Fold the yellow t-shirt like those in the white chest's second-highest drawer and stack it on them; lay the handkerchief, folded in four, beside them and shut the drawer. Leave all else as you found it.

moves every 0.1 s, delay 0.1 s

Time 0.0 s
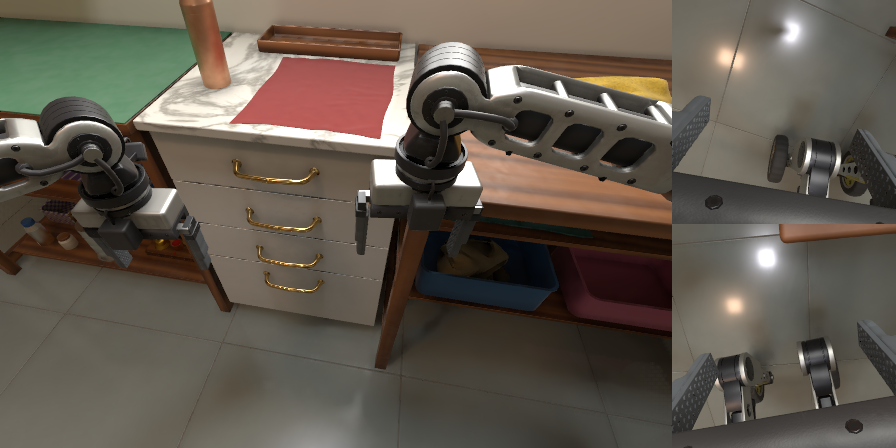C547 R526586316500600500600500497110e593541293 L439600319500600500600500497110e385542271 E502547

hold
E490495
E466484
E432469
E402455
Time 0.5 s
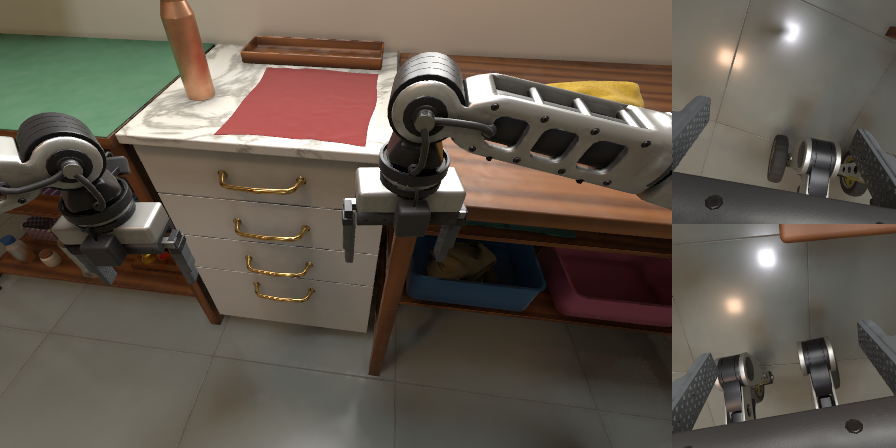C545 R519587317500600500600500505110e588542299 L432600314500600500600500505110e382543261 E497545

E384446
E383446
E401454
E433469
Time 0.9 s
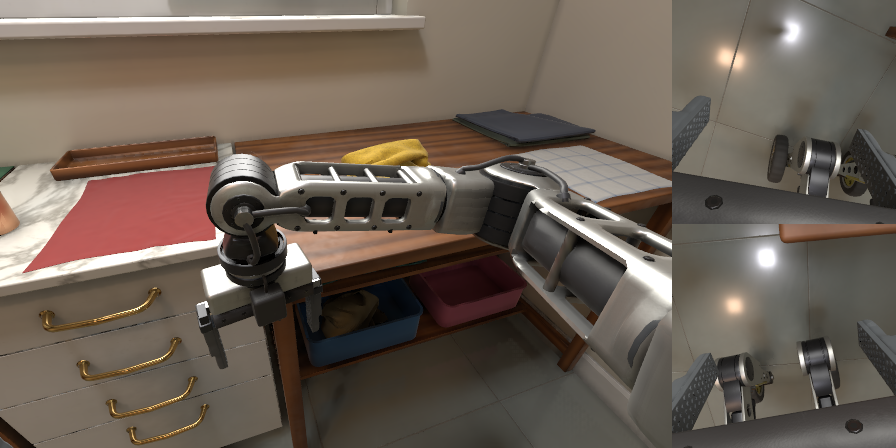C533 R475592312500600500586500551110e545547329 L400606269500600500586500551110e380549199 E470533

hold
hold
hold
hold
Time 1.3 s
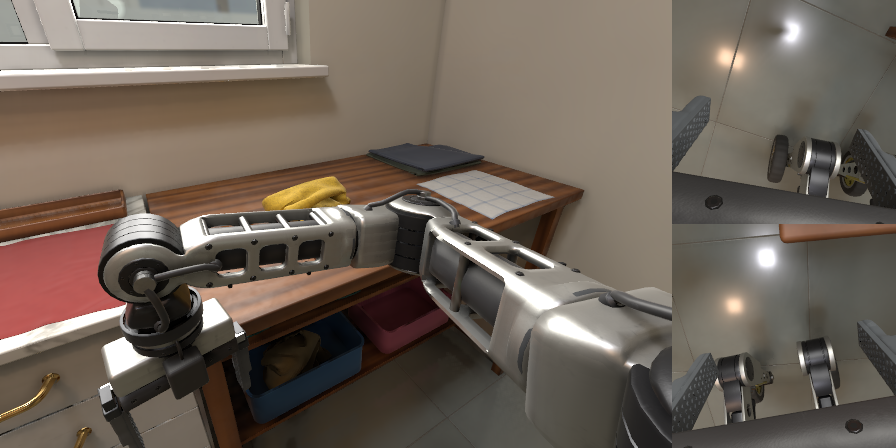C528 R461594305500600500576500565110e526549334 L394608250500600500576500565110e387551178 E460528

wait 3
E509500
E531499
E561498
E593497
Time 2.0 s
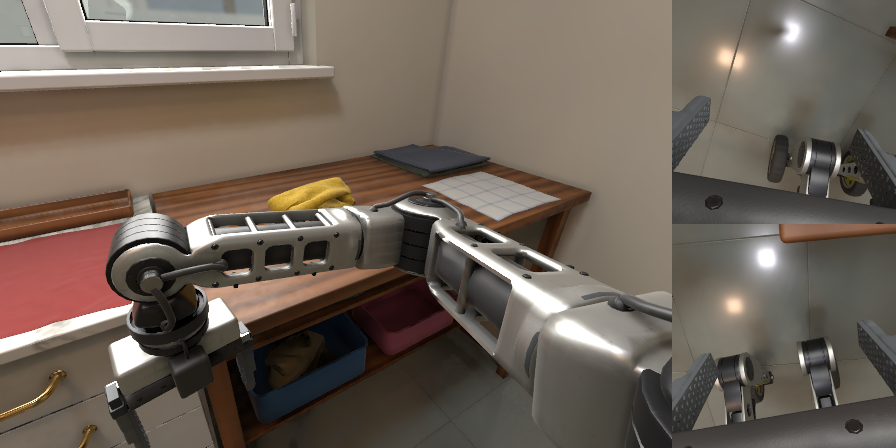C528 R467594308500600500580500560110e534549332 L396608257500600500580500559110e384551186 E464528

E620496
E641495
E653494
E656494
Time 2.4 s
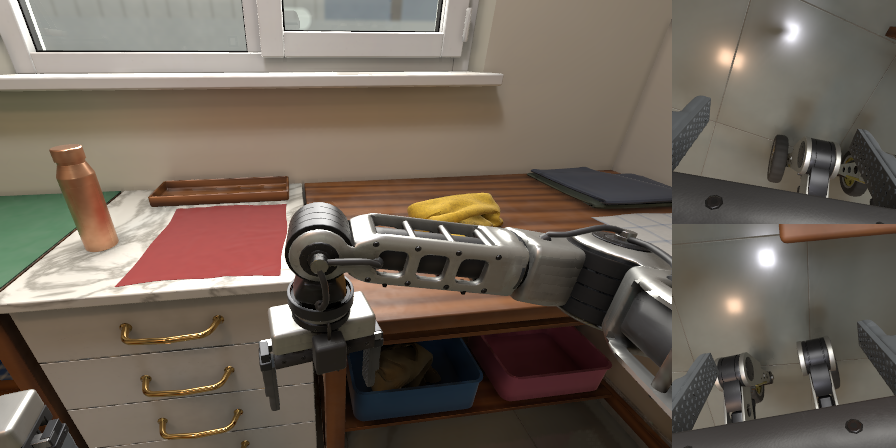C527 R513595315500600500599500512110e583550302 L426608306500600500599500511110e380551250 E494527

E649494
E633495
E608496
E576497
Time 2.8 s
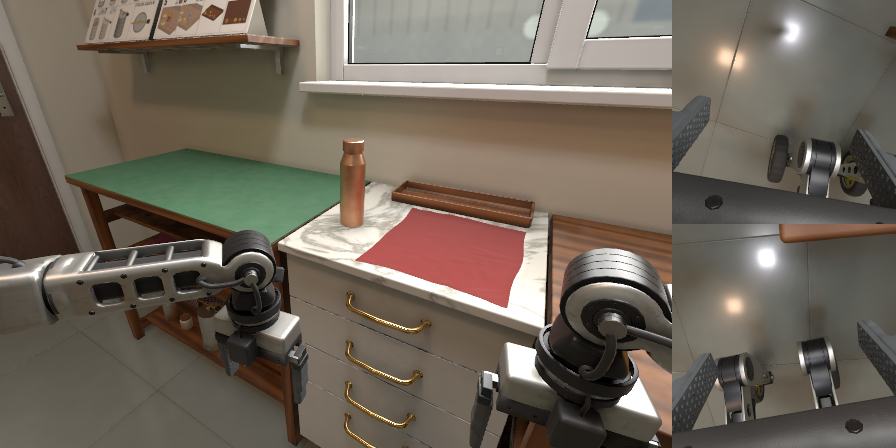C525 R565595291500600500587500450110e614551239 L490609335500600500587500450110e420552318 E530525

hold
hold
hold
hold
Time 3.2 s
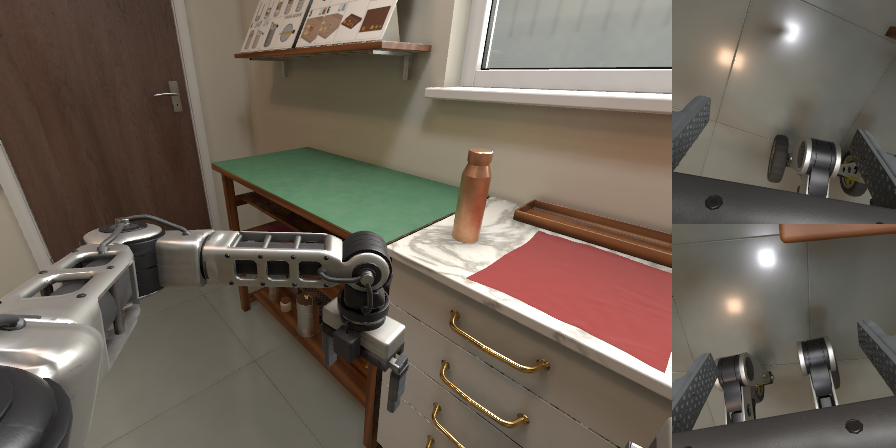C525 R577596277500600500575500434110e615551217 L512609336500600500575500434110e440552332 E542525

hold
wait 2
E497505
E480524
E454555
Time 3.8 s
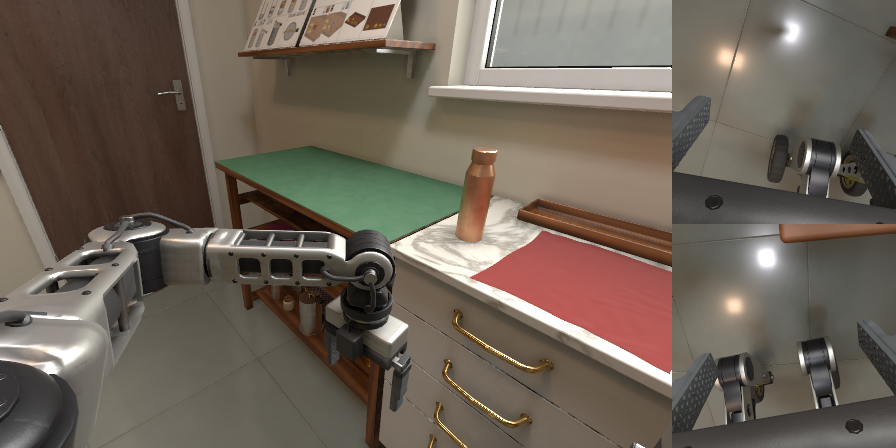C526 R576595279500600500576500436110e615550219 L510608336500600500576500436110e438551331 E541526

E427586
E410605
E410605
E426586
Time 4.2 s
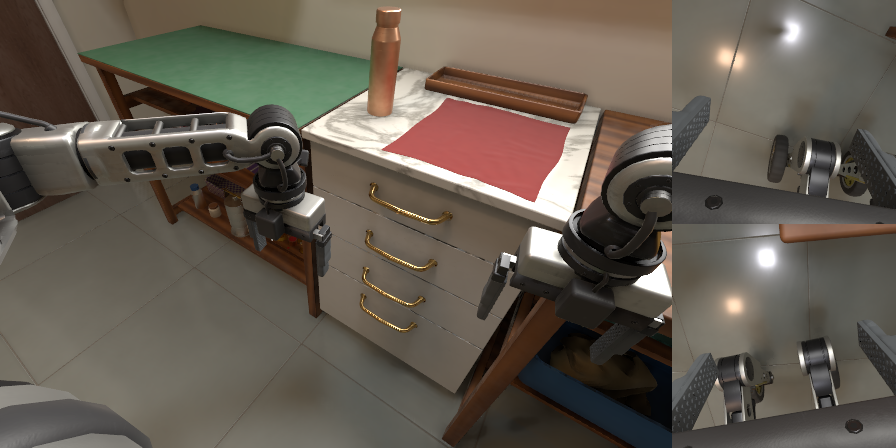C546 R557587300500600500592500460110e611542254 L478600336500600500592500460110e410543311 E524546

E455553
hold
hold
hold
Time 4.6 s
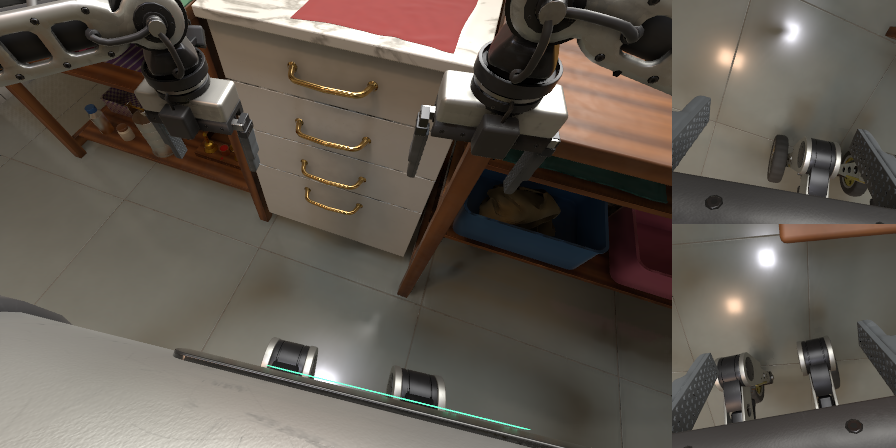C560 R541582313500600500598500479110e604537279 L456595333500600500598500479110e395538295 E512560

hold
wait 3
L502501500500499499500
L507503499499497497500
L514505498498494494500
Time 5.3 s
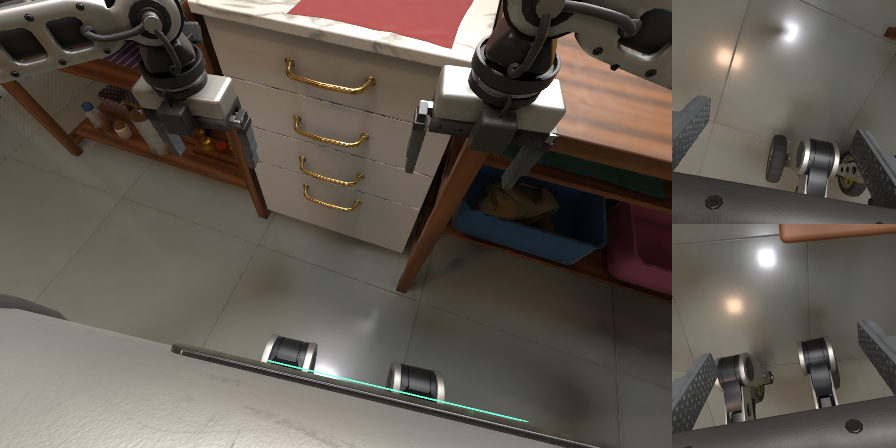C560 R541581314500600500598500480110e604537279 L457596333502600500598498482110e395538295 E512560

L520507496497491491500
L526509495496487488500e502504501
L533509495495483485500e503504502
L538508495492480483500e504507502
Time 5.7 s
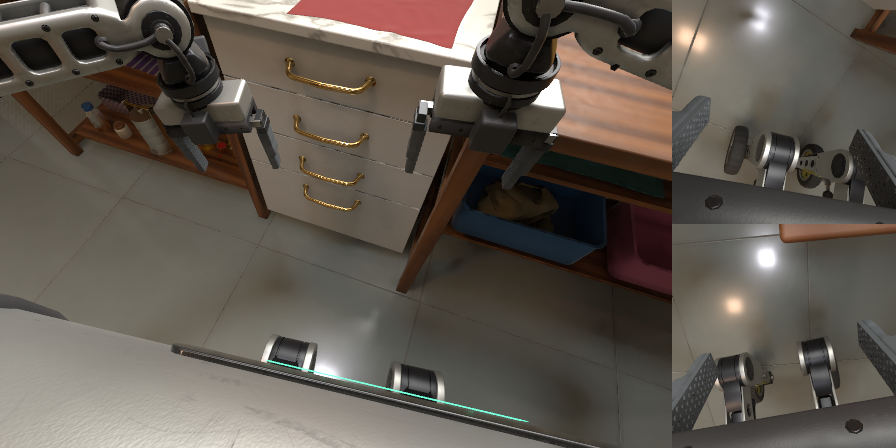C560 R541581314500600500598500480110e604537279 L469599331520598496598480501110e396540295 E512560

L543507494489476481500e504510501
L546505494486473479500e505511501
L548502496483470478500e505513500
L549499499480466477500e506514500
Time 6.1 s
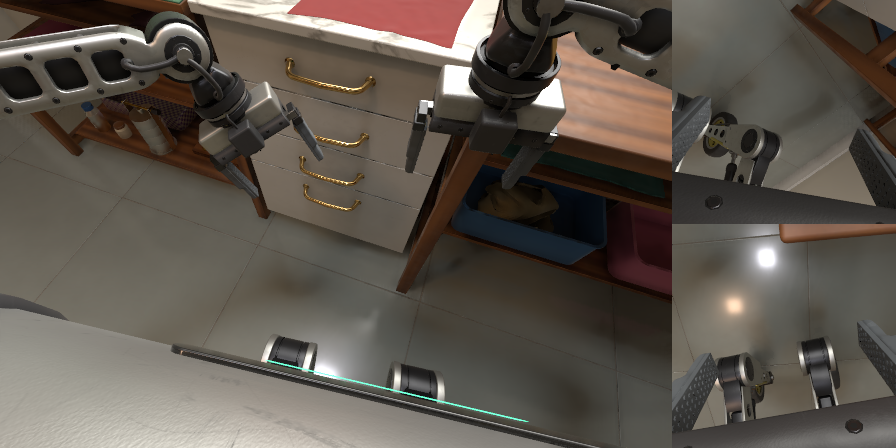C560 R541581314500600500598500480110e604537279 L486601329547588491583459538110e398544296 E512560

L548496502476463476500e506514499
L544494507472462475500e506514499
L539492512469461475500e507516498
L534493518466460475500e507518497
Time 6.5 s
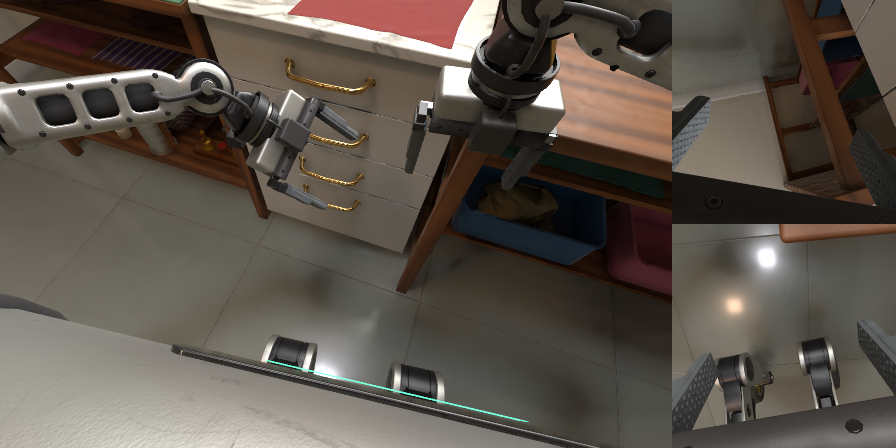C560 R541582314500600500598500480110e604537279 L508599331581559500523468592110e402552296 E512560

L526495523464460475500e508518497
L517499527463460475500e508518496
L509502530463460475500e508517495
L501508531463461475500
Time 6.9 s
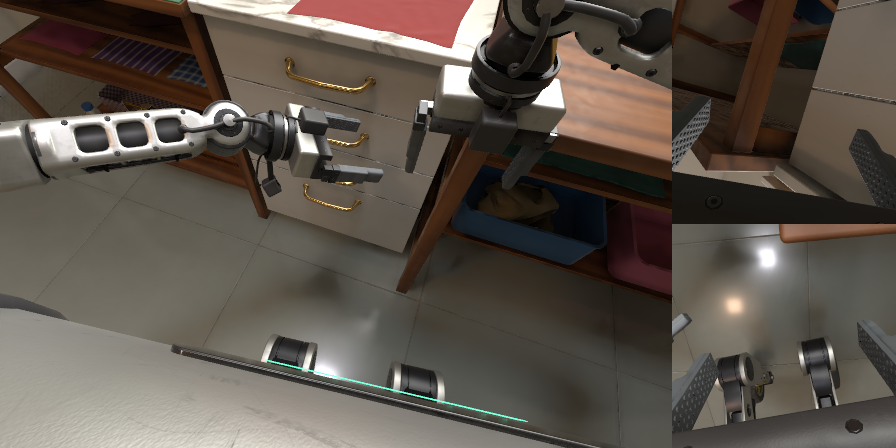C560 R541581314500600500598500480110e604537279 L516598341591535524469517594110e405557295 E512560

L493514531464462475500e508517494
L485519529466463476500e507515494
L480523525469464477500e507515493
L476527520472466478500e507514493
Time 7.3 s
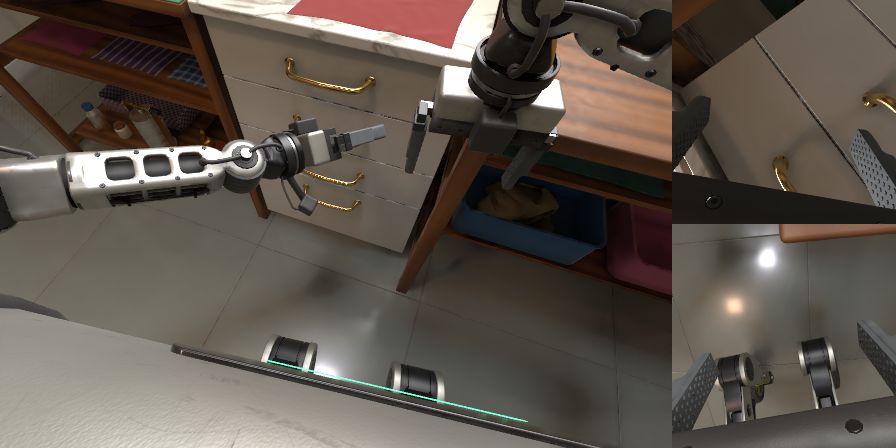C560 R541582314500600500598500480110e604537279 L511606355575525561446577535110e409566292 E512560

L474528515476468480500e506513494
L473528510479470483500e506512494
L474527506482473485500e505510494
L475525503486477487500e505508494
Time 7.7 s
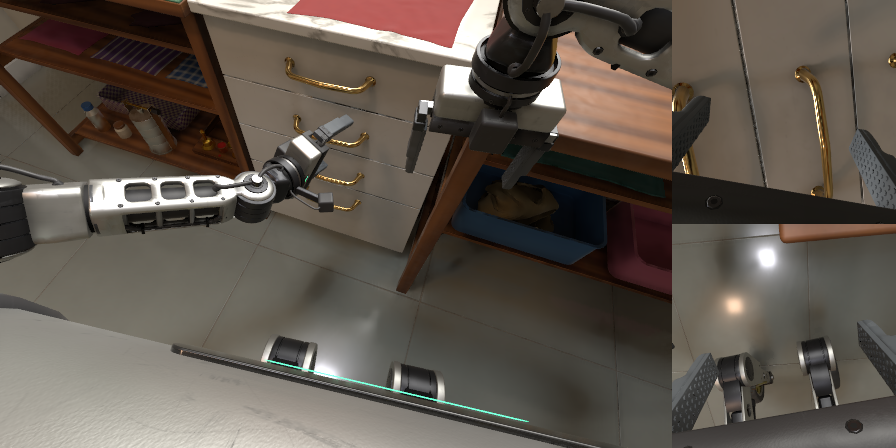C560 R541581314500600500598500479110e604537279 L501616360553530579463592490110e411570290 E512560

L479522500489481489500e504507495
L483517499491484492500e503506496
L487513498494488495500e502504497
L492507499497493497500e501502499
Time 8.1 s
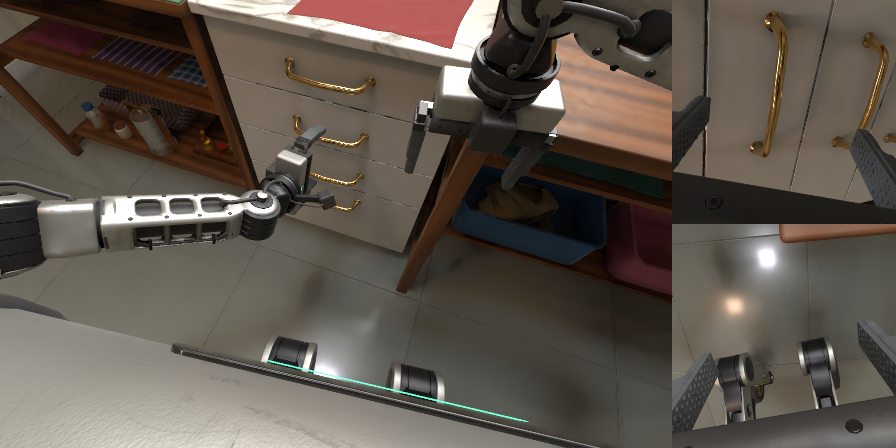C560 R541582314500600500598500480110e604537279 L491626360534537587485593467110e413574287 E512560

L496503499498497498500
L499501500
hold
hold
L501499501501500501483
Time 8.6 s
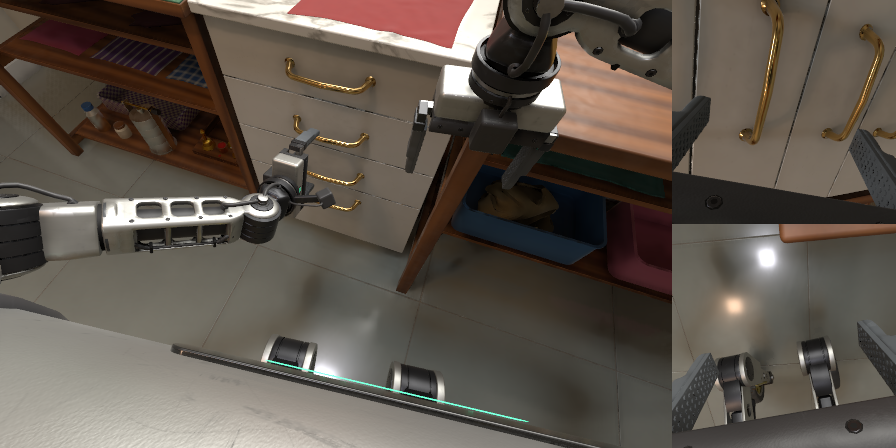C560 R541581314500600500598500479110e604537279 L490627360532538587488593464110e413574287 E512560

L503499507
L505500514500500500460
L508501522500500500466
L510502528500500500474
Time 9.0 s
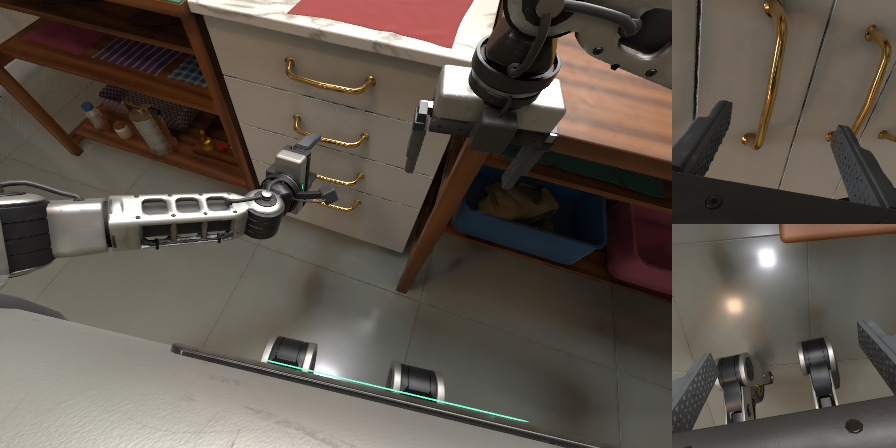C560 R541581314500600500598500480110e604537279 L491626363532537587487593465065e415574288 E512560

L511503531
L511505530500500500497
L509506523
L506507515
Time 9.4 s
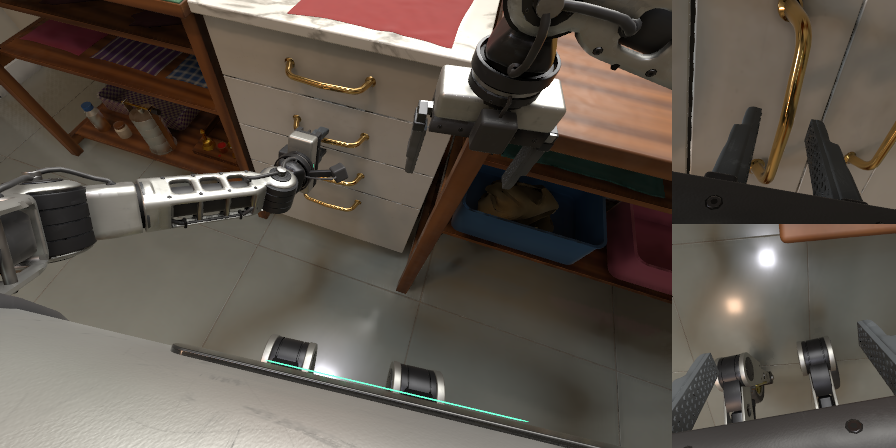C560 R541581314500600500598500480110e604537279 L497628377532537587487593465036e426576294 E512560

L502504508
hold
hold
L500500500500500501464
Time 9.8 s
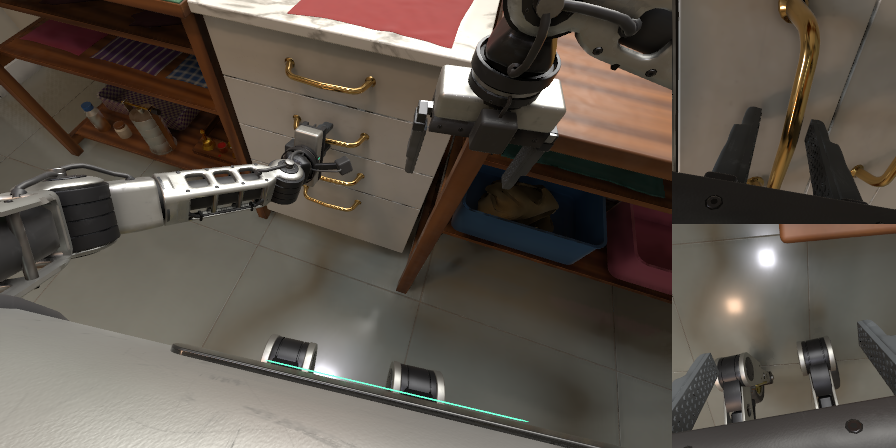C560 R541581314500600500598500480110e604537279 L498630380532537587487593465036e428576295 E512560

hold
L500500500500500500500
hold
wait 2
L499498496
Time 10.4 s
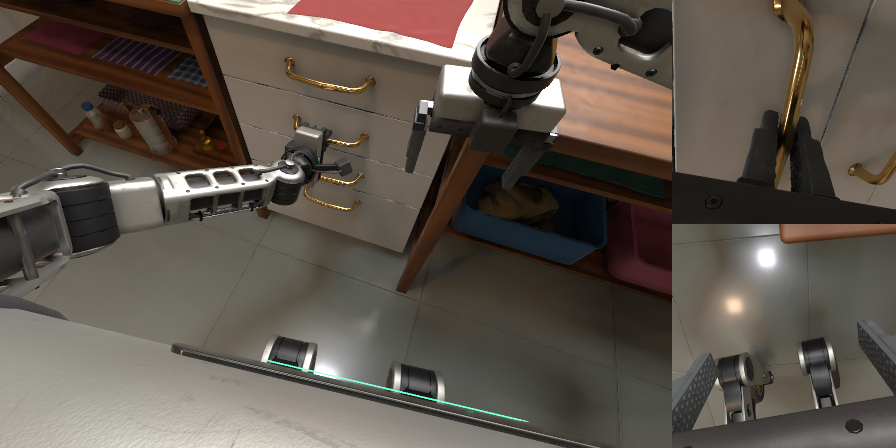C560 R541581314500600500598500480110e604536279 L498630380532538587486593465011e428576294 E512560

L497498490
L494498482e485498495
L491498475
L491498472
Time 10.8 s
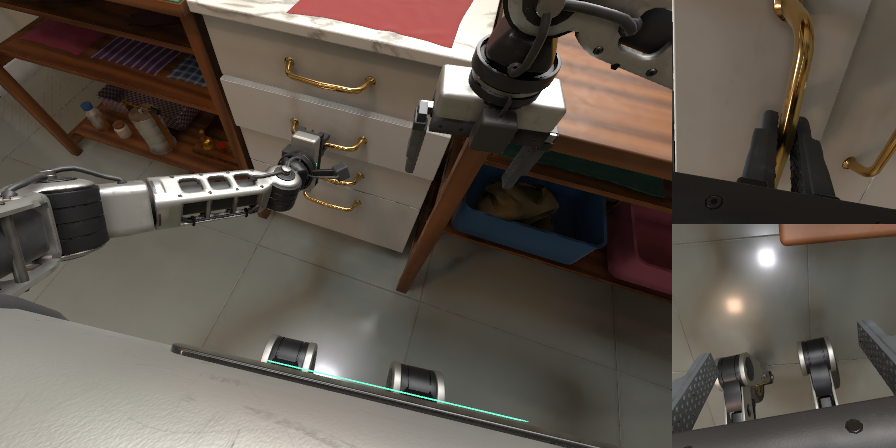C560 R541581313500600500598500480110e604536279 L495630373531538587486593465011e423576292 E512560

L491498474
L492498477
L492498477
L492499476
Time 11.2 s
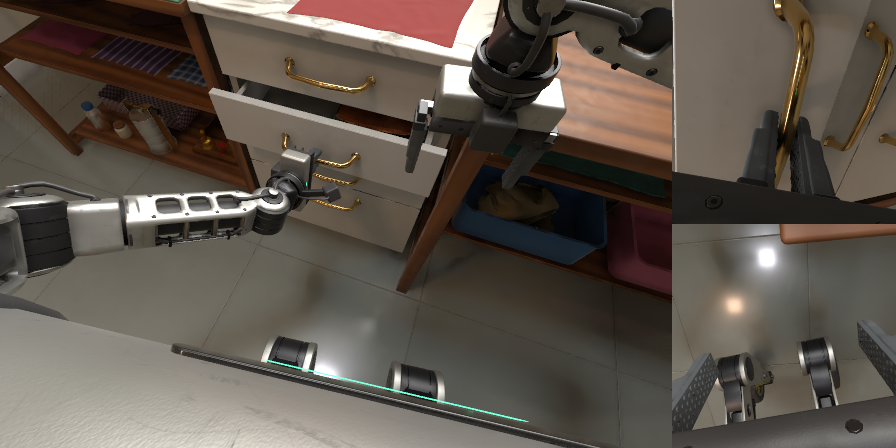C560 R541581313500600500598500480110e604536279 L492630364531538587486593465011e418576289 E512560

L492499476
L492499475
L491499475
L492499475e487497491
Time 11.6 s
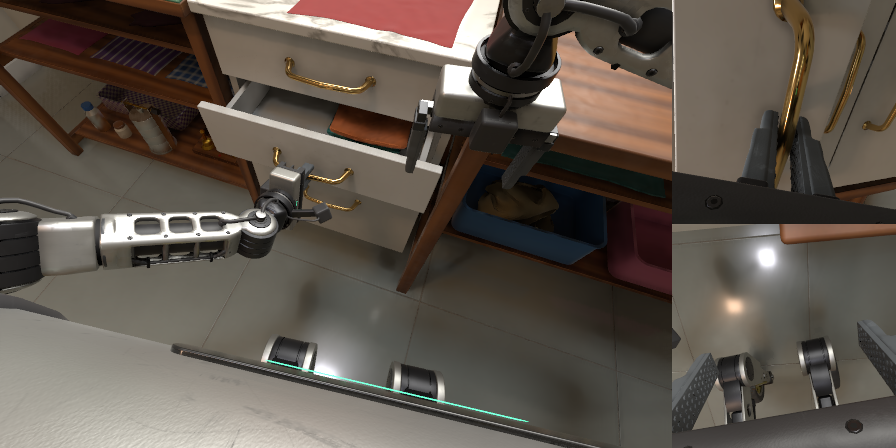C560 R541581314500600500598500480110e604536279 L488630353531537587486593465011e410576282 E512560

L492499476e488496492
L492499476
L492499476
L492500476
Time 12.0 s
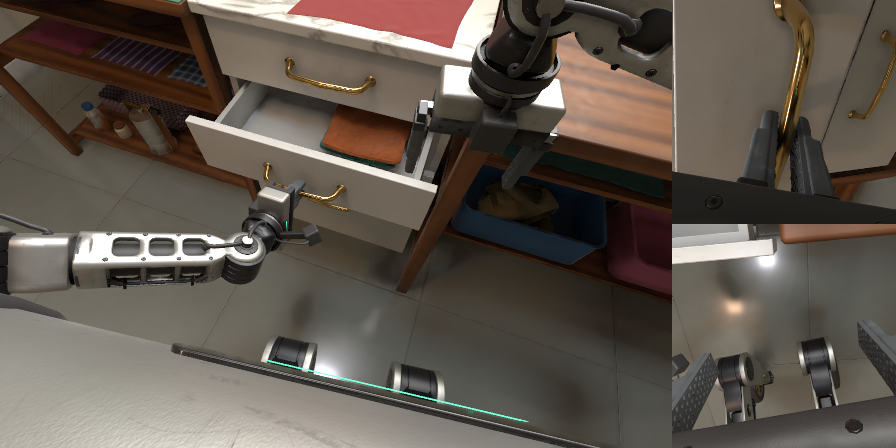C560 R541581314500600500598500480110e604537279 L484630344531537587486593465011e407575279 E512560

L492500475
L491500475
L492500475
L492500475
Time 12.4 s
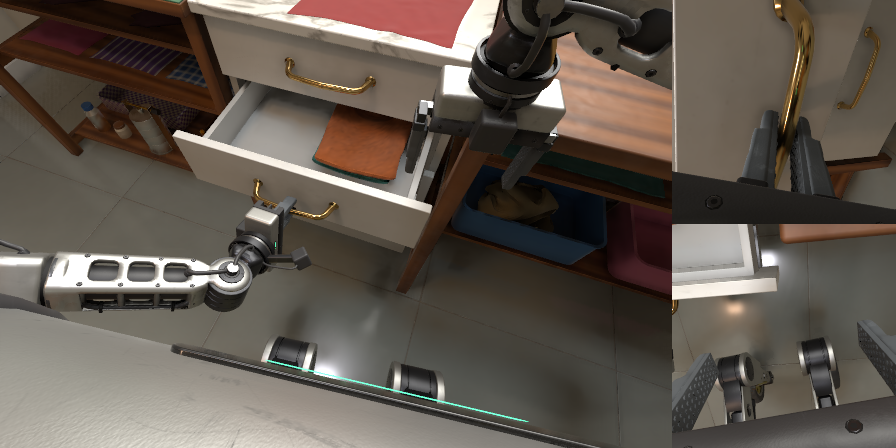C560 R541581314500600500598500480110e604537279 L481630334532537587487593465011e402574274 E512560

L492500476
L494500483
L497500491
hold
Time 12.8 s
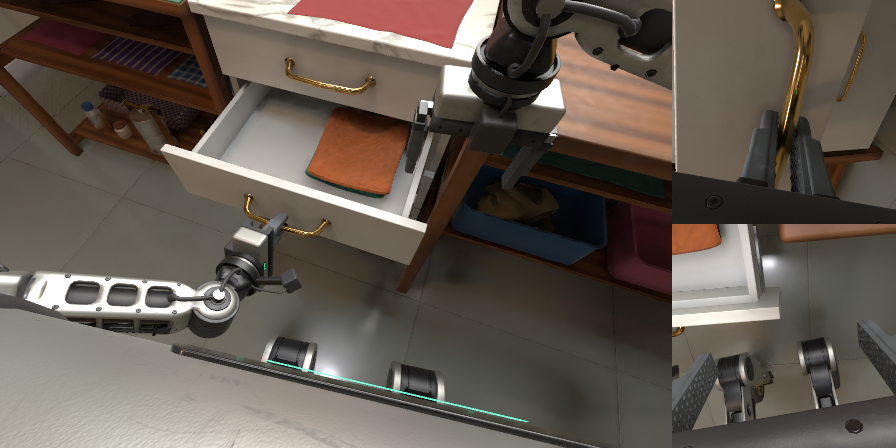C560 R541581314500600500598500480110e604537279 L478630326532537587487593466011e399573270 E512560

L500500498
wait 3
L500500499 B499500499
L500500501 B497500499
R501500499 L501500503e501499505 B495500498
L501500504 B494500497
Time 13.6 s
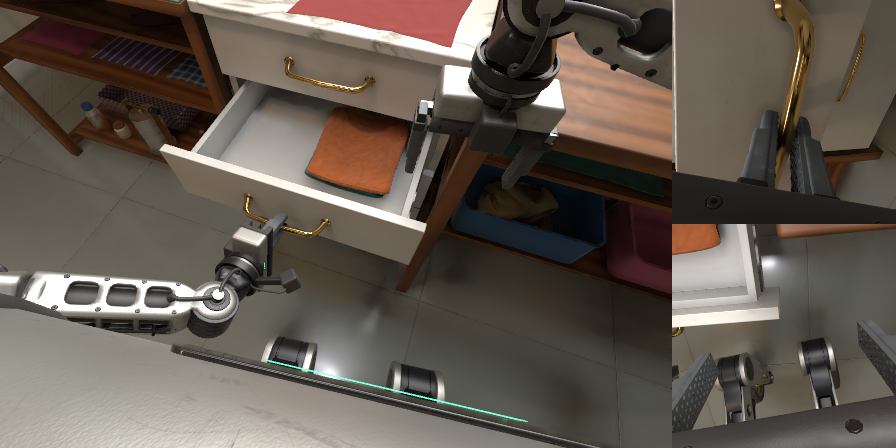C560 R541581313500600500598500480110e604537279 L478630327531537587487593466011e399573271 E512560

L501500505 B493500496
R501499500500501500500 L501500506500500500500 B492500496
R502500499 L501500508 B491500496
L501500509500500500500 B490500495
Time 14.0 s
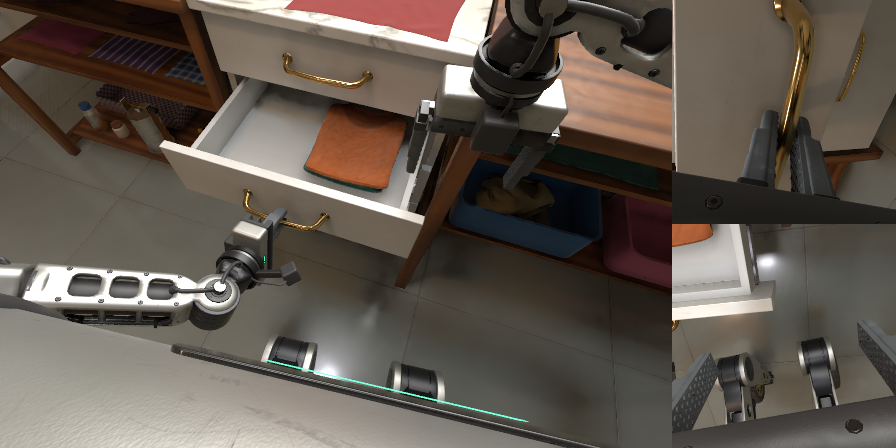C560 R542581313500600500598500479110e604536279 L477630330530537588487593465011e399573272 E512560

L501500510 B488500494
R501500500 L502500512500500500500 B487500494
L502500512500499500500 B486500493
R501500500 L502500513 B486500493
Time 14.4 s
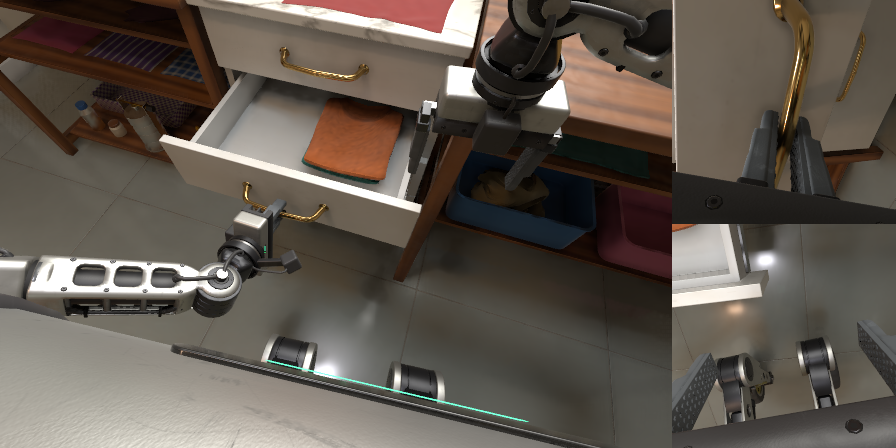C560 R542581313500600500598500479110e605537280 L476630334529537588487593465011e400573274 E512560

R501499499 L502500513 B485500493
L502500514500499500500 B485500492
R501500500 L502500514 B484500492
L502500515499499500500 B484500492
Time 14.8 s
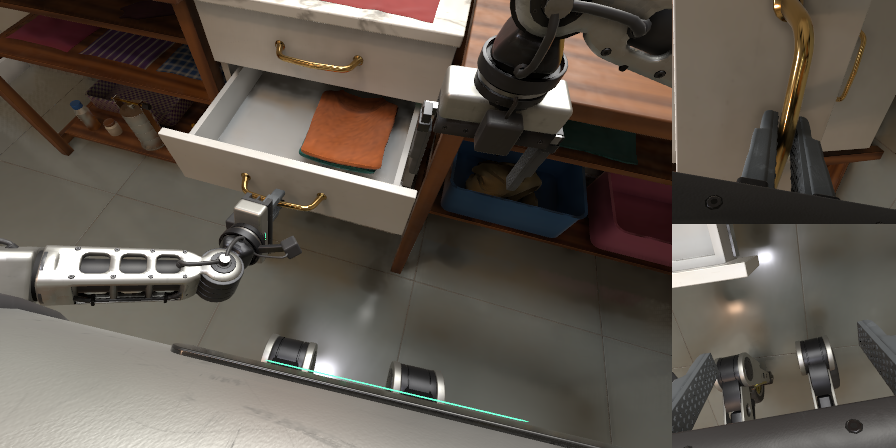C560 R542581313500600500598500479110e605536278 L475630341527537589488593465011e401572275 E512560

L502500515 B483500492
R500500500500501500500 L502500515500500499500 B483500492
L502500515500500499500 B483500492
L502500514500499500500 B484500492
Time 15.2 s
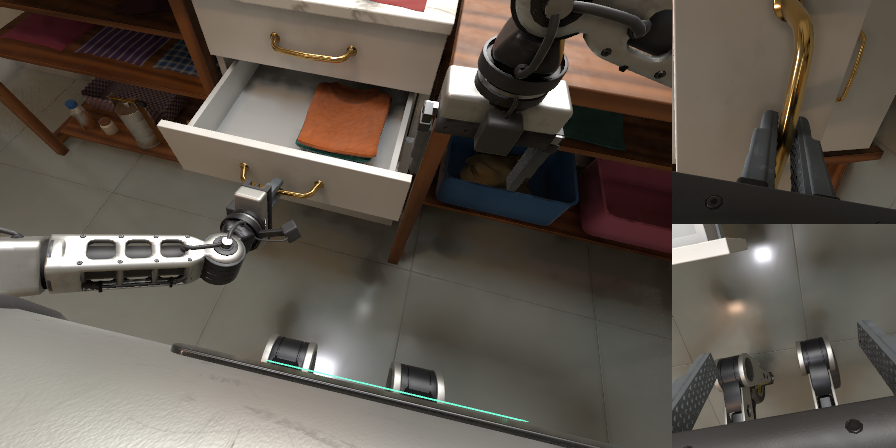C560 R542581313500600500597500478110e605536278 L473630348525537590489593465011e402572277 E512560

L501500513e505499508 B484500492
L501500513499499500500 B485500492
L501500513 B485500493
L501500512500499499500 B485500493
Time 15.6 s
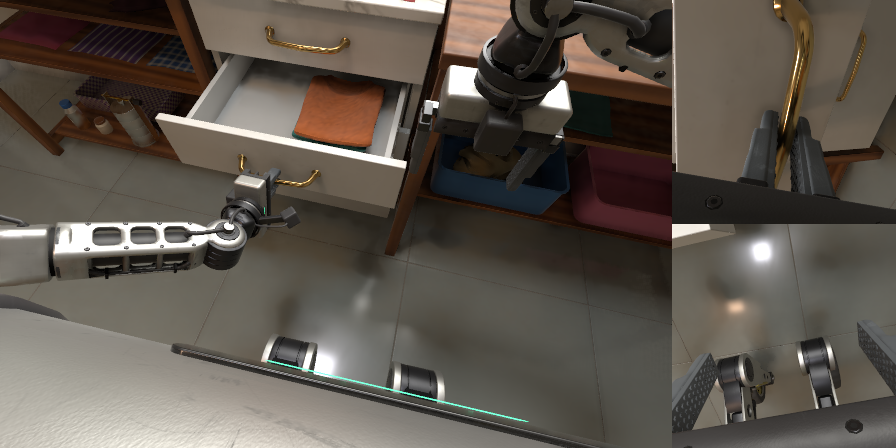C560 R542581313500600500598500478110e605536278 L472630354522537590490593464011e403572280 E512560

R499500500 L501500511 B486500493
L501500510 B487501494
R500500500500499500500 L501500509499500500500 B488501495
R500500500 L500500508499499500500 B489500495
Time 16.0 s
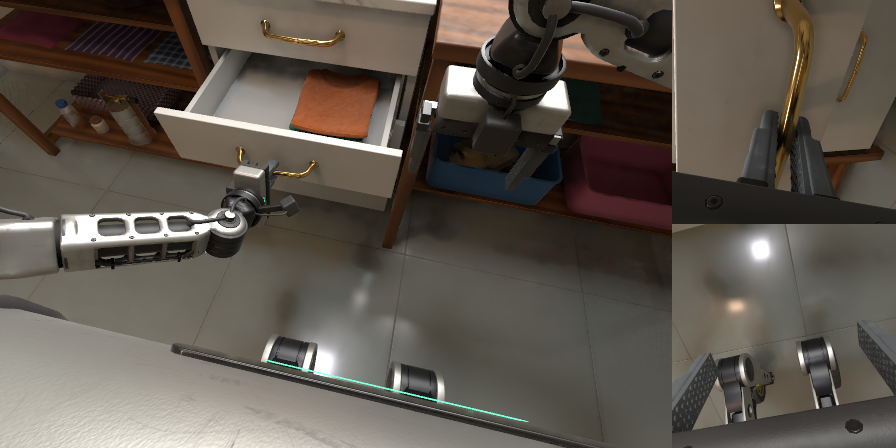C560 R542581313500600500598500478110e605536279 L471630359521537591491593464011e405572281 E512560

L499500507 B491500495
L500500506 B492500496
R499500501 L499500505500499500500 B493500497
L499500503 B494500497
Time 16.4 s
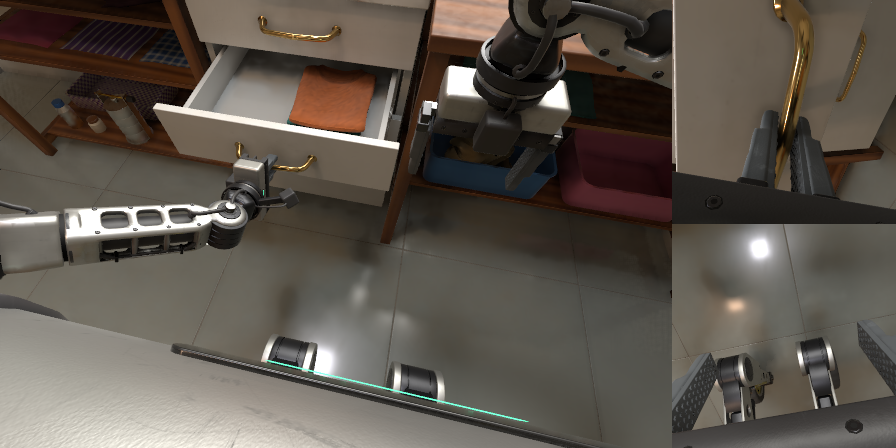C560 R542581313500600500598500479110e605536279 L470630362520537591491593464011e405572282 E512560

R499500500 L499500502 B495500498
R499500500 L499500501 B497500499
R499500500500499500500 L498500500
R499500501 L498500499
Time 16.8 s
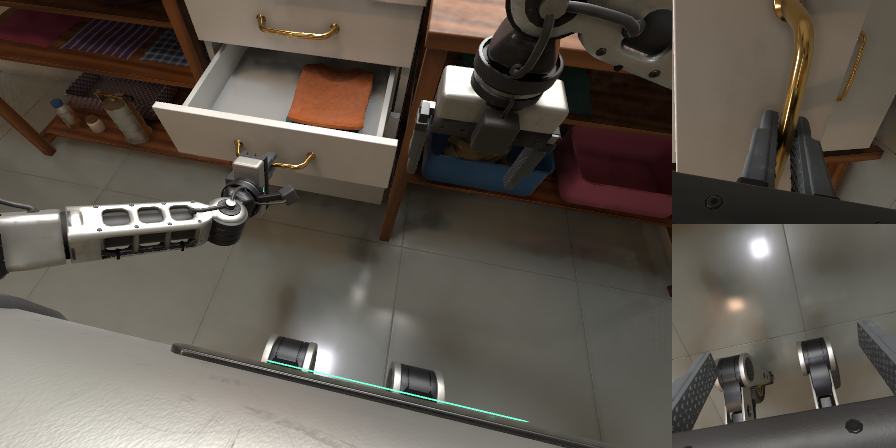C560 R541581313500600500598500479110e604537279 L469630363519537591491593464011e405572282 E512560

hold
R499499500 L497500499499499500500
hold
hold
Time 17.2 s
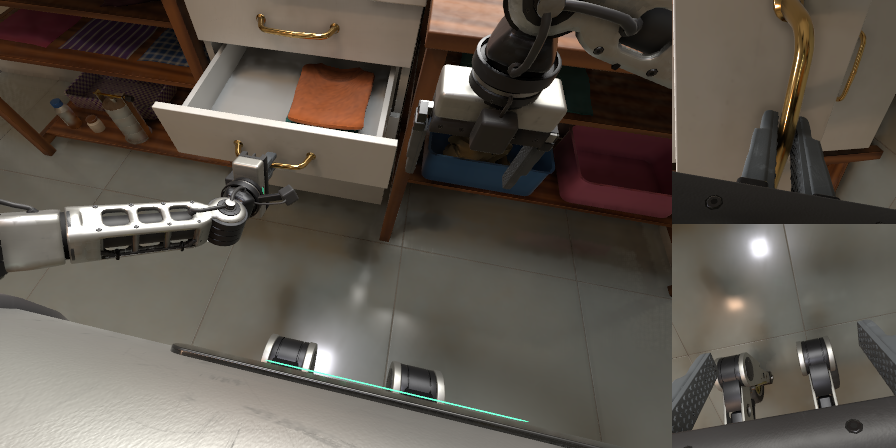C560 R541581314500600500598500480110e604536279 L469630363519537591491593464011e405572282 E512560

R500500500
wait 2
L499500496500500500500
L498500492
L497500487
L496500484
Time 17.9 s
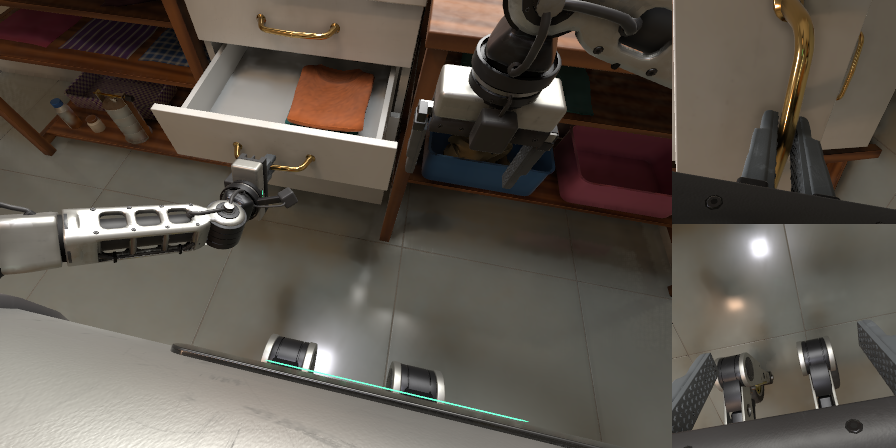C560 R541581314500600500598500480110e604536279 L469630361519537591491593464011e405572282 E512560

L496500482
L496500482
L496500482
L496500482
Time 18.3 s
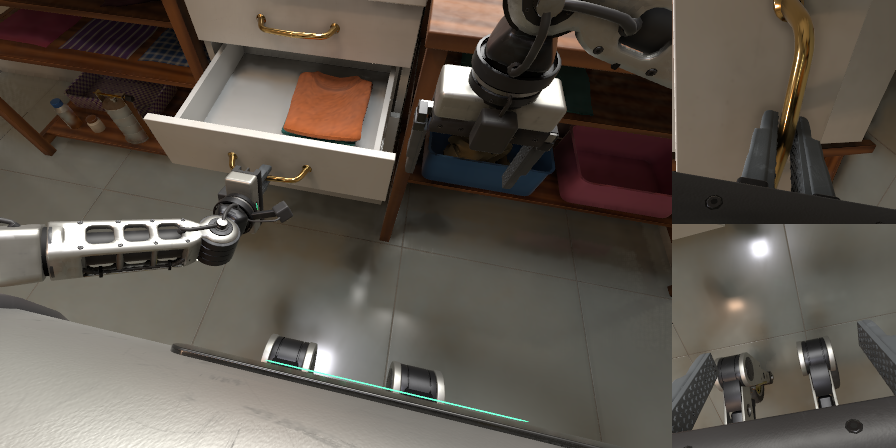C560 R541581314500600500598500480110e604536279 L467630353519537591491593464011e401571277 E512560

L496500482
L496500483
L496500483
L496500482
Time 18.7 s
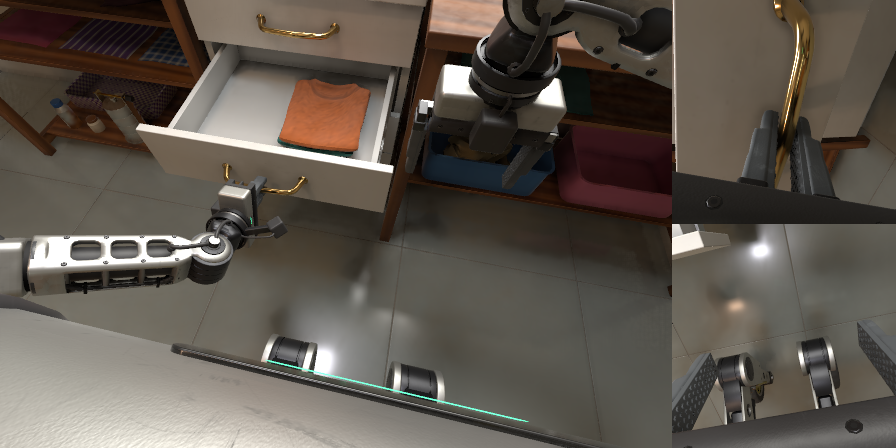C560 R541581314500600500598500480110e604536279 L465630345519537591491593464011e398570274 E512560

L496500482
L496500483
L497500486
L497500490
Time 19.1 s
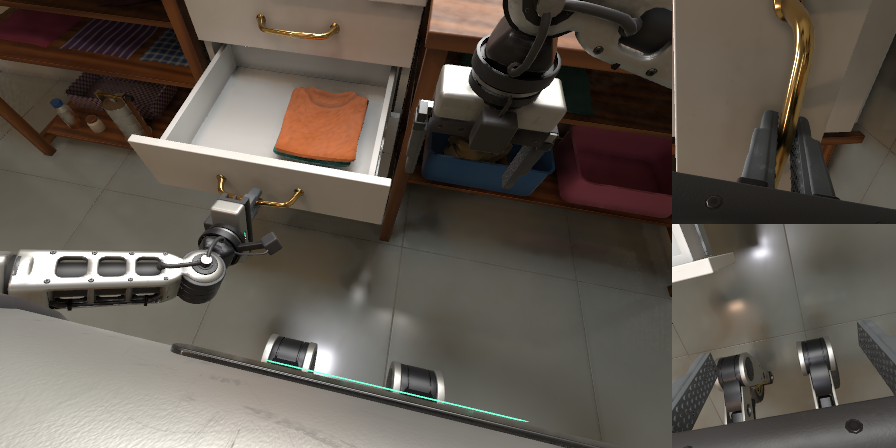C560 R541581314500600500598500480110e604536279 L464630339519537591491593464011e396570271 E512560

L498500494
hold
hold
hold
L498500495
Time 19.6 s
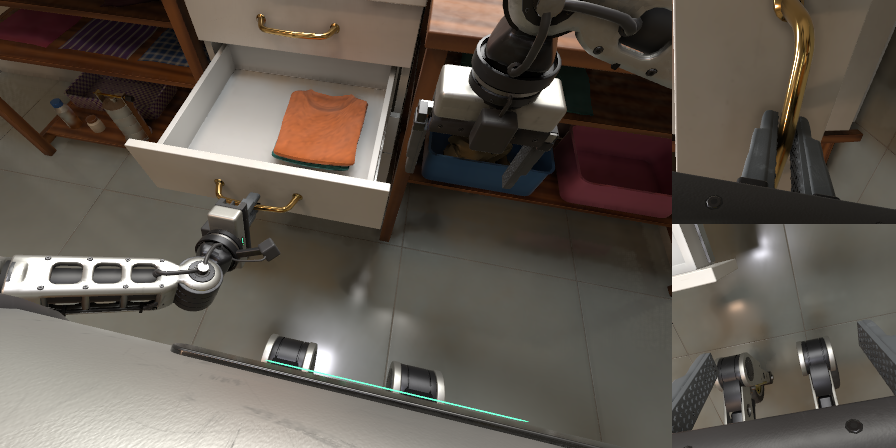C560 R541581314500600500598500480110e604536279 L463630337519537591491593464011e396569271 E512560

L497500491e497497500
L497500489
L497500490
L498500492
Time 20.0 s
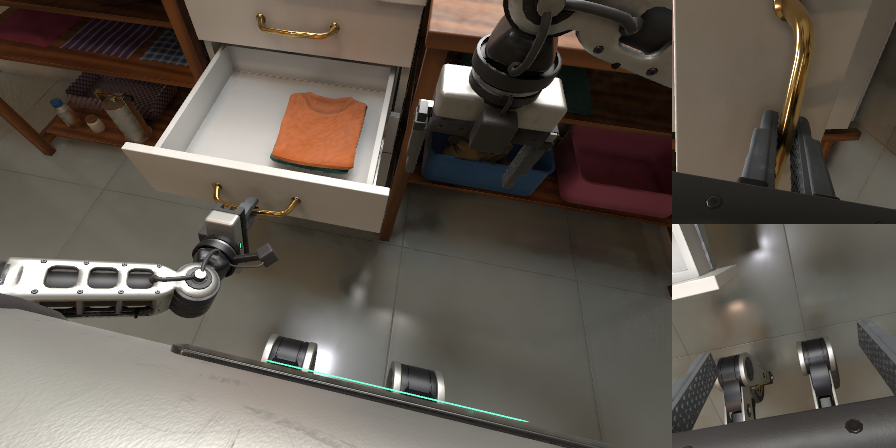C560 R541581313500600500598500480110e604536279 L463630335519537591492593464011e395569270 E512560

L498500492
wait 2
L499500496
L500500500499500500533
L500500501
hold
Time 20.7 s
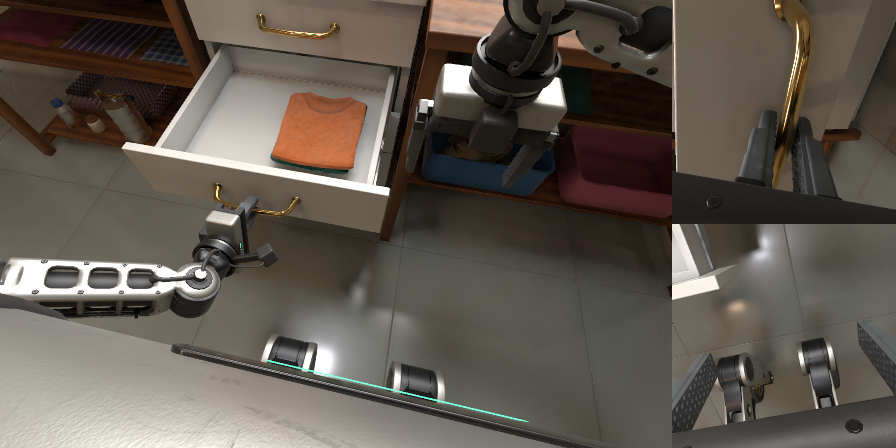C560 R541581314500600500598500480110e604536279 L463630335519537591492593464043e395569271 E512560

hold
L499500499
L494498493
L487495487500500500506
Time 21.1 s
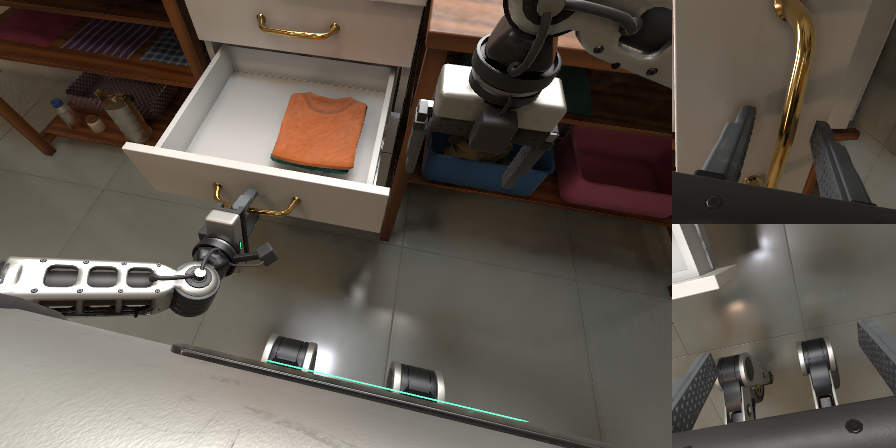C560 R541581314500600500598500480110e604536279 L463630335519537591492593464044e395569271 E512560

L479488484
L473479486
L475468493
L481461500
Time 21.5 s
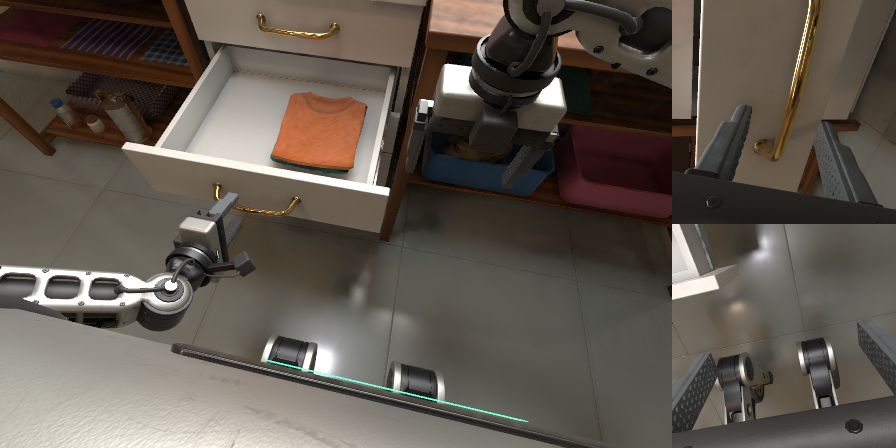C560 R541581314500600500598500480110e604536279 L453623328519538591491593463050e385556267 E512560

L485458504
L486459506500499500503
L487466508497495497500
L489473510493491494500
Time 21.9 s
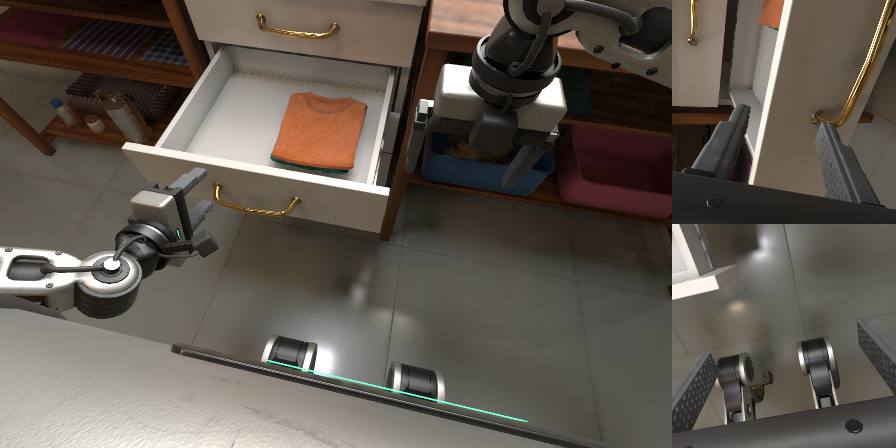C560 R541581314500600500598500480110e604536279 L446605330518538591493592462053e379541265 E512560

L490478513492489492500
L490481515492488492504
L491484516491488492500
L493485516491489493500
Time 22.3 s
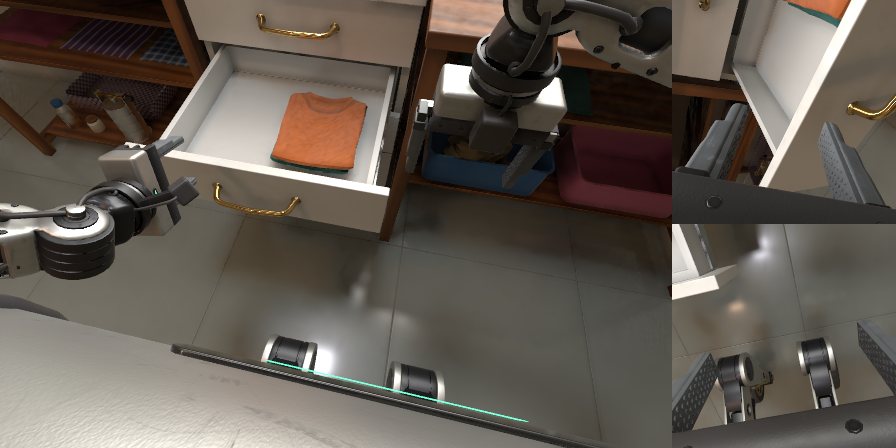C560 R541581314500600500598500480110e604536279 L442596336508548587510587451057e378534266 E512560

L494486514491489493500
L495487511491488492504
L495489508491488492500
L497490504491489492500
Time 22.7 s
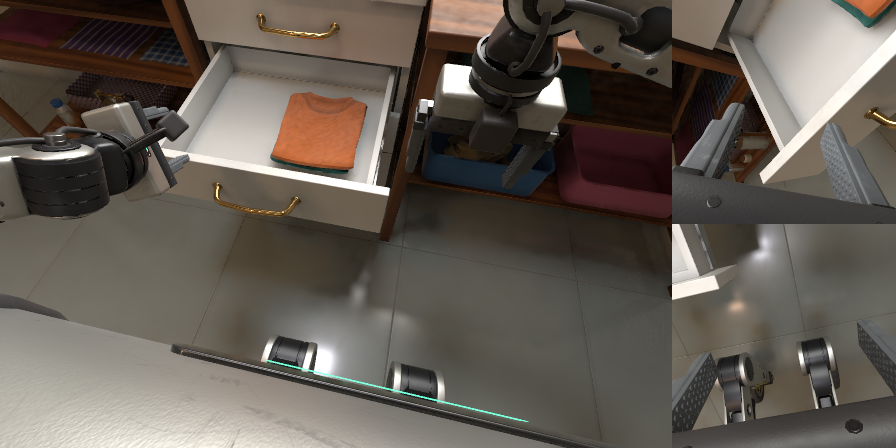C560 R541581314500600500598500480110e604536279 L439590341500558582527579444061e378533267 E512560

L497491502491489493500
L497491502491489493504
L497490502491488492500
L497490501491488492500
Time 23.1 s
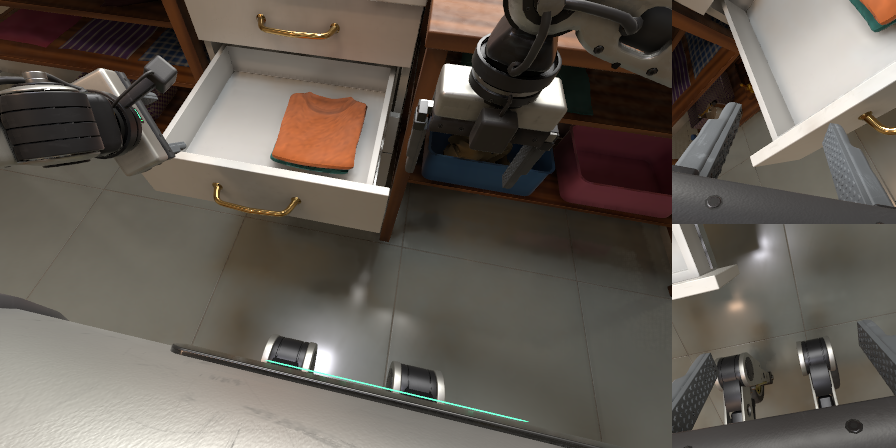C560 R541581314500600500598500480110e604536279 L438586342495569573545567440065e379533269 E512560

L497491501491489493500
L498492500491489493504
L498492500491488493500
L498491501491488492500
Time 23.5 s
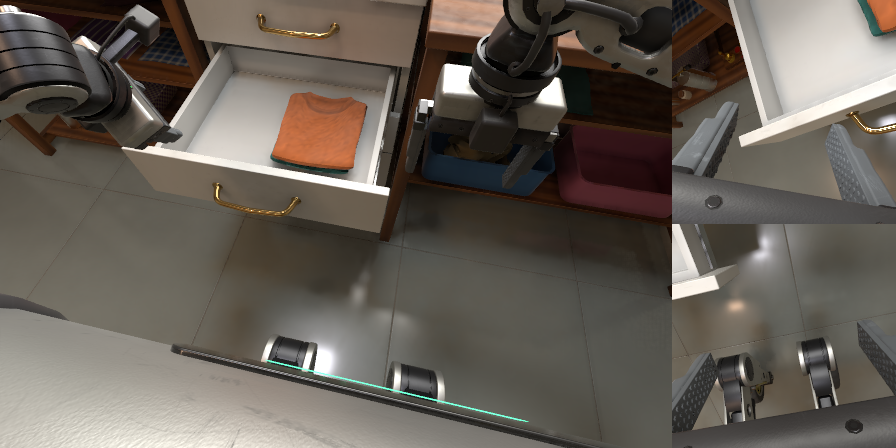C560 R541581314500600500598500480110e604536279 L436582343491580560564550442069e380534273 E512560

L499492500491489492500e504500508
L499493499491489493504e503498508
L500493499491489493500e504500509
L500493500491489492500e504503508
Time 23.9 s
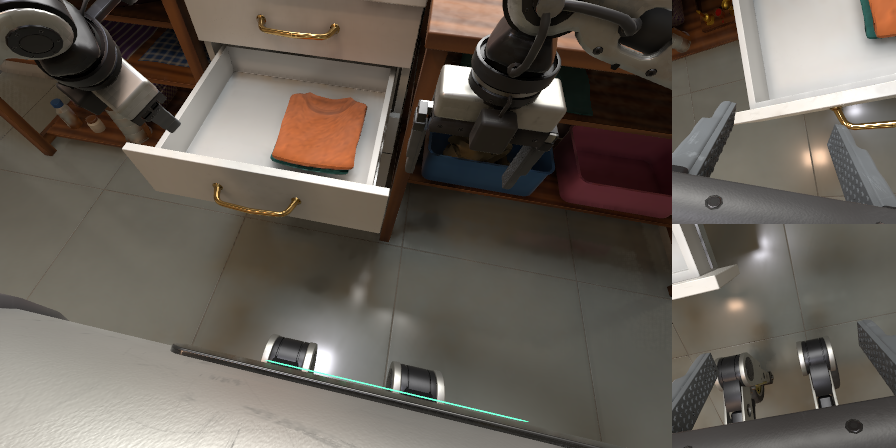C560 R541581314500600500598500480110e604536279 L436579343491587548577536448073e381534275 E512560

L500494499491489492500
L500495499491489493504
L500496499491488493500
L500496499492488493500
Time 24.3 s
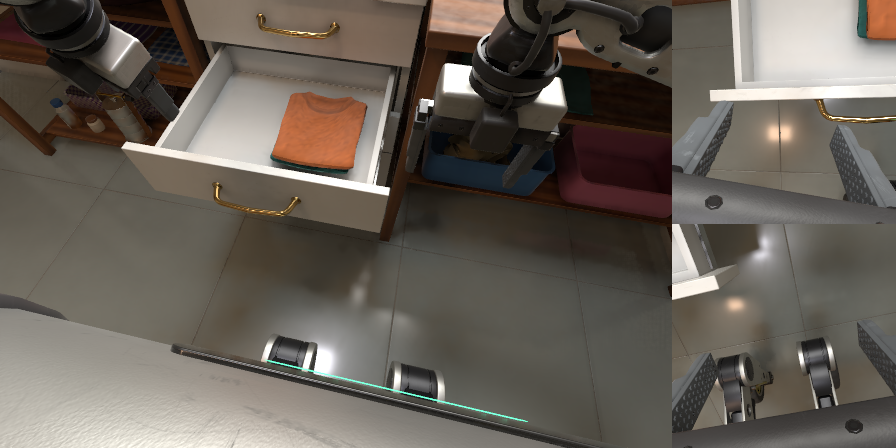C560 R541581314500600500598500480110e604536279 L436576342495594534588520458077e383535278 E512560

L500497498492489493500
L501497498491489493503
L501498499493491494500
L501499499495494495500
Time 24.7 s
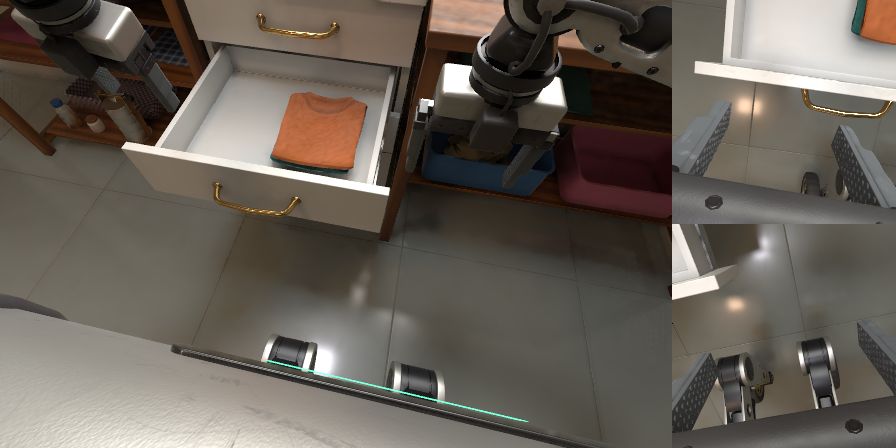C560 R541581314500600500598500480110e604536279 L436574341501598521596505473080e385536281 E512560

hold
L500501500499499500500
hold
hold
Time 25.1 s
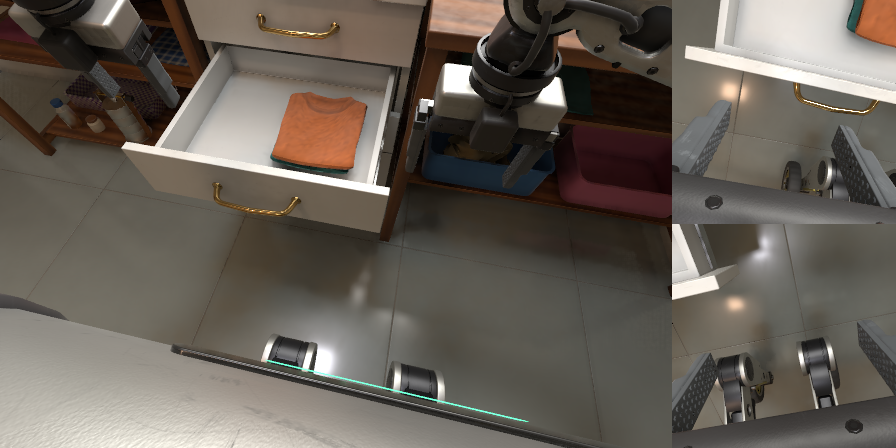C560 R541581314500600500598500480110e604536279 L436574341504599517598500478080e385537282 E512560

hold
R499500499
R498500498499501502500
R495501496497502504500
R493501494496503506500e502500498
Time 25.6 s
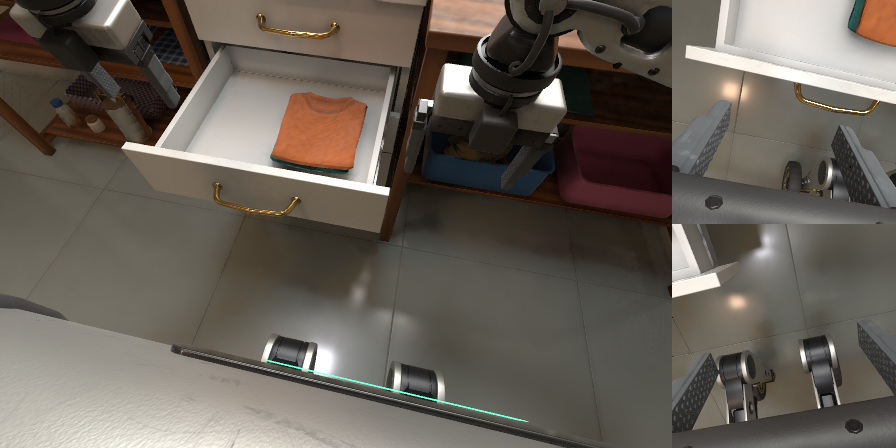C560 R540581313497600498598502478110e604537279 L436574341504599517598500478080e385537282 E512560

R490500492495504508500e504498497
R488499490494506510500e504501496
R486499488492508512500e504505495
R483497486491509514500e505505494
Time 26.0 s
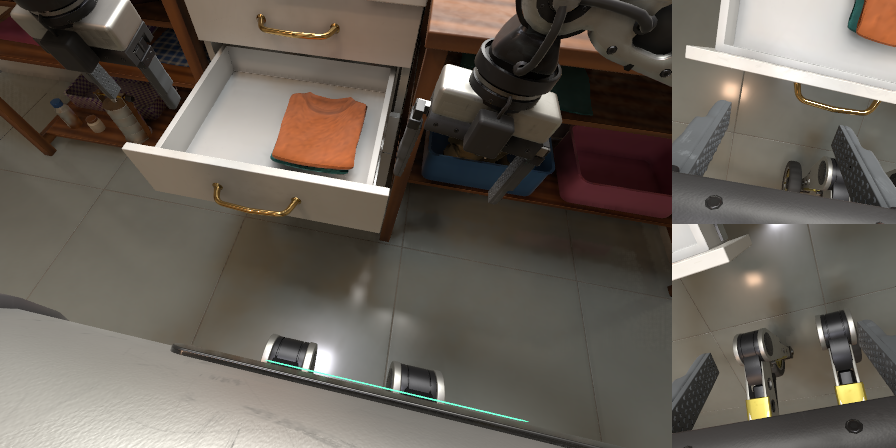C560 R535581308482598490594514469110e606538277 L436575341504599517598500478080e385537282 E512560

R480494486489510515500e507503493
R479490486487512517500e508502492 L500499500
R478486486486514518500e508504491
R477481487484515519500e508504491
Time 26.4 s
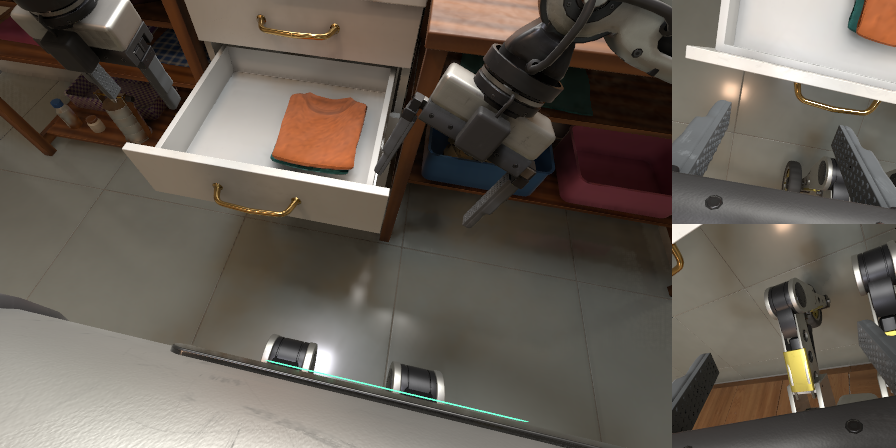C560 R527578303460589479584526452110e608539275 L436575341503599517598500478080e385536282 E512560

R476476489481517520500e509503490
R478471493479519521500e509504489
R480466497477520522500e510505487
R483462503475521523500e510506486
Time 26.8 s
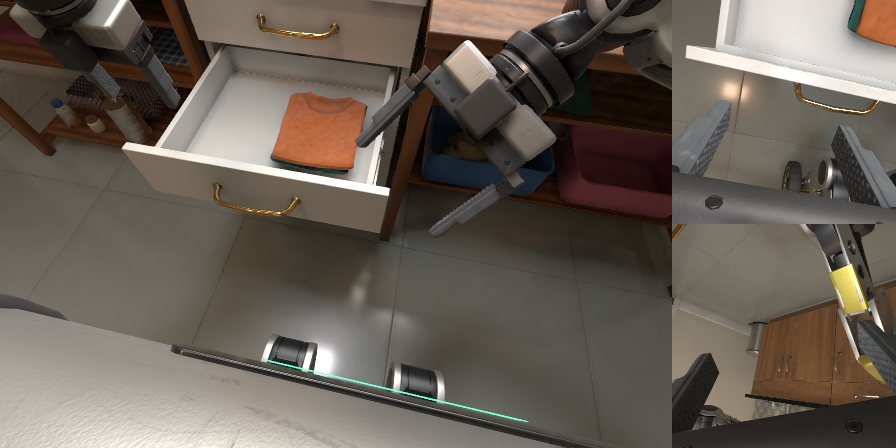C560 R516565299425560472553528420110e613541269 L436574341504599517598500478080e385537282 E512560

R487458509473523523500e510504486
R493456516470524523500e510504485
R500454523468524523500e510505484
R508455531466525523500e510503484
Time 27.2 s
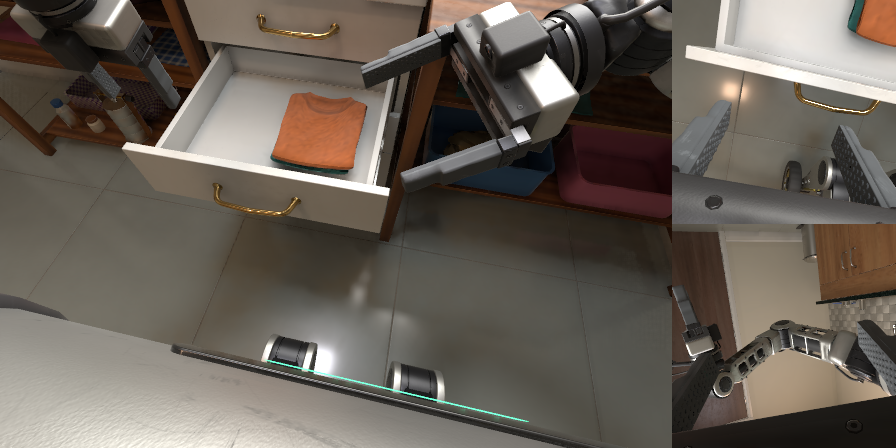C560 R512548304405525482519504402110e616542265 L436574341504599517598500478080e385537282 E512560

R516459538463525524500e510504483
R525465543461525525500e510505481
R534472547460525525500e510504480
R541482548459524525500e509500482
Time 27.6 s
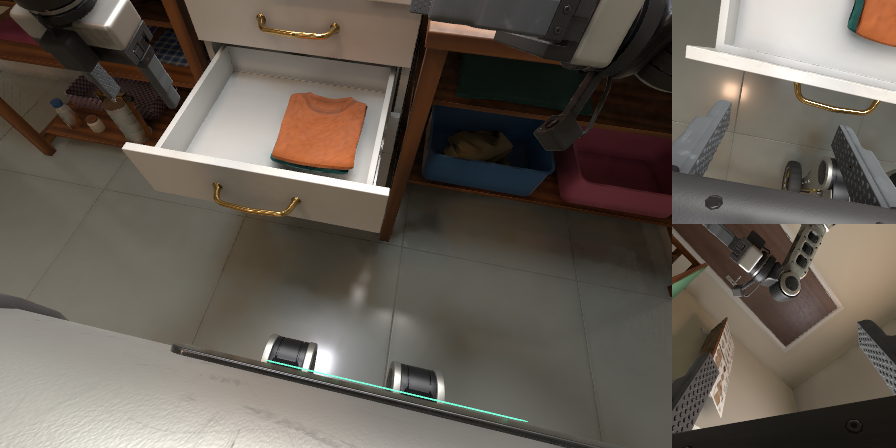C560 R523530324404486523489443418110e621543256 L436574341504599517598500478080e385537282 E512560

R548492548458523526500e509500481
R553503546457523526500e508501481
R557514541457522526500e507502481
R558524534456521527500e507500481
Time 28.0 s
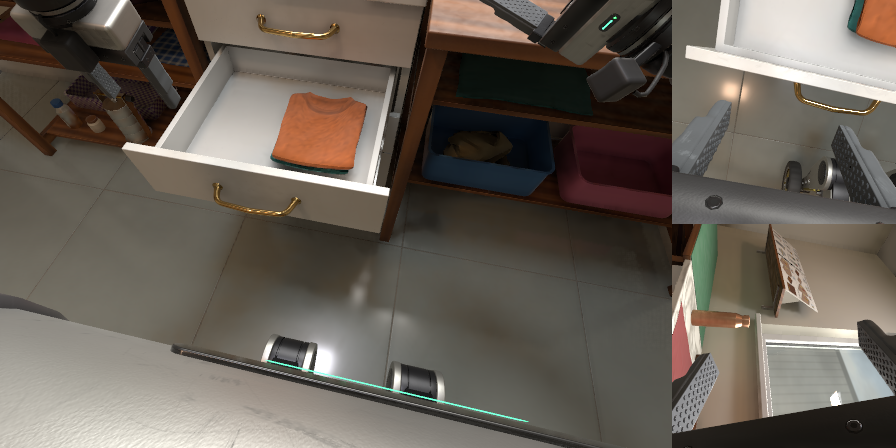C560 R542529342423480560497406465110e624543249 L436574341504599517598500478080e385537282 E512560

R557532527457521527500e507498481
R556535518458522525500e506496482
R555535508460523522500e506495481
R550536498461522520500e506494482
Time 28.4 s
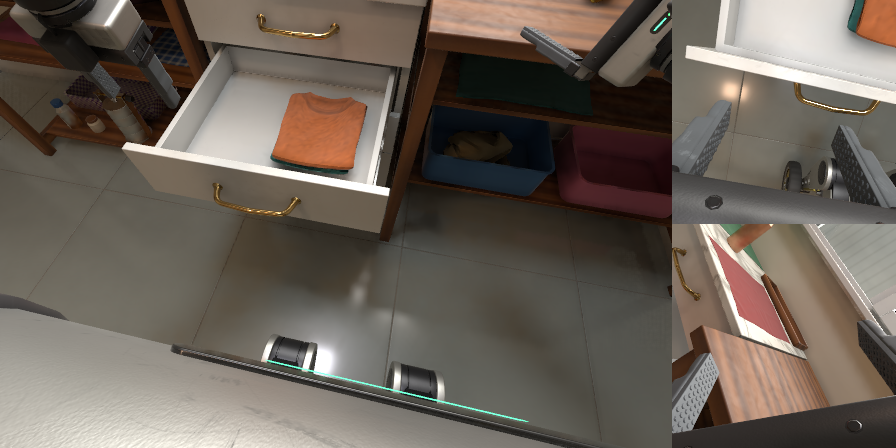C560 R567543352451505587534409524110e627542241 L436574341504599517598500478080e385537282 E512560

R544536490463521519500e504494486
R537536484465520518500e503495488
R532534478467520517500e503495488
R527530475469520515500e502496492
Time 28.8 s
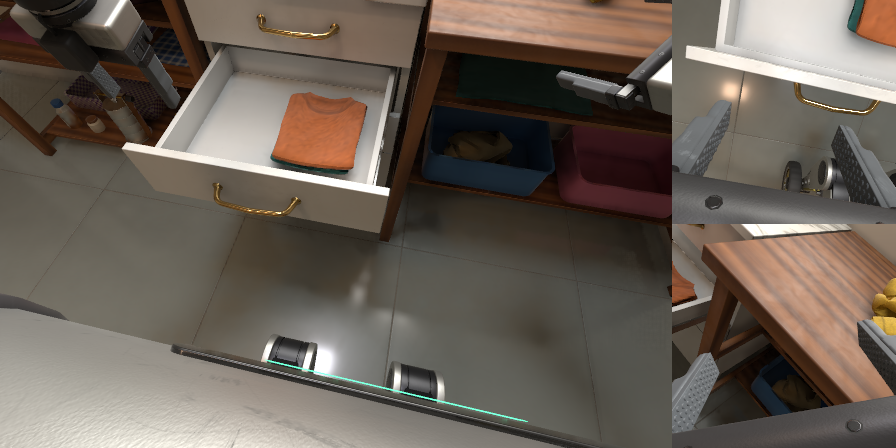C560 R587561345474547584571450550110e630539233 L436574341504599517598500478080e385537282 E512560

R522524476472520513500e501498497
R519520476475521511500e500499500
R518517474477521509500
R516514472478520508500
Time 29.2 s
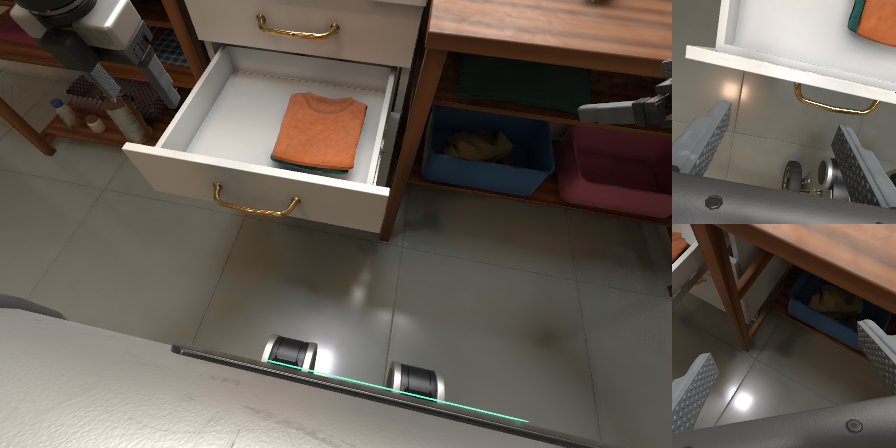C560 R596570334487574566591483537110e630538231 L436574341504599517598500478080e385537282 E512560

R514511472480519507500e500501500
R513509473482518506500e499503501
R511508473483517504500e500502499
R510505474484516503500e500500501
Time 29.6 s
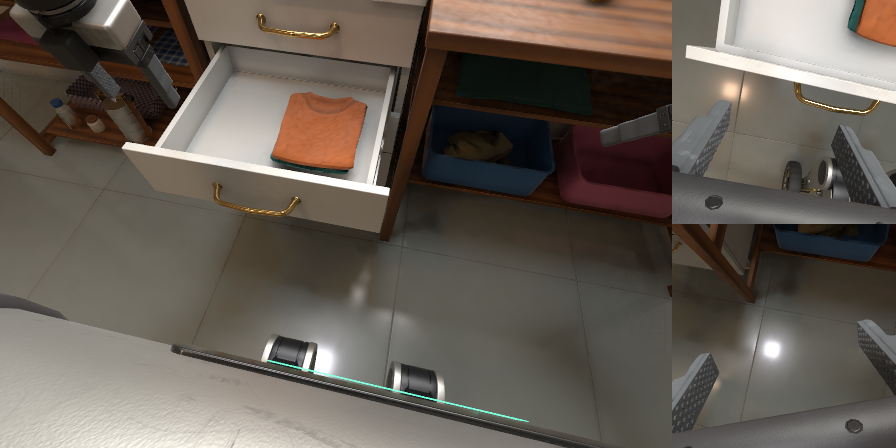C560 R601574323495588548599498515110e630538231 L436574341504599517598500478080e385537282 E512560

R509503475486515502500e500500500
R508501478488514501500
R507501480489512501500
R506500482491510501500
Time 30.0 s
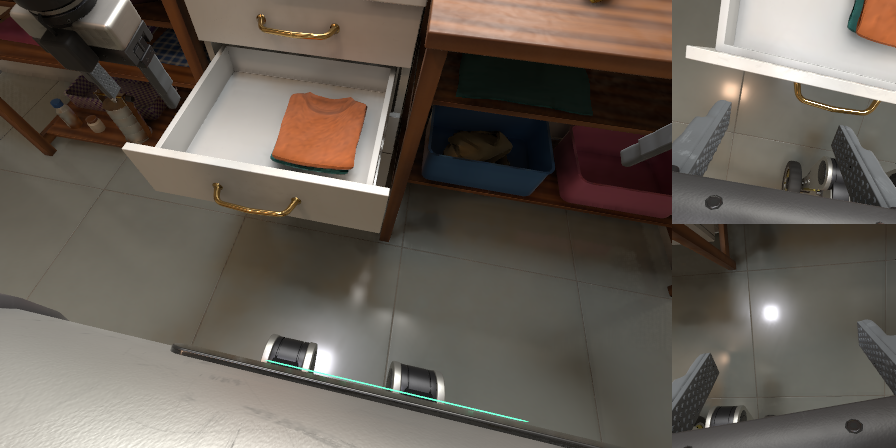C560 R605575313501595530600502493110e630537230 L436574341504599517598500478080e385537282 E512560

R505499485492508500500
R503499488494507500500e499503502
R502500491495505500500
R502500493497503500500
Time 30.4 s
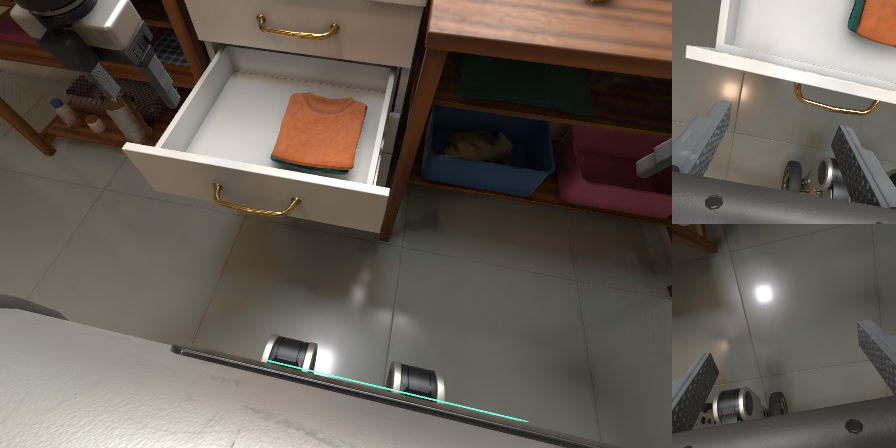C560 R607575306503598519598501480110e630537230 L436574341503599517598500478080e385537282 E512560

R501500497498502500500
R501500499
R500500500
hold
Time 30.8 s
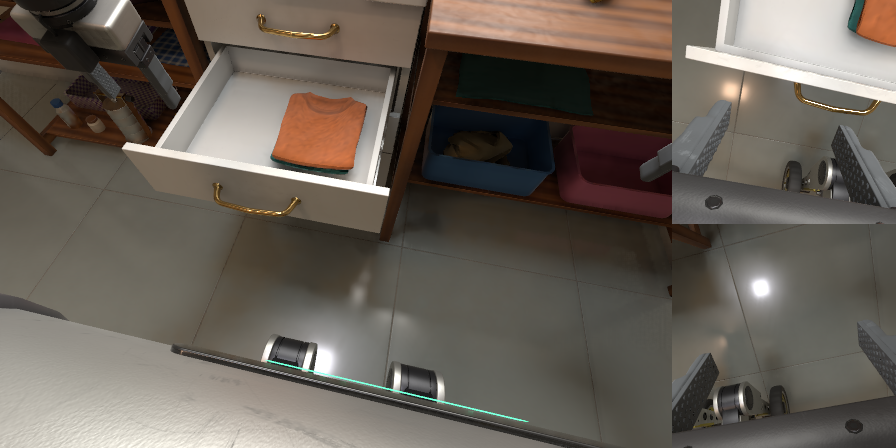C560 R608574305504599517598500478110e630537230 L436574341503599517598500478080e385537282 E512560

hold
hold
R500496500e500497500 L500496500e500497499
R500490500e500491500 L500490500e500491499
R500485500e500484500 L500485500e500484499
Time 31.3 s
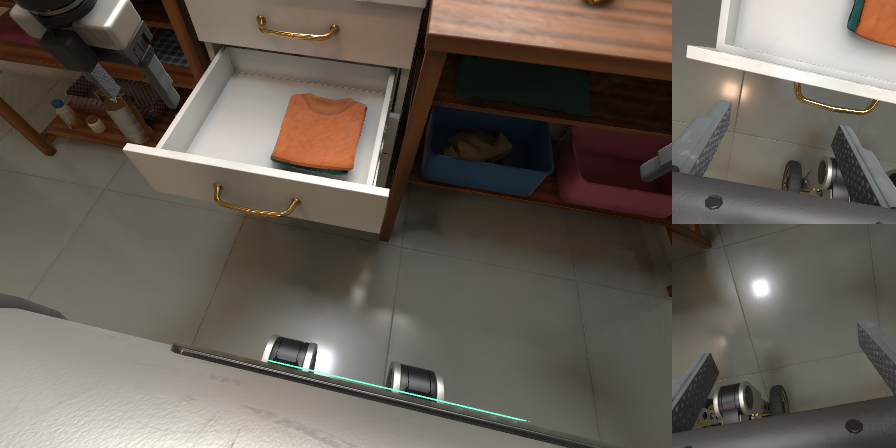C560 R608574305504599517598500478110e630538230 L436574341504599517598500478080e385537282 E512560

R500480500e500479500 L500480500e499479499
R500475500e500476500 L500475500e500477500
R500472500e500476501 L500472500e500476501
R500473500e500477501 L500473500e500477501
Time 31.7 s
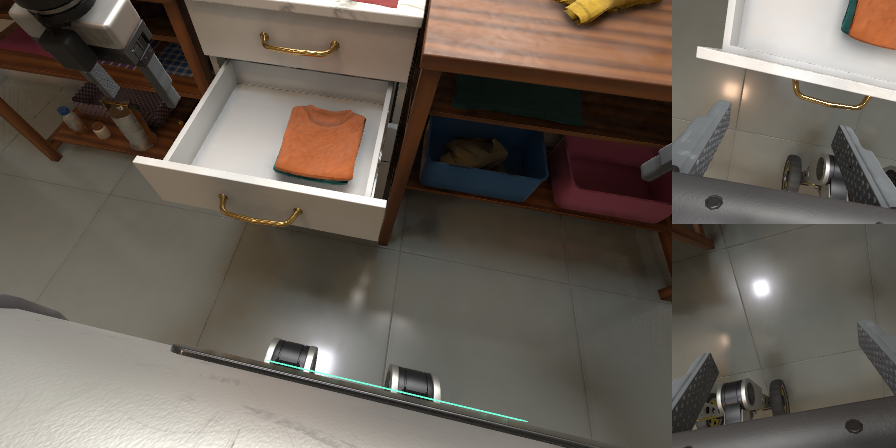C560 R608573305504599517598500478110e630537231 L436573341504599517598500478080e385537282 E512560

R500477500e500478500 L500477500e500479500
R500479500e500478500 L500479500e500479499
R500478500e500478500 L500478500e500477500
R500478500e500478500 L500478500e500477500
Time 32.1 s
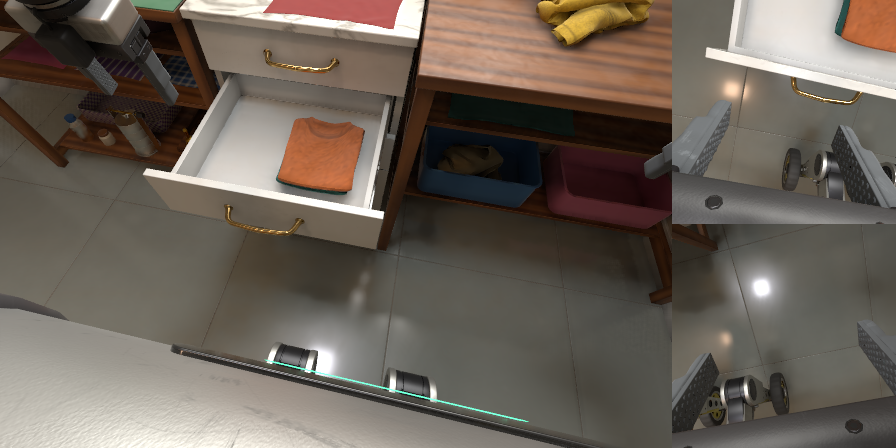C560 R608573305504599517598500478110e630538231 L436573341504599517598500478080e385538282 E512560

R500479500e500478500 L500479500e500478499
R500478500e500478500 L500478500e500478499
R500477500e500477500 L500477500e500478500
R500477500e500477500 L500477500e500477500
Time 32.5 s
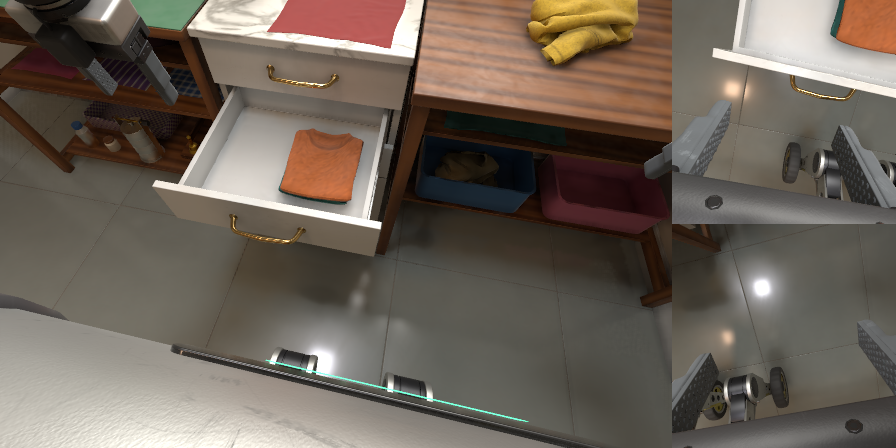C560 R608573305504598517598500478110e630539231 L436573341504599517598500478080e385538282 E512560

R500478500e500477500 L500478500e500477500
R500478500e500478500 L500478500e500477499
R500480500e500478500 L500480500e499478499
R500484500e500480499 L500484500e499480499
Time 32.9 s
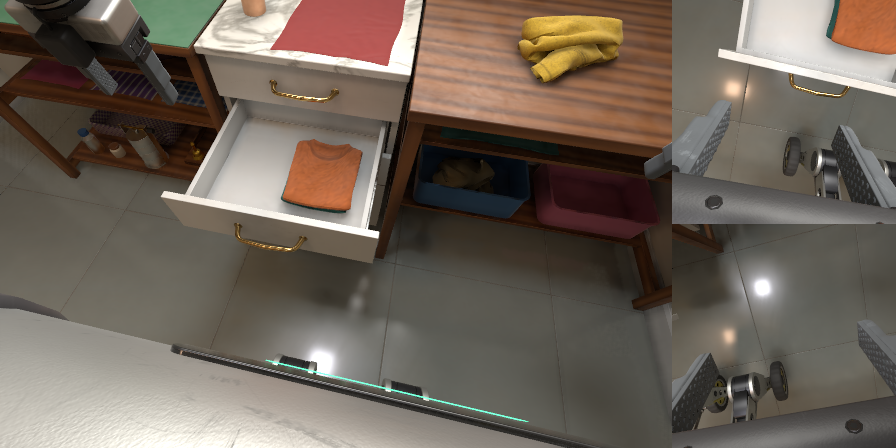C560 R608573305504599517598500478110e630537231 L436573341504599517598500478080e385536282 E512560

R500490500e500485499 L500490500e499486499
R500496500 L500496500
hold
hold
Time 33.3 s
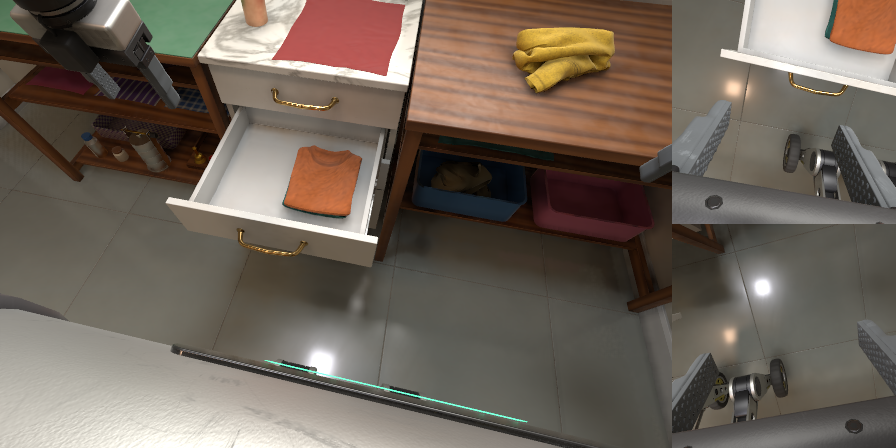C560 R608574305504599517598500478110e631537230 L436574341503599517598500478080e385536282 E512560

hold
hold
E497498
E481488
E452469
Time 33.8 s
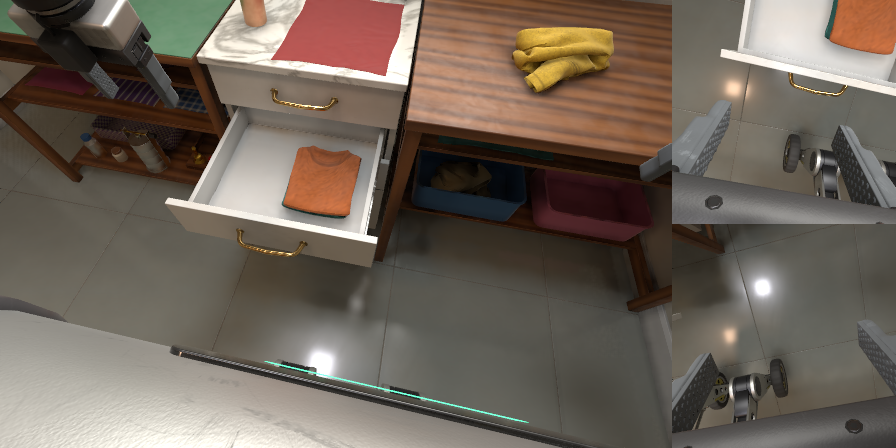C559 R606574307503599517598500480110e631537233 L434574340503599517598500480080e384537279 E511559

E420449
E399434
E395432
E412443
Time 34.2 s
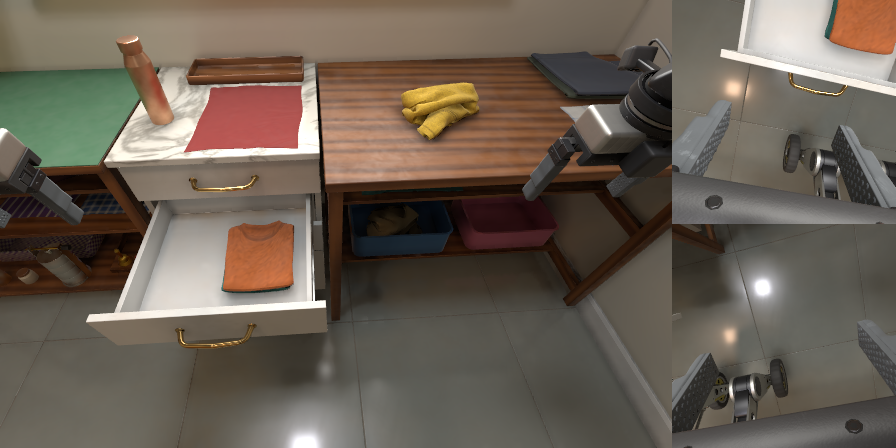C545 R570580336497599517598500518110e621542277 L399579302497599517598500518080e375542228 E489545

E444464
hold
hold
hold
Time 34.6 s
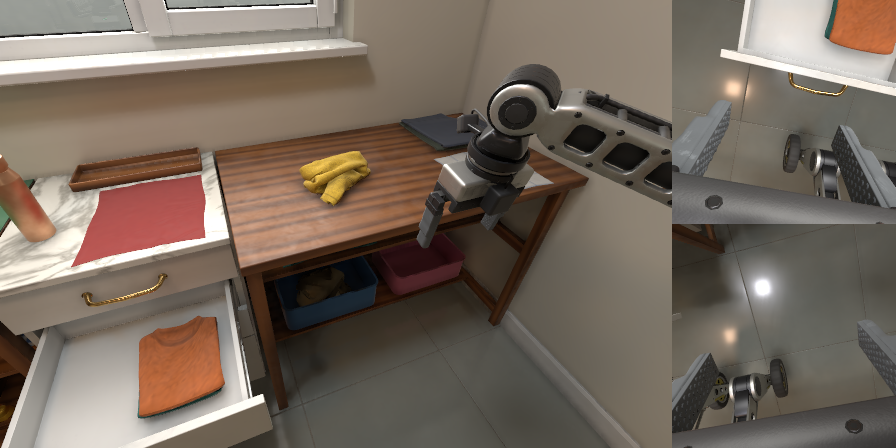C538 R548582346494599516593500537110e609545297 L386582280493599516593500537080e377545202 E478538

hold
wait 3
B501500495
B503500487
B505500478
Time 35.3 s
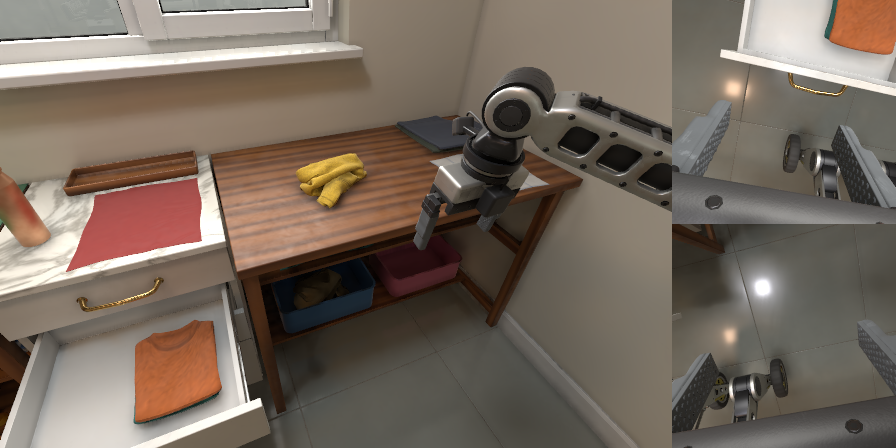C538 R548582346494598516593500537110e609545297 L386582279493599516593500537080e377545203 E478538

L500500501 B506500469
R501500500 B508500460
L501500501 B509499452
B511499445
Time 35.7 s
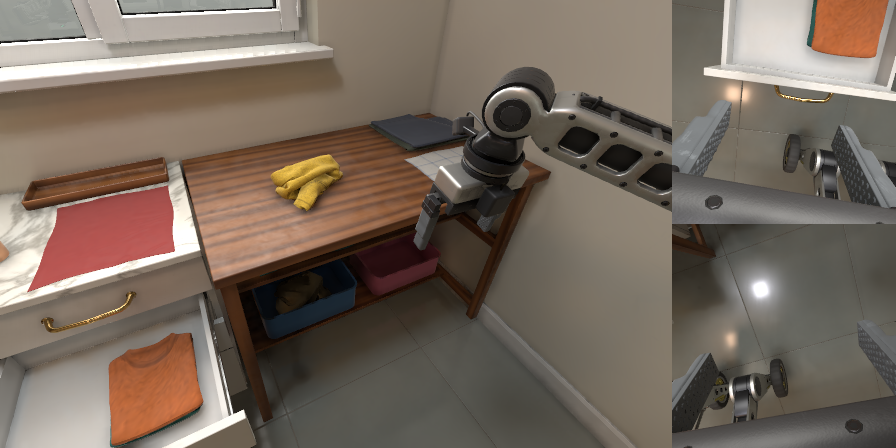C538 R548582346494598516593500537110e610545296 L386582279493599516593500537080e377545205 E478538

R501500500 B512499438
B514499432
B514499428
B515499424
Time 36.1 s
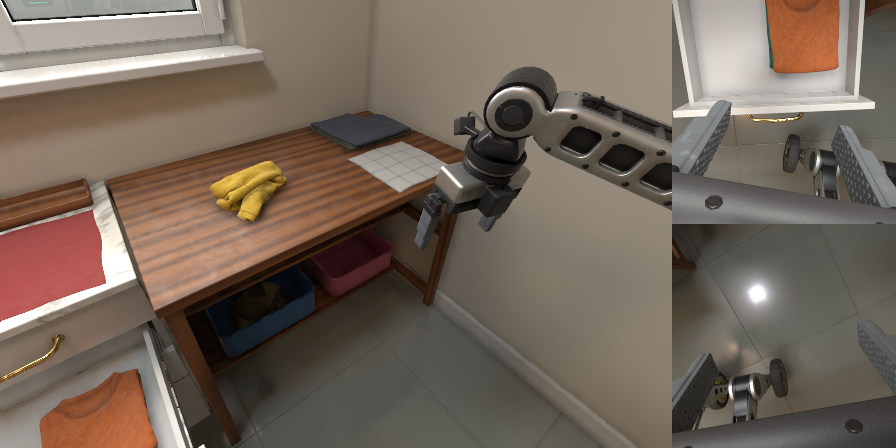C538 R548582346493598516593500537110e609545297 L386583280494599516593500537080e377545202 E478538

B516499421
L500500501 B516499420
B516499420
B516499420
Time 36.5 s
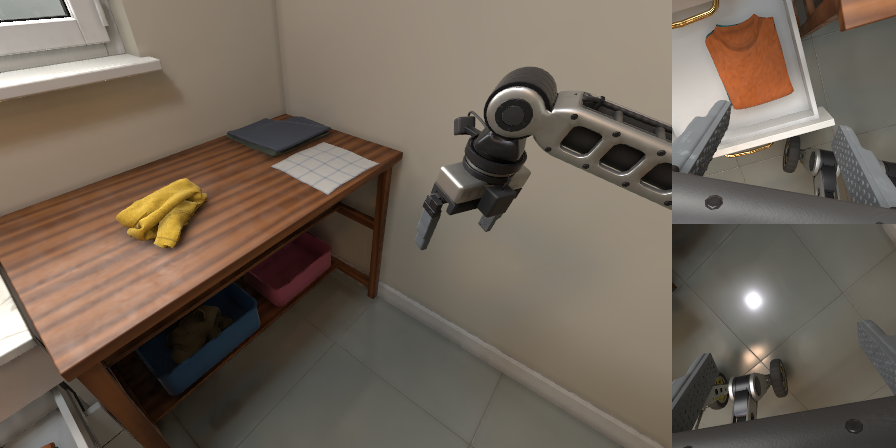C538 R548582346493598516593500537110e611545294 L386583280494599516593500537080e376545207 E478538

B516499421
B515499424
B514499428
B513499432
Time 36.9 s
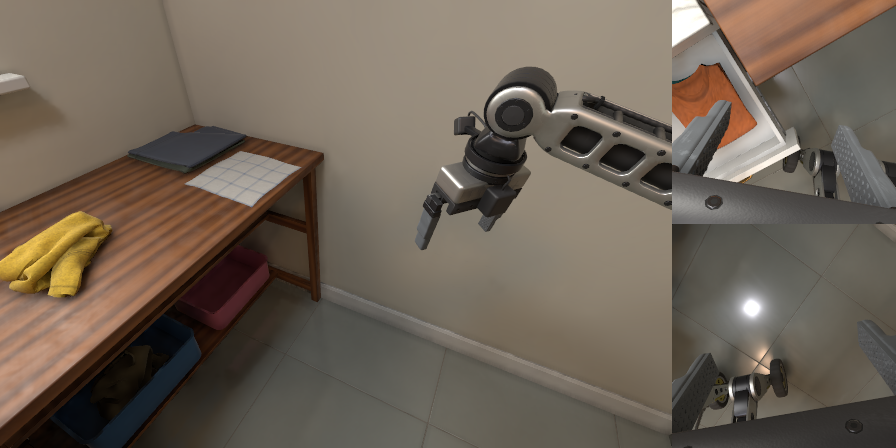C538 R548582346493598516593500537110e611545295 L386583280494599516593500537080e377545206 E478538

B512499438
L500500499 B511499444
B510500451
B508500459
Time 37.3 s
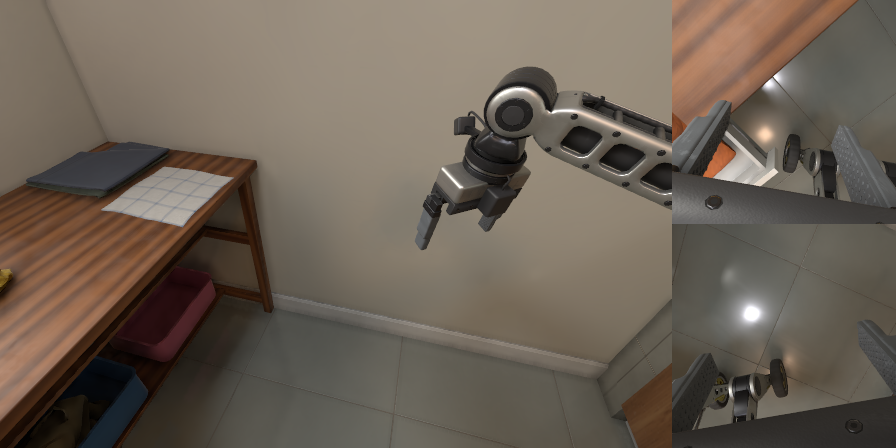C538 R548582346493598516593500537110e610545296 L386583280493599516593500537080e377545205 E478538

R499500500 B506500468
B505500477
L500500499 B503500486
R499500500 L499500499 B502500495
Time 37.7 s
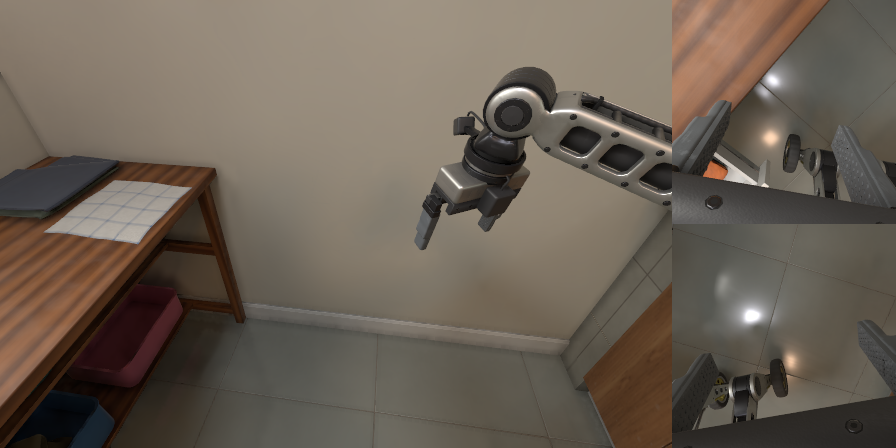C538 R548582346493598516593500537110e609545297 L386583280493599516593500537080e377545202 E478538

R499500500 B508500500
B521500501
B536500500
B548500500
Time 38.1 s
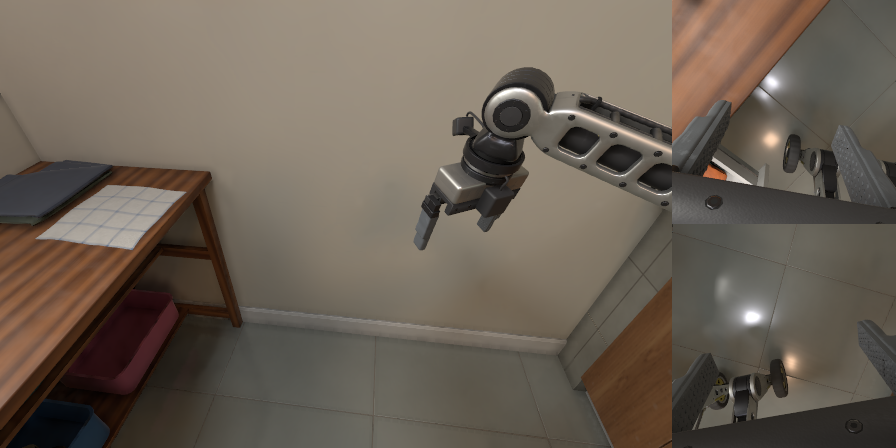C538 R547582346493598516593500537110e608546298 L386582280493598516593500537080e377545202 E478538

B556500500
B559500500
B559500499
B555500499
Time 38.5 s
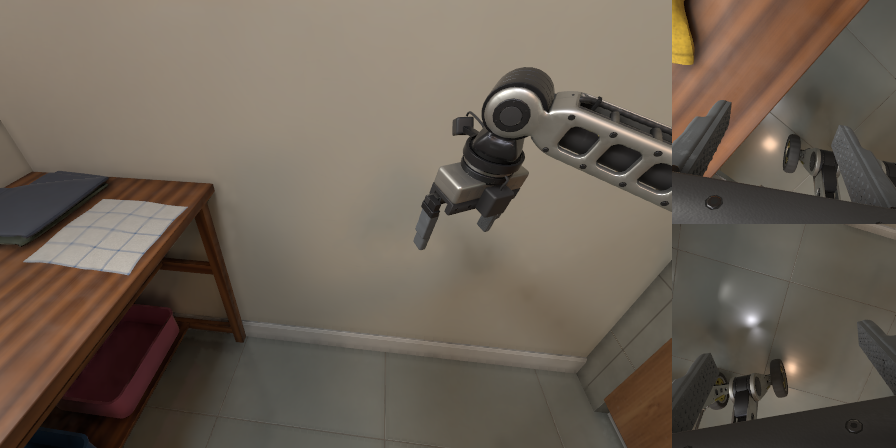C538 R548583346493599516593500537110e607545300 L386583279493599516593500537080e376545204 E478538

B548500500
B538500501
B525500500
B510500500
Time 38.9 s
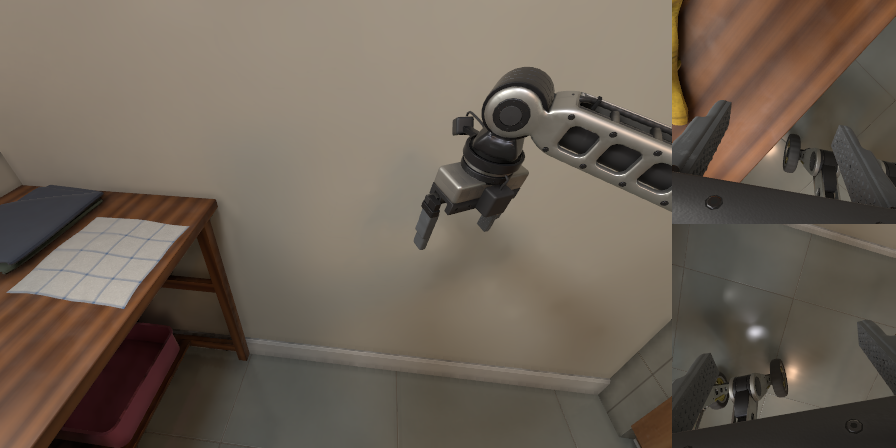C538 R548583346494599516593500537110e609545297 L386583279494599516593500537080e377545201 E478538

B502500504
L501499498501500500500 B503500512
B508500522
L499501501 B513500531
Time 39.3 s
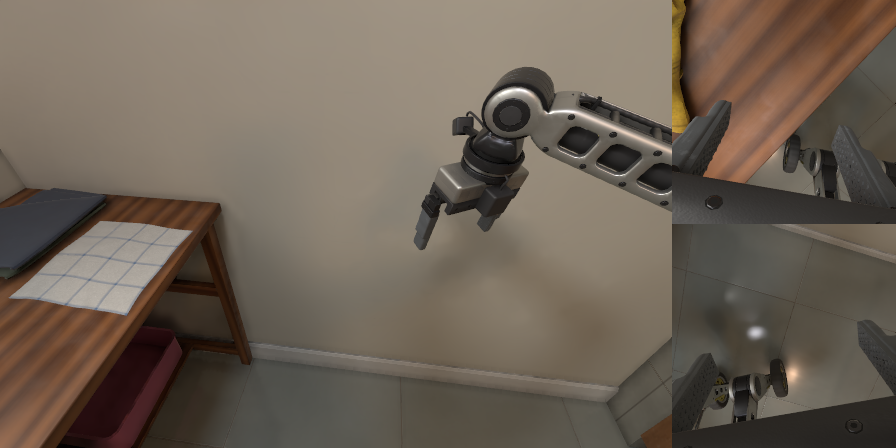C538 R547582346493598516593500537110e607546299 L386582279493598516593500537080e377545201 E478538

R499500501 L499500500 B517500539
L499500499 B520501547
B523501555
R499500500 B525502562
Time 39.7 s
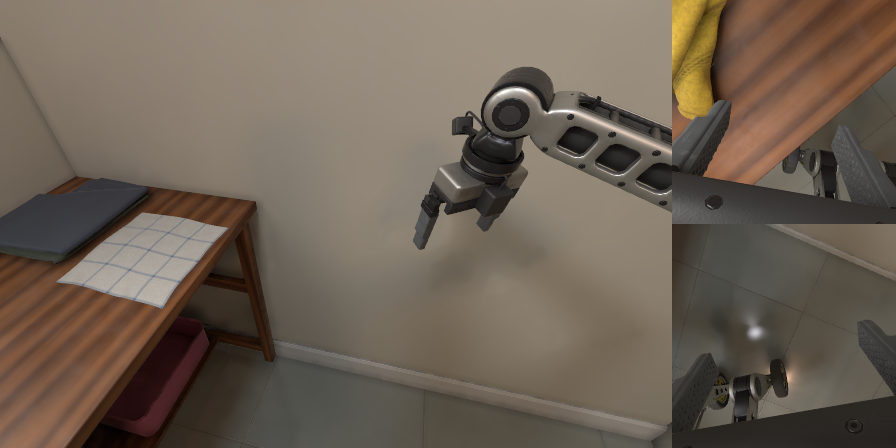C538 R547583346493598516593500537110e608546298 L386582279493598516593500537080e377545201 E478538

R499500500 B527502567
B529502572
B530502576
L500500499 B531502578
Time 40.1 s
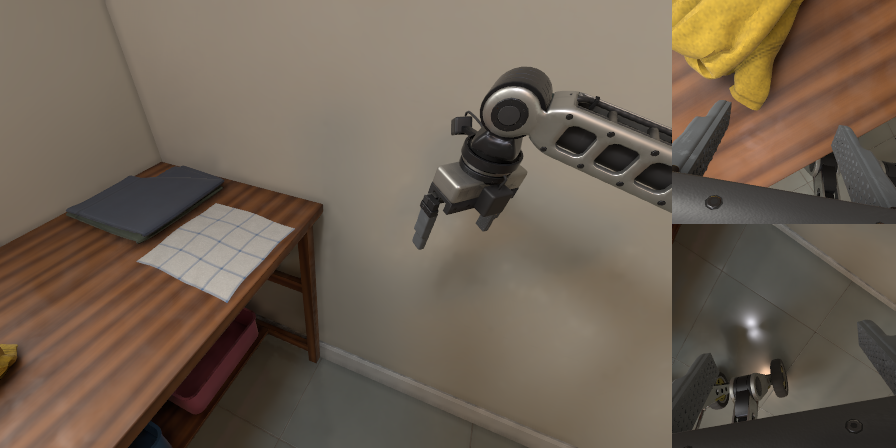C538 R547583346493599516593500537110e605546302 L386582279494598516593500537080e377545198 E478538

B532502580
B532502581
R499500500500499500500 B532503580
B531503578
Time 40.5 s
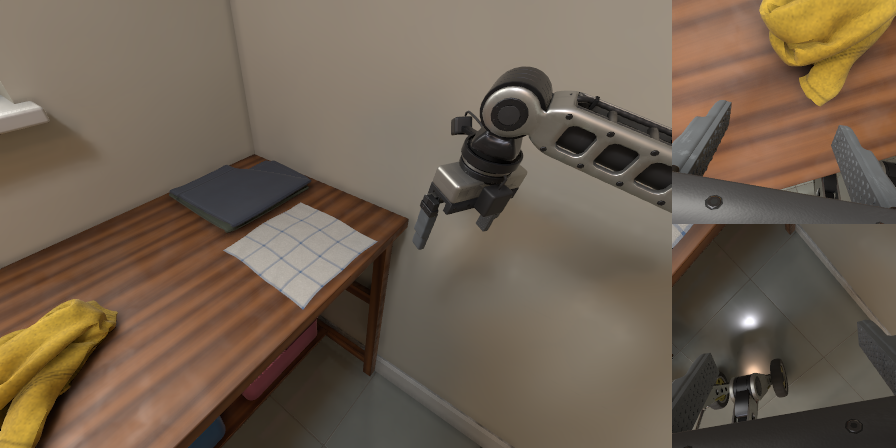C538 R547583346493599516593500537110e605546302 L386582279494598516593500537080e377544198 E478538

L499500500 B530502576
B529502572
R501500500 B527501567
B524501561
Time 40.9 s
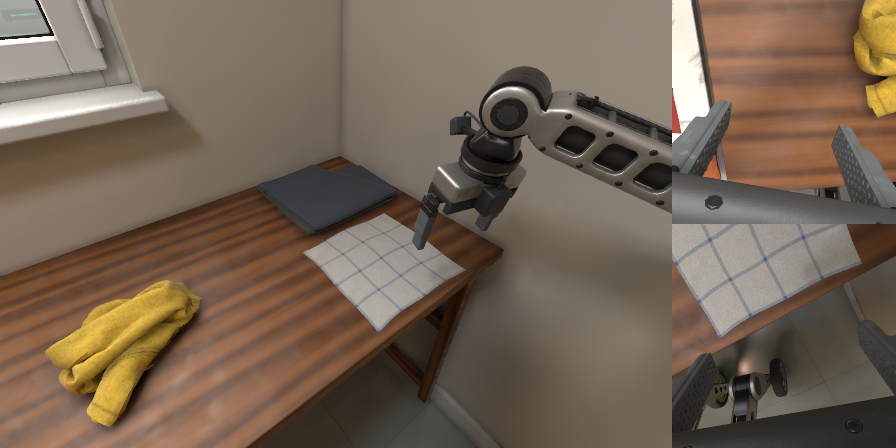C538 R547583346493599516593500538110e605546302 L386582279494598516593500537080e377544198 E478538

L501500500 B522501555
B519501547
B516501539
R501500499 B512500531
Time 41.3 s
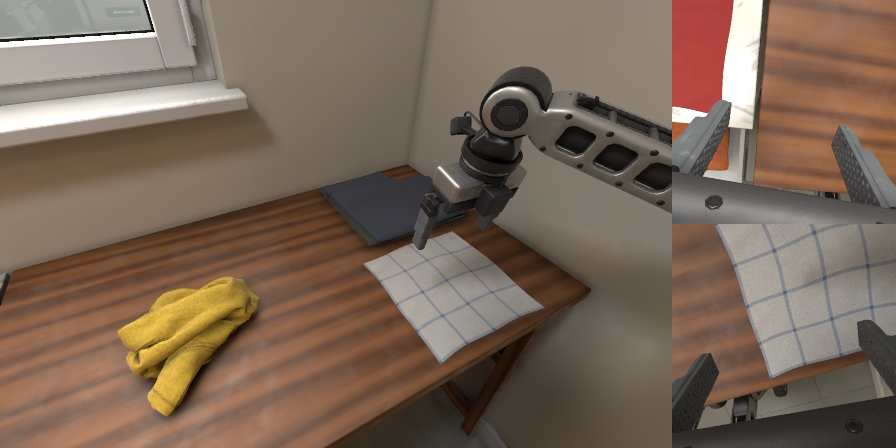C538 R547583346494599516593500538110e608546298 L386583279494598516593500537080e377545200 E478538

L500500500 B508500522
B505500512
R501499500501501500500 L501499501
hold
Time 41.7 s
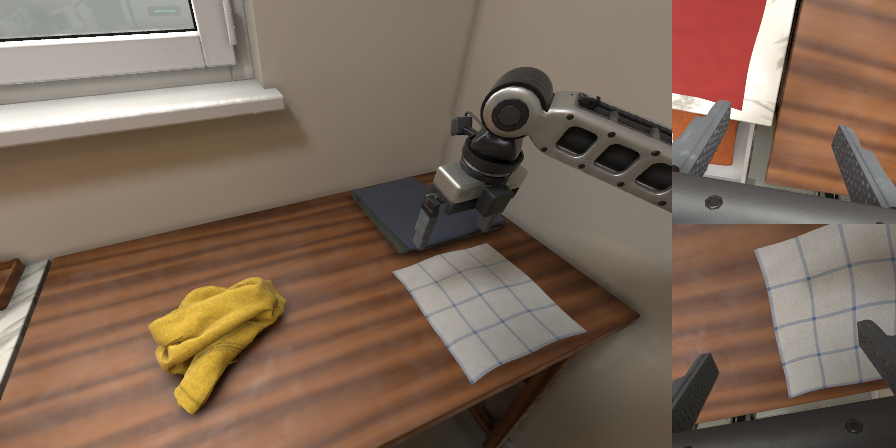C538 R547583346494599516593500538110e609546297 L386583279494598516593500537080e377545201 E478538

R501500500500500500500
hold
hold
E501501
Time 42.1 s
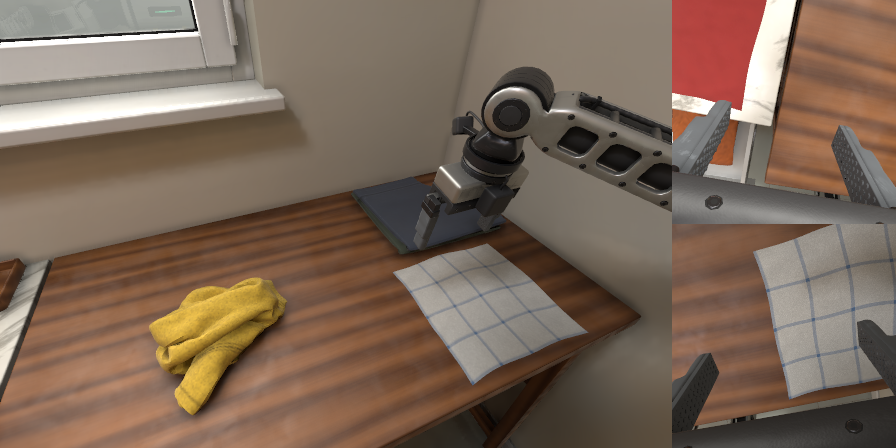C538 R548582346494598516593500537110e609546297 L386582279494598516593500537080e377545201 E478538

E514511
E540532
E567555
E580566
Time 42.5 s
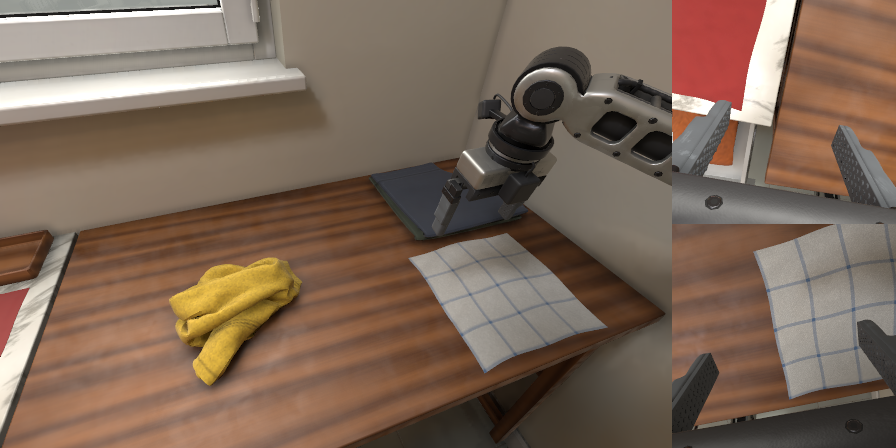C544 R563580340496598517597500524110e617543284 L394580296496598517597500524080e375542220 E486544

E571558
E545537
hold
hold
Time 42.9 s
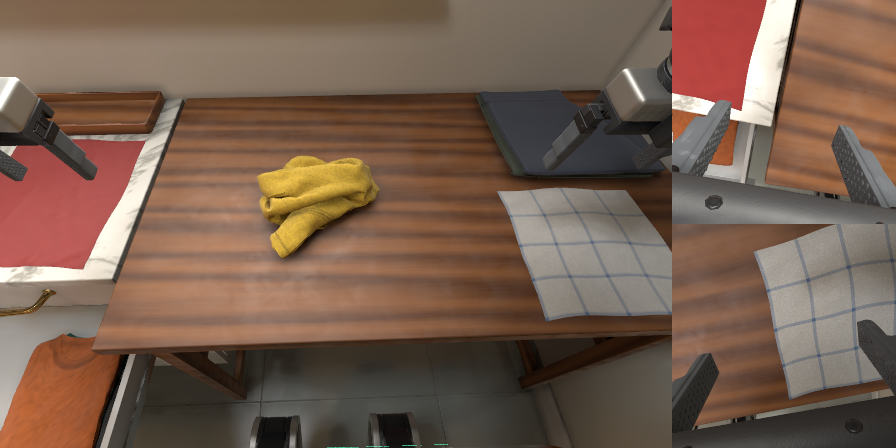C556 R589576325500598517600500500110e628539257 L414575323500598518600500500080e377538254 E500556

hold
hold
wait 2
R494501501500502500500 L503501503501504500500
R486503502499505500494 L507501508501508500497
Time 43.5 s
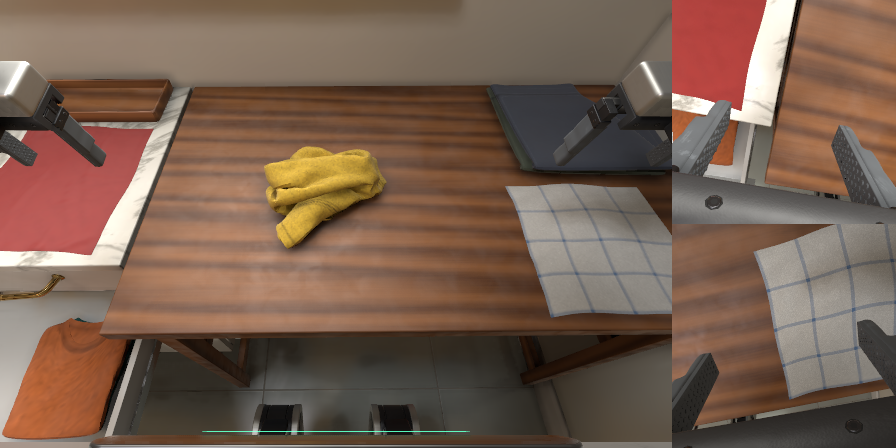C556 R590575325500598517600500499110e627539257 L415575324500598518600500499080e377538255 E500556

R478505503498507501500 L511503512502512500500
R472506504498509501496 L513503515503515500500
R469506504499510501500 L515503516503516500500
R469506504499510501496 L515503516503516500497
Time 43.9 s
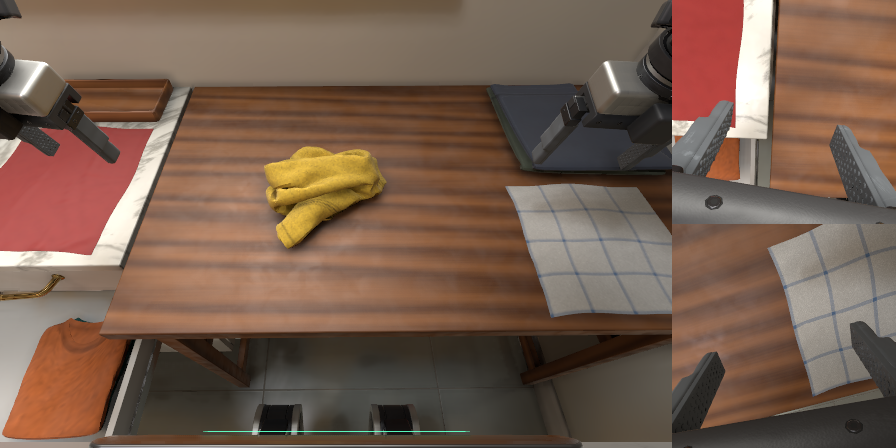C556 R579578326501599515599501487100e622544266 L420576329504598521598500479077e380541260 E500556

R469506504498510501500 L515503516503517500500
R469506504498511501496e483506523 L515503516503517500500
R469506504498510501500e485498522 L515503516503517500500
R469506504499510501495e484497522 L515503516503516500497
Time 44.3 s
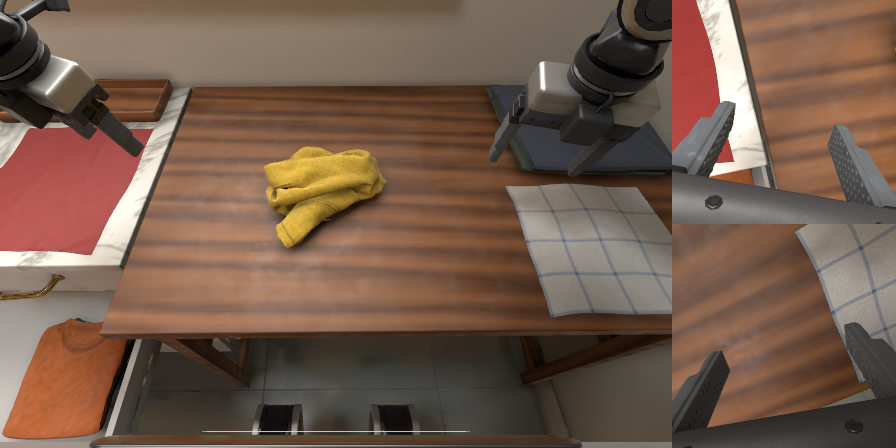C556 R566580328502599512596501472092e615547276 L427578336510597523589502455074e384544266 E500556

R469506504499510501500e484496521 L515503516503516499500
R469506505498510501496e482498521 L515503516503517499500
R469506504498510502500e480500520 L515503516503517500500
R469507504498510502496e482497518 L515503516503516500496
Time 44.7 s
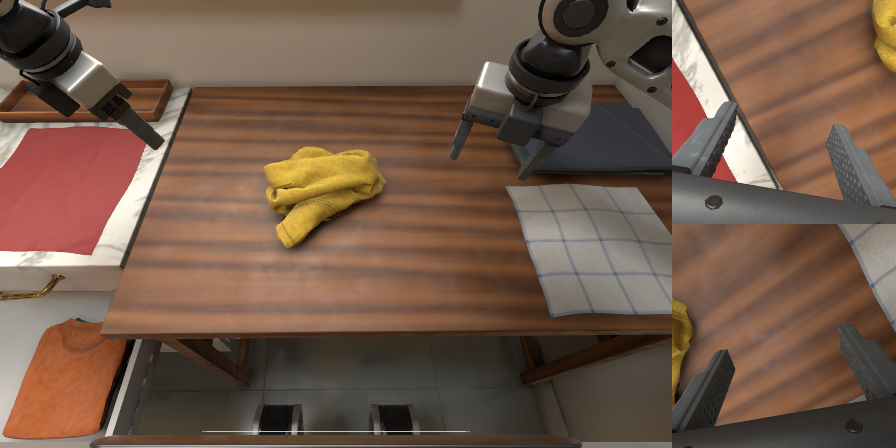C556 R552583330503600509590501457083e607546285 L433579343516596523575503434071e388546273 E500556

R470506504498510501500e479498518 L515503516503516500500
R469506504499510501496e476503517 L515503515503517500500
R469506504499510501500 L515503515503517500500
R469506504498510501496e476502515 L515503515504516500497
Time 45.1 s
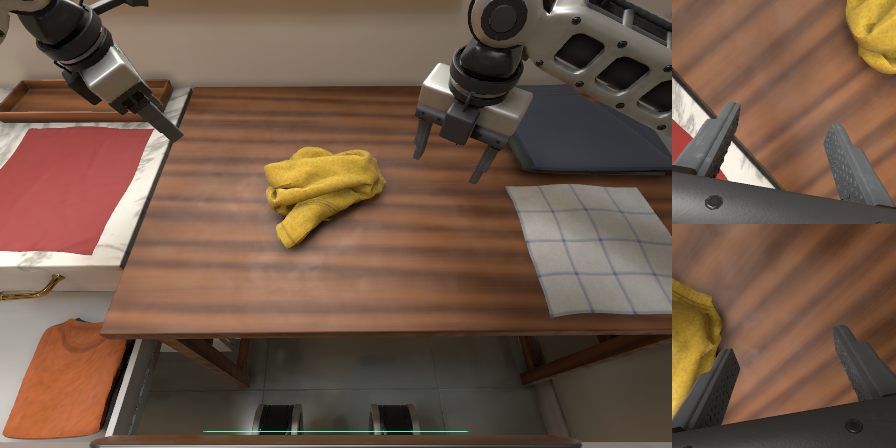C556 R538586331502600506583502444075e596547293 L440581350522595522556507417067e393548279 E500556

R469506504498510501500e475501514 L515503515504516500500
R469506504499510501495e475502512 L515503515503517500500
R469506504499510501500 L515503515503517499500
R469506504499510501496 L515503515503516499497
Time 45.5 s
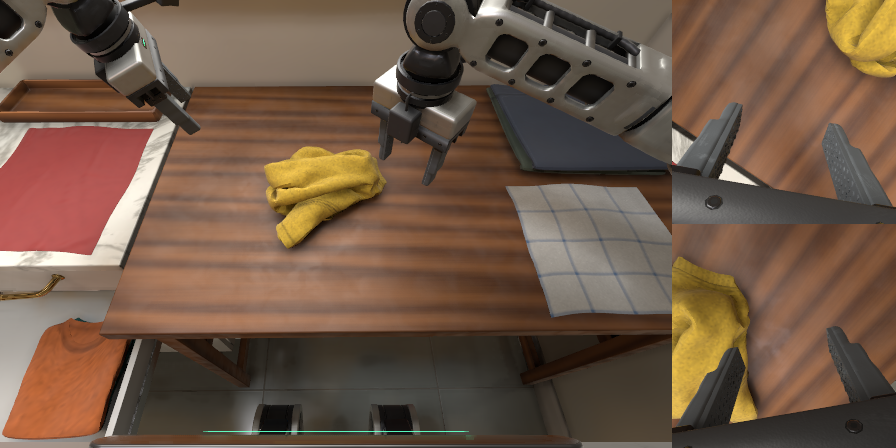C556 R526588333502600503574501433066e588547298 L446582356527594521536510407064e398548283 E500556

R469506504498510502500 L515503515503516500500
R470506504498509502500 L514503515503516500500
R475505503499508501500 L512503512503513500500
R482504502500506500500 L508502508502509500500
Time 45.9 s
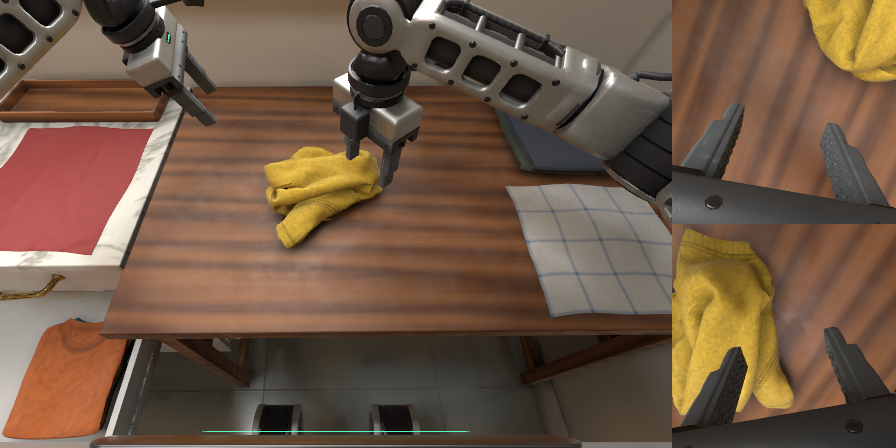C556 R511591335500600500562500422062e573549302 L453583363533593517509514401061e406548290 E500556

R491502501 L504500504501505500500
R498500501500501501497
R500499500500500501497
R500500500
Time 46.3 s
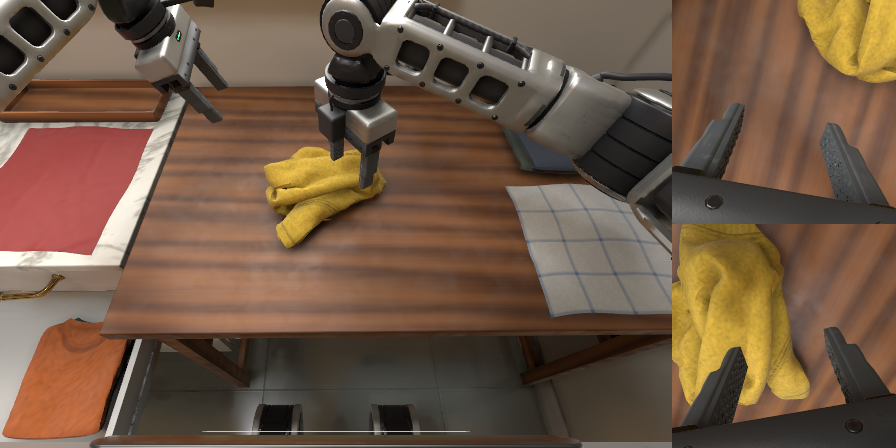C556 R508592335500600500559500419060e571549302 L454584365534593516503516401061e408548291 E500556

L500500500
hold
hold
R495501496500499500500
R489504490500497500495
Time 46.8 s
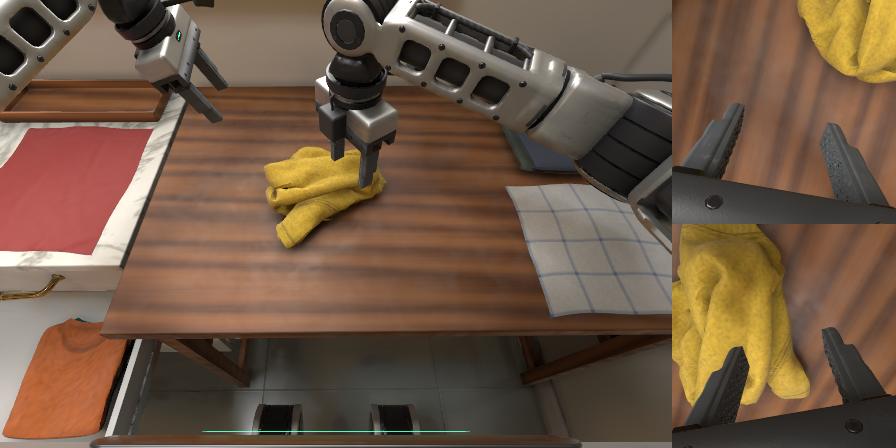C556 R508592335500600500559500419059e571550302 L454584365534593516503516401061e408548291 E500556

R483508485500495500500
R479513483500494500494
R478518483500493500500
R481522485500492500500
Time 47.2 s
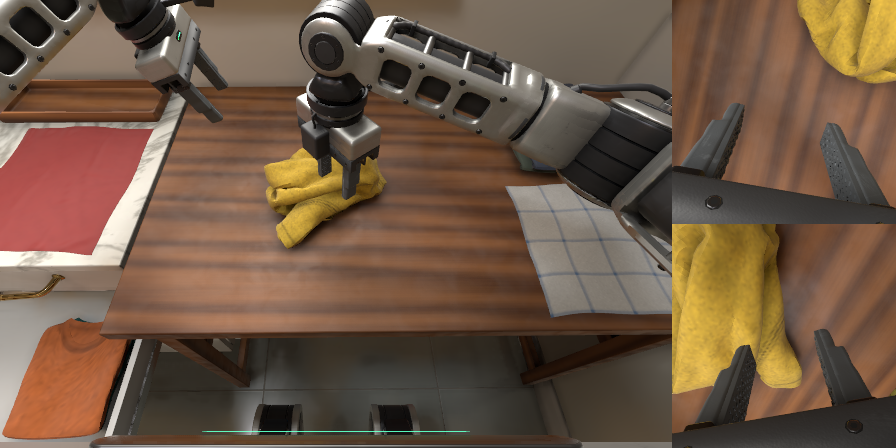C556 R500596328500600500565500424048e565553301 L454584365534593516503516401061e408548291 E500556

R486527491500494500500e490509497
R491530496500497500500e493509497
R495526499
R498519499500499500500
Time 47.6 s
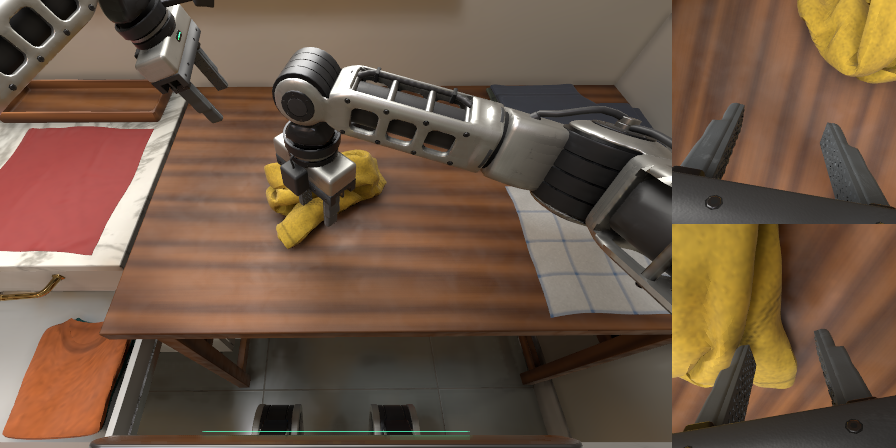C556 R495608325500600500571500429048e562557300 L454584365534593516503516401061e408548291 E500556

R500513500
R500511500
R500511500
R500510500
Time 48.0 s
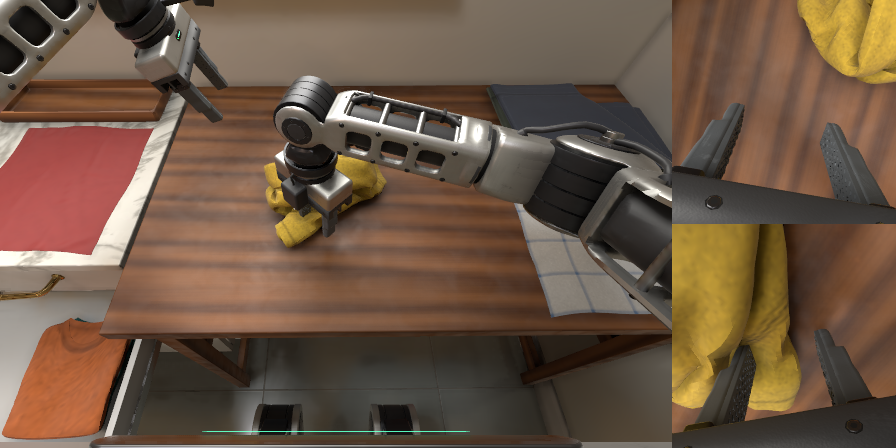C556 R494614325500600500571500430048e561560299 L454583365534593516503516401061e408548291 E500556

R500510500
R500509500
R500507500
R501507499
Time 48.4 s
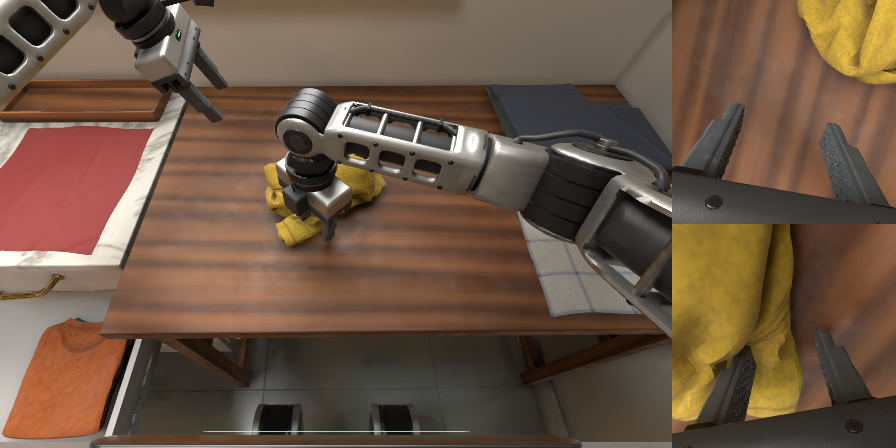C556 R494616325500600501571501430047e561560299 L454583365534593516503516401061e408548292 E500556

hold
hold
R501506499498500499493
R501504499
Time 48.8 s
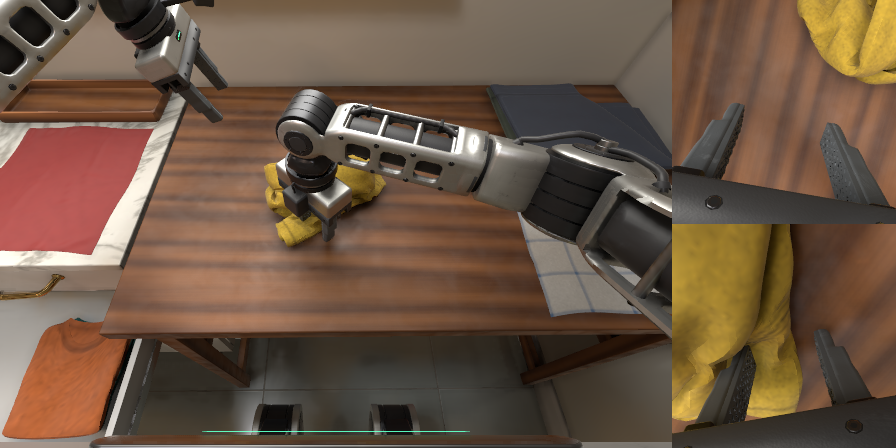C556 R494616325499600501571501430047e561561299 L454583365534593516503516401061e408548292 E500556

R501503499498500499492
hold
R502503499499500499491
hold
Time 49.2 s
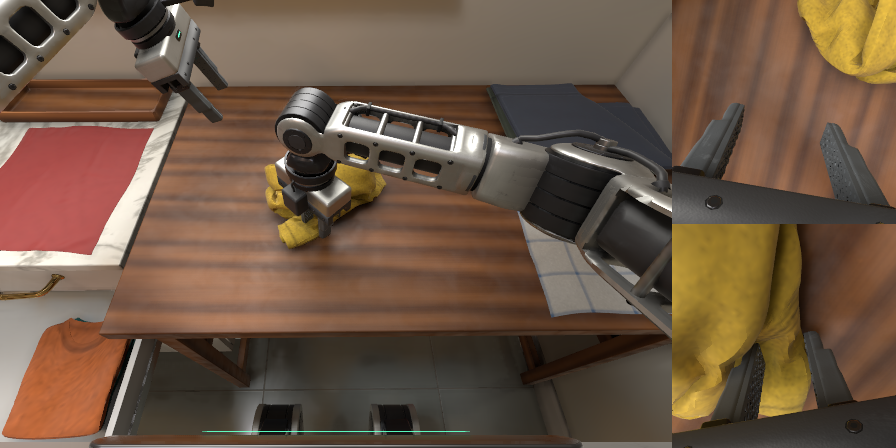C556 R494616325500600501571501430024e561560299 L454583365534593516503516401061e408548291 E500556

R502503499499501500492
hold
R502503499499500499500
R501503499499500499493
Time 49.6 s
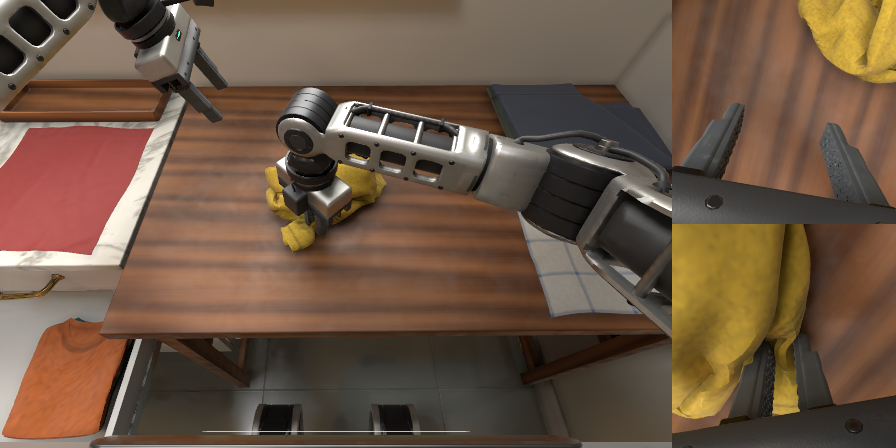C556 R494616325499600501571501429016e561561298 L454583365534593516503516401061e408548291 E500556

hold
hold
R502503499499500499495
R502503499499500499495
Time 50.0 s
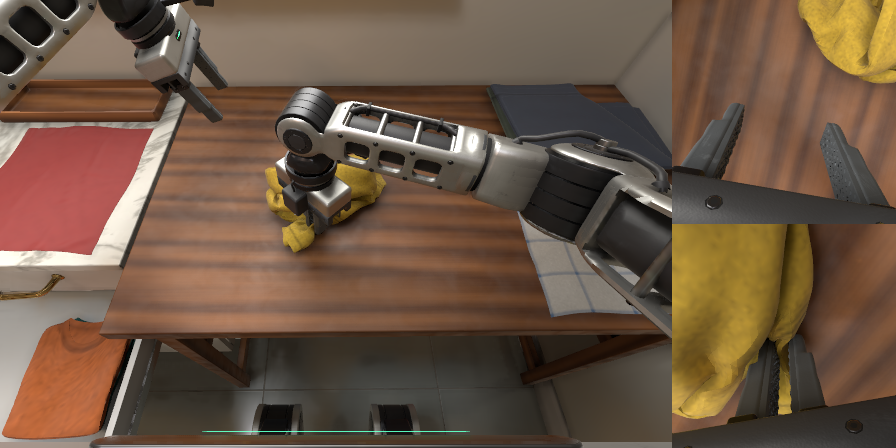C556 R494616325500600501571501429010e561560298 L454583365534593516503516401061e408548291 E500556

hold
hold
hold
R501503499500500500490
hold
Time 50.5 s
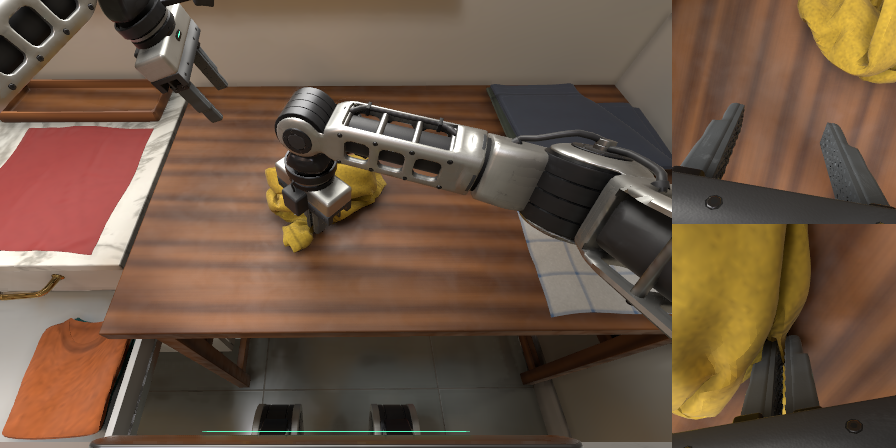C556 R494616325500600501571501430004e561560298 L454583365534593516503516401061e408548291 E500556

hold
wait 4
R503497498499497500500
R506491495499493500500
R508483493499488499500
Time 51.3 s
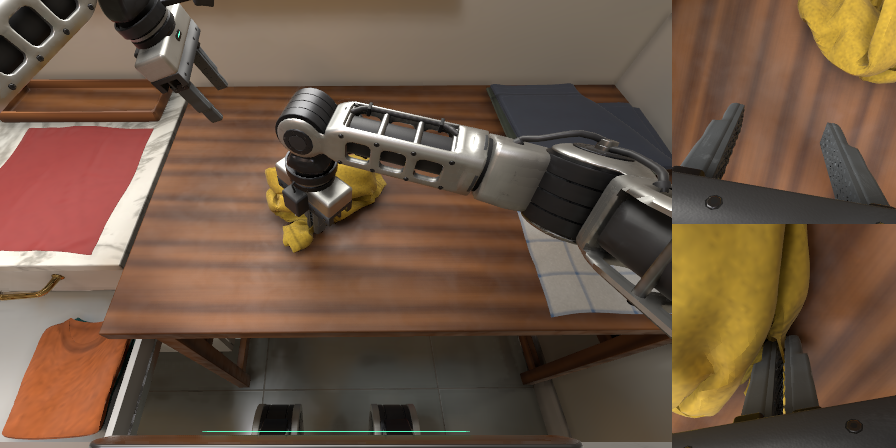C556 R494616325500600500572501431004e562560298 L454583365534593516503516401061e408548291 E500556

R509477492500485499500
R510476492500484500500
R511478493500483500500
R512480495500483500500e515487503
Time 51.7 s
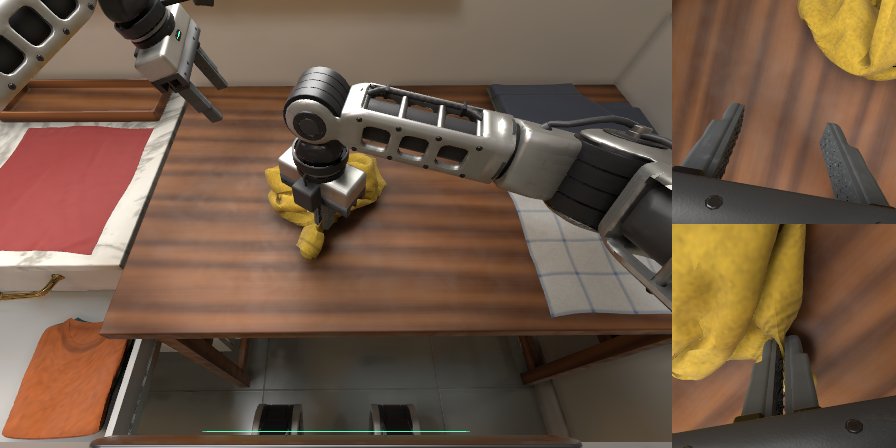C556 R499606321500600500587500450004e569556300 L454583365534593516503516401061e408548291 E500556

R512483496501484501500e516488502
R512485496502484502500e518490500
R513486497502483503500
R514487498503483503500
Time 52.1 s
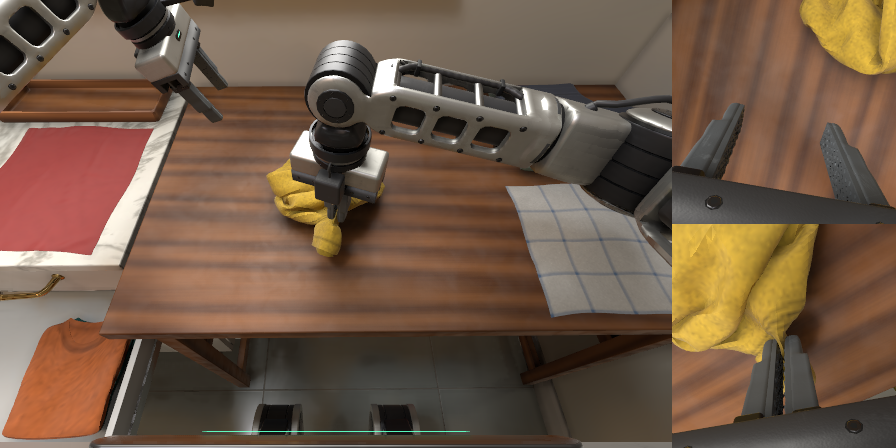C556 R503599319498600502595503470004e574552300 L454583365534593516503516401061e408548291 E500556

R514488498503484502500
R515488498502484502500
R516489498502484502500
R516489498503484502500
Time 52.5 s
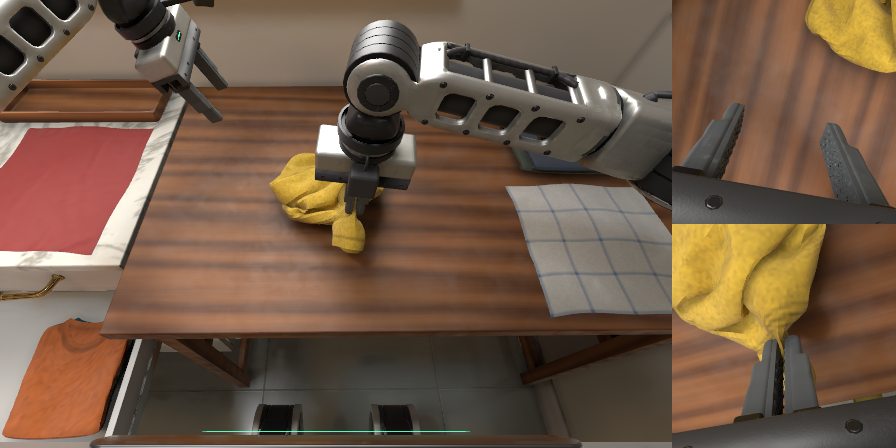C556 R510594318493600505600507495004e583549299 L454584365534593516503516401061e408548291 E500556

R515489499503483502500
R515490499502483503500
R516490499502484503500
R516490500503484502500
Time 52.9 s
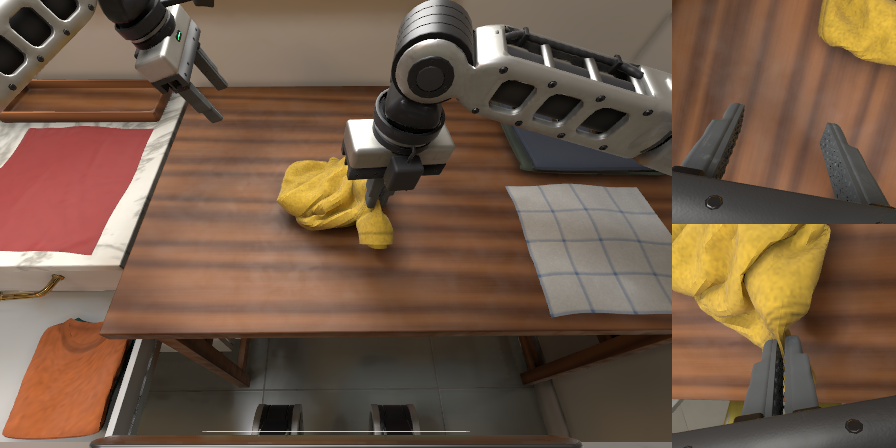C556 R518588318487599507597511523004e595546294 L454584365534593516503516401061e408548291 E500556

R515490501503484502500
R514489501502484502500
R514488502503484502500
R513488502505484502500
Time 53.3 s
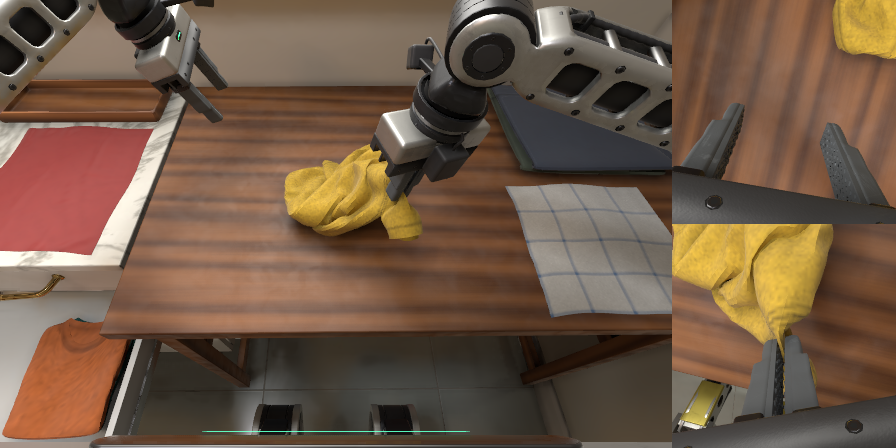C556 R524584318482598507588513546004e602543290 L454584365534593516503516401061e408548291 E500556

R513488503506484502500
R513488504506485502500
R512488506507485502500
R511488506507485503500
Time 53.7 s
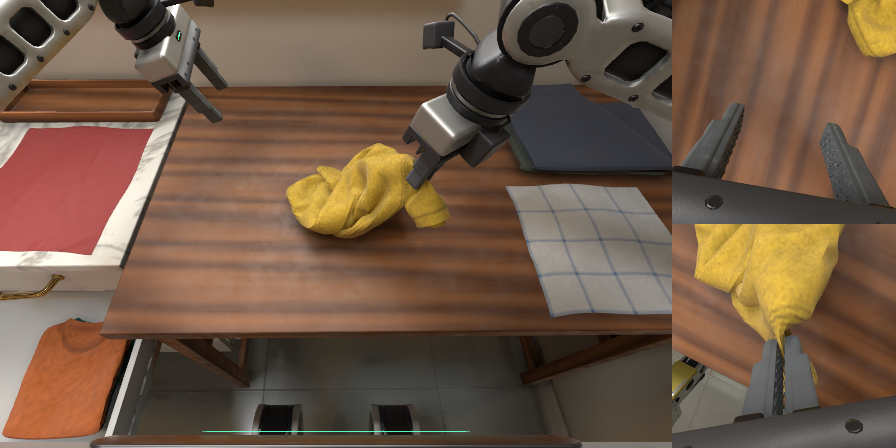C556 R530578320476597511574510566004e608541286 L454584365534593516503516401061e408548291 E500556

R512488506507485502500
R512488507507485502500
R511488508507485502500
R511488509507485502500
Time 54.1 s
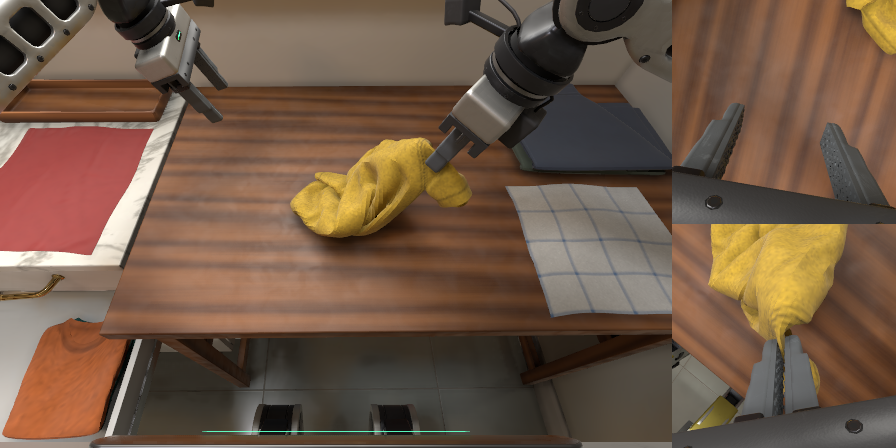C556 R535573323470594515557505582004e614539281 L454584365534593516503516401061e408548291 E500556

R511488509507485502500
R510488509507485502500
R510488509507485502500e507494492
R510487510507484502500e507493493
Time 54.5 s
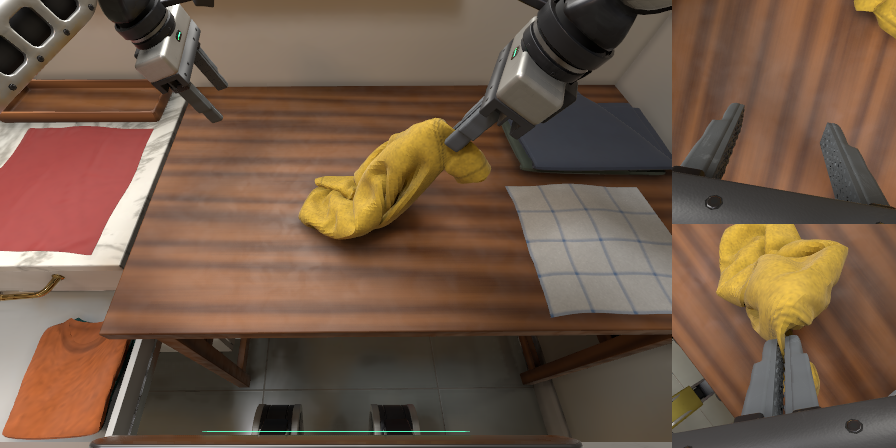C556 R539568326464592517539498592004e616538278 L454584365534593516503516401061e408548291 E500556

R510487511507484502500
R510487512507485502500
R509488512507486502500
R507491509506488502500
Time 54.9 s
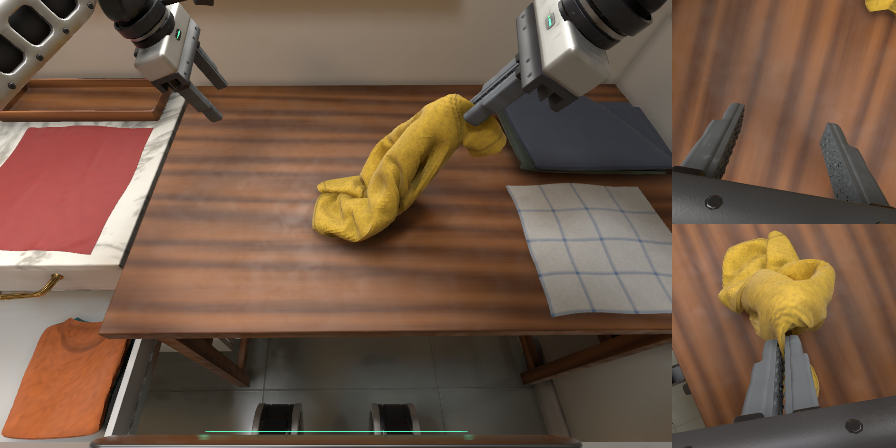C556 R543562331457589517517489598004e618535275 L454583365534593516503516401061e408548291 E500556

R505493507504491502500
hold
R501499501501499500500
hold
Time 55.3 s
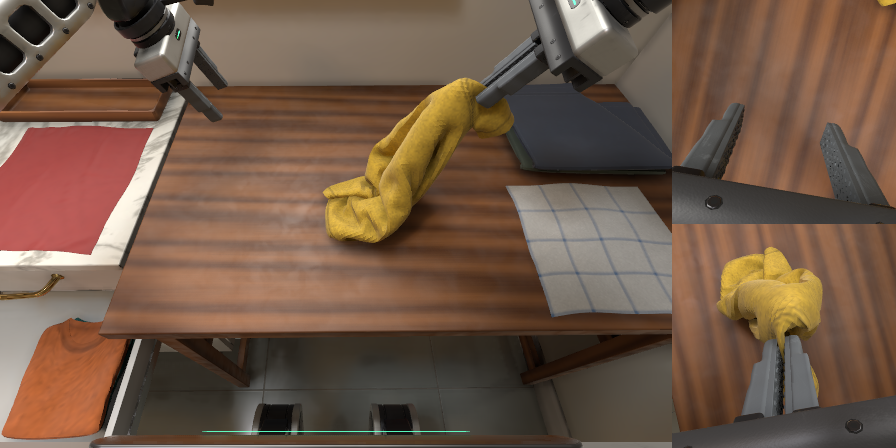C556 R546559334453586517505483599004e619535275 L454583365534593516503516401061e408548291 E500556

hold
hold
hold
hold
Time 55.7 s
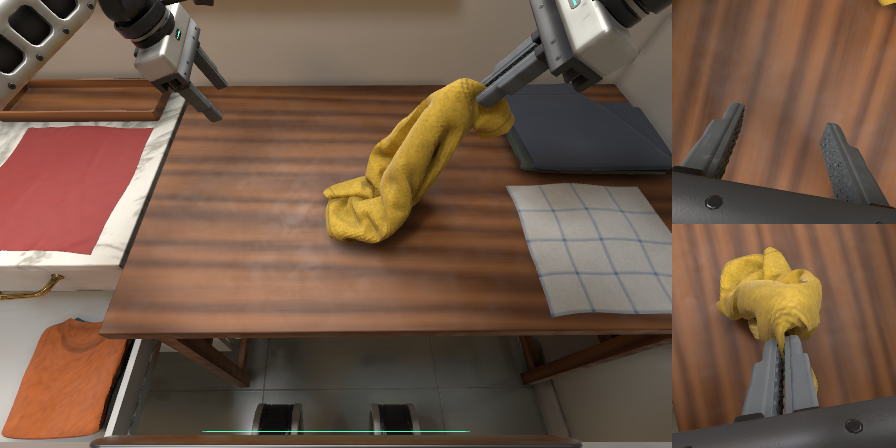C556 R546559334453586517505483598004e619535275 L454583365534593516503516401061e408548291 E500556

hold
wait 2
L507502498499499501497
L515505495499498501500
L523508492498496502500
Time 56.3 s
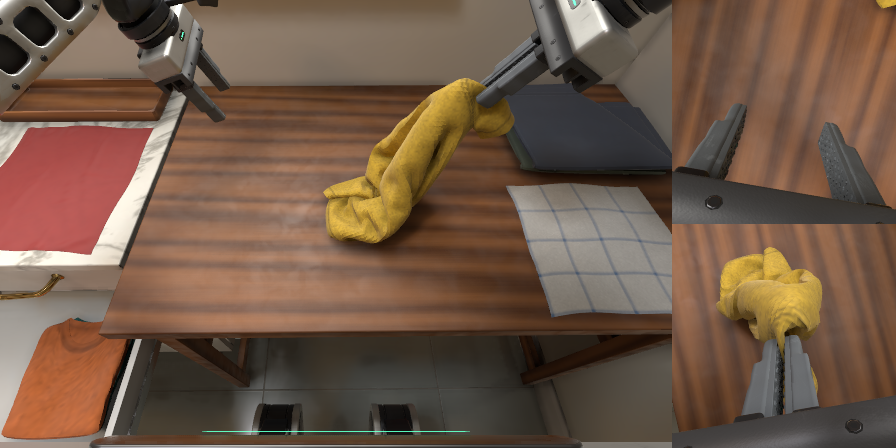C556 R546559334453586517505483598004e619535275 L456584364533593516504515401058e408548292 E500556

L528509491497495502497
L531509490496495502500
L532510489496494502500
L532511489497494502500e515503506
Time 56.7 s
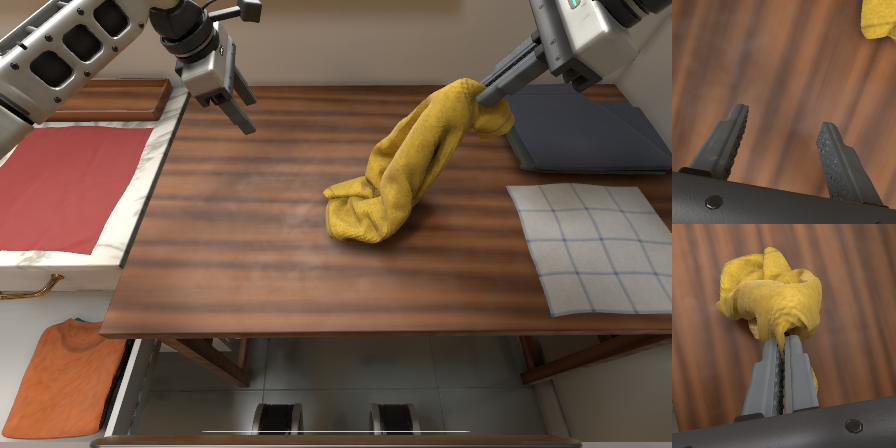C556 R546559334453586517505483598004e619535275 L470588360529595513512510401055e415551294 E500556

L532510489497495502496
L532509489497495502500
L532510489496495502500
L532510489496494502500
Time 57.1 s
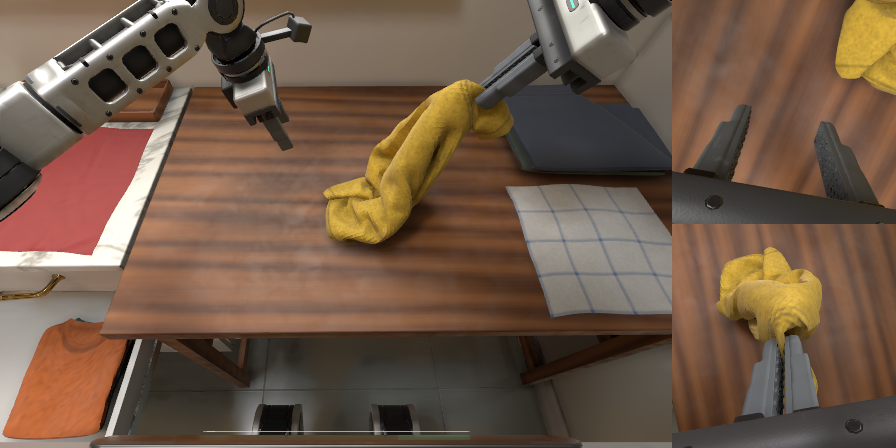C556 R546560334453586517505483598004e619535275 L483593355526596511519506402051e420552296 E500556

L531510489497494502496
L531510489497495502500
L530510490497495502500
L525508492497496502500
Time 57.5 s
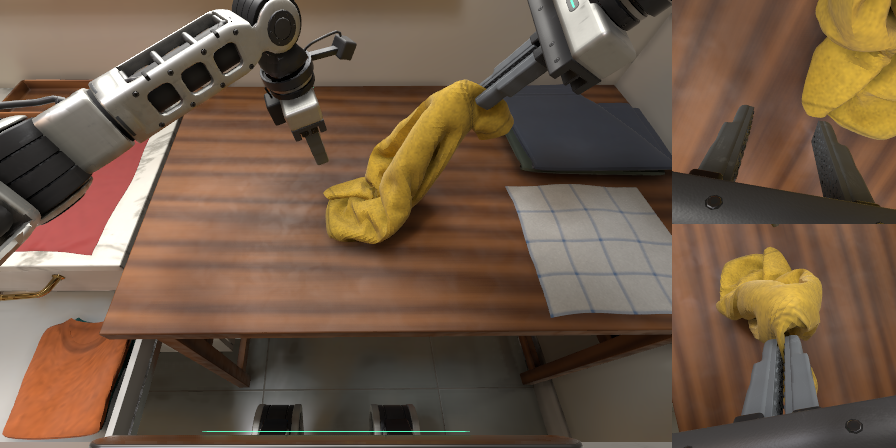C556 R546560334453587517505483598004e619535275 L498598350521597508528502404047e433555299 E500556

L518505494498497501500
L509502497
L503501499
L501500500500500500500
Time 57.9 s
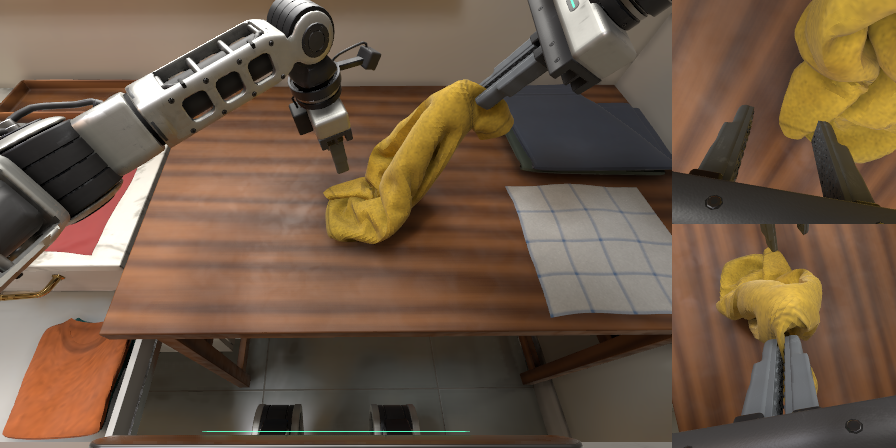C556 R546560334453586517505483598004e619535275 L503599349520598507531500405047e437555300 E500556

L500500500
L500501500
L505509499500503501500
L511519498500506502500
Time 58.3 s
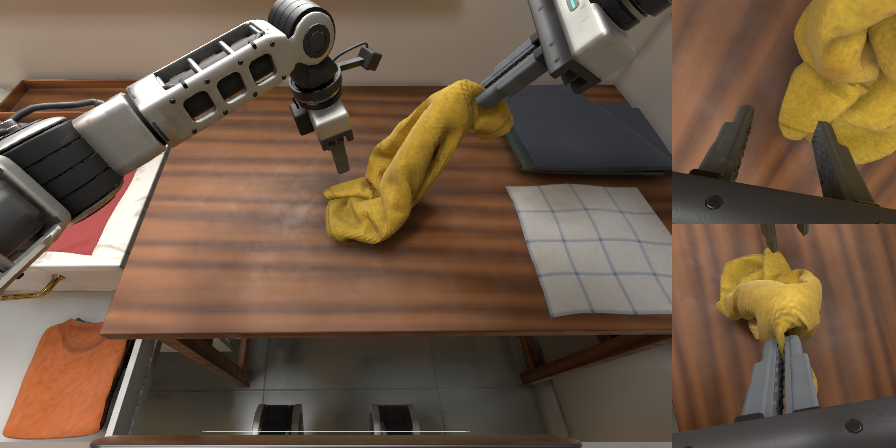C556 R546560334453586517505483598004e619535275 L504601349519598506529500404047e438556300 E500556

L514523497499507502500
L513522498499506502500
L508518499500504501500
L503513499
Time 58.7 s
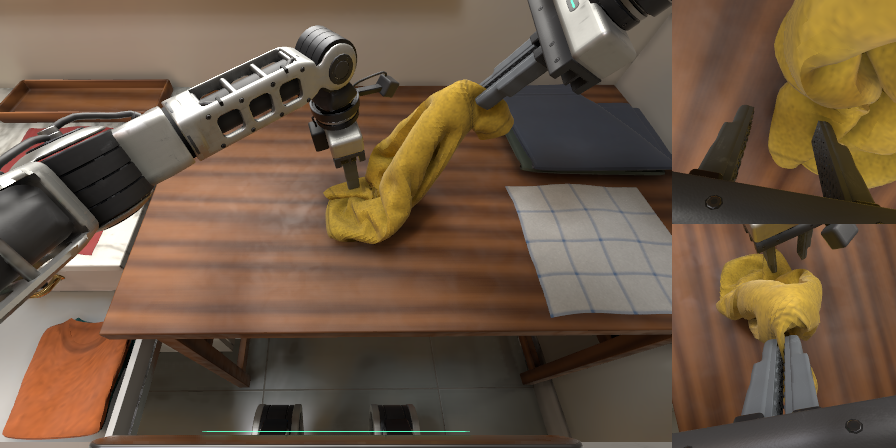C556 R546560334453586517505483598004e619535275 L509610348517598503521500402047e445558299 E500556

L501510500
L500510500
L500511500
L500510500
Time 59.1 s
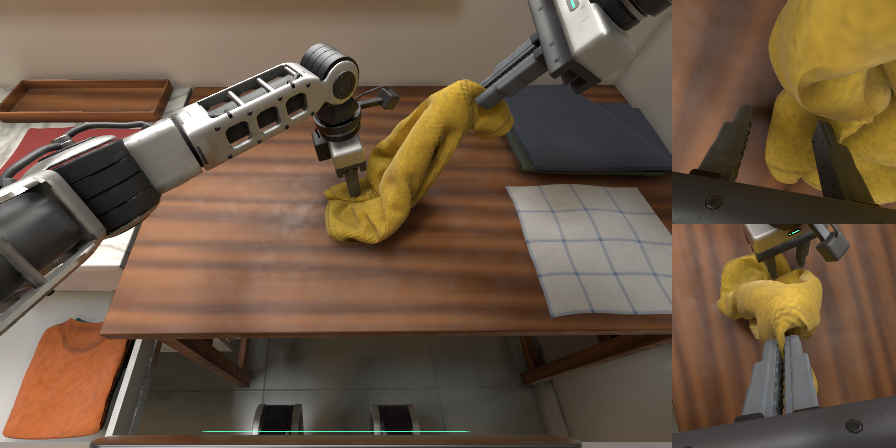C556 R546560334453586517505483598004e619535275 L509614348517598504521500402047e445559298 E500556

L500506500
hold
L500502500500500500493
hold
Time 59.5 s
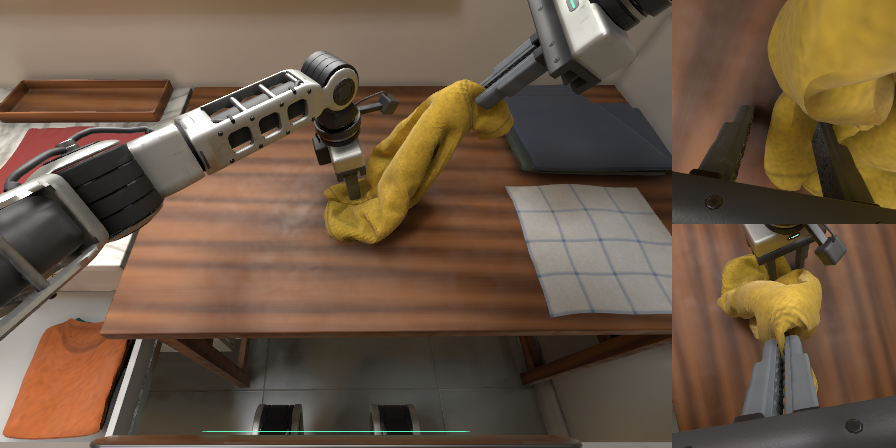C556 R546560334453586517505483598004e619535275 L510616348518598504521500402047e446560298 E500556

hold
hold
L499502501500499501492
hold
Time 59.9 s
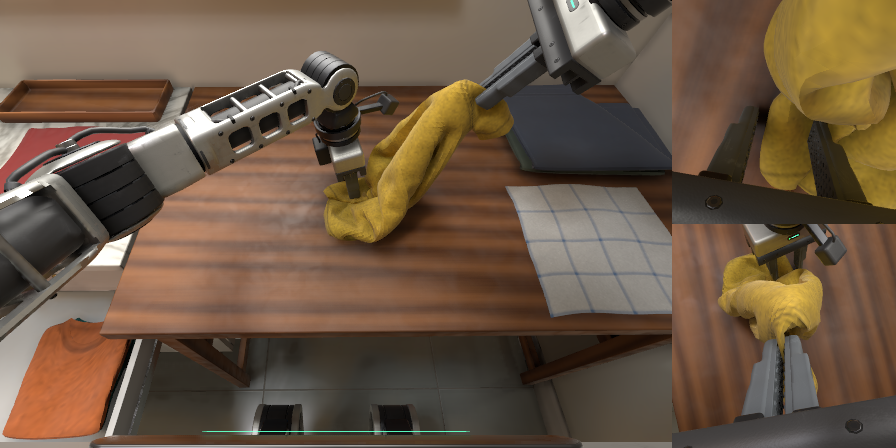C556 R546560334453586517505483598004e619535275 L510616348518598503521499402032e446560298 E500556

L499502501501500500497
L499502500501500500491
hold
hold
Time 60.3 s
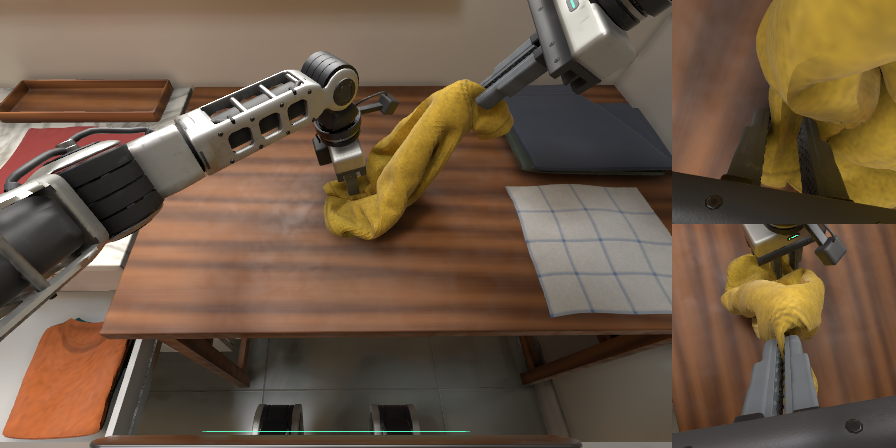C556 R546560334453586517505483598004e619535275 L510616348518598504521500402024e446560298 E500556

L499502501500500500492
hold
hold
L499502500500500501493
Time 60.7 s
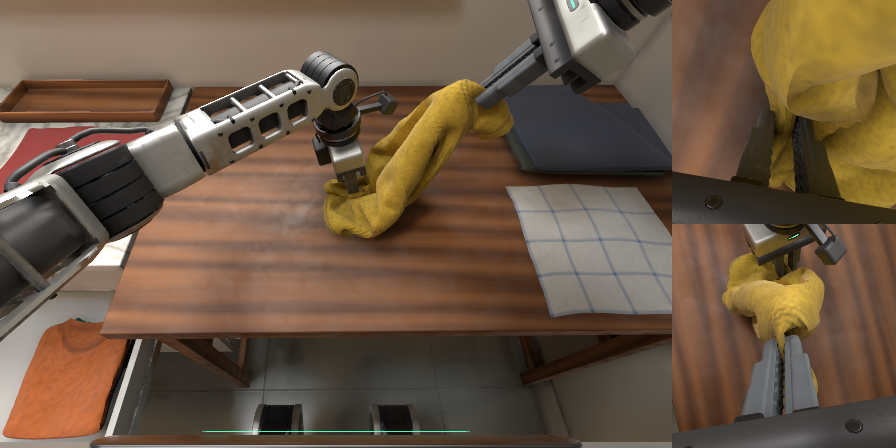C556 R546560334453586517505483598004e619535275 L510616348518598503521500402016e446560298 E500556

hold
hold
L499502501500500500495
hold
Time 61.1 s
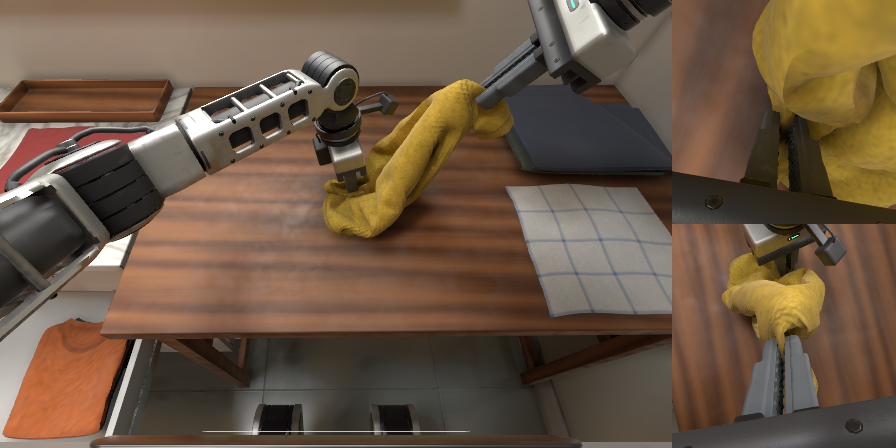C556 R546560334453586517505483598004e619535275 L510616348517598503521500402005e446560298 E500556

hold
hold
hold
hold
hold
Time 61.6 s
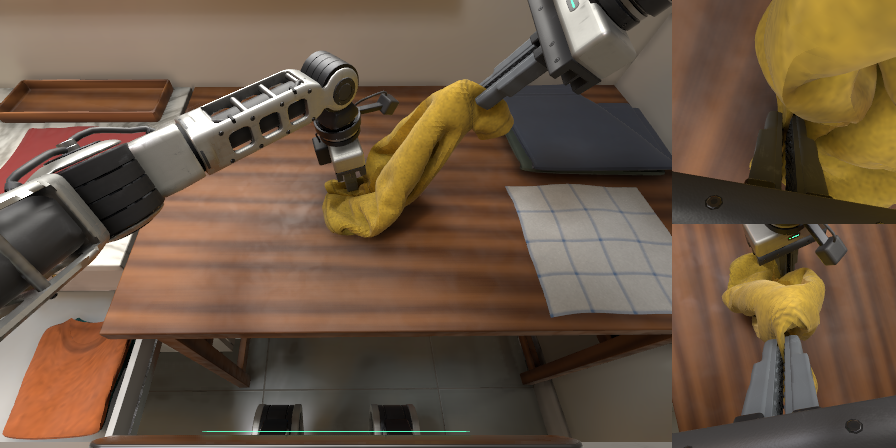C556 R546560334453586517505483598004e619535275 L510616348518598503521500402005e446560298 E500556

L497495499501501500500
L494487498501502499500
L490477497501503498500e480493502
L487469496502504497500e475491502
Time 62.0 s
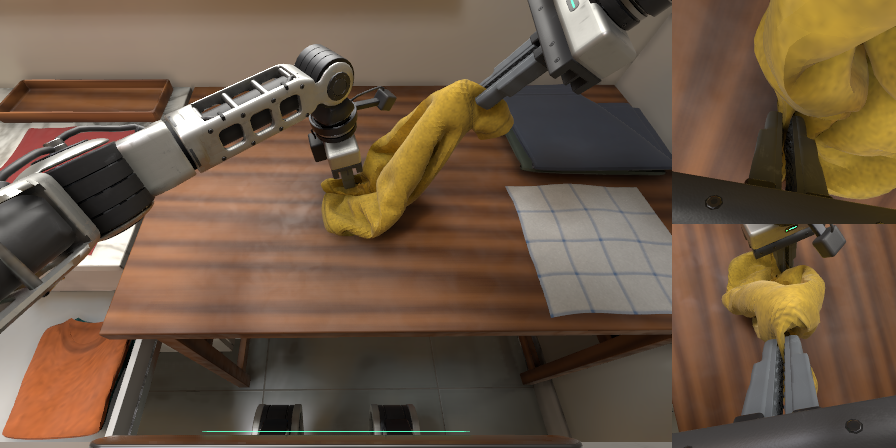C556 R546560334453586517505483598004e619535275 L507610347519598504518501402005e441559298 E500556

L485467495502505496500e474491501
L485468495501505496500
L484469494501504496500
L483470494502503496500
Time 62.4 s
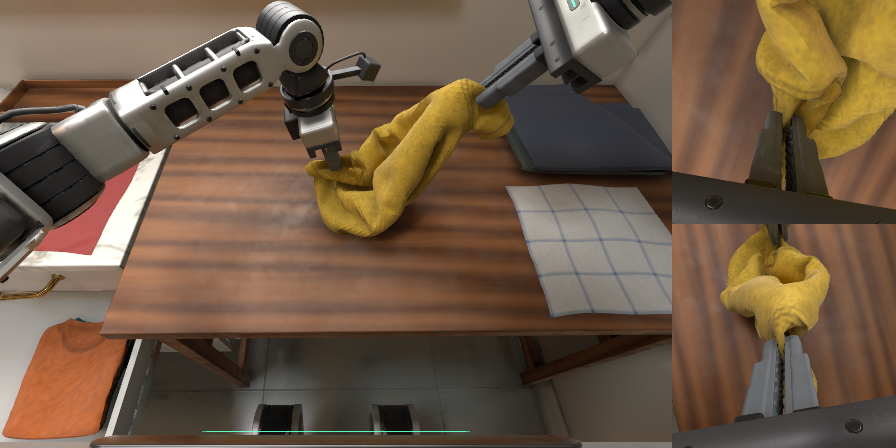C556 R546560334453586517505483598004e619535275 L500596344525597506512503401005e430555298 E500556

L482470494503503496500
L482470493503503495500
L481471493503502495500
L480472493503502495500
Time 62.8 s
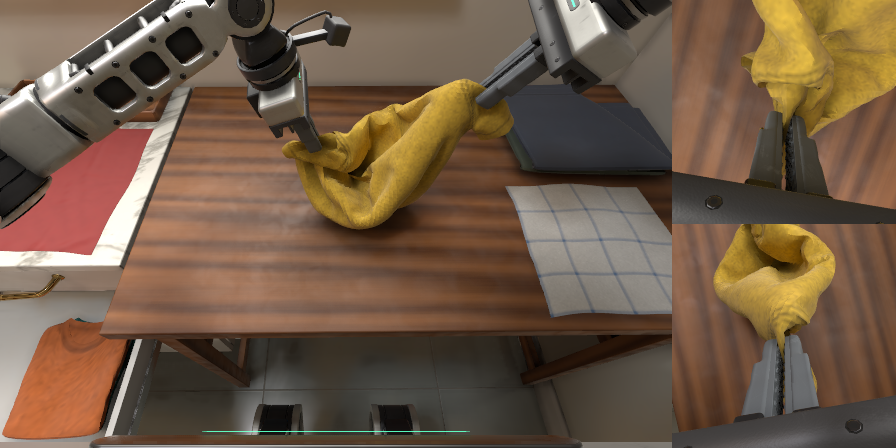C556 R546560334453586517505483598004e619535275 L492583342532594510509507401005e419553296 E500556

L479473493503502495500
L479474492503502495500
L478474492503502495500
L477474492503502495500
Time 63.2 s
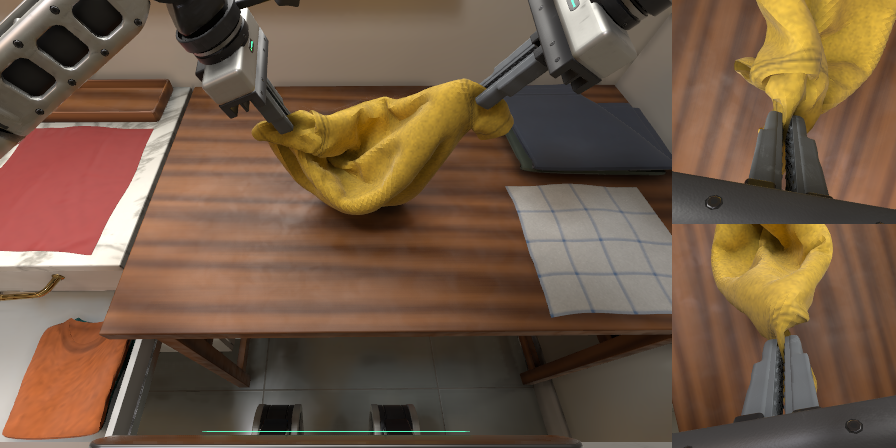C556 R546560334453586517505483598004e619535275 L483571338540591514507512401005e408550291 E500556

L477475491504502495500
L478477491504502496500
L481481493502502497500
L486487495501502497500
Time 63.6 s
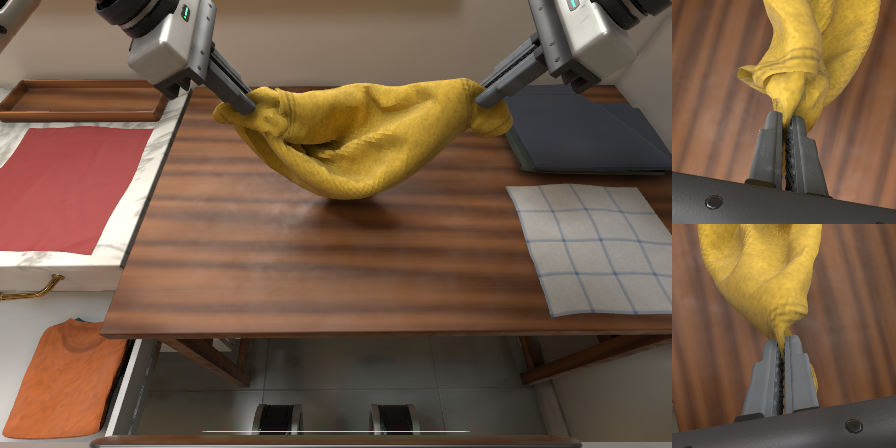C556 R546560334453586517505483598004e619535275 L473561335546587517505517402005e400548285 E500556

L493494498
L498498499
hold
hold
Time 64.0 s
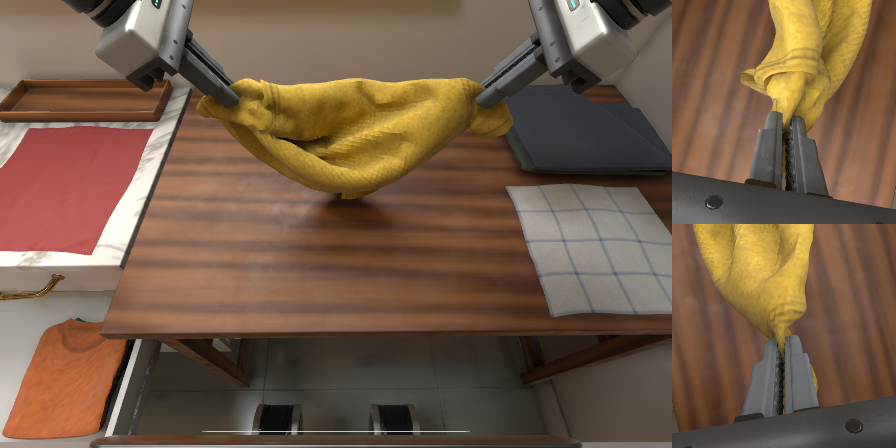C556 R546560334453586517505483598004e619535275 L471559334547587517504517402005e398547284 E500556

hold
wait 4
R497493500 L503501500
R494485500501499501500 L506501500501500499500
R490476500502500503500 L510500500501500498500
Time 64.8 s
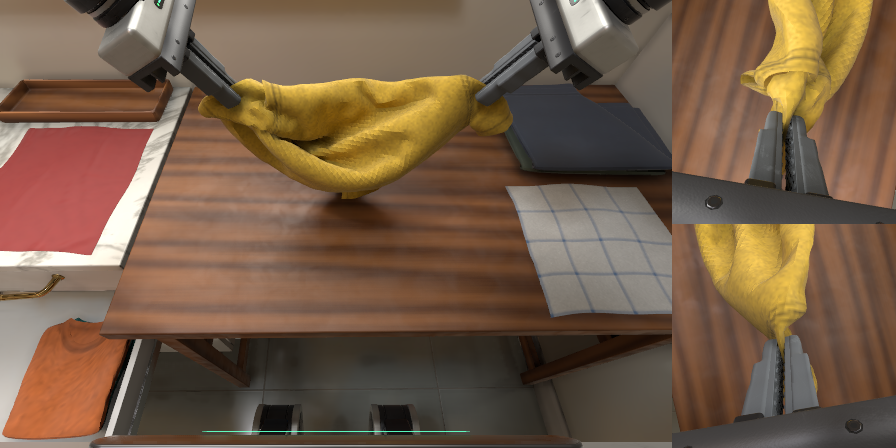C556 R545557334453586517504483598004e618535275 L472559334547586517504517402005e398547284 E500556

R488471499502500504500 L513500499501500498500
R487468499503500504500 L514501499501500498500
R486467499503500504500 L513501500501500497500
R486468499502500504500 L514501499501500497500
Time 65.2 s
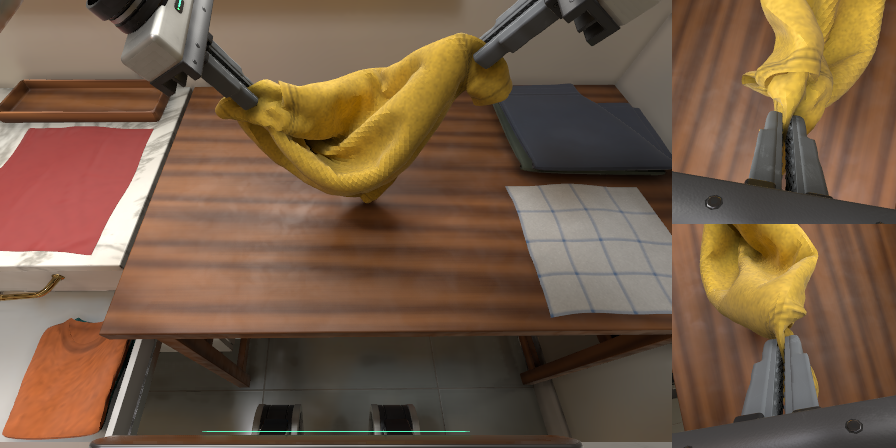C556 R540545334448583521506479598004e617532279 L478560334550585518505518402005e400549285 E500556

R486468499502500504500 L514501499501500497500
R487468500503500504500 L514501500501500498500
R486467500503500504500 L513501500501500498500
R487468499503500504500 L514500499501500497500
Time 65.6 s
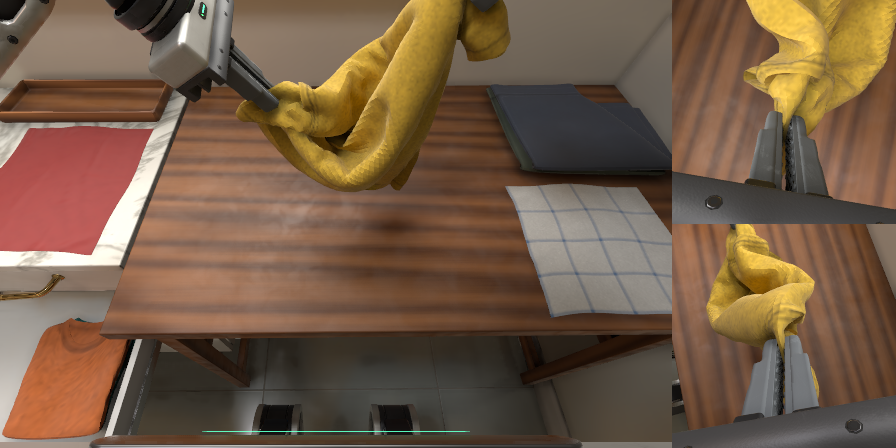C556 R534531333443579524507476597004e613528283 L484560334553582519506519402005e403550287 E500556

R487468499503500505500e491484508 L514501499501500497500
R486467499503500505500 L514501499501500498500
R486467499503500504500 L513501500501500498500
R487468500503500504500 L513500500501500497500
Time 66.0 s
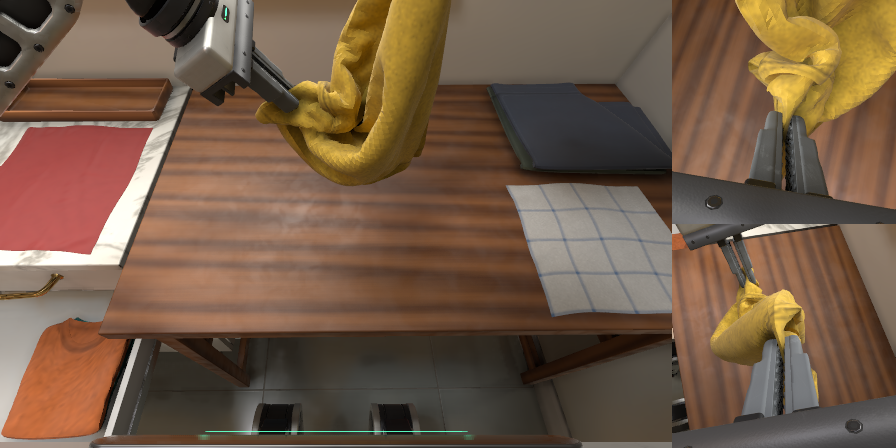C556 R528516333438574527509473596004e609521287 L490560333556580521507520402005e406552288 E500556

R487468500503500504500 L514501500501500497500
R487468499502500504500 L514501499501500498500
R487468499502501504500 L513501499501500498500
R489474499503501503500 L510501500501500498500
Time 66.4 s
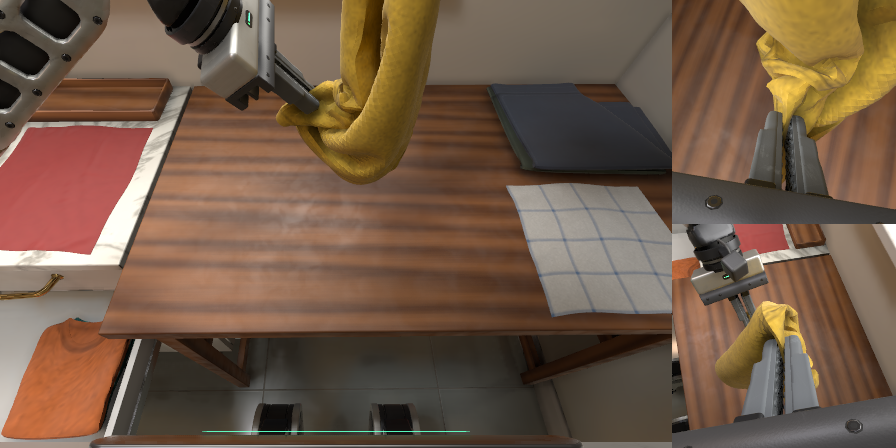C556 R522502333434570529511470595004e604515291 L496560333559578522508521403005e409553290 E500556

R492482500502500503500 L508501500501500499520
R497491500
R499497500
hold
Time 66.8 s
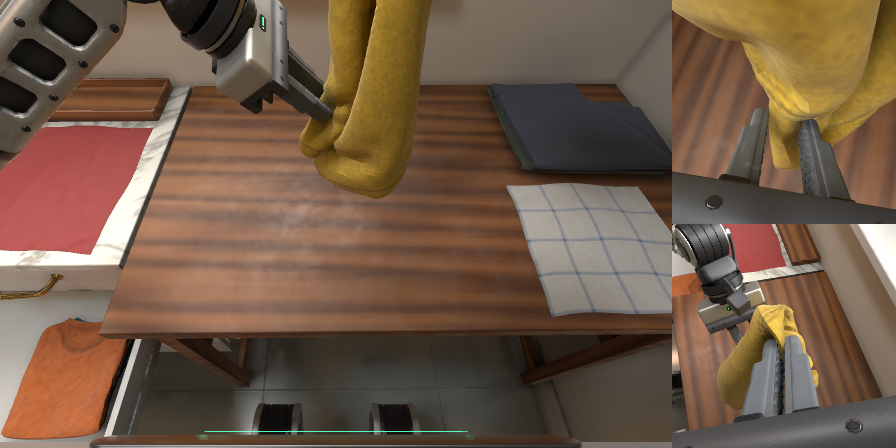C556 R519495332432567531512469594004e600511292 L499561333560577523508522403025e411554290 E500556

L500499500500500500525
hold
L500500500
hold
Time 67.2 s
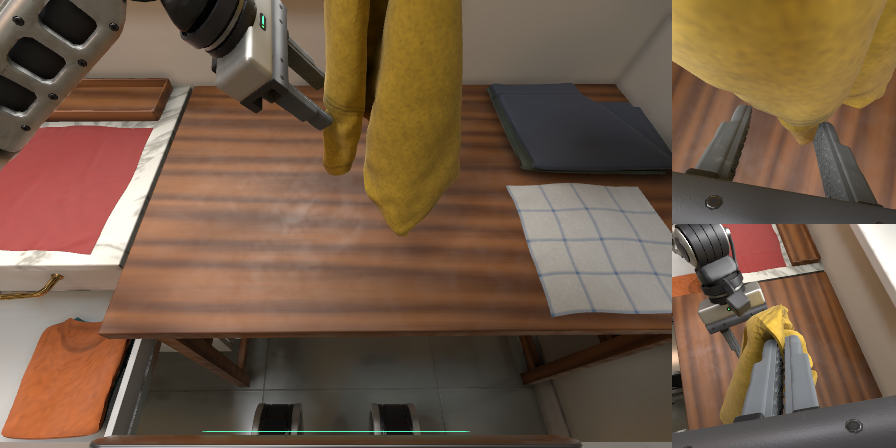C556 R519495332432567531512469594004e600511293 L499560333560577523508522403050e411554291 E500556

L499500500500500499500
L494499500500501498500
L487498499500501496504e486500490
L480497499500501494500
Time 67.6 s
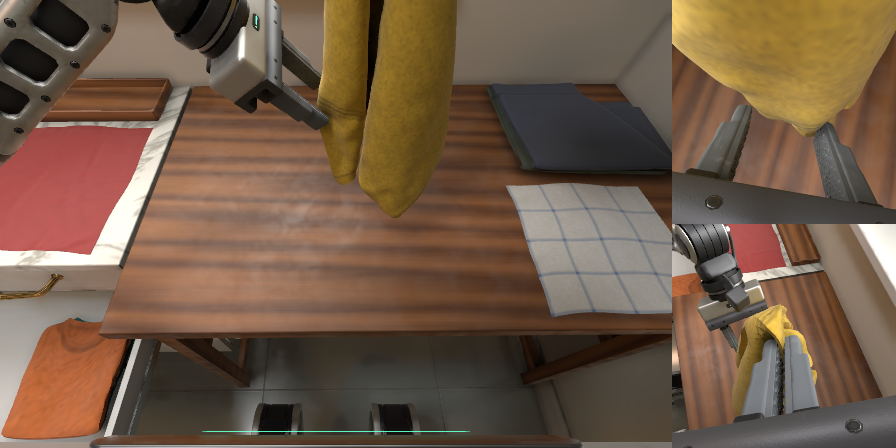C556 R519495332432567531512469594004e600511292 L496560333563575522508522403054e408555288 E500556

L475497498500501492500
L472496498501501491500
L471495499501501491505
L472495499500501491500
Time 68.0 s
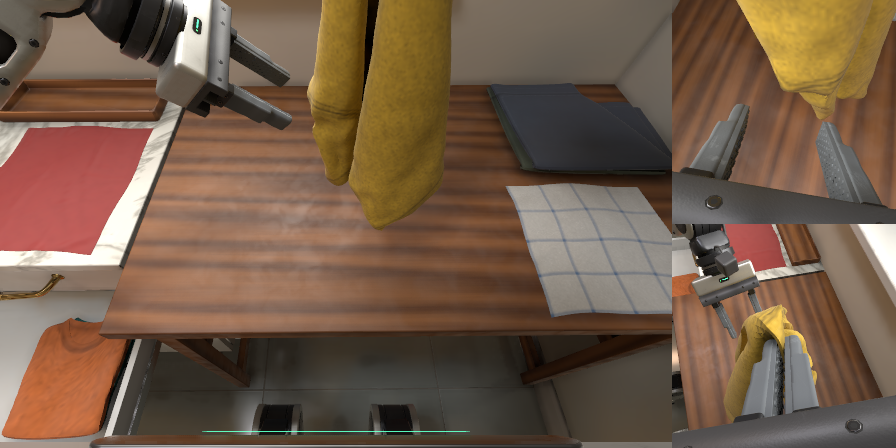C556 R519495332432567531512469594004e600511292 L484559332572566522509522403059e397557278 E500556

L473496499500501491500
L478497499501500493500
L484497499500500495500
L492498500
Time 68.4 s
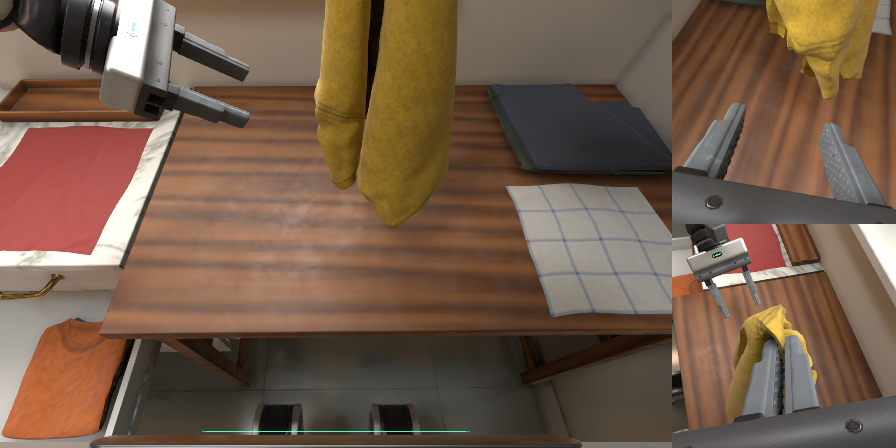C556 R519495332432567531512469594004e600511292 L475557332579558522511521403059e391557269 E500556

hold
hold
hold
hold
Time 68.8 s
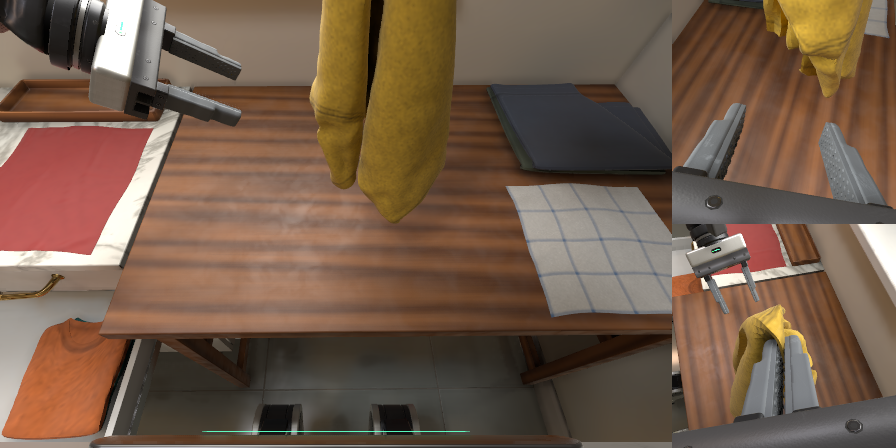C556 R519495332432567531512469594004e600511292 L474557332579557521511521403059e391557269 E500556

hold
hold
hold
hold
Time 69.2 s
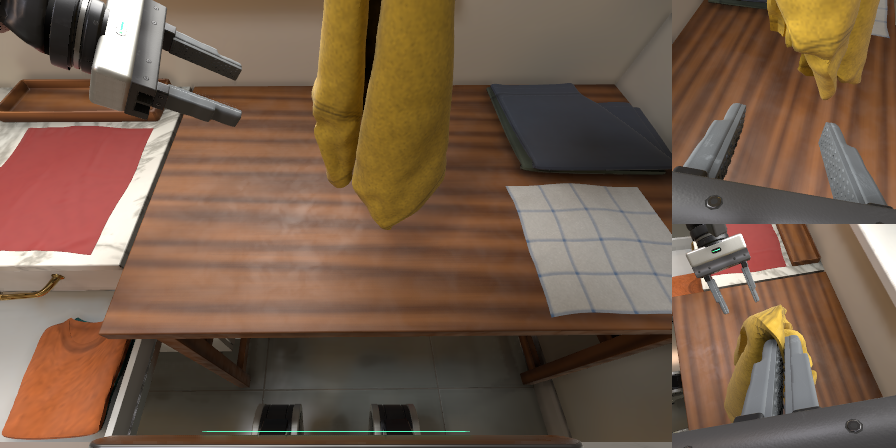C556 R519495332432567531512469594004e600511292 L474557332579557521511521403059e391557269 E500556

hold
hold
hold
hold
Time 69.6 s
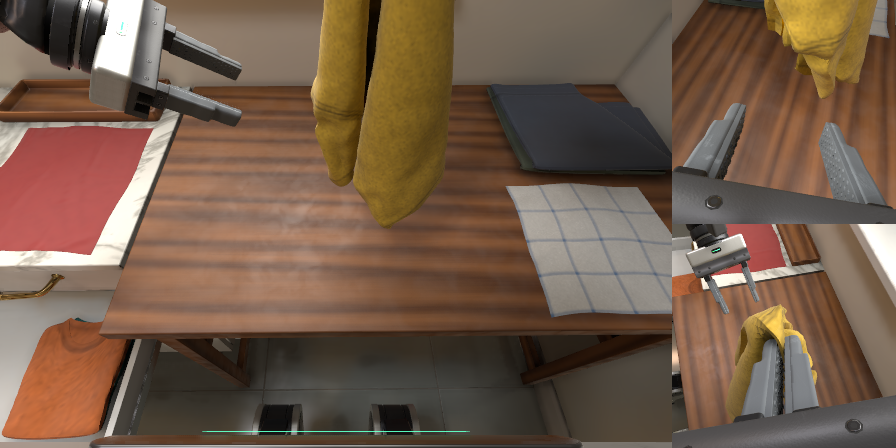C556 R519495332432567531512469594004e600511292 L474557332579557521511521403059e391557269 E500556

hold
hold
hold
hold
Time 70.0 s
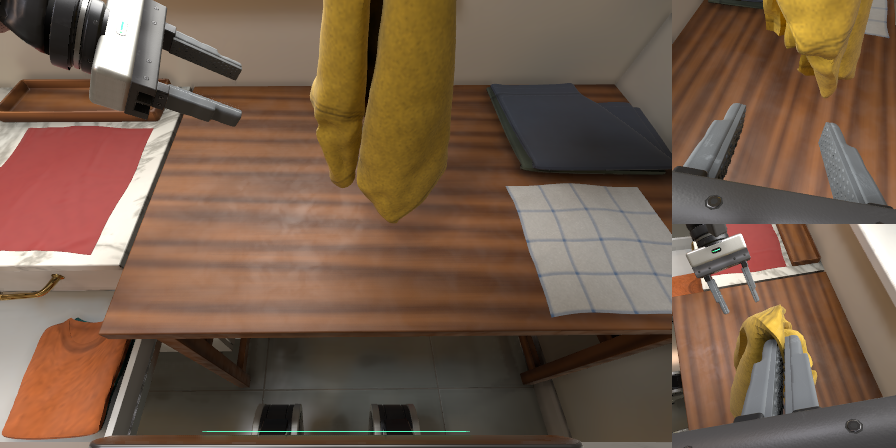C556 R519495332432567531512469594004e600511292 L474557332579557521511521403059e391557269 E500556

hold
hold
hold
hold
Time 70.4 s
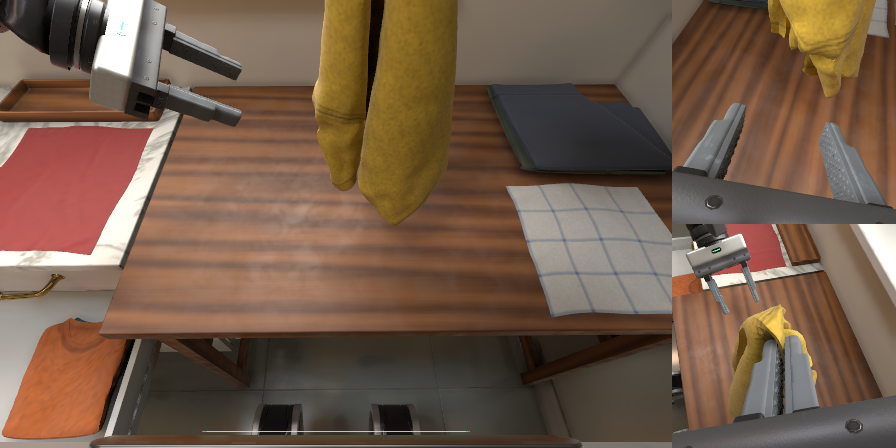C556 R519495332432567531512469594004e600511292 L474557332579557521511521403059e391557269 E500556

hold
hold
hold
hold
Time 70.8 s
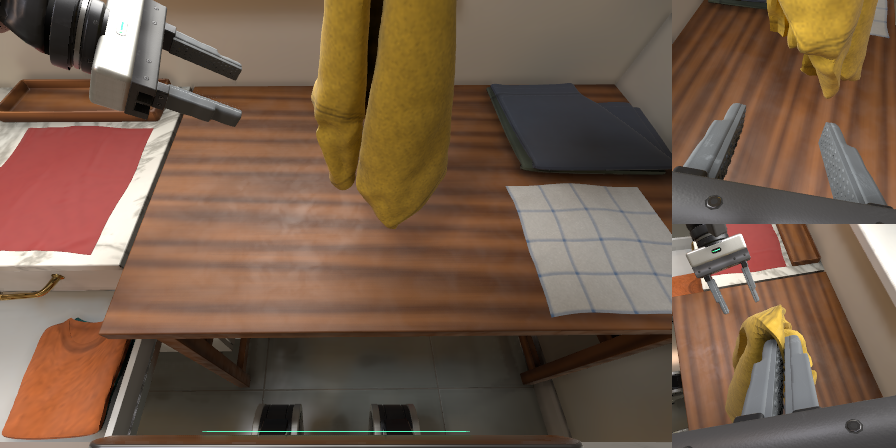C556 R519495332432567531512469594004e600511292 L474557332579557521511521403059e391557269 E500556

hold
hold
hold
hold
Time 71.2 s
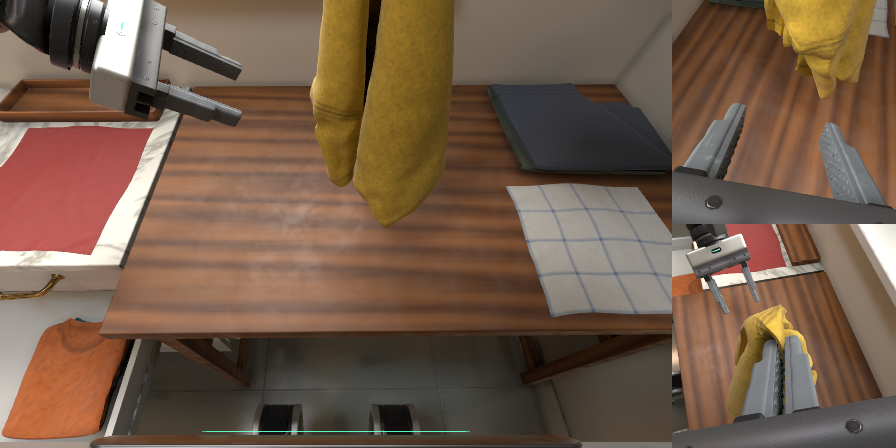C556 R519495332432567531512469594004e600511292 L474557332579557521511521403059e391557269 E500556

hold
hold
hold
hold
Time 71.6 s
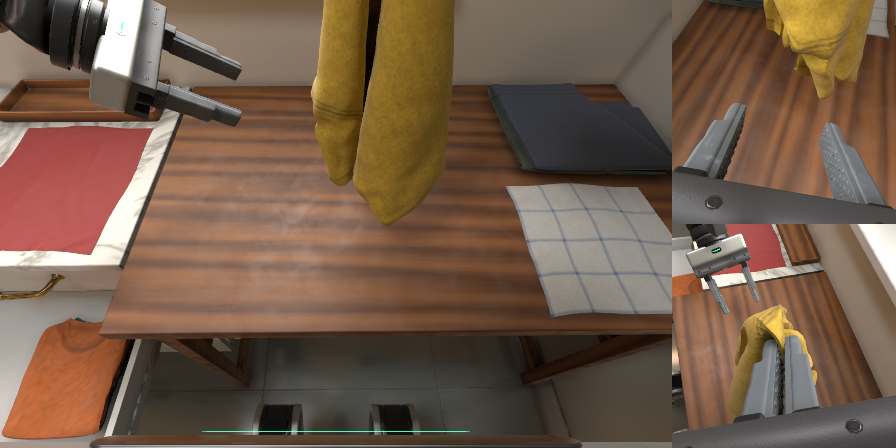C556 R519495332432567531512469594004e600511292 L474557332579557521511521403059e391557269 E500556

hold
hold
hold
hold
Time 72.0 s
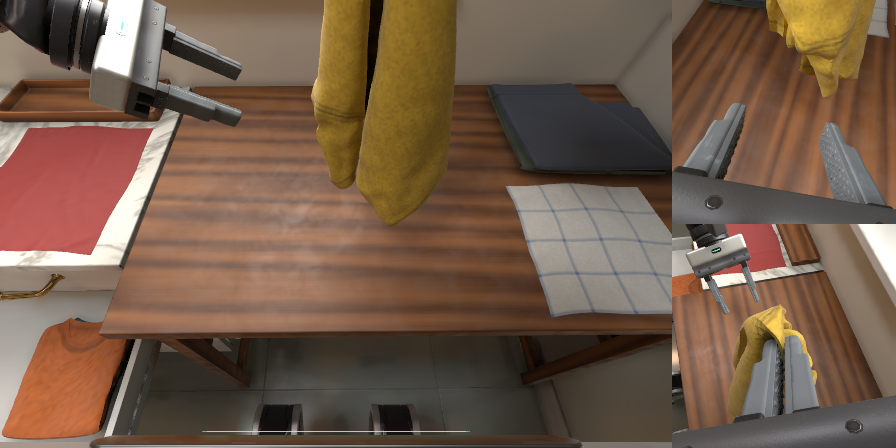C556 R519495332432567531512469594004e600511292 L474557332579557521511521403059e391557269 E500556

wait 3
L501500502499503499500
L502500506498506497503
L504500508496510496500
L506500509494513495500
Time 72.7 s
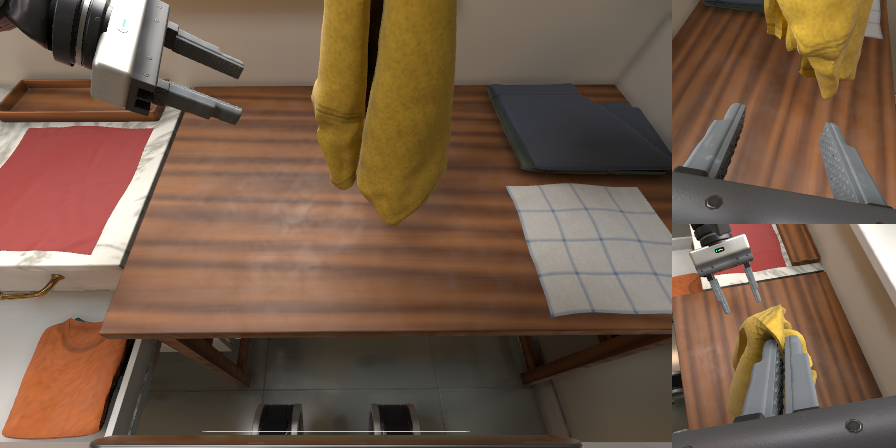C556 R519495332432567531512469594004e600511293 L474557333582556515505518402062e394558273 E500556

L508500508494514494500
L509500506494513494504
L510501504494513494500
L511501503495514494500
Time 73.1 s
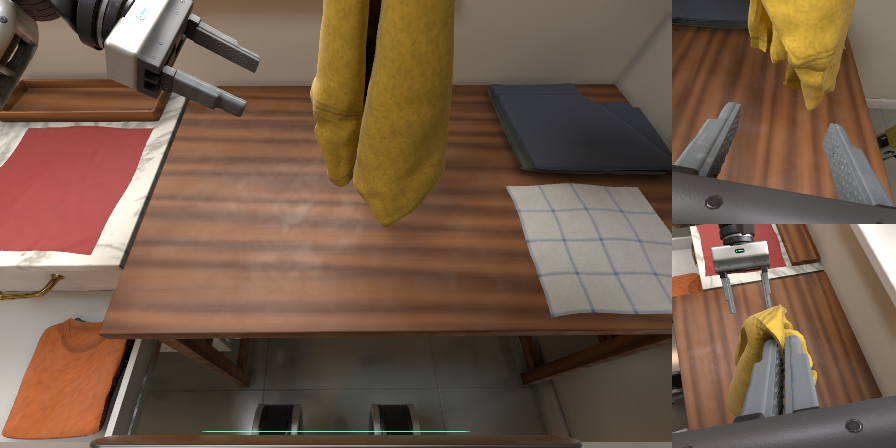C556 R519495332432567531512469594004e600511292 L477557336587549495488510401066e401559280 E500556

L513500501495514494500
L513500500494513494503
L513501499494513494500
L513502499494513495500
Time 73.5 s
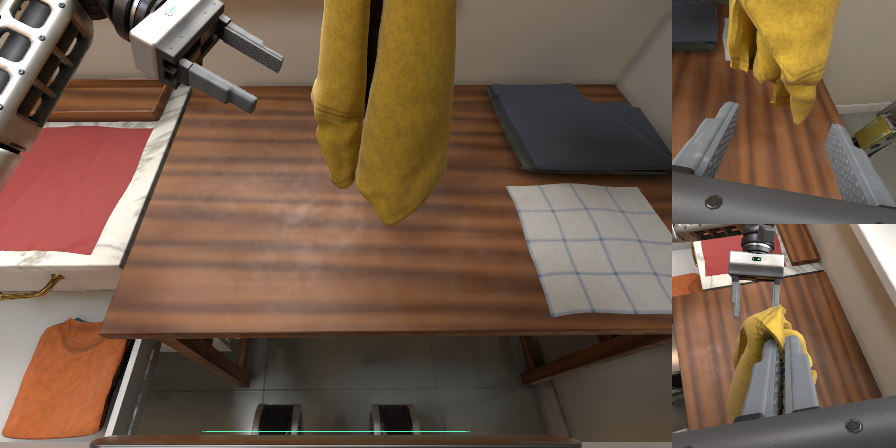C556 R519495332432567531512469594004e600511292 L483557337587538470466503406069e414559290 E500556

L516503498495510496500
L519504497497507497500
L521507493499504498500
L522508490
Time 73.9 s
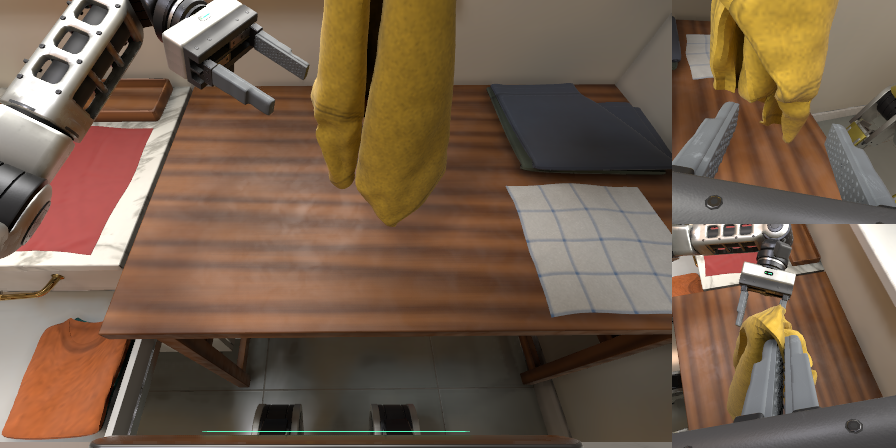C556 R519495332432567531512469594004e600511292 L490558336584531456454500411069e421559294 E500556

L521509487e502509495
L520508487e500508495
L516506489
L512504492
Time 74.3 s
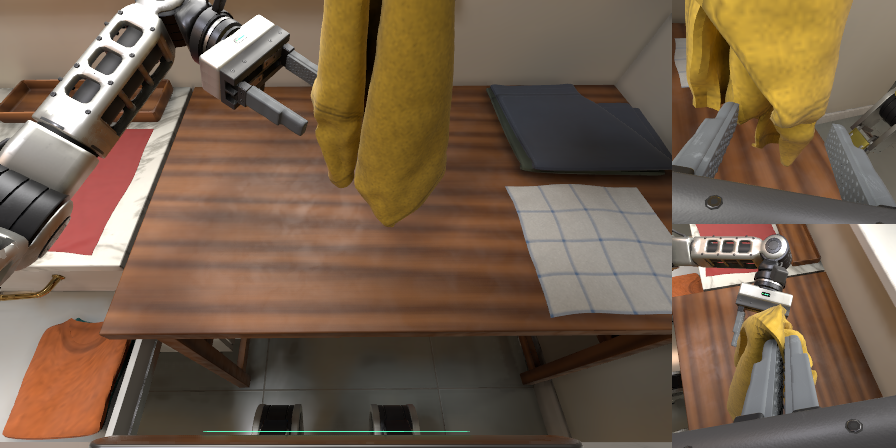C556 R519496332432567531512469594004e600511292 L500562330584531455453500412069e424564292 E500556

L506502496
hold
hold
hold
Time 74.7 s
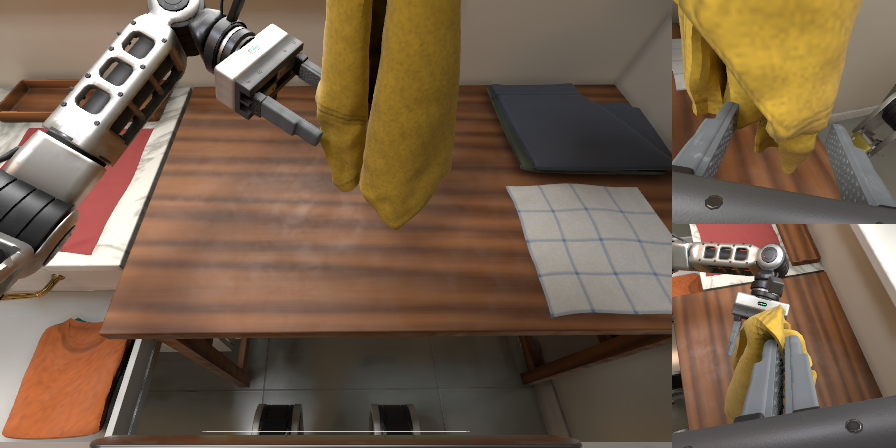C556 R519495332432567531512469594004e600511292 L502563329584531456453500412069e424564291 E500556

hold
hold
hold
hold
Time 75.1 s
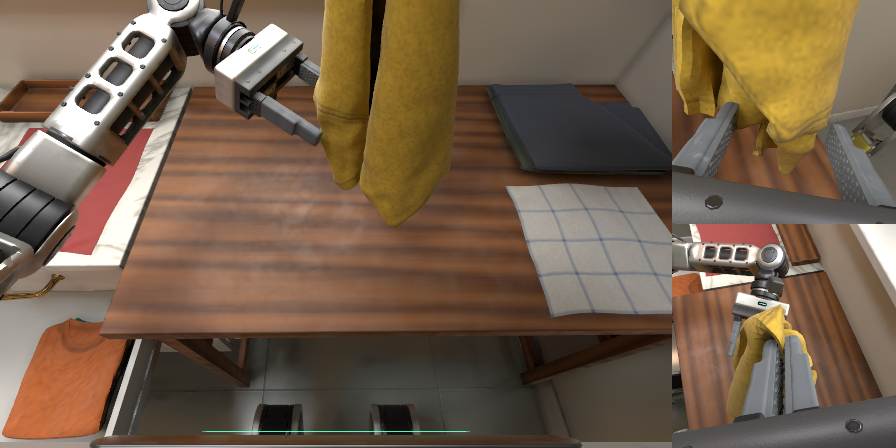C556 R519495332432567531512469594004e600511292 L502563329584531456453500412069e424564291 E500556

hold
hold
hold
hold
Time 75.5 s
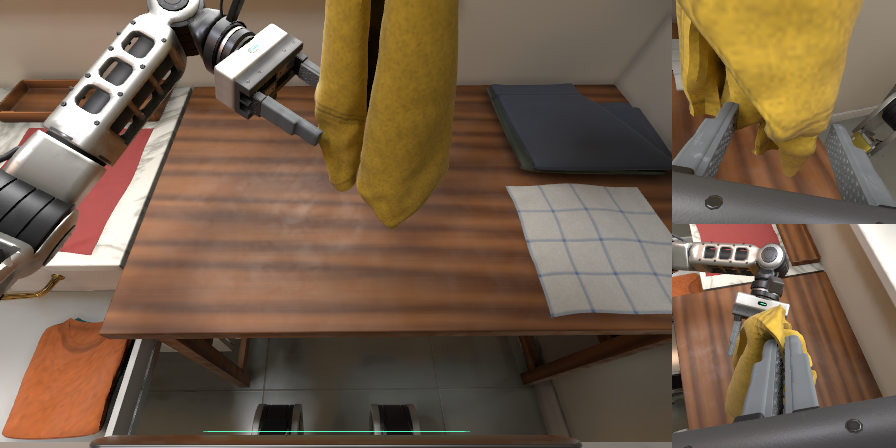C556 R519495332432567531512469594004e600511292 L502563329584531456453500412069e424564291 E500556

hold
hold
hold
hold
L500500500500500500497
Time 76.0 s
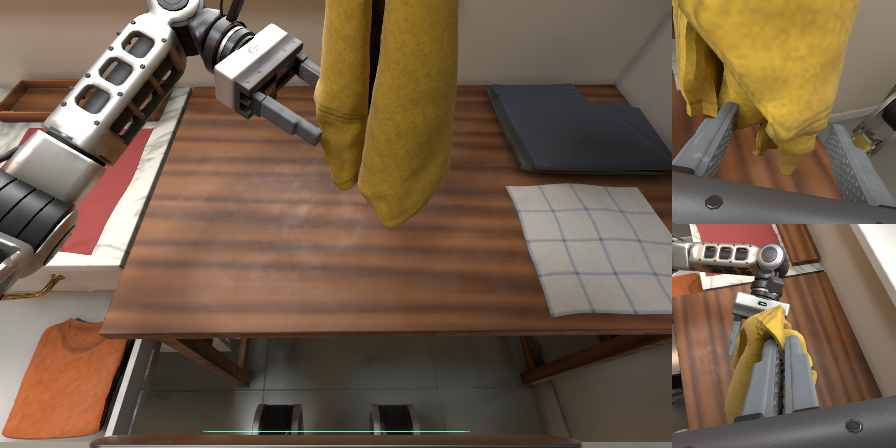C556 R519495332432567531512469594004e600511292 L502563329584531456453500412069e424564291 E500556

L502499499
L503498499500500500492
L504498499
L504498499
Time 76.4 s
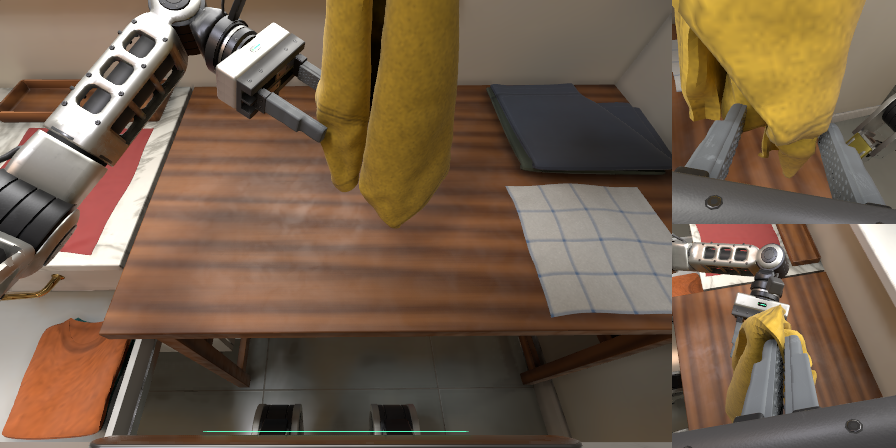C556 R519495332432567531512469594004e600511292 L503563329584531456453500412058e424564291 E500556

hold
hold
L500500500500500500490
L500500500500500500490
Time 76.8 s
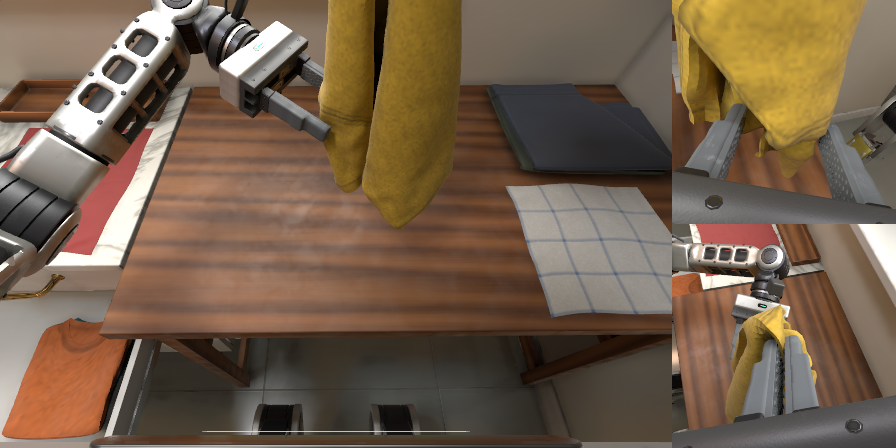C556 R519495332432567531512469594004e600511292 L504562328584531456453500412048e425564292 E500556

L500500500500500500497
hold
hold
hold
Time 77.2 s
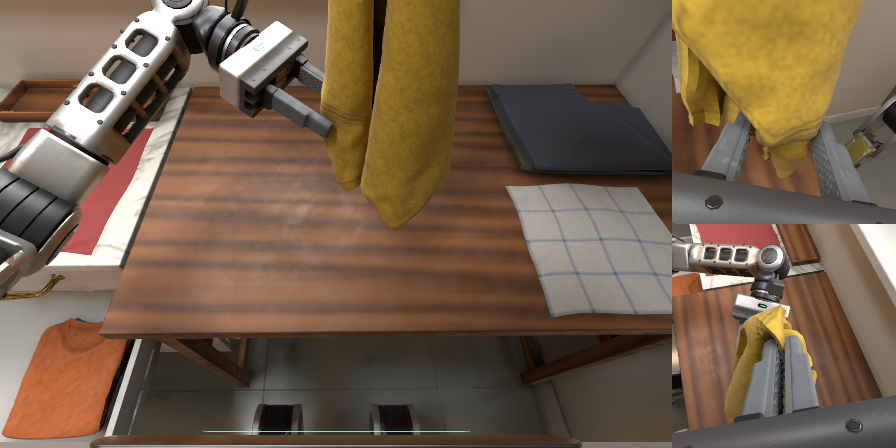C556 R519495332432567531512469594004e600511292 L504562329584531456453500412045e425564292 E500556

L500500500500500500490
L500500500500500500490
L500500500500500500497
hold
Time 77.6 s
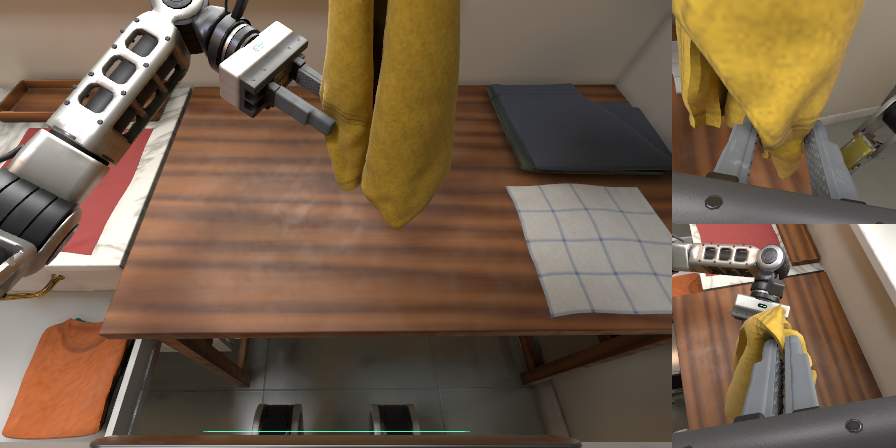C556 R519495332432567531512469594004e600511292 L504562329584531456453500412032e425564292 E500556

L500500500500500500490
L500500500500500500490
L500500500500500500497
hold
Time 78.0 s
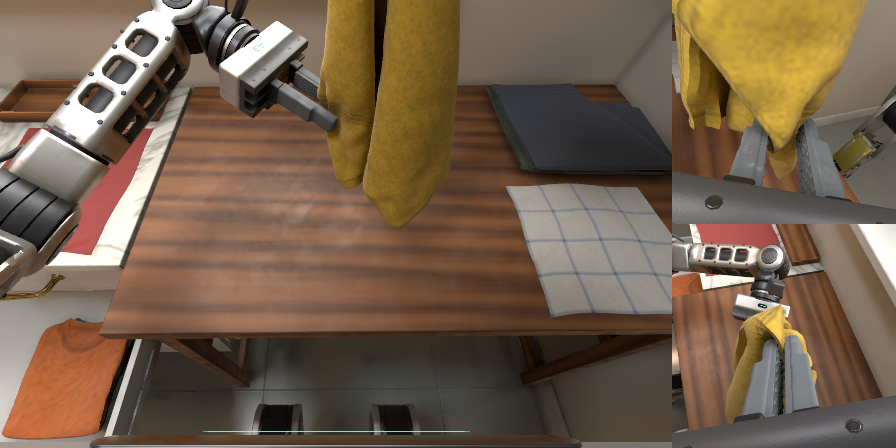C556 R519495332432567531512469594004e600511292 L504562329584531456453500412019e425564292 E500556

hold
hold
L500500500500500500491
hold
hold
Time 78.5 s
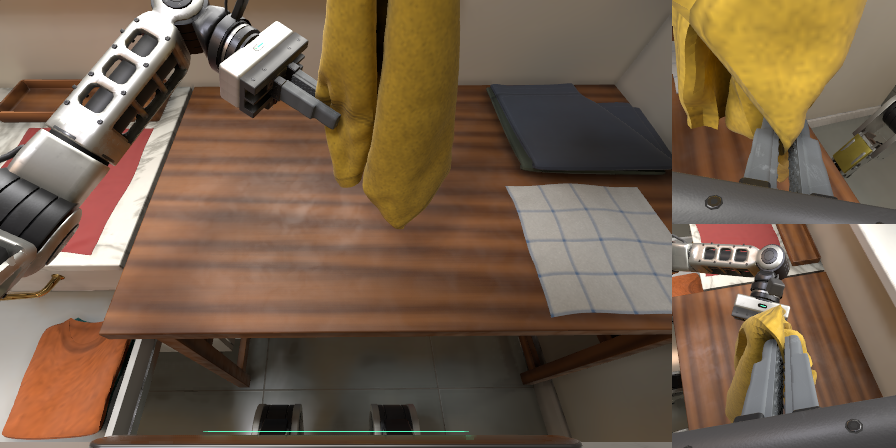C556 R519495332432567531512469594004e600511292 L504562329584531456453500412010e425564292 E500556

hold
L500500500500500500495
L500500500500500500495
hold
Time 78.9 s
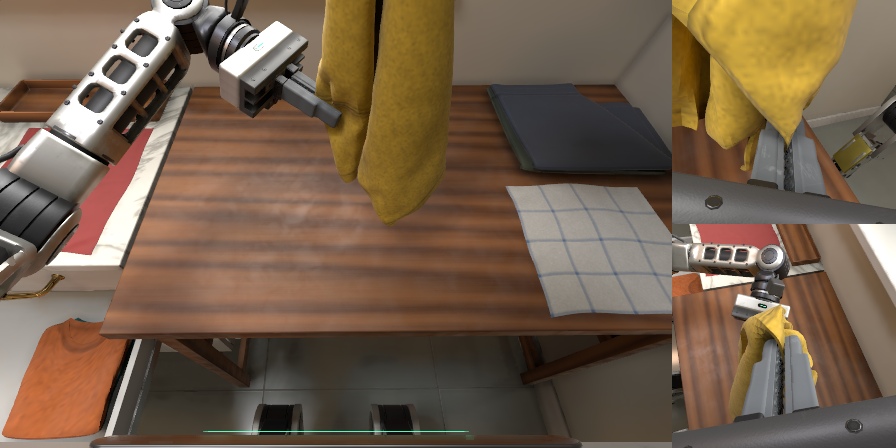C556 R519495332432567531512469594004e600511292 L504562329584531456453500412003e425564292 E500556

hold
hold
hold
hold
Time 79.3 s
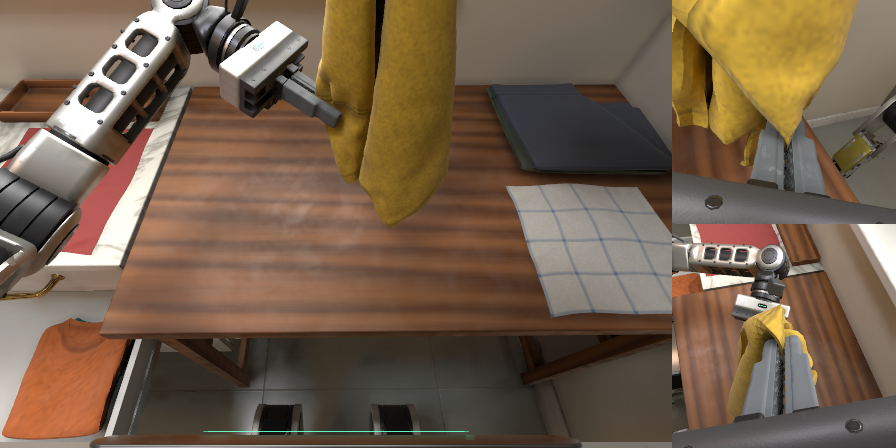C556 R519495332432567531512469594004e600511292 L504562329584531456453500412003e425564292 E500556

hold
hold
hold
hold
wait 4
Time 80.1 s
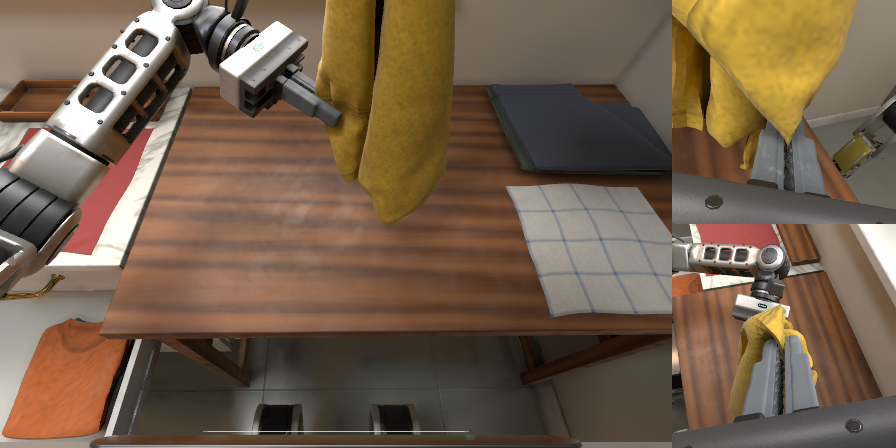C556 R519495332432567531512469594004e600511292 L504562329584531456453500412003e425564292 E500556

hold
hold
hold
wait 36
R502500502501500498500 L494496501501498502500
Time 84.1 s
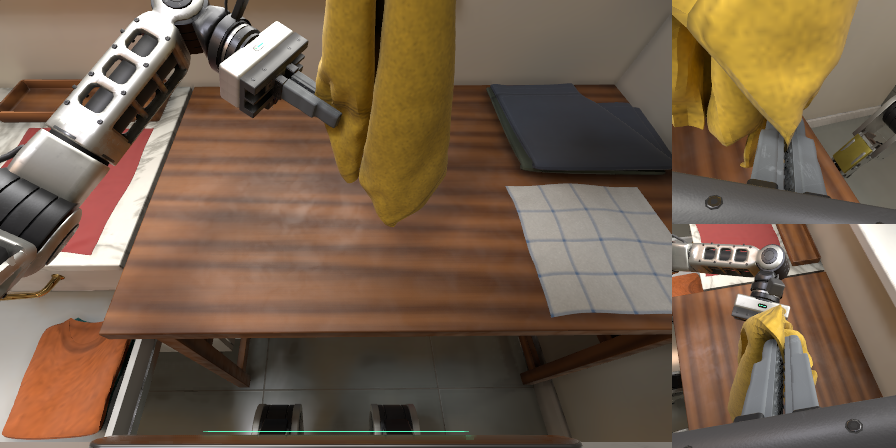C556 R519495332432567531512469594004e600511292 L504562329584531456453500412003e425564292 E500556

R503501504502500497500 L488492501503496504500
R504502505502499496500 L480487502505494506500
R506502506503498494500 L476484504507493508500
R507503507503498493500 L474483505508492510500
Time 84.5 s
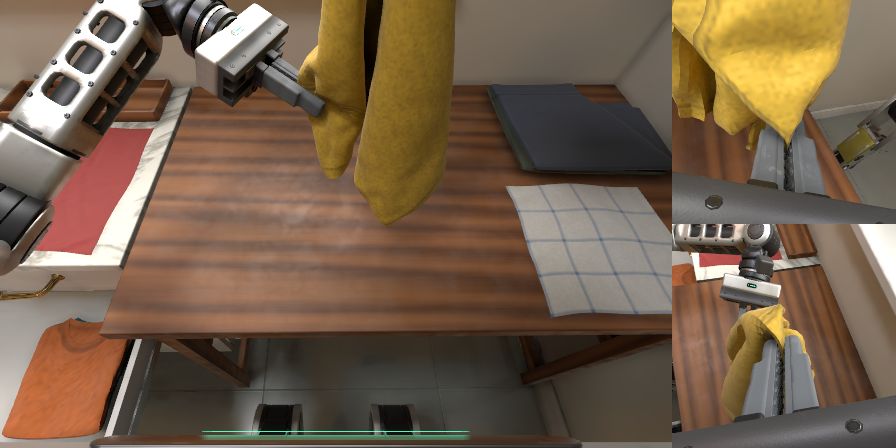C556 R521496335436570532509465593004e599510293 L496557330584541465461503408003e417561290 E500556

R507503508503499494500 L473482504508492510500
R506504508503499494500 L474481505508491510500
R506504507503499494500 L476480506508491510500
R506504507503499493500 L478479507508491510500
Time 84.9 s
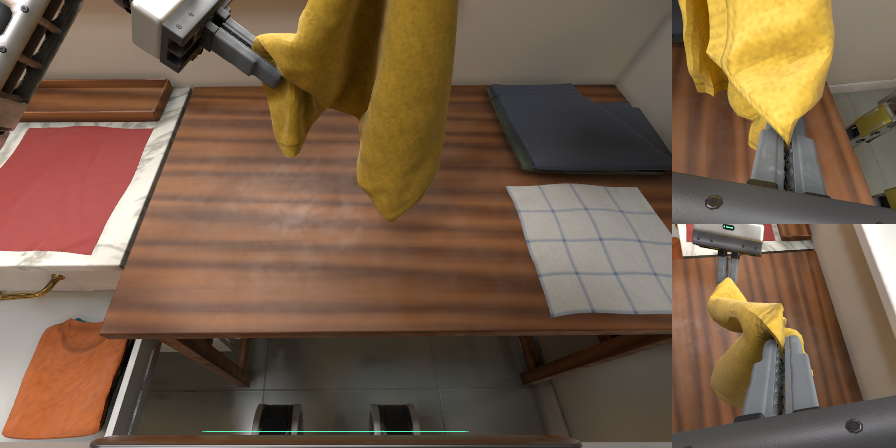C556 R524498338442574534504461592004e599509293 L486550331581555480471508405003e409555289 E500556

R506504507503499493500 L480478508508491510500
R505504507504500494500 L484478509509491511500
R506505508504502495500 L488478509510491511500
R506505508504502495500 L491478509510491510500
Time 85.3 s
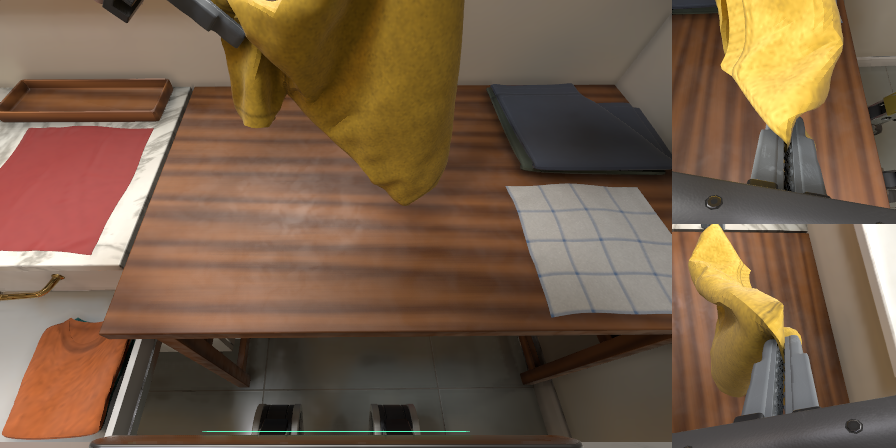C556 R526500341450578538500456590004e598508293 L478539336571571502484519403003e403544289 E500556

R506505507504503495500 L491478510510491510500
R505506507504503494500 L491477511510492510500
R505506507503503494500 L492476512511492510500
R505507507503503495500 L492476512511492510500
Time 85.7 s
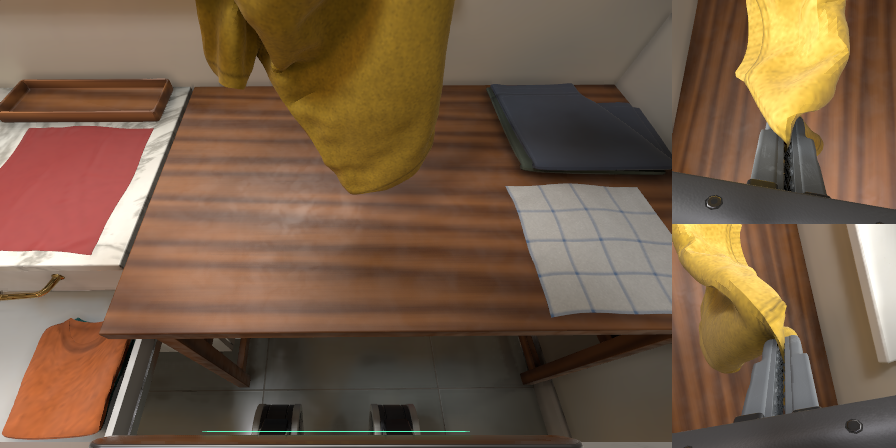C556 R529502345458579544500451587004e598507293 L474529340558579522492532406003e403534292 E500556

R505508507504503495500 L493476511511492510500e501475503
R505508507504503495500 L493476511510491510500
R505508507504503495500 L493475512510491510500
R505508507504503495500 L494475513511492510500
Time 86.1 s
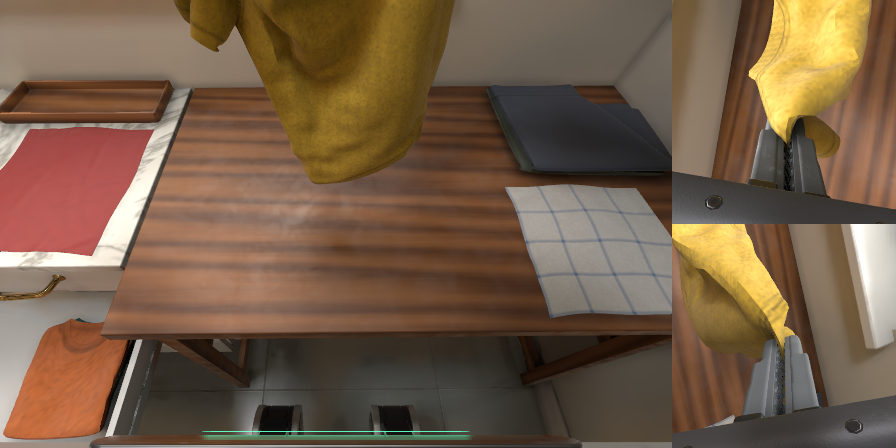C556 R531507348466579551500446584004e599508293 L470519345541581541498546411003e405524293 E500556

R504508507503503495500 L494475513511492510500
R503507505503502496500 L495480510508493508500
R502505503502502497500 L497486507506495505500
R502502502501501498500 L499492504504498503500
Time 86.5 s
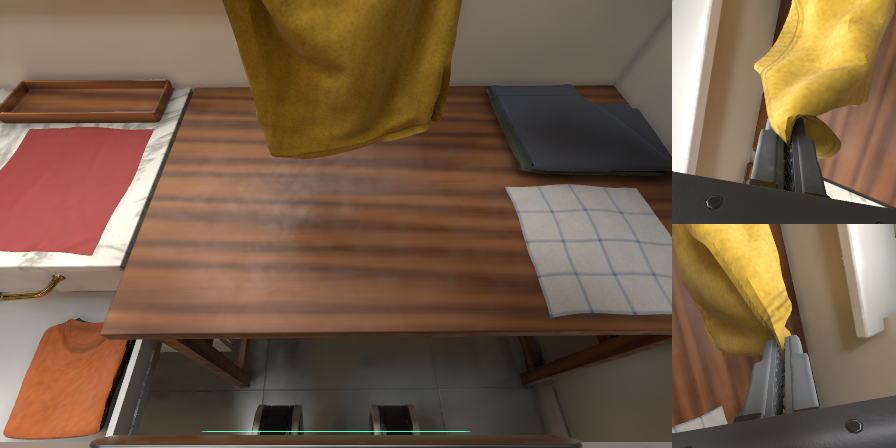C556 R532510350473579555500443582004e599509293 L468510350527579555501557418003e408517295 E500556

hold
L500500500500500500500
hold
hold
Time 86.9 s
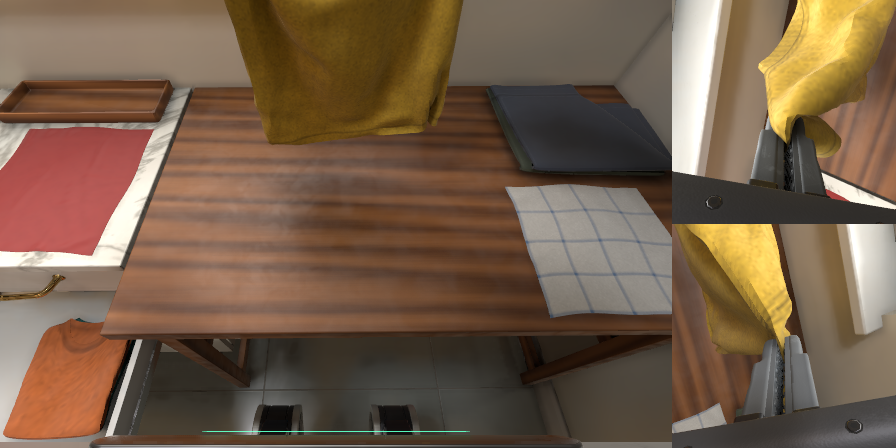C556 R533510350474579555500443582004e599508293 L468509350526579556500558418003e408516295 E500556

E500495
E500476
E500446
E500417
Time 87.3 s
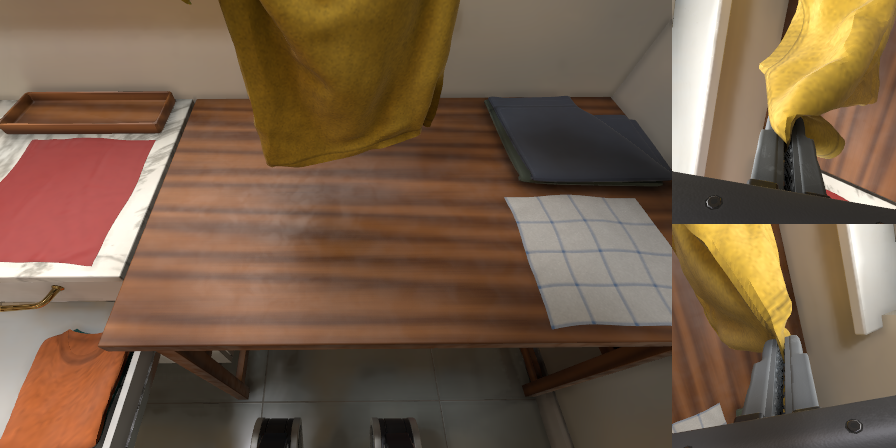C551 R532512349474579555500443582004e599510291 L468511349526579556500557418003e408518294 E500551

E500404
E500412
E500439
hold
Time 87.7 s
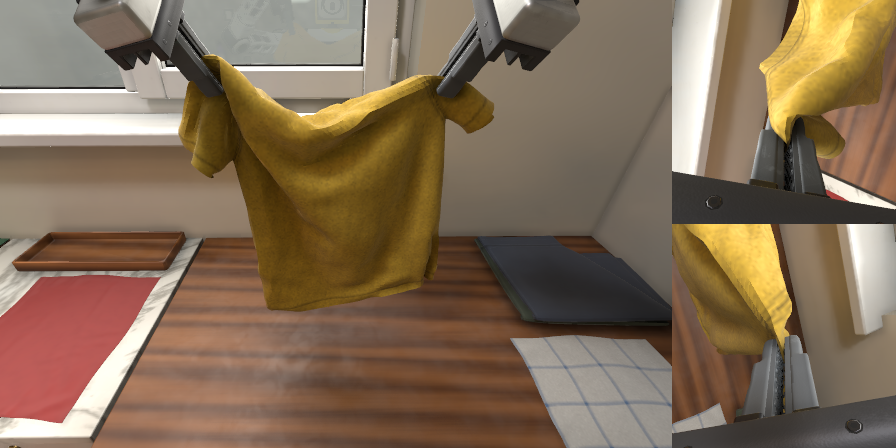C531 R532520345474579555499443582004e599518288 L468520345526579556500557418003e408526290 E500531

hold
hold
hold
hold
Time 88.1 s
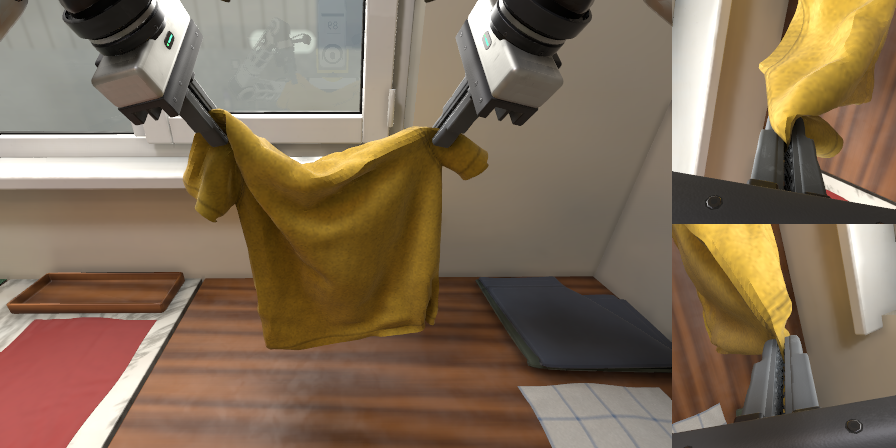C527 R532522345474579555499443582004e599520288 L468521344526579556500557418003e408528289 E500527

hold
hold
hold
hold
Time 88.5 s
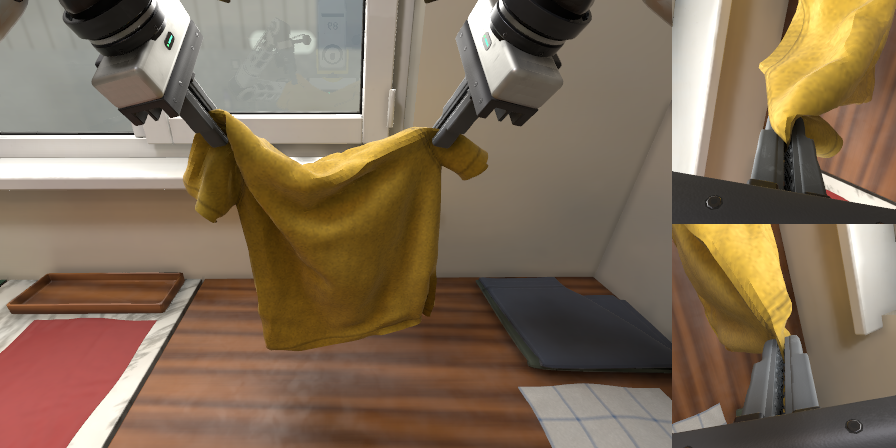C527 R532522345474579555499443582004e599520288 L468521344526579556500557418003e408528289 E500527

hold
hold
hold
hold
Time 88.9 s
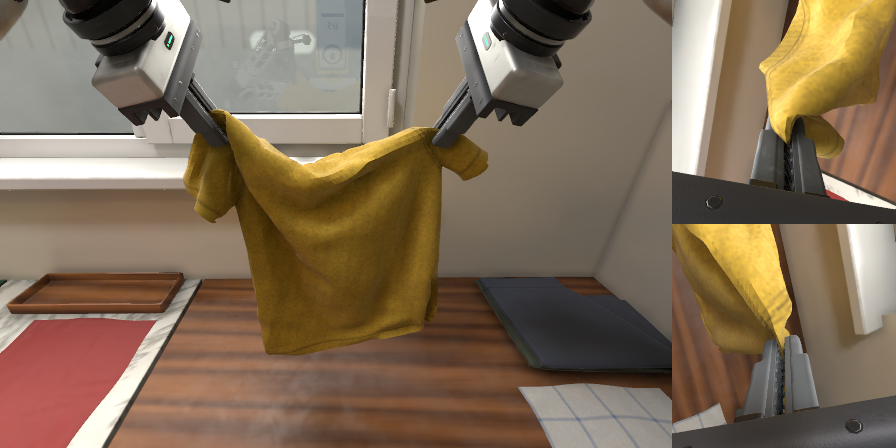C527 R532522345474579555499443582004e599520288 L468521344526579556500557418003e408528289 E500527

hold
hold
hold
hold
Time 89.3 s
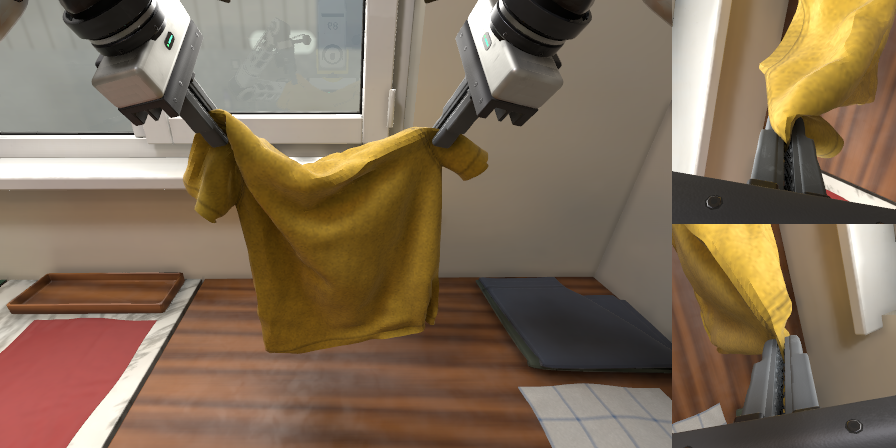C527 R532522345474579555499443582004e599520288 L468521344526579556500557418003e408528289 E500527

hold
hold
hold
hold
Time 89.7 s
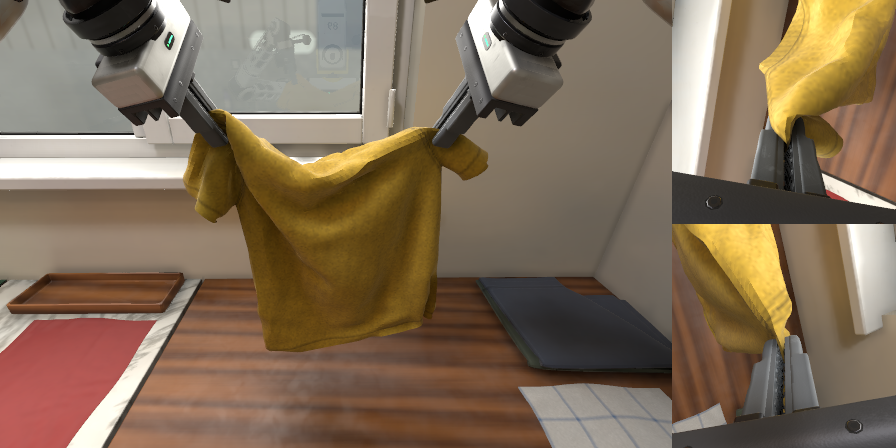C527 R532522345474579555499443582004e599520288 L468521344526579556500557418003e408528289 E500527

R500503506502500500500 L499503506502500500500
R501507514504501500500 L499507514504499500500
R502512523507501499500 L498512523506499501500
R503515529508501499500 L498514529508499501500
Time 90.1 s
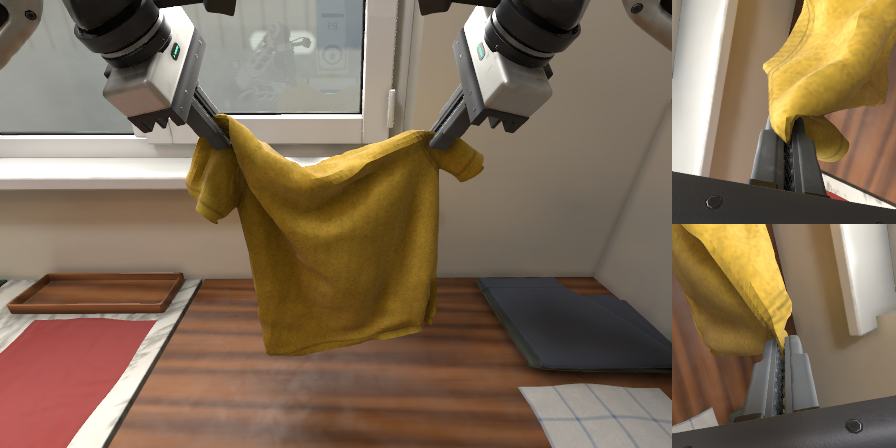C527 R532524349474577558500440580004e599522288 L468524349525577559501561421003e408529289 E500527

R503515532509501499500e501510501 L498515532509499501500
R502515532510501499500e501510501 L498515532509500501500
R502514531510501499500 L498515531509500500500
R502514531509500500500 L498515531509499500500
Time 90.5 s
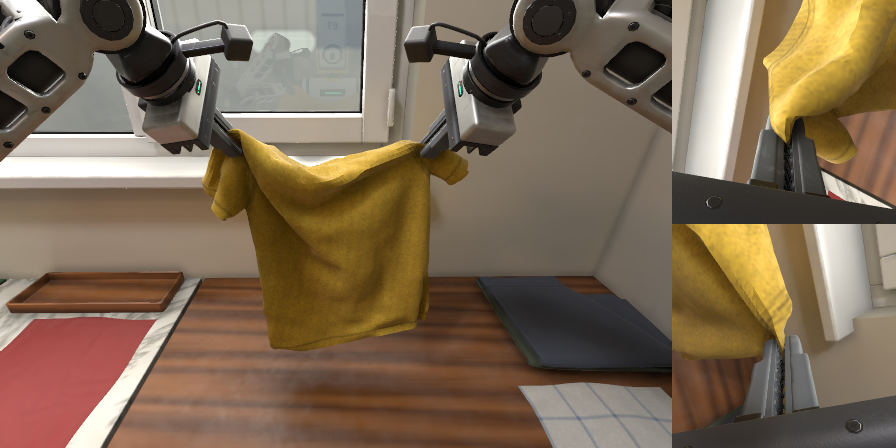C527 R533531364477568570500428570004e598527289 L467531364524568569500571430003e408536290 E500527

R502515531509500499500 L497515531509499501500
R503515531509501499500 L498514531510499501500
R502515531510501499500 L497515531510499501500
R502514530509501500500 L497514529509499501500
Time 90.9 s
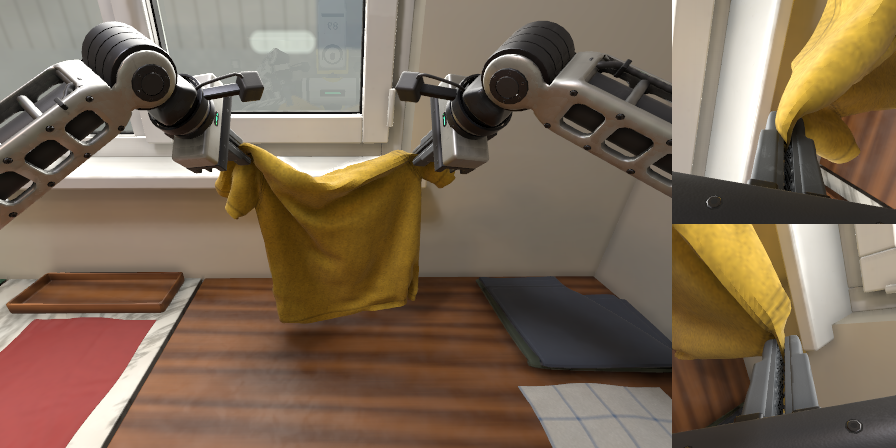C527 R534536376478560577500421561004e597531291 L466536376522559577500579439003e409540290 E500527

R502511524507501500500 L498511524507499500500
R502508516506501499500 L499508517505499500500
R501504508 L500504508
L500501502501500500500
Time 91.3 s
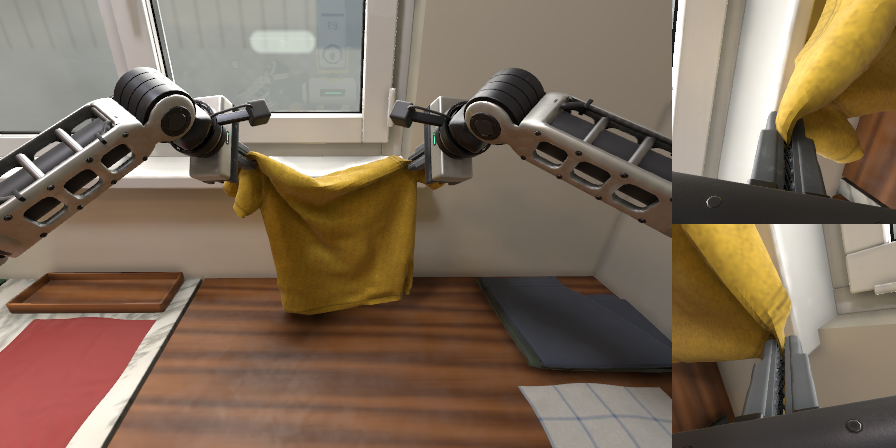C527 R535541386479552583499415553004e595536292 L465541386520552583500584446003e411545291 E500527

R500499500
hold
hold
E500509
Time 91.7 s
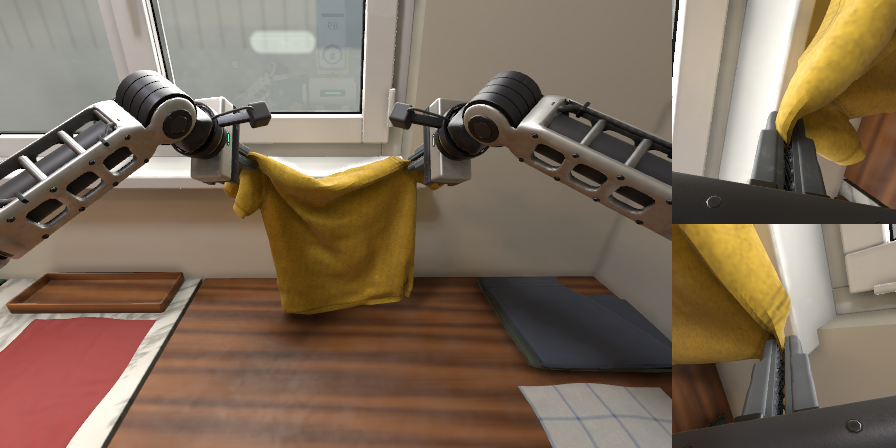C527 R535541386479552583500415553004e595536292 L465541386520552583500585447003e411545291 E500527

E500532
E500560
E500577
E500572
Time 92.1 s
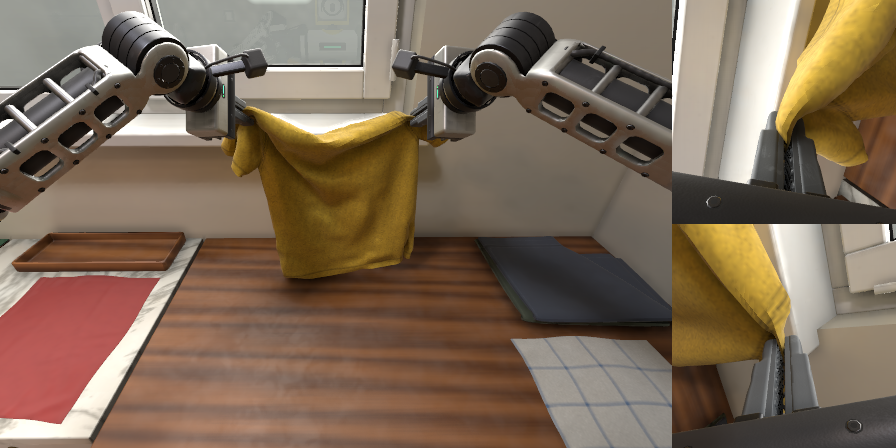C536 R535537387479552583500415553004e595532293 L465537387520552583500585447003e411541292 E500536

E500548
hold
hold
hold
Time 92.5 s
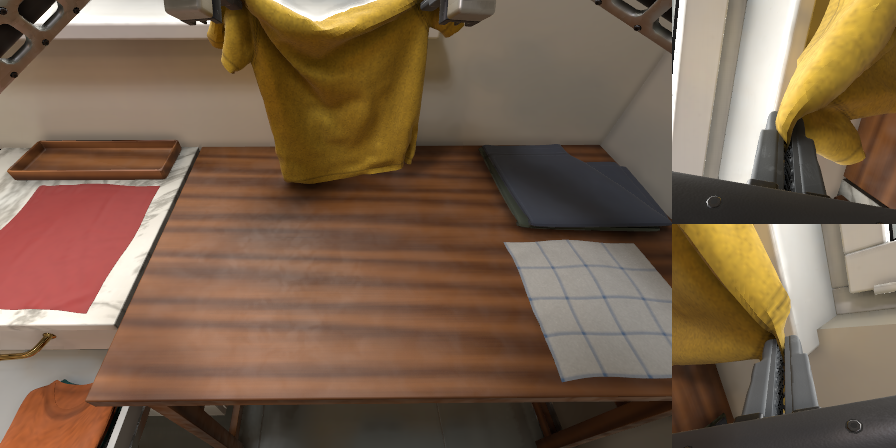C548 R535532389479552583500415553004e595527295 L465532389521552583500585447003e411536295 E500548

hold
hold
hold
hold
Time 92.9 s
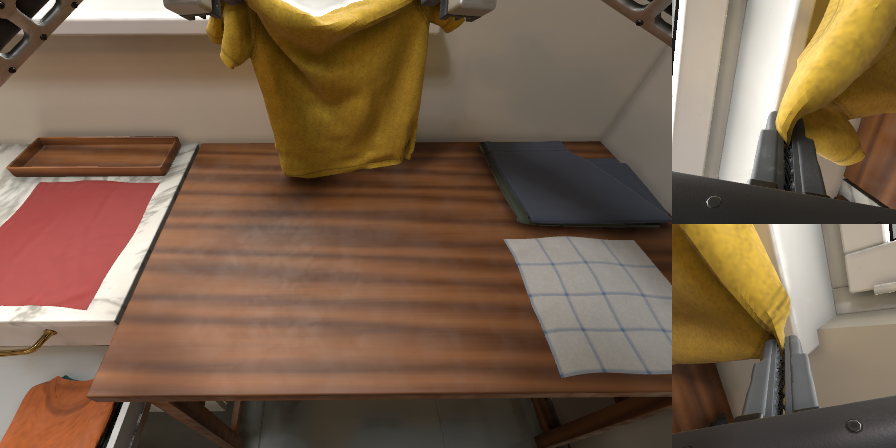C548 R535532389479552583500415553004e595527295 L465532389521552583500585447003e411536295 E500548

hold
hold
hold
hold
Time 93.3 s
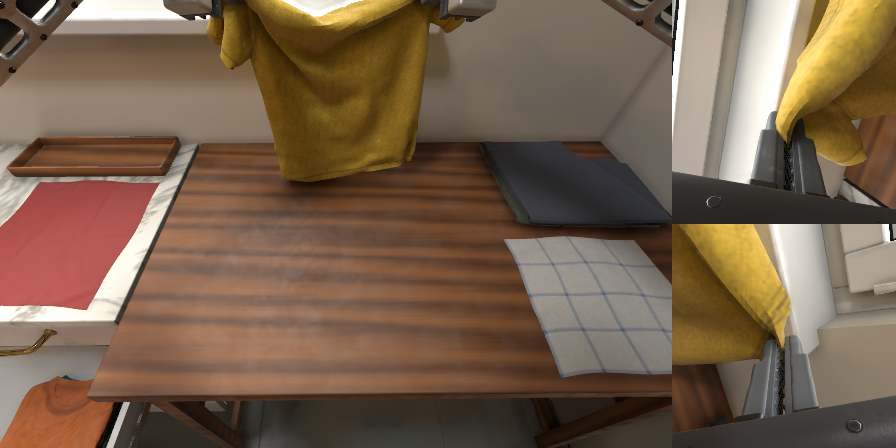C548 R535532389479552583500415553004e595527295 L465532389521552583500585447003e411536295 E500548

hold
hold
hold
hold
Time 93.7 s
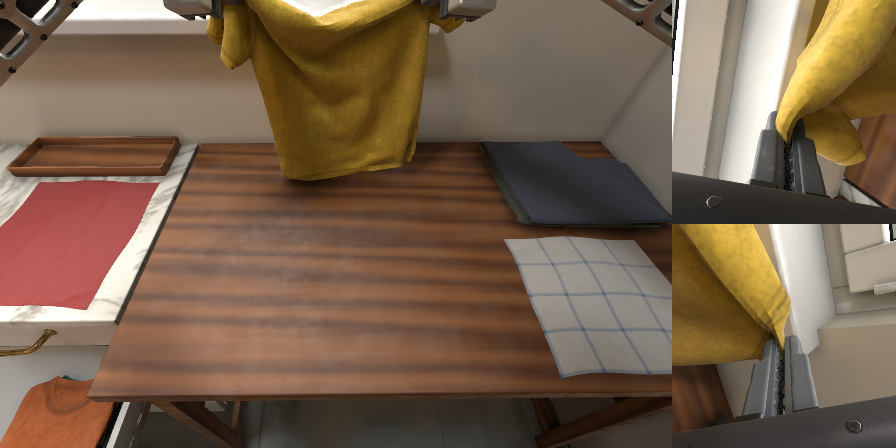C548 R535532389479552583500415553004e595527295 L465532389521552583500585447003e411536295 E500548

hold
hold
hold
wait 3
R500506498 L500507498
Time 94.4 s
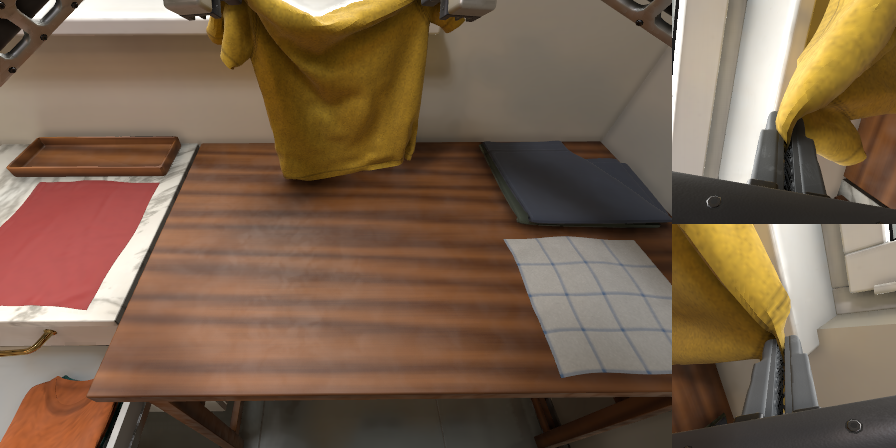C548 R535532389479552583500415553004e595527295 L465532389521552583500585447003e411536295 E500548

R500514496 L499514496
R500523494 L499522494
R501528492 L499528492
R501530489e512512492 L500530489e488513490
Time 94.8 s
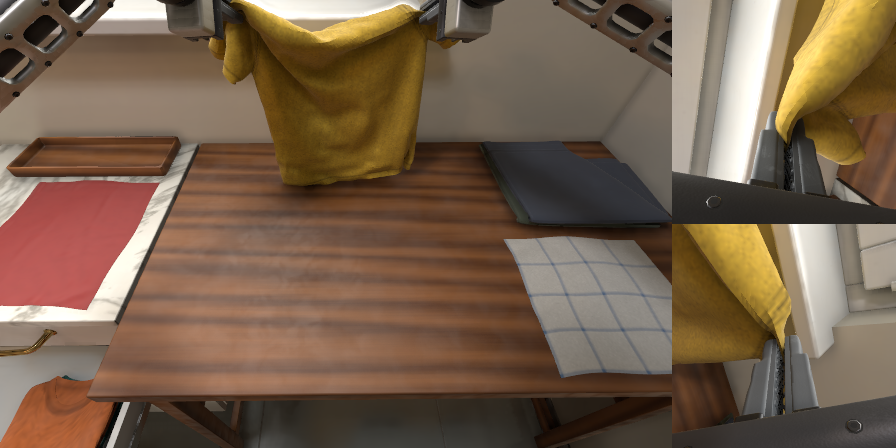C548 R535540387479552583500415553004e597530294 L465539387521552583500585447003e409539293 E500548

R501530487500499501500 L499529487
R501529485 L499528485500501499500
R501527484499499501500 L500529484499502499500
R500527482499498501500 L499527482499502499500
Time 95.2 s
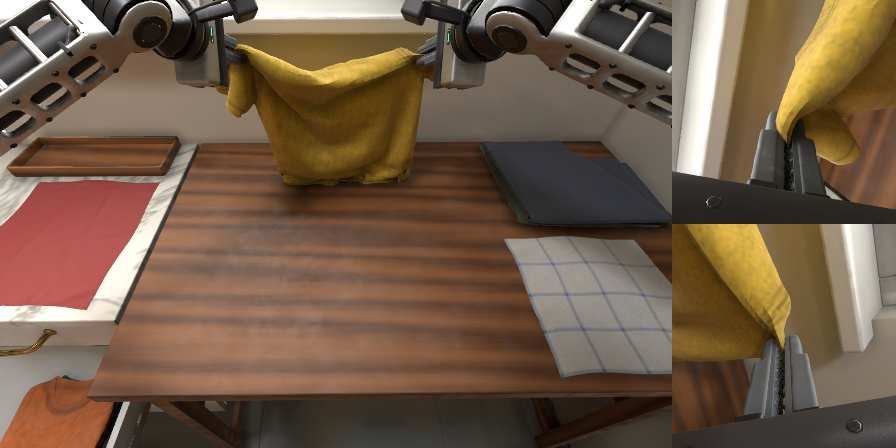C548 R536554380478552582500416554004e603538290 L465554380522552582500585447003e403547287 E500548

R501526481499498501500 L499526480499501499500
R500525480499498501500 L500525480499501499500
R500524479 L500525479499502499500
R501524478499499501500 L499524478
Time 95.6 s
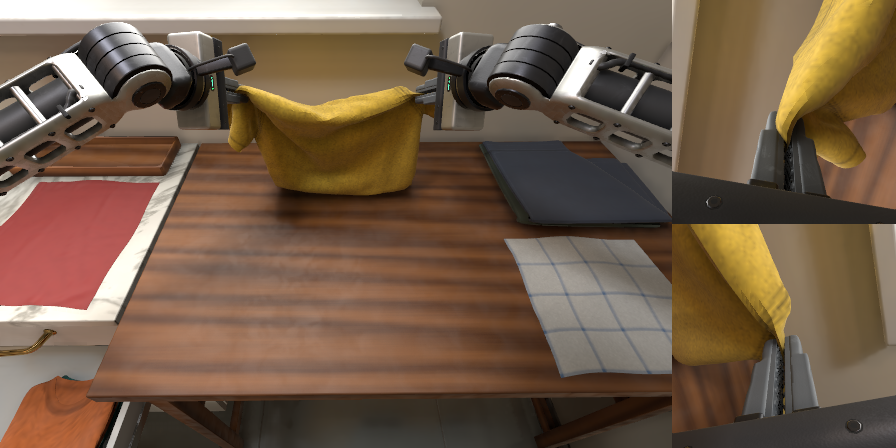C548 R536564373475553581500416555004e607542286 L464563373524553581501584446003e399551282 E500548

R500523477499499501500 L500523477499501499500
R500522476499498501500 L501521476499502499500
R500520475 L500520475
R500519474499499501500 L499519474499501499500
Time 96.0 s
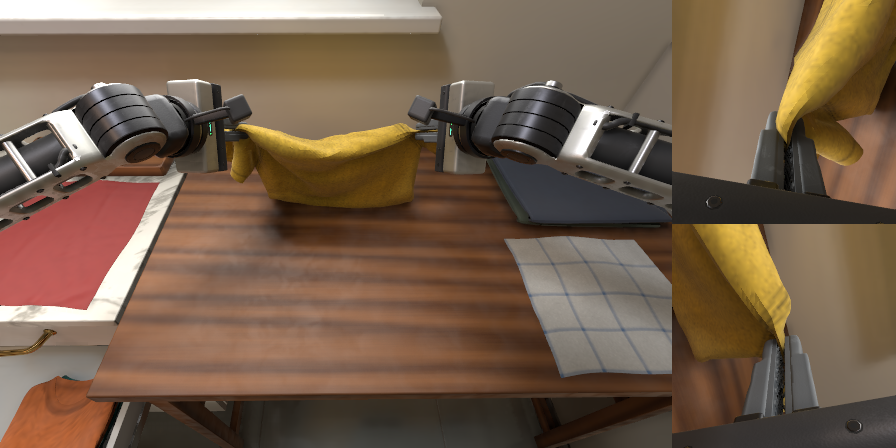C548 R536574361473554580500417556004e612547278 L464574361527553580500583445003e393556273 E500548

R500518473499499501500 L500519473499501499500
R500517473 L500517473499501499500
R500516472500499500500 L500516472499502499500
R500515471499498501500 L500515472
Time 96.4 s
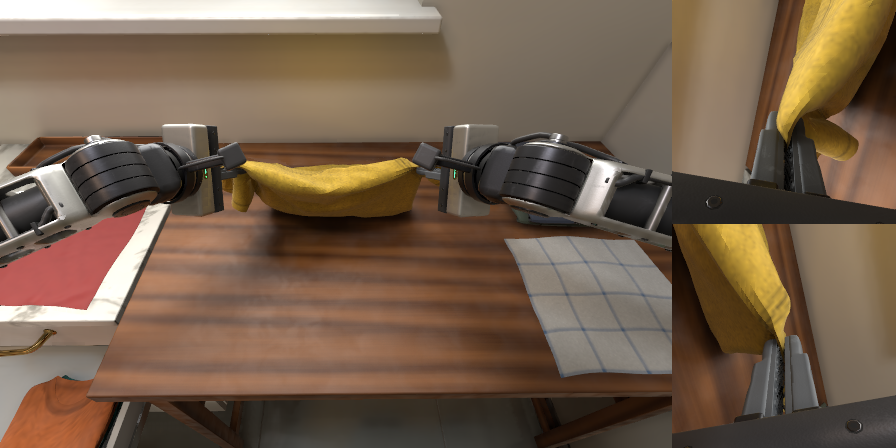C548 R536581350471554579500417556004e615550274 L464581350529554579501583444003e390558267 E500548

R500514472e509501486 L500514472499501500500
R500511477 L500511477499501500500
R500507484500499500500 L500508483
R500504492 L500504491
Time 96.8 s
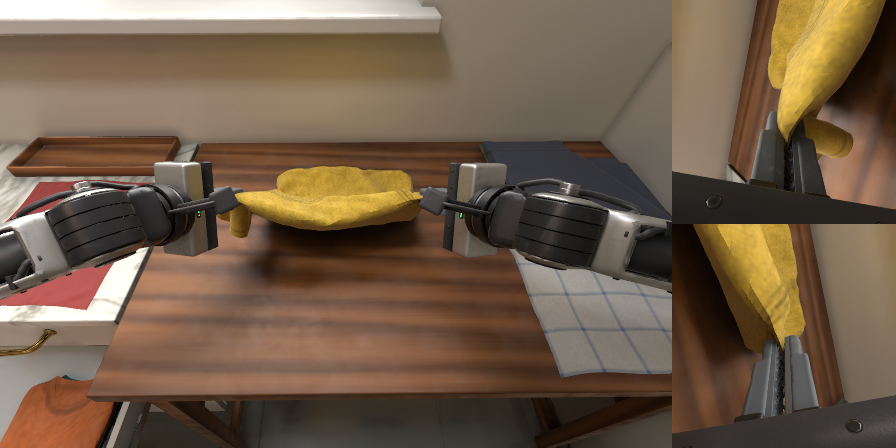C548 R536587339469554578500418557004e619552267 L465587338530554578500582443003e386559259 E500548

hold
R499500500
hold
hold
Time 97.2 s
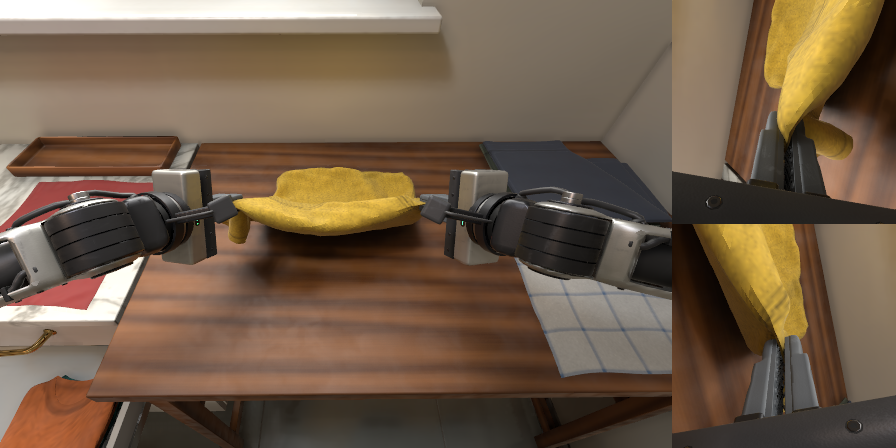C548 R536587338469555578500418557004e619552266 L464587338530555578500582443003e385559258 E500548

hold
hold
hold
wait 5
R500503495500500501500 L500503495499501499500
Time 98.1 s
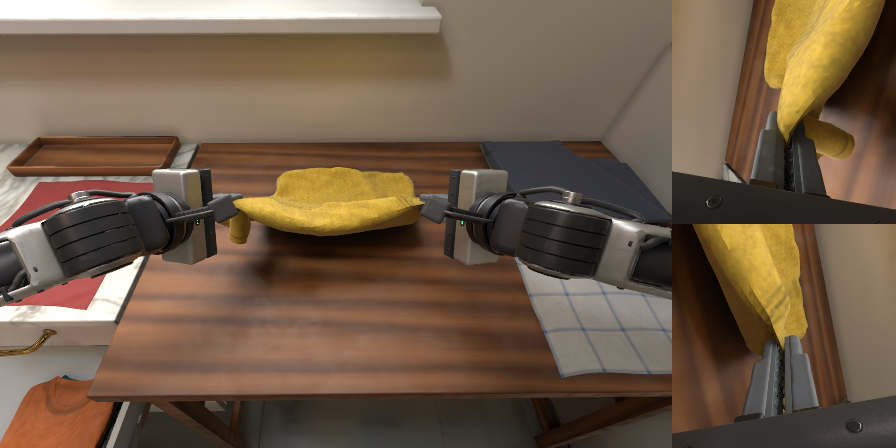C548 R536587338469555578500418557004e619552266 L464587338530555578500582443003e385559259 E500548

R500507490499499501500 L500507490
R501511484498498501500 L500511485499502498500
R501515481498498502500 L500514481498502498500
R500516479498497502500 L499516479498502498500
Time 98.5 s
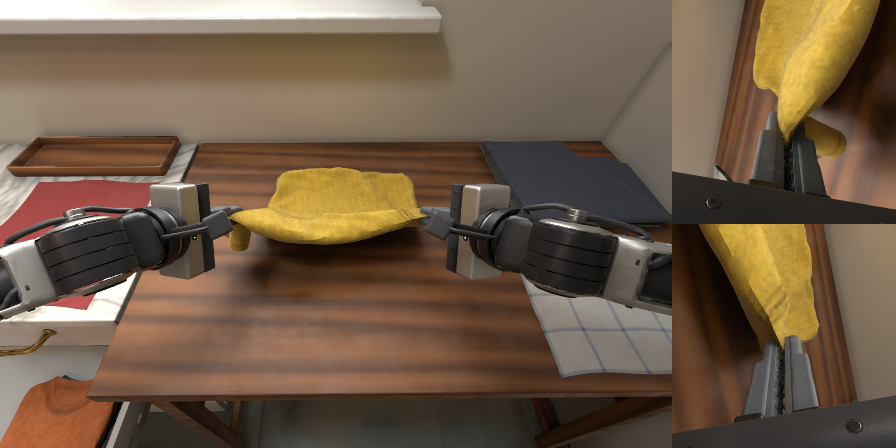C548 R537591333467556576500419559004e621552264 L464591333533555576500581441003e384559256 E500548

R500516479498497502500 L500516479498503498500
R501516479498497502500 L499516479497503498500
R501516479497498502500 L499516478497503498500
R500516479497498502500 L500516478498503498500
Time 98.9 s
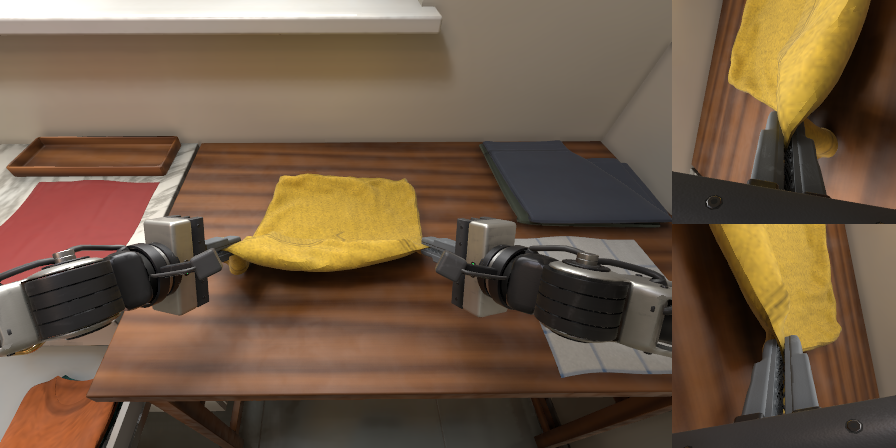C548 R537599323461557572500422562004e624553256 L464598322539557572500578438003e381557248 E500548

R500515479498497502500 L500516479498502498500
R501515479498497502500 L500516479497502498500
R500516478498497502500 L499516479497503498500
R500516478498497502500 L499516479498503498500
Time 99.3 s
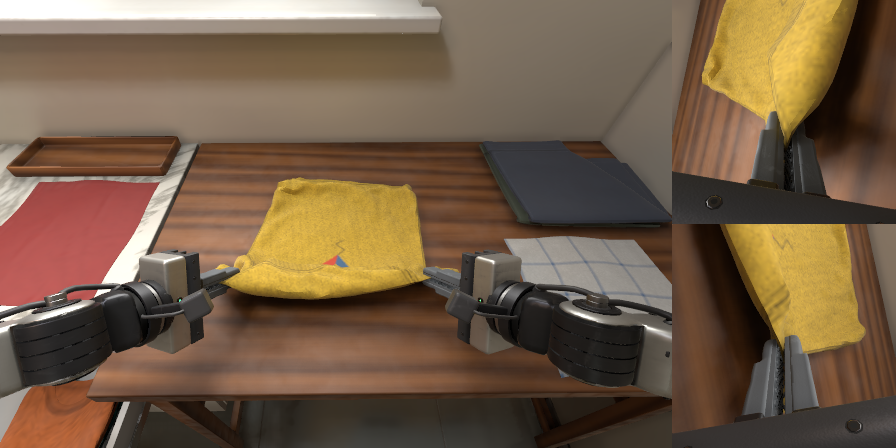C548 R537605313456558569500424565004e626553251 L464605313543558569500576435003e379556242 E500548

R500515480498498502500 L499515480498502498500
R500513484498498502500 L500512483498502498500
R500509488498498501500 L500509488
R501505494 L500505494499501500500
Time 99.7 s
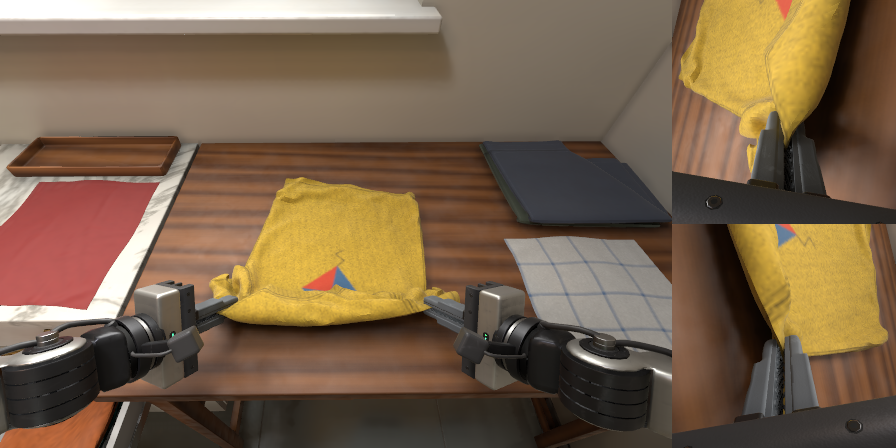C548 R537611306453559566500425567004e626554247 L464610306547559566501575433003e378555239 E500548

hold
hold
R500500500
hold
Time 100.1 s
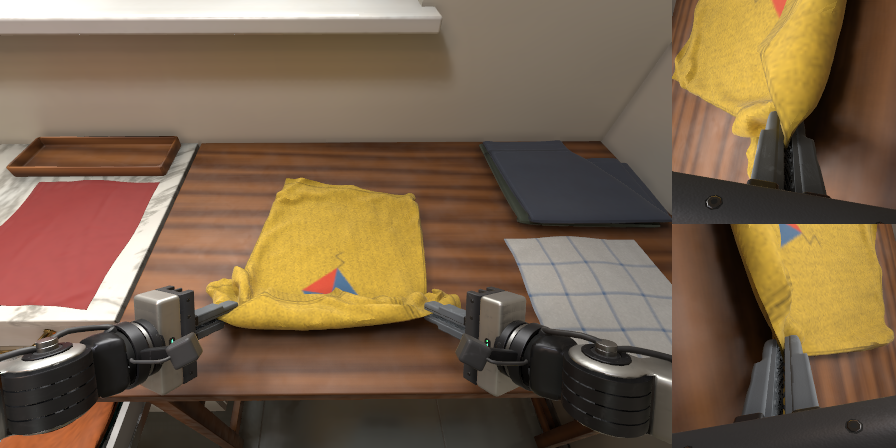C548 R537611306453559565499426567004e627554247 L464611305547559566500574433003e378555238 E500548

hold
hold
R499492504 L500493504499499500500
R499484509500500499500 L500484509497498500500
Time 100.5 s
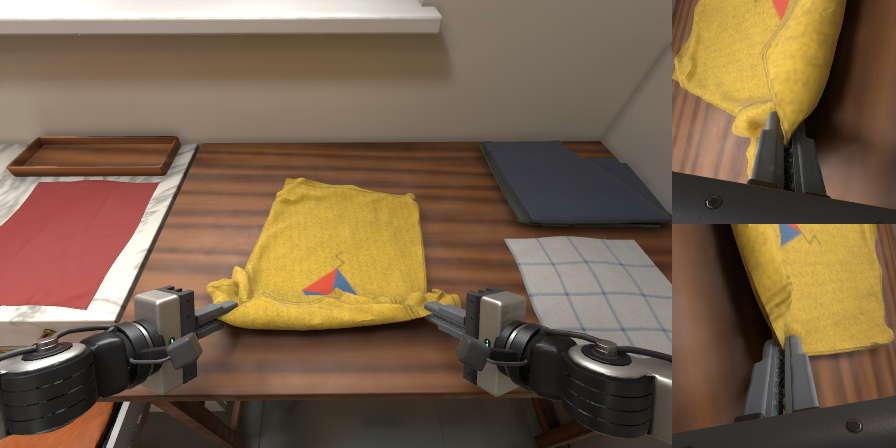C548 R537610306453559565500426567004e627553247 L464610306546560566501574432003e378554239 E500548

R499476514499499498500 L500474513495497500500
R498469517499498498500 L500467515494496500500
R497466519499498498500 L500464516493495500500
R497466520499499498500 L500464515492495500500
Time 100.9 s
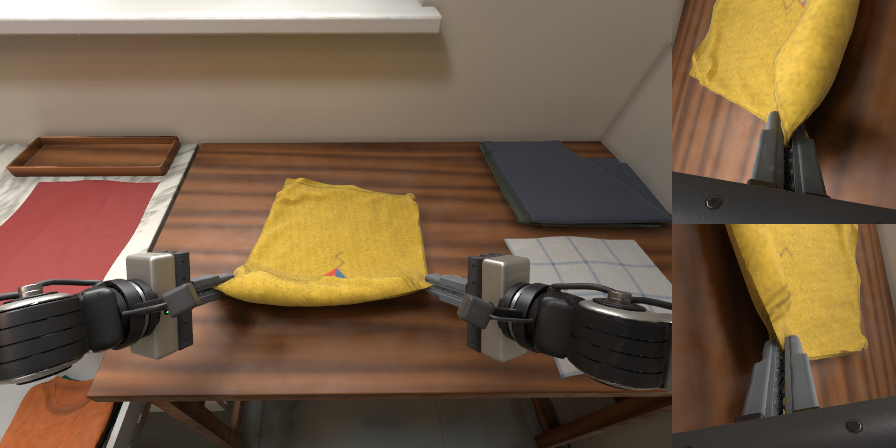C548 R536598313453561564496427568004e627548252 L464597312542565563505568427003e377550245 E500548

R496467520499499498500e499486517 L500464514492495500500
R496467520499498498500 L499463513492495500500
R497467520499498498500 L499463511492495500500
R497467521499498498500 L499463508491495500500e506491523
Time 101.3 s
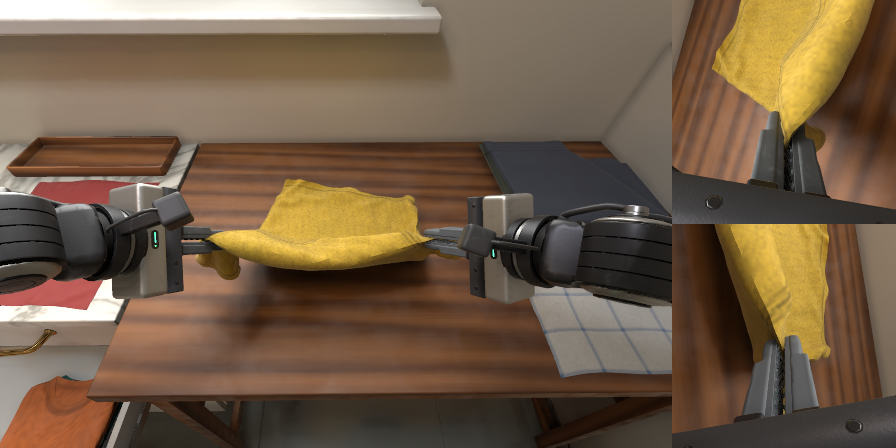C548 R535585321454564562493428569004e626544257 L464583317538572558510560420003e378548251 E500548

R496468521499498498500 L499462505491494500500e508490525
R496468521499498498500 L499462502491492500500e509490526
R496468521500497497500 L498463499490490498500
R495467521502496497500 L498463498489488497500
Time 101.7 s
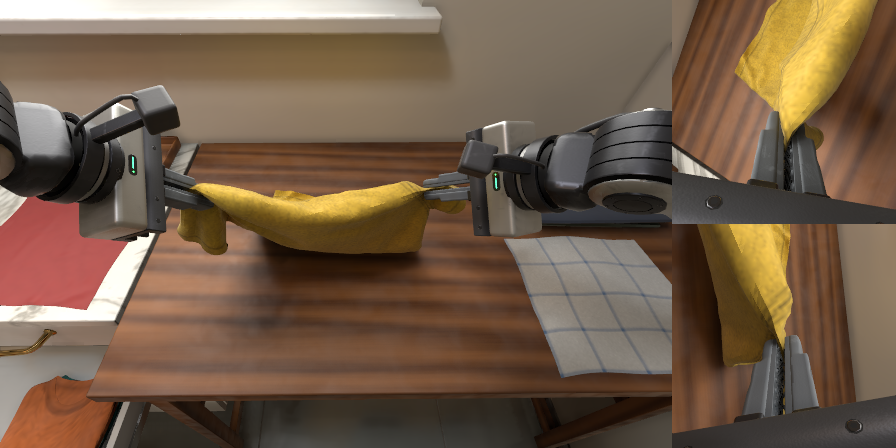C548 R533569331454566559487429569004e623538267 L463564319532580551521546414003e382543264 E500548

R492467521503495497500 L497463497489487497500
R491468521503494496500 L496462495489487496500
R489468520503493496500 L495463494489488496500
R487468519503494497500 L494464493489488497500
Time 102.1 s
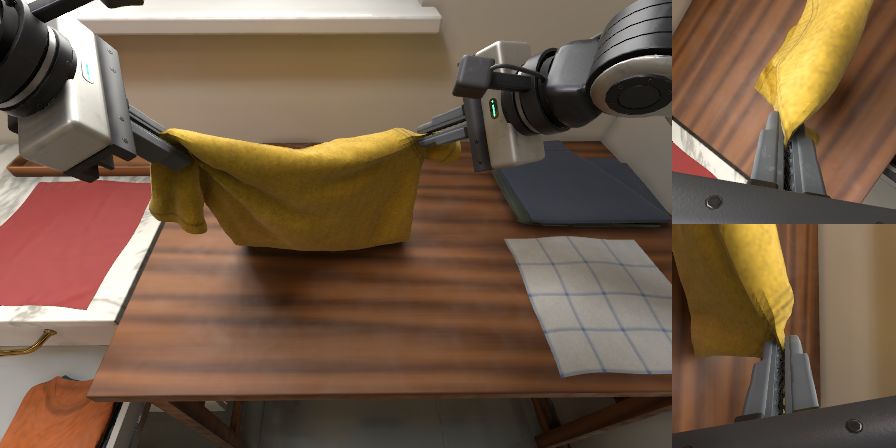C548 R529555340452566558477427565004e617533276 L461547317528586542540530413003e387537273 E500548

R486468519503494497500 L494466493490487497500e508478513
R485469519503494497500 L494468493490487497500
R483470518503494497500 L494472492489487496500
R481471518503494496500 L495477492489487496500e498471496
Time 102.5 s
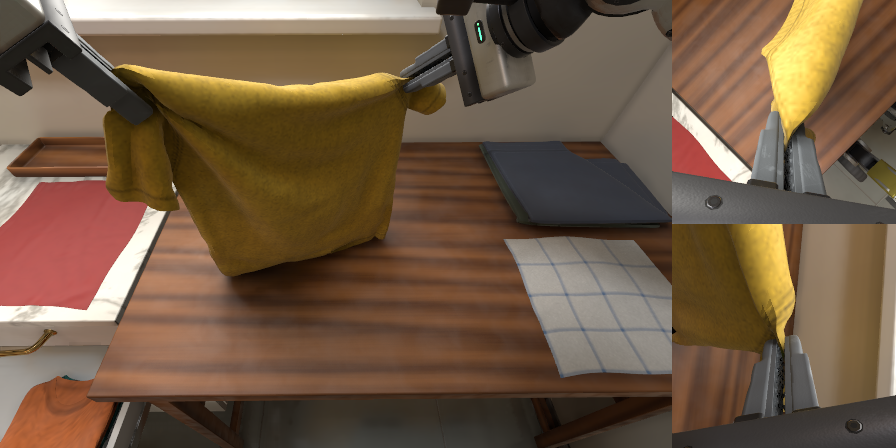C548 R523543348450566556469426560004e612529283 L459535314525590535555516418003e390530277 E500548

R479473519503493496500 L496484492489487497500e495469491
R477475519504493496500 L495489492490487496500e496481492
R474480521504492496500 L496495493490488495500e496493494
R470485521504492496500 L497499493490488494500
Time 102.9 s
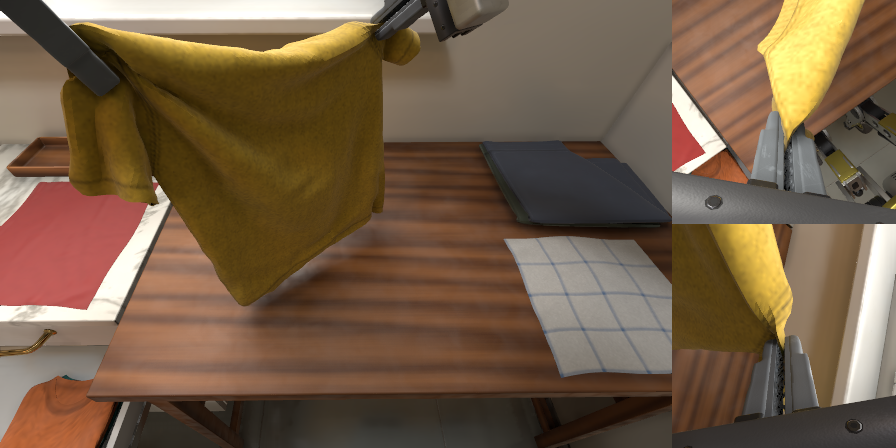C548 R512530357448567553457426551004e597521294 L457528310525594523572498431003e388519275 E500548

R467492518506491496500 L498500492490488493500
R464497515507490496500e471494513 L498500492491488492500
R463500513506491497500 L498500492491488493500
R462499511506492498500 L498500492490488493500
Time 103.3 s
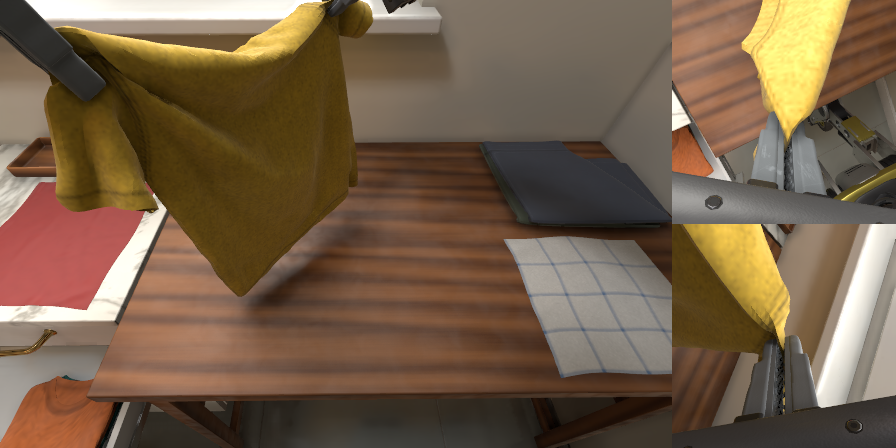C548 R498528363445566551447425540004e587519299 L456528307531594516582483445003e387519273 E500548

R461500509506493498500 L499500492490488493500
R461500508505493498500 L499500492491488493500
R461500507505493498500 L499500491491488493500
R461499507506492497500 L500500492490488492500
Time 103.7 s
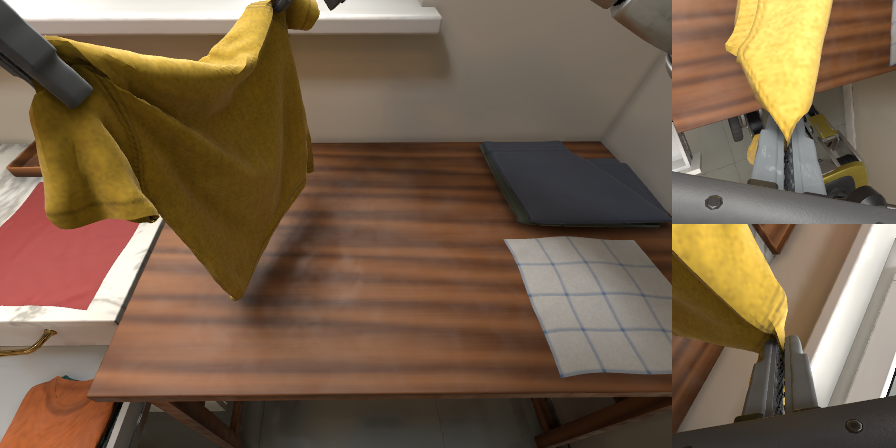C548 R479528368441564549440424526004e568518304 L455528303539591508588465467003e384521268 E500548

R463500506507490497500 L500500493490488492500
R467502505507489497500 L501501493491488494500
R481513502505490496500 L506511494493490500500
R495524500503490496500e498511501 L512522495495492505500
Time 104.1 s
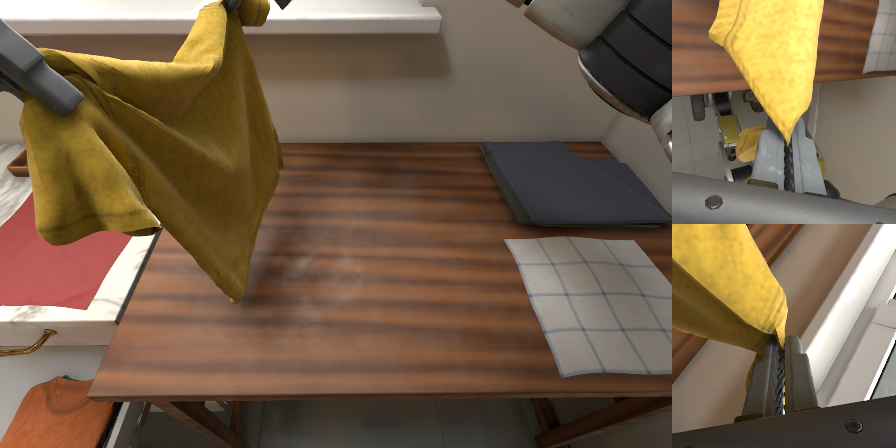C548 R466529369437563546434426511004e557518304 L456529300546589504588455486003e382522265 E500548

R502534500501492497500e505514502 L517529497496494507500
R504539500500494497500 L519533499497496507500
R506539499500495497500 L520534499498497506500
R509539499499497497500 L522533498499498505500
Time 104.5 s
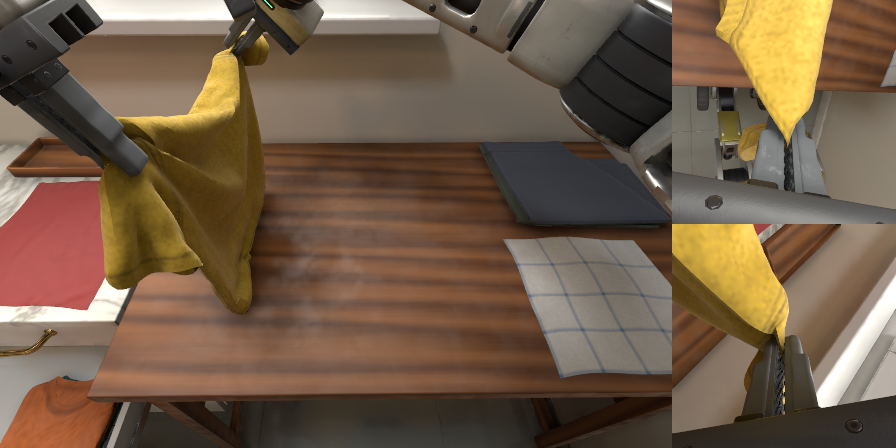C548 R466545369436565540430429503004e557524305 L463543299536593503593464495003e384524269 E500548

R511538500499498497500 L523532498500499504500
R513537500499499497500 L524532499501499503500
R516536499499499498500 L525532499501499502500
R519536499499499498500 L525531498501499502500
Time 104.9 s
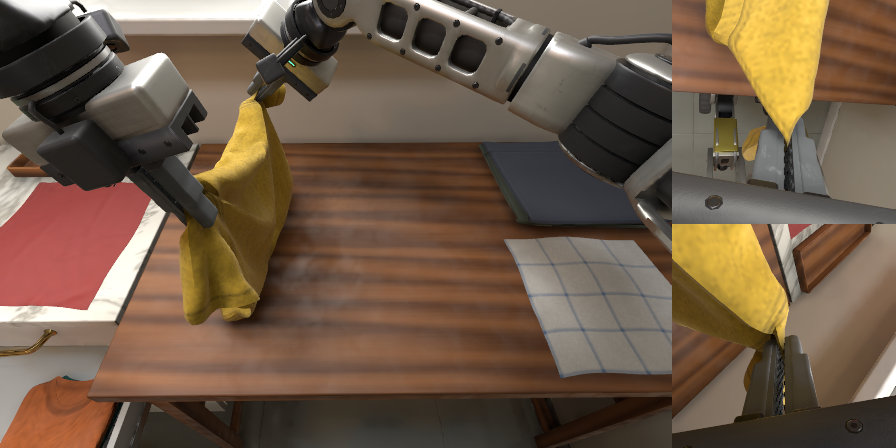C548 R473563369438569537427432502004e563535305 L475559298530595503595470498003e392528279 E500548

R521534500499499497500 L525531499501499503500
R523533500499499497500e517512496 L526531499501500503500
R525532500500498497500 L526530499501500502500
R526530499500498498500 L527529499501499502500
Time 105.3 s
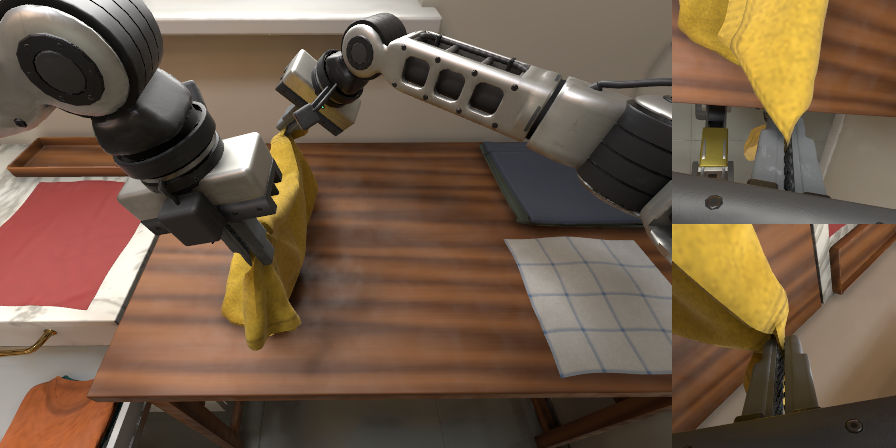C548 R483578369440571536424435501004e571542303 L486572298526596505596474498003e401534288 E500548

R527528499499499498500 L527528499501499503500
R529527499499499498500 L528528499501499503500
R530526499499499497500 L528528500501499502500
R531525499 L528528500501500502500
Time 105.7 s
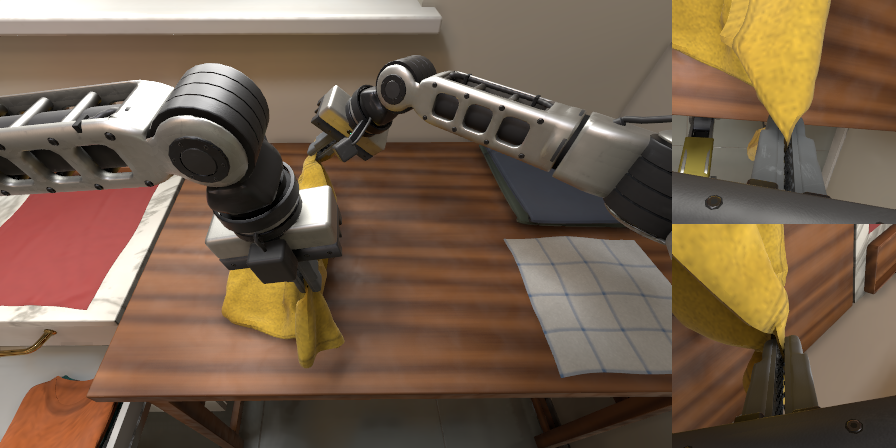C548 R495590369441574534422438501004e579548300 L498585298522597506597478499003e414540296 E500548

R532524499499499498500 L529527500501500502500
R533523500499499498500 L530526499501499503500
R534521500499499498500e517505491 L530526500501499503500
R534520499500499498500e517505491 L531525500501499502500
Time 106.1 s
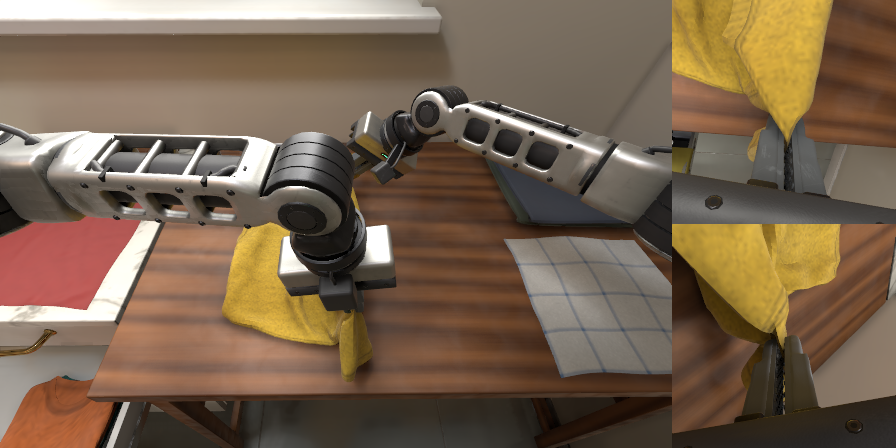C548 R510600369443576532420440501004e587552296 L511597298518598507598482500003e430546300 E500548

R535519499500499497500e517505490 L531524500501499502500
R534517499e515505491 L530523500501500502500
R528513499499499498500 L525518500501500502500
R520509500 L519513500
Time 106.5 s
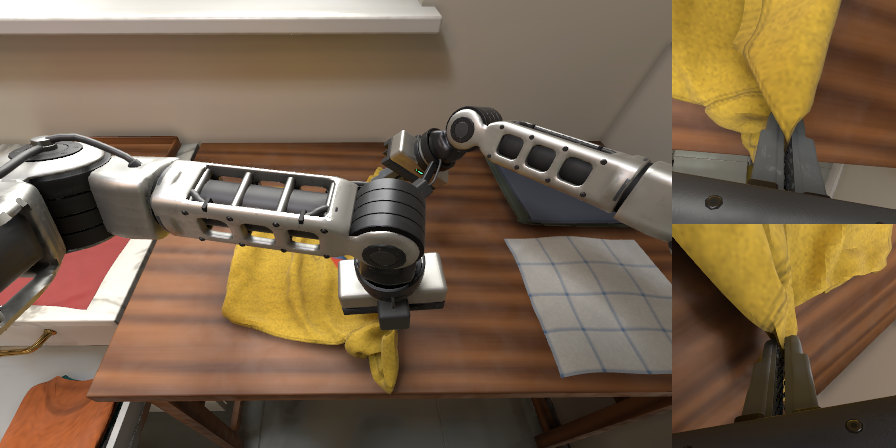C548 R524607368445577531418442500004e593553292 L524606298514599508599486500003e444551301 E500548

R511505500 L510506500
hold
R500500500
L499500500
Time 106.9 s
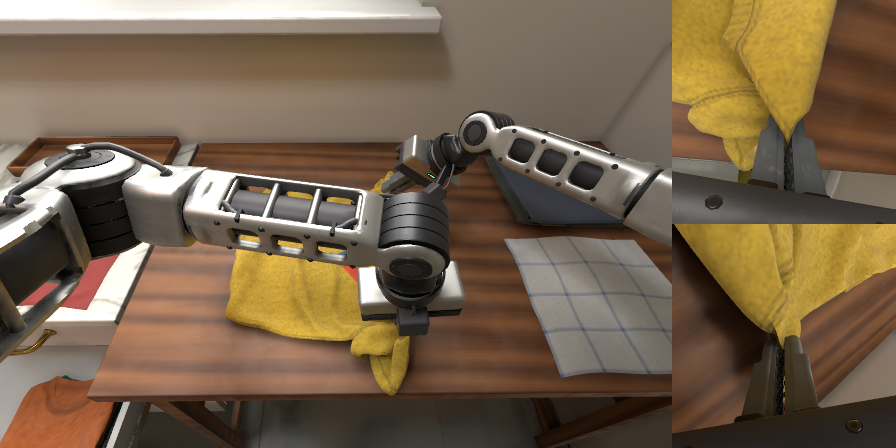C548 R527608368445578531418443500004e594554291 L527608298514599509599486500003e447551301 E500548

hold
hold
L500500500
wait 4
R502502500 L503502500500500501500
R505504500500500499500 L506504500
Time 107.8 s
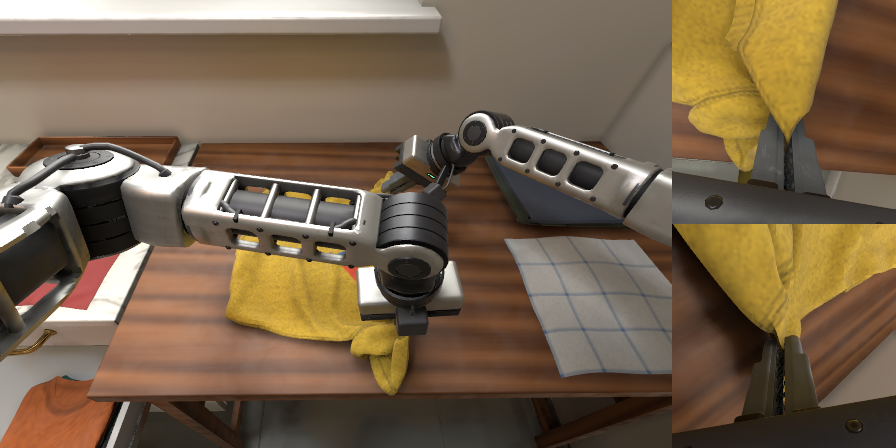C548 R527609368445578530418443500004e594554291 L527608298514599509599486500003e448552301 E500548

R509507500500500498500 L509507500500500502500
R512509500500500497500 L511508500500500502500
R513509500 L512508500500500502500
R513509500500500498500 L512508500500500502500
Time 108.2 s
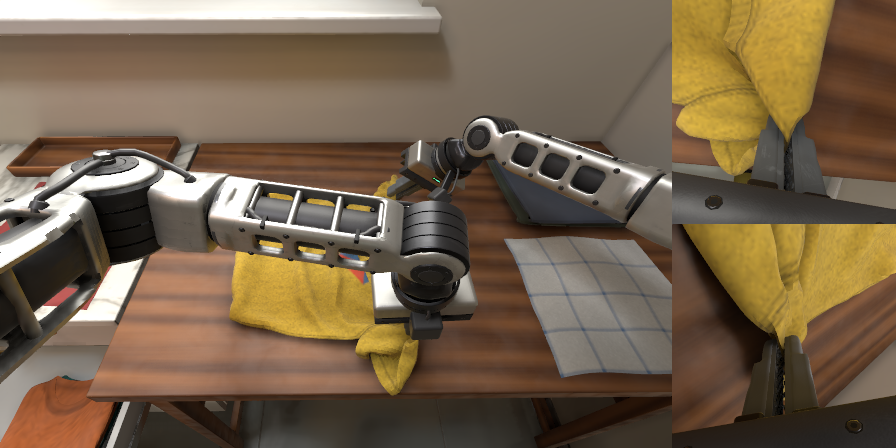C548 R531611368447579531417445500004e595555290 L531611298512599508599488500003e452553300 E500548

R510508500500500498500 L509507500500500502500
R506505500500500498512 L506505500500500502513
R503502500 L503503500
hold
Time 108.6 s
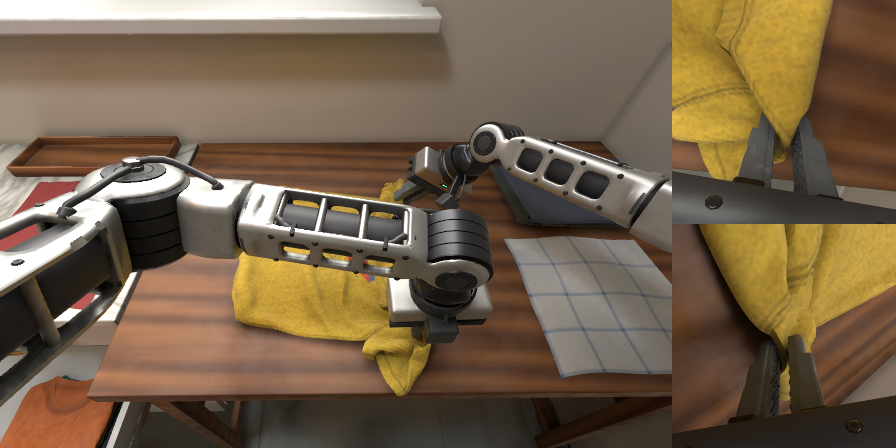C548 R534614368449581530415447500016e595555289 L535614298508599508600491500016e458554299 E500548

L501500500
hold
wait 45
R500500500500500500518 L500500500500500500518
hold
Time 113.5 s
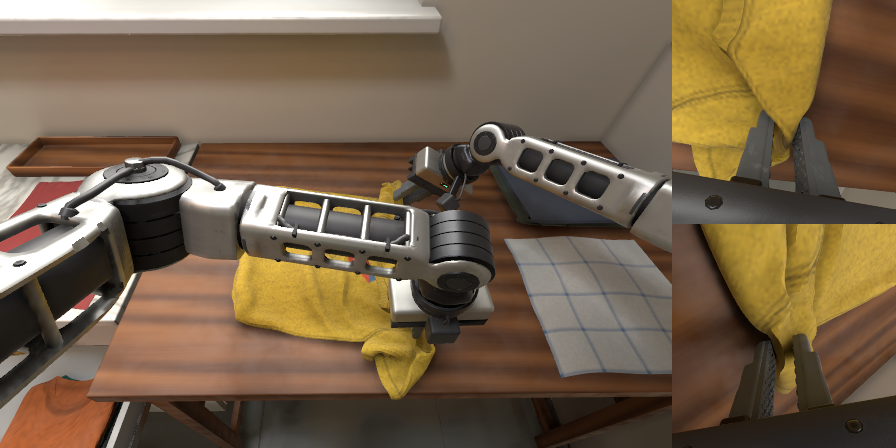C548 R534614368449581531415447500016e596555289 L535614298509599508600491500016e458554299 E500548

hold
hold
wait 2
R504491499 L500491500e499492503
R508481498500500500504 L500479500500500500504
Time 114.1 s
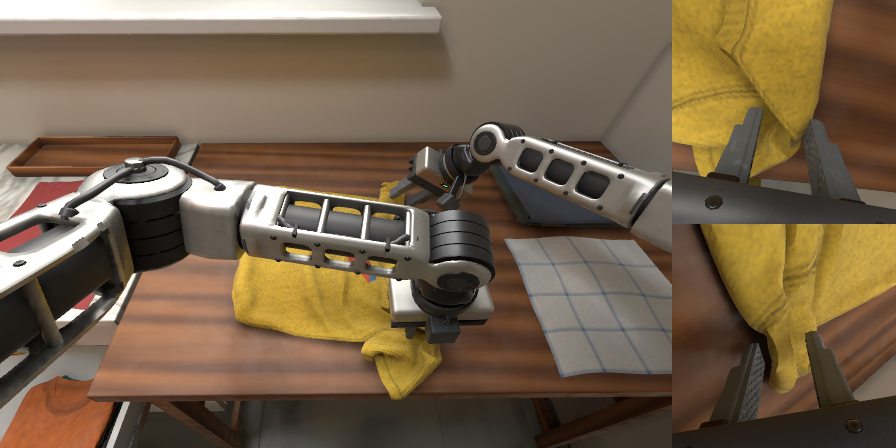C548 R534614368449581531415447500034e596555289 L535614298509599508600491500034e458554299 E500548

R513469497 L500467500
R515464495500501500500 L498460500500500500503
R515467494499504501500e519482491 L491460503501500501500
R513476492497508502500 L481465507501499502500
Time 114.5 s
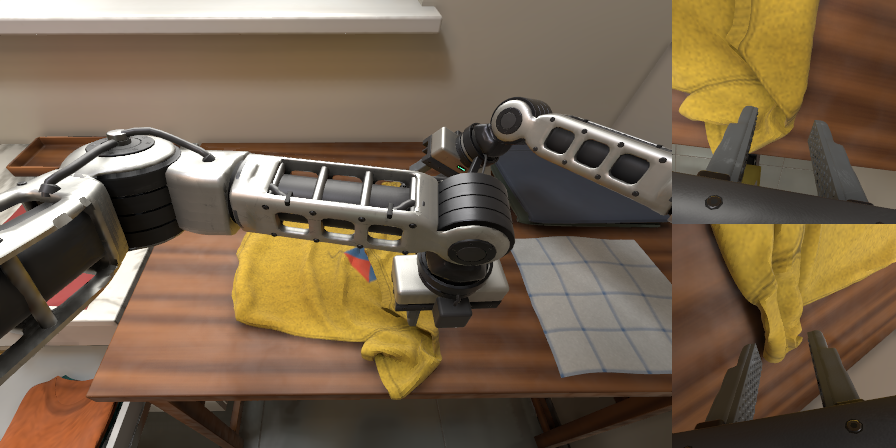C548 R540600367450581532415447501038e604548286 L534599298509599509600491500041e457545302 E500548

R510485492495513502500 L470474512501499502500
R508491493494516502503 L463483514501500502500
R507494493494517503500 L459488515
R507494492494517503500 L458490516501500502503e461491499
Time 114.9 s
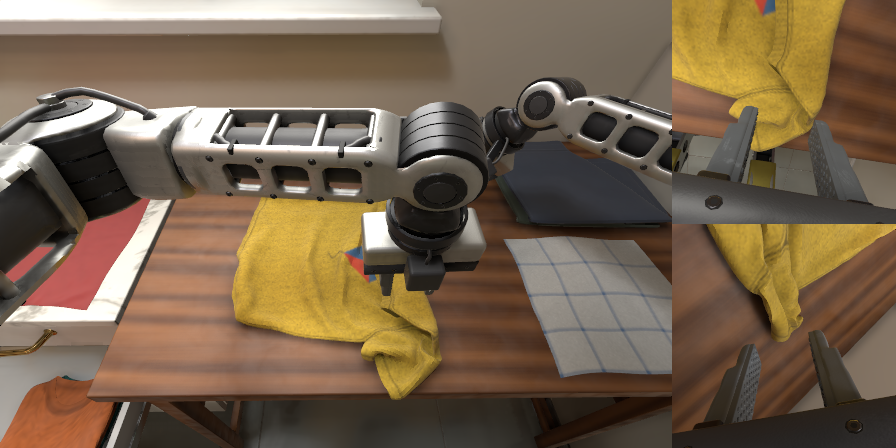C548 R545594363454581535419445522041e609545282 L520589303506599511600494500041e443540303 E500548

R507494492494517503500 L459492517e461490497
R507494492494517503500 L459493516500500502500
R507495492494517503500 L458494517
R507495493494517503500 L458495517501500501500
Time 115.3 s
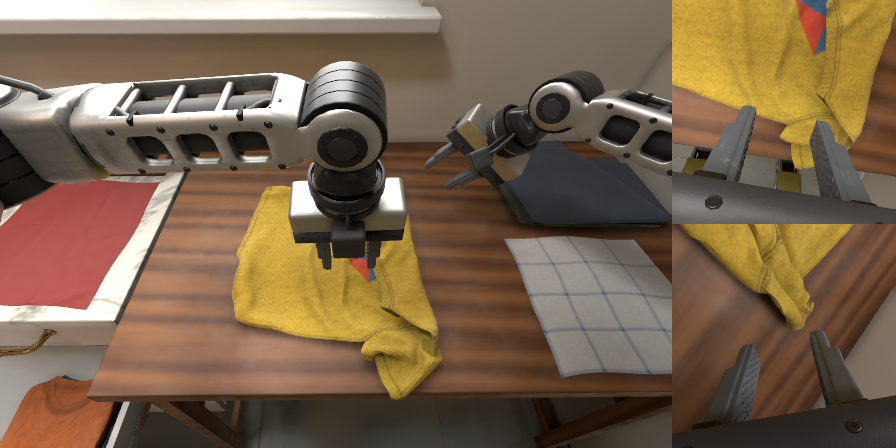C548 R547592360459583539429445544041e612543280 L504585309504599511600496500044e430537302 E500548

R506496492494517503500 L459496518501500501500
R506495492494517503500 L459496518501500502500
R506495492495517503500e505492496 L459496519
R507496491494517502500 L459497519500500502500
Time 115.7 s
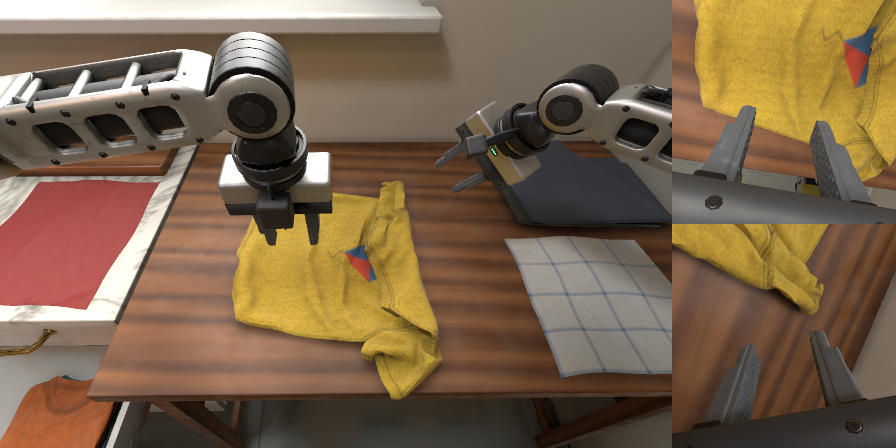C548 R550589356467585542448447567041e615541277 L484583318503599513600497500044e410535294 E500548

R506496491494517502500 L459498520501500502500
R505496492494517503500 L460499521
R506496492494517503500 L461500523502499501500e478494484
R506497491494516503500 L462500525504500501500
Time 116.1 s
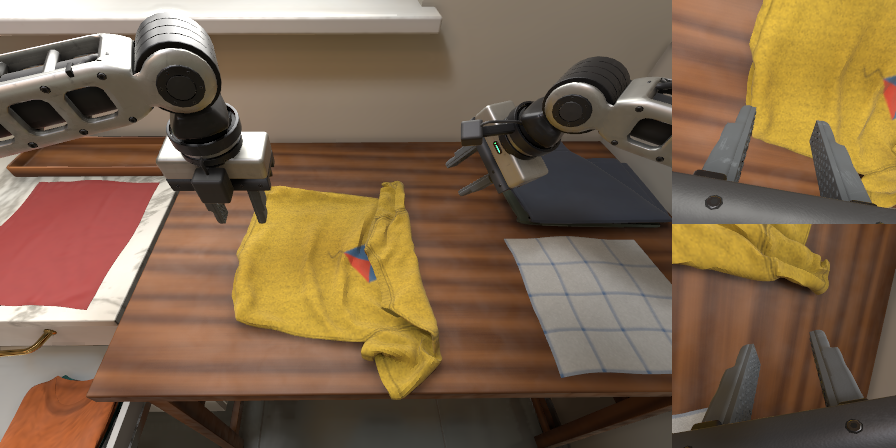C548 R553588353475587542470452582041e616539276 L466582327501599514600499500044e400534287 E500548

R506498490494517503500 L463500527505500501500
R505497490494517503503 L463501528505500500500
R505497491494517502500 L464502529506500500500
R505498491494517502500 L465502530506500500500
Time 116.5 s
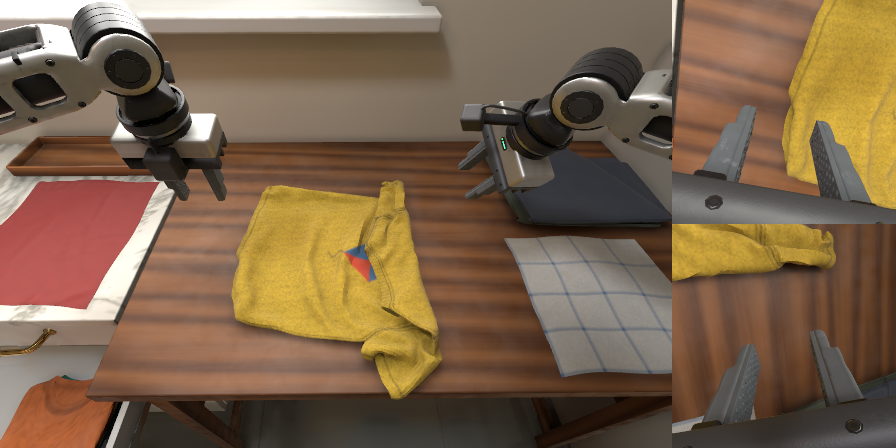C548 R556586348481590540494459591044e617538275 L449582339500598521600500500044e393534281 E500548

R504498490495517503500 L466503531506500500500
R504498490495517503500 L468504530506499500500
R505498490494517503500 L474504525504499500500
R505498490494516503500 L482503518503500501500
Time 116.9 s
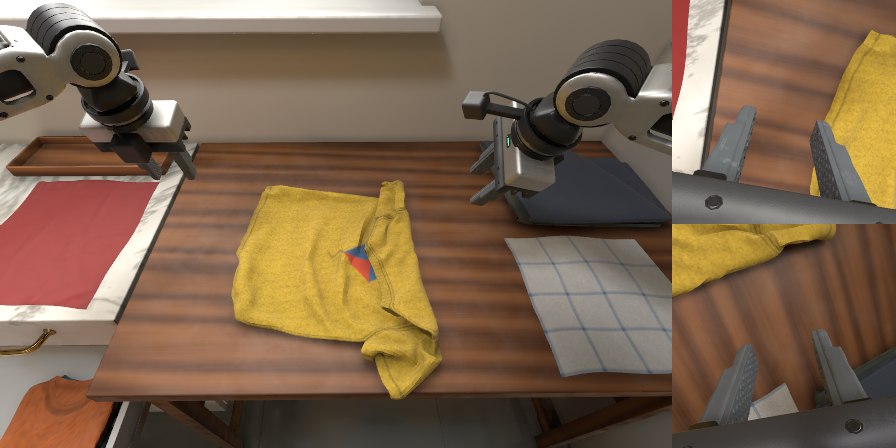C548 R558585344488592536520467592044e617538275 L435584352500596529600499501044e391535279 E500548

R505498489494516503500 L492502509
R504498489494517503500 L498500503501500500500
R503498490494517502500
R503499490494517502500e501494500
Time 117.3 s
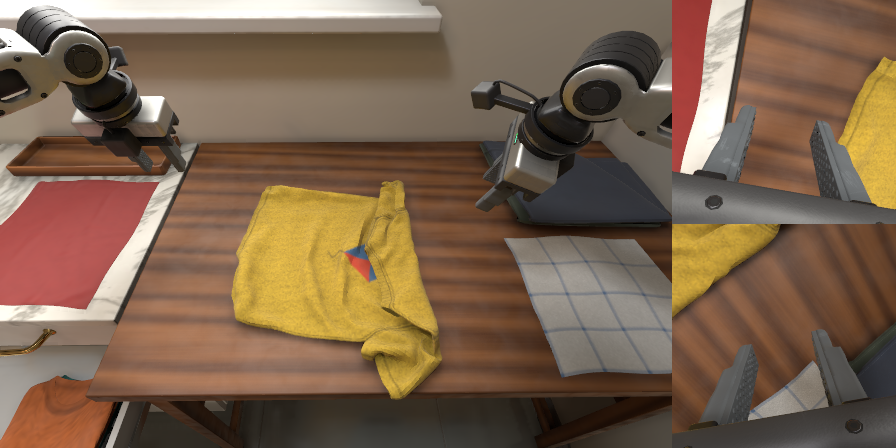C548 R560584340491595531542475587044e618538274 L432584355500595531600500500044e391535279 E500548

R503499489494517503500e501496499
R504499488494517503500e501500498
R503500488494517503500e501499499
R503500489494517503500
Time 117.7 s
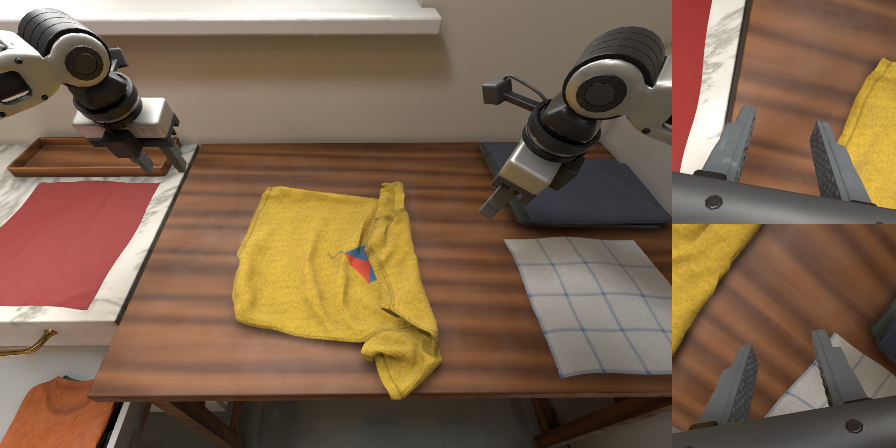C548 R561585335495597524564484575044e618537274 L432585355500595531600500500044e391535279 E500548

R503499489494517503500
R503498489494517503500
R502499489494516502500
R502500488494516502500
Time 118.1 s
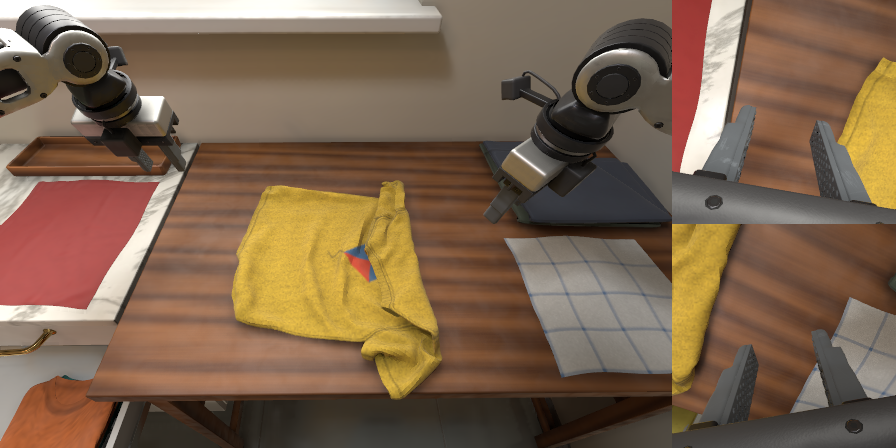C548 R562583330496598517582494557044e619536273 L432584355500595531600500500044e391535279 E500548

R502500488494517503500
R502500488494517503500
R502500489494517503500
R501500489494517503503
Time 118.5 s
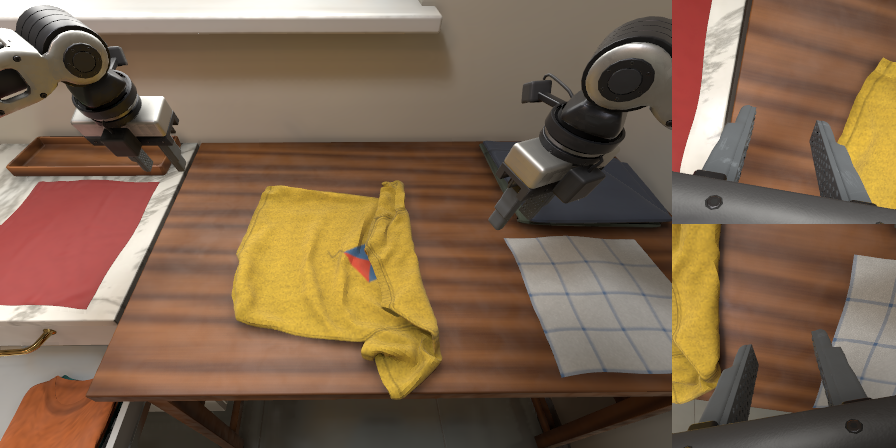C548 R563583324495600508595502532044e620536272 L432584355500595531600500500044e391535279 E500548

R501500488494517503500
R501500488495516502500
R501500490496513502500
R501500494497509502500
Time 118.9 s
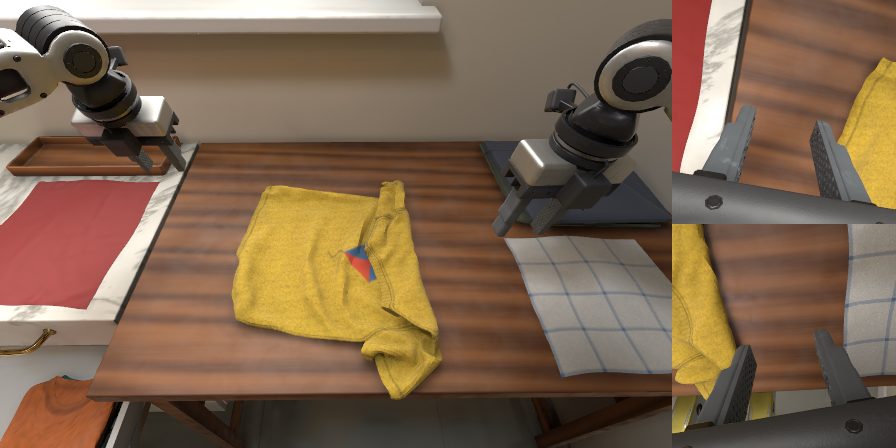C548 R564583319492600502599507507047e621536270 L432584355500595531600500500044e391535279 E500548

R500500497498505501500
hold
hold
hold
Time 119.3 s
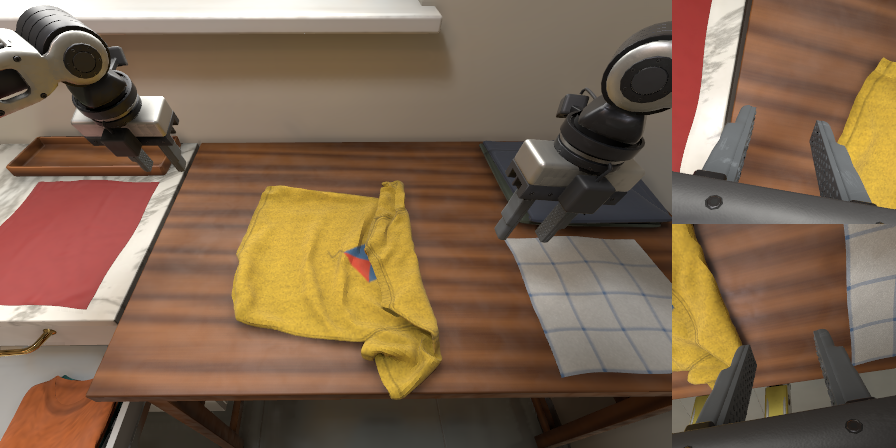C548 R564583318491600500600509500047e621536269 L432584355500595531600500500044e391535279 E500548

R491500499 L504500502
R479500499501500499500 L509501504
R467500499502501499500 L514501507500501500500
R459501498502501499500 L517502508
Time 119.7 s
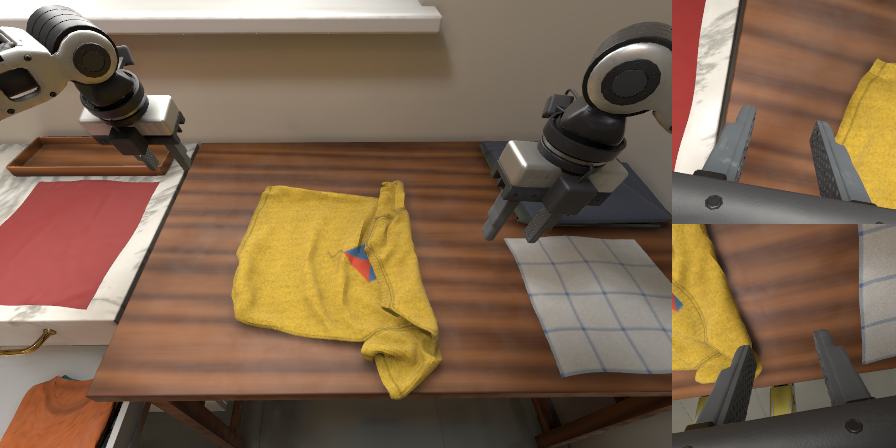C548 R556583318492600501600508499047e618538275 L435584357500595531600500500044e393535281 E500548

R455502498502501499500e475502529 L518502509e512498512
R454502498502501499500 L519503509500501500500
R454503498503501499500 L519504509
R454505498503501499500 L519505509500501500500
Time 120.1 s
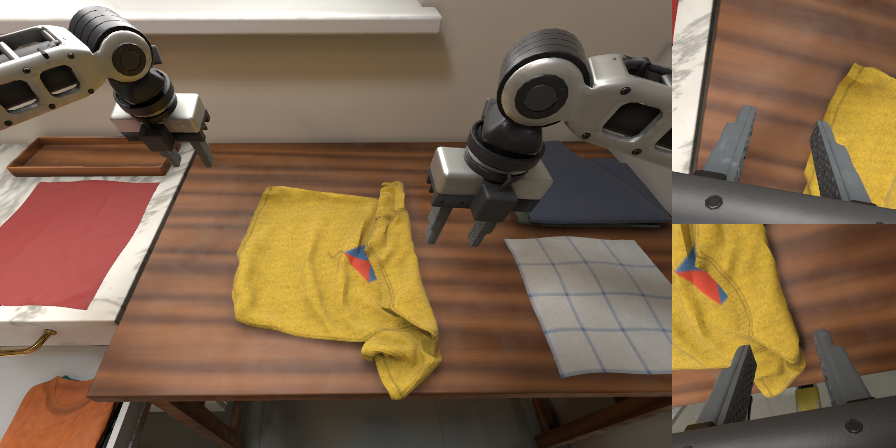C548 R536585317494600505600506498047e605539287 L443586361501595531600500499044e399536287 E500548

R455505499503501499500 L518506509
R455505500502501499500 L517507508501501500500
R455506500502501499500 L517509508501502500500
R455507500503501499500e459501518 L517510508500502500500
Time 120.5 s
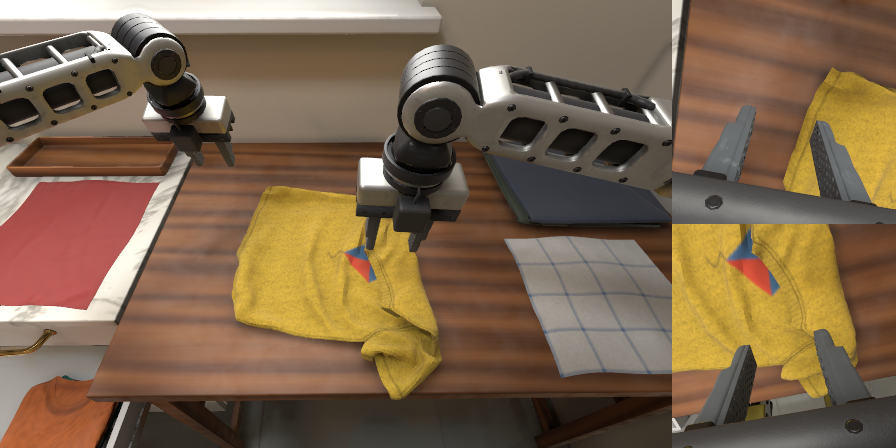C548 R516587316497600509600504497047e588542298 L451589365501595531600500497044e406537291 E500548

R455508499503501499500 L517511507
R456508500503501499500 L516511507500501500500
R456510501503501499500 L515513506500502500500
R456511501503501499500 L514514506
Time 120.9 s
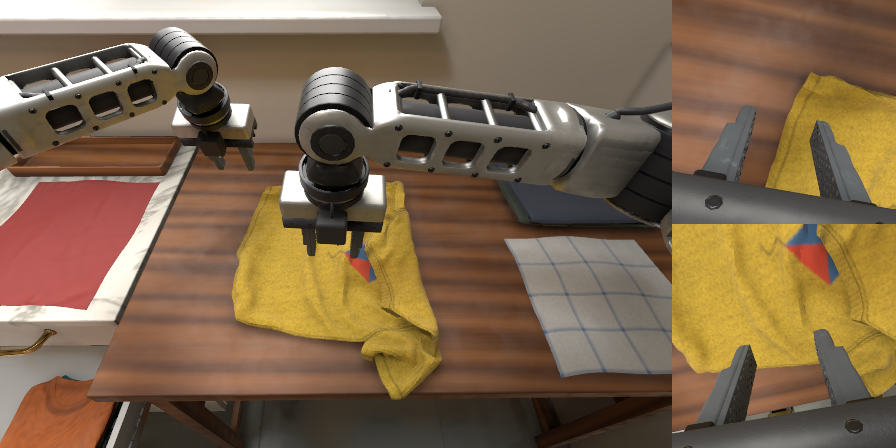C548 R496591316499599513600502495047e568543303 L458594368502595530600500494044e412540295 E500548

R456512501503501499500 L513516505
R457513502503501499500 L511517504501501500500
R459518502503501499500 L509518503
R461523502e461506493 L507520502
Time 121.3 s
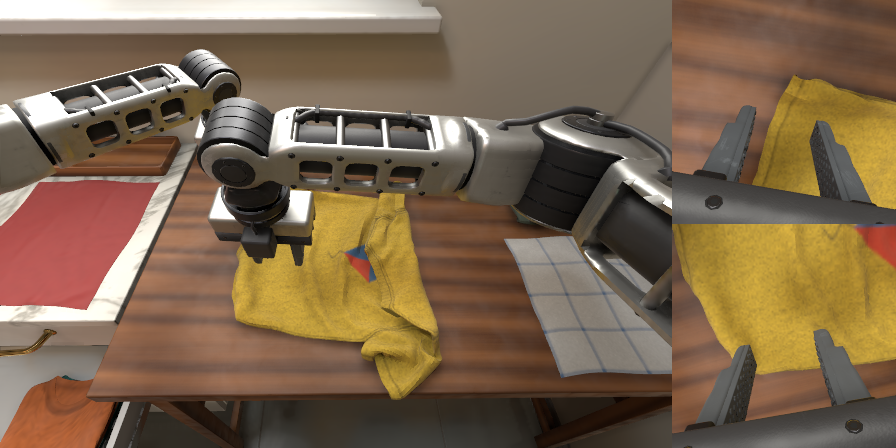C548 R480596317501599516600500493047e553544303 L463601370502595531600500493044e416542296 E500548

R465528502e465508491 L506520502
R469531502 L504520502
R476528502 L503516501
R484521502 L502512500
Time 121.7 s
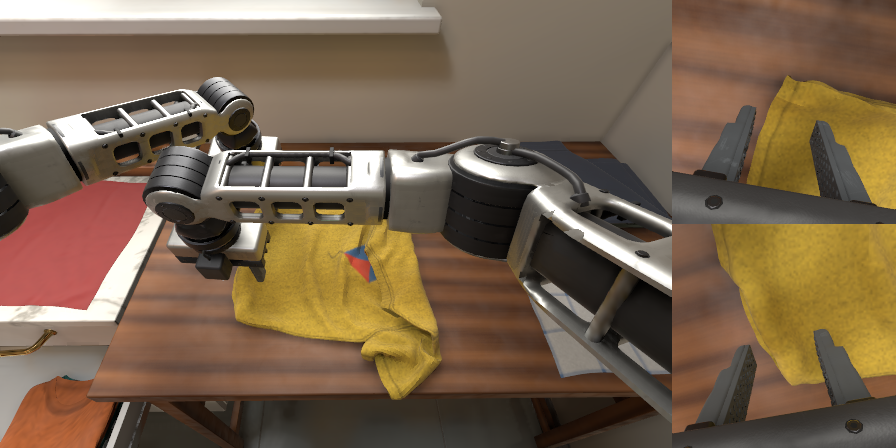C548 R465608317502598517600499493047e537548299 L465610370502595531600500493044e420547297 E500548

R492518502 L501513500
R498517501 L500515500e504505501
R500515500 L500515500e503503500
R501512500 L500512500
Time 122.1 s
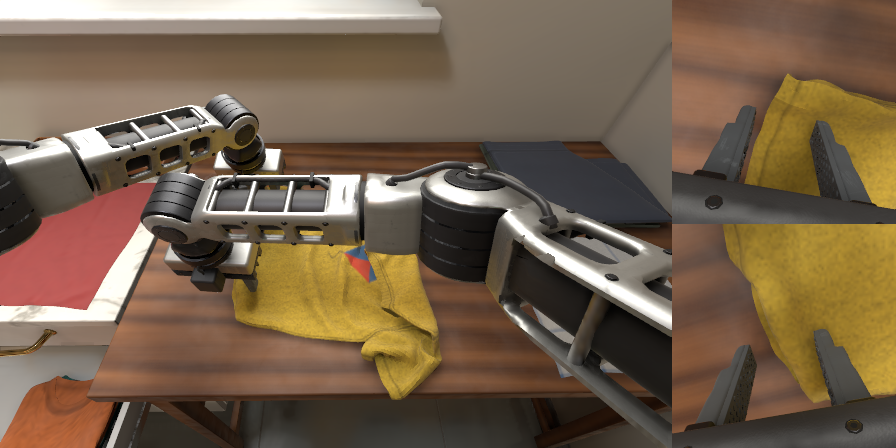C548 R462617318501598517600500493047e531553296 L465616371502595531600500493044e422549297 E500548

R500509500 L500509500
R500506500 L500506500
R500503500 L500503500
hold
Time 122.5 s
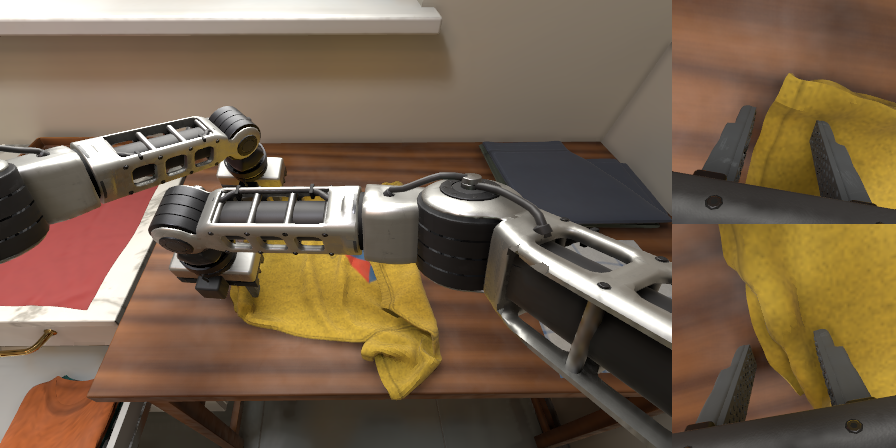C548 R462620318501598518600500493047e531554295 L465619370502595531600500493044e423551297 E500548

hold
R500501500
R500502500 L500501500
R500503500500500500492 L500502500500500500495
R500503500 L500502500
hold
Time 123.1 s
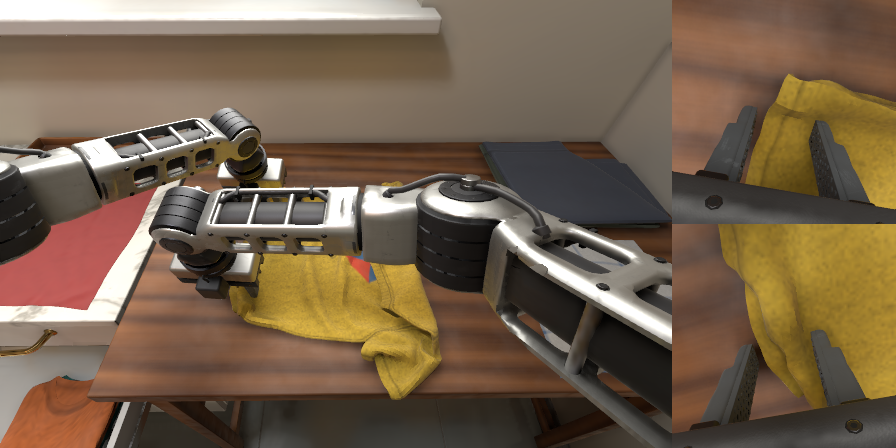C548 R462620318502598518600500493039e531555295 L465620371502595531600500493039e423551297 E500548

R500503500
R500503500500500501492 L500501500499500500492
hold
L500501501500500500500
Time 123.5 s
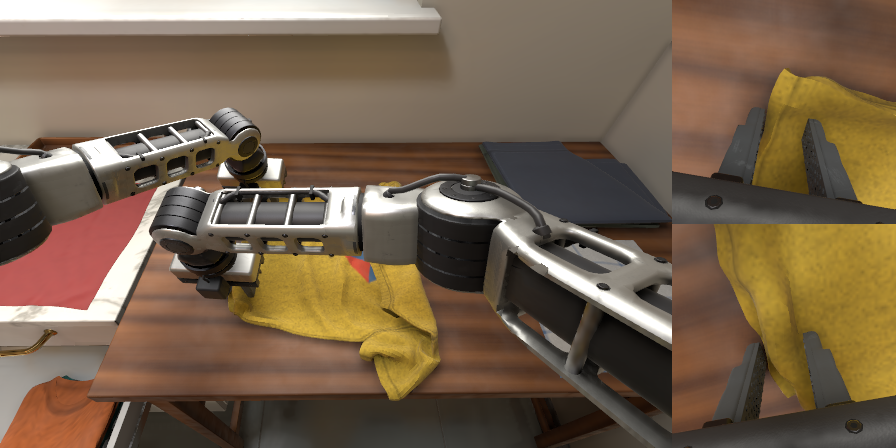C548 R462620318501598518600500493031e531555295 L465620371502595531600500493031e423551297 E500548

hold
R500503500500500500492 L499501500500500500492
hold
hold
hold
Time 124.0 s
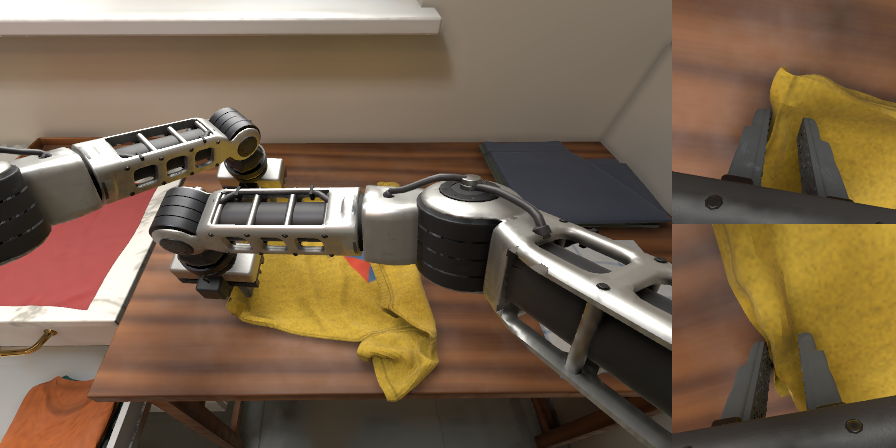C548 R462620318501598518600500493024e531555295 L465620371502595531600500493023e423551297 E500548

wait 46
R500503500499500500492 L500501500500500500492
hold
R499503500500500501497
hold
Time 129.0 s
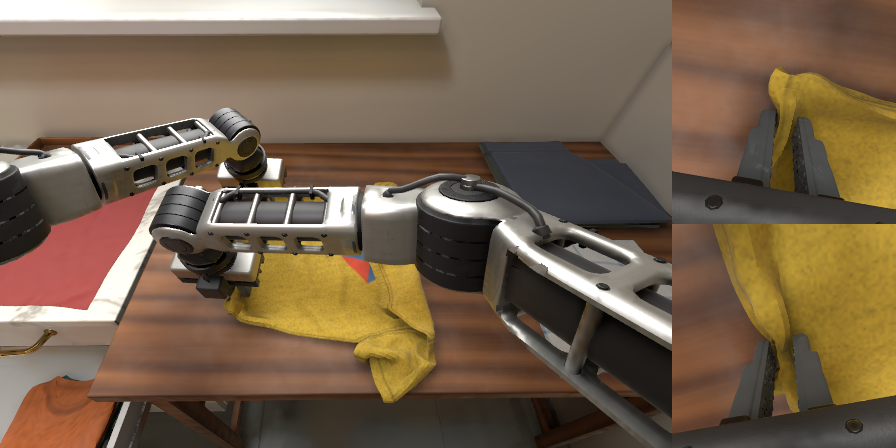C548 R462620318501598517600500494014e531555295 L465620370502595531600500493015e423551297 E500548

hold
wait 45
R500503500500500500495 L500501501500500500493
hold
hold
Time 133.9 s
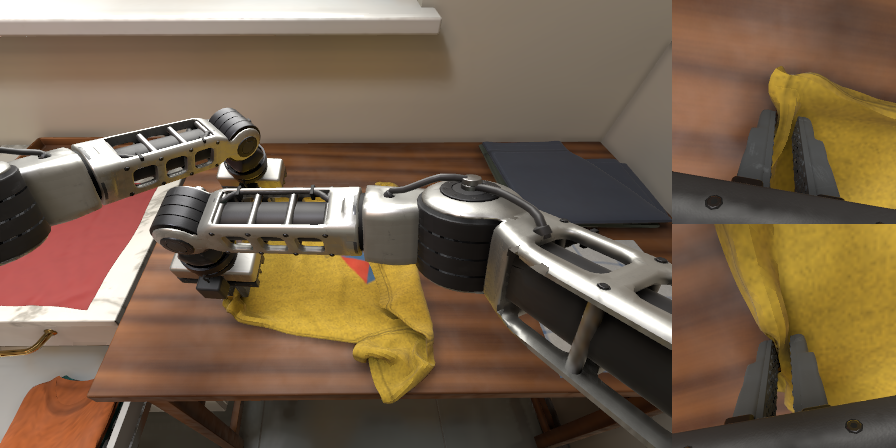C548 R462620318501598518600500494009e531555295 L465620371503595531600500493007e423551297 E500548

hold
R500503500500500500495 L500501500500500500495
R500503500500500500495
hold
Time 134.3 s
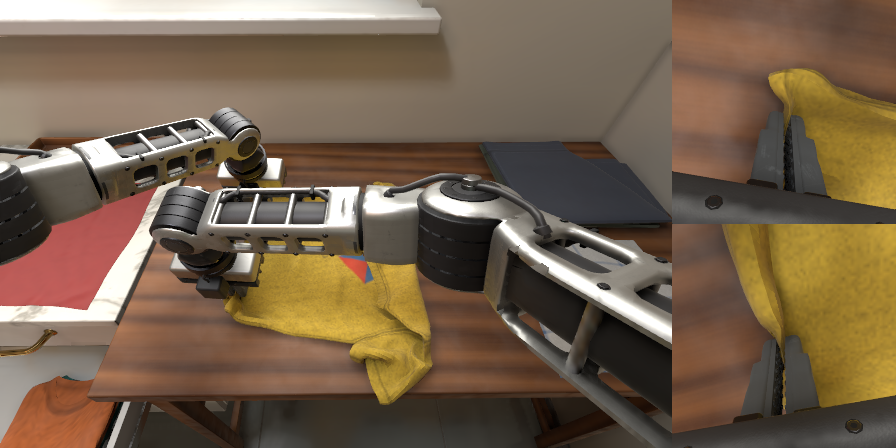C548 R462620318501598518600500494005e531555295 L465620371503595531600500493004e423551297 E500548

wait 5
R502495500 L502494500
R505485500 L506485500
R509473500501501500500 L509473500
R512464498502500500500e516481512 L512466499
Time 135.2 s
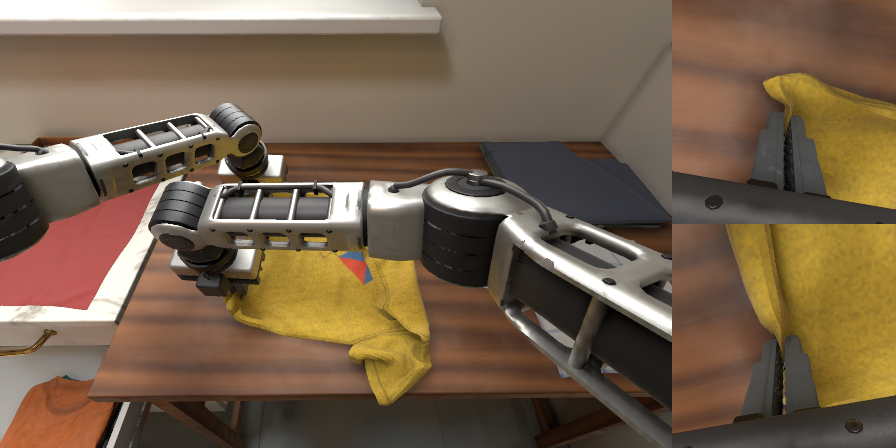C548 R463615318501598518600500494005e534552297 L467615370503595531600500493004e422549297 E500548

R514461498502500500500 L513464498
R516461499502499501500 L513463498500499500500
R517462498502497502500 L513463498499497498500
R517463498503496503500 L514464498499496497500e504481505
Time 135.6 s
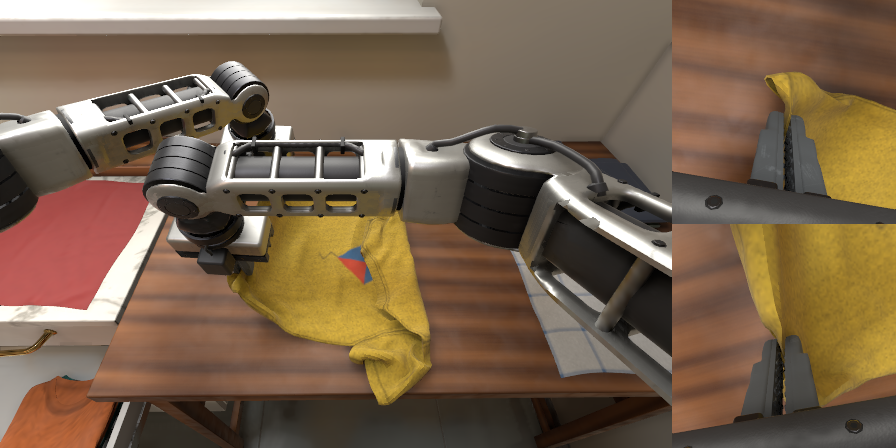C548 R470598317499598521600502495005e544544302 L473599369502595531600499494004e423542299 E500548

R518464497503496503500 L514464498499495496500
R520465497502495503500 L514464498499495496500
R520465497502495503500e526484504 L514464498499495496500
R521466497502495504500e528481503 L514464498499495496500
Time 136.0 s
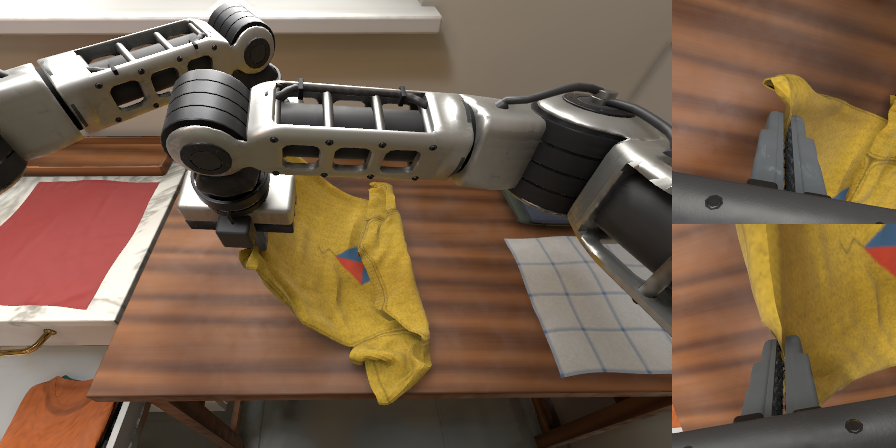C548 R477584316494597525600506501005e552539304 L478585369505595530600494501004e425536301 E500548

R522466497503495504500e527485501 L513464497499495496500
R522466497503495503500e526488499 L512464497499495497500
R522466497502495503500e526486499 L511463496499494496500
R522467497502495504500 L509463495499494496500
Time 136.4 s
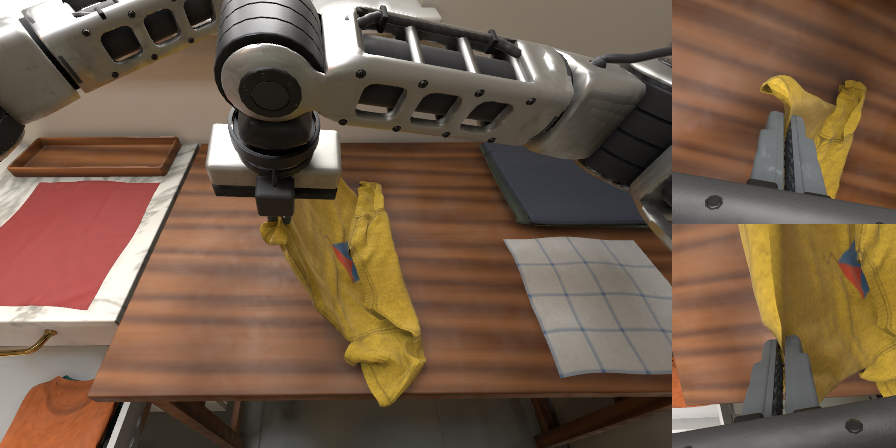C548 R488568315485595529599512510005e567532304 L484568367509595529599488510004e428528302 E500548

R521466497503495504500 L507464494498494496500
R521464497503494502500 L505462494499492495500
R521466497503490499500 L501465491499489495500
R521466498502486496500e520476493 L499465490499487495500e497482497
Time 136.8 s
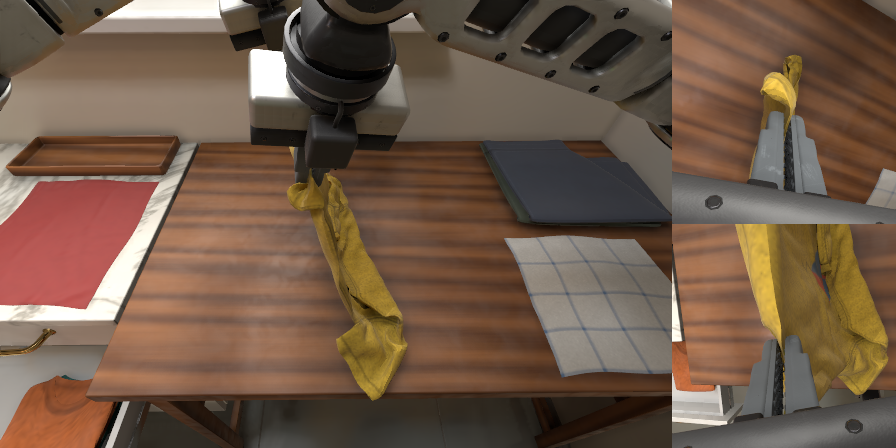C548 R496553313479593531597516518005e575526303 L487552365512595529597482519004e430522302 E500548

R521466498502485495500e520470491 L497465489498486494500e495481496
R521465499503485495500e518473490 L495465487498486495500
R521465499503484495500e518474488 L494466486499486495500
R522466499503485494500e517472486 L494466485499485495500
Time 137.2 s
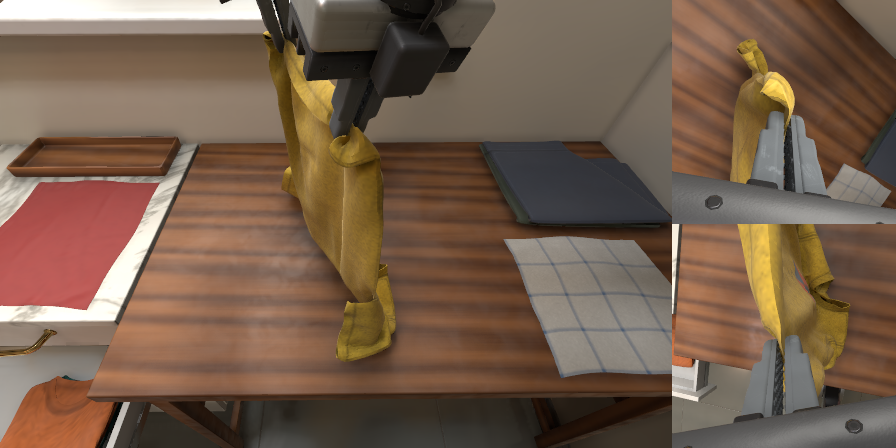C548 R506537313478593530590508542005e586513298 L485535359513595530588475541004e428513300 E500548

R521468498503485494500e516473485 L493468483498485495500
R519470498503485495500e513478486 L493470482498486494500
R517473499503485495500e511482487 L493475482498486494500
R516477499503484495500e510484487 L493479481499486495500e488484490
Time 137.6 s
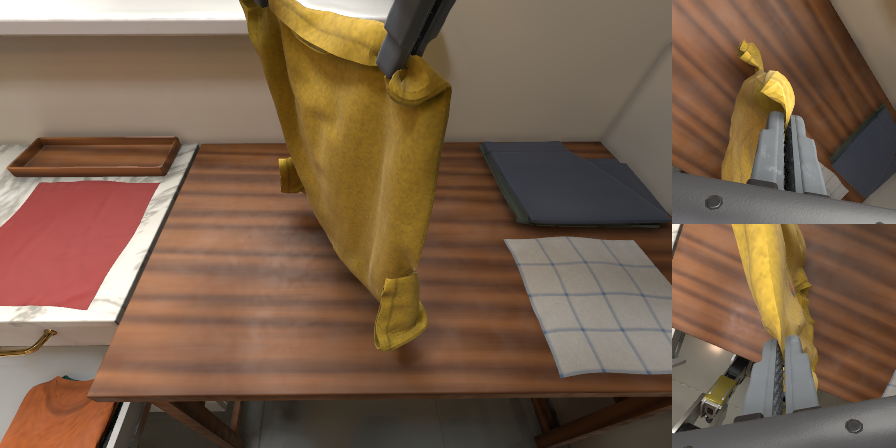C548 R515523312478593529579499562005e592503292 L482522352515594531574469559004e424507298 E500548

R514483498503484495500e508489490 L493484481499486496500e485481488
R511488497503485495500e507491491 L494488480498485496500e486483488
R509491498503485495500e508491491 L494491479498485497500e488488490
R508493498504485496500e507495493 L494493478498485498500e489488489
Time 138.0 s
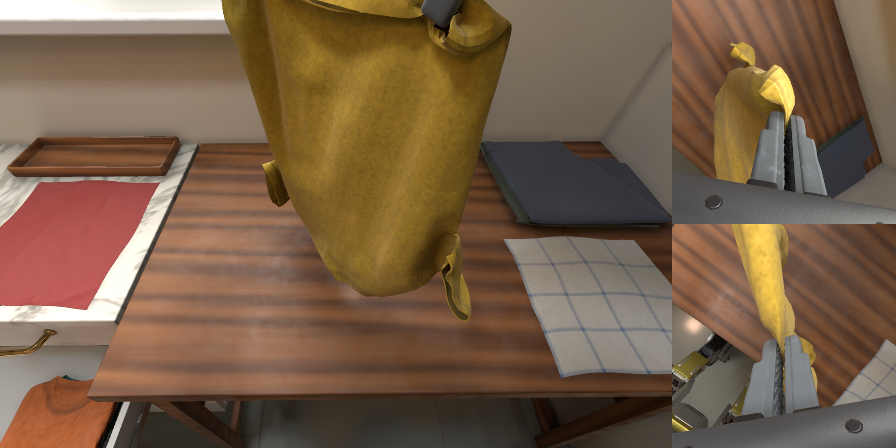C548 R521516311478594528561491578004e596498287 L480515343514594532557466575004e418500292 E500548

R507494498504484496500e506500496 L495494476498485498500e490485487
R507494498504484496500 L495495474498485498500e490483485
R507494498504485496500 L494495472498485498500e490483485
R506496497504485496500e507499495 L495495471497485499500e491482484
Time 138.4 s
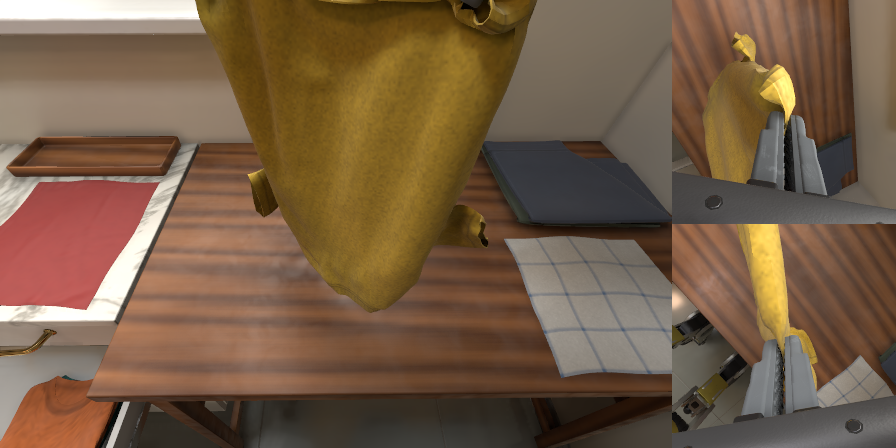C548 R524513310477593528540482590004e598499286 L477513332509594533538466586004e413493286 E500548

R505497497504484496500e508496492 L495496470497485499500e492480481
R504497498504484497500e506498494 L496497469498484498500e491478477
R503497498504484497500 L495497467498484498500e491477474
R503498497504485497500 L495498467498486499500e493478473
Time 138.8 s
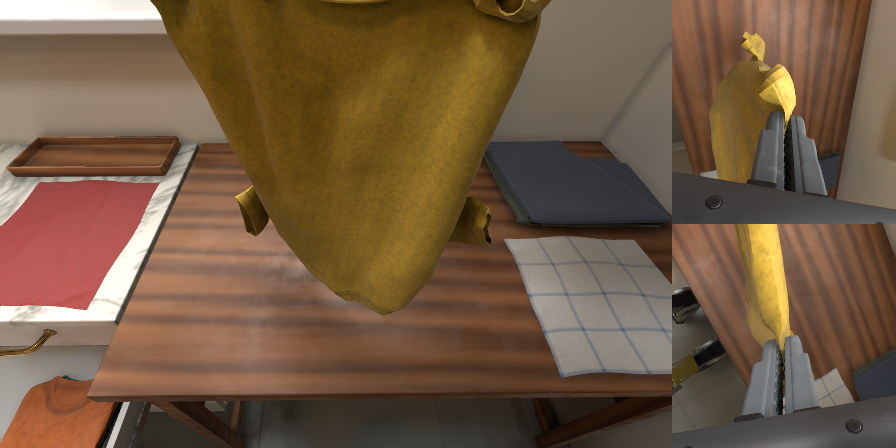C548 R526511309475593528517475595004e601498284 L475511319504595531515468594004e410484276 E500548

R502499497503488497500 L496499473498488499500e495483477
R501500498502492497500 L498499480498491499500e497490485
R500500500501495499500 L499500490
hold
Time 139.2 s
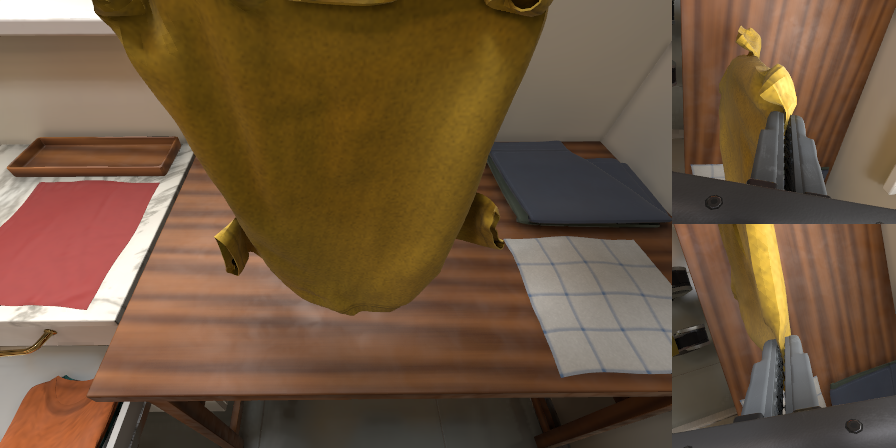C548 R527511308474592528501471596004e601499284 L474511309500595530501470595004e408479270 E500548

R500500500500500500500
hold
hold
L500500500500499500500
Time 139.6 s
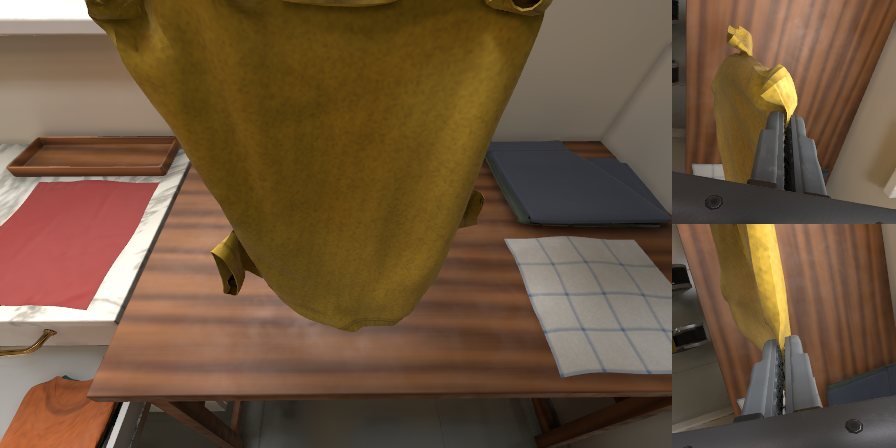C548 R527511308474592528500471596004e601499284 L474511308500596529500471596004e408479270 E500548

hold
hold
hold
hold
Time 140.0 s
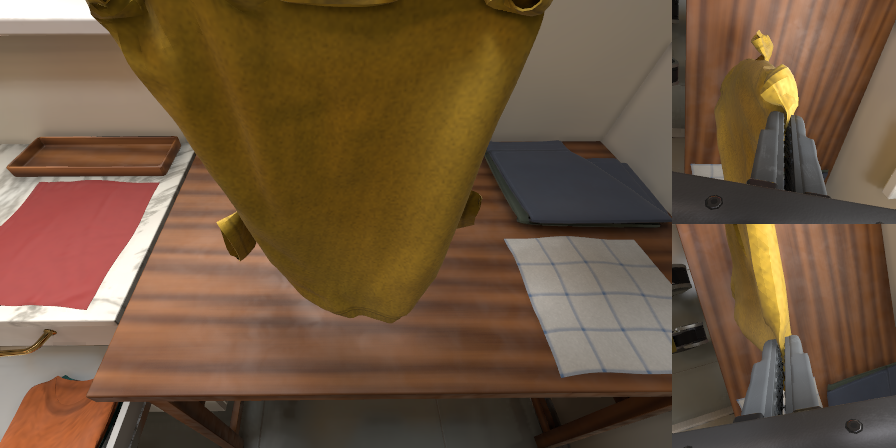C548 R527511308474592528500471596004e601499284 L474511308500596529499471596004e408479270 E500548

hold
hold
hold
hold
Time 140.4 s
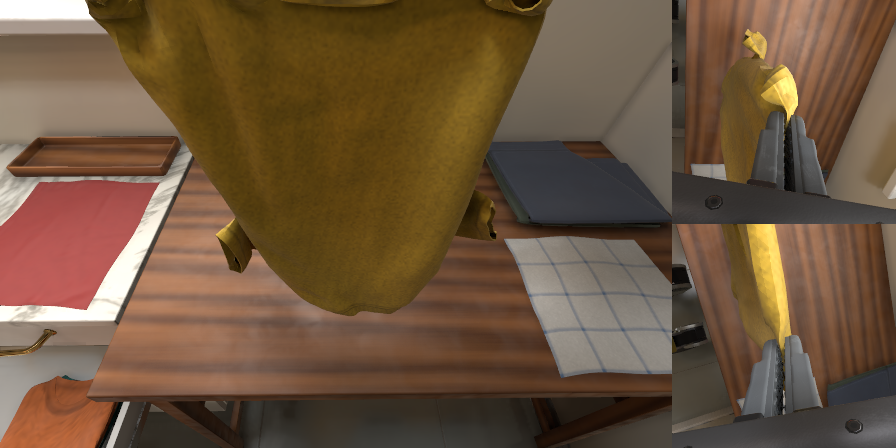C548 R527511308474592528500471596004e601499284 L474511308500596529499471596004e408479270 E500548

hold
hold
hold
hold
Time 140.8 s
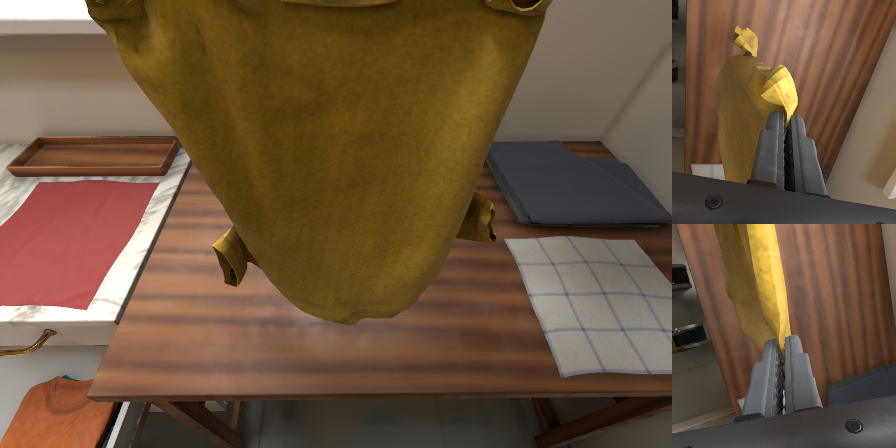C548 R527511308474592528500471596004e601499284 L474511308500596529499471596004e408479270 E500548

hold
hold
hold
hold
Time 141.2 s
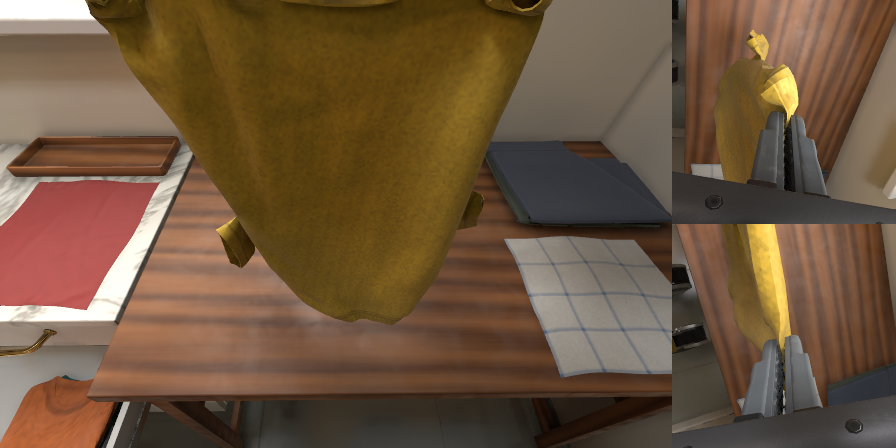C548 R527511308474592528500471596004e601499284 L474511308500596529499471596004e408479270 E500548

hold
hold
hold
hold
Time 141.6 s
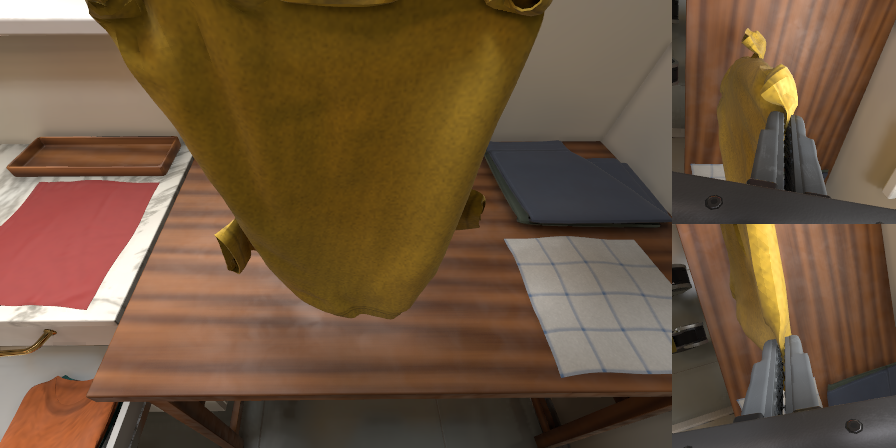C548 R527511308474592528500471596004e601499284 L474511308500596529499471596004e408479270 E500548

hold
hold
hold
hold
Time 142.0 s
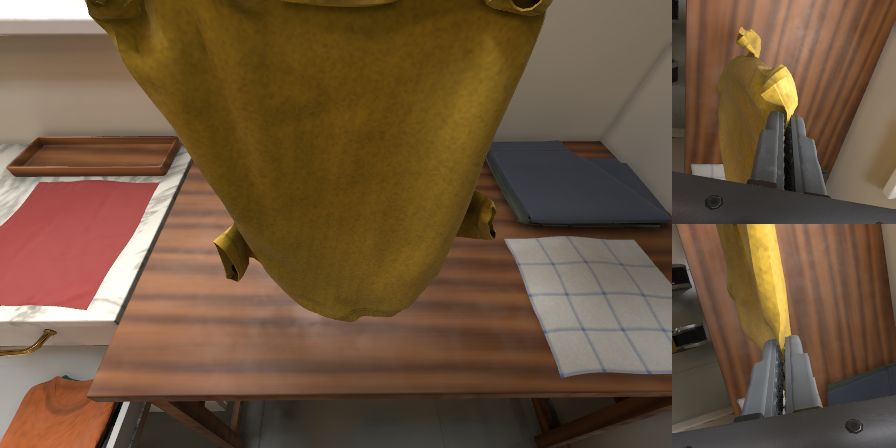C548 R527511308474592528500471596004e601499284 L474511308500596529499471596004e408479270 E500548

hold
hold
hold
hold
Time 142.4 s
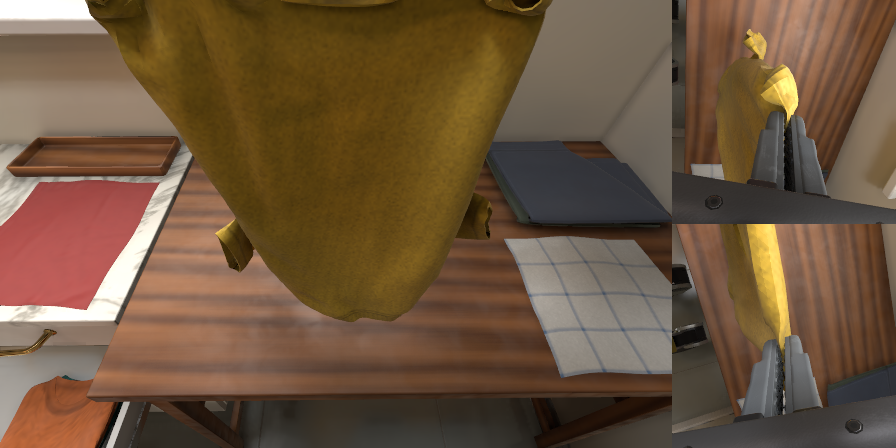C548 R527511308474592528500471596004e601499284 L474511308500596529499471596004e408479270 E500548

hold
hold
hold
hold
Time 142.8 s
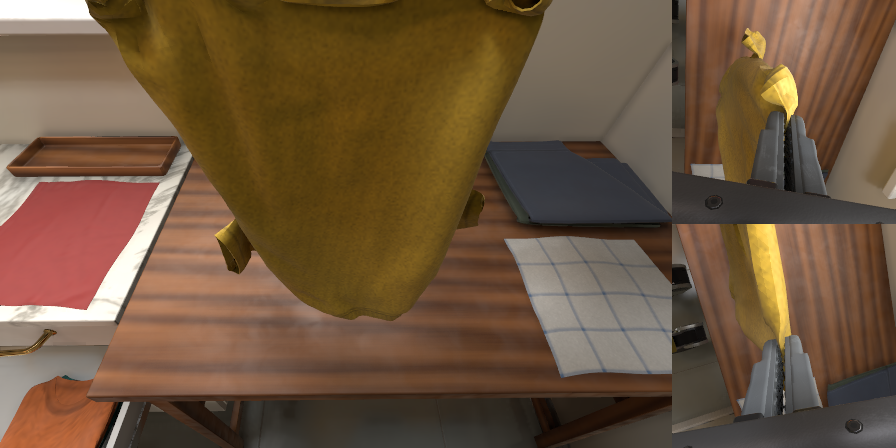C548 R527511308474592528500471596004e601499284 L474511308500596529499471596004e408479270 E500548

hold
hold
hold
hold
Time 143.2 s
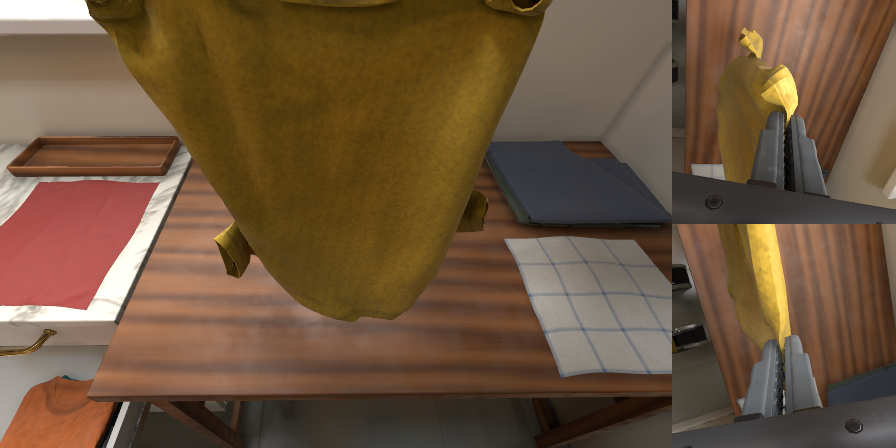C548 R527511308474592528500471596004e601499284 L474511308500596529499471596004e408479270 E500548

hold
hold
hold
hold
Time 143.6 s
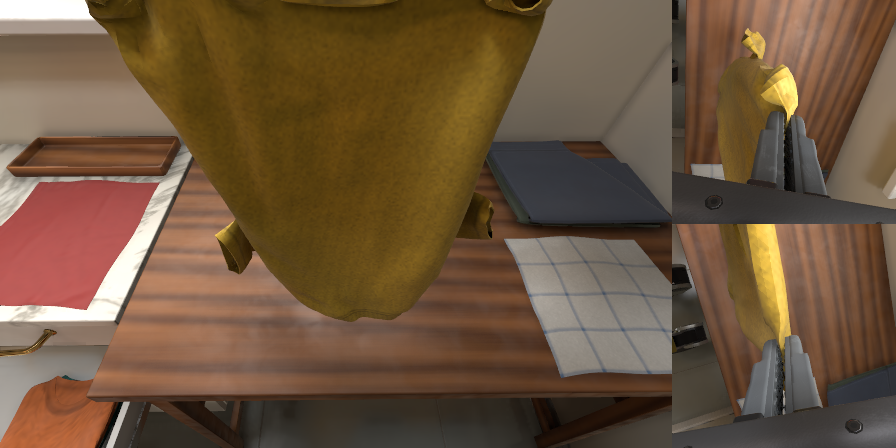C548 R527511308474592528500471596004e601499284 L474511308500596529499471596004e408479270 E500548

hold
hold
hold
hold
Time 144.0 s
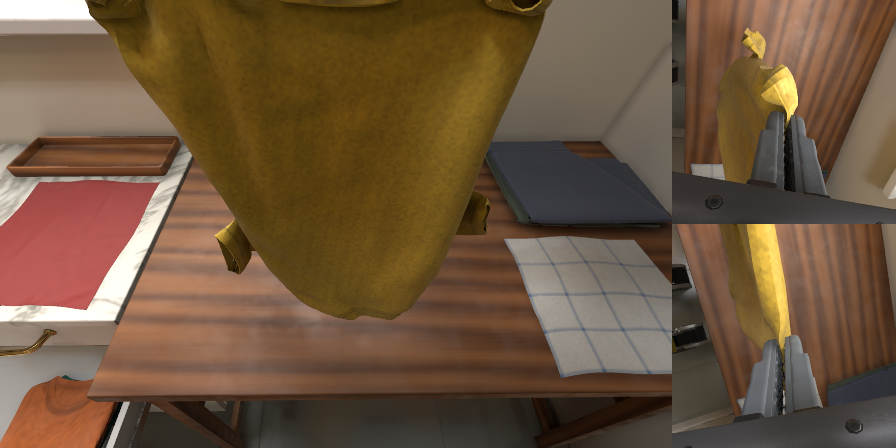C548 R527511308474592528500471596004e601499284 L474511308500596529499471596004e408479270 E500548

hold
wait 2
R500500499 L499500499
R500500494 L499500493e498496493
R499500487499500500500 L499500486499500500500e497492487
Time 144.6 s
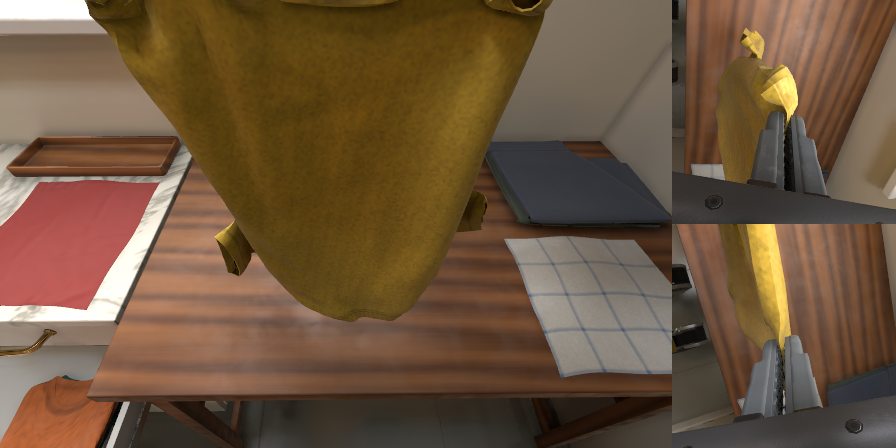C548 R527511308474592528500471596004e602499283 L474511307500596529499471596004e408478268 E500548

R498502478498500500500 L499502478498500500500e495494486
R498504472497500500500 L498504473497500500500e493498489
R498508471495500500500 L497508471495500500500e492501492
R498513475494500500500 L498513474494500500500
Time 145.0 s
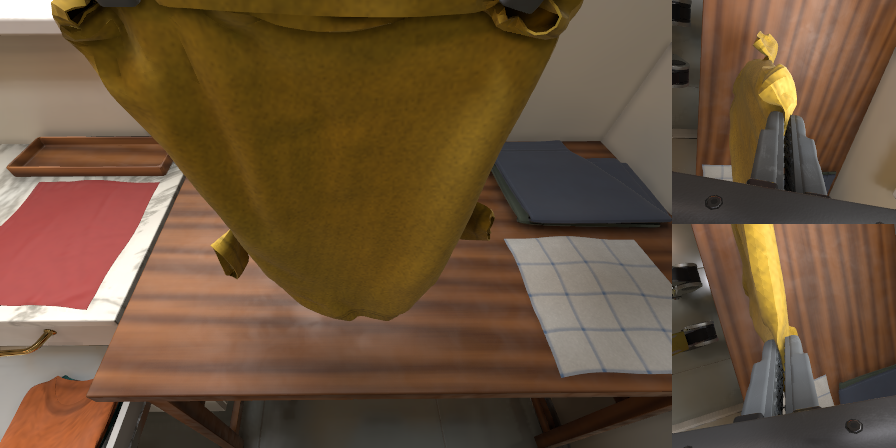C548 R526512299474593526500473596004e602498282 L473512299500596527500473596004e406476264 E500548

R498520489 L499520489496500500500
R499525503498499500500 L500525504498500500500
R500527512 L500527513
R501526516 L500526516
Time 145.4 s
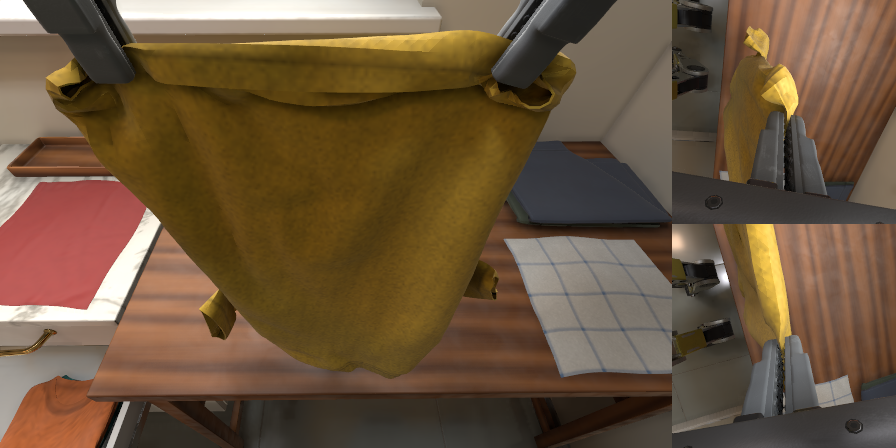C548 R526522294474594520499479598004e605503283 L473521294500598521500479598004e404480266 E500548

R501524517 L500524517
R500523518500500499500 L500524518499500500500
R500524519e502510502 L500523518
R500523519499501499500 L500523519
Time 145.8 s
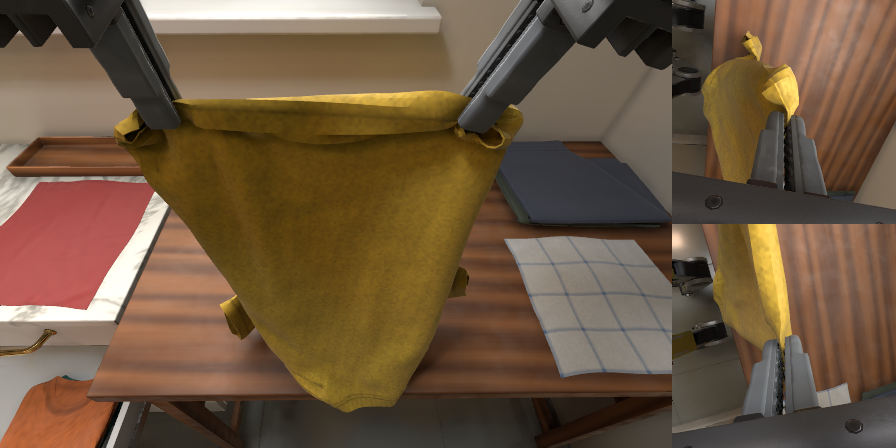C548 R526531301474595520499479598004e606508285 L473531301500598520500480598004e404483270 E500548

R501522519 L500522519500499501500e504505510
R500521521 L499521520
R501521521500500499500 L500521521500500501500
R500521521 L500521522
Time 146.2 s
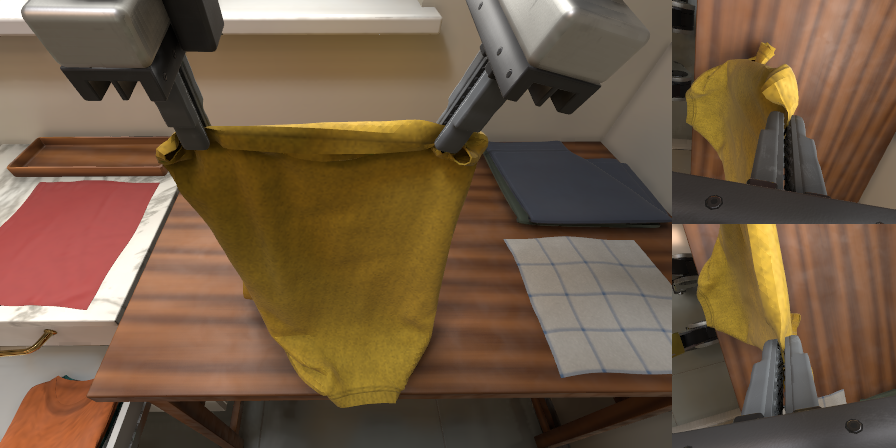C548 R526541310475595519500481598004e606513286 L472541310498598520499480598004e405486275 E500548

R500521522 L500520522
R500520522500500499500 L500520522499500501500
R500520522 L500520522
R501520522 L499520522
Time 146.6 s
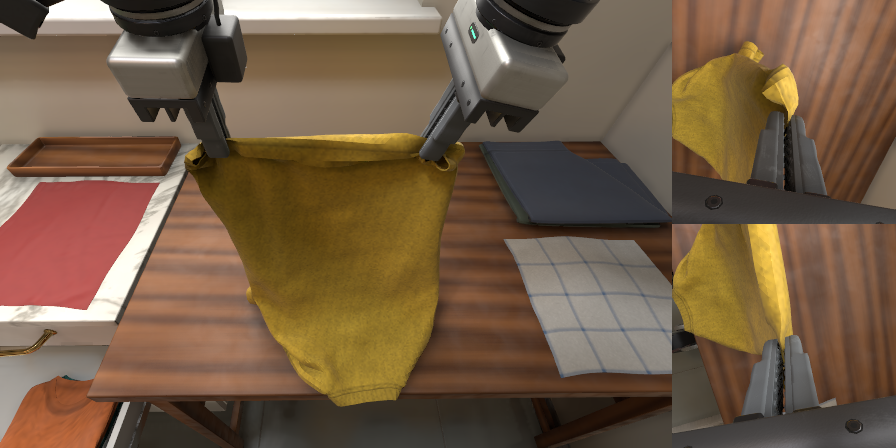C548 R526551320477596518499481598004e604519289 L473551320497598518500482598004e409492282 E500548

R501519522500500499500 L500519522
R500519522 L500520522500499501500e509507510
R500520522 L500520522
R501520522499501500500 L500519522
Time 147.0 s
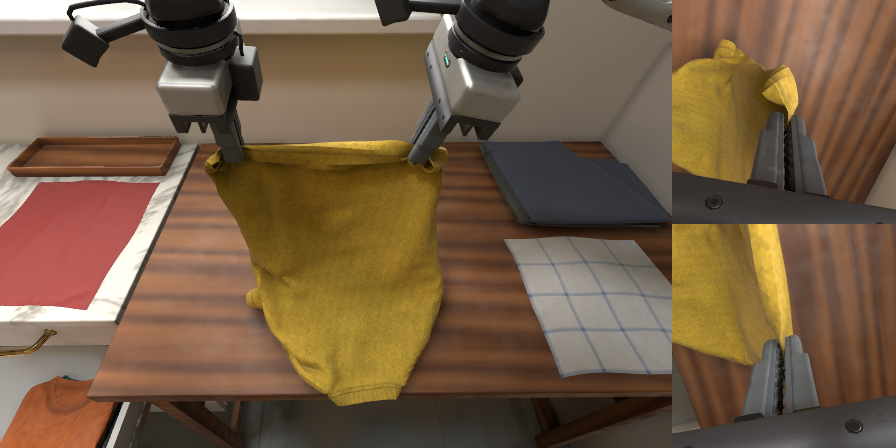C548 R526560330478596518499482598004e602524291 L472560330496598518500482598004e412495287 E500548

R500520522499500499500 L500519522500500500500
R500520522500500499500 L500521522500500501500
R500520522 L500521522
R501520522501500499500e492505505 L500520521500500501500
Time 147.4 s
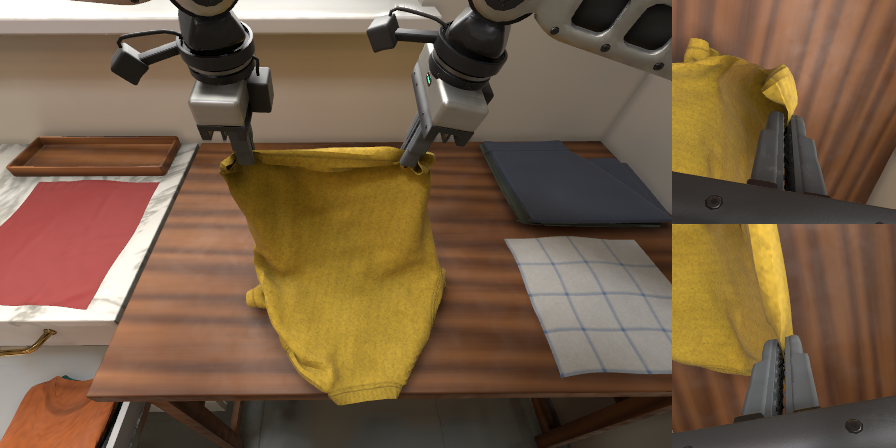C548 R526569340479596517500483598004e598528294 L473569340495598518500482598004e416501292 E500548

R500521521502500499500 L500520521501500501500
R500521521503500499500 L500521522503499501500
R500521522503500499500 L499521522503499502500
R500520522503501500500 L500521522503500502500
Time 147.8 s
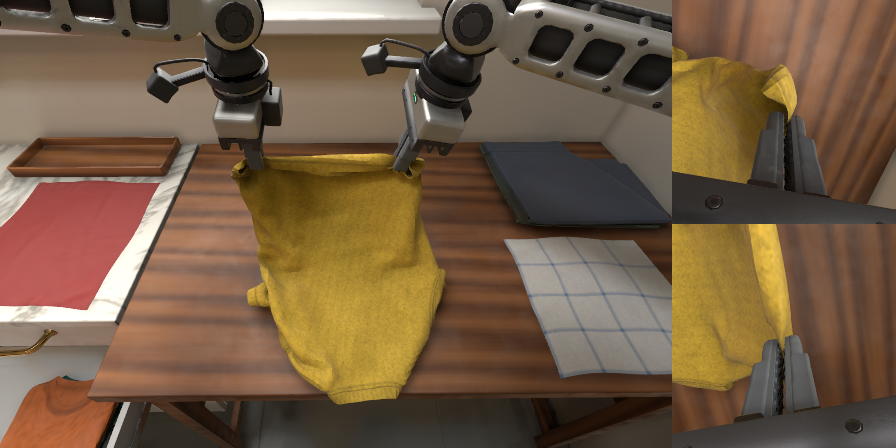C548 R526579349480596519499480598004e594532296 L472578349493598520499480598004e421507296 E500548

R500521522503501500500 L500521522503500502500
R501521522503500499500 L500521522503499501500
R501521522503500499500 L500520522503499501500
R500521521503500499500 L500520522504500502500
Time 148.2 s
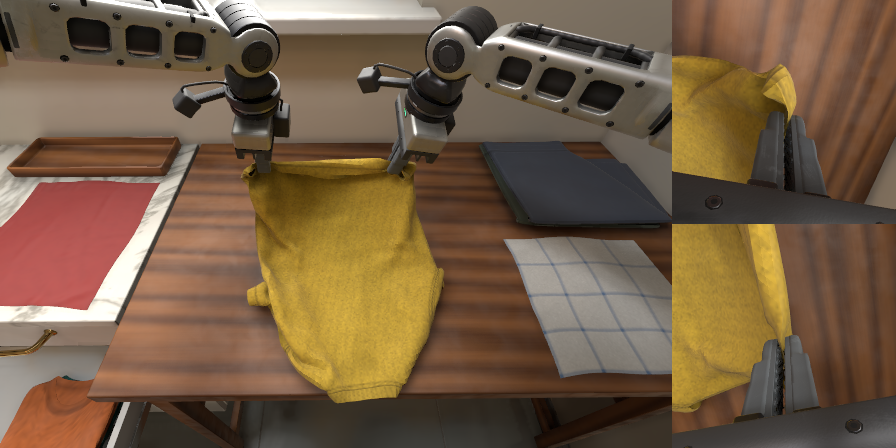C548 R526587358481595523500477597004e590535298 L472587358491597523499477597004e426512299 E500548

R500521521503500499500 L500521522504500502500
R500520522503500500500 L500521521503499501500
R500520522503500500500 L500520522503499501500
R500520521503500499500 L501519521503500502500
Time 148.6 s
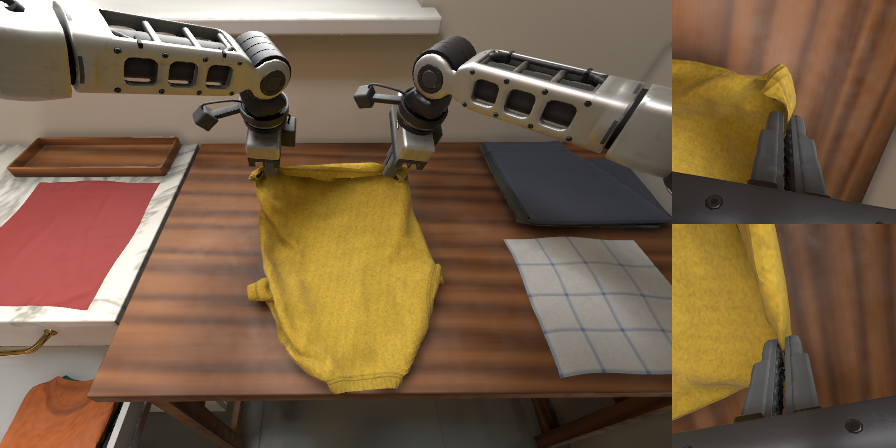C548 R526597369481595527500473596004e582541300 L472597369488595527499472596004e434522303 E500548

R500516517503500499500 L501516517
R500512512 L500512512502500501500
R500505507 L500506506
R500501502501500500500
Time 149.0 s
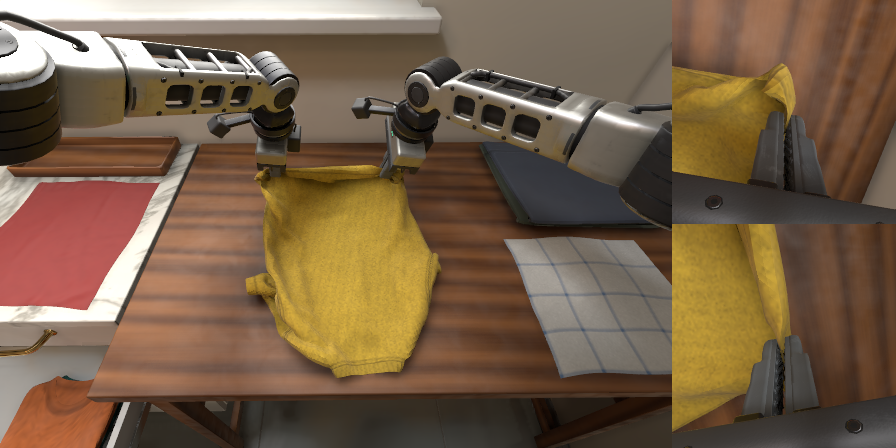C548 R526604375482594529499470595004e577543301 L472603375486594530500469595004e439528304 E500548

L500500500
hold
hold
hold
hold
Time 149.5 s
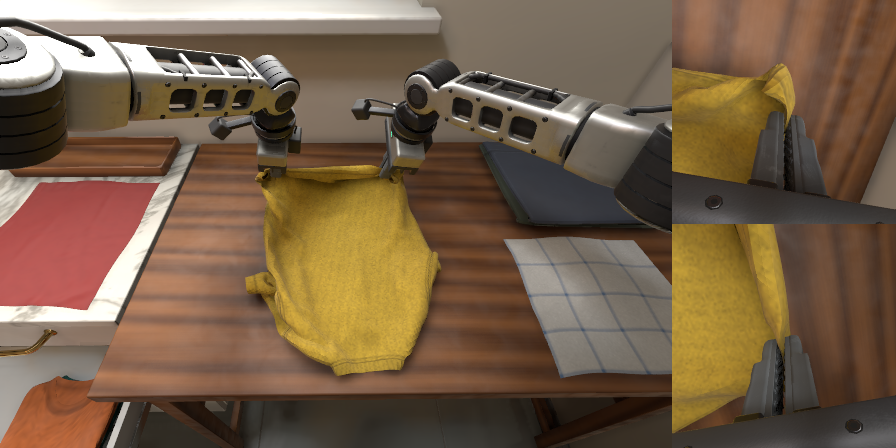C548 R526604375482594530499469595004e578543301 L472603375486594531500469595004e439528304 E500548

R500492494e507492500 L500492494
R500483488499500500500 L500483488499500499500
R501473480498500500500 L500472481498500498500e484473496
R501467475498500501500 L501467475498500498500e481470494
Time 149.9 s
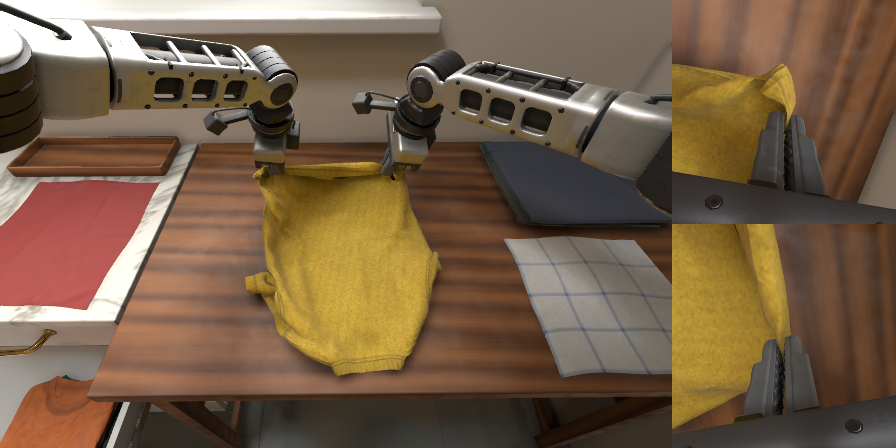C548 R526597370482594529500470596004e583539300 L473596371488595530500470595004e434521303 E500548

R502463473498500501500 L501464472497500499500e479472491
R501463472497500501500 L501464472497500498500e480475490
R500464472497499501500 L501464472497500498500e481475488
R500465472497499500500 L500464471497500498500
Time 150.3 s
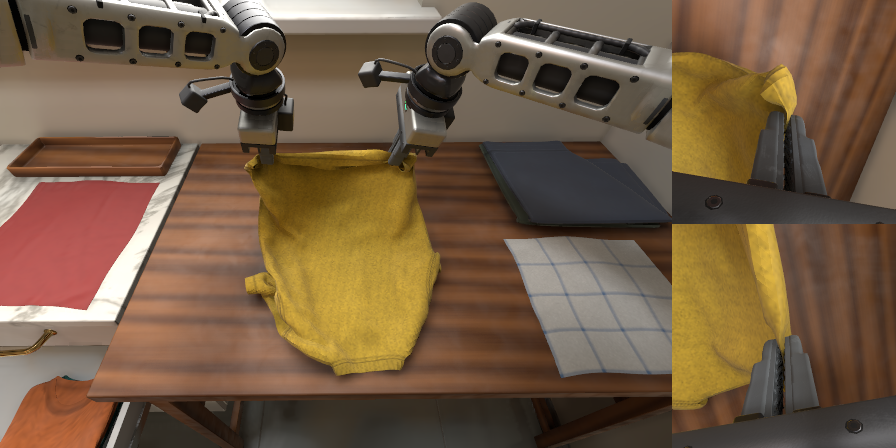C548 R527581359481595526500473596004e592532297 L473581358490596527500473596004e425509298 E500548

R501464471497500500500 L500464471497500498500
R501464471497500501500 L501464472497501498500
R501464471497499501500 L501465471497501499500
R500465471497499501500 L501465471497500499500e488480486
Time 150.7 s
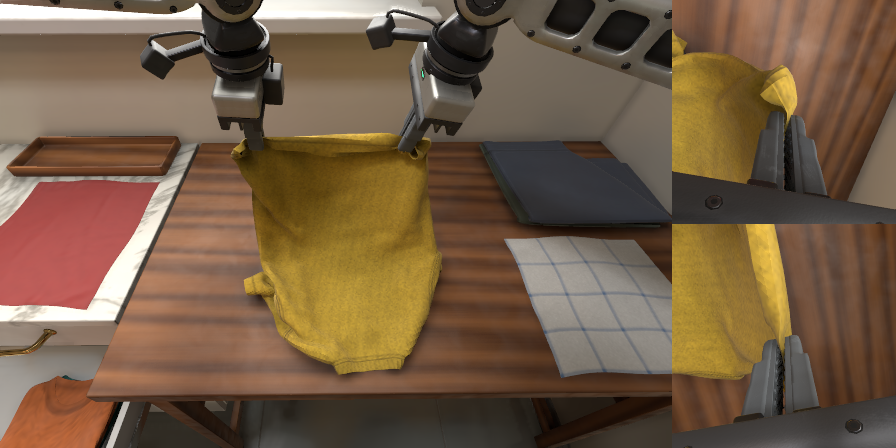C548 R527565346480595523500477597004e597525294 L473565346493597523500477597004e418500293 E500548

R500465471 L500465471498500498500e489480485
R500465470498500501500 L500465470498500498500e489482484
R500465470 L500465470e490484484
R500465470 L501465471499500499500e491484484
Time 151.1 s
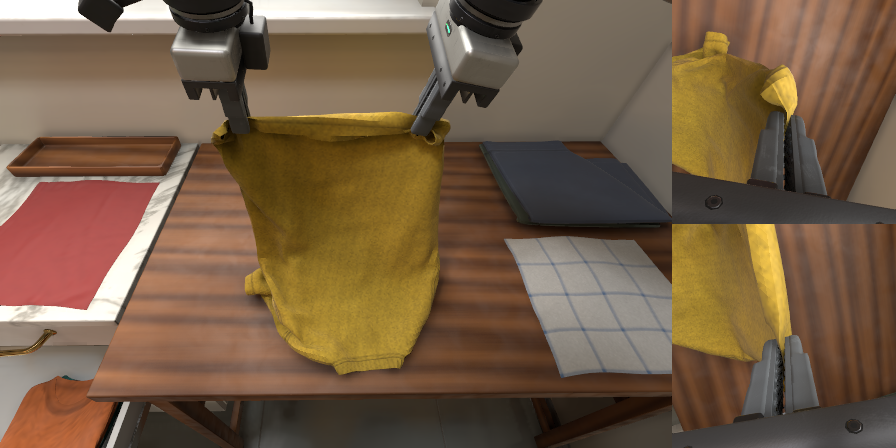C548 R527550333478595521500479598004e601519291 L474550333496598522500478598004e413492286 E500548

R500466470500499501500 L500466470
R500466470 L500466470499500499500
R500466470499499501500e504481492 L500467470
R500467470 L500467469499500499500
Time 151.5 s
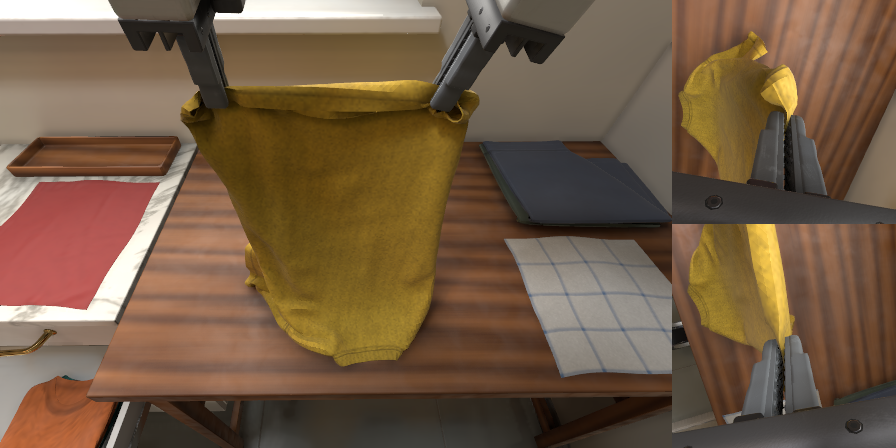C548 R527535320477595521500479598004e603511288 L474535320497598521500479598004e410486278 E500548

R500467470499500501500 L500467469
R500467469500500501500 L500467469500500499500
R500467469500500501500 L500467469500501499500
R499469470 L500468470e497487482
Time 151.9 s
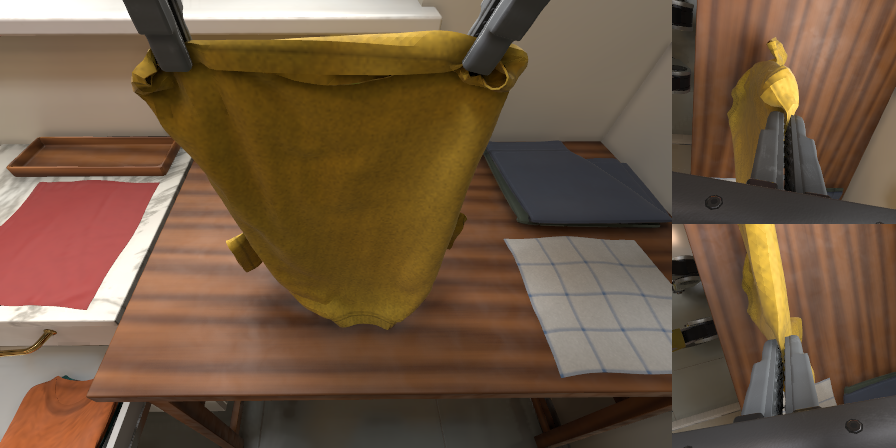C548 R527520306475595521500479598004e603503285 L474520306499598522500478598004e407481271 E500548

R499475475499499501500 L500475475499500499500e498489485
R500482482 L500482482e499493490
R500491491 L500491492e499497495
R500497498500500500500 L500497498
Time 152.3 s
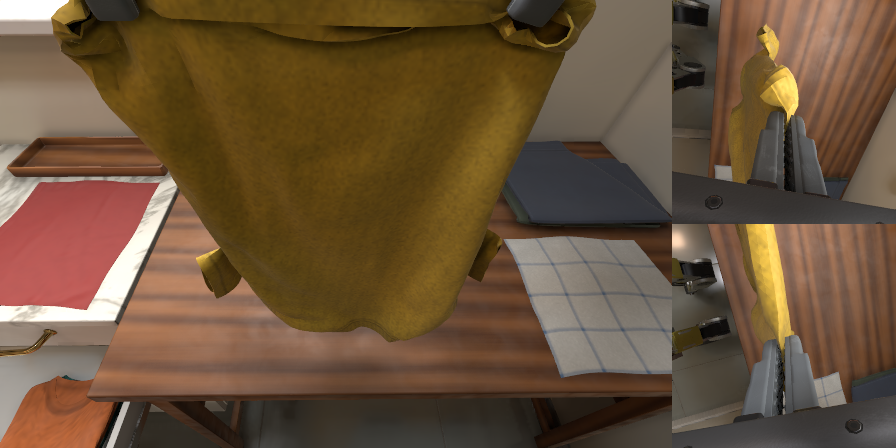C548 R527512298474595520500479598004e602498283 L474512298500598521500479598004e407477266 E500548

hold
hold
hold
B495500500
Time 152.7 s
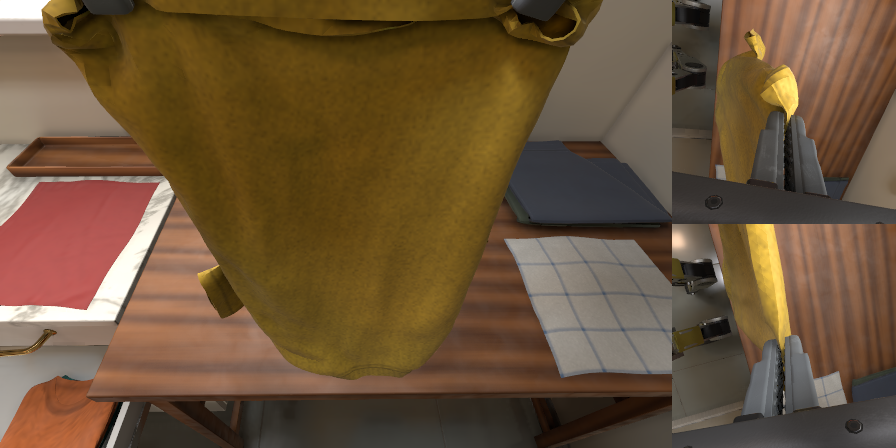C548 R527512298474595520500479598004e602498283 L474512298500598521500479598004e407477266 E500548

B484500500
B469500499
B455500499
R500499497 B446500500
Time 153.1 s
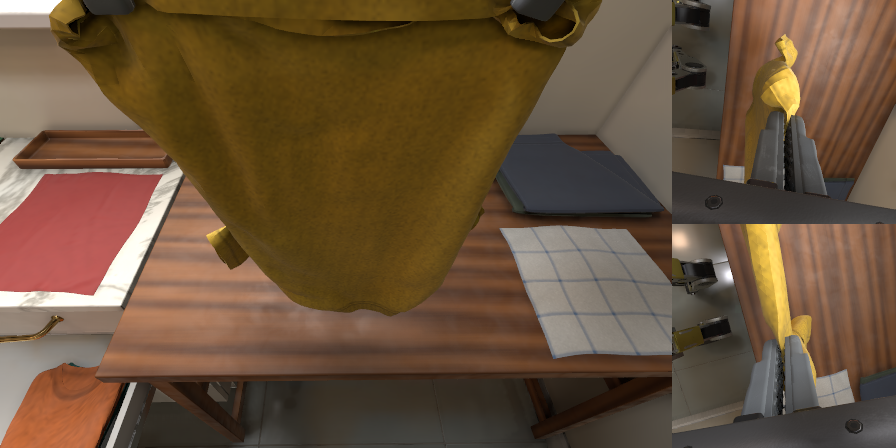C548 R527512298474595520500480598004e602498282 L474512298500598520500480598004e407477266 E500548

B443500500
B446500499
B453500499
B464500500
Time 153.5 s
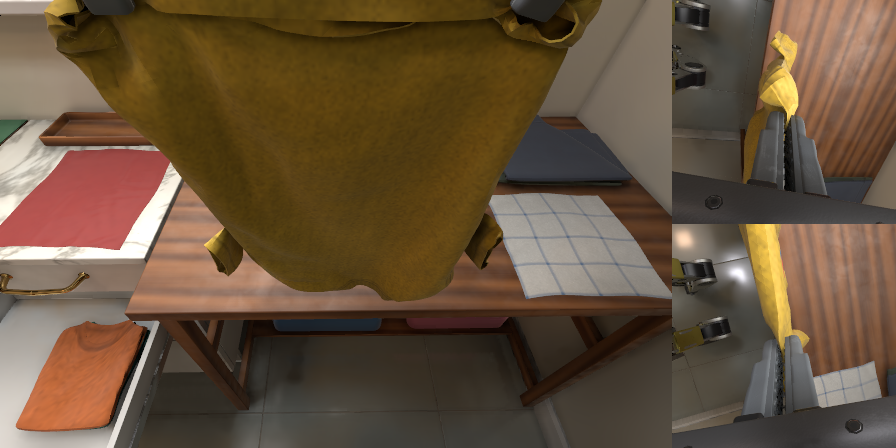C548 R527512298474595520500479598004e602498283 L474512298500598521500479598004e407477267 E500548

B478500500
hold
hold
B500500500
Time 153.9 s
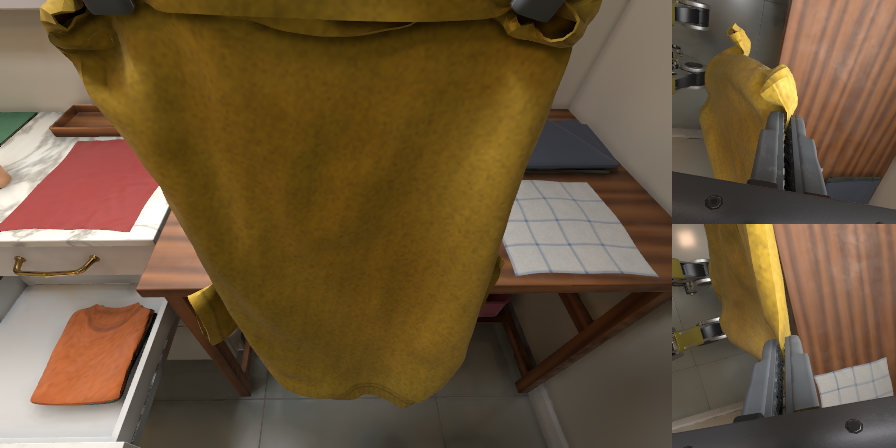C548 R527512298474595520500479598004e602498283 L474512298500598521500479598004e407477266 E500548

hold
hold
hold
hold
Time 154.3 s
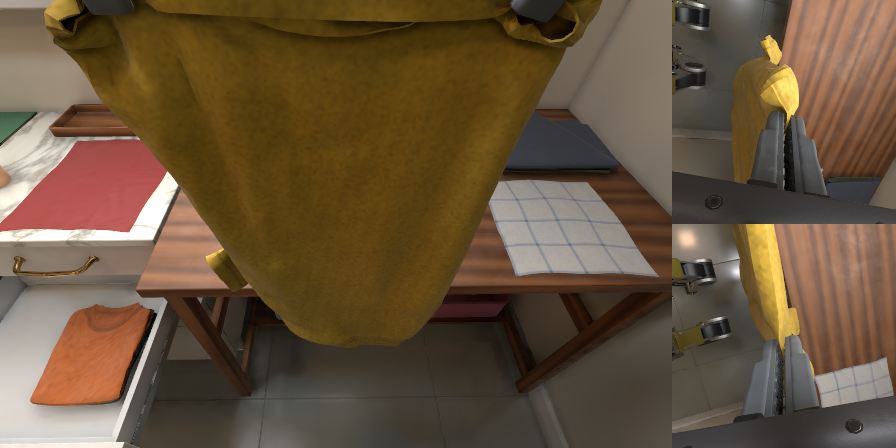C548 R527512298474595520500479598004e602498283 L474512298500598521500479598004e407477267 E500548

hold
hold
hold
hold
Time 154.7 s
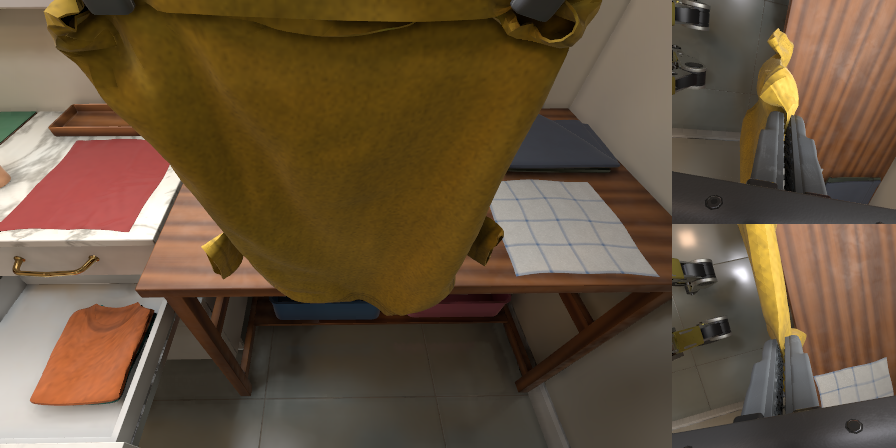C548 R527512298474595520500479598004e602498283 L474512298500598521500479598004e407477266 E500548

hold
hold
hold
hold
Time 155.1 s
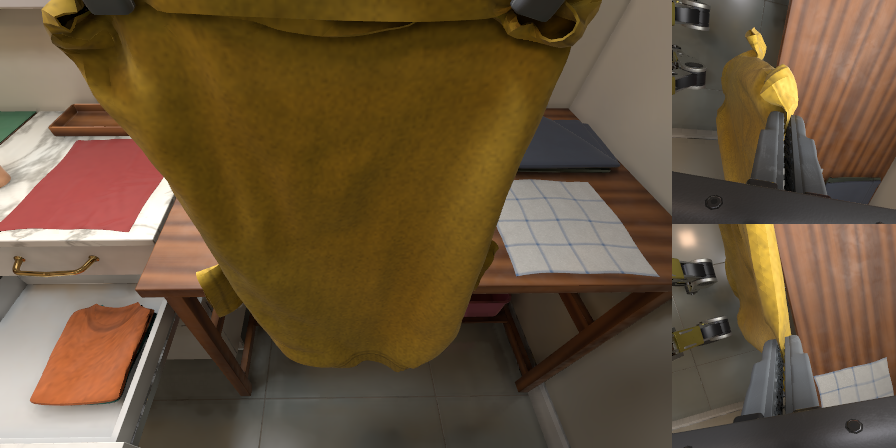C548 R527512298474595520500479598004e602498283 L474512298500598521500479598004e407477266 E500548

hold
hold
hold
hold
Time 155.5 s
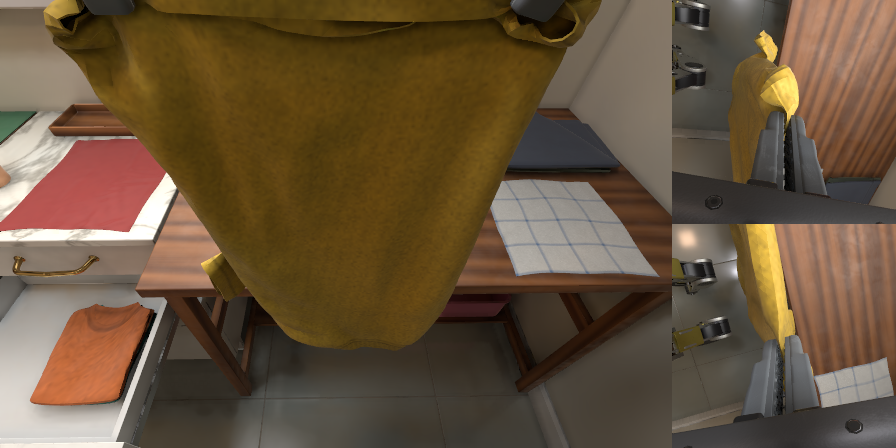C548 R527512298474595520500479598004e602498283 L474512298500598521500479598004e407477266 E500548

hold
hold
hold
hold
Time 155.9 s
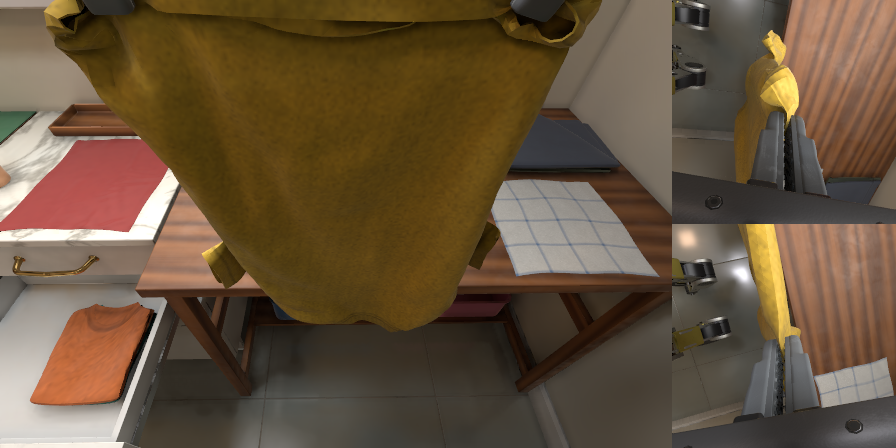C548 R527512298474595520500479598004e602498283 L474512298500598521500479598004e407477266 E500548

hold
hold
hold
hold
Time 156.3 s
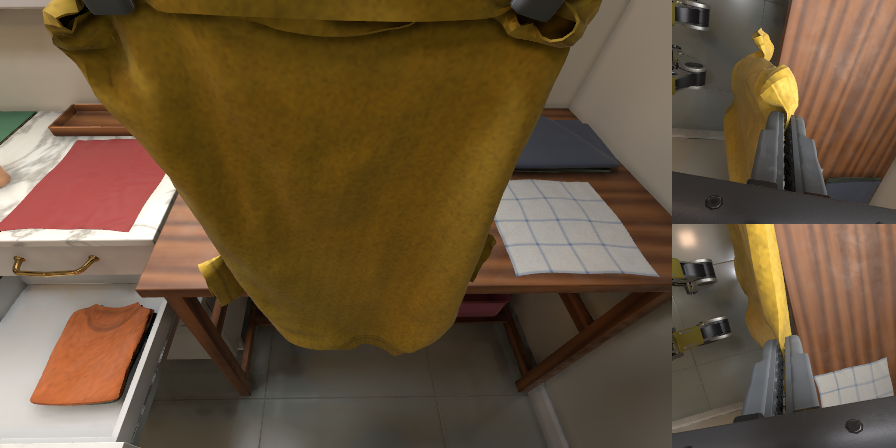C548 R527512298474595520500479598004e602498283 L474512298500598521500479598004e407477266 E500548

hold
hold
hold
hold
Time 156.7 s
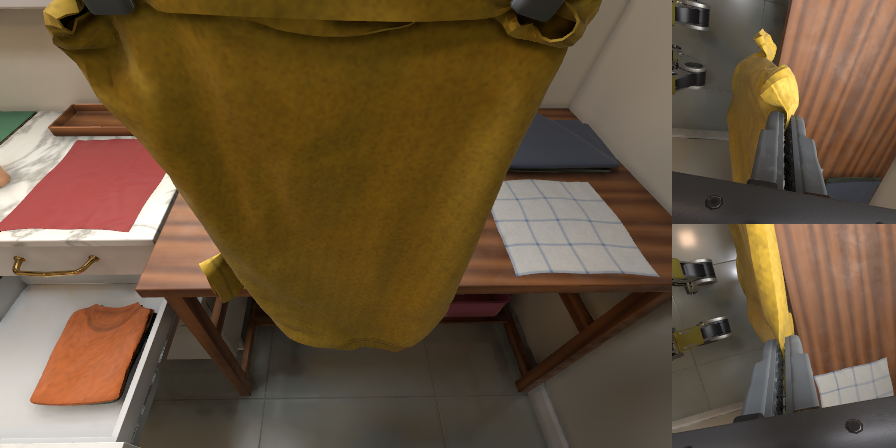C548 R527512298474595520500479598004e602498283 L474512298500598521500479598004e407477266 E500548

hold
hold
hold
hold
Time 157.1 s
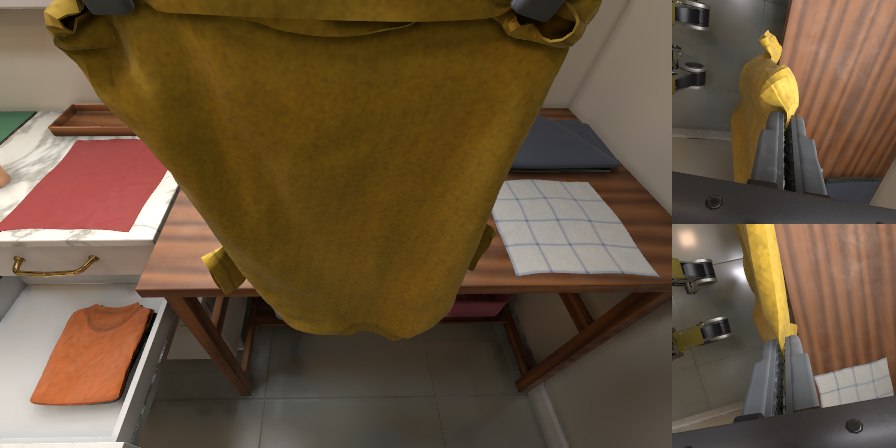C548 R527512298474595520500479598004e602498283 L474512298500598521500479598004e407477266 E500548

hold
hold
hold
R500507500 L500507500
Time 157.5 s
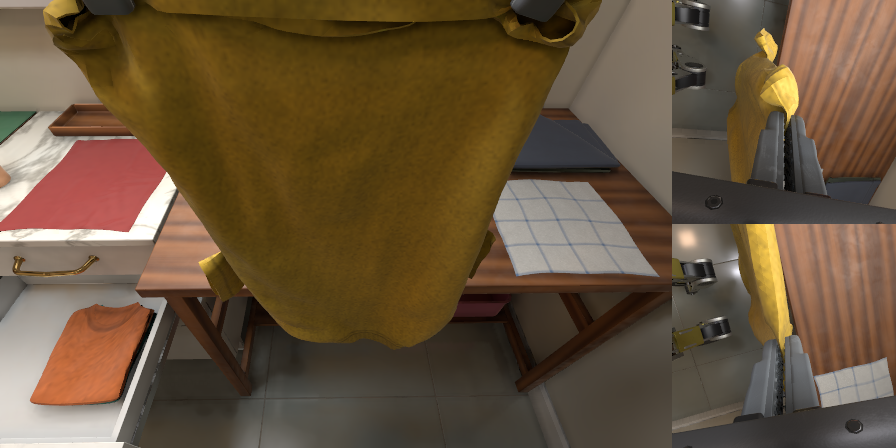C548 R527512298474595520500479598004e602498283 L474512298500598521500479598004e407477266 E500548

R500515500 L500515500
R500524500 L500525500
R500531500 L500531500
R500534500499500500500 L500533499
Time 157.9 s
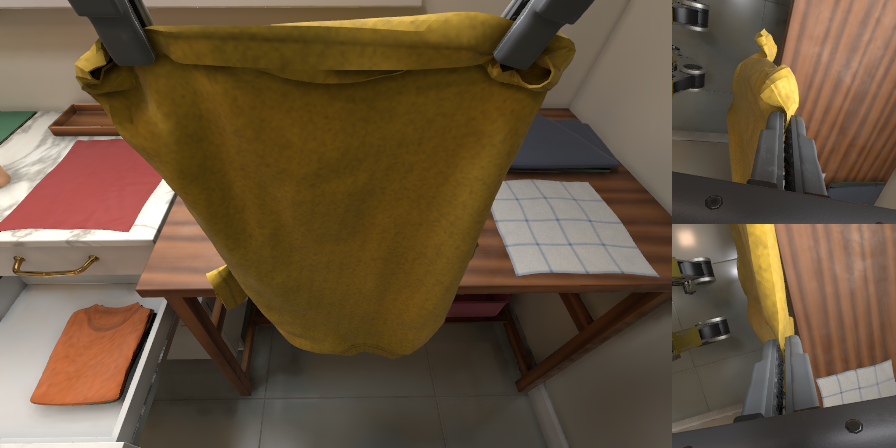C548 R527522298474595520500479598004e605504283 L474522298500598521500479598004e405480268 E500548

R500534500 L500533499499500500500
R500533500 L500533500
R501533500 L500533500
R500533499e508514497 L500534500e498506504
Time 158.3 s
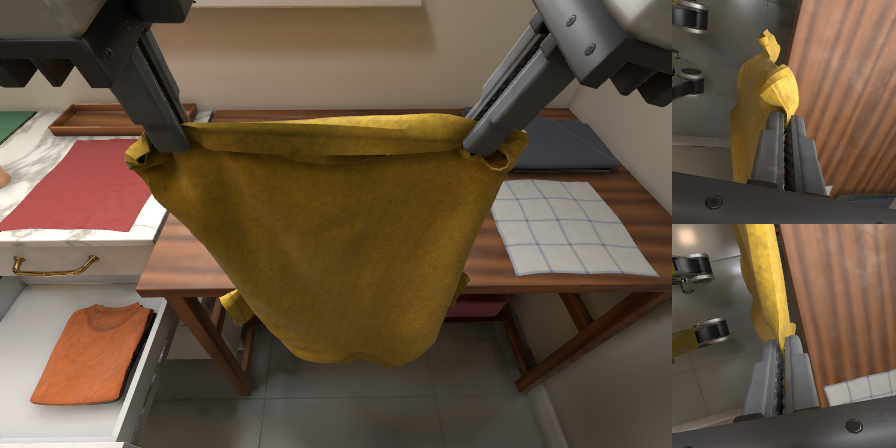C548 R527537298474595519500480598004e608511283 L474536298499598520500480598004e403485271 E500548

R500533499499500500500e507513497 L500534500499500499500e500499499
R500533500 L500533499e504491495
R501533500 L500533500e510484493
R501533500 L500533500e516480492
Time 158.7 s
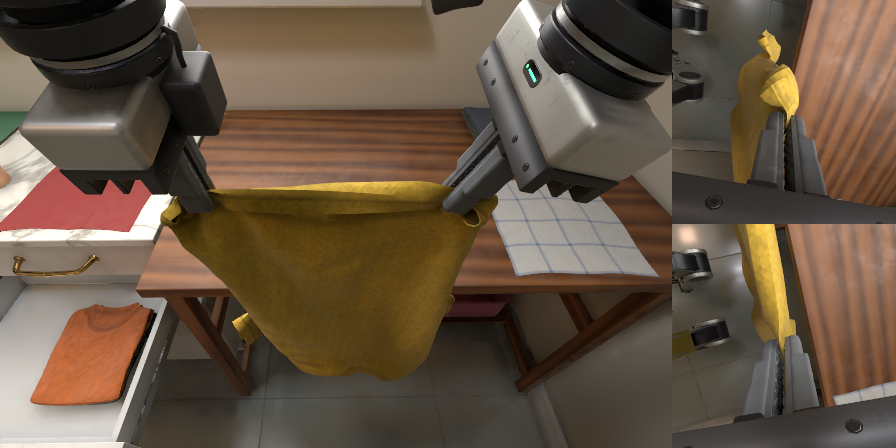C548 R527552298474595518500481598004e611518282 L474552298500598519500481598004e406482270 E500548

R500533499 L500533499499500500500e522478492
R500534500499500500500 L500533499e529476493
R500533500 L500532500e536475495
R500533500 L500532500e544476496
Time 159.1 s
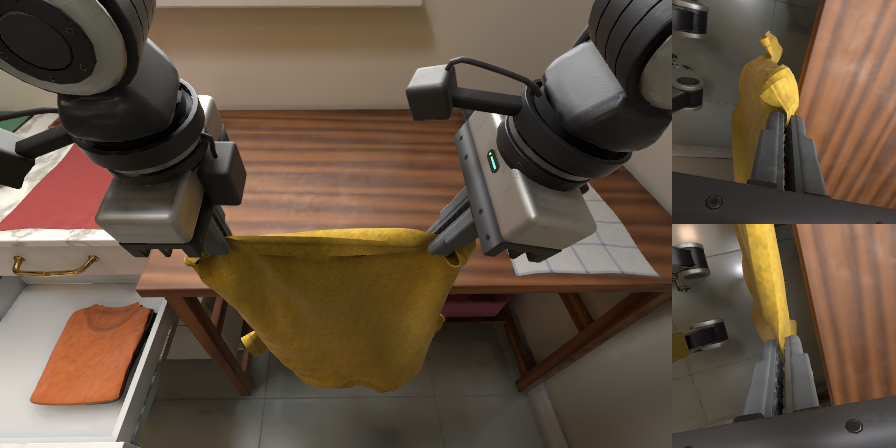C548 R527565298474595518500482598004e612523282 L474565298500598518500482598004e414474268 E500548

R500533500 L500533500e552480498
R501533500 L501528500e549487501
R501531499499500500500 L501516500499500500500e527495502
R500519499
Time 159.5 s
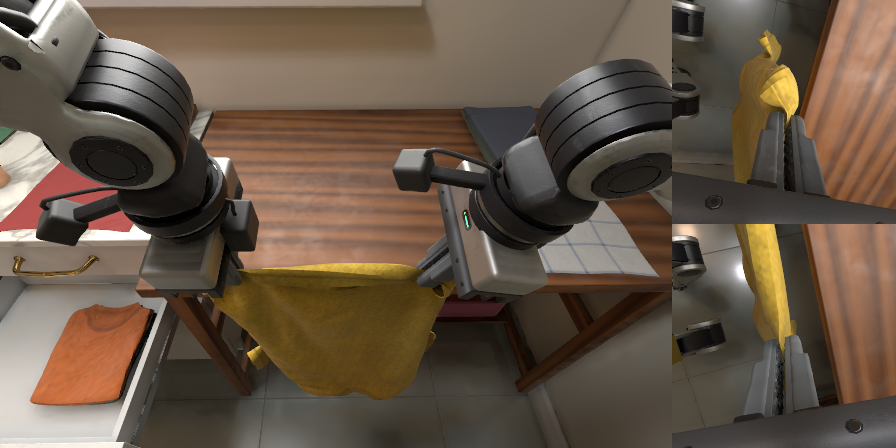C548 R527581298474595517500482598004e613532281 L474578298499598518500482598004e437465268 E500548

hold
R500500500
hold
hold
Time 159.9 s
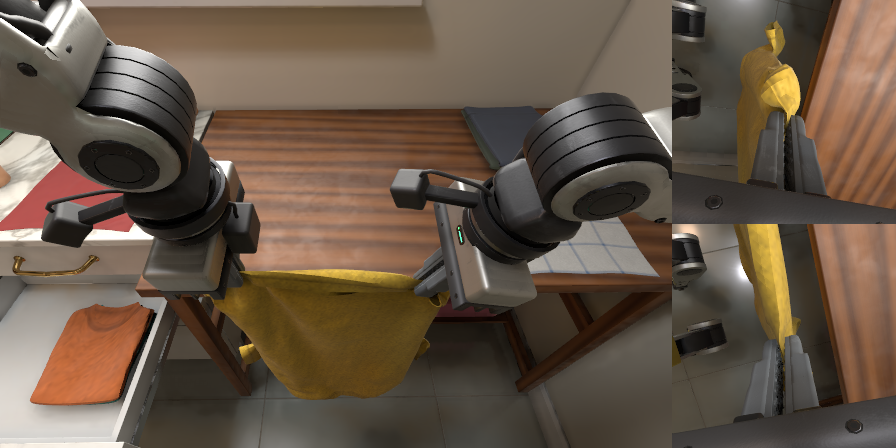C548 R527582298474595517500483598004e613533281 L474578298500598517500483598004e437465268 E500548

hold
hold
hold
hold
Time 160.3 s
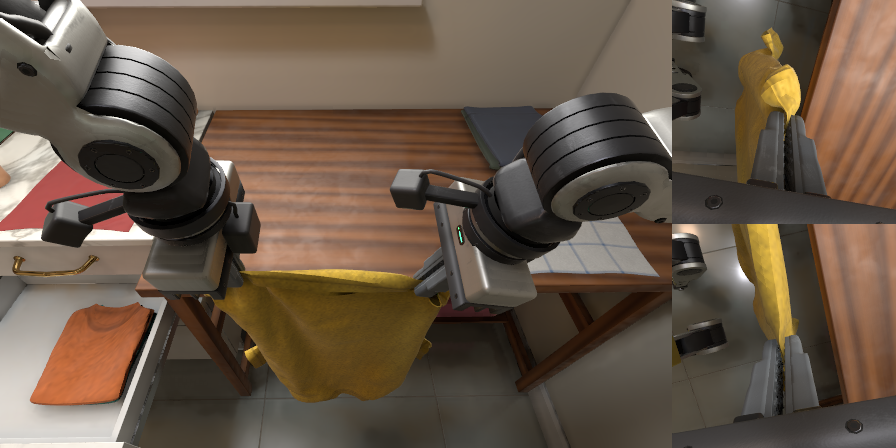C548 R527582298474595517500483598004e613533281 L474578298500598517500483598004e437465268 E500548

hold
hold
hold
hold
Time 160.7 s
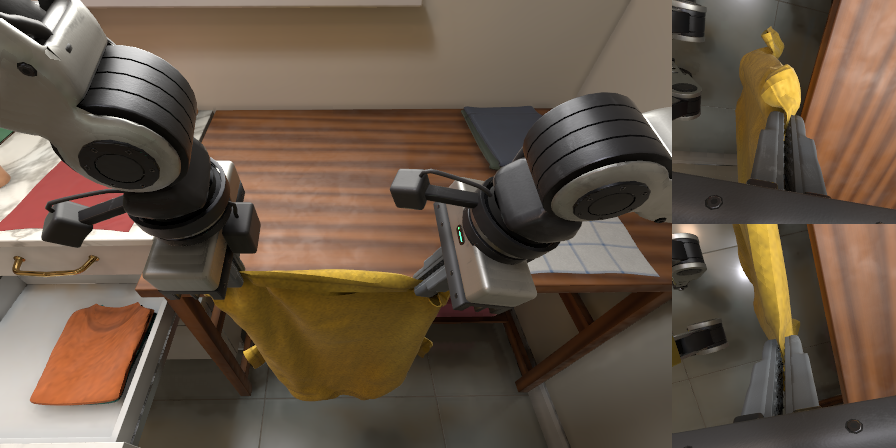C548 R527582298474595517500483598004e613533281 L474578298500598517500483598004e437465268 E500548

hold
hold
hold
hold
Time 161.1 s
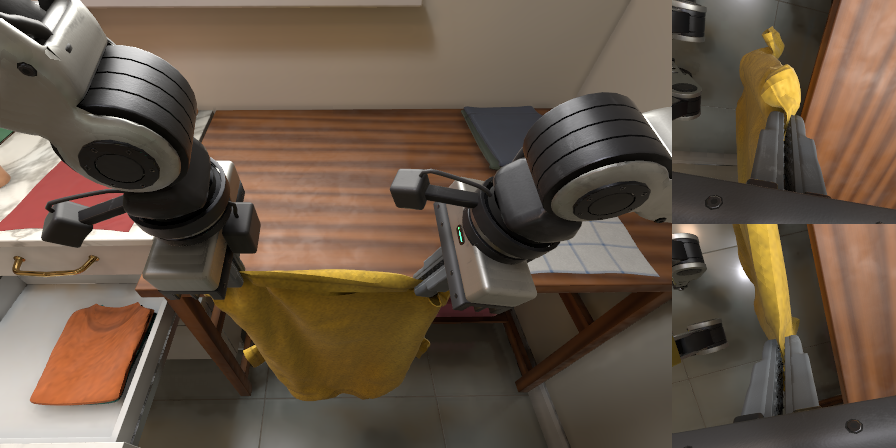C548 R527582298474595517500483598004e613533281 L474578298500598517500483598004e437465268 E500548

hold
hold
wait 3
R500505504 L500505503499501501500
R500510508498500499500 L500512506498502501500e501510516
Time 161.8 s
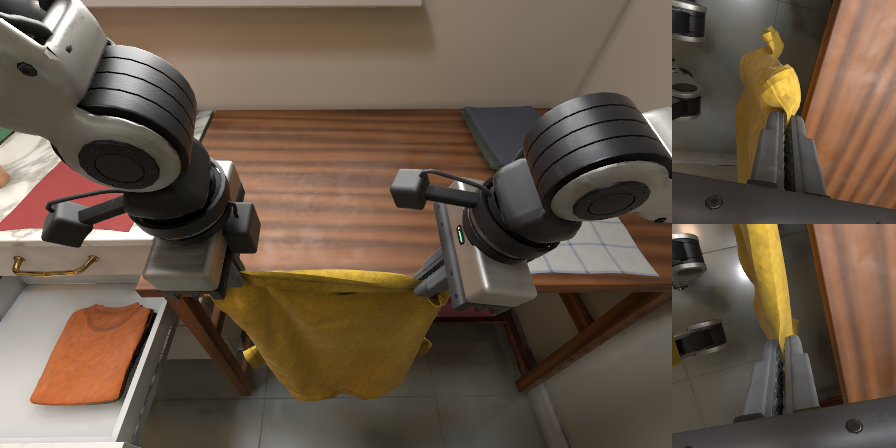C548 R527583299474595517500483598004e613534281 L474579298499599517501483599004e437466269 E500548

R500516512497500498500 L500519510497503502500e500517525
R500520515496500498500 L499523513497504503500e500522529
R500522516496500498500 L499526514498505504500e502525529
R500521517496500498500 L500525515498505504500e502525526
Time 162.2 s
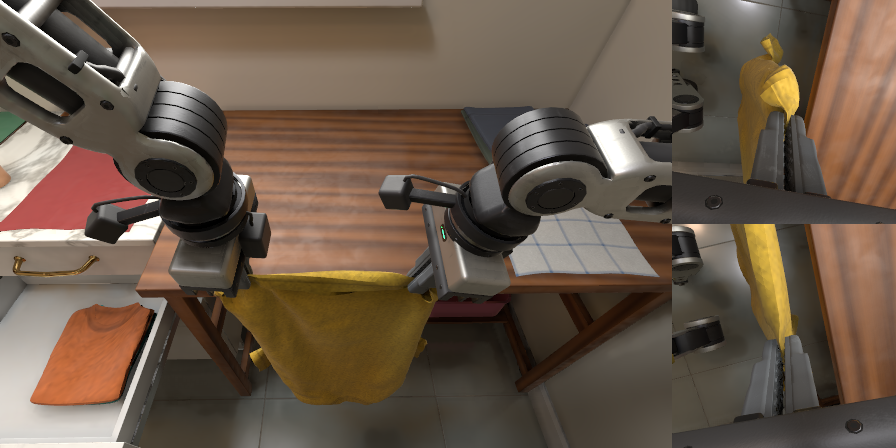C548 R527591305477597511500488599004e610537283 L474589303496599513507488599004e437475281 E500548

R500521518497500498500 L500524516497505503500e503525523
R501521518497500499500 L500523517497504503500e503524521
R500521517 L500523517497502503500e504525520
R500520518498500500500 L500522518498501503500e503525518
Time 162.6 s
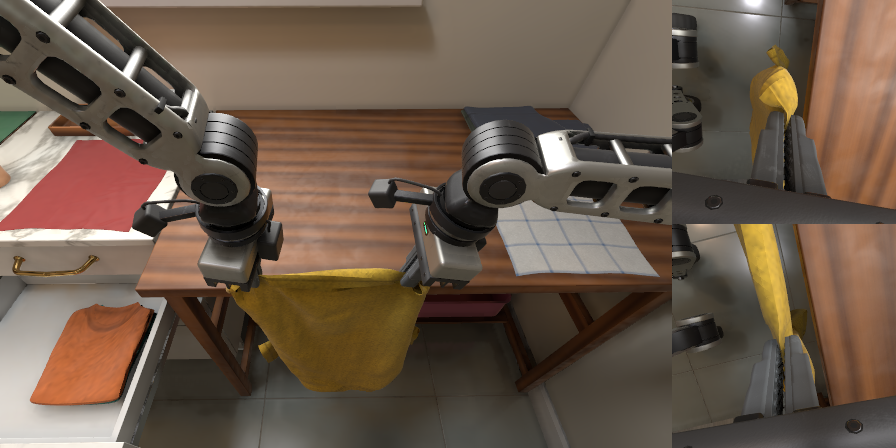C548 R527600311479598507499493600004e608540285 L474598309492599509513492599004e438483288 E500548

R500518520498500500500 L500520519498500503500e497529517
R500515522498500500500 L500518521498500503500e490532516
R500511524 L500515524499499503500e486533514
R500508526500500499500 L500510527500498502500e487532511
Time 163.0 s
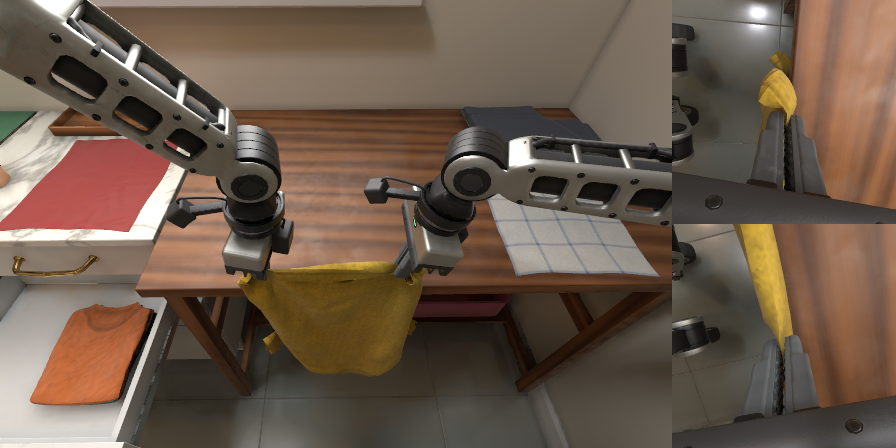C548 R527607322479598504499496600004e603543288 L474607320487599506513496599004e435500298 E500548

R500506527 L500507528501497501500e489531509
R500505528501500499500 L500506529501496501500e490529507
R501504528 L500506529501497501500e493528506
R500504528 L500505529501497500500e496527505
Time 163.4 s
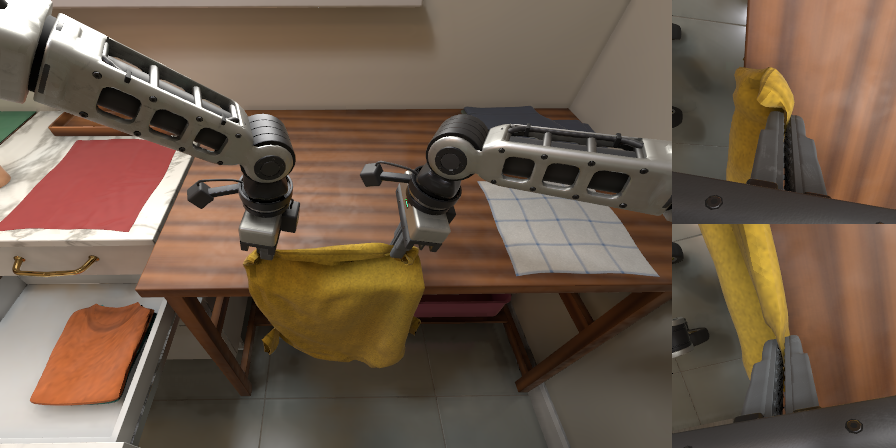C548 R527610334480598504499495600004e597544292 L474610332485599506508496600004e431513301 E500548

R500503528502501499500 L500504529501497500500e502520504
R500503528 L499503530501497501500
R501502528 L500502530501497501500
R501502528 L500502529501497501500
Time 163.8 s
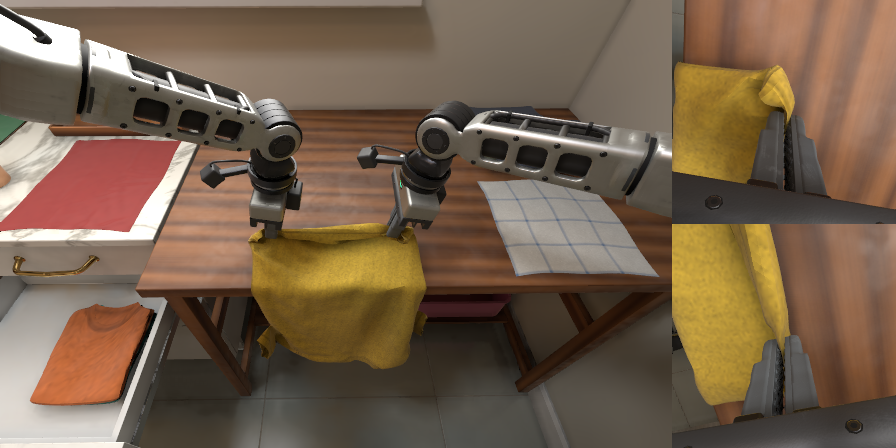C548 R527611345481598506500494600004e592545295 L474611344484599506504495600004e432519302 E500548

R500501528501500499500 L500502529502498500500
R500501527 L500501528502498500500
R500500522 L500500523501498501500
R500500516501500500500 L500500517
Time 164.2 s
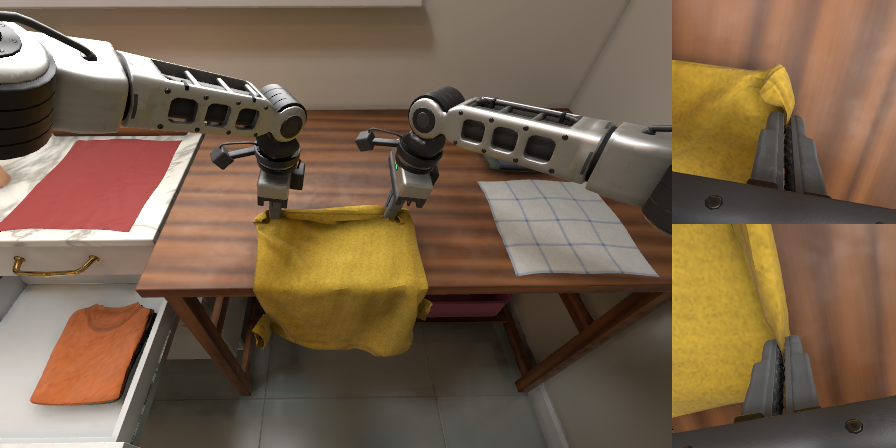C548 R527612357482598506499494600004e584546298 L473612356483598507500493600004e438525304 E500548

R500500509 L500500509
hold
hold
L500500500500499500500
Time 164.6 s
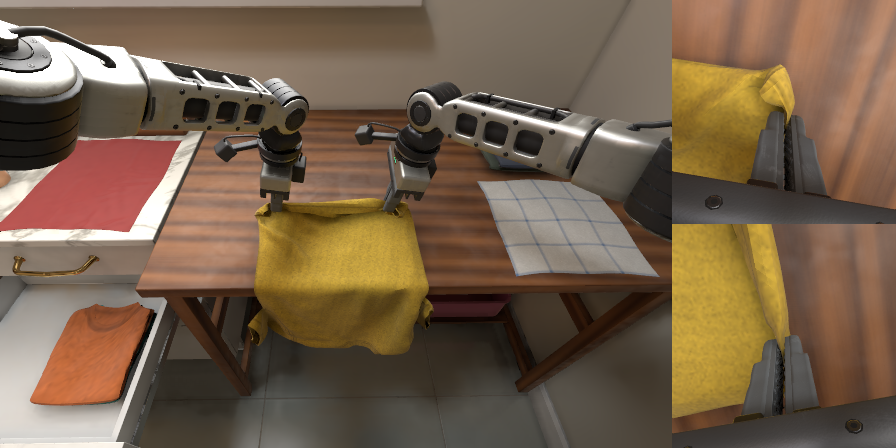C548 R527612360482598507499493600004e580546300 L473612359483598507500493600004e442528304 E500548

hold
hold
hold
hold
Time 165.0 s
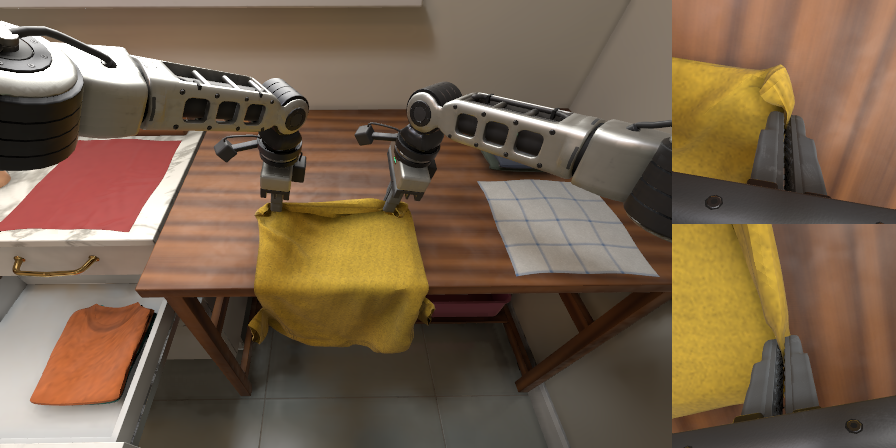C548 R527612360482598507500493600004e580546300 L473612359483598507499493600004e442528304 E500548

hold
hold
hold
hold
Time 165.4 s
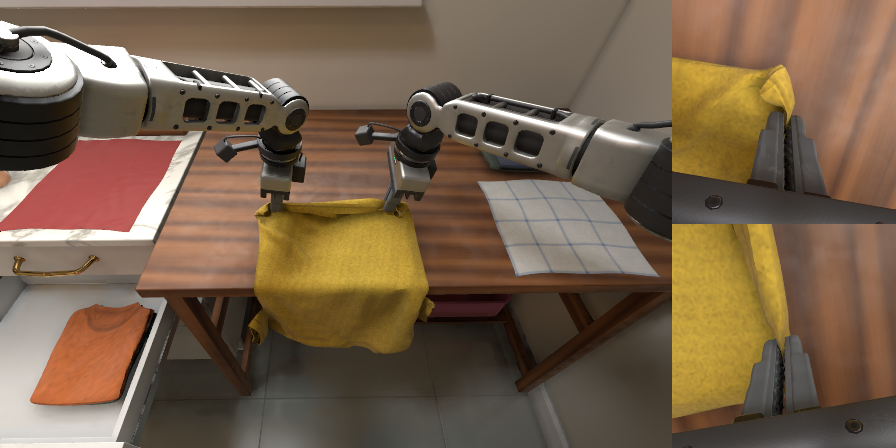C548 R527612360482598507500493600004e580546300 L473612359483598507499493600004e442528304 E500548

hold
hold
hold
hold
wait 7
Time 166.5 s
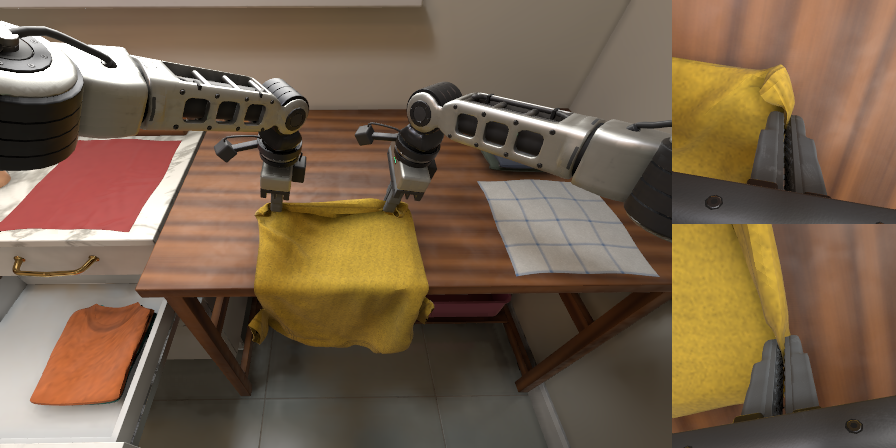C548 R527612360482598507500493600004e580546300 L473612359483598507499493600004e442528304 E500548

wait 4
B502500500
B511500500
B525500499
B540500499
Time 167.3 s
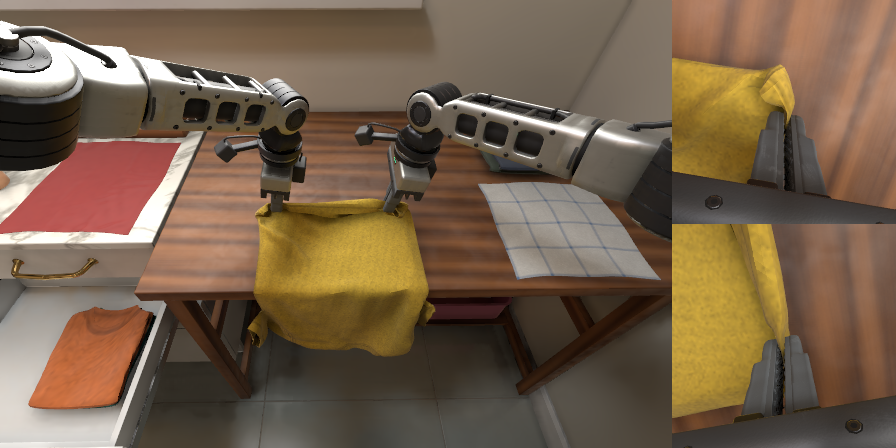C548 R527612360482598508500492600004e581546300 L473612360483598507499493600004e442528305 E500548

B550500499
B556500499
B558500499
B557500499
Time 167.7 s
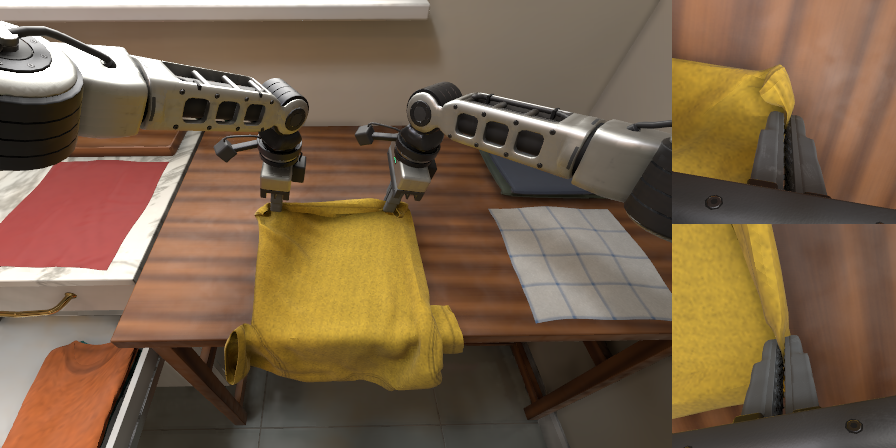C548 R527612360482598507500493600004e581546300 L473612359483598507499493600004e442528304 E500548

B550500499
B540500499
B526500499
B512500500
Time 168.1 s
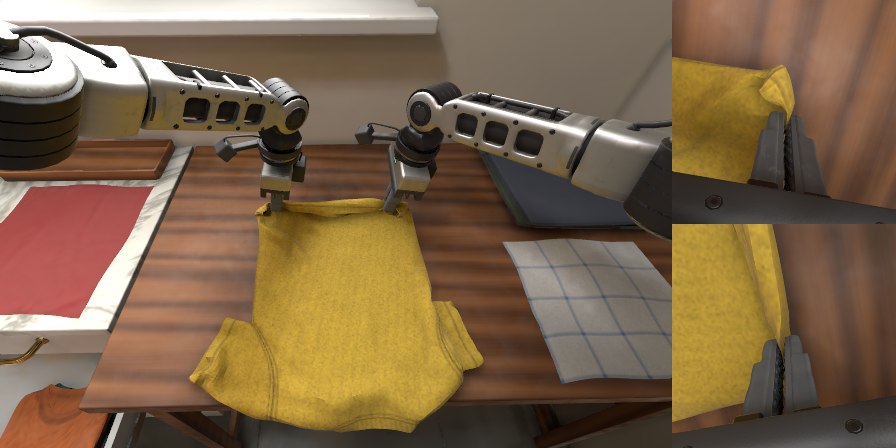C548 R527612359482598507500493600004e580546299 L473612359483598506499493600004e442528304 E500548

hold
hold
hold
hold
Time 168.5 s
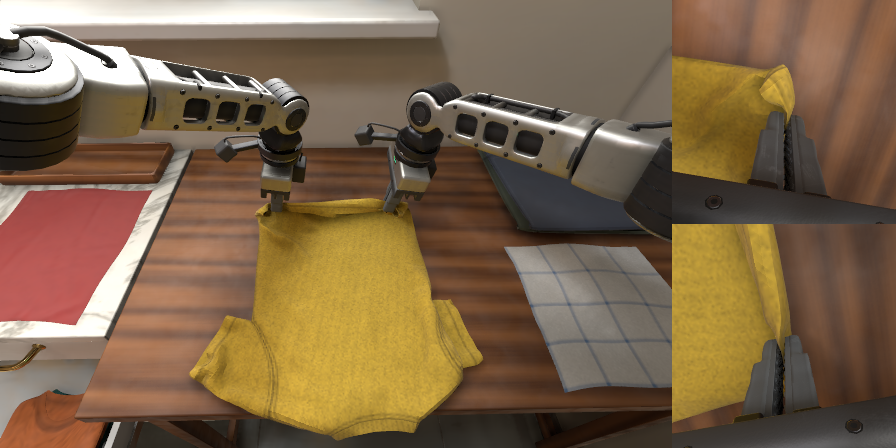C548 R527612360482598507500493600004e580546300 L473612359483598507499493600004e442528304 E500548

hold
hold
R501501502501501500500 L501501504501500500500
R502503505 L502503508502501500500
R504504508502502500500 L504504512504502501500
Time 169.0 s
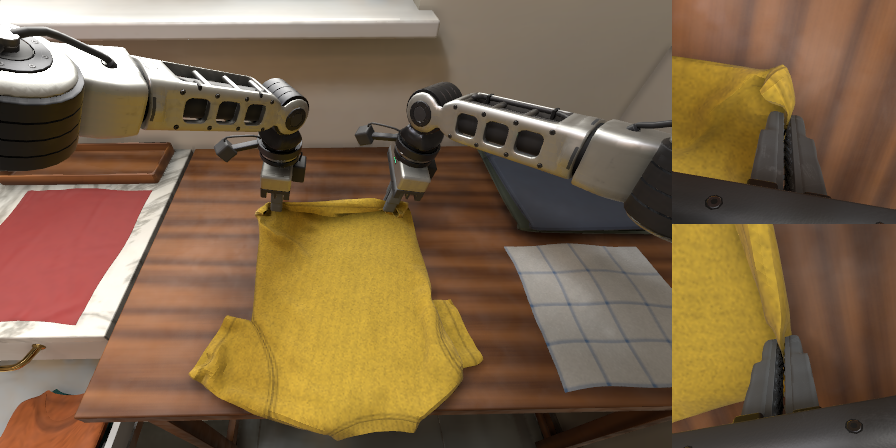C548 R527612360482598508500492600004e580546300 L474612361483598508499492600004e443529304 E500548

R504504511503502500500 L504505515505502501500
R505505512504503499500 L505505516505503501500
R505506512504503499500 L505505517505503501500
R505505512504503500500 L505505517506502501500
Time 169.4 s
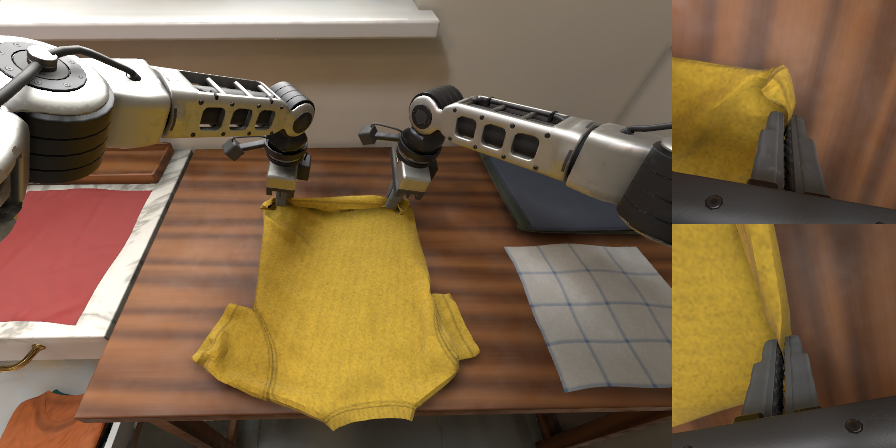C548 R529614365483598513504487599004e579547300 L476614367482597515504485599004e448533304 E500548

R505505511503502500500 L505505516506502501500
R504504509503502499500 L504504513505502501500
R502503506 L502503509503502501500
R501502503501501500500 L501501505
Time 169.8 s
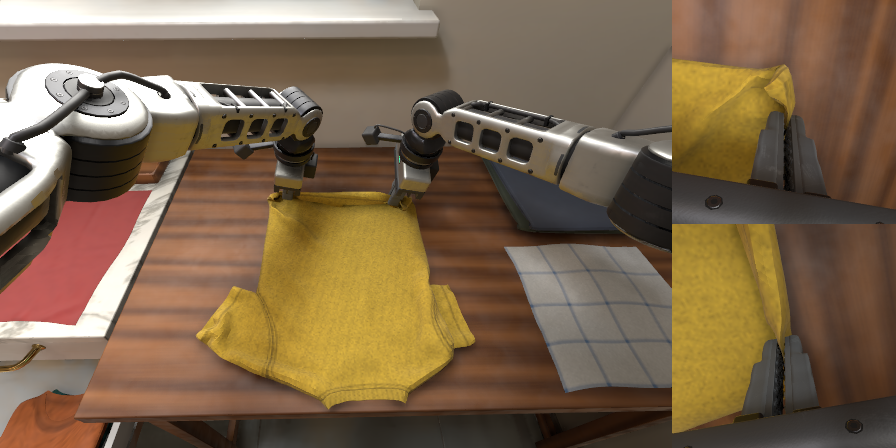C548 R531616369484597518507483598004e578548300 L477616373481596522506479598004e452536304 E500548

L501500502
R501500500
hold
hold
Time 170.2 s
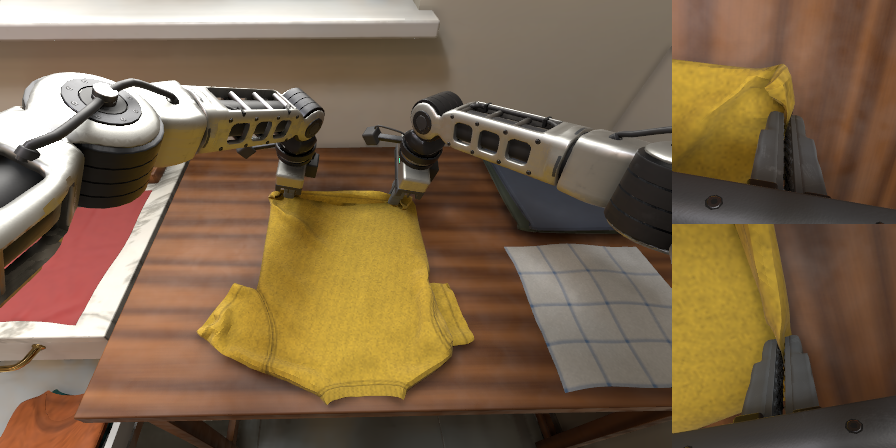C548 R531617370484597519507482598004e577548300 L478617374481595523508478597004e454537304 E500548

hold
R500500501500500500510 L499500501500500500510
R500500502501500500513 L500501502501500500514
R500501503 L501501502
R500501502501500500509 L500501502501500500508
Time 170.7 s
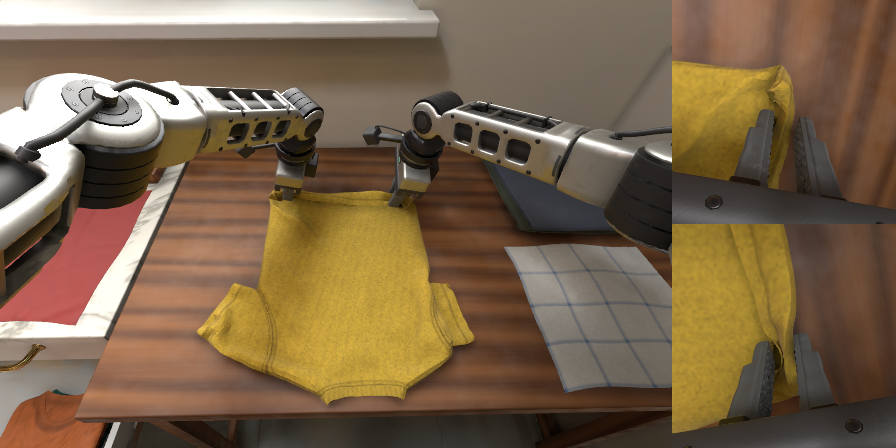C548 R531617370484597519507482598017e577548300 L478617375481595524508477597018e454538304 E500548

R499501502 L500501502
R500501503 L500501503501500499500
R500501506502500500500 L501501506502500499500
R500501508504500500500 L500501509503500499500
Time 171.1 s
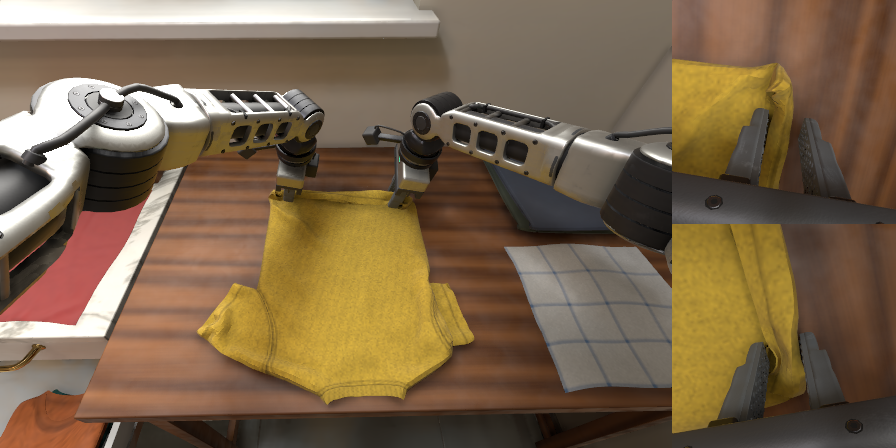C548 R531617372484597520508481598026e576549300 L478617376481595526507475597026e455539303 E500548

R501502512506500499500 L502501512505501498500
R501502515507500499503 L502501515507501497503
R500501516508500499500 L502501516508501497500
R501500515509500499500 L502500515508501497500
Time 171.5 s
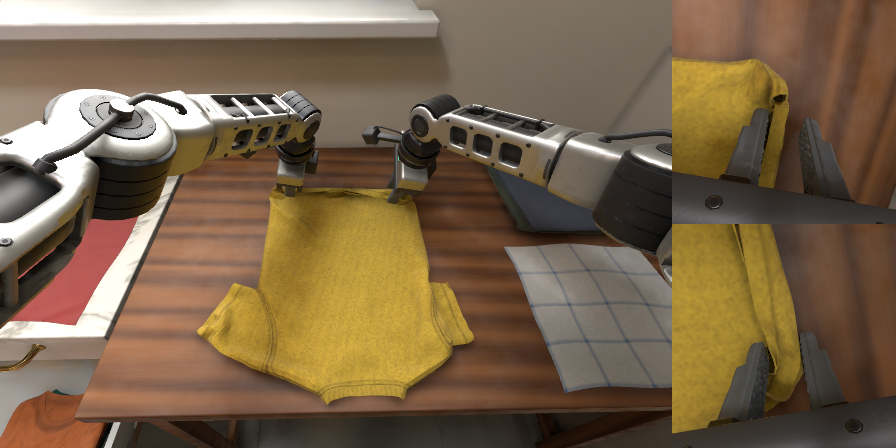C548 R531618377485595529507472596029e574549300 L478618381485593533507467594029e456541303 E500548

R502500513509500500500 L501500513508501497500
R502499511508500500500 L499499512507501497503
R502495510508500499500 L499494511507501497500
R503490509508500499504 L499489509507501496500
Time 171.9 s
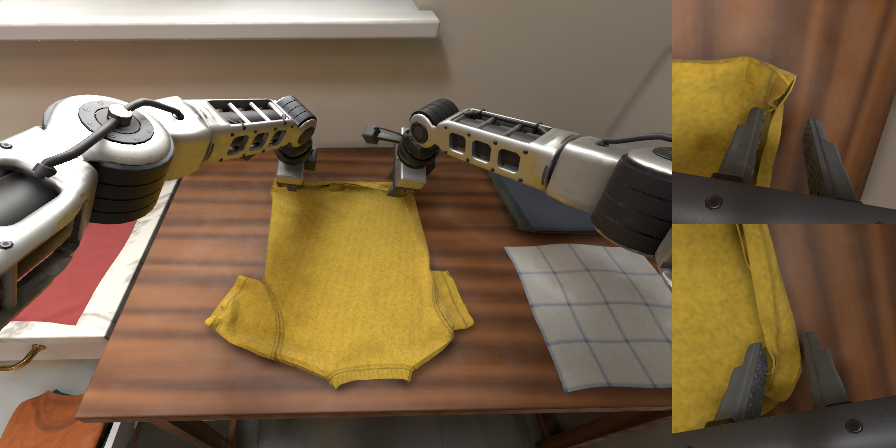C548 R532617383486590540507460591029e576550300 L478617387489589544507457590032e453541303 E500548

R502482508507500500500e509490501 L498482507506502496500
R502479506505500500500 L498479505505502497500
R502482503504500499500 L498482503504501498500
R501487501 L499488502503500499503
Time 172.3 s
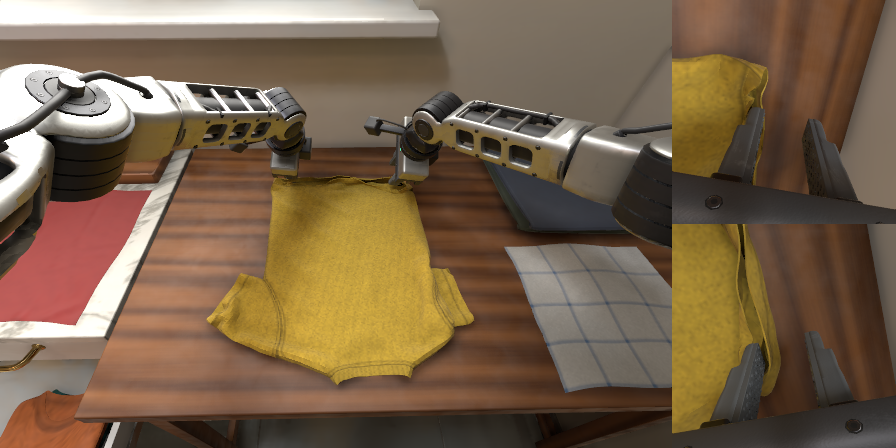C548 R533611385486587548507452588033e579546300 L478610390494586551507449586032e447535304 E500548

R500493501501500500500 L499494501
hold
hold
hold
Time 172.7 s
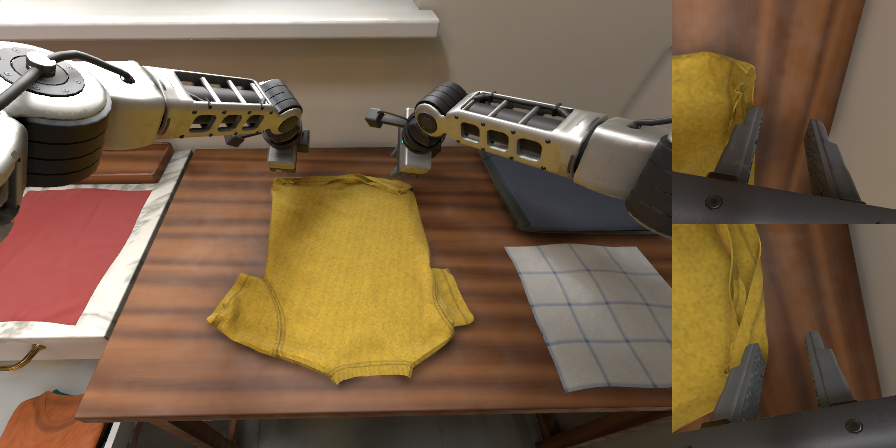C548 R533607386486585550506450586033e580545300 L477607390495584553506447585035e445532304 E500548

hold
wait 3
B504500500
B516500500
B528500500
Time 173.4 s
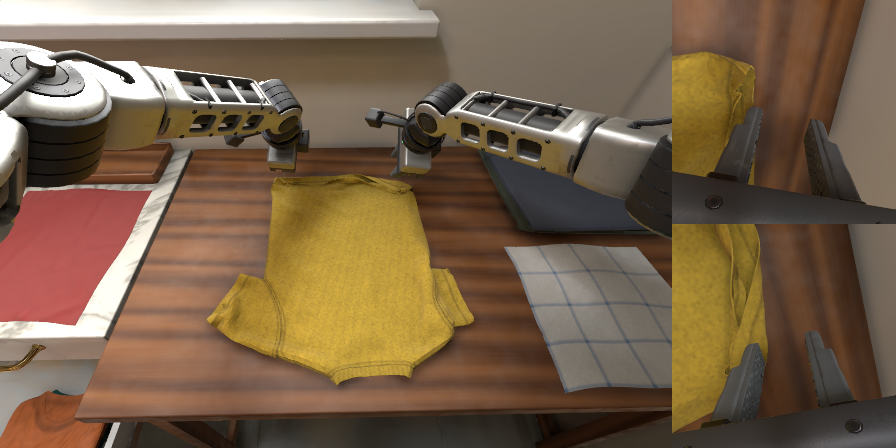C548 R533607386486585550506450586033e580545302 L477607390495584554506447584035e445532306 E500548

B530500500
B520500500
hold
hold
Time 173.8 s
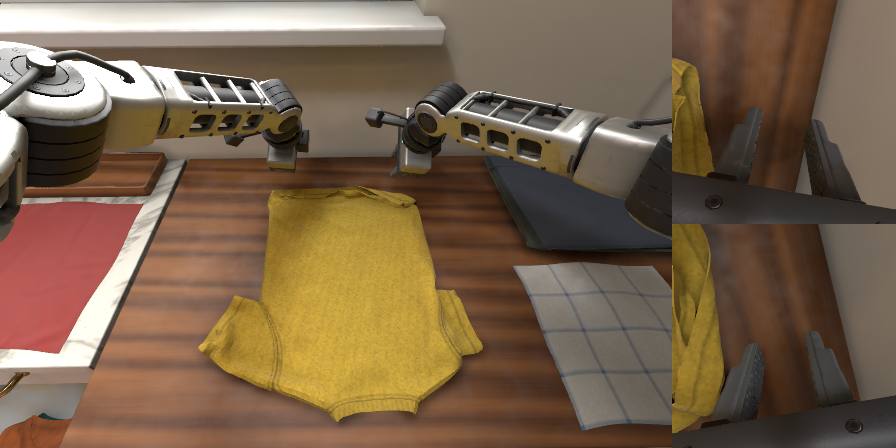C548 R533607386486586550506450587033e580545299 L477607390495585553506447585035e445532304 E500548

R500499499
hold
hold
hold
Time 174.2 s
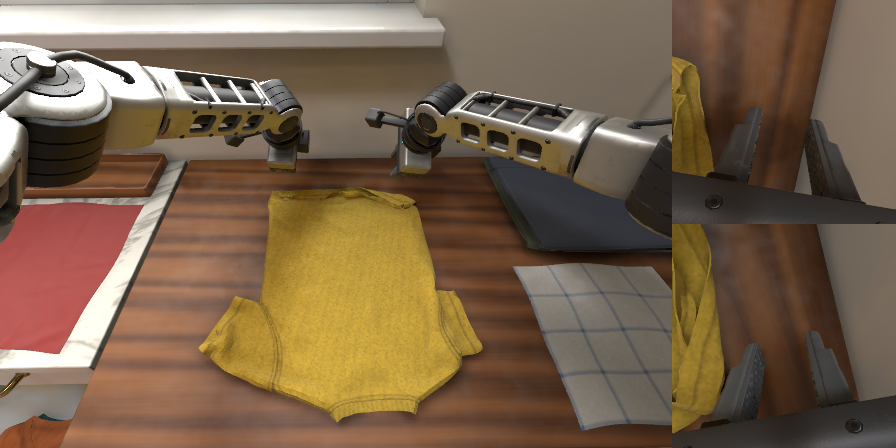C548 R533607386486585550506450586033e580545300 L477607390495584553506447585035e445532304 E500548

R500496495498503501500 L500498498499502502500
R499492489497506502500 L499495496497504503500
R498488482495510503500 L498492493496506505500
R497487477493513504503 L498492491495508506500
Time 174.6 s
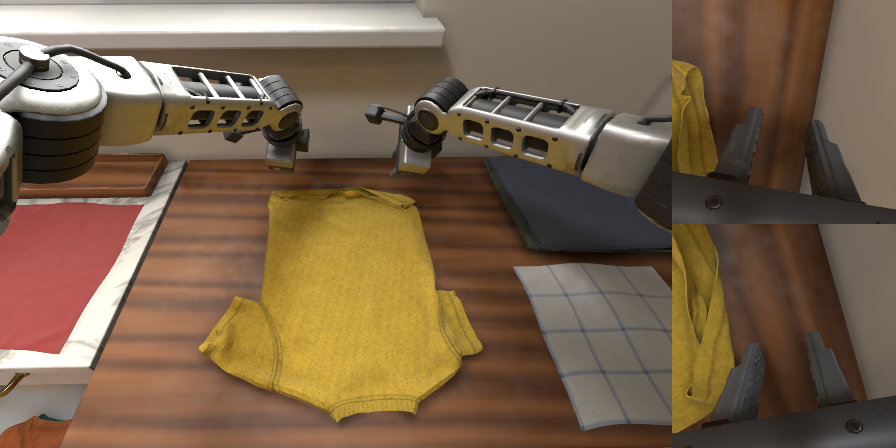C548 R533605382488587548513453587033e582544300 L477606389494586551511450586035e444531304 E500548

R495486476493513505500 L498493491494508507500
R494486475493513505500 L498492491494508507500
R492487475492514505500 L498493491494509507500
R491488475492514505500 L497494491494509508503
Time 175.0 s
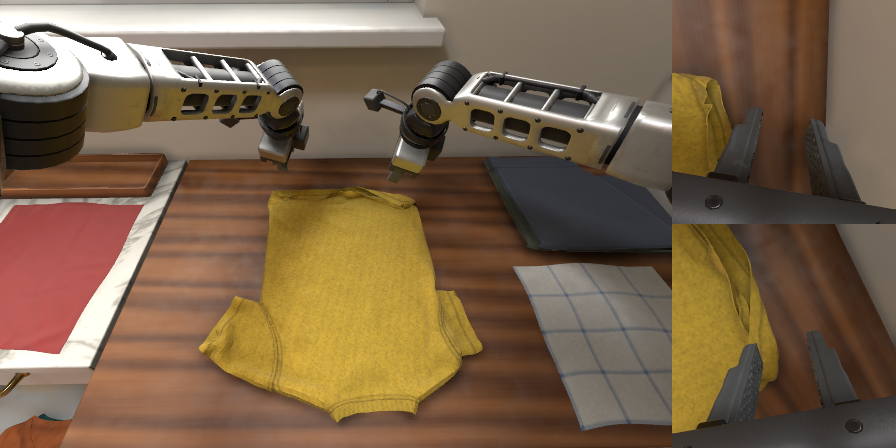C548 R530598370491591540537466587036e587540298 L476602384491589544530460587035e443527304 E500548

R489490475492513505500 L497495492495508508500
R488491475492513505500e500494501 L498495492495508507500
R487492475493514505500 L497496491494509507500
R486493475493514504503 L497497491494509507500
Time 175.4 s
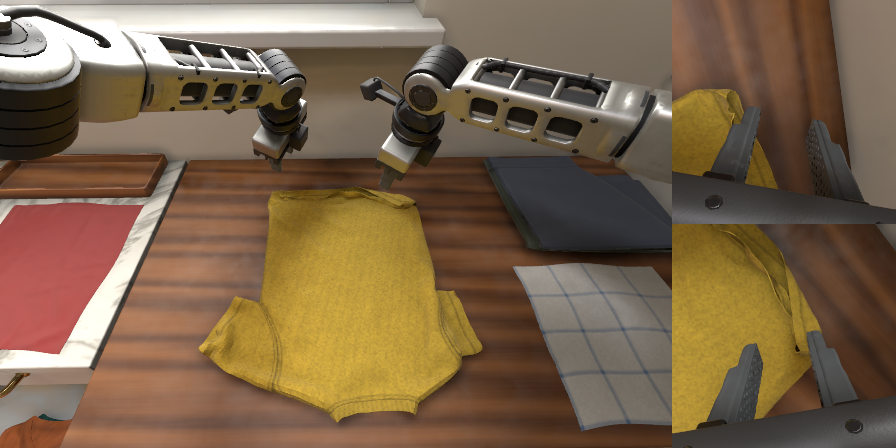C548 R526594361491594532554477581036e587539298 L475600381487591539543470585038e443526304 E500548

R485494475492513504500 L497497492494508507500
R484495475492513505500 L497497493494508507500
R483497475492514505500 L497498493494508507500
R483498475493514505500 L497498492495509507503
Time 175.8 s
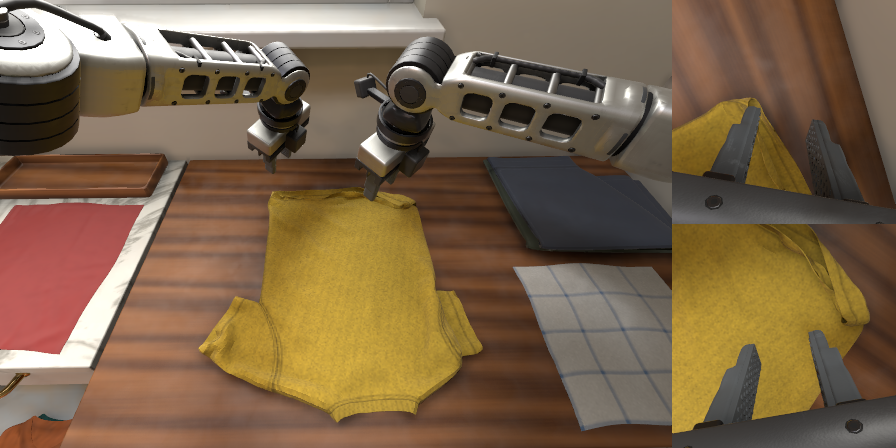C548 R519591350490597524571490570039e586539299 L473599378481593532556483581038e444525304 E500548

R483499475494514504500 L497499492495509507500
R482499476494514503500e492501503 L496499493494508507500
R480500476496515502500e490499504 L497500493495509506500
R479502475497516501500 L497501493496510505500e500494500
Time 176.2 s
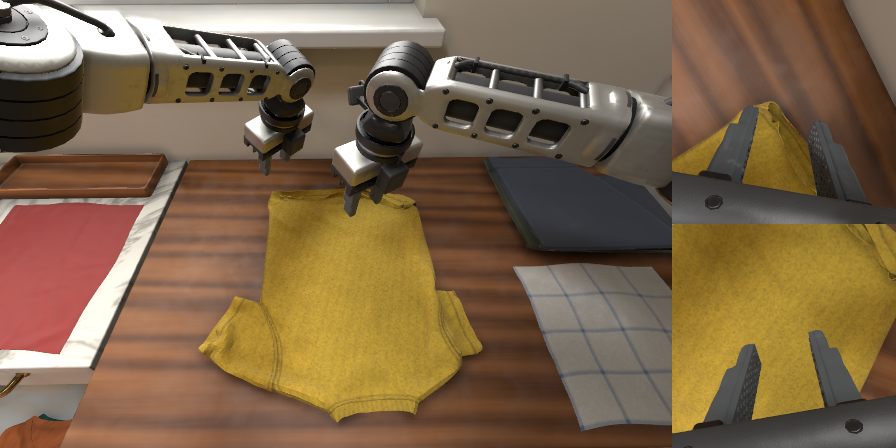C548 R510591337490598517586500551039e582540300 L472598374475593527569497572041e444523304 E500548

R476503474498516500500 L497501494497511503500
R473504473498516499500 L499502494498512500500
R471504473498516499500 L499504494498512499500
R469505473498516500500 L499504495498512499500
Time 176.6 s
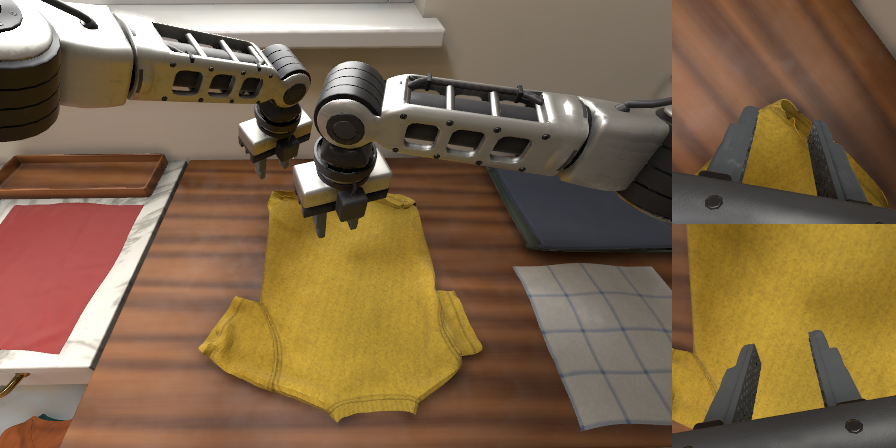C548 R500592327494598516595501531039e576541302 L471599371478593528580501561041e442521304 E500548

R469506474498516500500 L499505495498512499500
R468507474498516500500 L498506494498512499500
R466508475498516500500 L499508494499513499500
R466509476498516500500 L499509495499513499500
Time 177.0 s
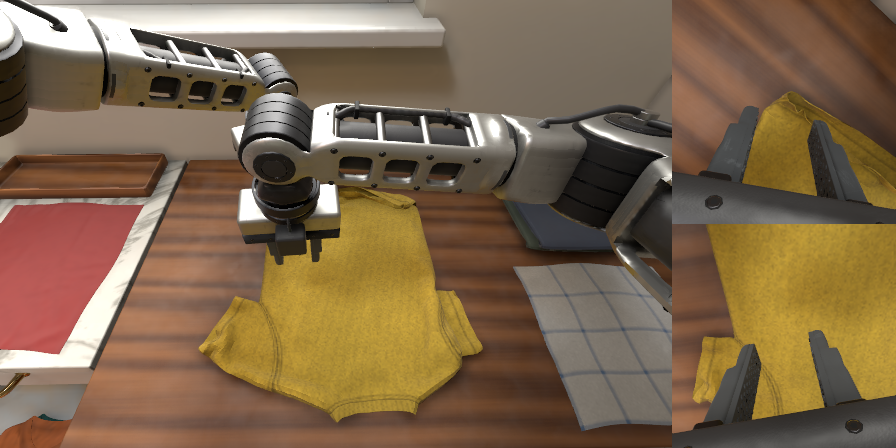C548 R485595314499599514600501504039e557545303 L471602369485594530591501542041e435521303 E500548

R467509477498516500500 L498510495498512499500
R467510479498516500500e463506494 L498510495498512499500
R467512481498515500500e464505492 L499510495498512500500
R467515483498514500500 L499511495498512500500
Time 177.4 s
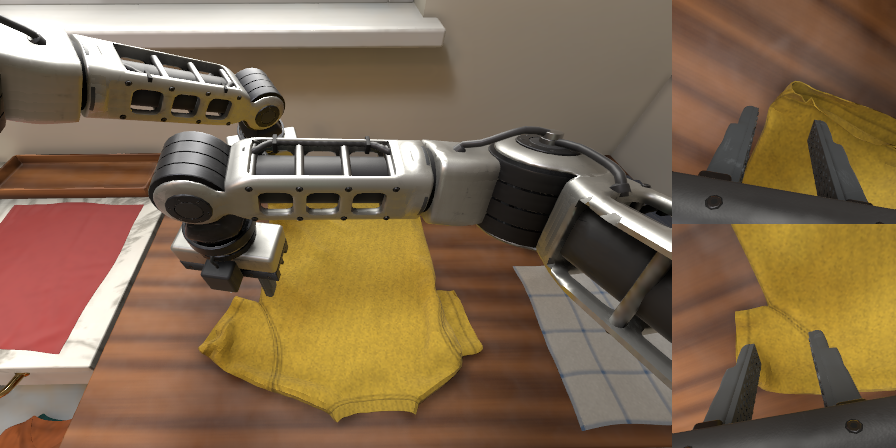C548 R472599306502599512599500483039e545548301 L470605367491595529596501527041e431523302 E500548

R469521485499512500500 L498512495499512499500
R471527488500509500500 L498513495499512499500e492504498
R477525491501507501500 L498510496499510499500
R484520494501505501500 L500508497499507500500
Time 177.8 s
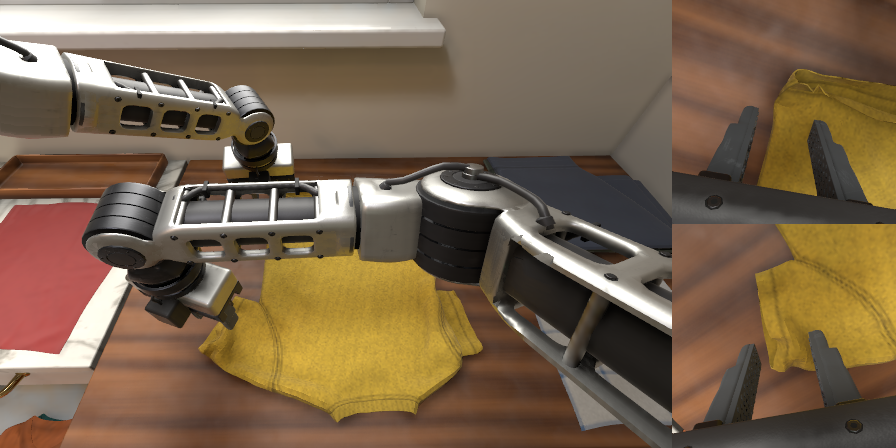C548 R458610299504599510594499465039e528553294 L469611365498596528600500508041e427526302 E500548

R492517498 L500511498499504500500
R498516500 L500515500
R500514500 L500515500
R500512500 L500512500
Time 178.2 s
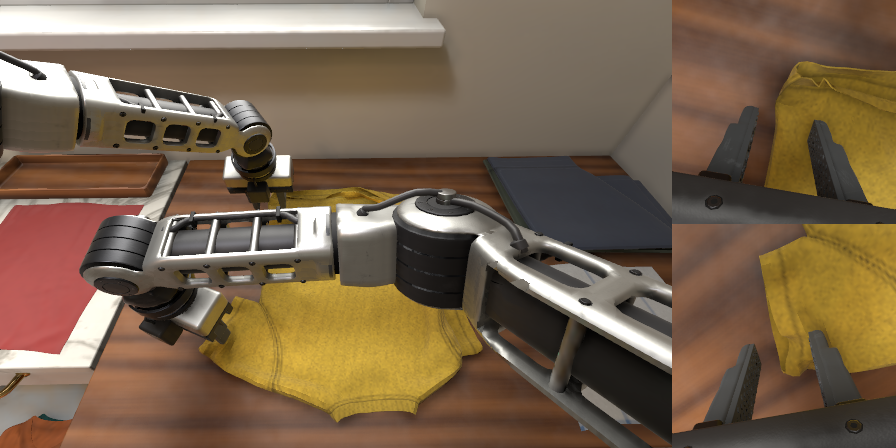C548 R456617299504599510593500463039e525556292 L469616364499596527600500504041e427528302 E500548

R500509500 L500509500
R500506500 L500506500
R500503500 L500503500
L500501500
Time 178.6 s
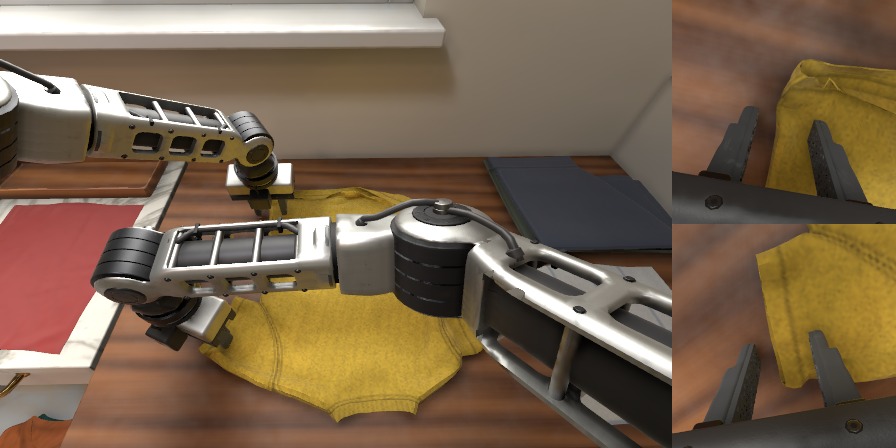C548 R456620299504599510593500464039e525558291 L469620364499596528600500504041e428531302 E500548

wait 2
R501502500500500500495 L501501500500500500493
R503502499500500500488 L503502500500500500486
R504502499 L504502500
R504502499500500500493 L504502500500500500494
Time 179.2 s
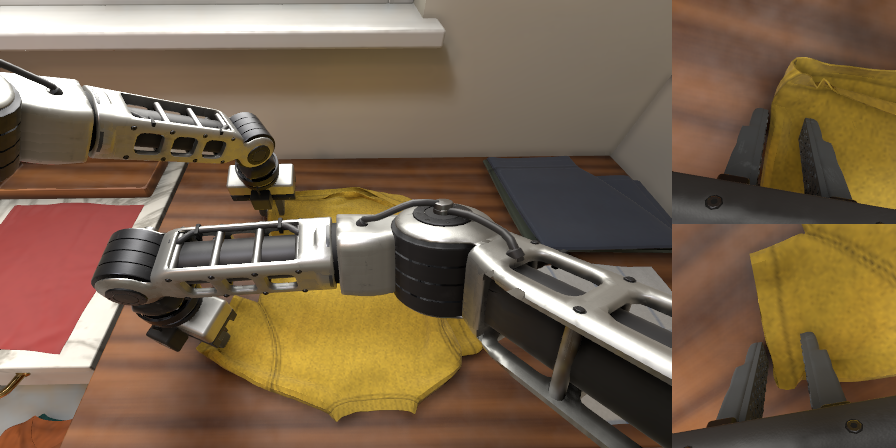C548 R456620298504599510593500464027e526558291 L470620364499596528600500504026e429532302 E500548

R504502499 L504502500
R504502499500500500493 L504502500500500500493
R505502499 L505502500
R505502499500501500495 L504502500499500500495
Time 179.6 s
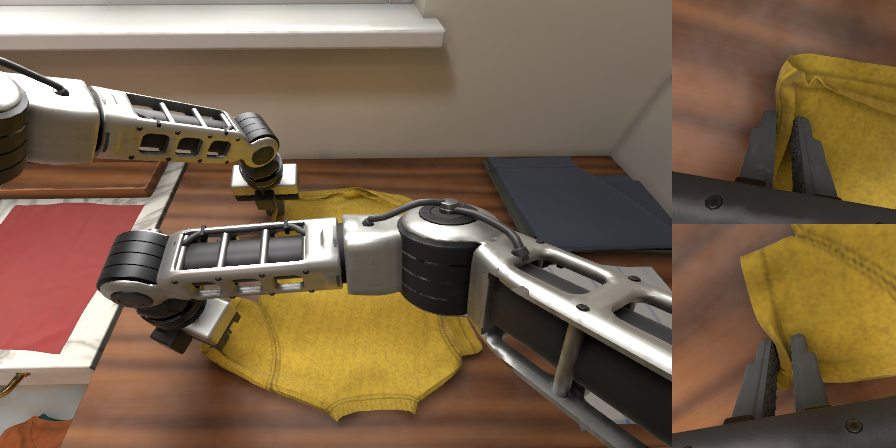C548 R458620298504599510593500464013e528559292 L472620364499596528600500504013e430532303 E500548

R505502499 L504502500
R504502499500500500495 L504502500500500500495
R504502499 L503502500
L502502500
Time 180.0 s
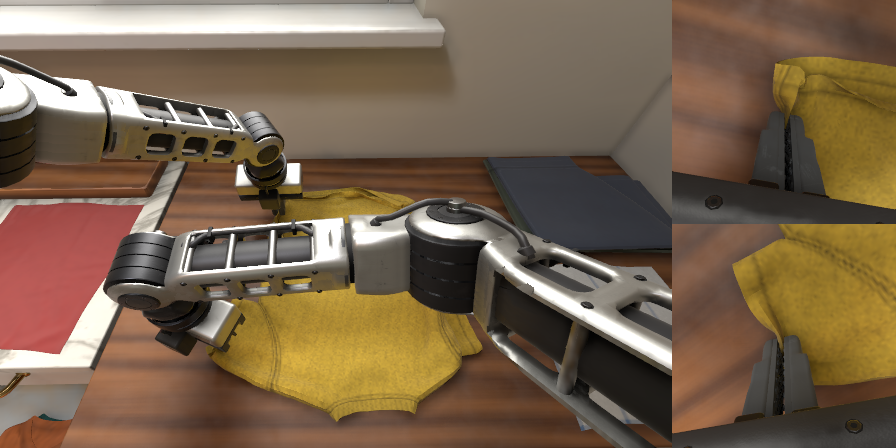C548 R459620297503599510593501464004e529559292 L474620364499596528600500504002e431532303 E500548

hold
hold
hold
R502494501499498501500 L500497500500500501500
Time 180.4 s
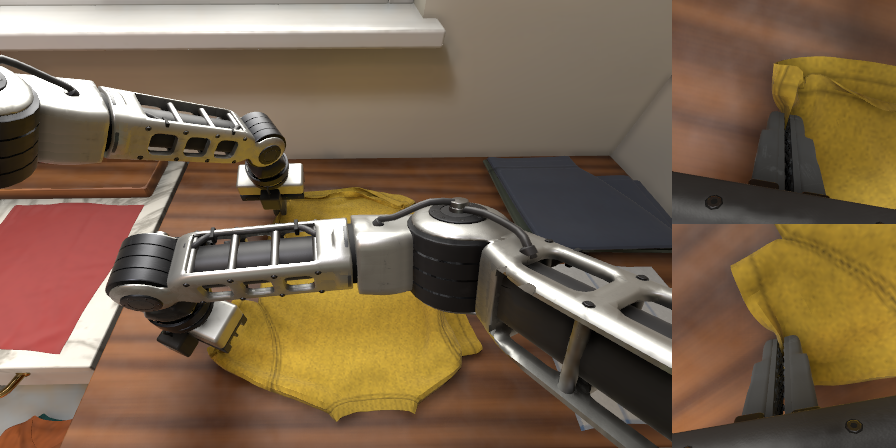C548 R460620297503599510593501464004e529559292 L474620364499596528600500504002e431532303 E500548

R504485501499496502500 L501492500500500502500e504490501
R506477501500494504500 L502488501501499503500e506488502
R509475500500493505500e520489513 L504487500501499504500
R512475501500492506500 L504488500501500504500
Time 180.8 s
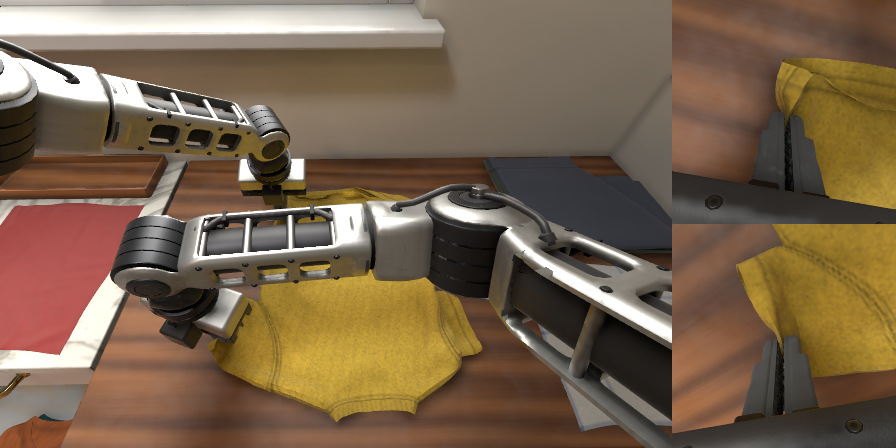C548 R462613297498600510595504470004e533557295 L474616364496596528600503505002e433529303 E500548

R515476502499492506500 L506488501500499504500
R519478501499492506500 L507488501500499504500
R523480502500492505500 L509490501501499503500
R525482502500492505500 L509491501501500503500
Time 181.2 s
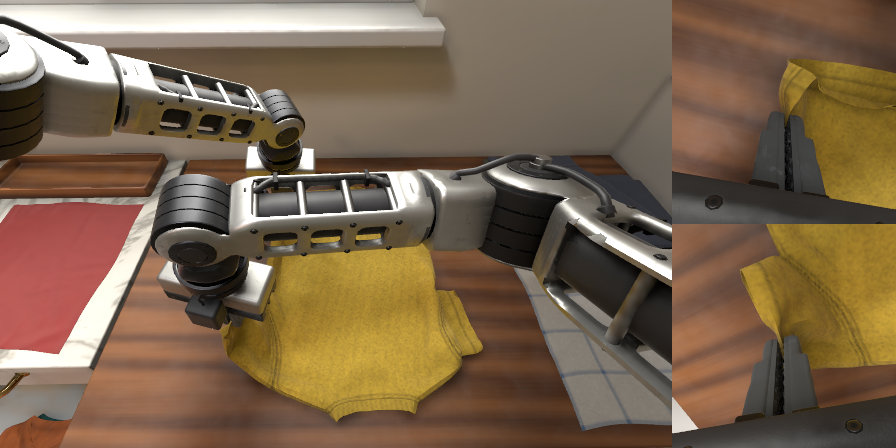C548 R470601298487599508598514483004e549553300 L478610365490595529599509507002e437525304 E500548

R527485502499492505500 L510492501501500504500
R530488503499492506500 L511493501501499504500
R531490503499492506500 L512495501501499504500
R532493502499492505500 L512496501501499504500
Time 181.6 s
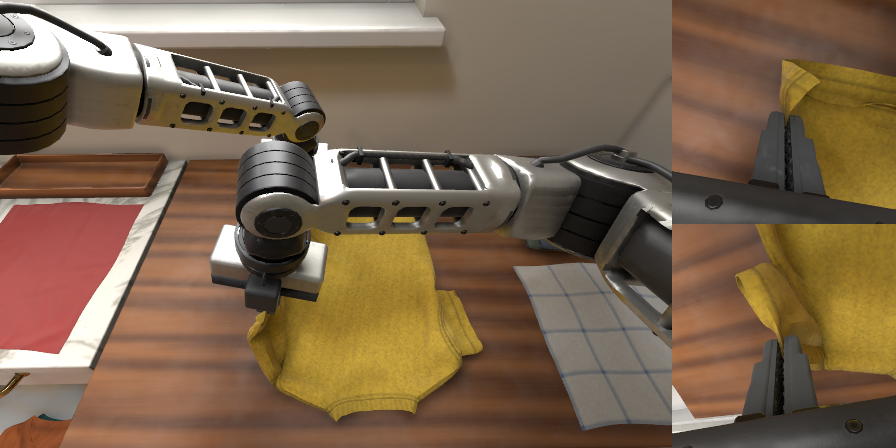C548 R483595299477597505597523495004e567552301 L482607365484594530599515507002e443524304 E500548

R532496502500492505500e543497492 L512498501501499504500
R533499503500492506500 L512500501500499503500
R533502503499491506500 L512501501500500503500
R532505503499491505500 L512502501501500504500
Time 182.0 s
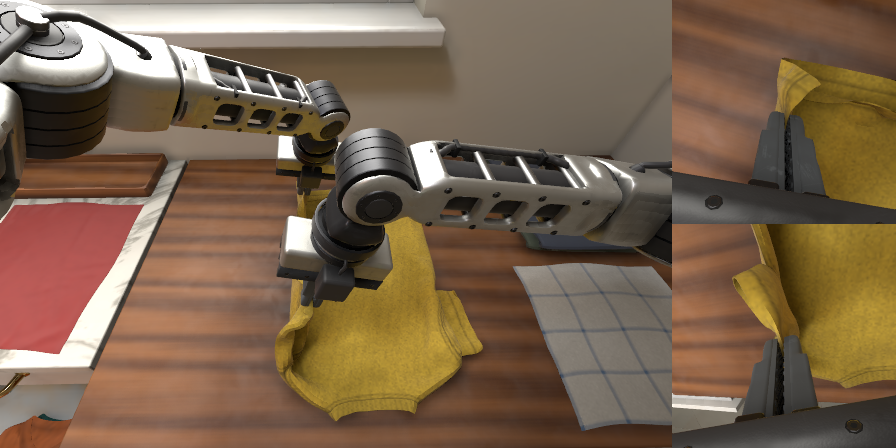C548 R497595300468595501595531507004e586552296 L488607366479593531598520508002e451526304 E500548

R530507503500492505500 L511503501501499504500
R528510502500492506500 L510504501501499504500
R526512502499492506500 L510505501501500504500
R524515502499492505500 L509506501501500503500
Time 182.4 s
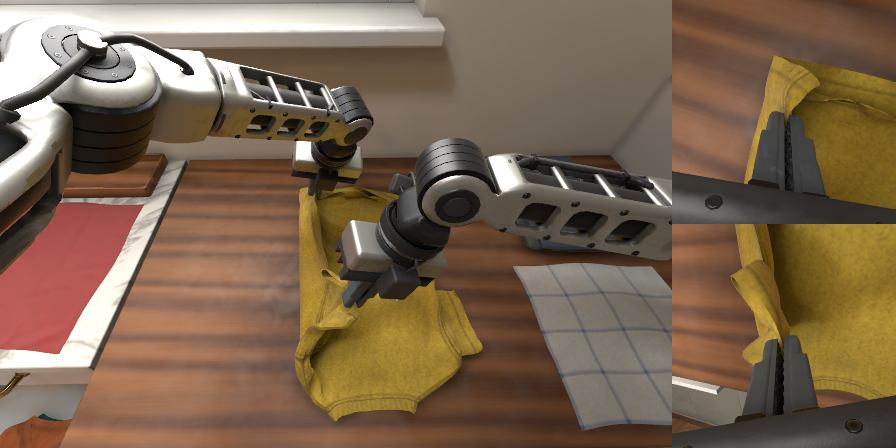C548 R509598301462592497591538517004e598553288 L492608366474591532596525510002e457528304 E500548

R522517502500492505500 L508507501501499503500
R519518502500492506500 L507508500501499504500e514517496
R515519502500492506500 L506509500501499504500
R511521501500492505500 L504510501501499504500
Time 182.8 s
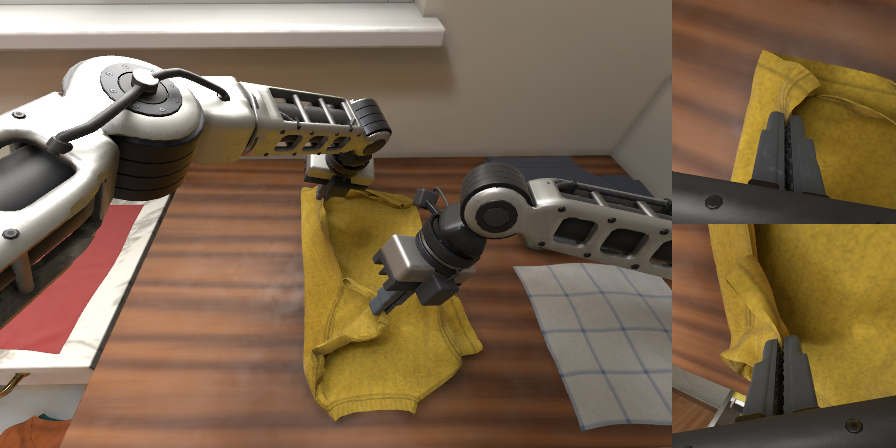C548 R518607302453588491584547528004e609555278 L496612366468589532595530511002e465536302 E500548

R508521500500492505500 L503509500501500504500
R505518500500493505500 L501508500501500503500
R502513500500495504500 L500506500e503510498
R500508500
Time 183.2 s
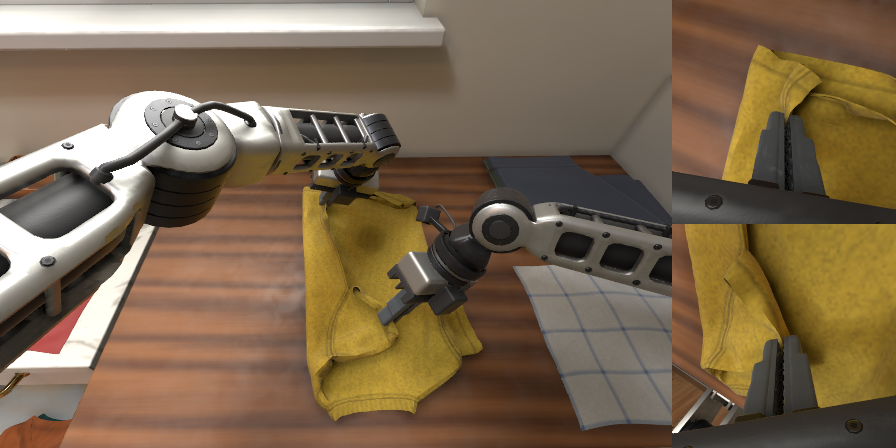C548 R521614302449585486577552536003e611558275 L496615366464587533593534512002e469539300 E500548

L500501500500500501500
R500500500
hold
L499500500
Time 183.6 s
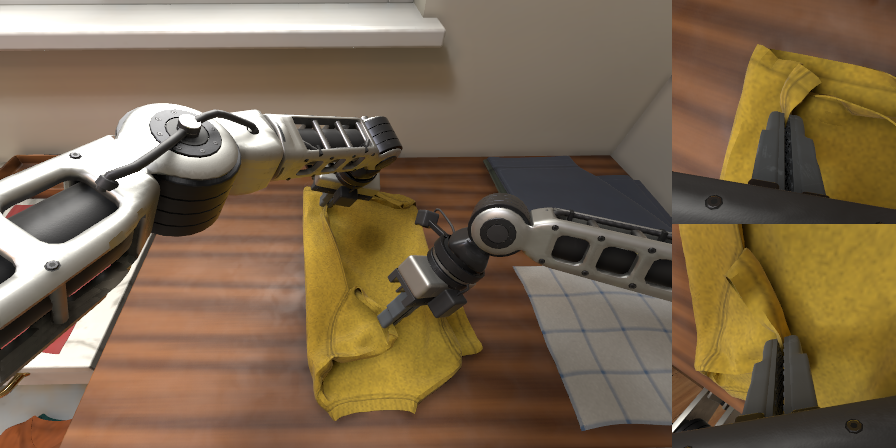C548 R521615302449584486577553537003e611559274 L496616366463587533593535512002e470541300 E500548

hold
R501501496 L500501500
R502502492500500500510 L502502500500500500510
R502501492500500500508 L502501500500500500509
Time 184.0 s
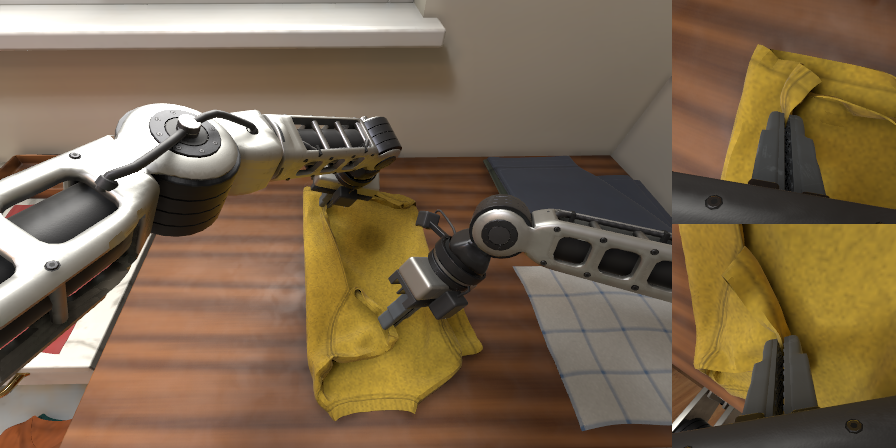C548 R521615301449585486577553537014e611558273 L497616366463587533593535512013e470542299 E500548

R501500497500500500508 L501500500500500500509
hold
hold
R500500500
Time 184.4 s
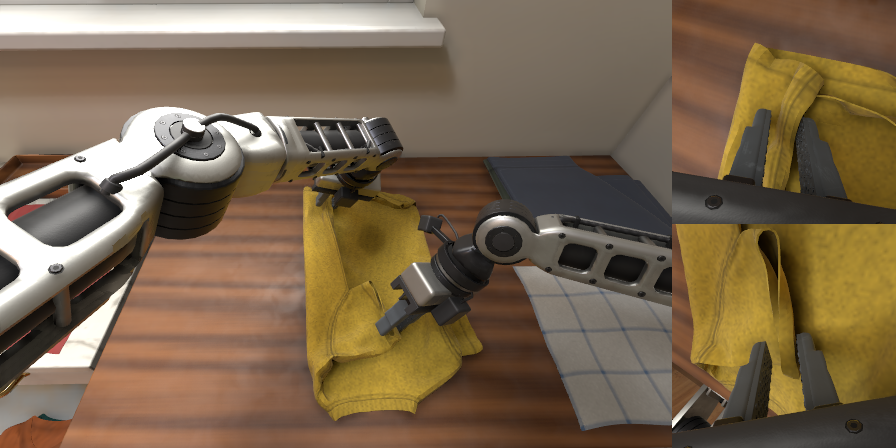C548 R521615300449585486577553537022e612558273 L497616366463587533593535512022e471542299 E500548

R501500500
R505495501 L503496498
R510489502500500500504 L507492497500500500503
R513486502 L510489496
R514486502 L511489495
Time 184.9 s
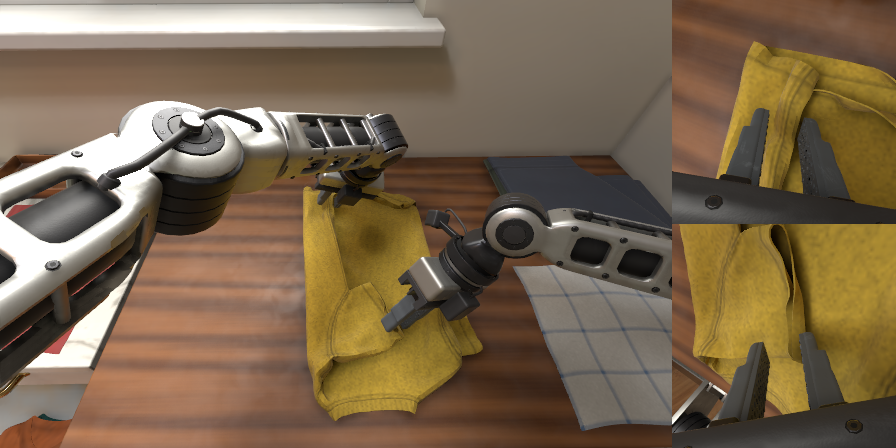C548 R525612301449585486577553537026e614556271 L499613365463587533593535512025e471540299 E500548

R513486502 L510489496
R513486503 L510489496500500500503
R509490502 L510489496
R503496500499499500503 L509489496
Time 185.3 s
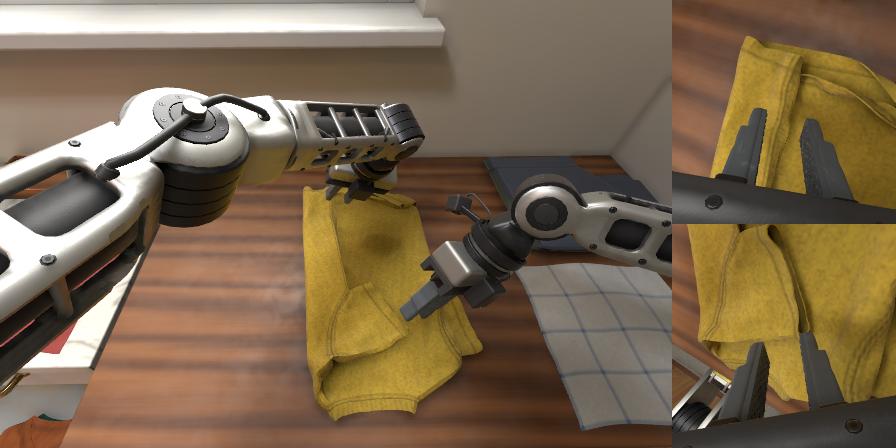C548 R530606302448585486577553537026e617553269 L503609364463587533593535512028e473538299 E500548

L506493497
R499500501500500500500
hold
R500500500 L500500500
Re501496501
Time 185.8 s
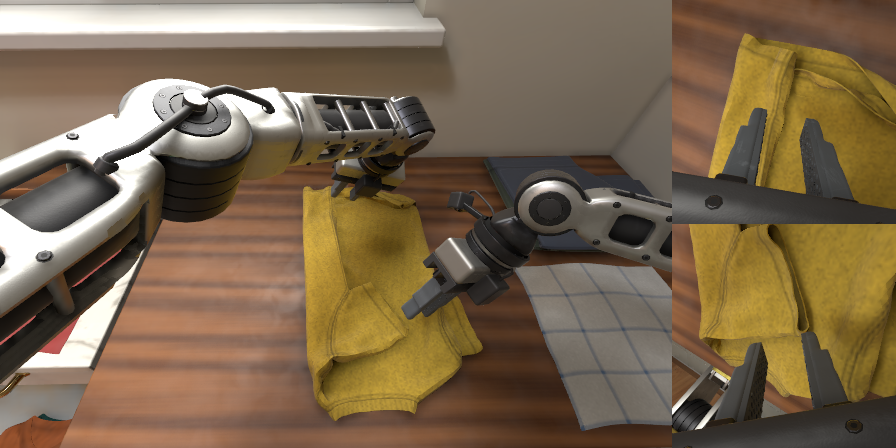C548 R530606302449584485576553537029e617552269 L505606363463587533593535512028e474536299 E500548

hold
hold
hold
R505497505502502498500 L494496495499500498500
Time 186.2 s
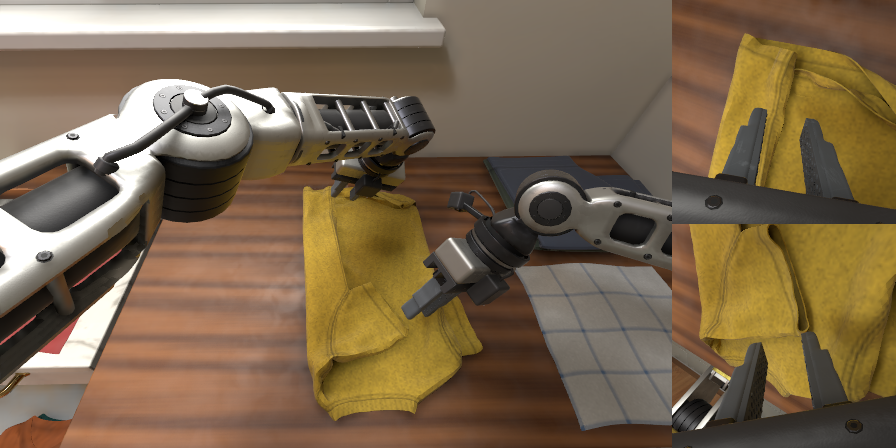C548 R530606302449584485576553537029e618551269 L505606363463587533593535512028e474536299 E500548

R511494511504505496505 L487492489498500496503
R515491518506508495500 L479488482498499495500
R517490524507510493508e504495497 L475486475497499494500e449472510
R517492528508511492500e502492501 L473484472496500492500e447472505
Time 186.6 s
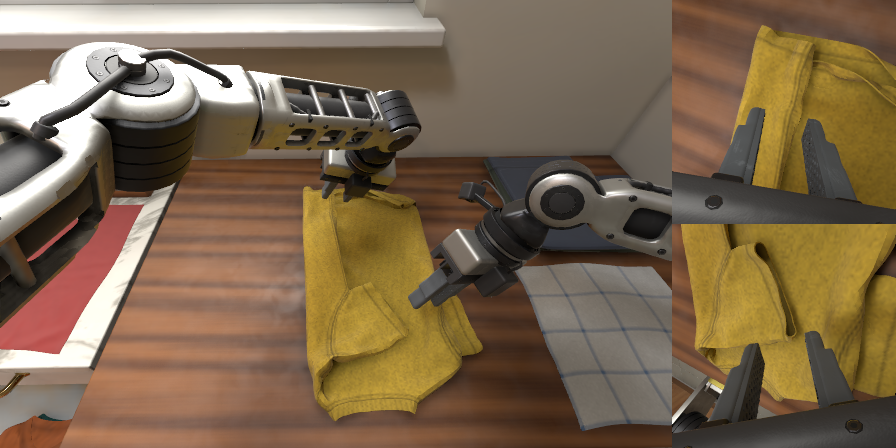C548 R535603308453588496583546533038e620549268 L499603356469590531595529511031e456527304 E500548

R514495529508511492504 L472485471495500492503
R510497531508511492500 L473487469495499492500
R506499532509511492500 L474488468495499493500
R501500534509511491500 L475490467495500493500
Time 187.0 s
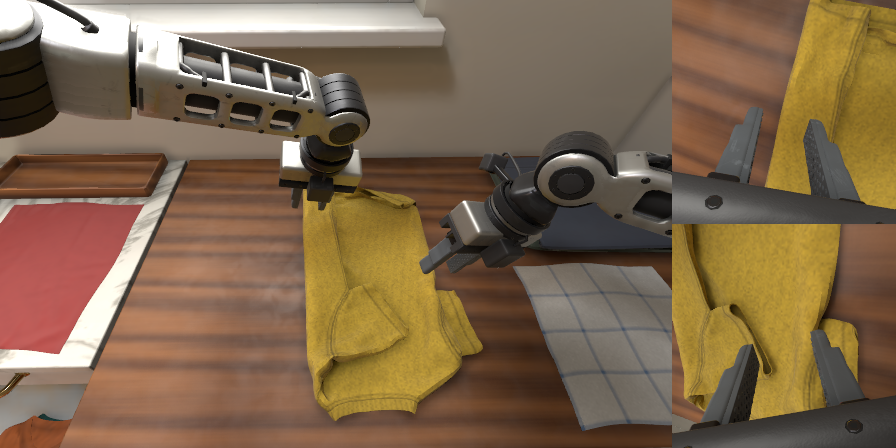C548 R541601321465593513592532523042e618547272 L487596343480595525598518510034e434519303 E500548

R497502537508510491500 L475491467495500492500
R493506540508508491500 L476494466496499492500e456493484
R490510541508507491503 L477495465496499492503e460493482
R488514540508507491500 L478496463496498492500
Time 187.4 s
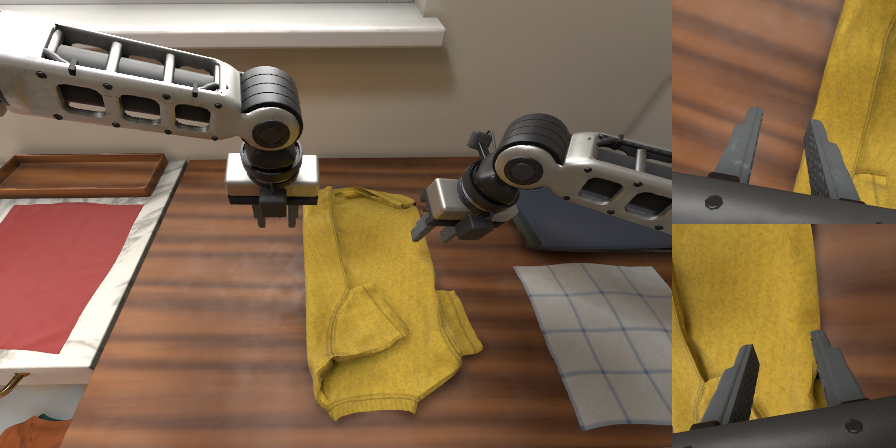C548 R539603337480594529598517513042e608549282 L477593329491598520599507510035e415516296 E500548

R488517539507507491500 L479496463496498492500
R491521537507507491500 L480497463496499493500
R493523534507506492500e469508517 L481498462497499493500
R496524524504504495500e478507510 L483498461497498493500
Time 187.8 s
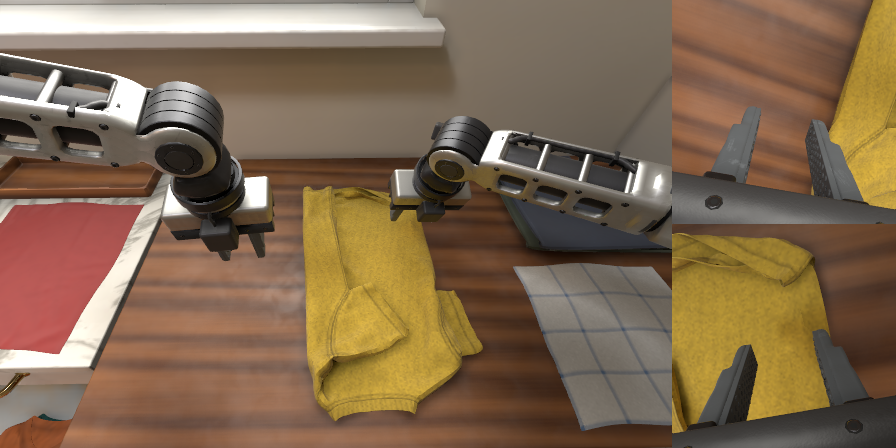C548 R534611354496592540600503503045e593553291 L468591312502599515599496512037e398517285 E500548

R499520514 L484498462496498493500
R501512509 L487499469497499494500
R500504508 L491500478498499496500
R499500512 L496501489
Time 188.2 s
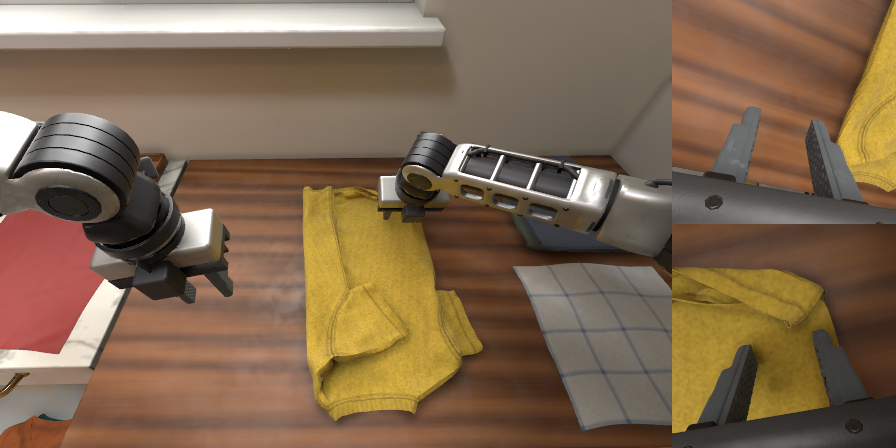C548 R534617360500591542600499501045e589555293 L462590299511599512598487514037e388519275 E500548

R500500516 L499501497
R500500517
R499500517
R500500517
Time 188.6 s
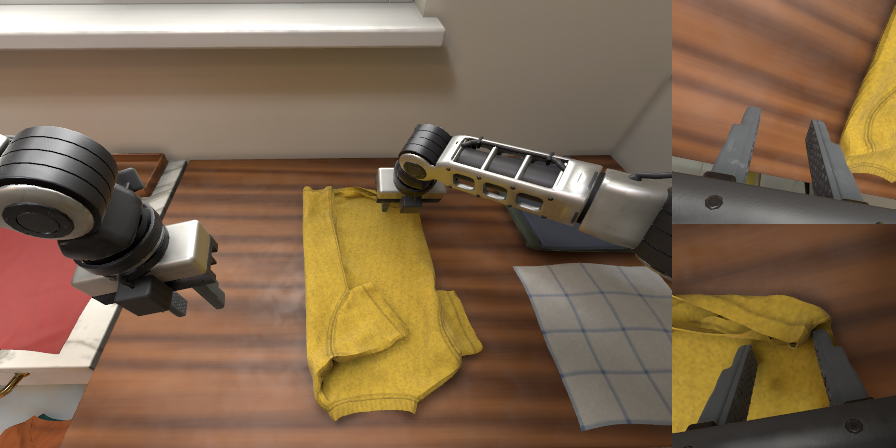C548 R533617367500591542600500501045e584555295 L461591296512599511598486515037e386520272 E500548

R501500517501500500497 L500500500
R500499518501500500496
R500499518501500500500
R500499517502500500503
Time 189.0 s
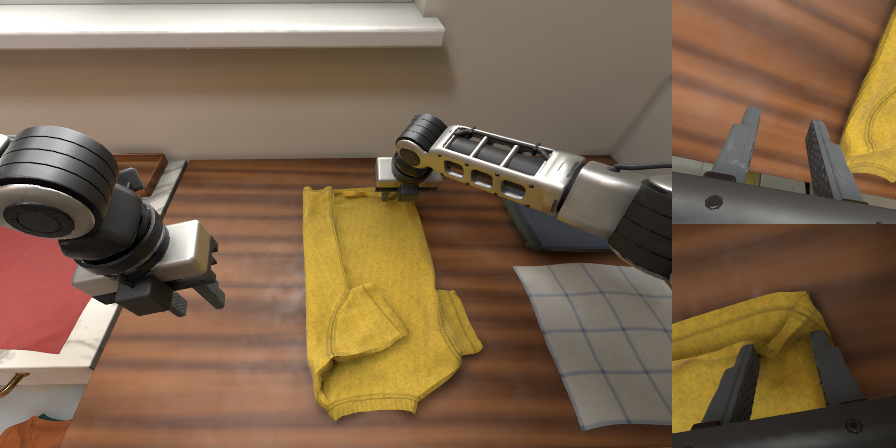C548 R533617375500591542600500501041e578555297 L461591296512599511598486515037e386520272 E500548

R500498517503500500500
R502496516503500500500
R504494514503500500497
R506490508502500500500
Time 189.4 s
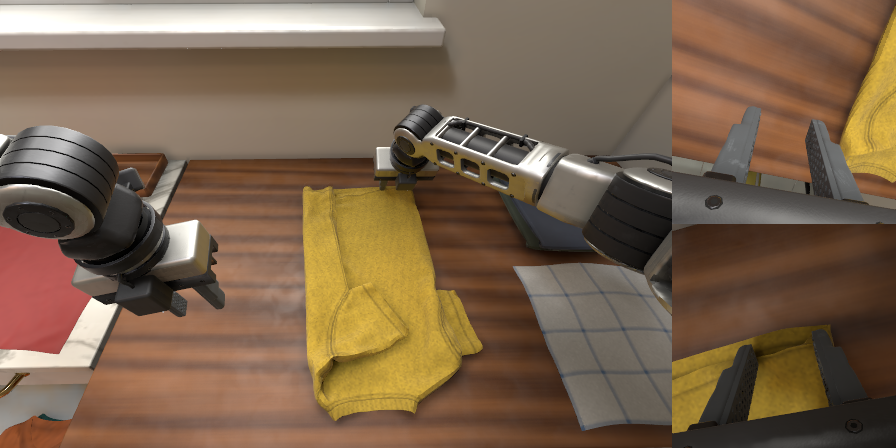C548 R534616382500589546600500501044e574554299 L461591296512599511598486515037e386520272 E500548

R506485502e508492501
R507483499e512490500
R507485498e511491500
R505489498
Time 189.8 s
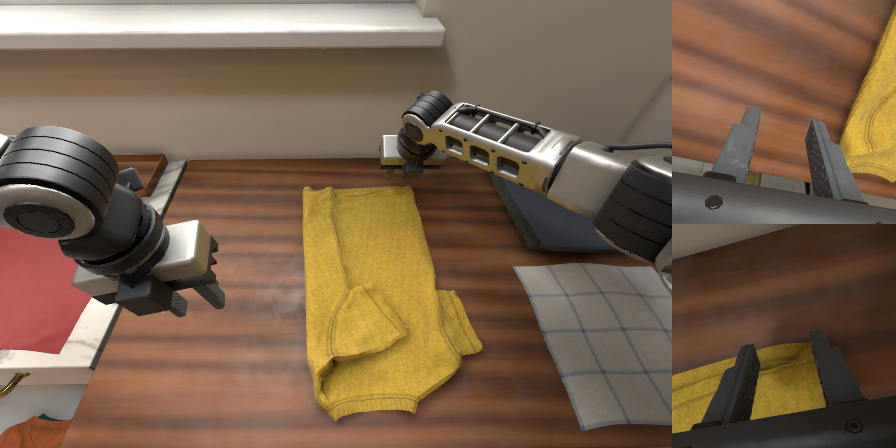C548 R537610383500588547600500501041e578550299 L461591296512599511598486515037e386520272 E500548

R503491499
R501495499
hold
hold
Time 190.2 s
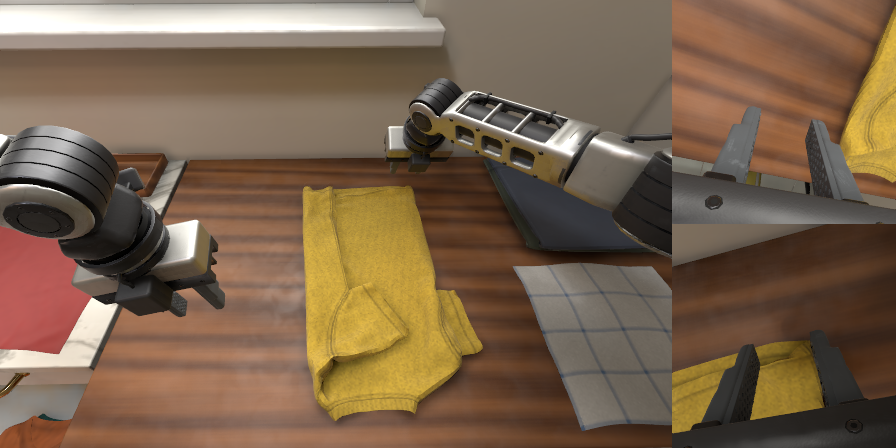C548 R538607383500588547600500501041e580549299 L461591296512599511598486515037e386520272 E500548

B500500499
B500500489
B500500472
R502500500 L501500500 B500500458
R503500500 B500500456
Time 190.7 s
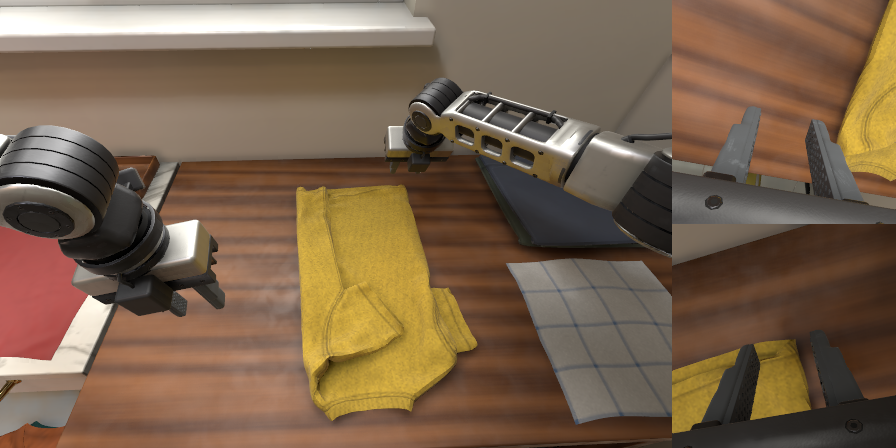C548 R538607383500588547600500501041e582549297 L461591296512599511598486515037e388520274 E500548

B500500465
B500500483
R497500500 L499500500
hold
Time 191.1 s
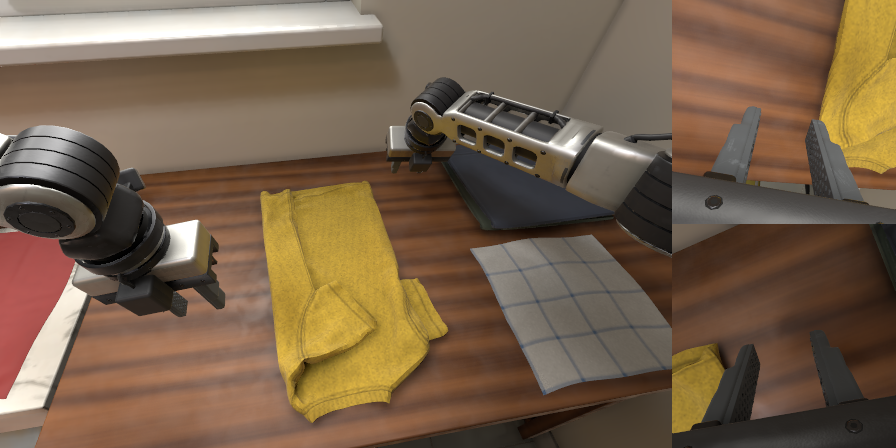C548 R538607383500588547600500501041e580549299 L461591296512599511598486515037e386520272 E500548

hold
hold
R500500500 E500501
E504512
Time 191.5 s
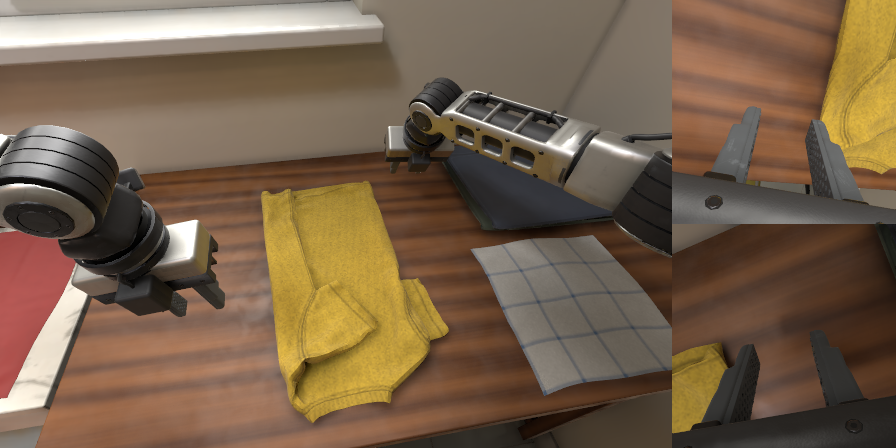C548 R538607383500588547600500501041e580549299 L461591296512599511598486515037e386520272 E500548

E509530
E513542
E511537
hold
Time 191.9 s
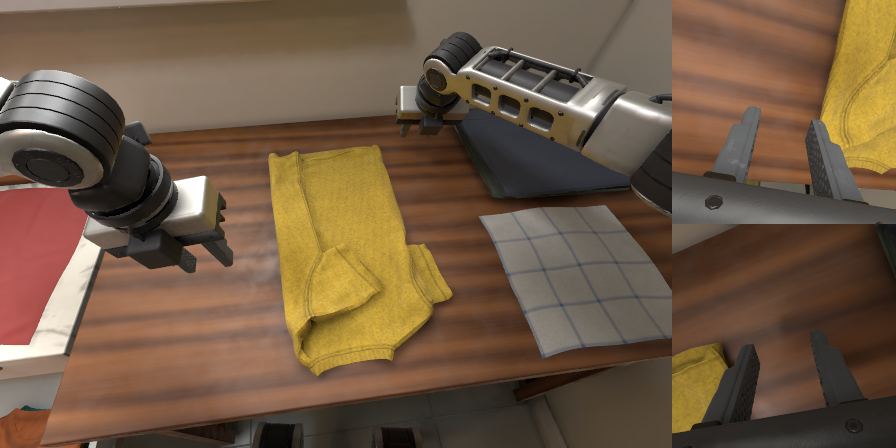C555 R544604383501588547600500497041e582547298 L464588299513599510598486511037e388517278 E502555

hold
hold
hold
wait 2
R498501499 L510500500
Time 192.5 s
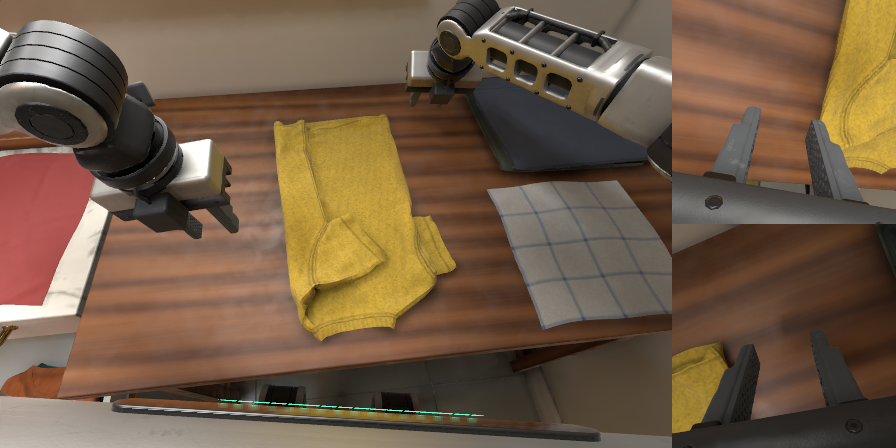C558 R546603383502588547600500496041e583546297 L465587301513599510599486510037e389516281 E503558

R497501498499499500500 L521500501500499501500
R495503496497498500500 L533501503500498501500
R493503495497498500500 L541502504499497501500
R492503495497498500500 L545502503499497501500e548495535
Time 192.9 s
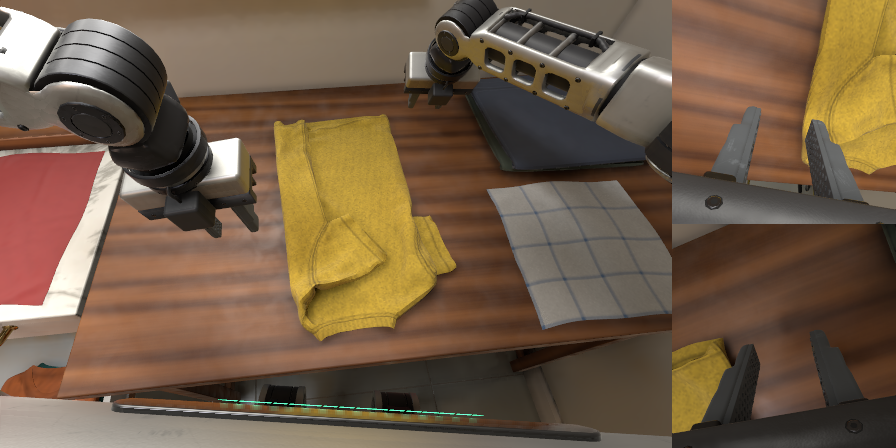C558 R544604382501590545600500497041e582546298 L476587301511599510599487511037e402515294 E503558

R492503495497498500500 L546502503500497501500
R492503495497498500500 L546503503500497501500
R492503495497498500500 L545504503499497501503
R493503495497498500500 L545506503499497501500
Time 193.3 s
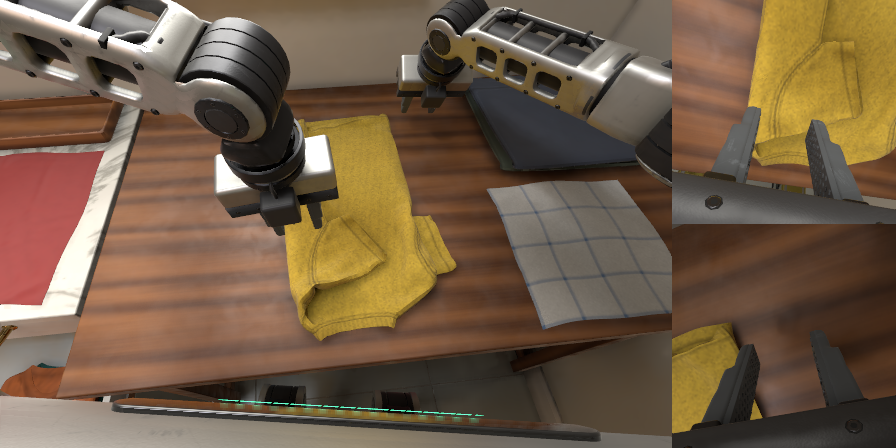C558 R541605380500591541600500500041e580546298 L496588303509599509598490516038e424515306 E503558

R493503495497498500500 L545506503500497501500
R492503495497498500500 L545507503500496501500e548505508
R492503495497498500500 L545508504500496501500e549504504
R492503495497498500500 L544510504500497501500
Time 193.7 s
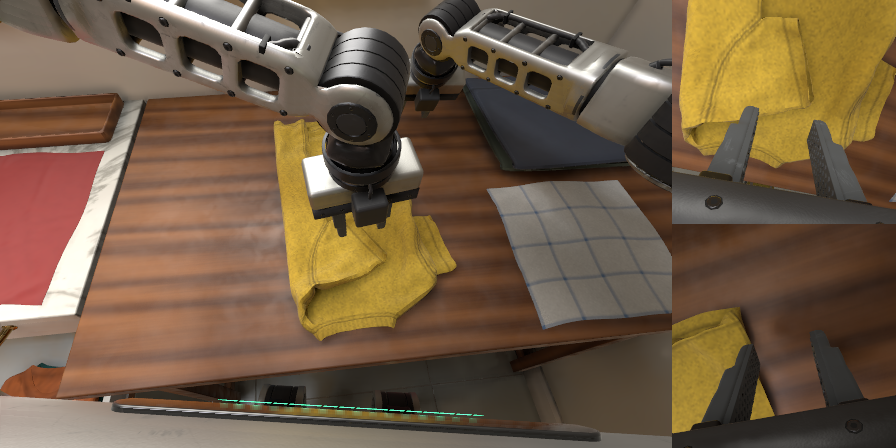C558 R537606378499593537600500504041e578546299 L516591304506599509597493522040e446517310 E503558

R493503495497498500500 L544511504500497501500
R492503495497498500500 L543512504499497501500
R492503494497498500500 L542515504499497501500
R492503495496498500500 L537523504499498502500
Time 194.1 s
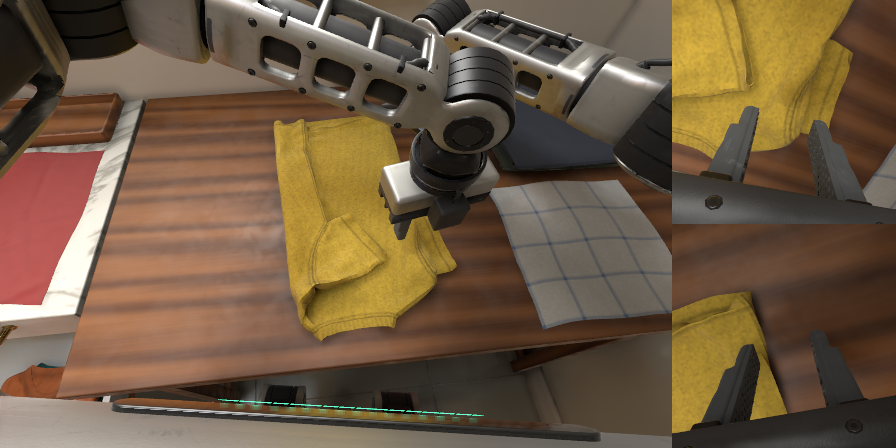C558 R535607376498594533600500506041e577547299 L532595306503600508596495526040e461522309 E503558

R493502495 L531529503499500503500
R494502496498499500500 L523527503499501502500
R496503497498499500500 L515522502499500501500
R498508499 L507519502e510509494
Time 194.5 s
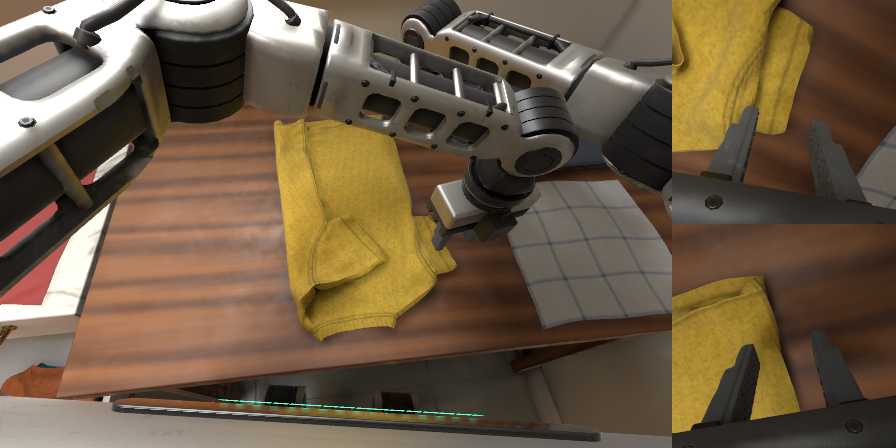C558 R531609373497596528600500509041e574547300 L547607307499600505596500528040e479533302 E503558

R499513500 L502517501
R500515500 L500514501
R500512500 L499512501
R500509500 L500509500
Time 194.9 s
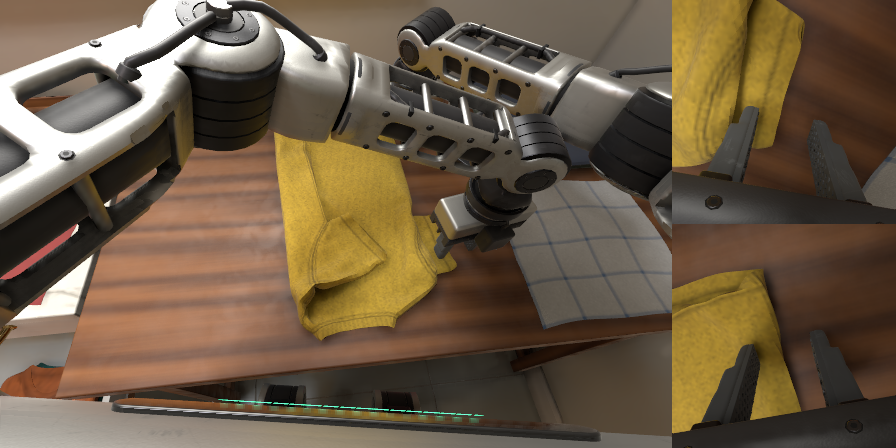C558 R531613373497596528600500509041e573549299 L548613307499600505596500528040e481535301 E503558

R500506500 L500506500
hold
R500503500
hold
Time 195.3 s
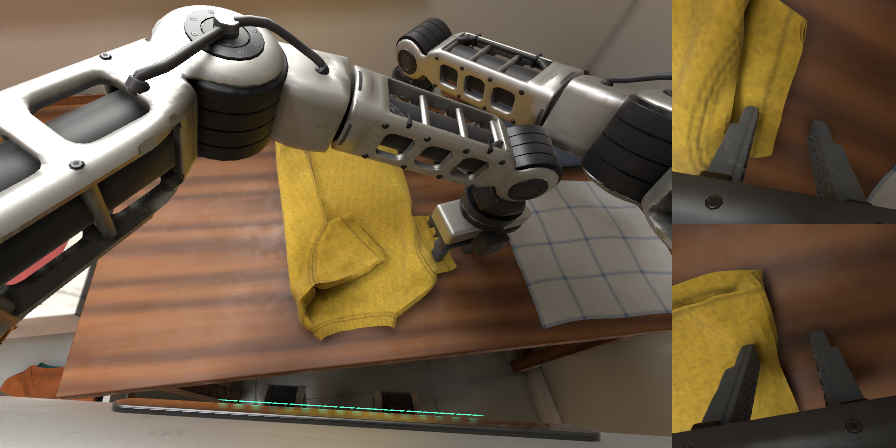C558 R531615374497596528600500509041e572550299 L549616307499600505596500528040e481537301 E503558

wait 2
R499503499500500499493 L498502500500500500494
R498503499500500499486 L497502500500500500487
R497503499 L496502499
R497503500499500500493 L496502499500500500493
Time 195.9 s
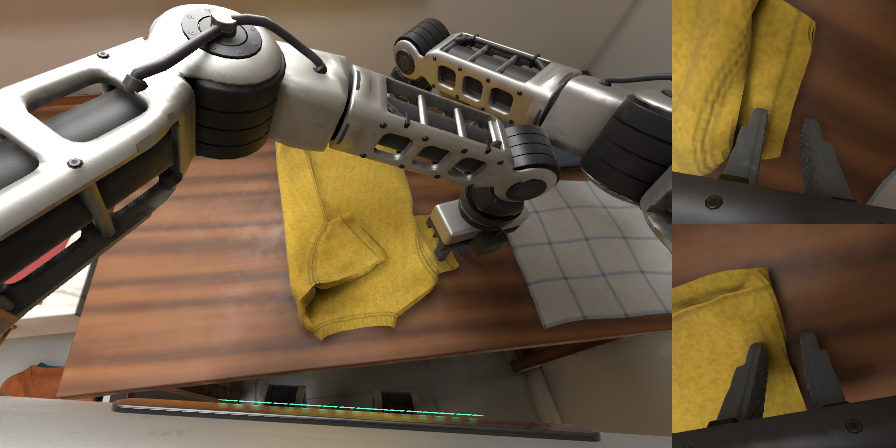C558 R530615373497596528600500509027e572550299 L548616307499600505596500528027e480536302 E503558

R496503499 L495502499
R496503499500500500493 L495503500500500500493
R495503499 L495502499
R496503499499500499496 L495502499500500501496
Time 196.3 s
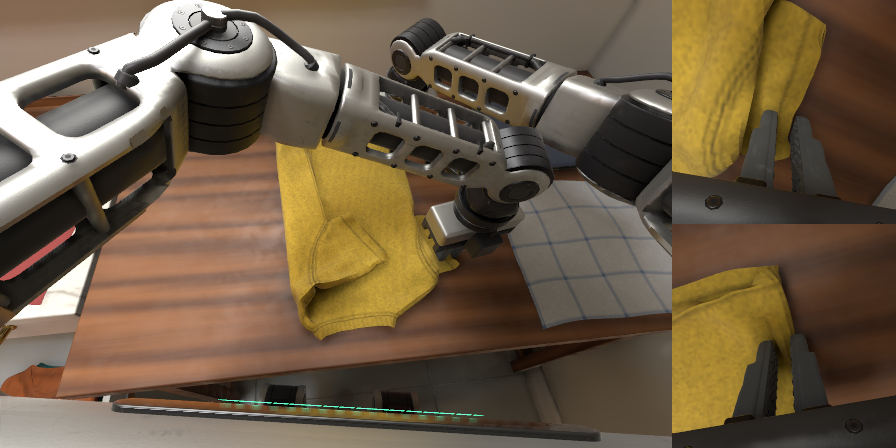C558 R529615373497596528600501509012e571550299 L546616307499600505596499528013e479536302 E503558

R496503499 L495503500
R496503500500500500495 L495503500500500500495
R497503500 L495502500
R498503499
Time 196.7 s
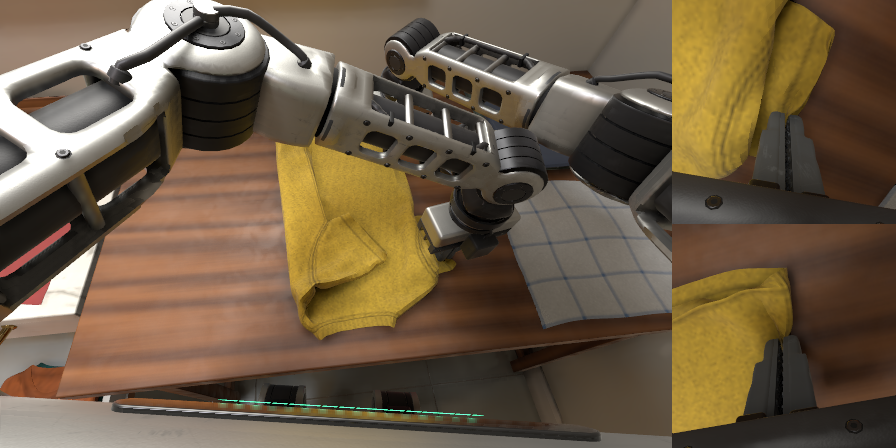C558 R527615373497596528600500509002e569550300 L545616306499600505596500528002e478536303 E503558

hold
hold
hold
R500499500e499495501 L503493502500503496500
R499495500500499499500 L506483504501507492500
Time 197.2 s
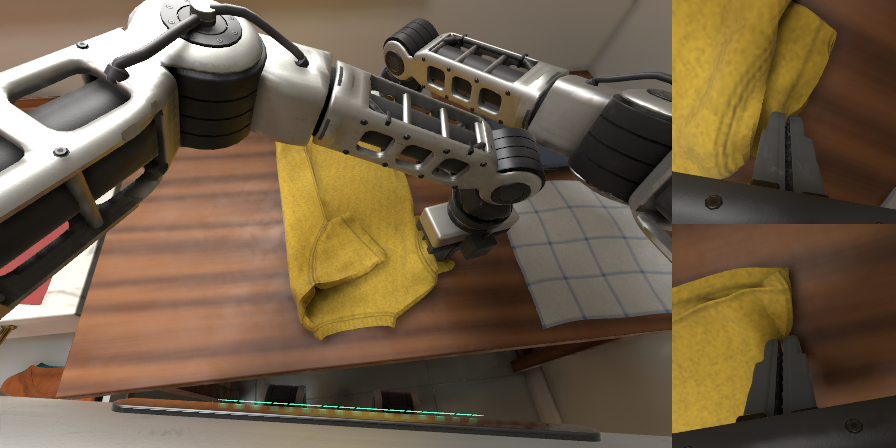C558 R527615373497596528600500509002e569550300 L544616306499600505596500528002e477536303 E503558

R499492500 L506474505501508489500
R498491499501499499500 L505471503501508489500
R498490500502498499500 L503470503501508489500
R496490499502498498500 L501472502501508490500
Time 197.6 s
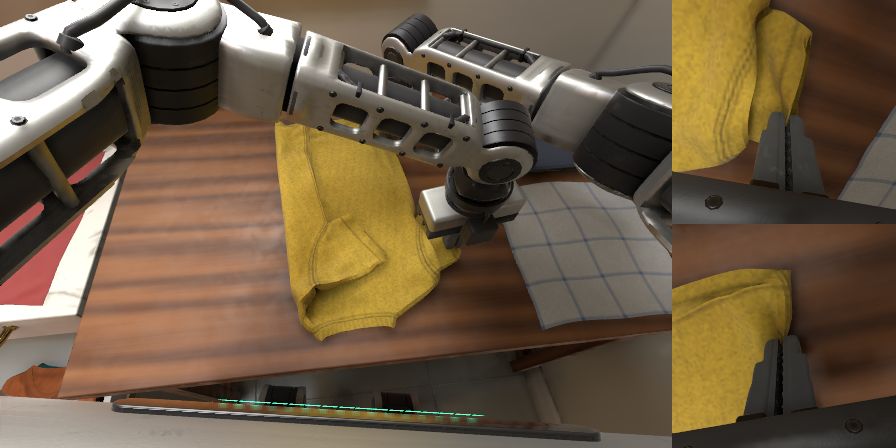C558 R526612373498596529599499511002e570548300 L547605308516599506597483515002e468530307 E503558

R495491499 L499474502501508490500e478488506
R494492499501499499500 L496475501501507490500e474487506
R494493499502498499500 L493477500501507489500
R494494499502498498500 L491480500501508489500
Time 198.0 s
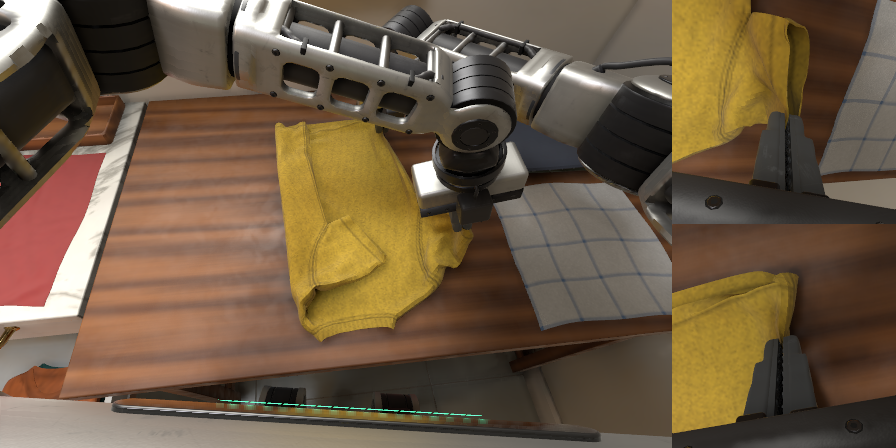C558 R524608372499595531599496513002e570547301 L546593308532595506595468504002e456525310 E503558

R493493499 L487481500501508489500
R492495498501498499500 L483485498501508490500
R492496499501498499500 L478488497501508490500
R491496499501499498500 L475490496501507490500
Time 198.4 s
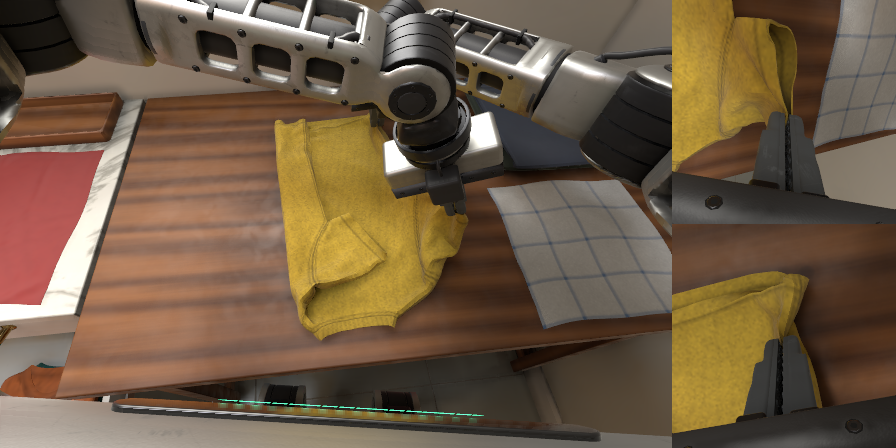C558 R521605372500594533599494515002e569546301 L539585308547588503588453492002e440525310 E503558

R491497499502499498500 L472493495501504494500
R491498498502498499500 L472496495500502498500
R492499498501498499500 L473498495e473494493
R492500499501499499500 L474501495e476495492
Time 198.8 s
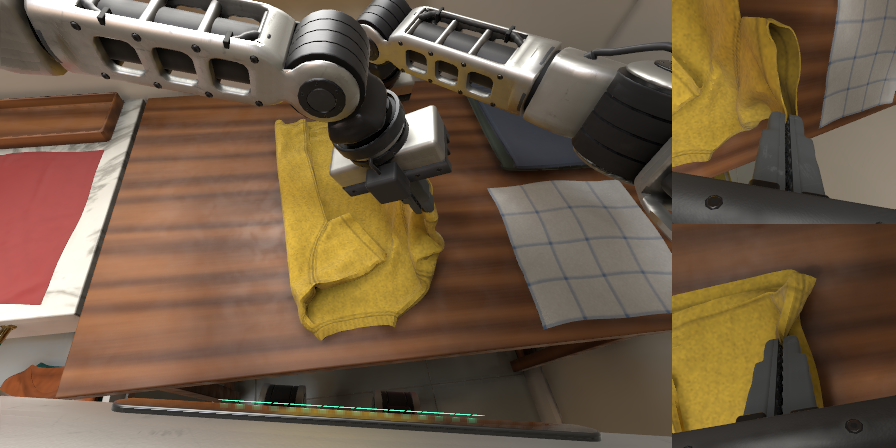C558 R517604371502594535598492517002e567545301 L529582306554584501584447487002e428526307 E503558

R495500500501499499500 L484502497e486498495
R498501500 L495501499e495502498
hold
hold
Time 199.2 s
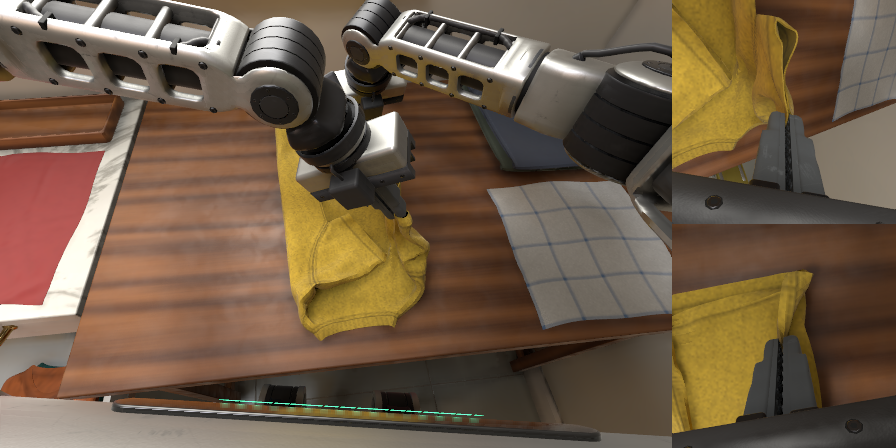C558 R515605371503593536598490518002e566545301 L522583305554584500584447487002e421526305 E503558

hold
hold
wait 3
R496500499 L489503498
R493501498501499499500 L478507496
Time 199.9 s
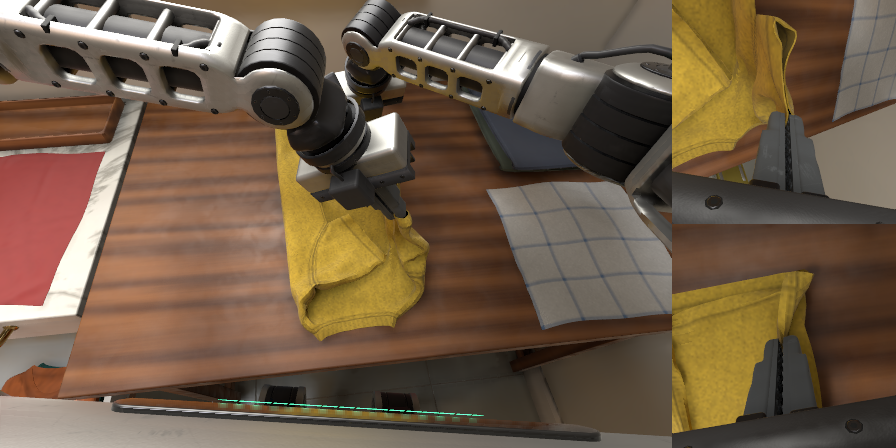C558 R514605371502593536598490518002e565546301 L520584305554584501584447487002e419526305 E503558

R491503498502498498500 L473510496
R492504499502498498500 L475512496
R493504499 L478515496
R493504499501499499500 L479518496
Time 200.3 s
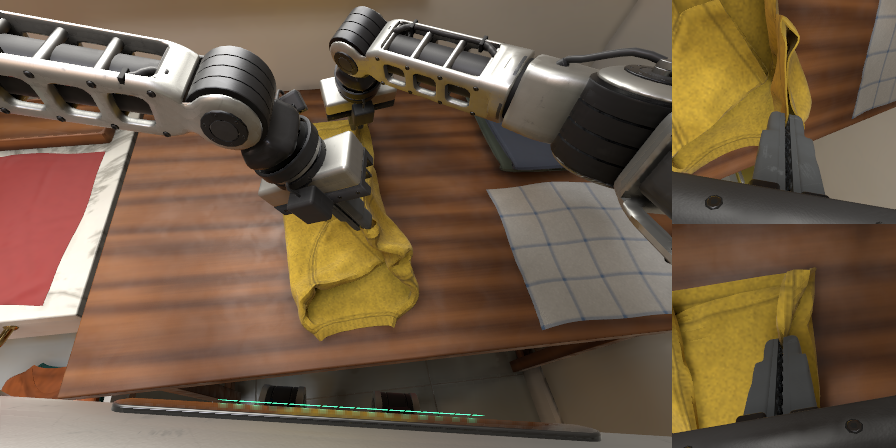C558 R511606370504592539597488520002e563546301 L510588303554584501584447487002e411528301 E503558

R494505499502498499500 L481520497e485505490
R495506499502498499500 L484521497e487507491
R496507499501498499500 L487522498e490510492
R496507499501499498500 L488523498
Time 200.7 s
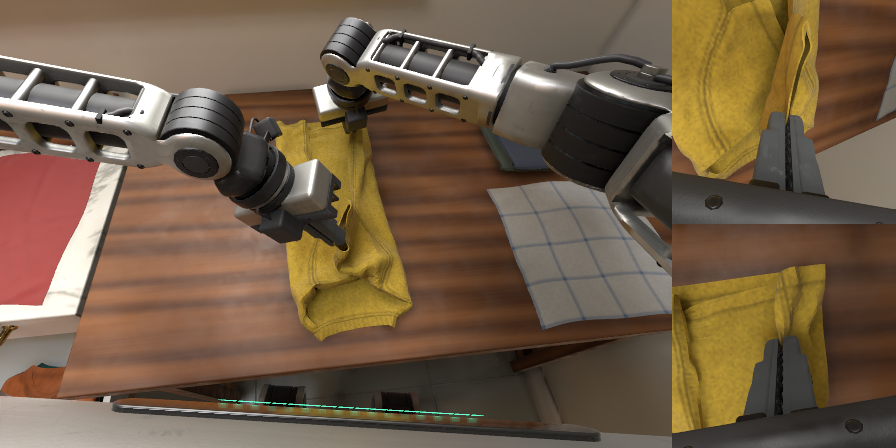C558 R509608370504591541597486522002e561547301 L503596302554584500584447487002e404531296 E503558

R497507500502499498500 L491524499
R498507500502498499500 L494525499
R499506500 L497521500
R500504500501499499500 L498515500
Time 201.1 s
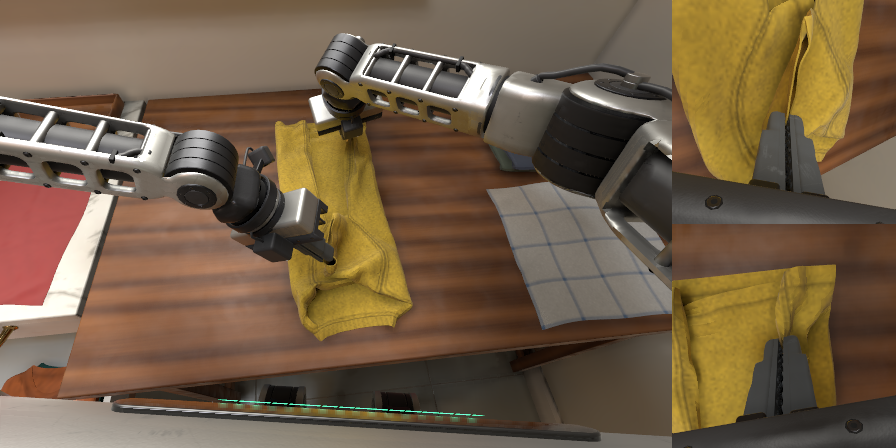C558 R507612370505590543596484524002e560549301 L499608301554584500584447487002e402538293 E503558

R500502500 L499508500
hold
hold
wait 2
R493501499 L499501500
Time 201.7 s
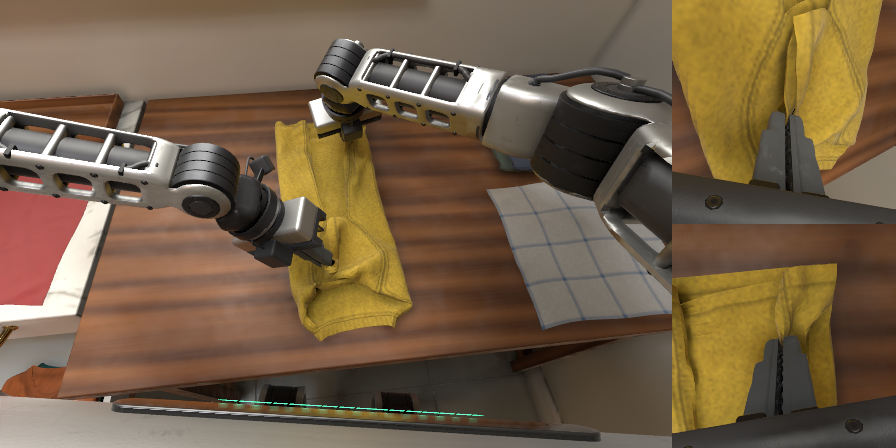C558 R508612370505590544595483524002e559549301 L499610301554584500584447487002e402539293 E503558

R487502499500500500510 L497502500500500500510
R489501499500500500508 L497502500500500500507
hold
L500500500
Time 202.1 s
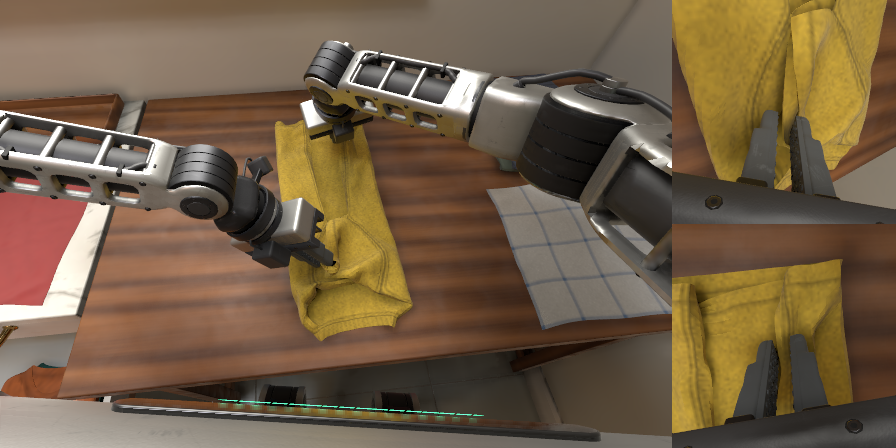C558 R504613369505590543595483524010e556550300 L498611301554584500584447487007e402539293 E503558

R501500500500500500510 L500500500500500500508
hold
hold
hold
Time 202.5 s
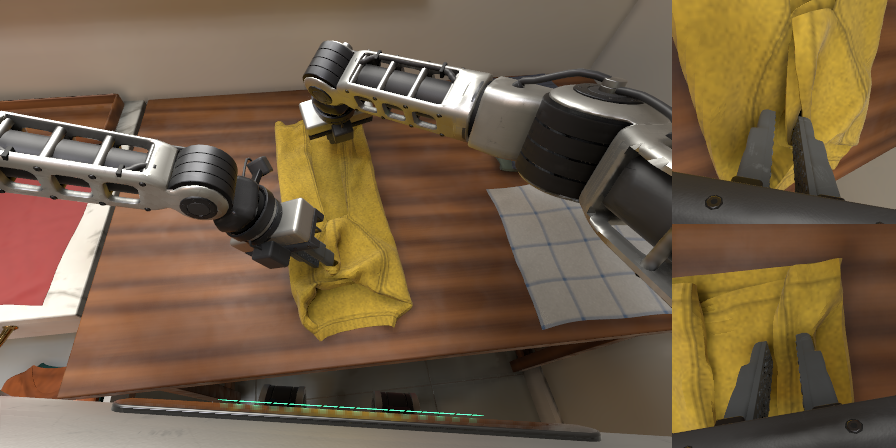C558 R504613369505590543595483524020e556550301 L498611301554584500584447487016e401539292 E503558

R500499500 L499499500
R497494497 L495494500
R494488494500500500504e502492503 L490490499500500500503
R493485492 L488488499
R493484492 L488488500
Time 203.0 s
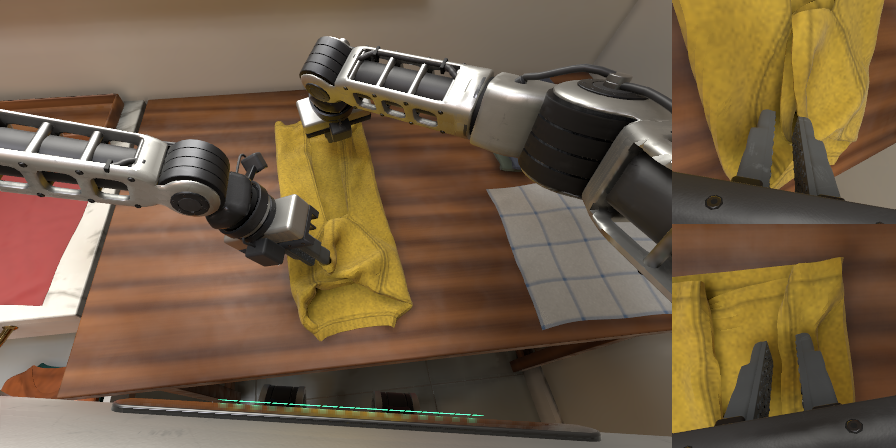C558 R502609368505590544595483524024e557547301 L495608301554584500584447487019e398536290 E503558

R493484492 L488488500e490489492
R494485493500500500503 L488489499500500500503e490488492
R500490495500497499500 L488488499
R508495497499493498500 L488489500
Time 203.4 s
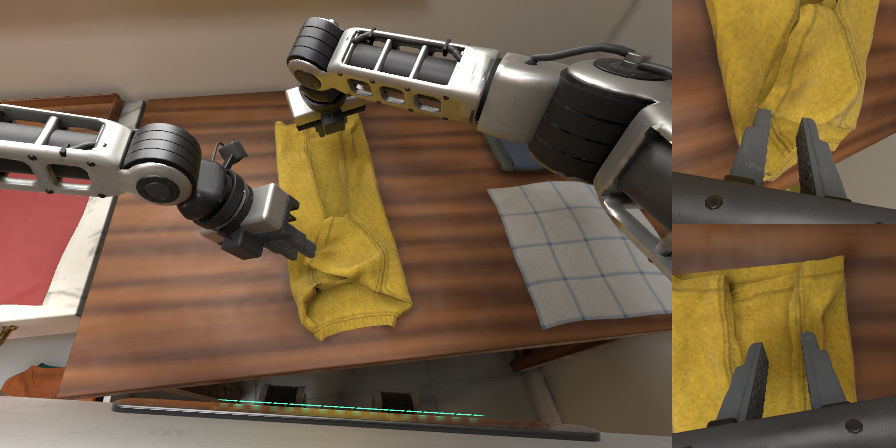C558 R500603365505590544595483524027e557545302 L490603301554584501584447487022e394533287 E503558

R516496498499489498500 L490492502501503501500
R520494498499485498503 L491496504503506503503
R522493498499484497500 L489497507505509505500
R521494497499484497500 L486496510507512506500
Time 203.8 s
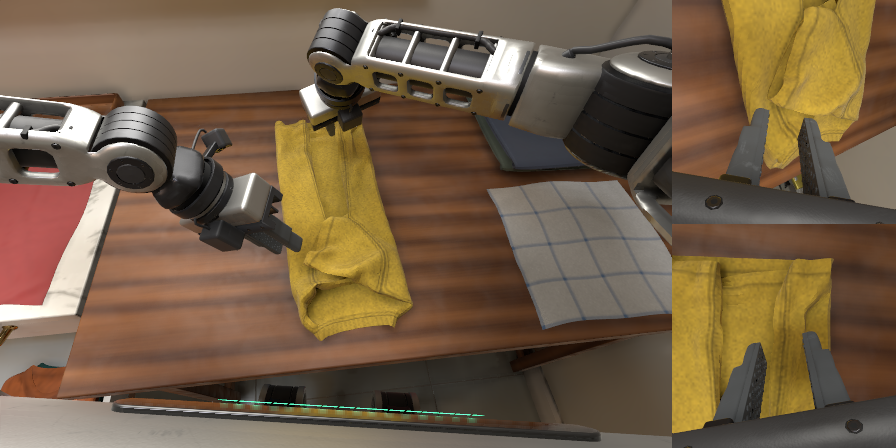C558 R507600363500590543588480542030e569543302 L485599302551586500584450480025e391529284 E503558

R521494497499484497500 L485496511508514506500
R522494497499484496503 L485496510508514505504
R522494497499484496500e524491495 L484495510508513506500
R521494497499484497500e524490494 L484495511508513506500
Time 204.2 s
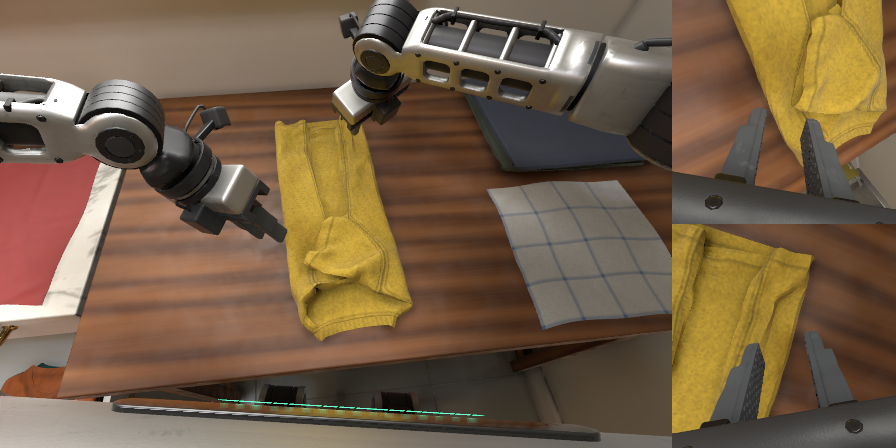C558 R515598362495591542576476560033e578541300 L479598306545589501582459460029e390527283 E503558

R522494497499484497500 L485496511507514506500
R522494497499484497504 L485496511507513506504
R522493497499484497500 L484495511508513506500
R521493497499484497500 L484495511508513506500
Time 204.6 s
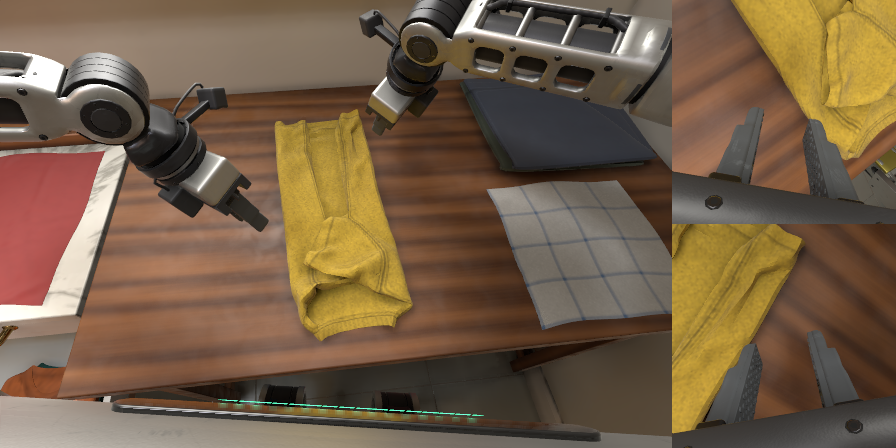C558 R526595360489592538555474579037e591537296 L472596311536593503574474438033e388524281 E503558

R522494497499484497500 L485495511508513506500
R522494496499484497503 L485495511508514506503
R522494496499484497500 L484495511507514506500
R522494497499484496500 L484495511507513506500
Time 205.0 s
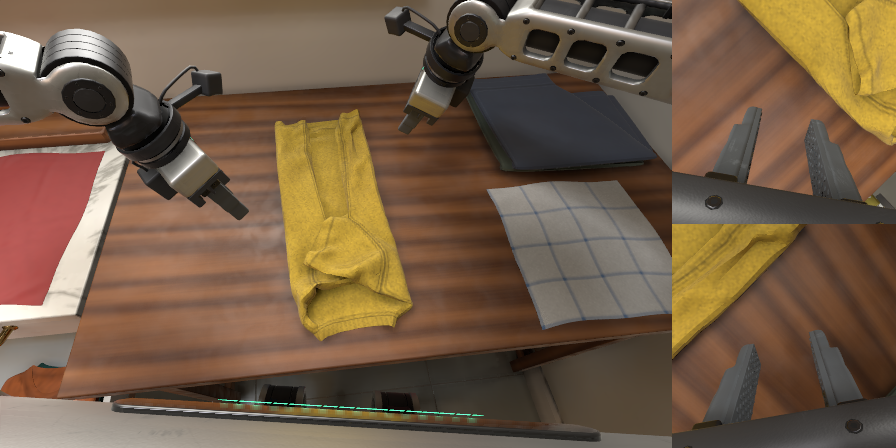C558 R534592359485593534536473589040e597536293 L466594315530595508563487423036e387522279 E503558

R522494497499484496500 L485495511508513506500e498493496
R522494496499484497503 L485495511508513506504
R522494496498484497500e512494491 L485495511508513506500
R521493497499484497500e510491493 L485495511508513506500
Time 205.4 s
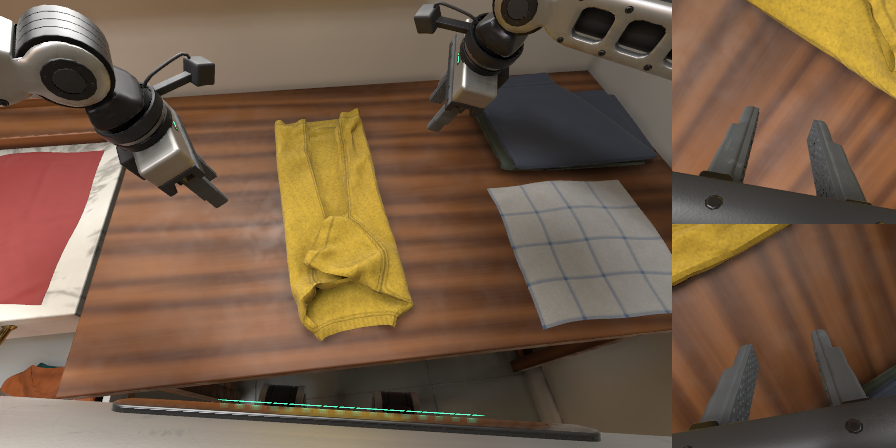C558 R545589357481594528509473596043e604533288 L458591321522596514544503410040e385519277 E503558

R518495498499487497500 L484496511507513506500
R513497498499491498500 L484496511507513506504
R506498499 L485494512508514505500
L486494511508513505500
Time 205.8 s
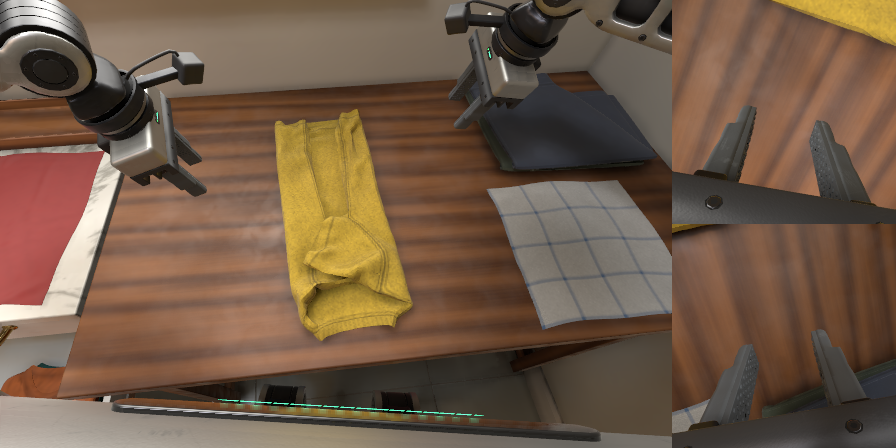C558 R552587356480595524491474596043e607531286 L451589325517596521524517404044e383519273 E503558

R500500500500500500500 L489496509506510505500
L491497507504507504500
L495499504502504502500
hold
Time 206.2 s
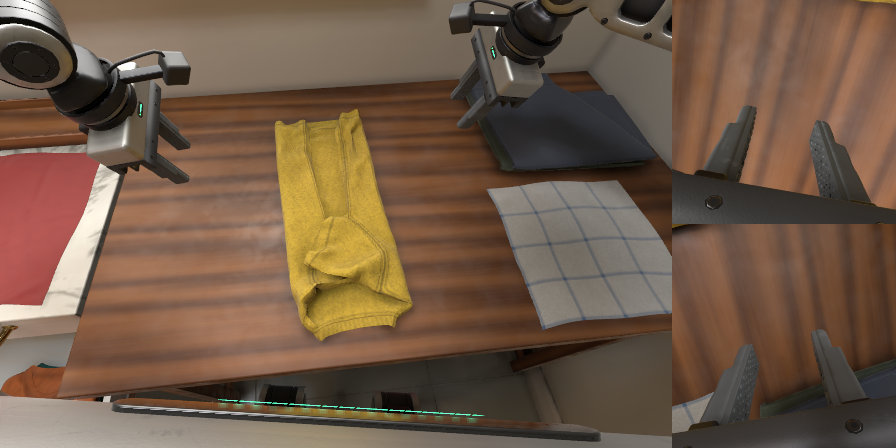C558 R552587356480595524491474596043e607531286 L446587329515595527509525404044e382519272 E503558

hold
hold
B504500505
B516500517
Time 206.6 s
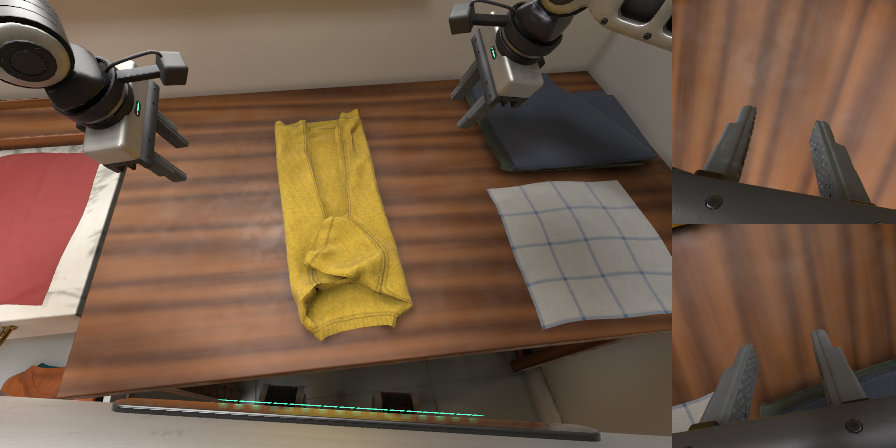C558 R552587357480595524491474596043e607531287 L446587329515595527509526404044e382519272 E503558

B527501530
R499502502 L499501502 B530501532
B521500522
L501499499
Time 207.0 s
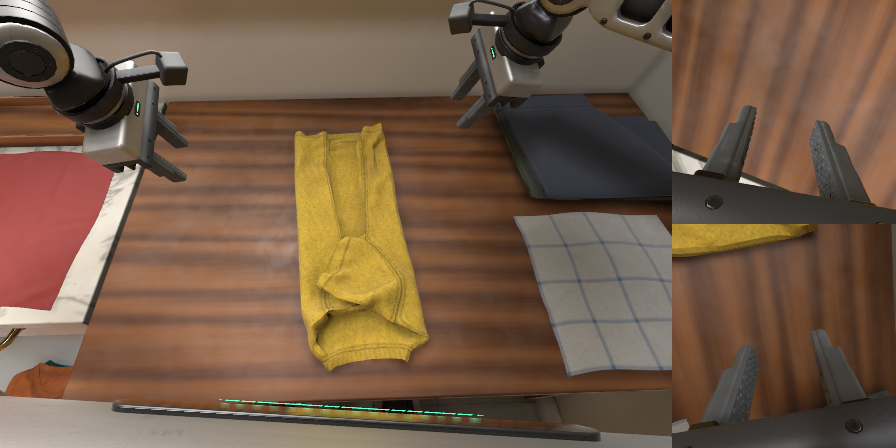C558 R552587356480595523491475596043e607531286 L446587329515595526509525404044e382519271 E503558

hold
hold
hold
hold
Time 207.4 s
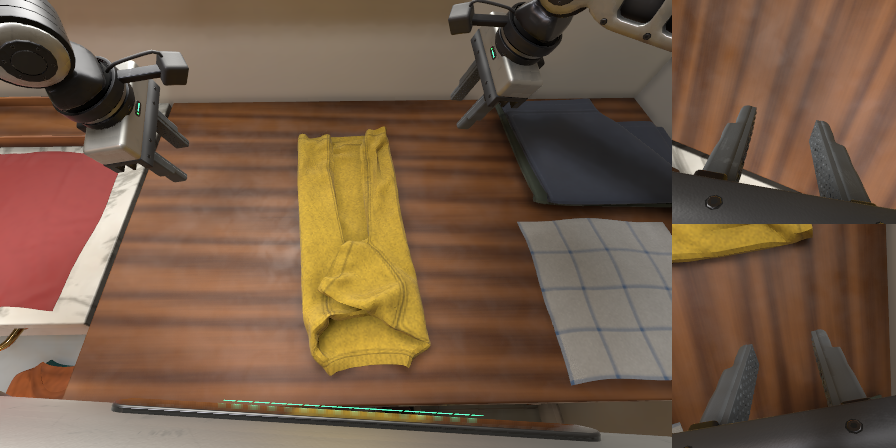C558 R552587356480595524491474596043e607531286 L447587329515595527509526404044e382519272 E503558

hold
R496502502499500500500 L506502506499500500500
R491506505498500500503 L514506513498500500503
R485510508498500500500 L522509520497501499500
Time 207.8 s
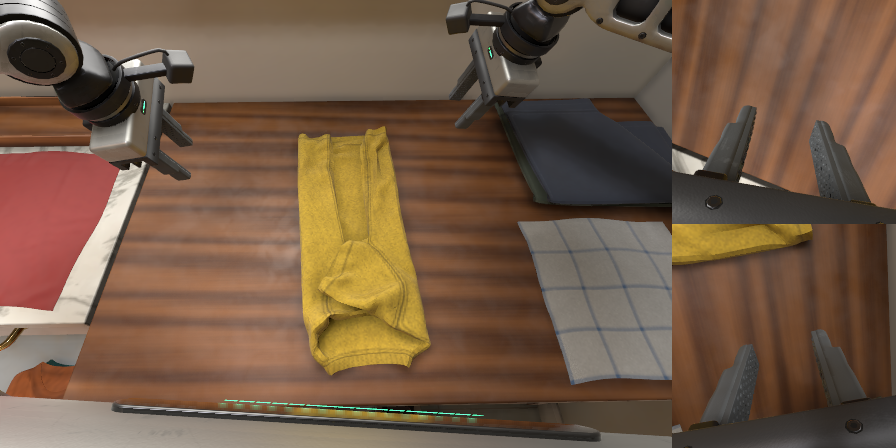C558 R551587357480595523491475596043e606531287 L448588331515596526509525403046e383519274 E503558

R482511509497501500504 L527511524497501499500
R481512510497501500500 L529512526496500499500
R481512511497500501500 L529512527496500499503
R480512511497500501500 L529512527496501499500
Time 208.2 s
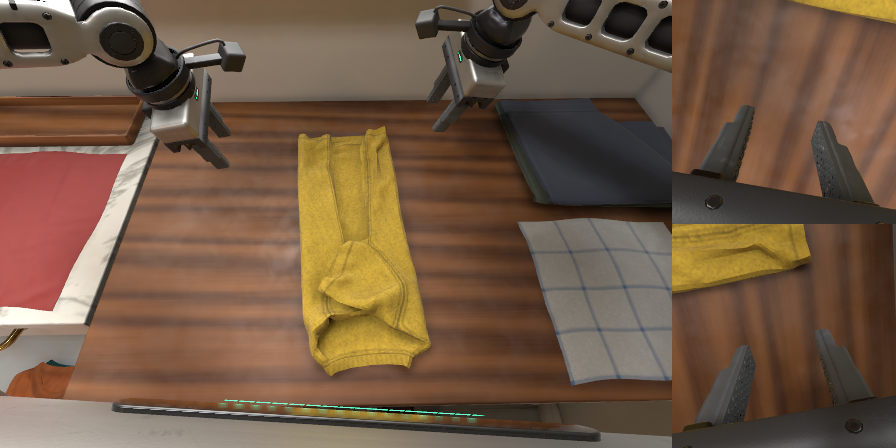C558 R542593362480596518492480598049e596534294 L462594343516597519508518402050e397520291 E503558

R480511510497501500503 L530511527496501499500e533506526
R480512510497501500500 L530511527497501499500e535508524
R481512510497501500500 L530512527497501499504e537510522
R481512510497500500500 L529512527496501499500
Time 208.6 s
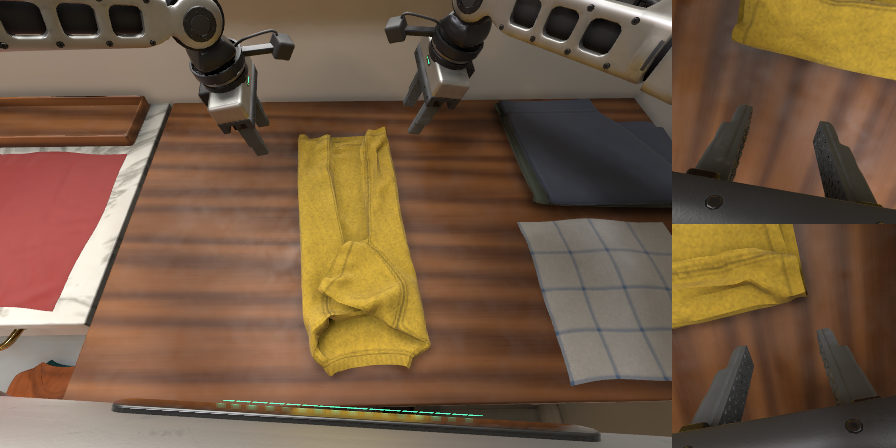C558 R534598366480597514493485599052e587536298 L473598353518597513507512401054e409523300 E503558

R480511511498500501504 L529511527496500499500
R480512511497501501500 L529512527497500499500
R481511510497501500500 L528512526497501499500
R485509508498500500500 L523509521498501499500
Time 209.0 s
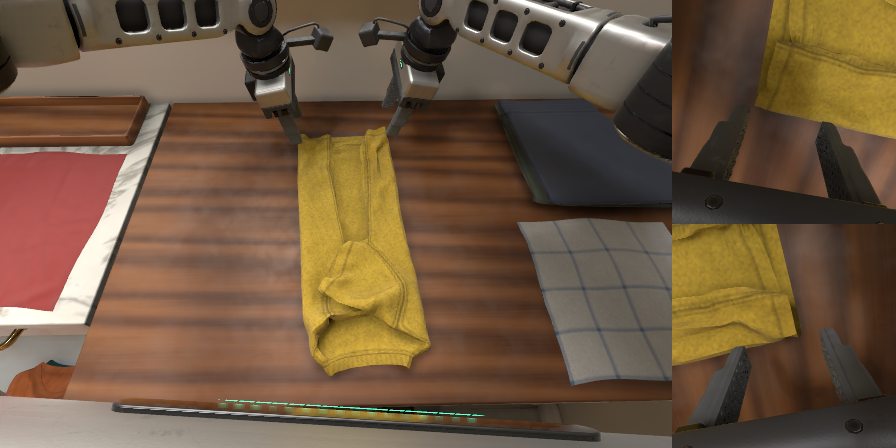C558 R526603370479597509494490599056e573539302 L486603365520598507506506400054e428530307 E503558

R489508506499500500500 L516508515499500499503
R494513503 L508513508
R498519501 L502519503500500500500
R501520500 L500520501
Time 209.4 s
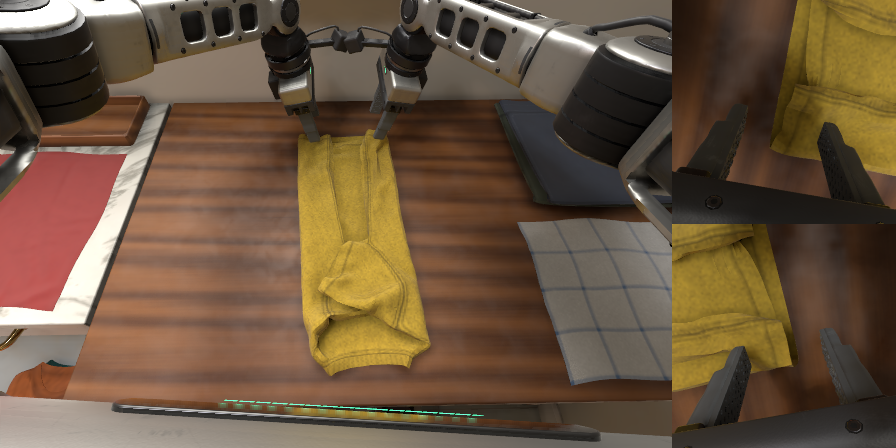C558 R522610372479597507494491599056e560543303 L492610371521598504506503400057e444537309 E503558

R500517500 L500517500
R500513500 L500512500
R500507500 L499508500
R500503501
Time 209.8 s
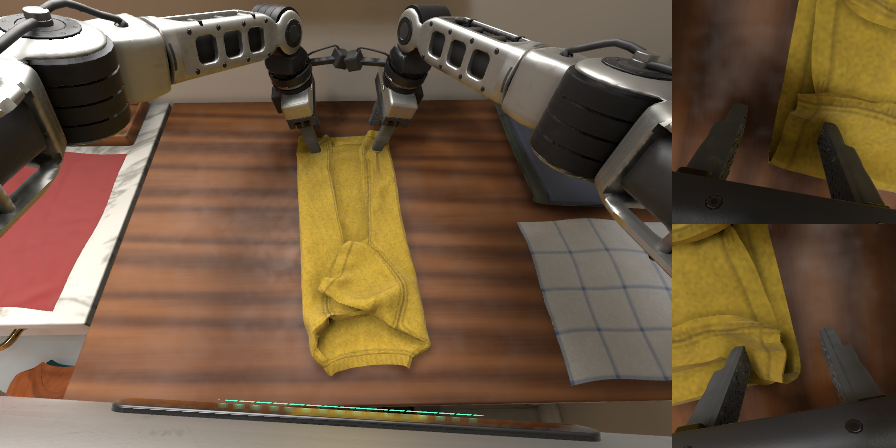C558 R522615372479597507494491599056e558545302 L492615371521598505506503400057e446541308 E503558

R500503501
hold
hold
R500503499499500499494 L500503499499500500493
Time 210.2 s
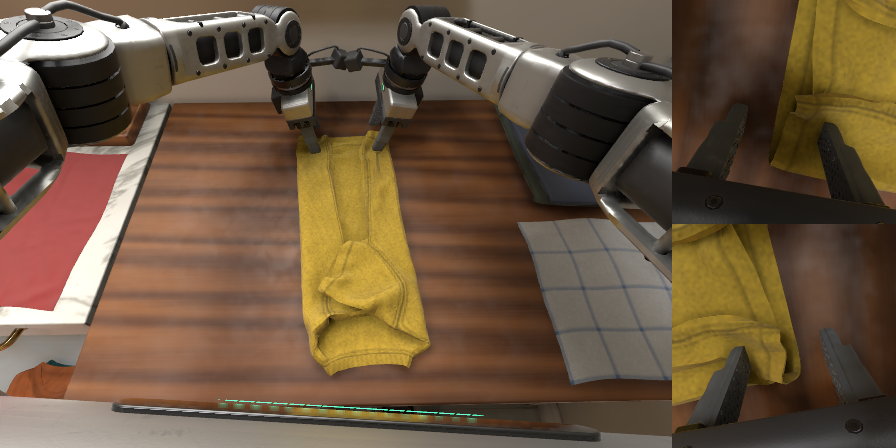C558 R522615372479597507494491599056e557545302 L492615371521598505506503400057e446541309 E503558

R500503497498500499487 L500503498497500501486
R500503497498500499500 L500503496496500501500
R501503496498500499494 L500503496496500501493
R500503496497500498500 L500502495496500501500
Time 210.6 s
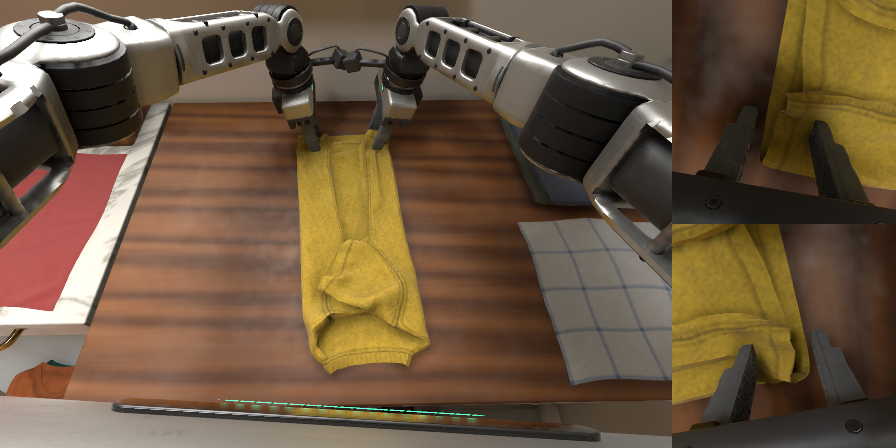C558 R522615371480598504494494600036e555545302 L492616369520598500506499400036e449541308 E503558

R501503496497500498493 L500502495496500501494
R500503495497500499500 L500502496
R501503495497500499493 L500502496499500500493
R500502495 L500502496
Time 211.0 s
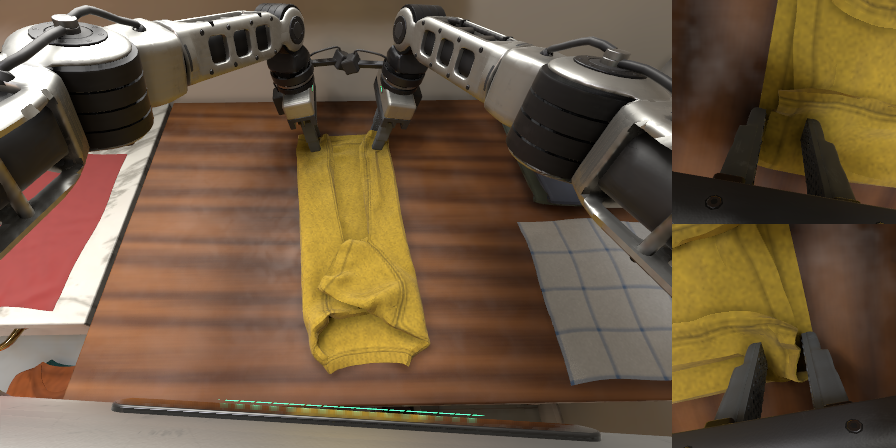C558 R522616369482598500494499600022e551544302 L492616368519598496506495400022e449542308 E503558

R500502496499500499493 L500502496500500500493
R501502496 L500502495
R501502496500500500494 L500502495500500500494e494496502
R501502495 L500502495
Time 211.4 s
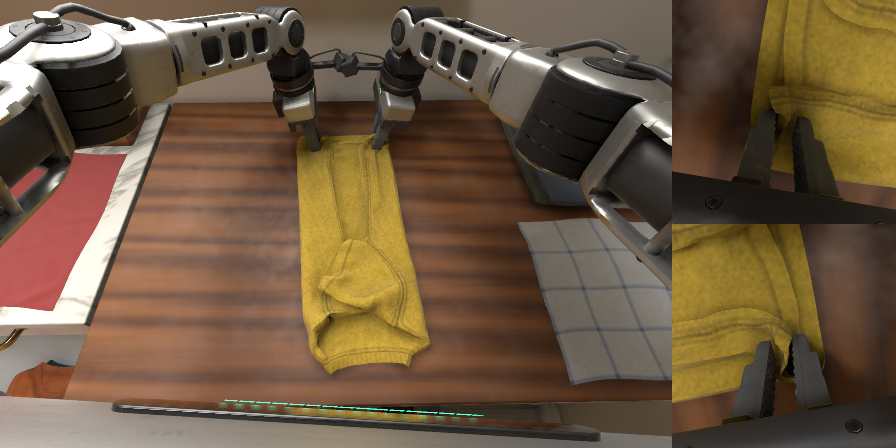C558 R522616368483598499494500600008e554545302 L493616366520598496506495400009e447541308 E503558

R501502495499500500495 L500502496499500500495
R501502496 L499502496
R500502497 L499503497
hold
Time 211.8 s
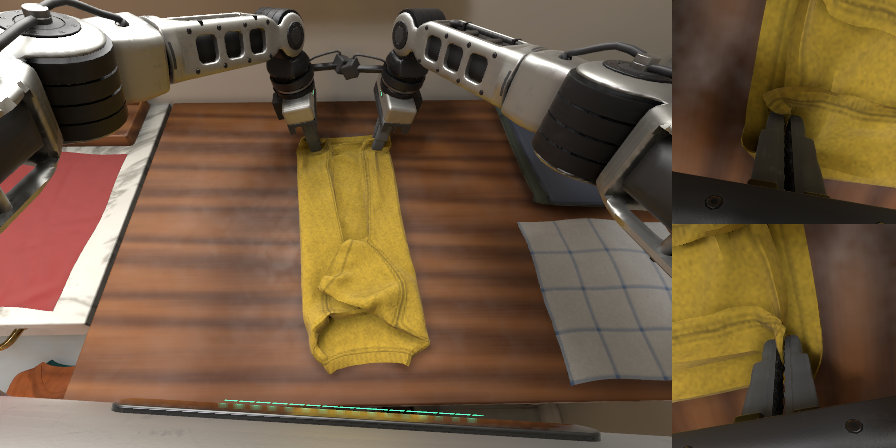C558 R522616366483598499494500600004e559545302 L493616365520598496506495400003e445540309 E503558

hold
R500502499500500500500 L499503499500500500490
hold
hold
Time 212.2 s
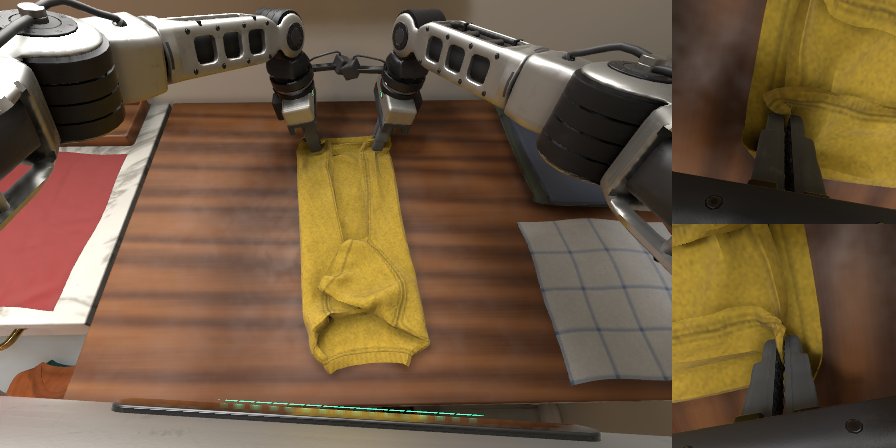C558 R522616366483598499494500600004e560546302 L492616365520598496506495400003e445540309 E503558

hold
R501499500501500500500 L500500498501500501500
R501496499502500500500 L500497498502500501500
R500492499503500500500e517493501 L499492499504500501500
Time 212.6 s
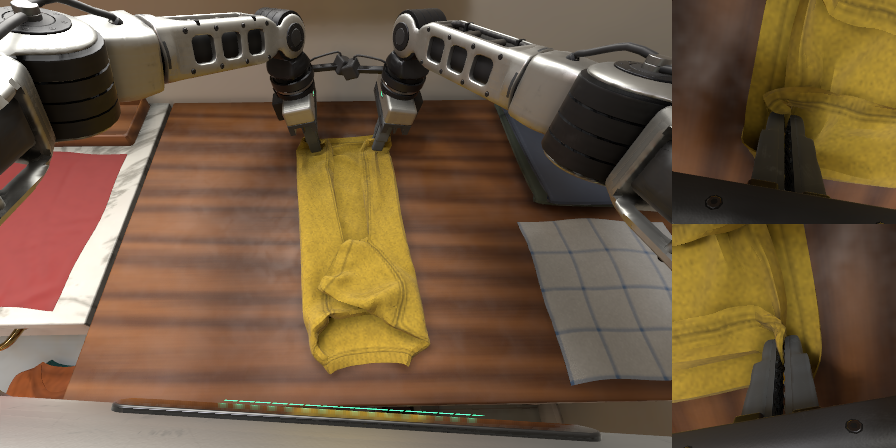C558 R522615366483598501494498600004e563545302 L493615364519598498506497400003e443539309 E503558

R500488499504500500500 L499488499506500500500
R500487498504500500500 L499487499506500500500
R500487498504500501500 L500487498506500500500
R500487499504500501500 L501487499506500500500
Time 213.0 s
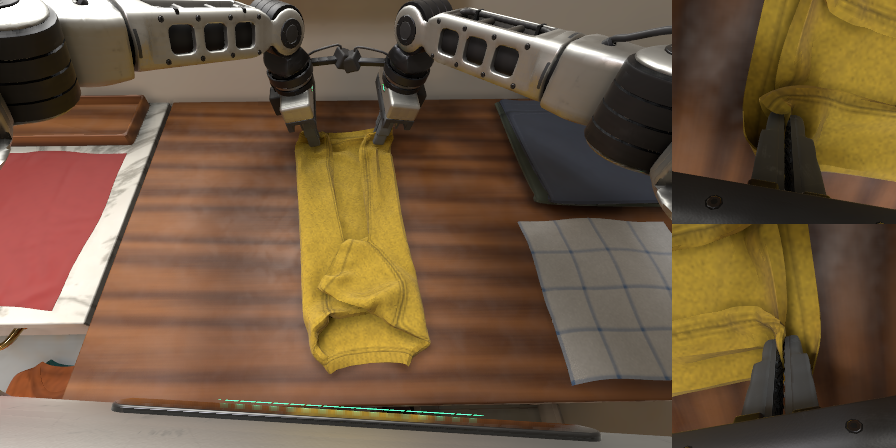C558 R522609365482598507494492600004e570542302 L492609363519598507506506400003e436534309 E503558

R500487499505500500500 L500488498506500500500
R500490499504500500500 L500490499505500500500
R500493499502500500500 L500493499504500500500
R501496500501500500500 Le498494500
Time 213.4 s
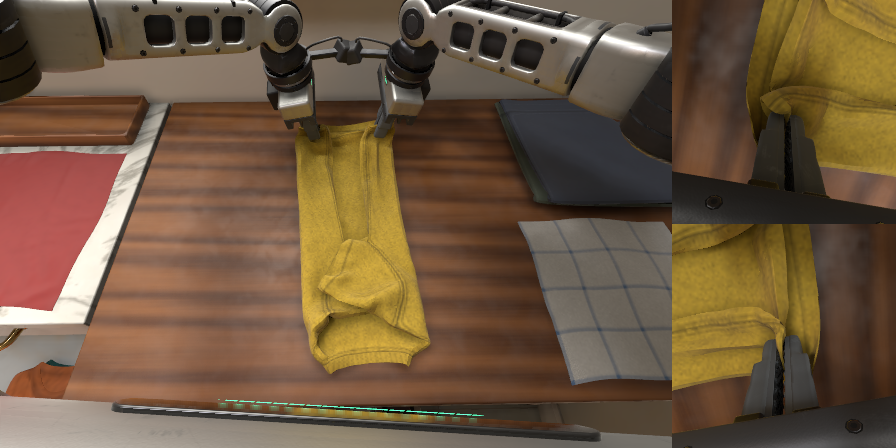C558 R522605365482598512494487599004e575540301 L493605363519597514506513401003e432531308 E503558

L500499500
hold
L500500500
hold
R499497500502500500500 L500497499501500501500
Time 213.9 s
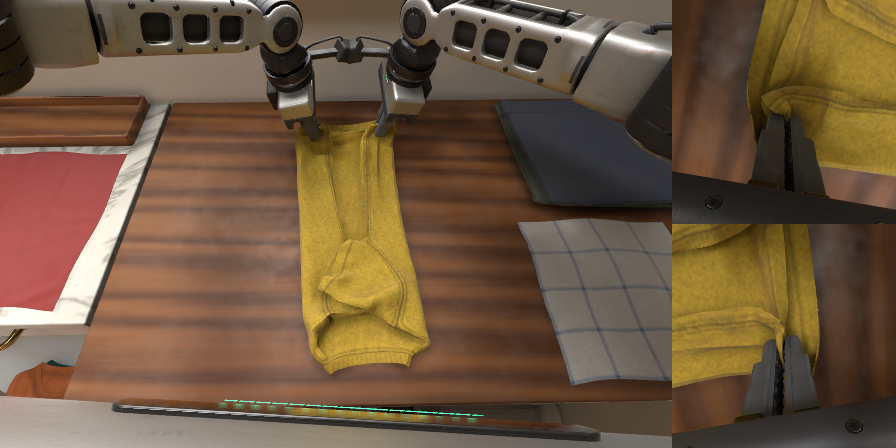C558 R522605364482598512494486599004e576540301 L493605363519597515506514401003e432529308 E503558

R499493499503500501500 L500492499503500501500
R500486498505500501500 L500486498506500500500
R501481496508500501500 L500482496508500500500
R500480493509500501500 L500479493509500501500
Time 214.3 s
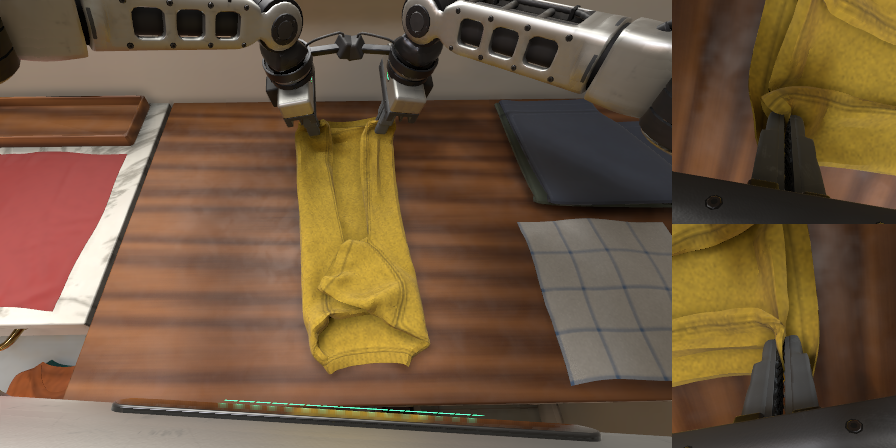C558 R522600364481596519494480598004e581537300 L493601362518596521506520402003e428525307 E503558

R500480491510500501500 L500479491509500501500
R501481489510499501500 L501482488510500501500e489479495
R501484487511499501500 L501484486511500501500e490481495
R501486485511499501500 L501486484511499501500e490486495
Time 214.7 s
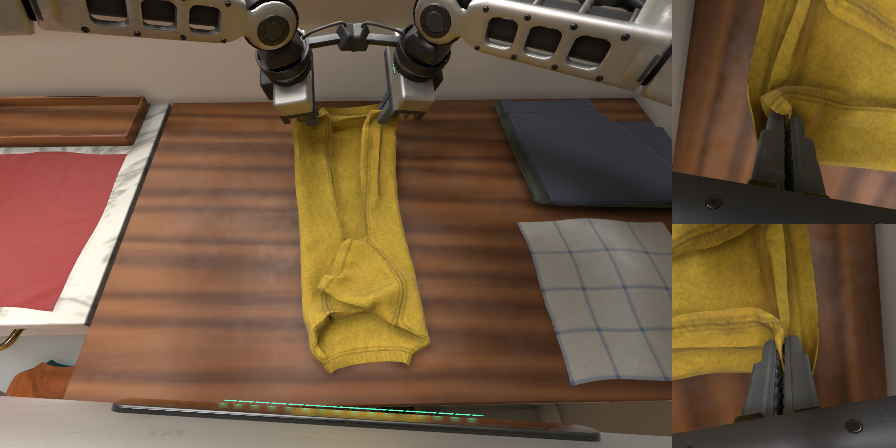C558 R522592359480592533494465594004e591534296 L493592358517592535505535406003e423516306 E503558

R501488483510499501500 L501489482510499501500e493489496
R501492484509499501500 L501493483509499500500
R500495487507499501500 L501495487507499500500
R500498492e505498497 L500498492
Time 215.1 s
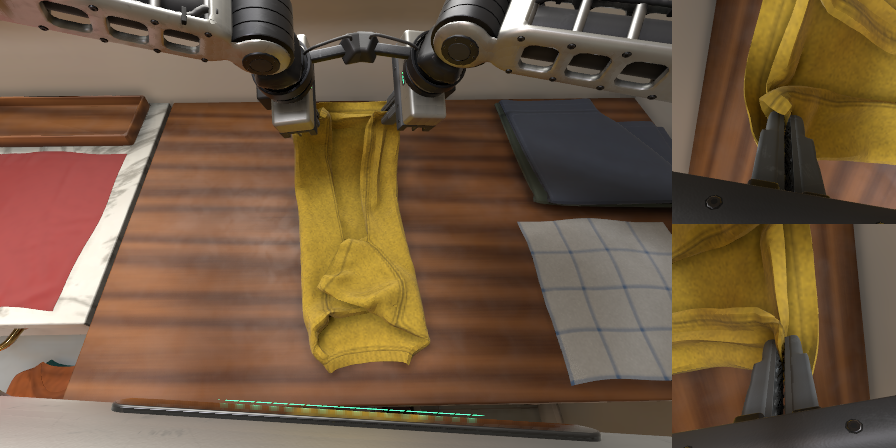C558 R523587353478586546494452587004e598533293 L493587350516586549506548413003e420513304 E503558

R500500497501500500500e502497499
L500500500
hold
hold
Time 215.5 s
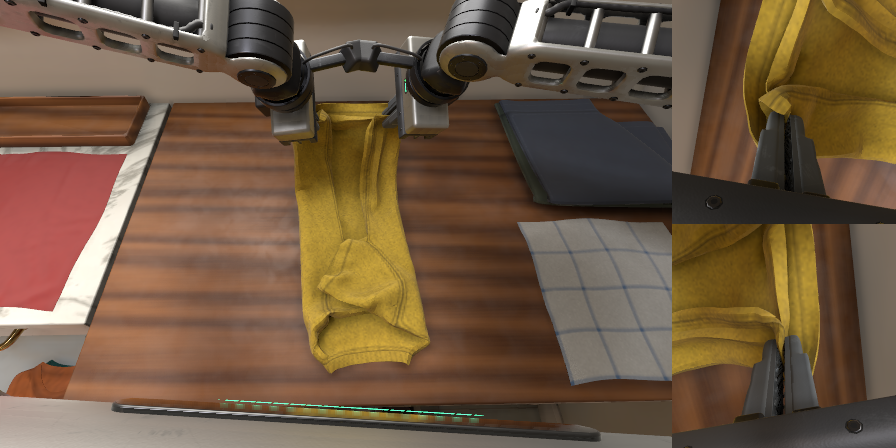C558 R523587351477585548494450586004e599533292 L493587349515585550507549413003e420513304 E503558

L500500500501500500500 B498500500
B491500499
B479500497
B466500495
B455500494
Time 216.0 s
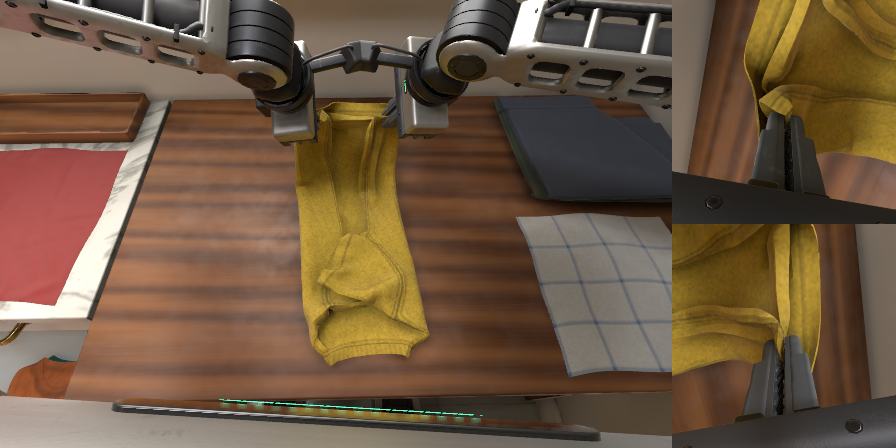C558 R523587351477585547494450587004e599532289 L493587349515585550507550414003e420513301 E503558

B447500493
B441501493
B438501492
B438500492
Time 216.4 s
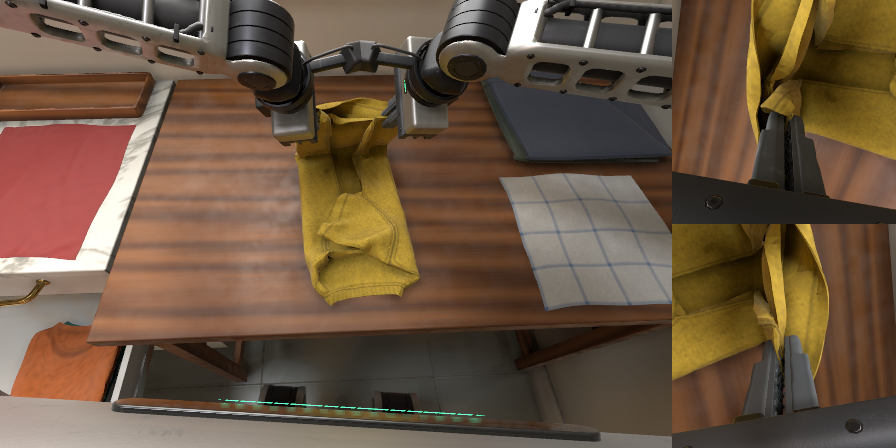C558 R523587351477585547494450586004e599533288 L493587349515585550507550414003e420513301 E503558

B441500492
B446500493
B454501494
B465501496
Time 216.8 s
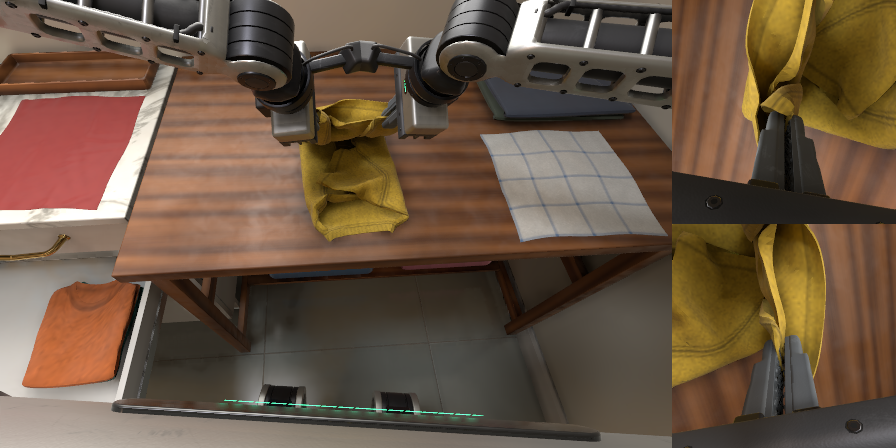C558 R523587351477585548494450586004e599533290 L493587349515585551507550414003e420513302 E503558

B477500497
B490500498
hold
hold
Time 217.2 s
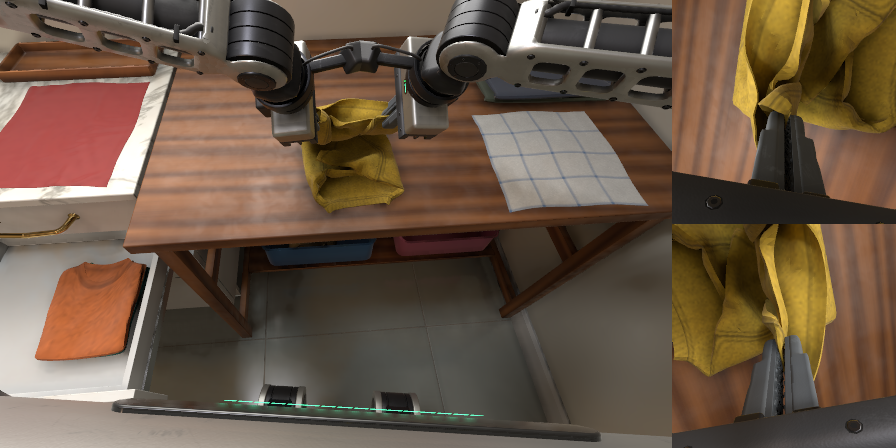C558 R523587351477585548494450586004e599533293 L493587349515585551507550414003e420513305 E503558

hold
hold
hold
hold
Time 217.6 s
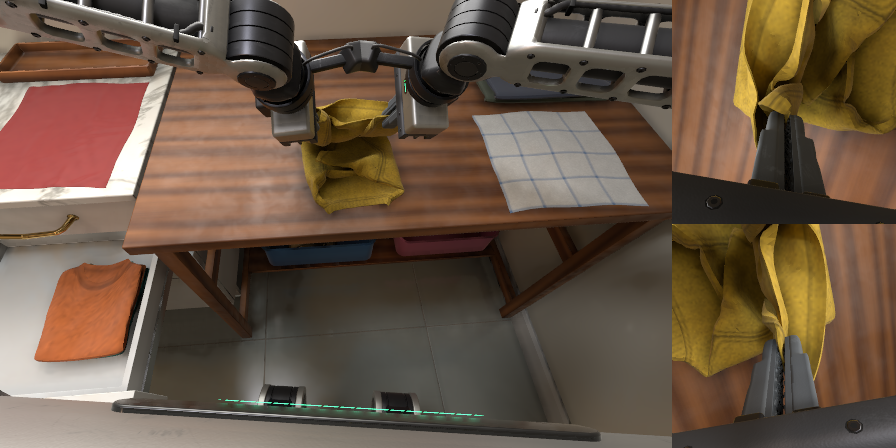C558 R523587351477585548494450586004e599533292 L493587349515585551507550414003e420513304 E503558

hold
R501503498501499500500 L501502498501500500500
R502506496 L502505495502499500500
R503509494502498501500 L503509492502499500500
R504511493504498501500 L503511490503499500500
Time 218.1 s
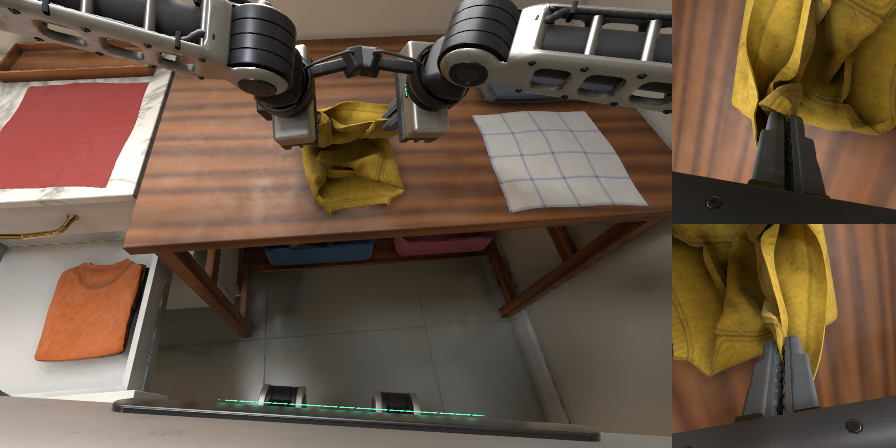C558 R523589350477584548493449586004e600534291 L494589348515584552507552415003e421515304 E503558

R503513492504498501500 L503512490503498500500
R502514492504497501500 L503513491503498500500
R503514494504497501500 L502514492504499500500
R502514494503498501500 L502514492504499500500
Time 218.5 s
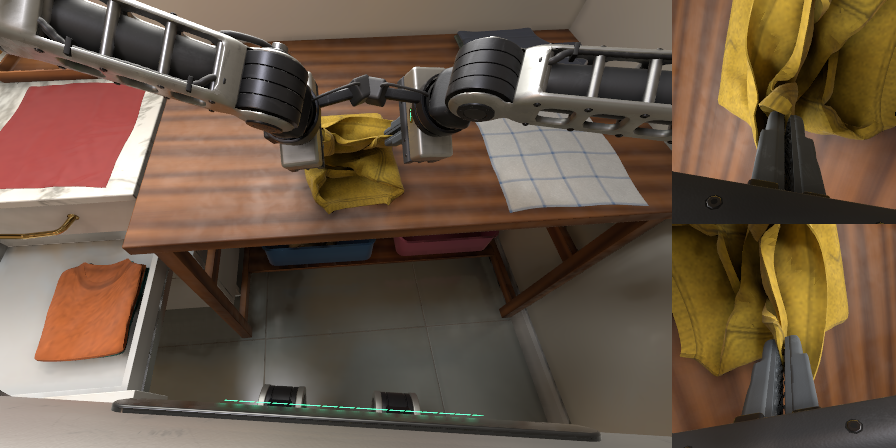C558 R524594347474581552491445583004e603537289 L495593344514582556509555417003e422518305 E503558

R502514494502499501500 L502514492503499500500
R501515494502500500500 L502515493
R501515494502500500500 L501516494502500500500
R501515495502500500500 L500516495
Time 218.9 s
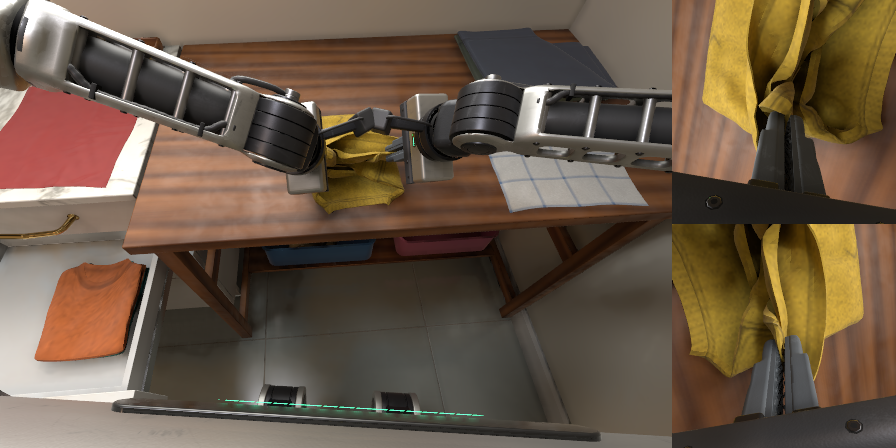C558 R525600345472579554490441580004e605541286 L496600341513580559510558419003e424524306 E503558

R501515495502500500500 L501516495502500500500e507509502
R501515496502500500500e501508496 L502515496502500500500e507509503
R502513497 L501512497
R501508499501500501500 L500509499501500500500
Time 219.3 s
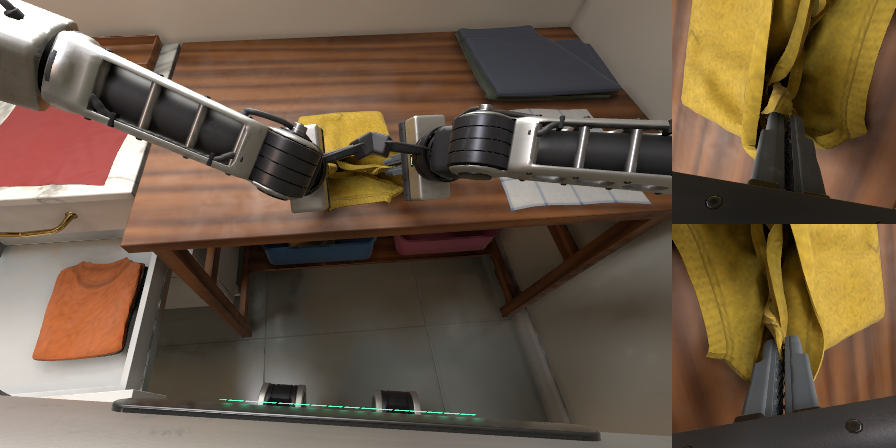C558 R525606342472578556490439579004e605545284 L496606338513578561510561421003e426528307 E503558

R500505498501500500500 L500506499
R500501500501500500500
hold
hold
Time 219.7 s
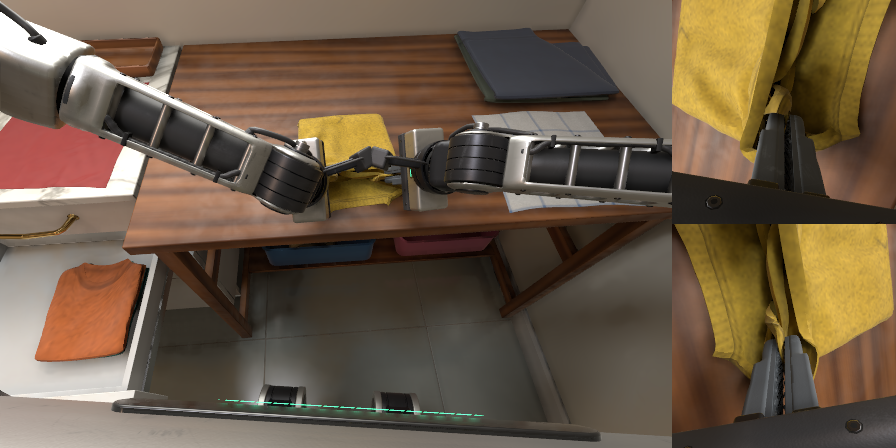C558 R526609342472577557490438578004e605547284 L496609338513577562510561422003e427530307 E503558

L500500500
hold
hold
R500499501
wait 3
R500502495 L500501495
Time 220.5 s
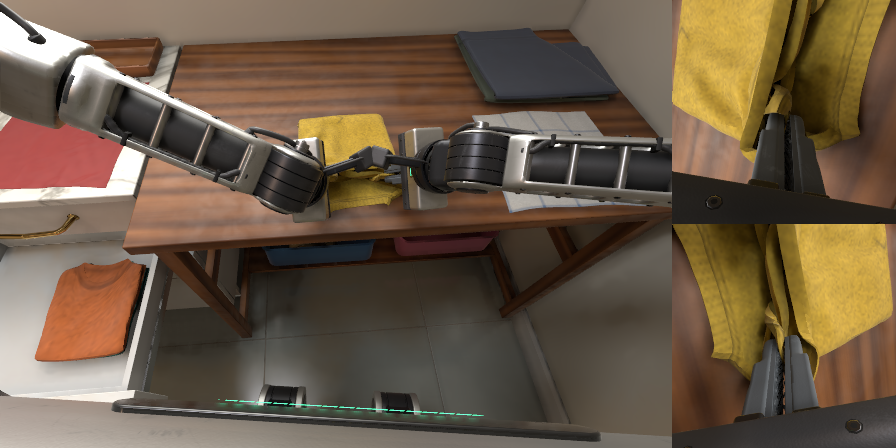C558 R526609342472577557490438578004e605547284 L496609338513577562510561422003e427530307 E503558

R500503490500500500510 L501503491500500500510
R501502492500500500507 L500502493500500500508
hold
hold
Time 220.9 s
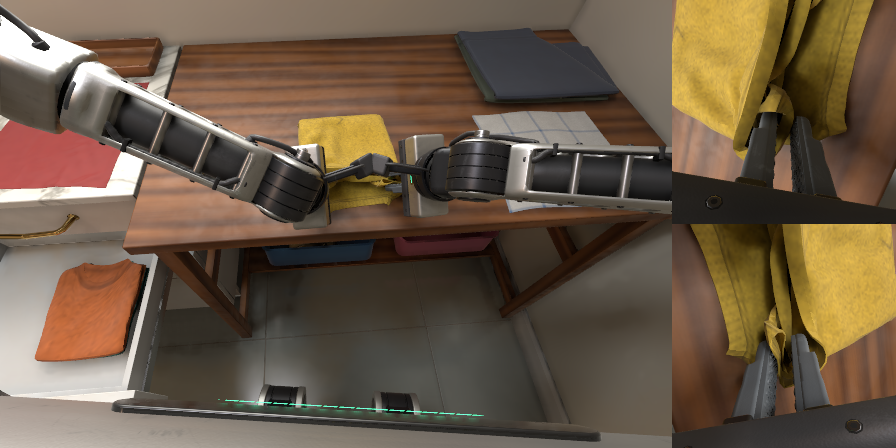C558 R526610339471577557490438578011e606548283 L497610336513577562510561422011e427531307 E503558

R500500500500500500511 L500500500500500500511
hold
hold
hold
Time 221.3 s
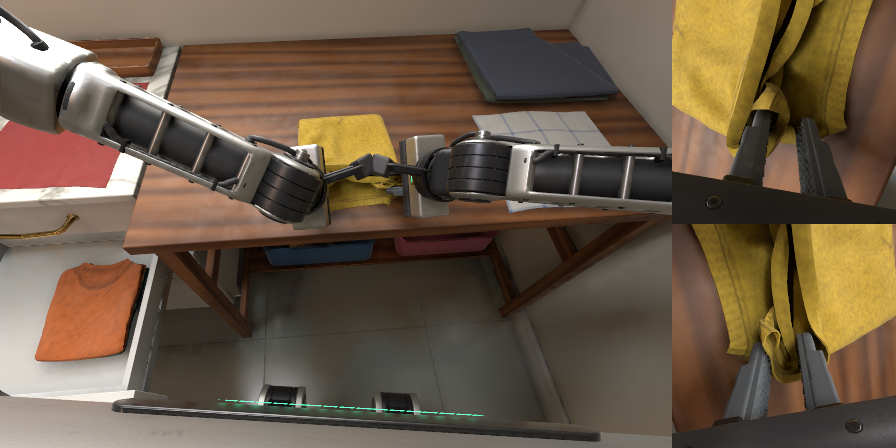C558 R526610339471577557490438578022e606548283 L497610336513577562510561422022e427531307 E503558

R500499499 L500500499
R502494494 L500495494
R504489489500500500504 L499489488500500500504
R505487486 L498486485
R505487486500500500505 L497487485500500500503
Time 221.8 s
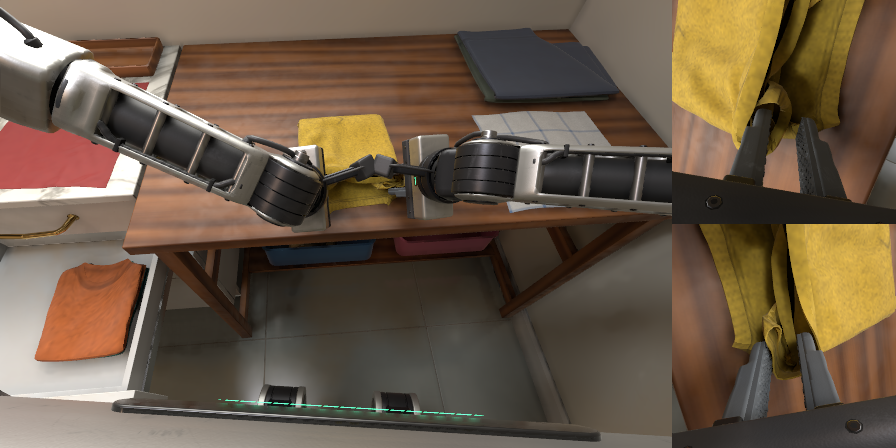C558 R527607336471577557490438578026e609546281 L496607332513577562510561422026e426530307 E503558

R505487486 L498487485
R505488487 L498488487
R505491496497500500500 L496491496498500500500
R506494507494500500495 L493493506494500499496
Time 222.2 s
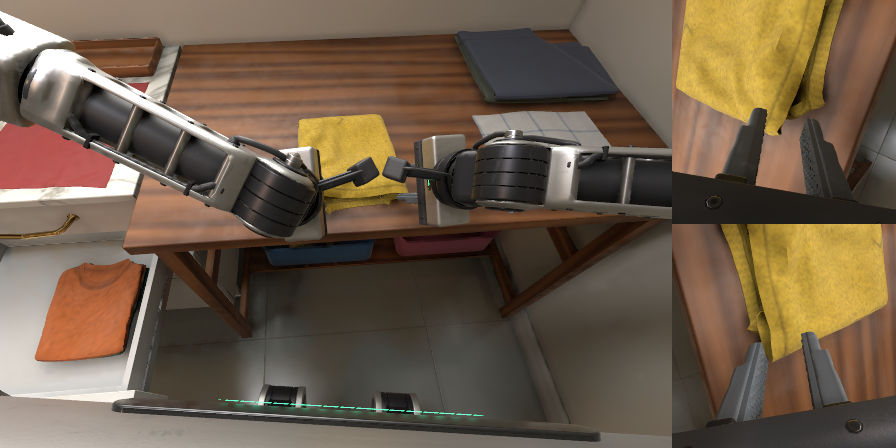C558 R529601330471577557490439578029e612543278 L495601326513578562510561421028e423527306 E503558

R509494516490500499500 L489493514490500498500
R511491520488499499497 L487492518488500498496e480479491
R511489521487499499500 L486490519487501498500
R512489521487500499497 L485489519487501497500
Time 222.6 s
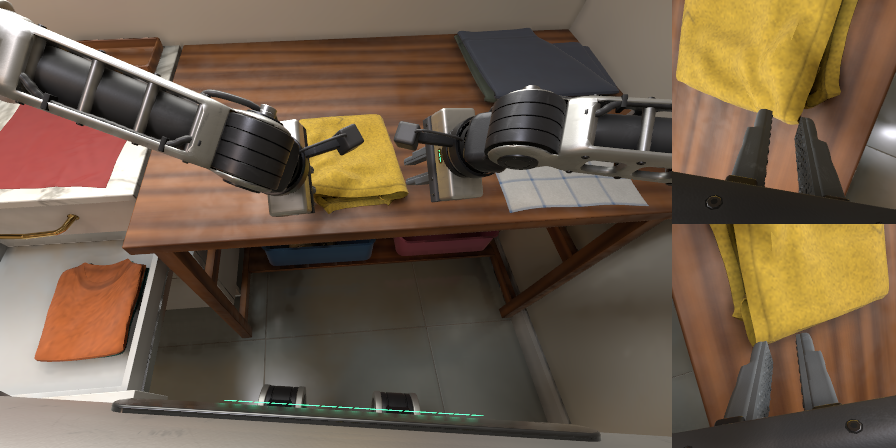C558 R533598337472585544489451587021e611536281 L490598332515586549511548413020e415519303 E503558

R511489521487500500500e490484512 L485489519487500497500
R511490520487499500500 L486490518488500497496
R509492515489499500500 L490491515490501497500
R506494510492500500500 L492494510493501498500
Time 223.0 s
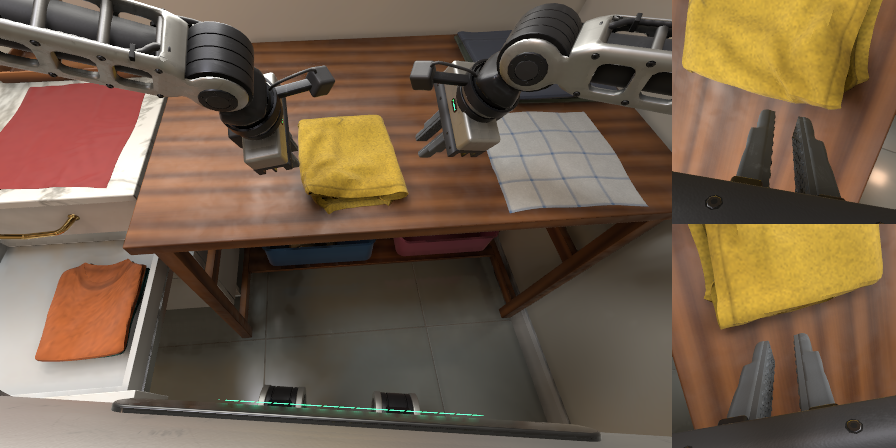C558 R538594346472592527488469594018e607532286 L484594340520592533512531406016e410515299 E503558

R503496506 L496496505496500499500
R501499502499500500500
hold
hold
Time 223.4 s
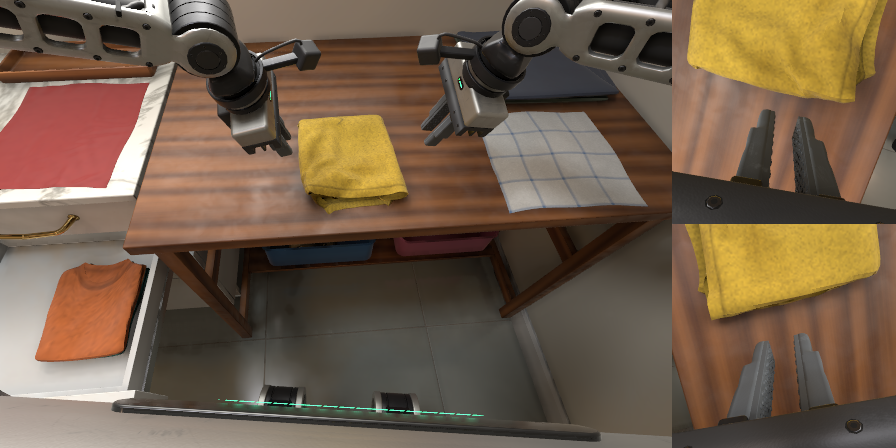C558 R539592348472594522488474596018e606531287 L482592342521594528513526404016e409515299 E503558

hold
hold
hold
R501501500
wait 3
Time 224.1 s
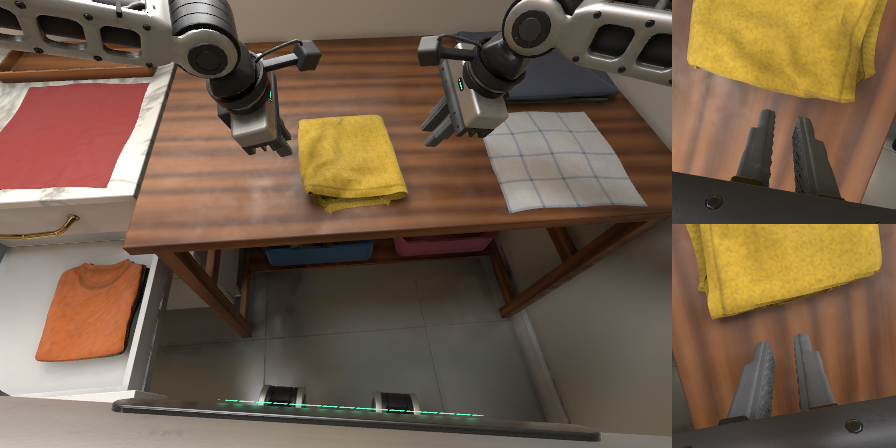C558 R540593348472594522488474596018e606531287 L483592342521594528513526404016e409515299 E503558

R495501501499500499500 L504502502499500501500
R489503502497501499500 L510504505497500501500
R482506504495501499500 L516507508495501500500
R478509504494501498500 L519509509494501500500
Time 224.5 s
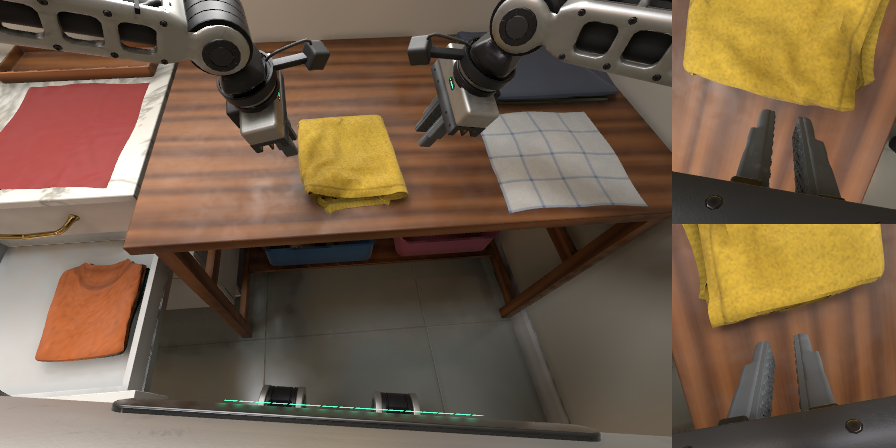C558 R535594349474595518488478597018e602532290 L487594344521595524512522403016e414516302 E503558

R477512504494501498500 L519512509493501501500
R480515503493501498500 L519514508493501501500
R484519502491502498500 L515519506491501500500
R488522502491502497500 L511522504491501500500
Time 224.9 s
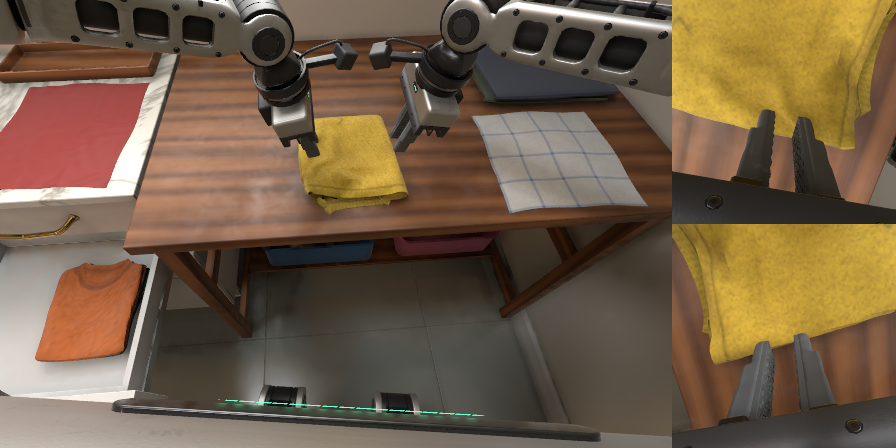C558 R526601351477597508490490599018e590535297 L494601348520597512510510401016e425522307 E503558

R493524502493501497500 L506524502493501500500
R498524500495500498500 L502524500495501501500
R500520500497500499500 L500520500496500501500e510510502
R500516500498500499500e492505502 L500515500
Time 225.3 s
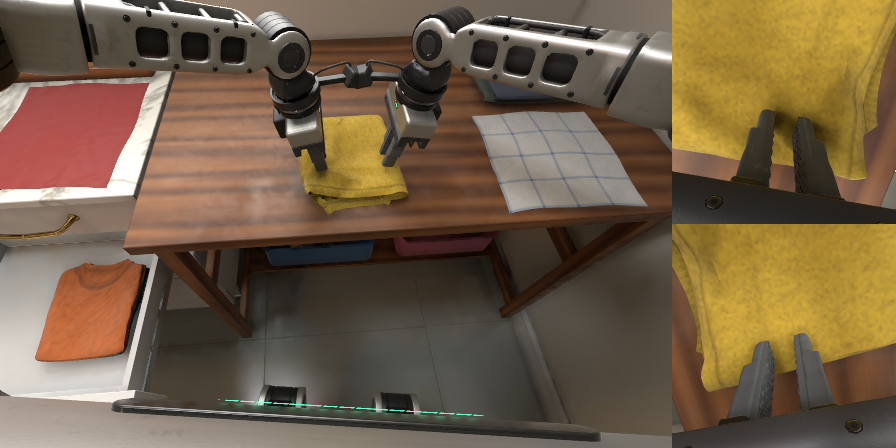C558 R525610351480598499490499600018e582540299 L496610348519598502509500400016e431529308 E503558

R500513500499500499497 L500512500
R500510500 L499511500500500500500
R500507500 L500507500
L500503500
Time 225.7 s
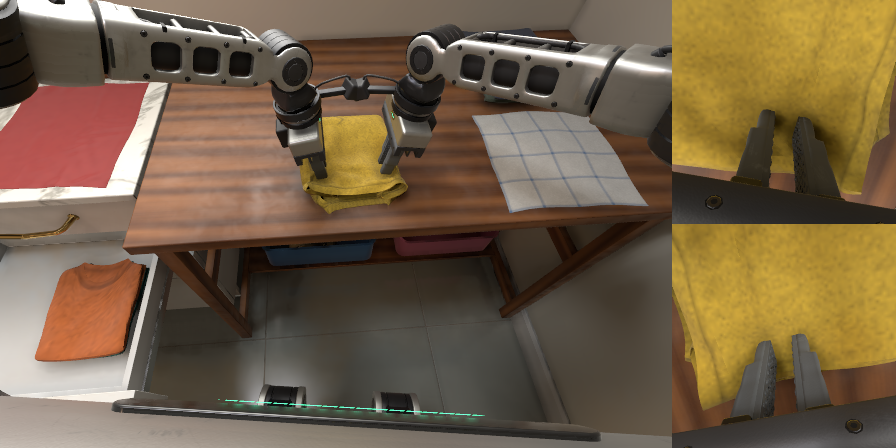C558 R525615351481598498490500600015e581542299 L496614348519598502509500400016e432532308 E503558

hold
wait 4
R501501498 L500502498
R501501496 L500502496
R501502494 L500502494
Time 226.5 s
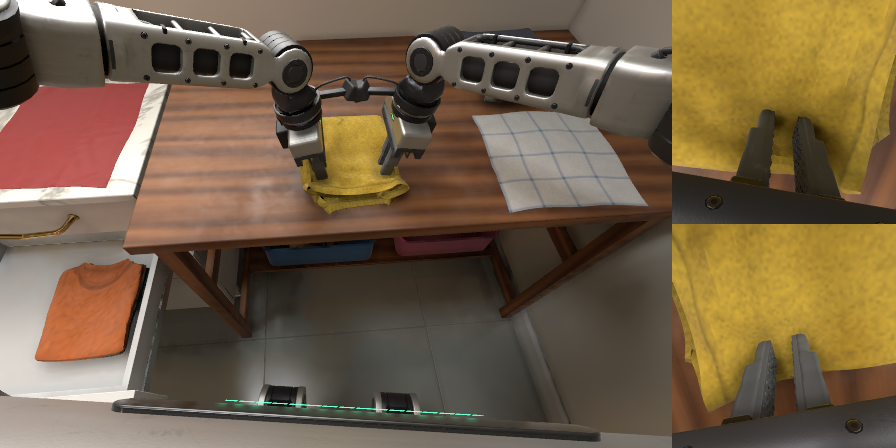C558 R525615350481598499490500600015e581542299 L496614348519598502509500400016e431531308 E503558

R501502492 L500502491
R501502490 L500502490
R501502490 L500502490
R501502491 L500502490
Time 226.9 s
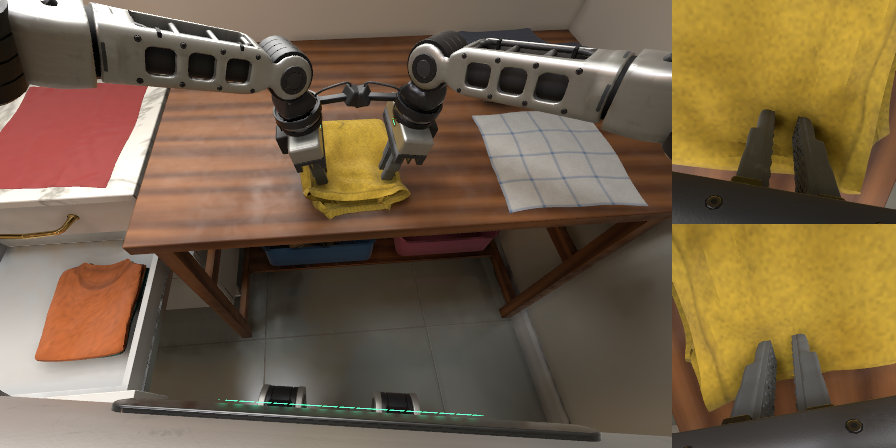C558 R525615347481598499490499600015e584541298 L496614344519598502509501400016e430531308 E503558

R501502491 L500503491
R501502492 L500503492
R501502494 L500502494
R500502496
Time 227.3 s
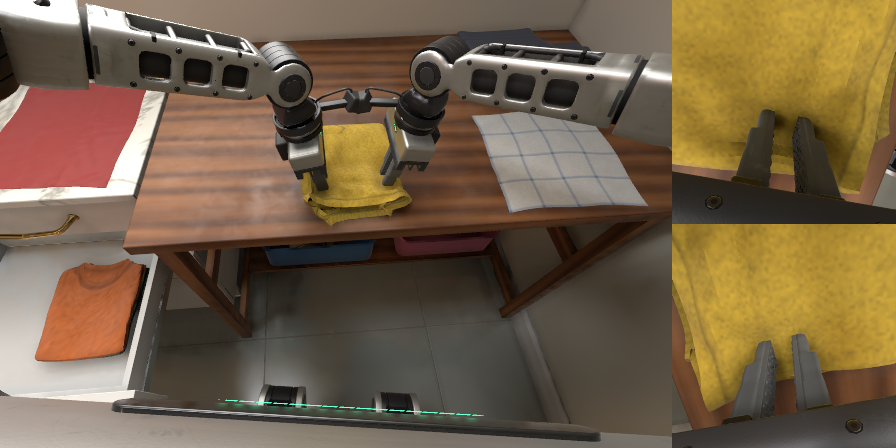C558 R525615344481598499490499600015e586541297 L497614341519598502509501400016e429530308 E503558

L499502498
hold
hold
R500502496 L499502496
R501502493 L500503493
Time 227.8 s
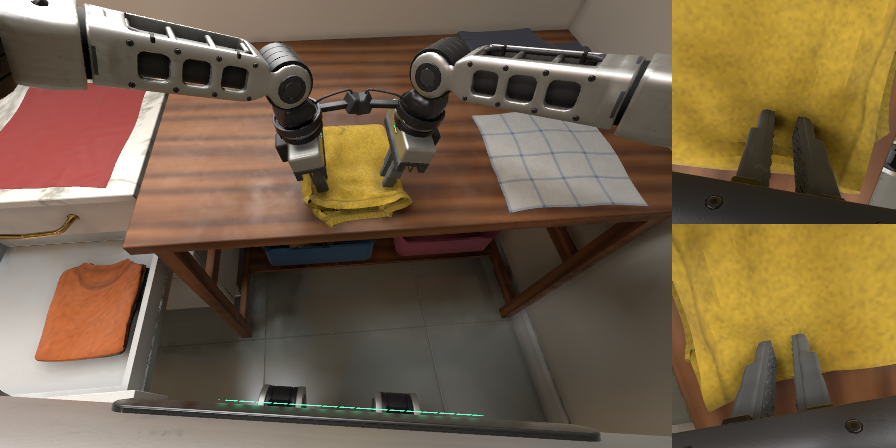C558 R525615343481598499490500600015e587541297 L496614340519598502509500400016e428530308 E503558

R501502489 L500502489
R501502486 L500502486
R501502485 L500502485
R501502485e508497497 L500502485e499495500
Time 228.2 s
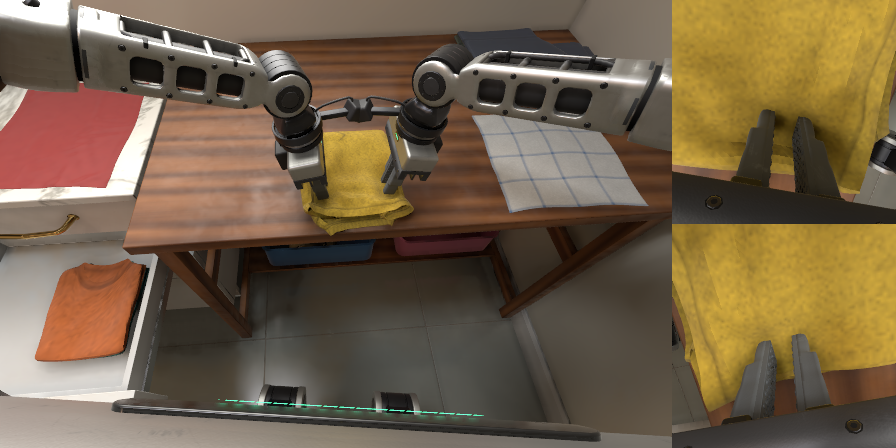C558 R525615339481598499490499600015e589541296 L497614336519598502509501400016e427530307 E503558

R502502485e508496497 L500502485
R501502485 L500502485
R501502485 L500502485
R501502485 L500502485
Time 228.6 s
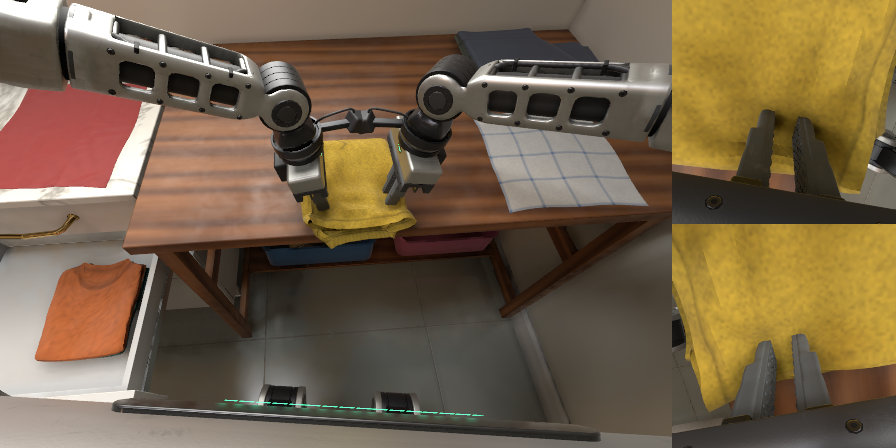C558 R526615333481598499490499600015e592540295 L497614330519598502509501400016e426527307 E503558

R501502485 L500502485
R501502485 L500502486
R501502487 L500502488
R501502491 L500502491
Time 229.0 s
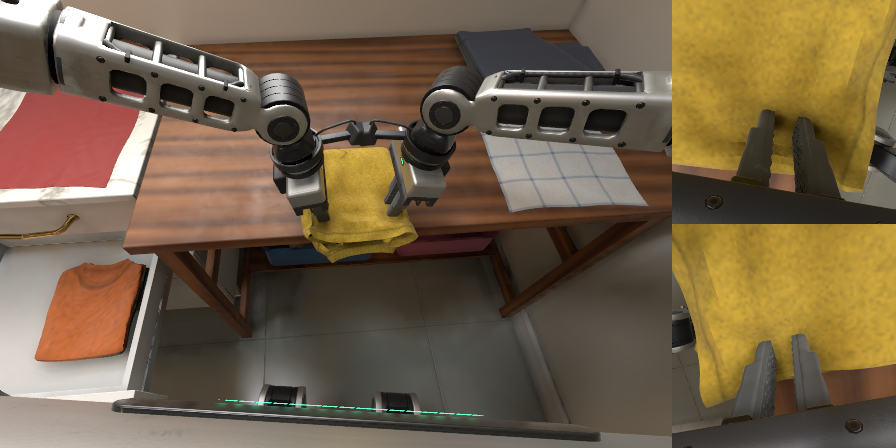C558 R526615327481598499490499600015e596540293 L497614324519598502509501400016e425527307 E503558

R501502495 L500502494
hold
hold
hold
R501495499500500500503 L500496499500500500503
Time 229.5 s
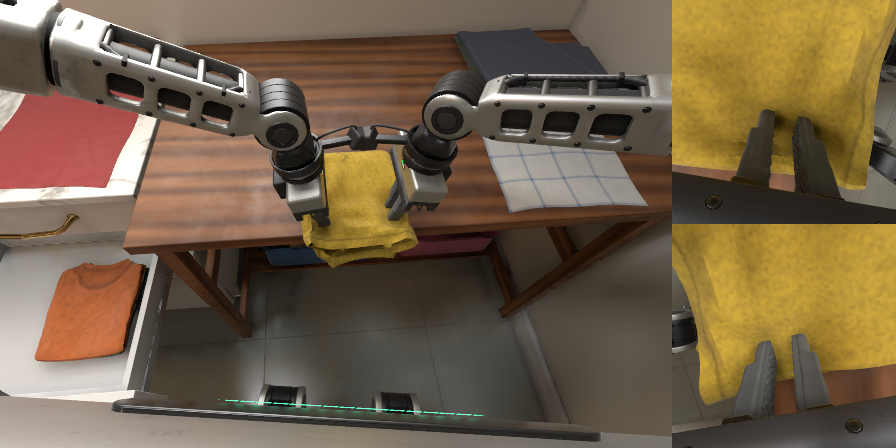C558 R526615326481598499490499600015e597540293 L497614323519598502509500400016e425527307 E503558

R501488499501500501508 L499488499501500500506
R502479500502500501500 L498479500503500500500
R503473501504500502508 L497473500504500499508
R504474501508500502500 L496475500508500499500e492480496
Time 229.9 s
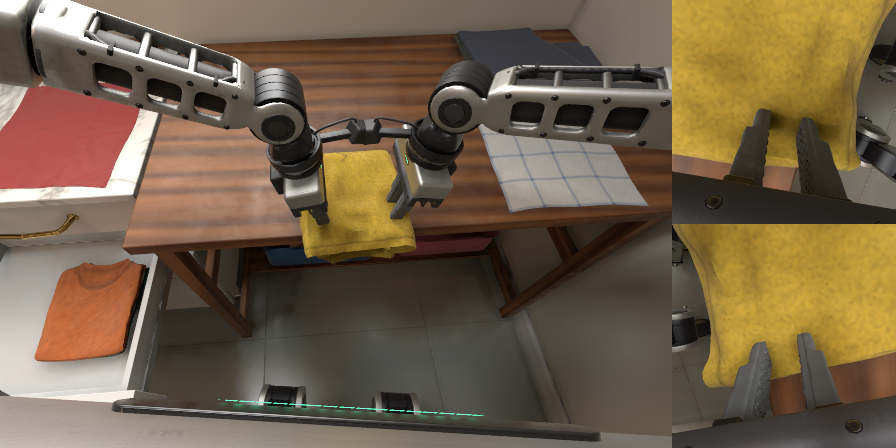C558 R526610326480598500490498600023e599537292 L497609323519598504509503400022e423524306 E503558

R506480501511500503508 L494480500512500500508
R508484501513500503500 L492484500514500500500
R509487502515500503508 L490487500514501499508
R511489502515499504500 L488490499515501499500
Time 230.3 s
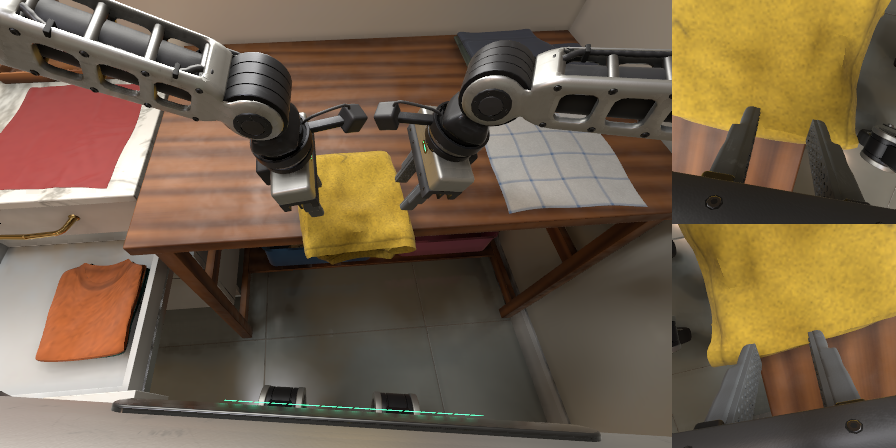C558 R529601326476596515491482598039e606534287 L494600323520596520509519402038e419517304 E503558

R513492500514499504504 L487492498515500500504
R512495500512500503500 L489494498512500500500
R509498500509500502500 L492497499509500500500
R505500500 L495500500
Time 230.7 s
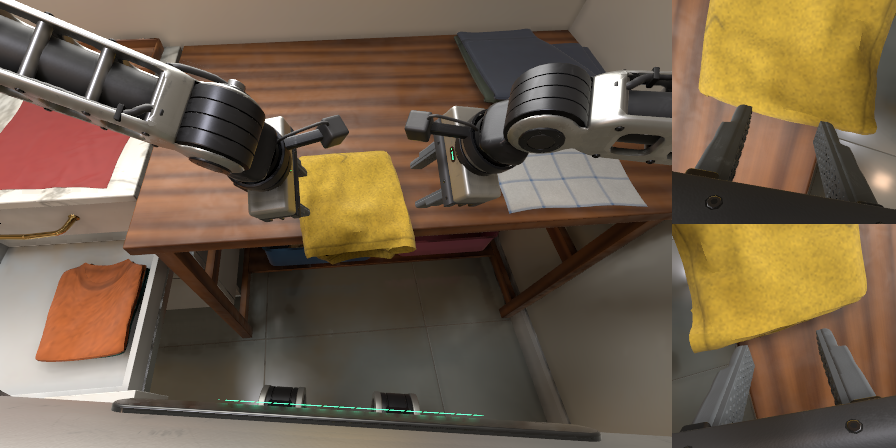C558 R535597327471588536492460591051e616534277 L489596322521589541509540409050e412516301 E503558

hold
L500500500500501500500
hold
hold
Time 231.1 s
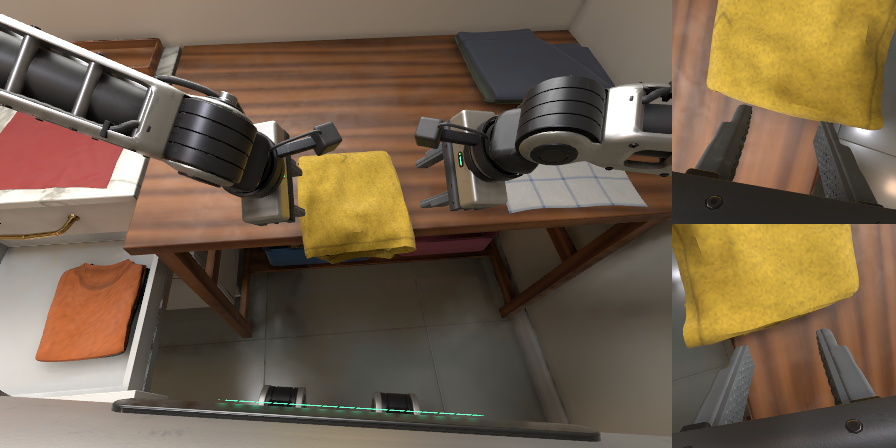C558 R535597326470588538492458590051e616534276 L488596322522588543508542410050e411516300 E503558

hold
B492500500
B476500500
L500499498 B461500500
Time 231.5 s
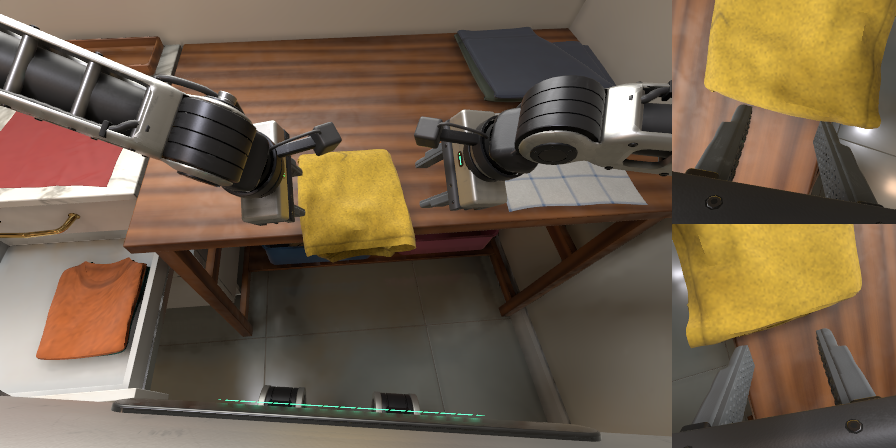C558 R535597326470588538492458591051e616534275 L488597322522588542508542409050e411516299 E503558

B451500500
B448500500
R500500500 B453500500
B464500500
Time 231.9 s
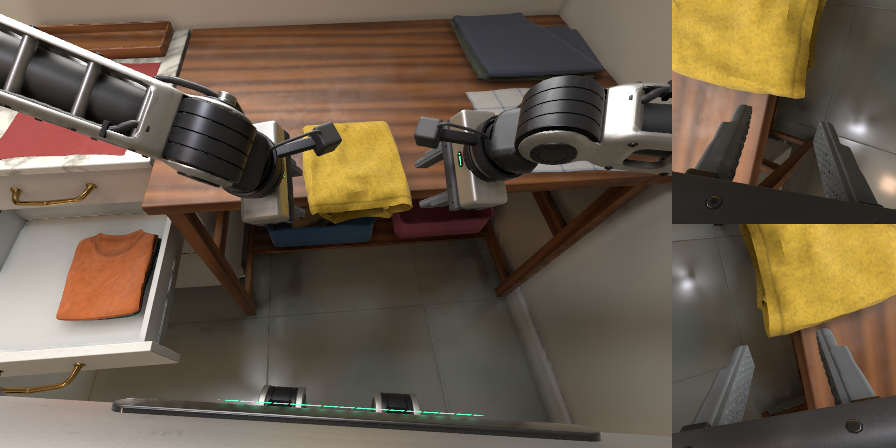C558 R535597327470588538492458590051e616534279 L488596322522588543508542410050e411516303 E503558

B479500500
hold
hold
hold
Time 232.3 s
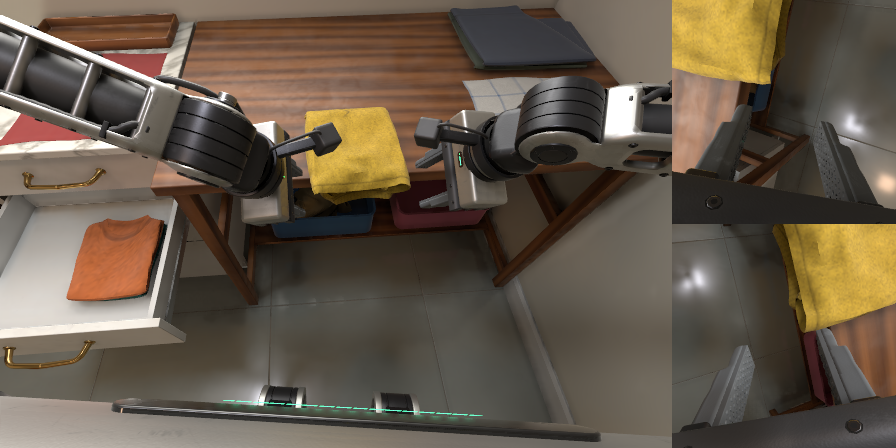C558 R535597326470588538492458590051e616534276 L488596322522588543508542410050e411516300 E503558

hold
hold
hold
R500504501503500500503 L502504500503500501503
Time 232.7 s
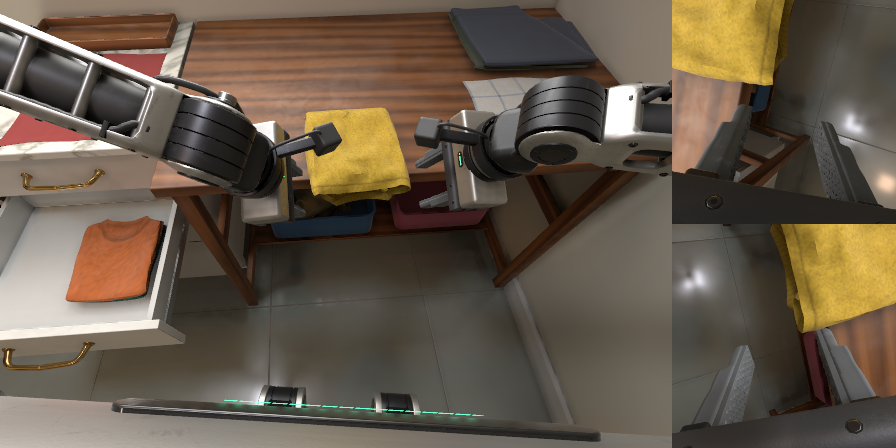C558 R535597326470588538492458590051e616534276 L488596322522588543508542410050e411516300 E503558

R500507501507500500509 L504507501507500501509
R500511501512501501500 L507512501512500501500
R499514502515501501505 L508514502515499502506
R499515501516500501500 L509515502516499502500
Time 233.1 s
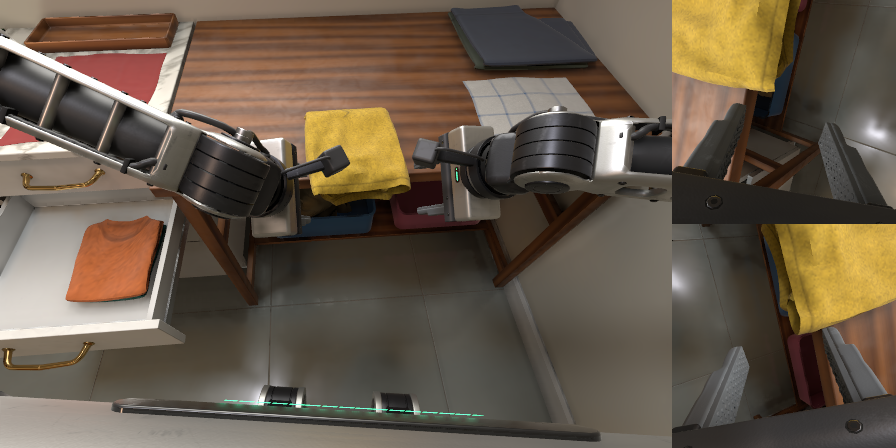C558 R535601327470580552493444582065e617540274 L491601322520580556507556418065e417524304 E503558

R499514502516500501506 L509514503516499502506
R498513502517501501500 L509513503516500502500
R498512502517501501506 L508513503517500502506
R498512502517501501500 L507514503517500501500
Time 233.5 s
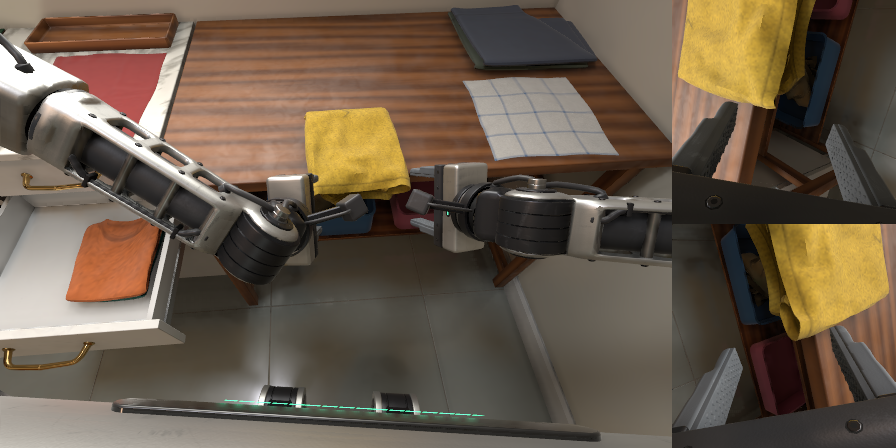C558 R534607328469565570495425566077e617550269 L495607324517564575506575434077e427536306 E503558

R498512502517501501506 L507513503516500501506e516535496
R498512502517500501500 L507512503516499502500e512539492
R498512502517500500506 L506512503516499502505e512537490
R498512502516501500500 L507512503516500502500e512534489
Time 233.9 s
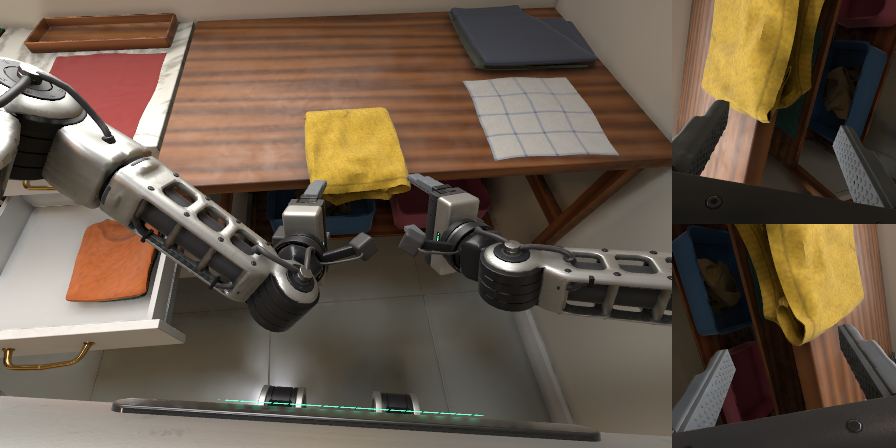C558 R534613329469545584496411546089e615561263 L498613325515545588505589454088e433552304 E503558

R498512502516501501500 L506512503516499502500e511533487
R496512503517501501500 L505513504516499502500e511533484
R495513504517502501503 L505514505516499502504e510531483
R495512507516502501500 L503513507516498502500e510528483
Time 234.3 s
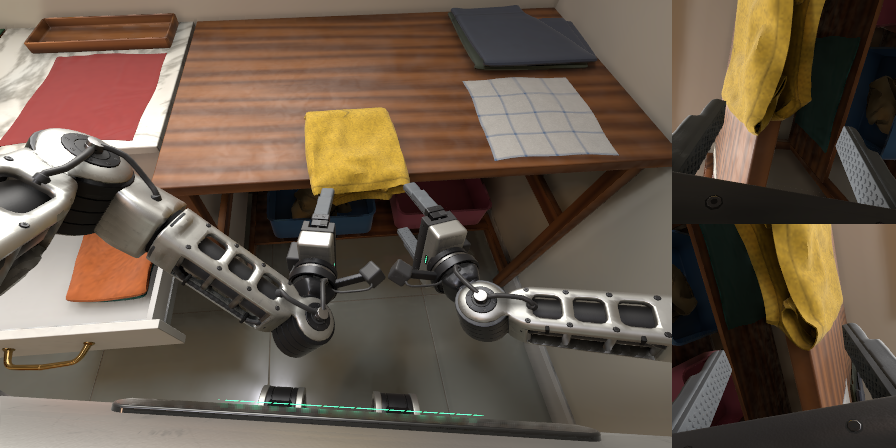C558 R532618330471522593498403523092e608571260 L500618327512522597502597477092e438566297 E503558

R496509510515501501500 L503509510515498501500e509524484
R496504515511501501500 L502504516511499501500e503516488
R496501521507501500500 L502502521506500501500e499508493
R496499526504500500500 L500501525503500501500
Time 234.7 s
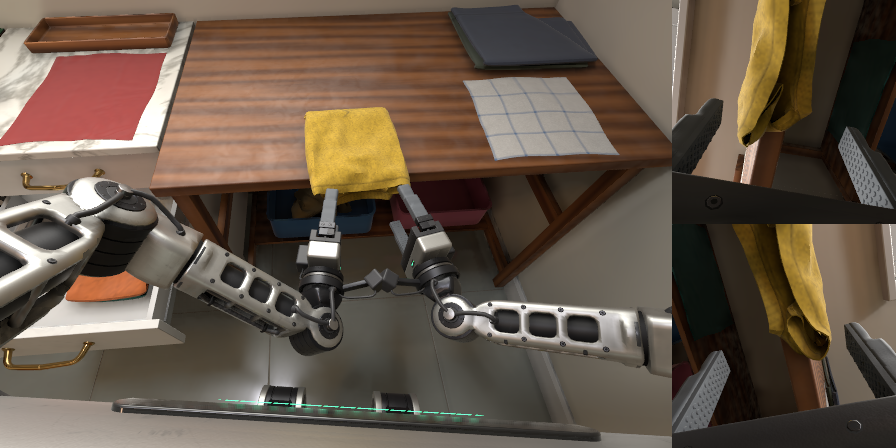C558 R530621337472506596500400506092e601577262 L501621334510505599501600494092e440573292 E503558

R497500526502500500500 L499500526
R499500521 L500499522501500500500
R499499515 L499499515
R500499507500500500500 L500500507
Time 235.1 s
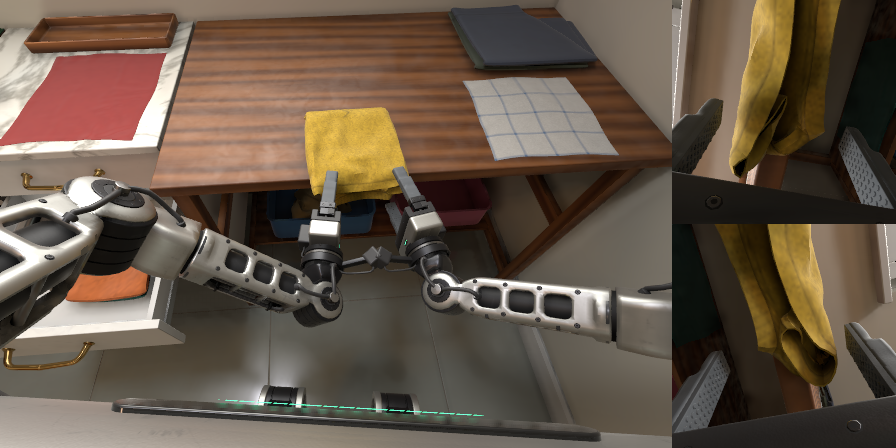C558 R529621346472503596500400504092e597577266 L501621343510503599500600497092e441572293 E503558

R500500502
L500500500
hold
R500500500500500500490 L500500500500500500490
R500498499 L500498500
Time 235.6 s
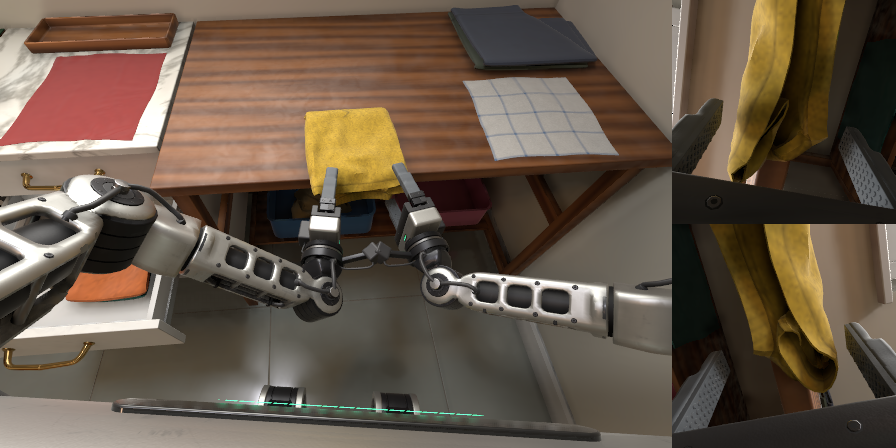C558 R529621346472503596500400504092e597577267 L501621344510504599500600496092e441572293 E503558

R500496499500500500478e502497503 L500496500500500500477
R500495500 L499495500
R500495501500500500486 L500495500500500500490
R500495500 L500495500500500500486
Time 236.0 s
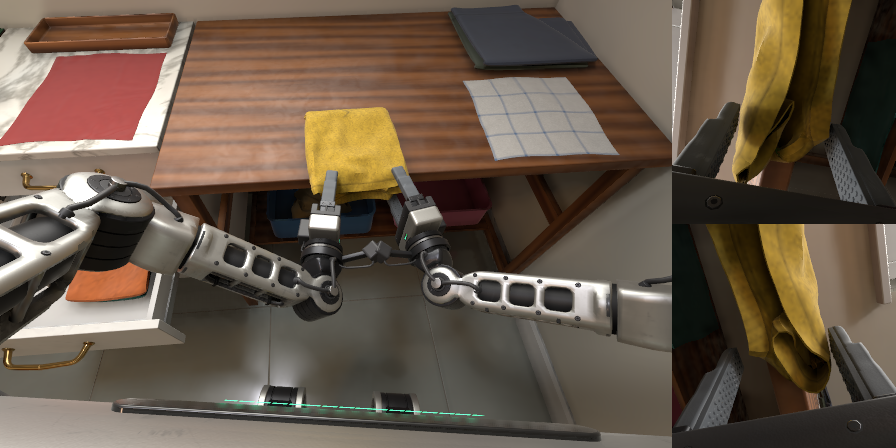C558 R529619346472504596500400504055e598576267 L501619344510504599500600496057e440571294 E503558

R500495500500500500490 L500495500500500500490
R500496500500500500490 L500496500500500500490
R500497500500500500490 L500496500500500500490
R500497500500500500490 L500497500500500500490
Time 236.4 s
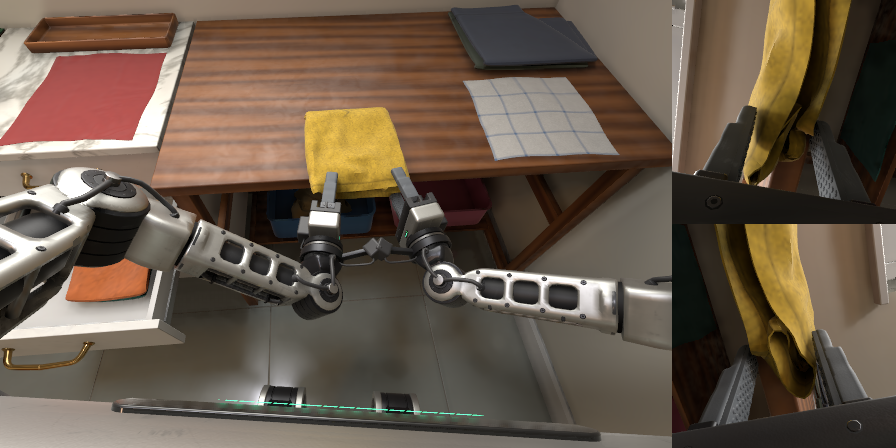C558 R529617346472504596500400504034e599575267 L501617344510504599500600496037e439570294 E503558

R500497500500500500490 L500498500500500500490
R500498500500500500490 L500499500500500500490
R500499500500500500494 L500499500500500500490
L500499500
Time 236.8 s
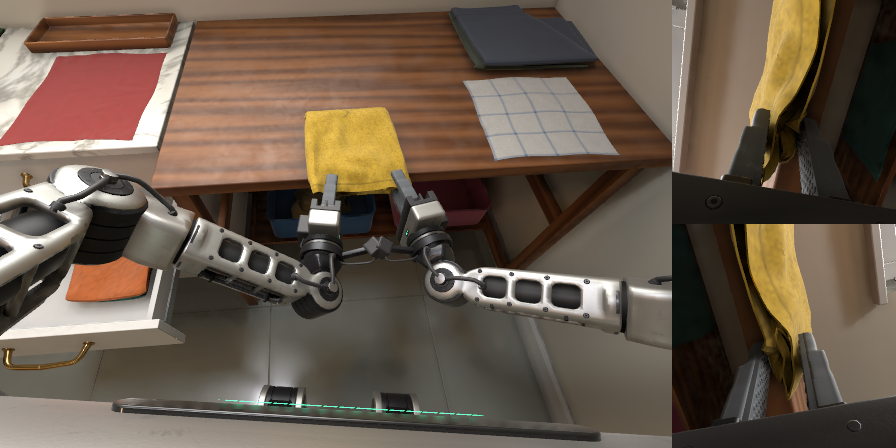C558 R529616346472504596500400504018e599575267 L501616344510504599500600496018e439570295 E503558

hold
hold
R500500500500500500491 L500500500500500500491
hold
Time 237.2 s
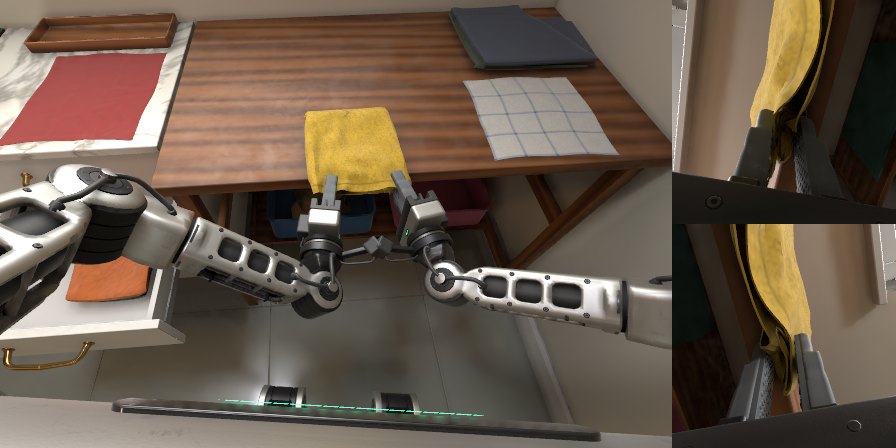C558 R529616346472504596500400504010e599575267 L501616344510504599500600496009e439570295 E503558

R500500500500500500495 L500500500500500500495
R500500500500500500495 L500500500500500500495
hold
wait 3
R500495501499500500500 L500496501499500500500
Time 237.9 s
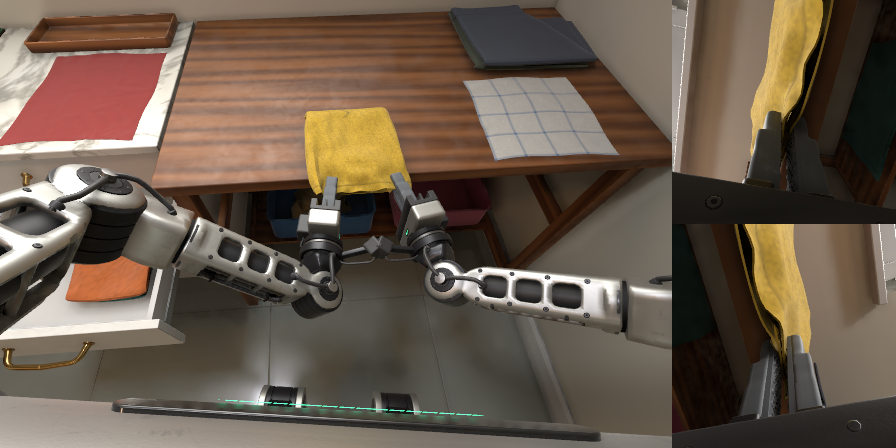C558 R529616346472504596500400504007e599575267 L501616344510504599500600496007e439570295 E503558

R500489502497500500500 L500490502497500499500
R500483503495500499500 L500483503495500499500e492485509
R500478504494500499500 L500478504494500500500
R500476505493500500500 L500477504493500500500
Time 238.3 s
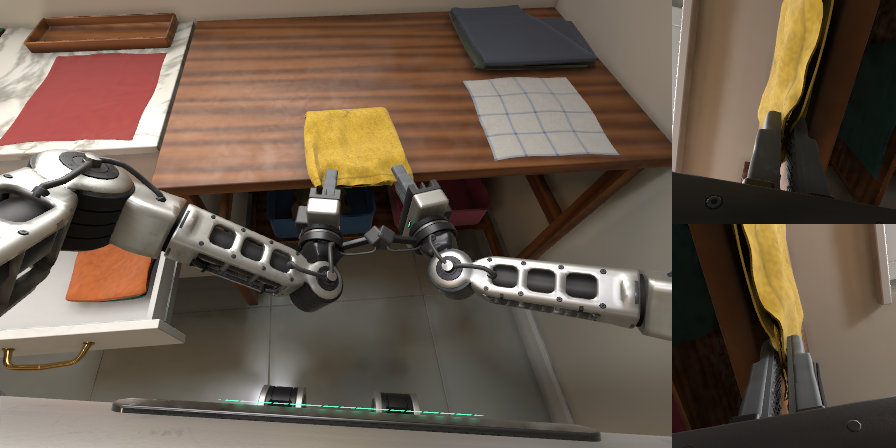C558 R529609347472510595499401511007e603571268 L501609345510510599501599490007e435564298 E503558

R500477505492500499500 L499478505492501499500
R499478505490500499500 L499478506491501499500
R499478506489501499500e507478513 L499478506489501499500
R498478506488501500500 L499479506488501499500
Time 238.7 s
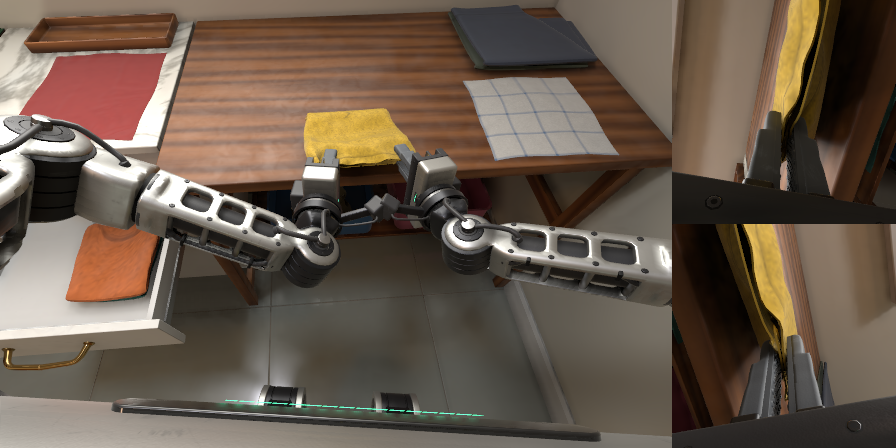C558 R529600349473522594498403523007e606566270 L501601347511522597502597478007e430558300 E503558

R499479506488500500500 L498480507489501499500
R499479506488500499500 L499480507489501499500e489477506
R498478505488500499500 L499479507488501499500e490474506
R499478504488501499500 L499478506488501499500
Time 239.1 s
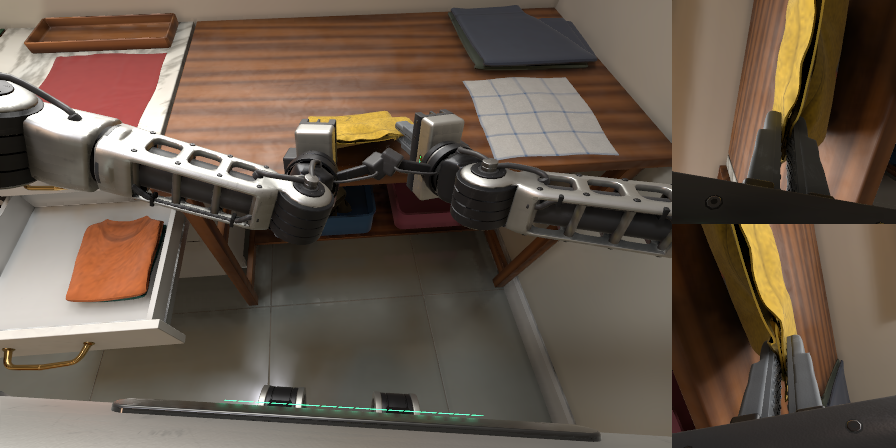C558 R528591352473539588497408539007e608556276 L500592350513538591503592461006e425549302 E503558

R499478503487501499500 L498478505489501499500
R499478502487501500500 L499478503488501499500
R499478500487501500500 L499478501488501499500
R499478497487501500500 L499478499488502499500
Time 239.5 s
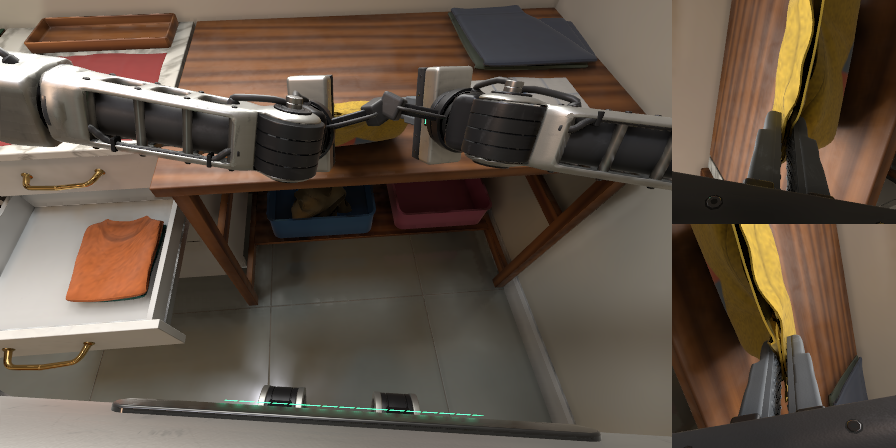C558 R528580353475556579497418558007e608542283 L499581351516555582503583444006e420537304 E503558

R498477496487501500500 L499478497487502499500
R498477495487502500500 L499478496487502500500
R498477494487502500500e494477509 L498478496487502500500
R497479492487502499500e493477509 L497478495487501500500
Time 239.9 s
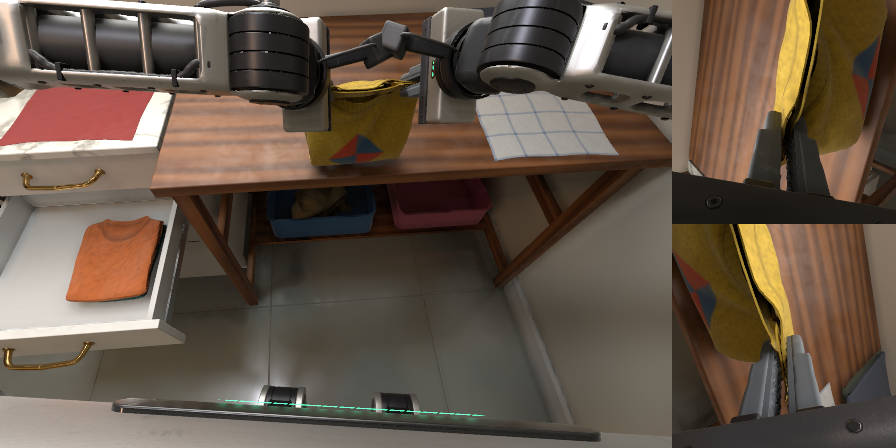C558 R527571351477569569498429570007e607535286 L499572350518568571502572431006e417531304 E503558

R495479490486502499500 L496478493487501499500
R494482486487502500500 L495480491487502499500
R494485482488503500500 L494483487487503500500
R494489479491503500500 L493487482489504501500e491486495
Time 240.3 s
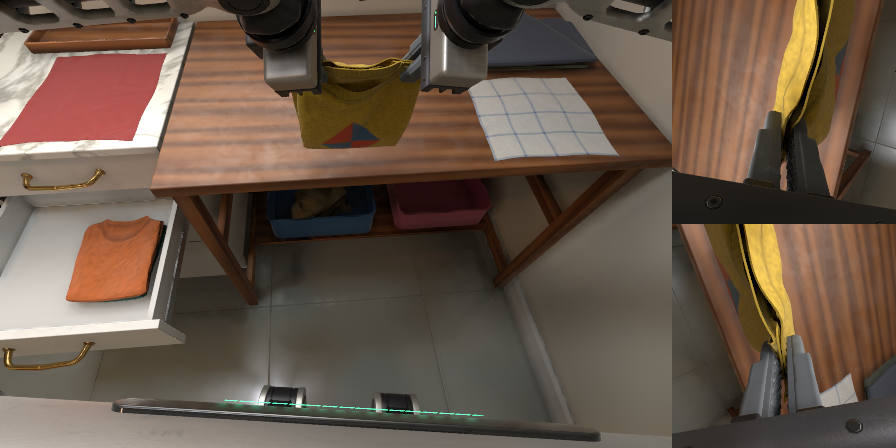C558 R525562345480582553501446584007e603525290 L497562346521581554500555417006e414522302 E503558

R493492478493503500500 L493490479492504500500
R494495481495503500500 L494494482494502500500
R495498486497502500500 L495497487496502500500
R498500493 L497499493
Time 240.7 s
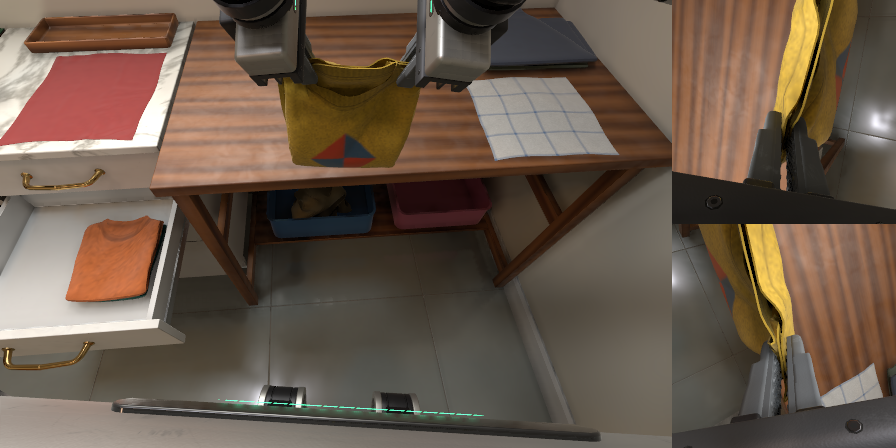C558 R523559337482586548504452588007e602523291 L494559339523586546496548412006e411519301 E503558

R499500498499500500500
hold
hold
hold
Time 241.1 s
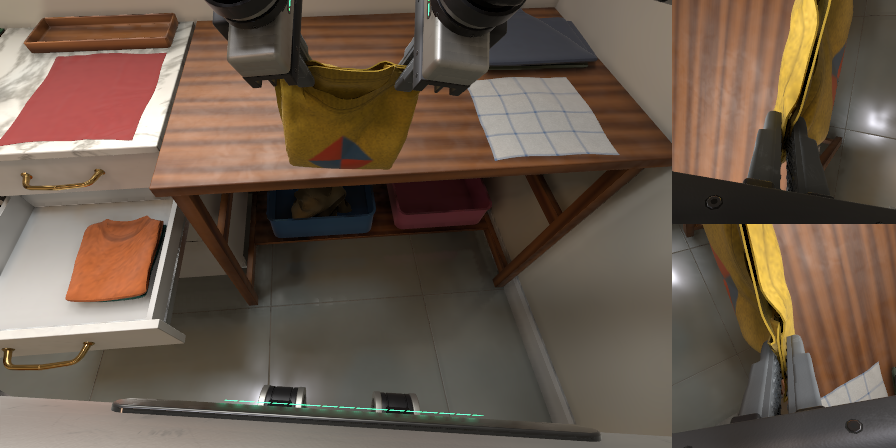C558 R522559336482586547504453588007e601523291 L494559338523586545496547412006e410519300 E503558

hold
E498491
E493471
E489451
E488447
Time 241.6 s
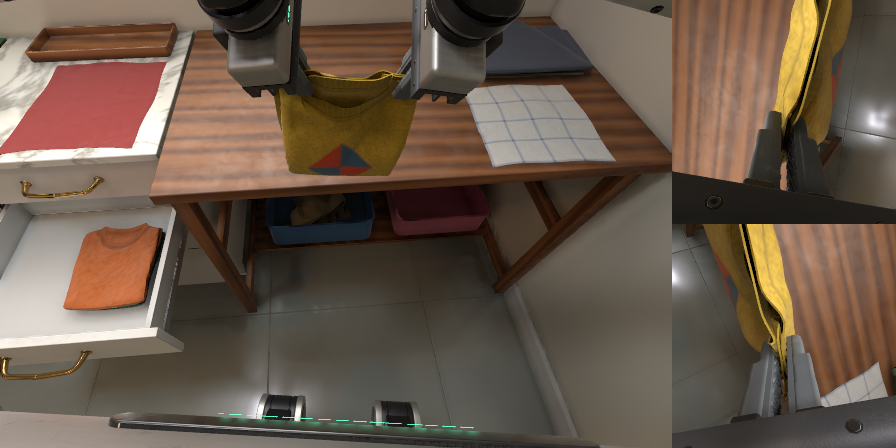C554 R521560335481586547503453588007e600524292 L492560336523586546497547412006e409520297 E502554

E491462
hold
hold
hold
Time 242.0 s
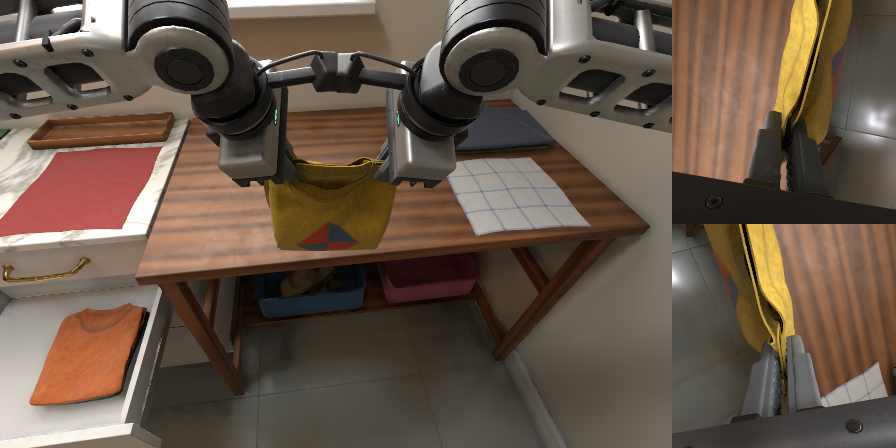C545 R517564334479586546499453588007e598527293 L488564334521586546500547412006e407524292 E500545

hold
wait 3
B501500504
B501500509
L500501500499500500500 B500500516
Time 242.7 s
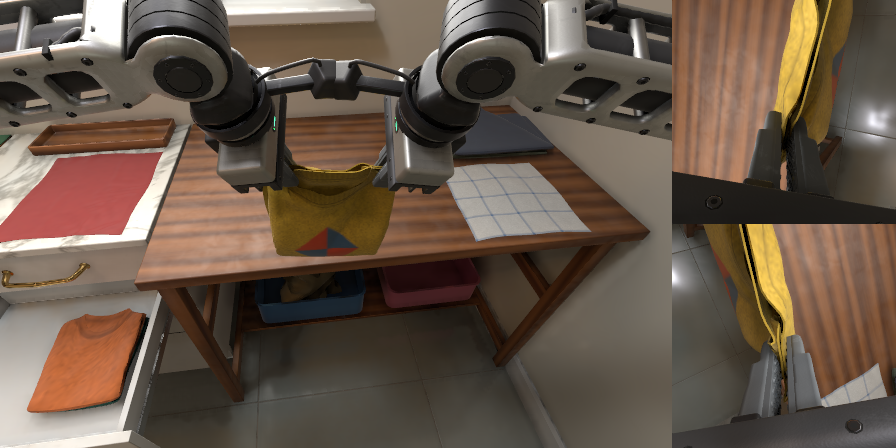C545 R516564334479586546499453588007e598528293 L488564334521586546501547412006e407524292 E500545

B500500522
L499500499 B500500528
B500500534
B500500540
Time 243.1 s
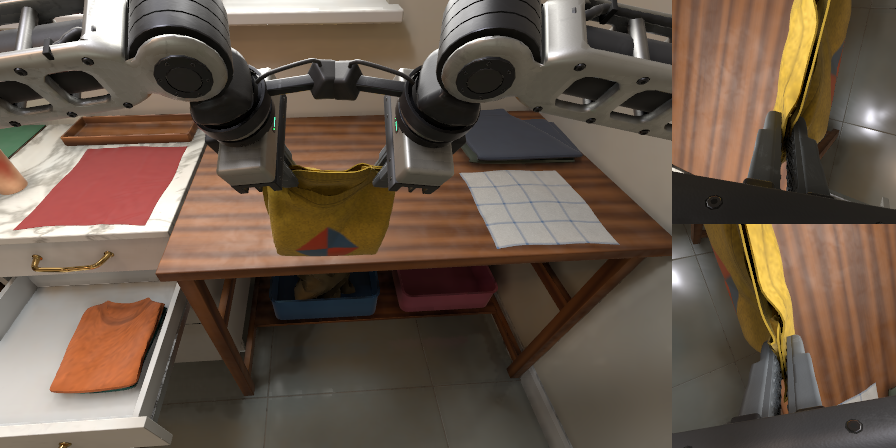C545 R516564334479586546499453588007e597528293 L488564333521586546501547412006e406524291 E500545

R499499500 B500500546
B500500551
B500500555
B500500560
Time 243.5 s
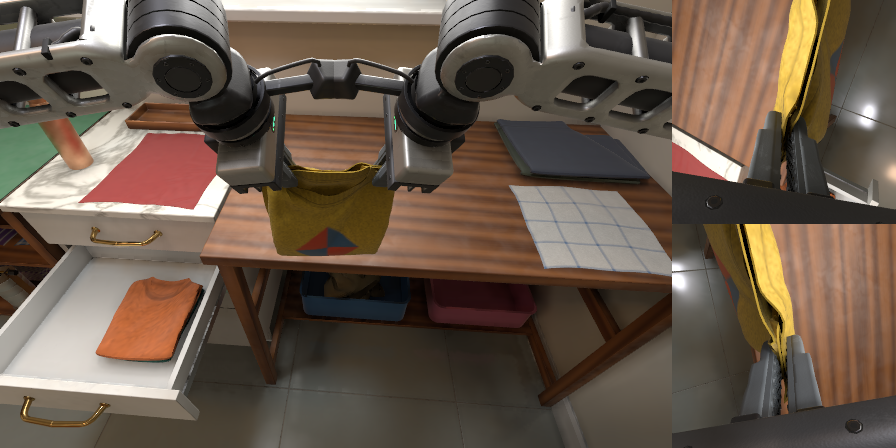C545 R516564334479586546499453588007e597528293 L488564333521586546501547412006e406524291 E500545

L499500500500499500500 B500500565
B500500568
R499500500 B500500572
B500500575
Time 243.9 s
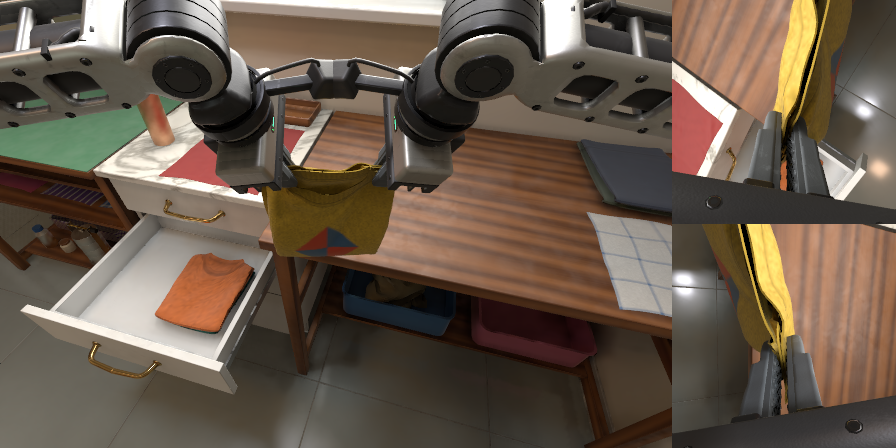C545 R516564334479586546499453588007e597528293 L487564333520586546501547412006e406524291 E500545

B500500578
B500500580
R500500499500499500500 B500500582
B500500583
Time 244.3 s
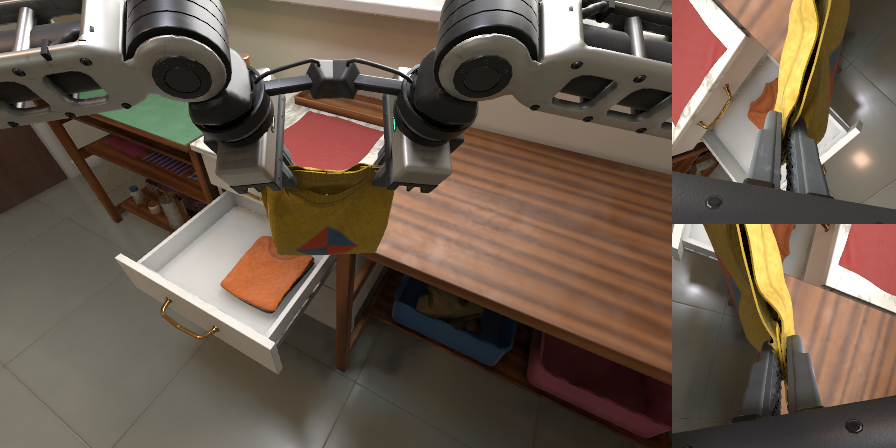C545 R516564334479586546499453588007e597528293 L487564333520586546501547412006e406524291 E500545

R500500500 B500500584
B500500584
B500500584
B500500584
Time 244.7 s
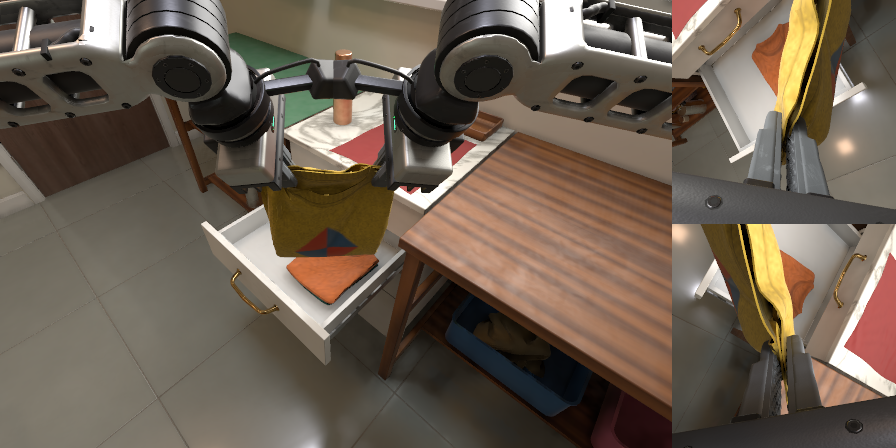C545 R516564334479586546499453588007e597528293 L487564333520586546501547412006e406524291 E500545

B500500583
B500500581
B500500579
B500500577
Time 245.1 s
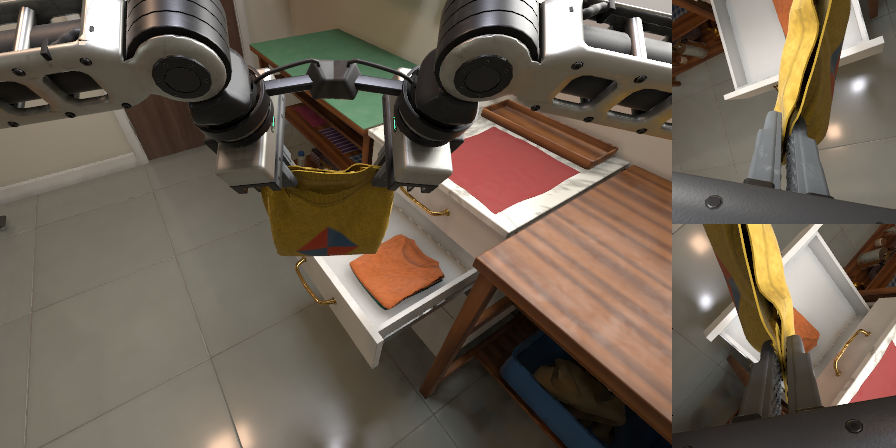C545 R516564334479586546499453588007e597528293 L487564333521586546501547412006e406524291 E500545

B500500575
B500500571
B500500567
B500500563
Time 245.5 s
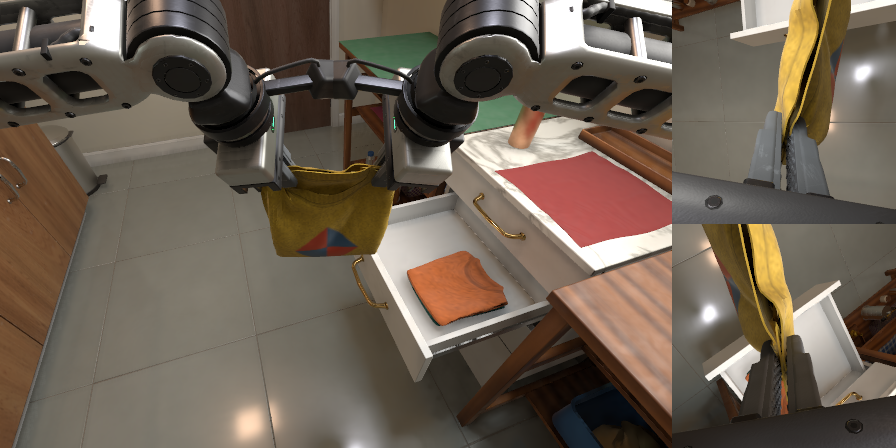C545 R516564334479586546499453588007e597528293 L487564333521586546501547412006e406524291 E500545

B500500559
B500500554
R501500500 L501499500 B500500549
B500500543
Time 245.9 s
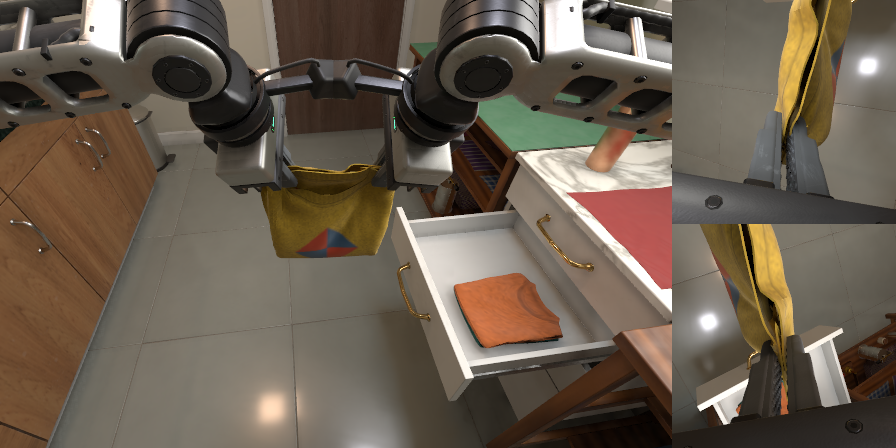C545 R516564334479586546499453588007e597528293 L487564333520586546501547412006e406524291 E500545

B500500538
B500500532
B500500526
R501500499 B500500520
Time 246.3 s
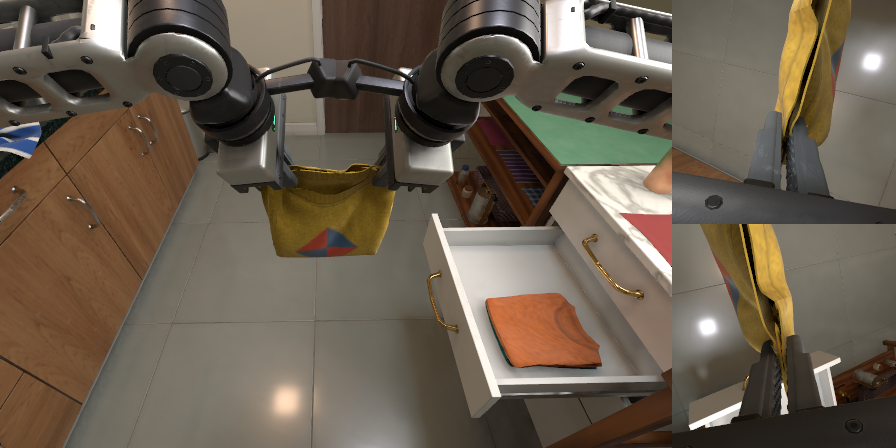C545 R516564334479586546499453588007e597528293 L488564333520586546501547412006e407524291 E500545

B500500514
L501500500 B500500508
B502500503
B507500500
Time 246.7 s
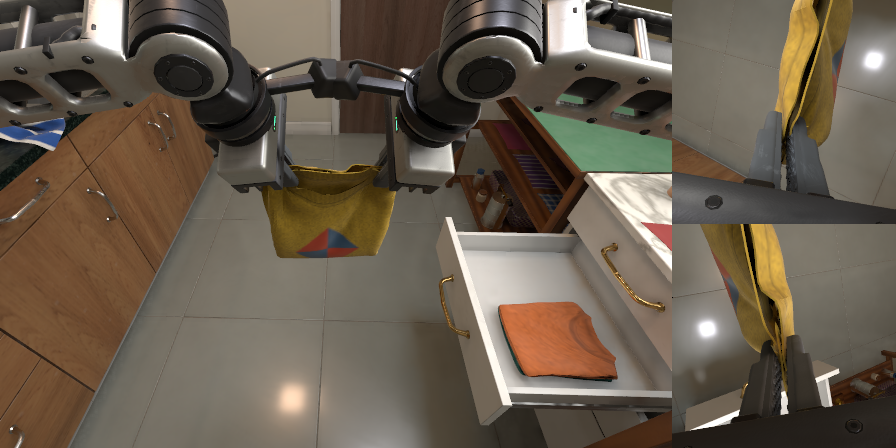C545 R516564334479586546499453588007e598528293 L488564333520586546501547412006e407524292 E500545

B515500499
L500501501 B524500500
B533500501
B541500500
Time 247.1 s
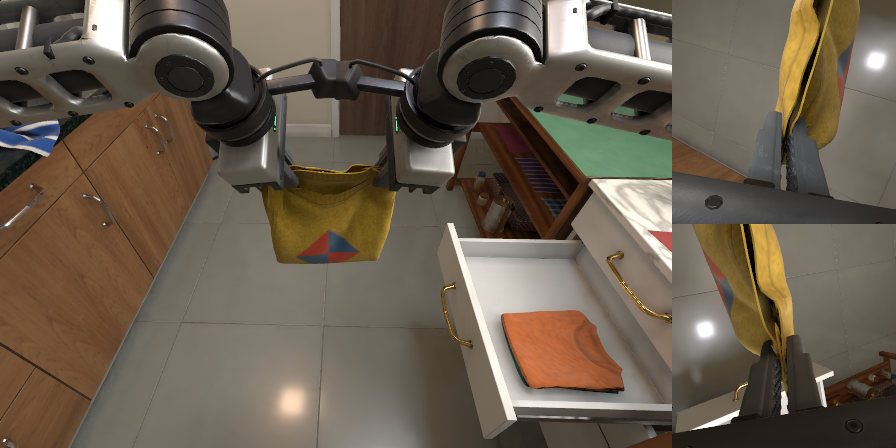C545 R516564334479586546499453588007e598528293 L488564334520586546501547412006e407524292 E500545

R500500501 B547500500
B553500500
B558500500
L500500501500500500500 B563500500
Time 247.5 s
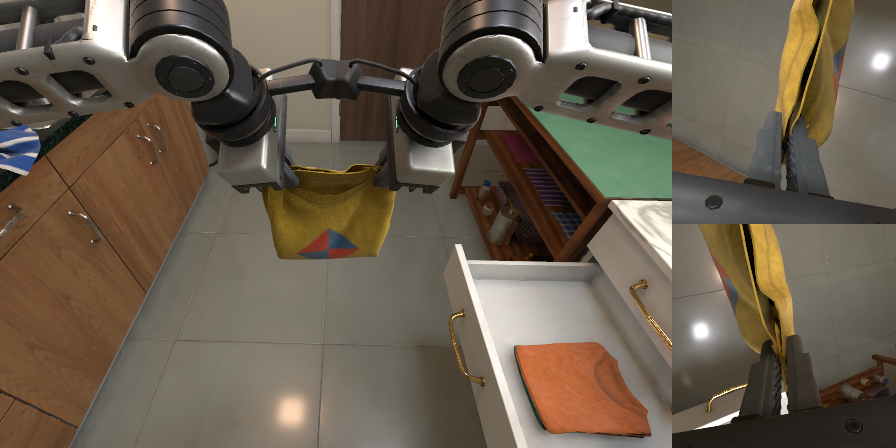C545 R516564334479586546499453588007e598528290 L488564333520586546501547412006e407524288 E500545

B566500500
B568500500
B569500501
B569500501
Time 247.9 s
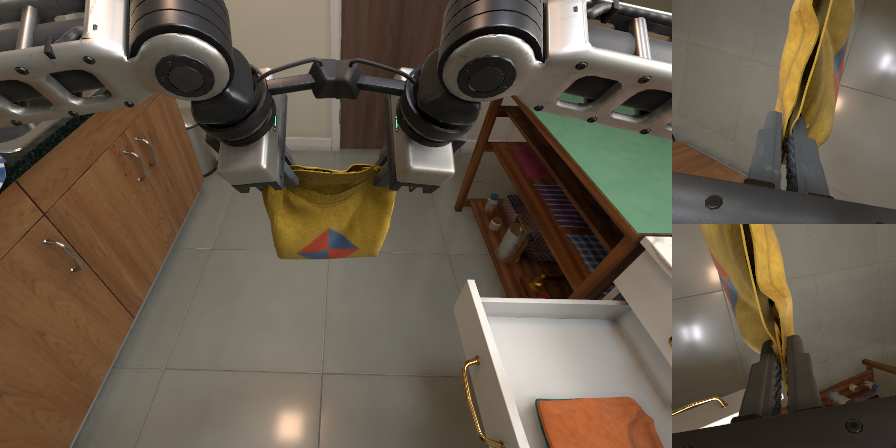C545 R516564334479586546499453588007e598528289 L488564334520586546501547412006e407524288 E500545

B568500500
B566500500
B563500500
B559500500
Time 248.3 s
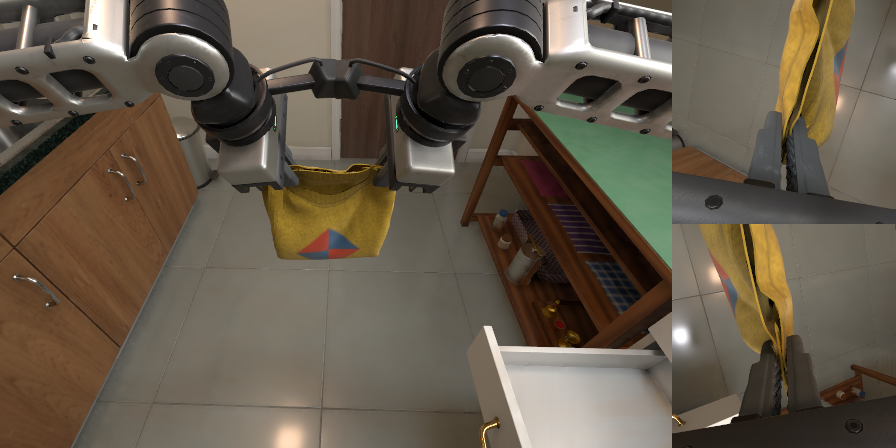C545 R516564334479586546499453588007e598528293 L488564333520586546501547412006e407524291 E500545

B554500500
B548500500
R500500499500500500500 B541500500
B533500500
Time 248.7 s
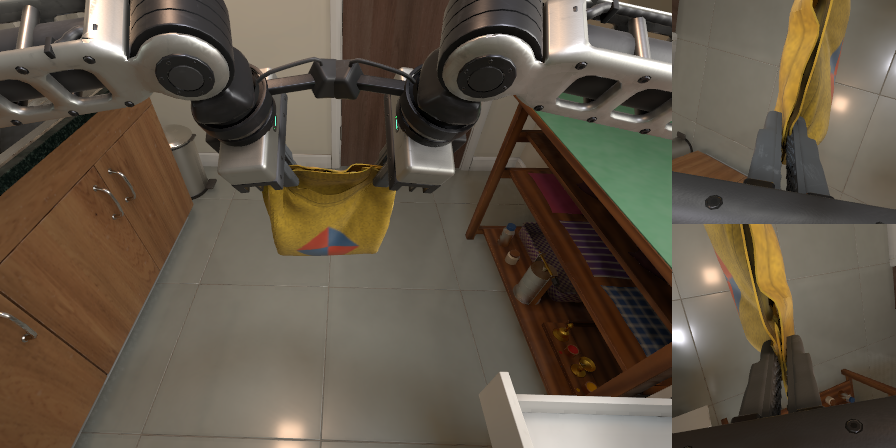C545 R516564334479586546499453588007e598528291 L488564333520586546501547412006e407524289 E500545

B526500500
B517500500
B509500500
B502500494
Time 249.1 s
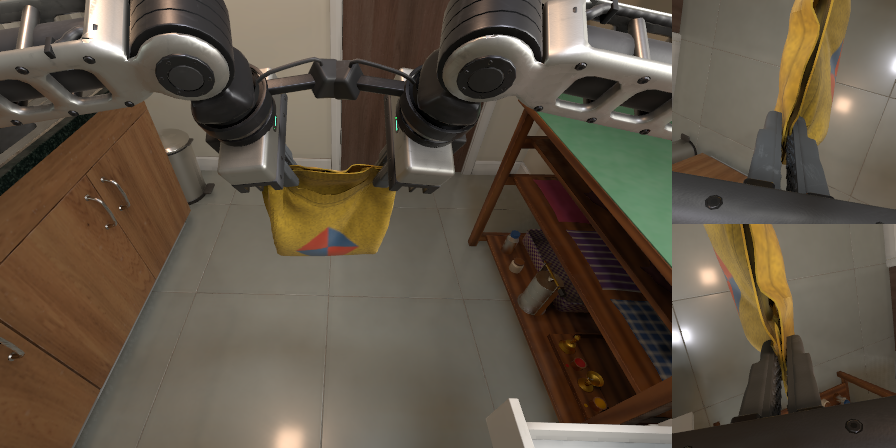C545 R516564333479586546499453588007e598528292 L488564333520587546501547412006e407524291 E500545

B500500479
R501499500 B499500462
R502500501 L502500500 B500500451
R502500500 B500500450
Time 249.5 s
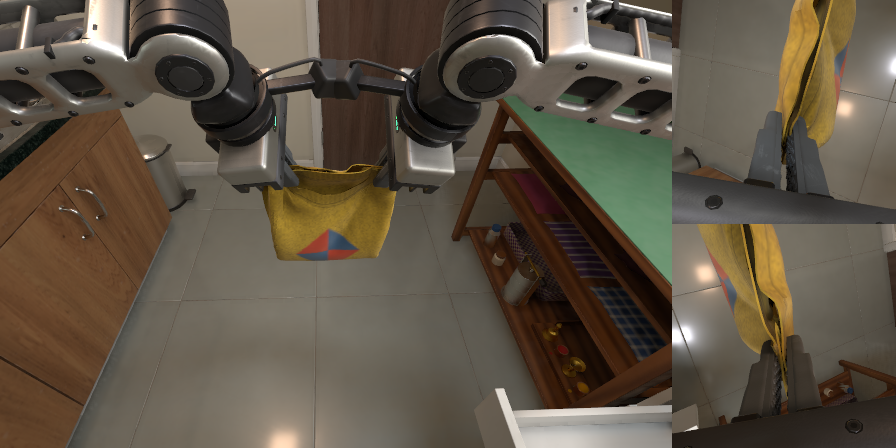C545 R517564334479586546499453588007e598528293 L488564333520586546501547412006e407524291 E500545

B501500460
B501501478
R498500500 B500501493
L498500500 B500500499
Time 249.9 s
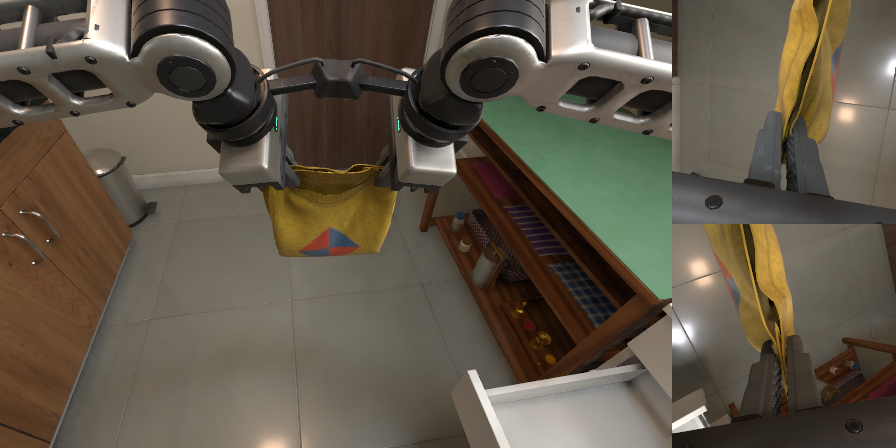C545 R517564334479586546499453588007e598528293 L488564333520586546501547412006e407524291 E500545

B500499498
B500500495
B500500493
B500500492
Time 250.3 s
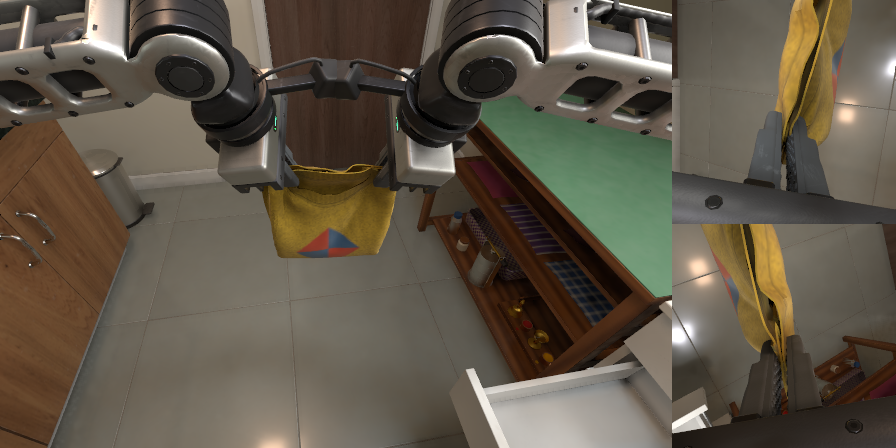C545 R516564334479586546499453588007e598528293 L488564333520586546501547412006e407524291 E500545

B500500490
B500500489
B500500488
B500500486
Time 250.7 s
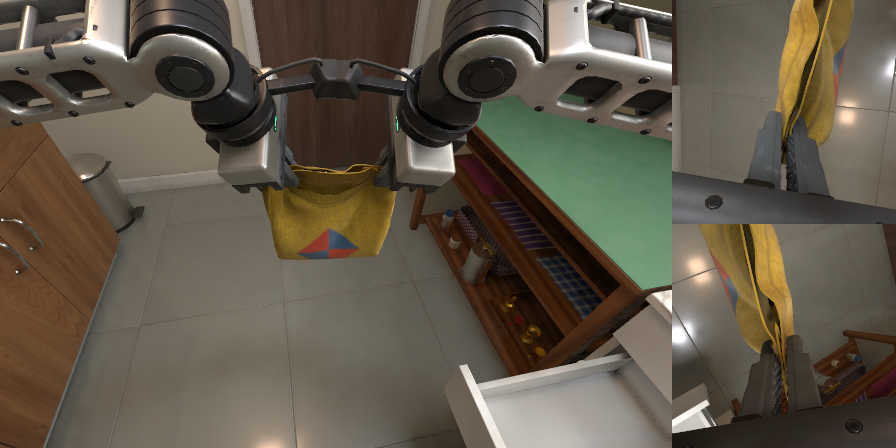C545 R516564334479586546499453588007e598528293 L488564333520586546501547412006e407524291 E500545

B500500485
B500500485
B500500484
B500500483
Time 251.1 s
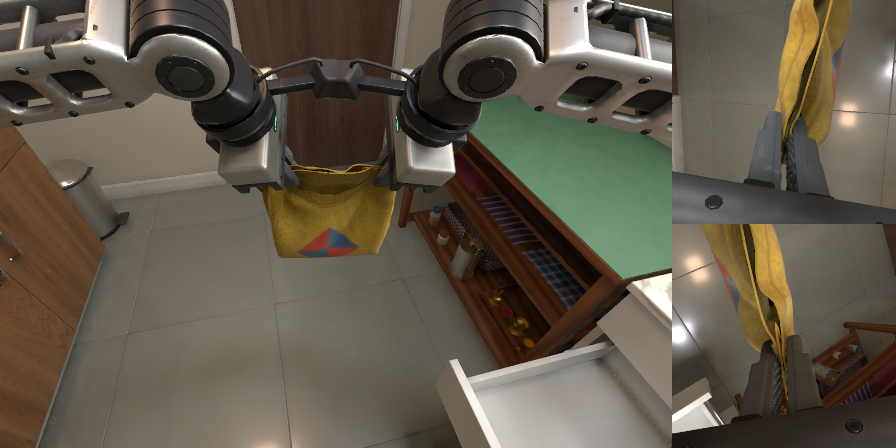C545 R516564334479586546499453588007e598528293 L488564333520586546501547412006e407524291 E500545

B500500483
R500500500500501500500 B500500483
B500500482
B500500482
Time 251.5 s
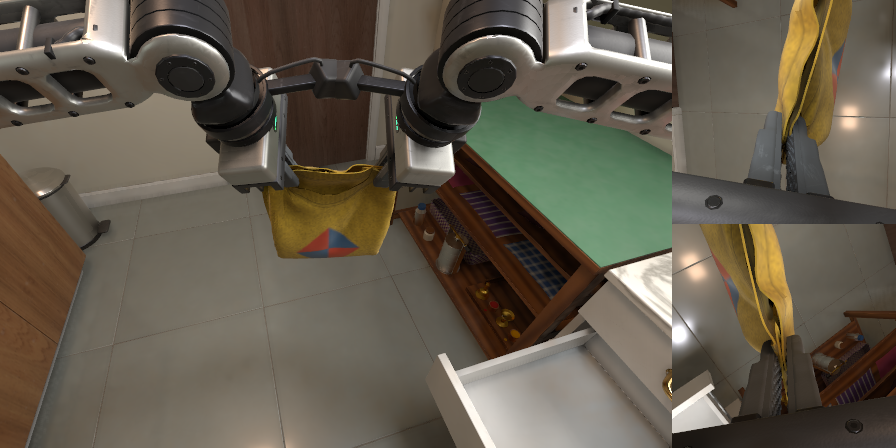C545 R516564334479586546499453588007e598528293 L488564333520586546501547412006e407524291 E500545

B500500483
B500500484
B500500484
B500500485
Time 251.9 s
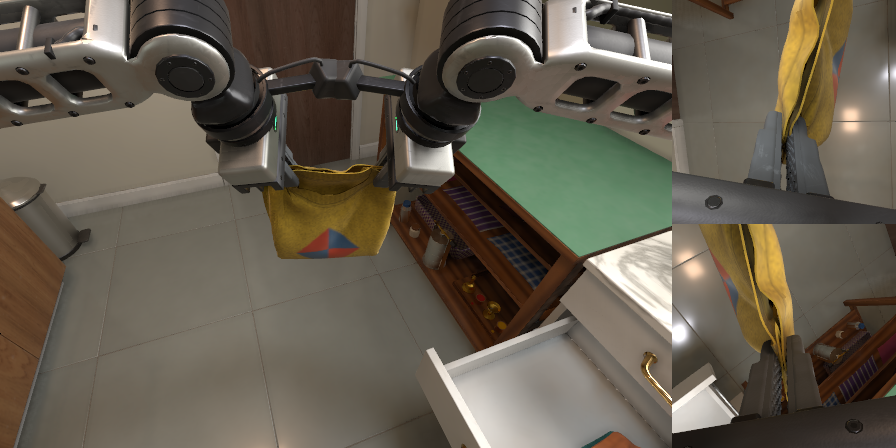C545 R516564334479586546499453588007e597528294 L488564333520586546501547412006e406524291 E500545

B500500486
B500500487
B500500488
B500500489
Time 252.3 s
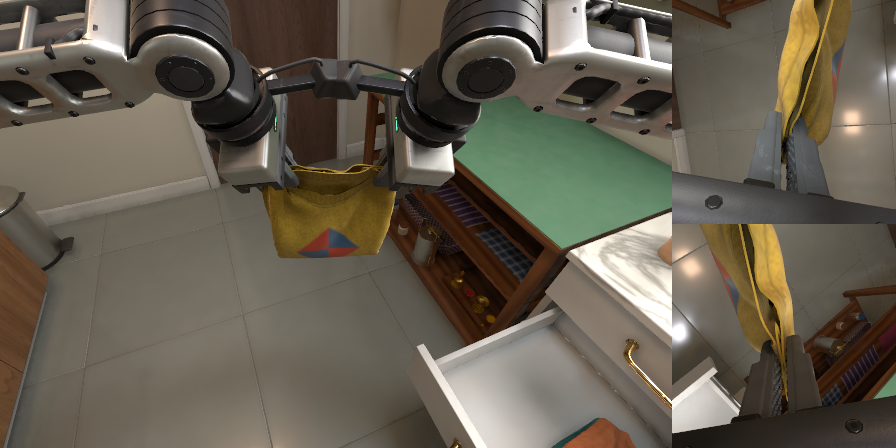C545 R516564334479586546499453588007e598528293 L488564333520586546501547412006e407524291 E500545

B500500490
B500500492
B500500494
B500500495
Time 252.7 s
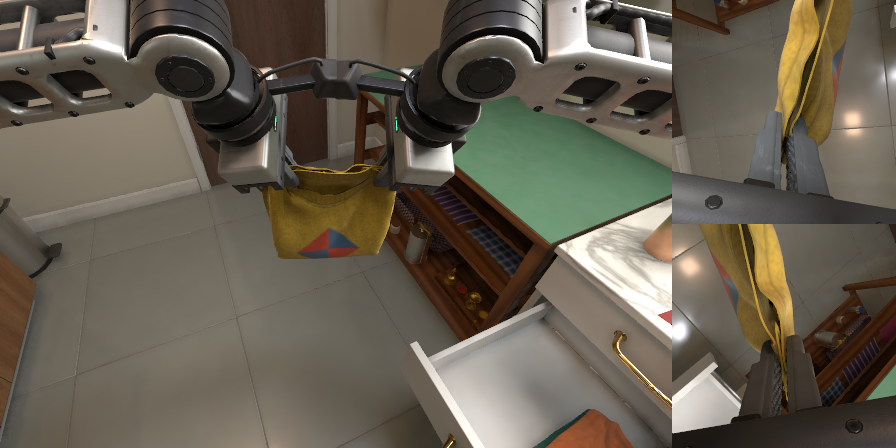C545 R516564334479586546499453588007e597528293 L488564333520586546501547412006e407524291 E500545

hold
B500500499
hold
B500500499
B500500498
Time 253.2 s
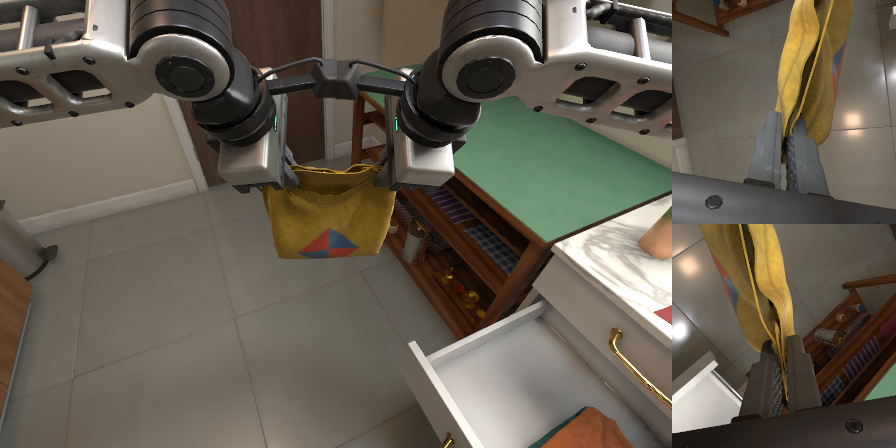C545 R516564334479586546499453588007e598528293 L488564333520586546501547412006e407524291 E500545

B500500498
B500500497
B500500497
B500500496
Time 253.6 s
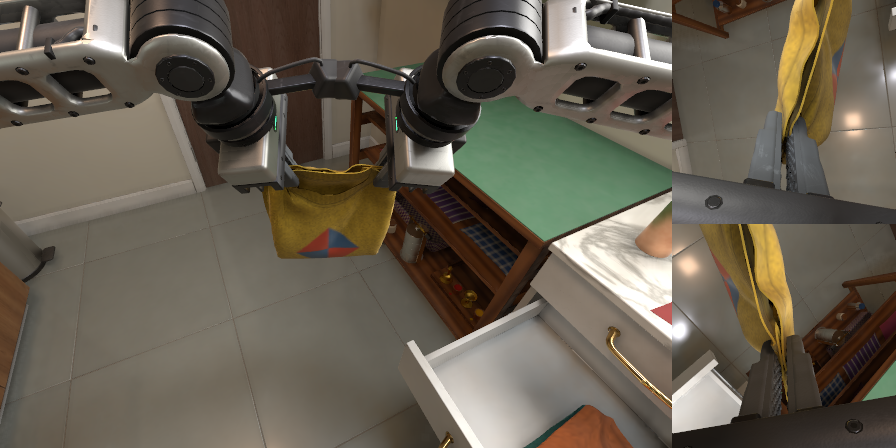C545 R516564334479586546499453588007e597528293 L488564333520586546501547412006e407524291 E500545

B500500496
B500500495
B500500495
B500500494
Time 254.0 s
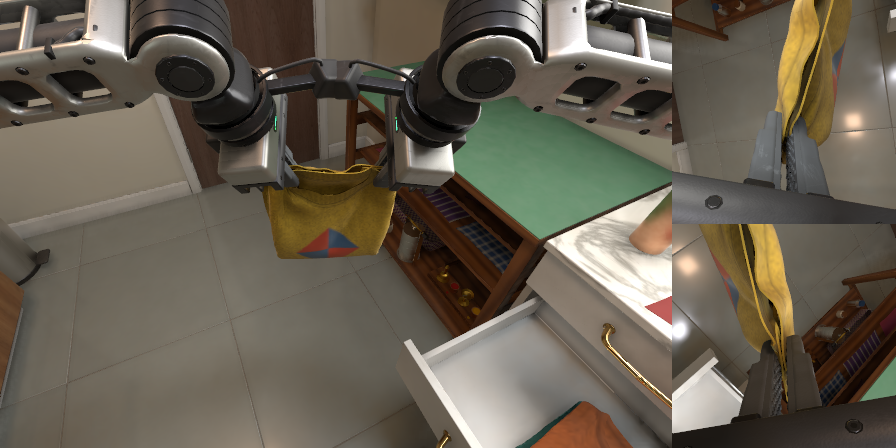C545 R516564334479586546499453588007e598528293 L488564333520586546501547412006e407524291 E500545

B500500494
B500500494
B500500493
B500500492
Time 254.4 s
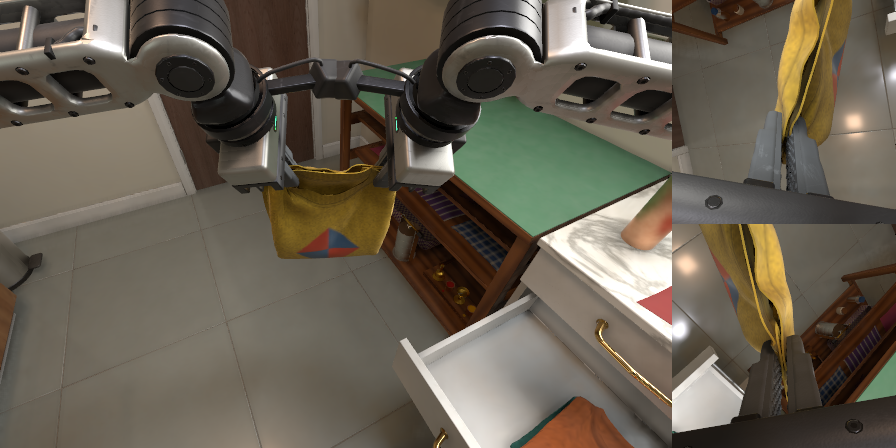C545 R516564334479586546499453588007e598528293 L488564333520586546501547412006e407524291 E500545

B500500492
B500500492
B500500492
B500500492
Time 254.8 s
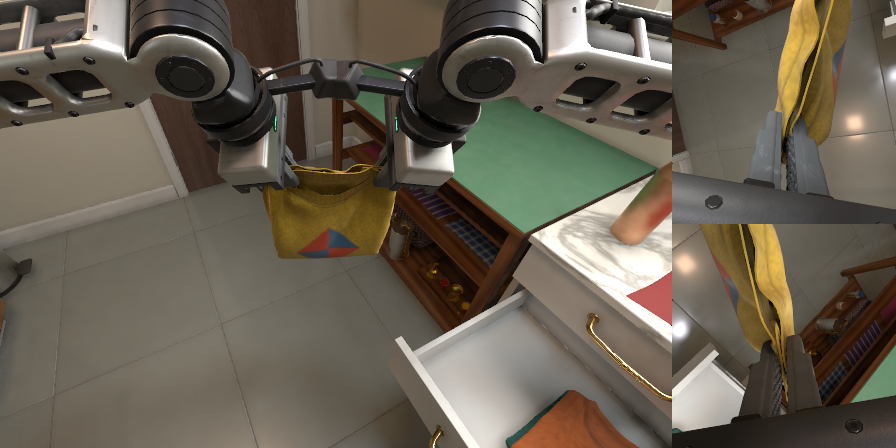C545 R516564334479586546499453588007e597528294 L488564333520586546501547412006e407524291 E500545

B500500492
B500500491
B500500491
B500500491
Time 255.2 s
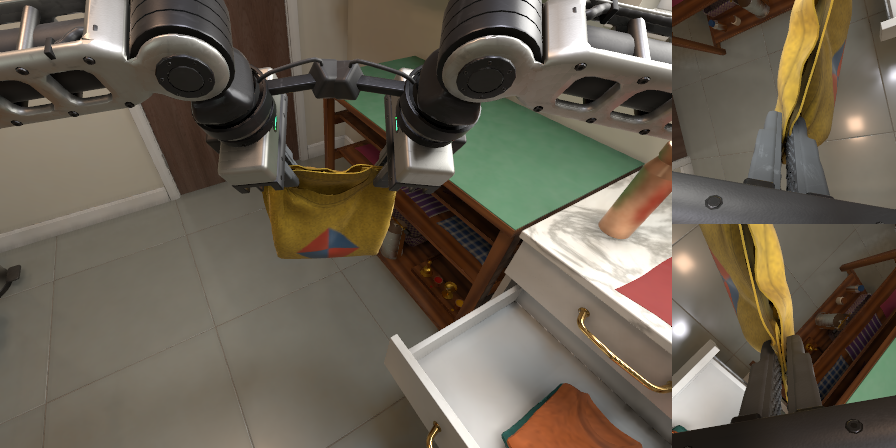C545 R516564334479586546499453588007e598528293 L488564333520586546501547412006e407524291 E500545

B500500491
B500500491
B500500491
B500500492
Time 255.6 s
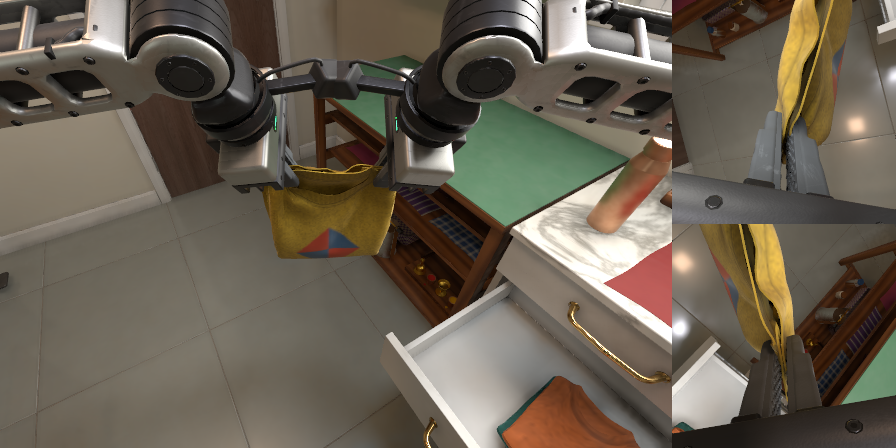C545 R516564334479586546499453588007e598528293 L488564333520586546501547412006e407524291 E500545

B500500492
L500500500500501500500 B500500492
B500500492
B500500492
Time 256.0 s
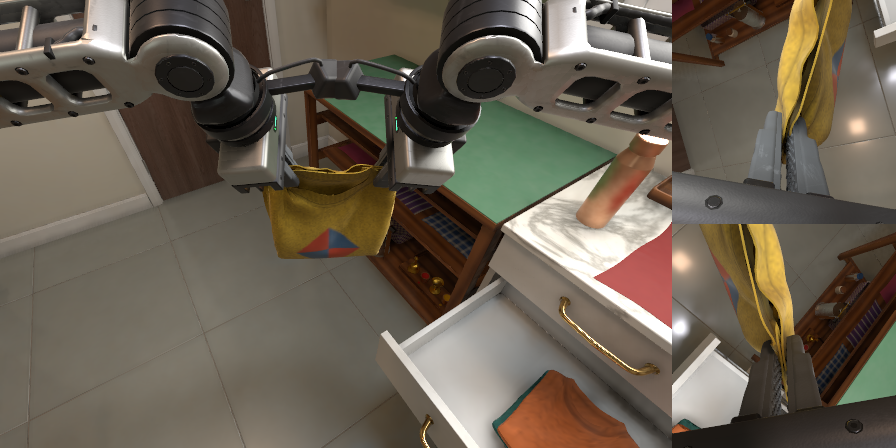C545 R516564334479586546499453588007e598528293 L488564333521586546501547412006e407524291 E500545

B500500492
B500500493
B500500493
B500500493
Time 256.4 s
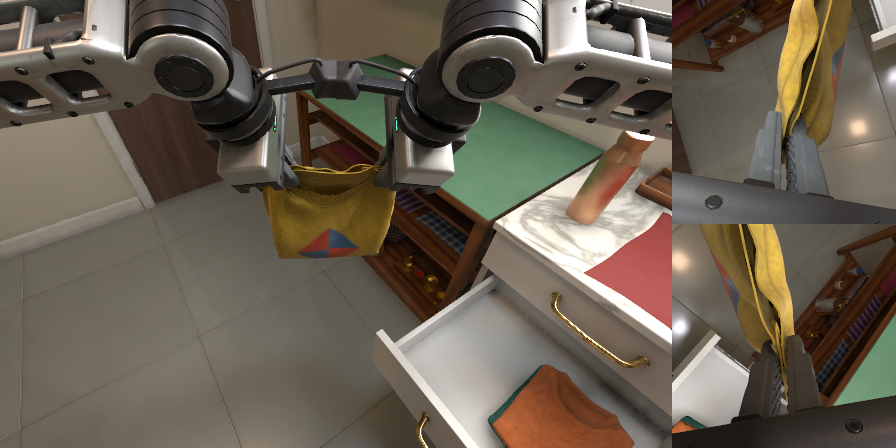C545 R516564334479586546499453588007e598528293 L488564333521586546501547412006e407524291 E500545

B500500494
B500500495
B500500495
B500500495
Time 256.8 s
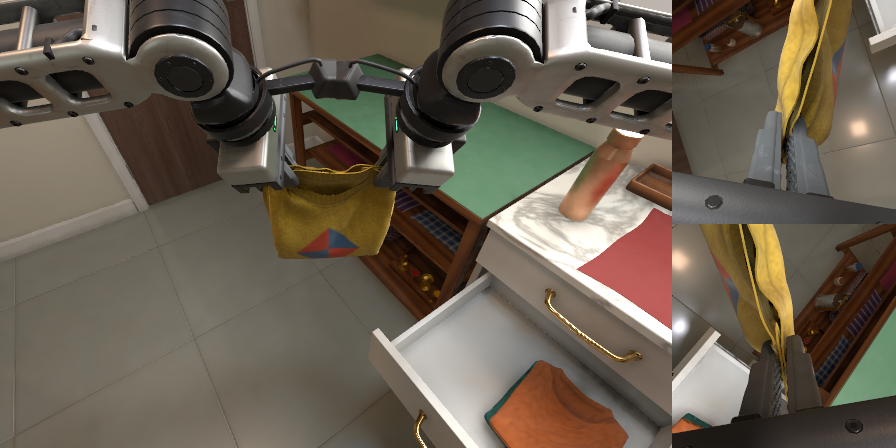C545 R516564334479586546499453588007e598528293 L488564333521586546501547412006e407524291 E500545

B500500496
B500500497
B500500497
hold
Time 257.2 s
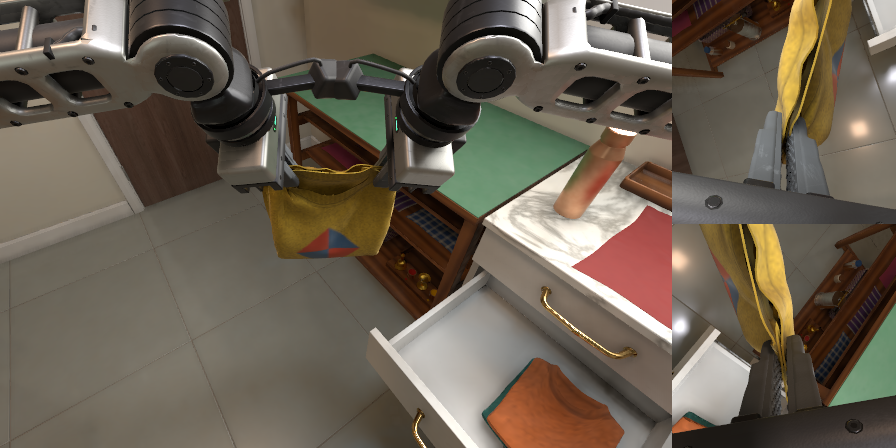C545 R516564334479586546499453588007e597528293 L488564333521586546501547412006e407524291 E500545

B500500498
hold
hold
B500500497
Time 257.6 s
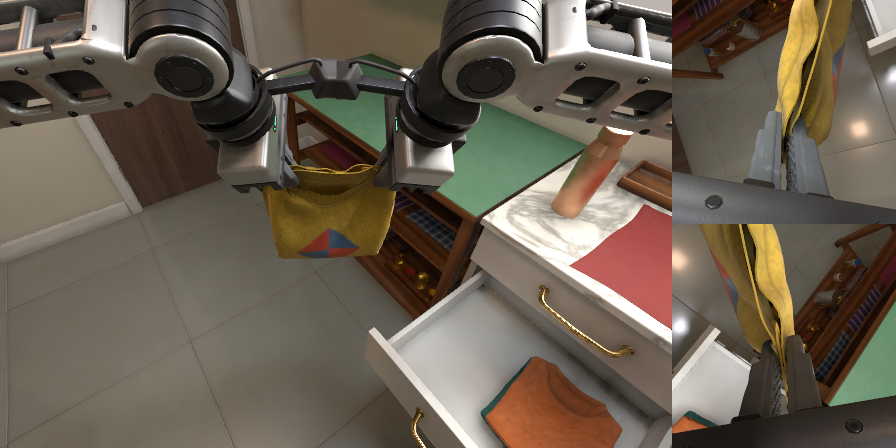C545 R516564334479586546499453588007e597528293 L488564333521586546501547412006e407524291 E500545

B500500489
L500500500 B500500478
B500500469
R501500500 L501500500 B500500460
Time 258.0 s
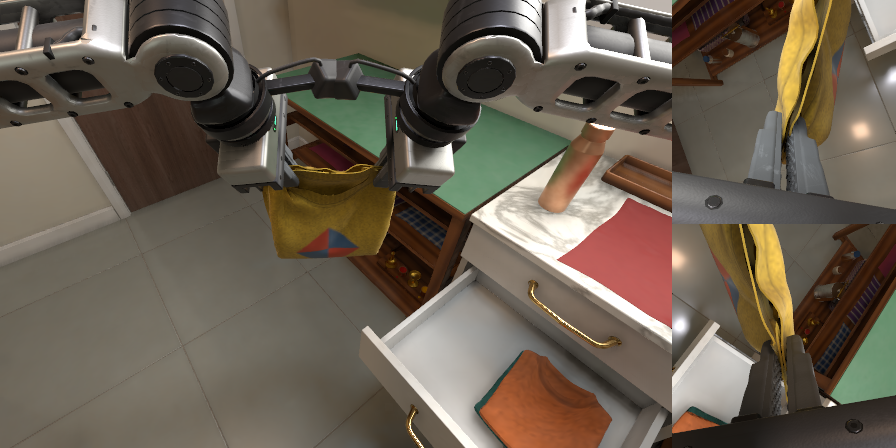C545 R516564334479586546499453588007e598528293 L488564333521586546501547412006e407524291 E500545

B500500452
R501500500 B500500444
B500500438
L501500500 B500500432
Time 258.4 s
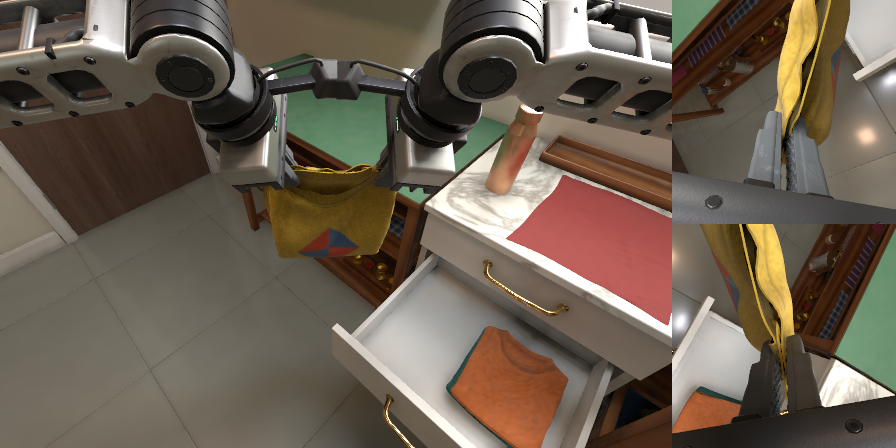C545 R517564334479586546499453588007e598528293 L488564333521586546501547412006e407524291 E500545

B500500428
R501499500 B500500424
B500500421
B500500420
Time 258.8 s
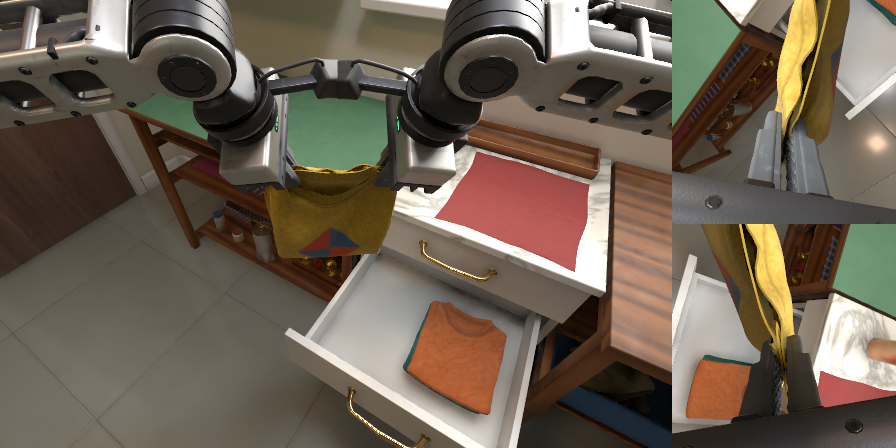C545 R517564334479586546499453588007e598528293 L488564334521586546501547412006e407524292 E500545

B500500420
B500500421
B500500424
B500500427
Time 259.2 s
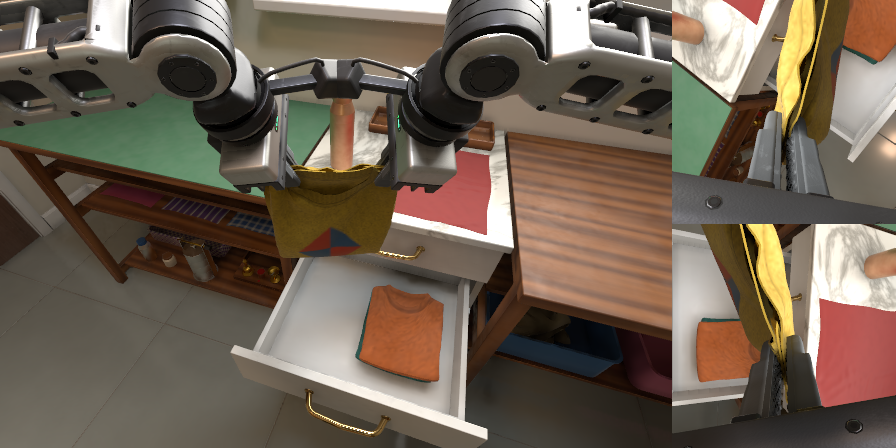C545 R517564334479586546499453588007e598528293 L488564334521586546501547412006e407524292 E500545

B500500432
B500500437
B500500444
B500500451
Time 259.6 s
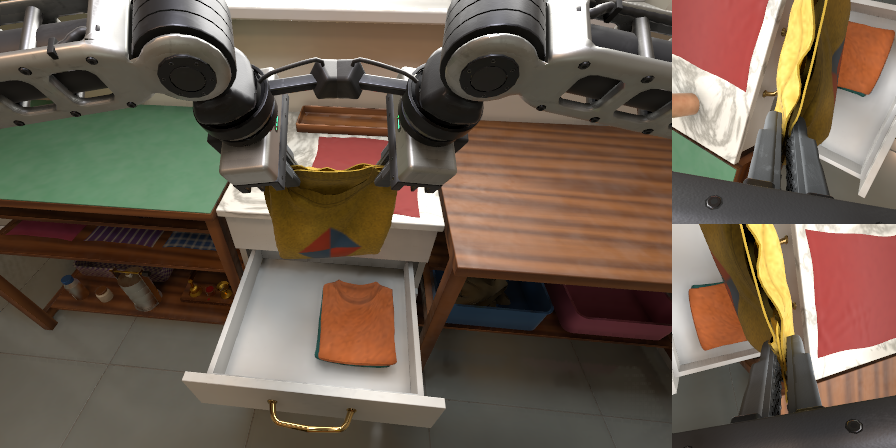C545 R517564334479586546499453588007e598528293 L488564334521586546501547412006e407524292 E500545

R499500500 B500500460
L499500500 B500500469
B500500478
R499500500 B500500487
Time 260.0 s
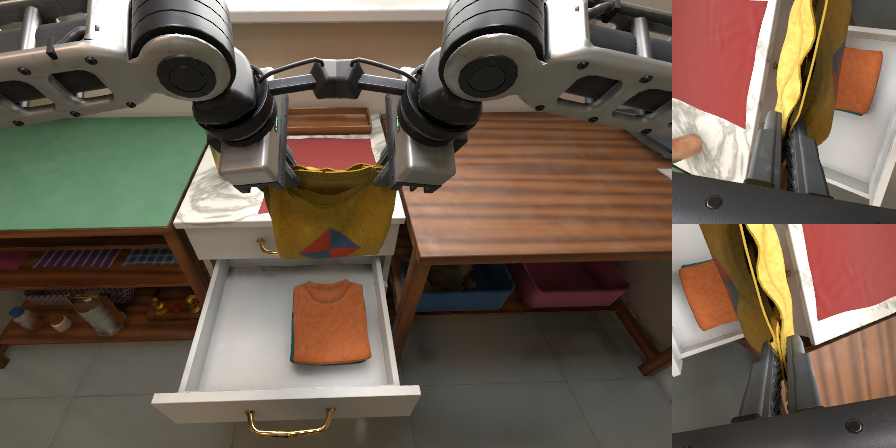C545 R517564334479586546499453588007e597528294 L488564334521586546501547412006e406524291 E500545

L499500499
R499500500
hold
hold
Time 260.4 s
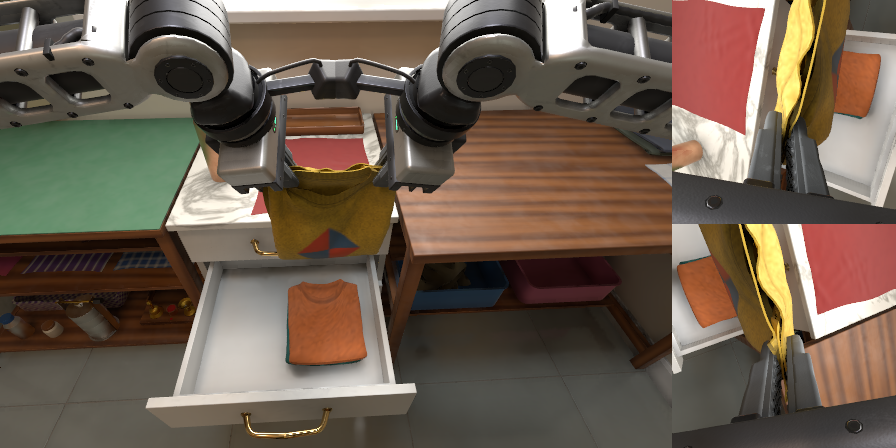C545 R516564334479586546499453588007e597528293 L488564333521586546501547412006e407524291 E500545

hold
E500501
E500513
E500531
E500543
E500537
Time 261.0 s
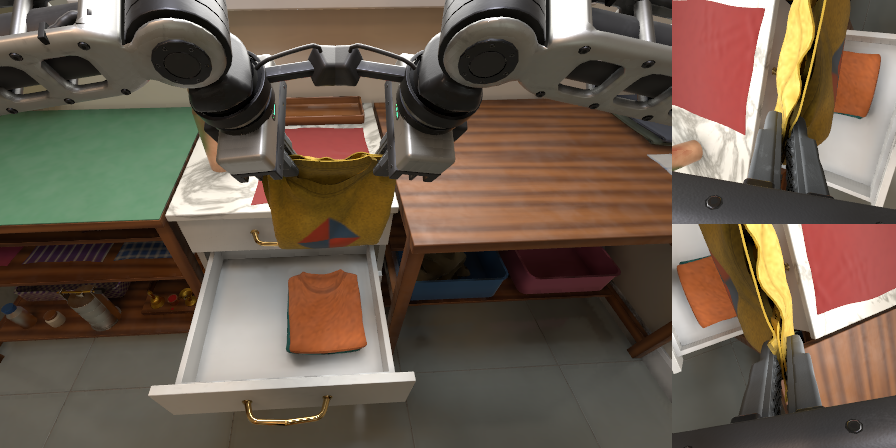C549 R516562335479586546499453588007e597526294 L488562334521586546501547412006e407522292 E500549

hold
hold
hold
hold
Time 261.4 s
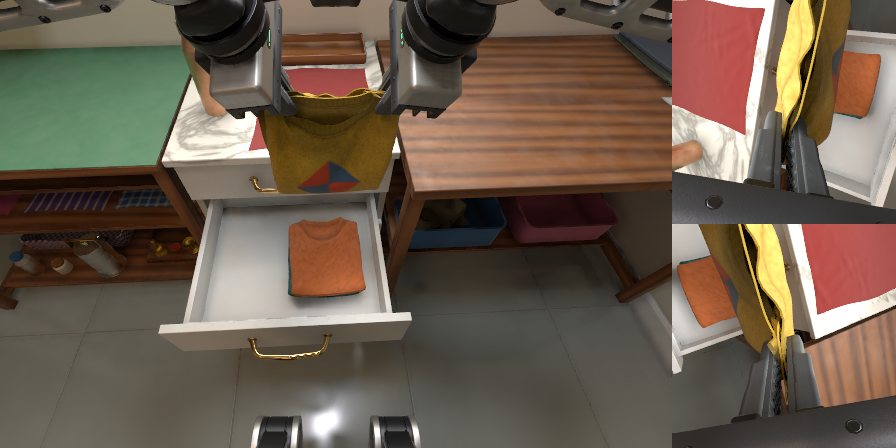C555 R516560336479586546499453588007e597524296 L488560336521586546501547412006e407520294 E500555

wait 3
R500502500 L500502500
R500508500e500508500 L500508500e500508500
R500515500e500516500 L500515500e500516500
R500521500e500521500 L500521500e500521500
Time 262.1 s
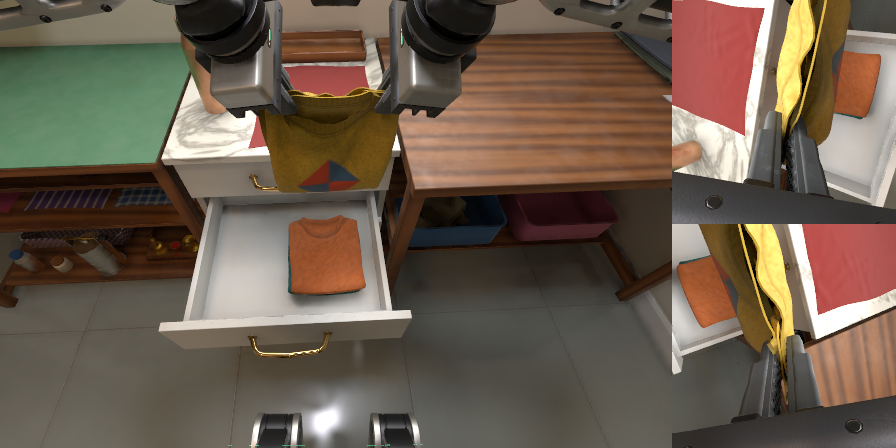C555 R516560336479586546499453588007e598524296 L488561336521586546501547412006e407520294 E500555

R500525500e500523500 L500525500e500523500
R500525500e500523500 L500525500e500523500
R500524500e500523500 L500524500e500523500
R500523500e500523500 L500523500e500523500
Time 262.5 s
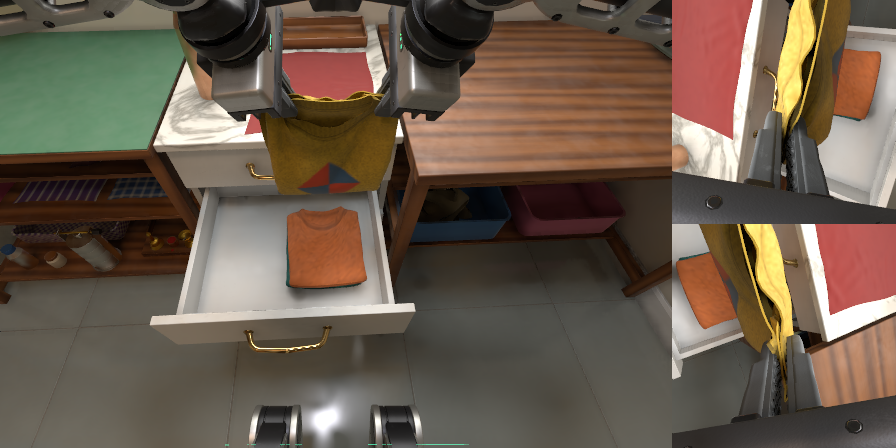C555 R516561336479586546499453588007e598524296 L488561336521586546501547412006e407521294 E500555

R500523500e500523500 L500523500e500523500
R500522500e500522500 L500522500e500522500
R500521500e500521500 L500521500e500521500
R500519500e500520500 L500519500e500520500
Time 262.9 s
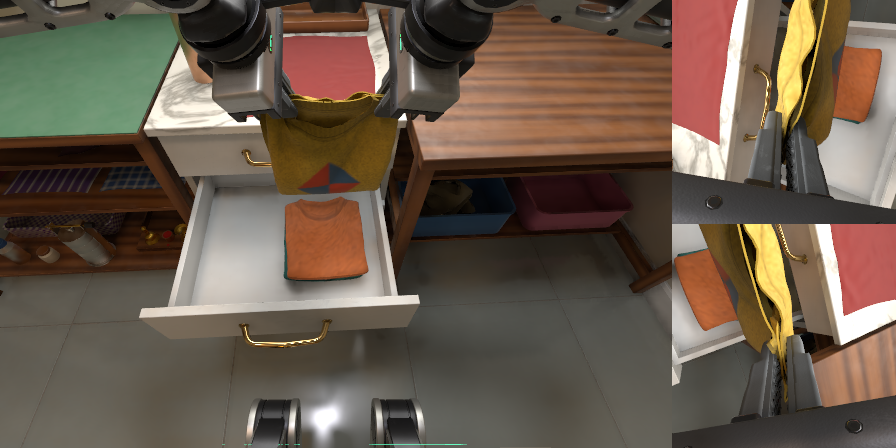C555 R516562336479586546499453588007e598526296 L488562336521586546501547412006e407522294 E500555

R500520500e500521500 L500520500e500521500
R500519500e500521500 L500519500e500520500
R500514500e500517500 L500514500e500516500
R500506500 Le500509500
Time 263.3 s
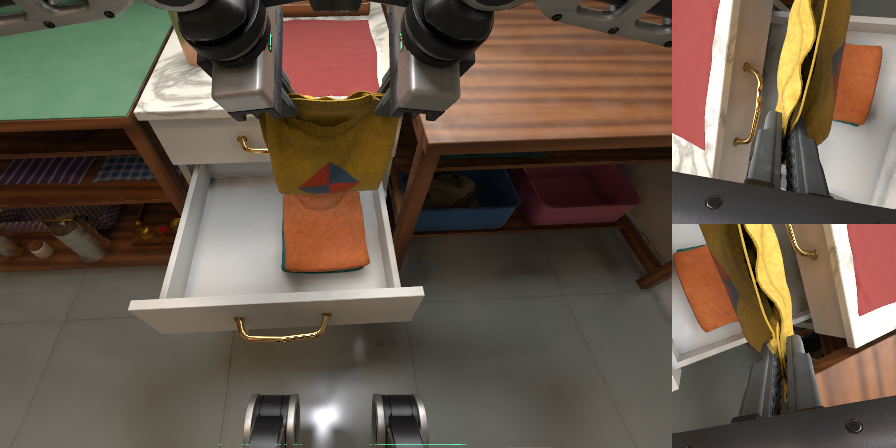C555 R516561336479586546499453588007e598525296 L488561336521586546501547412006e407521294 E500555

hold
hold
L500501500
hold
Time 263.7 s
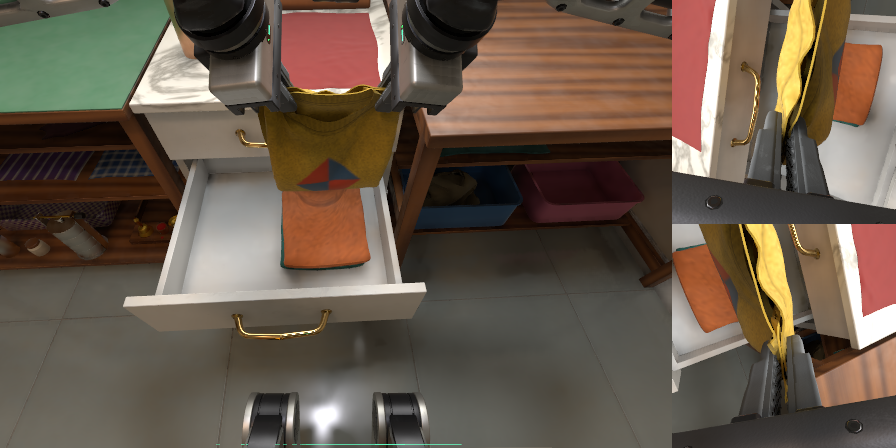C555 R516560336479586546499453588007e597524296 L488560336521586546501547412006e407520294 E500555

hold
hold
R500505498499500500500 L500505497499500500500
R500510496499499500500 L500510495499499500500
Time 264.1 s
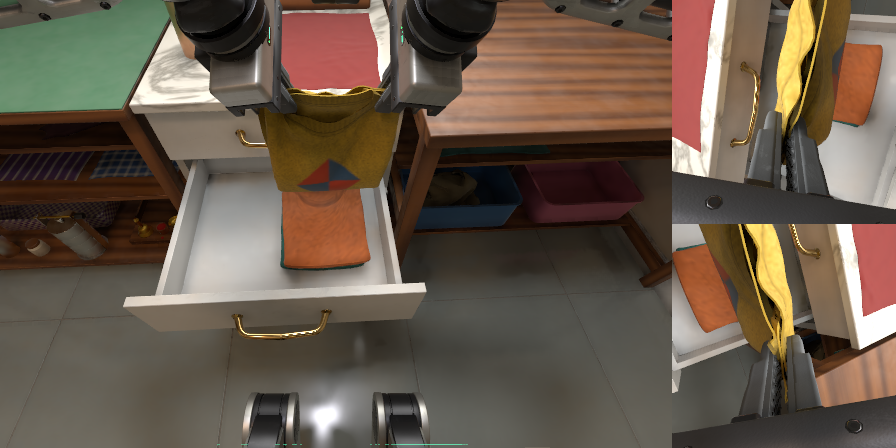C555 R516561336479587545499453588007e597524296 L488561336521587545501546411006e407521294 E500555

R499515494498498500500 L499515492498498500500
R499519492497498500500 L499519490497498500500
R499521492497498500500 L499521489497498500500
R499521492497497500500 L499521489497497500500
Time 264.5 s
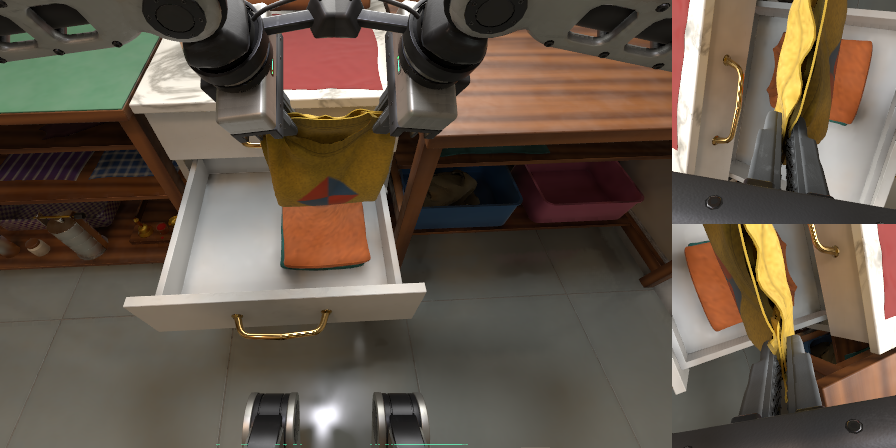C555 R516568333478588542496457590007e598528295 L488569332520588543504543410006e406524294 E500555

R499521492497497500500 L499521489497497500500
R499521491497498500500 L499521489497498500500
R500521491496498500500 L499521489496498500500
R500521492496498500500 L499521489496497500500
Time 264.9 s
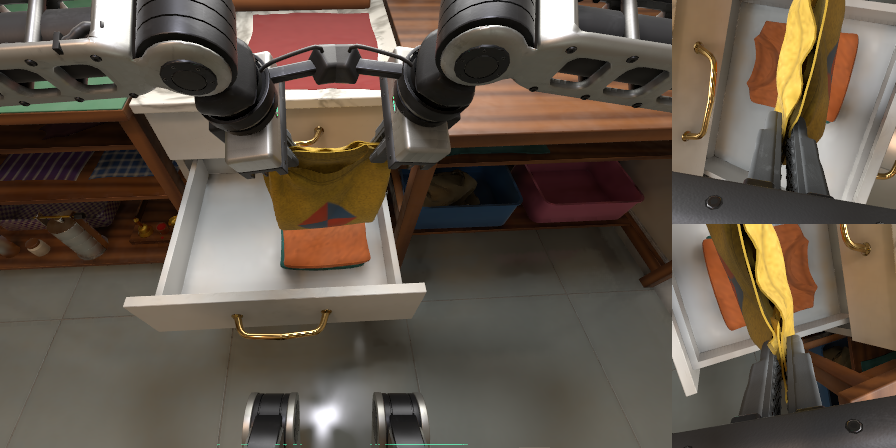C555 R516578329477590536492461592007e599533294 L487578327518590540508539408006e406529294 E500555

R499521492497497500500 L499521489497498500500e499507499
R499520492497497500500 L499520489497498500500
R499516493497498500500 L500516491497498500500
R500512495 L500512494
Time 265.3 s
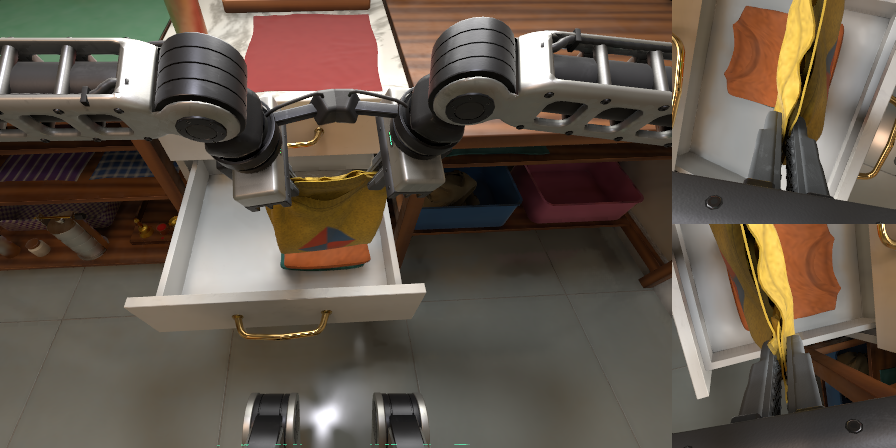C555 R515587326475592531489465593007e599537293 L487587322517592536511535407006e406533294 E500555

R500506497 L500506497499499500500
L500502499
L500500500
hold
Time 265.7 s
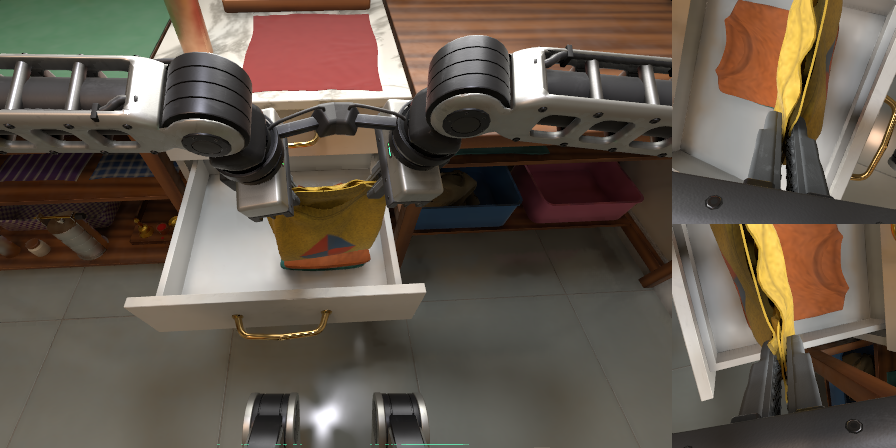C555 R515588325475592531489466593007e600538293 L487588322516592536512534407006e406534294 E500555

hold
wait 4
R500503498 L500504499500502500500
R500508496500502500500 L500510499500503500500
R499515498501503500500 L499515502501503500500
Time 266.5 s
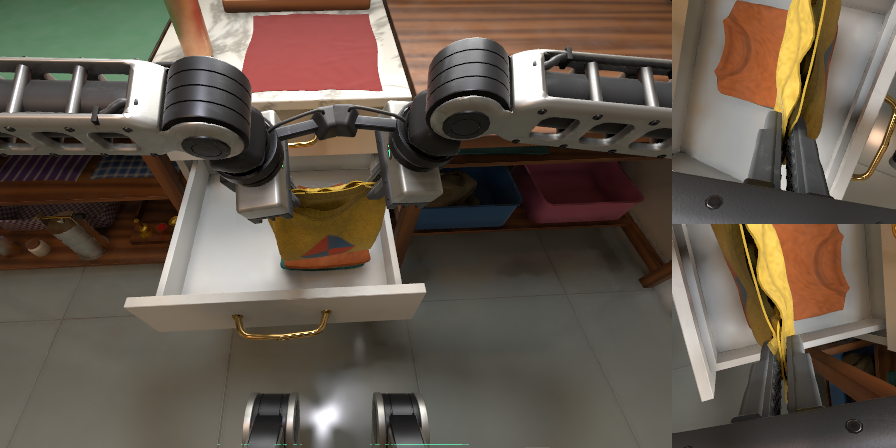C555 R515589325476592531489465593007e600538293 L487590321517592535510534407006e406534293 E500555

R499519502502503500500 L498518505502502500500
R499519508503501501500 L498519509503501500500
R498517512504500501500 L498518513504500501500
R498516515504500500500 L498516515505500501500
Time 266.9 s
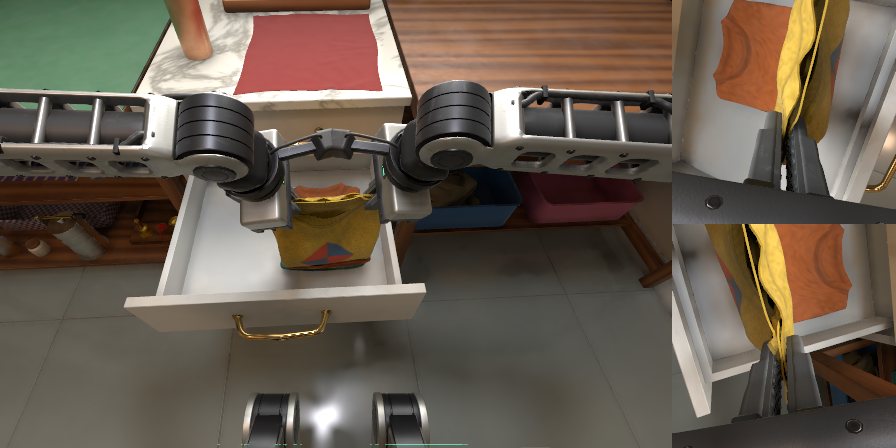C555 R515598327476590536492461592007e598543293 L486598325517590539508538408006e406539292 E500555

R498515516504500500500e496505502 L498514516505500500500
R498514518504500501500e496504502 L498513517504500500500
R498512519504500501500 L498513517504500500500
R498512518504500500500 L498513517504500500500
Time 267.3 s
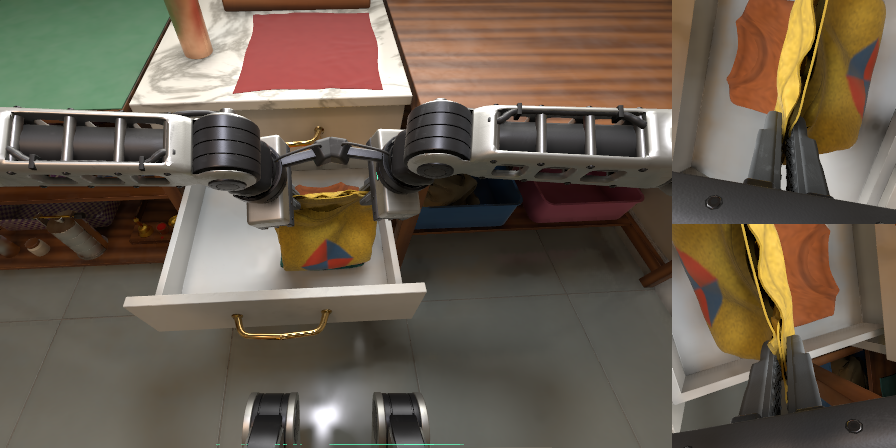C555 R514603335475588541492456589007e596545293 L485604333517588545508544411006e407542292 E500555

R498512518504500500500 L498513518504500501500e504503502
R498513518504500501500 L499512518504500501500
R499513518504500501500 L498512518504500500500
R499514517505500500500 L498514517505500500500
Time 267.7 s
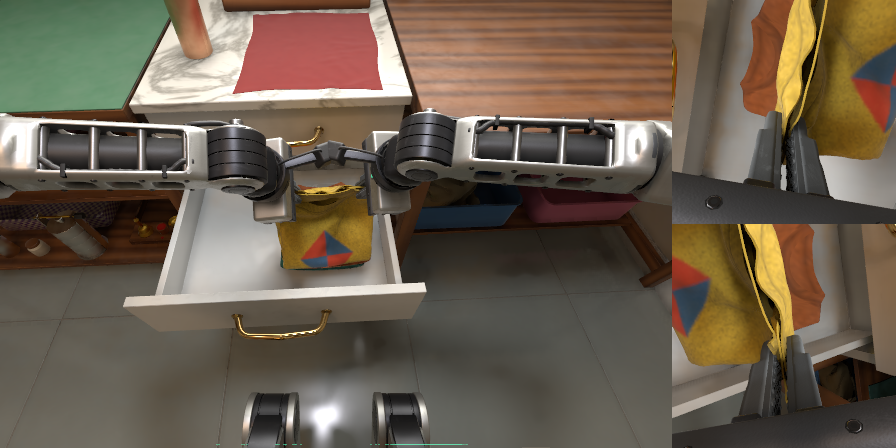C555 R513608342475585546492451587007e594548294 L485609339516585550508549413006e408544293 E500555

R498514517505500500500 L498514516505500500500
R498514517505500501500 L498514516505500501500
R498514517506500501500 L497514517506500501500
R498514516506500501500 L498514517506500500500
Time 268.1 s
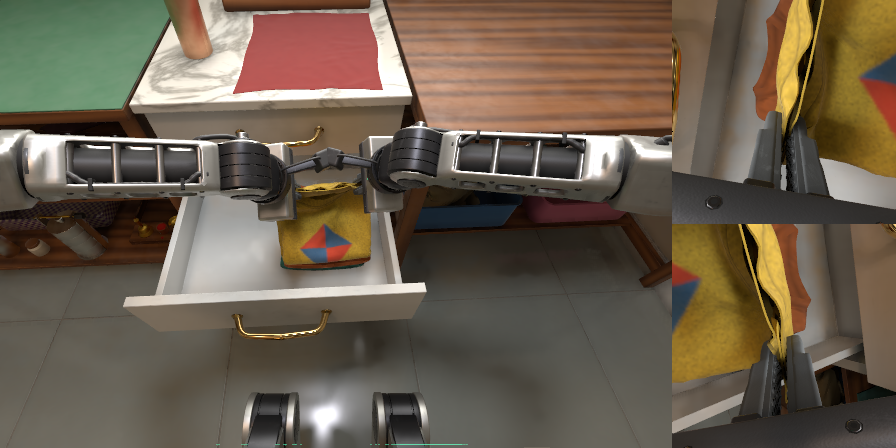C555 R512615351474581553492444582007e590553294 L484616348515581557508556418006e411548293 E500555

R498513516505500501500 L498514515505500500500
R498511513504500501500 L498511512504500501500
R498508509503500500500 L499508509503500501500
R500504505 L500504505
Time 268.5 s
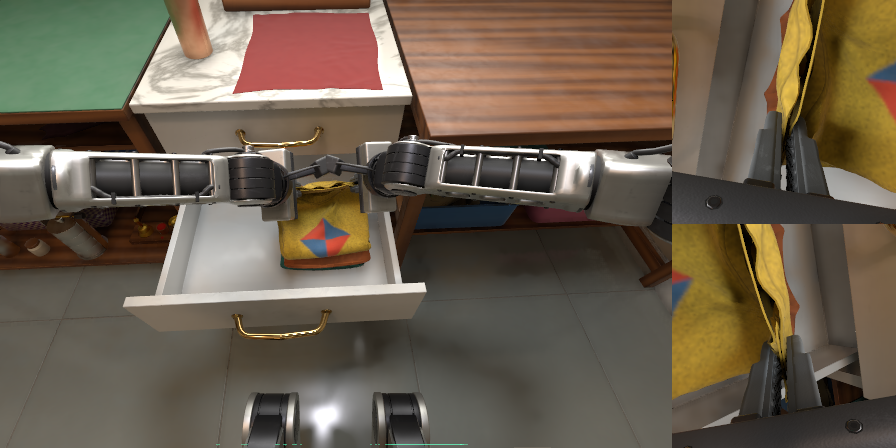C555 R511620356474578557492439579007e587556294 L483621353515578561507561421006e413552293 E500555

hold
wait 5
L500499500501500500500
R500498498 L500498499500500500500
R501494494499500500500 L500494494498500500500
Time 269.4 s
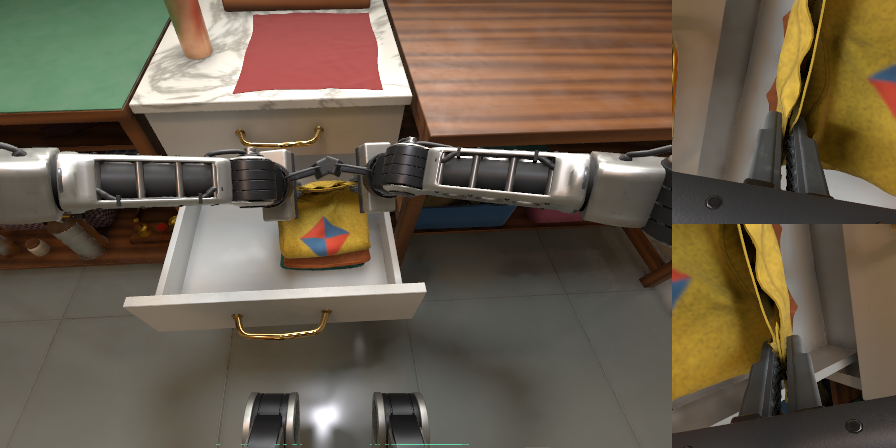C555 R511621357474578557492439579007e587556294 L483621354515577562508561421006e413552293 E500555

R501489489497500500500 L501489489497500500500
R502484482495501500500 L502484482495500499500
R503481478494501500500 L503481478494500499500e492485501
R503479477493500499500 L503479477493501500500
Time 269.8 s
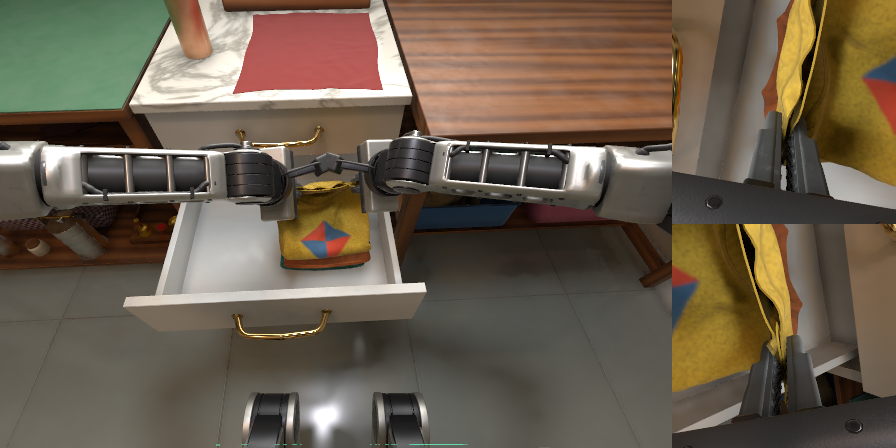C555 R512615350474581553492443582007e591552294 L484615348516581557508556418006e410548293 E500555

R503480477493500499500e509485501 L503480477493501500500
R502480477493501500500e509484501 L502480478493500500500
R503479477494501500500 L503479478494500500500
R503479477494500499500 L503479478494501499500
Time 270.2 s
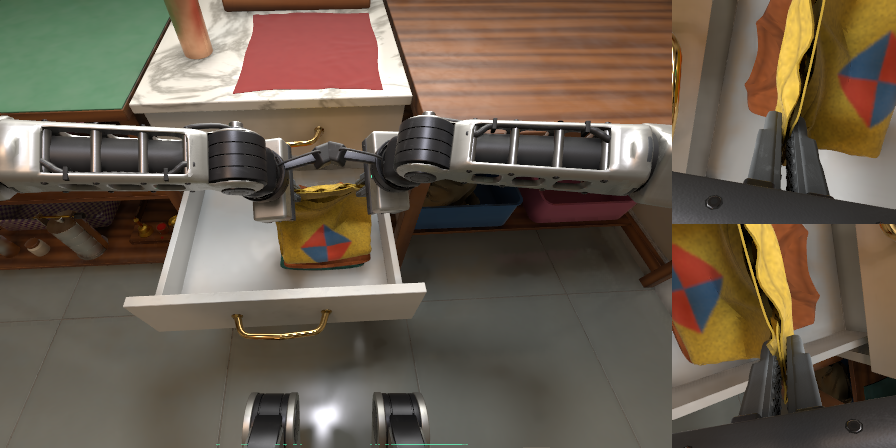C555 R513607342475585546492451587007e594547294 L485607339516585550508549413006e408543293 E500555

R502479477494500499500 L502480477494501499500
R502480476494501499500 L503480477494500500500
R503482475494501500500 L503481476494500500500
R503483474495500500500 L503483475495501500500
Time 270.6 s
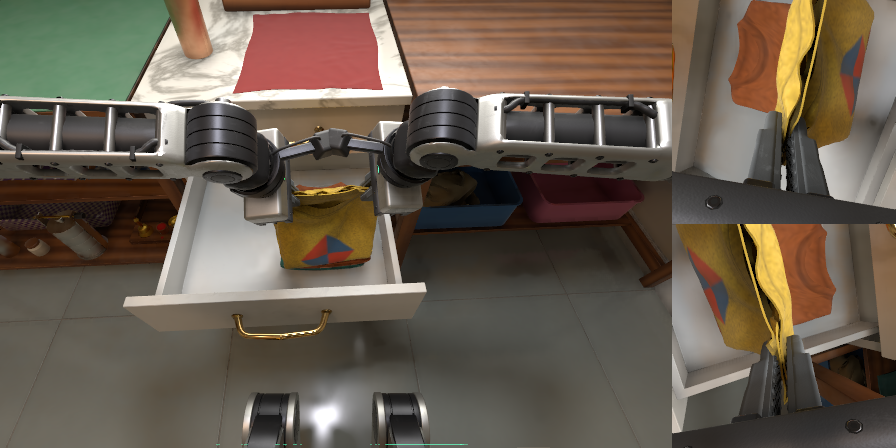C555 R514597330476589538492459591007e598542293 L486597327517589541508540409006e406538293 E500555

R502486475495501500500 L502486476495501500500
R502491480496501500500 L502490480496501500500
R501495487 L502494487
R501497494499500499500 L501498494499500500500
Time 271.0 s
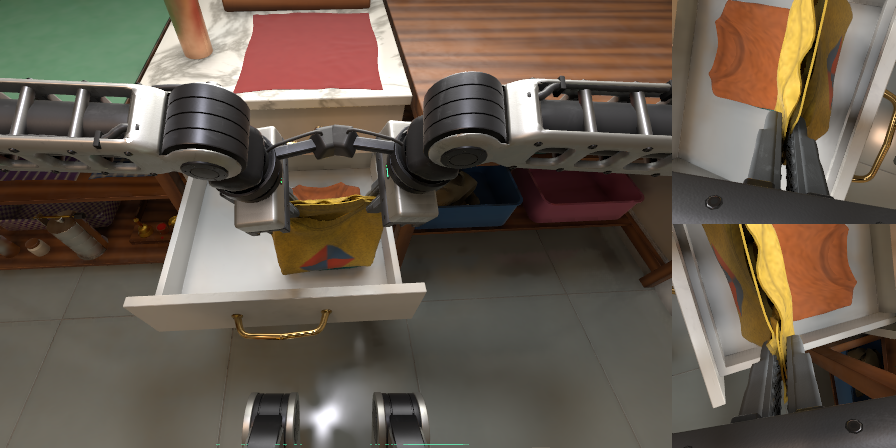C555 R516591320476591533493465593007e600540292 L487592318518592536507535407006e405536293 E500555

R500499498
R499500500499500500500
hold
hold
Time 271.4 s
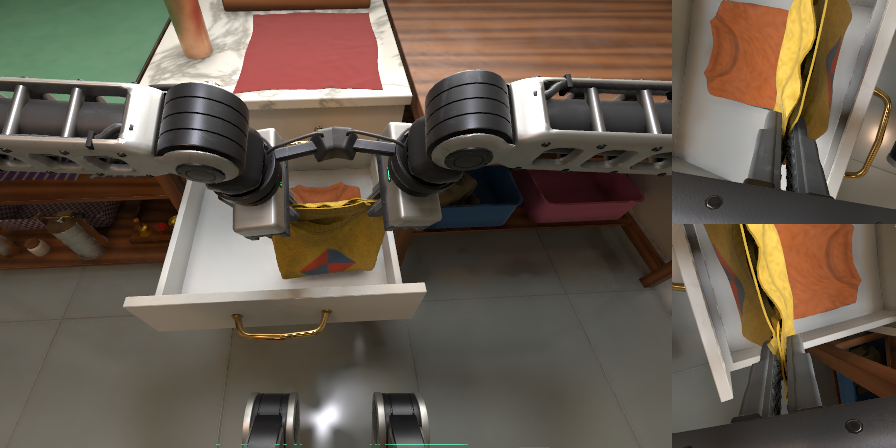C555 R516591319477592532493465594007e600540293 L487591317518592535507535406006e405536293 E500555

hold
R500505502 L500504501
R500509504501500500500 L500509504501500500500
R499513507503500500500 L499513508503500500500
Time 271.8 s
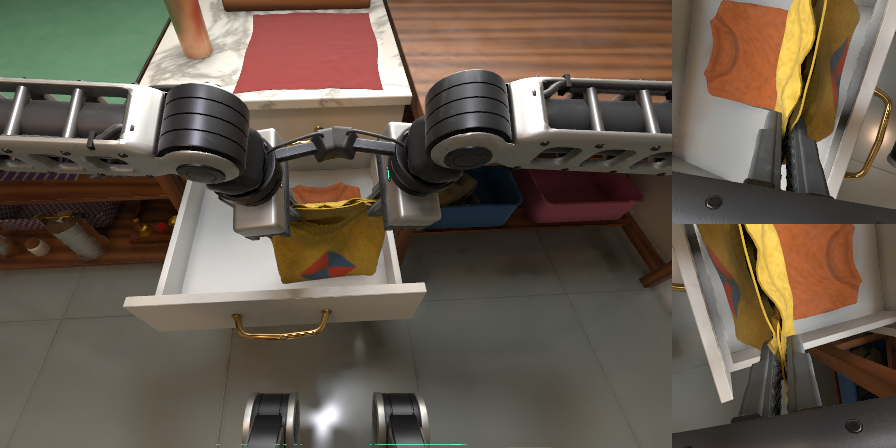C555 R516592320477592532493466594007e600541293 L487593318518592535507535406006e405537293 E500555

R499516511504500501500 L498516510504500500500
R498517514504500501500 L498517513504500500500e500505499
R499515515504500500500 L498515515504500500500
R498514516504500500500 L498513516504500500500
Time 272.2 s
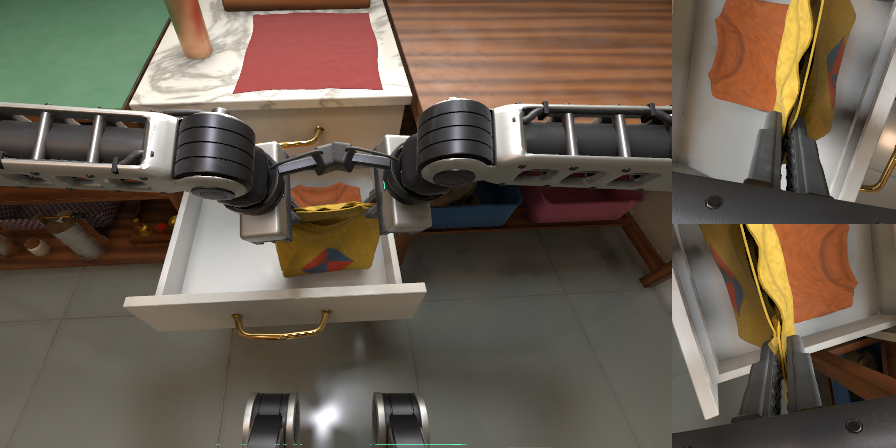C555 R515599325476590537493460591007e599545292 L486600323518590541507540409006e406540292 E500555

R498513517504500500500 L498513516504500500500
R498513517504500500500 L498513517504500501500
R498512518504500501500 L498512518504500501500
R498512518504500501500 L498512518504500500500
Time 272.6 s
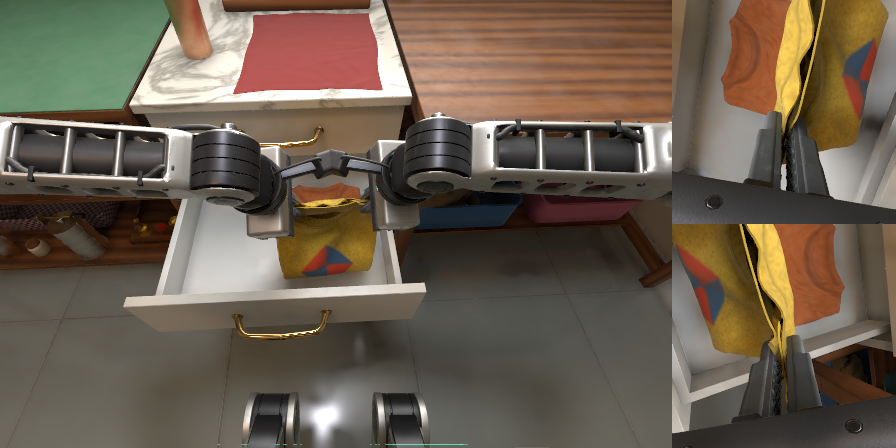C555 R514605332476587543493455589007e596548293 L486605330517587546507545411006e407543292 E500555

R499512518504500500500 L498512518504500500500
R498512517505500500500 L498513517504500500500
R498513517505500501500e495506501 L498513516505500500500
R498513517505500501500e495506501 L498513517505500501500
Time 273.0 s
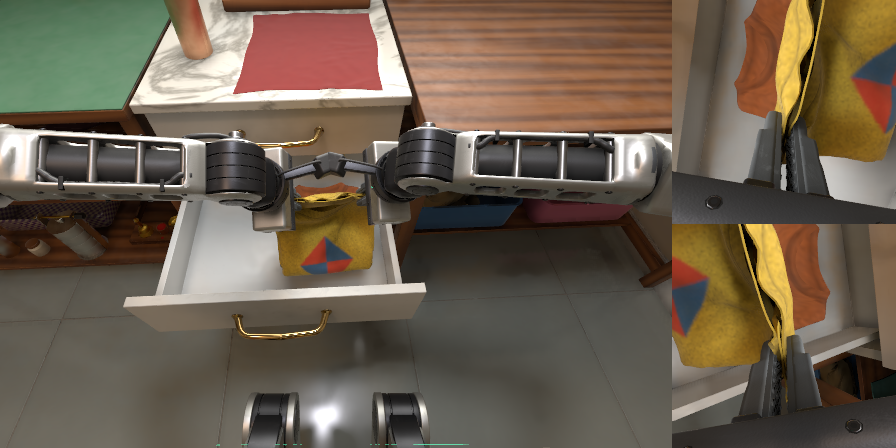C555 R513611340475584548493449586007e594551293 L485611338517584551507551414006e408546292 E500555

R498512517505500501500e494506501 L498513517505500501500
R498513517504500500500 L498512517505500500500
R499513517505500500500 L498512516505499500500
R498513517505499501500 L498513516505499500500
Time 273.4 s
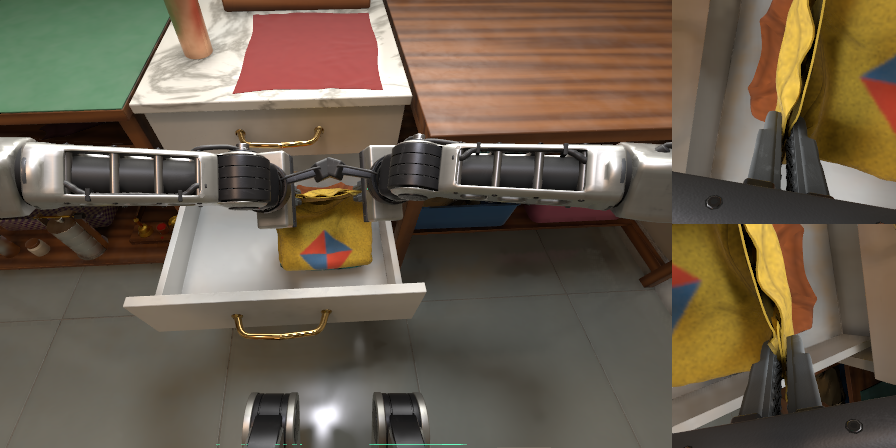C555 R512616348475581554493443582007e591554294 L484617345516581557507557418006e410550292 E500555

R498513517505499501500 L498513517505500500500
R498513517505500500500 L498513517505500501500
R498513516505500500500 L498513516505500501500
R499513517505500501500 L498514516505500500500
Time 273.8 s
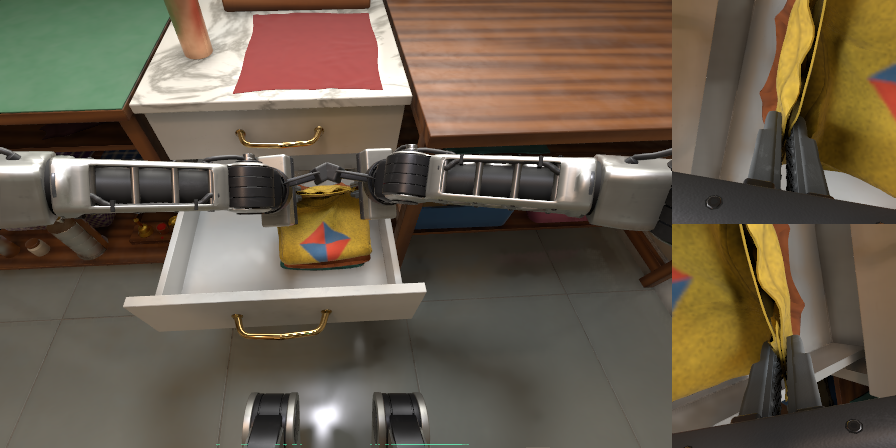C555 R511622355474577559492438578007e587557294 L483622353515576563507562422006e413554292 E500555

R498514516505500501500 L498513516505500500500e508507501
R498513516505500501500 L498513516505499500500
R498513515505500501500 L498513515505499501500
R499511513504500500500 L498511512504500501500
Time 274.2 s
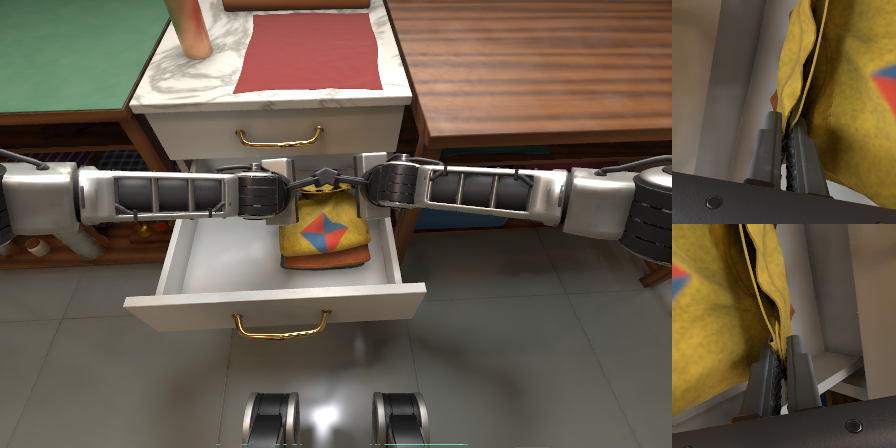C555 R510628362473572564493432573007e582562293 L482629360514572568508568427006e417558292 E500555

R499508509503500500500 L499508509503500500500
R500503505502500500500
L499501501501500500500
hold
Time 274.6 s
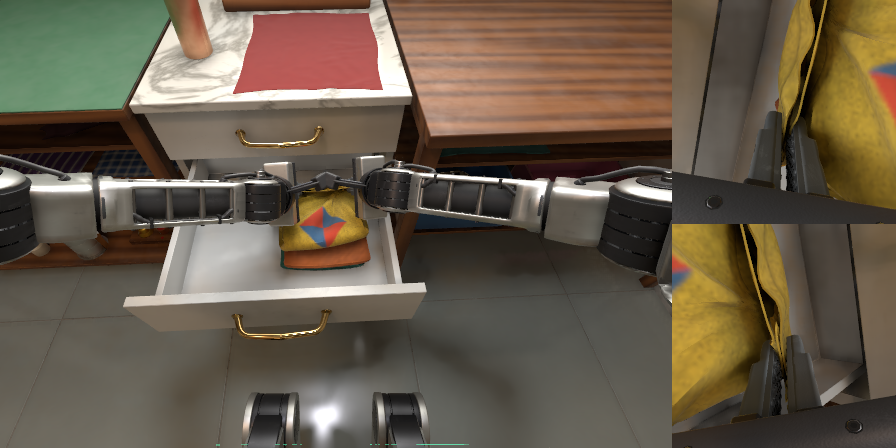C555 R510631365472570566493430571007e580563293 L482631363514570570507570429006e419559292 E500555

R500500500
hold
hold
R500496496 L500496496
R501491491499500500500 L501491491498500500500
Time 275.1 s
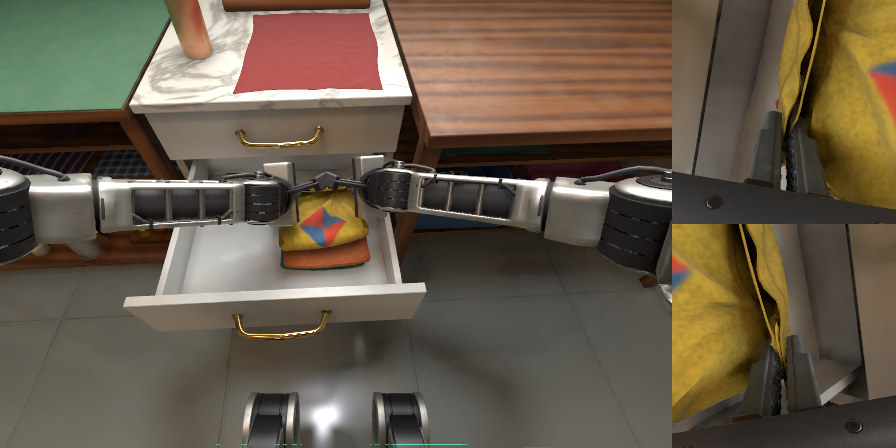C555 R510631365473570566493430571007e581563293 L482631362514569571507570429006e418559292 E500555

R502485486497501500500 L502485486497500500500
R502482482495501500500 L502481483496500500500
R502479480495500500500 L502479481495500500500
R502479481495500499500e513483503 L503478481495501500500
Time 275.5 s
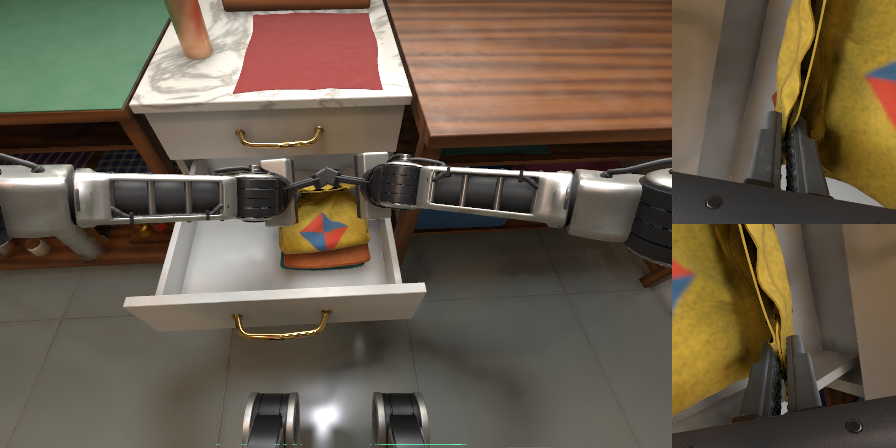C555 R511623357473573562493434575007e587559293 L482623355514574566507566425006e414555292 E500555

R502479482495500499500 L502478482495501499500e491483502
R502478482495500500500 L502478482495500499500
R503478482495501500500 L502478482494500500500
R502477483494501499500 L503478483494501500500
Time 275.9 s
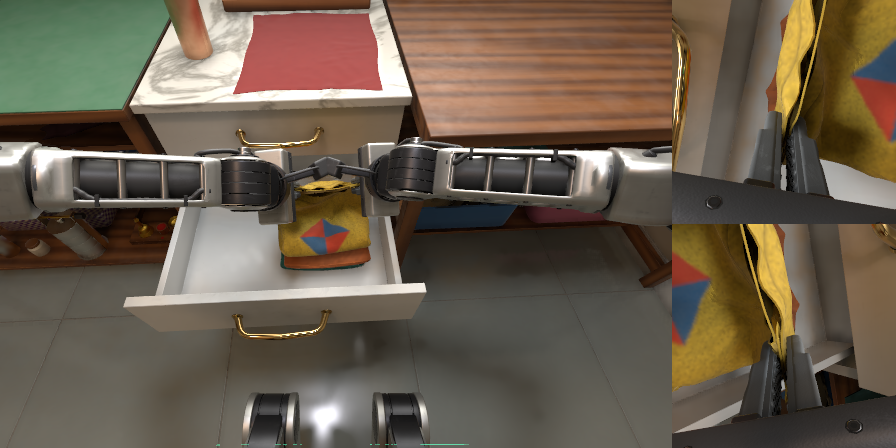C555 R512613349474578557493440580007e592552293 L483614347515578560507560420006e410548292 E500555

R501476484494500499500 L502477485494500500500
R502476484494500500500 L502476484494500500500
R502477484494500500500 L502476484495500499500
R502477484494500499500 L502477484495500499500
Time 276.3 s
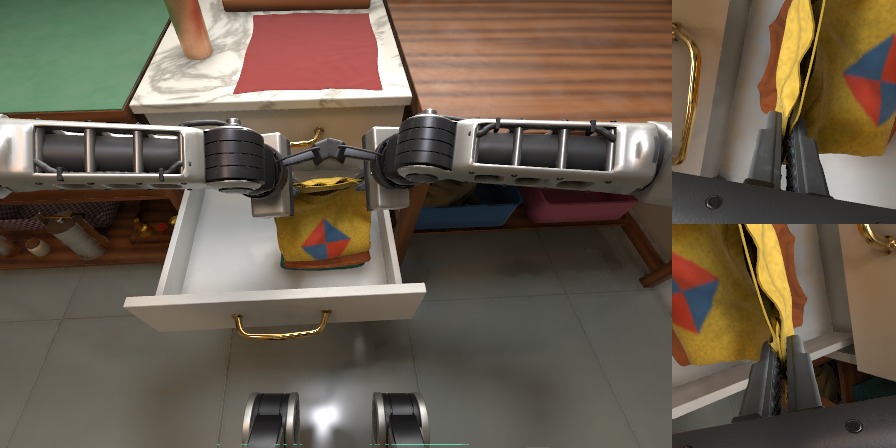C555 R513603342475583549493447585007e595546294 L484603340516583553508553415006e407542292 E500555

R502476484495501499500 L502477484494501500500
R502477483495501500500 L503476484494501500500
R502476484494500500500 L503476485494500500500
R502475486494500499500 L502476486495500500500e498483502
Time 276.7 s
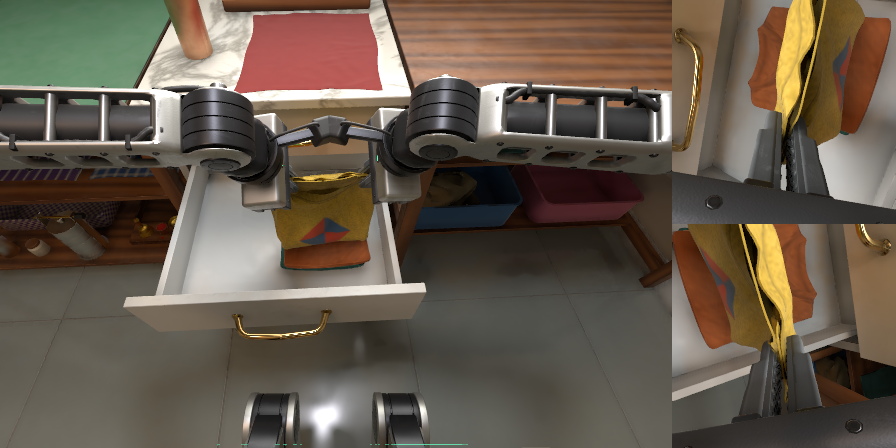C555 R514594336475586544493453588007e597542294 L485594333517587547507547412006e406538293 E500555

R502476485495501499500 L502476485495501499500
R502478482495501500500 L502478483494501499500
R502485478494500500500e505487499 L503484478494500500500
R503493475494500499500e503491499 L503492475495500500500
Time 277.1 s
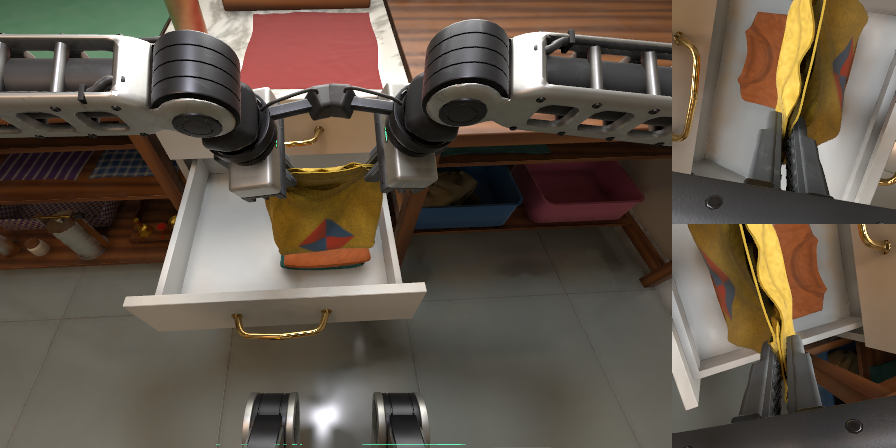C555 R515583328476590537493460591007e598536294 L486584326518590540507539408006e405531293 E500555

R502497478496500499500 L503497478496500500500
R501499483497500500500 L501500484497500500500
R501501491 L501501491
L500501497499500500500
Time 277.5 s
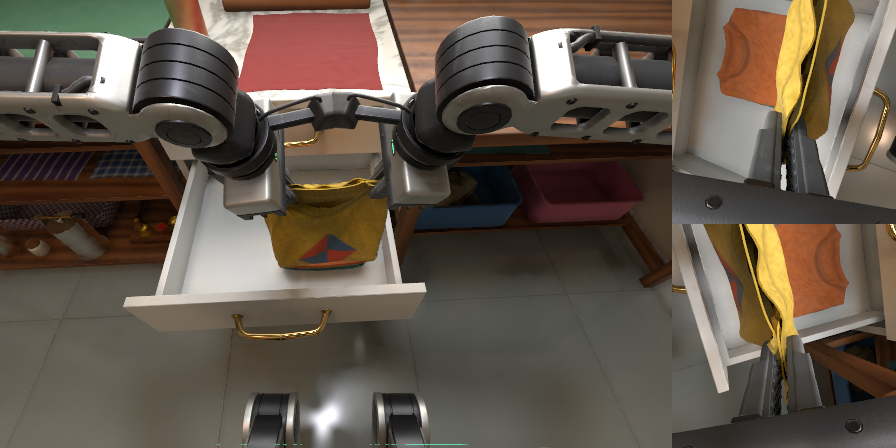C555 R516582319477592532493465593007e600535294 L487583317518592536507535407006e405530293 E500555

R500500500 L500500500
hold
hold
hold
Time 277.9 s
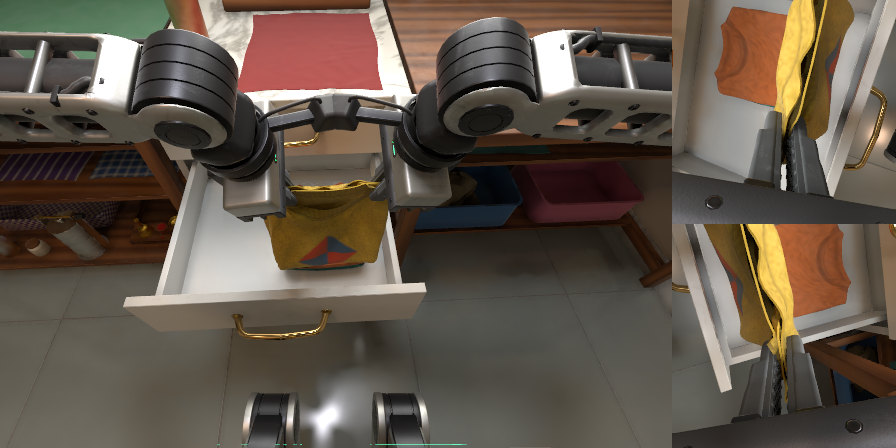C555 R516582319477592532493465594007e600535293 L487583317518592535507534406006e405530293 E500555

hold
hold
hold
hold
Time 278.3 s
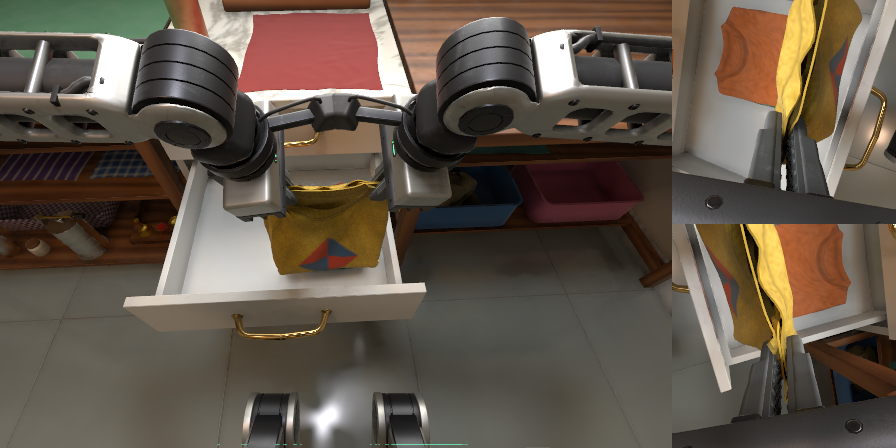C555 R516582319477592532493465594007e600535293 L487583317518592535507534406006e405530293 E500555

hold
hold
hold
hold
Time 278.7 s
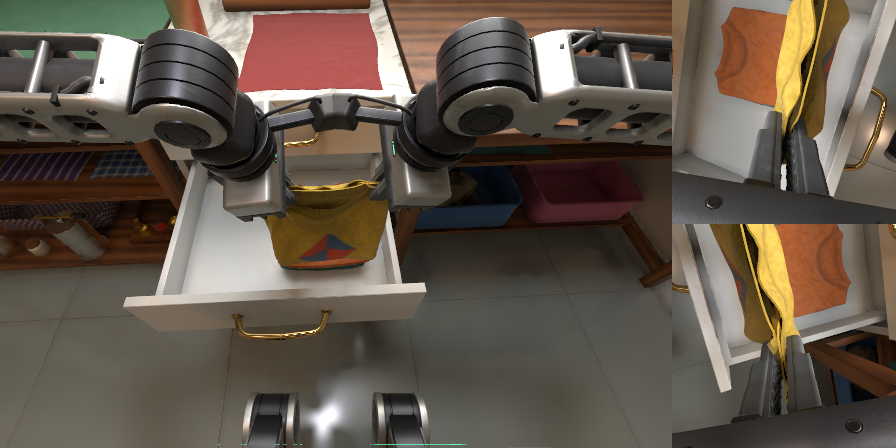C555 R516582319477592532493465594007e600535293 L487583317518592535507534406006e405530293 E500555

hold
hold
hold
hold
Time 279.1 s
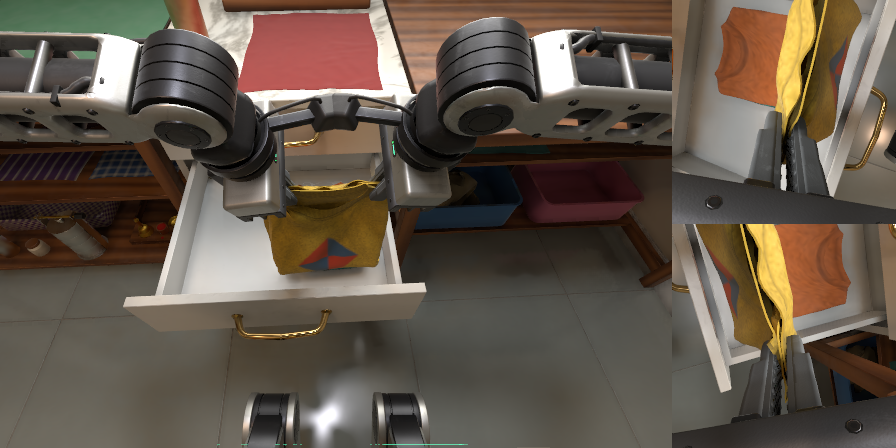C555 R516582319477592532493465594007e600535293 L487583317518592535507534406006e405530293 E500555

R500504501 L500504501
R500509502 L500509502
R500514504 L500514504
R500517506 L500517505
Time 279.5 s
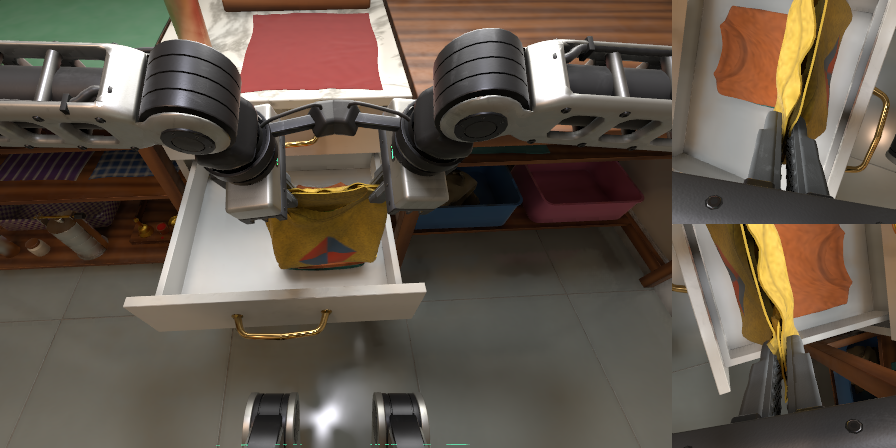C555 R516586321477592532493465594007e600536293 L487586318518592535507534406006e405532293 E500555

R499518508 L499518507
R499518509501500500500 L499517509501500500500
R499517510502500500500 L499517511502500500500
R499515512502500500500 L499516512503500500500
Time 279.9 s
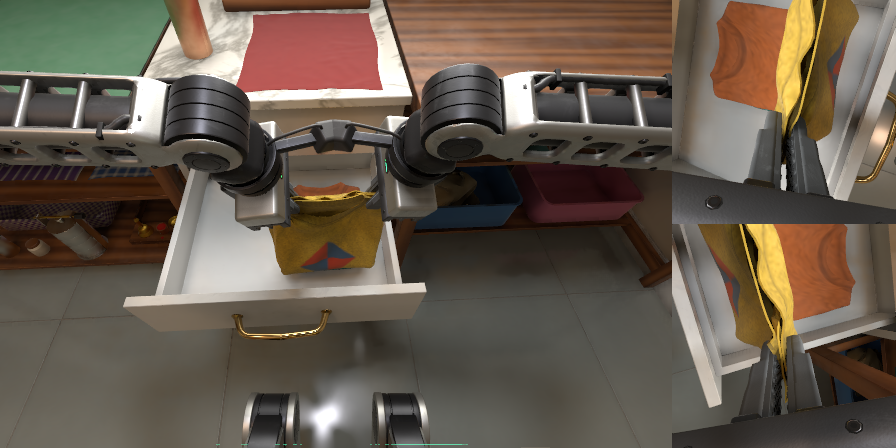C555 R515593324477592533493465593007e599539293 L487593322518592536507535407006e405535293 E500555

R499514514503500500500 L498514513503500500500
R498514514504500501500 L498514514503500500500
R498514514504500501500 L498513514504500500500
R498513515504500500500 L498512515504500500500
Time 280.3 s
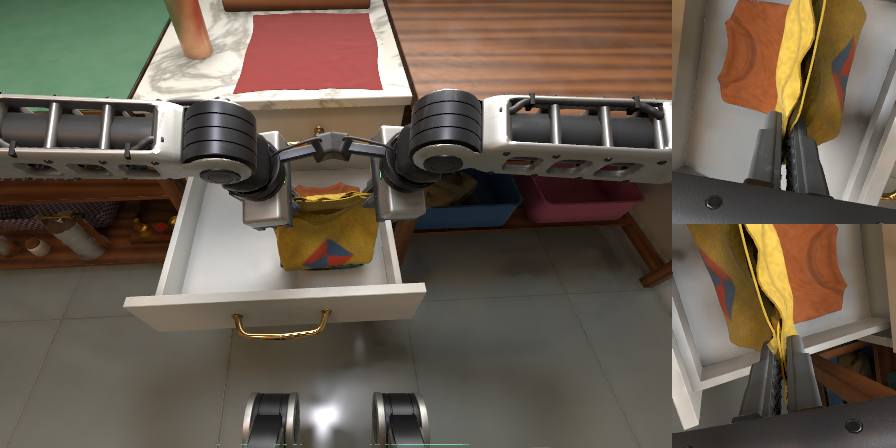C555 R514599330476590537493460591007e598543293 L486600328518590540507540408006e406539292 E500555

R498512516504500500500 L498512516504500500500
R499511517504500501500 L498512516504500501500
R499511516504500501500 L498512516504500501500
R498512516504500500500 L498512516504499500500
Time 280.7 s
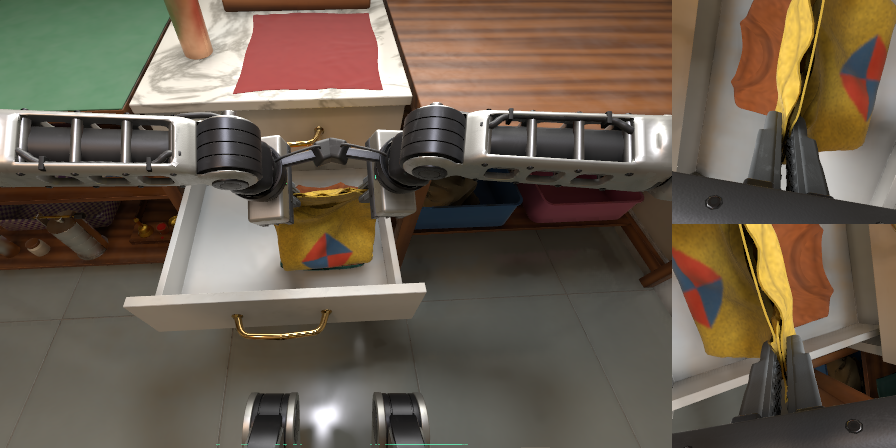C555 R514605337476587543493455589007e596546293 L485605335517587546507545411006e407542292 E500555

R497512516504500500500 L498512516504499500500e503504501
R498511516504500501500 L498512516504500500500e504503502
R499511516504500501500 L498511516504500500500
R498512516504499500500e494504502 L498512515504500500500
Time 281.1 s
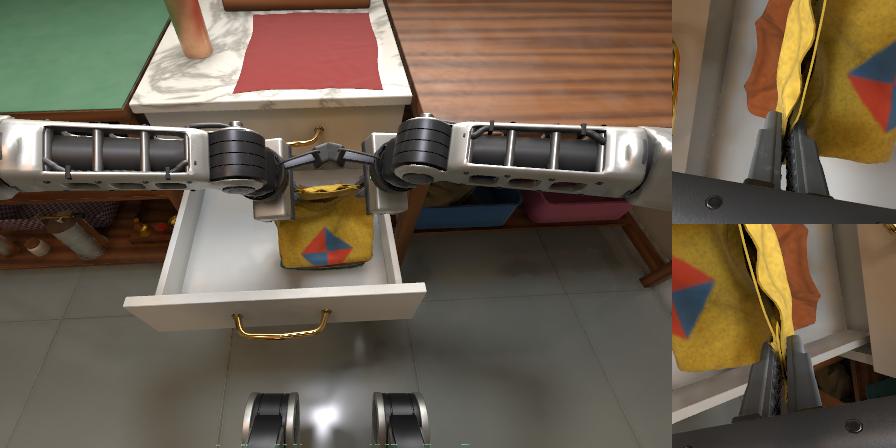C555 R513610344475584548493449586007e593549294 L484610342517584551507550414006e408544293 E500555

R498512516505499500500e493504502 L498512515505500501500
R499512516505500500500 L498512516505500501500
R498512515504500501500 L498512516505499500500
R498512515504500501500 L498512515505499500500
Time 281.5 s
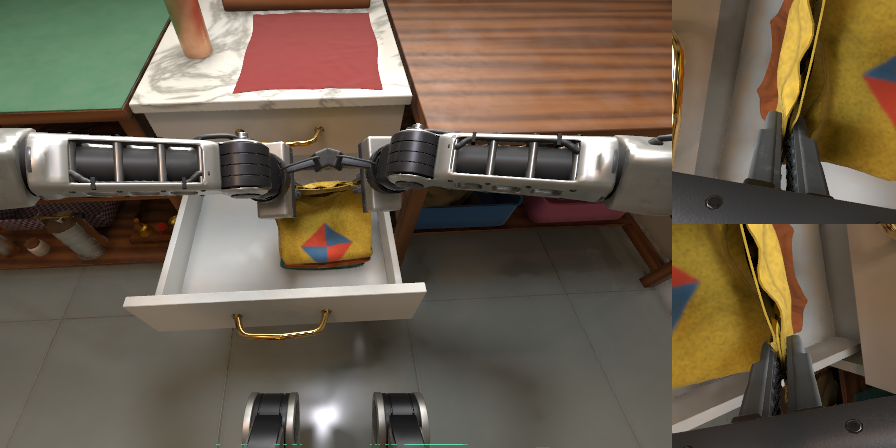C555 R512616352474581553493443582007e590552295 L483616349516581557507557418006e411548293 E500555

R499512515505500500500 L498512515504500500500
R498513515505500500500 L498513515504500500500
R498513515505500501500 L498513515505500501500
R498513515504500501500 L499513514505500501500
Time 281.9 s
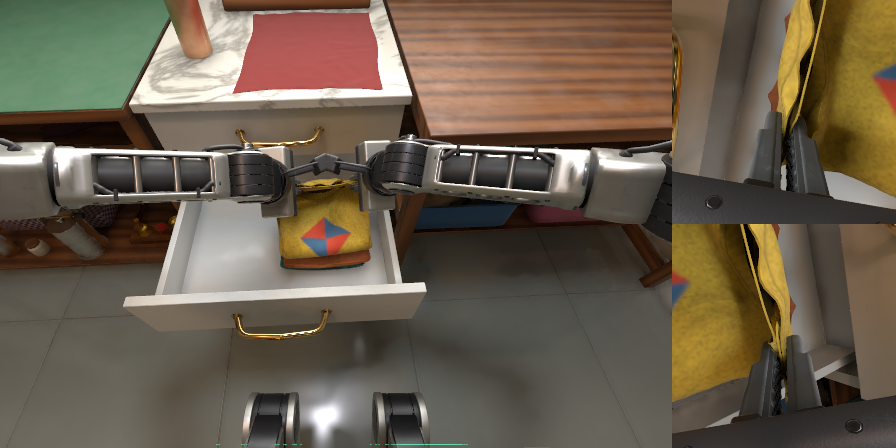C555 R511621358474577558493438578007e587555295 L483621355515577561507561421006e413551293 E500555

R499512515505500501500 L499512514505500500500
R498513515505499500500 L498513514505499500500
R499514514505500500500 L498513514505499500500
R499513513505500501500 L498513514505500501500
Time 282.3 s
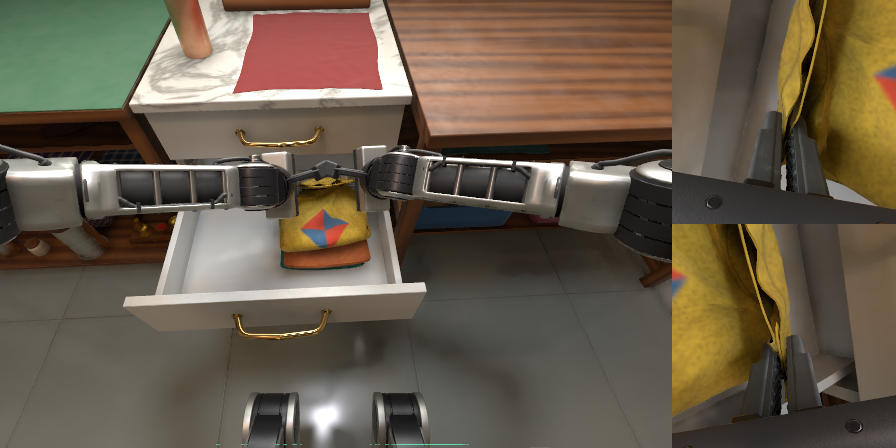C555 R510627365473572564493433573007e581561294 L482628362514572568507567426006e417557293 E500555

R499511510504500501500 L499511511504500501500
R499507508503500500500 L499508507503500500500
R499504504 L499504504
R500501502
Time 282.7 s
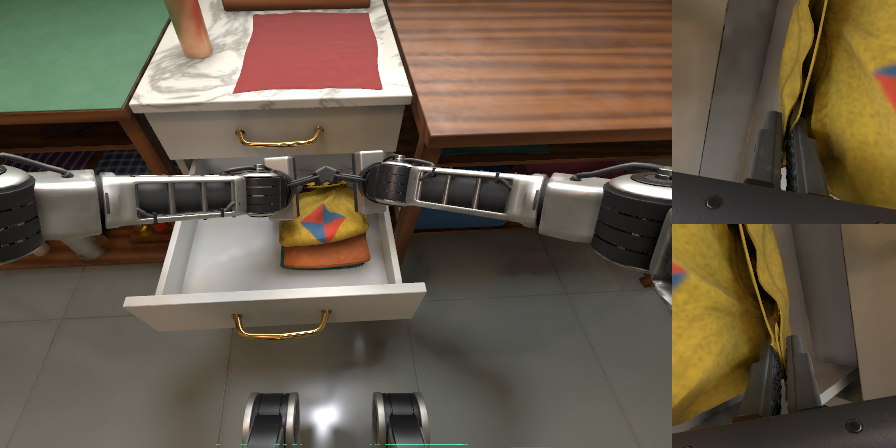C555 R510631368473570566493430571007e578563294 L481631366514569571507570429006e420560292 E500555

L500500500
hold
R500499500 L500499499
R501494496499500500500 L500494496499500500500
R501488491498500500500 L500488491498499500500
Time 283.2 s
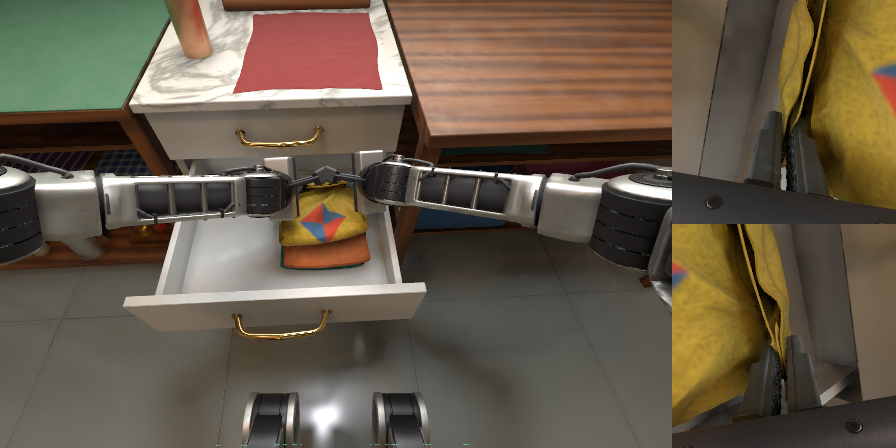C555 R510631368473570566493430571007e578563294 L482631365514570570507570429006e420560292 E500555

R502481486496500500500 L502481486496500500500e490484503
R502476481494500499500 L502476482494500500500
R502473479494500499500 L502474479493500500500
R502474479493500499500e514480503 L502474479493500499500
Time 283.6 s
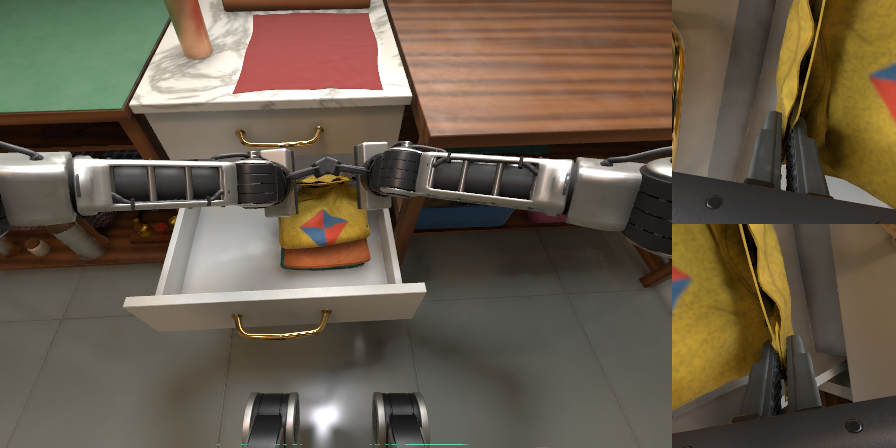C555 R511620360473575561492436576007e586557294 L482621357514575564508564424006e414552293 E500555

R502474479493500500500e512479504 L502474479493500499500
R502474478493500500500e512482502 L502474478493500499500
R502475478492500499500 L502474478493500500500
R501474478492500499500 L502473479492500500500
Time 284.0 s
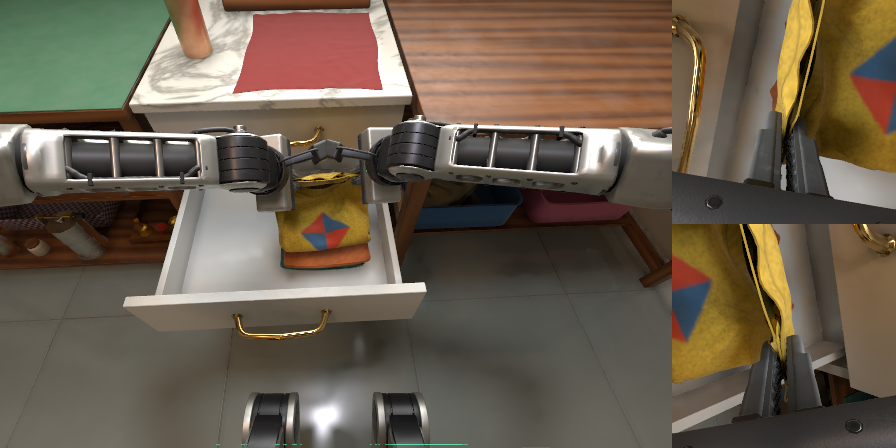C555 R512609351474581552492444583007e591548295 L483609348515581556508556417006e409545293 E500555

R502473478492500499500 L502473479492500499500
R502473478492500499500 L503474478492500499500
R502474478492500499500 L502475478492500499500
R502475477492500499500 L502475477492500499500
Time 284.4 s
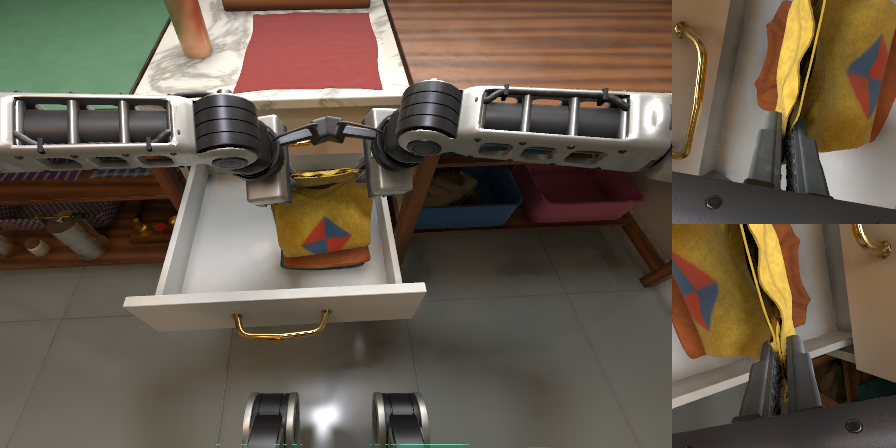C555 R513597341475587543491454588007e595542295 L484598338516587546509546411006e406538293 E500555

R502477475491500499500 L502476475492500499500e496483500
R501478474491500499500 L502478474491500500500
R502480472489500499500 L502480472488500499500
R502481471487500499500 L503482471487500499500
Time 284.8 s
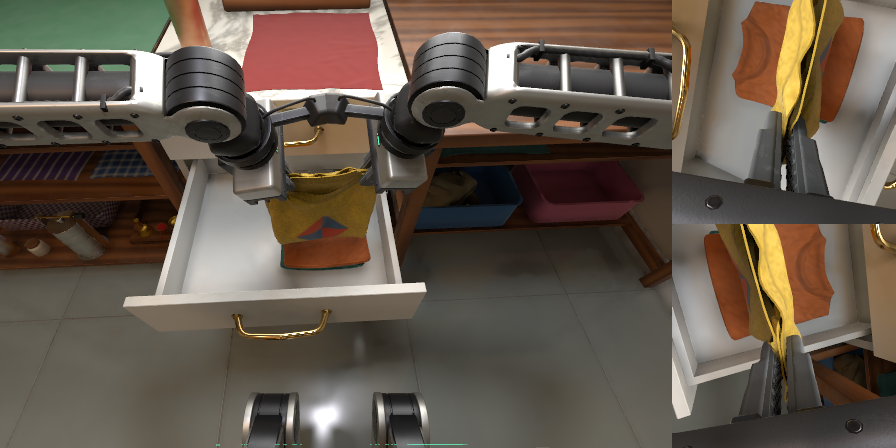C555 R513588329476592530490467594007e597536295 L485588327518592534510533406006e405532293 E500555

R502486475489500499500 L502486475489500499500
R501491482492500499500 L501491482492500499500
R500495491 L501496491
R499498497498500500500
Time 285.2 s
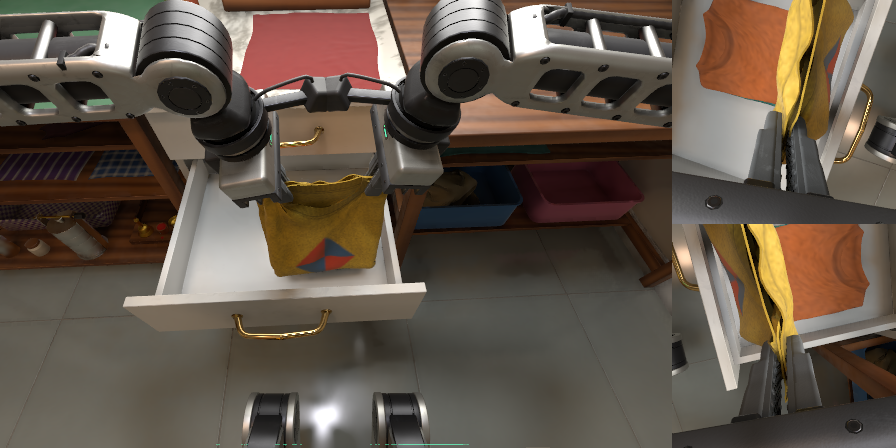C555 R514583322477595519490478597007e597534295 L486583319519595523510522403006e404530292 E500555

L500500500499500500500
L500500500
hold
hold
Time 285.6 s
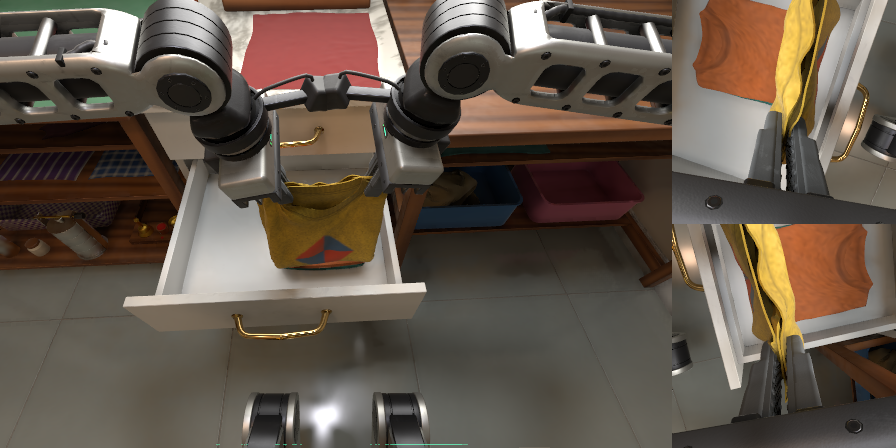C555 R514583321477596518490479597007e597534296 L486583318519596522510521403006e404530293 E500555

hold
hold
hold
hold
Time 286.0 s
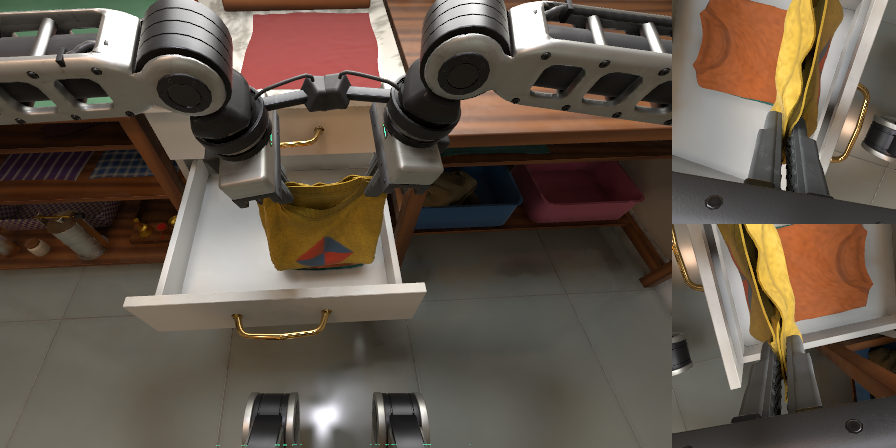C555 R514583321477596518490479597007e597534296 L486583318519596522510521403006e404530293 E500555

hold
hold
hold
hold
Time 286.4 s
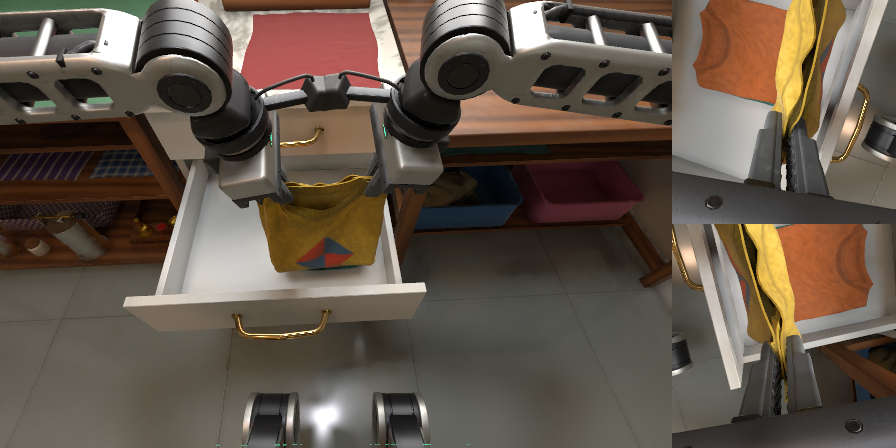C555 R514583321477596518490479597007e597534296 L486583318519596522510521403006e404530293 E500555

hold
hold
hold
hold
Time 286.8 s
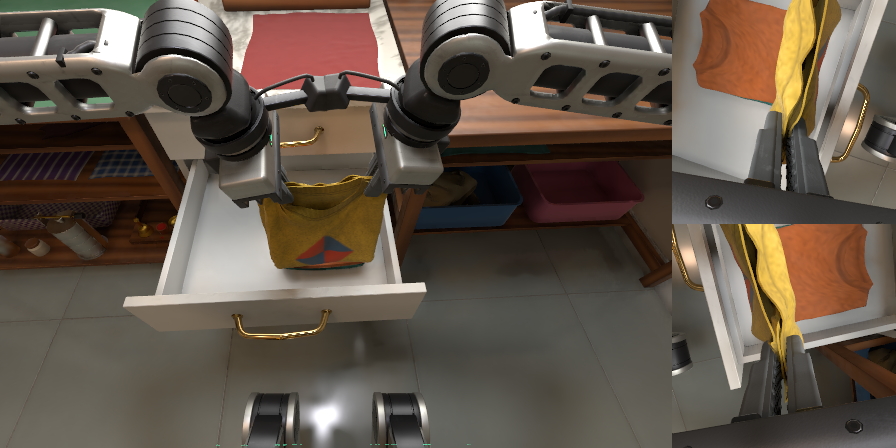C555 R514583321477596518490479597007e597534296 L486583318519596522510521403006e404530293 E500555

R501506501499500500500 L500505501499500500500
R501512502498500500500e499502500 L500512502498500500500
R500519503497500500500 L500519503497500500500
R499523504497500500500 L499524504
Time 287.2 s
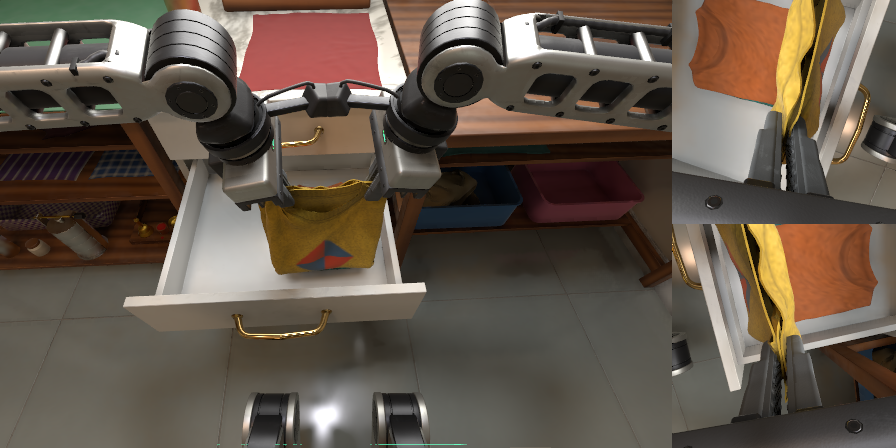C555 R514588322477596516490481598007e597535296 L486588319519596520510518402006e405533293 E500555

R499526506 L499525506499500500500
R499524508 L499525508
R499524509 L499524510
R499524511 L498524511
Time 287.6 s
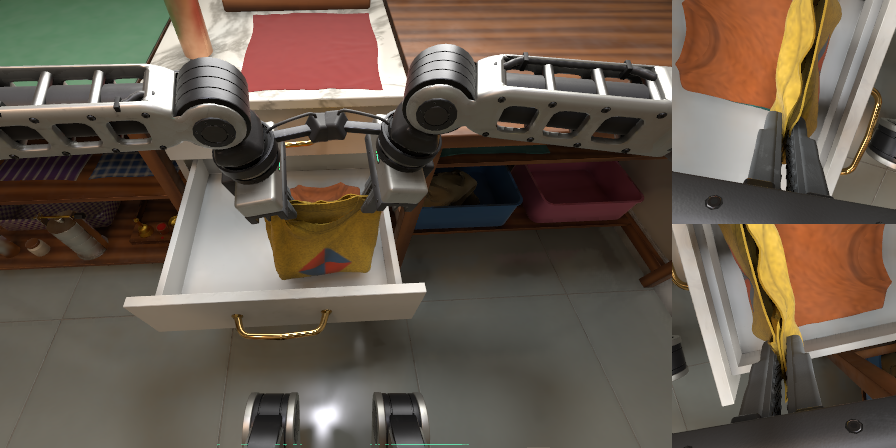C555 R514599325478596515490483598007e595541296 L485599323519596519510517402006e406538293 E500555

R498523513501500500500 L498523512501500500500
R499522514502500500500 L499522514502500500500
R499521515503500500500 L499521515502500500500
R499521517503500500500 L498520516503500500500e505505502
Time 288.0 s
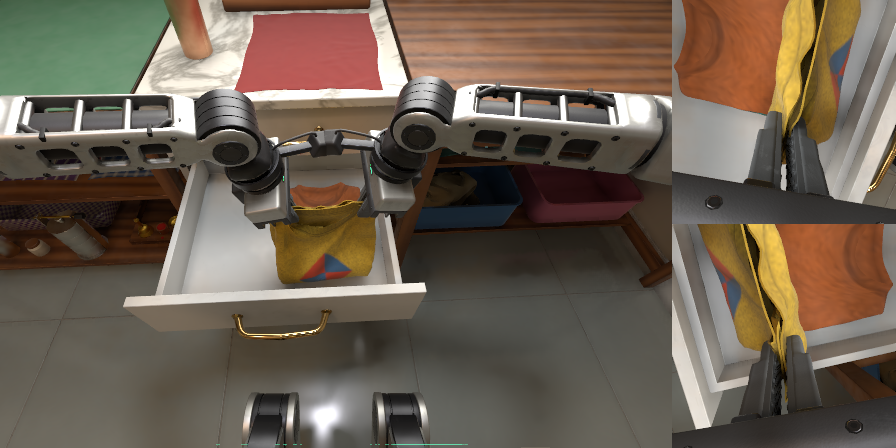C555 R513609331478596517490480598007e592546296 L485609329519596521510519402006e408543293 E500555

R498520518503500500500 L498520517503500500500
R498519517503500501500 L498519519503500500500
R499518518504500501500 L499519518503500500500
R498519518504500500500 L498518518504500500500
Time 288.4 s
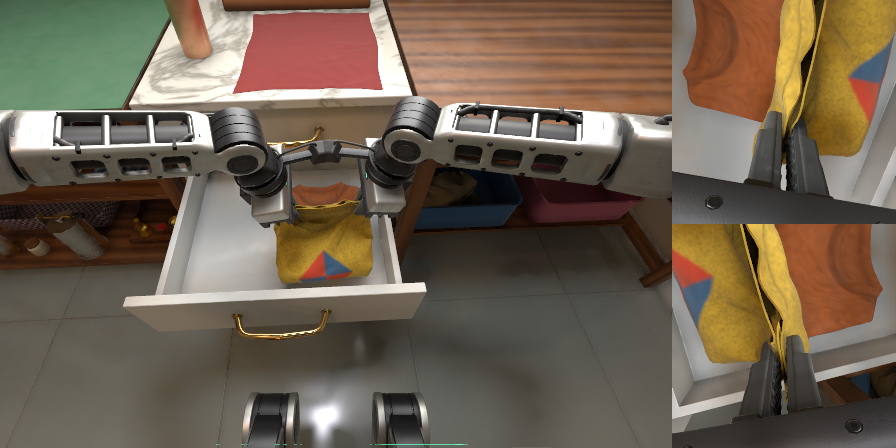C555 R512616338477595521490476597007e589549296 L484617336518595525510523403006e410545293 E500555

R498519519504500500500e490506502 L498518519505500501500
R498518520505500501500e490506502 L498518520505500501500
R499517520505500501500 L498518520505500500500
R498517519505500500500 L498517519505500500500
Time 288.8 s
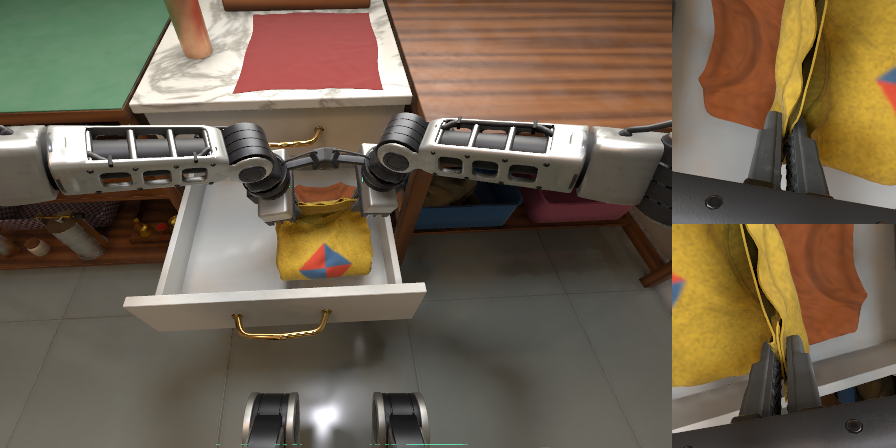C555 R511626348476593528490469595007e584553297 L483626345518593532509531405006e414550294 E500555

R499513516505501500500 L498514516505500500500
R499509511 L499510511503500500500
R500505506502500501500 L499505505
L499501502501500500500
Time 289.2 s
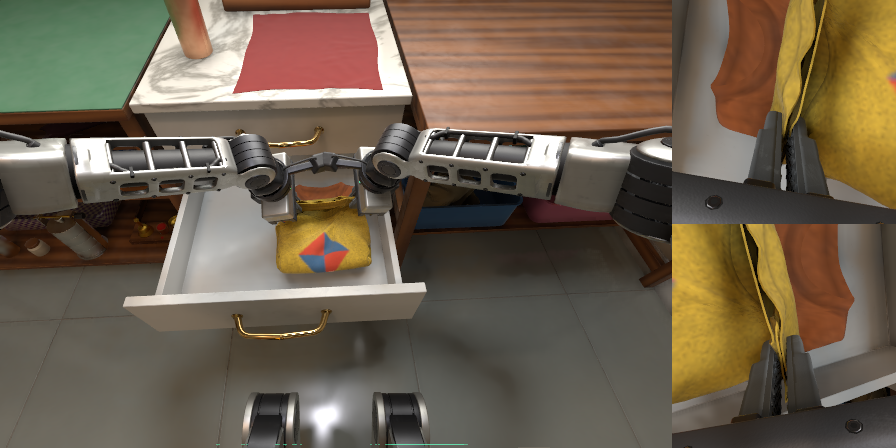C555 R511630353476591532491465593007e581556297 L482630350518592536509535407006e417552294 E500555

hold
L500500500
hold
R500500502 L500500501
R499501505 L500501504501500501500
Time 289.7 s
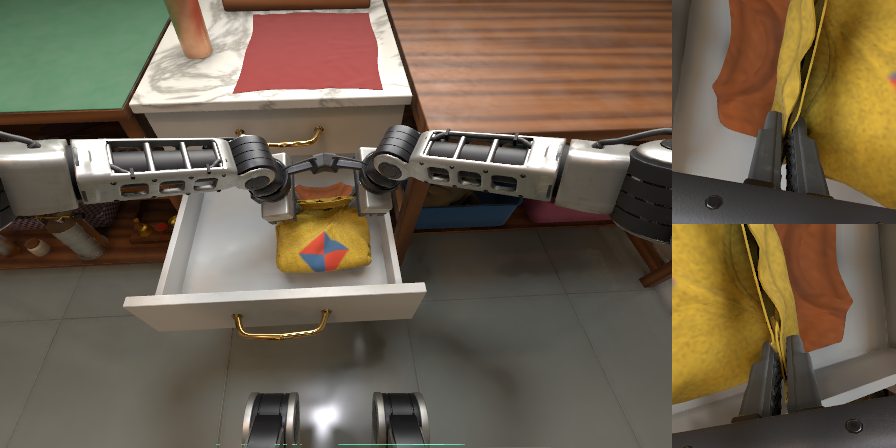C555 R511630353475591533491464593007e581556297 L482630350518591537509536407006e416553294 E500555

R499502507501500500500 L500502507
R499502508502500500500 L499502508501500500500
R500502508501500500505 L499501508501500500510
R499501506 L500501506501500500506
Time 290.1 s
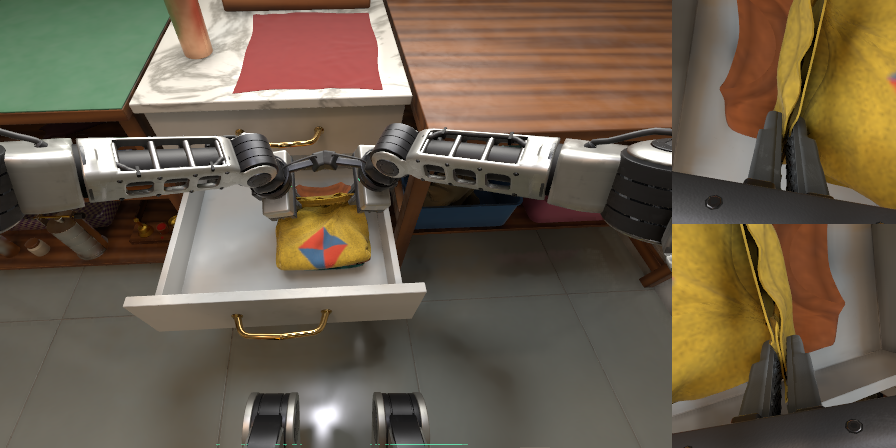C555 R511631357475591534490463592012e579556297 L482631354517591538509537408016e418553295 E500555

R499499505501500500514 L500499505501500500510
R499498505502500500500 L499498506
R500498506 L500498506502500500500
R501499504 L501499504
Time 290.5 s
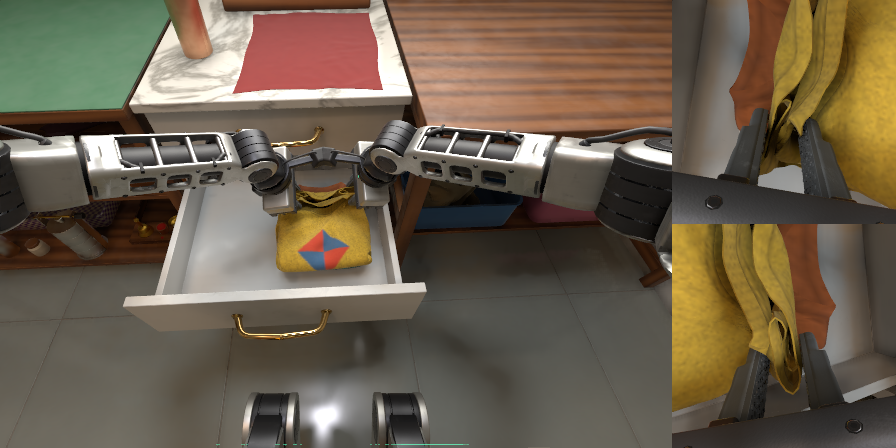C555 R510630359475590535491461592026e577556298 L482631356517590540509539408026e419553295 E500555

R500499504502500500500 L500500503501500500500
R500500507505500500500 L499500507504500500500
R499501510508500501500 L498500510508500501500
R498501511509500501500 L498500511509500501500
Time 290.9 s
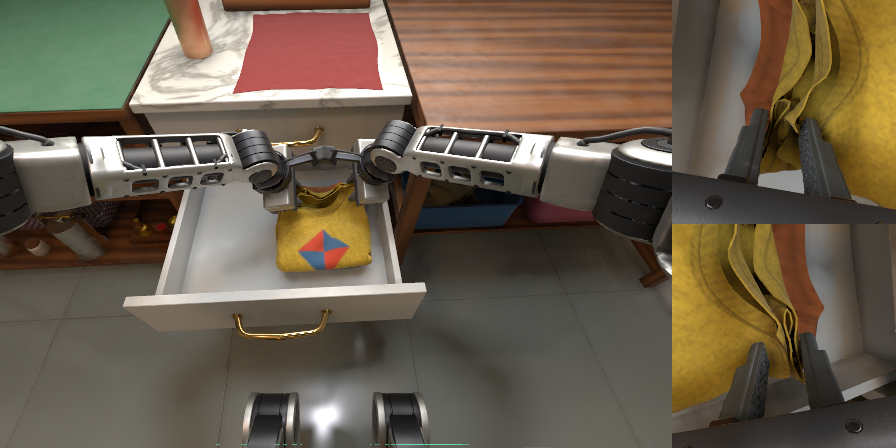C555 R510630362475587542491455589026e577557297 L482630359516588546509545411026e419554295 E500555

R499500512509500501500 L499500512509500501500
R499499512509500501500 L499500512509499501500
R499499512510501501500 L499500511510500501500
R498500511510501501500 L499500512510500501500
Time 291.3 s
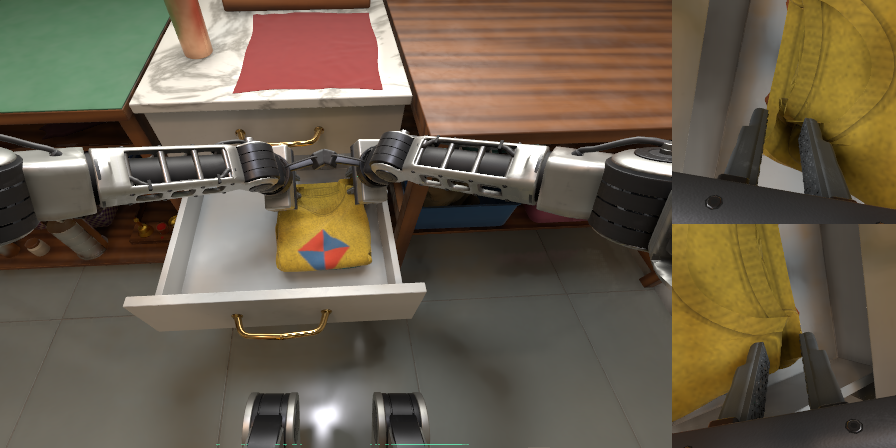C555 R510630367474580554492443582026e577559296 L481630364515581557508557418026e420556294 E500555

R499500512509500501500 L498499512509500501500e503504499
R499499513509500501500 L499499513509500500500e503504499
R498499513509500501500 L499500513509500500500
R498500514509500501500 L499501514509500501500
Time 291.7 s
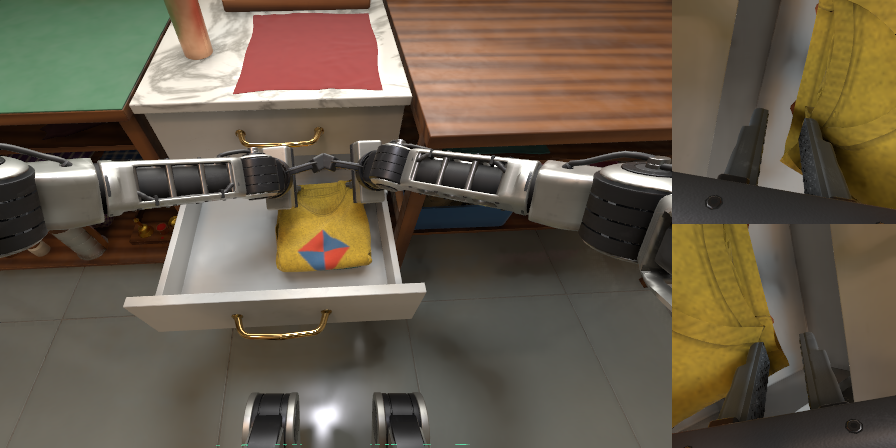C555 R509630373473572564493432573026e575562295 L480631370514572568508567427026e421559293 E500555

R499500513508500501500 L499499514508500501500
R500501507505500500500 L499500507505500501500
L500500502
hold
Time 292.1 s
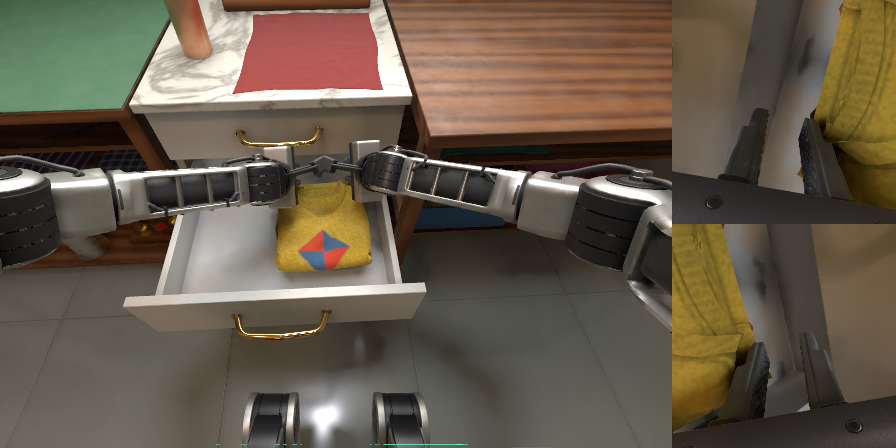C555 R509630376472567569493427568026e573565294 L480631373514567573506573432026e423561293 E500555

hold
R502492495500500500503 L499492494500500500503
R503483488500500500505e518491501 L498484488500500500505
R506474481499500500500 L496476481499500500500
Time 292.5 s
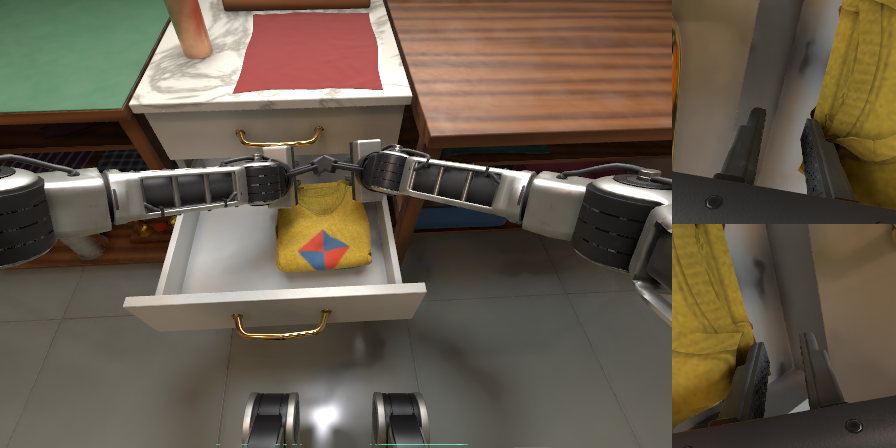C555 R509626374472566569493427568031e577563294 L480627371513567573506573432031e419560292 E500555

R509470475498500500503 L495472475498500499500
R512469472497501500500 L494469472497500499500
R514470471496501500500 L493470471496501500504e475480494
R515471469495501500500 L491472470496501500500e476479493
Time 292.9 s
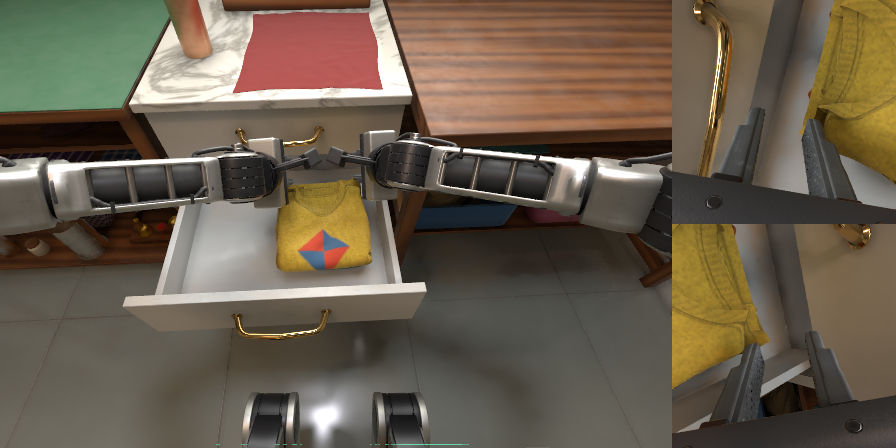C555 R514613362473569567494429571034e591557292 L477614359514569571507570429035e408552289 E500555

R516472469495501499504 L491474468496501500500
R516474468494501499500 L491475467494501500500
R516474466493501500500 L491474467493502500504
R515475465492502500500 L491474467492502499500
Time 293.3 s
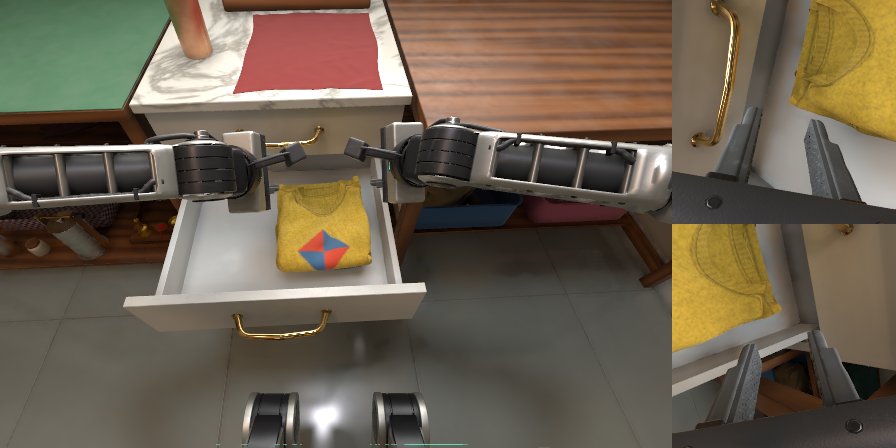C555 R520603349474574562494435575038e599551289 L474604347516574566506566425039e401547286 E500555

R515476465491502499503 L490475466491502499500
R515477464491502499500 L490476466490502500500
R515479465491502499500 L491478466491502500503
R512483471493502500500 L493482472493502500500
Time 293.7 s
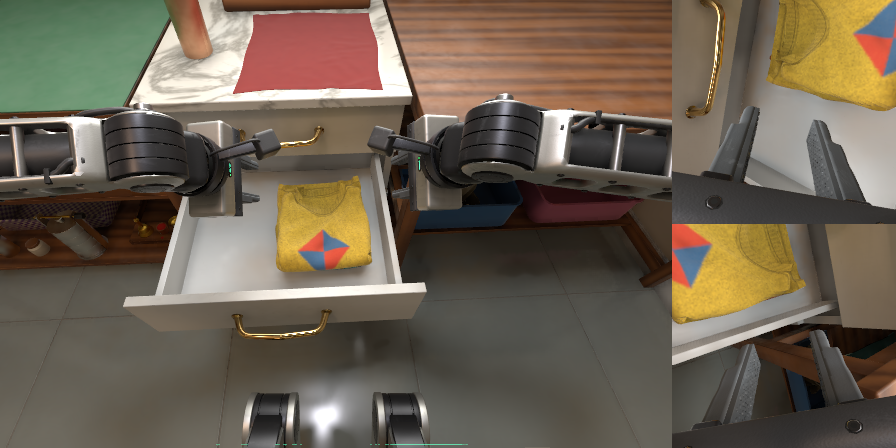C555 R528591332477582552497446584041e610543283 L469592330518582554504554416042e391537279 E500555

R508489478494501500500e509488494 L495488480494501500500
R505494489 L497494489
R502498497
hold
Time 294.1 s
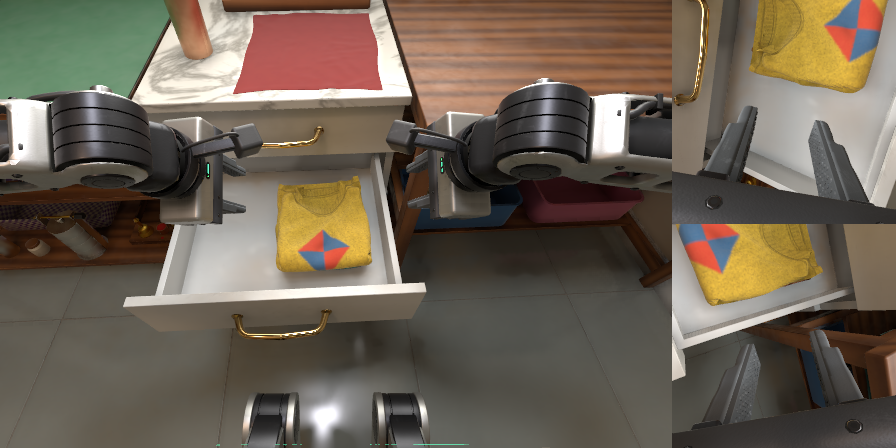C555 R530588326477585548497450587041e613540281 L468588324519585550503550413042e388535277 E500555

hold
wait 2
R500498500 L500497500e500493501
R500493500e499493501 L500492500e500489500
R500487500e499487501 L500487500e500486500
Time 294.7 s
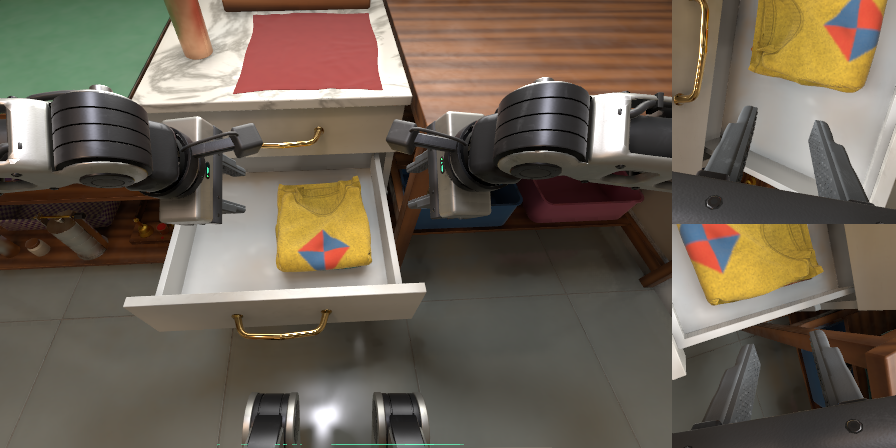C555 R530588326478585548497450587041e612539282 L468588324519585550503550413042e388533277 E500555

R500482500e499483501 L500483500e499483499
R500477500e500480501 L500478500e499480499
R500477500e500480501 L500477500e499481499
R500482500e500483500 L500481500e500483499
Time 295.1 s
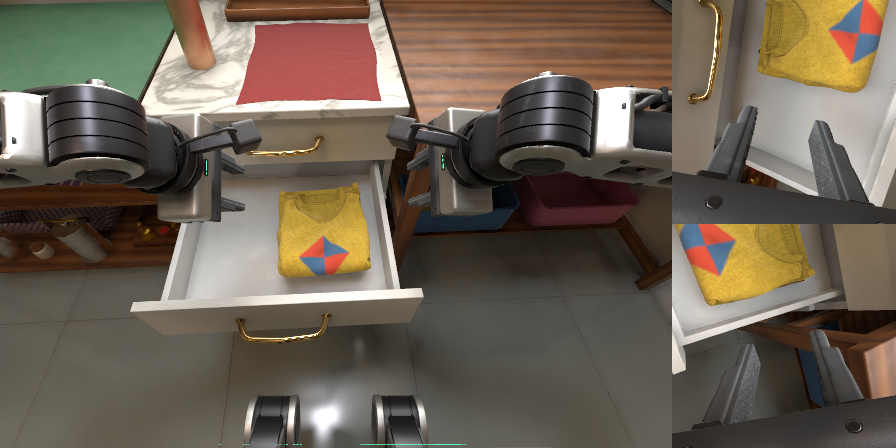C555 R530586326478585548497450587041e612538282 L468586325519585550503550414042e388532277 E500555

R500482500e499482500 L500482500e500481500
R500482500e499481500 L500482500e500480500
R500479500e499479501 L500480500e500479500
R500481500e500481501 L500482500e500481499
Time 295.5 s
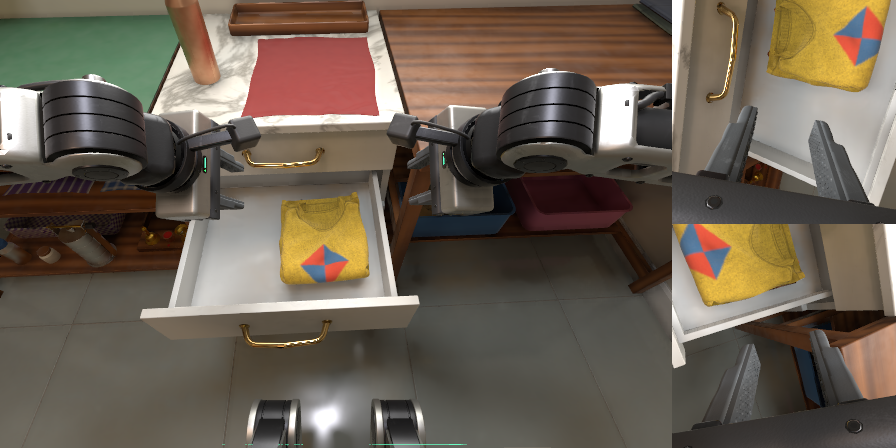C555 R530586326478585548497450587041e612539282 L468587324519585550503550413042e388533277 E500555

R500483500e500483500 L501483500e500483499
R500482500e500481500 L500481500e500481499
R500479500e500479501 L500479500e499479499
R500482500e500482501 L500482500e499482499
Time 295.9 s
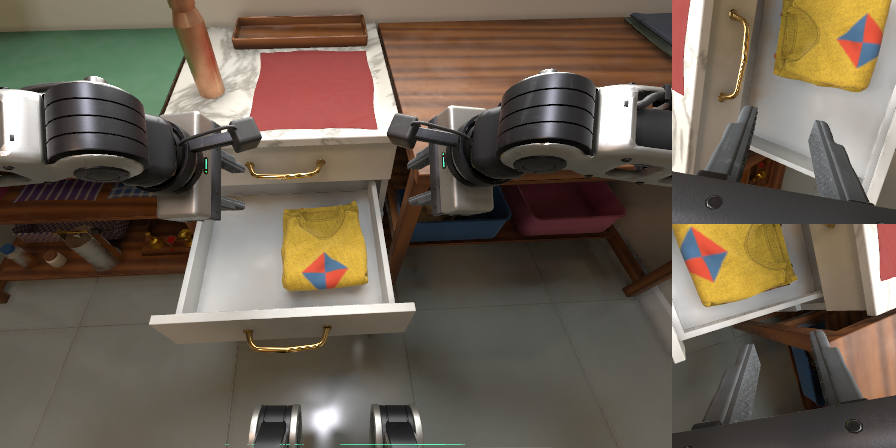C555 R530586326478585548497450587041e612539282 L468587324519585550503550413042e388533277 E500555

R500485500e499485500 L500485500e500484499
R500481500e499482500 L500481500e500481499
R500478500e500478500 L500479500e500478499
R500478500e500477500 L500478500e500478500
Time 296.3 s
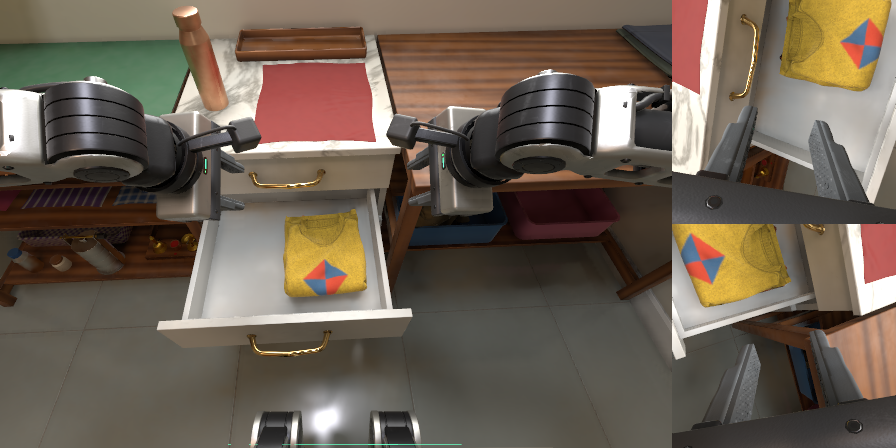C555 R530586326478585548497450587041e612538282 L468587324519585550503550413042e388532277 E500555

R500478500e500478501 L500478500e500478500
R500481500e500481501 L500481500e500481500
R500484500e500484500 L500484500e500484499
R500482500e500482500 L500482500e500482499
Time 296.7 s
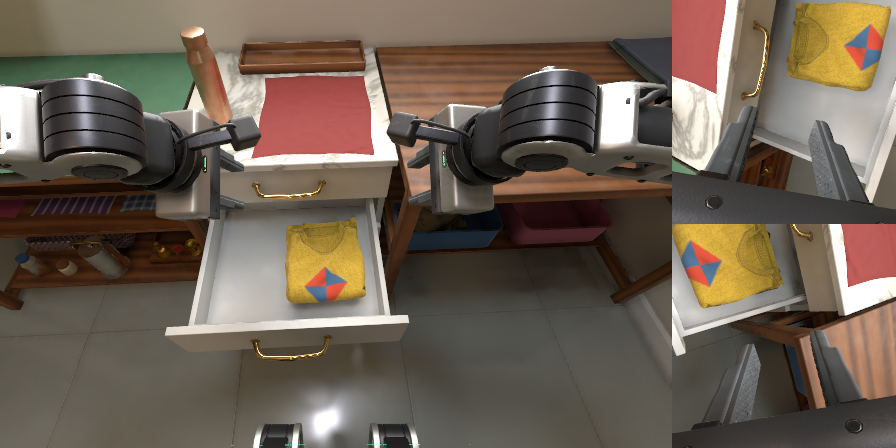C555 R530586326478585548497450587041e612538282 L468586324519585550503550413042e388532277 E500555

R500481500e500481500 L500481500e500480499
R500485500e500482500 L500484500e500481500
R500490500e499486500 L500490500e500486500
R500495500
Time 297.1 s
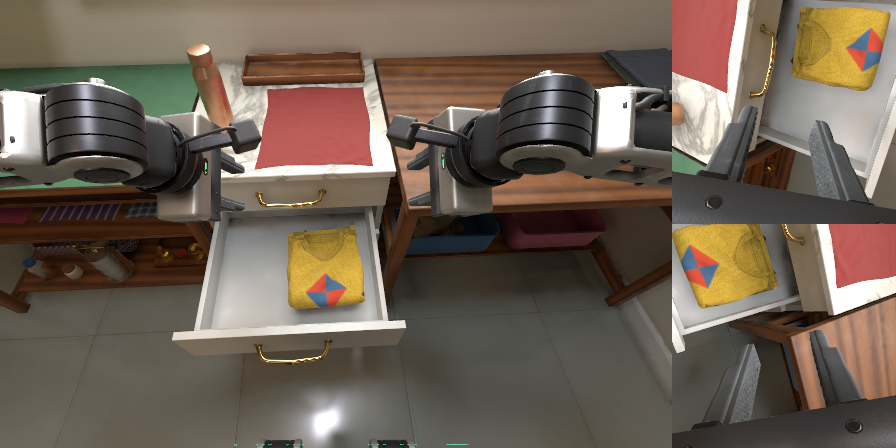C555 R530587326477585548497450587041e612539282 L468588324519585550503550413042e388533277 E500555

L501499500
hold
hold
hold
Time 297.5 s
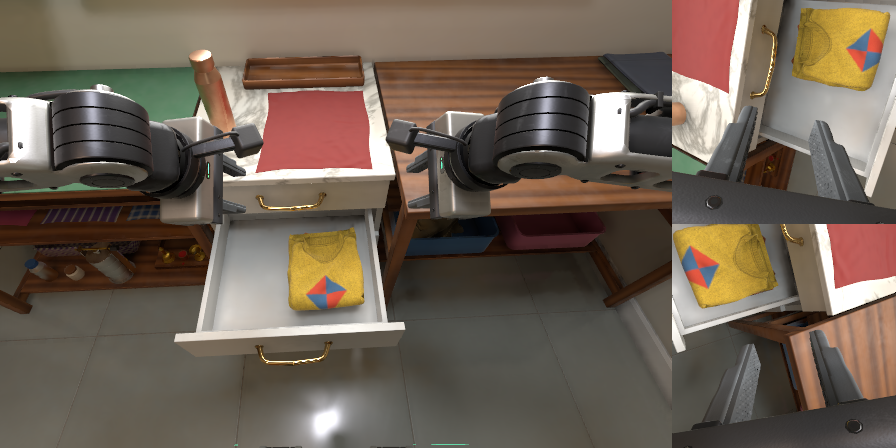C555 R530588326477585548497450587041e612540282 L468588324519585550503550413042e388534277 E500555

hold
Re500510497
Re497524494
Re495532492
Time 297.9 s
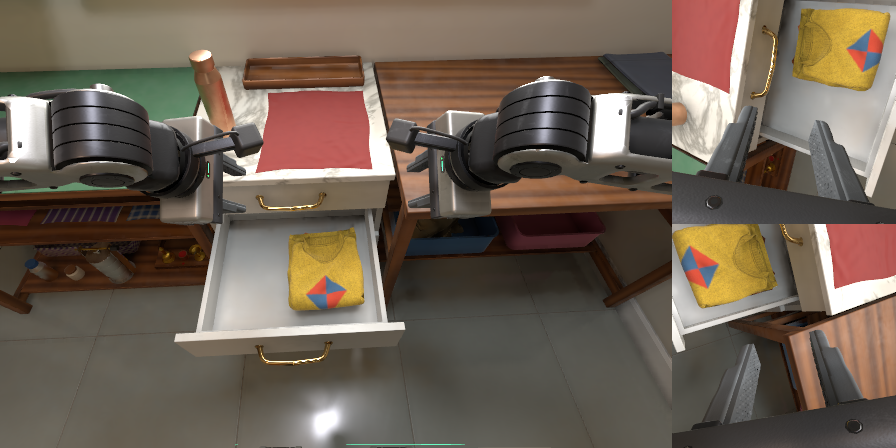C555 R530588326477585548497450587041e612545280 L468588324519585550503550413042e388534277 E500555

Re493532492
Re492531491
Re489532491
Re486533490
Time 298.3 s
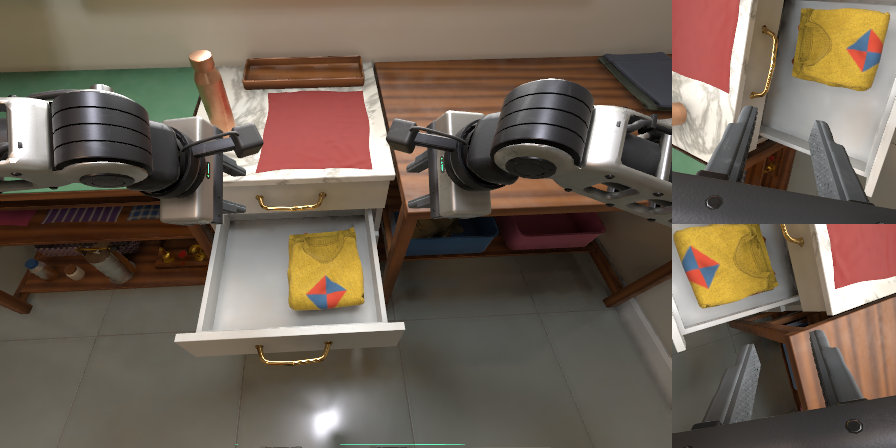C555 R530588326477585548497450587041e610555278 L468588324519585550503550413042e388534277 E500555

Re484533489
Re481533488
Re477533488
Re474533488
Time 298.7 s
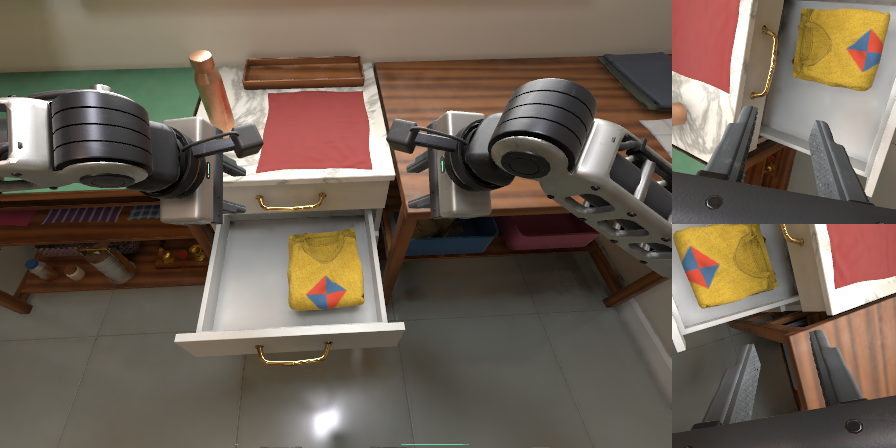C555 R530588326477585548497450587041e601573271 L468588324519585550503550413042e388534277 E500555

Re471531487
Re468529487
Re465527486
Re463524486
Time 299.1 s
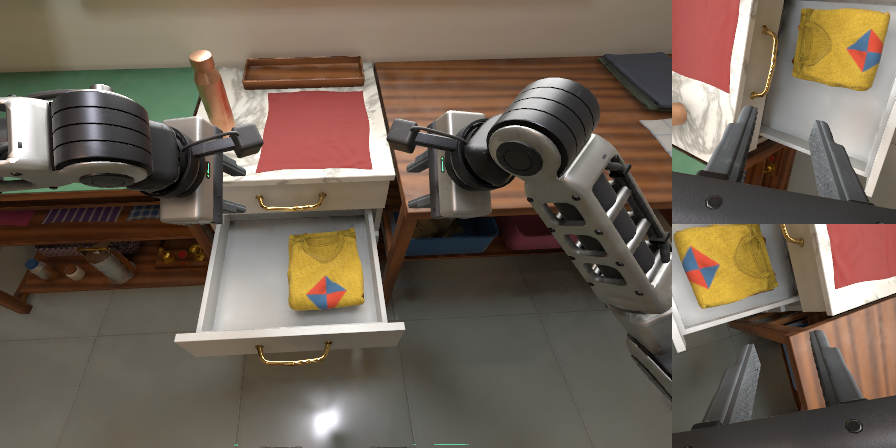C555 R530588326477585548497450587041e587586265 L468588324519585550503550413042e388534277 E500555

Re461521487
Re465516489
hold
R500500500
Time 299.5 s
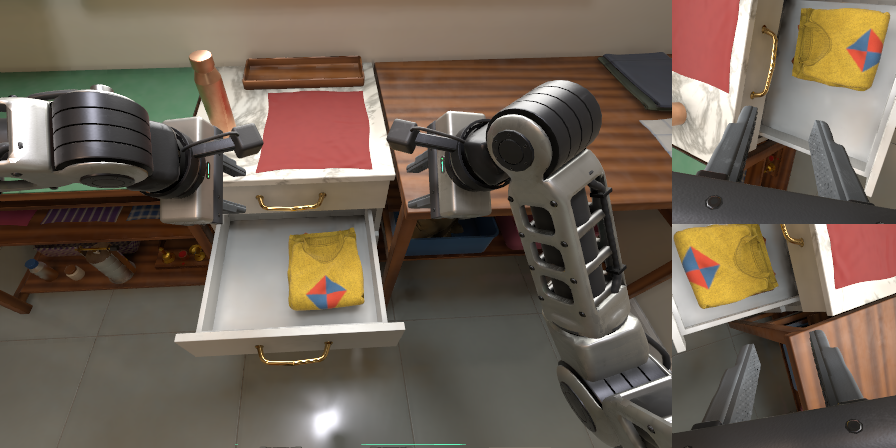C555 R530588326477585548497450587041e575593261 L468588324519585550503550413042e389534277 E500555

hold
hold
hold
B500500499
B500500494
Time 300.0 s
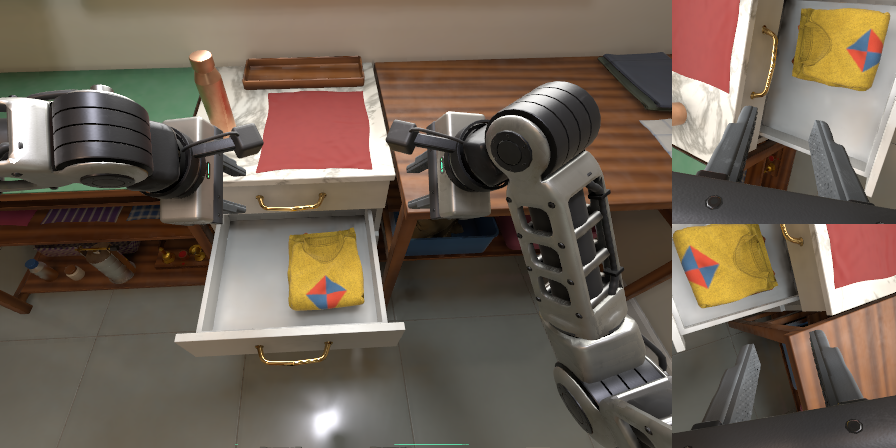C555 R530588326478585548497450587041e574593260 L468588324519585550503550413042e388534277 E500555

B500500487
B500500480
R501500500 L500500500500501500500 B500500473
B500500467
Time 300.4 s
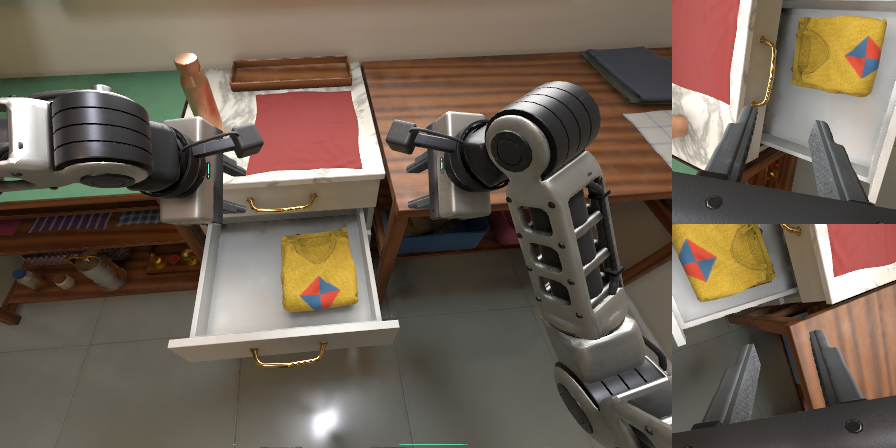C555 R530588326478585548497450587041e574593260 L468588324519585549502550413042e388534277 E500555

B500500461
B500500455
L501499501 B500500449
B500500443
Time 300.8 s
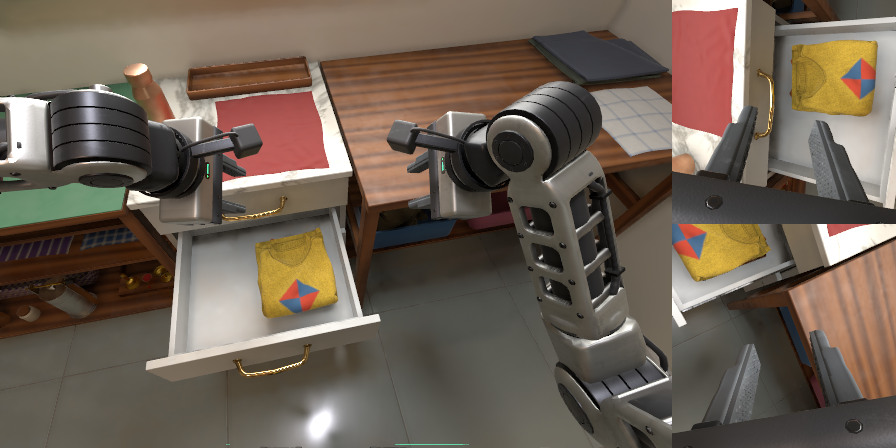C555 R530588326477585548497450587041e575593260 L468588325519585549502550413042e388534277 E500555

L501500500 B500500438
R501500500 B500500434
B500500431
B500500427
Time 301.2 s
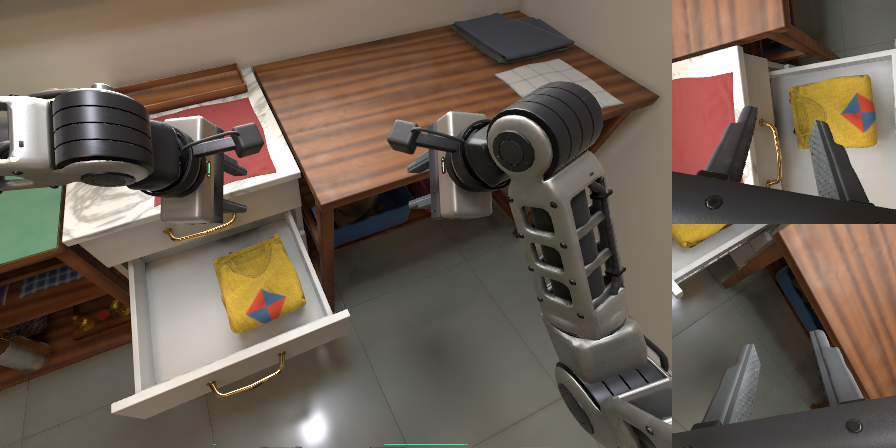C555 R531588326477585548497450587041e575593260 L468588325519585549502550413042e389534277 E500555

B500500423
B500500421
B500500419
B500500417
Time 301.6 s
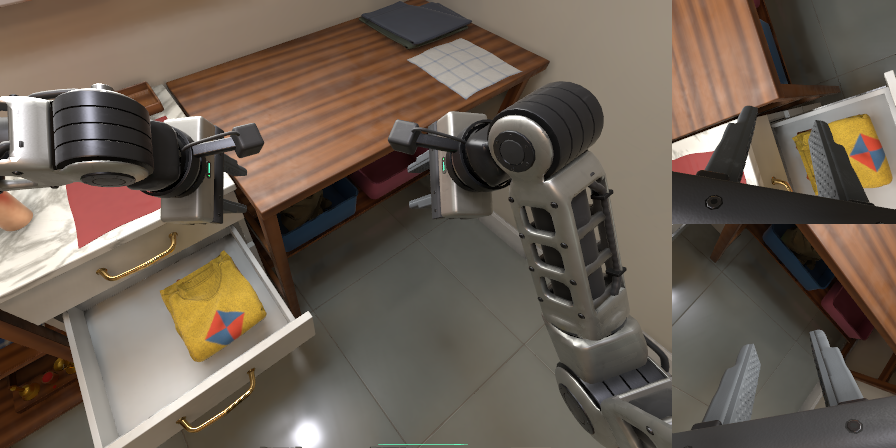C555 R531588326477585548497450587041e575593260 L468588325519585549502550413042e389534277 E500555

B500500416
B500500416
B500500417
B500500418
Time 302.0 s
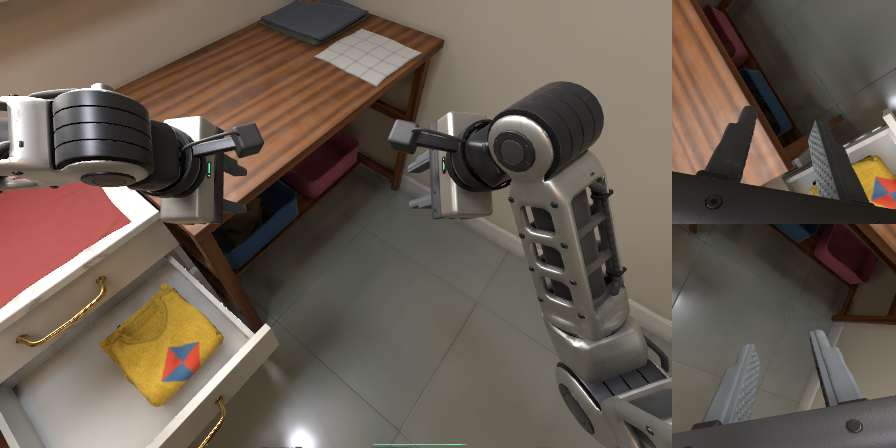C555 R531588326477585548497450587041e575593260 L468588325519585549502550413042e389534277 E500555

B500500419
B500500420
B500500422
B500500426
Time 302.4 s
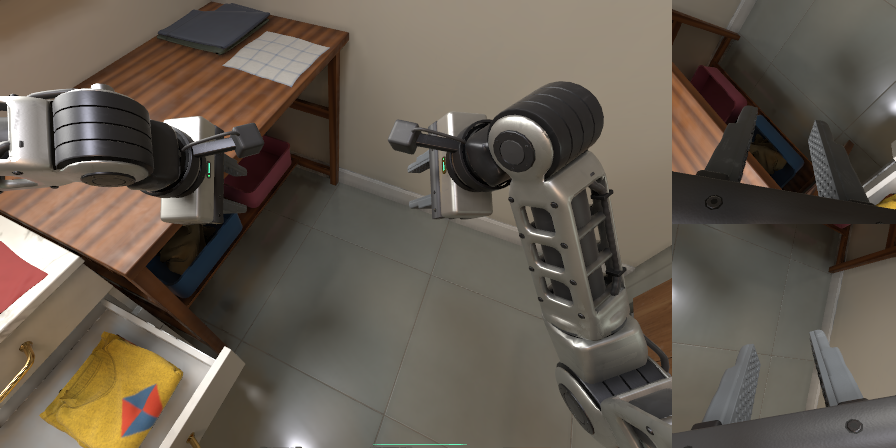C555 R531588326477585548497450587041e575593260 L468588325519585549502550413042e389534277 E500555

B500500430
B500500434
B500500438
B500500442
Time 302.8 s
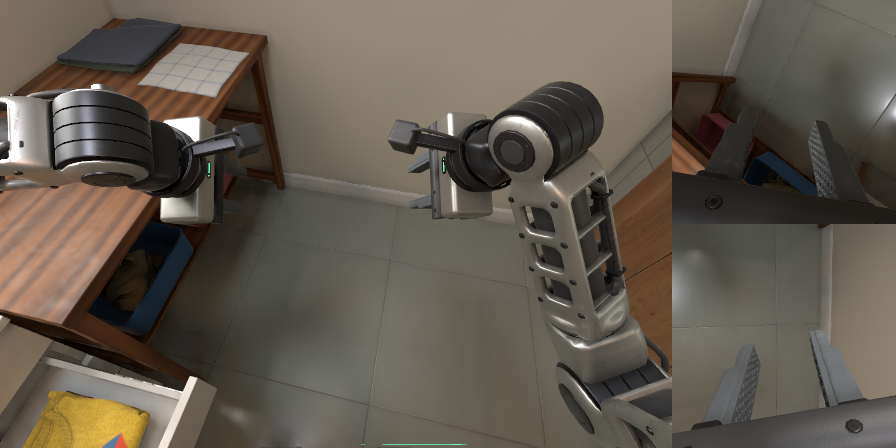C555 R531588326477585548497450587041e575593260 L468588325519585549502550413042e389534277 E500555

B500500448
B500500454
R499500500 B500500460
L499500500 B500500465
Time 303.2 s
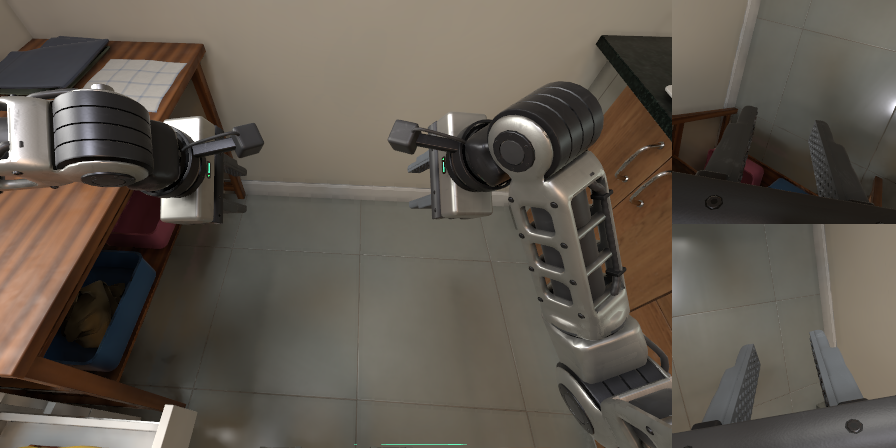C555 R531588326477585548497450587041e574593261 L468588325519585549502550413042e388534275 E500555

B500500472
B500500479
B500500486
R499500500 L499500500 B500500492
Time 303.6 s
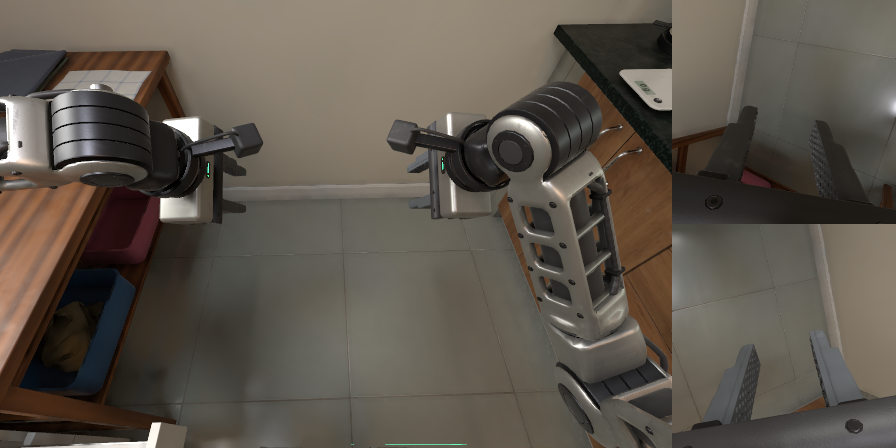C555 R530588326477585548497450587041e575593260 L468588325519585549502550413042e388534277 E500555

B502500498
B509500500
L500500500 B519500500
B529500500
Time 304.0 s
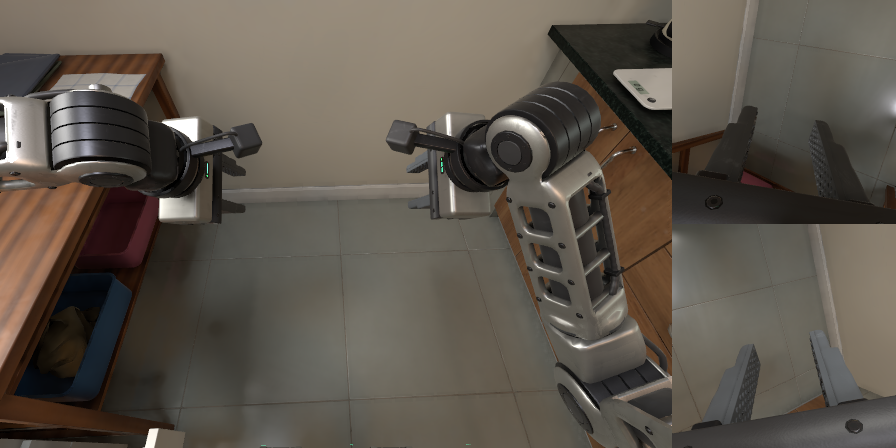C555 R530588326478584549497450586041e574593260 L468588325519585550502550414042e388534276 E500555

B538500501
B545500501
B552500500
B558500500
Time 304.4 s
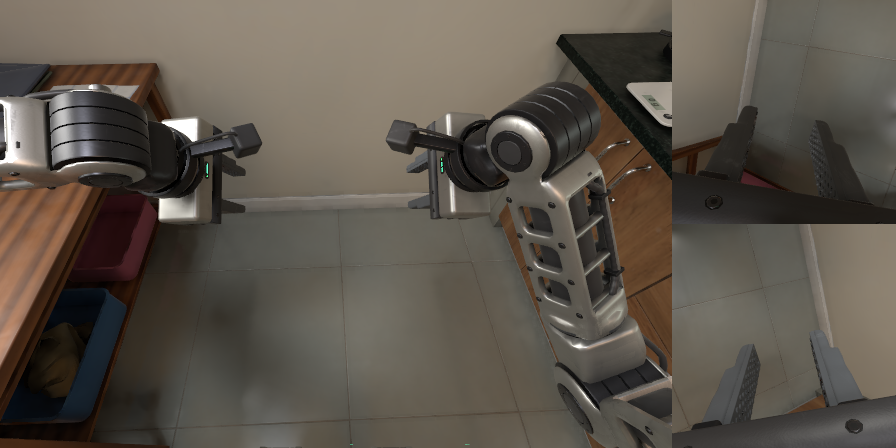C555 R530588326478585548497450586041e574593258 L468588324519585550502550413042e388534274 E500555

B563500501
B566500501
B568500501
B568500501
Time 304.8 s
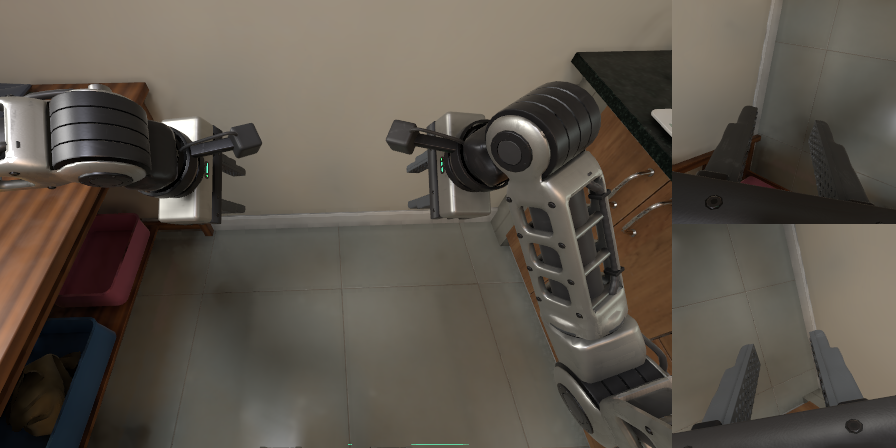C555 R530588326478585548497450587041e574593257 L468588324519585549502550413042e388534273 E500555

B567500501
B564500501
B559500501
B554500501
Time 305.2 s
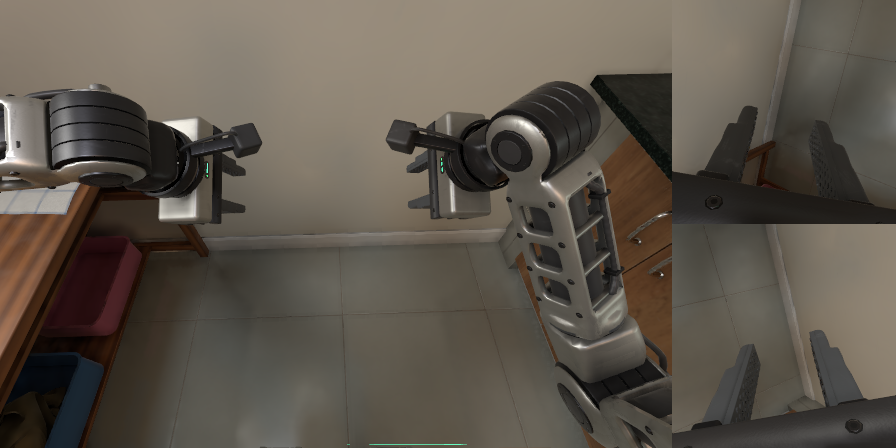C555 R530588326478585548497450587041e574593257 L468588324519585549502550413042e388534273 E500555

B548500500
B540500500
B531500500
B522500501
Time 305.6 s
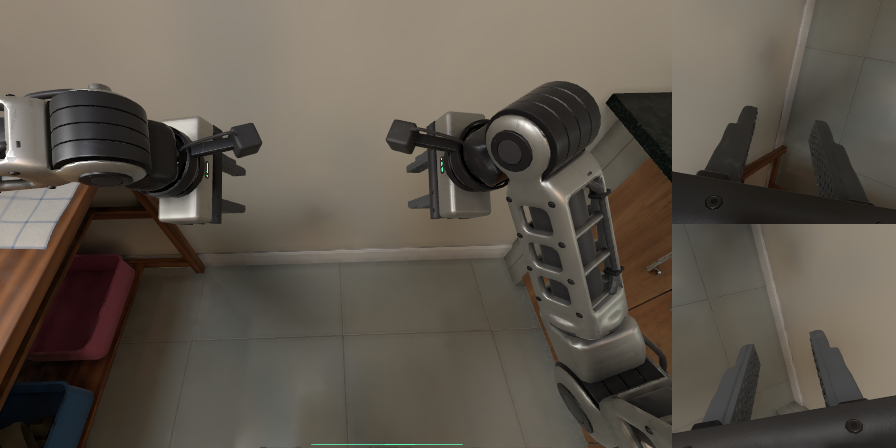C555 R530588326477585548497450587041e574593260 L468588324519585549502550413042e388534276 E500555

B513500500
hold
hold
hold
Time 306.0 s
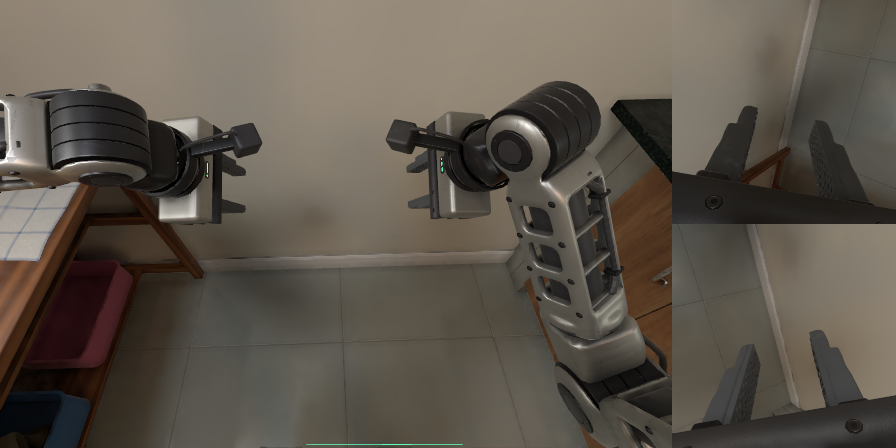C555 R530588326477585548497450587041e574593261 L468588324519585549502550413042e388534277 E500555

hold
hold
B503500500
B513500500
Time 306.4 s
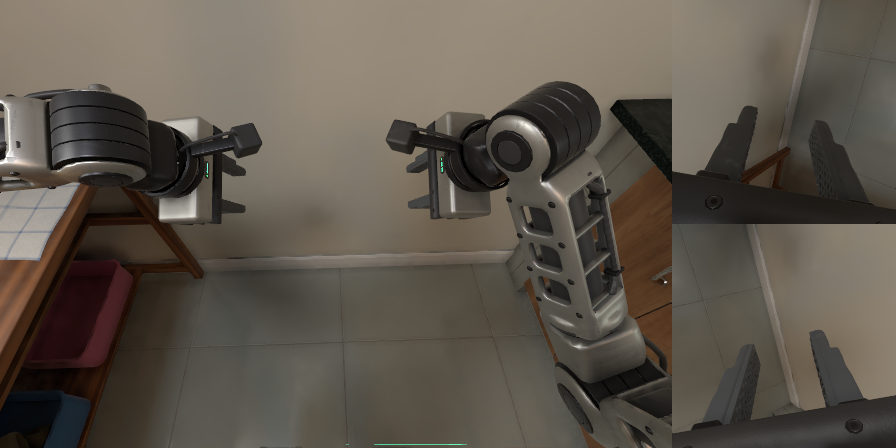C555 R530588326477585548497450586041e574593261 L468588325519585550502550413042e388534277 E500555

B528500500
B543500500
B551500500
B552500500
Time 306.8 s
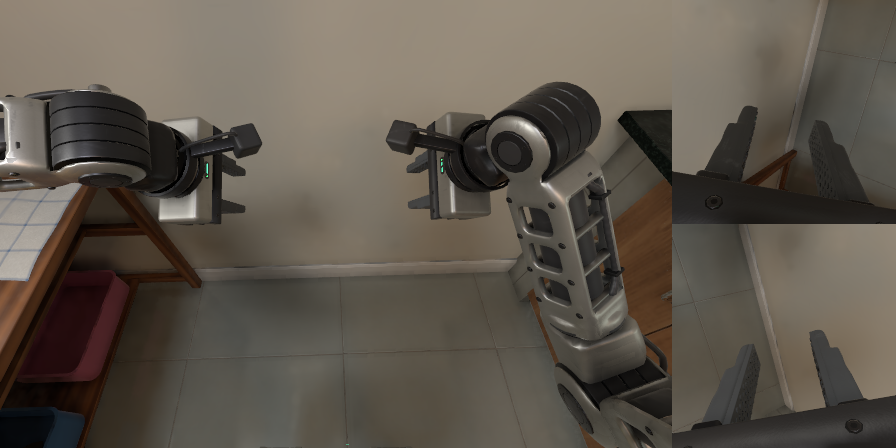C555 R530588326477585548497450586041e574593258 L468588324519585550502550414042e388534274 E500555

B545500499
B532500499
B516500500
B504500503
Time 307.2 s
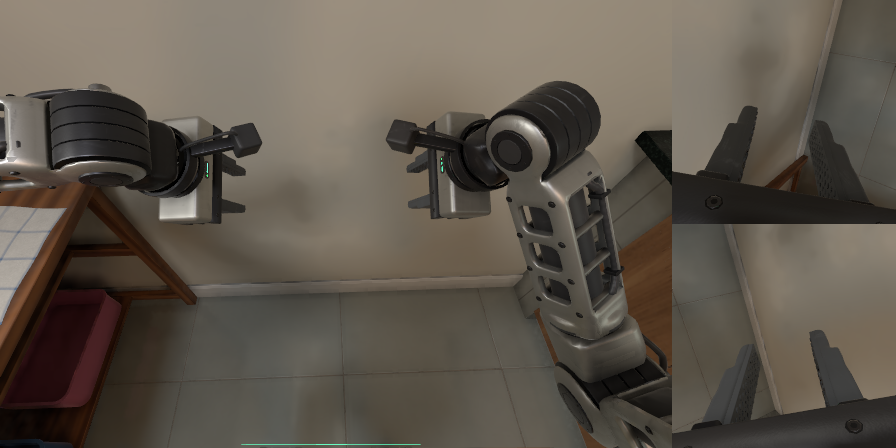C555 R530588326478585548497450587041e574593260 L468589324519585549502550413042e388534276 E500555

B501500508
B504500514
B509500521
B513500528
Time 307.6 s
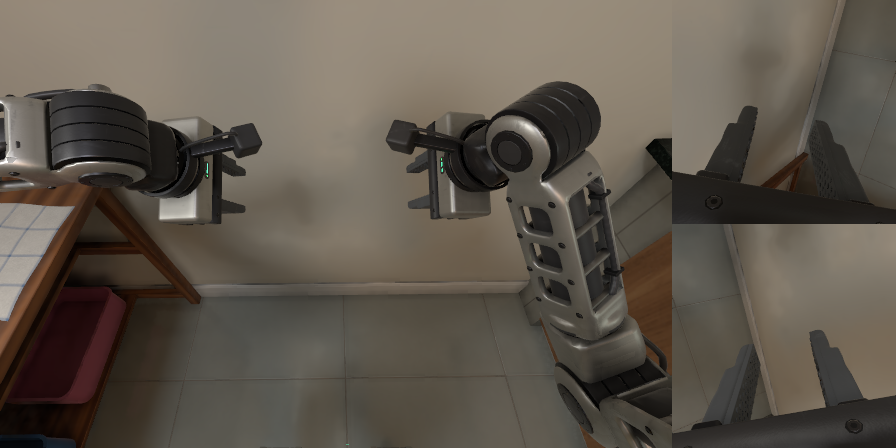C555 R530588326477585548497450586041e574593261 L468588324519585549502550413042e388534277 E500555

R499500500 B516500534
L499500500 B518501540
B521501546
B523501552
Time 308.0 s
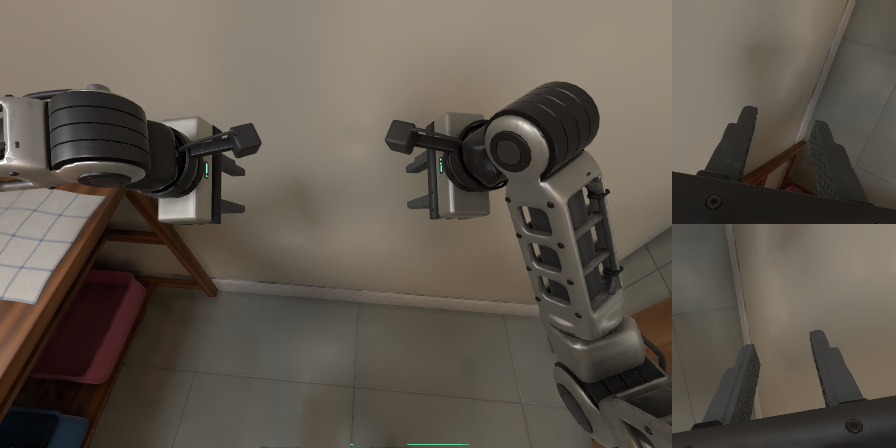C555 R530588326477585548497450587041e574593261 L467588324519585550502550413042e388534277 E500555

B525501557
B527502562
B529502567
R499500501 B530502571
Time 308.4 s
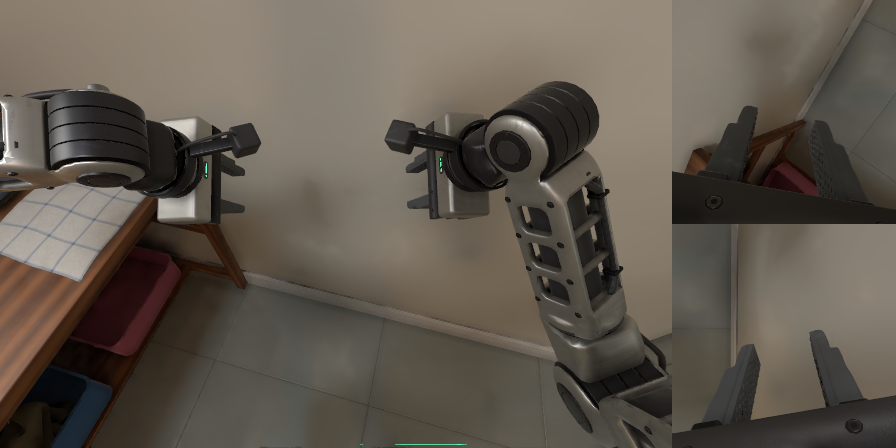C555 R530588326478585548497450587041e574593261 L467588324519585549502550413042e388534276 E500555

B532502574
B533502577
L499500500 B534503579
B535503581
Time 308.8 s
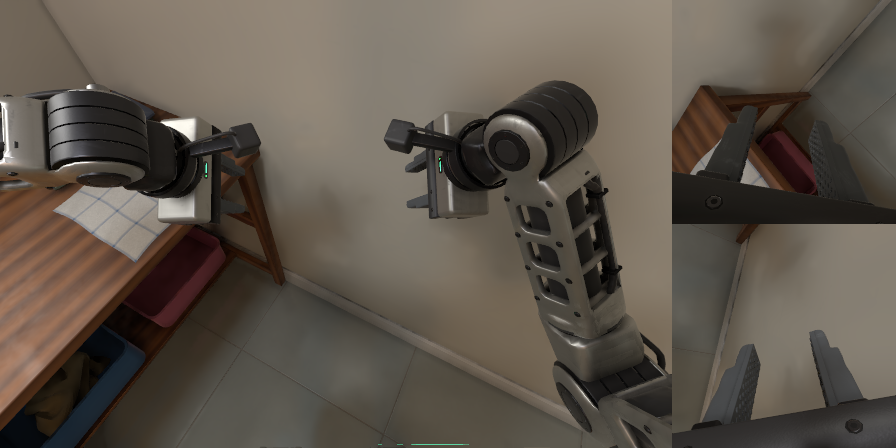C555 R530588326477585548497450587041e574593261 L467588324519585549502550413042e388534276 E500555

B536503583
B536503584
B536503584
B536502583
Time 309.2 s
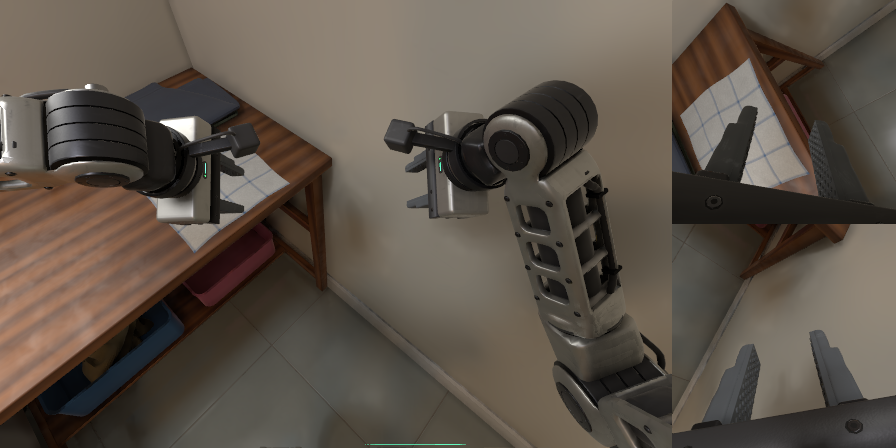C555 R530588326478585548497450587041e575593256 L467588324519585549502550413042e390534278 E500555

B536502582
B535503581
B534503580
B533502577
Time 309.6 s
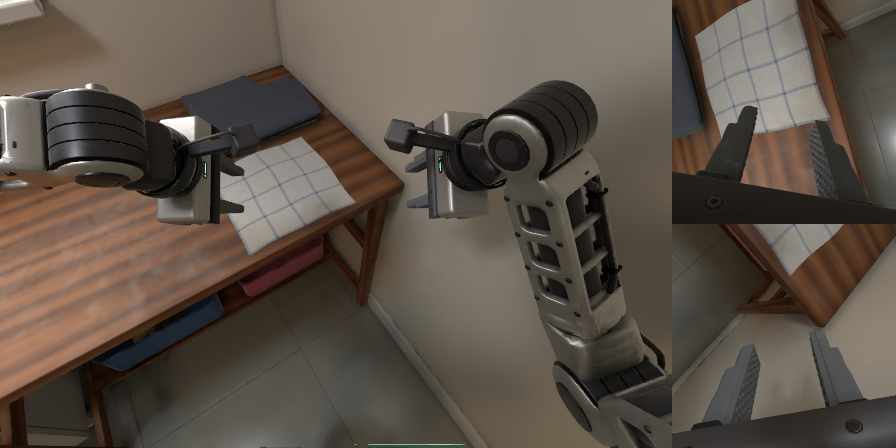C555 R530588326478585548497450587041e575593257 L467588324519585549502550413042e390534278 E500555

B532502574
B531502570
B529502566
B527501562
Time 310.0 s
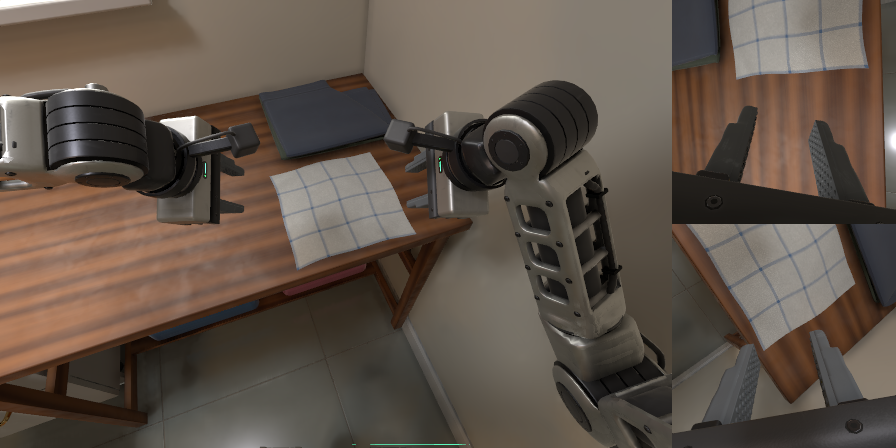C555 R530588326478585548497450587041e575593257 L467588324519585549502550413042e389534277 E500555

B524501557
B522501552
B520501546
B518501541
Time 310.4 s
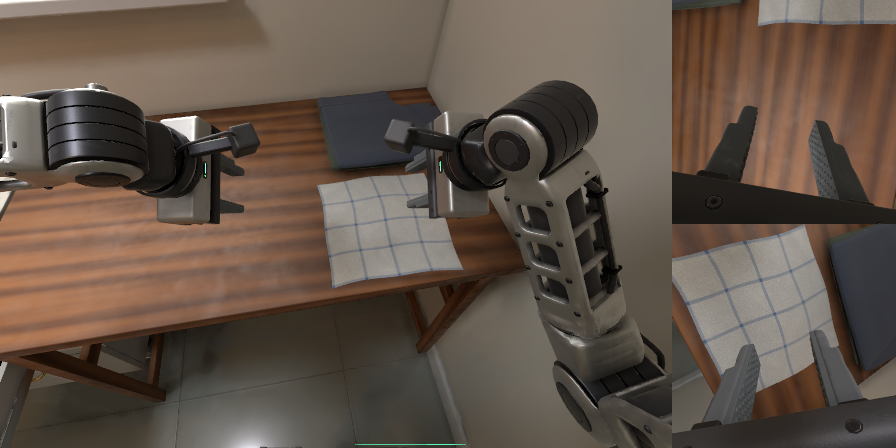C555 R530588326478585548497450587041e574593261 L467588324519585549502550413042e388534276 E500555

L501500500 B515501534
R501500499 B512500528
B509500521
L501500500 B506500514
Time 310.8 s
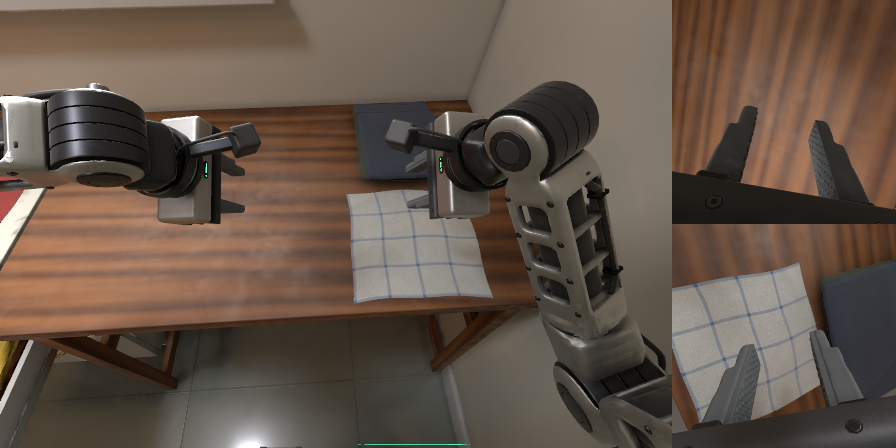C555 R530588326478585548497450587041e575593259 L467588324519585549502550413042e389534277 E500555

B503500507
hold
hold
hold
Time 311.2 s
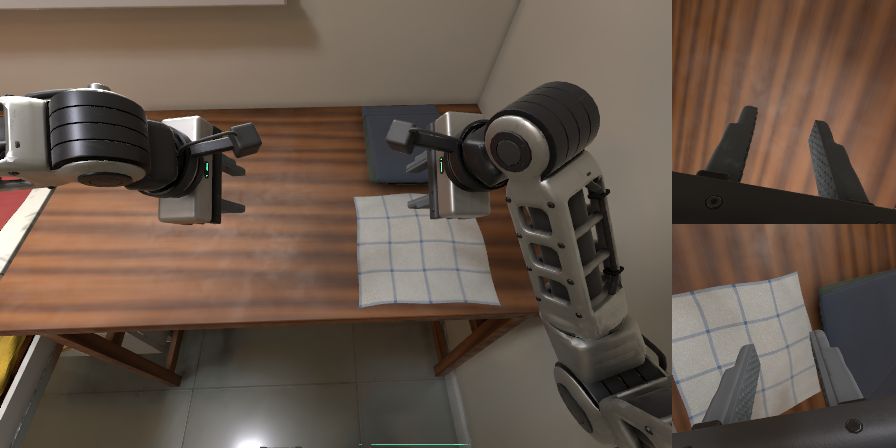C555 R530588326477585548497450587041e574593261 L468588324519585549502550413042e388534277 E500555

Re489504497
Re479507494
Re475507492
Re478505494
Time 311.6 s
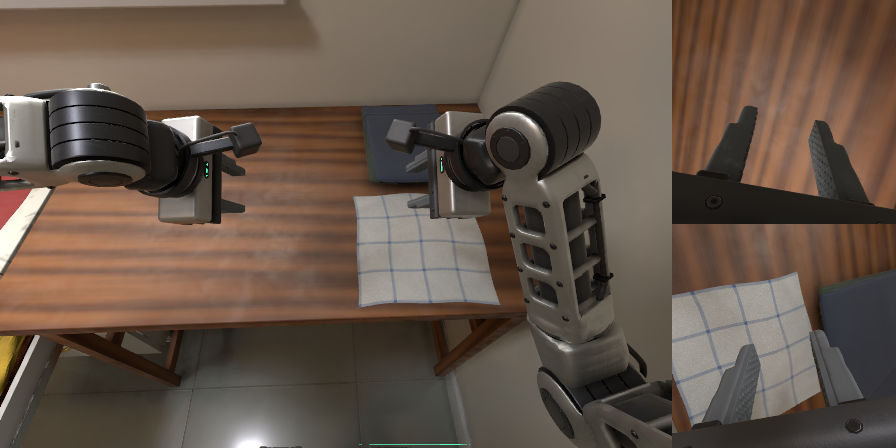C555 R530588326477585548497450587041e567595258 L468588324519585549502550413042e388534277 E500555

hold
hold
hold
B505500500
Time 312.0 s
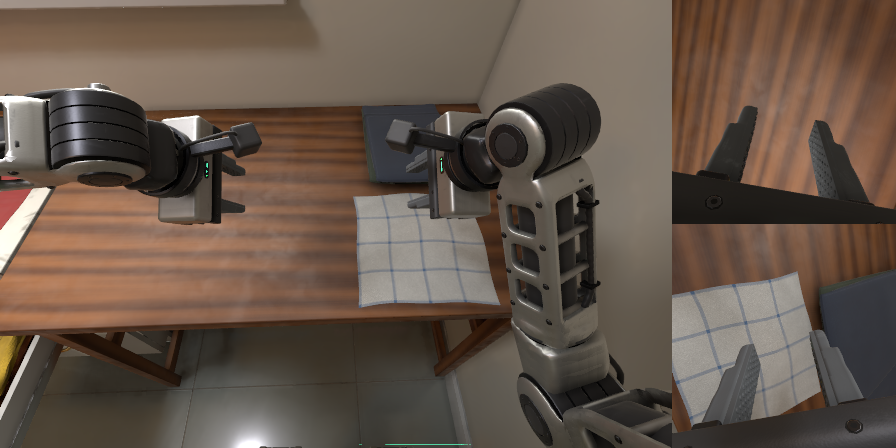C555 R530588326477585548497450587041e564596258 L468588324519585549502550413042e388534277 E500555

B517500501
B529500501
B532500500
B523500500
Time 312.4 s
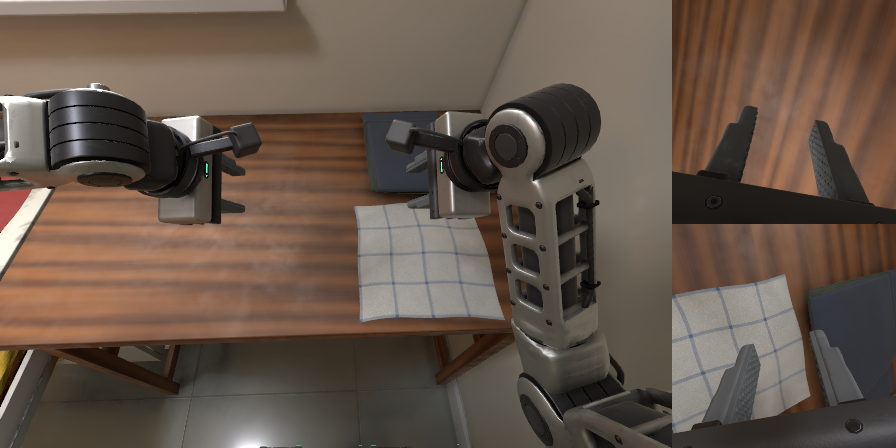C555 R530588326478585548497450587041e564596256 L468588324519585549502550413042e388534274 E500555

hold
hold
hold
hold
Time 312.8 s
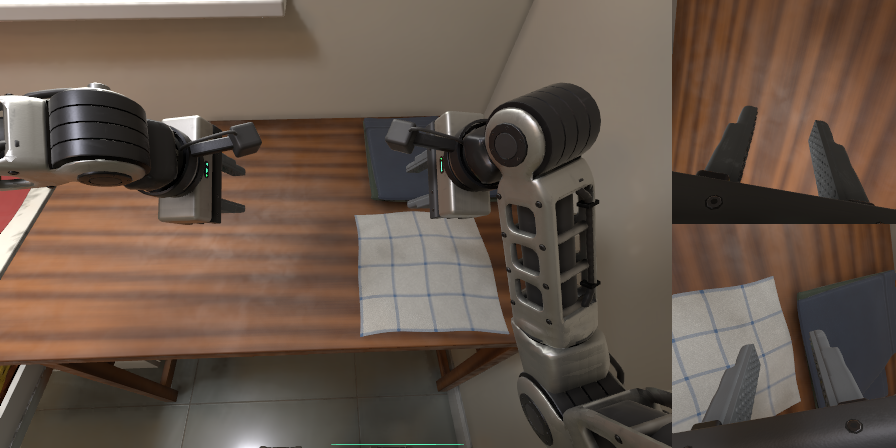C555 R530588326477585548497450586041e564596258 L468588325519585549502550413042e388534277 E500555

hold
hold
R506502503498500499500 L508501502498500500500
R514505507495501498500 L518503506496500499497
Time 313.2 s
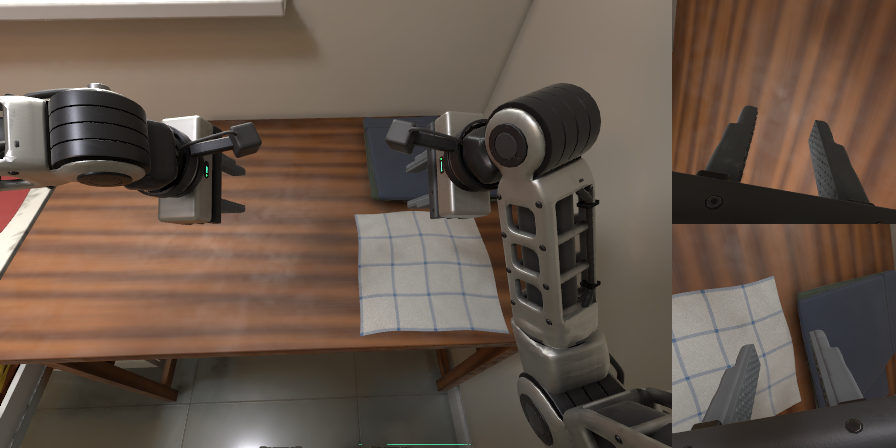C555 R530588326478585548497450587041e565596258 L468588325519585549502550413042e388534277 E500555

R522510510492501497500 L528505509493500498500
R526513512491501496497 L534507511491501498500
R528515513490501496500 L537510512491501498500
R528516513489501495500 L537513512490500498497
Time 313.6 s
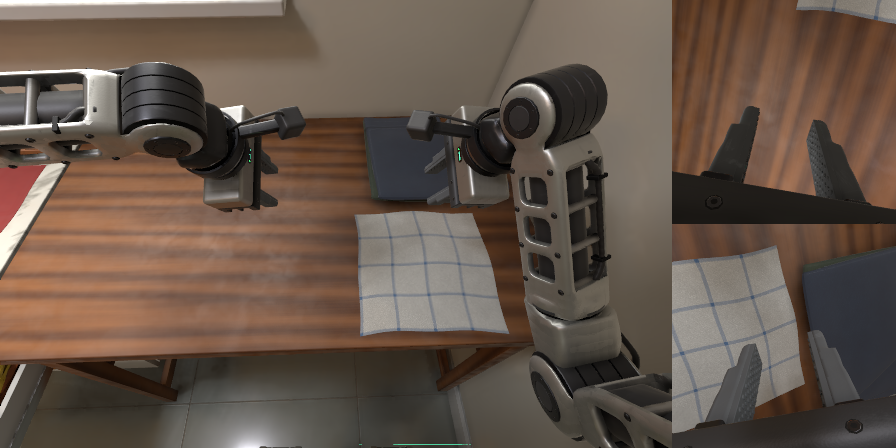C555 R542594332483592536496463593038e569593263 L483591329522590538503538408039e401536289 E500555

R527518513489501495500 L535515512490500498500
R526519512489501495496e516490513 L534517513490501497500
R524521512489502495500e523487513 L533519513490501497500
R523522512489502495500e526483514 L532521512489501497497
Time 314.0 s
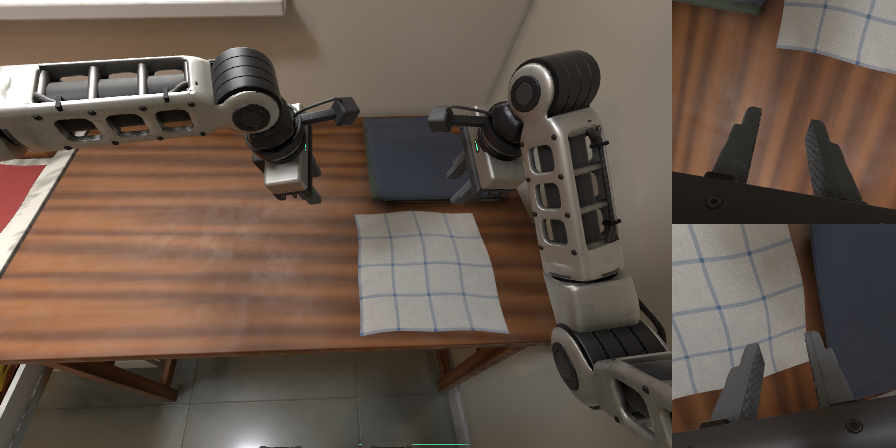C555 R552601337490597522496478597034e574590268 L496598334525594525503525403036e412540296 E500555

R523523511488501495500e524482515 L530523512489501497500
R521524511489501495497e519482515 L528524513489500497500
R519525511491501496500e510486512 L526527513489500497500
R518526511494501497500 L523529513491500498500
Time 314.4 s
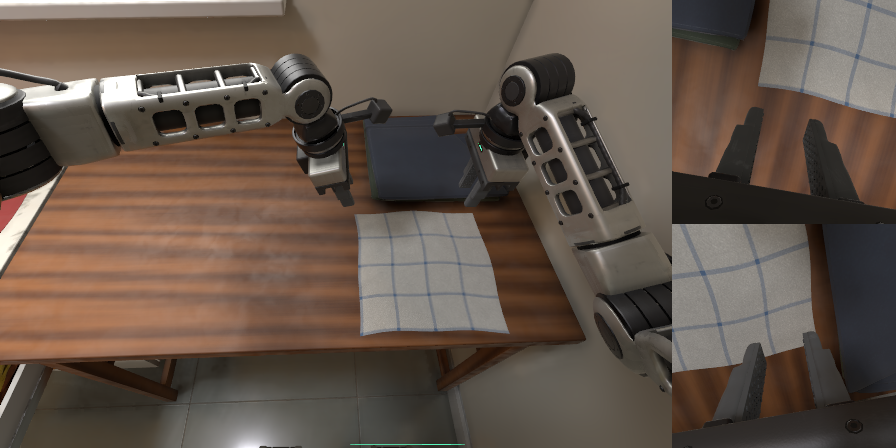C555 R562613342499600503497497600031e584581276 L511610340530595505503505400033e432547302 E500555

R515528511497501499500 L519531513495500499500
R512528510 L515532512498500499497
R508524508 L510528510500500500497
R505517505 L506521508
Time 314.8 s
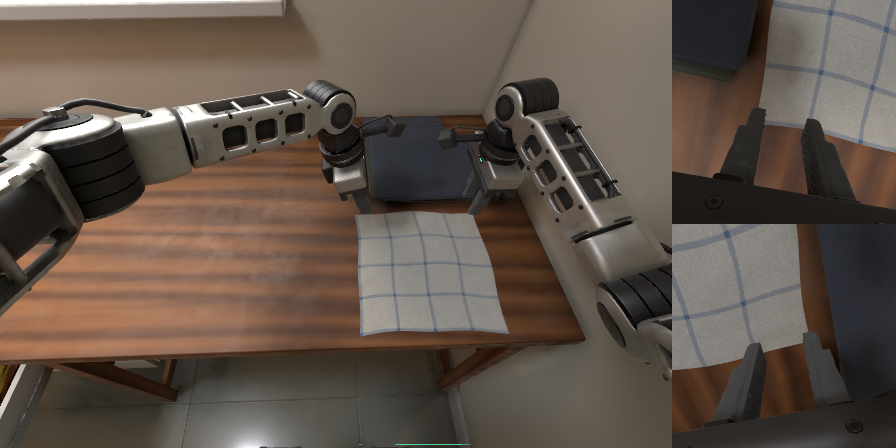C555 R567624346499600500498500600031e584580277 L517622345531595500503499400030e444553301 E500555

R503509503 L502511504
L500504501
hold
hold
hold
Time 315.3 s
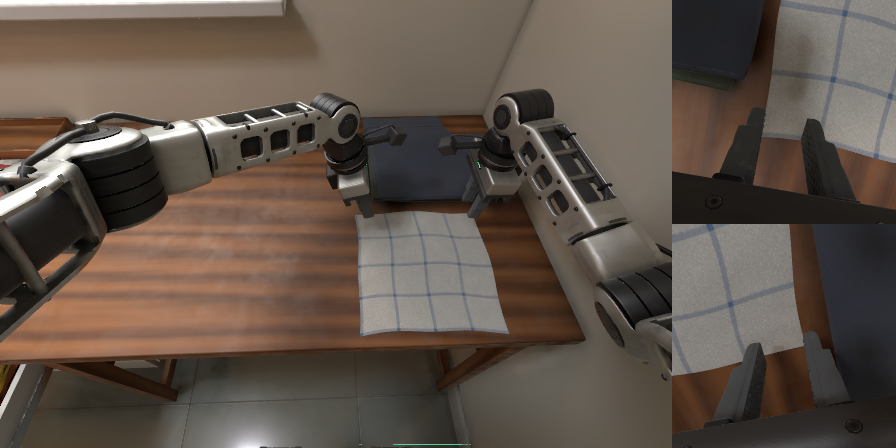C555 R568627347500600500498500600031e584580277 L518626346531595501503500400030e449555300 E500555

hold
Re494503500
Re485508499
R499500500e478510499
Re475510499
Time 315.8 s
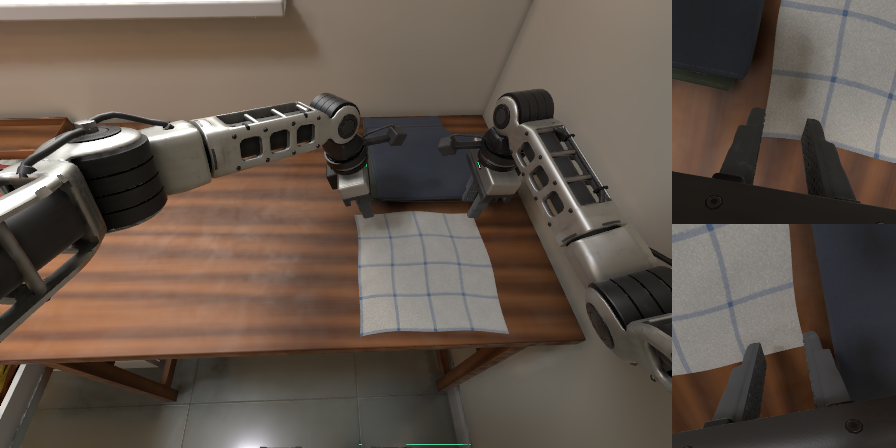C555 R568627347499600500498500600031e578582277 L518626346531595501503500400030e449555300 E500555

Re475508499
Re475506500
Re474504501
Re477503501
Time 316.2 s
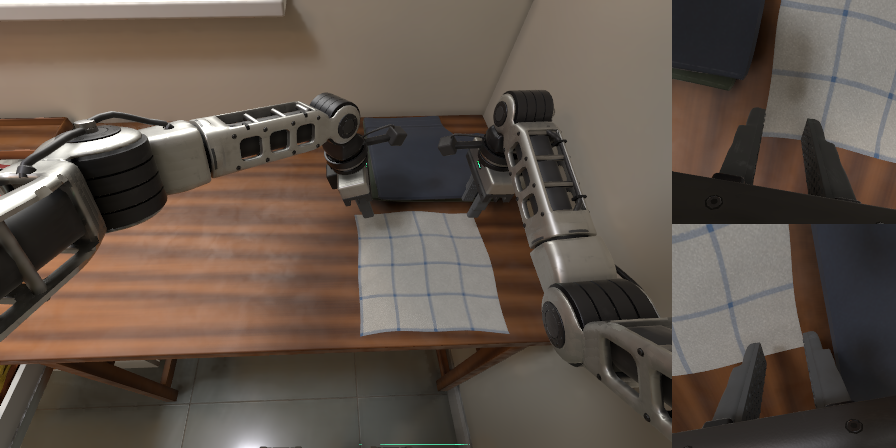C555 R568627347499600500498500600031e570585276 L518626346531595501503500400030e449555300 E500555

hold
R500500500500500499500
hold
hold
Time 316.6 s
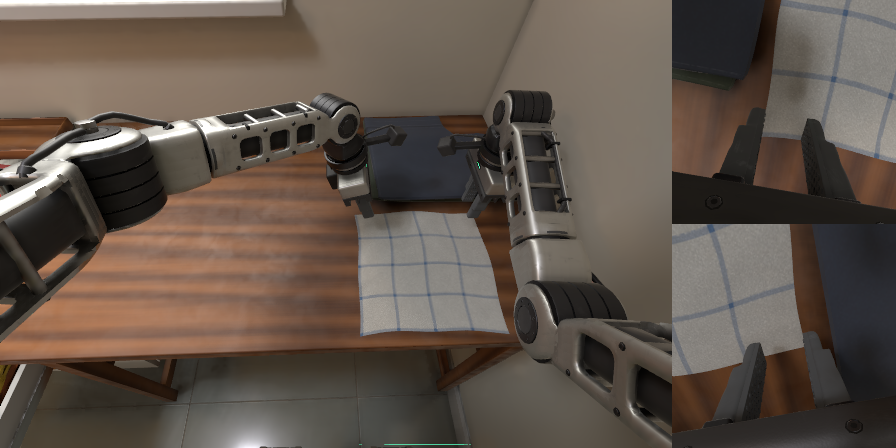C555 R568627347500600500497500600031e564586277 L518626346531595501503500400030e449555300 E500555

R500507502 L500508502
R500515503 L499515504501500499500
R500518502 L500518503
R500516501 L500516502500500500500
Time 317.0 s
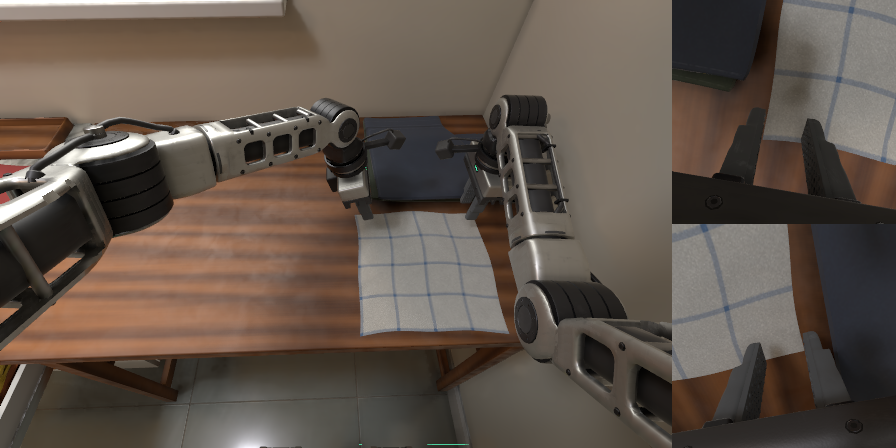C555 R568630348500600500498500600031e564586277 L518629347531595501503500400030e450557299 E500555

R500513500 L500513500
R500510500 L500510500
R500507500 L500507500
R500505500 L500505500
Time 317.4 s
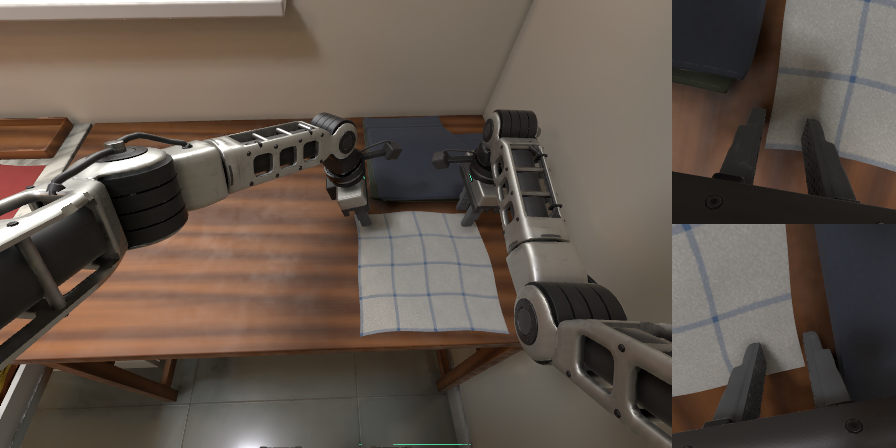C555 R568636348500600500498500600031e564586276 L518636348531595501503500400030e454560298 E500555

hold
R500501499500500500493 L500502500500500500494
R500502498 L500502499
R500501497500500500491 L500502497500500500493
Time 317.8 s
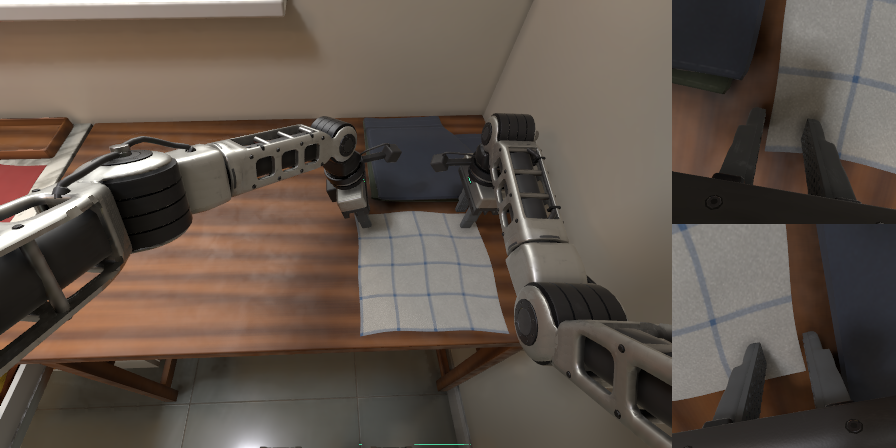C555 R568637348500600500498500600026e564586276 L518636348531595501502500400024e454560298 E500555

R500501496 L500502496e495498502
R501501496500500500493 L499502496500500500493e495498502
R501501496 L499502495
R500501496499500500495 L499502495500500501495
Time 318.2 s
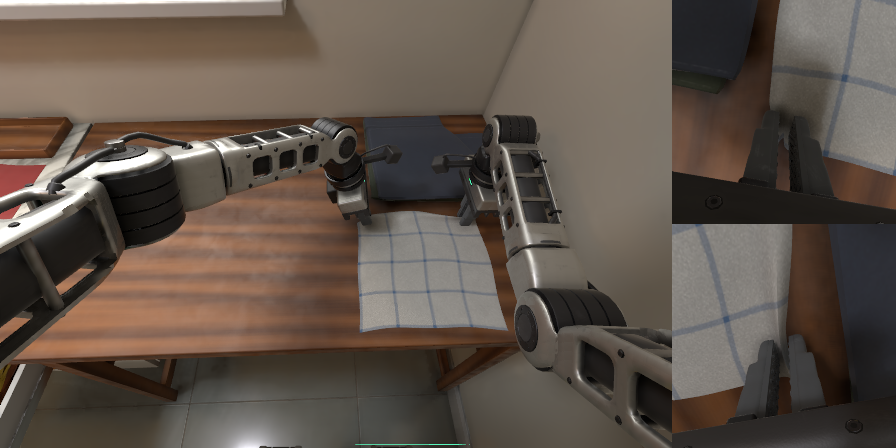C555 R568637347500600500497500600010e564587274 L518636346532595501502501400010e452560298 E500555

R500501496499500500495 L500502495500500501495
R500501497 L500502496
hold
R500501499 L499502498499500500500
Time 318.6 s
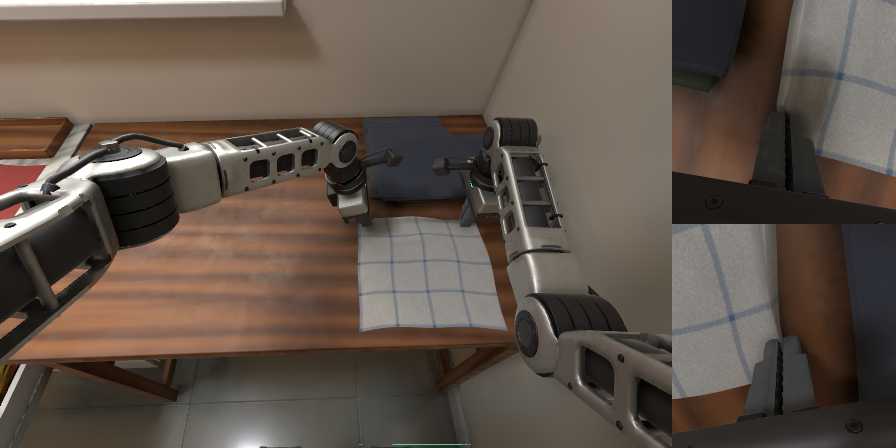C555 R568637345500600500497500600002e564588274 L518636345531595502502501400002e451560298 E500555

hold
hold
hold
L499501500
R500496500502500500500 L499497499501500500500
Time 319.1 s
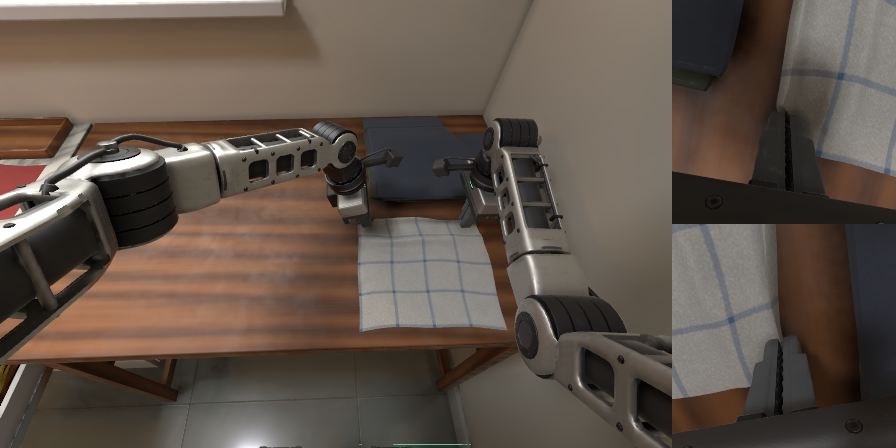C555 R568637345500600500497500600002e564588273 L518636345531595501502500400002e451560298 E500555

R500491499504500500500 L499491499503500500500
R500484497505500500500 L499484498505500500500
R500481495506500500500e497507488 L500481495506500501500
R501480493507500500500 L500480492507500501500
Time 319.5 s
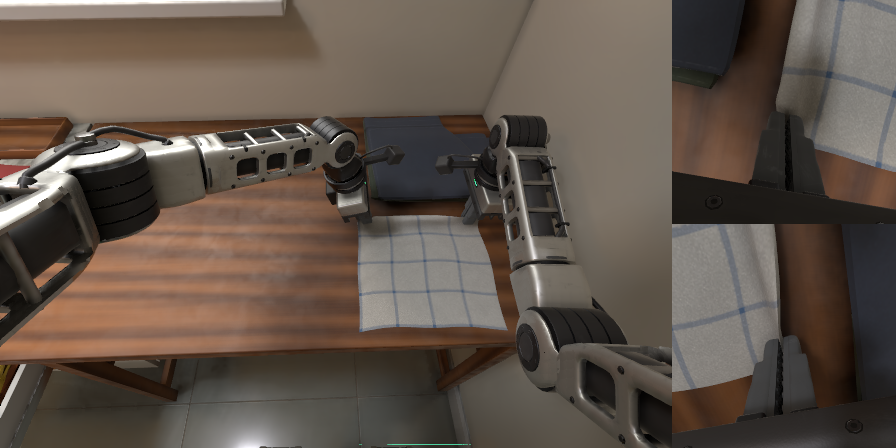C555 R568631344500600507497493600002e564591269 L518630343531595508502507400002e445557299 E500555

R501481491507500500500 L500481489507500500500
R500482488506500500500 L500482488507500500500
R500483486506500500500 L500483486506500500500
R501485484507500500500 L500484484506500500500
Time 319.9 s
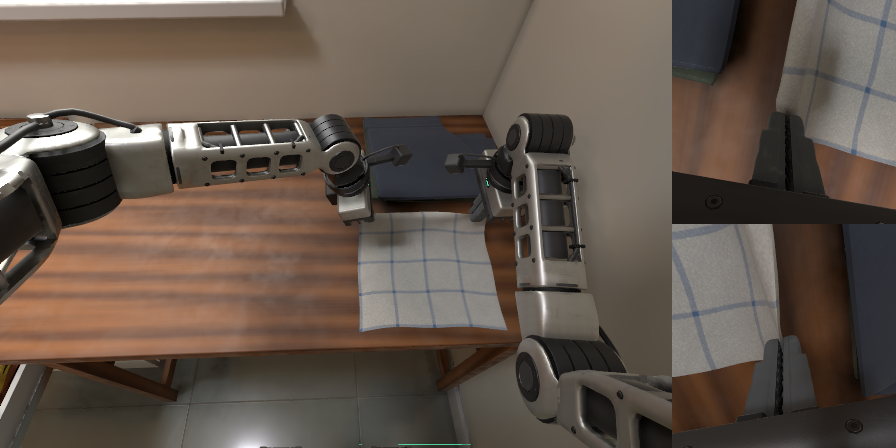C555 R568623339500598517497483598002e564594262 L518622338531593518503518402002e437553300 E500555

R501487482507500500500 L500487482507500500500
R500488481506500500500 L500489481507500500500e490493501
R500490480506500500500 L500490480506500500500
R500493479507500501500 L500492479506500501500
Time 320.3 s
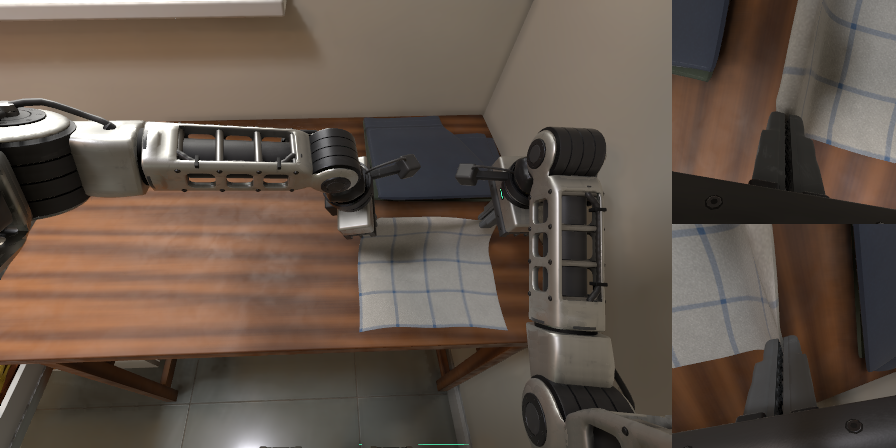C555 R569617330500596528497472596002e564598251 L518617330531591527503528404002e432550300 E500555

R501495478507500501500e496506470 L500495477507500501500
R501497477506500500500e495505469 L500498476507500501500
R500499477506500500500 L500499477506500500500
R500501477507500500500 L500501478506500500500
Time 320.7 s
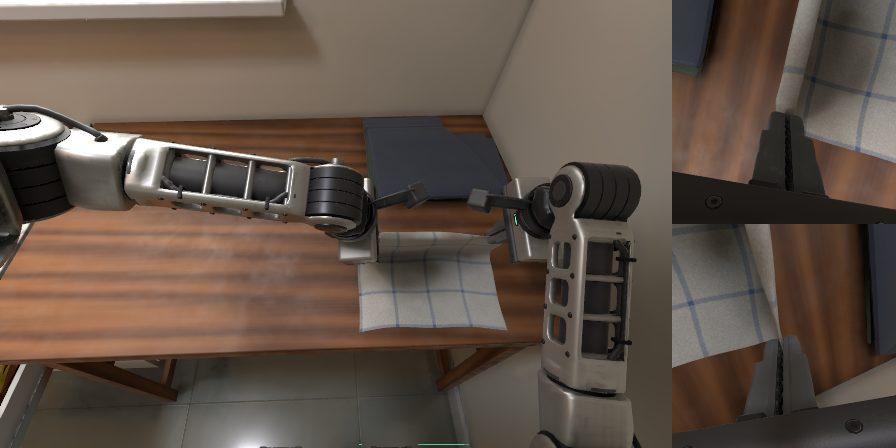C555 R569616320499593537498463593002e563600237 L518615320530588537503538407002e431552300 E500555

R501503478507500500500 L500503478507500501500
R501506478506500500500 L500506477507500501500
R500508479506500500500 L500508479507500500500
R500509480507500500500e492493460 L500510481506500500500
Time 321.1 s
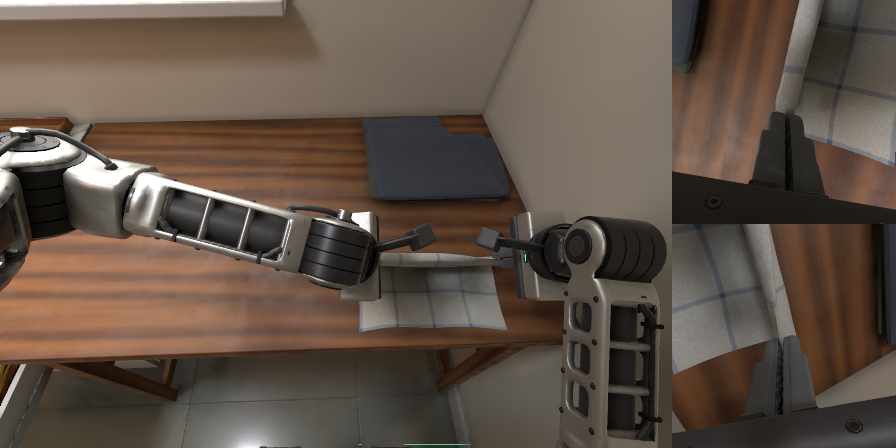C555 R569618311499589546498454589002e562599220 L518617310530584546502547412002e432558297 E500555

R501511482507500500500e491491461 L500511482506500500500
R501513484507500500500e493489463 L500513483507500500500
R500514485507500500500e494487465 L500514485507500501500
R500515487507500500500e494487469 L500515487507500501500
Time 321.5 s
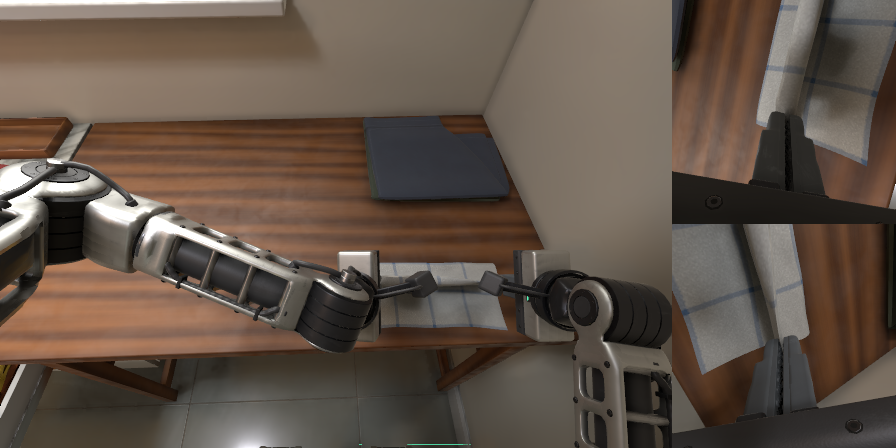C555 R569623303499583556498444583002e559595203 L519623303530579554502556417002e435564295 E500555

R501517489507500500500e495487473 L500517489507500500500
R501518492507500500500e496488478 L500518492507500500500
R500518494506500500500e497489483 L500518494506500500500
R500515496505500500500e499492488 L500515496505500500500
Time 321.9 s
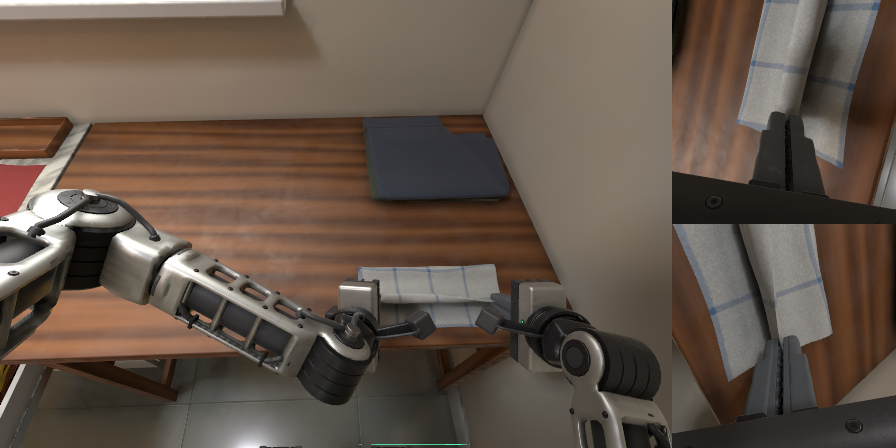C555 R569631300499577564498436577002e557590194 L519630299530573562502564423002e438570291 E500555

R500511498504500500500e500495492 L499511498504500500500
R500506499e500498496 L499506499
R500502500501500500500e500500499 L500502500501500501500
Re499500500
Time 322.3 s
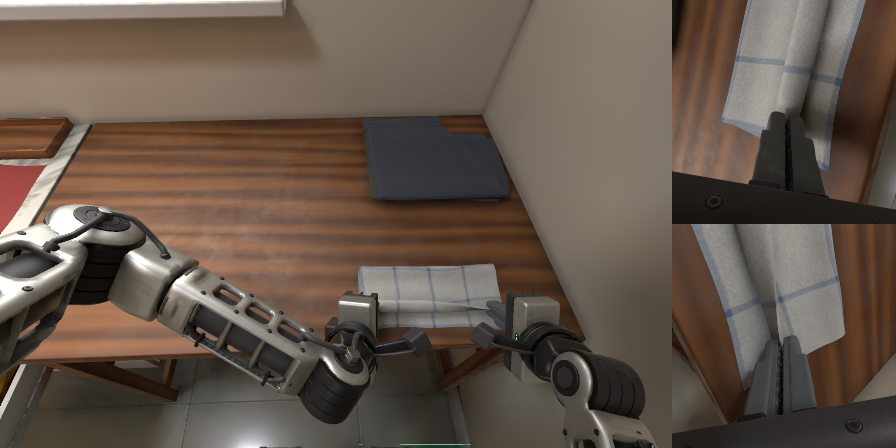C555 R569634299498575567498433575002e557588192 L519633298530570564502567426002e439572289 E500555

hold
hold
R500500502 L499500502
R500500504500500500511 L499500504500500500511
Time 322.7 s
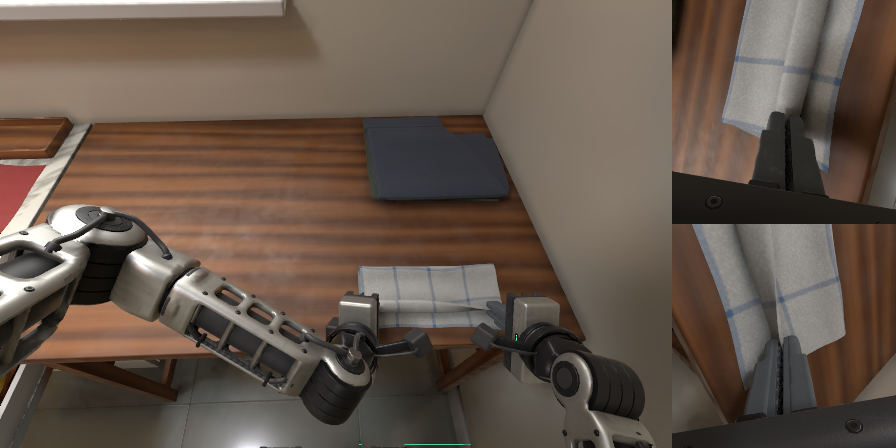C555 R569634299498574567498433574002e557588192 L519633299530570565502567426002e439572290 E500555

R500498505 L500499506
R500497505500500500511 L500497505500500500515
R500496504 L500495505
R500496504500500500510 L500496504500500500510
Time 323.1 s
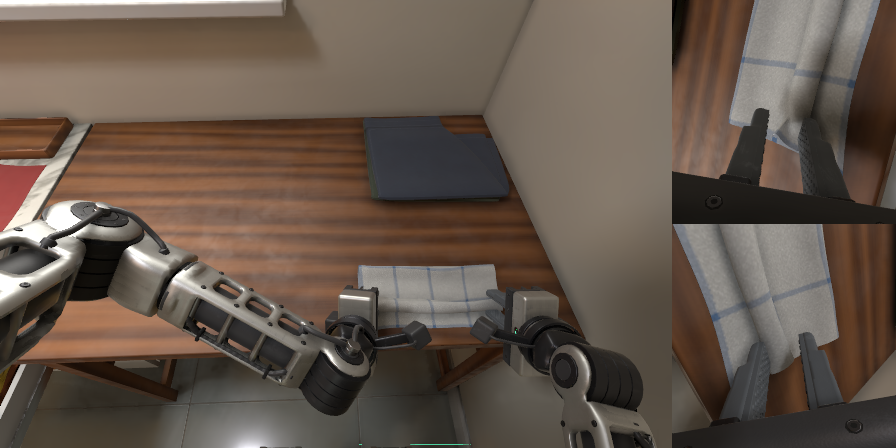C555 R569633301498574567498433574025e557589193 L518633300529570565502567426025e439571290 E500555

R500495505 L500496505
R500497505 L500497504
R500498503 L500497503
R500499499 L500498499499500500500
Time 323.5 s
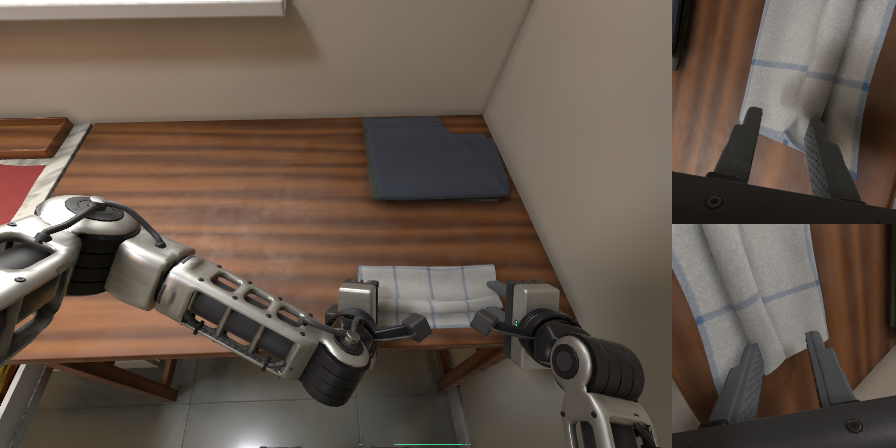C555 R569631303498574567498433574035e557591195 L519631302529570565502567426035e438570291 E500555

R500496488498500500500 L500497488498500500500
R501493478496500500500 L500494478496500500500e503501500
R501491477493500500500 L499491476493500500500
R501491481491500500500 L497490481491500500500
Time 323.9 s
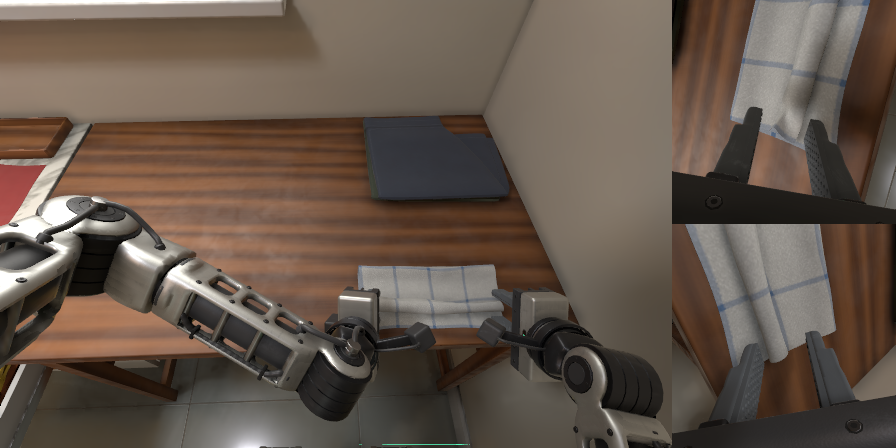C555 R569629297498577564498436577035e558588192 L519629296530573561502564423035e438570291 E500555

R500490486490500499500e499502503 L493490487490500499500
R500489490490500499500e500506509 L490489489489500499500
R500489494490500500500e504509515 L488488492489500500500
R500489497489500500500e507512520 L486488495490500500500
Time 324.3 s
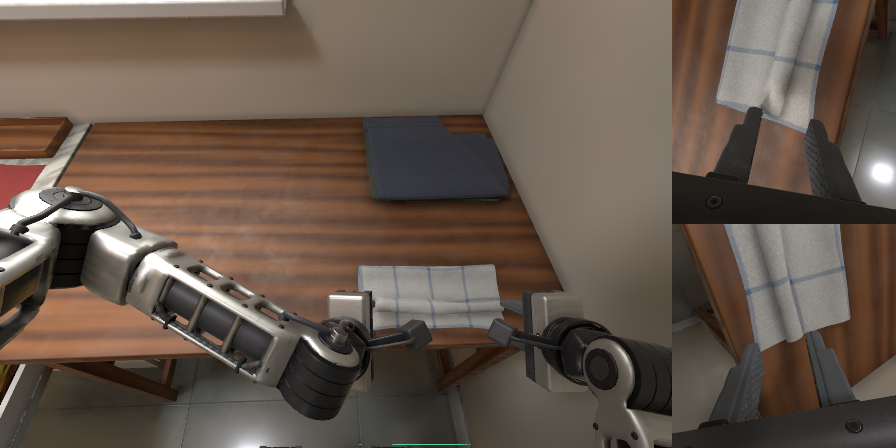C555 R570624291499587550497450587035e558589193 L514623290530583547502549413035e432567292 E500555

R500488499489500500500 L481489498490500500500
R500488500490500500500 L478489499490500500500
R500488501490500500500 L477488501490500500500
R500488502490500500500 L478489502491500500500
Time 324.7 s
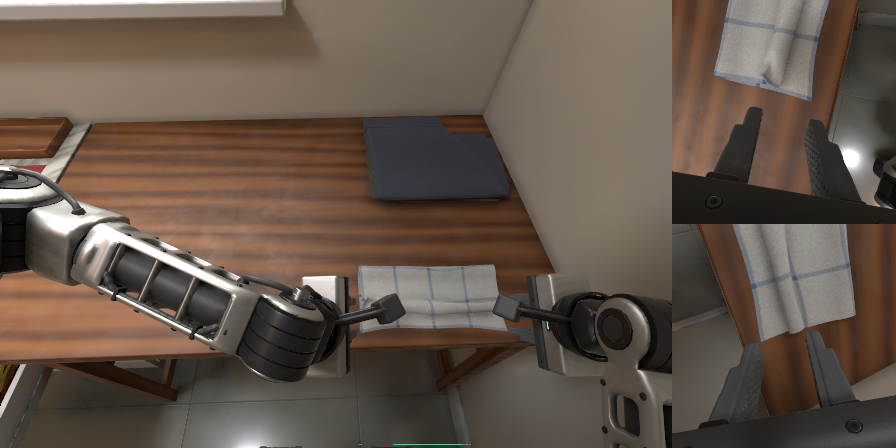C555 R570619291499593536497464593035e562595205 L505618289530589534502535407035e420560292 E500555

R500493502494500500500 L486493502
hold
R500500499 L500500499499499500500
L500500500
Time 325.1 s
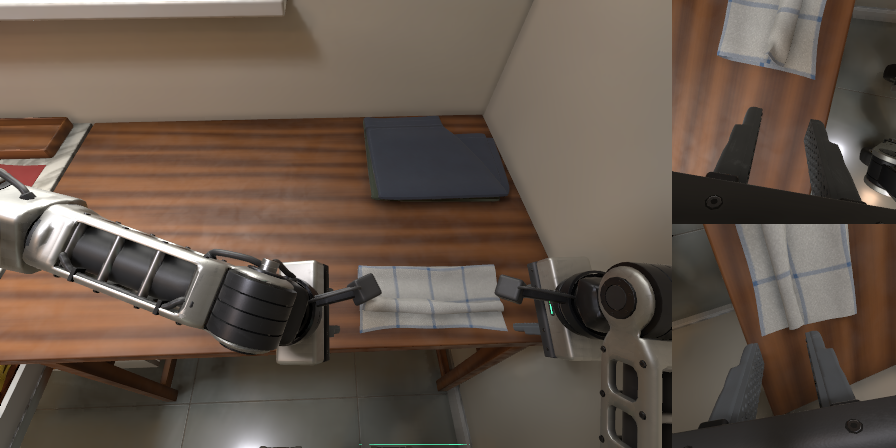C555 R570617291499595531497469595035e564597210 L502616290530590530503531405035e416557292 E500555

L500500500500500500500
R500500501 L501500501
R497501505 L506500503
R494501510 L512501508501500501500
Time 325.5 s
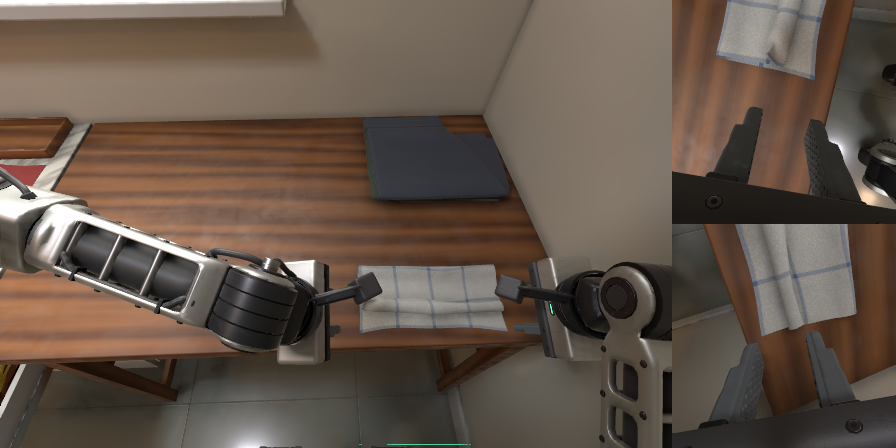C555 R569617292499595531497469595035e564597211 L503616290531590530503531405035e417557292 E500555

R492502516501500500500 L519502513
R490503521e494505518 L525502516501499502500
R489506523501500500500e493505519 L526503519501499502500
R490508523502500500500e495504518 L525505520501499502500
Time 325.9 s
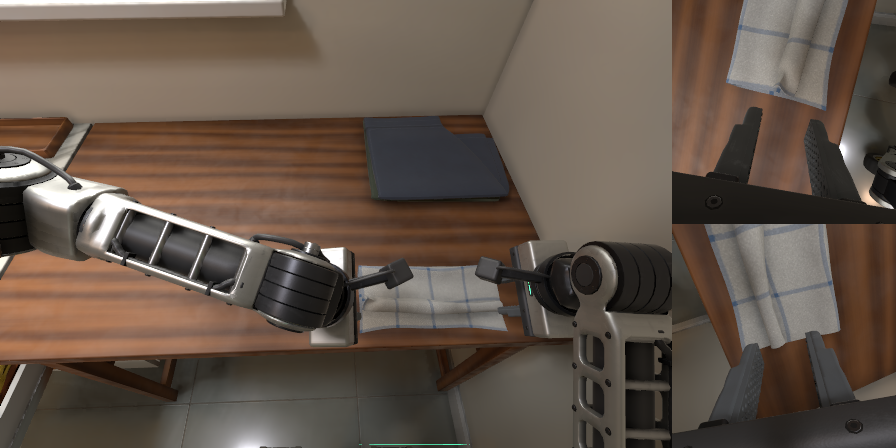C555 R565618300499595532497468595035e562599218 L512617297528591532503532405035e427558296 E500555

R493509523e496503516 L522507522501499502500e525498507
R495510523 L519508525501499502500
R497512522501500500500 L512512527501500502500
R498515520 L505516527501500501500
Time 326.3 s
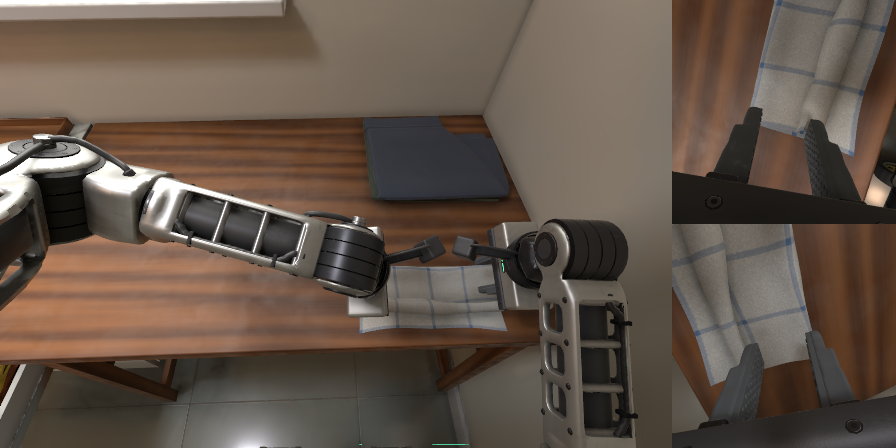C555 R562623310499594534497466594035e561600225 L520621308524591533502534406035e437558298 E500555

R499518514 L501520523
R500521508 L500523517
R501518501 L500521507
R500513495 L500516497
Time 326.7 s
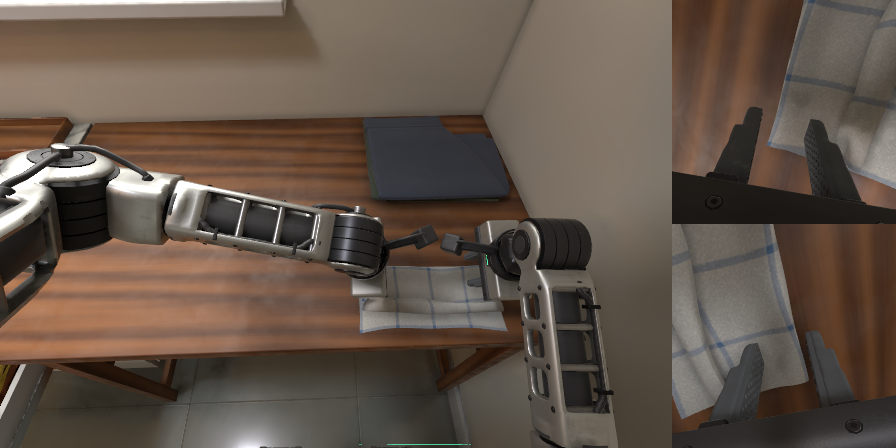C555 R562631314499594534497466594035e561600226 L521631315524591534503534406035e438561297 E500555

R500506490 L500508489
R500502487e497499486 L500502485
R501500486e497498485 L500500484
R501500486e498498485 L500500484
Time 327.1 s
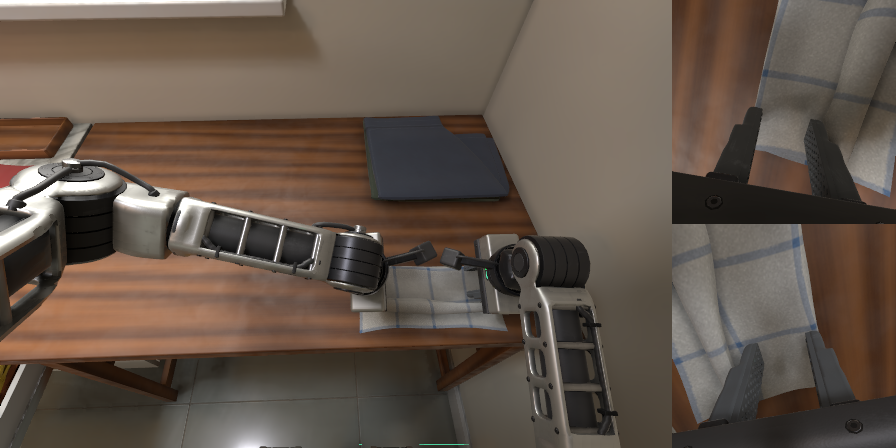C555 R563633309499594534498466594035e560600221 L521633309524591534503534406035e438563295 E500555

R501500486 L500500484
R500500485 L500501483e503502499
R500500485 L501501483
R500500486 L501500484
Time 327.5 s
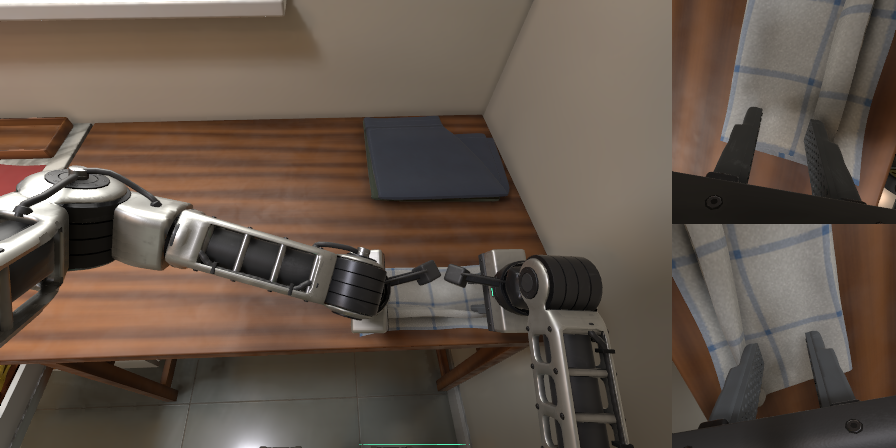C555 R563633303500594534497466594035e560598214 L521633302524591534503534406035e439565295 E500555

R501500486 L500500484500500501500
R501500486 L501500484
R501500486 L501500483
R500499486 L500498483
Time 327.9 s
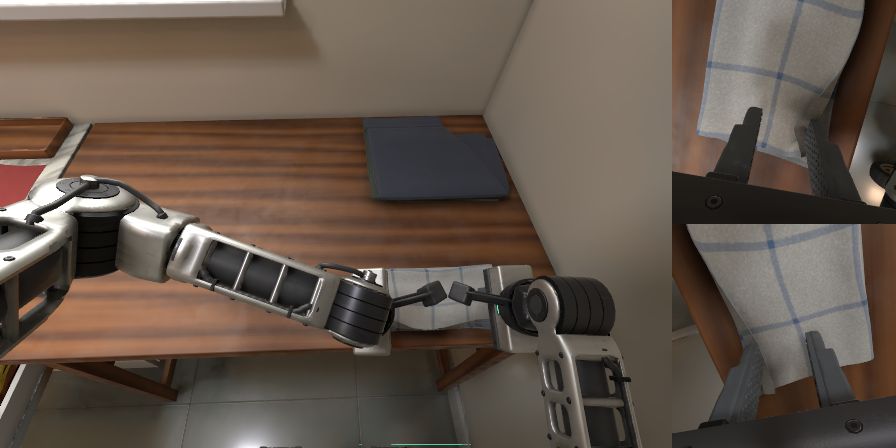C555 R563633297499594534497466594035e560596207 L521633295523591534502535406035e440567293 E500555

R500493486 L500488485
R500486488e498497491 L499478487499500500500
R501482493498500500500e499501502 L491474492497500500500
R502480499496500500500e501505513 L481477496495500500500
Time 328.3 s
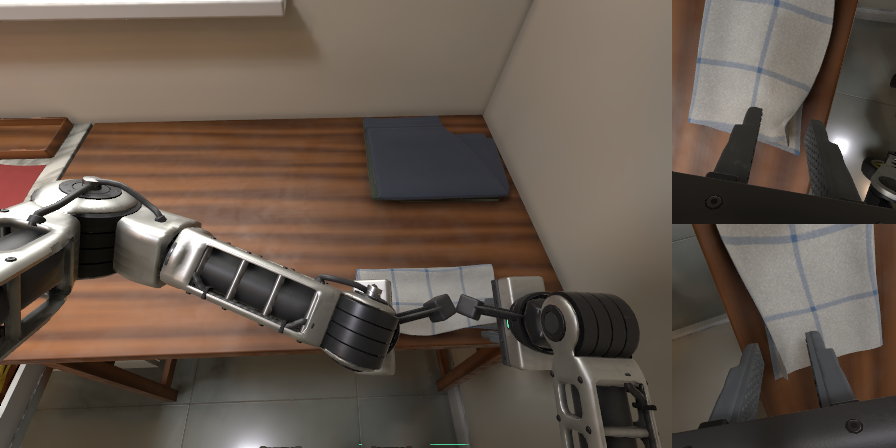C555 R563628292499594533497467594035e560595204 L520625289524592532502533405035e438565294 E500555

R503481505495500500500 L474483500495500500500
R504484509495500500500 L471489502495500500500
R505486513495500500500 L470492505496500500500
R505488515495500500500 L471495506497500500500
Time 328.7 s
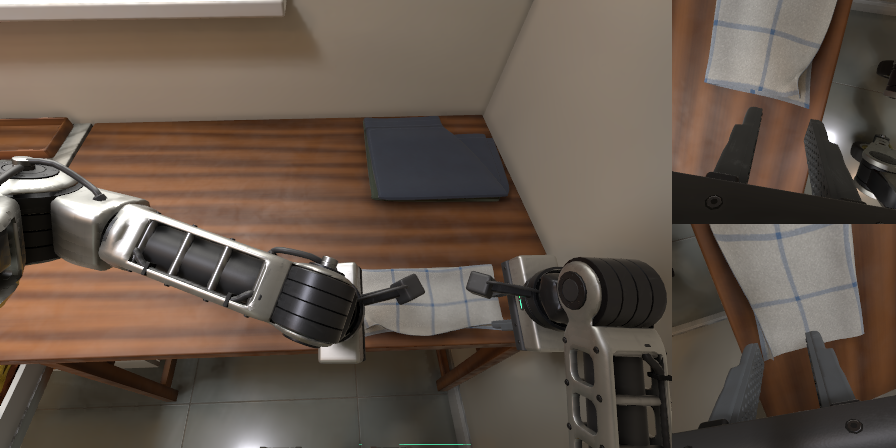C555 R565620295499596526497474596035e562598216 L508619290524594526502526403035e425560294 E500555

R503493510 L482498505
hold
hold
hold
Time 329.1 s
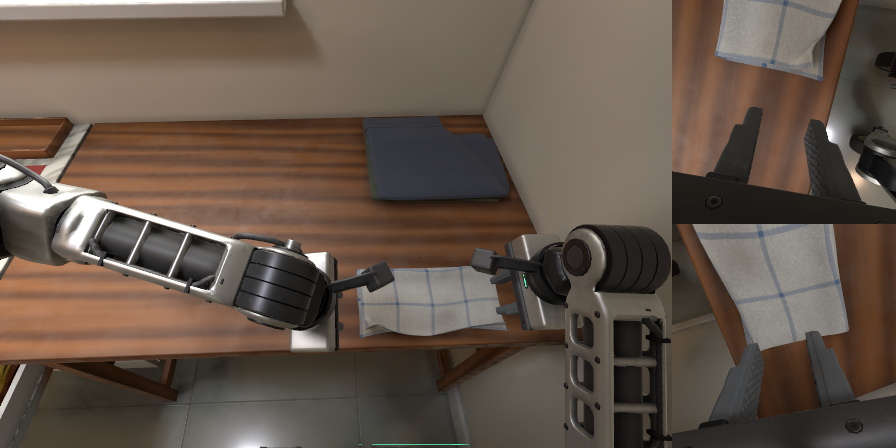C555 R566618298500597524497476597035e563599221 L503618291524594525502525403035e420558293 E500555

hold
hold
hold
R500501500
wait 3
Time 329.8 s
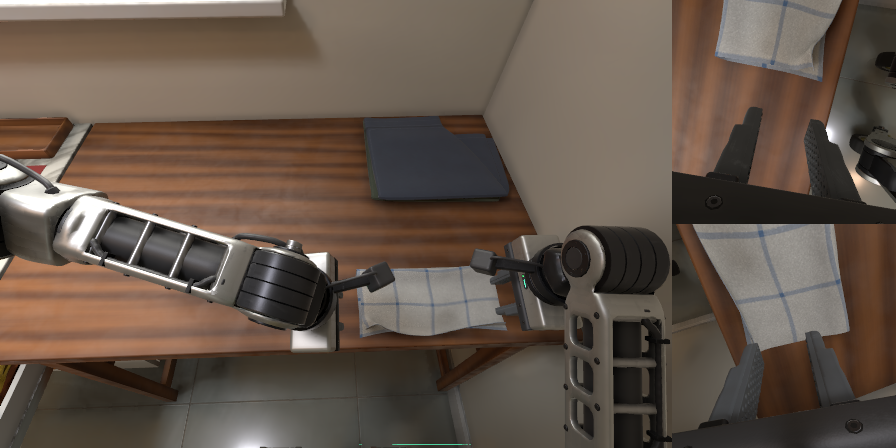C555 R566619298500597524497476597035e563599221 L503618291524594525502525403035e420558293 E500555

R502502500499500500496 L505500502499500500497e506497504
R504505501497500500488 L510501504498500501500
R506509503496500500500 L516503507497500501495
R507512503495500500491 L521504508497499501489
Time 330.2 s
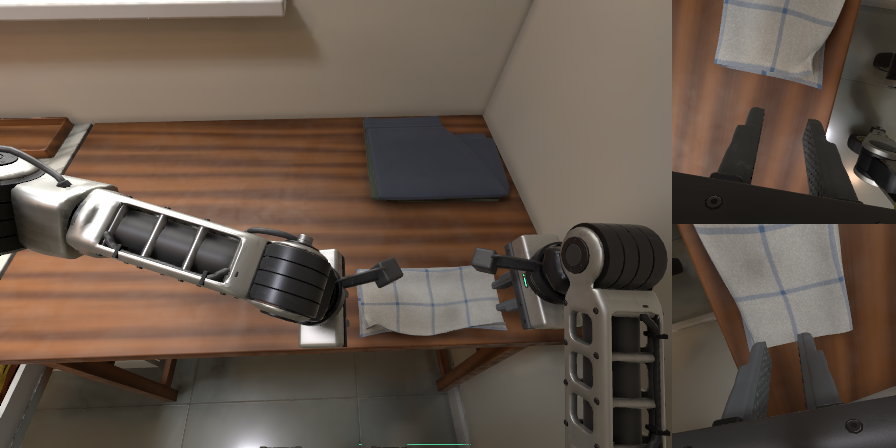C555 R567620298500598521498479598023e564599222 L506619292523595523502523403027e422557295 E500555

R506513503494500500500 L523507508496499502500
R505513502494500500495 L522510508495500502491
R504514501495500499500 L519513508495500502500
R502515501496500499493 L516516507495500502495
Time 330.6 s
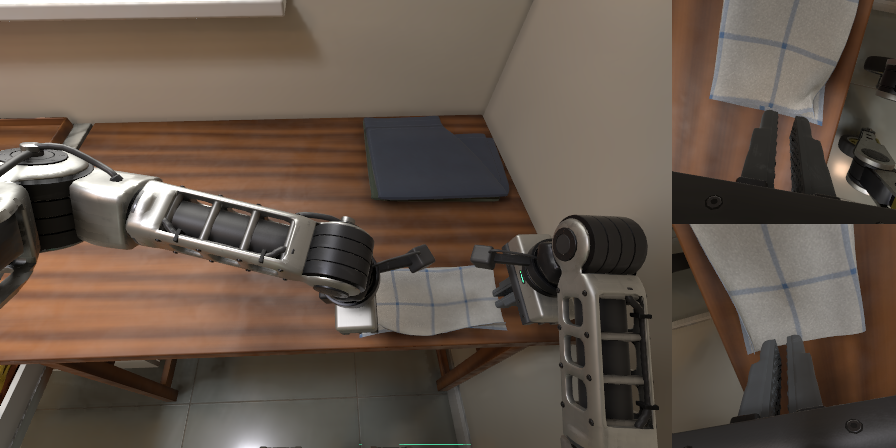C555 R569626299500599513498487599007e566600225 L515622296520597517502516401012e432559297 E500555

R500515501e496500500 L510521505496500502500
R500515501 L504523504497499502495
R500513501 L500520502
R500509500 L500515500
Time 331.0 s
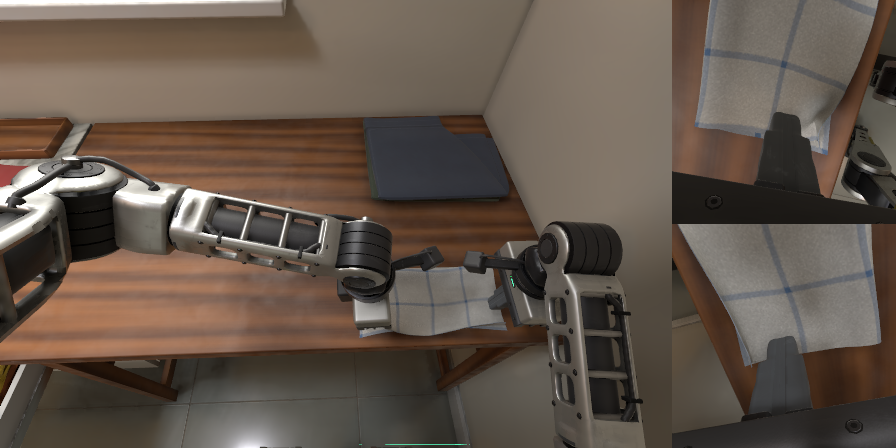C555 R570633300500599510497490599000e565600225 L519633298517598511503510401000e439563296 E500555

R500506496 L500509497
R500505492 L500505493
R501503489 L501503489
R501501487 L501501487
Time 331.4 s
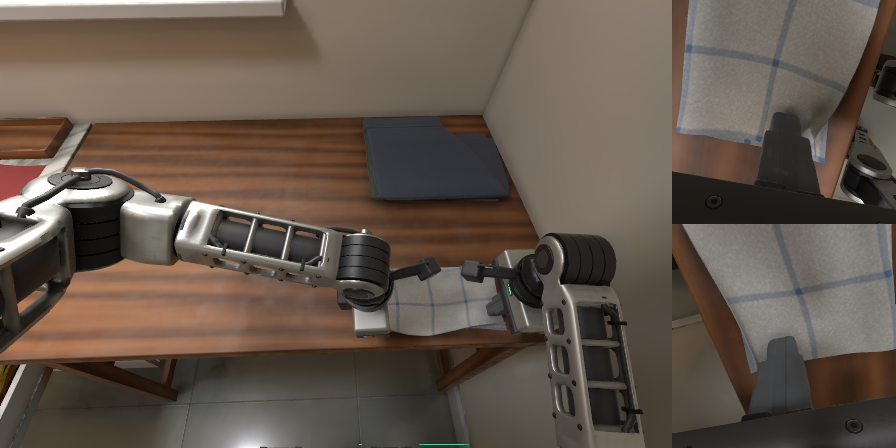C555 R570635297500599510497490599000e565600223 L519635296517598511503511401000e440565295 E500555

R501500487 L501500487
R500501488 L500501487
R500502490 L500502489
R500502493 L500502493
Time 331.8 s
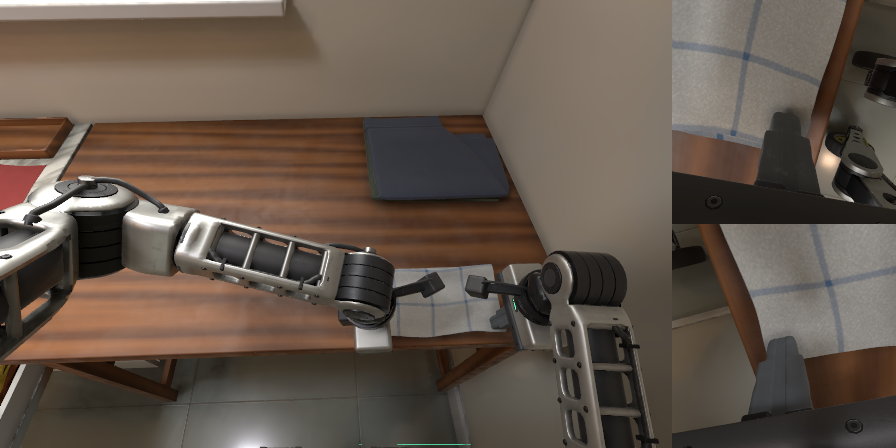C555 R570636291501599510497490599000e565598216 L520636290517598511503511401000e440567293 E500555

R500502496 L500502496
R500503498 L500503498
hold
R500502500 L500503499
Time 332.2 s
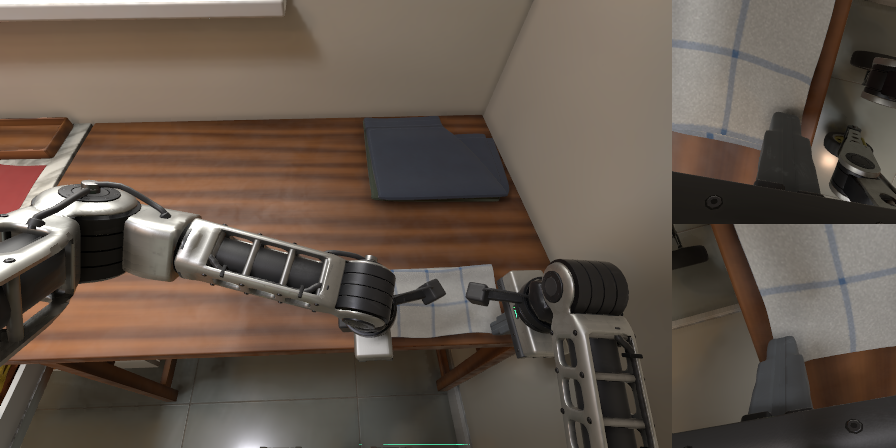C555 R570637290500599510497490599000e565598214 L520636289517598511503511401000e440568293 E500555

hold
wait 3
R500498500 L500500500
R500494499 L499496500e499495503
R500488500e498501503 L500490500
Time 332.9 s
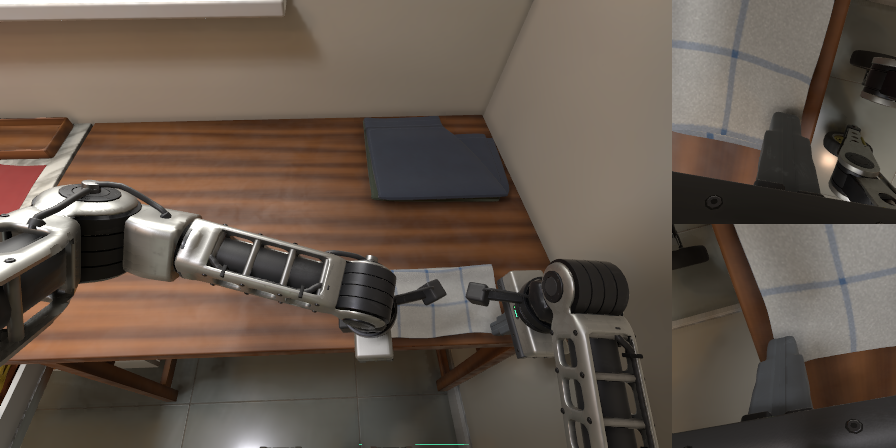C555 R570636290500599510497490599000e565598214 L520636289517598511503511401000e440568293 E500555

R500483501e498502506 L499483500
R500478502 L495478502
R500476504 L491476504
R500484503 L494484502
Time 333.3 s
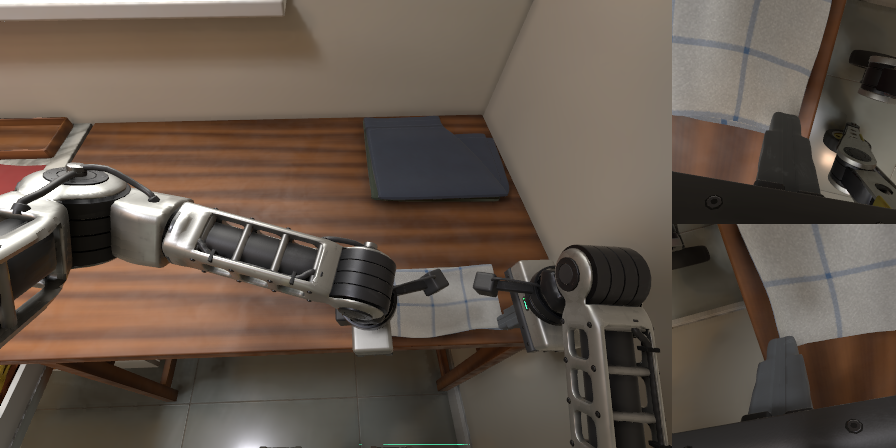C555 R570628291500599510497490599000e565599217 L518628289517598511503511401000e439564295 E500555

L498495501
hold
hold
R500500501500503501500 L496498500
R501500502499507502510 L492495500501500499510
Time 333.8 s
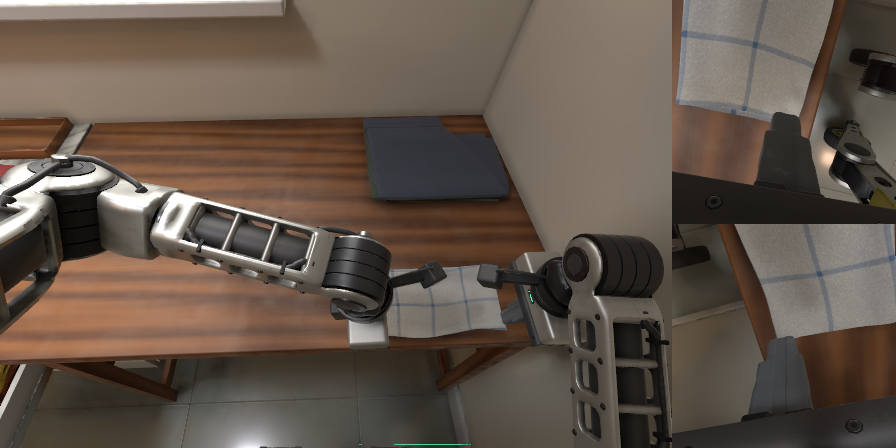C555 R570625291500599510498490599000e565599220 L517625290517598511503511401000e436562296 E500555

R501500504499512503507 L487492500502500499507
R501500505499516503500 L483490500503501499500
R501500505499517503503 L481490501503501499500
R501500505499517503506 L481490501503500499505
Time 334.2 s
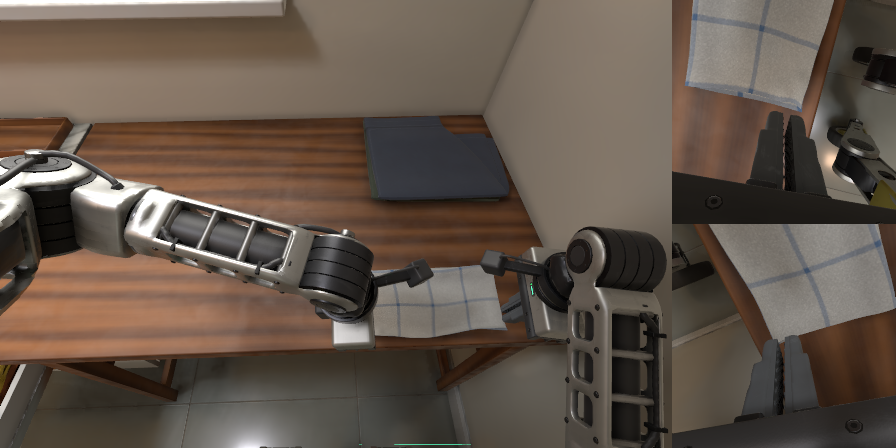C555 R570625293498600509518492598004e561600223 L511622290519597514502514401004e429559296 E500555

R502501505499517503500e485501511 L481491500503500499500
R502501505499517503500 L480492500503500500506
R501500505499516503500e494501509 L480493501503500500500
R501500504499516504505e502501506 L480493501503500499503
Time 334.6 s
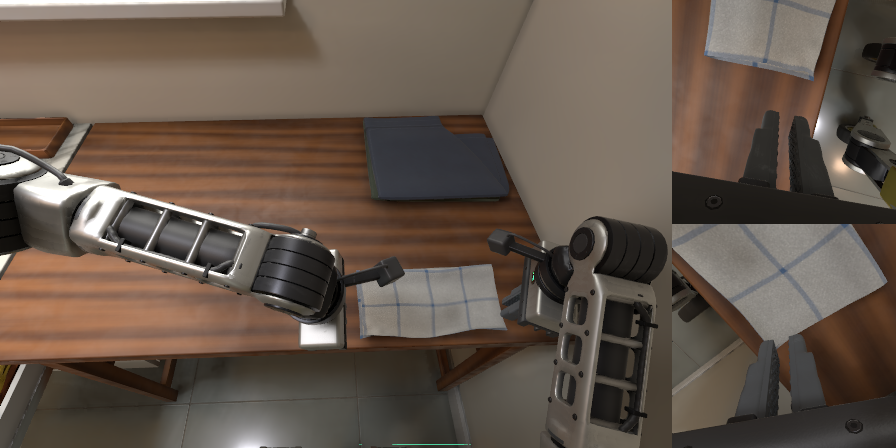C555 R571626295495600508543495590010e556600228 L502618290520596519503519402010e420556294 E500555

R501501504499517504500e505500505 L479494500503500500500
R501501505499517503500e504500505 L479495501503500500500
R501501505499517502503e499500505 L479496501502500501500
R501500505499517502505e498500504 L479496501502500501505
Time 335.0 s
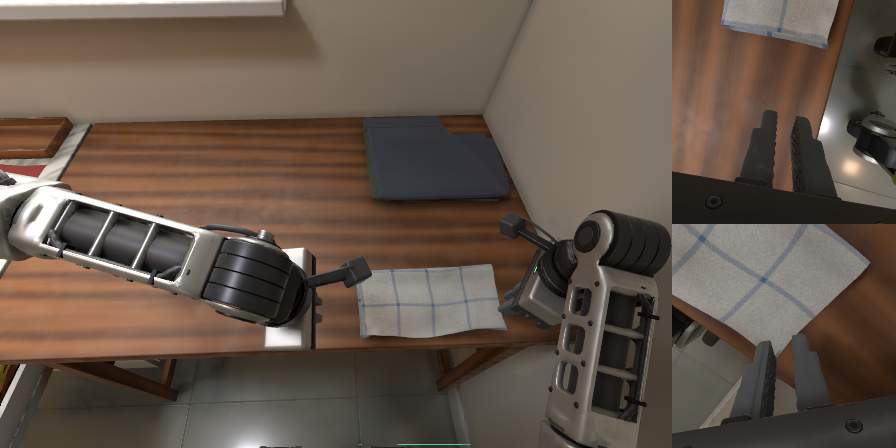C555 R571626297492599508564499577018e557600230 L493615290520595523503523403013e410553290 E500555

R500501505500517501500e501500501 L479496501503500501500
R501502505501517500503e502500499 L479496501503500501503
R501502504501517500500e498500500 L479496502
R501502504500517500500e498500501 L478497502502499501500
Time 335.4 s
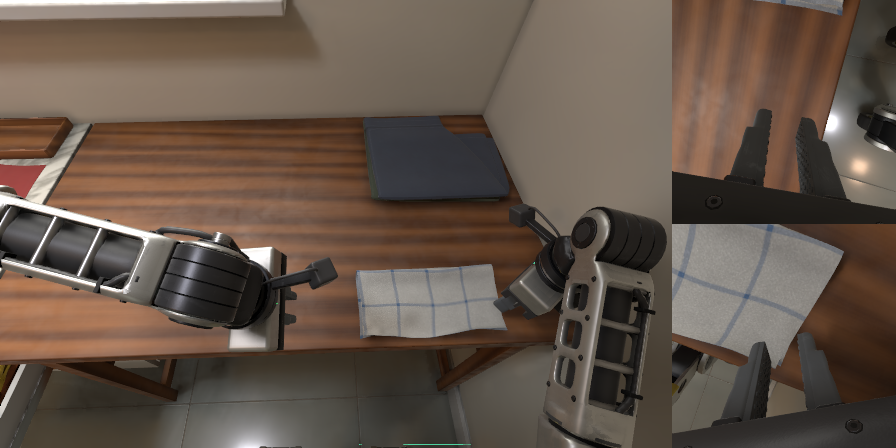C555 R572626299493599511582499557023e557600230 L484613291519594527502527404021e401550286 E500555

R501502505500517500500e501500501 L478498501503499501500
R501503505501517500505e502500500 L479497501503500500505
R501503504501517500500e498500500 L479497502502500500500
R501503504500517500503e497500501 L478498502502500501503
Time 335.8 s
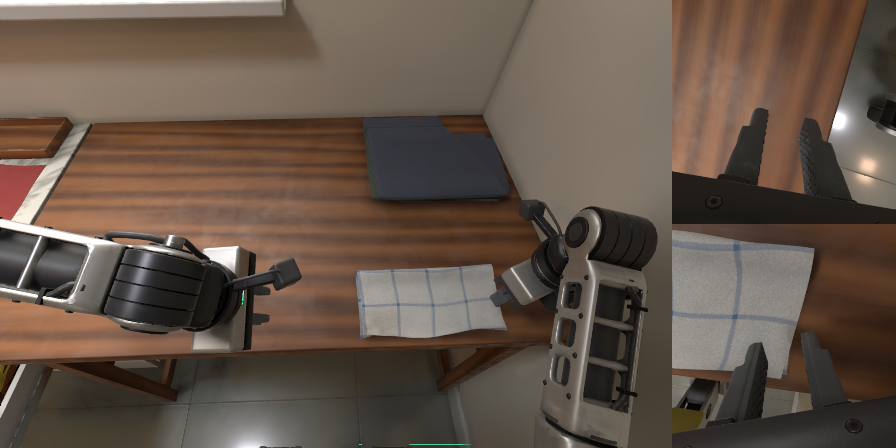C555 R572627301496599512594499534028e557600230 L474612291518593531503531405026e392546278 E500555

R501503505500517500500e501499501 L478499502502500501500
R501504504501516500500e503500499 L480499502502500501500
R501503503501513500500e499500499 L483500502502500501500
R500503502500510500500 L488501502
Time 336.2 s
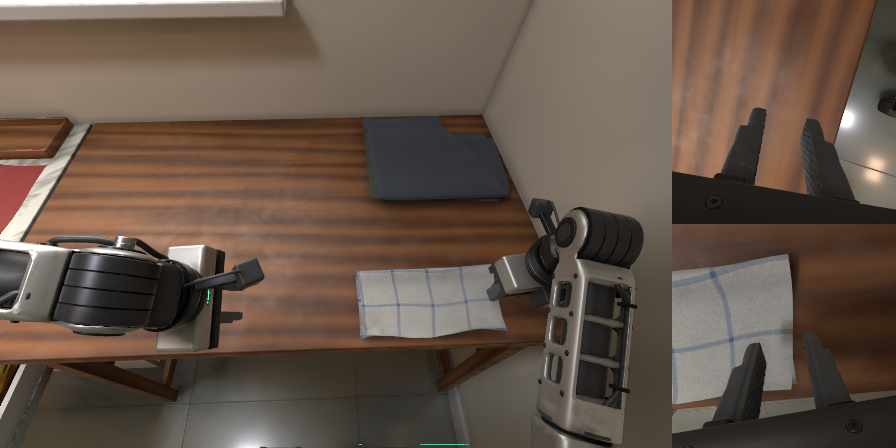C555 R573629303499599514600499509031e557600230 L465611292517593533502533406029e385542270 E500555

R500508501 L493501502
R500514500
R500515500 L500500500
R500513500
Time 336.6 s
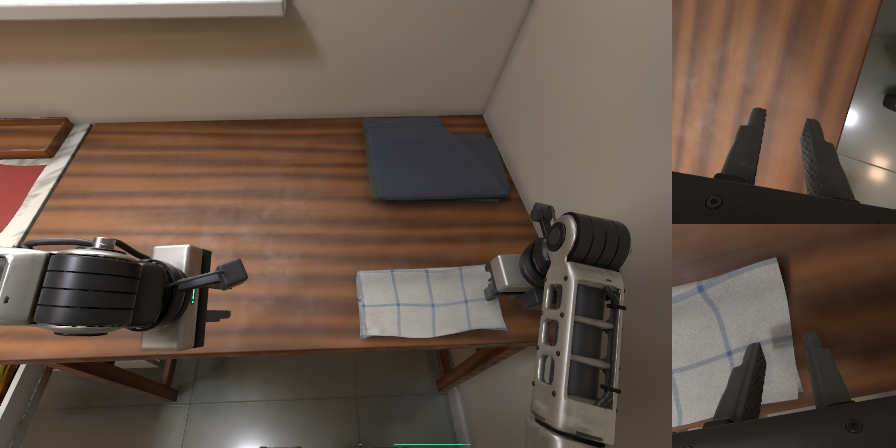C555 R573633303500599513600499503031e555600230 L462612293517593534502534406029e384541268 E500555

R500510500
R500507500
hold
R499503500500500500495
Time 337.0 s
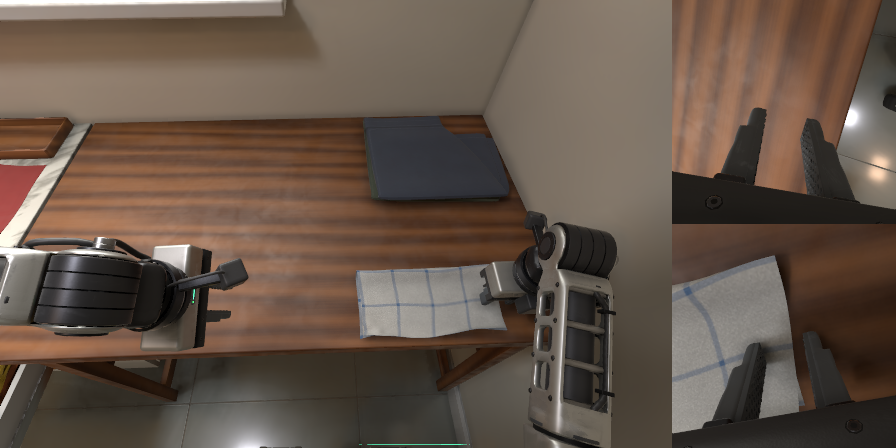C555 R573637304500599514600499503031e555600229 L463612293517593534502534406029e384541268 E500555

R498502500
R498502500500500500493e505500497
R496503500e505500497
R496503500500500500493
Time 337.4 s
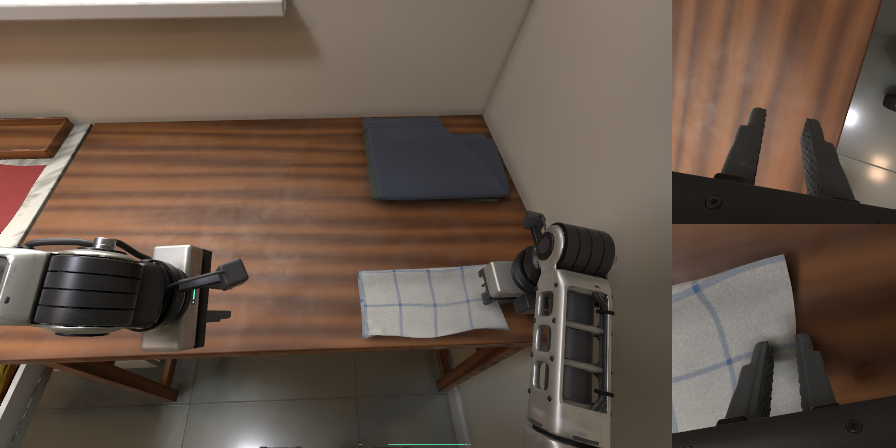C555 R572637304500599514600500503019e557600228 L463612293517593534502534406029e384541268 E500555

R495502499
R496503499500500500496
R496503499
R496503499499500500497
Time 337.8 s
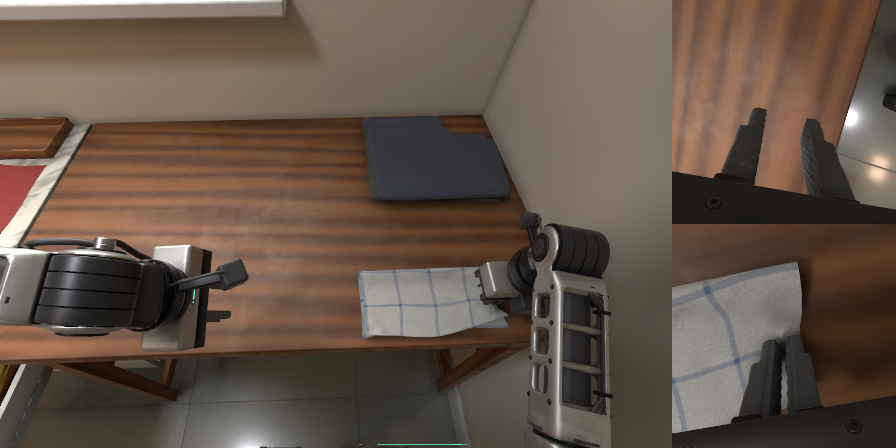C555 R570637304500599514600499503007e556600228 L463612293517593534502534406029e384541268 E500555

R496503499
hold
hold
hold
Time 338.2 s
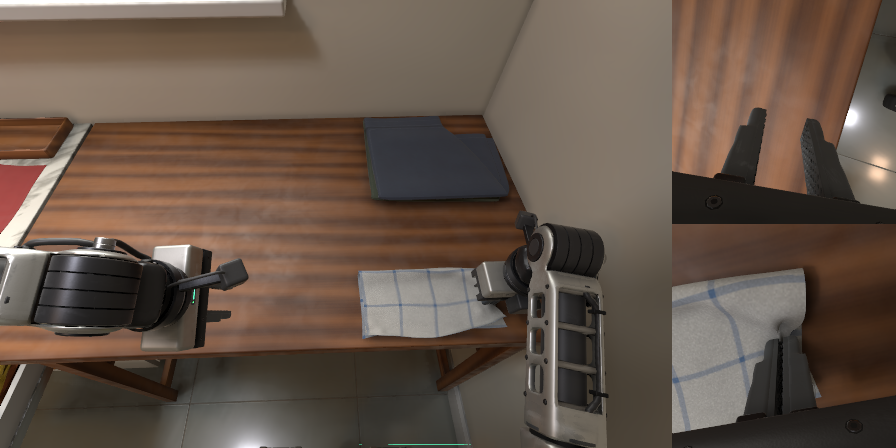C555 R569637304500599514600499503002e555600228 L463612293517593534502534406029e384541268 E500555

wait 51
R499499500500500500500
R499496500
R498492500500500499500
R497489500500500498500
R496487500500500497500
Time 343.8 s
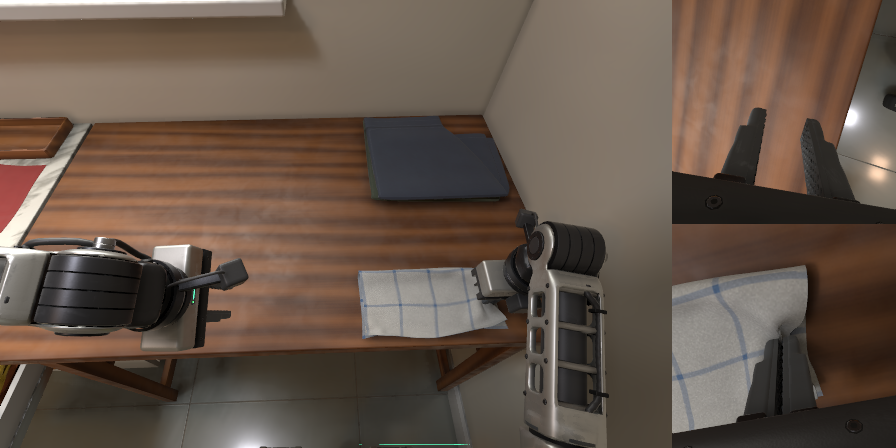C555 R569635304501599514600499503002e555600228 L463612293517593534502534406029e384541268 E500555

R496488500500500497500
R498493500
hold
hold
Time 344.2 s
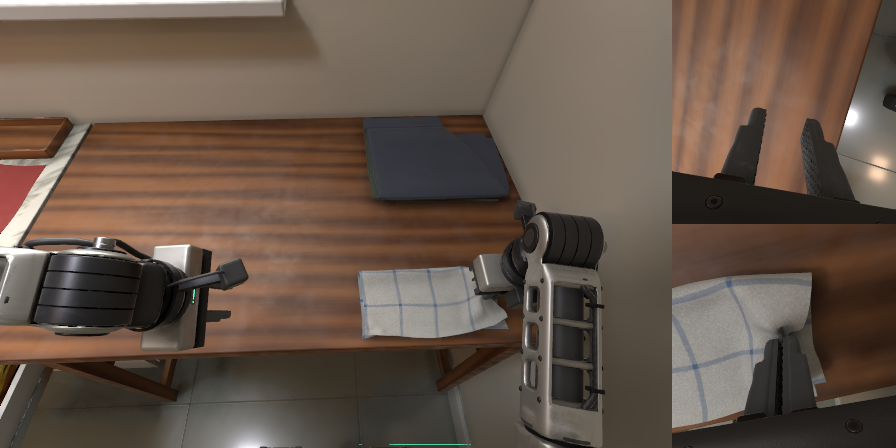C555 R567630304505599514600495503002e555600229 L463612293517593534502534406029e384541268 E500555

R502505499498500502500
R504509499496500505500
R504511500495500504500
R504510501496500501510
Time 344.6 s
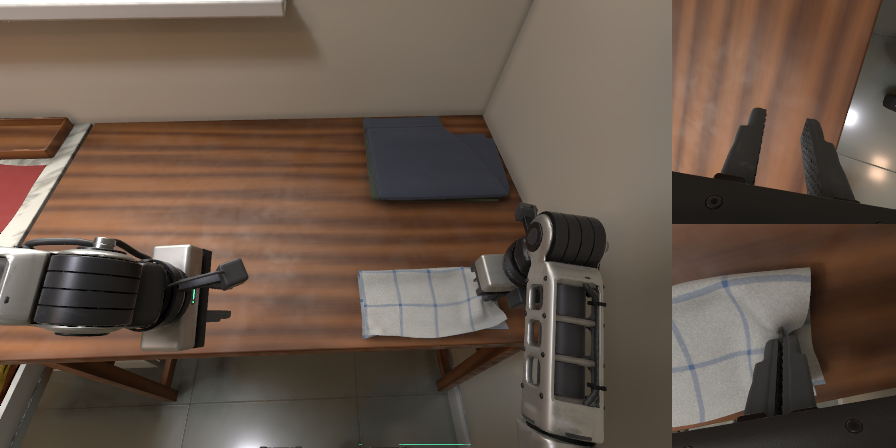C555 R568633303500600510600500503002e556600231 L463612293517593534502534406029e384541268 E500555

R504506500497500500500
R504502500497500500512
R504500500
R505500499498500501510
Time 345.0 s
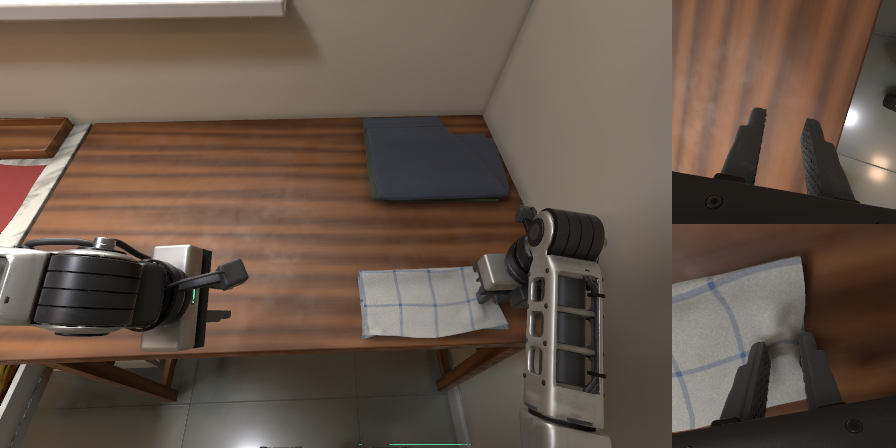C555 R570635304500600505600500503025e557600233 L463612293517593534502534406029e384541268 E500555

R506499499497500501500
R505498500497500501506
R503496499498500501500
R501496499498500501500
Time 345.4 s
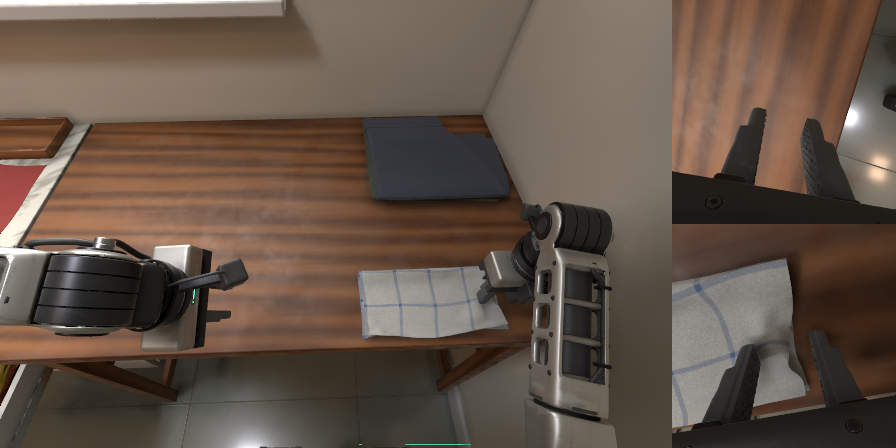C555 R572634303498600501600502503041e558600235 L463612293517593534502534406029e384541268 E500555

R500497499
R500499500500500501500
hold
R500500500
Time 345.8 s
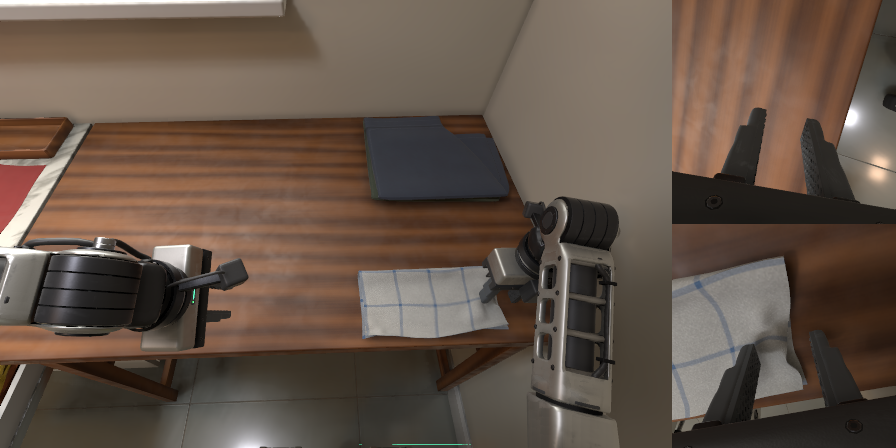C555 R572633303497600500600503503041e559600236 L463612293517593534502534406029e384541268 E500555

hold
hold
R496504500
R492508500
R494509500
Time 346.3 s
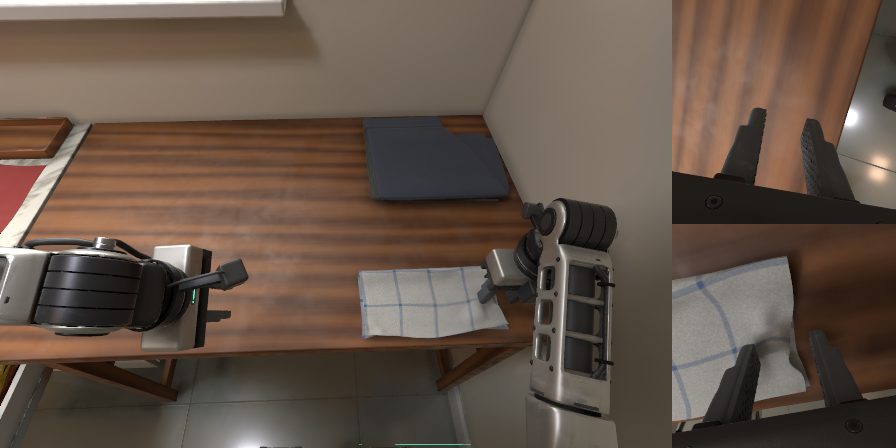C555 R571634303497600500600503503041e558600236 L463612293517593534502534406029e384541268 E500555

R498507499
R500505500
R500504500
hold
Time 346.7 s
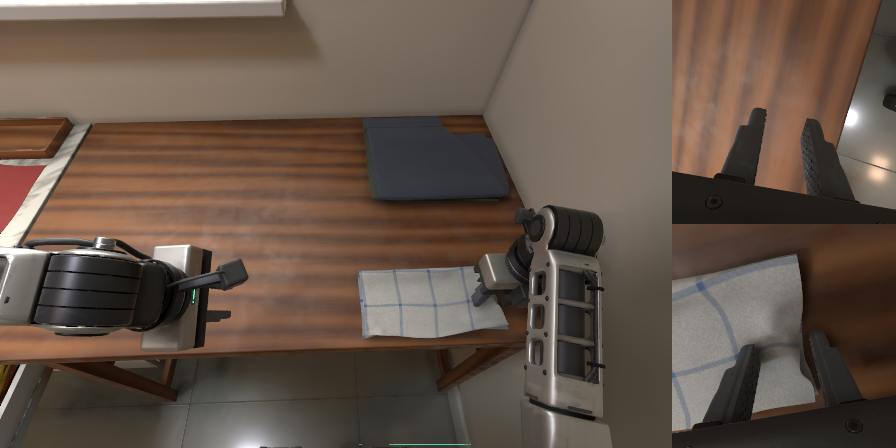C555 R570637303497600500600503503041e557600234 L463612293517593534502534406029e384541268 E500555

R499502500499500500496
R498502500
R497502500500500501495
R497502500
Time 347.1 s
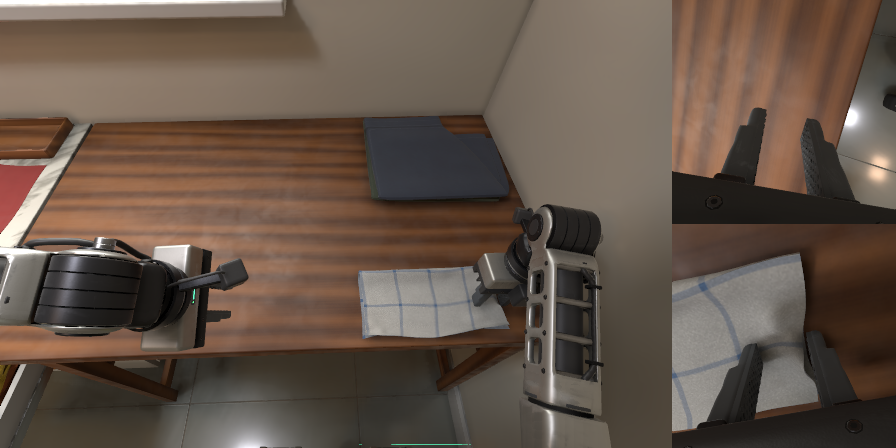C555 R570637303497600500600503503032e557600235 L463612293517593534502534406029e384541268 E500555

R497502499500500501496
R496502499
R496502499500500501496
R496502499
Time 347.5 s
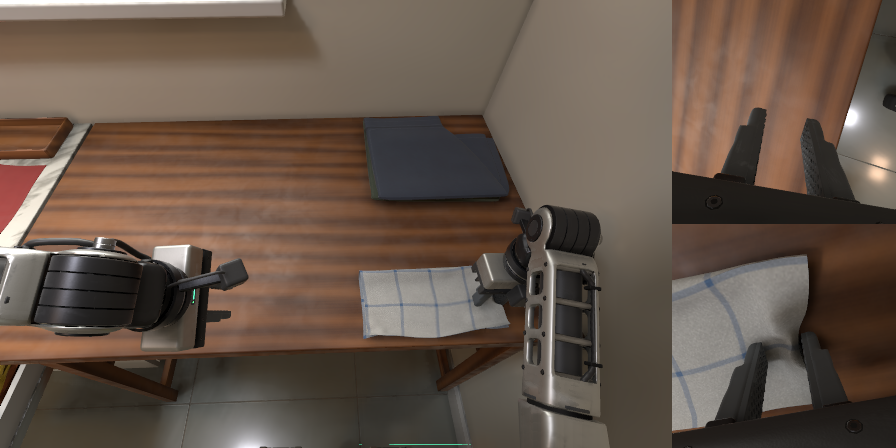C555 R569637303496600500600504503025e557600234 L463612293517593534502534406029e384541268 E500555

R497502500499500501496
R496502500
R496502500500500501496
R496502499
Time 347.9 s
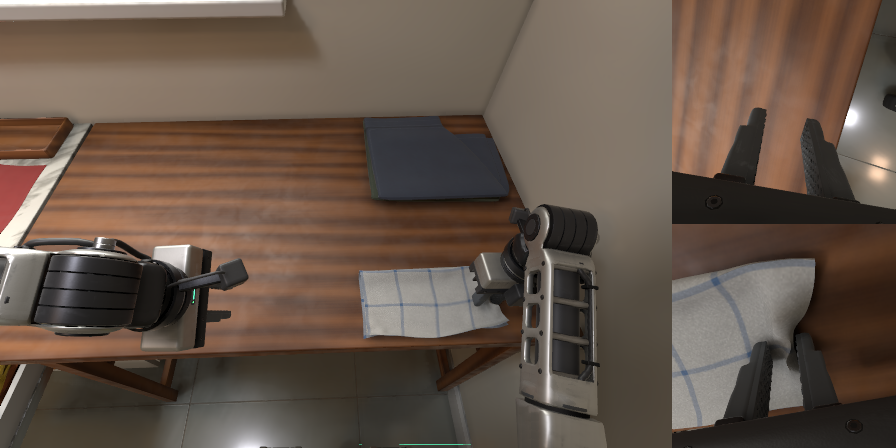C555 R568637303495600500600505503017e556600235 L463612293517593534502534406029e384541268 E500555

R498502499500500501496
R497502499
R497502499499500500497
R497502499
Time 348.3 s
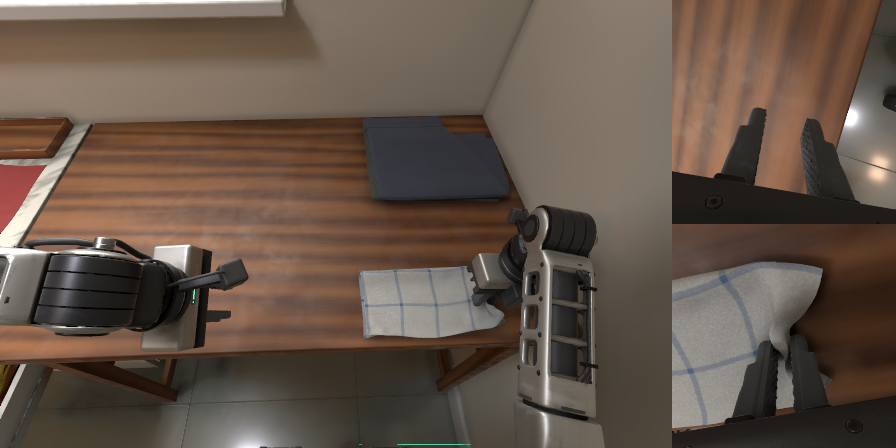C555 R566637303495600500600505503010e555600234 L463612293517593534502534406029e384541268 E500555

R498502500500500501497
R498502500
R498502499
hold
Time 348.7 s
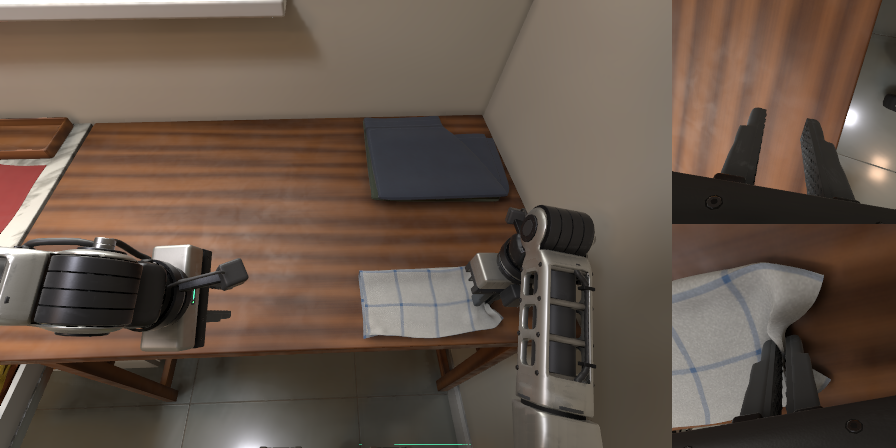C555 R566637303494600500600506503006e555600234 L463612293517593534502534406029e384541268 E500555

hold
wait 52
Re507501499
R500502500e522501497
Re534499496
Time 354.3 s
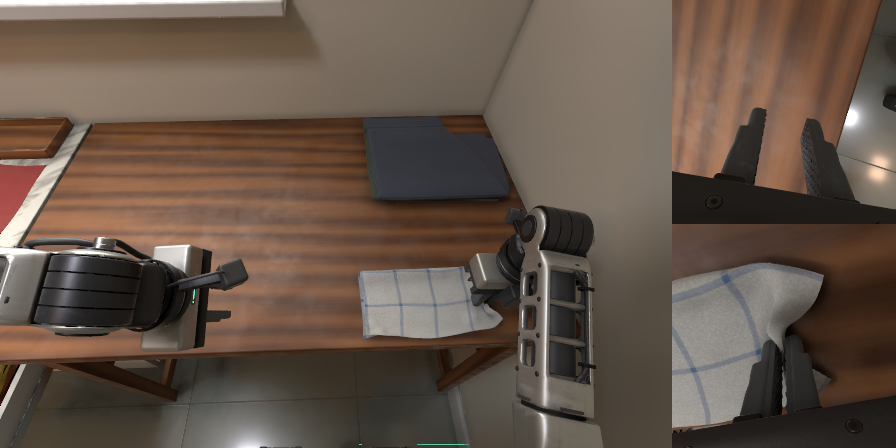C555 R566637303494600500600506503006e556600234 L463612293517593534502534406029e384541268 E500555

Re537497496
Re538495498
Re538492499
Re538490501
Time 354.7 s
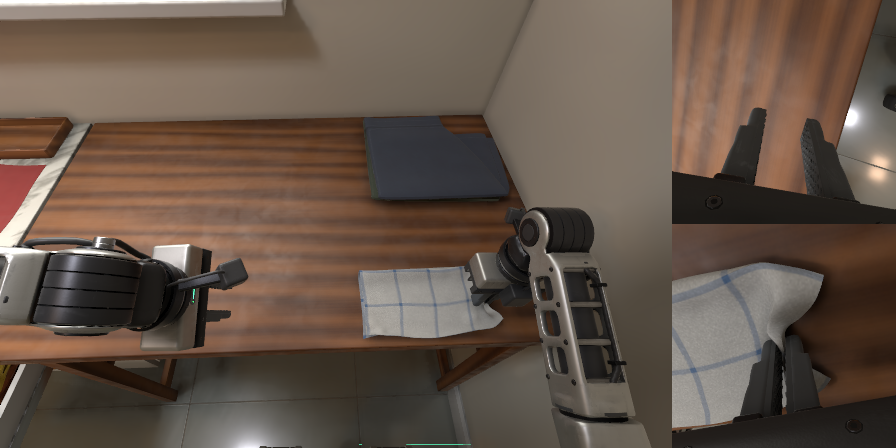C555 R566637303494600500600506503005e571599233 L463611293517593534502534406029e384541268 E500555

Re538488503
Re537487505
Re535485506
Re534482508
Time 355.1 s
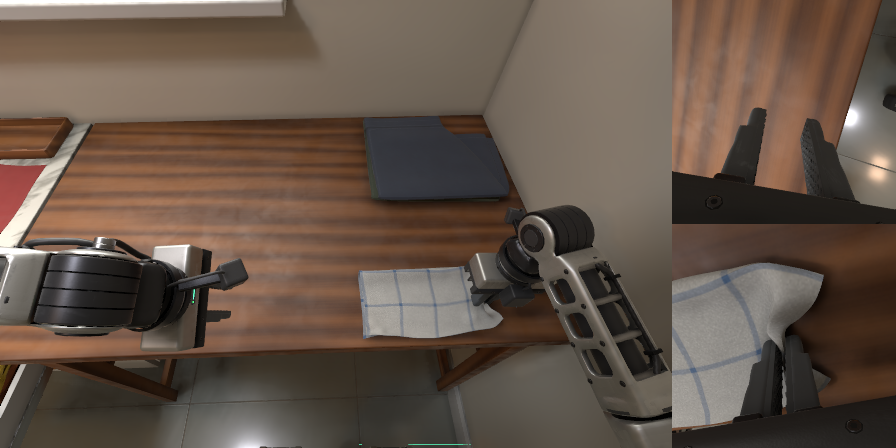C555 R566637303494600500600506503005e587595234 L463612293517593534502534406029e384541268 E500555

Re533480510
R501501501
hold
hold
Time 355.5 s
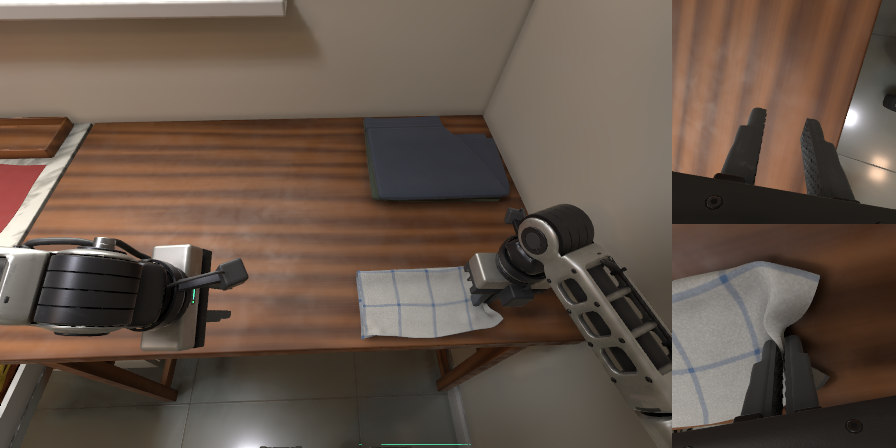C555 R565637303494600500600506503005e593592236 L463612293517593534502534406029e384541268 E500555

hold
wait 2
Re492504497
Re481509495
Re475512494
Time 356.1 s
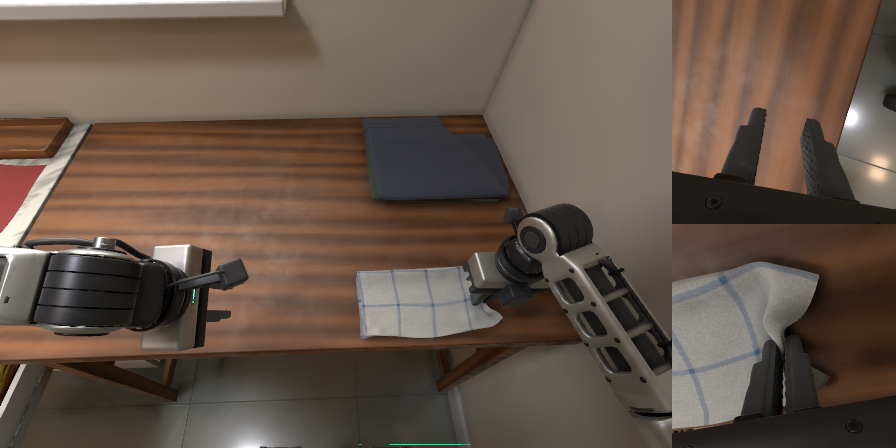C555 R565637303493600500600507503005e589594235 L462612293517593534502534406029e384541268 E500555

Re474511495
Re479508496
hold
hold
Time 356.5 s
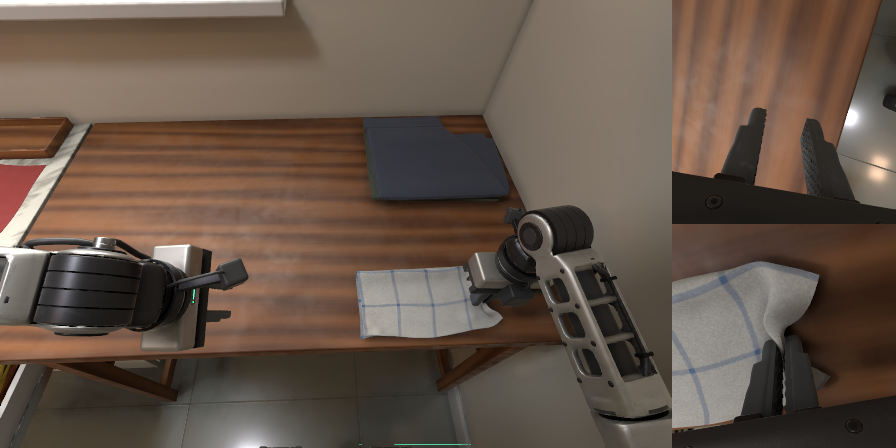C555 R565637303493600500600507503005e581597233 L463612293517593534502534406029e384541268 E500555

hold
Re492503499
Re483505498
Re481505498
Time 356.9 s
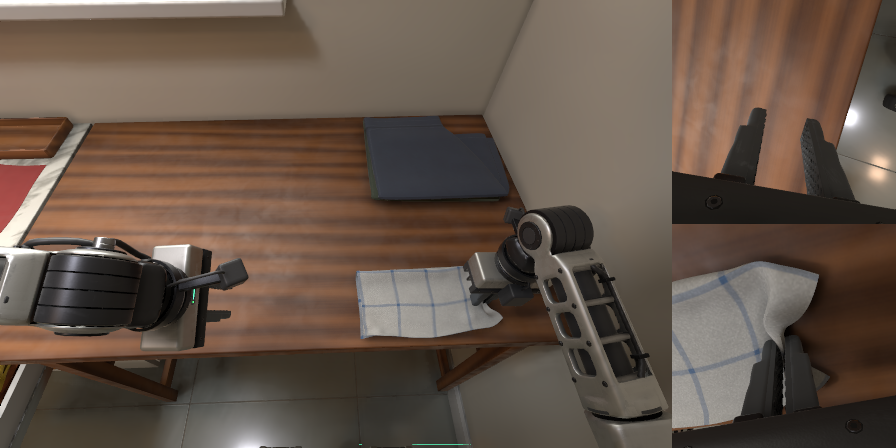C555 R565637303494600500600506503005e578598233 L463612293517593534502534406029e384541268 E500555

hold
hold
hold
R500496500502501500500 L498500502
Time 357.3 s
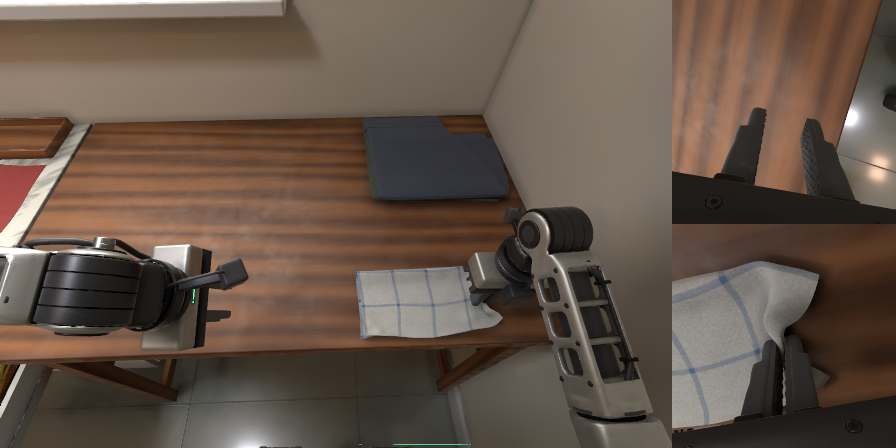C555 R565637303494600500600506503005e575599233 L463612293517593534502534406029e384541268 E500555

R499492500505501500500 L495501504
R497487500508501499500 L491501506
R496485500510501499500 L489501507
R494484500511500499500 L488501508
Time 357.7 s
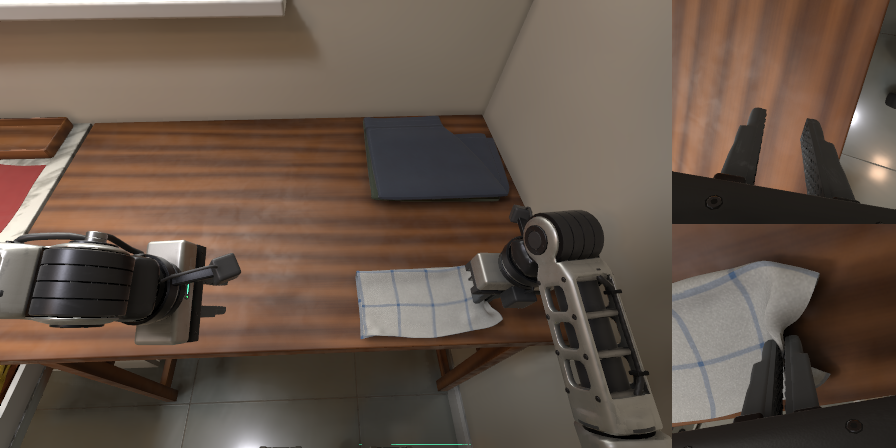C555 R564632303494599511600505502005e575598228 L459612295517593534502534406029e382539265 E500555

R492485500510500499500 L489501508
R489485500509500499500 L489501508
R487486500509500498500 L488501509
R486488499509501498500 L488501509
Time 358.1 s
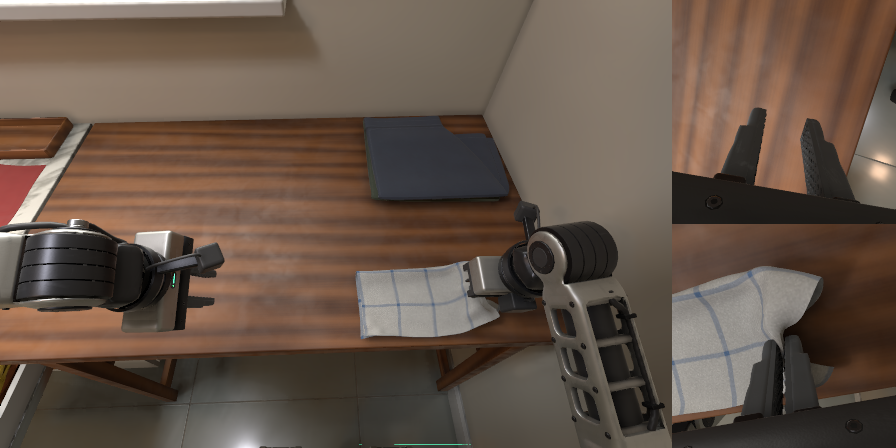C555 R560626303496597524600503503005e574598224 L455612298517593534502534406029e380538262 E500555

R485489499508500498500e490500489 L488502508
R483490500507500498500 L488502508
R482492500506500497500 L488501508
R482494500505500497500 L489501508
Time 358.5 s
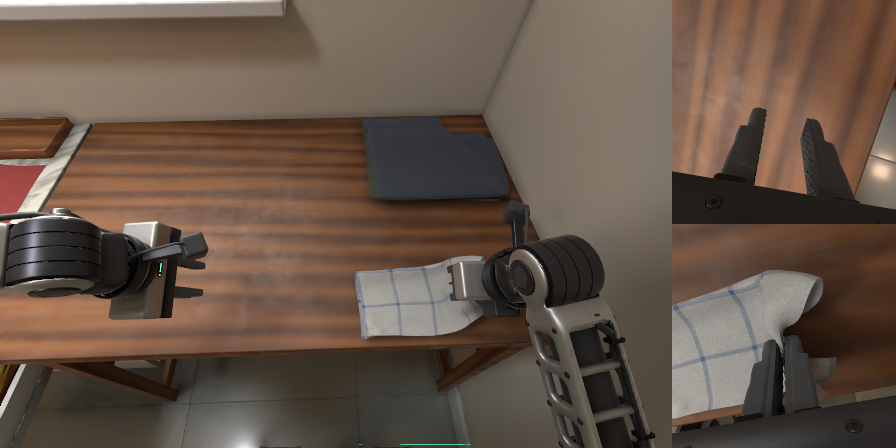C555 R552621302500593536600499502004e569598219 L449613302517593534502534406029e378535258 E500555

R481495499505500497495 L489501508
R480497499504500497500 L491501507
R481498500502500497500 L493501505
R489499500501500498500
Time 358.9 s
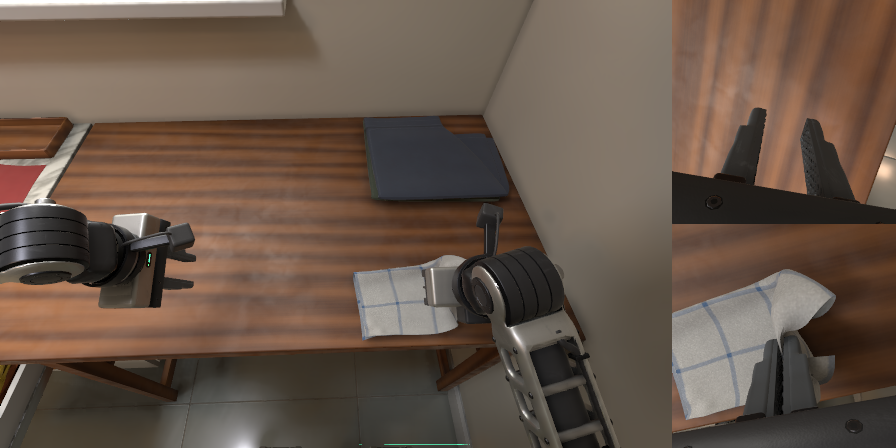C555 R544619302505591541600494502003e565599218 L445614305517593534502534406029e377534255 E500555

R496500500 L499500501
hold
hold
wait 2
R498497500499499499500
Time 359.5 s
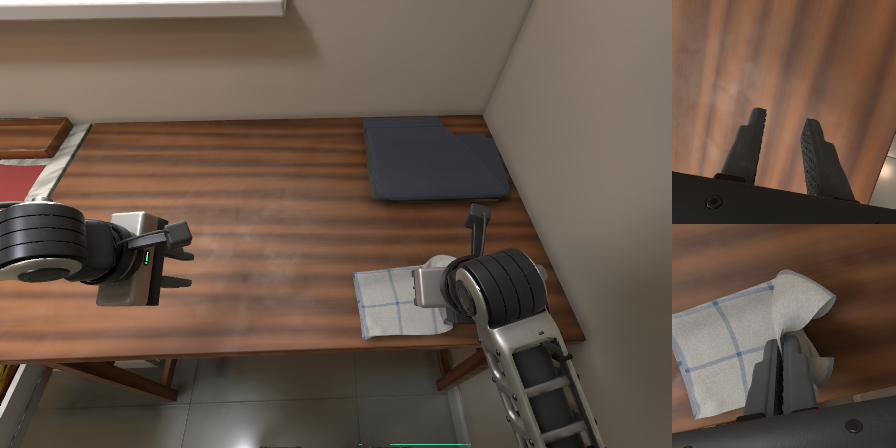C555 R543619302505591542600493502003e564599218 L445614305517593534502534406029e377534255 E500555

R496495499498499498500
R491494499497499497500
R488494499497499497500e497503516
R486498498496499496500e503502519
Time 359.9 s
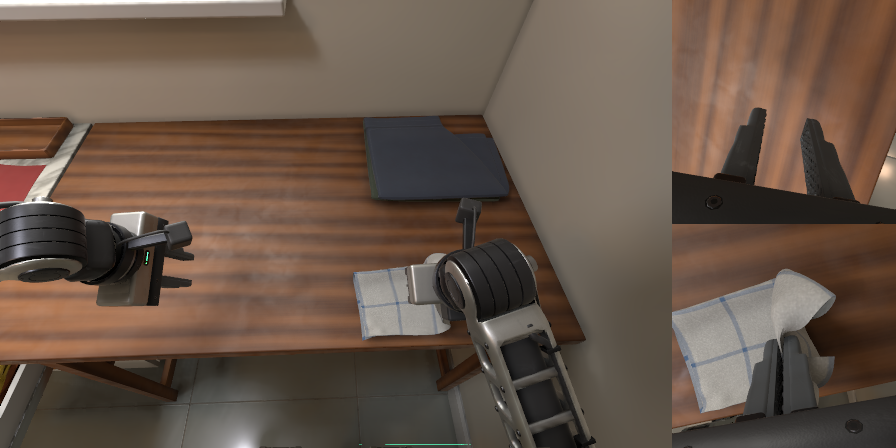C555 R539617302508592538599490504003e562600223 L445614305517593534502534406029e377534255 E500555

R486503497496499495500e506501520
R485505498497499495500e505501519
R486507498497500495500e503501518
R488510498497500495500e499500514
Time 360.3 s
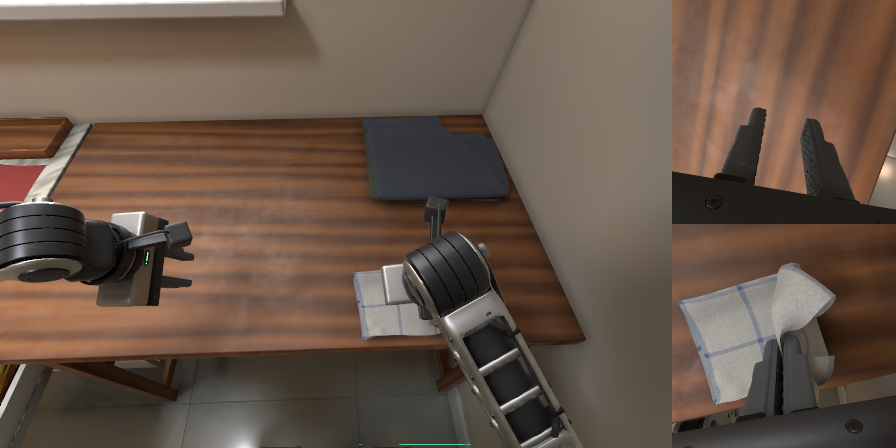C555 R533619301515593534598482506003e564600231 L445614305517593534502534406029e377534255 E500555

R490512498497499495500e499500511
R491512498497499495500e498500510
R491513499497500495500e499500511
R491514499497500495500e497499509
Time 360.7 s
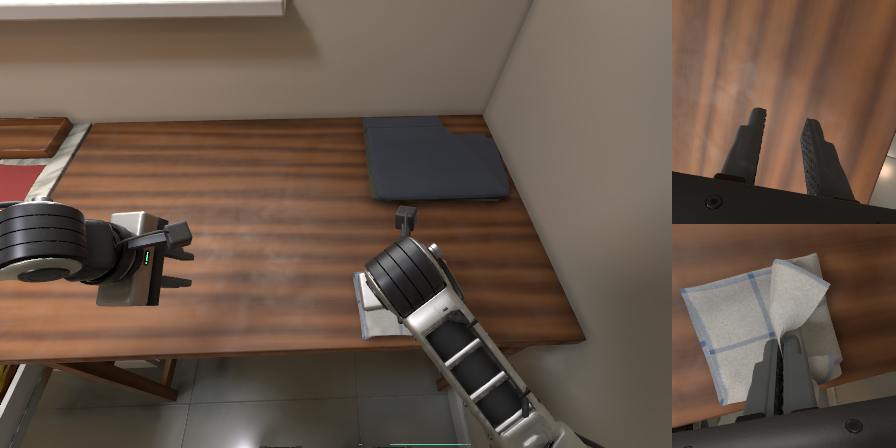C555 R529624300522593530597475507003e564600236 L445613305517593534502534406029e377534255 E500555

R492514499498500495500e498499509
R493514499498501496500e498500508
R495514500498501496500e498500509
R496512499498500496500e498500507
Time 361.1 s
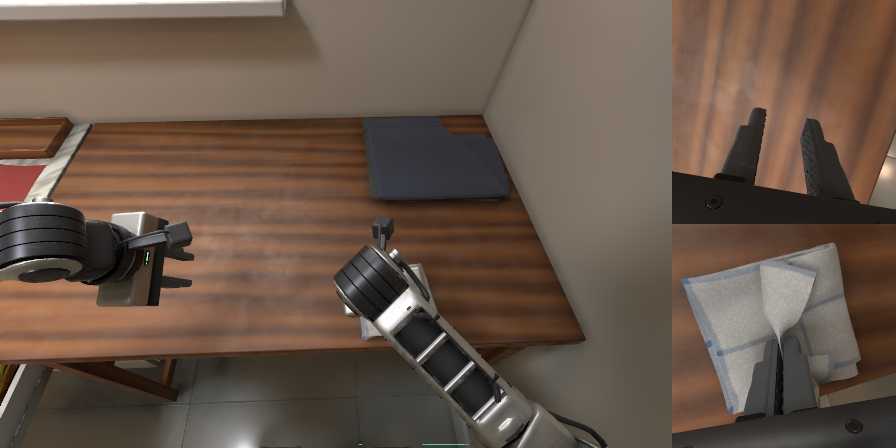C555 R526631300529592526595468507003e562600240 L445614305517593534502534406029e377534255 E500555

R498508500
R499504500499500499500
hold
hold
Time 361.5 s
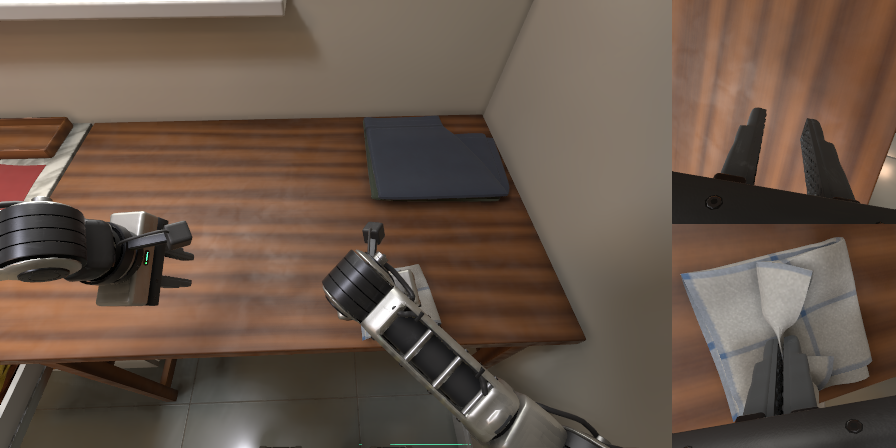C555 R525633300531592525594466508003e562600241 L445613305517593534502534406029e377534255 E500555

hold
R499500500500500501500
R498500500500500502510
R500499500500500502500
R504498500500500502513
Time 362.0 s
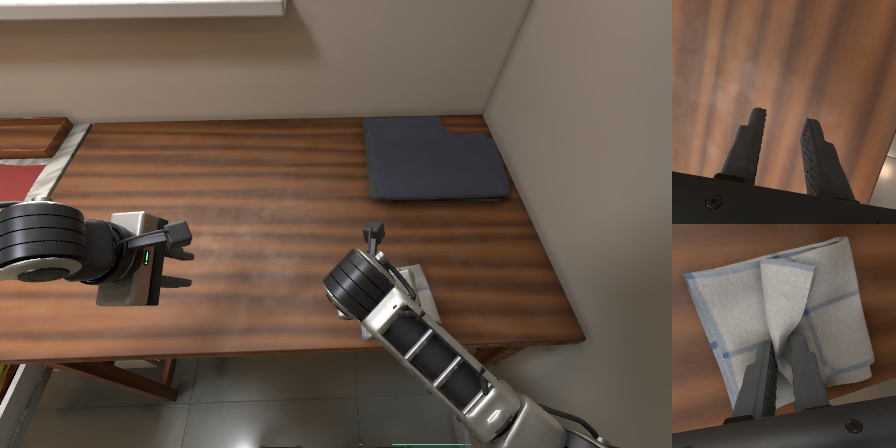C555 R525632300529592525594468508013e562600240 L445613305517593534502534406029e377534255 E500555

R506498500500500503500
R507498500500500505510
R506499500499500506500
R505500500499500506500
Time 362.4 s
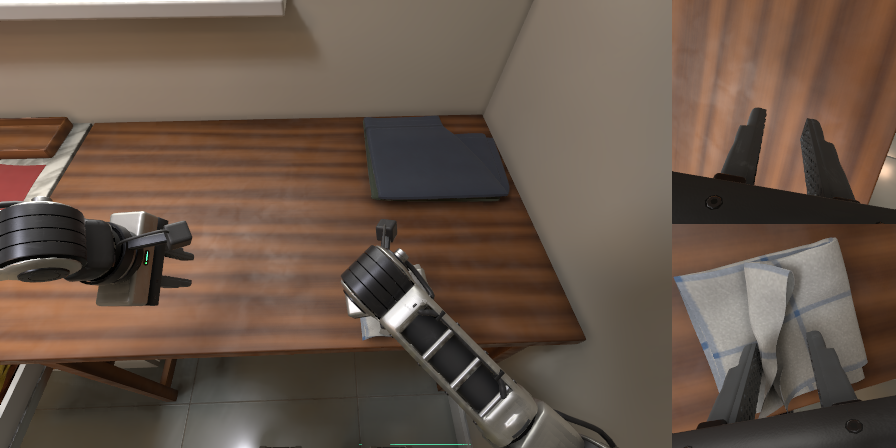C555 R528632300524594525596473508036e565600239 L445613305517593534502534406029e377534255 E500555

R503500500500500506500
R500501500500500507500
R498502500499500507500
R496503500499500507500
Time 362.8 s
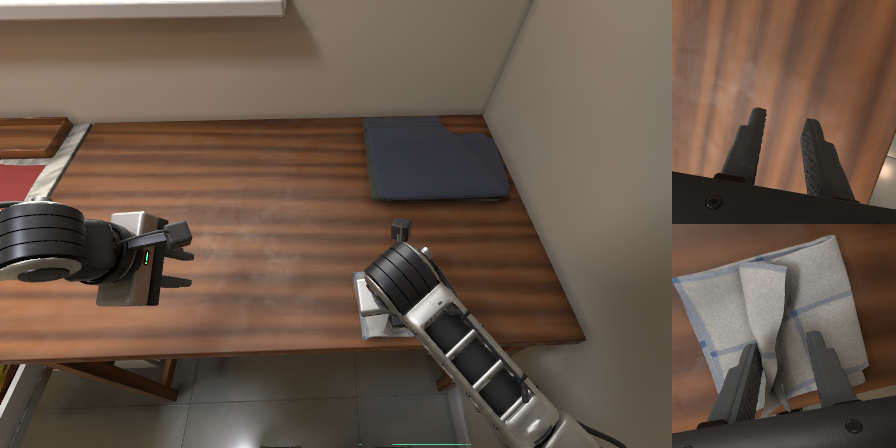C555 R528632300513596524598484508036e568600236 L445613305517593534502534406029e377534255 E500555

R494503500500500507500
R493502499500500507500
R491501499499500507500
R490501499499500507500
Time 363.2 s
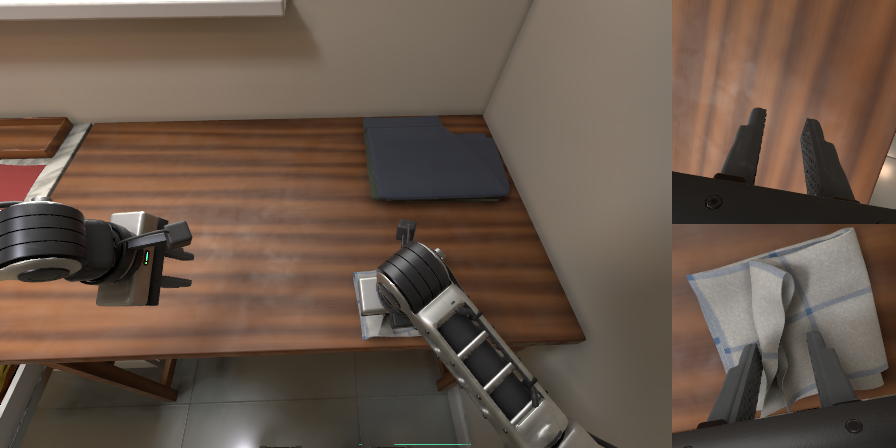C555 R525633299504597523599494508036e568600234 L445613305517593534502534406029e377534255 E500555

R488501499500500507500
R485501499500500507500
R482500499499500506500
R481500498499500504500
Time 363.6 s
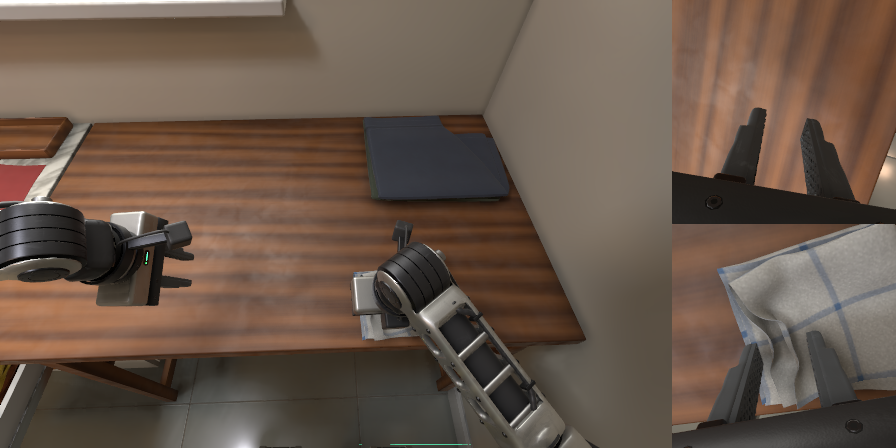C555 R519633299493597522600505508036e565600232 L445613305517593534502534406029e377534255 E500555

R480500498500500503500e496500506
R479500498500500503500e501499512
R480500499500500503500e502499514
R481499499e500499513
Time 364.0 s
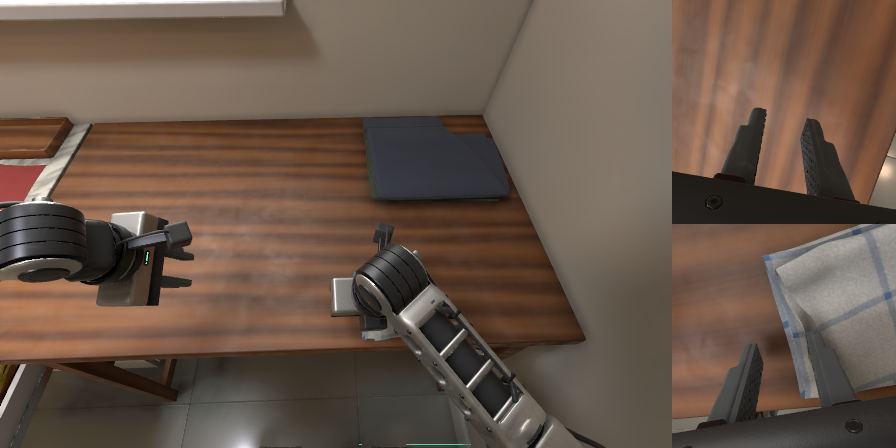C555 R510634298489597522599510508036e564600236 L445613305517593534502534406029e377534255 E500555

R486493500503500501500e499500508
R492484502506501501500e499500503
R501478509509501500500e499500500
R507476515509501499500e499500501
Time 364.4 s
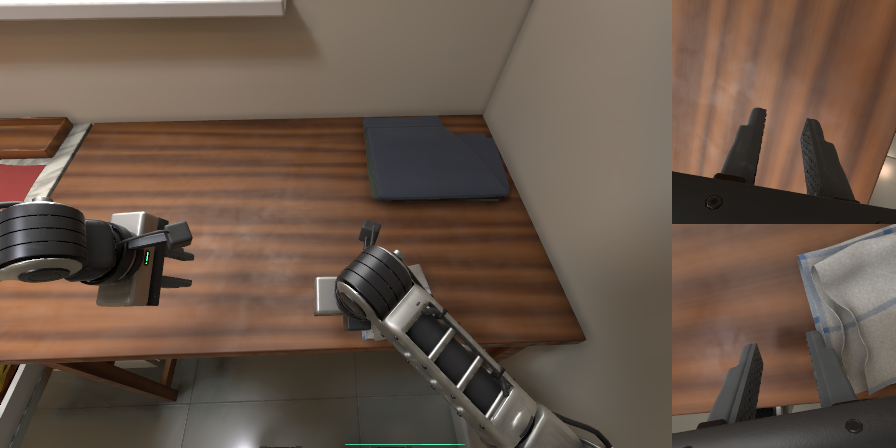C555 R506629299488595528599510508036e564600239 L445614305517593534502534406029e377534255 E500555

R507485511506500500500e500500501
R503495504502500500500
hold
hold
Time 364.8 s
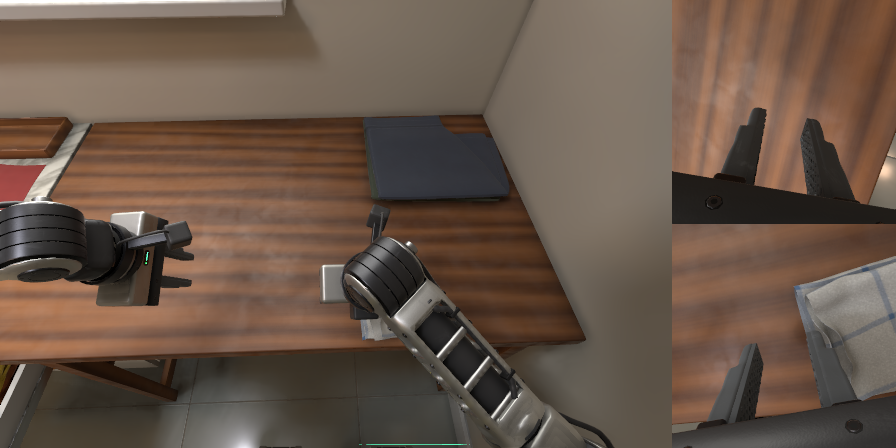C555 R508623303489593535599509508036e564600239 L445613305517593534502534406029e377534255 E500555

R511495513503500499500
R522490525505500498500
R527492529504500498500
R529497527503500498500
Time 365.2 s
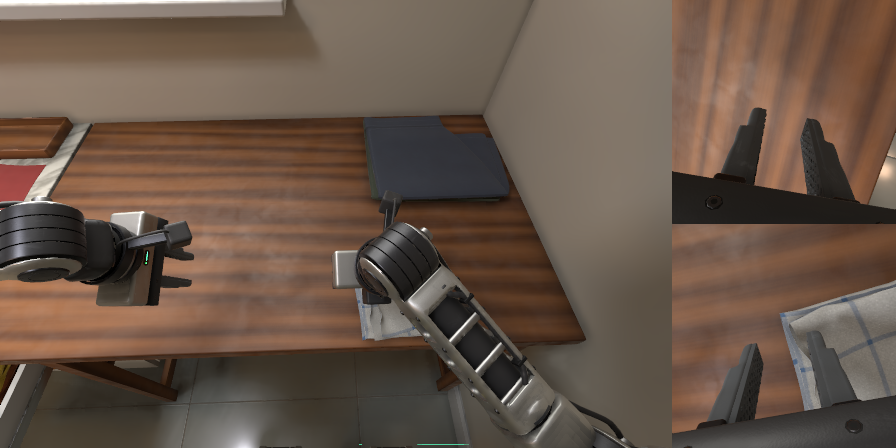C555 R514621309491592539599507508036e566600241 L445613305517593534502534406029e377534255 E500555

R530500526501501497500
R531500525500501497500
R531500525501500497500
R531500523
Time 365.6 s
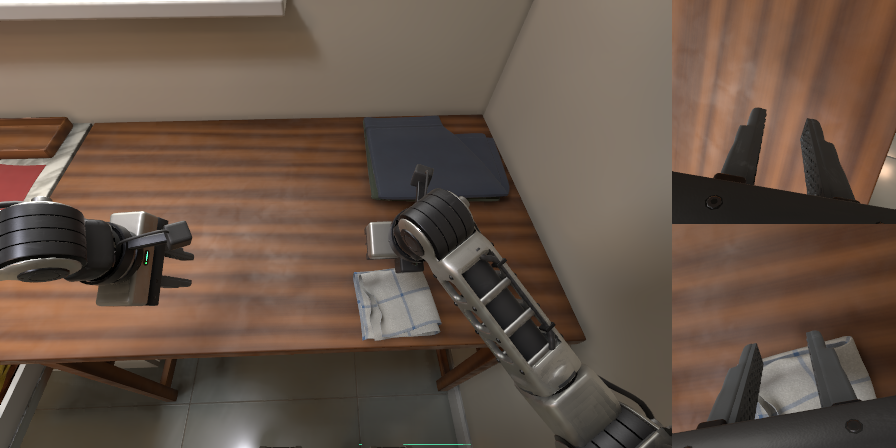C555 R527621321494591540600503507036e572598247 L445613305517593534502534406029e377534255 E500555

R526500518500500498500
R518500513
R509499507
hold
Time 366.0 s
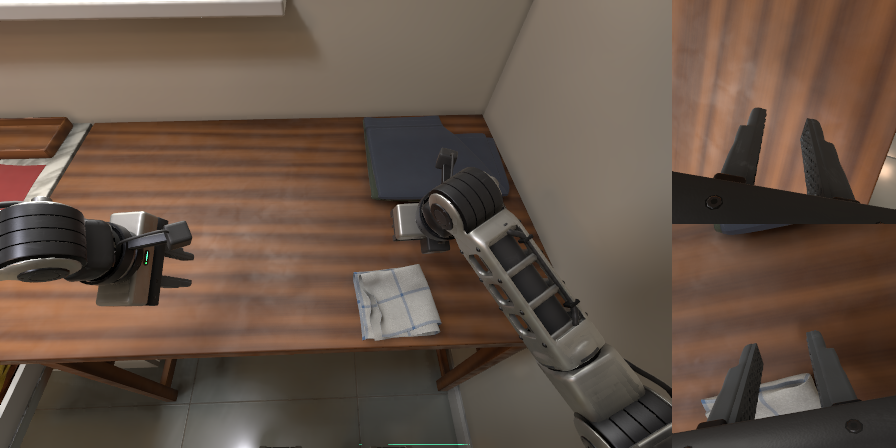C555 R537621328496591540600501508036e578595251 L445613305517593534502534406029e377534255 E500555

hold
hold
R496501493499500500500
R492501485
R488502476498500500500
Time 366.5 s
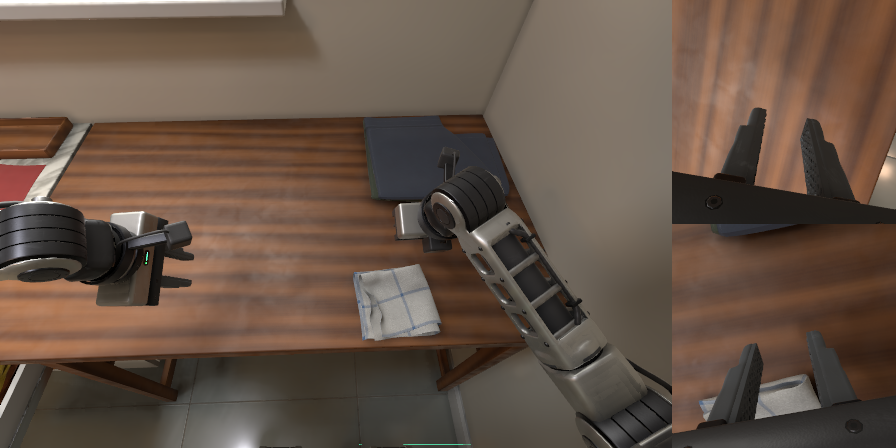C555 R536621326496592540600501508036e578596249 L445613305517593534502534406029e377534255 E500555

R485503470496500500497
R484505467496500501500
R484505466496500501500
R486505465495500501500
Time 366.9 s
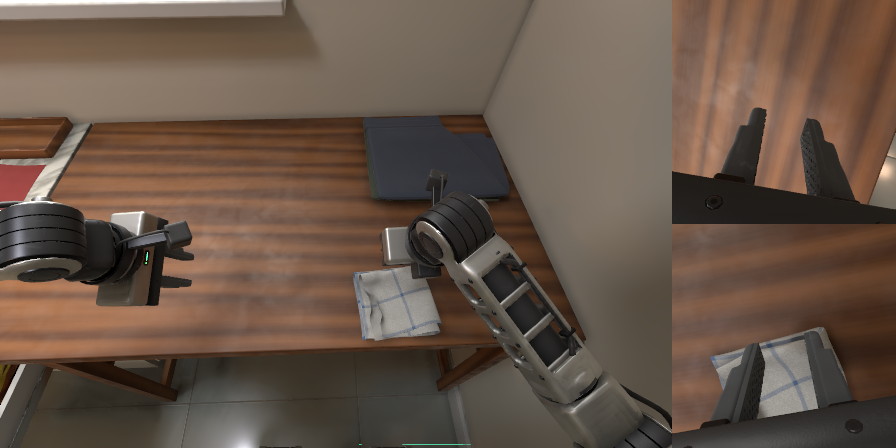C555 R531622315496593536600501508033e576597244 L445613305517593534502534406029e377534255 E500555

R488507465494500501497e499501484
R489511467494500500500
R491514471493500500500
R494516481493499501500
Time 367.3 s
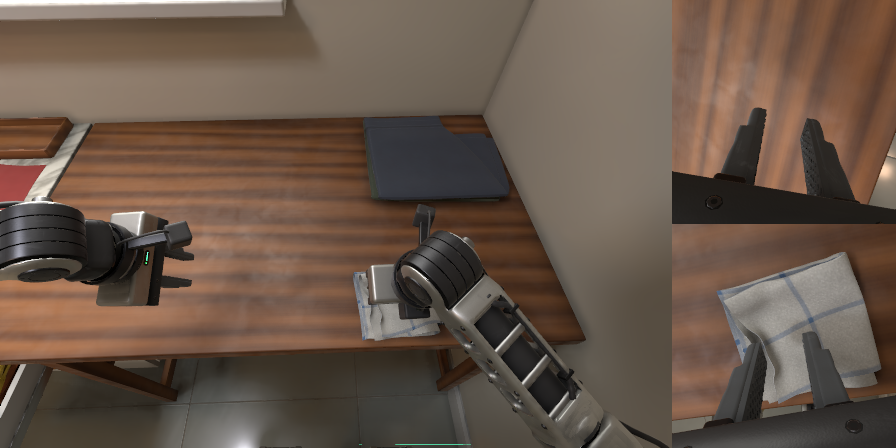C555 R525626298495596527600503508030e574599234 L445613305517593534502534406029e377534255 E500555

R498518492494499501500
R500516498
R500512499
R500509500
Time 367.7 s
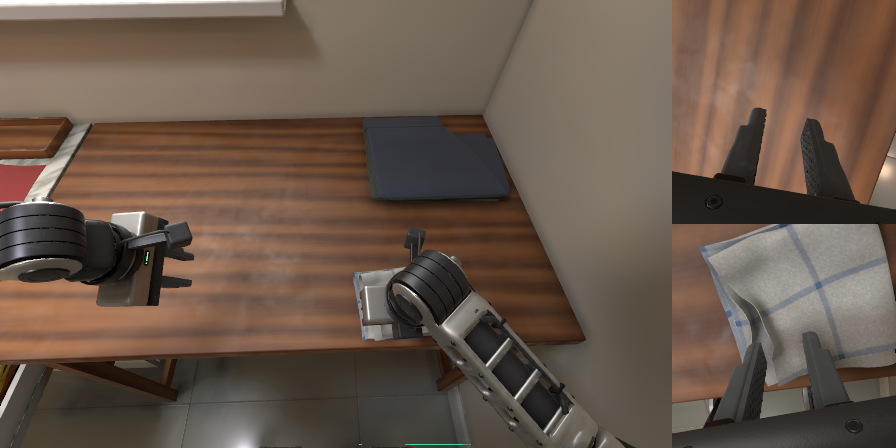C555 R524633295494598521600504508030e575599232 L445614305517593534502534406029e377534255 E500555

R500506500
R500503500
R501502500499500500494
R502501500
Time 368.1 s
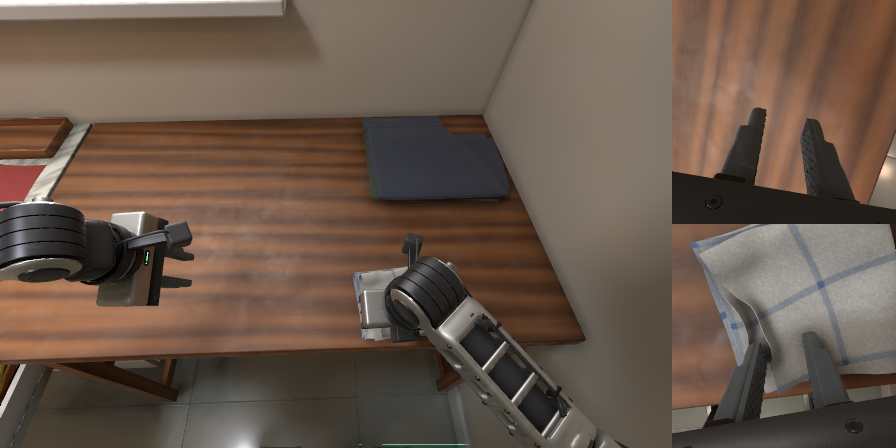C555 R524635295494598521600504508030e575599232 L445614305517593534502534406029e377534255 E500555

R503500501500500500490
R504500500
R504500500500500500492
R503500500
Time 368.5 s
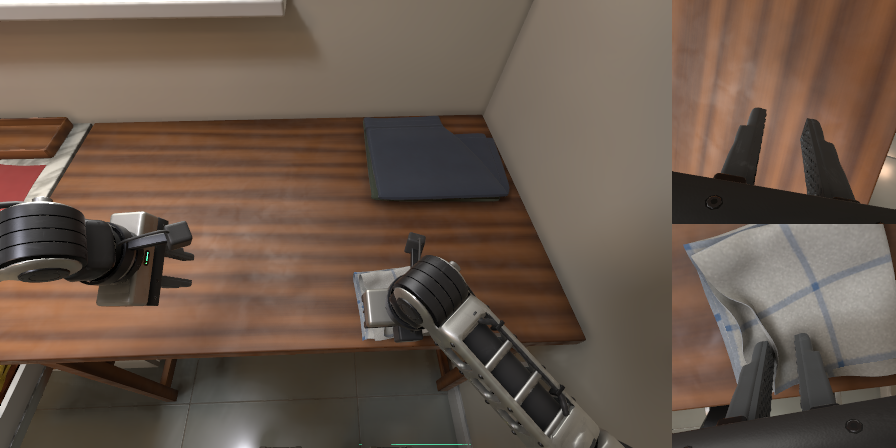C555 R525636295494598520600504508010e576598232 L445614305517593534502534406029e377534255 E500555

R503500500500500500495
R504500500500500500490
R504500501
hold
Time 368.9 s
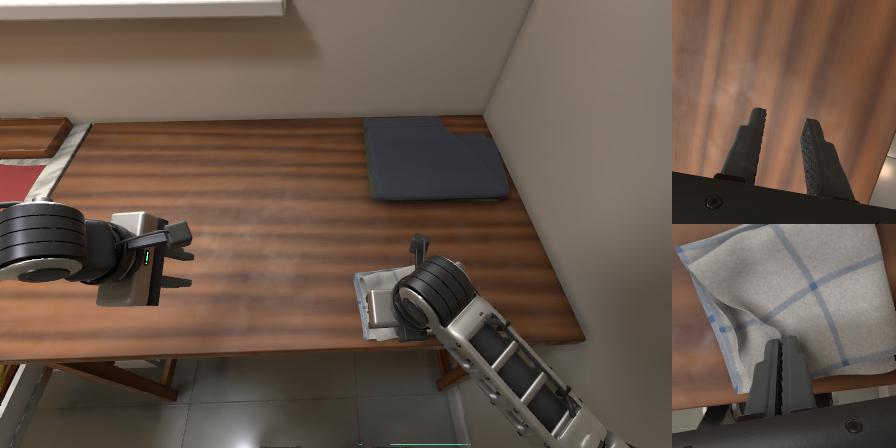C555 R527636295494598520600504508002e577598231 L445614305517593534502534406029e377534255 E500555

hold
hold
R499498500500500499500
R497497500501501497500
R494497499501501495500
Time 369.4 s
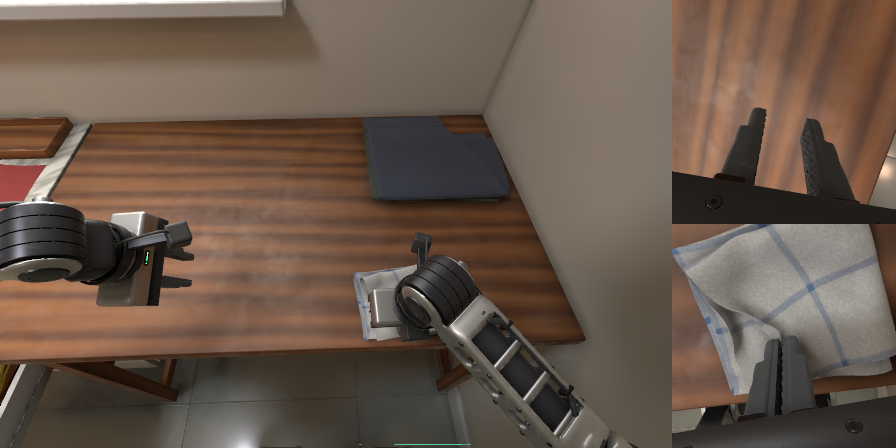C555 R527635295495598520600504508002e577598232 L445613305517593534502534406029e377534255 E500555

R492498498500502494500
R491499498500502493500
R490500499500502493500
R490500499500502494500
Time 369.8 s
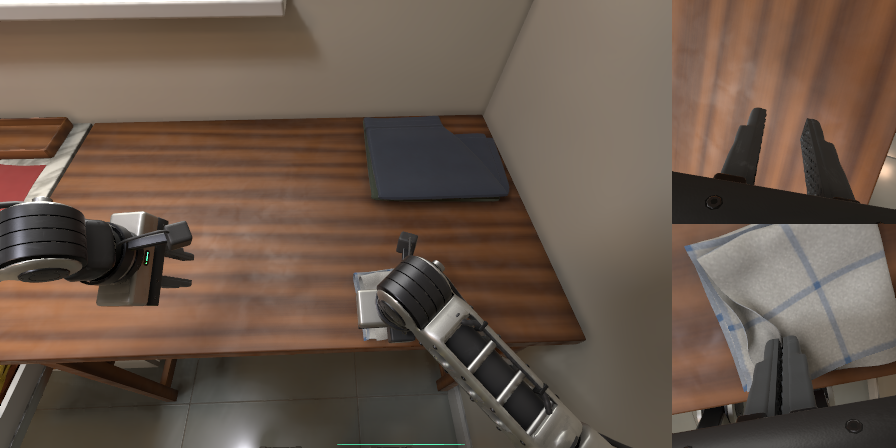C555 R523634294505598521600494505002e570600235 L445614305517593534502534406029e377534255 E500555

R491500499500503495500
R495500499
hold
hold
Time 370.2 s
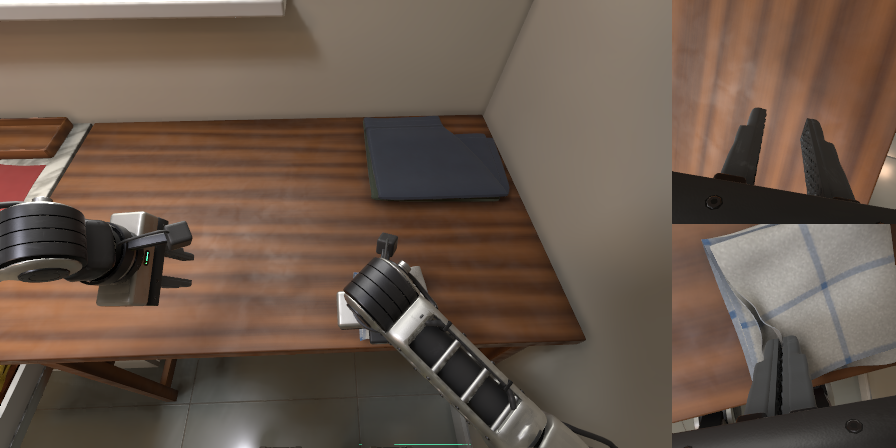C555 R520634294511597521599488502002e566600236 L445614305517593534502534406029e377534255 E500555

R497500499501500501500
R494500499502500502500
R492500499e500500501
R493500499501501500500e499500505
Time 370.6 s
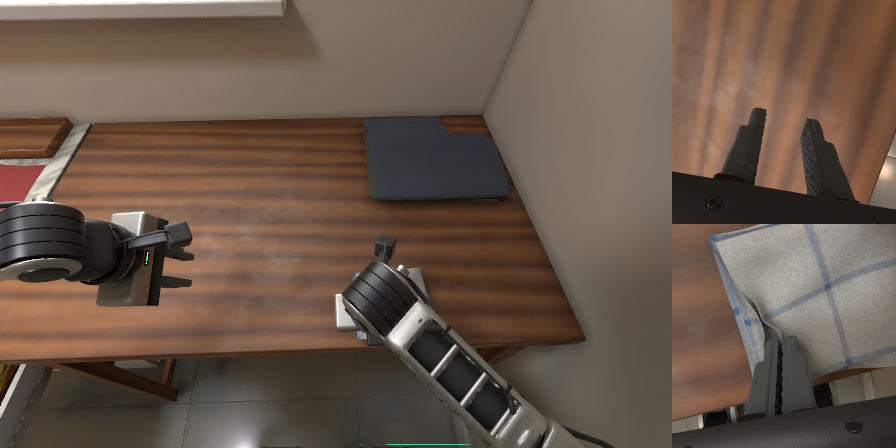C555 R518634293509597523599490502002e566600236 L445613305517593534502534406029e377534255 E500555

R496500499e499500504
R498500499500501500500e500500502
R500500500e500500501
hold
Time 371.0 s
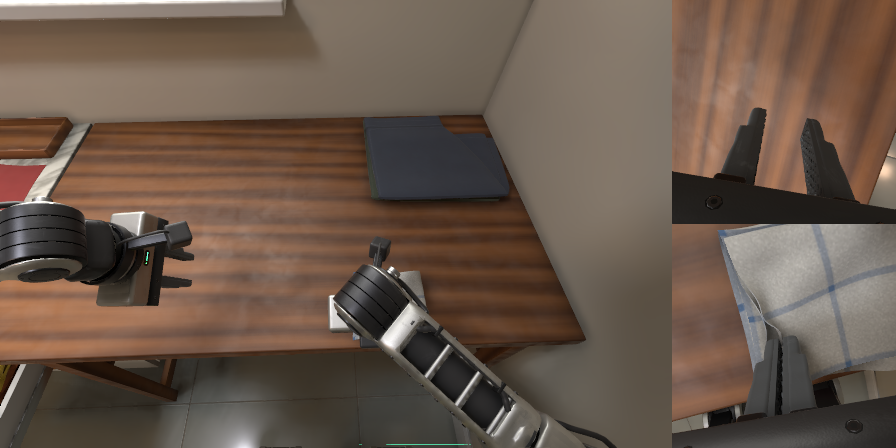C555 R517634293510597523599490501002e566600237 L445613305517593534502534406029e377534255 E500555

hold
hold
R502500500500500502511
R505500500500500504524
R506500500500500506500
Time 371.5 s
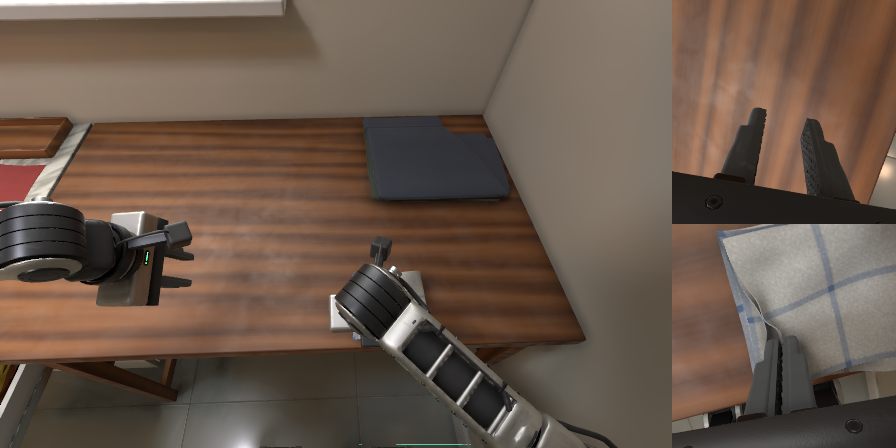C555 R518634293508597523600492501022e568600236 L445613305517593534502534406029e377534255 E500555

R506501500500500506500
R504501500500500507500
R500501500500500507500
R494501499500500506500
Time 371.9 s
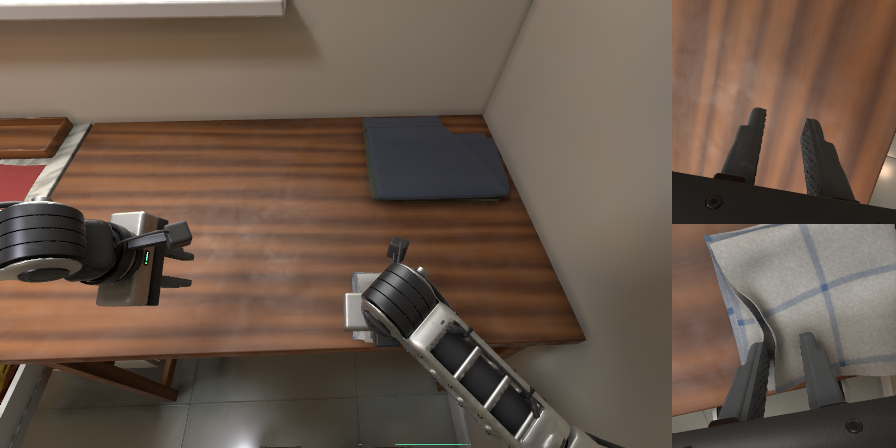C555 R520635293498597523600502501026e572599233 L445613305517593534502534406029e377534255 E500555

R490501498500500504500
R487501499
R486501499500500501500
R486501499e493501506
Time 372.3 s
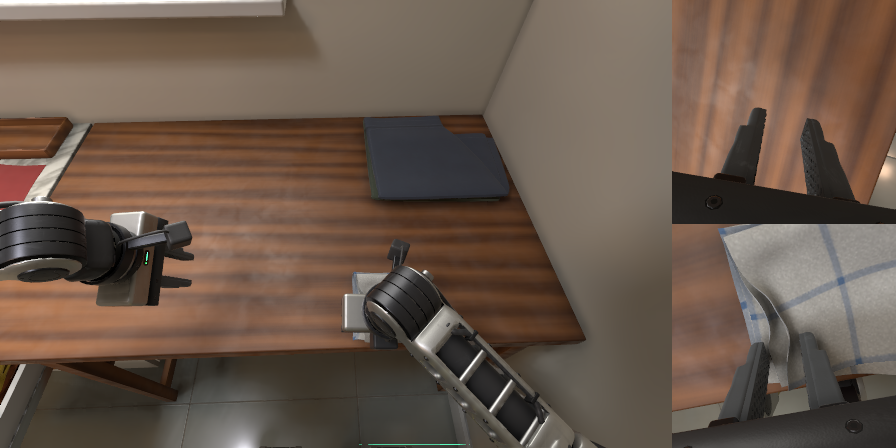C555 R515635293493597523600507501026e569600232 L445613305517593534502534406029e377534255 E500555

R488501500e496500508
R491502500e496500506
R494503500
hold
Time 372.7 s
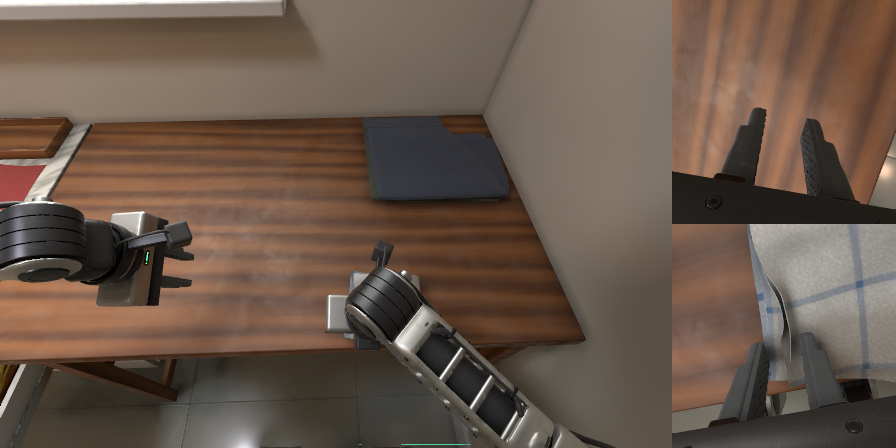C555 R510636293493597523600507500026e567600235 L445613305517593534502534406029e377534255 E500555

R499503499
hold
R500502499
R500499499
R501494500499500500512
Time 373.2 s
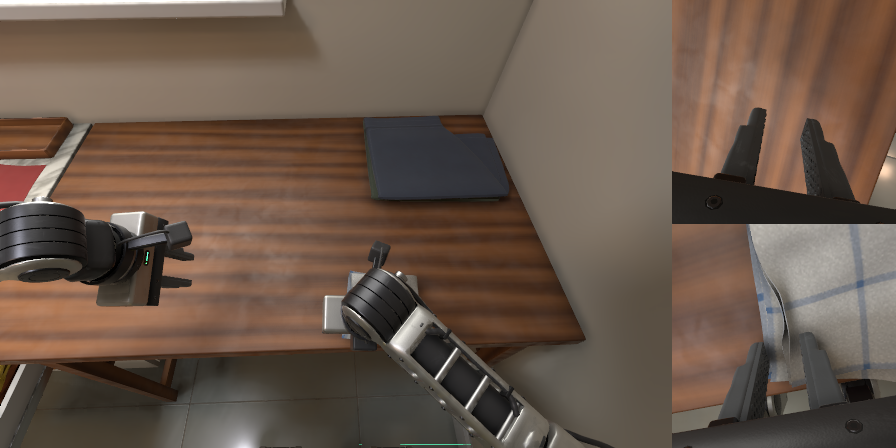C555 R510636293493597523600507500026e567600235 L445613305517593534502534406029e377534255 E500555

R507488504500500499500
R514485508501500498511
R520489510501500498500
R522495511501500497510
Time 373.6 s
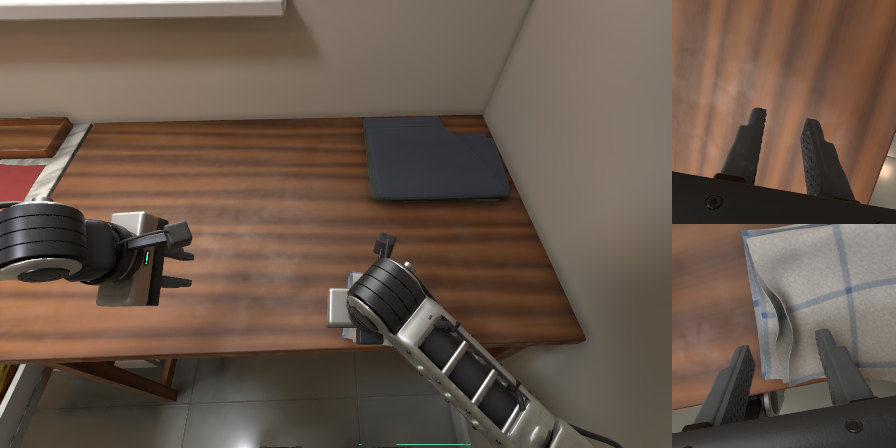C555 R513631294495597523600505501049e568600236 L445613305517593534502534406029e377534255 E500555

R523498511500500497500
R524500511499500498509
R524502510499500499500
R522504509499500498500
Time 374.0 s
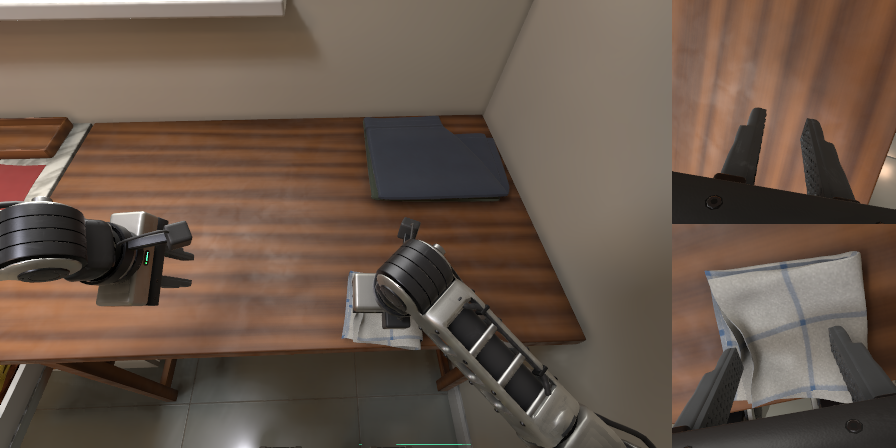C555 R524630299498597523600502501068e575598238 L445613305517593534502534406029e377534255 E500555

R513507506
R503509503498500500500
R497509500
R492507500
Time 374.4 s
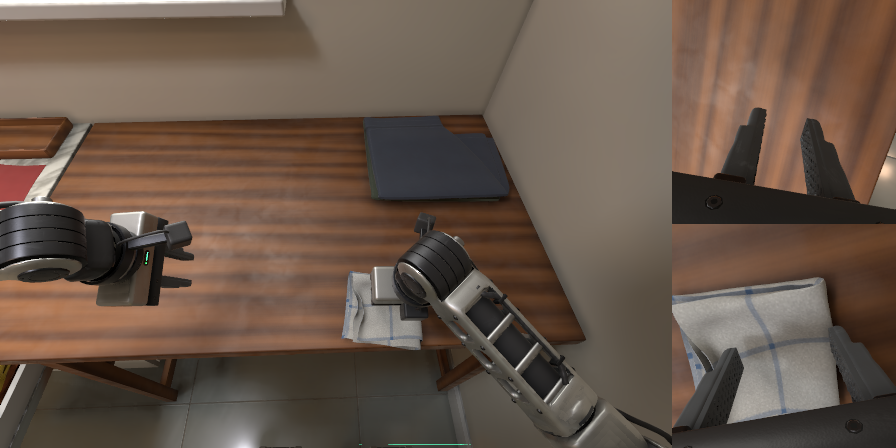C555 R529633302499598521600500501068e576598239 L445613305517593534502534406029e377534255 E500555

R490505500
R491504500
R494504500
R496503500
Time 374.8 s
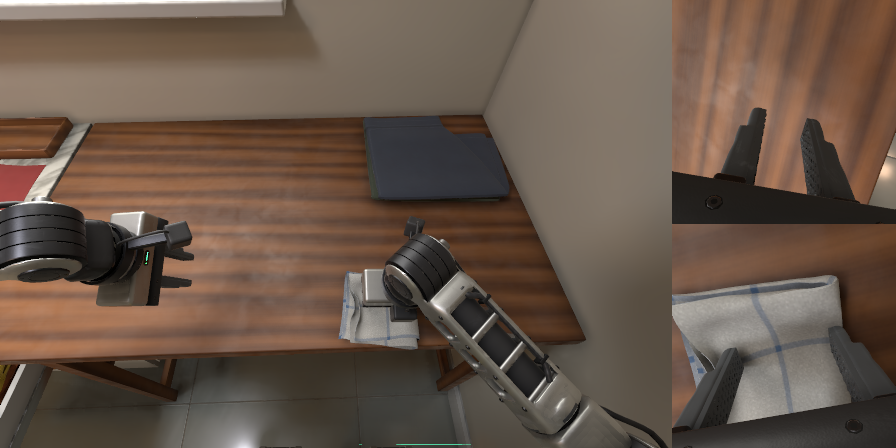C555 R525636302500598521600500501068e574599239 L445613305517593534502534406029e377534255 E500555

R497503500
R499504499
R500503499500500500497
R500503499500500500496
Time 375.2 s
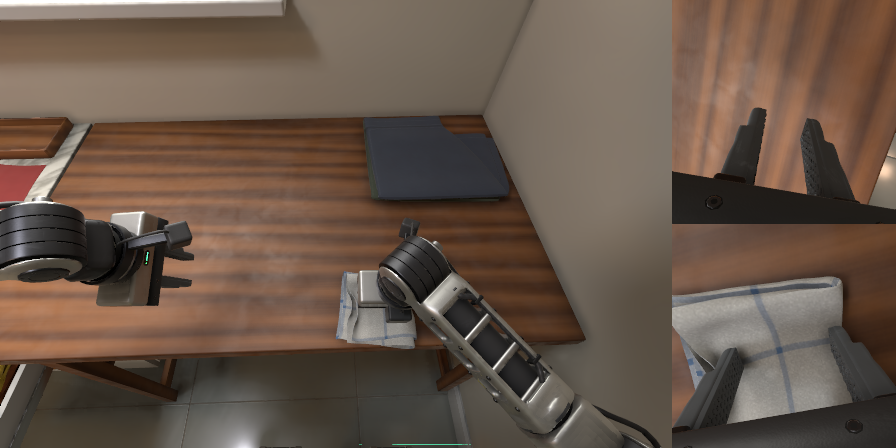C555 R524636302500598521600500501069e573599240 L445613305517593534502534406029e377534255 E500555

R499503500500500500490
R499503500499500501503
R500503499
hold
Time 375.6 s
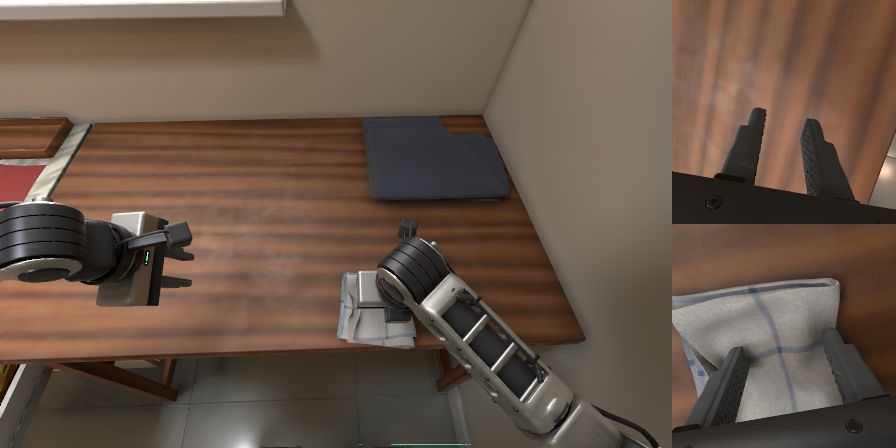C555 R524636302500598521600500501068e573599240 L445613305517593534502534406029e377534255 E500555

R501503499500500500500
hold
hold
R501503498
R500503495
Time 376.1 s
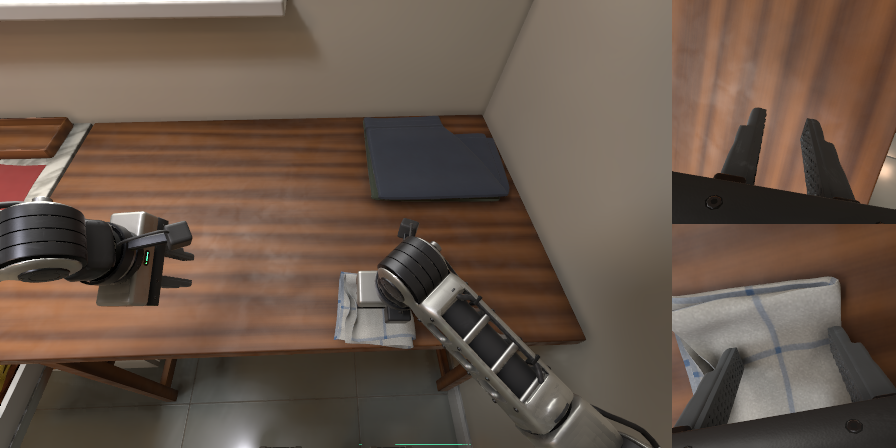C555 R524636302500598521600500501068e573599240 L445613305517593534502534406029e377534255 E500555

R500503492
R501503490
R501503489
R501503488
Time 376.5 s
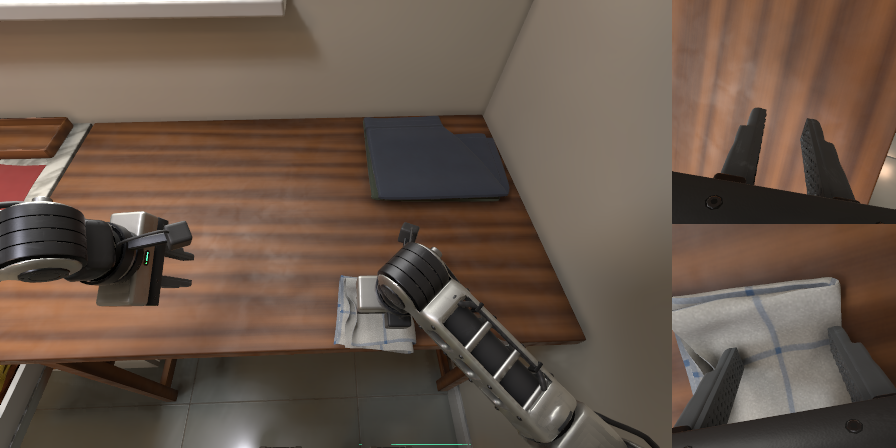C555 R524636299500598521600500501068e574599238 L445613305517593534502534406029e377534255 E500555

R501503488
R501502488
R501503489
R501503490
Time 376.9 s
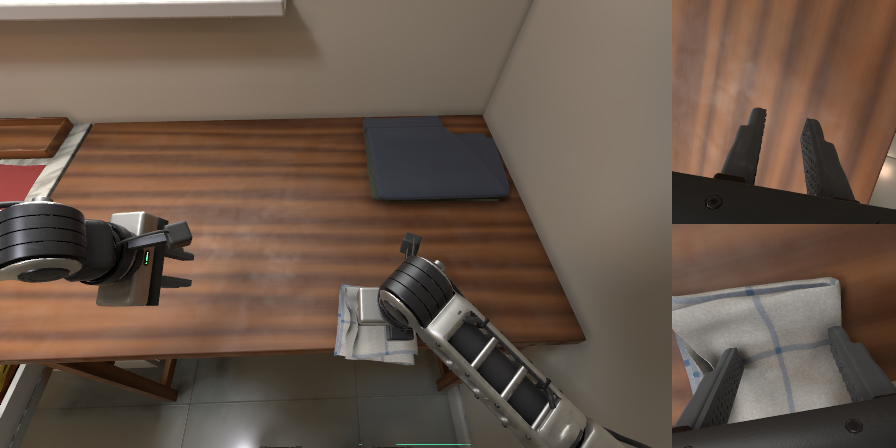C555 R524636295500598521600500501068e575599234 L445613305517593534502534406029e377534255 E500555

R501502492
R501503494
R501503496
hold
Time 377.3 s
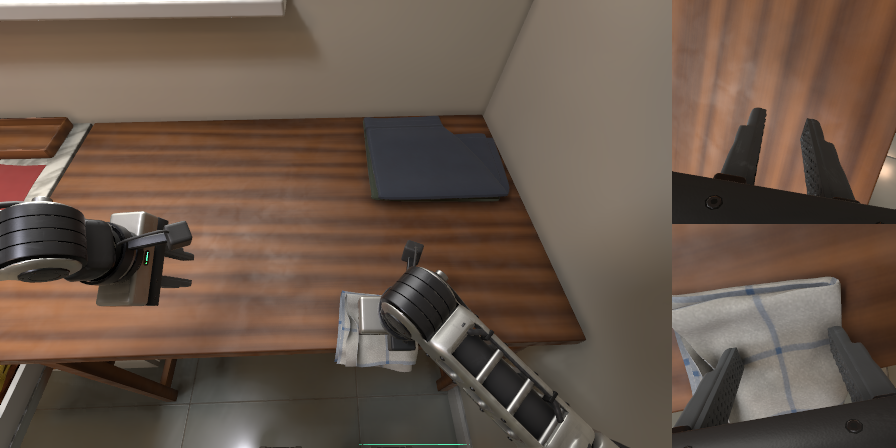C555 R524636292500598521600500501068e576598232 L445613305517593534502534406029e377534255 E500555

hold
hold
R501499498
R501496497499500499500
R502494497
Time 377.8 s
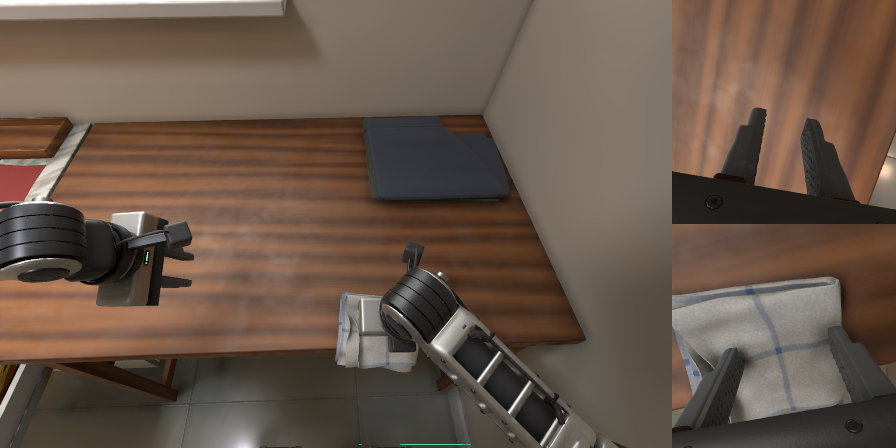C555 R525635291500598521600499501068e576598232 L445613305517593534502534406029e377534255 E500555

R501493496
R498496494
R493499495
R491501497
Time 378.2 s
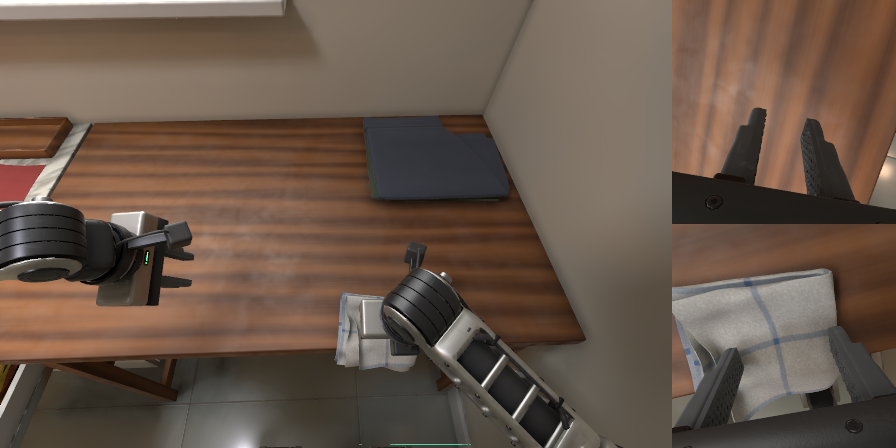C555 R524633289501598521600499501068e575599231 L445613305517593534502534406029e377534255 E500555

R491502498
R493503499
R494505500e499500503
R496506500
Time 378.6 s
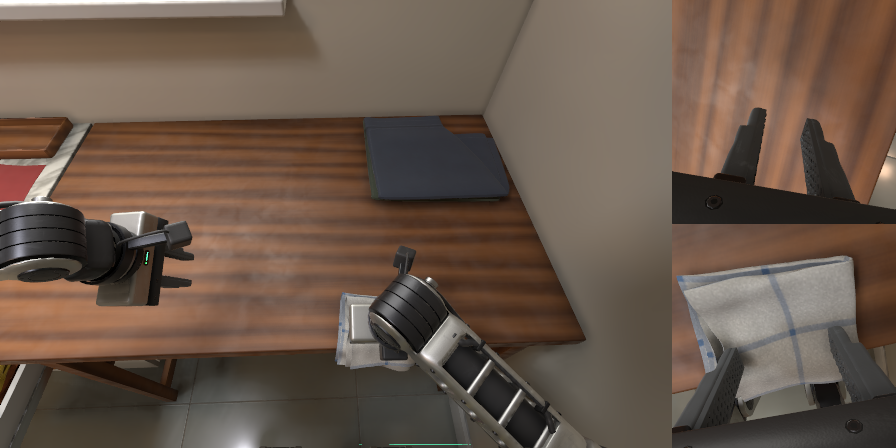C555 R521634288501598521600499501068e573599231 L445613305517593534502534406029e377534255 E500555

R498505500
R499504499
R500503499
hold
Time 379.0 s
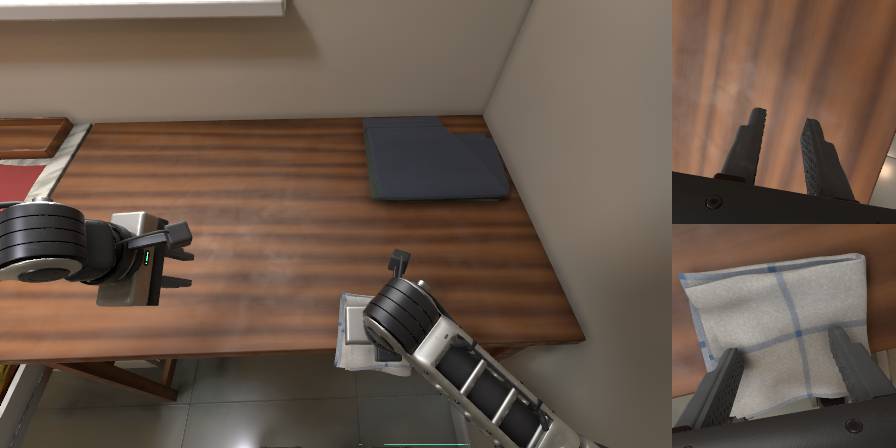C555 R520636288501598521600499501068e573599232 L445614305517593534502534406029e377534255 E500555

hold
R500503500
R500502500
R501499500500500499500
R500496500
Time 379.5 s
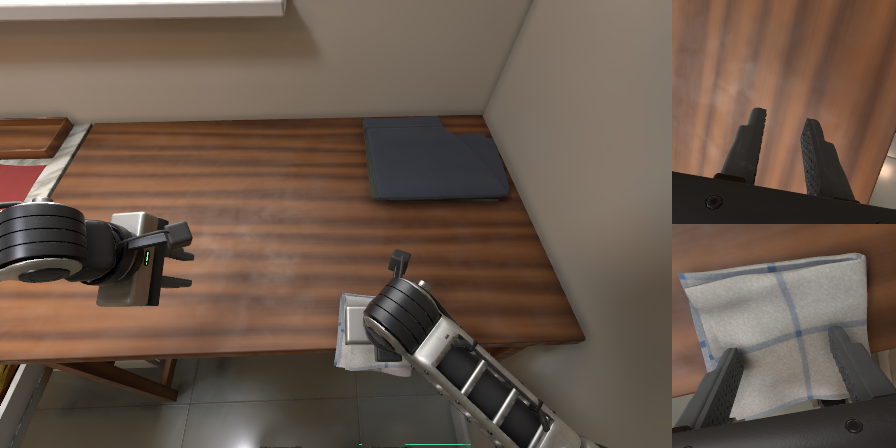C555 R520636288501598521600499501068e573599232 L445614305517593534502534406029e377534255 E500555

R500489501
R500482502501500500500
R501480506504500500500
R502480511508500501500
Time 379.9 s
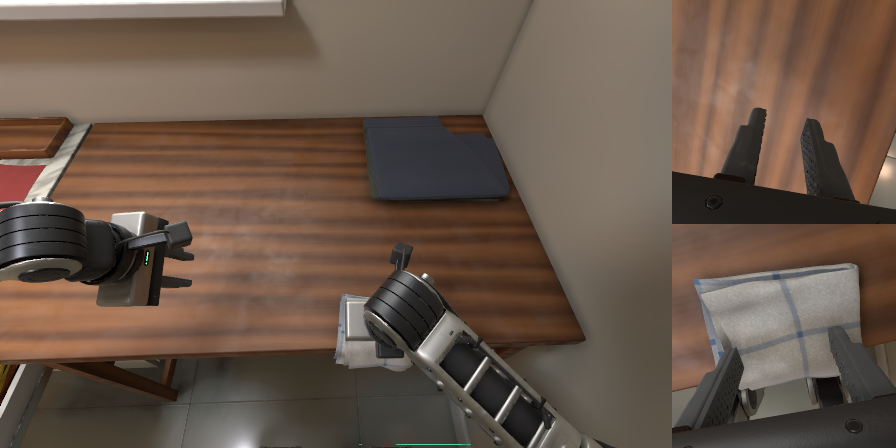C555 R520629290501597523600499501068e572599233 L445614305517593534502534406029e377534255 E500555

R503481513510500501500
R502483514511500501500
R502484517511500500500
R502485519510500500500
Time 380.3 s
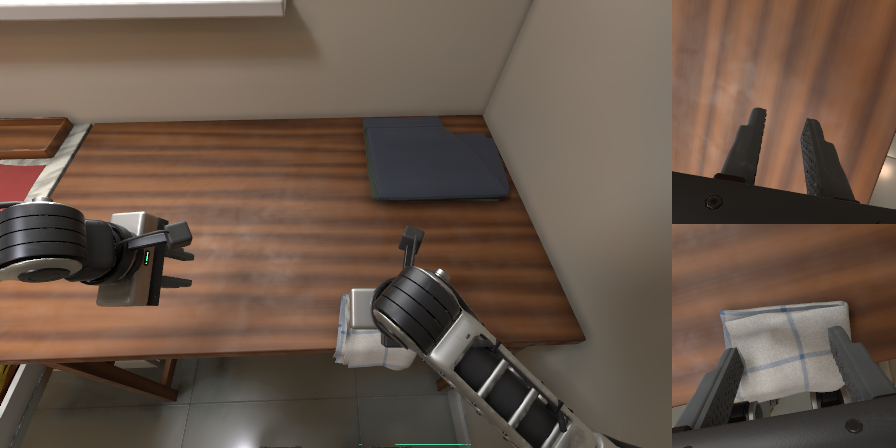C555 R521622296500592539600500501068e574599235 L445614305517593534502534406029e377534255 E500555

R502487521510500500500
R502489521510500500500
R501494513506500500500
hold
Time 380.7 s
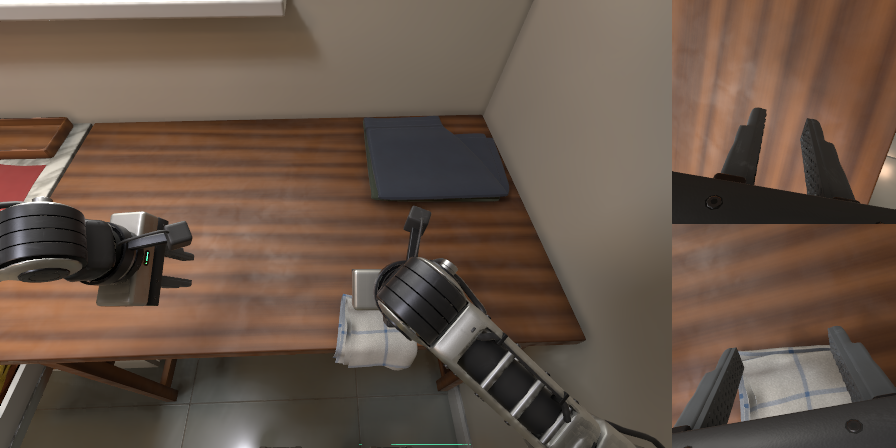C555 R521617304499587549600500501068e575598237 L445614305517593534502534406029e377534255 E500555

hold
R500500500
B499500499
B494500494
B484500483
B472501471
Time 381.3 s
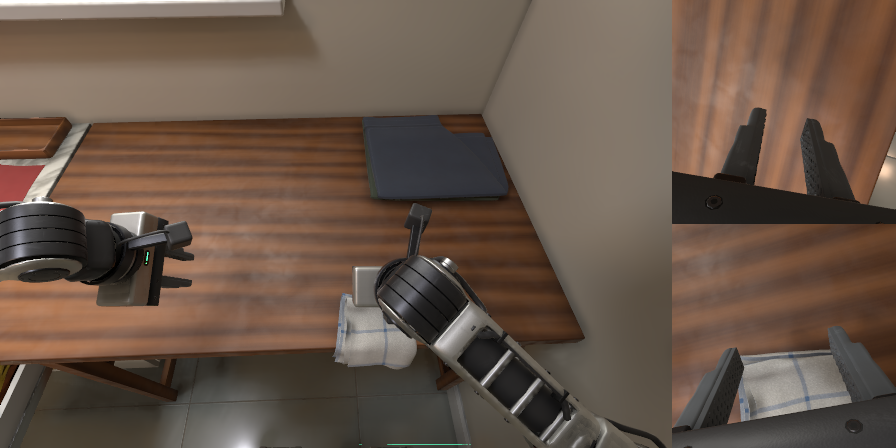C555 R521617304500587550600500501068e575598235 L445614305517593534502534406029e377534255 E500555

B460502460
R500499498 B451502451
B444502444
R501500499 L501500500 B439503438
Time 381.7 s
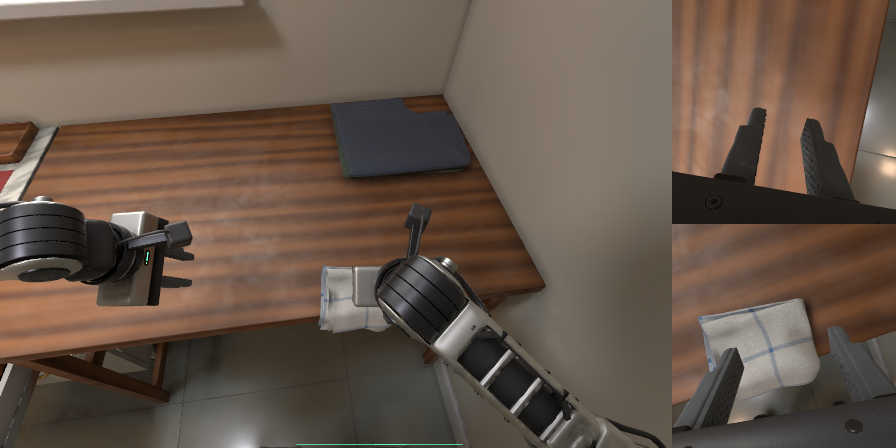C555 R521617304499587550600500501068e575598238 L445614305517593534502534406029e377534255 E500555

L501500500 B436504435
B436504434
B437504436
B441504439
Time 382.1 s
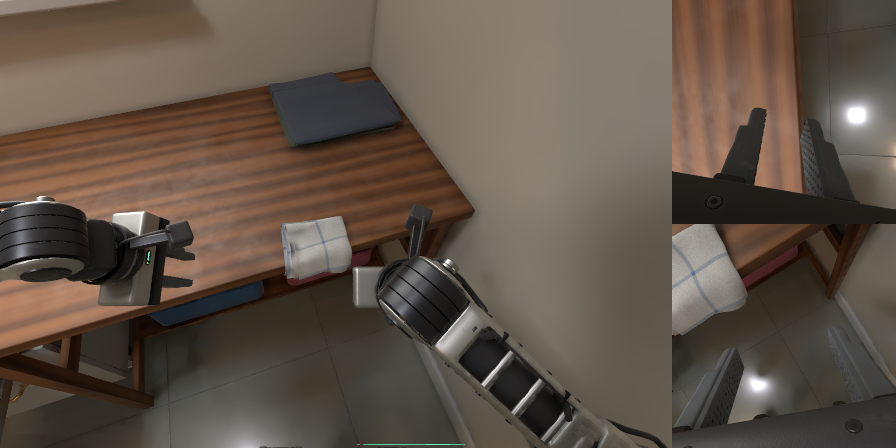C555 R522617304499587550600500501068e576598232 L445614306517593534502534406029e378534255 E500555

B447503445
B454502453
B464501463
L499500500 B474501474
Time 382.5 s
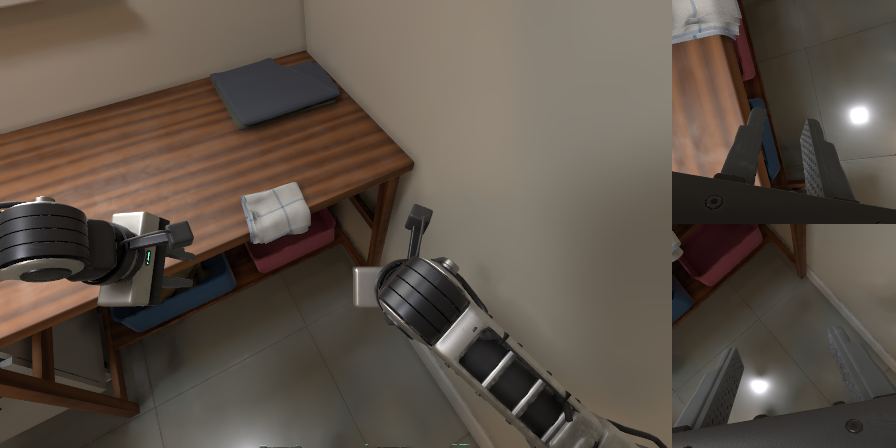C555 R522617304499587550600500501068e575598238 L445614306517593534502534406029e377534256 E500555

B486501485
R499500501
hold
hold
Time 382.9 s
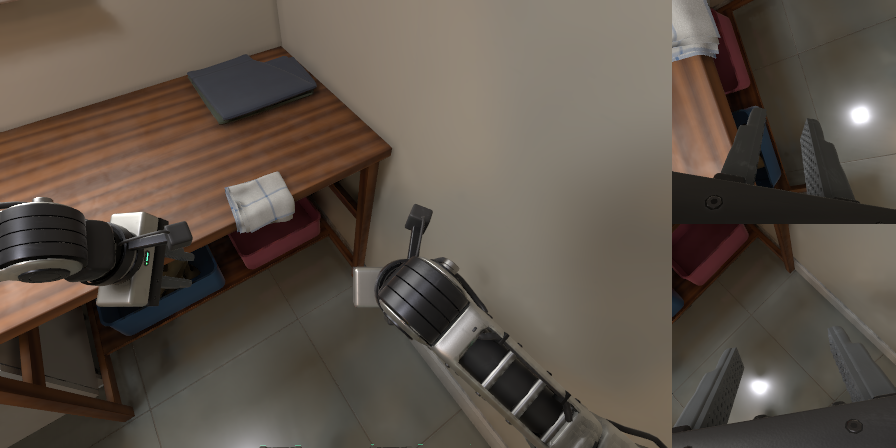C555 R522617304499587550600500501068e575598238 L445613306517593534502534406029e377534256 E500555

R500500500
hold
hold
hold
R500503500 L500503500
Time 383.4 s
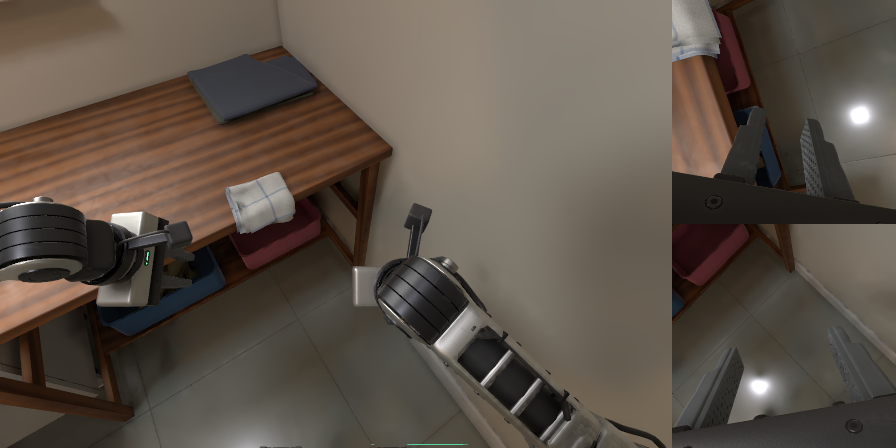C555 R521617304499587550600500501068e575598238 L445614305517593534502534406029e377534255 E500555

R500508500e500508500 L500508500e500508500
R500514500e500515501 L500514500e500514499
R500518500e500520501 L500518500e500519499
R500522500e500521499 L500522500e500521500
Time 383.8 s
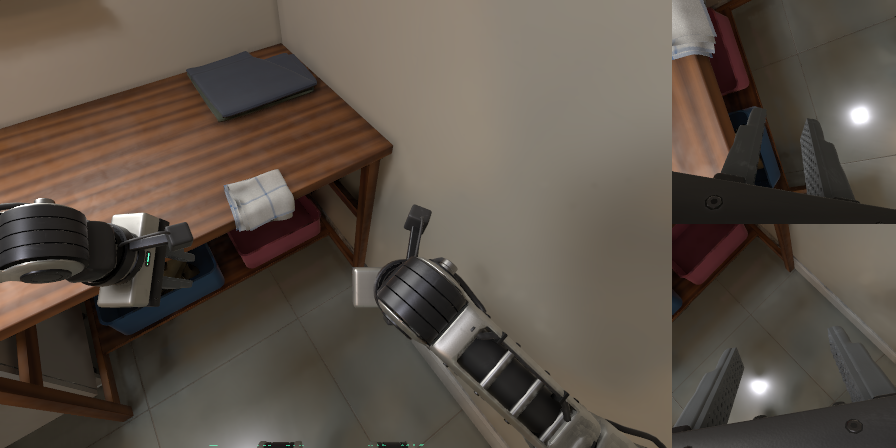C555 R521617304499587550600500501068e575599238 L445614305517593534502534406029e377536255 E500555

R500527500e501521497 L500527500e501524502
R500525500e501520498 L500525500e501522501
R500521500e501520500 L500521500e500520500
R500519500e500520500 L500519500e500520500
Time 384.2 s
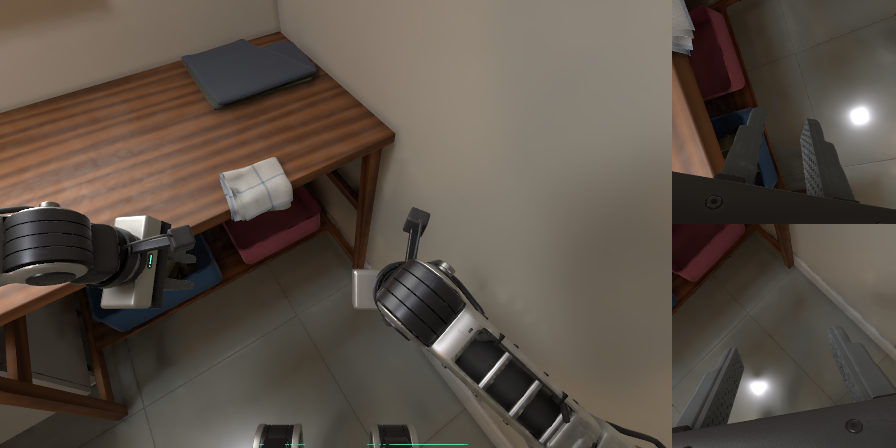C555 R521619304500587550600500501068e576598237 L445616305517593534502534406029e377535256 E500555

R500519500e500520500 L500519500e500520499
R500519500e500520500 L500520500e500520500
R500519500e500520500 L500519500e500519500
R500520500e500520500 L500519500e500519500
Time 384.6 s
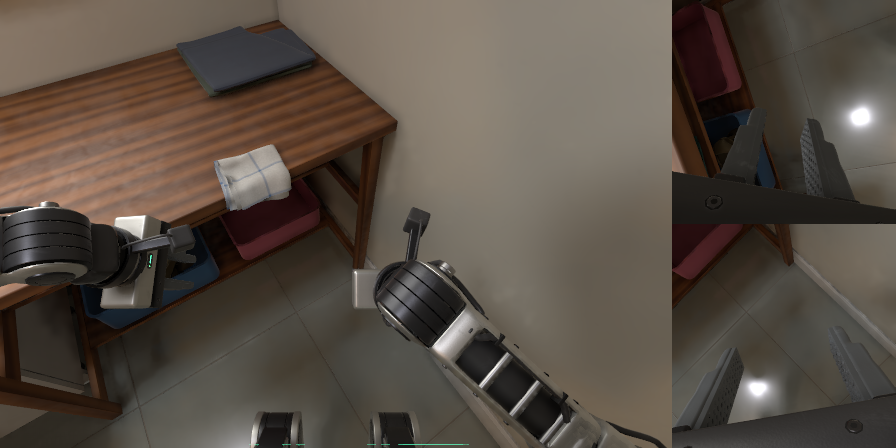C555 R521619304499587550600500501068e576599237 L445616305517593534502534406029e377536256 E500555

R500520500e500520500 L500520500e500520500
R500519500e500520501 L500519500e500520499
R500520500e500520500 L500520500e500520500
R500519500e500520500 L500520500e500520500
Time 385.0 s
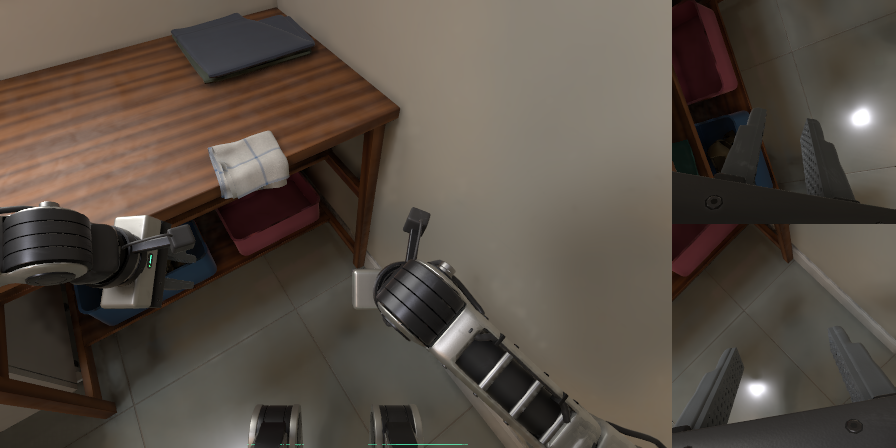C555 R521619304499587550600500501068e576599237 L445615305517593534502534406029e377536256 E500555

R500519500e500520500 L500519500e500520500
R500519500e500520500 L500519500e500519500
R500520500e500520500 L500520500e500520500
R500518500e499520501 L500518500e500519499
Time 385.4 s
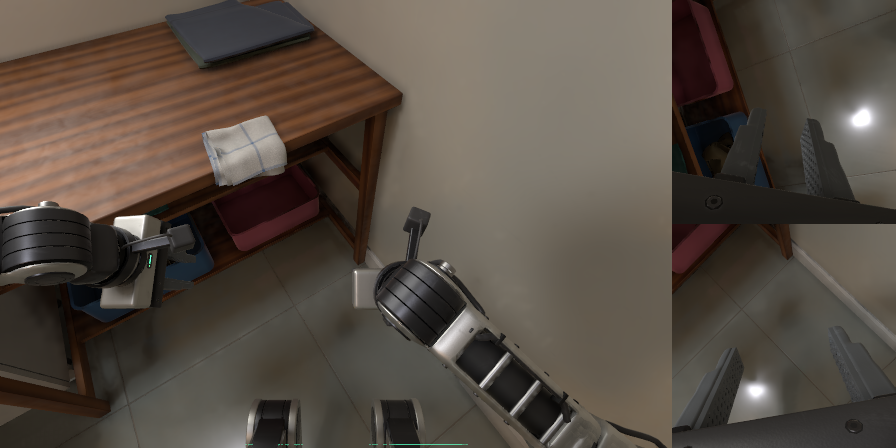C555 R521618304499587550600500501068e576599237 L445615305517593534502534406029e377536256 E500555

R500513500e498520503 L500513500e499517498
R500507500e499513502 L500507500e499511498
hold
hold
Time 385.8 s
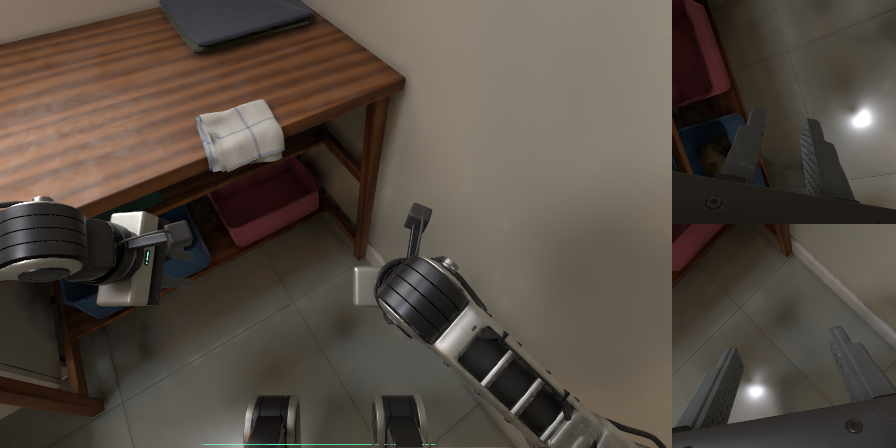C555 R521616304499587550600500501068e575598238 L445613305517593534502534406029e377534255 E500555

hold
hold
hold
R499499502502498497500
R497497504505495495500
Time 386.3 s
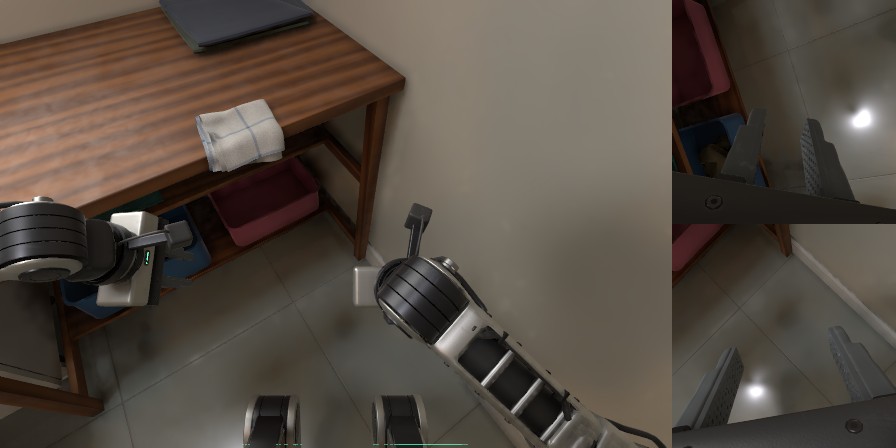C555 R521617304500586550600500501068e575598238 L445613305517593534502534406029e377534255 E500555

R495495507507492492500
R494494509509491489497
R493493510510490488500
R492493510510489489500
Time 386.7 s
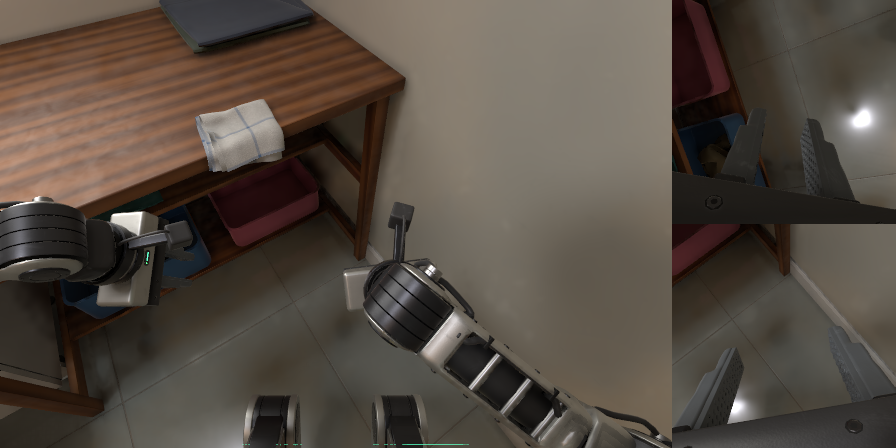C555 R520615307504581559599488511066e575598242 L445613305517593534502534406029e377534255 E500555

R492493510510489489500
R491493510510489488500
R491493510510490488500
R490494511510490489500
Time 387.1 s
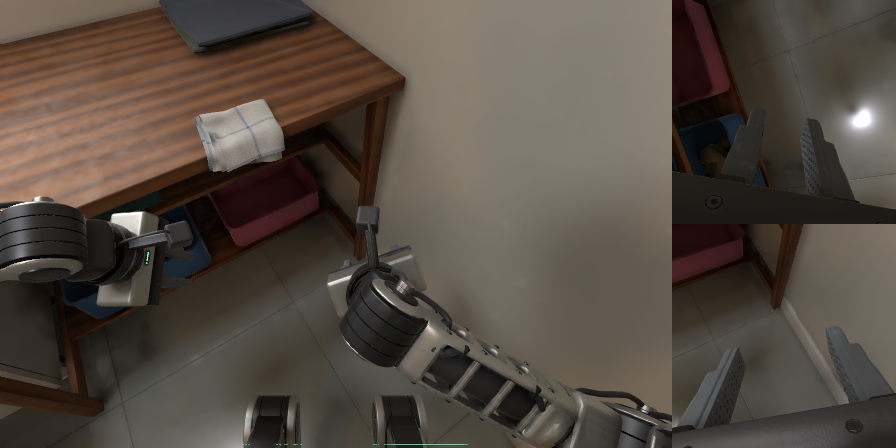C555 R516612311507570571592468523065e576597247 L445613305517593534502534406029e377534255 E500555

R490494511510489489500
R490494511510489488497
R489494510510490488500
R488493510510490489500
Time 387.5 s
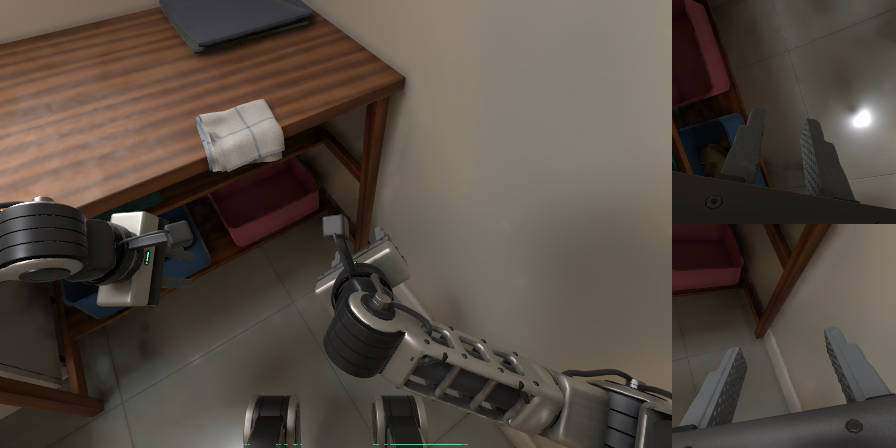C555 R511608316506555583578446531062e576595254 L445613305517593534502534406029e377534255 E500555

R488494511510489489500
R488495511510489488500e503494516
R488495511510489488500
R487494511510489489497
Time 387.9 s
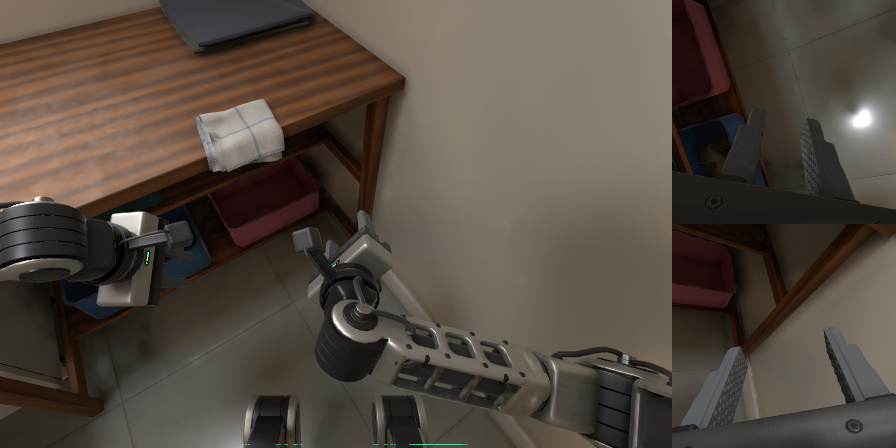C555 R506606320501543590564431532062e576593258 L445613305517593534502534406029e377534255 E500555

R487495511510490489497
R487495511510490489500
R486496511510489488500
R486496511510489488500
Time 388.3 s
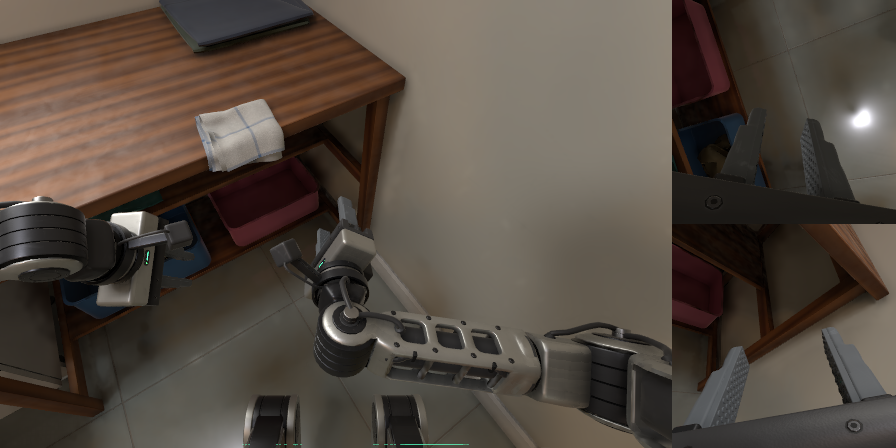C555 R500603326491527596543414528059e576590265 L445613305517593534502534406029e377534255 E500555

R486496510510489489500
R485496510510489489500
R485497510510490488500
R485497511510490488497
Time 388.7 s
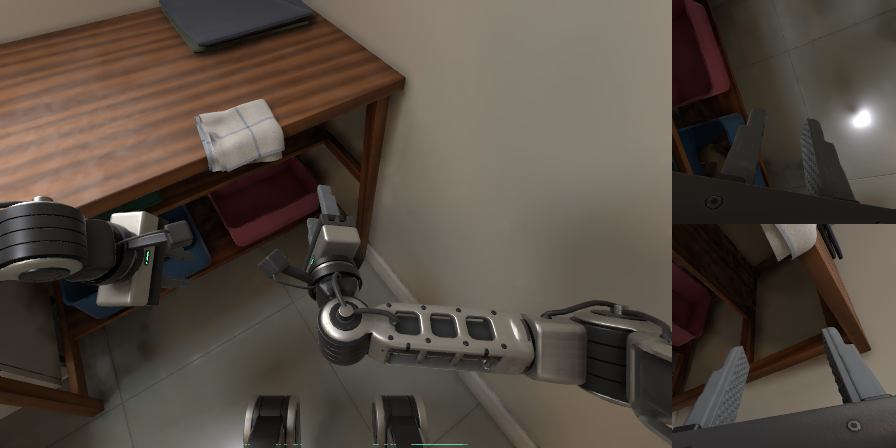C555 R493602331479515597523405520059e576587271 L445613305517593534502534406029e377534255 E500555

R485497511509489489500e500489516
R485498510509489489500e500489516
R485498510511490492500e497491513
R484498510512491496500
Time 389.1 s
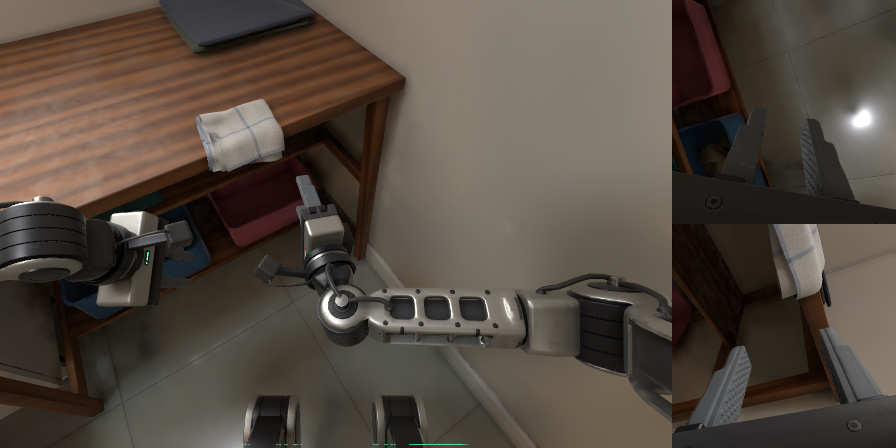C555 R487601335466505594504400507056e575583277 L445613305517593534502534406029e377534255 E500555

R484496511514492501500
R485496511515493506500
R484496511515493508500
R483496511515494508500
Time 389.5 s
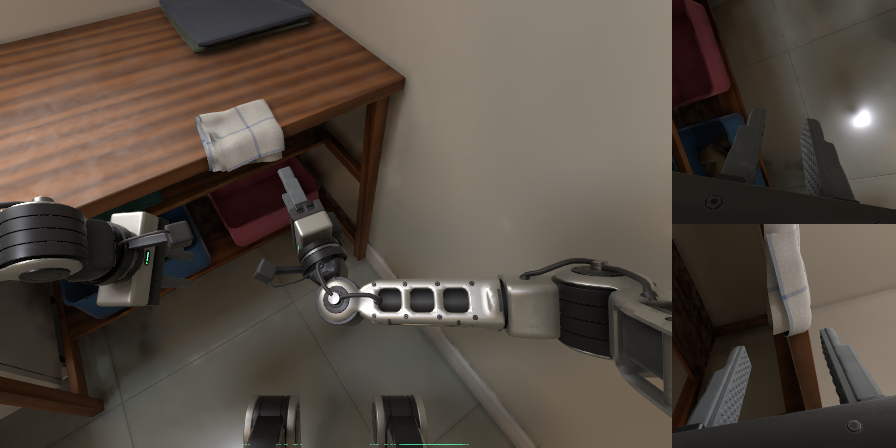C555 R480599340456483588508401486056e569583280 L445614305517593534502534406029e377534255 E500555

R483496511515494508500
R484496511515494508500
R487497508512494507500
R491498505508496505500
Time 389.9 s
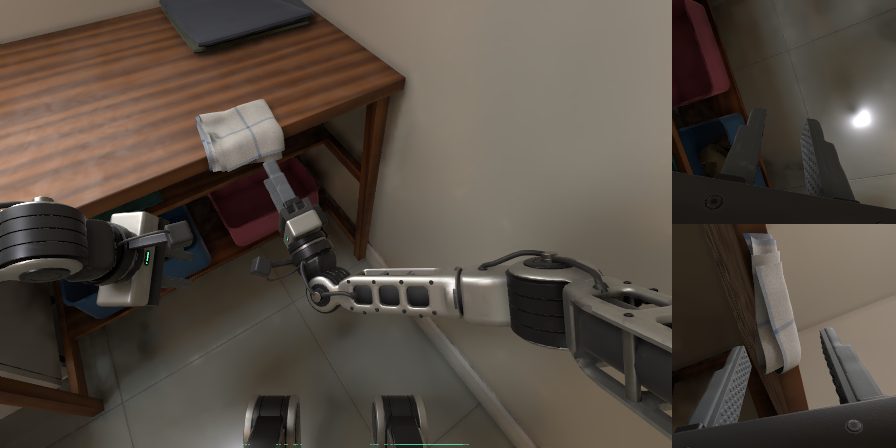C555 R473598344452461579520408467056e558582281 L445614305517593534502534406029e377534255 E500555

R496500503504498502500
R499500502
hold
hold
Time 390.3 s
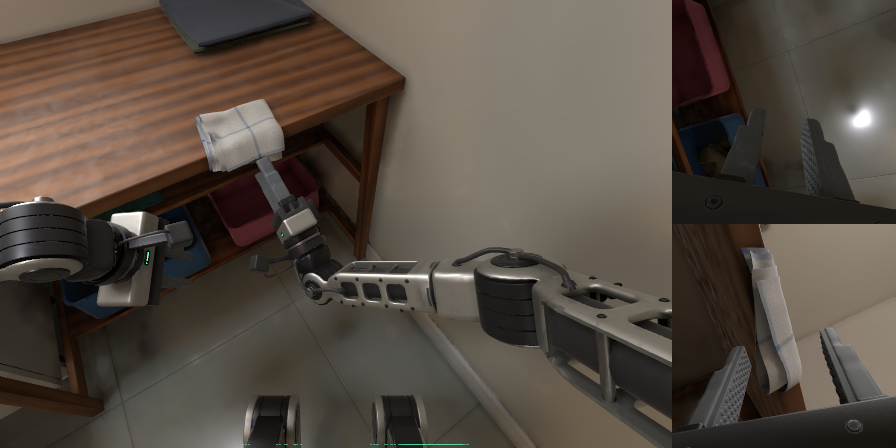C555 R471597346450453573526412461056e552581282 L445614305517593534502534406029e377534255 E500555

hold
hold
hold
R500500501
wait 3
R495500503
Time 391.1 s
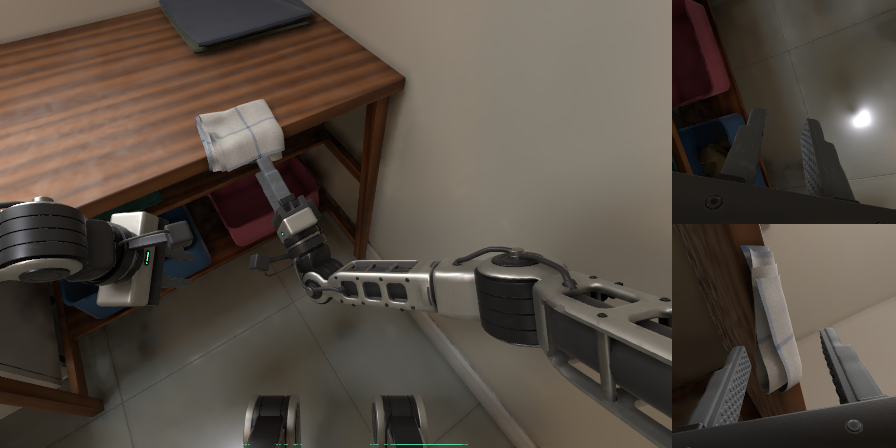C555 R471597346451453573526412461056e552581282 L445614305517593534502534406029e377534255 E500555

R491501507
R491500510
R493498510
R494496508
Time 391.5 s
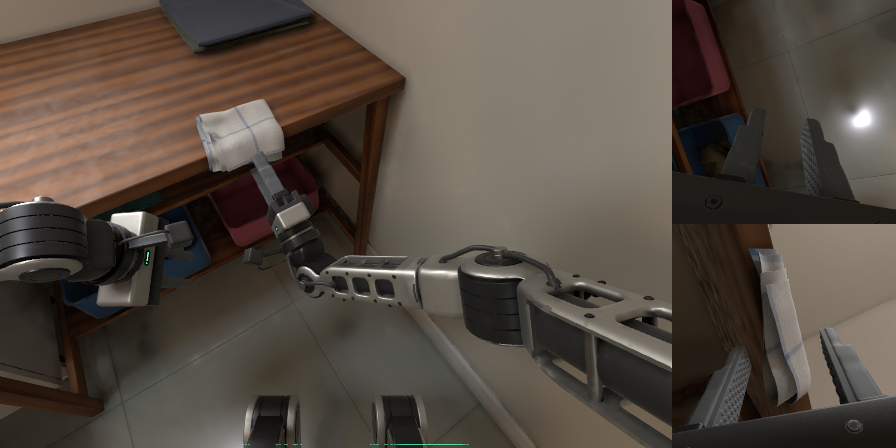C555 R467597350451453573526412461056e546580282 L445614305517593534502534406029e377534255 E500555

R496494506
R498492504
R499490502
R500490501
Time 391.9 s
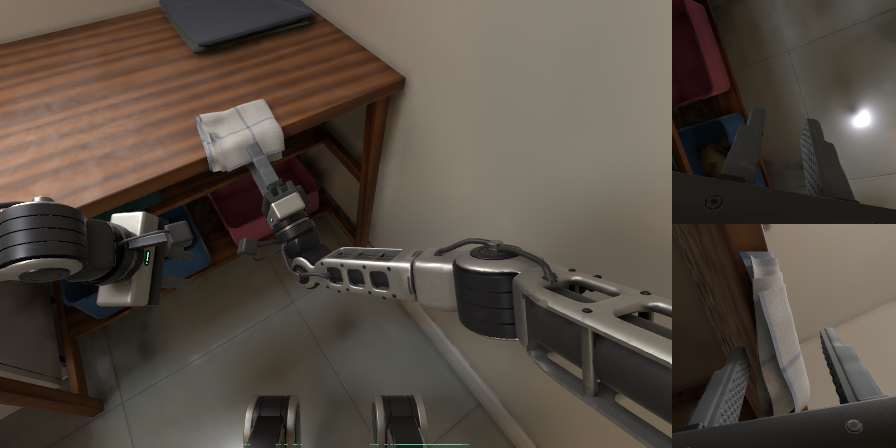C555 R466594352450453573526412461056e545579283 L445614305517593534502534406029e377534255 E500555

R500490500
R500490500
R500488499
R500485499
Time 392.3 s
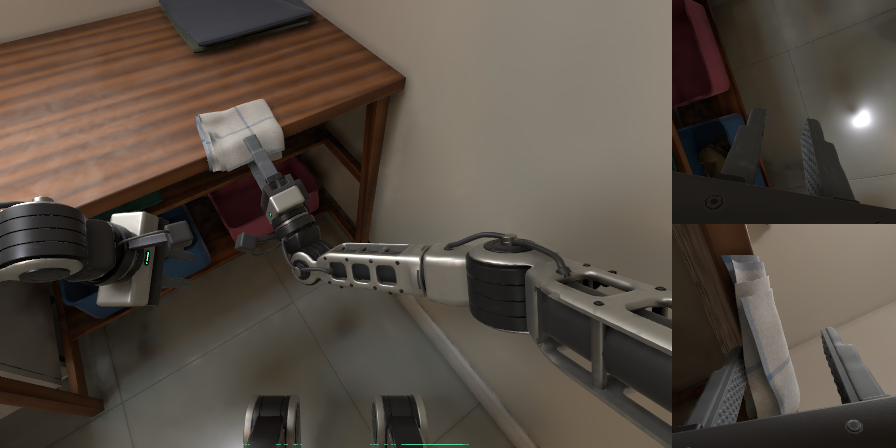C555 R466591351450455574525411463058e549578284 L445614305517593534502534406029e377534255 E500555

R501482499
R501482499
R500482499505500503486
R500484500
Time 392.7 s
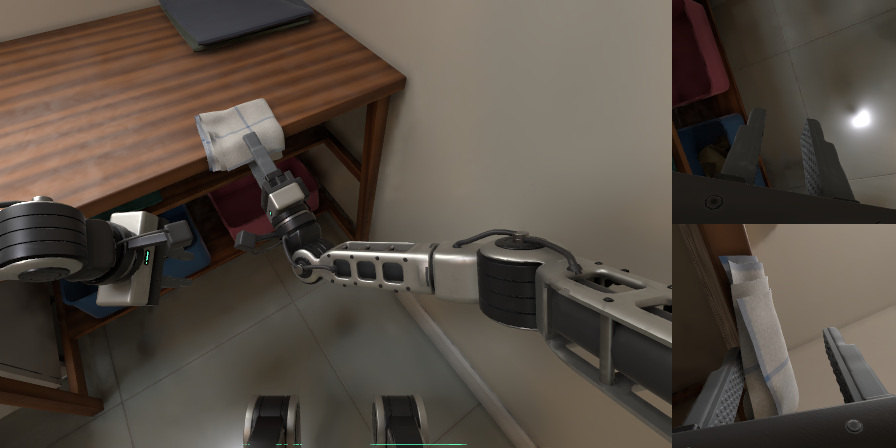C555 R466591351449458575523409465060e552578284 L445614305517593534502534406029e377534255 E500555

R500483499507501505483
R500485500
R500482499507501505484
R500484500
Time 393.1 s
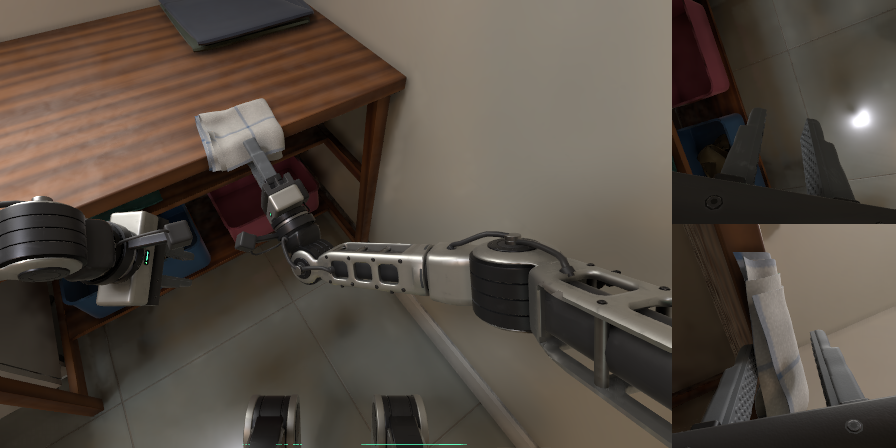C555 R465594352449459576523409466032e549578283 L445614305517593533502534406029e377534254 E500555

R500482499507501505486
R500484500
R500482500507501504490
R500484501506501504490
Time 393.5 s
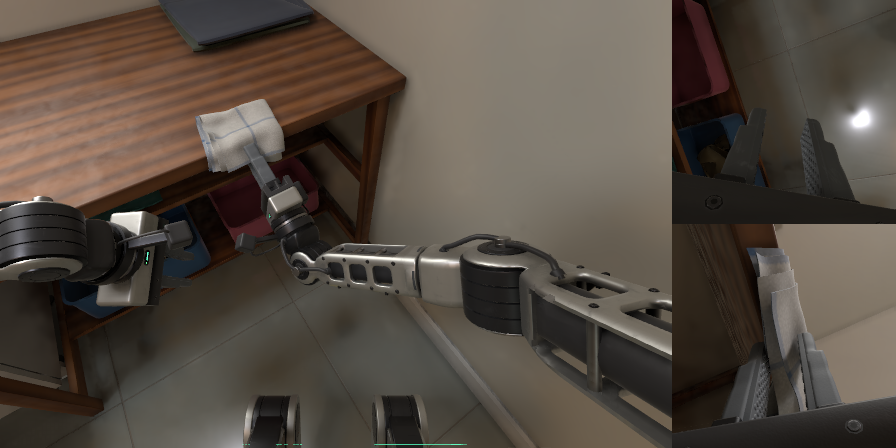C555 R465596353449459576523409466019e547579283 L445614305517593534502534406029e377534255 E500555

R500483501506501505491
R500484501506501504491
R500483500506501504493
R500483500506501504494
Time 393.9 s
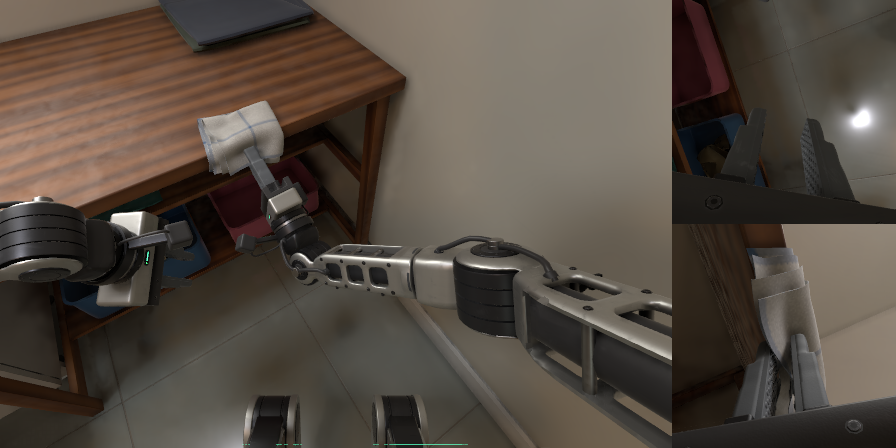C555 R465597353449459575523409466009e545579282 L445614305517593534502534406029e377534255 E500555

R500481500506501504495
R500481500506501504495
hold
hold
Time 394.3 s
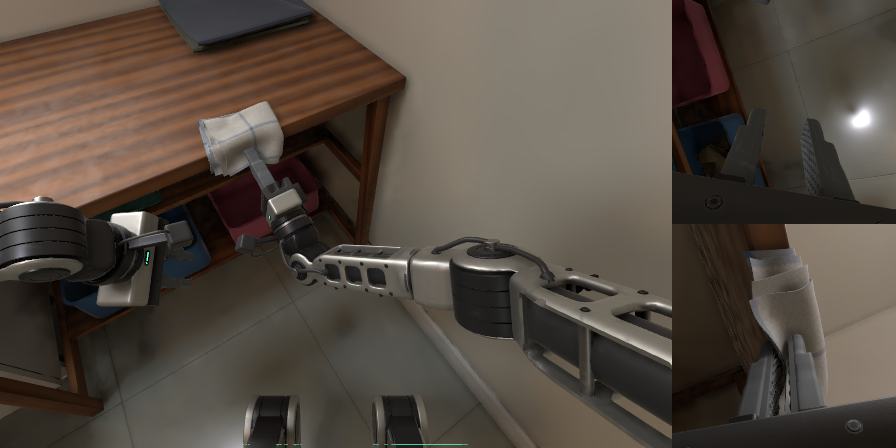C555 R465597353449458575523409465009e544579282 L445614305517593534502534406029e377534255 E500555

R500481500
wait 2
R500488499
R501494499
R501498498504500503500
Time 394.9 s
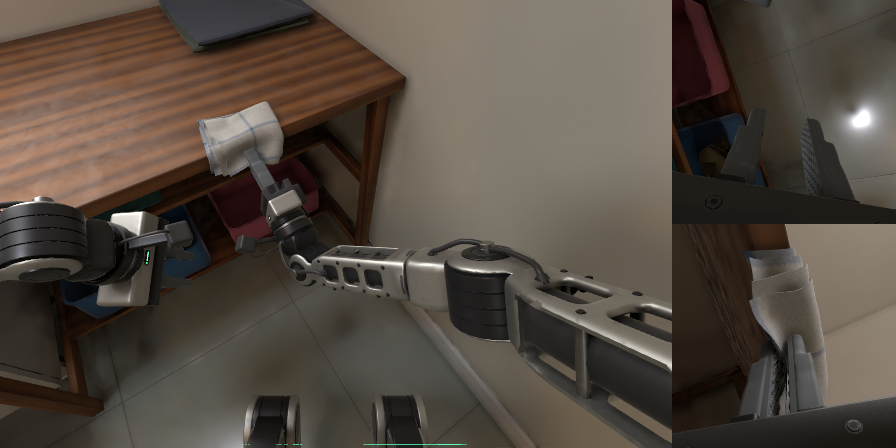C555 R465596353451453574526412461003e541579282 L445613306517593534502534406029e377534256 E500555

R500508500
R501508499
hold
R500501499
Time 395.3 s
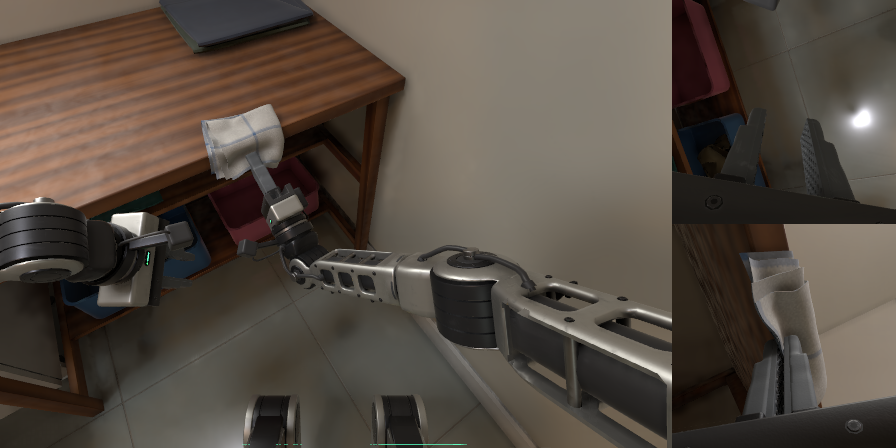C555 R465598353451453573526412461003e539579281 L445614305517593534502534406029e377535255 E500555

hold
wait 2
L500500500
R500499500e505501504 L500503500e500503500
Re510505507 L500507500e500507500
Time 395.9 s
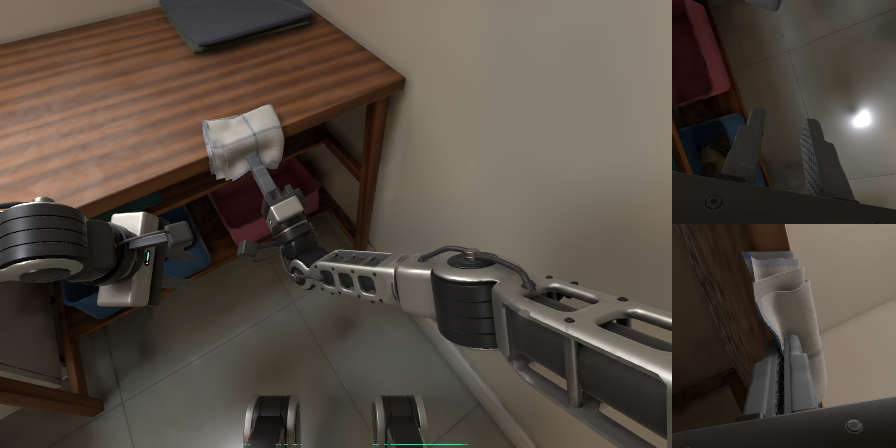C555 R465598353451453573526412461003e540579281 L445614306517593534502534406029e377535255 E500555

Re513508507 L500510500e500510500
R501499501e514510507 L500512500e500513500
Re514512508 L500515500e500515499
Re515514508 L500517500e500518499
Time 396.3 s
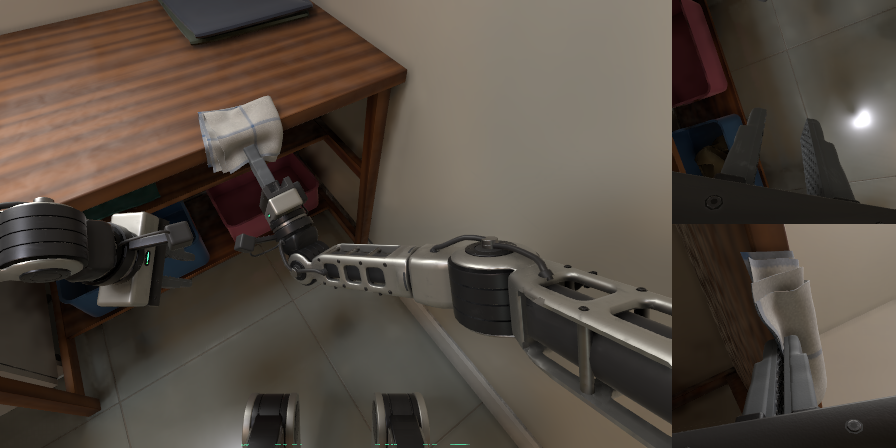C555 R465592353451453573526412461003e545578284 L445614305517593534502534406029e377534255 E500555

Re514515508 L500519500e500519500
Re513515507 L500520500e500520500
Re512515506 L500519500e500520500
Re511515506 L500519500e500520499
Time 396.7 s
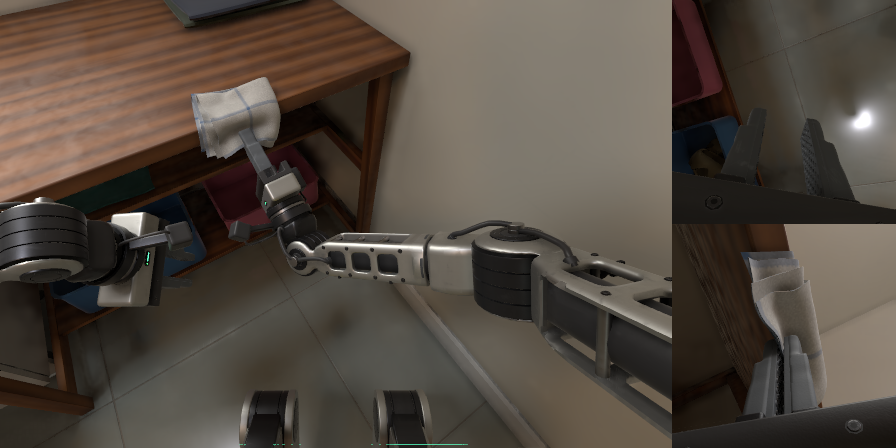C555 R465583353451453574526412461003e551576287 L445614306517593534502534406029e377534256 E500555

Re509514505 L500518500e500519499
Re508513505 L500517500e500517500
R500500500e506511504 L500514500e500514500
Re505509503 L500511500e500512500
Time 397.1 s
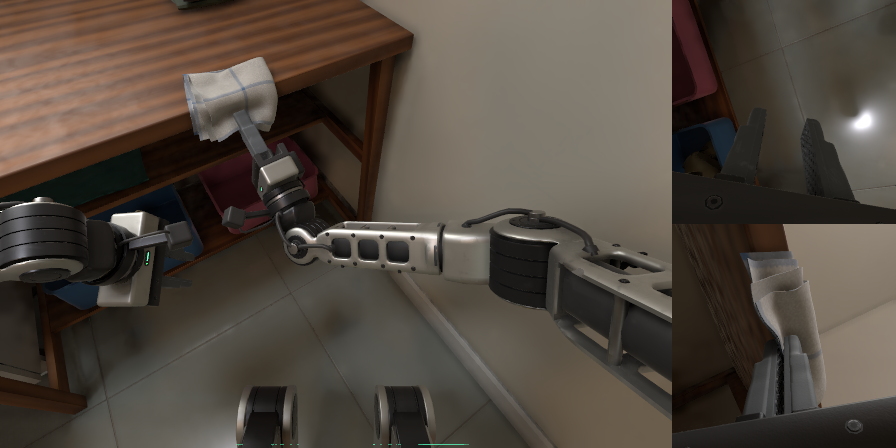C555 R465575353451453574526412461003e555574289 L445614305517593534502534406029e377534255 E500555

L500509500e500509500
L500506500
hold
hold
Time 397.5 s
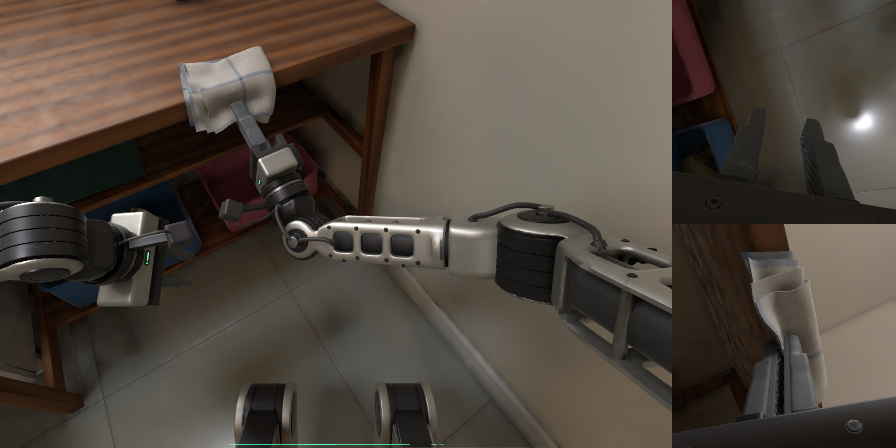C555 R465573353451453573526412461003e556573290 L445614306517593534502534406029e377535255 E500555

hold
R500502500 L500491500501499500500
R500503499 L501480501502499500496
R500504499 L502469504504498500500
R500505499 L503461507505497500497
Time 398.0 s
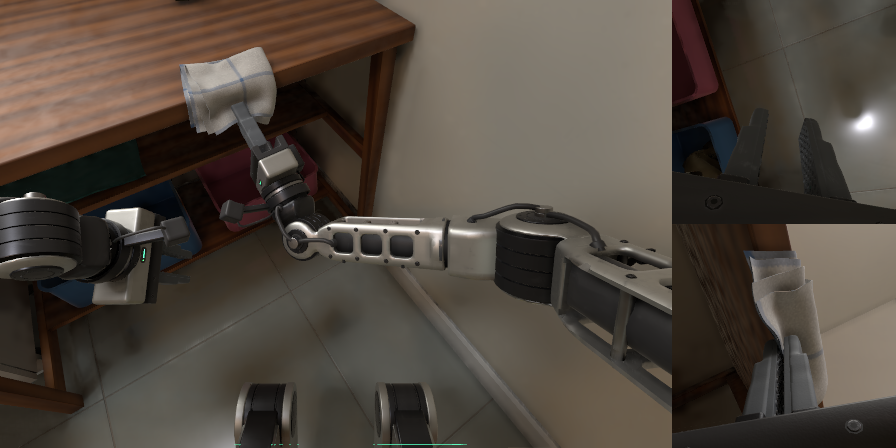C555 R465574353451453573526412461003e555574290 L445608306516592536503536407025e376532253 E500555

R500505499 L505458508505497501500
R500505499 L506458509505497501496
R500505499 L506458512505497500500
R500505499 L507459514505496500496
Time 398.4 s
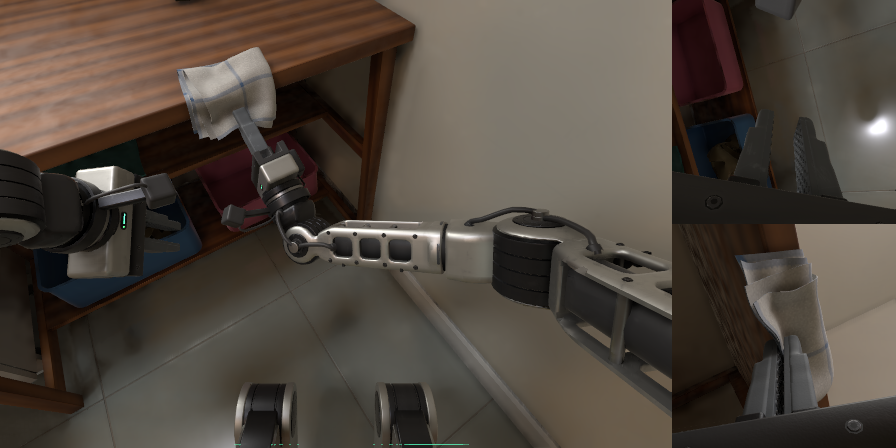C555 R465576352451453573526412461003e555574289 L447592309514589543507542410018e376530253 E500555

R500505500 L508460514505496500500
R500505500e499502499 L509461516505496500496e507486518
R500504499 L509462518502495500500
L508463520500494499497
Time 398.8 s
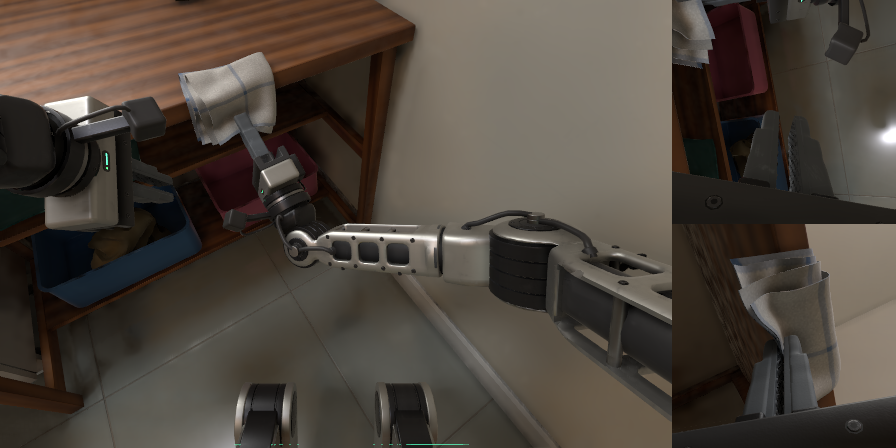C555 R465578352451453573526412461003e554575289 L450572316511585551513550414010e379523261 E500555

R500501500 L508465523499493498500
L509468526499493499495
L510476531499494499500
L509485536499495498500
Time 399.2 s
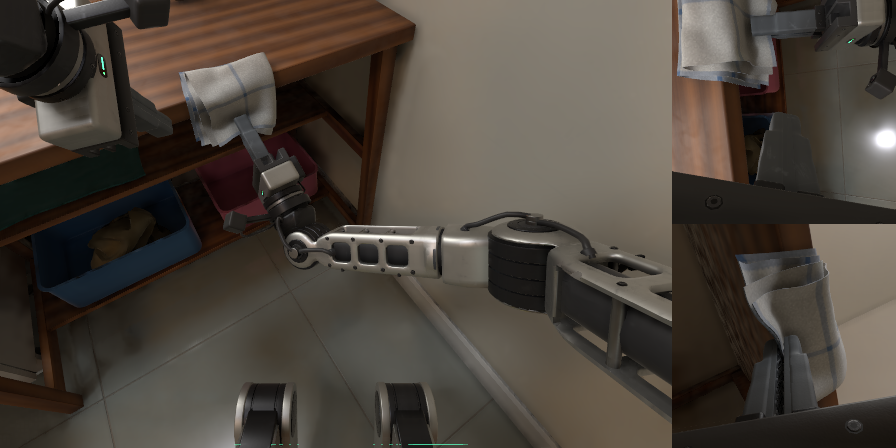C555 R465578352451453573526412461003e554575288 L454557327507586550522548415000e385517272 E500555

L507494540499496499500
L506499542e517497521
L504503543501500500500e516498518
L502505542
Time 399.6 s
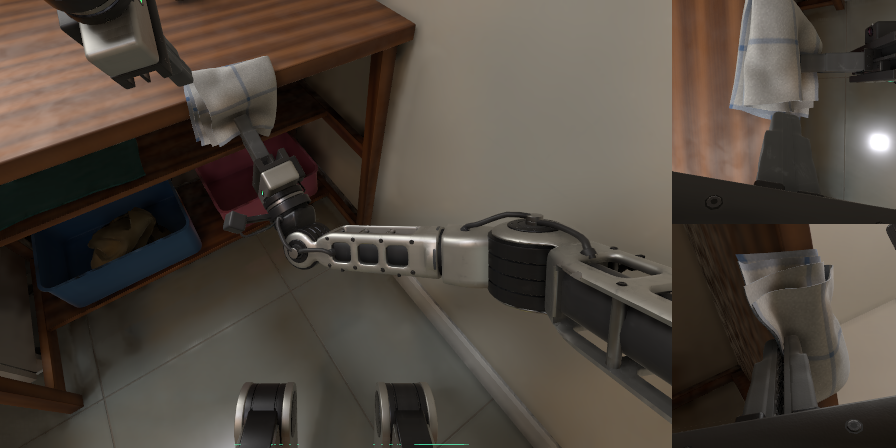C555 R465578352451453573526412461003e554575288 L457554344506587549527546415000e393516282 E500555

L501506533
L500505523
L500503513
hold
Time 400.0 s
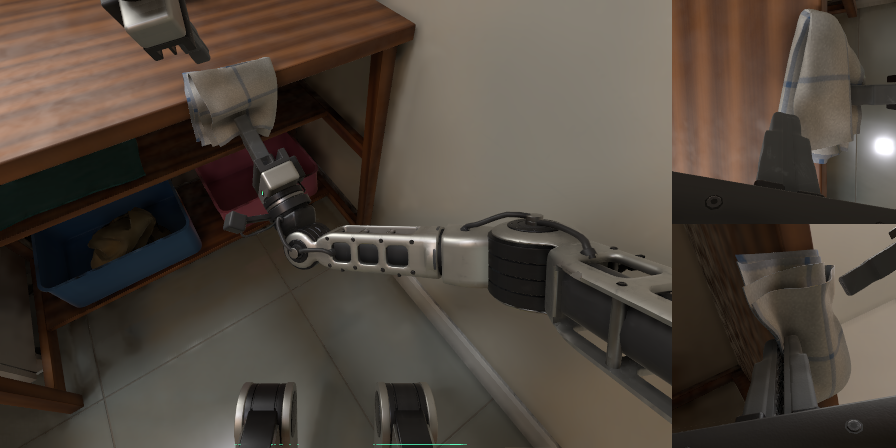C555 R465579352451453573526412461003e554575288 L458556357506587550527546416000e397517286 E500555

hold
hold
hold
hold
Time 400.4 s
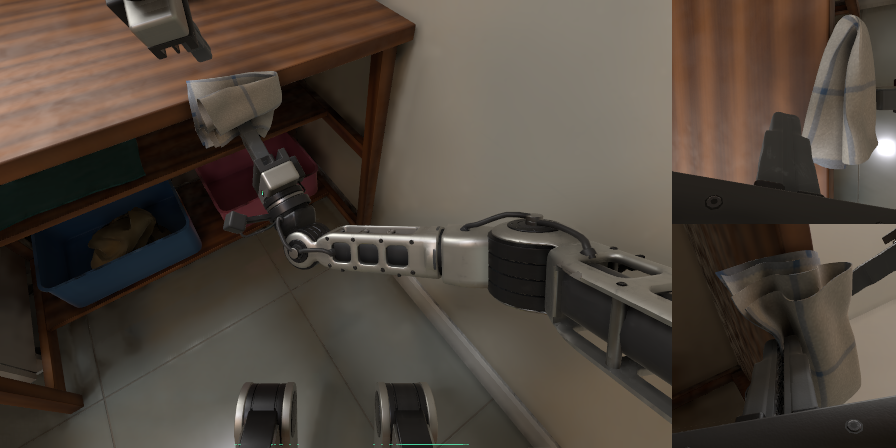C555 R465579352451453573526412461003e554575288 L458557358506586550527547416000e397517286 E500555

hold
hold
hold
hold
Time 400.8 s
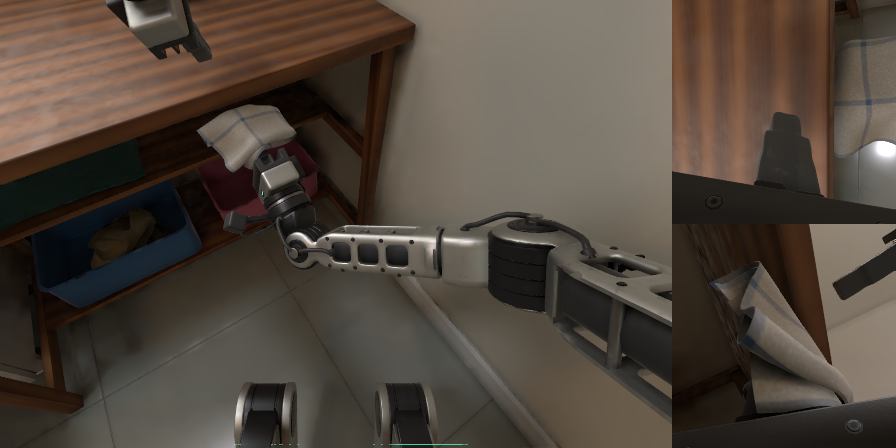C555 R465579352451453573526412461003e554575288 L458557358506586550527547416000e397517286 E500555

hold
hold
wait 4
R502500497
R505500493
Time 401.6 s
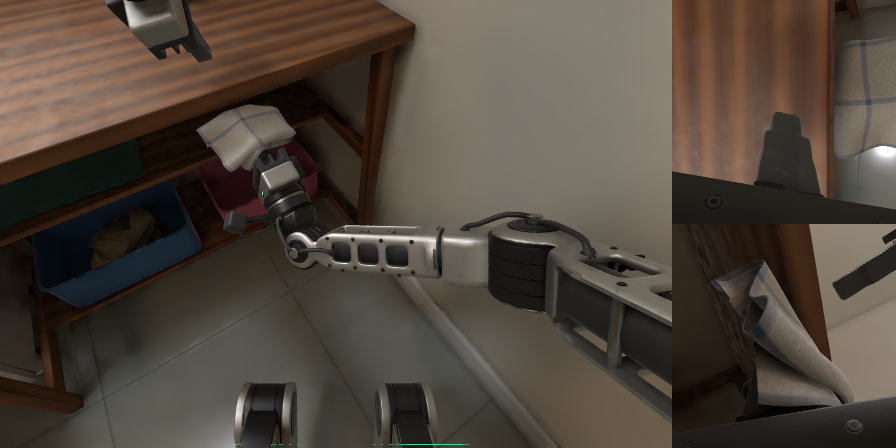C555 R465578352451453573526412461003e555575288 L458557358506586550527547416000e397517286 E500555

R507500490
R508500487
R508500487
R507500488
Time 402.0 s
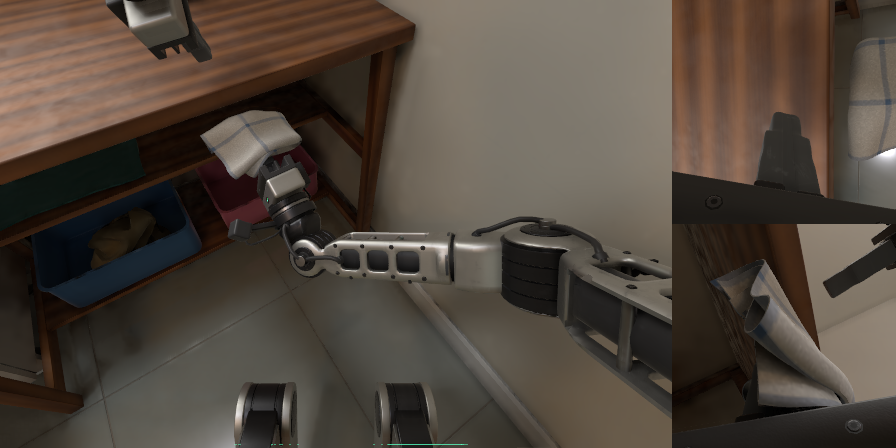C555 R468579348451453574526412461003e559576287 L458557358506586550527547416000e397517286 E500555

R504500493
hold
hold
hold
R500498500 L500498500
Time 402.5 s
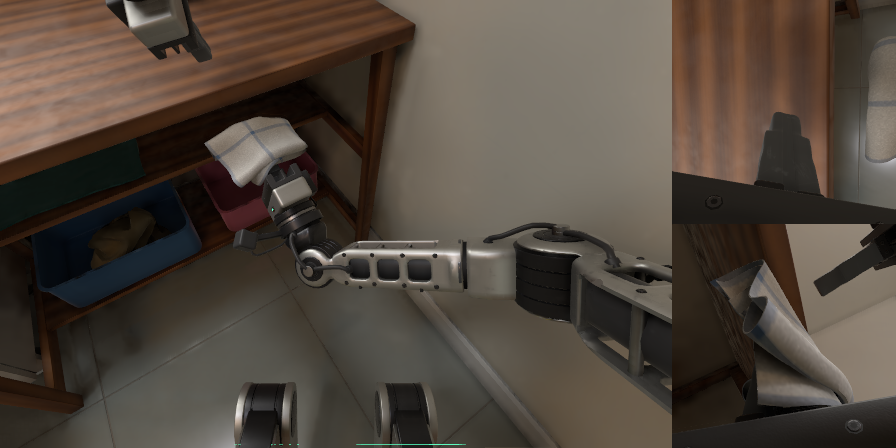C555 R470579345451453573526412461003e561577287 L458557358506586550527547416000e397517286 E500555

R500493500e501492501 L500493500e500492500
R501486500e500485501 L500487500e500485500
R500481500e500480500 L500481500e500480500
R500477500e501479500 L500477500e500479500
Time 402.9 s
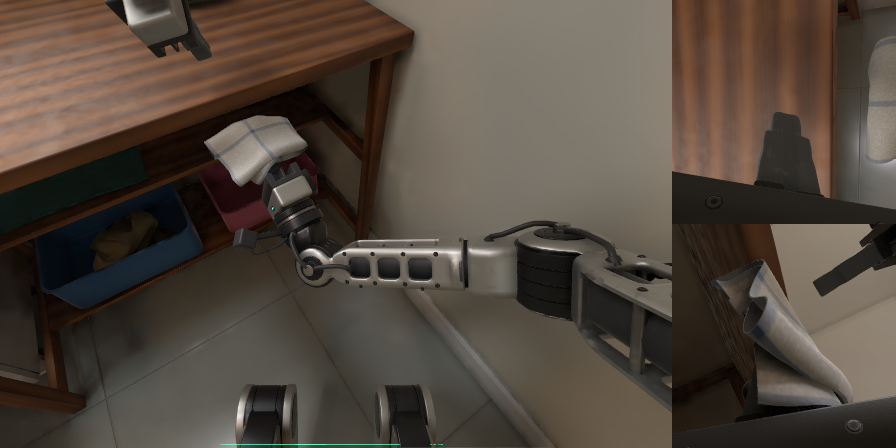C555 R470578345451453573526412461003e562577287 L458556358506586550527547416000e397516286 E500555

R500474500e502478501 L500474500e500477500
R500477500e501479501 L500477500e500478500
R500479500e500480500 L500480500e500480500
R500480500e500480500 L500480500e500480500
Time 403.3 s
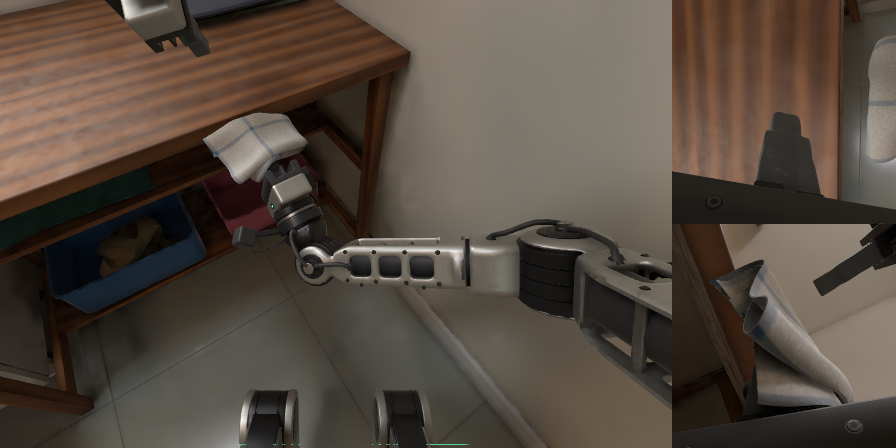C555 R470577345451453573526412461003e562576287 L458555358506586550527547416000e397516286 E500555

R500480500e500480500 L500479500e500480500
R500481500e500480500 L500481500e500481500
R500480500e500480500 L500481500e500480500
R500480500e500480500 L500480500e500480500
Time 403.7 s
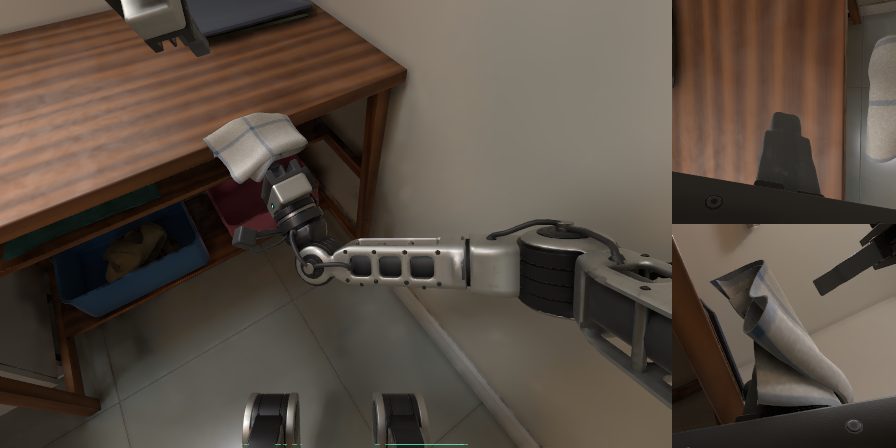C555 R470577345451453573526412461003e562577287 L458555358506586550527547416000e397517286 E500555

R500480500e500480500 L500480500e500480500
R500480500e500480500 L500480500e500480500
R500480500e500480500 L500480500e500480500
R500480500e500480500 L500480500e500480500
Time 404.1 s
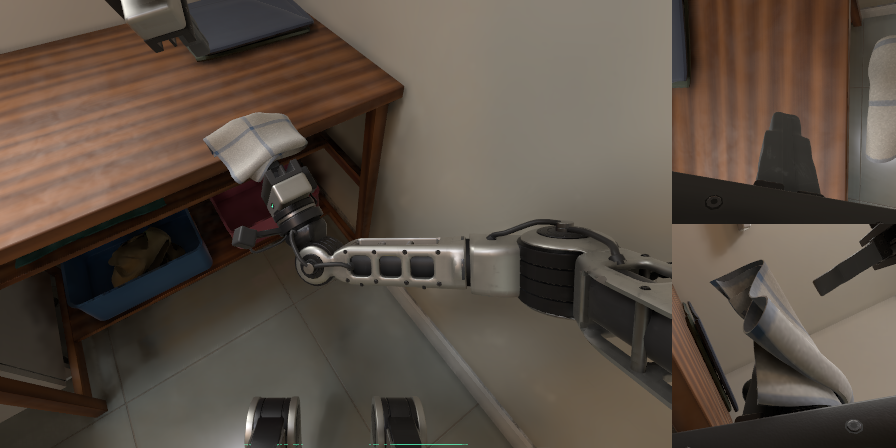C555 R470577345451453573526412461003e562576287 L458555358506586550527547416000e397516286 E500555

R500480500e500480500 L500481500e500480500
R500483500e499481499 L500483500e500481500
R500488500e497482498 L500487500e499484500
R499494500 Le500490500
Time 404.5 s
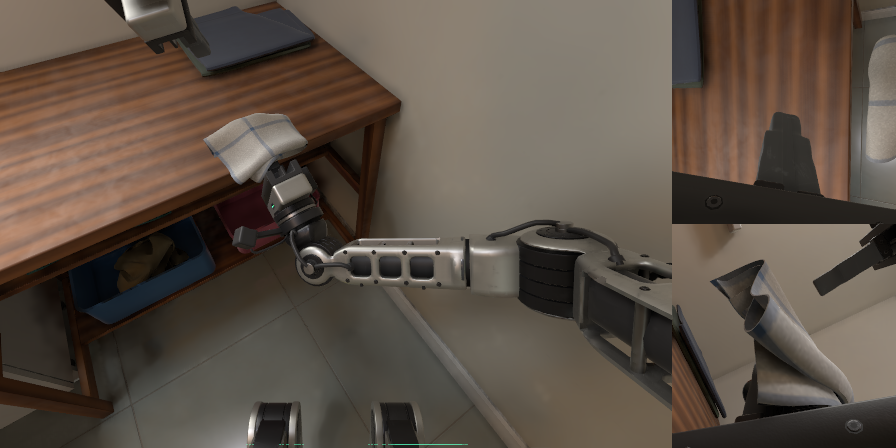C555 R470578345451453573526412461003e562577287 L458556358506586550527547416000e397517286 E500555

L500499500
hold
R501499500
hold
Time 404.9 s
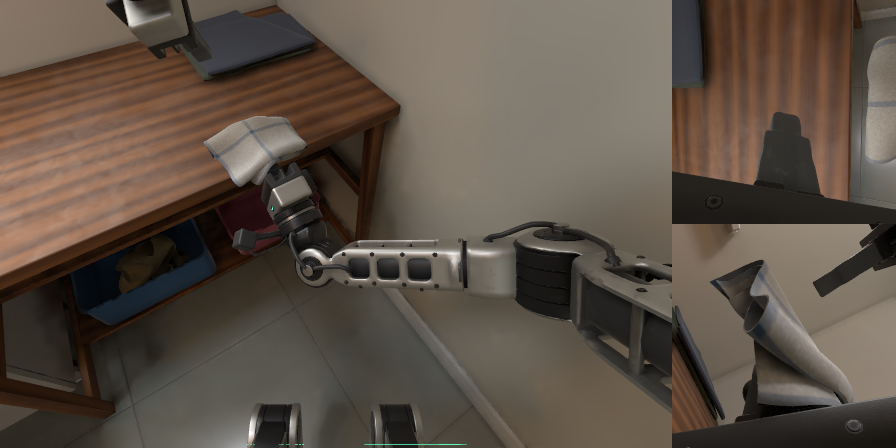C555 R470578345451453573526412461003e562577287 L458556358506586550527547416000e397516286 E500555

hold
hold
R499499501 L496500498499499497510
R498498503 L493501495498497493509
R497497505 L488503492496494489500
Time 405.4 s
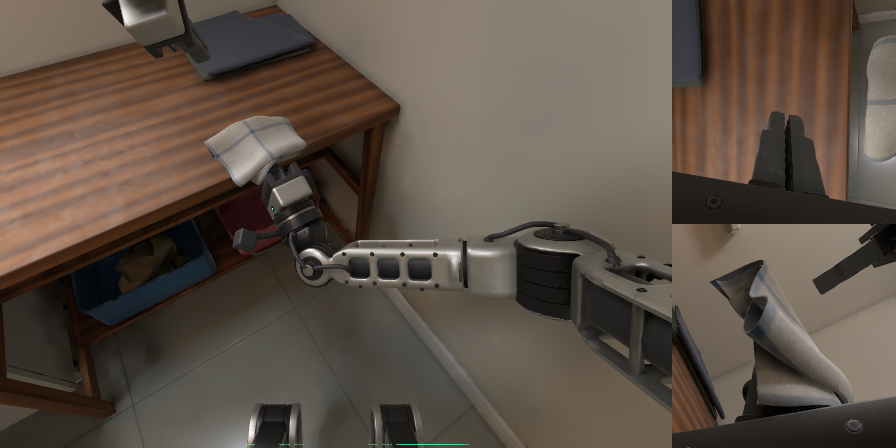C555 R470578345451453573526412461003e561577287 L456557357509587549531544416008e395517284 E500555

R497496506499500499500 L486503491495493486505
R496496506 L485503491494493485500
R496496506 L486503490494493485506
R496497506 L487504491495492485500
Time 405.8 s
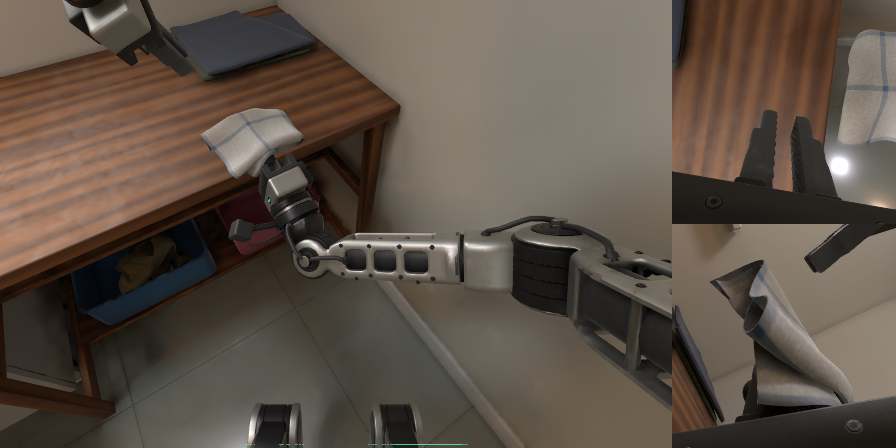C555 R468576348451454574525411462003e560575288 L450558353523587544548529417018e388521277 E500555

R496497506499500500500 L487504492495492485505
R496497506 L488504492494493485500
R496497507499500499500 L489503492494493485506
R496498507 L490503493495492485500
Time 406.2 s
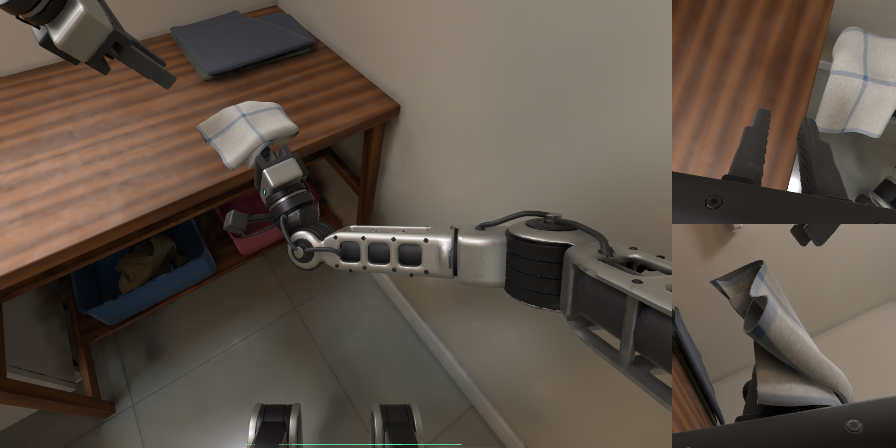C555 R466575351450455574525411463003e558574289 L445560349538583540562509422029e382524269 E500555

R496498507 L491504494495492485505
R496498507499500499500 L492504494494493485500
R496499507 L493504494494493485504
R496499507 L495504495495493485500
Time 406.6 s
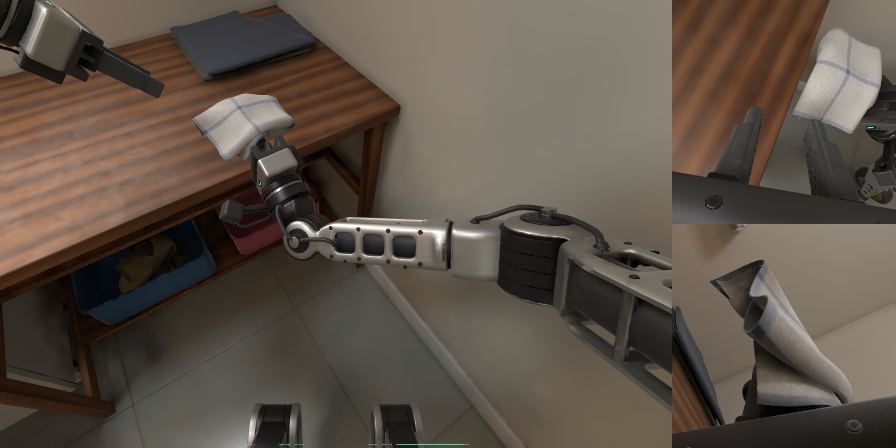C555 R465574353450456575524410464003e557574290 L441561347550577539569491429038e380527263 E500555

R496499506499500500500 L496504496495492485505
R496500506 L496504496495492485500
R495500507499500499500 L496504496495493485504
R495499507499500499500 L496505496494493484500
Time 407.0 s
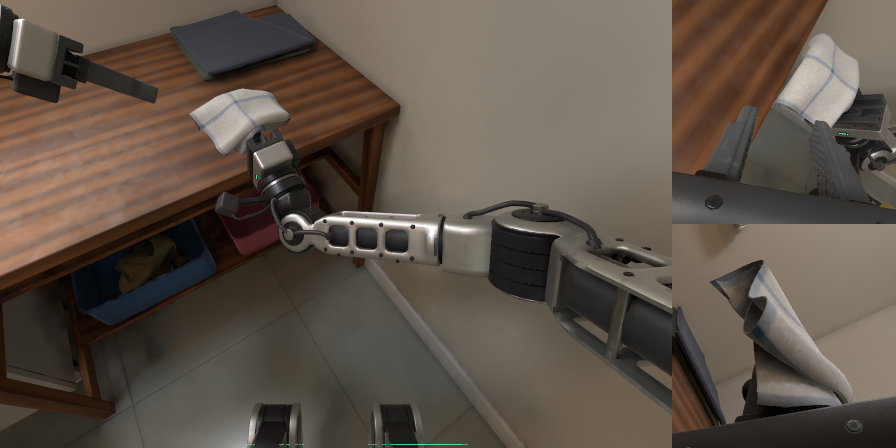C555 R463574357450458575523409465003e553572290 L439563344564566540572466440047e377529256 E500555

R496499507499500499500 L497505496494493484504
R496500507499500499500 L497505497495493485500
R496500507 L497505497495492485504
R496500507499500500500 L496506497495492485500
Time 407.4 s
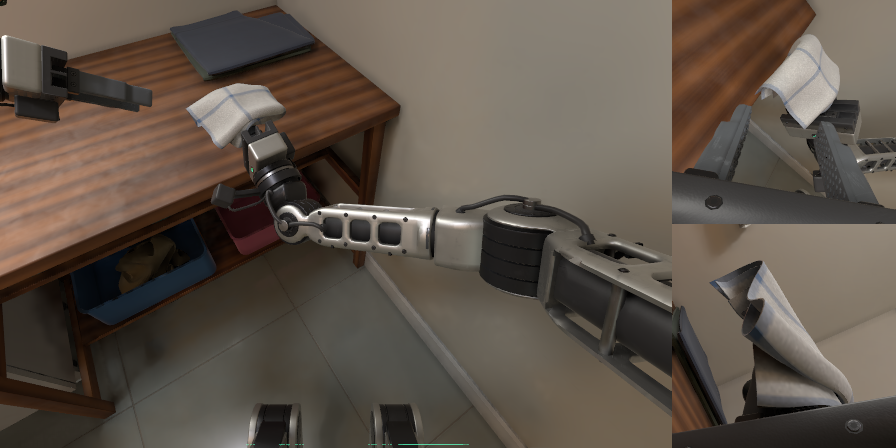C555 R461574360449459576522409466003e551571291 L438566343573553543568445452055e375531251 E500555

R496499506 L497506497495493485504
R496500507499500499500 L497506498495493485500
R496500507 L498506499494493485505
R496500507499500499500 L498506499494493485500
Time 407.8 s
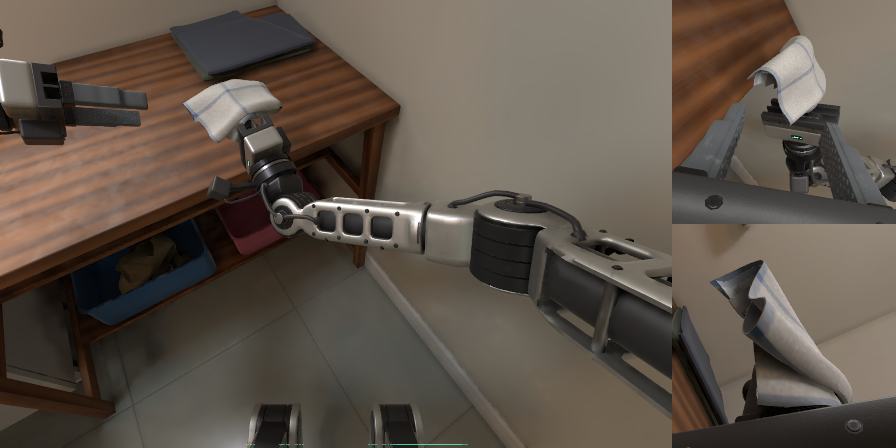C555 R459574363449460576522408467003e548570291 L437568342579539547558427464064e375533248 E500555

R495499506 L498506499495493486504
R496500506499500500500 L499506499496494488500
R497500504 L500505500497495490500
R498500504499500499500 L500504500497496492500
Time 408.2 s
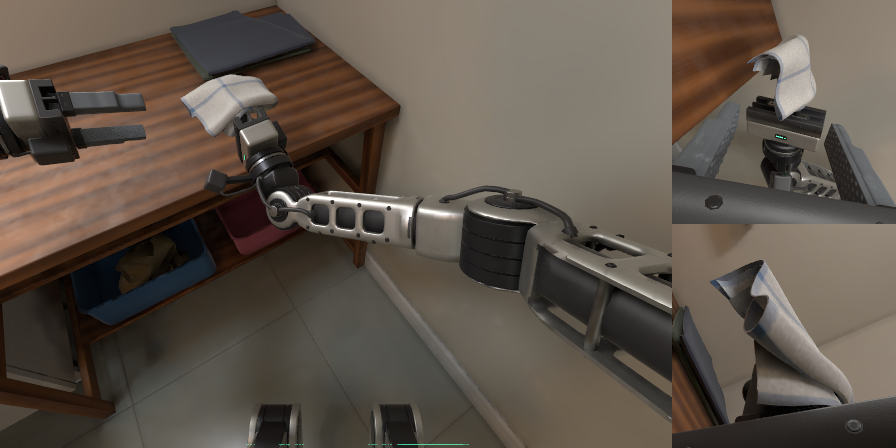C555 R457574365449461577522408468003e545569292 L436570342580527553546415474068e374535246 E500555

R498500504 L499504500497496492500
R498500504 L499503501497496492500
R498501502 L499504500497497494503
R499500501 L500502500499498497500
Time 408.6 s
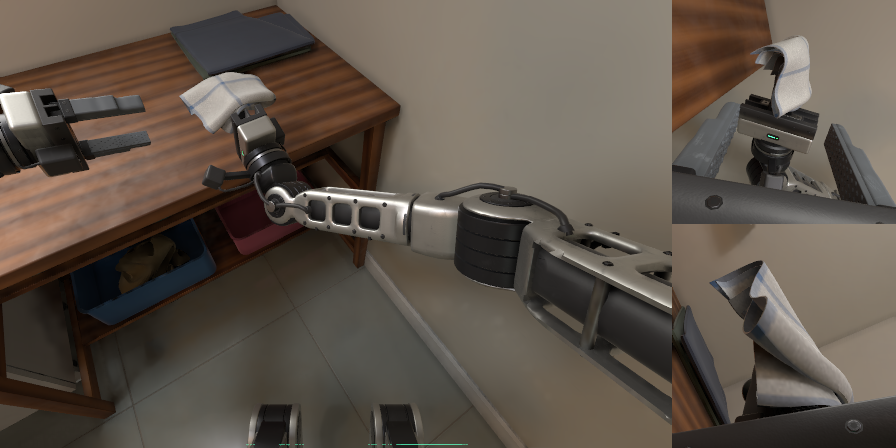C555 R456574367448462577521407469003e544568292 L436572342580522556538410480069e375541244 E500555

hold
hold
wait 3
E504493
E515471
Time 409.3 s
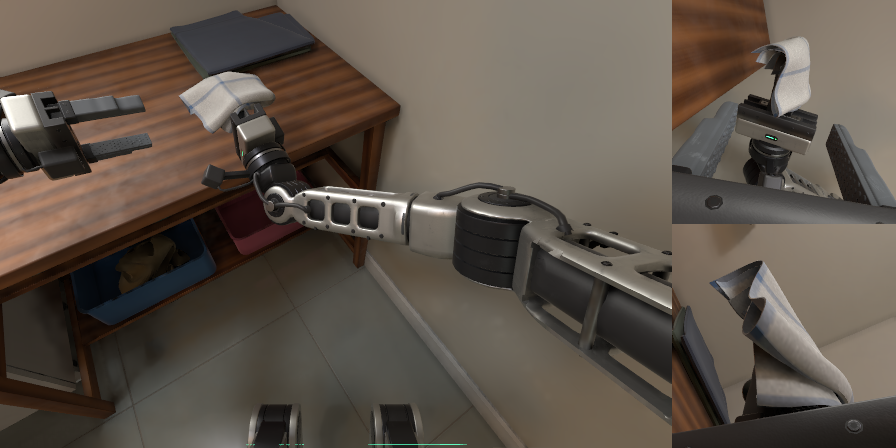C555 R456574367448462577521407469003e544568292 L436572342580520557537409481071e375542243 E500555

E528444
E537426
E535430
E523453
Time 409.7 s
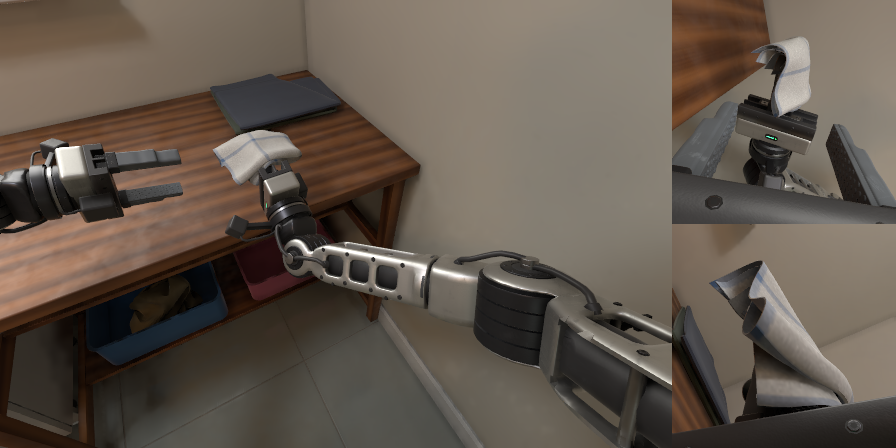C542 R472579368457462582517407466003e551573284 L449577346586520547535409476071e378547254 E507542

hold
hold
hold
hold
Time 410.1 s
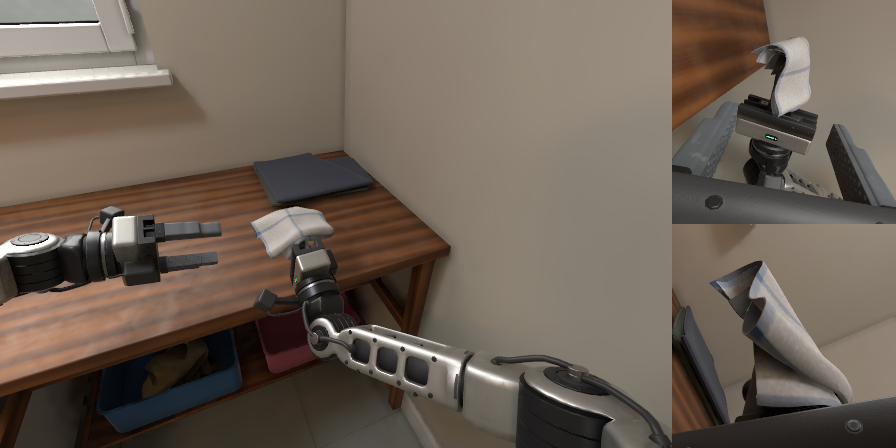C535 R481582368462462585515407466003e554576280 L456580347588520542533409474071e380550260 E510535

hold
hold
R500500501497500499500
R500500501493500497500
R500500501489500496500
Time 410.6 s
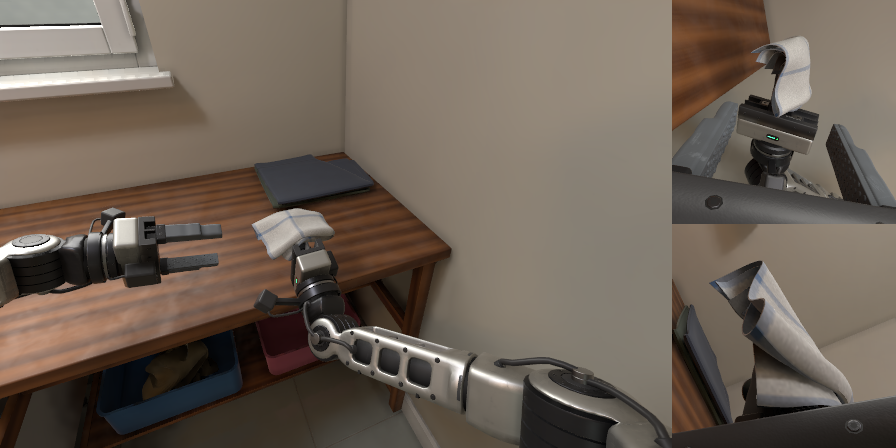C535 R481582368461467586513405470003e556576280 L456580347588520542533409474071e380550260 E510535

R500500501487500495500e515496502
R499500501486500494500
R499499501486500493500
R499499501486500493500
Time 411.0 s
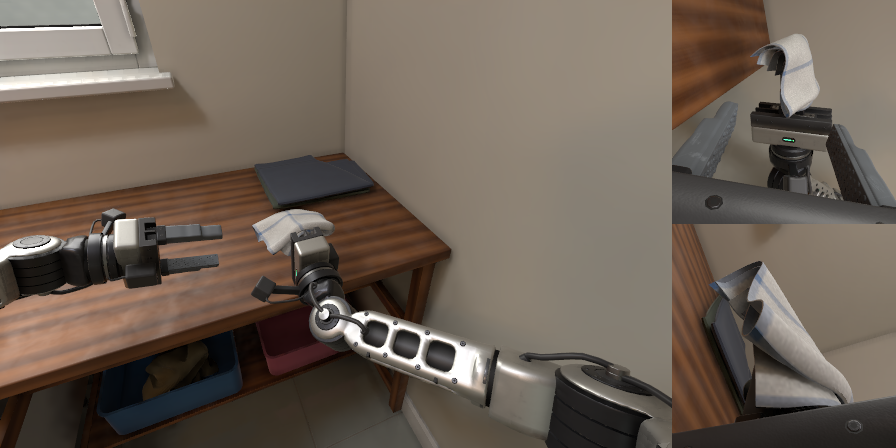C535 R480582369460486591506401488003e561576280 L456581347588520542533409474071e380550260 E510535

R500499501486500494500
R500500500486500494500
R500501500486500494500
R500500500485500494500
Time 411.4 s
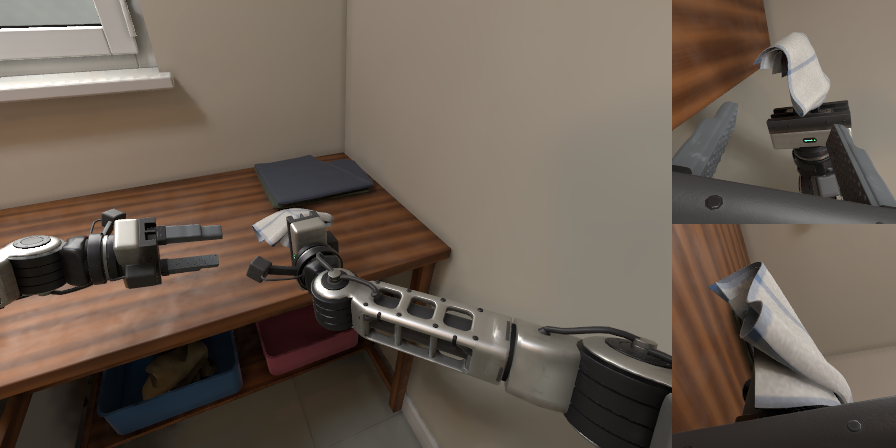C535 R480582369460512591495401511003e565568285 L456581347588520542533409474071e380550260 E510535

R500500500485500493500
R500500499485500493500
R500501499485500494500
R501500499485500494500
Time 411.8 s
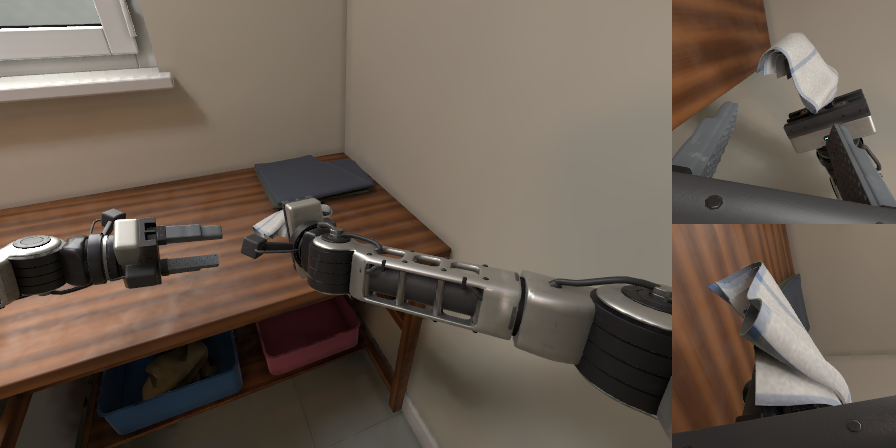C535 R480582369462535586486406532003e565556289 L456581347588520542533409474071e380550260 E510535

R501500499486500494500
R500500498489500495500e494477506
R500500499492500497500
R500499500495500498500
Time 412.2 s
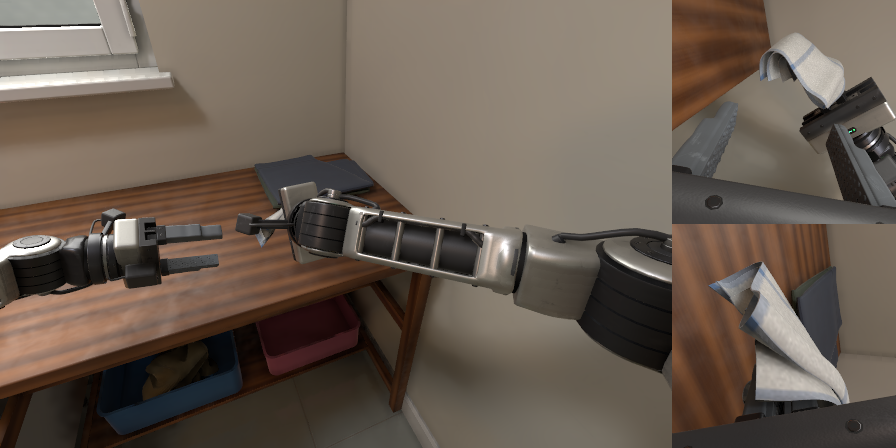C535 R481582368465551578479414547003e563547292 L456581347588520542533409475071e380550260 E510535

hold
R500500500
hold
hold
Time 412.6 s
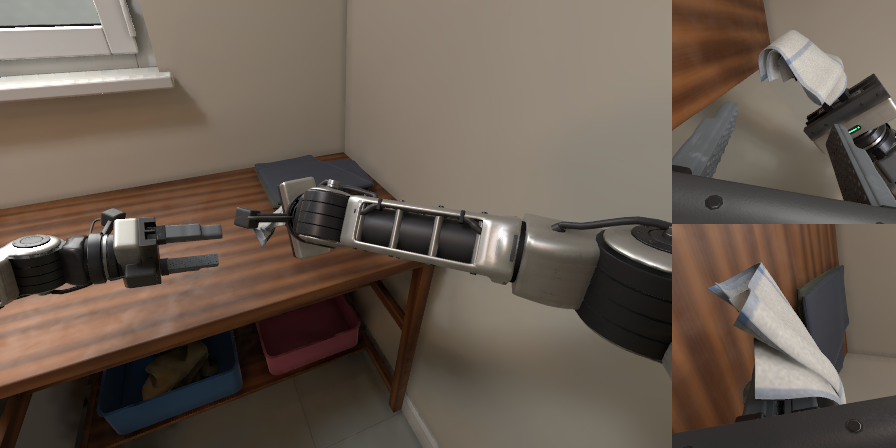C535 R480581368466553577478415548003e563546292 L456581347588520542533409474071e380550260 E510535

hold
R500500499
R502501496497500499500
R504503493494500498500
R505504489491500496500
R506506485488501495500
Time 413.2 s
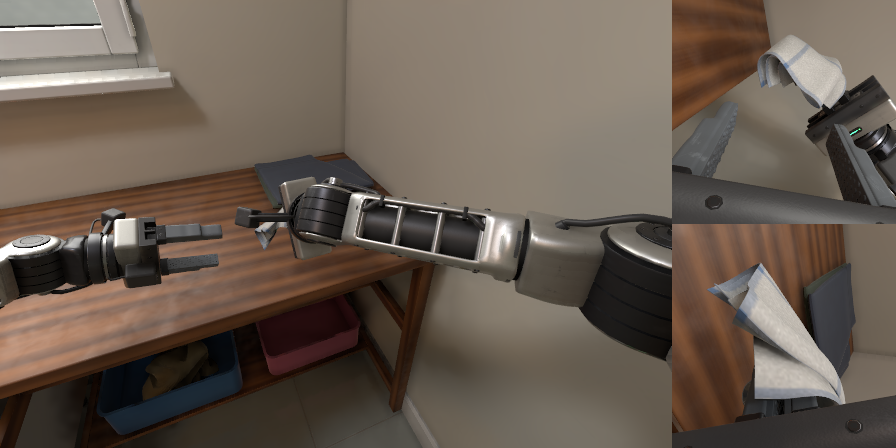C535 R481582367466557575477418552003e564545292 L456581347588520542533409474071e380550260 E510535

R507506483486501494500
R507507483486501494500
R507508482486500494500
R507508482486500494500
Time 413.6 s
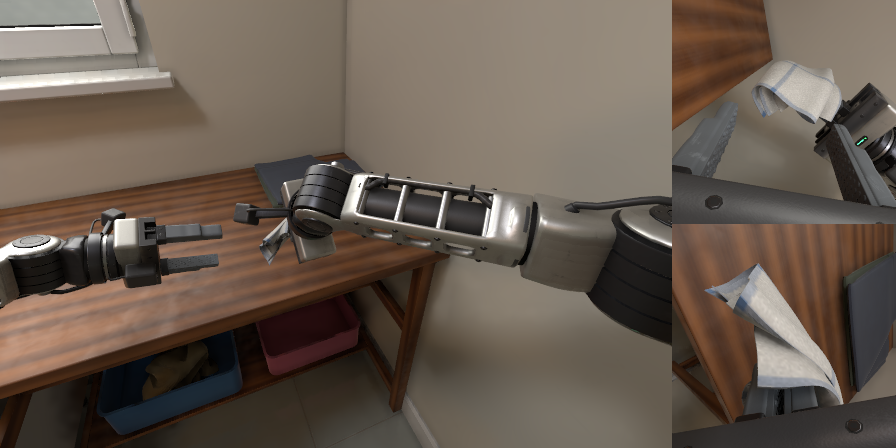C535 R485585359474575561471433569003e563541293 L456581347588520542533409474071e380550260 E510535

R507508483486501494500
R506509482486501494500
R506509482487501495500
R507509483487501495500
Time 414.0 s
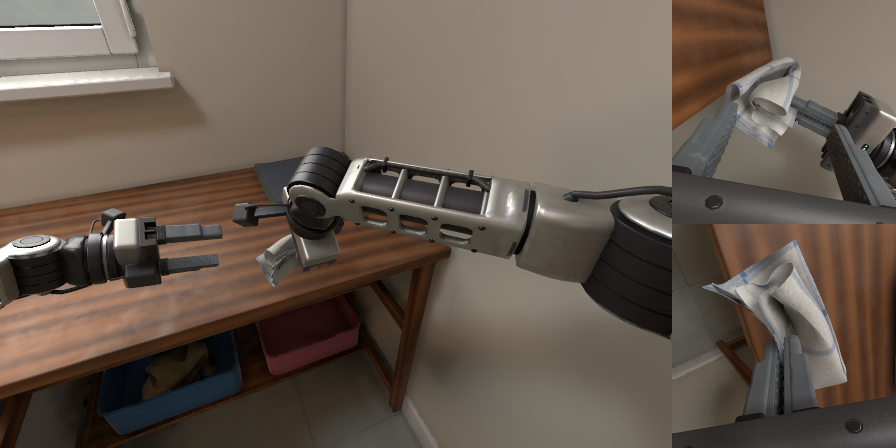C535 R488589351481588544466452581003e562540293 L456581347588520542533409474071e380550260 E510535

R507509482486501495500
R507510481486501495500
R507511482486501494500
R506512482486501494500
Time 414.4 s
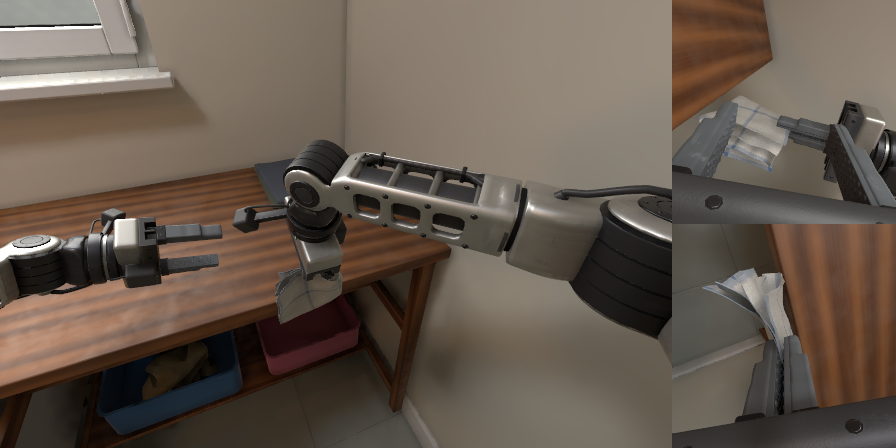C535 R491593343489596526464472589003e559540293 L456581347588520542533409474071e380550260 E510535

R506512481486501495500
R506513481486501495500
R507513482487501495500
R506514482487501495500
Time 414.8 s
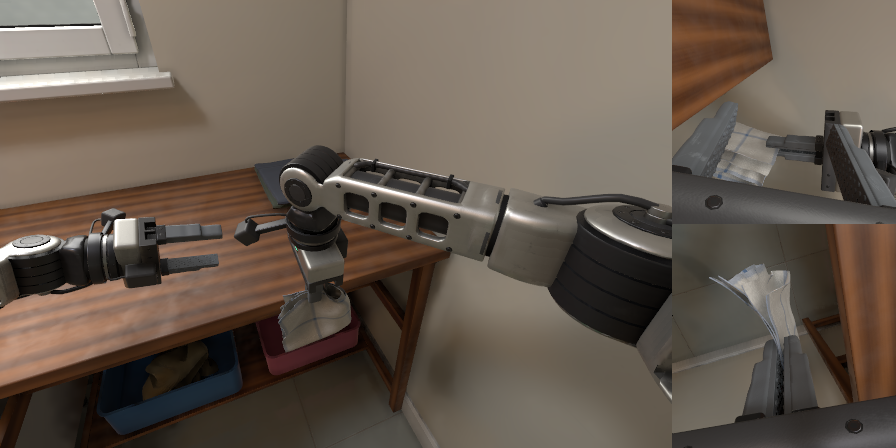C535 R494599335497600505464494593003e555543292 L456581347588520542533409474071e380550260 E510535

R506515481486501494500
R506514482486501494500
R505511485489501496500
R504508489493501497500e496502499
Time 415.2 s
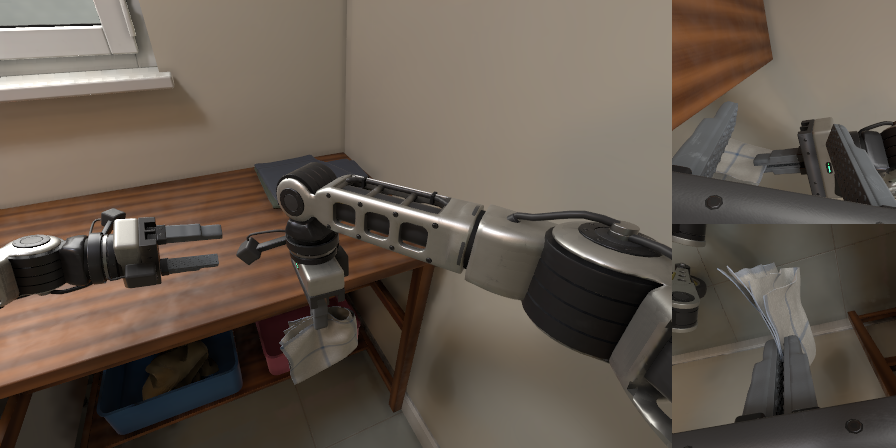C535 R496604328505599487466514593003e551546292 L456581347588520542533409474071e380550260 E510535

R502504494496501498500
R500501499
R500500500500500500500
hold
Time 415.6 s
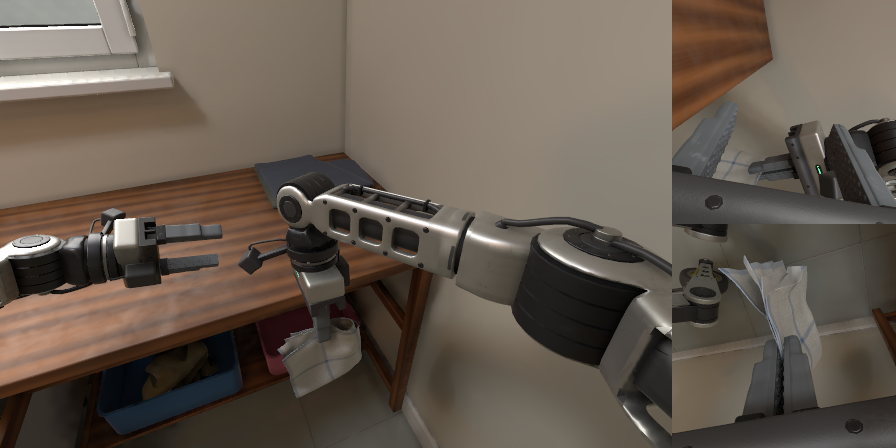C535 R497606325507598480467521592003e550546292 L456581347588520542533409474071e380550260 E510535

R500500501
hold
hold
hold
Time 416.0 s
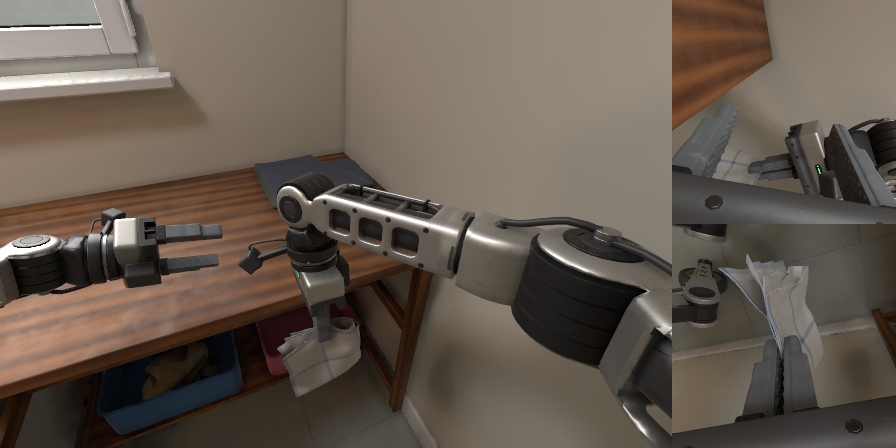C535 R497606325507598480467521592003e550546292 L456581347588520542533409474071e380550260 E510535

hold
E496507
E485527
E470552
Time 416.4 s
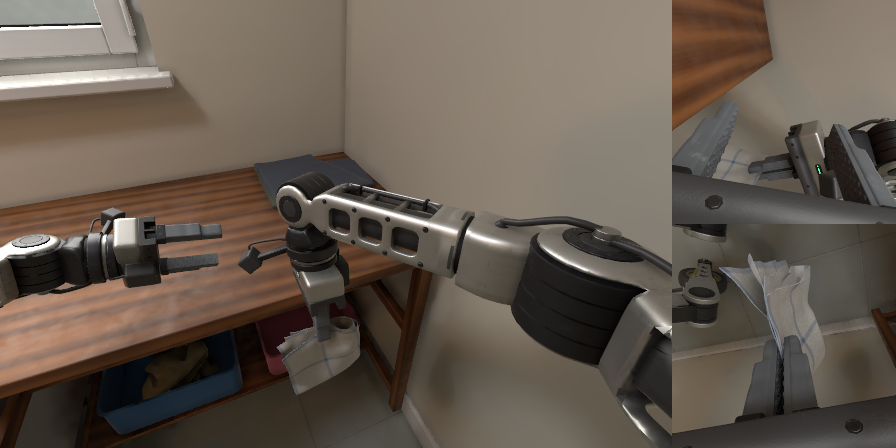C536 R496606325507598480466521592003e549546292 L455580347588520543533409475071e379550259 E509536

E461566
E466558
hold
hold
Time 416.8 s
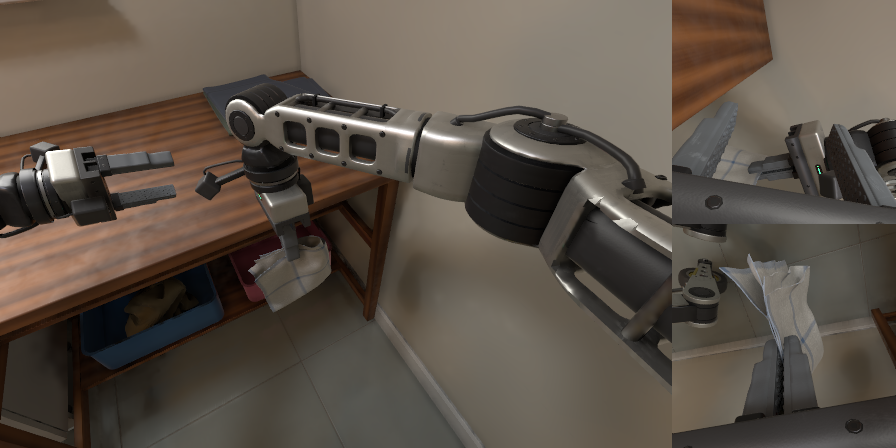C549 R483601326510598482455521587003e540541300 L440575342582520554536409479071e376545246 E502549

hold
hold
hold
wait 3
B501500503
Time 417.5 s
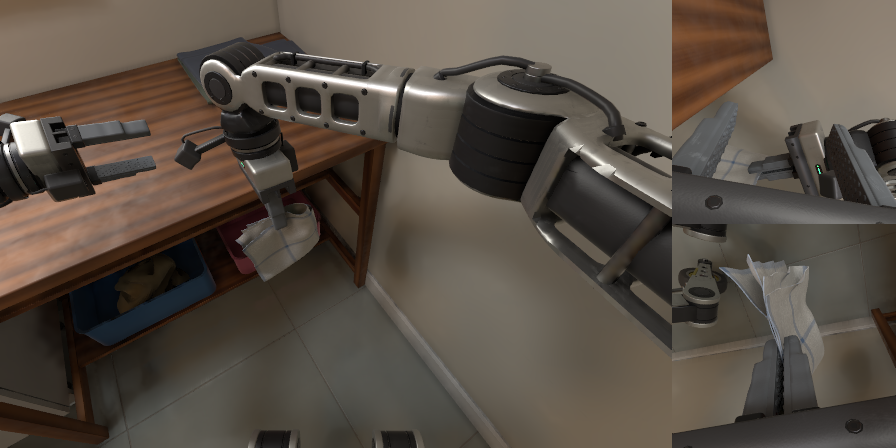C552 R480599326510598482452521585003e538539302 L436574341580520556537409480071e375543243 E500552

B501500507
B500500513
B499500518
B500500523
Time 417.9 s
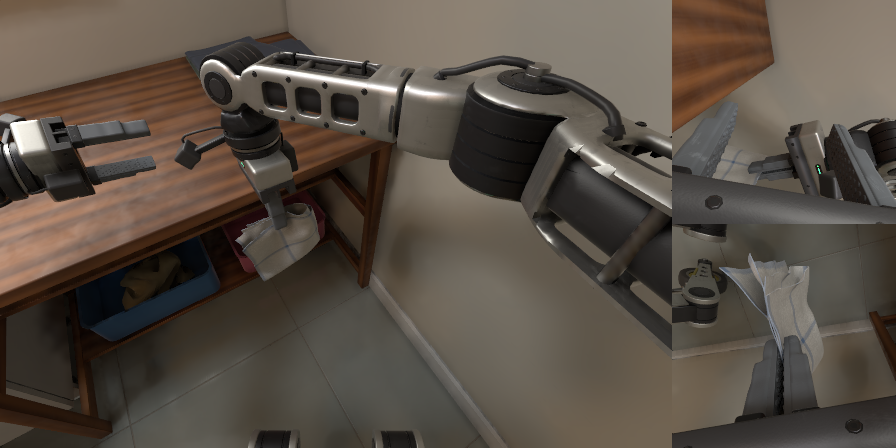C552 R480599326510598482452521585003e538539302 L436574341580520556537409480071e375543243 E500552

L499500500 B500500527
R499500500 B500500532
B500500538
B500500543
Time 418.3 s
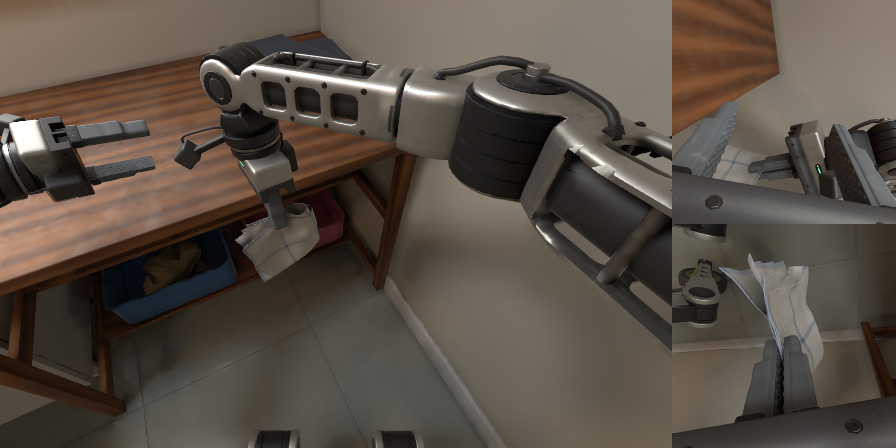C552 R480599326510598482452521585003e537539302 L436574341580520556537409480071e375543243 E500552

L499500500 B500500547
B500500550
B500500554
B500500559
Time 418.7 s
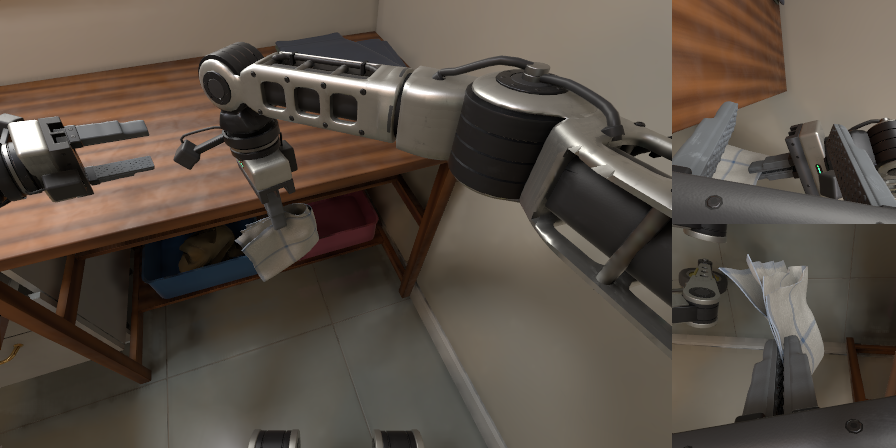C552 R480599326510598482452521585003e537539302 L436574341580521556537409481071e375543242 E500552

B500500563
B500500566
B500500569
B500500572
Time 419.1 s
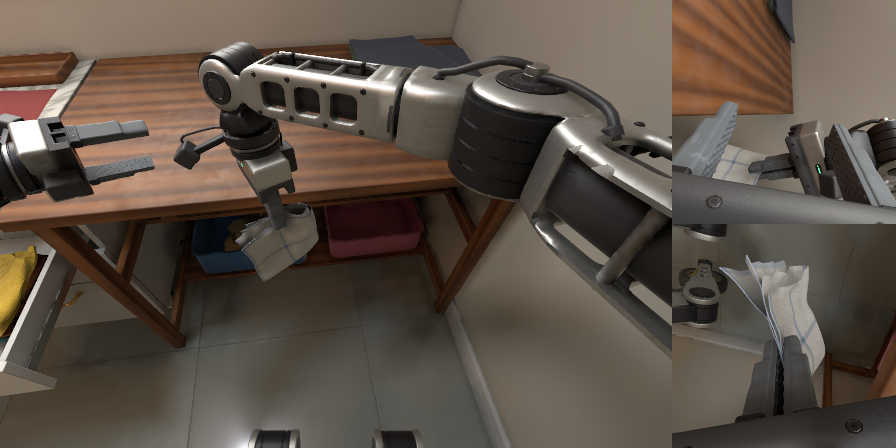C552 R480599326511598482452521585003e537539302 L436574341580520556537409480071e375543242 E500552

R499500499 B500500575
L500500499 B500500577
B500500579
R500500500 L500500500 B500500581
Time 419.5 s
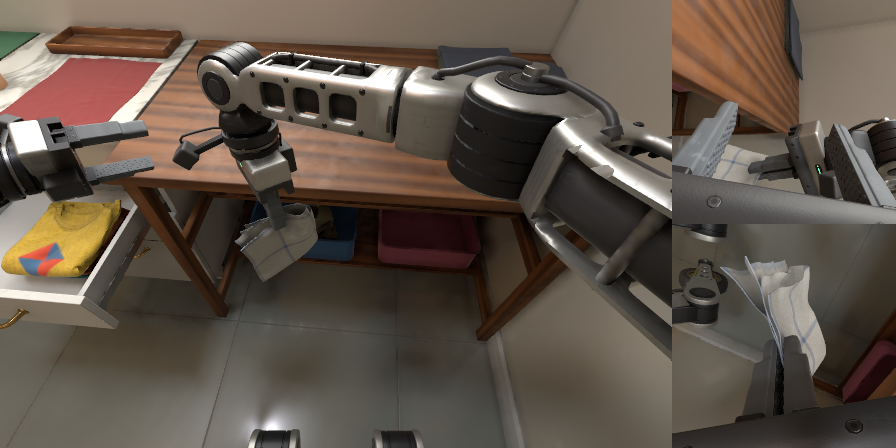C552 R480599326511598482452521585003e540539301 L436574341580520556537409480071e376543246 E500552

B500500583
L500500500 B500500584
B500500585
B500500585
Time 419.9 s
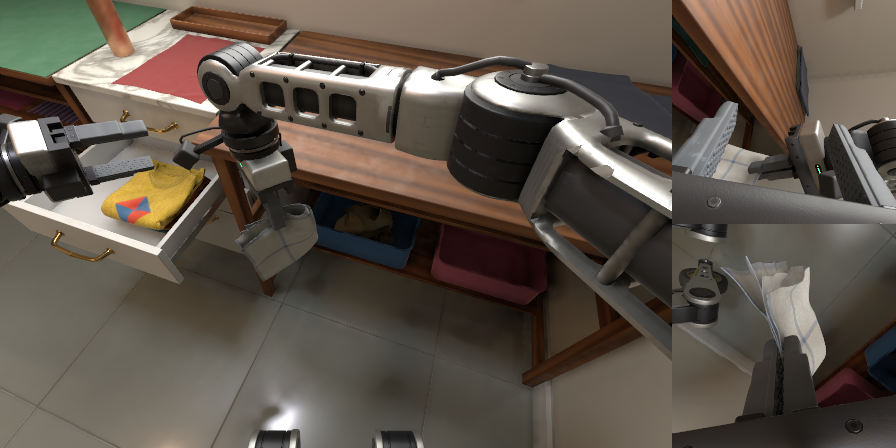C552 R480599326511598482452521585003e540539301 L436574341580520556537409480071e376543246 E500552

B500500586
B500500586
B500500585
R500500500500499501500 B500500584
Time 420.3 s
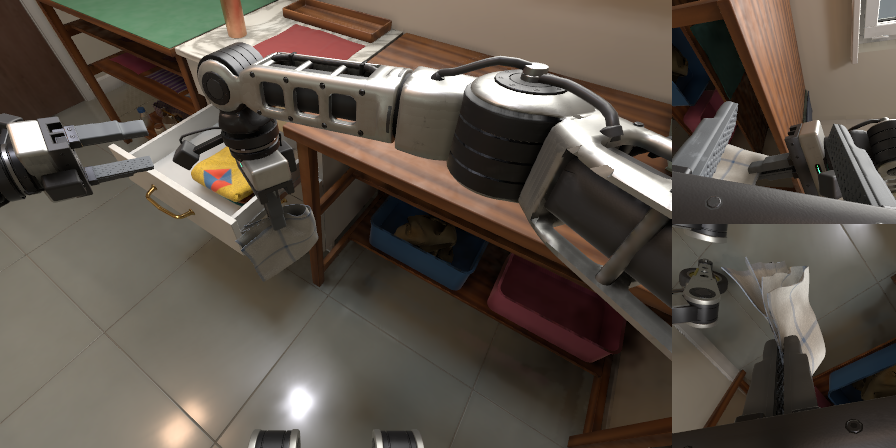C552 R480599326511598482452521585003e540539301 L436574341580520556537409480071e376543246 E500552

B500500583
R500500500500500500500 B500500582
B500500581
B500500579
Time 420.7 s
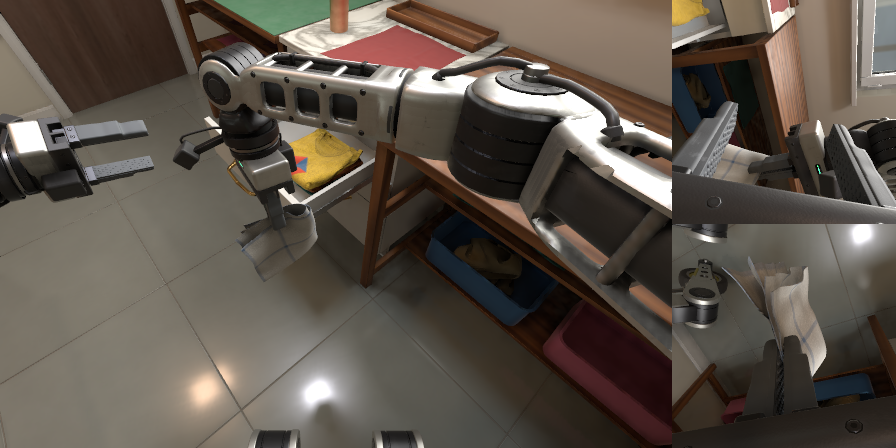C552 R480600326510598482452521585003e537539302 L436574341580520556537409480071e375543242 E500552

B500500577
B500500574
B500500571
B500500568
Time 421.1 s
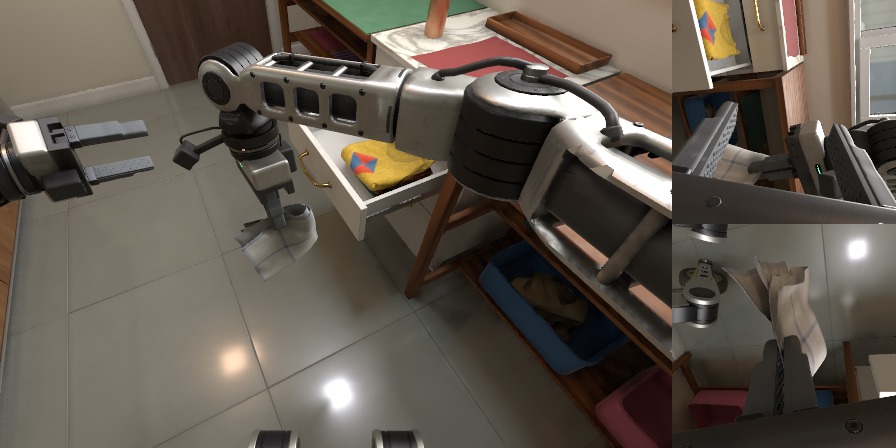C552 R480600326510598482452521585003e540539301 L436574341580520556537409480071e376543246 E500552

B500500565
B500500561
R501500500 B500500558
B500500554
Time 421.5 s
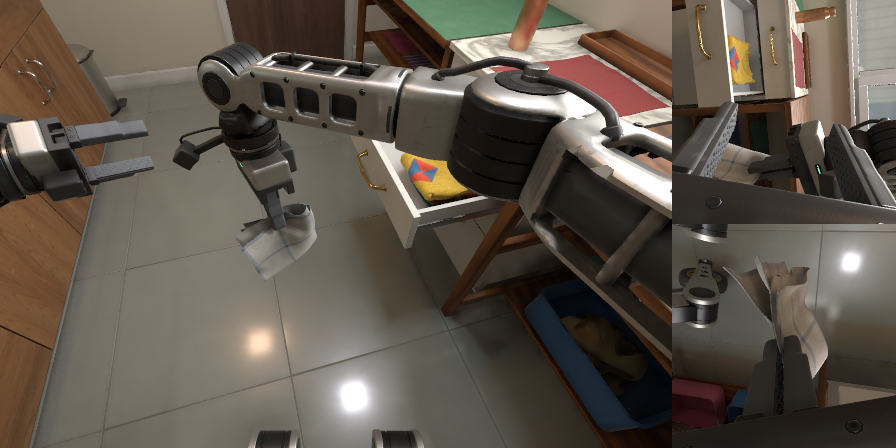C552 R480599326510598482452521585003e537539302 L436574341580520556537409480071e375543242 E500552

L501500500 B500500549
B500500545
B500500541
B500500536
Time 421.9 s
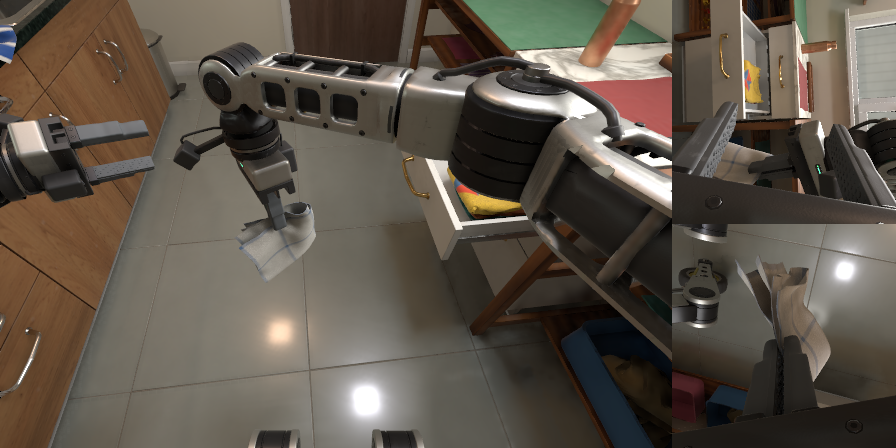C552 R480600326510598482452521585003e538539302 L436574341580520556537409480071e375543242 E500552

B500500531
L501500501 B500500526
B500500521
B500500516
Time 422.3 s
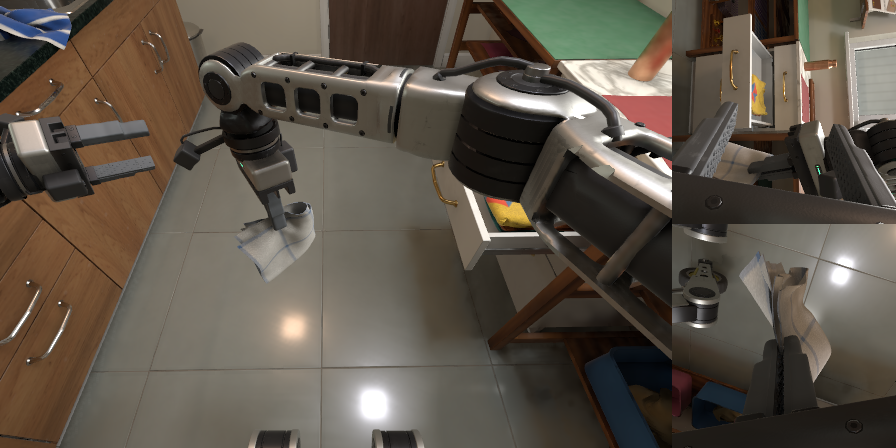C552 R480600326510598482452521585003e538539302 L436574341580520556537409480071e376544243 E500552

R501500501 B500500511
B500500506
B502500502
B508500499
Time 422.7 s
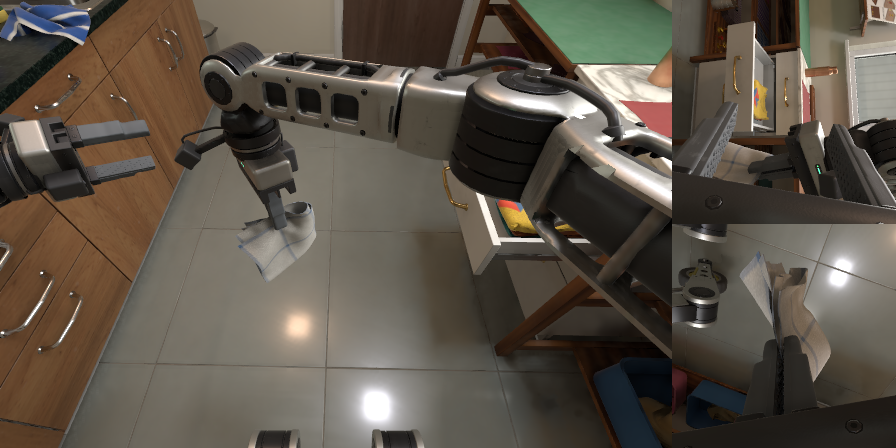C552 R480599326510598482452521585003e538539302 L436574341580520556537409480071e375544243 E500552

R500500500 B517500499
B527500499
B536500499
B544500499
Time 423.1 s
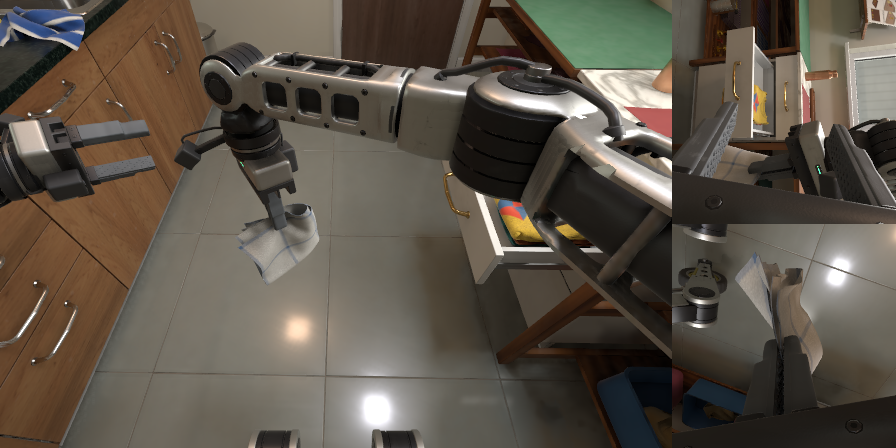C552 R480599326510598482452521585003e538539302 L436574341580520556537409480071e375544243 E500552

B550500499
B556500498
B561500498
B565500498
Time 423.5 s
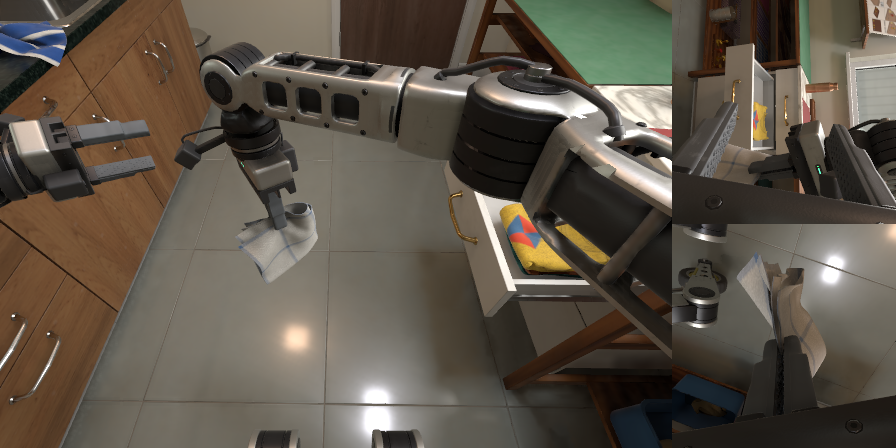C552 R480599326510598482452521585003e538539299 L436574341580520556537409480071e375544239 E500552

B567500498
B568500498
B569499498
B568499498
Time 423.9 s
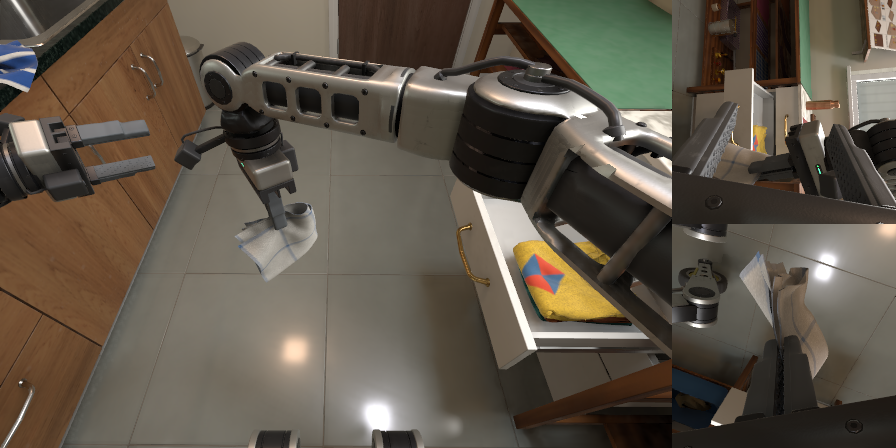C552 R480599326510598482452521585003e538539302 L436574341580520556537409480071e375544242 E500552

B565500498
B562500498
B557500498
B551500498
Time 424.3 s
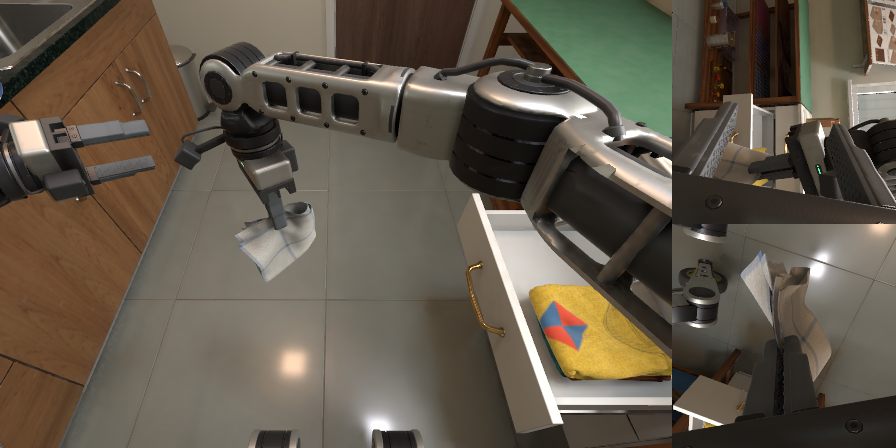C552 R480600326510598482452521585003e538539302 L436574341580521556537409481071e375544242 E500552

B545500498
B537500499
B529500499
B520500499
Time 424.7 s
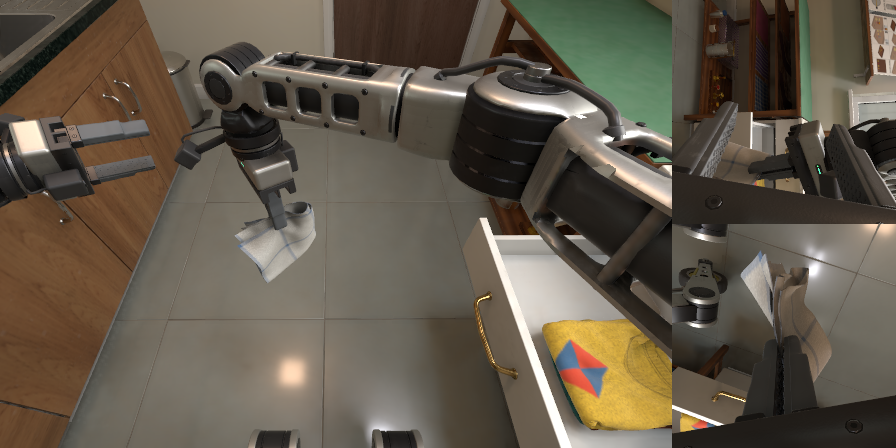C552 R480600326510598482452521585003e538539302 L436574341580521556537409481071e375544242 E500552

B511500500
hold
hold
hold
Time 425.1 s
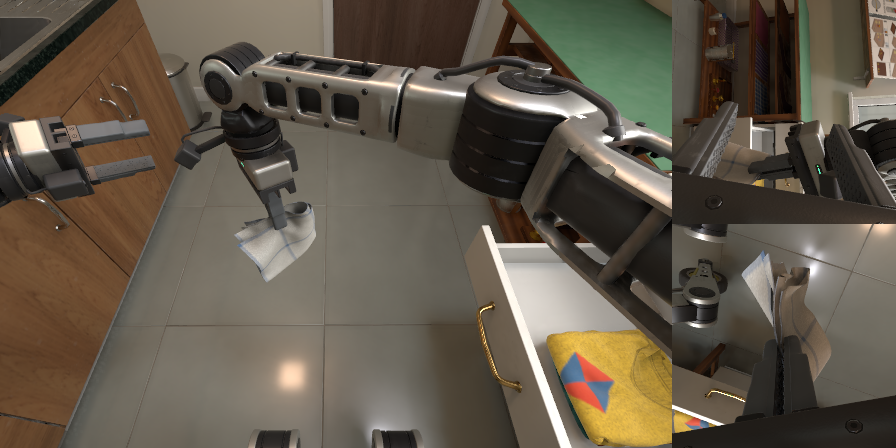C552 R480599326510598482452521585003e538539302 L436574341580520556537409480071e375544243 E500552

hold
hold
hold
hold
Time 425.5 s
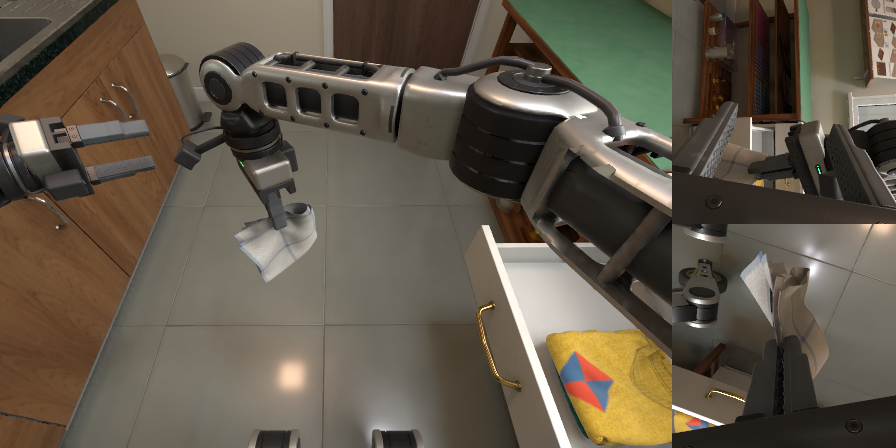C552 R480599326510598482452521585003e538539302 L436574341580520556537409480071e375544242 E500552

hold
hold
hold
hold
hold
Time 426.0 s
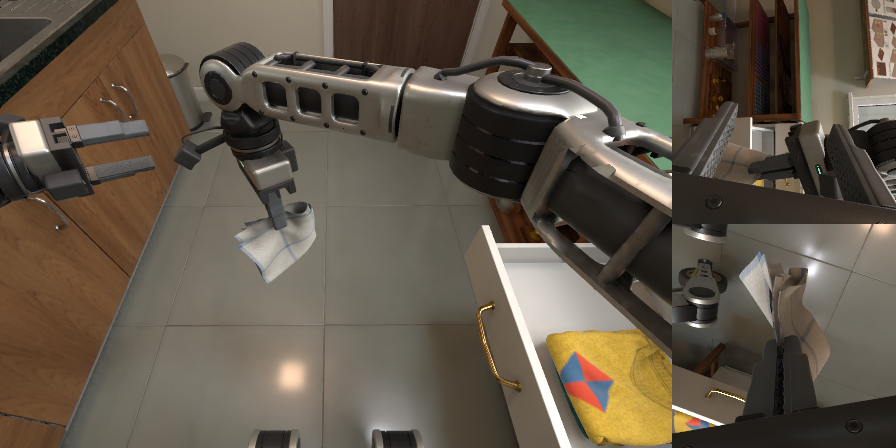C552 R480599326510598482452521585003e538539302 L436574341580520556537409480071e375544242 E500552

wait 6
B504500501
B511500502
B521500503
B530500503
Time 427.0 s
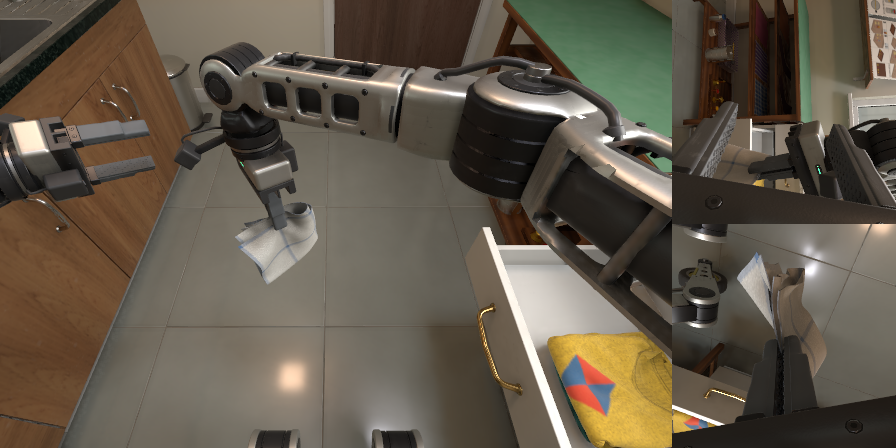C552 R480599326510598482452521585003e538539304 L436574341580520556537409480071e375544244 E500552

B537500505
B544500506
B550500507
B556501507
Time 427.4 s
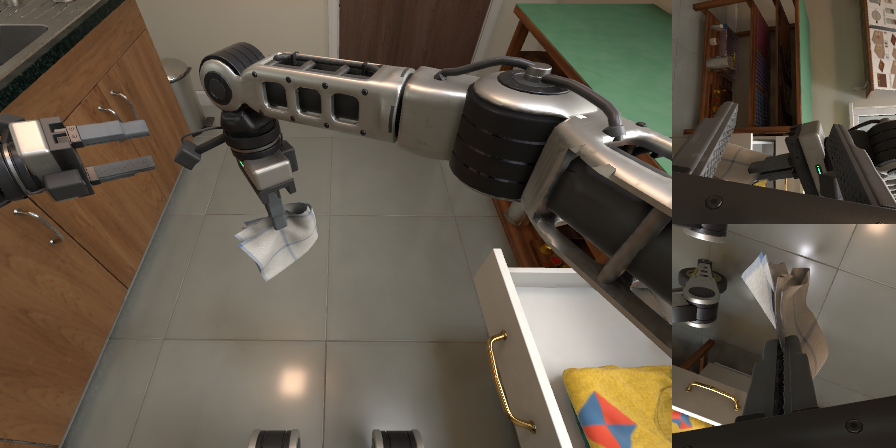C552 R480599326510598482452521585003e538539305 L436574341580520556537409480071e375544245 E500552

B561501508
B565501509
B567500509
B569500509
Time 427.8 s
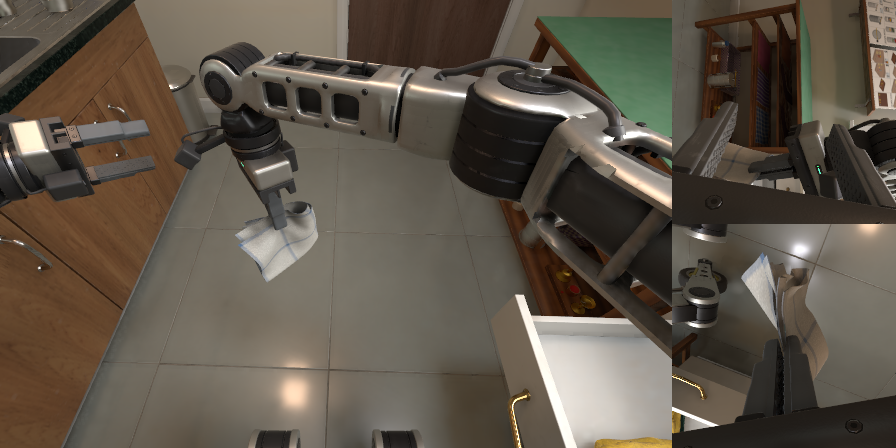C552 R480599326510598482452521585003e538539306 L436574341580521556537409480071e375544246 E500552

B569501509
B569501509
B568501509
B565500509
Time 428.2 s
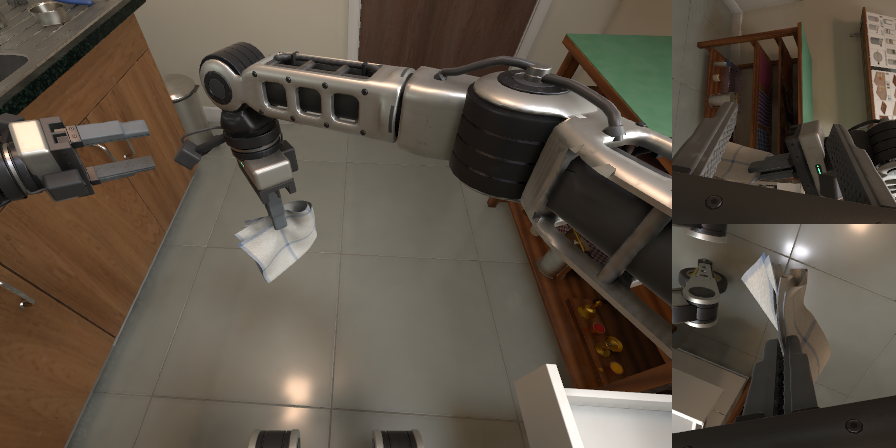C552 R480599326510598482452521585003e538539306 L436574341580520556537409480071e375544246 E500552

B561500509
B556500508
B551501507
B545501506
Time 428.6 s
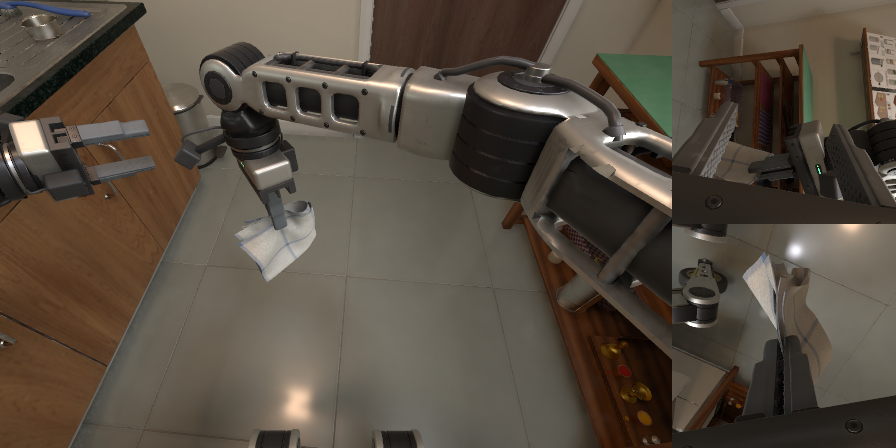C552 R480600326510598482452521585003e537539305 L436574341580521556537409481071e375544245 E500552

B538500505
B530500504
B522500503
B514500502
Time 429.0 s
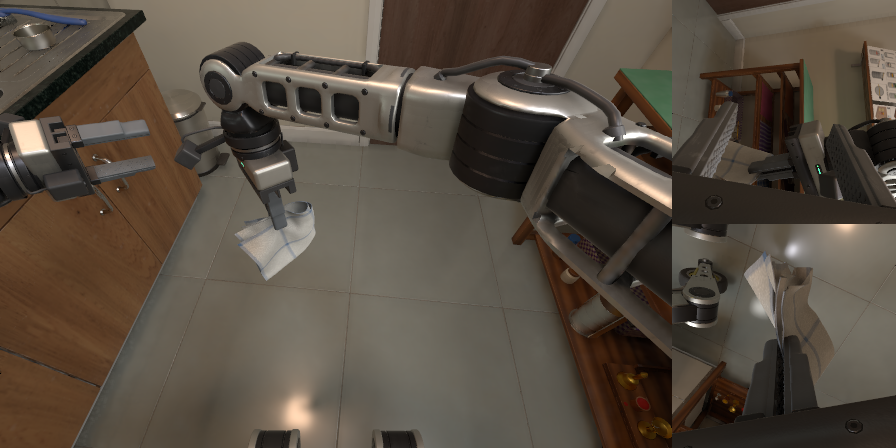C552 R480600326510598482452521585003e538539303 L436574341580521556537409481071e375544243 E500552

hold
B501500497
B499500491
B500500484
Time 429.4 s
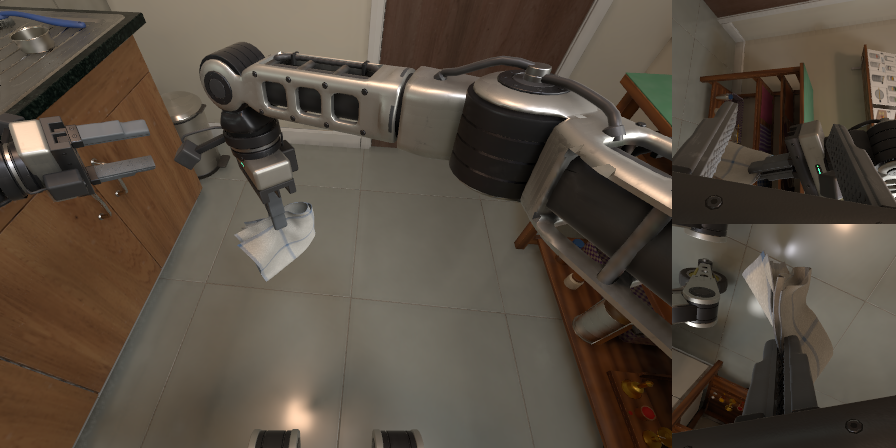C552 R480599326510598482452521585003e538539302 L436574341580520556537409480071e376544243 E500552

B500500478
L501500500 B501500472
B501500466
R501500500 B500500461
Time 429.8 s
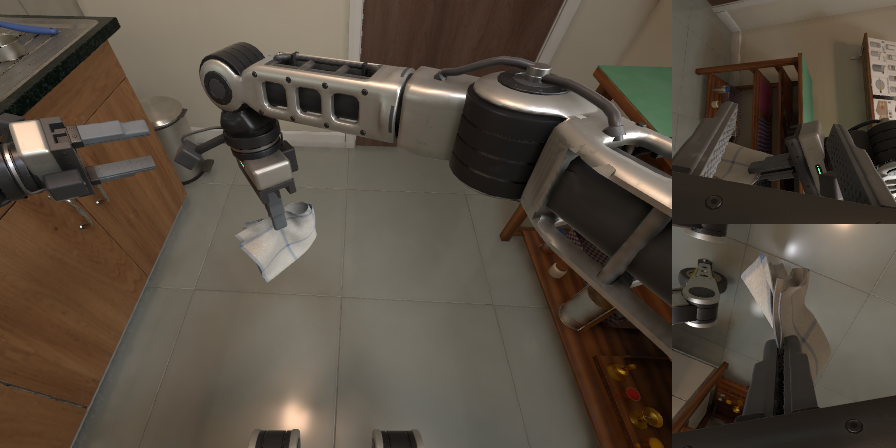C552 R480599326510598482452521585003e538539302 L436574341580520556537409480071e375544243 E500552

B500500455
B500500450
L501500501 B500500445
B500500440
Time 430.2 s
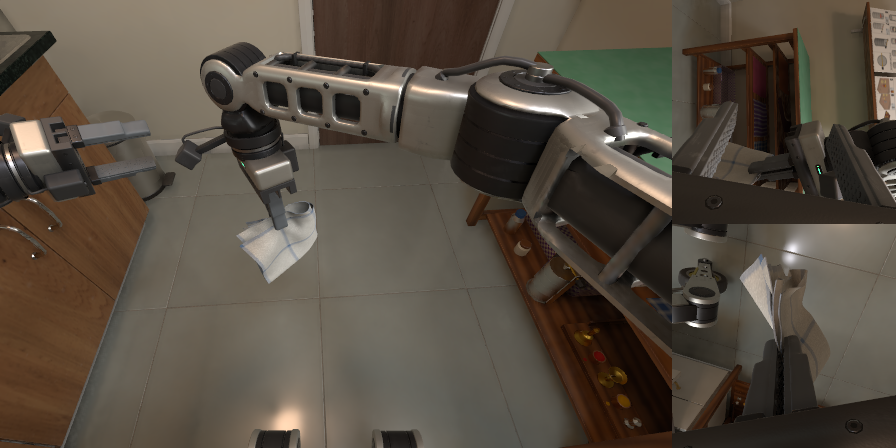C552 R480599326510598482452521585003e540539301 L436574341580521556537409480071e376544245 E500552

B500500436
B500500432
R501500500 B500500428
B500500425
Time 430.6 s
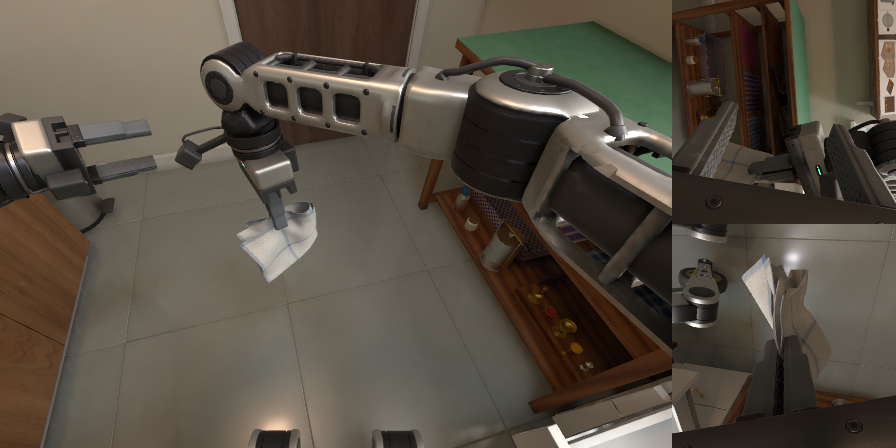C552 R480599326510598482452521585003e538539302 L437574341580520556537409480071e375544243 E500552

B500500422
L500500500 B500500420
B500500418
B500500417
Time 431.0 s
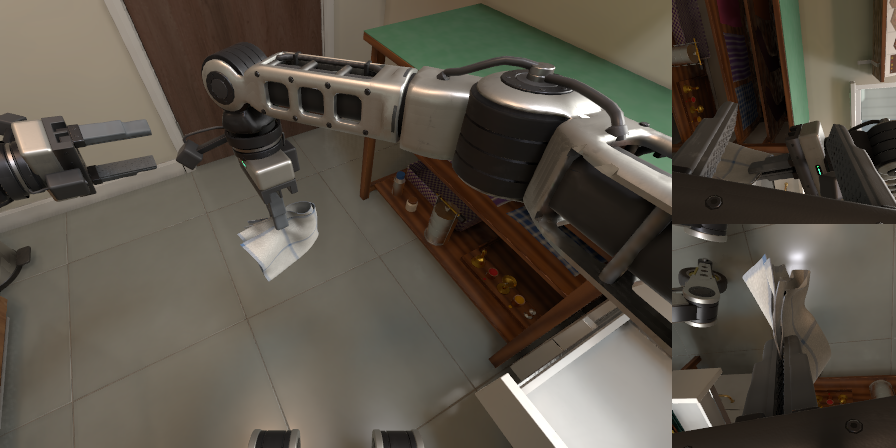C552 R481599326510598482452521585003e538539302 L437574341580520556537409480071e375544243 E500552

B500500416
B500500416
B500500416
B500500416
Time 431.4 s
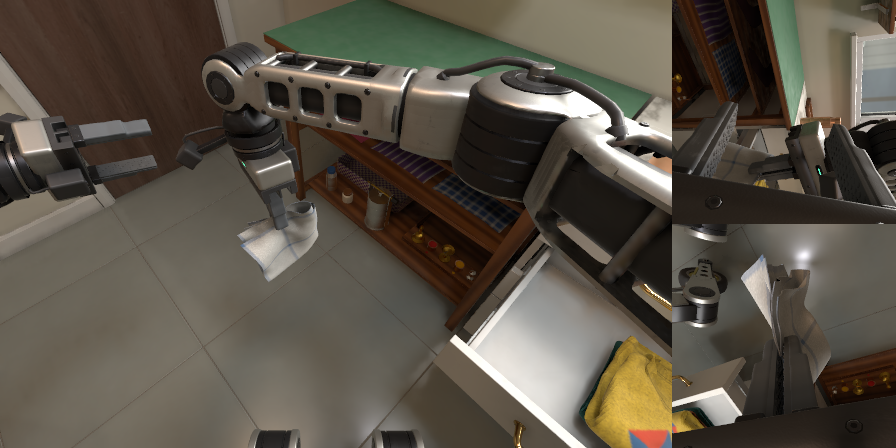C552 R480599326510598482452521585003e541539301 L437574341580520556537409480071e376544247 E500552

B500500417
B500500419
B500500421
B500500424
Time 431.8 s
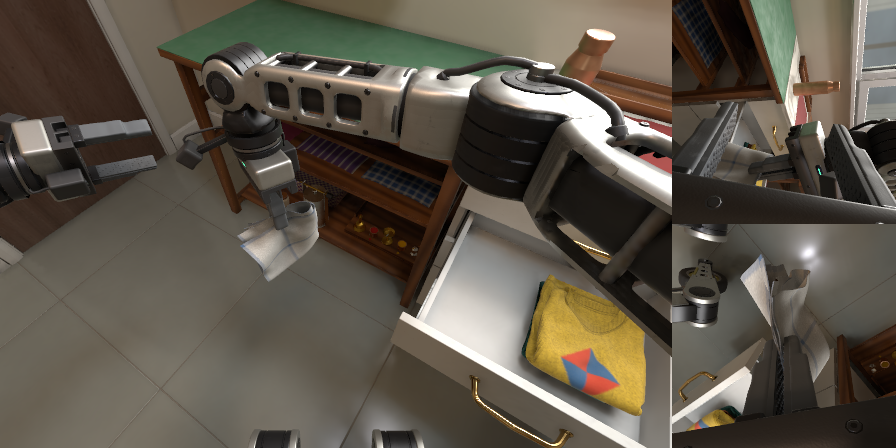C552 R480599326510598482452521585003e541539301 L437574341580521556537409480071e376544246 E500552

B500500427
B500500430
B500500433
B500500437
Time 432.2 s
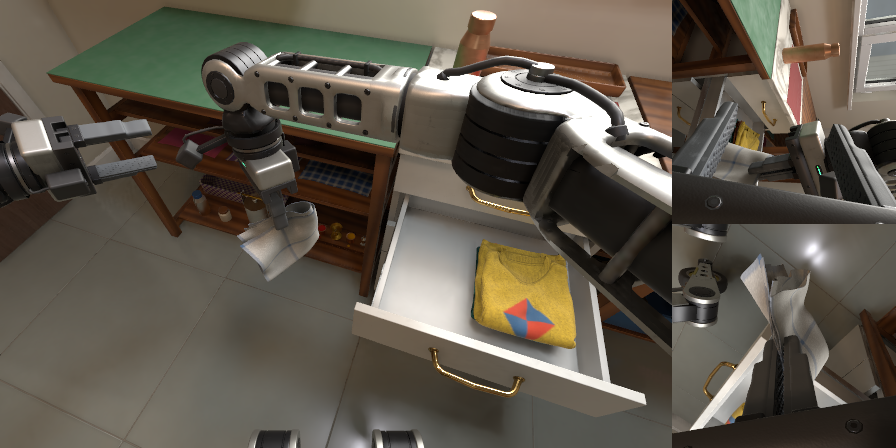C552 R480599326510598482452521585003e540539301 L437574341580521556537409480071e376544246 E500552

B500500442
R499500500 B500500447
B500500452
L499500500 B500500457
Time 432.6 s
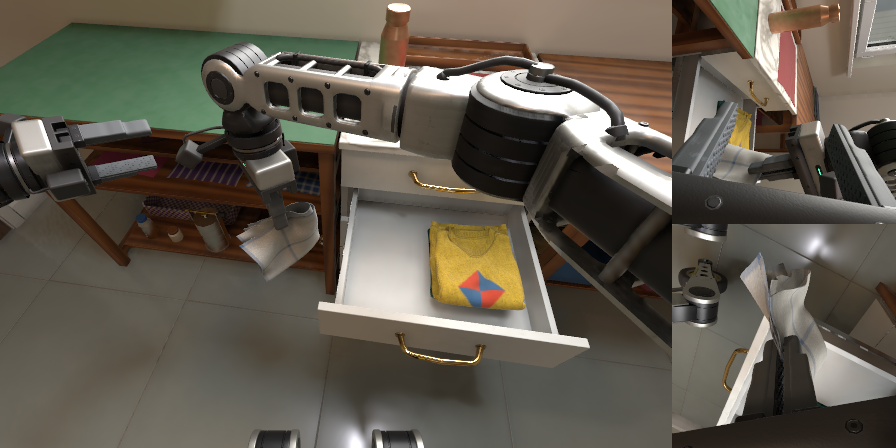C552 R480599326510598482452521585003e539539301 L437574341580521556537409480071e376544245 E500552

B500500463
B500500469
L499500499 B500500475
B500500481
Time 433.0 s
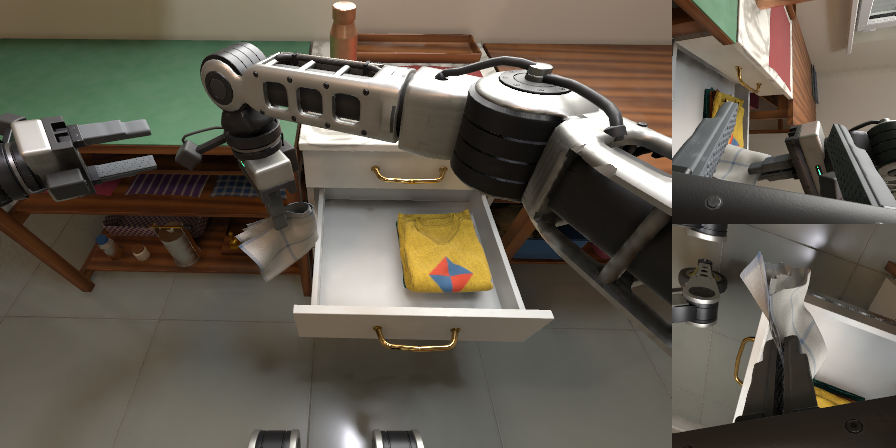C552 R480599326510598482452521585003e539539302 L436574341580520556537409480071e376544244 E500552

B500500487
R499500500 B500500493
hold
L499500500
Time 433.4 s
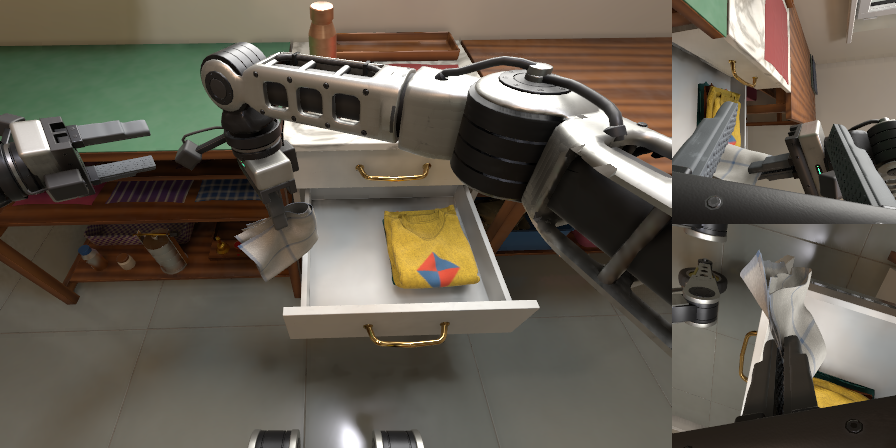C552 R480599326510598482452521585003e538539302 L436574341580521556537409480071e375544242 E500552

hold
hold
R501500501
R504499503502502501500
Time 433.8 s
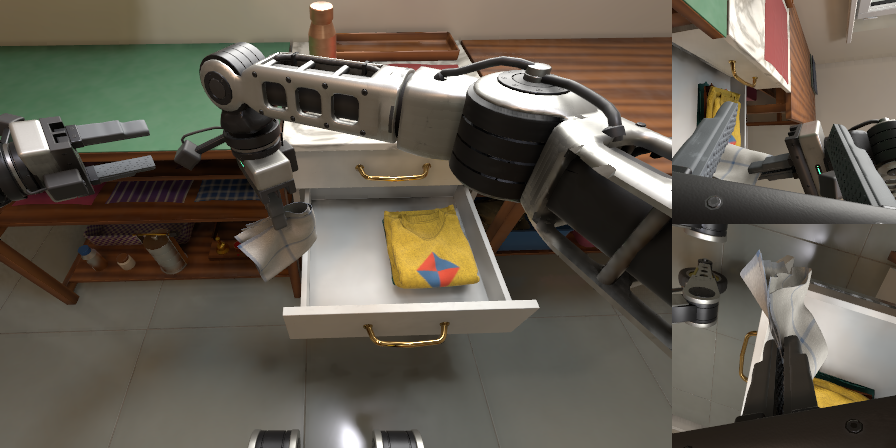C552 R480600326510598482452521585003e538539302 L436574341580520556537409480071e375544242 E500552

R508498506505504501500
R513496510507505502500
R516495513509507503500
R518495514510508503500
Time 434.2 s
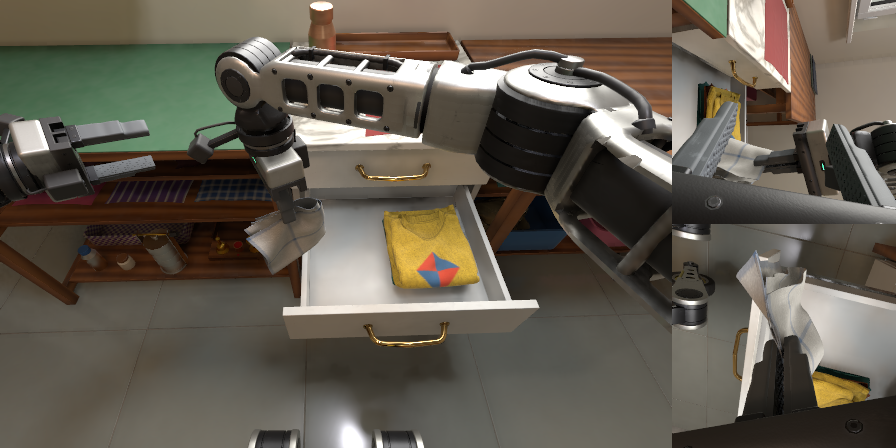C552 R485598330506599491458511590003e547538304 L436574341580520556537409480071e375544242 E500552

R518495514510507502500
R518495514510507502500
R518494515510508503500
R518494515510508503500
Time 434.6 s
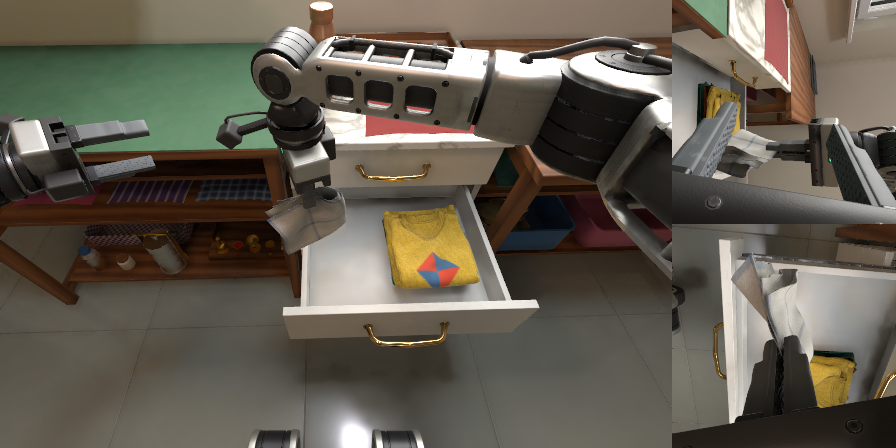C552 R493596336502600506469495595003e559537305 L436574341580520556537409480071e375544242 E500552

R518494514509507503500
R518495514509507503500
R518494515510508503500
R519494514510508502500e520492498
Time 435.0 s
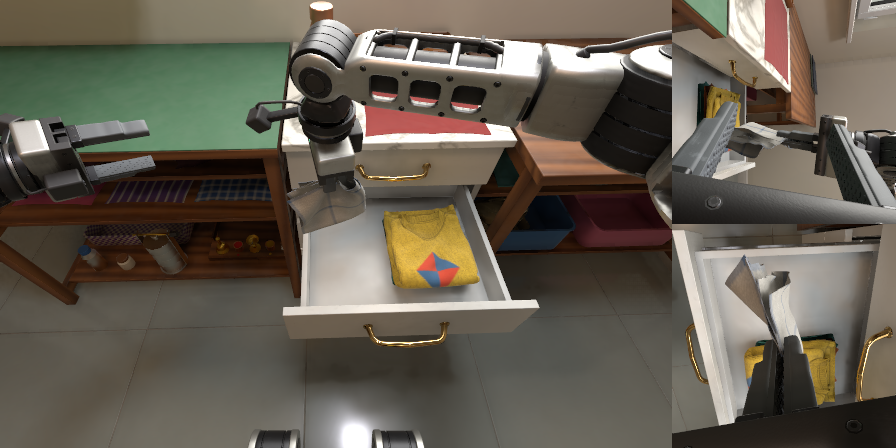C552 R501593343499598521480479596003e569536305 L436574341580520556537409480071e375544242 E500552

R519494514510507502500e520494497
R519494515510507503500e520497496
R518495514510507503500
R515495511508506502500
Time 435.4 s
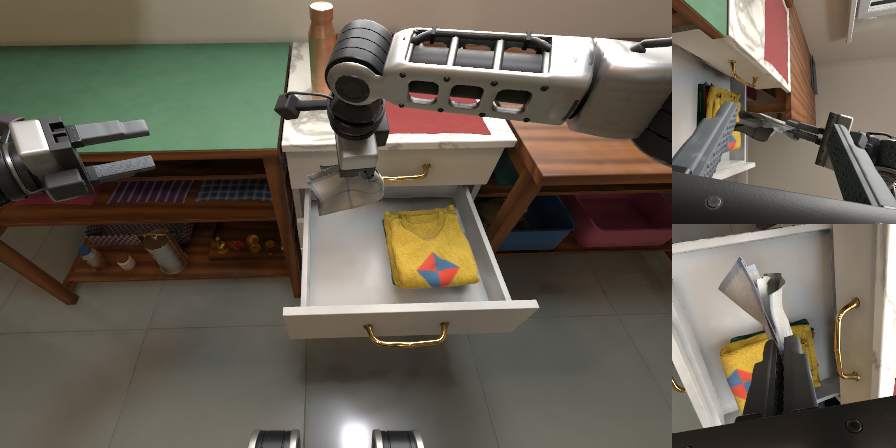C552 R509591349498593536492464593003e577534303 L436574341580520556537409480071e375544242 E500552

R510496507506505501500
R505498504
hold
hold
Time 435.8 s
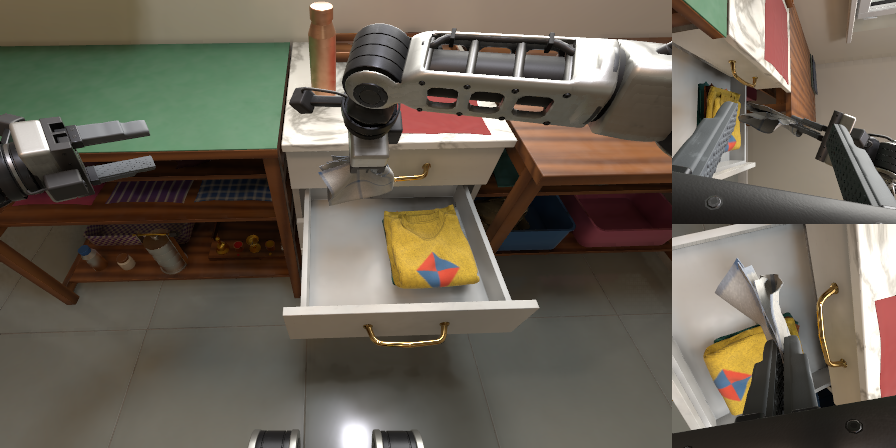C552 R512590351499591541496459591003e580534302 L436574341580520556537409480071e375544242 E500552

hold
R500501500
R500504500e501505500 L500504500e500505500
R500511500e501511500 L500511500e500512500
R500518500e501518500 L500519500e500518500
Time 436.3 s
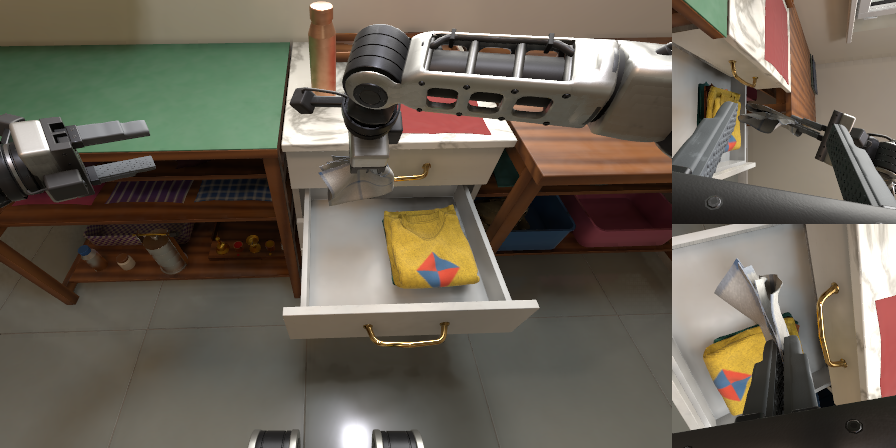C552 R512590351499591541496459591003e580534303 L436574341580521556537409480071e375545242 E500552

R500523500e501522500 L500523500e500522500
R500528500e501526499 L500528500e501525500
R500524500e501522499 L500524500e501522500
R500518500e501517500 L500518500e500518500
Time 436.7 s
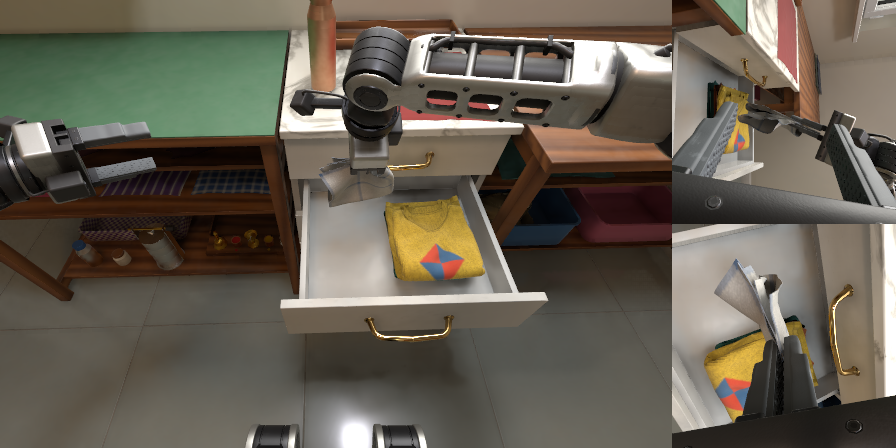C552 R512592351499591540496460591003e580536302 L436576341580521556537409480071e376546243 E500552

R500518500e501518500 L500518500e500519500
R500520500e501520500 L500520500e500520500
R500520500e501520500 L500520500e500520500
R500519500e501520500 L500519500e500520500
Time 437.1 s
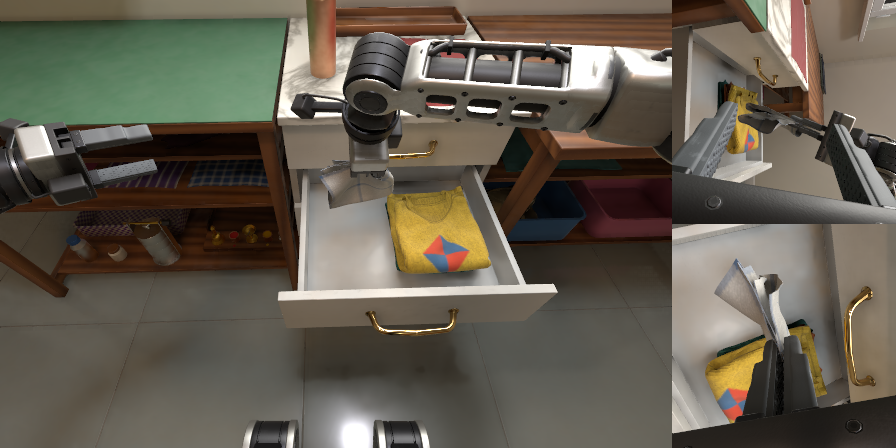C552 R512592351499591540496460591003e580535302 L436576341580520556537409480071e376545243 E500552

R500519500e501520500 L500520500e500520500
R500518500e501520500 L500519500e500519500
R500514500e501517500 L500514500e499516500
R500508500 L500507500e499510499
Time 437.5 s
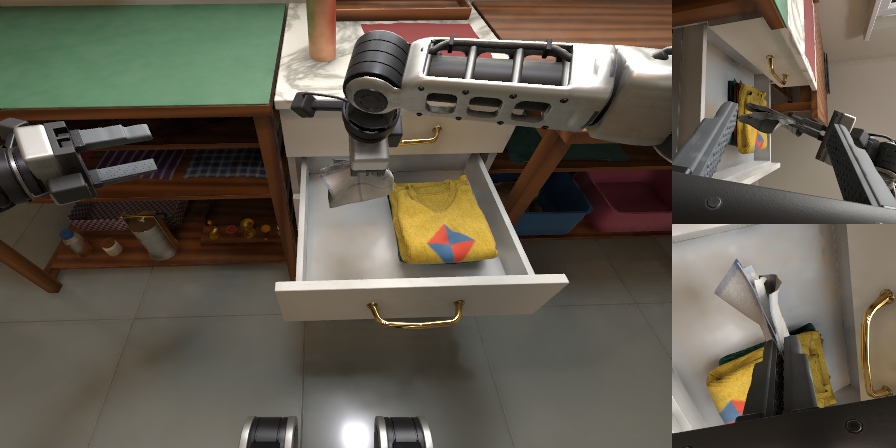C552 R512591351499591540496459591003e580534302 L436575341580520556537409480071e376545243 E500552

hold
hold
hold
hold
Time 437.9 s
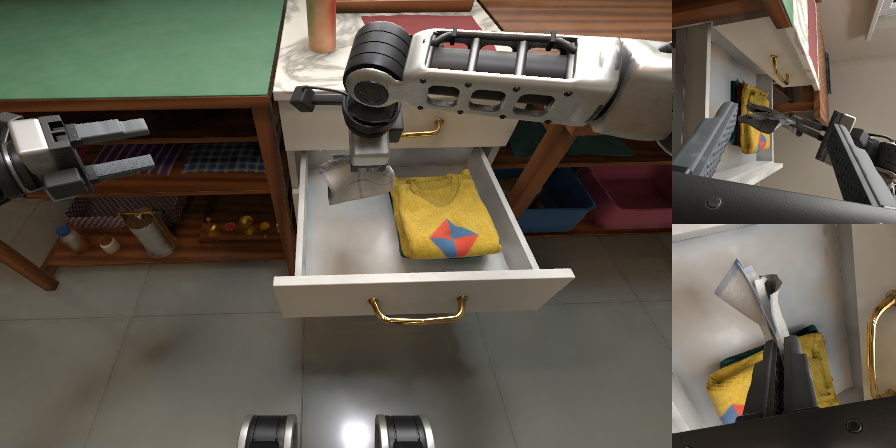C552 R512589351499591541496459591003e580534302 L436573341580520556537409480071e375544242 E500552

hold
hold
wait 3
R499501505501500501500
R499502511
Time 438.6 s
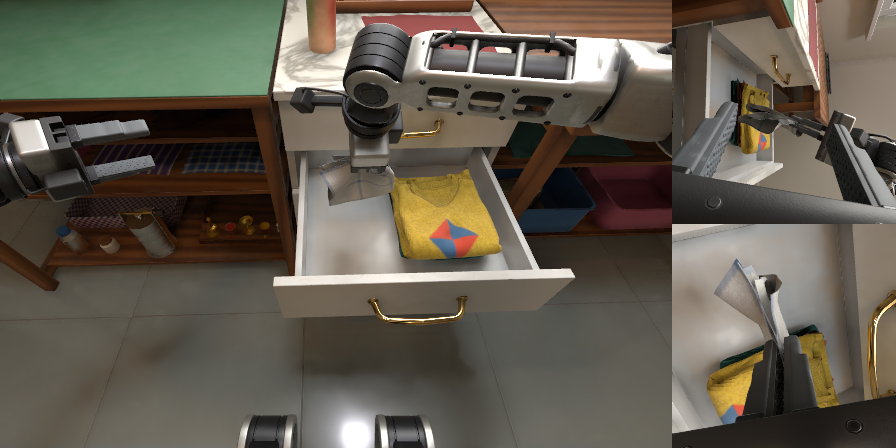C552 R512590352498591541496459591003e580534303 L436574341580520556537409480071e375544242 E500552

R499504516502500500500
R499506520503500500500
R499508521503500500500
R499509522504500500500
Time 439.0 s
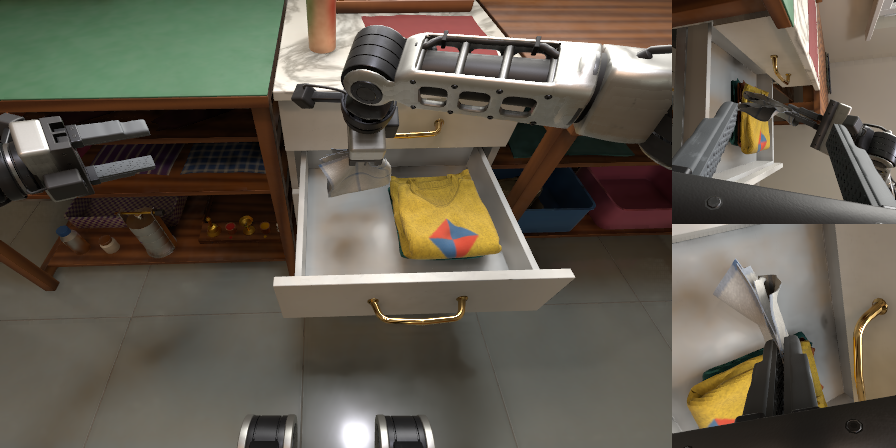C552 R512592360498590544496456590003e576536303 L436574341580521556537409480071e375544242 E500552

R499510521504500501500
R499512519503500501500
R499513518503500500500
R498514517503500500500
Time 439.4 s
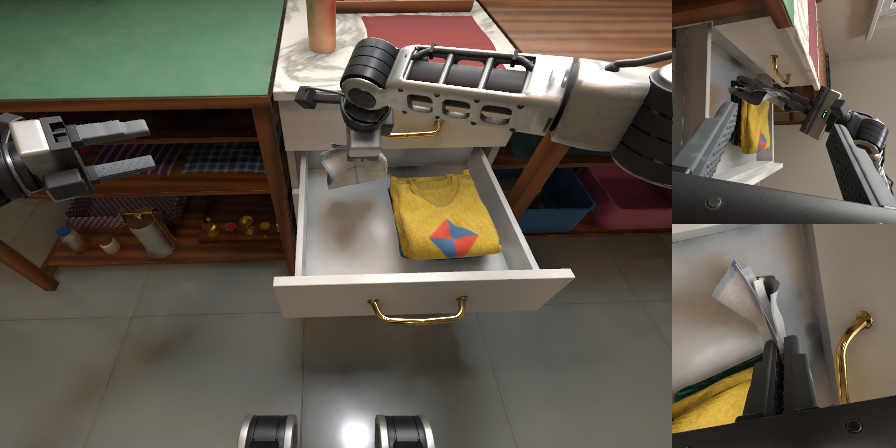C552 R511597369498588548497452588003e572539304 L436574341580521556537409480071e375544242 E500552

R499516516503500500500
R500517515503500500500
R500519512503500500500
R499520508503500500500
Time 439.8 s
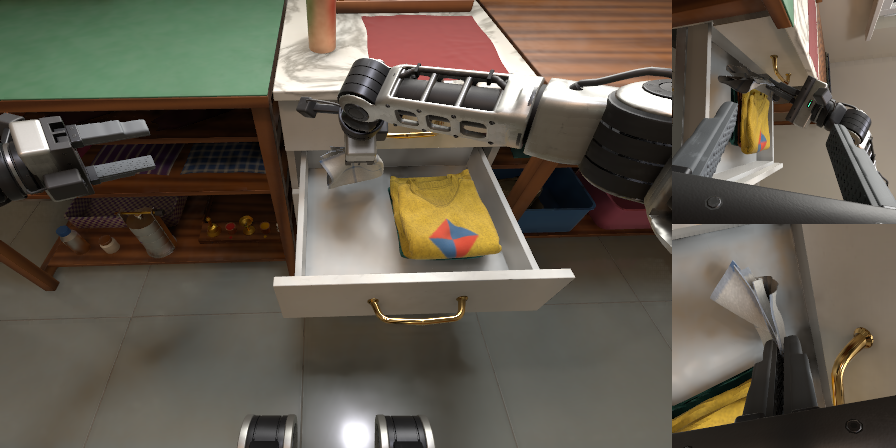C552 R511605375498586552497448586003e568543304 L436574341580521556537409480071e375544242 E500552

R500521503
R500522498501500501500e498508498
R500522494
R500520491
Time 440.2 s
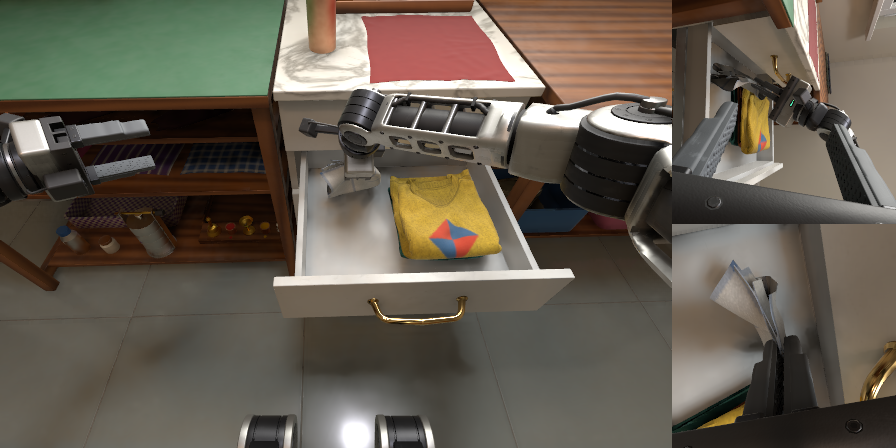C552 R511614375497585553497447585003e566547303 L436574341580521556537409480071e375544242 E500552

R500518488
R501517486
R501517485
R501517484
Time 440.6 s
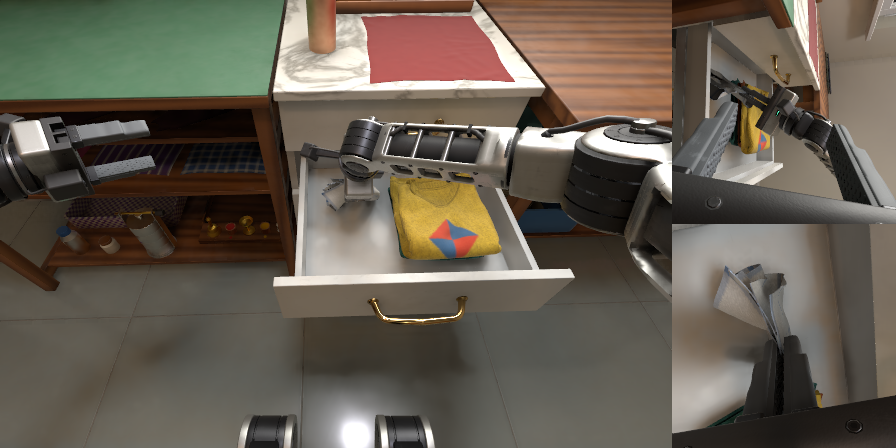C552 R511621370497585553497447585003e568551301 L436574341580520556537409480071e375544242 E500552

R501516484
R501516483
R500516484
R500516485
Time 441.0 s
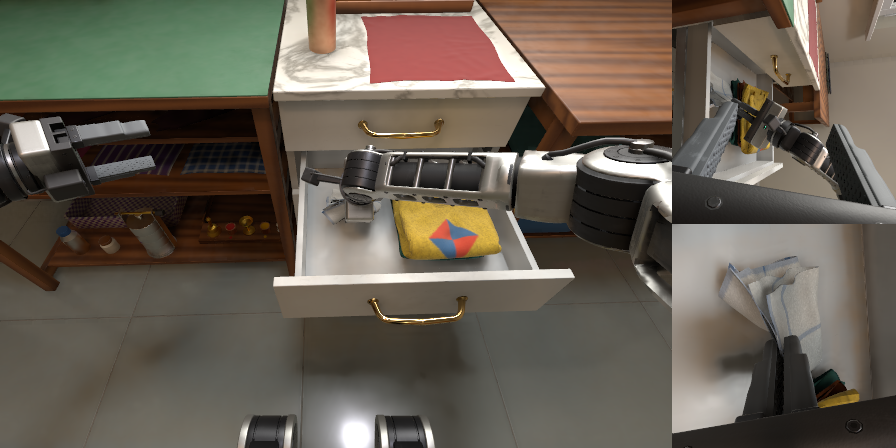C552 R511629362497585553497447585003e570556299 L436574341580520556537409480071e375544242 E500552

R501513488
R501509491
R500504495
hold
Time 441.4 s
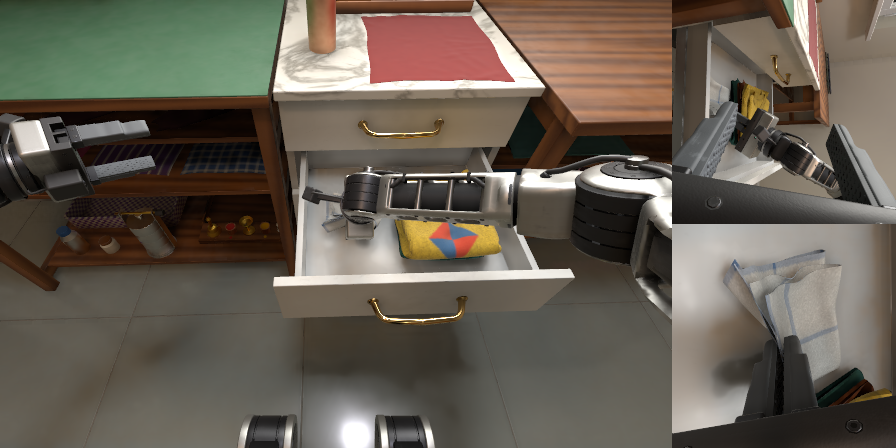C552 R511634358497585553497447585003e571558298 L436574341580520556537409480071e375544242 E500552

hold
R500500500
hold
R499502497
R499504494
R500507491
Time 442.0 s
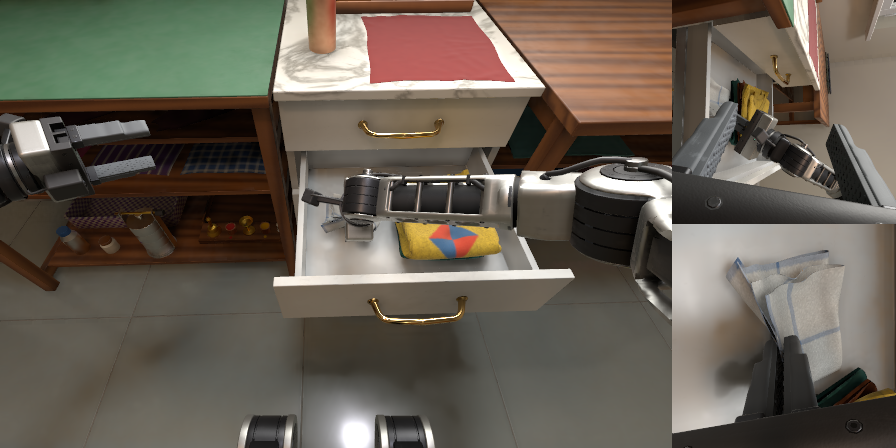C552 R511634357497585553497447585003e571558298 L436574341580520556537409480071e375544242 E500552

R501508490
R500508489e501502499
R500507491
R500506493
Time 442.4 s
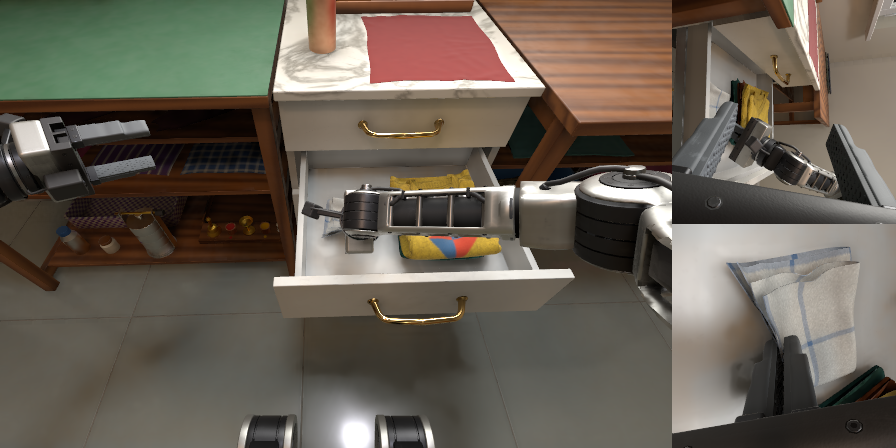C552 R511638352497585553497447585003e572560297 L436574341580520556537409480071e375544242 E500552

R500506494
R500505495
R500504496
hold
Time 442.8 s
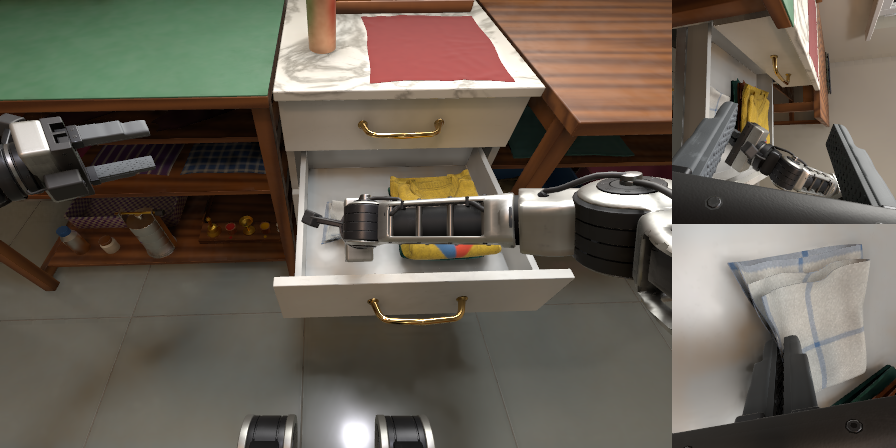C552 R511640350497585553497447585003e572561296 L436574341580520556537409480071e375544242 E500552

R500501499
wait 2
R500499502500500500510
R500498504500500500520
R500497506
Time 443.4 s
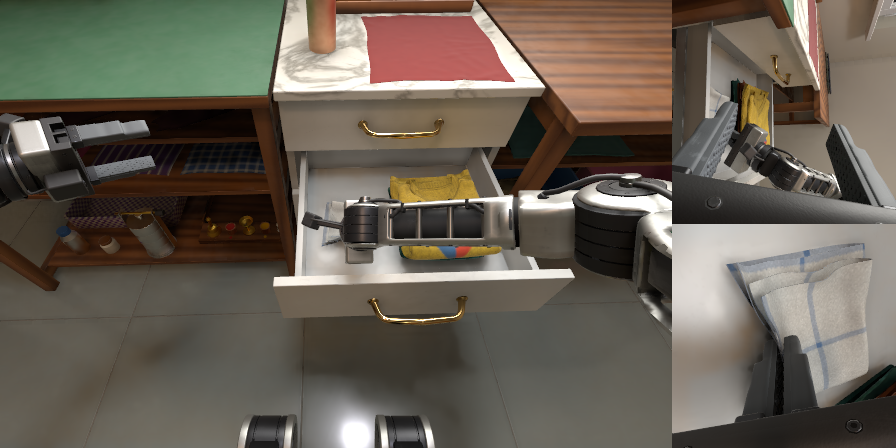C552 R511640350497585553497447585013e573562296 L436574341580520556537409480071e375544242 E500552

R500496505500500500508
R500497505
R500498504
hold
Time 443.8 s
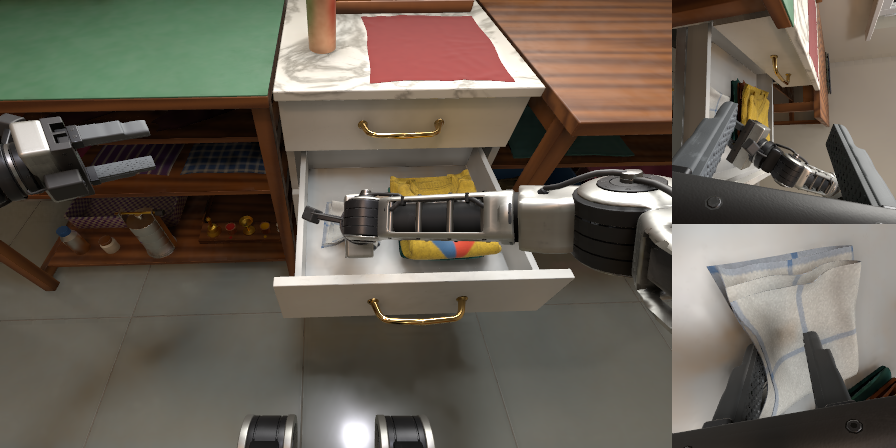C552 R511639352497585553497447585031e572561297 L436574341580520556537409480071e375544242 E500552

R499499500
R500498497499500500500
R500496494498500500500
R501495493497500499500
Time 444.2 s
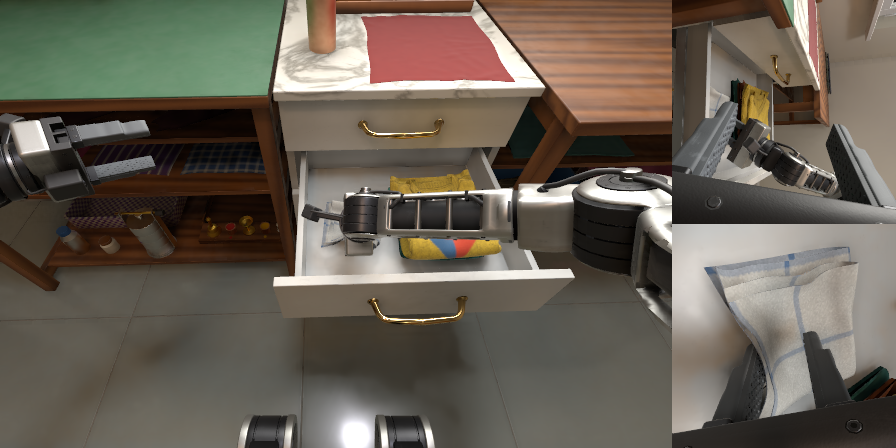C552 R511638352497585553497447585031e572560297 L436574341580520556537409480071e375544242 E500552

R501494492496500499500
R501492492496500500500
R500489492
R500486493499500500500
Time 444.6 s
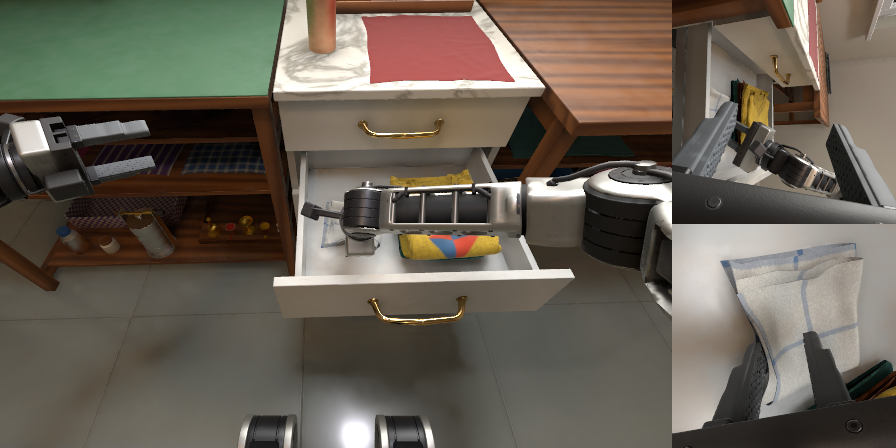C552 R512635348498588548497452588031e575558297 L436574341580520556537409480071e375544242 E500552

R500482495
R501472497501500500500
R502464496502500500500e510481505
R505461495503500500500
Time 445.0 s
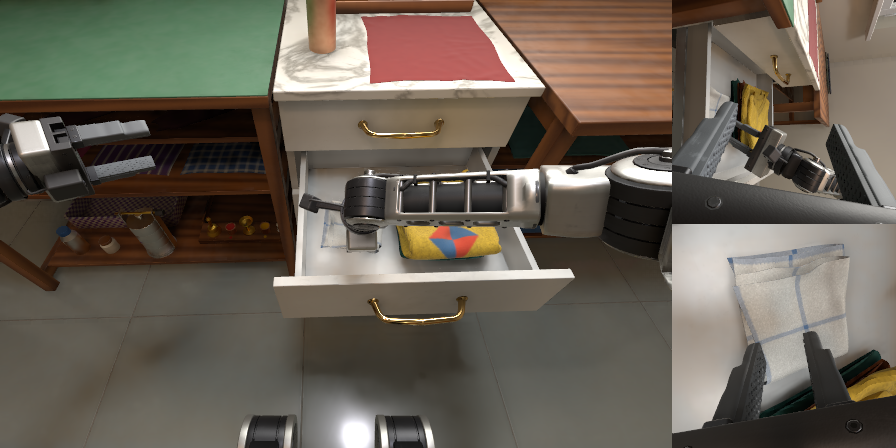C552 R512624346497587549497451587031e579552298 L436574341580520556537409480071e375544242 E500552

R509462492503500500497
R515465489504500500500
R521470487504500500500
R527477484504500500500
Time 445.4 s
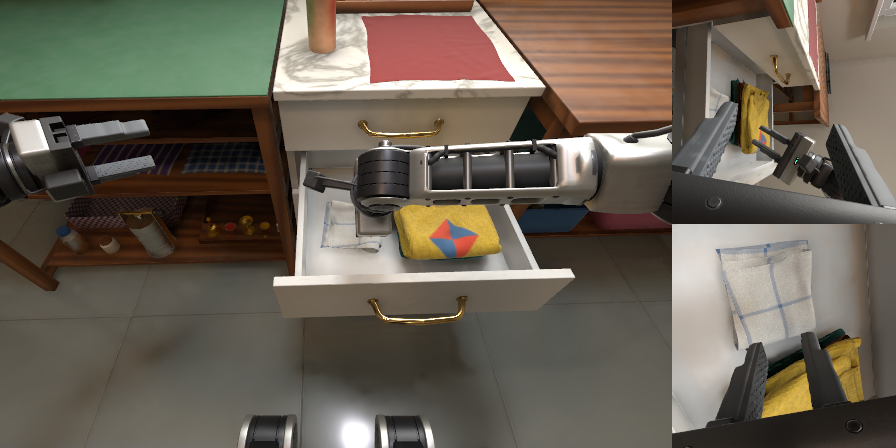C552 R517608342497585553497447584028e589545297 L436574341580520556537409480071e375544242 E500552

R530481483505500500500
R532486481505500500500
R533490480505500500496e533493478
R533494479506501500500e532494476
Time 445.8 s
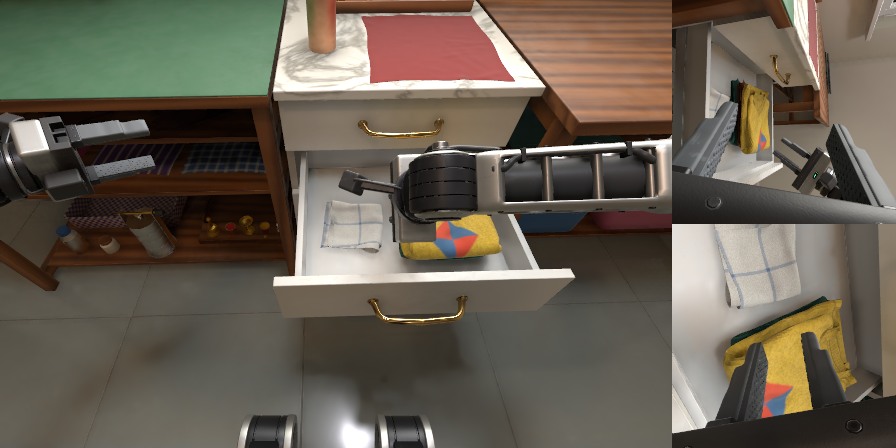C552 R528601335497581559497441581028e600542291 L436574341580520556537409480071e375544242 E500552

R531496480506501500500e528496475
R519498487
R506500496
hold
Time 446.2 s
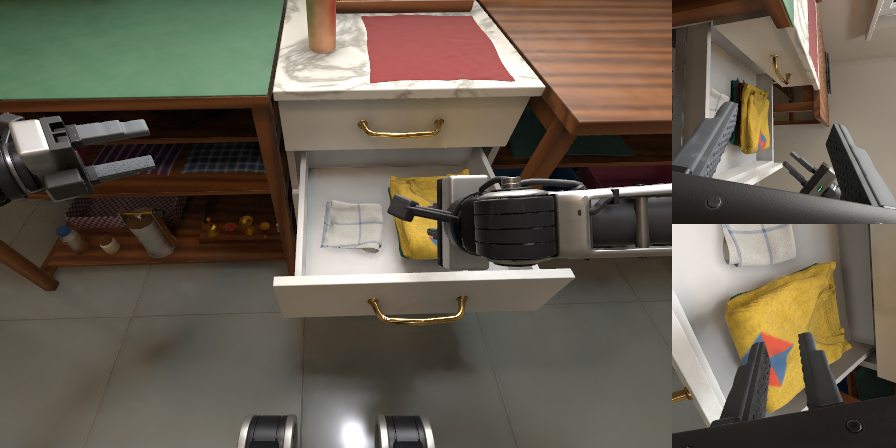C552 R541598327497576564498435576024e612540282 L436574341580520556537409480071e375544242 E500552

hold
R500500500
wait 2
R501501494501500500497
R502502487502500500493
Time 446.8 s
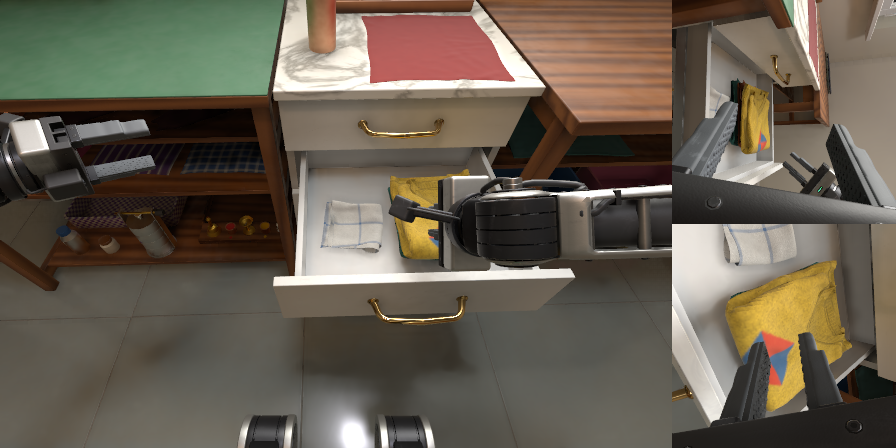C552 R541599327497576564498435576023e612540281 L436574341580520556537409480071e375544242 E500552

R502505480502500500500
R502509475503500500495
R502512474504500500500
R502514475504500500496
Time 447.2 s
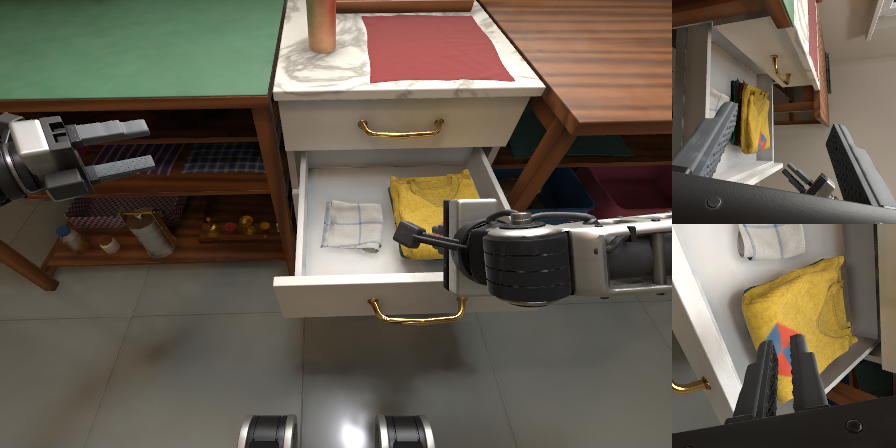C552 R541601319497574567498433574012e613543279 L436574341580520556537409480071e375544242 E500552

R501517477504500500500
R501519480504500500494
R500522483504500500500
R500525487504500500500e496516497
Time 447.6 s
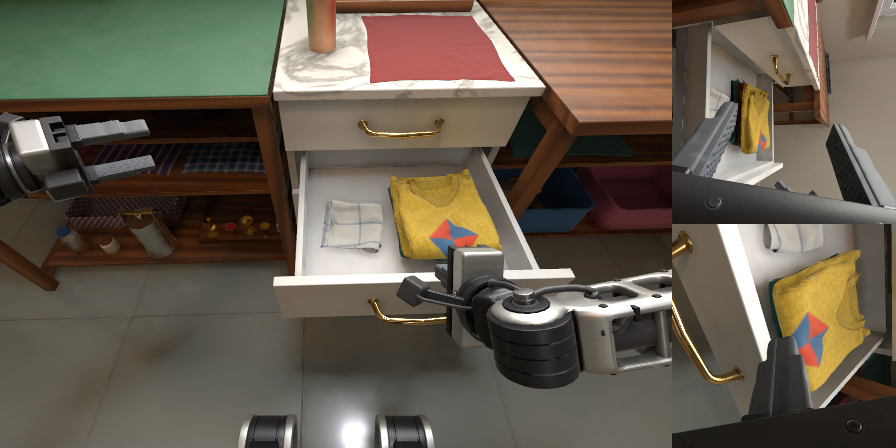C552 R542608309497570572498428570000e613551276 L436574341580520556537409480071e375544242 E500552

R500528494504500500500e495515498
R500528501504500500500e494514499
R500523504
R499515504501500500500
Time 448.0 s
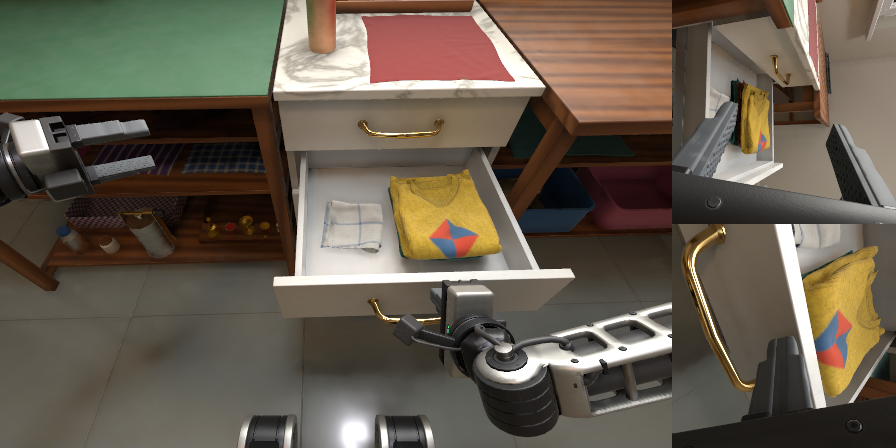C552 R542620306497565576498424565000e611558274 L436574341580521556537409480071e375544242 E500552

R500507502501500500500
hold
R500500500
hold
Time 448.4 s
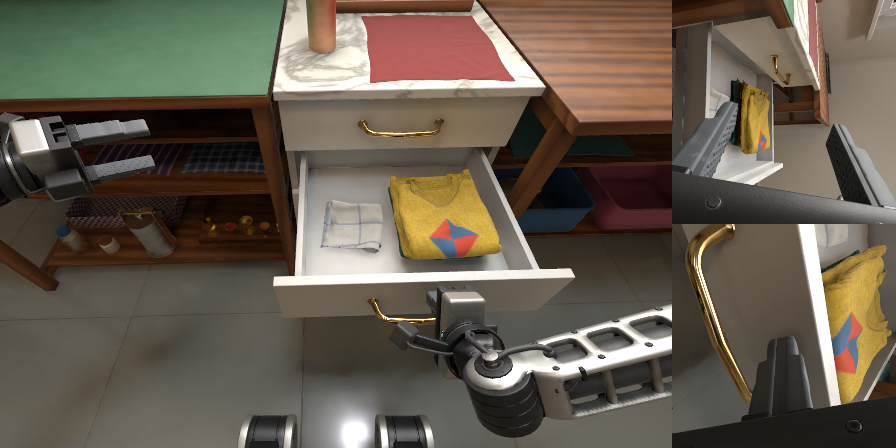C552 R542624307497564577498423564000e609560274 L436574341580520556537409480071e375544242 E500552

R500500501
R500500503
R500500506
R500500508
R500500509
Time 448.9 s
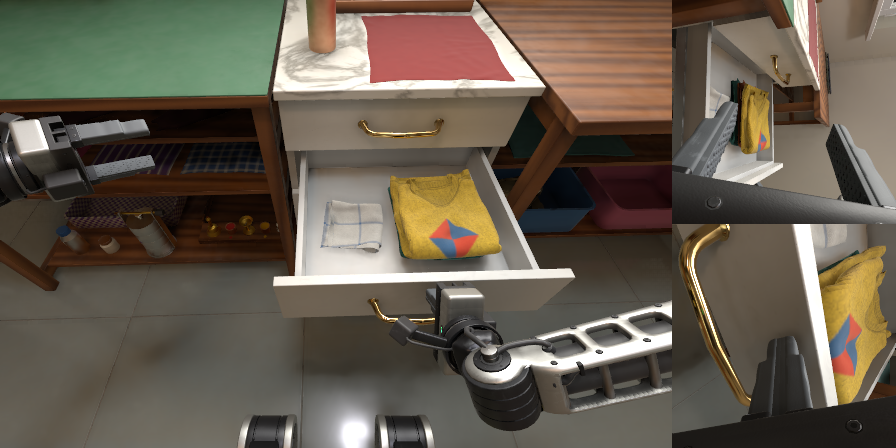C552 R542624310497564577498423564000e609559275 L436574341580520556537409480071e375544242 E500552

R499500510501500500500
R499500513503500500500
R499500517504500501500
R499501521505500501500
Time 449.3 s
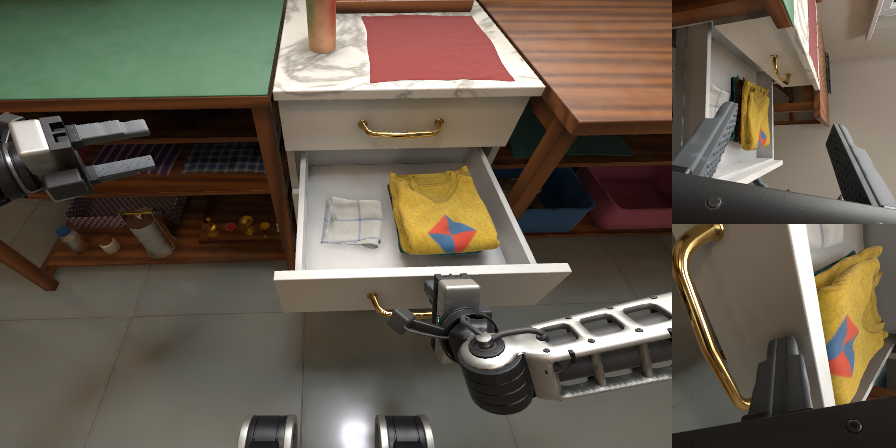C552 R542624314497562579498421562000e609559276 L436574341580520556537409480071e375544242 E500552

R499501525505500500500e495498507
R499501527506500500500e493499508
R499501530507500500500e493500508
R498501532507500500500
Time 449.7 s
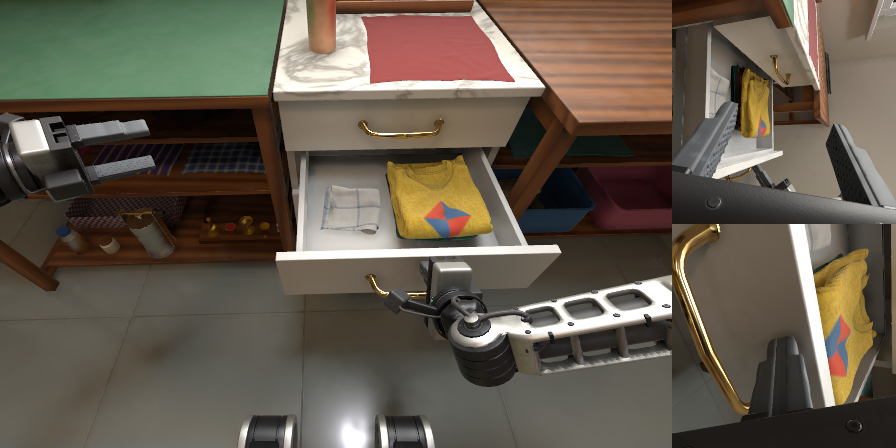C552 R541624326497554584498416554000e606559279 L436574341580520556537409480071e375544243 E500552

R498502534507500500500
R498502534507499500500
R499502534507500501500
R499502535508500501500e487503509
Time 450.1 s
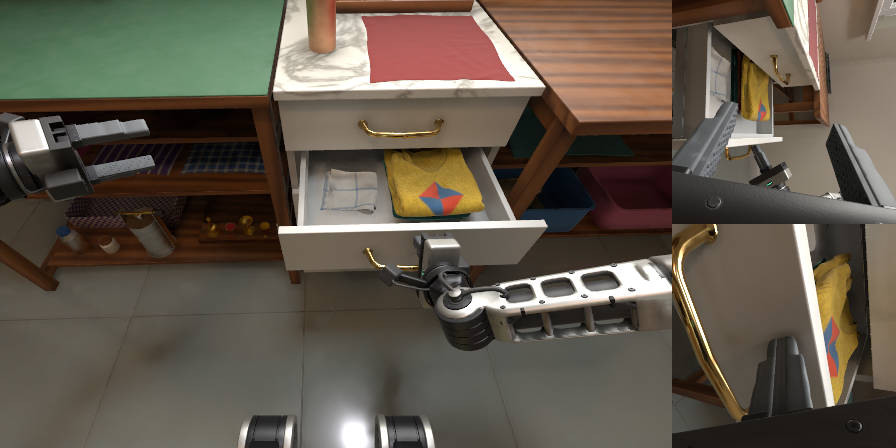C552 R541624340496545589499410545000e603561281 L436573341580520556537409480071e375544243 E500552

R499502536508500500500e486502510
R499502536508500500500e485504509
R499502535507500500500
R499502534507500500500
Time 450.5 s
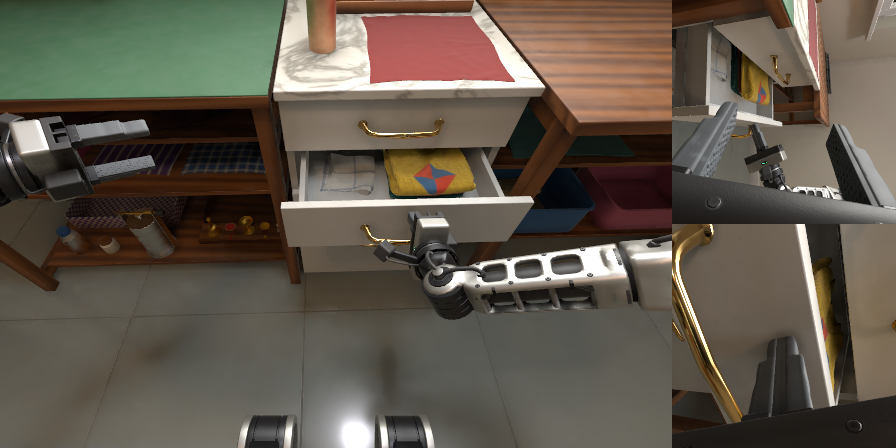C552 R540625356496533594499406533000e596562285 L436574341580520556537409480071e375544243 E500552

R499501534507500500500
R499501532507500501500
R499501530506500501500
R499501529505500500500e480504508
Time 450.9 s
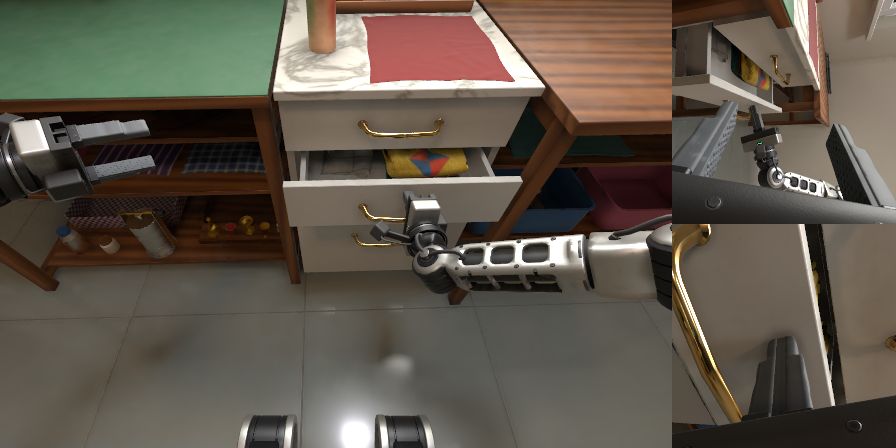C552 R540625368496524597500403524000e590565287 L436574341580521556537409480071e375544243 E500552

R499501527e481501509
R499501525
R499501523
R499501521
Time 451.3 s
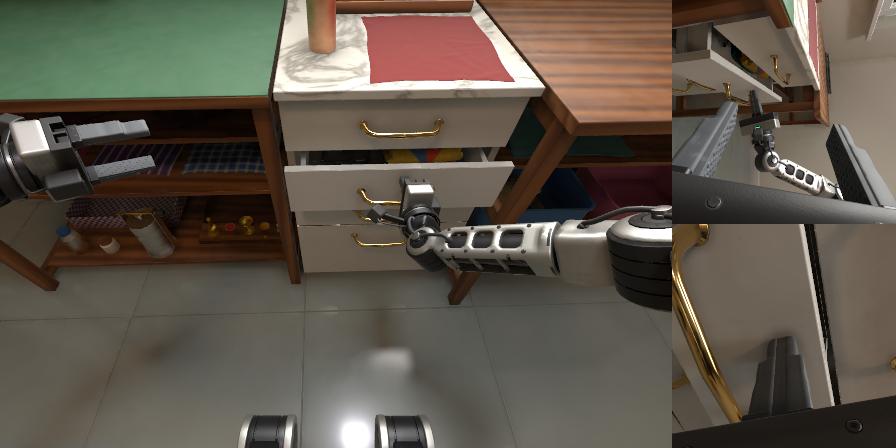C552 R539625381496521598500402521000e581566291 L436574341580520556537409480071e375544243 E500552

R499501519
R499501516
R499501514
R499500512
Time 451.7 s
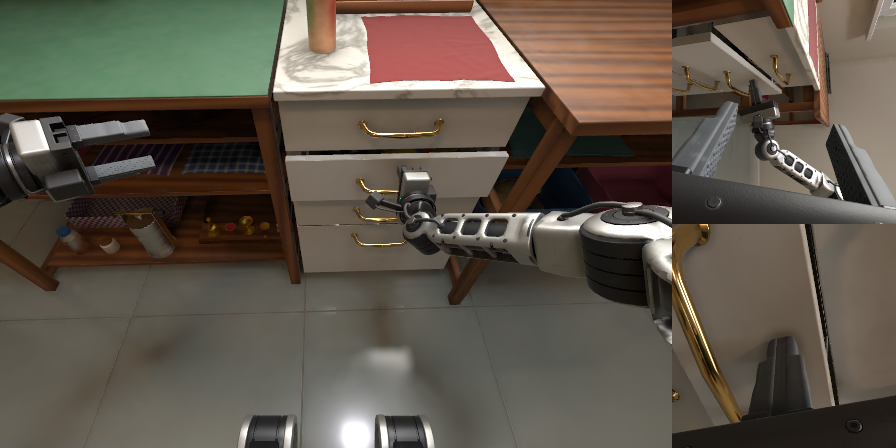C552 R539626388496521598500402521000e577567292 L436574341580520556537409480071e375544243 E500552

R499500510
R499500508
hold
R500500501
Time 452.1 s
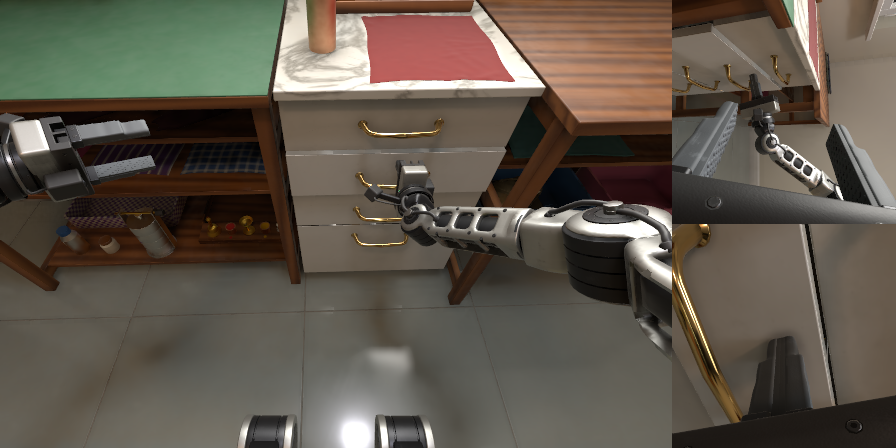C552 R539626391496521598500402521000e572567292 L436574341580520556537409480071e375544242 E500552

hold
hold
hold
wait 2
R501499491
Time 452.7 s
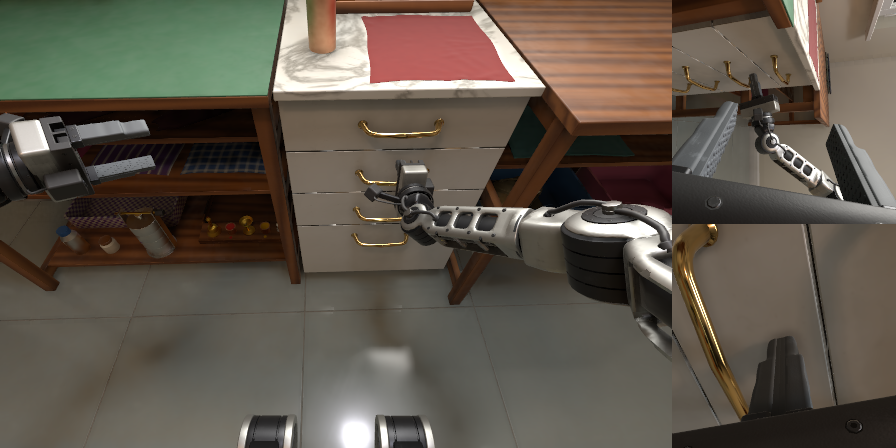C552 R539626391496521598500402521000e572567292 L436574341580520556537409480071e375544242 E500552

R501498481499500500500
R502495471498500500500e529491497
R503491463498500500514e533488495
R505488460496500500500e536487492
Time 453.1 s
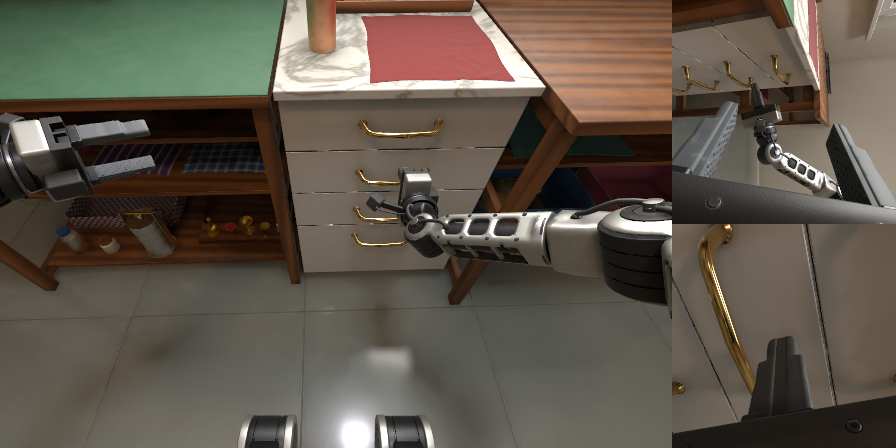C552 R539624382496523597499403523000e580565291 L436574341580520556537409480071e375544242 E500552

R506486461494500500535e534485491
R506483463493500500500e532482491
R507479465493500499518e530480491
R508478466492500499500e528480490
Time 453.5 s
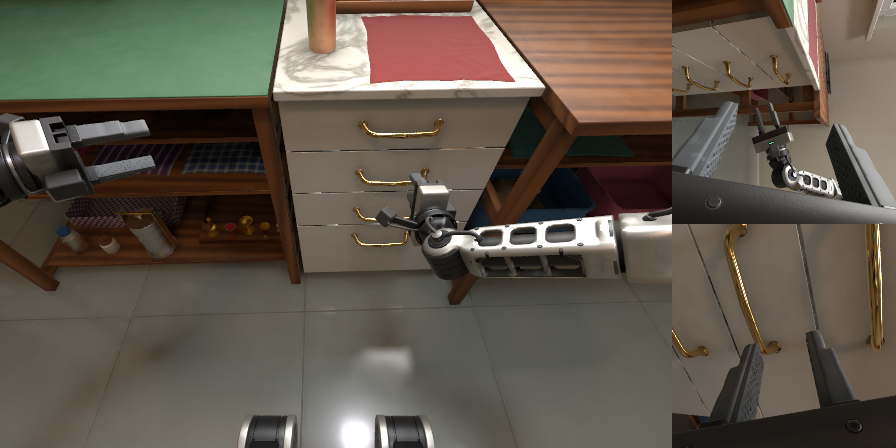C552 R542616363496533594499406533053e599556287 L436574341580520556537409480071e375544242 E500552

R509478466491500500518e526479489
R509478466491500500500
R508478468491500500509
R507481474493500500500
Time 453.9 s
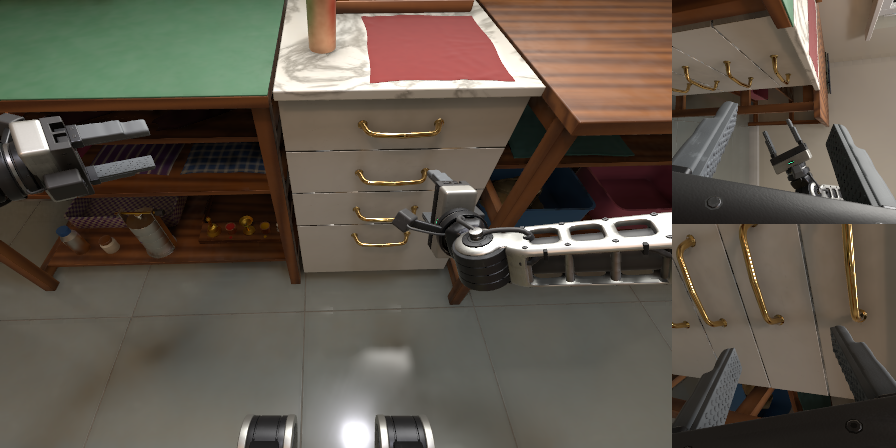C552 R546606348496546589499411546080e610548281 L436574341580520556537409480071e375544242 E500552

R505486482495500500500
R503494491
R501498498
hold
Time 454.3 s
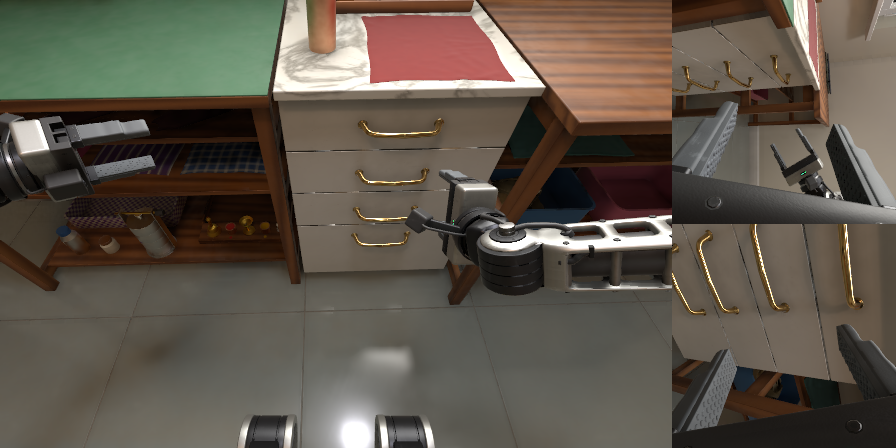C552 R548603343496550587499413550080e613545279 L436574341580520556537409480071e375544242 E500552

hold
hold
hold
hold
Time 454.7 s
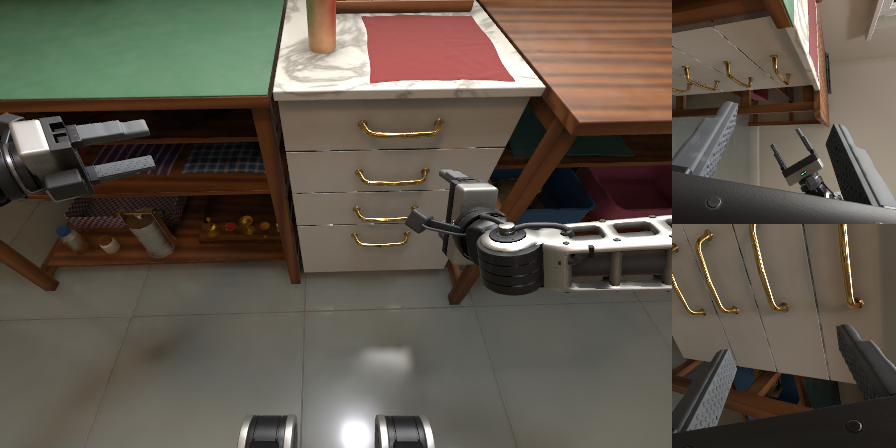C552 R547602343496550587499413550080e613545279 L436574341580520556537409480071e375544242 E500552

hold
hold
hold
hold
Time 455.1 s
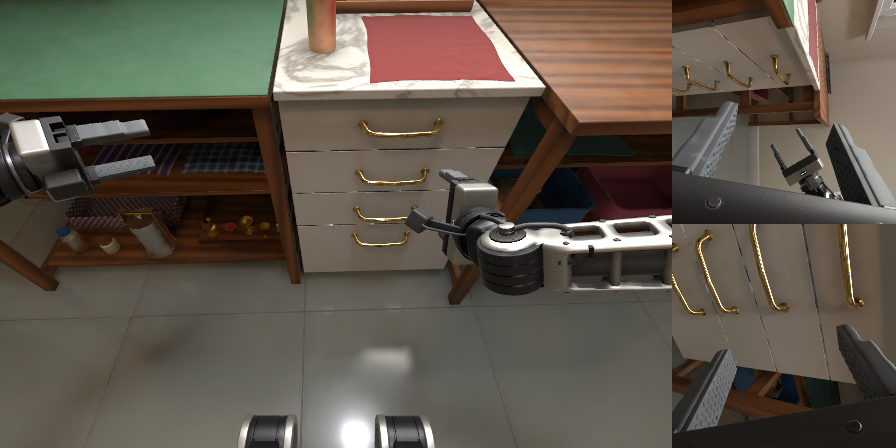C552 R547603343496550587499413550080e613545279 L436574341580520556537409480071e375544242 E500552

done
